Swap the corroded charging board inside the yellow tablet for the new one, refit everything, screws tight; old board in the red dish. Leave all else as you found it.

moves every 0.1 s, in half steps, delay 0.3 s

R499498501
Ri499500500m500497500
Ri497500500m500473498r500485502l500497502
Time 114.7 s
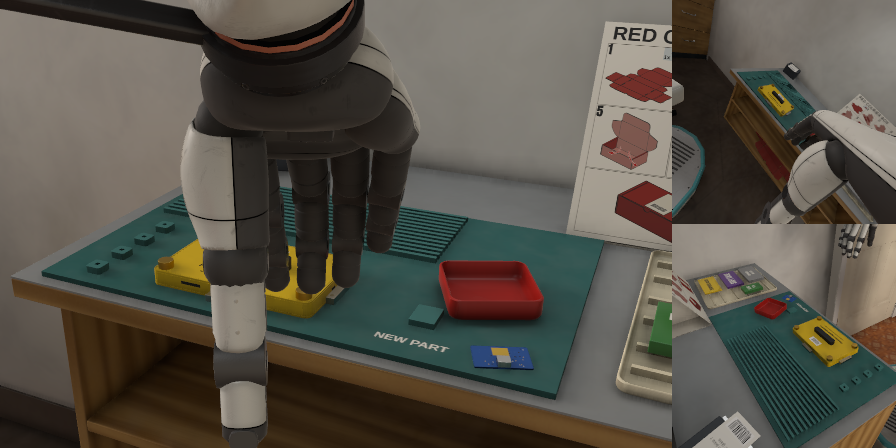C523 R496559349501600500504500600136t521485675i530648677m506649678r482650673l460647646e406471349

Ri494500500m501438479r501441491l502469509
Ri493500499m502423446r502416458l509424494
Rm503444439r503429424l511413454
Rm502476456r501467433l506445432
Rm501495483r501494465l502484451
Rm500498491l499502479
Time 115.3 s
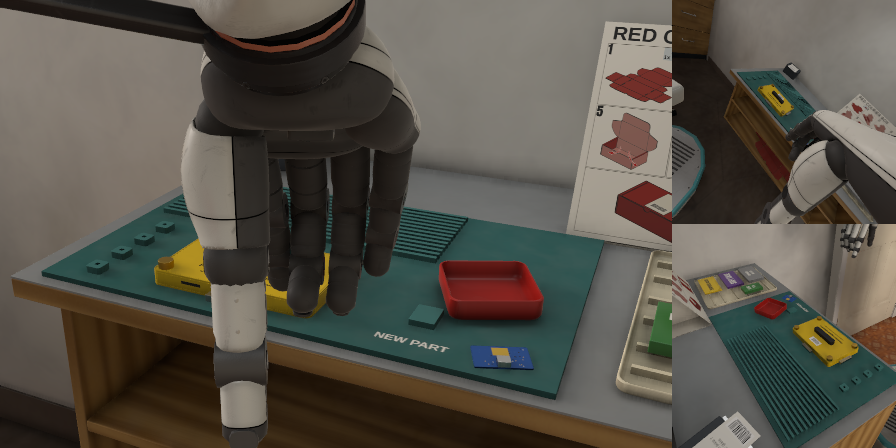C523 R496558349500600500504500600104t521484675i523646677m507574641r484574647l466589650e406471349

Rm500500493r501500497l501502495
Rm500500495r501500498l501501496 B499495500
B495483500
B490467500
R504502499l500500499 B487455499
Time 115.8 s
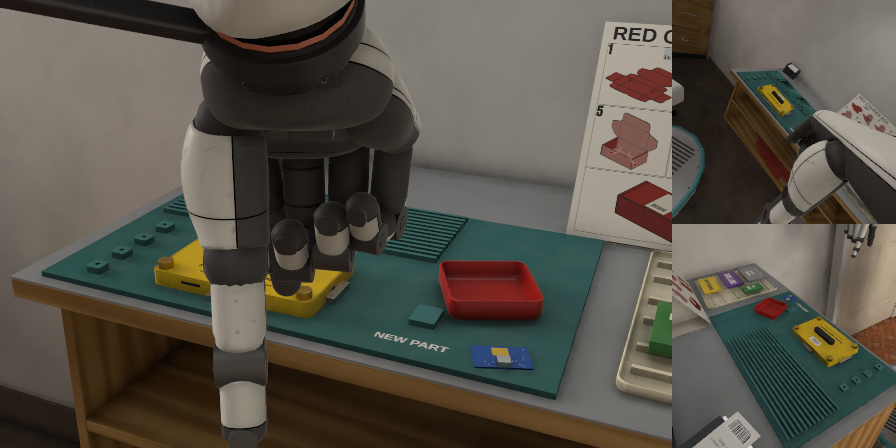C523 R496558349501600500504499600097t521484675i522643678m509562606r486557595l469555587e406471349

B487452499
B488455499
B490465500
B494480500
hold
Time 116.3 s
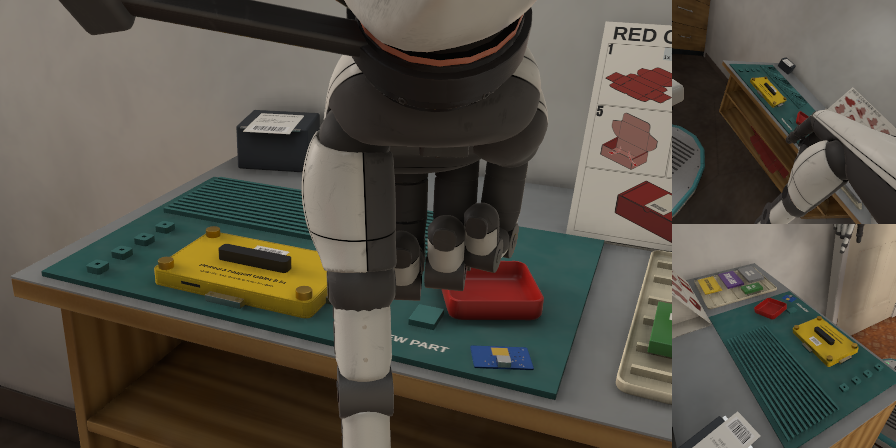C523 R517559342501600501504499600097t521484675i522643678m509562606r486557594l469555585e428471342

hold
hold
hold
hold
hold
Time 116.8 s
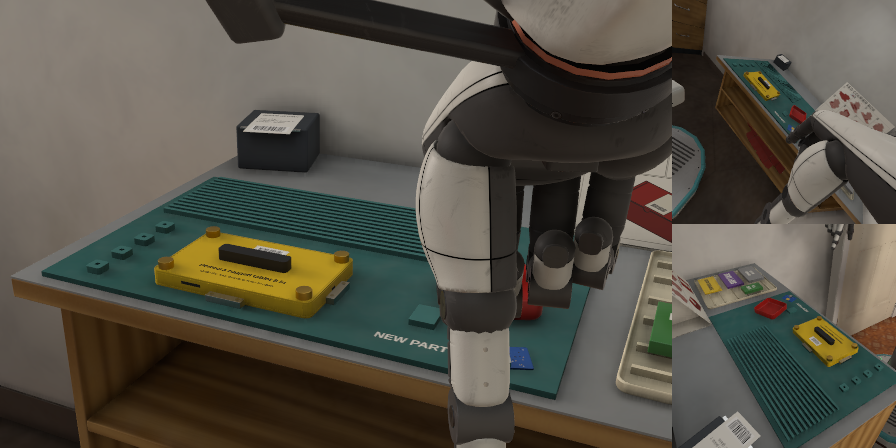C523 R523558340501600501504499600097t521484675i522643678m509562606r486557594l469555585e433471340

hold
R494496521500506500500t500503501i499499500
R490494543500514500500t500508501i500494500
R488496564499522499500t500511501i500491500
R484500581499530499500t500512500i500491499
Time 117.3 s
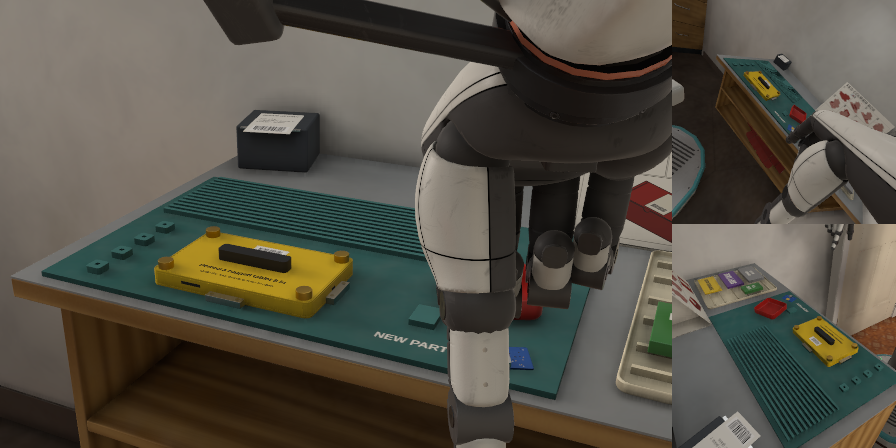C523 R524559340500600500504500600097t521484675i522643678m509562606r486557594l469555585e432471341

R481504594500534497500t500512500i500491499
R480506601500536497500t500513500i500489500
R480508601501536499500t500513500i500488500
R481510602503536497500t500512500i500488500
R481512602502536496500t500512500i500488496
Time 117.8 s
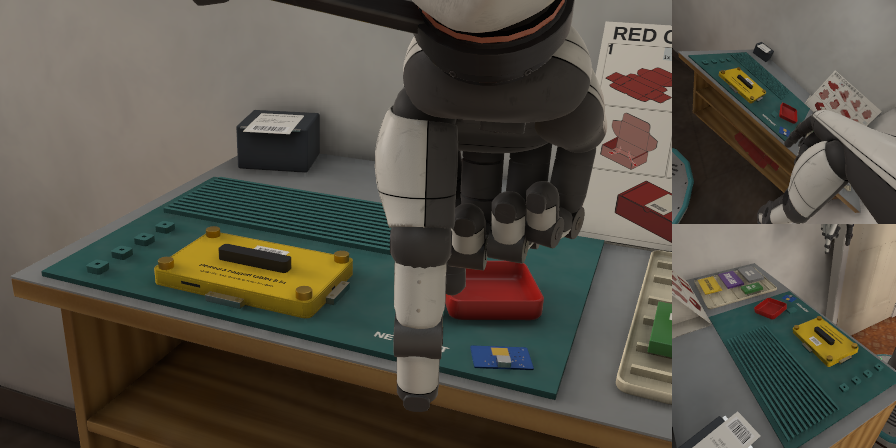C523 R520559360500600499529501596072t522501676i522628678m509562606r486557594l469555585e417467348

R479512604502536496500t500510498i500488488
R480512598502536496500t500510492i501488480
R481514594502534496500t500510484i502490483
R483514590503532497500t500507485i502490491
R484514581503528497500t500503492i502490498
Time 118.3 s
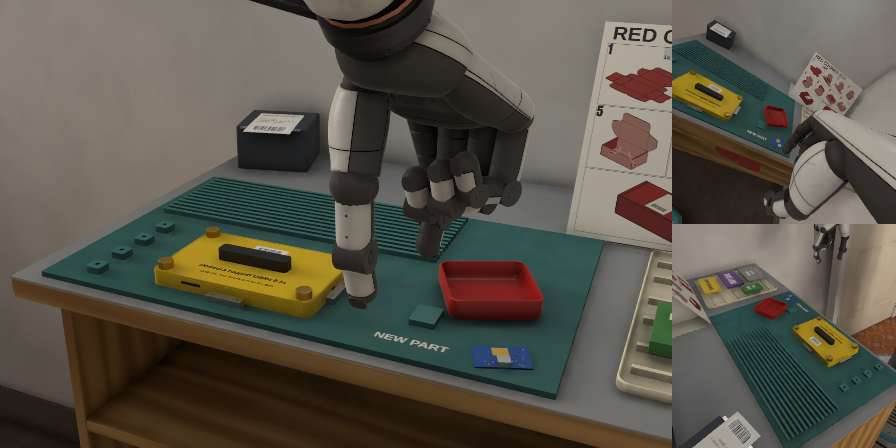C523 R516563388499600499560501580043t522520675i522607670m509562606r486557594l469555585e402467348

R486510571502524496500t502506492i501494499
R487510567502522496500t502511495i500496500
R489510563503522497500i500498500
R489512563501520499500t501508499
R489512563501520499500t500500498i501494498m500500499r500500499l501500499
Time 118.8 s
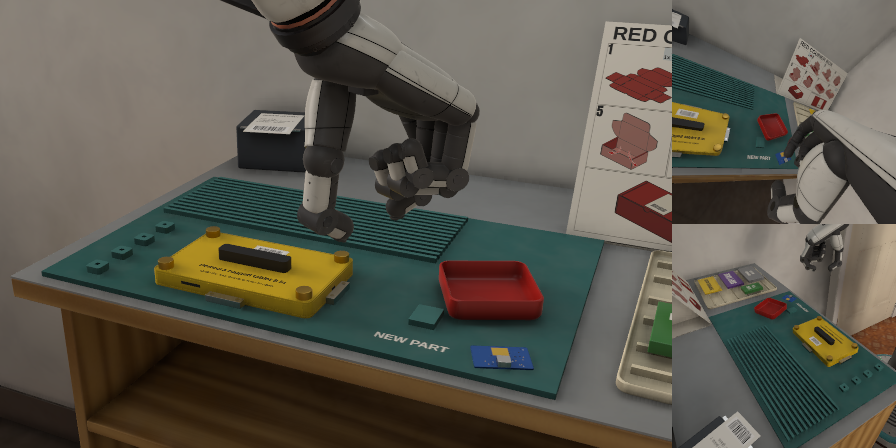C523 R512567409500600499580501560024t523532657i525593656m509562606r486557594l469555585e401467346

R488514564501522499500t500498500i500499500m501500500r500501500l501500500
R485516567503524500500t500499500i500499500m500500501
R486518571501526501500t501508498i501494498m500500498r500501498l500500498
R486520581501530499500t501503500i500501500m499500500r499500500l500501500
R485524588501532499500r500500501l500500501
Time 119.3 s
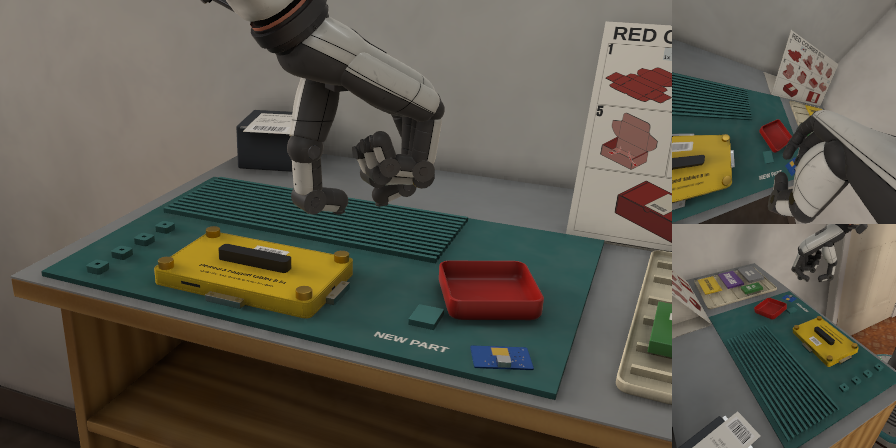C523 R509571426500600499590500543015t524539654i525590656m509562605r486557593l470555584e408467349

R483526587501530499500t500498501l500500501
R485526577500528500500m500500501
R489522557500522500500
R494518535501514499500
R496510517
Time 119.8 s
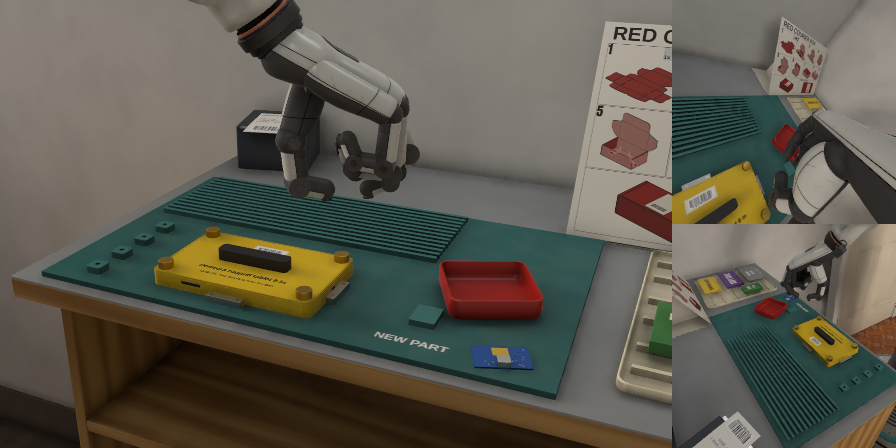C523 R505577449500600500599500515013t525542655i525591656m508561605r486557594l470556585e419469366

R498502504
R500498500501500501500
hold
hold
hold
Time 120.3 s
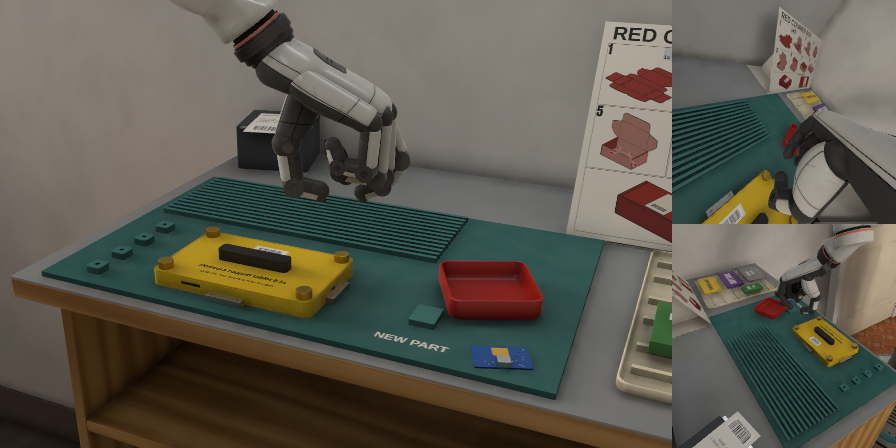C523 R504581457501600500600499506013t525542654i525591657m508561606r486557594l470556585e421471371

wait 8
R497498497
R497496497
hold
hold
R499502499500518500500
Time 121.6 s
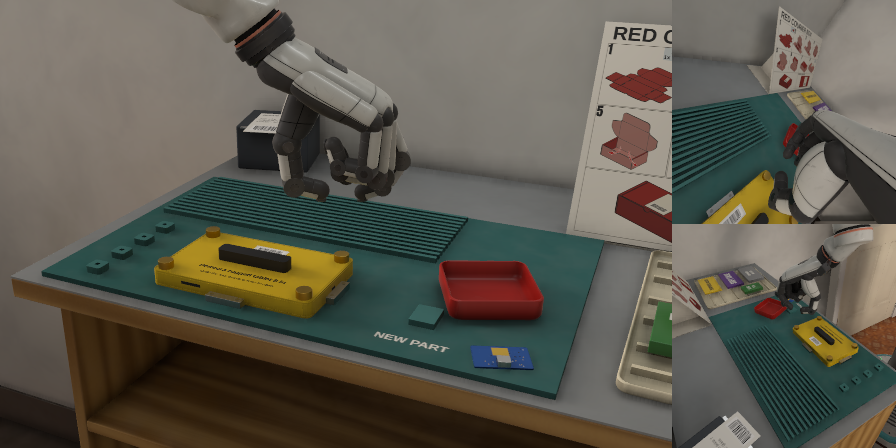C523 R504581456500600500600500506013t525542654i525591657m508561606r486557594l470556585e421471371

R499506499500540500500
R499512501499562499500
R500514503499580499500
R500516503499590499500
R499518501499598501500
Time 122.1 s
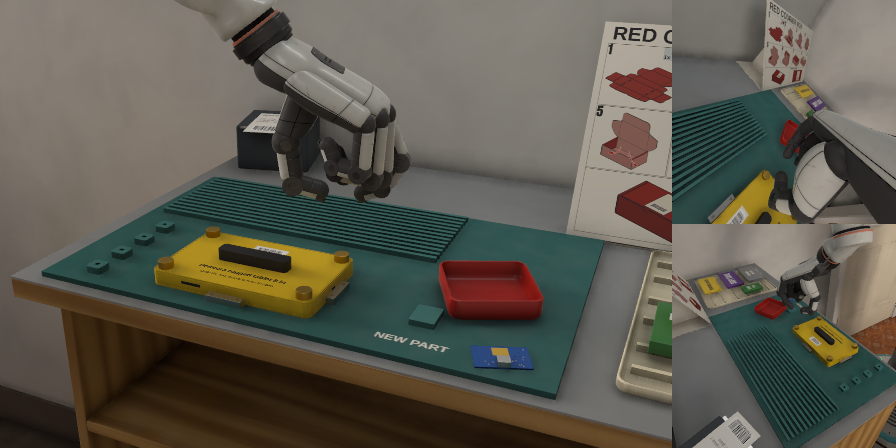C523 R504581456500600501599500486013t525542654i525591657m509561606r486557594l470556585e424473377

R497520500499600501500
R499520501499600501500
R500520500499600501500
R499520499499600501500
R497520500499600501500
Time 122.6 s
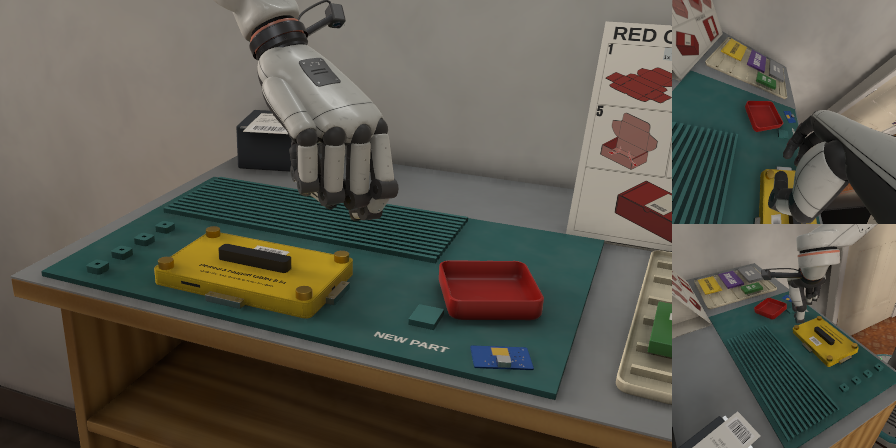C523 R503586457501600501551500414013t525542654i525591657m509561606r486557594l470556585e436488400

R497520500501600501500
R497520500501602501500
R497518500501600501500
R497516500503588503500
R499512499504576502500
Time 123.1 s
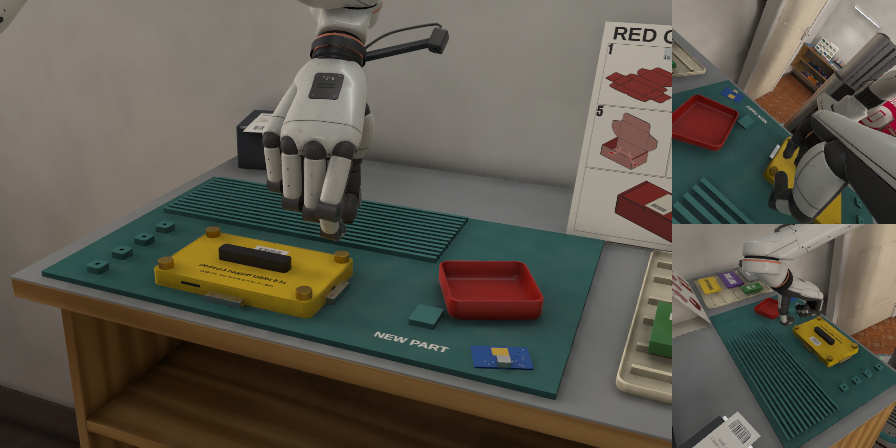C523 R503591458501600499460500408013t525542654i525591657m509561606r486557594l470556585e453508409

R497506497503556500500
R496504498503536500500
R497508500503518500500
R499514499
R500516497
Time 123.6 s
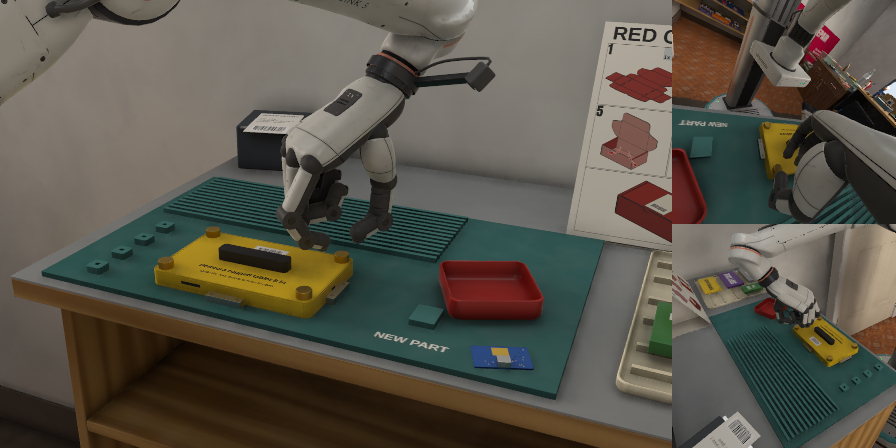C523 R503595458500600499411500455013t525542654i525591657m509561606r486557594l470556585e460511405

R497512497
R499508499
R499504499
hold
hold
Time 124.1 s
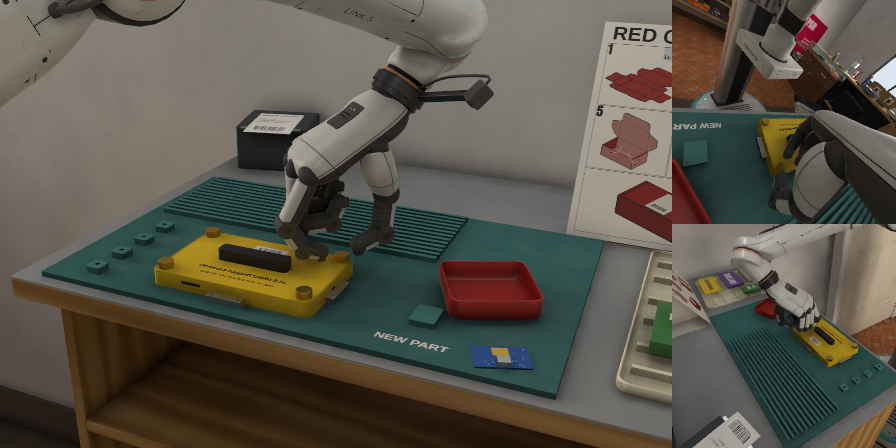C523 R503599458500600499408500460013t525542654i525591657m509561606r486557594l470556585e461511405

Ri499500500
hold
hold
R499500499
hold
R497500497
hold
R499500499
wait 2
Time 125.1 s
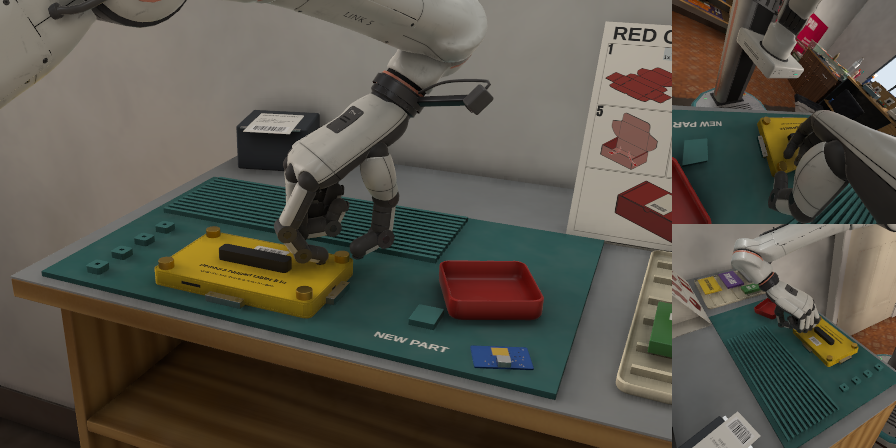C523 R503599458500600500408500460013t525542654i525591656m509561606r486557594l470556585e461511405

R499502499i499501501
hold
R499502499i499501502
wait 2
R501498499t500501500i500500501
R503496497t500505499i501496499m500501498r500500498l501500498
R503496497t501512496i502489495m500500496r500500496l501500496
Rt501519492i503482491m500500495r500500496
Rt502519491i503482491m500500495r500500496l501501496
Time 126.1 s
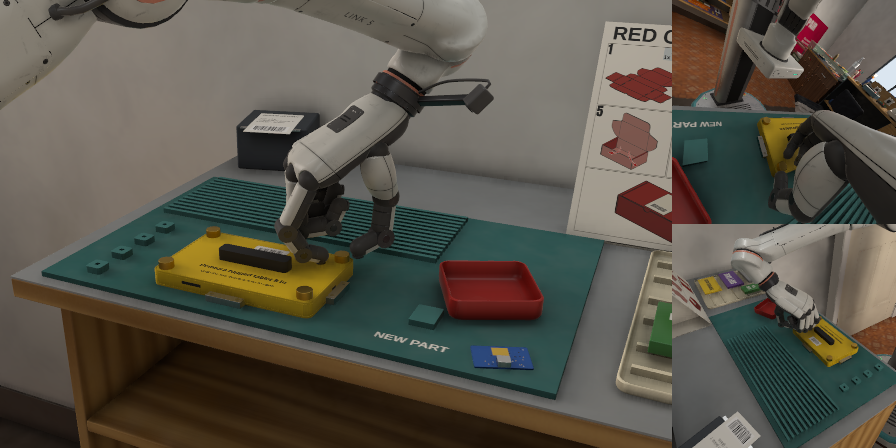C523 R503599458500600500408500460011t525543654i525590657m509561605r486557594l470556584e461512405

Rt502517492i503485493m500500495r499500496l501501496
Rt502518492m500500496r499500496
Rt502518491i503483492m500500496r500501496l500501497
Rt502519491i503482491m500500496r500501496l500501497
Ri503481491m500500496r500501496l500501497
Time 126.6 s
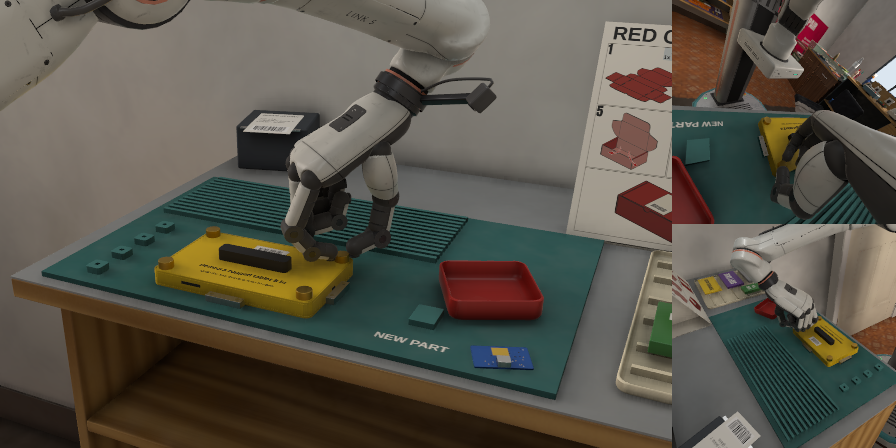C523 R503599458500600500408500460000t525551653i526583654m509562597r486557587l470557578e461512405

Rt502520490m500500496r500501496l500501497
R499500499500496500500
R499500499500484500500m500502498r499502498l500501498
R496500498500468500500
R496502498500442500500
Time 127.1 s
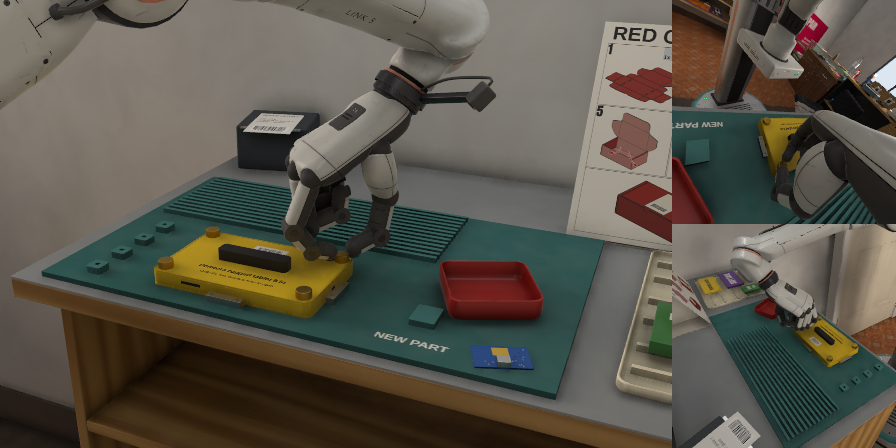C523 R503598458500600500409500459000t525551654i526583655m509562591r486558581l469559573e461512405

R497502497499418501500m500501499r500502499
R497502497499400501500
R498502494499392501500
R498502494499388499500
R499500496499384499500
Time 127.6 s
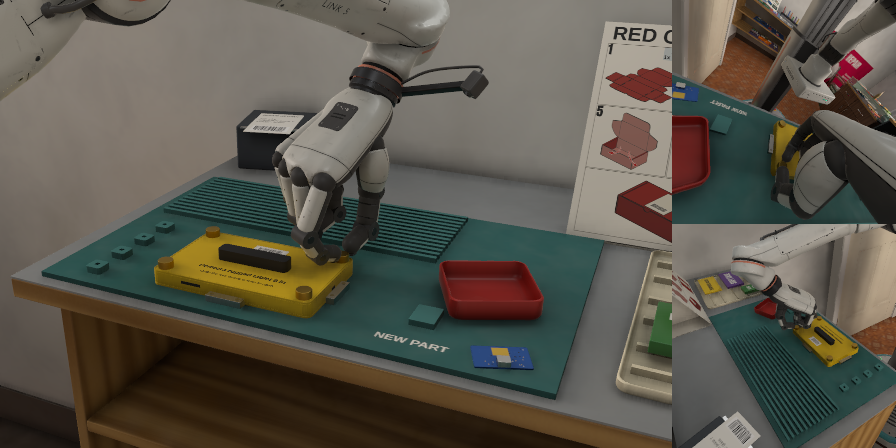C523 R503598458499600501449500414001t525551654i526583655m509564589r486561580l469559572e454510410

R499500496497388500500
R500500494497390500500
R502502496500394500500
R502502496500398500500
R500502497500400500500
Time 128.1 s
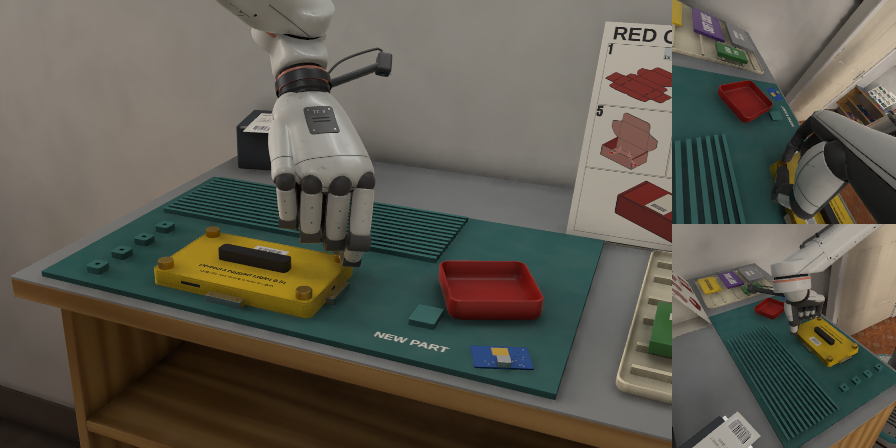C523 R503598457499600500550500414001t525551654i526583655m509564589r486561580l469559572e437490402

R500502497500400500500
R500502497500404500500
R499502499501406501500
R499502499501420501500t501511495i502489495
R499502499503442500500t500501500i500499500
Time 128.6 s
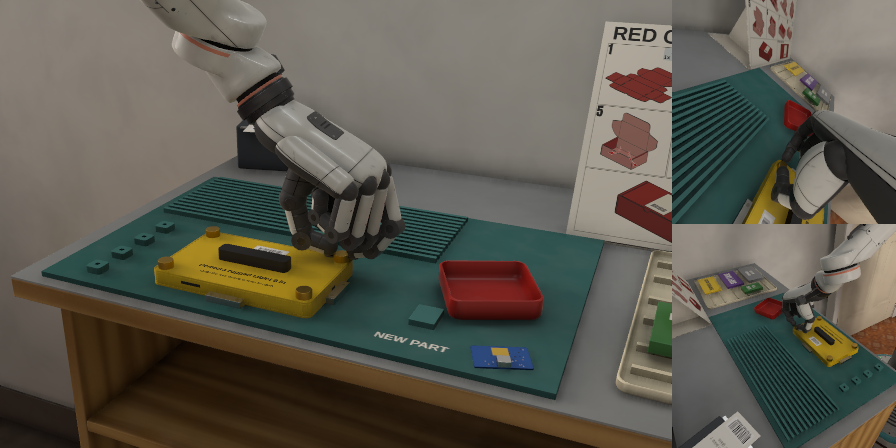C523 R504598456500600499600500492001t525551654i526583655m509564589r486561580l469559572e427476382

R497502500501472499500t500499500i500501500
R496502498500508500500t500498500i500502500
R497502500500542500500t500497500i500502500
R499500499500570500500t500496500i500502500
R499500499499588499500i499502500
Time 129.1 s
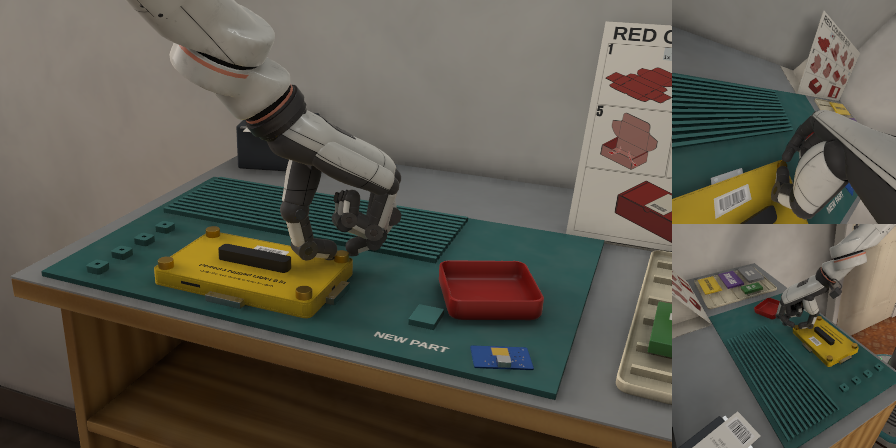C523 R504598456500600499595500532003t525550654i526585655m509564589r486561580l469559572e426473374

R500498500499596499500
R499498501499600499500t500498500m500499505r500499502l500499502
R497500500497602500500i500501501m500499508r500500505l501497508
R496500501497604500500m500499508r500498505l500499506
R497500503497606500500m500500509r500497509l500499503
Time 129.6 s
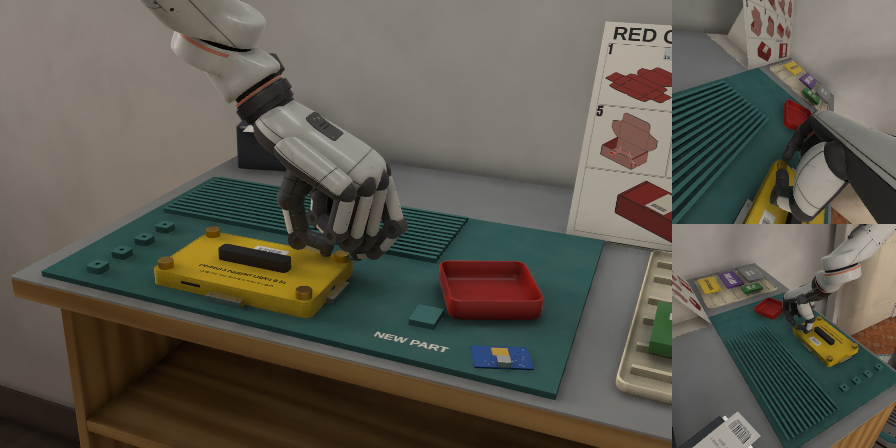C523 R504598456500600501589500455008t525546654i525587655m509564590r486561580l469559573e429480389

R499500501497610500500m500500503r500497507l501498504
R499502501499612501500m500500503r500501505l502498505
R499502501501612501500m500500503r500500503
R499502501501614501500r500500503
R500500503501614501500t500502500i500499500m500499504r500498502l500500502
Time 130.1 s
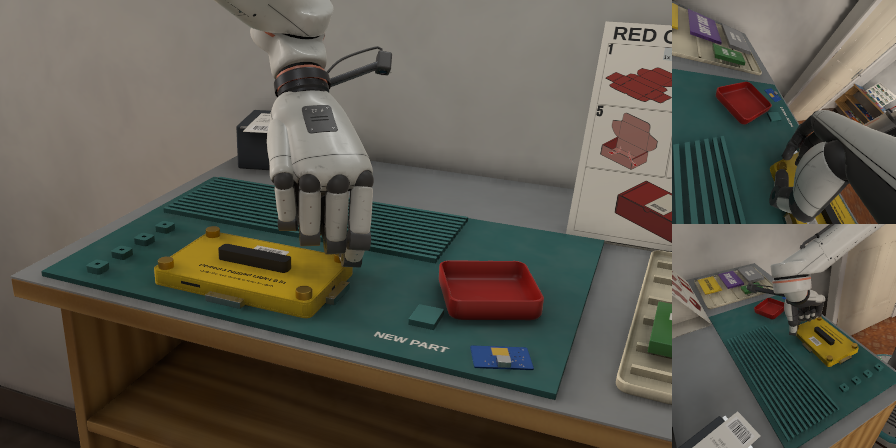C523 R503598457501600499509499400009t524545654i525588656m509563600r486558591l470555581e443499407

R500500503501608501500t500505500i500495500
R500500500501598501500
R500498500501574501500i500495500
R500496500503548503500t500498500i501495500
R497498500504516502500t500500499i500497498
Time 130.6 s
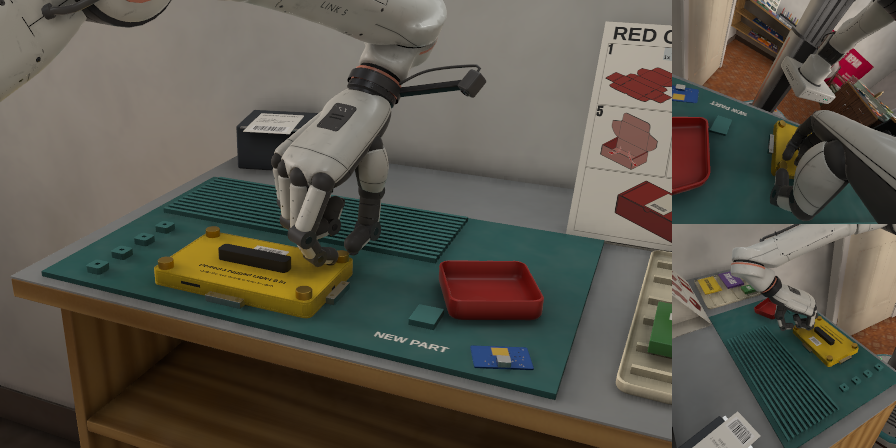C523 R503599458501600498421500439003t524549654i525585657m509561605r486557594l470555585e459513408

R497498497503482500500t501509496i502490495m500501497r500501497l500501497
R496498498503448500500t502517492i503483490m500500495r500500496l501501496
R497498500501424501500t503519491i504482490r500500496
R497498497499404501500t502521490i504480489m500500495r500500496l501501496
R497498497499392499500m500500496r500500496
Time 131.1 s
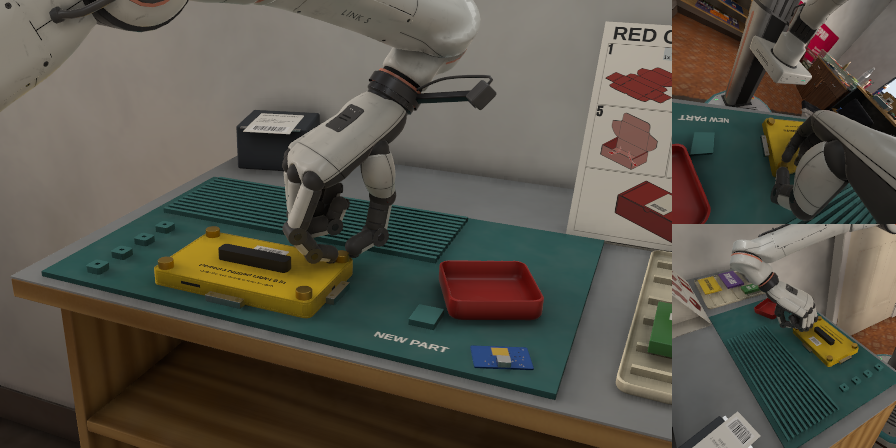C523 R503599458500600500420500440001t525550654i526582656m509562602r486557591l470556582e459512407

R499498496499388499500t504520490m500500496r500500496l501501497
R499498496497386500500m500500496r500501496l500501497
R499498496497388500500
R500498497499392499500m500500496r499501496l500501497
R500498497500394500500m500500496r499501496l500501497
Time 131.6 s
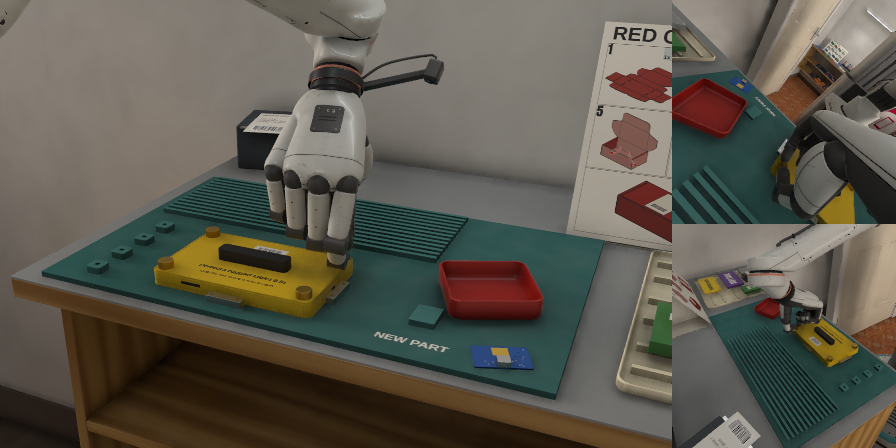C523 R503599457499600500507500400000t524550654i527582656m509562596r486557585l470557577e444500408

R500498497500396500500
R500500497500398500500m500502498r500502498l500501498
R500500497500400500500
R500500497501404499500
R499500499503408500500m500501499r499502499
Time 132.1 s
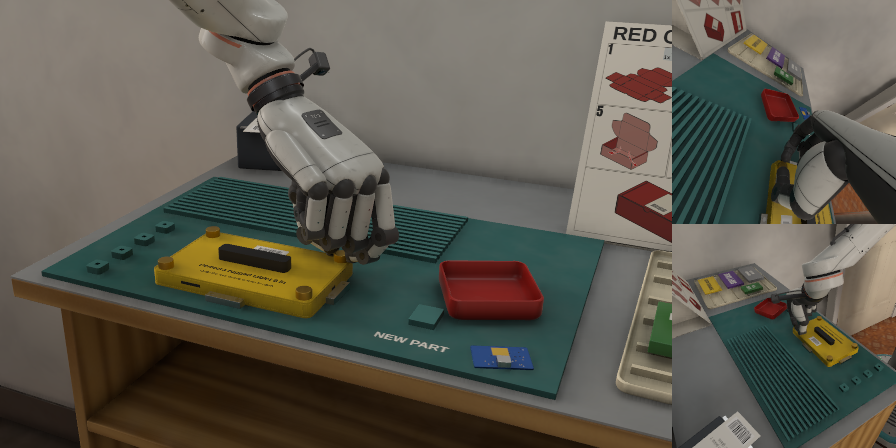C523 R504599456499600499588500452001t524550654i527582657m509562590r486559580l469559573e430481391

R499500499501416501500t502514494i501486493r500501499
R497500500500436500500t500503499i500496499m500499500r500499500
R499500499501460499500t500499500i501500500m500499501
R499500499503482500500t500498500i501501500
Rt500496500i500502499
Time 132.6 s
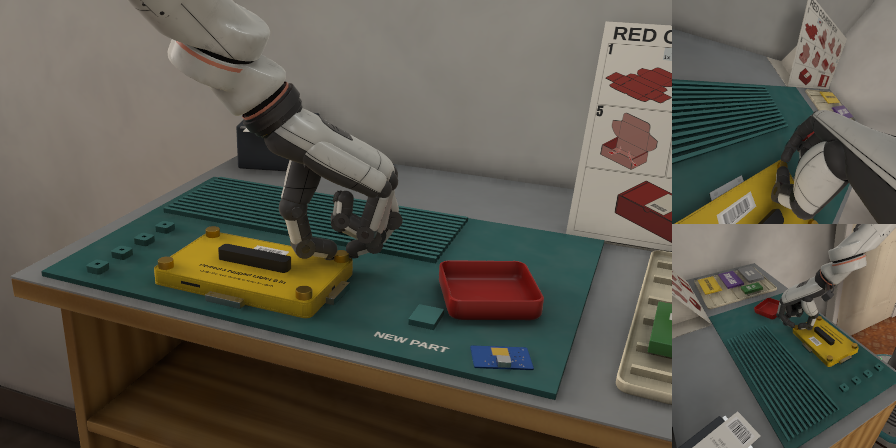C523 R504598456500600499595501531001t524551654i526583657m509564589r486560580l469559572e426473375

Rt500496500i500502499
Ri500503500
R499500499500502500500i500503500
R499498499500514500500i500502500
R499498499500530500500t500499500i499501500m500499507r500500505l501498505
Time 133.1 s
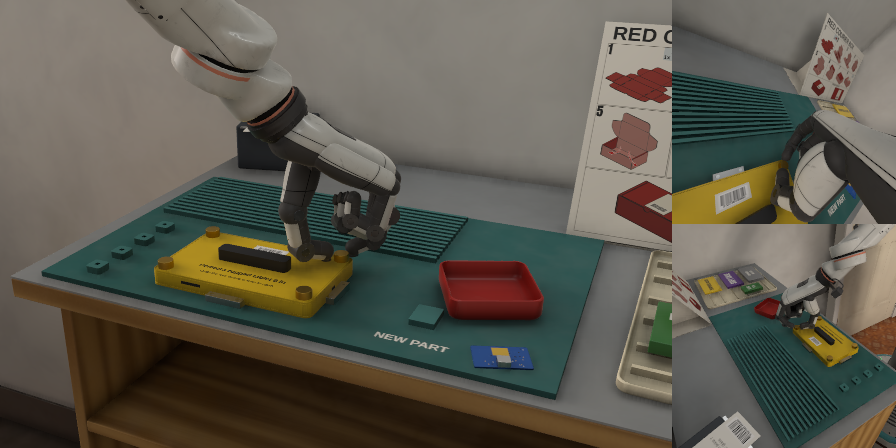C523 R504599456500600500592500539007t524547654i527586656m509563590r486559580l469559572e426472373

R499498499499554499500m500499508r500499505l500499505
R500498500499578499500i499500500m500499510l500499503
R499498501499592499500i499500500m500500507r500499503l500499502
R499498501499596499500m500500506l500499502
R497498500497598500500r500500503l502497505
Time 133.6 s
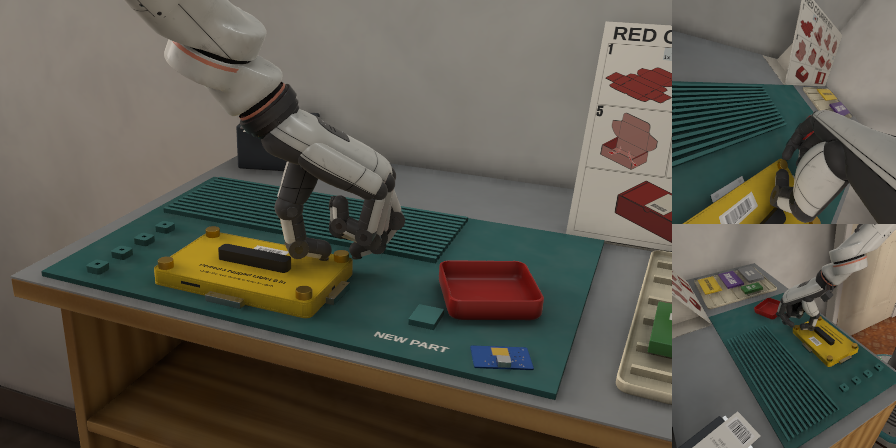C523 R504599456499600500600501500008t524546654i526588657m509562598r486558585l469558577e426474380

R497500500497602500500m500500503r500500503
R497500503497604500500r500500503l501498504
R497502503499606501500r500500503
R499502501499608501500r500500503l500500502
R500502500499612501500r499500503l500501502
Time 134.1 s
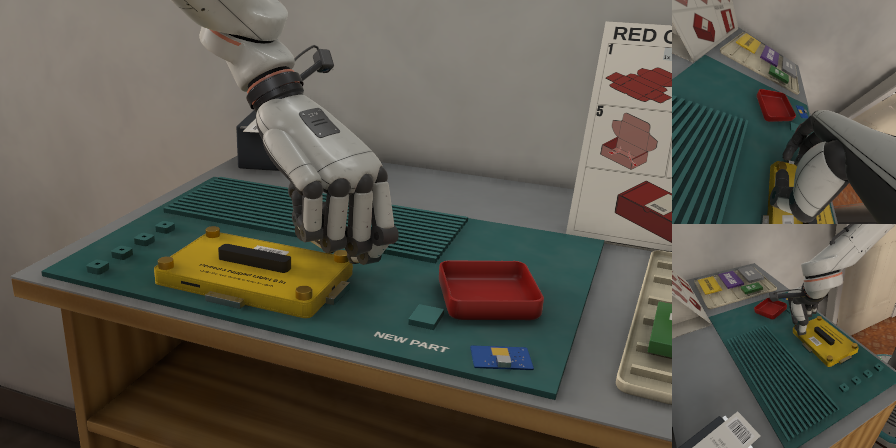C523 R503598457501600500558500419008t524545654i525588657m509562605r486558589l470555582e435488399

R499500501500612503500
R499500501501612501500r500500502
R501502501501612501500t500504501i500496500
R501502501503602503500i500495500
R501500499504586502500t500504500i500495500
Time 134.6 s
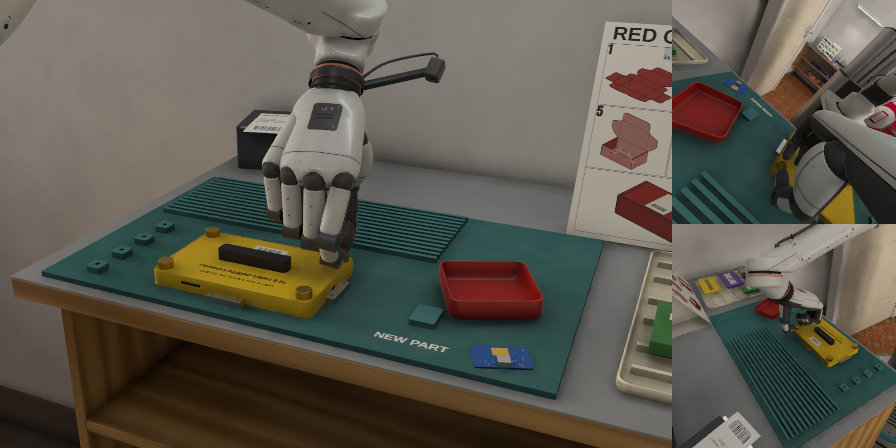C523 R503598458501600499459500409008t524545654i525588657m509562605r486558593l469555585e452509410

R501498499503562500500t501503500i501495500
R499498499504536502500t501500499i500499499
R499498499504502502500t502508496i502491495m500500497r500500497l501501498
R499498499501468501500t502516492i503485491m500499495r500500496l501501496
R496498498501436501500t503520490i504481489r500500496
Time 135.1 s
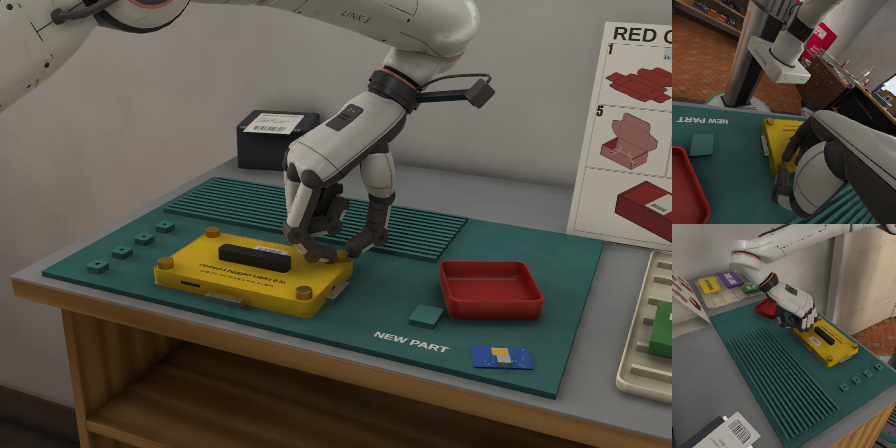C523 R503599458500600499410499456002t524549655i526583657m509562605r486558594l470555585e461513405

R497498497501414501500m500500495r500500496l501501496
R499498496500400500500t502521490i502480489m500500495r500500496l501501496
R500498494499390499500t504521490r500500496
R500498494499386499500m500500496r499501496l500501497
R502498496499386499500m500500496r499501496l500500497
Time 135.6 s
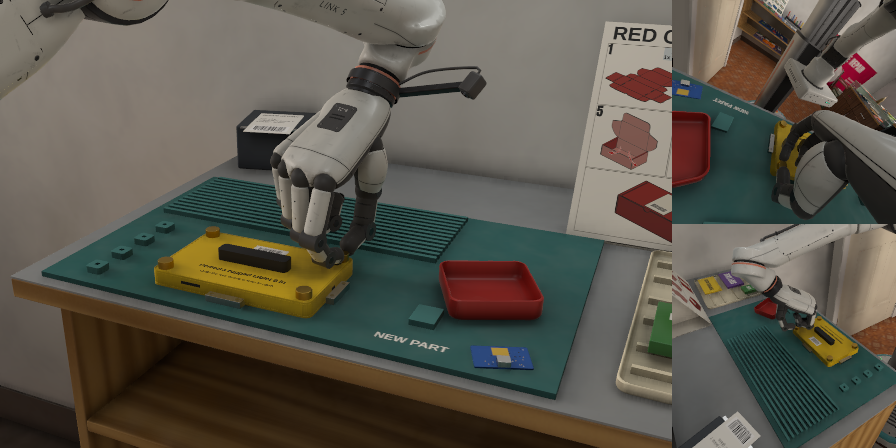C523 R503599458499600501452500412000t523551654i532582656m509561598r486558588l470557579e454510410

R502498496499390499500
R503498497499392499500t506520489i498480488m500501496r500501496l500501497
R503500497500396500500
R503500497500398500500
R500500497500400500500m500502498r499502498l500501499
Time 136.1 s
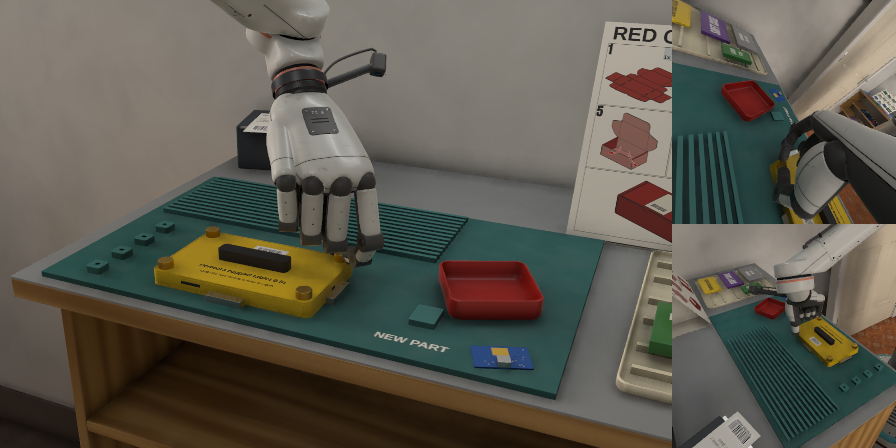C523 R503599457499600500554500416000t523551654i531582657m509561592r486558582l469558575e436489401

R500500497500402500500
R500500497501406501500
R499500499503408500500t503520490i504481489
R499500499503426500500t501510495i502490495
R497500500501448499500t499500500i499500500
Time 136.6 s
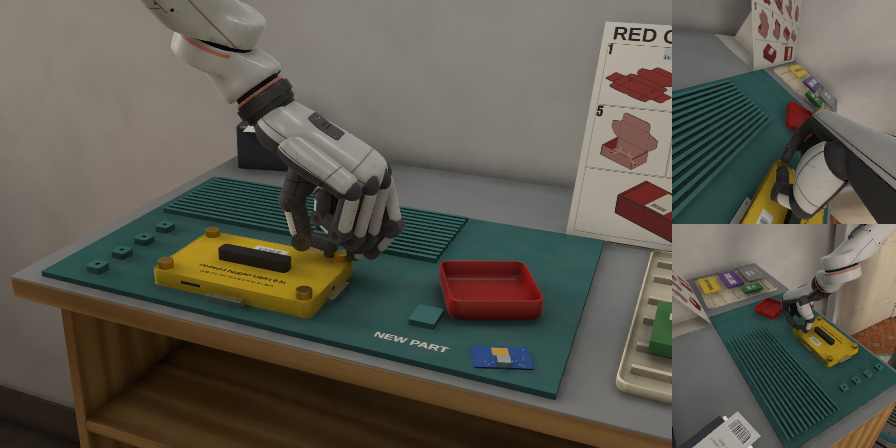C523 R504598456499600499600501496001t526550654i526582657m509564589r485560579l469560573e427475381

R499502501501480499500t500498500i498501500
R497500500500514500500t501497500i499501500
R499500499500548500500t500496500i499502499
R499500499500576500500t500496500i499502499
R499500499499592499500i499503499
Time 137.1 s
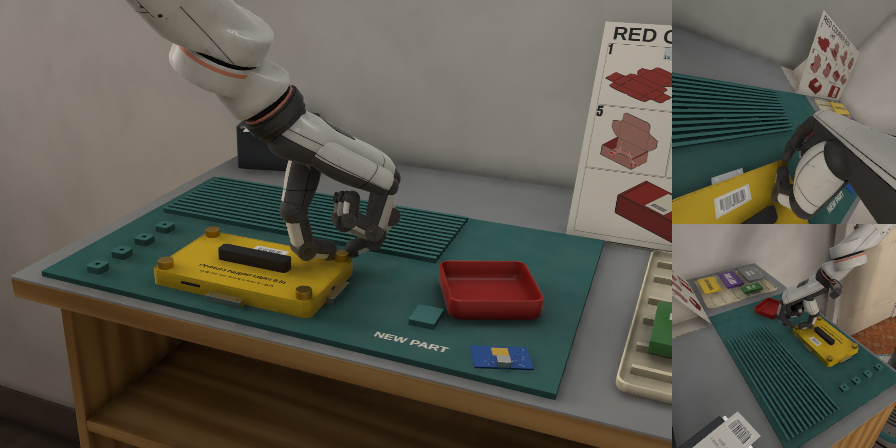C523 R504598456500600499595500531004t525549654i526585657m509564589r485560579l469560573e426473375

R499498501499598499500
R499498501499600499500i500502500m500499504r500499502l500499502
R499498501499602499500m500499508r501495505l501497507
R497500500497606500500m500499508r501498509l500498505
R497502500499608501500m500500509r500499505l501498507
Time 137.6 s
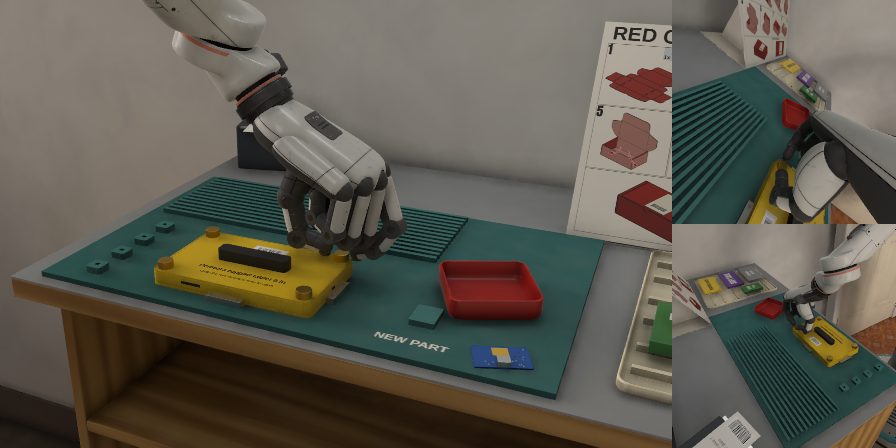C523 R503598456500600500588500452009t525546654i525588656m509564589r485560580l468559573e430480390

R499502501499610501500i500499500m500500508r500500503l501499506
R499500501499614501500m500499507r500500503l502498504
R497502503499616501500t499500500m499500503l501500502
R499502501501616501500m499499502r500500503l501500502
R500502503501616501500t499502500i500498500r500500504
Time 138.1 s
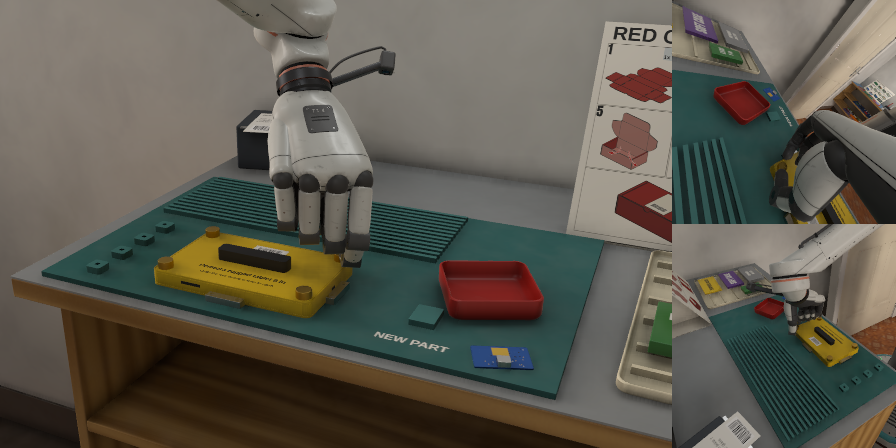C523 R503598457501600499505499400009t525545654i525588656m509562603r486557588l469556583e444500408

R499500501501604501500t500505500i500496500
R499500501501594501500i500496500m500500501
R499498501504570502500i500495500
R500498500504544502500t500498500i500495500
R497496500501510501500t500498500i500499500
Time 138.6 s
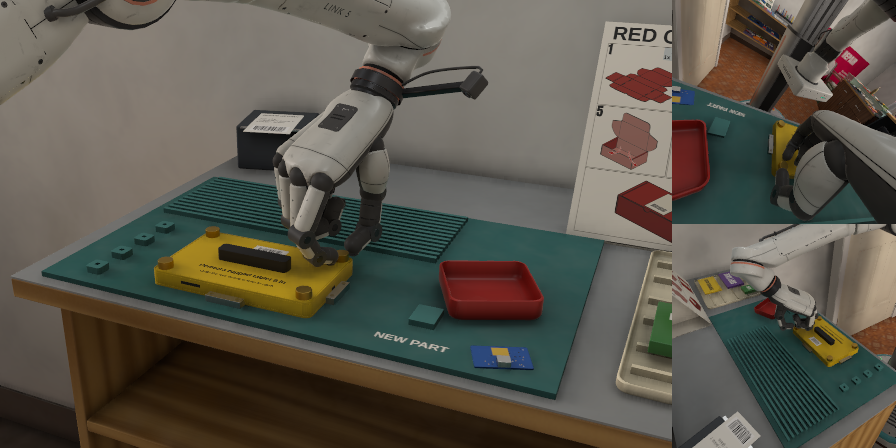C523 R503599458501600498419500441003t524549654i525586657m508561605r486557593l470556585e459513408

R496496498501476501500t501507497i501493496m500501498r499500498l500500498
R496498498501442501500t502516493i503485491m500500495r500500496l500500496
R497498497501420501500t503521490i504480488r500500496l501500496
R496498498500404500500m500500495r500500496l501501496
R496498496499392499500t503521490i504480489m500500495r500500496l501501496
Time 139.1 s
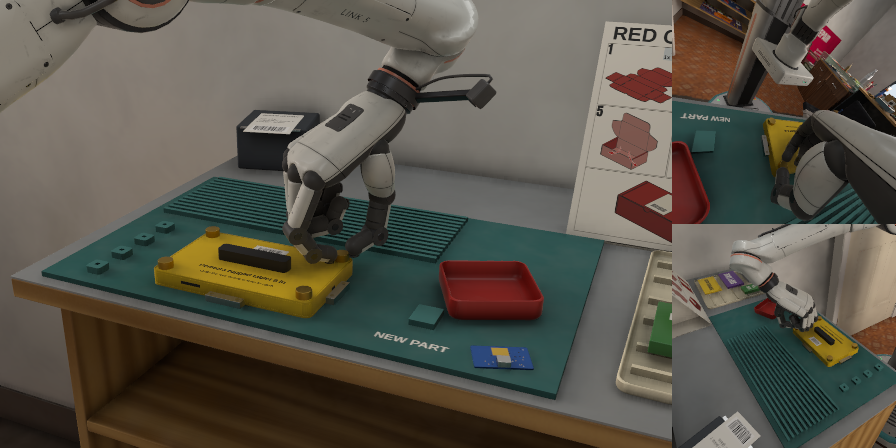C523 R503599458500600500422500437001t524550654i526583656m509562603r486557591l470556583e459513407

R496498496497386500500r500501496
R499498496497386500500m500500496r500501496l500501497
R499498496499390499500m500500496r500501496l500501497
R500498494500392500500
R502498496500396500500m500501496r499501497l500501497
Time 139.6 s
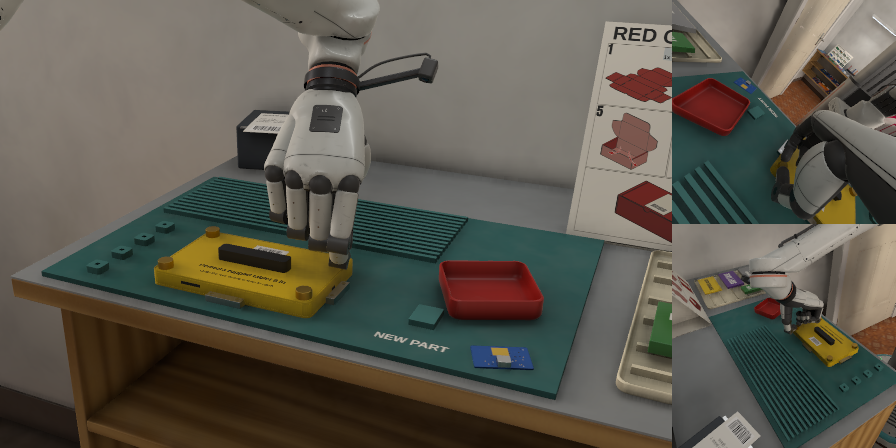C523 R503599457499600500511500401000t524550654i528582656m509561596r486557585l470557577e443499407

R500498497499398499500
R500500497500402500500
R500500497501404501500t504521489m500502498r500502498l500501498
R500500497503404500500
R500500497503408500500
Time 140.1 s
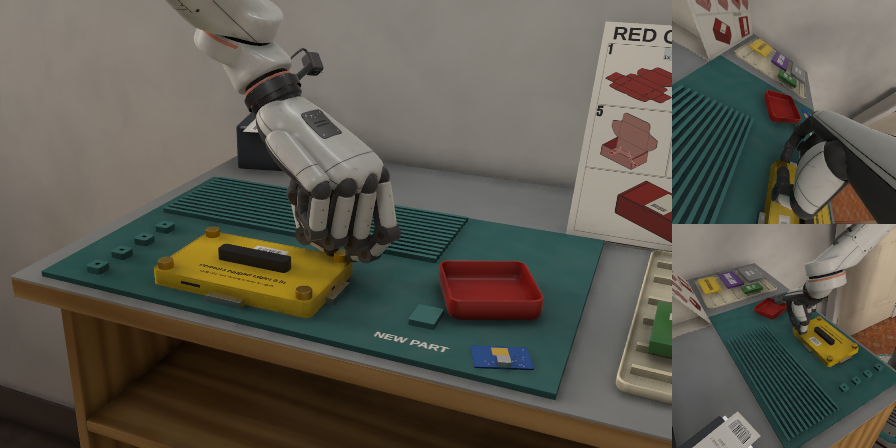C523 R504598456499600499590500456001t524551654i528582656m509563590r486558581l469559574e430480390

R499500499503420500500t502512494i501488494
R499500499501442499500t500501500i500499500m500499501r500499501l500500501
R499500499501466499500t500499500i500501500
Rt500497500i500501500
R500500500501498501500t500496500i500501499
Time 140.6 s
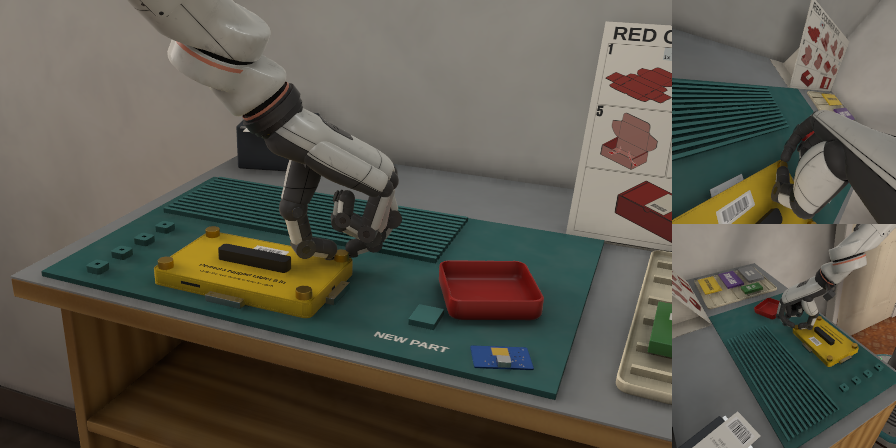C523 R504598456500600499594500533001t524551654i528583657m509564589r486560580l469560572e426473374

R500500500t500496500i500502500
Rt500497500i500503500
R500498497501504499500i500503500
R500498497500518500500m500500501r500500501l501499501
R499498499500534500500i499500500m500499507r500499506l501497504
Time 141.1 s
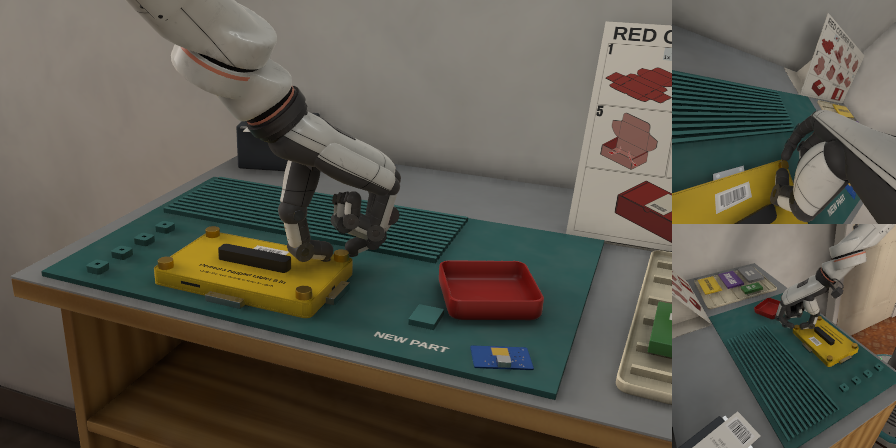C523 R504599456500600499592501539007t524547654i528587657m509563590r486559580l468560573e426472374

R499498501500558500500i498500500m500498510r500499505l502496505
R500496500499582499500m500499510l501497504
R499498501499594499500m500500507r500500503l501498504
R499498501499598499500i499500500m500500505l500500502
R497500500497600500500m500500503r500500503l501500502
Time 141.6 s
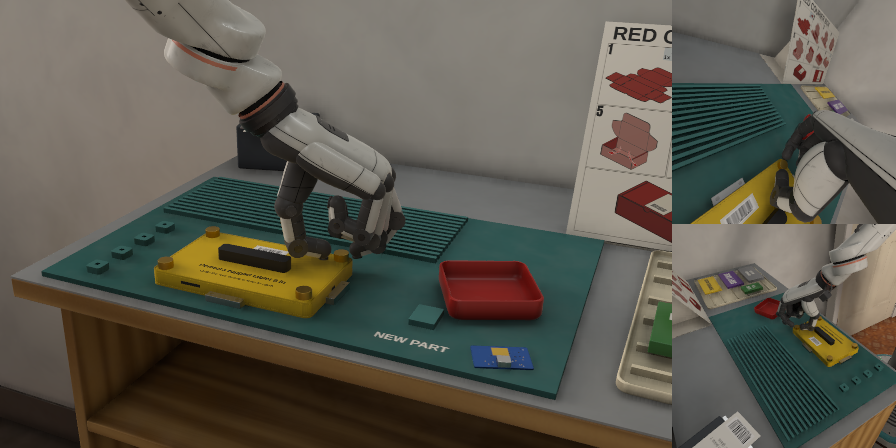C523 R504598456499600500600501497008t524545654i526588657m509561599r486558586l470555578e427475380

R496500501497602500500m500500502r499500503l501500503
R497500503497604500500
R499500501497604500500r500500503l500500503
R499502501499608501500r500500503
R499502501500614503500m500500501l500501502
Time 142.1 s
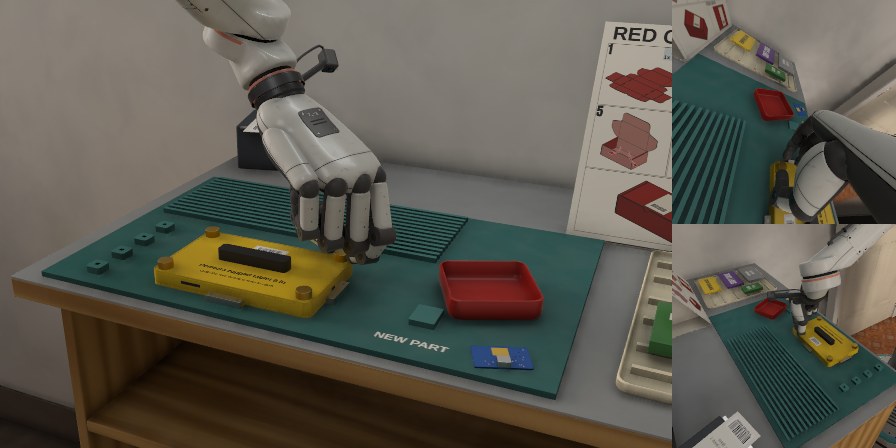C523 R503598457501600500555500417008t524545654i525588657m509561604r486558590l470555582e435488400

R500502503500614503500r500499502
R501500501501612501500
R501500501501610501500t500505500i500495500
R500500500501600501500
R500500500503582500500i500495500
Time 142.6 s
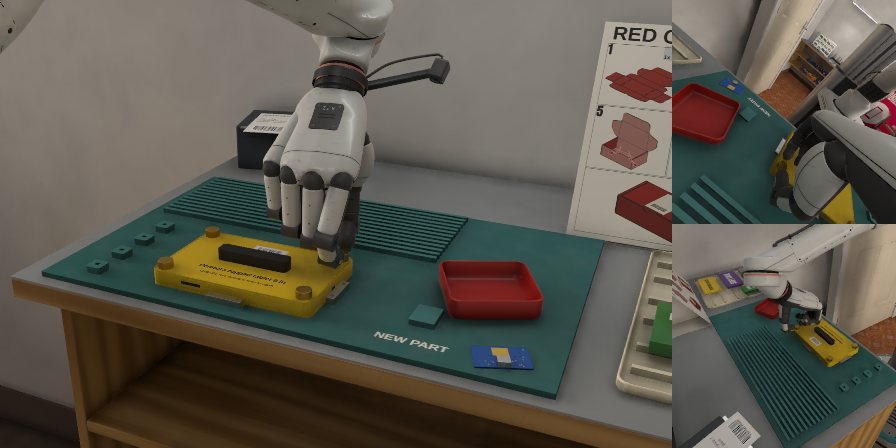C523 R503598458501600499455499411008t524545654i525588657m509561605r486557594l470556585e453509410

R500498500504558502500t500498500i500495500
R499498499504528502500i500499500
R500498497503496500500t501506497i501493496m500501498r500501498l500500498
R499498499503462500500t502515493i503486491m500500496r500500496l501500496
R497498497501432501500t503521490i504480488m500500495r500500496
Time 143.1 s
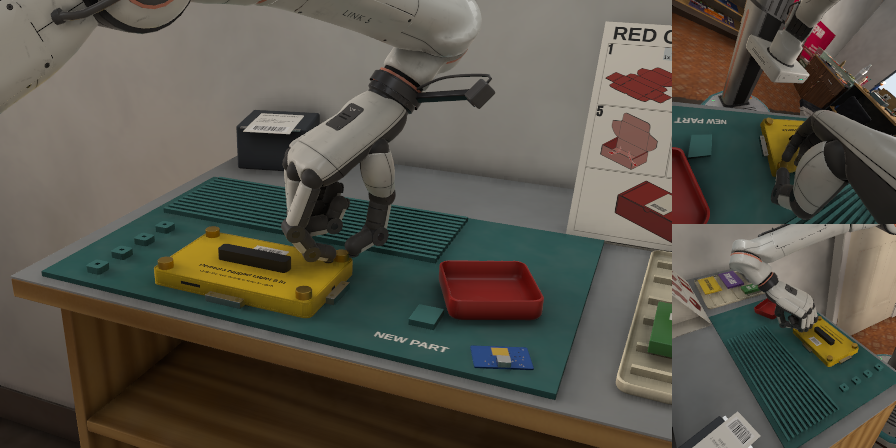C523 R503599458500600499410499456003t524548654i525583657m509561605r486557594l470556585e461513406

R497498497500410500500m500500495r500500496l501501496
R499498496500396500500t503520491i503480489m500500495r500500496l501501496
R500498494497388500500t504520490m500500496r500500496
R500498494497386500500t505520490m500500496r500501496l500501497
R499498496499388499500m500500496r500501496l500501497
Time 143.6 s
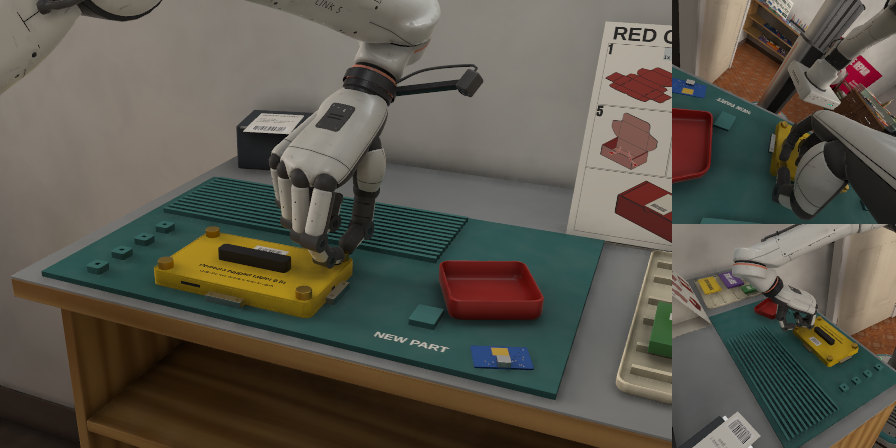C523 R503599458499600501456501410000t523551654i529582656m509562598r486557588l470557579e453509410

R499498496500392500500m500500496r500501496l500501497
R499498496500392500500m500500496r499501496l500501497
R500500497499394499500
R500500497499398499500m500502498r499502498l500501498
R500500497500400500500
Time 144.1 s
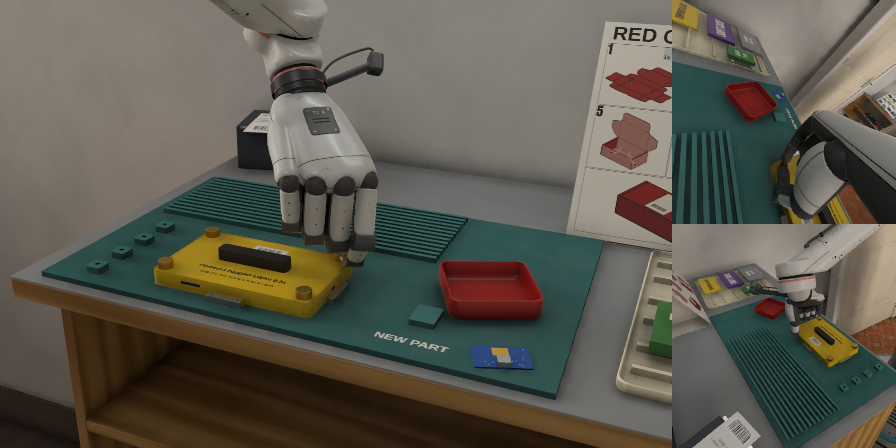C523 R503598457499600500557501418000t524550654i526582657m509562592r486558582l470558574e436489400

R500500497501402501500
R500500497501406501500m500501499r500502499
R499500499500410500500t503517491i504482490
R499500499501428499500t501507497i501492496r500500499
R497500500503452500500t500499500i499500500m500499501r500499500
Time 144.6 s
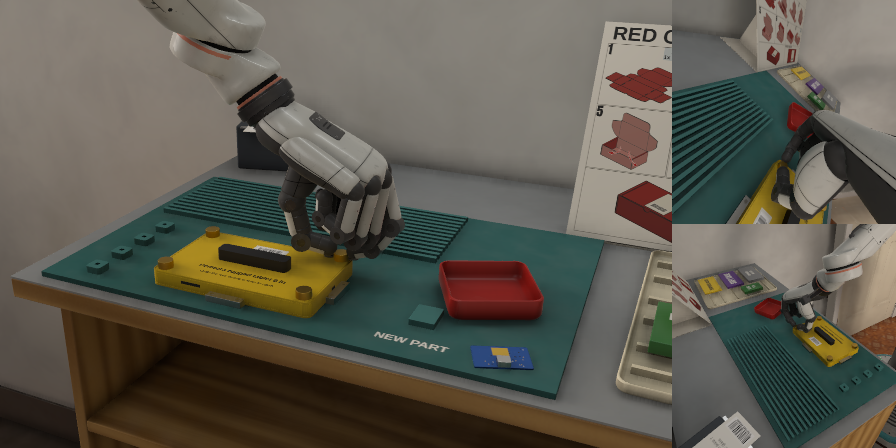C523 R504598456499600499600501499001t524550654i526582657m509564590r486560580l469559572e427475380

R497500500503488500500t500498500i498501500
R497500497500522500500t500497500i499501500
R496500498500554500500t500497500i500502499
R499500499499578499500t500496500i500503499
R499500499499594499500t500498500
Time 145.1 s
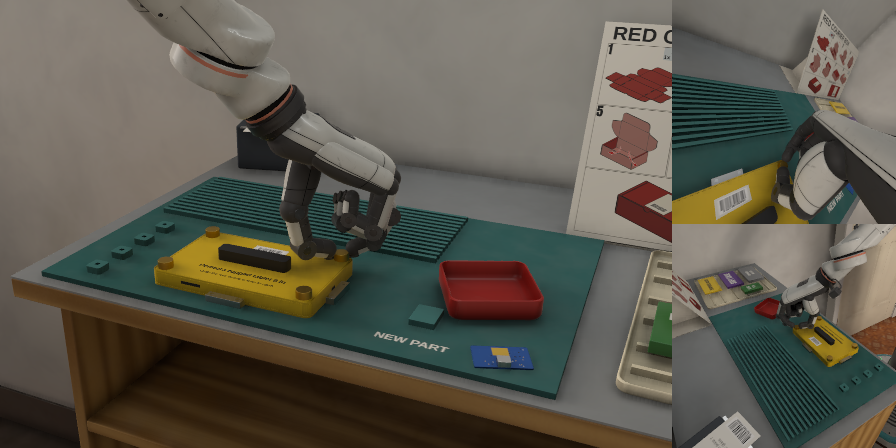C523 R504598456500600499596500529004t524549654i525585657m509563590r486560580l469559572e426473375

R500498500499600499500
R499498501499602499500t500499500m500499505r500500504l501498505
R497500503497604500500m500498510r500498505l500498505
R497500500497606500500t500499501m500498510r500496507l501497505
R499500501497608500500m500500509r500498508l501499506
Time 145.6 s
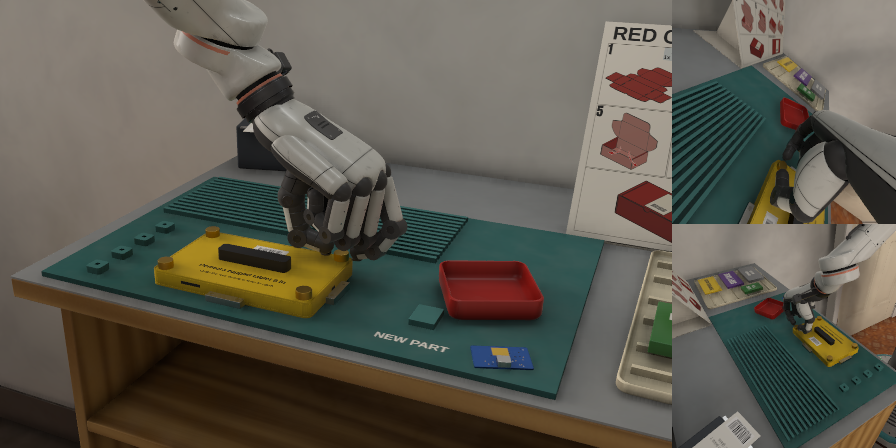C523 R504598456500600501586500448008t524546654i525588656m509563591r486560581l469558573e430481391

R499500501499610501500m500501506l501499506
R499502501500614503500m500500503r500501505l501500505
R499502501501614501500m500500502r500500503
R499502501501614501500l500500502
R499500501501612501500t500504500i500496500r500500501
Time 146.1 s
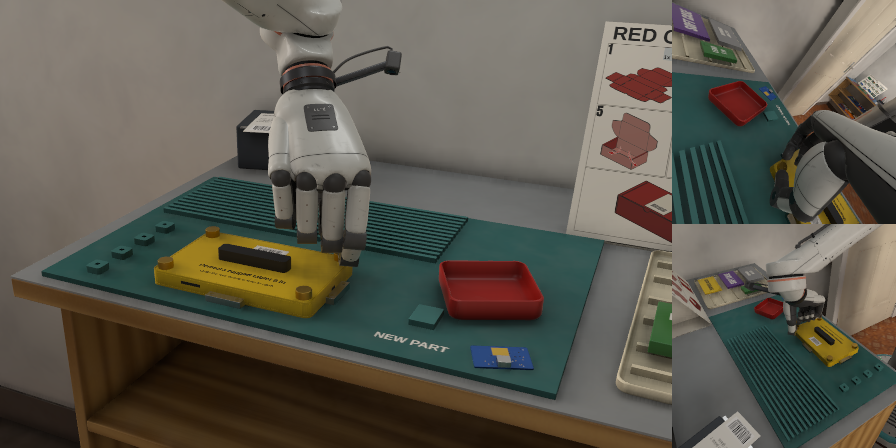C523 R503598457501600500500500400009t524545655i525588656m509562604r486557592l470556583e445501408

R499500501501602501500t500505500i500495500
R499500501501588501500
R500498500501564501500t500503500i500495500
R500498500503536503500t501500499i500499499
R497498500504502502500t502508495i502491495m500500497r500501497l501500498
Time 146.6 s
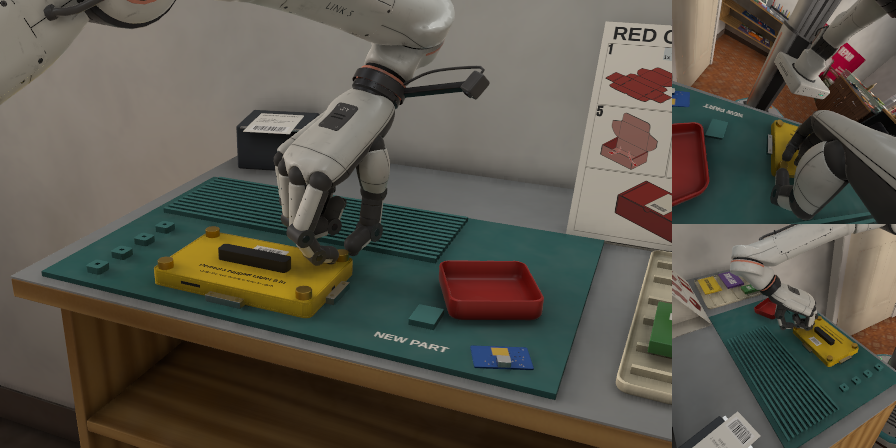C523 R503599458501600499418500443003t524549655i525584657m509561605r486557594l469556585e459513407

R497498497503470500500t503516492i504484491m500499495r500500496l501501496
R496496498500438500500t503519490i504480489r500500496
R497496497500416500500m500500495r500500496l501501496
R497498497500400500500t503521490i502480489m500500495r500500496l501501497
R499498496499390499500r500500496l501501497
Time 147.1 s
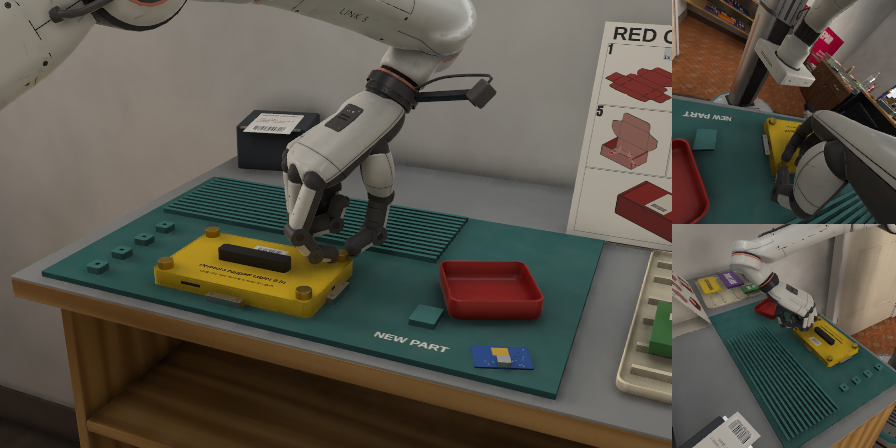C523 R503599458500600500424500435000t525550654i528582656m509561601r486557590l470556581e459513408

R499496496497388500500m500500496r499501496l500501497
R499498496497386500500m500500496r499501496l500500497
R499498496499390499500m500500496r500501496l500501497
R499498496499392499500m500501497r500501496l500501497
R500498497500396500500
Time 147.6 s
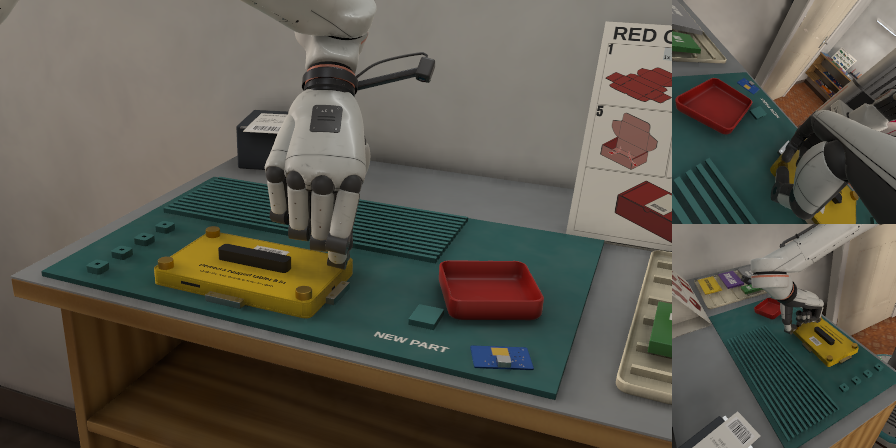C523 R503599457499600500515500401000t525551654i525583657m509561594r486558584l470558576e443498407

R500498497500396500500m500502498r499502498l500501498
R500498497500400500500
R500498497500402500500
R500500497503406500500i504479488m500501499r500502499
R499500499503410500500t502519490i504480489
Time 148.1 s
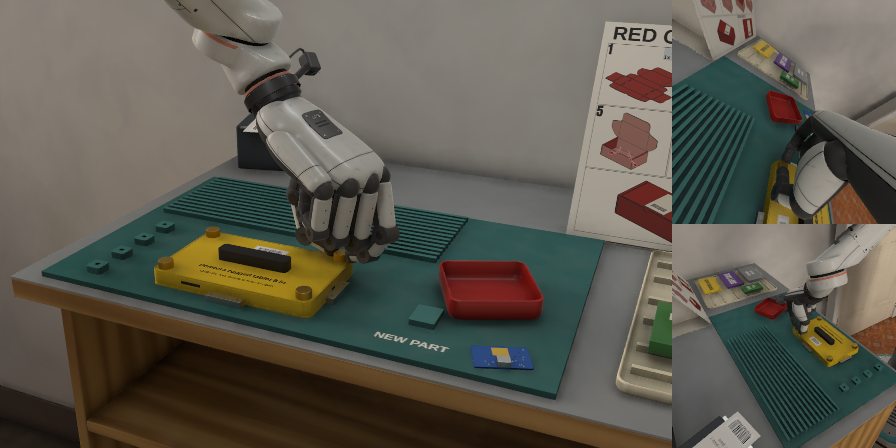C523 R504598456499600499592500460001t525551654i525583657m509563590r486560580l469559573e429480389

R499500499503426500500t501510496i501490495r500501500
R499500501503446500500t501500500i497500500m500499501r500499500
R497500500501470499500t501498500i498501500
Rt501497500i499501500
R499500499501500501500t500497500i499501499
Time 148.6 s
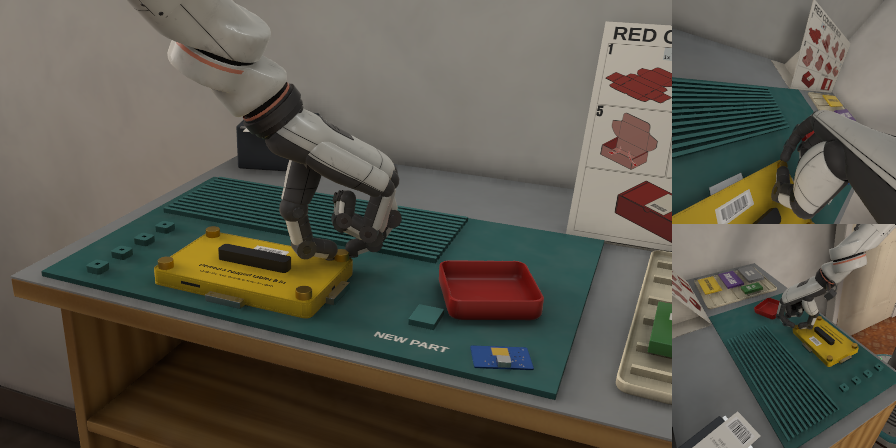C523 R504598456500600499594500534001t524551654i526583657m509564589r486561579l469560572e426472374

Rt500496500i499502499
Ri500503499
hold
R500498500500510500500r500500501l500500501
R499498499500526500500m500499507r500497504l500499502
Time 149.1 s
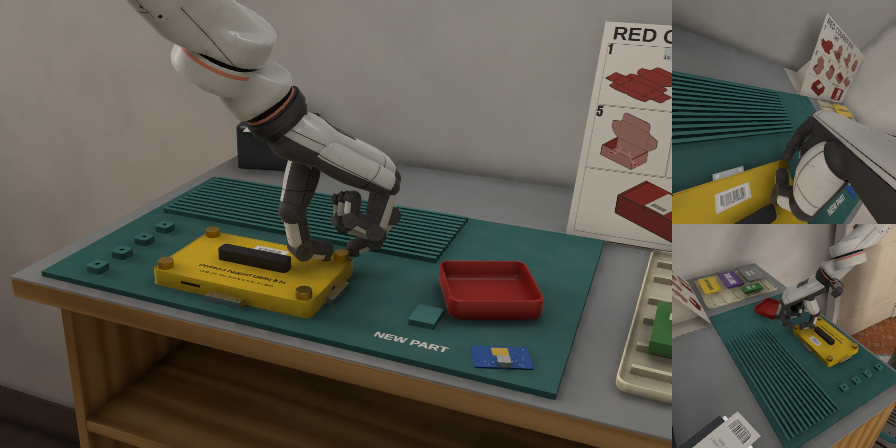C523 R504599456500600499592500539007t525546654i525587656m509563590r486560579l469560572e426472373

R499498499499550499500m500499508r500498508l501497507
R499496499499574499500m500500509r500499506l501498504
R499498501499588499500m499500508r500499504l502497505
R499498501499594499500m499500507r500500503l501498504
R499500501497598500500m500500503l501498504
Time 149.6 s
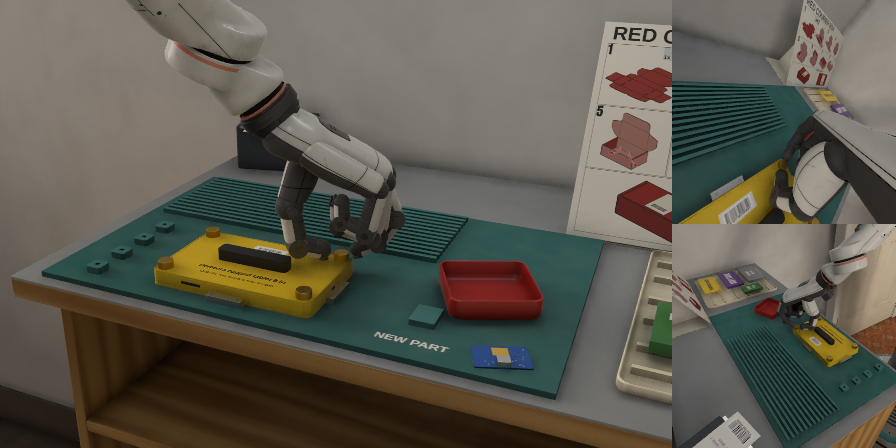C523 R504598456499600500600501503008t525545654i525588656m509562598r486558586l469557578e426474379

R496500501497602500500m500500502r500500503
R496500501497604500500r500500503l500500502
R499500501497604500500r500500503l500500502
R499502501499606501500r500500503l500501502
R499502501500610503500
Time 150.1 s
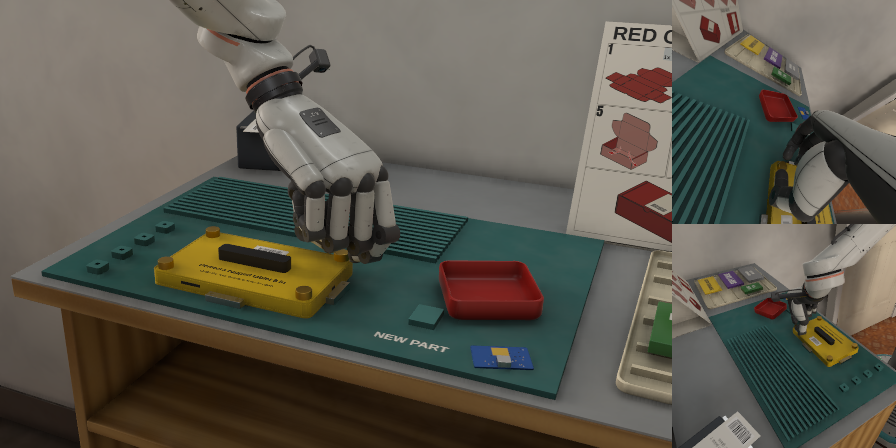C523 R503598457501600500561500421008t525545654i525589656m509561604r486557591l470555582e434487399

R499500501500614503500
R501502501501614501500
R501502501501612501500t500502500i500498500
R500500500501604501500t499505500i500496500
R500500500501590501500
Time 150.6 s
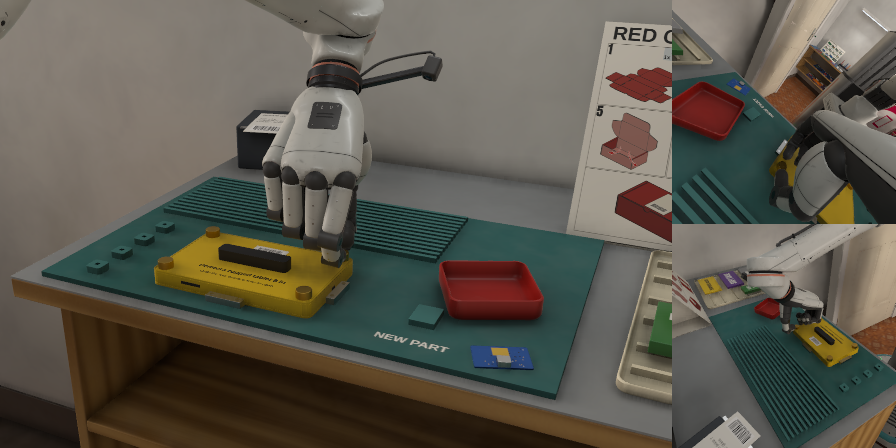C523 R503598458501600499463500407008t525545654i525589656m509561605r486557594l470555584e451508410

R500498500503568500500i500495500
R501498499504544502500t500497500i500495500
R499498499504508502500t501497500
R500498497503474500500t501499500i500500499
R497498497503442500500t501509497i501493496m500501498r500500498l500500498
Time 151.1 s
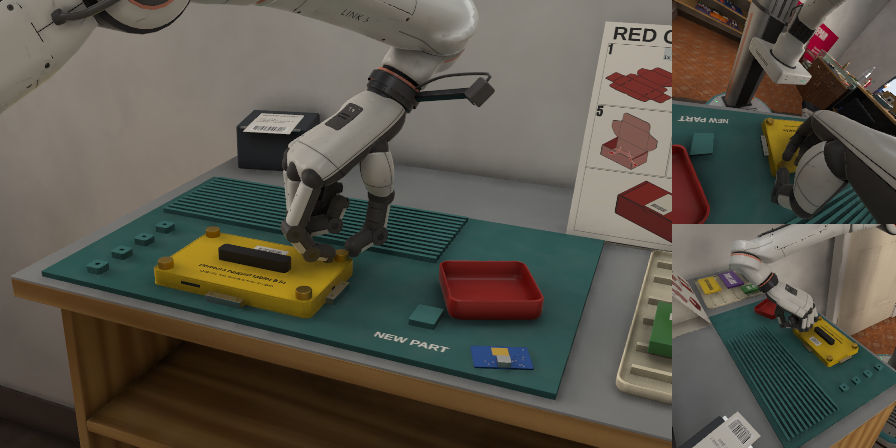C523 R503598458500600498410499456003t524549655i525584657m509561605r486557594l470555584e461513406

R497498497501418501500t502517493i503485492m500500496r500500496l501500496
R497498497500400500500t502521489i504480489m500500495r500500496l501501496
R499498496499390499500t502520490m500500495r500500496l501501496
R499498496497386500500i504480489m500500496r499500496l501501496
R500496494497386500500t503520490m500500496r499500496
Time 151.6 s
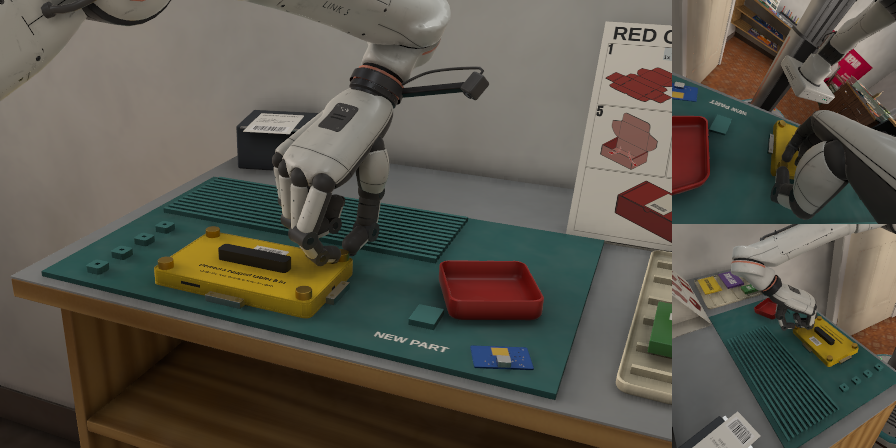C523 R503599458499600501449500414000t525550654i526583656m509562601r486557590l470556581e454510409

R499498496500388500500m500500496r500501496l500501497
R500498497500390500500m500500496r500501496l500501497
R500498497499394499500m500500496r500501496l500501497
R500498497499396499500m500501496r500501496l500501497
R500498497500398500500
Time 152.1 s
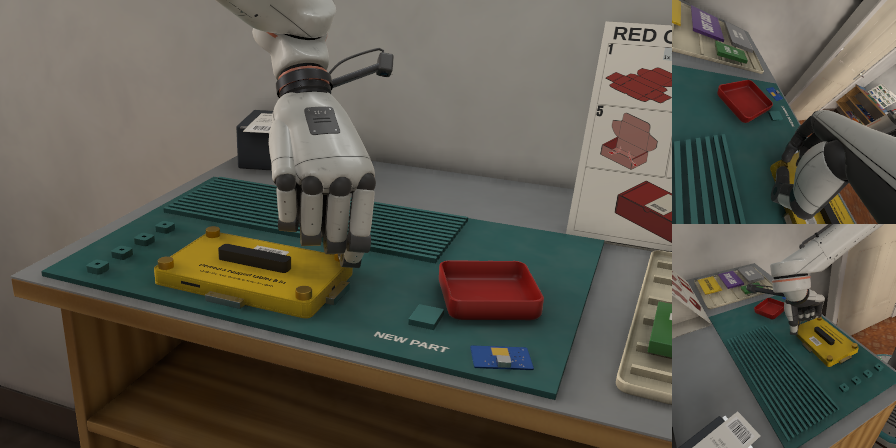C523 R503599457499600500550501413000t524550654i526582656m509562594r486558584l470558576e437490402

R500496497503402500500m500502498r499502498l500501498
R500496497503406500500
R499496499503406500500
R499494499503418500500m500500499r500502499
R499494499503442500500
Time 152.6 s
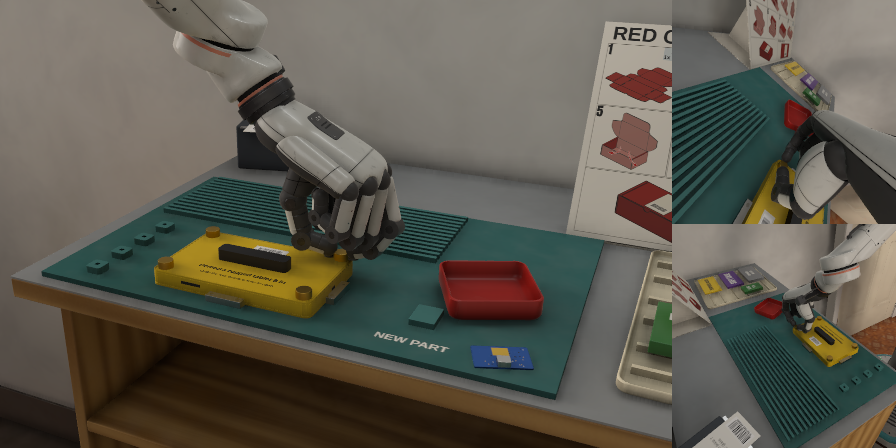C523 R504598456499600499600501491001t525550654i526582656m509564590r486559580l469559572e427476382

R500494500503466500500
R497496500503484500500
R497496500501496499500
hold
hold
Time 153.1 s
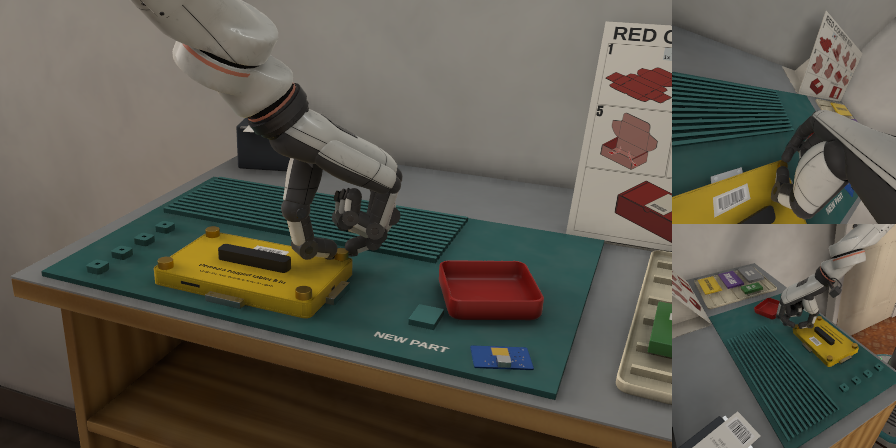C523 R504598456499600499592501539001t524551654i526583657m509564589r486561579l469559572e426472373

R499498499501498501500t501511495i502488494
R499498499501494501500t500501500i500499500
R499498499500492500500t500499500i500501500
R499498499500492500500t501498500i500502500
R499498499500492500500t501496500i500502500
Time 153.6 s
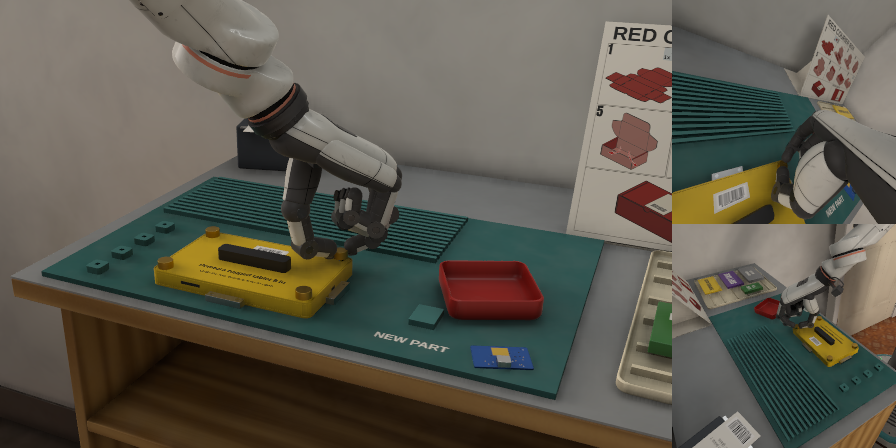C523 R504598456500600499591501541001t524551655i525583657m509564589r486561579l469559572e426472373

R500498500501492499500t500496500i500503500
R501494499t500493500i499507500m500499505r500499502l500499502
R501492499m500498510r500497509l501497507
R499488499t500496500i499504500m500498512r500499507l501498505
R497486500500504500500m500500509r500499504l501498508
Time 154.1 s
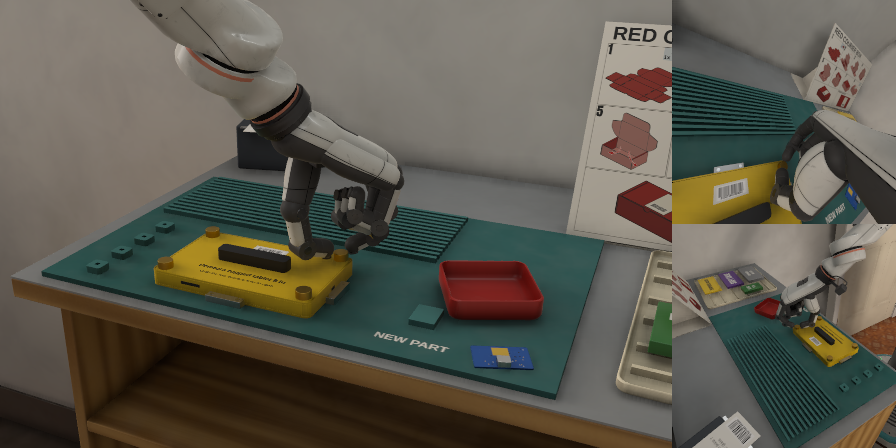C523 R504597456500600499588500548008t524546655i525587657m509563590r486561580l469559572e425472372

R487490503499522501500m500500506r500497505
R478494509499542501500r500497505l501499506
R468496512499564499500m500500503r500499506l501500503
R461496516499580499500r500500503
R456496520499586499500r500501502l500500501
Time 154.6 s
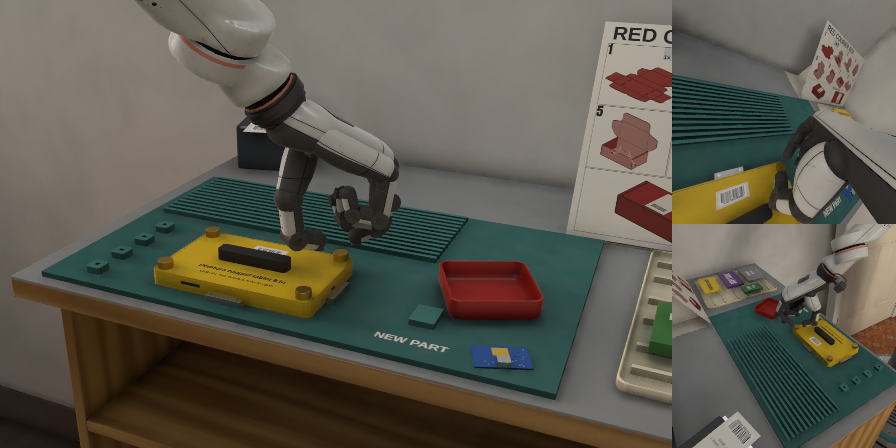C523 R502595457499600499594501533013t524542655i524592657m509561604r486556590l470555582e424472373

R456498520499588499500
R456500517497588500500
R454500517497592500500
R451500520499598501500
R449502521499600501500
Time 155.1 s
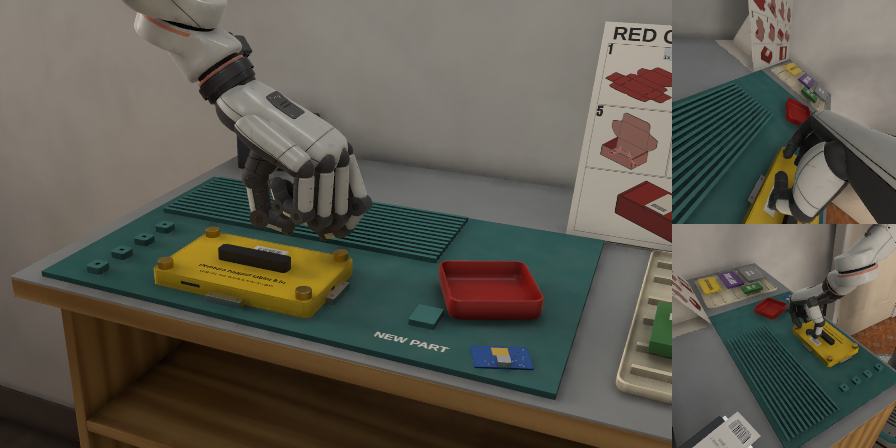C523 R491594462501600501589500455013t524542655i524592657m509562605r486557594l470555585e424478389

R448504519497604503500
R446504521500606503500
R446504521500608503500
R445502519500608503500
R448504519501604501500
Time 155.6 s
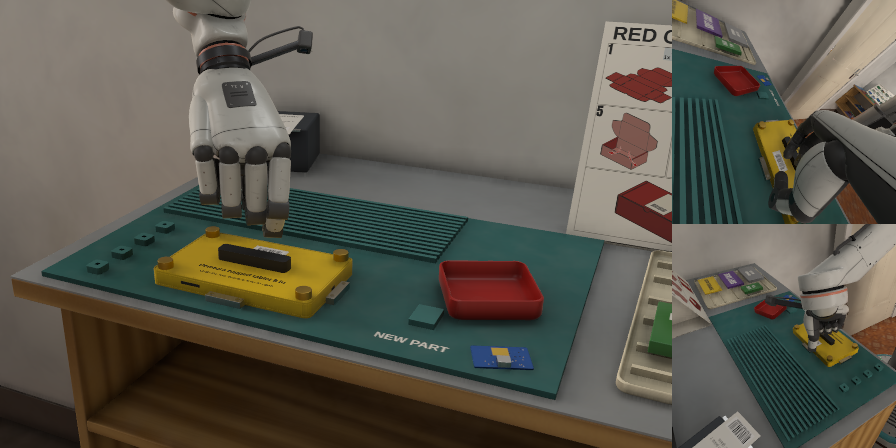C523 R477594468501600500514500401013t524542655i524592657m509562605r486557594l470555585e431495410

R455502516503592503500
R464502511503574503500
R475500508503550503500
R486500505503526503500
R493500501503512503500
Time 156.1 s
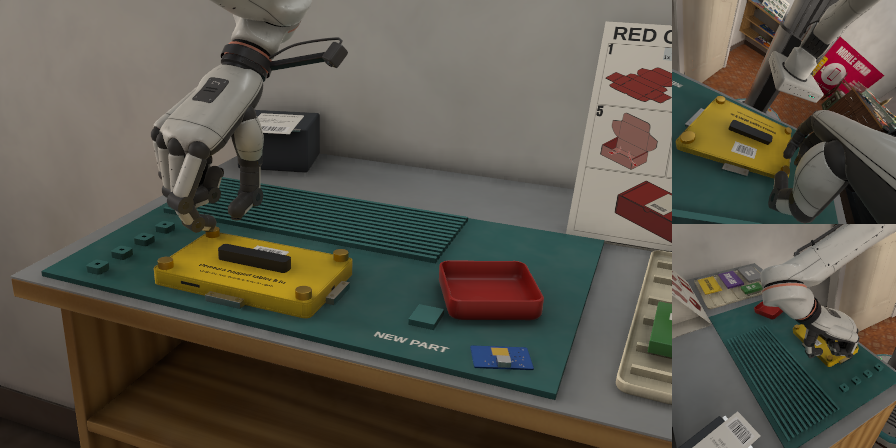C523 R464595473501600498432500427013t524542655i524592657m509562605r486557594l470555585e439503413

hold
hold
hold
R500498497
hold
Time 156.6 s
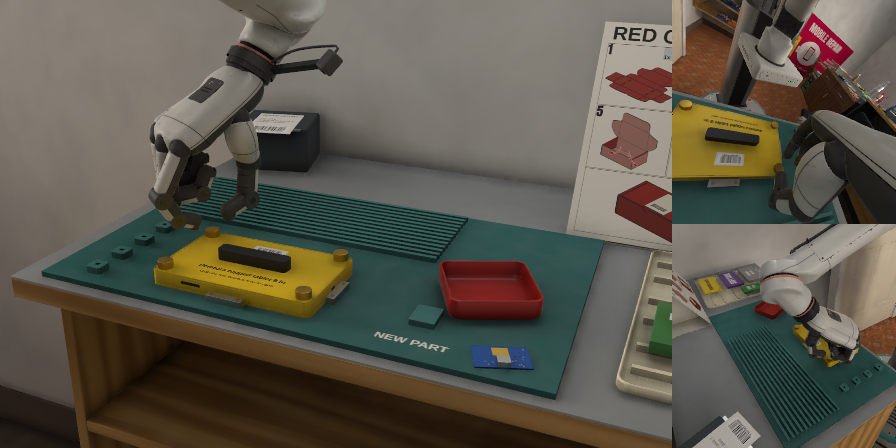C523 R462595474500600499423499436013t524542655i524592657m509562605r486557594l470555585e439502412

hold
hold
R499506499i500499499
R499512499t500506498i501494497m500500498r500500498l501500498
R500512497t500502500i500497500m499500500r499500500l501500500
R500510497t501505499i501495499m500500499r500500499l500500499
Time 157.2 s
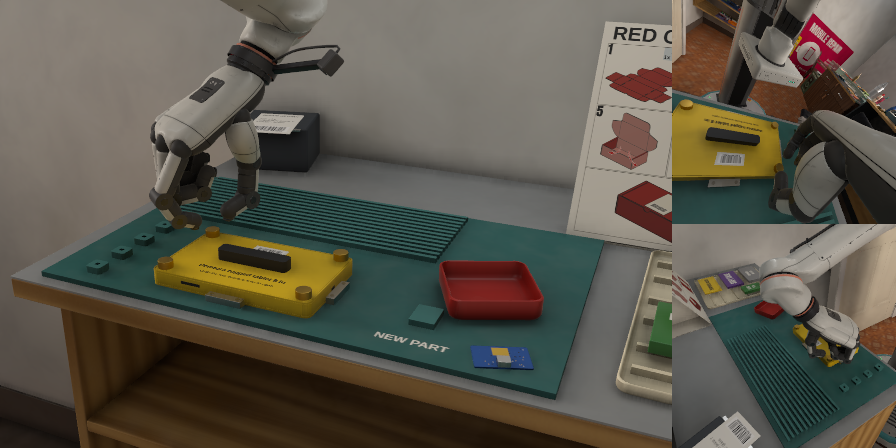C523 R462596474500600500423499436013t524542655i524591657m509562605r486557594l470555585e440502412

R500506497t501511496i502489496m500500497r500501497l500501497
R499504499t500502501i500497501m500501501r500500501l500500501
Rt499500502i500498502
Rt500501500i500498500m500500502r500500502l501500501
Ri501496497m500500498r500501497l501501498
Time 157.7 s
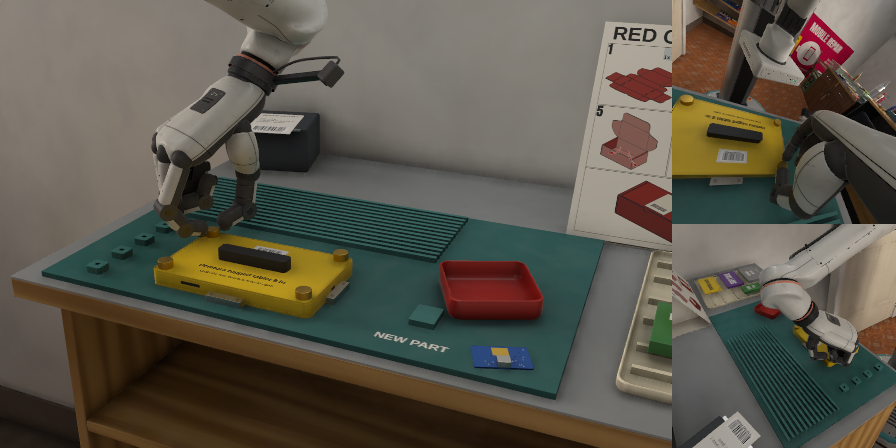C523 R462598474500600499423499436001t525550653i526583654m509561602r486557591l470556582e440503413

Rt501505498i501494498m500500496r500500496l501500496
Rt500502500i500497500m500500495r500500496l500500496
Rm500500496r500501496l500500497
Rl500501498
R499500499500496500500t500504499i500497499r500501499
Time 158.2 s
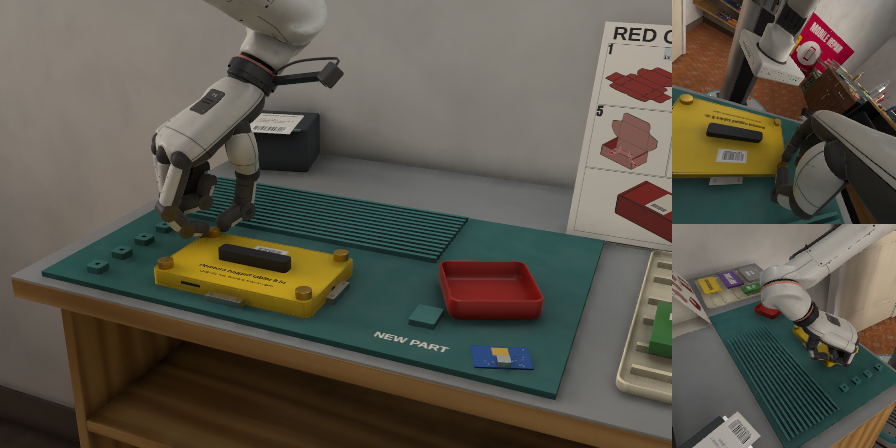C523 R462599474500600499423499436001t525549654i526582656m509562601r486557590l470556581e440503413

R500500497500482500500
R500500497500464500500m500500501r500500501l501500501
R497500497500440500500
R497500497500418500500
R497500497499400499500m500500501r500500501
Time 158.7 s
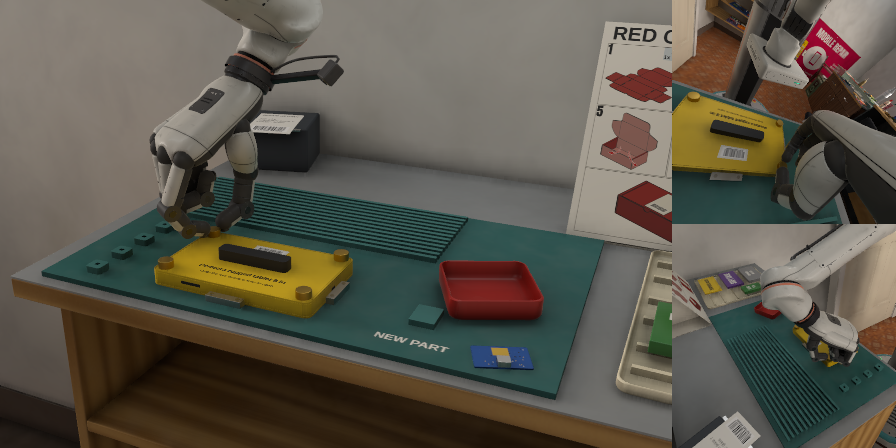C523 R462598474499600500433499426001t525550654i526582656m509562599r486558588l470557579e438503414

R499500496499392499500l500499501
R499500496499390499500
R500500494499386499500
R500500494499388499500
R502500496499386499500
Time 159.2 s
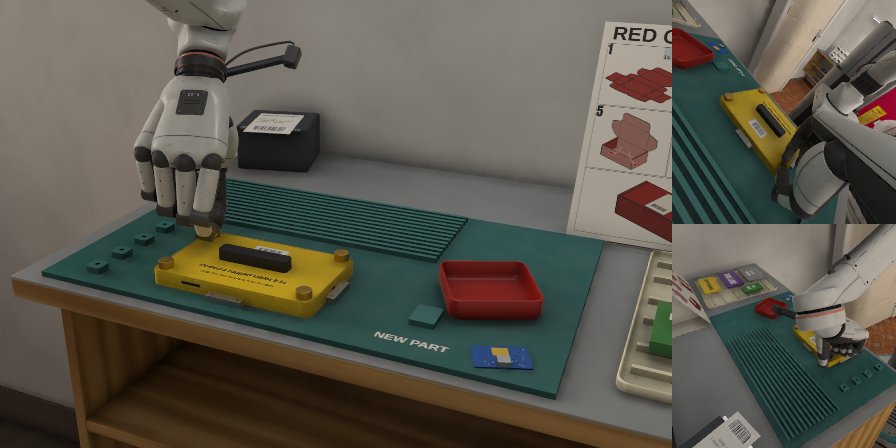C523 R462598473499600501518501402001t525550654i526582656m509562600r486558589l470556581e425496413

R500500497499390499500
R500500497500394500500
R500500497500396500500
R500502497501398499500
R500502497503400500500
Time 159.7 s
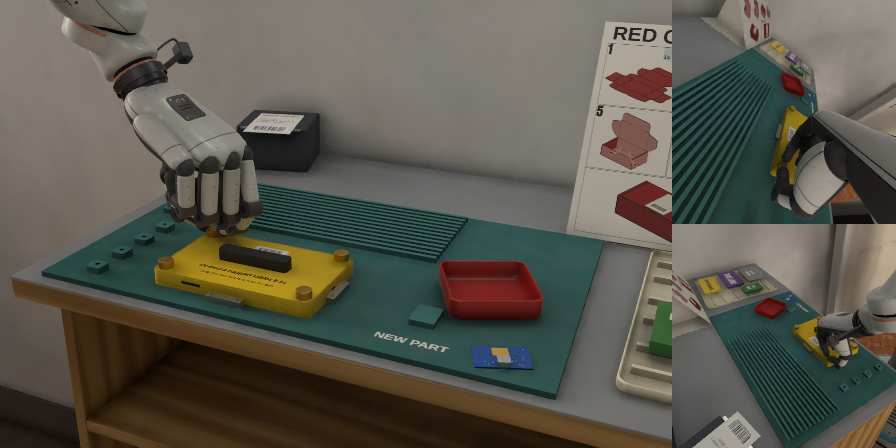C523 R463599473499600499594500467001t524550654i526582656m509562600r486558589l470556581e415479394

R499502499501408501500t500503499
R497502497501424501500t500501500i500498500
R497502497503444500500t500499500i500499500
R497502497501480499500t500498500i500501500
R497502497500518500500t500497500i500502500
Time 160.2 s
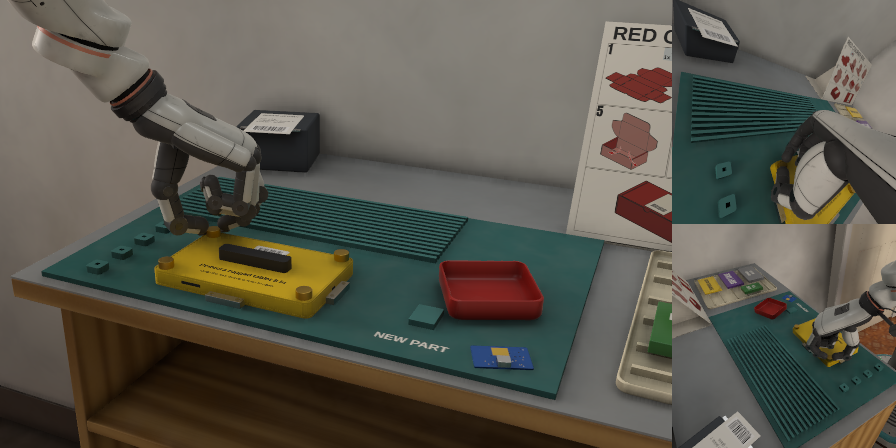C523 R464598473500600499586501551001t524550654i525583656m509562600r486558589l470556581e415471374

R497502497500552500500t500497500i500502500
R497500497501576499500t500497500i499503500
R497498500500592497500
R497498500499598499500
R497500500499602499500i500501500m500500502r500500502l500500502
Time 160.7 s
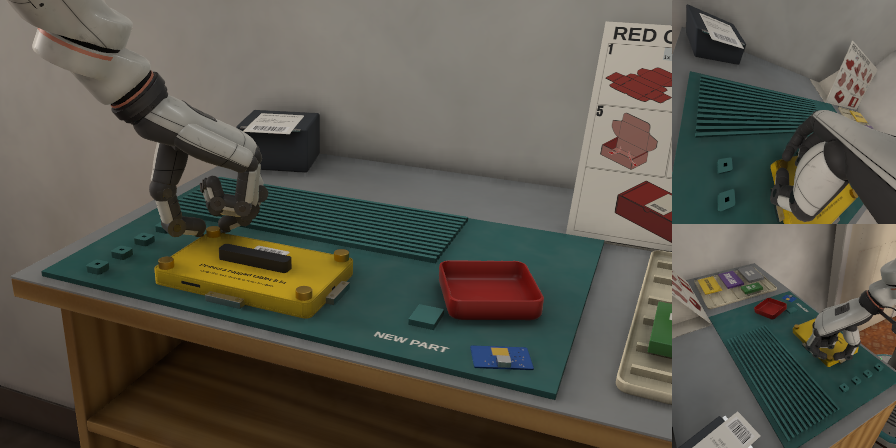C523 R463599472500600500596500529005t524547654i525586656m509562600r486558589l470556581e414472378

R497500500497606500500m500500503r500500503
R496500501497606500500m500500503l500500503
R497502500497610500500m500500503r499499502
R497502500499612501500m500500503r499499502
R499502501500612500500
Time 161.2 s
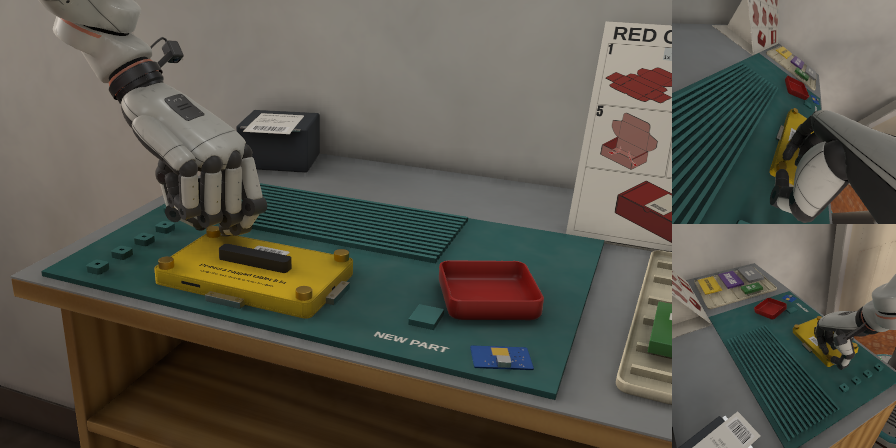C523 R463598473501600500578500437008t524546654i525588656m509562603r486558592l469556583e417484401

R499500501500610500500r500500501
R500500503500614503500
R501500501501610501500t500505500i500495500
R503502500501598501500
R500500500503584503500
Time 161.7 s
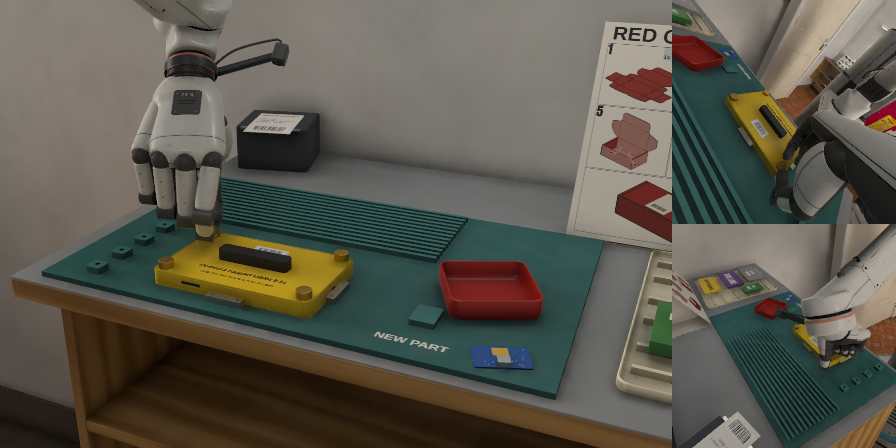C523 R462598474501600499483500401008t524546654i525588656m509561605r486557593l469556584e430501415

R500498500503562503500t500498500i500495500
R500498497501532501500t501500499i500498499
R500498497501494501500t501502499i500497499m499500498r500500498l501500499
R500498497501458501500t501505499i501497498m500500497r500500497l501500498
R497500497501430501500m500500496l501500497
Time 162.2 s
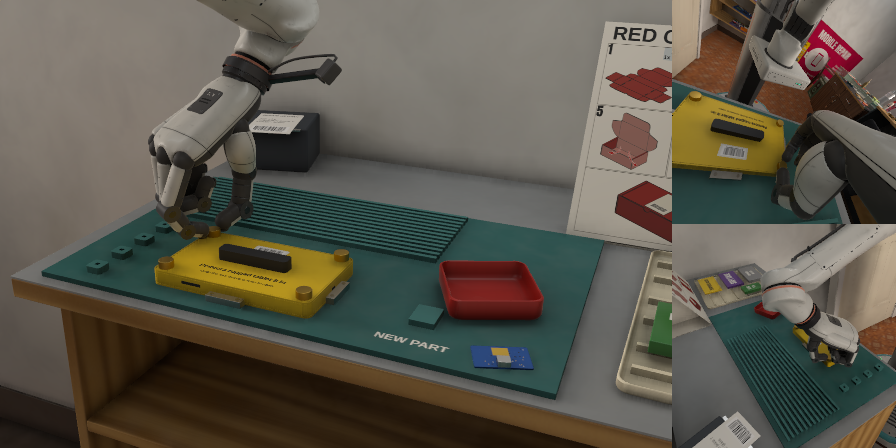C523 R462599474500600499426499432003t524548654i525583657m509561605r486557594l469556584e439503413

R497500497500410500500r500501498
R497500497499398499500t500503499i500497499
R499500496499390499500
R499500496499386499500r500500499
R499500496499388499500
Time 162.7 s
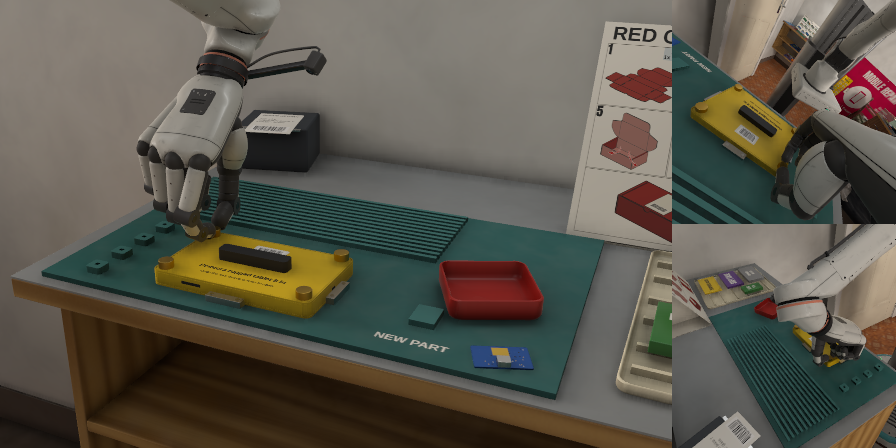C523 R462599474499600500484500401001t525550654i526582656m509562601r486558590l470556581e430501415

R500500494499388499500
R502500496499390499500
R500500497500394500500
R500500497500394500500
R500500497501396499500
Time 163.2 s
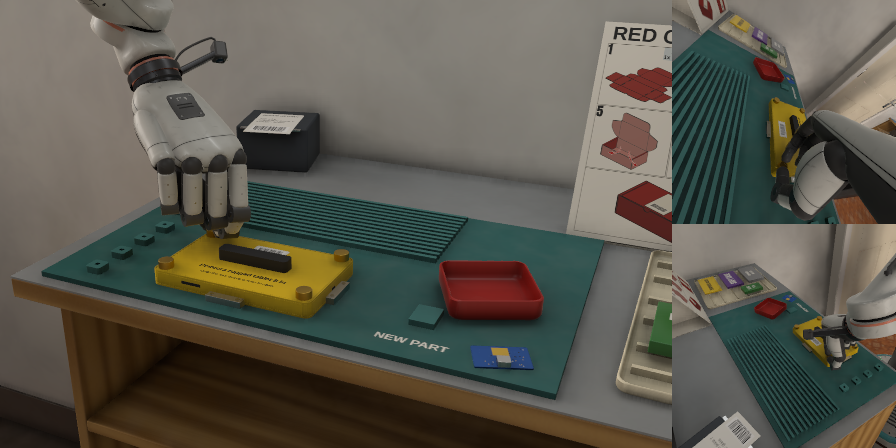C523 R463599473499600499579500439001t525550654i526582656m509561601r486557590l470556581e417484401

R500500497503398500500
R499500496501404501500
R497500497501414501500t500502499
R497500497503432500500t500501500i500499500
R497502497503454500500t500499500i500500499
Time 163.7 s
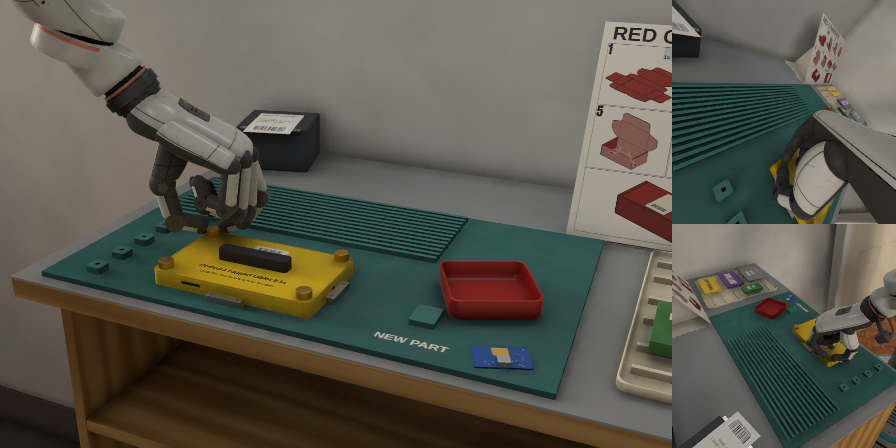C523 R464599473500600498595501530001t525550654i526583656m509561601r486557590l470556581e415472379

R497502497503478500500t500498500i500501500
Rt500496500i500502499
Rt500496500i500502500
Ri500502500
R500498500500504500500
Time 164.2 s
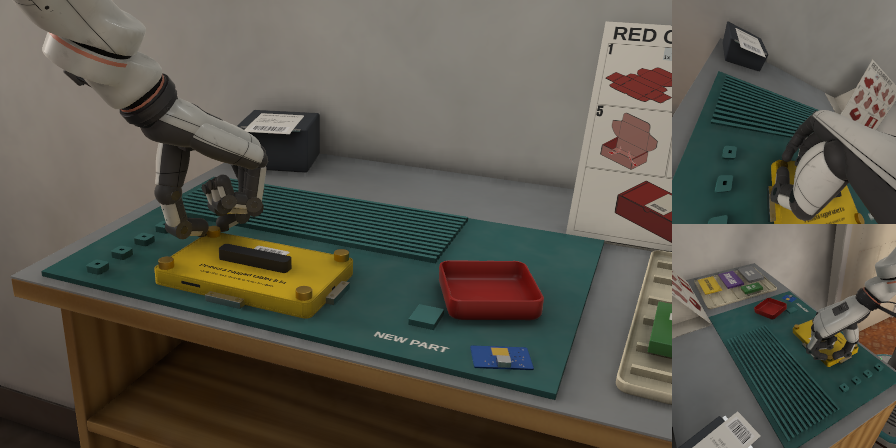C523 R464599473500600499578500563003t524548654i525585656m509561601r486557590l470556581e415470372

R499498499500518500500i499501500
R499498499500538500500
R499498499500564500500i500501500m500500501r500500501l500500501
R500498500499582499500
R500498500499594499500m500500502r500500502l500500502
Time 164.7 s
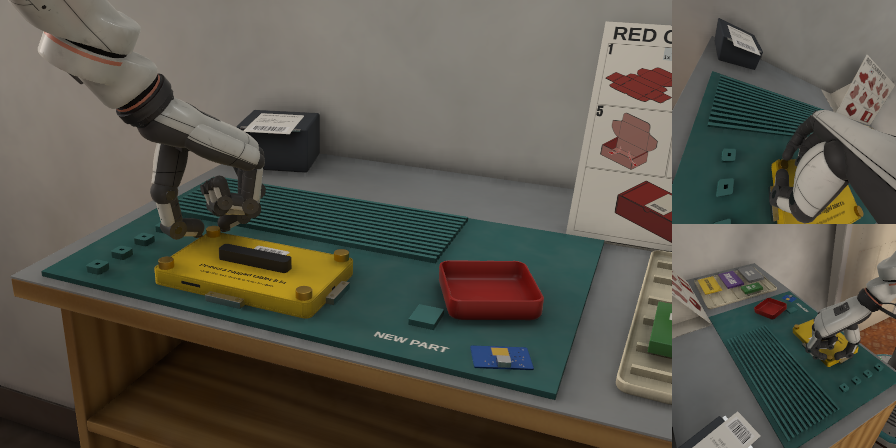C523 R463599473500600500586500551007t524546654i525587656m509561601r486557590l470556581e415471374

R497500500499600499500t500500501m500500503r500500502
R497500500499602499500r500500502l500500502
R497500500497604500500r500500502
R496502501497608500500
R497502503499610501500m499501501l501500501
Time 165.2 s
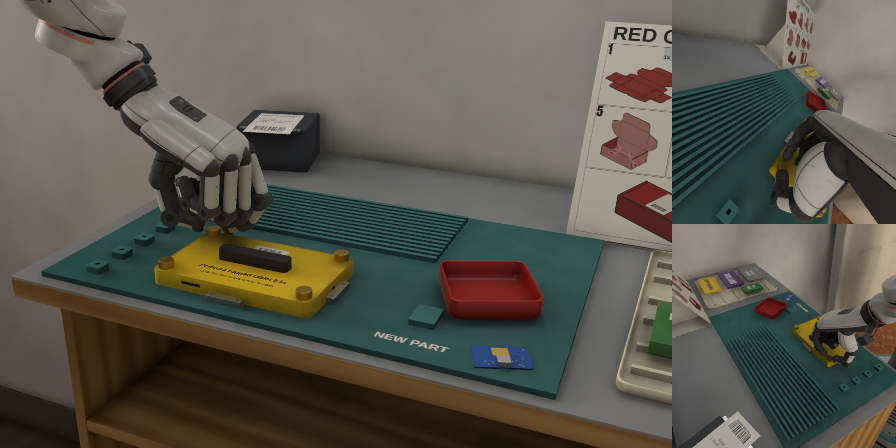C523 R463598473500600501594500466008t524545654i525588656m509561604r486557592l469556583e415479393

R499502501499612501500
R500500500499612501500
R500502500500612503500
R501502501501610501500t500502500i500499500
R503500500501604501500t500505500i500496500
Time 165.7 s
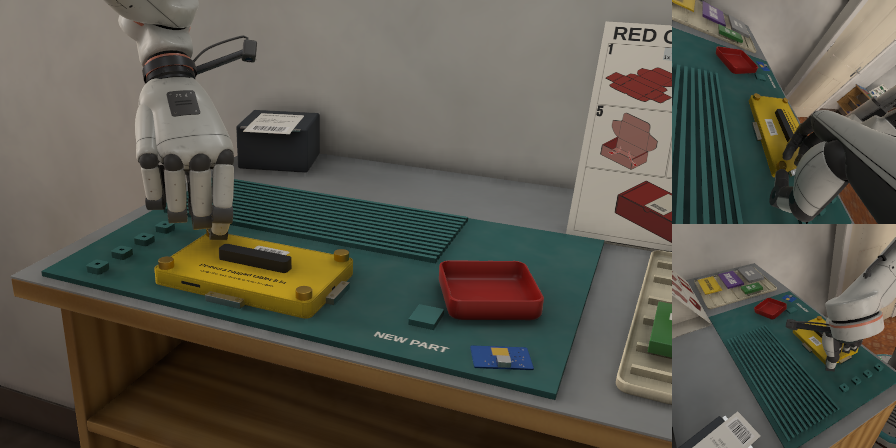C523 R462598473501600500516499401008t524545655i525588656m508562605r486557594l470556585e425496413

R503500500503594503500
R503498500503576503500t500504500i500495500
R501498499501552501500t500498500i500495500
R500500497501514501500i500495500
R500500497503478503500i501495500
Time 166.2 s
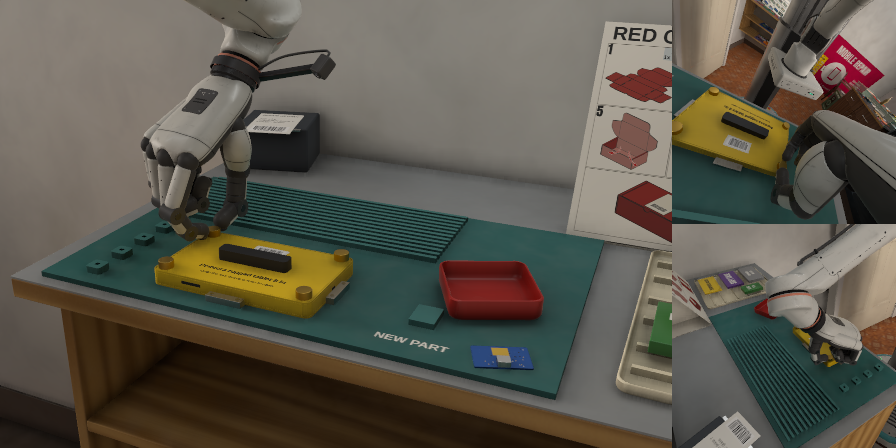C523 R462598474501600499432499426003t524549655i525585657m508562605r486557594l470556585e438504414

R499500499503446503500t501506498i501495497m500500499r500500499l500500499
R499500499503422500500t502515494i502487493m500500496r500500496l500500496
R500498497501404499500t503522490i504481488m500500495l501500496
R500498494499392499500i504480488m500500495r500500496l501501496
R502498496499388499500t503522490i505479488m500500496r500500496l501501496
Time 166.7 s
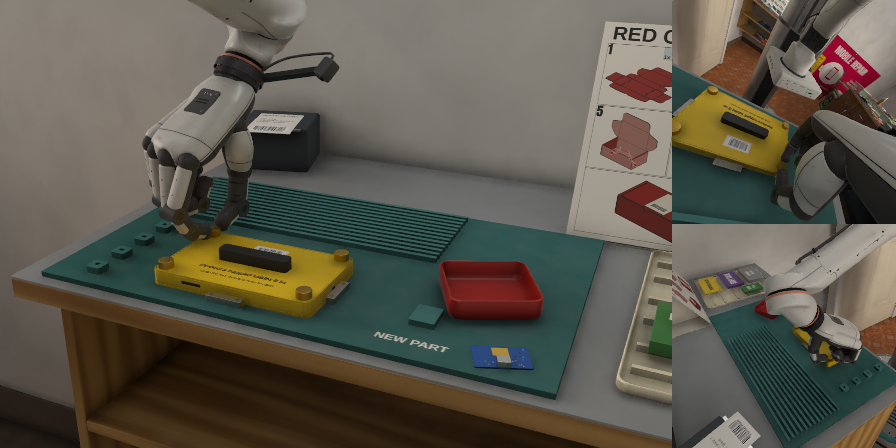C523 R462599474499600500454500411001t524549654i526581656m509562604r486557592l470556583e435503415

R502498496499388499500t503522489m500500496r500500496
R502498496499386499500m500500496r500501496l500501497
R502498496499388499500m500500496r500501496l500501497
R501498499499392499500m500500496r499501496l500501497
R501500499499392499500m500500496r499501496l500501497
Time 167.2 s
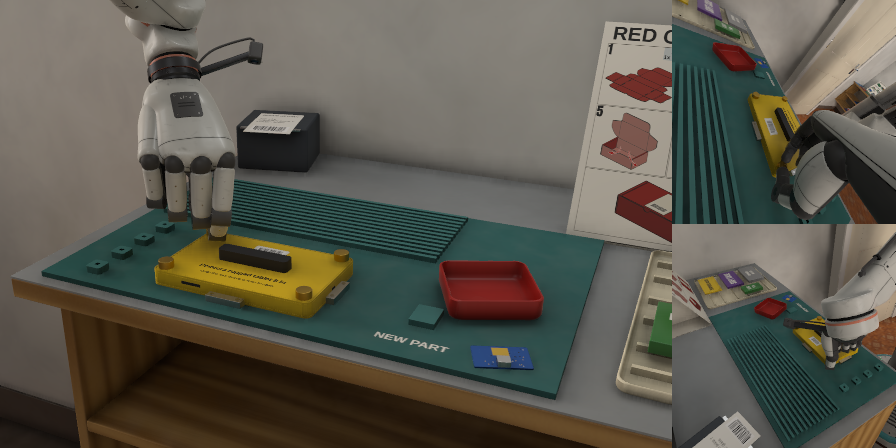C523 R462599473499600500555501416001t524550655i525582657m509562596r486557586l470557577e420489407

R501500499500396500500m500501496l500501497
R501500499501398501500
R499500499501400501500m500502498r500502498l500501499
R499500499500406500500
R497500500501420501500t501511495i502488494m500500499r500501500
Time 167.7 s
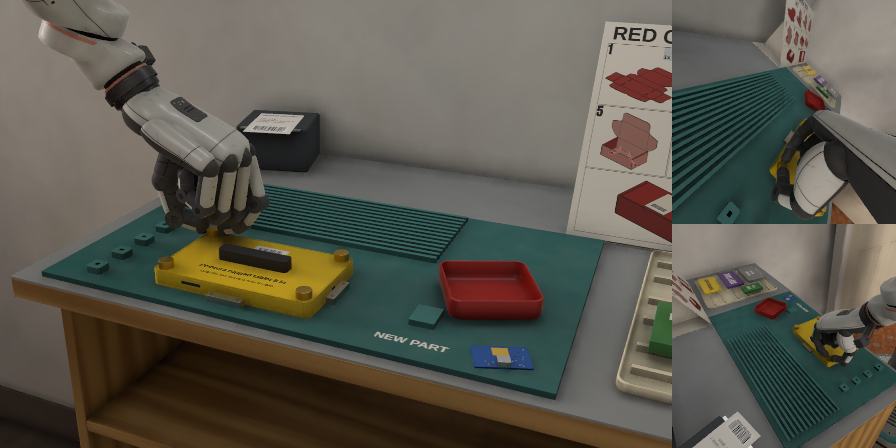C523 R464599473500600499600500502001t524550655i525582657m509563590r486559581l469559573e414475385

R496500498503442500500t500499500i500499500m500499501r500499501l500499500
Ri500501500
R497500497500510500500t500497500i500501500
R497500497500546500500t500497500i500501499
R497500497500574500500t500496500i500501499l501500500
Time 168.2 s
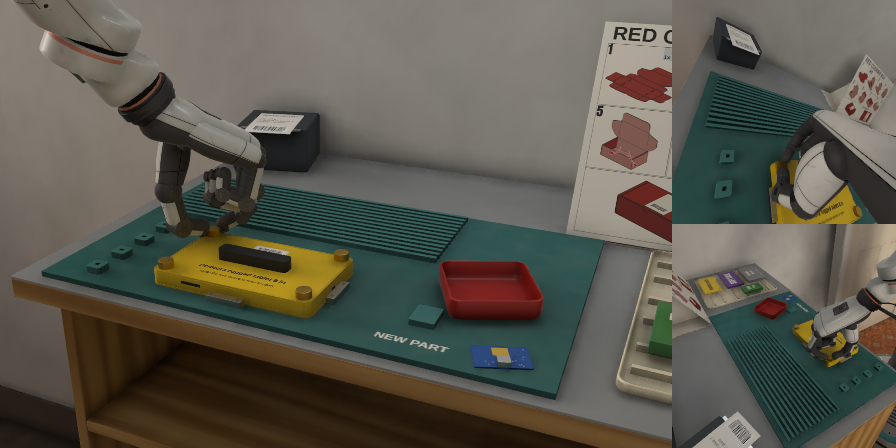C523 R464598473500600499580500560002t524550654i525583658m509563590r486559580l468559572e415470372

R499500499501590499500i499505499m500499506r500498503l501499505
R499500499499598499500m500498510r500498509
R497500500499602499500i500503500m500498510l501497505
R496500501499606499500t501500500m500500508r500500505l501498506
R499500501497606500500i500499500m500500503r500500503l501499506
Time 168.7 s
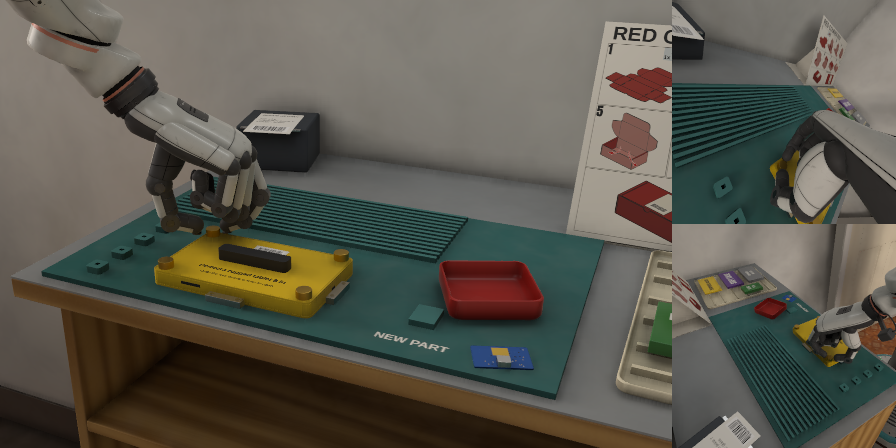C523 R463598472500600500600500497008t524546654i525589657m509562596r486557584l469557576e414475385

R499500501497608500500m500500503r500500503
R497502500499612501500m500501503r500500503
R499502501499614501500r500500503l500500502
R499502501500614503500
R499502501501612501500
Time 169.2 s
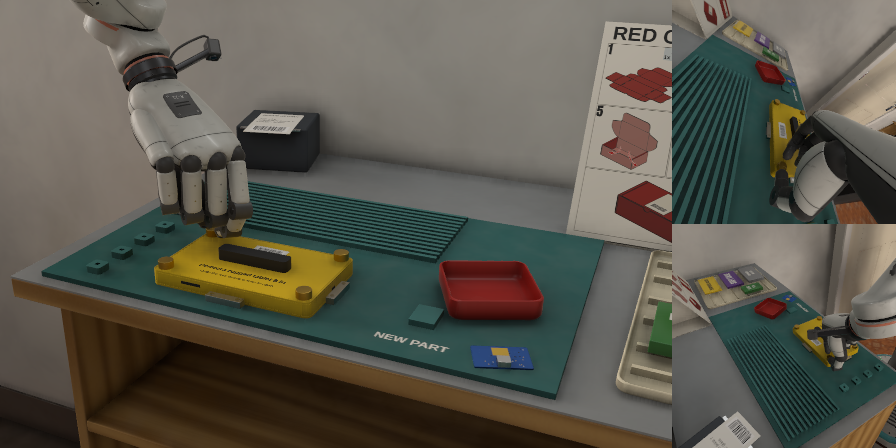C523 R462598473501600500550500413008t525545654i525589657m509561604r486557592l470556583e420490408

R501500501501610501500t500503500i501496500
R503500500501602501500t500504500i501495500
R503500500501590501500t500504500i501495500
R500498500503568503500t500503500i500495500
R499498499503540503500t500498500i500495500
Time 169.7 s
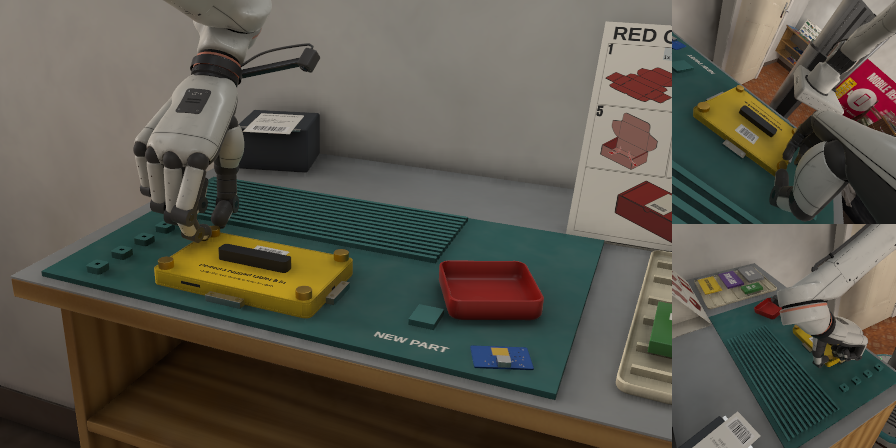C523 R462599474501600499452500412005t525548654i525586657m509562605r486557594l469556585e435503415

R500498497501502501500t501503498i501495497m500500499r500501499l501500499
R500498497501466501500t501512494i502488493m500500496r500501496l501500496
R499500499501434501500t503520490i504482488m500499495r500500496
R499500499500412500500t502520490m500500495r500500496l501501496
R499498496500398500500t503522490i503480489m500500495r500500496l501501496
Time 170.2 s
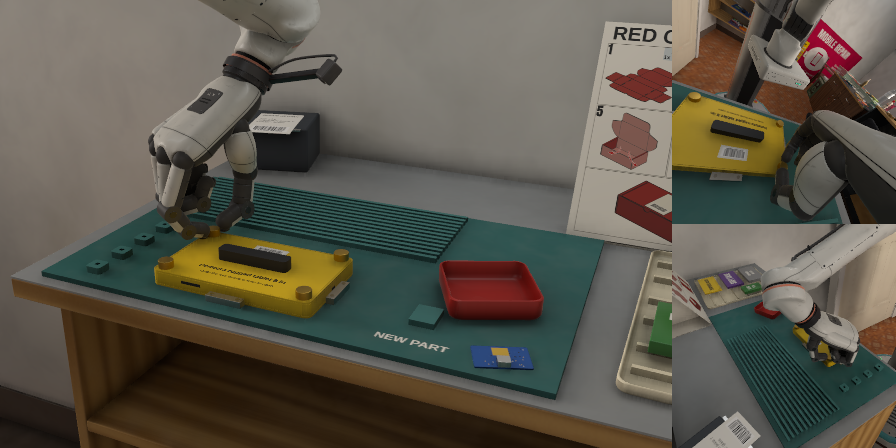C523 R462599474500600499434499424001t525549654i526582656m509562604r486557592l470556584e438503414

R502498496499390499500m500500496r500500496
R502500496499388499500m500500496r499501496l500501497
R502500496499388499500m500500496r499501496l500501497
R502500496499388499500
R502500496499388499500m500500496r500501496l500501497
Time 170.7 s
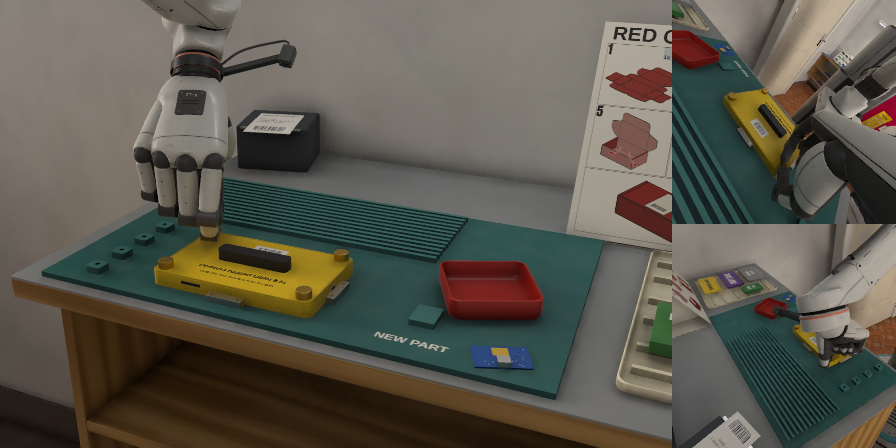C523 R462598473499600500523501403000t524550654i527582657m509562596r486557586l470557578e425495412

R502500496499390499500
R502500496500394500500t504521489m500501497l500501497
R500500497500396500500m500502498r500502498l500501498
R500502497500400500500
R500502497501404501500
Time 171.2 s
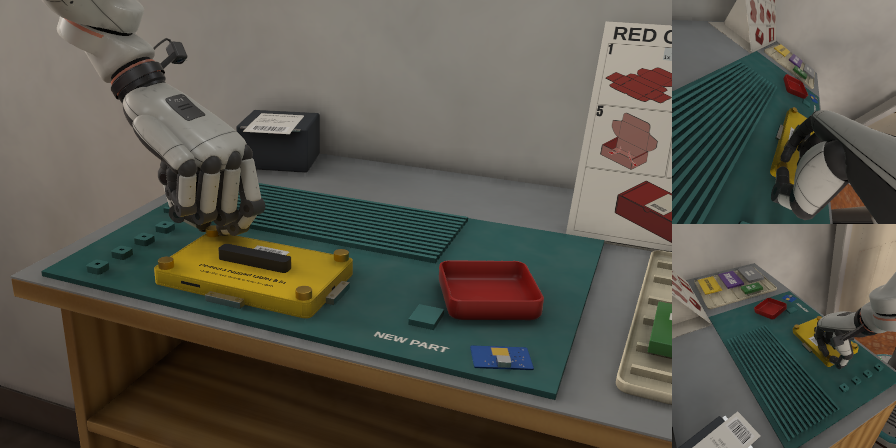C523 R463598473500600499596500471001t524550654i527582657m509562591r486558581l469559573e415478392

R500502497501412501500t503517491i502483490r499501499
R499502499501428501500t501507497i500493497r499500500
R497502497503450500500t500499500i500501500r500499500
R497502497503474500500t500498500
Rt500497500i501502500
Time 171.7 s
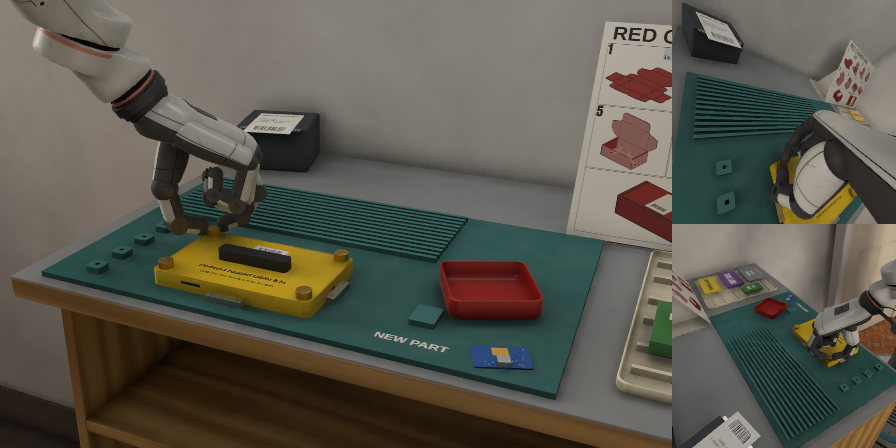C523 R464598473500600499585501553001t525550654i527582657m509564590r486560579l469560572e415471374

Rt500496500i500501500
R500498497500502500500t500496500i500503500
R501498499
Ri500503499
Rm500499502r500500502l500499501
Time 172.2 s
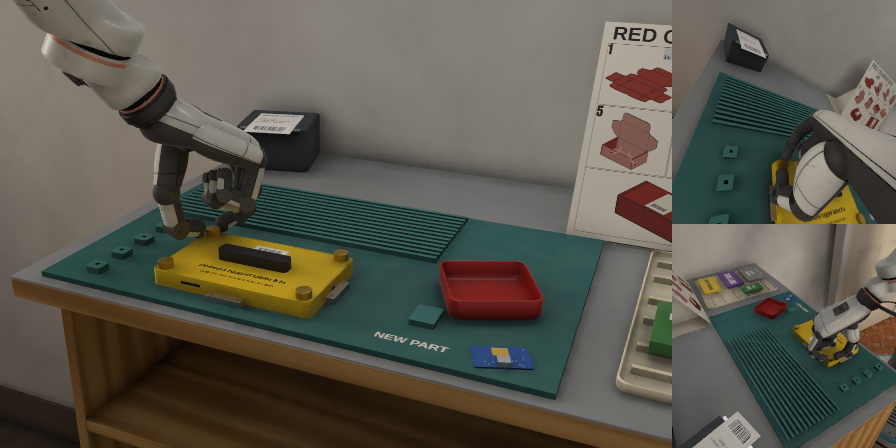C523 R463599473500600499578500563007t525547654i527586657m509564590r486559580l469560572e415470372

Ri499501500m500499507r500497504l501498505
R499498499500508500500i498500500m500499508r500498508l500498504
R499498499500524500500m500500509l501498508
R499498499500544500500i499499500m500500508r500500504l500499505
R500498497499568499500m500499507r500500503l500500504
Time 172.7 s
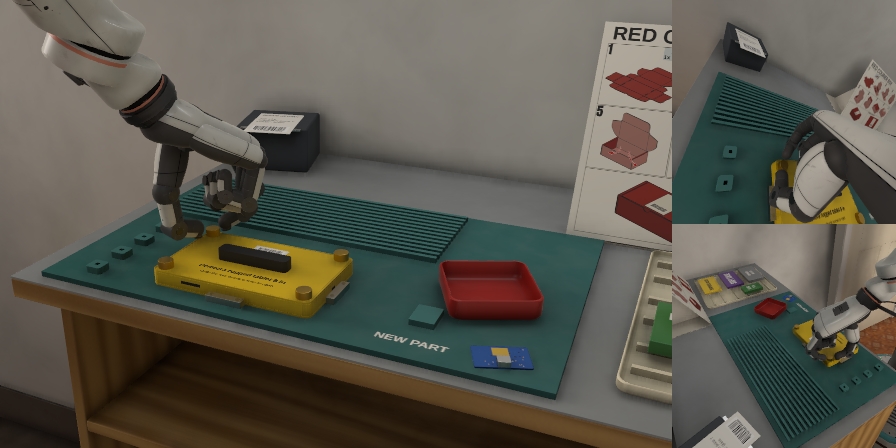C523 R464599473500600499580500561010t525545654i526589657m509563596r486557584l469557576e415470372

R500498500499586499500r500500503l501500502
R497500500499596499500r500500503l501500502
R497500500499602499500r500500503l501500502
R497500500497602500500r500500503l500499502
R497502500497604500500
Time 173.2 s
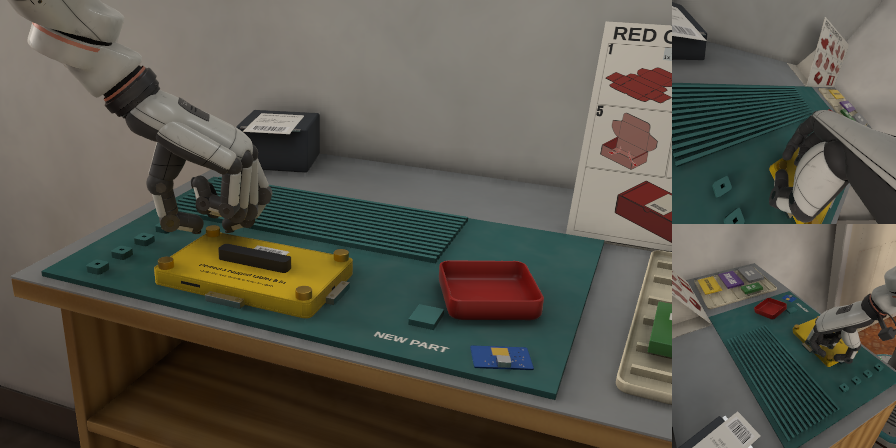C523 R463598472500600501600500498009t525545654i525588657m509561605r486557591l470556582e414475385

R497502500497608500500
R497502500499612501500l501500501
R499502501499612501500
R499502501499610501500
R500502503500612503500
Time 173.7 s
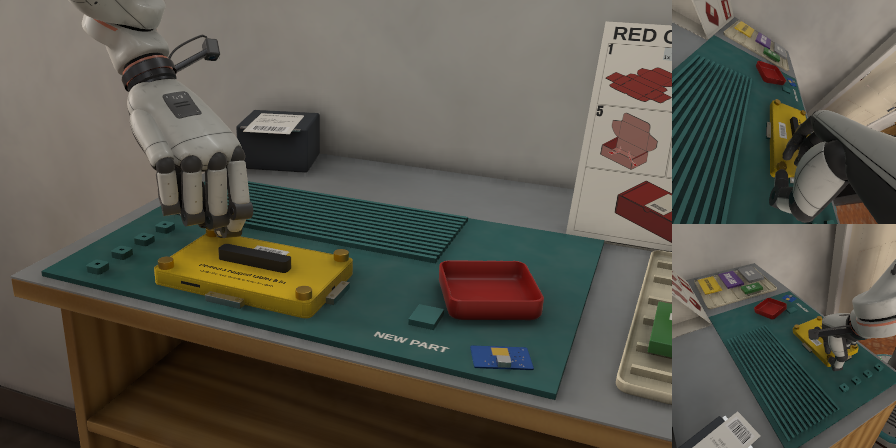C523 R462598473501600500550500414009t525545654i525588657m509561605r486557593l469555584e420490408

R501500501501610501500t500503500i500497500
R503500500501604501500t500505500i501495500
R501500499503590503500
R501500499503568503500t500503500i501495500
R501500499503542503500t500498500i500495500
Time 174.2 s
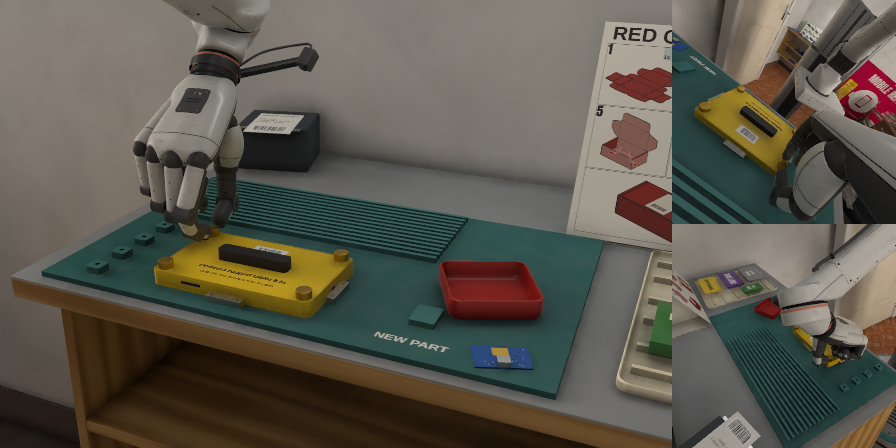C523 R462598474501600499452499412005t525547654i525586657m509561605r486557594l470556585e435503416

R501500499503504503500i500495500
R500500497503468500500t501502499i500497498l500500499
R499500499503436500500t501504498i501497497m500500498r500501498l500500498
R500500497501414501500t500507498i501495497m500500496r500501496l500500497
R500498497500400500500i501494498l500500497
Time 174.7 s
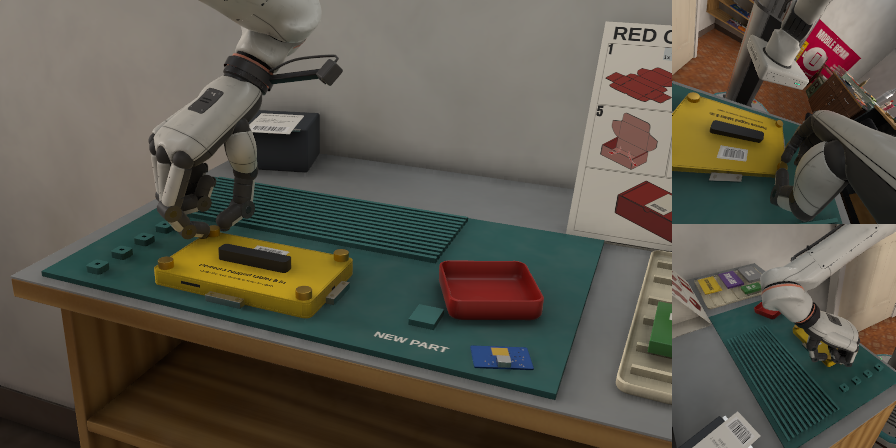C523 R462598474500600499434499425003t525547654i526581657m509561605r486557594l470556585e438503414

R500498497499392499500t500505499m500500497r499500497l500501497
R502498496499388499500m500500498r499500498
R502498496499388499500i501493497
R502498496499388499500m500500499l501500499
R503500497499386499500
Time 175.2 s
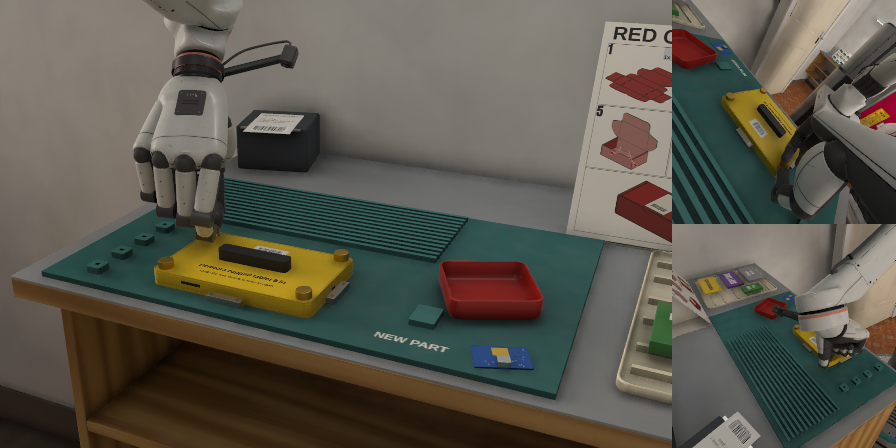C523 R462598473499600501521501402001t524550654i526582657m509562600r486558589l469557580e425495412

R501500499499390499500
R500500497499392499500
R500500497500394500500
R500500497501398501500
R499500499503404500500
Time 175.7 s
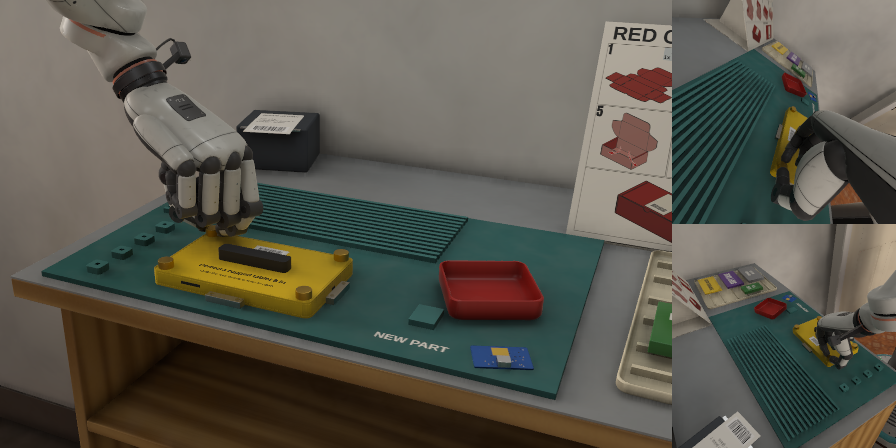C523 R463598473500600499595500469001t524549654i526581657m509562599r486558588l470557580e415479393

R499500499503410500500i501495498m500500499r500501499
R497500497503428500500t500502499i500498499r500500499
R497500497503448500500t500499500i500499500m500500501r500500501
R497500497500484500500t500498500i500501500m500500501r500500501
R497500497500522500500t500497500
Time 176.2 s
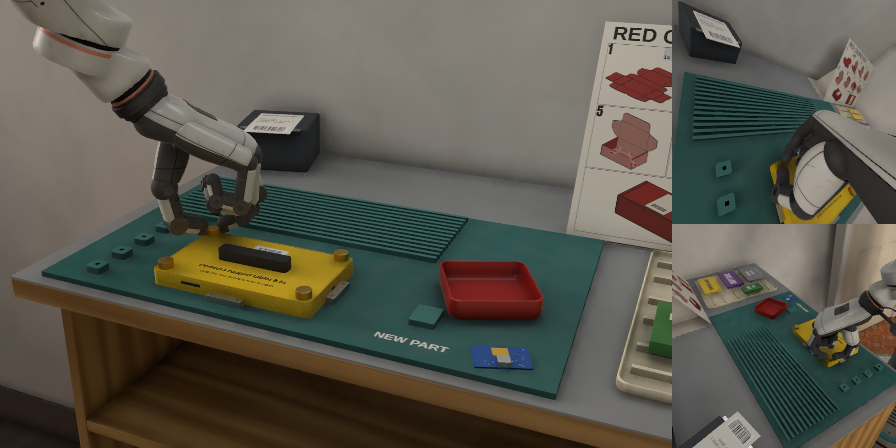C523 R464598473500600499586501552001t524550654i526582657m509562599r486558588l470557579e415471374

R497500497501554499500t500496500i500501499
R499500499501578499500t500496500i500502499
R499500499499592499500t500498500i499503499
R499500499499600499500
R497500500499604499500i499502500m500500502r500500502l500500502
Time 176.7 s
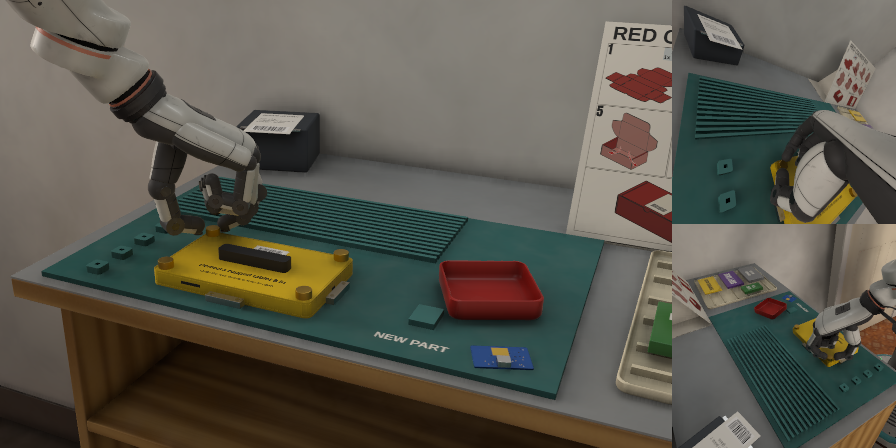C523 R463598473500600500596500528006t524546654i525585657m509562600r486558588l470557579e414472378

R497500500497606500500t500500501i500501500m500500503r500500503
R497500500497610500500l500500502
R497502500497610500500m499500503r500500503l500500502
R499502501499610501500m499500503l500500502
R499502501500612503500
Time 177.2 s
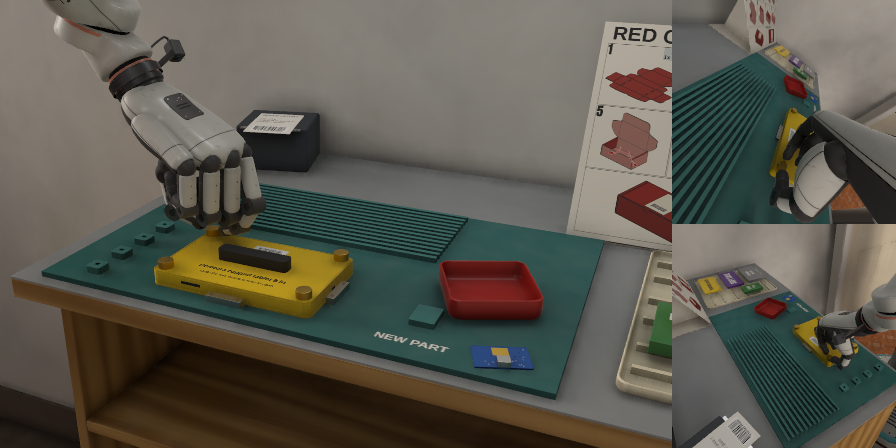C523 R463598473501600501576500435009t524545655i525588657m509561602r486558591l469556582e417484401

R500502500500612503500r500499501l501499501
R500500500500612503500l501499501
R501500501501610501500t500505500i500495500
R501500501501600501500
R500500500501582501500i500495500
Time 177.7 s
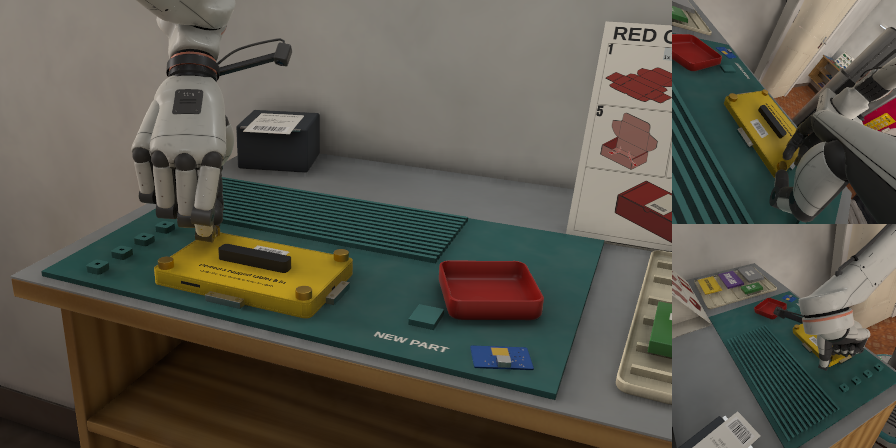C523 R462598474501600499482500402009t524545655i525589657m509561605r486557594l470556584e430501415

R500498500503560503500t501498500i501494500m500501501
R499498499503528503500t501498500
R500498497501490501500i500499499
R500498497501454501500t501508496i501493495m500500498r500501498l500500499
R499500499501428501500t502516493i503485491m500500495r500500496l501500496
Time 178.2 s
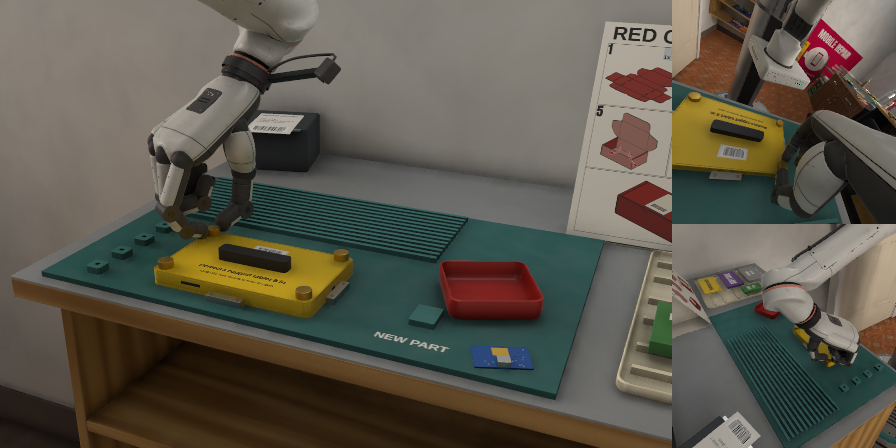C523 R462598474500600499426499432004t524547655i526583658m509562605r486557594l470555584e439503413

R499500499500410500500t502522489i504480488r500500496l501501496
R499498496500396500500t502520491m500500495r500500496l501501496
R502498496499388499500t502520490i503479488m500500496r500500496l501501496
R502498496499388499500m500500496r500500496
R502498496499388499500t503520490m500500496r500501496l500501497
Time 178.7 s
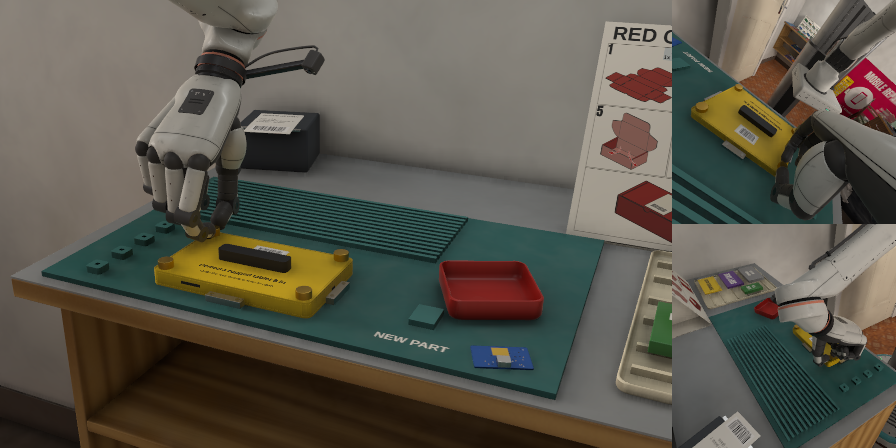C523 R462598474499600501487501401001t525550654i528582656m509562600r486557589l470556580e430500415

R503500497499388499500m500500496r500501496l500501497
R503500497499388499500i501480488m500500496r500501496l500501497
R501500499500392500500m500500496r499501496l500501497
R500500497500398500500
R500500497500400500500t505521489m500501497r499502498l500501498
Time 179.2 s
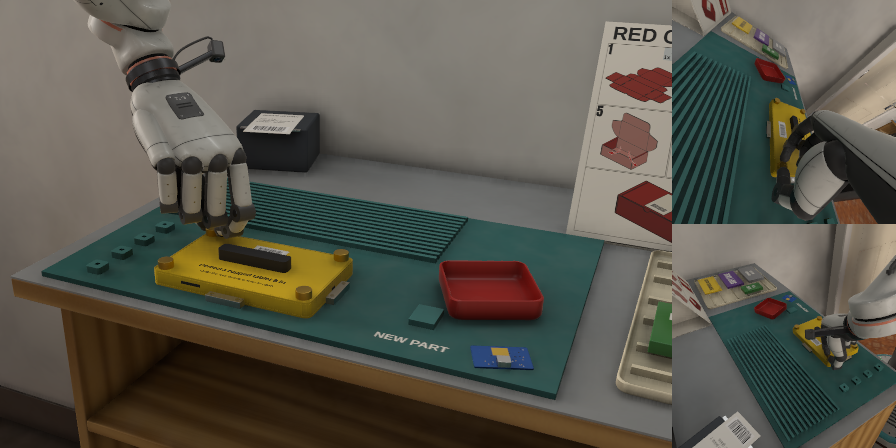C523 R463598473500600500581500441001t523550654i528582656m509562593r486558583l470558575e417483400

R500500497500400500500
R500500497501406501500
R499502499501416501500t503514494i502486493m500501500
R497502497503436500500t500503499i500496499m500500501
R497500497503460500500t499499500i500501500r500499500
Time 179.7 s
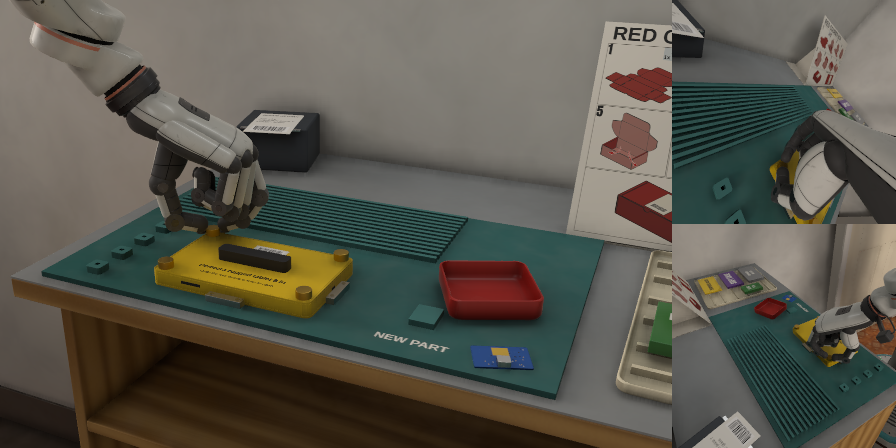C523 R464598473500600498595501532001t525550654i527582656m509563589r486560580l469559572e415472378

R497502497501482501500t499498500i500501500
Rt500496500i500501499
Rt500496500i500501499l500500501
Ri500502500
R501500499501504499500i500502500
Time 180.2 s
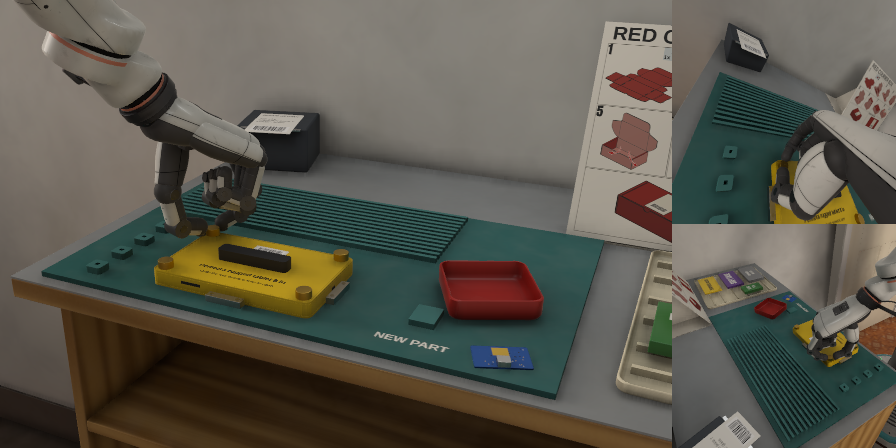C523 R463598473500600499577501563004t524549654i526585657m509563590r486559580l469559572e415470372

R501498499500516500500i500502500
R501498499500534500500
R500498500500558500500m500499501r500500502l501499501
R499498499499580499500i499500500m500499507r500500505l501498505
R499496499499594499500m500498510r500499504l500499505
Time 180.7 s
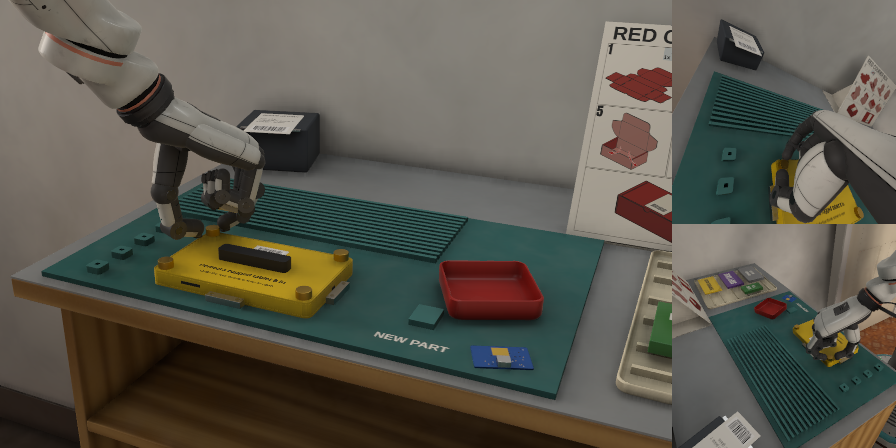C523 R463598473500600500585500552008t524546654i526588656m509563590r486559580l468559573e415471373

R499498499499598499500m500499510r500499509l501499504
R497500500499604499500m500500508l502497505
R499502501497606500500m500500503r500500506l502498505
R497502503497608500500m500501503r500500503l501498504
R499502501497610500500m500501502r500500503l500500502
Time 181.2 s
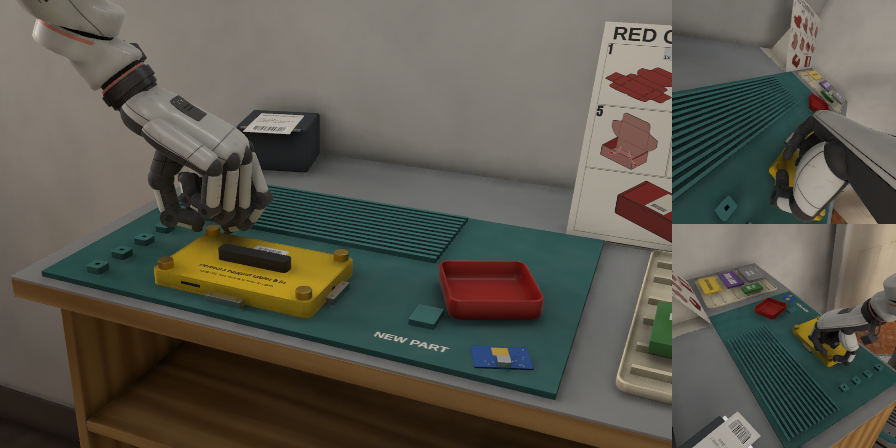C523 R463598472500600501595500469007t524546654i525588656m509561602r486557590l469556579e415478392

R497502500499612501500l500500502
R499502501500610503500r500500501
R500500500500612503500l500501501
R501500501500612503500
R501500501501608501500t500505500i500495500
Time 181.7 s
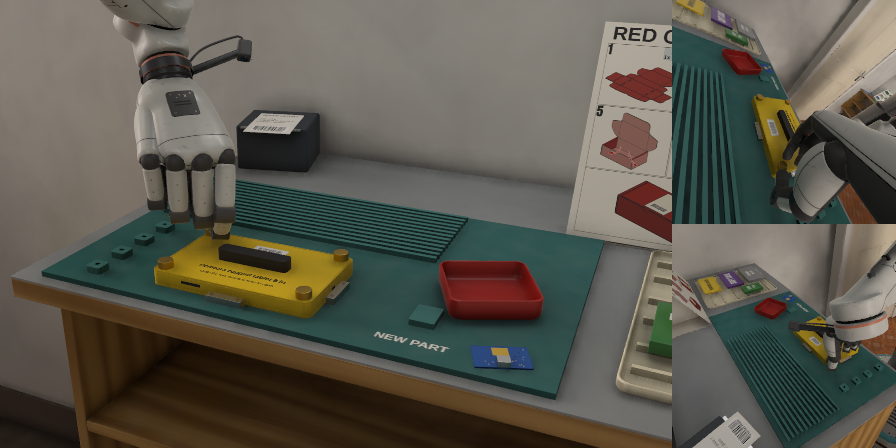C523 R462598473501600500522500402008t524546654i525588656m509562605r486557594l470555584e424495412

R501500501501600501500
R501500499503580503500i500495500
R501500499503556503500t501498500i501495500
R501498499503522503500t501498500i500499500
R500498497503486503500t502508497i501492496m500500498r500500497l501500498
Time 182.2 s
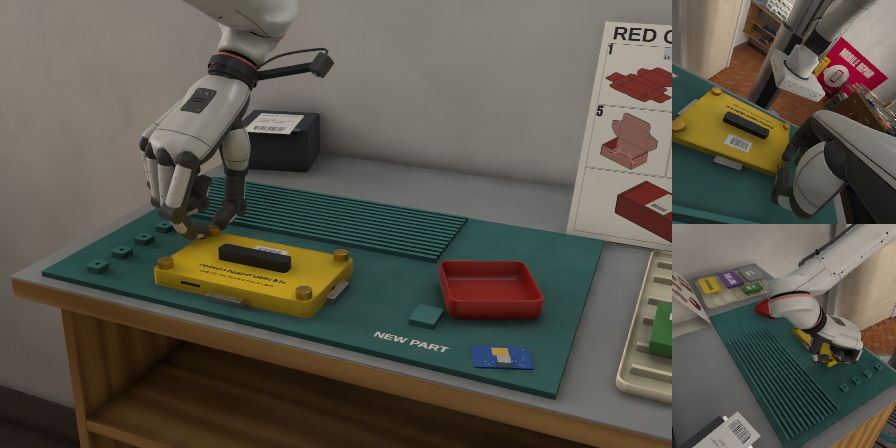C523 R462598474501600499434500425002t523549654i525584657m509562605r486557594l470556584e438503414

R500498497501452501500t502516493i503485491m500500495r500500496l501501496
R499500499500426500500t502521490i504481488r500500496
R497500497500408500500m500500495r500500496l501501496
R499500496500394500500t502521490i503480489m500500496r500500496l501501497
R502500496500390500500m500500496r500500496l501501497
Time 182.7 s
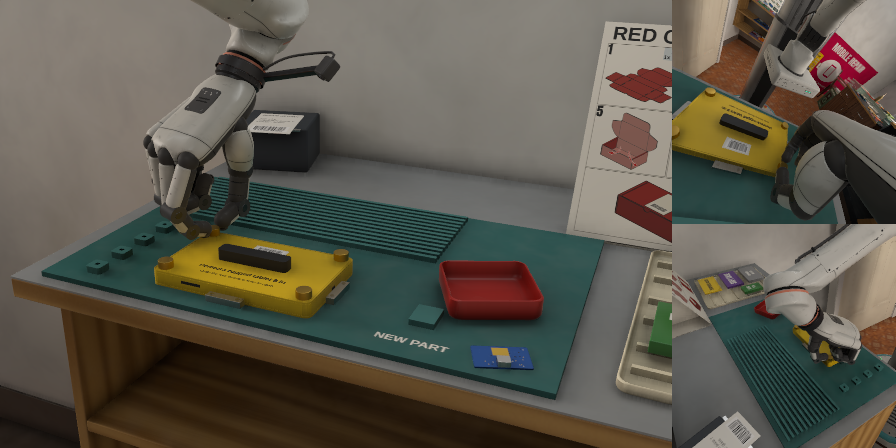C523 R462598474499600500452499412001t525550654i526582656m509562601r486557590l470556581e435503415

R502500496499388499500m500500496r500501496l500501497
R503500497499388499500t504521489m500500496r500501496l500500497
R503500497499388499500i499480488m500500496r500501496l500501497
R503500497500388500500t506521489m500500496r499501496l500501497
R502502496500392500500
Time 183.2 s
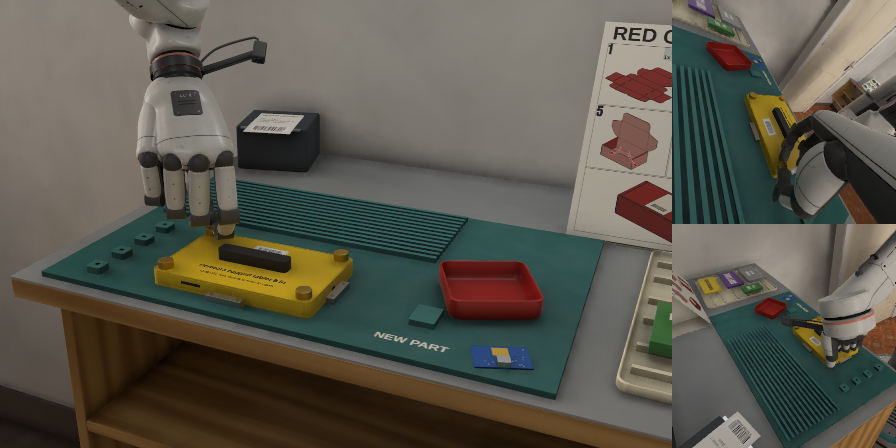C523 R462598473499600500550500413000t522550654i531581657m509562594r486558584l470558576e421491408

R500500494501396499500t505522489i504480488m500502498r499502498l500501498
R500500497501398499500
R500500497501400501500
R500498500501404501500m500501499r500502499
R499498499503418500500
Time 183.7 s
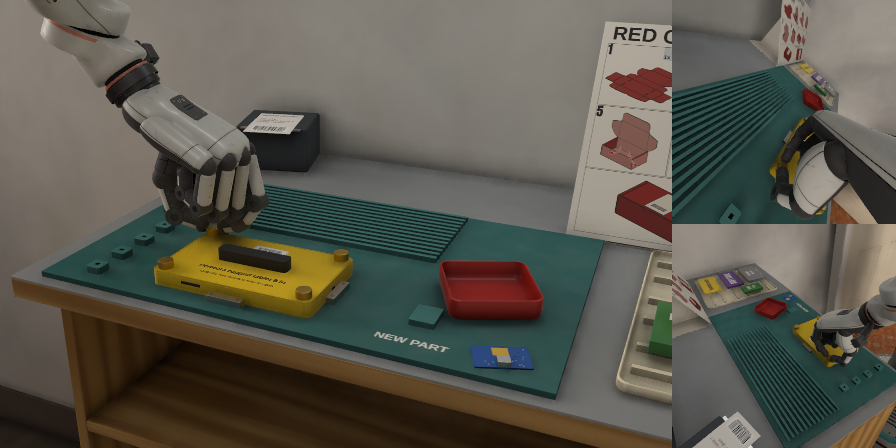C523 R463598472500600499600500498001t525550654i528582657m509564590r486560580l469559573e414475386

R499498499503440500500
R499496499503462500500
R497496500503484500500
hold
Ri501478486
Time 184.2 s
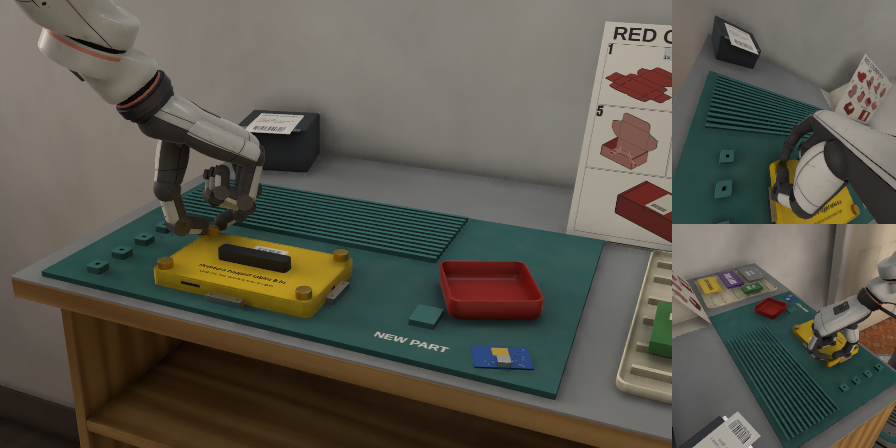C523 R464598473501600498579500561001t525551655i529582658m509564589r486561579l469560572e415470372

R499498499501500501500
hold
Rt504521488i504479487
Rt502513493i502487493
R499498499500498500500t500502499i500497499
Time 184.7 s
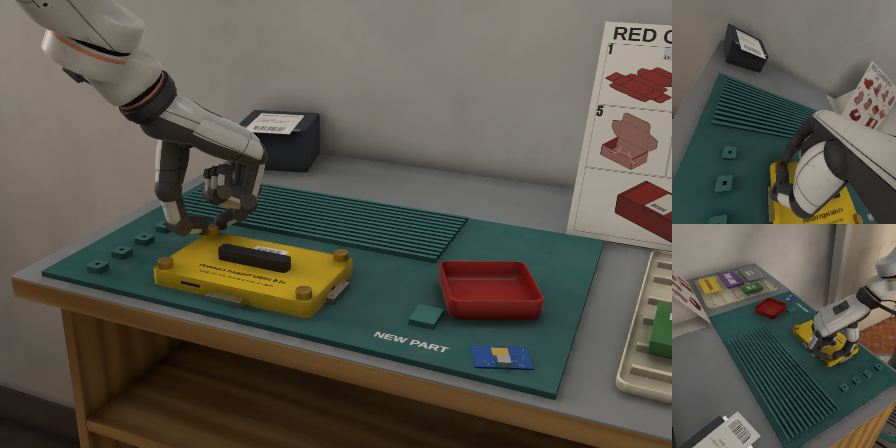C523 R464598473500600499577500563001t525551655i525582657m509564589r486561579l469560572e415470371

R497498500500492500500t499499500i498500500
R499498499501492501500t500498500i500501500
R499498499501492501500t500497500i500502499
R501498499500492500500t500496500i500502499
R501496499500494500500t499493500i499507499m500499505r500498503l501498503
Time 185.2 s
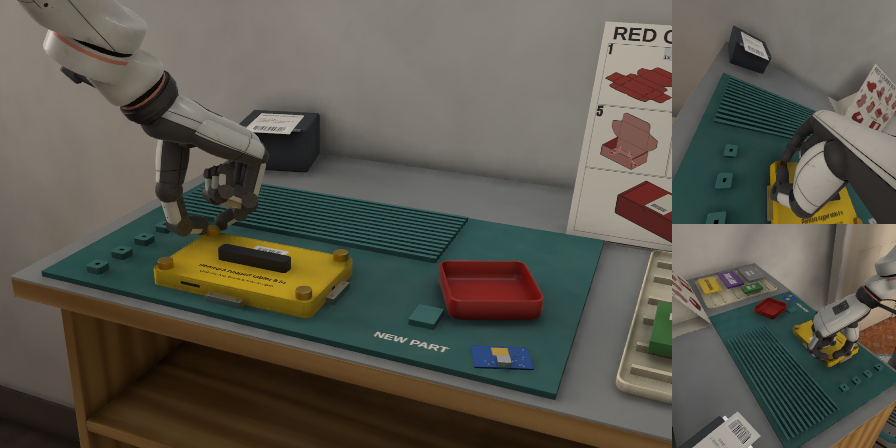C523 R464598473500600499574500567002t526550655i525584658m509564589r486561579l469560572e415470371

R501494499i499507499m500498510r500496505l500498505
R500492500m500497511r500497508l501497508
R500488500i500501500m500499510r500499505l501498507
R497488497500510500500m500500506r500500503l500500504
R496490490500534500500r500500503l500500502
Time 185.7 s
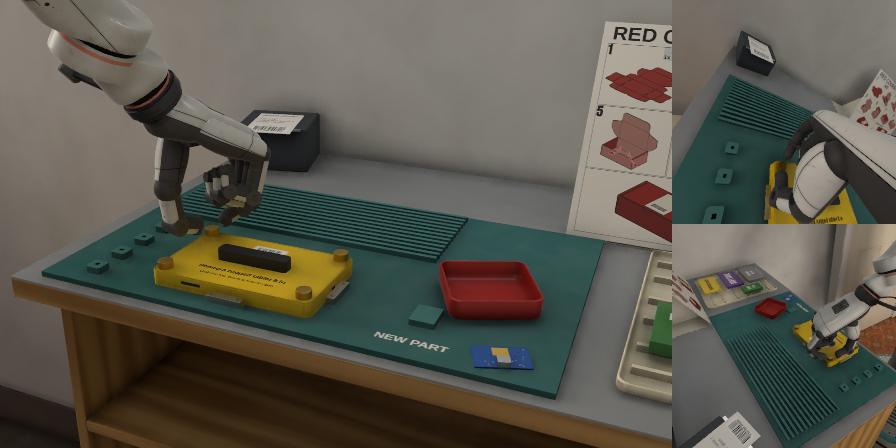C523 R464597473500600499571500570013t525543655i524592656m509562598r486557585l469557577e415470370

R494494484500560500500m500500502l500500503
R493494483500580497500m500500502r500500503l501499503
R491496478499592499500r500500503l501500502
R491498478499596499500r500500503l501500501
R490500477497602500500
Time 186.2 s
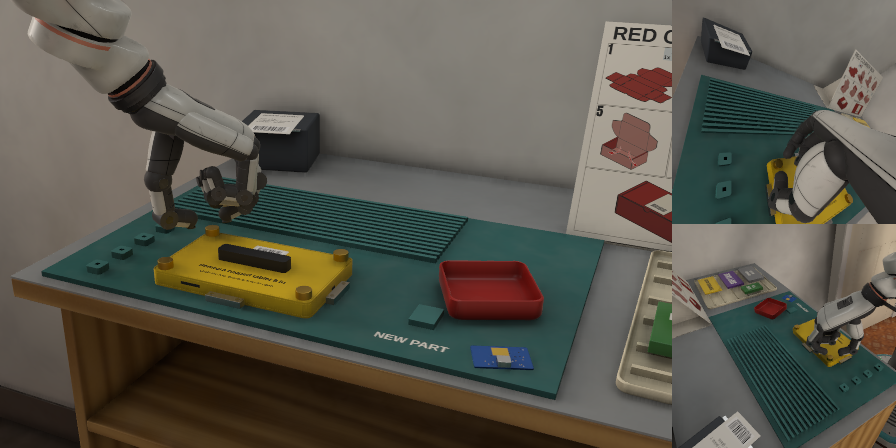C523 R462595470500600500594500535013t524542655i525592657m509562605r486557590l469556583e413470372

R489500475497602500500
R489500475497602500500
R489500475496604501500
R489502475496604501500
R489502475499602501500
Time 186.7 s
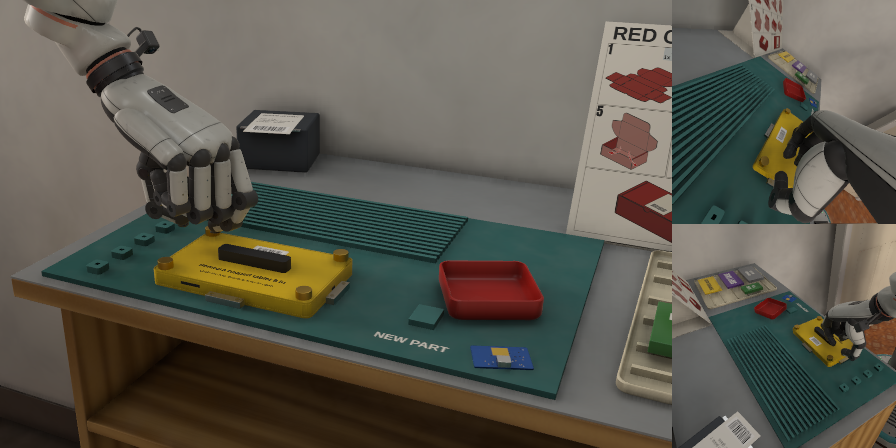C523 R459594464501600501583500445013t525542655i525592657m509562605r486557593l470556584e414477390

R490502474499602501500
R489502472500604503500
R489502472500602503500
R490502474500602503500
R489502475500600503500
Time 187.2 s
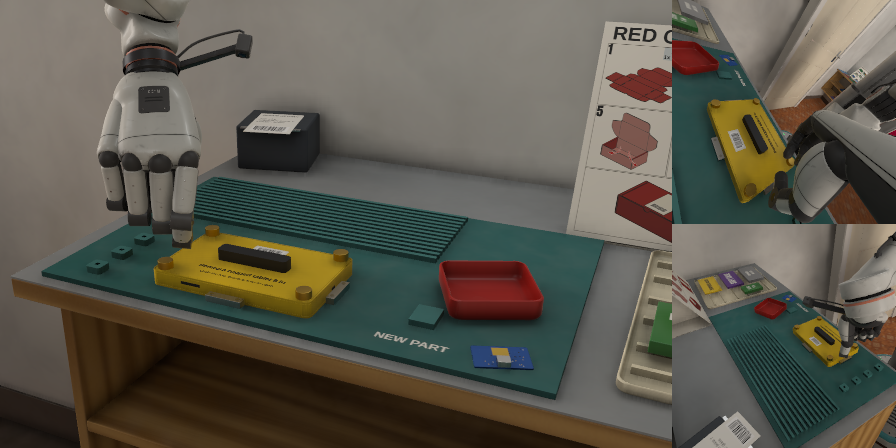C523 R456594458501600500501500400013t525542655i525591657m509562605r486557593l470556584e423486402

R490500477500590503500
R493500480501572501500
R495500486503548503500
R496500493503528503500
R499500496501512501500
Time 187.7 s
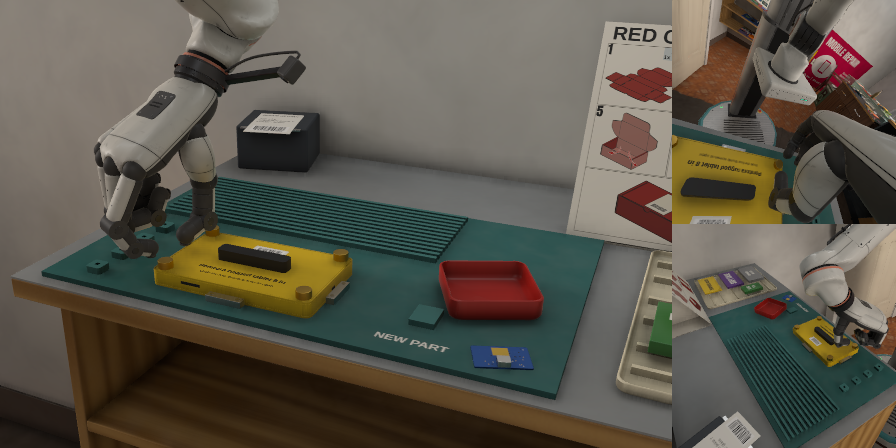C523 R453595452501600499425500434013t525542655i525591657m509562605r486557593l470556584e432485397

hold
hold
R499498499
hold
hold
Ri500499500
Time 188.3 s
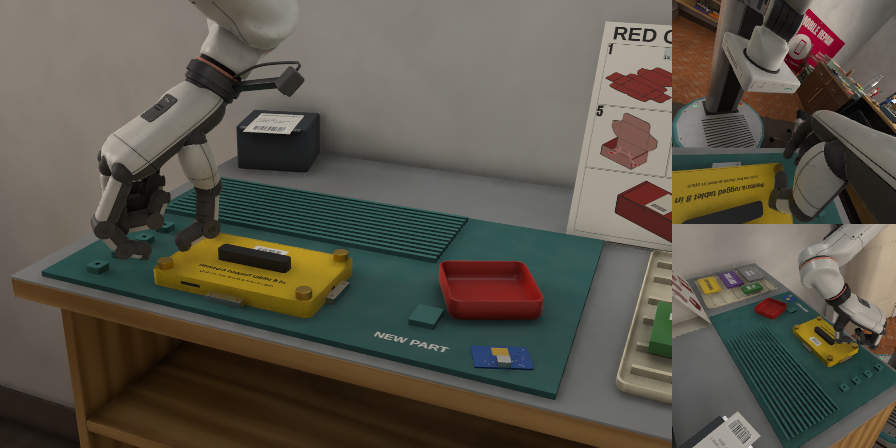C523 R453595451500600499417499444013t525542655i525591657m509562605r486557593l470556584e433484395

R499506499t500502499i500498499
R499512499t500509497i501491497m500500497r500500498l500500498
R500514497t500501499i500498499m499500500r500500501l501500500
R500510497t501507497i502492497m500500498r500500498l500500498
R499506499t500497502i500502502m500500502r500500502l500500501
R499504499t500501500i500497500m500500499r500500499l500500499
Rt499498502i499501502m500500502r500500502l501500502
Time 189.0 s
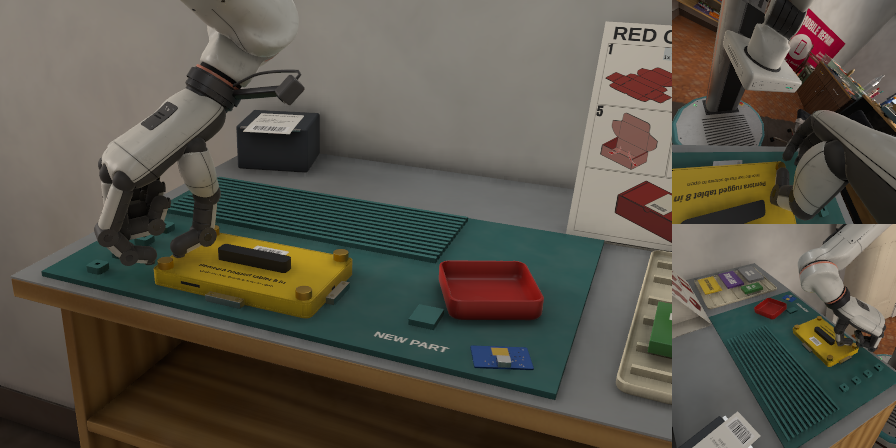C523 R453598451500600499417499444006t525547653i525586655m509562604r486557593l470556584e434485396

Rt500504501i500496501
hold
Rt500505500i500495500
Rt500501499i500498499
Rt500503498i500496498m500500498r500500498l500500498
Rt500504498m500500497r500500497l500500497
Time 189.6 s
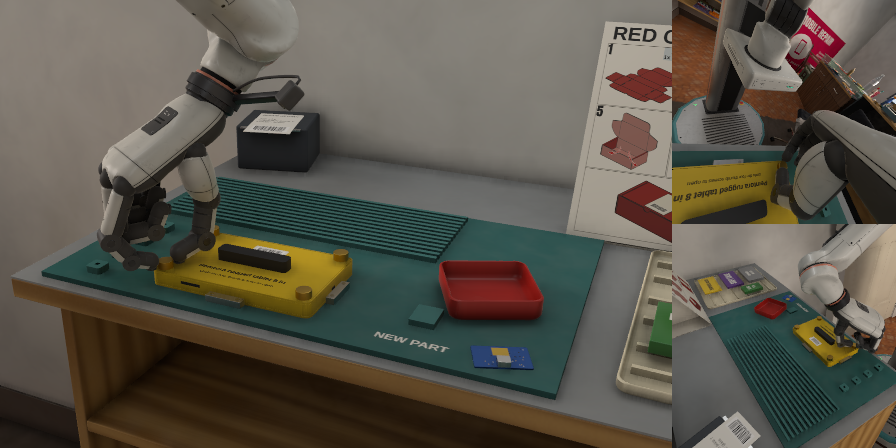C523 R453599451500600499417499444001t525549655i525583657m509561605r486557594l470556585e434485396

Ri501496498m500500497r500500496
Rm500500498l500500498
R499498499500498500500m500500498
R499498499500482500500
R499500499500462500500
R500500497500438500500
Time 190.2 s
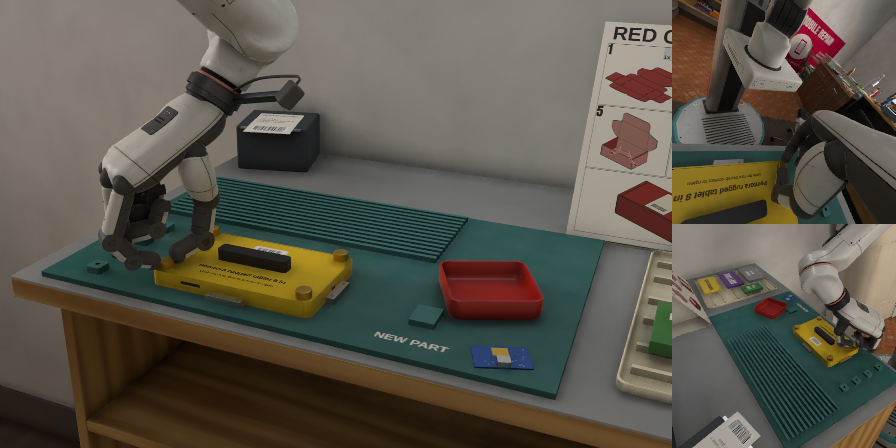C523 R453599451500600499417499444001t524550654i526582656m509561602r486557590l470556582e434485396

R499500496500418500500
R499500496500402500500
R499500496499392499500t501504498i500496498m500500499r500501499l501501499
R500500497499388499500
R500500497499388499500t501505498i501495498r500501498l501500499
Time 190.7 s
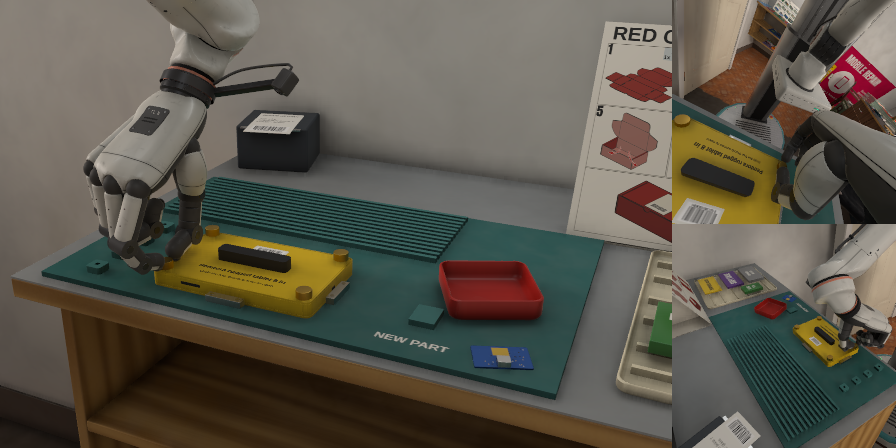C523 R453599450499600501467500406000t524550654i526582656m509561601r486557590l470556581e427485399

R502498496499390499500
R503498497499386499500t501506498i501493498m500501498l500500499
R503500497499386499500t501507497i501493497r499500499l500500499
R503500497500390500500t501508497i501492497r499500499
R501500499500390500500m500500499r500500498l500500499
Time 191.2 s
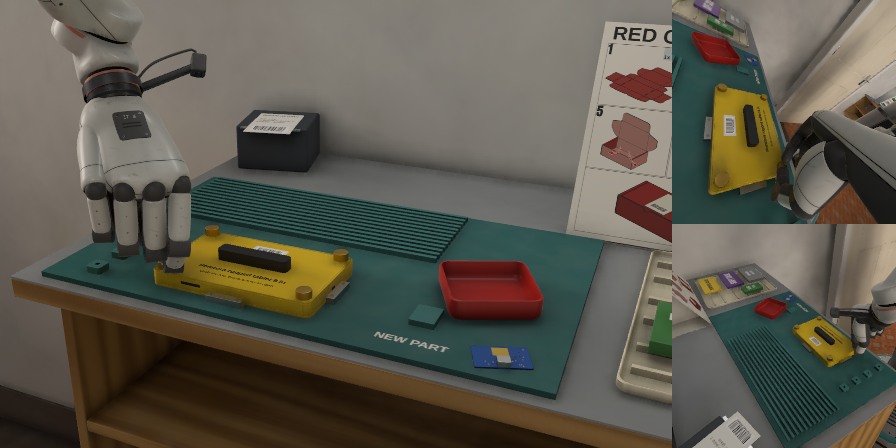C523 R453599449499600500566500425000t524550654i526582656m509562599r486558588l470556580e414476388

R501500499500390500500t501509496i501491496
R501500499501400501500
R500500500503412500500t501507497i501493497m500500499l501500499
R499502499503432500500t500503499i500497499m500500499l501500500
R499502499501456499500t500499500i500501500m500500501r500500501l500500501
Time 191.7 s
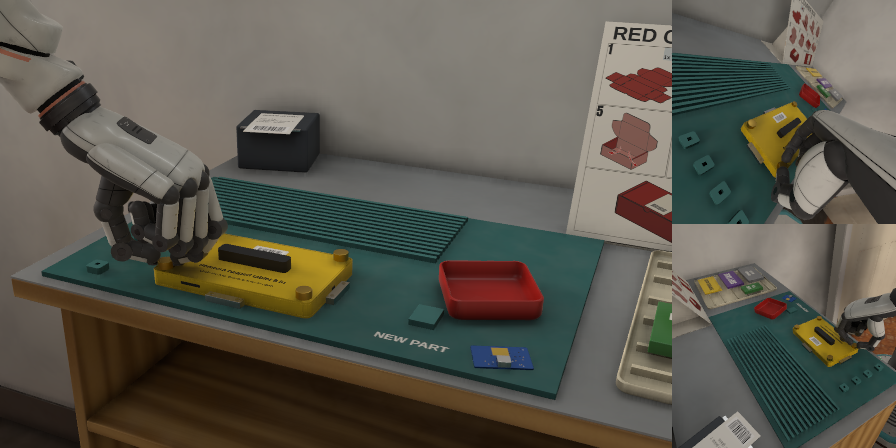C523 R454598449499600499598501518001t524550654i526582657m509562598r486558586l469557579e410468361

R499500499500494500500t500498500i500501500m500500501l500500501
R499500499500530500500t500497500i500502500
R499500499501562499500t500496500i500502500
R500500500501584499500t500496500i499504500
R500500500500600500500
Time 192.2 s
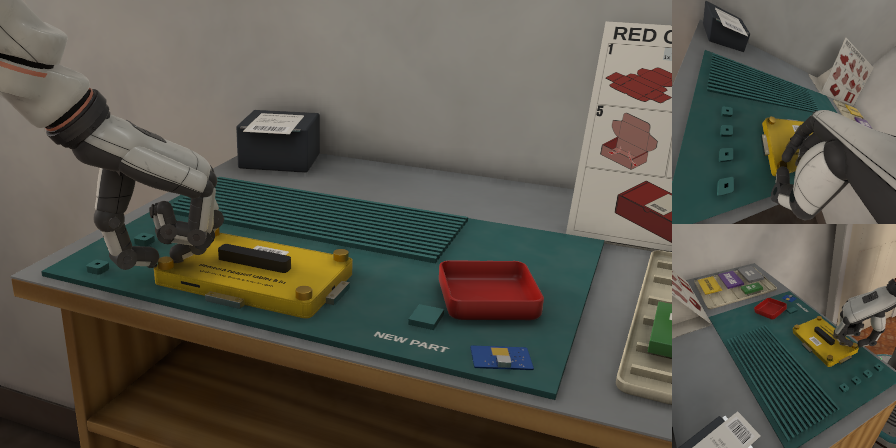C523 R454598449500600499590500543003t524549654i525584657m509562598r486558587l469557579e409467355

R499500501497608500500m500500502r500500502l500500501
R499500501497612500500m500500503r500500503l500500502
R499502501497614500500l500500502
R497502500499614501500m499500503r499500503l500500502
R499502501499614501500m499500503r499500503l501500502
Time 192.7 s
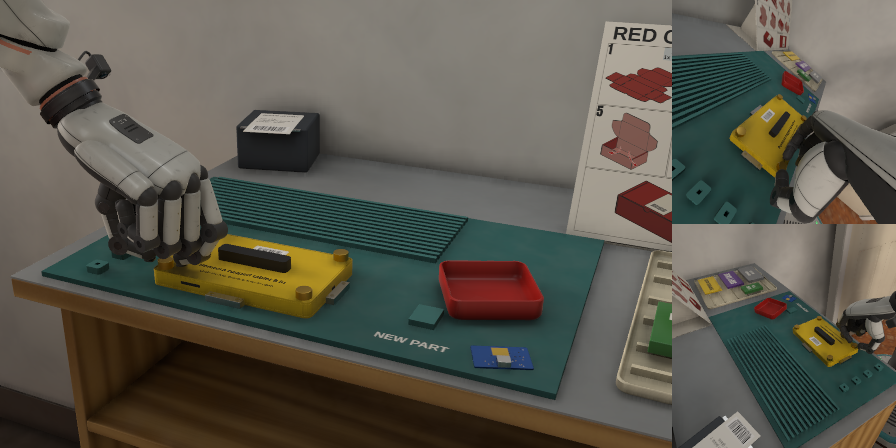C523 R453598449500600500589500454009t524545654i525588657m509562599r486558589l469557580e411472378

R499500501499614501500m500500503l501500502
R499500501499612501500m500500503r500499502
R501500501501614501500m500500503l500499501
R501500501501612501500t500503501i500497500l501499501
R500500500501604501500t501505501i501494500
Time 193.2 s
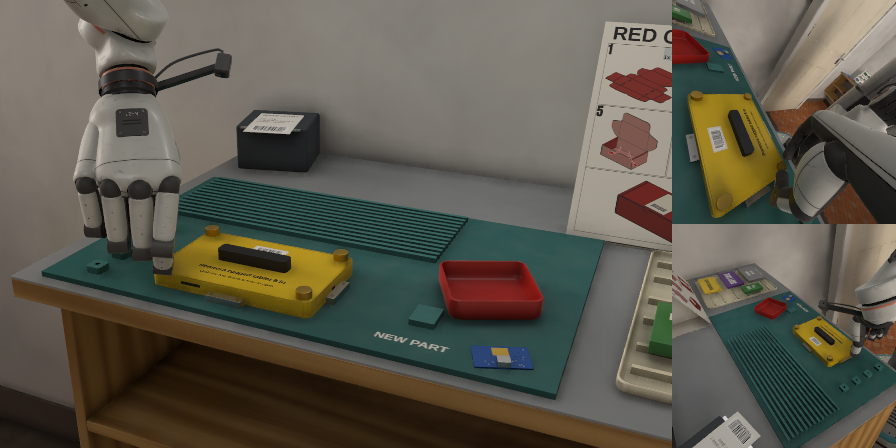C523 R452598450501600499504499400009t524545654i525589657m509562604r486558593l470556583e421483398

R501500501501594501500t500504500
R503498500503574503500t500504500i501494500
R501498499503548503500t500498500i501494500
R499498499503508503500t501502498i501495497m500500499
R499498499501472501500t502511494i502489493m500500496r500501497l500501497
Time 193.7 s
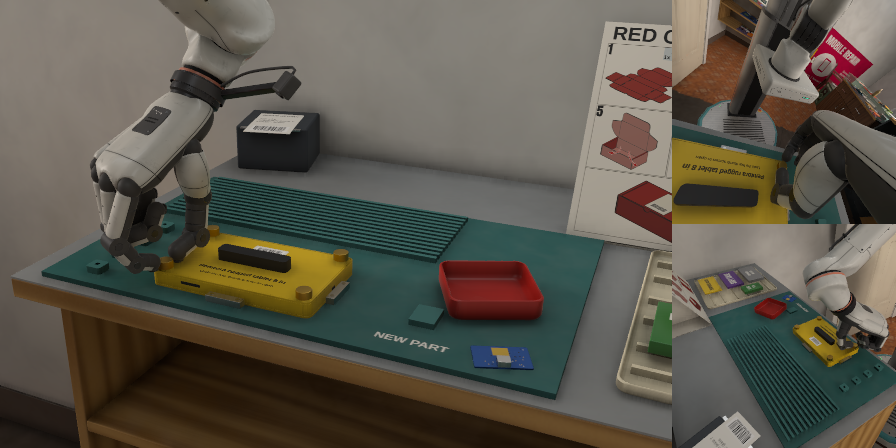C523 R453599451501600499424500435002t524549655i526584657m509562605r486557594l470555584e432485397

R499500499501440501500t502520490i503483488m500499495r500500496l501500496
R500500497500418500500t502518491i503483490m500500495r500500496l501501496
R500500497500402500500t502520491i504481490m500500495r500500496l501501496
R500500497499390499500t503521490i504481489m500500496r500500496
R500500497499388499500i504480489m500500496r500501496l500501497
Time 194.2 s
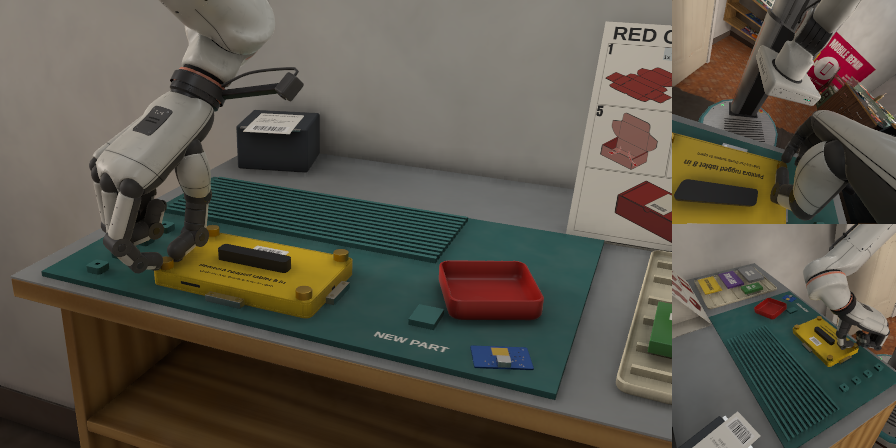C523 R453599450500600500449500414001t525549654i526581656m509561601r486557590l470556581e429485399

R500500497497388500500i504480488m500500496r500501496l500501497
R501500499497390500500
R503500497499388499500i503479488m500500496r500501496l500501497
R503500497500388500500
R503500500500386500500t503521489m500501497r500501497l500501497
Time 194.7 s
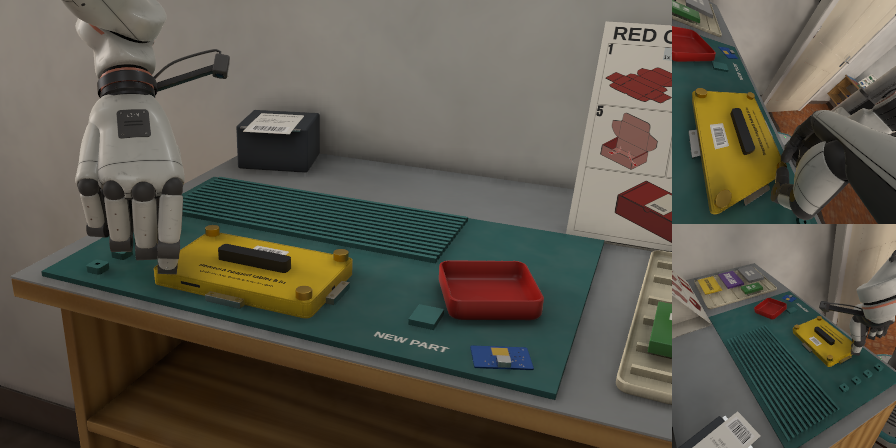C523 R453598450499600500548500412000t524550654i528582657m509562594r486558584l470558576e416478392

R503500500500390500500
R501500499500392500500m500502498r499502498
R500502500501398499500
R499502499501410499500t503516492i502484491
R499502499500430500500t501506497i501494497m500499501r500499500
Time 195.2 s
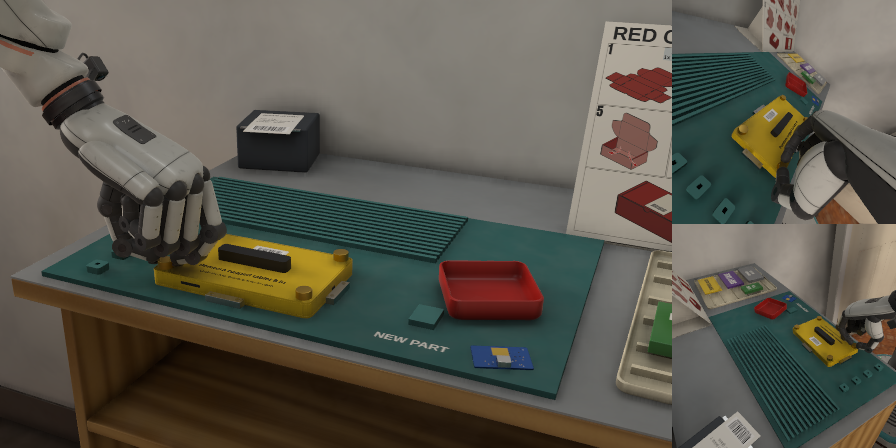C523 R454598449499600499600501500001t524550655i527582657m509563590r486559580l469559572e410469366

R499502499500454500500t500499500i501500500r501499501
R497502497503478500500t500498500i501501500
Rt500497500i500502500
R499502499500500500500t500496500i499502500
Rt500495500i499505500m500499502r500499502l500499502
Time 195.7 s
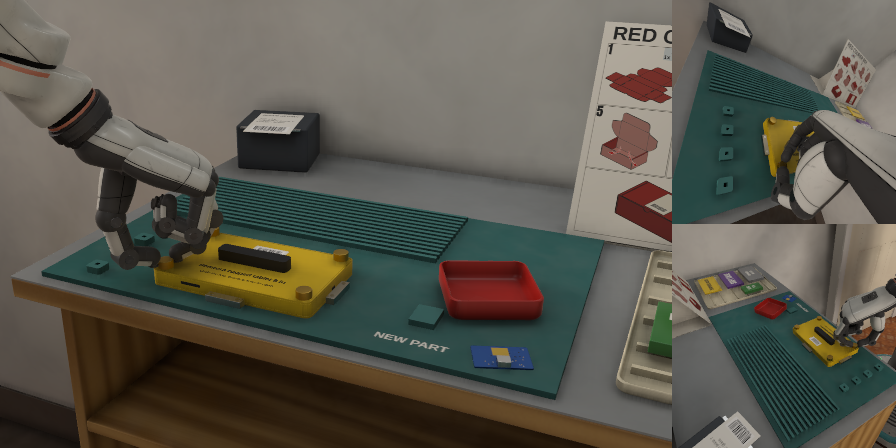C523 R454598450500600500584500554002t524550654i527583657m509563590r487559580l469559572e408467352

Rt500497500i498504500m500499508r499499506
Ri498504499m500500509r499499505l501497507
Ri499501499m500500509r499499509l501498505
R503498500t500501500i500499500m500500507l501497505
Rr500500506l501498504
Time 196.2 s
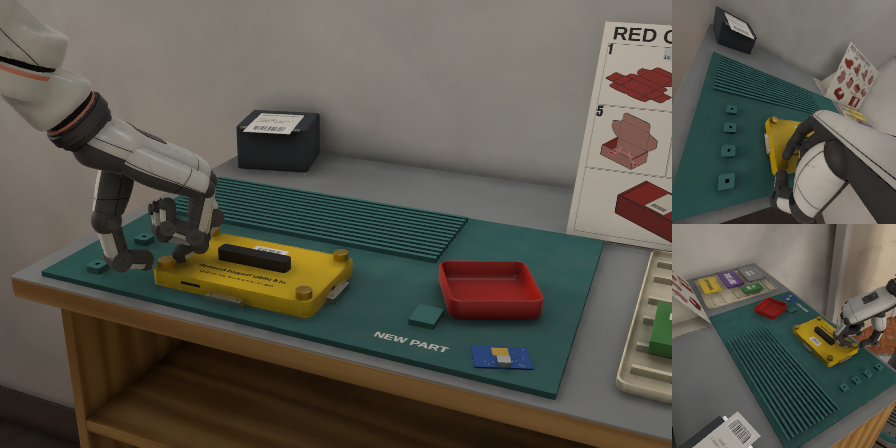C523 R454599449500600499584500554009t524545654i525589657m509562597r486558585l469558575e408467352

Rm500500503r500500503l501499504
Rm500500502
Rr500500501l500501502
Rl500501502
R500500500500510500500
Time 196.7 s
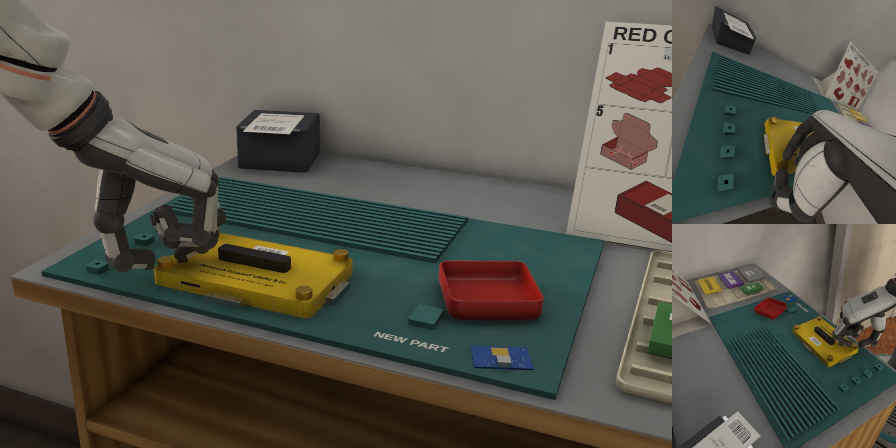C523 R454599449500600499584500554008t524545654i525588657m509561605r486557593l470555583e408467352

R500500500500526500500
R500498500500548500500
R500498500500572500500
R500498500499590499500
R499500501499602499500
R497500500497608500500
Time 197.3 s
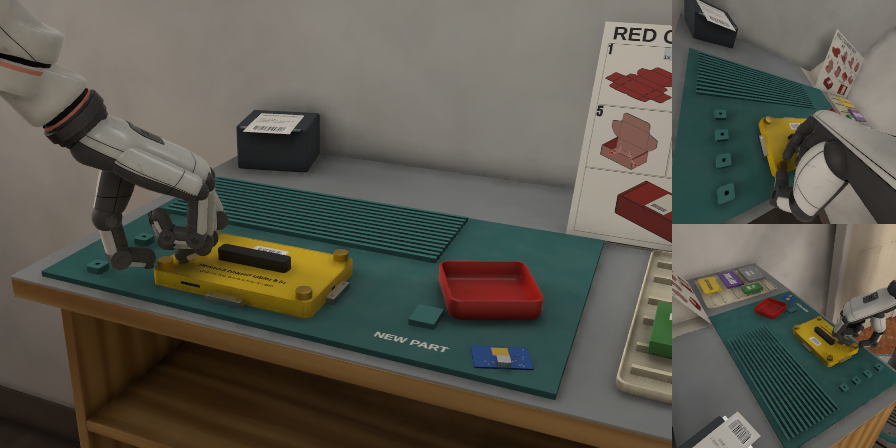C523 R454598449500600500596500529008t524546654i525588657m509561605r486557594l470556585e409468360

R497502500497612500500
R499502501497610500500
R499502501499610501500
R499502501499612501500
R500500503499612501500
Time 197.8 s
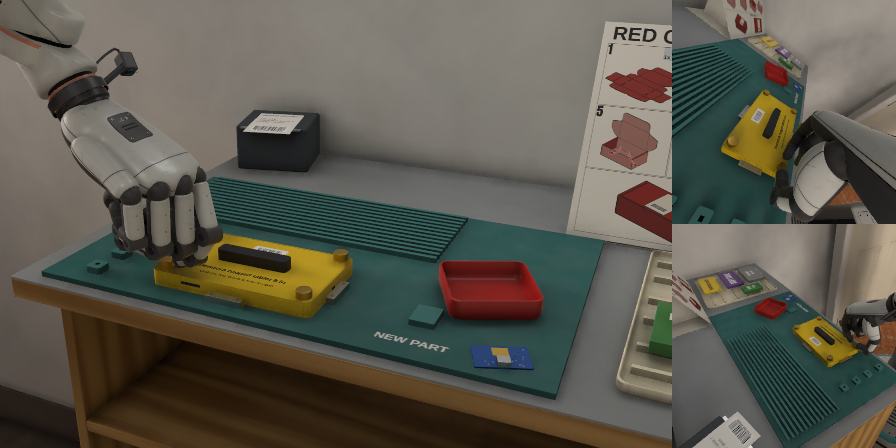C523 R453598450501600500577500436008t524546654i525588657m509561605r486557594l470556585e413475386

R500500503501612501500
R501500501501612501500
R503500500501608501500t500504500i500495500
R503500500503598503500
R503500500503582503500t500504500i500495500
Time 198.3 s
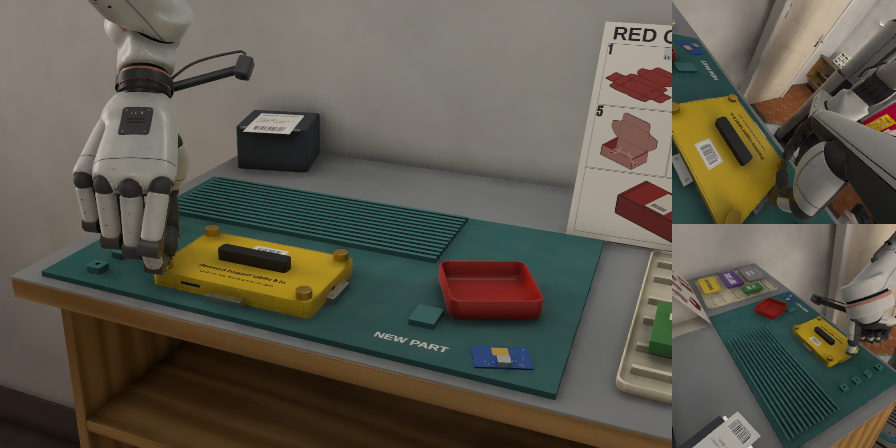C523 R453598451501600499482500402008t524546654i525588657m509561605r486557594l470556585e426485400

R501500499503562503500t500503500i501495500
R501498499503528500500t500498500i500499499
R501498499503488500500t501505497i501492496m500501498r500500498l501500498
R500500497501452501500t502514493i503485491m500500496r500500496l501500496
R500500497501426501500t503518491i504482489m500500495r500500496
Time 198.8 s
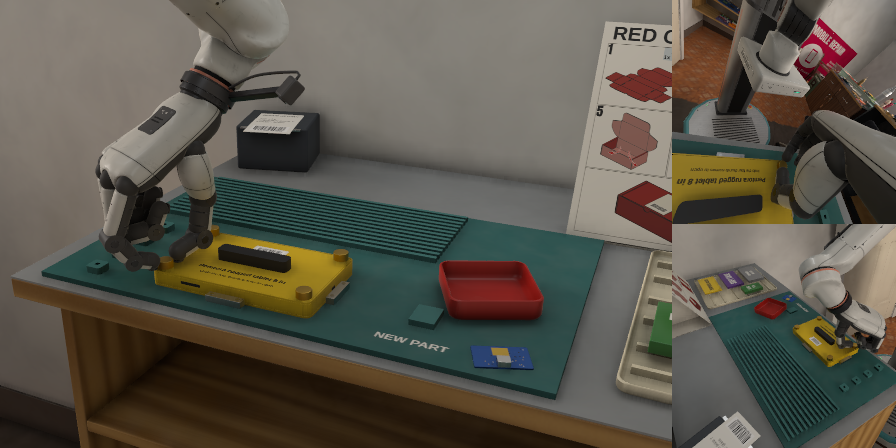C523 R453599451500600499419499441001t524549655i526583657m509561605r486557594l470556585e433485397

R502500496500408500500t502517492i503483490m500500495r500500496l501501496
R502500496500396500500t502518492i503481490m500500495r500500496l501501496
R502500496500390500500t503519491i504480489m500500496r500501496
R503500497499386499500m500500496r500501496l500501497
R503500497499388499500t503520490i504479488m500500496r500501496l500501497
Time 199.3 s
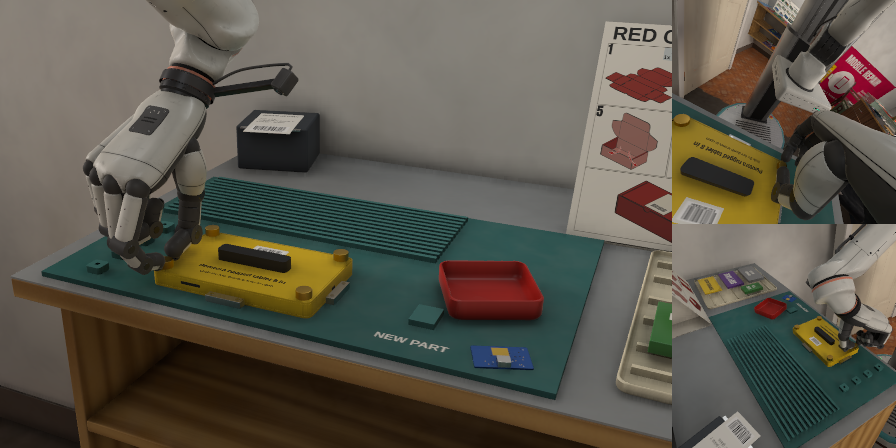C523 R453599451499600500466500406000t524550653i526582656m509562599r486557589l470556580e425484399

R503500497499388499500m500500496r500501496l500501497
R504500499499386499500m500500496r500501497l500501497
R506500500500388500500
R506500500500388500500t505520490m500502498r499502498l500501498
R504502502500390500500
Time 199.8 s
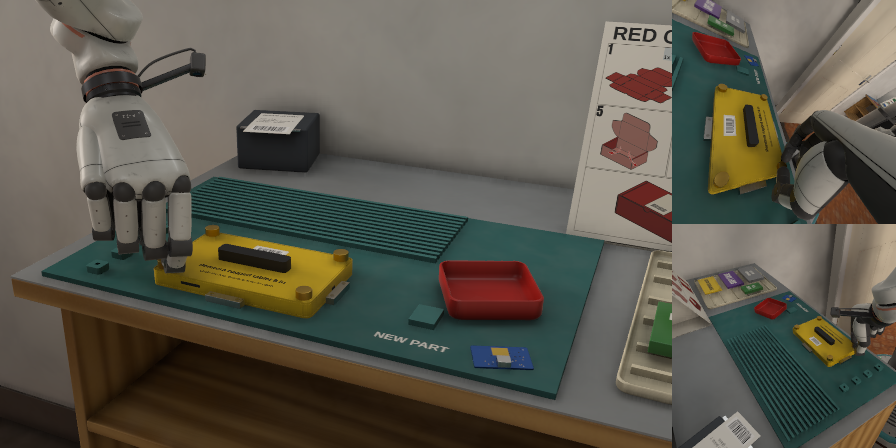C523 R453598449500600500565500424000t523550654i529582657m509562592r486558582l470558575e413475385

R503502500500394500500
R501502501500404500500t507521490m500501499r500502499
R500502500501420499500t503511495i499488494r500501499
R500502500503440500500t499500500i500499500m500499500r500499500
R499502501501474501500t499499500i501501500m500499501
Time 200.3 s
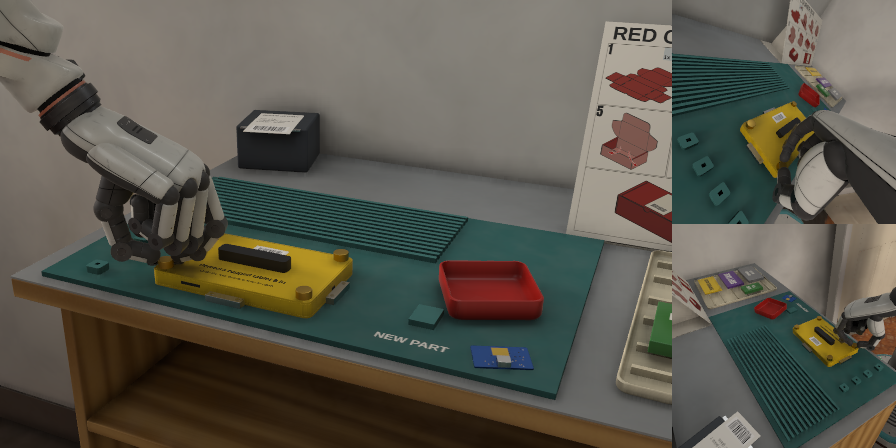C523 R454598449500600499598500518001t522550654i529582657m509564590r486560580l469559572e409467359

R499502499500514500500t499498500i501502500
R499502499499546499500t500497500i500502500
R499500499500574497500t500496500i500503500
R500500500501594499500i500504500
R500498500500606500500i500504500m500500502r500500502l500499502
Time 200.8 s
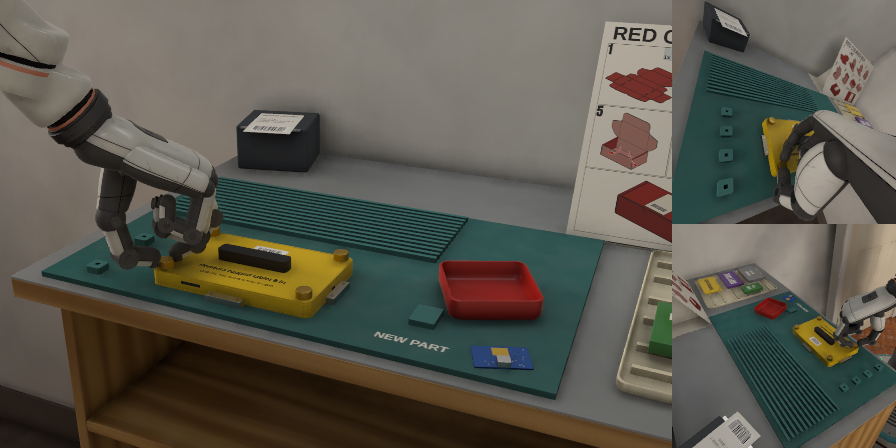C523 R454598449500600499590500543003t522549654i529583657m509563590r486559580l469559572e409467356

R497500500497612500500t502499501i498502500m500499508r500497504
R496502501497614500500i497501500m500500508r500498508l501497507
R497502500497612500500m499500509r500499506l501498505
R499502499499614501500t501500500i498500500m499499508r500500504
R499502501499614501500r500500503l500500502
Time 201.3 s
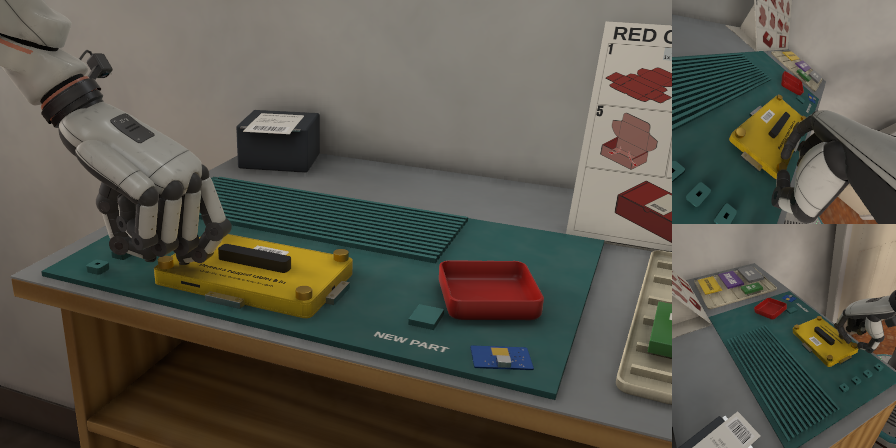C523 R454598450501600501589500454008t523546655i528588657m509562595r486557583l469558574e412473381

R499500501499614501500m500500503r500500503l500500502
R499500501500614503500m500500501r500500503l500500502
R499500501500614503500m500500501r500500503l501500502
R499500501501608501500t500505500i500495500m500500501r500500503l501499504
R500500500501600501500
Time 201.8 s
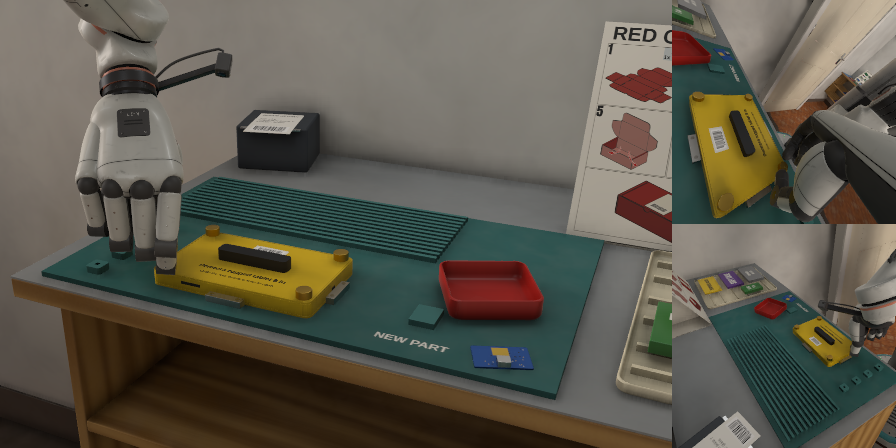C523 R453598450501600500504500400008t524545655i525588657m509562604r486557590l469556580e423483399

R500498500503584503500i500494500
R500498500503562503500t500503500i500498500
Rt501502498i501495497r500500499
R499498499501490501500t502510494i502488493m500500496r500501496l500501497
R497498497501454501500t503517490i504481488r500500496l501501496
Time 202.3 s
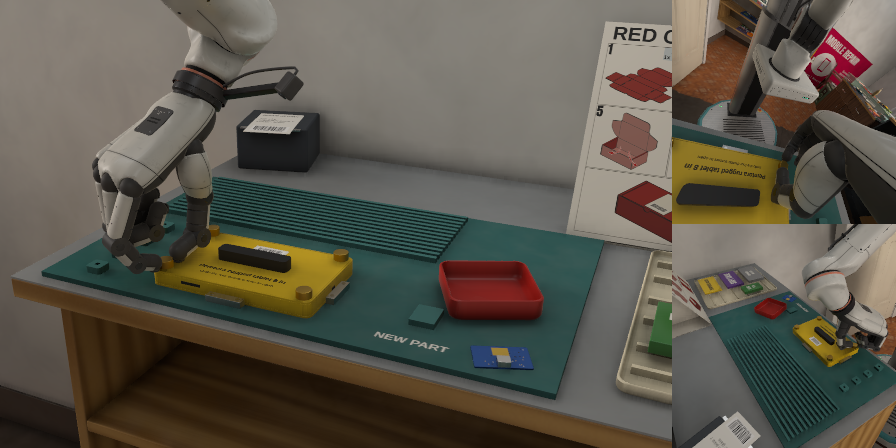C523 R453599451501600499424500435002t524550655i525584658m509561605r486557594l470555584e433485397

R497498497501428501500t502519490i504480488m500500495r500500496
R497498497499410501500t502520490i504479489m500500495r500500496l501501496
R499498496497396500500r500500496
R500498497499392499500i502479488m500500496r500501496l501501497
R500500497499390499500t504521489m500500496r500501496l500501497
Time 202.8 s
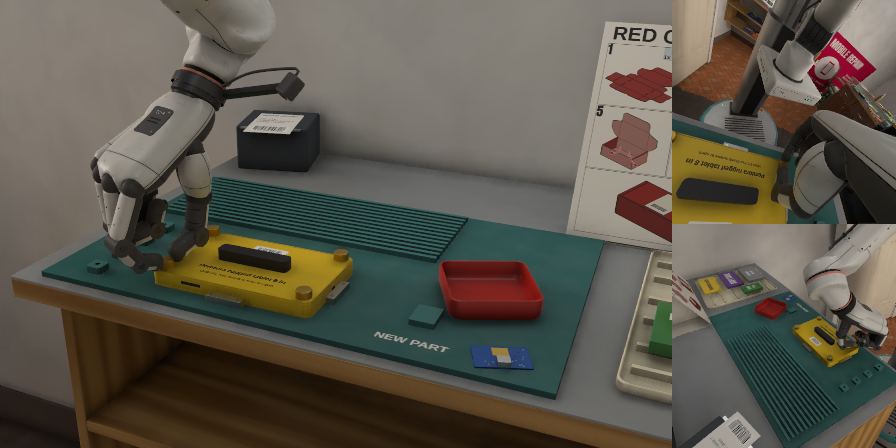C523 R453599451499600501450500414000t524551654i528583656m509562600r486557589l470556581e428485399

R500500497499388499500
R502500496499390499500m500500496r499501496l500501497
R502500496500390500500m500501496l500501497
R502500496500390500500
R503500497500390500500m500502498r500502498l500501498
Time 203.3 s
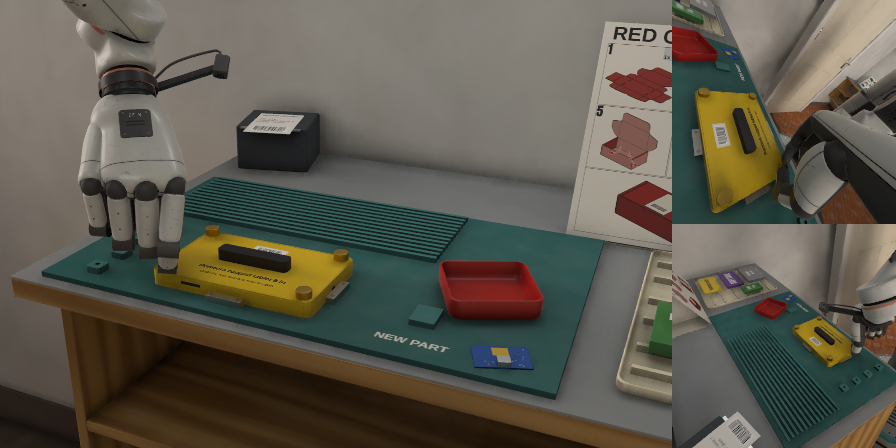C523 R453599450499600500549500413000t524551654i525582657m509562594r487558583l470558576e415477390

R503500497500390500500
R503500497501394499500
R503500497501406499500m500500499r499502499
R502500496501422501500t501511495i502489494r500501500
R500500497501444501500t499500500i500499500m500500501r500499500
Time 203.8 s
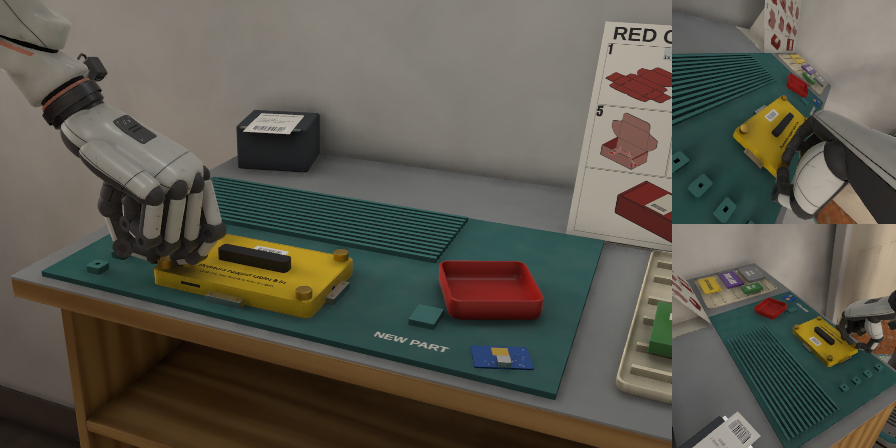C523 R454598450500600499600500501001t524550654i525582657m509564590r486560580l469559572e410468364

R500500497503468500500t500499500i500501500m500500501
R500500497503488500500t500498500i500502500
Rt500497500i500502500
R501500499500502500500t500496500i500502500
Ri499504500
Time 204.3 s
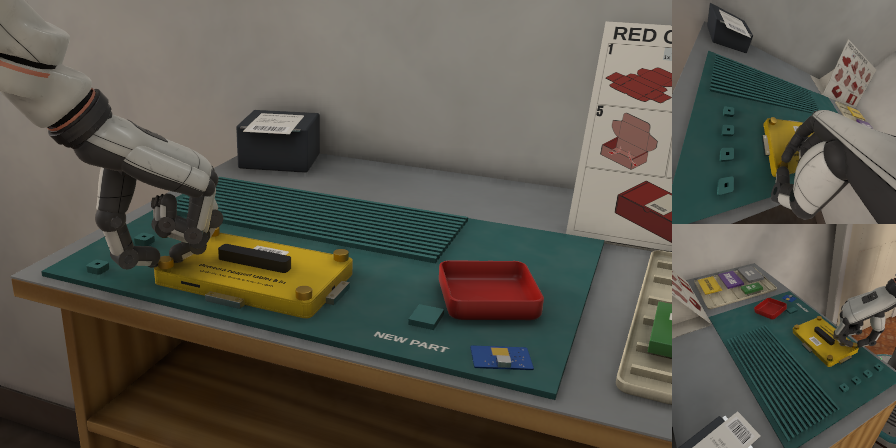C523 R454598450500600499584500555002t524550654i525584657m509564590r486560580l469559572e408467352

hold
R501500499500504500500m500499504r500499503l500499502
R501500499500518500500m500499508r500496505l501496504
R500498500500536500500i500500499m500500508r500498508l501497507
R499498501500560500500m500500509l501499504
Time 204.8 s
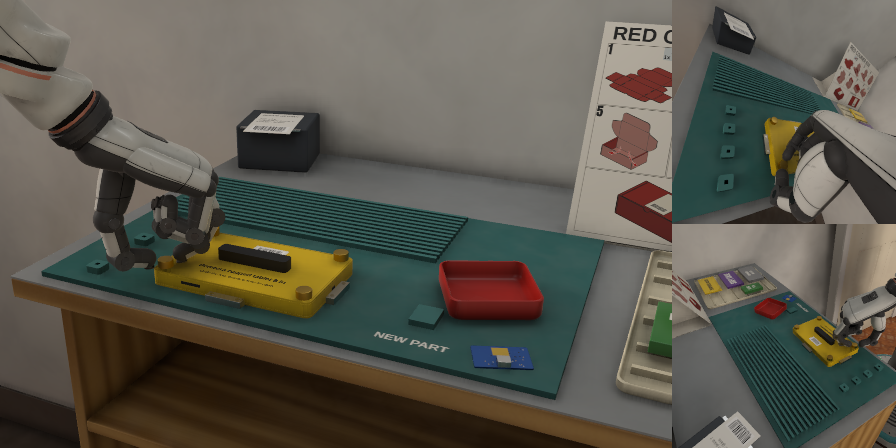C523 R454599449500600499584500554009t524546654i525588657m509564590r486559580l469559572e408467353

R500498500500582500500m500500503r500499505l500500503
R499498501499600499500i500499500m500500503r500500503l500500502
R499500501499608499500m500500503r500500503l500500502
R496502501497610500500m500499505r500500503l501500502
R497502500497612500500m500500503r500500503l501500502
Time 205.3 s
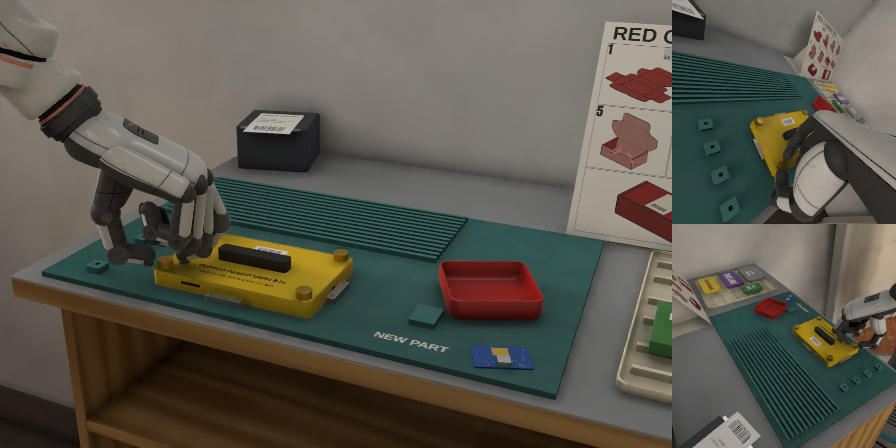C523 R454598449500600501600500504009t524546654i525589656m509562601r486556589l469556579e410469367

R499500501497612500500m500500502l500500502
R499500501499612501500r499501502l500500503
R500502503500612503500
R501502501500612503500
R501500501501610501500
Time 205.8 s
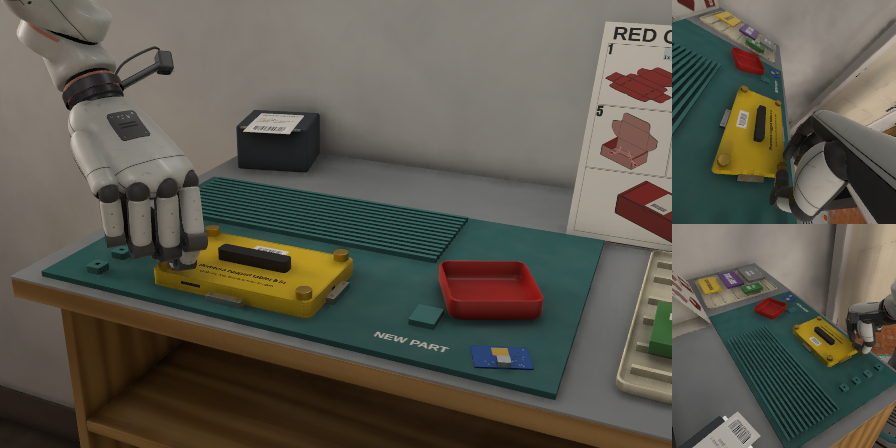C523 R453598450501600500553499415008t524546654i525588657m509562605r486556593l469556582e416479392

R501500501501608501500t500502500i500497500
R503500500501604501500t500504500i501495500
R503500500501594501500t500504500
R501498499503572503500t500503500i501495500
R501498499503546503500t500503500i499500500
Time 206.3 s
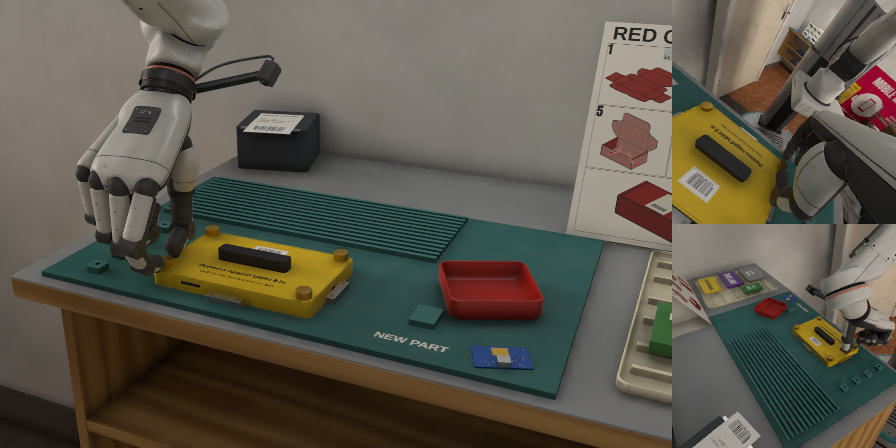C523 R453598451501600499454500411007t524546654i525587657m509562605r485557594l469556584e429486399

R500498500501508501500t501505497i501493496m500500498r500500498l501500499
R499498499501470501500t502513493i503486492m500499495r500500496l501500496
R497500497501438501500t503518490i504481489
R499500496500416500500t502517491i503483490m500500495r500500496l501501496
R502500496500402500500t502519491i503481490m500500495r500500496l501501497
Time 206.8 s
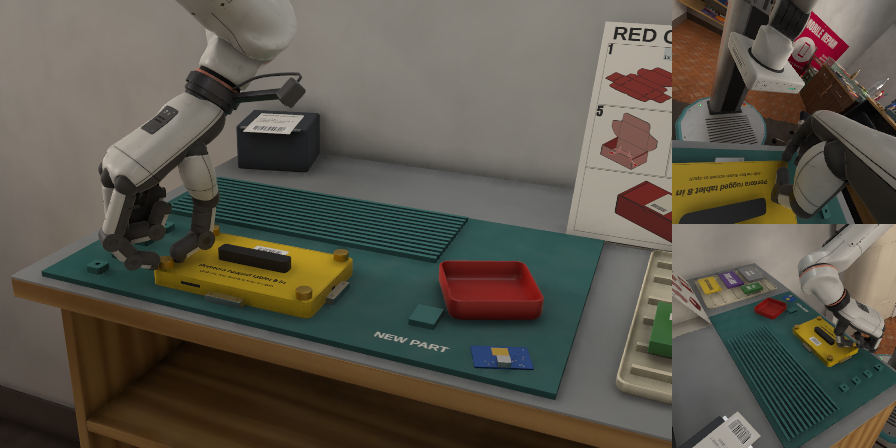C523 R453598451500600499423499437001t525550654i526583656m509562604r486557593l470556584e433486398

R502500496500394500500t503520490r500501496l501501497
R502498496499388499500i503480489m500500496r500501496l500501497
R504500496499388499500m500500496r500501496l500501497
R506500498500388500500
R507500499501388499500t506520489i494482489m500501496r500501496l500501497
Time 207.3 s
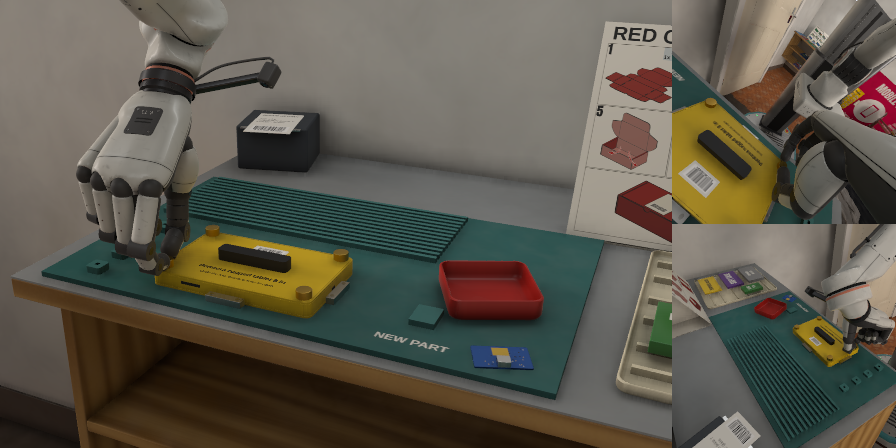C523 R452598450499600500498500400000t522551654i531582656m509561596r486557587l470557578e421482397

R507500499501388499500
R506500500500388500500t509521489m500501497r500501497l500501497
R504500499500390500500i497481488m500502498r500502498
R503500500501392499500
R503502500500398500500
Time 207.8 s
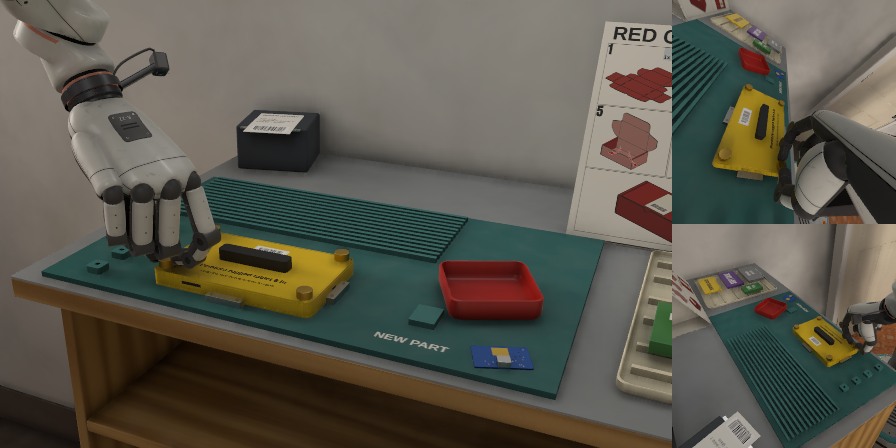C523 R453598449499600500587501450000t521551654i532581656m509562591r486558582l469559573e411472377

R501502499500410500500t504516492i502485492r499501499
R499502499501432499500t499506497i502494497r499500500
R499502499503458500500t497500500i501500500m500499500r500499500
R497502500501494501500t497498500i501501500
R499502499500530500500t499497500i501502500
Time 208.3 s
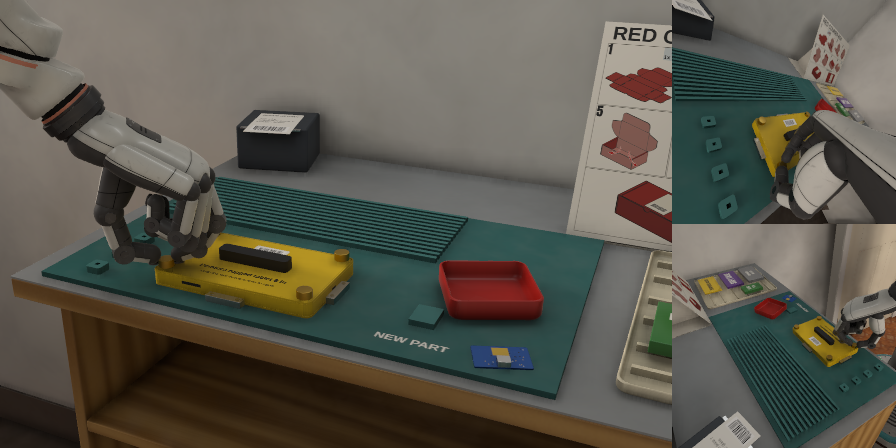C523 R455598449500600499591500541001t526550654i526582657m509564589r486560580l469559572e409467354

R499500499499562499500t500496500i501502500
R499500499501586499500t500496500i500505500m500500503r500500502l500499502
R500500500501600499500i499505500m500499508r500499506l500499504
R500500500499610499500i498503500m500499508r500499505l501496506
R497500500497614500500i498500500m500500509r500499509l501498507
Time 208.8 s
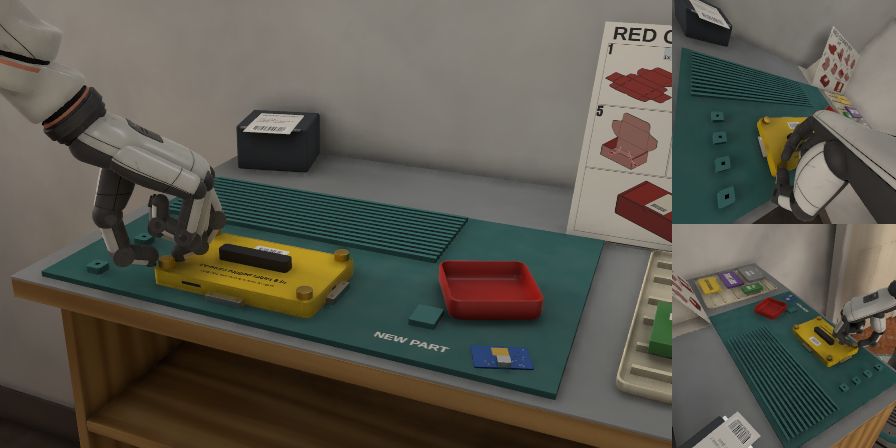C523 R454598449500600500597500523005t524547654i528585657m509563589r486559580l469559572e409468361

R496502501497614500500t501500501m500500508l501499503
R496502501499614501500m500500507r500499506l501500502
R497502500499614501500t501500500m500500503l500500502
R499502501499616501500m500500502r500500503
R499502501500616503500l500500502
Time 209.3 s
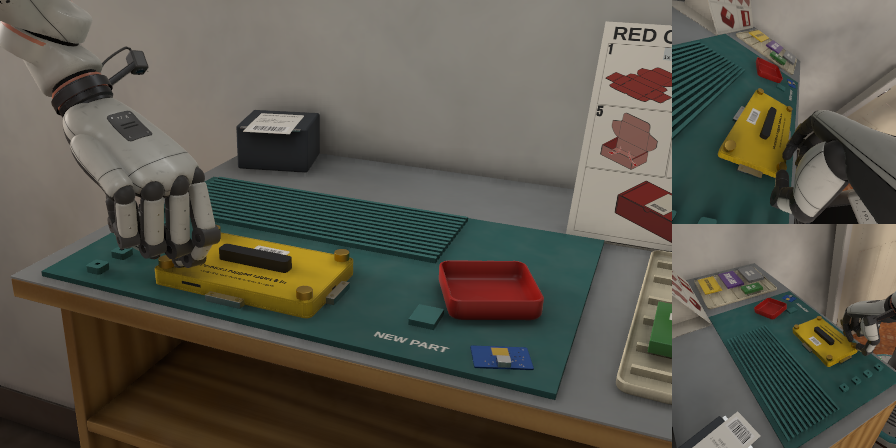C523 R453598450501600500571500429009t524545655i525588657m509562602r486558591l469556580e414476388

R499500501500614503500l501500503
R497500500500612503500t500503500i500497500l501499503
R499500501501606501500t500505500i500495500
R500498500501596501500i500495500
R500498500500574503500t500503500i501495500
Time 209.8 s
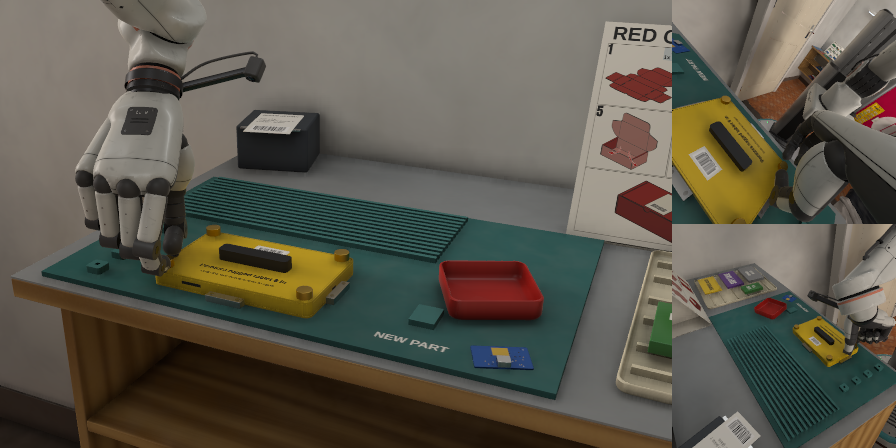C523 R453598451501600500473500404009t525545655i525588657m509562605r486557594l470556583e427485400

R497498500501548501500t500498500i500499499
R497498500503508503500t501506497i502492496m500500498r499500498l500501498
R499498499503472503500t502514493i503485492m500499495r500500496l501500496
R497498497501440501500t503520490i504480489r500500496l501501496
R497498497500418500500i503481489m500500495r500500496l501501496
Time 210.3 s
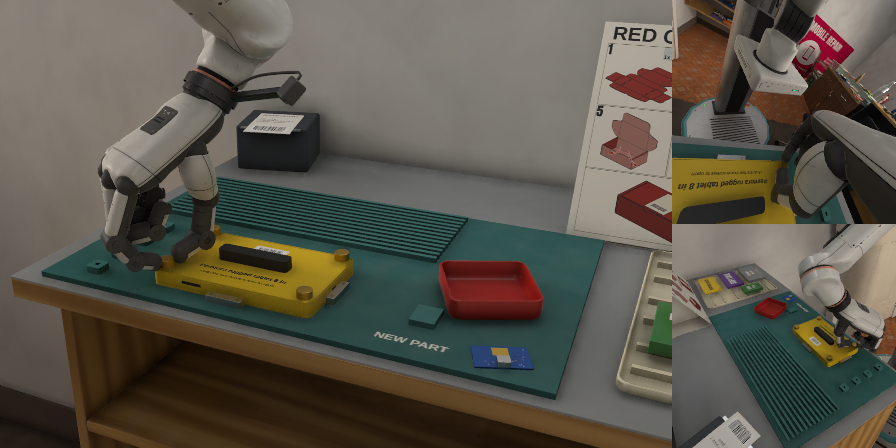C523 R453599451501600499420500441003t525549655i526584657m509562605r486557594l470555585e433485397

R499500496499402499500t502522489i503480488m500500495r500500496l501501496
R499500496499394499500r500500496
R499498496499390499500m500500496r500501496l500501497
R502500496499388499500t504521489m500500496r500501496l500501497
R503500497499390499500
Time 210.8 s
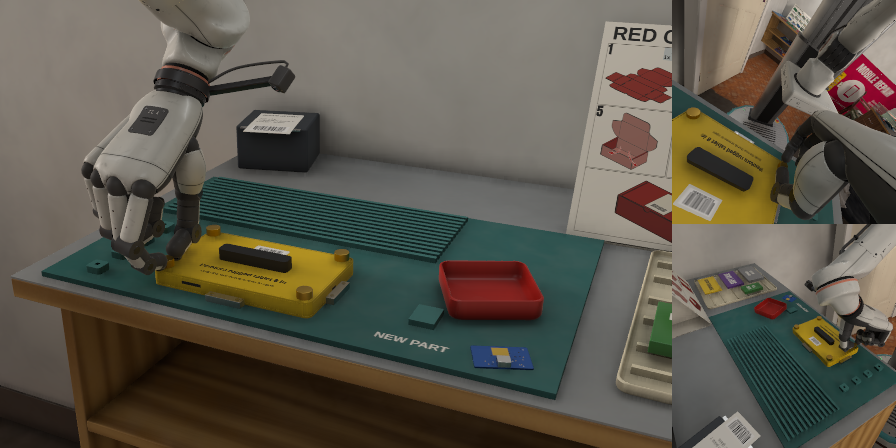C523 R453598451499600501477501403000t524550654i528582656m509562597r486557588l470557578e424484398

R503500497499390499500m500501496r499501496l500501497
R503500497499390499500
R504500499500390500500
R504500499500390500500i500480488m500502498r500502498l500501499
R503500500500392500500
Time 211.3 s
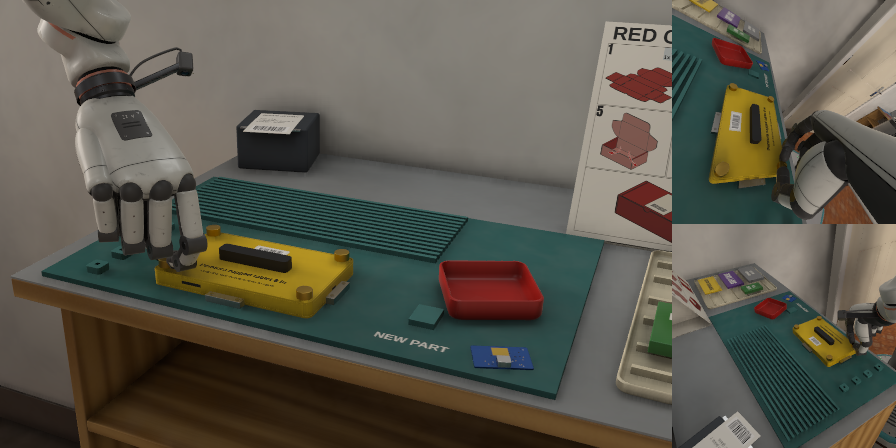C523 R453598450499600500574500433000t524551654i530582656m509562591r486558582l470558574e412474383

R501500499501402501500
R500502497503410500500t503517492i503484492
R500502497503432500500t501506498i501494498
R500502497503456500500t500499500i500501500m500499500r500499500
R500502497500480500500t500498500
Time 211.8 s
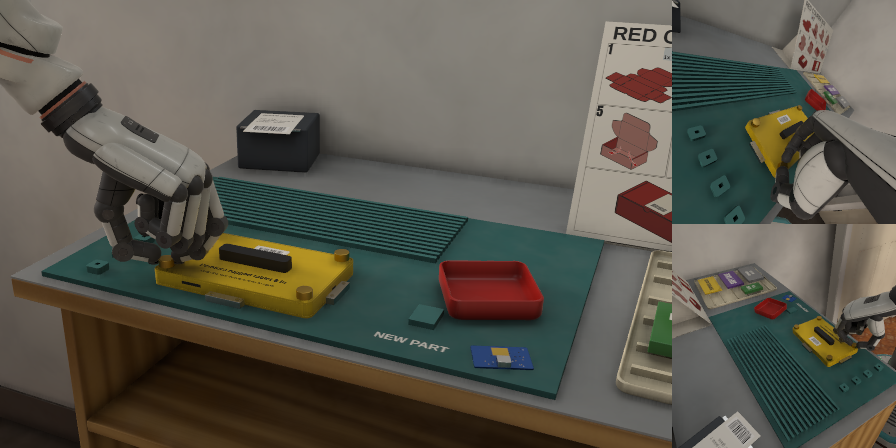C523 R454598450500600499596501527002t525550654i525582657m509564589r486560580l469560572e409467357

R500502497500496500500t500497500i500502500
Rt499496500i499502500
Rt499496500i499503500
Ri499503500
R500498500500512500500t500499500
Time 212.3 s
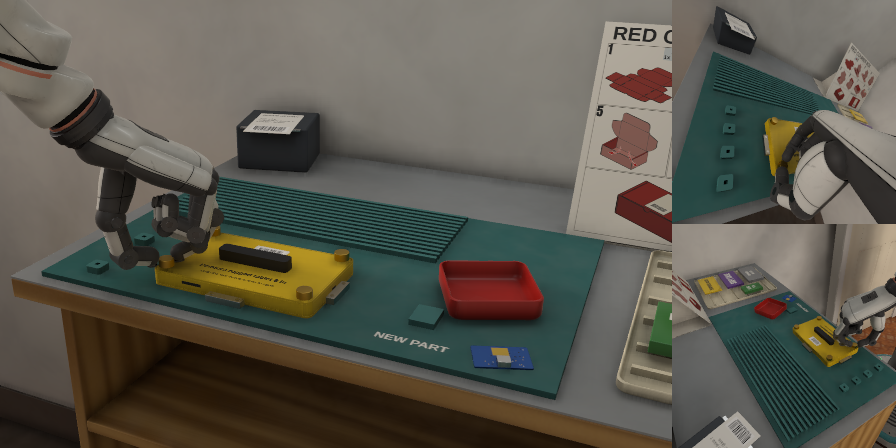C523 R454598450500600499584500555004t525548654i525585657m509564589r486559580l469560572e408467352

R500498500500528500500m500499504r500499502l500499502
R500498500500550500500m500499508r500499505l501498505
R500498500501574499500m500499512l501496506
R499498501499594499500i500500499m500499510r500499509l501498507
R499500501499604499500m499500507
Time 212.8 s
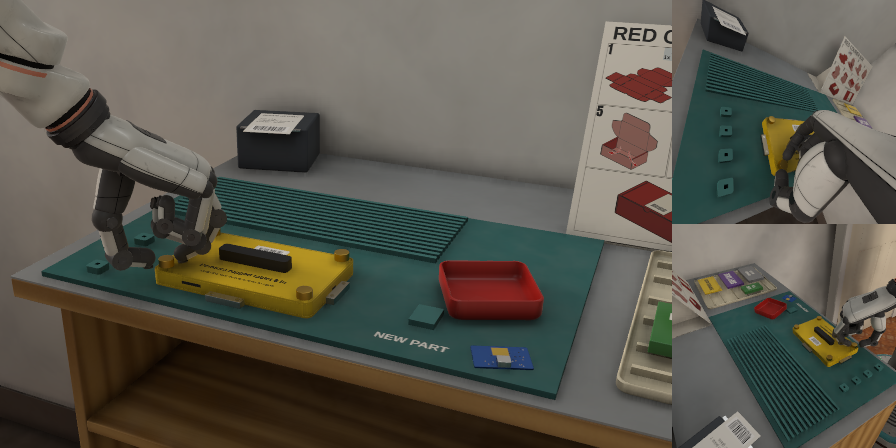C523 R454598449500600499591500541009t525545654i525588657m509563591r486558581l469559573e409467356

R499500501497610500500r500499506l500501504
R497500500499610501500m500500503l500500502
R497502503499612501500m500500502r500500502l500500502
R499502501499612501500i500499500
R500502503499612501500l501499502
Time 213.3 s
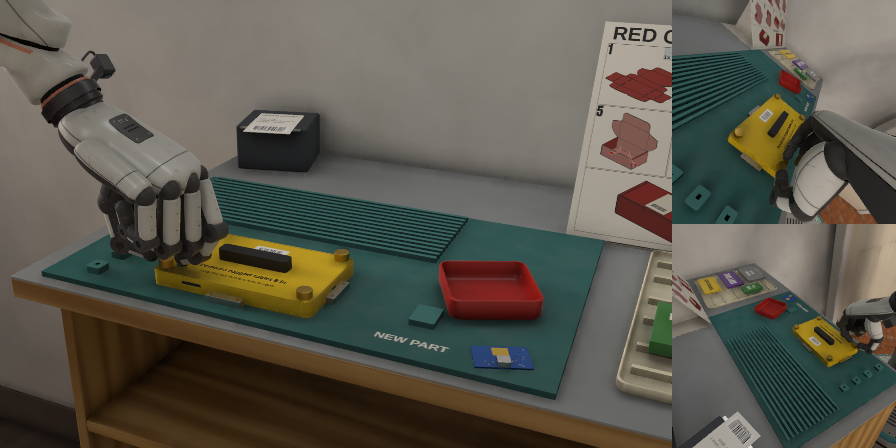C523 R454598449500600500587500452008t525545654i525589656m509562603r486557592l469556582e412473381

R500500503499610501500
R500500503500612503500
R501500501501612501500r499500501
R503500500501608501500t500504500i501495500
R503500500501600501500
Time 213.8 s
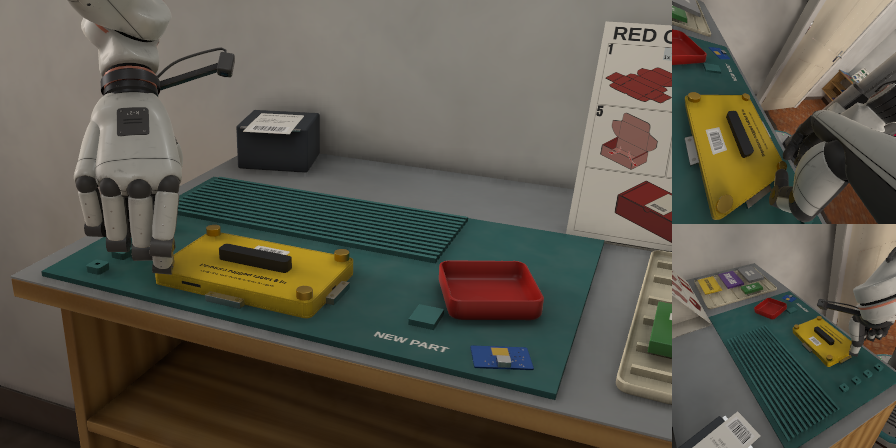C523 R453598450501600499501499400008t525545654i525589656m509561605r486557593l470555585e423484399

R503500500503580503500t500504500i501495500
R501500499503558503500t499503500i500495500
R501498499504522502500t500498500i500495500
R499498499503486500500t500502499i500496498r500500499l500500499
R499500499501452501500t502511494i502489493m500500496r500501496l500501497
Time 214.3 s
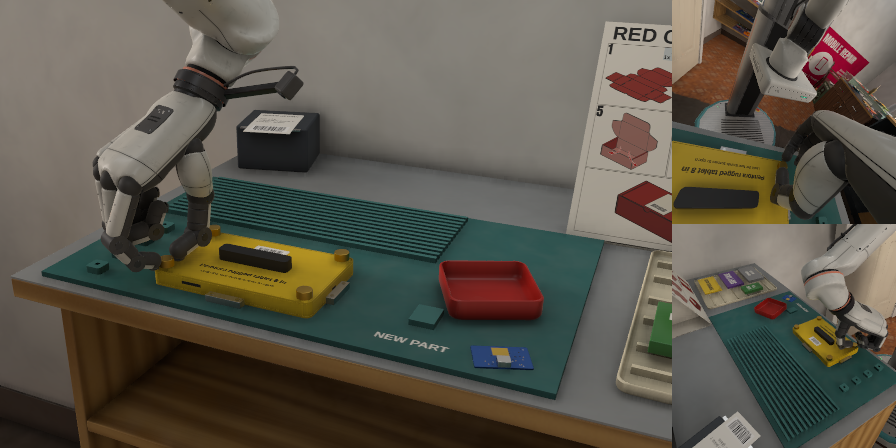C523 R453598451500600499423499436002t524549654i526584657m509561605r486557594l470555585e433485397

R500500497501424501500t503520491i504483489m500500495r500500496l501501496
R500500497500406500500t503520490i504483489r500500496l501501496
R500500497499394499500t503522490i504480489m500500495r500500496l501501496
R502500496499390499500m500500496r500501496
R502500496500390500500m500500496r500501496l501501497
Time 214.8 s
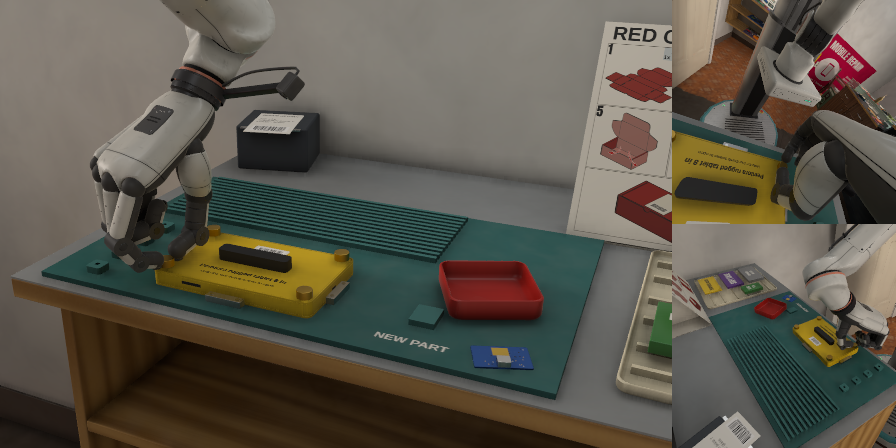C523 R453598451499600500451500413001t524549654i528581656m509562601r486557590l470556582e428485399

R502500496499390499500m500500496r500501496l500501497
R502500496499388499500
R503500497499386499500t503521489m500500496r500501496l500501497
R503500497500388500500m500501496l500501497
R501500499500388500500
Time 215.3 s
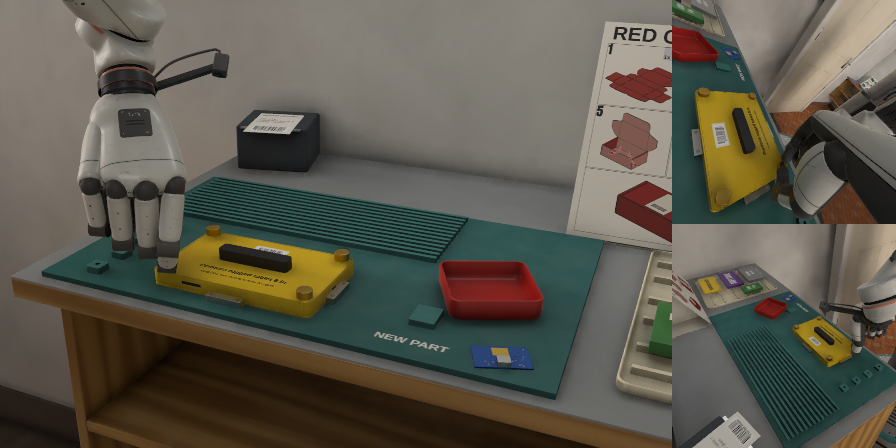C523 R453598450499600500550500413000t524550654i525582657m509562594r486558584l470558576e415477389

R501498499501390499500m500502498r499502498l500501498
R500498497503394500500
R500498497501404501500
R500496497501422501500
R499496499503444500500
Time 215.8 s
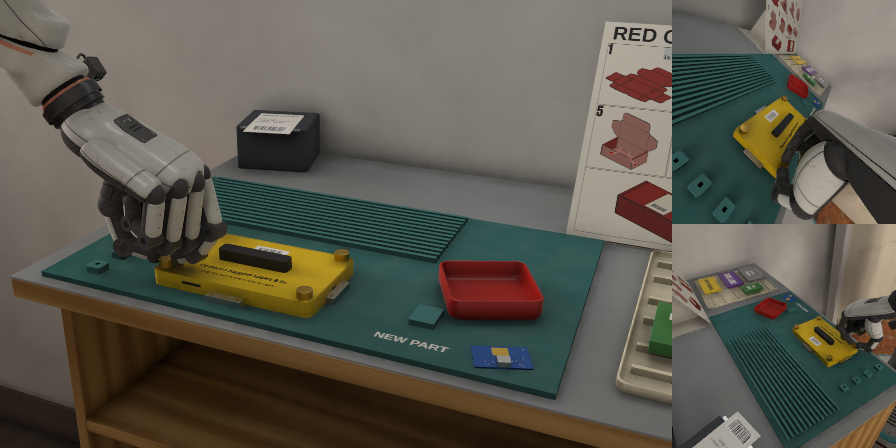C523 R454598450500600499600500501001t525550654i525582657m509563590r486559580l469559573e410468363

R499496499504468499500
R499498499503486500500
R499498499
hold
Rt502520490r500501499
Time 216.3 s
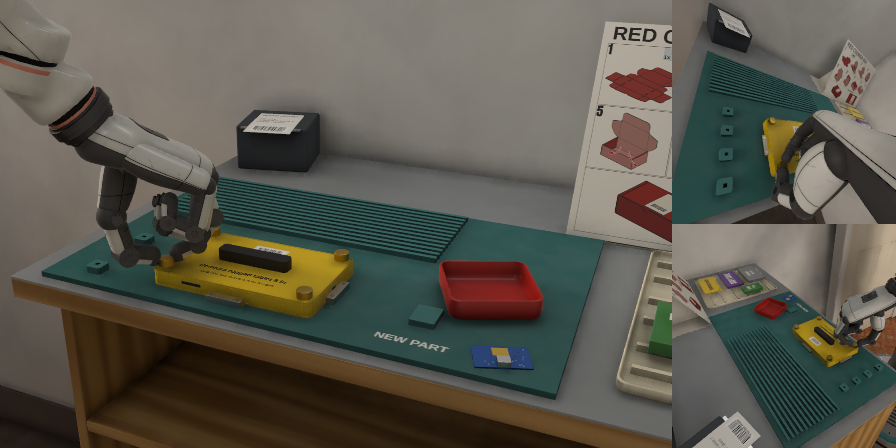C523 R455598450500600499584500554001t525551654i525582657m509564589r485560580l469560572e408467352

R499498499500500500500t501510496i502490495r500501500
R499498499500496500500t500499500i500499500r500499500
R499500499500492500500i500501500r500499500
R499500499500490500500t501497500i500502500
R500500497500492500500t500497500i499503500
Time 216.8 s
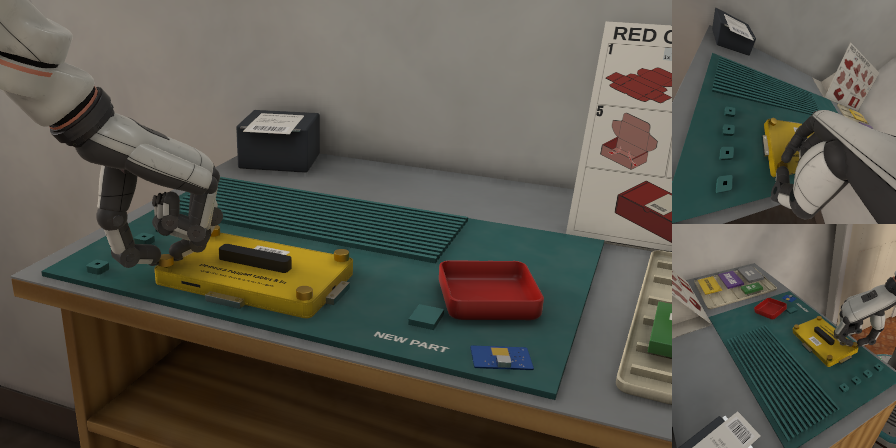C523 R454598450500600499583500555001t524551655i525582657m509564589r486561580l469560572e408467351

R501498499501492501500t500496500i499504500
R501496501501494501500t500493500i499509499m500499506r500500505l500499502
R501494501i499507499m500498510r500499505l501497507
R500490500t500496500i500504499m500497511r500498510l501498505
R501488499m500500508l501498507
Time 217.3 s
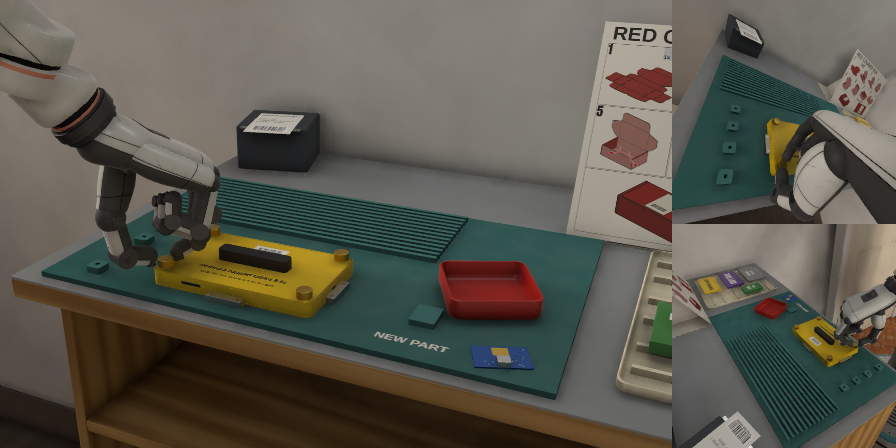C523 R454598449500600499578501562007t525547654i525586657m509564590r486560580l469560572e408467350

R510488496500522500500i500499500m500500506r500499506l500500504
R525492492500558500500r500500503l500500502
R535496488499586499500r500500503l501500502
R539496487499600499500l501500502
R542498487497608497500
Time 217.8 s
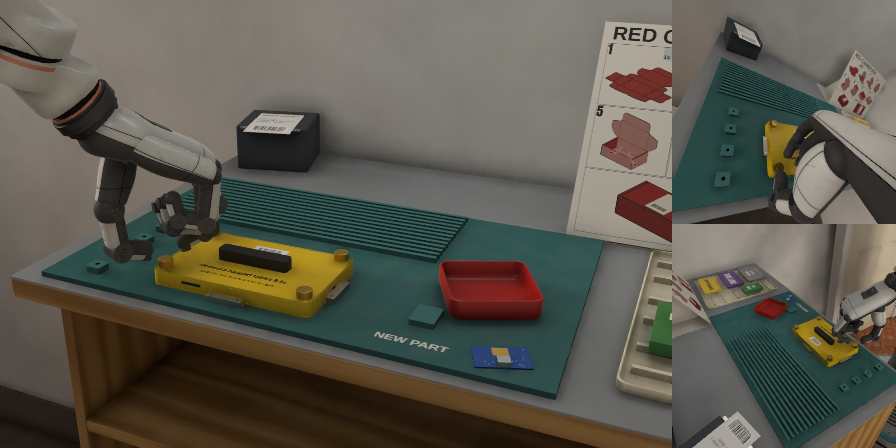C523 R456595449499600500585501552014t525542654i525592656m509562604r486557591l469557581e408467351

R542498484497608497500m500501501l500499502
R542500484499608499500
R542500484497608500500
R544502483497608500500
R545502484497610500500l501500500
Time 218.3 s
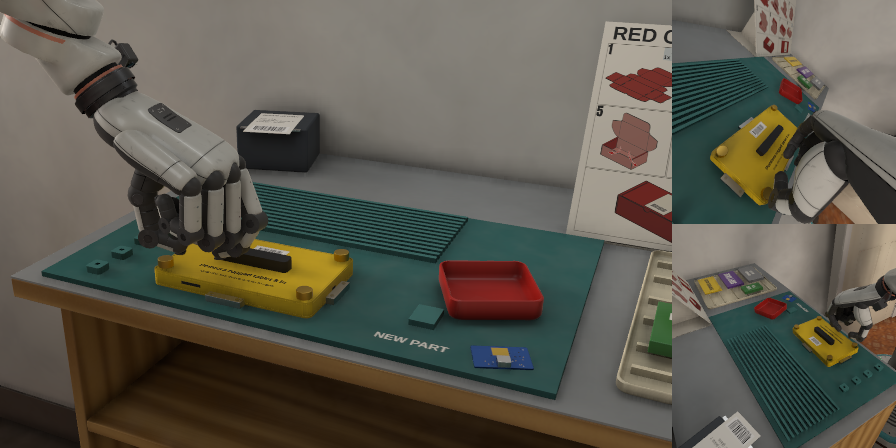C523 R467594445500600501591501459014t525542654i524592657m509562605r486557594l469556584e414471374

R544502483497606500500
R544502483497608500500
R542502481500608500500
R542502481500606500500
R544502483500608500500
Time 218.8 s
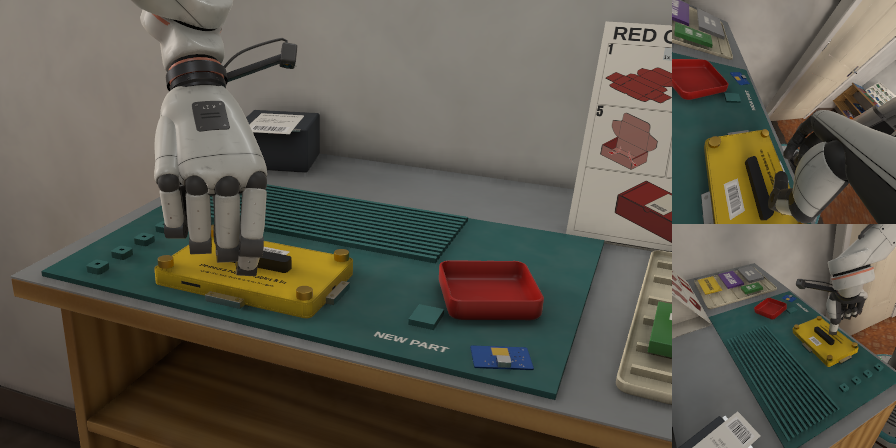C523 R478594441500600500513500401014t525542654i524592657m509562605r486557594l470556584e430482393

R542502484501606501500
R538502482501600501500
R534502484503586500500
R523500487501562499500
R513500491501538499500
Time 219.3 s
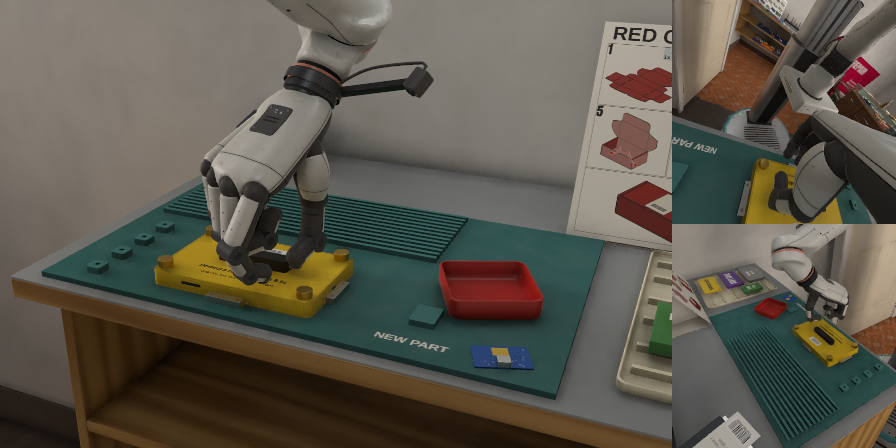C523 R489595437500600499423499437014t525542654i524592657m509562605r486557594l470556584e449490392

R506500495503520500500
hold
hold
hold
hold
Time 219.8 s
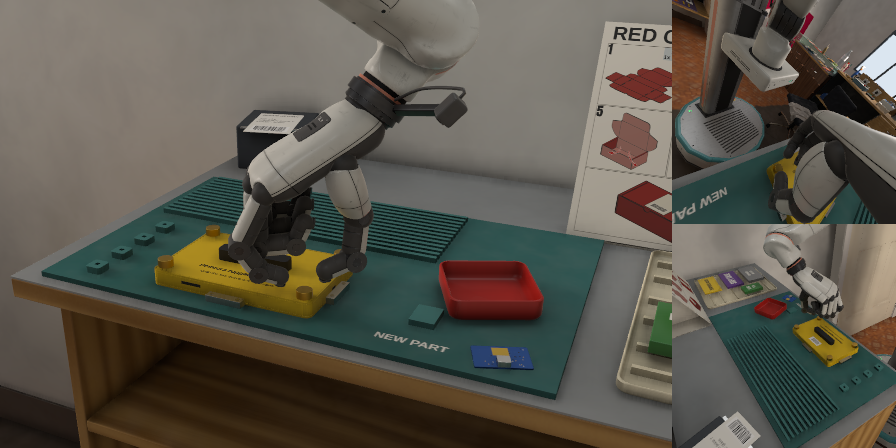C523 R494595435499600500403499475014t525542654i524592657m509562605r486557594l470556584e453490388

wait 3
R496498498
hold
hold
R499500499
R499506499
R499512499t500506498i501494498m500500498r500500498l500500499
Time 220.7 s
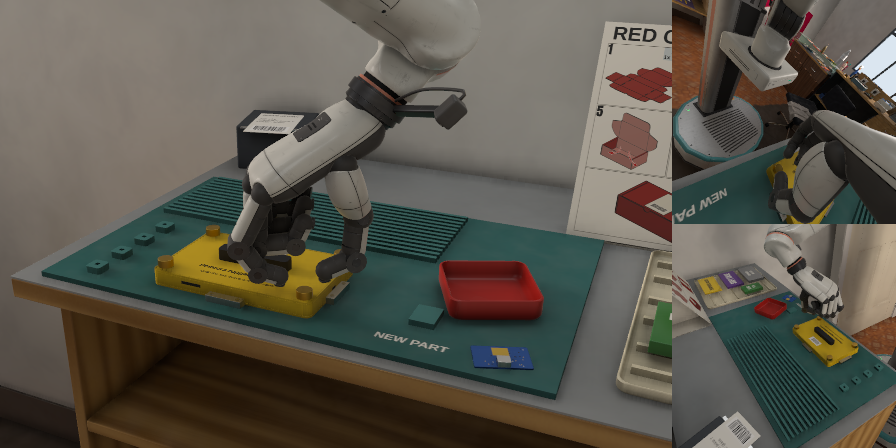C523 R494595435499600500403499474014t525542654i524592657m509562605r486557594l470556584e453490388

R499512499t500502500i500498500m499500500r500500501l500500501
R499510499t500504499i501496499m500500499r500500499l501500500
R499506499t501511497i502490496m500500497r500500497l500500497
R499504499t500502501i500497501m500500501r500500501l501500500
Rt500501502i500497502r500500501l500500501
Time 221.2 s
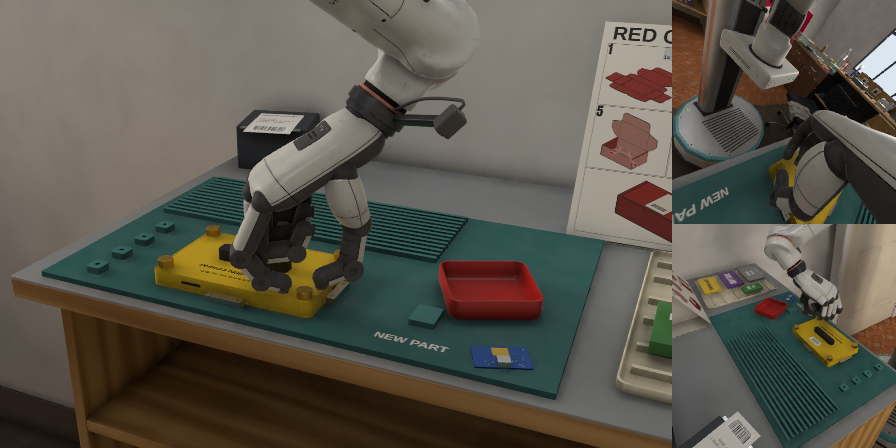C523 R494598435499600500403499474009t525545654i525589656m509562604r486557594l470556585e454491388

Rt500498501i500501501
Rt501509496i502490495m500500497r500501497l500500498
Rm500500495r500500496l501500496
Rt501509497i501491497r500500496
Ri501492497m500500495r500500496l501501496
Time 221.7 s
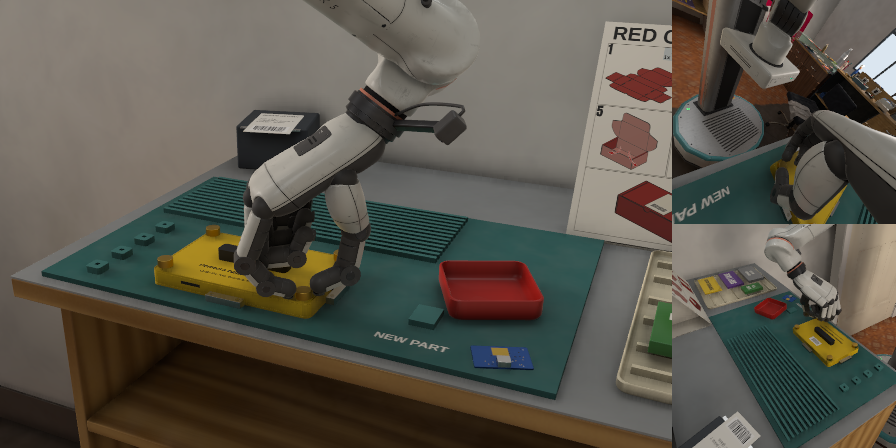C523 R494599435499600500403499474001t525549654i526583655m509562604r486557593l470556584e454491389

Rm500500496r500500496l501501496
Rt501511495i502490495m500500496r500501496
Rt501512495i502489495m500500496r500501496l500501497
R499500499499498499500t501513495i502488495m500500496r499501496l500501497
R499500499500484500500t501514494i502487494m500500496l500501497
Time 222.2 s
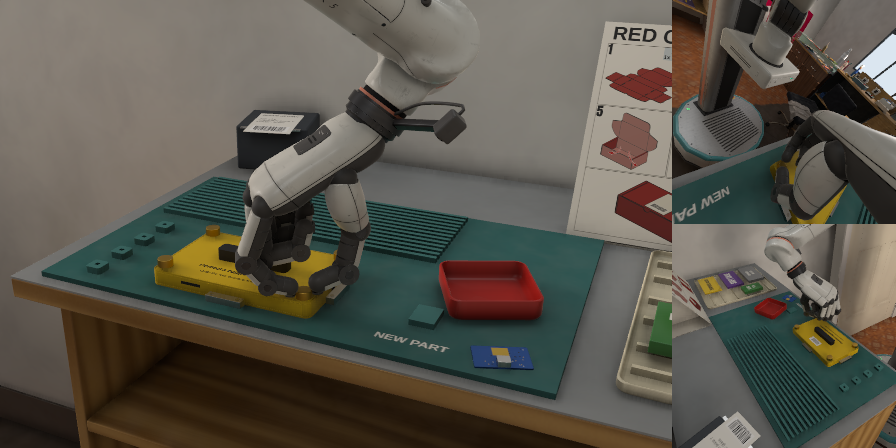C523 R494598435499600500403499474001t525550654i526582656m509562597r486557586l470557577e454491389

R496500498500464500500m500501497r499502498l500501498
R496502498500438500500t501515493i502486493
R496502498500416500500m500501500
R497500497500400500500t502516492i503485492l500500501
R497502497499392499500
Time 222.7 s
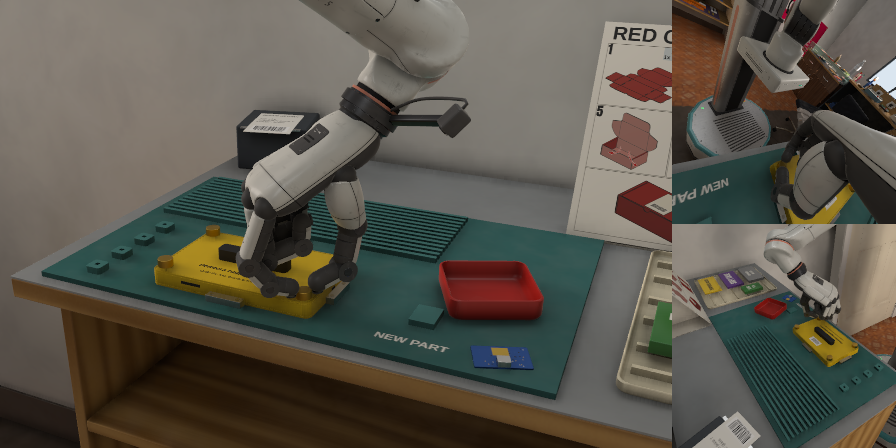C523 R494598435499600500414500450001t525550655i526582656m509563591r486559582l469558574e452492392

R497500497499388499500
R497500497497388500500t502518491i503484491l501500500
R500500497497388500500
R500500497499388499500t502519491i503483491r500501499l501500499
R500500497499388499500i504482490m500500499
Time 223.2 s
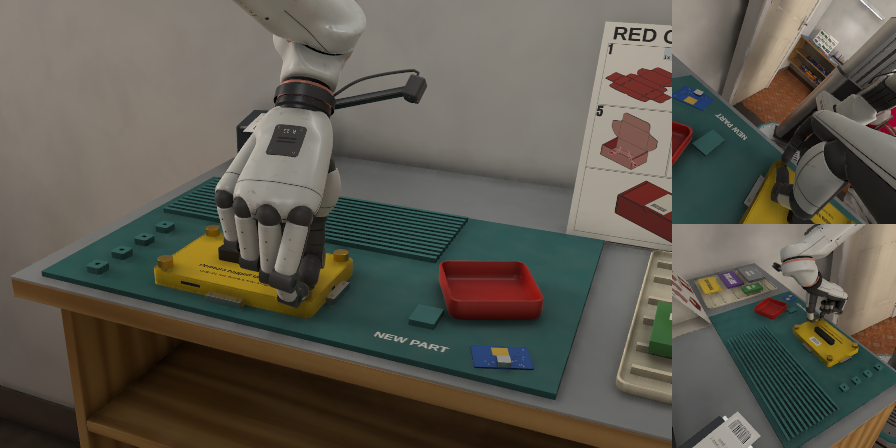C523 R493598434499600501496501400001t525550655i526582656m509563592r485560582l469559575e438485393

R500500497499388499500t503520490
R500502497500390500500
R501502501500392500500t504521489i499481489m500501499r500501499l500501499
R500502503500400500500
R499502501500410500500t505517491
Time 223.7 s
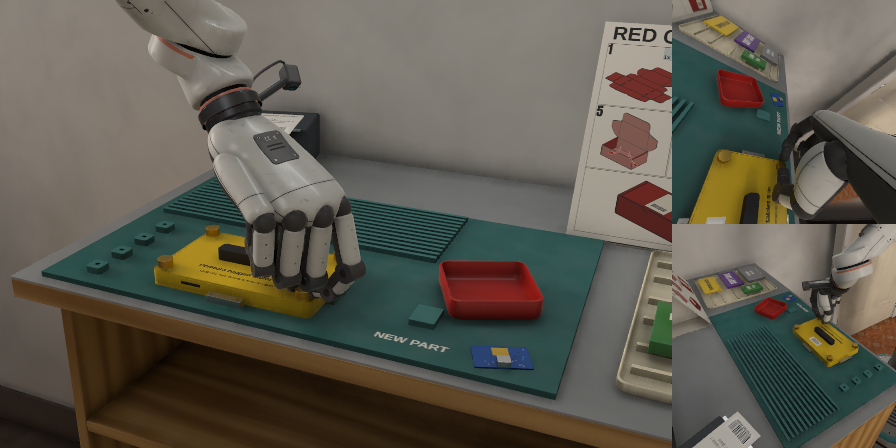C523 R494598433500600500585500447000t523551654i532581656m509563591r486560581l469559574e422472375

R496502498500428500500t502507497i503492496m500499500l500499500
R496502498501452499500t499500500i505499500r500499501l500499501
R494502500501490499500t499498500i504500500
R496502501500524500500t500497500i502502500
R496502501500556500500t500496500i501502499l501500500
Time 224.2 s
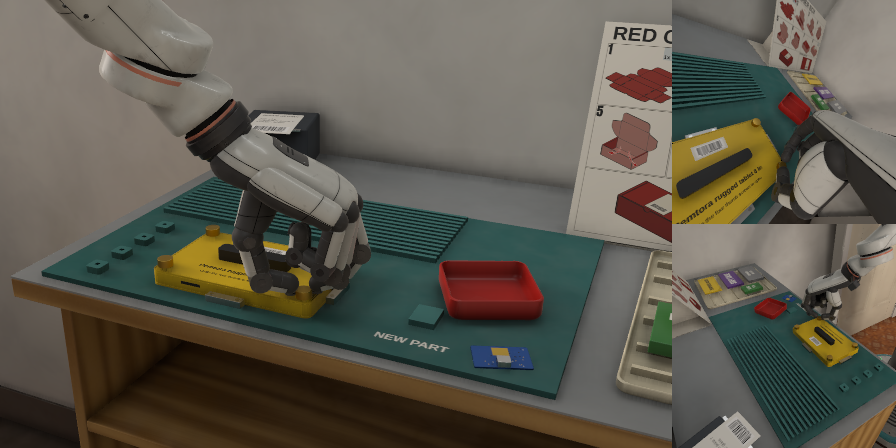C523 R495598433500600499598500519000t523551654i530582656m509563590r486561581l468559573e415468359

R497500500499582499500t500496500i500504500m500500503r500500502l501499502
R497498500499596499500t500497500i500504500
R499500501497602500500t501498500i498503500m500499506r500498503l501498503
R499500501497608500500i496501500m500499508r500498506l501498504
R497502503499612501500i495501500m500500508r500498506l501497504
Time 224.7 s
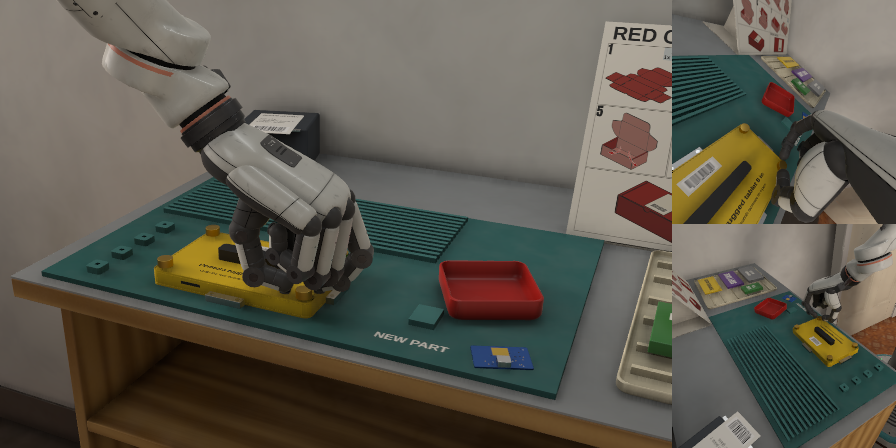C523 R494598433500600501593500464007t523546654i531587656m509563592r486560583l469558575e420470370

R497502503499612501500t501500500m500500507r500499506l501498504
R499502501499612501500i498500500m500500505r500499504l501500502
R499500501499610501500i499500500r500500503l501500502
R499500501500612503500i499500500m500500502r500500503l501500502
R500500503501612501500l500500502
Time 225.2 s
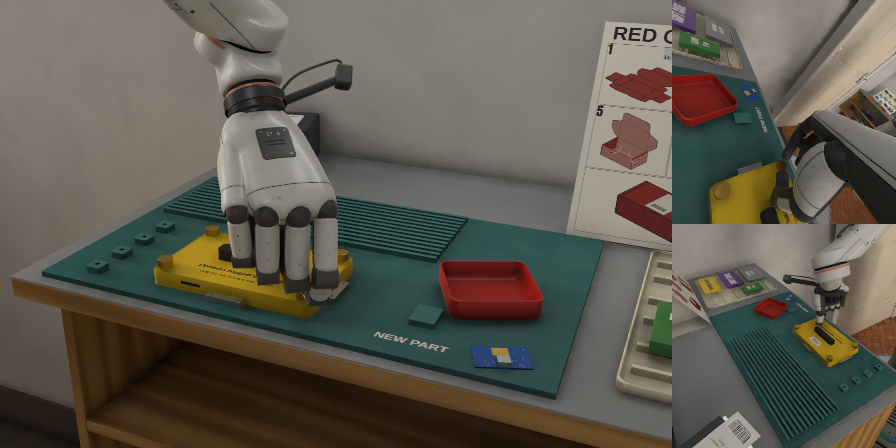C523 R494598434501600500516500401009t524545654i526588656m509562603r486557591l470554581e434482391

R501500501501612501500t500502500i499499500l500501503
R500500500501604501500t500505500i500495500l500501502
R501500499501596501500
R501498499503576500500i501495500
R499498499503552500500t500498500i500495500
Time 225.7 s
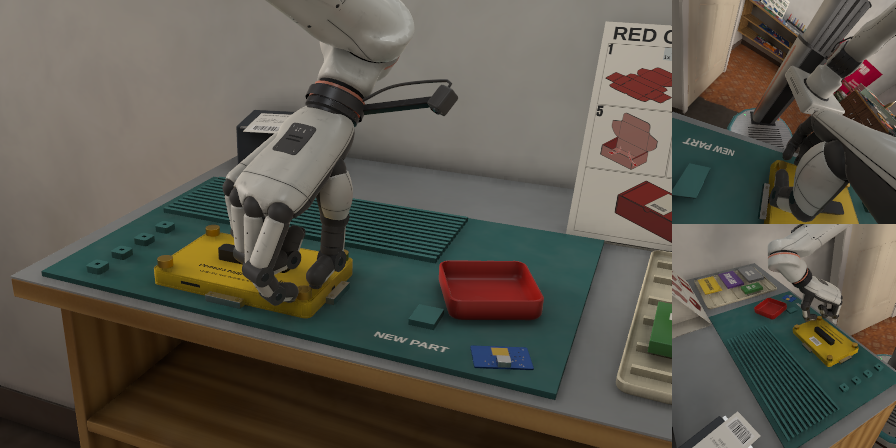C523 R494599435501600499423500436006t524547654i525587656m509562605r486557594l470555584e450492394

R499498499504516502500t500500499i500498499
R499498499504480502500t501507497i501494497m500500497r500500497l500501498
R499498499503446500500i501494496m500500496r500500496l501500496
R497498497500420500500i501493497m500500495r500500496l501500496
R496498496499402499500t501505499i501494498m500500496r500501496l500501497
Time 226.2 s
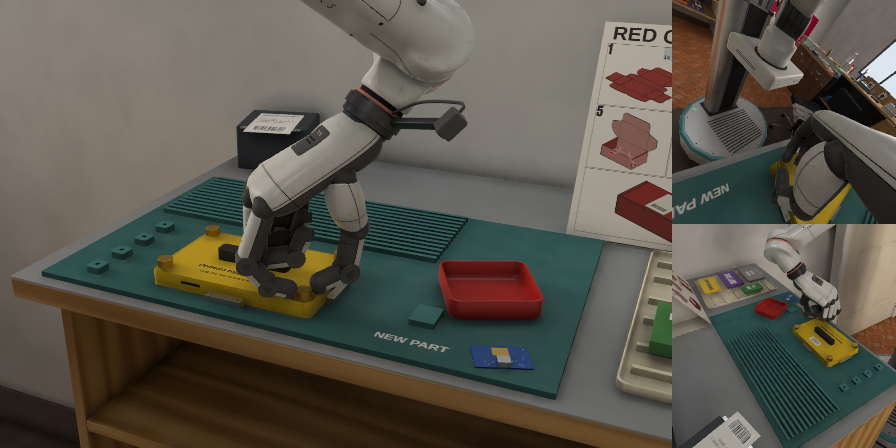C523 R494599435499600500407500464002t524549654i526582656m509562604r486557593l470556584e453491390

R497498497499392499500l500501498
R497498497497390500500t501505498
R499500496497390500500
R499500496499388499500
R500500497499388499500t500503499i501496498
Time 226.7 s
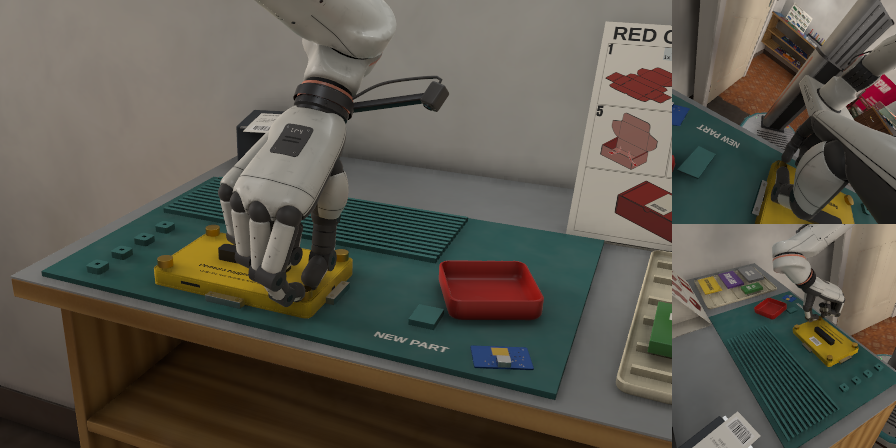C523 R493598434499600501471501404001t524550654i526582657m509562599r486558588l470557579e442488394

R500498497499388499500
R500498497499388499500
R500500497500390500500
R501500499500394500500i500497498m500500501r499500501l500500501
R500500500501398499500
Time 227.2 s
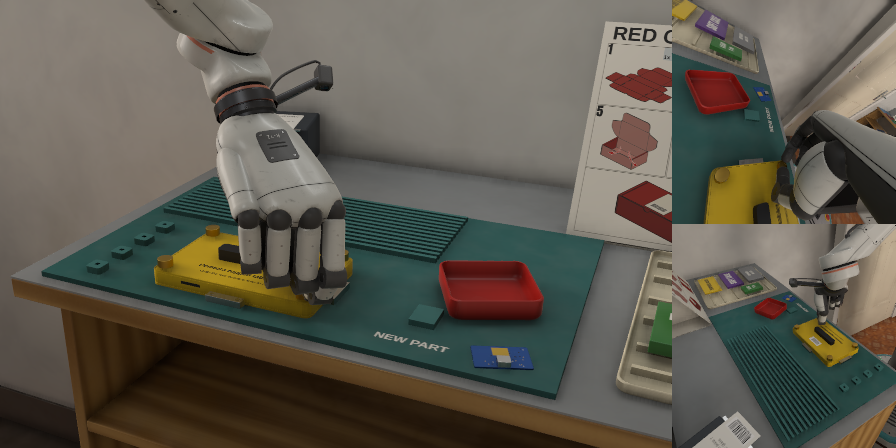C523 R494598433499600500569500428001t524550654i526582656m509562599r486558588l470557579e426475381

R497500500501406499500t500502499i500497499
R497500500503424500500t500501500i500498500
R497500500503446500500t500499500i500499500m500500499r501500499l500500499
R497500500501470499500t500498501i500501500
R497502500501490499500t500497500
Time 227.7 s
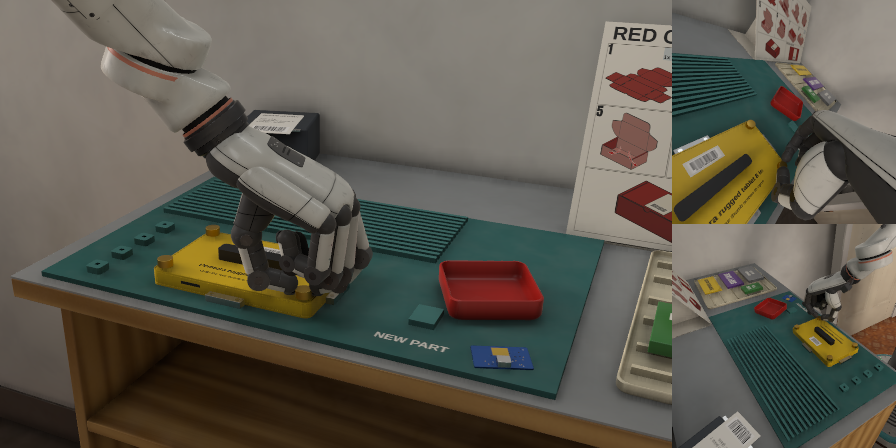C523 R495598433499600499600501510001t524551654i525583657m509562600r486558589l469557580e416468361

Rt500496500i500502499
R499500499t500496500i500502500
Rt500498500i500502500
R499498499500506500500i500502500
R500498500500522500500
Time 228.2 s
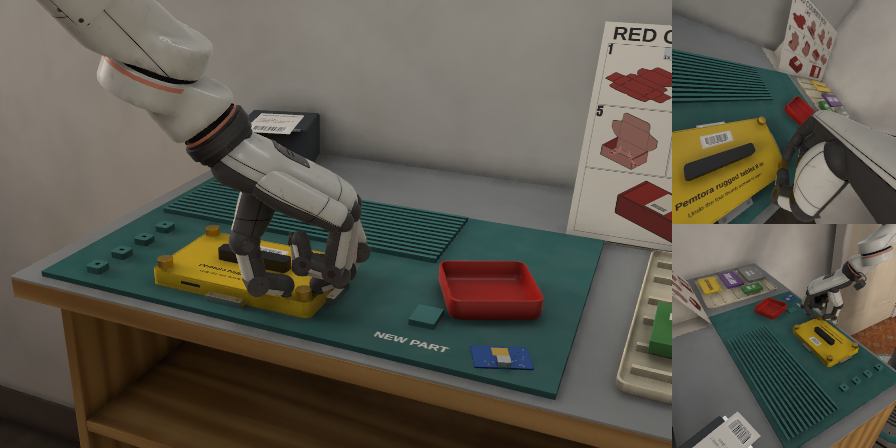C523 R495599433500600499597500523006t524546654i525586656m509562599r487558588l469557579e415468359

R500498500500542500500
R499498501500566500500m500500502r500500502l501500502
R497498500499586499500m500500504r499500503
R499500501497600500500m499500505l500500502
R499502501497604500500t501500501m499500504r499500503l500500502
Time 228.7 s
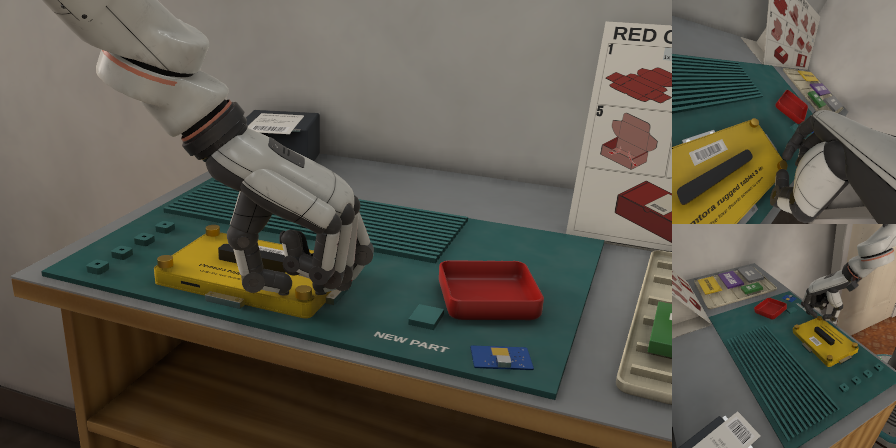C523 R494598433500600500600500492008t524546654i525588656m509562599r487558588l469557580e417469364

R499502501497608500500m500500503r500500503l500500502
R497502503499610501500m500500502
R497502503499610501500r500499502l501499501
R499502501500612503500l501499501
R499502501500612503500
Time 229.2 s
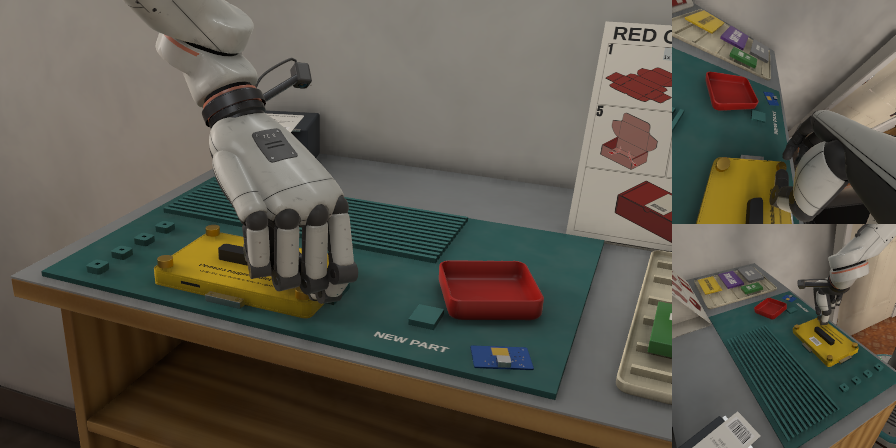C523 R494598433501600500548500412008t525546655i525588656m509561605r486558593l469557583e429478386

R500500500500610503500
R501500501501612501500
R501500501501610501500t500504500i500497501
R500500500501602501500t500505500i500496501
R501500499503590500500i500495500
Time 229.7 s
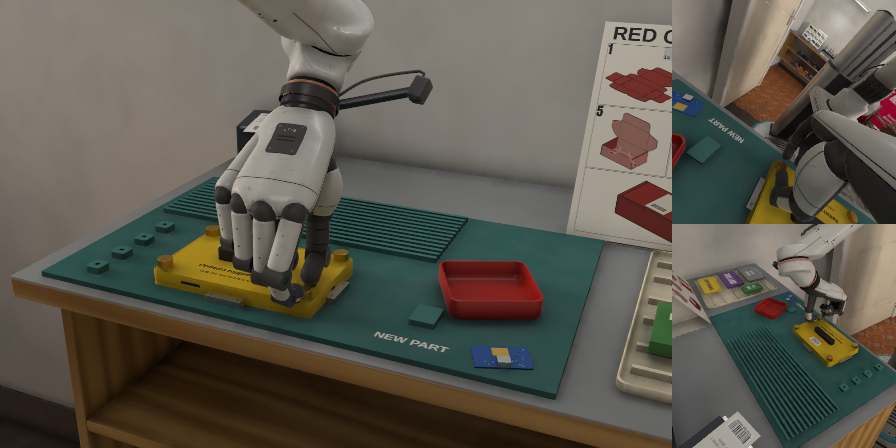C523 R493598435501600499447500415008t525546655i525588656m509561605r486557594l470556584e446490395

R501500499503568500500t500499500i501494500
R499498499504540502500i500494500
R499498499504500502500t500500499i500498499
R499498499503464500500t501510496i501492495m500500497r500501497l500500498
R499500499501434499500t502518492i503485490m500500495r500500496l501500496
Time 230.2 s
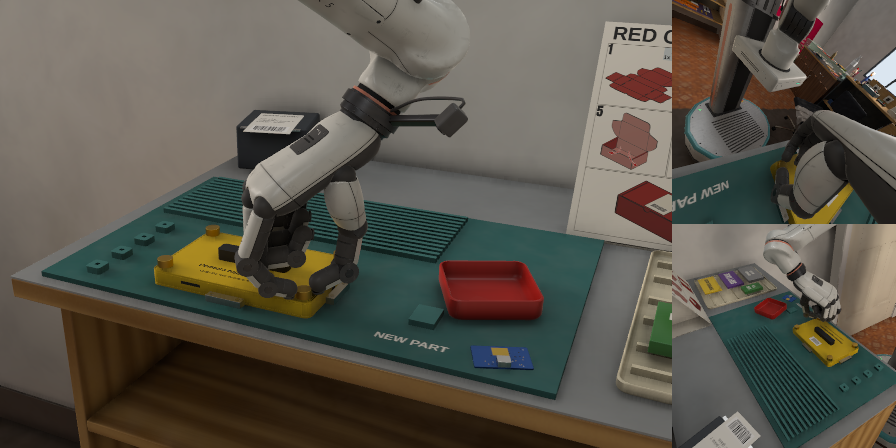C523 R494598435500600499404499471003t524548655i526582658m509561605r486557594l470556584e454491389

R497500497500412500500t502518491i503483490r500500496
R497500497499398501500m500500495r500500496l501501496
R497500497499390501500t503519491i504481490m500500496r500500496l501501496
R499500496499388499500t503520490i504481489m500500496r500501496
R499500496499388499500i504480489m500500496r500501496l500501497
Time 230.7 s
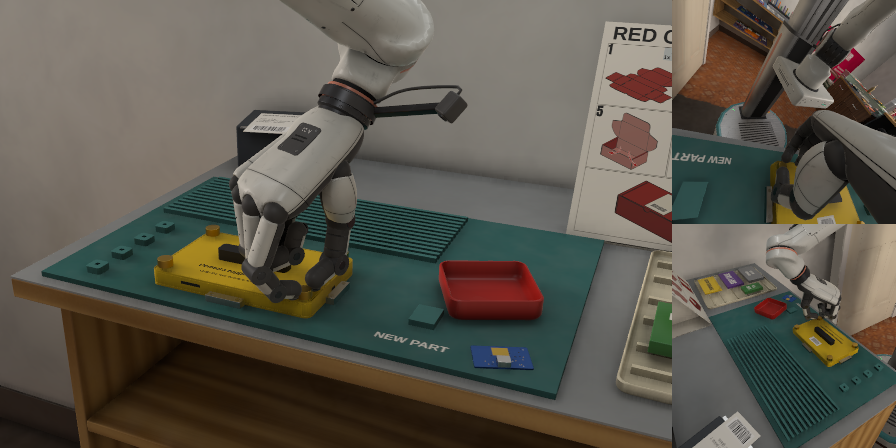C523 R494598434500600501441500419000t524550654i526582656m509562600r486557589l470556580e447490394

R500500497497388500500t503521489i504480488m500500496r500501496l500501497
R500500497497388500500i504479488m500500496r500501496l500501497
R501500499500390500500m500501496r500501496l500501497
R501500499500388500500
R500500497500392500500m500502498r499502498l500501498
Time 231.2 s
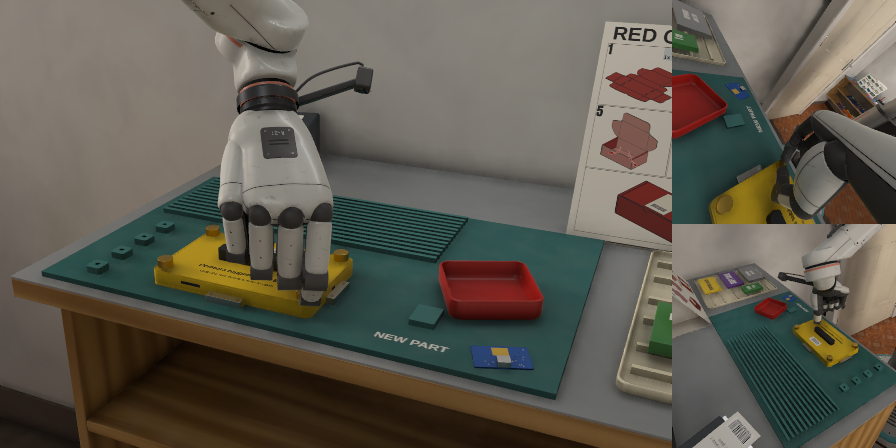C523 R494598433500600500541500409000t524550654i526582657m509562593r486558583l470558575e430479387

R499502499500394500500
R499502499500402500500
R497502500501412499500t502515493i503485492m500500499
R497502500501432499500t501504498i501495498m500499500
R496502498500460500500t500499500i500501500r500499500
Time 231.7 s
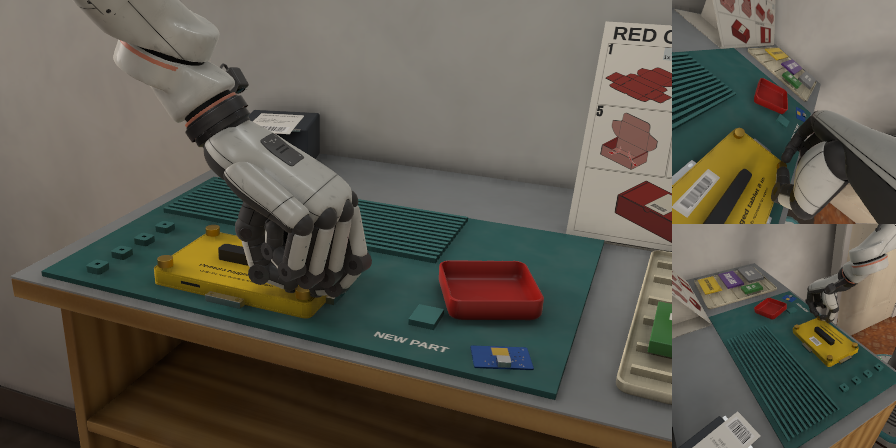C523 R495598433499600499599500486001t524550654i525582657m509564590r486560580l469559572e418469366

R496502498500498500500t500498500m500500501
R496502498500532500500t500496501i500501500
R497500500500562500500t500496500i500502500
R497500500499584499500t500496500i499503500
R497500500499600499500i499504500
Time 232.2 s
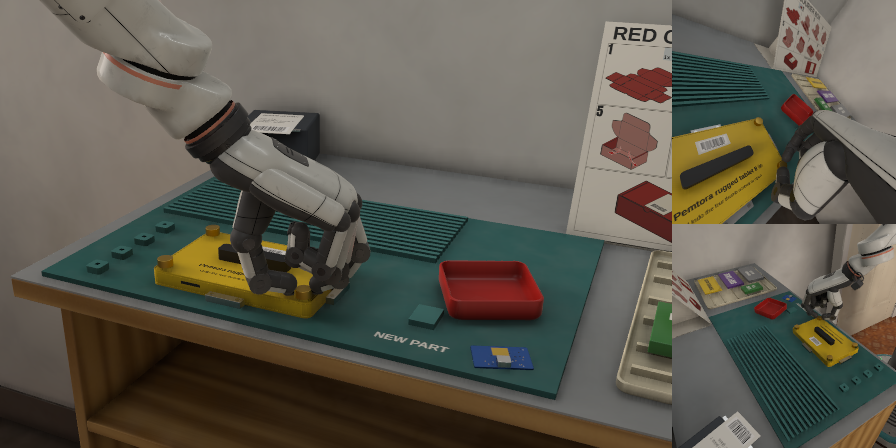C523 R495598433500600500600500509004t524549654i525584657m509563590r486559580l469559572e416468361

R499500501499606499500t500499500m500499504r500499503l500499502
R499502501497610500500m500499508r500499506l500498505
R497502503499612501500m500500508r501499505l501496506
R497502503499612501500m500500509r500499508l501498507
R499500501499612501500i500499499m500500503
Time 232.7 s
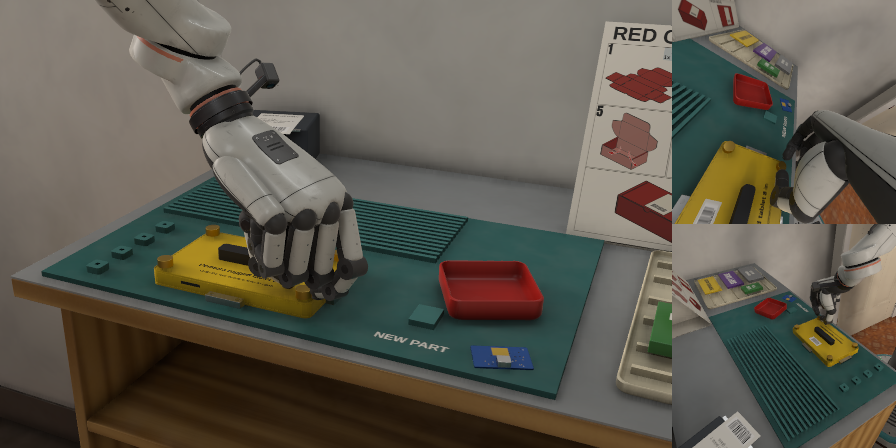C523 R494598433501600500568500427009t524545654i525589657m509562594r486558583l469558574e425474380

R500502503500614503500m500500503r499500506l501500505
R500502503500614503500m500500503r500500503
R500502500501612501500r500500503
R500500500501612501500t500502500i500497500m500500503l500500502
R500498500501604501500t501505500i501495500
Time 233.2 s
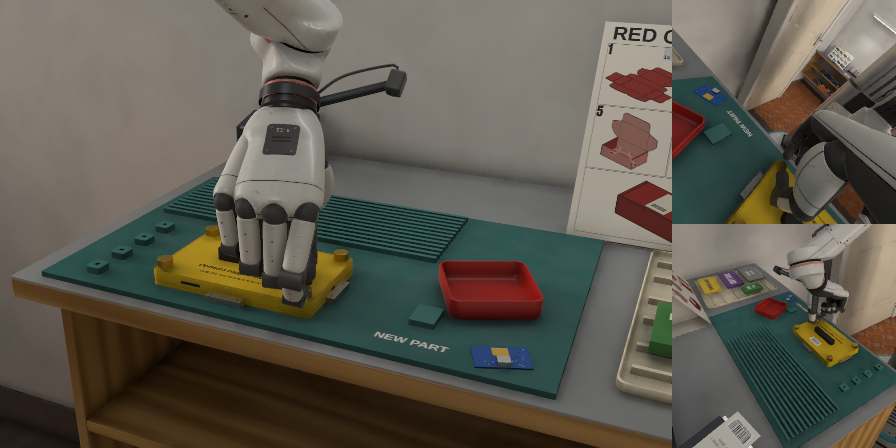C523 R494598434501600499470500404009t524545654i525588656m509562602r486557592l470555583e442488395

R500498500501592501500
R500498500503572500500t500503500i500495500
R500498500504548502500t500498500i500495500
R497498500504510502500i500499500
R499498499501472501500t501502499i501497498m500500499r500500498l501500499
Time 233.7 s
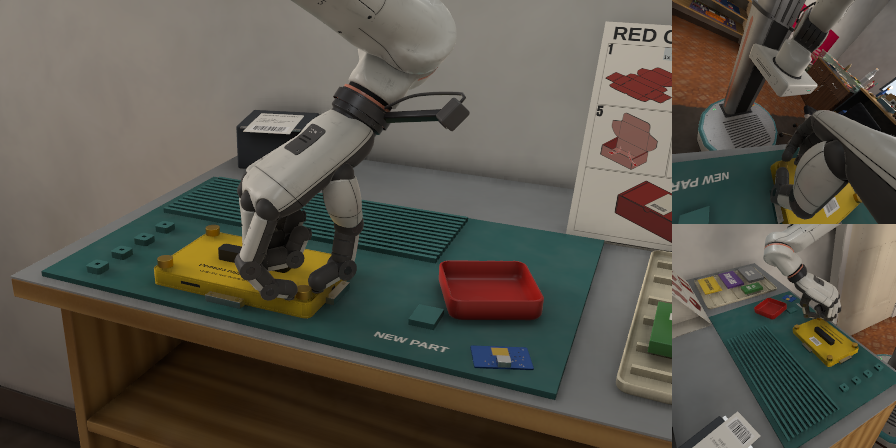C523 R494598435501600498407500463002t524549654i526584657m509562605r486557594l469555585e453491390

R497500500501440501500t501505499i501496498m500500497r500501497l501501497
R496500498500416500500t500505499m500500496r500501497
R497498497500402500500t500503499r500501497
R497500497497392500500l500500499
R497500497497388500500
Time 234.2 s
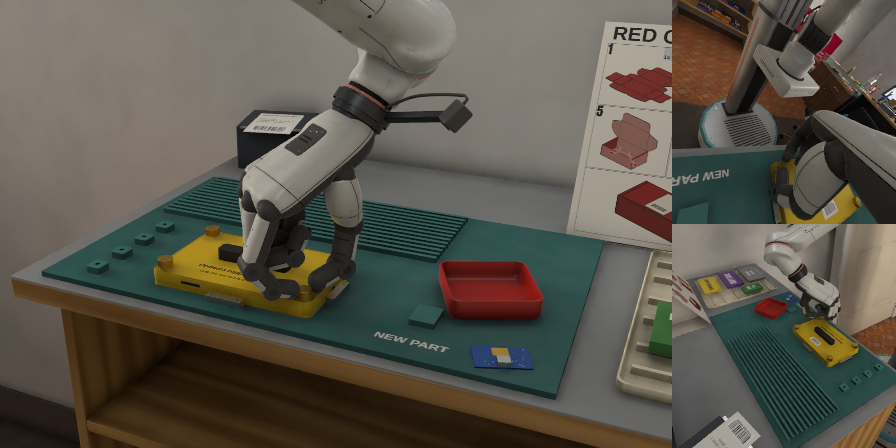C523 R494598435500600501423500436001t525549654i526582656m509562602r486558591l470556582e450491393

R497500497499386499500
R499500496499388499500
R500498497499390499500
R500498497499388499500
R500500497499388499500
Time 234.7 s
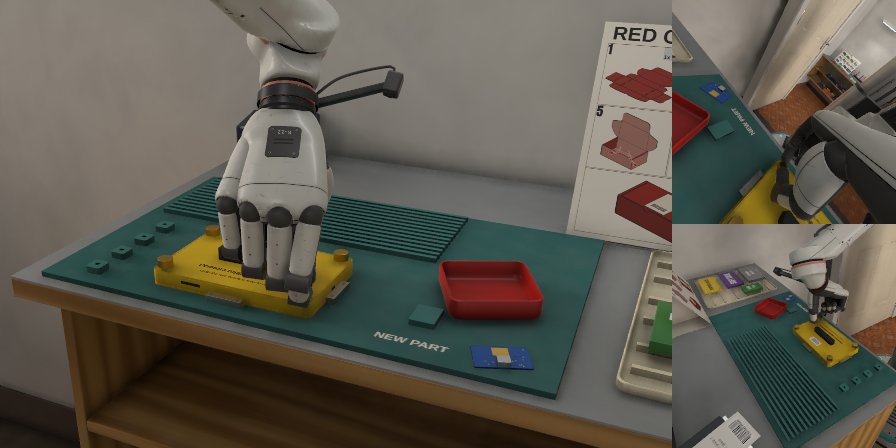C523 R494598434499600501517501401001t525549654i526582656m509562601r486558589l470556581e435482391

R499500499499392499500
R499500499500396500500
R499500499500400500500
R499500499501408499500t500502500i500497499
R497500500503428500500t500501500i500499500
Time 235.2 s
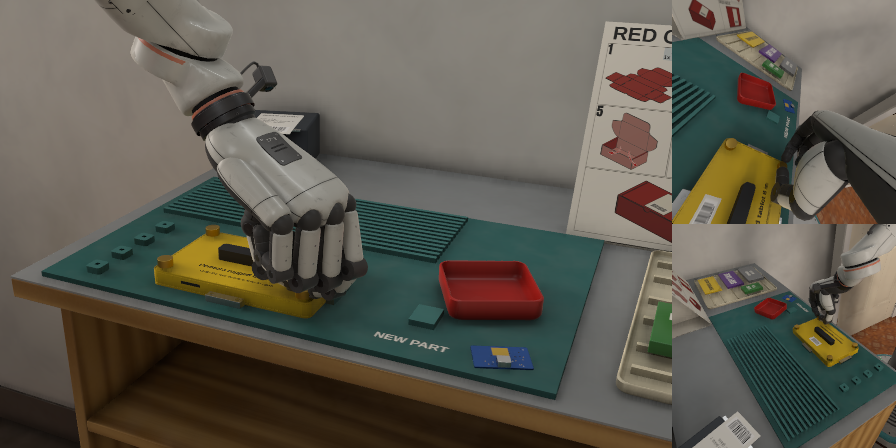C523 R495598433499600499594500465001t525550654i526582656m509562601r486558589l470556581e420471371

R496500498503450500500t500499500i500501500
R496502498501472499500t500498500
Rt500497500i500501500
Rt500497500i500501500
R500500500t500497500i500502500
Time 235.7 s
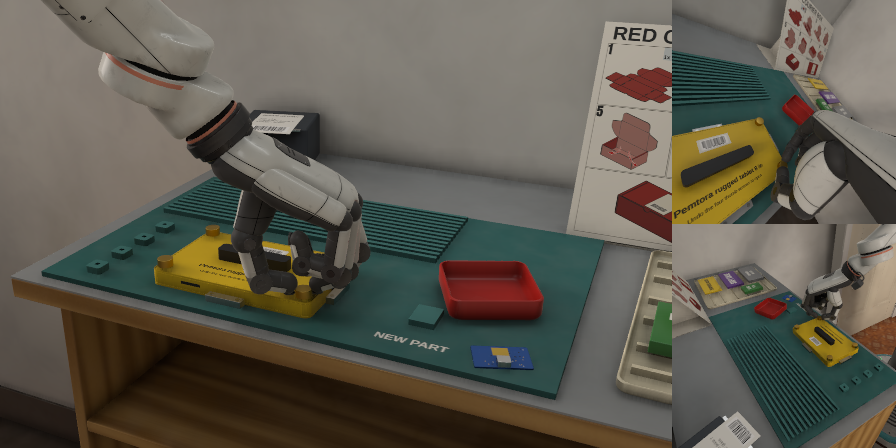C523 R495598433500600499597500523003t525549654i526584657m509562601r486558589l470556581e415468359

R500500500i500502500
R500500500500502500500
R499498499500516500500
R499498499500534500500
R500498500500558500500
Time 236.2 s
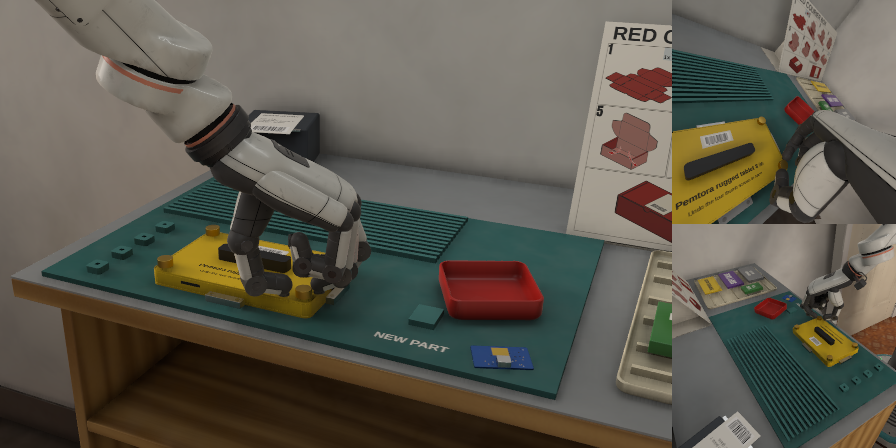C523 R494599433500600500597500523007t525546654i526587657m509562601r486558589l470556581e415468359

R500498500499580499500m500500501r500500501l500500501
R499498501499594499500i500501500m500500503r500500503l500500502
R497500503497602500500
R497502503499608501500t500500501m500500503r500500503l501500502
R497502503499610501500r500499502l501499501
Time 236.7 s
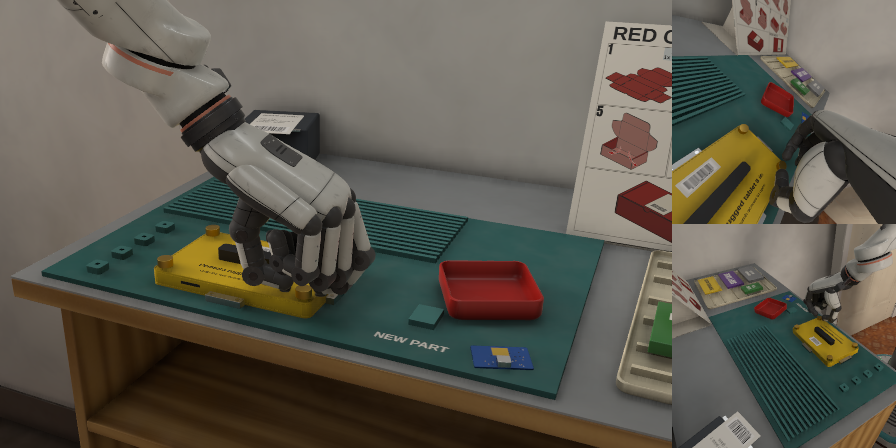C523 R494598433501600501593500464008t525545654i525587657m509562602r486558591l469556582e420470370

R499502501499610501500
R499502501499612501500i499500500l500500501
R499502501500612503500
R500502503500612503500
R501500501500610503500
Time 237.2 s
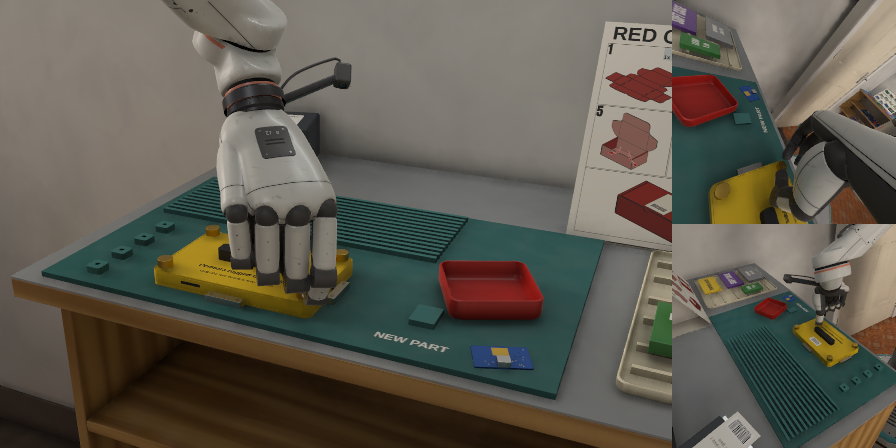C523 R493598434501600500516500401008t525545655i525588657m509562605r486557594l470555584e434482391

R501500501501610501500t500502500i500498500
R501500499503604500500t500505500i501495500
R501500499503596500500i501494500
R501500499504576502500t500504500i501494500
R500498497504554502500t500498500i500494500
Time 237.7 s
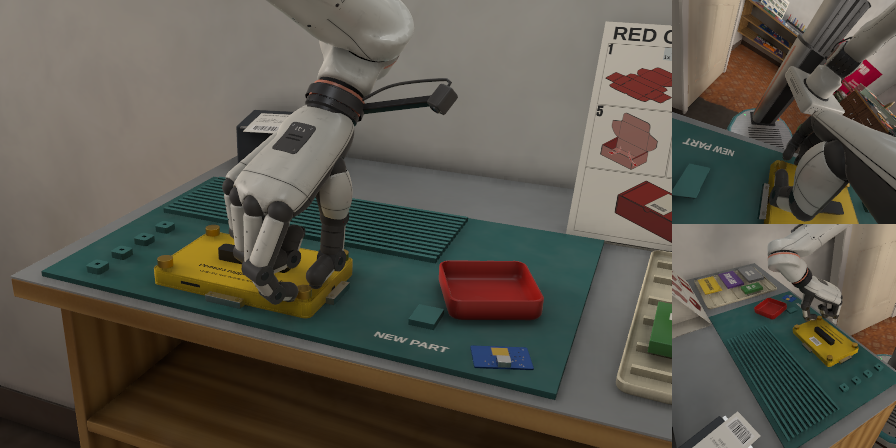C523 R494598435501600499423500436006t525547655i525587657m509562605r486557594l470556585e450492394

R500498497504516502500t501504497i501494497m499500499r500500499l500500499
R500500497503478500500t502513493i502487492m500500496r500500496l501500496
R499500499501444501500t503521489i504481487m500500495
R497500497500420500500i504482489m500500495r500500496l501501496
R497500497500404500500t503522490i504480488m500500496r500500496l501501496
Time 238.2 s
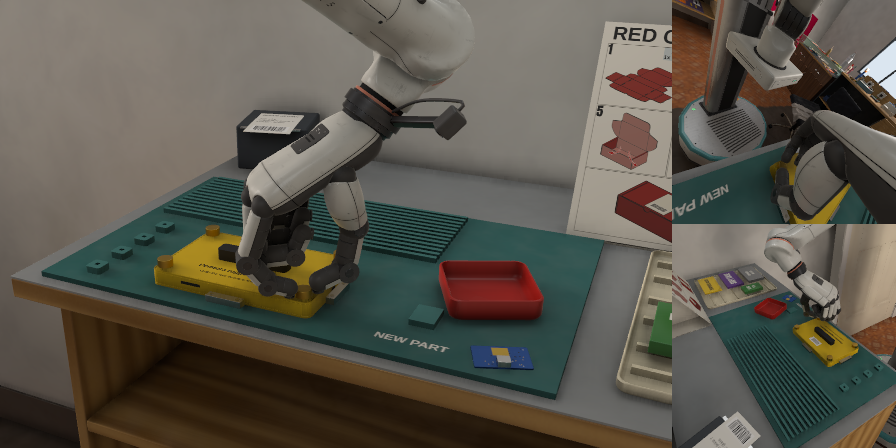C523 R494598435500600500407500463001t525549654i526581657m509562604r486557593l470556584e453491390

R500498494499392499500m500500496r500500496
R500500494499388499500i500479488m500500496r500501496l500501497
R497500497497388500500m500500496r499501496l500501497
R499500496497390500500i505479487m500500496r499501496l500501497
R500500497497388500500m500500496r499501496l500501497
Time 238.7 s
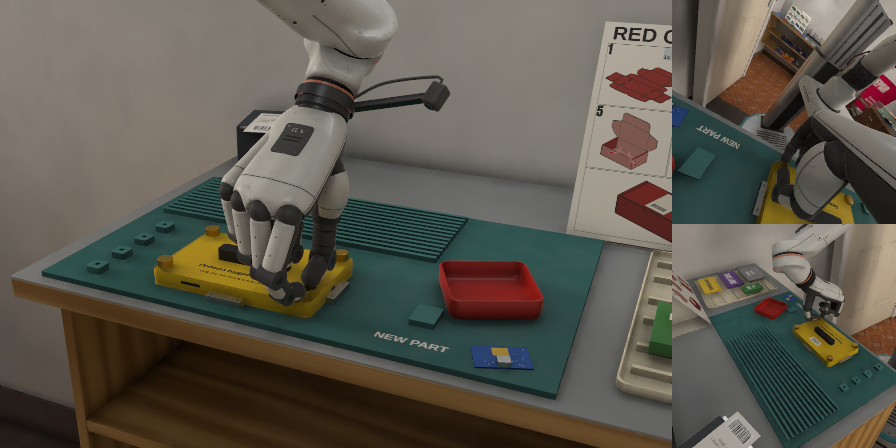C523 R494598434500600501472501404000t524550654i525582657m509562596r487557586l470557578e442487394

R500500497500390500500
R500500497500390500500m500501497r500502498l500501498
R500500497500390500500
R500500497500394500500
R499502499500400500500t504521489m500501499r499502499l500500499
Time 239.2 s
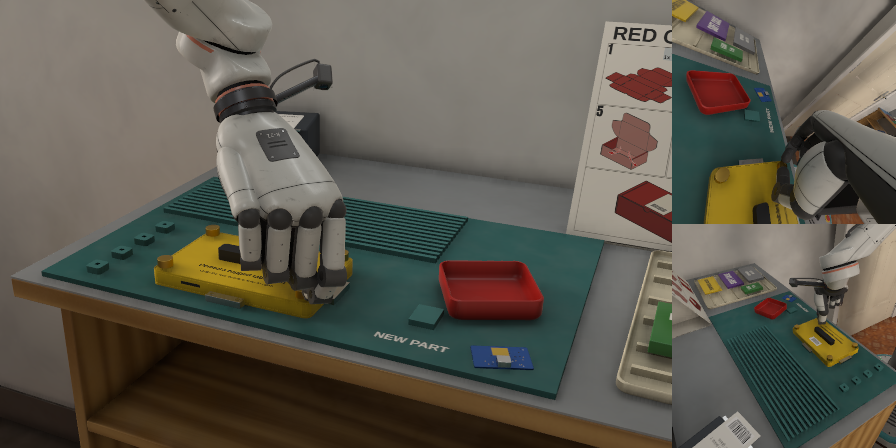C523 R494598433499600500569500428000t524550654i525582657m509562591r486558581l469559574e426475381

R499502499500406500500t503519490i504480488
R497502500501424499500t502509496i502491495r500501500
R496502498501446499500t500499500i499500500m500499501r501499501l500500501
R496502501501482499500i498501500
R496502498500518500500t500497500i499501500r500499500
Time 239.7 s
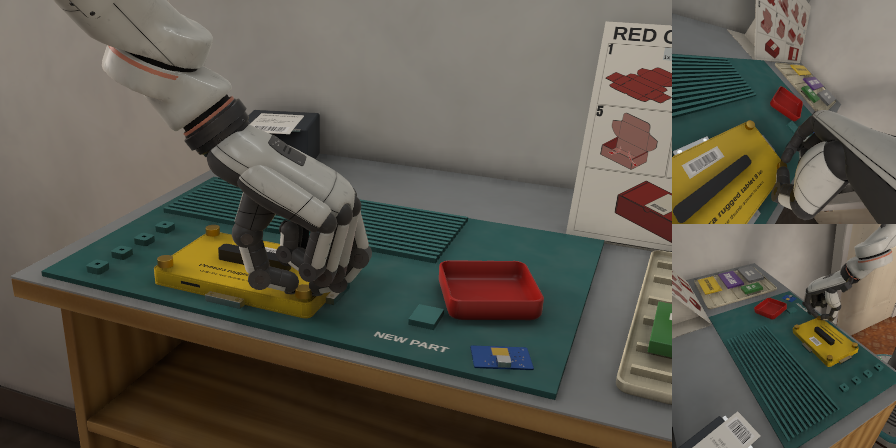C523 R495598433500600499600500510001t523551654i528582657m509564589r485561580l468559572e416468361

R496500498500552500500t500496501i500502500l501500500
R497500500500578500500t500495500i499503499
R497500500500594500500i499505499m500499507r500497504l501497504
R497500500499602499500t501498500m500499508r500498509l500499504
R499500501497606500500i500501500m500500509l501498508
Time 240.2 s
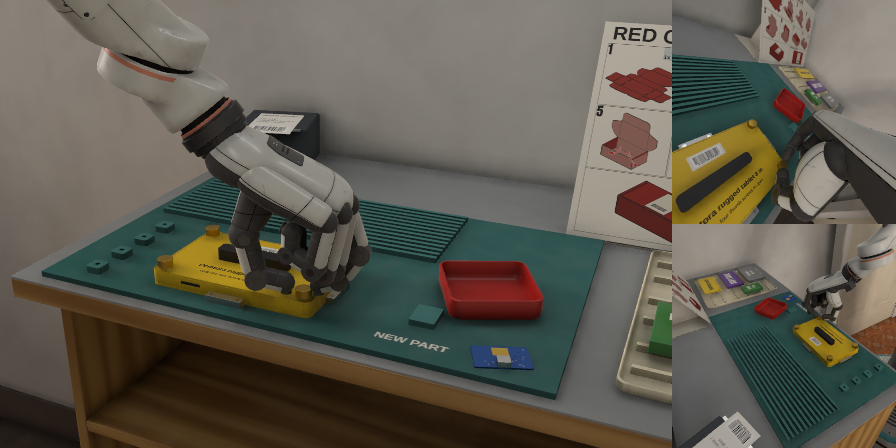C523 R494598433500600500599500485006t524547655i525586657m509563590r486559580l469559573e418469365

R497502503499612501500m500500509r500500504l501499505
R497502503499612501500r500500503l500500504
R499502501499612501500m500500503r500500503l500500502
R499502501499612501500m499500502l501499503
R499502501500612500500r500500503
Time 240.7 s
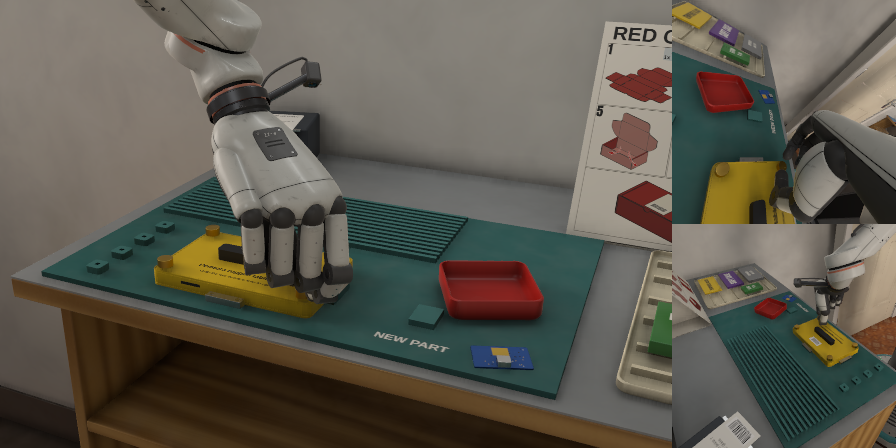C523 R494598434501600500540500408009t525545655i525589657m509562603r486557589l469556581e430479387

R501502501501612501500
R501500501501614501500i500499500l500500501
R500500500501606501500t500505500i501495500
R500500500503598500500
R501498499504582502500i501494500
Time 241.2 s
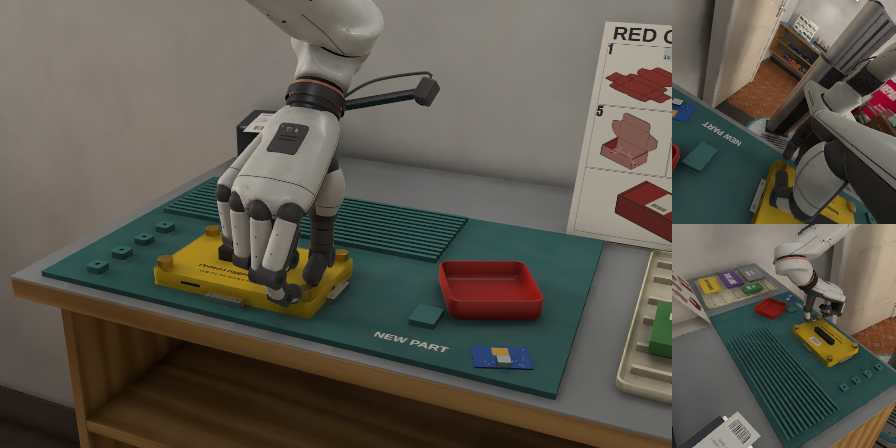C523 R494598435501600499440500420009t525545655i525588657m508561605r486557593l470555584e447491395

R501496499504560502500t500498500i500494500
R500498497503526500500i500494500
R497498497503486500500t500503498i500495497m500500499r500500499l501500499
R499498499501450501500t501513494i502488492m500500496r500501496l501501496
R499500499501424501500t502521490i504482487m501500495r500500496
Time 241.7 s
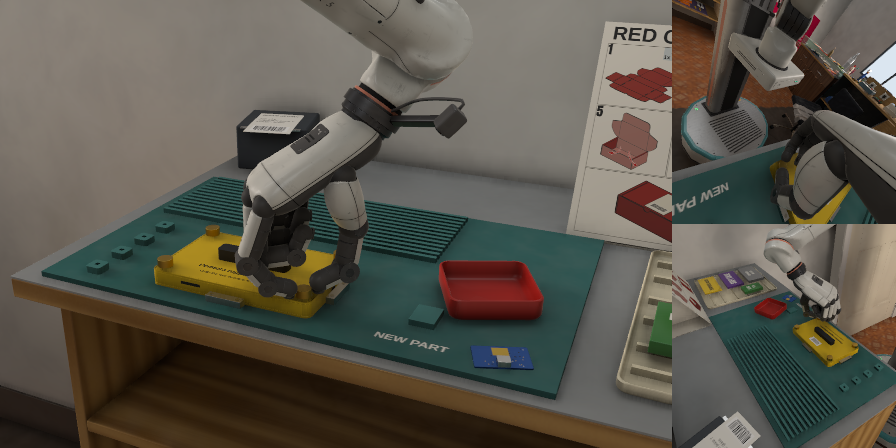C523 R494598435500600499404500470003t524547655i526582658m508561605r486557594l470556585e453491389

R499500499500408500500m500500495r500500496l501501496
R497500497499394499500t502521490i504480488m500500495r499500496l501501497
R497500497497388500500m500500496r499500496l500501497
R500500497497390500500i504479488m500500496r500501496l500500497
R500500497497390500500t503521490m500500496r500501496l500501497
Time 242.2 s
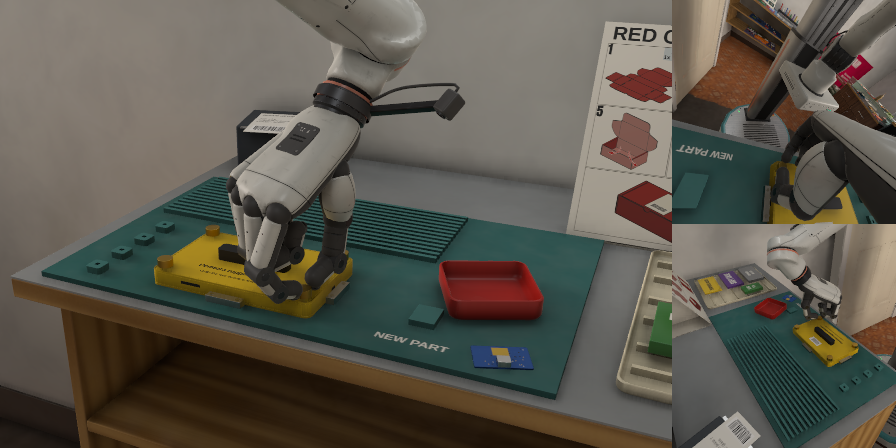C523 R493598434500600501448501414001t525549654i526581656m509561598r486557588l470557579e446489394

R500500497499388499500m500500496r500501496l500501497
R500500497500388500500m500501496r500501496l500501497
R500500497500386500500
R499500499499388499500m500502498r499502498l500501498
R499502499499392499500
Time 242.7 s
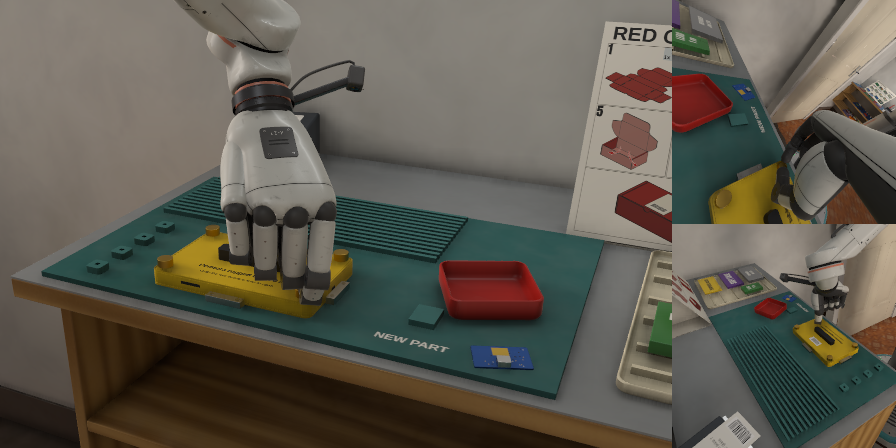C523 R494598433499600500548501412001t524550654i526581657m509562592r486558582l469559575e429478386

R499502499500398500500
R499502499500404500500m500501499r500502499
R497502500500418500500t501511495i502489494r500501499
R497502500500442500500t499500500i500499500m500499500r500499500
R494502500501466499500t500499500i500501500m500499501
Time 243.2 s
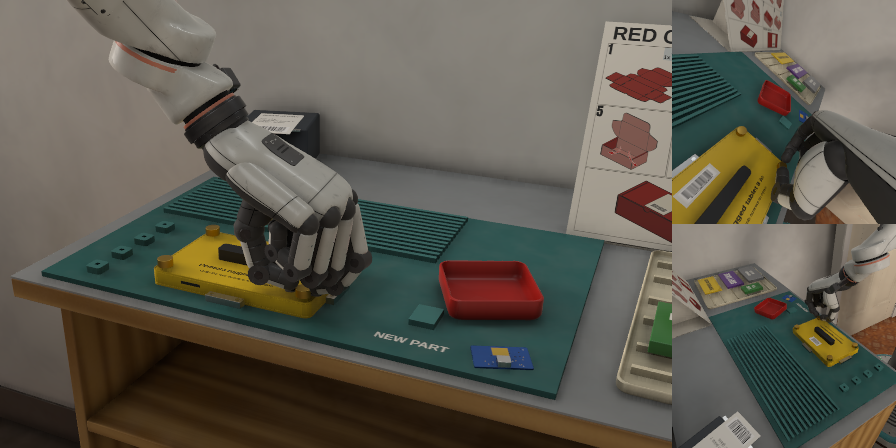C523 R495598433500600499600500493001t525550654i526582657m509564590r486560580l469560573e417469364

R494502500501486499500t500498500i500502500
Rt501496500i500502500
R499502499500500500500t500496500i500502500
Rt500497500i499504499m500499506r500500504l501497503
Ri499504499m500498510r500499505l500498504
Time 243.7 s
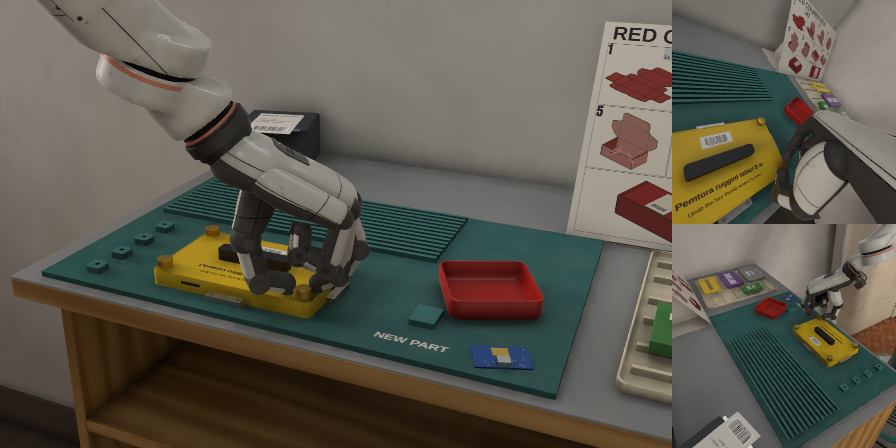C523 R495598433500600500597500523004t525548654i525585657m509563590r486559580l469560573e415468359

R500500500500502500500m500498510l501497508
R500498500500516500500i500501500m500500508r500499508l500500505
R500498500500536500500i500499500m500500503r500499507l501500503
R500498500500560500500m500500503r500499506l501500502
R497498500500582500500m500501503r500500503l501500502
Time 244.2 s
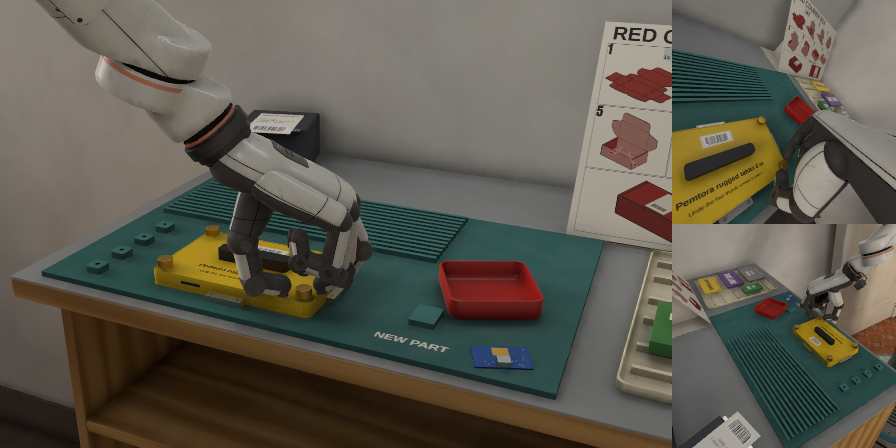C523 R494598433500600500598500518009t524545654i525590656m509561601r486558587l469556580e415468359

R497498500499596499500i500499500r500500502l500500502
R499500501497604500500l500500502
R497502503497608500500r500500501
R497502503499610501500
R497502503499612501500l501499501
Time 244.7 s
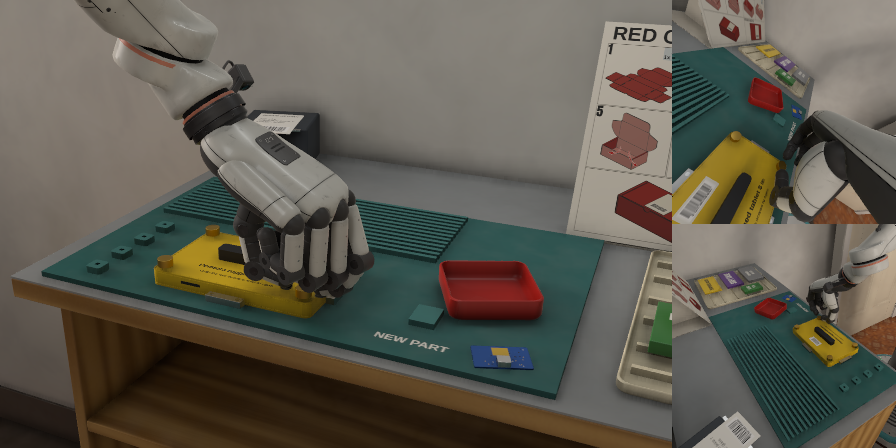C523 R494598433501600501583500444009t524545654i525589657m509562605r486557593l469556583e422472375

R499502501499612501500
R499502501500610503500
R501500501500610503500
R501500501501612501500
R501502501501610501500t500501501i500498500
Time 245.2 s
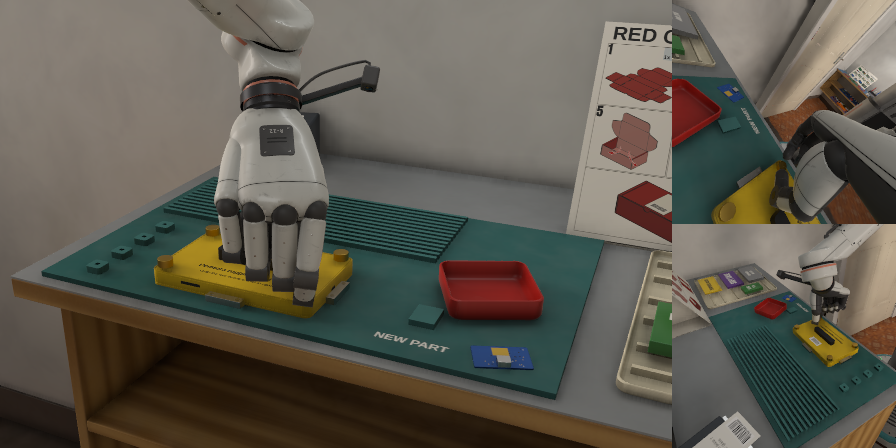C523 R493598434501600500493500400009t524545654i525589657m509562605r486557594l470555584e438485393

R501500499501604501500t500504500i501495500
R501500499504594502500
R501498499504574502500t500504500i501495500
R501498499503550500500t500498500i500495500
R499498499503512500500i500495500
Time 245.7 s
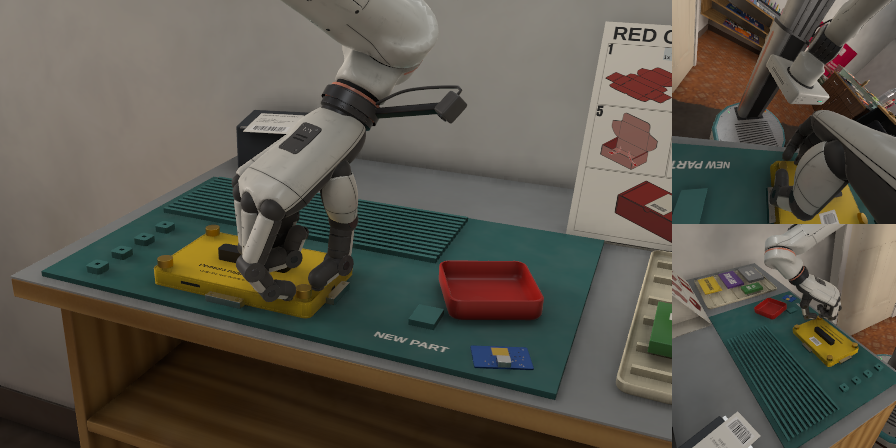C523 R494598435500600498412500452004t524548654i526585657m509562605r486557594l470555584e452492392

R497498497503474500500t501505497i501494496m500500499r500500498l500500499
R499500499503440500500t502515494i503487492m500499495r500500496l500501497
R499500499501418501500t503522490i504481488r500500496l501501496
R497500497500402500500t502519491i503482489m500500495r500500496l501501496
R499500496499394499500t502521490i503479488m500500495r500500496l501501497
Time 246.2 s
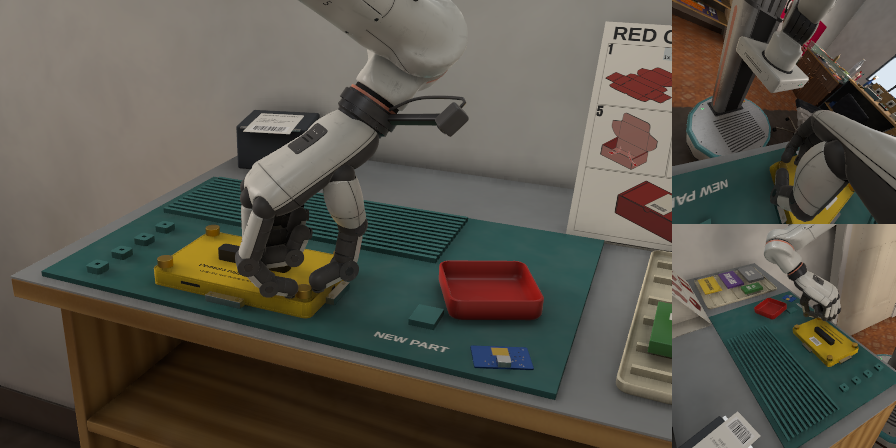C523 R494598435500600500413500451001t525549654i526581656m509562604r486557592l470556583e452491391

R500500494499386499500t503521490r500500496l501501497
R502500496497388500500m500500496r500501496l500501497
R499502496497388500500t506521490m500500496r500501496l500501497
R499502499497388500500
R499502499499388499500i500479487m500500496r499501496l500501497
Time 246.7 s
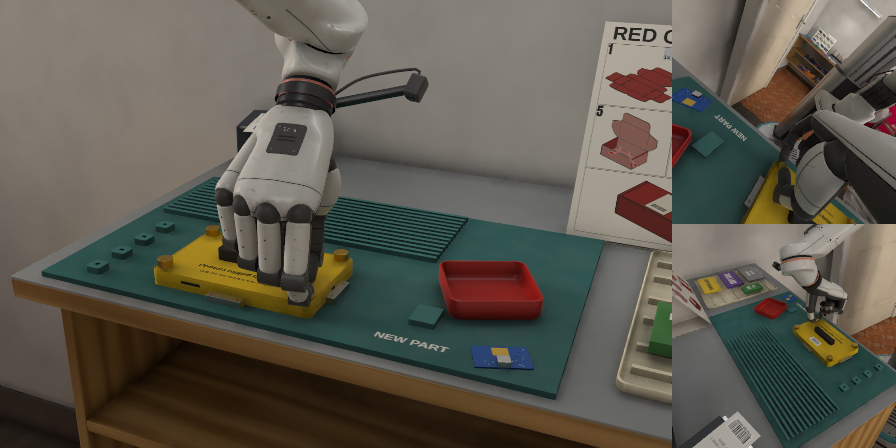C523 R494598434500600501494501400000t522550654i530581657m509562596r486557586l470557577e438485393

R500502497500388500500
R499500496500390500500t507521490m500501497r500501497l500501497
R499500499500392500500m500502498r500502498
R499500499500398500500
R497500500501406499500
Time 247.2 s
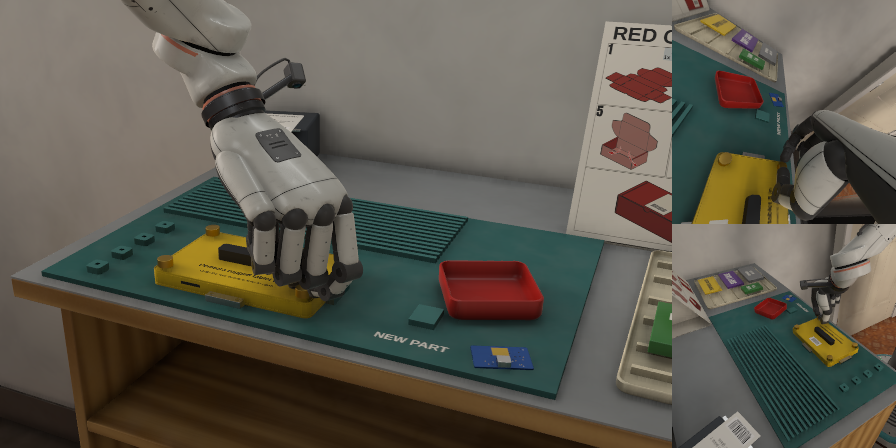C523 R494598433499600500584500445000t524550654i528581657m509562591r486559581l469559573e423472376

R497500500501426499500
R497498500501448499500
R496498501501470499500
hold
hold
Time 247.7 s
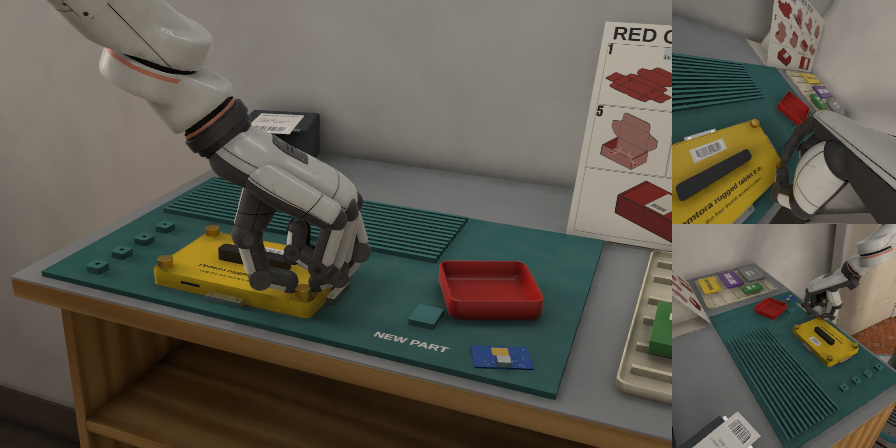C523 R495598433500600499598500518001t525550655i528582657m509564589r486560580l469559572e415468359

R496500501500496500500t504518491i502481489r499501499
R496500501500492500500t501508496i500492496r500501500
R496498501500490500500t500499500i499500500r500499500
R496500501500490500500i498501500r500499500
R497500500500490500500t501497500i500502500
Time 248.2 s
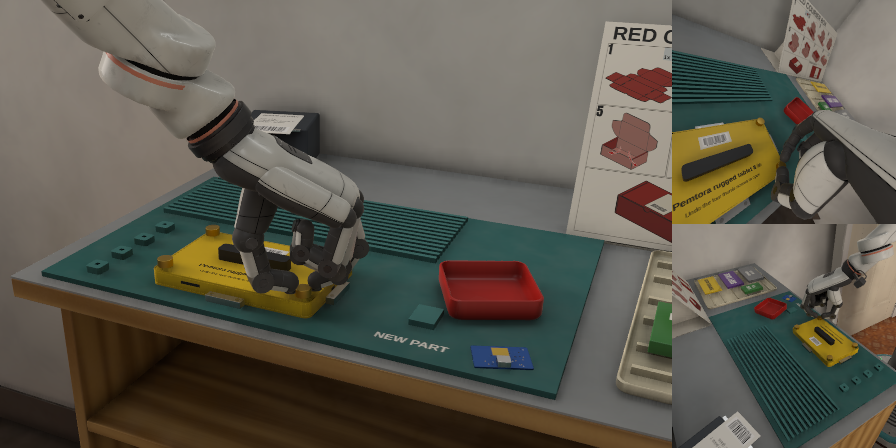C523 R495597433500600499597500526001t524551655i530582658m509564589r486560579l469559572e414468358

R499498499500492500500t500496500i500502499
R499492499500494500500t500495500i499505500m500500501r500500501l500500501
R499486499t500493500i498508499m500499507r500500505l500499502
R500478500t500495500m500499508r500499505l501497508
R500472500i498503499m500500508r500498510l501498505
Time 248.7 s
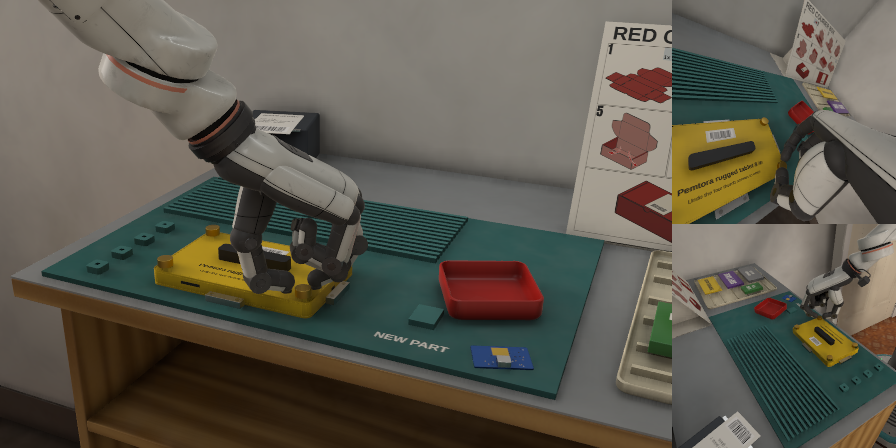C523 R495597433500600499594500533006t525547654i528585657m509564589r486559580l469559572e414467357

R500466500m500500508l501498507
R500464500m500499507r500499506l501499506
R500478500m500499506r500500503
Rr500500503
hold
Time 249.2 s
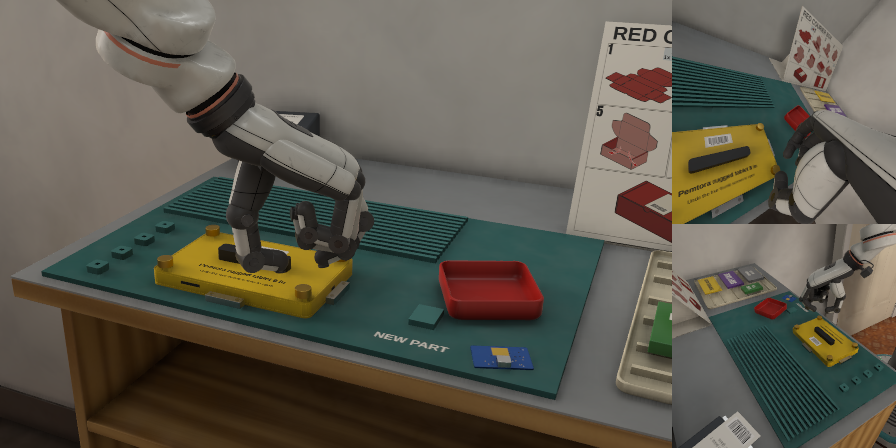C523 R495589433500600499594500533014t525542654i525591656m509562602r486557591l469556582e410467352

Rl500500501
hold
hold
hold
R501500501
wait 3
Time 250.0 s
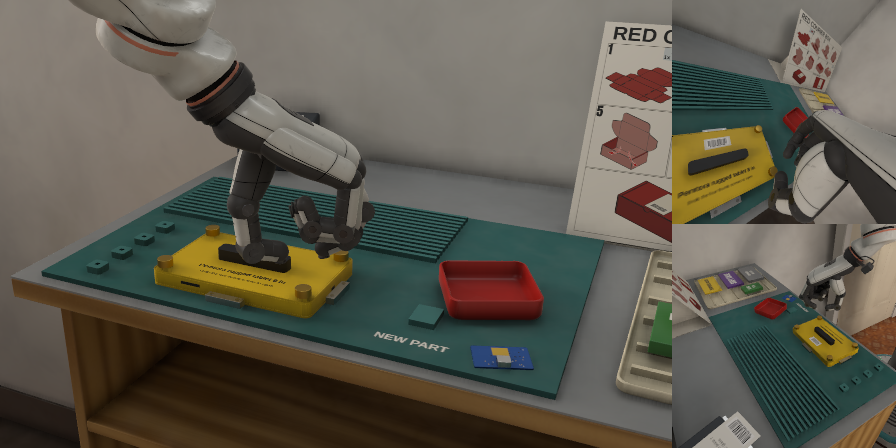C523 R495588433500600499594501533013t525542654i525591656m509562605r486557594l469556585e410467352

Rt500499502i499502503m499500501
Rt500490511i499513514m499500512
Rt499474521i500532522m497518547
Rt500455520i505547517m497558567
Rt500457510i508537506m501576556
Rt497469499i508519499m503562524
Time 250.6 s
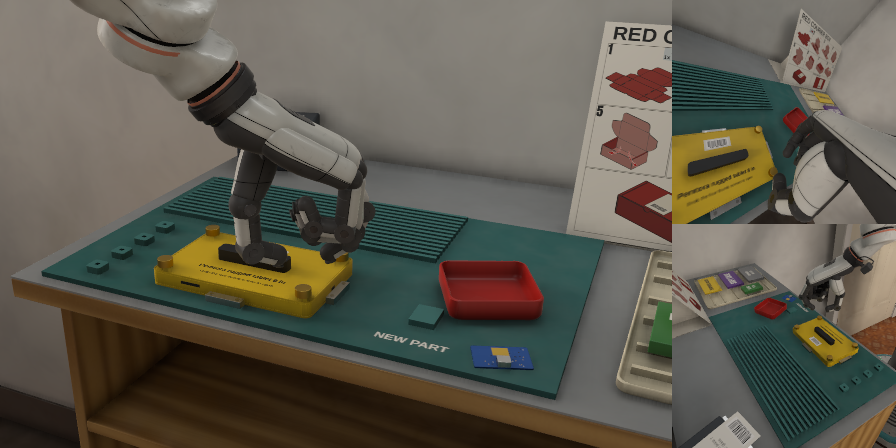C523 R495589433500600499594500533032t525531667i523607672m508562623r486557594l469556585e410467352

Rt497486497i505508498m503536503
Rm501516499
hold
R497498503501498499500t500508501i501498500m500494500
R491498511501486499500t500511501i501491500m500487500
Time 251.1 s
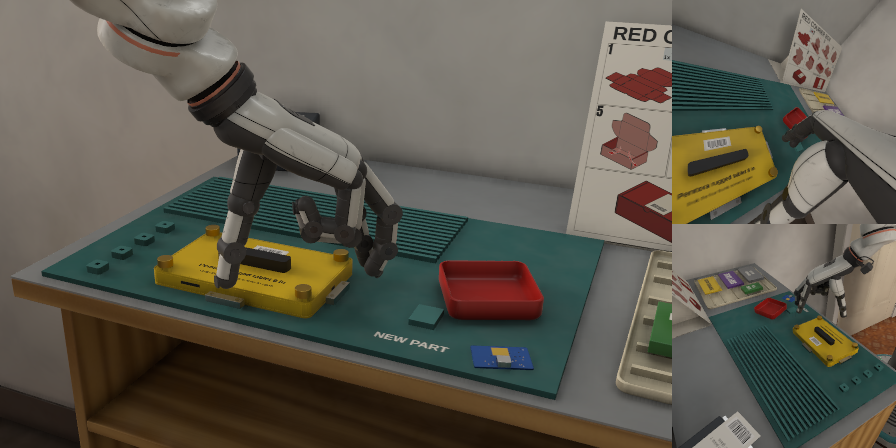C523 R495589433500600499594500533136t521484675i533646678m509646678r486557594l469556585e410467352

R482498519501474499500t500513501i501490500m500487500
R474498528501464499500t500513500i500494499m500488500
R470498535501458499500t500513500i500493499m500488500
R473498532501460499500t500512500i500489500m500488500
R477500528503464500500t500513500i500489500m500488500
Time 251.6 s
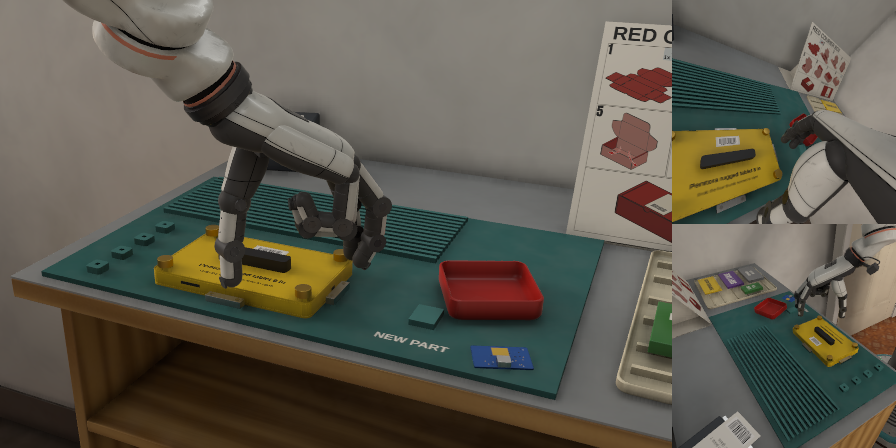C523 R491588437501600500587499550114t522499677i534635678m509634678r486557594l469556585e409467351

R481500524503470500500t500512500i500488500m500488500
R483500523503474500500t500510500i500489500m500488500
R483500520503476500500t500510500i500489500m500488500
R482500519503476500500t500509500i500488500m500488500
R483500520503476500500t500509500i500488500m500488500
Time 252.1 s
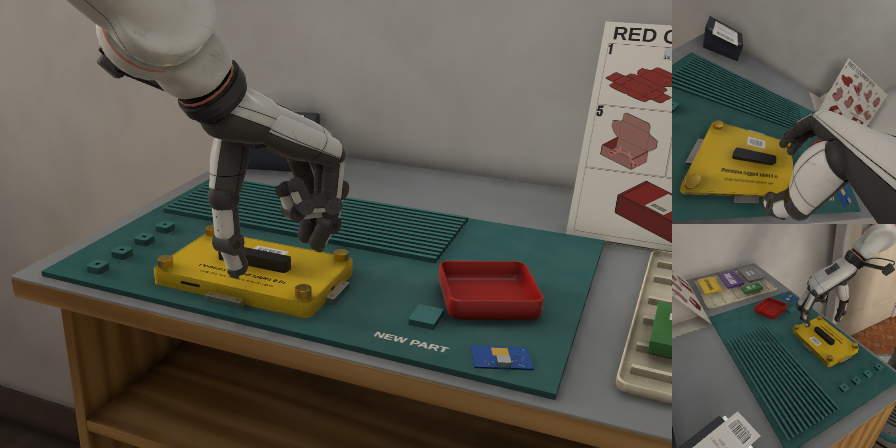C523 R485588445502600501566498575076t522518677i534618678m509614678r486557594l469556585e410467352

R482500522504474502500t500509500i500488500m500488500
R482500522504474502500t500509500i500487500m500488500
R482500522503476500500t500510500i500487500m500495500
R486500518503480500500t500510500i500494500m500496500
R491498511501488501500t500499500m500499500
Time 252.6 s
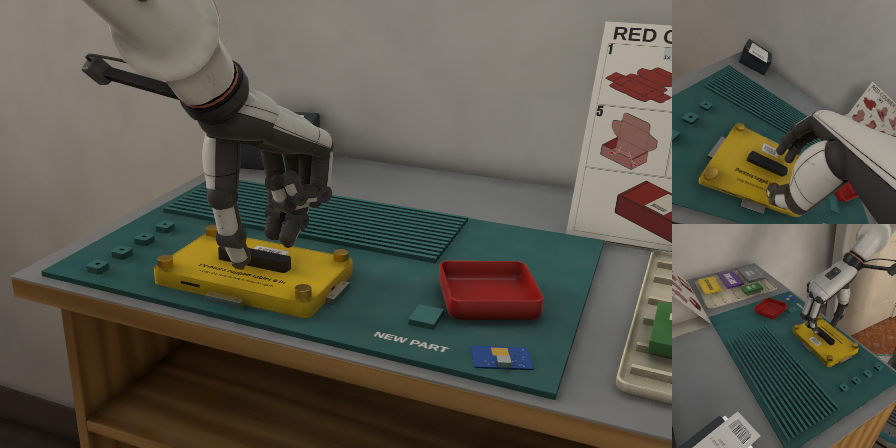C523 R481589451503600503546496588044t522532677i534600678m509595678r486557594l469556585e412467354

Rt500502499i500497499m500496499r500500498l501500498
R497498500501498501500t500501500i500497500m500499500r499500500l501500500
Rt500502500i500499500
R500500500t500504500i500499500m500499500r500500498l500500498
Rt500501500m500500501r501500500l500500501
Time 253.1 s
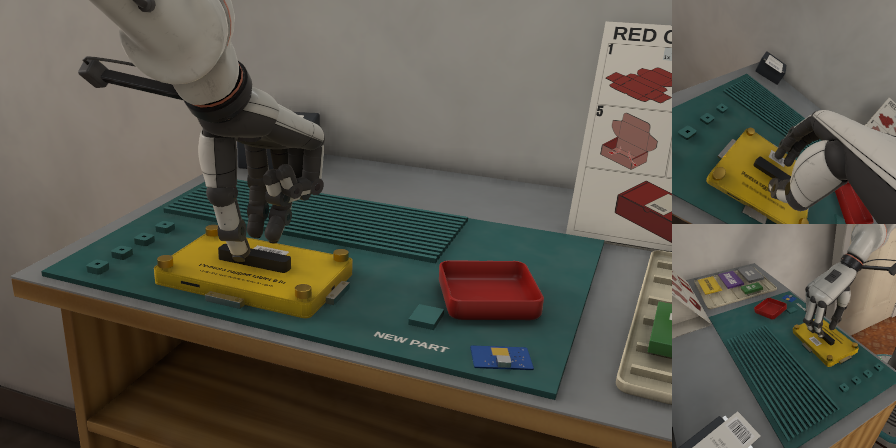C523 R479589454502600504537495593030t522539676i534591678m509590677r486557593l470556584e413467356

Rt500502500i500498500m500499500l500500501
R499498499i500500501m500501500r500500502
Rt500501500i500501500e495508494
Ri500501500e492514491
R500498500e491520490
Re489522488
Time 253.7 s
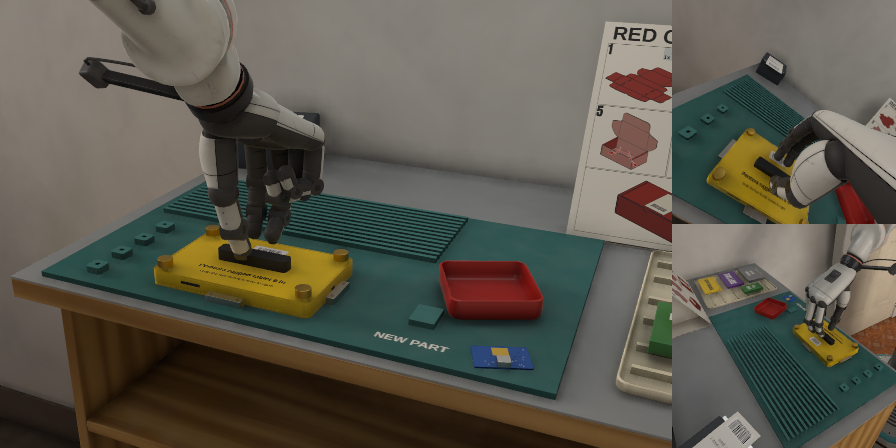C523 R479589454502600504537495593027t522542677i534590679m509590678r486557594l470556585e413468355

Re488528487
Re487532485
Re485536484
Re485540484
R500496500e485542484
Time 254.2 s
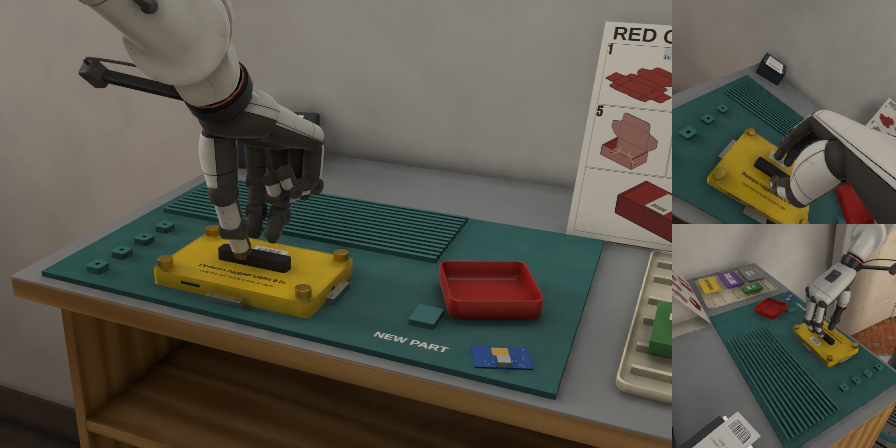C523 R479589454502600504537495593027t522542677i534591678m509590678r486557594l470556585e410475352

Re487542485
Re488542487
R500500500e489542488
R500500500e491540490
Re491540490
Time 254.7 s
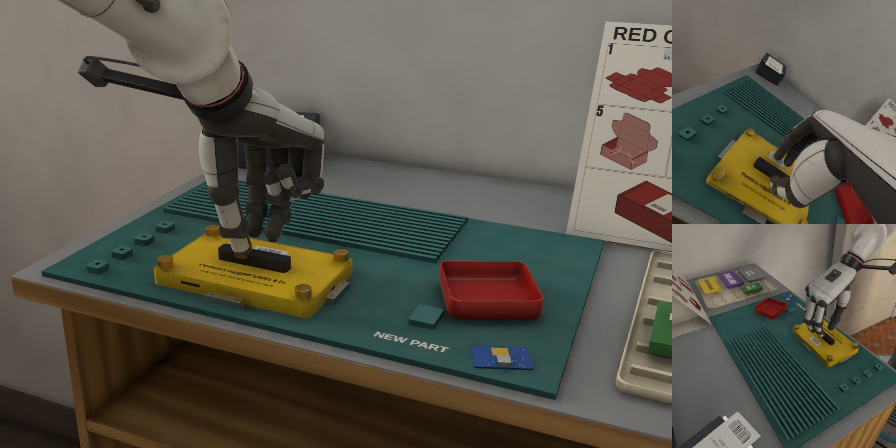C523 R478589454502600504537495593027t522542677i534591678m509590678r486557594l470556585e406486348

Re492538491
Re493534493
R500500500e495528494
Re496522496
hold
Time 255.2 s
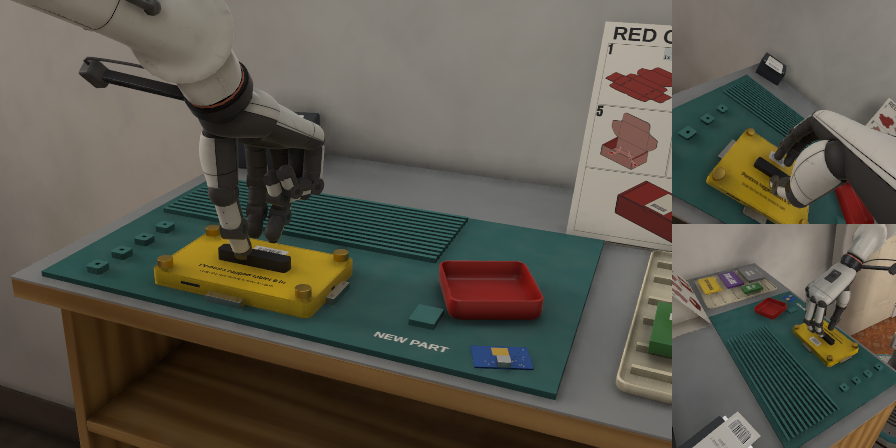C523 R479589454502600504537495593027t522542677i534591678m509590678r486557594l470556585e404497345

Re499512499
hold
hold
hold
hold
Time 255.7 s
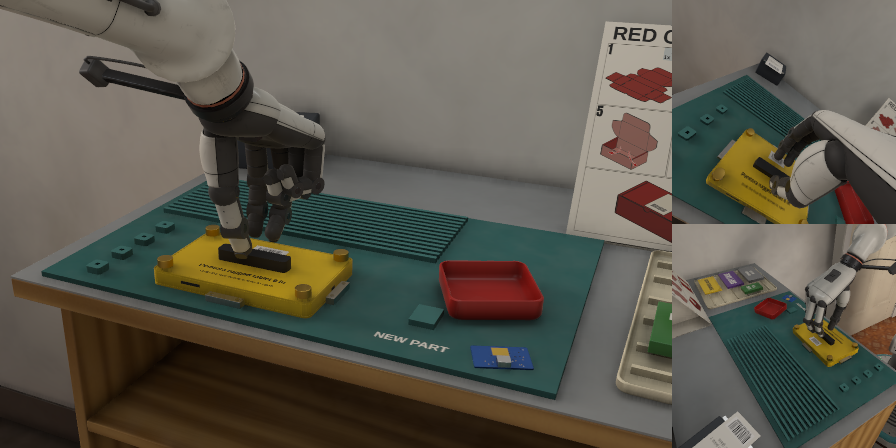C523 R479589454502600504537495593027t522542677i534591678m509590678r486557594l470556585e403501344

R500510500
R499518499
R499518499503500500500
R499514499
R500510500
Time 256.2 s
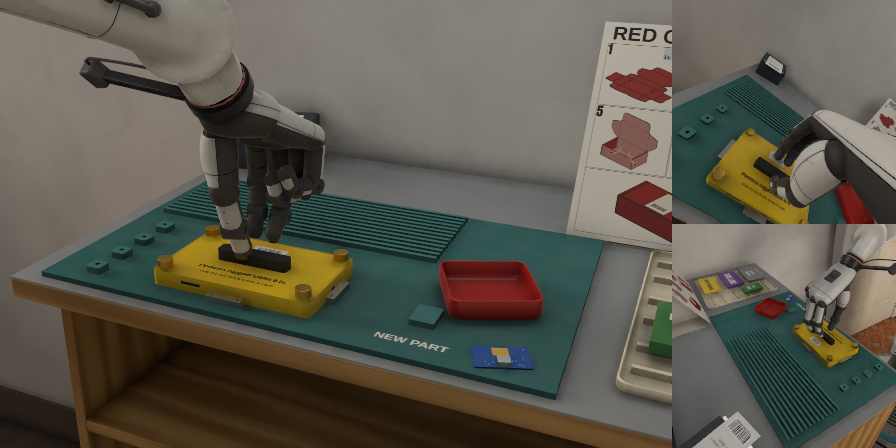C523 R479590454502600504537495593027t522542677i534591678m509590678r486557594l470556585e403501345

R500508500500502500500
hold
hold
Rt499501500
Rt499504500i500494500m500495500
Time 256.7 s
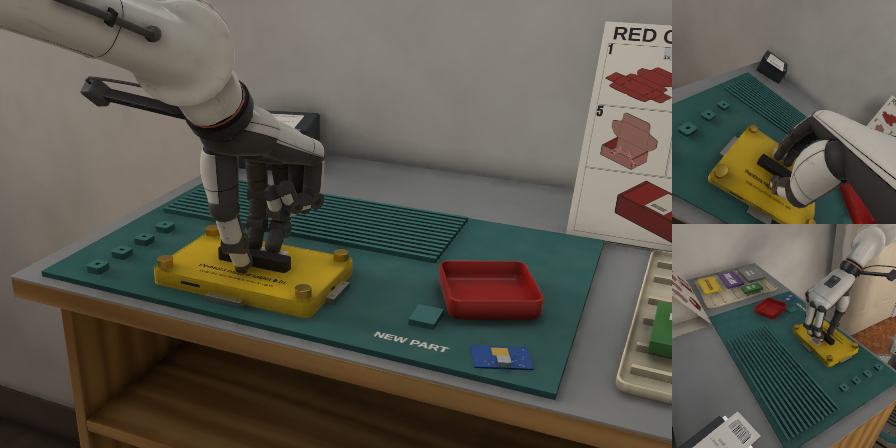C523 R479593454502600505538494592027t522542676i534591678m509590678r486557594l470556585e403501345

hold
Rt500504500i500494500m500495500
Rt500504500i500494500m500495500
Rt500504500i500499499m500499500
Rt500504500m500501500
Rt500506498i499495498m500497498r500500499l501500499
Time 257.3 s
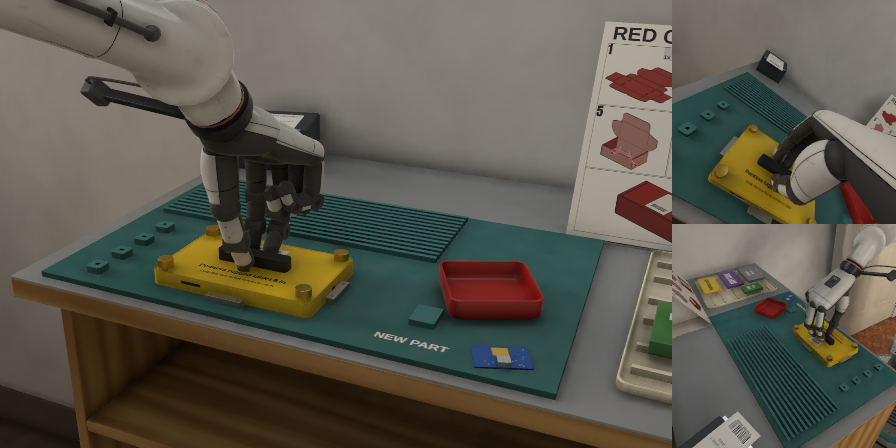C523 R479593454502600505538494592017t521547677i534584679m509585678r486557594l470556585e404501345

Rt502516495i498488497m499490496r500500496l501500496
Rt503526490i497483495m499485494
Rt503529489i497483494m499485494r500500496l501500496
Rr500500496l501501496
Rt503529489r500500496
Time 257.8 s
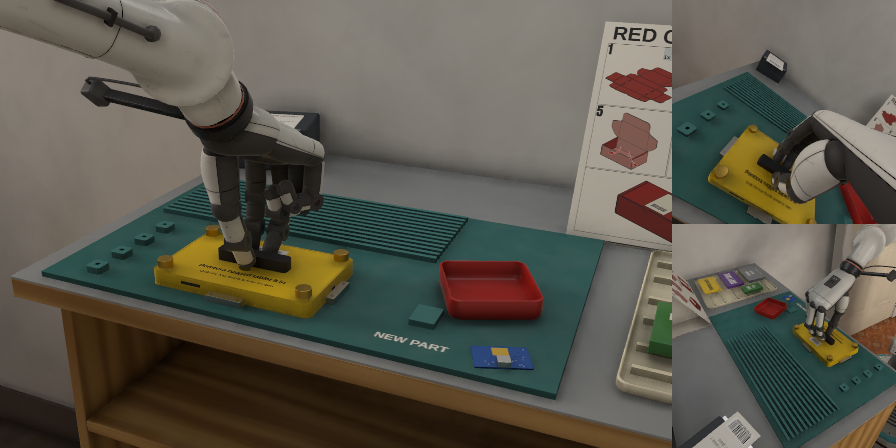C523 R479593454502600505538494592012t521549676i534582678m509583677r486557591l470556582e404501345

Rr500501496l501501497
Rr500501496l500501497
hold
R499500499r499501496l500501497
R499498499
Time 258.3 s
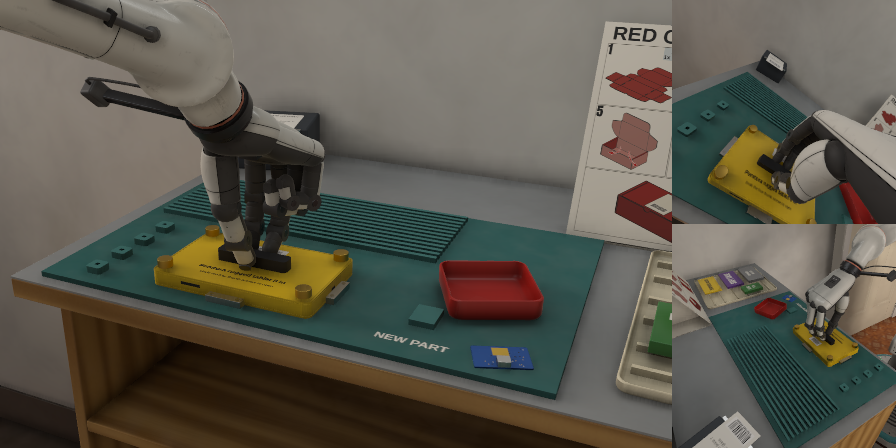C523 R479593454502600506538494592012t521549676i534582678m509583677r487557585l470557577e403501345

R499496499r499501497l500501497
R499494499
R500492500r500502499l500501498
R500490500
R499490499
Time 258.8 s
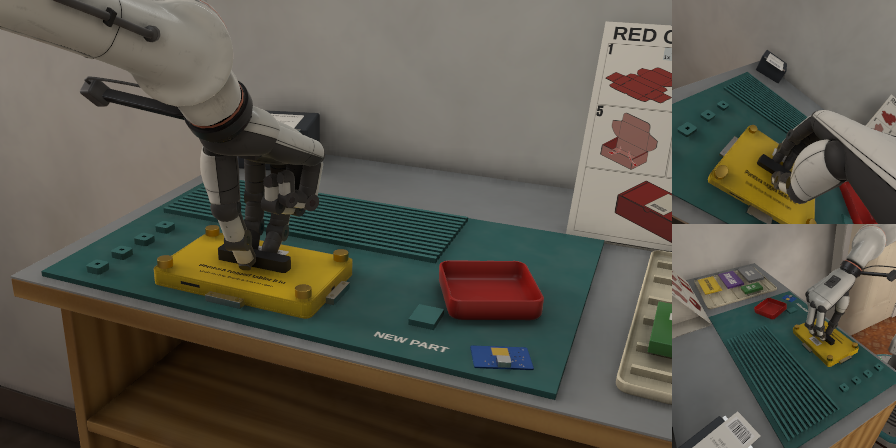C523 R478593454502600505538494592012t521549676i534582678m509583678r486558580l469559573e403501345

R500490497r499502499
R501492499
hold
R500496500
hold
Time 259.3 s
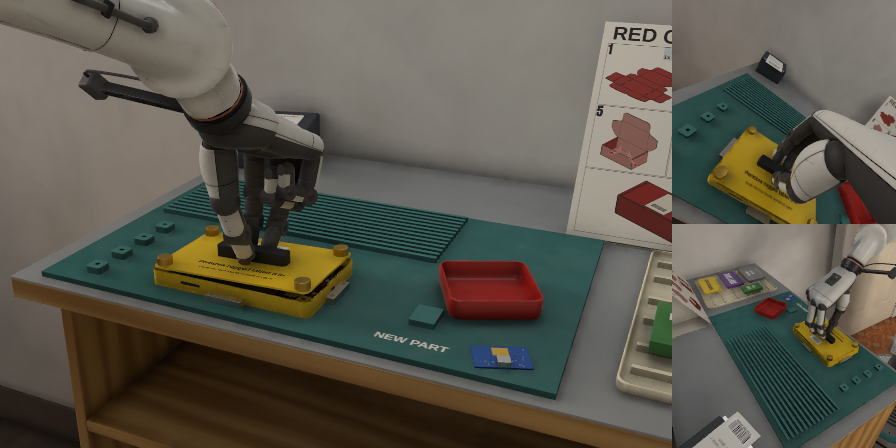C523 R478591454502600505538494592012t521549676i534582678m509583678r485561580l469559572e403501344

hold
R503498500500496500500
R505500503500492500500
hold
R503500500
R500502500
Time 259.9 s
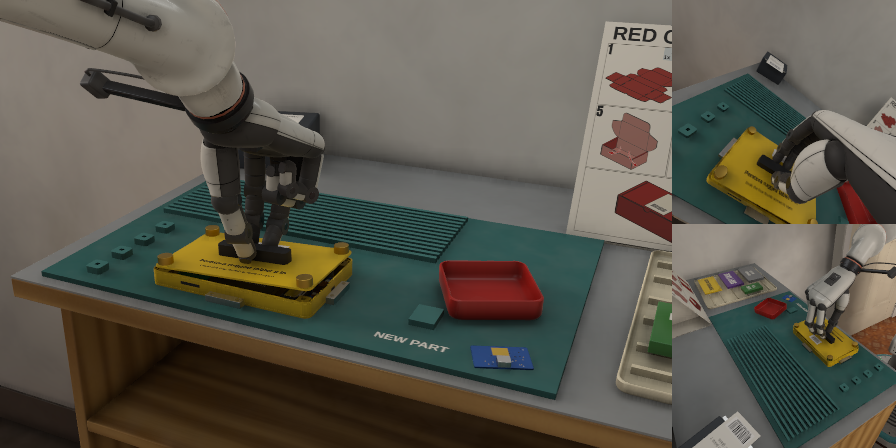C523 R479591454502600505535495594012t521549676i534582678m509583678r485561579l469559572e404501345

R499506499
R499508499
R499506499
hold
R497506497500502500500
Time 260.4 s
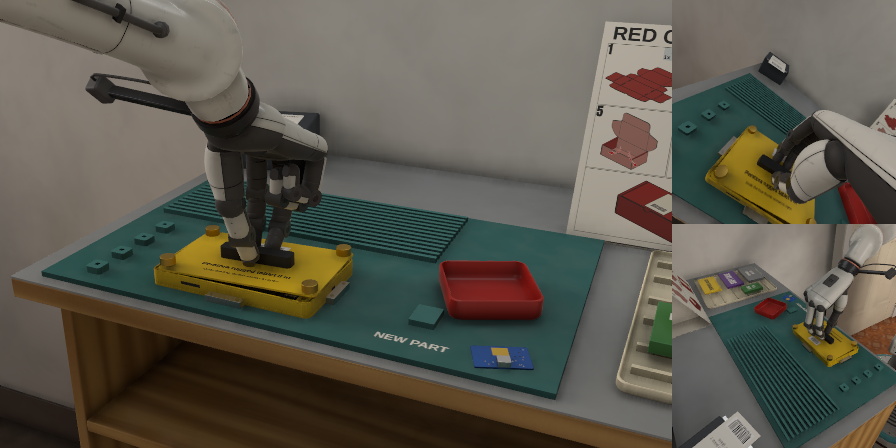C523 R479592454502600505534494594012t521549676i534582678m509583678r485561579l469559572e404501346

R497504497500504500500
hold
R497504497499502501500
R496506498499502501500
R495506497500504500500
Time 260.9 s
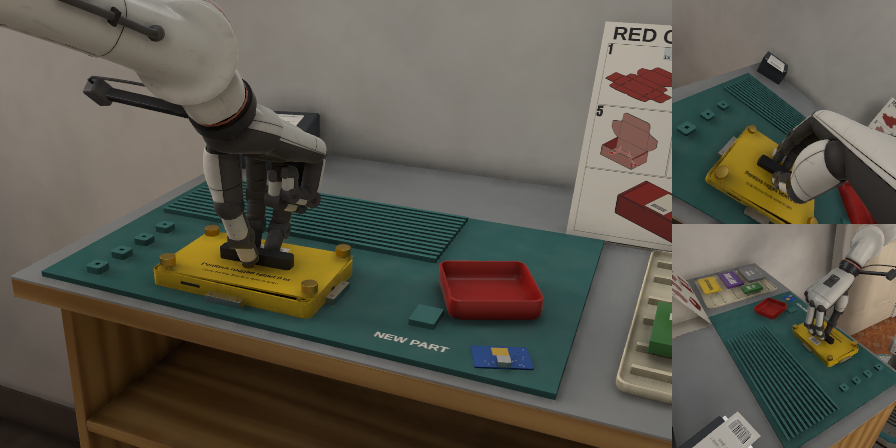C523 R479593454502600506536494593012t521549676i534582678m509583678r485561579l469559572e404501345

hold
R495506497499502501500
R496506498499502501500
hold
R499506499500498500500t503522492i497488496m499489495
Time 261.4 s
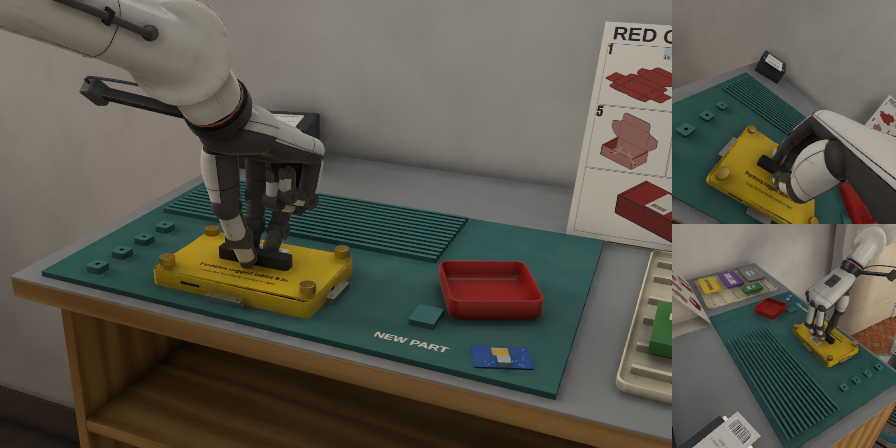C523 R479593454502600506538494592012t521549676i534582678m509583678r485561579l469559572e403501344

Rt501508498i499496499m500496499
Rt500499500i500501500m500501500
Rt500499500m500501500
Rt500498500i500502500m500502500
Rt500498500i500502500m500502500
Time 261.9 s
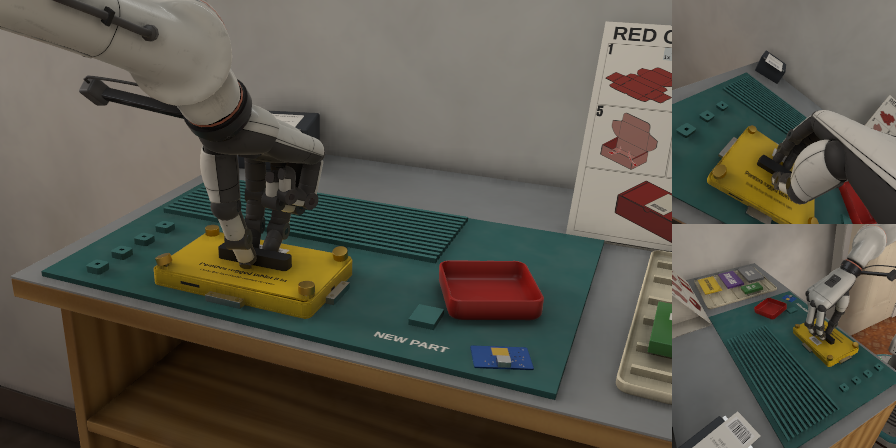C523 R479593454502600506538494592014t521548676i534583678m509584678r485561579l469559572e403501344

Rt500494500i500507499m500506499r500499502l500499502
Rt500492501i500506500m500505500
Rt501491501r500497508l500499506
Rt501491501r500498505l501497509
Rt501492502r501496506
Rt500493502r501498505l501500504
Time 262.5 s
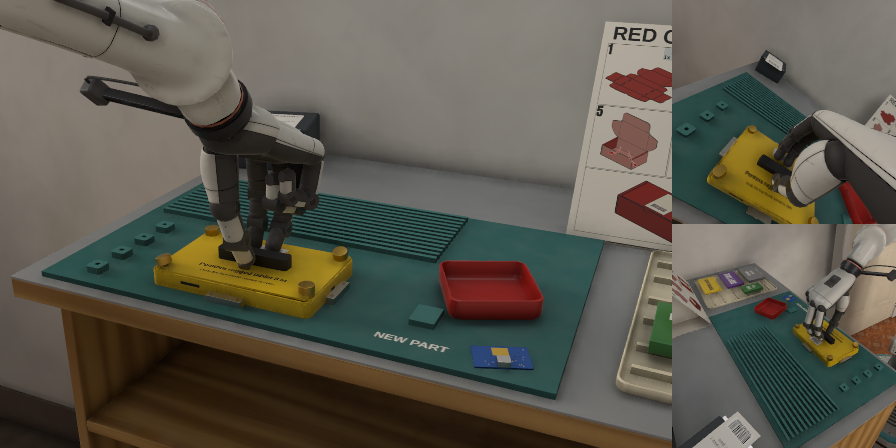C523 R479593454502600506538494592024t521545676i534591678m509590678r486559583l468558575e403501345

Rt500493502r500498504l501500503
R499500499r500500503
R499494499r500501502
R499484499r500501502l500499501
R499478499t500503500
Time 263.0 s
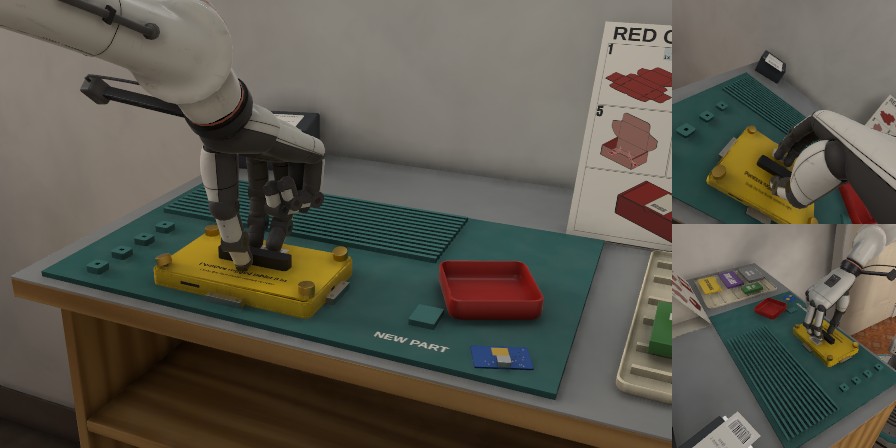C523 R479592454502600506538494592030t522539677i534591678m509591678r486556591l470556583e403501345

R499484499t500506499r499501502
hold
R500498500l501500500
hold
hold
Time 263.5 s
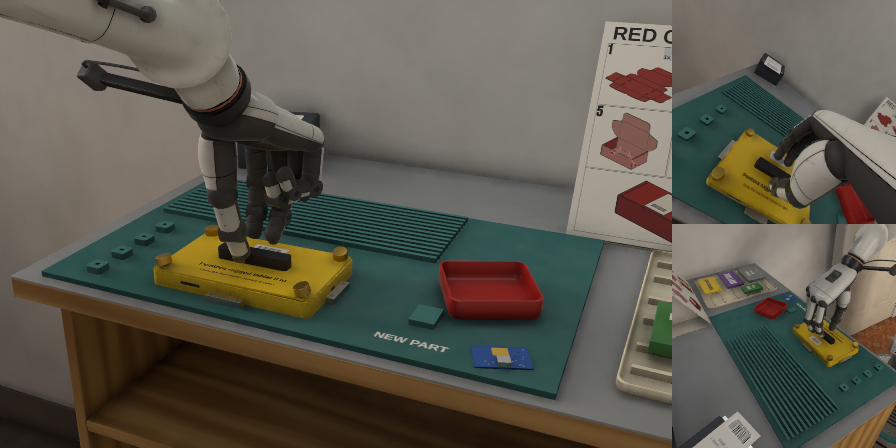C523 R478589453502600506538494592029t521541677i534591678m509591678r486557594l469555584e402501344

hold
Rt500499501i500503501m500499499
Rt499487503i498517504m499489492
Rt499467503i497537503m498474467
Rt500452499i494546498m499475446
Rt501459496i490539494m500487444
Rt501473495m501497465
Ri494509497m502497487
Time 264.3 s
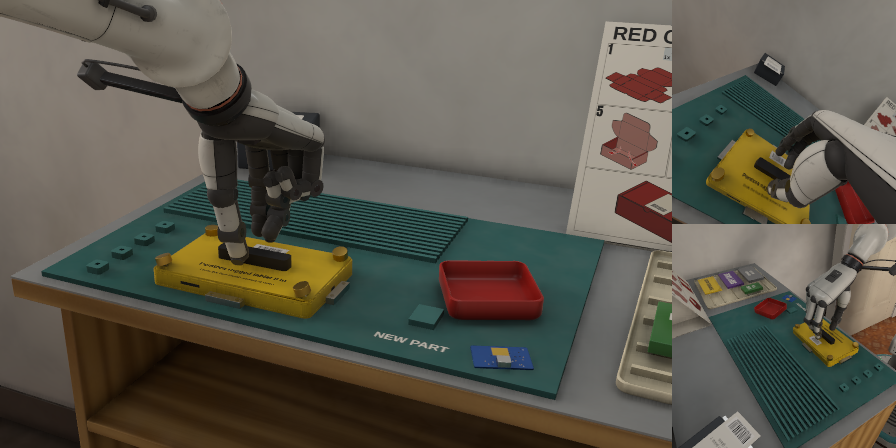C523 R478589453502600506538494592053t520520680i532618682m508570656r486557594l470555585e402501344

Rm501499493
hold
Rt500508501i499490502
Rt500514501i500484502
Rt500516501i500483501
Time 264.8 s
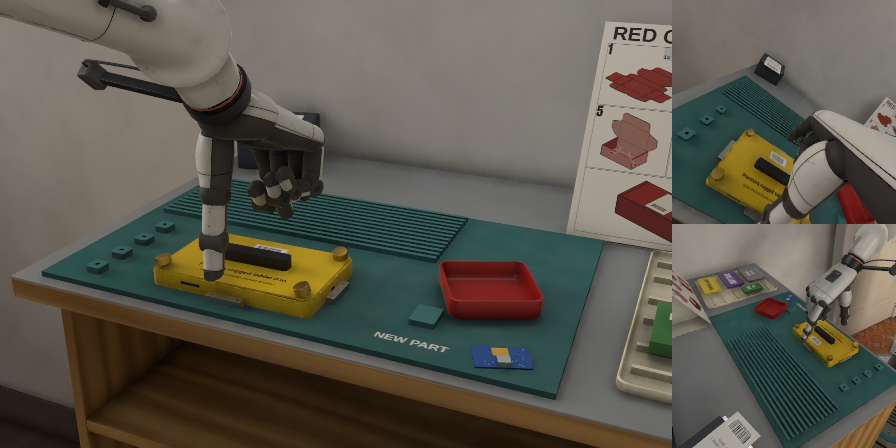C523 R478589453502600506538494592099t522484675i522649676m509561607r486557594l470555585e402501344

Rt500513500i500488500
Rt500513500i500488500
Rt500514500i500487500
Rt500514500i500487500
Rt500511499i500488493
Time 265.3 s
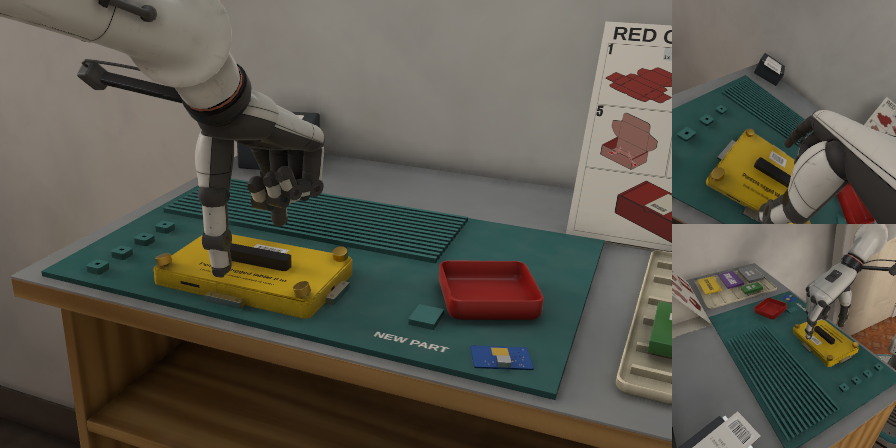C523 R478589453502600506538494592071t522503676i522628678m509562606r486557594l470555585e402501344

Rt500509494i500488486
Rt500510487i502488480
Rt500508485i502490485
Rt500503492i502490493
Rt501505490i501491499
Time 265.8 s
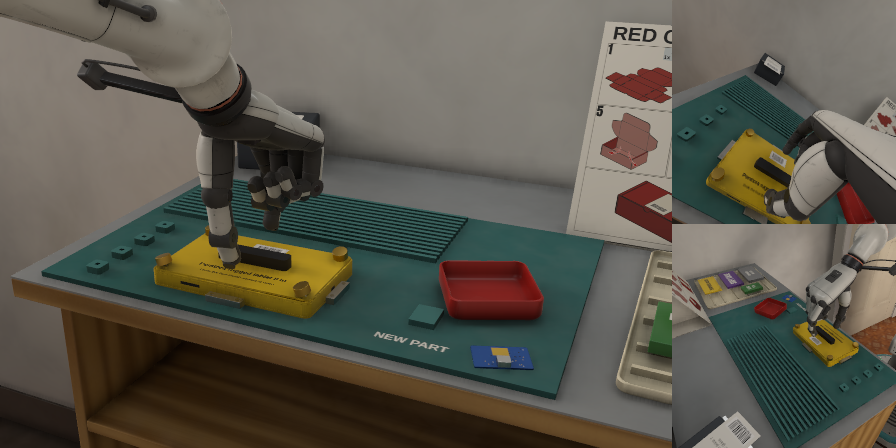C523 R478589453502600506538494592040t522523673i522606667m509562606r486557594l470555585e402501344

Rt502510493i500495500
Rt502511494i500496500
Rt501509498
Rt499496502i500497499r500500499
Rt500503498i501491497m500500497r500500497l500501497
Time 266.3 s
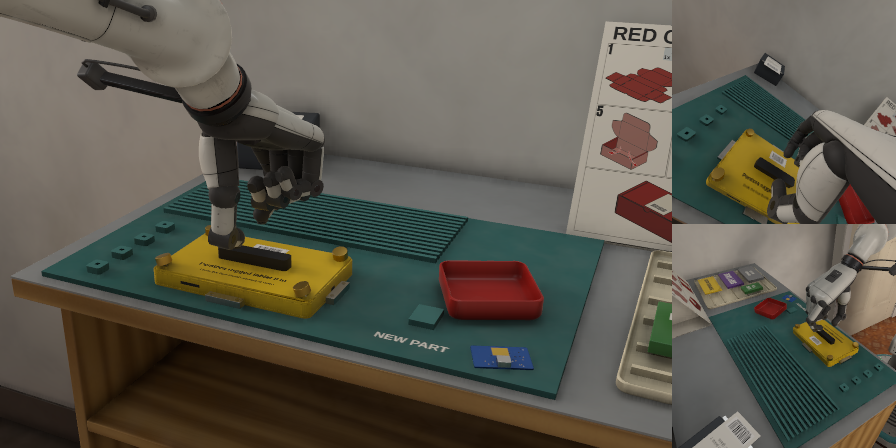C523 R478589453502600506538494592021t523535656i524593657m509562605r486557594l470555585e402501344

Rt501503500i500500499m500500501r501500500l501500500
Rt501507497i500496498m500500499r500500499l500500499
Rt500502500i499504501m500500502r500500502l500500502
Rl500500501
Rt500499501r500500501
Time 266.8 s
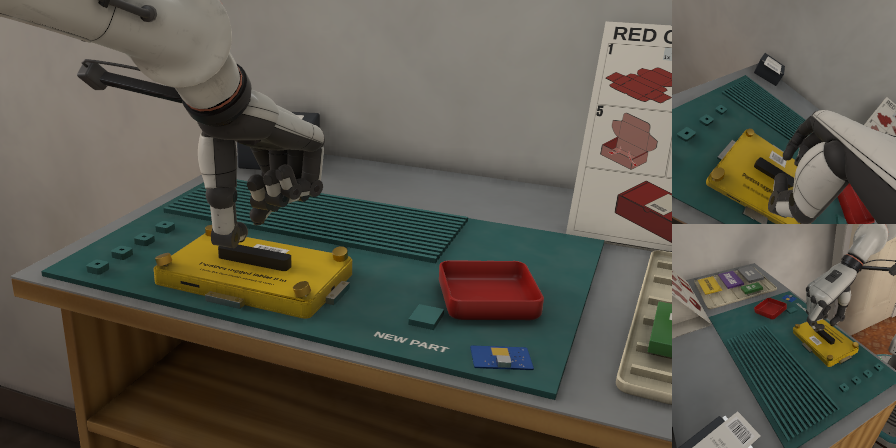C523 R478589453502600506538494592012t524541654i525588655m509562604r486557593l470555583e402501344

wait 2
R500500500
hold
Re504490504
R500500500e505480506
Re507474507
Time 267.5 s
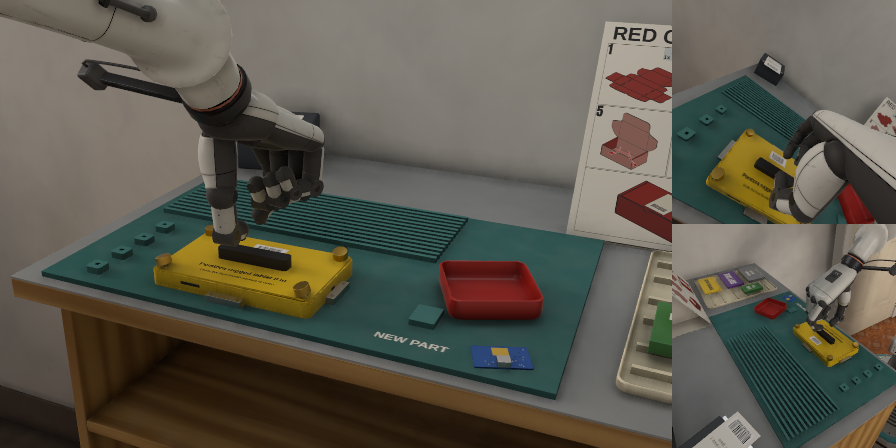C523 R478589453502600506538494592012t524542655i525591656m509562605r486557594l470555585e402501344

R499502499e507472507
Re508466509
Re509462510
Re511460512
Re511460512
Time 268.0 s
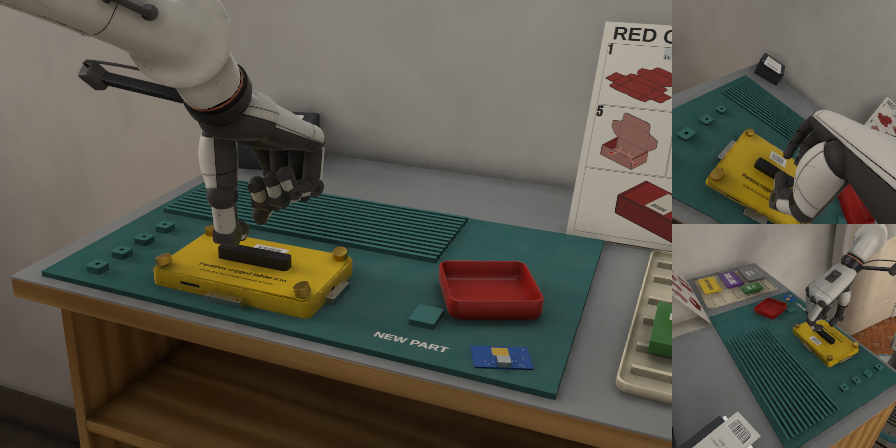C523 R479589454502600506538494592012t524542655i525591656m509562605r486557594l470555585e404494345

R499500499500500500500e512458513
Re512460513
Re512460513
R499498499e512464513
Re512466513
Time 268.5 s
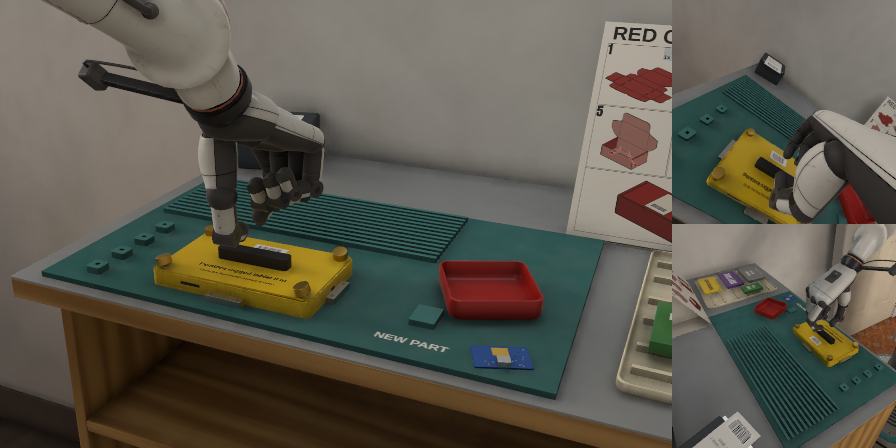C523 R478589454502600505538494592012t524542655i525591656m509562605r486557594l470555585e407482349

Re511472512
Re508478509
Re507484507
hold
hold
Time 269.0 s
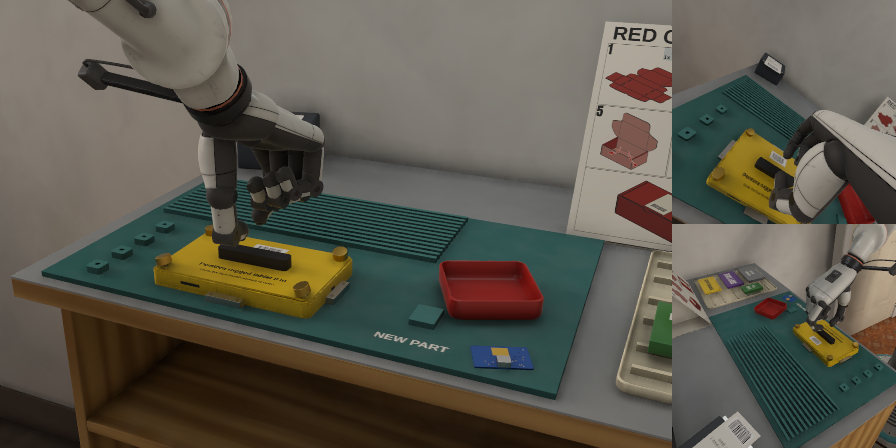C523 R478589454502600505538494592012t524542655i525591656m509562605r486557594l470555585e410474352

hold
hold
R499496501500506500500
R497496503500512500500
R494498502500518500500
R496498504499520499500
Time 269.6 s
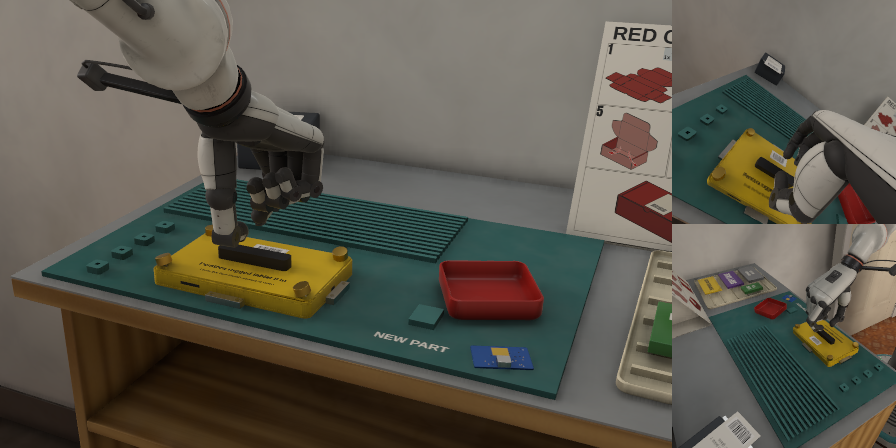C523 R478589454502600505539494592012t524542655i525591656m509562605r486557594l470555585e410473353

R496498504499520499500
R496500504500518500500
R496500504500518500500
R496498504500518500500
R494498505500520500500
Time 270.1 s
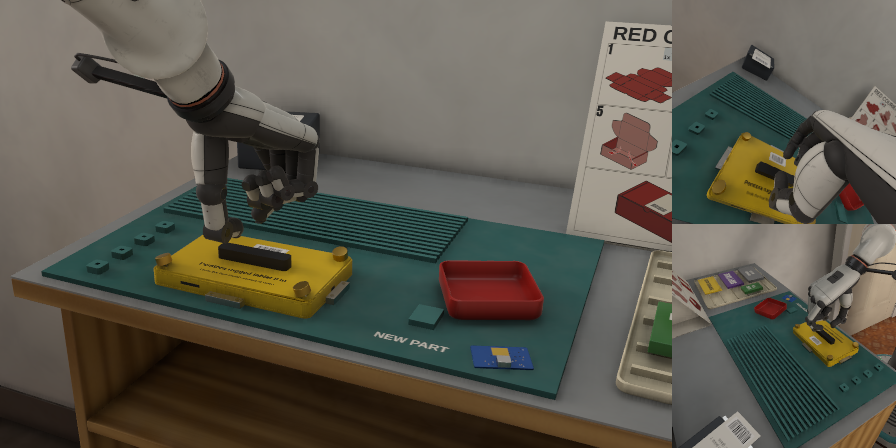C523 R477589455503600504554495584012t524542655i525591656m509562605r486557594l470555585e409473351

R496500504500520500500
R496500504499522501500
R494500505499528501500
R494500508500534500500
R492502509499544499500
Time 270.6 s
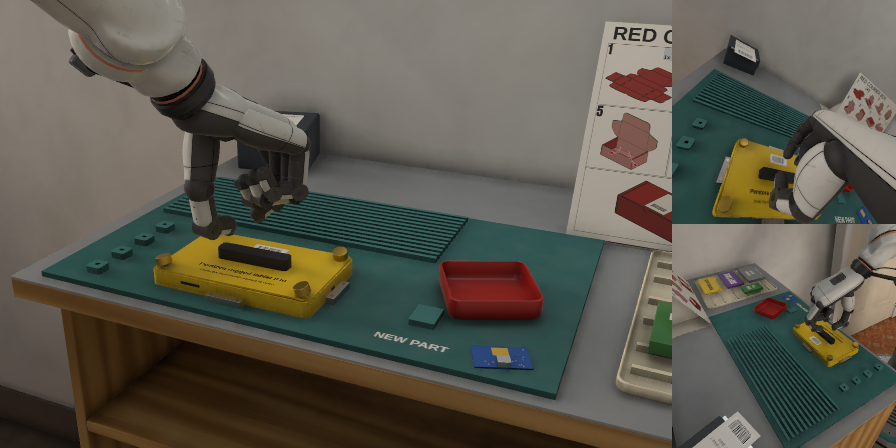C523 R476589456503600504568495573012t524542655i525591656m509562605r486557594l470555585e409473352

R492500512499552499500
R490500516499560499500
R486504518499572501500
R485506519499584501500
R483506520499590501500
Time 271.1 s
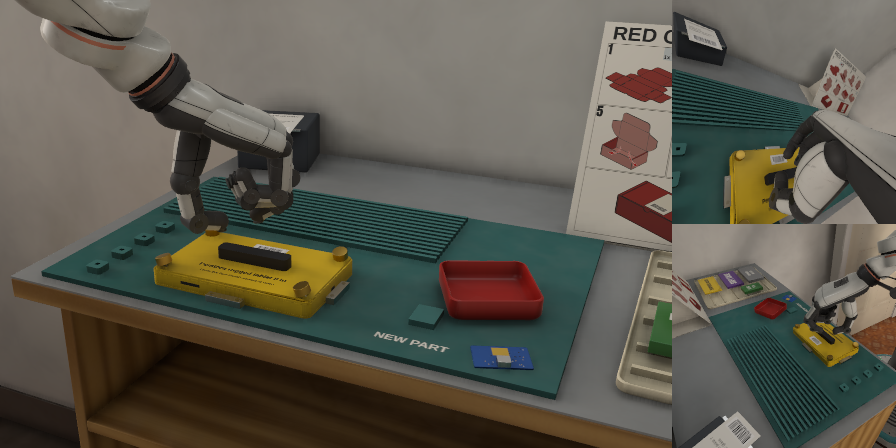C523 R474589458504600502592496540012t524542655i525591656m509562605r486557594l470555585e411473359

R482508522497592503500
R482510522498596504500
R482510522498600504500
R480510520498602504500
R479510521500606503500
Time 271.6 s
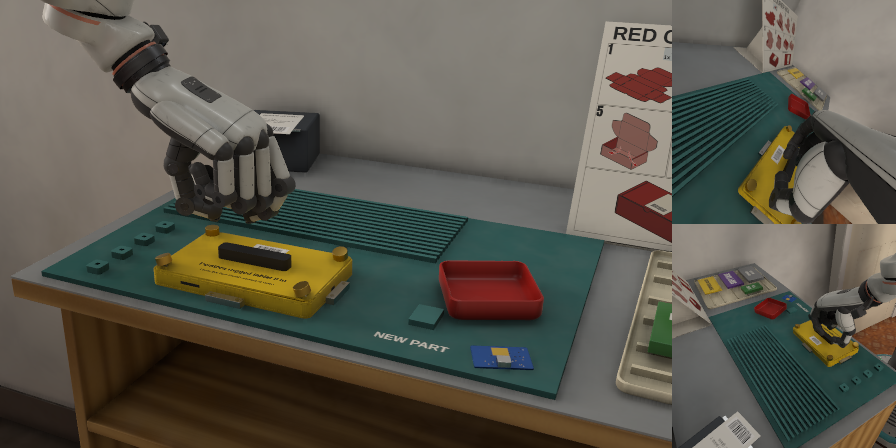C523 R470591464503600500592497460012t524542655i525591656m509562605r486557594l470555585e416481386

R479512521501608504500
R479512521502604506500
R482510519504594504500
R485508516503578503500
R490506509503552503500
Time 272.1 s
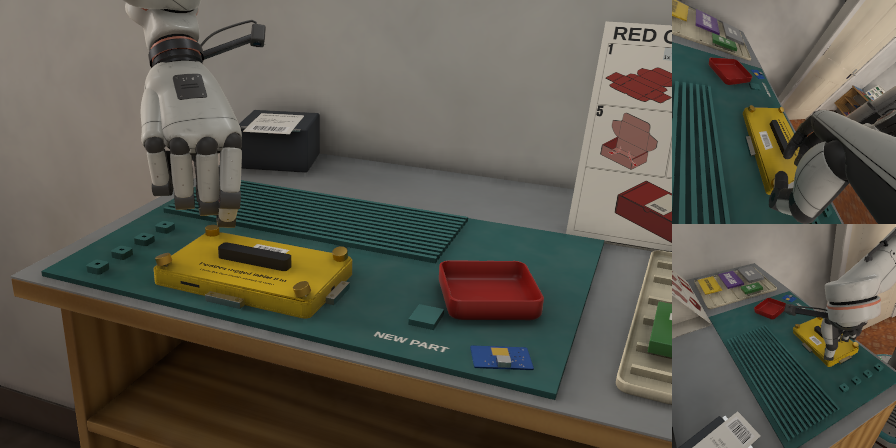C523 R465593470502600499516499401012t524542655i525591656m509562605r486557594l470555585e426500410

R494504505504530504500
R496502501504514504500
R499500499
hold
hold
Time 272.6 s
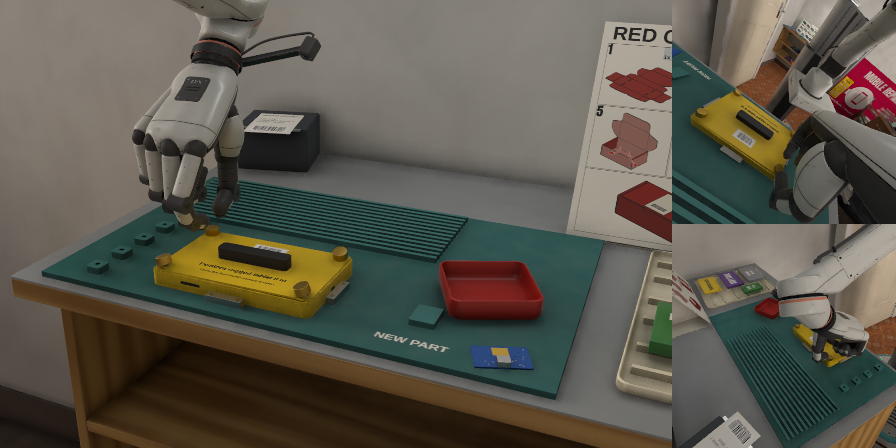C523 R462595474501600500463500407012t524542655i525591656m509562605r486557594l470555585e432506414

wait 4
R500498497
hold
hold
R499498499
hold
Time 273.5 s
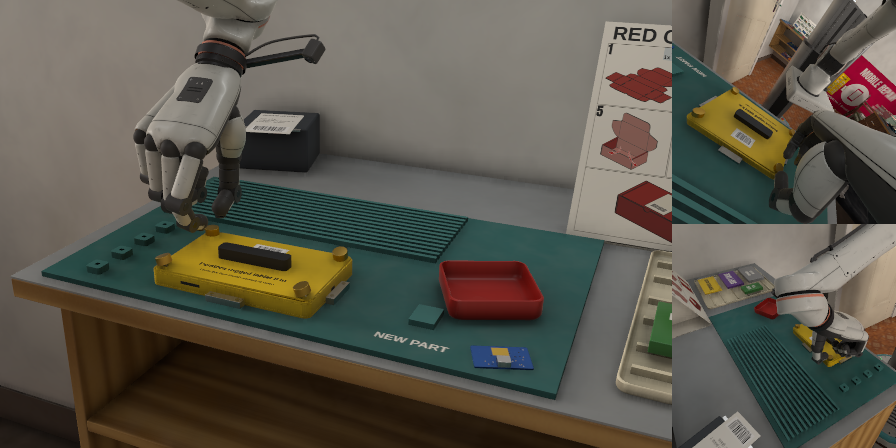C523 R462595474500600500463500407012t524542655i525591656m509562605r486557594l470555585e433505413

R499500499t500502500
R500506497t501506498i501496498m500500498r500500498l501500499
R501510499t500503500i500498500m499500500r500500499l501500500
R501510499t500504499i500497499m500500499l500500499
R501508499t501509497i501492497m500500497r500501497l500501497
R500504497t500499501i500499501m500500501r500500501l500500501
Rt500501502i500498502
R499500499t500495502i500498503
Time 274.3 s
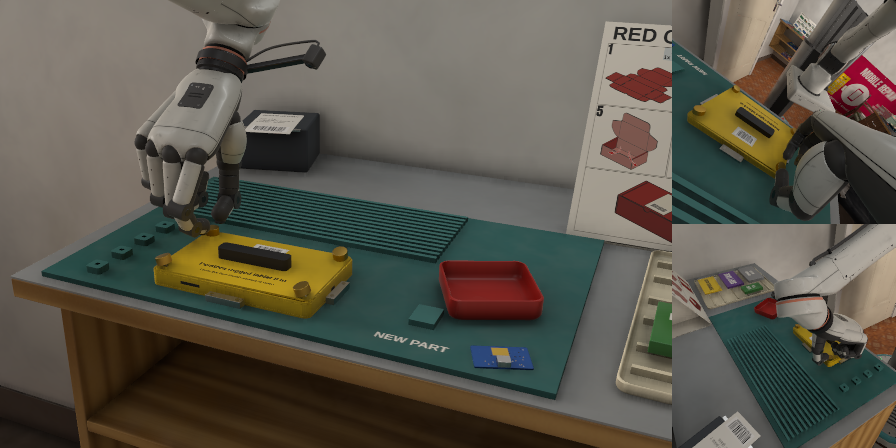C523 R462597474500600500463500407006t524547654i525588655m509562604r486557593l470555584e433506414

hold
Ri501495500
Ri501494500
Rt500506498i500496497m500501499r500500499l500500499
Rt501513495i502491494m500500496r500500496l501501497
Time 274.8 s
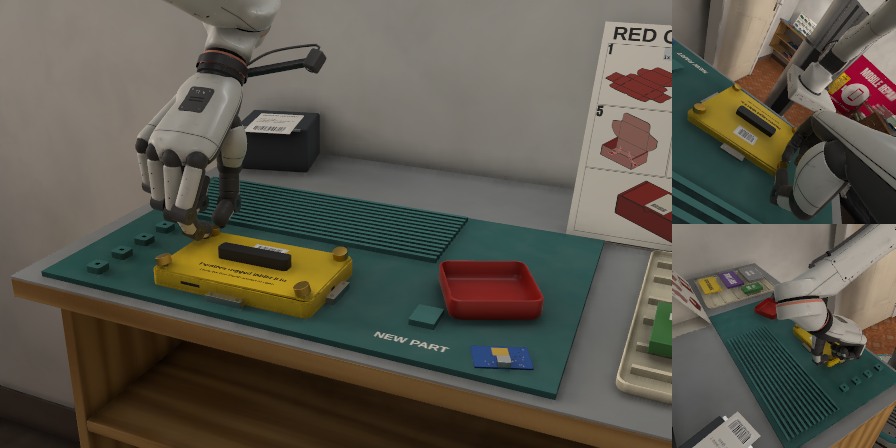C523 R462598474500600500463500407005t525546655i526583657m509561605r486557594l470555585e433506414

Rt502520492i503485490m500500495l501501496
Rt502517493m500500495r500500496l501501496
Rt502518492i502484491m500500495r500500496l501501496
R500500497500508500500m500500496r500500496
R500500497500520500500t502519491i503483490m500500496r500501496l500501497
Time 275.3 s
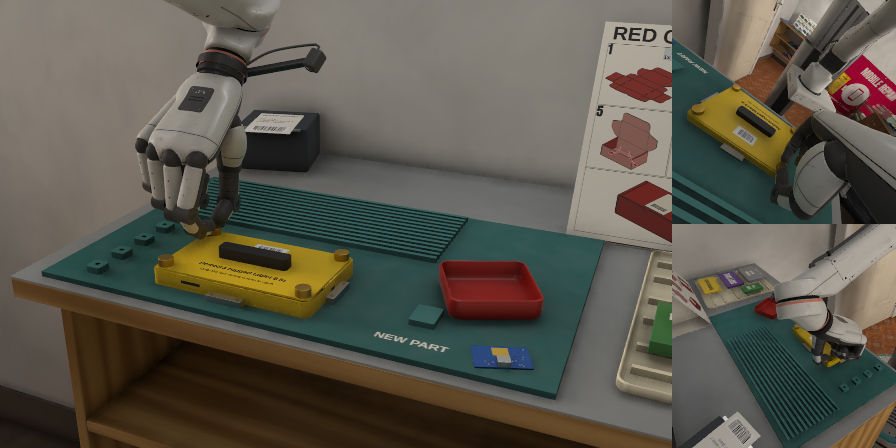C523 R462598474500600500463500407001t525549654i527581656m509562601r486557590l470556581e433506414

R500500497500536500500m500500496r500501496l500501497
R499500499500552500500t503520490i504482489m500500496r500501496l500501497
R500500500500562500500m500501496r499501496l500501497
R501500499501562501500t504521489i504481489l500501497
R501500499501554501500
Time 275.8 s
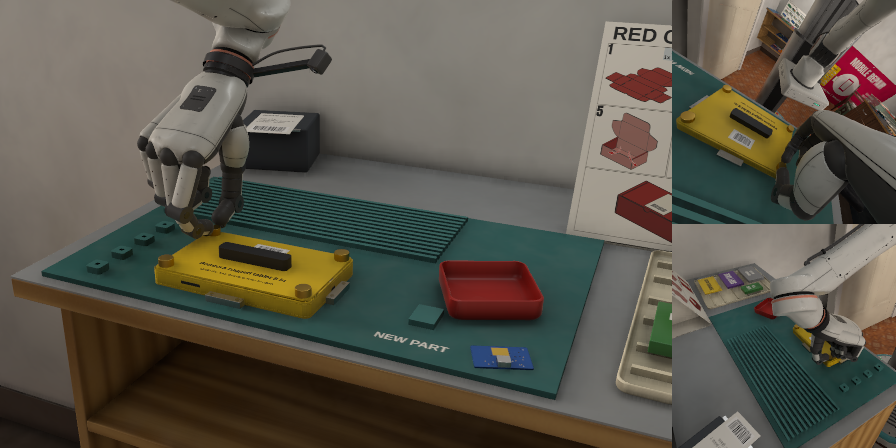C523 R462598474500600500445500416001t524549655i526581656m509562594r486558584l470558576e436507413

R501500499501540501500t504522489i504480488m500501498r500502498
R500500497501516501500
R499500496503486500500
R499500496503456500500
R499500496500430500500
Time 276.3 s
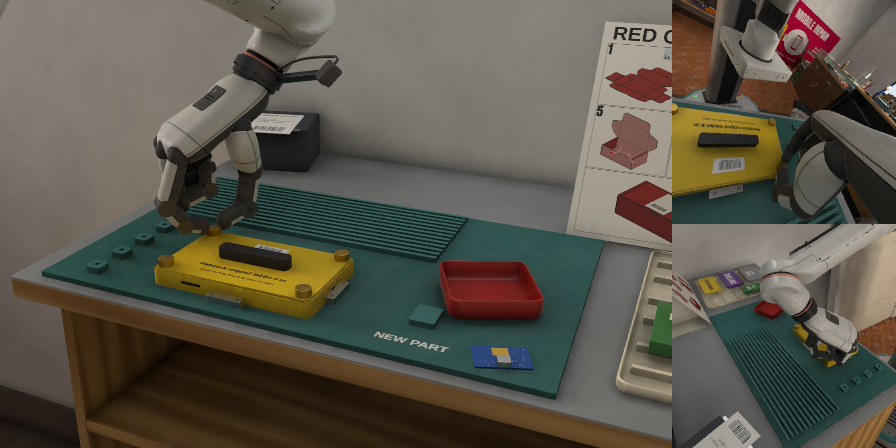C523 R462597474500600499413499450001t524549655i527581657m509563590r486559580l469559573e441505409

R499502496499410499500
R499502496499394499500
R499500496497386500500
R499500496497386500500
R499500496499384499500
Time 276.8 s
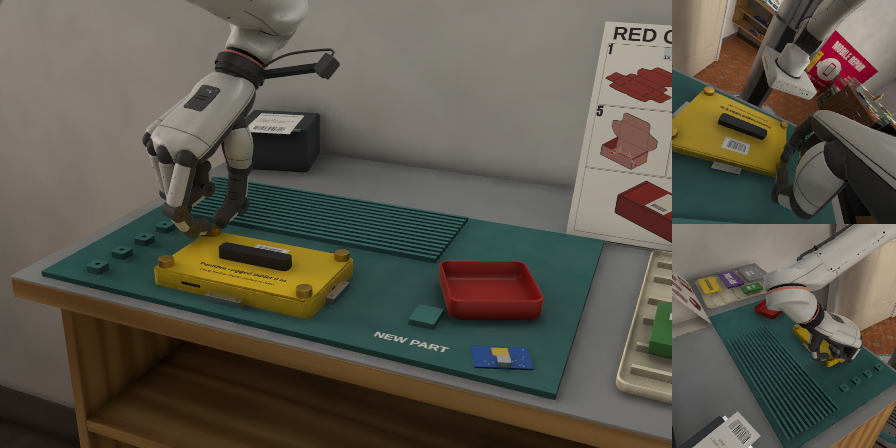C523 R462598474499600501455501411001t524550655i527581657m509564589r486560580l469559573e433505413

R500500494499384499500
R499500496499386499500
R500500497500390497500
R500500497500390497500
R500500497501392499500
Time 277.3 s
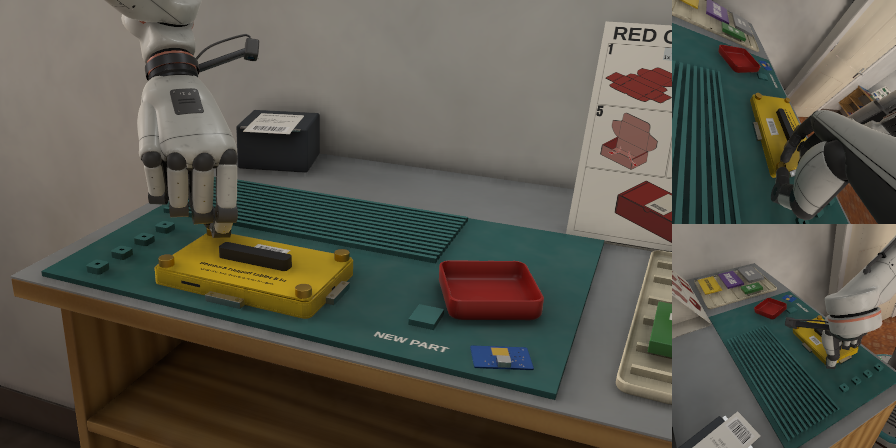C523 R462598473498600500558501418001t524550655i527581657m509564589r486560580l469559573e418491402

R499500499501396499500
R499500499501400499500
R497498497500404500500
R497498497503414500500
R496498498503426500500
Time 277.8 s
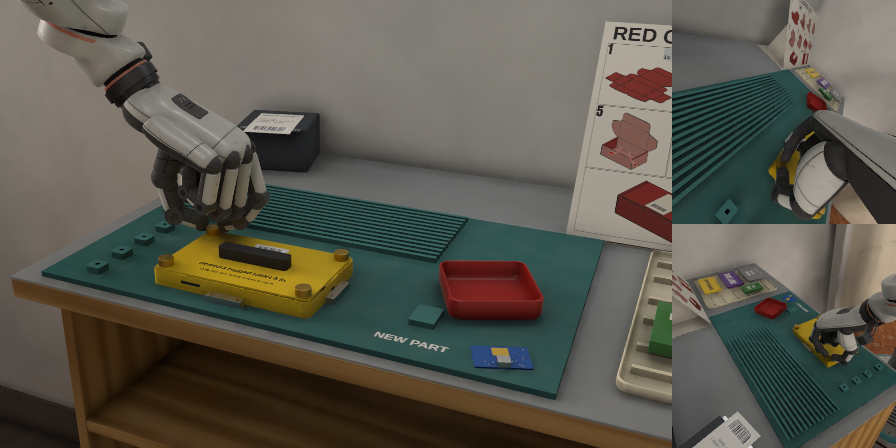C523 R463598473500600499600500505001t524550655i527581657m509564589r486560580l469559573e414478378

R496498498503434500500
R497496500503446500500t505521488r499501499
R499496501503460500500
R499496501501474501500
R497496500501484501500
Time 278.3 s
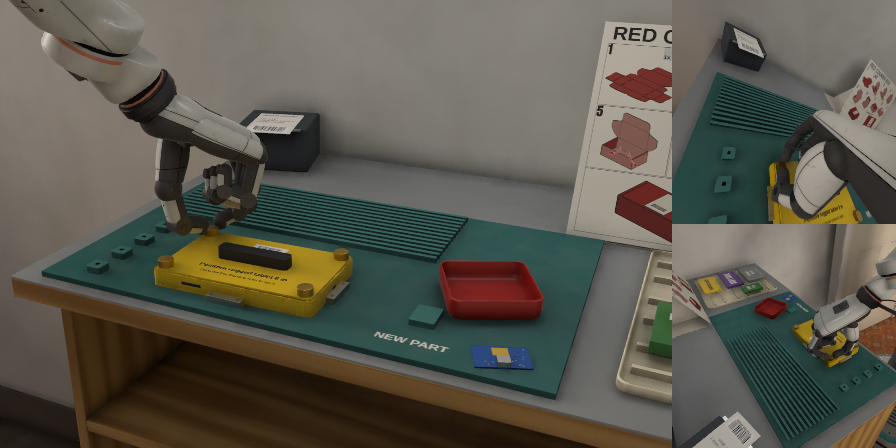C523 R464597473500600499572501570001t524550655i527581657m509564589r486560580l469559573e414475366

R497496500503492500500
hold
hold
R497498500500496500500t503515492i501485492
R497498500500492500500t501505498i500495498
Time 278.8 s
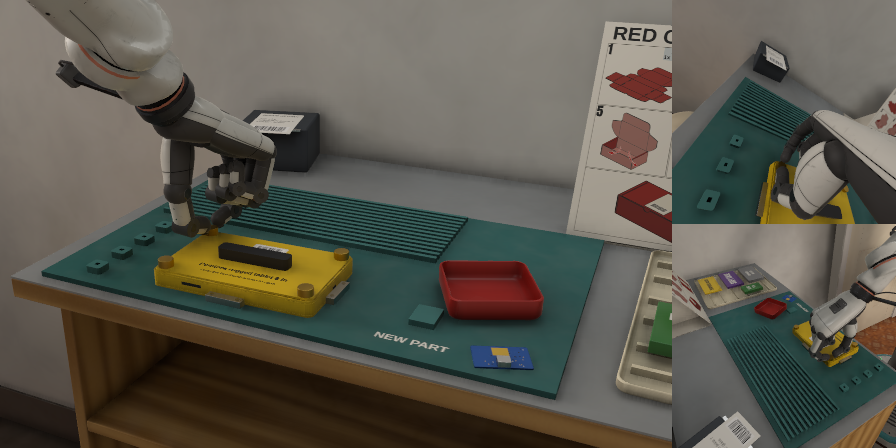C523 R464597473500600500558500582001t525550655i527581657m509564589r485561580l469559573e415474365

R497498500500490500500t500499500i501501500
R500498500500490500500t500498500i501502500
R500498500500492500500t500497500
R501496499500492500500t500496500i499505500m500499502r500499502l500499502
R500494497t500493500i499509500m500499508r501496504l500500504
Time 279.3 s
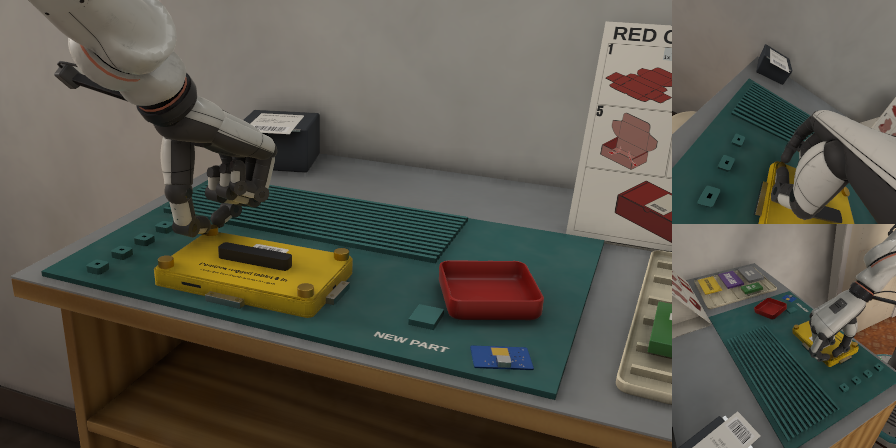C523 R464597473500600500553500585001t524550655i527582657m509564589r485561580l469559573e415475365

R499492499i498507500m500499508r500497509l500498504
R499490499m500500509r500500506l501498508
R499488499t500499500i499501499m500500508r500500505
R497492497500508500500m500500507r500500503l500500504
R496496496500518500500m500500503r500500503l501500502
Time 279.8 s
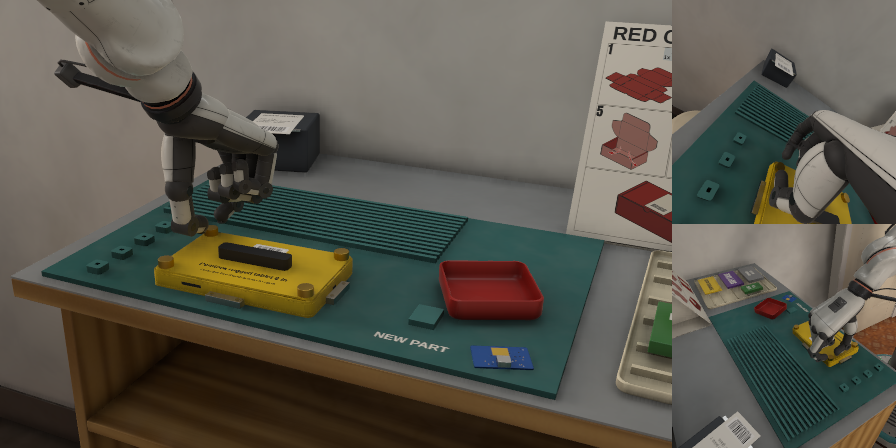C523 R464596473500600500549500587013t524542655i525591657m509562597r486557586l469558577e415474364

R496498493500526500500m500500502r500500503l501500502
R496496490500530500500r500500503
R495496488500536500500l501499501
R494498487499542499500r500500502
R494498487499550499500l500499501
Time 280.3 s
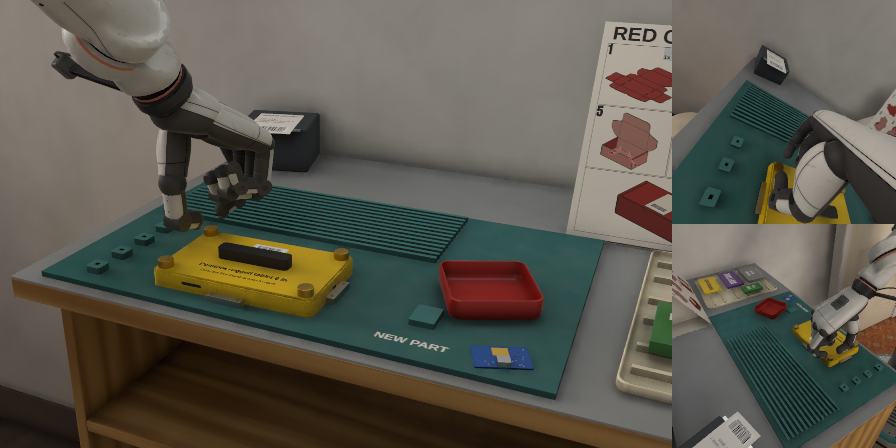C523 R463595472499600500561501579013t524542655i525591656m509562604r486558592l470556583e413474363

R493498483499568499500
R490498477499584499500
R486498475499594499500
R486500472497598500500
R486502472496600501500
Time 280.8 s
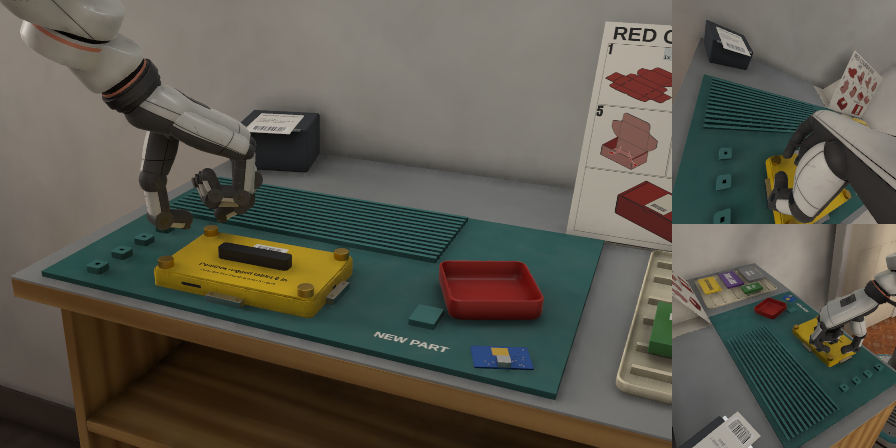C523 R461594468499600501593500538013t524542655i525591656m509562605r486557594l469555585e411475367

R485502471496604501500
R483502469496608501500
R485504468497610503500
R485504468497608503500
R483504469498608504500
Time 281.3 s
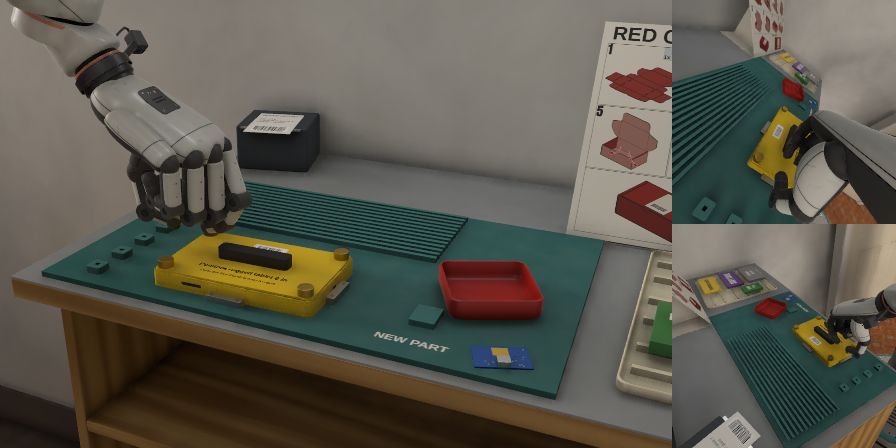C523 R458593460501600502584500446013t524542655i525591656m509562605r486557594l469555585e413481385

R485504471498602504500
R487504474498588504500
R490504480498566504500
R494504487501542504500
R495502494501522504500
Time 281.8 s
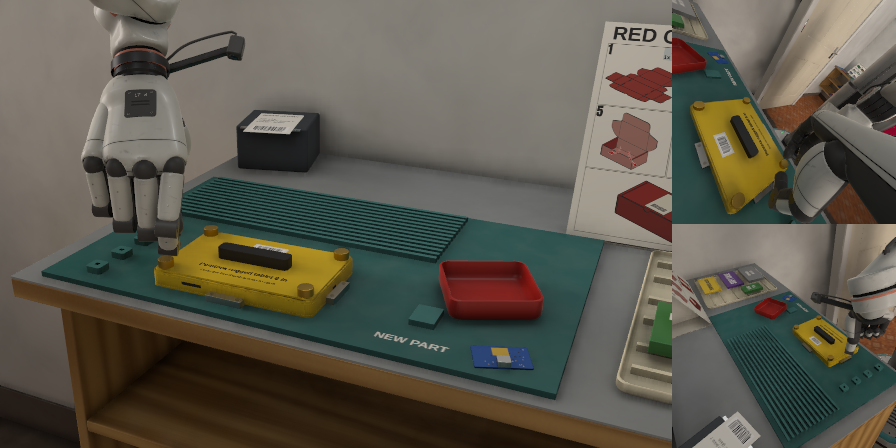C523 R454594453502600500500500400013t524542655i525591656m509562605r486557594l469555585e422487396

hold
hold
hold
hold
R500498497500500500500
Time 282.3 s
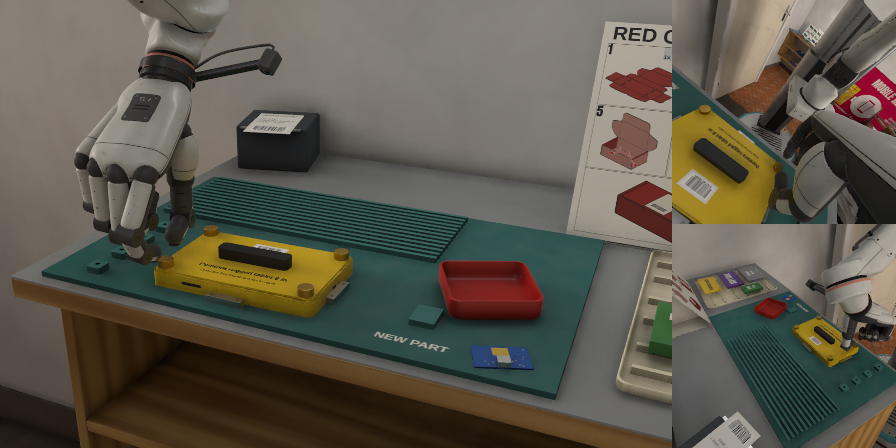C523 R452595451500600500473500404013t524542655i525591656m509562605r486557594l469555585e424488396

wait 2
R500506497t500503500i500498500
R500510497t500503499i500498499r500500499l501500499
R500512497t501509497i501491497m500500497r500500497l501501497
R500508497t500500499i500499500m500500501r500499500l501500500
R502506496t500507498i501493498m500500498r500500498l500500498
Rt499497502i499501502m500500502r500500502l500500502
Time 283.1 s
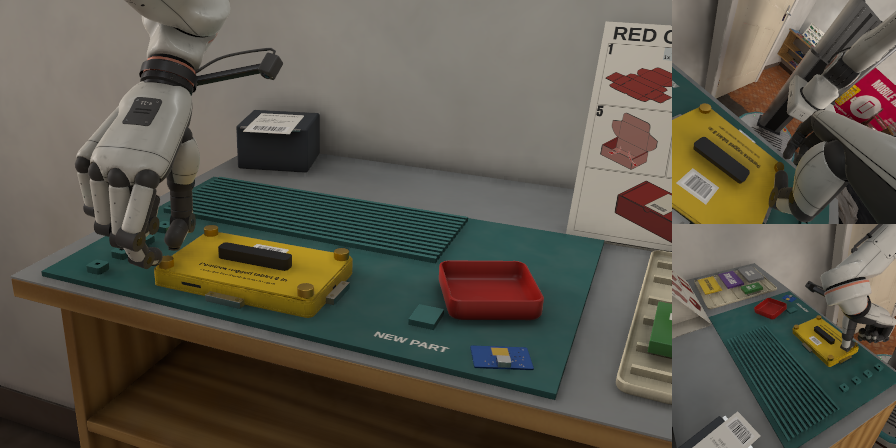C523 R453596450500600500473500404010t525544654i525590656m509562605r486557593l470555585e425488397

R500500497t500501501i500497501l500500501
Rt500501502i500498502
Rt500504501i500496501
Rt500504500i501495500
Rt500500499i500499499
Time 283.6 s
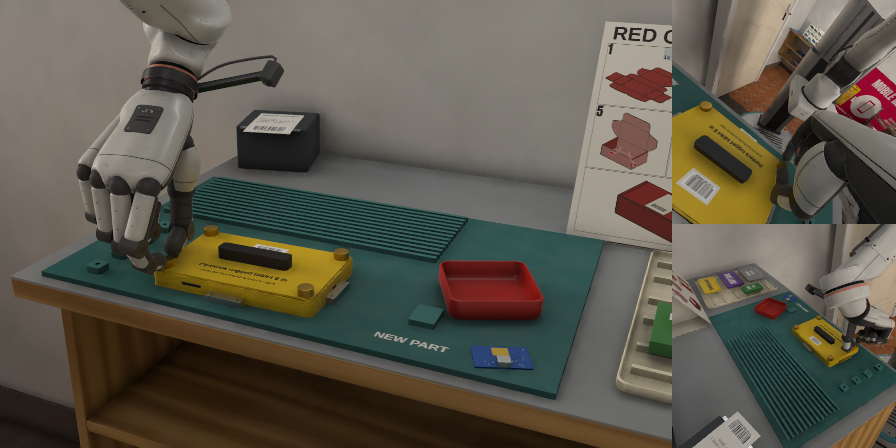C523 R453598450500600500473500404005t524548654i525585656m509562605r486557594l470556585e425489397

R499500499500502500500t501503498i501496497m500500499r500500498l500500499
R499500499500512500500t500504498m500500497r500500497l500500498
R501500499500526500500l500501497
R501500499501542499500i500497499m500500497r500501498
R501500499501556499500r500501498
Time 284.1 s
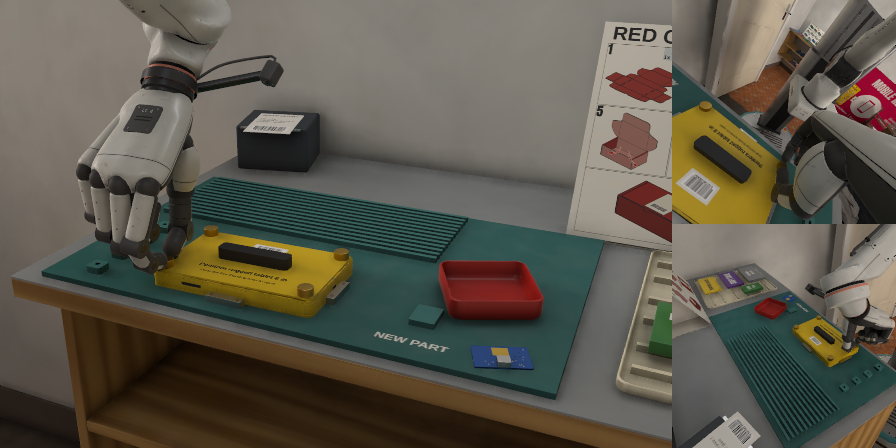C523 R453598450500600500471500404001t525550654i526582656m509562605r486557593l470555584e425489397

R500500500501562501500t501504499l501500499
R501500499501562501500
R501500499501548501500
R501500499501530501500
R500500497501500501500
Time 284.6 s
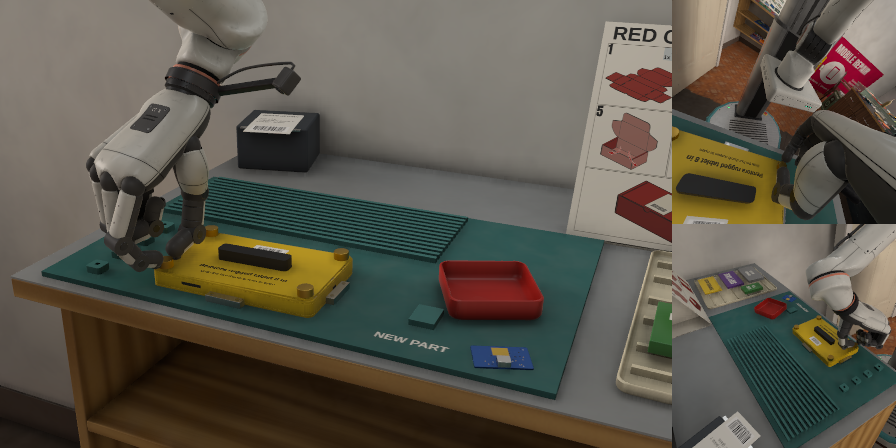C523 R453598450500600500431500428000t524550654i526582656m509562601r486558590l470556581e431489395

R500500497503470500500
R499500496501440499500
R499500496500418500500
R499500496500402500500
R499500496499394499500
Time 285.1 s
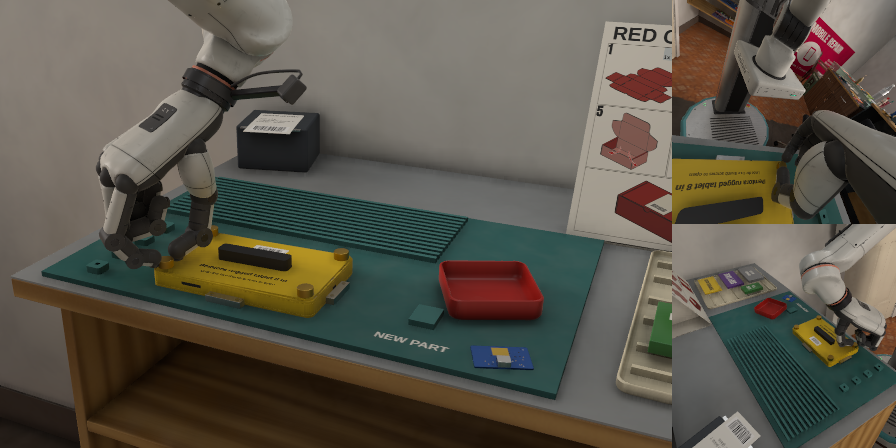C523 R453598450500600501429500429000t524550654i526582656m509562601r486558590l470556581e430489395

R499500496499392499500t502505498i501495499m500500499r500500499l500500499
R499500496499390499500
R502500496499390499500t501506497i501494498m500500498r500500498
R502500496499390499500
R503500497499390499500t501508496i501494497m500500498l501500499
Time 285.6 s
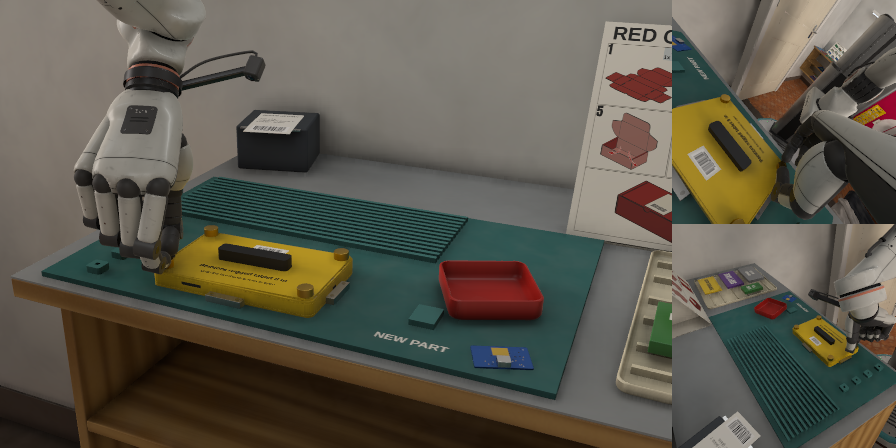C523 R453598450499600501515501401000t525550655i526582656m509562601r486558589l470556581e418484392

R501500499500390497500
R501500499501392499500t501509496i501492497m500500498r499501499l500501498
R501500499500392500500
R501498499501398499500t502510495i502491496r500501498
R501498499503400500500
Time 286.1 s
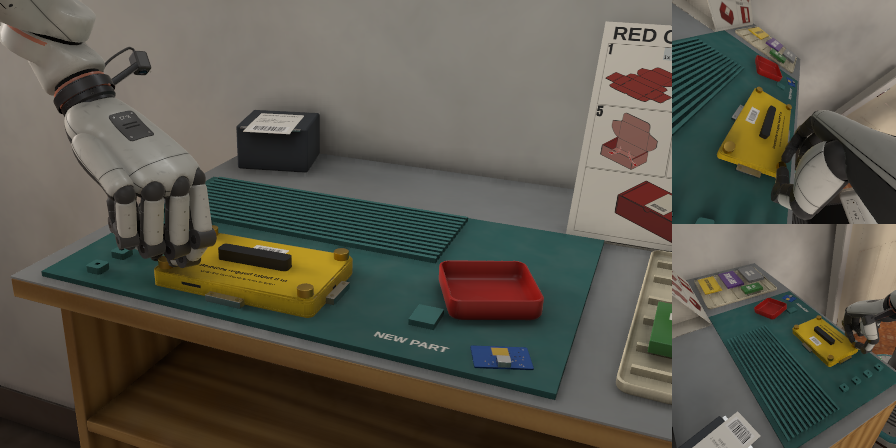C523 R454598449499600500593500464000t524550654i526582656m509562598r486558588l470556579e410475369

R500498497503414500500t502511495i502490495m500501499l501500499
R499498499503426500500
R499498499503438500500t502512494i502489494m500500498r499500499
R499496499503450500500
R500496500501466499500t502513494i502487494r499501498l500500499
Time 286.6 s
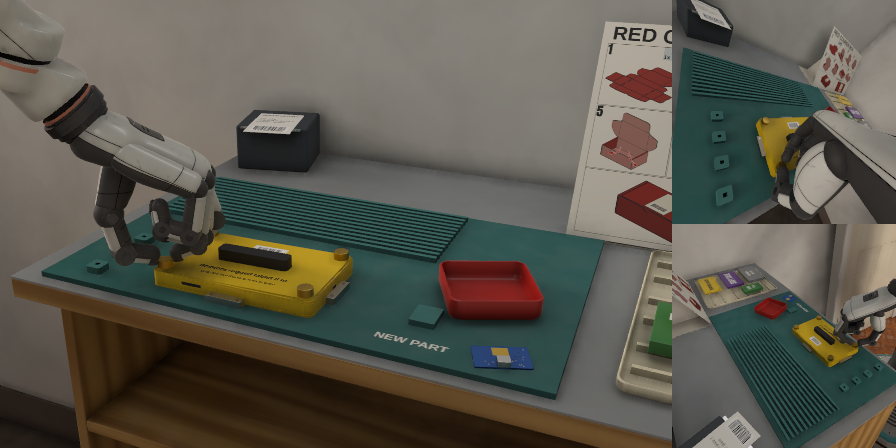C523 R454598449500600499586501551000t524551654i526583657m509562596r486559586l470557578e407473346

R500496500501478499500t503513494i502486493m500500499
R500496500501486501500
Rt503514493i503485492m500501499l501500499
hold
Rt503515492i503484491m500501499r500501499l501501499
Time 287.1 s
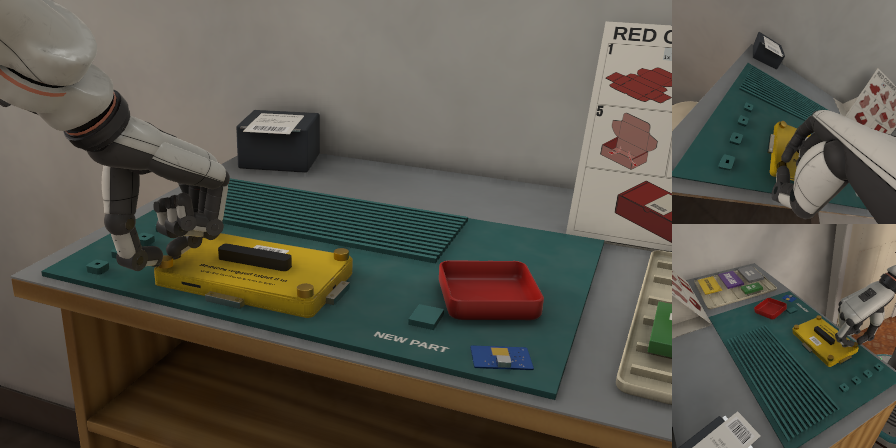C523 R454597449500600500561500579000t524552654i525583657m510562595r485559584l469557576e405473343

hold
R500498500500500500500t502511495i502489495r500500499l500500499
R500500500500496500500t501503499i501497499r500499500l500499500
R500500500500492500500t500499500i500501500
R500498500500492500500t500498500i500502500r500500501
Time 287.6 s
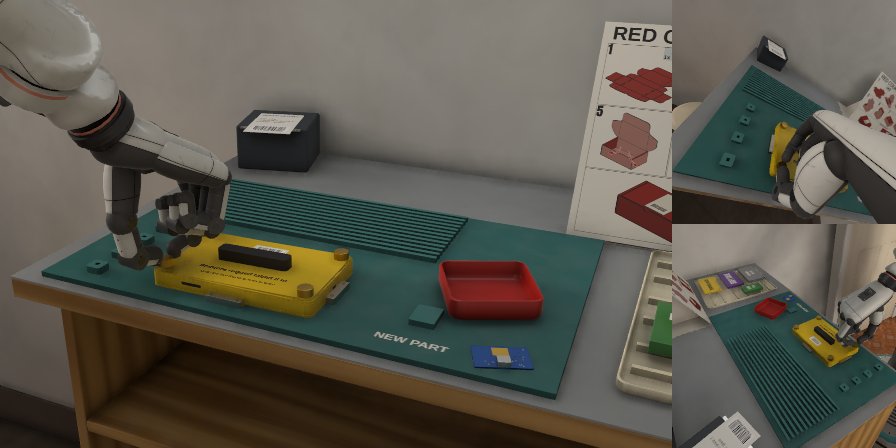C523 R455597449500600500560500580000t524551655i525583657m510563593r486560583l469558575e405473343

R500498500500492500500t500497500i499503500
R501498499500492500500t500495500i499505500m500499503r500499503l501500502
R501498499500492500500t500492500i499507500m500499507r500499506l501499505
R500494500m499500508r500499507l501499505
R500492500i500503499m499499508r500499506l501499506
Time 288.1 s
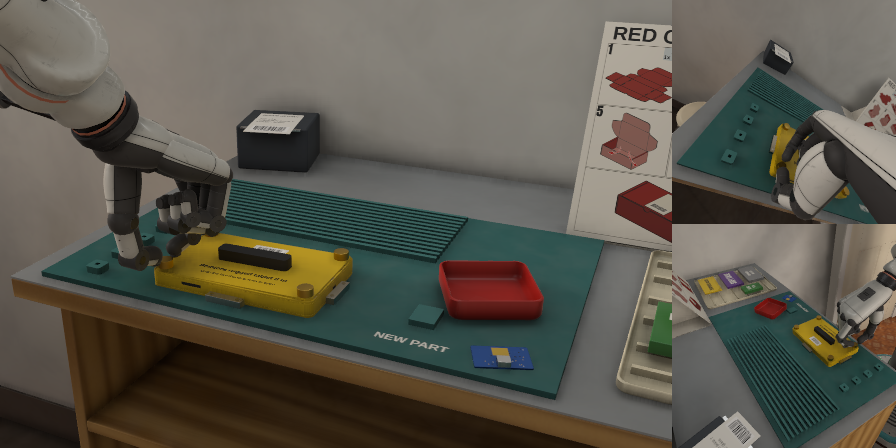C523 R455597449500600500554500584005t524548655i525586657m510563594r486559584l469557576e405473343

R500490500r500500503l501499503
R501490499500502500500m500500503r500500503l500500503
R503492497500510500500m500500502r500500502l500500502
R507496496500520500500
R512498495500528500500m500500501
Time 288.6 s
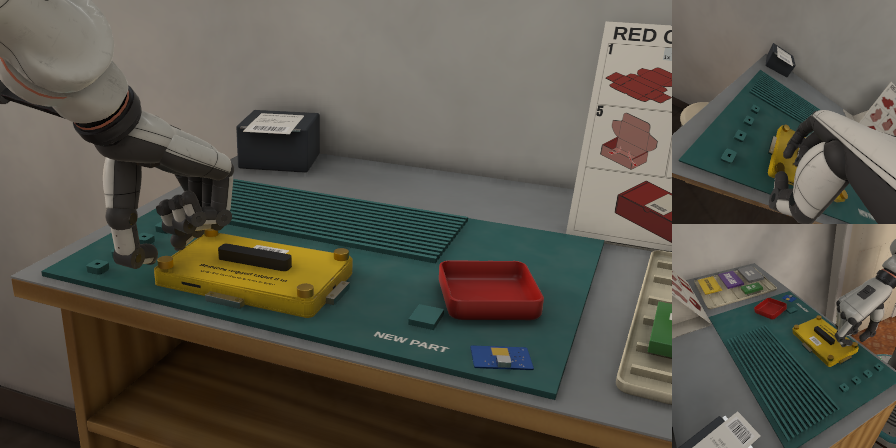C523 R455595449500600500552500585013t524542655i525592656m509561604r486558592l470556583e404473342

R514498495500534500500
R517498493500542500500
R520498493499550499500
R526498490499562499500
R538498488499584499500
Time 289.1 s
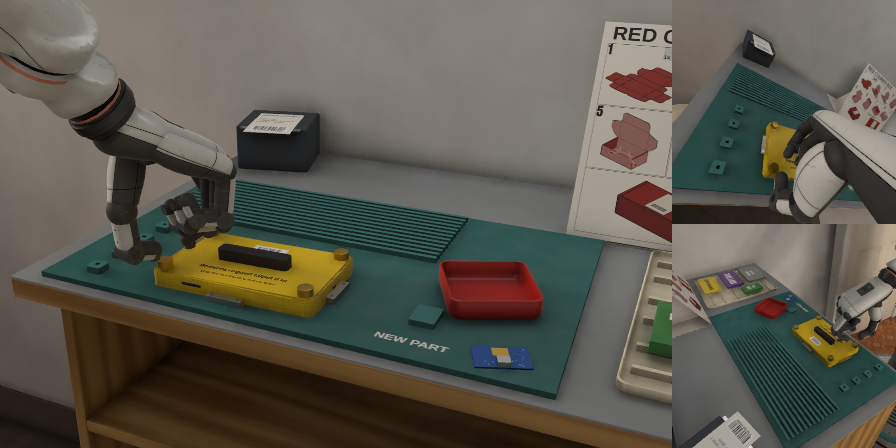C523 R458594448499600500574500567013t524542655i525592656m509561605r486557594l470556585e405473342

R543498486499600499500
R545500484496606498500
R544500483496606498500
R544502483496608498500
R544502483497606500500
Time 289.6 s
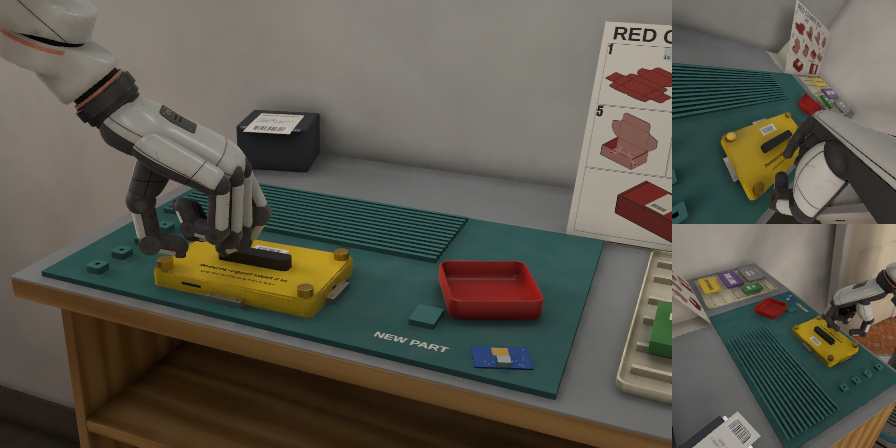C523 R468593444499600502600501492013t524542655i525592656m509561605r486557594l470556585e410473358

R544504483496606501500
R544504483497608503500
R544504483499608501500
R544504480499606501500
R544504480500606503500
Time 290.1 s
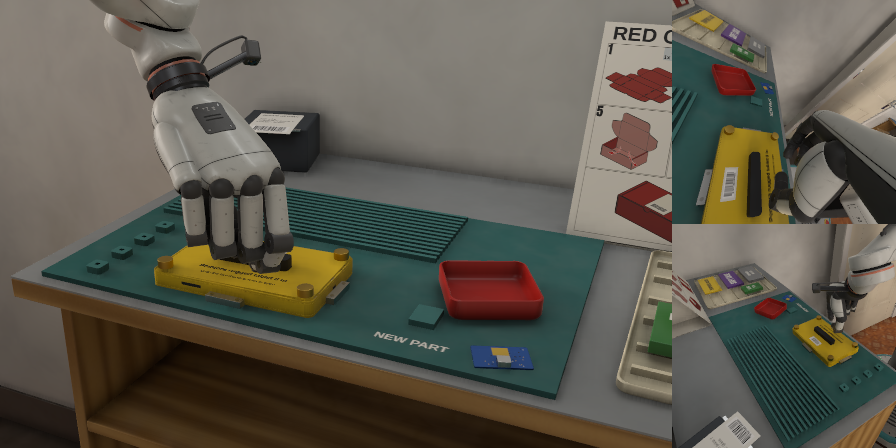C523 R480594440501600501545500411013t524542655i525592656m509561605r486557594l470556585e423481384

R541504483500602503500
R535504485500590503500
R526504487501570501500
R518502490503544500500
R509502495503524500500
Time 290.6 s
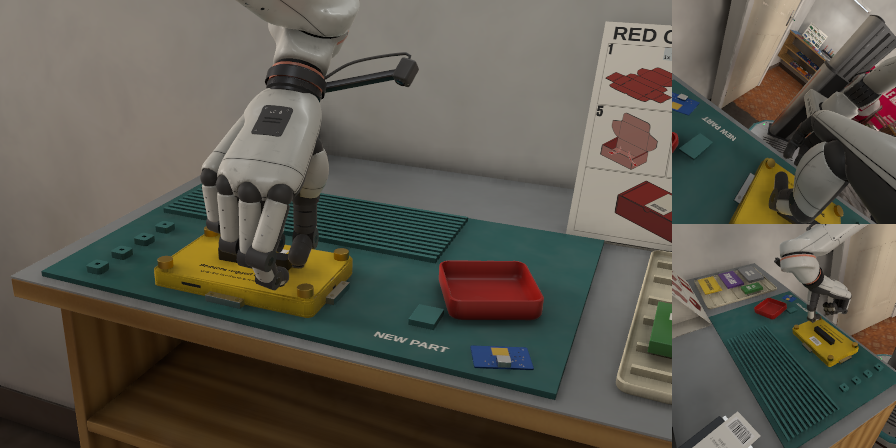C523 R491594436500600499452499412013t524542655i525592656m509561605r486557594l470556585e442493393

hold
hold
hold
R499498499500500500500
hold
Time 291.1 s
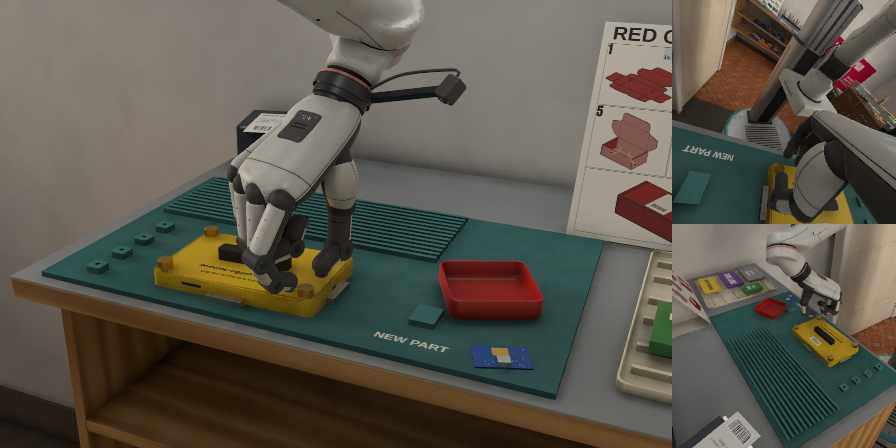C523 R494595435500600500434500425013t524542655i525592656m509561605r486557594l470556585e447494392

hold
R499504499t501502500i500499500
R499510499t501502499i500498499
R499512499t501509497i501492497m500500497r500500497l501500498
R499510499t500499500i500499500m500501500r500499500l501500500
R497506497t501506498i501493498m500500498r500500498l500500498
R497502497t500498502i500500502m500500502r500500502l500500501
R499500499t500502501i500497501r500500501
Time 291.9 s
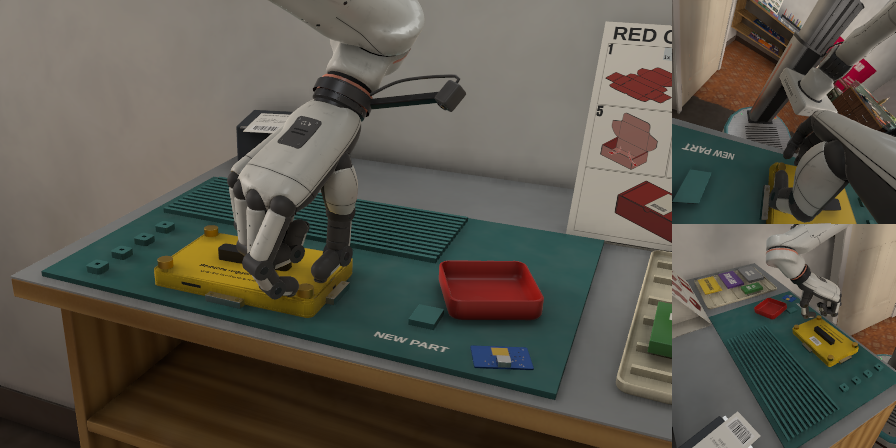C523 R494597435500600500434500425006t525547653i525587655m509561604r486557592l470556584e447495393

Rt499502502i500497502
Rt499504500
Rt500504500i501495500
Rt500499500i500495500
R499498499500502500500t501503498i501496498m500501499r500500499l500500499
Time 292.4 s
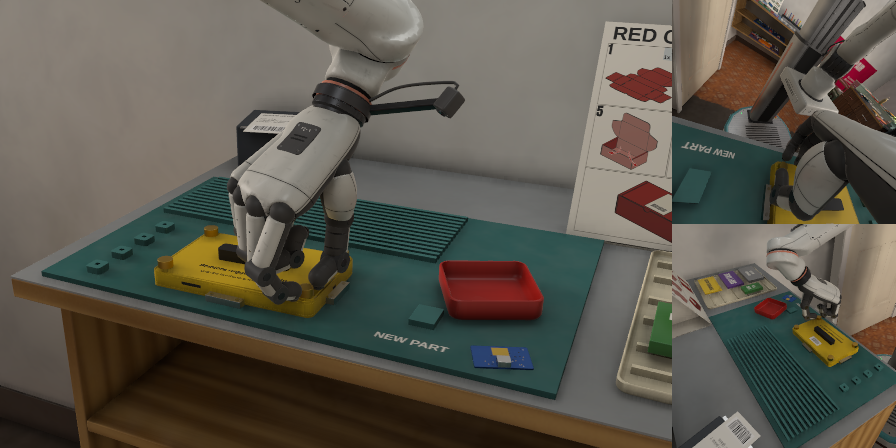C523 R494598435500600500434500425003t524548655i525584657m509561605r486557594l470556584e448495393

R499498499500512500500m500501498r500500497l500500498
R499500499500526500500t501506498i501497498m500500497r500501497l500500497
R500500500501542501500t500505499m500500497r500501497
R500498500503556500500
R501500499501562499500i500496498
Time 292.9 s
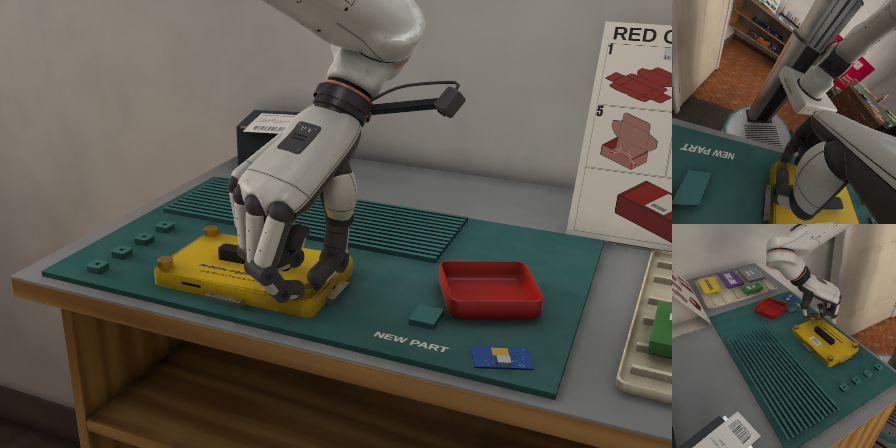C523 R494598435500600500429500430001t525549654i526582656m509562604r486557592l470556583e449496392

R500500497500560500500t501505498i500495498m500500499r500500499l501501499
R499500499501548501500
R499500499503532500500
R499500499503500500500m500500498r500500499l500500499
R499500499503466500500
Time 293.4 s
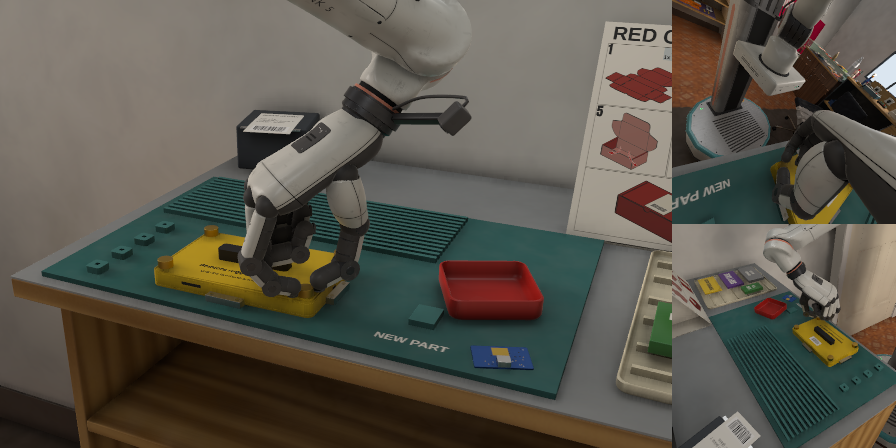C523 R495598435500600499403500474001t523550654i526582657m509562601r486558589l470556581e453495387

R496500498500434500500
R496500498500412500500
R497502497500398500500
R497500497499388499500
R497500497497384497500
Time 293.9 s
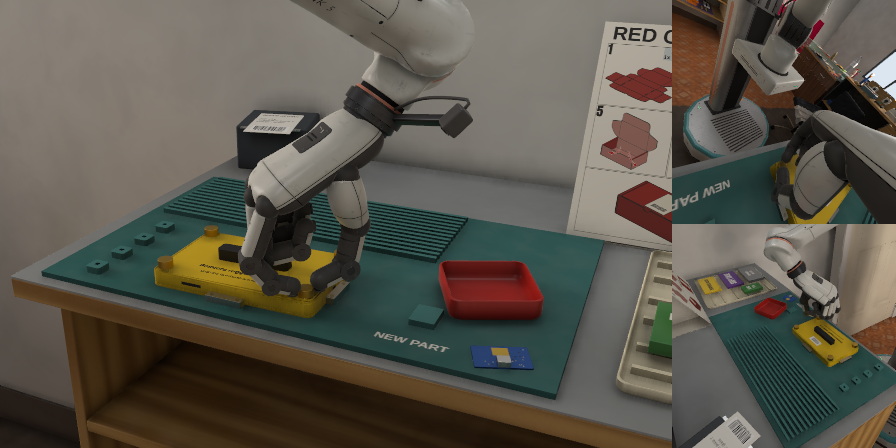C523 R494598435500600501413500450001t524550654i526582657m509562599r486558588l470556580e450496391

R497500497496382498500
R499500496497382500500t501506497i501494497r500500499
R499500496499384499500
R499500496499384499500t501507497i501493497l501500499
R500500497499384499500
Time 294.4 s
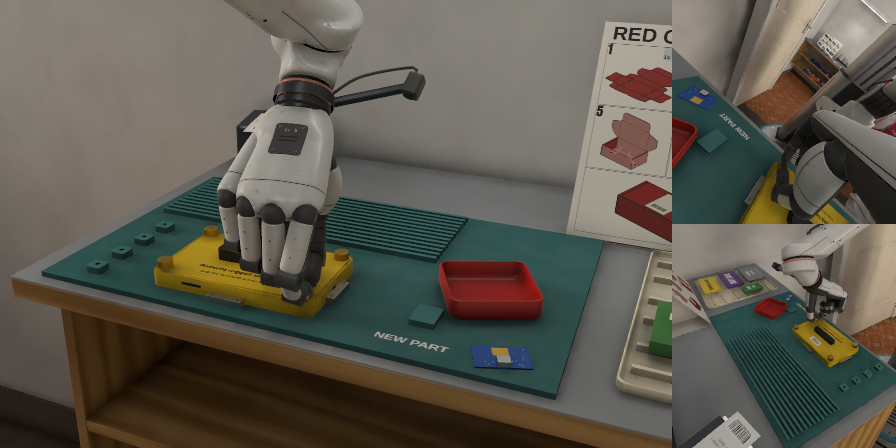C523 R494598434499600501500501400001t525550654i526582657m509562599r486558588l470556580e434487389

R500498497499388499500t501509497i502492497m500500499r499501499
R497498497499392499500
R499498499501396499500t501510496i502491496m500500498r500501499l500501499
R499498499501402499500
R499498499501410499500t501511495i501490494r500501498
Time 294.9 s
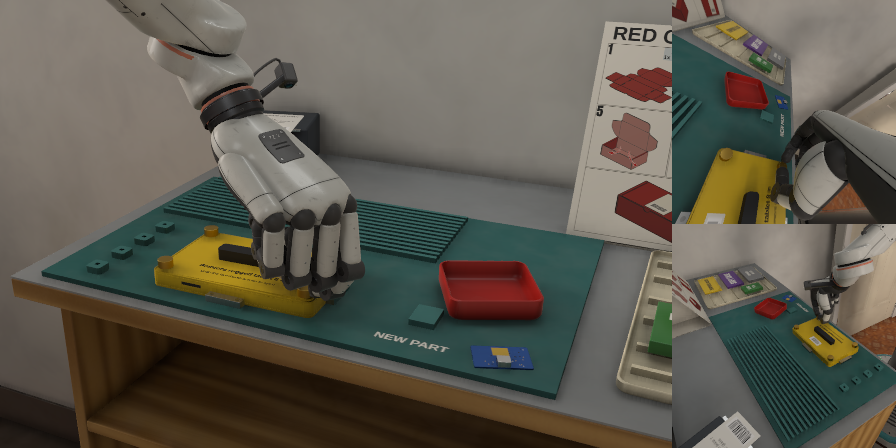C523 R495598433499600500588501452001t525550655i526581657m509562598r486558587l470556579e419476369

R499496499501422499500
R499496499501440499500t501512495i502489494m500500499l500500499
R499496499503460497500
R500496497503478497500t501513494i502487493m500501498r500500499l500500499
R501496499501490499500
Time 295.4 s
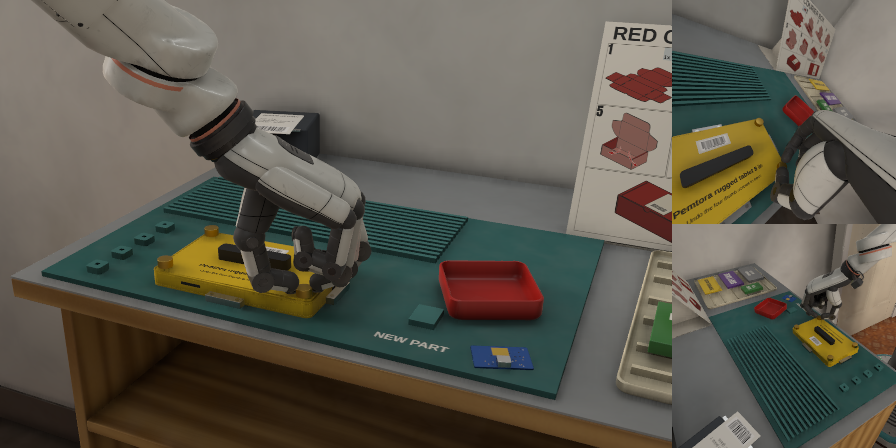C523 R495598433499600499595501532001t525550655i526582657m509562597r486559586l470557578e412473354

Rt502514493i503486492r500500498l501500499
R499498499m500500499
Rt502515493i503485492m500500497r499501497l501501498
Rt501510495i500489494m500500496r499501497l500501497
Rm500501496r500501497
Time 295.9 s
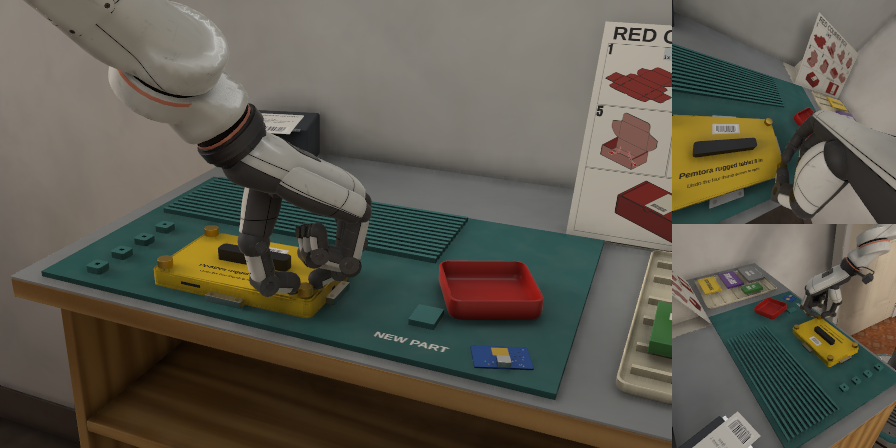C523 R496597433500600500589500545001t524550655i526582657m509563595r486559584l469557577e411473353

R499500501i502490495r500502497l500501498
hold
hold
hold
R500500500500496500500t502506497i501493496
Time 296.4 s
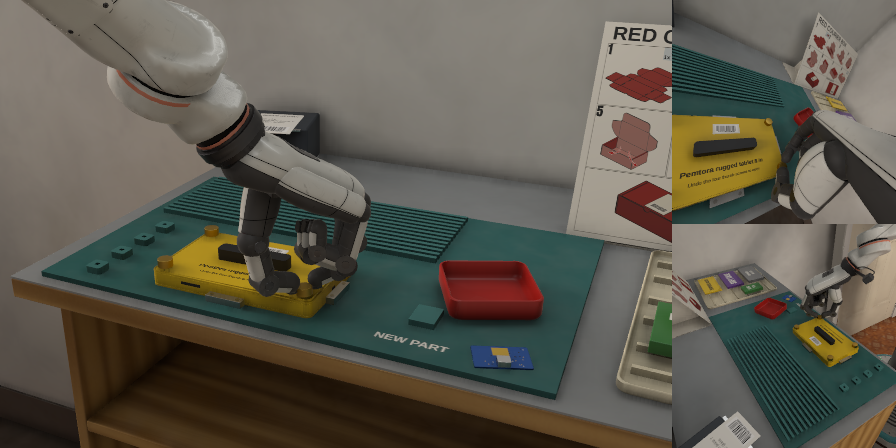C523 R495597433500600500589500545001t524550655i526582657m509564590r486561580l469559573e411473353

R500500500500492500500t500501499i500498499
R500500500500490500500t500499500i500501500
R499498499500490500500t500498500i500502500
R499498499500490500500t500498500i500503500
R500498500500492500500t500496500i499505500m500499502r500499502l500499502
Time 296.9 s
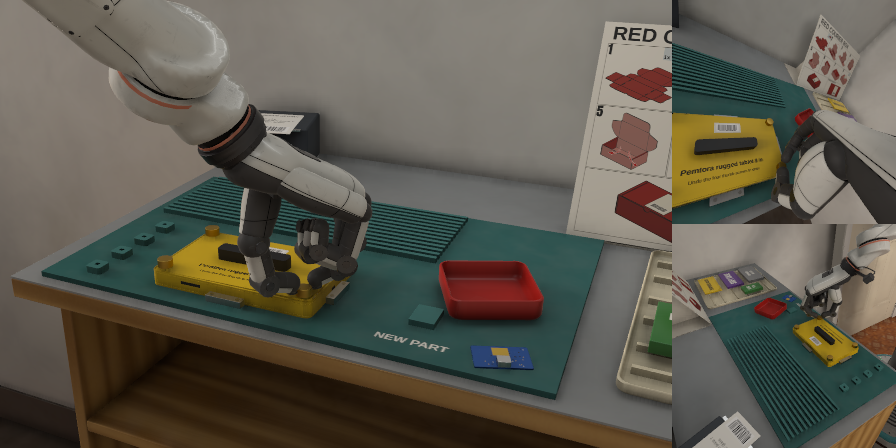C523 R495597433500600500587500549002t524550655i526582657m509564590r486561579l469559573e411473353

R500496500t500493500i499508500m500499508r500500505l500500504
R500492500m500497510r500498505l500499505
R500488500t500497500i499504500m500498510r500497509l502497508
R500488500m499500508l502497505
R500492503501510501500r500501505l501498504
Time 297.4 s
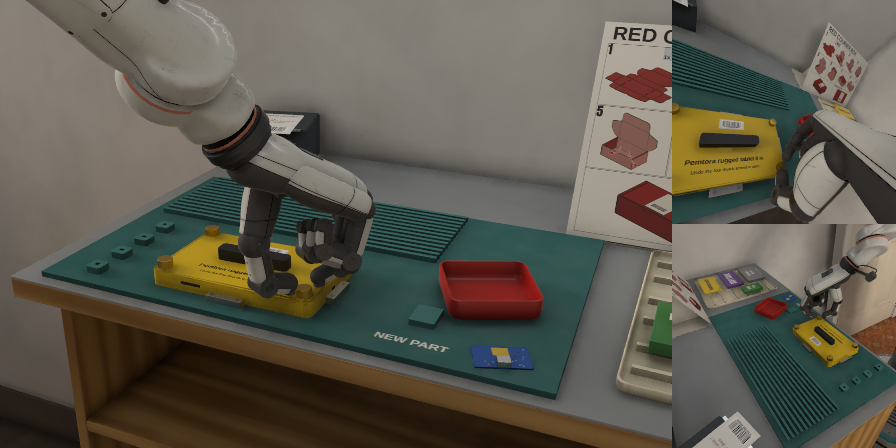C523 R495597433500600500584500555010t524544655i525589657m509563595r486560583l468559576e410473352

R500496506501522501500m500501503r500500503l500500503
R501498510499532501500r500500503
R503496513499540499500m500500501l501500502
R506496516499554499500r500499502
R509498522499572499500
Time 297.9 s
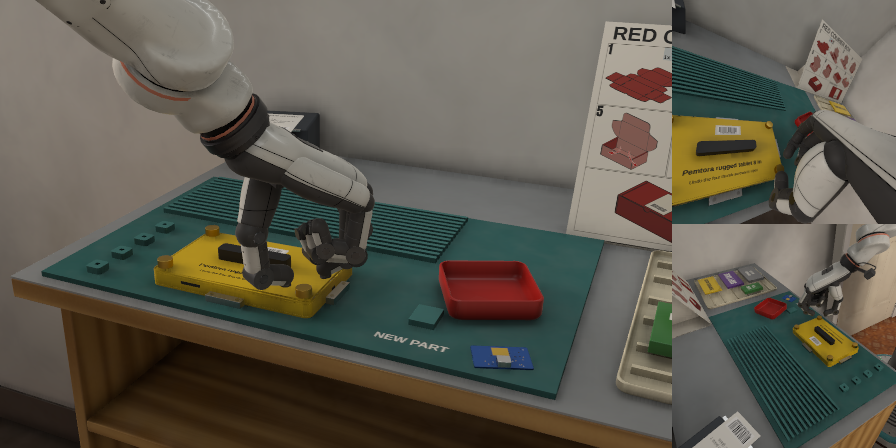C523 R495595434499600500589500545013t524542655i524592657m509562604r486558592l469556583e411473353

R508498527499586499500
R508500530497590500500
R510500529497590500500
R508502527499590501500
R505502527499590501500
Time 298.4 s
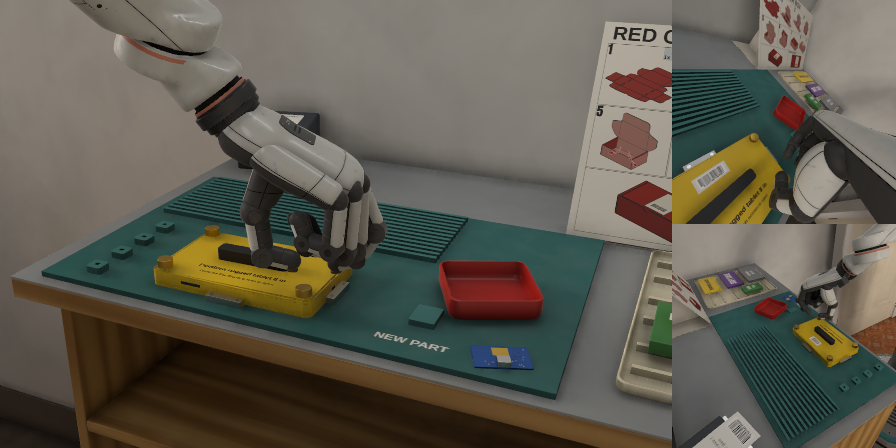C523 R497594440500600501598500482013t524542655i524592657m509562605r486557594l470556585e419476369

R505502527497592503500
R508504527497592503500
R508504527500592503500
R507504526501592501500
R510504526501594501500
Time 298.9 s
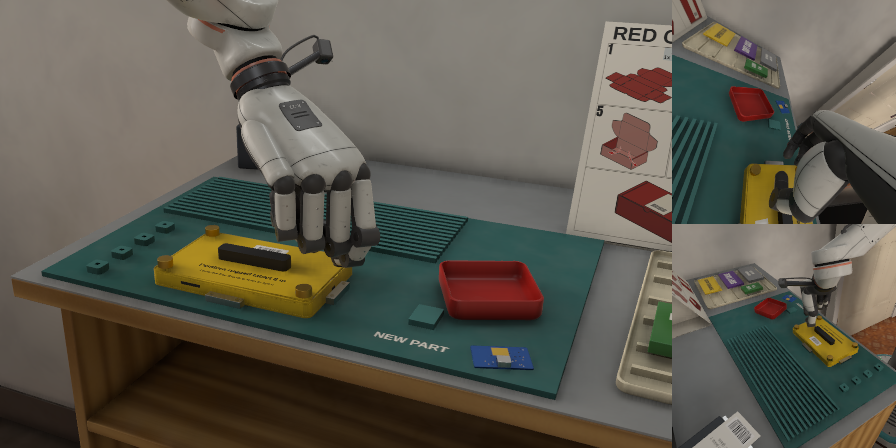C523 R500594448501600500549500413013t524543655i524592657m509562605r486557594l470556585e433489394

R508504527500592503500
R507506523501584504500
R506506519503568503500
R505502512504544502500
R501500507504524502500
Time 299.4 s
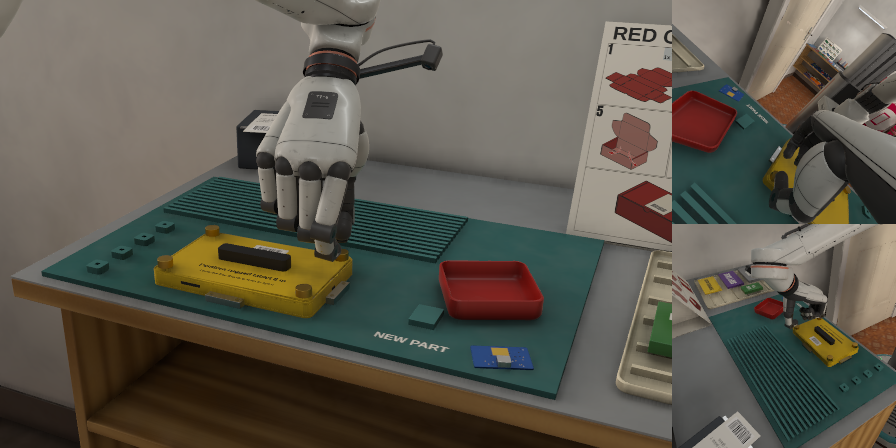C523 R502594455501600499464499407013t524542655i524592657m509562605r486557594l470556585e451511408

R499500501504510502500
hold
hold
hold
R499498499500500500500
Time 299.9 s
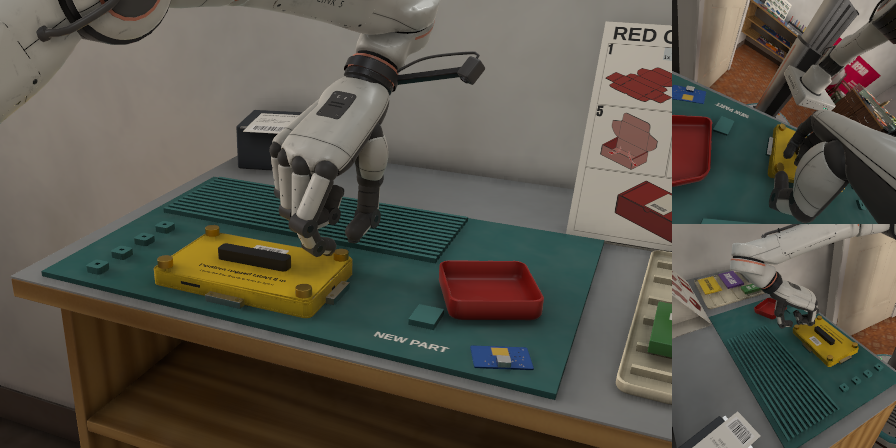C523 R503595458500600500438500422013t524543655i524592657m509562605r486557594l470556585e455515408

hold
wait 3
R497496497
hold
hold
hold
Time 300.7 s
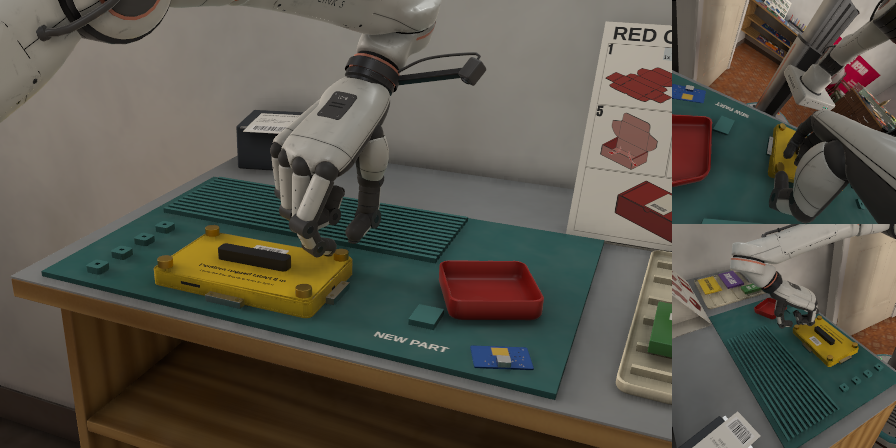C523 R503595458500600500438500422013t524542655i524592657m509562605r486557594l470556585e455515408

R499504499t500503500i500496500
R499510499t501505499i501494498m500500499r500500498l500500499
R497512497t500501500i500498500m500500501r500500499l500499500
R499508499t501504499i501495498m500500499l500500499
R499504499t501510496i502490496m500500496r500501496l500501497
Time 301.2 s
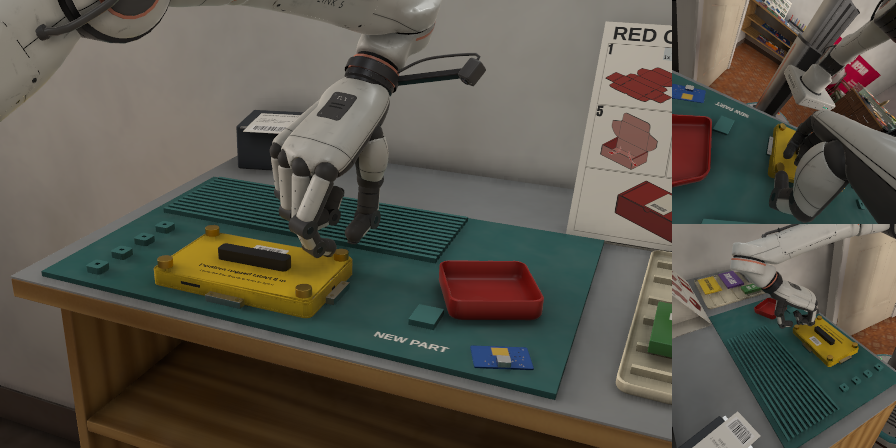C523 R503596458500600500438500422009t524545654i525589657m509561605r486557594l470556584e455516408

R499502499t500502500i500497500m500501501r500500501l500500501
Rt500501502i500497502
Rt500501500i500498500m500500502r500500502l501500501
Rt500505498i501494497m500500497r500501497l501501497
R499498499500502500500t500503499i501496499m500500496r500500496
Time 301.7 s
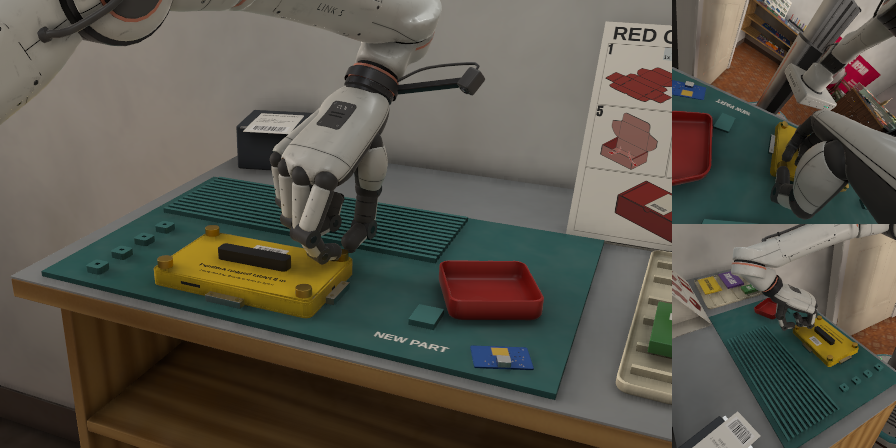C523 R503598458500600500438500422002t525550654i525584656m509562604r486557593l469555584e455516408

R499498499500514500500i500497500m500500496r500500496l500500497
R499500499500530500500m500500497r499501497l500500497
R500502497500546500500t500504499i500496499m500500497r499501497
R501502499500560500500t501505498i501495498l500501498
R500502500501562499500t501506498m500500498
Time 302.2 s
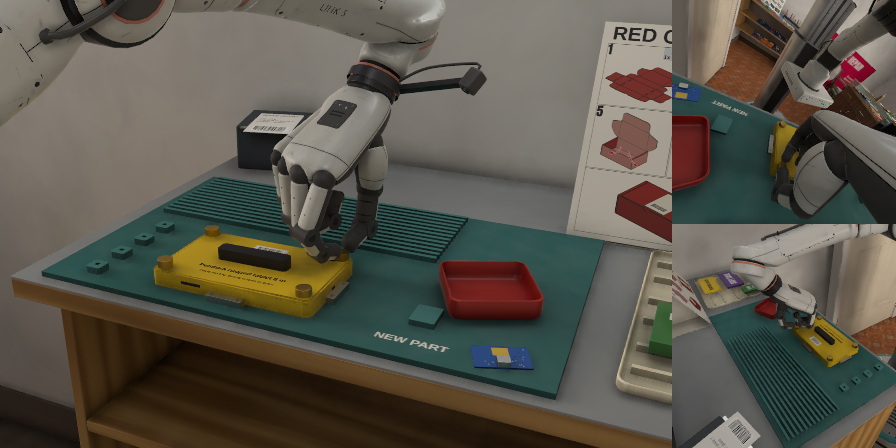C523 R503598458500600500430500429001t524550654i526582656m509562600r486557589l470556580e457517408

R501502499503556500500i501494498
R501502499503544500500t501507497
R500502497503528500500t502508497i501493497
R499502499503504500500i501492497r500501499
R499502499501478501500t502509496
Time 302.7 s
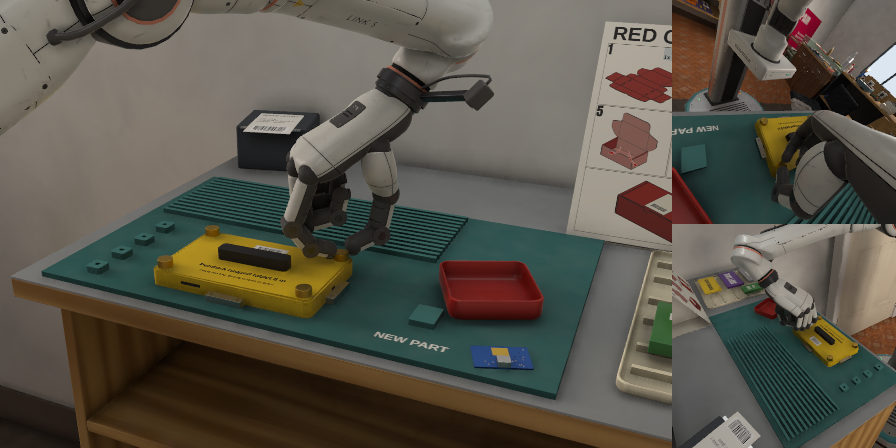C523 R503598458500600499404500473000t524550654i526582656m509562597r486558587l469557579e461515402

R497502497500454500500i502491496m500500499l501500499
R497502497500436500500
R497502497500418500500t502511495i502490495r500500499
R499502496499406499500
R498502494497398500500
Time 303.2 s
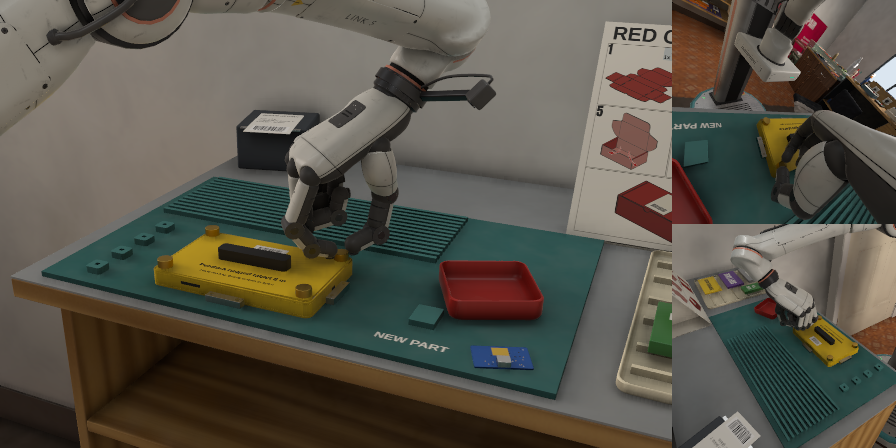C523 R503598458500600501414500449000t525550654i526582656m509562597r486559586l469557578e460516405

R499502496497394500500t502512494i502488494m500501498r500501498l500500499
R499502496497394500500
R499500496499392499500t502514494i502487494l500501499
R500500497499392499500
R500500497499394499500t503515493i503486494m500500499r500500499l501501499
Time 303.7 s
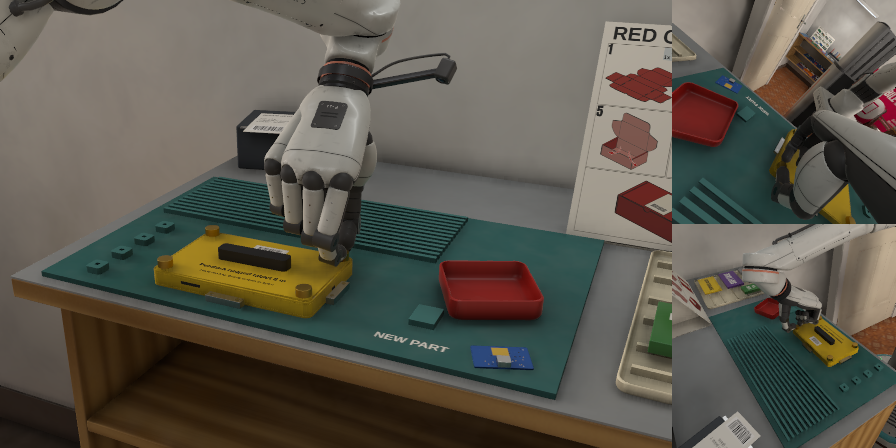C523 R503598457499600501491501400001t524550654i526582656m509563595r486559584l469557577e446506407

R500502497499394499500
R500502497500396497500t503516492i503485492m500500498r500501499l501500499
R501502499501400499500
R500502500500404500500t503517492i502484492r499501498l500500499
R500500500500404500500t503518491
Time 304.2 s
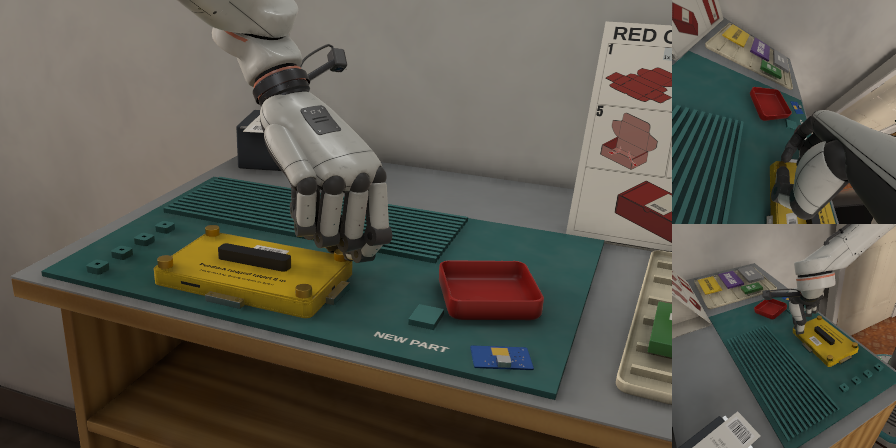C523 R503598456500600500580500440001t524550654i526582656m509563593r486559583l469558576e430487392

R500500500503406500500
R500498500503414500500t504519490i504483490m500501499l501500499
R499498499503430500500
R497498500503444500500t504520489i503481489m500501498r500501499
R499498501503456500500
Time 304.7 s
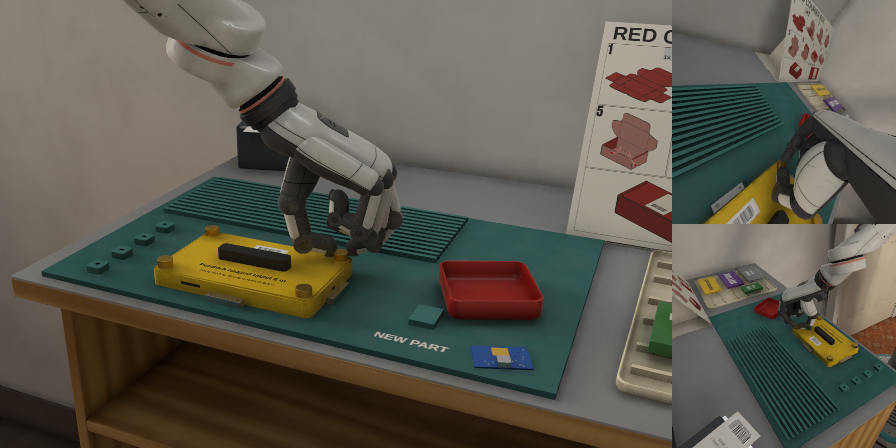C523 R504598456499600499597501524000t524551654i526582657m509563592r485560582l469558575e424478373

R499498501501468499500t505520489i502480488r500501498l500501499
R500498500503478500500
R499498501503486500500
R496498501500492500500t506521488i497480487m500500499l500500499
hold
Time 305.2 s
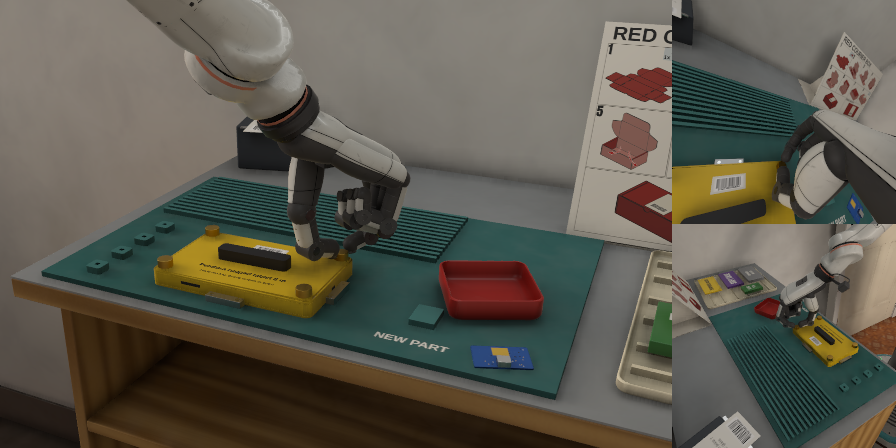C523 R505597456500600500580500560000t523552654i533582657m509564590r486561580l469559573e424476368

Rt507520489i497480488
Ri503480488m500500499
Rt503518490i503483491
R500500497501498501500t501507497i501493497
R499500499501494501500t499500500i500501500m500500501
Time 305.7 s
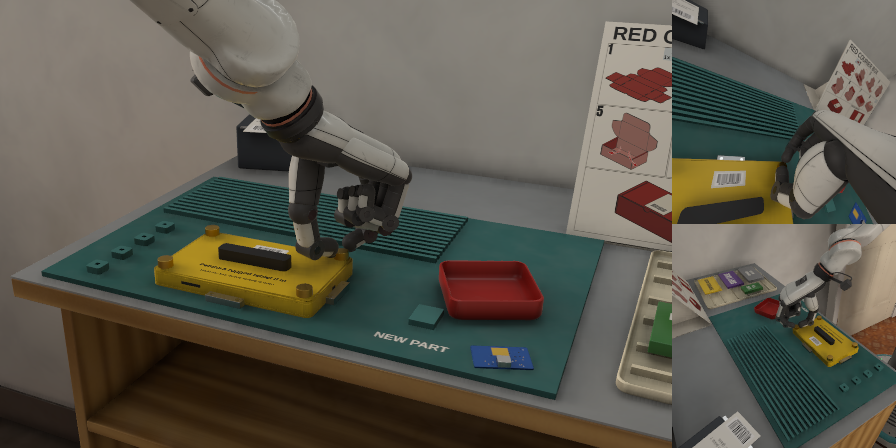C523 R504597457500600500578500563001t526551655i525582657m509564589r486561580l468559572e424476368

R499498499500492500500t500499500
R499498499500492500500t500498500i500503500
R500498500500490500500t500496500i500503500
R501496499500492500500t499494500i499505500m500499502r500499502l500499502
R501492499500494500500t499493499i499506499m500499507r500500505
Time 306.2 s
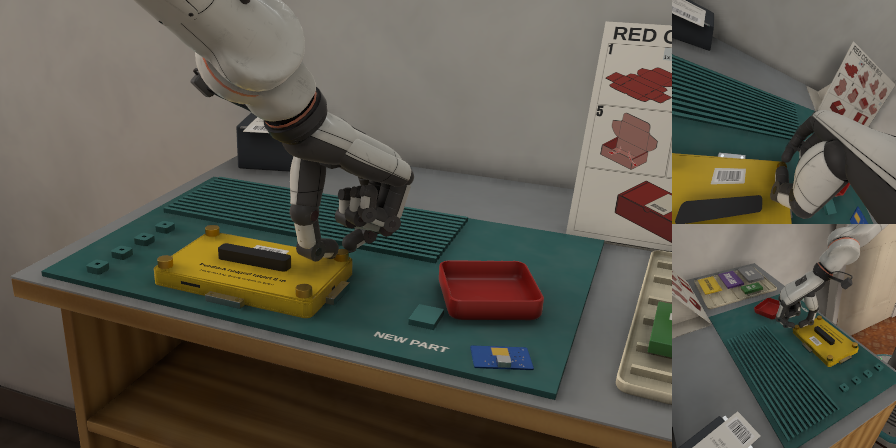C523 R504597457500600500574500567002t526550655i525584657m509564590r486561580l468559572e425476368

R499486499m500499508r500498505l501497507
R499478499m500500509r501495506l501499504
R499470499i500501500m499500508r500497506l502498507
R500466500m499499507r500498505l501499506
R500464500m500500503
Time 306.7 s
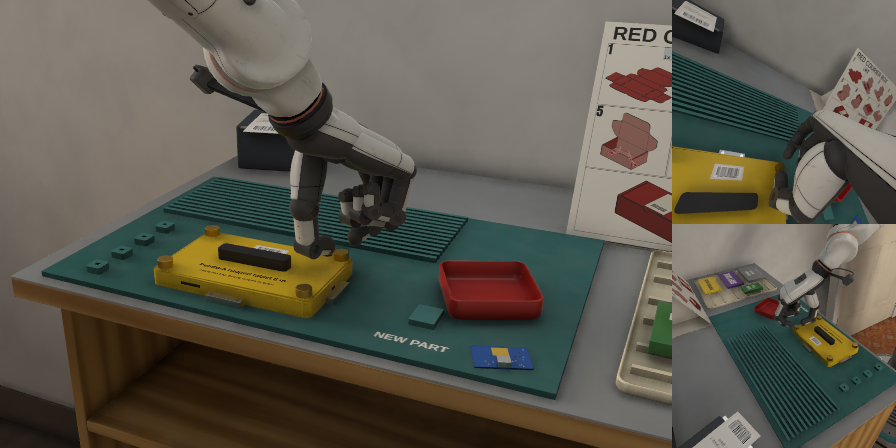C523 R504595457500600500571500571013t525542654i525591656m509563598r486558586l469556578e424476366

R497478500m500500502r500500503
R497492500l501500501
Rr500501502l501500501
Rm500500501r500501502
hold
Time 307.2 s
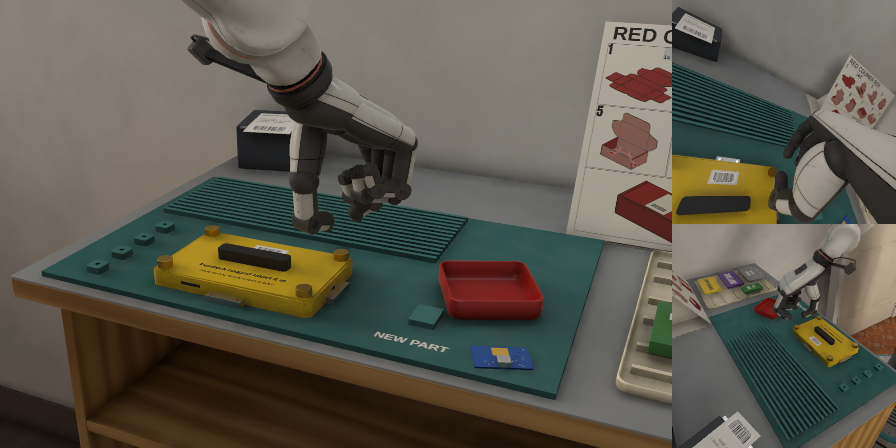C523 R504588457500600500571500570014t525542654i525591656m509562605r486556592l470555584e422475364

hold
R501498499
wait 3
Rt500500501i500501502
Rt500492511i499512513m499502509
Rt499472521i500531521m498513542
Rt500459521i504546518m498549566
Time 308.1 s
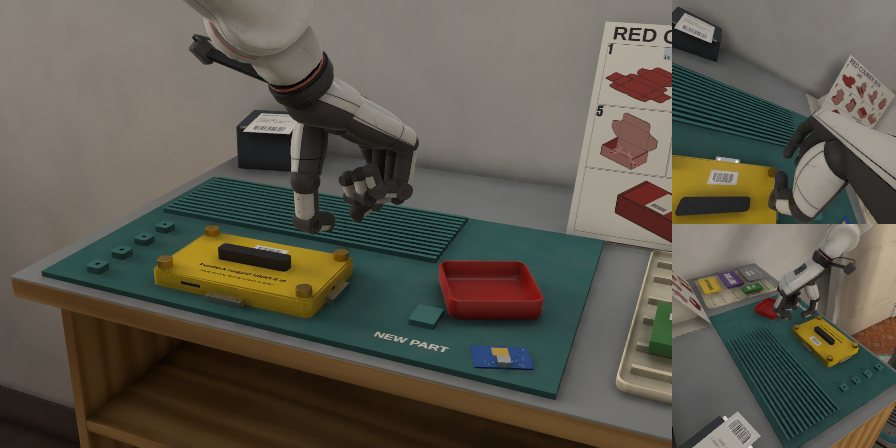C523 R505588457500600500571500570014t525542655i525592657m509562605r486557594l470555585e422475364

Rt498454509i508539507m500580558
Rt498470500i507524499m502572529
Rt498485498i506510498m502537504
Rt499494499m501514500
hold
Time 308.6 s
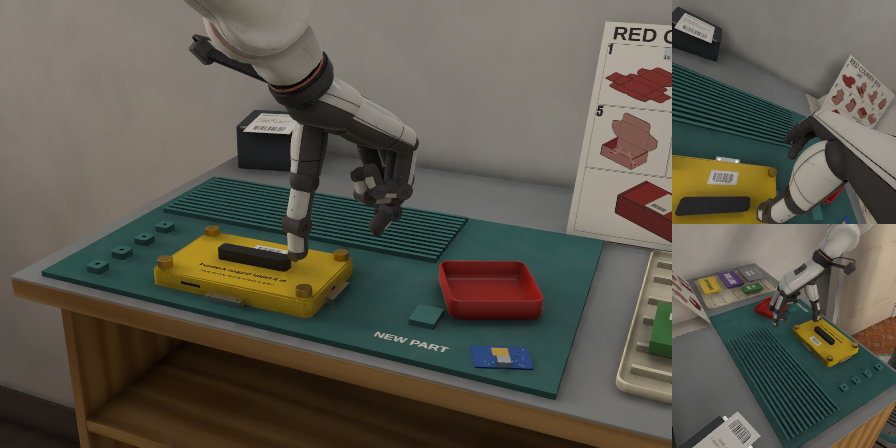C523 R505588457500600500571500570128t523490676i531645678m508635678r486557594l470555585e422475364

R497498500t500506501i500498501m500496501
R485498498501494499500t500512501i500492501m500488500
R471498494501486499500t500511501i500489501
R455496492501480499500t499512500i500488500m501489500
R444498491503474497500t499512500i500489500m500488500
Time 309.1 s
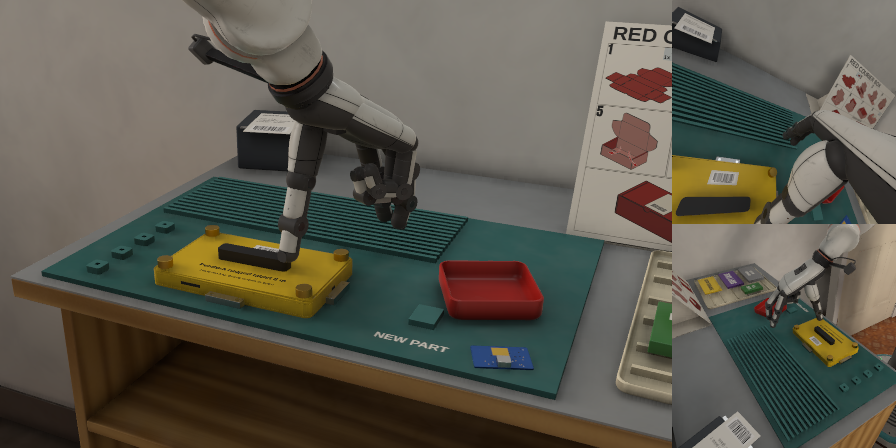C523 R503588457500600500570500572131t522491677i533645678m508642678r486557594l470555585e421475364

R437500489503470497500t500512500i500489500m500488500
R434500489503470500500t500512500i500489500m500488500
R435500490504470502500t500511500i500489500m500488500
R444502491504474502500t500510500i500489500m500488500
R459502493503480500500t500509500i500489500m500488500
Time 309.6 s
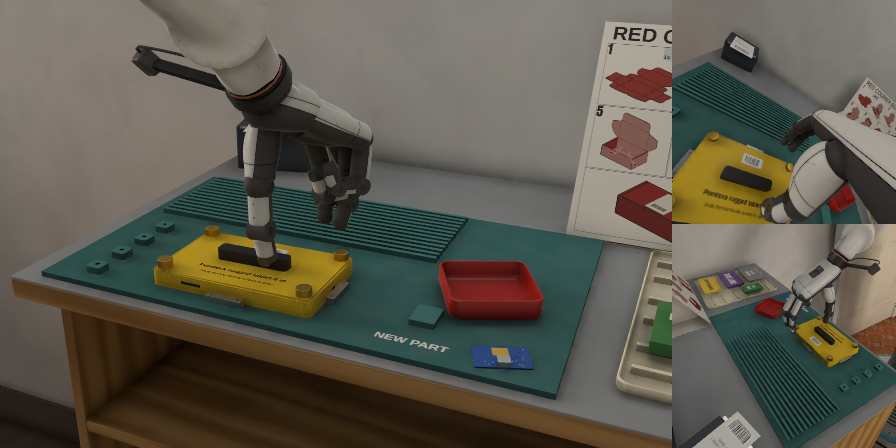C523 R488588455503600503550496587094t521510677i533626678m509624678r486557594l470555585e414473356

R475502496501488501500t500509500i500489500m500488500
Rt500509500i500488500m500488500
Rt500509500i500488500m500488500
Rt500509500i500487500m500487500
Rt500510500i500487500m500494500
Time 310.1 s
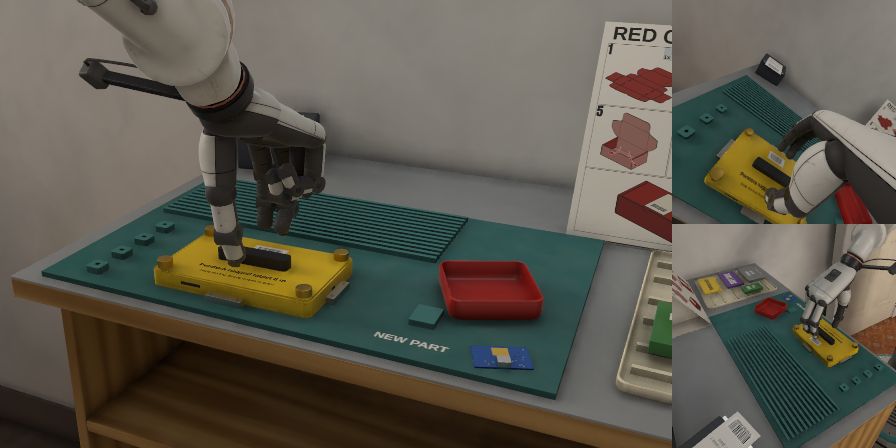C523 R479589454503600505536494593060t521525677i533608678m509604678r486557594l470555585e411473353

Rt500510500i500494500m500494500
R499498499t500510500i500494500
Rt500502499i500497499m500496499r500500499l500500499
Rt500501500i500497500m500499500r500499500l501500500e496508496
Rt500501500i500499500m500499500r500499500l501500500e493518493
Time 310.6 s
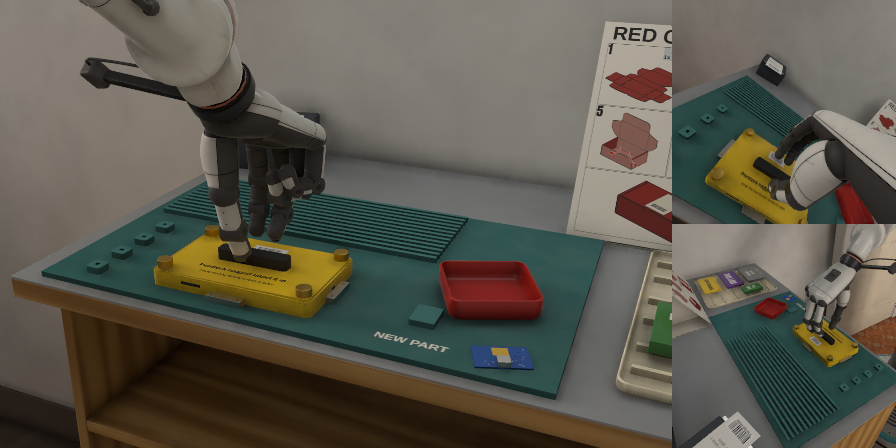C523 R479588454502600505536494593032t521539677i534593678m509591678r486557594l470555585e411473353

Rt500506499i500498499m500498499r500500498l500500498e491526490
R500496500t500501500i500500499m500500499r500501500l499500500e488530487
Rt500501500i500501500m500501500l500500501e488534487
Re488538487
Rr500500501e488540487
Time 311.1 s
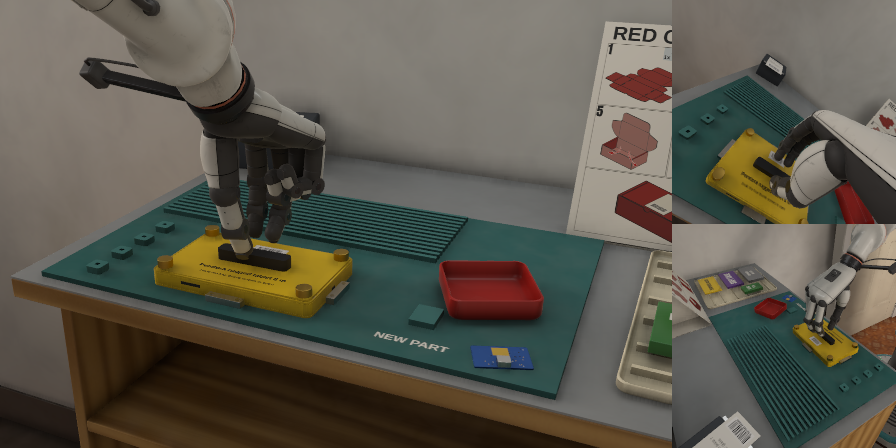C523 R479589453502600505536494593024t521543676i533589677m509589677r486557592l470555583e409478351

Re489542488
Re489542488
Re491542490
Re492540491
Re493538493
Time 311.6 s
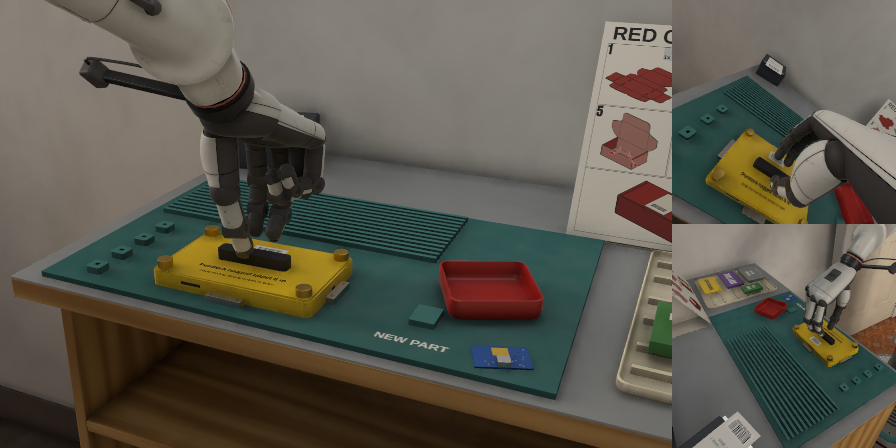C523 R479588453502600505536494593026t521543676i534591678m509590678r486557594l470555585e405489347

R500500500e495534494
Re496528496
Re497522497
R500500500
Re500510500
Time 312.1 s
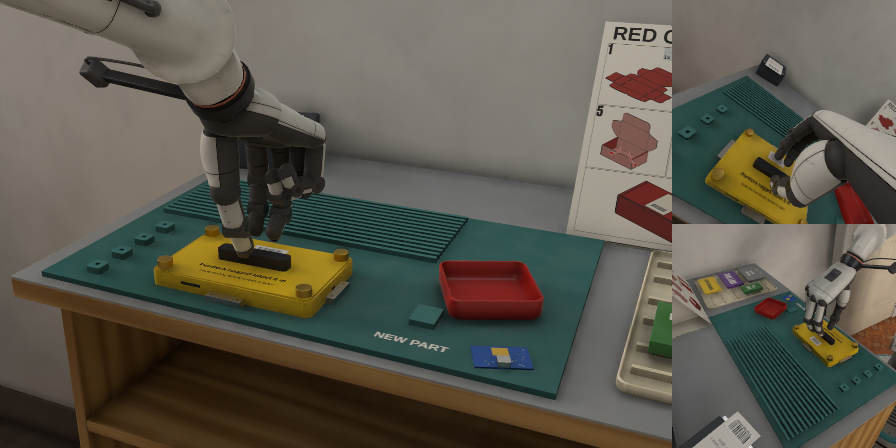C523 R479588453502600505536495593026t521543676i534591678m509590678r486557594l470555585e403499345

hold
hold
hold
hold
R500510500
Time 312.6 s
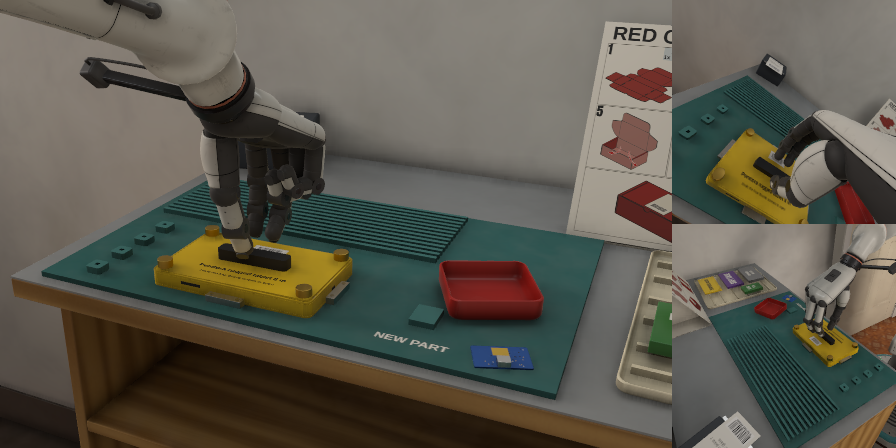C523 R479588453502600505536495593026t521543676i534591678m509590678r486557594l470555585e403501344

R500518500
R500518500
R500514500
R499510499
R499508499
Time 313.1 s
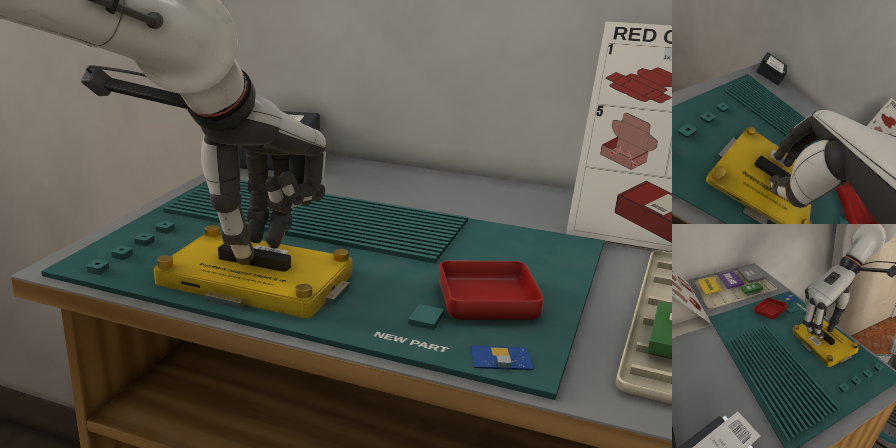C523 R479591454502600505536495593026t521543676i534591678m509590678r486557594l470555585e403501345

hold
hold
Rt500502500i500498500m500497500
Rt500504500i500496500m500495500
Rt500504500i500496500
Rt500504500i500495500m500495500
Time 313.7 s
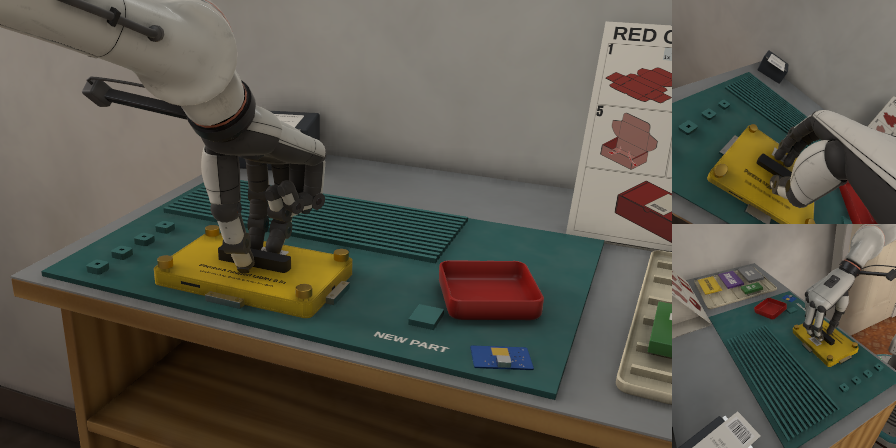C523 R479593454502600505536495593026t521543676i534590678m509590678r486557594l470555585e404501345

Rt500504500i500495500m500495500
Rt500504500i500495500m500499500
Rt500501500i500499500m500499500
Rt501512496i499495498m500494497r500500498l500500498
Rt502523492i498490496m499488495r500500496l501500496
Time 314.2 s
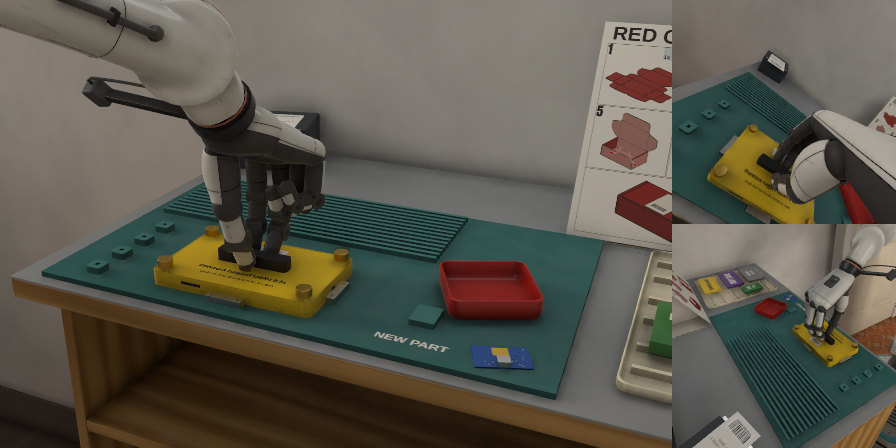C523 R479593454502600505536495593015t522547677i534584678m509584678r486557594l470555585e404501345

Rt503530488i497486494m499485492r500500496
Rt503529489m499486493r500500496l501501496
Rt503529489i498486495m499485493r500500496l501501496
Rr500500496
Rr500501496l500501497
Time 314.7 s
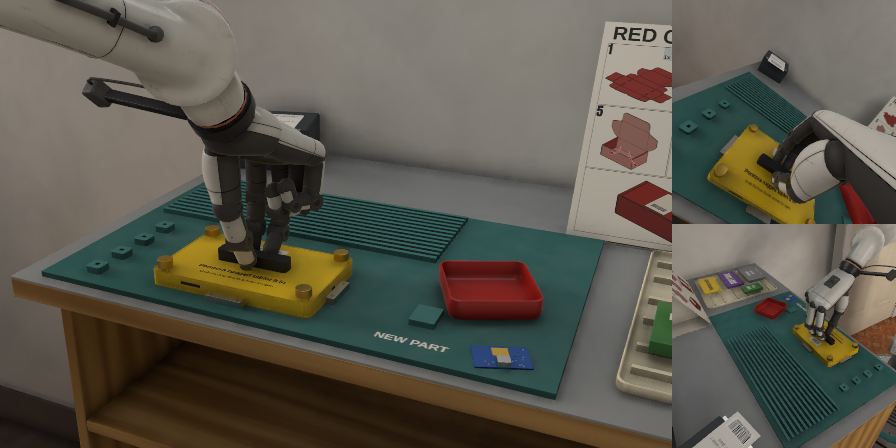C523 R479593454502600505536495593012t521550676i533583677m509583677r486557590l470556581e404501345

Rr499501496l500501497
hold
Rr499501496l500501497
R500496500
R500494500
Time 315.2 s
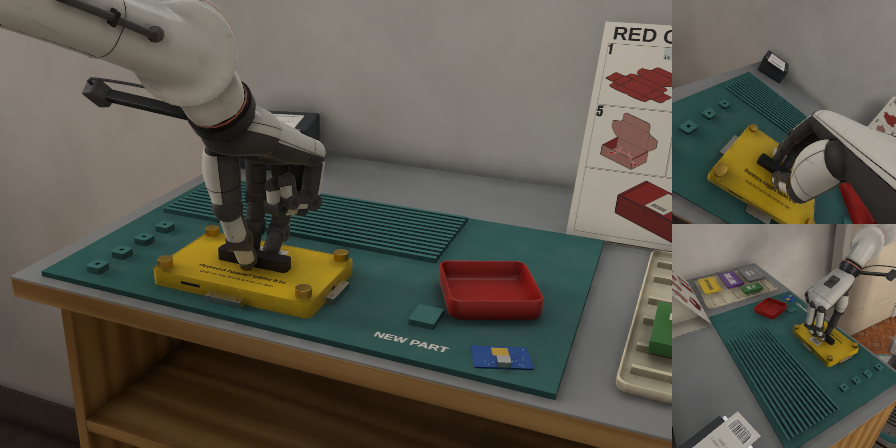C523 R479593454502600505536495593012t522550676i534583678m508583678r486558584l470557576e404501345

R500492500r500502498l500501498
R500492500
R500490500
R499490499
R499490499
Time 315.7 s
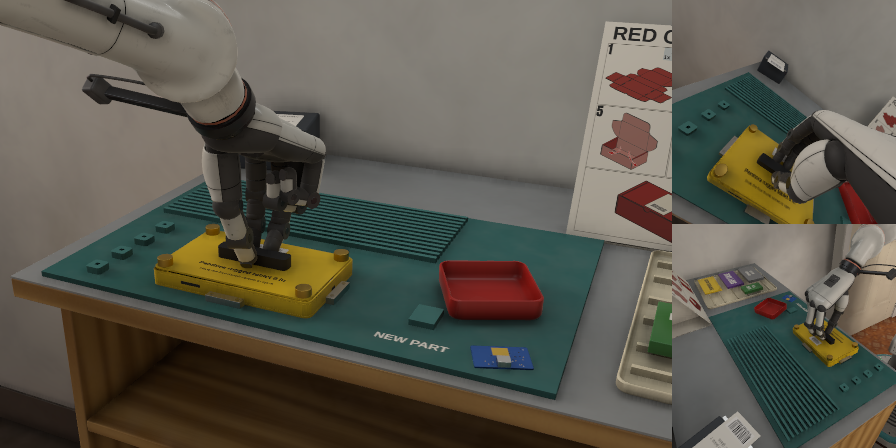C523 R479592454502600505536495593012t522550676i534583678m508583678r486560580l469559572e404501345

hold
hold
hold
R500496500499500501500
R499496501496500501500
R500494503
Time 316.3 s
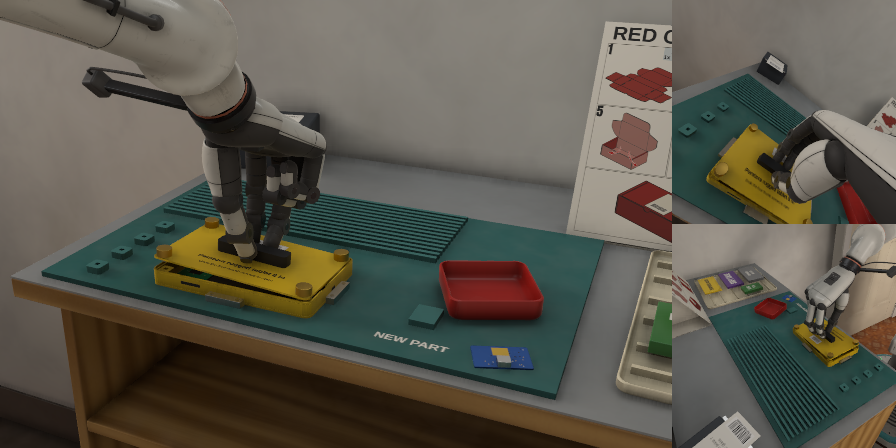C523 R479591454502600505536495593012t521550676i534583678m508583678r486560580l469559572e403501345

R499494501497500500500
hold
hold
hold
R500498497500498500500
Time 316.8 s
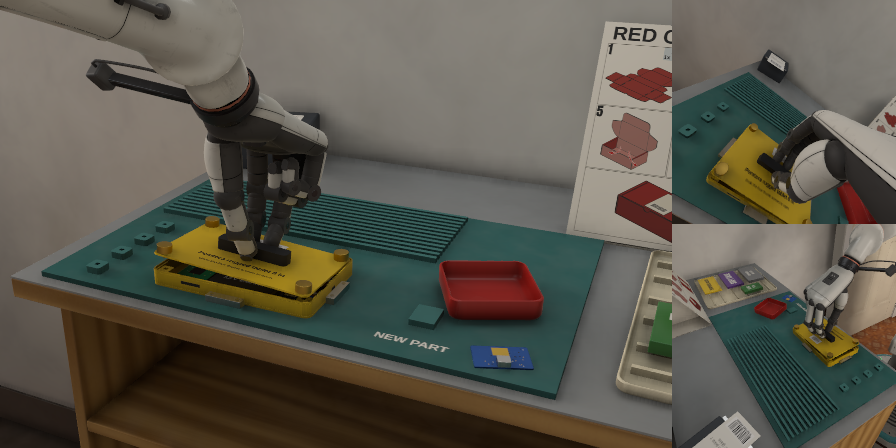C523 R479590454500600502536498593012t522550676i534583678m508583678r486560580l469559572e405501346

R499498496500496500500
R499496496500494500500
R499496496500494500500
hold
R500498497
R499498499
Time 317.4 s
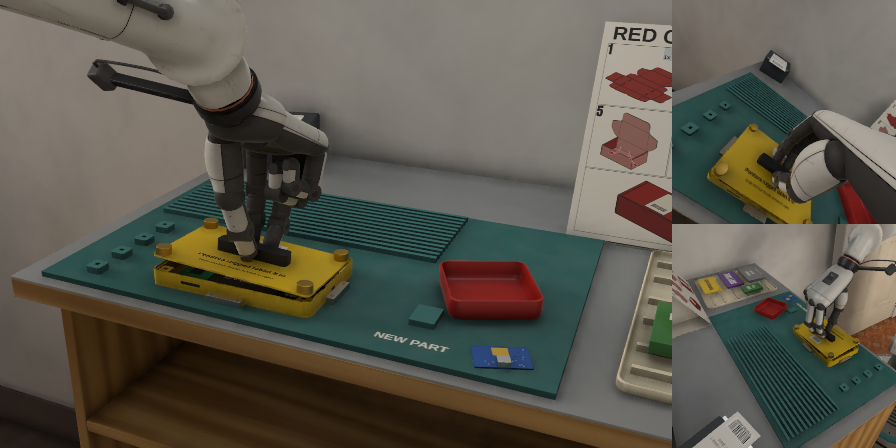C523 R479590453500600502533498594012t522550676i534583678m508583678r486560580l469559572e405501346

hold
hold
R499500499501500499500
R499502499
R500502497503500497500
R500502497
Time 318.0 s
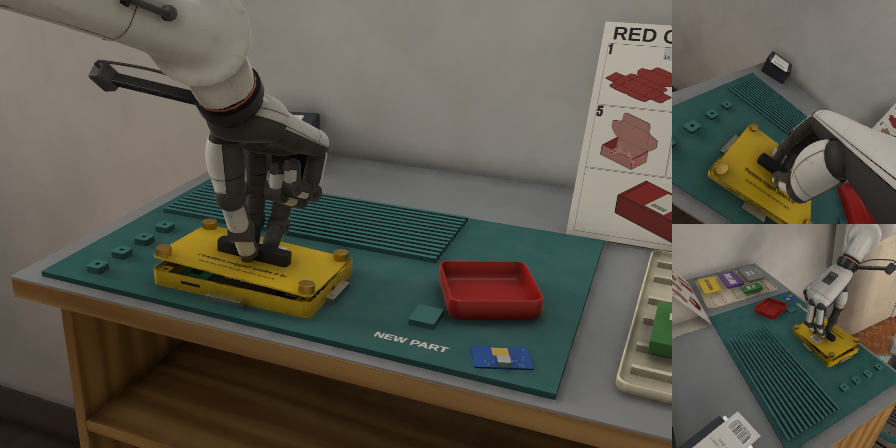C523 R479591453500600502533498595012t522550676i534583678m508583678r486560580l469559572e405501346

R499504496504500499500
R499506499i497485494r499501499
R499504499
R499504499
hold
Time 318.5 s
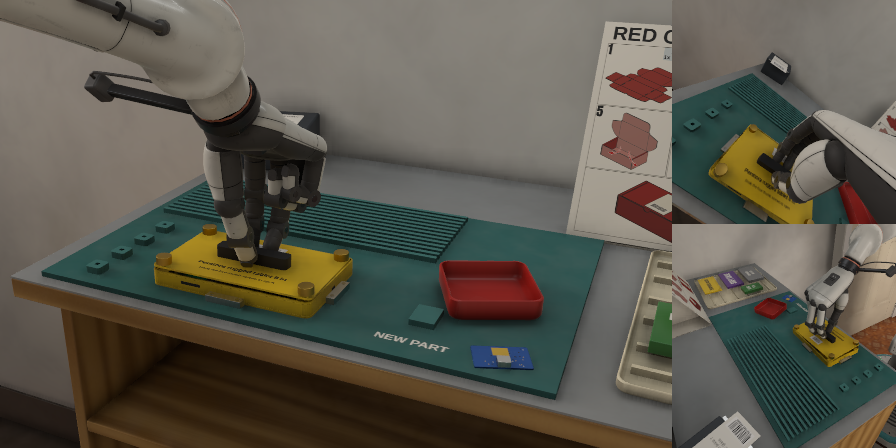C523 R479592453501600505533495594012t522550676i534583678m508583678r486560579l469559572e404501345

Rt502522492i498489496m500489495
Rt501508498i499496499m500496499
Rt500499500i500501500m500501500
R500500500t500499500
Rt500499500i500502500m500502500
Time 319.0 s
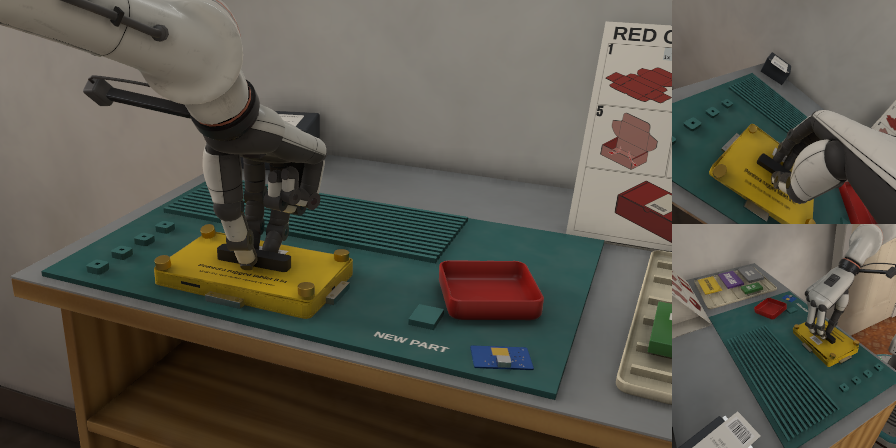C523 R479593453501600505533495594012t522549676i534583678m509583678r485561579l469559572e404501345

Rt500498500i500502500m500502500
Rt500495500i500506500m500506500r500499502l500499502
Rt500494500i500505500
Rt500494500r500497509l501497507
Rt500495500r500498506l501498504
Rl501498508
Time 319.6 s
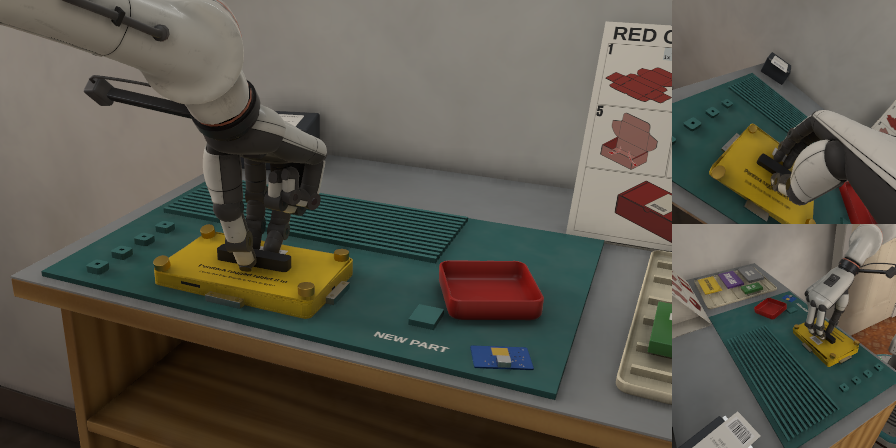C523 R479593453501600505533495594022t521545676i534588678m508588678r485560580l468559573e404501345

Rt500497501r500500503
Rl501499506
R500494500r500500503l501500503
R500486500t500499501r500500503
R500480500501500499500t500501500r500500503
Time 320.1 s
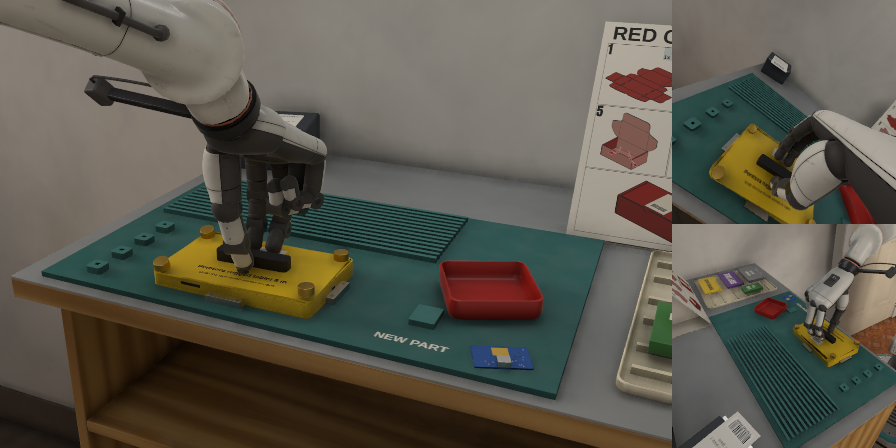C523 R479593453501600505533495594028t521541676i534590678m508590678r486557588l469556582e404501345

R499480499t500503500r500500503
R499488499
hold
hold
hold
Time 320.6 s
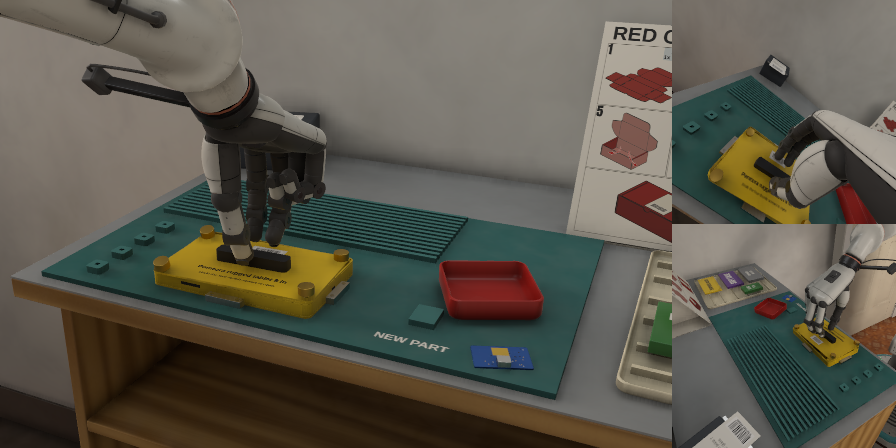C523 R479589453502600505533494594028t521541677i534590678m508590678r486557593l469556584e403501344

hold
Rt500498500i500503501
Rt500486502i499517504m499489492
Rt499466503i495535504m499474467
Rt500454500i491543500m500474446
Rt501461497i492539495m502487444
Rt501473495i493523494m501499465
Rm500499484
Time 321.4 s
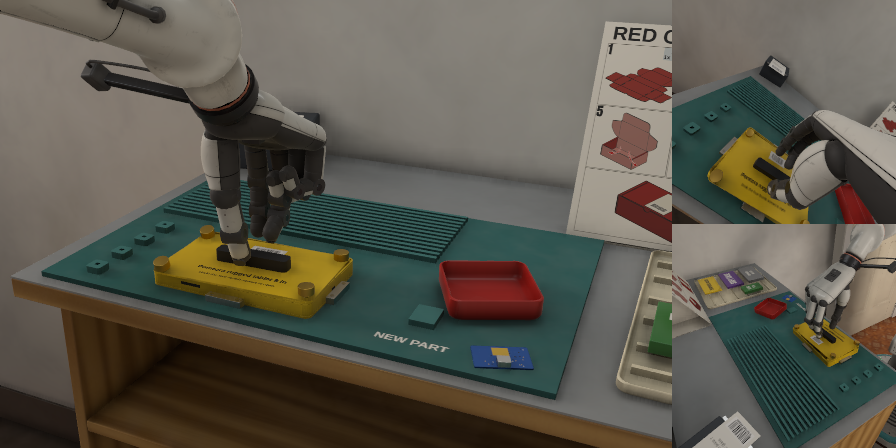C523 R479589453502600505533495594053t521519680i531617683m507570656r486557593l470556584e403501344

Rm500498493
hold
Rt500508501i499498500
Rt500514501i499493500
Rt499516501i499491500
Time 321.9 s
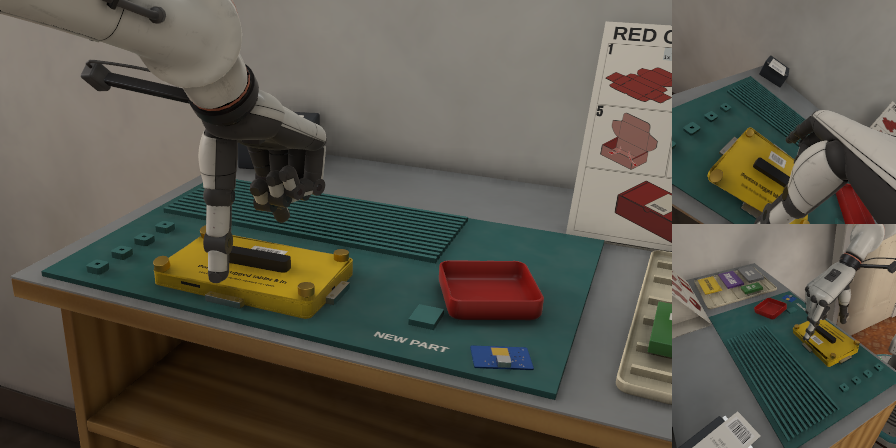C523 R479589453502600505533495594097t522484675i522644678m508562607r486557593l470556584e403501344

Rt500513500i500492499
Rt500513500i500492499
Rt500513500i500490500
Rt500513500i500489500
Rt500511499i500488500
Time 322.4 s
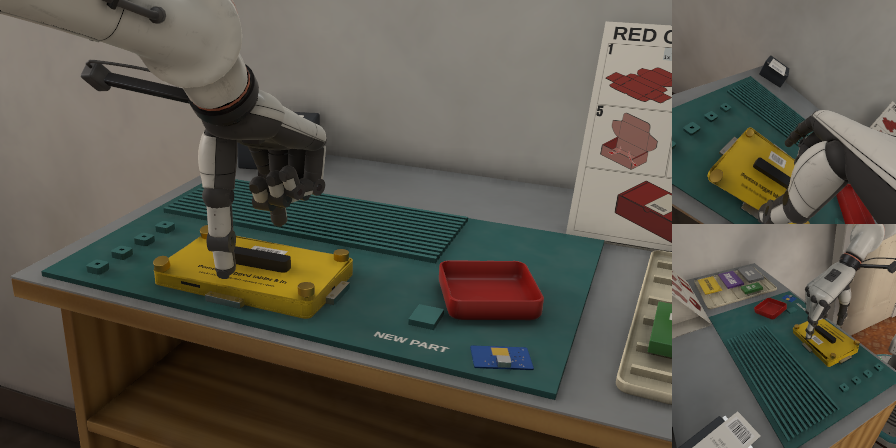C523 R479589453502600505533495594072t521503676i521632678m509561606r486557593l470556584e403501344

Rt500510495i500489498
Rt500509489i500489490
Rt501509484i501488482
Rt500504490i502489481
Rt501504490i502490489
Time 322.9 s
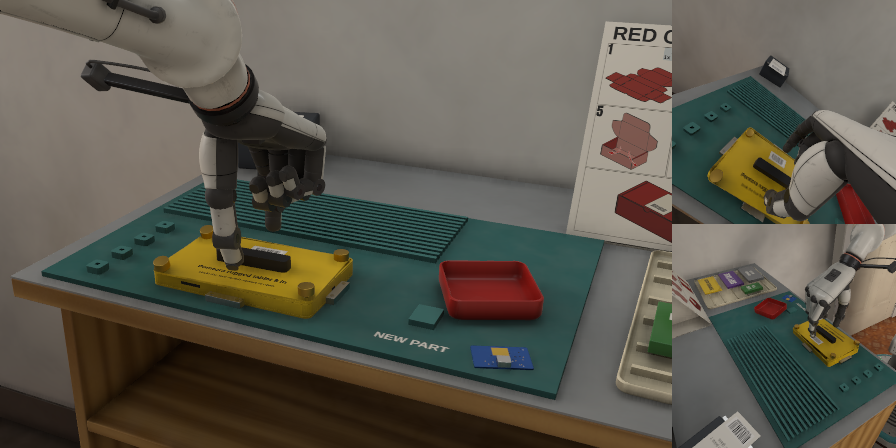C523 R479589453502600505533495594044t522522674i521613677m509561606r486557593l470556584e403501344

Rt502508493i502490496
Rt502513494i501494499
Rt501510498i501494500
Ri500497500
Rt499494501i500496499
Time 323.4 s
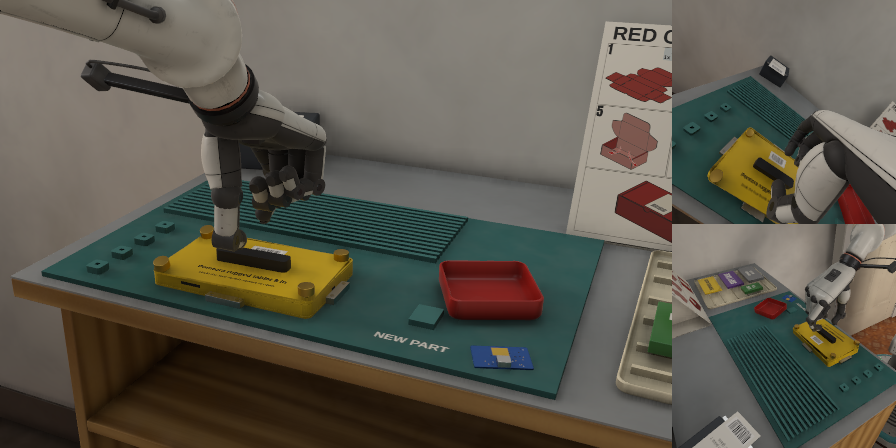C523 R479589453502600505533495594023t524534656i524595657m509561605r486557593l470556584e403501344

R500500500t500501498i501492497m500500497r500500498l501500498
Rt500502500i500499500m500501500r500500501l501500500e503494503
Rt501507498i501496499m500501499r500500499l500500499e504486504
Rt500502500i499504501m500501502r500500501l500500501e504480504
Re505474506
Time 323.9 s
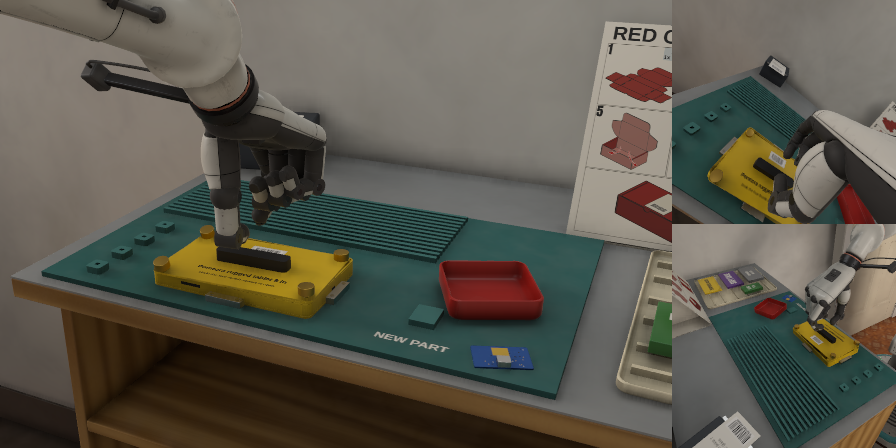C523 R479589453502600505533495594014t524539654i525588655m509561604r486557592l470556584e403500345

Rt500499501i499503501r500500501e507468507
R499502499e508464509
Re509462510
Re511460512
Re512458513
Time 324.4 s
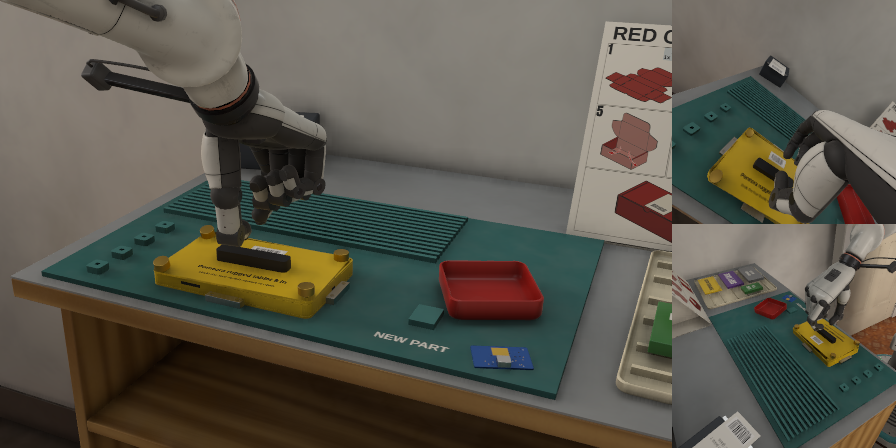C523 R479589453502600505533495594013t524543654i524591656m509562605r486557593l470556584e405493346

Re512458513
Re512460513
Re512462513
R499498499e512464513
Re511468512
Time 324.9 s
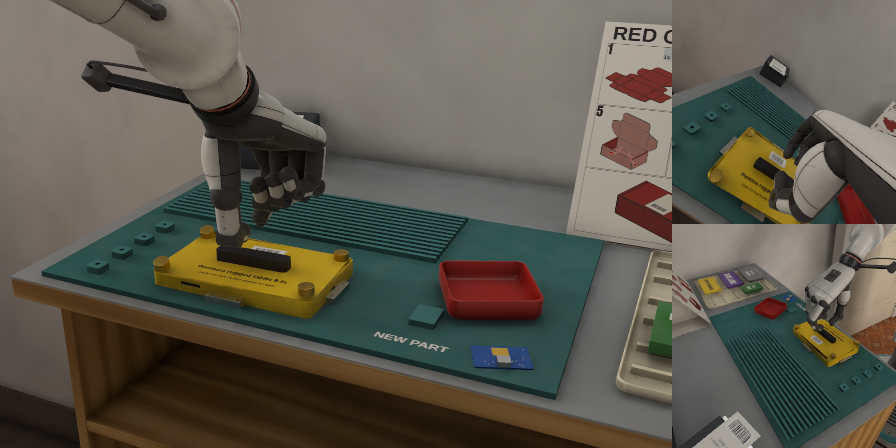C523 R479589453501600505533495594013t524543655i524591657m509562605r486557594l470556584e408482350

Re509474510
Re508480509
hold
R500498497
hold
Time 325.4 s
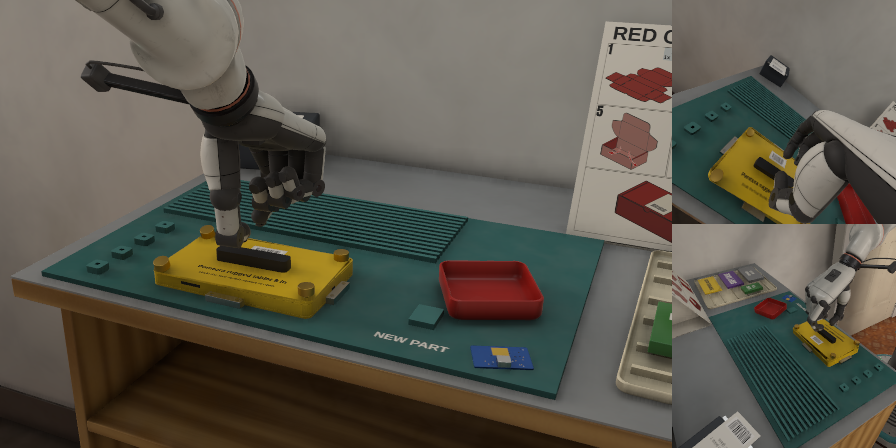C523 R479589453501600505533495594013t524543655i524591657m509562605r486557594l470556584e411473353

R500496500
hold
hold
hold
R501498499500508500500
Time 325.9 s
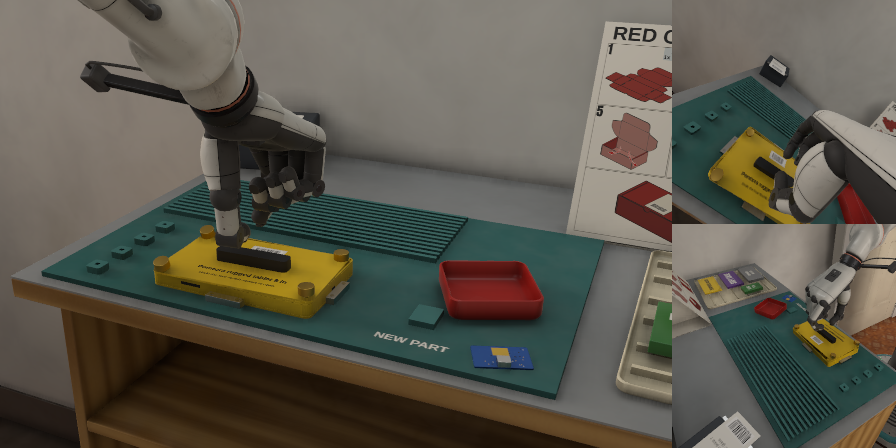C523 R479589453502600505533494594013t524543655i524591657m509562605r486557594l470556584e411473353

R503498500500516500500
R503498500500522500500
R506498500500526500500
R504498502499524499500
R504500502499522499500
R504500502500522500500
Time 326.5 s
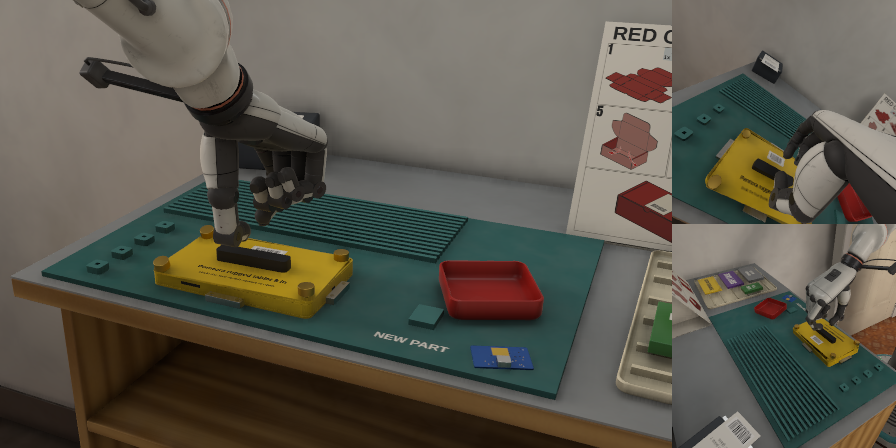C523 R480589453502600505545495589013t524543655i524591657m509562605r486557594l470556584e410473352

R504498502500522500500
R503498500500522500500
R504500502500522500500
R506502500499524501500
R506500500497526500500
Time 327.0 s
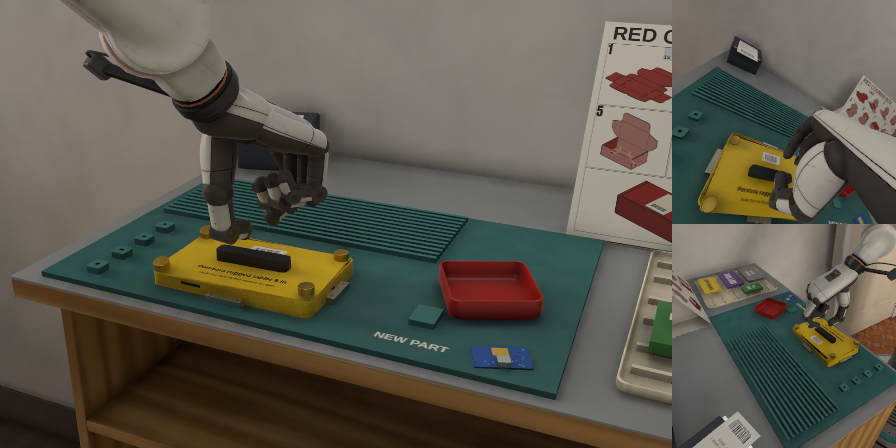C523 R481589453503600504563495578013t524543655i524591657m509562605r486557594l470556584e409473351

R507500502499532499500
R508500503500540500500
R511500504500546500500
R515500502499560499500
R520502504499576499500
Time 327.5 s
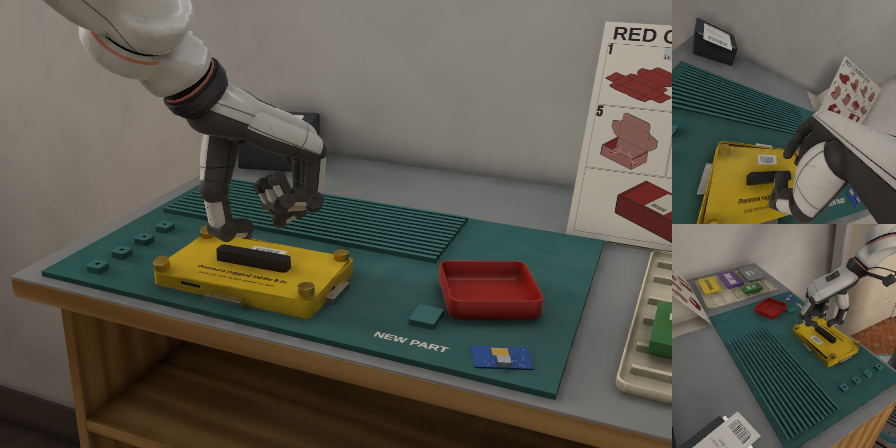C523 R483590453503600503581496558013t524543655i524591657m509562605r486557594l470556584e410473354

R521504506497590500500
R522506507497598500500
R521506506499600501500
R522508504497602503500
R524508503497602503500
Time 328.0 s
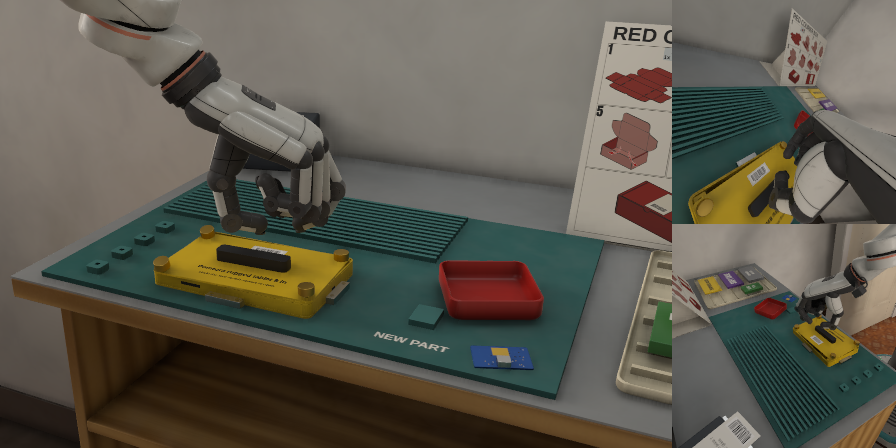C523 R488590454503600501600497493013t524543655i524591657m509562605r486557594l470556584e417477372

R522510504498604504500
R522510504500606503500
R524512503500606503500
R523512501501606504500
R523510501503608503500
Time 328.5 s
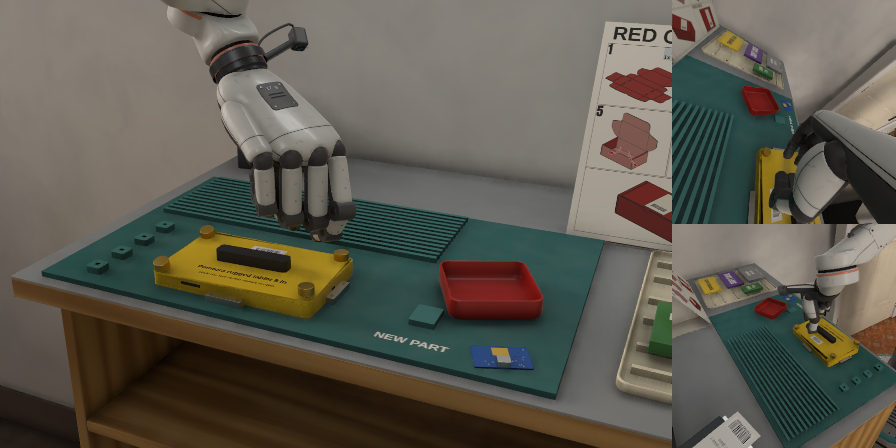C523 R494591456502600499550498413013t524543655i524591657m509562605r486557594l470556584e432492399

R524510503504606502500
R520510504504594502500
R515508502503578503500
R511506501503554503500
R506504500504530502500
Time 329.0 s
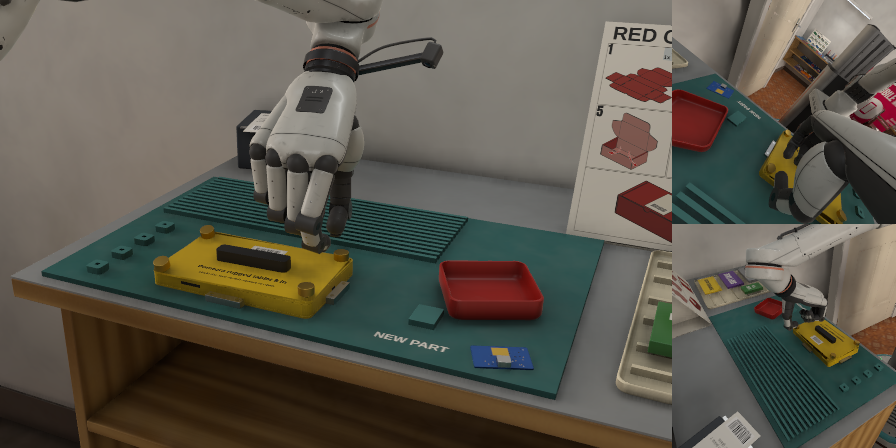C523 R501594457501600499454500411013t524543655i524591657m509562605r486557594l470556584e452512408

R500498500504514502500
hold
hold
hold
hold
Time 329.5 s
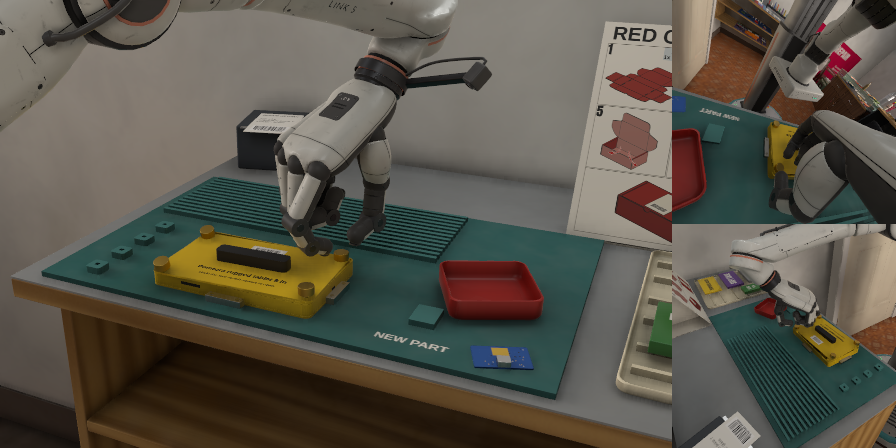C523 R503595458500600500425499434013t524542655i524591657m509562605r486557594l470556584e457516407

R499504499t500502500i500499500
R500510500t501506498i501495498m500500498r500500498l501500499
R500512500t500502500i500498500m500499500r500500501l501500500
R499508499t500504498i500496498m500500499r500500499l500500499
R499504499t501509497i502491497m500500496r500501496l500501497
R499502499t500502501i501497501m500500501r500500501l500500501
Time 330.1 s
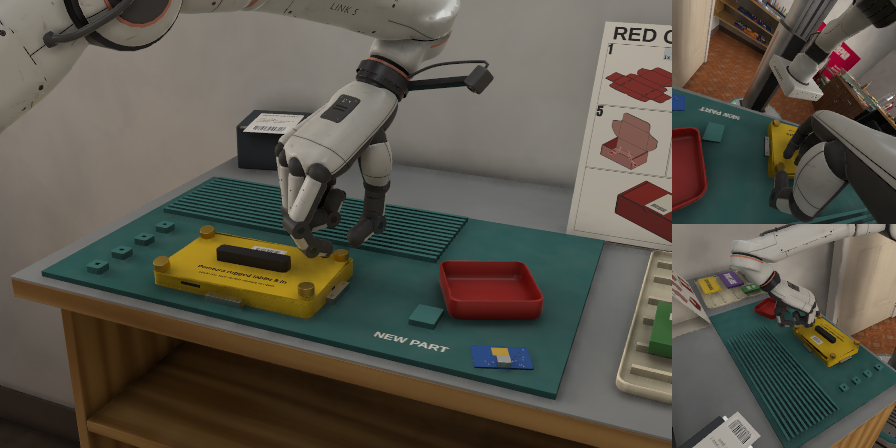C523 R503597458499600500425500433008t525546654i525589656m509562604r486557593l470556584e458517407

Rt500500502i500498502r500500502
R499500499t500499500i500499500m500500503r500500502l501499502
Rm500500499r500500498l501500498
Rt500503499i500496498m500500497r500500497
Rm500500496r500500497l500501497
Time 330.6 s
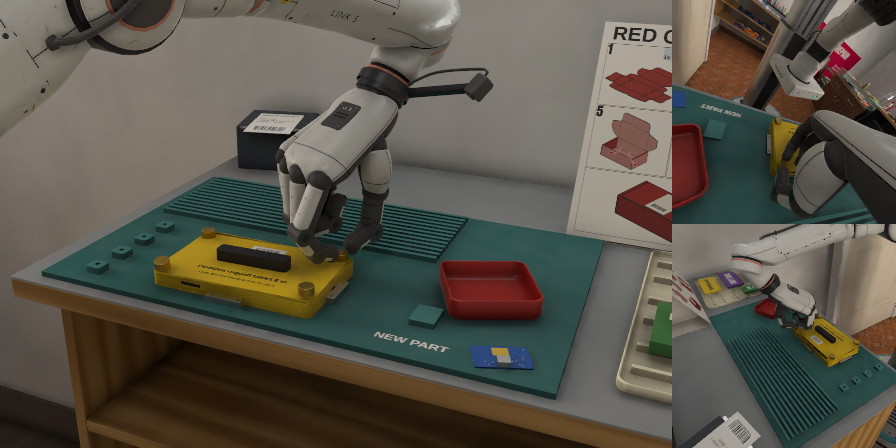C523 R503598458499600500426500433003t525549654i526585657m509561605r486557594l470555585e458517407

R500496497501502499500t500504499i500496499r500501497l500501497
R499498499500510500500m500500497
R499498499500522500500t500504499r500501498
R499500499500534500500t500503499i500497499
R500498497500542500500
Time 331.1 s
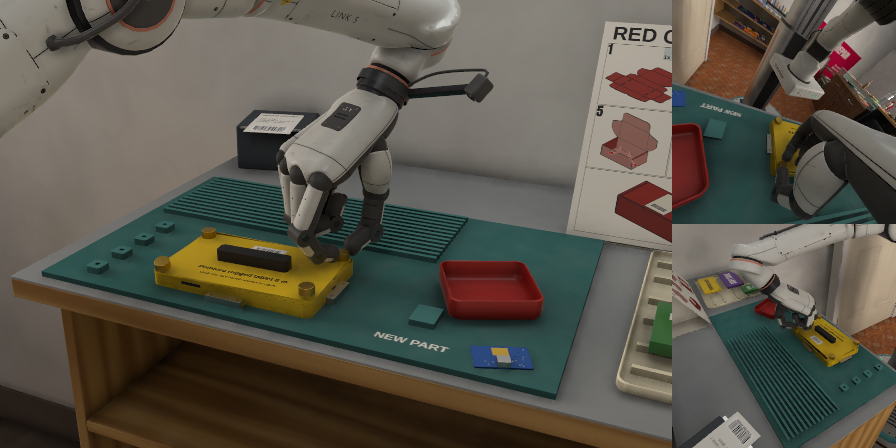C523 R503598458500600501424500435001t525550653i526583656m509562601r486558589l470556581e458517407

R500500497500546500500
R499500499501544499500
R499500499503534500500
R499500499503522500500
R499500499503500500500
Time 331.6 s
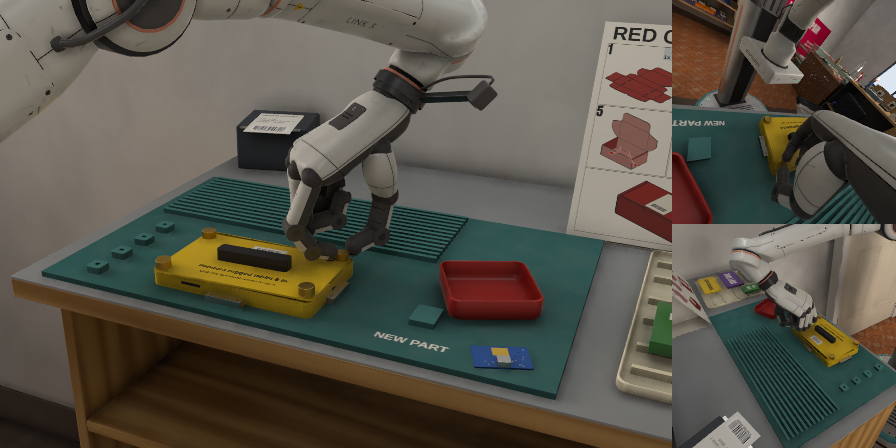C523 R504598458500600499406500465000t524551653i526583656m509561599r486558588l470557580e461516403

R497500497503476500500
R497500497500454500500
R496500498500436500500
R496500498500418500500
R497500497497406500500
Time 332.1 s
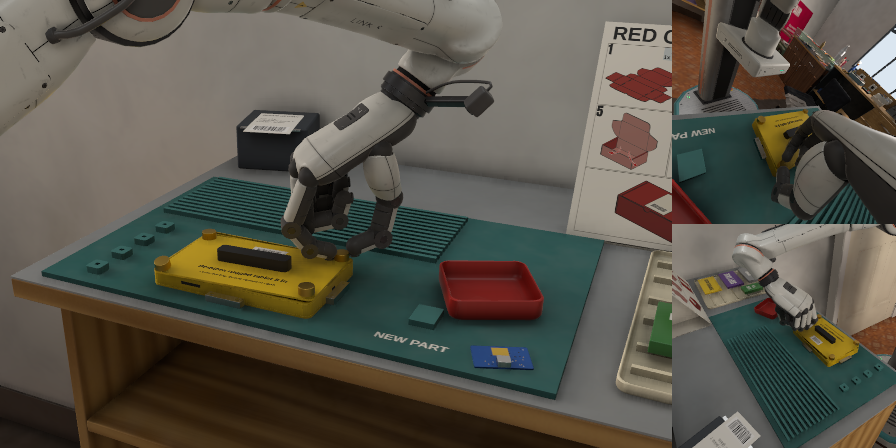C523 R504598458500600501406500466001t524551653i526583656m509561599r486558588l470557580e461516403

R496500496496400498500
R496500496499394499500
R497500497499390499500t500502500m500500501r500500501
R497500497496392498500
R497498497497394497500
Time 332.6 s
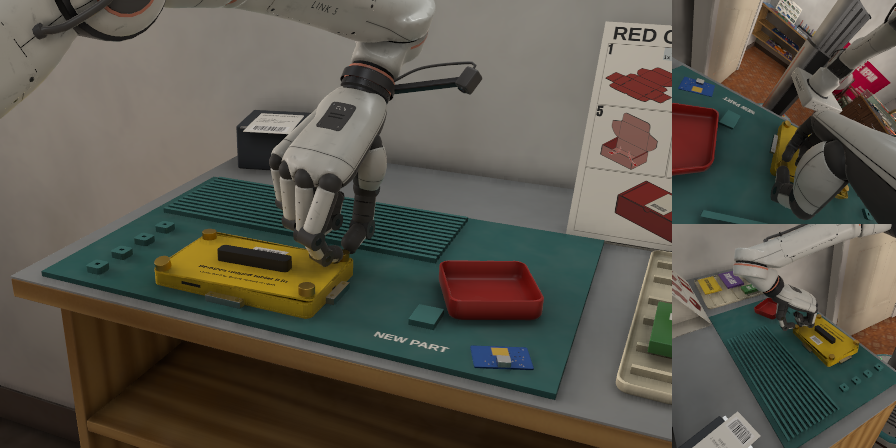C523 R503598458499600502462501408000t525551653i526583656m509561599r486558588l470557580e449510408

R499498496499392499500
R499498496499394499500t500504499i501495499m500501500r500500499
R497498497499396499500t499505498m500501499
R497498497501398499500t499506498i501494498
R499498496501402499500t499507497i501493497m500500499r500500499l500500499
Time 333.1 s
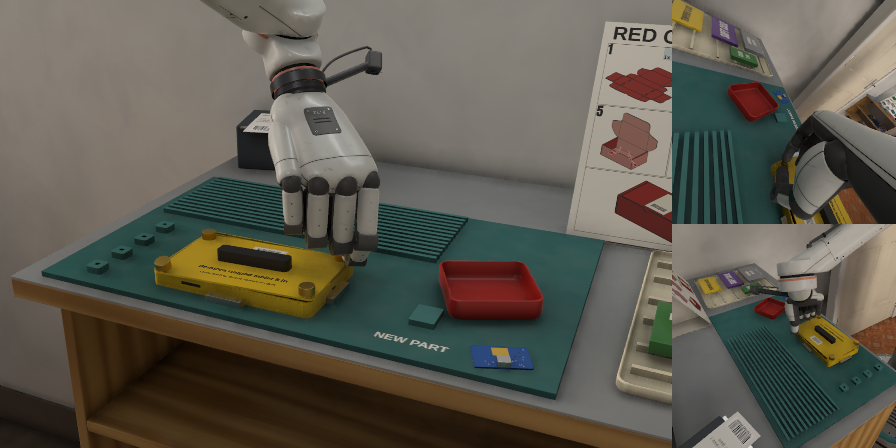C523 R504598457499600500558501418001t526550654i526583656m509561600r486558589l470557580e433491396

R499498496501402499500m500500499
R499498499501404499500t499508497i501492496r499500498
R499498499501414499500
R499498499503428500500t499509496i502491495m500500499l501501499
R500498497503440500500
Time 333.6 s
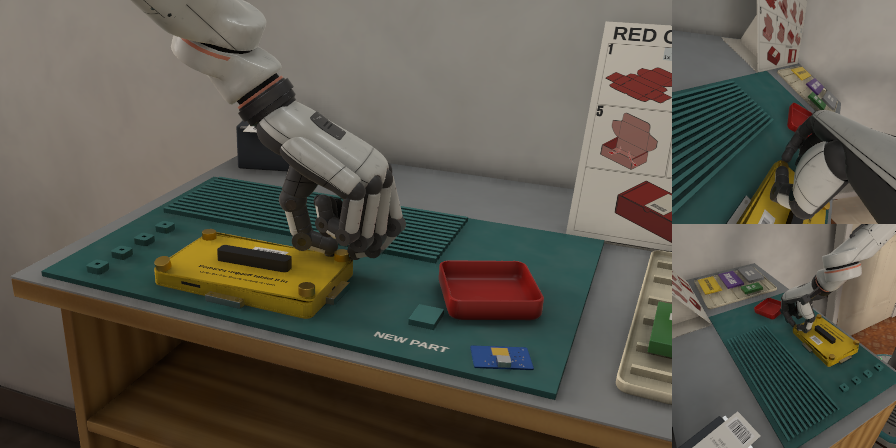C523 R504598456499600499600501499001t526550654i525583656m509562598r486558588l469557579e425479376

R500498497503452500500t499510496i502489495m500500498r500501499
R501498499501464499500
R500498500501476499500t499511495i502488494m500500498r500501498l500500499
R499500499501484499500
R500500497t499513494i503487493l500500499
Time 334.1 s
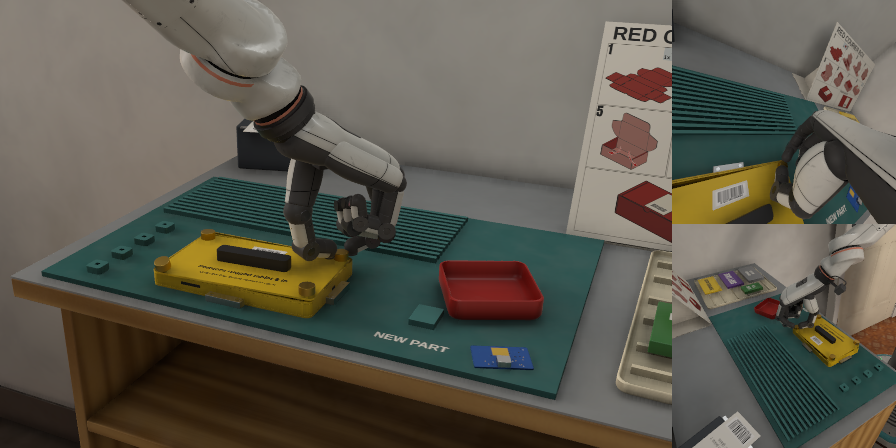C523 R504598457499600499584501554000t526551654i525583657m509562597r486558586l470557578e424477369

hold
Rt499514494i503486493m500500499r500500499l501500499
Rt499514493i502485492
hold
Rt499515492i503484491m500501498r500501498l501501499
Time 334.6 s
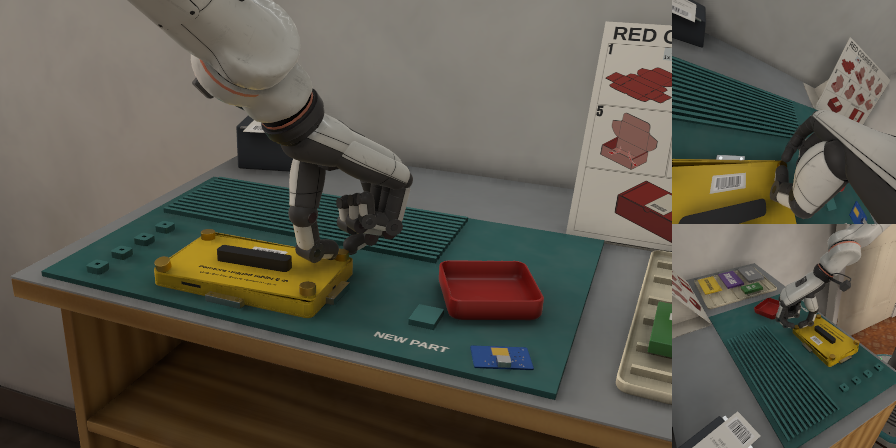C523 R505598457500600500578500562000t526551655i526583657m509562595r486559584l469558577e424477368

hold
R499498499t500516492i504483491l500501499
R499496499
Rt500517491i503482490m500500499r500501499l500500499
Rt500517491i501481489
hold
Rt501519490i502480488m500500499r499500499l501500499
hold
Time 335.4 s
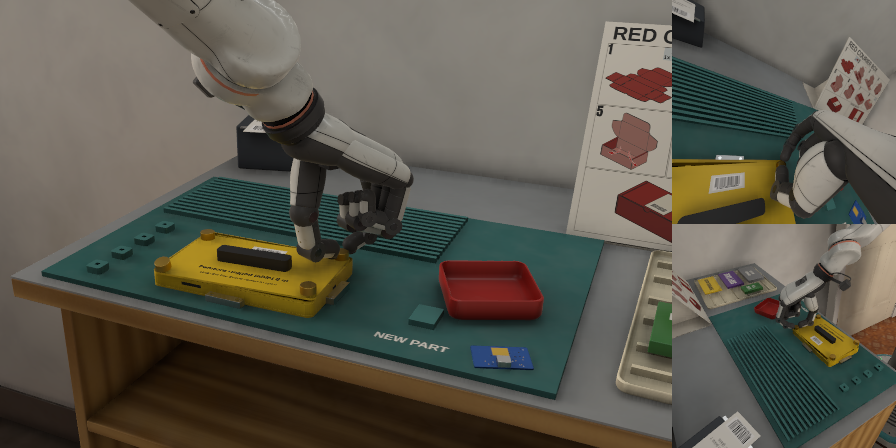C523 R505598456500600500579500562000t526552654i528583657m509563592r486560582l469559575e424477368

Ri504479487m500500498r500501498
R500498500t502520489i504478487l500501499
hold
R497496500
hold
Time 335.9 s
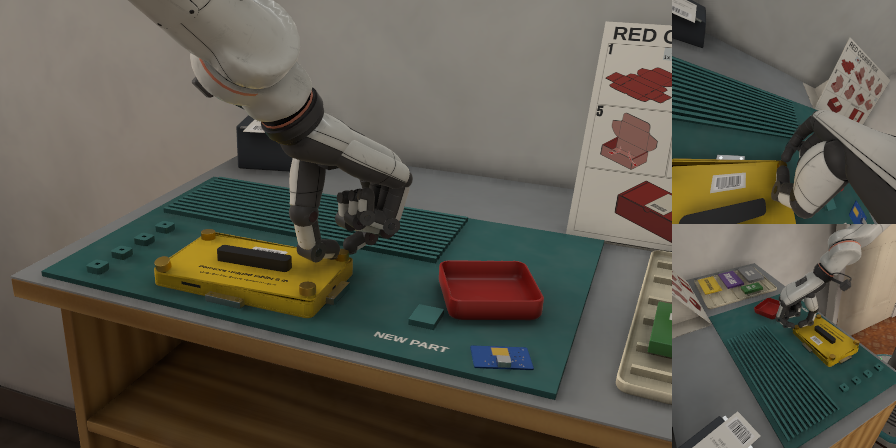C523 R505598456500600500578500562000t526552655i530583657m509563590r486561581l469559573e424477368

hold
hold
R499496499500496500500t502519489i501480487m500501499r499500499l500500499
R500496500500494500500t501516491i500483489
R500496500500494500500t501514493i501485491
R499498499501494501500t501511494i503488493r500501499
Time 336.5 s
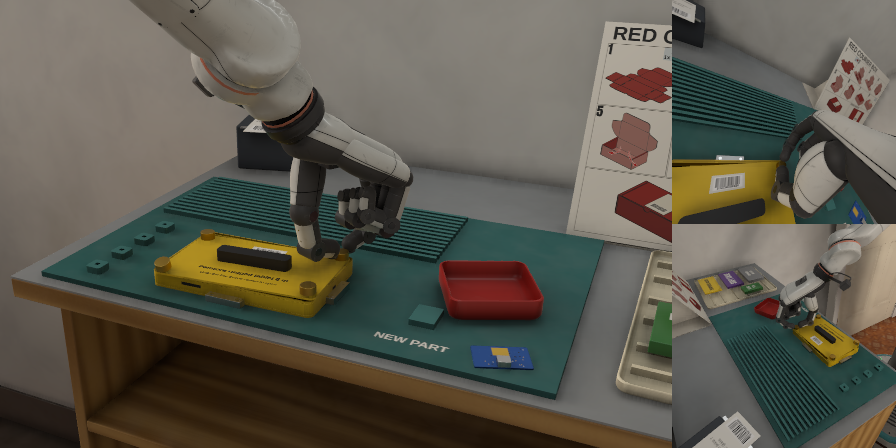C523 R505598457500600500578500562000t525552655i529583658m509563590r486561580l469560573e424477368

R499496499500494500500t501507497i502492496m500500499
R499496499501496499500t500504498i501494497
Ri500495497
hold
Rm500500501l501500500
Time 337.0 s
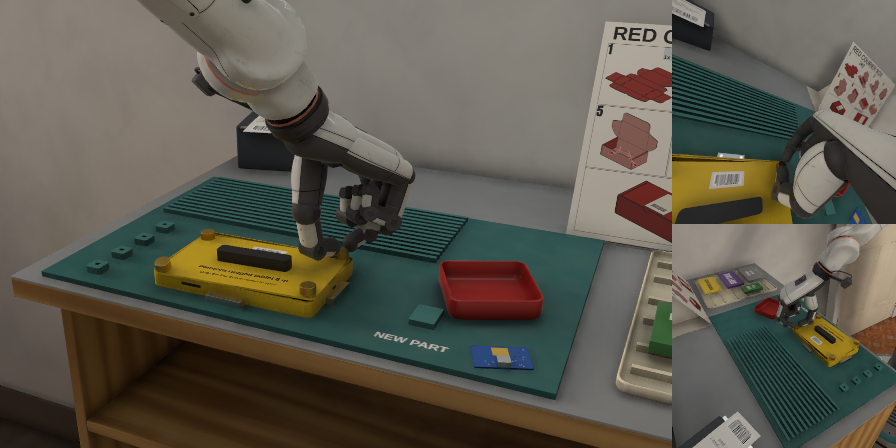C523 R505597457500600500574500567001t525551655i526583657m509564588r486561579l468560572e424477367

Rt500504498
Ri501496498
Rr500500501l501500501
Rt500503498i500497498
Rt500501499i500499499r499500500l500500501
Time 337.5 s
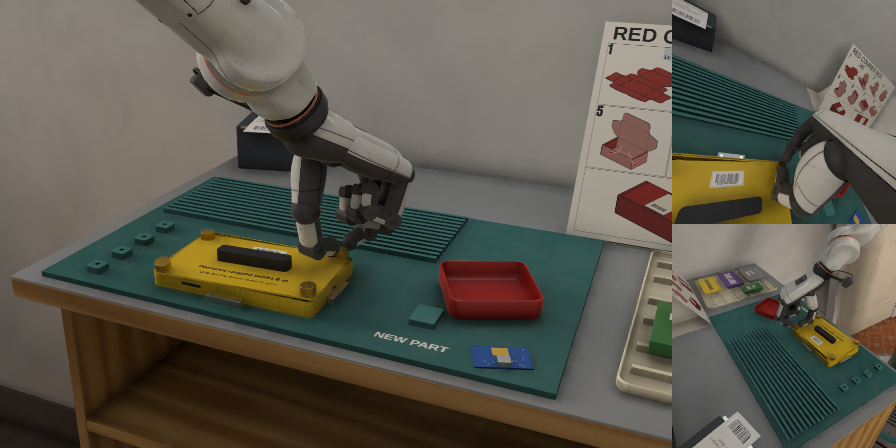C523 R505597457500600500574500567001t525551655i526582657m509564589r486561579l469560572e424477367

Rt500499500i500501500r500500499l500500499
Rt500498500l500500499
Rt500497500i500503500
Rt500495500i499505500m500498506r500499502l501498504
Rm500497510r500497509
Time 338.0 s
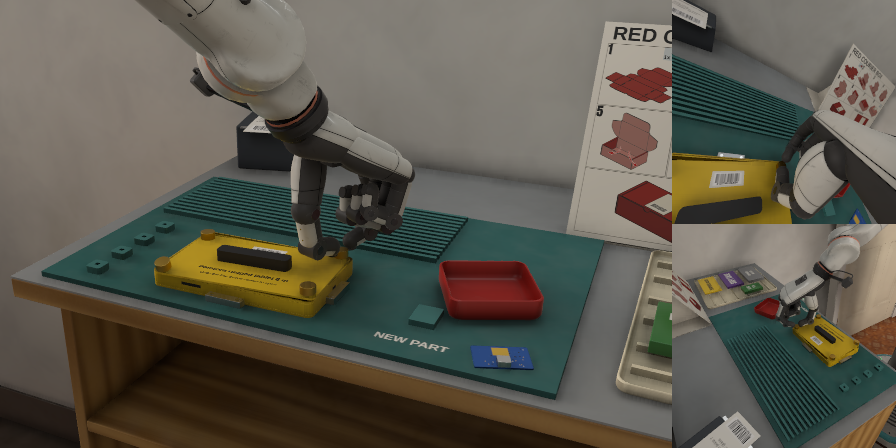C523 R505597457500600500574500567002t525550655i526583656m509564589r486561579l468560572e424477367

Rm500497511r500498506l501497508
Rm499500509r500498509l501499504
Rm499500503r500499507
Rm500500503r500499506l501500502
R499500499499504501500m500501503
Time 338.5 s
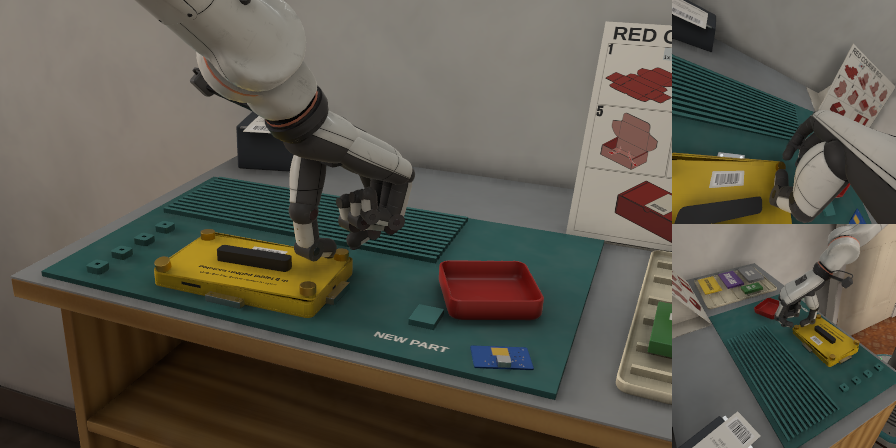C523 R504597457500600500574500567008t525545655i525588657m509561601r486558587l469556579e424477367

R499500499499510501500m500501503r500500502l500500502
R499498499500516500500m500501502l500500502
R497498500500524500500l500500502
R497500500500532500500l500500502
R499500499499536499500l500500502
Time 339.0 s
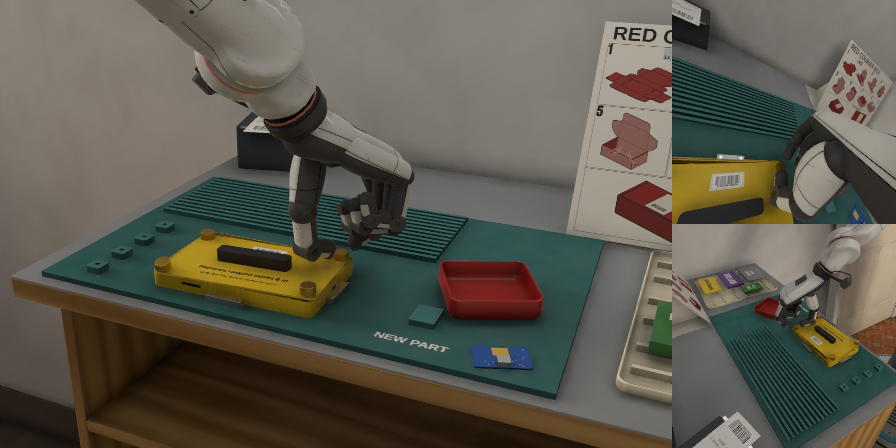C523 R504597456499600500579500561009t525545655i525588657m509562605r486557594l469557581e424477368

R497500500499546499500l501499502
R497498500499564499500
R499498499499576499500
R497500500499584499500
R497502500497590500500
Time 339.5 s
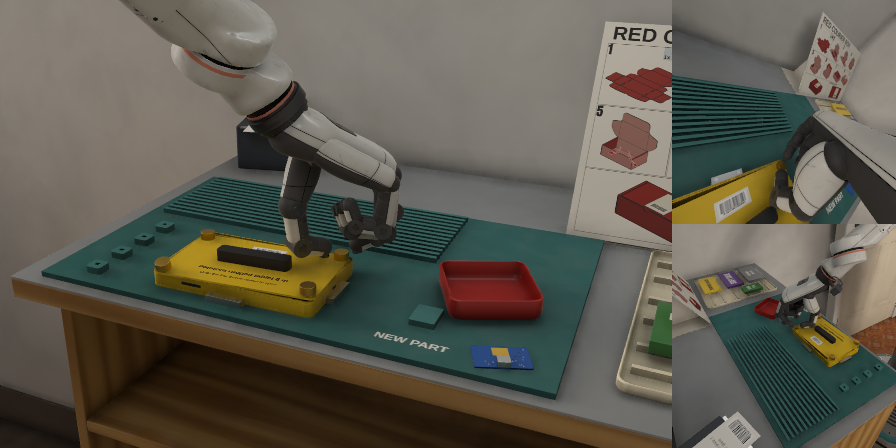C523 R504597456499600501597501524008t525545655i525588657m509562605r486557594l470556584e423478372

R496502501497596500500
R496504501497598500500
R496504501497600503500
R496504501497600503500
R496504501497604503500
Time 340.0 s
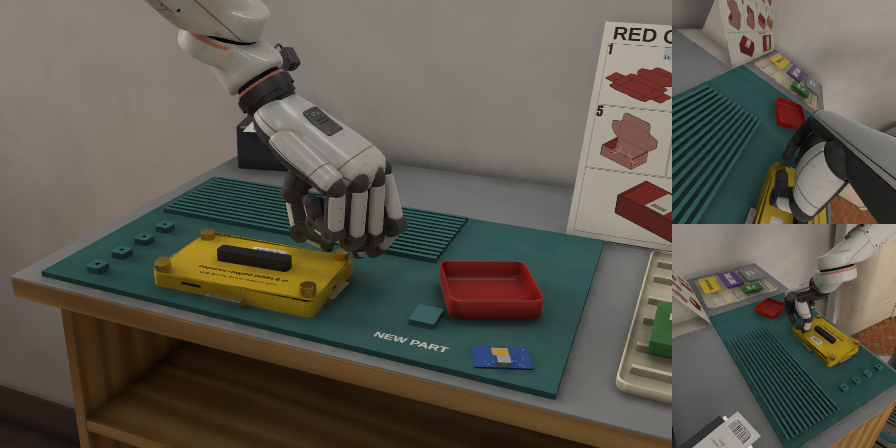C523 R504597456501600501581500441008t525545655i525588657m509562605r486557594l470556585e429486390

R496506501500608503500
R497506503501610504500
R499504501501604504500
R499502501501594504500
R499502501503572503500
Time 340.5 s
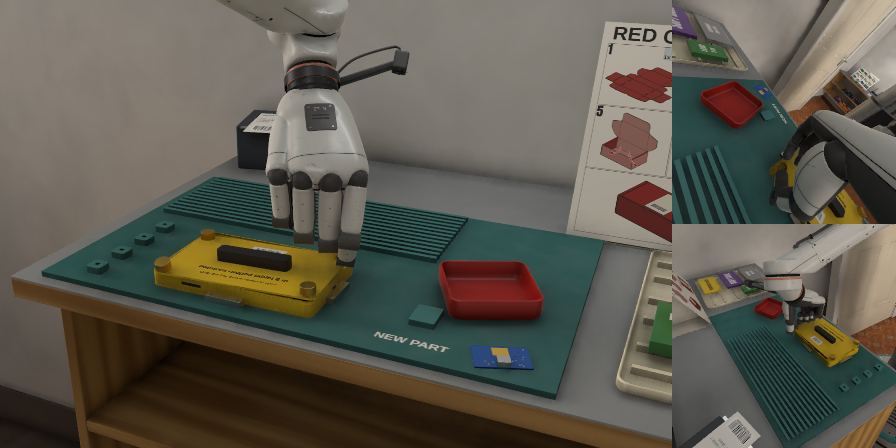C523 R503598457501600500493500400008t525545655i525588657m509562605r486557594l470555585e445506407

R499502501503550503500t500503500i501497500
R497500500503526503500t500505500i501495500
R497498500501508501500
Rt499504500i500495500
Rt499498500i500495500
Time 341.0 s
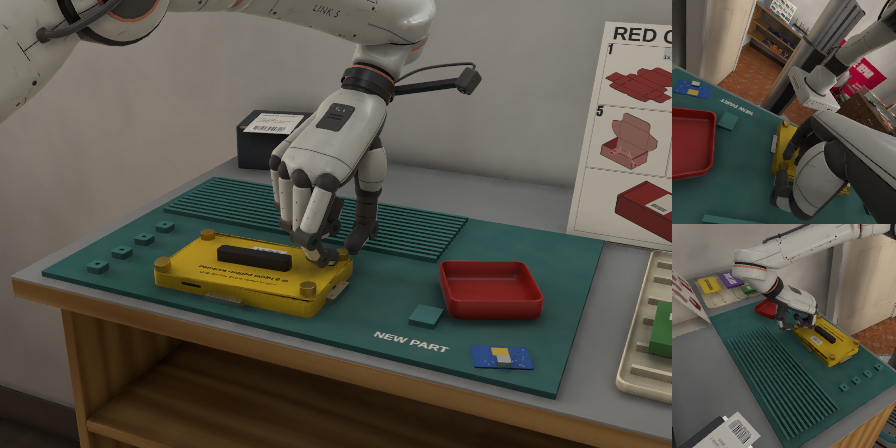C523 R503599458500600500438500421005t525548655i526586657m509562605r486557594l470555585e455516409

Rt501505497i501494497m500500499r500500498l500500499
Rt502513493i502488493m500500496r500500496l500500496
Rt503520489i504483489m500500495r500500496l501500496
Rt502519490i503484490m500500495r500500496l501501496
Rt503520491i503482490m500500495r500500496l501501496
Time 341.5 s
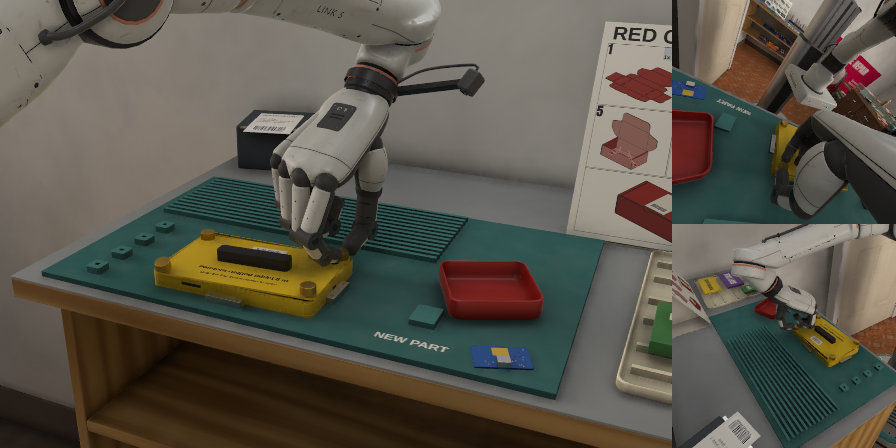C523 R503599458500600500438500421001t525549654i526582656m509562604r486557592l470556583e455516409

R500498497500502500500t503516493i501485492m500500496r500500496
R499498499500514500500t502512495i502489495m500500496r500501496l500501497
R499498499500530500500t502509496i500492496m500500496r499501496l500501497
R499498499500548500500t502510496i501491495m500500496r499501496l500501497
R500500497501560499500t502512495i501489494m500500496r499501496l500501497
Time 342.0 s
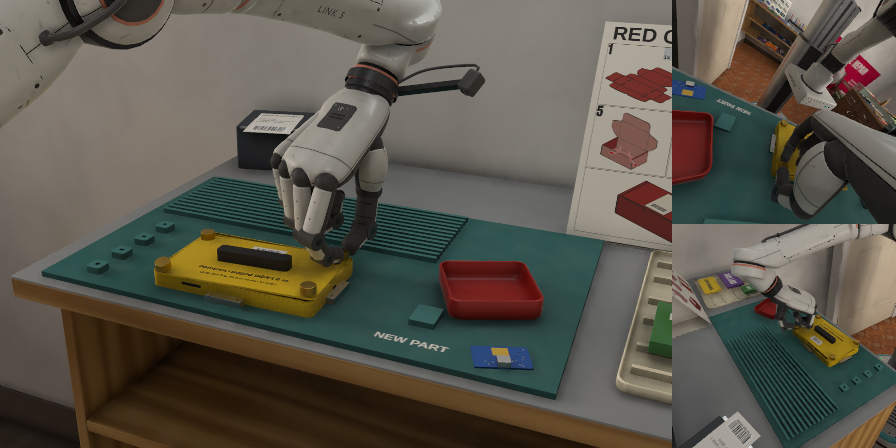C523 R503598458500600500435500424001t524550654i527582657m509562596r486557586l470557577e456517408

R501498499503562500500t502514493i502487493m500501496r500501497l500501497
R500498500503556500500t503516492i502485492r500502498l500501498
R500498500503544500500t503518492i503483491m500502498r500502498l500501499
R499498499503528500500t503520490i503481489
R499498499503502500500r499502499
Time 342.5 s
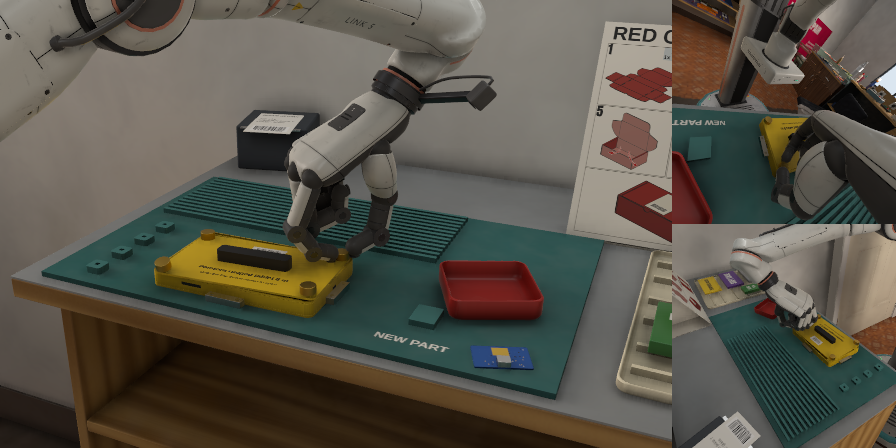C523 R503598458500600499406500466001t524550654i526582656m509563590r486559581l469559573e461516403

R499498499503478500500
R497498497500454500500t503518491i503483490
R497498497500436500500i503482490
R497498497499420499500t503519490i502481489
R497500497499408499500t503519490
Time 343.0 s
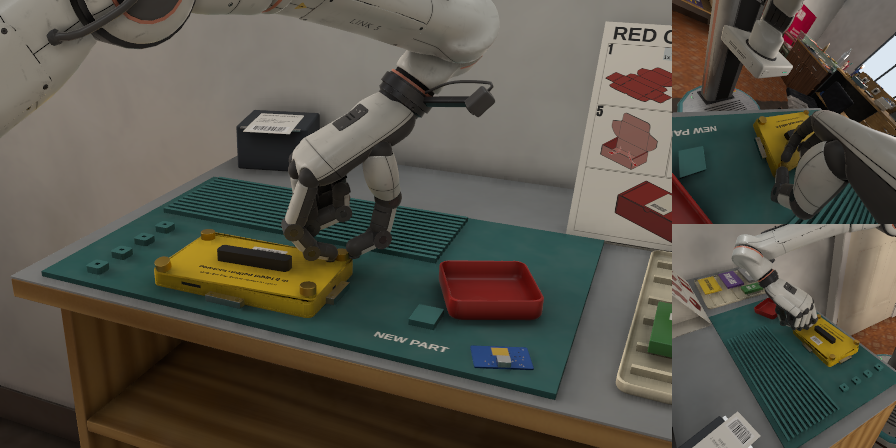C523 R503598458499600501408500460002t525550655i527582657m509564589r485561580l469560572e461516404

R496500496499400499500
R498500494499394499500
R499500496497394497500
R502500496497394497500t506519490i494482488
R502500496499392499500
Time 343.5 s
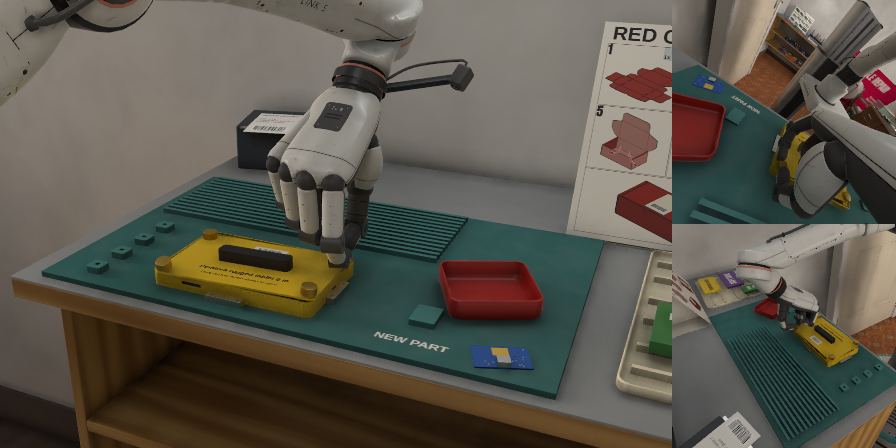C523 R503598458499600502472502404000t523551654i535580657m509564589r485561580l469560572e449510408

R502500496499394499500
R500498497499396499500
R501498499500400497500t507519490i496481488
R501498499501402499500
R500498500503402500500
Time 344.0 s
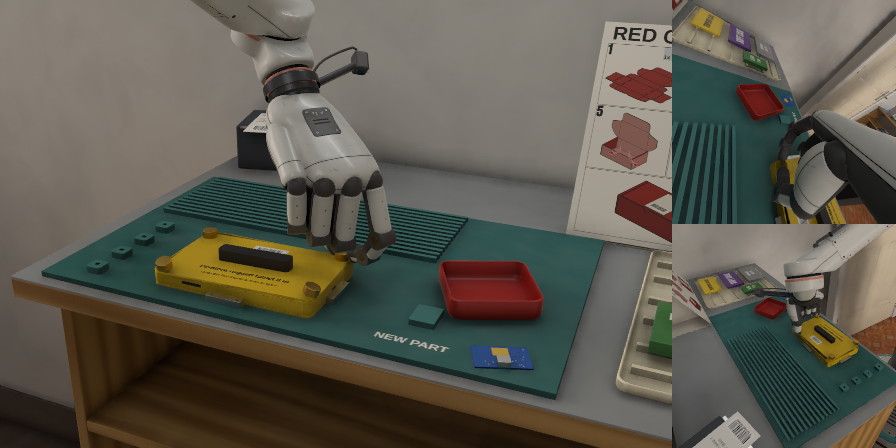C523 R503598456499600500567501425001t524551654i534581657m509564589r485561580l469560572e433491396

R499498499503404500500i501481489
R499496499503406500500
R501494499504414499500
R499494499504430499500i504482490
R499494499503444500500
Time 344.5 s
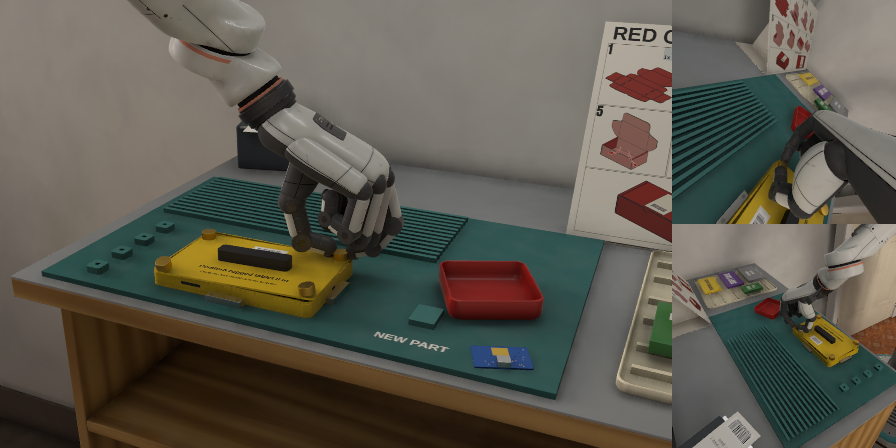C523 R504598456499600499600501509002t529550655i526582657m509564589r485561580l469560572e425479376

R500494500503456500500
R500494503504468499500i499480487
R499496501503478500500
R500496500503486500500
hold
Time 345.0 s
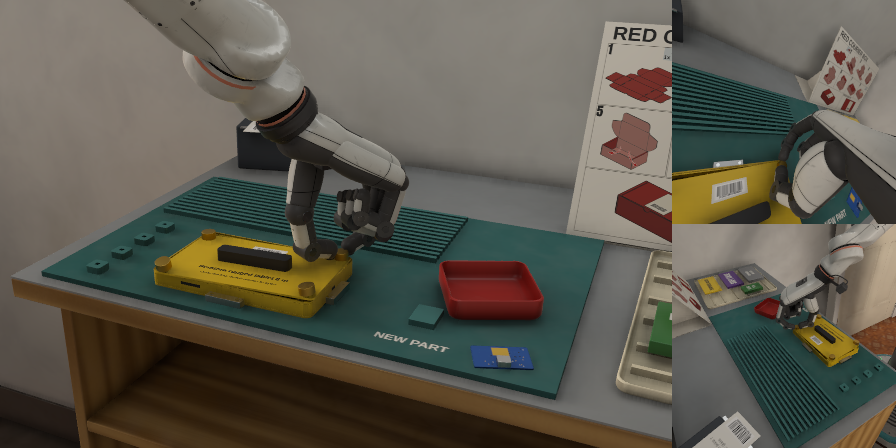C523 R504598456500600499582500557001t527551655i531582658m509564589r485561580l469559572e424477368

hold
R500498500500500500500
hold
R500498500t501516492i501484490
Rt501511495i501489493m500500499r500501499l500500499
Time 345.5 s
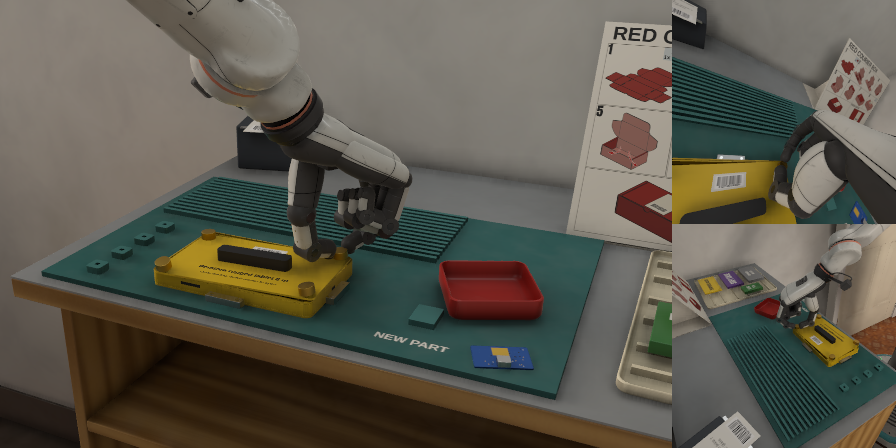C523 R504598456500600500578500563002t528550655i528582657m509564589r485561580l469560572e424477368

R500498500500498500500t501504498i501496498r500500499l500500499
R500498500500494500500t500500499i501500500m500500501r500499500l500500501
R499498499500490500500t500499500i501502501m500500501r500500501l500500501
R499498499500490500500t500498500
R500498500500492500500t499497500i500504500m500500501r500500501l501500501
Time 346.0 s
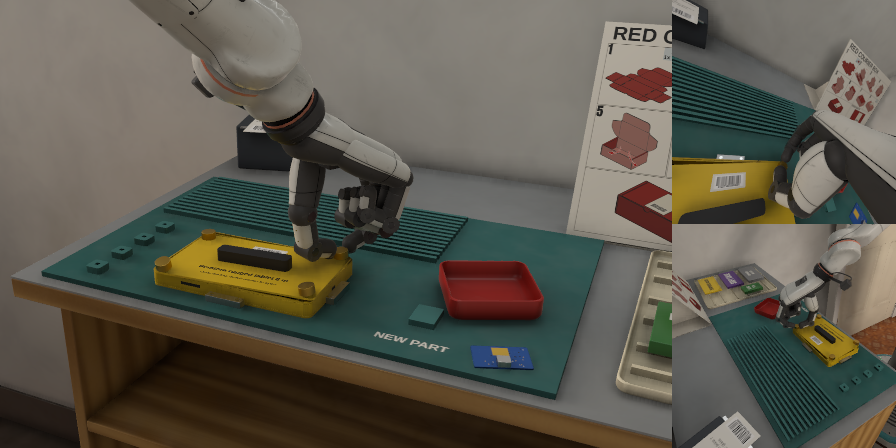C523 R505598457500600500577500564002t529549655i527582657m509564588r485561579l468560572e424477368

R501498499500492500500t499494500i499506500m500499503r500499502l501499502
R500492497t498494500i498507499m500499508r500500505l502497506
R499484499501498501500t497496500i498505499m500499508r500498507l501498504
R497476500m500500509r500499506l502497505
R499470499m500499508l501497504
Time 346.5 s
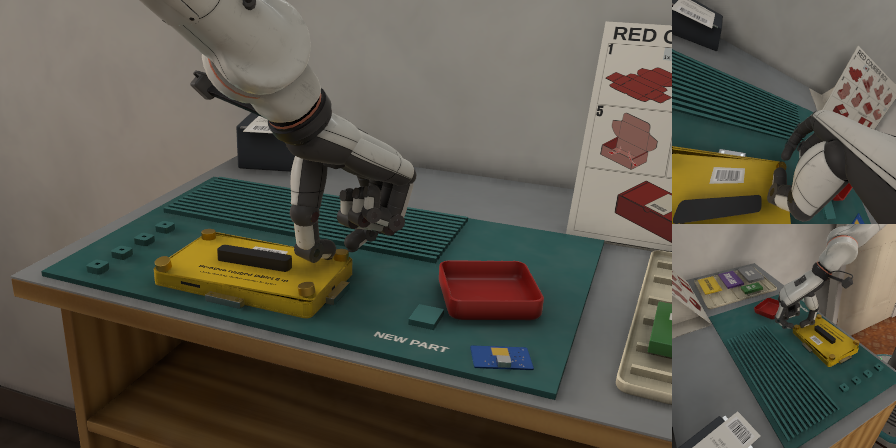C523 R505597456500600500571500570011t528544655i526589657m509563593r486560582l469558575e425477367

R500462500t499500500m500499507r500497505l501498504
R500460500r500498505
R499474499l501500502
Rr500500502l501501502
hold
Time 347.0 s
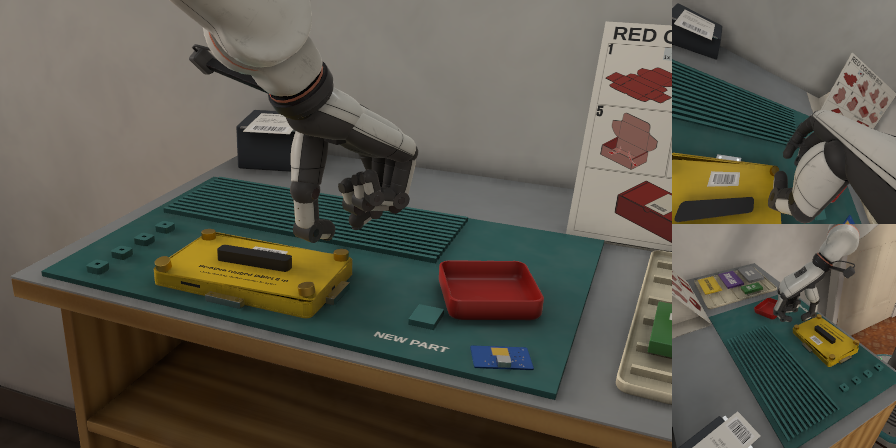C523 R505589457500600500571500570013t525542655i525592657m509562605r486557591l470554582e422476364

R500500500r500500501l500501502
hold
Rt500497504i499505506m499500504
Rt500483516i500521518m498505528
Rt500467522i501540521m497534559
Rt498452516i507547513m499566565
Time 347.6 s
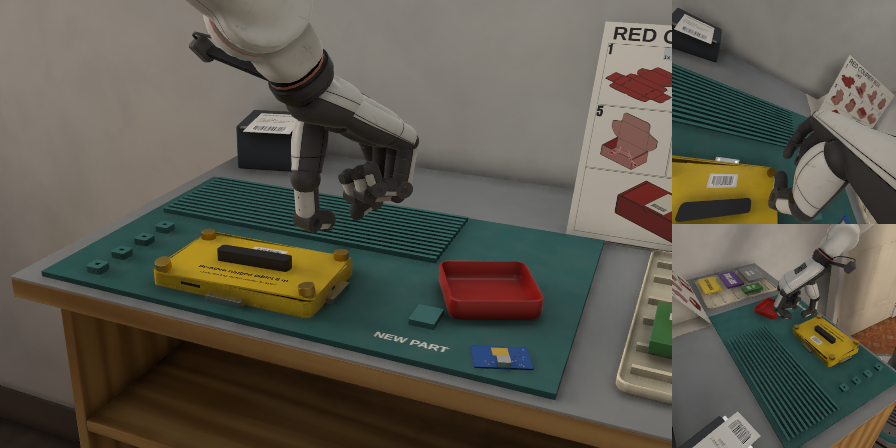C523 R505588457499600500571500570013t525542655i525592657m509562605r486557594l470555585e422475364

Rt498459504i507533502m500569541
Rt497475498i507511499m502548513
Ri504504499m502529501
hold
hold
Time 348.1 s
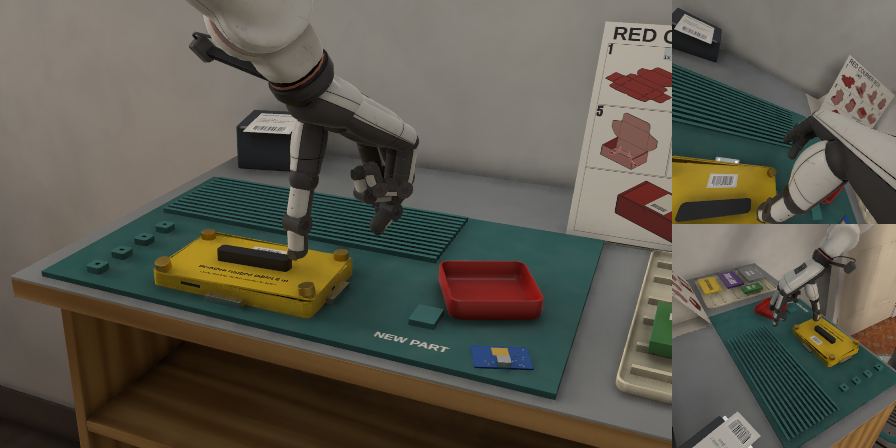C523 R505588457499600500571500570126t523490677i531645678m507628678r486557594l470555585e422475364

R483498496501492499500t500505501i500496500m500489499
R468498494501484499500t500511502i500488501m500488500
R454498490503478497500t500515501i500489500m500489500
R445498490503474497500t500513500m500490500
R436500488501470499500t500510500i500494499m500488500
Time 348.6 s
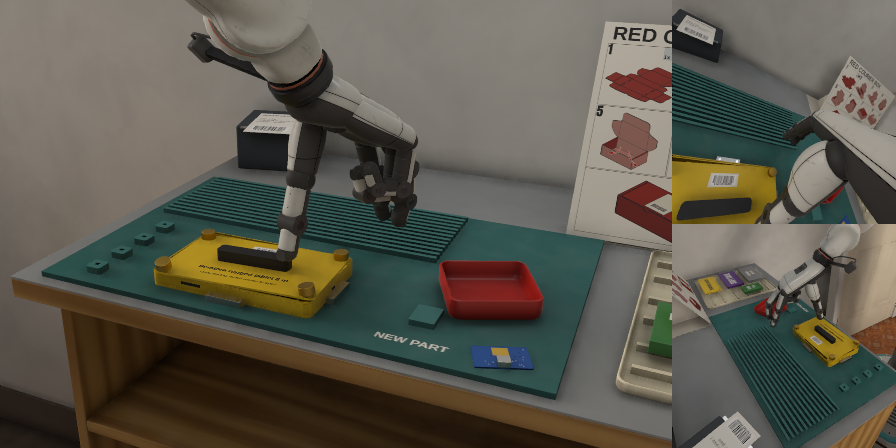C523 R502588456500600501568500573134t521487676i533642679m509642678r486557594l470555585e420475362

R433500487503466500500t500511500i500489500m500488500
R436502488503468500500t500512500i500488500m500488500
R445504490504472502500t500511500i500489500m500488500
R461504492503480503500t500510500i500489500m500488500
R476502494501488501500t500510500i500489500m500488500
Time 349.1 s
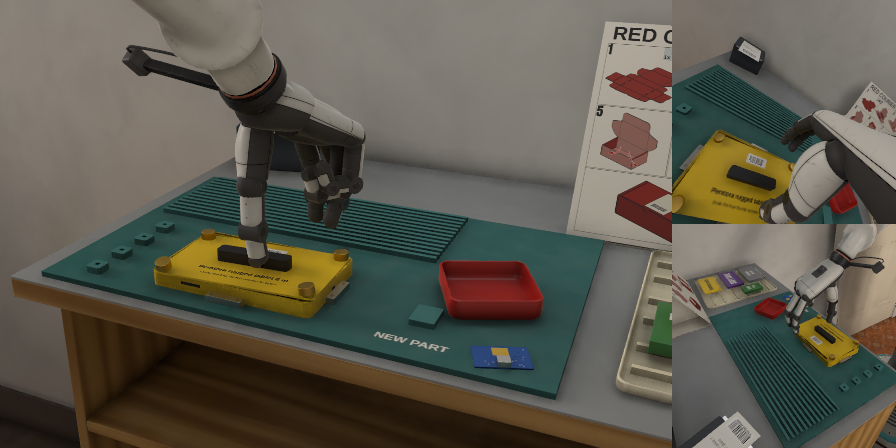C523 R486588454503600503545496589097t521507677i533626678m509624678r486557594l470555585e412473354

Rt500509500i500488500m500488500
Rt500509500i500488500m500488500
Rt500509500i500488500m500488500
Rt500510500i500487500m500488500
Rt500510500i500487500m500495500
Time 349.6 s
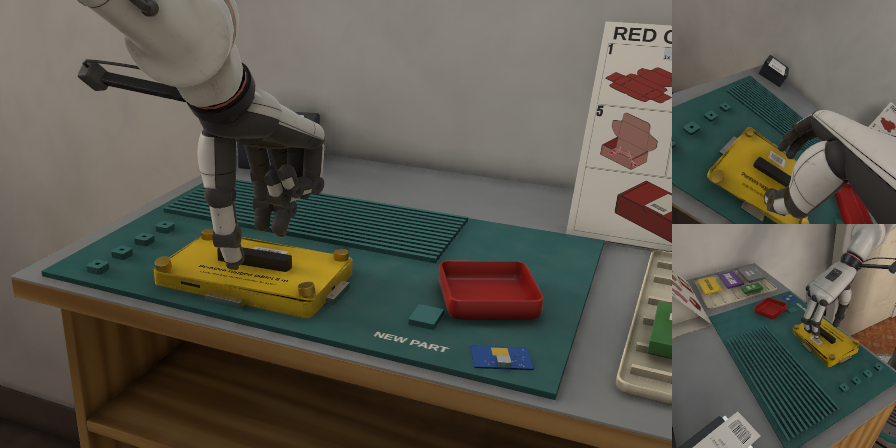C523 R479588453503600505533494594062t521523677i533609678m508605678r486557594l470555585e410473352

R499498499t500511500i500494500m500495500
Rt500500499m500499500
Rt500503499i500497499m500495499r500500497l501500498e497508497
R500498500t500502500i500498500m500499500r500500499l501500500e493518493
Rr500500501e491526490
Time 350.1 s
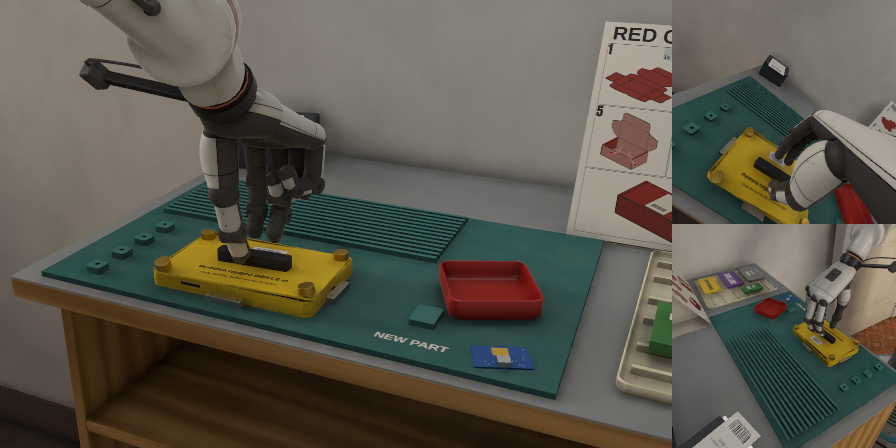C523 R479588452502600505533495594033t522538677i533592678m508592678r486557594l470555585e410473352

Rt500504500r500500501l500500501e489532488
Rt500502500i500499500m500499500e488536487
Rt500504499i500497499m500498499r500501496l500501497e488538487
Rt500501500i500499500m500499500r500501500l501500500e488540487
Ri500501500m500501500r500500501l500500501e489542488
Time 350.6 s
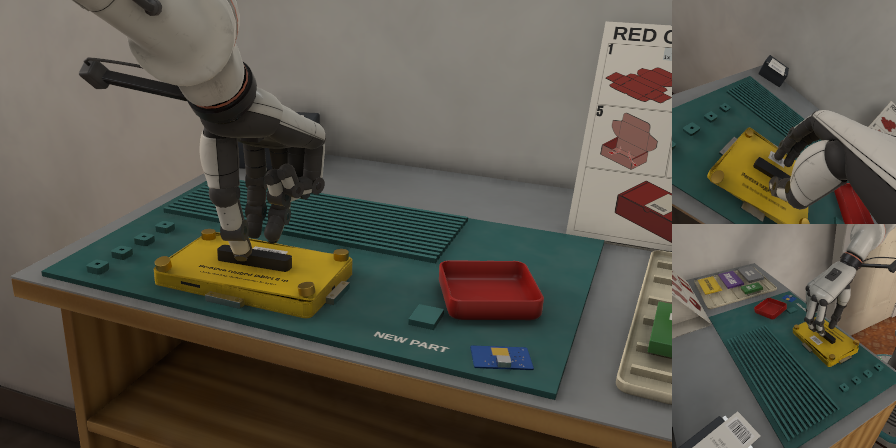C523 R479588452502600505533495594028t522541676i533590678m508590678r486557594l470555585e408480350

Re489542488
R500498500e491540490
Re492540491
Re493538493
R500500500e495532494
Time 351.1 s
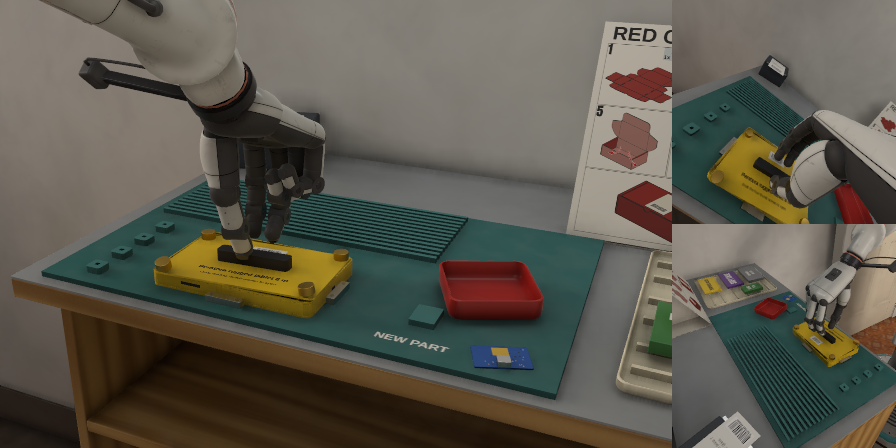C523 R479588452502600505533495594027t522542676i533590678m508590678r486557594l469556585e404491346

Re496526496
Re497520497
R500500500
hold
hold
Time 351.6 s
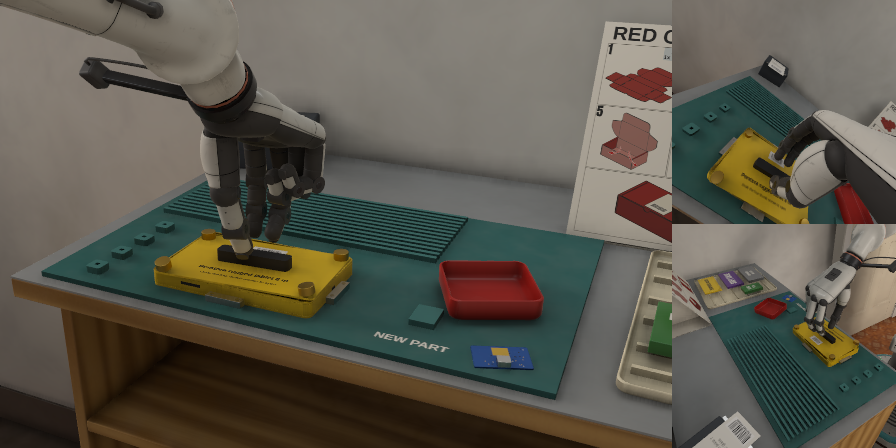C523 R479588452502600505533495594027t522542676i533590678m508590678r486557594l469556585e403500344

hold
hold
R500502500
R499508499
R499516499501498501500
R499518499
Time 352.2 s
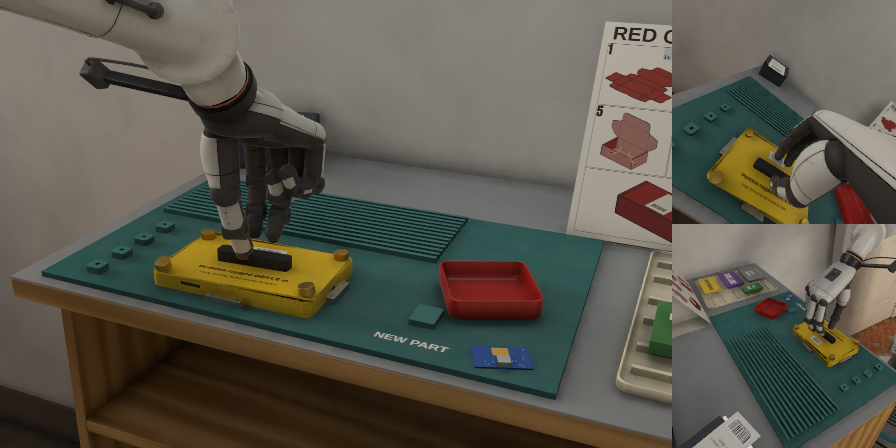C523 R479588453502600505533495594027t522542676i533590678m508590678r486557594l469556585e403500344

R500514500
R499510499
R499508499
hold
hold
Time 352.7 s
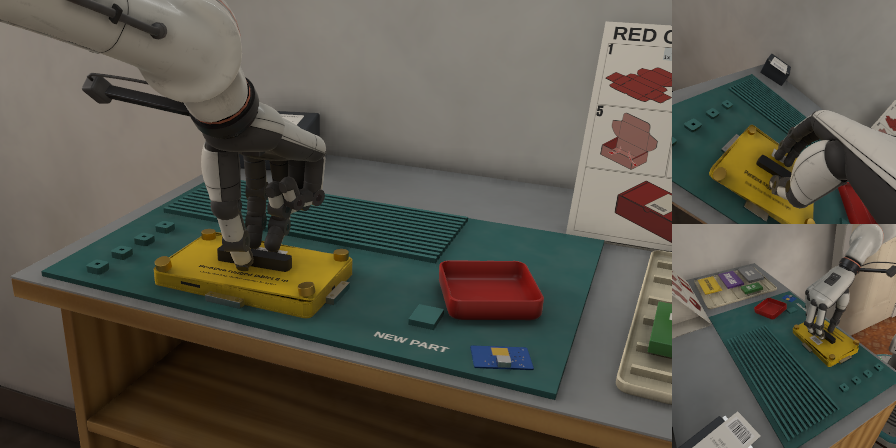C523 R479592452501600505532495594027t522542676i533590678m508590678r486557594l469556585e404500345

Rt499504500i500495500m500495500
hold
Ri500495500
Rt500504500i500494500
Rt500504500i500499500m501500500
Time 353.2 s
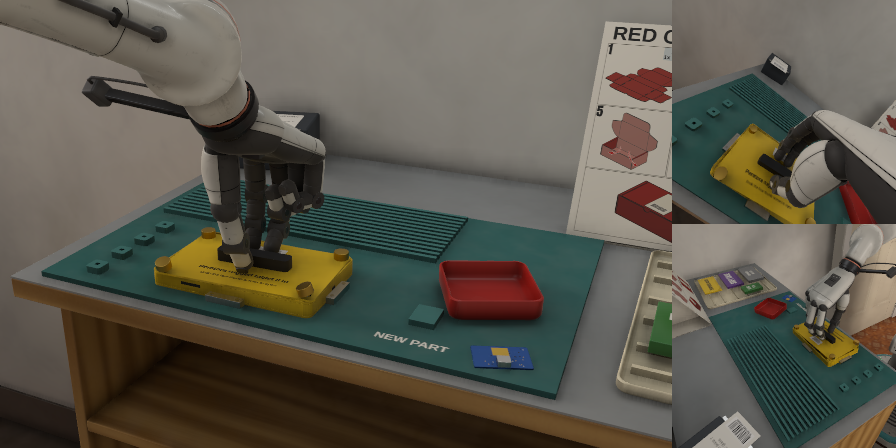C523 R479593452501600505533495594021t521545676i534587678m508587678r486557594l469556585e404500345

Rt500504500
Rt500499500i500498499
Rt501510497i499491498m499495498r500500498l501500498
Rt502521493i498485496m499489496r500500496l501501496
Rt503530489i497482494m499486494r500500496
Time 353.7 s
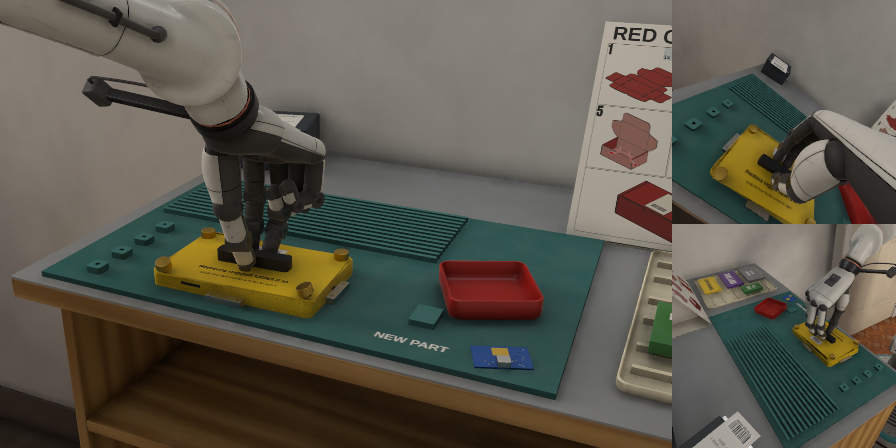C523 R479592452501600505533495594016t521548677i534585678m509586678r486557594l469556585e404500345

Rr500500496l501501496
Rt503529489r500500496l501501497
Rm499487494r500500496l501501497
Rr500501496l500501497
hold
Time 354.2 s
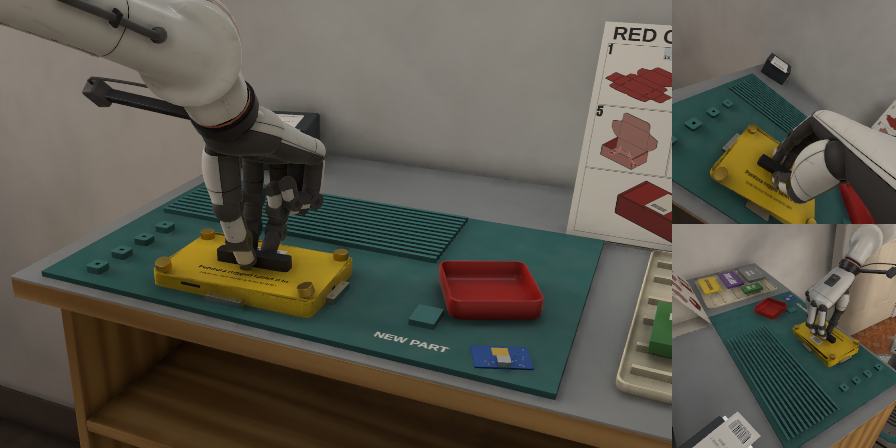C523 R479593452501600505533495594012t521550676i534583678m509583677r486557588l470557579e404500345

Ri496483493r500501496l500501497
R499500499
R499498499r499501496l500501497
R500494500
R500492500
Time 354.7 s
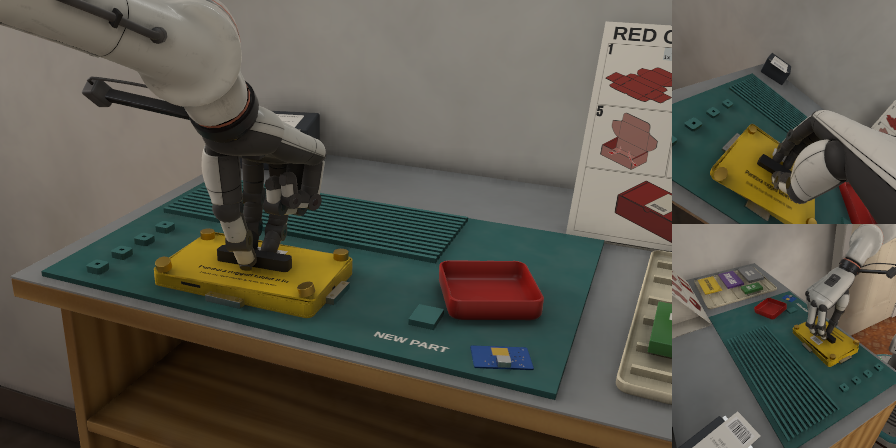C523 R478593452501600505533495594012t521550676i534583678m509583677r486558583l470559575e404500345

R500492500i497483494r500502499l500500499
R500492500
R500492500
hold
R499496499
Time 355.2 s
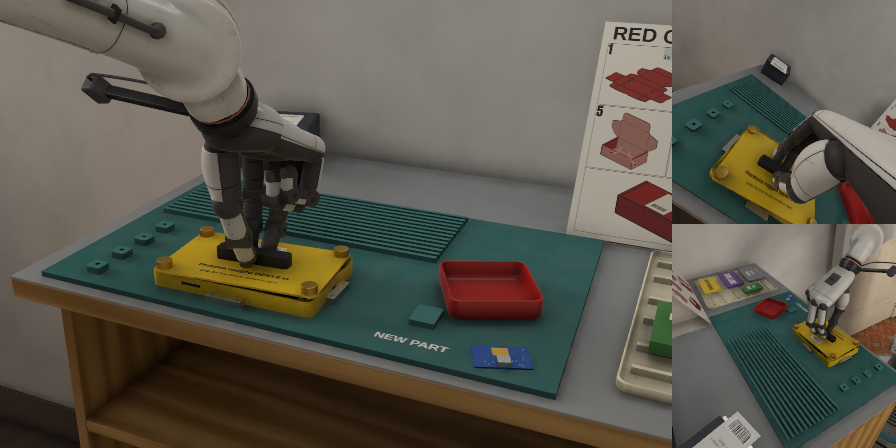C523 R479591452501600505533495594012t521550676i534582678m509583677r486560580l469559573e403500345

hold
hold
R500498500
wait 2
R500494500
R500490500
R501486499
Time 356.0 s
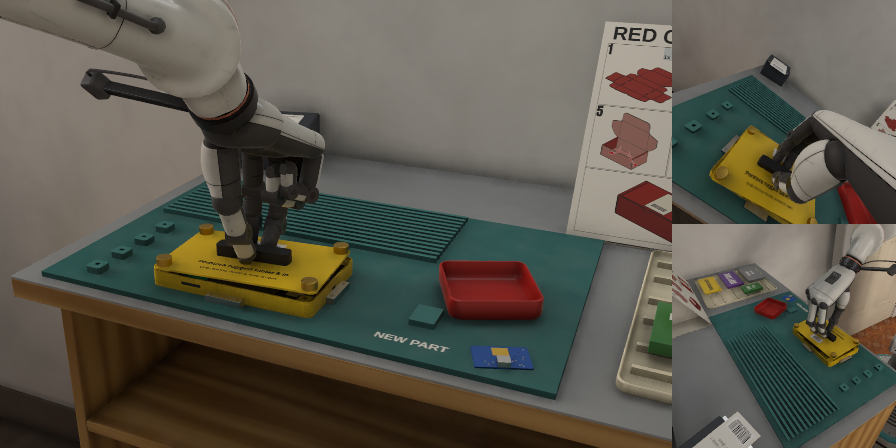C523 R478591452501600505533494594012t521550676i534582678m509583677r486560580l469559572e403500345

R501484501500502500500
R503486513500512500500
R507492526500526500500
R512494535500534500500
R513494536500536500500
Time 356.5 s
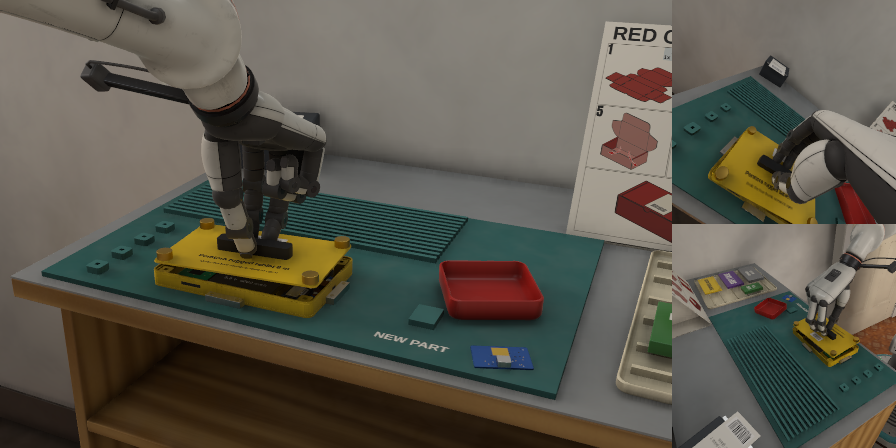C523 R479588453501600505534495594012t521550676i534582678m509583677r486560580l469559572e403500344

R513496539499536499500
R513498539500536497500
R512498540500538497500
R513498542501540499500
R516498545501542499500
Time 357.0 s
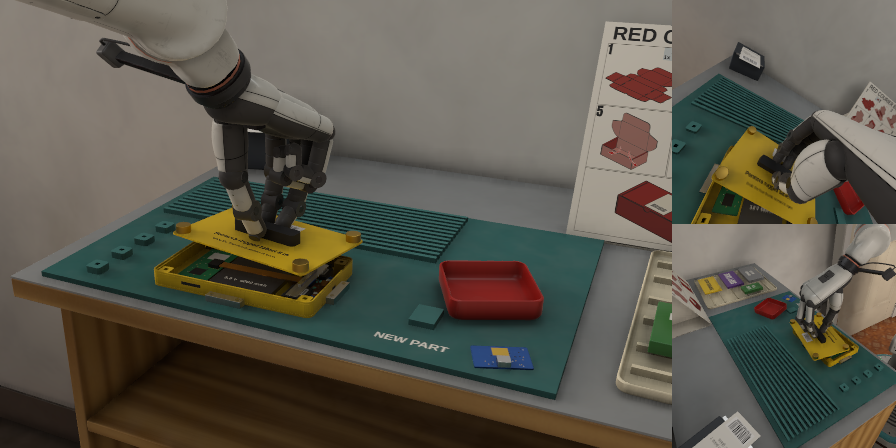C523 R482587462502600504563496578012t521550676i534582678m509583677r486560580l469559572e408500350

R518500548499546499500
R518500551499548499500
R518502551500548497500
R517502549500548497500
R517504549499548499500
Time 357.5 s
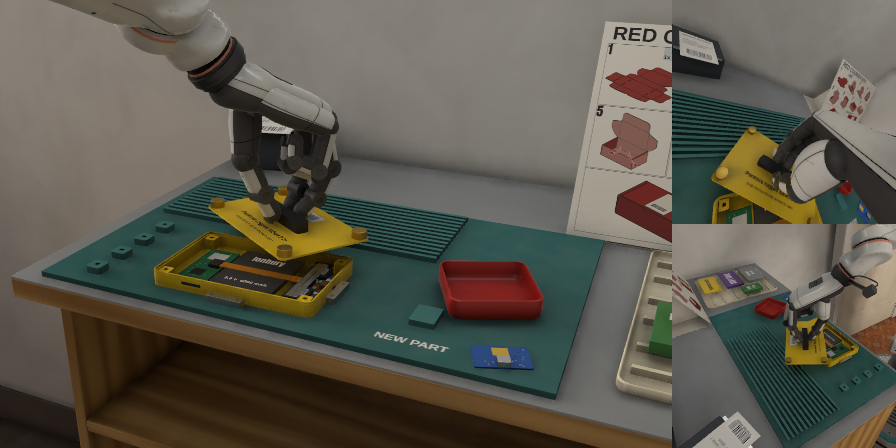C523 R487587475503600503589496546012t521550676i534582678m509583677r486560580l469559572e415501365

R518504548497548500500
R518504548499548499500
R518506548499546499500
R517506546500544500500
R515508541500540500500
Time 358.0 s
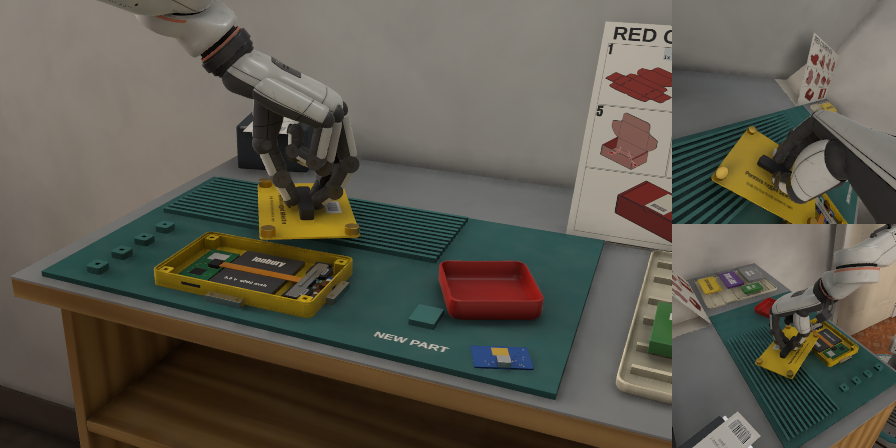C523 R492588488505600501600495501012t521550676i534582678m509583677r486560580l469559572e422510389

R512506532500532500500
R509506522500522500500
R505504512500514500500
R501506504
R499512501
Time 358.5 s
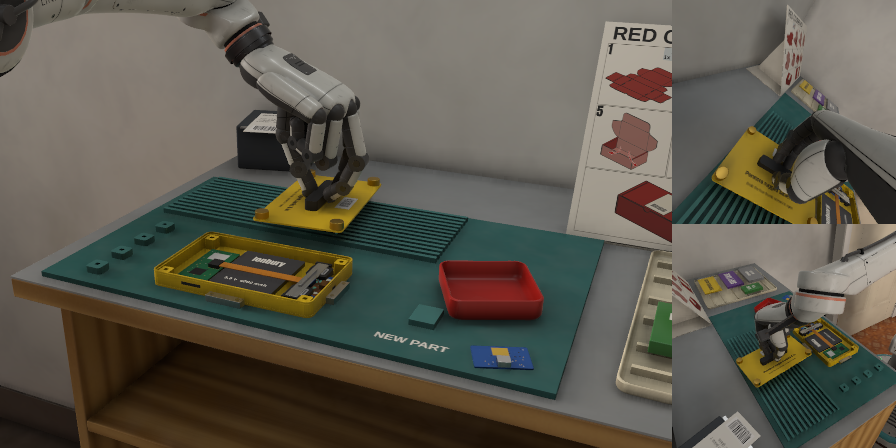C523 R496590500505600499593495465012t521550676i534582678m509583677r486560580l469559572e428527410

R499514499500500500500
R499514499
R500510497
R500508497
R500504497
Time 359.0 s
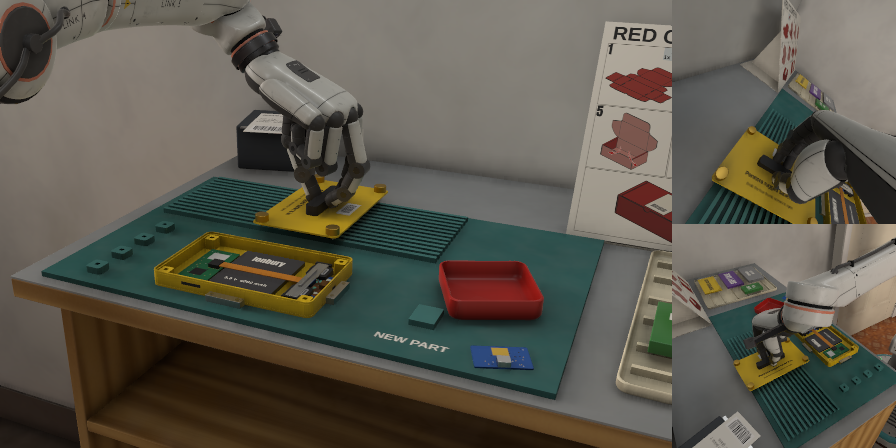C523 R497594501504600498592495461012t521550676i534582678m509583677r486560580l469559572e428529412

R499502499
R499502499
hold
hold
Rt503518494i498489496m500492497
Rt500503499i500498499m500499499
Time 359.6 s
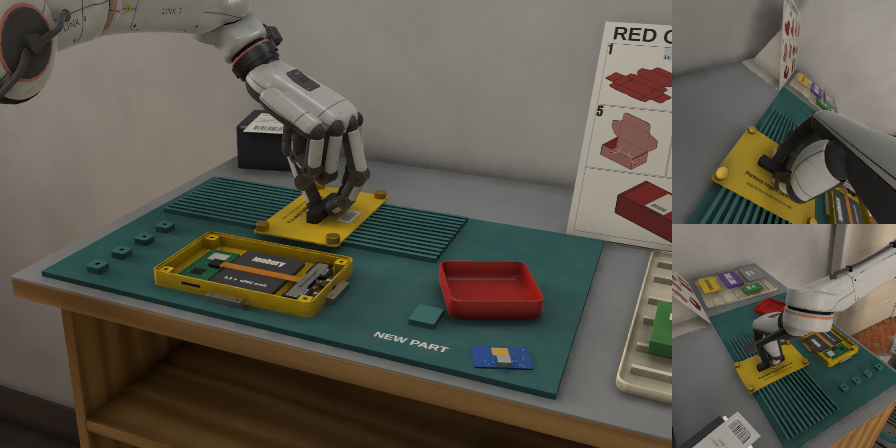C523 R497596501505600499592495461015t521548676i534584679m509585677r486560580l469559572e428529412

Rt500499500i500501500m500501500
Rt500499500i500502500m500501500
Rt500498500i500502500m500502500
Rt500497500i500502500m500502500
Rt500493500i500508500m500506500r500499502l501498503
Rt501492501i500506500r500499505l501496504
Rt501491501m500503500r500496507l501498507
Rt501492501r500498509l501499504
R499500499t501493501l501500503
R499494499r500501505l500500502
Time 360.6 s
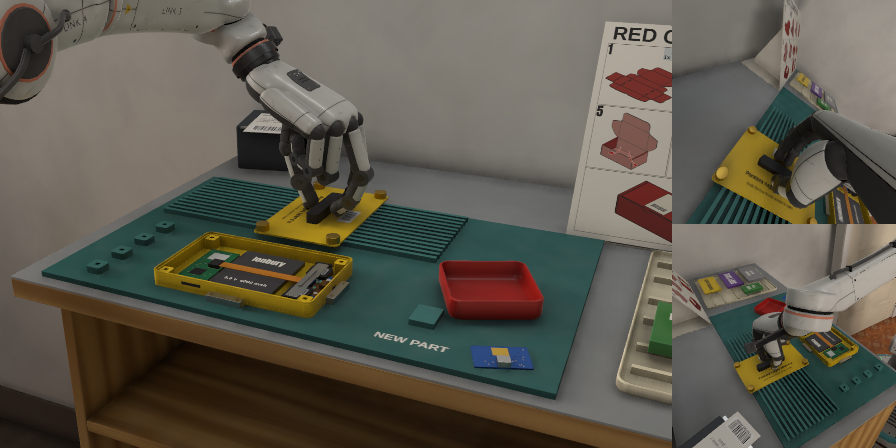C523 R497596501504600499592495461027t521543676i534591678m509591678r486558585l469556577e428529412

R499484499r500500503l500500502
R499474499t500501501r500500503l500500502
R500472497t500504500l501500502
R500476497t500505500l501500503
R500484497
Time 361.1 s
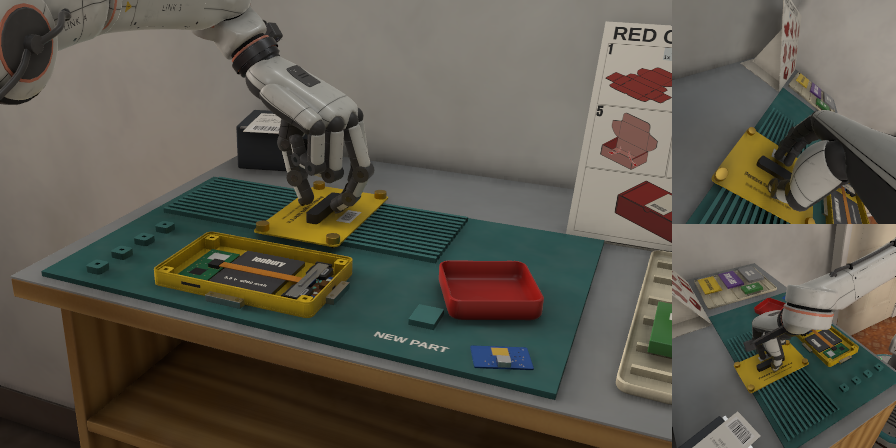C523 R497593501504600499592495461033t522537677i534591678m509591677r486557593l469556581e428529412

R499490499
hold
Rt499500500
hold
Ri500501500
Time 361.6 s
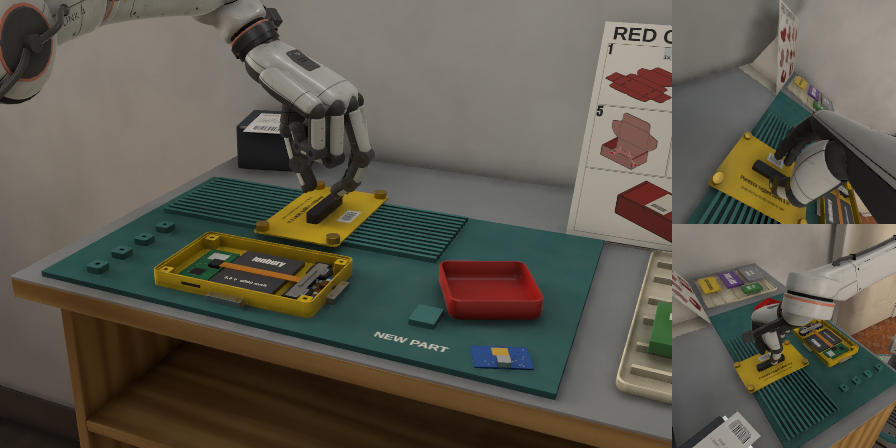C523 R497589501504600499592495461028t522542677i534591678m509591677r486557594l470556584e428529412

Rt500490502i499513503m499492495
Rt500471503i497533503m498475472
Rt500453500i493545500m499470447
Rt501459498i489542495m499480443
Rt500470495m501496463
Rm502501481
Rm501502491
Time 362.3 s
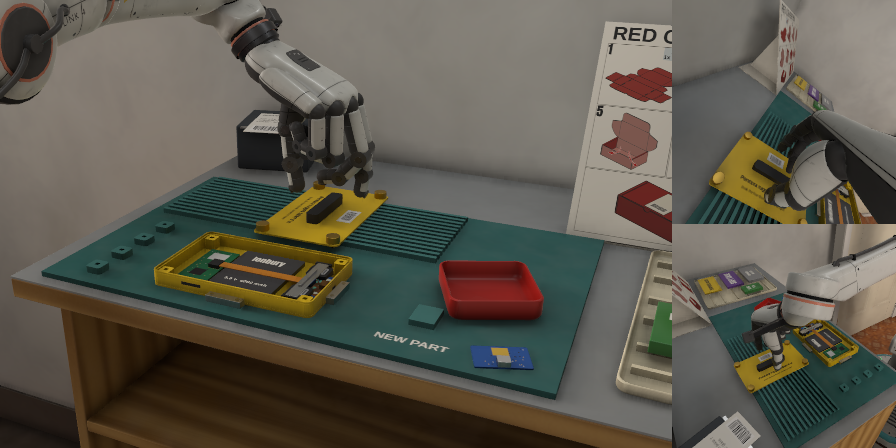C523 R497589501504600499592495461070t521505679i529631681m507561636r486557594l470556584e428529412

hold
hold
R499494493500496500500t500511501i499495501
R501490486500490500500t500517501i499489501
R500486479501482501500t500516501i499487501
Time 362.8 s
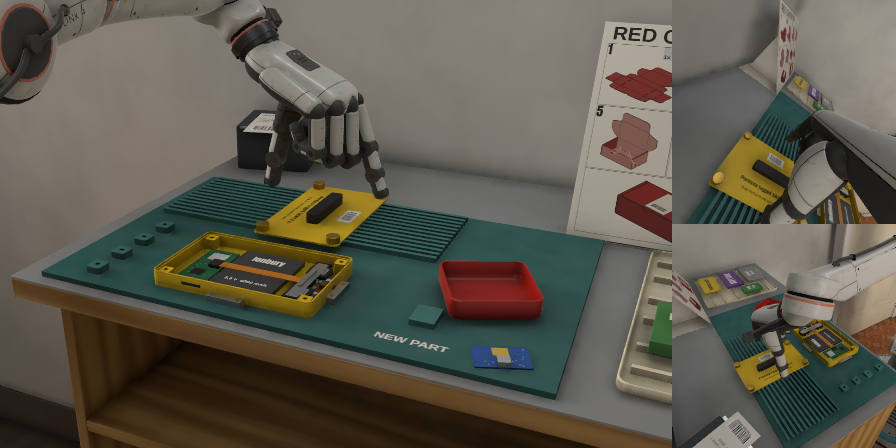C523 R497589501504600499592495461099t521484675i522647677m509562605r486557594l470556584e428529412

R499488472501478501500t500513500i500491499
R496488466501474501500t500513500i500491499
R497490463501470501500t500514500i500489500
R498490459500468500500t500513500i500487500
R498492456500466500500t500511496i500487500
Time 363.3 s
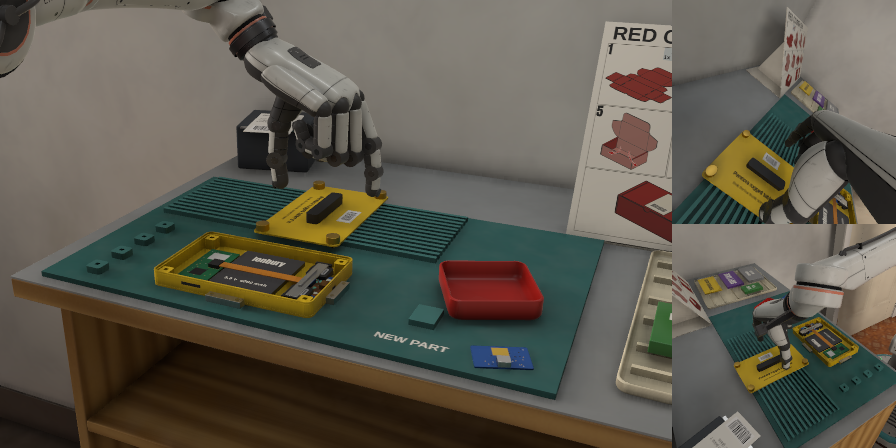C523 R497587496504600499597496475071t521505676i521632678m509562605r486557594l470556584e426519401

R497494454501462501500t500510491i500488495
R497496449501460501500t501509485i501488486
R498496446501458501500t501506486i502488479
R499498445501456501500t501503491i502491484
R499498442501454501500t501505492i501497492
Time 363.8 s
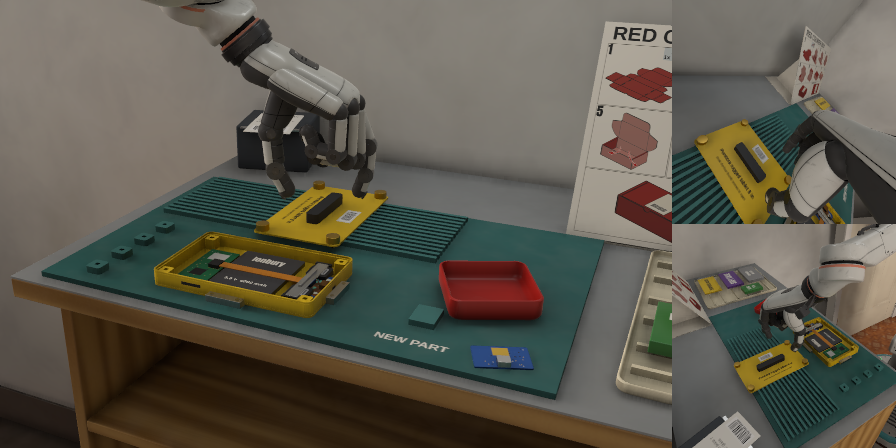C523 R496586485503600500600497508040t521525670i521611675m509562605r486557594l470556584e421506381

R499500445501454501500t501504496i500499499
R499500448500458503500t501503497
R499502450500462503500
R500504457500466503500
R501504462499468501500
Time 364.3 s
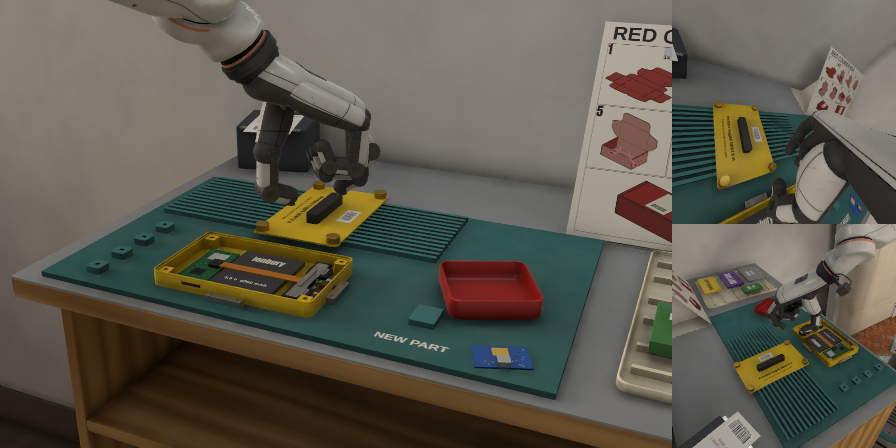C523 R496586470502600501587498550027t523533655i523600656m509562605r486557594l470556584e415501361

R501506465499470501500
R499504466500472500500
R499506466501474501500
R499506466500474503500
R498510467499474501500
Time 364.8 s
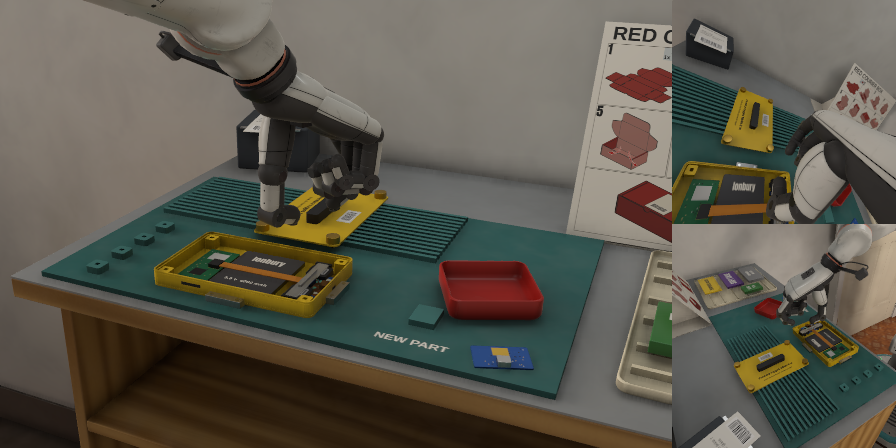C523 R496588459501600501567499575026t524533655i523600657m509562605r486557594l470556584e412500354

R499510469499472501500
R498512470499474501500
R500512473499478501500
R500510482500486500500
R499508490500492500500
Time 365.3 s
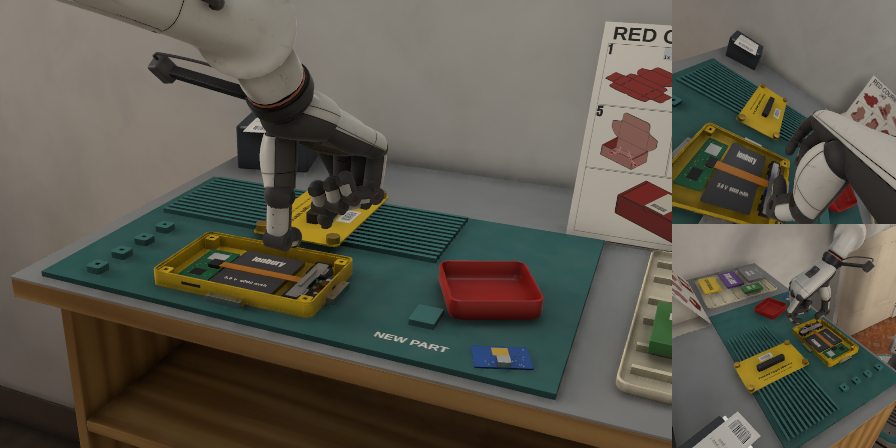C523 R495590451500600501545499589026t524533655i523600657m509562605r486557594l470556584e411500352

R499504496499496501500
hold
hold
hold
hold
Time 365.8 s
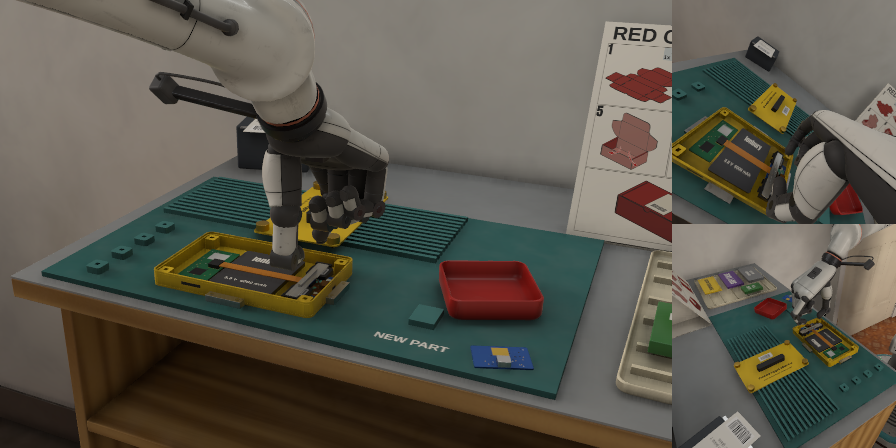C523 R495593448500600501536500593026t524533655i523600657m509562605r486557594l470556584e411500352

R499512499
R499524499
R500528500
R500522500
R500518500
R500514500
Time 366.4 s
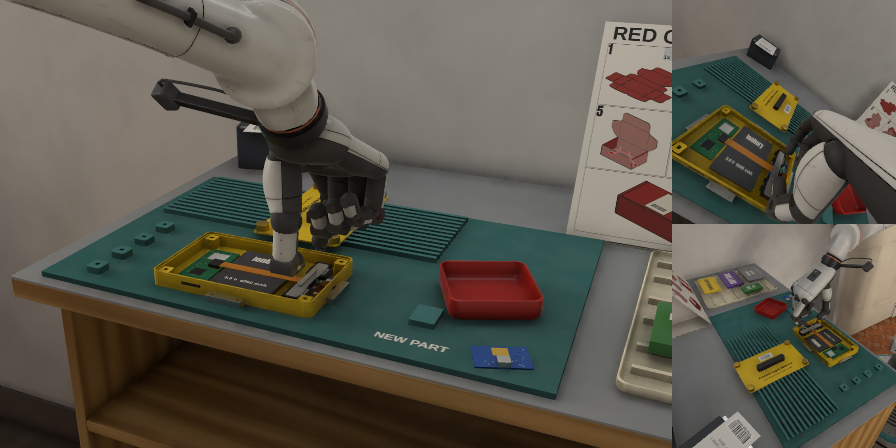C523 R495596447499600500536500593026t524533655i523600657m509562605r486557594l470556584e413500353

R499512499
R499508499
hold
hold
Rt500504500i500497500
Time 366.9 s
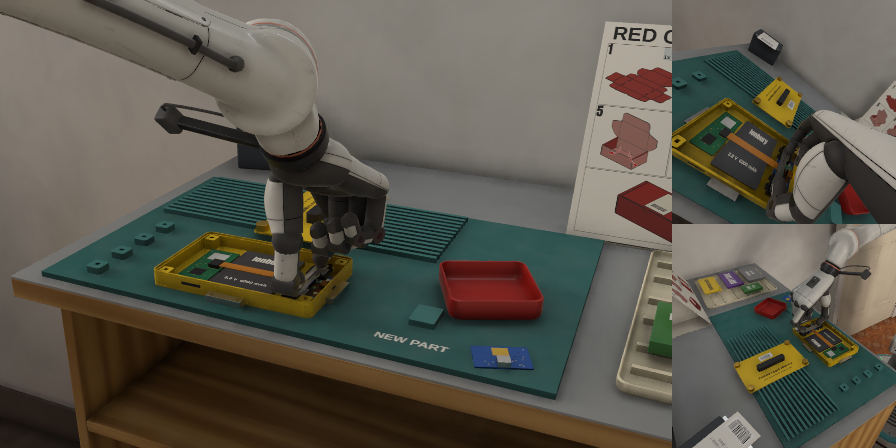C523 R495601448500600500536500593026t524533655i523600656m509562605r486557594l470556584e414500354

Rt500507499i500495500
hold
Rt500499500i501495501
Ri501495501
hold
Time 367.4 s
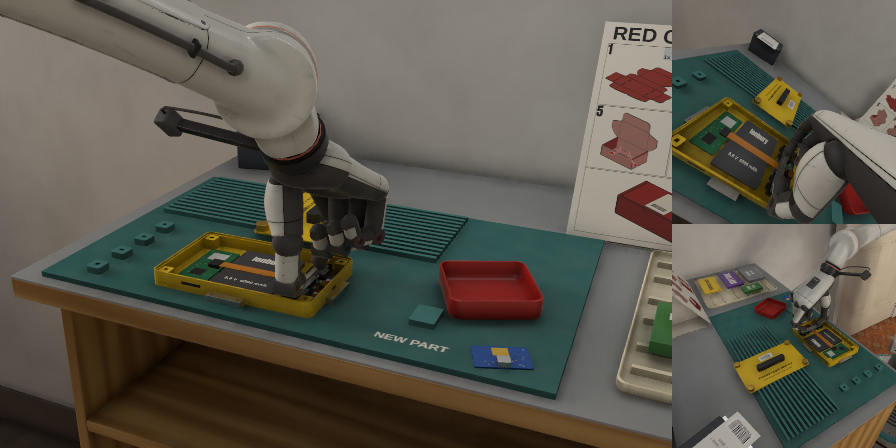C523 R495601448500600501536500593021t524537655i524596656m509562605r486557594l470556584e414500354

Rt500500499i500499500
Rt500505499i500496498m500500499r500500498l500500499
Rm500500497r500500497l500500498
Rm500500496r500500496l500500497
Rt501505499i501495499m500500496r500501497
Rt501506498i501494498m500500497r499501497l501501498
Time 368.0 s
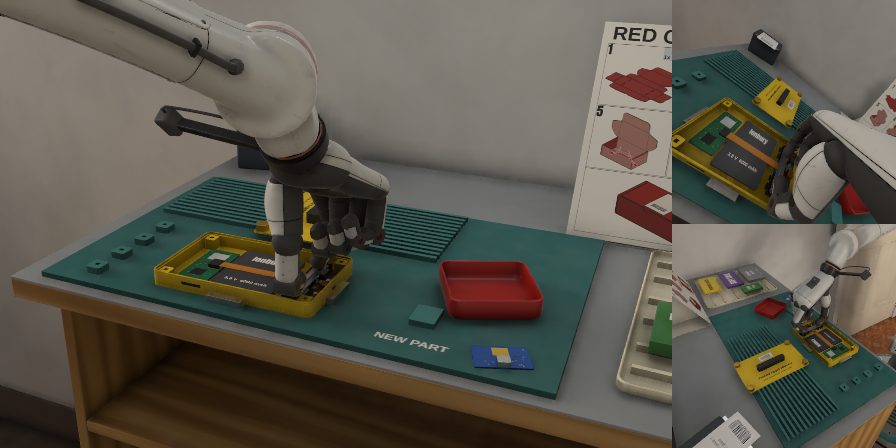C523 R495601448500600501536500593021t524536654i524594656m509562605r486557593l470556584e414500354

Ri501493498m500500497r499501497l501501498
hold
Rt501508498i501492497m500500498r500501497l500500498
hold
R498502494t501509498i502491497m500500498r500501498l500500498
R496500493
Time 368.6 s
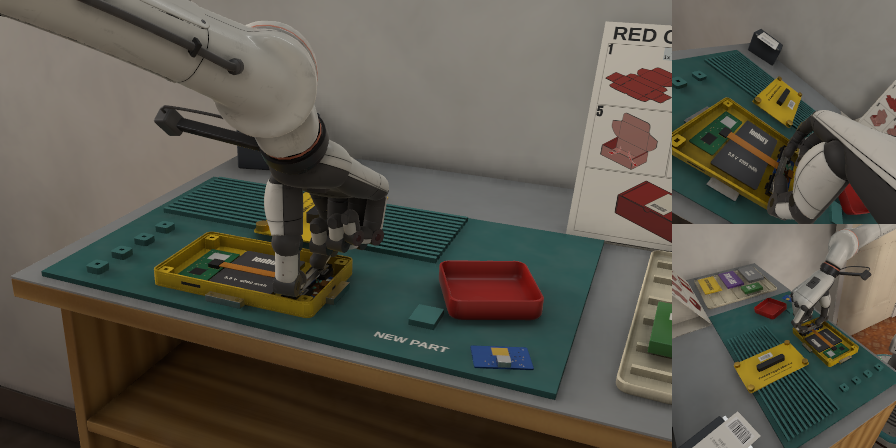C523 R495601448500600500536500593020t523536655i524594657m509562598r486558587l470557579e414500354

R496494493t501509497i502489496m500500497r500501498l501501498
R498490494
R499488499t501509496i502487494m500501498r500501498
R500492503t501510496i502486494m500501498l500500499
R501496504i502488495m500501497r500501498l500501498
Rt500507497i501492497m500501496r499501497l500501497
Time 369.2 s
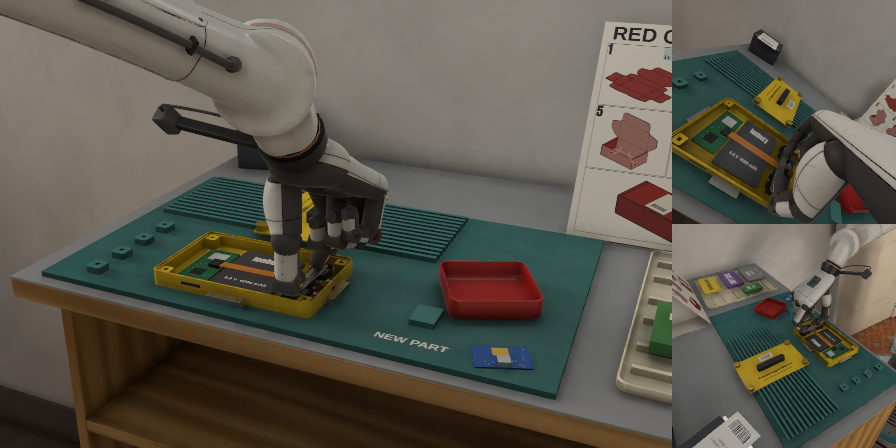C523 R495599447500600500536500593020t524538655i524595657m509562594r486559584l470558576e413500353

Rr499501497
hold
Rt501508498m500500499r500501498
hold
hold
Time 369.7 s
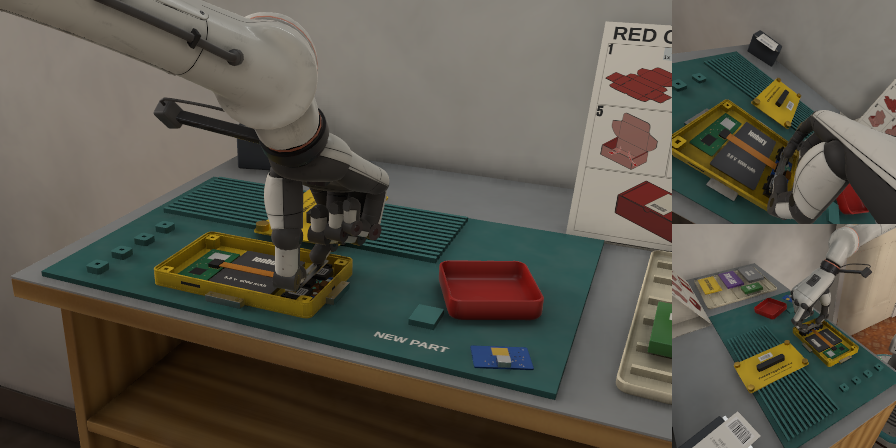C523 R495599447499600500536500593021t523536655i524594657m509564590r485561581l469559573e413500354

R499492499
R500486497
R510484491
R524488482
R537494473
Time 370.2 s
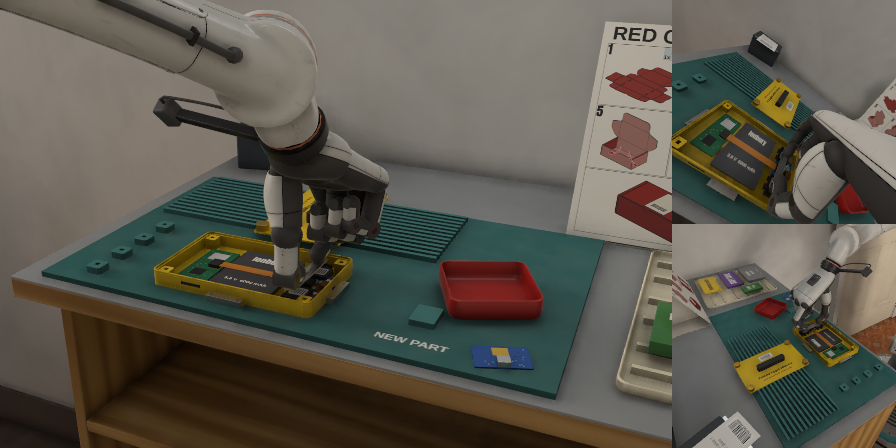C523 R495597447500600500536500593021t524536655i524594657m509564589r486561580l469559573e412500353

R547498466
R546504465t500509497l500501499
R539508471t501510496i502490496
R521514484t501512496i502489496
R506520495t501513495i502487495
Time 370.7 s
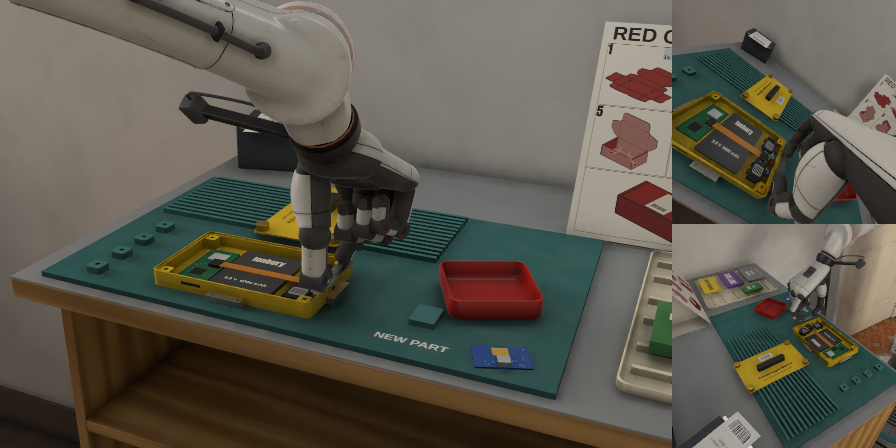C523 R505596440499600501536500593021t524536655i524594657m509564589r486561580l469559573e416500354

R497522500t501512496i502488496
R497518500t500508497i501492497m500500499
R499514499
R499512499
R499508501
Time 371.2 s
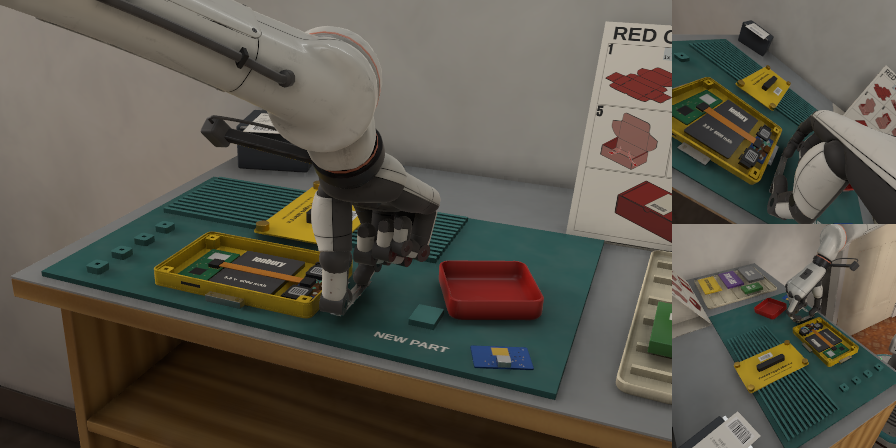C523 R508601438499600500536500593021t524536655i524594657m509564589r486561579l468560572e419501356

R499506501
hold
R499502499t501509497
Rt501511496i502490496
Rt501512496i502489496m500500501
Rt501510497i502491497
Rt500503499i500497499m501500500
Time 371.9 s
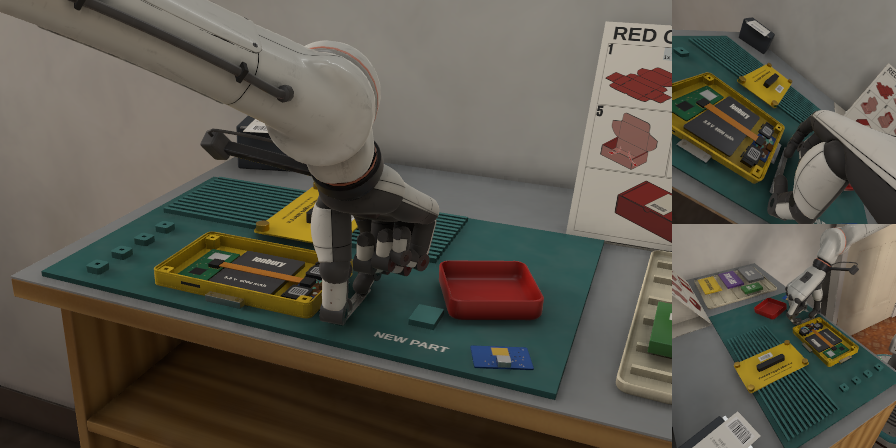C523 R508603438500600501536500593021t523536655i524594657m509564589r486561579l468560572e419501356

Rt500499500i500501500m500500499
Rt500498500
Rt500497500i500503500
Ri499504500
Rt500497500i499505500
Ri499505501
Rt500499500i499504501
Ri499504501
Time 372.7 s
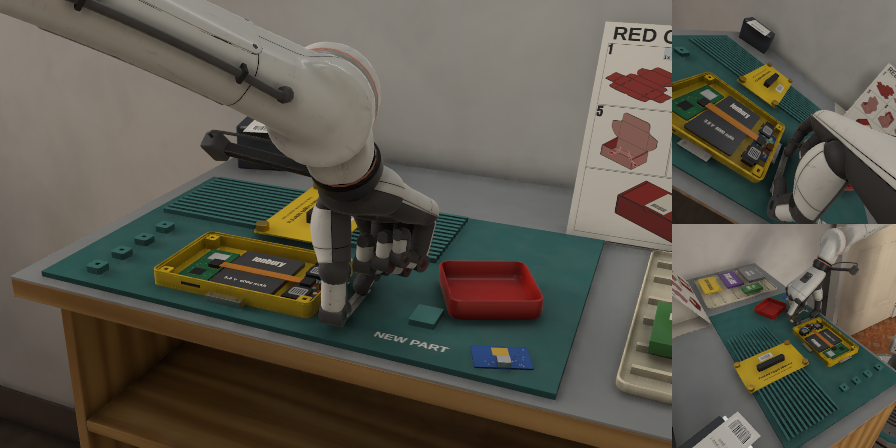C523 R508603438500600500536500593026t523533655i524596656m509564588r486561579l468560572e419501356

hold
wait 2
R499496499
R500490500i500501501
R500482500m500500501r500500501l500500501
R500478500t500501500i500499500m500499508r500499502l500499502
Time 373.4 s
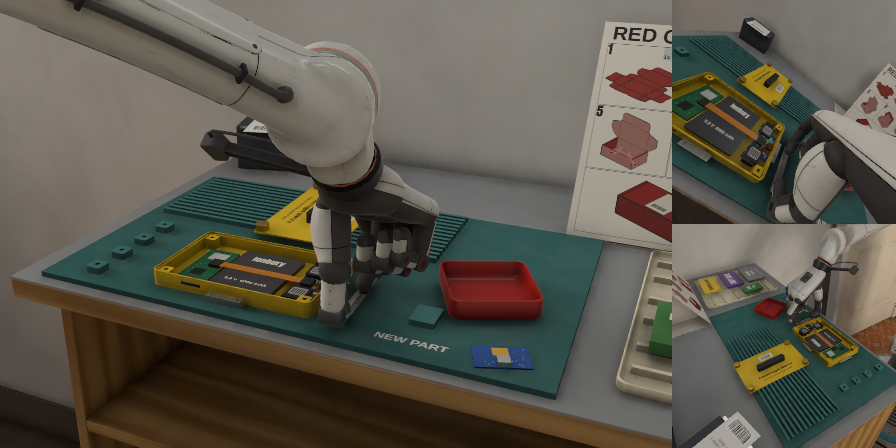C523 R508603438500600501536500593029t523532655i523601657m509564588r486561579l468560572e419501356

R499474499i500499499m500500510r501497509l500498504
R494472502t501505500i500498499m500499515r501496514l502496512
R468472518500498500500t501510500i501493500r500497512
R440478535500496500500t501513500i501488500r499499506
R419488545500496500500i502488500
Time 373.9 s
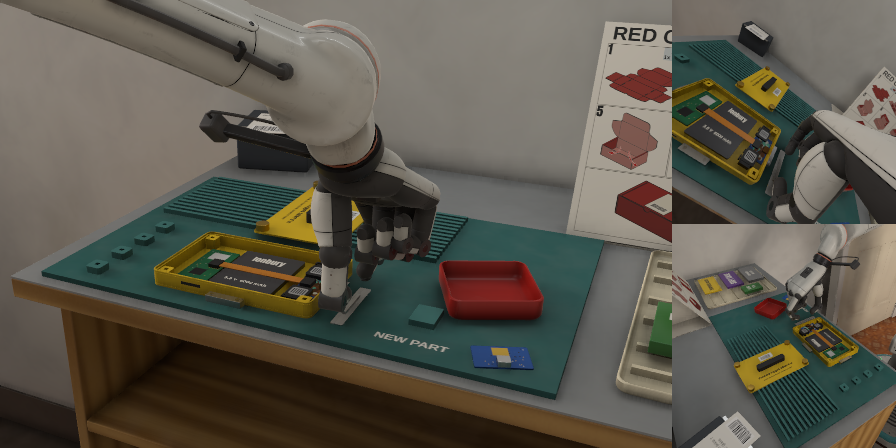C523 R508597438500600501536500593027t523533655i523600657m509563599r487558588l468557577e417500355

R412498548500494500500t500500498i500498498m500500499r500501499l500500499
R419508545t500494500i500498500m500500501r500501500l501500500
R434514537500496500500t500497500i500498500
R456516523t500502501
R475512511501498501500t500503500i500499500
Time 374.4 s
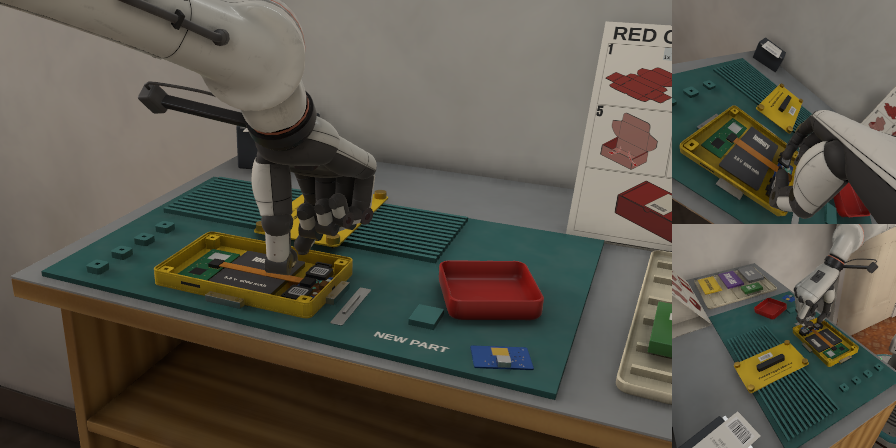C523 R488595449500600500533500594012t524542654i525590656m509562605r486557593l470556584e409500351

R491504505t501508498i501494498m500500498r500500498l500500498
Rt500502500i500499500m499500500r500499500l500499500
Rt500503499i500497499m500500499r500500499l500500499
Rt501507498i501493497m500500496r500501497l500501498
Rt500500501i500501501m500500501r500500501l500500501
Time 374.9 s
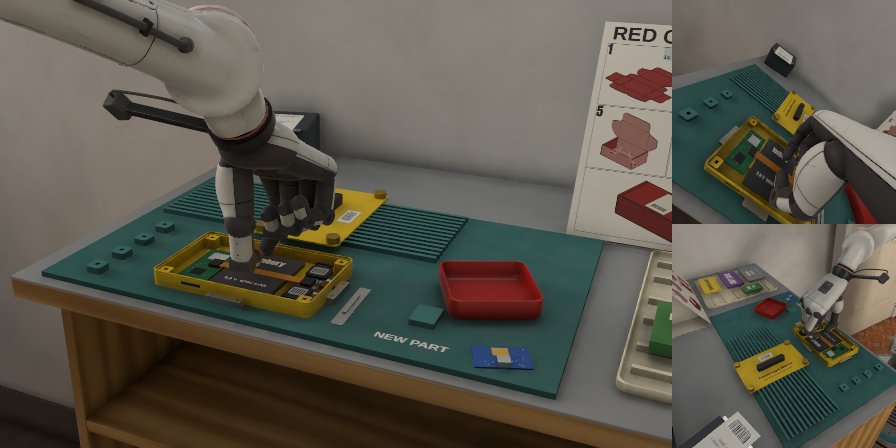C523 R481598453500600500531500595005t525547654i526585656m509562604r486557593l470556583e408500350

hold
Ri499505502
hold
R499502499
R499508499
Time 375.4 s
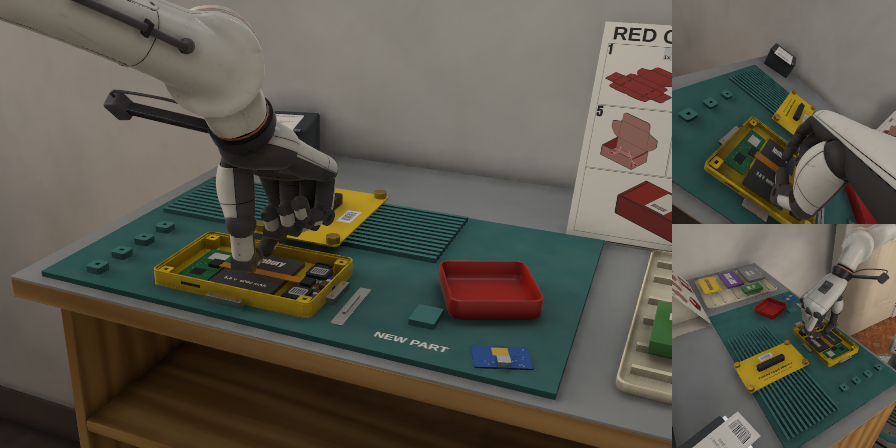C523 R481598453500600500531500595005t525547655i525586657m509562605r486557594l470555585e409500350

R500514500
R500516500
R501514499
R500510500
R499506499
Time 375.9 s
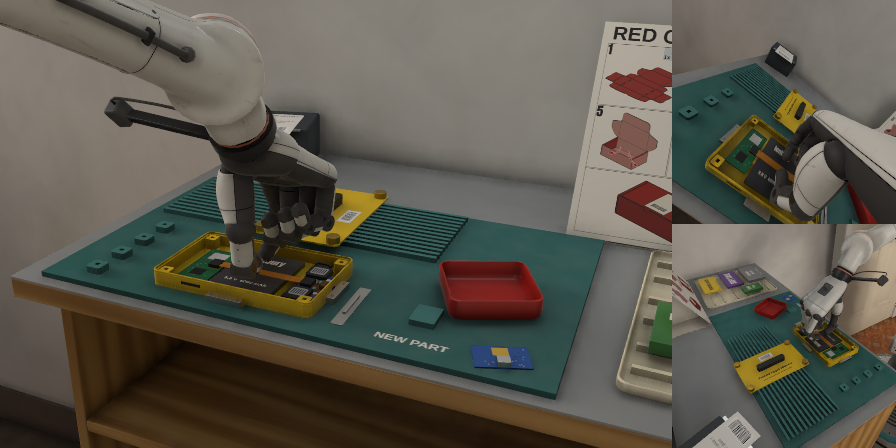C523 R481601453500600500531500595006t525547655i525586657m509562606r486557594l470555585e409500351

R499504499
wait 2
Rt500505500i500498501
Rt500507500i500496501
R499502499500500500500
Rt500504500i500496501
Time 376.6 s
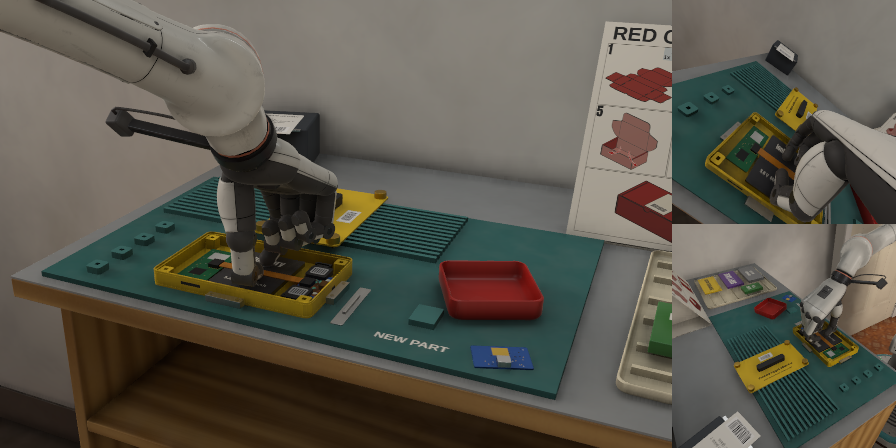C523 R481602453500600500531500595005t524547655i525586656m509562606r486557594l470555585e410500351

Rt500498499i501496500
Ri501495500
Ri500495500
Rt500499500i500496501
Rt500502500i499500500
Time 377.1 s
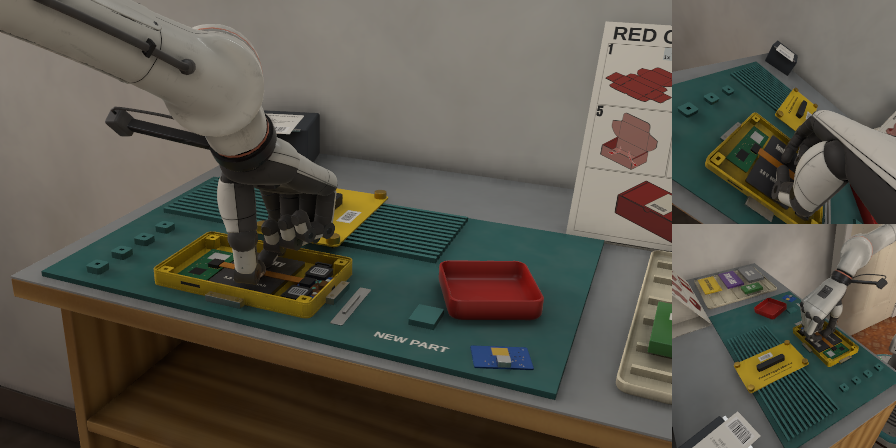C523 R481602453500600501531499595000t524552655i526580656m509562605r486557594l470555585e410500351

Rt501506498i501497498m500500498r500501497l501501498
Rt501507498i501497498m500499495r500500496l501501496
Rt500504498i500497499r500500496
Rt500504499m500500496r500500496l500500496
Ri500497499m500501497l500501497
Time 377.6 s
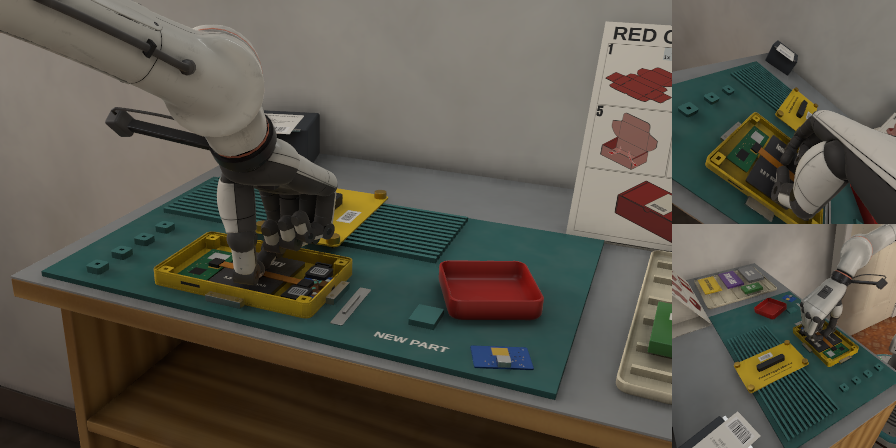C523 R481602453500600501531500595000t525552654i527577656m509562604r486557593l470556584e410500351

Rr499501497
hold
hold
R500500497
R498498494
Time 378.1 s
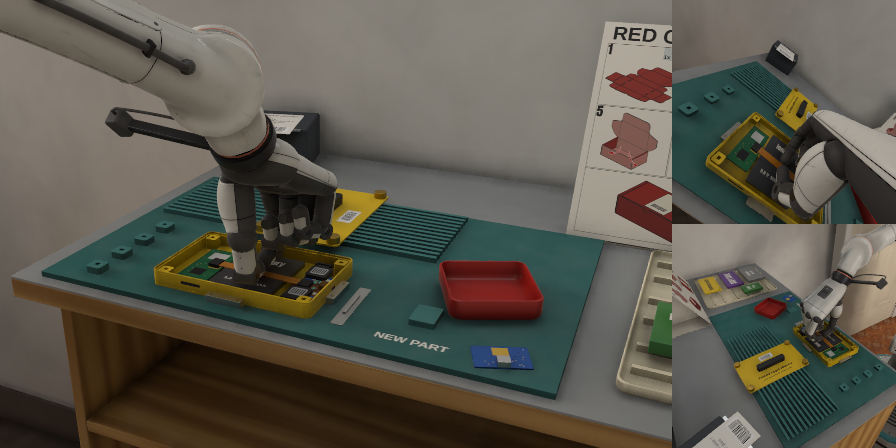C523 R481602453500600501531500595000t524552655i526577656m509562598r486558587l469557578e410500351

R496496493
R498496491
R498494491
Rt501504498m500500499r500501499
R500496500
R500496503
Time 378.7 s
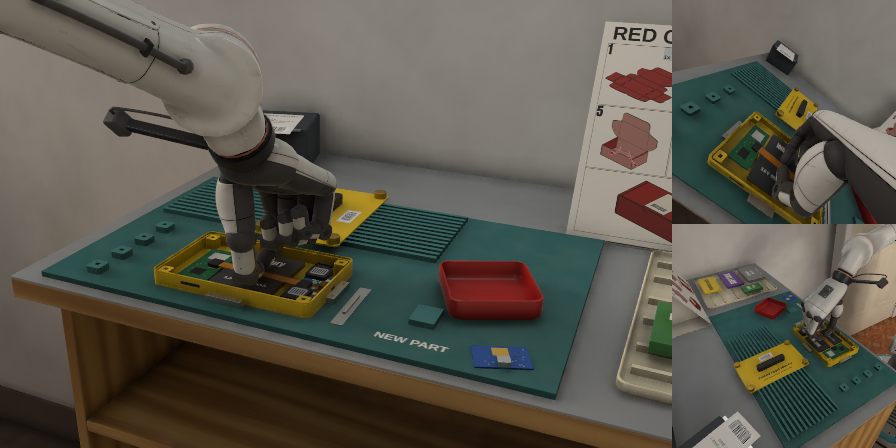C523 R481602452500600501531500595000t524553655i526578657m509562598r486558587l469557578e409500350

R501494504
R502496506
R502498506
hold
hold
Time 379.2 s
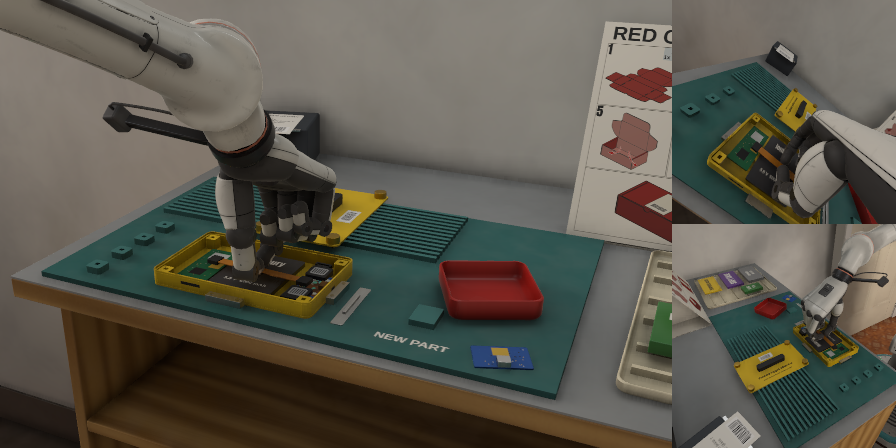C523 R481601453500600500531500595000t525553655i526578657m509562597r486558586l470557578e409500351

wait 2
R493498501t500504498i501496498
R490498504
R484498506m500500499l501500499
R480498507500502500500m500501498r500501498
R478498509l500500498
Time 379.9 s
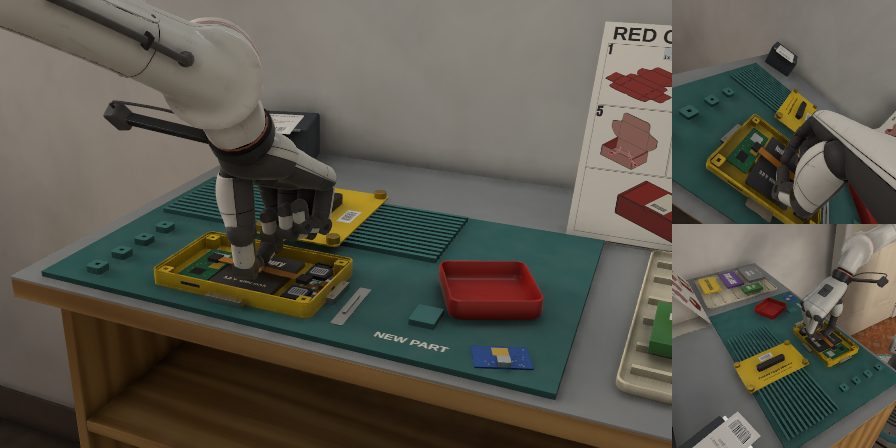C523 R480601454500600500531500595000t525553655i526578657m509562597r486558586l470557578e409500351

R480500507m500501498r500501498
R486502505m500500498r500501498l500501498
R491502502m500500498
R496502501m500500498r500500498
R497504500
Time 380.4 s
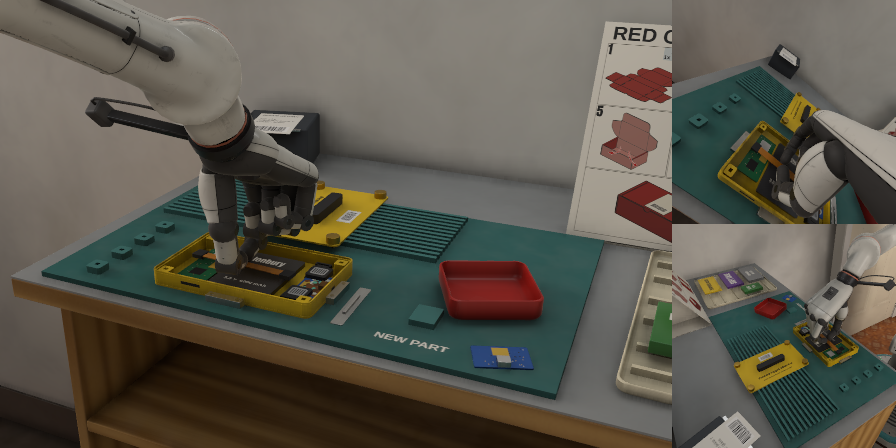C523 R475601456500600500532500595000t525553655i526578657m509563595r486559584l469557576e408500349

Rm500500499l501500499
R500502500m500500499r500501499
hold
hold
hold
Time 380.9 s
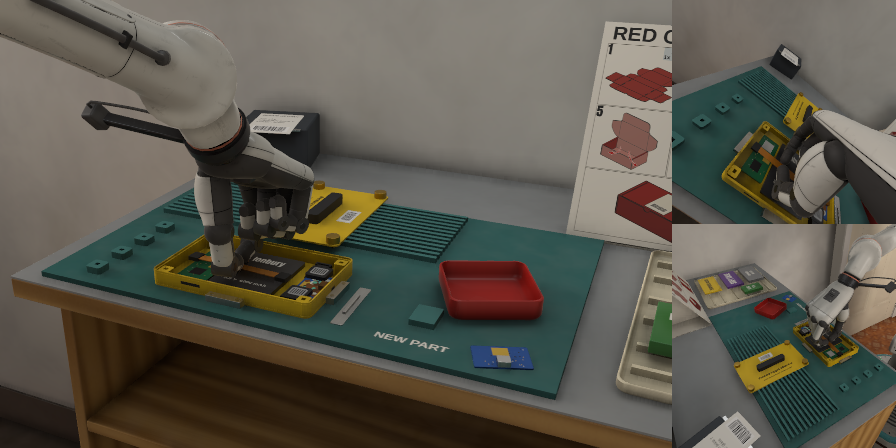C523 R475602456500600500532500595000t525553655i526578657m509563593r486560582l470558575e408500349

Rt500502499i500498499
Rt501500500i500499500
Rt500499500i500501500
Rt500498500i500502500
Rt500497500i500503500
Rt500496500i500504500
Rt500494500i499506500m500499505r500498504l500498503
Rt500494500m500499508r500497505l501497504
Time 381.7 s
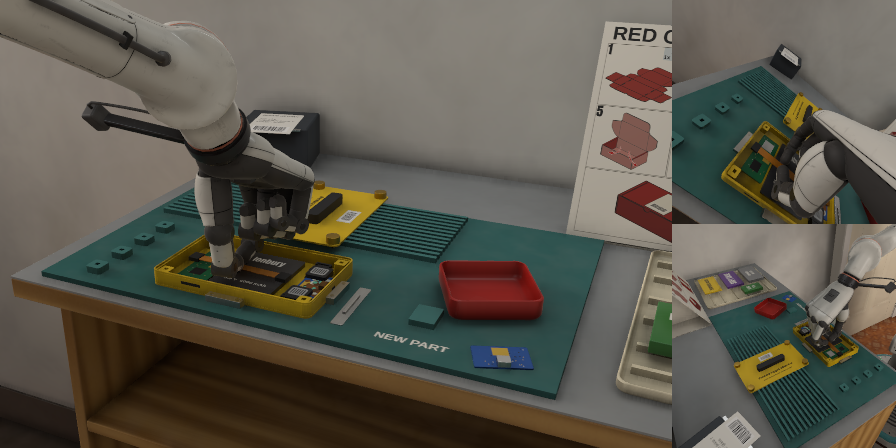C523 R475602456500600500532500595000t525552655i526579657m509563592r486560582l470558574e408500349

Rt500497500m500500509r500497506l500498508
Rt500501500m500500503r500497505
Rm500500503r500498504
Rm500500503r500500503l501500503
Rt500501500
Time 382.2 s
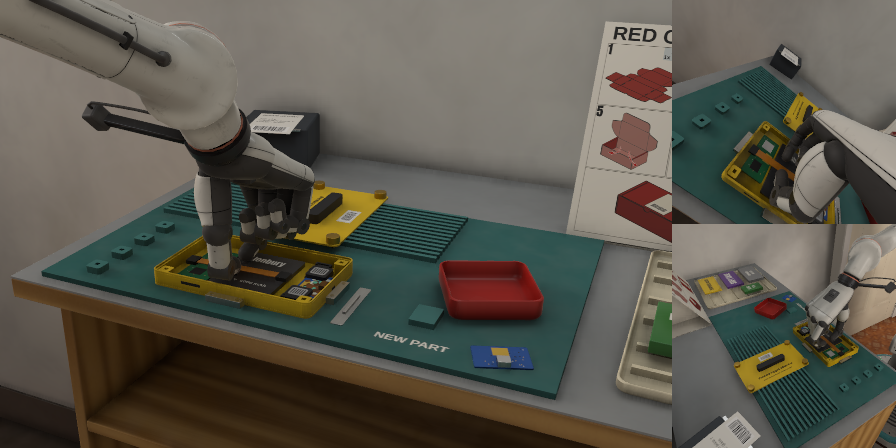C523 R475602456500600500532500595007t524545655i525585657m509562600r486557588l470555581e408500349

Rm499500503r500501502
Rr499501502
R500496500
R500488500m500500501
R499480499
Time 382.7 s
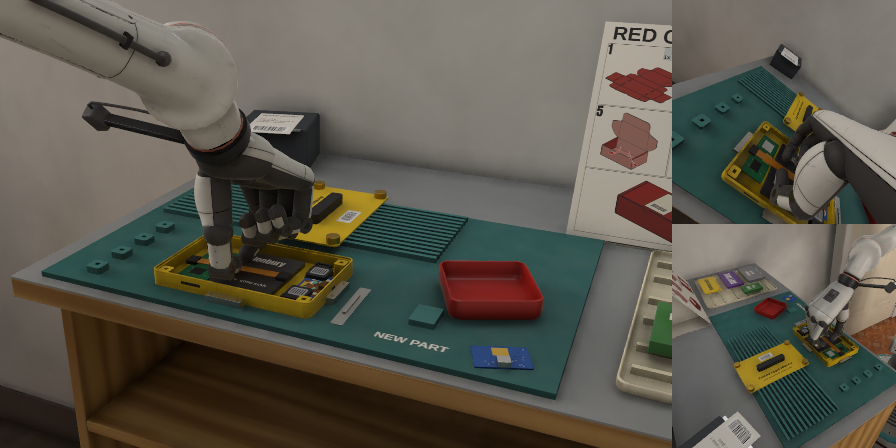C523 R475602456500600500532500595005t525547655i525586657m509562604r486556593l470556585e408500349

R499474499
R503476497500508500500t500495500i499506500
R510482491500524500500t499489501i498511500
R515488487500536500500t499487500i498513500
R516492485500542500500
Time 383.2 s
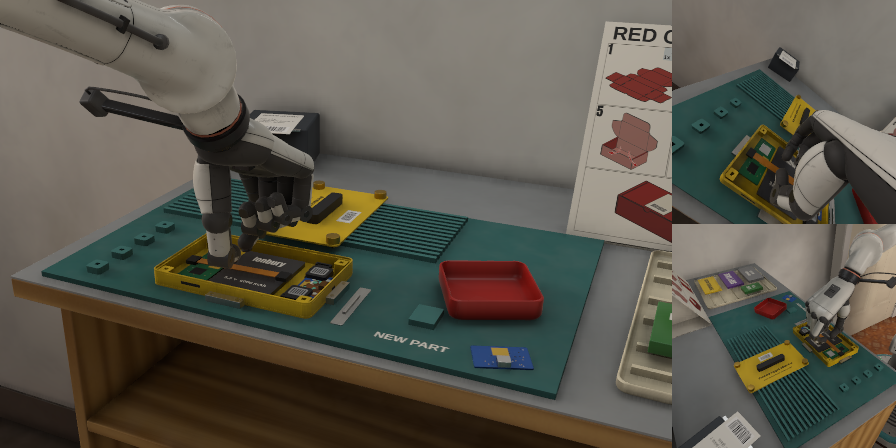C523 R475597456500600501535500594006t525547655i525587657m509561605r486557593l470556585e406500348

R516496485500542500500
R518498484499544499500
R519498483499546499500
R519498483499548499500
R522500483499552499500
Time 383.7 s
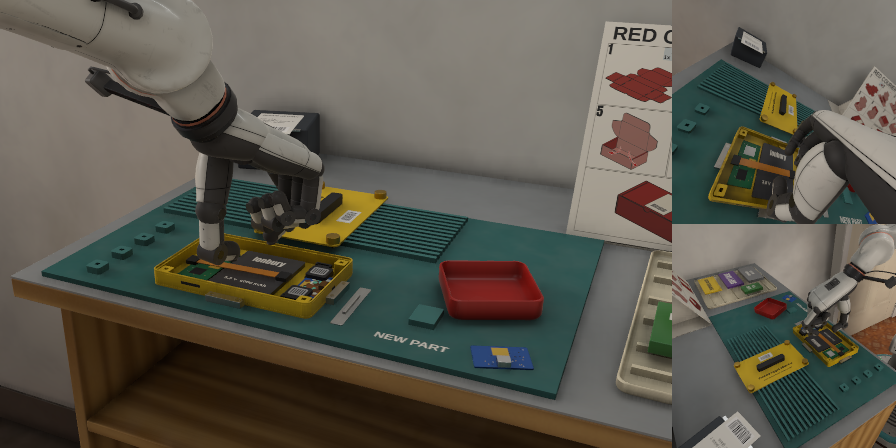C523 R480595452499600501567500574025t524534655i523600657m509562605r486557593l470556585e404500344

R525500480499558499500
R527502479496562498500
R528504478496564498500
R527506479497562500500
R528508478497564500500
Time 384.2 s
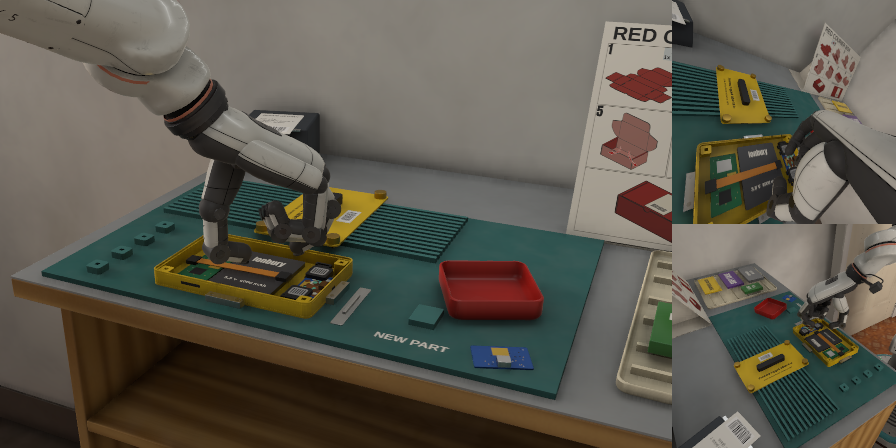C523 R486595446499600502595500530026t524534655i523600657m509562605r486557593l470556585e406500346

R527510479497560500500
R521510481496552498500
R515510484496540498500
R510510491497526500500
R506506495499514501500
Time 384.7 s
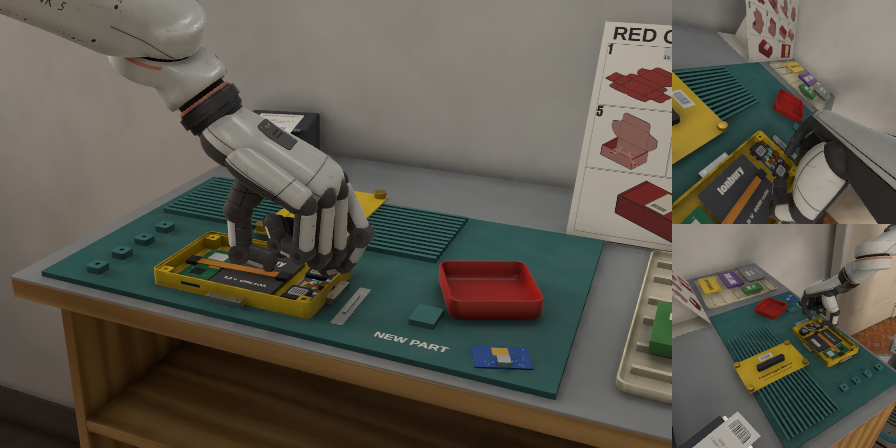C523 R493597441500600502597501475026t524534655i523600657m509562605r486557593l470556585e412500358

hold
hold
R499500499
hold
hold
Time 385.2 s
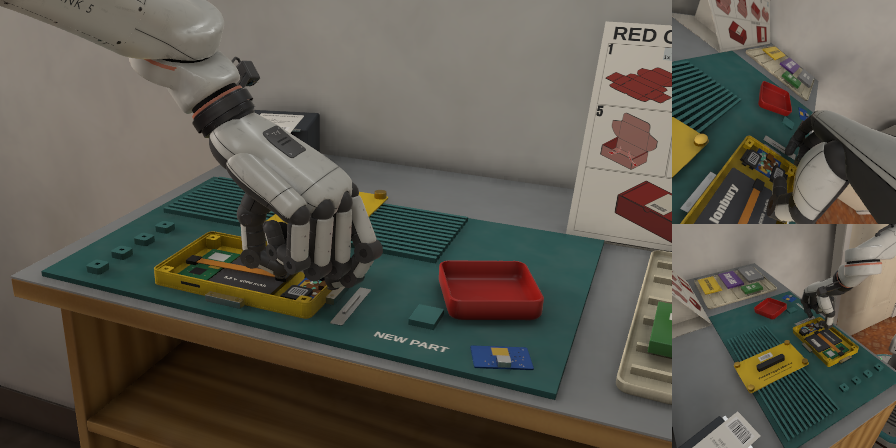C523 R494598440499600501593501462026t524534655i523600657m509562605r486557593l470556585e414501362

R499508499
R499514499
R500514500
R500512500
R500508497
R500504497
hold
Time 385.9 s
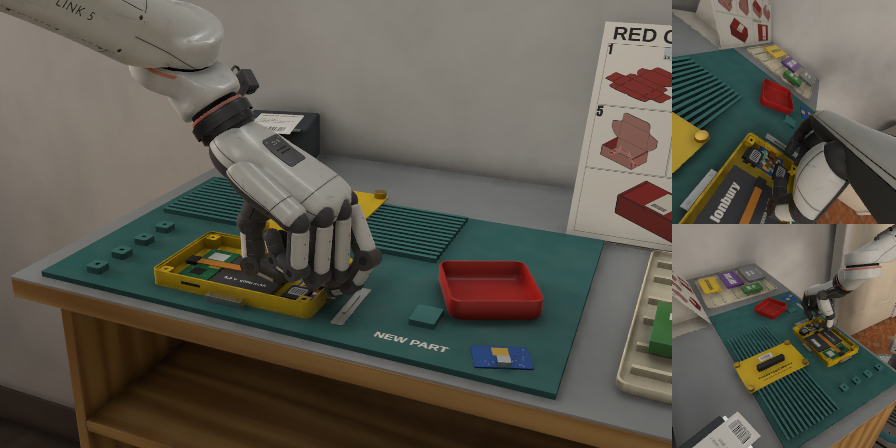C523 R494601440499600501593501462026t524534655i523600657m509562605r486557593l470556585e415501363

hold
Rt500506500i500497500
Rt501507499i501495500
hold
Rt500500499i500500501
Rt500502499i500498499m500500499r500500499l500500499
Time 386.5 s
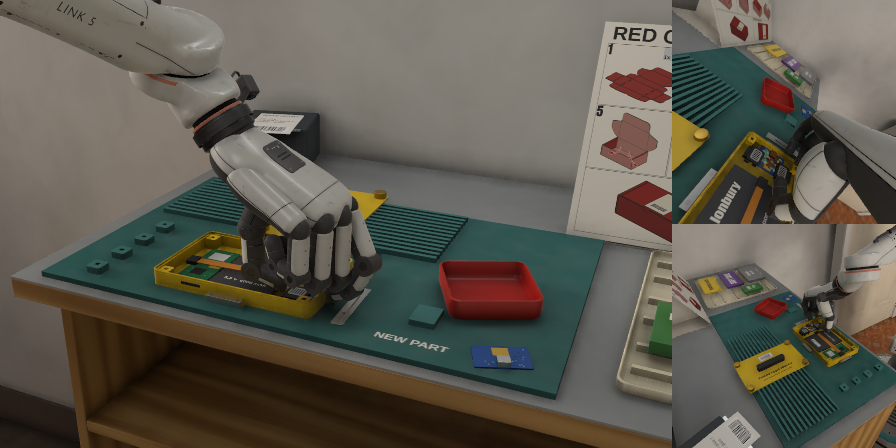C523 R495602439500600501593501462022t524536655i524598656m509562605r486557593l470556585e415501363

Rt500507498i500494498m500500496r500501496l500500496
Rt501511496i502490496m500500495r500500496l501500496
R500500500t501511496m500500495r500500496l501501496
Rt501512496i502490496m500500495r500500496l501501496
R500500500499500499500m500500496r500501496
Rm500500496r500501496l501501497
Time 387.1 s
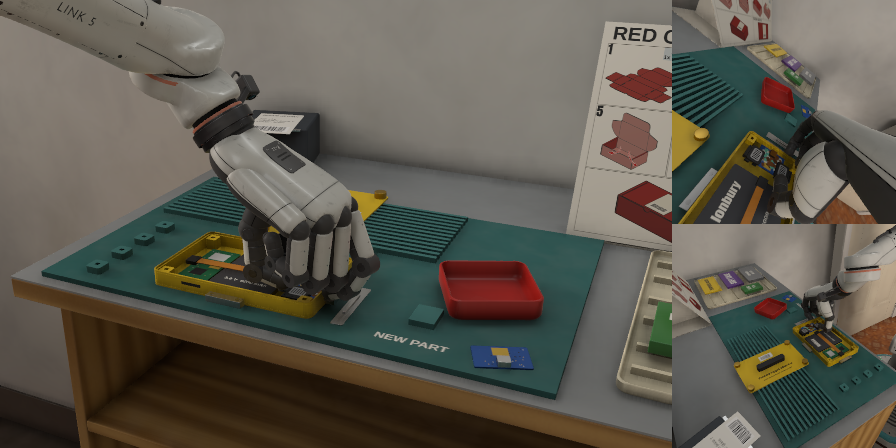C523 R494602439499600501593501462020t524537654i524596656m509562600r486557589l470556581e415501363

Rm500500496r500501496l500501497
Rm500500496r500501496l500501497
Rm500500496r500501496l500501497
Rm500501496r500501497l500501497
Rr499502498l500501498
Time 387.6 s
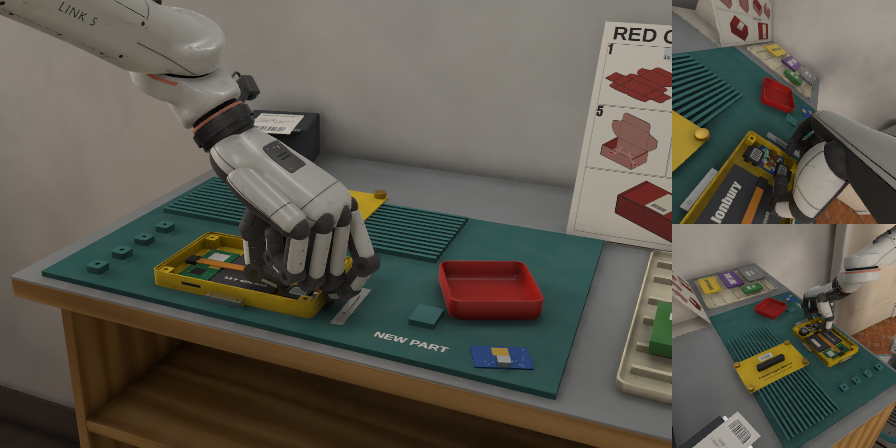C523 R494602440500600500593501462020t524538654i524596656m509562594r486558583l469558575e415501363

Rm500502498
Rr499502499
hold
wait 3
Rr500501499
Rr501501499l500501500
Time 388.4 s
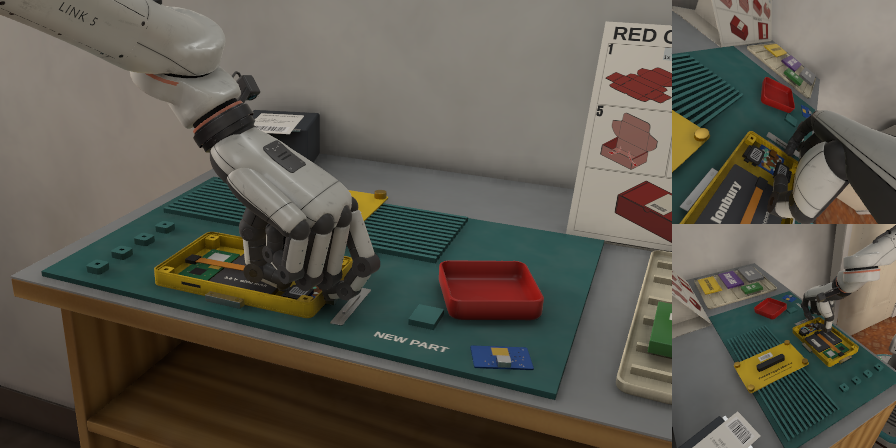C523 R494602440499600500593501462021t524538655i524596656m509564589r486561579l468560572e415501363

hold
hold
hold
hold
Rr499500500
hold
hold
Rl501499500
hold
hold
Rt502512497
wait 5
Ri501490497l500501500
hold
hold
Rl500499500
hold
hold
Rl501500500
hold
hold
hold
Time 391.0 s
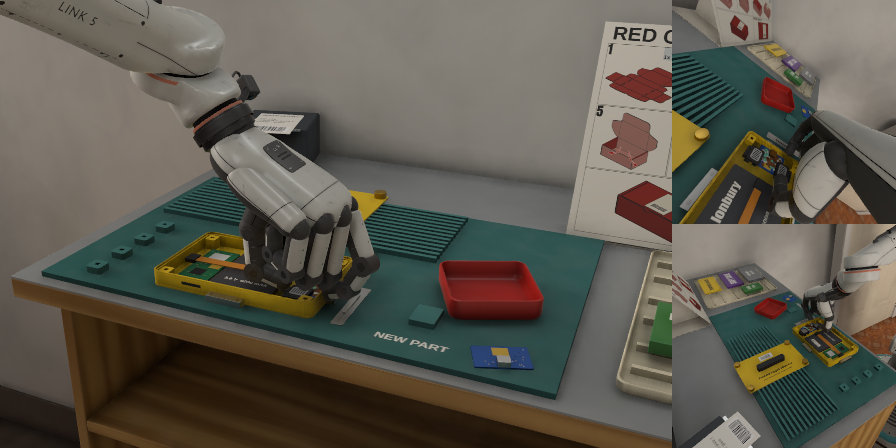C523 R494602440499600500593501462021t524538655i524596656m509564589r486561579l468559572e415501363

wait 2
R499498499
hold
R501498499
R499496501t500505498i502490496
Ri501492497
Rt499497501i501496499m500499504r500499502l500499502
Rt498488503i499504501m500499508r501498506l500498505
Rt498484504i499509502m500497512r501495510l502496508
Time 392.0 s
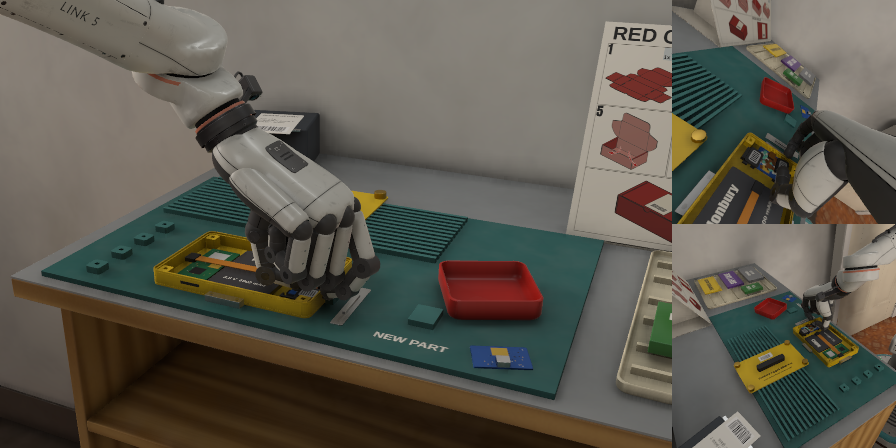C523 R495602439500600500593500462005t526551651i525590655m509564589r486561579l468559572e415501363

Rt499487503i499509501m500498511r500497511l502497509
Rt500493501m500500508
Rr499501505l500501504
Rm500501502l500500502
Ri500499500r500500501
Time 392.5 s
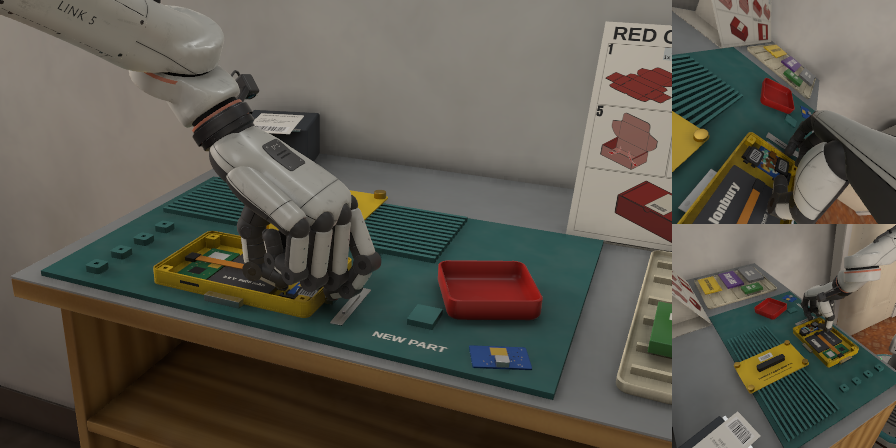C523 R494602440500600500593500462025t524534655i524600656m509561603r486557592l470555583e415501363

hold
Rl501500500
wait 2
R499492499
R499484499
R500478500
R503476503
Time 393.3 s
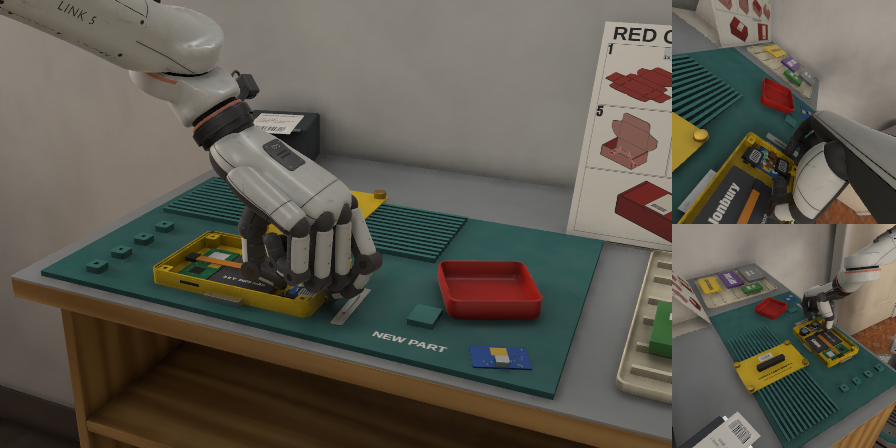C523 R495601439500600500593500462026t524534655i524599656m509562605r486557594l470555585e415501363

R507482520
R515492541
R518502548
R517508544
R510508529
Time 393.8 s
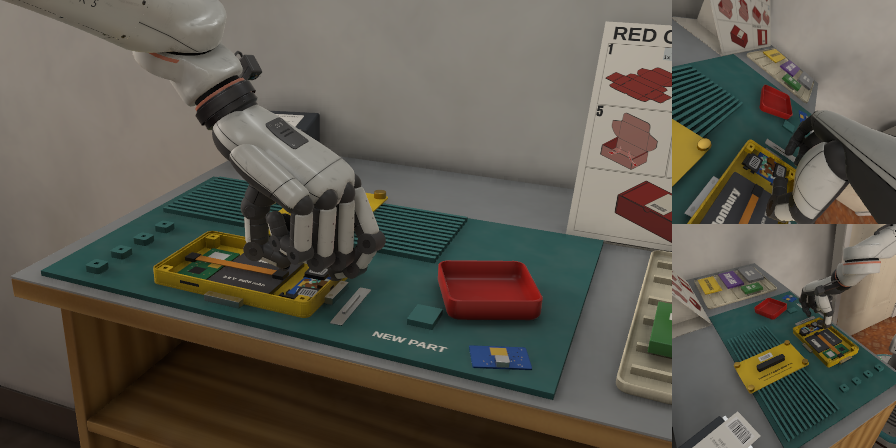C523 R496596444500600500593500462026t524534655i524599656m509562605r486557594l470555585e416502366

R505506514
R502504506
hold
R499498499
hold
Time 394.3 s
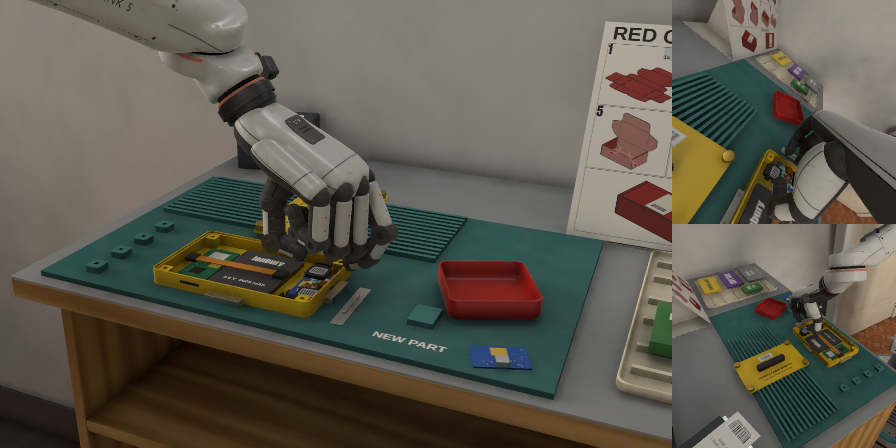C523 R499599451500600500593500462026t524534655i524599656m509562605r486557594l470555585e420504373

hold
hold
R499506499500502500500
R499512499
R499514499
R499510499
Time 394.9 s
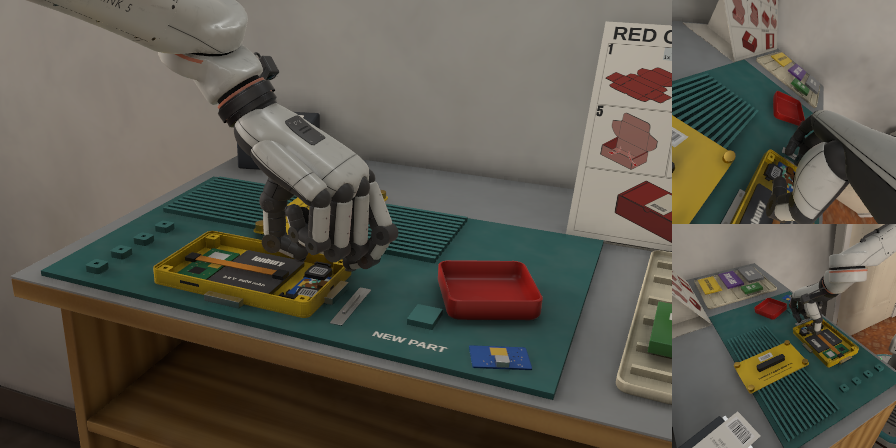C523 R499599451500600500592500462026t524534655i524599656m509562605r486557594l470555585e420504373

R500508497
R500506497
hold
hold
Rt500504500i500497500
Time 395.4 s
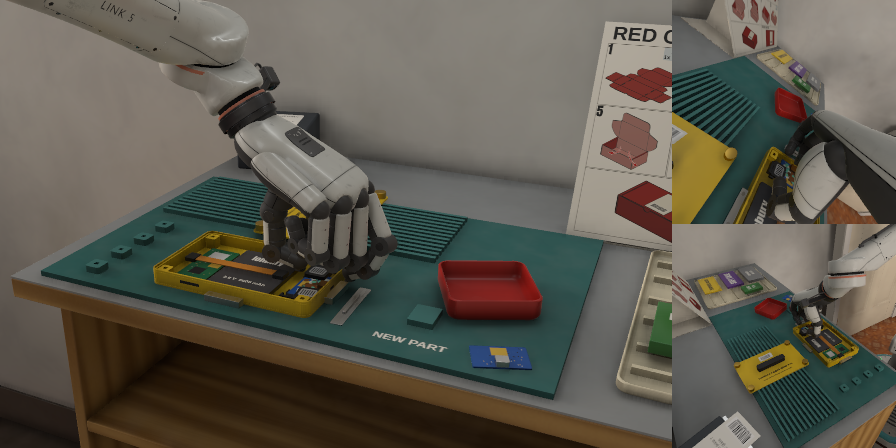C523 R499602451500600500592500462026t524534655i524599656m509562605r486557594l470555585e420504373

Rt500506500i500495500
hold
Rt500500499i500500499
Rt500503498i501496498m500500498r500500498l500500498
Rt500508497i501492497m500499495r500500496l501500496
Rt501511497i502490497r500500496
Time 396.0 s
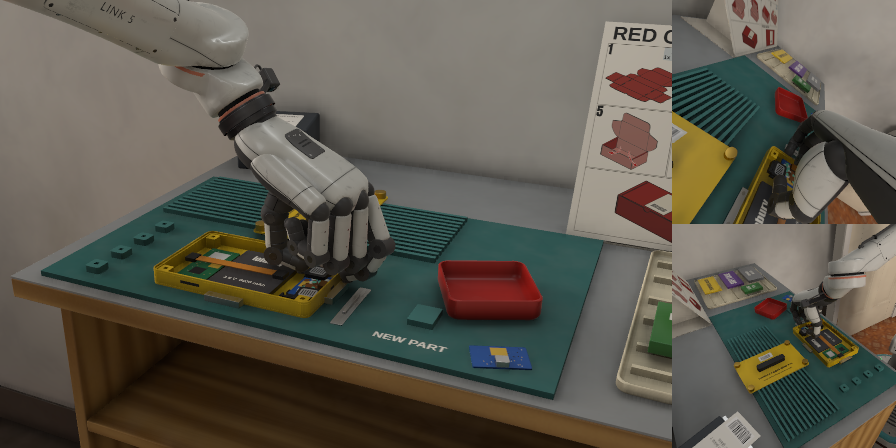C523 R499602451500600500592500462022t524536655i524597656m509562605r486557594l470555585e420504373

Rt501510497m500500495r500500496l501501496
Rt501507498i502491497m500500495r500500496l501501496
Ri501491497r500500496
Rt500503500i501491497m500500496r500501496l500501497
Rt499491504i499502502m500500509r500500507l500499506
Rt499491504m500501509
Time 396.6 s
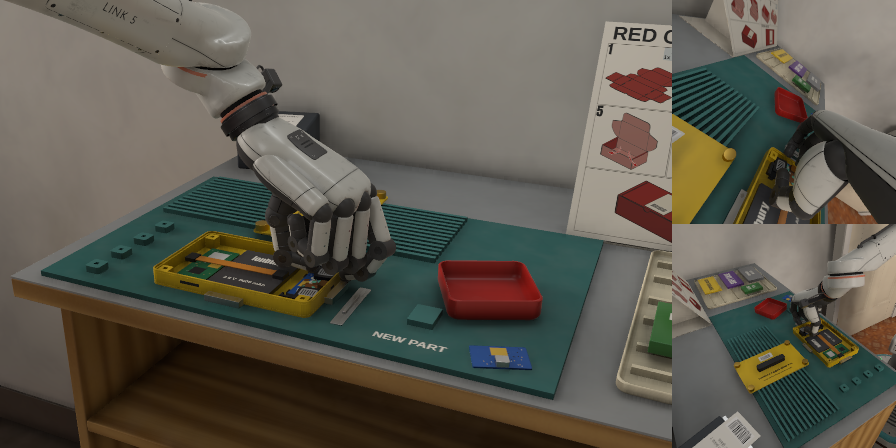C523 R500602451500600500592500461007t525548651i525591655m509562597r486557587l470556578e421504373

R499498499m500501509l500499506
Rt500495501l500500502
Rm500500501l500500501
Rt500496501
Rt500497502i500499499
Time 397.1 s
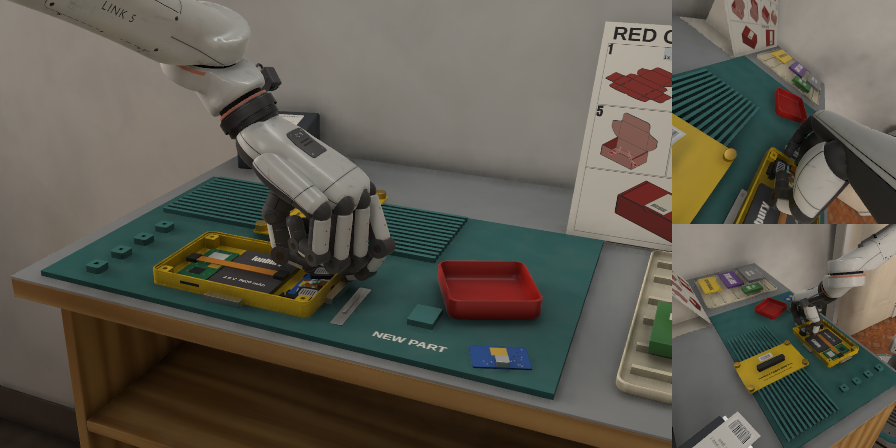C523 R500602451500600500592500462014t524543654i524594657m509562605r486557593l470555584e421504373

hold
R497502500
R494502500t500502500
R494500500i500499500
R497498500i500498500
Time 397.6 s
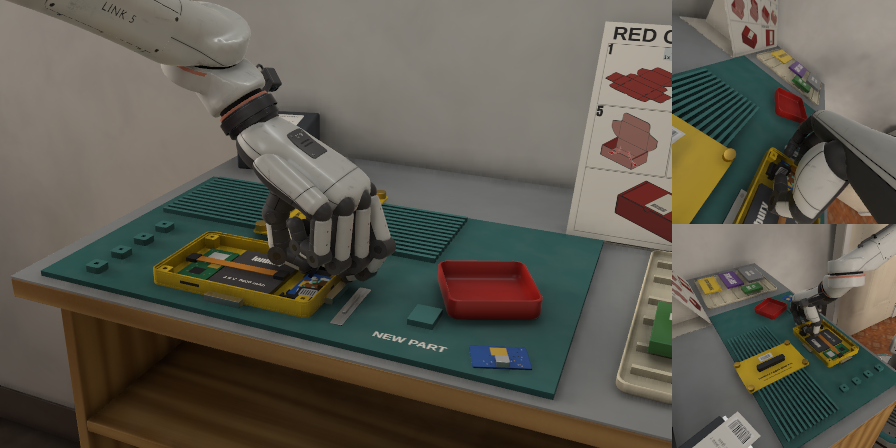C523 R500602451500600500592500462018t524538655i524593656m509562605r486557594l470555584e420504373

hold
R497498500
R497496500i500497500
Rt500497499i500500499
Rt499493500i499505499
hold
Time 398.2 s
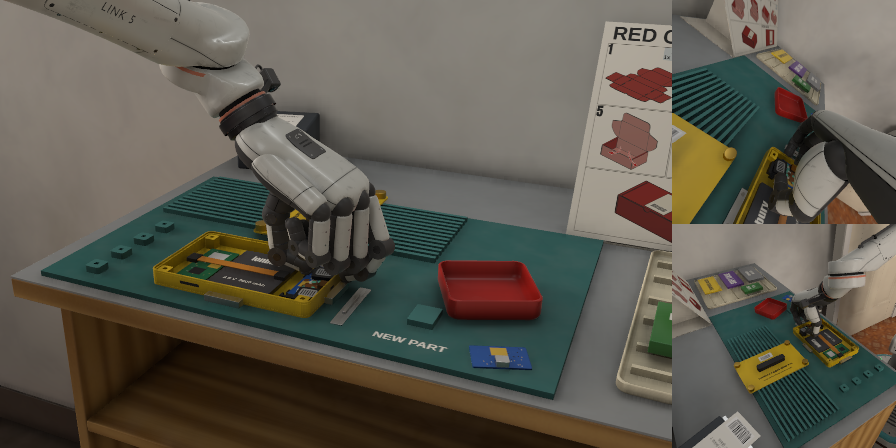C523 R499602451500600500592500461016t524540655i524594657m509562605r486557594l470555584e420504373

Rt500496500i500505499
Ri500502500
hold
hold
Ri500499500
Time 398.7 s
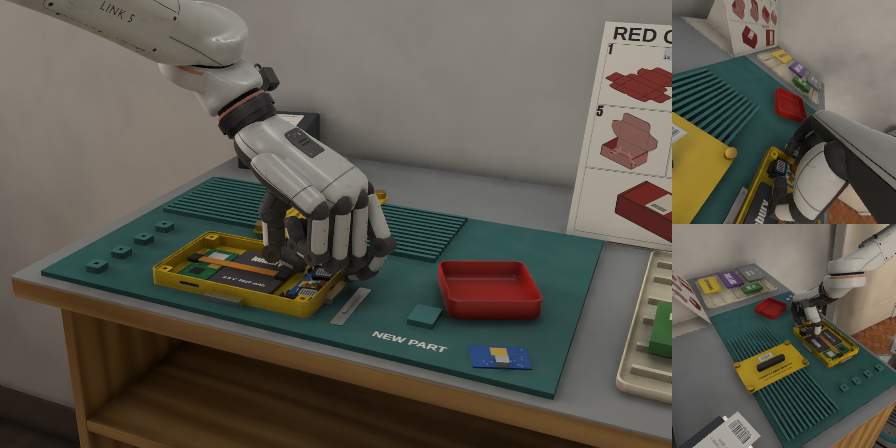C523 R499602451500600500592500462026t523534655i524600656m509562605r486557594l470555584e420504373

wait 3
R499492499
R501488499
R512492495
R520498493
R525500492
R523498493500498500500
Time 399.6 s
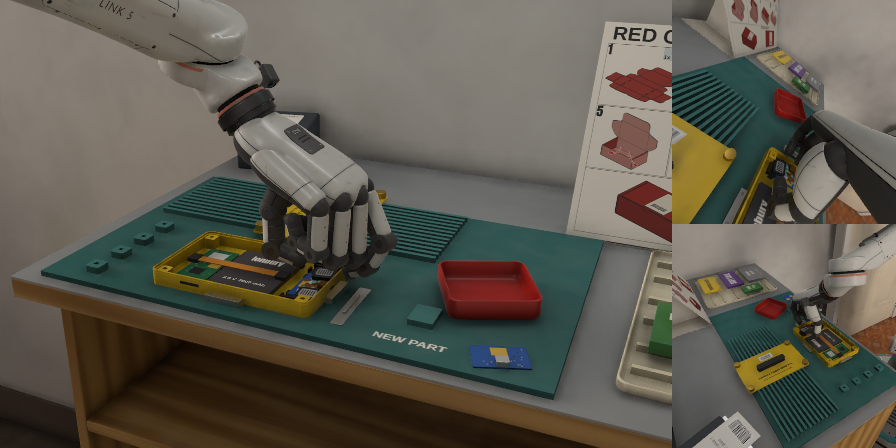C523 R499600451500600500592500462026t524533655i524599656m509562605r486557594l470555584e420504373

R513502494
R504506496
R500506500
R499504499
R493502495
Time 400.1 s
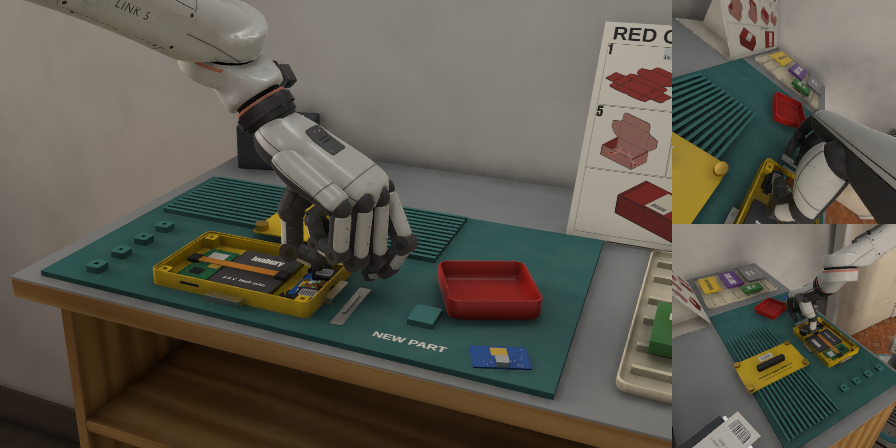C523 R504601449499600500593501462026t524533655i524599656m509562605r486557594l470555584e422504373

R488502492
R483502493
R482500497500502500500t499499501
R485500495500508500500
R489500488500514500500
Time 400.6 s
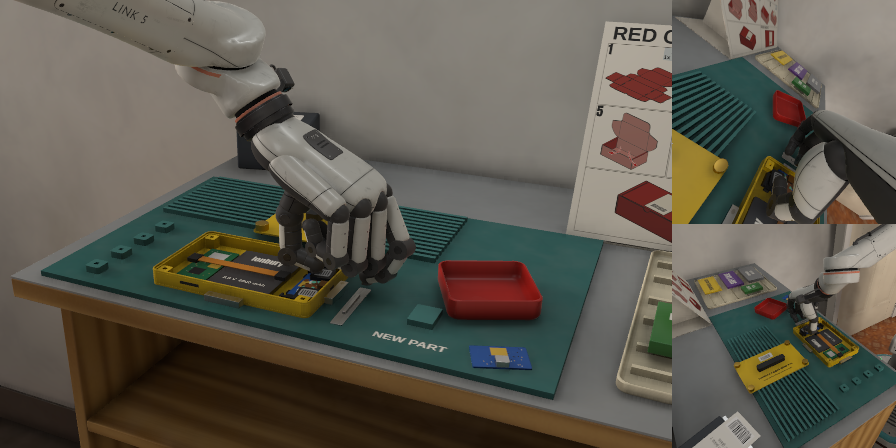C523 R503602449500600500593500462025t524534654i524599656m509562605r486557594l470555584e421504372

R491502484500518500500
R490502482500518500500t500498501
R491500481499518501500
R493500483499518501500
R495502488
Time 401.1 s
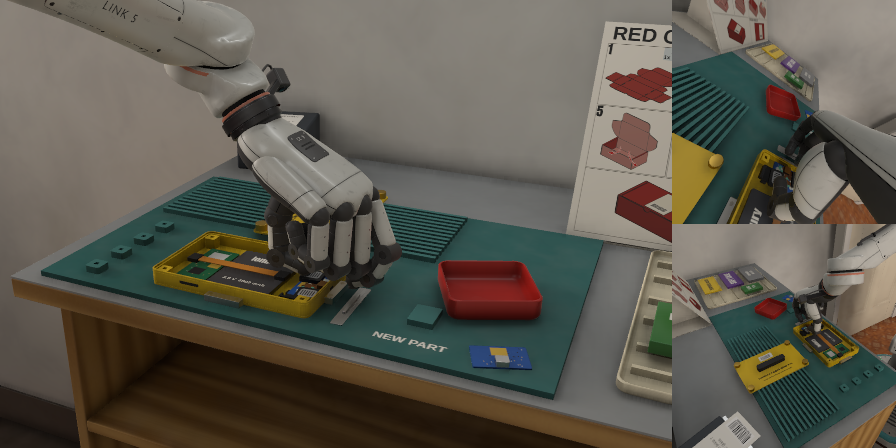C523 R500602446500600501588500452025t523534654i524599656m509562605r486557594l470555584e420504372

R496502496499504499500
hold
hold
hold
R501496499
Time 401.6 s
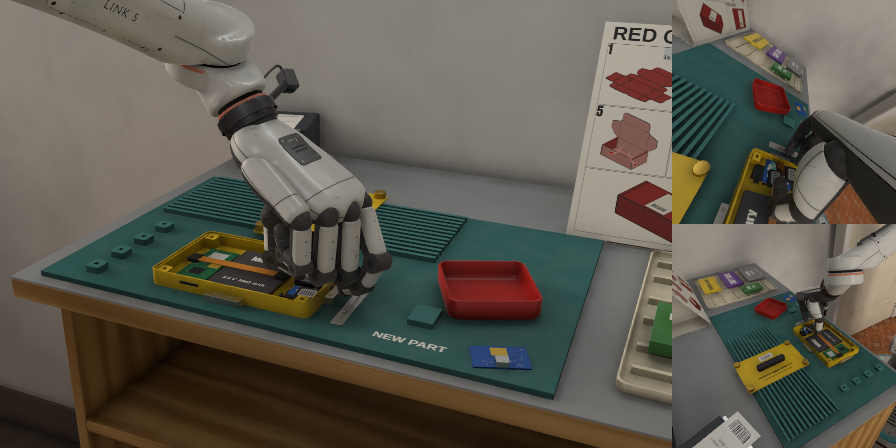C523 R498602444500600501582500443026t523533654i524599656m509562605r486557594l470555584e421504373

R501488499
R500478500
R499474499500496500500t500505500i500498500
R497482500500478500500t501507499i500495500
R497492503500458500500
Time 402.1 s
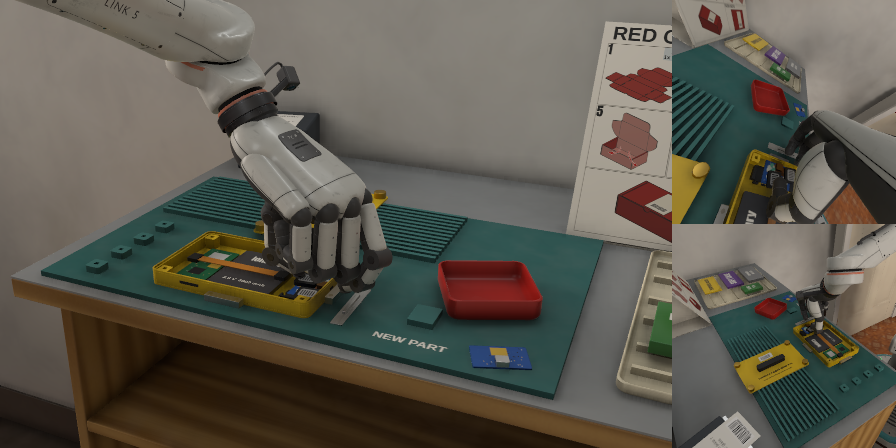C523 R498599444500600500583500443027t523533655i524599656m509562605r486557594l470555584e420504372

R497498503500444500500i501495500
R497498503501438501500t500502500i500495500
R496498504503436500500
R497498503501436499500t500502500i500497500
R497500503501436499500t500502500
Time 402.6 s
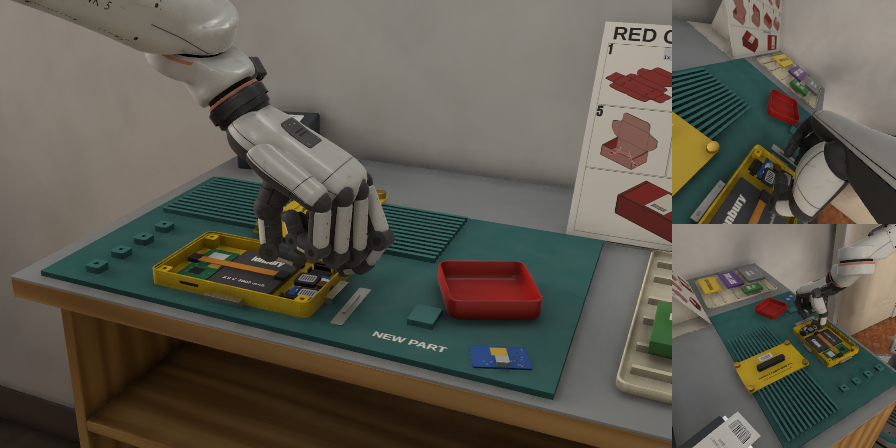C523 R498597445499600499598501480016t524540654i524593656m509562605r486557594l470555584e415501362

R497500503503436500500t500499500
R497500503503440500500t500502499i501495498m500500498r500500498l500501498
R497500503503446500500t500499500i500499500m499500500r499500500l501500500
R497498503503452500500t501505499i501496499m500500498r500500498l500500499
R500500503503456500500t500501501i499502501m500500501r500500501l500500501
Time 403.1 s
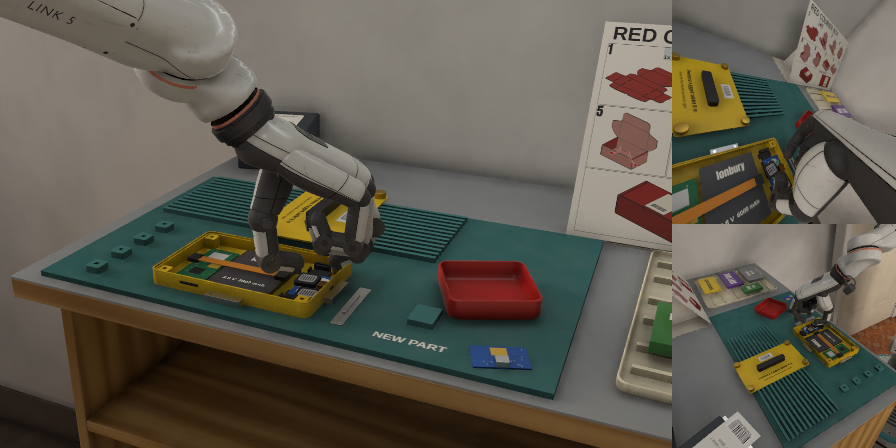C523 R497598446499600499592501539013t524541654i525590656m509562605r486557593l470555584e410500352

R500500503503460500500l500500501
R500500503503462500500
R499500501503462500500
R499500501501460501500
R500500503501462501500
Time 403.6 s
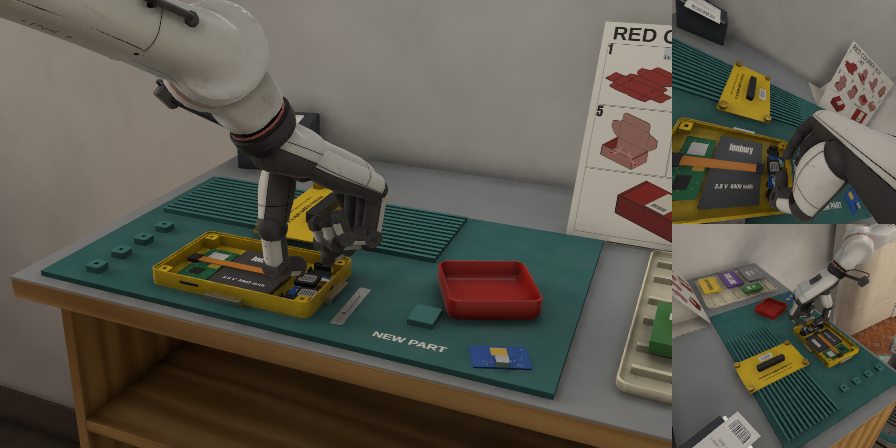C523 R497598447500600499568501573011t524543655i525590656m509562605r486557593l470555584e409500351

R500502503503466503500
R500502503503474503500
R499500501501484501500
R499498499501492501500
hold
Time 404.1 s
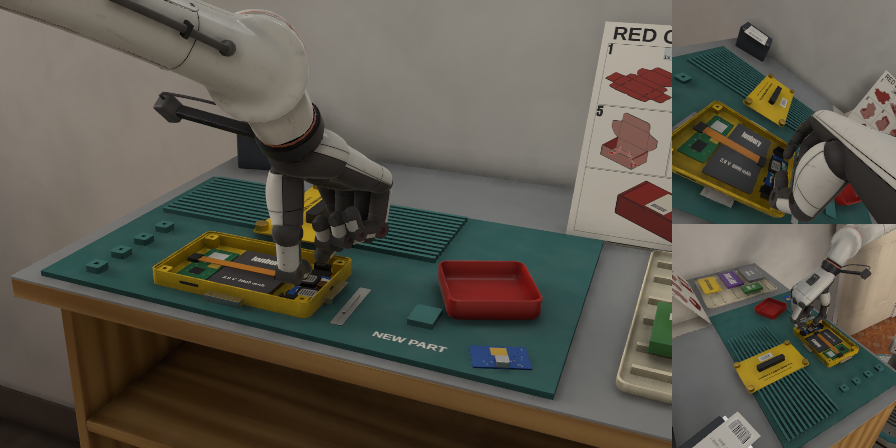C523 R497598448500600500541500591011t524543655i525590656m509562605r486557594l470555585e413500354

R500500500
hold
hold
R494506502500494500500
R488512505500488500500
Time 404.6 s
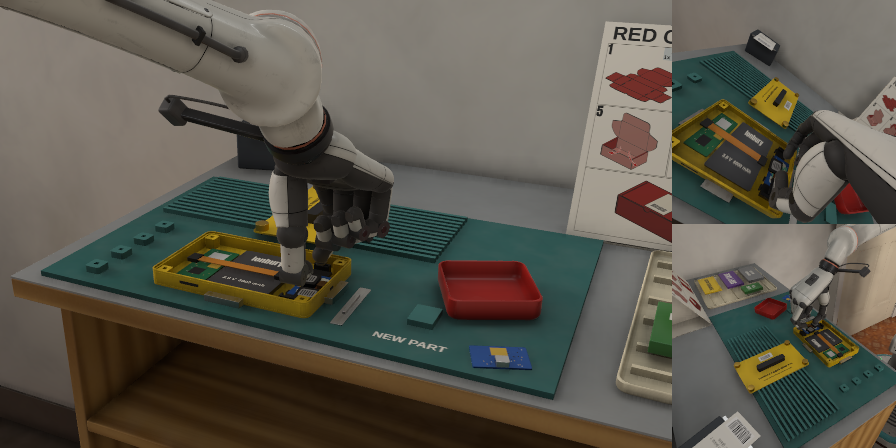C523 R497598448499600500537500593011t524543655i525590656m509562605r486557594l470555585e414500354

R488514505500488500500
R490510504501490499500
R491508502501492499500
R494504502500494500500
R497502500
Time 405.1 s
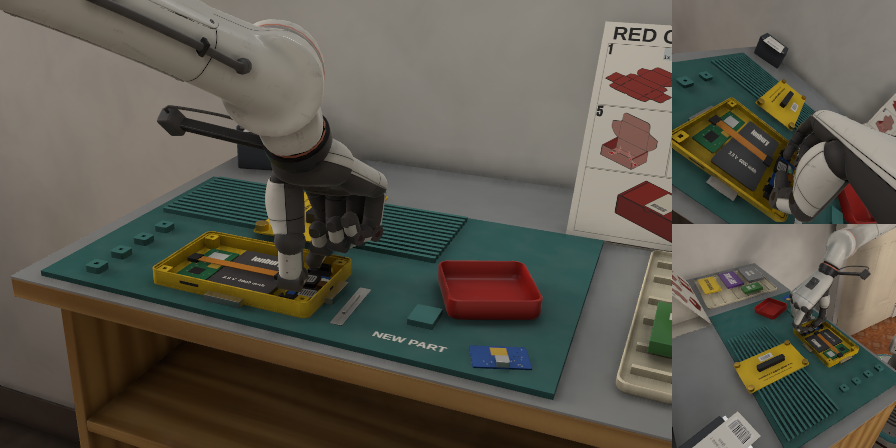C523 R494601449500600500529500596011t524543655i525590656m509562605r486557594l470555585e415500355

hold
hold
Rt501505500i501495500
hold
Rt500504500
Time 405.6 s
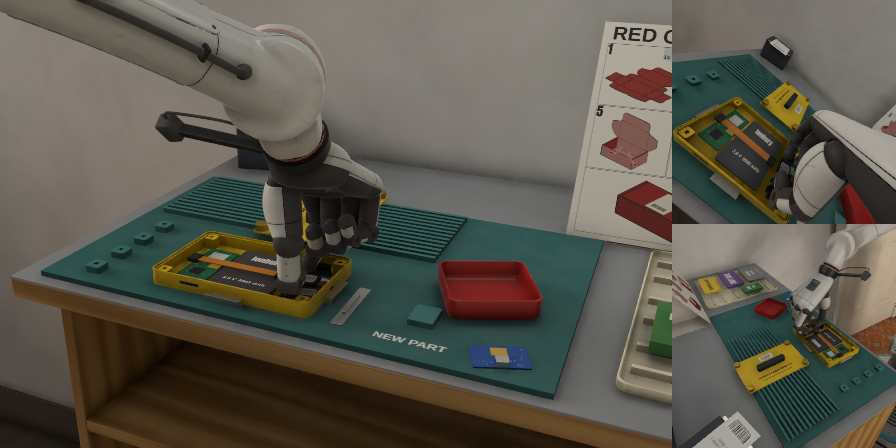C523 R494602449500600500527500596011t524543654i525590656m509562605r486557594l470555585e415500356

Rt500498500i500499499
Rt500500499i500497498m500500499r500500499l500500499
Rt500502498i500495497m500500495r500500496l501500496
Rl501501496
Rt501504499m500500495r500500496l501501496
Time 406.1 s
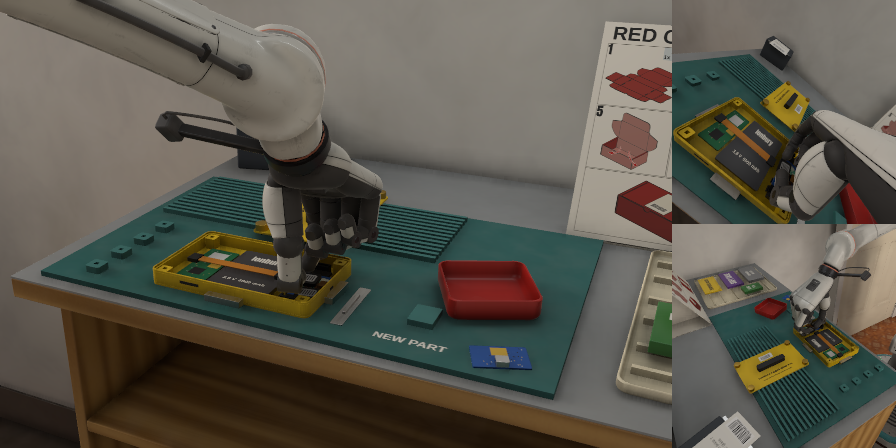C523 R494602449500600500527500596007t524546654i525587656m509561605r486557593l470555584e415500356

Rm500500496r500500496l501501496
Ri501496499m500500496r500500496
Rm500500496r500501496l500501497
Rm500500496r500501496l500501497
Rm500500496r499501496l500501497
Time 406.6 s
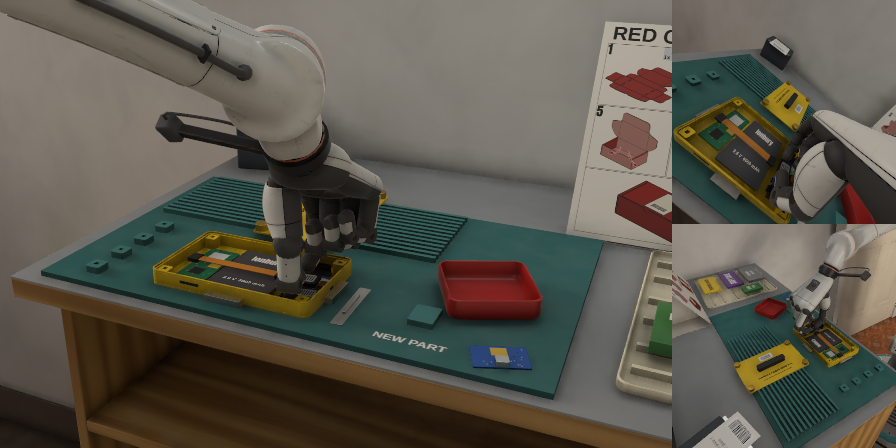C523 R494602449500600500527500596007t524545654i525587656m509562597r486557587l470557578e415500356

R500498500m500500496r499501496l500501497
R500496500
R500492500i500495498m500502498r500502498l500501498
R499490499
R499490499
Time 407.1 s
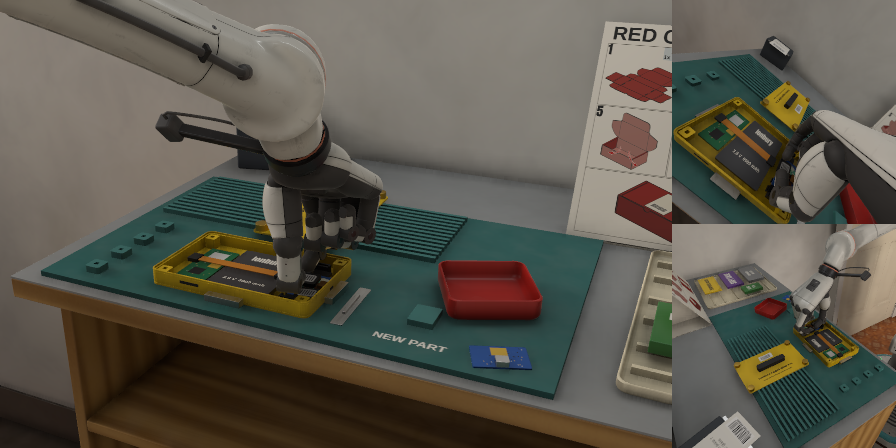C523 R494602449500600500527500596007t525546654i525587657m509562591r486558581l469558574e415500356

R500490500t500505499i501495498m500501499r499502499
R500490500
R500490500
R499488501
hold
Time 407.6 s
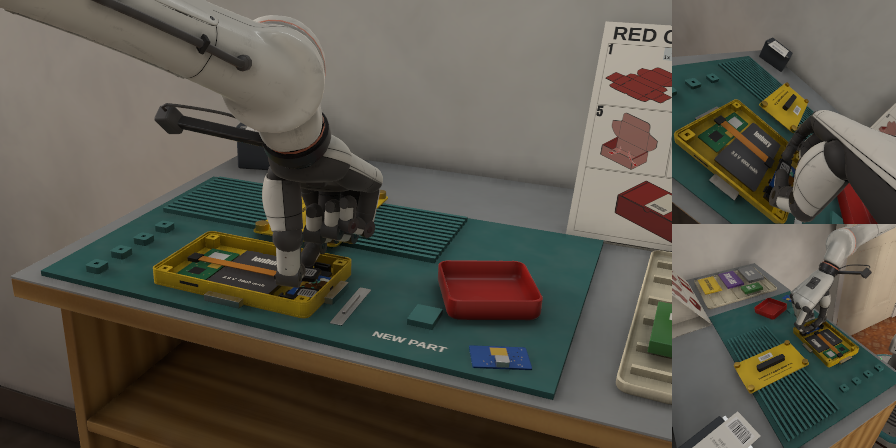C523 R494599449500600500527500596009t525545655i525586657m509564589r486561580l469559572e415500355

R499498499
hold
hold
hold
R499496499
R501492499
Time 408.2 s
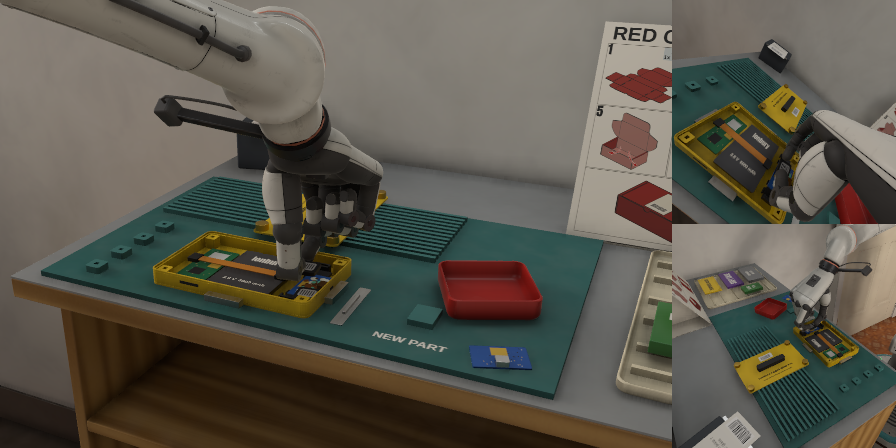C523 R494598449500600500527500596009t525545655i525586657m509564589r485561580l469559572e414500355

R513490497500502500500
R527492492500504500500
R545494487500506500500
R559494482500508500500
R566498479500510500500
R566502479500510500500
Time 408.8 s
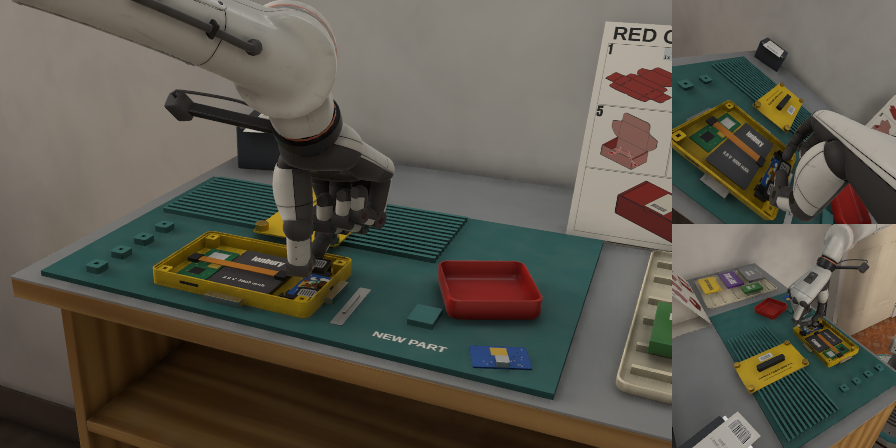C523 R499596448500600500529500596009t525545655i525586657m509564589r485561580l469559572e416500356

R561506481499510499500
R546508486
R523512493500504497500
R506518498
R497518500
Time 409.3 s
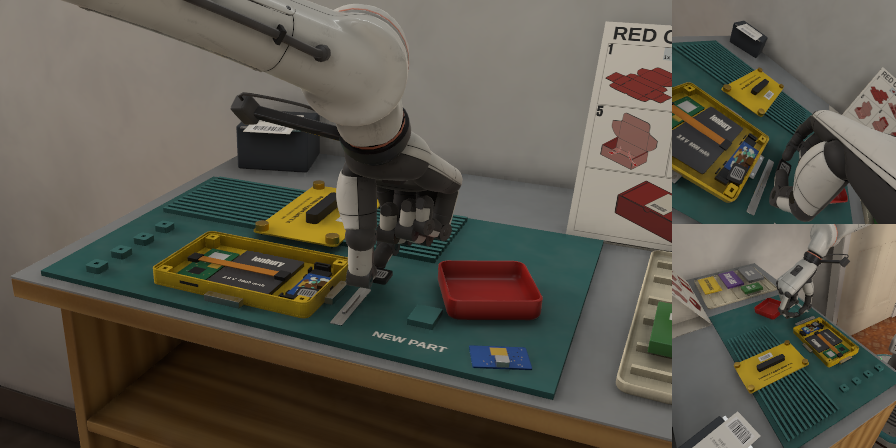C523 R516597443499600500537500593009t525545655i525586657m509564589r485561580l469559572e425502360

R497518500
R497514500
R499512499
R499508499
R499506499
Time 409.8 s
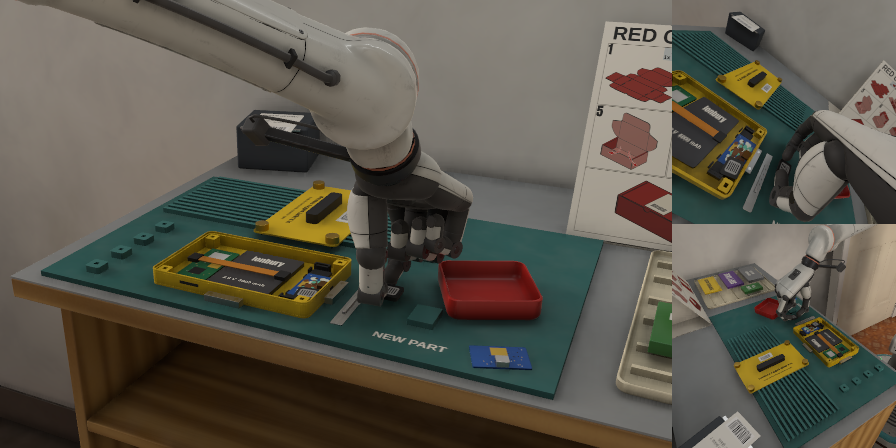C523 R517602443500600500538500592009t525545655i525586657m509564589r485561580l469559572e426502360

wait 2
Rt500503499i500498499
Rt501500500i500499500
Rt500499500i500501500
Rt500498500i500502500
Rt500497500i500503500
Ri500504500m500499502r500499501l500499501
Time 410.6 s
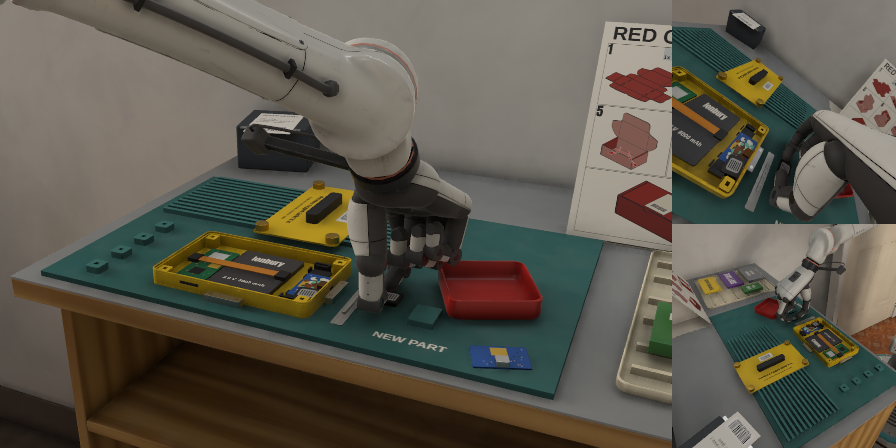C523 R517603442500600500538500592009t525545655i525586657m509564589r485561580l469559572e427502361

Rt500499500m500499507r500500505l501498505
Rm500497511r500498505l500498504
Rm500498511r500498510l501498508
Rm500500508l500499505
Rm500501505r500499507l501500504
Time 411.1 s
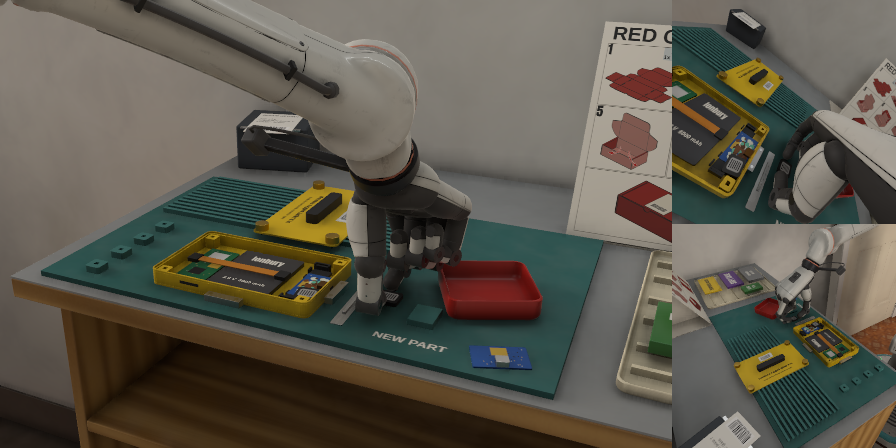C523 R517604442500600500538500592013t525542655i525591657m509563594r486560583l469558575e427502361

Rl501500502
Rm500500502r500500502l501500502
R499496501l501500502
R499492501r500500501l501500502
R499486499
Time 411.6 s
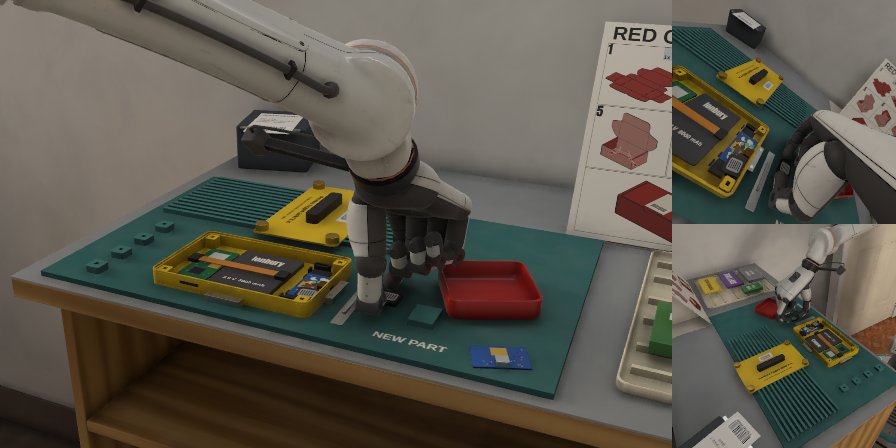C523 R517604442500600500538500592013t525542655i525591657m509562605r486557593l469556582e427502361

R499480499l500499501
R499476499
R499472499
R496474498500510500500t499494500i499505500
R486482496500528500500t499491500i499508500
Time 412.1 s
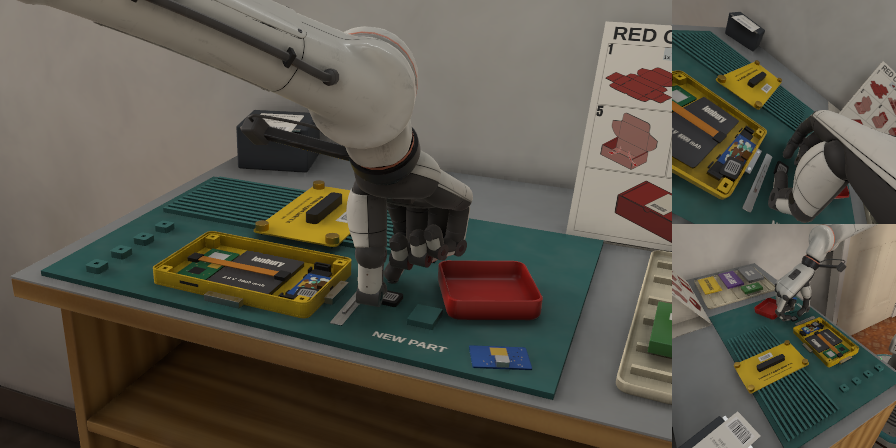C523 R517600443500600500538500592013t525542655i525591657m509562605r486557594l469555584e425502360

R478490493500538500500i499507500
R478494493500542500500
R481496493499542499500
R479498494499538499500
R479498494499538499500
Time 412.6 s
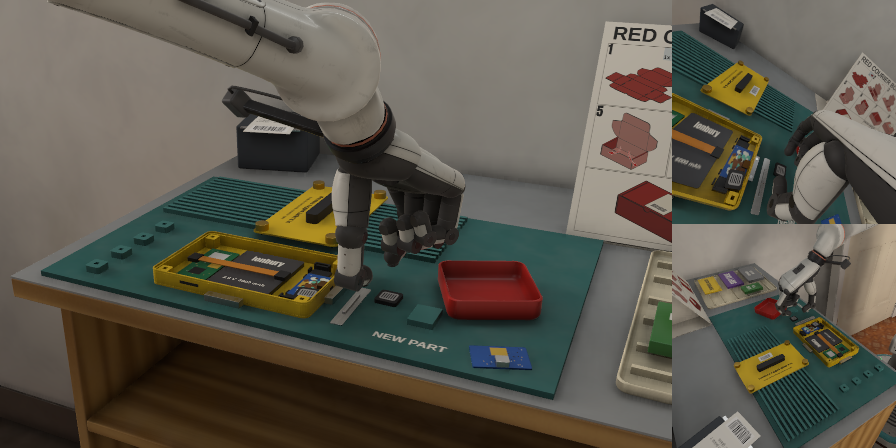C523 R514596441499600501561500579025t524534655i524599657m509562605r486557594l469555585e417500356

R482498495499538499500
R482498495499538499500
R479500494497540500500
R478502493497544500500
R476502491497550500500
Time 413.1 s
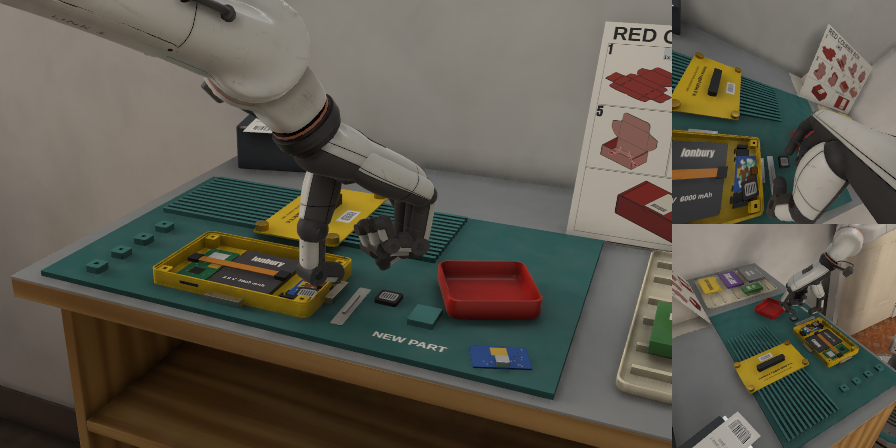C523 R509595439500600501586500552026t524534655i524599657m509562605r486557594l469555585e410500352

R472504490497558500500
R471504488497562500500
R471506488497564500500
R474508491497560500500
R475510493497550500500
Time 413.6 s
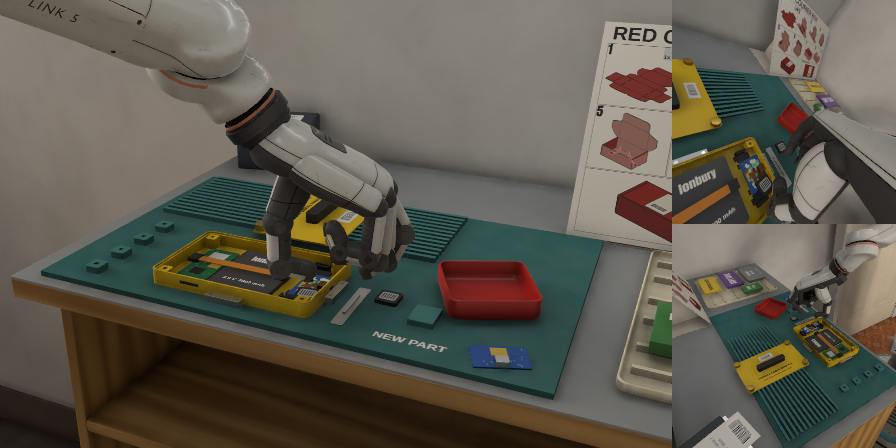C523 R502596437500600501600500504026t524534655i524599657m509562605r486557594l469555585e410500352

R482510495497536503500
R489510496497522503500
R495506497499510501500
hold
R499500499499500501500
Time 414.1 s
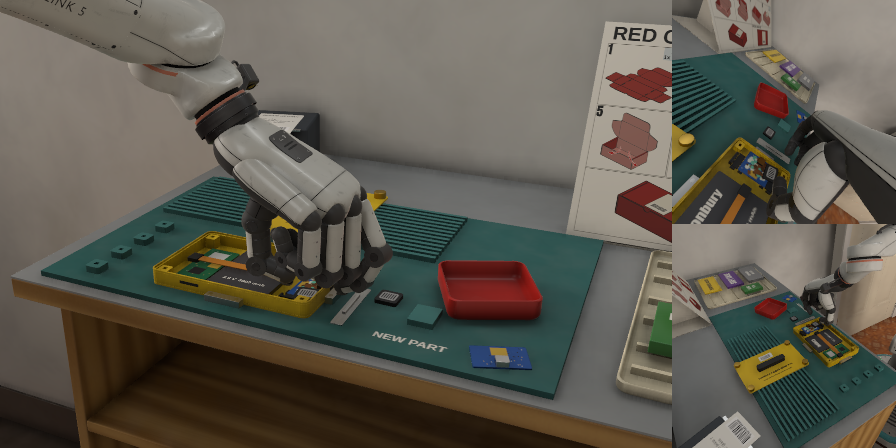C523 R497598435501600501593500463026t524534655i524599657m509562605r486557594l469555585e413500359

hold
hold
hold
R507502502
R515504505
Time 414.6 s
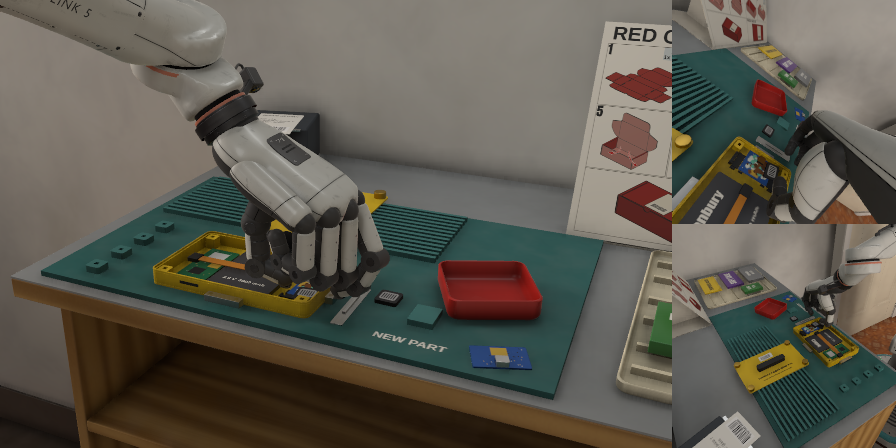C523 R496599435500600500592500462026t524534655i524599657m509562605r486557594l469555585e414500360

R518506505
R517506507
R510506502
R503508500
R499506499
R499504499
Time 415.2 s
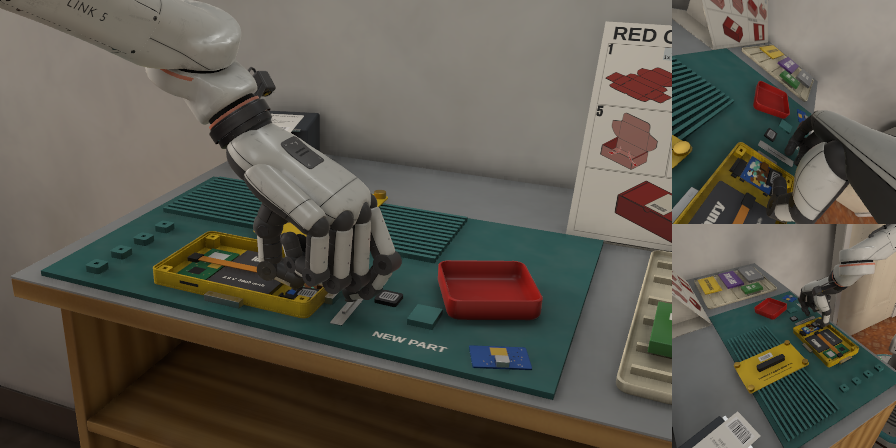C523 R500600437500600500593500462026t524534655i524599657m509562605r486557594l469555585e416501363

R497502503
R495502507
R494502508t500499500
R491500508
R487500509
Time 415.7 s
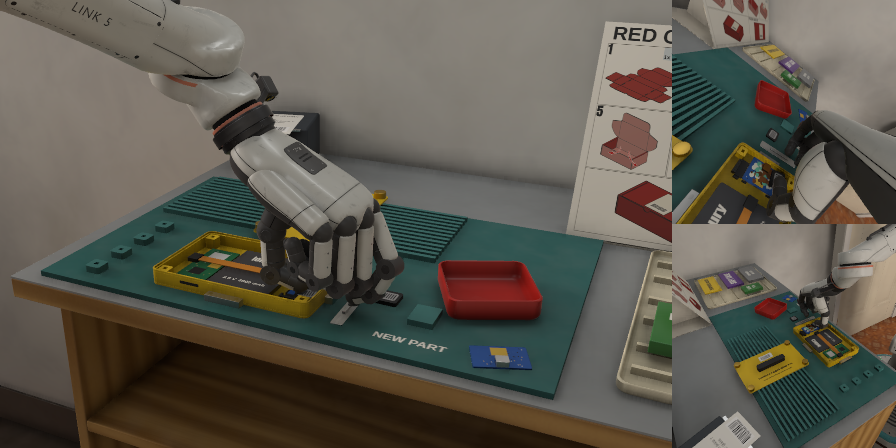C523 R500602437500600500592500462025t524534655i524599657m509562605r486557594l469555585e416501363

R487500509
R492500509500506500500
R499500508501512501500
R504500510501514501500
R504500510500514500500
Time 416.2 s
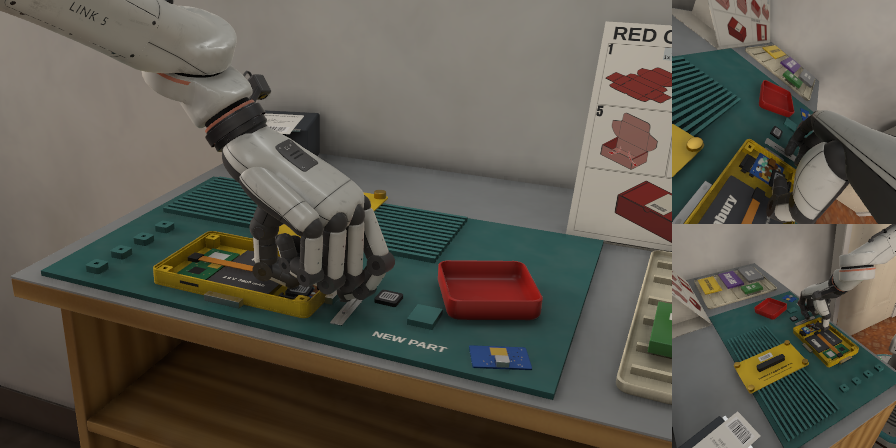C523 R497602440500600500592500461025t524534654i524599657m509562605r486557594l469555585e417501365

R502500511500512500500
R502500511500512500500
R504500510500514500500
R502500509499514499500
R501500504
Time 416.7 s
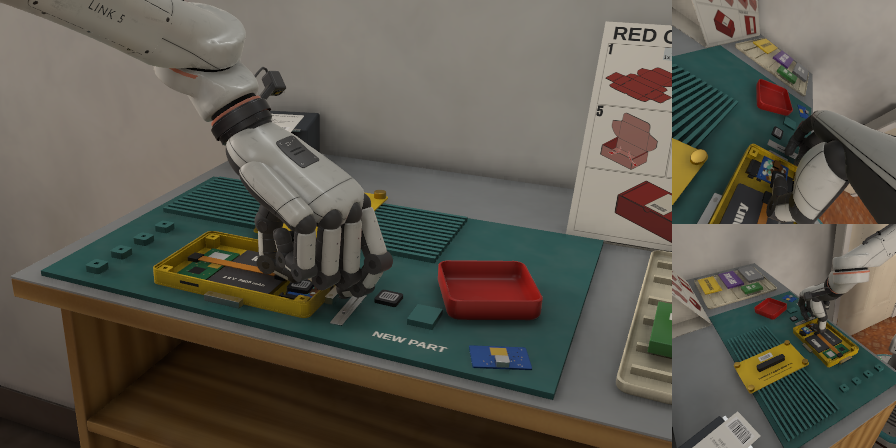C523 R498602443500600501587501450026t523534654i524599657m509562605r486557594l469555585e419503371

R501500501500502500500
hold
hold
R499494499t500500501
R499486499
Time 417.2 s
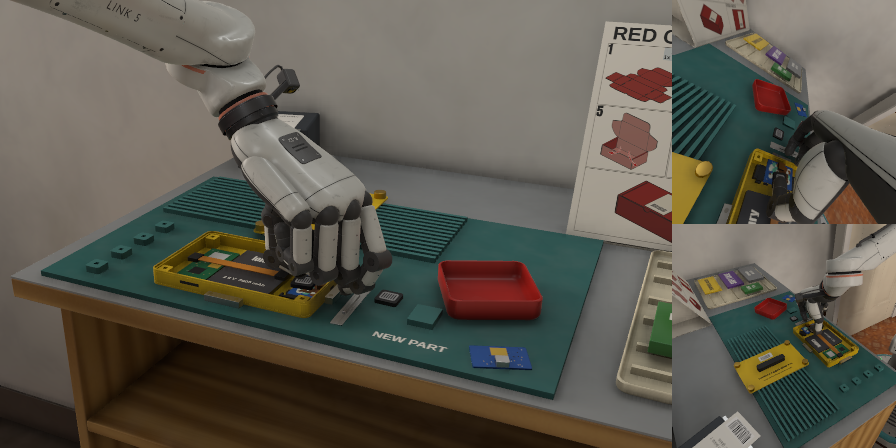C523 R499602444500600500582500443026t523533654i524599657m509562605r486557594l469555585e421504374

R500476500
R500474500500496500500t501504500i500497500
R497482500500478500500t501507500i500495500
R497492500500458500500i500495500
R497498500500444500500i500495500
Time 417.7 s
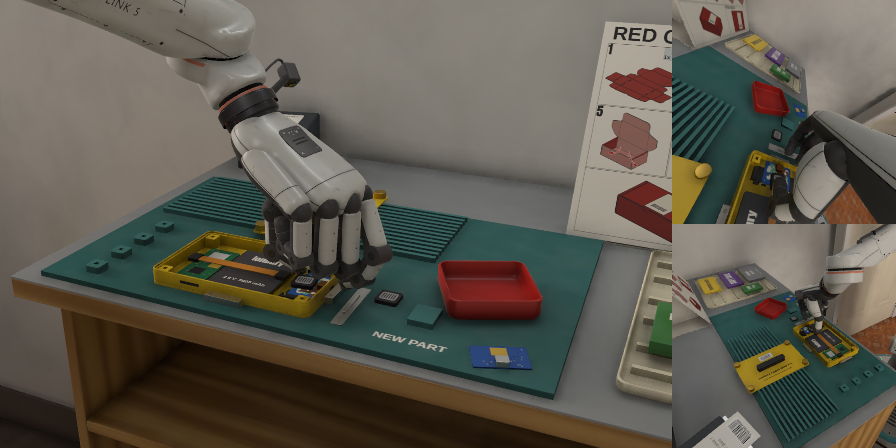C523 R499598445500600500583500444026t523533655i524599657m509562605r486557594l469555585e420504372

R496500501500438500500i501495500
R494500502503434500500t500501500
R496498501503436500500t500502500
R496498501503436500500t500499499
R496500501503436500500t500501499i500497499m500500498r500500498l501500498
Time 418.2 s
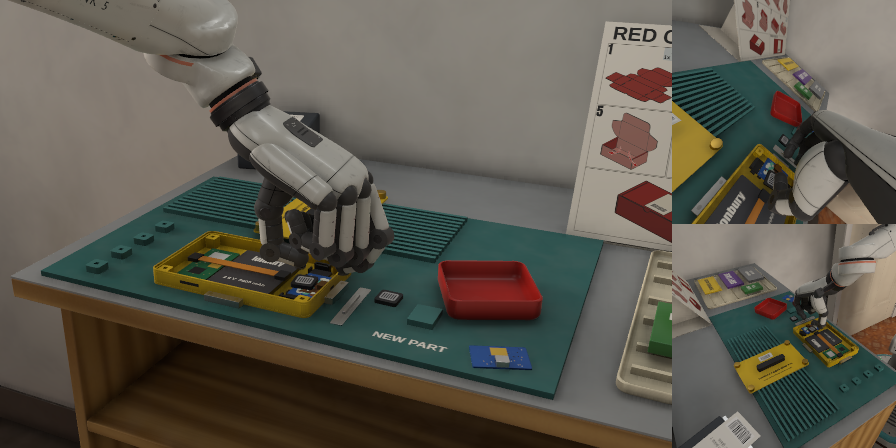C523 R498597445499600499599501486015t524540655i525591657m509562605r486557594l469555585e414500360

R496500501503440500500t500499500i500499500m499500500r500499500l501500500
R497500500503446500500t500502500i499500500m500500501
R497498500503452500500i500501500r500500501
R497500500503458500500t500502500
R499500501503460500500
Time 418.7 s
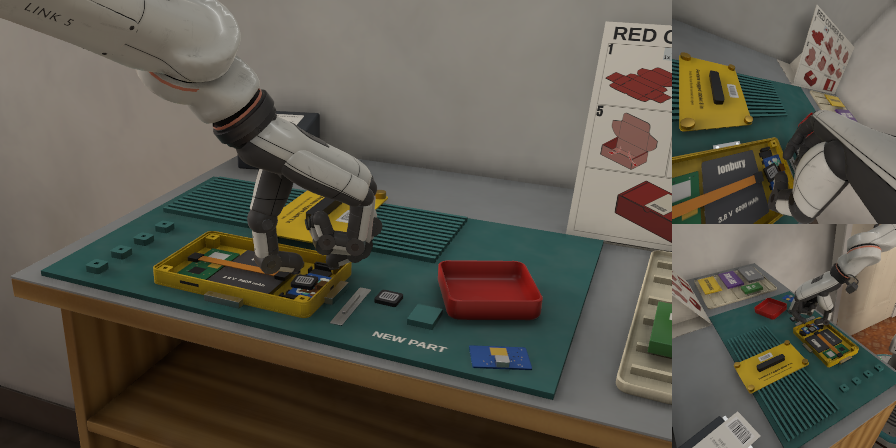C523 R497598446499600499590501544013t524541655i525589657m509562604r486557593l470555584e409500351

R500500500503462500500
R500500500503462500500
R499500501503460500500
R499500501501462501500
R499502501501466501500
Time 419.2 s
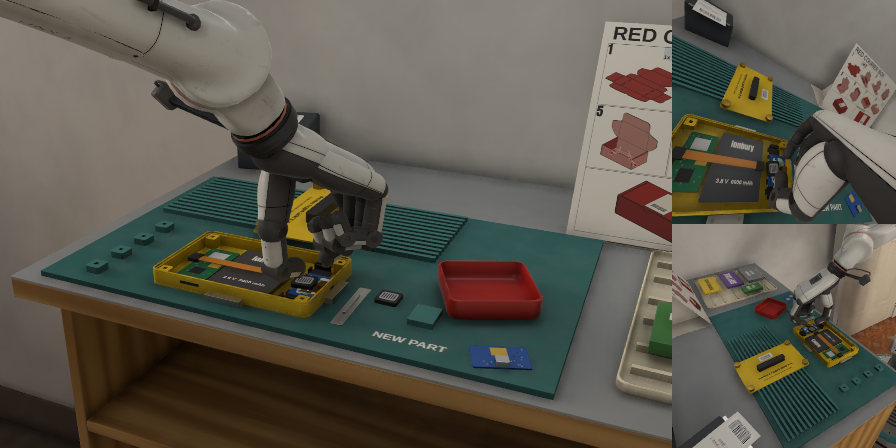C523 R496598446500600499566501575011t524543655i525590657m509562606r486557594l470555584e409500351

R499502501501474501500
R499500501501484501500
R500498500501492501500
hold
R499500499
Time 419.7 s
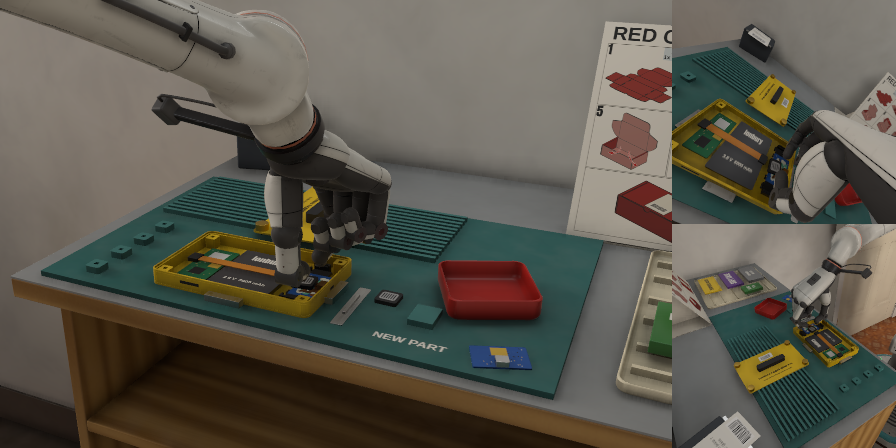C523 R496598447500600500540500592011t524543655i525590657m509562606r486557594l470555584e413500353

hold
hold
R491506502500492500500
R484512503500486500500
R486514502500486500500
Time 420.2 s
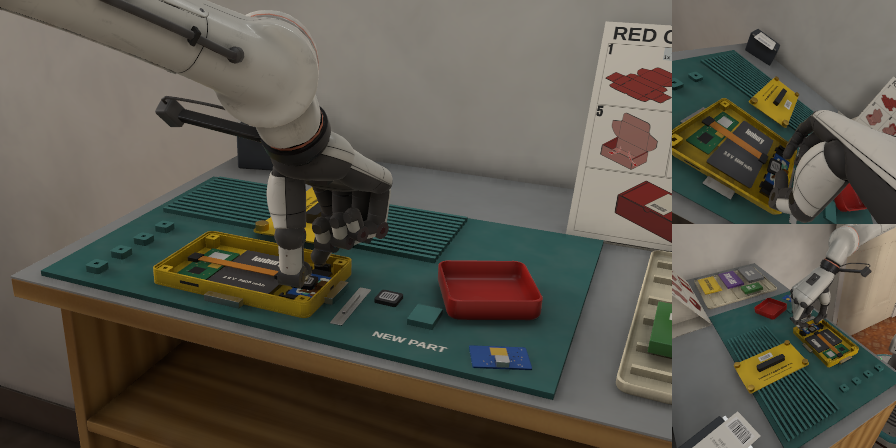C523 R496598447500600500538500593011t524543655i525590657m509562606r486557594l470555584e413500353

R489510502500486500500
R491508502501490501500
R494506502501494501500
hold
hold
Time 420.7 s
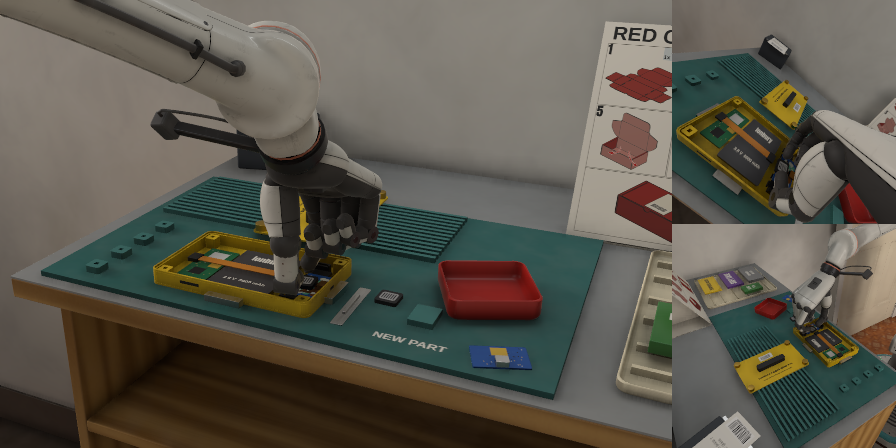C523 R493601448500600500526500596011t524543655i525590657m509562606r486557594l470555584e414500355

hold
Rt500504500i500495500
hold
Rt500504500i500495500
Rt500499500i500499500
Rt500501499i500497499m500500498r500500499l500500499
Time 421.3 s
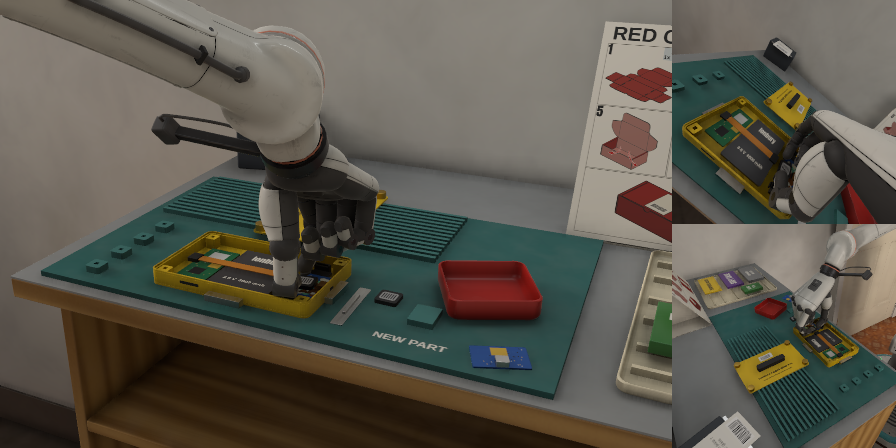C523 R493602448500600500525500597008t524545655i525588657m509562606r486557594l470555584e415500355

Rt501503498i501495498m500499495r500500496l501500496
hold
Rt500505498i501495498m500500495r500500496l501501496
Rm500500495r500500496l501501496
Rr500500496
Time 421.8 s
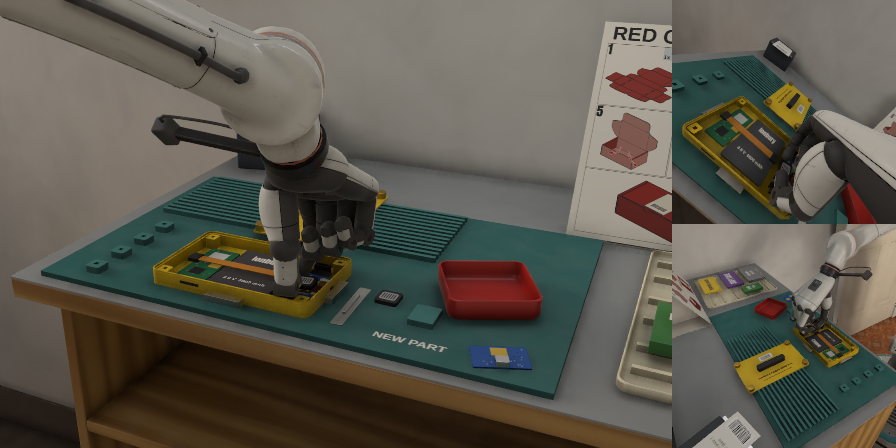C523 R493602448500600500525500597007t525545655i525586657m509561602r486557591l470555582e415500355

Rm500500496r500501496l500501497
Rm500500496r500501496l500501497
R499496499
R499494499m500500496r500501496l500501497
R500494500
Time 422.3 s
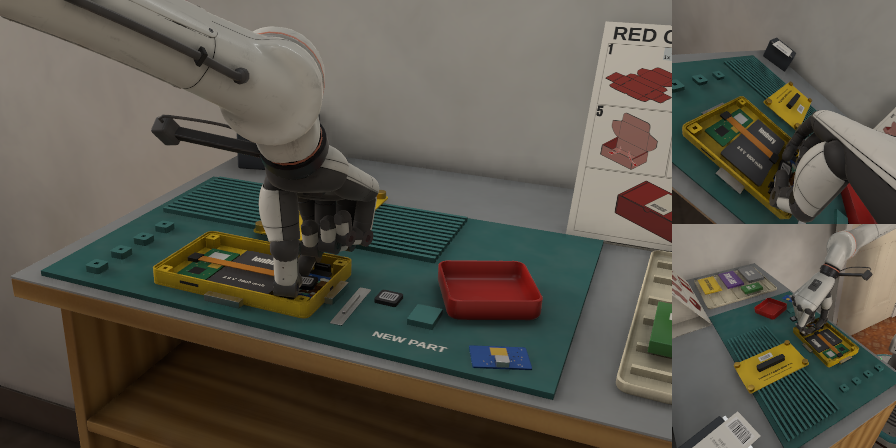C523 R493602448500600500525500597007t524545655i525586657m509561596r486557585l470557577e415500355

R500494500t501505498m500501497r499501497l500501498
R500492500
R499490499m500502498r499502499l500501499
R499490499
R499490499
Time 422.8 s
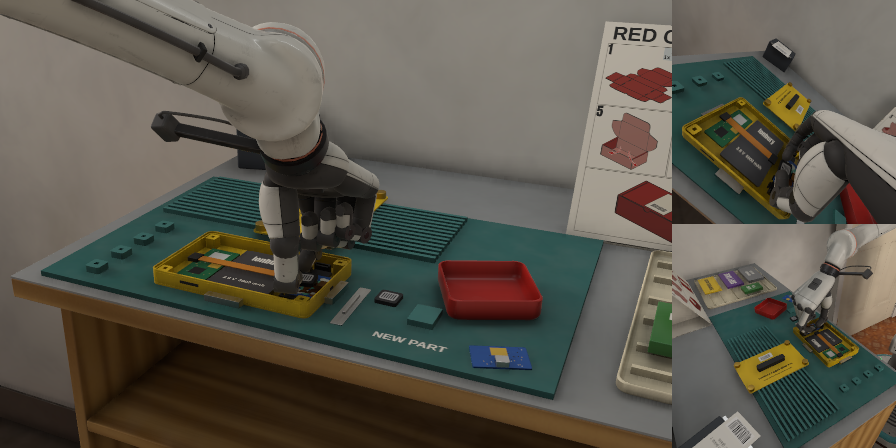C523 R493601448500600500525500597008t524545655i525586657m509562590r486558581l469558573e414500355

R500490500m500501500r500502499
R500490500
hold
hold
hold
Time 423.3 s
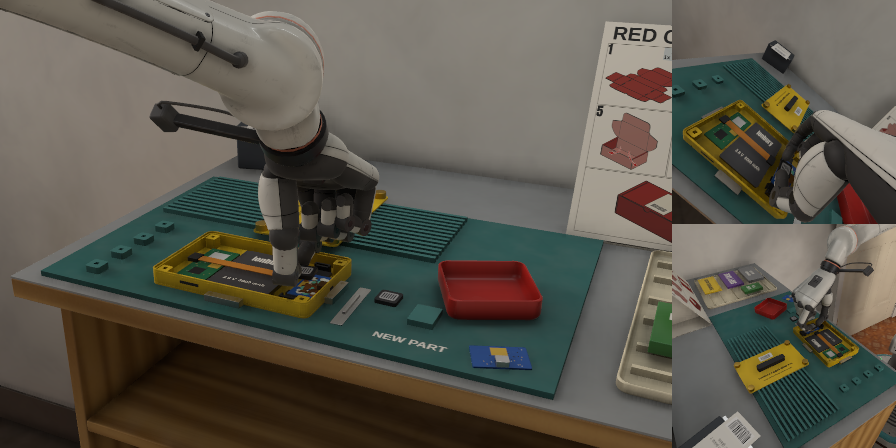C523 R493598448500600500525500597009t524545655i525586657m509564589r486561580l469559572e414500354

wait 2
R500496500
R501492499
R509490489500502500500
R523492477500504500500
R536494465500508500500
R548496458500510500500
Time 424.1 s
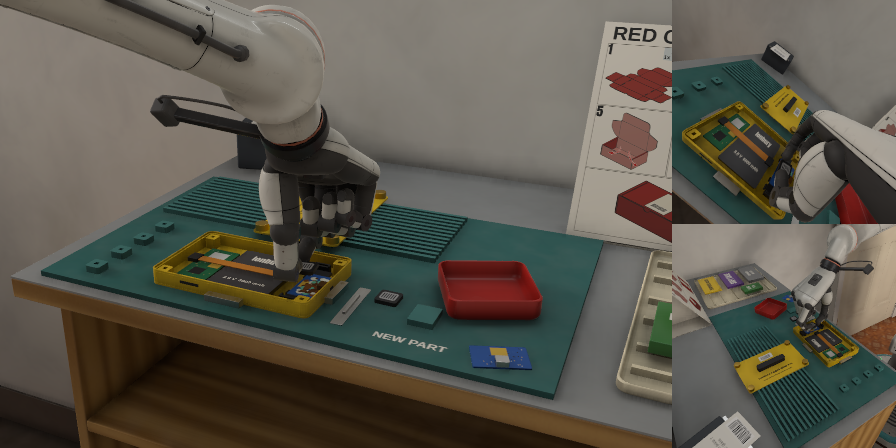C523 R493597448500600500525500597009t524545655i525586657m509564589r486561579l469559572e413500354

R555498451500512500500
R557502447499512499500
R548504455499510499500
R537508467499508499500
R519514483
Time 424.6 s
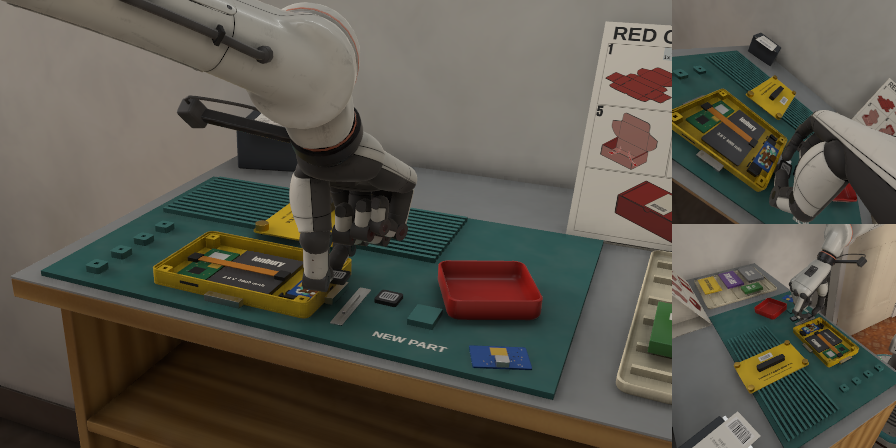C523 R505596437499600501533499594009t524545655i525586657m509564589r486561579l469559572e415500354

R505520493
R499520499
R499518501
R499514501
R497512500
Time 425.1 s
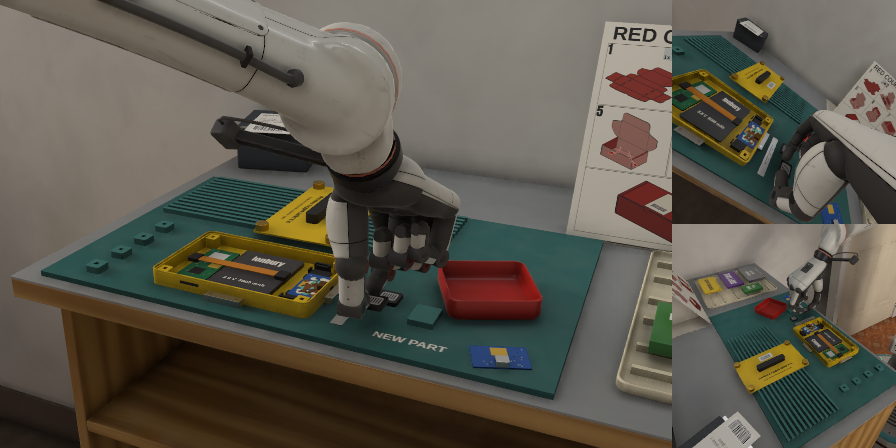C523 R512600431500600501538500593009t524545655i525586657m509564589r486561579l469559572e418500355

R499508499
R499504499
hold
R499500501
hold
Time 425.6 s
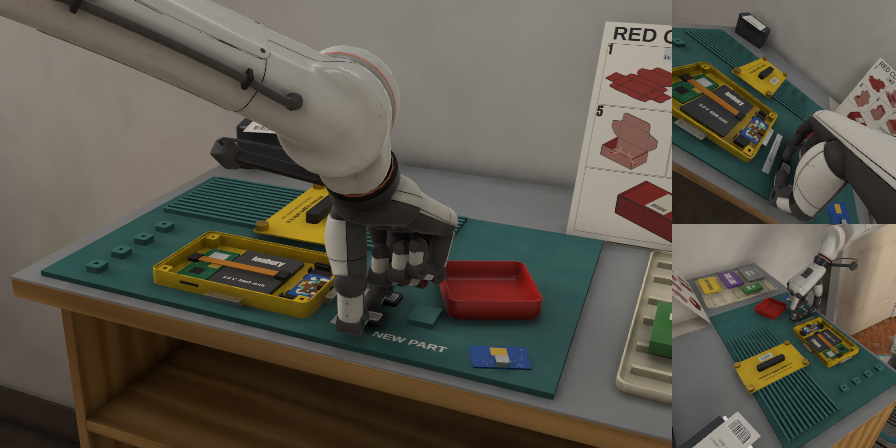C523 R512603431500600500538500593009t524545655i525586657m509564589r486561579l469559572e419501355

hold
Rt501504498i501496498
Rt500501500i500499500
Rt500499500i500501500
Rt500498500i500502500
Rt500497500i500503500
Ri499504500m500499504r500499502l500499502
Rt500499500m500499508r500499505l501496504
Rm500499508r500498505l500499506
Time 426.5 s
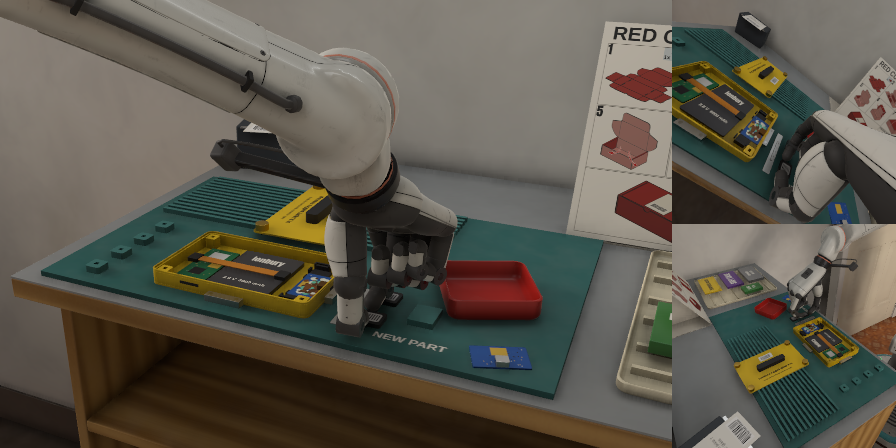C523 R512604431500600500538500593011t524544655i525587657m509564589r486561579l469559572e419501355

Rt500501500m500500509r500498509l501499504
Rm500499508r500499506l501499508
Rm500500503r500501505
Rm499500503r500500503
Rm499500503
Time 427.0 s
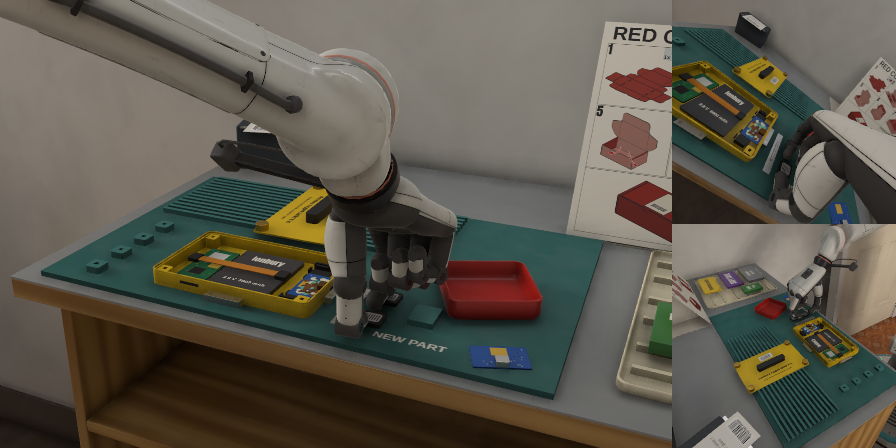C523 R512604431500600500538500593013t524542655i524591657m509563600r486558588l469557578e419501355

R499498499m500500503r500499502
R499494499m500500502r500499502
R500488500
R500482500
R499478499
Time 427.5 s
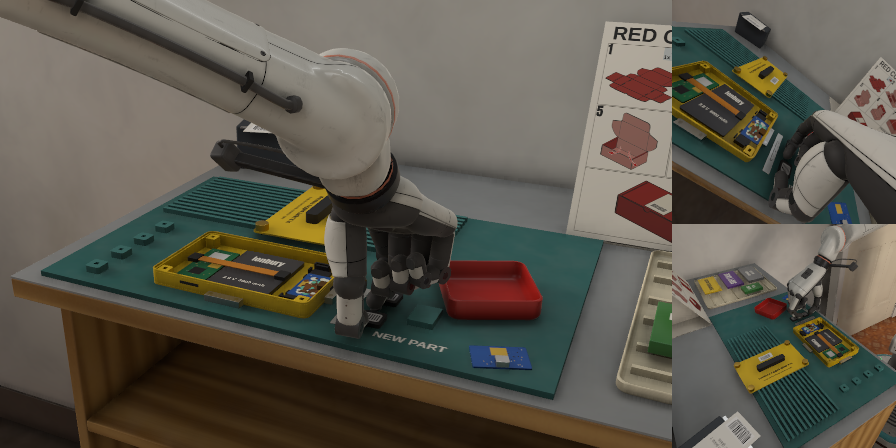C523 R512603431500600500538500593012t525543655i524591657m509562605r486558592l470555584e419501355

R499474499
R497474503t500503500i501496500
R483478517499502496500t500505500i501494500
R468484536498504491500
R458492546497504487500t500503500
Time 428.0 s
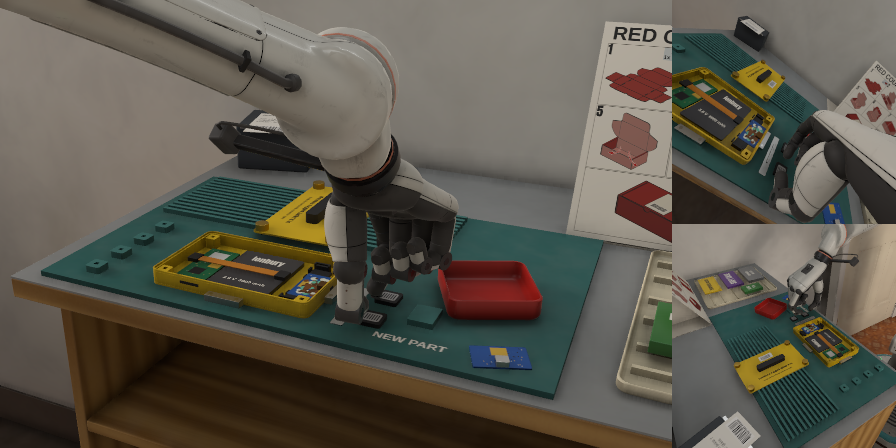C523 R512598431500600500538499593012t525543655i524591657m509562605r486557594l470555584e417500354

R456500550497504487500t500498500i500498499
R459504544498504489500t500500499i500496498m500500498r500500498l501500499
R467508535499504490500t500498500i500499500m500499500r500500501l500500501
R477508523t500502499i500498499m500500499r500500499l501500500
R488508513500500497500t500502500i500501500m500500501r500500501l500500501
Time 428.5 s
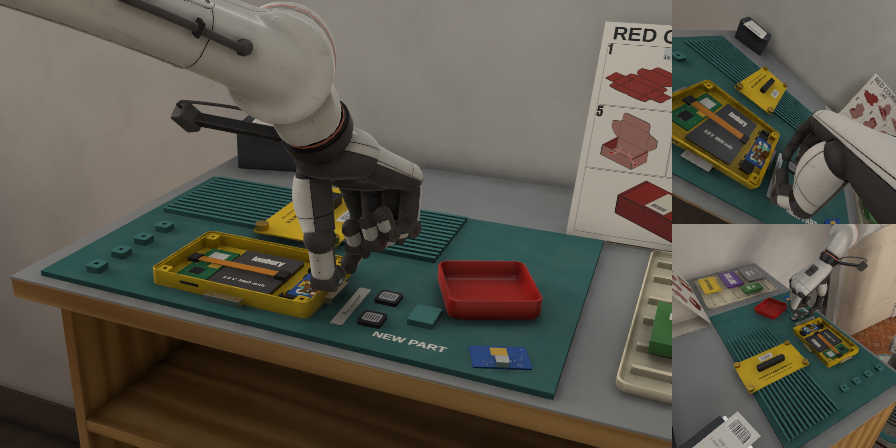C523 R503596441509600497541499591005t525547655i525585657m509562605r486557594l470555584e410500351

Ri500501500
hold
hold
hold
hold
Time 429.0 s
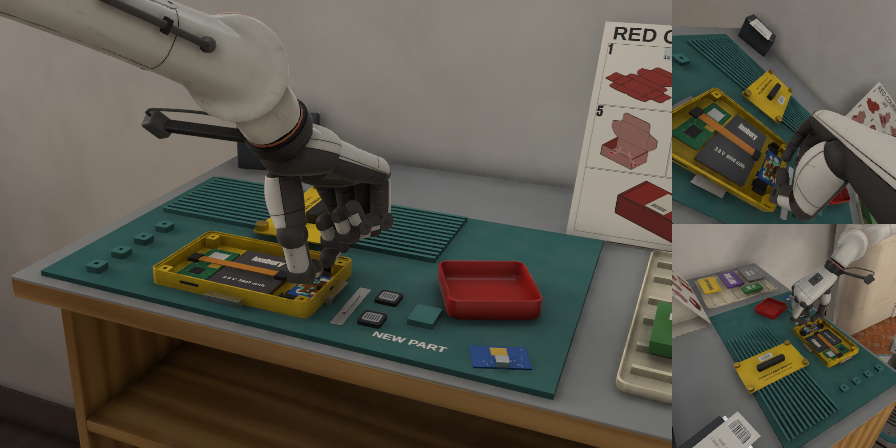C523 R500598446513599496542498591003t525549654i526585656m509562605r486557594l470555585e410500351

hold
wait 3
R500508497500502500500
R500516497
R499518499
R500514500
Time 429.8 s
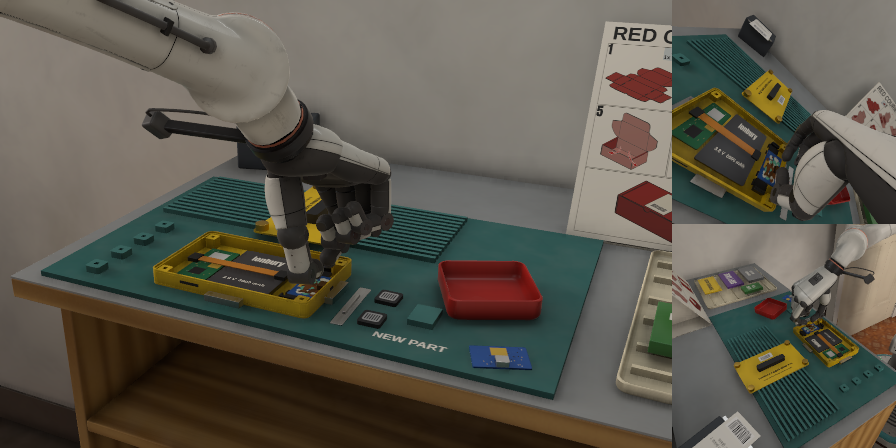C523 R500598445513599497543497590003t525549654i526585656m509562605r486557594l470555585e410500351

R499510499
R499506499
hold
hold
hold
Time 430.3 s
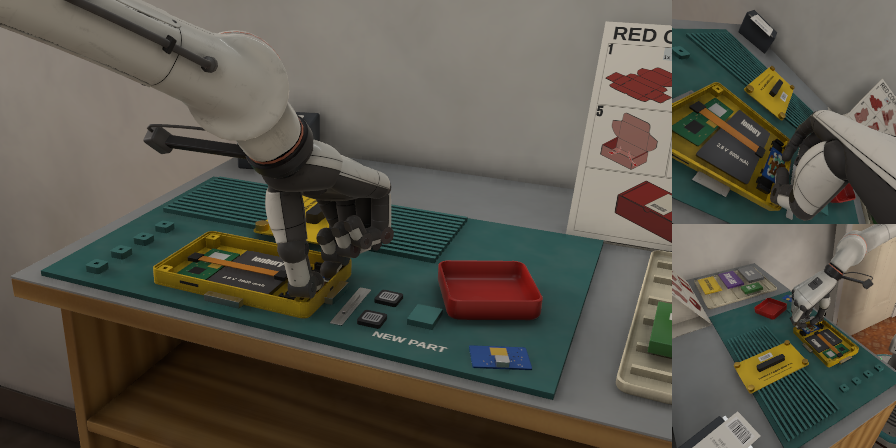C523 R500602445513599497543497590003t525549654i526585656m509562605r486557594l470555585e410500352

Rt500504500i500495500
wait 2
Rt500498500i501495500
Ri501495500
Rt500501500i500498499
Rt501506498i501496497m500500497r500500497l501501497
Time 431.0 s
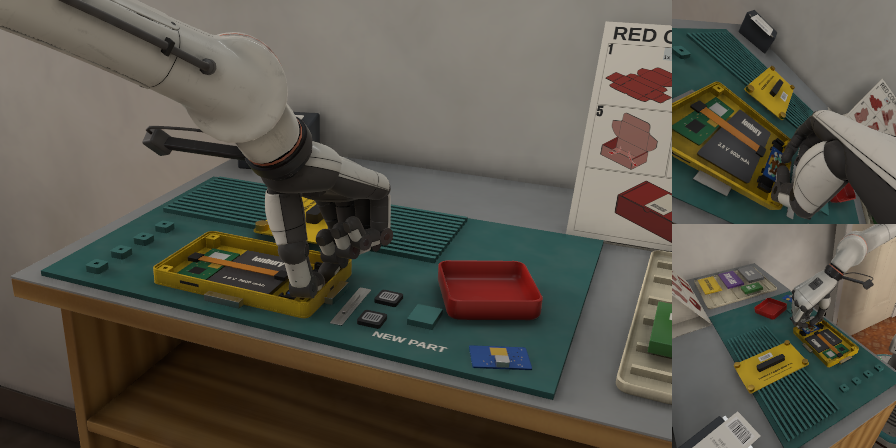C523 R500602445513599497543497590000t524552654i526581657m509561605r486557594l470555585e410500352

Rt501511496i501492495m500500495r500500496l501501496
Rt501511495i502491494r500500496
Rt501512495i502489494m500500495r500500496l501501496
Rm500500496r500500496
Rm500500496r500500496l501501497
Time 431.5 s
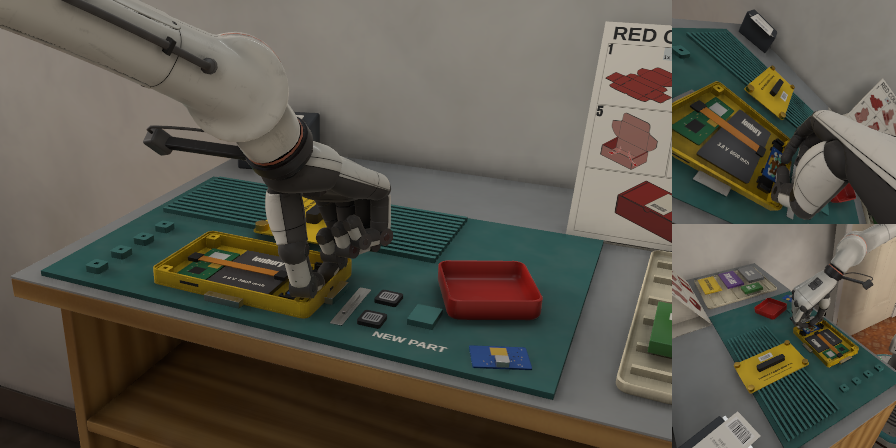C523 R500602445513599497543497590000t524551654i526579657m509562601r486557591l470556581e411500352

Rm500500496r500501496l500501497
R499502499m500500496r500501496l500500497
R498500494m500500496r499501496l500501497
R496496493m500501496r499501496l500501497
R498490494
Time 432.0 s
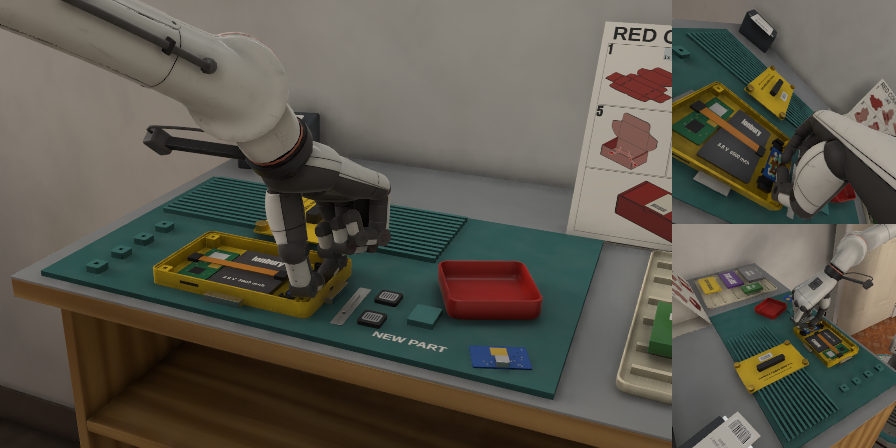C523 R500602445513599497543497590000t524551655i526580657m509562595r486558585l470558576e410500352

R499488499
R501490501m500501498r500502499l500501499
R501494504
hold
hold
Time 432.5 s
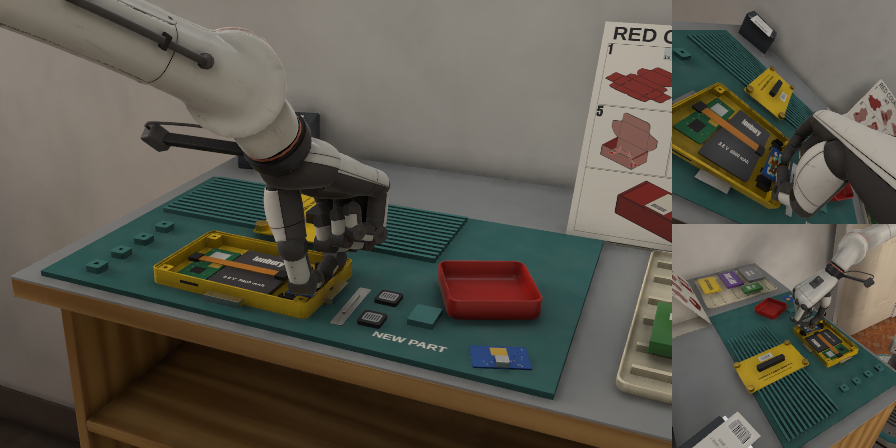C523 R499600445513599496543497590000t524552655i526580657m509563590r486559580l469559573e410500351

hold
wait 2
R499494499
R499488499
R500480500
R506476500
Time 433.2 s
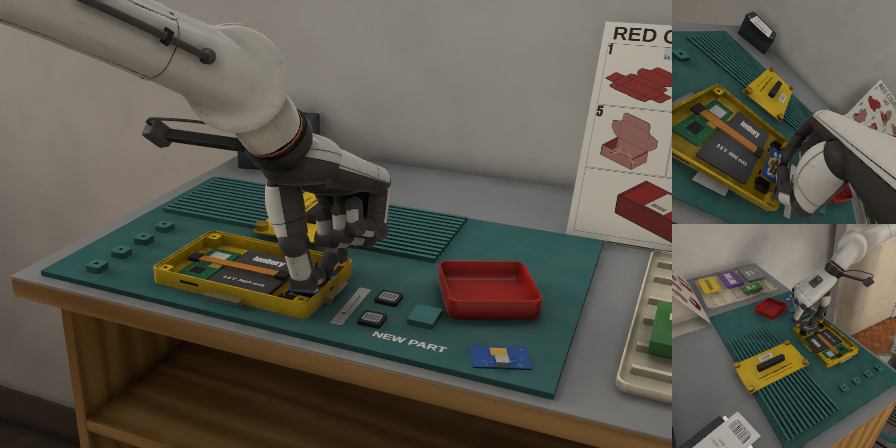C523 R500600445513599496543498590000t524552655i526580657m509564589r486560580l469560572e410500351

R531478499499506499500
R560482498497512500500
R578490498499514501500
R588492497499516501500
R591492497497516500500
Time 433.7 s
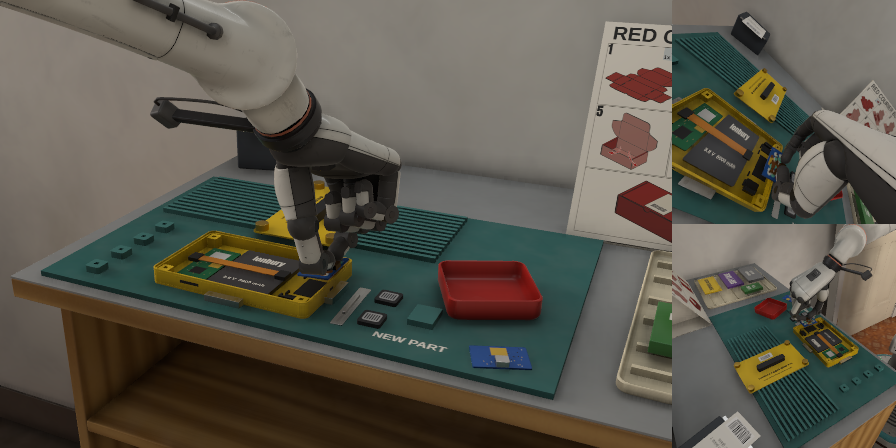C523 R506594445513599495547498588000t524552655i526580657m509564589r486560580l469560572e412500353

R591494497497516500500
R591498497497518500500
R588500497499518499500
R578502498499514499500
R565504498499512499500
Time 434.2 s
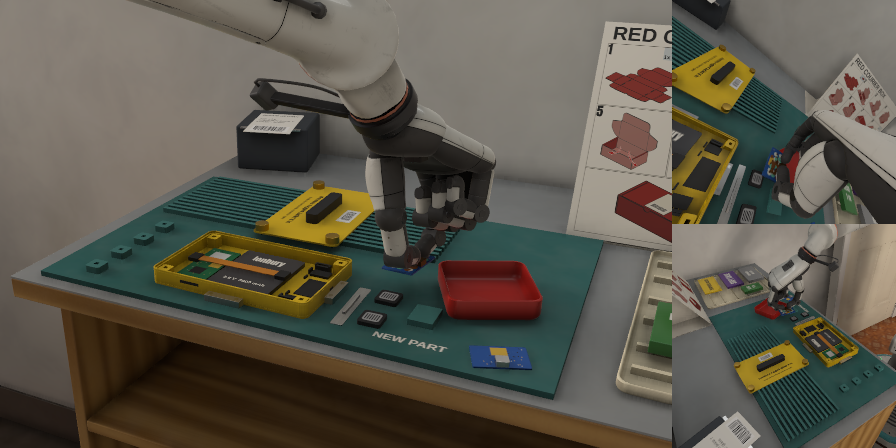C523 R531593444509599491560502580000t524552655i526580657m509564589r486560580l469560572e427503363

R544504498
R523502499500504497500
R507500499
R500498500
hold
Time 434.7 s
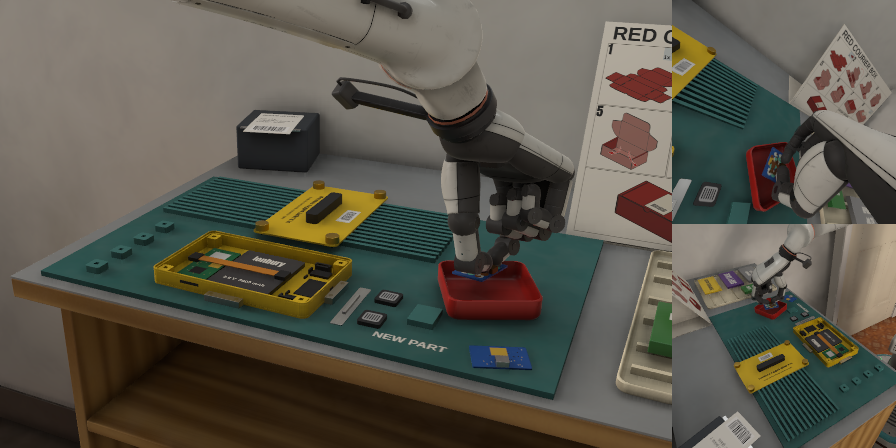C523 R546594443507599489567503574000t524552655i526580657m509564589r486560580l469560572e438507368

hold
hold
hold
hold
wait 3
R499508499
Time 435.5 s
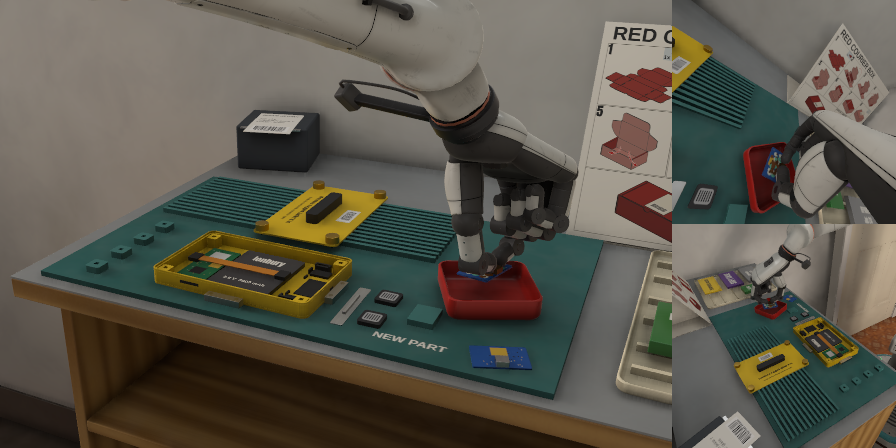C523 R547594443508599489567502574000t524552655i526580657m509564589r486560580l469560572e438507368

R499520499
R499524499
R499520499
R497516497
R499512499
R499508499
R497506500
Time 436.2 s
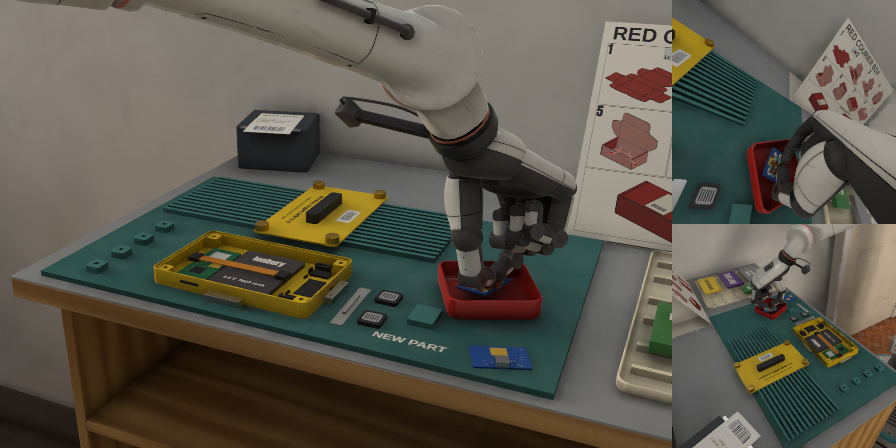C523 R547600443508599489567503574000t524552655i526580657m509564589r486560580l469560572e439508369

hold
hold
R499500499
hold
Rt501508496i501491496
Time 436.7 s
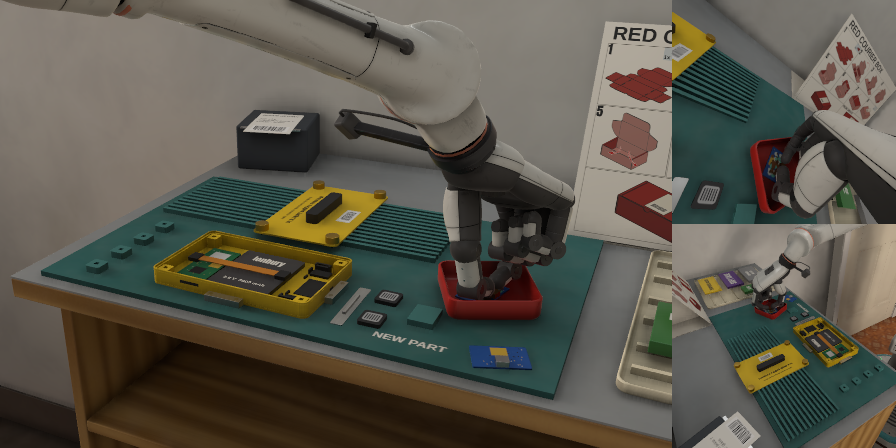C523 R547602443508599489567502574000t524552655i526580657m509564589r486560580l469560572e439508369

Rt500503499i500497499
Rt500499500i500501500
Rt500499500i500502500
Rt500498500i500503500
Rt500497500i500503500
Rt500498500
Ri500502500
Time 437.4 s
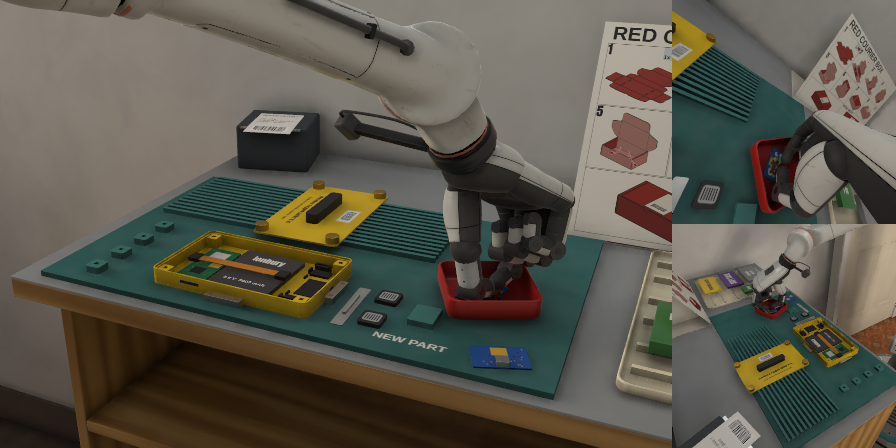C523 R547602443508599489567502574000t524551655i526581657m509564589r486560580l469560572e439508369

hold
R499494499
R499488499
R499482499m500499505r500499502l501498503
R497478500m500499508r500496505l500498504
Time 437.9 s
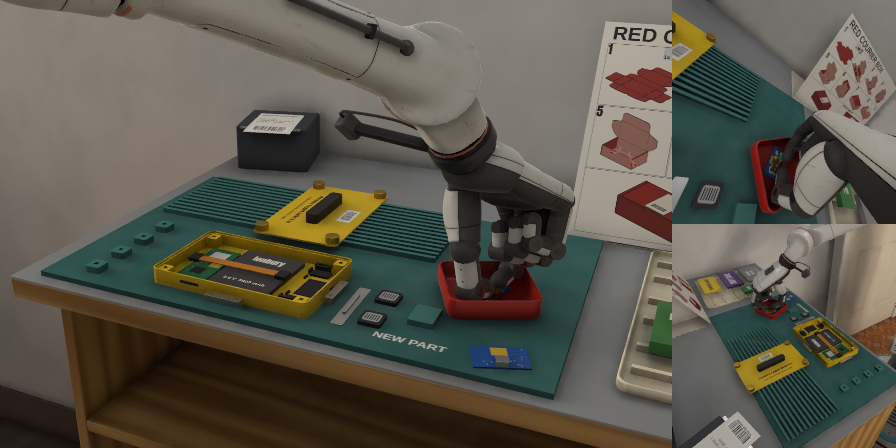C523 R547602443508599489567502574004t524549655i526584657m509564589r486560580l469560572e439508369

R497474500t501501500m500501510r500498509l501497508
R500474500m500500509r500499506l500499505
R499484499m500499508r500500503
Rr500500503l500500502
Rl501500502
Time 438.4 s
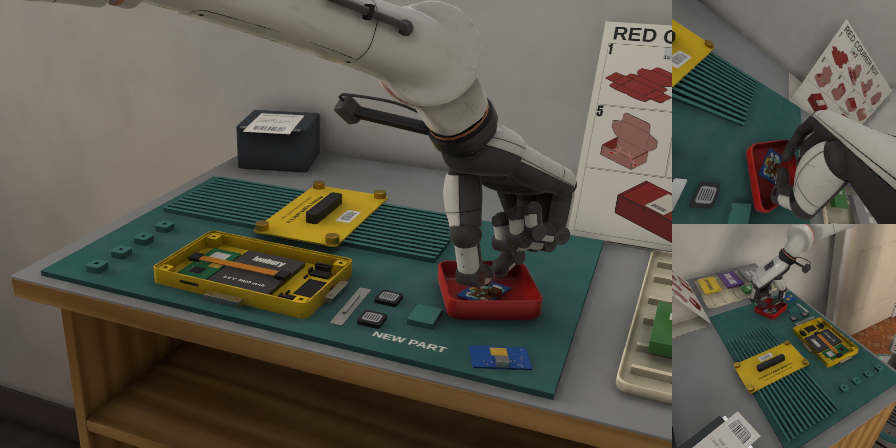C523 R547596443509599489567502574003t524549655i526584657m509563599r486557588l469557580e438507368

Rm500500502r500500503l501500502
R499496499500502500500t500499500r500500503l500500502
R498492489500512500500r500500503
R496486474500522497500l500499502
R494484457500532497500i499500500l501499501
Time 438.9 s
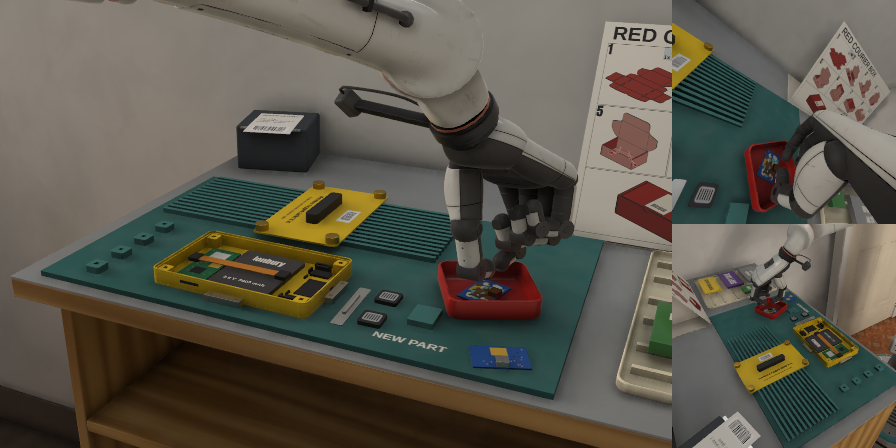C523 R547596443508599489568502573002t525550655i526584657m509562605r486557592l469557582e438507368

R493486447500542497500l501499501
R493492437500550497500
R492494430500556497500
R492498427499560496500
R493504426499560496500
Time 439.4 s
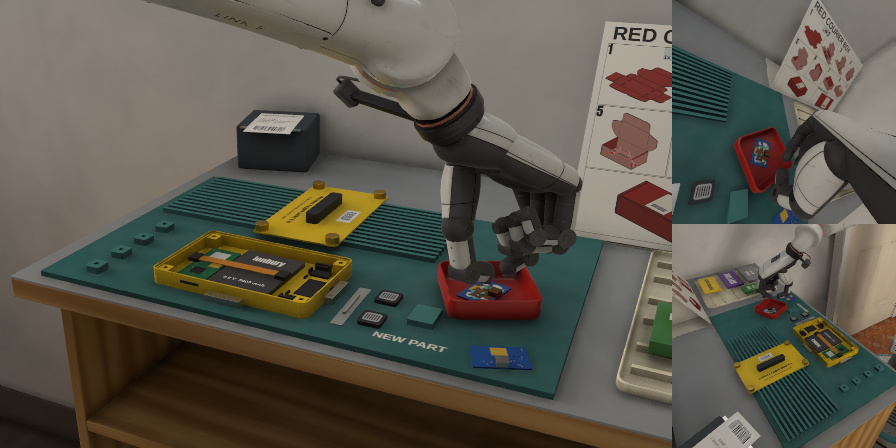C523 R545593431506599488589500546003t525549655i525584657m509562605r486557594l470556584e431504364

R494510433497554497500
R494512444496544498500
R494512463496530498500
R497510479496518498500
R498506491
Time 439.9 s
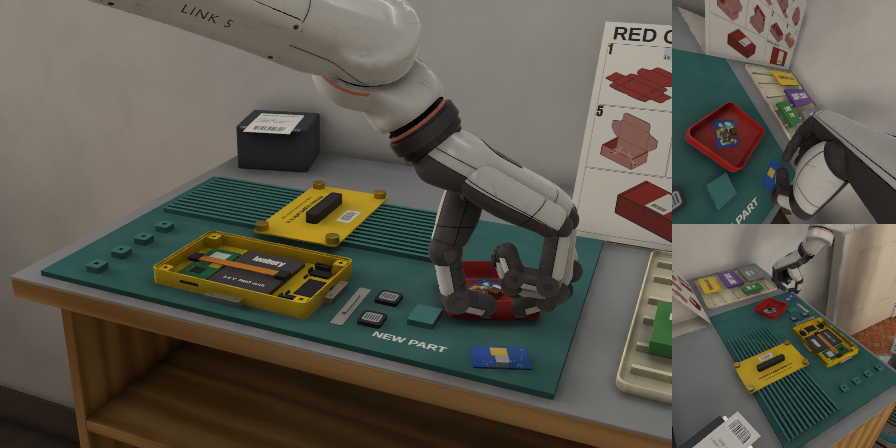C523 R544595413502599488600498497003t525549655i525584657m509562605r486557594l470555584e426502362

R497502497497502500500
hold
hold
hold
R500508500
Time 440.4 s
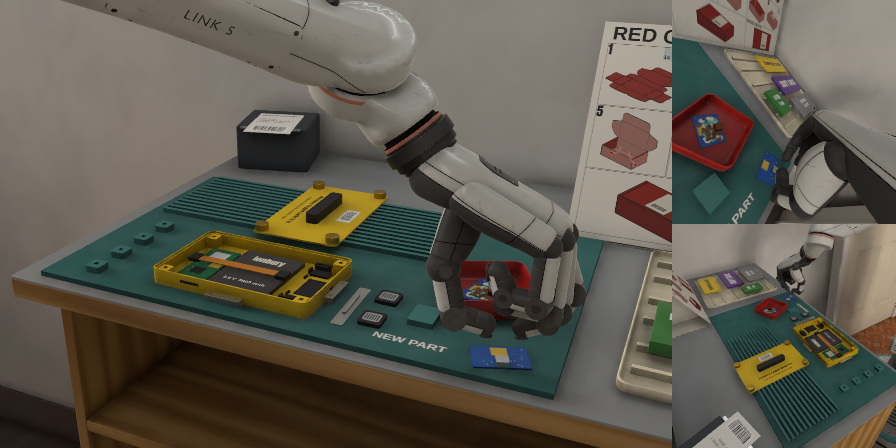C523 R543596410502599486599497489003t525549655i525584657m509562605r486557594l470555584e427503362

R501518499
R500522497
R500518497
R500516497500502500500
R501512499
R500508500
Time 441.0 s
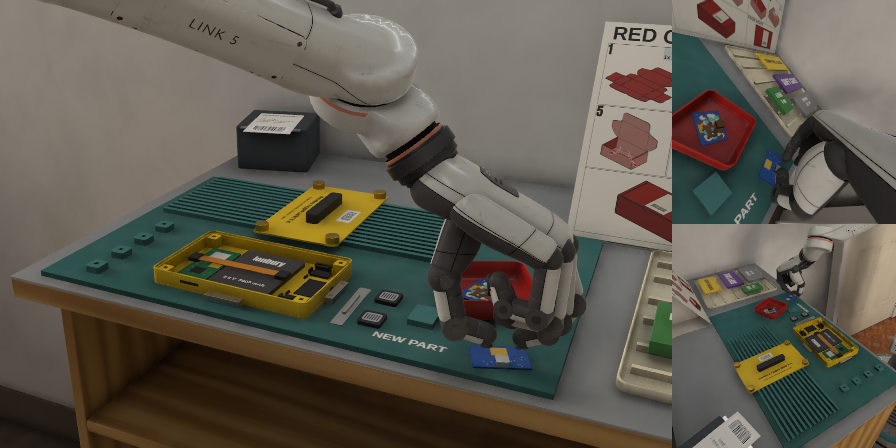C523 R544600409501599486599497489003t525549655i525584657m509562605r486557594l470555584e428503363

R499504499
R497502500
hold
hold
Rt500503500i501497500
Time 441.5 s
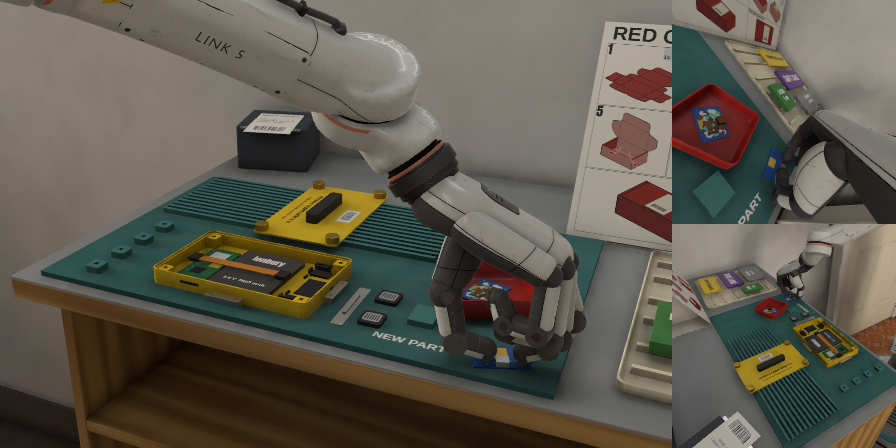C523 R544603409501599486599497488003t525549655i525584657m509562605r486557594l470555584e429503364

Rt500505500i501495500
Ri501495500
Rt500499500i500495500
Rt500501498i500498498
Rt500503497i500496497m500500497r500500497l500500498
Rt501506498m500500496r500500496l500501497
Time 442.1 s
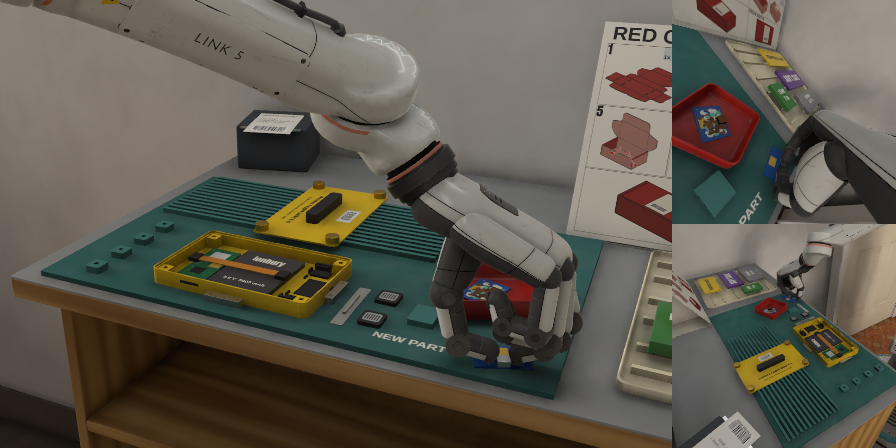C523 R544603409501599486599497488000t524552655i526581657m509562605r486557594l470555584e429503364

Ri501496498m500500495r500500496l501501496
Ri501495498m500500496r500501496l501501497
Rt500506498m500500496r500501496l500501497
Ri501493497m500500496l500501497
Rt500507497m500501496r499501497
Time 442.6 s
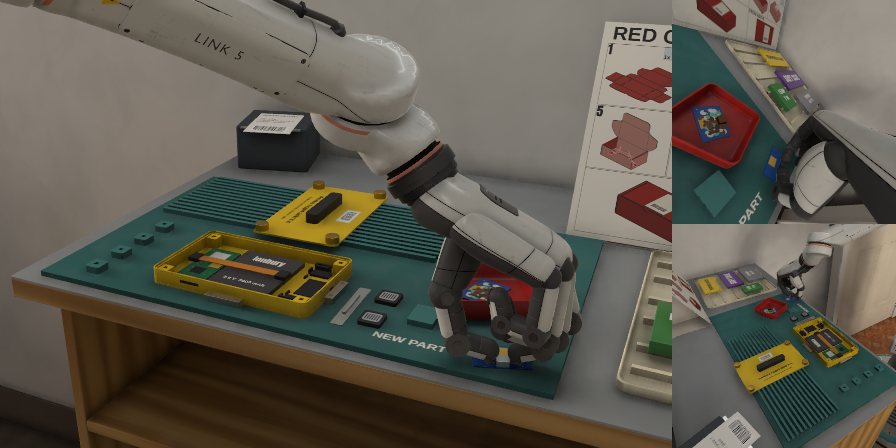C523 R544603409501599486599497488000t525552655i526580657m509562601r486557590l470556581e429503364

R500498500
R500496500t501508496i502492496m500501498r499501497l500500498
R499492499t501509496i502491495m500500498r500501497
R499486499
R499480499t501510495i501490494m500500497r500501498l501501498
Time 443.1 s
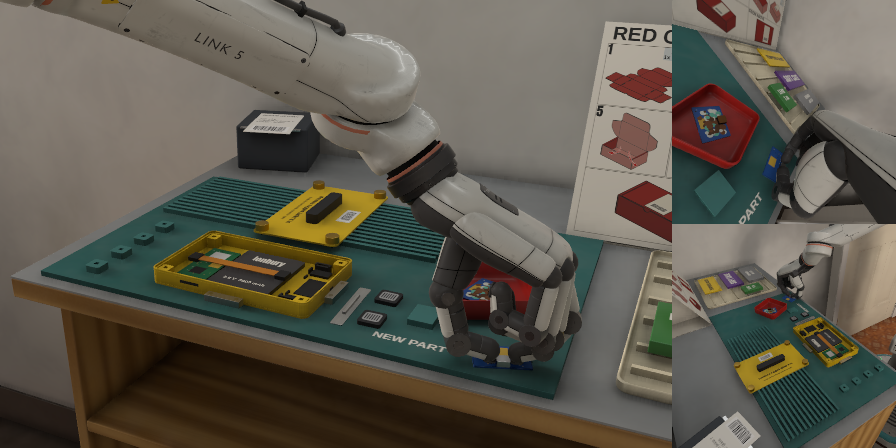C523 R544603409501599486599497488000t524552655i526580657m510563595r486559585l469558577e429504364

R500478500
R497476500t502512494i502489494m500501497r500501498l500501498
R494476502499496501500
R473480518499480501500m500501498r500501498l500501498
R448490538500462500500
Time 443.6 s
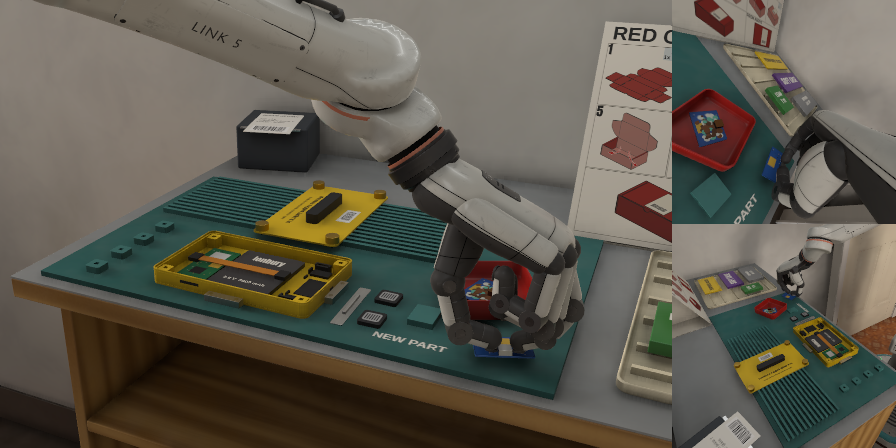C523 R544599409501599486599497488000t524552655i526580657m510563592r486560582l469559574e428503363

R430496551501450499500
R424500556501444501500
R424500556501442501500
R423502558501440501500
R423504555503442503500
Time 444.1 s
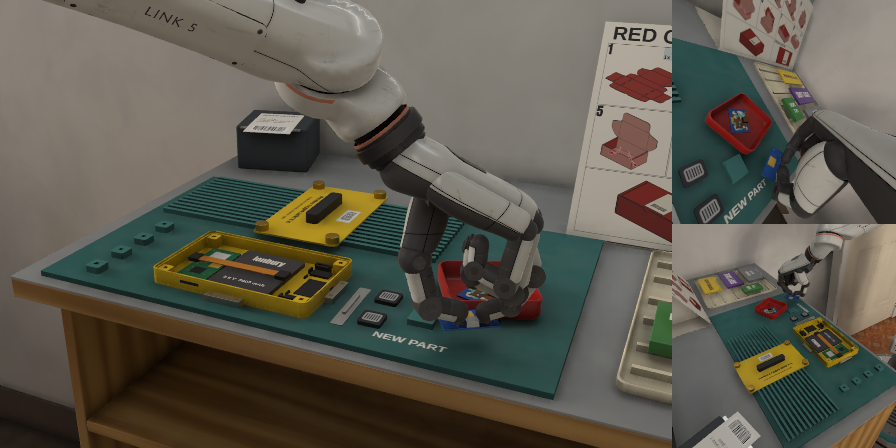C523 R533596418506599486598497518000t524552655i526580657m510564589r486561580l469560572e418500357

R426506555503442503500
R427506554504444502500
R432506550504448502500
R441506545503454503500
R451506538503462503500
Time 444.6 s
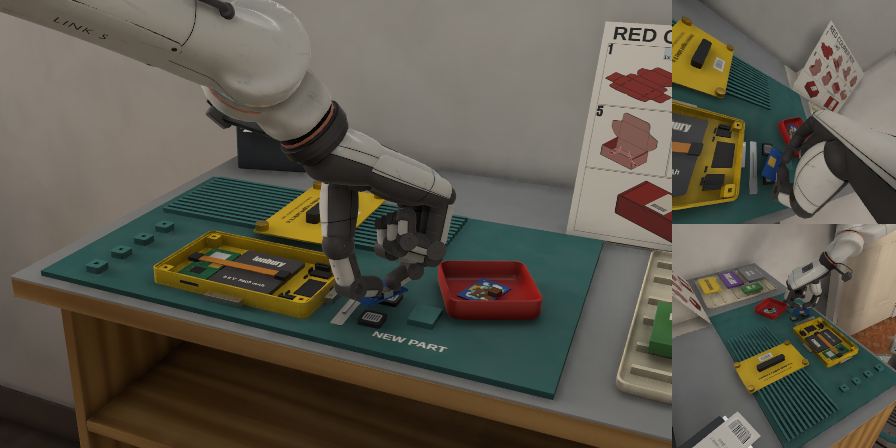C523 R513597434512599490574498567000t525552655i526580657m510564589r486561580l469560572e409500351

R467506523503474503500
R481504514503486503500
R490502506503494503500
hold
hold
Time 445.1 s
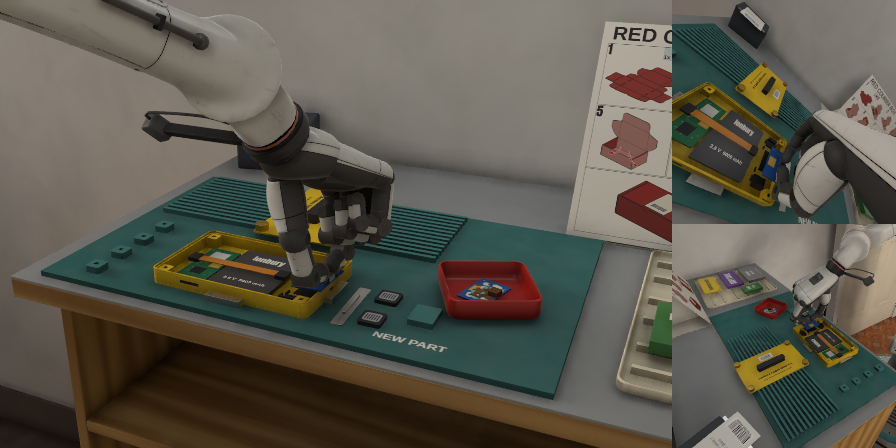C523 R500598444515599495546497589000t524552655i526580657m510564589r486561580l469560572e409500350

hold
hold
hold
R500500500
hold
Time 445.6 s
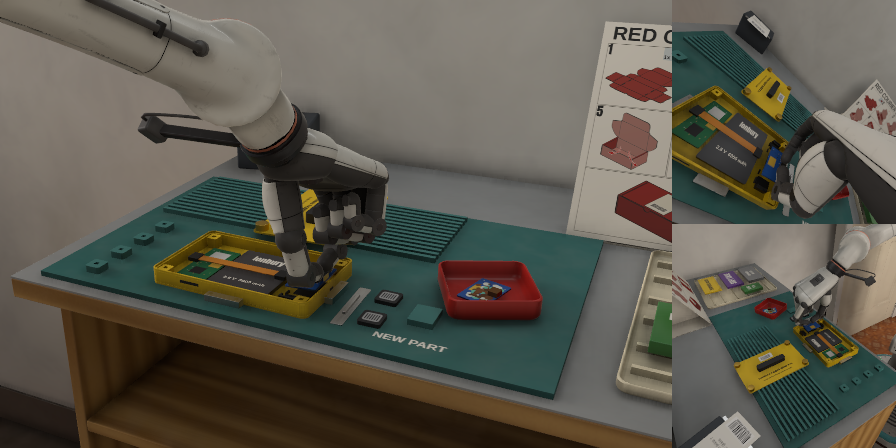C523 R499599445514599496545497589000t525552655i526580657m510564589r486561580l469560572e409500350

R500500500
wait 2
R500504500
R500508500
R499510499
R499508499
R500506500
R500504500
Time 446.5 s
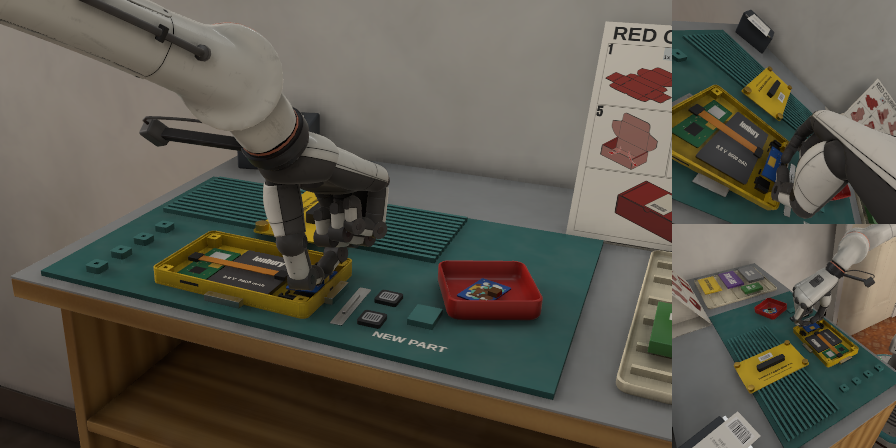C523 R500600445514599496545497589000t525552655i526580657m510564589r486561580l469560572e409500351

R499504499
R499502499499500501500t501509496i502491496
Rt500503499i500497499
Rt500499500i500501500
Rt500498500
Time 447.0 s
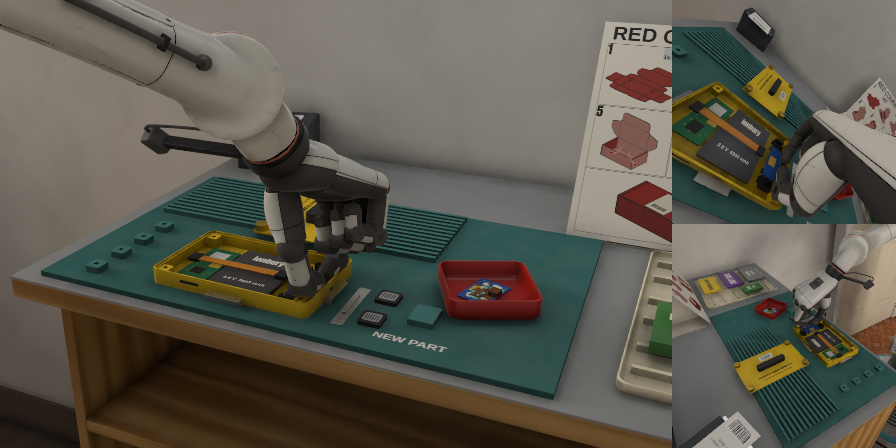C523 R500602445514599496545497589000t525552655i526580657m510564589r486561580l469560572e410500351

Rt500497500i500502500
Rt500497500i500503500
Rt500497500i499503500
Rt500497500i499503500
Ri499503500
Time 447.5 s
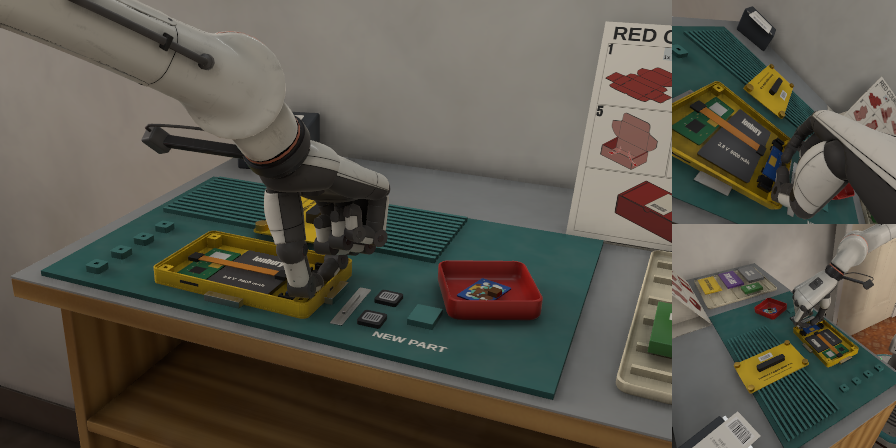C523 R500602445513599496545498589002t524550655i526581657m510564589r486561580l469560572e410500352

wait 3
R500496500
R500490500
R500482500t500500501m500499503r500499502l500499502
R500476500t500501500i500499500m500499508l501497504
R499472499t500502500m499499508r500497509l501497508
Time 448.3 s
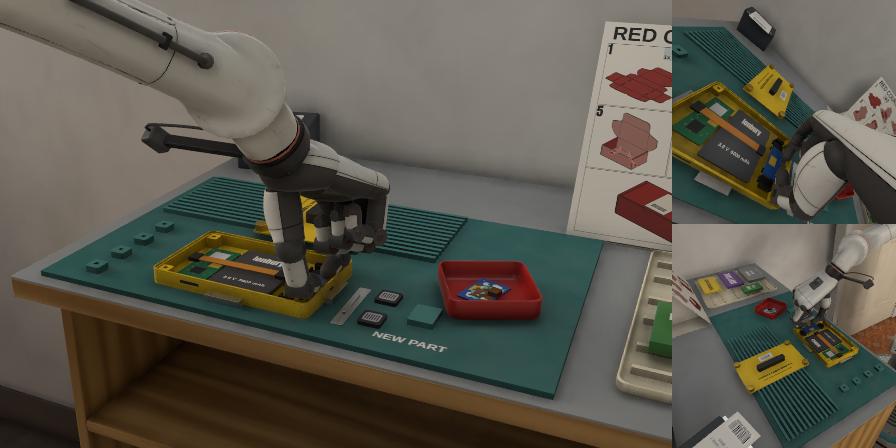C523 R500601445513599496545498589007t524547655i525586657m510564589r486561580l469560572e410500351

R499472499t500498500i500503500m499500509r500498506l501499505
R499478499501500501500t500492500i499508500m499501505l500499503
R497488497500498503500t499486500i498513499m500500503r500500503l500500502
R495494494498498504500t498483505i497516505m500500503l500500502
R493494493497500505500t495484514i497517516r500500503l501500502
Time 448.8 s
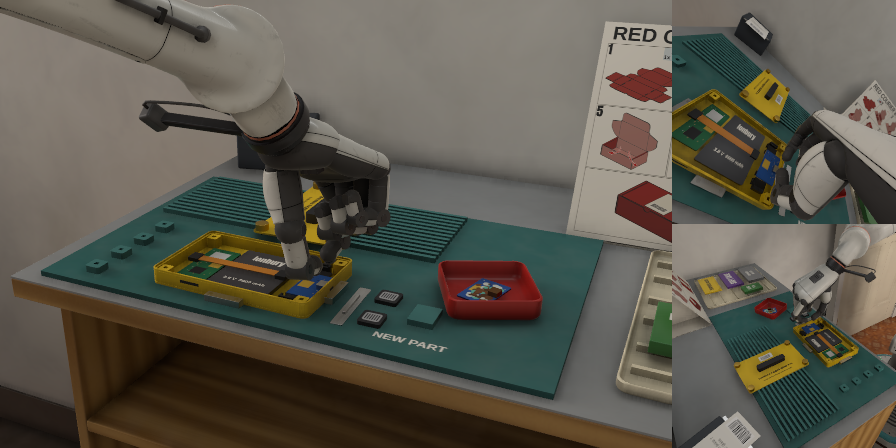C523 R499595445513599496545498589007t524547655i525587657m509563599r486558588l469557579e408500350

R493494493497500505500t498486520i498513519m500499504r500500503l501500502
R495494494498498504500r500500503l501500502
R495494494498498504500i500502505r500500503l500500502
R493494493497498505500l500499502
R493496493497498505500t500498500
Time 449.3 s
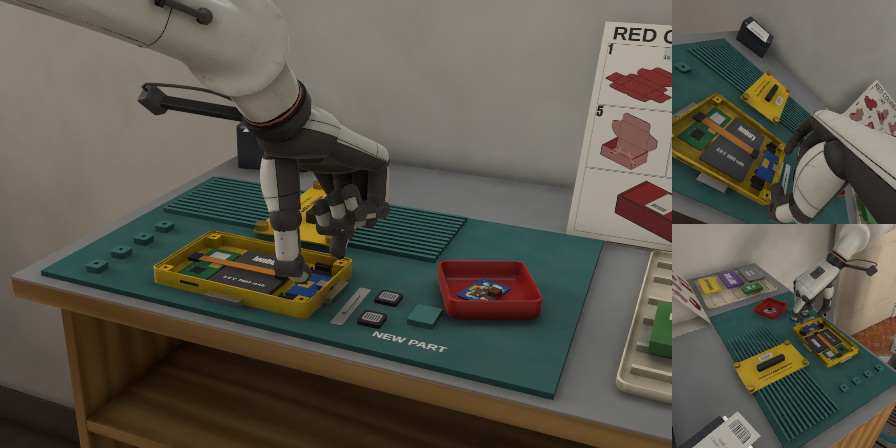C523 R498593443509599494544501590043t521522672i521612675m509562604r486557592l470556582e408500349

R493496493497500505500t500499500
R493496493497500505500
R493496493497498505500
R493496493498498504500
R495496494498500504500
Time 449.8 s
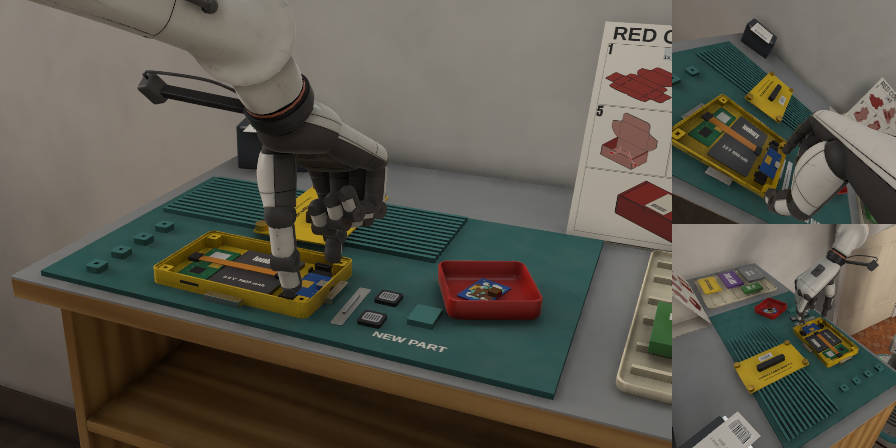C523 R496592441505600492543505590046t521520676i521612677m509562605r486557594l469555585e408500349

R493496493498500507500
R493496493498498507500
R493496493497498505500
R493496493497498505500
R493498493497498505500
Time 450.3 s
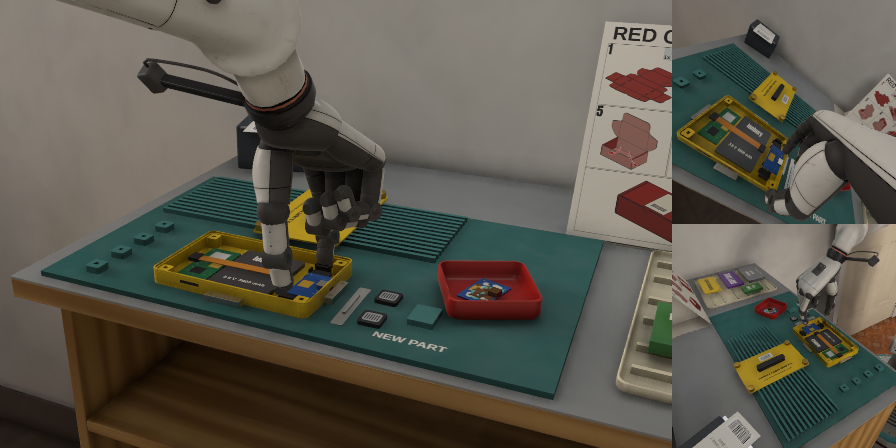C523 R494591439500600490541509591046t521520676i521612677m509562605r486557594l469555585e408500350

R493498493497500505500
R493498495
R495500497498498504500
R497510497
R499518499500500500500
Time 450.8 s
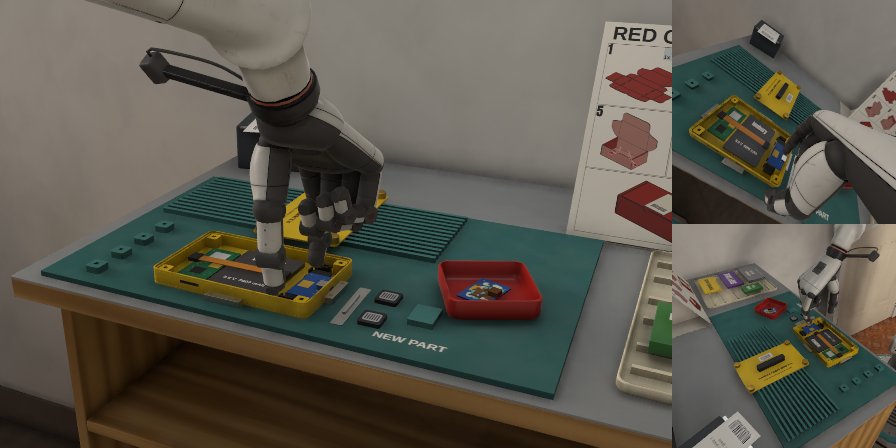C523 R492590437495599488540513591046t521520676i521612677m509562605r486557594l469555585e408500350

R499520499
R500514500
R500512500
R499508499
R499506499
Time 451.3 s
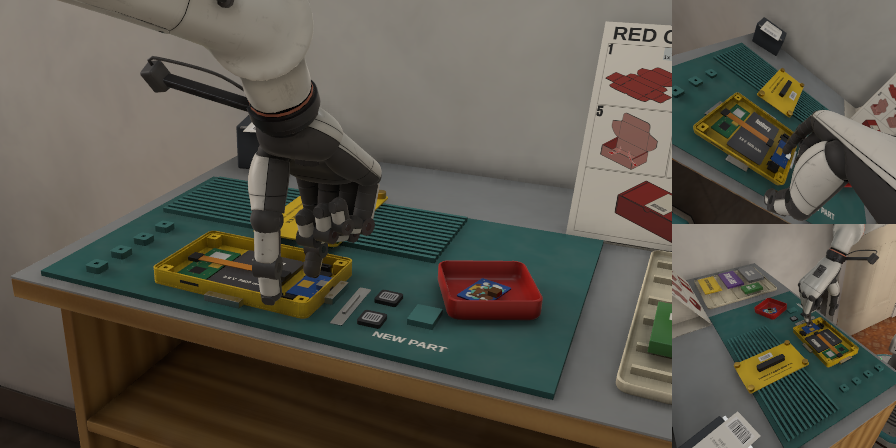C523 R491594437494599487539514591046t521520676i521612677m509562605r486557594l469555585e409500351

R499506499
R499506499
R499508499
R499510499
R499512499
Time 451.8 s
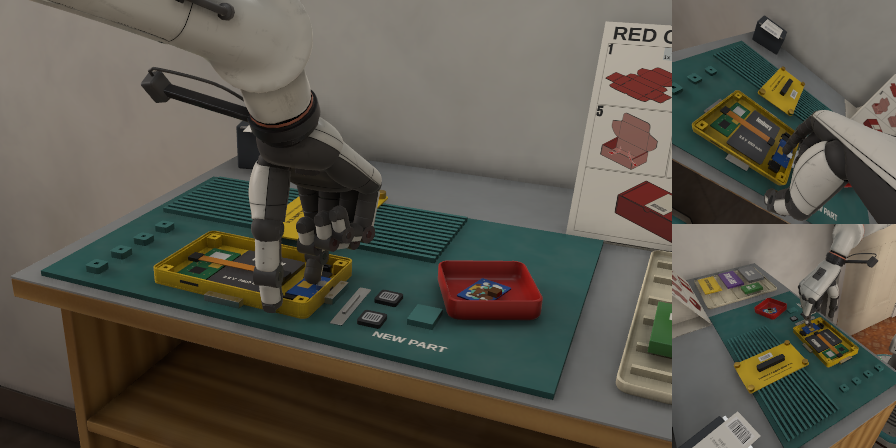C523 R492595437494599488539513591046t521520676i521612677m509562605r486557594l469555585e409500351

R499514499
R497516497i500502501
R497512497
R497506497i501504501
R497502497
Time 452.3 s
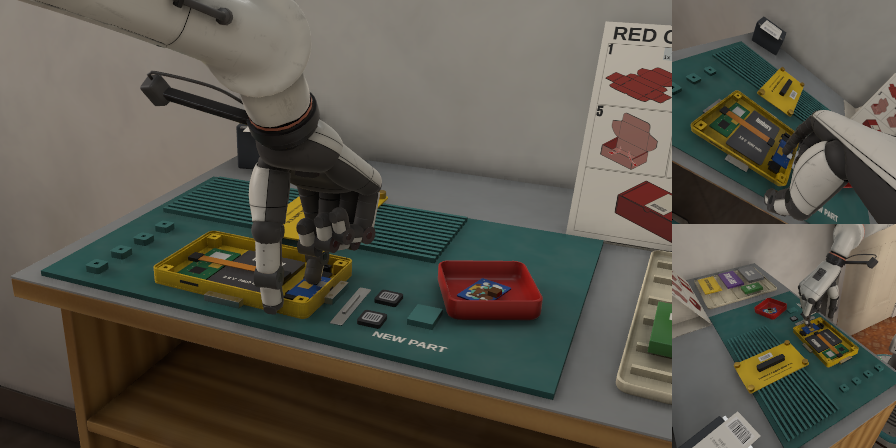C523 R492596437495599489539512591045t521520676i521610677m509562605r486557594l469555585e409500351

R497498497i501504500
R499498499
Ri500502500
hold
hold
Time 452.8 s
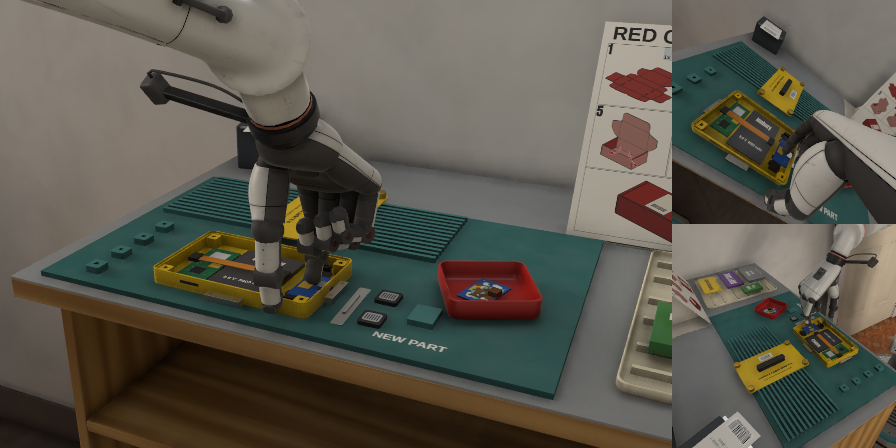C523 R492595437495599488539513591046t522520676i522613677m509562605r486557594l469555585e409500351

R499496501
R499492501i499500500
R499488499i499499500
R501486499t500501498i500495495
R510484496t500506492i501490485
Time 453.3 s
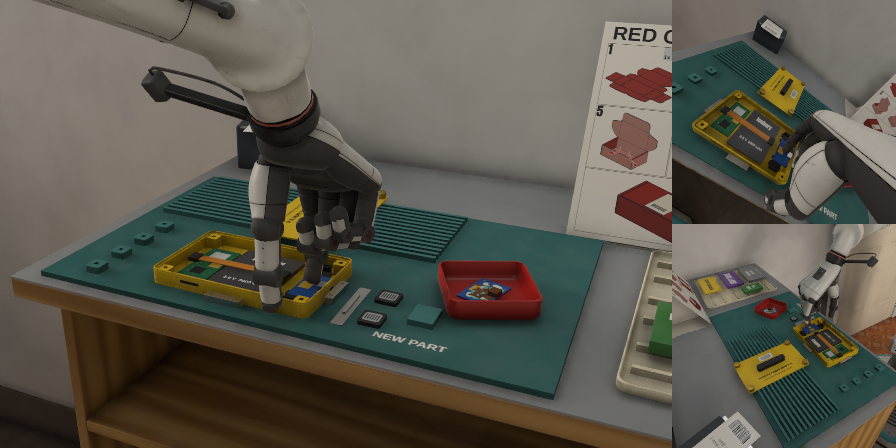C523 R492595437494599488539514591047t521520676i522615677m509562605r486557594l469555585e409500351

R520486493501500499500t501510483i502488480
R528488489504500499500t501508483i502490485
R532492488506500498500t500502492i502490494
R533494486506500498500t501504494i501491499
R533496486506500498500t502510496i501495500
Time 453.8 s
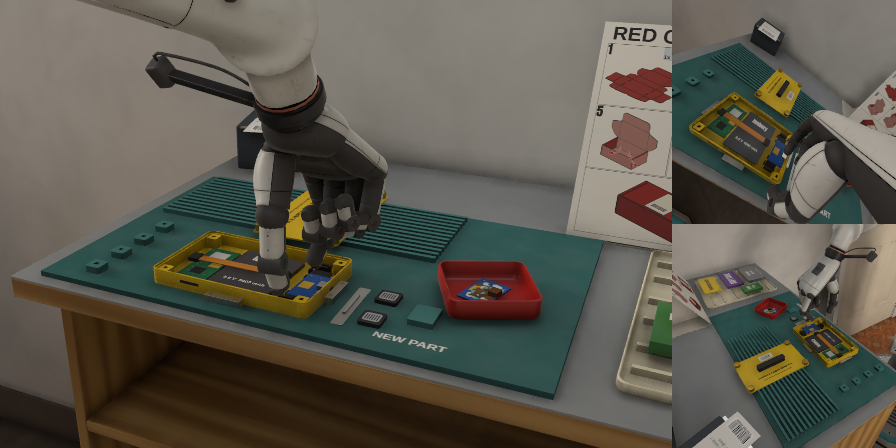C523 R495591436495599488539513591031t522529664i523601659m509562605r486557594l469555585e410500351

R535498488506500498500t502511496i500497500
R533500489504500496500t500504500i500499500
R532502488504500496500t500501498i501493497m500500498r500500498l501500499
R533502486506502498500t500499500i500499500m500500501r499500500l501500500
R533502486t500501498i500498499m500500501
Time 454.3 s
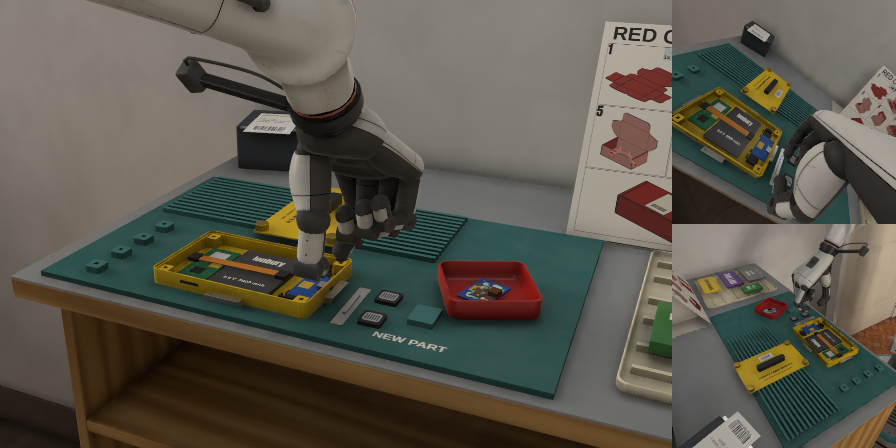C523 R504590433497600494539507592016t524540655i524592657m509562605r486557594l469555585e413500352

R532504488503500497500t501510497i501493497m500500498r500500498l500501498
R526508490506500498500t501503500i500501500m500501500r500500501l500500501
R522508491t500501501m500500501r500500501l500500501
R513508494501500499500
R507506496
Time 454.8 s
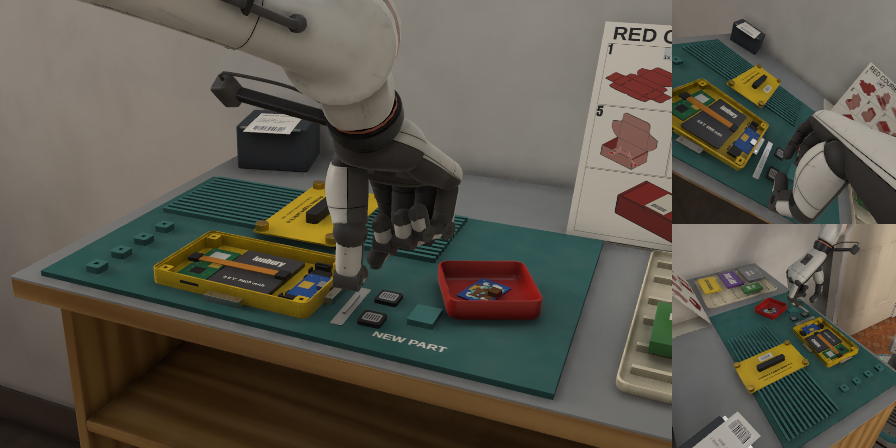C523 R513591430499600498539502592008t524544653i525586654m509562604r486557592l470556583e417500354

hold
hold
R499498501501500499500
hold
R499498499
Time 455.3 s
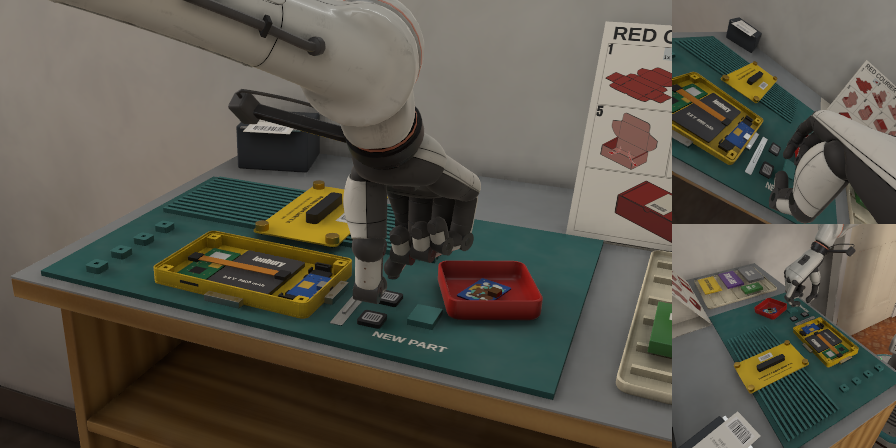C523 R516593429499600500539501592012t524543654i525591656m509562606r486557594l469556585e419500355

hold
hold
hold
R494516502
R490530504
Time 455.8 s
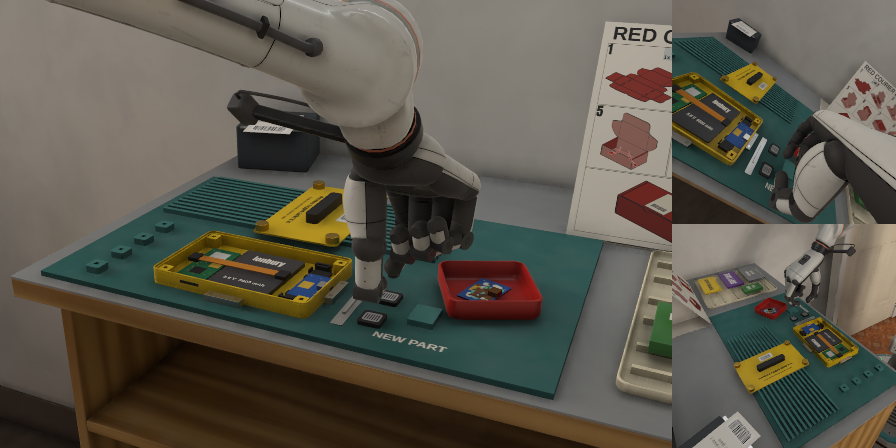C523 R516593429500600500539500592012t524543654i525591656m509562606r486557594l469556585e419500354

R490534504500498500500
R491528502
R493526501
R493520501
R493516501
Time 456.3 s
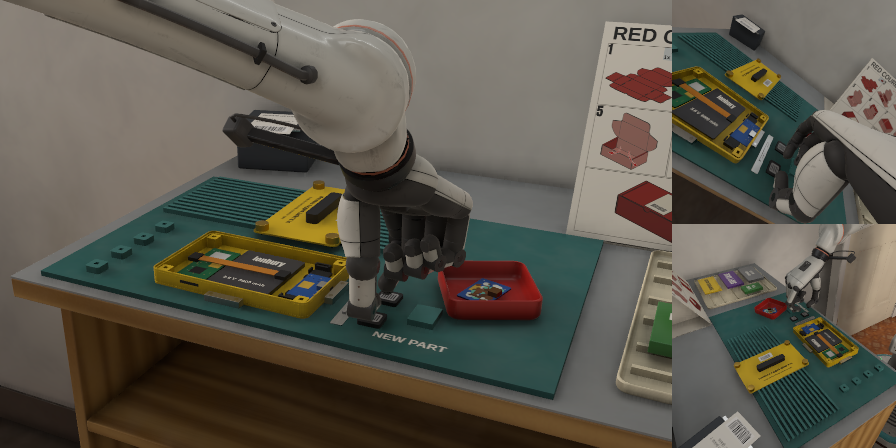C523 R515600430499600500539500592012t524543654i525591656m509562606r486557594l469556585e420501355

R496510501
hold
hold
Rt500503500i500498500
Rt500505500i500496500
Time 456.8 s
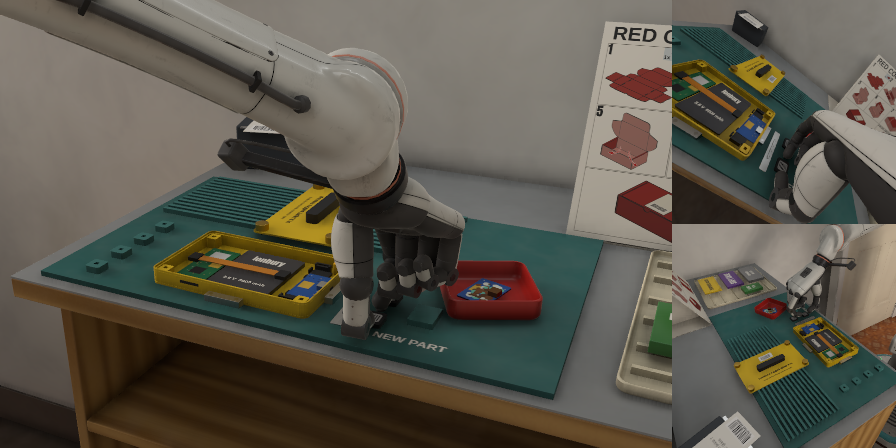C523 R514604430500600500539500592012t524543654i525591656m509562606r486557594l469556585e420501355

hold
Rt500503500i500496500
Rt500498500i500499500
Rt500500499i500498499m500500498r500500498l501500498
Rt501502498i501496498m500499495r500500496l501501496
Rt501504498i501495498r500500496
Rm500500495r500500496l501501496
Rt500504499m500500495r500500496l501501496
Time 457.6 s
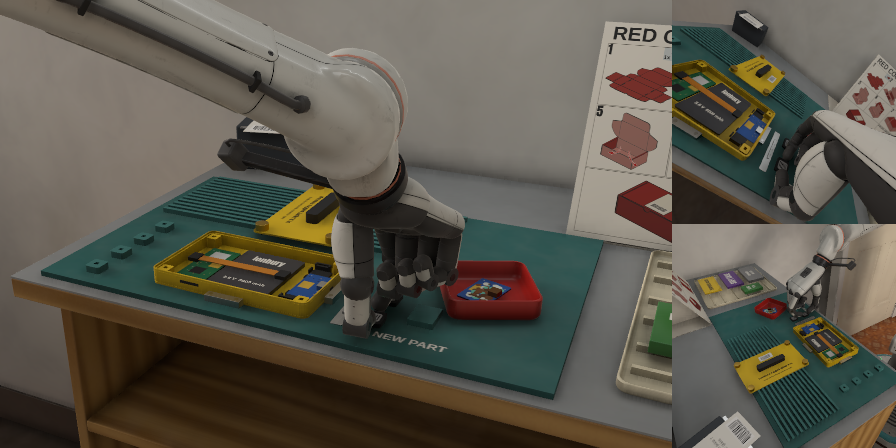C523 R514603430500600500539500592007t524546654i525587656m509561604r486557593l470556584e420501355

Rr500500496
Rm500500496r500501496l500501497
R500498500m500500496r500501496l500501497
R500496500
R499492499m500501496r500501496l500501497
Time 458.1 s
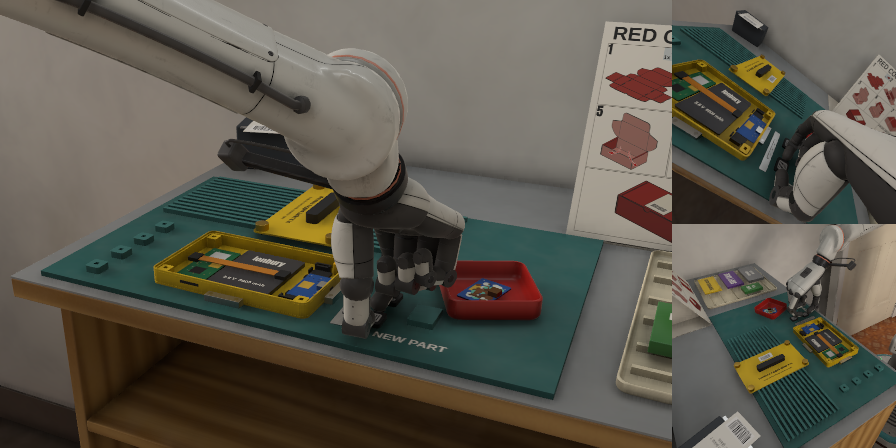C523 R514603430500600500539500592007t525546654i525587656m509561597r486557586l470557578e420501355

R499488499
R499484501
R499480501t500505498m500502498r499502498l500501498
R500476500
R496476501
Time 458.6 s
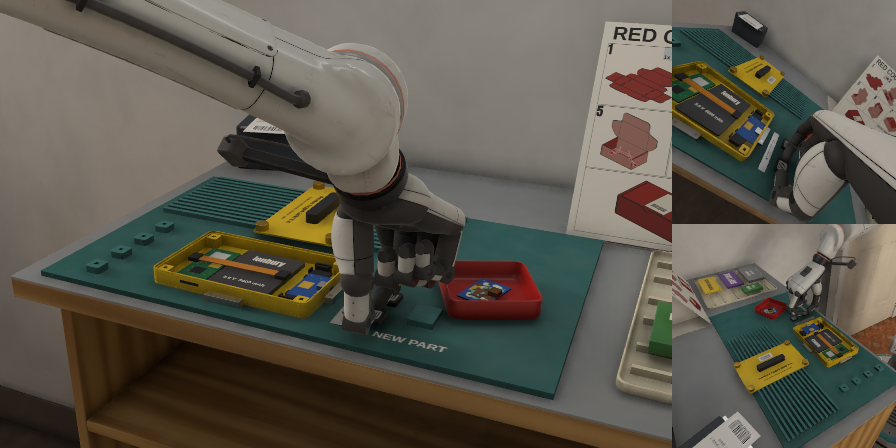C523 R514602430500600500539500592008t524545655i525587656m509562591r486559581l469559574e419501355

R475482511494500502500
R453490525490502504500
R437500534487504503500
R433504536486504505500
R438506533488504505500
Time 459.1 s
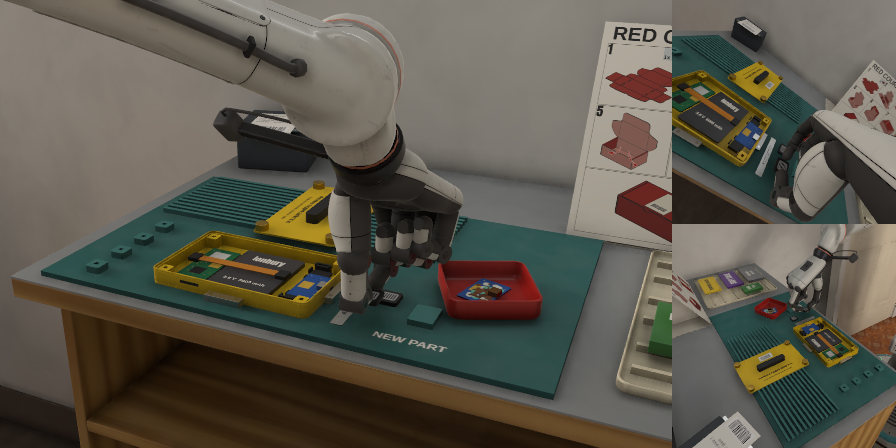C523 R510597432498600498539503592008t524545655i525587656m509564589r485560580l469560572e416500354

R449508527491504505500
R466506516494502505500
R481504509497500503500
R493502504
hold
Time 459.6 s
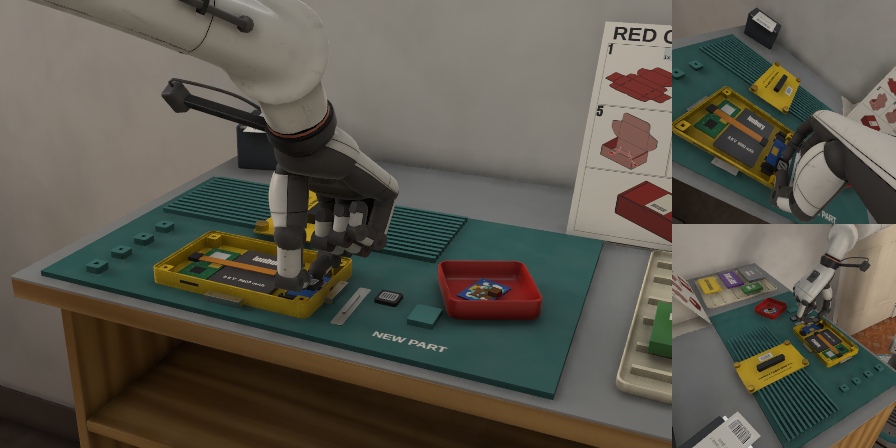C523 R494598440494599487542515589008t524545655i525587656m509564589r485560580l469560572e413500354

hold
hold
hold
R499504499
R499508499
R499510499
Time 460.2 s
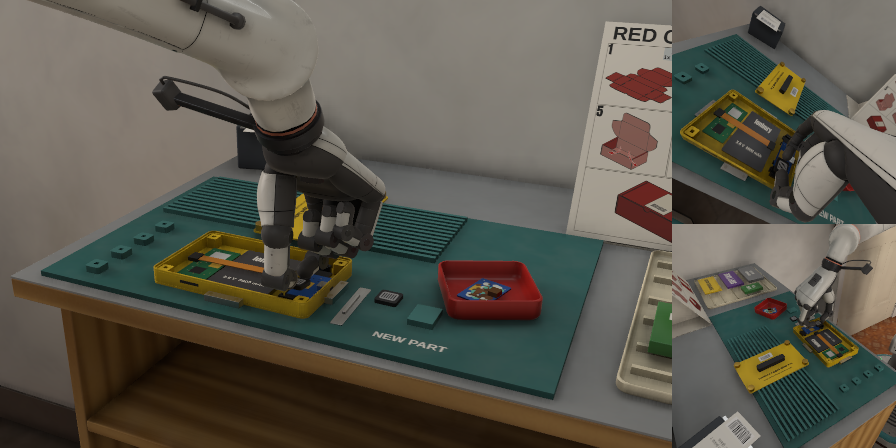C523 R493599440493599486542516589008t524545655i525587656m509564589r485560580l469560572e413500354

R500508500
R500506500
R499502499500502500500t500504498i500497499
R499500499t500501500i500499500
R500500500500500500500t500499500i500501500
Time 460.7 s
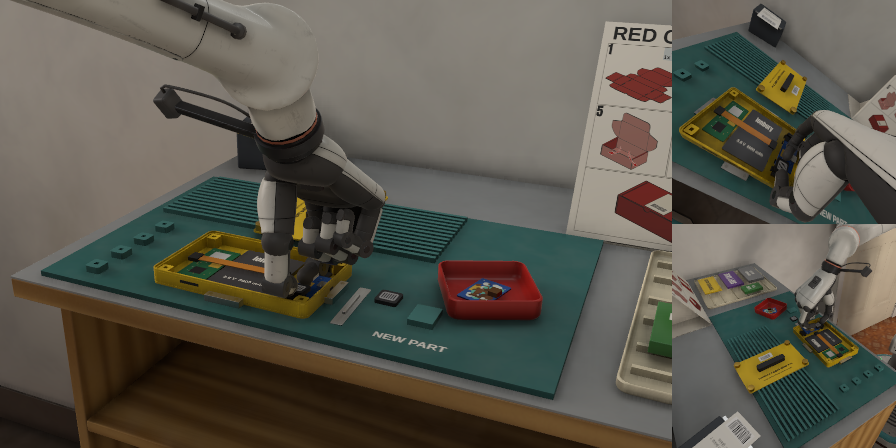C523 R493601441493599486542516589008t524545655i525587656m509564589r485560580l469560572e413500354

R500500500t500498500i500502500
hold
Rm500499502r500499502l500499502
Ri500501500m500499508r501496504l501496504
Rm500497510r500498508l500498504
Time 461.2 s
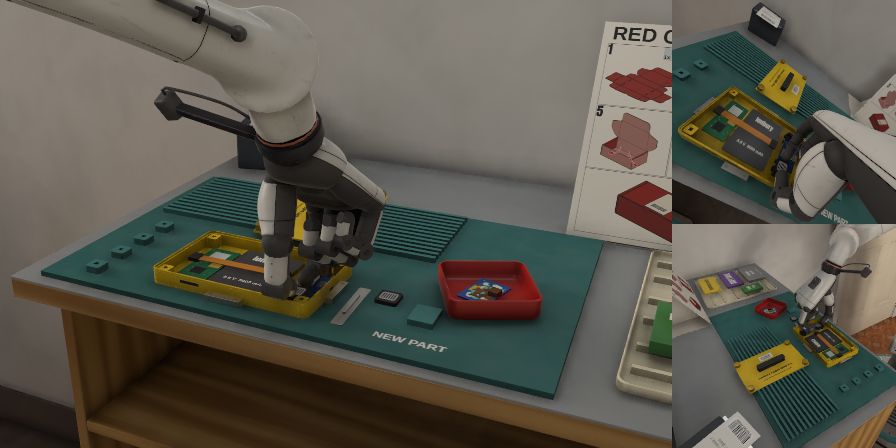C523 R493601440493599486543516589011t524544655i525588656m509564589r485560580l469560572e413500354

Rm500498510r500499506l501498507
Rm500500508r500500504
Rr500500503l501500503
Rm500501503r500500503l501500502
R499492499m500500502r500500503l501500502
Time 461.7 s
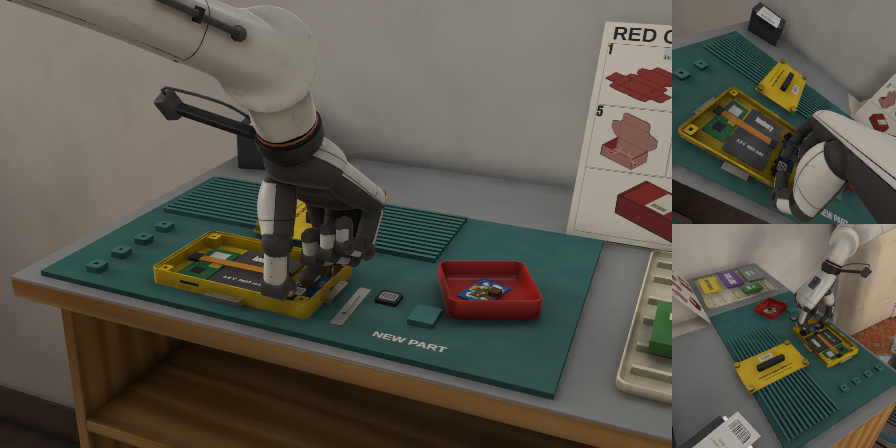C523 R493601440493599486543516589010t524543655i525589656m509561602r486557588l469556580e413500354

R499486499r500500503l500500502
R500478500r500500503l500500502
R506476500t500499500i499502500
R531476499506498498500r500500502
R561482500510498496500l501499501
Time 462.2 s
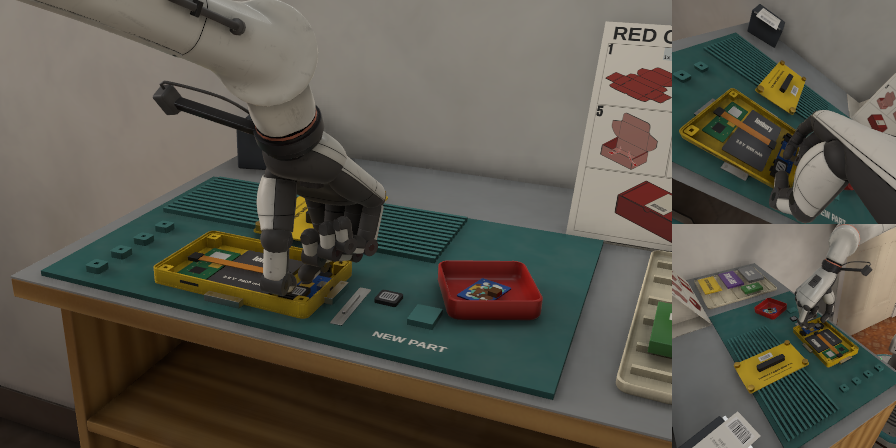C523 R493599440493599486543516589011t524543655i525589656m509561605r486557592l469556583e413500354

R584494498512498495500
R592506499513496494500
R585514497513496494500
R570516497512498495500
R544516498507500496500
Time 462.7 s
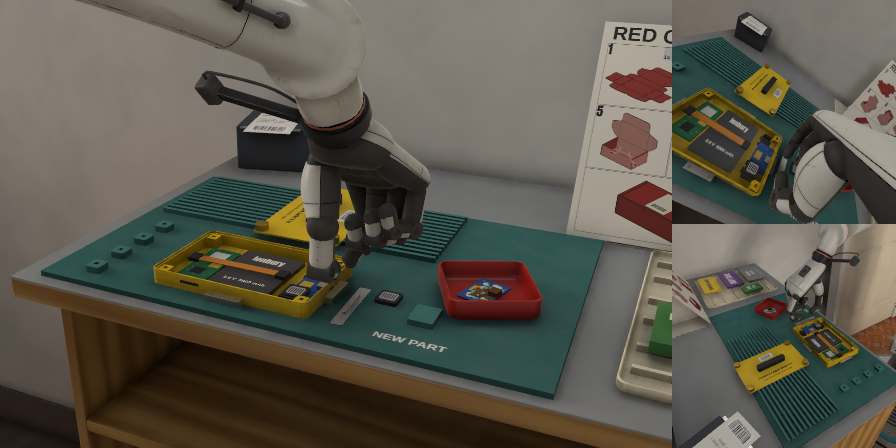C523 R510596441497600494541507591013t524543655i524591657m509562605r486557594l470555584e420501358

R523512499504500496500
hold
R501500499
hold
hold
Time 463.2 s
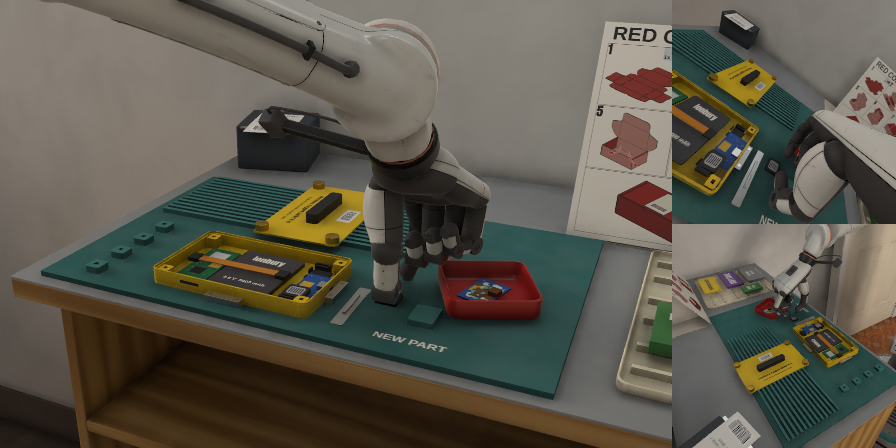C523 R521599441499600500539500592013t524543655i524591657m509562605r486557594l470555584e428503361

R497498500
hold
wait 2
R493506501
R488514505
R487516506
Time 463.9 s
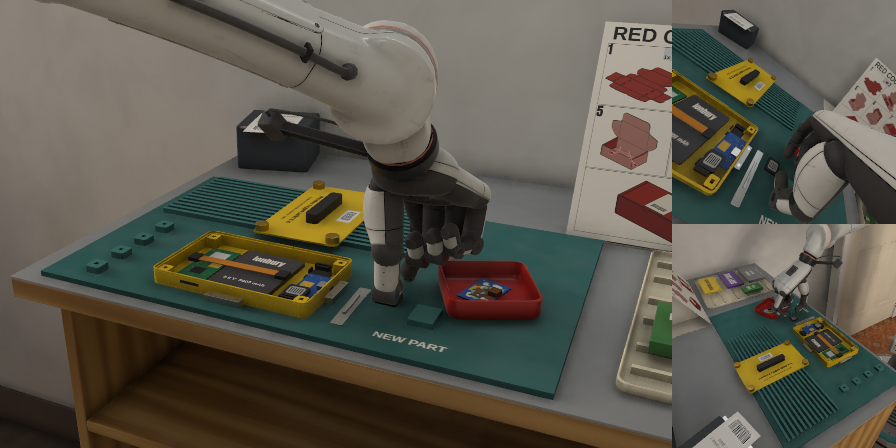C523 R521599441500600500540500592013t524542655i524591657m509562605r486557594l470555584e428503360

R488512505
R491508502
R493504501
hold
hold
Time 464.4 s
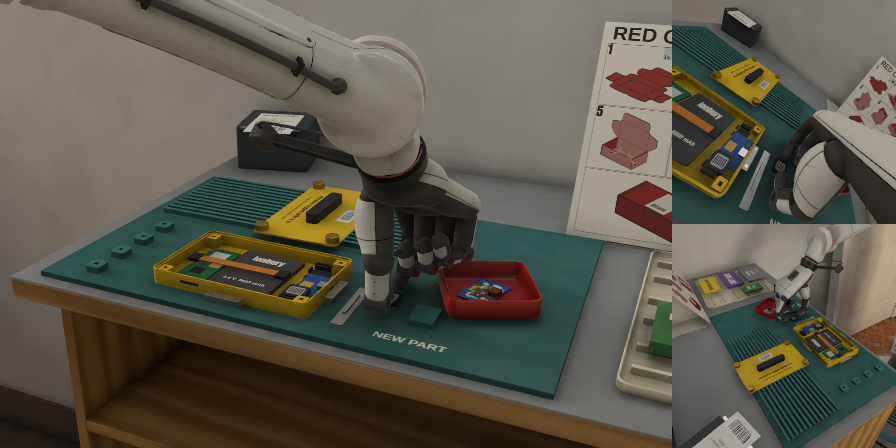C523 R519603442500600500540500592013t524543655i524591657m509562605r486557594l470555584e427503361

Rt500503500i500497500
Rt501505500i501495500
Ri501495500
Rt500503500i500495500
Rt500498500i500499500
Rt500500499i500497498m500500498r500500498l500500499
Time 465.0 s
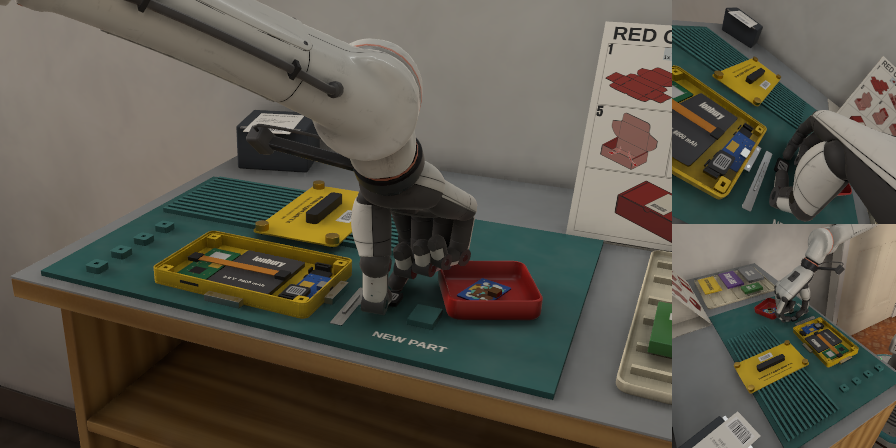C523 R518603442500600500540500592007t525546655i525588657m509561605r486557594l470555584e427503361

Rt501502498i501496497m500499495r500500496l501500496
Rt501504498i501495498r500500496
Rm500500495r500500496l501501496
Rm500500495r500500496l501501496
Rr500500496
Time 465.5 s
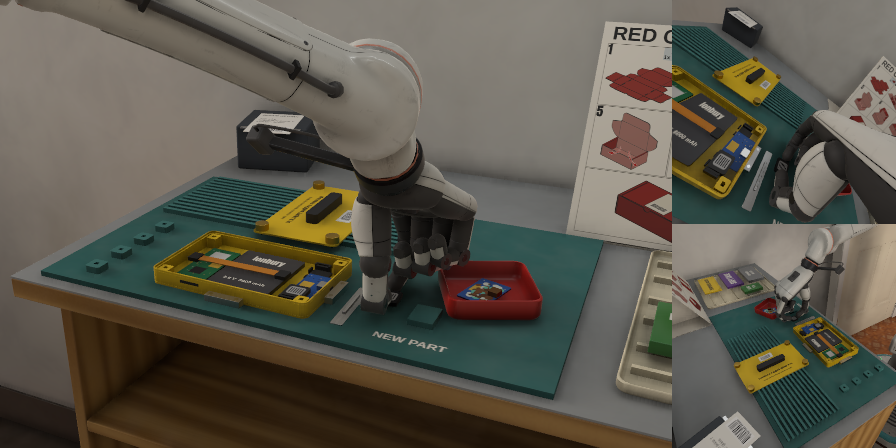C523 R518603442500600500540500592007t525545654i525586656m509561601r486557591l470556581e427503361

Rm500500496r500501496l500501497
Rm500500496r500501496l500501497
R499494501
R499490501t500505498m500501496r499501496l500501497
R499488499
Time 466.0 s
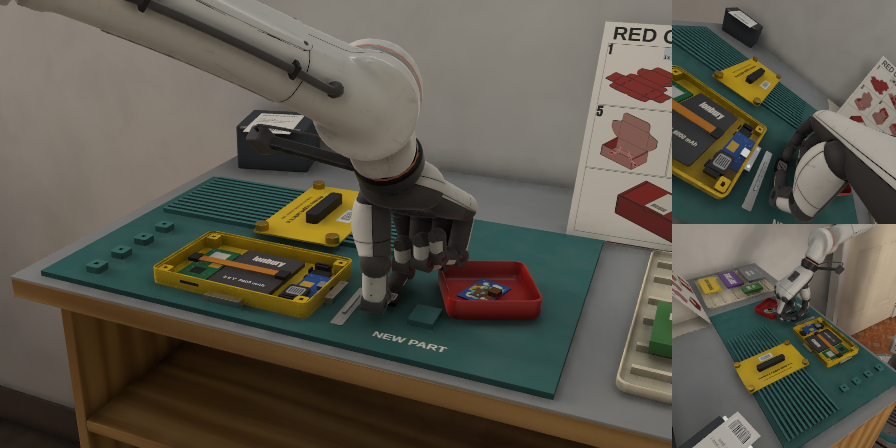C523 R518603442500600500540500592007t525545654i525586657m509561594r486558585l470557576e427503361

R499484499
R499480499m500502498r500502498l500501499
R500476500
R496476501
R475482511503502497500r499502499
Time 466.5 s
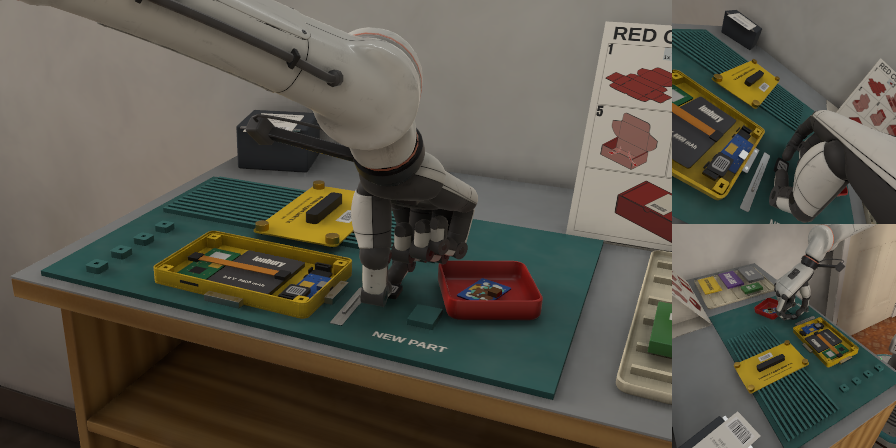C523 R518600442500600501540500592008t525545654i525586657m509563590r486559581l469559573e426502360

R452490524507502496500
R436498530512502495500
R431504531513502494500
R437508529512502495500
R449508524509500498500
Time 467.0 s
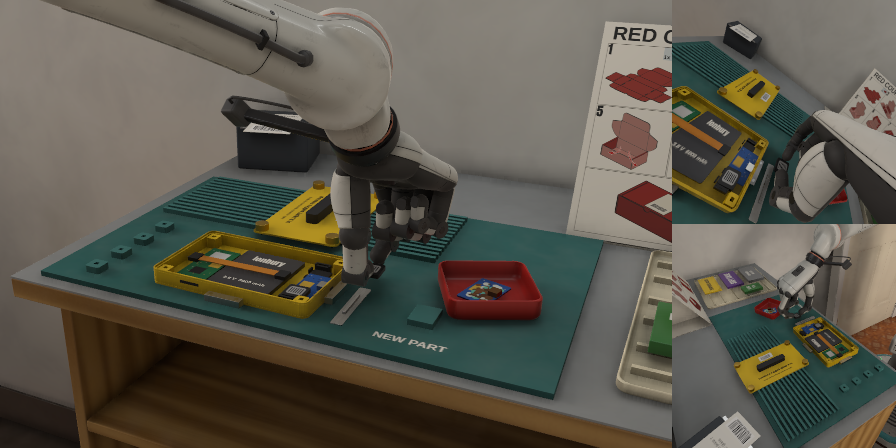C523 R510596447502600505541494591009t525545654i525586657m509564589r485561580l469559573e419501357

R466508516507500499500
R481506509504500499500
hold
hold
hold
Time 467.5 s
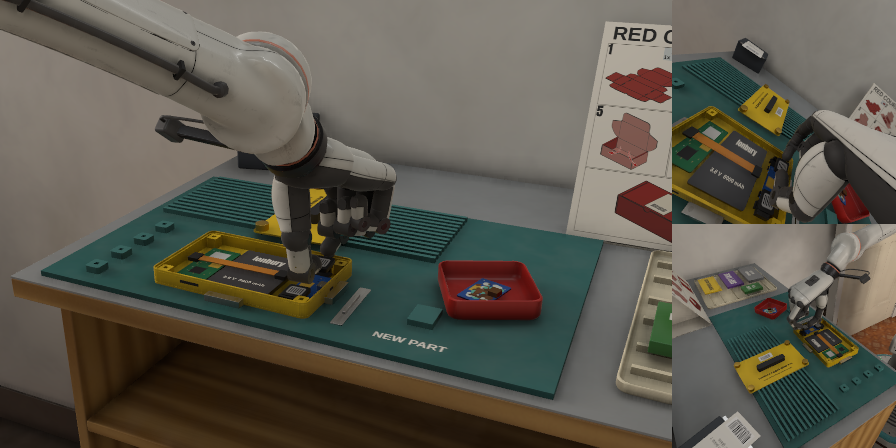C523 R498599453506599513541486590009t525545654i525586657m509564589r485561580l469559573e412500353

hold
hold
R500504500
R500508500
R499508499
R499506499
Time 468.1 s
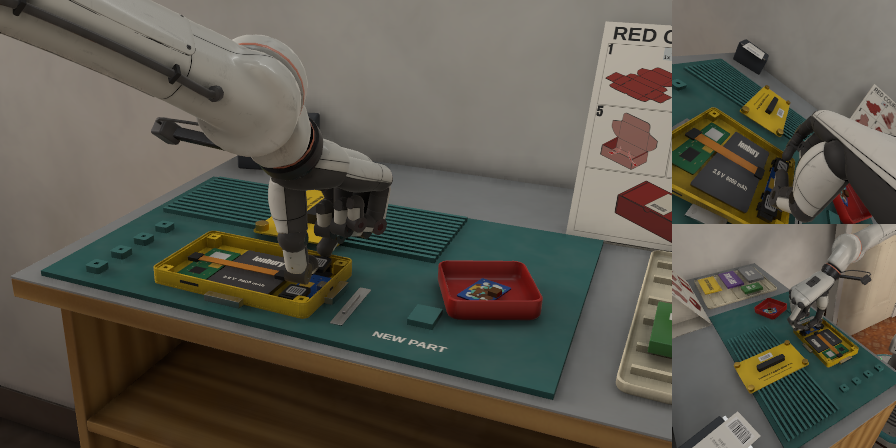C523 R498599453506599513541486590009t525545654i525586657m509564589r485561580l469559573e412500353

R500504500
R500504500t500504499i500496499
Rt500501500i500499500
Rt500499500i500501500
Rt500498500
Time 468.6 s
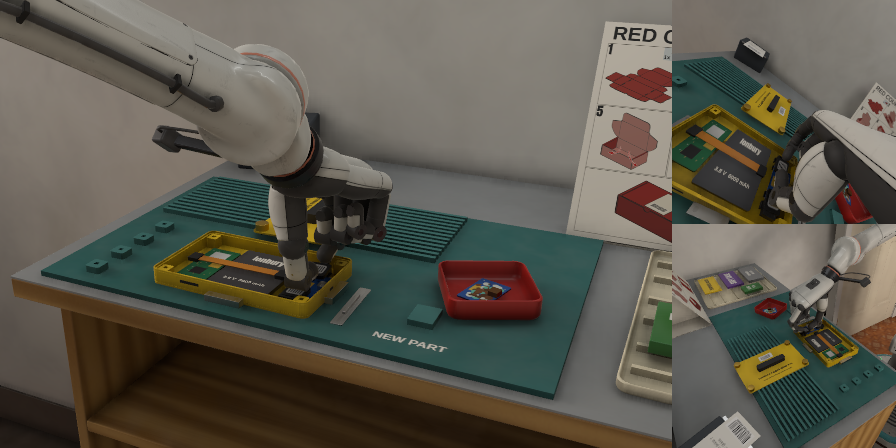C523 R498601453505599513541486590009t525545654i525586657m509564589r485561580l469559573e413500354

Rt500497500i500502500
Rt500498500i500502500
Rt500498500
hold
Ri500501500
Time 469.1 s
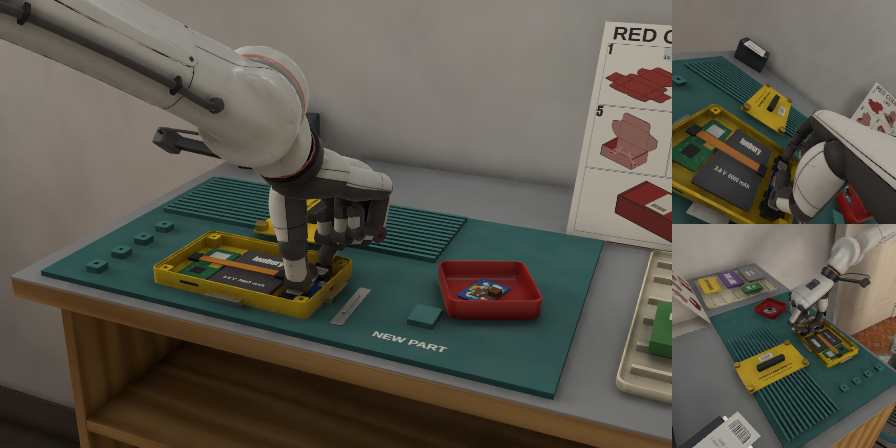C523 R498601453505599513541486590011t525543654i525588657m509564589r485561580l469559573e413500354

hold
Rr501500500l499500500
hold
Rt500499501
R500498500
R500494500r499500500l501500500
R499486499
R497478500m500499502r499499502l501500502
R494474500t500504500i500498500m499498516r500496514l502496512
R473478503496496501500t500503499
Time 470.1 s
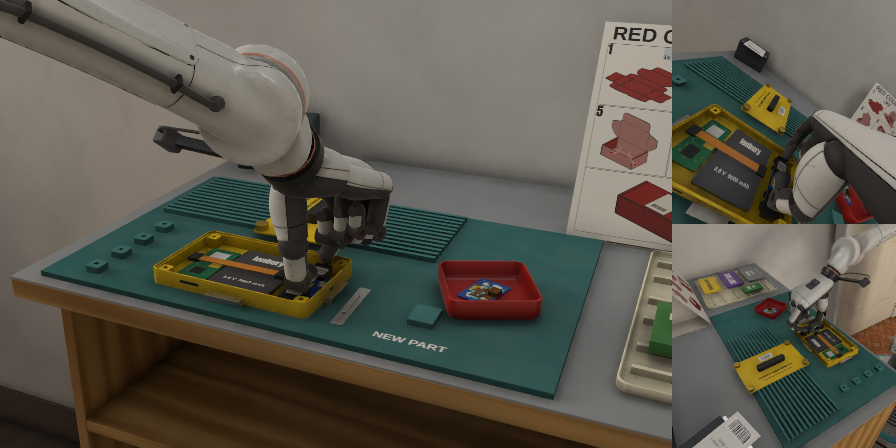C523 R498600453505599513541486590013t525542655i525589656m509564589r486561580l468559572e413500353

R447484507493494504500t500505499i500497499m500500508r500499507l501498506
R429494510488492505500t500499500i500499500m500501504r500500503l500500502
R423502509487490506500t500501500i500498499m500500501r500501500
R430508508488490505500i500500501m500500503r500500502
R442512506490492504500i500498500m500500501
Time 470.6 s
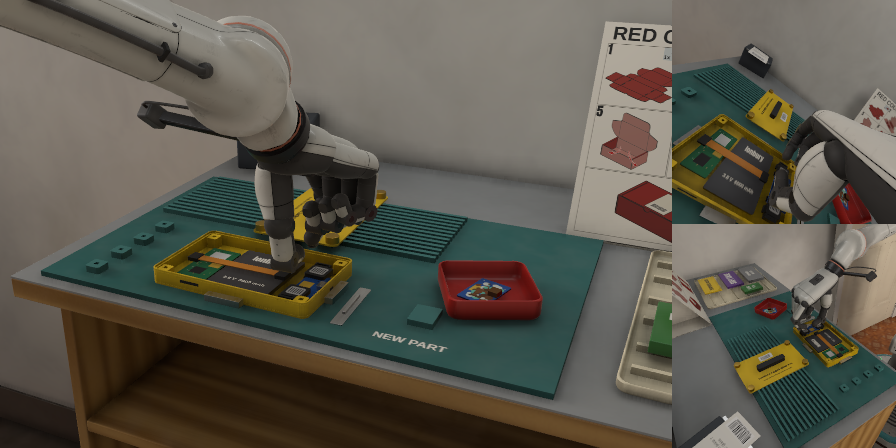C523 R490595454504599509539490592007t525546654i525587656m509562603r486557592l470556583e408500350

R461512505t500503499i500496499m500500497r500500497l501500498
R480510502497498503500t500501501i500499500m500500501r500500501l501500501
R492504499500498503500i500501500m500500501r500500501
Rt500499501
hold
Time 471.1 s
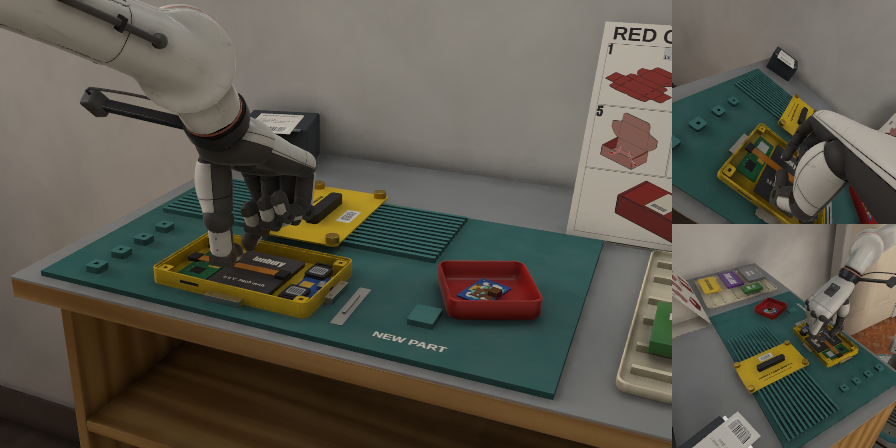C523 R475598456501600501533499594005t525547654i525585656m509562603r486557592l470556583e406500348

R501500499
hold
R500500500
hold
hold
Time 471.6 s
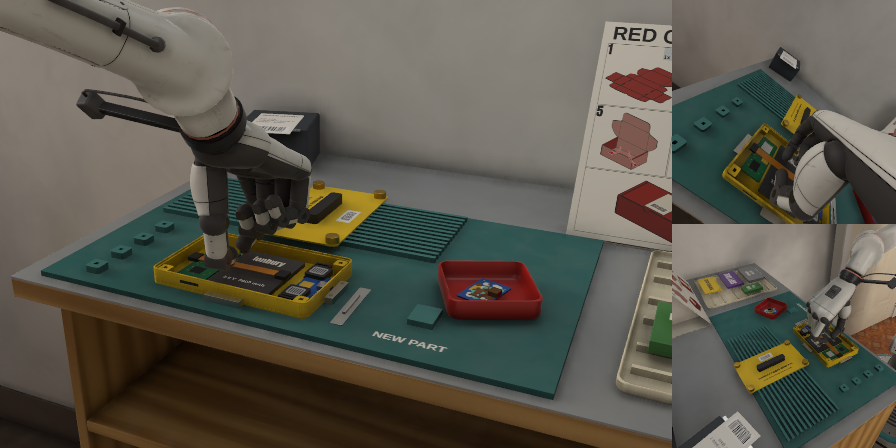C523 R474599455500600501532500595006t525547655i525587657m509561605r486557594l470555585e406500348

R500506503
R500512506500502500500
R500514506
R500512503500502500500
R500510503
hold
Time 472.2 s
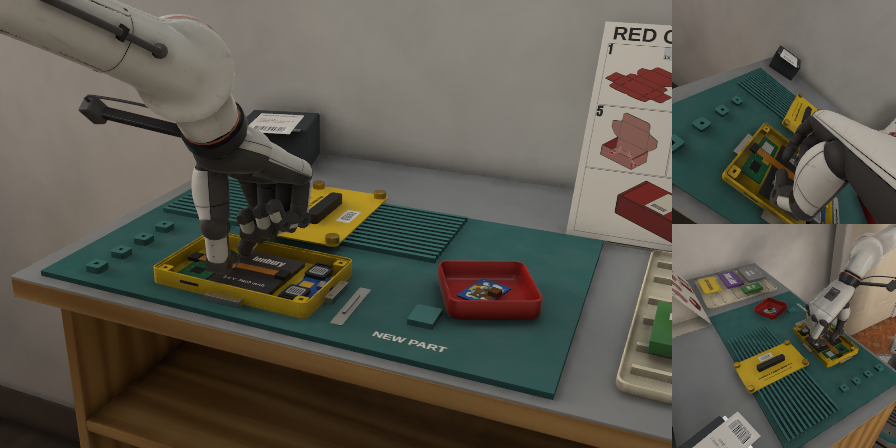C523 R474601457499600500533500594006t525547655i525587657m509561605r486557594l470555585e407500349

R500502500
Rt500504500i500498501
Rt500506500i500496501
hold
Rt500504500i500496501
Rt500503500i501495501
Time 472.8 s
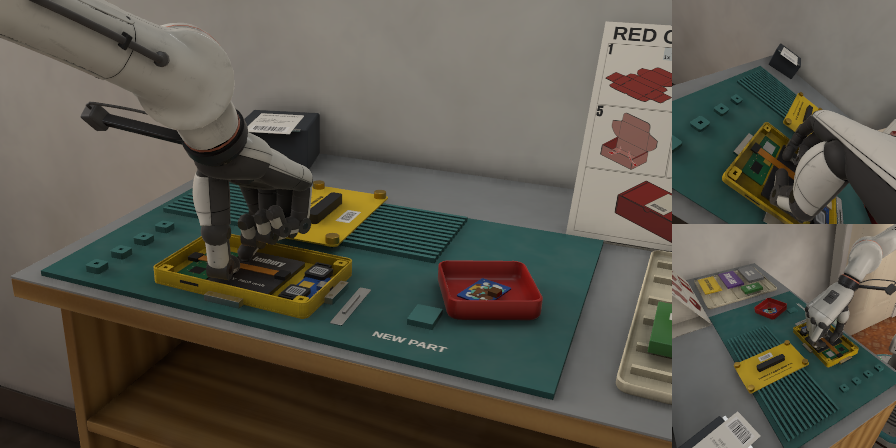C523 R474602457500600501534500594004t525548655i526585656m509561605r486557594l470555585e408500350

Rt500503500
Rt500503499i501495500
Rt500500499i500499499l500500499
Rt500502498i500497498m500500497r500500497l500500497
Rm500499495r500500496l501500496
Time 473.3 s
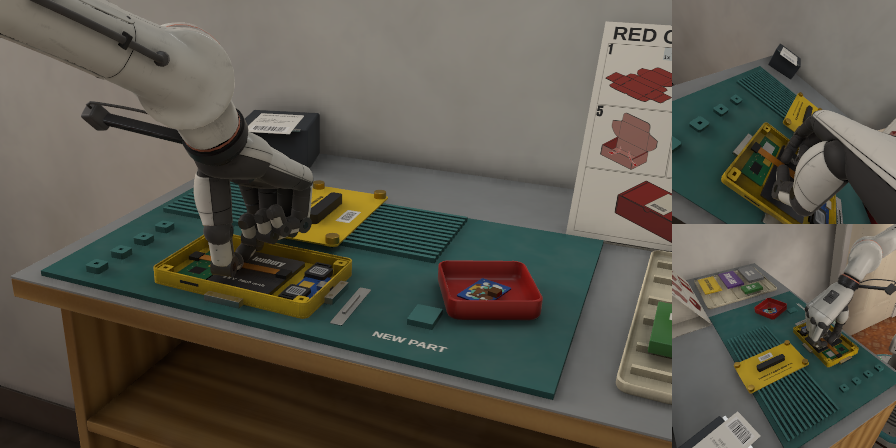C523 R474602457500600501534499594000t525554655i527579657m509561605r486557594l470555585e408500350

Rt500503499i500497499r500500496
Rm500500495r500500496l501501496
Rm500500495r500500496
Rr500501496l500501497
Rm500501496r500501496l500501497
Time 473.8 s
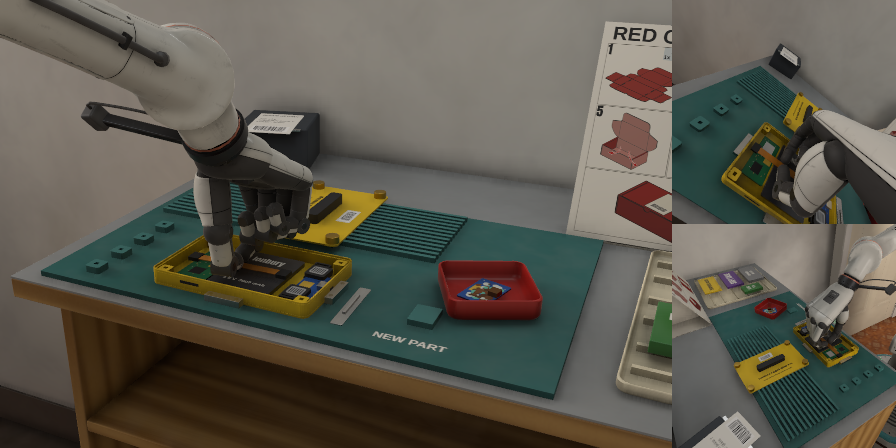C523 R474602457500600501534500594000t524554654i526578656m509561601r486557590l470556581e408500350

hold
R499500499r499501498l500501498
R499498499
R499494499
R501494499
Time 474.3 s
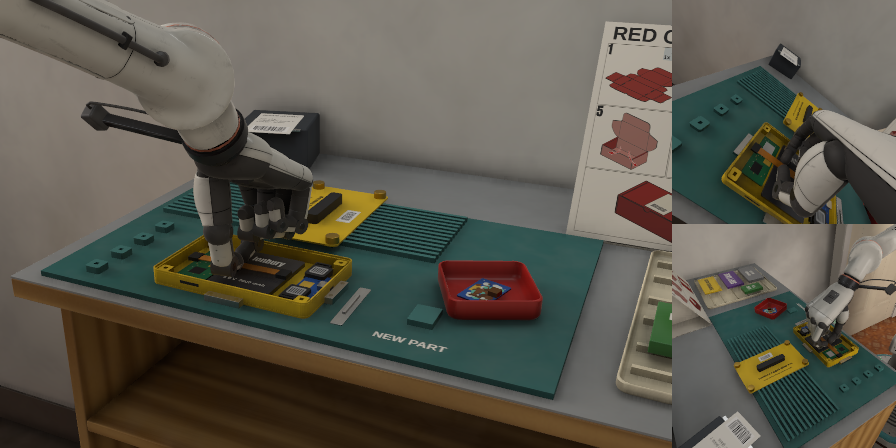C523 R474602457500600501534500594000t524554654i526578656m509562594r486558584l470557576e408500350

R506494498
R512496495500502500500
R518496490
R522498489
R522500489
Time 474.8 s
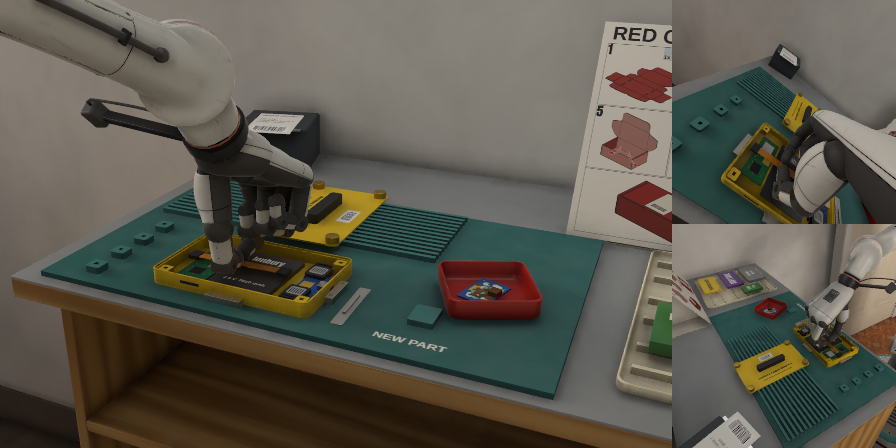C523 R475601457500600501534500594000t524554655i526578657m509562594r486558584l469558576e408500350

R519500488
R513500491
R507500496
R504500499499500499500
hold
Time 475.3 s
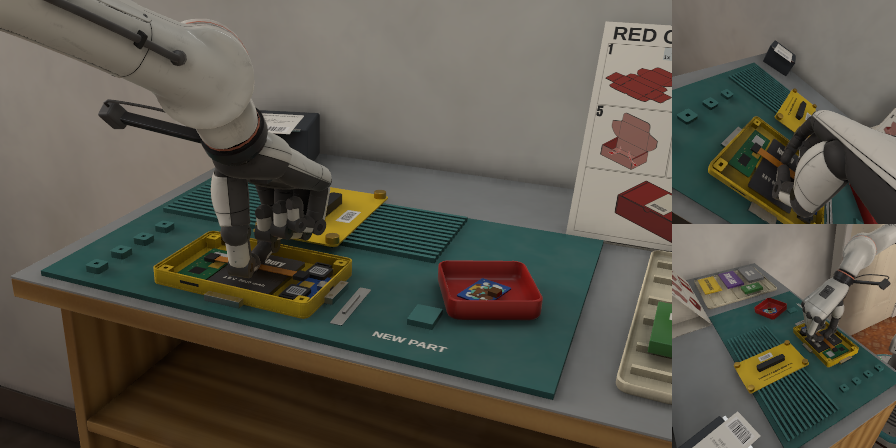C523 R480601454499600501534500594000t524554655i526578657m509562594r486558584l469558576e409500351

hold
hold
hold
R499500499500502500500
R497502497500504500500
R497504497500504500500
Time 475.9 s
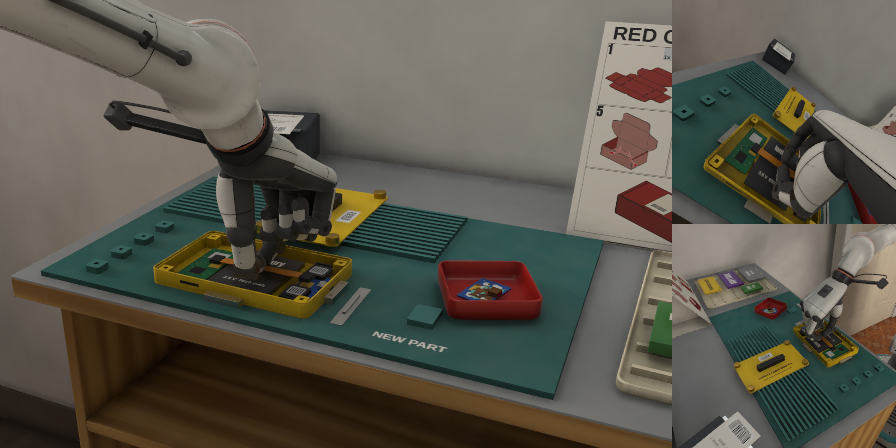C523 R481601454500600500534500594000t524554655i526578657m509562594r486558584l469558576e409500351

R500504497
R500502497500502500500
R499502499m500501499r500501499
Rt500501500i500499500m500500499
Rt500499500i500501500m500499500r500499500
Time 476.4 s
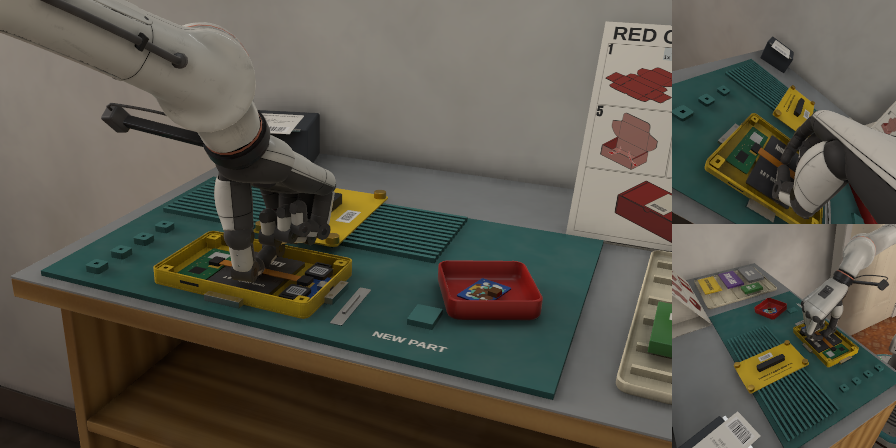C523 R481602453500600500537500593000t524554655i526578657m509562594r486558584l469558576e409500350

Rt500498500m500499501r500499500
Rt500497500i500503500
Rt500497500i499503500
Rt500495500i499507500m500500502r500500502l500499502
Rt500497500i499507500m500501505r500499506l501498505
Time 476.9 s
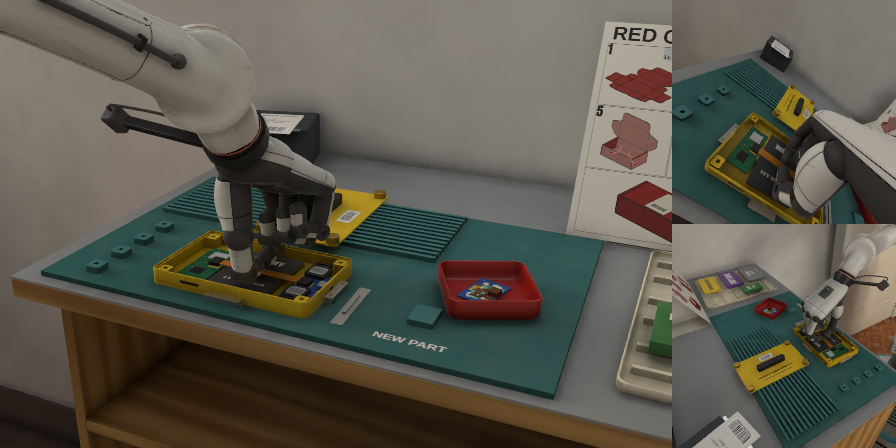C523 R481602453500600500537500593000t524553654i526579656m509562594r486558583l469558575e409500350

Ri499507501m500501506l501498506
Rm499501505r500500506l501499506
Ri499503501r500500503l500500502
Rm500500503r500500503l500500503
Ri499501501m500500503r500500503
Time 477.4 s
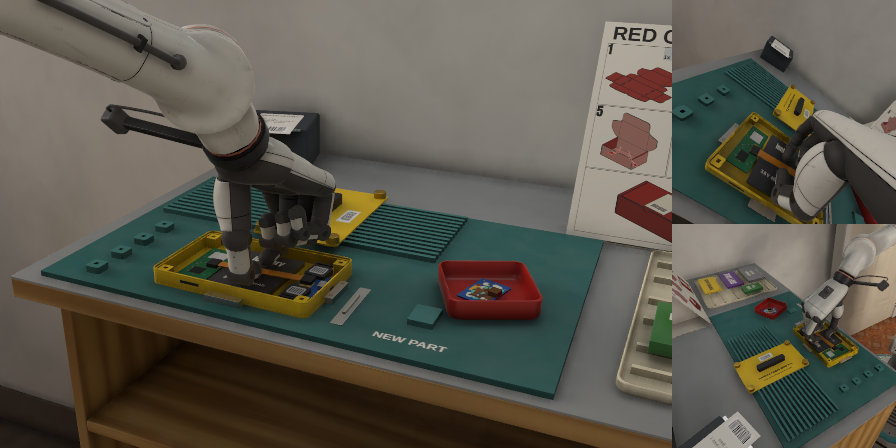C523 R481602453500600500537500593005t524548655i525587656m509562599r486557589l470556581e409500350

Ri500500501m500500503
Rm500500503r500500501
Ri500499501l501500500
R500502500500494500500
R500502500500486500500i500498501
R500502500500484500500
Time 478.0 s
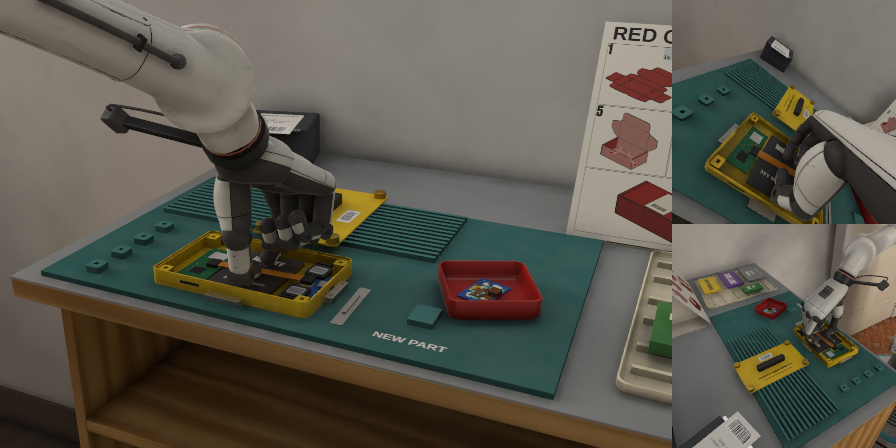C523 R481602453500600500537500593005t524548655i525588657m509562605r486557594l469556585e409500350

R500504500500484500500
R500504500
R500504500500496503500
hold
R499502499t500502500i500497500
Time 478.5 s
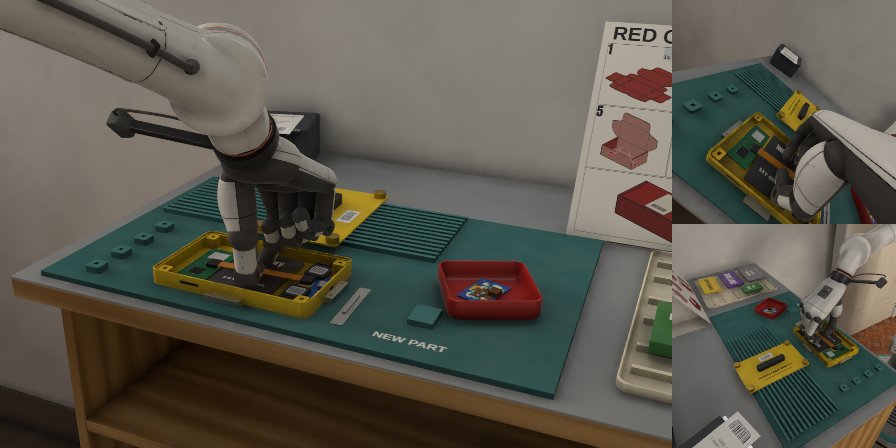C523 R481602454500600501526499597004t524548655i525586657m509562605r486557594l470556584e410500352

Rt500504500i500495500
hold
Rt500504500i500495500
Rt500503500i500495500
Rt500498500
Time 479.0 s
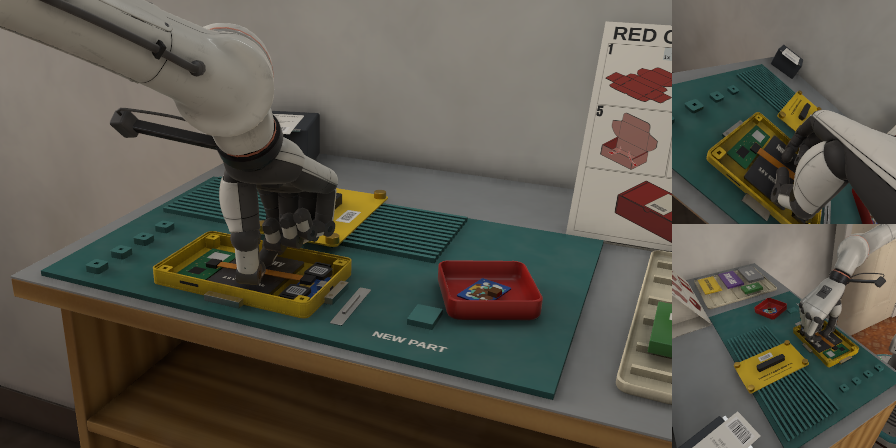C523 R481602454499600501525500597000t524551655i526581656m509562605r486557594l470556584e411500352

Ri500495501
Rt500502499i500499499
Rt501506498i501498498m500500496r500500496l500500497
Rl501500496
Rt501504499m500500495r500500496
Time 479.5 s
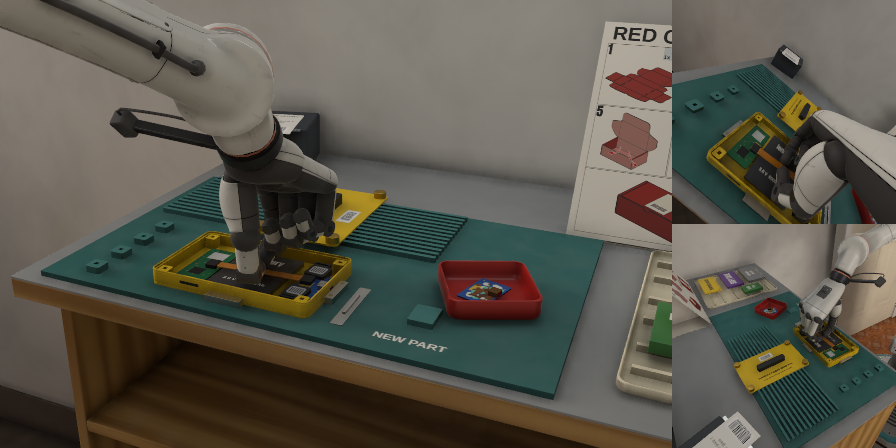C523 R481602454499600501525500597000t524551655i526576657m509562605r486557594l470556584e411500352

Ri500497499m500500495r500500496l501501496
Rr500500496
Rm500500496r500501496l500501497
Rm500500496r500501497l500501497
hold
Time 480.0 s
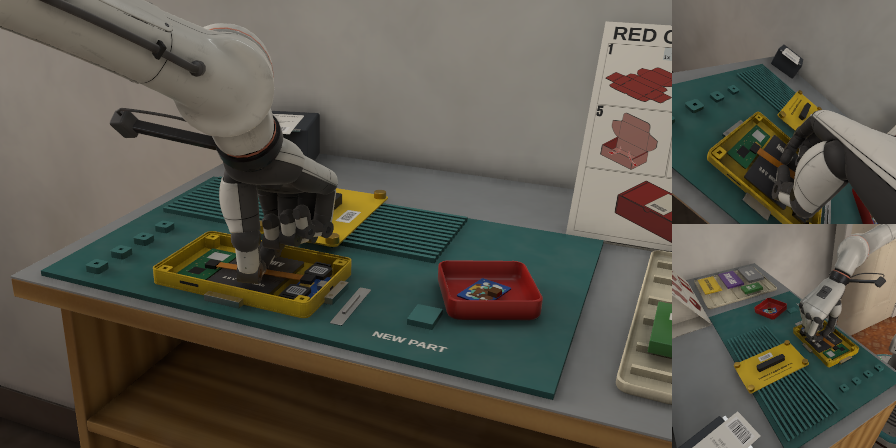C523 R481602453499600500525500597000t524553654i526577656m509562598r486557587l470557579e411500352

R500500500r499502498
R500498500499502499500
R499496499499516499500
R499496499501528499500
R499498499501520499500
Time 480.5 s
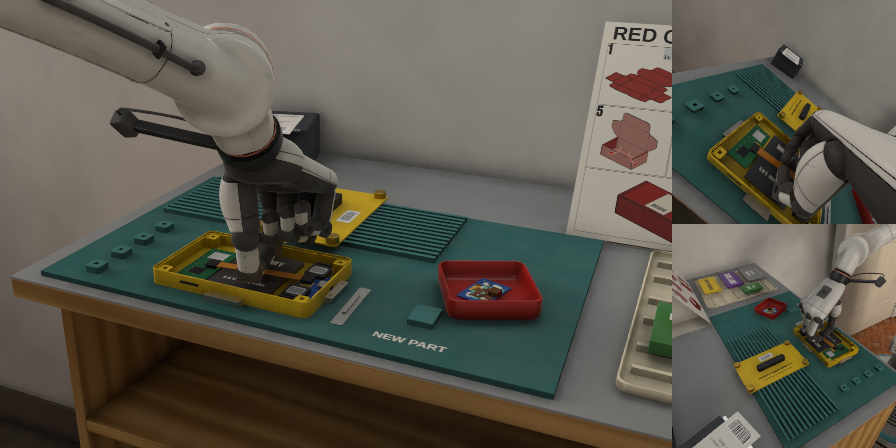C523 R481602454499600500526500597000t524553654i526577656m509562594r486559584l470558576e411500352

Rt500502499
R500502500t500501500i500499500
R500500500500500500500t500499500i500501500
Rt500498500i500502500
Rt500497500i500503500
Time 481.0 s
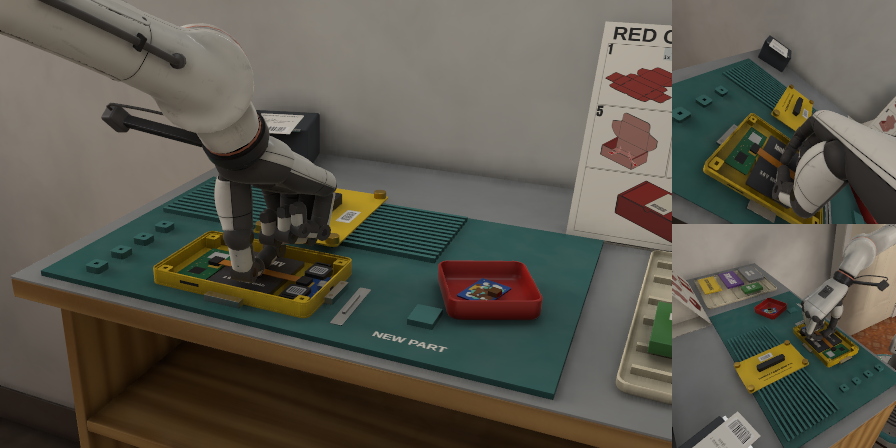C523 R481602453500600500538500592000t524553654i526577657m509562594r486559583l470558576e409500350

Rt500497500i499503500
Rt500496500i499506500m500499504r500498504l500498503
Rm500497506r500498507l501497504
Rm500497506l501497504
Ri500502500m500499505r500500506l501499503
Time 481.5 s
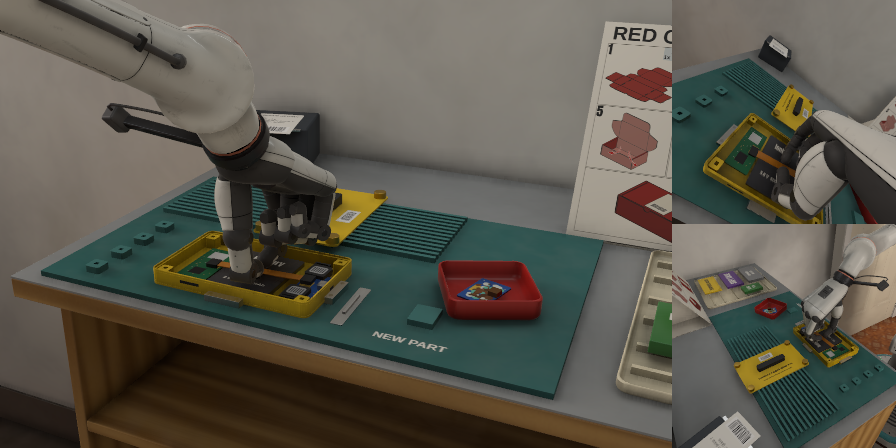C523 R481602453500600500539500592001t524549654i526581657m509562595r486559584l469557576e409500350

Rr500500503l501500503
Rm500501503r500500503
Rl500500502
Rm499501502l500501502
Rm499501502
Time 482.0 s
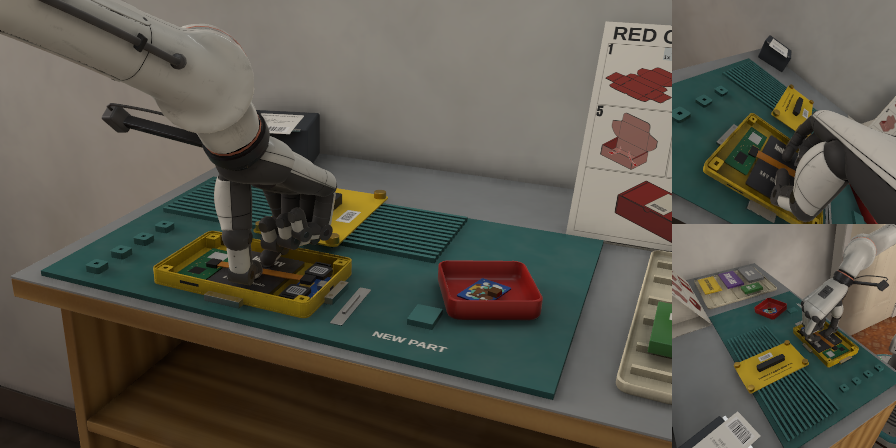C523 R481602453500600500539500592004t524547654i525586656m509560603r486557593l470555583e409500350

Rm500502502
R500500500500492500500
R500500500500484500500m500501501
R500502500500482500500
R497502500500482500500
R497502500500488500500
hold
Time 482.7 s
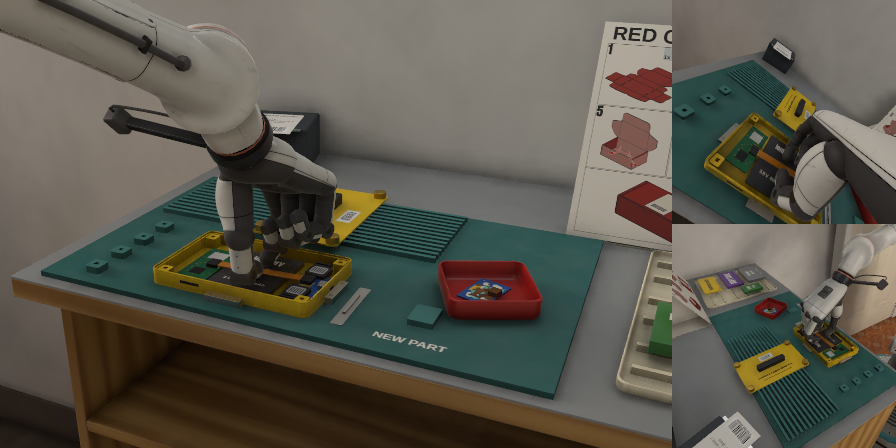C523 R481602453500600500531500595005t524547655i525586656m509562605r486557594l470555584e410500352

Ri499500501
Rt501503500i500498501
Rt501505500i500496501
Ri500496500
Rt500504500i500495500
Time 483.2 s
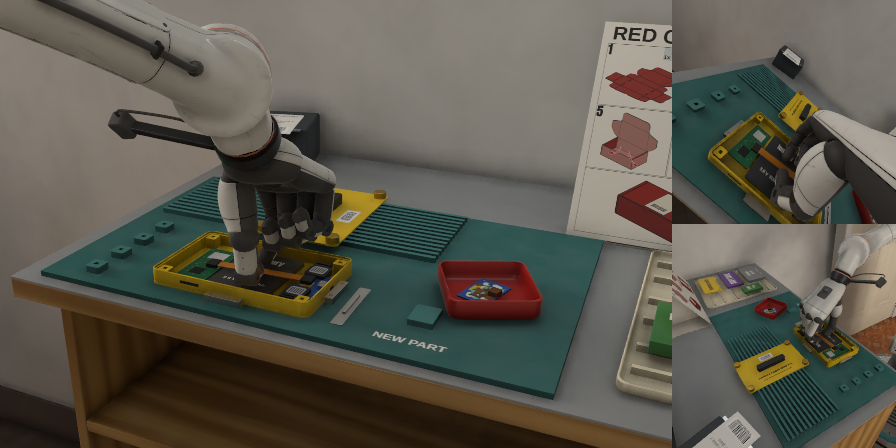C523 R481602454500600501524499597004t524548654i525585656m509562605r486557594l470555584e411500352

Rt500503500i501495500
Rt500498500
Ri501496501
Rt500500499i499500500
Rt500504499i500499499m500500498r500500498l500500499
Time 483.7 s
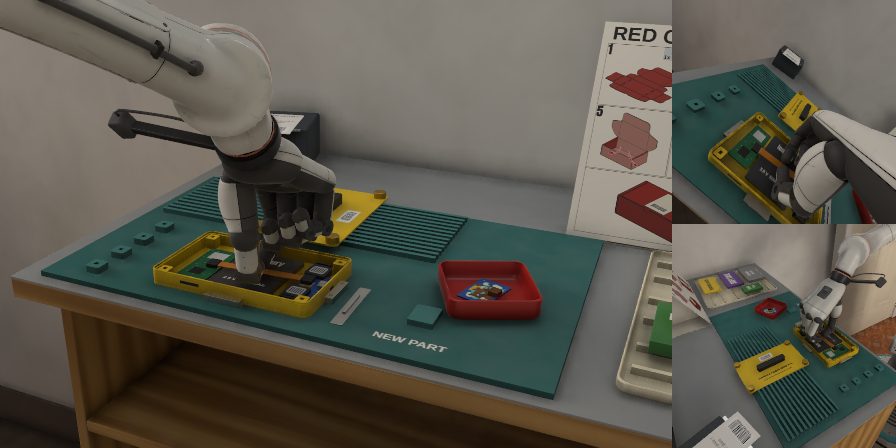C523 R481602454500600501524500597000t525553655i526579656m509562605r486557594l470555584e411500352

Rt500506499i500498499m500499495r500500496l501500496
R501500499t500504499r500500496l501501496
Rm500500495r500500496l501501496
Rm500500495r500500496l501501497
Rr500501496l500501497
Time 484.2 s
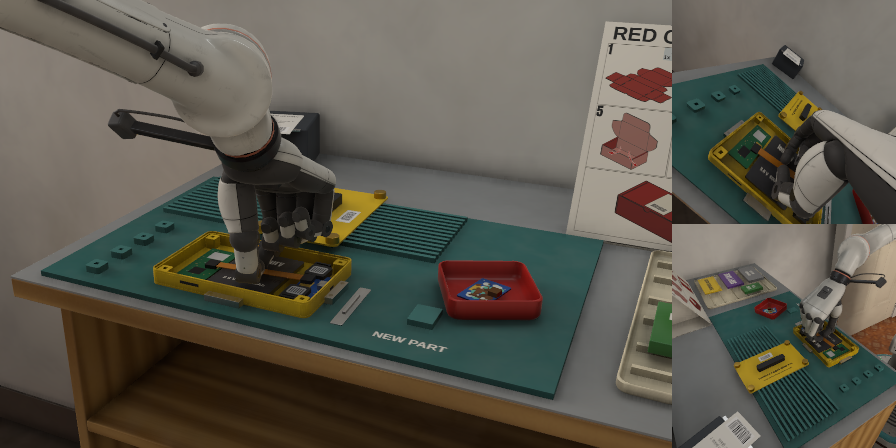C523 R481602454500600500525500597000t524553654i526578656m509561601r486557590l470556581e411500352

Rm500500496r500501496l500501497
hold
R499500499m500501497r499502498l500501498
R499498499500502500500
R499496499500516500500
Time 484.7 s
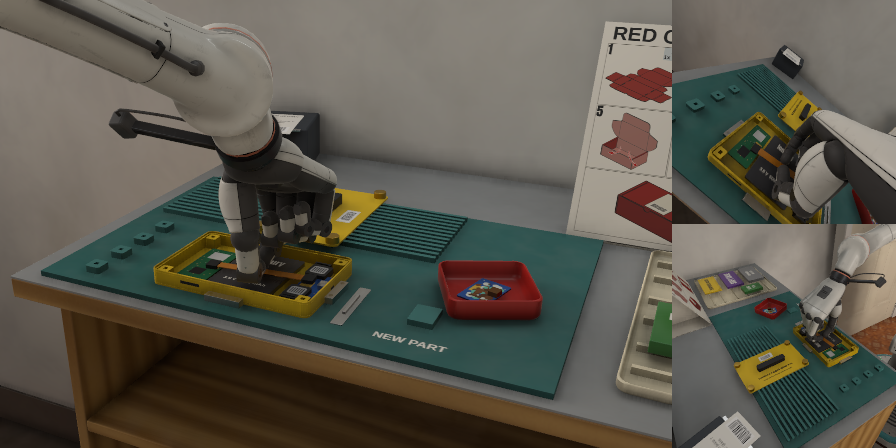C523 R481602454500600500525500597000t524553654i526577656m509561595r486558585l470557576e411500352

R500496500500528500500
R499498501500522500500
Rr500500499
Rt500501500i500499500r500500499
R499500499t500499500i500501500r500500501
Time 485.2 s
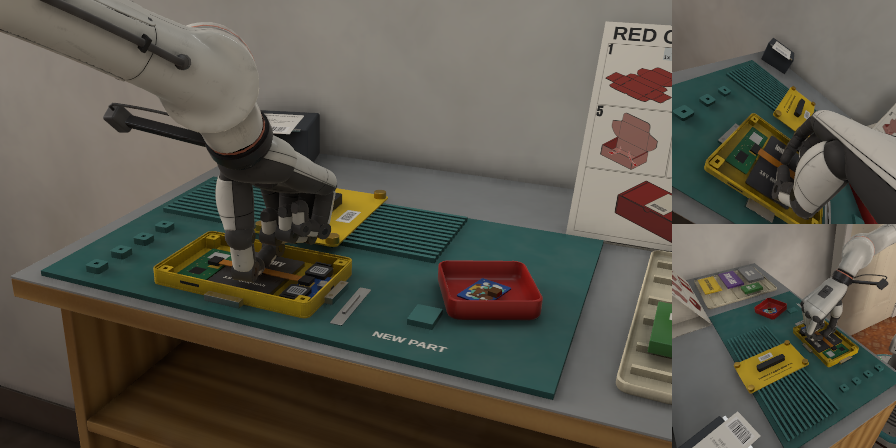C523 R481602453499600500538500592000t524553654i526577657m509562593r485559584l469558575e409500350

Rt500498500i500502500r500500501
Rt500497500i500503500
Rt500497500i499503500
Rt500495500i499506500m500500502r500500501l500499502
Rt500498500m500500503r500500503l500500504
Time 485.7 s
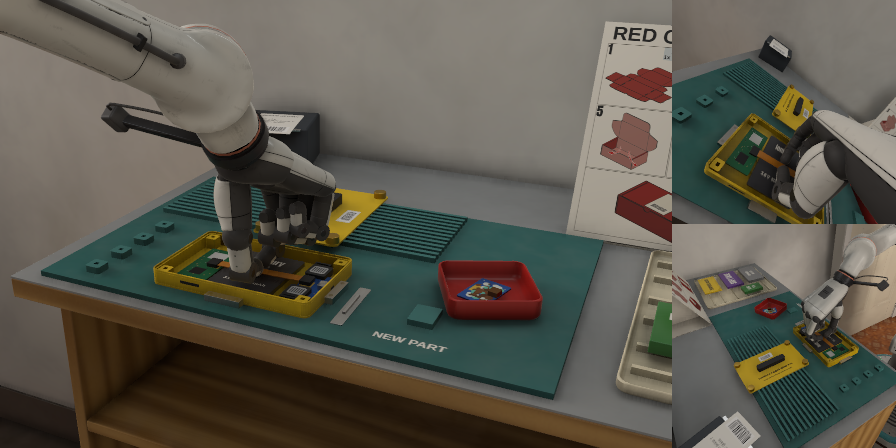C523 R481602453499600500538500592000t524551654i526579657m509562593r486559584l469558575e409500350

Rt500499500r500500505l500500504
Rm500500503r500500505l500500504
Ri499501500m500500503
Rm500500503r500500503l500500502
Ri500501500m500500503r500500503l501500502
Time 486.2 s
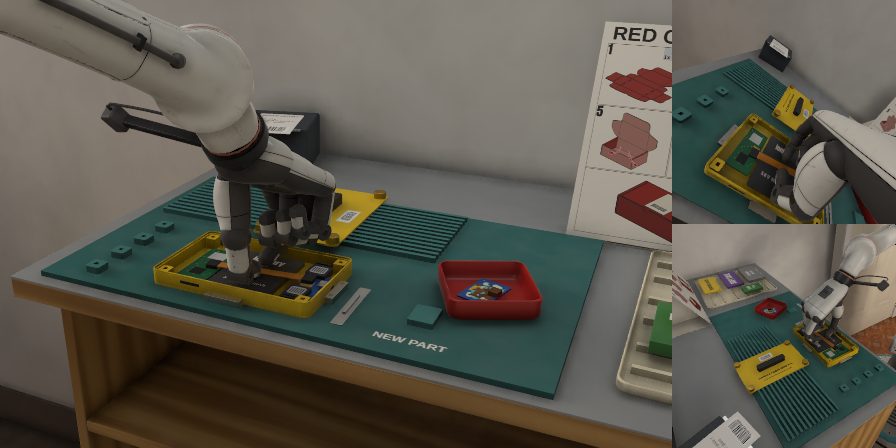C523 R481602453499600500538500592004t524548654i525585656m509562596r486559589l469558580e409500350

Rm500500503
Rm500500503r500499502l501499501
Rm500500503l500499501
R500500500500496500500m500500503r500499501
R500500500501492499500m500500503r500499501l501499501
R501502499501490499500m500500503
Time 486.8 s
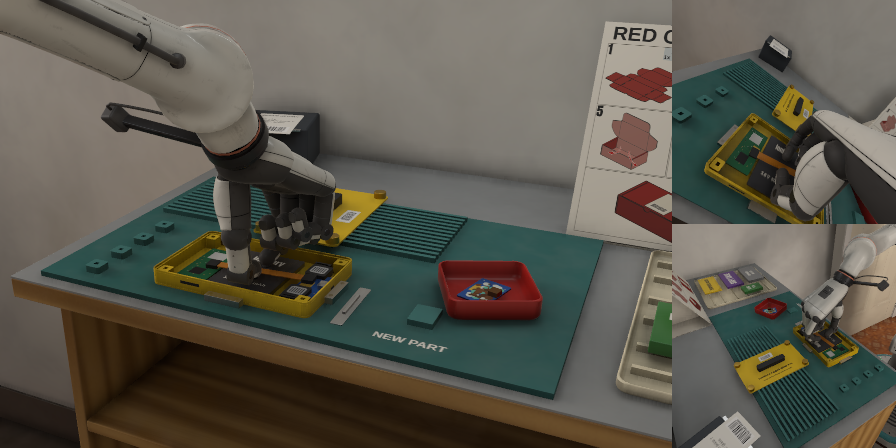C523 R481602453499600500538500592005t524548654i525586656m509562601r486558593l469557583e409500350

R501502499500490500500l501499501
hold
Ri499500501
hold
Rt500505500i500496501
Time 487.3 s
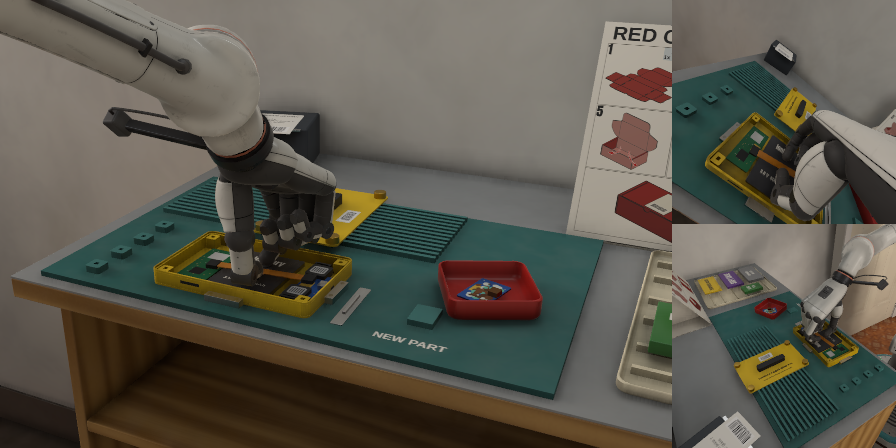C523 R481602453500600501531499595004t524548654i525586656m509561605r486557594l470556584e409500351

Ri500496500
Ri500495500
Rt500503500i500495500
Rt500498500i500496500
Ri500496500
Ri500496500
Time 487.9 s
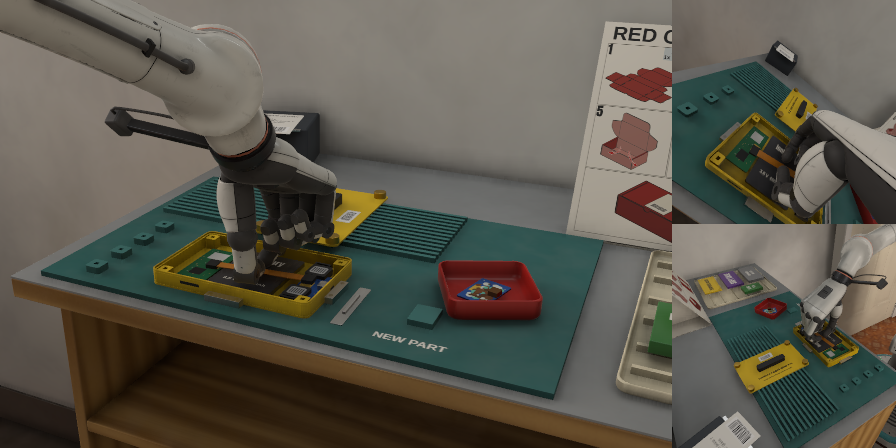C523 R481602453500600501532499595000t524552654i526581656m509561605r486557594l470555584e410500351

Ri500496500
Rt500502500i500501500
Rt501505499i501498499m499500497r500500497l500500498
Rm500499495r500500496l501500496
Ri500497499r500500496
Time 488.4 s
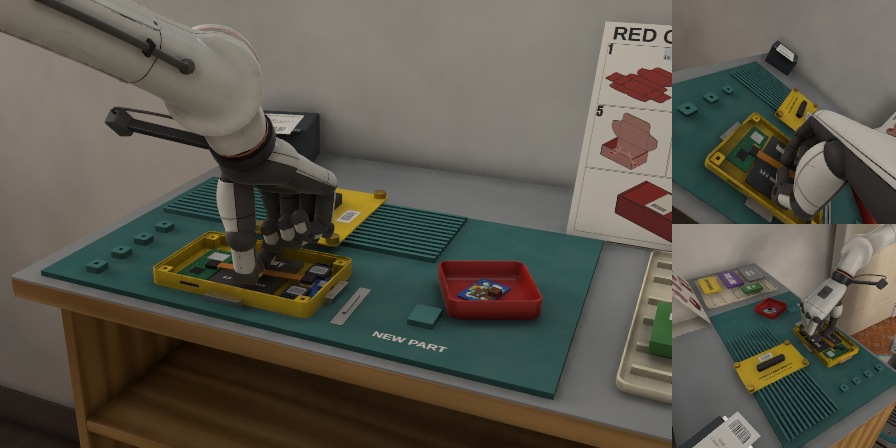C523 R481602454500600501532499595000t524550654i526576656m509561605r486557594l470555584e410500351

Rm500500495r500500496l501501496
Rm500500495r500500496l501501496
Rr500500496
R500500500m500501496r500501496l500501497
hold
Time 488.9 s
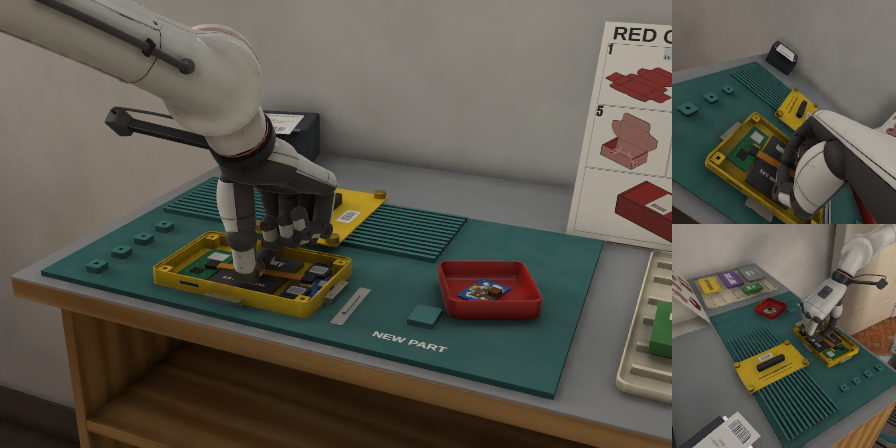C523 R481602453500600501532500595000t524552654i526577656m509561599r486557589l470556579e410500351

R500498500500508500500
R499496499500522500500m500501498r499502498l500501499
R499498499500524500500
R500500500499514499500
R500500500
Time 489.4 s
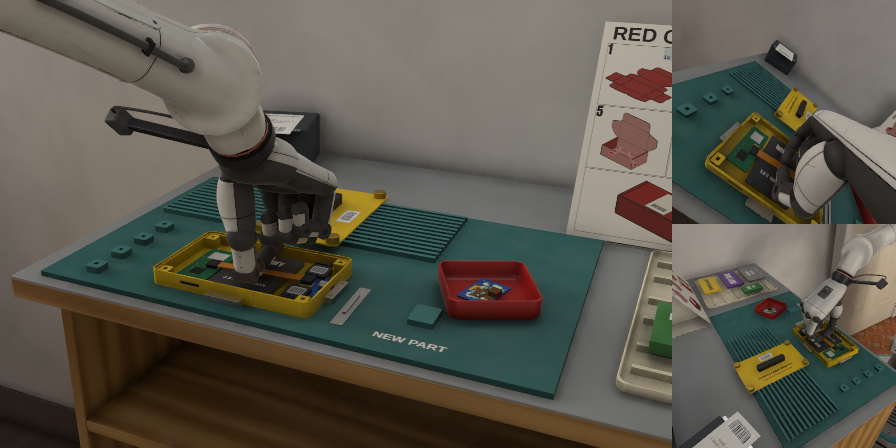C523 R481602453499600500536500593000t524552654i526577656m509562594r486558584l470557576e409500350

hold
hold
hold
Rt500501499i500498499
Rt500499500i500499500
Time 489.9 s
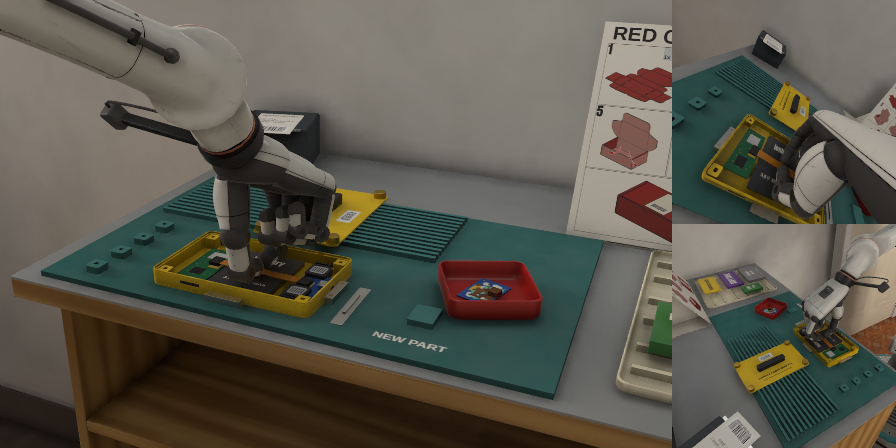C523 R481602453500600500544500590000t524553654i526577657m509563593r486559583l469558575e408500350

Ri500501500
Rt500498500i500502500
Rt500497500i499504500
Rt500497500i499504500
Rt500496500i499508500m500499504r500499503l500498503
Rt500498500i499508500m500499507r501497505l501497504
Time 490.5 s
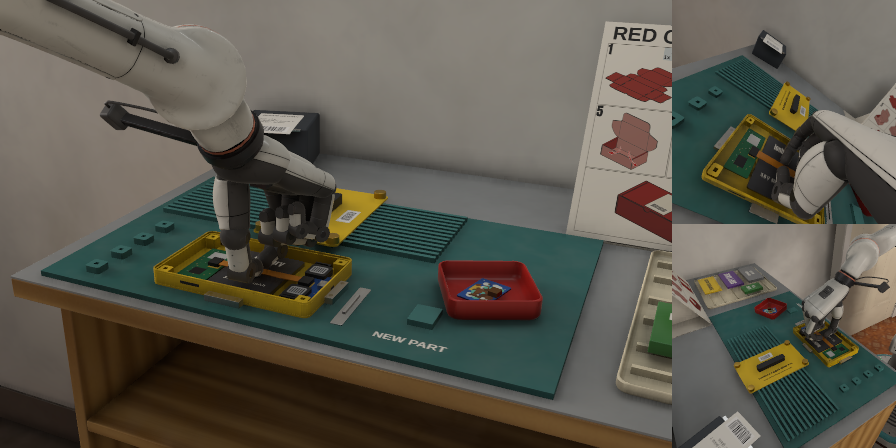C523 R481602453500600500544500590000t524550654i526578656m509563593r486559583l469558575e408500350

Rm500500506r501497505l500499503
Ri500501500m499501505r500498504l501500502
Rm500500503r500500503l501500502
Rm500500503r500500503l500500502
Rm500500503l500500502
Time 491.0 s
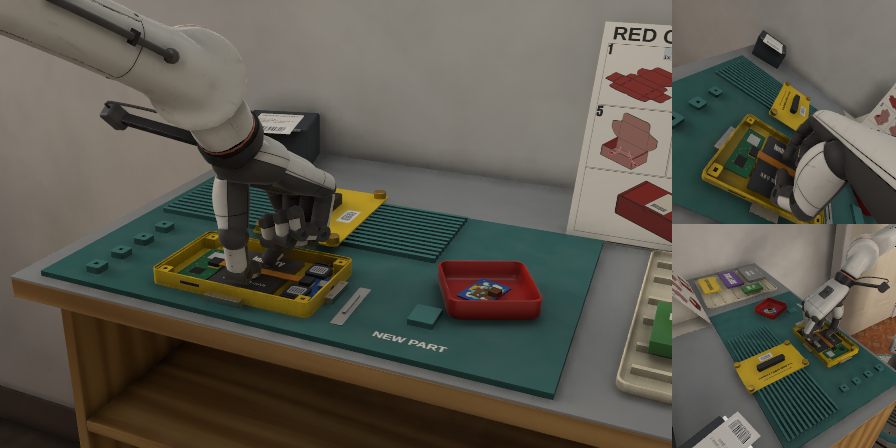C523 R481602453500600500544500590006t524547654i525587656m509562600r486556589l469556579e408500350

Rm500500503r500501502l500500502
Rm500500503r499501502l500500502
R499496499i500499500l500500502
R499492499r500501501l501500502
R500484500
R500478500l501499501
R500472500
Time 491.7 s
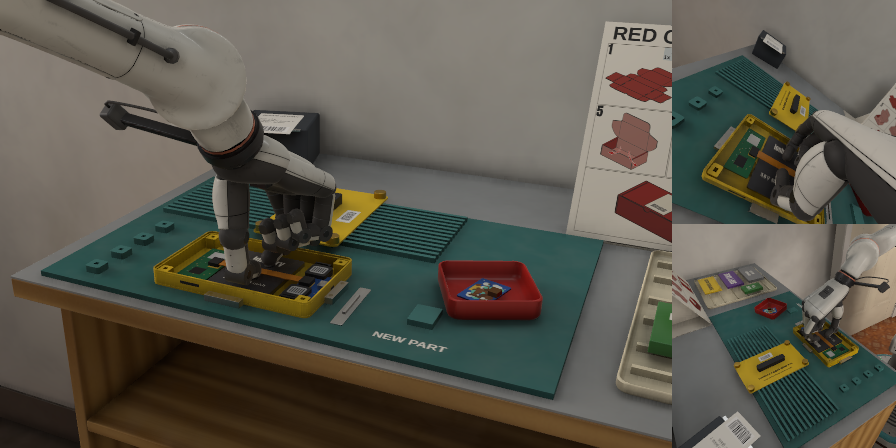C523 R481602453500600500544500590005t524547654i525586656m509562605r486557593l469556583e408500349

R500470500
R499474499t500494500i499506500
R498484494t500488500i498511500
R496492493499498501500t499484503i498516503
R496494493497498503500t496484512i497517513
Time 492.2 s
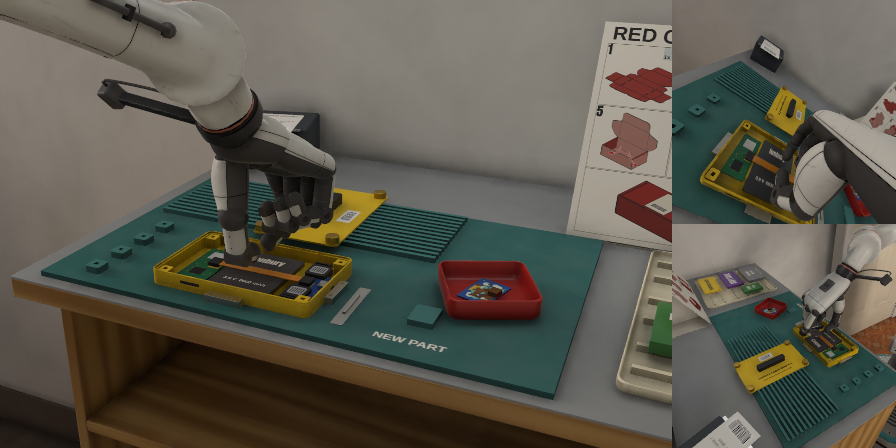C523 R481595453500600500544500590005t524547654i525586656m509562605r486557594l470555584e406500348

R496494493497498503500t497485519i498512519
R495494491496498501500t499491517
R496494490496498501500t501496509i500503507
R496494490497498503500t501499503i500503502
R496494490497498503500t500498501
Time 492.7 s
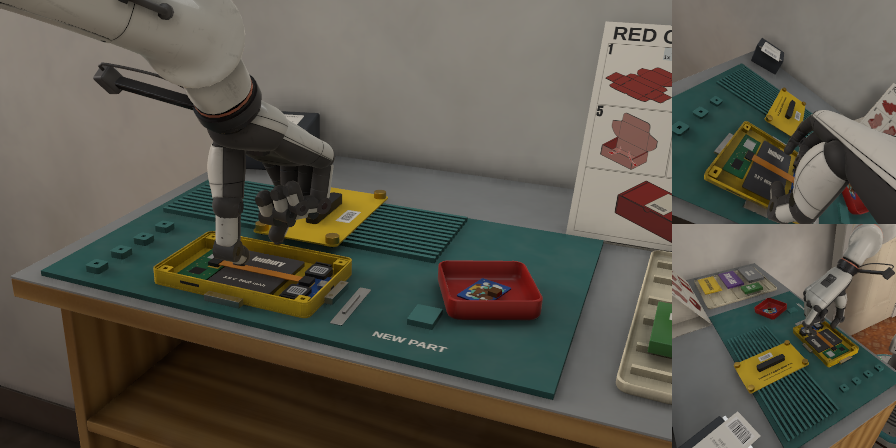C523 R480593451499600498543502590041t521524670i521609673m509562605r486557594l470555584e405500347

R495494491496498501500t500500499
R495494491496498501500t500499500
R495496491496498501500
R495496491496498501500
R495496491497498503500
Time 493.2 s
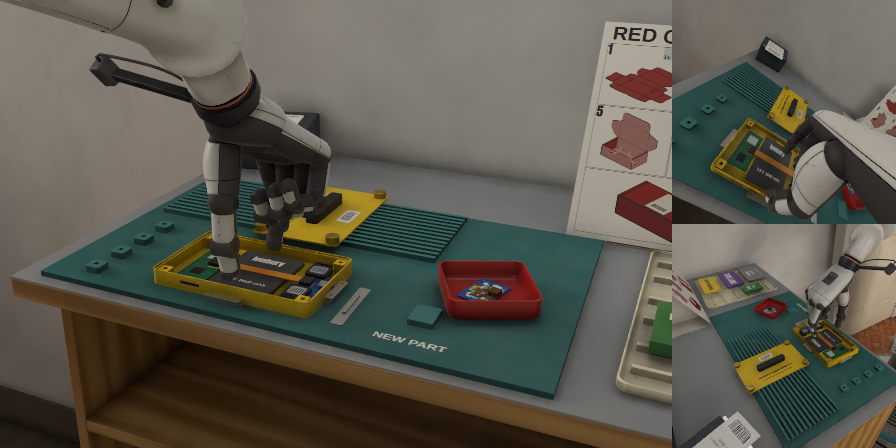C523 R479591449497600495541506591044t522521675i521612677m509562605r486557594l470555584e405500346

R495496488497498503500
R495496488496498501500
R495496491494498502500
R495496491494498502500
R496498490496498501500
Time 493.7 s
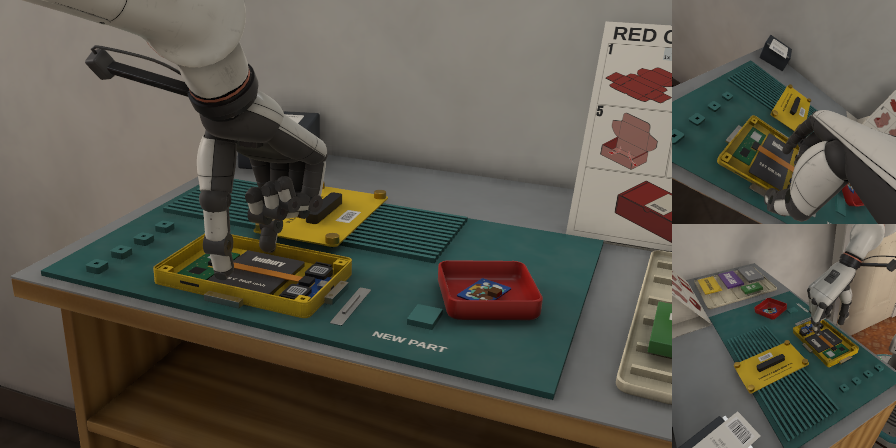C523 R477591446496600491540510591045t521520676i521612677m509562605r486557594l470555584e404500345

R496498493499498501500
R496504496499498501500
R499512499
R500516500
R500514500
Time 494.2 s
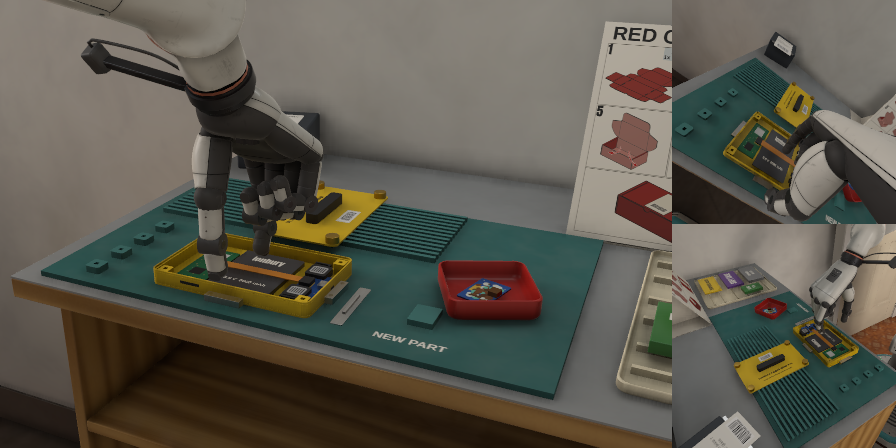C523 R476590443495599488538513592045t521520676i521612677m509562605r486557594l470555584e404500345

R500510497
R500506497
R500504500
R500504500
hold
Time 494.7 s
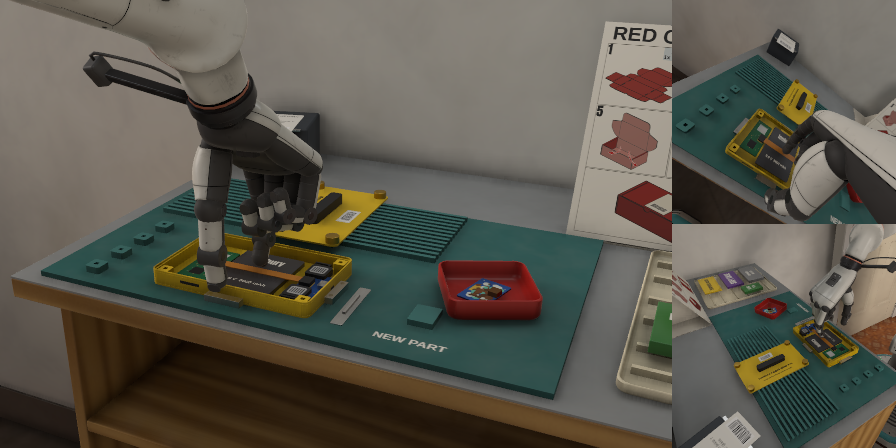C523 R476594443495599487537514592045t521520676i521612677m509562605r486557594l470555584e404500346

R499504499
hold
R500506500
R500508500
R499510499
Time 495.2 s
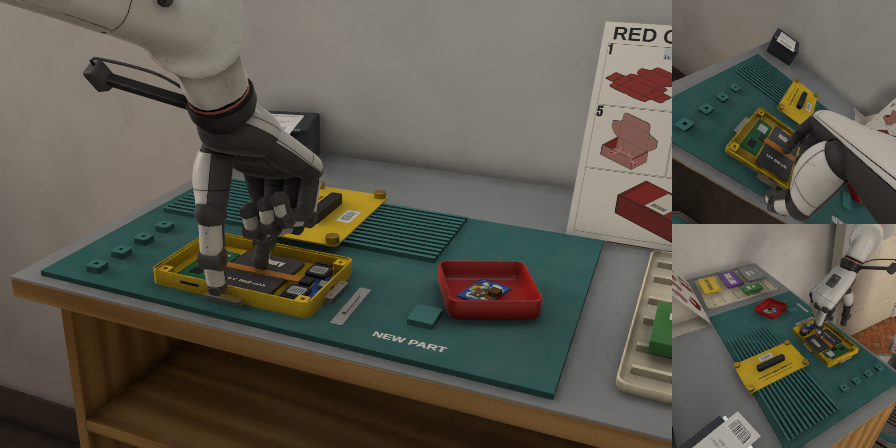C523 R476594443495599488537513592045t521520676i521612677m509562605r486557594l470555584e404500346

R499508499
R499504499
R499498499i499503501
R499496499
R500494500
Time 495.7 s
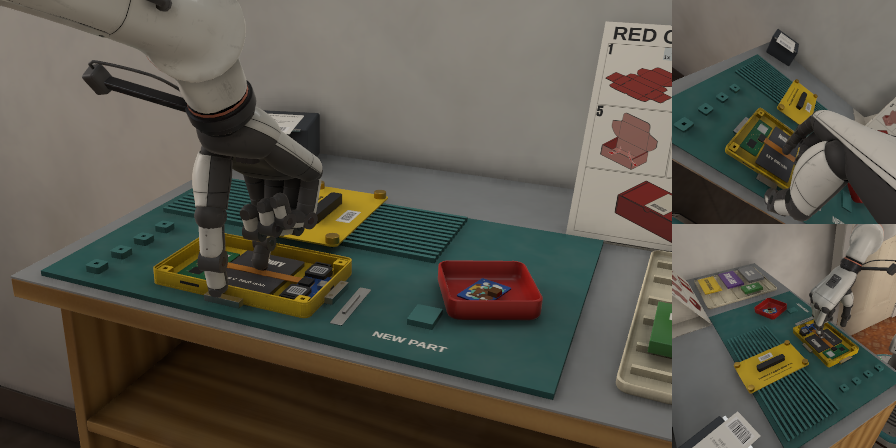C523 R476595444495599489537512592045t521520676i521611676m509562605r486557594l470555584e404500346

Ri500501500
Ri501499500
hold
hold
R499494499
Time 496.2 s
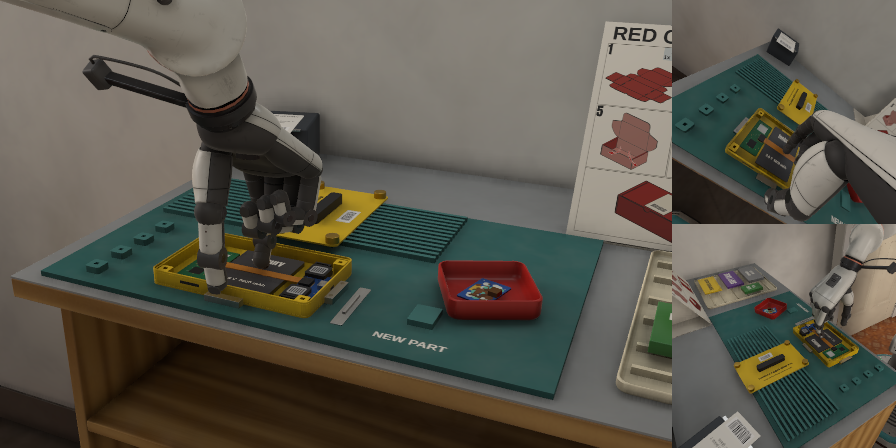C523 R476594443495599488537514592046t521520676i521614677m509562605r486557594l470555584e404500346

R502488496
R515486484
R530490468
R539494457
R541498456
R536500460
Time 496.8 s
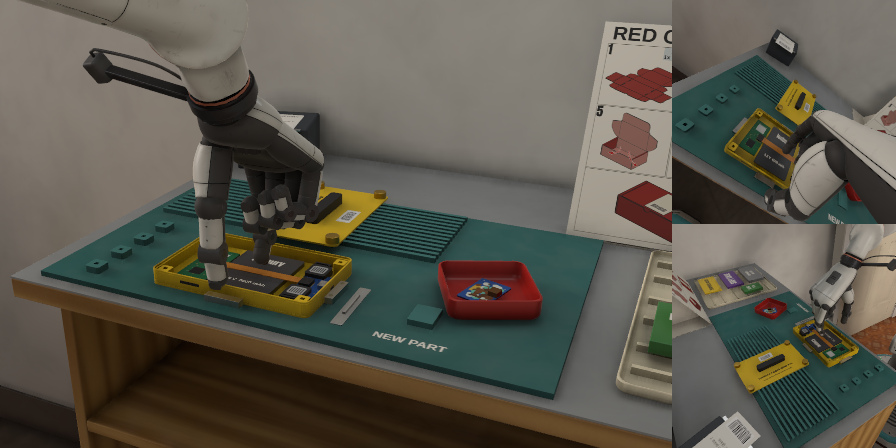C523 R478592441495599488537513592046t522520676i522613677m509562605r486557594l470555584e404500345

R527504471
R515506484
R505508493
R499508499
R499508501
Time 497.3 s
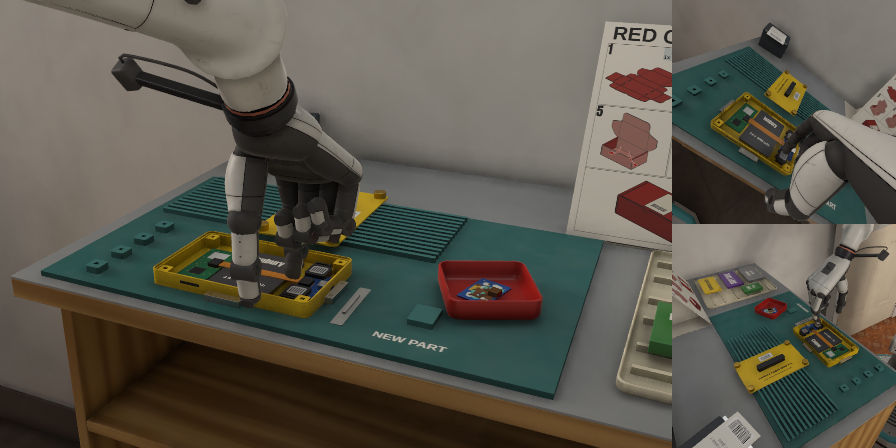C523 R488592431494599488537513592046t521520676i522613677m509562605r486557594l470555584e404500346

R500506500
hold
R499502499
R499504499i500500499
R500504500
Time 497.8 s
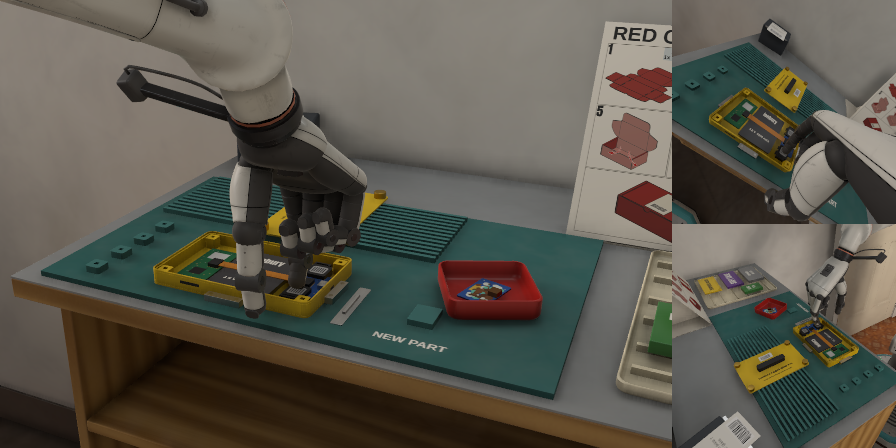C523 R488594431495599488537513592046t521520676i522613677m509562605r486557594l470555584e404500347

R500506500
R500506500i499499500
R499508499
R499510499
hold
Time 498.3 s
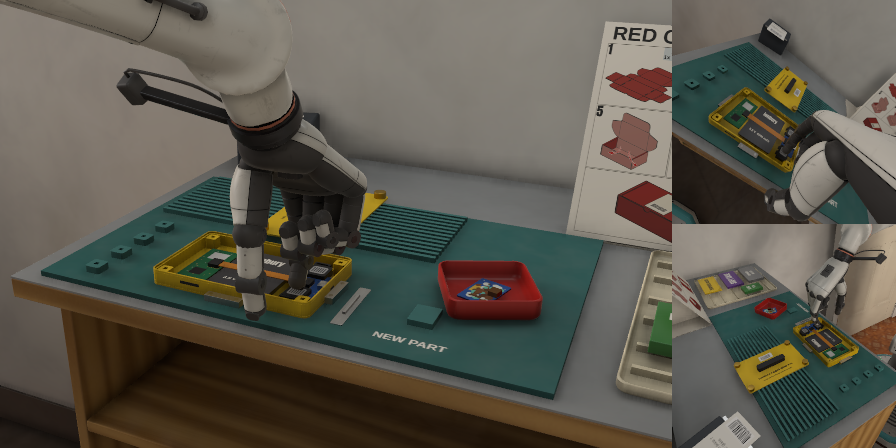C523 R488594431495599488537513592045t522520676i522612676m509562605r486557594l470555584e404500347

R500506497i500501501
R500502497
R500498497
R499496499
hold
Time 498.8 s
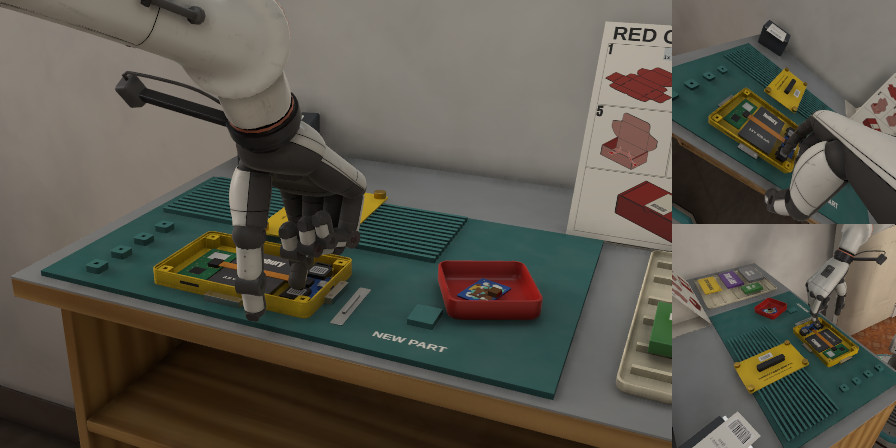C523 R488594431495599489537512592045t522520676i521612677m509562605r486557594l470555584e404500347

hold
R500498500
hold
R500498500
R500494500
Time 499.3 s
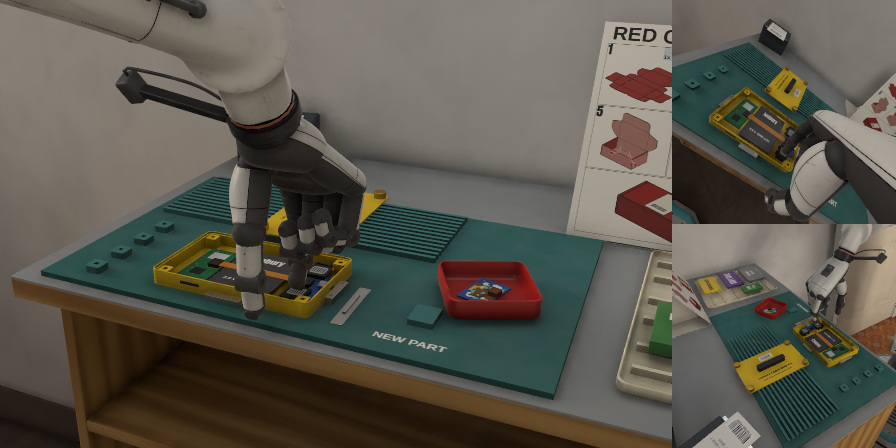C523 R488594431495599488537513592046t522520676i521613677m509562605r486557594l470555584e404500347

R501490504
R510488529
R522490555
R526496563
R521502554
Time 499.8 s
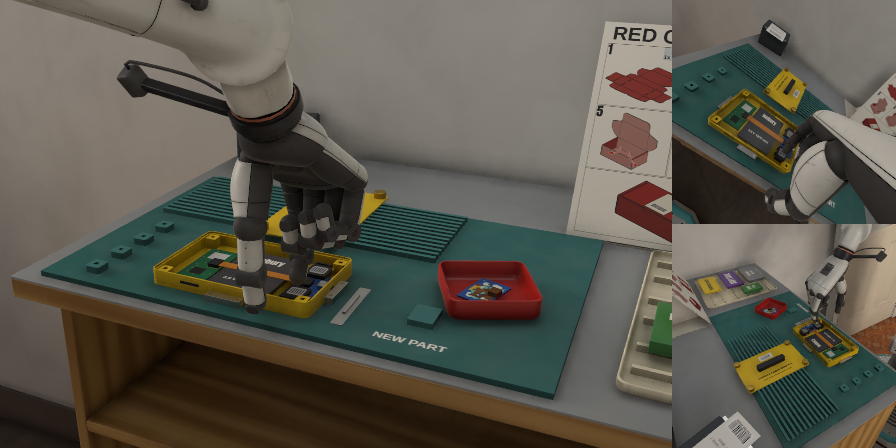C523 R489592433495599488537513592046t522520676i521613677m509562605r486557594l470555584e406500348

R511506530
R504508510
R499508499
R497506497
R500504497
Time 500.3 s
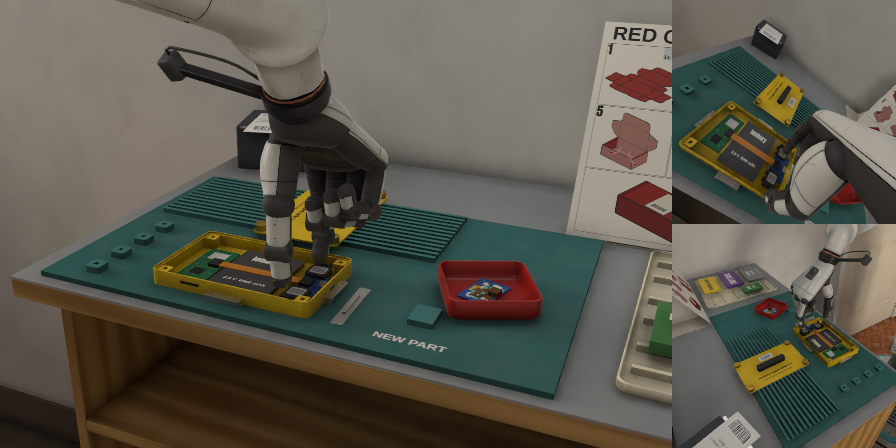C523 R493593445494599487537514592046t522520676i521613677m509562605r486557594l470555584e414500355

R501502499
R500502500
R499504499
R499504499
R499506499
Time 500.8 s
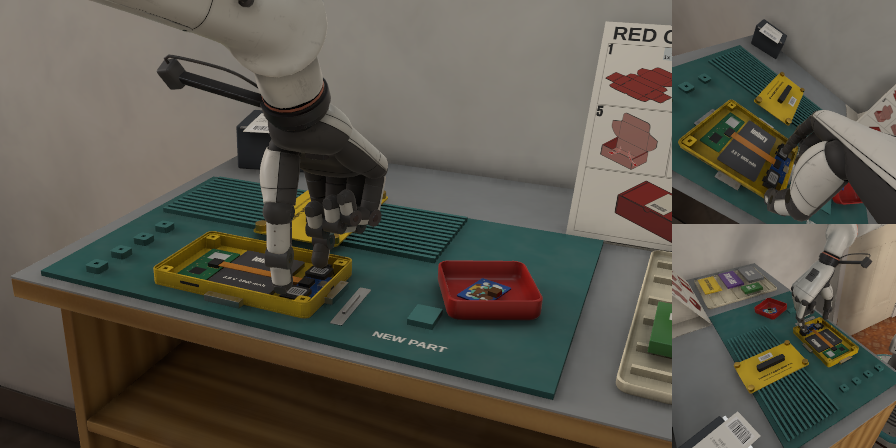C523 R493594444495599488537513592045t522520676i521612677m509562605r486557594l470555584e414500355

R499506499i500501500
R499508499
R499510499
R499512499
R499508499
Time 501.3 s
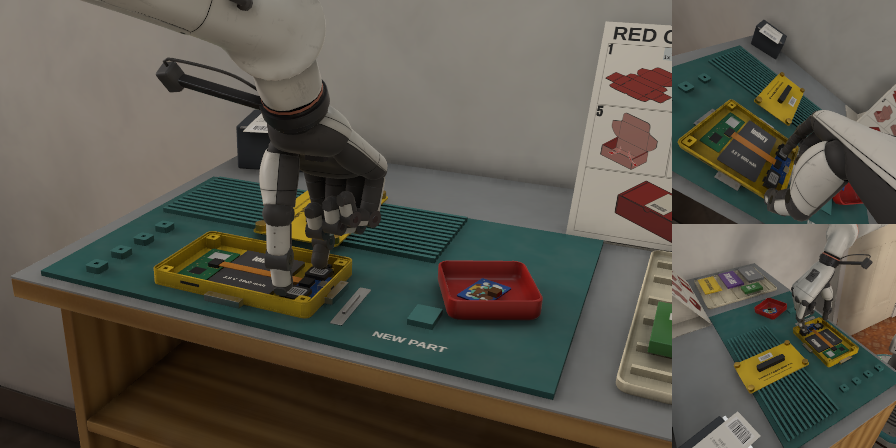C523 R493594444495599488537513592045t521520676i521611677m509562605r486557594l470555584e414500355

R497504497i500503500
R497500497
R499496499i500503500
hold
Ri500500501
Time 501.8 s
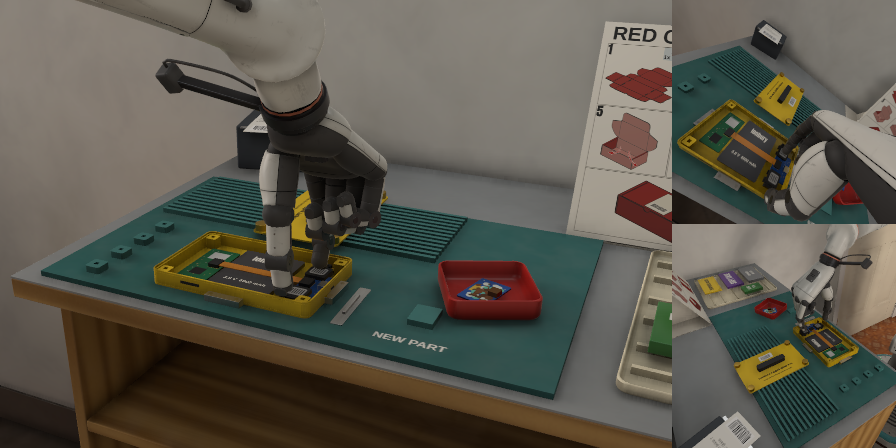C523 R493594444495599488537513592045t522520676i521612677m509562605r486557594l470555584e414500354

Ri500499500
hold
R499498499i500499500
R500494500
R501488499t500501499i500497495
R510486494503500500500t500505492i501491484
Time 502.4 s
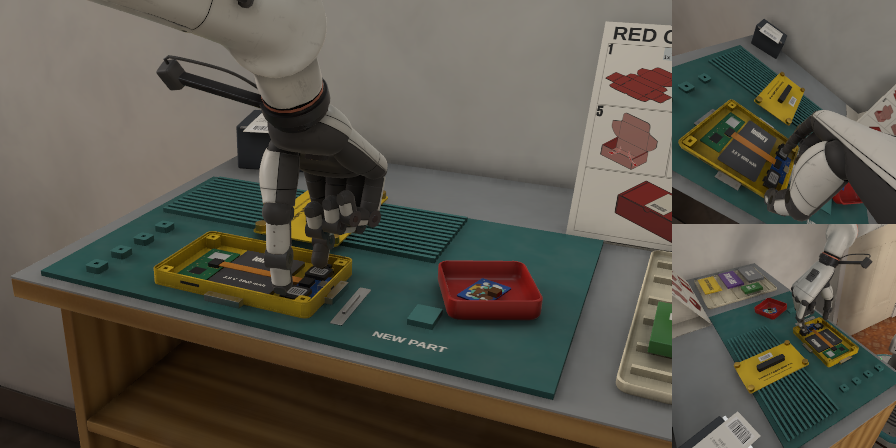C523 R493594444495599487537514592046t521520676i521613677m509562605r486557594l470555584e414500355

R522488489506500498500t501510483i502489480
R531492483507500496500t501508482i501494488
R534496481510498496500t500502491i501497494
R537498481510498496500t501504494i500502502
R535502482510500496500t501503497i501499499
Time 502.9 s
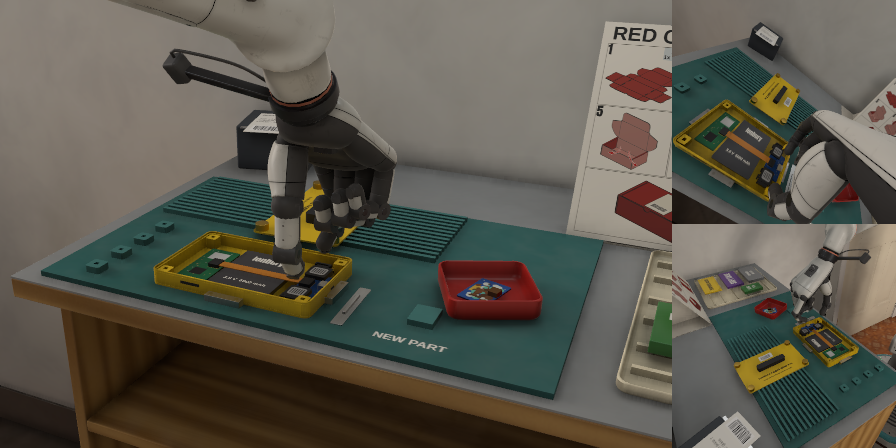C523 R498591442496600491537510592030t523530661i523601658m509562605r486557594l470555584e414500354

R529504485507500496500t502503497i500499499
R525506486506500498500t500501499
R516506491504500499500
R506504495503500497500
hold
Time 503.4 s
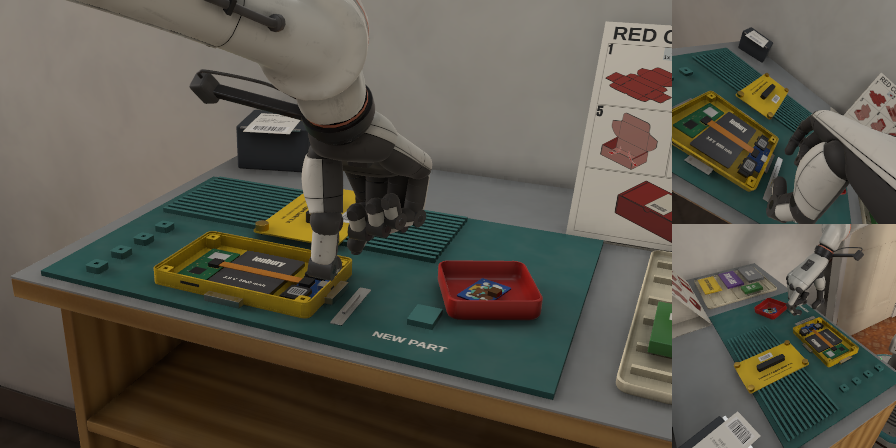C523 R507592438499600499536501593026t524533655i523600657m509562605r486557594l470555584e416500354

hold
R500500500
hold
hold
hold
R499514499
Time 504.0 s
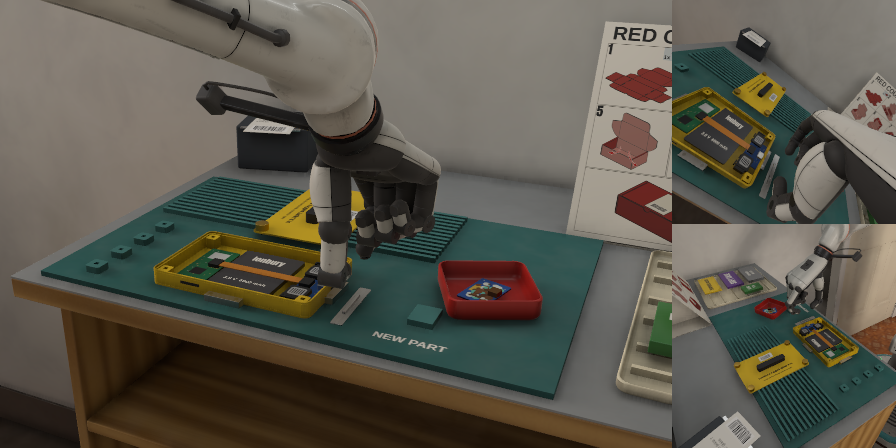C523 R508593438500600501536499593026t523534655i523600657m509562605r486557594l470555584e416500354

R499532499
R499538499500498500500
R500530500500498500500
R499526499
R499522499
R499514499
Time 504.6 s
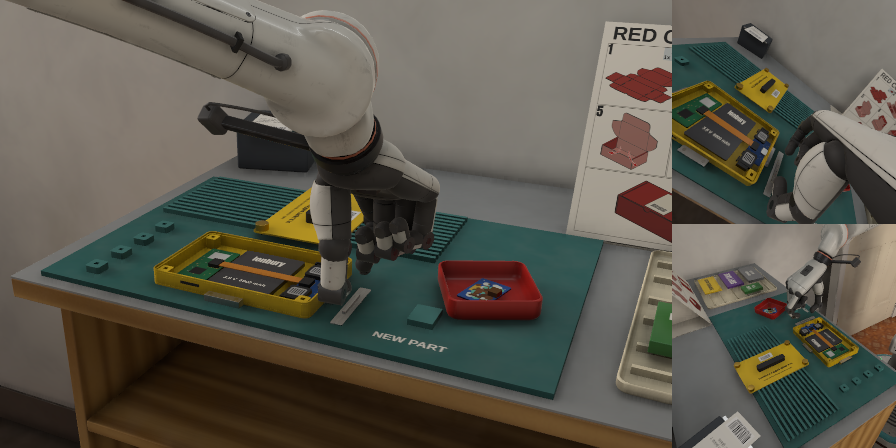C523 R508599438500600500536500593026t523534655i523600657m509562605r486557594l470555584e418500355

R499510501
hold
R499502499
Rt500504500i500498501
Rt501506500i501495501
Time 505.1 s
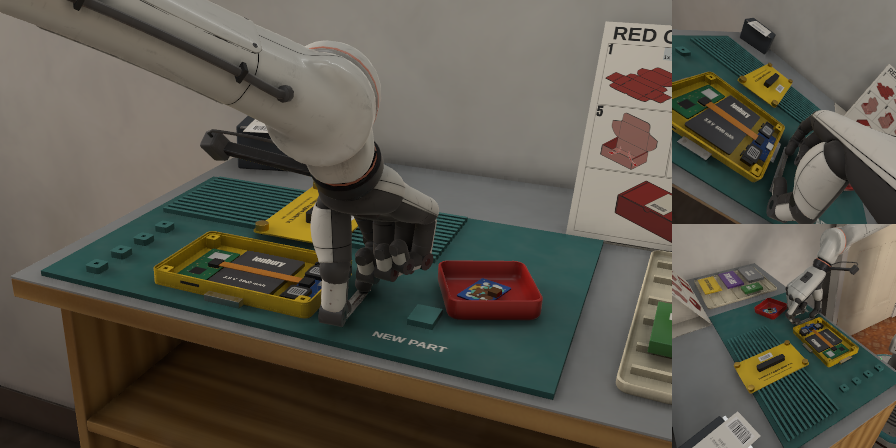C523 R508603438500600501536500593026t523534655i524599656m509562605r486557594l470555584e419501356

hold
Rt500499500i500495500
Ri500495500
Rt500499499i500499499
Rt501503499i501497499m500500498r500500498l500501499
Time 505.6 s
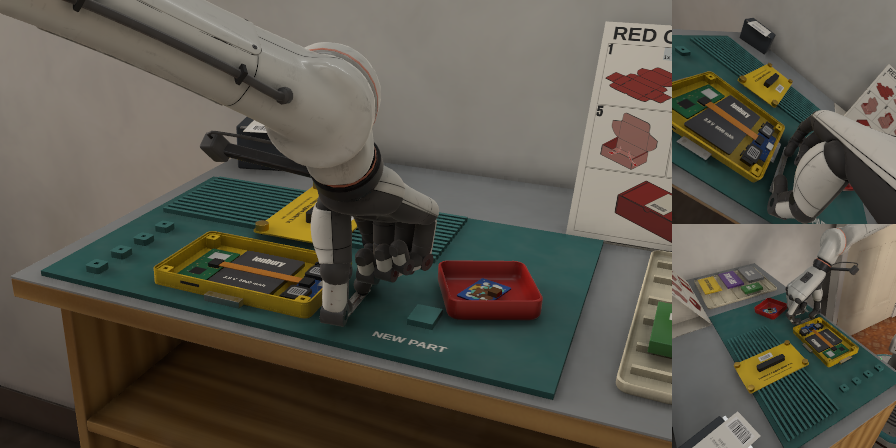C523 R508603438500600501536499593020t524537655i524595657m509562605r486557594l470555584e419501356

Rm500500495r500500496l500501497
Rt500505499i500496499l501500496
Ri500496499m500500495r500500496l501501496
Rm500500496r499501496l500501497
Rl500501497
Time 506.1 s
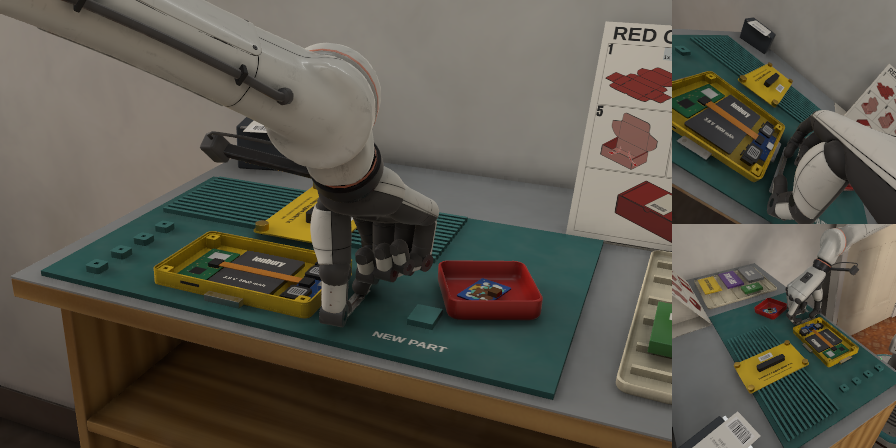C523 R508604438500600501536499593021t524536655i524594656m509562601r486557590l470556582e419501356

Rm500500498
hold
R500498500
R500496500
R499492499m500500499r500501499
R497488500t501506498i501495498m500500498r500501498l500501499
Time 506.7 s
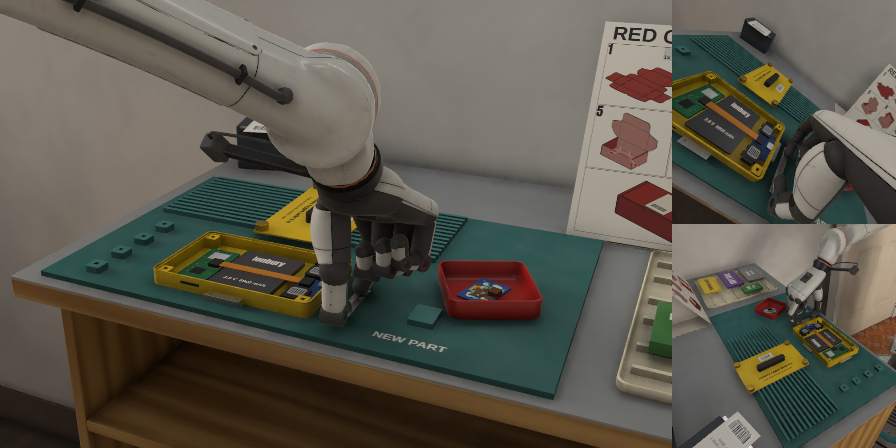C523 R508603438500600501536500593020t523536655i524594656m509562597r486558586l470557578e419501356

R499482501i501494498m500501497r500501497l500501498
R500478500
R500474500t501508498i501493498m500501497r500501497l501501497
R496474501m500500497r500501497l500501497
R475482517
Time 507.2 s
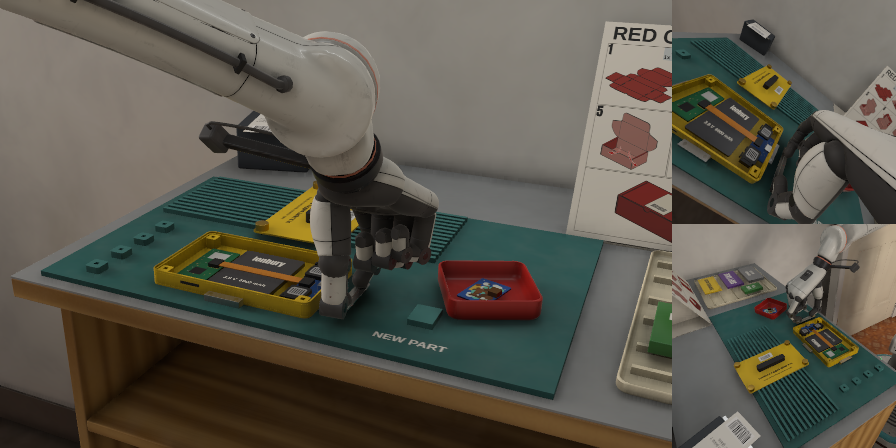C523 R508600438500600500536500593021t524536655i524594656m509563594r486559584l469558576e418500355

R454494533i501492497m500500498r499502498
R447504539
R452508537
R466510525
R481508512
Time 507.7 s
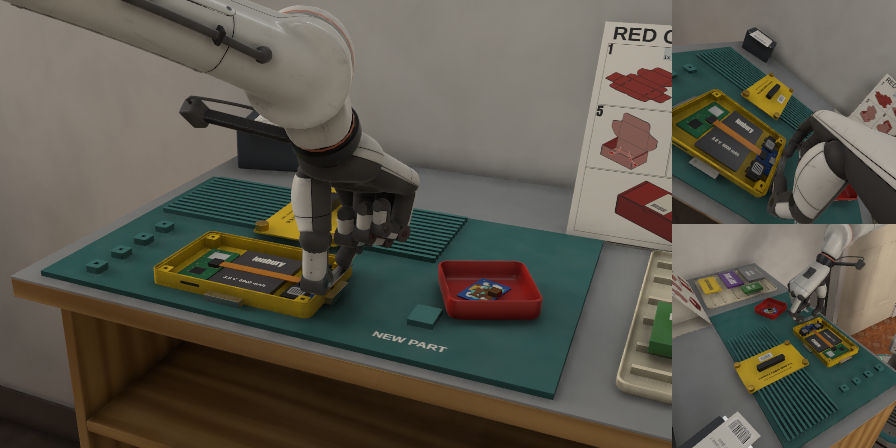C523 R500597444500600500536500593021t524537655i524594657m509563590r485561580l469559573e414500354

R493502504
hold
hold
hold
hold
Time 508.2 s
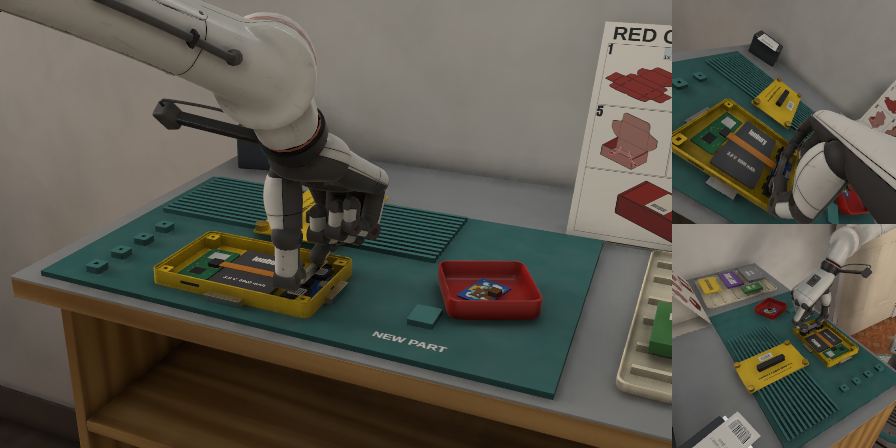C523 R495599447500600500536500593021t524537655i524594657m509563590r485561580l469559573e413500354

R499504499t501509497i502491496m500501499r500500499l501500499
R499506499t501510497i502490496
R500506500500502500500
R500502500
R499502499
R499502499
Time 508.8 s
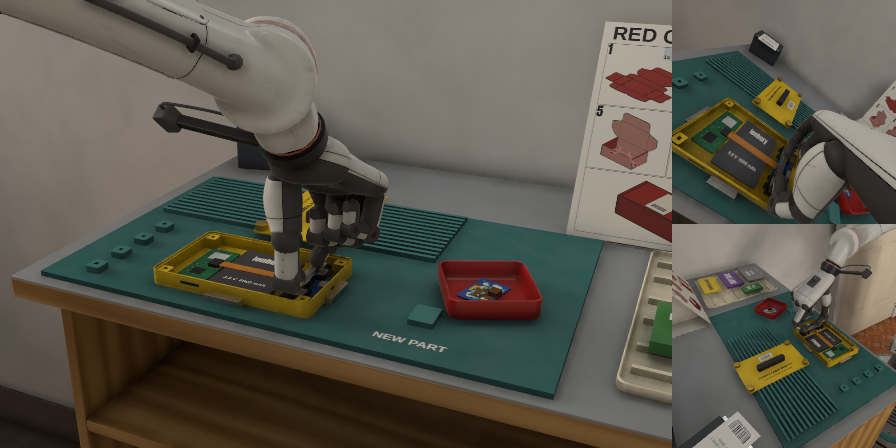C523 R495600447500600500536500593021t524537655i524594657m509564589r485561580l469559572e413500354

R500502500
R499504501
R499506501
R497506500
R499508499
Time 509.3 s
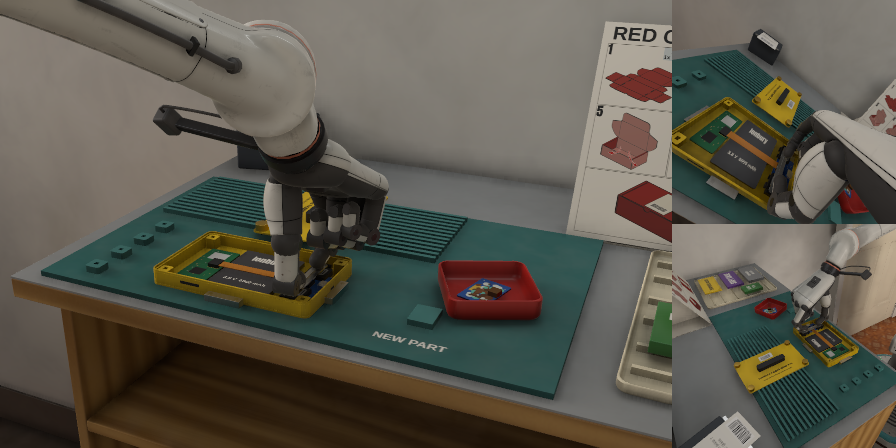C523 R495601447500600500536500593021t524536655i524593657m509564589r485561580l469559572e413500354

R499512499
R497514500
R497516500
R497512500
R497508500
R499504499
R499500499
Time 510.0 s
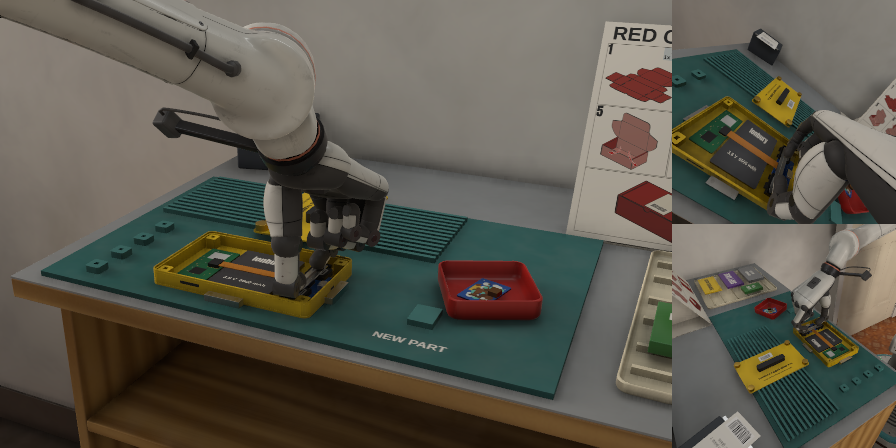C523 R495601447500600501537499593022t524536655i525593656m509564589r485561580l469559572e413500354

R497496500
R497496500
hold
R499496499
hold
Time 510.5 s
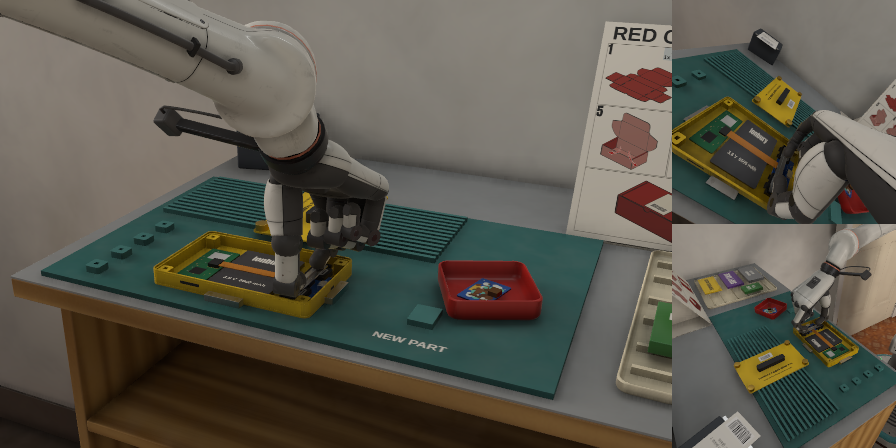C523 R495600447500600500537500593021t524537656i524594657m509564589r485561580l469559572e413500354

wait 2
Rt500505498i501495498
R499498501t500500499i500499500
Rt500499500i500501500
Rt500498500i500502500
Rt500498500i500504500
Rt500497500i500505500m500499502r500499501l500499501
Rt500499500i499503500m500499507r500500505l501498505
Rm500497511r500498505l500498504
R499498499t500501499m500498511r500498510l501498508
R499492499m500500508l501499505
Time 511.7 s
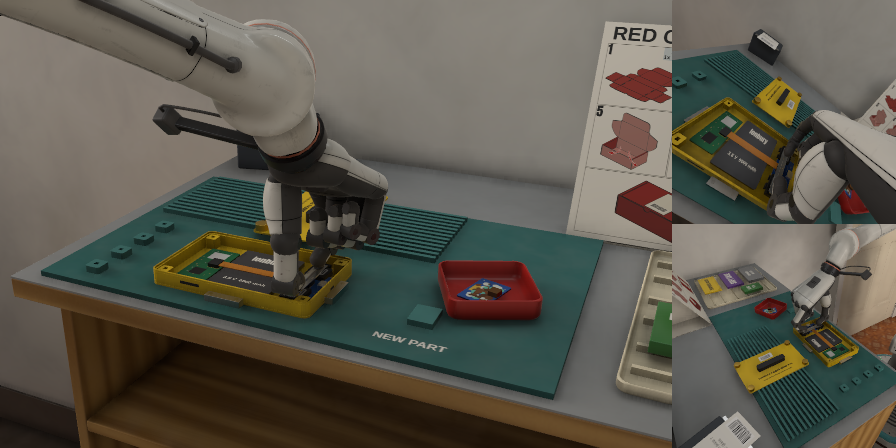C523 R495600448500600500536500593026t523534655i524598657m509564590r486560580l469559573e413500354

R500484497m500500505r500499507l501500504
R501476499l501500502
R500470500r500500502l500500502
R499466501m499500501r500500502l500500502
R499464499l501500502
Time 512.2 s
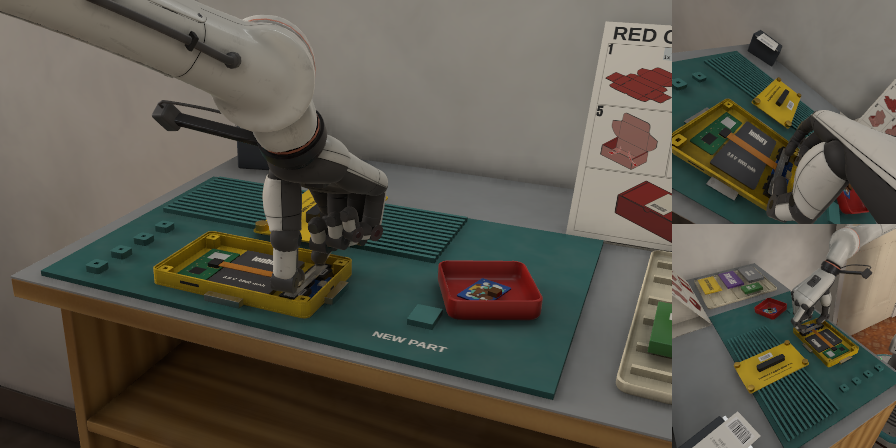C523 R495598447500600500537500593025t523534655i524598657m509562604r486558592l469556581e412500353

R499476499
Rl501499501
hold
hold
Rt500500501i500502502m500500501
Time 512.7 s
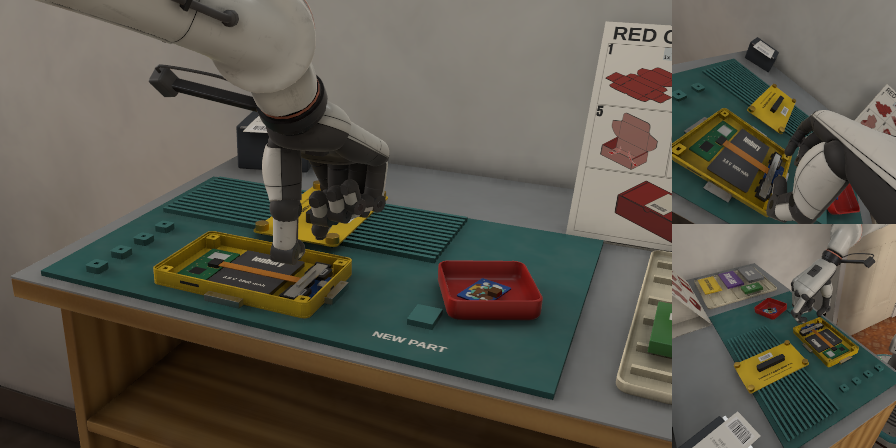C523 R495591447500600500536500593024t523534655i524598657m508561605r486557594l470556584e411500352

Rt501492511i499512513m500502513
Rt500475521i500529520m498519547
Rt501460520i505542517m499561568
Rt499460509i508531507m501580555
Rt498475500i509518500m500561524
Rt497489498i506507499m502531502
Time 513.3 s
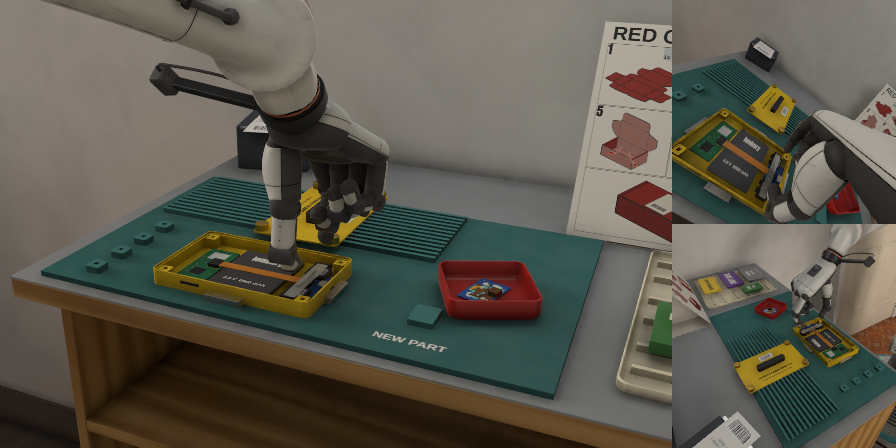C523 R495591447500600500536500593074t524510676i524630678m506580654r486557594l470555584e411500352

Rm501513499
hold
R499498501t500504501i501498501m501496500
R499496508500508500500t500510501i501493501m500488500
R500492518500516500500t500515501i500488500m500488500
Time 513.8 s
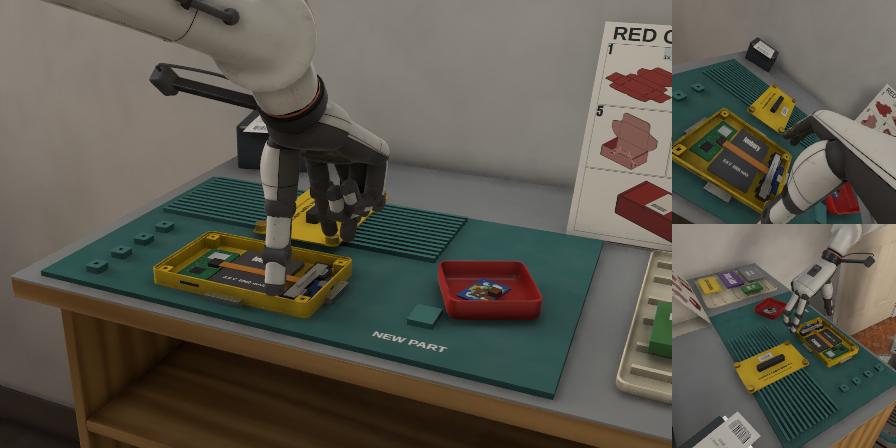C523 R495591447500600500536500593136t521485675i533648677m509648678r486557594l470555584e411500352

R501490526500522500500t500513500i500489500m500488500
R500492530501526499500t500512500i500490499m500488500
R498494534501530499500t500513500i500489500m500488500
R498494537501532499500t500514500i500488500m500488500
R499494538501532499500t500513500i500487500m500488500
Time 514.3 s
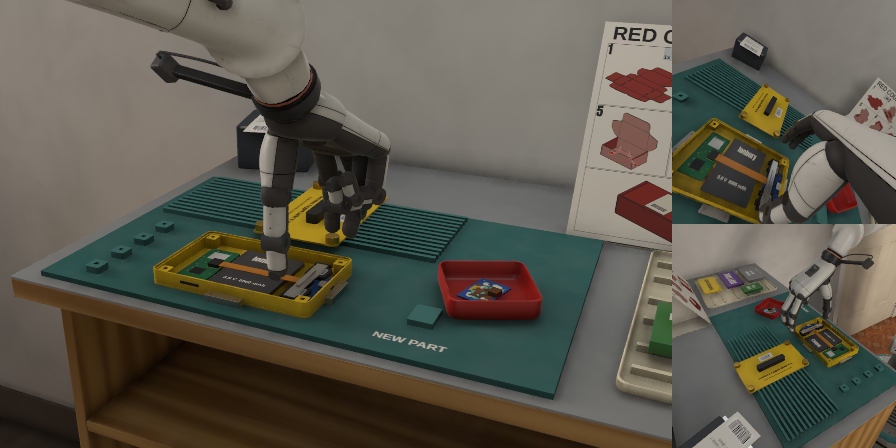C523 R495589453499600500551500586108t522502676i534633678m509631678r486557594l470555584e411500352

R499496538500530497500t500511500i500488500m500488500
R500496540500532497500t500510500i500488500m500488500
R500496543501536499500t500509500i500488500m500488500
R499498547501540499500t500509500i500488500m500488500
R498500552500544497500t500509500i500488500m500488500
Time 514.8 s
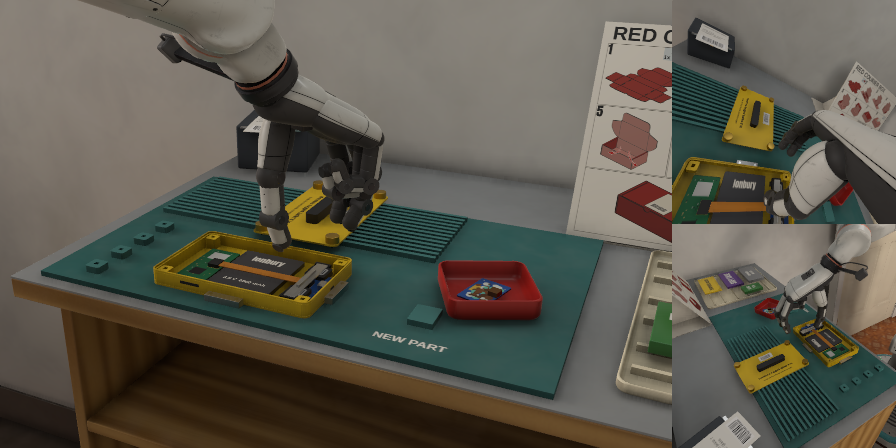C523 R496588463500600501574499567070t521521677i534613678m509611678r486557594l470555584e413500357

R499500559500550497500t500509500i500488500m500488500
R500500564500554497500t500509500i500488500m500495500
R500500564500554497500t500510500i500495500m500495500
R500504561500552497500t499500500i500499500m500499500
R501506555500548497500t500502499i500498499m500495499r500500498l500500499
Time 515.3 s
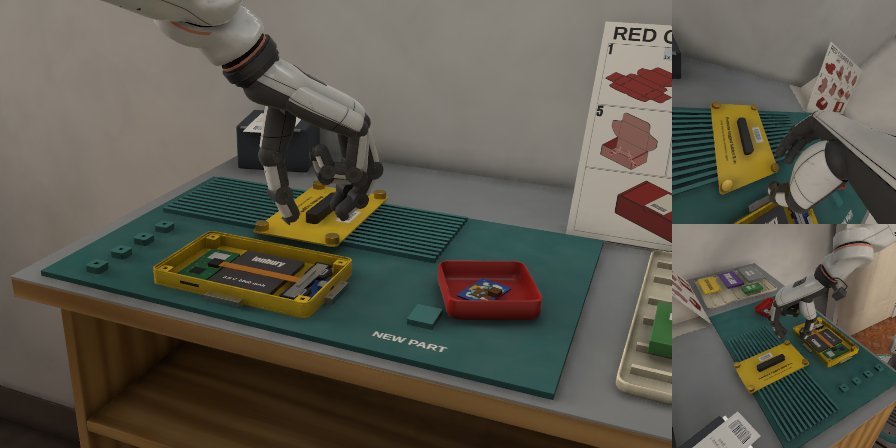C523 R496588478502600501596498528038t521535677i534594678m509594678r486557594l470555584e419504373

R501506552499544499500t500501500i500498500m500498500r500500499l501500500
R500506548499540499500t500504500i500499500m500499500l501500500
R500508543499538499500t501508499i500497500m500498499r500500497l500501498
R499508535500532500500t500501500i500499500m501500500r500500501l500500501
R500510527499524501500t500502500m500499500r500500501l500500501
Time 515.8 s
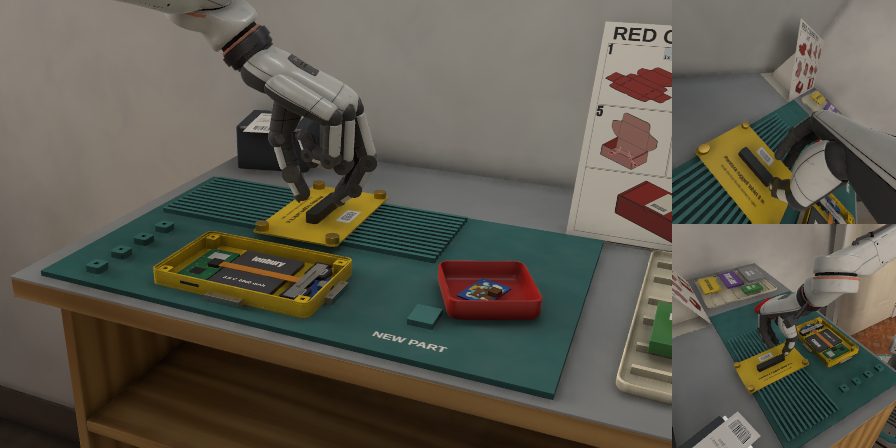C523 R497589494504600500598496483029t521540676i534591678m509590678r486557593l470555584e425516398

R499508517499516501500t500506498i499497499m500497499r500500499l500500499
R498506507500508500500t500500501i500501500m500501500r500500501l500500501
R499500501l500500501
Rt499496501r500500501
hold
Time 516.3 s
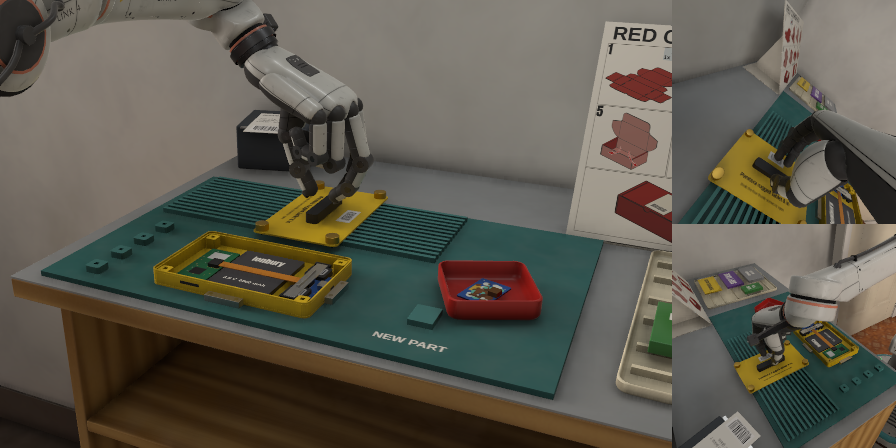C523 R496591501505600498593495463020t522547675i533588677m509588677r486557593l469556583e428528411

hold
R500498497
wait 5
R500496497
hold
hold
hold
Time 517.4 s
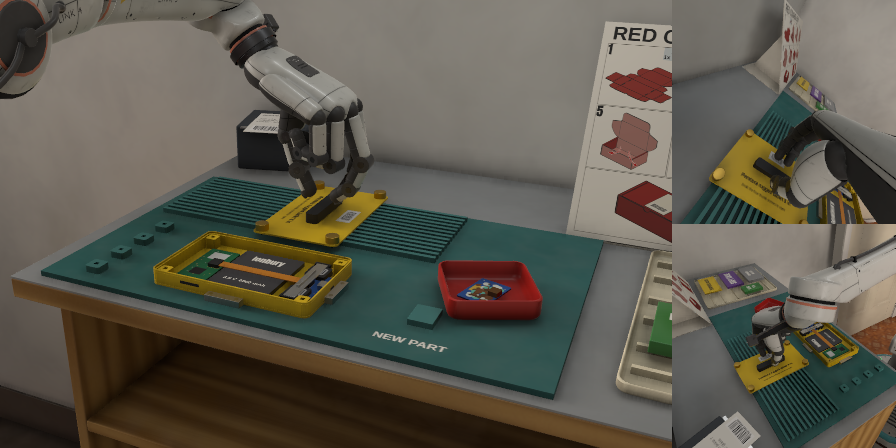C523 R496591501505600498593495463026t521543676i534590678m509590677r486557594l469555585e428528411

R499508499
R499516499
R499520499
R499514499
R499510499500502500500
R499504499
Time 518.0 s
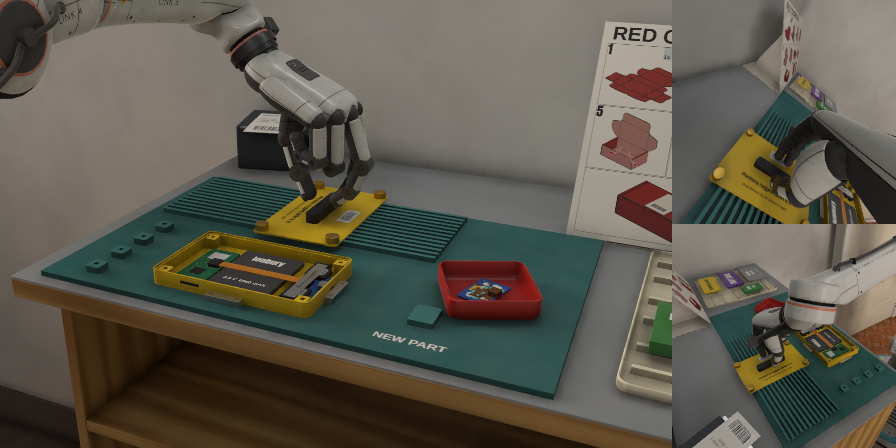C523 R497593501505600498593495463026t521543676i534590678m509590677r486557594l469555585e428528411

R499502499
hold
Rt500504500i500496500m500496500
hold
Ri500496500m500496500
Rt500504500i500496500m500496500
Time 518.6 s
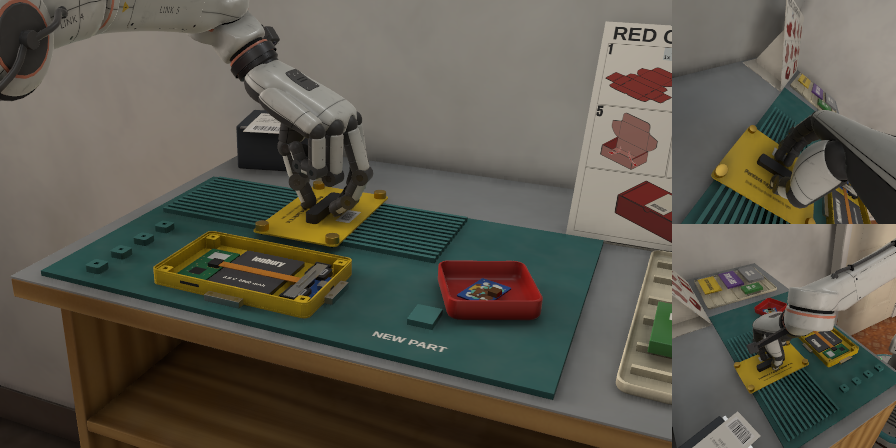C523 R496596501504600498593495463025t521544676i534590678m509590678r486557594l469555585e428528412

Ri500496500m500496500
Rt500504500i500498500m499500500
Rt501500500m499500500
Rt501511497i499495498m499495498r500500498l501500498
Rt502522492i498489496m500488495r500500496l501501496
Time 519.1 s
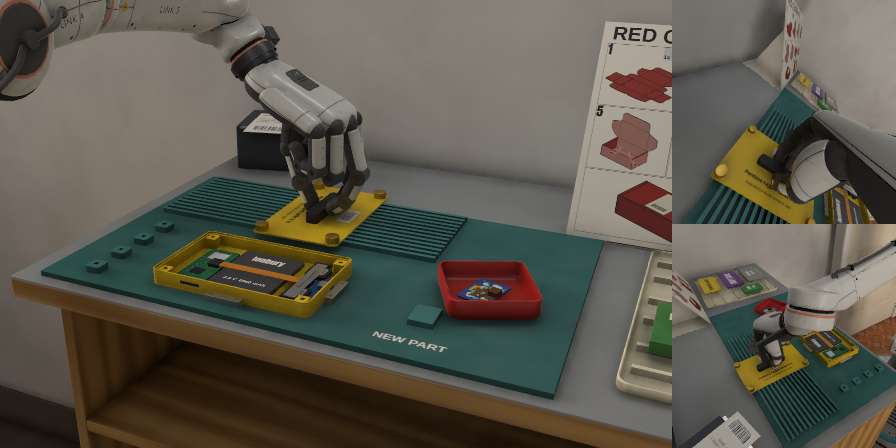C523 R496595501504600498593495463016t521548677i534585678m509585678r486557594l469555585e428528411

Rt503530489i497485495m500485494r500500496
Rt503528489r500500496l501501496
Rm499486494r500500496l501501497
Rr500500496l501501497
Ri498486495r500501496l500501497
hold
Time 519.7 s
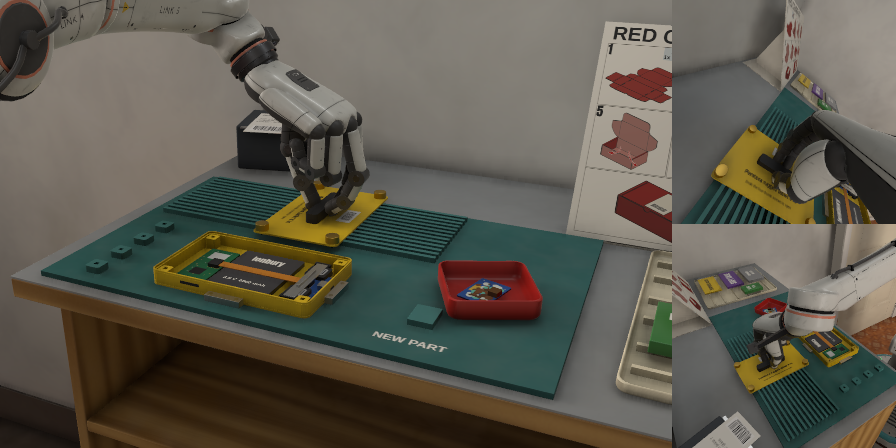C523 R496596501504600498593495463012t521550676i533583678m509583677r486557588l470557579e428528412

R500498497r500501496l500501497
R500494497
R499490499r499501496l500501497
R499482499
R499476499
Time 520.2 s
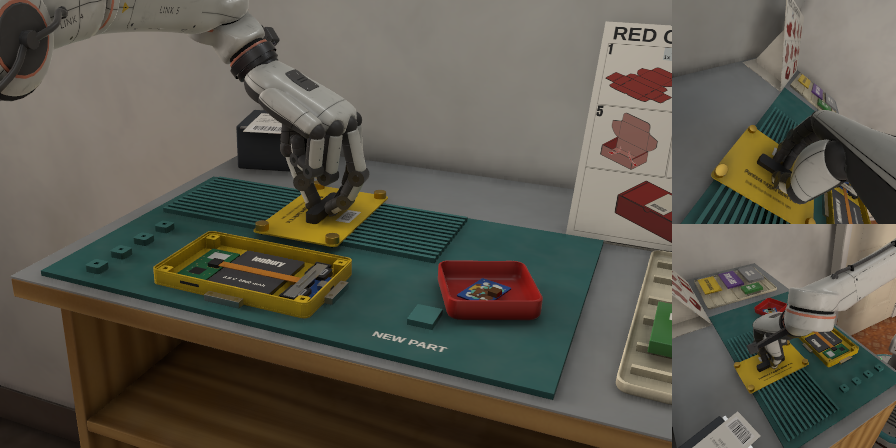C523 R496596501505600498593495462012t521550676i534583678m509584678r486558583l470558575e428528411

R501470499r500502499l500500499
R500472494500496500500
R497480487500488500500
R491486478500480500500
R489486467500472500500
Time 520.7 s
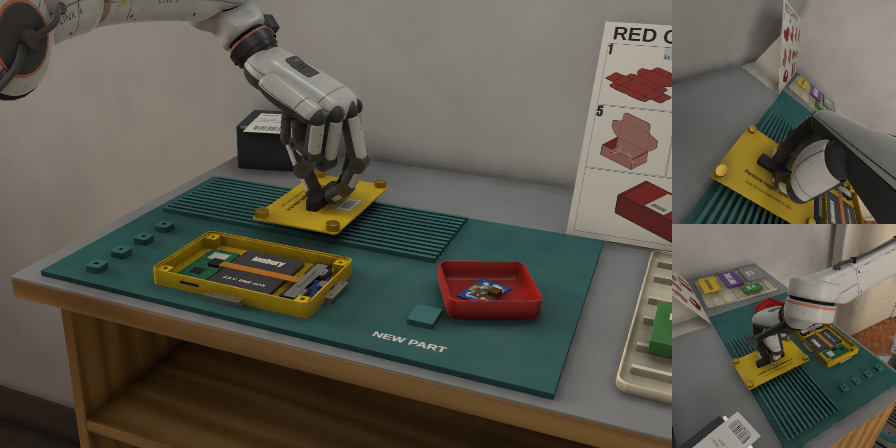C523 R496590500505600498593495464012t521550676i534583678m509584678r486560580l469559573e428528411

R486488457501464501500
R482488449503456500500
R481490448501452499500
R481492448500452500500
R482494446500452500500
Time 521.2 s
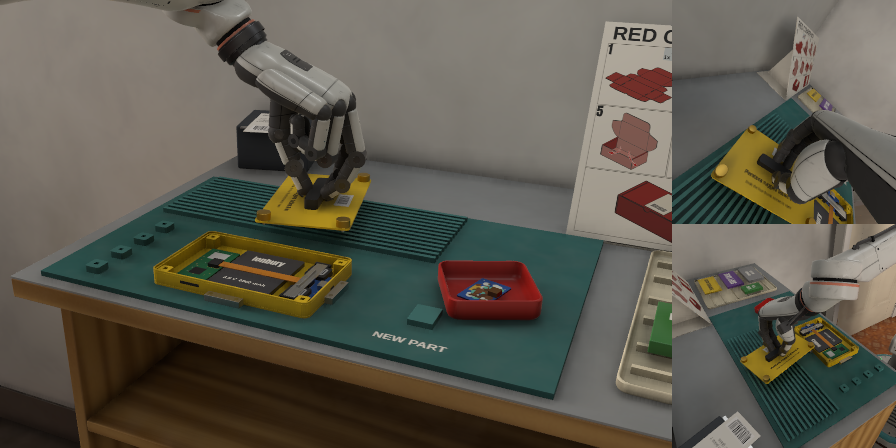C523 R493588491505600500600495493012t521550676i534583678m509584678r486560580l469559572e423512392

R482492444501452501500
R484492445501454501500
R482494446501452501500
R482498446501452501500
R484498445500452500500
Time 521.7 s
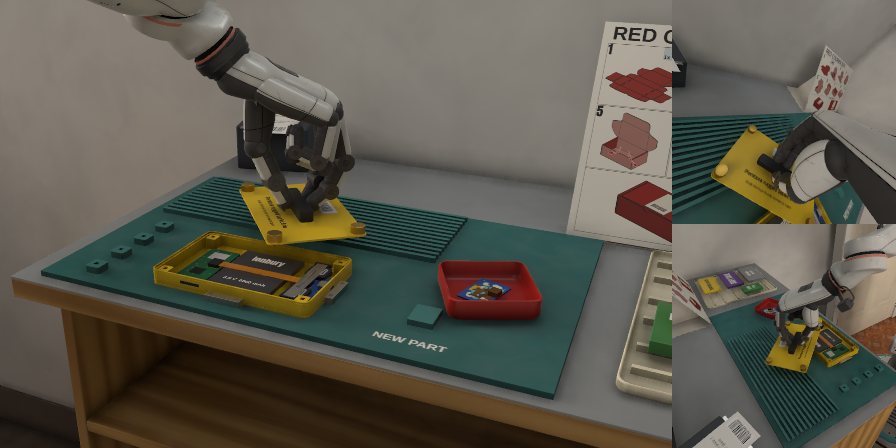C523 R488586477505600502592495539012t521550676i534583678m509584678r486560580l469559572e415502367

R485498449500456500500
R487498455501460501500
R490500458500462503500
R488502460500464503500
R488504462501466501500
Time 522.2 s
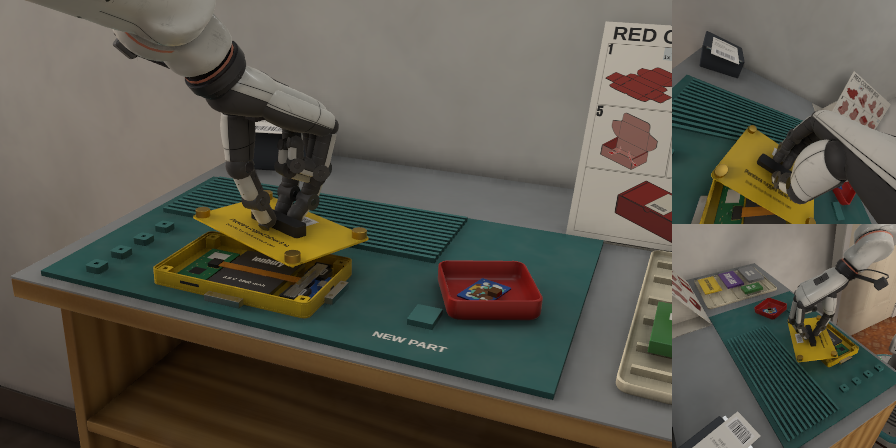C523 R484587464504600504567494574012t521550676i534583678m509584678r486560580l469559572e408500350

R491504468501470501500
R493504477499476501500
R494504484499484501500
R498504491500492503500
hold
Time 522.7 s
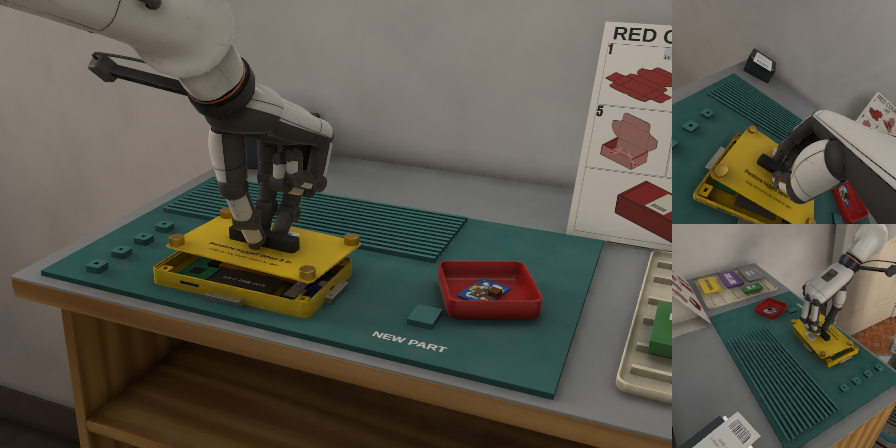C523 R481588455503600505541494591012t521550676i534583678m509584678r486560580l469559572e404500345

R500498500
hold
hold
hold
hold
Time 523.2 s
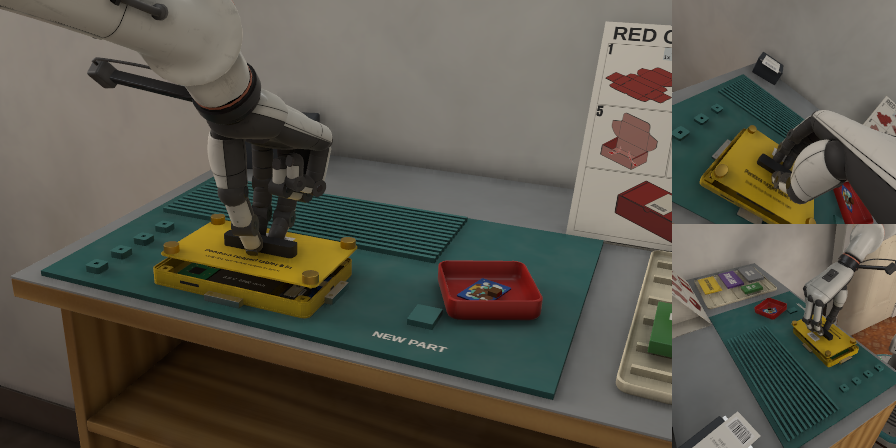C523 R480589454502600505538495592012t521550676i534583678m509584678r486560580l469559572e404500345

hold
R499500499t502527490r499501499
hold
hold
R500498500
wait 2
R499502499501500499500
R497506500
R497510500503502500500
R497510500
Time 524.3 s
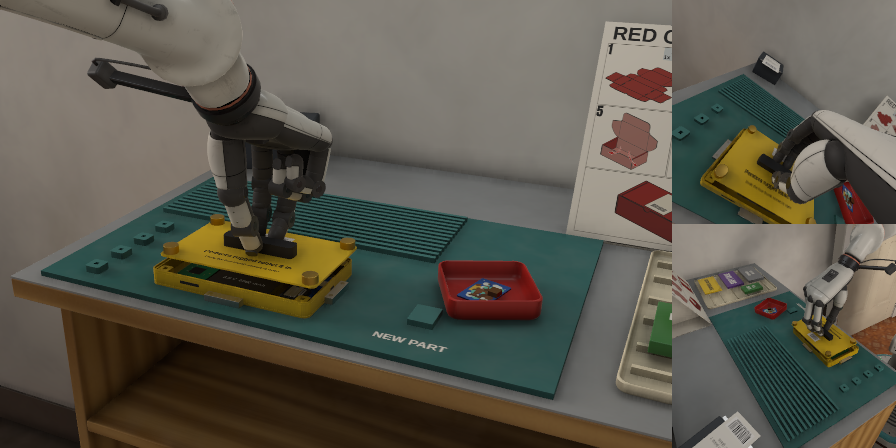C523 R480589454502600505538494592012t521550676i534583678m509584678r485561579l468559572e404500345

R499510499500500500500
R500510500
R499508499
R497504497
R498502494
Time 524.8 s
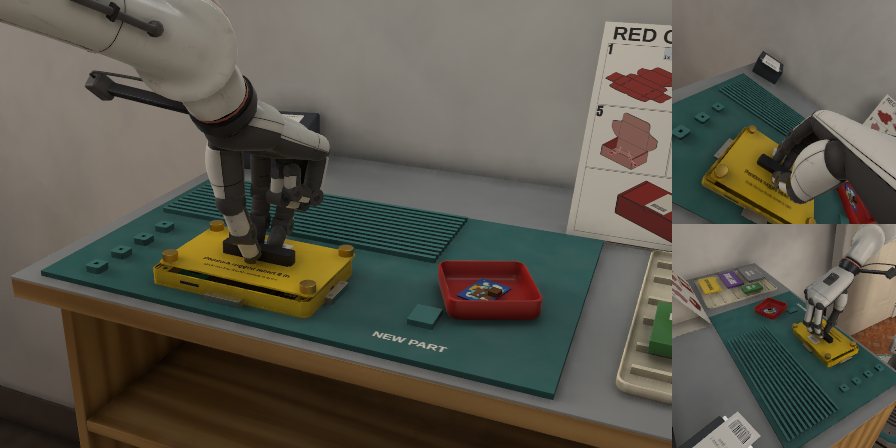C523 R480592454502600506539493592012t521550676i534583678m509584678r485561579l468559572e404500346

hold
R499502496
R499502496
R498502494
R496502496
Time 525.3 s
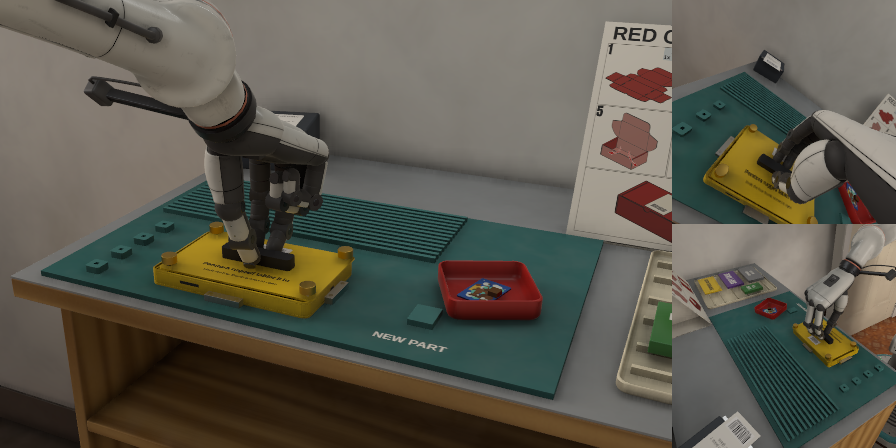C523 R480593453502600507539493592012t521550676i534583678m509584678r485561579l468559572e404500345

R497500497
R498500494
hold
hold
hold
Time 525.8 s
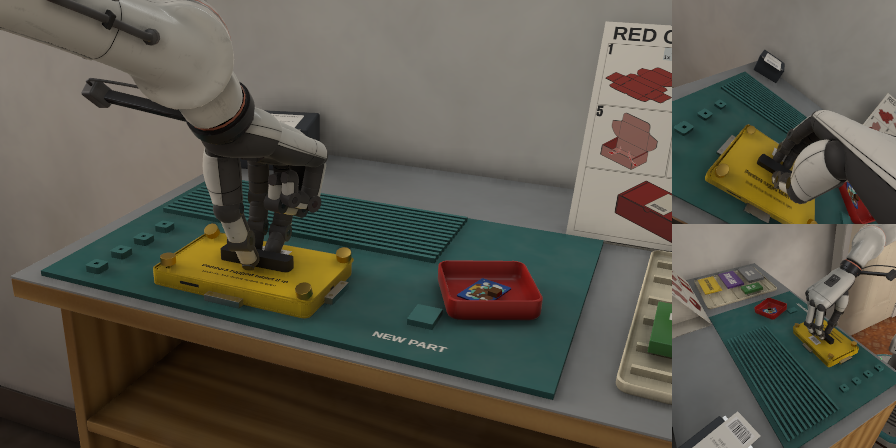C523 R479593453502600507539493592012t521550676i534583678m509584678r485561579l468559572e403500344

R494502500
R491502502
R490502504
R490502504
R493502504
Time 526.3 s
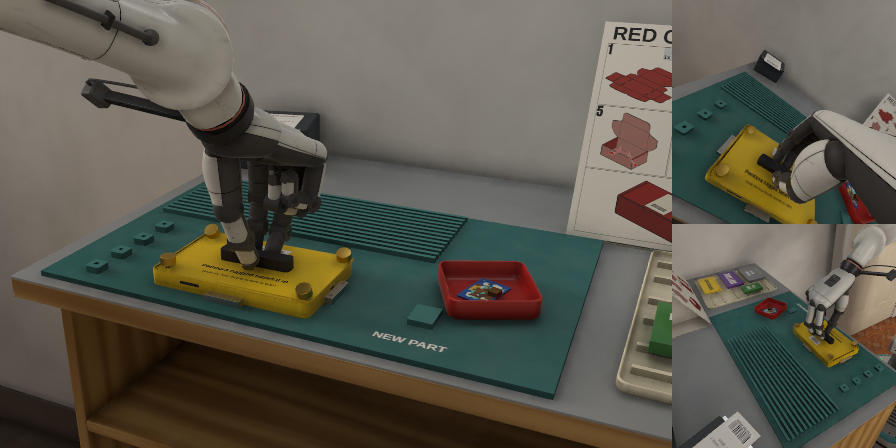C523 R479593453502600507539493592012t521551676i534583678m509584678r485561579l468559572e403500344

R496502504
R497500503
R498500504
R501500501
R501500499
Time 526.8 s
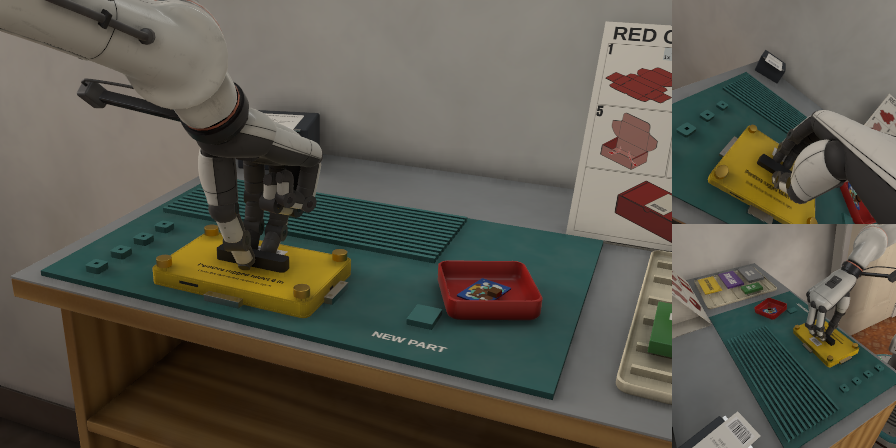C523 R478593454502600506539493592012t521550676i534583678m509584678r485561579l468559572e403500344

R500500497
R500500497
hold
hold
Rt501514496i499492498m499492497
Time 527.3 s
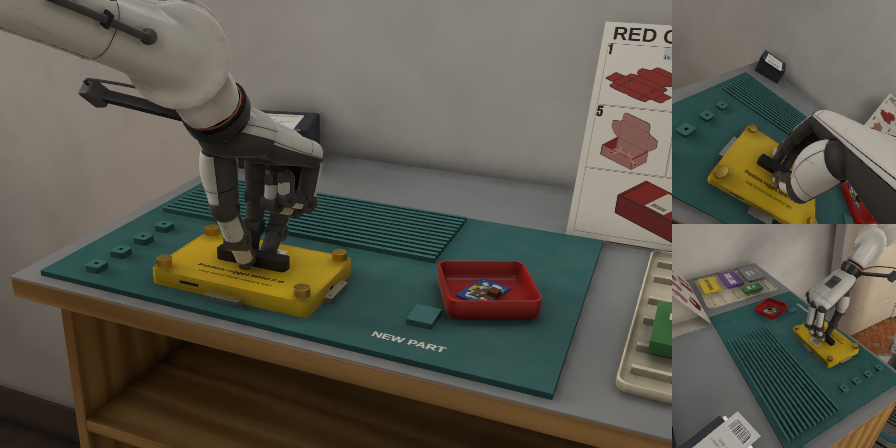C523 R478593454502600506539493592012t521550676i534583678m509584678r485561579l468559572e403500345

Rt500501500i500500501m500499500
R500502500t500499500i500501500m500501500
R500502500t500499500i500502500m500502500
Rt500498499i500502499m500502499
Rt500498500i500503500m500503500
Rt500494500i500505500m500505500r500498505l501498504
Rt500493501
Rt500492501r500498510l501497508
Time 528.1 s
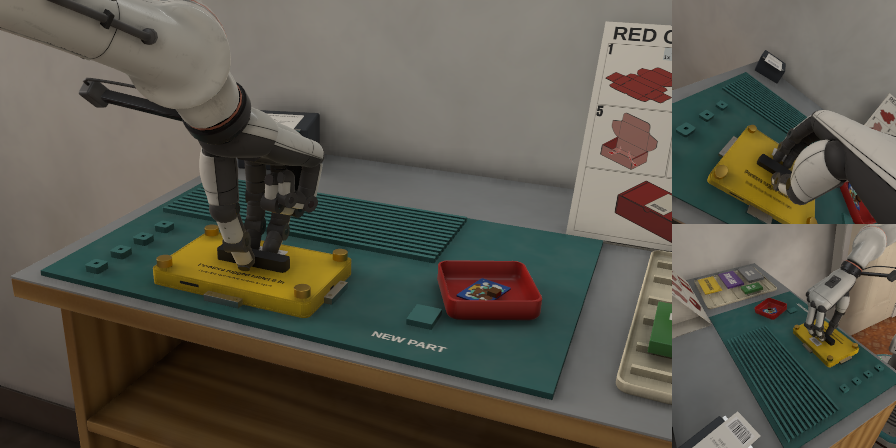C523 R478593454502600506539494592017t521548676i534586678m509587678r485561579l468559572e403500345

Rt501493501r500499507l500499505
R499498499t501494501r500500505l501500505
R499492499r500500503l501500502
R500484500r500500503l501500502
R500476500t500502500l501500502
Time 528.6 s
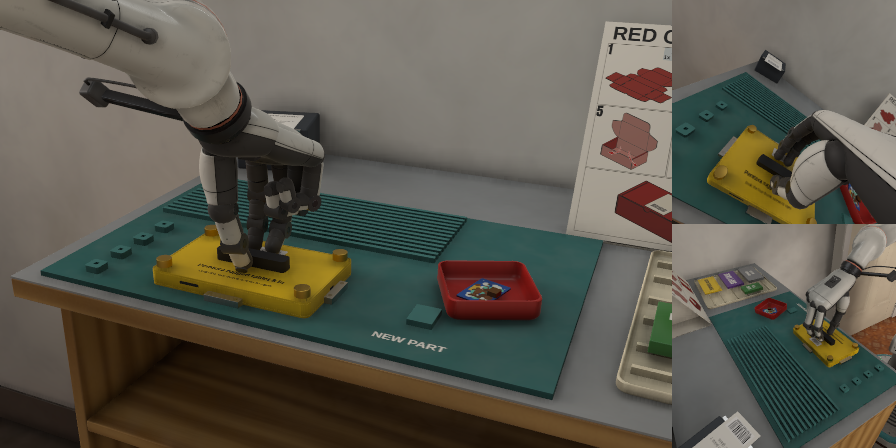C523 R478593454502600506539494592028t522541676i534590678m509591678r486558590l469556581e403500345

R500478500t499503500r500499502l501500502
R500488500t499503500
Rr500499501
Rt500501500
hold
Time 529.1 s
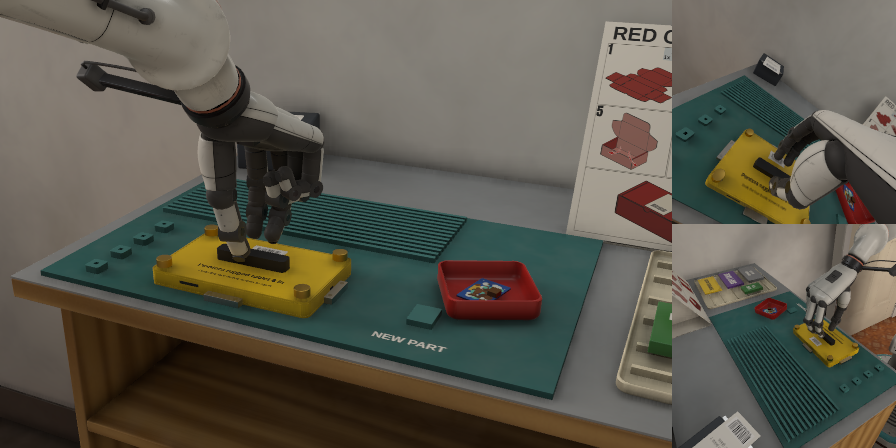C523 R478589454502600506539493592028t521541677i534590678m509591678r486557593l470556584e402500344

hold
Rt500499501i499503501m500499499
Rt500487502i499517503m499489492
Rt500467503i497538503m498474467
Rt500452499i493544499m499472445
Rt501460497i494540495m501485442
Rt501473496i492522495m502496467
Rt500488497i494510497m501499487
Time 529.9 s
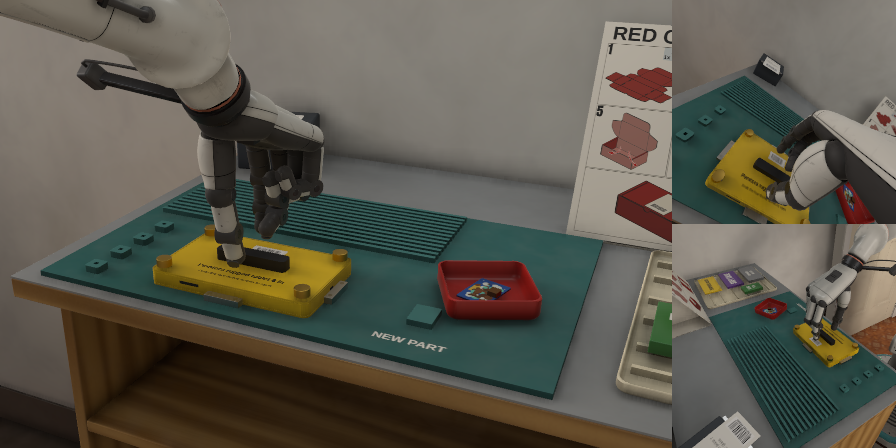C523 R478589454502600506539493592063t521511680i531626682m507565644r486557594l470556584e402500344

Rm500500494
Rm500501495
R507500499t500509501i499496501
R518504503499500501500t500515501i500491501
R537508505496498501500t500516501i500487501
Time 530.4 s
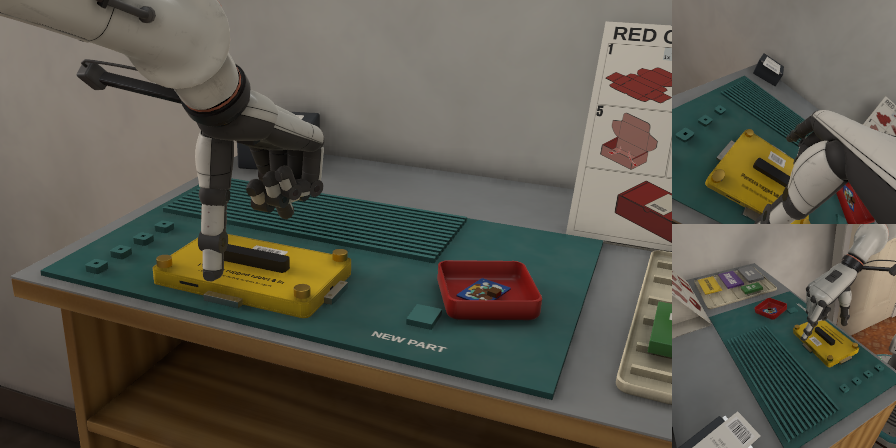C523 R478589454502600506539493592098t521485675i522647677m509561606r486557594l470556584e402500344

R556512509491498502500t500513501i500489500
R556512509491498502500t500513500i500490499
R539508505t500513500i500489500
R520502501499500499500t500511500i500488500
Rt500510499i500487500
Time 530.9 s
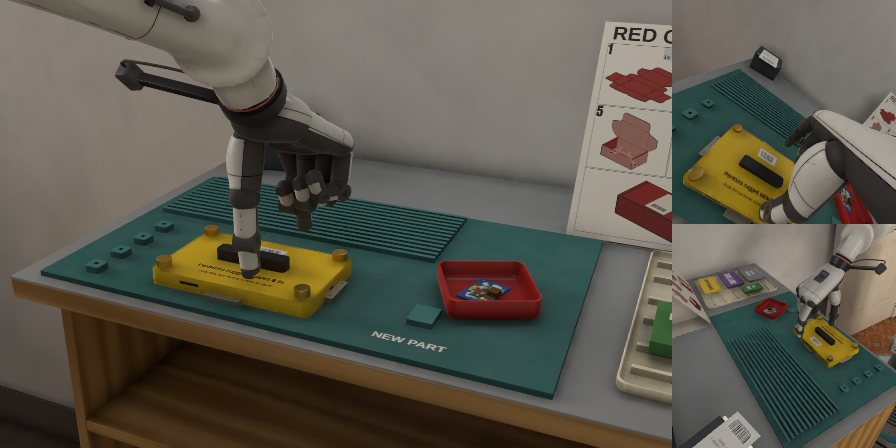C523 R489591455500600501538499593069t521506677i522630678m509562605r486557594l470556584e411500352

R499500499500500500500t500510494i500488496
Rt500509489i500488488
Rt500508486i501488480
Rt500504491i502490483
Rt502506489i502490491
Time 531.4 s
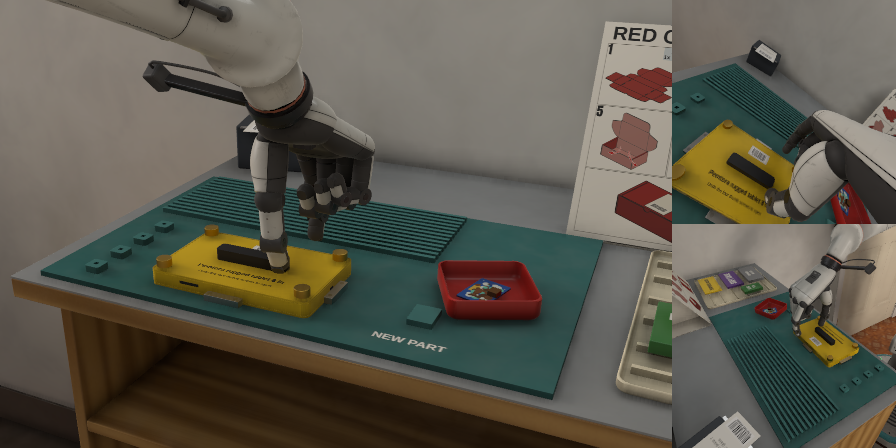C523 R491592455499600500537500593040t522524671i522609673m509562605r486557594l470556584e412500354

Rt502510492i501490498e501490501
Rt502512494i501494500e504482504
R500500500t501509498i501496500e505476506
Re507472507
Rt499494501i500496499e507468507
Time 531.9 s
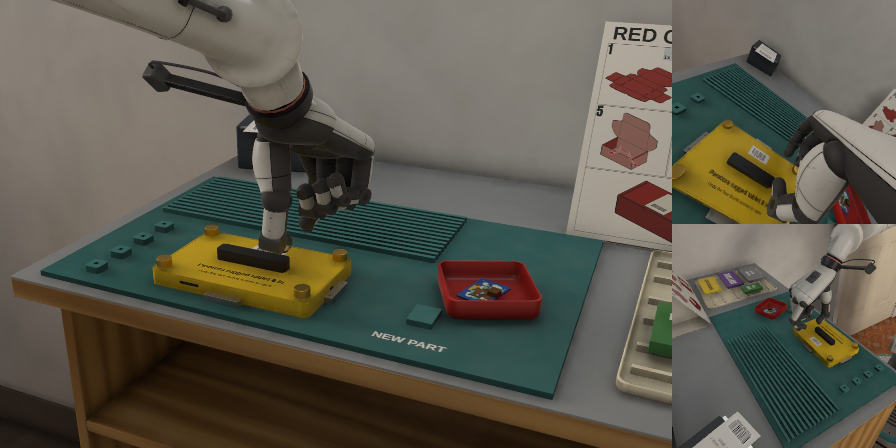C523 R491592455500600500537500593019t524537655i524593657m509562605r486557594l470556584e413498354

Rt500501498i501492497m500500497r500500497l500500498e508464509
R499502499t500502500i499500500m500501500r501500500l500500501e509462510
Rt501508498i500497499m500500499r500500499l500500499e511462509
R499500499t500502500i499504501m500500502r500500502l501500502e512462511
Re512462511
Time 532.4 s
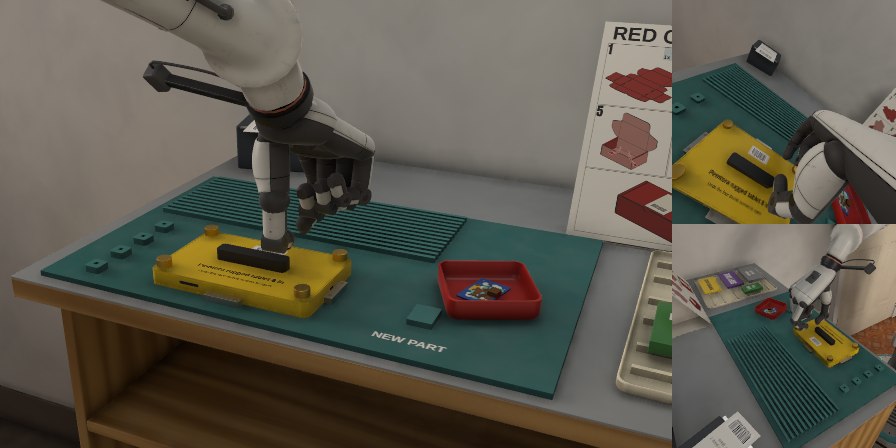C523 R491592455499600500537500593013t524540654i525587655m509562603r486557592l470556583e415489357

R499498499t500498501r500500501e512462511
Re512466511
Re509472510
R499498499e507476507
Re505480506
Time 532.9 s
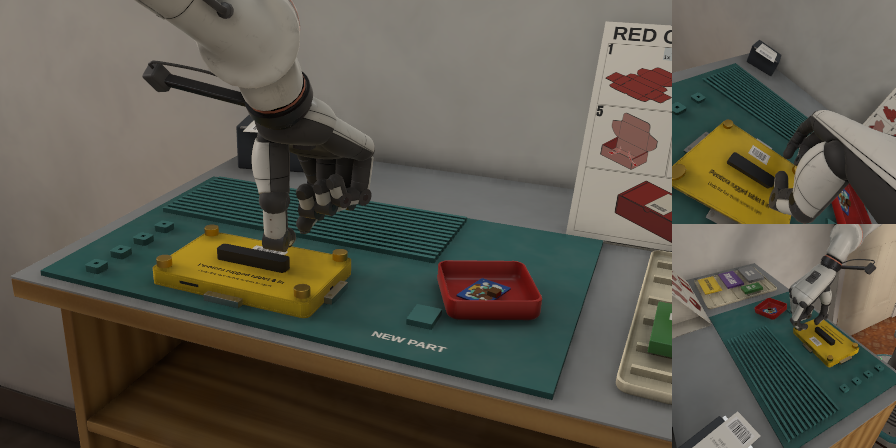C523 R491592455499600500537500593013t524542655i525591656m509562605r486557594l470556585e419479360

R499498499
hold
hold
hold
hold
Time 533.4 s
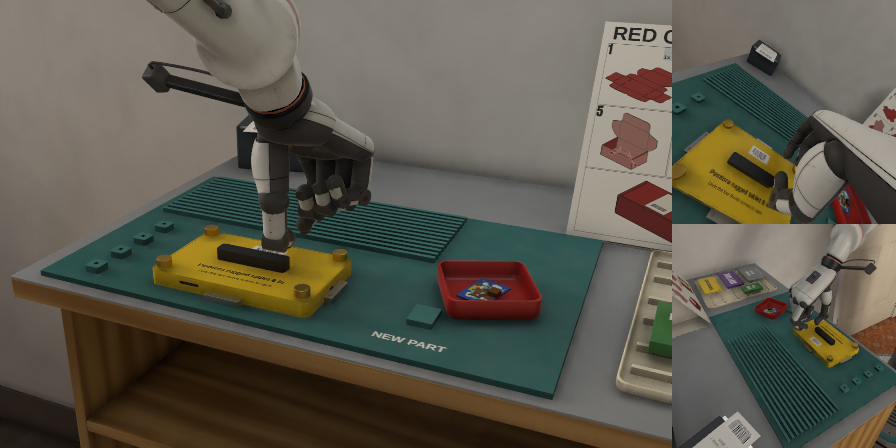C523 R491592455499600500537500593013t524542655i525591656m509562605r486557594l470556585e420475361

hold
R504496499500508500500
R508496501500518500500
R511498501500524500500
R511500501499528499500
R513500502499528499500
R514500501500528497500
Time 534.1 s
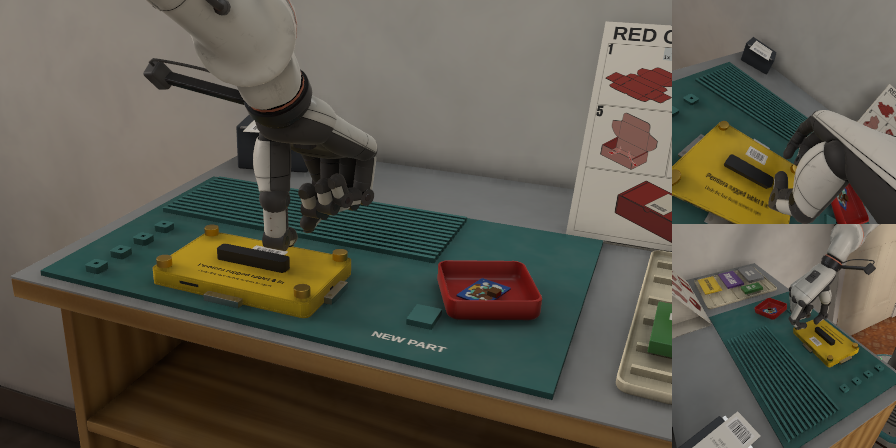C523 R493592455499600500546500589013t524542655i525591656m509562605r486557594l470556585e420475361

R514502501500526497500
R511502501500526500500
R511502501500526500500
R513502502499528499500
R515502502499532499500
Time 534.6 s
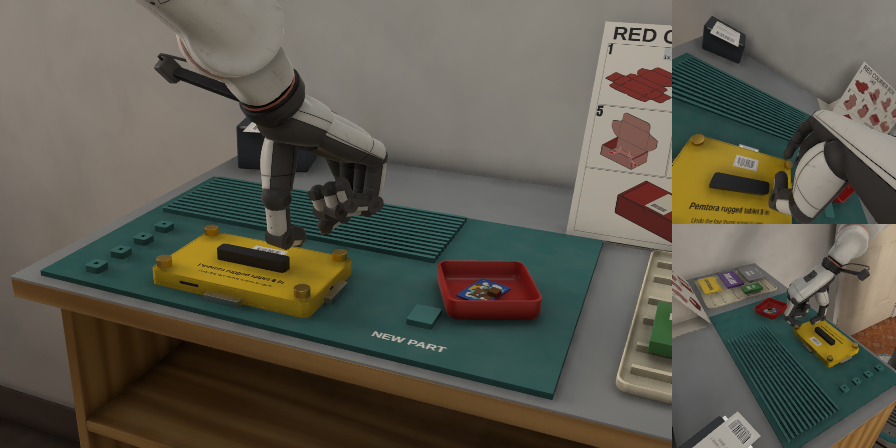C523 R497592456500600500567500574013t524542655i525591656m509562605r486557594l470556585e419475362

R517504501499536499500
R518506500499538499500
R518506500500536497500
R514506501500526497500
R508506501499518499500
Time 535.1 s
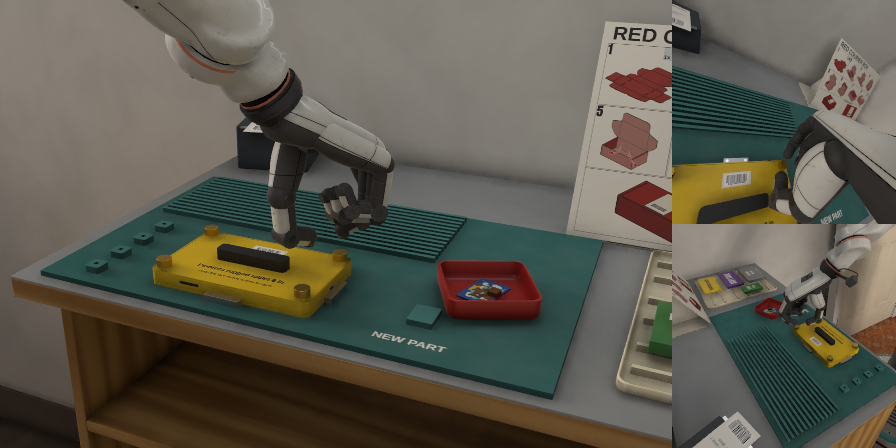C523 R501594456499600500586501551013t524542655i525591656m509562605r486557594l470556585e421476366

hold
R500500497
hold
hold
R499498499
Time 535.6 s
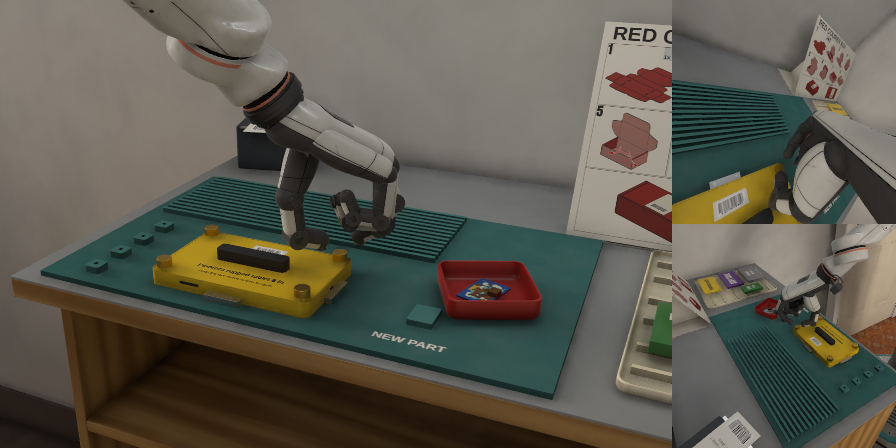C523 R504595457501600500594500534013t524542655i525591656m509562605r486557594l470556585e422477370

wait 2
R499504499t500502500
R499510499t501507498i501495498m500500498r500500498l500500498
R499510499t500503500i500498500m500500501r499500500l500499500
R501506499t500504499i500496499m500500499r500500499l500500499
R501504499t501509496i502491496m500500497r500501497l500501497
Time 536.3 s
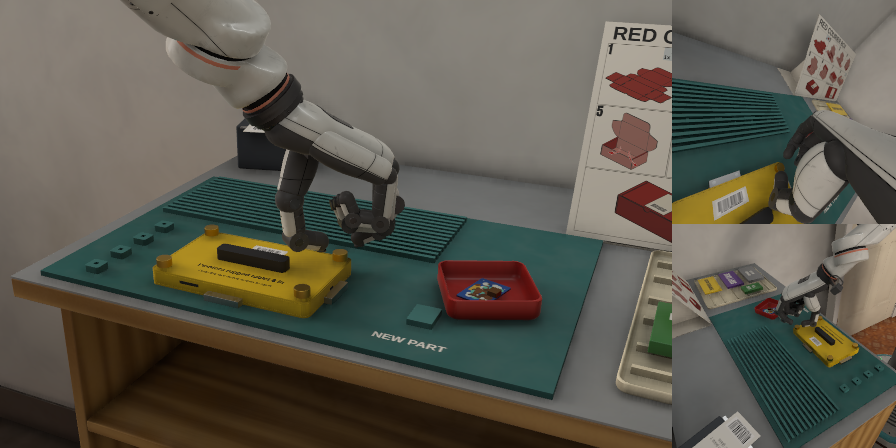C523 R504596456501600500594500534010t525544654i525590656m509562605r486557594l470556585e423477370

Rt499502501i500497501m500501501r500500501l500500501
R499500499t500501502i500498502l500500501
Rt500498501i500501502m500500502r500500502
Rt501509496i502490496m500500497r500501497l501500497
Rt502518491i503482490m500499495r500500496l501501496
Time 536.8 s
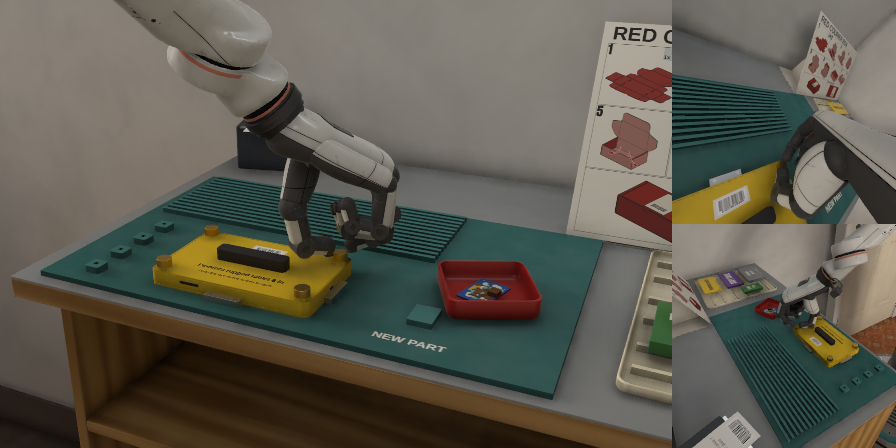C523 R504598456501600500594499534002t524549654i525585656m509562605r486557593l469556584e423477370

Rt499499501i499502501m500500501r500500501l501500501
Rt501507498i501494498m500500501r500500501l500500501
Rt502515493i503487493m500501498r500501497l500500498
R499500499501502501500t503521489i504481489m500500495r500500496l501500496
R499500499501516501500r500500496l501501496
R499500501500532500500t502521489i503480489m500500496r500501496l501501497
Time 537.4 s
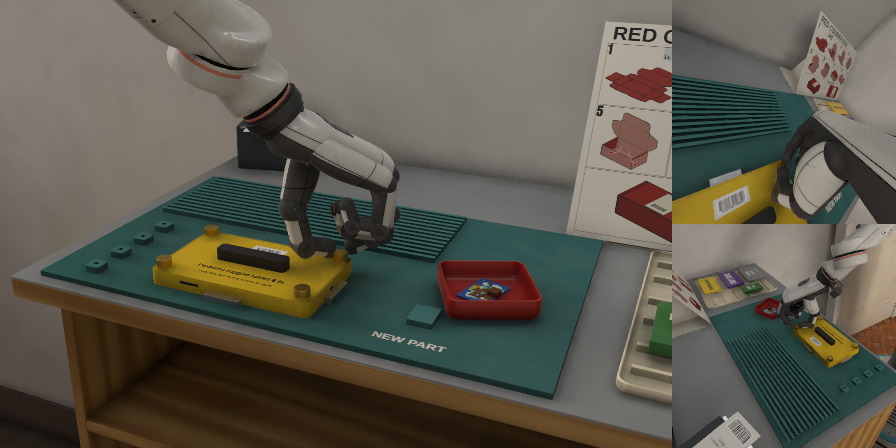C523 R504598456501600500594499534000t525551654i526583656m509561603r486557592l470556583e423477370

R499500501499556499500m500500496r500501496l501501497
R497500500499576499500m500500496r500501496l500501497
R497502500499590499500m500500496r500501496l500501497
R497502500500596500500i504480488m500500496r499501496l500501497
R497502500499600501500
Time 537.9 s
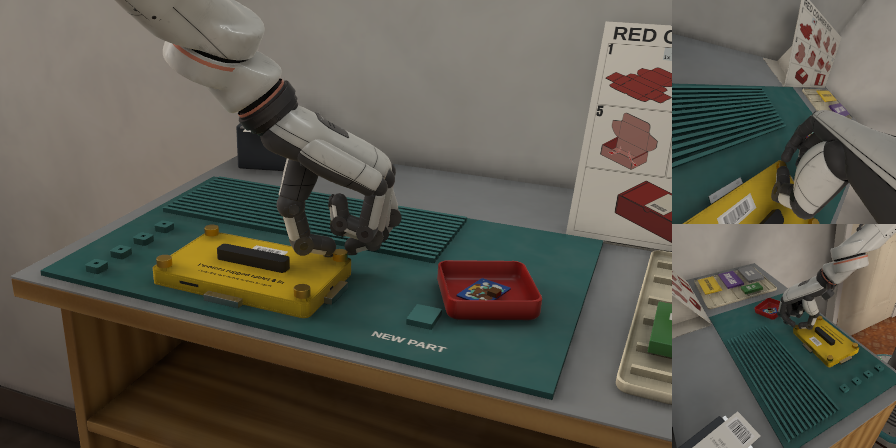C523 R504597456500600501600500502000t524551654i526582656m509562596r486558585l470557577e424480377

R499502501499600501500t504522488m500501497r499501497l500501498
R500502503499604501500
R500502503499606501500
R501502501499608501500m500501499r500502499
R501502501501606501500
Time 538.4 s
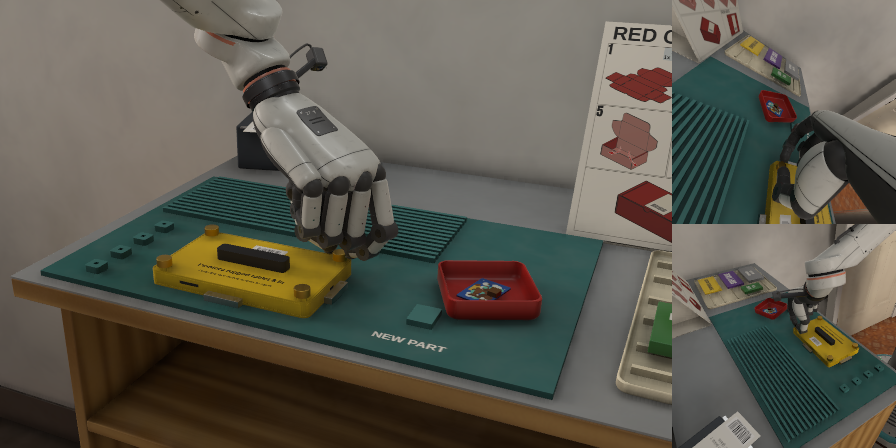C523 R503597456501600501562500422000t522551655i530582657m509562590r486559580l469559573e434493398

R501502501501608501500
R503502500501608501500
R503504500501604501500
R503504500503600500500t506522488
R503502500503594500500
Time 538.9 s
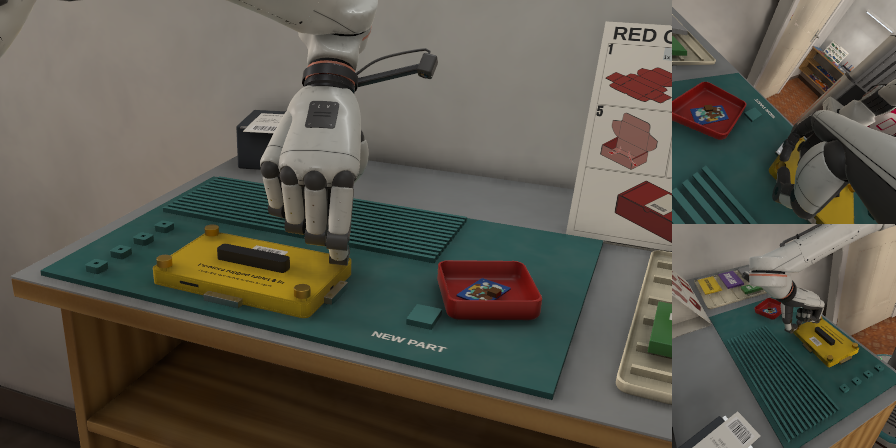C523 R502597458501600500465500406000t523551655i530582657m509564589r486561579l469559573e451513409

R503502497503580503500t506521489
R503502497503562503500t503510495i500490495
R502502496503542500500t499500500i500500501
Rt499499500i500501500
R499502496503490500500t500498500i500502500
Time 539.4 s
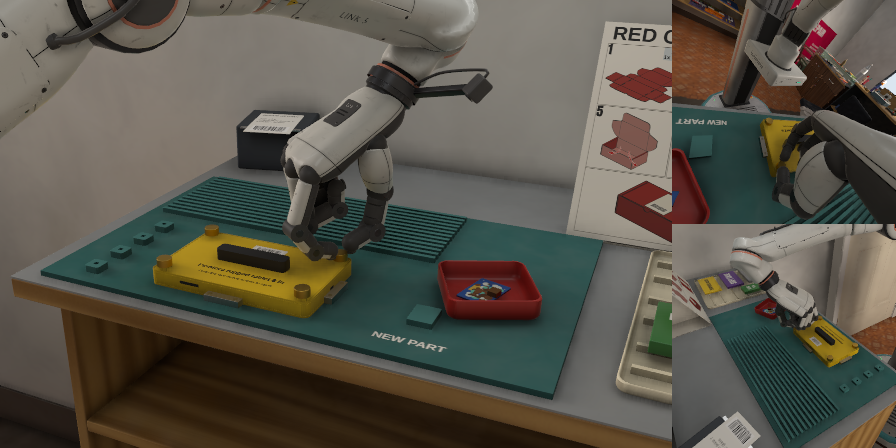C523 R503597458500600499407500464000t523551655i530582656m509564589r486561579l469559573e461516403

R497500497503462500500t500497500i500503500
R497498497500442500500t500496500i500504500
R497498497500426500500t501495500i498504500m500499507r500499502l500500503
R496500498500414500500t501497500i497503500m500499508r500497509l500499505
R496498498499404499500i496502500m500500508r500498506l500498505
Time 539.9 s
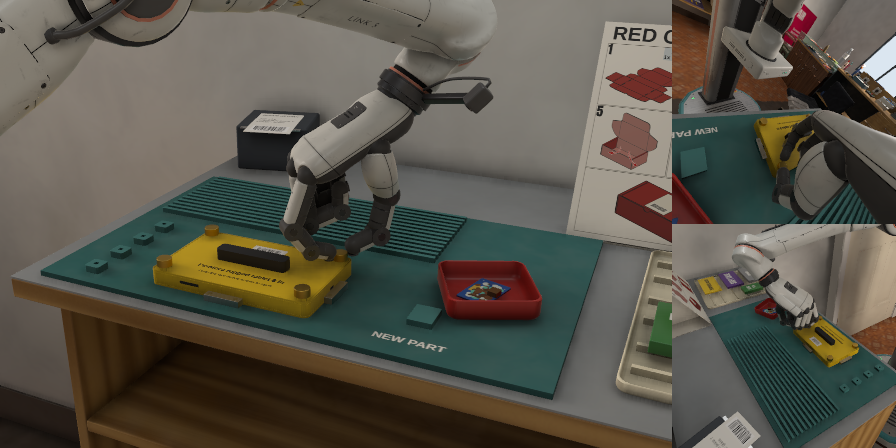C523 R503598458500600501409500459004t523549655i530584657m509564589r486561579l469559573e460516404

R496496496496398498500t501500500m499500508r500499504l501497508
R498496494496394498500m499499508r500498505
R498496494497390497500i499500500l501498504
R499496496499392499500m500500503r500498504l501500502
R497496497499392499500r500500503l501500502
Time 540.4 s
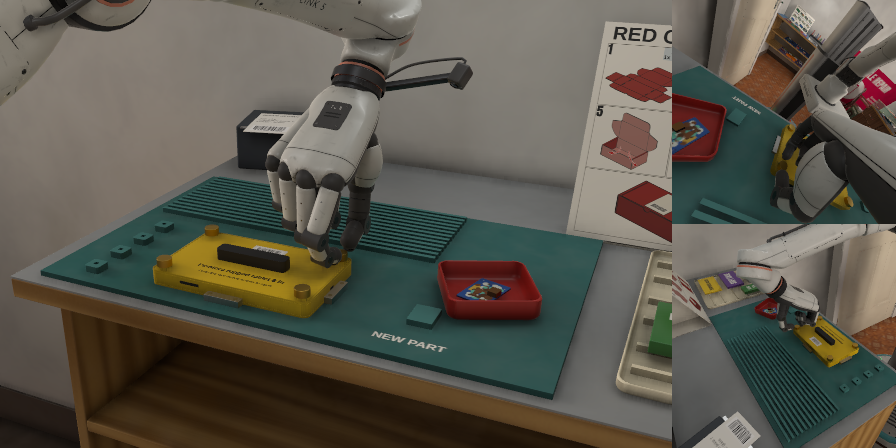C523 R503598457499600501473501404009t524545655i526588657m509562601r486558587l469556581e447508408

R500496497499392499500
R500496497500396497500r500501502
R500496497501400499500
R497496497501402499500
R499496496501404499500t500503500i500496500
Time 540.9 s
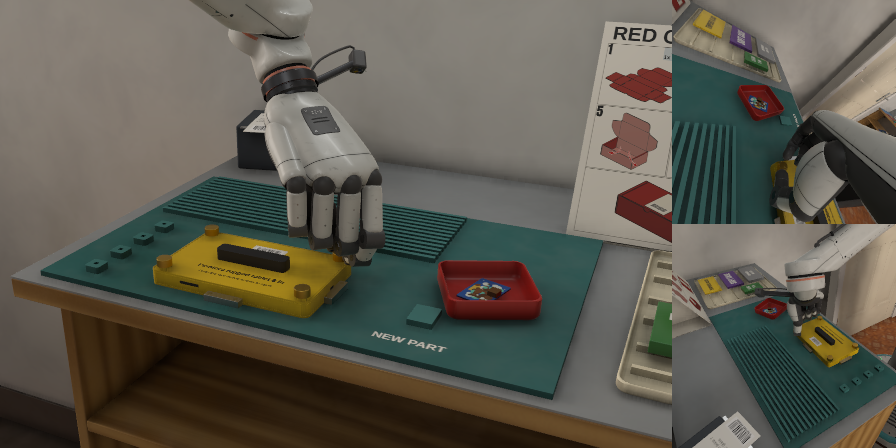C523 R503598457499600500568500427009t524545655i525589657m509562605r486556593l470556585e431489393

R500498497501408499500t500505500i501495500
R499498499503418500500i501495500
R499498499504436499500t500503500i501495500
R500498497504462499500t500502500i500495500
R500498497501496499500t500498500i500499500
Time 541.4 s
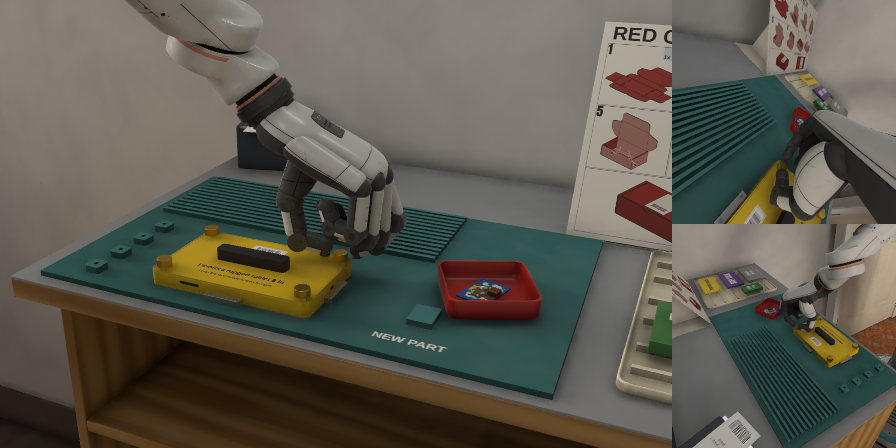C523 R504598456500600498600501508004t524549655i525585657m509562605r486557594l470556585e424479374

R499500499501530499500t500501498i500496497m500500499r500500499l500500498
R497500500501558499500t500503498i501495497m500500498r500501497
R497500500500578500500m500500497l500500497
R496500498500590500500m500500497r500501497
R496500501499598499500t501504499i500495499l501500498
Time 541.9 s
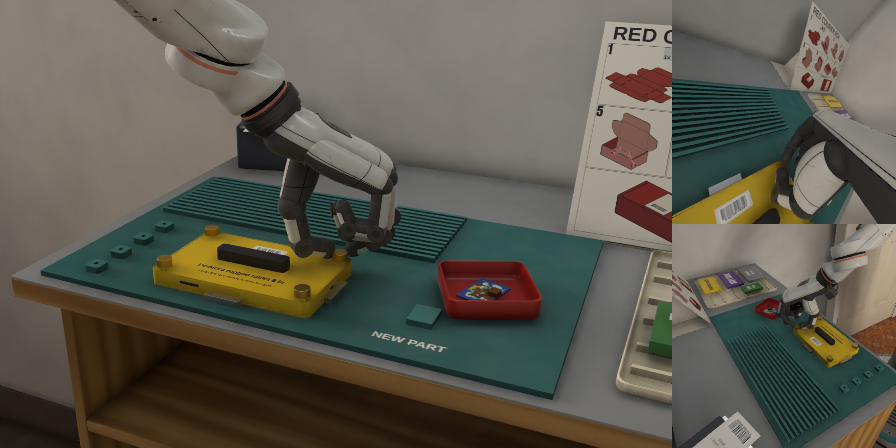C523 R504598456500600500599500516001t524550654i526582656m509562604r486557593l470556584e424479375

R496500501497600500500t501505498i500495498m500500498r500500498
R496502501499602501500t502506498i501495498m500500498l501501498
R497502503499602501500t501507497i501494497m500500498r500500498
R497502503499606501500t501508497i501493497m500500498
R500502503500606503500t502508497l500500499
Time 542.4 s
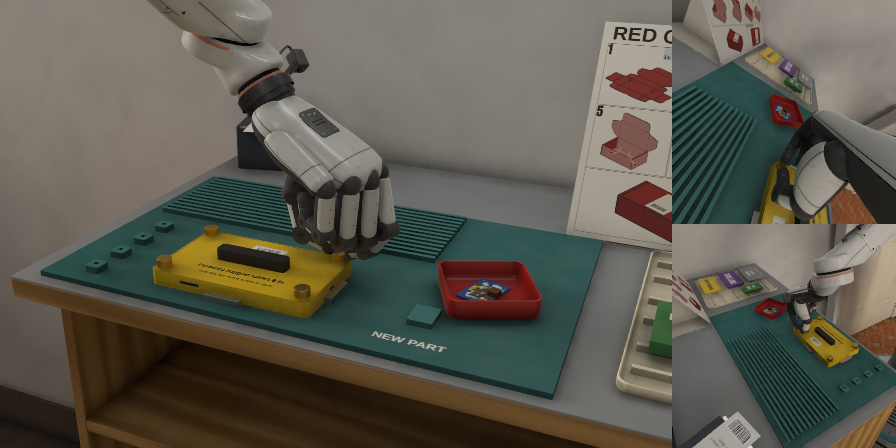C523 R503598456501600501574500433001t524549654i526581657m509562601r486558589l470556581e432490395

R500502503501608501500t502509496i501492496m500500499r499501499
R500502503501608501500
R500502503501608501500t503510495i502490495m500500498r500501499l500500499
R501502501501604501500
R501502501504602502500
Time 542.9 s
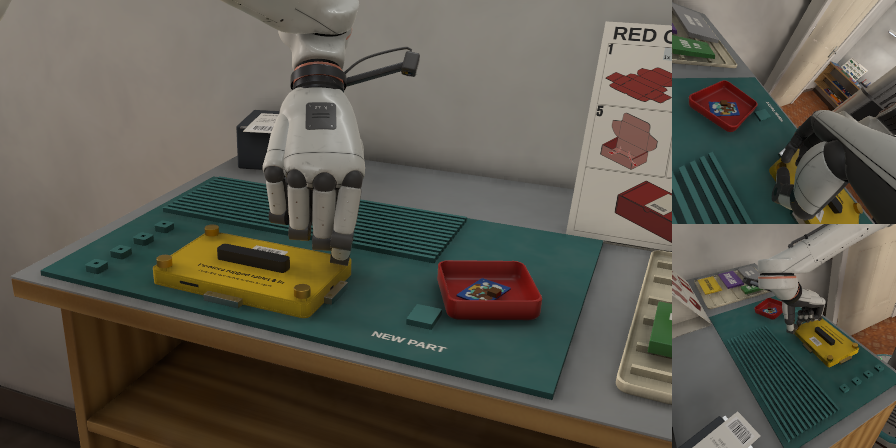C523 R502598457501600500483500401000t524550655i526582657m509562598r486558587l470557579e448510408

R503502500504590502500t502512495i502489495m500500499r500500498l501501499
R503502500504578502500t502511495
R501502499503560500500t501505498i501495498r500500499
R501502499503542500500t500499500i500501500m500500501r500500501l500499501
R501502499503524500500
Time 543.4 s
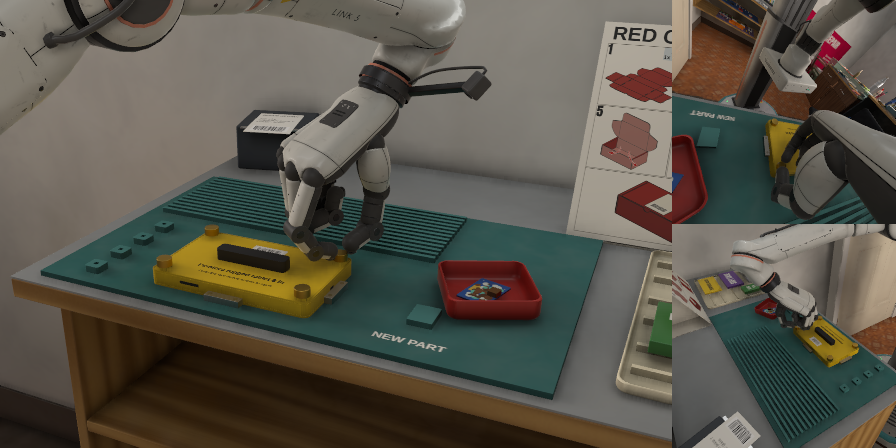C523 R503598458501600499411500454000t524550655i526582657m509562596r486559586l470557578e460516404

Rt500498500i499502500
Rt500497500i499503500
Rt500495500i499505500
Rt500497500
Ri500503500m500500502r500500502l500500501
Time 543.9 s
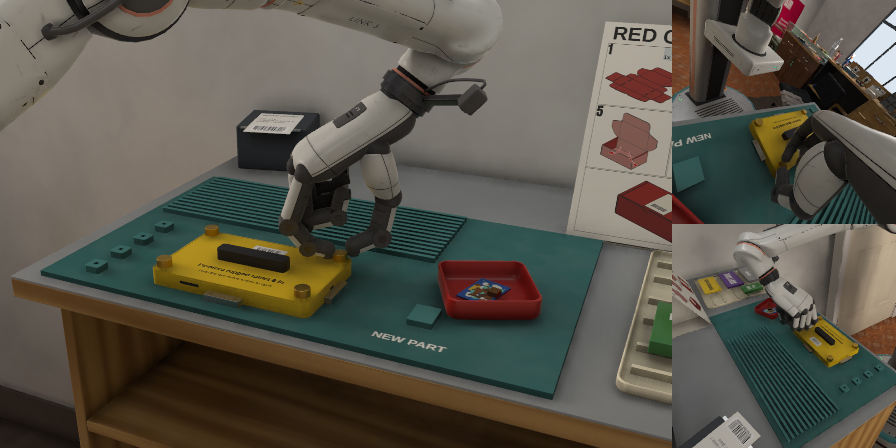C523 R503598458500600499402500480003t524549655i525583656m509562597r486559586l469556578e461514401

Rm500500503r500500503l500500502
R497496497m500500503l501499504
Rm500500503r499500503
Rm500500503r499500503
Rm500500503l500500502
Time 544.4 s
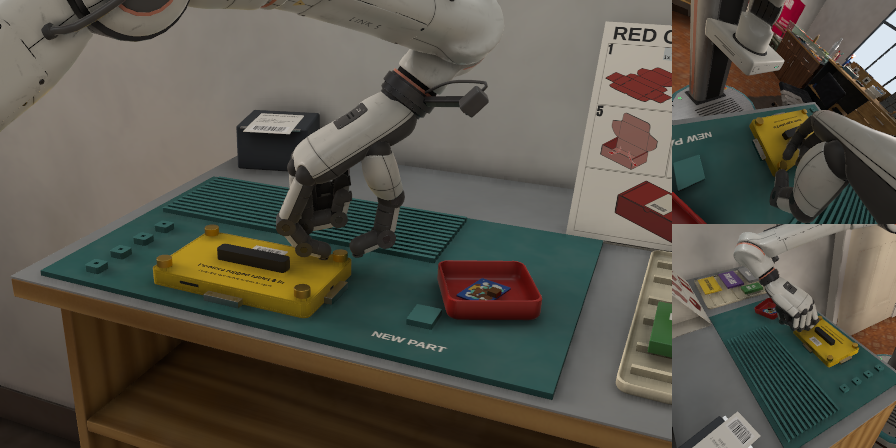C523 R503598458500600500402500479009t524545654i525588656m509562599r486558589l469556580e461513400

Rm500500503r500499502l500500502
R499498499500496500500m500500503r500499502
R497496497500486500500
R497496497500470500500
R496496498500450500500
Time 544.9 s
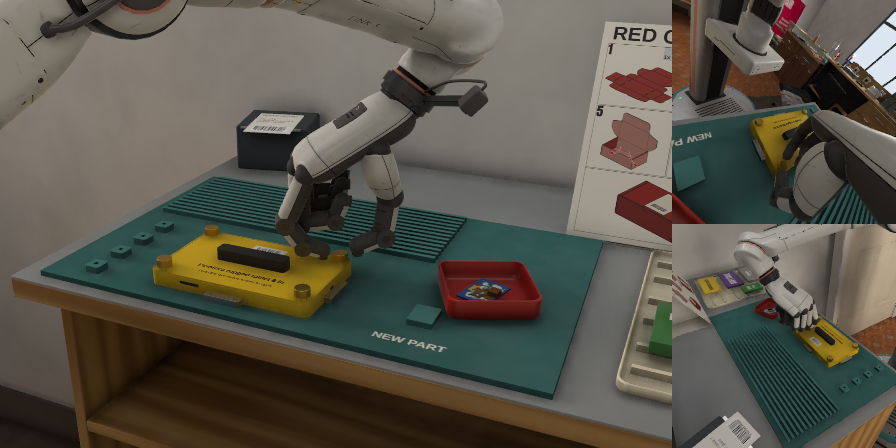C523 R503598458500600500402500478009t524545655i525588656m509562604r486558593l469555584e461513401

R496498498499432501500
R495500497497416500500
R495500497499406499500
R495498497499396499500
R496496496496394498500
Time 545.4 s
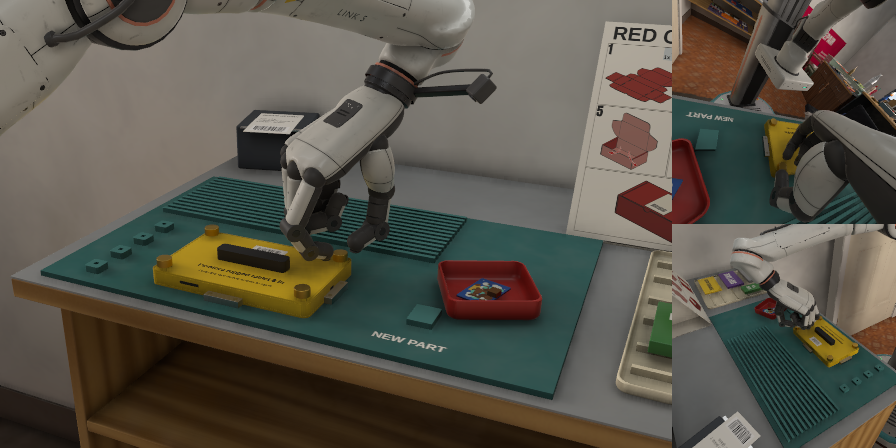C523 R503598458500600501426501432009t524545655i525588656m509562605r486557593l469555585e457516407

R498496494496392498500
R499498496499392499500
R499496496499392499500
R497496497499392499500
R497496497500396497500
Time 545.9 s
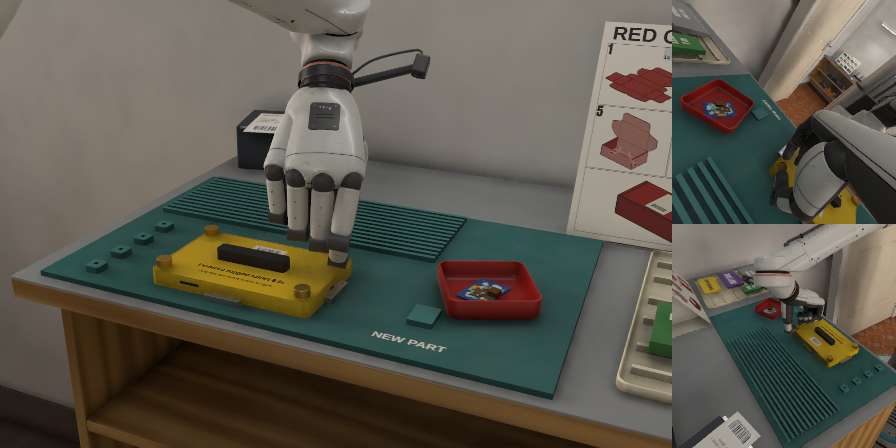C523 R503598457499600501517501401009t524545655i525588656m509562605r486557593l469555585e441501404

R500498497500396497500
R500496497501400499500
R499498499501404499500t500502500i500499500
R499498496501408499500t500505500i500495500
R497498497503414500500
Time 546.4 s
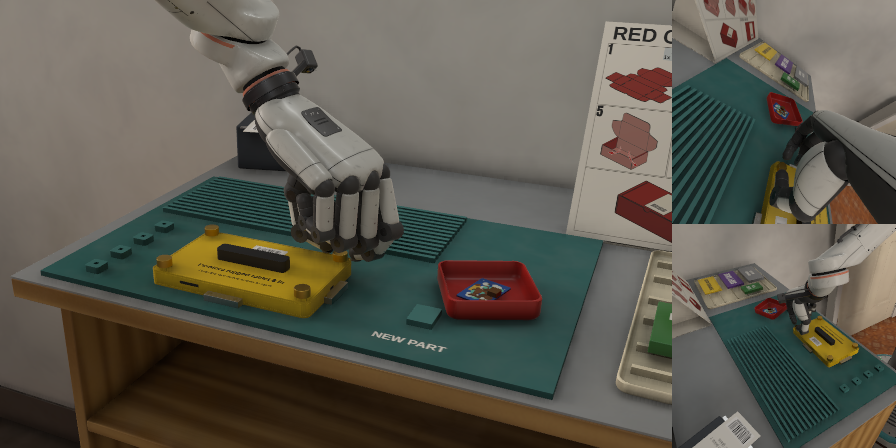C523 R504598456499600499592500461009t524545655i525588656m509562605r486557593l469555585e428484386

R499498499503432500500i500495500
R500498497504454499500t500502500i500495500
R500498497504486499500t500502500i501495500
R499498499503518500500t500503500i500501500
R496500498500550500500t501501499i501497498
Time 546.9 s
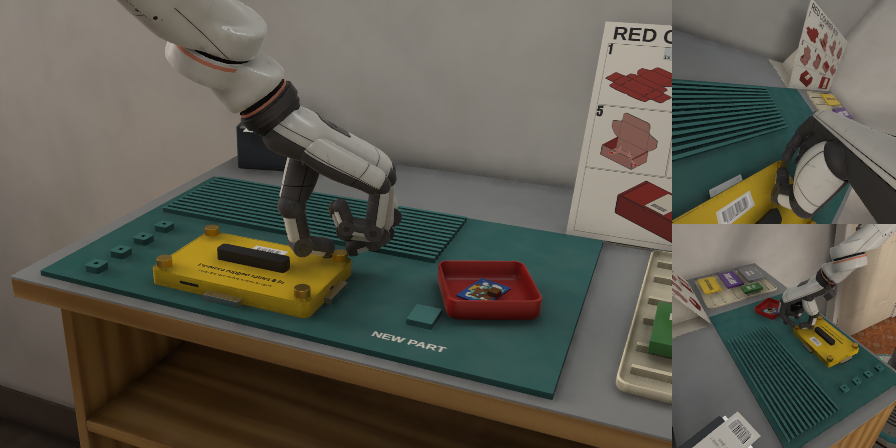C523 R504598456500600499595500530001t524550655i525583657m509562605r486557593l469555585e423478371

R496502498500574500500t501503498i501495498m500500498r500500499l501500498
R497500500500588500500m500500497r500500497
R496500501499596499500m500500497l501501497
R496502501497598500500t501505498i500496498m500500497r500500497
R497502503499602501500t501507497i500495497m500500497l500501498
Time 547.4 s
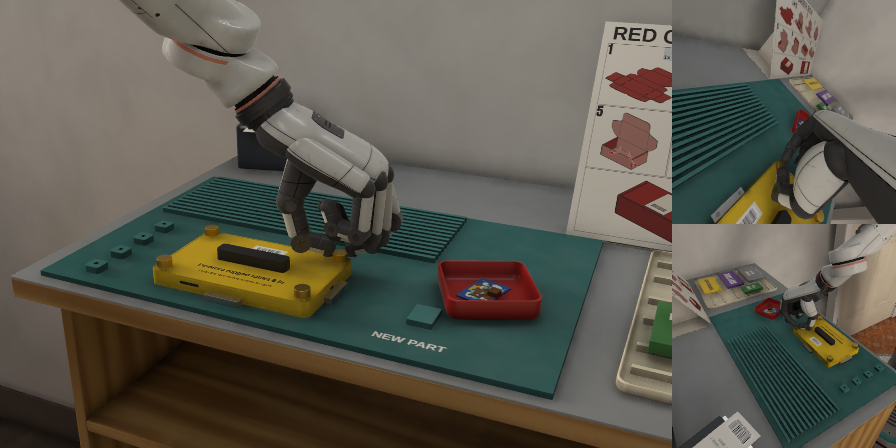C523 R504597456500600501598500480000t524550655i526581657m509562603r486557592l470555583e425481380

R497502503499604501500i501494497r500501498l500500498
R497502503499606501500t502508497i501493497m500500498r500501498
R499502501499608501500
R500502503501608501500t502509496i501492496m500500498r500500498l501500499
R501502501501608501500
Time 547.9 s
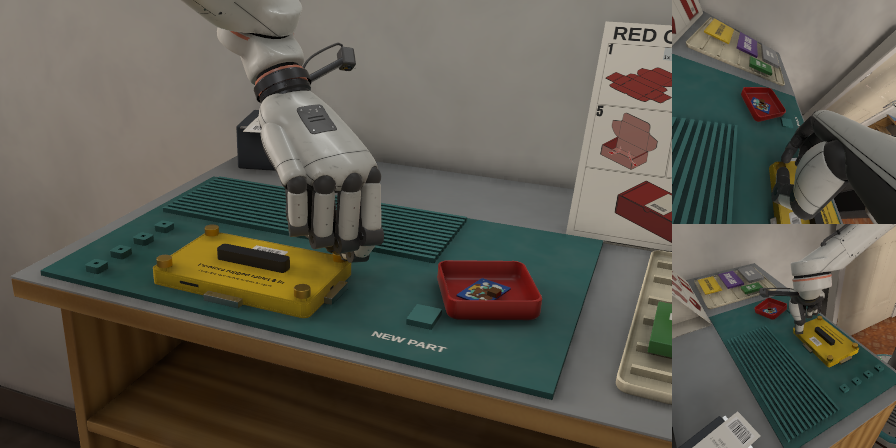C523 R503597456501600500540500408000t524550655i526581657m509562599r486558588l469556580e437496401

R501502501501608501500t502510495i502491495l501501499
R501502501501606501500
R503502500501602501500t502511495i502490495m500500499r500501499l500501499
R503502500501596501500
R503502497504582502500t503512494i502488494m500500498r500501498l500500499
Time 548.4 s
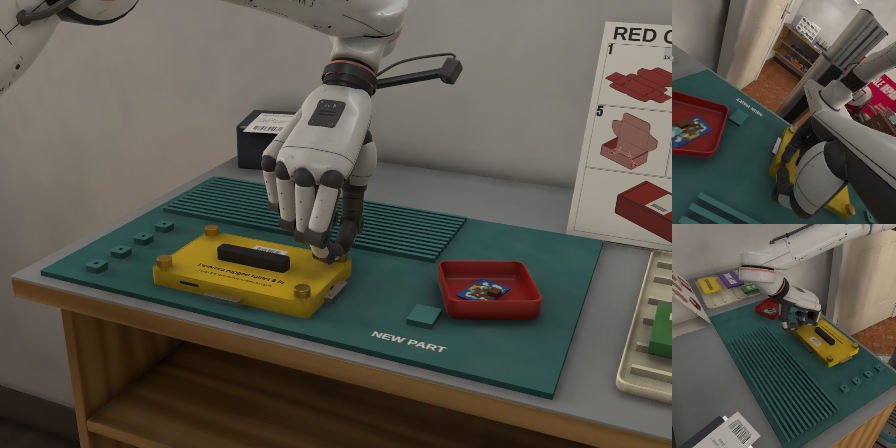C523 R502597458501600500443500418000t524550655i526581657m510562598r486558587l470557579e454515408

R503502497504566502500t501507497i501493497m500500499r500500499
R502502496503548500500t500501500i500499500m500500501r500500501l500500501
R500502497503524500500t500499500i500501500
R500502497503496500500t500498500i500502500r500500501
R499500496503468500500t500497500i500503500l501500500
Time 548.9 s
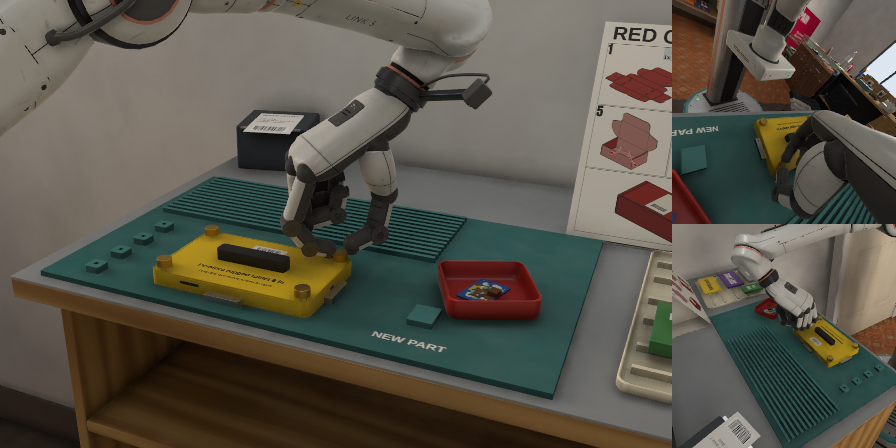C523 R503597458500600499403500474000t523550655i526581657m510562596r486559586l469557578e461514402

R497498497500446500500t500496500i500503500
R496498498500428500500t500496500i499505500m500500503r500499502l501499502
R496498498500414500500t501498500m499500505r500500503l500500502
R495498497497402500500m499500506r500500503l500500502
R496498496496396498500m499500503r500500503l500500502
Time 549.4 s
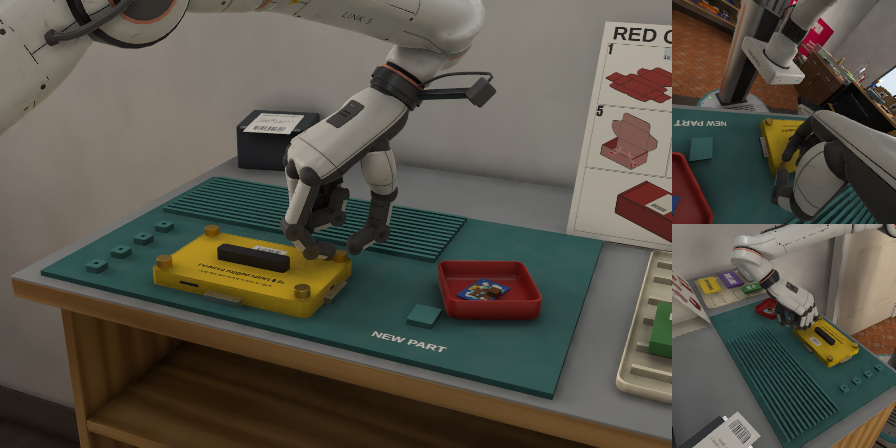C523 R503598458500600501418501443006t523546655i525586657m510562598r486558587l470557579e459516405

R496498496496394498500m500500503r499500503l500500502
R497496497499392499500l500500502
R497496497499390499500r500499502l501499502
R499496496499392499500l501499501
R499496496499392499500r500499501l501499501
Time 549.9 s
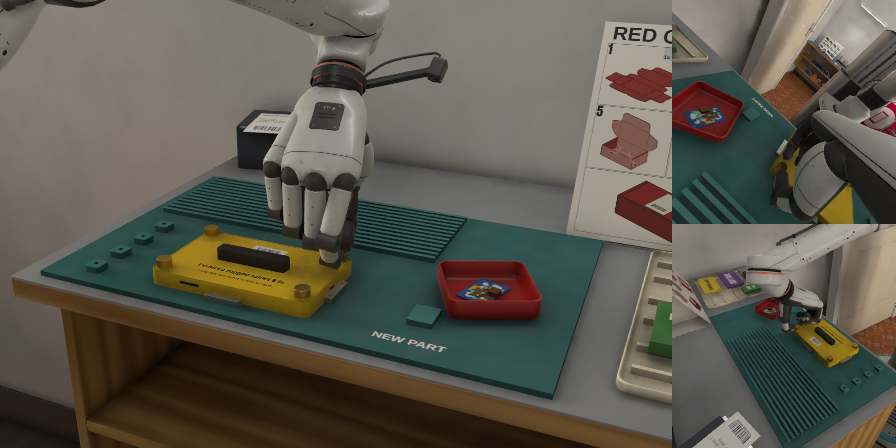C523 R503598457499600501501501400009t524545655i525589657m509561604r486558592l469557583e444505406

R500496497500396497500
R499496499501398499500r500500501
R497496497501400499500
R499496496501402499500t500503500i500496500
R500498497501406499500t500505500i501494500
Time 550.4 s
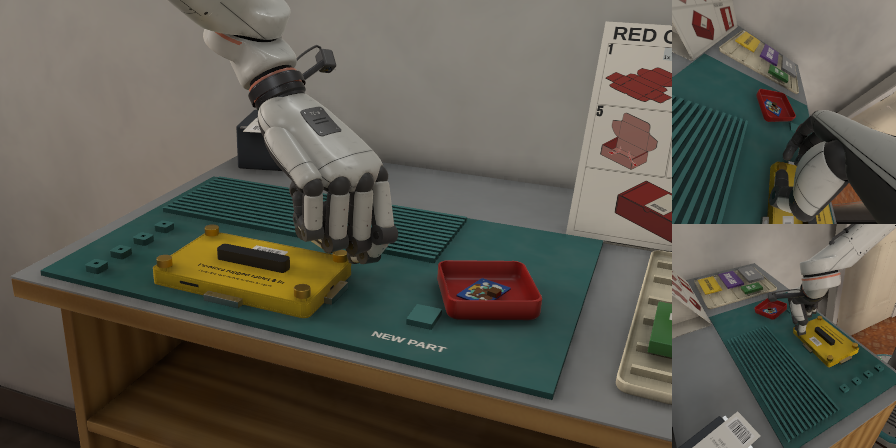C523 R503598456499600500585500447009t524545655i525589657m509561605r486557593l470556584e429486389

R499498499503416500500
R499498499504436499500t500503500i501494500
R500496497504456499500t500503500i500499499m500500501
R499498499501478499500
R499500499501494499500t500503500
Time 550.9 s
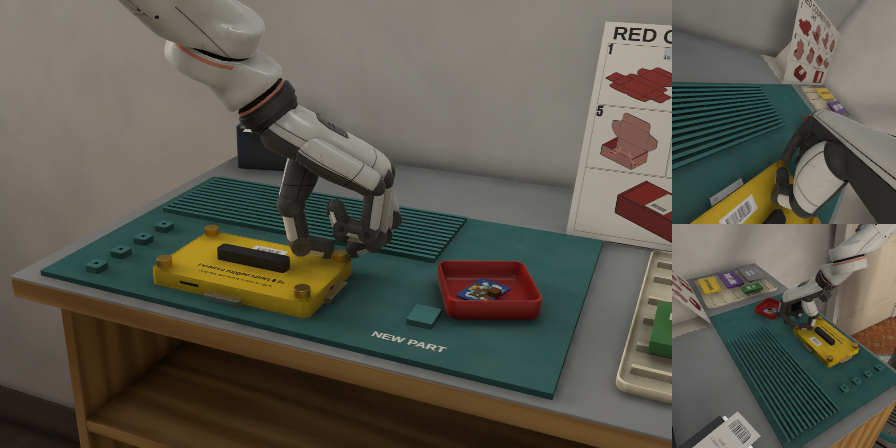C523 R504598456500600499597500525001t524550655i526584658m509562605r486557594l470556584e423478372

Rt501502498i501495498r500500499
Ri501494498m500500498r500500498l500500499
R500498500500502500500m500500497r500500497l500500498
R499498499500514500500m500500496r500500497l500500497
R497500500500532500500
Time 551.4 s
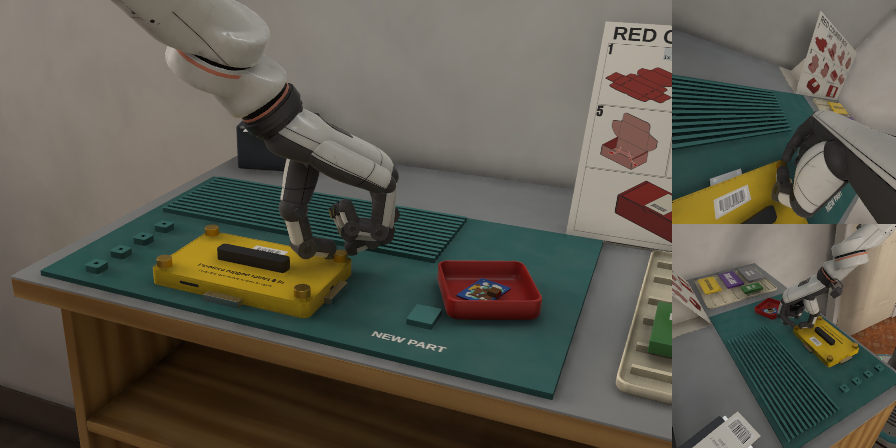C523 R504598456501600500594499534000t524551655i526583657m509561605r486557593l470556584e423477370

R496500498500556500500t500504498m500500498r500501498
R496500498500578500500m500500498l501501499
R496500498500590500500t501505498i501495498r500501498l501501499
R497500500500596500500t501506497i501494497m500500498l501501499
R496500501497600500500t501507497i501493497r500500498l500500499
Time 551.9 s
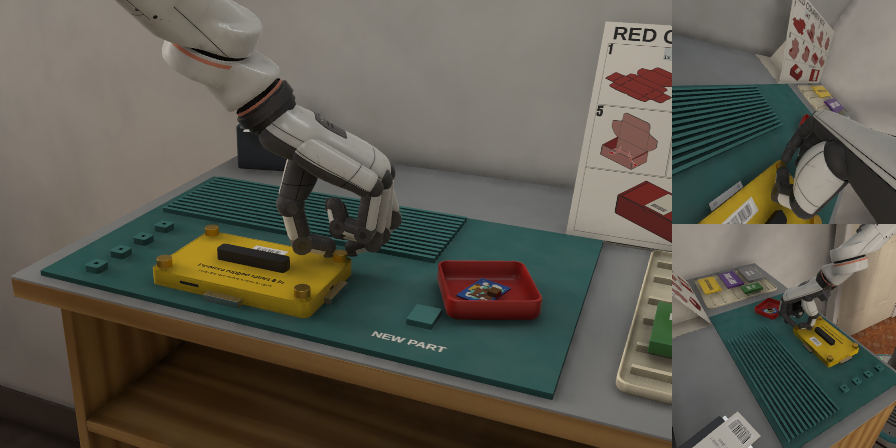C523 R504598456500600501600500495000t524550655i526582657m509562601r486558590l469556581e424480377

R496500501497602500500t501508496l500500499
R497500503499606501500t501509496i501493497m500500499l500500499
R499500501500606503500
R499500501500608503500t502510495i502491496m500501498r499501498l501500499
R499502501500608500500
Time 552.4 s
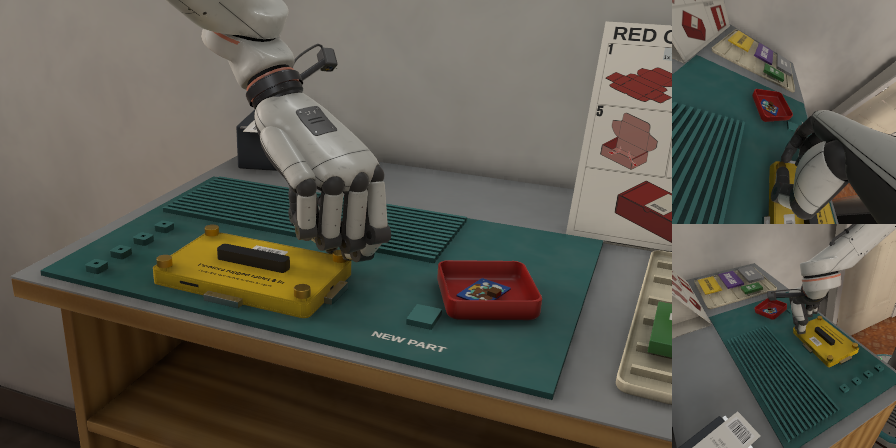C523 R503598456501600500554500416000t524550655i526582657m509562599r486558588l470557579e434493398

R501502501501606501500t502512494i501490495l500500499
R501502501501608501500
R501502501501606501500t502513494i501489495m500500499r500500499l500501499
R501502501501602501500
R501502499504594502500t502514493i502488494m500500498r500500498l501501499
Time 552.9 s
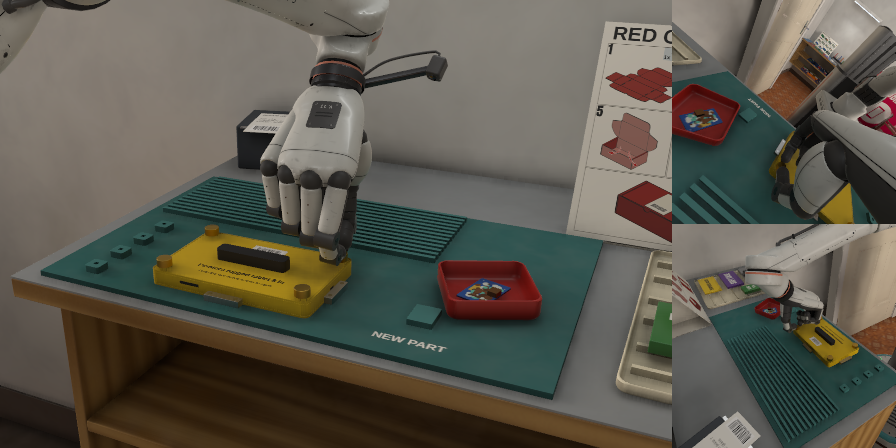C523 R502598457501600500457500410000t524550655i526581657m509563597r486559586l469557578e451513409

R501502499504580502500l501500499
R501500499503564500500t501507497i501494497m500500499r500500499
R501500499503544500500t501500500i500500501m500500501r500500501l500500501
R500500497503518500500t500499500i500501500
R500500497503490500500t500498500i500502500
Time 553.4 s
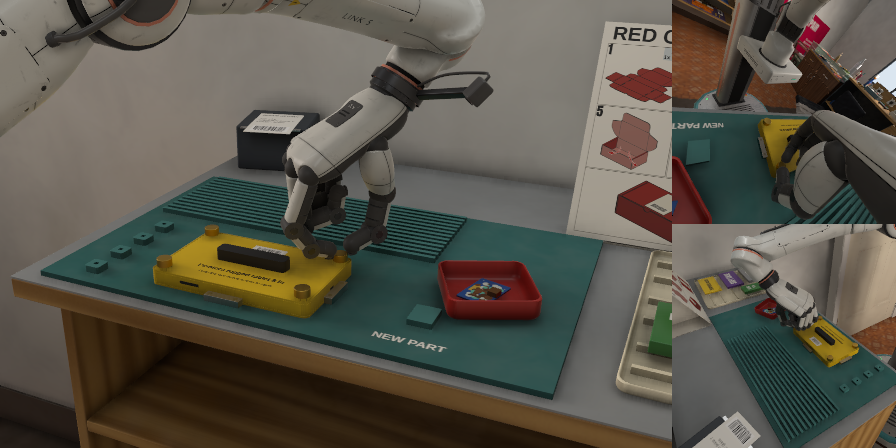C523 R503597458500600499405500468000t524550655i526582657m509563595r486559584l469558576e461515403

R497500497501462501500t500497500i500503500
R496498498500442500500t500496500i499504500
R496498498500426500500t500496500i499505500m500500503r500500503l500500502
R496498498500412500500m500498505r500498504l501498504
R496498498499400499500m500498506r500497505l501498504
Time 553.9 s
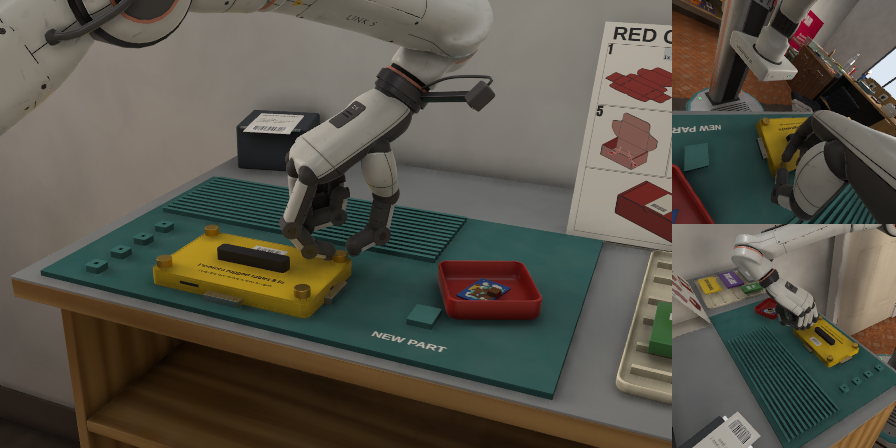C523 R503598458500600501412500453005t524547655i525585657m509563596r486559585l469558578e460516404

R496496496497396497500m500499505r500498504l501498504
R496496496496392498500r500500503l501500503
R498496494496392498500m499501503r500501502
R499496496499394499500r500501502
R497496497499392499500
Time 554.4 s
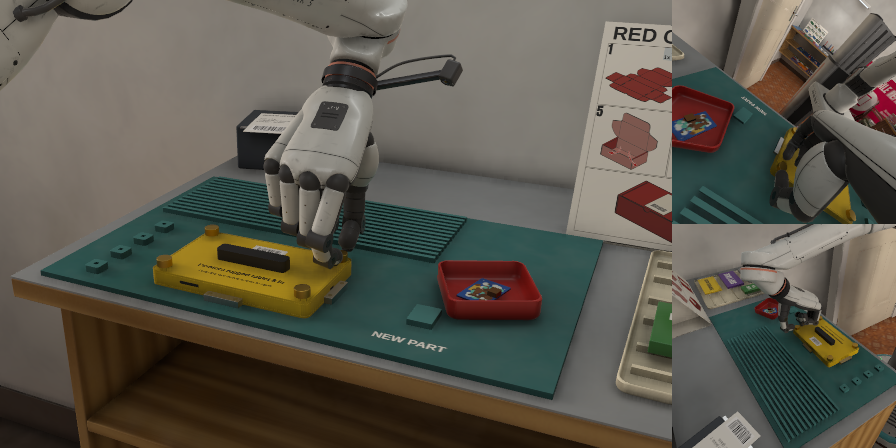C523 R503598457499600501485501401009t524545655i525589657m509561603r486556592l469555583e447508407

R497496497500394497500m500501501
R499496499500396497500
R500496497501398499500t500501500
R500496497501400499500
R500496497501404499500t500504500i500495500
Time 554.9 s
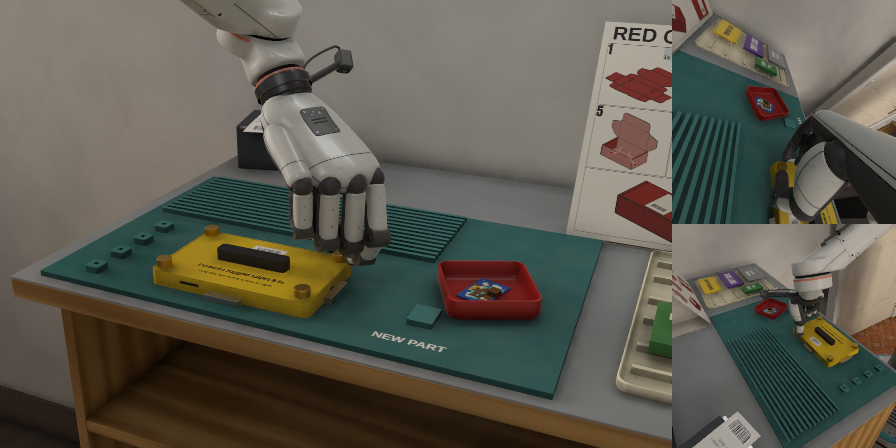C523 R503598456500600500576500435009t524545655i525589657m509562605r486557594l470556584e431488393

R499496499501408499500t501505500i501494500
R499498499503420500500t500504500
R499498499504440499500t500503500i501494500
R500496497504466499500t500502500i500497500
R499496499503500500500t500503500i500499499
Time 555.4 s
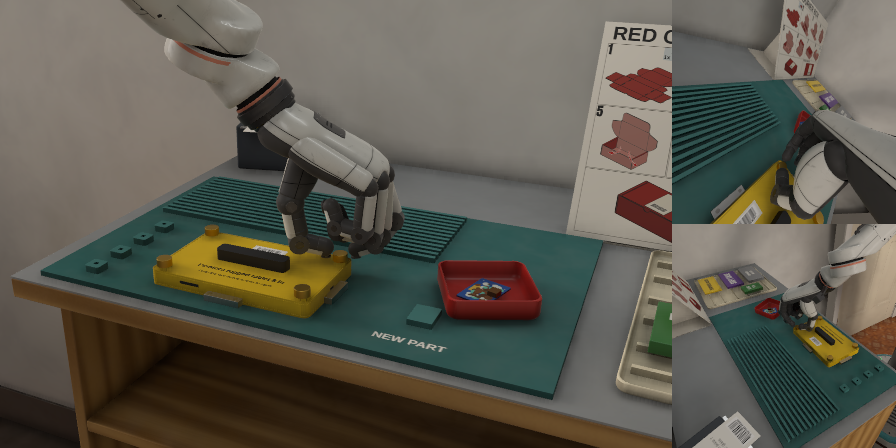C523 R504598456500600498599500516002t525549655i526584657m509562605r486557594l470556584e424478374

R497500497503532500500t500504500
R497502500500560500500t500500499i500497498
R497500500499580499500t501502498i501494498m500500498r500500499l500500499
R499500501499592499500t501503497m500500497r500500497l500500498
R496500501500596500500m500500496r500500496l500500497
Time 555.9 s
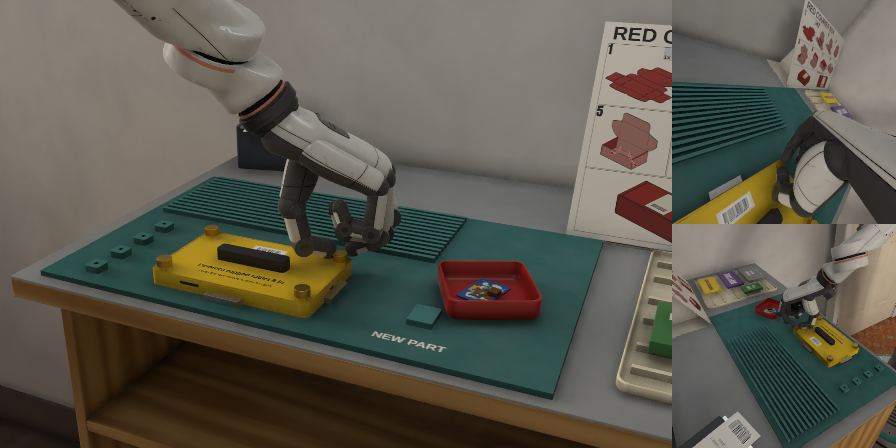C523 R504598456500600500600500507000t524552655i526583657m509562605r486557594l470556584e424479375

R496500501499600501500t501506497i500495498m500500497
R497500503499602501500t502507497m500500497r500501497l501500498
R497500503499606501500t502508497i501494498l501501498
R499500501499606501500t502508496i501493497m500500498r500501498
R500502503499606501500
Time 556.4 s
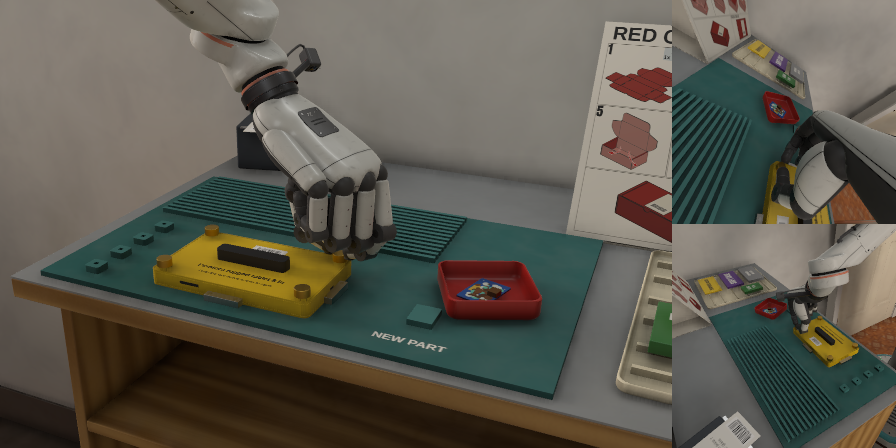C523 R503598456501600501566500425000t524550655i526581657m509562600r486557589l469556581e432490395

R500502503501608501500t502510495i502492496m500500498r500500499l500500499
R501502501501608501500
R501502501501608501500t502511495i502491495r500501498l500500499
R503502500501604501500
R503502500503602500500t502512494i501490495m500500499l501500499
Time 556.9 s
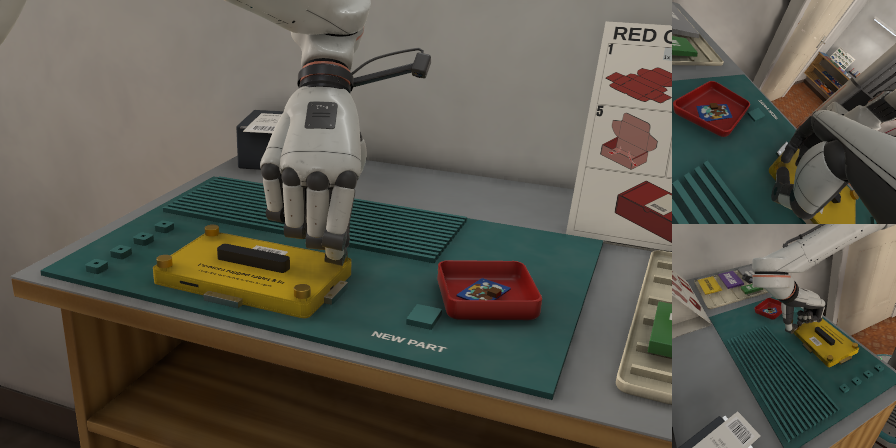C523 R502597457501600500471500404000t524550655i526581657m509562598r486558587l470557579e449510408

R501502499503590500500
R501502499504576502500t502511495m500500499l500500499
R501502499504558502500t501505498i501496498
R500500497504542502500t500499500i501500500m500500501l500500501
R500500497503522500500i500501500l500500501
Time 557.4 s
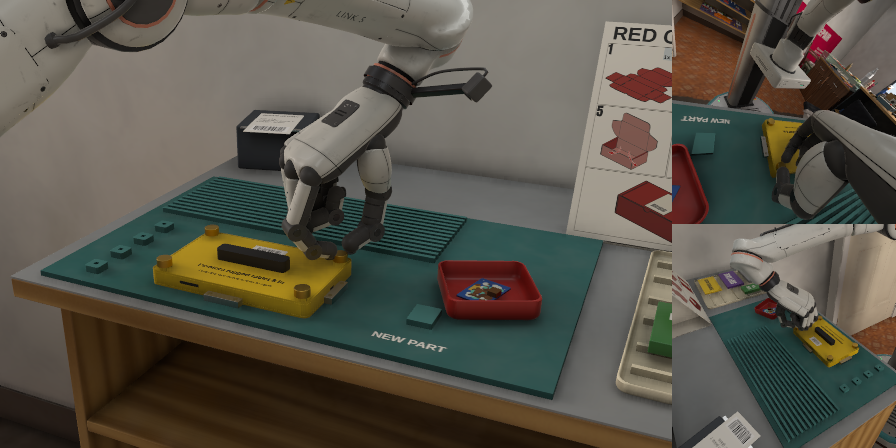C523 R503597458501600499408500461000t523550655i526581657m509562597r486559586l470557578e460516404

R500500497503508500500t500498500i500503500
Rt500497500i499503500
Rt500495500i499506500r500500501
Rt501497500m500500503r500500503l501500502
Rt501498500m500499505r500498504l501498504
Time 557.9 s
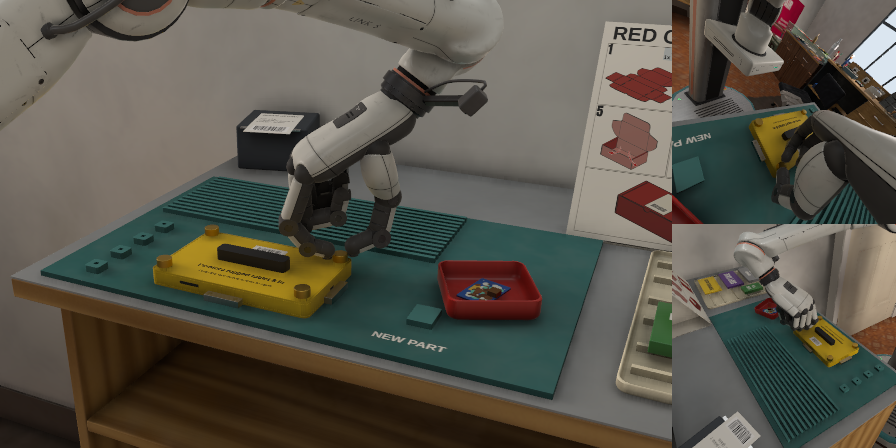C523 R503598458500600500402500480003t523548655i526584657m509562597r486559586l469557578e461513400

Rm500499505r500498505l501498504
R499498499500490500500m500500503r500498504l501499503
R497498497500474500500m500501503r500500503l500500502
R496498498500456500500r499500502
R496498498499440499500m500500502l500500501
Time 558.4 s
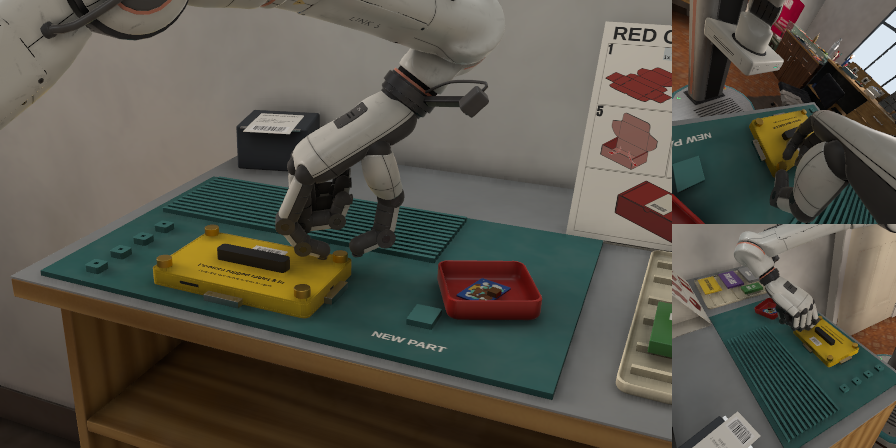C523 R503598458500600500403500477009t524545655i525589657m509561603r486557591l470555583e461514401

R496498498499422499500
R495498497497410500500r500500501
R495498497497400500500
R496498496496396498500
R496496496497392497500
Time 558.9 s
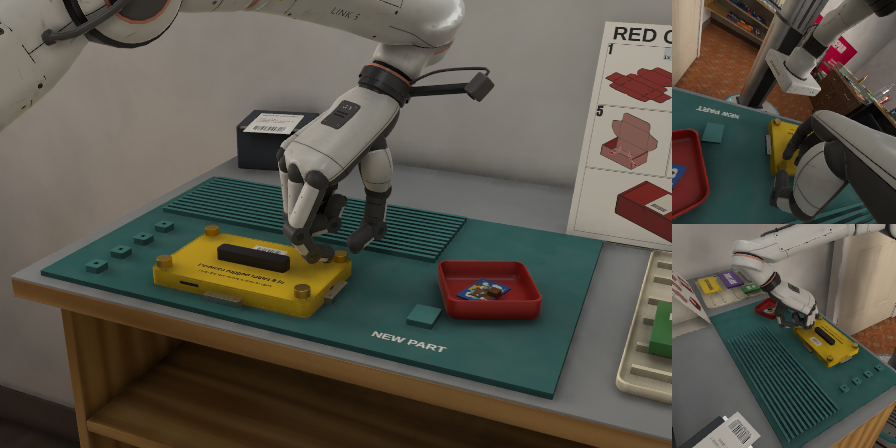C523 R503598458500600502435501424009t524545655i525589657m509561605r486557593l469555584e456515407

R496496496499392499500
R498496494499392499500
R499498496499392499500
R499496499499394499500
R499496499500396497500
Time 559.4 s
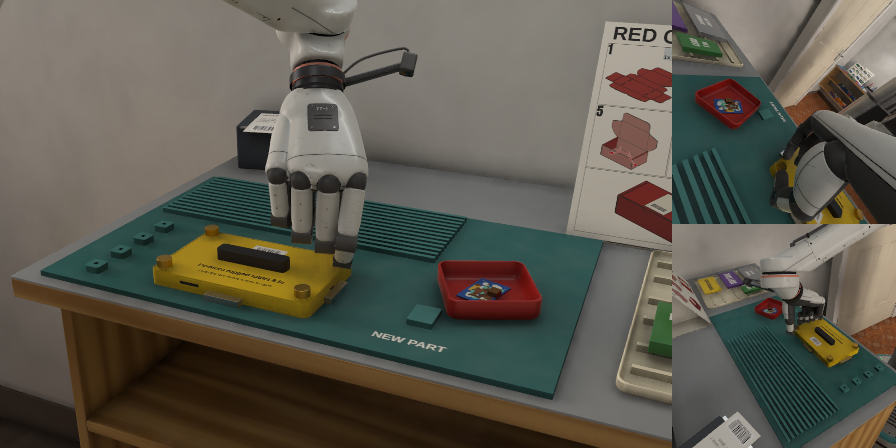C523 R503598457499600501529501404009t524545655i525589657m509561605r486557594l469555584e439499403

R500496497500398497500
R499498496501402499500
R499498499501406499500t500505500i500495500
R499498499503410500500
R499498499503422500500i500495500
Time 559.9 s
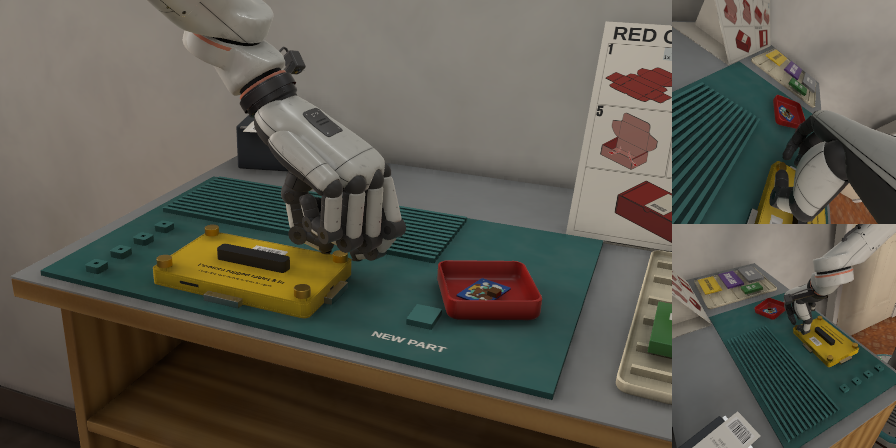C523 R504598456499600499596500471009t524545655i525589657m509561605r486557594l469555584e427482383

R500498497504444499500t500503500i501494500
R499498499504474499500
R499498499503506500500t500503500i500499500
R496500498501538499500t501502498i501496497
R496500498500564500500i501495497m500500498r500501498l501501498
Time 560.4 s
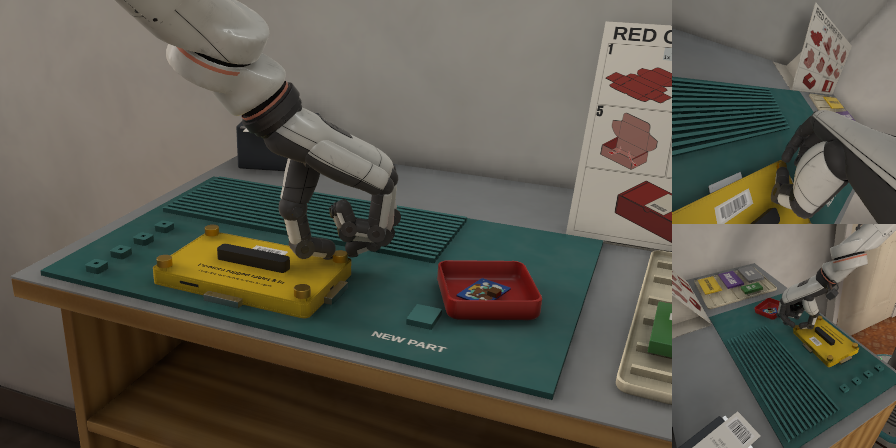C523 R504598456500600500595500530000t524550655i526582658m509561605r486557594l469555584e423478371

R497500500500584500500t501503498i501494498m500500497r500501497
R496500501500592500500m500500497r500501496l501501497
R496500501499598499500t501505498i501495498m500500497
R496502501497600500500t501506497i501494497r500500497l500500498
R496502501499602501500t501507497i501493497m500500498
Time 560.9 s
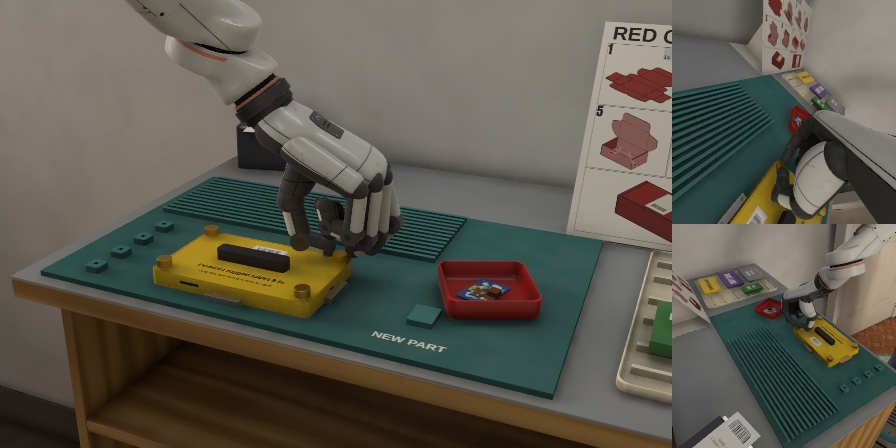C523 R504598456500600501595500470000t524550655i526581657m509562602r486558591l470556582e426482383

R497502503499606501500m500500498l500500498
R497502503499608501500t502508497i501492496r500501498
R499502501501610501500
R499502501501606501500t502509496i501491495m500501498
R500502503501608501500
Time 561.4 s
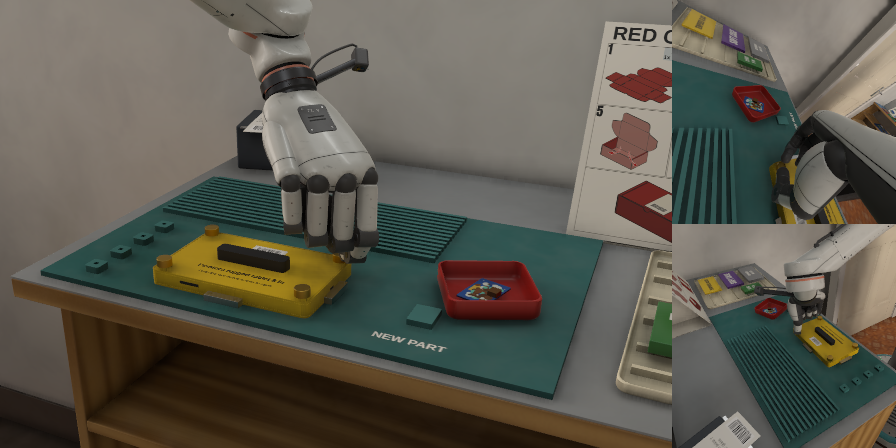C523 R503598457501600500528500404000t524550655i526581657m509562599r486558588l469556579e439499403

R501502501501606501500t502511495i502490495r500500499l501501499
R501502501501604501500
R501502501501600501500t502512495i502488494m500500499r500501498l500501499
R503502500504588502500
R501502499504574502500t502510496i502490495l500500499
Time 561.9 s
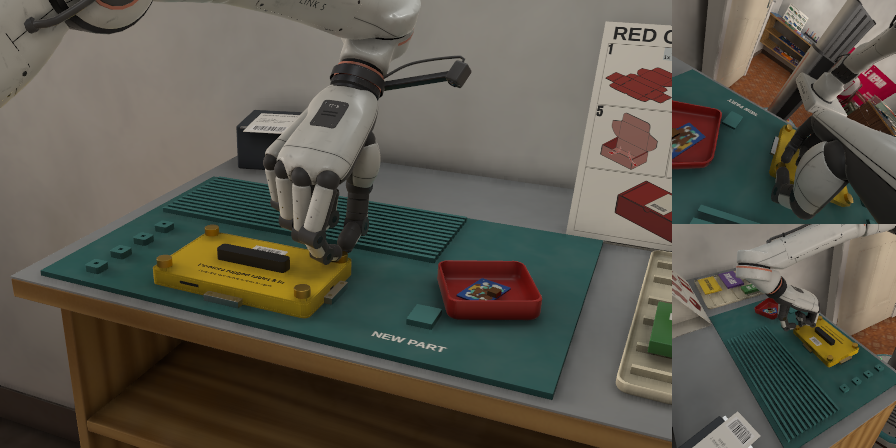C523 R502598458501600499434500425001t524550655i526581657m509563597r486558587l470557578e455516408

R501502499503556500500t501503499i501497499r500499500l501500500
R501502499503534500500t500499500i500501500m500500501r500499501
R500502497503506500500t500498500i500502500
R499500496503478500500t500497500i499502500
R497498497501454501500t500497500i499503500
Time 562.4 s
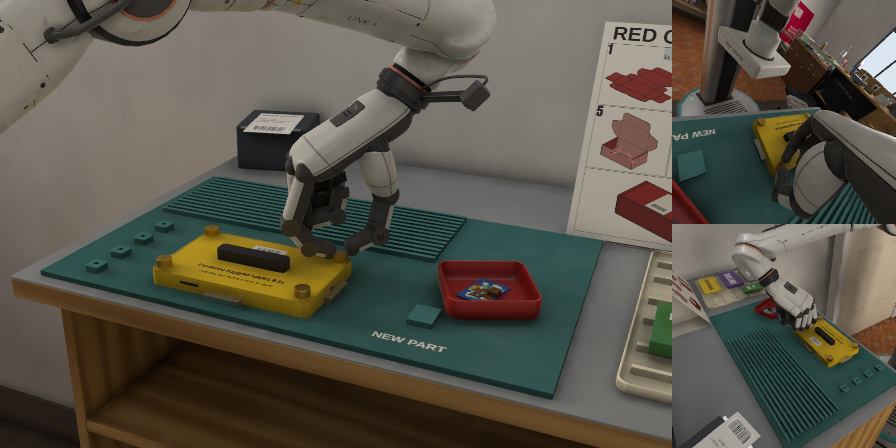C523 R503597458500600499403500476001t524550655i526581657m509563597r486558586l470557578e461514401

R496498498500436500500t500495500i499506500m500500501r500500501l500499501
R496498498499418499500t500498500m500500503r500500503l500499502
R496498498499406499500m500499505l500499502
R496498498497398500500m499499505r499500503l500500502
R496498496497394500500i500499499m499499504r499500503l500500502
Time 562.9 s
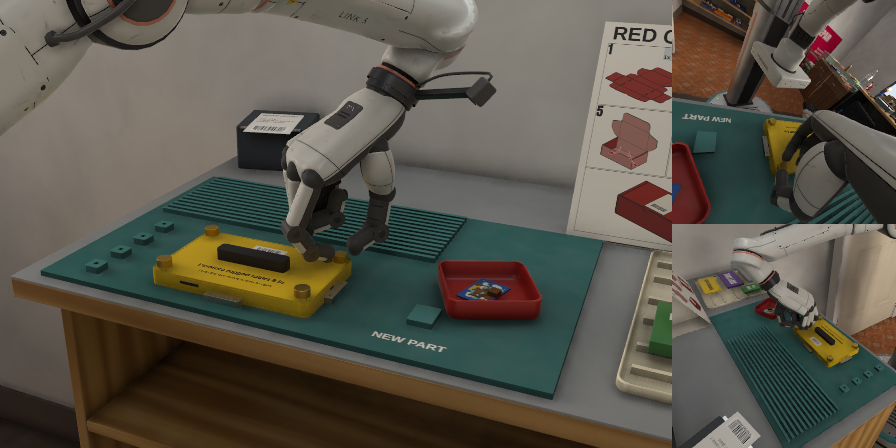C523 R503598458500600501424501435009t524545655i525588657m510563598r486558587l469557579e457516406

R498496494499392499500m499500503l500500502
R498494494497392497500r500500503l501500502
R497494497497392497500l501500502
R499496499499392499500m500501501r500499502
R500496497500394497500l500499502
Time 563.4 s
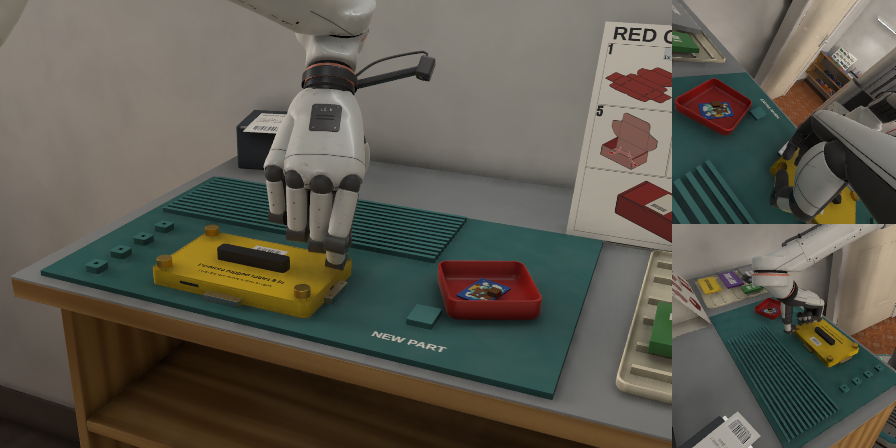C523 R503598457499600501513501401008t524545655i525589657m509561604r486558592l469556582e442502405

R500496497501398499500
R500496497501400499500
R500496497501402499500l501500500
R497498497501406499500t500505500i500495500
R499498499501410499500
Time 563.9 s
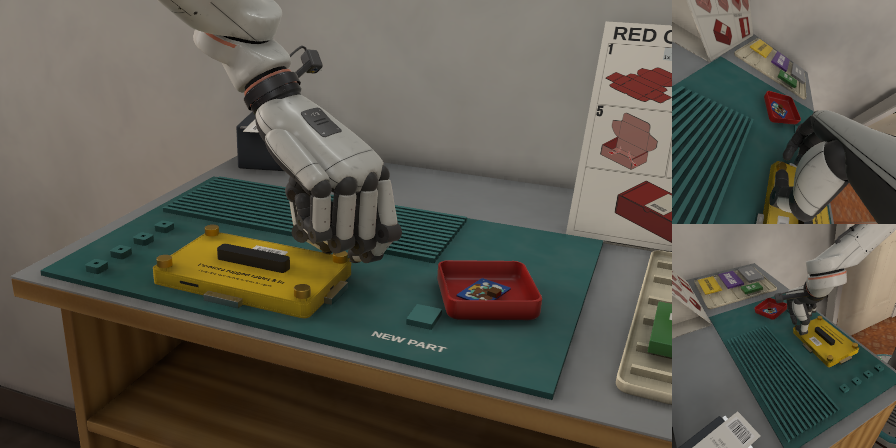C523 R504598456499600499591500458008t524545655i525589657m509562605r486557594l469555585e428484387

R499498499504426499500i501495500
R500496497504448499500t500503500i501494500
R500496497503470500500
Rt500503499i500500499
Rt500499500
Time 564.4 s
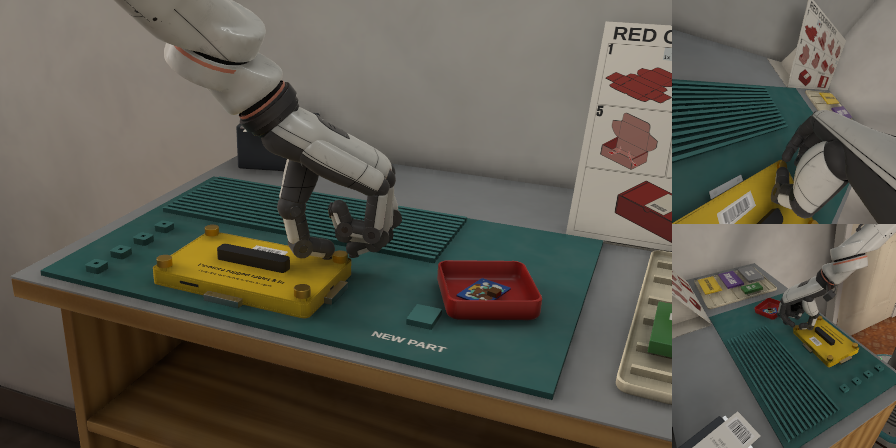C523 R504598456501600499596500529001t524550655i526584657m509562605r486557594l470555584e423478371

Rt501502498i501494497m500500499r500500499l500500499
R500498500501500499500m500500497r500500497l500500498
Rm500500497r500501497l500500497
R497500500500504500500t500504498m500500497r500501497
R497500500500518500500i501494498m500500498r500501498l501501498
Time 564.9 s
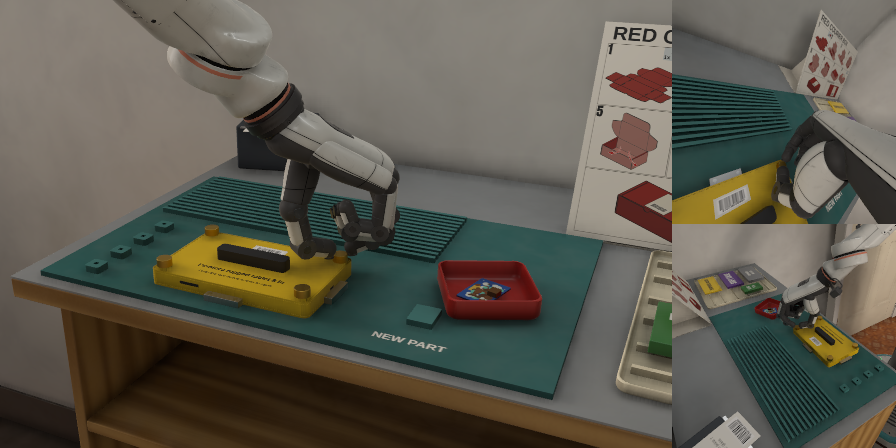C523 R504598456501600500594500534000t524551655i526582657m509562604r486557593l469556584e423477370

R497500500500534500500t501505497i501494497m500500498r500500498
R496500498500558500500t501506497i501493497m500500498r500500498l501501498
R496500498500580500500m500500498
R494500500500590500500t501507497i501492497m500500498r500501498
R496500501499596501500
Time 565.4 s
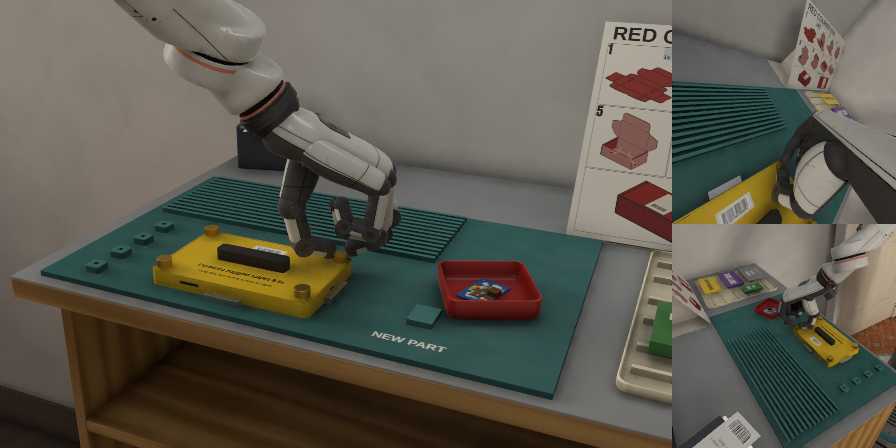C523 R504598456500600500600500509000t524550655i526582657m509562600r486558589l470557580e424479375

R496500501499600501500t501509496i501491496m500500499l500500499
R496500501497602500500
R496500501499606501500t502510495i502491495m500500498r500500498l500500499
R497502503499608501500
R499502501499608501500t502511494i502489494l501500499
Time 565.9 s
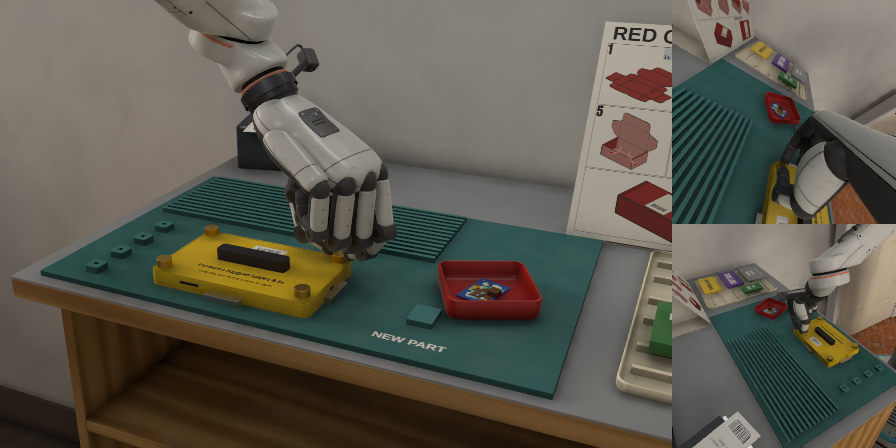C523 R503598456501600501568500427000t524550655i526581657m509562598r486559587l469557579e432490394

R499500501501608501500
R500502500501606501500t503513494i502488493m500500499r500501499l501501499
R500502500501608501500
R500500503501606501500
R501502501503602503500t504515493i502487493m500501499r499500498l500500499
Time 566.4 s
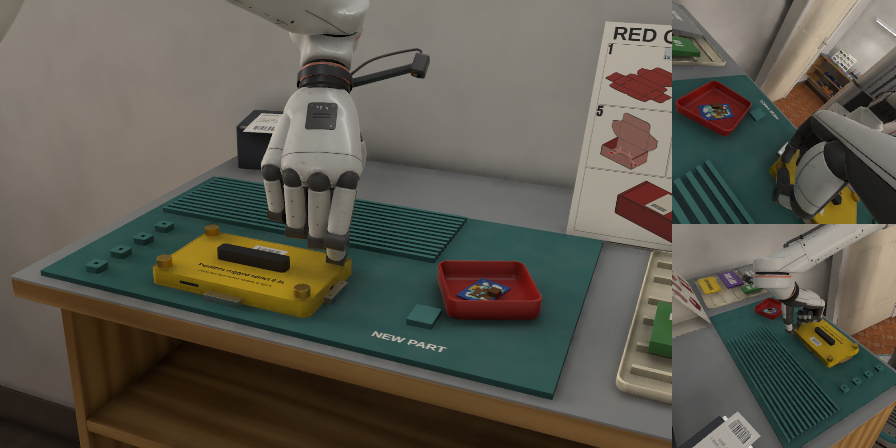C523 R502598457501600500474500403000t523550655i526581657m509562596r486559586l470557577e448510408

R501500499504592502500
R501500499503578500500t505516492i502486492m500500498l500500499
R500500500501562501500
R501500499504544502500t507517492i503485492m500500498r500501499l501500499
R500500497504526502500
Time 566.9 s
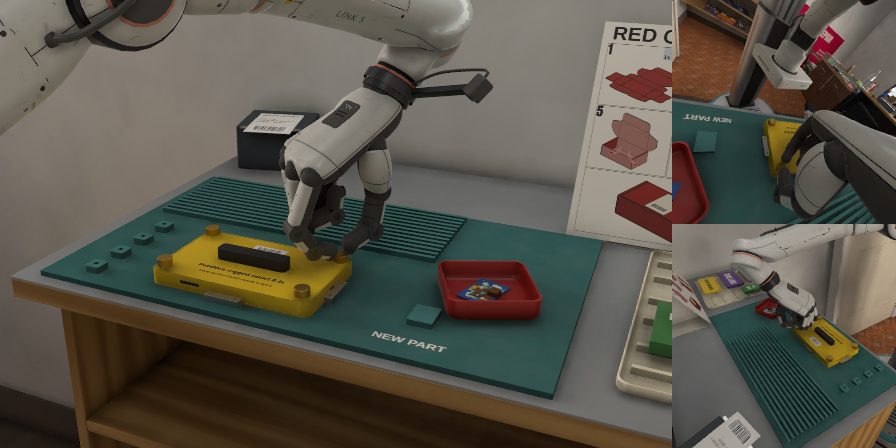C523 R503598458501600499409501459000t521550655i526581657m509563594r485559584l469558576e460516404

R500500497503510500500t507518491i503484491r500501498
hold
Rt508519490i504483490m500500499l500501499
hold
Rt504512494i501489494
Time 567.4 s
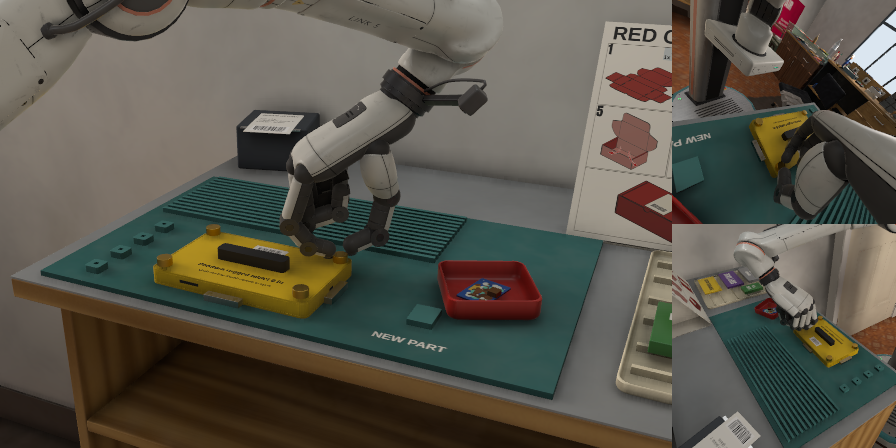C523 R503598458500600500402500479000t521551655i526581657m509563593r486560582l469558575e461513401

Rt497502499i496496498m500500501l500499501
Rt497499500i496501500
Rt499498500i499502500
Rt500497500i499503500l501500500
Rt500496500i499503500
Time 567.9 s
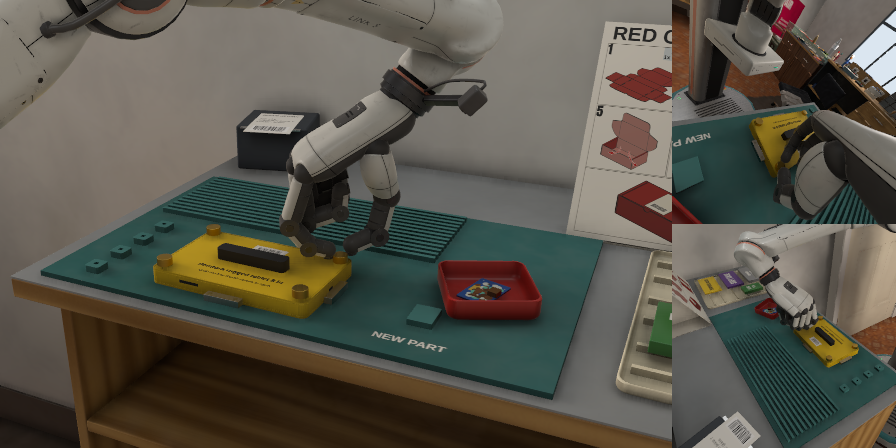C523 R503598458500600500402500480000t521550655i527581657m509563592r486560582l469558575e461513400

Rt501493500i498509500m500499504r500499503l501500502
Rt502494500m500499508r500498506l501498506
Rt503496500m500500508r500499505l500499505
Ri500501500m500500507l500500504
Rm500500503r500500503l501500502
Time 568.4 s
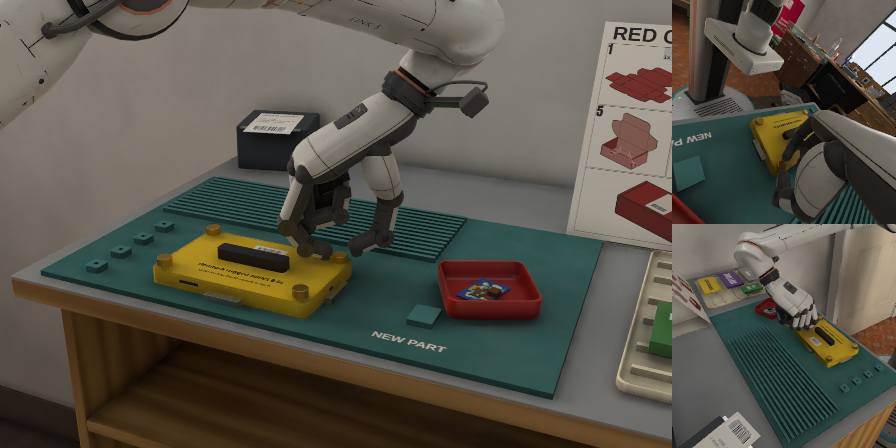C523 R503598458500600500402500480011t522543655i525590657m509562597r486559585l469557577e461513400

Rm500500503l501500502
Rm500500502r500500503l501500502
Rm500500502r500500503l500500502
Rr500500503
Rl501499501
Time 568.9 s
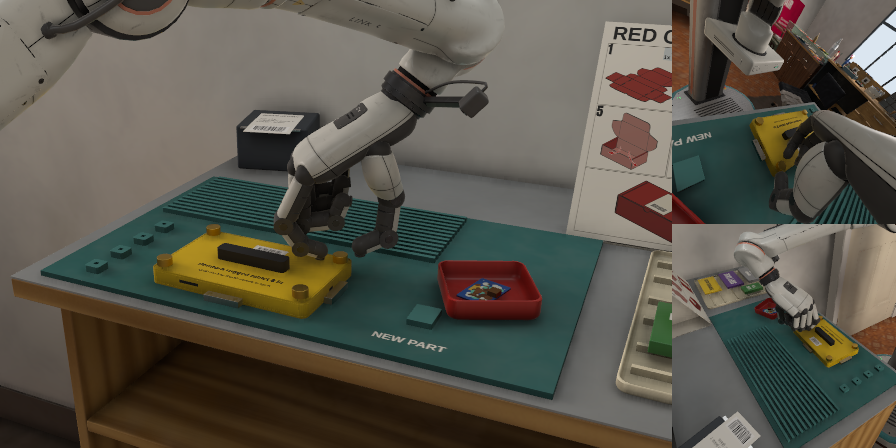C523 R503598458500600500402500480013t524542655i525591657m509562604r486558590l469556582e461513400

R497494497r500499502l501499501
R497492497
R499488499
R499484499
R494482500500488500500
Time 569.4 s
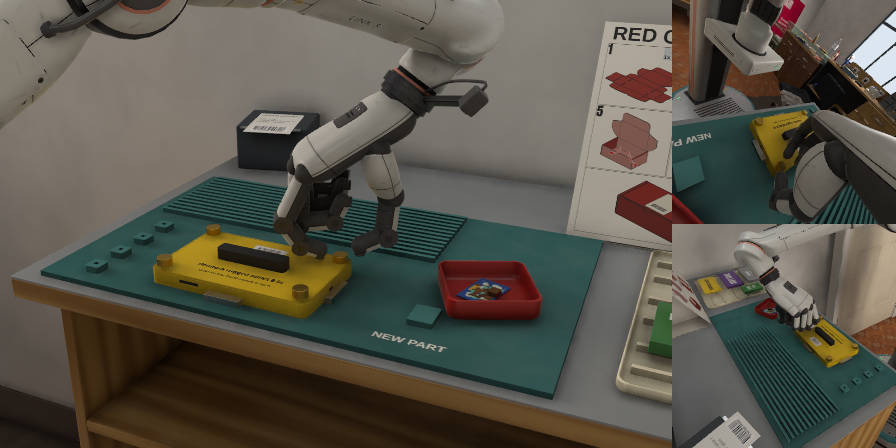C523 R503597458500600500402500480013t524542655i525591657m509562605r486557594l470555584e461513400

R481488503500458500500
R470494508500430500500
R461496513497412500500
R459496515497404500500
R455498516497396500500
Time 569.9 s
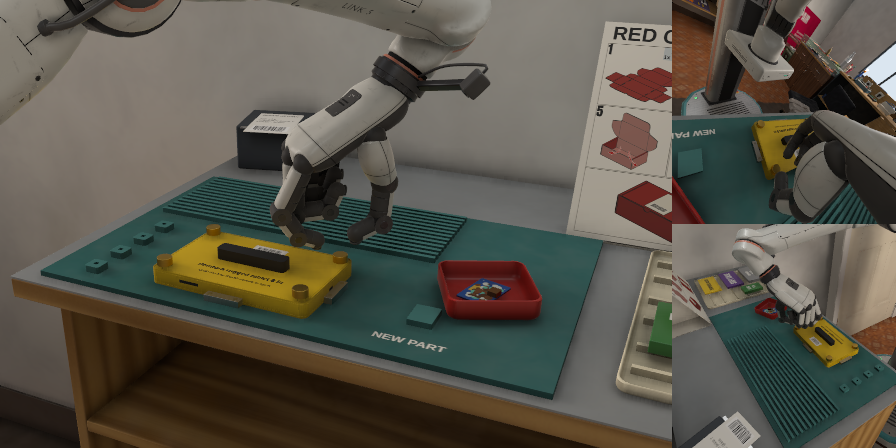C523 R500594459500600502412501452013t524542655i525591657m509562605r486557594l470555584e458513404

R454498514496392498500
R454496514497390497500
R454496514499388499500
R454496514497390500500
R454496514499390499500
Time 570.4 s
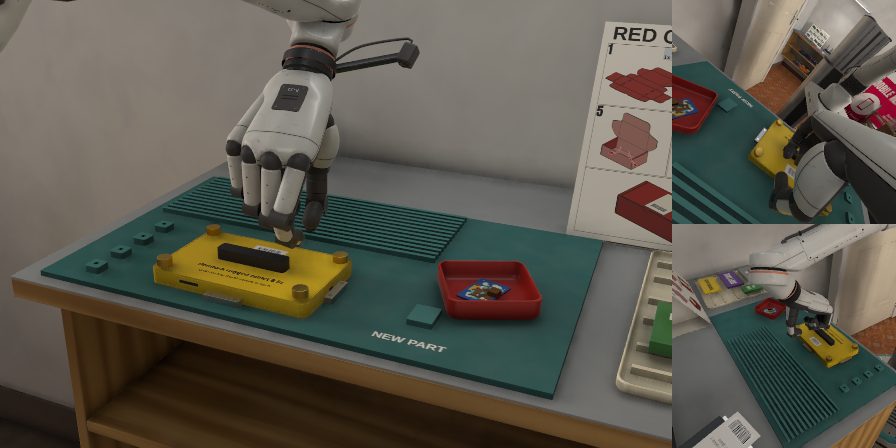C523 R489594463500600501490501400013t524542655i525591657m509562605r486557594l470555584e439504408

R454496514499390499500
R454498514500390500500
R454500517500390500500
R454498514501392499500
R455498513503392500500
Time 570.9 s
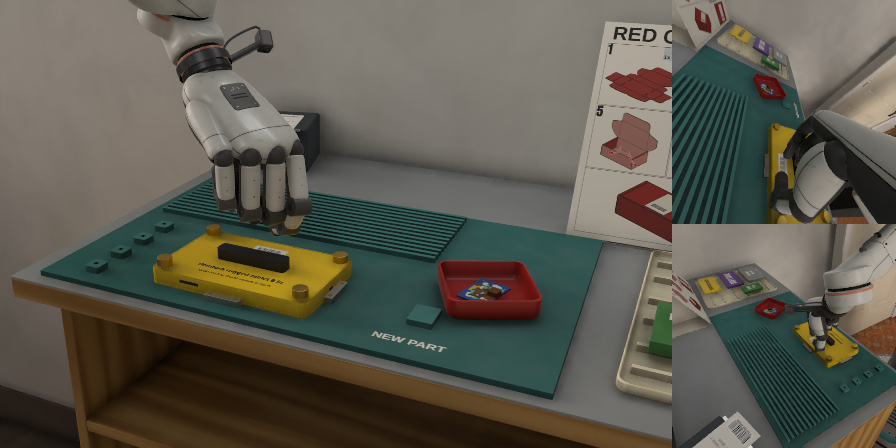C523 R478594467499600500581500441013t524542655i525591657m509562605r486557594l470555584e421486394

R457500512503396500500
R461502510503408500500
R465502509501420501500
R476500506501446501500
R487498503504470502500
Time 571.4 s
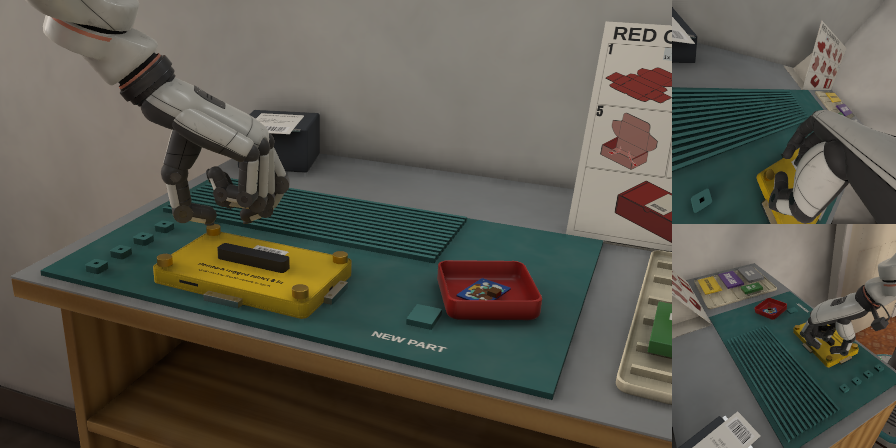C523 R467595472501600499594500534013t524542655i525591657m509562605r486557594l470555584e414476372

R494498500504486502500
hold
hold
hold
hold
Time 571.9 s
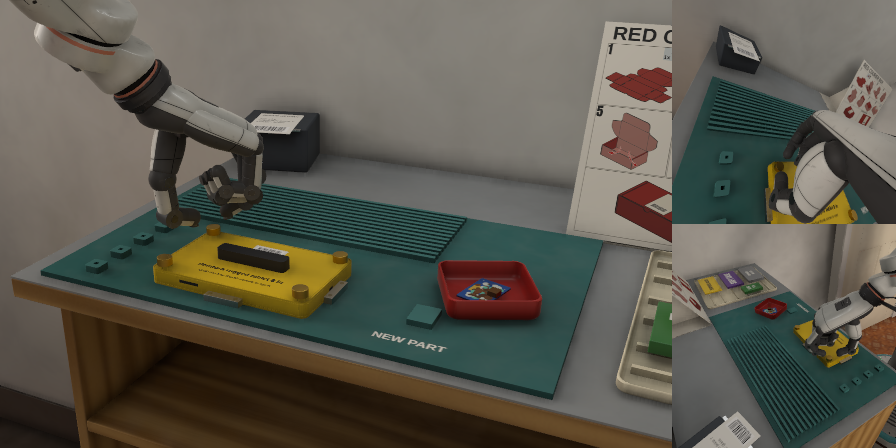C523 R463595473501600500581500559013t524542655i525591657m509562605r486557594l470555584e413475366

hold
R500500500
hold
R500500500
R501500499
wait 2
R500504500t500503500i500497500
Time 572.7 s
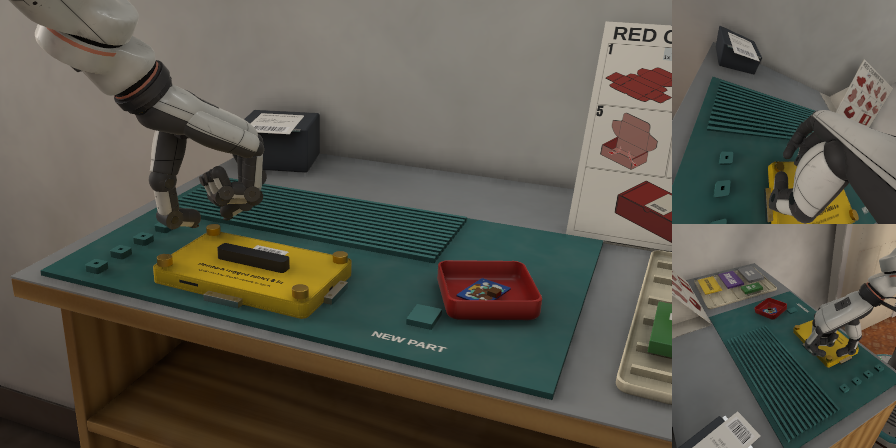C523 R463595473500600500581500559013t524542655i525591657m509562605r486557594l470555584e413475366

R500508500t501503499i501497499r500500499
R500510500t501510496i501491496m500500497r500500497l500501497
R501508499t500500499i500498499m500500501r499500500l501500500
R501506499t501505498i501494498m500500498r500500498l500500499
Rt500497502i500501502m500500502r500500502l500500502
R500500500t500502502i500497502l500500501
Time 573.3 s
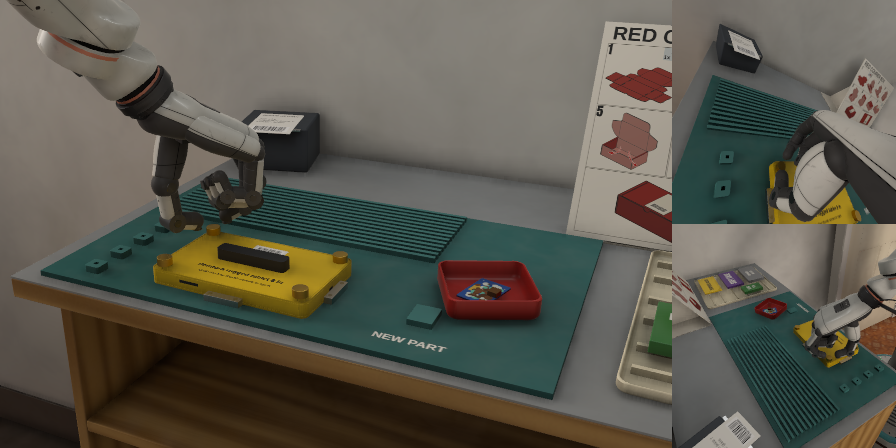C523 R464597473500600500581500559004t525548653i525585654m509562603r486557592l470556583e413476368

Rt499502502i499503502
Rt500504501
Rt500504500
Rt500504500
Rt500499500i500499500
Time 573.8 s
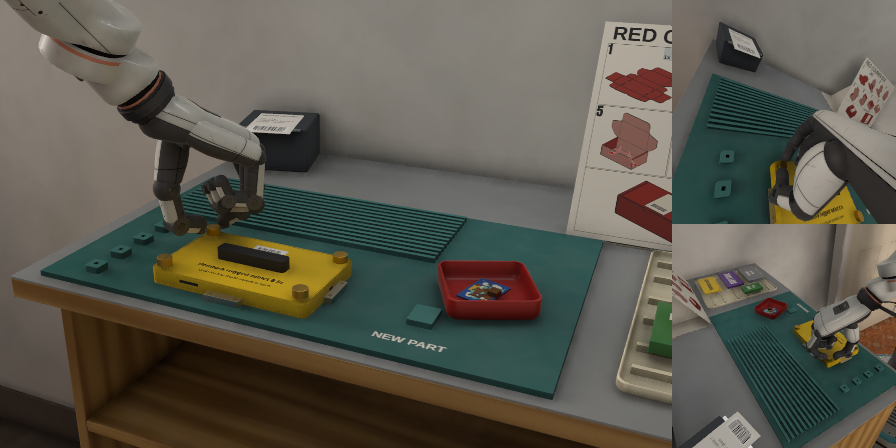C523 R464598473500600500581500559003t524549655i525585657m509561605r486557594l469555585e414476368

Rt500502498i500496498m500500499r500500498l501500499
Ri501496498m500500497r500500497l501500498
Rt501503498i501496498r500501497l501501497
Rt500504498m500501497r500501497l500501497
Ri500497499m500500497r500501497
R501498499500502500500t500505498i500496499l500500498
R501498499500514500500t501506498m500500498r500500498
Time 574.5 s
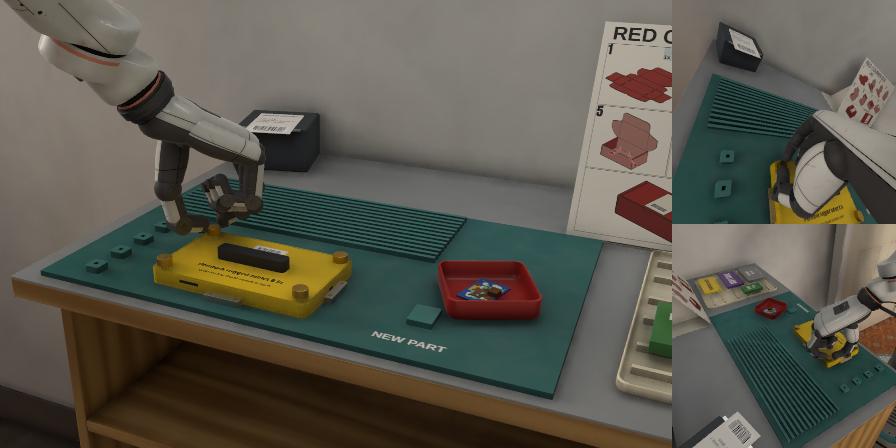C523 R464598473500600500581499559000t525551654i526584655m509562602r486558590l470556582e414476368

R500498497500532500500t501507497i501495498
R499500499500556500500t501508497i501494498m500500498l501500499
R499500499500576500500t501509496i501493497r500501499
R499500499500590500500r500501498l500501499
R499502499497598500500t501511495i502492496m500500499l500501499
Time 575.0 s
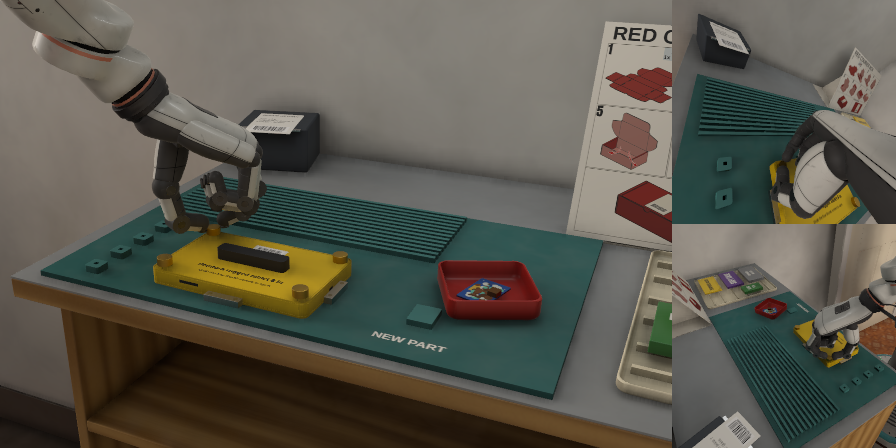C523 R464598473500600501593500538000t525551655i526583656m509562599r486558588l470556580e413477372

R499502499497600500500i502491496l500500499
R499502499499604501500
R499502499499604501500t501513494i501490495m500501498r499500499l501500499
R499502499499606501500
R499502499499606501500t502514493i502489494r500501498
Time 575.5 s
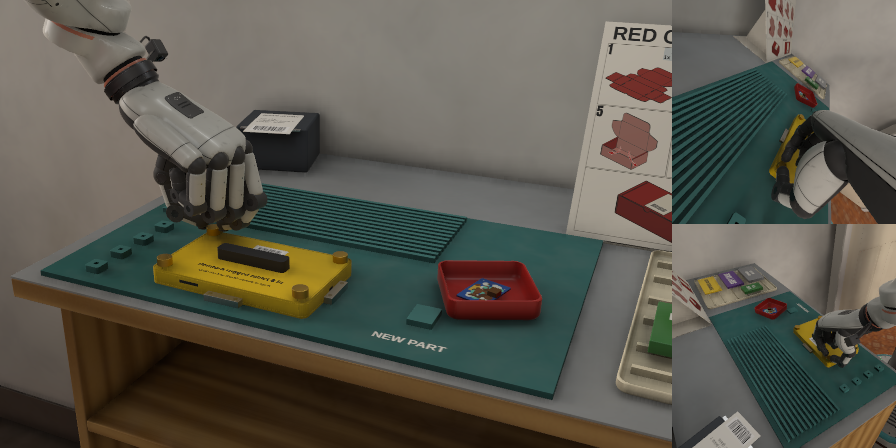C523 R463597473501600501586500449000t524551655i526583656m510562597r486558586l469557578e415486395

R499502499500606503500
R500502500500604503500t502515492m500500499l500500499
R500502500500604503500t502516492i502488493
R501502499501606501500
R501502499501604501500t503517492i502487493m500500499r499501499l501501499
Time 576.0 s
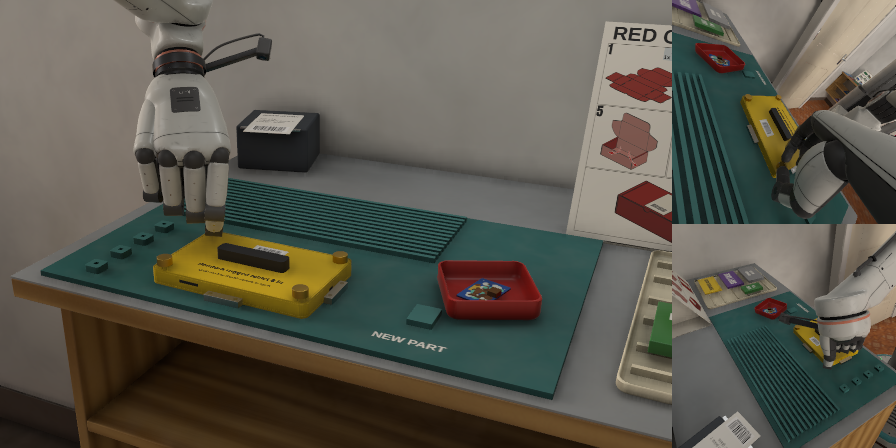C523 R462597474501600500504500400000t524551655i526583656m510563595r486559584l470557577e426503413

R501502499503594503500
R500502497503582503500t502515493i502489494m500500499r500500499
R500502497503562503500t501506498i501495498l500499500
R500502497504542502500t500499500i500501500m500500501r500499501l500499501
R497502497503510500500r500500501
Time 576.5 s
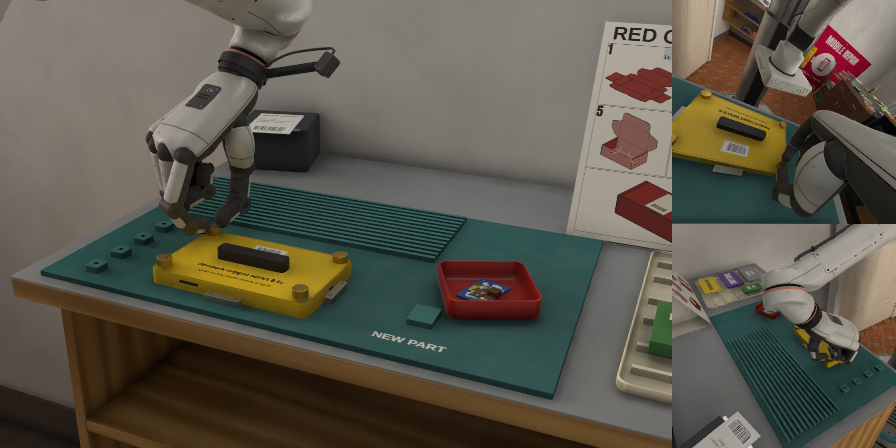C523 R462597475501600499423500436000t524551655i526583656m510563594r486560583l470558576e439507412

R497502497501478501500t500498500i500503500
R497500497501450501500t500497500
R497498497501430501500t500495500i500504500
R497498497500412500500t500495500
R497500497499400499500t500497500i499502500m500499504r500499503l500500502
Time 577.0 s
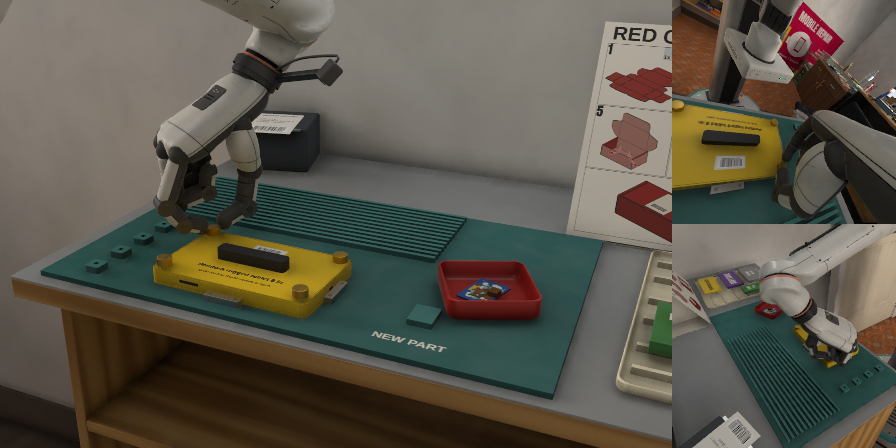C523 R462598474500600500424500435004t524549655i526585656m510563595r486559584l469557577e439507411

R497500497499394499500m499499507r500500504l500500504
R499498496499394499500m499499508r499501505
R500496494499392499500m500500503r500500503
R500496497499392499500m500500503r500500503l500500502
R500496497499394499500m500501503l501500502
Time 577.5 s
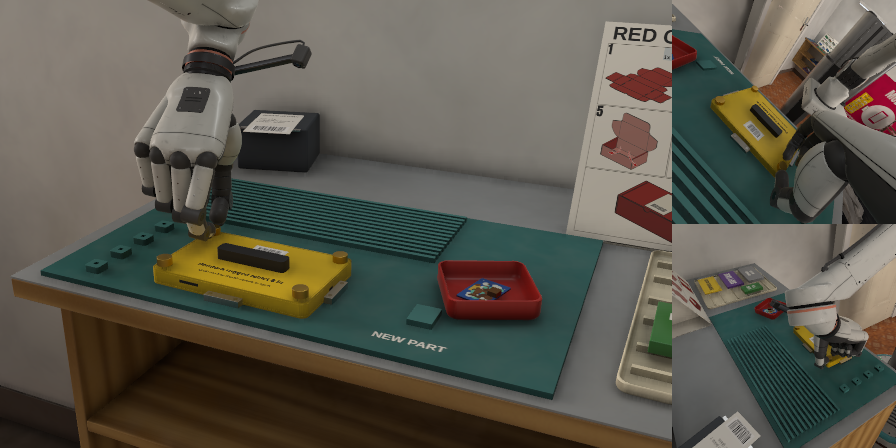C523 R462598474499600501504501400009t524544655i525588656m509561601r486559588l469557580e427503412

R500496497499394499500r500499502
R502496496500394497500r500499502l501499501
R500498497501394499500m500500501l500499501
R501498499501398499500r500499502l500499501
R501496499501398499500t501502499i500499500l501499502
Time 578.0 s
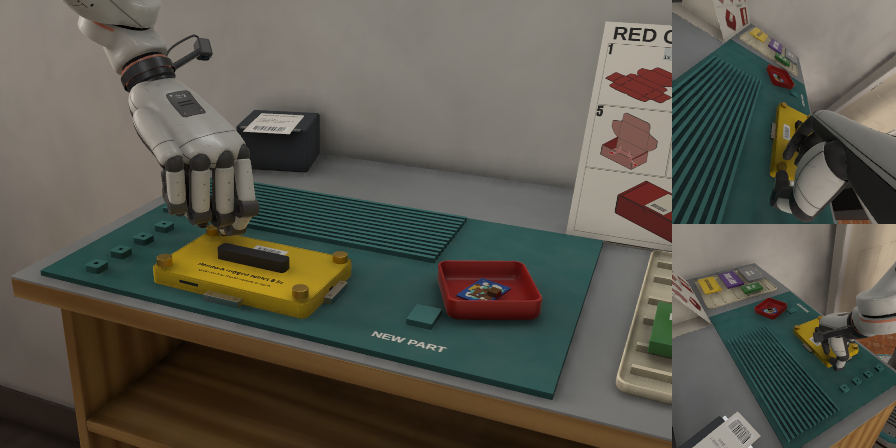C523 R463598473499600500587500450009t524544655i525588656m509562605r486558592l469557583e416486395

R500498497503404500500t501505499i501495500
R500498497503412500500t501505500
R500498497503432500500i500495500
R499498499503454500500t500503500i500495500
R499498499503486500500i500495500
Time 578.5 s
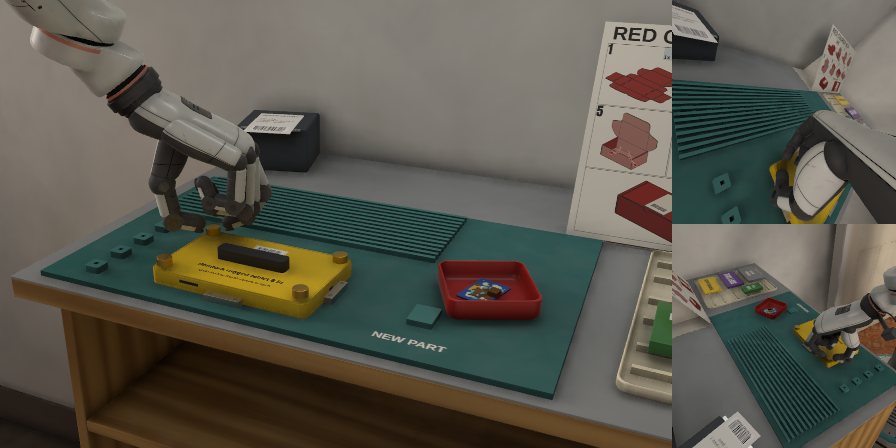C523 R464598473500600499592500539003t525548654i526585657m509562605r486557594l470555585e414477373

R499498499503518500500t500503500i500500499
R497500497500550500500t500502498i501496497m500500499r500500499l500500499
R497500497500572500500m500500498r500500497l500500498
R497500500500588500500t501502499i501495499m500500497l500501497
R497500500499596499500t501503499m500500497r500500497
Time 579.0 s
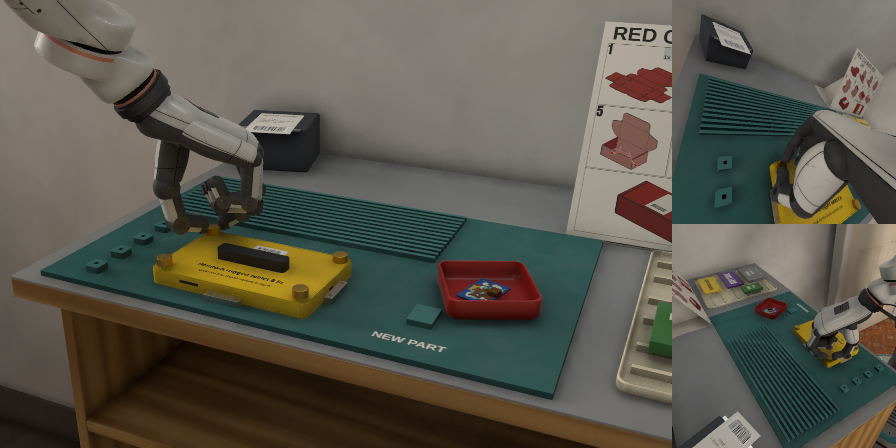C523 R464598473500600500592500540000t524551655i526583656m509562605r486557594l470555585e413477372

R497500500499600499500t501504499i500495499m500500497r500500498l500501498
R496502501497604500500t501506498r500501498
R496502501499606501500t502507497i501494497m500500498r500501498l501500498
R497502503499604501500t501508497m500500498
R499502501499604501500
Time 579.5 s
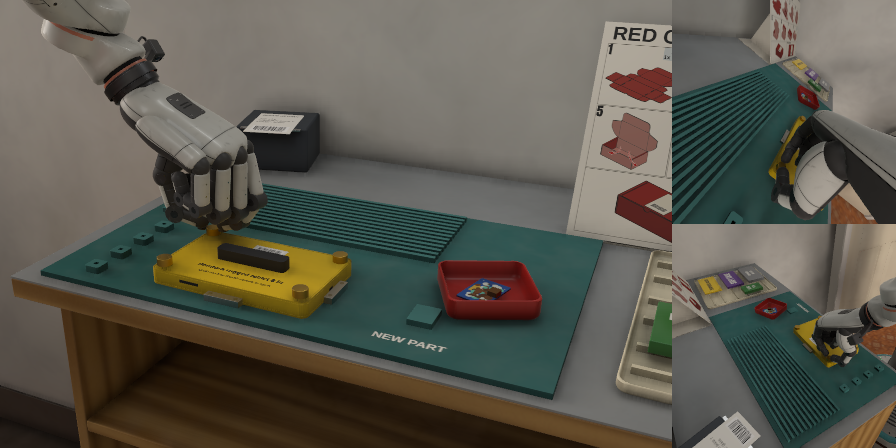C523 R463597473501600501588500452000t524550655i526581657m509562601r486558590l469557581e415486394

R499502501500604503500t502509496i502492496m500500498r499500498l500500499
R500504503500604503500
R501504501501604501500
R501504501501606501500t502510495i501490495m500500499r500501499l500500499
R503504500501606501500
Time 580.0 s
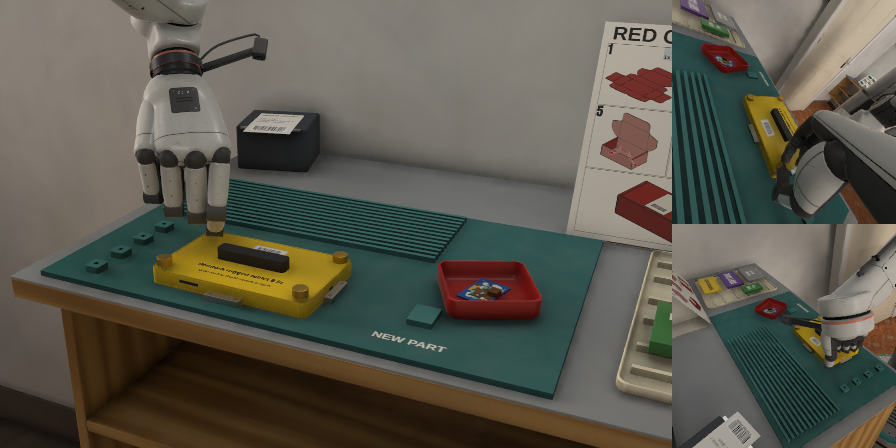C523 R462597474501600500508500400000t524550655i526581657m509562598r486558587l470557579e426502412

R503504500503596503500t502512495i501489495m500500498r500501498l501501499
R503502500503586503500t502511495i502490495
R504502499503566503500t501505498i501495498m500501500r500500499l501500500
R503502497503548503500t500499500i500501500m500500501r500500501l500499501
R503502497503528500500
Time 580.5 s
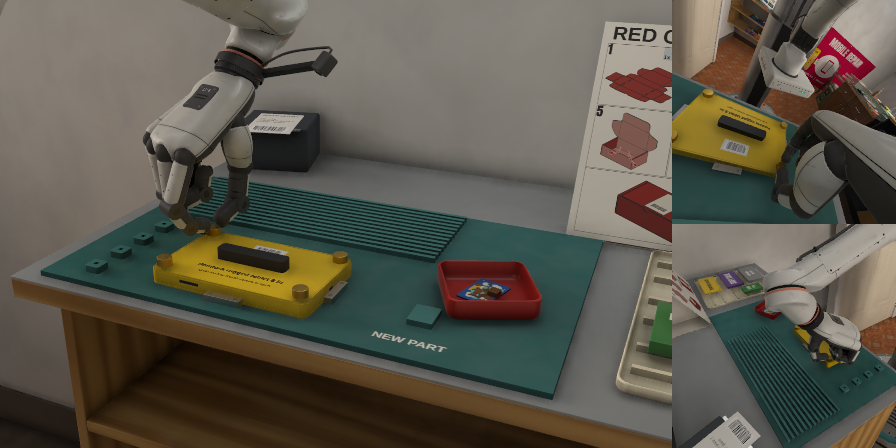C523 R462597475501600499425500434000t524550655i526581657m509562596r486559586l470557578e438507412

Rt500498500i499502500r500500501
Rt500497500i499503500
R499500499501500501500t500495500i499505500
Rt500497500i499506500m500500503r500500503l500500502
Ri499504500l501499503
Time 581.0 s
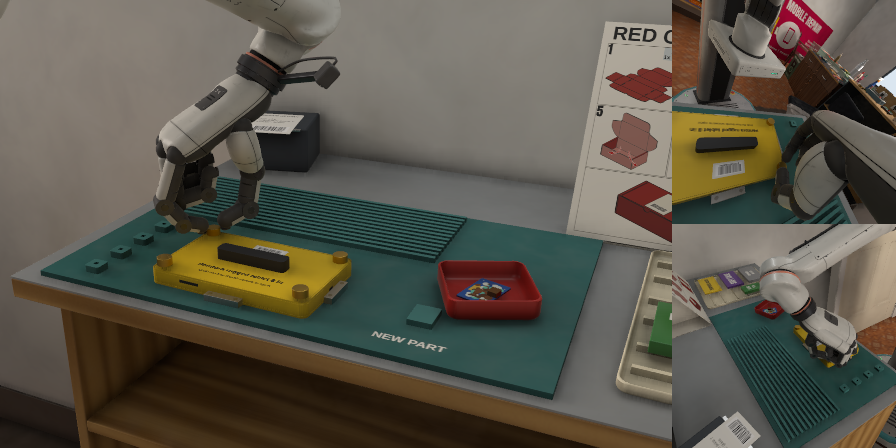C523 R463598475500600500412500453003t524548655i525583656m509562597r486559587l469556579e441505409

Ri500501500m499501505l501499504
R500498497500496500500m499500503r500500503l501500502
R499498499500482500500m500500503l500500503
R499498499500464500500m500500503r500499502
R497498497500444500500m500500503r500499502
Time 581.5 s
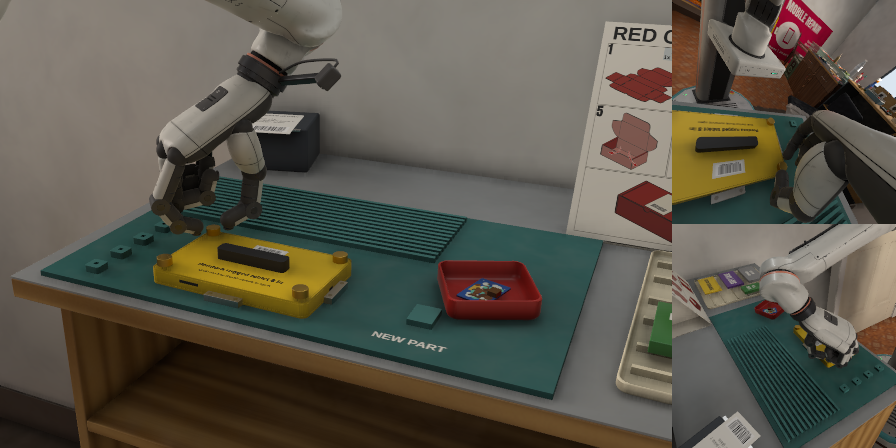C523 R462598475500600500412500452009t524545655i525589657m509562601r486559590l470556583e441505409

R497498497500424500500
R497498497499408499500l501500500
R497498497499400499500m500500501
R496498496499396499500
R499496496497396497500
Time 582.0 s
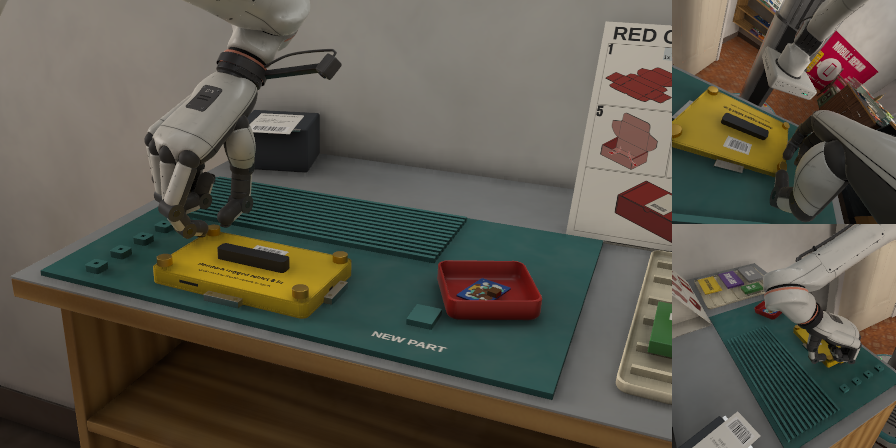C523 R462598474499600501454501411009t524545655i525589657m509562605r486558593l469556585e435507414

R499496496497396497500
R499496496497396497500
R502498496500394497500
R502498496501394499500
R502496496501396499500
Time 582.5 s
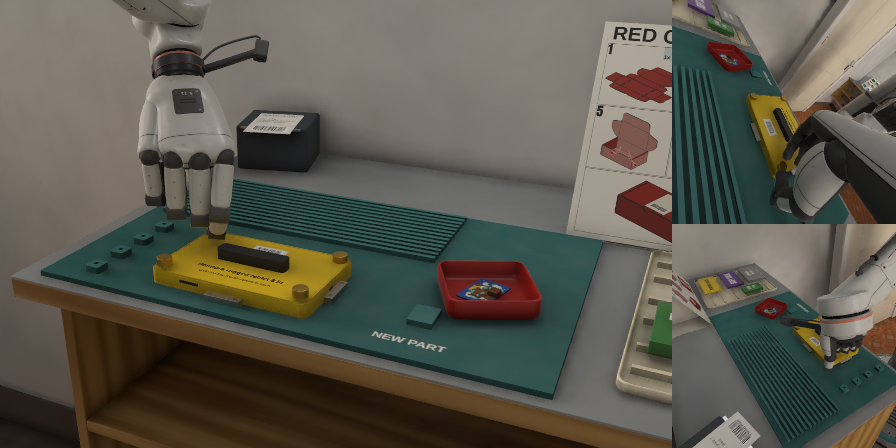C523 R462598474499600500549500413009t524545655i525588657m509561605r486558593l470556585e421496407

R500496497500396497500
R500496497501398499500
R500496497503402500500t500503500i500497500
R500498497503408500500t500505500i500495500
R500498497503418500500
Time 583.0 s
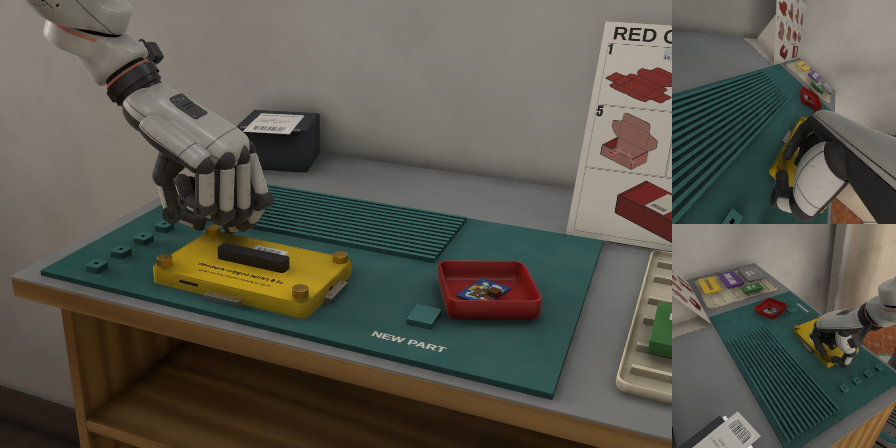C523 R463598473500600499600500494009t524545655i525588657m509561605r486558593l470556585e414481384

R500498497503438500500t501504500i501495500
R501498499503462500500i501495500
R500498500503496500500t500502500i500499500
R499498499503530500500t500502498i500496498
R497500497501558499500m500500498r500500498l500500498
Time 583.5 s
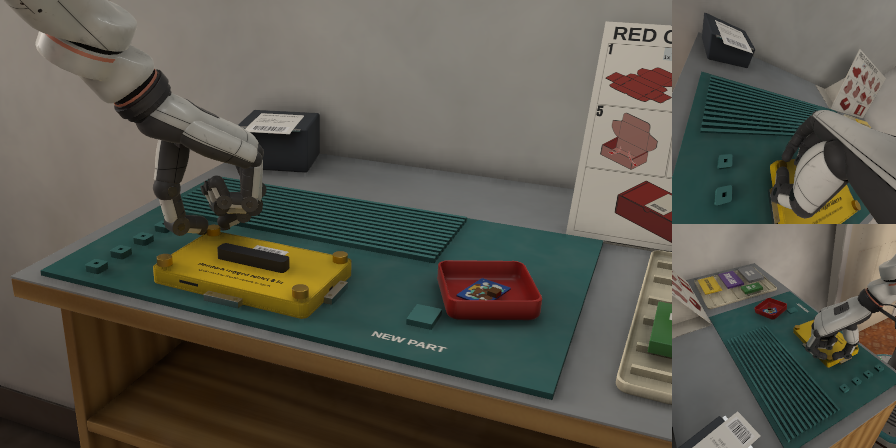C523 R464598473500600499583500556001t525550655i526583657m509561605r486558593l470556585e414476369

R499500499500578500500t501503498i501495498m500500497l500500497
R497500500500592500500m500500497r500500497
R497500500499600499500m500500497
R496502501497602500500t501505498i500496498r500500498l501501498
R496502501497604500500t501506498i500495498m500500498
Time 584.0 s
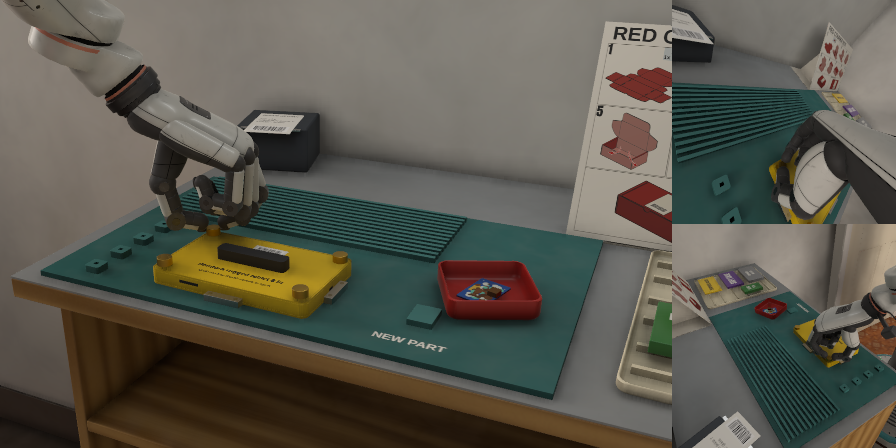C523 R463598473500600501600500503000t524550654i526582657m509562603r486557591l470556582e414479380

R497502500499604501500i501494497m500500498r500501498
R499502501499604501500t502507497l500500499
R499502501499606501500t502508497i501493497m500500498r499501498l500500499
R499502501500606500500
R500502500501606501500t502509496i502491496l500500499
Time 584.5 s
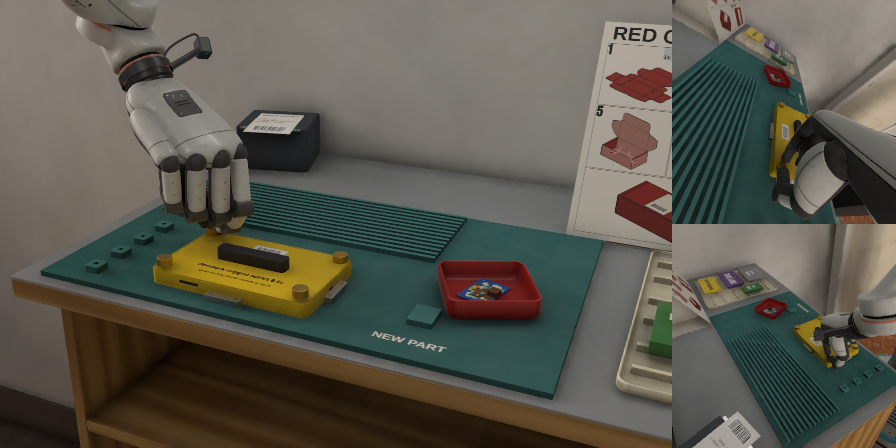C523 R462598473501600501558500419000t523550655i526582657m509562599r486558588l470557580e419493404

R501502501501606501500
R501504501500604503500t502510495i502490495m500501499r500500499l501500499
R503504500501602501500
R503502500503594503500t503512495m500500498r500501498l501501499
R503502500503580503500t502509496i501492496m500500499
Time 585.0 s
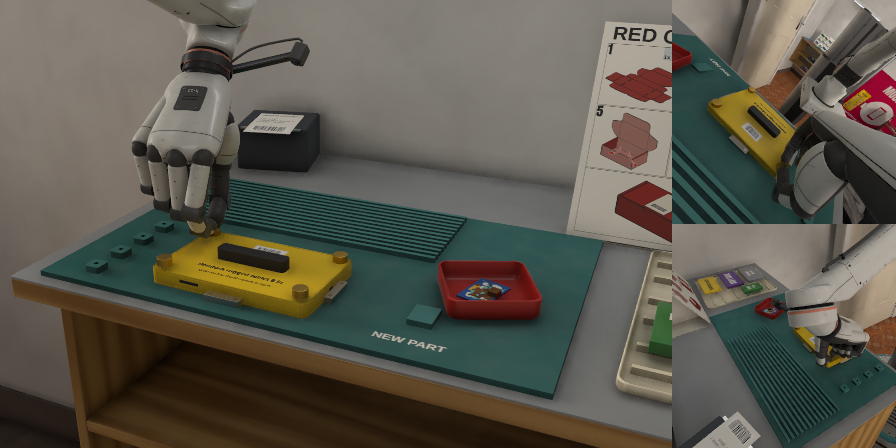C523 R462597474501600500463500407000t524550655i526582657m509562598r486558587l469557579e432507414

R501502499501562501500t501503499i501497499m500499500r499500500l500499500
R501502499501540501500t500499500i500501500m500500501r500499501l500499501
R500502497504508502500t500498500
R502500496504476502500t500497500i499503500
R499498496501448501500t500497500i500503500
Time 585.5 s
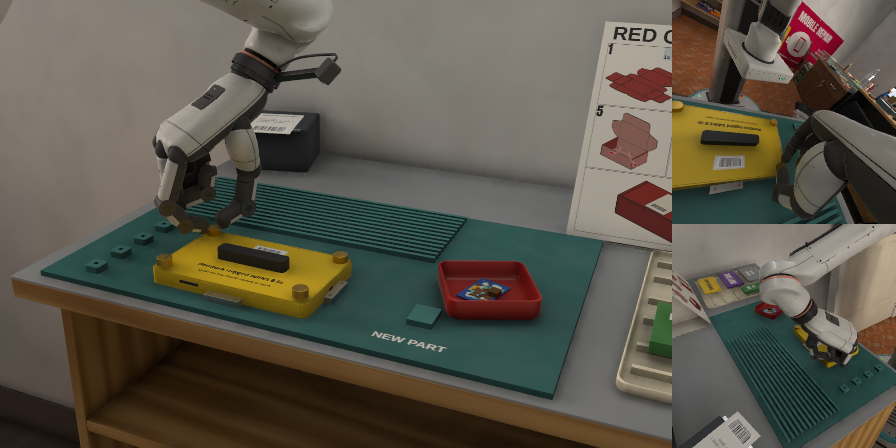C523 R462597475500600499414500450000t523550655i526582657m509562597r485558586l469556578e440506410

R497498497500428500500t500496500i499506500m500500502r500500501l501500501
R496498498499412499500t501498500m500500503r500500503l501500502
R497498497499402499500i499503500m500500506r500499504l501499503
R499498496499396499500m500499505r500499504l501499503
R499498496497394497500m499500503r500500503
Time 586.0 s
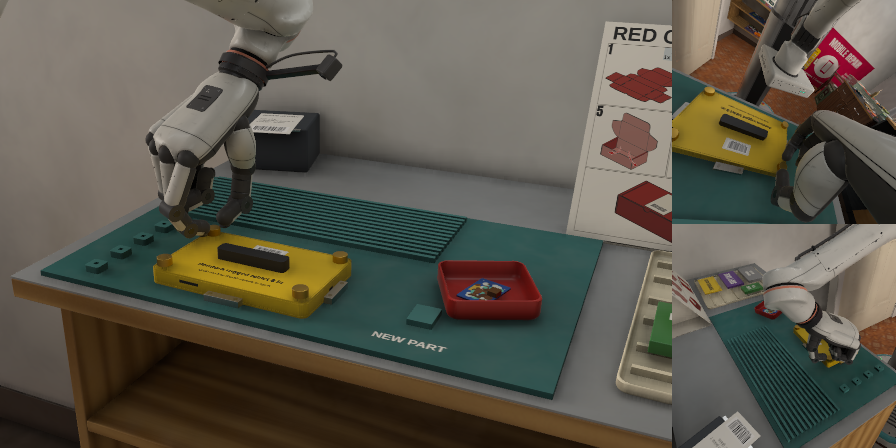C523 R462598474499600501450501413008t523546655i525588657m509562599r486558588l469556580e435507413

R499498496497396497500i500499500m499500502r500500503l500500502
R499496496497394497500m500501502l500500502
R502496496500394497500
R500496497500394497500
R500496497500396497500
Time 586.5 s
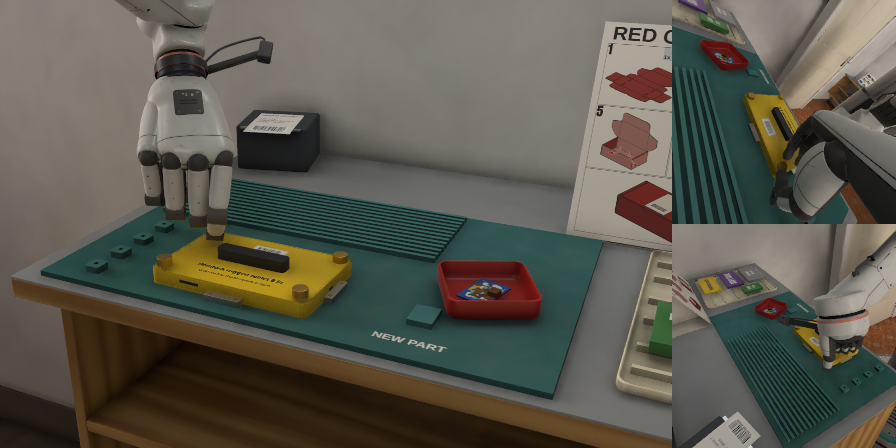C523 R462598473499600500545501411008t524545655i525589657m509561604r486557593l470555584e421496407

R500496497500398500500
R501496499500398500500
R501496499501398499500t500502500i500498500
R500498497503406500500t500505500i501495500
R500498497503416500500
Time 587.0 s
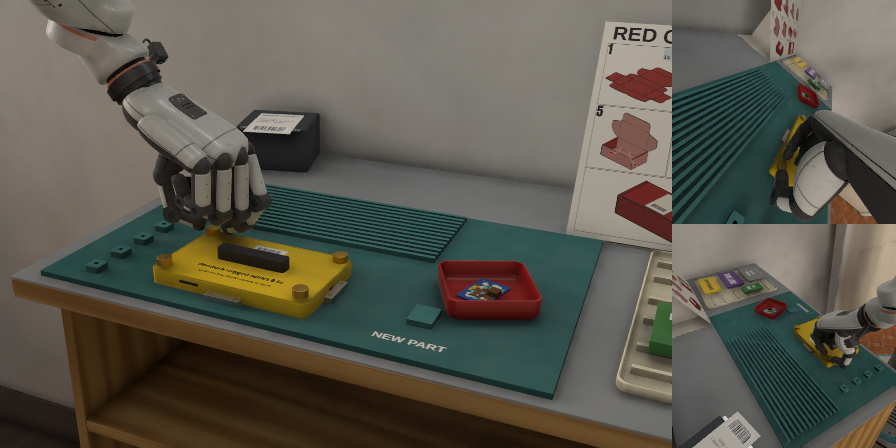C523 R463598473499600499599500490008t524545655i525588657m509562605r486557594l470555584e414481385

R501498499503436500500t500504500i501495500
R501496499504454502500i500499500
R500498497504476502500t500500499i500497499
R500498497503492500500t500501498i500496497m500500498r500500498l501501499
Rt500502499i500495498m500500497r500500497l501501498
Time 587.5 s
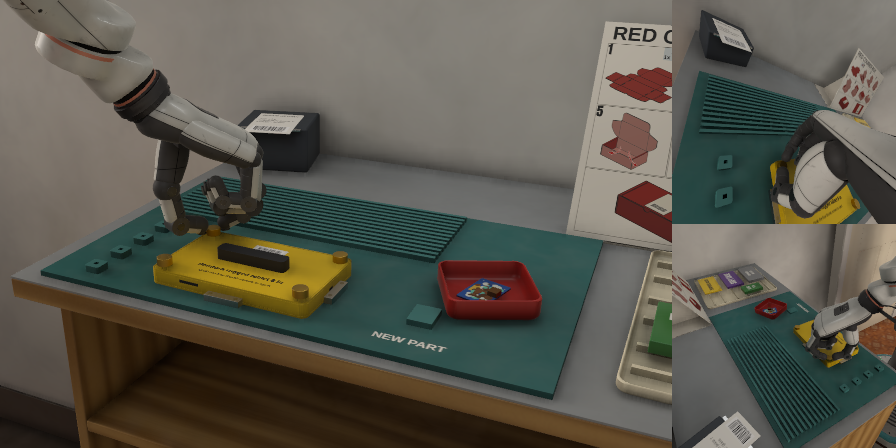C523 R464598473500600499583501556001t524550655i526584657m509562605r486557594l470555584e414476370

Rt500502499i501495498m500500497l500501497
R499498499501504499500m500500498r500501498l500500498
R499500499500516500500t500503499i501495498m500500498r500501498l500500498
R499500499500530500500i501494498m500500498r500501498
R497500497500554500500t501505498i501494497m500500498
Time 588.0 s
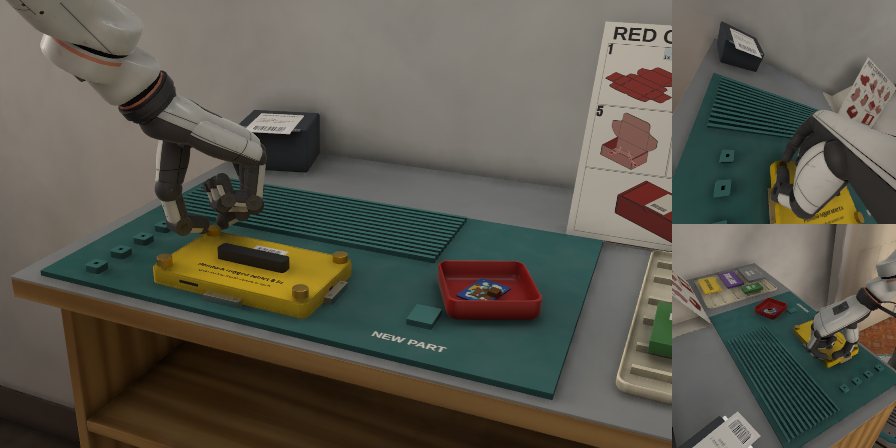C523 R464598473501600500581500559001t524551654i526583657m509562602r486557591l470556582e414476369

R497500497500574500500i501493497m500500498r500500498l501500499
R497500497500588500500t501506497
R497500497499598499500t501507497i501492496m500500498l500501499
R497500500499602499500t501508496i501491496r500501499l500501499
R497500500497604500500t501509496r500501499
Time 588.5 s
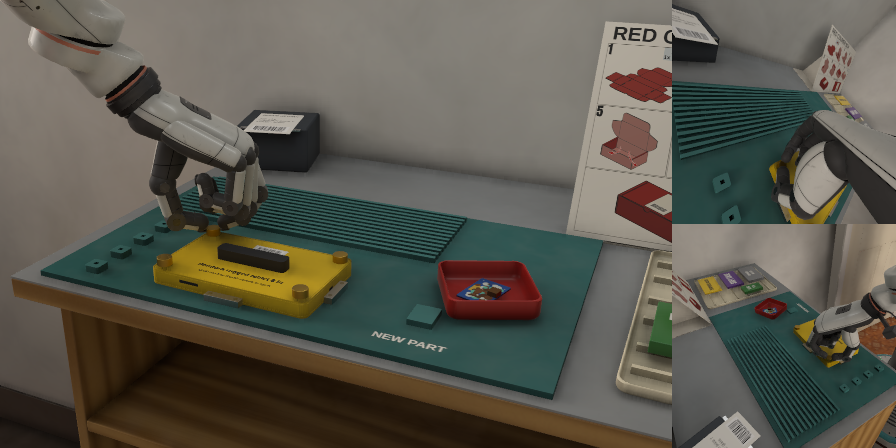C523 R463598473500600501600500507000t524550654i526582657m509562599r486558588l470556580e413479379

R497500500499604501500t502510496i502491496m500500499r500501498l501500499
R497502500499606501500
R499502501499606501500t502511495i502490495m500500498l500500499
R499502501499604501500
R500502503501606501500t502512494i502489494r499500499l500500499
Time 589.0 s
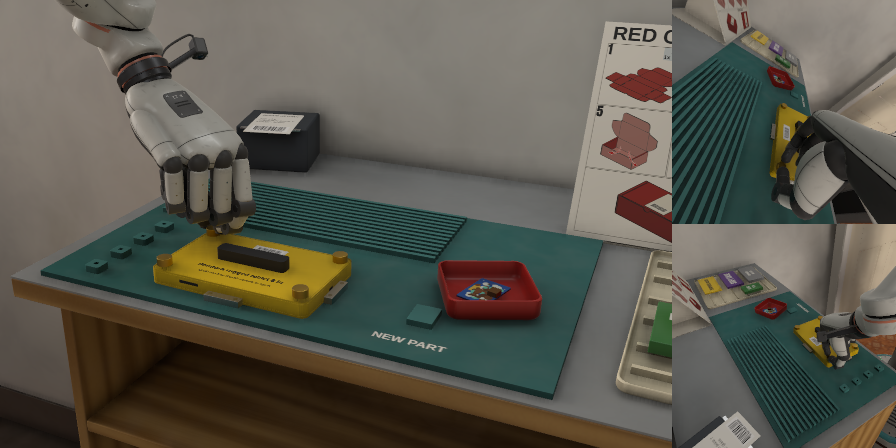C523 R462598473501600500561500421000t524550655i526581657m509562597r486559586l470557578e418493403

R501502501501608501500
R501502501501606501500t502513493i502488493m500500499r499500498l501500499
R503502500501602501500
R503502500501596501500t503515493i502487493m500500498l501501499
R503502500503586503500t502513494i502488494r500501499
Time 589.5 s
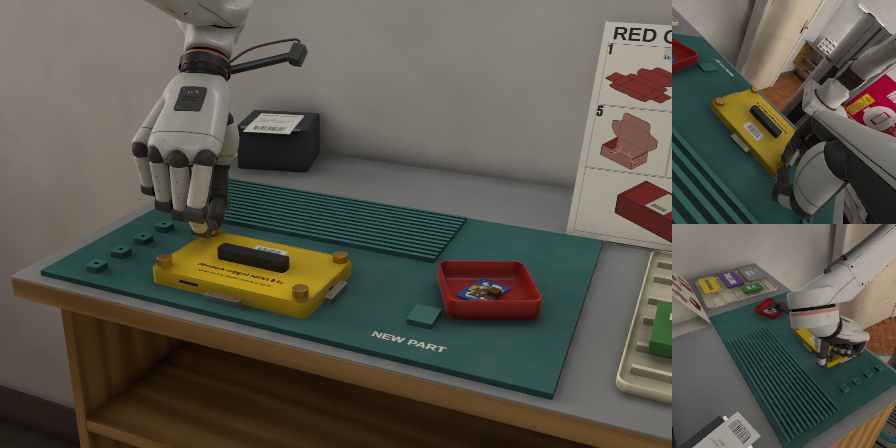C523 R462598474501600500467500406000t524550655i526581657m510562596r486559585l469557577e432507414

R501502499504566502500t501506498i501495498m499500500
R501502499503546500500t500499500i500501500m500500501r500500501l500499501
R501500499501514501500r500499501
R500500497501482501500t500498500i499502500
R499500496501454501500t500497500i499503500
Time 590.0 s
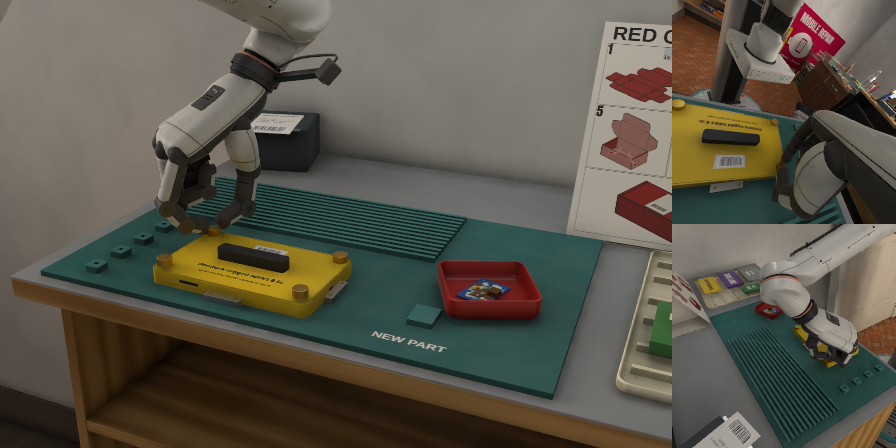C523 R462598475501600499414500449001t524550655i526581656m509562594r486559584l469558576e440506410

R497498497501432501500t500495500i499506500m500500501
R499496499500414500500t500497500m500499504r500500503l501500502
R497498497499402499500m499499508r500501505l501498504
R497498497499396499500t501500500m499500508l501498504
R499498496497394497500m500500503r500500503l501498504
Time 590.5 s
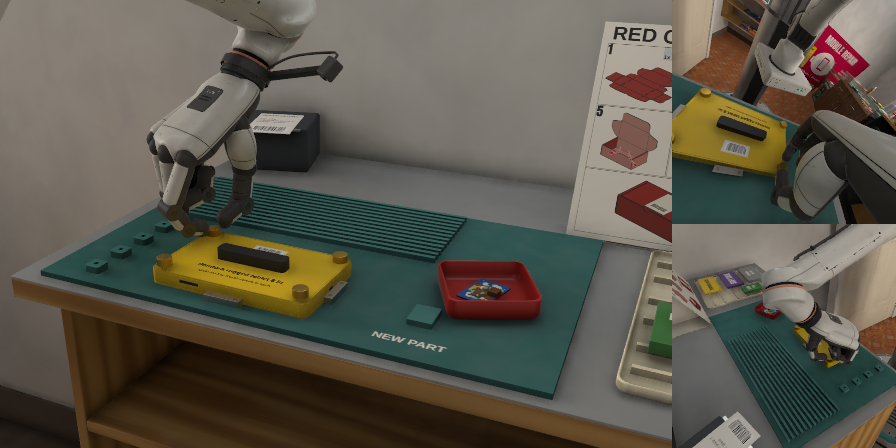C523 R462598474499600501447500415008t524545654i525588656m510562596r486558585l469557578e436508413

R499496496497396497500i500499500m500501503r500500503l501500503
R499496496499396499500
R502496496500394497500r500499502l500501502
R502498496500396497500
R500496497500396497500m500500501r500499501
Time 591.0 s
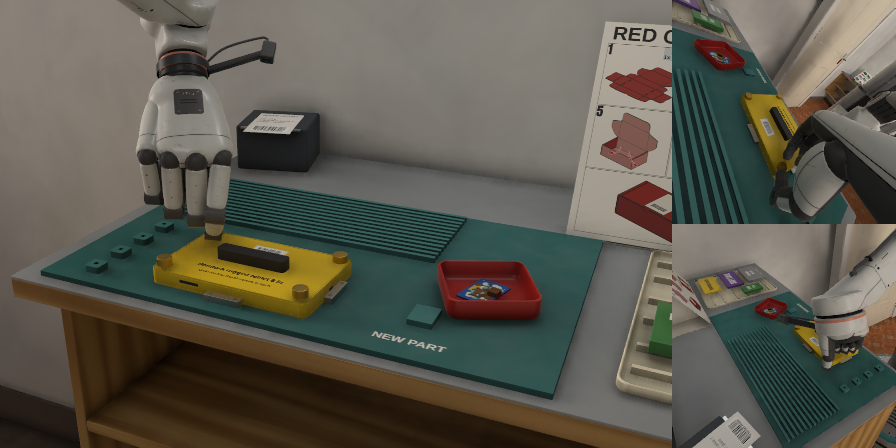C523 R462598474499600500542501409009t525545654i525589657m509562604r486559592l470555583e421497408

R500496500501396499500r500499501
R501496499501398499500
R501496499501398499500t500501500i500499500
R500498497503404500500t500505500i501495500
R500498497503412500500
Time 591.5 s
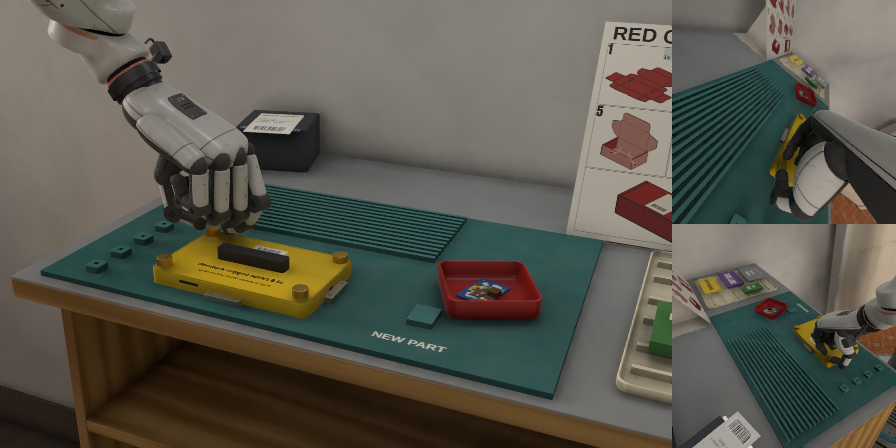C523 R463598473500600499599500485008t525545655i525588657m509562605r486557594l470556585e414482386

R500498497503430500500i501495500
R500496500503452500500t499502500i500495500
R500496500503484500500t500502500i500500499
R499498499503516500500t500503500i500500499
R499500499503546500500t501502498i501495497m500500499r500500499l501500499
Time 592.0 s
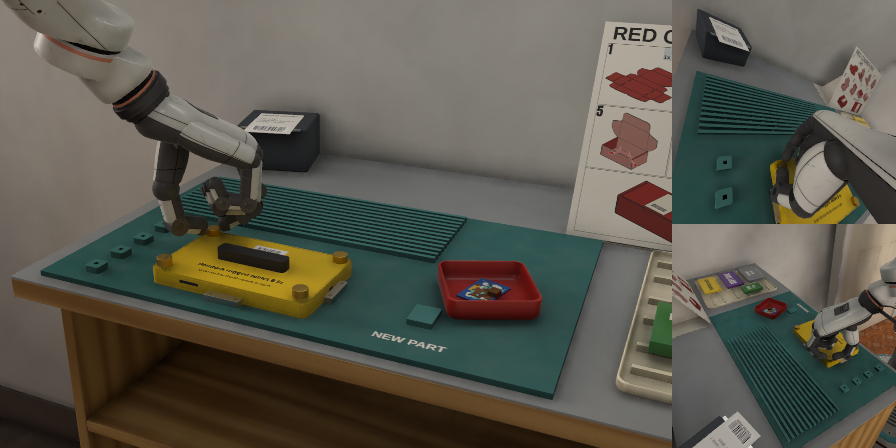C523 R464598473501600499583500555001t525550655i526584657m509562605r486557594l470556585e414476370

R499500499500570500500m500500497r500500498l501500498
R497500500500588500500r500501497l500500497
R497500500500598500500i500496499m500500497r500501497
R497500500499600499500t500504499i500496499m500500497r500501497l500501498
R496500501497602500500t501505498i501495499l501501498
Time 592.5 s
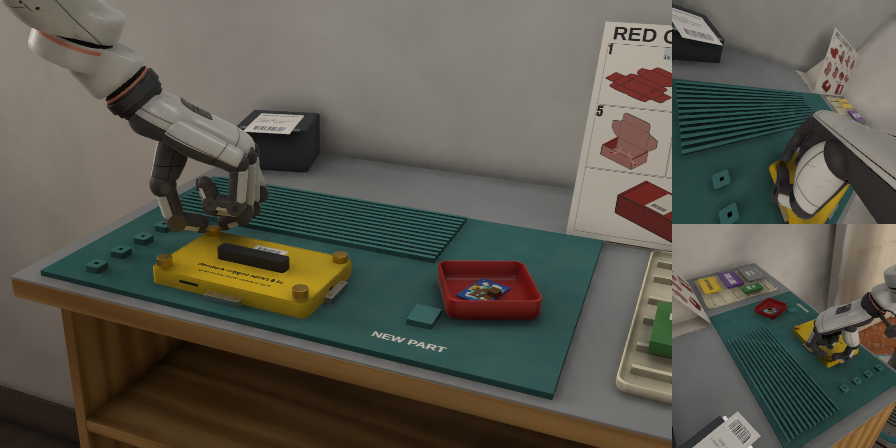C523 R463598473500600501599500510001t524550654i526582656m509562603r486557592l470556583e413479379

R496500501499604501500t501507497i501495498m500500498r500500498
R497502503499606501500t502507497i501494498m500500498l500500498
R499502501499606501500t502508497i501493497r500500498
R499502501500604503500t502509496l500500499
R500502503501604501500i501492496m500500499
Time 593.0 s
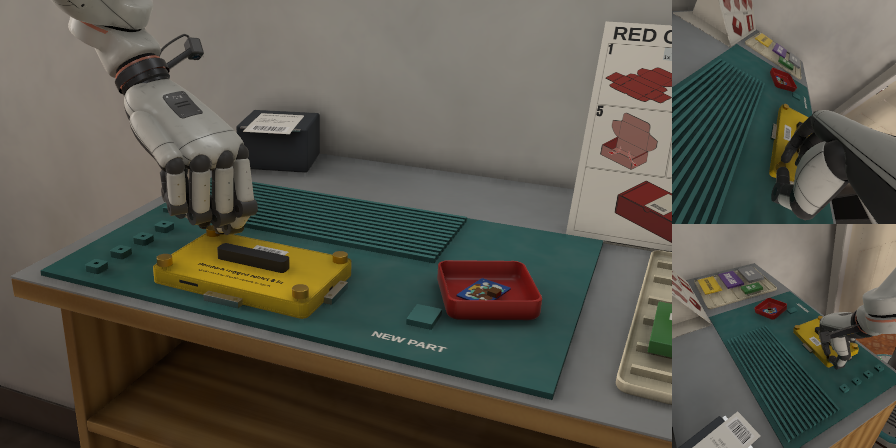C523 R462598473501600501564500423000t524550655i526581657m509562599r486558588l470557580e418492403

R500502503501606501500t502510495r499501499l501500499
R501502501500606503500i502491496m500500498
R501502501500604503500
R503502500501598501500t502512494i502490495r500501499l500501499
R504502499504588502500m500500499
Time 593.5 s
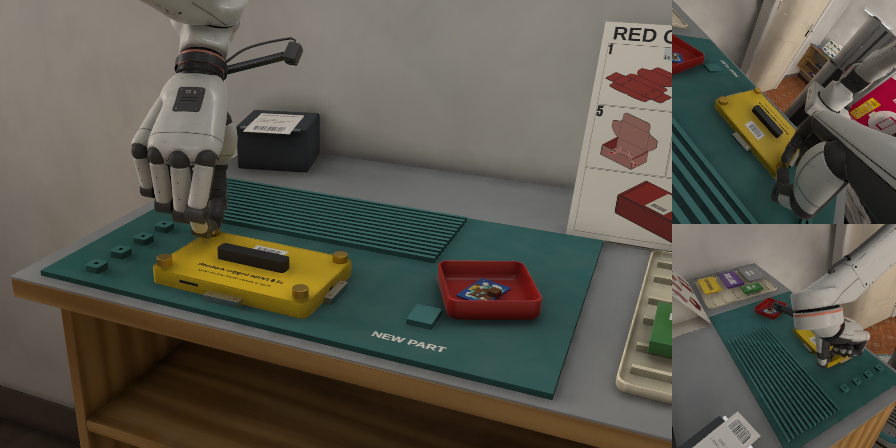C523 R462598474501600500471500404000t524550655i526581657m509562598r486558587l470557578e431507414

R504502499504570502500t501506498i500495498r500500499
R501502499503552503500t501500500i500500501m500500501r500499501l500499501
R501502499501530501500t501499500i500501500m500500501
Rt500498500i500502500
R500500497503502500500t500497500i500503500l501500500
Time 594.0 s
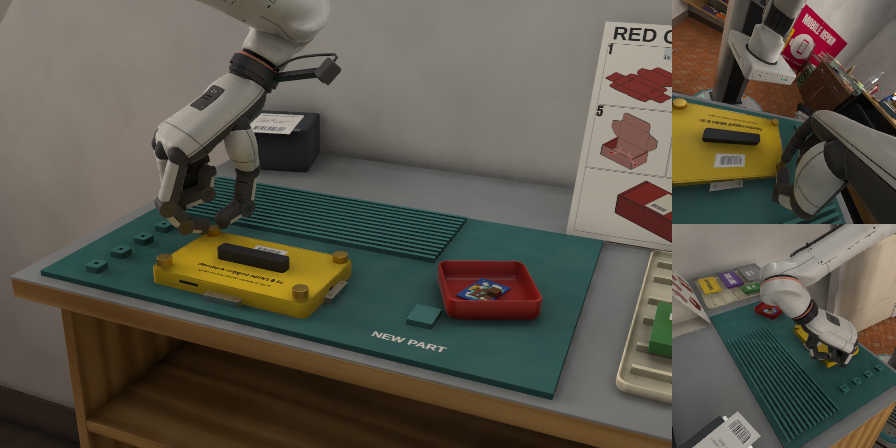C523 R462598475500600499414500449000t523550655i526581657m509562596r486559586l469557578e440506410

Rt500496500i500504500
R501498499i499506500m500500503r500500503l501500502
R501498499500496500500i499504500m500500506l501499503
R499498499500484500500m499500506r500499504l501498504
R496498498500466500500r500500503l500500502
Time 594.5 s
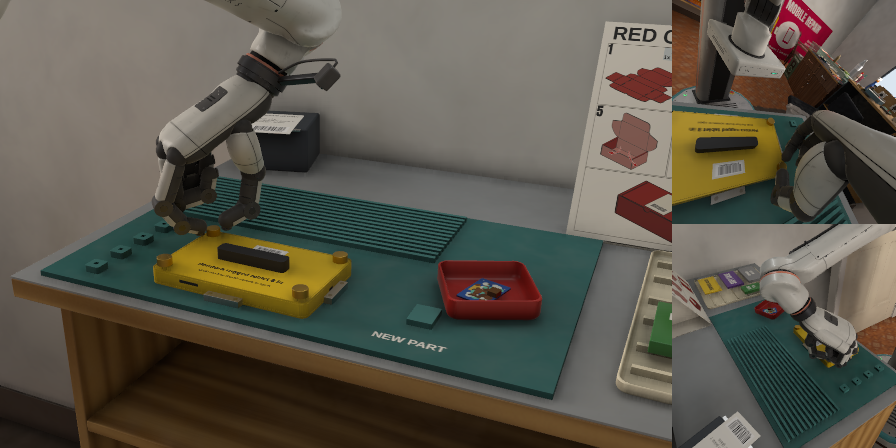C523 R462598475500600500412500453007t524546655i526586657m509562598r486558587l469557579e441505409

R497498497500446500500m500500503r500500503l500500503
R497498497500426500500m500500502r500500503
R497498497500410500500m500500502
R497498497499400499500
R499498496497396497500
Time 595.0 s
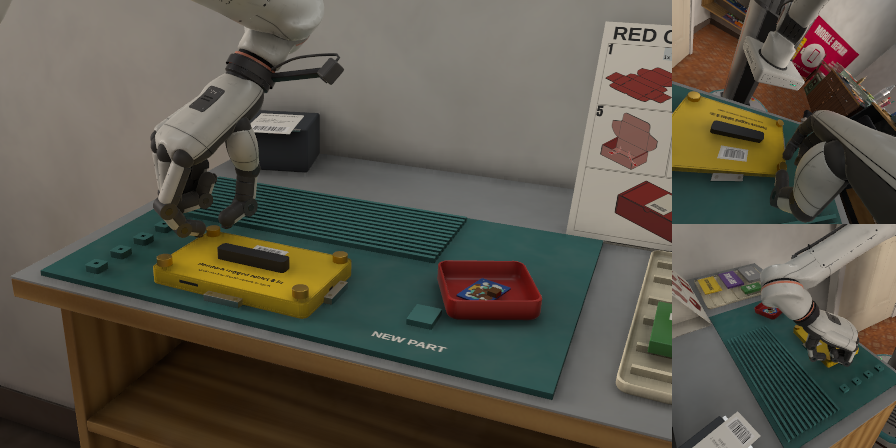C523 R462598475499600501437500422009t524545655i525589657m509562604r486558593l469555584e437507413

R499498496497394497500
R499498496497394497500
R500496494499394499500
R502496496499396499500
R500496497500396497500
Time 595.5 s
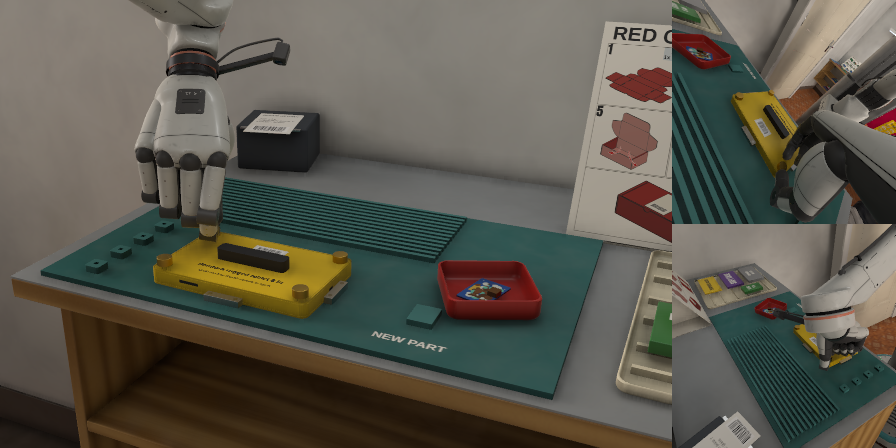C523 R462598474499600501529501404009t524545655i525589657m509562605r486557594l469555584e423499410

R500496497500396497500
R500496497501396499500
R501496499501398499500
R500498497503402500500t501503500i500497500
R500498497503408500500t500505500i500495500
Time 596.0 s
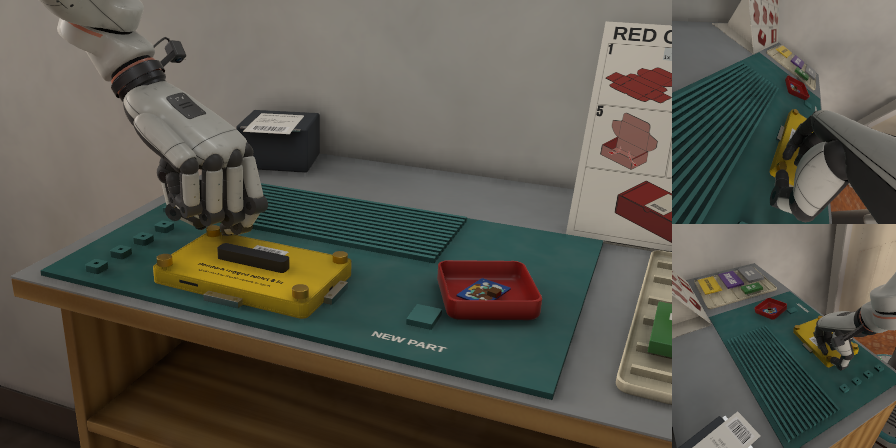C523 R463598473500600499596500473009t524545655i525589657m509562605r486557594l469555584e414483389

R502498496503416500500i500495500
R500498497503436500500t500503500i501494500
R501498499503460500500t501502500i501494500
R500498500503494500500t500502500i500499499
R499498499503526500500t500498500i500498499
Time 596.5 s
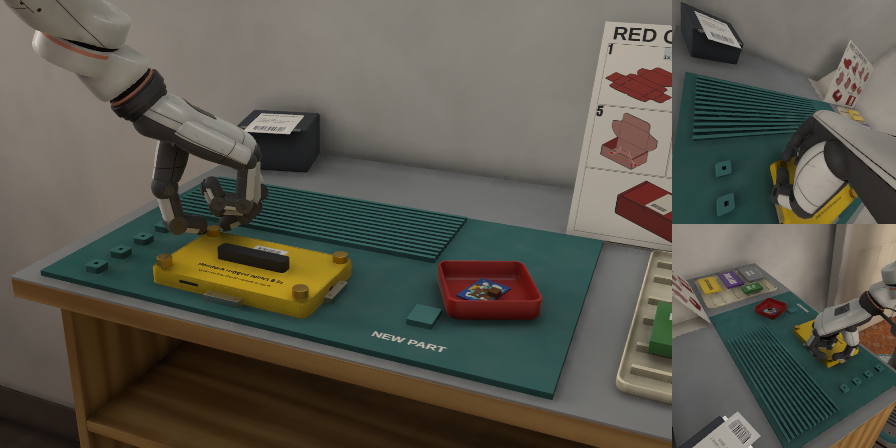C523 R464598473500600499586500551002t524550655i525584657m509562605r486557594l469555584e414476371

R497500497503554500500t501502498i501495497m500500499r500500498l501500499
R497500497500578500500m500500497r500500497l501500498
R496500498499592499500m500500497r500500497l501501497
R496500501499598499500t500503499m500500497r500500498
R496500501499602499500t500504499i500495498m500500498r500501498
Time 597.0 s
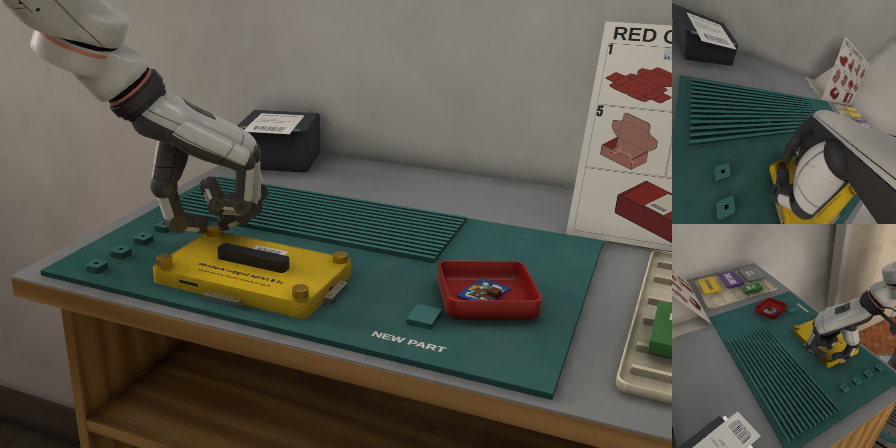C523 R464598473500600501597500523000t525550654i526582657m509562604r486557592l470555583e413478376

R497500500499606501500t501505498i501494498m500500498r500501498l500500499
R497502500499606501500t502506497i501494497m500500498r500501498l500500498
R497502500499606501500t501507497i501493497m500500498r500500498
R497502503499606501500m500500498
R500502503499606501500t501508496i501492496r499500498l500500499
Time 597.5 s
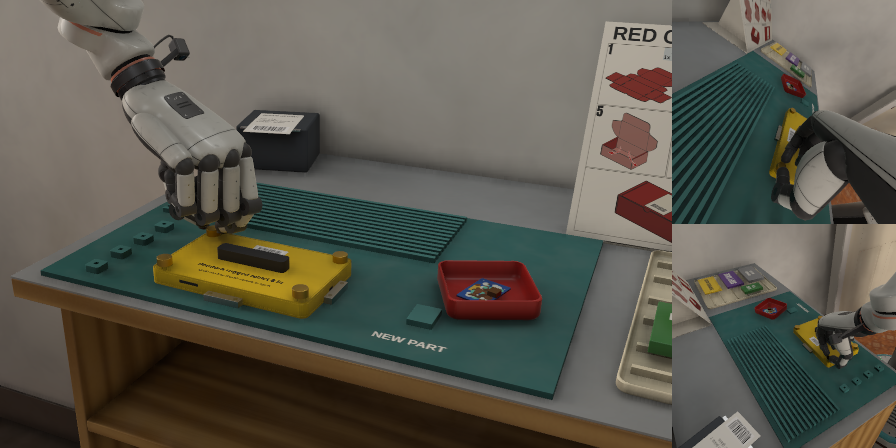C523 R463598473500600501574500433000t524550655i526581657m509562600r486558589l470556581e417489399

R500502503500606500500t502509496i502491496m500500498
R500502503501604501500
R501502501501604501500
R501502501501606501500t502511496i501490495m500500499r500501499l501501499
R503502500501596501500
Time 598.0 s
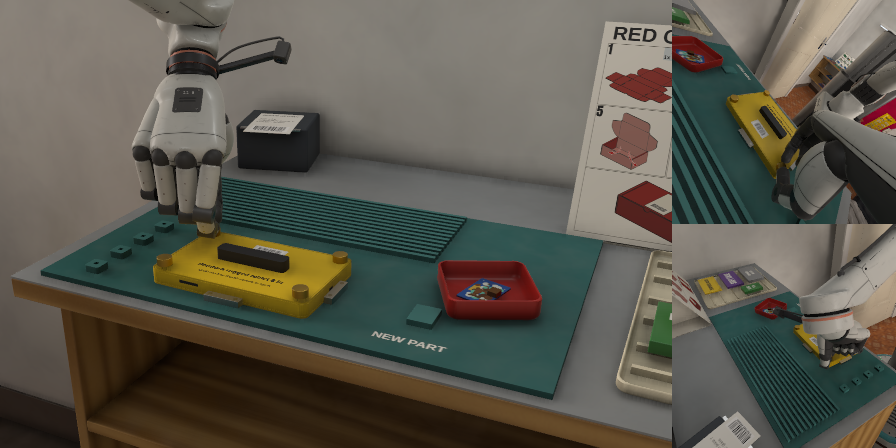C523 R462598474501600500485500401000t524550655i526581657m509562597r486558587l469556579e429505414

R503502500503582503500t502509496i502491496
R501502499504564502500t501503498i501496498l500499500
R501502499503542500500t500499500i501500500m500500501r500499501l500499501
R501502499501510501500t500499500i500502500
R500500497501480501500t500498500
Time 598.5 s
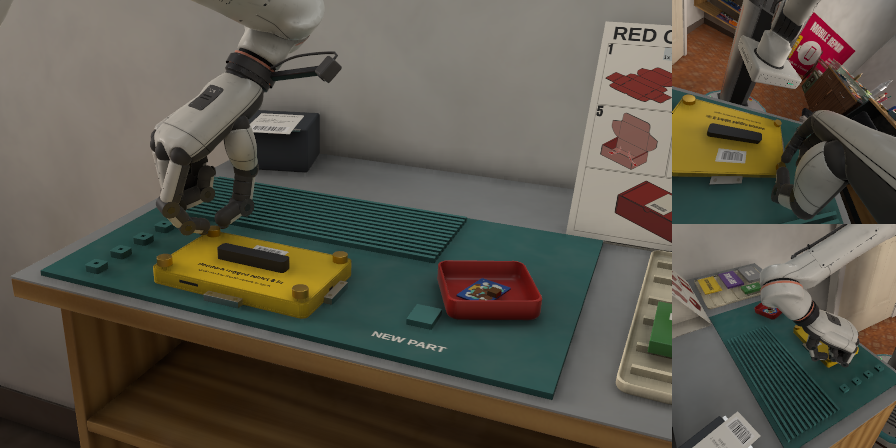C523 R462598475500600499417500444000t524550655i526581657m509562597r486559586l469557578e440506410

R500500497501452501500t500497500i499503500
R499498496500430500500t500495500i499506500m500500501
R497498497500412500500t501497500m500500504r500500503l500500502
R497498497499402499500m500500503
R499498496499396499500m500500506r500500503l501500502
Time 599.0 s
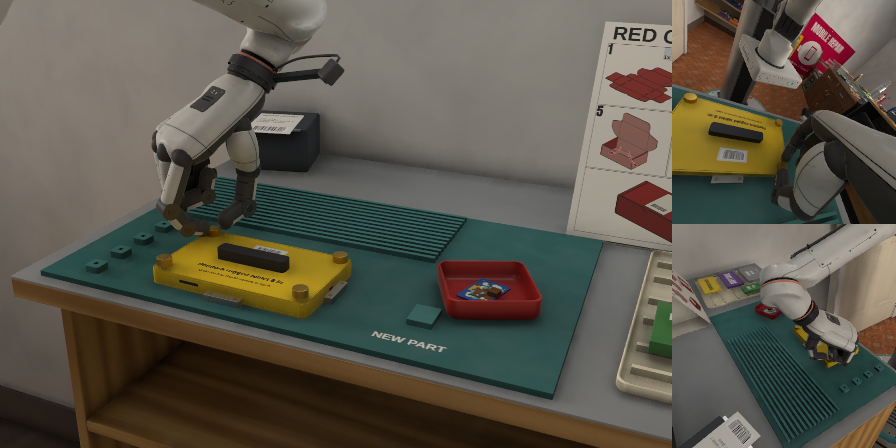C523 R462598475500600501435500424006t524546654i526585657m509562598r486558587l469556579e438508413

R498498494497394497500r500500503l501500502
R499496496497394497500r500500503l501500502
R499496496499396499500r500500503l500500502
R502496496499396499500m500500501l500500502
R500496497500396497500l501499502
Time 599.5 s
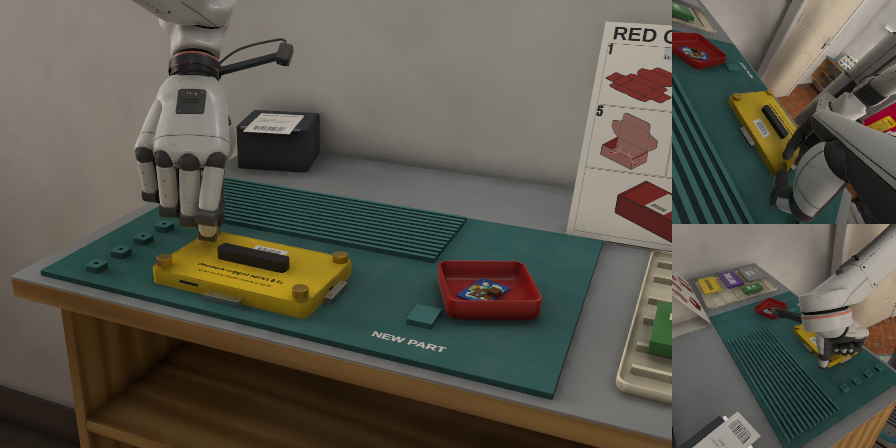C523 R462598474499600501526501403009t525545654i525589657m509562604r486558592l469556582e424500410

R501496499500394497500
R500496497501394499500
R500498497501396499500
R500498497501400499500t500502500i500498500
R501498499503408500500t500505500i500495500
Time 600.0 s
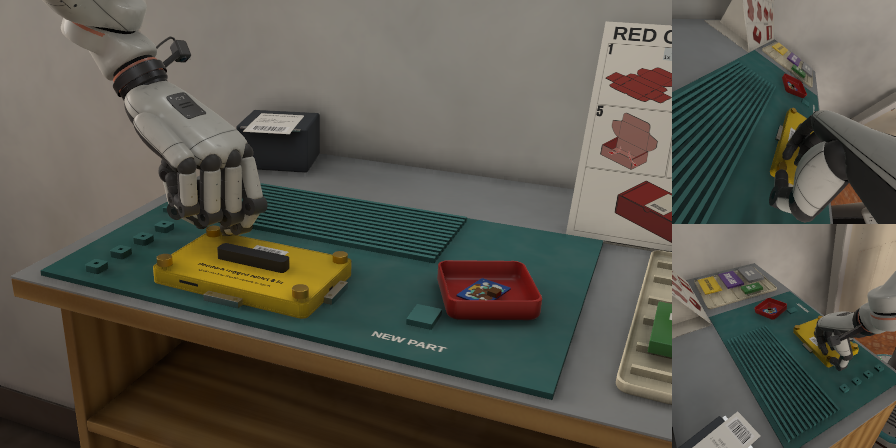C523 R463598473499600499595500469009t525545654i525589657m509562605r486557594l470555585e415484390

R501496499503412500500i500495500
R500498497503432500500i500494500
R500498497503454500500t500502500i501494500
R501498499503474500500t500502500i500499499
Rt500503500i500500499
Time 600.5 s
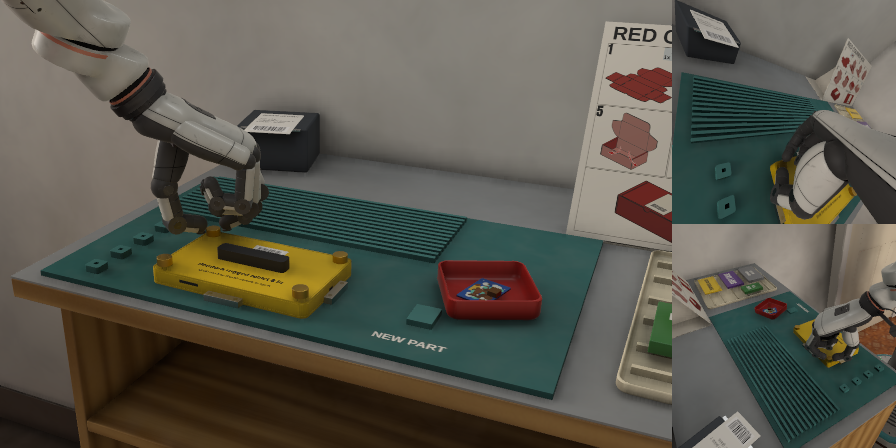C523 R464598473501600499587500549002t525549654i525584657m509562605r486557594l470555585e414476371

Rt500501499i501496498
Rt501508496i502488495m500500497r500500497l500501497
Rt502515492i503481491m500499495r500500496l501500496
R499498499501512501500t502515492i503483491r500500496l501500496
R497500497500528500500t502516492i504483491m500500495r500500496l501501496
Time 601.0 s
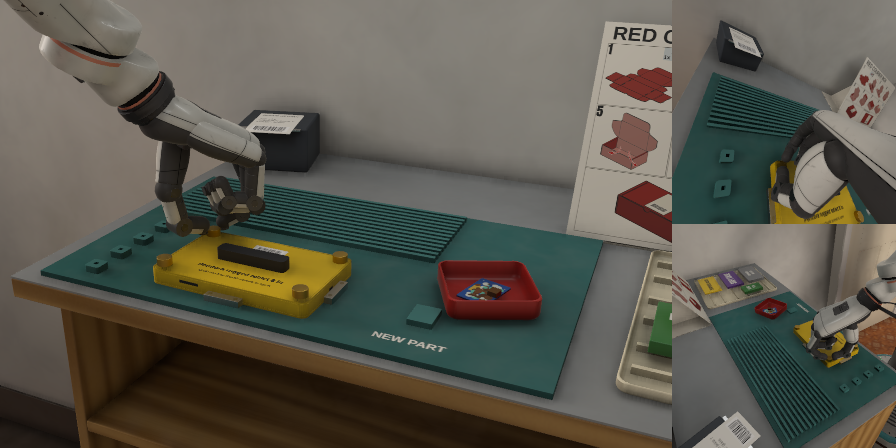C523 R464598473501600500581500559000t525550654i526582657m509562605r486557593l470555584e414476369

R497500497500552500500t502517491i504482490m500500495r500500496l501501496
R496500498500574500500r500500496
R494500500500588500500t503518490i500482489m500500496r500501496l500501497
R496500501499596499500
R496500501497602500500t505519490i500481489m500501496r499501497l500501497
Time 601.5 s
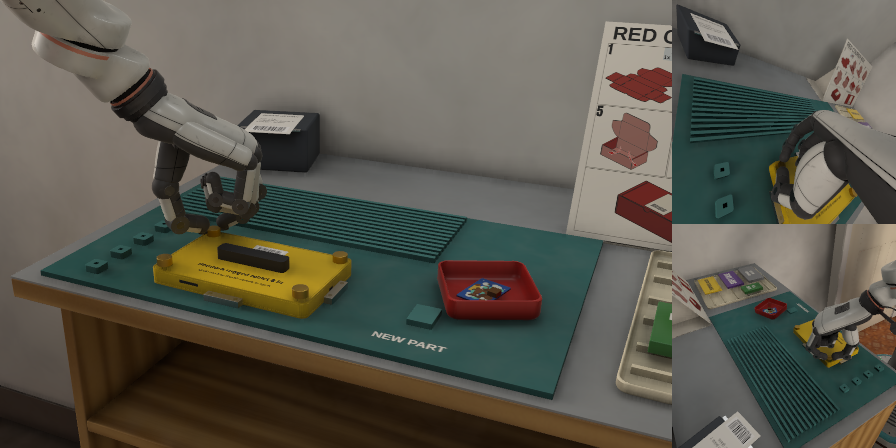C523 R464598473500600501597500526000t523550655i530581657m509561597r486557587l470557578e413477375

R497500500499604501500t504520489i503480488r499501497l500501498
R497500500500604500500
R497500500500606500500t504521488i504479487m500502498r500502498l500501498
R499500501499604501500
R499500501500604503500
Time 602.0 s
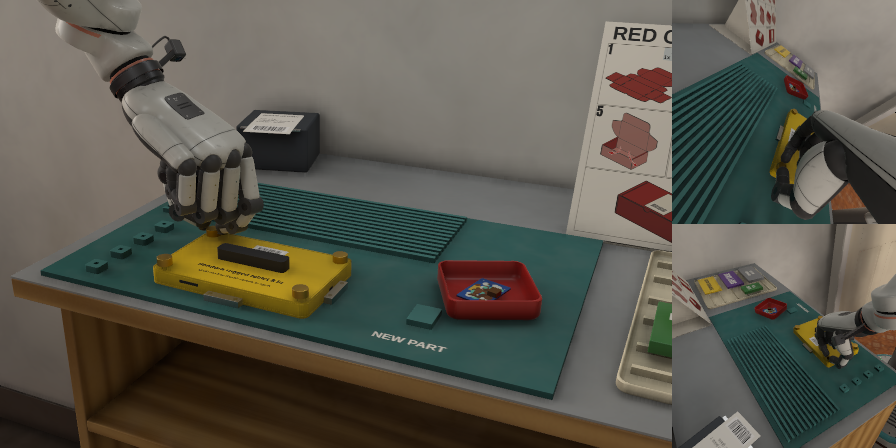C523 R463598473501600501577500436000t524550655i526581658m509562592r486559582l469558574e416489399

R499500501500604503500t504522488i505478487m500500499r499502498
R499500501501606501500
R501502501501604501500
R501502501501606501500
R501500501501598501500
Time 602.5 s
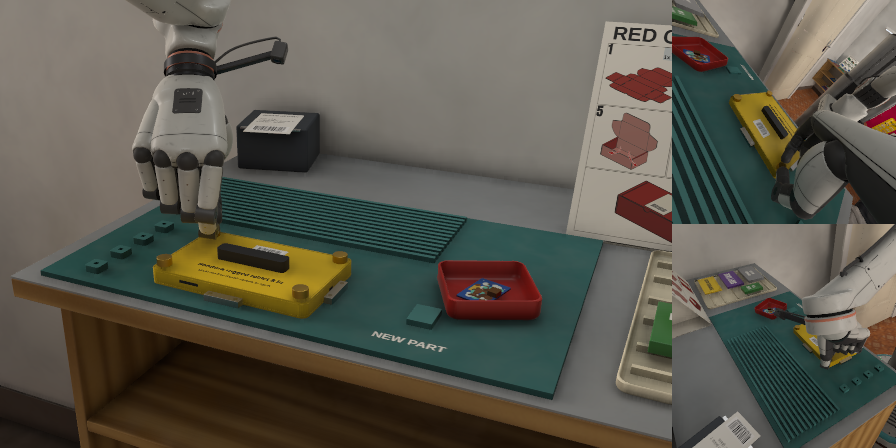C523 R462598474501600500489500401001t524550655i525581658m509564590r485561580l469559572e429505414

R501500501503586503500
R500500500503568503500
R500500500503548503500
R500500500504528502500
hold
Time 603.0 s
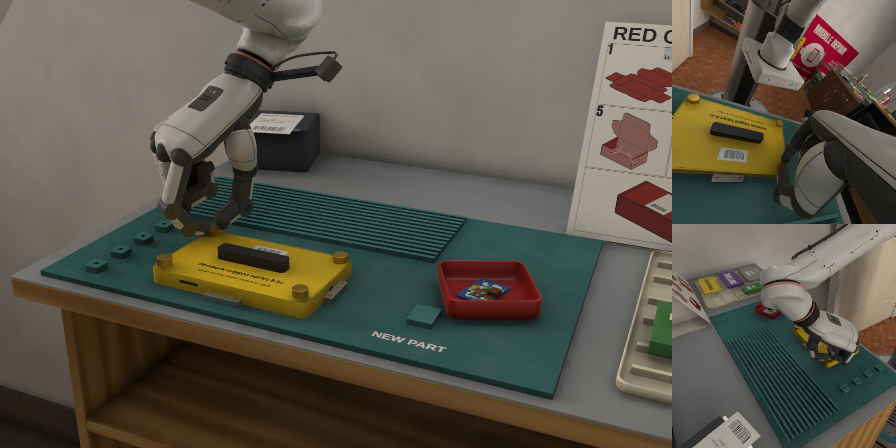C523 R462598475501600499418500442001t521550655i525581658m509564590r485561580l469559572e440507411

Rt508522487m500500499
hold
Rt508520489i504481489
R499500501500502500500t504510496i502491496
Rt500499500i500500501m500500501
Ri500501500
Rt499498500i499502500
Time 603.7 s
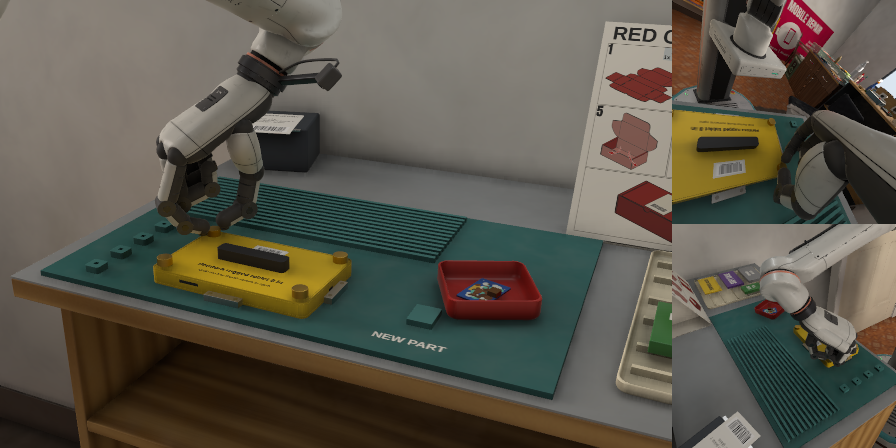C523 R462598475500600500412500452001t521550655i526581658m509564589r485561580l469559572e441505409

Rt499497500i499503500
Rt500495500i499505500
Rt502492500i499510499m500499507r501497504l501498505
R500498497t503495500i499507499m500498510r500498504l500498504
Rm500498511r500497509l501497508
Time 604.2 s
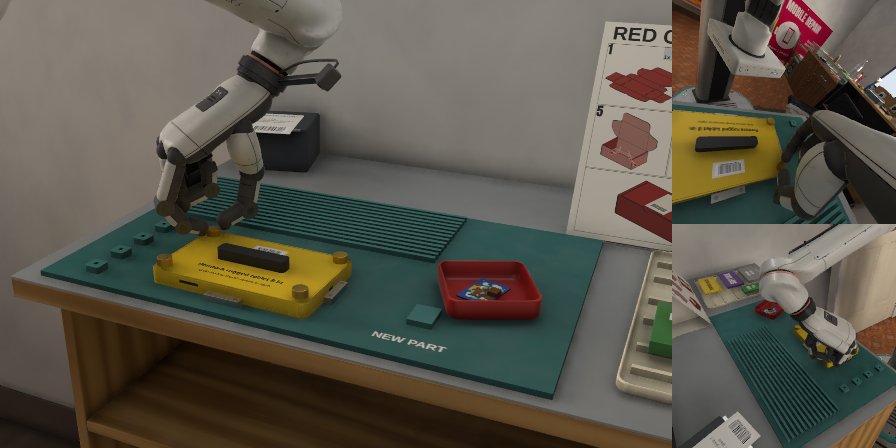C523 R462598475500600500412500453004t521548655i525584658m509564590r485561580l469559572e441506409

Rm499500508r500500506
Rt501500500m499500505r500499504l501500504
Rm500500503r500500503l501500502
Rm500500502r500500503l501500503
Rr500500503
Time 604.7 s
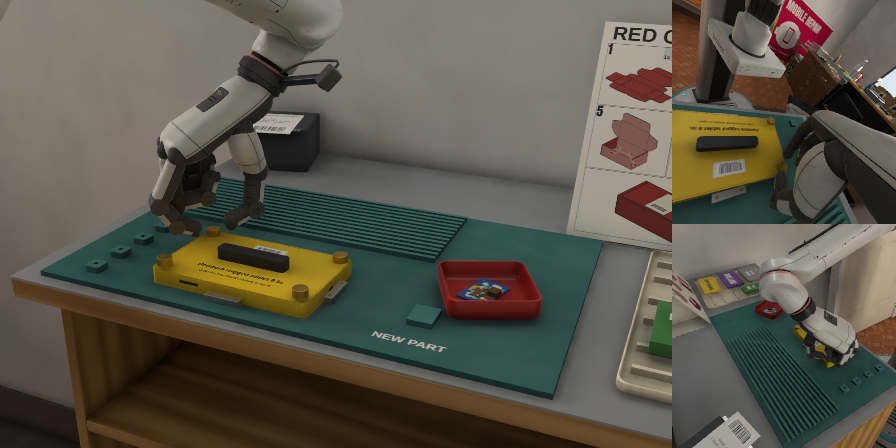C523 R463598475500600500412500453013t523542655i524592657m509562603r486558589l469556581e441505409

Rr500500503l500500502
Rr500499502
R499494499
R499490499
R499486499
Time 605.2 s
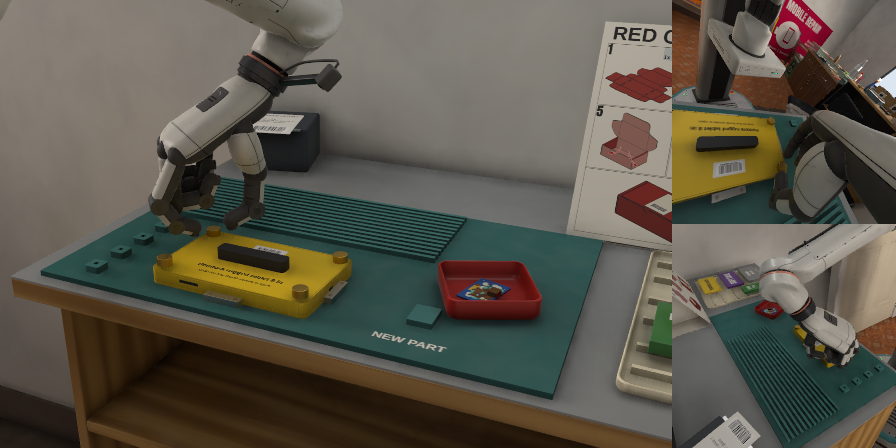C523 R463598475500600500412500453013t524542655i524592657m509561605r486558593l469556584e441505409

R500484497500498500500
R498484491500476500500
R494490484500442500500
R489494478500416500500
R489496475499402499500
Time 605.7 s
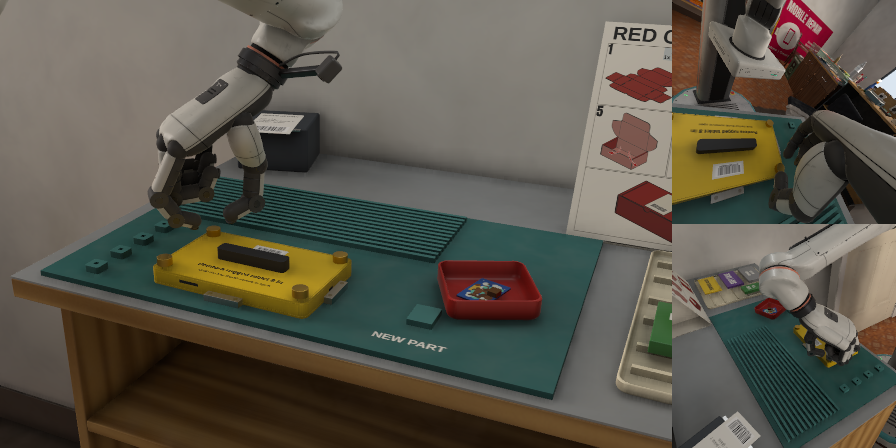C523 R463595474500600500415500447013t524542655i524592657m509561605r486557594l469556584e440505409

R489496472497394497500
R489498470496392498500
R489496470496392498500
R490496471497394497500
R489496472497392497500
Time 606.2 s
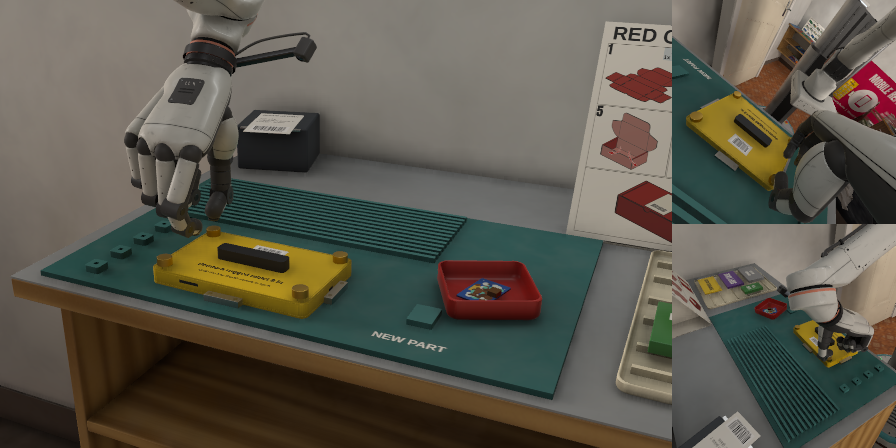C523 R460594468499600502490502400013t524542655i524592657m509561605r486557594l469556584e427498407

R489498472497392497500
R489498472499394499500
R490498471499398499500
R490498471499400499500
R489498472500402500500
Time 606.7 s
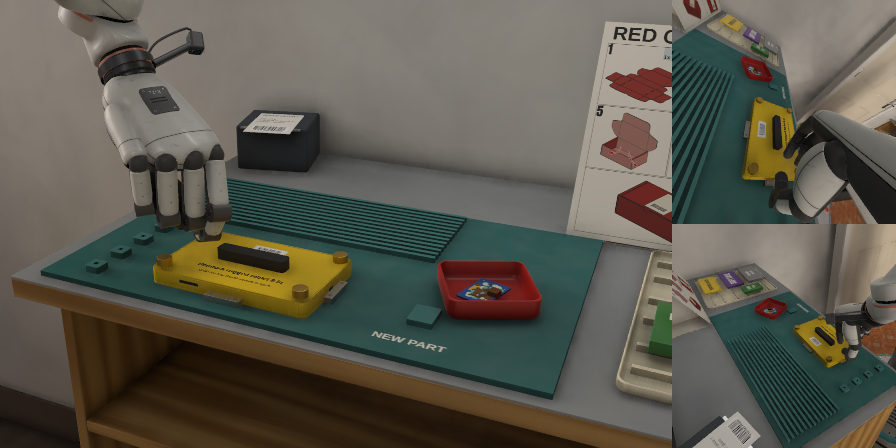C523 R458594461499600501579501439013t524542655i524592657m509561605r486557594l469556584e414482386

R489500472500404500500
R490500471501404499500
R492500475503412500500
R491502478501422501500
R494502484501444501500
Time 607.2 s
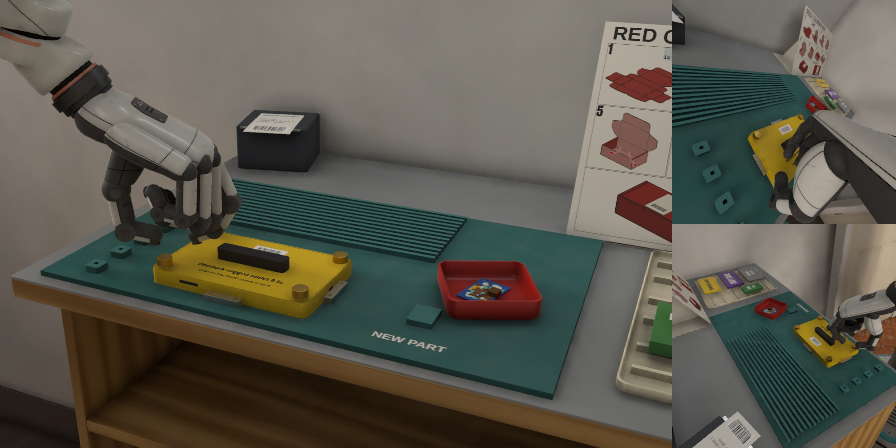C523 R455595454500600499596500528013t524542655i524592657m509561605r486557594l469556584e409474356

R498500489503468500500
R500498494503486500500
hold
hold
R500500500500500500500
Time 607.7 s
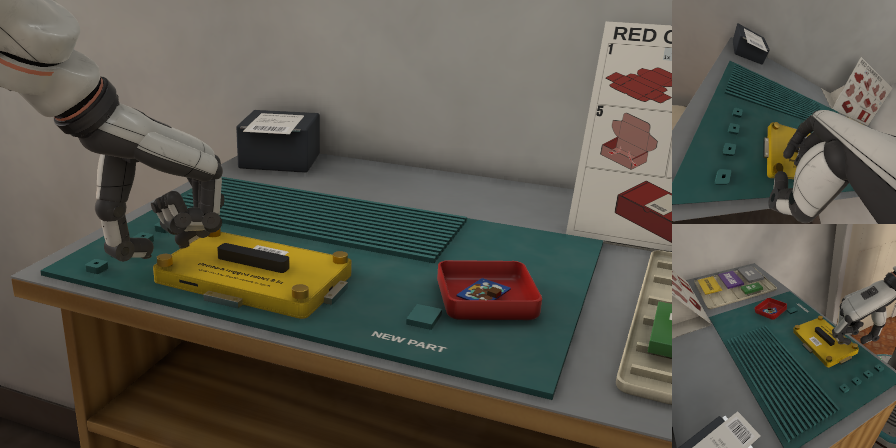C523 R454595450500600500574500567013t524542655i524592657m509561605r486557594l469556584e405474343

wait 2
R500504500t500503500i500497500
R499510499t501503499i501497499
R499512499t501509496i502490496m500500497r500500497l501500497
R500508500t500500499i500498499m500500501r500500501l501500500
R500506500t501506498i501493497m500500498r500500498l501500499
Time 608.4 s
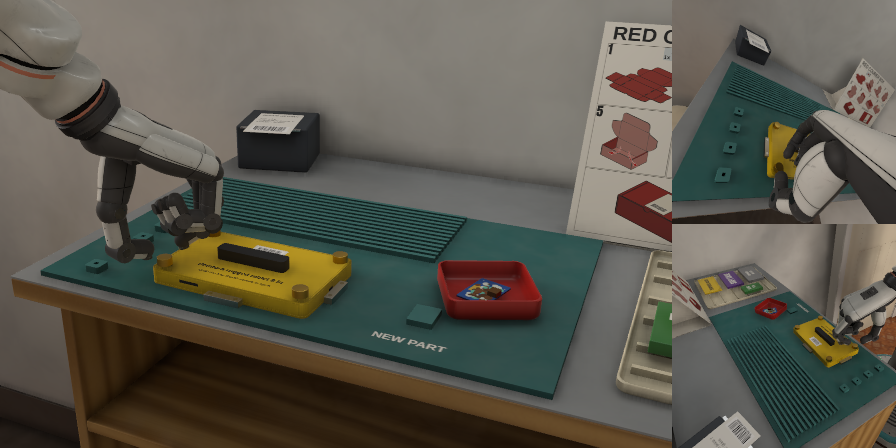C523 R454596450500600500574500567011t524544655i525590657m509561605r486557594l469556584e406474344

R500504500t499497502i499501502m500501502r500500502l500500502
Rt500501502i500497502
Rt499502502i500498502
Rt500504501i501496501m500500501
Rt500505500i501495500
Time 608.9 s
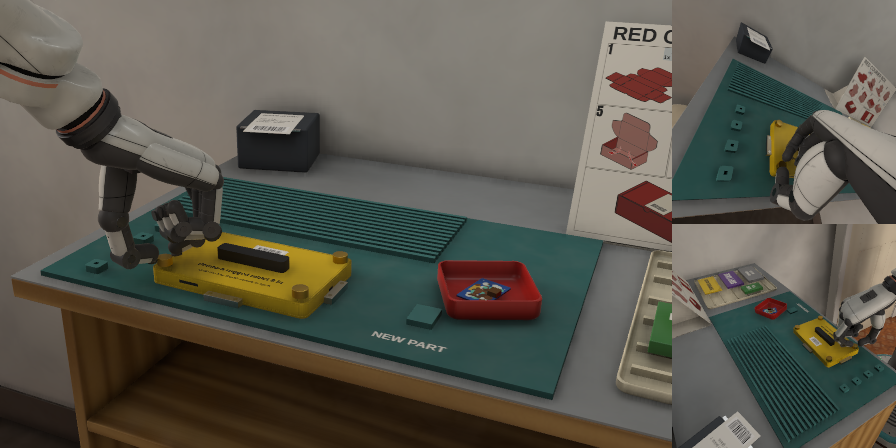C523 R454598450500600500574500567005t525547654i525585656m509562604r486557593l470556584e406473345

Rt500504500i500500499
Rt500500499i500498498
Rt500503497i500495497m500500498r500500498l501500498
R500500500500502500500t500502498m500500497r500500497
R499500499500510500500m500500497r500500497l501500497
R499500499500524500500t501504498m500500497r500501497
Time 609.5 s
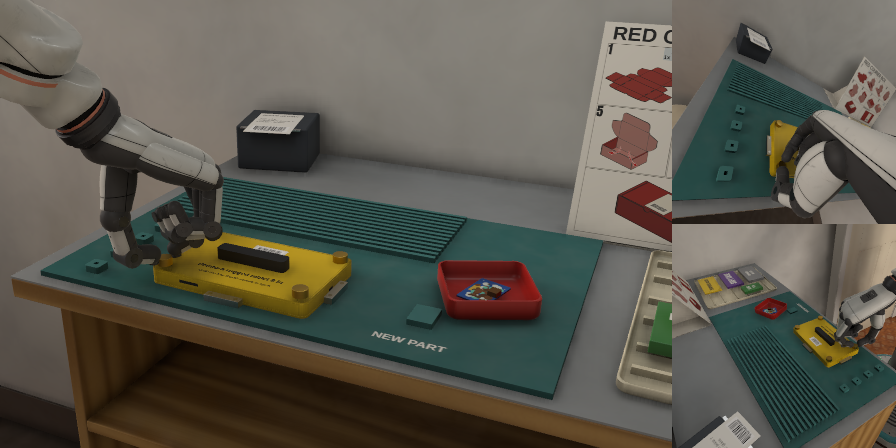C523 R454598450500600500574500567000t524551655i526583656m509562605r486557594l470556584e406473345

R497502497500548500500t501505498i501495498m500500497r500501497l500501498
R497502497500572500500i501494498l500501498
R497502497499588499500t501506497m500500498r500500498
R499502499499598499500i501493497l500500499
R497502500497602500500t501507497i501493497m500500498l500500499
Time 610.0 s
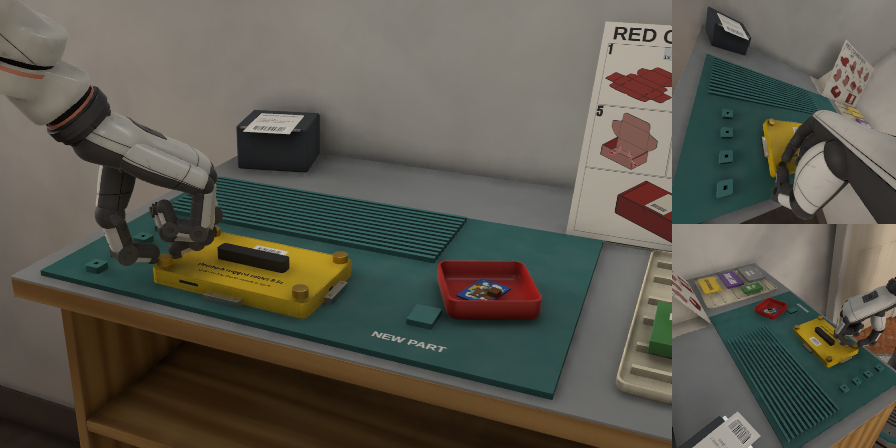C523 R454598450500600501593500538000t524551654i526582657m509562600r486558589l470556580e408473351

R497502500499604501500t501509496r500501498
R497502500499604501500t501510496i502491496l501500499
R499502501499604501500
R499502501499606501500t502511495i502490495m500500499l501500499
R499502501499606501500
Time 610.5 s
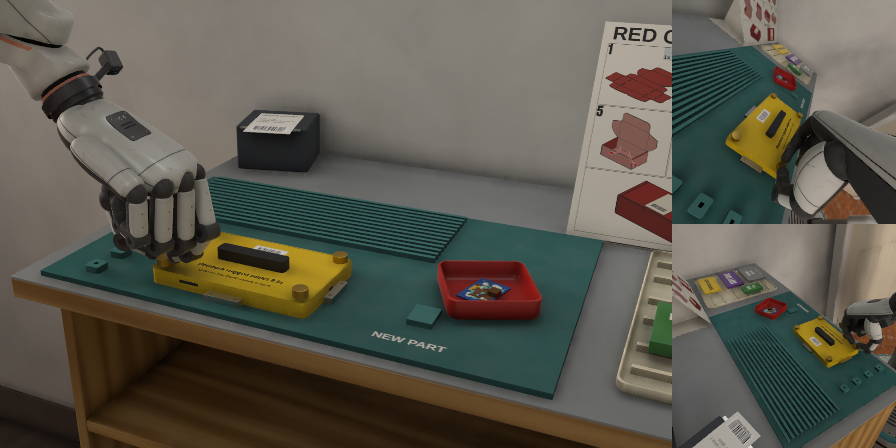C523 R453598450501600501584500446000t524550655i526582657m509562598r486558587l469557579e411478377

R500504500500606503500t502512494i501489494m500500498r499500499l500501499
R501504501500604503500
R501502501500606503500t502513494i502488494r499501498l500501499
R501502501501604501500
R503502500501598501500t503515493i503487493m500501499l501500499
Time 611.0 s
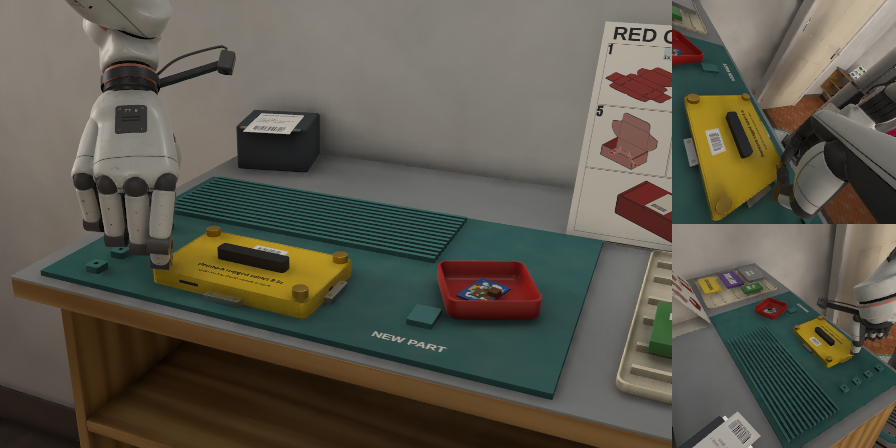C523 R452598451501600500500500400000t524550655i526582657m509562596r486558586l469557578e421488396

R503502500501588501500t502512495i502489495
R503502500501568501500t501505498i501496498m500500499l501500500
R503502497504546502500t500499500i499500500m500499501l500500501
R503502497504512502500t500498500i499501500
R500502497501476501500t500497500i499502500
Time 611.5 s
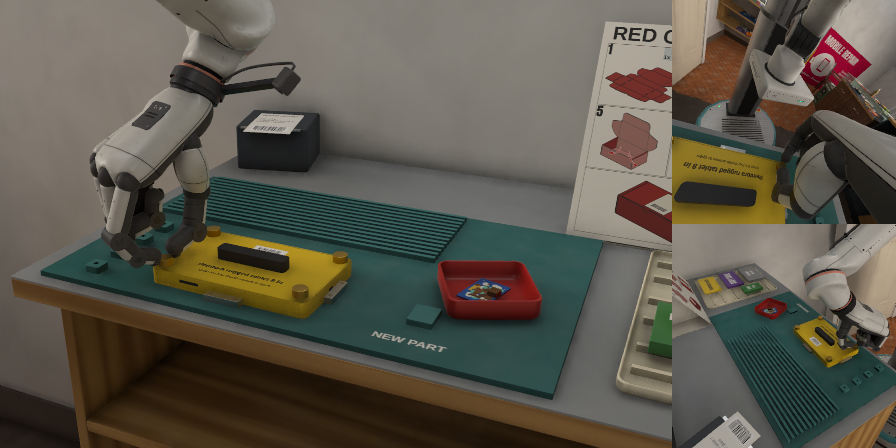C523 R452597452501600499425500434001t523550655i526582657m509563595r485559584l469558577e431490395

R499500499500444500500t500497500i499503500
R497498497500422500500t500496500i499506500m500500501r500499501
R499498496500408500500t501497500m500500503r500498504l501498503
R500498497500398500500i500503500r501497505l501498504
R500498497499396499500t501500500m499500507r501498505l501498504
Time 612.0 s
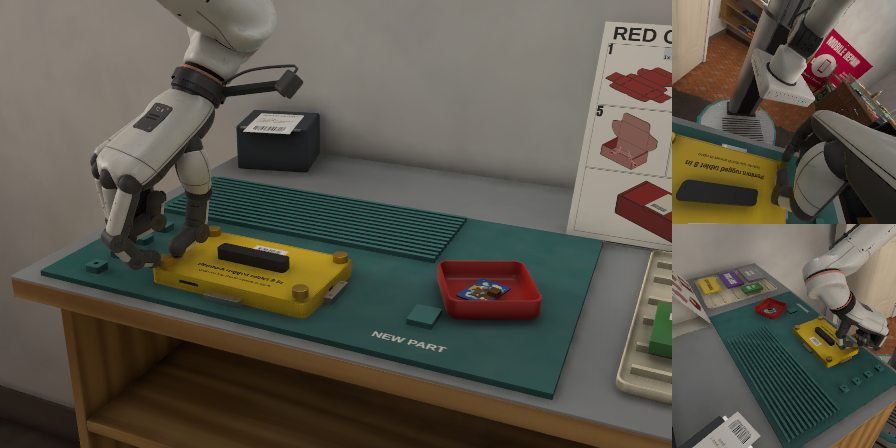C523 R452598451500600500446500416005t523547655i525585657m509562596r485559585l469558577e428490397

R499496496499394499500m499500507r500500503l501499503
R499496496500394497500m500499504r500500503l501500503
R502498496500394497500m500501502
R503498497499394499500m500501501r500501502
R503496497499394499500l500500501
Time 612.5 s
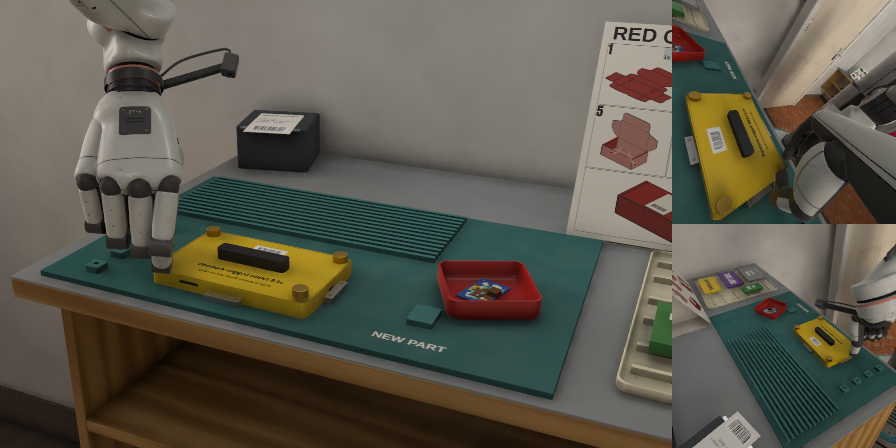C523 R452598451499600501540501408008t524545655i525589657m509561604r486557591l470555583e416484390

R501496499501394499500m500500501
R500498497501396499500r500500501
R502498496501398499500
R501496499503400500500t500501500i500498500
R501496499503406500500t500505500i500495500
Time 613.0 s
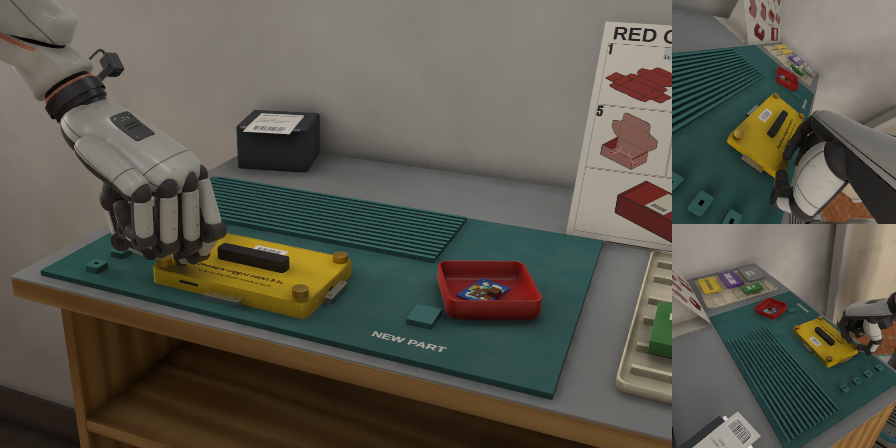C523 R453598450500600499599500484008t524545655i525589657m509562605r486557593l470555585e410475367

R501498499503418500500i500495500
R501498499503438500500i501494500
R501498499504460499500t500503500i501494500
R500498500504490499500i500499499
R500498500503514500500t500498500i500498499
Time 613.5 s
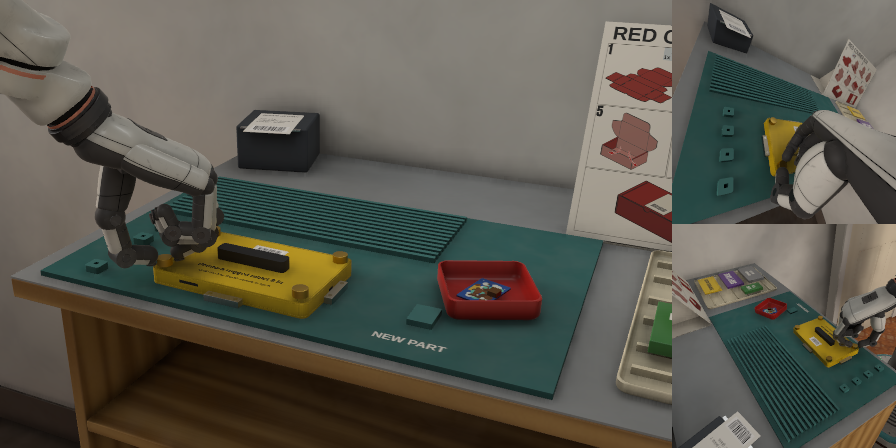C523 R454598450500600499580501561002t525550655i525584657m509562605r486557594l470555585e407473347

R499500499500542500500t501502498i501495497m500500499r500500499l500500499
R499500499500568500500t501502498m500500497r500500497l500500498
R497500500500586500500m500500497l501501497
R497500500499596499500t500503499i500495498m500500497r499501497
R497502500497602500500m500500498l501501498
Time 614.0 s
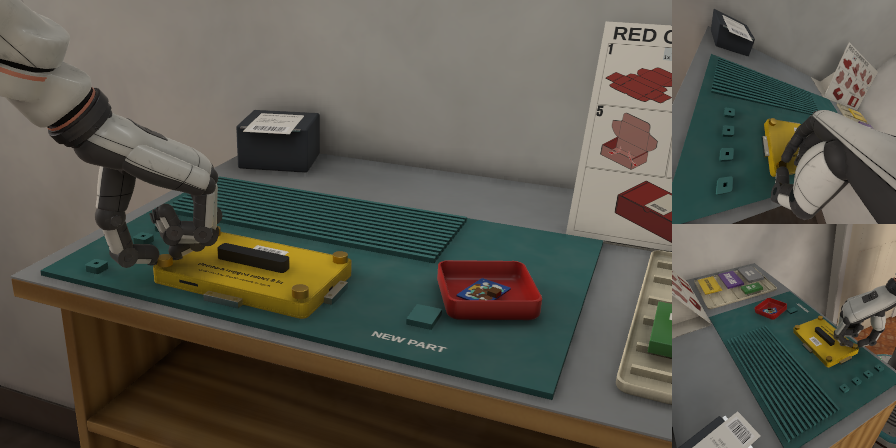C523 R454598450500600501591500540000t525550654i526582657m509562604r486557593l469555584e408473350

R497502500497604500500t501505498i501495498m500500498r500501498l500500498
R497502500499604501500t501506498i501494498m500500498
R497502503499604501500t501507497m500500498r500500498
R497502503499606501500t502508497i501493497m500500498l500500499
R499502501499604501500
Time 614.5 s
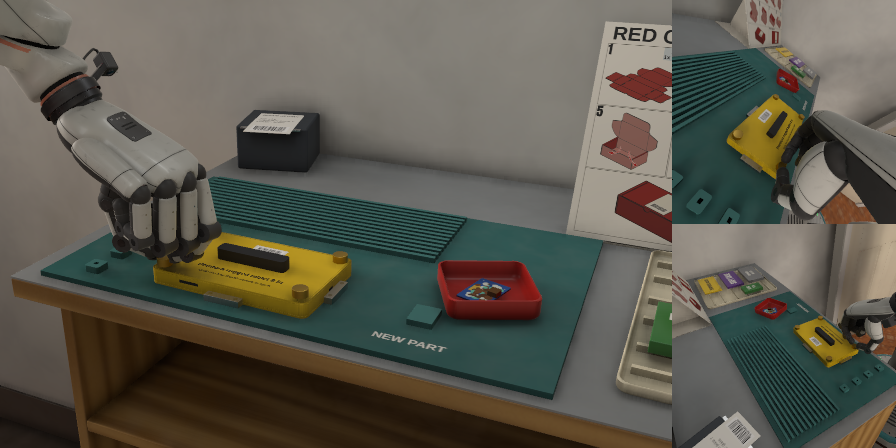C523 R453598450501600501586500449001t524549655i526581657m509562600r486558589l470556580e411477376

R500502503500606503500t502509496i501492496m500500499r500501498l501501499
R501504501500604503500
R503504503500604503500t502510495i502491495m500500498l501500499
R503502503501604501500
R504502502503600503500t502511495i502490495r500500499l500500499
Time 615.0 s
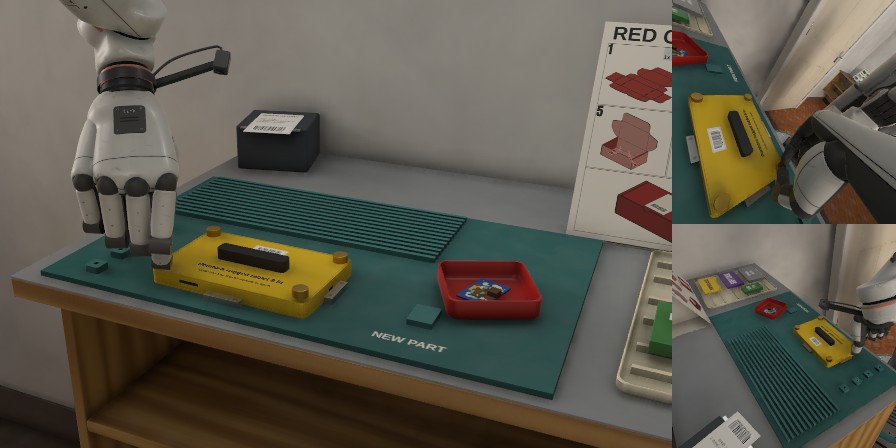C523 R452598451501600500504500400000t524550655i526581657m509562598r486558587l470557579e420487395

R503502500503592503500
R504502499503574503500t501505498i500496498
R504502499503552500500t501500500i500501500r500500501l500500501
R503502497503530500500t500499500
Rt501497500i500502500
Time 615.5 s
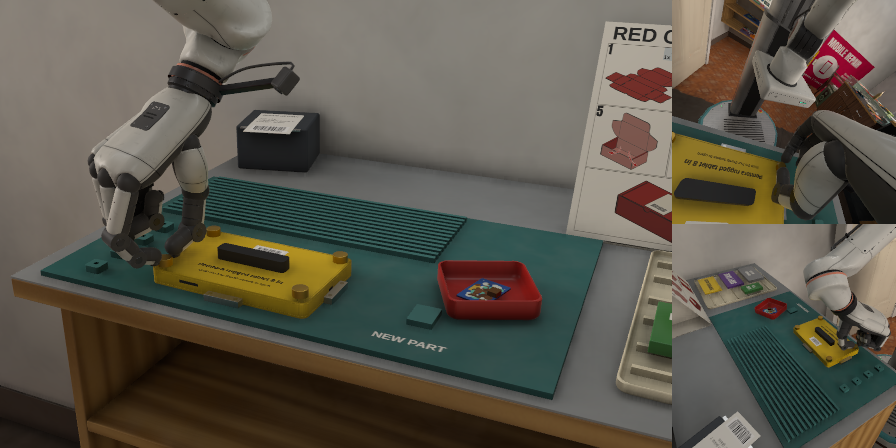C523 R452598452500600499426500433000t523550655i526581657m509562597r486558586l469557578e431490395

R501500499t500497500i499503500
R500500500501500501500t500495500i499505500
R500498500t500498500i499505500m500500503r500500503l501500502
R500498497501496501500m500501505l500500502
R500498497500480500500t501500500m500502505l500500502
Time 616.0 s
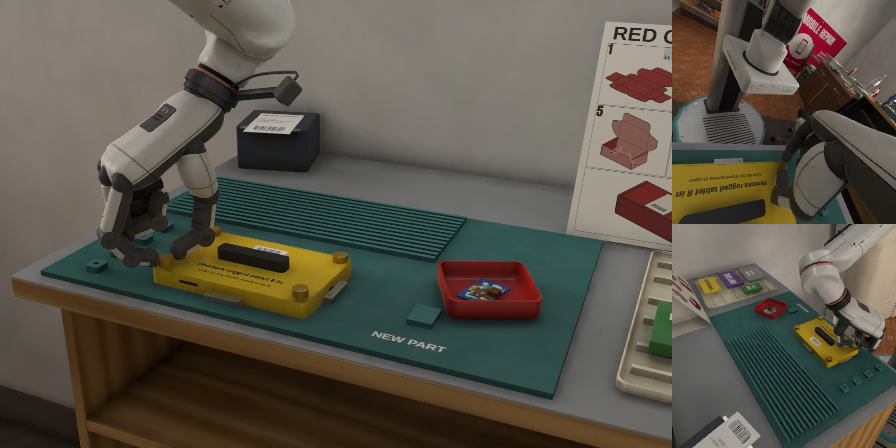C523 R453598452500600500417500444005t524546655i525585656m509562597r486558587l469557579e432489394

R499498499500460500500m500500503r499500503l500500502
R497498500500438500500m500500503
R497498497500418500500r500500503l500500502
R497498497499406499500m499500503r500499502l501499501
R499498496500398497500l501499501
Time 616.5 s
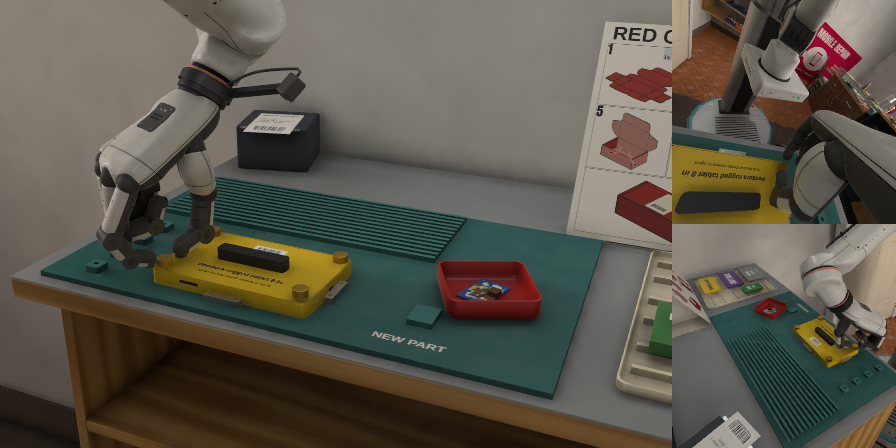C523 R453598452499600500437500422009t524545654i525589657m509562602r486558592l469557582e430490396

R499498496499394499500l501499501
R499498496499392499500m500500501
R500498497499396499500
R502498496500394497500
R502498496500394497500
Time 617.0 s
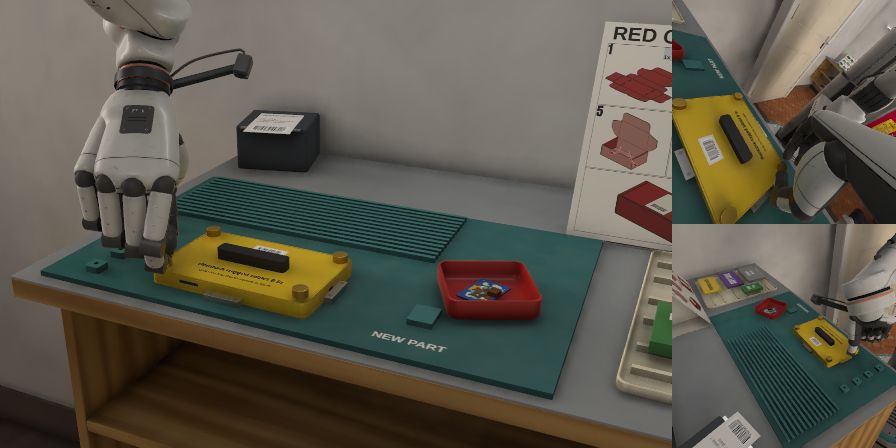C523 R452598451499600501527501404009t524545654i525589657m509562605r486557594l470556584e418485393

R500496497500396497500
R500496497501394499500
R502498496501394499500
R503498497501398499500
R501498499501402499500t500503500i500497500
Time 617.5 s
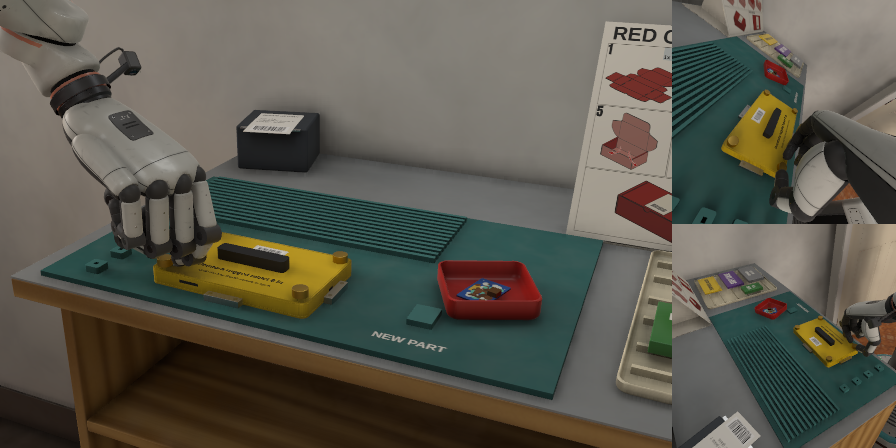C523 R453598450499600500596501470009t524545654i525589657m509562605r486557594l470556584e410476371

R499498499503410500500t500505500i501495500
R499500499503422500500
R501498499503444500500t500503500i501495500
R501498499503468500500t500502500i500495500
R500498500503496500500t500502500i499500500
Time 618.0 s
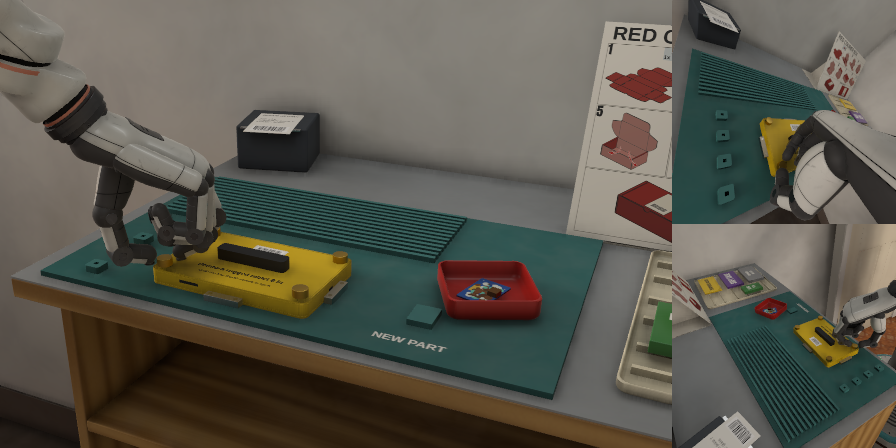C523 R454598450500600499584500555003t524549654i526585657m509562605r486557594l470556584e407473348

R499500499503524500500t500503500
R499500499500552500500t500499500i500498499
R499500499500574500500t500501499i501494498m500500498r500500499l500500499
R499500501500588500500m500500497r500500497l500500498
R497502500499598499500t501503498i501495498m500500497
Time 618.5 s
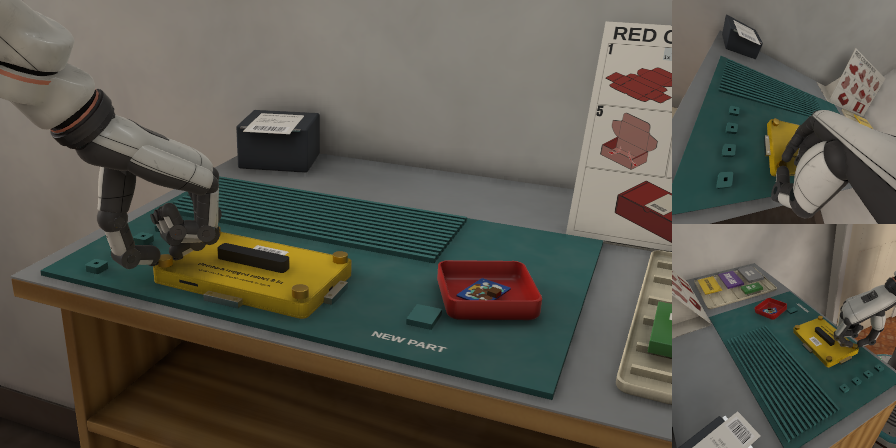C523 R454598450500600500587500550000t524551655i525584657m509562606r486557594l470556584e407473348

R496502501497602500500m500500498r500501497l501500498
R496502501497604500500t502505498m500500498
R497502503499606501500t502506498i501495498m500500498r500501498l501501498
R498502504499606501500m500500498r500500498
R500502503499604501500t502507497i501494498m500500498
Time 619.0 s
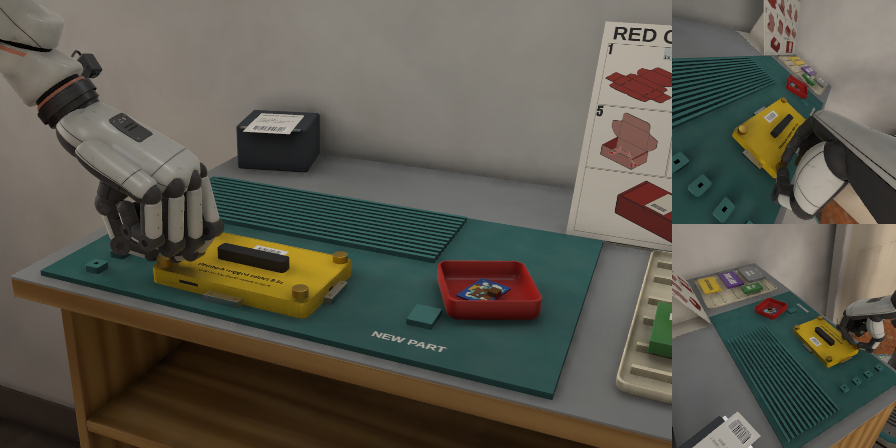C523 R453598450501600501592500462000t524550655i526581656m509562602r486558590l470556581e410476372

R500502503499604501500
R503502503500606503500t502509496i501493497m500500498r500501498l500500499
R503504503500606503500
R503504503501606501500t502510495i501492496l500500499
R504502502501604501500
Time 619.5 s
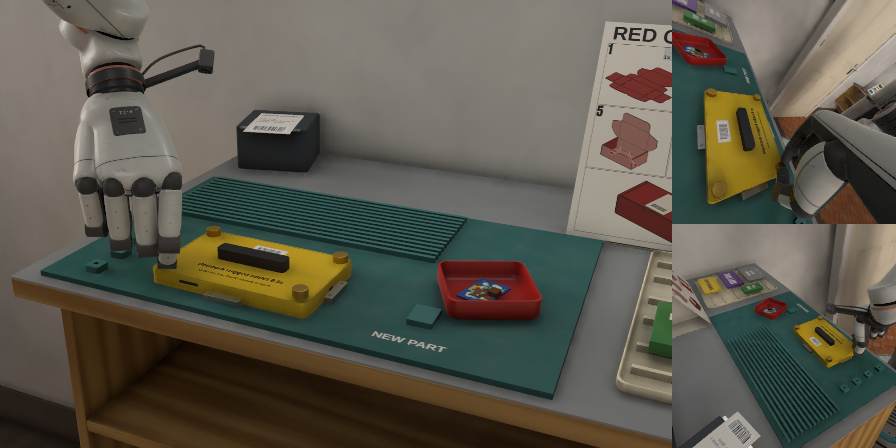C523 R452598451501600500518500402000t524550655i526581657m509562599r486558588l470557580e418486394

R506502500503598503500t503511495i502490496m500500499r500500499l501500499
R504502499503586503500t502509496i501493496
R504502499501568501500t501503499i500497499l500500499
R504502499501544501500t500499500i500501500m500500501r500500501l500500501
R503502497504508502500t500498500
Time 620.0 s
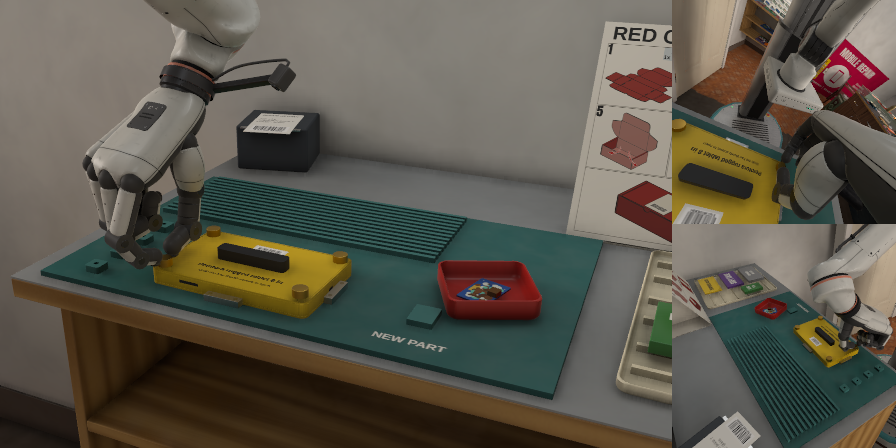C523 R452598452501600499432500427000t523550655i526581657m509562597r486558586l470557578e430490396

R502502496504472502500t501497500i500502500l500500501
R500500497501442501500t500497500i499503500
R499498499500422500500t500496500i499506500m500500501r500500501l500500501
R497498497499406499500t500497500m500500503r500500503l500500502
R499498496499398499500t501498500m500499504
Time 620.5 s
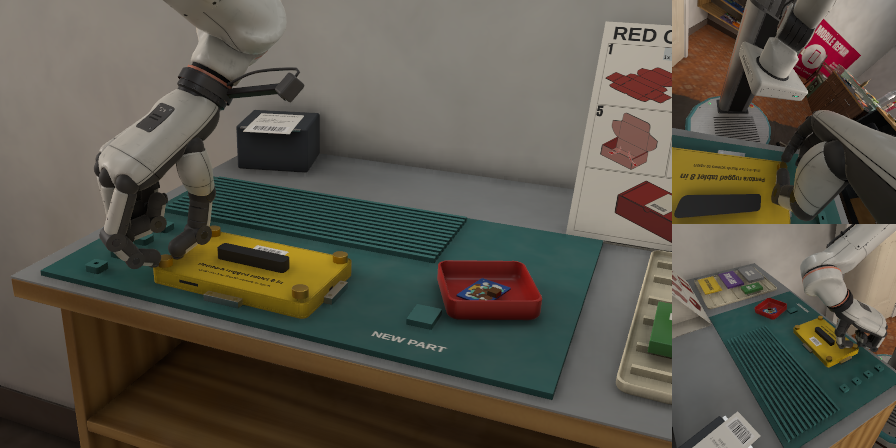C523 R453598452500600501434500425004t524548655i526583657m509562598r486558587l469557579e430490396

R499498496499394499500t501500500m500499505r500500503l501500502
R499498496499394499500m500500503r499500503l501500502
R500498497499394499500m500501503
R500498497499394499500r500499502l500499502
R500496497500394497500
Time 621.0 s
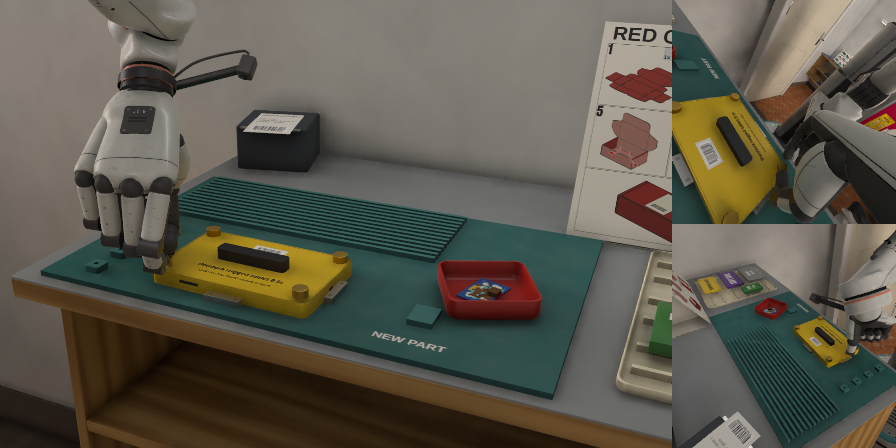C523 R452598451499600501523501403008t524545655i525589657m509561603r486558591l469557582e418486393

R500496497501396499500r500499501
R503498497500396500500l501500501
R503498497501396499500
R501498499501396499500
R500496497501400499500t500502500i500498500
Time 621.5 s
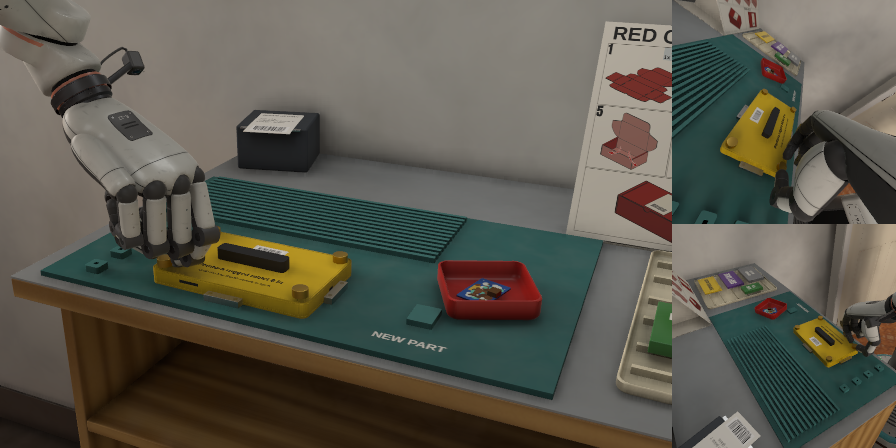C523 R453598450499600499594501466009t524545655i525589657m509562605r486557593l469556584e410476372

R501498499503406500500t500505500i500495500
R501498499503418500500
R500498500503440500500i501495500
R500498500503462500500t500502500i501495500
R501498499503484500500t500502500i500499500
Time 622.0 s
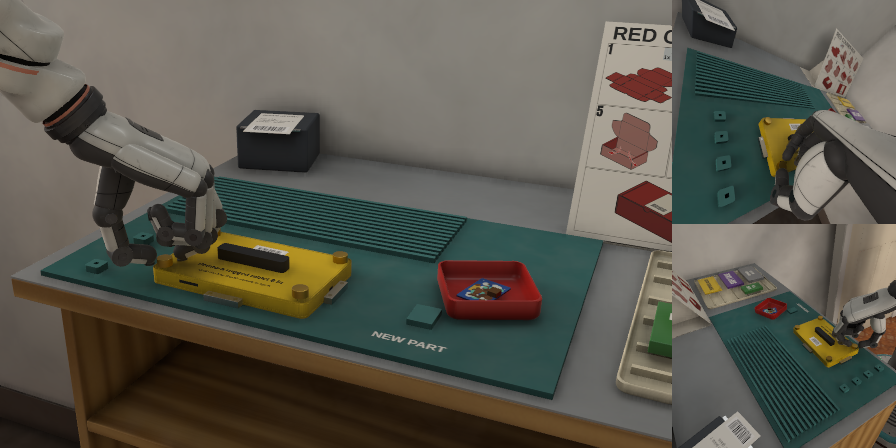C523 R454598450500600499585501553003t524549655i525585657m509562605r486557594l470556585e407473348

R501498499503496500500t500503500i500500499
Rt501502498i501495497m500500499r500500499l500500499
Rm500500498r500500498l500500498
Rt500502498m500500497r500501497l500500497
R500500500500510500500m500500497r500501497
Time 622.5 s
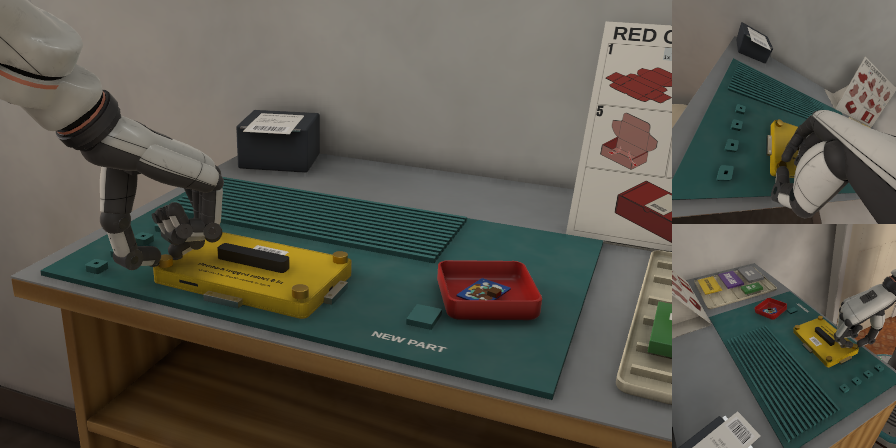C523 R454598450500600500574500567000t524551655i526584657m509562605r486557593l470556584e406473345

R499500499500524500500i500495498l501500498
R497500497500546500500t501504498m500500498r500500498
R497500497500568500500t501505498i501494498m500500498r500500498l501501498
R499500499500586500500m500500498
R497500500497596500500t501506497i501493497m500500498r500501498
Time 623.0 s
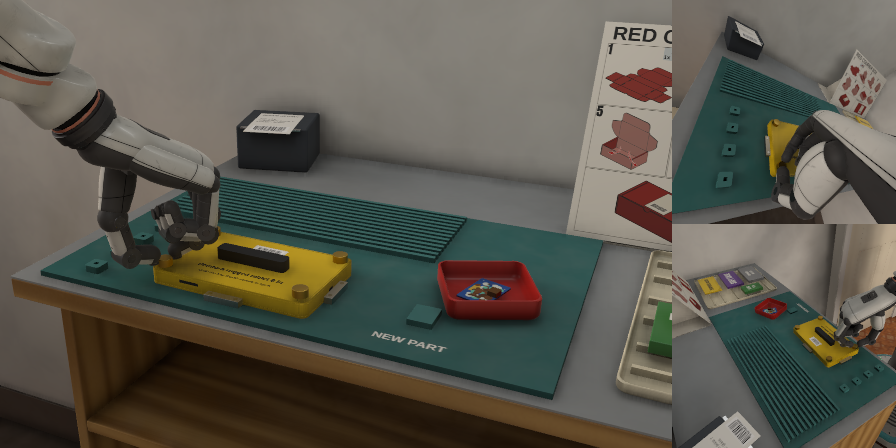C523 R454598450500600501585500552000t524551654i526582656m509562601r486558590l470556581e407473348

R497502500497602500500t501508497i501492497l500500499
R497502500499604501500t501509496m500500498
R499502501499604501500t501510496i501492496r500500499l500500499
R499502501499604501500
R499502501499606501500t502511495i502491496r500500498l501500499
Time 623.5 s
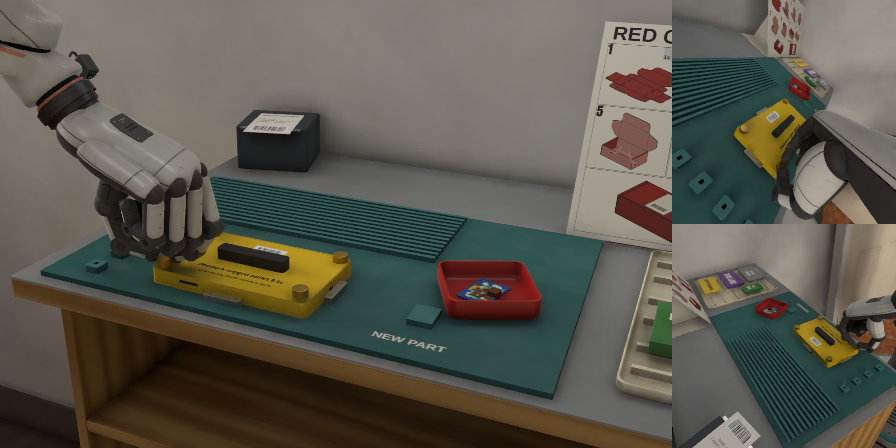C523 R453598450500600501594500465000t524550655i526581657m509562598r486558587l469557579e410476371

R499502501499604501500
R500502503500604503500t502512494i502490495m500500499r500501498
R501502501500606503500
R501502501500606503500t503513493i502488494m500500498l500501499
R503502503501604501500
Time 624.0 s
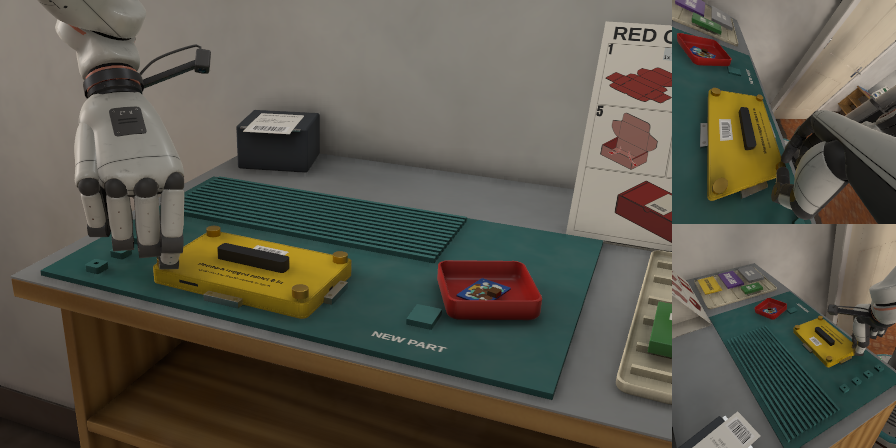C523 R452598451501600500522500402000t524550655i526581657m509562597r486558586l470557578e418486393

R503502500501598501500t503515493m500501498r499500499l500501499
R504502499503588503500t502513494i502489494
R504502499503572503500t501506498i501495498m499500500r500500499
R504502499504550502500t500499500i500501500m500499501r501500500
R503502497503514500500
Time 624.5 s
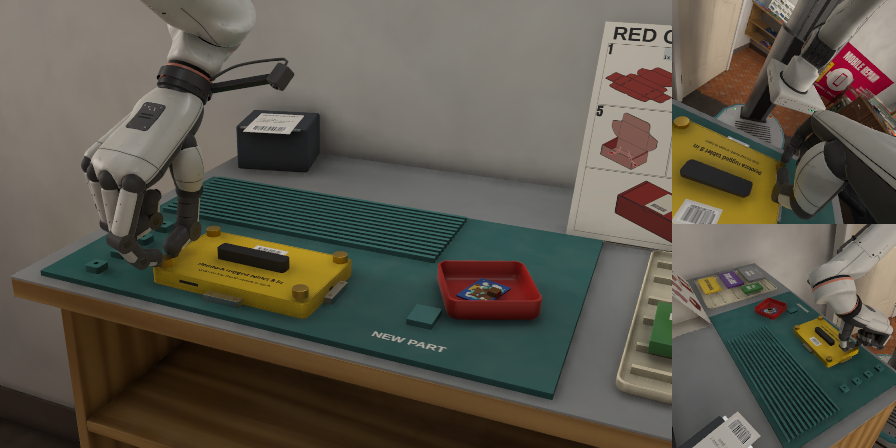C523 R452598452501600499434500425001t524550655i526581657m509563594r486559584l469558577e430490396

R502502496501478501500t501497500i500502500r500500501l500500501
R499500499501448501500t500497500i499503500
R499498499501426501500t500495500i499506500m500500501l500499501
R497498497500408500500t500497500m500500505r500500503l501498503
R499498496499400499500m499500507r500497505l501498504
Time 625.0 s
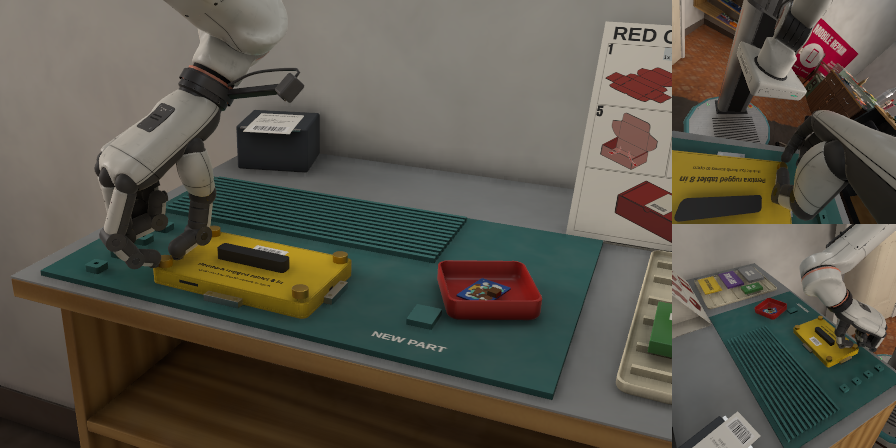C523 R453598451500600500432500427003t524548655i526583657m509562595r486559585l469558577e430490396

R497498497499396499500m499500507r500497505l501499505
R500498497499394499500m500500503r500498504l500500502
R500498497499392499500m500500503r500500503l500500503
R500496497500394497500
R502496496501394499500r499501502
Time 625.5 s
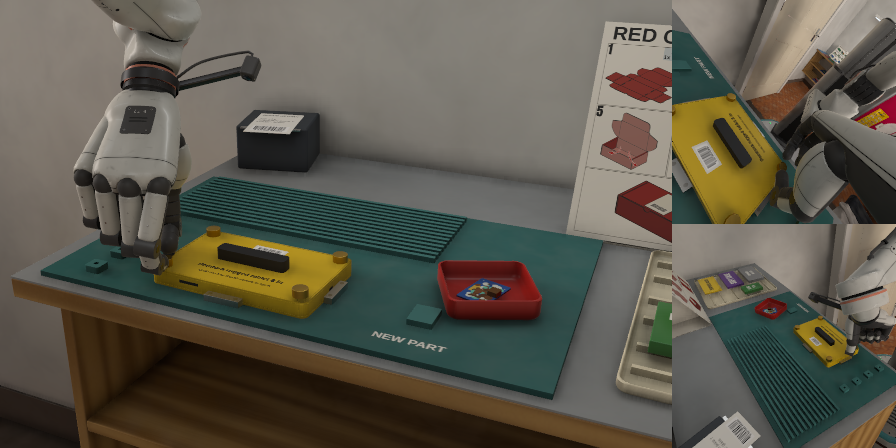C523 R452598451499600500519500402009t524545655i525589657m509562603r486556591l470556582e419486394

R502496496500396500500
R503498497500396500500
R501498499501394499500
R501498499501396499500m500500501l501500500
R501496499501398499500t501501500i500498500
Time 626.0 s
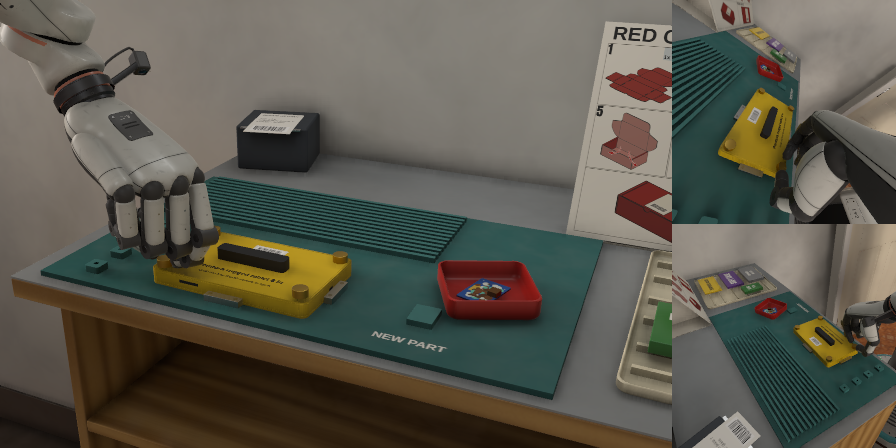C523 R453598450499600499593501463009t524545655i525589657m509561605r486557593l469556584e410477373

R501498499503408500500t500505500i500494500
R500498497503414500500t500505500
R500498500503434500500i501494500
R500496500504458499500t500503500i500497500
R501498499503488500500i500499499
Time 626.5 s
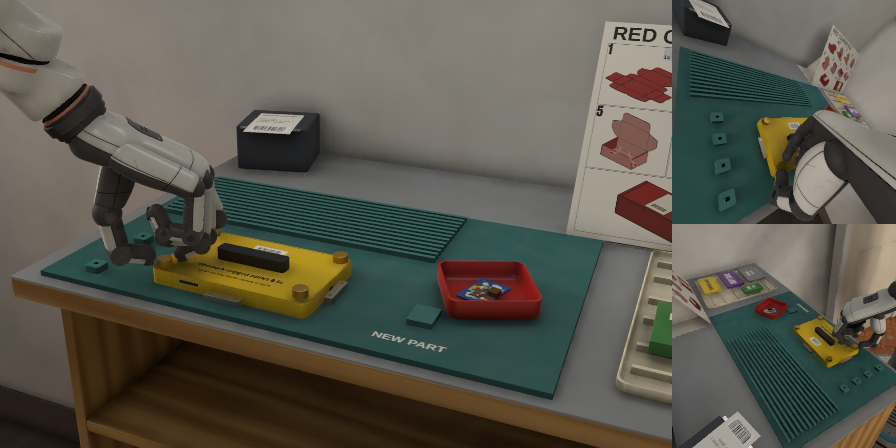C523 R454598450500600498586501551003t524548655i525585657m509561605r486557594l470556584e407473349

R500498497503514500500t500503500
R499500499501540501500t500500499i500497498
R499500499500564500500t501502498i501494498m500501498r500500499l500500499
R499500501500584500500t501502498m500501497r500501497l500500498
R497502500499594499500m500500497l500500497
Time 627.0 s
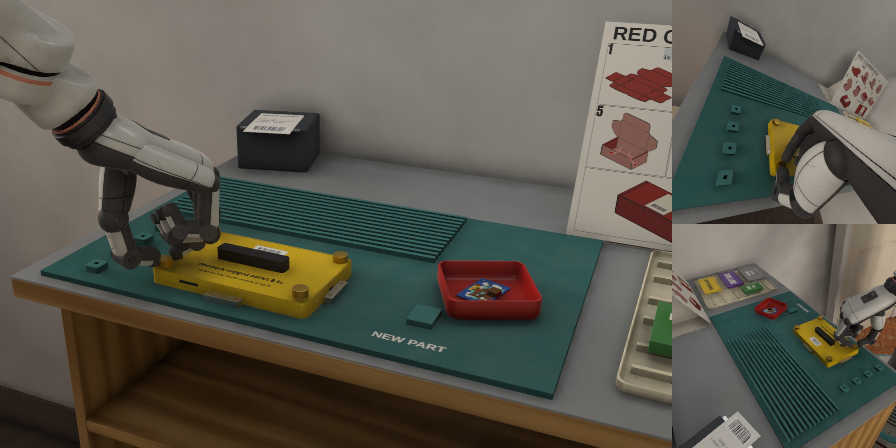C523 R454598450500600500584500554000t524551655i525584657m509561605r486557594l470556584e407473347

R496502501499600499500t501504498m500500498r500501497
R496502501497602500500t501505498i501496498m500500498l501500498
R497502503499606501500t502506498i501495498m500500498r500500498
R497502503499606501500t502507497m500500498l501501498
R500502503499604501500i501494497m500500498r500500498
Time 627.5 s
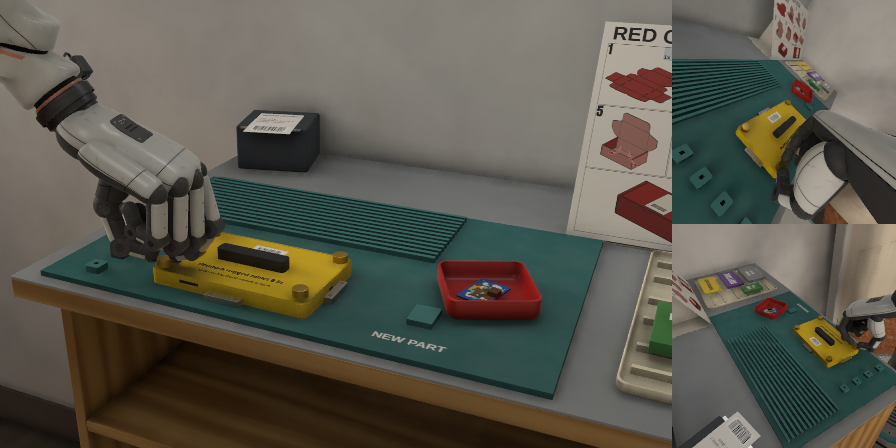C523 R453598450501600501595500469000t524550655i526581657m509562601r486558590l469556581e410476370

R500502503500606503500t502508497i501493497m500500498
R501502504500606503500
R503502503500606503500t502509496i501492496m500500499r500501499l500500499
R503502503500604503500
R504504502501604501500t502511495i502490495m500500499r500501498l500500499
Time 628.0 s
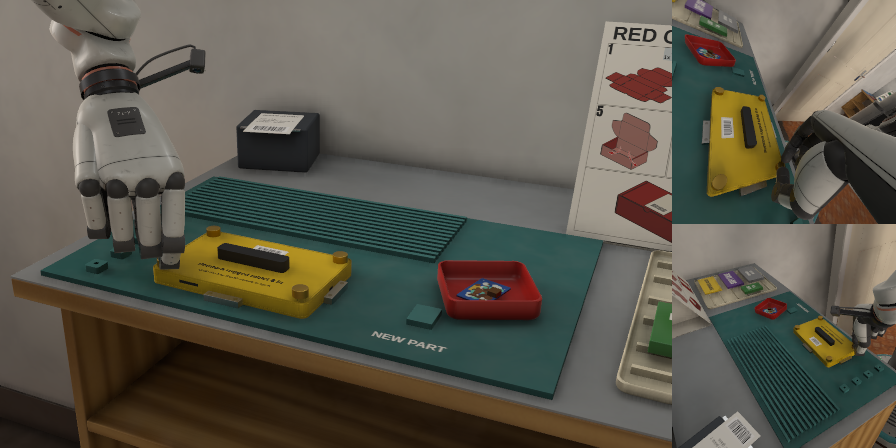C523 R452598451501600500525500403000t524550655i526581657m509562598r486558588l470557579e417485393

R504502502503600503500
R504502499503592503500m500500498l501500499
R504502499503576503500t501505498i501495498m500500499
R504502499504556502500t501500500i499500500m500500501r500500501l500500501
R504502496503532500500t500499500i499501500l500500501
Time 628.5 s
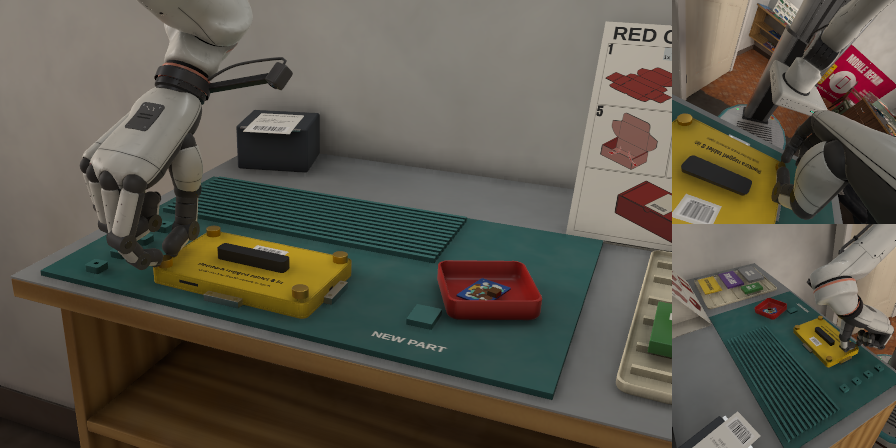C523 R452598452501600499436500423000t523550655i526581657m509562597r486559586l469557578e429490397

Rt500498500i499502500
Rt500497500i499503500
Rt500496500i499504500
R500498500501500501500t501497500i500506500m500500503r500499503l500500502
R499498499501496501500i500504500r500498504l501499503
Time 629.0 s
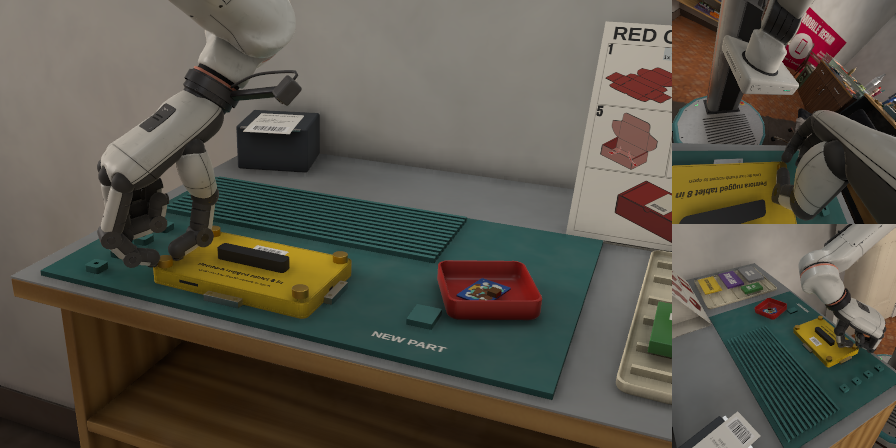C523 R453598452501600499417500444003t523548655i525583657m509562598r486559587l469557579e432489394

R499498499501480501500m500500503r500498504l501498504
R499498499500460500500m499500505r500500503l501499503
R499498499500438500500r500500503l500500503
R497498497499418499500
R497498497499406499500m500500501
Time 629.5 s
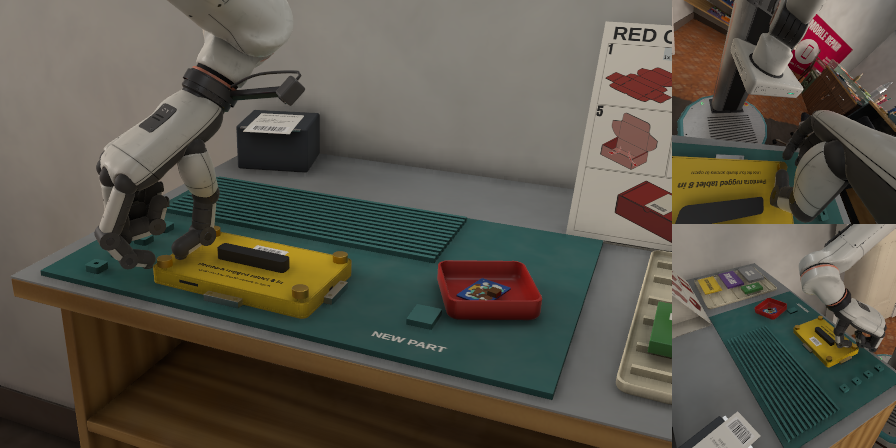C523 R453598452499600500427500432008t524545655i525589657m509562602r486557592l470555583e431490395

R497500497499398499500
R499500496499396499500l501500500
R499498496499394499500
R500496494500394497500
R502496496500394497500
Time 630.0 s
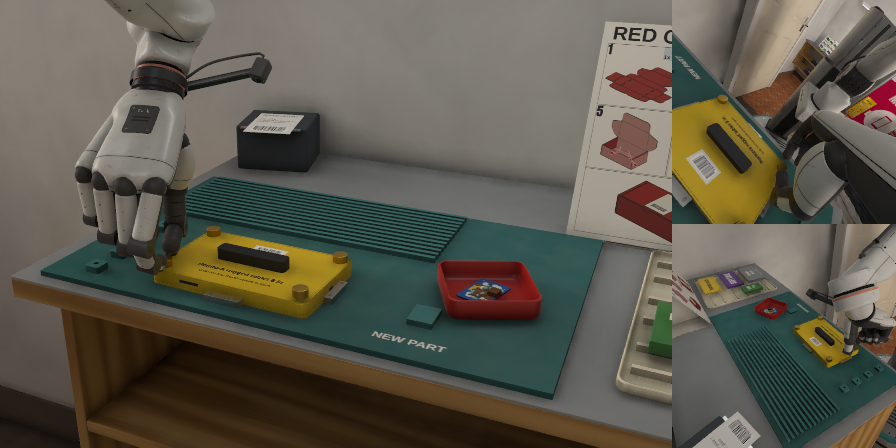C523 R452598451499600501507501400008t524545655i525589657m509561605r486557594l469556585e420487395

R502498496499396499500
R500498497499396499500
R501498499501396499500
R501498499501396499500
R503498497501396499500
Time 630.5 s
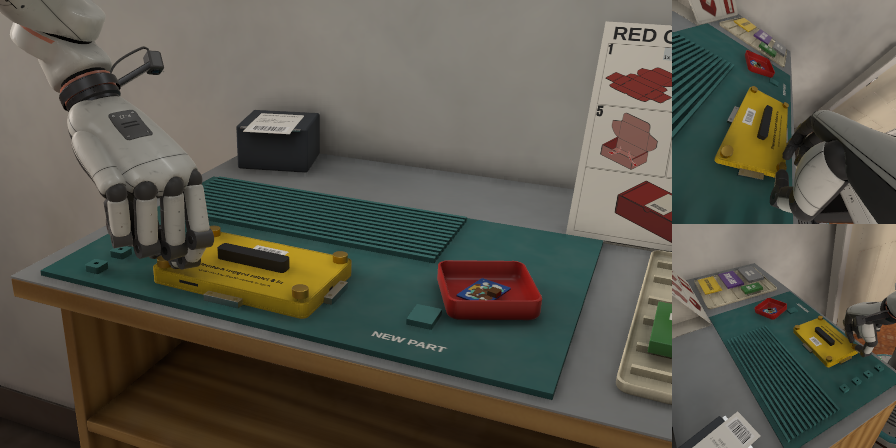C523 R453598450499600499588500452008t524545655i525589657m509561605r486557594l470556585e411478376

R500498497503402500500t500503500i500496500
R500498497503410500500t500505500i500494500
R501498499503422500500
R500498500503444500500t500503500i500494500
R500498500503468500500t500502500i500494500
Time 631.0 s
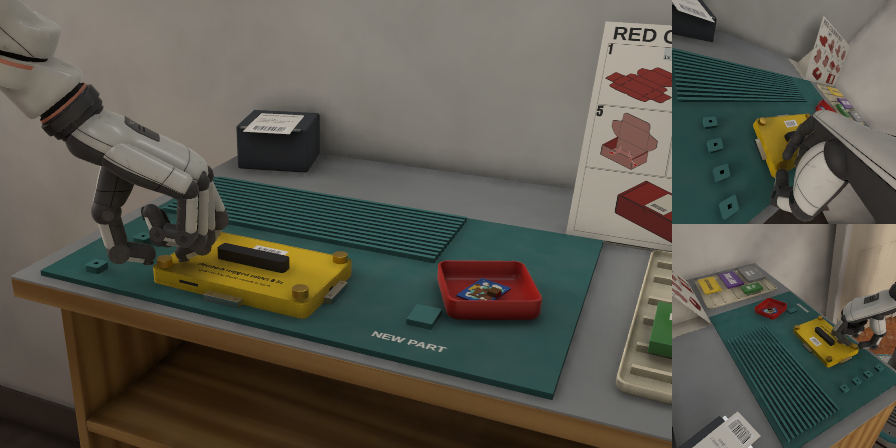C523 R454598450500600499590501543005t524548655i525586657m509561605r486557594l470556585e408473351

R500498500503498500500t500503500i500499499
R499500499503524500500t500499500
R497502497500550500500t501503498i501494497m500500499r500500499l500500499
R499500499500574500500t501502498m500500498r500501497l500500498
R499500499500590500500i501494498m500500497l500500497
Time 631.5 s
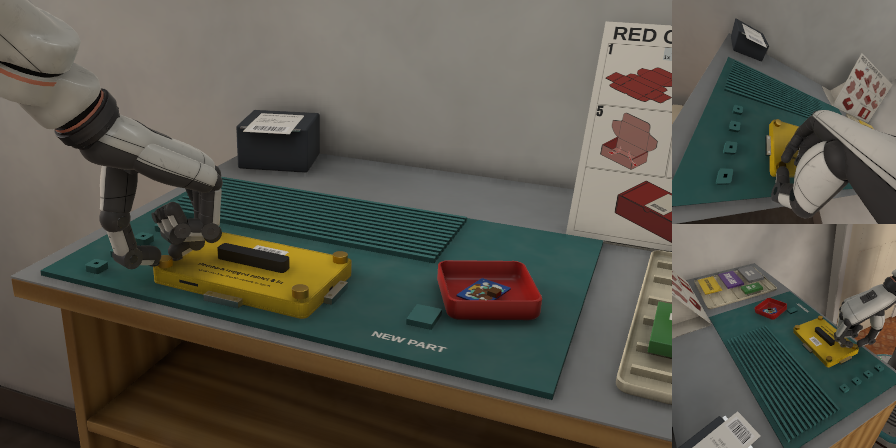C523 R454598450500600500580500560000t524551655i525583657m509561605r486557594l470556585e407473346

R497502500499598499500m500501497r500501497
R497502500497600500500t501505498i501495498l500501498
R496502501497604500500t501506497i501494497m500500498r500500498
R496502501499606501500t502507497m500500498l501501498
R497502503499606501500
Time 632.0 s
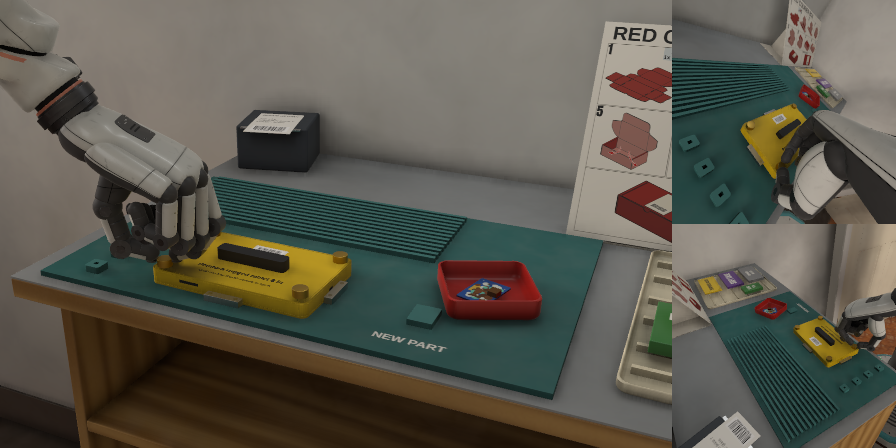C523 R453598450500600501598500481001t524550655i526581657m509562601r486558590l470556581e410475367

R499502501499604501500t502508497i501493497m500500498r499501498
R500502503499606501500
R500502503499604501500t502509496i502492496l500500499
R500502503501606501500
R501504501501604501500t502510495i502490495m500500498r500500499l500500499
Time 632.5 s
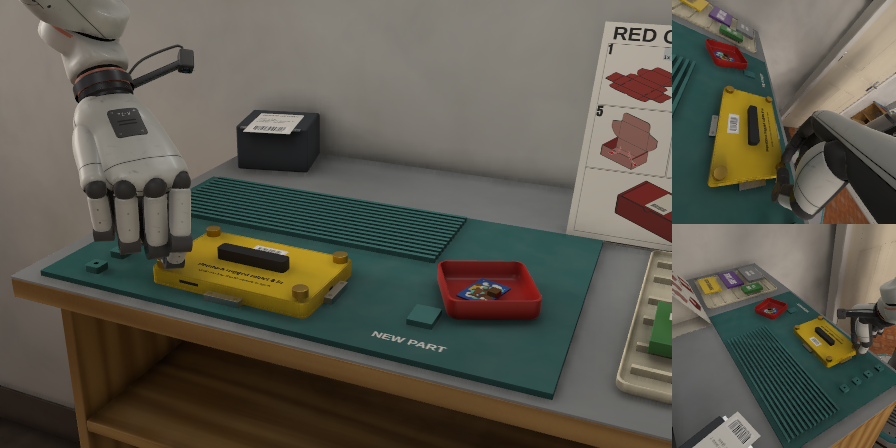C523 R452598450501600500537500407000t524550655i526581657m509562598r486558588l470557579e416484391

R504502502501606501500
R504502502501598501500t502512495i501489495r500501498l501500499
R504502499503586503500t502509496i501492496r500501499
R504502499503568503500t501503499i501497499r499500500l501500500
R504502499501544501500t500499500i501500500m500500501r500499501l500500501
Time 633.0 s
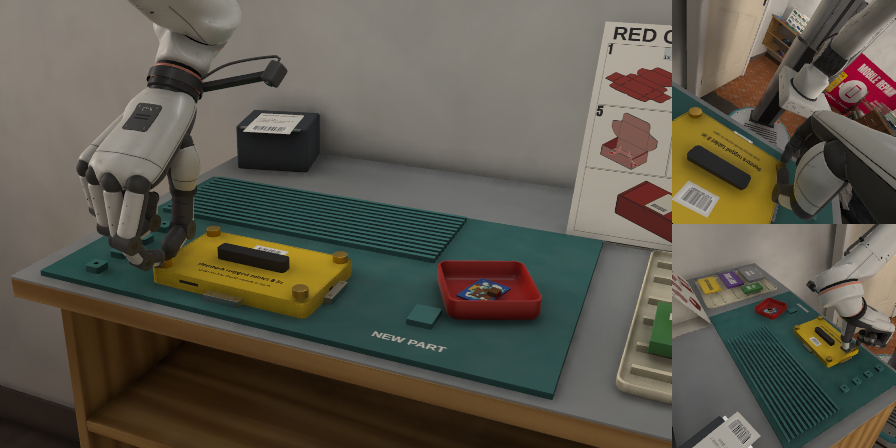C523 R452598452501600499444500417000t523550655i526581657m509562596r486558586l469557578e428490397

R503502497501508501500t500498500i500501500
R502502496503472500500t501497500i500502500
R500500497503442500500t500497500i499503500
R499498499500422500500t500495500i499507500m500500501r500500501l500500501
R497498497500406500500t501498500m500500503r500500503l500500502
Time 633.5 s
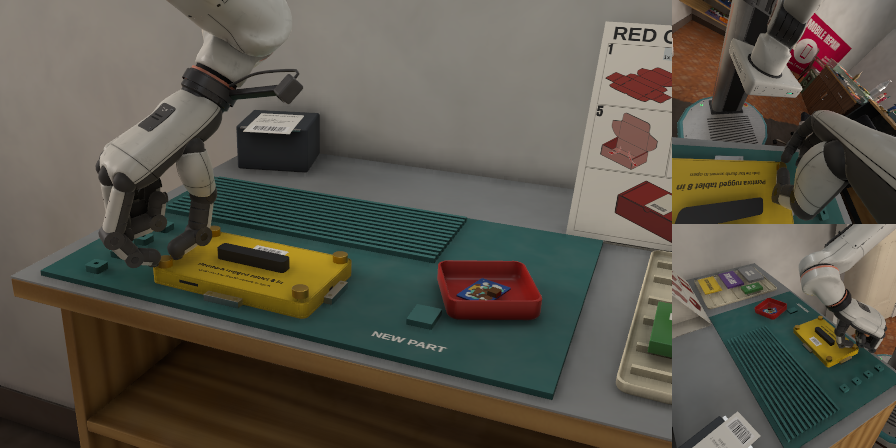C523 R453598452500600500425500433002t523548655i526582657m509562597r486558587l469557579e431490395

R497498497499398499500i499503500m500499505l500500502
R499498496499396499500m500500506r500500503l501500502
R500498497499396499500m500500503r500500503l501500502
R500498497499396499500m500501503r500500503l501500502
R500498497499394499500r500500503l500499502
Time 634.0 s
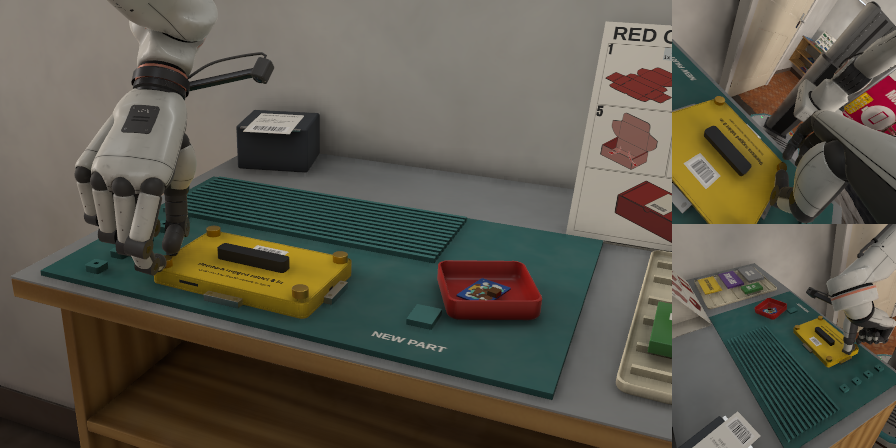C523 R452598451499600501503501400008t524545655i525589657m509561602r486558590l469557581e421487395

R502498496499394499500r500499502
R502496496500396497500
R500496497501394499500l501499501
R500498497501394499500
R503498497501396499500
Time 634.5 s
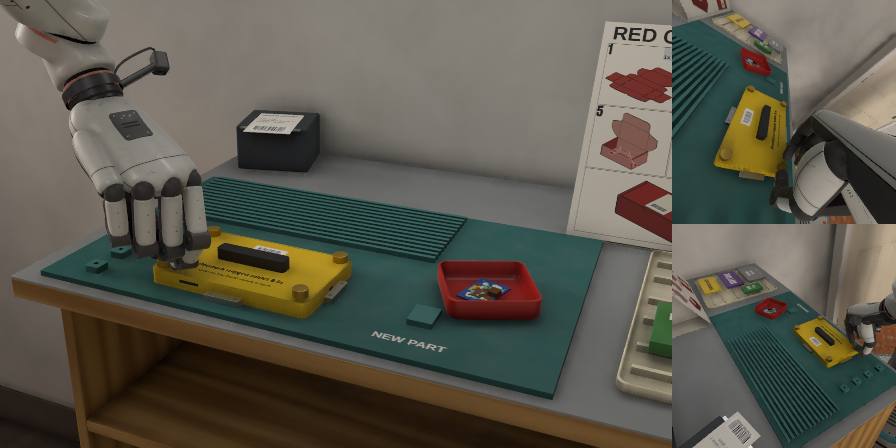C523 R453598450500600500585500448009t524545655i525589657m509562605r486557594l469556584e411478378

R501498499503400500500t500502500i500497500
R501498499503410500500t500505500i501494500
R500498497503418500500
R500498500503438500500t500504500i501494500
R500498500503464500500t500503500i500499500
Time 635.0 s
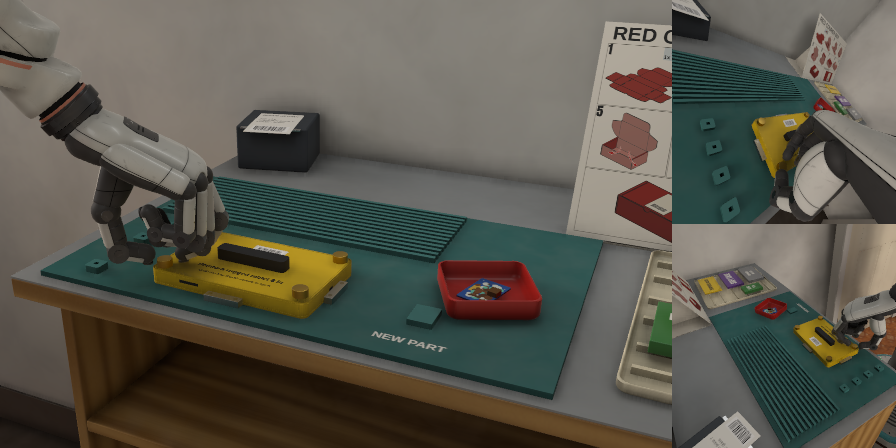C523 R454598450500600499592500540006t524547655i525586657m509562605r486557594l470555585e408473352

R500498500503482500500i500499499
Rt500501498i500495497
Rt500501498i501494497m500500498r500501498l500501498
Rt500501498i501494498m500500497r500501497
R500500497500502500500r500501497l500501497
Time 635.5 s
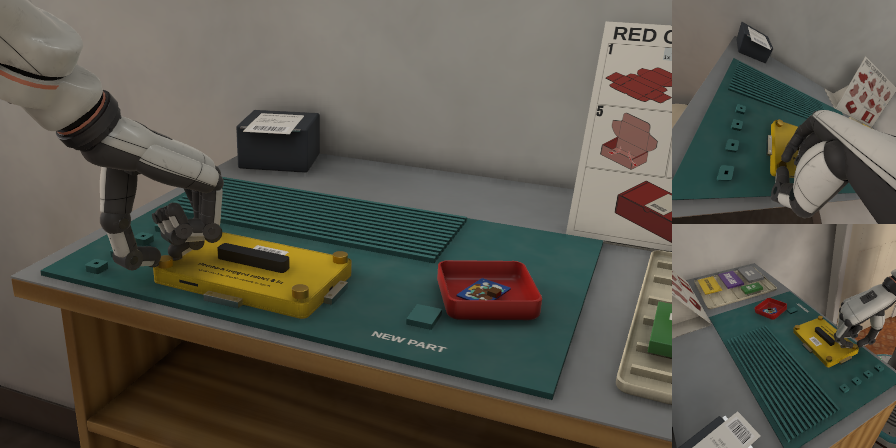C523 R454598450500600500574500568000t524551655i525583657m509562605r486557594l470555585e406473345

R499500499500510500500t501503499m500500498r500500497
R499500499500524500500i501494498m500500498l501500498
R497500497500548500500t501504498m500500498r500500498
R497502497500570500500t501505498i501493497m500500498r500501498l501500499
R497502497500586500500m500500498l500500499
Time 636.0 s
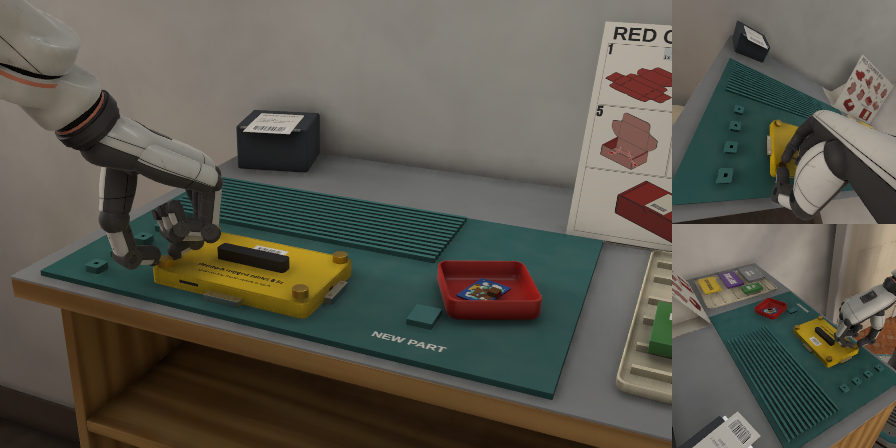C523 R454598450500600500579500561000t524550654i526582657m509562601r486557590l470556581e407473346

R497502497497596500500t500506497i501492496r500501498
R497502500497602500500t501507497m500500498l500500499
R497502500497604500500t501508496i502492496
R497502500499606501500t501509496r499500499l501501499
R497502500499606501500i502491496m500500499
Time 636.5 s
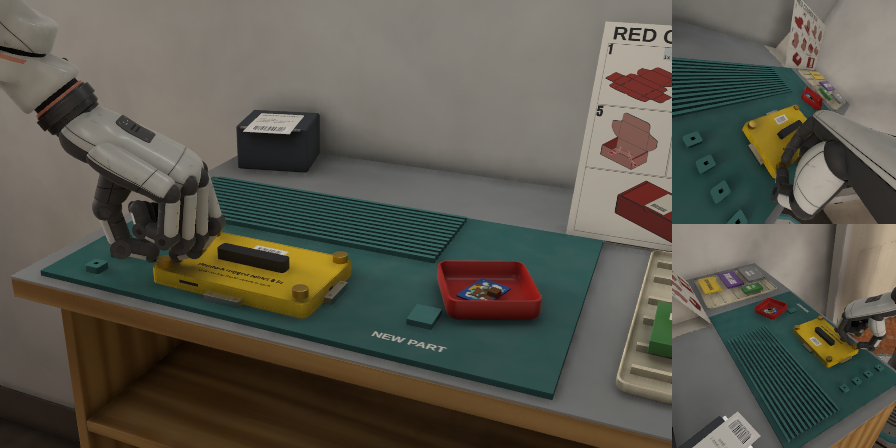C523 R453598450500600501599500485001t524550654i526581657m509562599r486558587l470556580e409475366

R499502501499606501500
R499502501499606501500t502511495i501490495m500500498r500500498l500500499
R500502503499606501500
R500502503500606503500t502512494i502489494r500501498l500500498
R501502501501606501500
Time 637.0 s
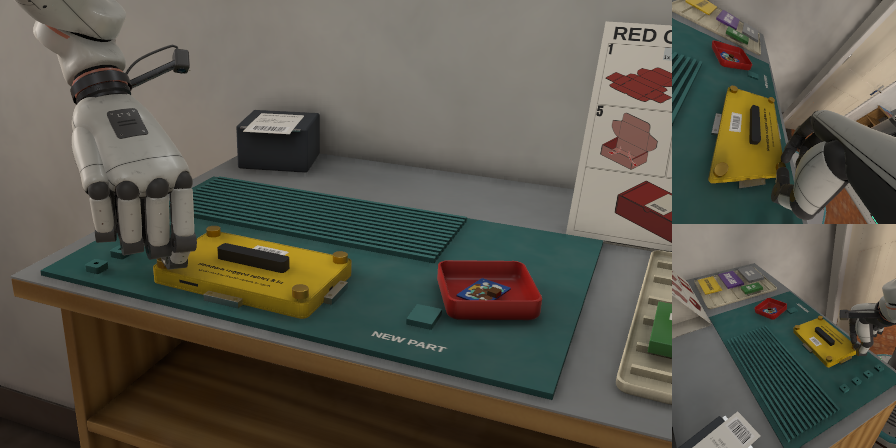C523 R452598450501600501540500408001t524550655i526581657m510562597r486558586l470557578e416484390

R501502501501604501500t502513494i502488493m500500499
R501502501501600501500
R503502500501590501500t503514493i502487493m500500498r500500499l501501499
R503502500501570501500
R501502501501552501500t505515492i503485492r500501498
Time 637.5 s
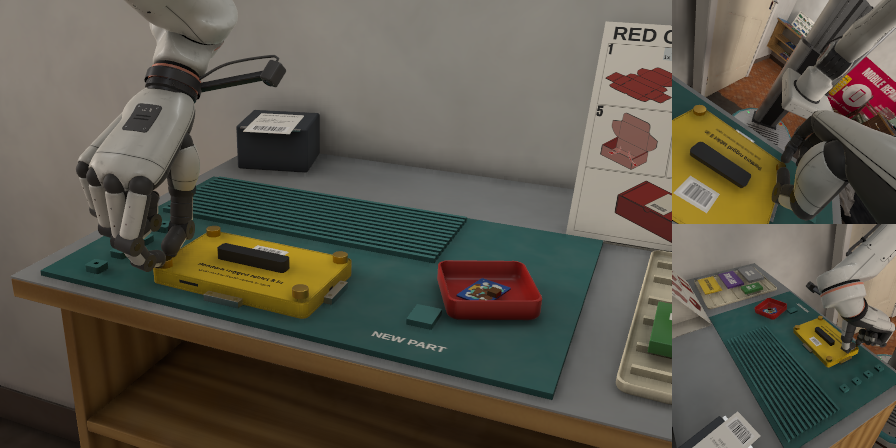C523 R452598451501600500446500416001t523550654i526581657m510562595r486559585l469557577e428490397

R501502501501530501500
R501502499t506516492m500501499l500500499
R501502499503502500500t506517492i503484491
hold
Rt507518491i504483491m500500499r500500499l501500499
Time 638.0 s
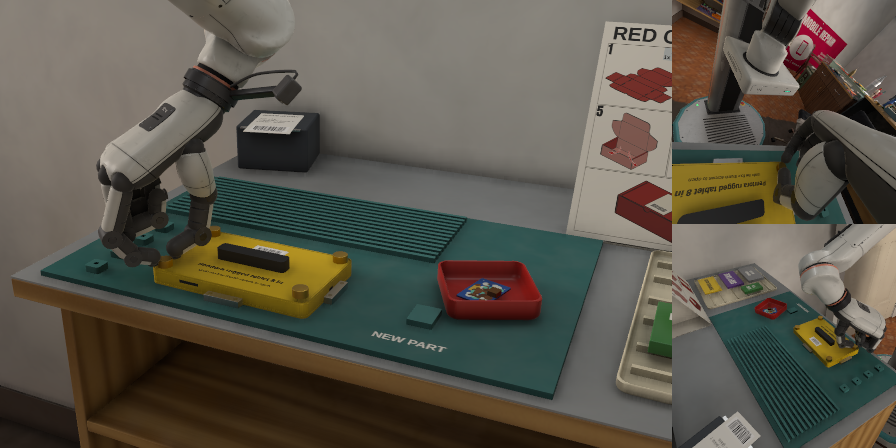C523 R452598452500600499418500443000t521550654i526581657m510563593r486560583l469558575e432490394

Rt506516492i503485492l500500499
Rt502507497i500494497
Rt498500500i498500500m500500501r500500501l500500501
Rt499498500i499501500r500500501
Ri499502500
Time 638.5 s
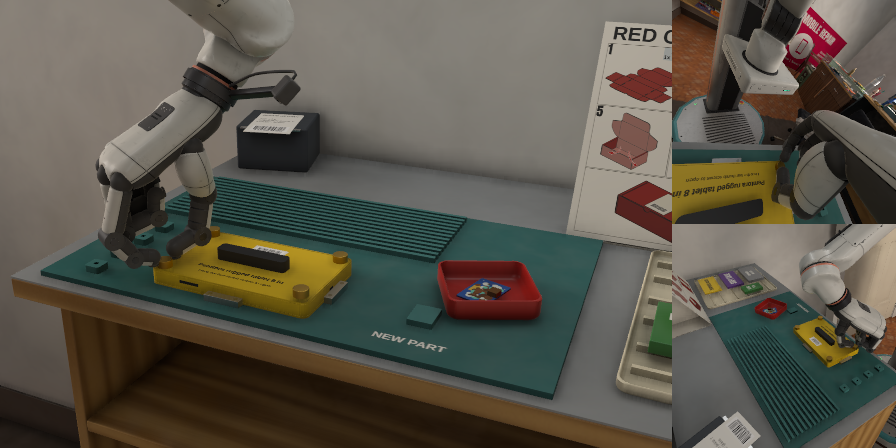C523 R452598452500600500418500443001t522550654i527581657m510563592r486560582l469558574e432489394

Rt500496500i499503500
Rt500495500i499506500
Rt502493500i499510500m500499506r500499503l500499502
Rt502496500i499507500m499499508r499500505
Rm499500508r499500506l502497505
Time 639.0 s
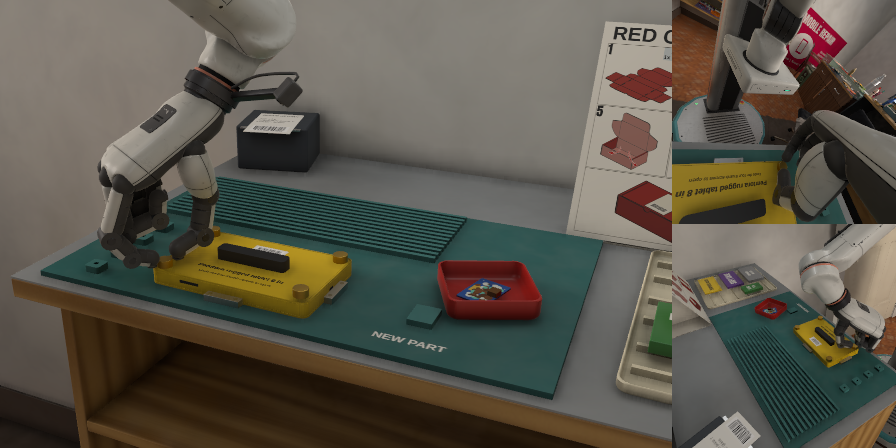C523 R453598452500600500417500444006t521546654i525585657m510563593r486560583l469558575e432489394

Rt501500500m499500506r500500505l502498505
Rt501500500i500499500
Rm500500503r500500503l500500503
Rr500499502
Rr500499502l500500502
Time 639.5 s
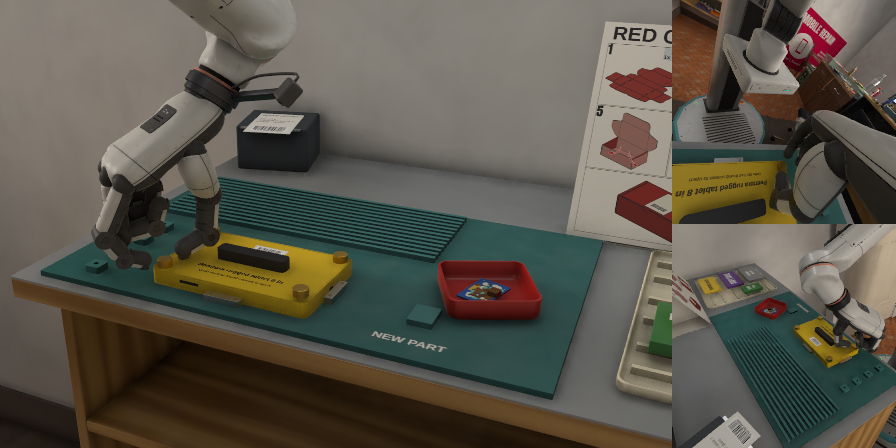C523 R453598452500600500417500444013t524542654i524592657m509562604r486559591l470555582e432489394

R499496499m500500501l500500502
Rr500499501
R500494497r500499501
R500492497
R499486499
R501484499500498500500
R515486492500474500500
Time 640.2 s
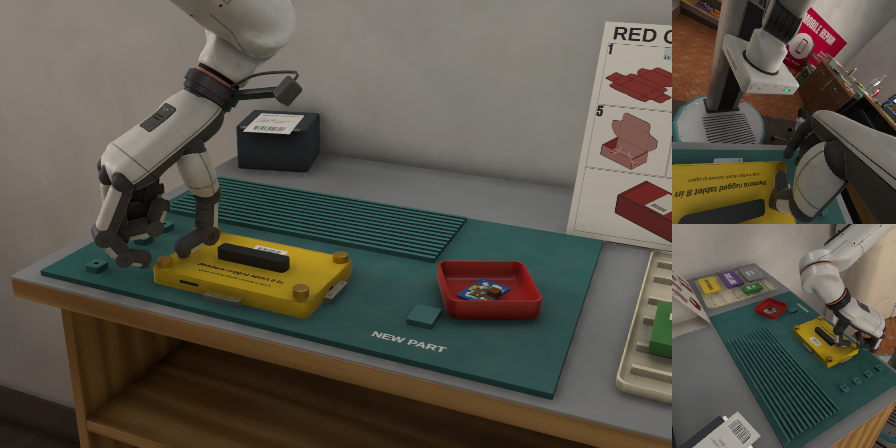C523 R453597452500600500417500444013t524542654i524592657m509562605r486557593l469555585e432489393

R531492483500442500500
R541496480500418500500
R545496479499404499500
R550496478497400497500
R551498476497400497500
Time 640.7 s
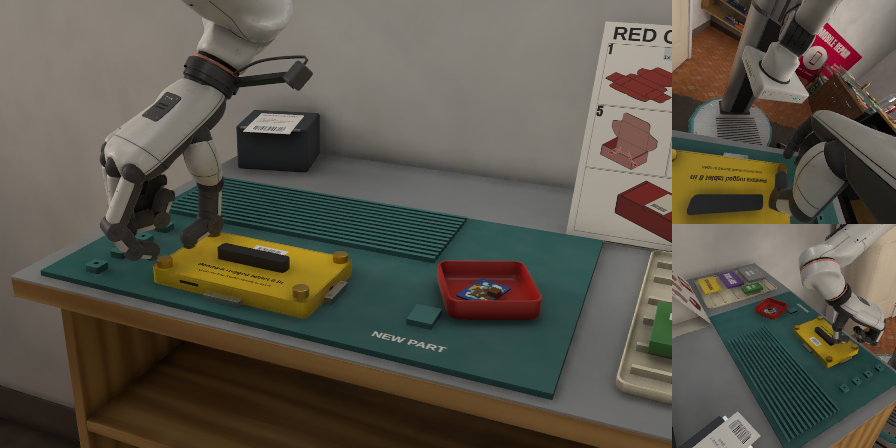C523 R457594450500600501437501422013t524542654i524592657m509562605r486557594l469555585e430489394

R551498476497398497500
R550498478497400497500
R548498476497400497500
R550498475500398497500
R550498475500400497500
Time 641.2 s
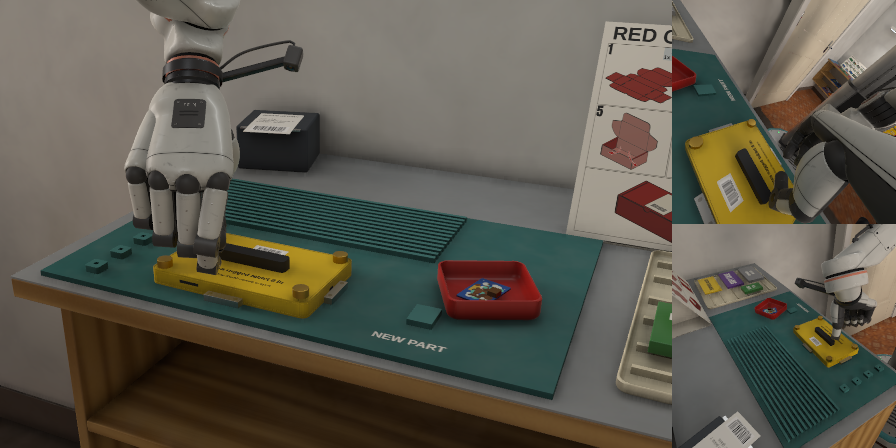C523 R471594444499600501526501403013t524542654i524592657m509562605r486557594l469555585e422483387

R550498475500402497500
R547500477500404497500
R542500479500410497500
R537500481503420497500
R531500483503434497500
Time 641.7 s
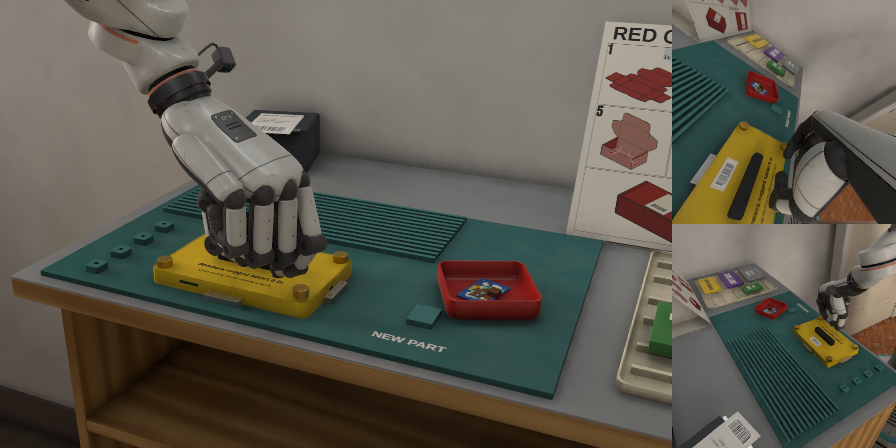C523 R485594437499600500594501465013t524542654i524591657m509562605r486557594l469555585e415475363

R522500486503452497500
R513500491503472497500
R507500496503488497500
hold
hold
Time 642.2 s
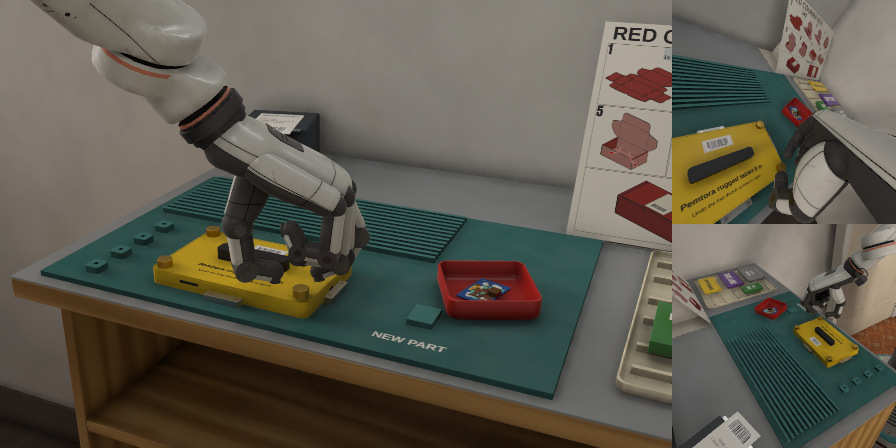C523 R494595433499600500597501526013t524542654i524591657m509562605r486557594l469555585e410473352

R499498499
hold
hold
R500500500
R500504500t500501500i500497499
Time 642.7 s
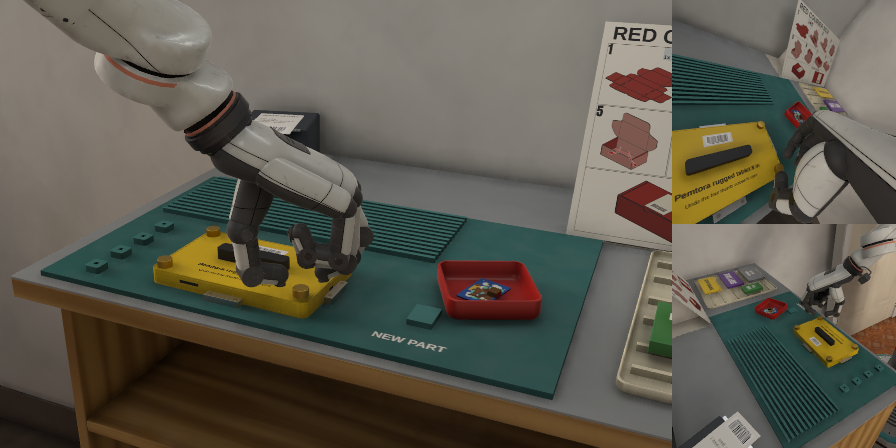C523 R494595433500600501596499529013t524542654i524591657m509562605r486557594l469555585e410473352

R499510499t501508497i501491496m500500497r500500497l501501498
R499510499499500501500t500501500i500498499m500500501r500499500l501500500
R500508500t501508497i501492497m500500498r500500498l501501498
R500506500t500498502i500502502m500500502r500500502l500500501
Rt500501500i500497500m500501500r500501500l500500499
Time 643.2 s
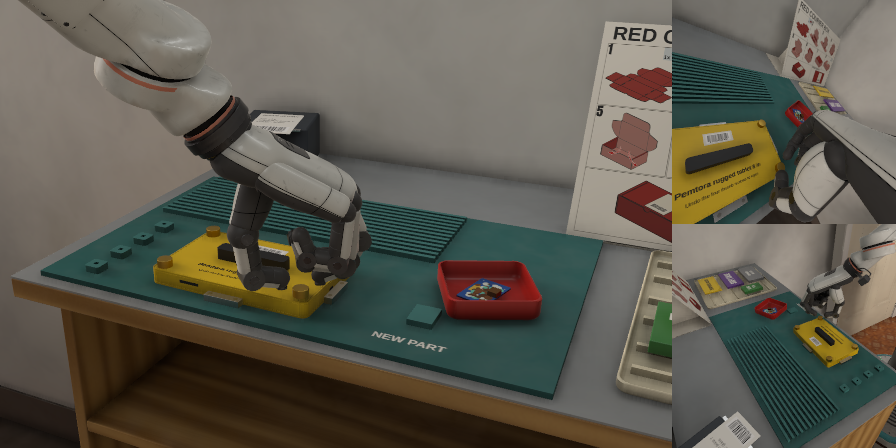C523 R494597433500600500596500529006t525547653i525586655m509561603r486557592l470556583e411473353

Rt500507498i501492497m500501497r500501497l500500498
Rt499503501i500496501m500500501r500500501l500500501
Rt500503502i500497502
Rt500503499i500497499m500500502r500500502l501500501
Rt501511495i502490494m500501497r500501496l501501497
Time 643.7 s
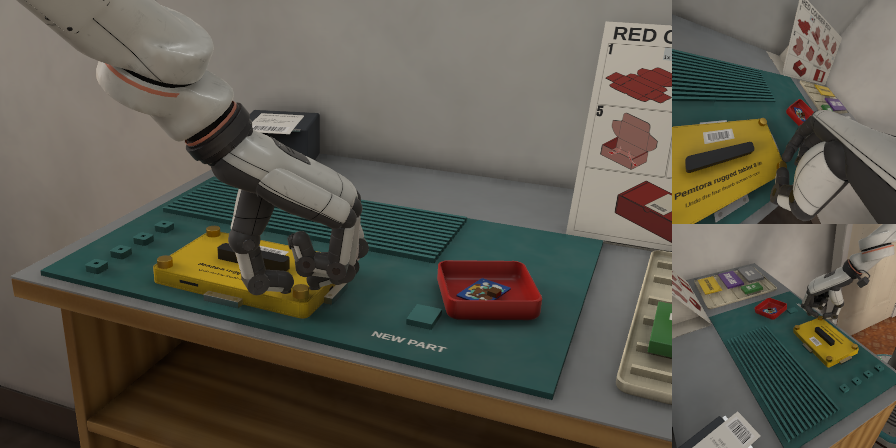C523 R494598433500600500596500529001t525550653i526583655m509562602r486558591l470556582e411474354

Rt503518490i504483489m500500495r500500496
Rt503519490i504482489m500500495r500500496l501501496
R500500500500502500500t502521490i503480489m500500496r500500496l501501497
R499500501500514500500t501521489m500500496r500500496l501501497
R497502503500530500500m500500496r500501496l500501497
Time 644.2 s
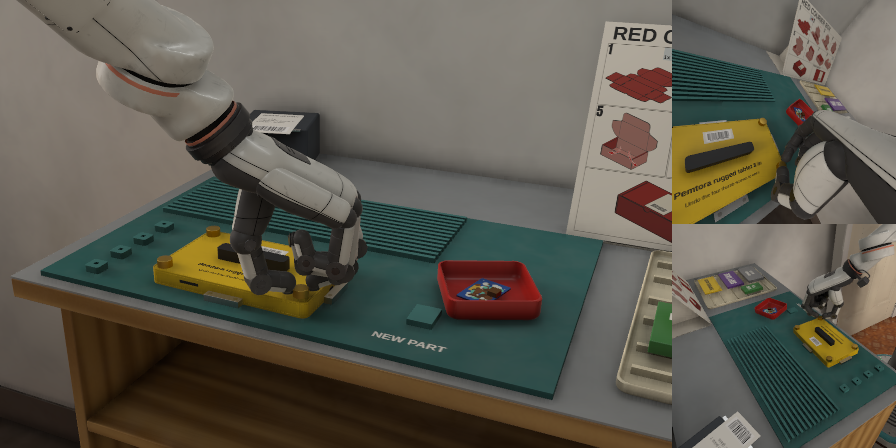C523 R494598432500600500596500529000t526551654i528582656m509562600r486557590l470557581e411474353

R497502503499552499500t501522488i494482489m500500496r500501496l500500497
R499502501499574499500t503522488m500500496r499501496l500500497
R499502499500588500500t506521488m500500496r499501496l500501497
R497504497499596501500
R497504497499602501500t506522488m500501497r500502497l500501498
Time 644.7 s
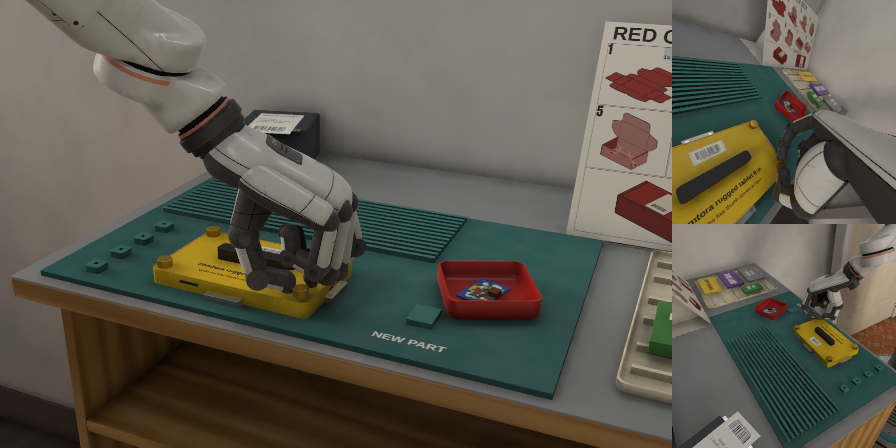C523 R494597433501600501599500490000t522551655i532581657m509562594r486558584l470558576e414474360

R499504499499604501500
R499504499499602501500
R497504500499604501500
R497504500500606503500
R499504499500604503500
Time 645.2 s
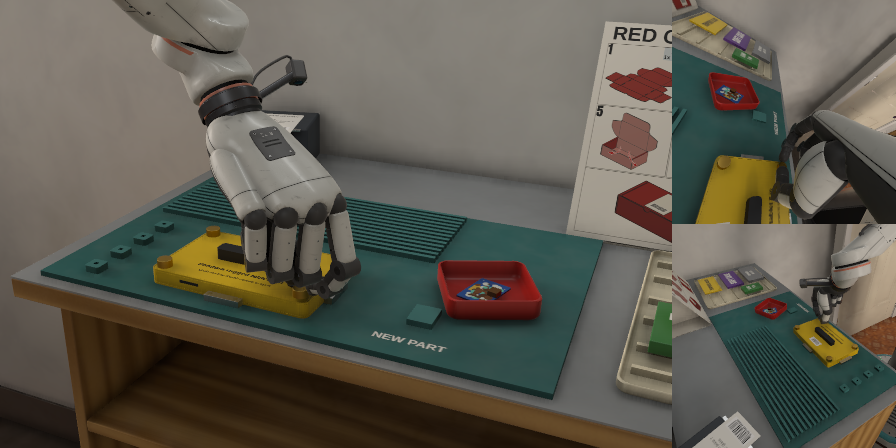C523 R493597433501600501551500414000t525551655i531581657m509563589r486560580l469559573e426482382

R500504500500604503500
R500504500501606501500
R500504500501606501500
R500504500501602501500t506522487i499480487m500501500r499501499
R500504500501596501500
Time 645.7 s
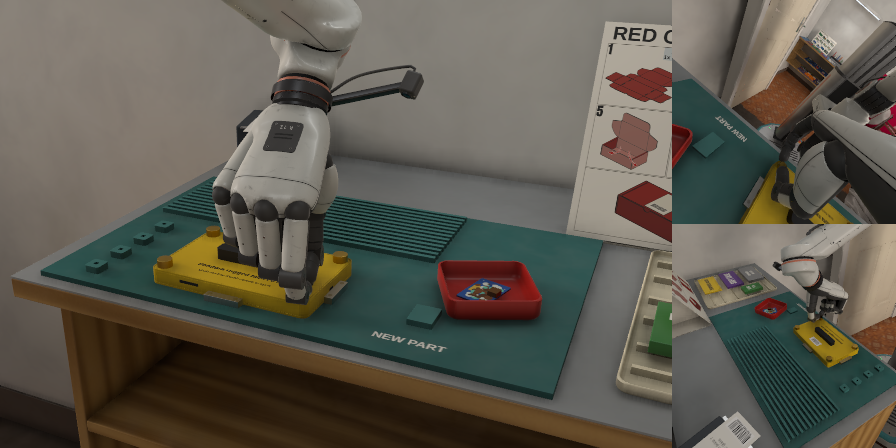C523 R493597434501600500455500411000t525551655i531582657m509563589r486560580l469559573e443493393

R500504500503586500500t505518491i499483490
R500504500503568500500t500507497i501493497r501500500
R500504500503546500500t497500500i504499500m500499500
R500502500503512500500t497499500i504501500
R499502499503476500500t498498500i502502500
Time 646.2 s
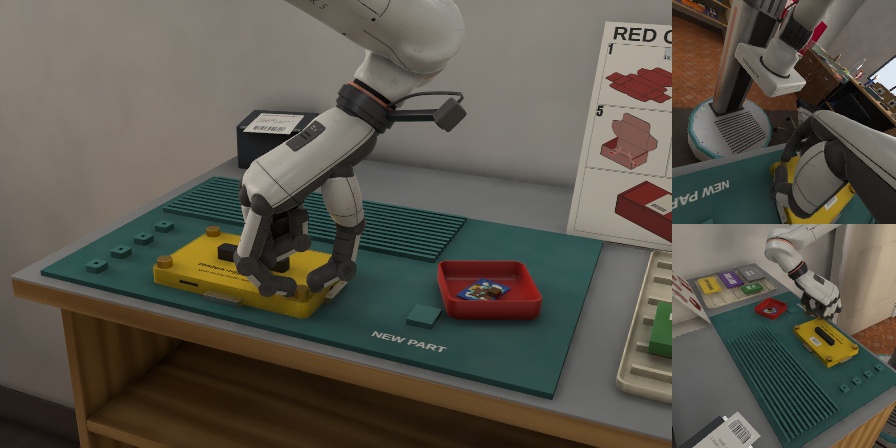C523 R494597434501600499404500473001t528550655i526582657m509564589r486561579l469559573e451495387

R497500500501446501500t499497500i501503500
R497498500500426500500t499495500i500505500m500500502r499499501l500499501
R496498498500410500500i497504500m500499508r499499505l501498505
R495498497497400500500m500498510r499498505l500498504
R496498498497396500500i496501500m500499510r500498510l501498508
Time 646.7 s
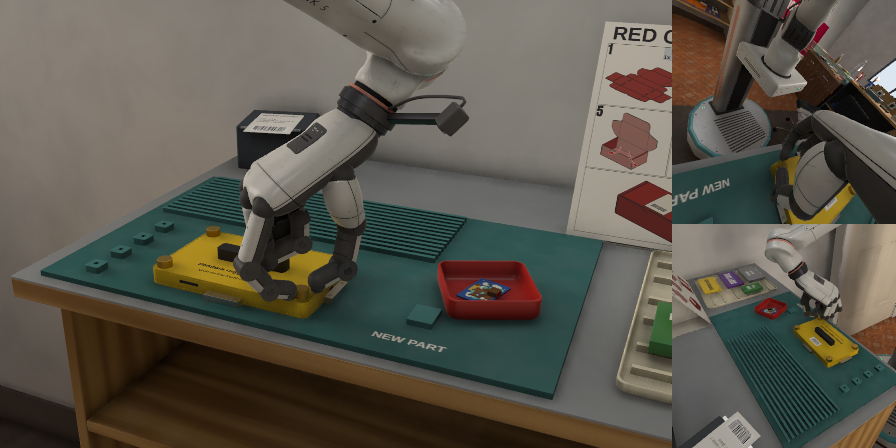C523 R494598435500600501415501448005t525547655i531586657m509563590r486560580l469559573e450495390

R497496497499394499500i497500500m500500508
R499496496499396499500r500499506l501499506
R497496497497396497500m500501503r500500503
R497496497497396497500r500500503
R499496496499396499500m500500501l501500501
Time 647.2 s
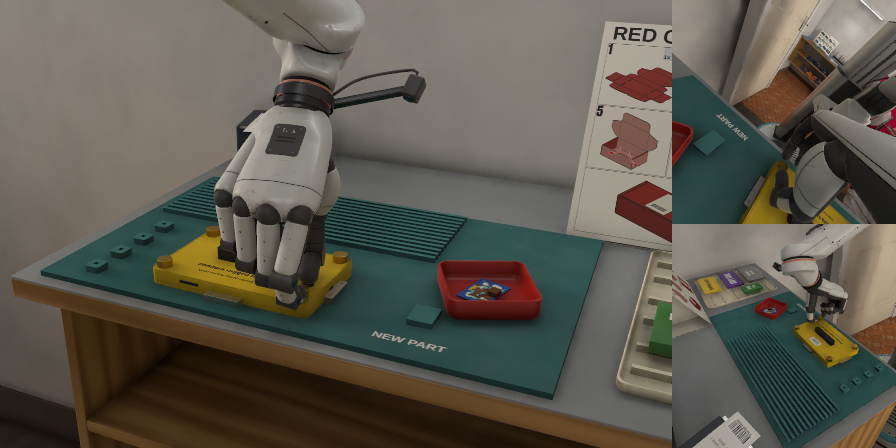C523 R493598434499600501495501400009t524545655i525588657m509561604r486557591l469556582e437489391

R500496497500396500500
R500496497501398499500
R500496497501398499500
R500498497501398499500t500502500i500498500
R499498499501406499500t500505500i500495500
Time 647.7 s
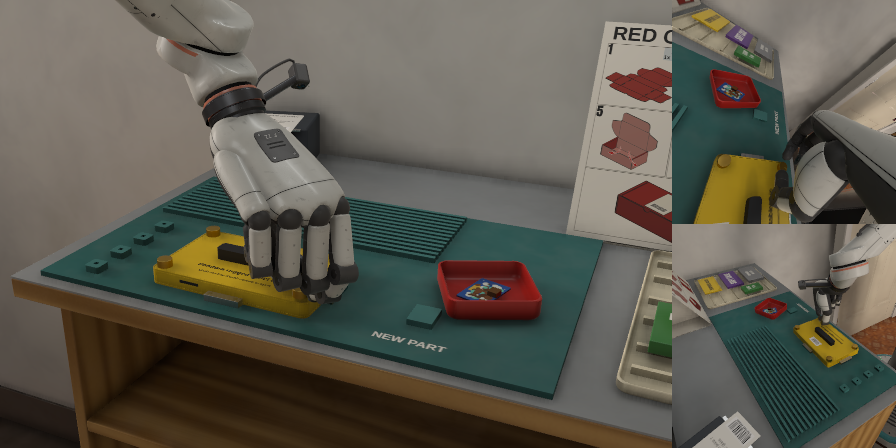C523 R494598433499600500580501440009t524545655i525588657m509562605r486557594l470555584e421478374

R499498499503414497500i500494500
R500498500503434497500t500504500i500494500
R499498499503456497500t500503500i501494500
R499498499503488500500t500504498i501494497m500500499r500500499l500500499
R499498499503518500500t502512494i503487492m500500496r500500496l500500497
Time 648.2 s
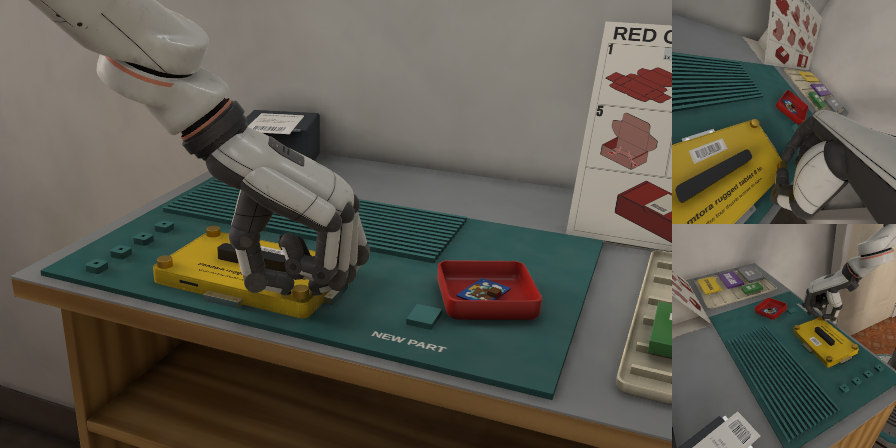C523 R494598433500600499598500519002t524549655i525583657m509561605r486557594l470556584e412474356

R497500500500548500500t502512493i503486490m500500495l501500496
R497500500500572500500t502512494i503486492m500500495r500500496
R499500501500588500500t501513494m500500495r500500496l501501496
R497500503499596499500t502514494i502485492m500500496r500500496
R497500503499600499500i502485492m500500496r500501496l500501497
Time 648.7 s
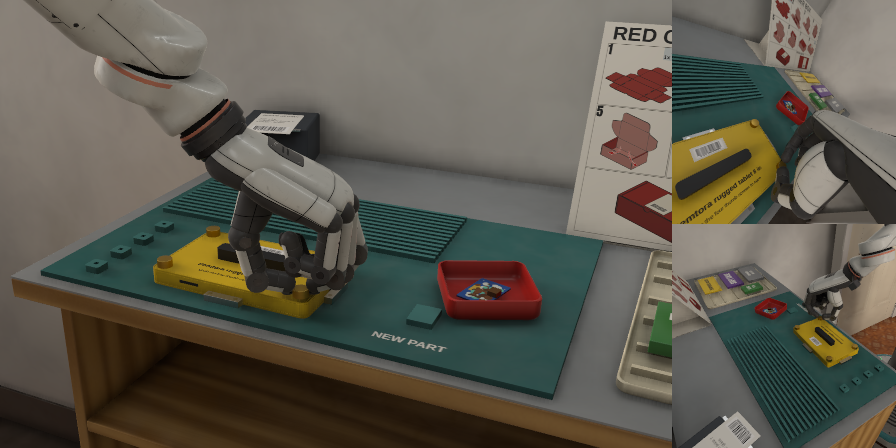C523 R494598433500600500600500494000t524550654i526582657m509561600r486557590l470556581e414474359

R499500501499602501500
R499500501499604501500t503516493i503484491m500501497r499501497l500501498
R500500503499604501500
R500500503499604501500t503517492i503483490m500501498r499501498l500501498
R500502503501606501500
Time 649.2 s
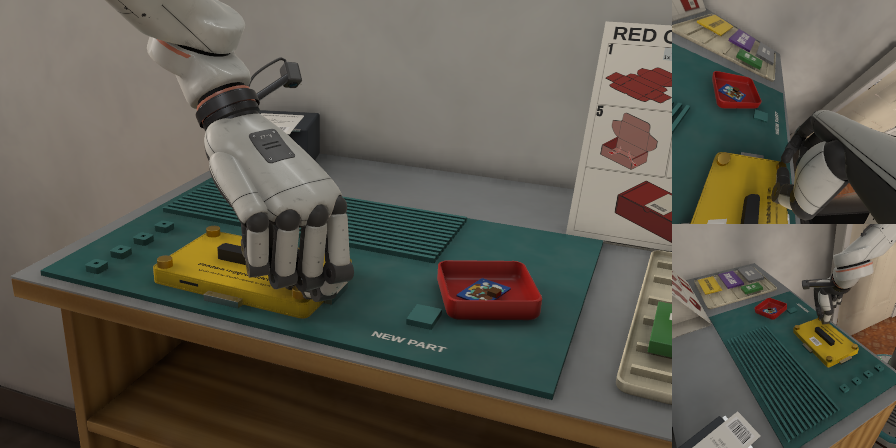C523 R493598433501600501554500416000t524550655i526581657m509562594r486558585l470557577e426481381

R501502501501604501500t504518491i504482489m500501499r500502498
R501502501501604501500
R503502500501604501500t504519490i504481488m500501498r500502498l500501499
R506502500501604501500
R504502499501598501500t505520489i501480487l500501499
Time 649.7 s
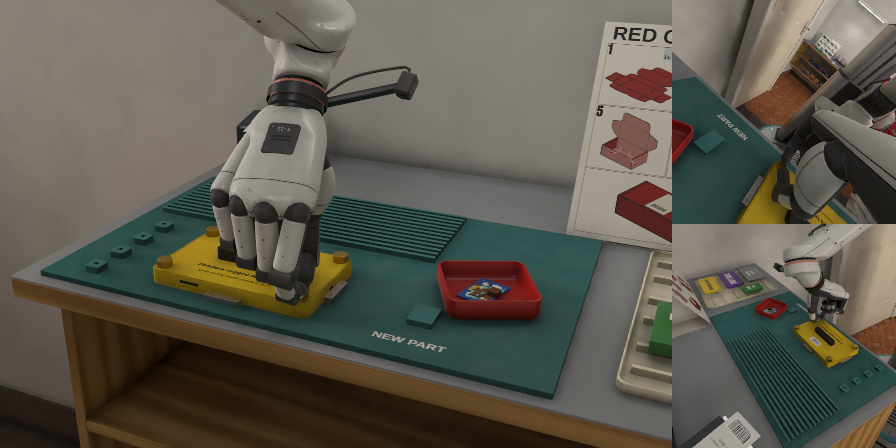C523 R492598434501600500460500409001t524550655i528581657m509563592r486560582l469558575e442493393

R506502498503590500500t505518491i501480488
R504502496503572500500t502509496i500491495
R503500497503552500500t499500500i503500500
R503500497503532500500t499499500i503501500
Rt500498500i502502500
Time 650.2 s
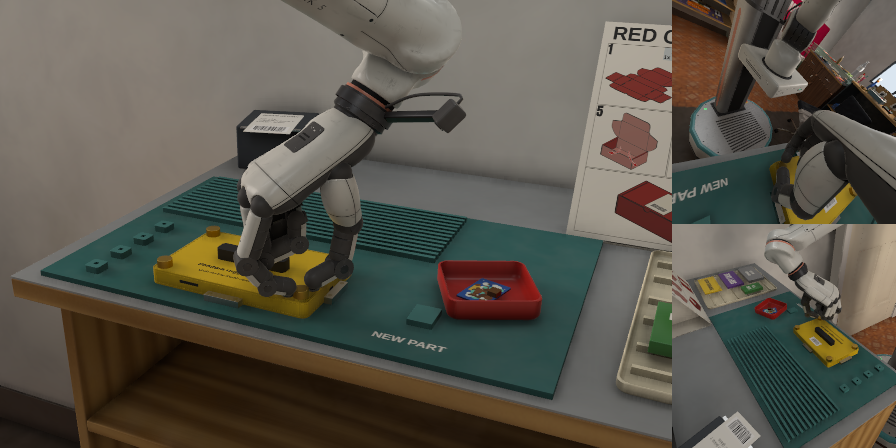C523 R493598435500600499404500471001t524550654i526581657m509564590r486561581l469559573e451495387

R500500497t500496500i501502500
R499500499500500500500t500495500i501504500
Rt500497500i499506500m500498507r500500504l500500503
Rt501498500i497505499m500498510r500500506l501497507
R499498499500494500500i497502499m500498511r500499506l501498505
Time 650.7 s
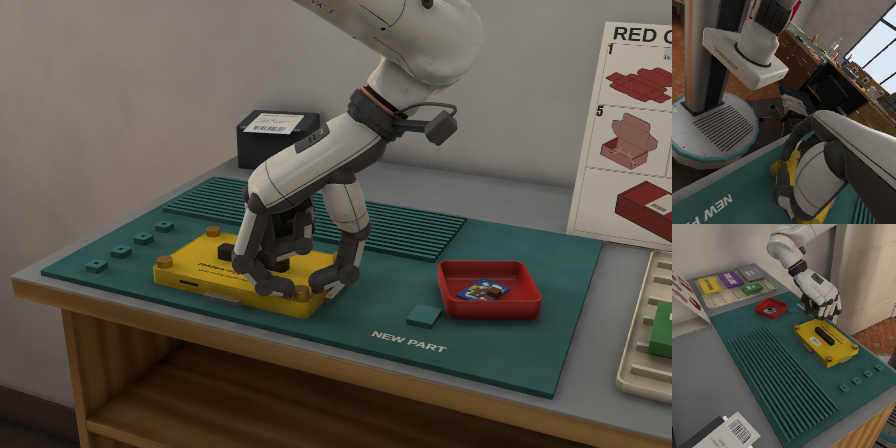C523 R494598435500600500401500485006t523547654i529585657m509564590r486561581l469559573e452494385

R499498499500478500500t501500500i497499499m499500508r500497508l502496505
R497498500500458500500r500497505l501498504
R496498498500436500500i499499500r500498505
R496498498500418500500m500500502l500500502
R496498498499406499500r500500502l500501502
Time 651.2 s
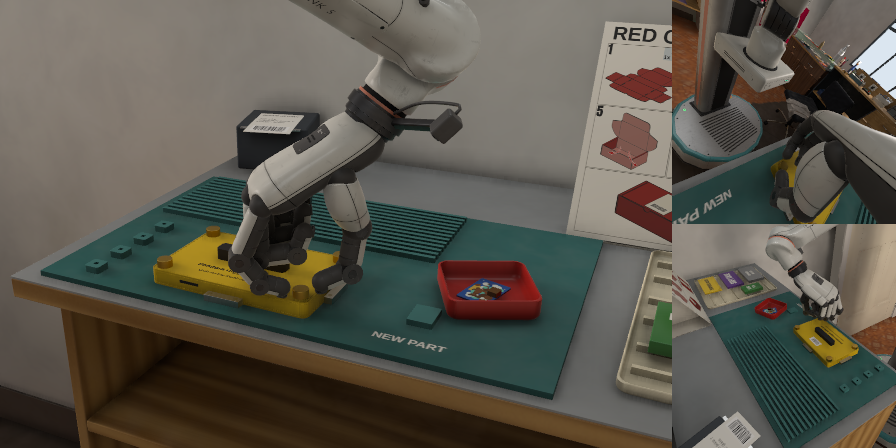C523 R494598435500600500405500469009t524545654i525588656m509562604r486558591l470555582e452495387

R496498498499400499500
R497498497497398500500
R499496496497396500500
R499496496497396497500
R499496496497396497500
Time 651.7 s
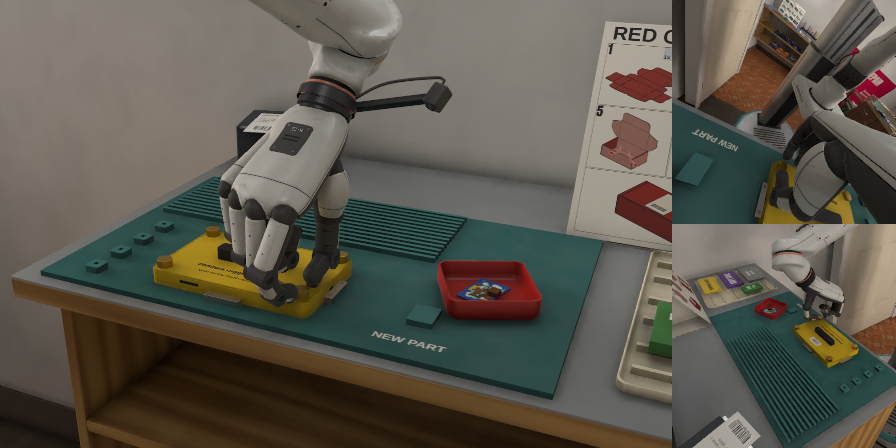C523 R493598434499600501464501407008t524545654i525589656m509561605r486557594l469556585e442492392

R499498496499398499500
R499498496500398500500
R500496497501396499500
R500496497500396497500
R500498497500398497500
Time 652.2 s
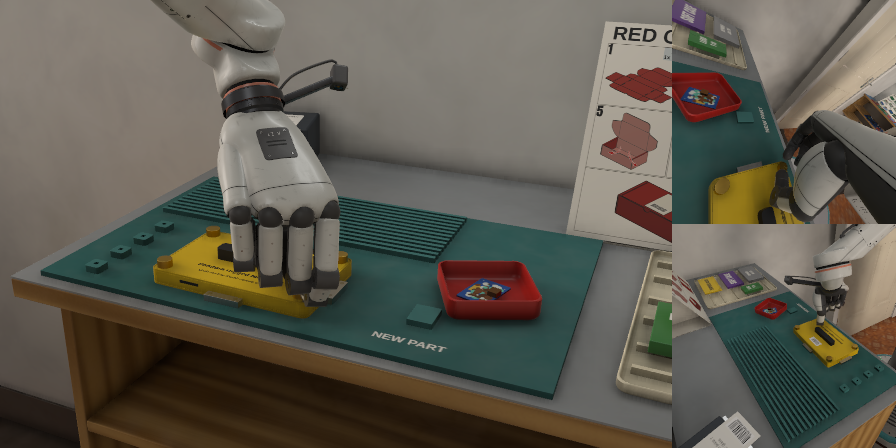C523 R493598433499600500558501418008t524545654i525589656m509561605r486557594l469556585e426481381

R499498499501402499500t500503500i500496500
R499498499503410500500t500505500i500495500
R499498499503422500500
R500498497503442497500t500503500i501495500
R501498499503468497500t500502500i501495500
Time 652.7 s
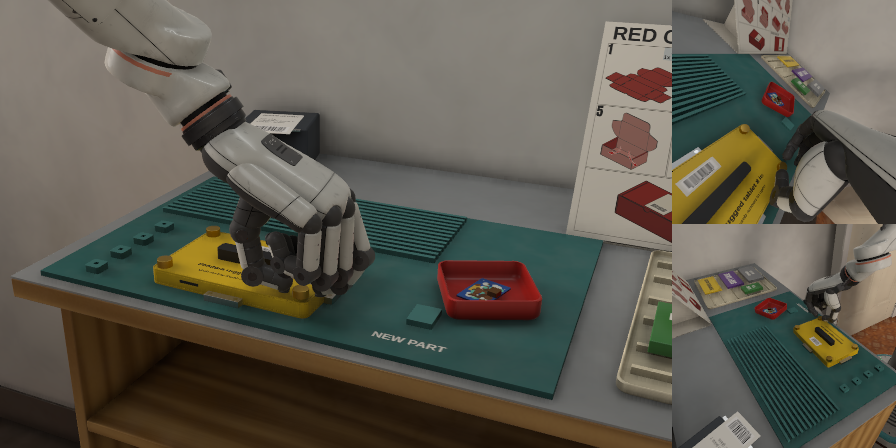C523 R494598433499600499600501499005t524548654i525586657m509561605r486557594l469556585e414474359

R500498500503500500500t500497500i500498500
R499498499503530500500t500501499i500497498m500500499r500500499l501500499
R497500500500558500500m500500497r500500498l501500498
R497500500500580500500t501504499i501495498r500500497l501500497
R497502500499592499500m500500497r500501497
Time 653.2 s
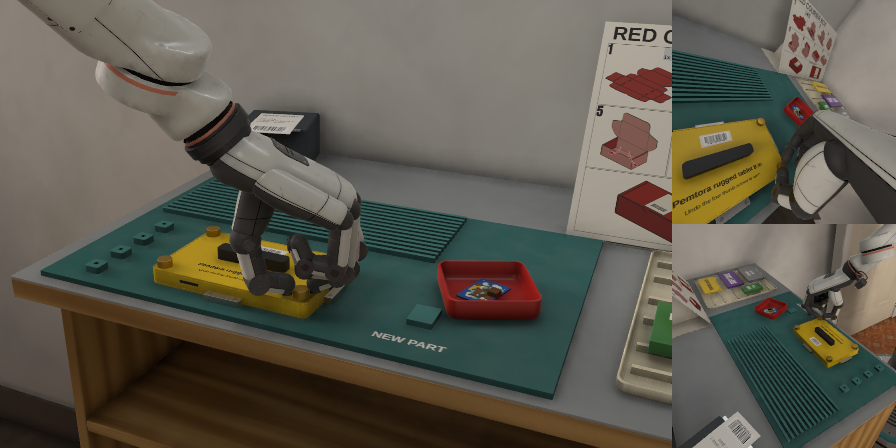C523 R494598433500600500599500516002t524549654i526583657m509561605r486557594l470556584e412474355

R497502500497598500500t501504499
R497502503499600501500t501505498m500500498r500501498l500500499
R497502503499602501500t501506498i501495498m500500498l500501498
R497502503499602501500t502507497r500500498
R500502503499604501500t502508497i501494497m500501498
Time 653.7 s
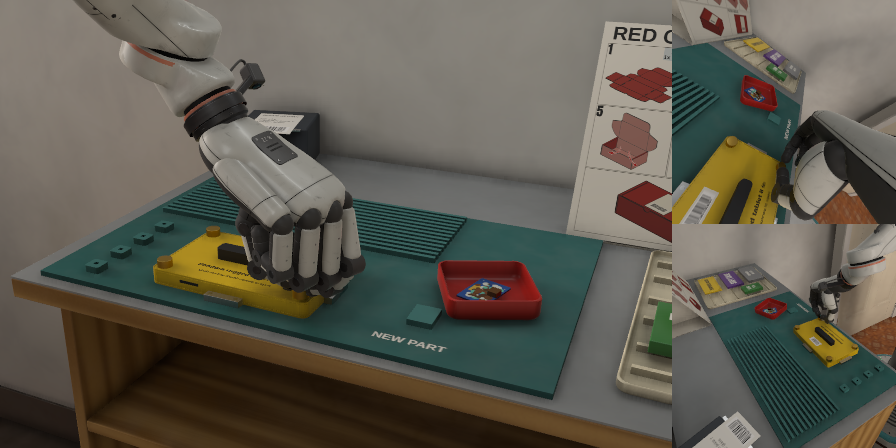C523 R493598433501600501577500436000t524549655i526581657m509561601r486558590l470556581e421478374

R500504503500604503500
R500504503500602503500t502509496i501492496m500500498r500500498l500500499
R501504501501604501500
R501504501501606501500
R503504503501604501500t503510495i502490495m500500499r499501499l501500499
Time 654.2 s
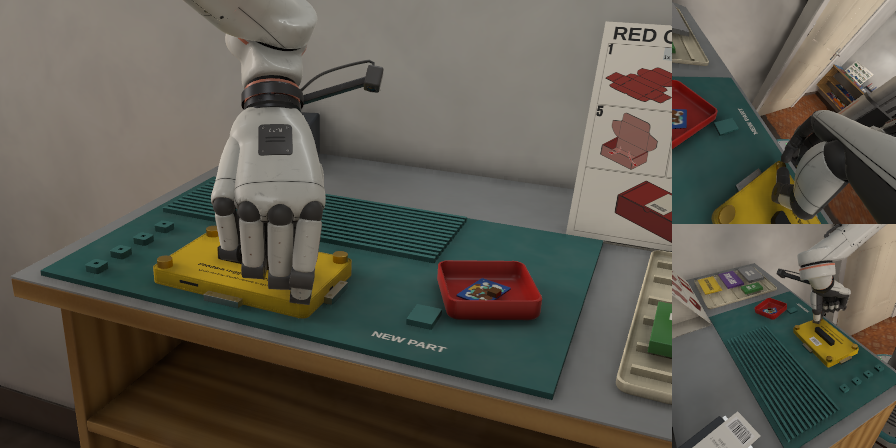C523 R493598434501600500490500400000t524550655i526581657m509562599r486558588l470557579e437490391

R503504500501602501500
R503502500503596500500t503511495i502489495m500501498r500501499
R504502499503582500500t502508497i501492497m500500499
R503502497504564502500t500502499i500498499m500500501
R503502497504540502500t500499500i500501500r500499500l500500501
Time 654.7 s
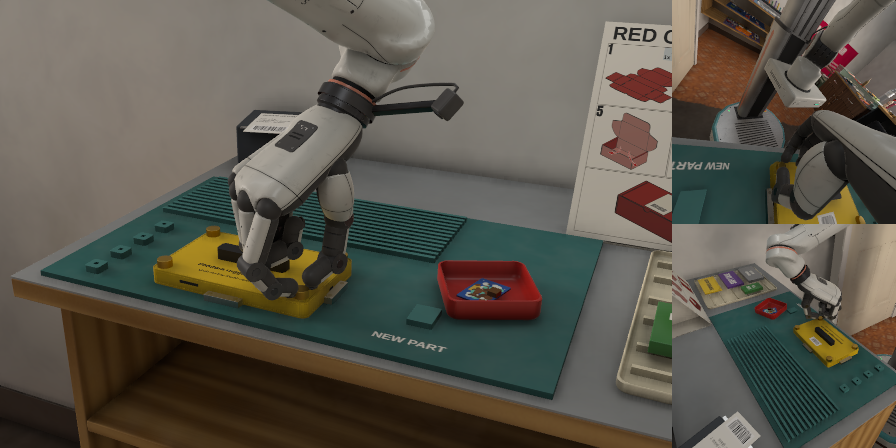C523 R493598435501600499412500452000t524550654i526581657m509562597r486558586l470557578e450496390

R503502497503504500500t500498500i500502500m500500501
R500502497503470500500t501497500i500503500
R499500499501440501500t500497500i499503500
R497498500500420500500t500497500i499504500
R496498498499408499500t500498500i499504500m500500503r500500503l500499502
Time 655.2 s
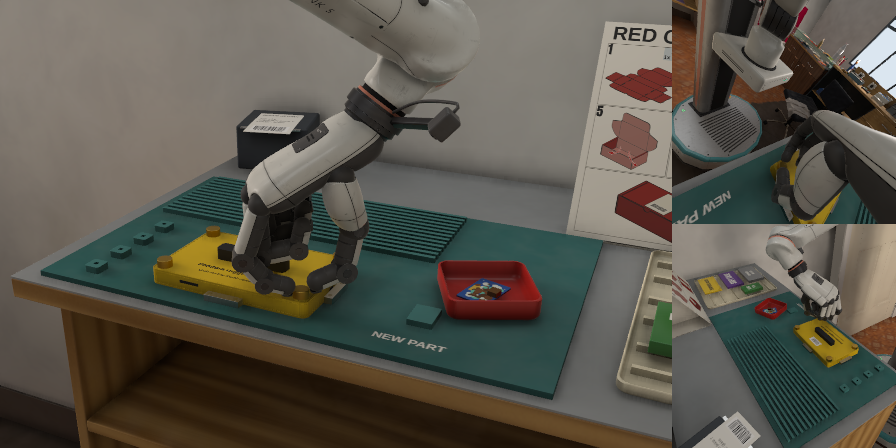C523 R494598435500600500404500471003t524548654i526583656m509562597r486558586l469557579e451495387

R495498497499400499500m500499504l500500502
R497498497499396499500m500499505l500500502
R497498497499396499500m500500503r500500503l501500502
R497498497497398500500m500500503l501499503
R499496496497396497500t501500500m500501503r500500503l501500502
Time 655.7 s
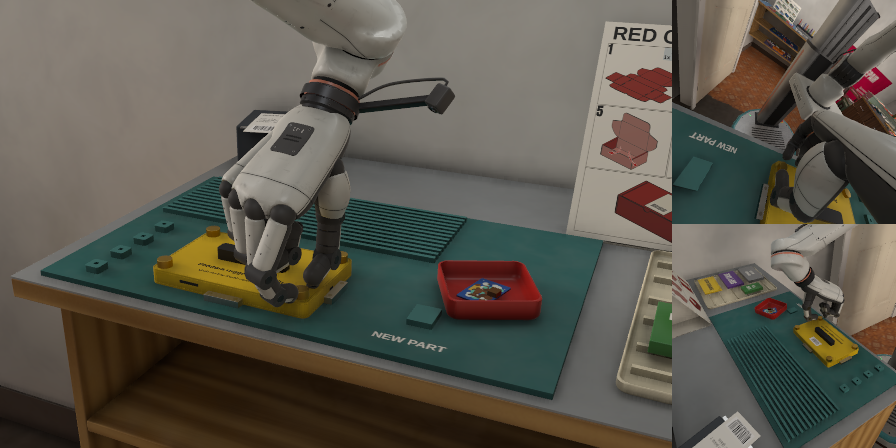C523 R493598434500600502461501408008t524545654i525588657m509561601r486558589l469556581e442493392

R500496497499396499500r500500503l500500502
R499496496499396499500l500500501
R500498497500398497500
R500498497501398499500
R500498497501400499500
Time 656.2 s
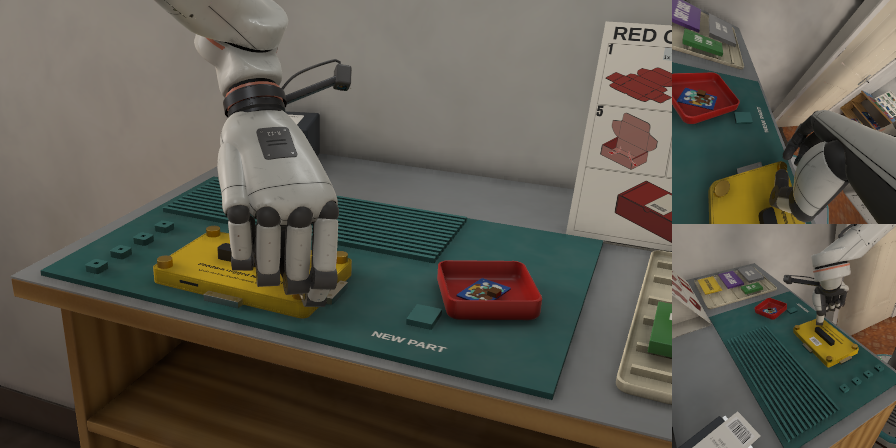C523 R493598433499600500555500417009t525545654i525589657m509562605r486558593l469556584e426482381

R500496497501404499500t500503500i500497500
R499498499501408499500t500505500i500495500
R499498499503418500500
R499498499503438500500t500503500i501495500
R501498499503458497500t500502500i501495500
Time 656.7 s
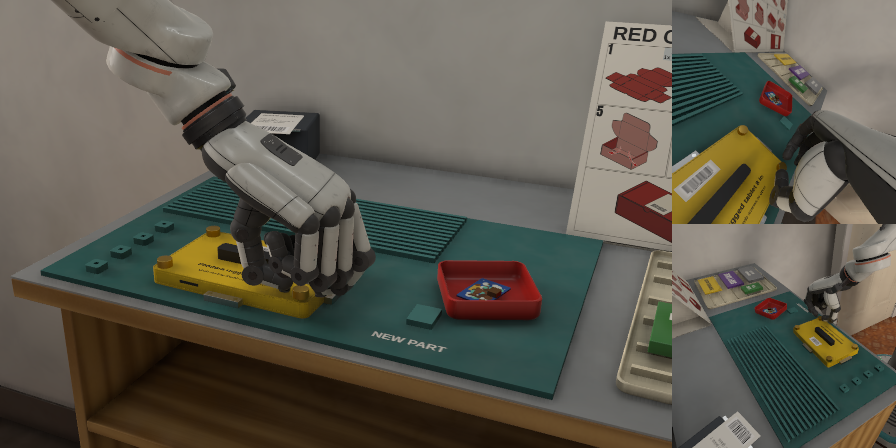C523 R494598433500600499600500495005t525548654i525586657m509562605r486558594l469556584e415474360

R500498500503480497500t500502500i500498500
Rt500502499i500497498
Ri500496497m500500498r499500498l501500499
Rt500503499i501495498m500500497r499500497l501500498
Rt500503499m500500497r500500497l501500497
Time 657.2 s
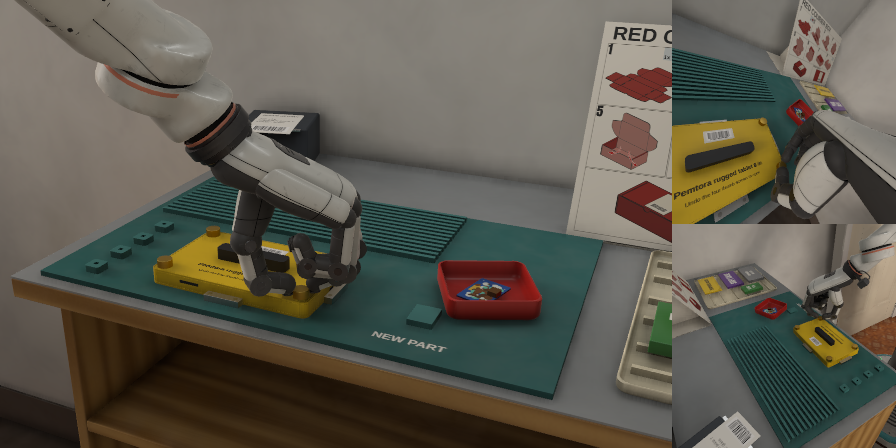C523 R494598433501600500596499529000t525551655i525583657m509562605r486558594l469556584e411474354

R499500499500514500500m500500498r500500498
R499502499500532500500t500504498i501495498m500500498r500500498
R497502500500554500500i501494498m500500498r500501498l500500499
R497502500500574500500t501505497i501494497m500500498r500501498l500501498
R497502500499588501500
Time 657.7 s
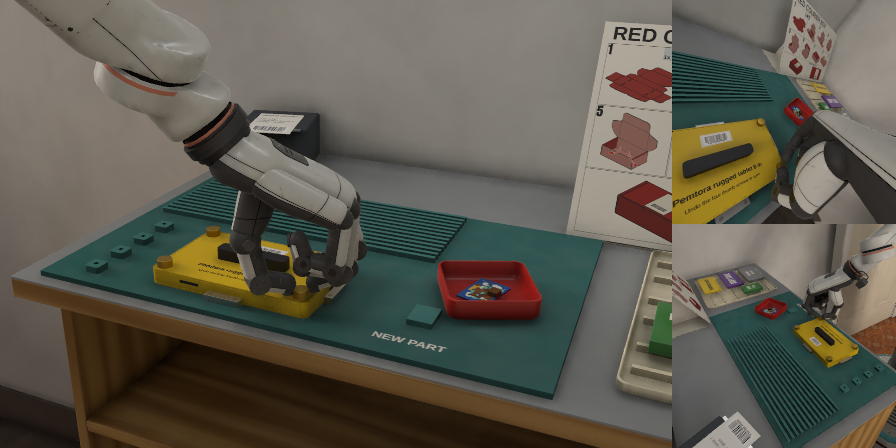C523 R494598433501600500598499517000t524550655i526582657m509562602r486557590l470556581e412474355

R497502500499596501500t502507497i501493497m500500498r500500498
R496500501499600501500t501509497
R497500503499602501500t501509496i501492496m500500498l500500499
R497502503499602501500t501510496i501491496r500501499
R499502501499604501500t502511495
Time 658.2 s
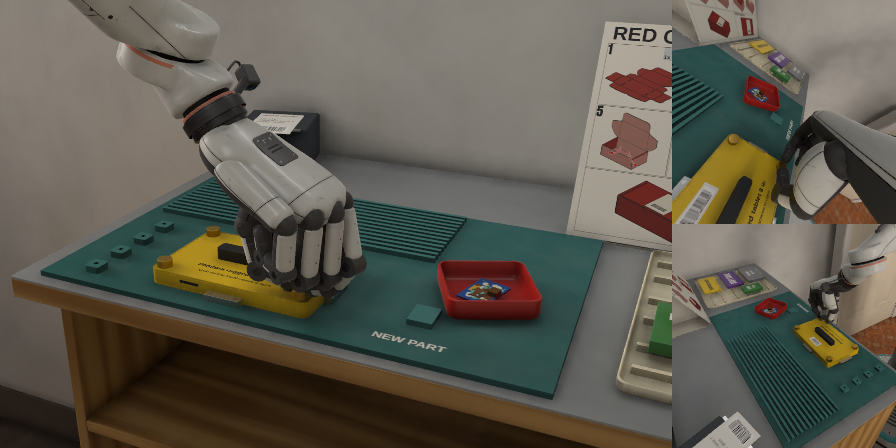C523 R493598433501600501579500439001t524550655i526581657m509562599r486558588l470557579e421478373

R500502503499604501500i502490495m500500499r500501499l501500499
R500502503500604503500
R501502501501606501500t503512494i502489494m500500498r499500498l501500499
R501502501501606501500
R501502501501602501500t503513493i502488493l500501499
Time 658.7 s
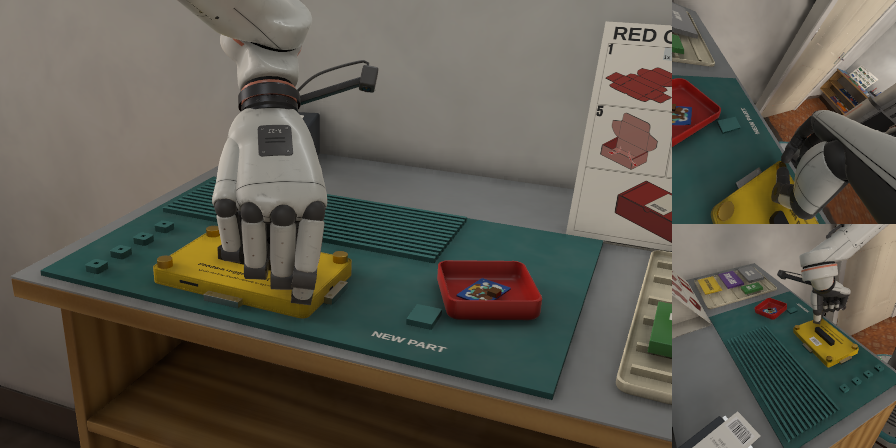C523 R493598434501600500494500400000t524550655i526581657m510562597r486559586l470557578e436489391

R503502500501602501500
R503502500503596500500t503515493i503487493m499500499r500501499l500501499
R503502500503586500500t502512495i502489495m500500499
R503502497503570500500t501505498i501495498
R503502497503546500500t500499500i499500500m501500501r500499501l500499501
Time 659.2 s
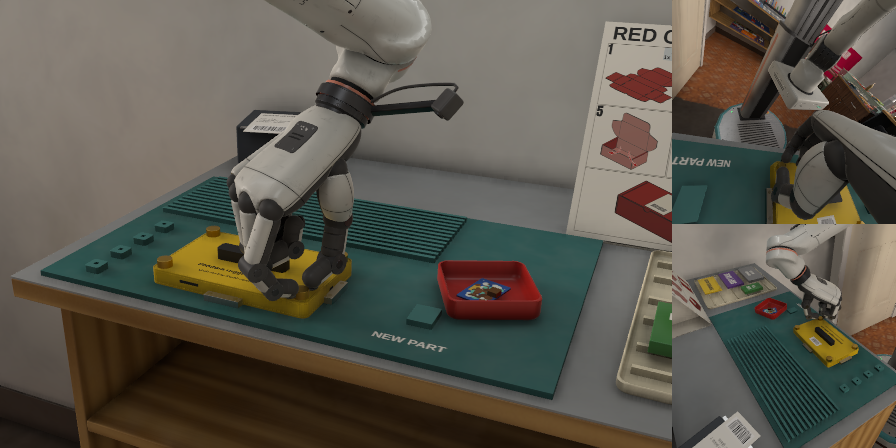C523 R493598435501600499415500448000t524550655i526581657m509562595r486559585l469558577e450496390

R501502499503510500500t500498500i499501500m500500501
R500500497503476500500t501497500i500502500
R499500499503446500500t500497500i499503500l501500500
R499498499501424501500t500495500i499506500m500500501l501500500
R496498498500410500500t500498500m500499504r500500503l501500502
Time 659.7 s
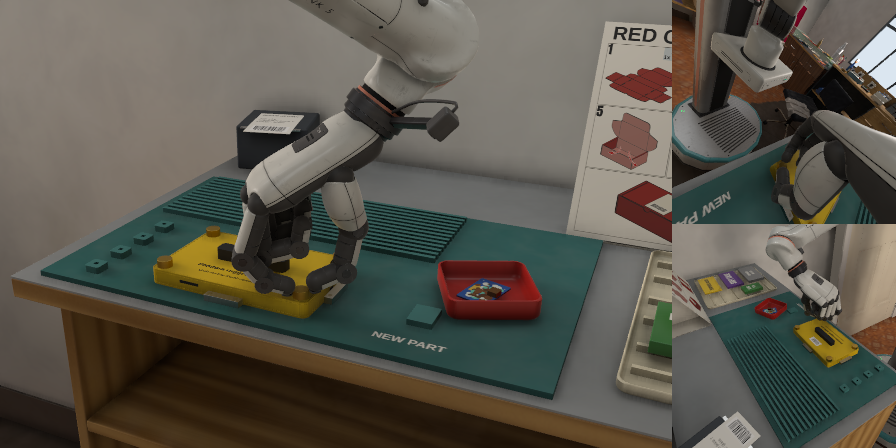C523 R493598435500600499404500473003t524549655i525583657m510562596r486558585l469557577e452495387

R496498498499400499500m499500507
R497498497499398499500m499500507l500500502
R497498497497396500500i500499500m500500503r500500503l500500502
R497498497497396500500m500500503r500500503l500500502
R499496496499396499500r500500503l501500502
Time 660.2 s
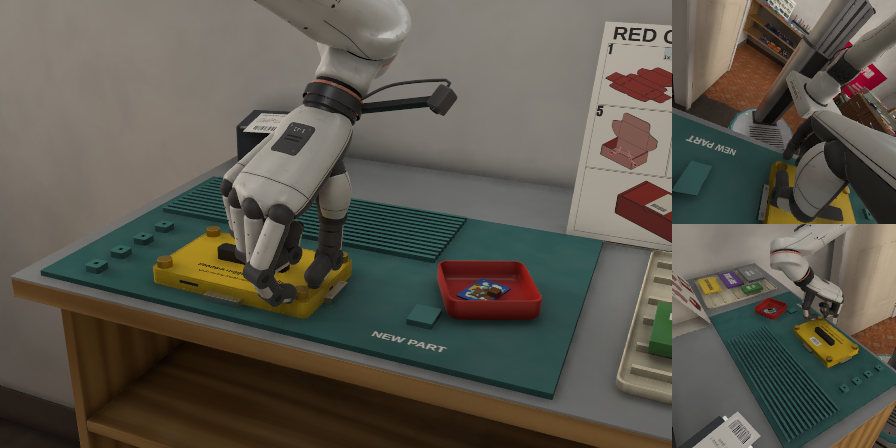C523 R493598434500600501456501410009t524545655i525589657m509562602r486558588l469557579e443493392

R500496497499396499500r500500503l501500502
R500496497499394499500
R500496497500396497500r500499502l500499502
R499496496501396499500
R500498497501398499500
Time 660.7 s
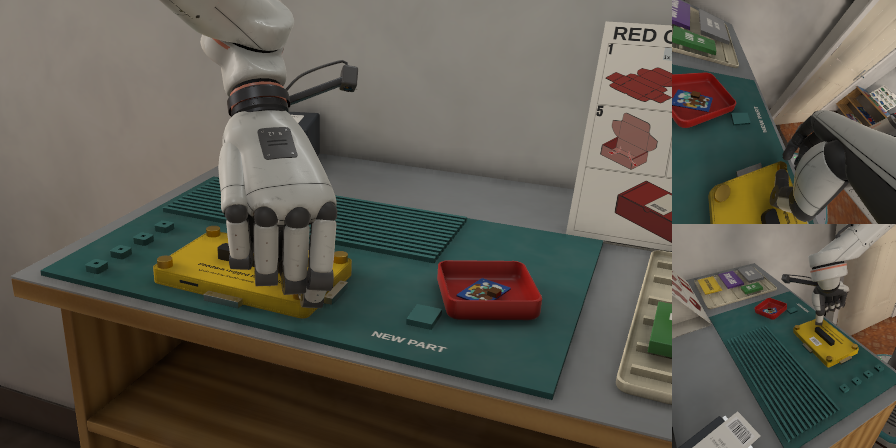C523 R493598433499600500551500414008t524545655i525588657m509561604r486558592l469557583e427482383

R500498497501400499500t500501500i500498500m500501501l501499501
R499498499501406499500t500505500i501494500
R499498499501412499500
R500498500501432499500i501494499
R500496500503456497500t500499500i500497499
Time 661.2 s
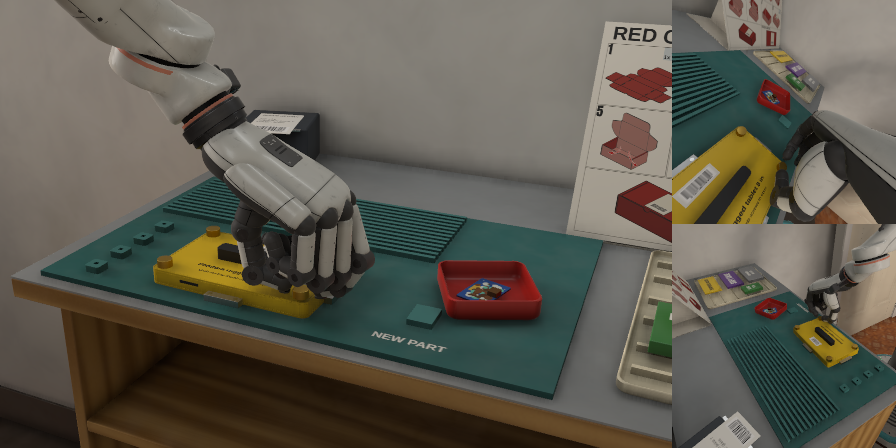C523 R494598433499600499600500491006t524547655i525587657m509562605r486557594l470555585e415474361

R500498500504488499500t501501498i501496497m500500499r500500499l500500499
R499498499503518500500m500500497r500500498l500501498
R497500500500548500500t501503498i501496498m500500497r500500497l500501497
R497500500500572500500i500496499m500500497r500501497
R497500500500586500500l501500498
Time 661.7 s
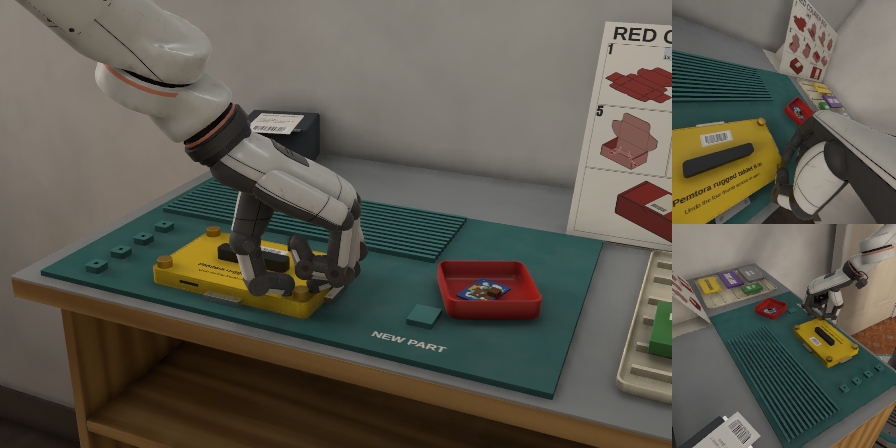C523 R494598433500600500598500520001t525550654i526582656m509562604r486557593l469555584e412474355

R497500500497596500500t500504499i500495498m500500498r500501498
R496500501497600500500t500505498i501495498m500500498r500500498l501500498
R497502503499602501500t500506498i501494498m500500498
R497502503499604501500t501507497m500500498r500500498
R497502503499604501500t501508497i501493497l500501499
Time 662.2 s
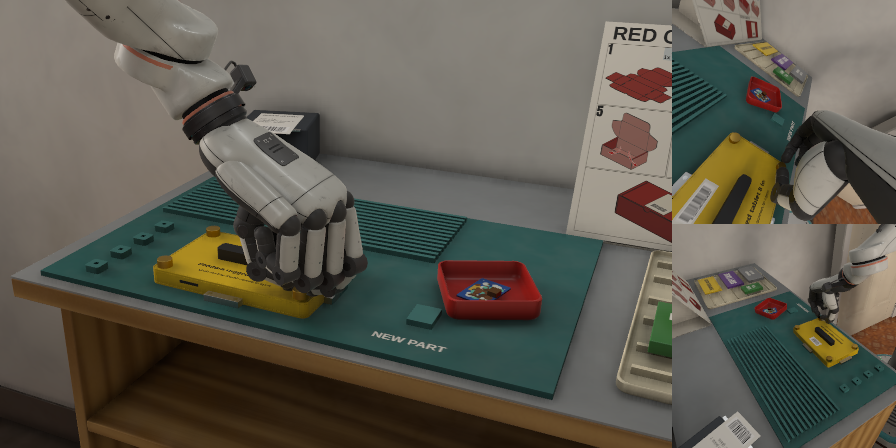C523 R494598433501600501582500442001t524549654i526581656m509562600r486558589l470556581e420477372

R499502501499604501500i501492496m500500499
R500502503500604503500t502509496m500500499r500501499
R500502503501604501500i502491496m500500498r500501499l500500499
R500502503501604501500
R501502501501602501500t502510496i502490495r499500498
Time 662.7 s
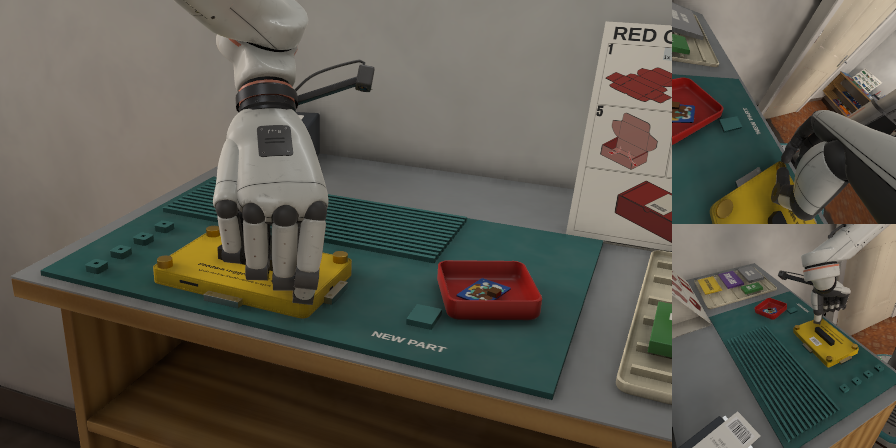C523 R493598434501600500498500400001t524549654i526581657m509562598r486558587l470557579e436489391

R504502502501604501500t502511495i502489494m500500499l501500499
R504502502503600500500
R503502500503592500500m500500499r500501499
R504502499503572500500t501505498i501495498l500501500
R503502497504552502500t499500500i499500500m500500501r500500501l500500501
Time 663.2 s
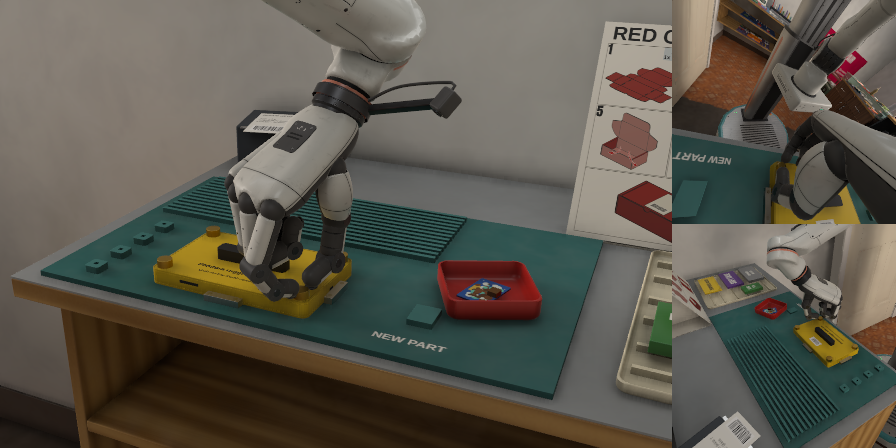C523 R493598435501600499416500446001t524550654i526581657m509562596r486558585l470557577e449496391

R503502497503530500500t500499500i500501500m500500501
R501502499503512500500t500498500i499502500
Rt501496500i500503500
Rt500495500i499504500
Rt500497500i500505500r500500499
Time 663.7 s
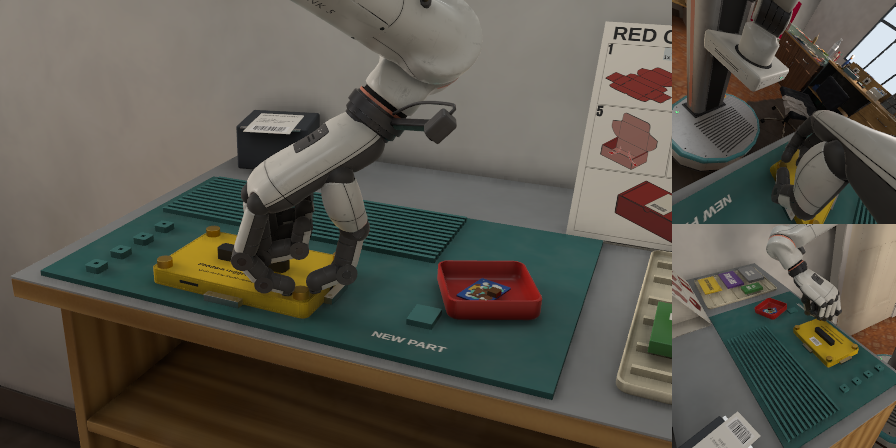C523 R494598435500600499401500485002t524549654i526582656m509562597r486558586l469557578e452494385

R499498499500492500500m500500502r500500501l500500501
R497498497500478500500i500502500m500500505r500500503l500500502
R496498498500458500500m500500506
R497498500500436500500m499500506r500500503l501500502
R497498500500418500500r500500503l501500502
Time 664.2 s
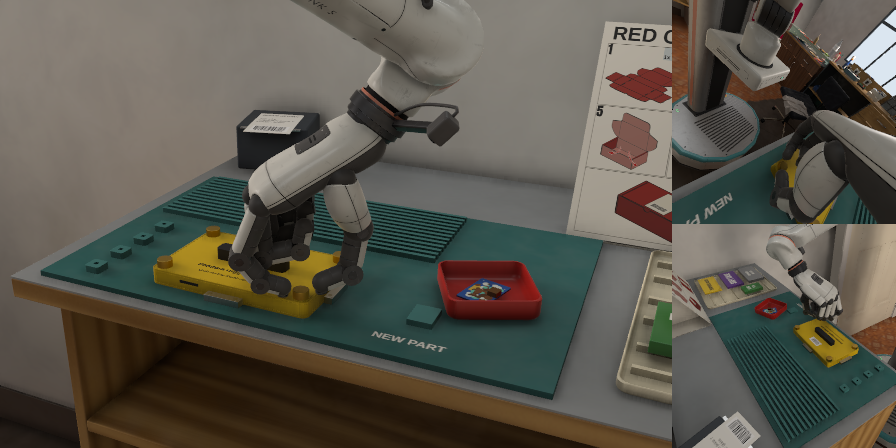C523 R494598435500600500403500477009t524545654i526588656m509562599r486558587l469557579e452495386

R496498498499406499500r500500503l501500502
R496498496499400499500m500500501r500500503l500500502
R497498497496396498500r500499502
R497498497496396498500m500500501l500499502
R497498497499398499500r500499501l501499501
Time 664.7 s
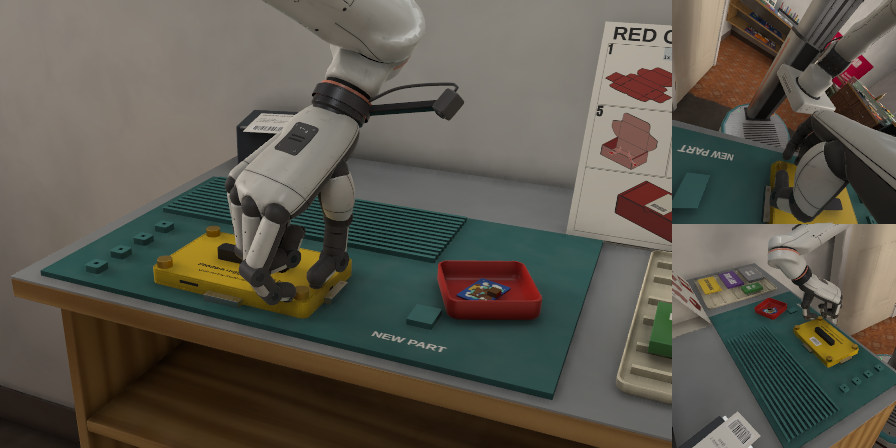C523 R493598434500600502446501416009t524545654i525589656m508562604r486558592l469557582e445494392

R499496496499396499500l501499501
R499496496499394499500
R500496497499396499500
R500496497500398497500
R500498497501398499500
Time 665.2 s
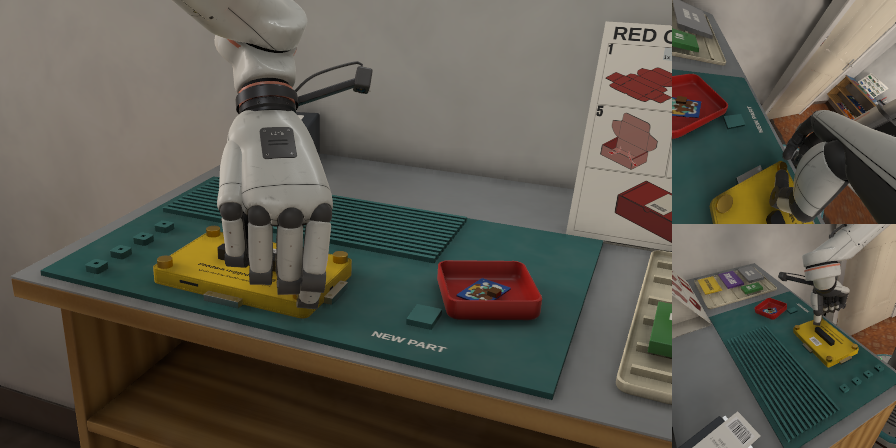C523 R493598433499600500541501409009t524545654i525589656m509562605r486557594l470556584e429483384

R500498497501400499500
R500498497501402499500t500504500i500496500
R500498497501408499500t500505500i500495500
R499498499503420500500
R499498499504442499500t500503500i500495500
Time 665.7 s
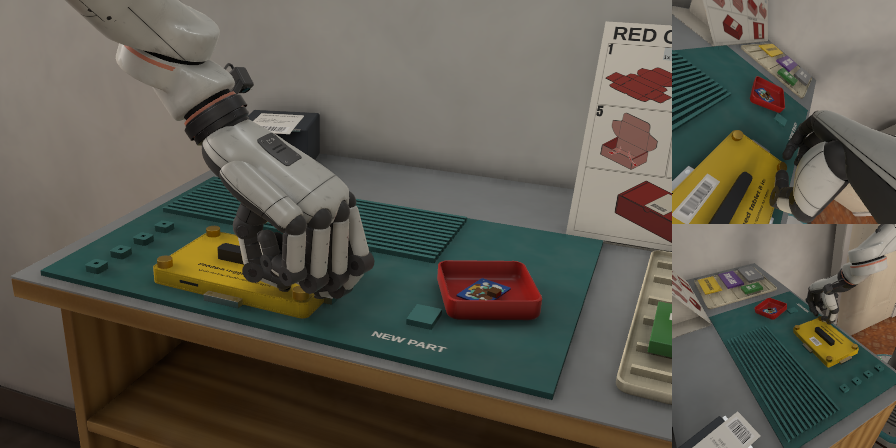C523 R494598433499600499598500481008t524545654i525588656m509562605r486557594l470556584e416475363

R500498500504468499500t500502500i500495500
R500498500501500499500t500502500i500498500
R499498499501530499500t500499500i500498499
R497500500501558499500t501502498i501496497m500500499r500500498l501500499
R497500500500580500500t501503499i501495498m500500497r500501497l501500498
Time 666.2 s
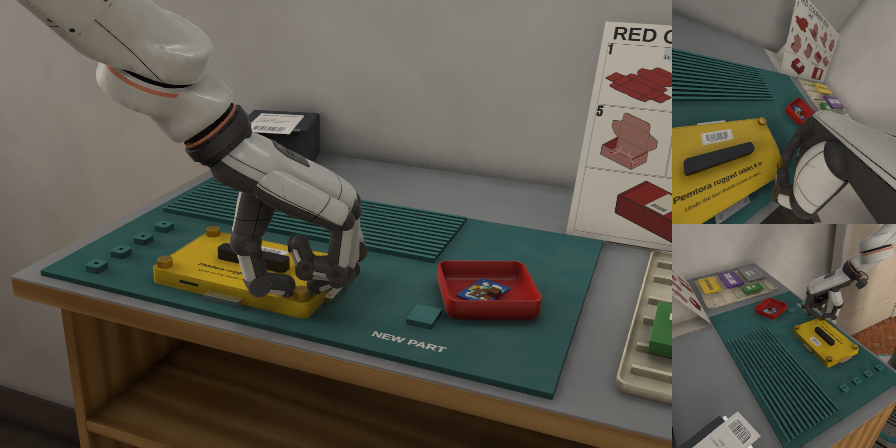C523 R494598433500600499597500524001t524550655i525583657m509562605r486557594l470556584e412474355

R499500501499592501500m500500497r500501497l500500498
R497502503499598501500t501503499m500500497r500501497l500500498
R497502503499600501500t501505498i500496498l500501498
R497502503497604500500t502506498i501495498m500500498r500500498
R498502504499602501500t502507497i501494497m500500498r500500498l500501498
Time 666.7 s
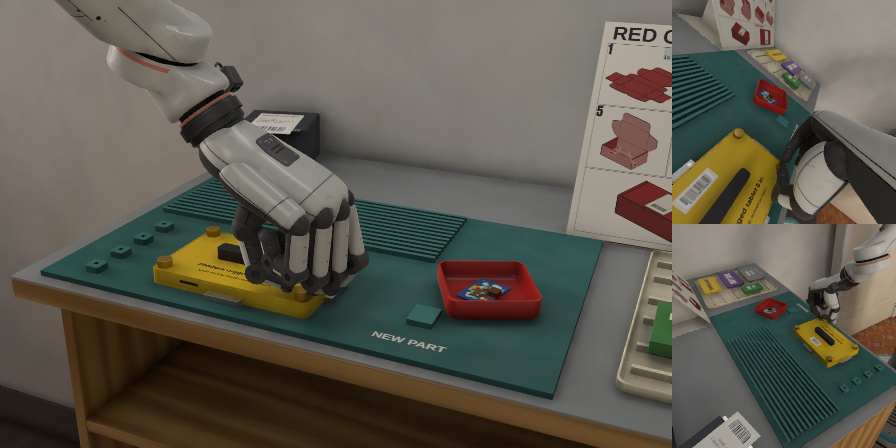C523 R494598433500600501588500452000t524550655i526581657m509562602r486558591l470556582e419476369

R500502503499604501500
R500504503500606503500
R501504501500604503500t501508496i501492496m500500498r500500499l501500499
R503502503501602501500
R504502502501602501500t502510496i502491496r500501498
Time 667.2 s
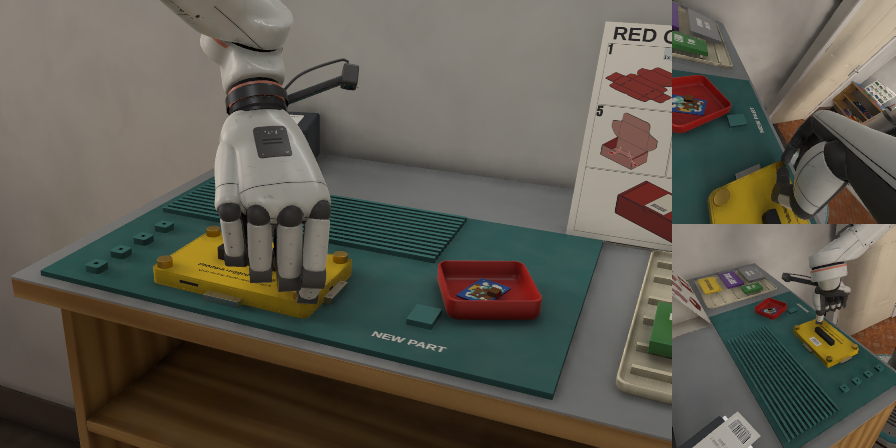C523 R493598434501600500508500400000t524550655i526581657m509562599r486558588l469557579e434487389

R503502500501604501500
R503502500501602501500
R504504499503596500500t502511495i501489495m500501498l500500499
R504504499504586502500t501508496i501492496m500500499
R503502497504564502500t500502499i500498499
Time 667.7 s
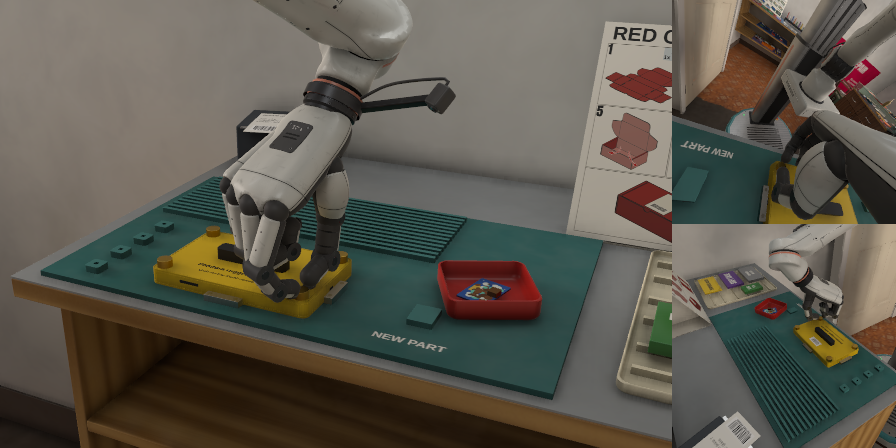C523 R493598435501600499423500437000t524550655i526581657m509562598r486559586l470557579e448496392

R503502497503538500500t500499500i501501500m500499501l500500501
R502502496503504500500t500498500i500502500
R500502497503470500500t501497500i500503500m500500501
R499500499503440500500t500497500i499503500
R497498500501420499500t500496500i499506500m500500502r500499502l501500501
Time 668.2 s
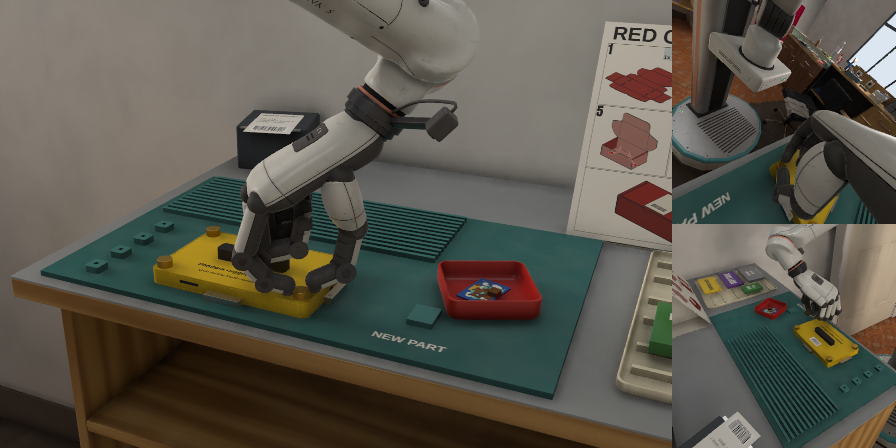C523 R493598435500600499402499479001t524549655i526582657m509561597r486559586l469557578e452495386

R496498498500408500500t500498500i499504500m500500503r500498504l500500502
R496498498497398500500m500499504r500498504l500500502
R497498497497396500500m500500503r500500503l500500502
R497496497499396499500m500500503r500500503l500500502
R499498496499396499500m500500503r500500503l500500502
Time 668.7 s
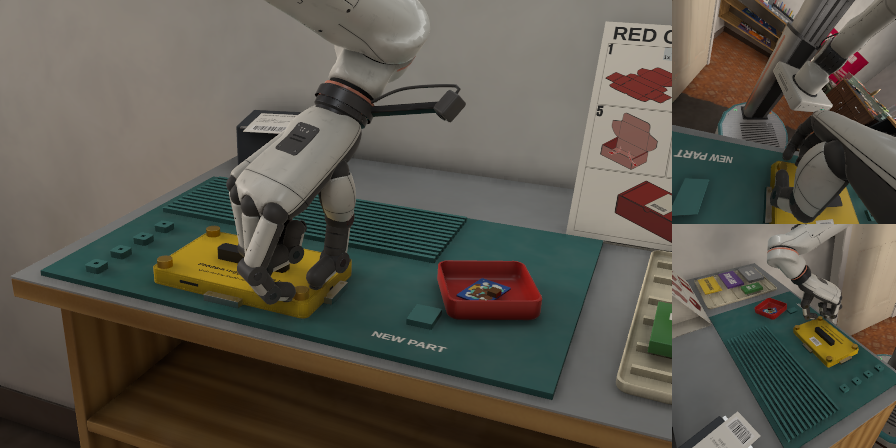C523 R493598434499600501443501418008t524545655i525588657m509561600r486557590l469557580e445494392

R499498496499396499500m500501503
R500498497499396499500l501499501
R500496497500396497500l501499501
R500496497500396497500l501499501
R500496497500398500500r499500501l501499501
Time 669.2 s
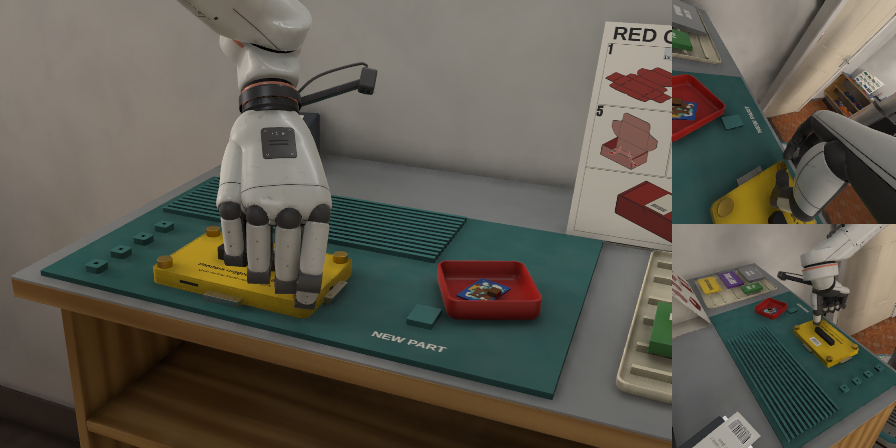C523 R493598433499600500537501407008t524545655i525588657m509561605r486557593l469557583e430484385

R499498499500398500500
R500498497501402499500t500503500i500497500m500500501l500500501
R500498497503408497500t501505500i501495500
R499498499504418499500i501495500
R499498499503436500500t500503500i500495500
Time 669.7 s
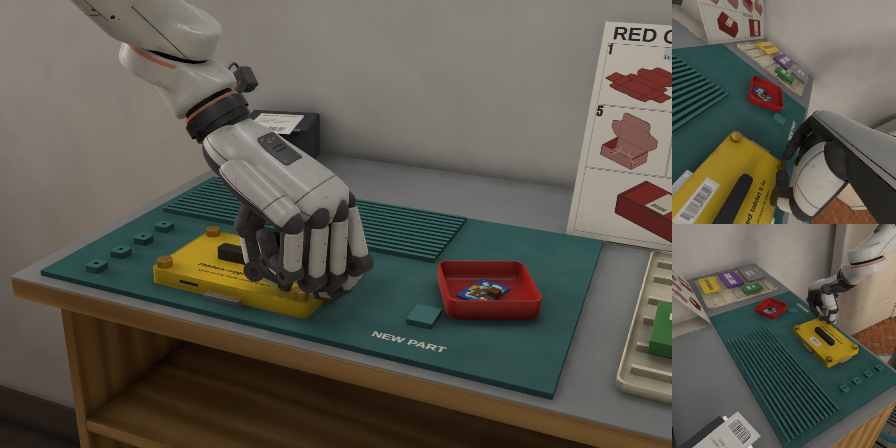C523 R494598433499600499598500478008t524546655i525588657m509562605r486557594l470555585e417475364

R500498500501458499500t500502500i500495500
R500498500501480499500t500502500i500499500
Rt501502498i501496497m500500499r500500499l501500499
R499500499503500500500t500502498i501496497m500500498r500501497l501500498
R500500500t500503499i501494498m500500497l501500497
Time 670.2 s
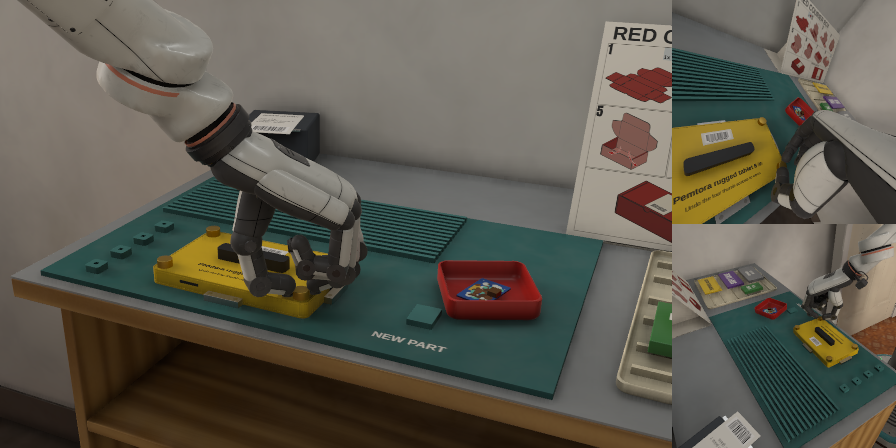C523 R494598433500600499596500529001t524550655i525583658m509562605r486557594l470555585e411474354

Rt500503499i501495499m500500497r500501497
R499500499500502500500
R499500499500514500500t501504498i501495498m500500498r500500498l500501498
R497500500500530500500m500500498r500500498
R497502500500554500500t501505497i501494497m500500498
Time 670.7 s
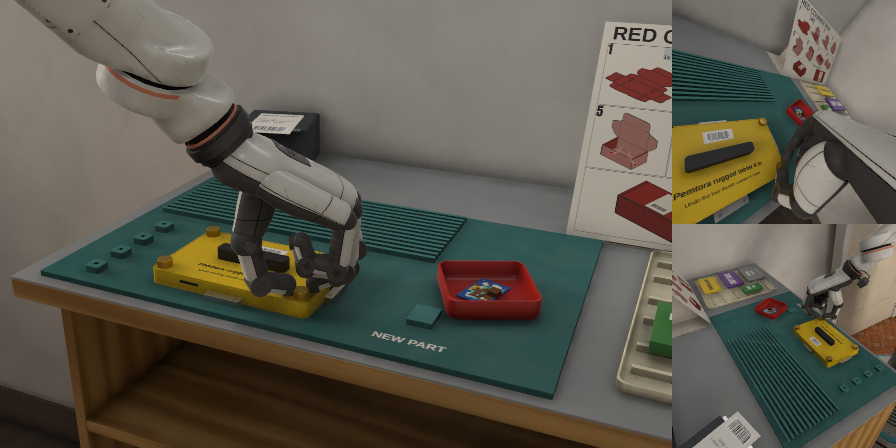C523 R495598433500600500596500528000t525550655i526582657m509562602r486558591l470556582e411474354

R497502500499574499500t501506497m500500498r500501498l500500499
R497500500497588500500i501493497
R497500500499596501500t501507497m500500498l501500499
R497502503499600501500t501509496i501492496r500500499l501500499
R497502503499604501500
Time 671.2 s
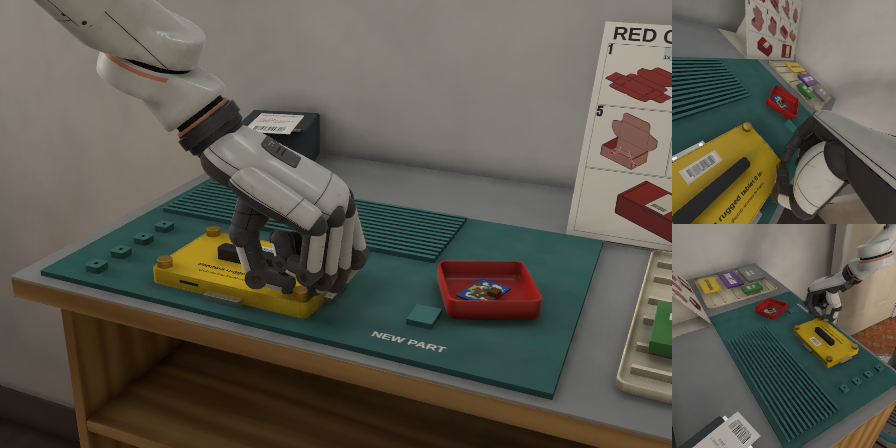C523 R494598433501600501596500473000t525550655i526581657m509562599r486558588l469557580e416475364

R497500503499604501500
R499502501499604501500t502511495i502490495m500500499r500501498l500500499
R500502503499604501500
R500502503500604503500
R501502501501602501500t503513494i501489494m500501498l501501499
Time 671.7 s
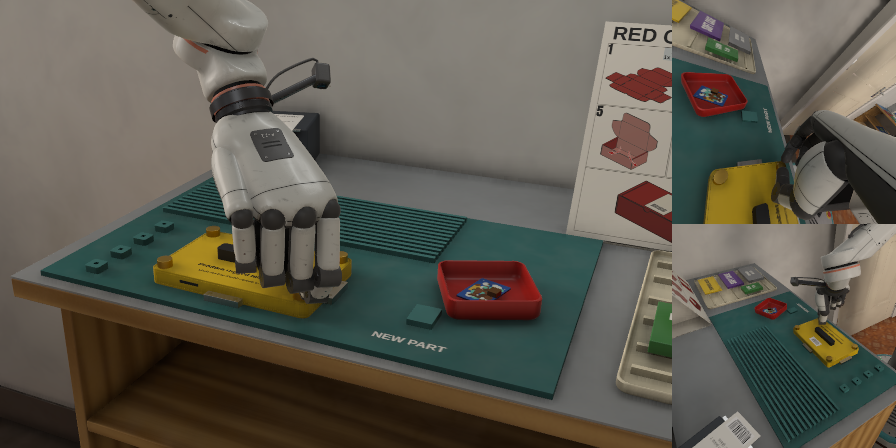C523 R493598433501600500532500405000t524550655i526581657m509562598r486558587l470557579e430484386

R501502501501602501500
R501502501501604501500t505514494i502488494r500500499l501501499
R501502501503606503500
R503502500504596502500t507515493i503487493m500500499r499500498l500500499
R504502499503588500500
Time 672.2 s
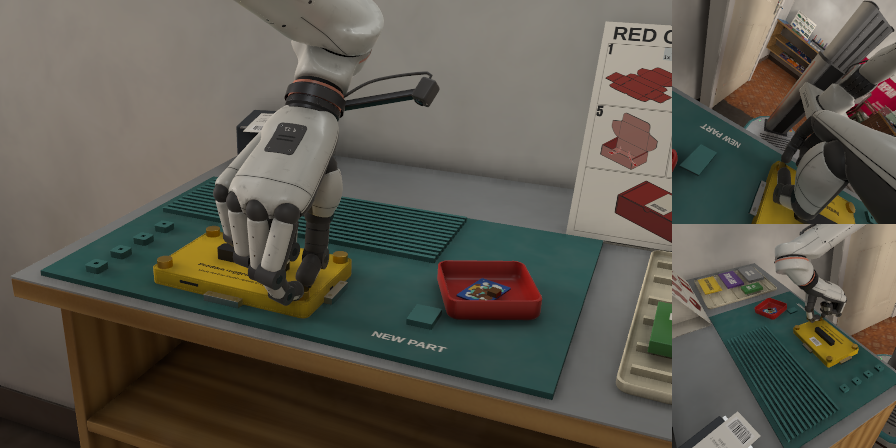C523 R493598434501600499439500421001t521550655i526581657m510563595r486559585l470558577e446495393

R503502497503568500500t508516492i502486493m500500498l500500499
R503502497503550500500
R502502496503528500500t509517491i502485492r500501499l501501499
hold
Rt509519491m500500499r500501498l501500499
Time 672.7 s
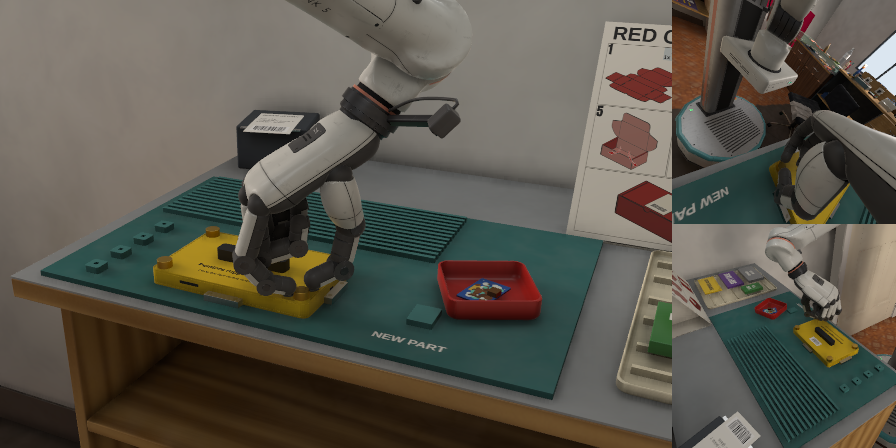C523 R493598435500600499402500481000t520550655i526581656m510563593r485559584l469558576e452495386

Rt509519490i502484492
Rt507516492i501487493l500500499
Rt503506498i501495498r500500501
Rt500499500i501500500m500500501l500500501
R502502496t500498500i501501500
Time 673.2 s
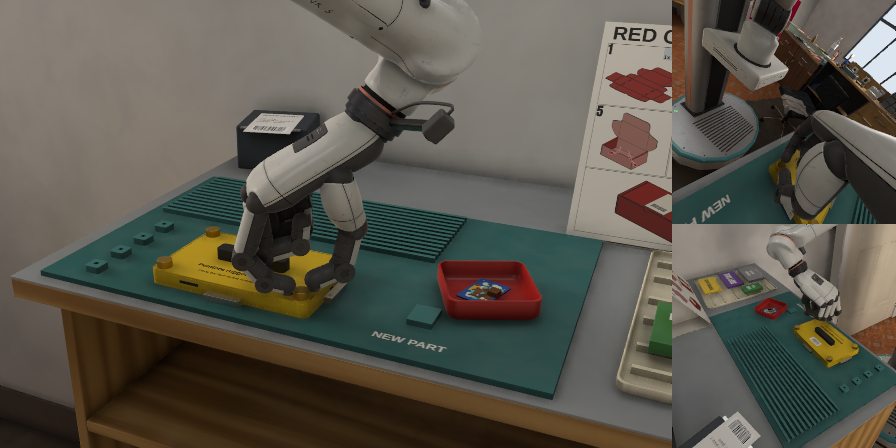C523 R493598435500600500401500485000t520550655i526581656m510563592r486560582l469558575e452494385

Rt500497500i500502500
Rt500497500i500503500
Rt501495500i500506500m500500501r500500501l501500501
Rt502494500i498510500m500499506r500498504l500500502
Rt503495500i498507500m499500508r500498507
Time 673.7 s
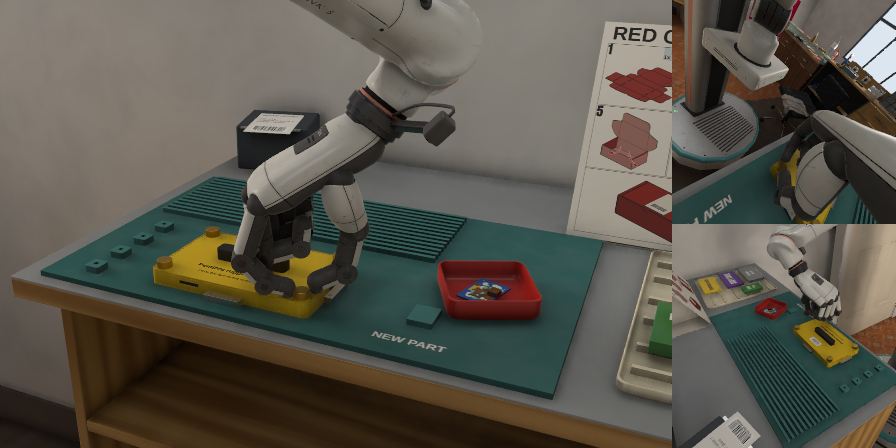C523 R494598435500600500401500485004t520548655i527583656m510563593r486560583l469558576e452494385

Rm499500508r500498507l501497505
Rt502499500m499500506r500499506l501497505
Rt501500500m500500503r500500503l501499505
Rm500500503r500500502l501500503
Rl501500502
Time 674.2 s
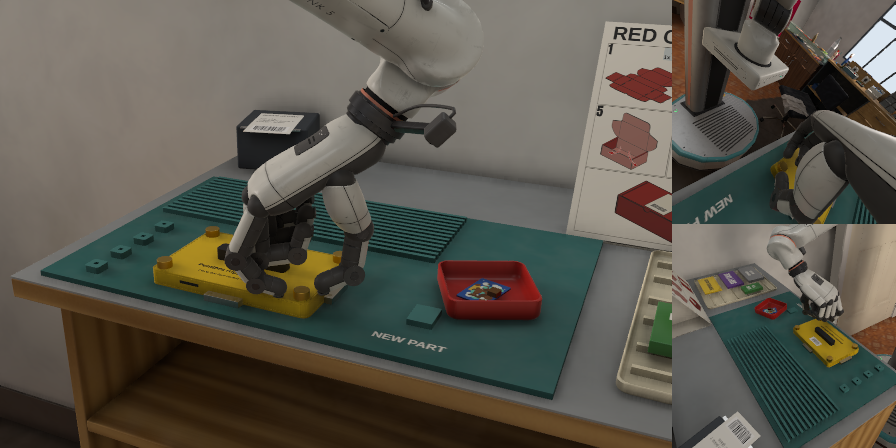C523 R494598435500600500401500485014t523542655i525592656m509562603r486557592l469556581e452494385

hold
R499496499l500500501
hold
R499494499
R499490499
R499486499
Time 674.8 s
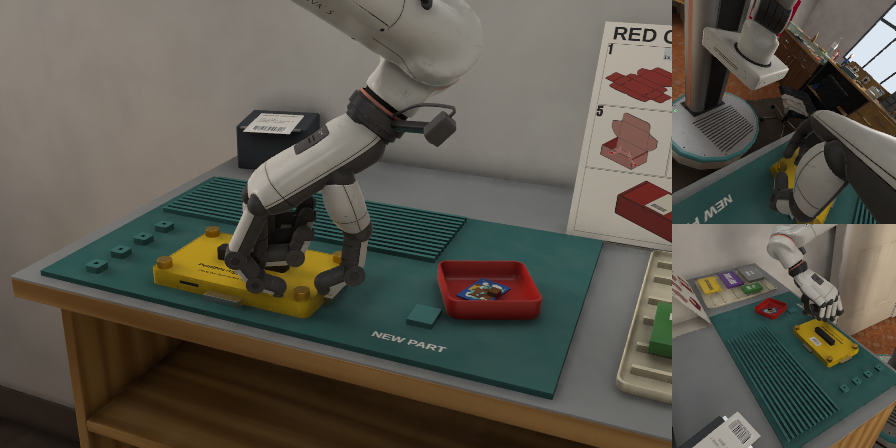C523 R494598435500600500401500485014t524542655i525592656m509562605r486557594l470555584e452494385

R499484499500496500500t500497500i499502500
R499486493500468500500t500492500i499508500
R499490487500432500500t500492500i499508500
R500492484500410500500
R501492483497396500500
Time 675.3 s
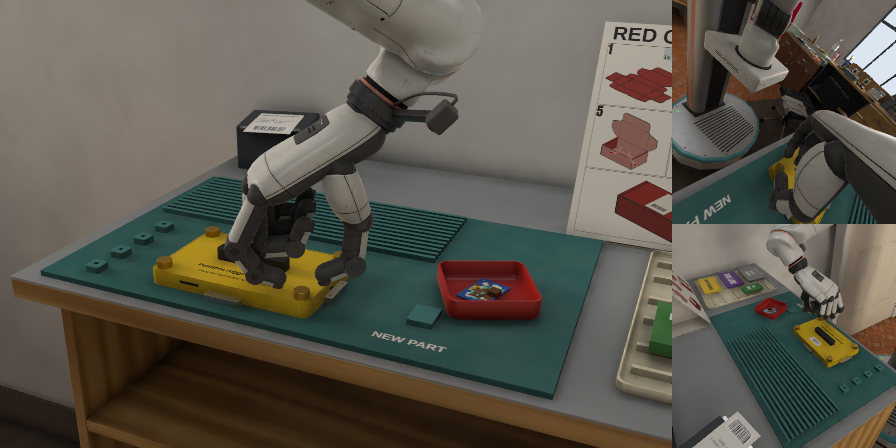C523 R494595434500600501403500475018t524539655i524594656m509562605r486557594l470555584e451494386

R501490480497392500500
R500490482497392500500
R500490479496392498500
R500488479497392497500
R501488480497392497500
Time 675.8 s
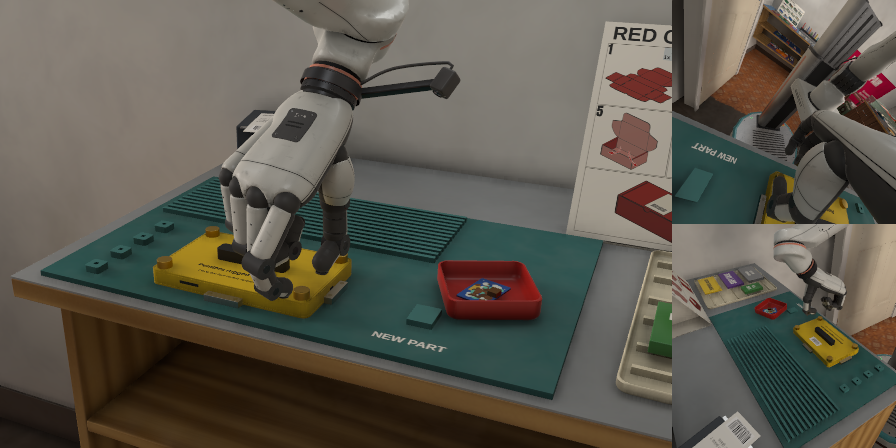C523 R494593429499600502464502407026t524534655i524600656m509562606r486557594l470556584e440489388

R500488482499392499500
R500488482499396499500
R500488479499398499500
R498490480500396497500
R500490482501398499500
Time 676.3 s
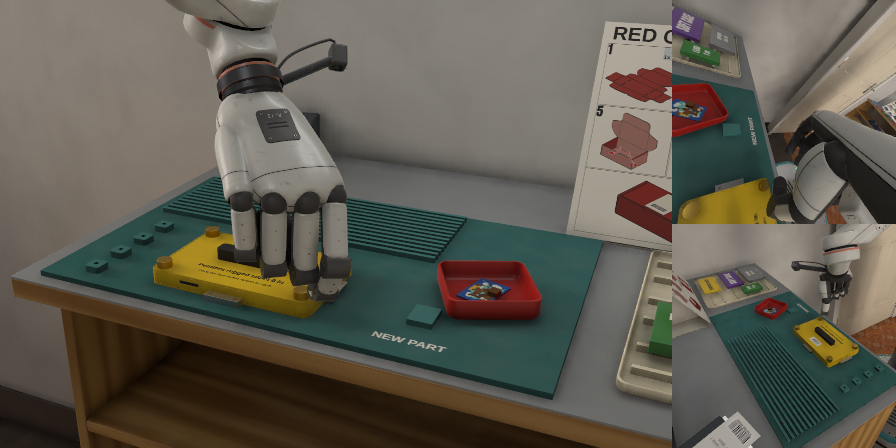C523 R495591424499600501561501420026t524534655i524600656m509562606r486557594l470556584e422477371

R498492483501406499500
R498492483501414499500
R500492484501426499500
R499492487503442497500
R499494490501454499500
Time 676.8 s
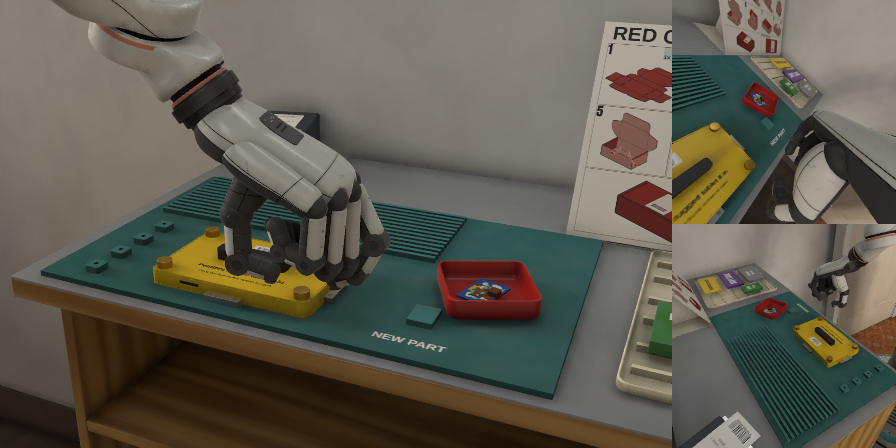C523 R495589419499600499600501500026t524534655i524600656m509562606r486557594l470556584e405473346

R501494492501462499500
R503496495503466500500
R502496493503470500500
R502496493501474499500
R500496494500476500500
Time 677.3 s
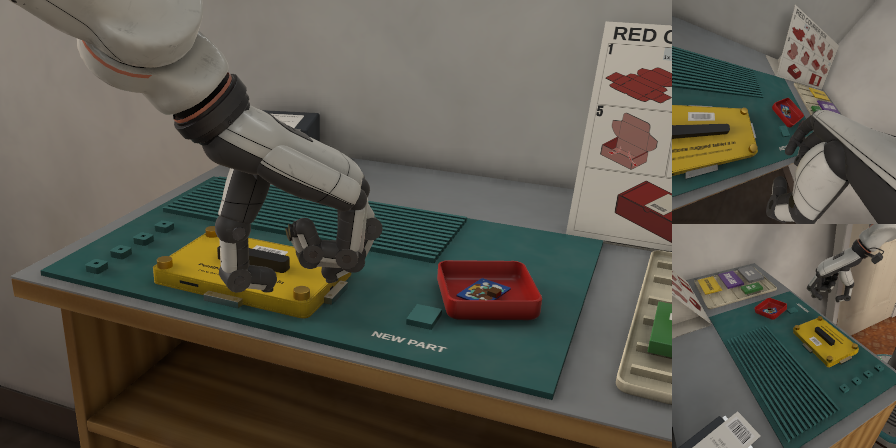C523 R495588417500600499590501544026t524534655i524600656m509562606r486557594l470556584e397474341

R500498494501474501500
R502498496501474501500
R502498496500476500500
R500498497500482500500
R500498497500486500500
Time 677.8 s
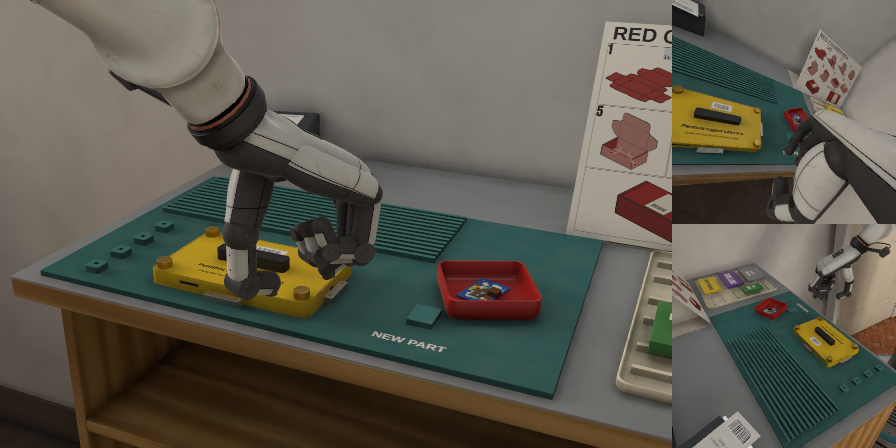C523 R495587415500600500576500565026t524534655i524600656m509562606r486557594l470556584e396474342

hold
hold
hold
hold
hold
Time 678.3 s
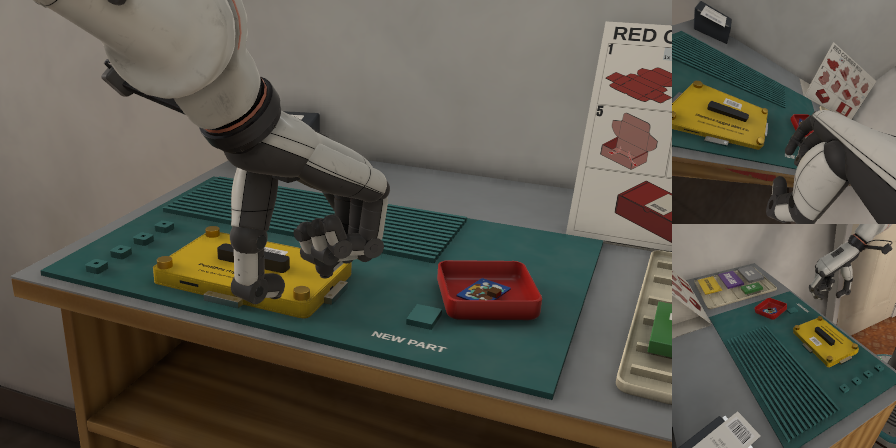C523 R496587415500600500569500573026t524534655i524600656m509562606r486557594l470556584e397474343

hold
hold
R499500501
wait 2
R497498503t500502500i500499500
R489500518t500508500i500495500
R481502536501502499500
R471504552501504499500t501505500i501495500
R463504564500506500500i501495500
R462506568500506500500
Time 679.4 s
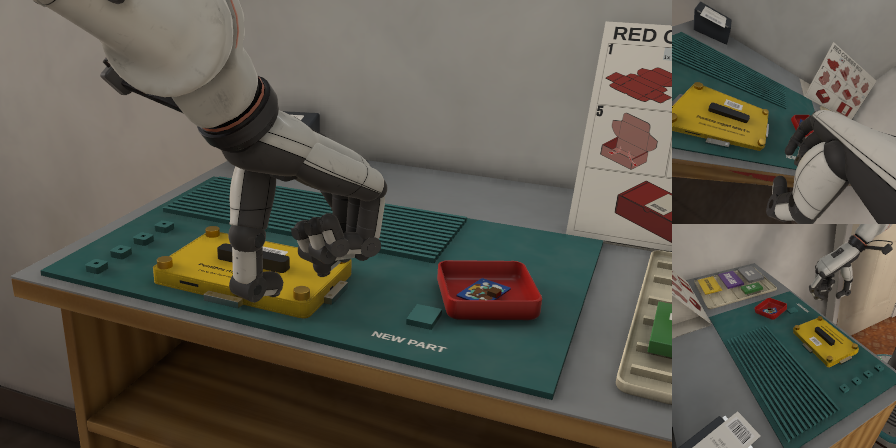C523 R494587418500600500569500572020t524538655i524597656m509562606r486557594l470556584e398474343

R460508570501506501500t500501500i500497500
R460508570503506500500t500498499
R459508571503506500500t500498500
R456510577501508501500t500499500
R451514583501508501500t500503500i501496499m500500497r500501498l500500498
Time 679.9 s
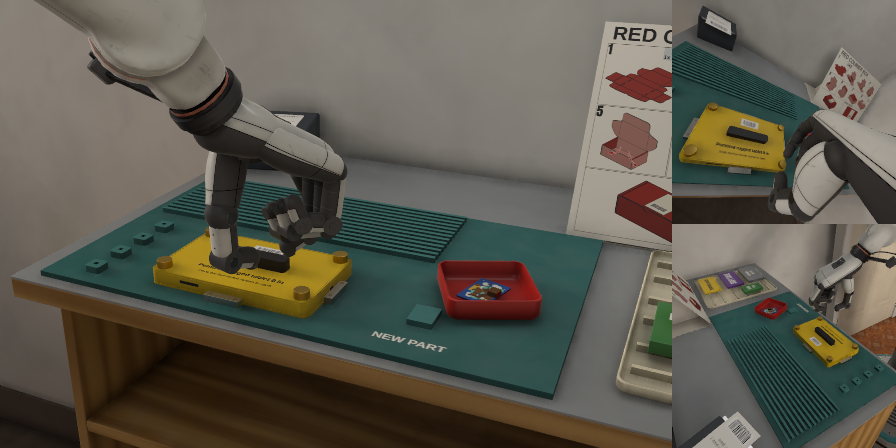C523 R484589435500600499573501568014t525542655i525592657m509562605r486557594l470556584e403474344

R451514589503508500500t500502500i500499500m500499500r500501500l501500500
R449514590503508500500t500502500m500500501r500500501
R454514584501508501500l500500501
R459514571501506501500
R470510553503504500500
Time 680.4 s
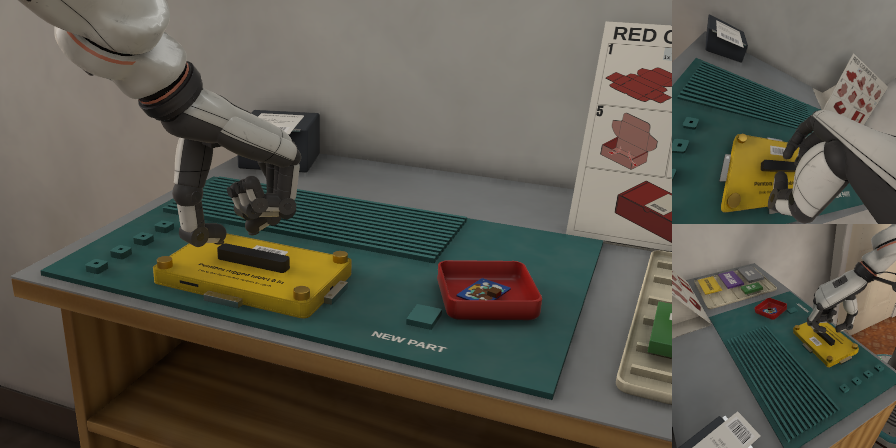C523 R472592458500600499578500563012t525542654i525590656m509561604r486558593l470556584e411474357

R482506532
R492502512
R497500503
hold
hold
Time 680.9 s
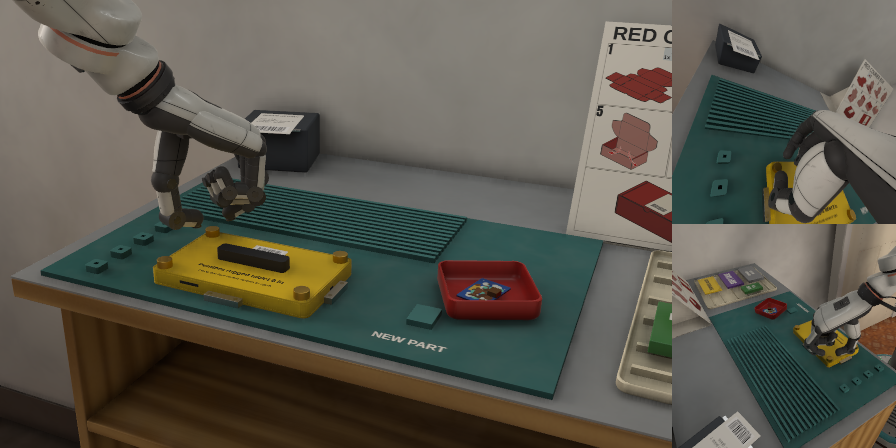C523 R464595473500600500581500559012t525543654i525591657m509562605r486557594l469555584e413475367

hold
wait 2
R502498496
hold
hold
Ri500499500
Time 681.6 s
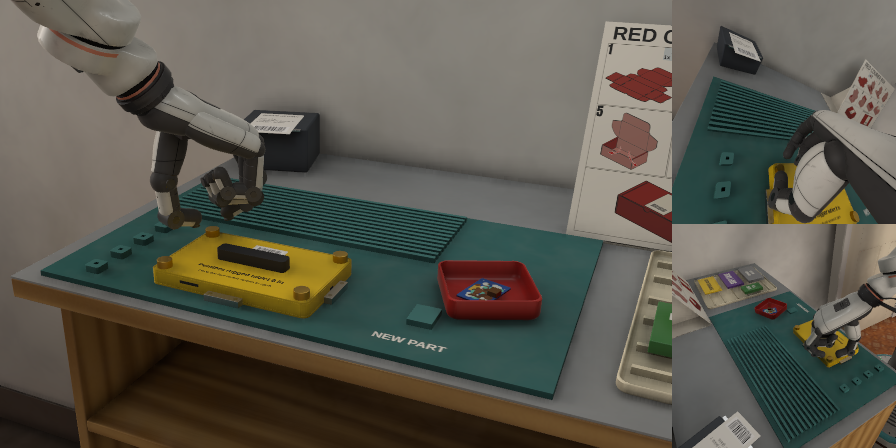C523 R463595473500600500580500559013t525542654i525591657m509562605r486557594l469555584e413475367

R500504497t500502499i500498499
R500510497t500508497i501492496m500500497r500500497l501500498
R500512497500502500500t500502500i500498499m500501500r500500499l501500500
R499508499t500507498i501492497m500500497r500500497l501500498
R499506499t500498502i500502502m500500502r500500502l500500501
Rt500501500i500497500m500500499r500501500l500500499
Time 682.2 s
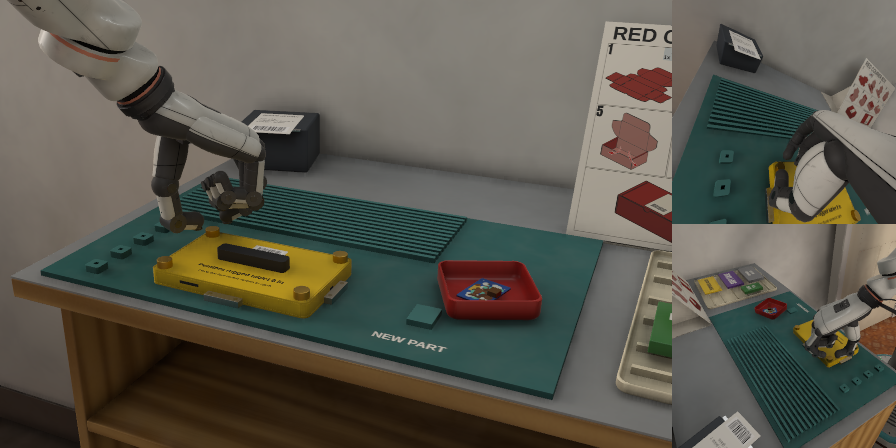C523 R464597473500600500581500559005t525547653i525586654m509562603r486557592l470555583e413476368

R501502499t500498502i500501502m500500503r500500502l500500502
Rt500504501i500497501
Ri500497501m500500502
Rt499505500i500496500
Rt500499500i500498500
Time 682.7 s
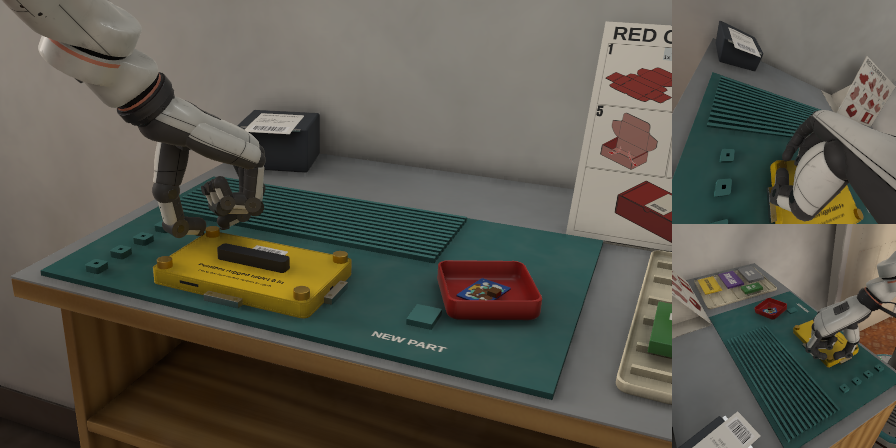C523 R464598473500600500581500559004t525548655i525585656m509561605r486557594l470555584e414476368

Rt500502498i500496498m500500498r500500498l500500499
Rt501503498i501496498m500500497r500501497l500500497
R499498499500502500500m500500497r500501497
R499498499500516500500t500503499m500500498r500501498
R499498499500534500500m500500498r500500498l501501499
R499500499500558500500t500504498i500496498l501501499
R497500497500578500500t501505498m500500498l500501498
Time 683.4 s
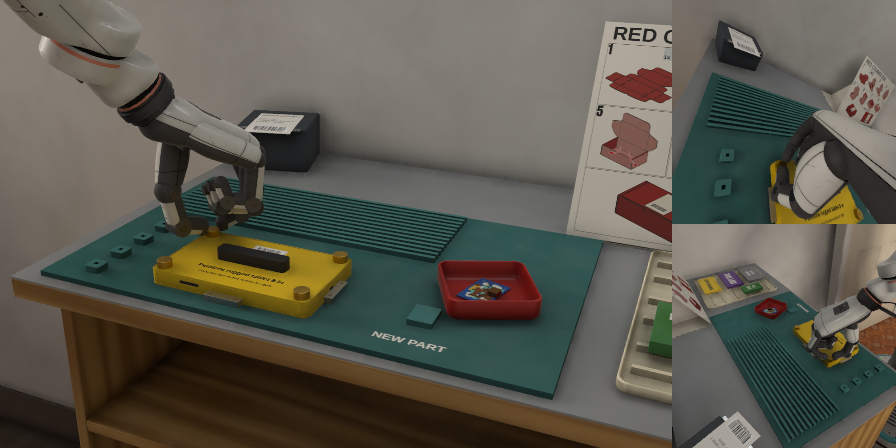C523 R464598473500600500582500557000t525551654i526583656m509561602r486558591l470555582e414476369

R496500498499592499500i501495498r499500498
R496500501497596500500t503506497m500500498
R497500503497596500500t503507497i501495498l501500499
R496500501497592500500t503508497i501494498r500501499
R496502501499574501500t503509496i501493497m500501499l501500499
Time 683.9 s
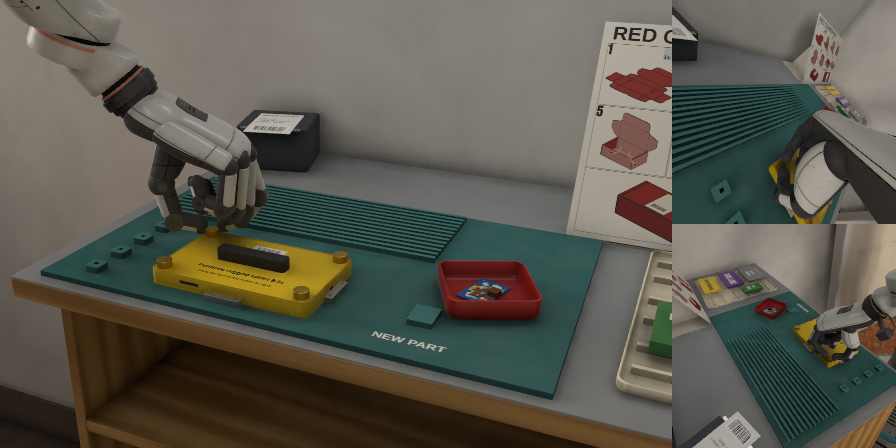C523 R463598472500600501600500493000t523551654i526582656m509562600r486558589l469557580e414481385

R499502501499552501500m500501498r500501499
R500502500499530501500t504510496i501491496r500500498l500500499
hold
Rt505511495i501490495m500500499l500500499
hold
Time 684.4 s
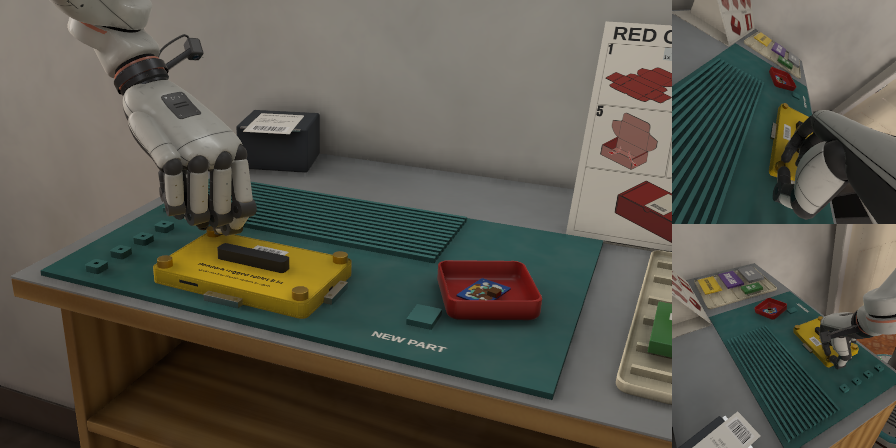C523 R462598473501600501574500432000t522552654i526582656m509562598r486558587l470557579e417490400

R500502497499500501500t505510496i502491496m500500499r500501499l501500499
Rt502504498i501496498
Rt500499500i500501500m500500501r500500501l500500501
Rm500500501r500499501l500500501
Rt499498500i499502500
Rt500497500i500503500
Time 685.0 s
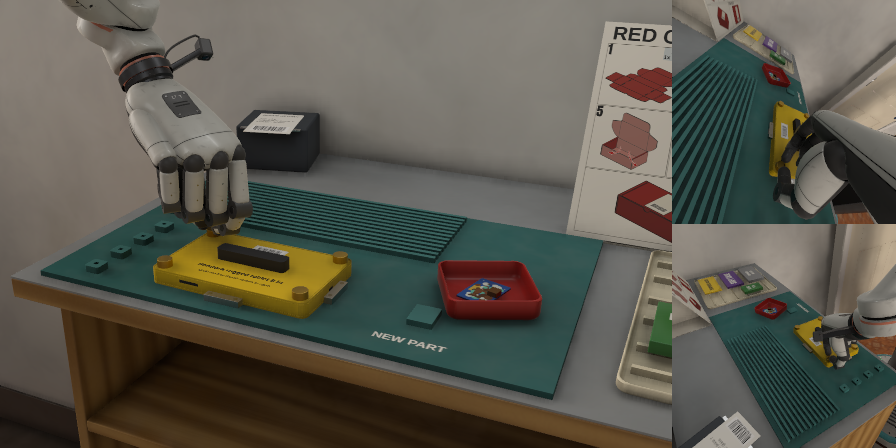C523 R462598473500600500572500431000t522551654i526582657m509563596r486559585l470557577e417490400

Rt500495500i499505500
Rt501493500i499507500m500500503r500500503l500500502
Rt502494500
Rm500500503r500501504l500500502
Rm499500503r500500503l501500502
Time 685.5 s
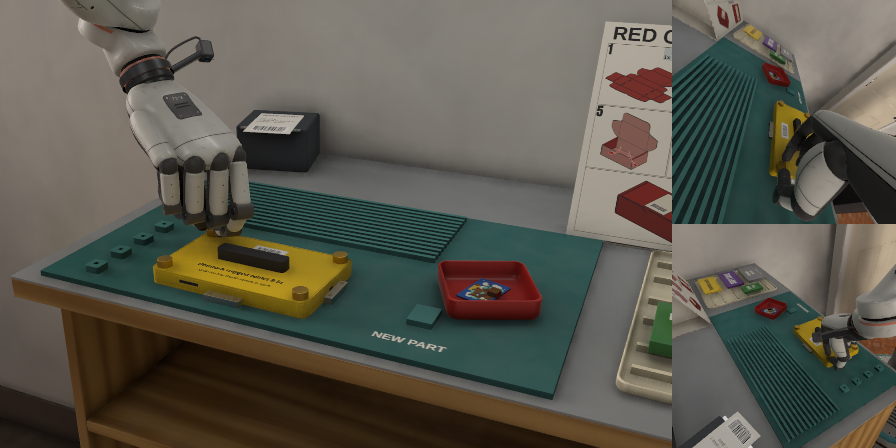C523 R462598473500600500572500431006t522547654i525587656m509563597r486558587l469557578e417490401

Rt501499500m499500503r500500503l501500502
Rt501500500m500500503l501500502
Rm500500503r500499502l500500502
Rl500499502
Rm500500502
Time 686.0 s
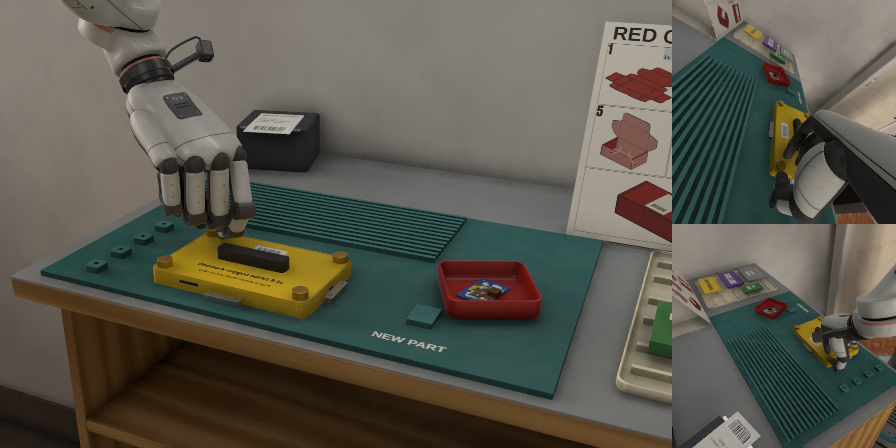C523 R462598473500600500572500431013t524542654i524591657m509562603r486558592l470557583e417490401

R501496499l501499501
R501494499
R499490499
R499486499
R500482497t500498500i500502500
R498476483500486500500t499493500i499507500
R495468464500470500500t499491501i499508500
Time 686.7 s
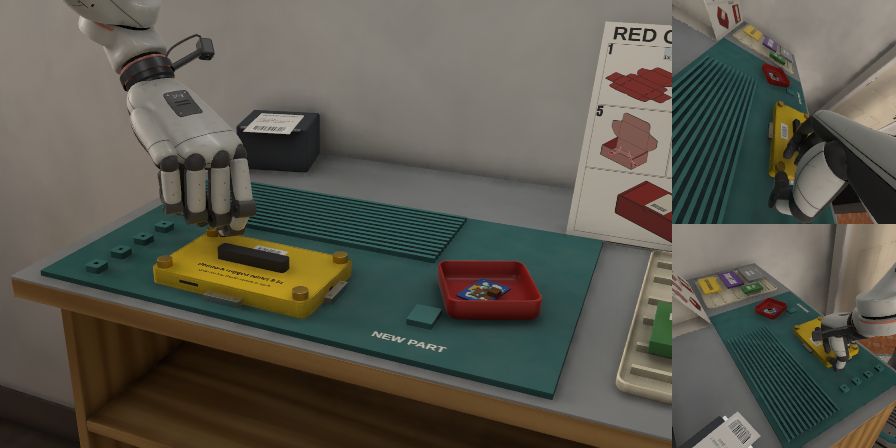C523 R462597473500600500572500431013t524542654i524591657m509562605r486557594l470555585e417490400

R492462451500458500500t499493500
R491458447500454500500
R491456444500452500500
R491458444500452500500
R490462450500456500500
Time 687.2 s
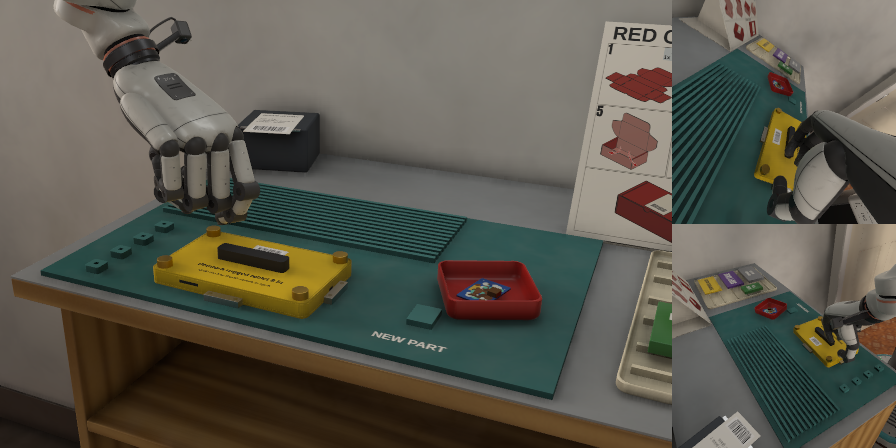C523 R461589465500600500587500450026t523534655i523599657m509562605r486557594l470555585e413480382

R491468457500464500500
R495476467499474499500
R497482479499482499500
R499492490500490500500
hold
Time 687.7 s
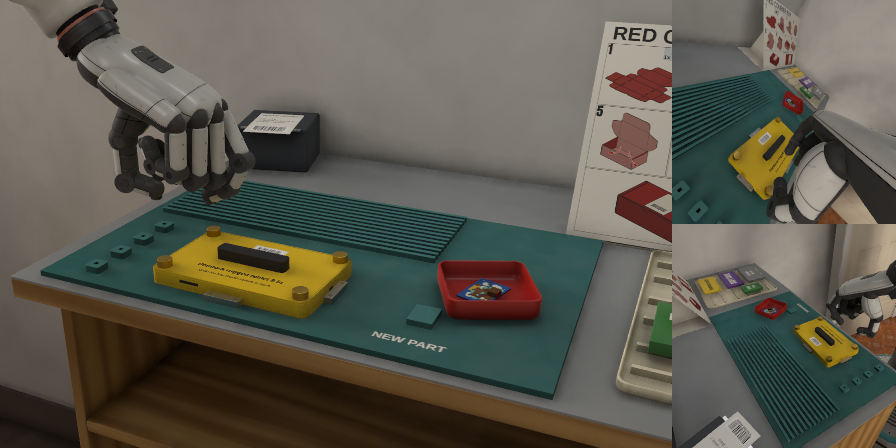C523 R459579452500600500599500489026t523533654i523600657m509562605r486557594l470555585e409474356

hold
hold
hold
hold
hold
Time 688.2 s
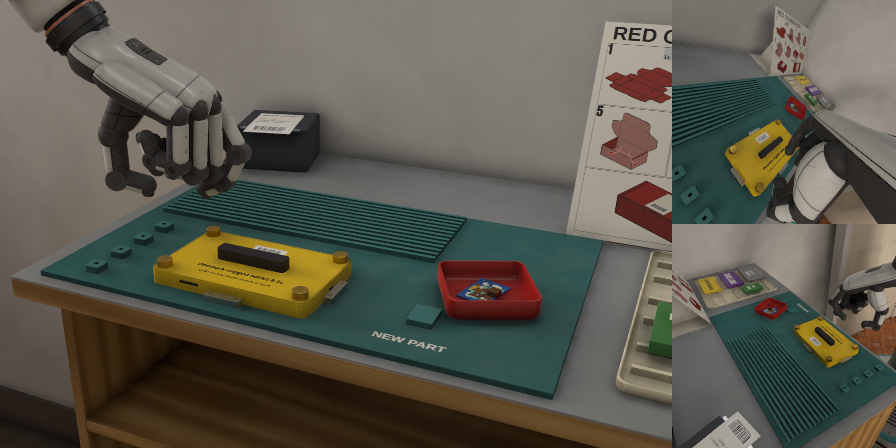C523 R458578450500600500600500496026t523533654i523600657m509562605r486557594l470555585e408473353

R500498497
hold
hold
hold
hold
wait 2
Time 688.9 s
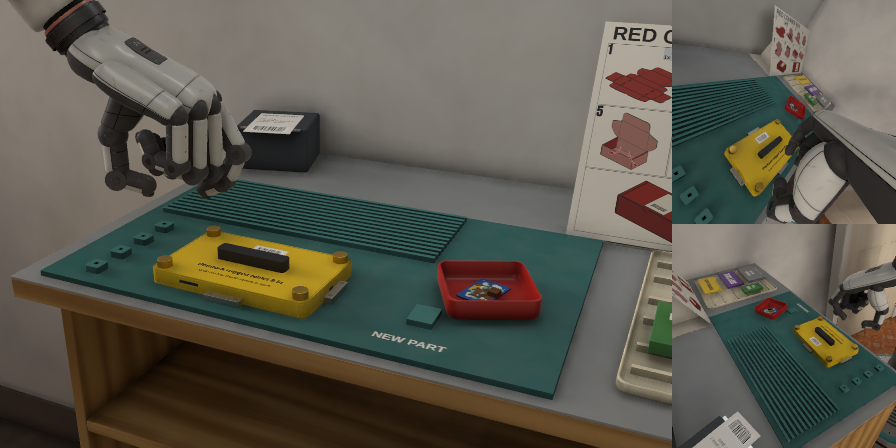C523 R458578450500600500600500495026t523533654i523600657m509562605r486557594l470555585e408473353

hold
hold
hold
hold
hold
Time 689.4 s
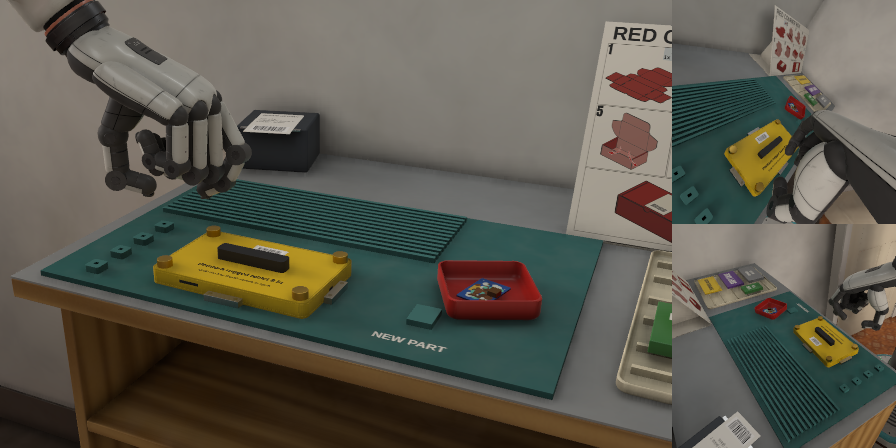C523 R458578450500600500600500495026t523533654i523600657m509562605r486557594l470555585e408473353

done
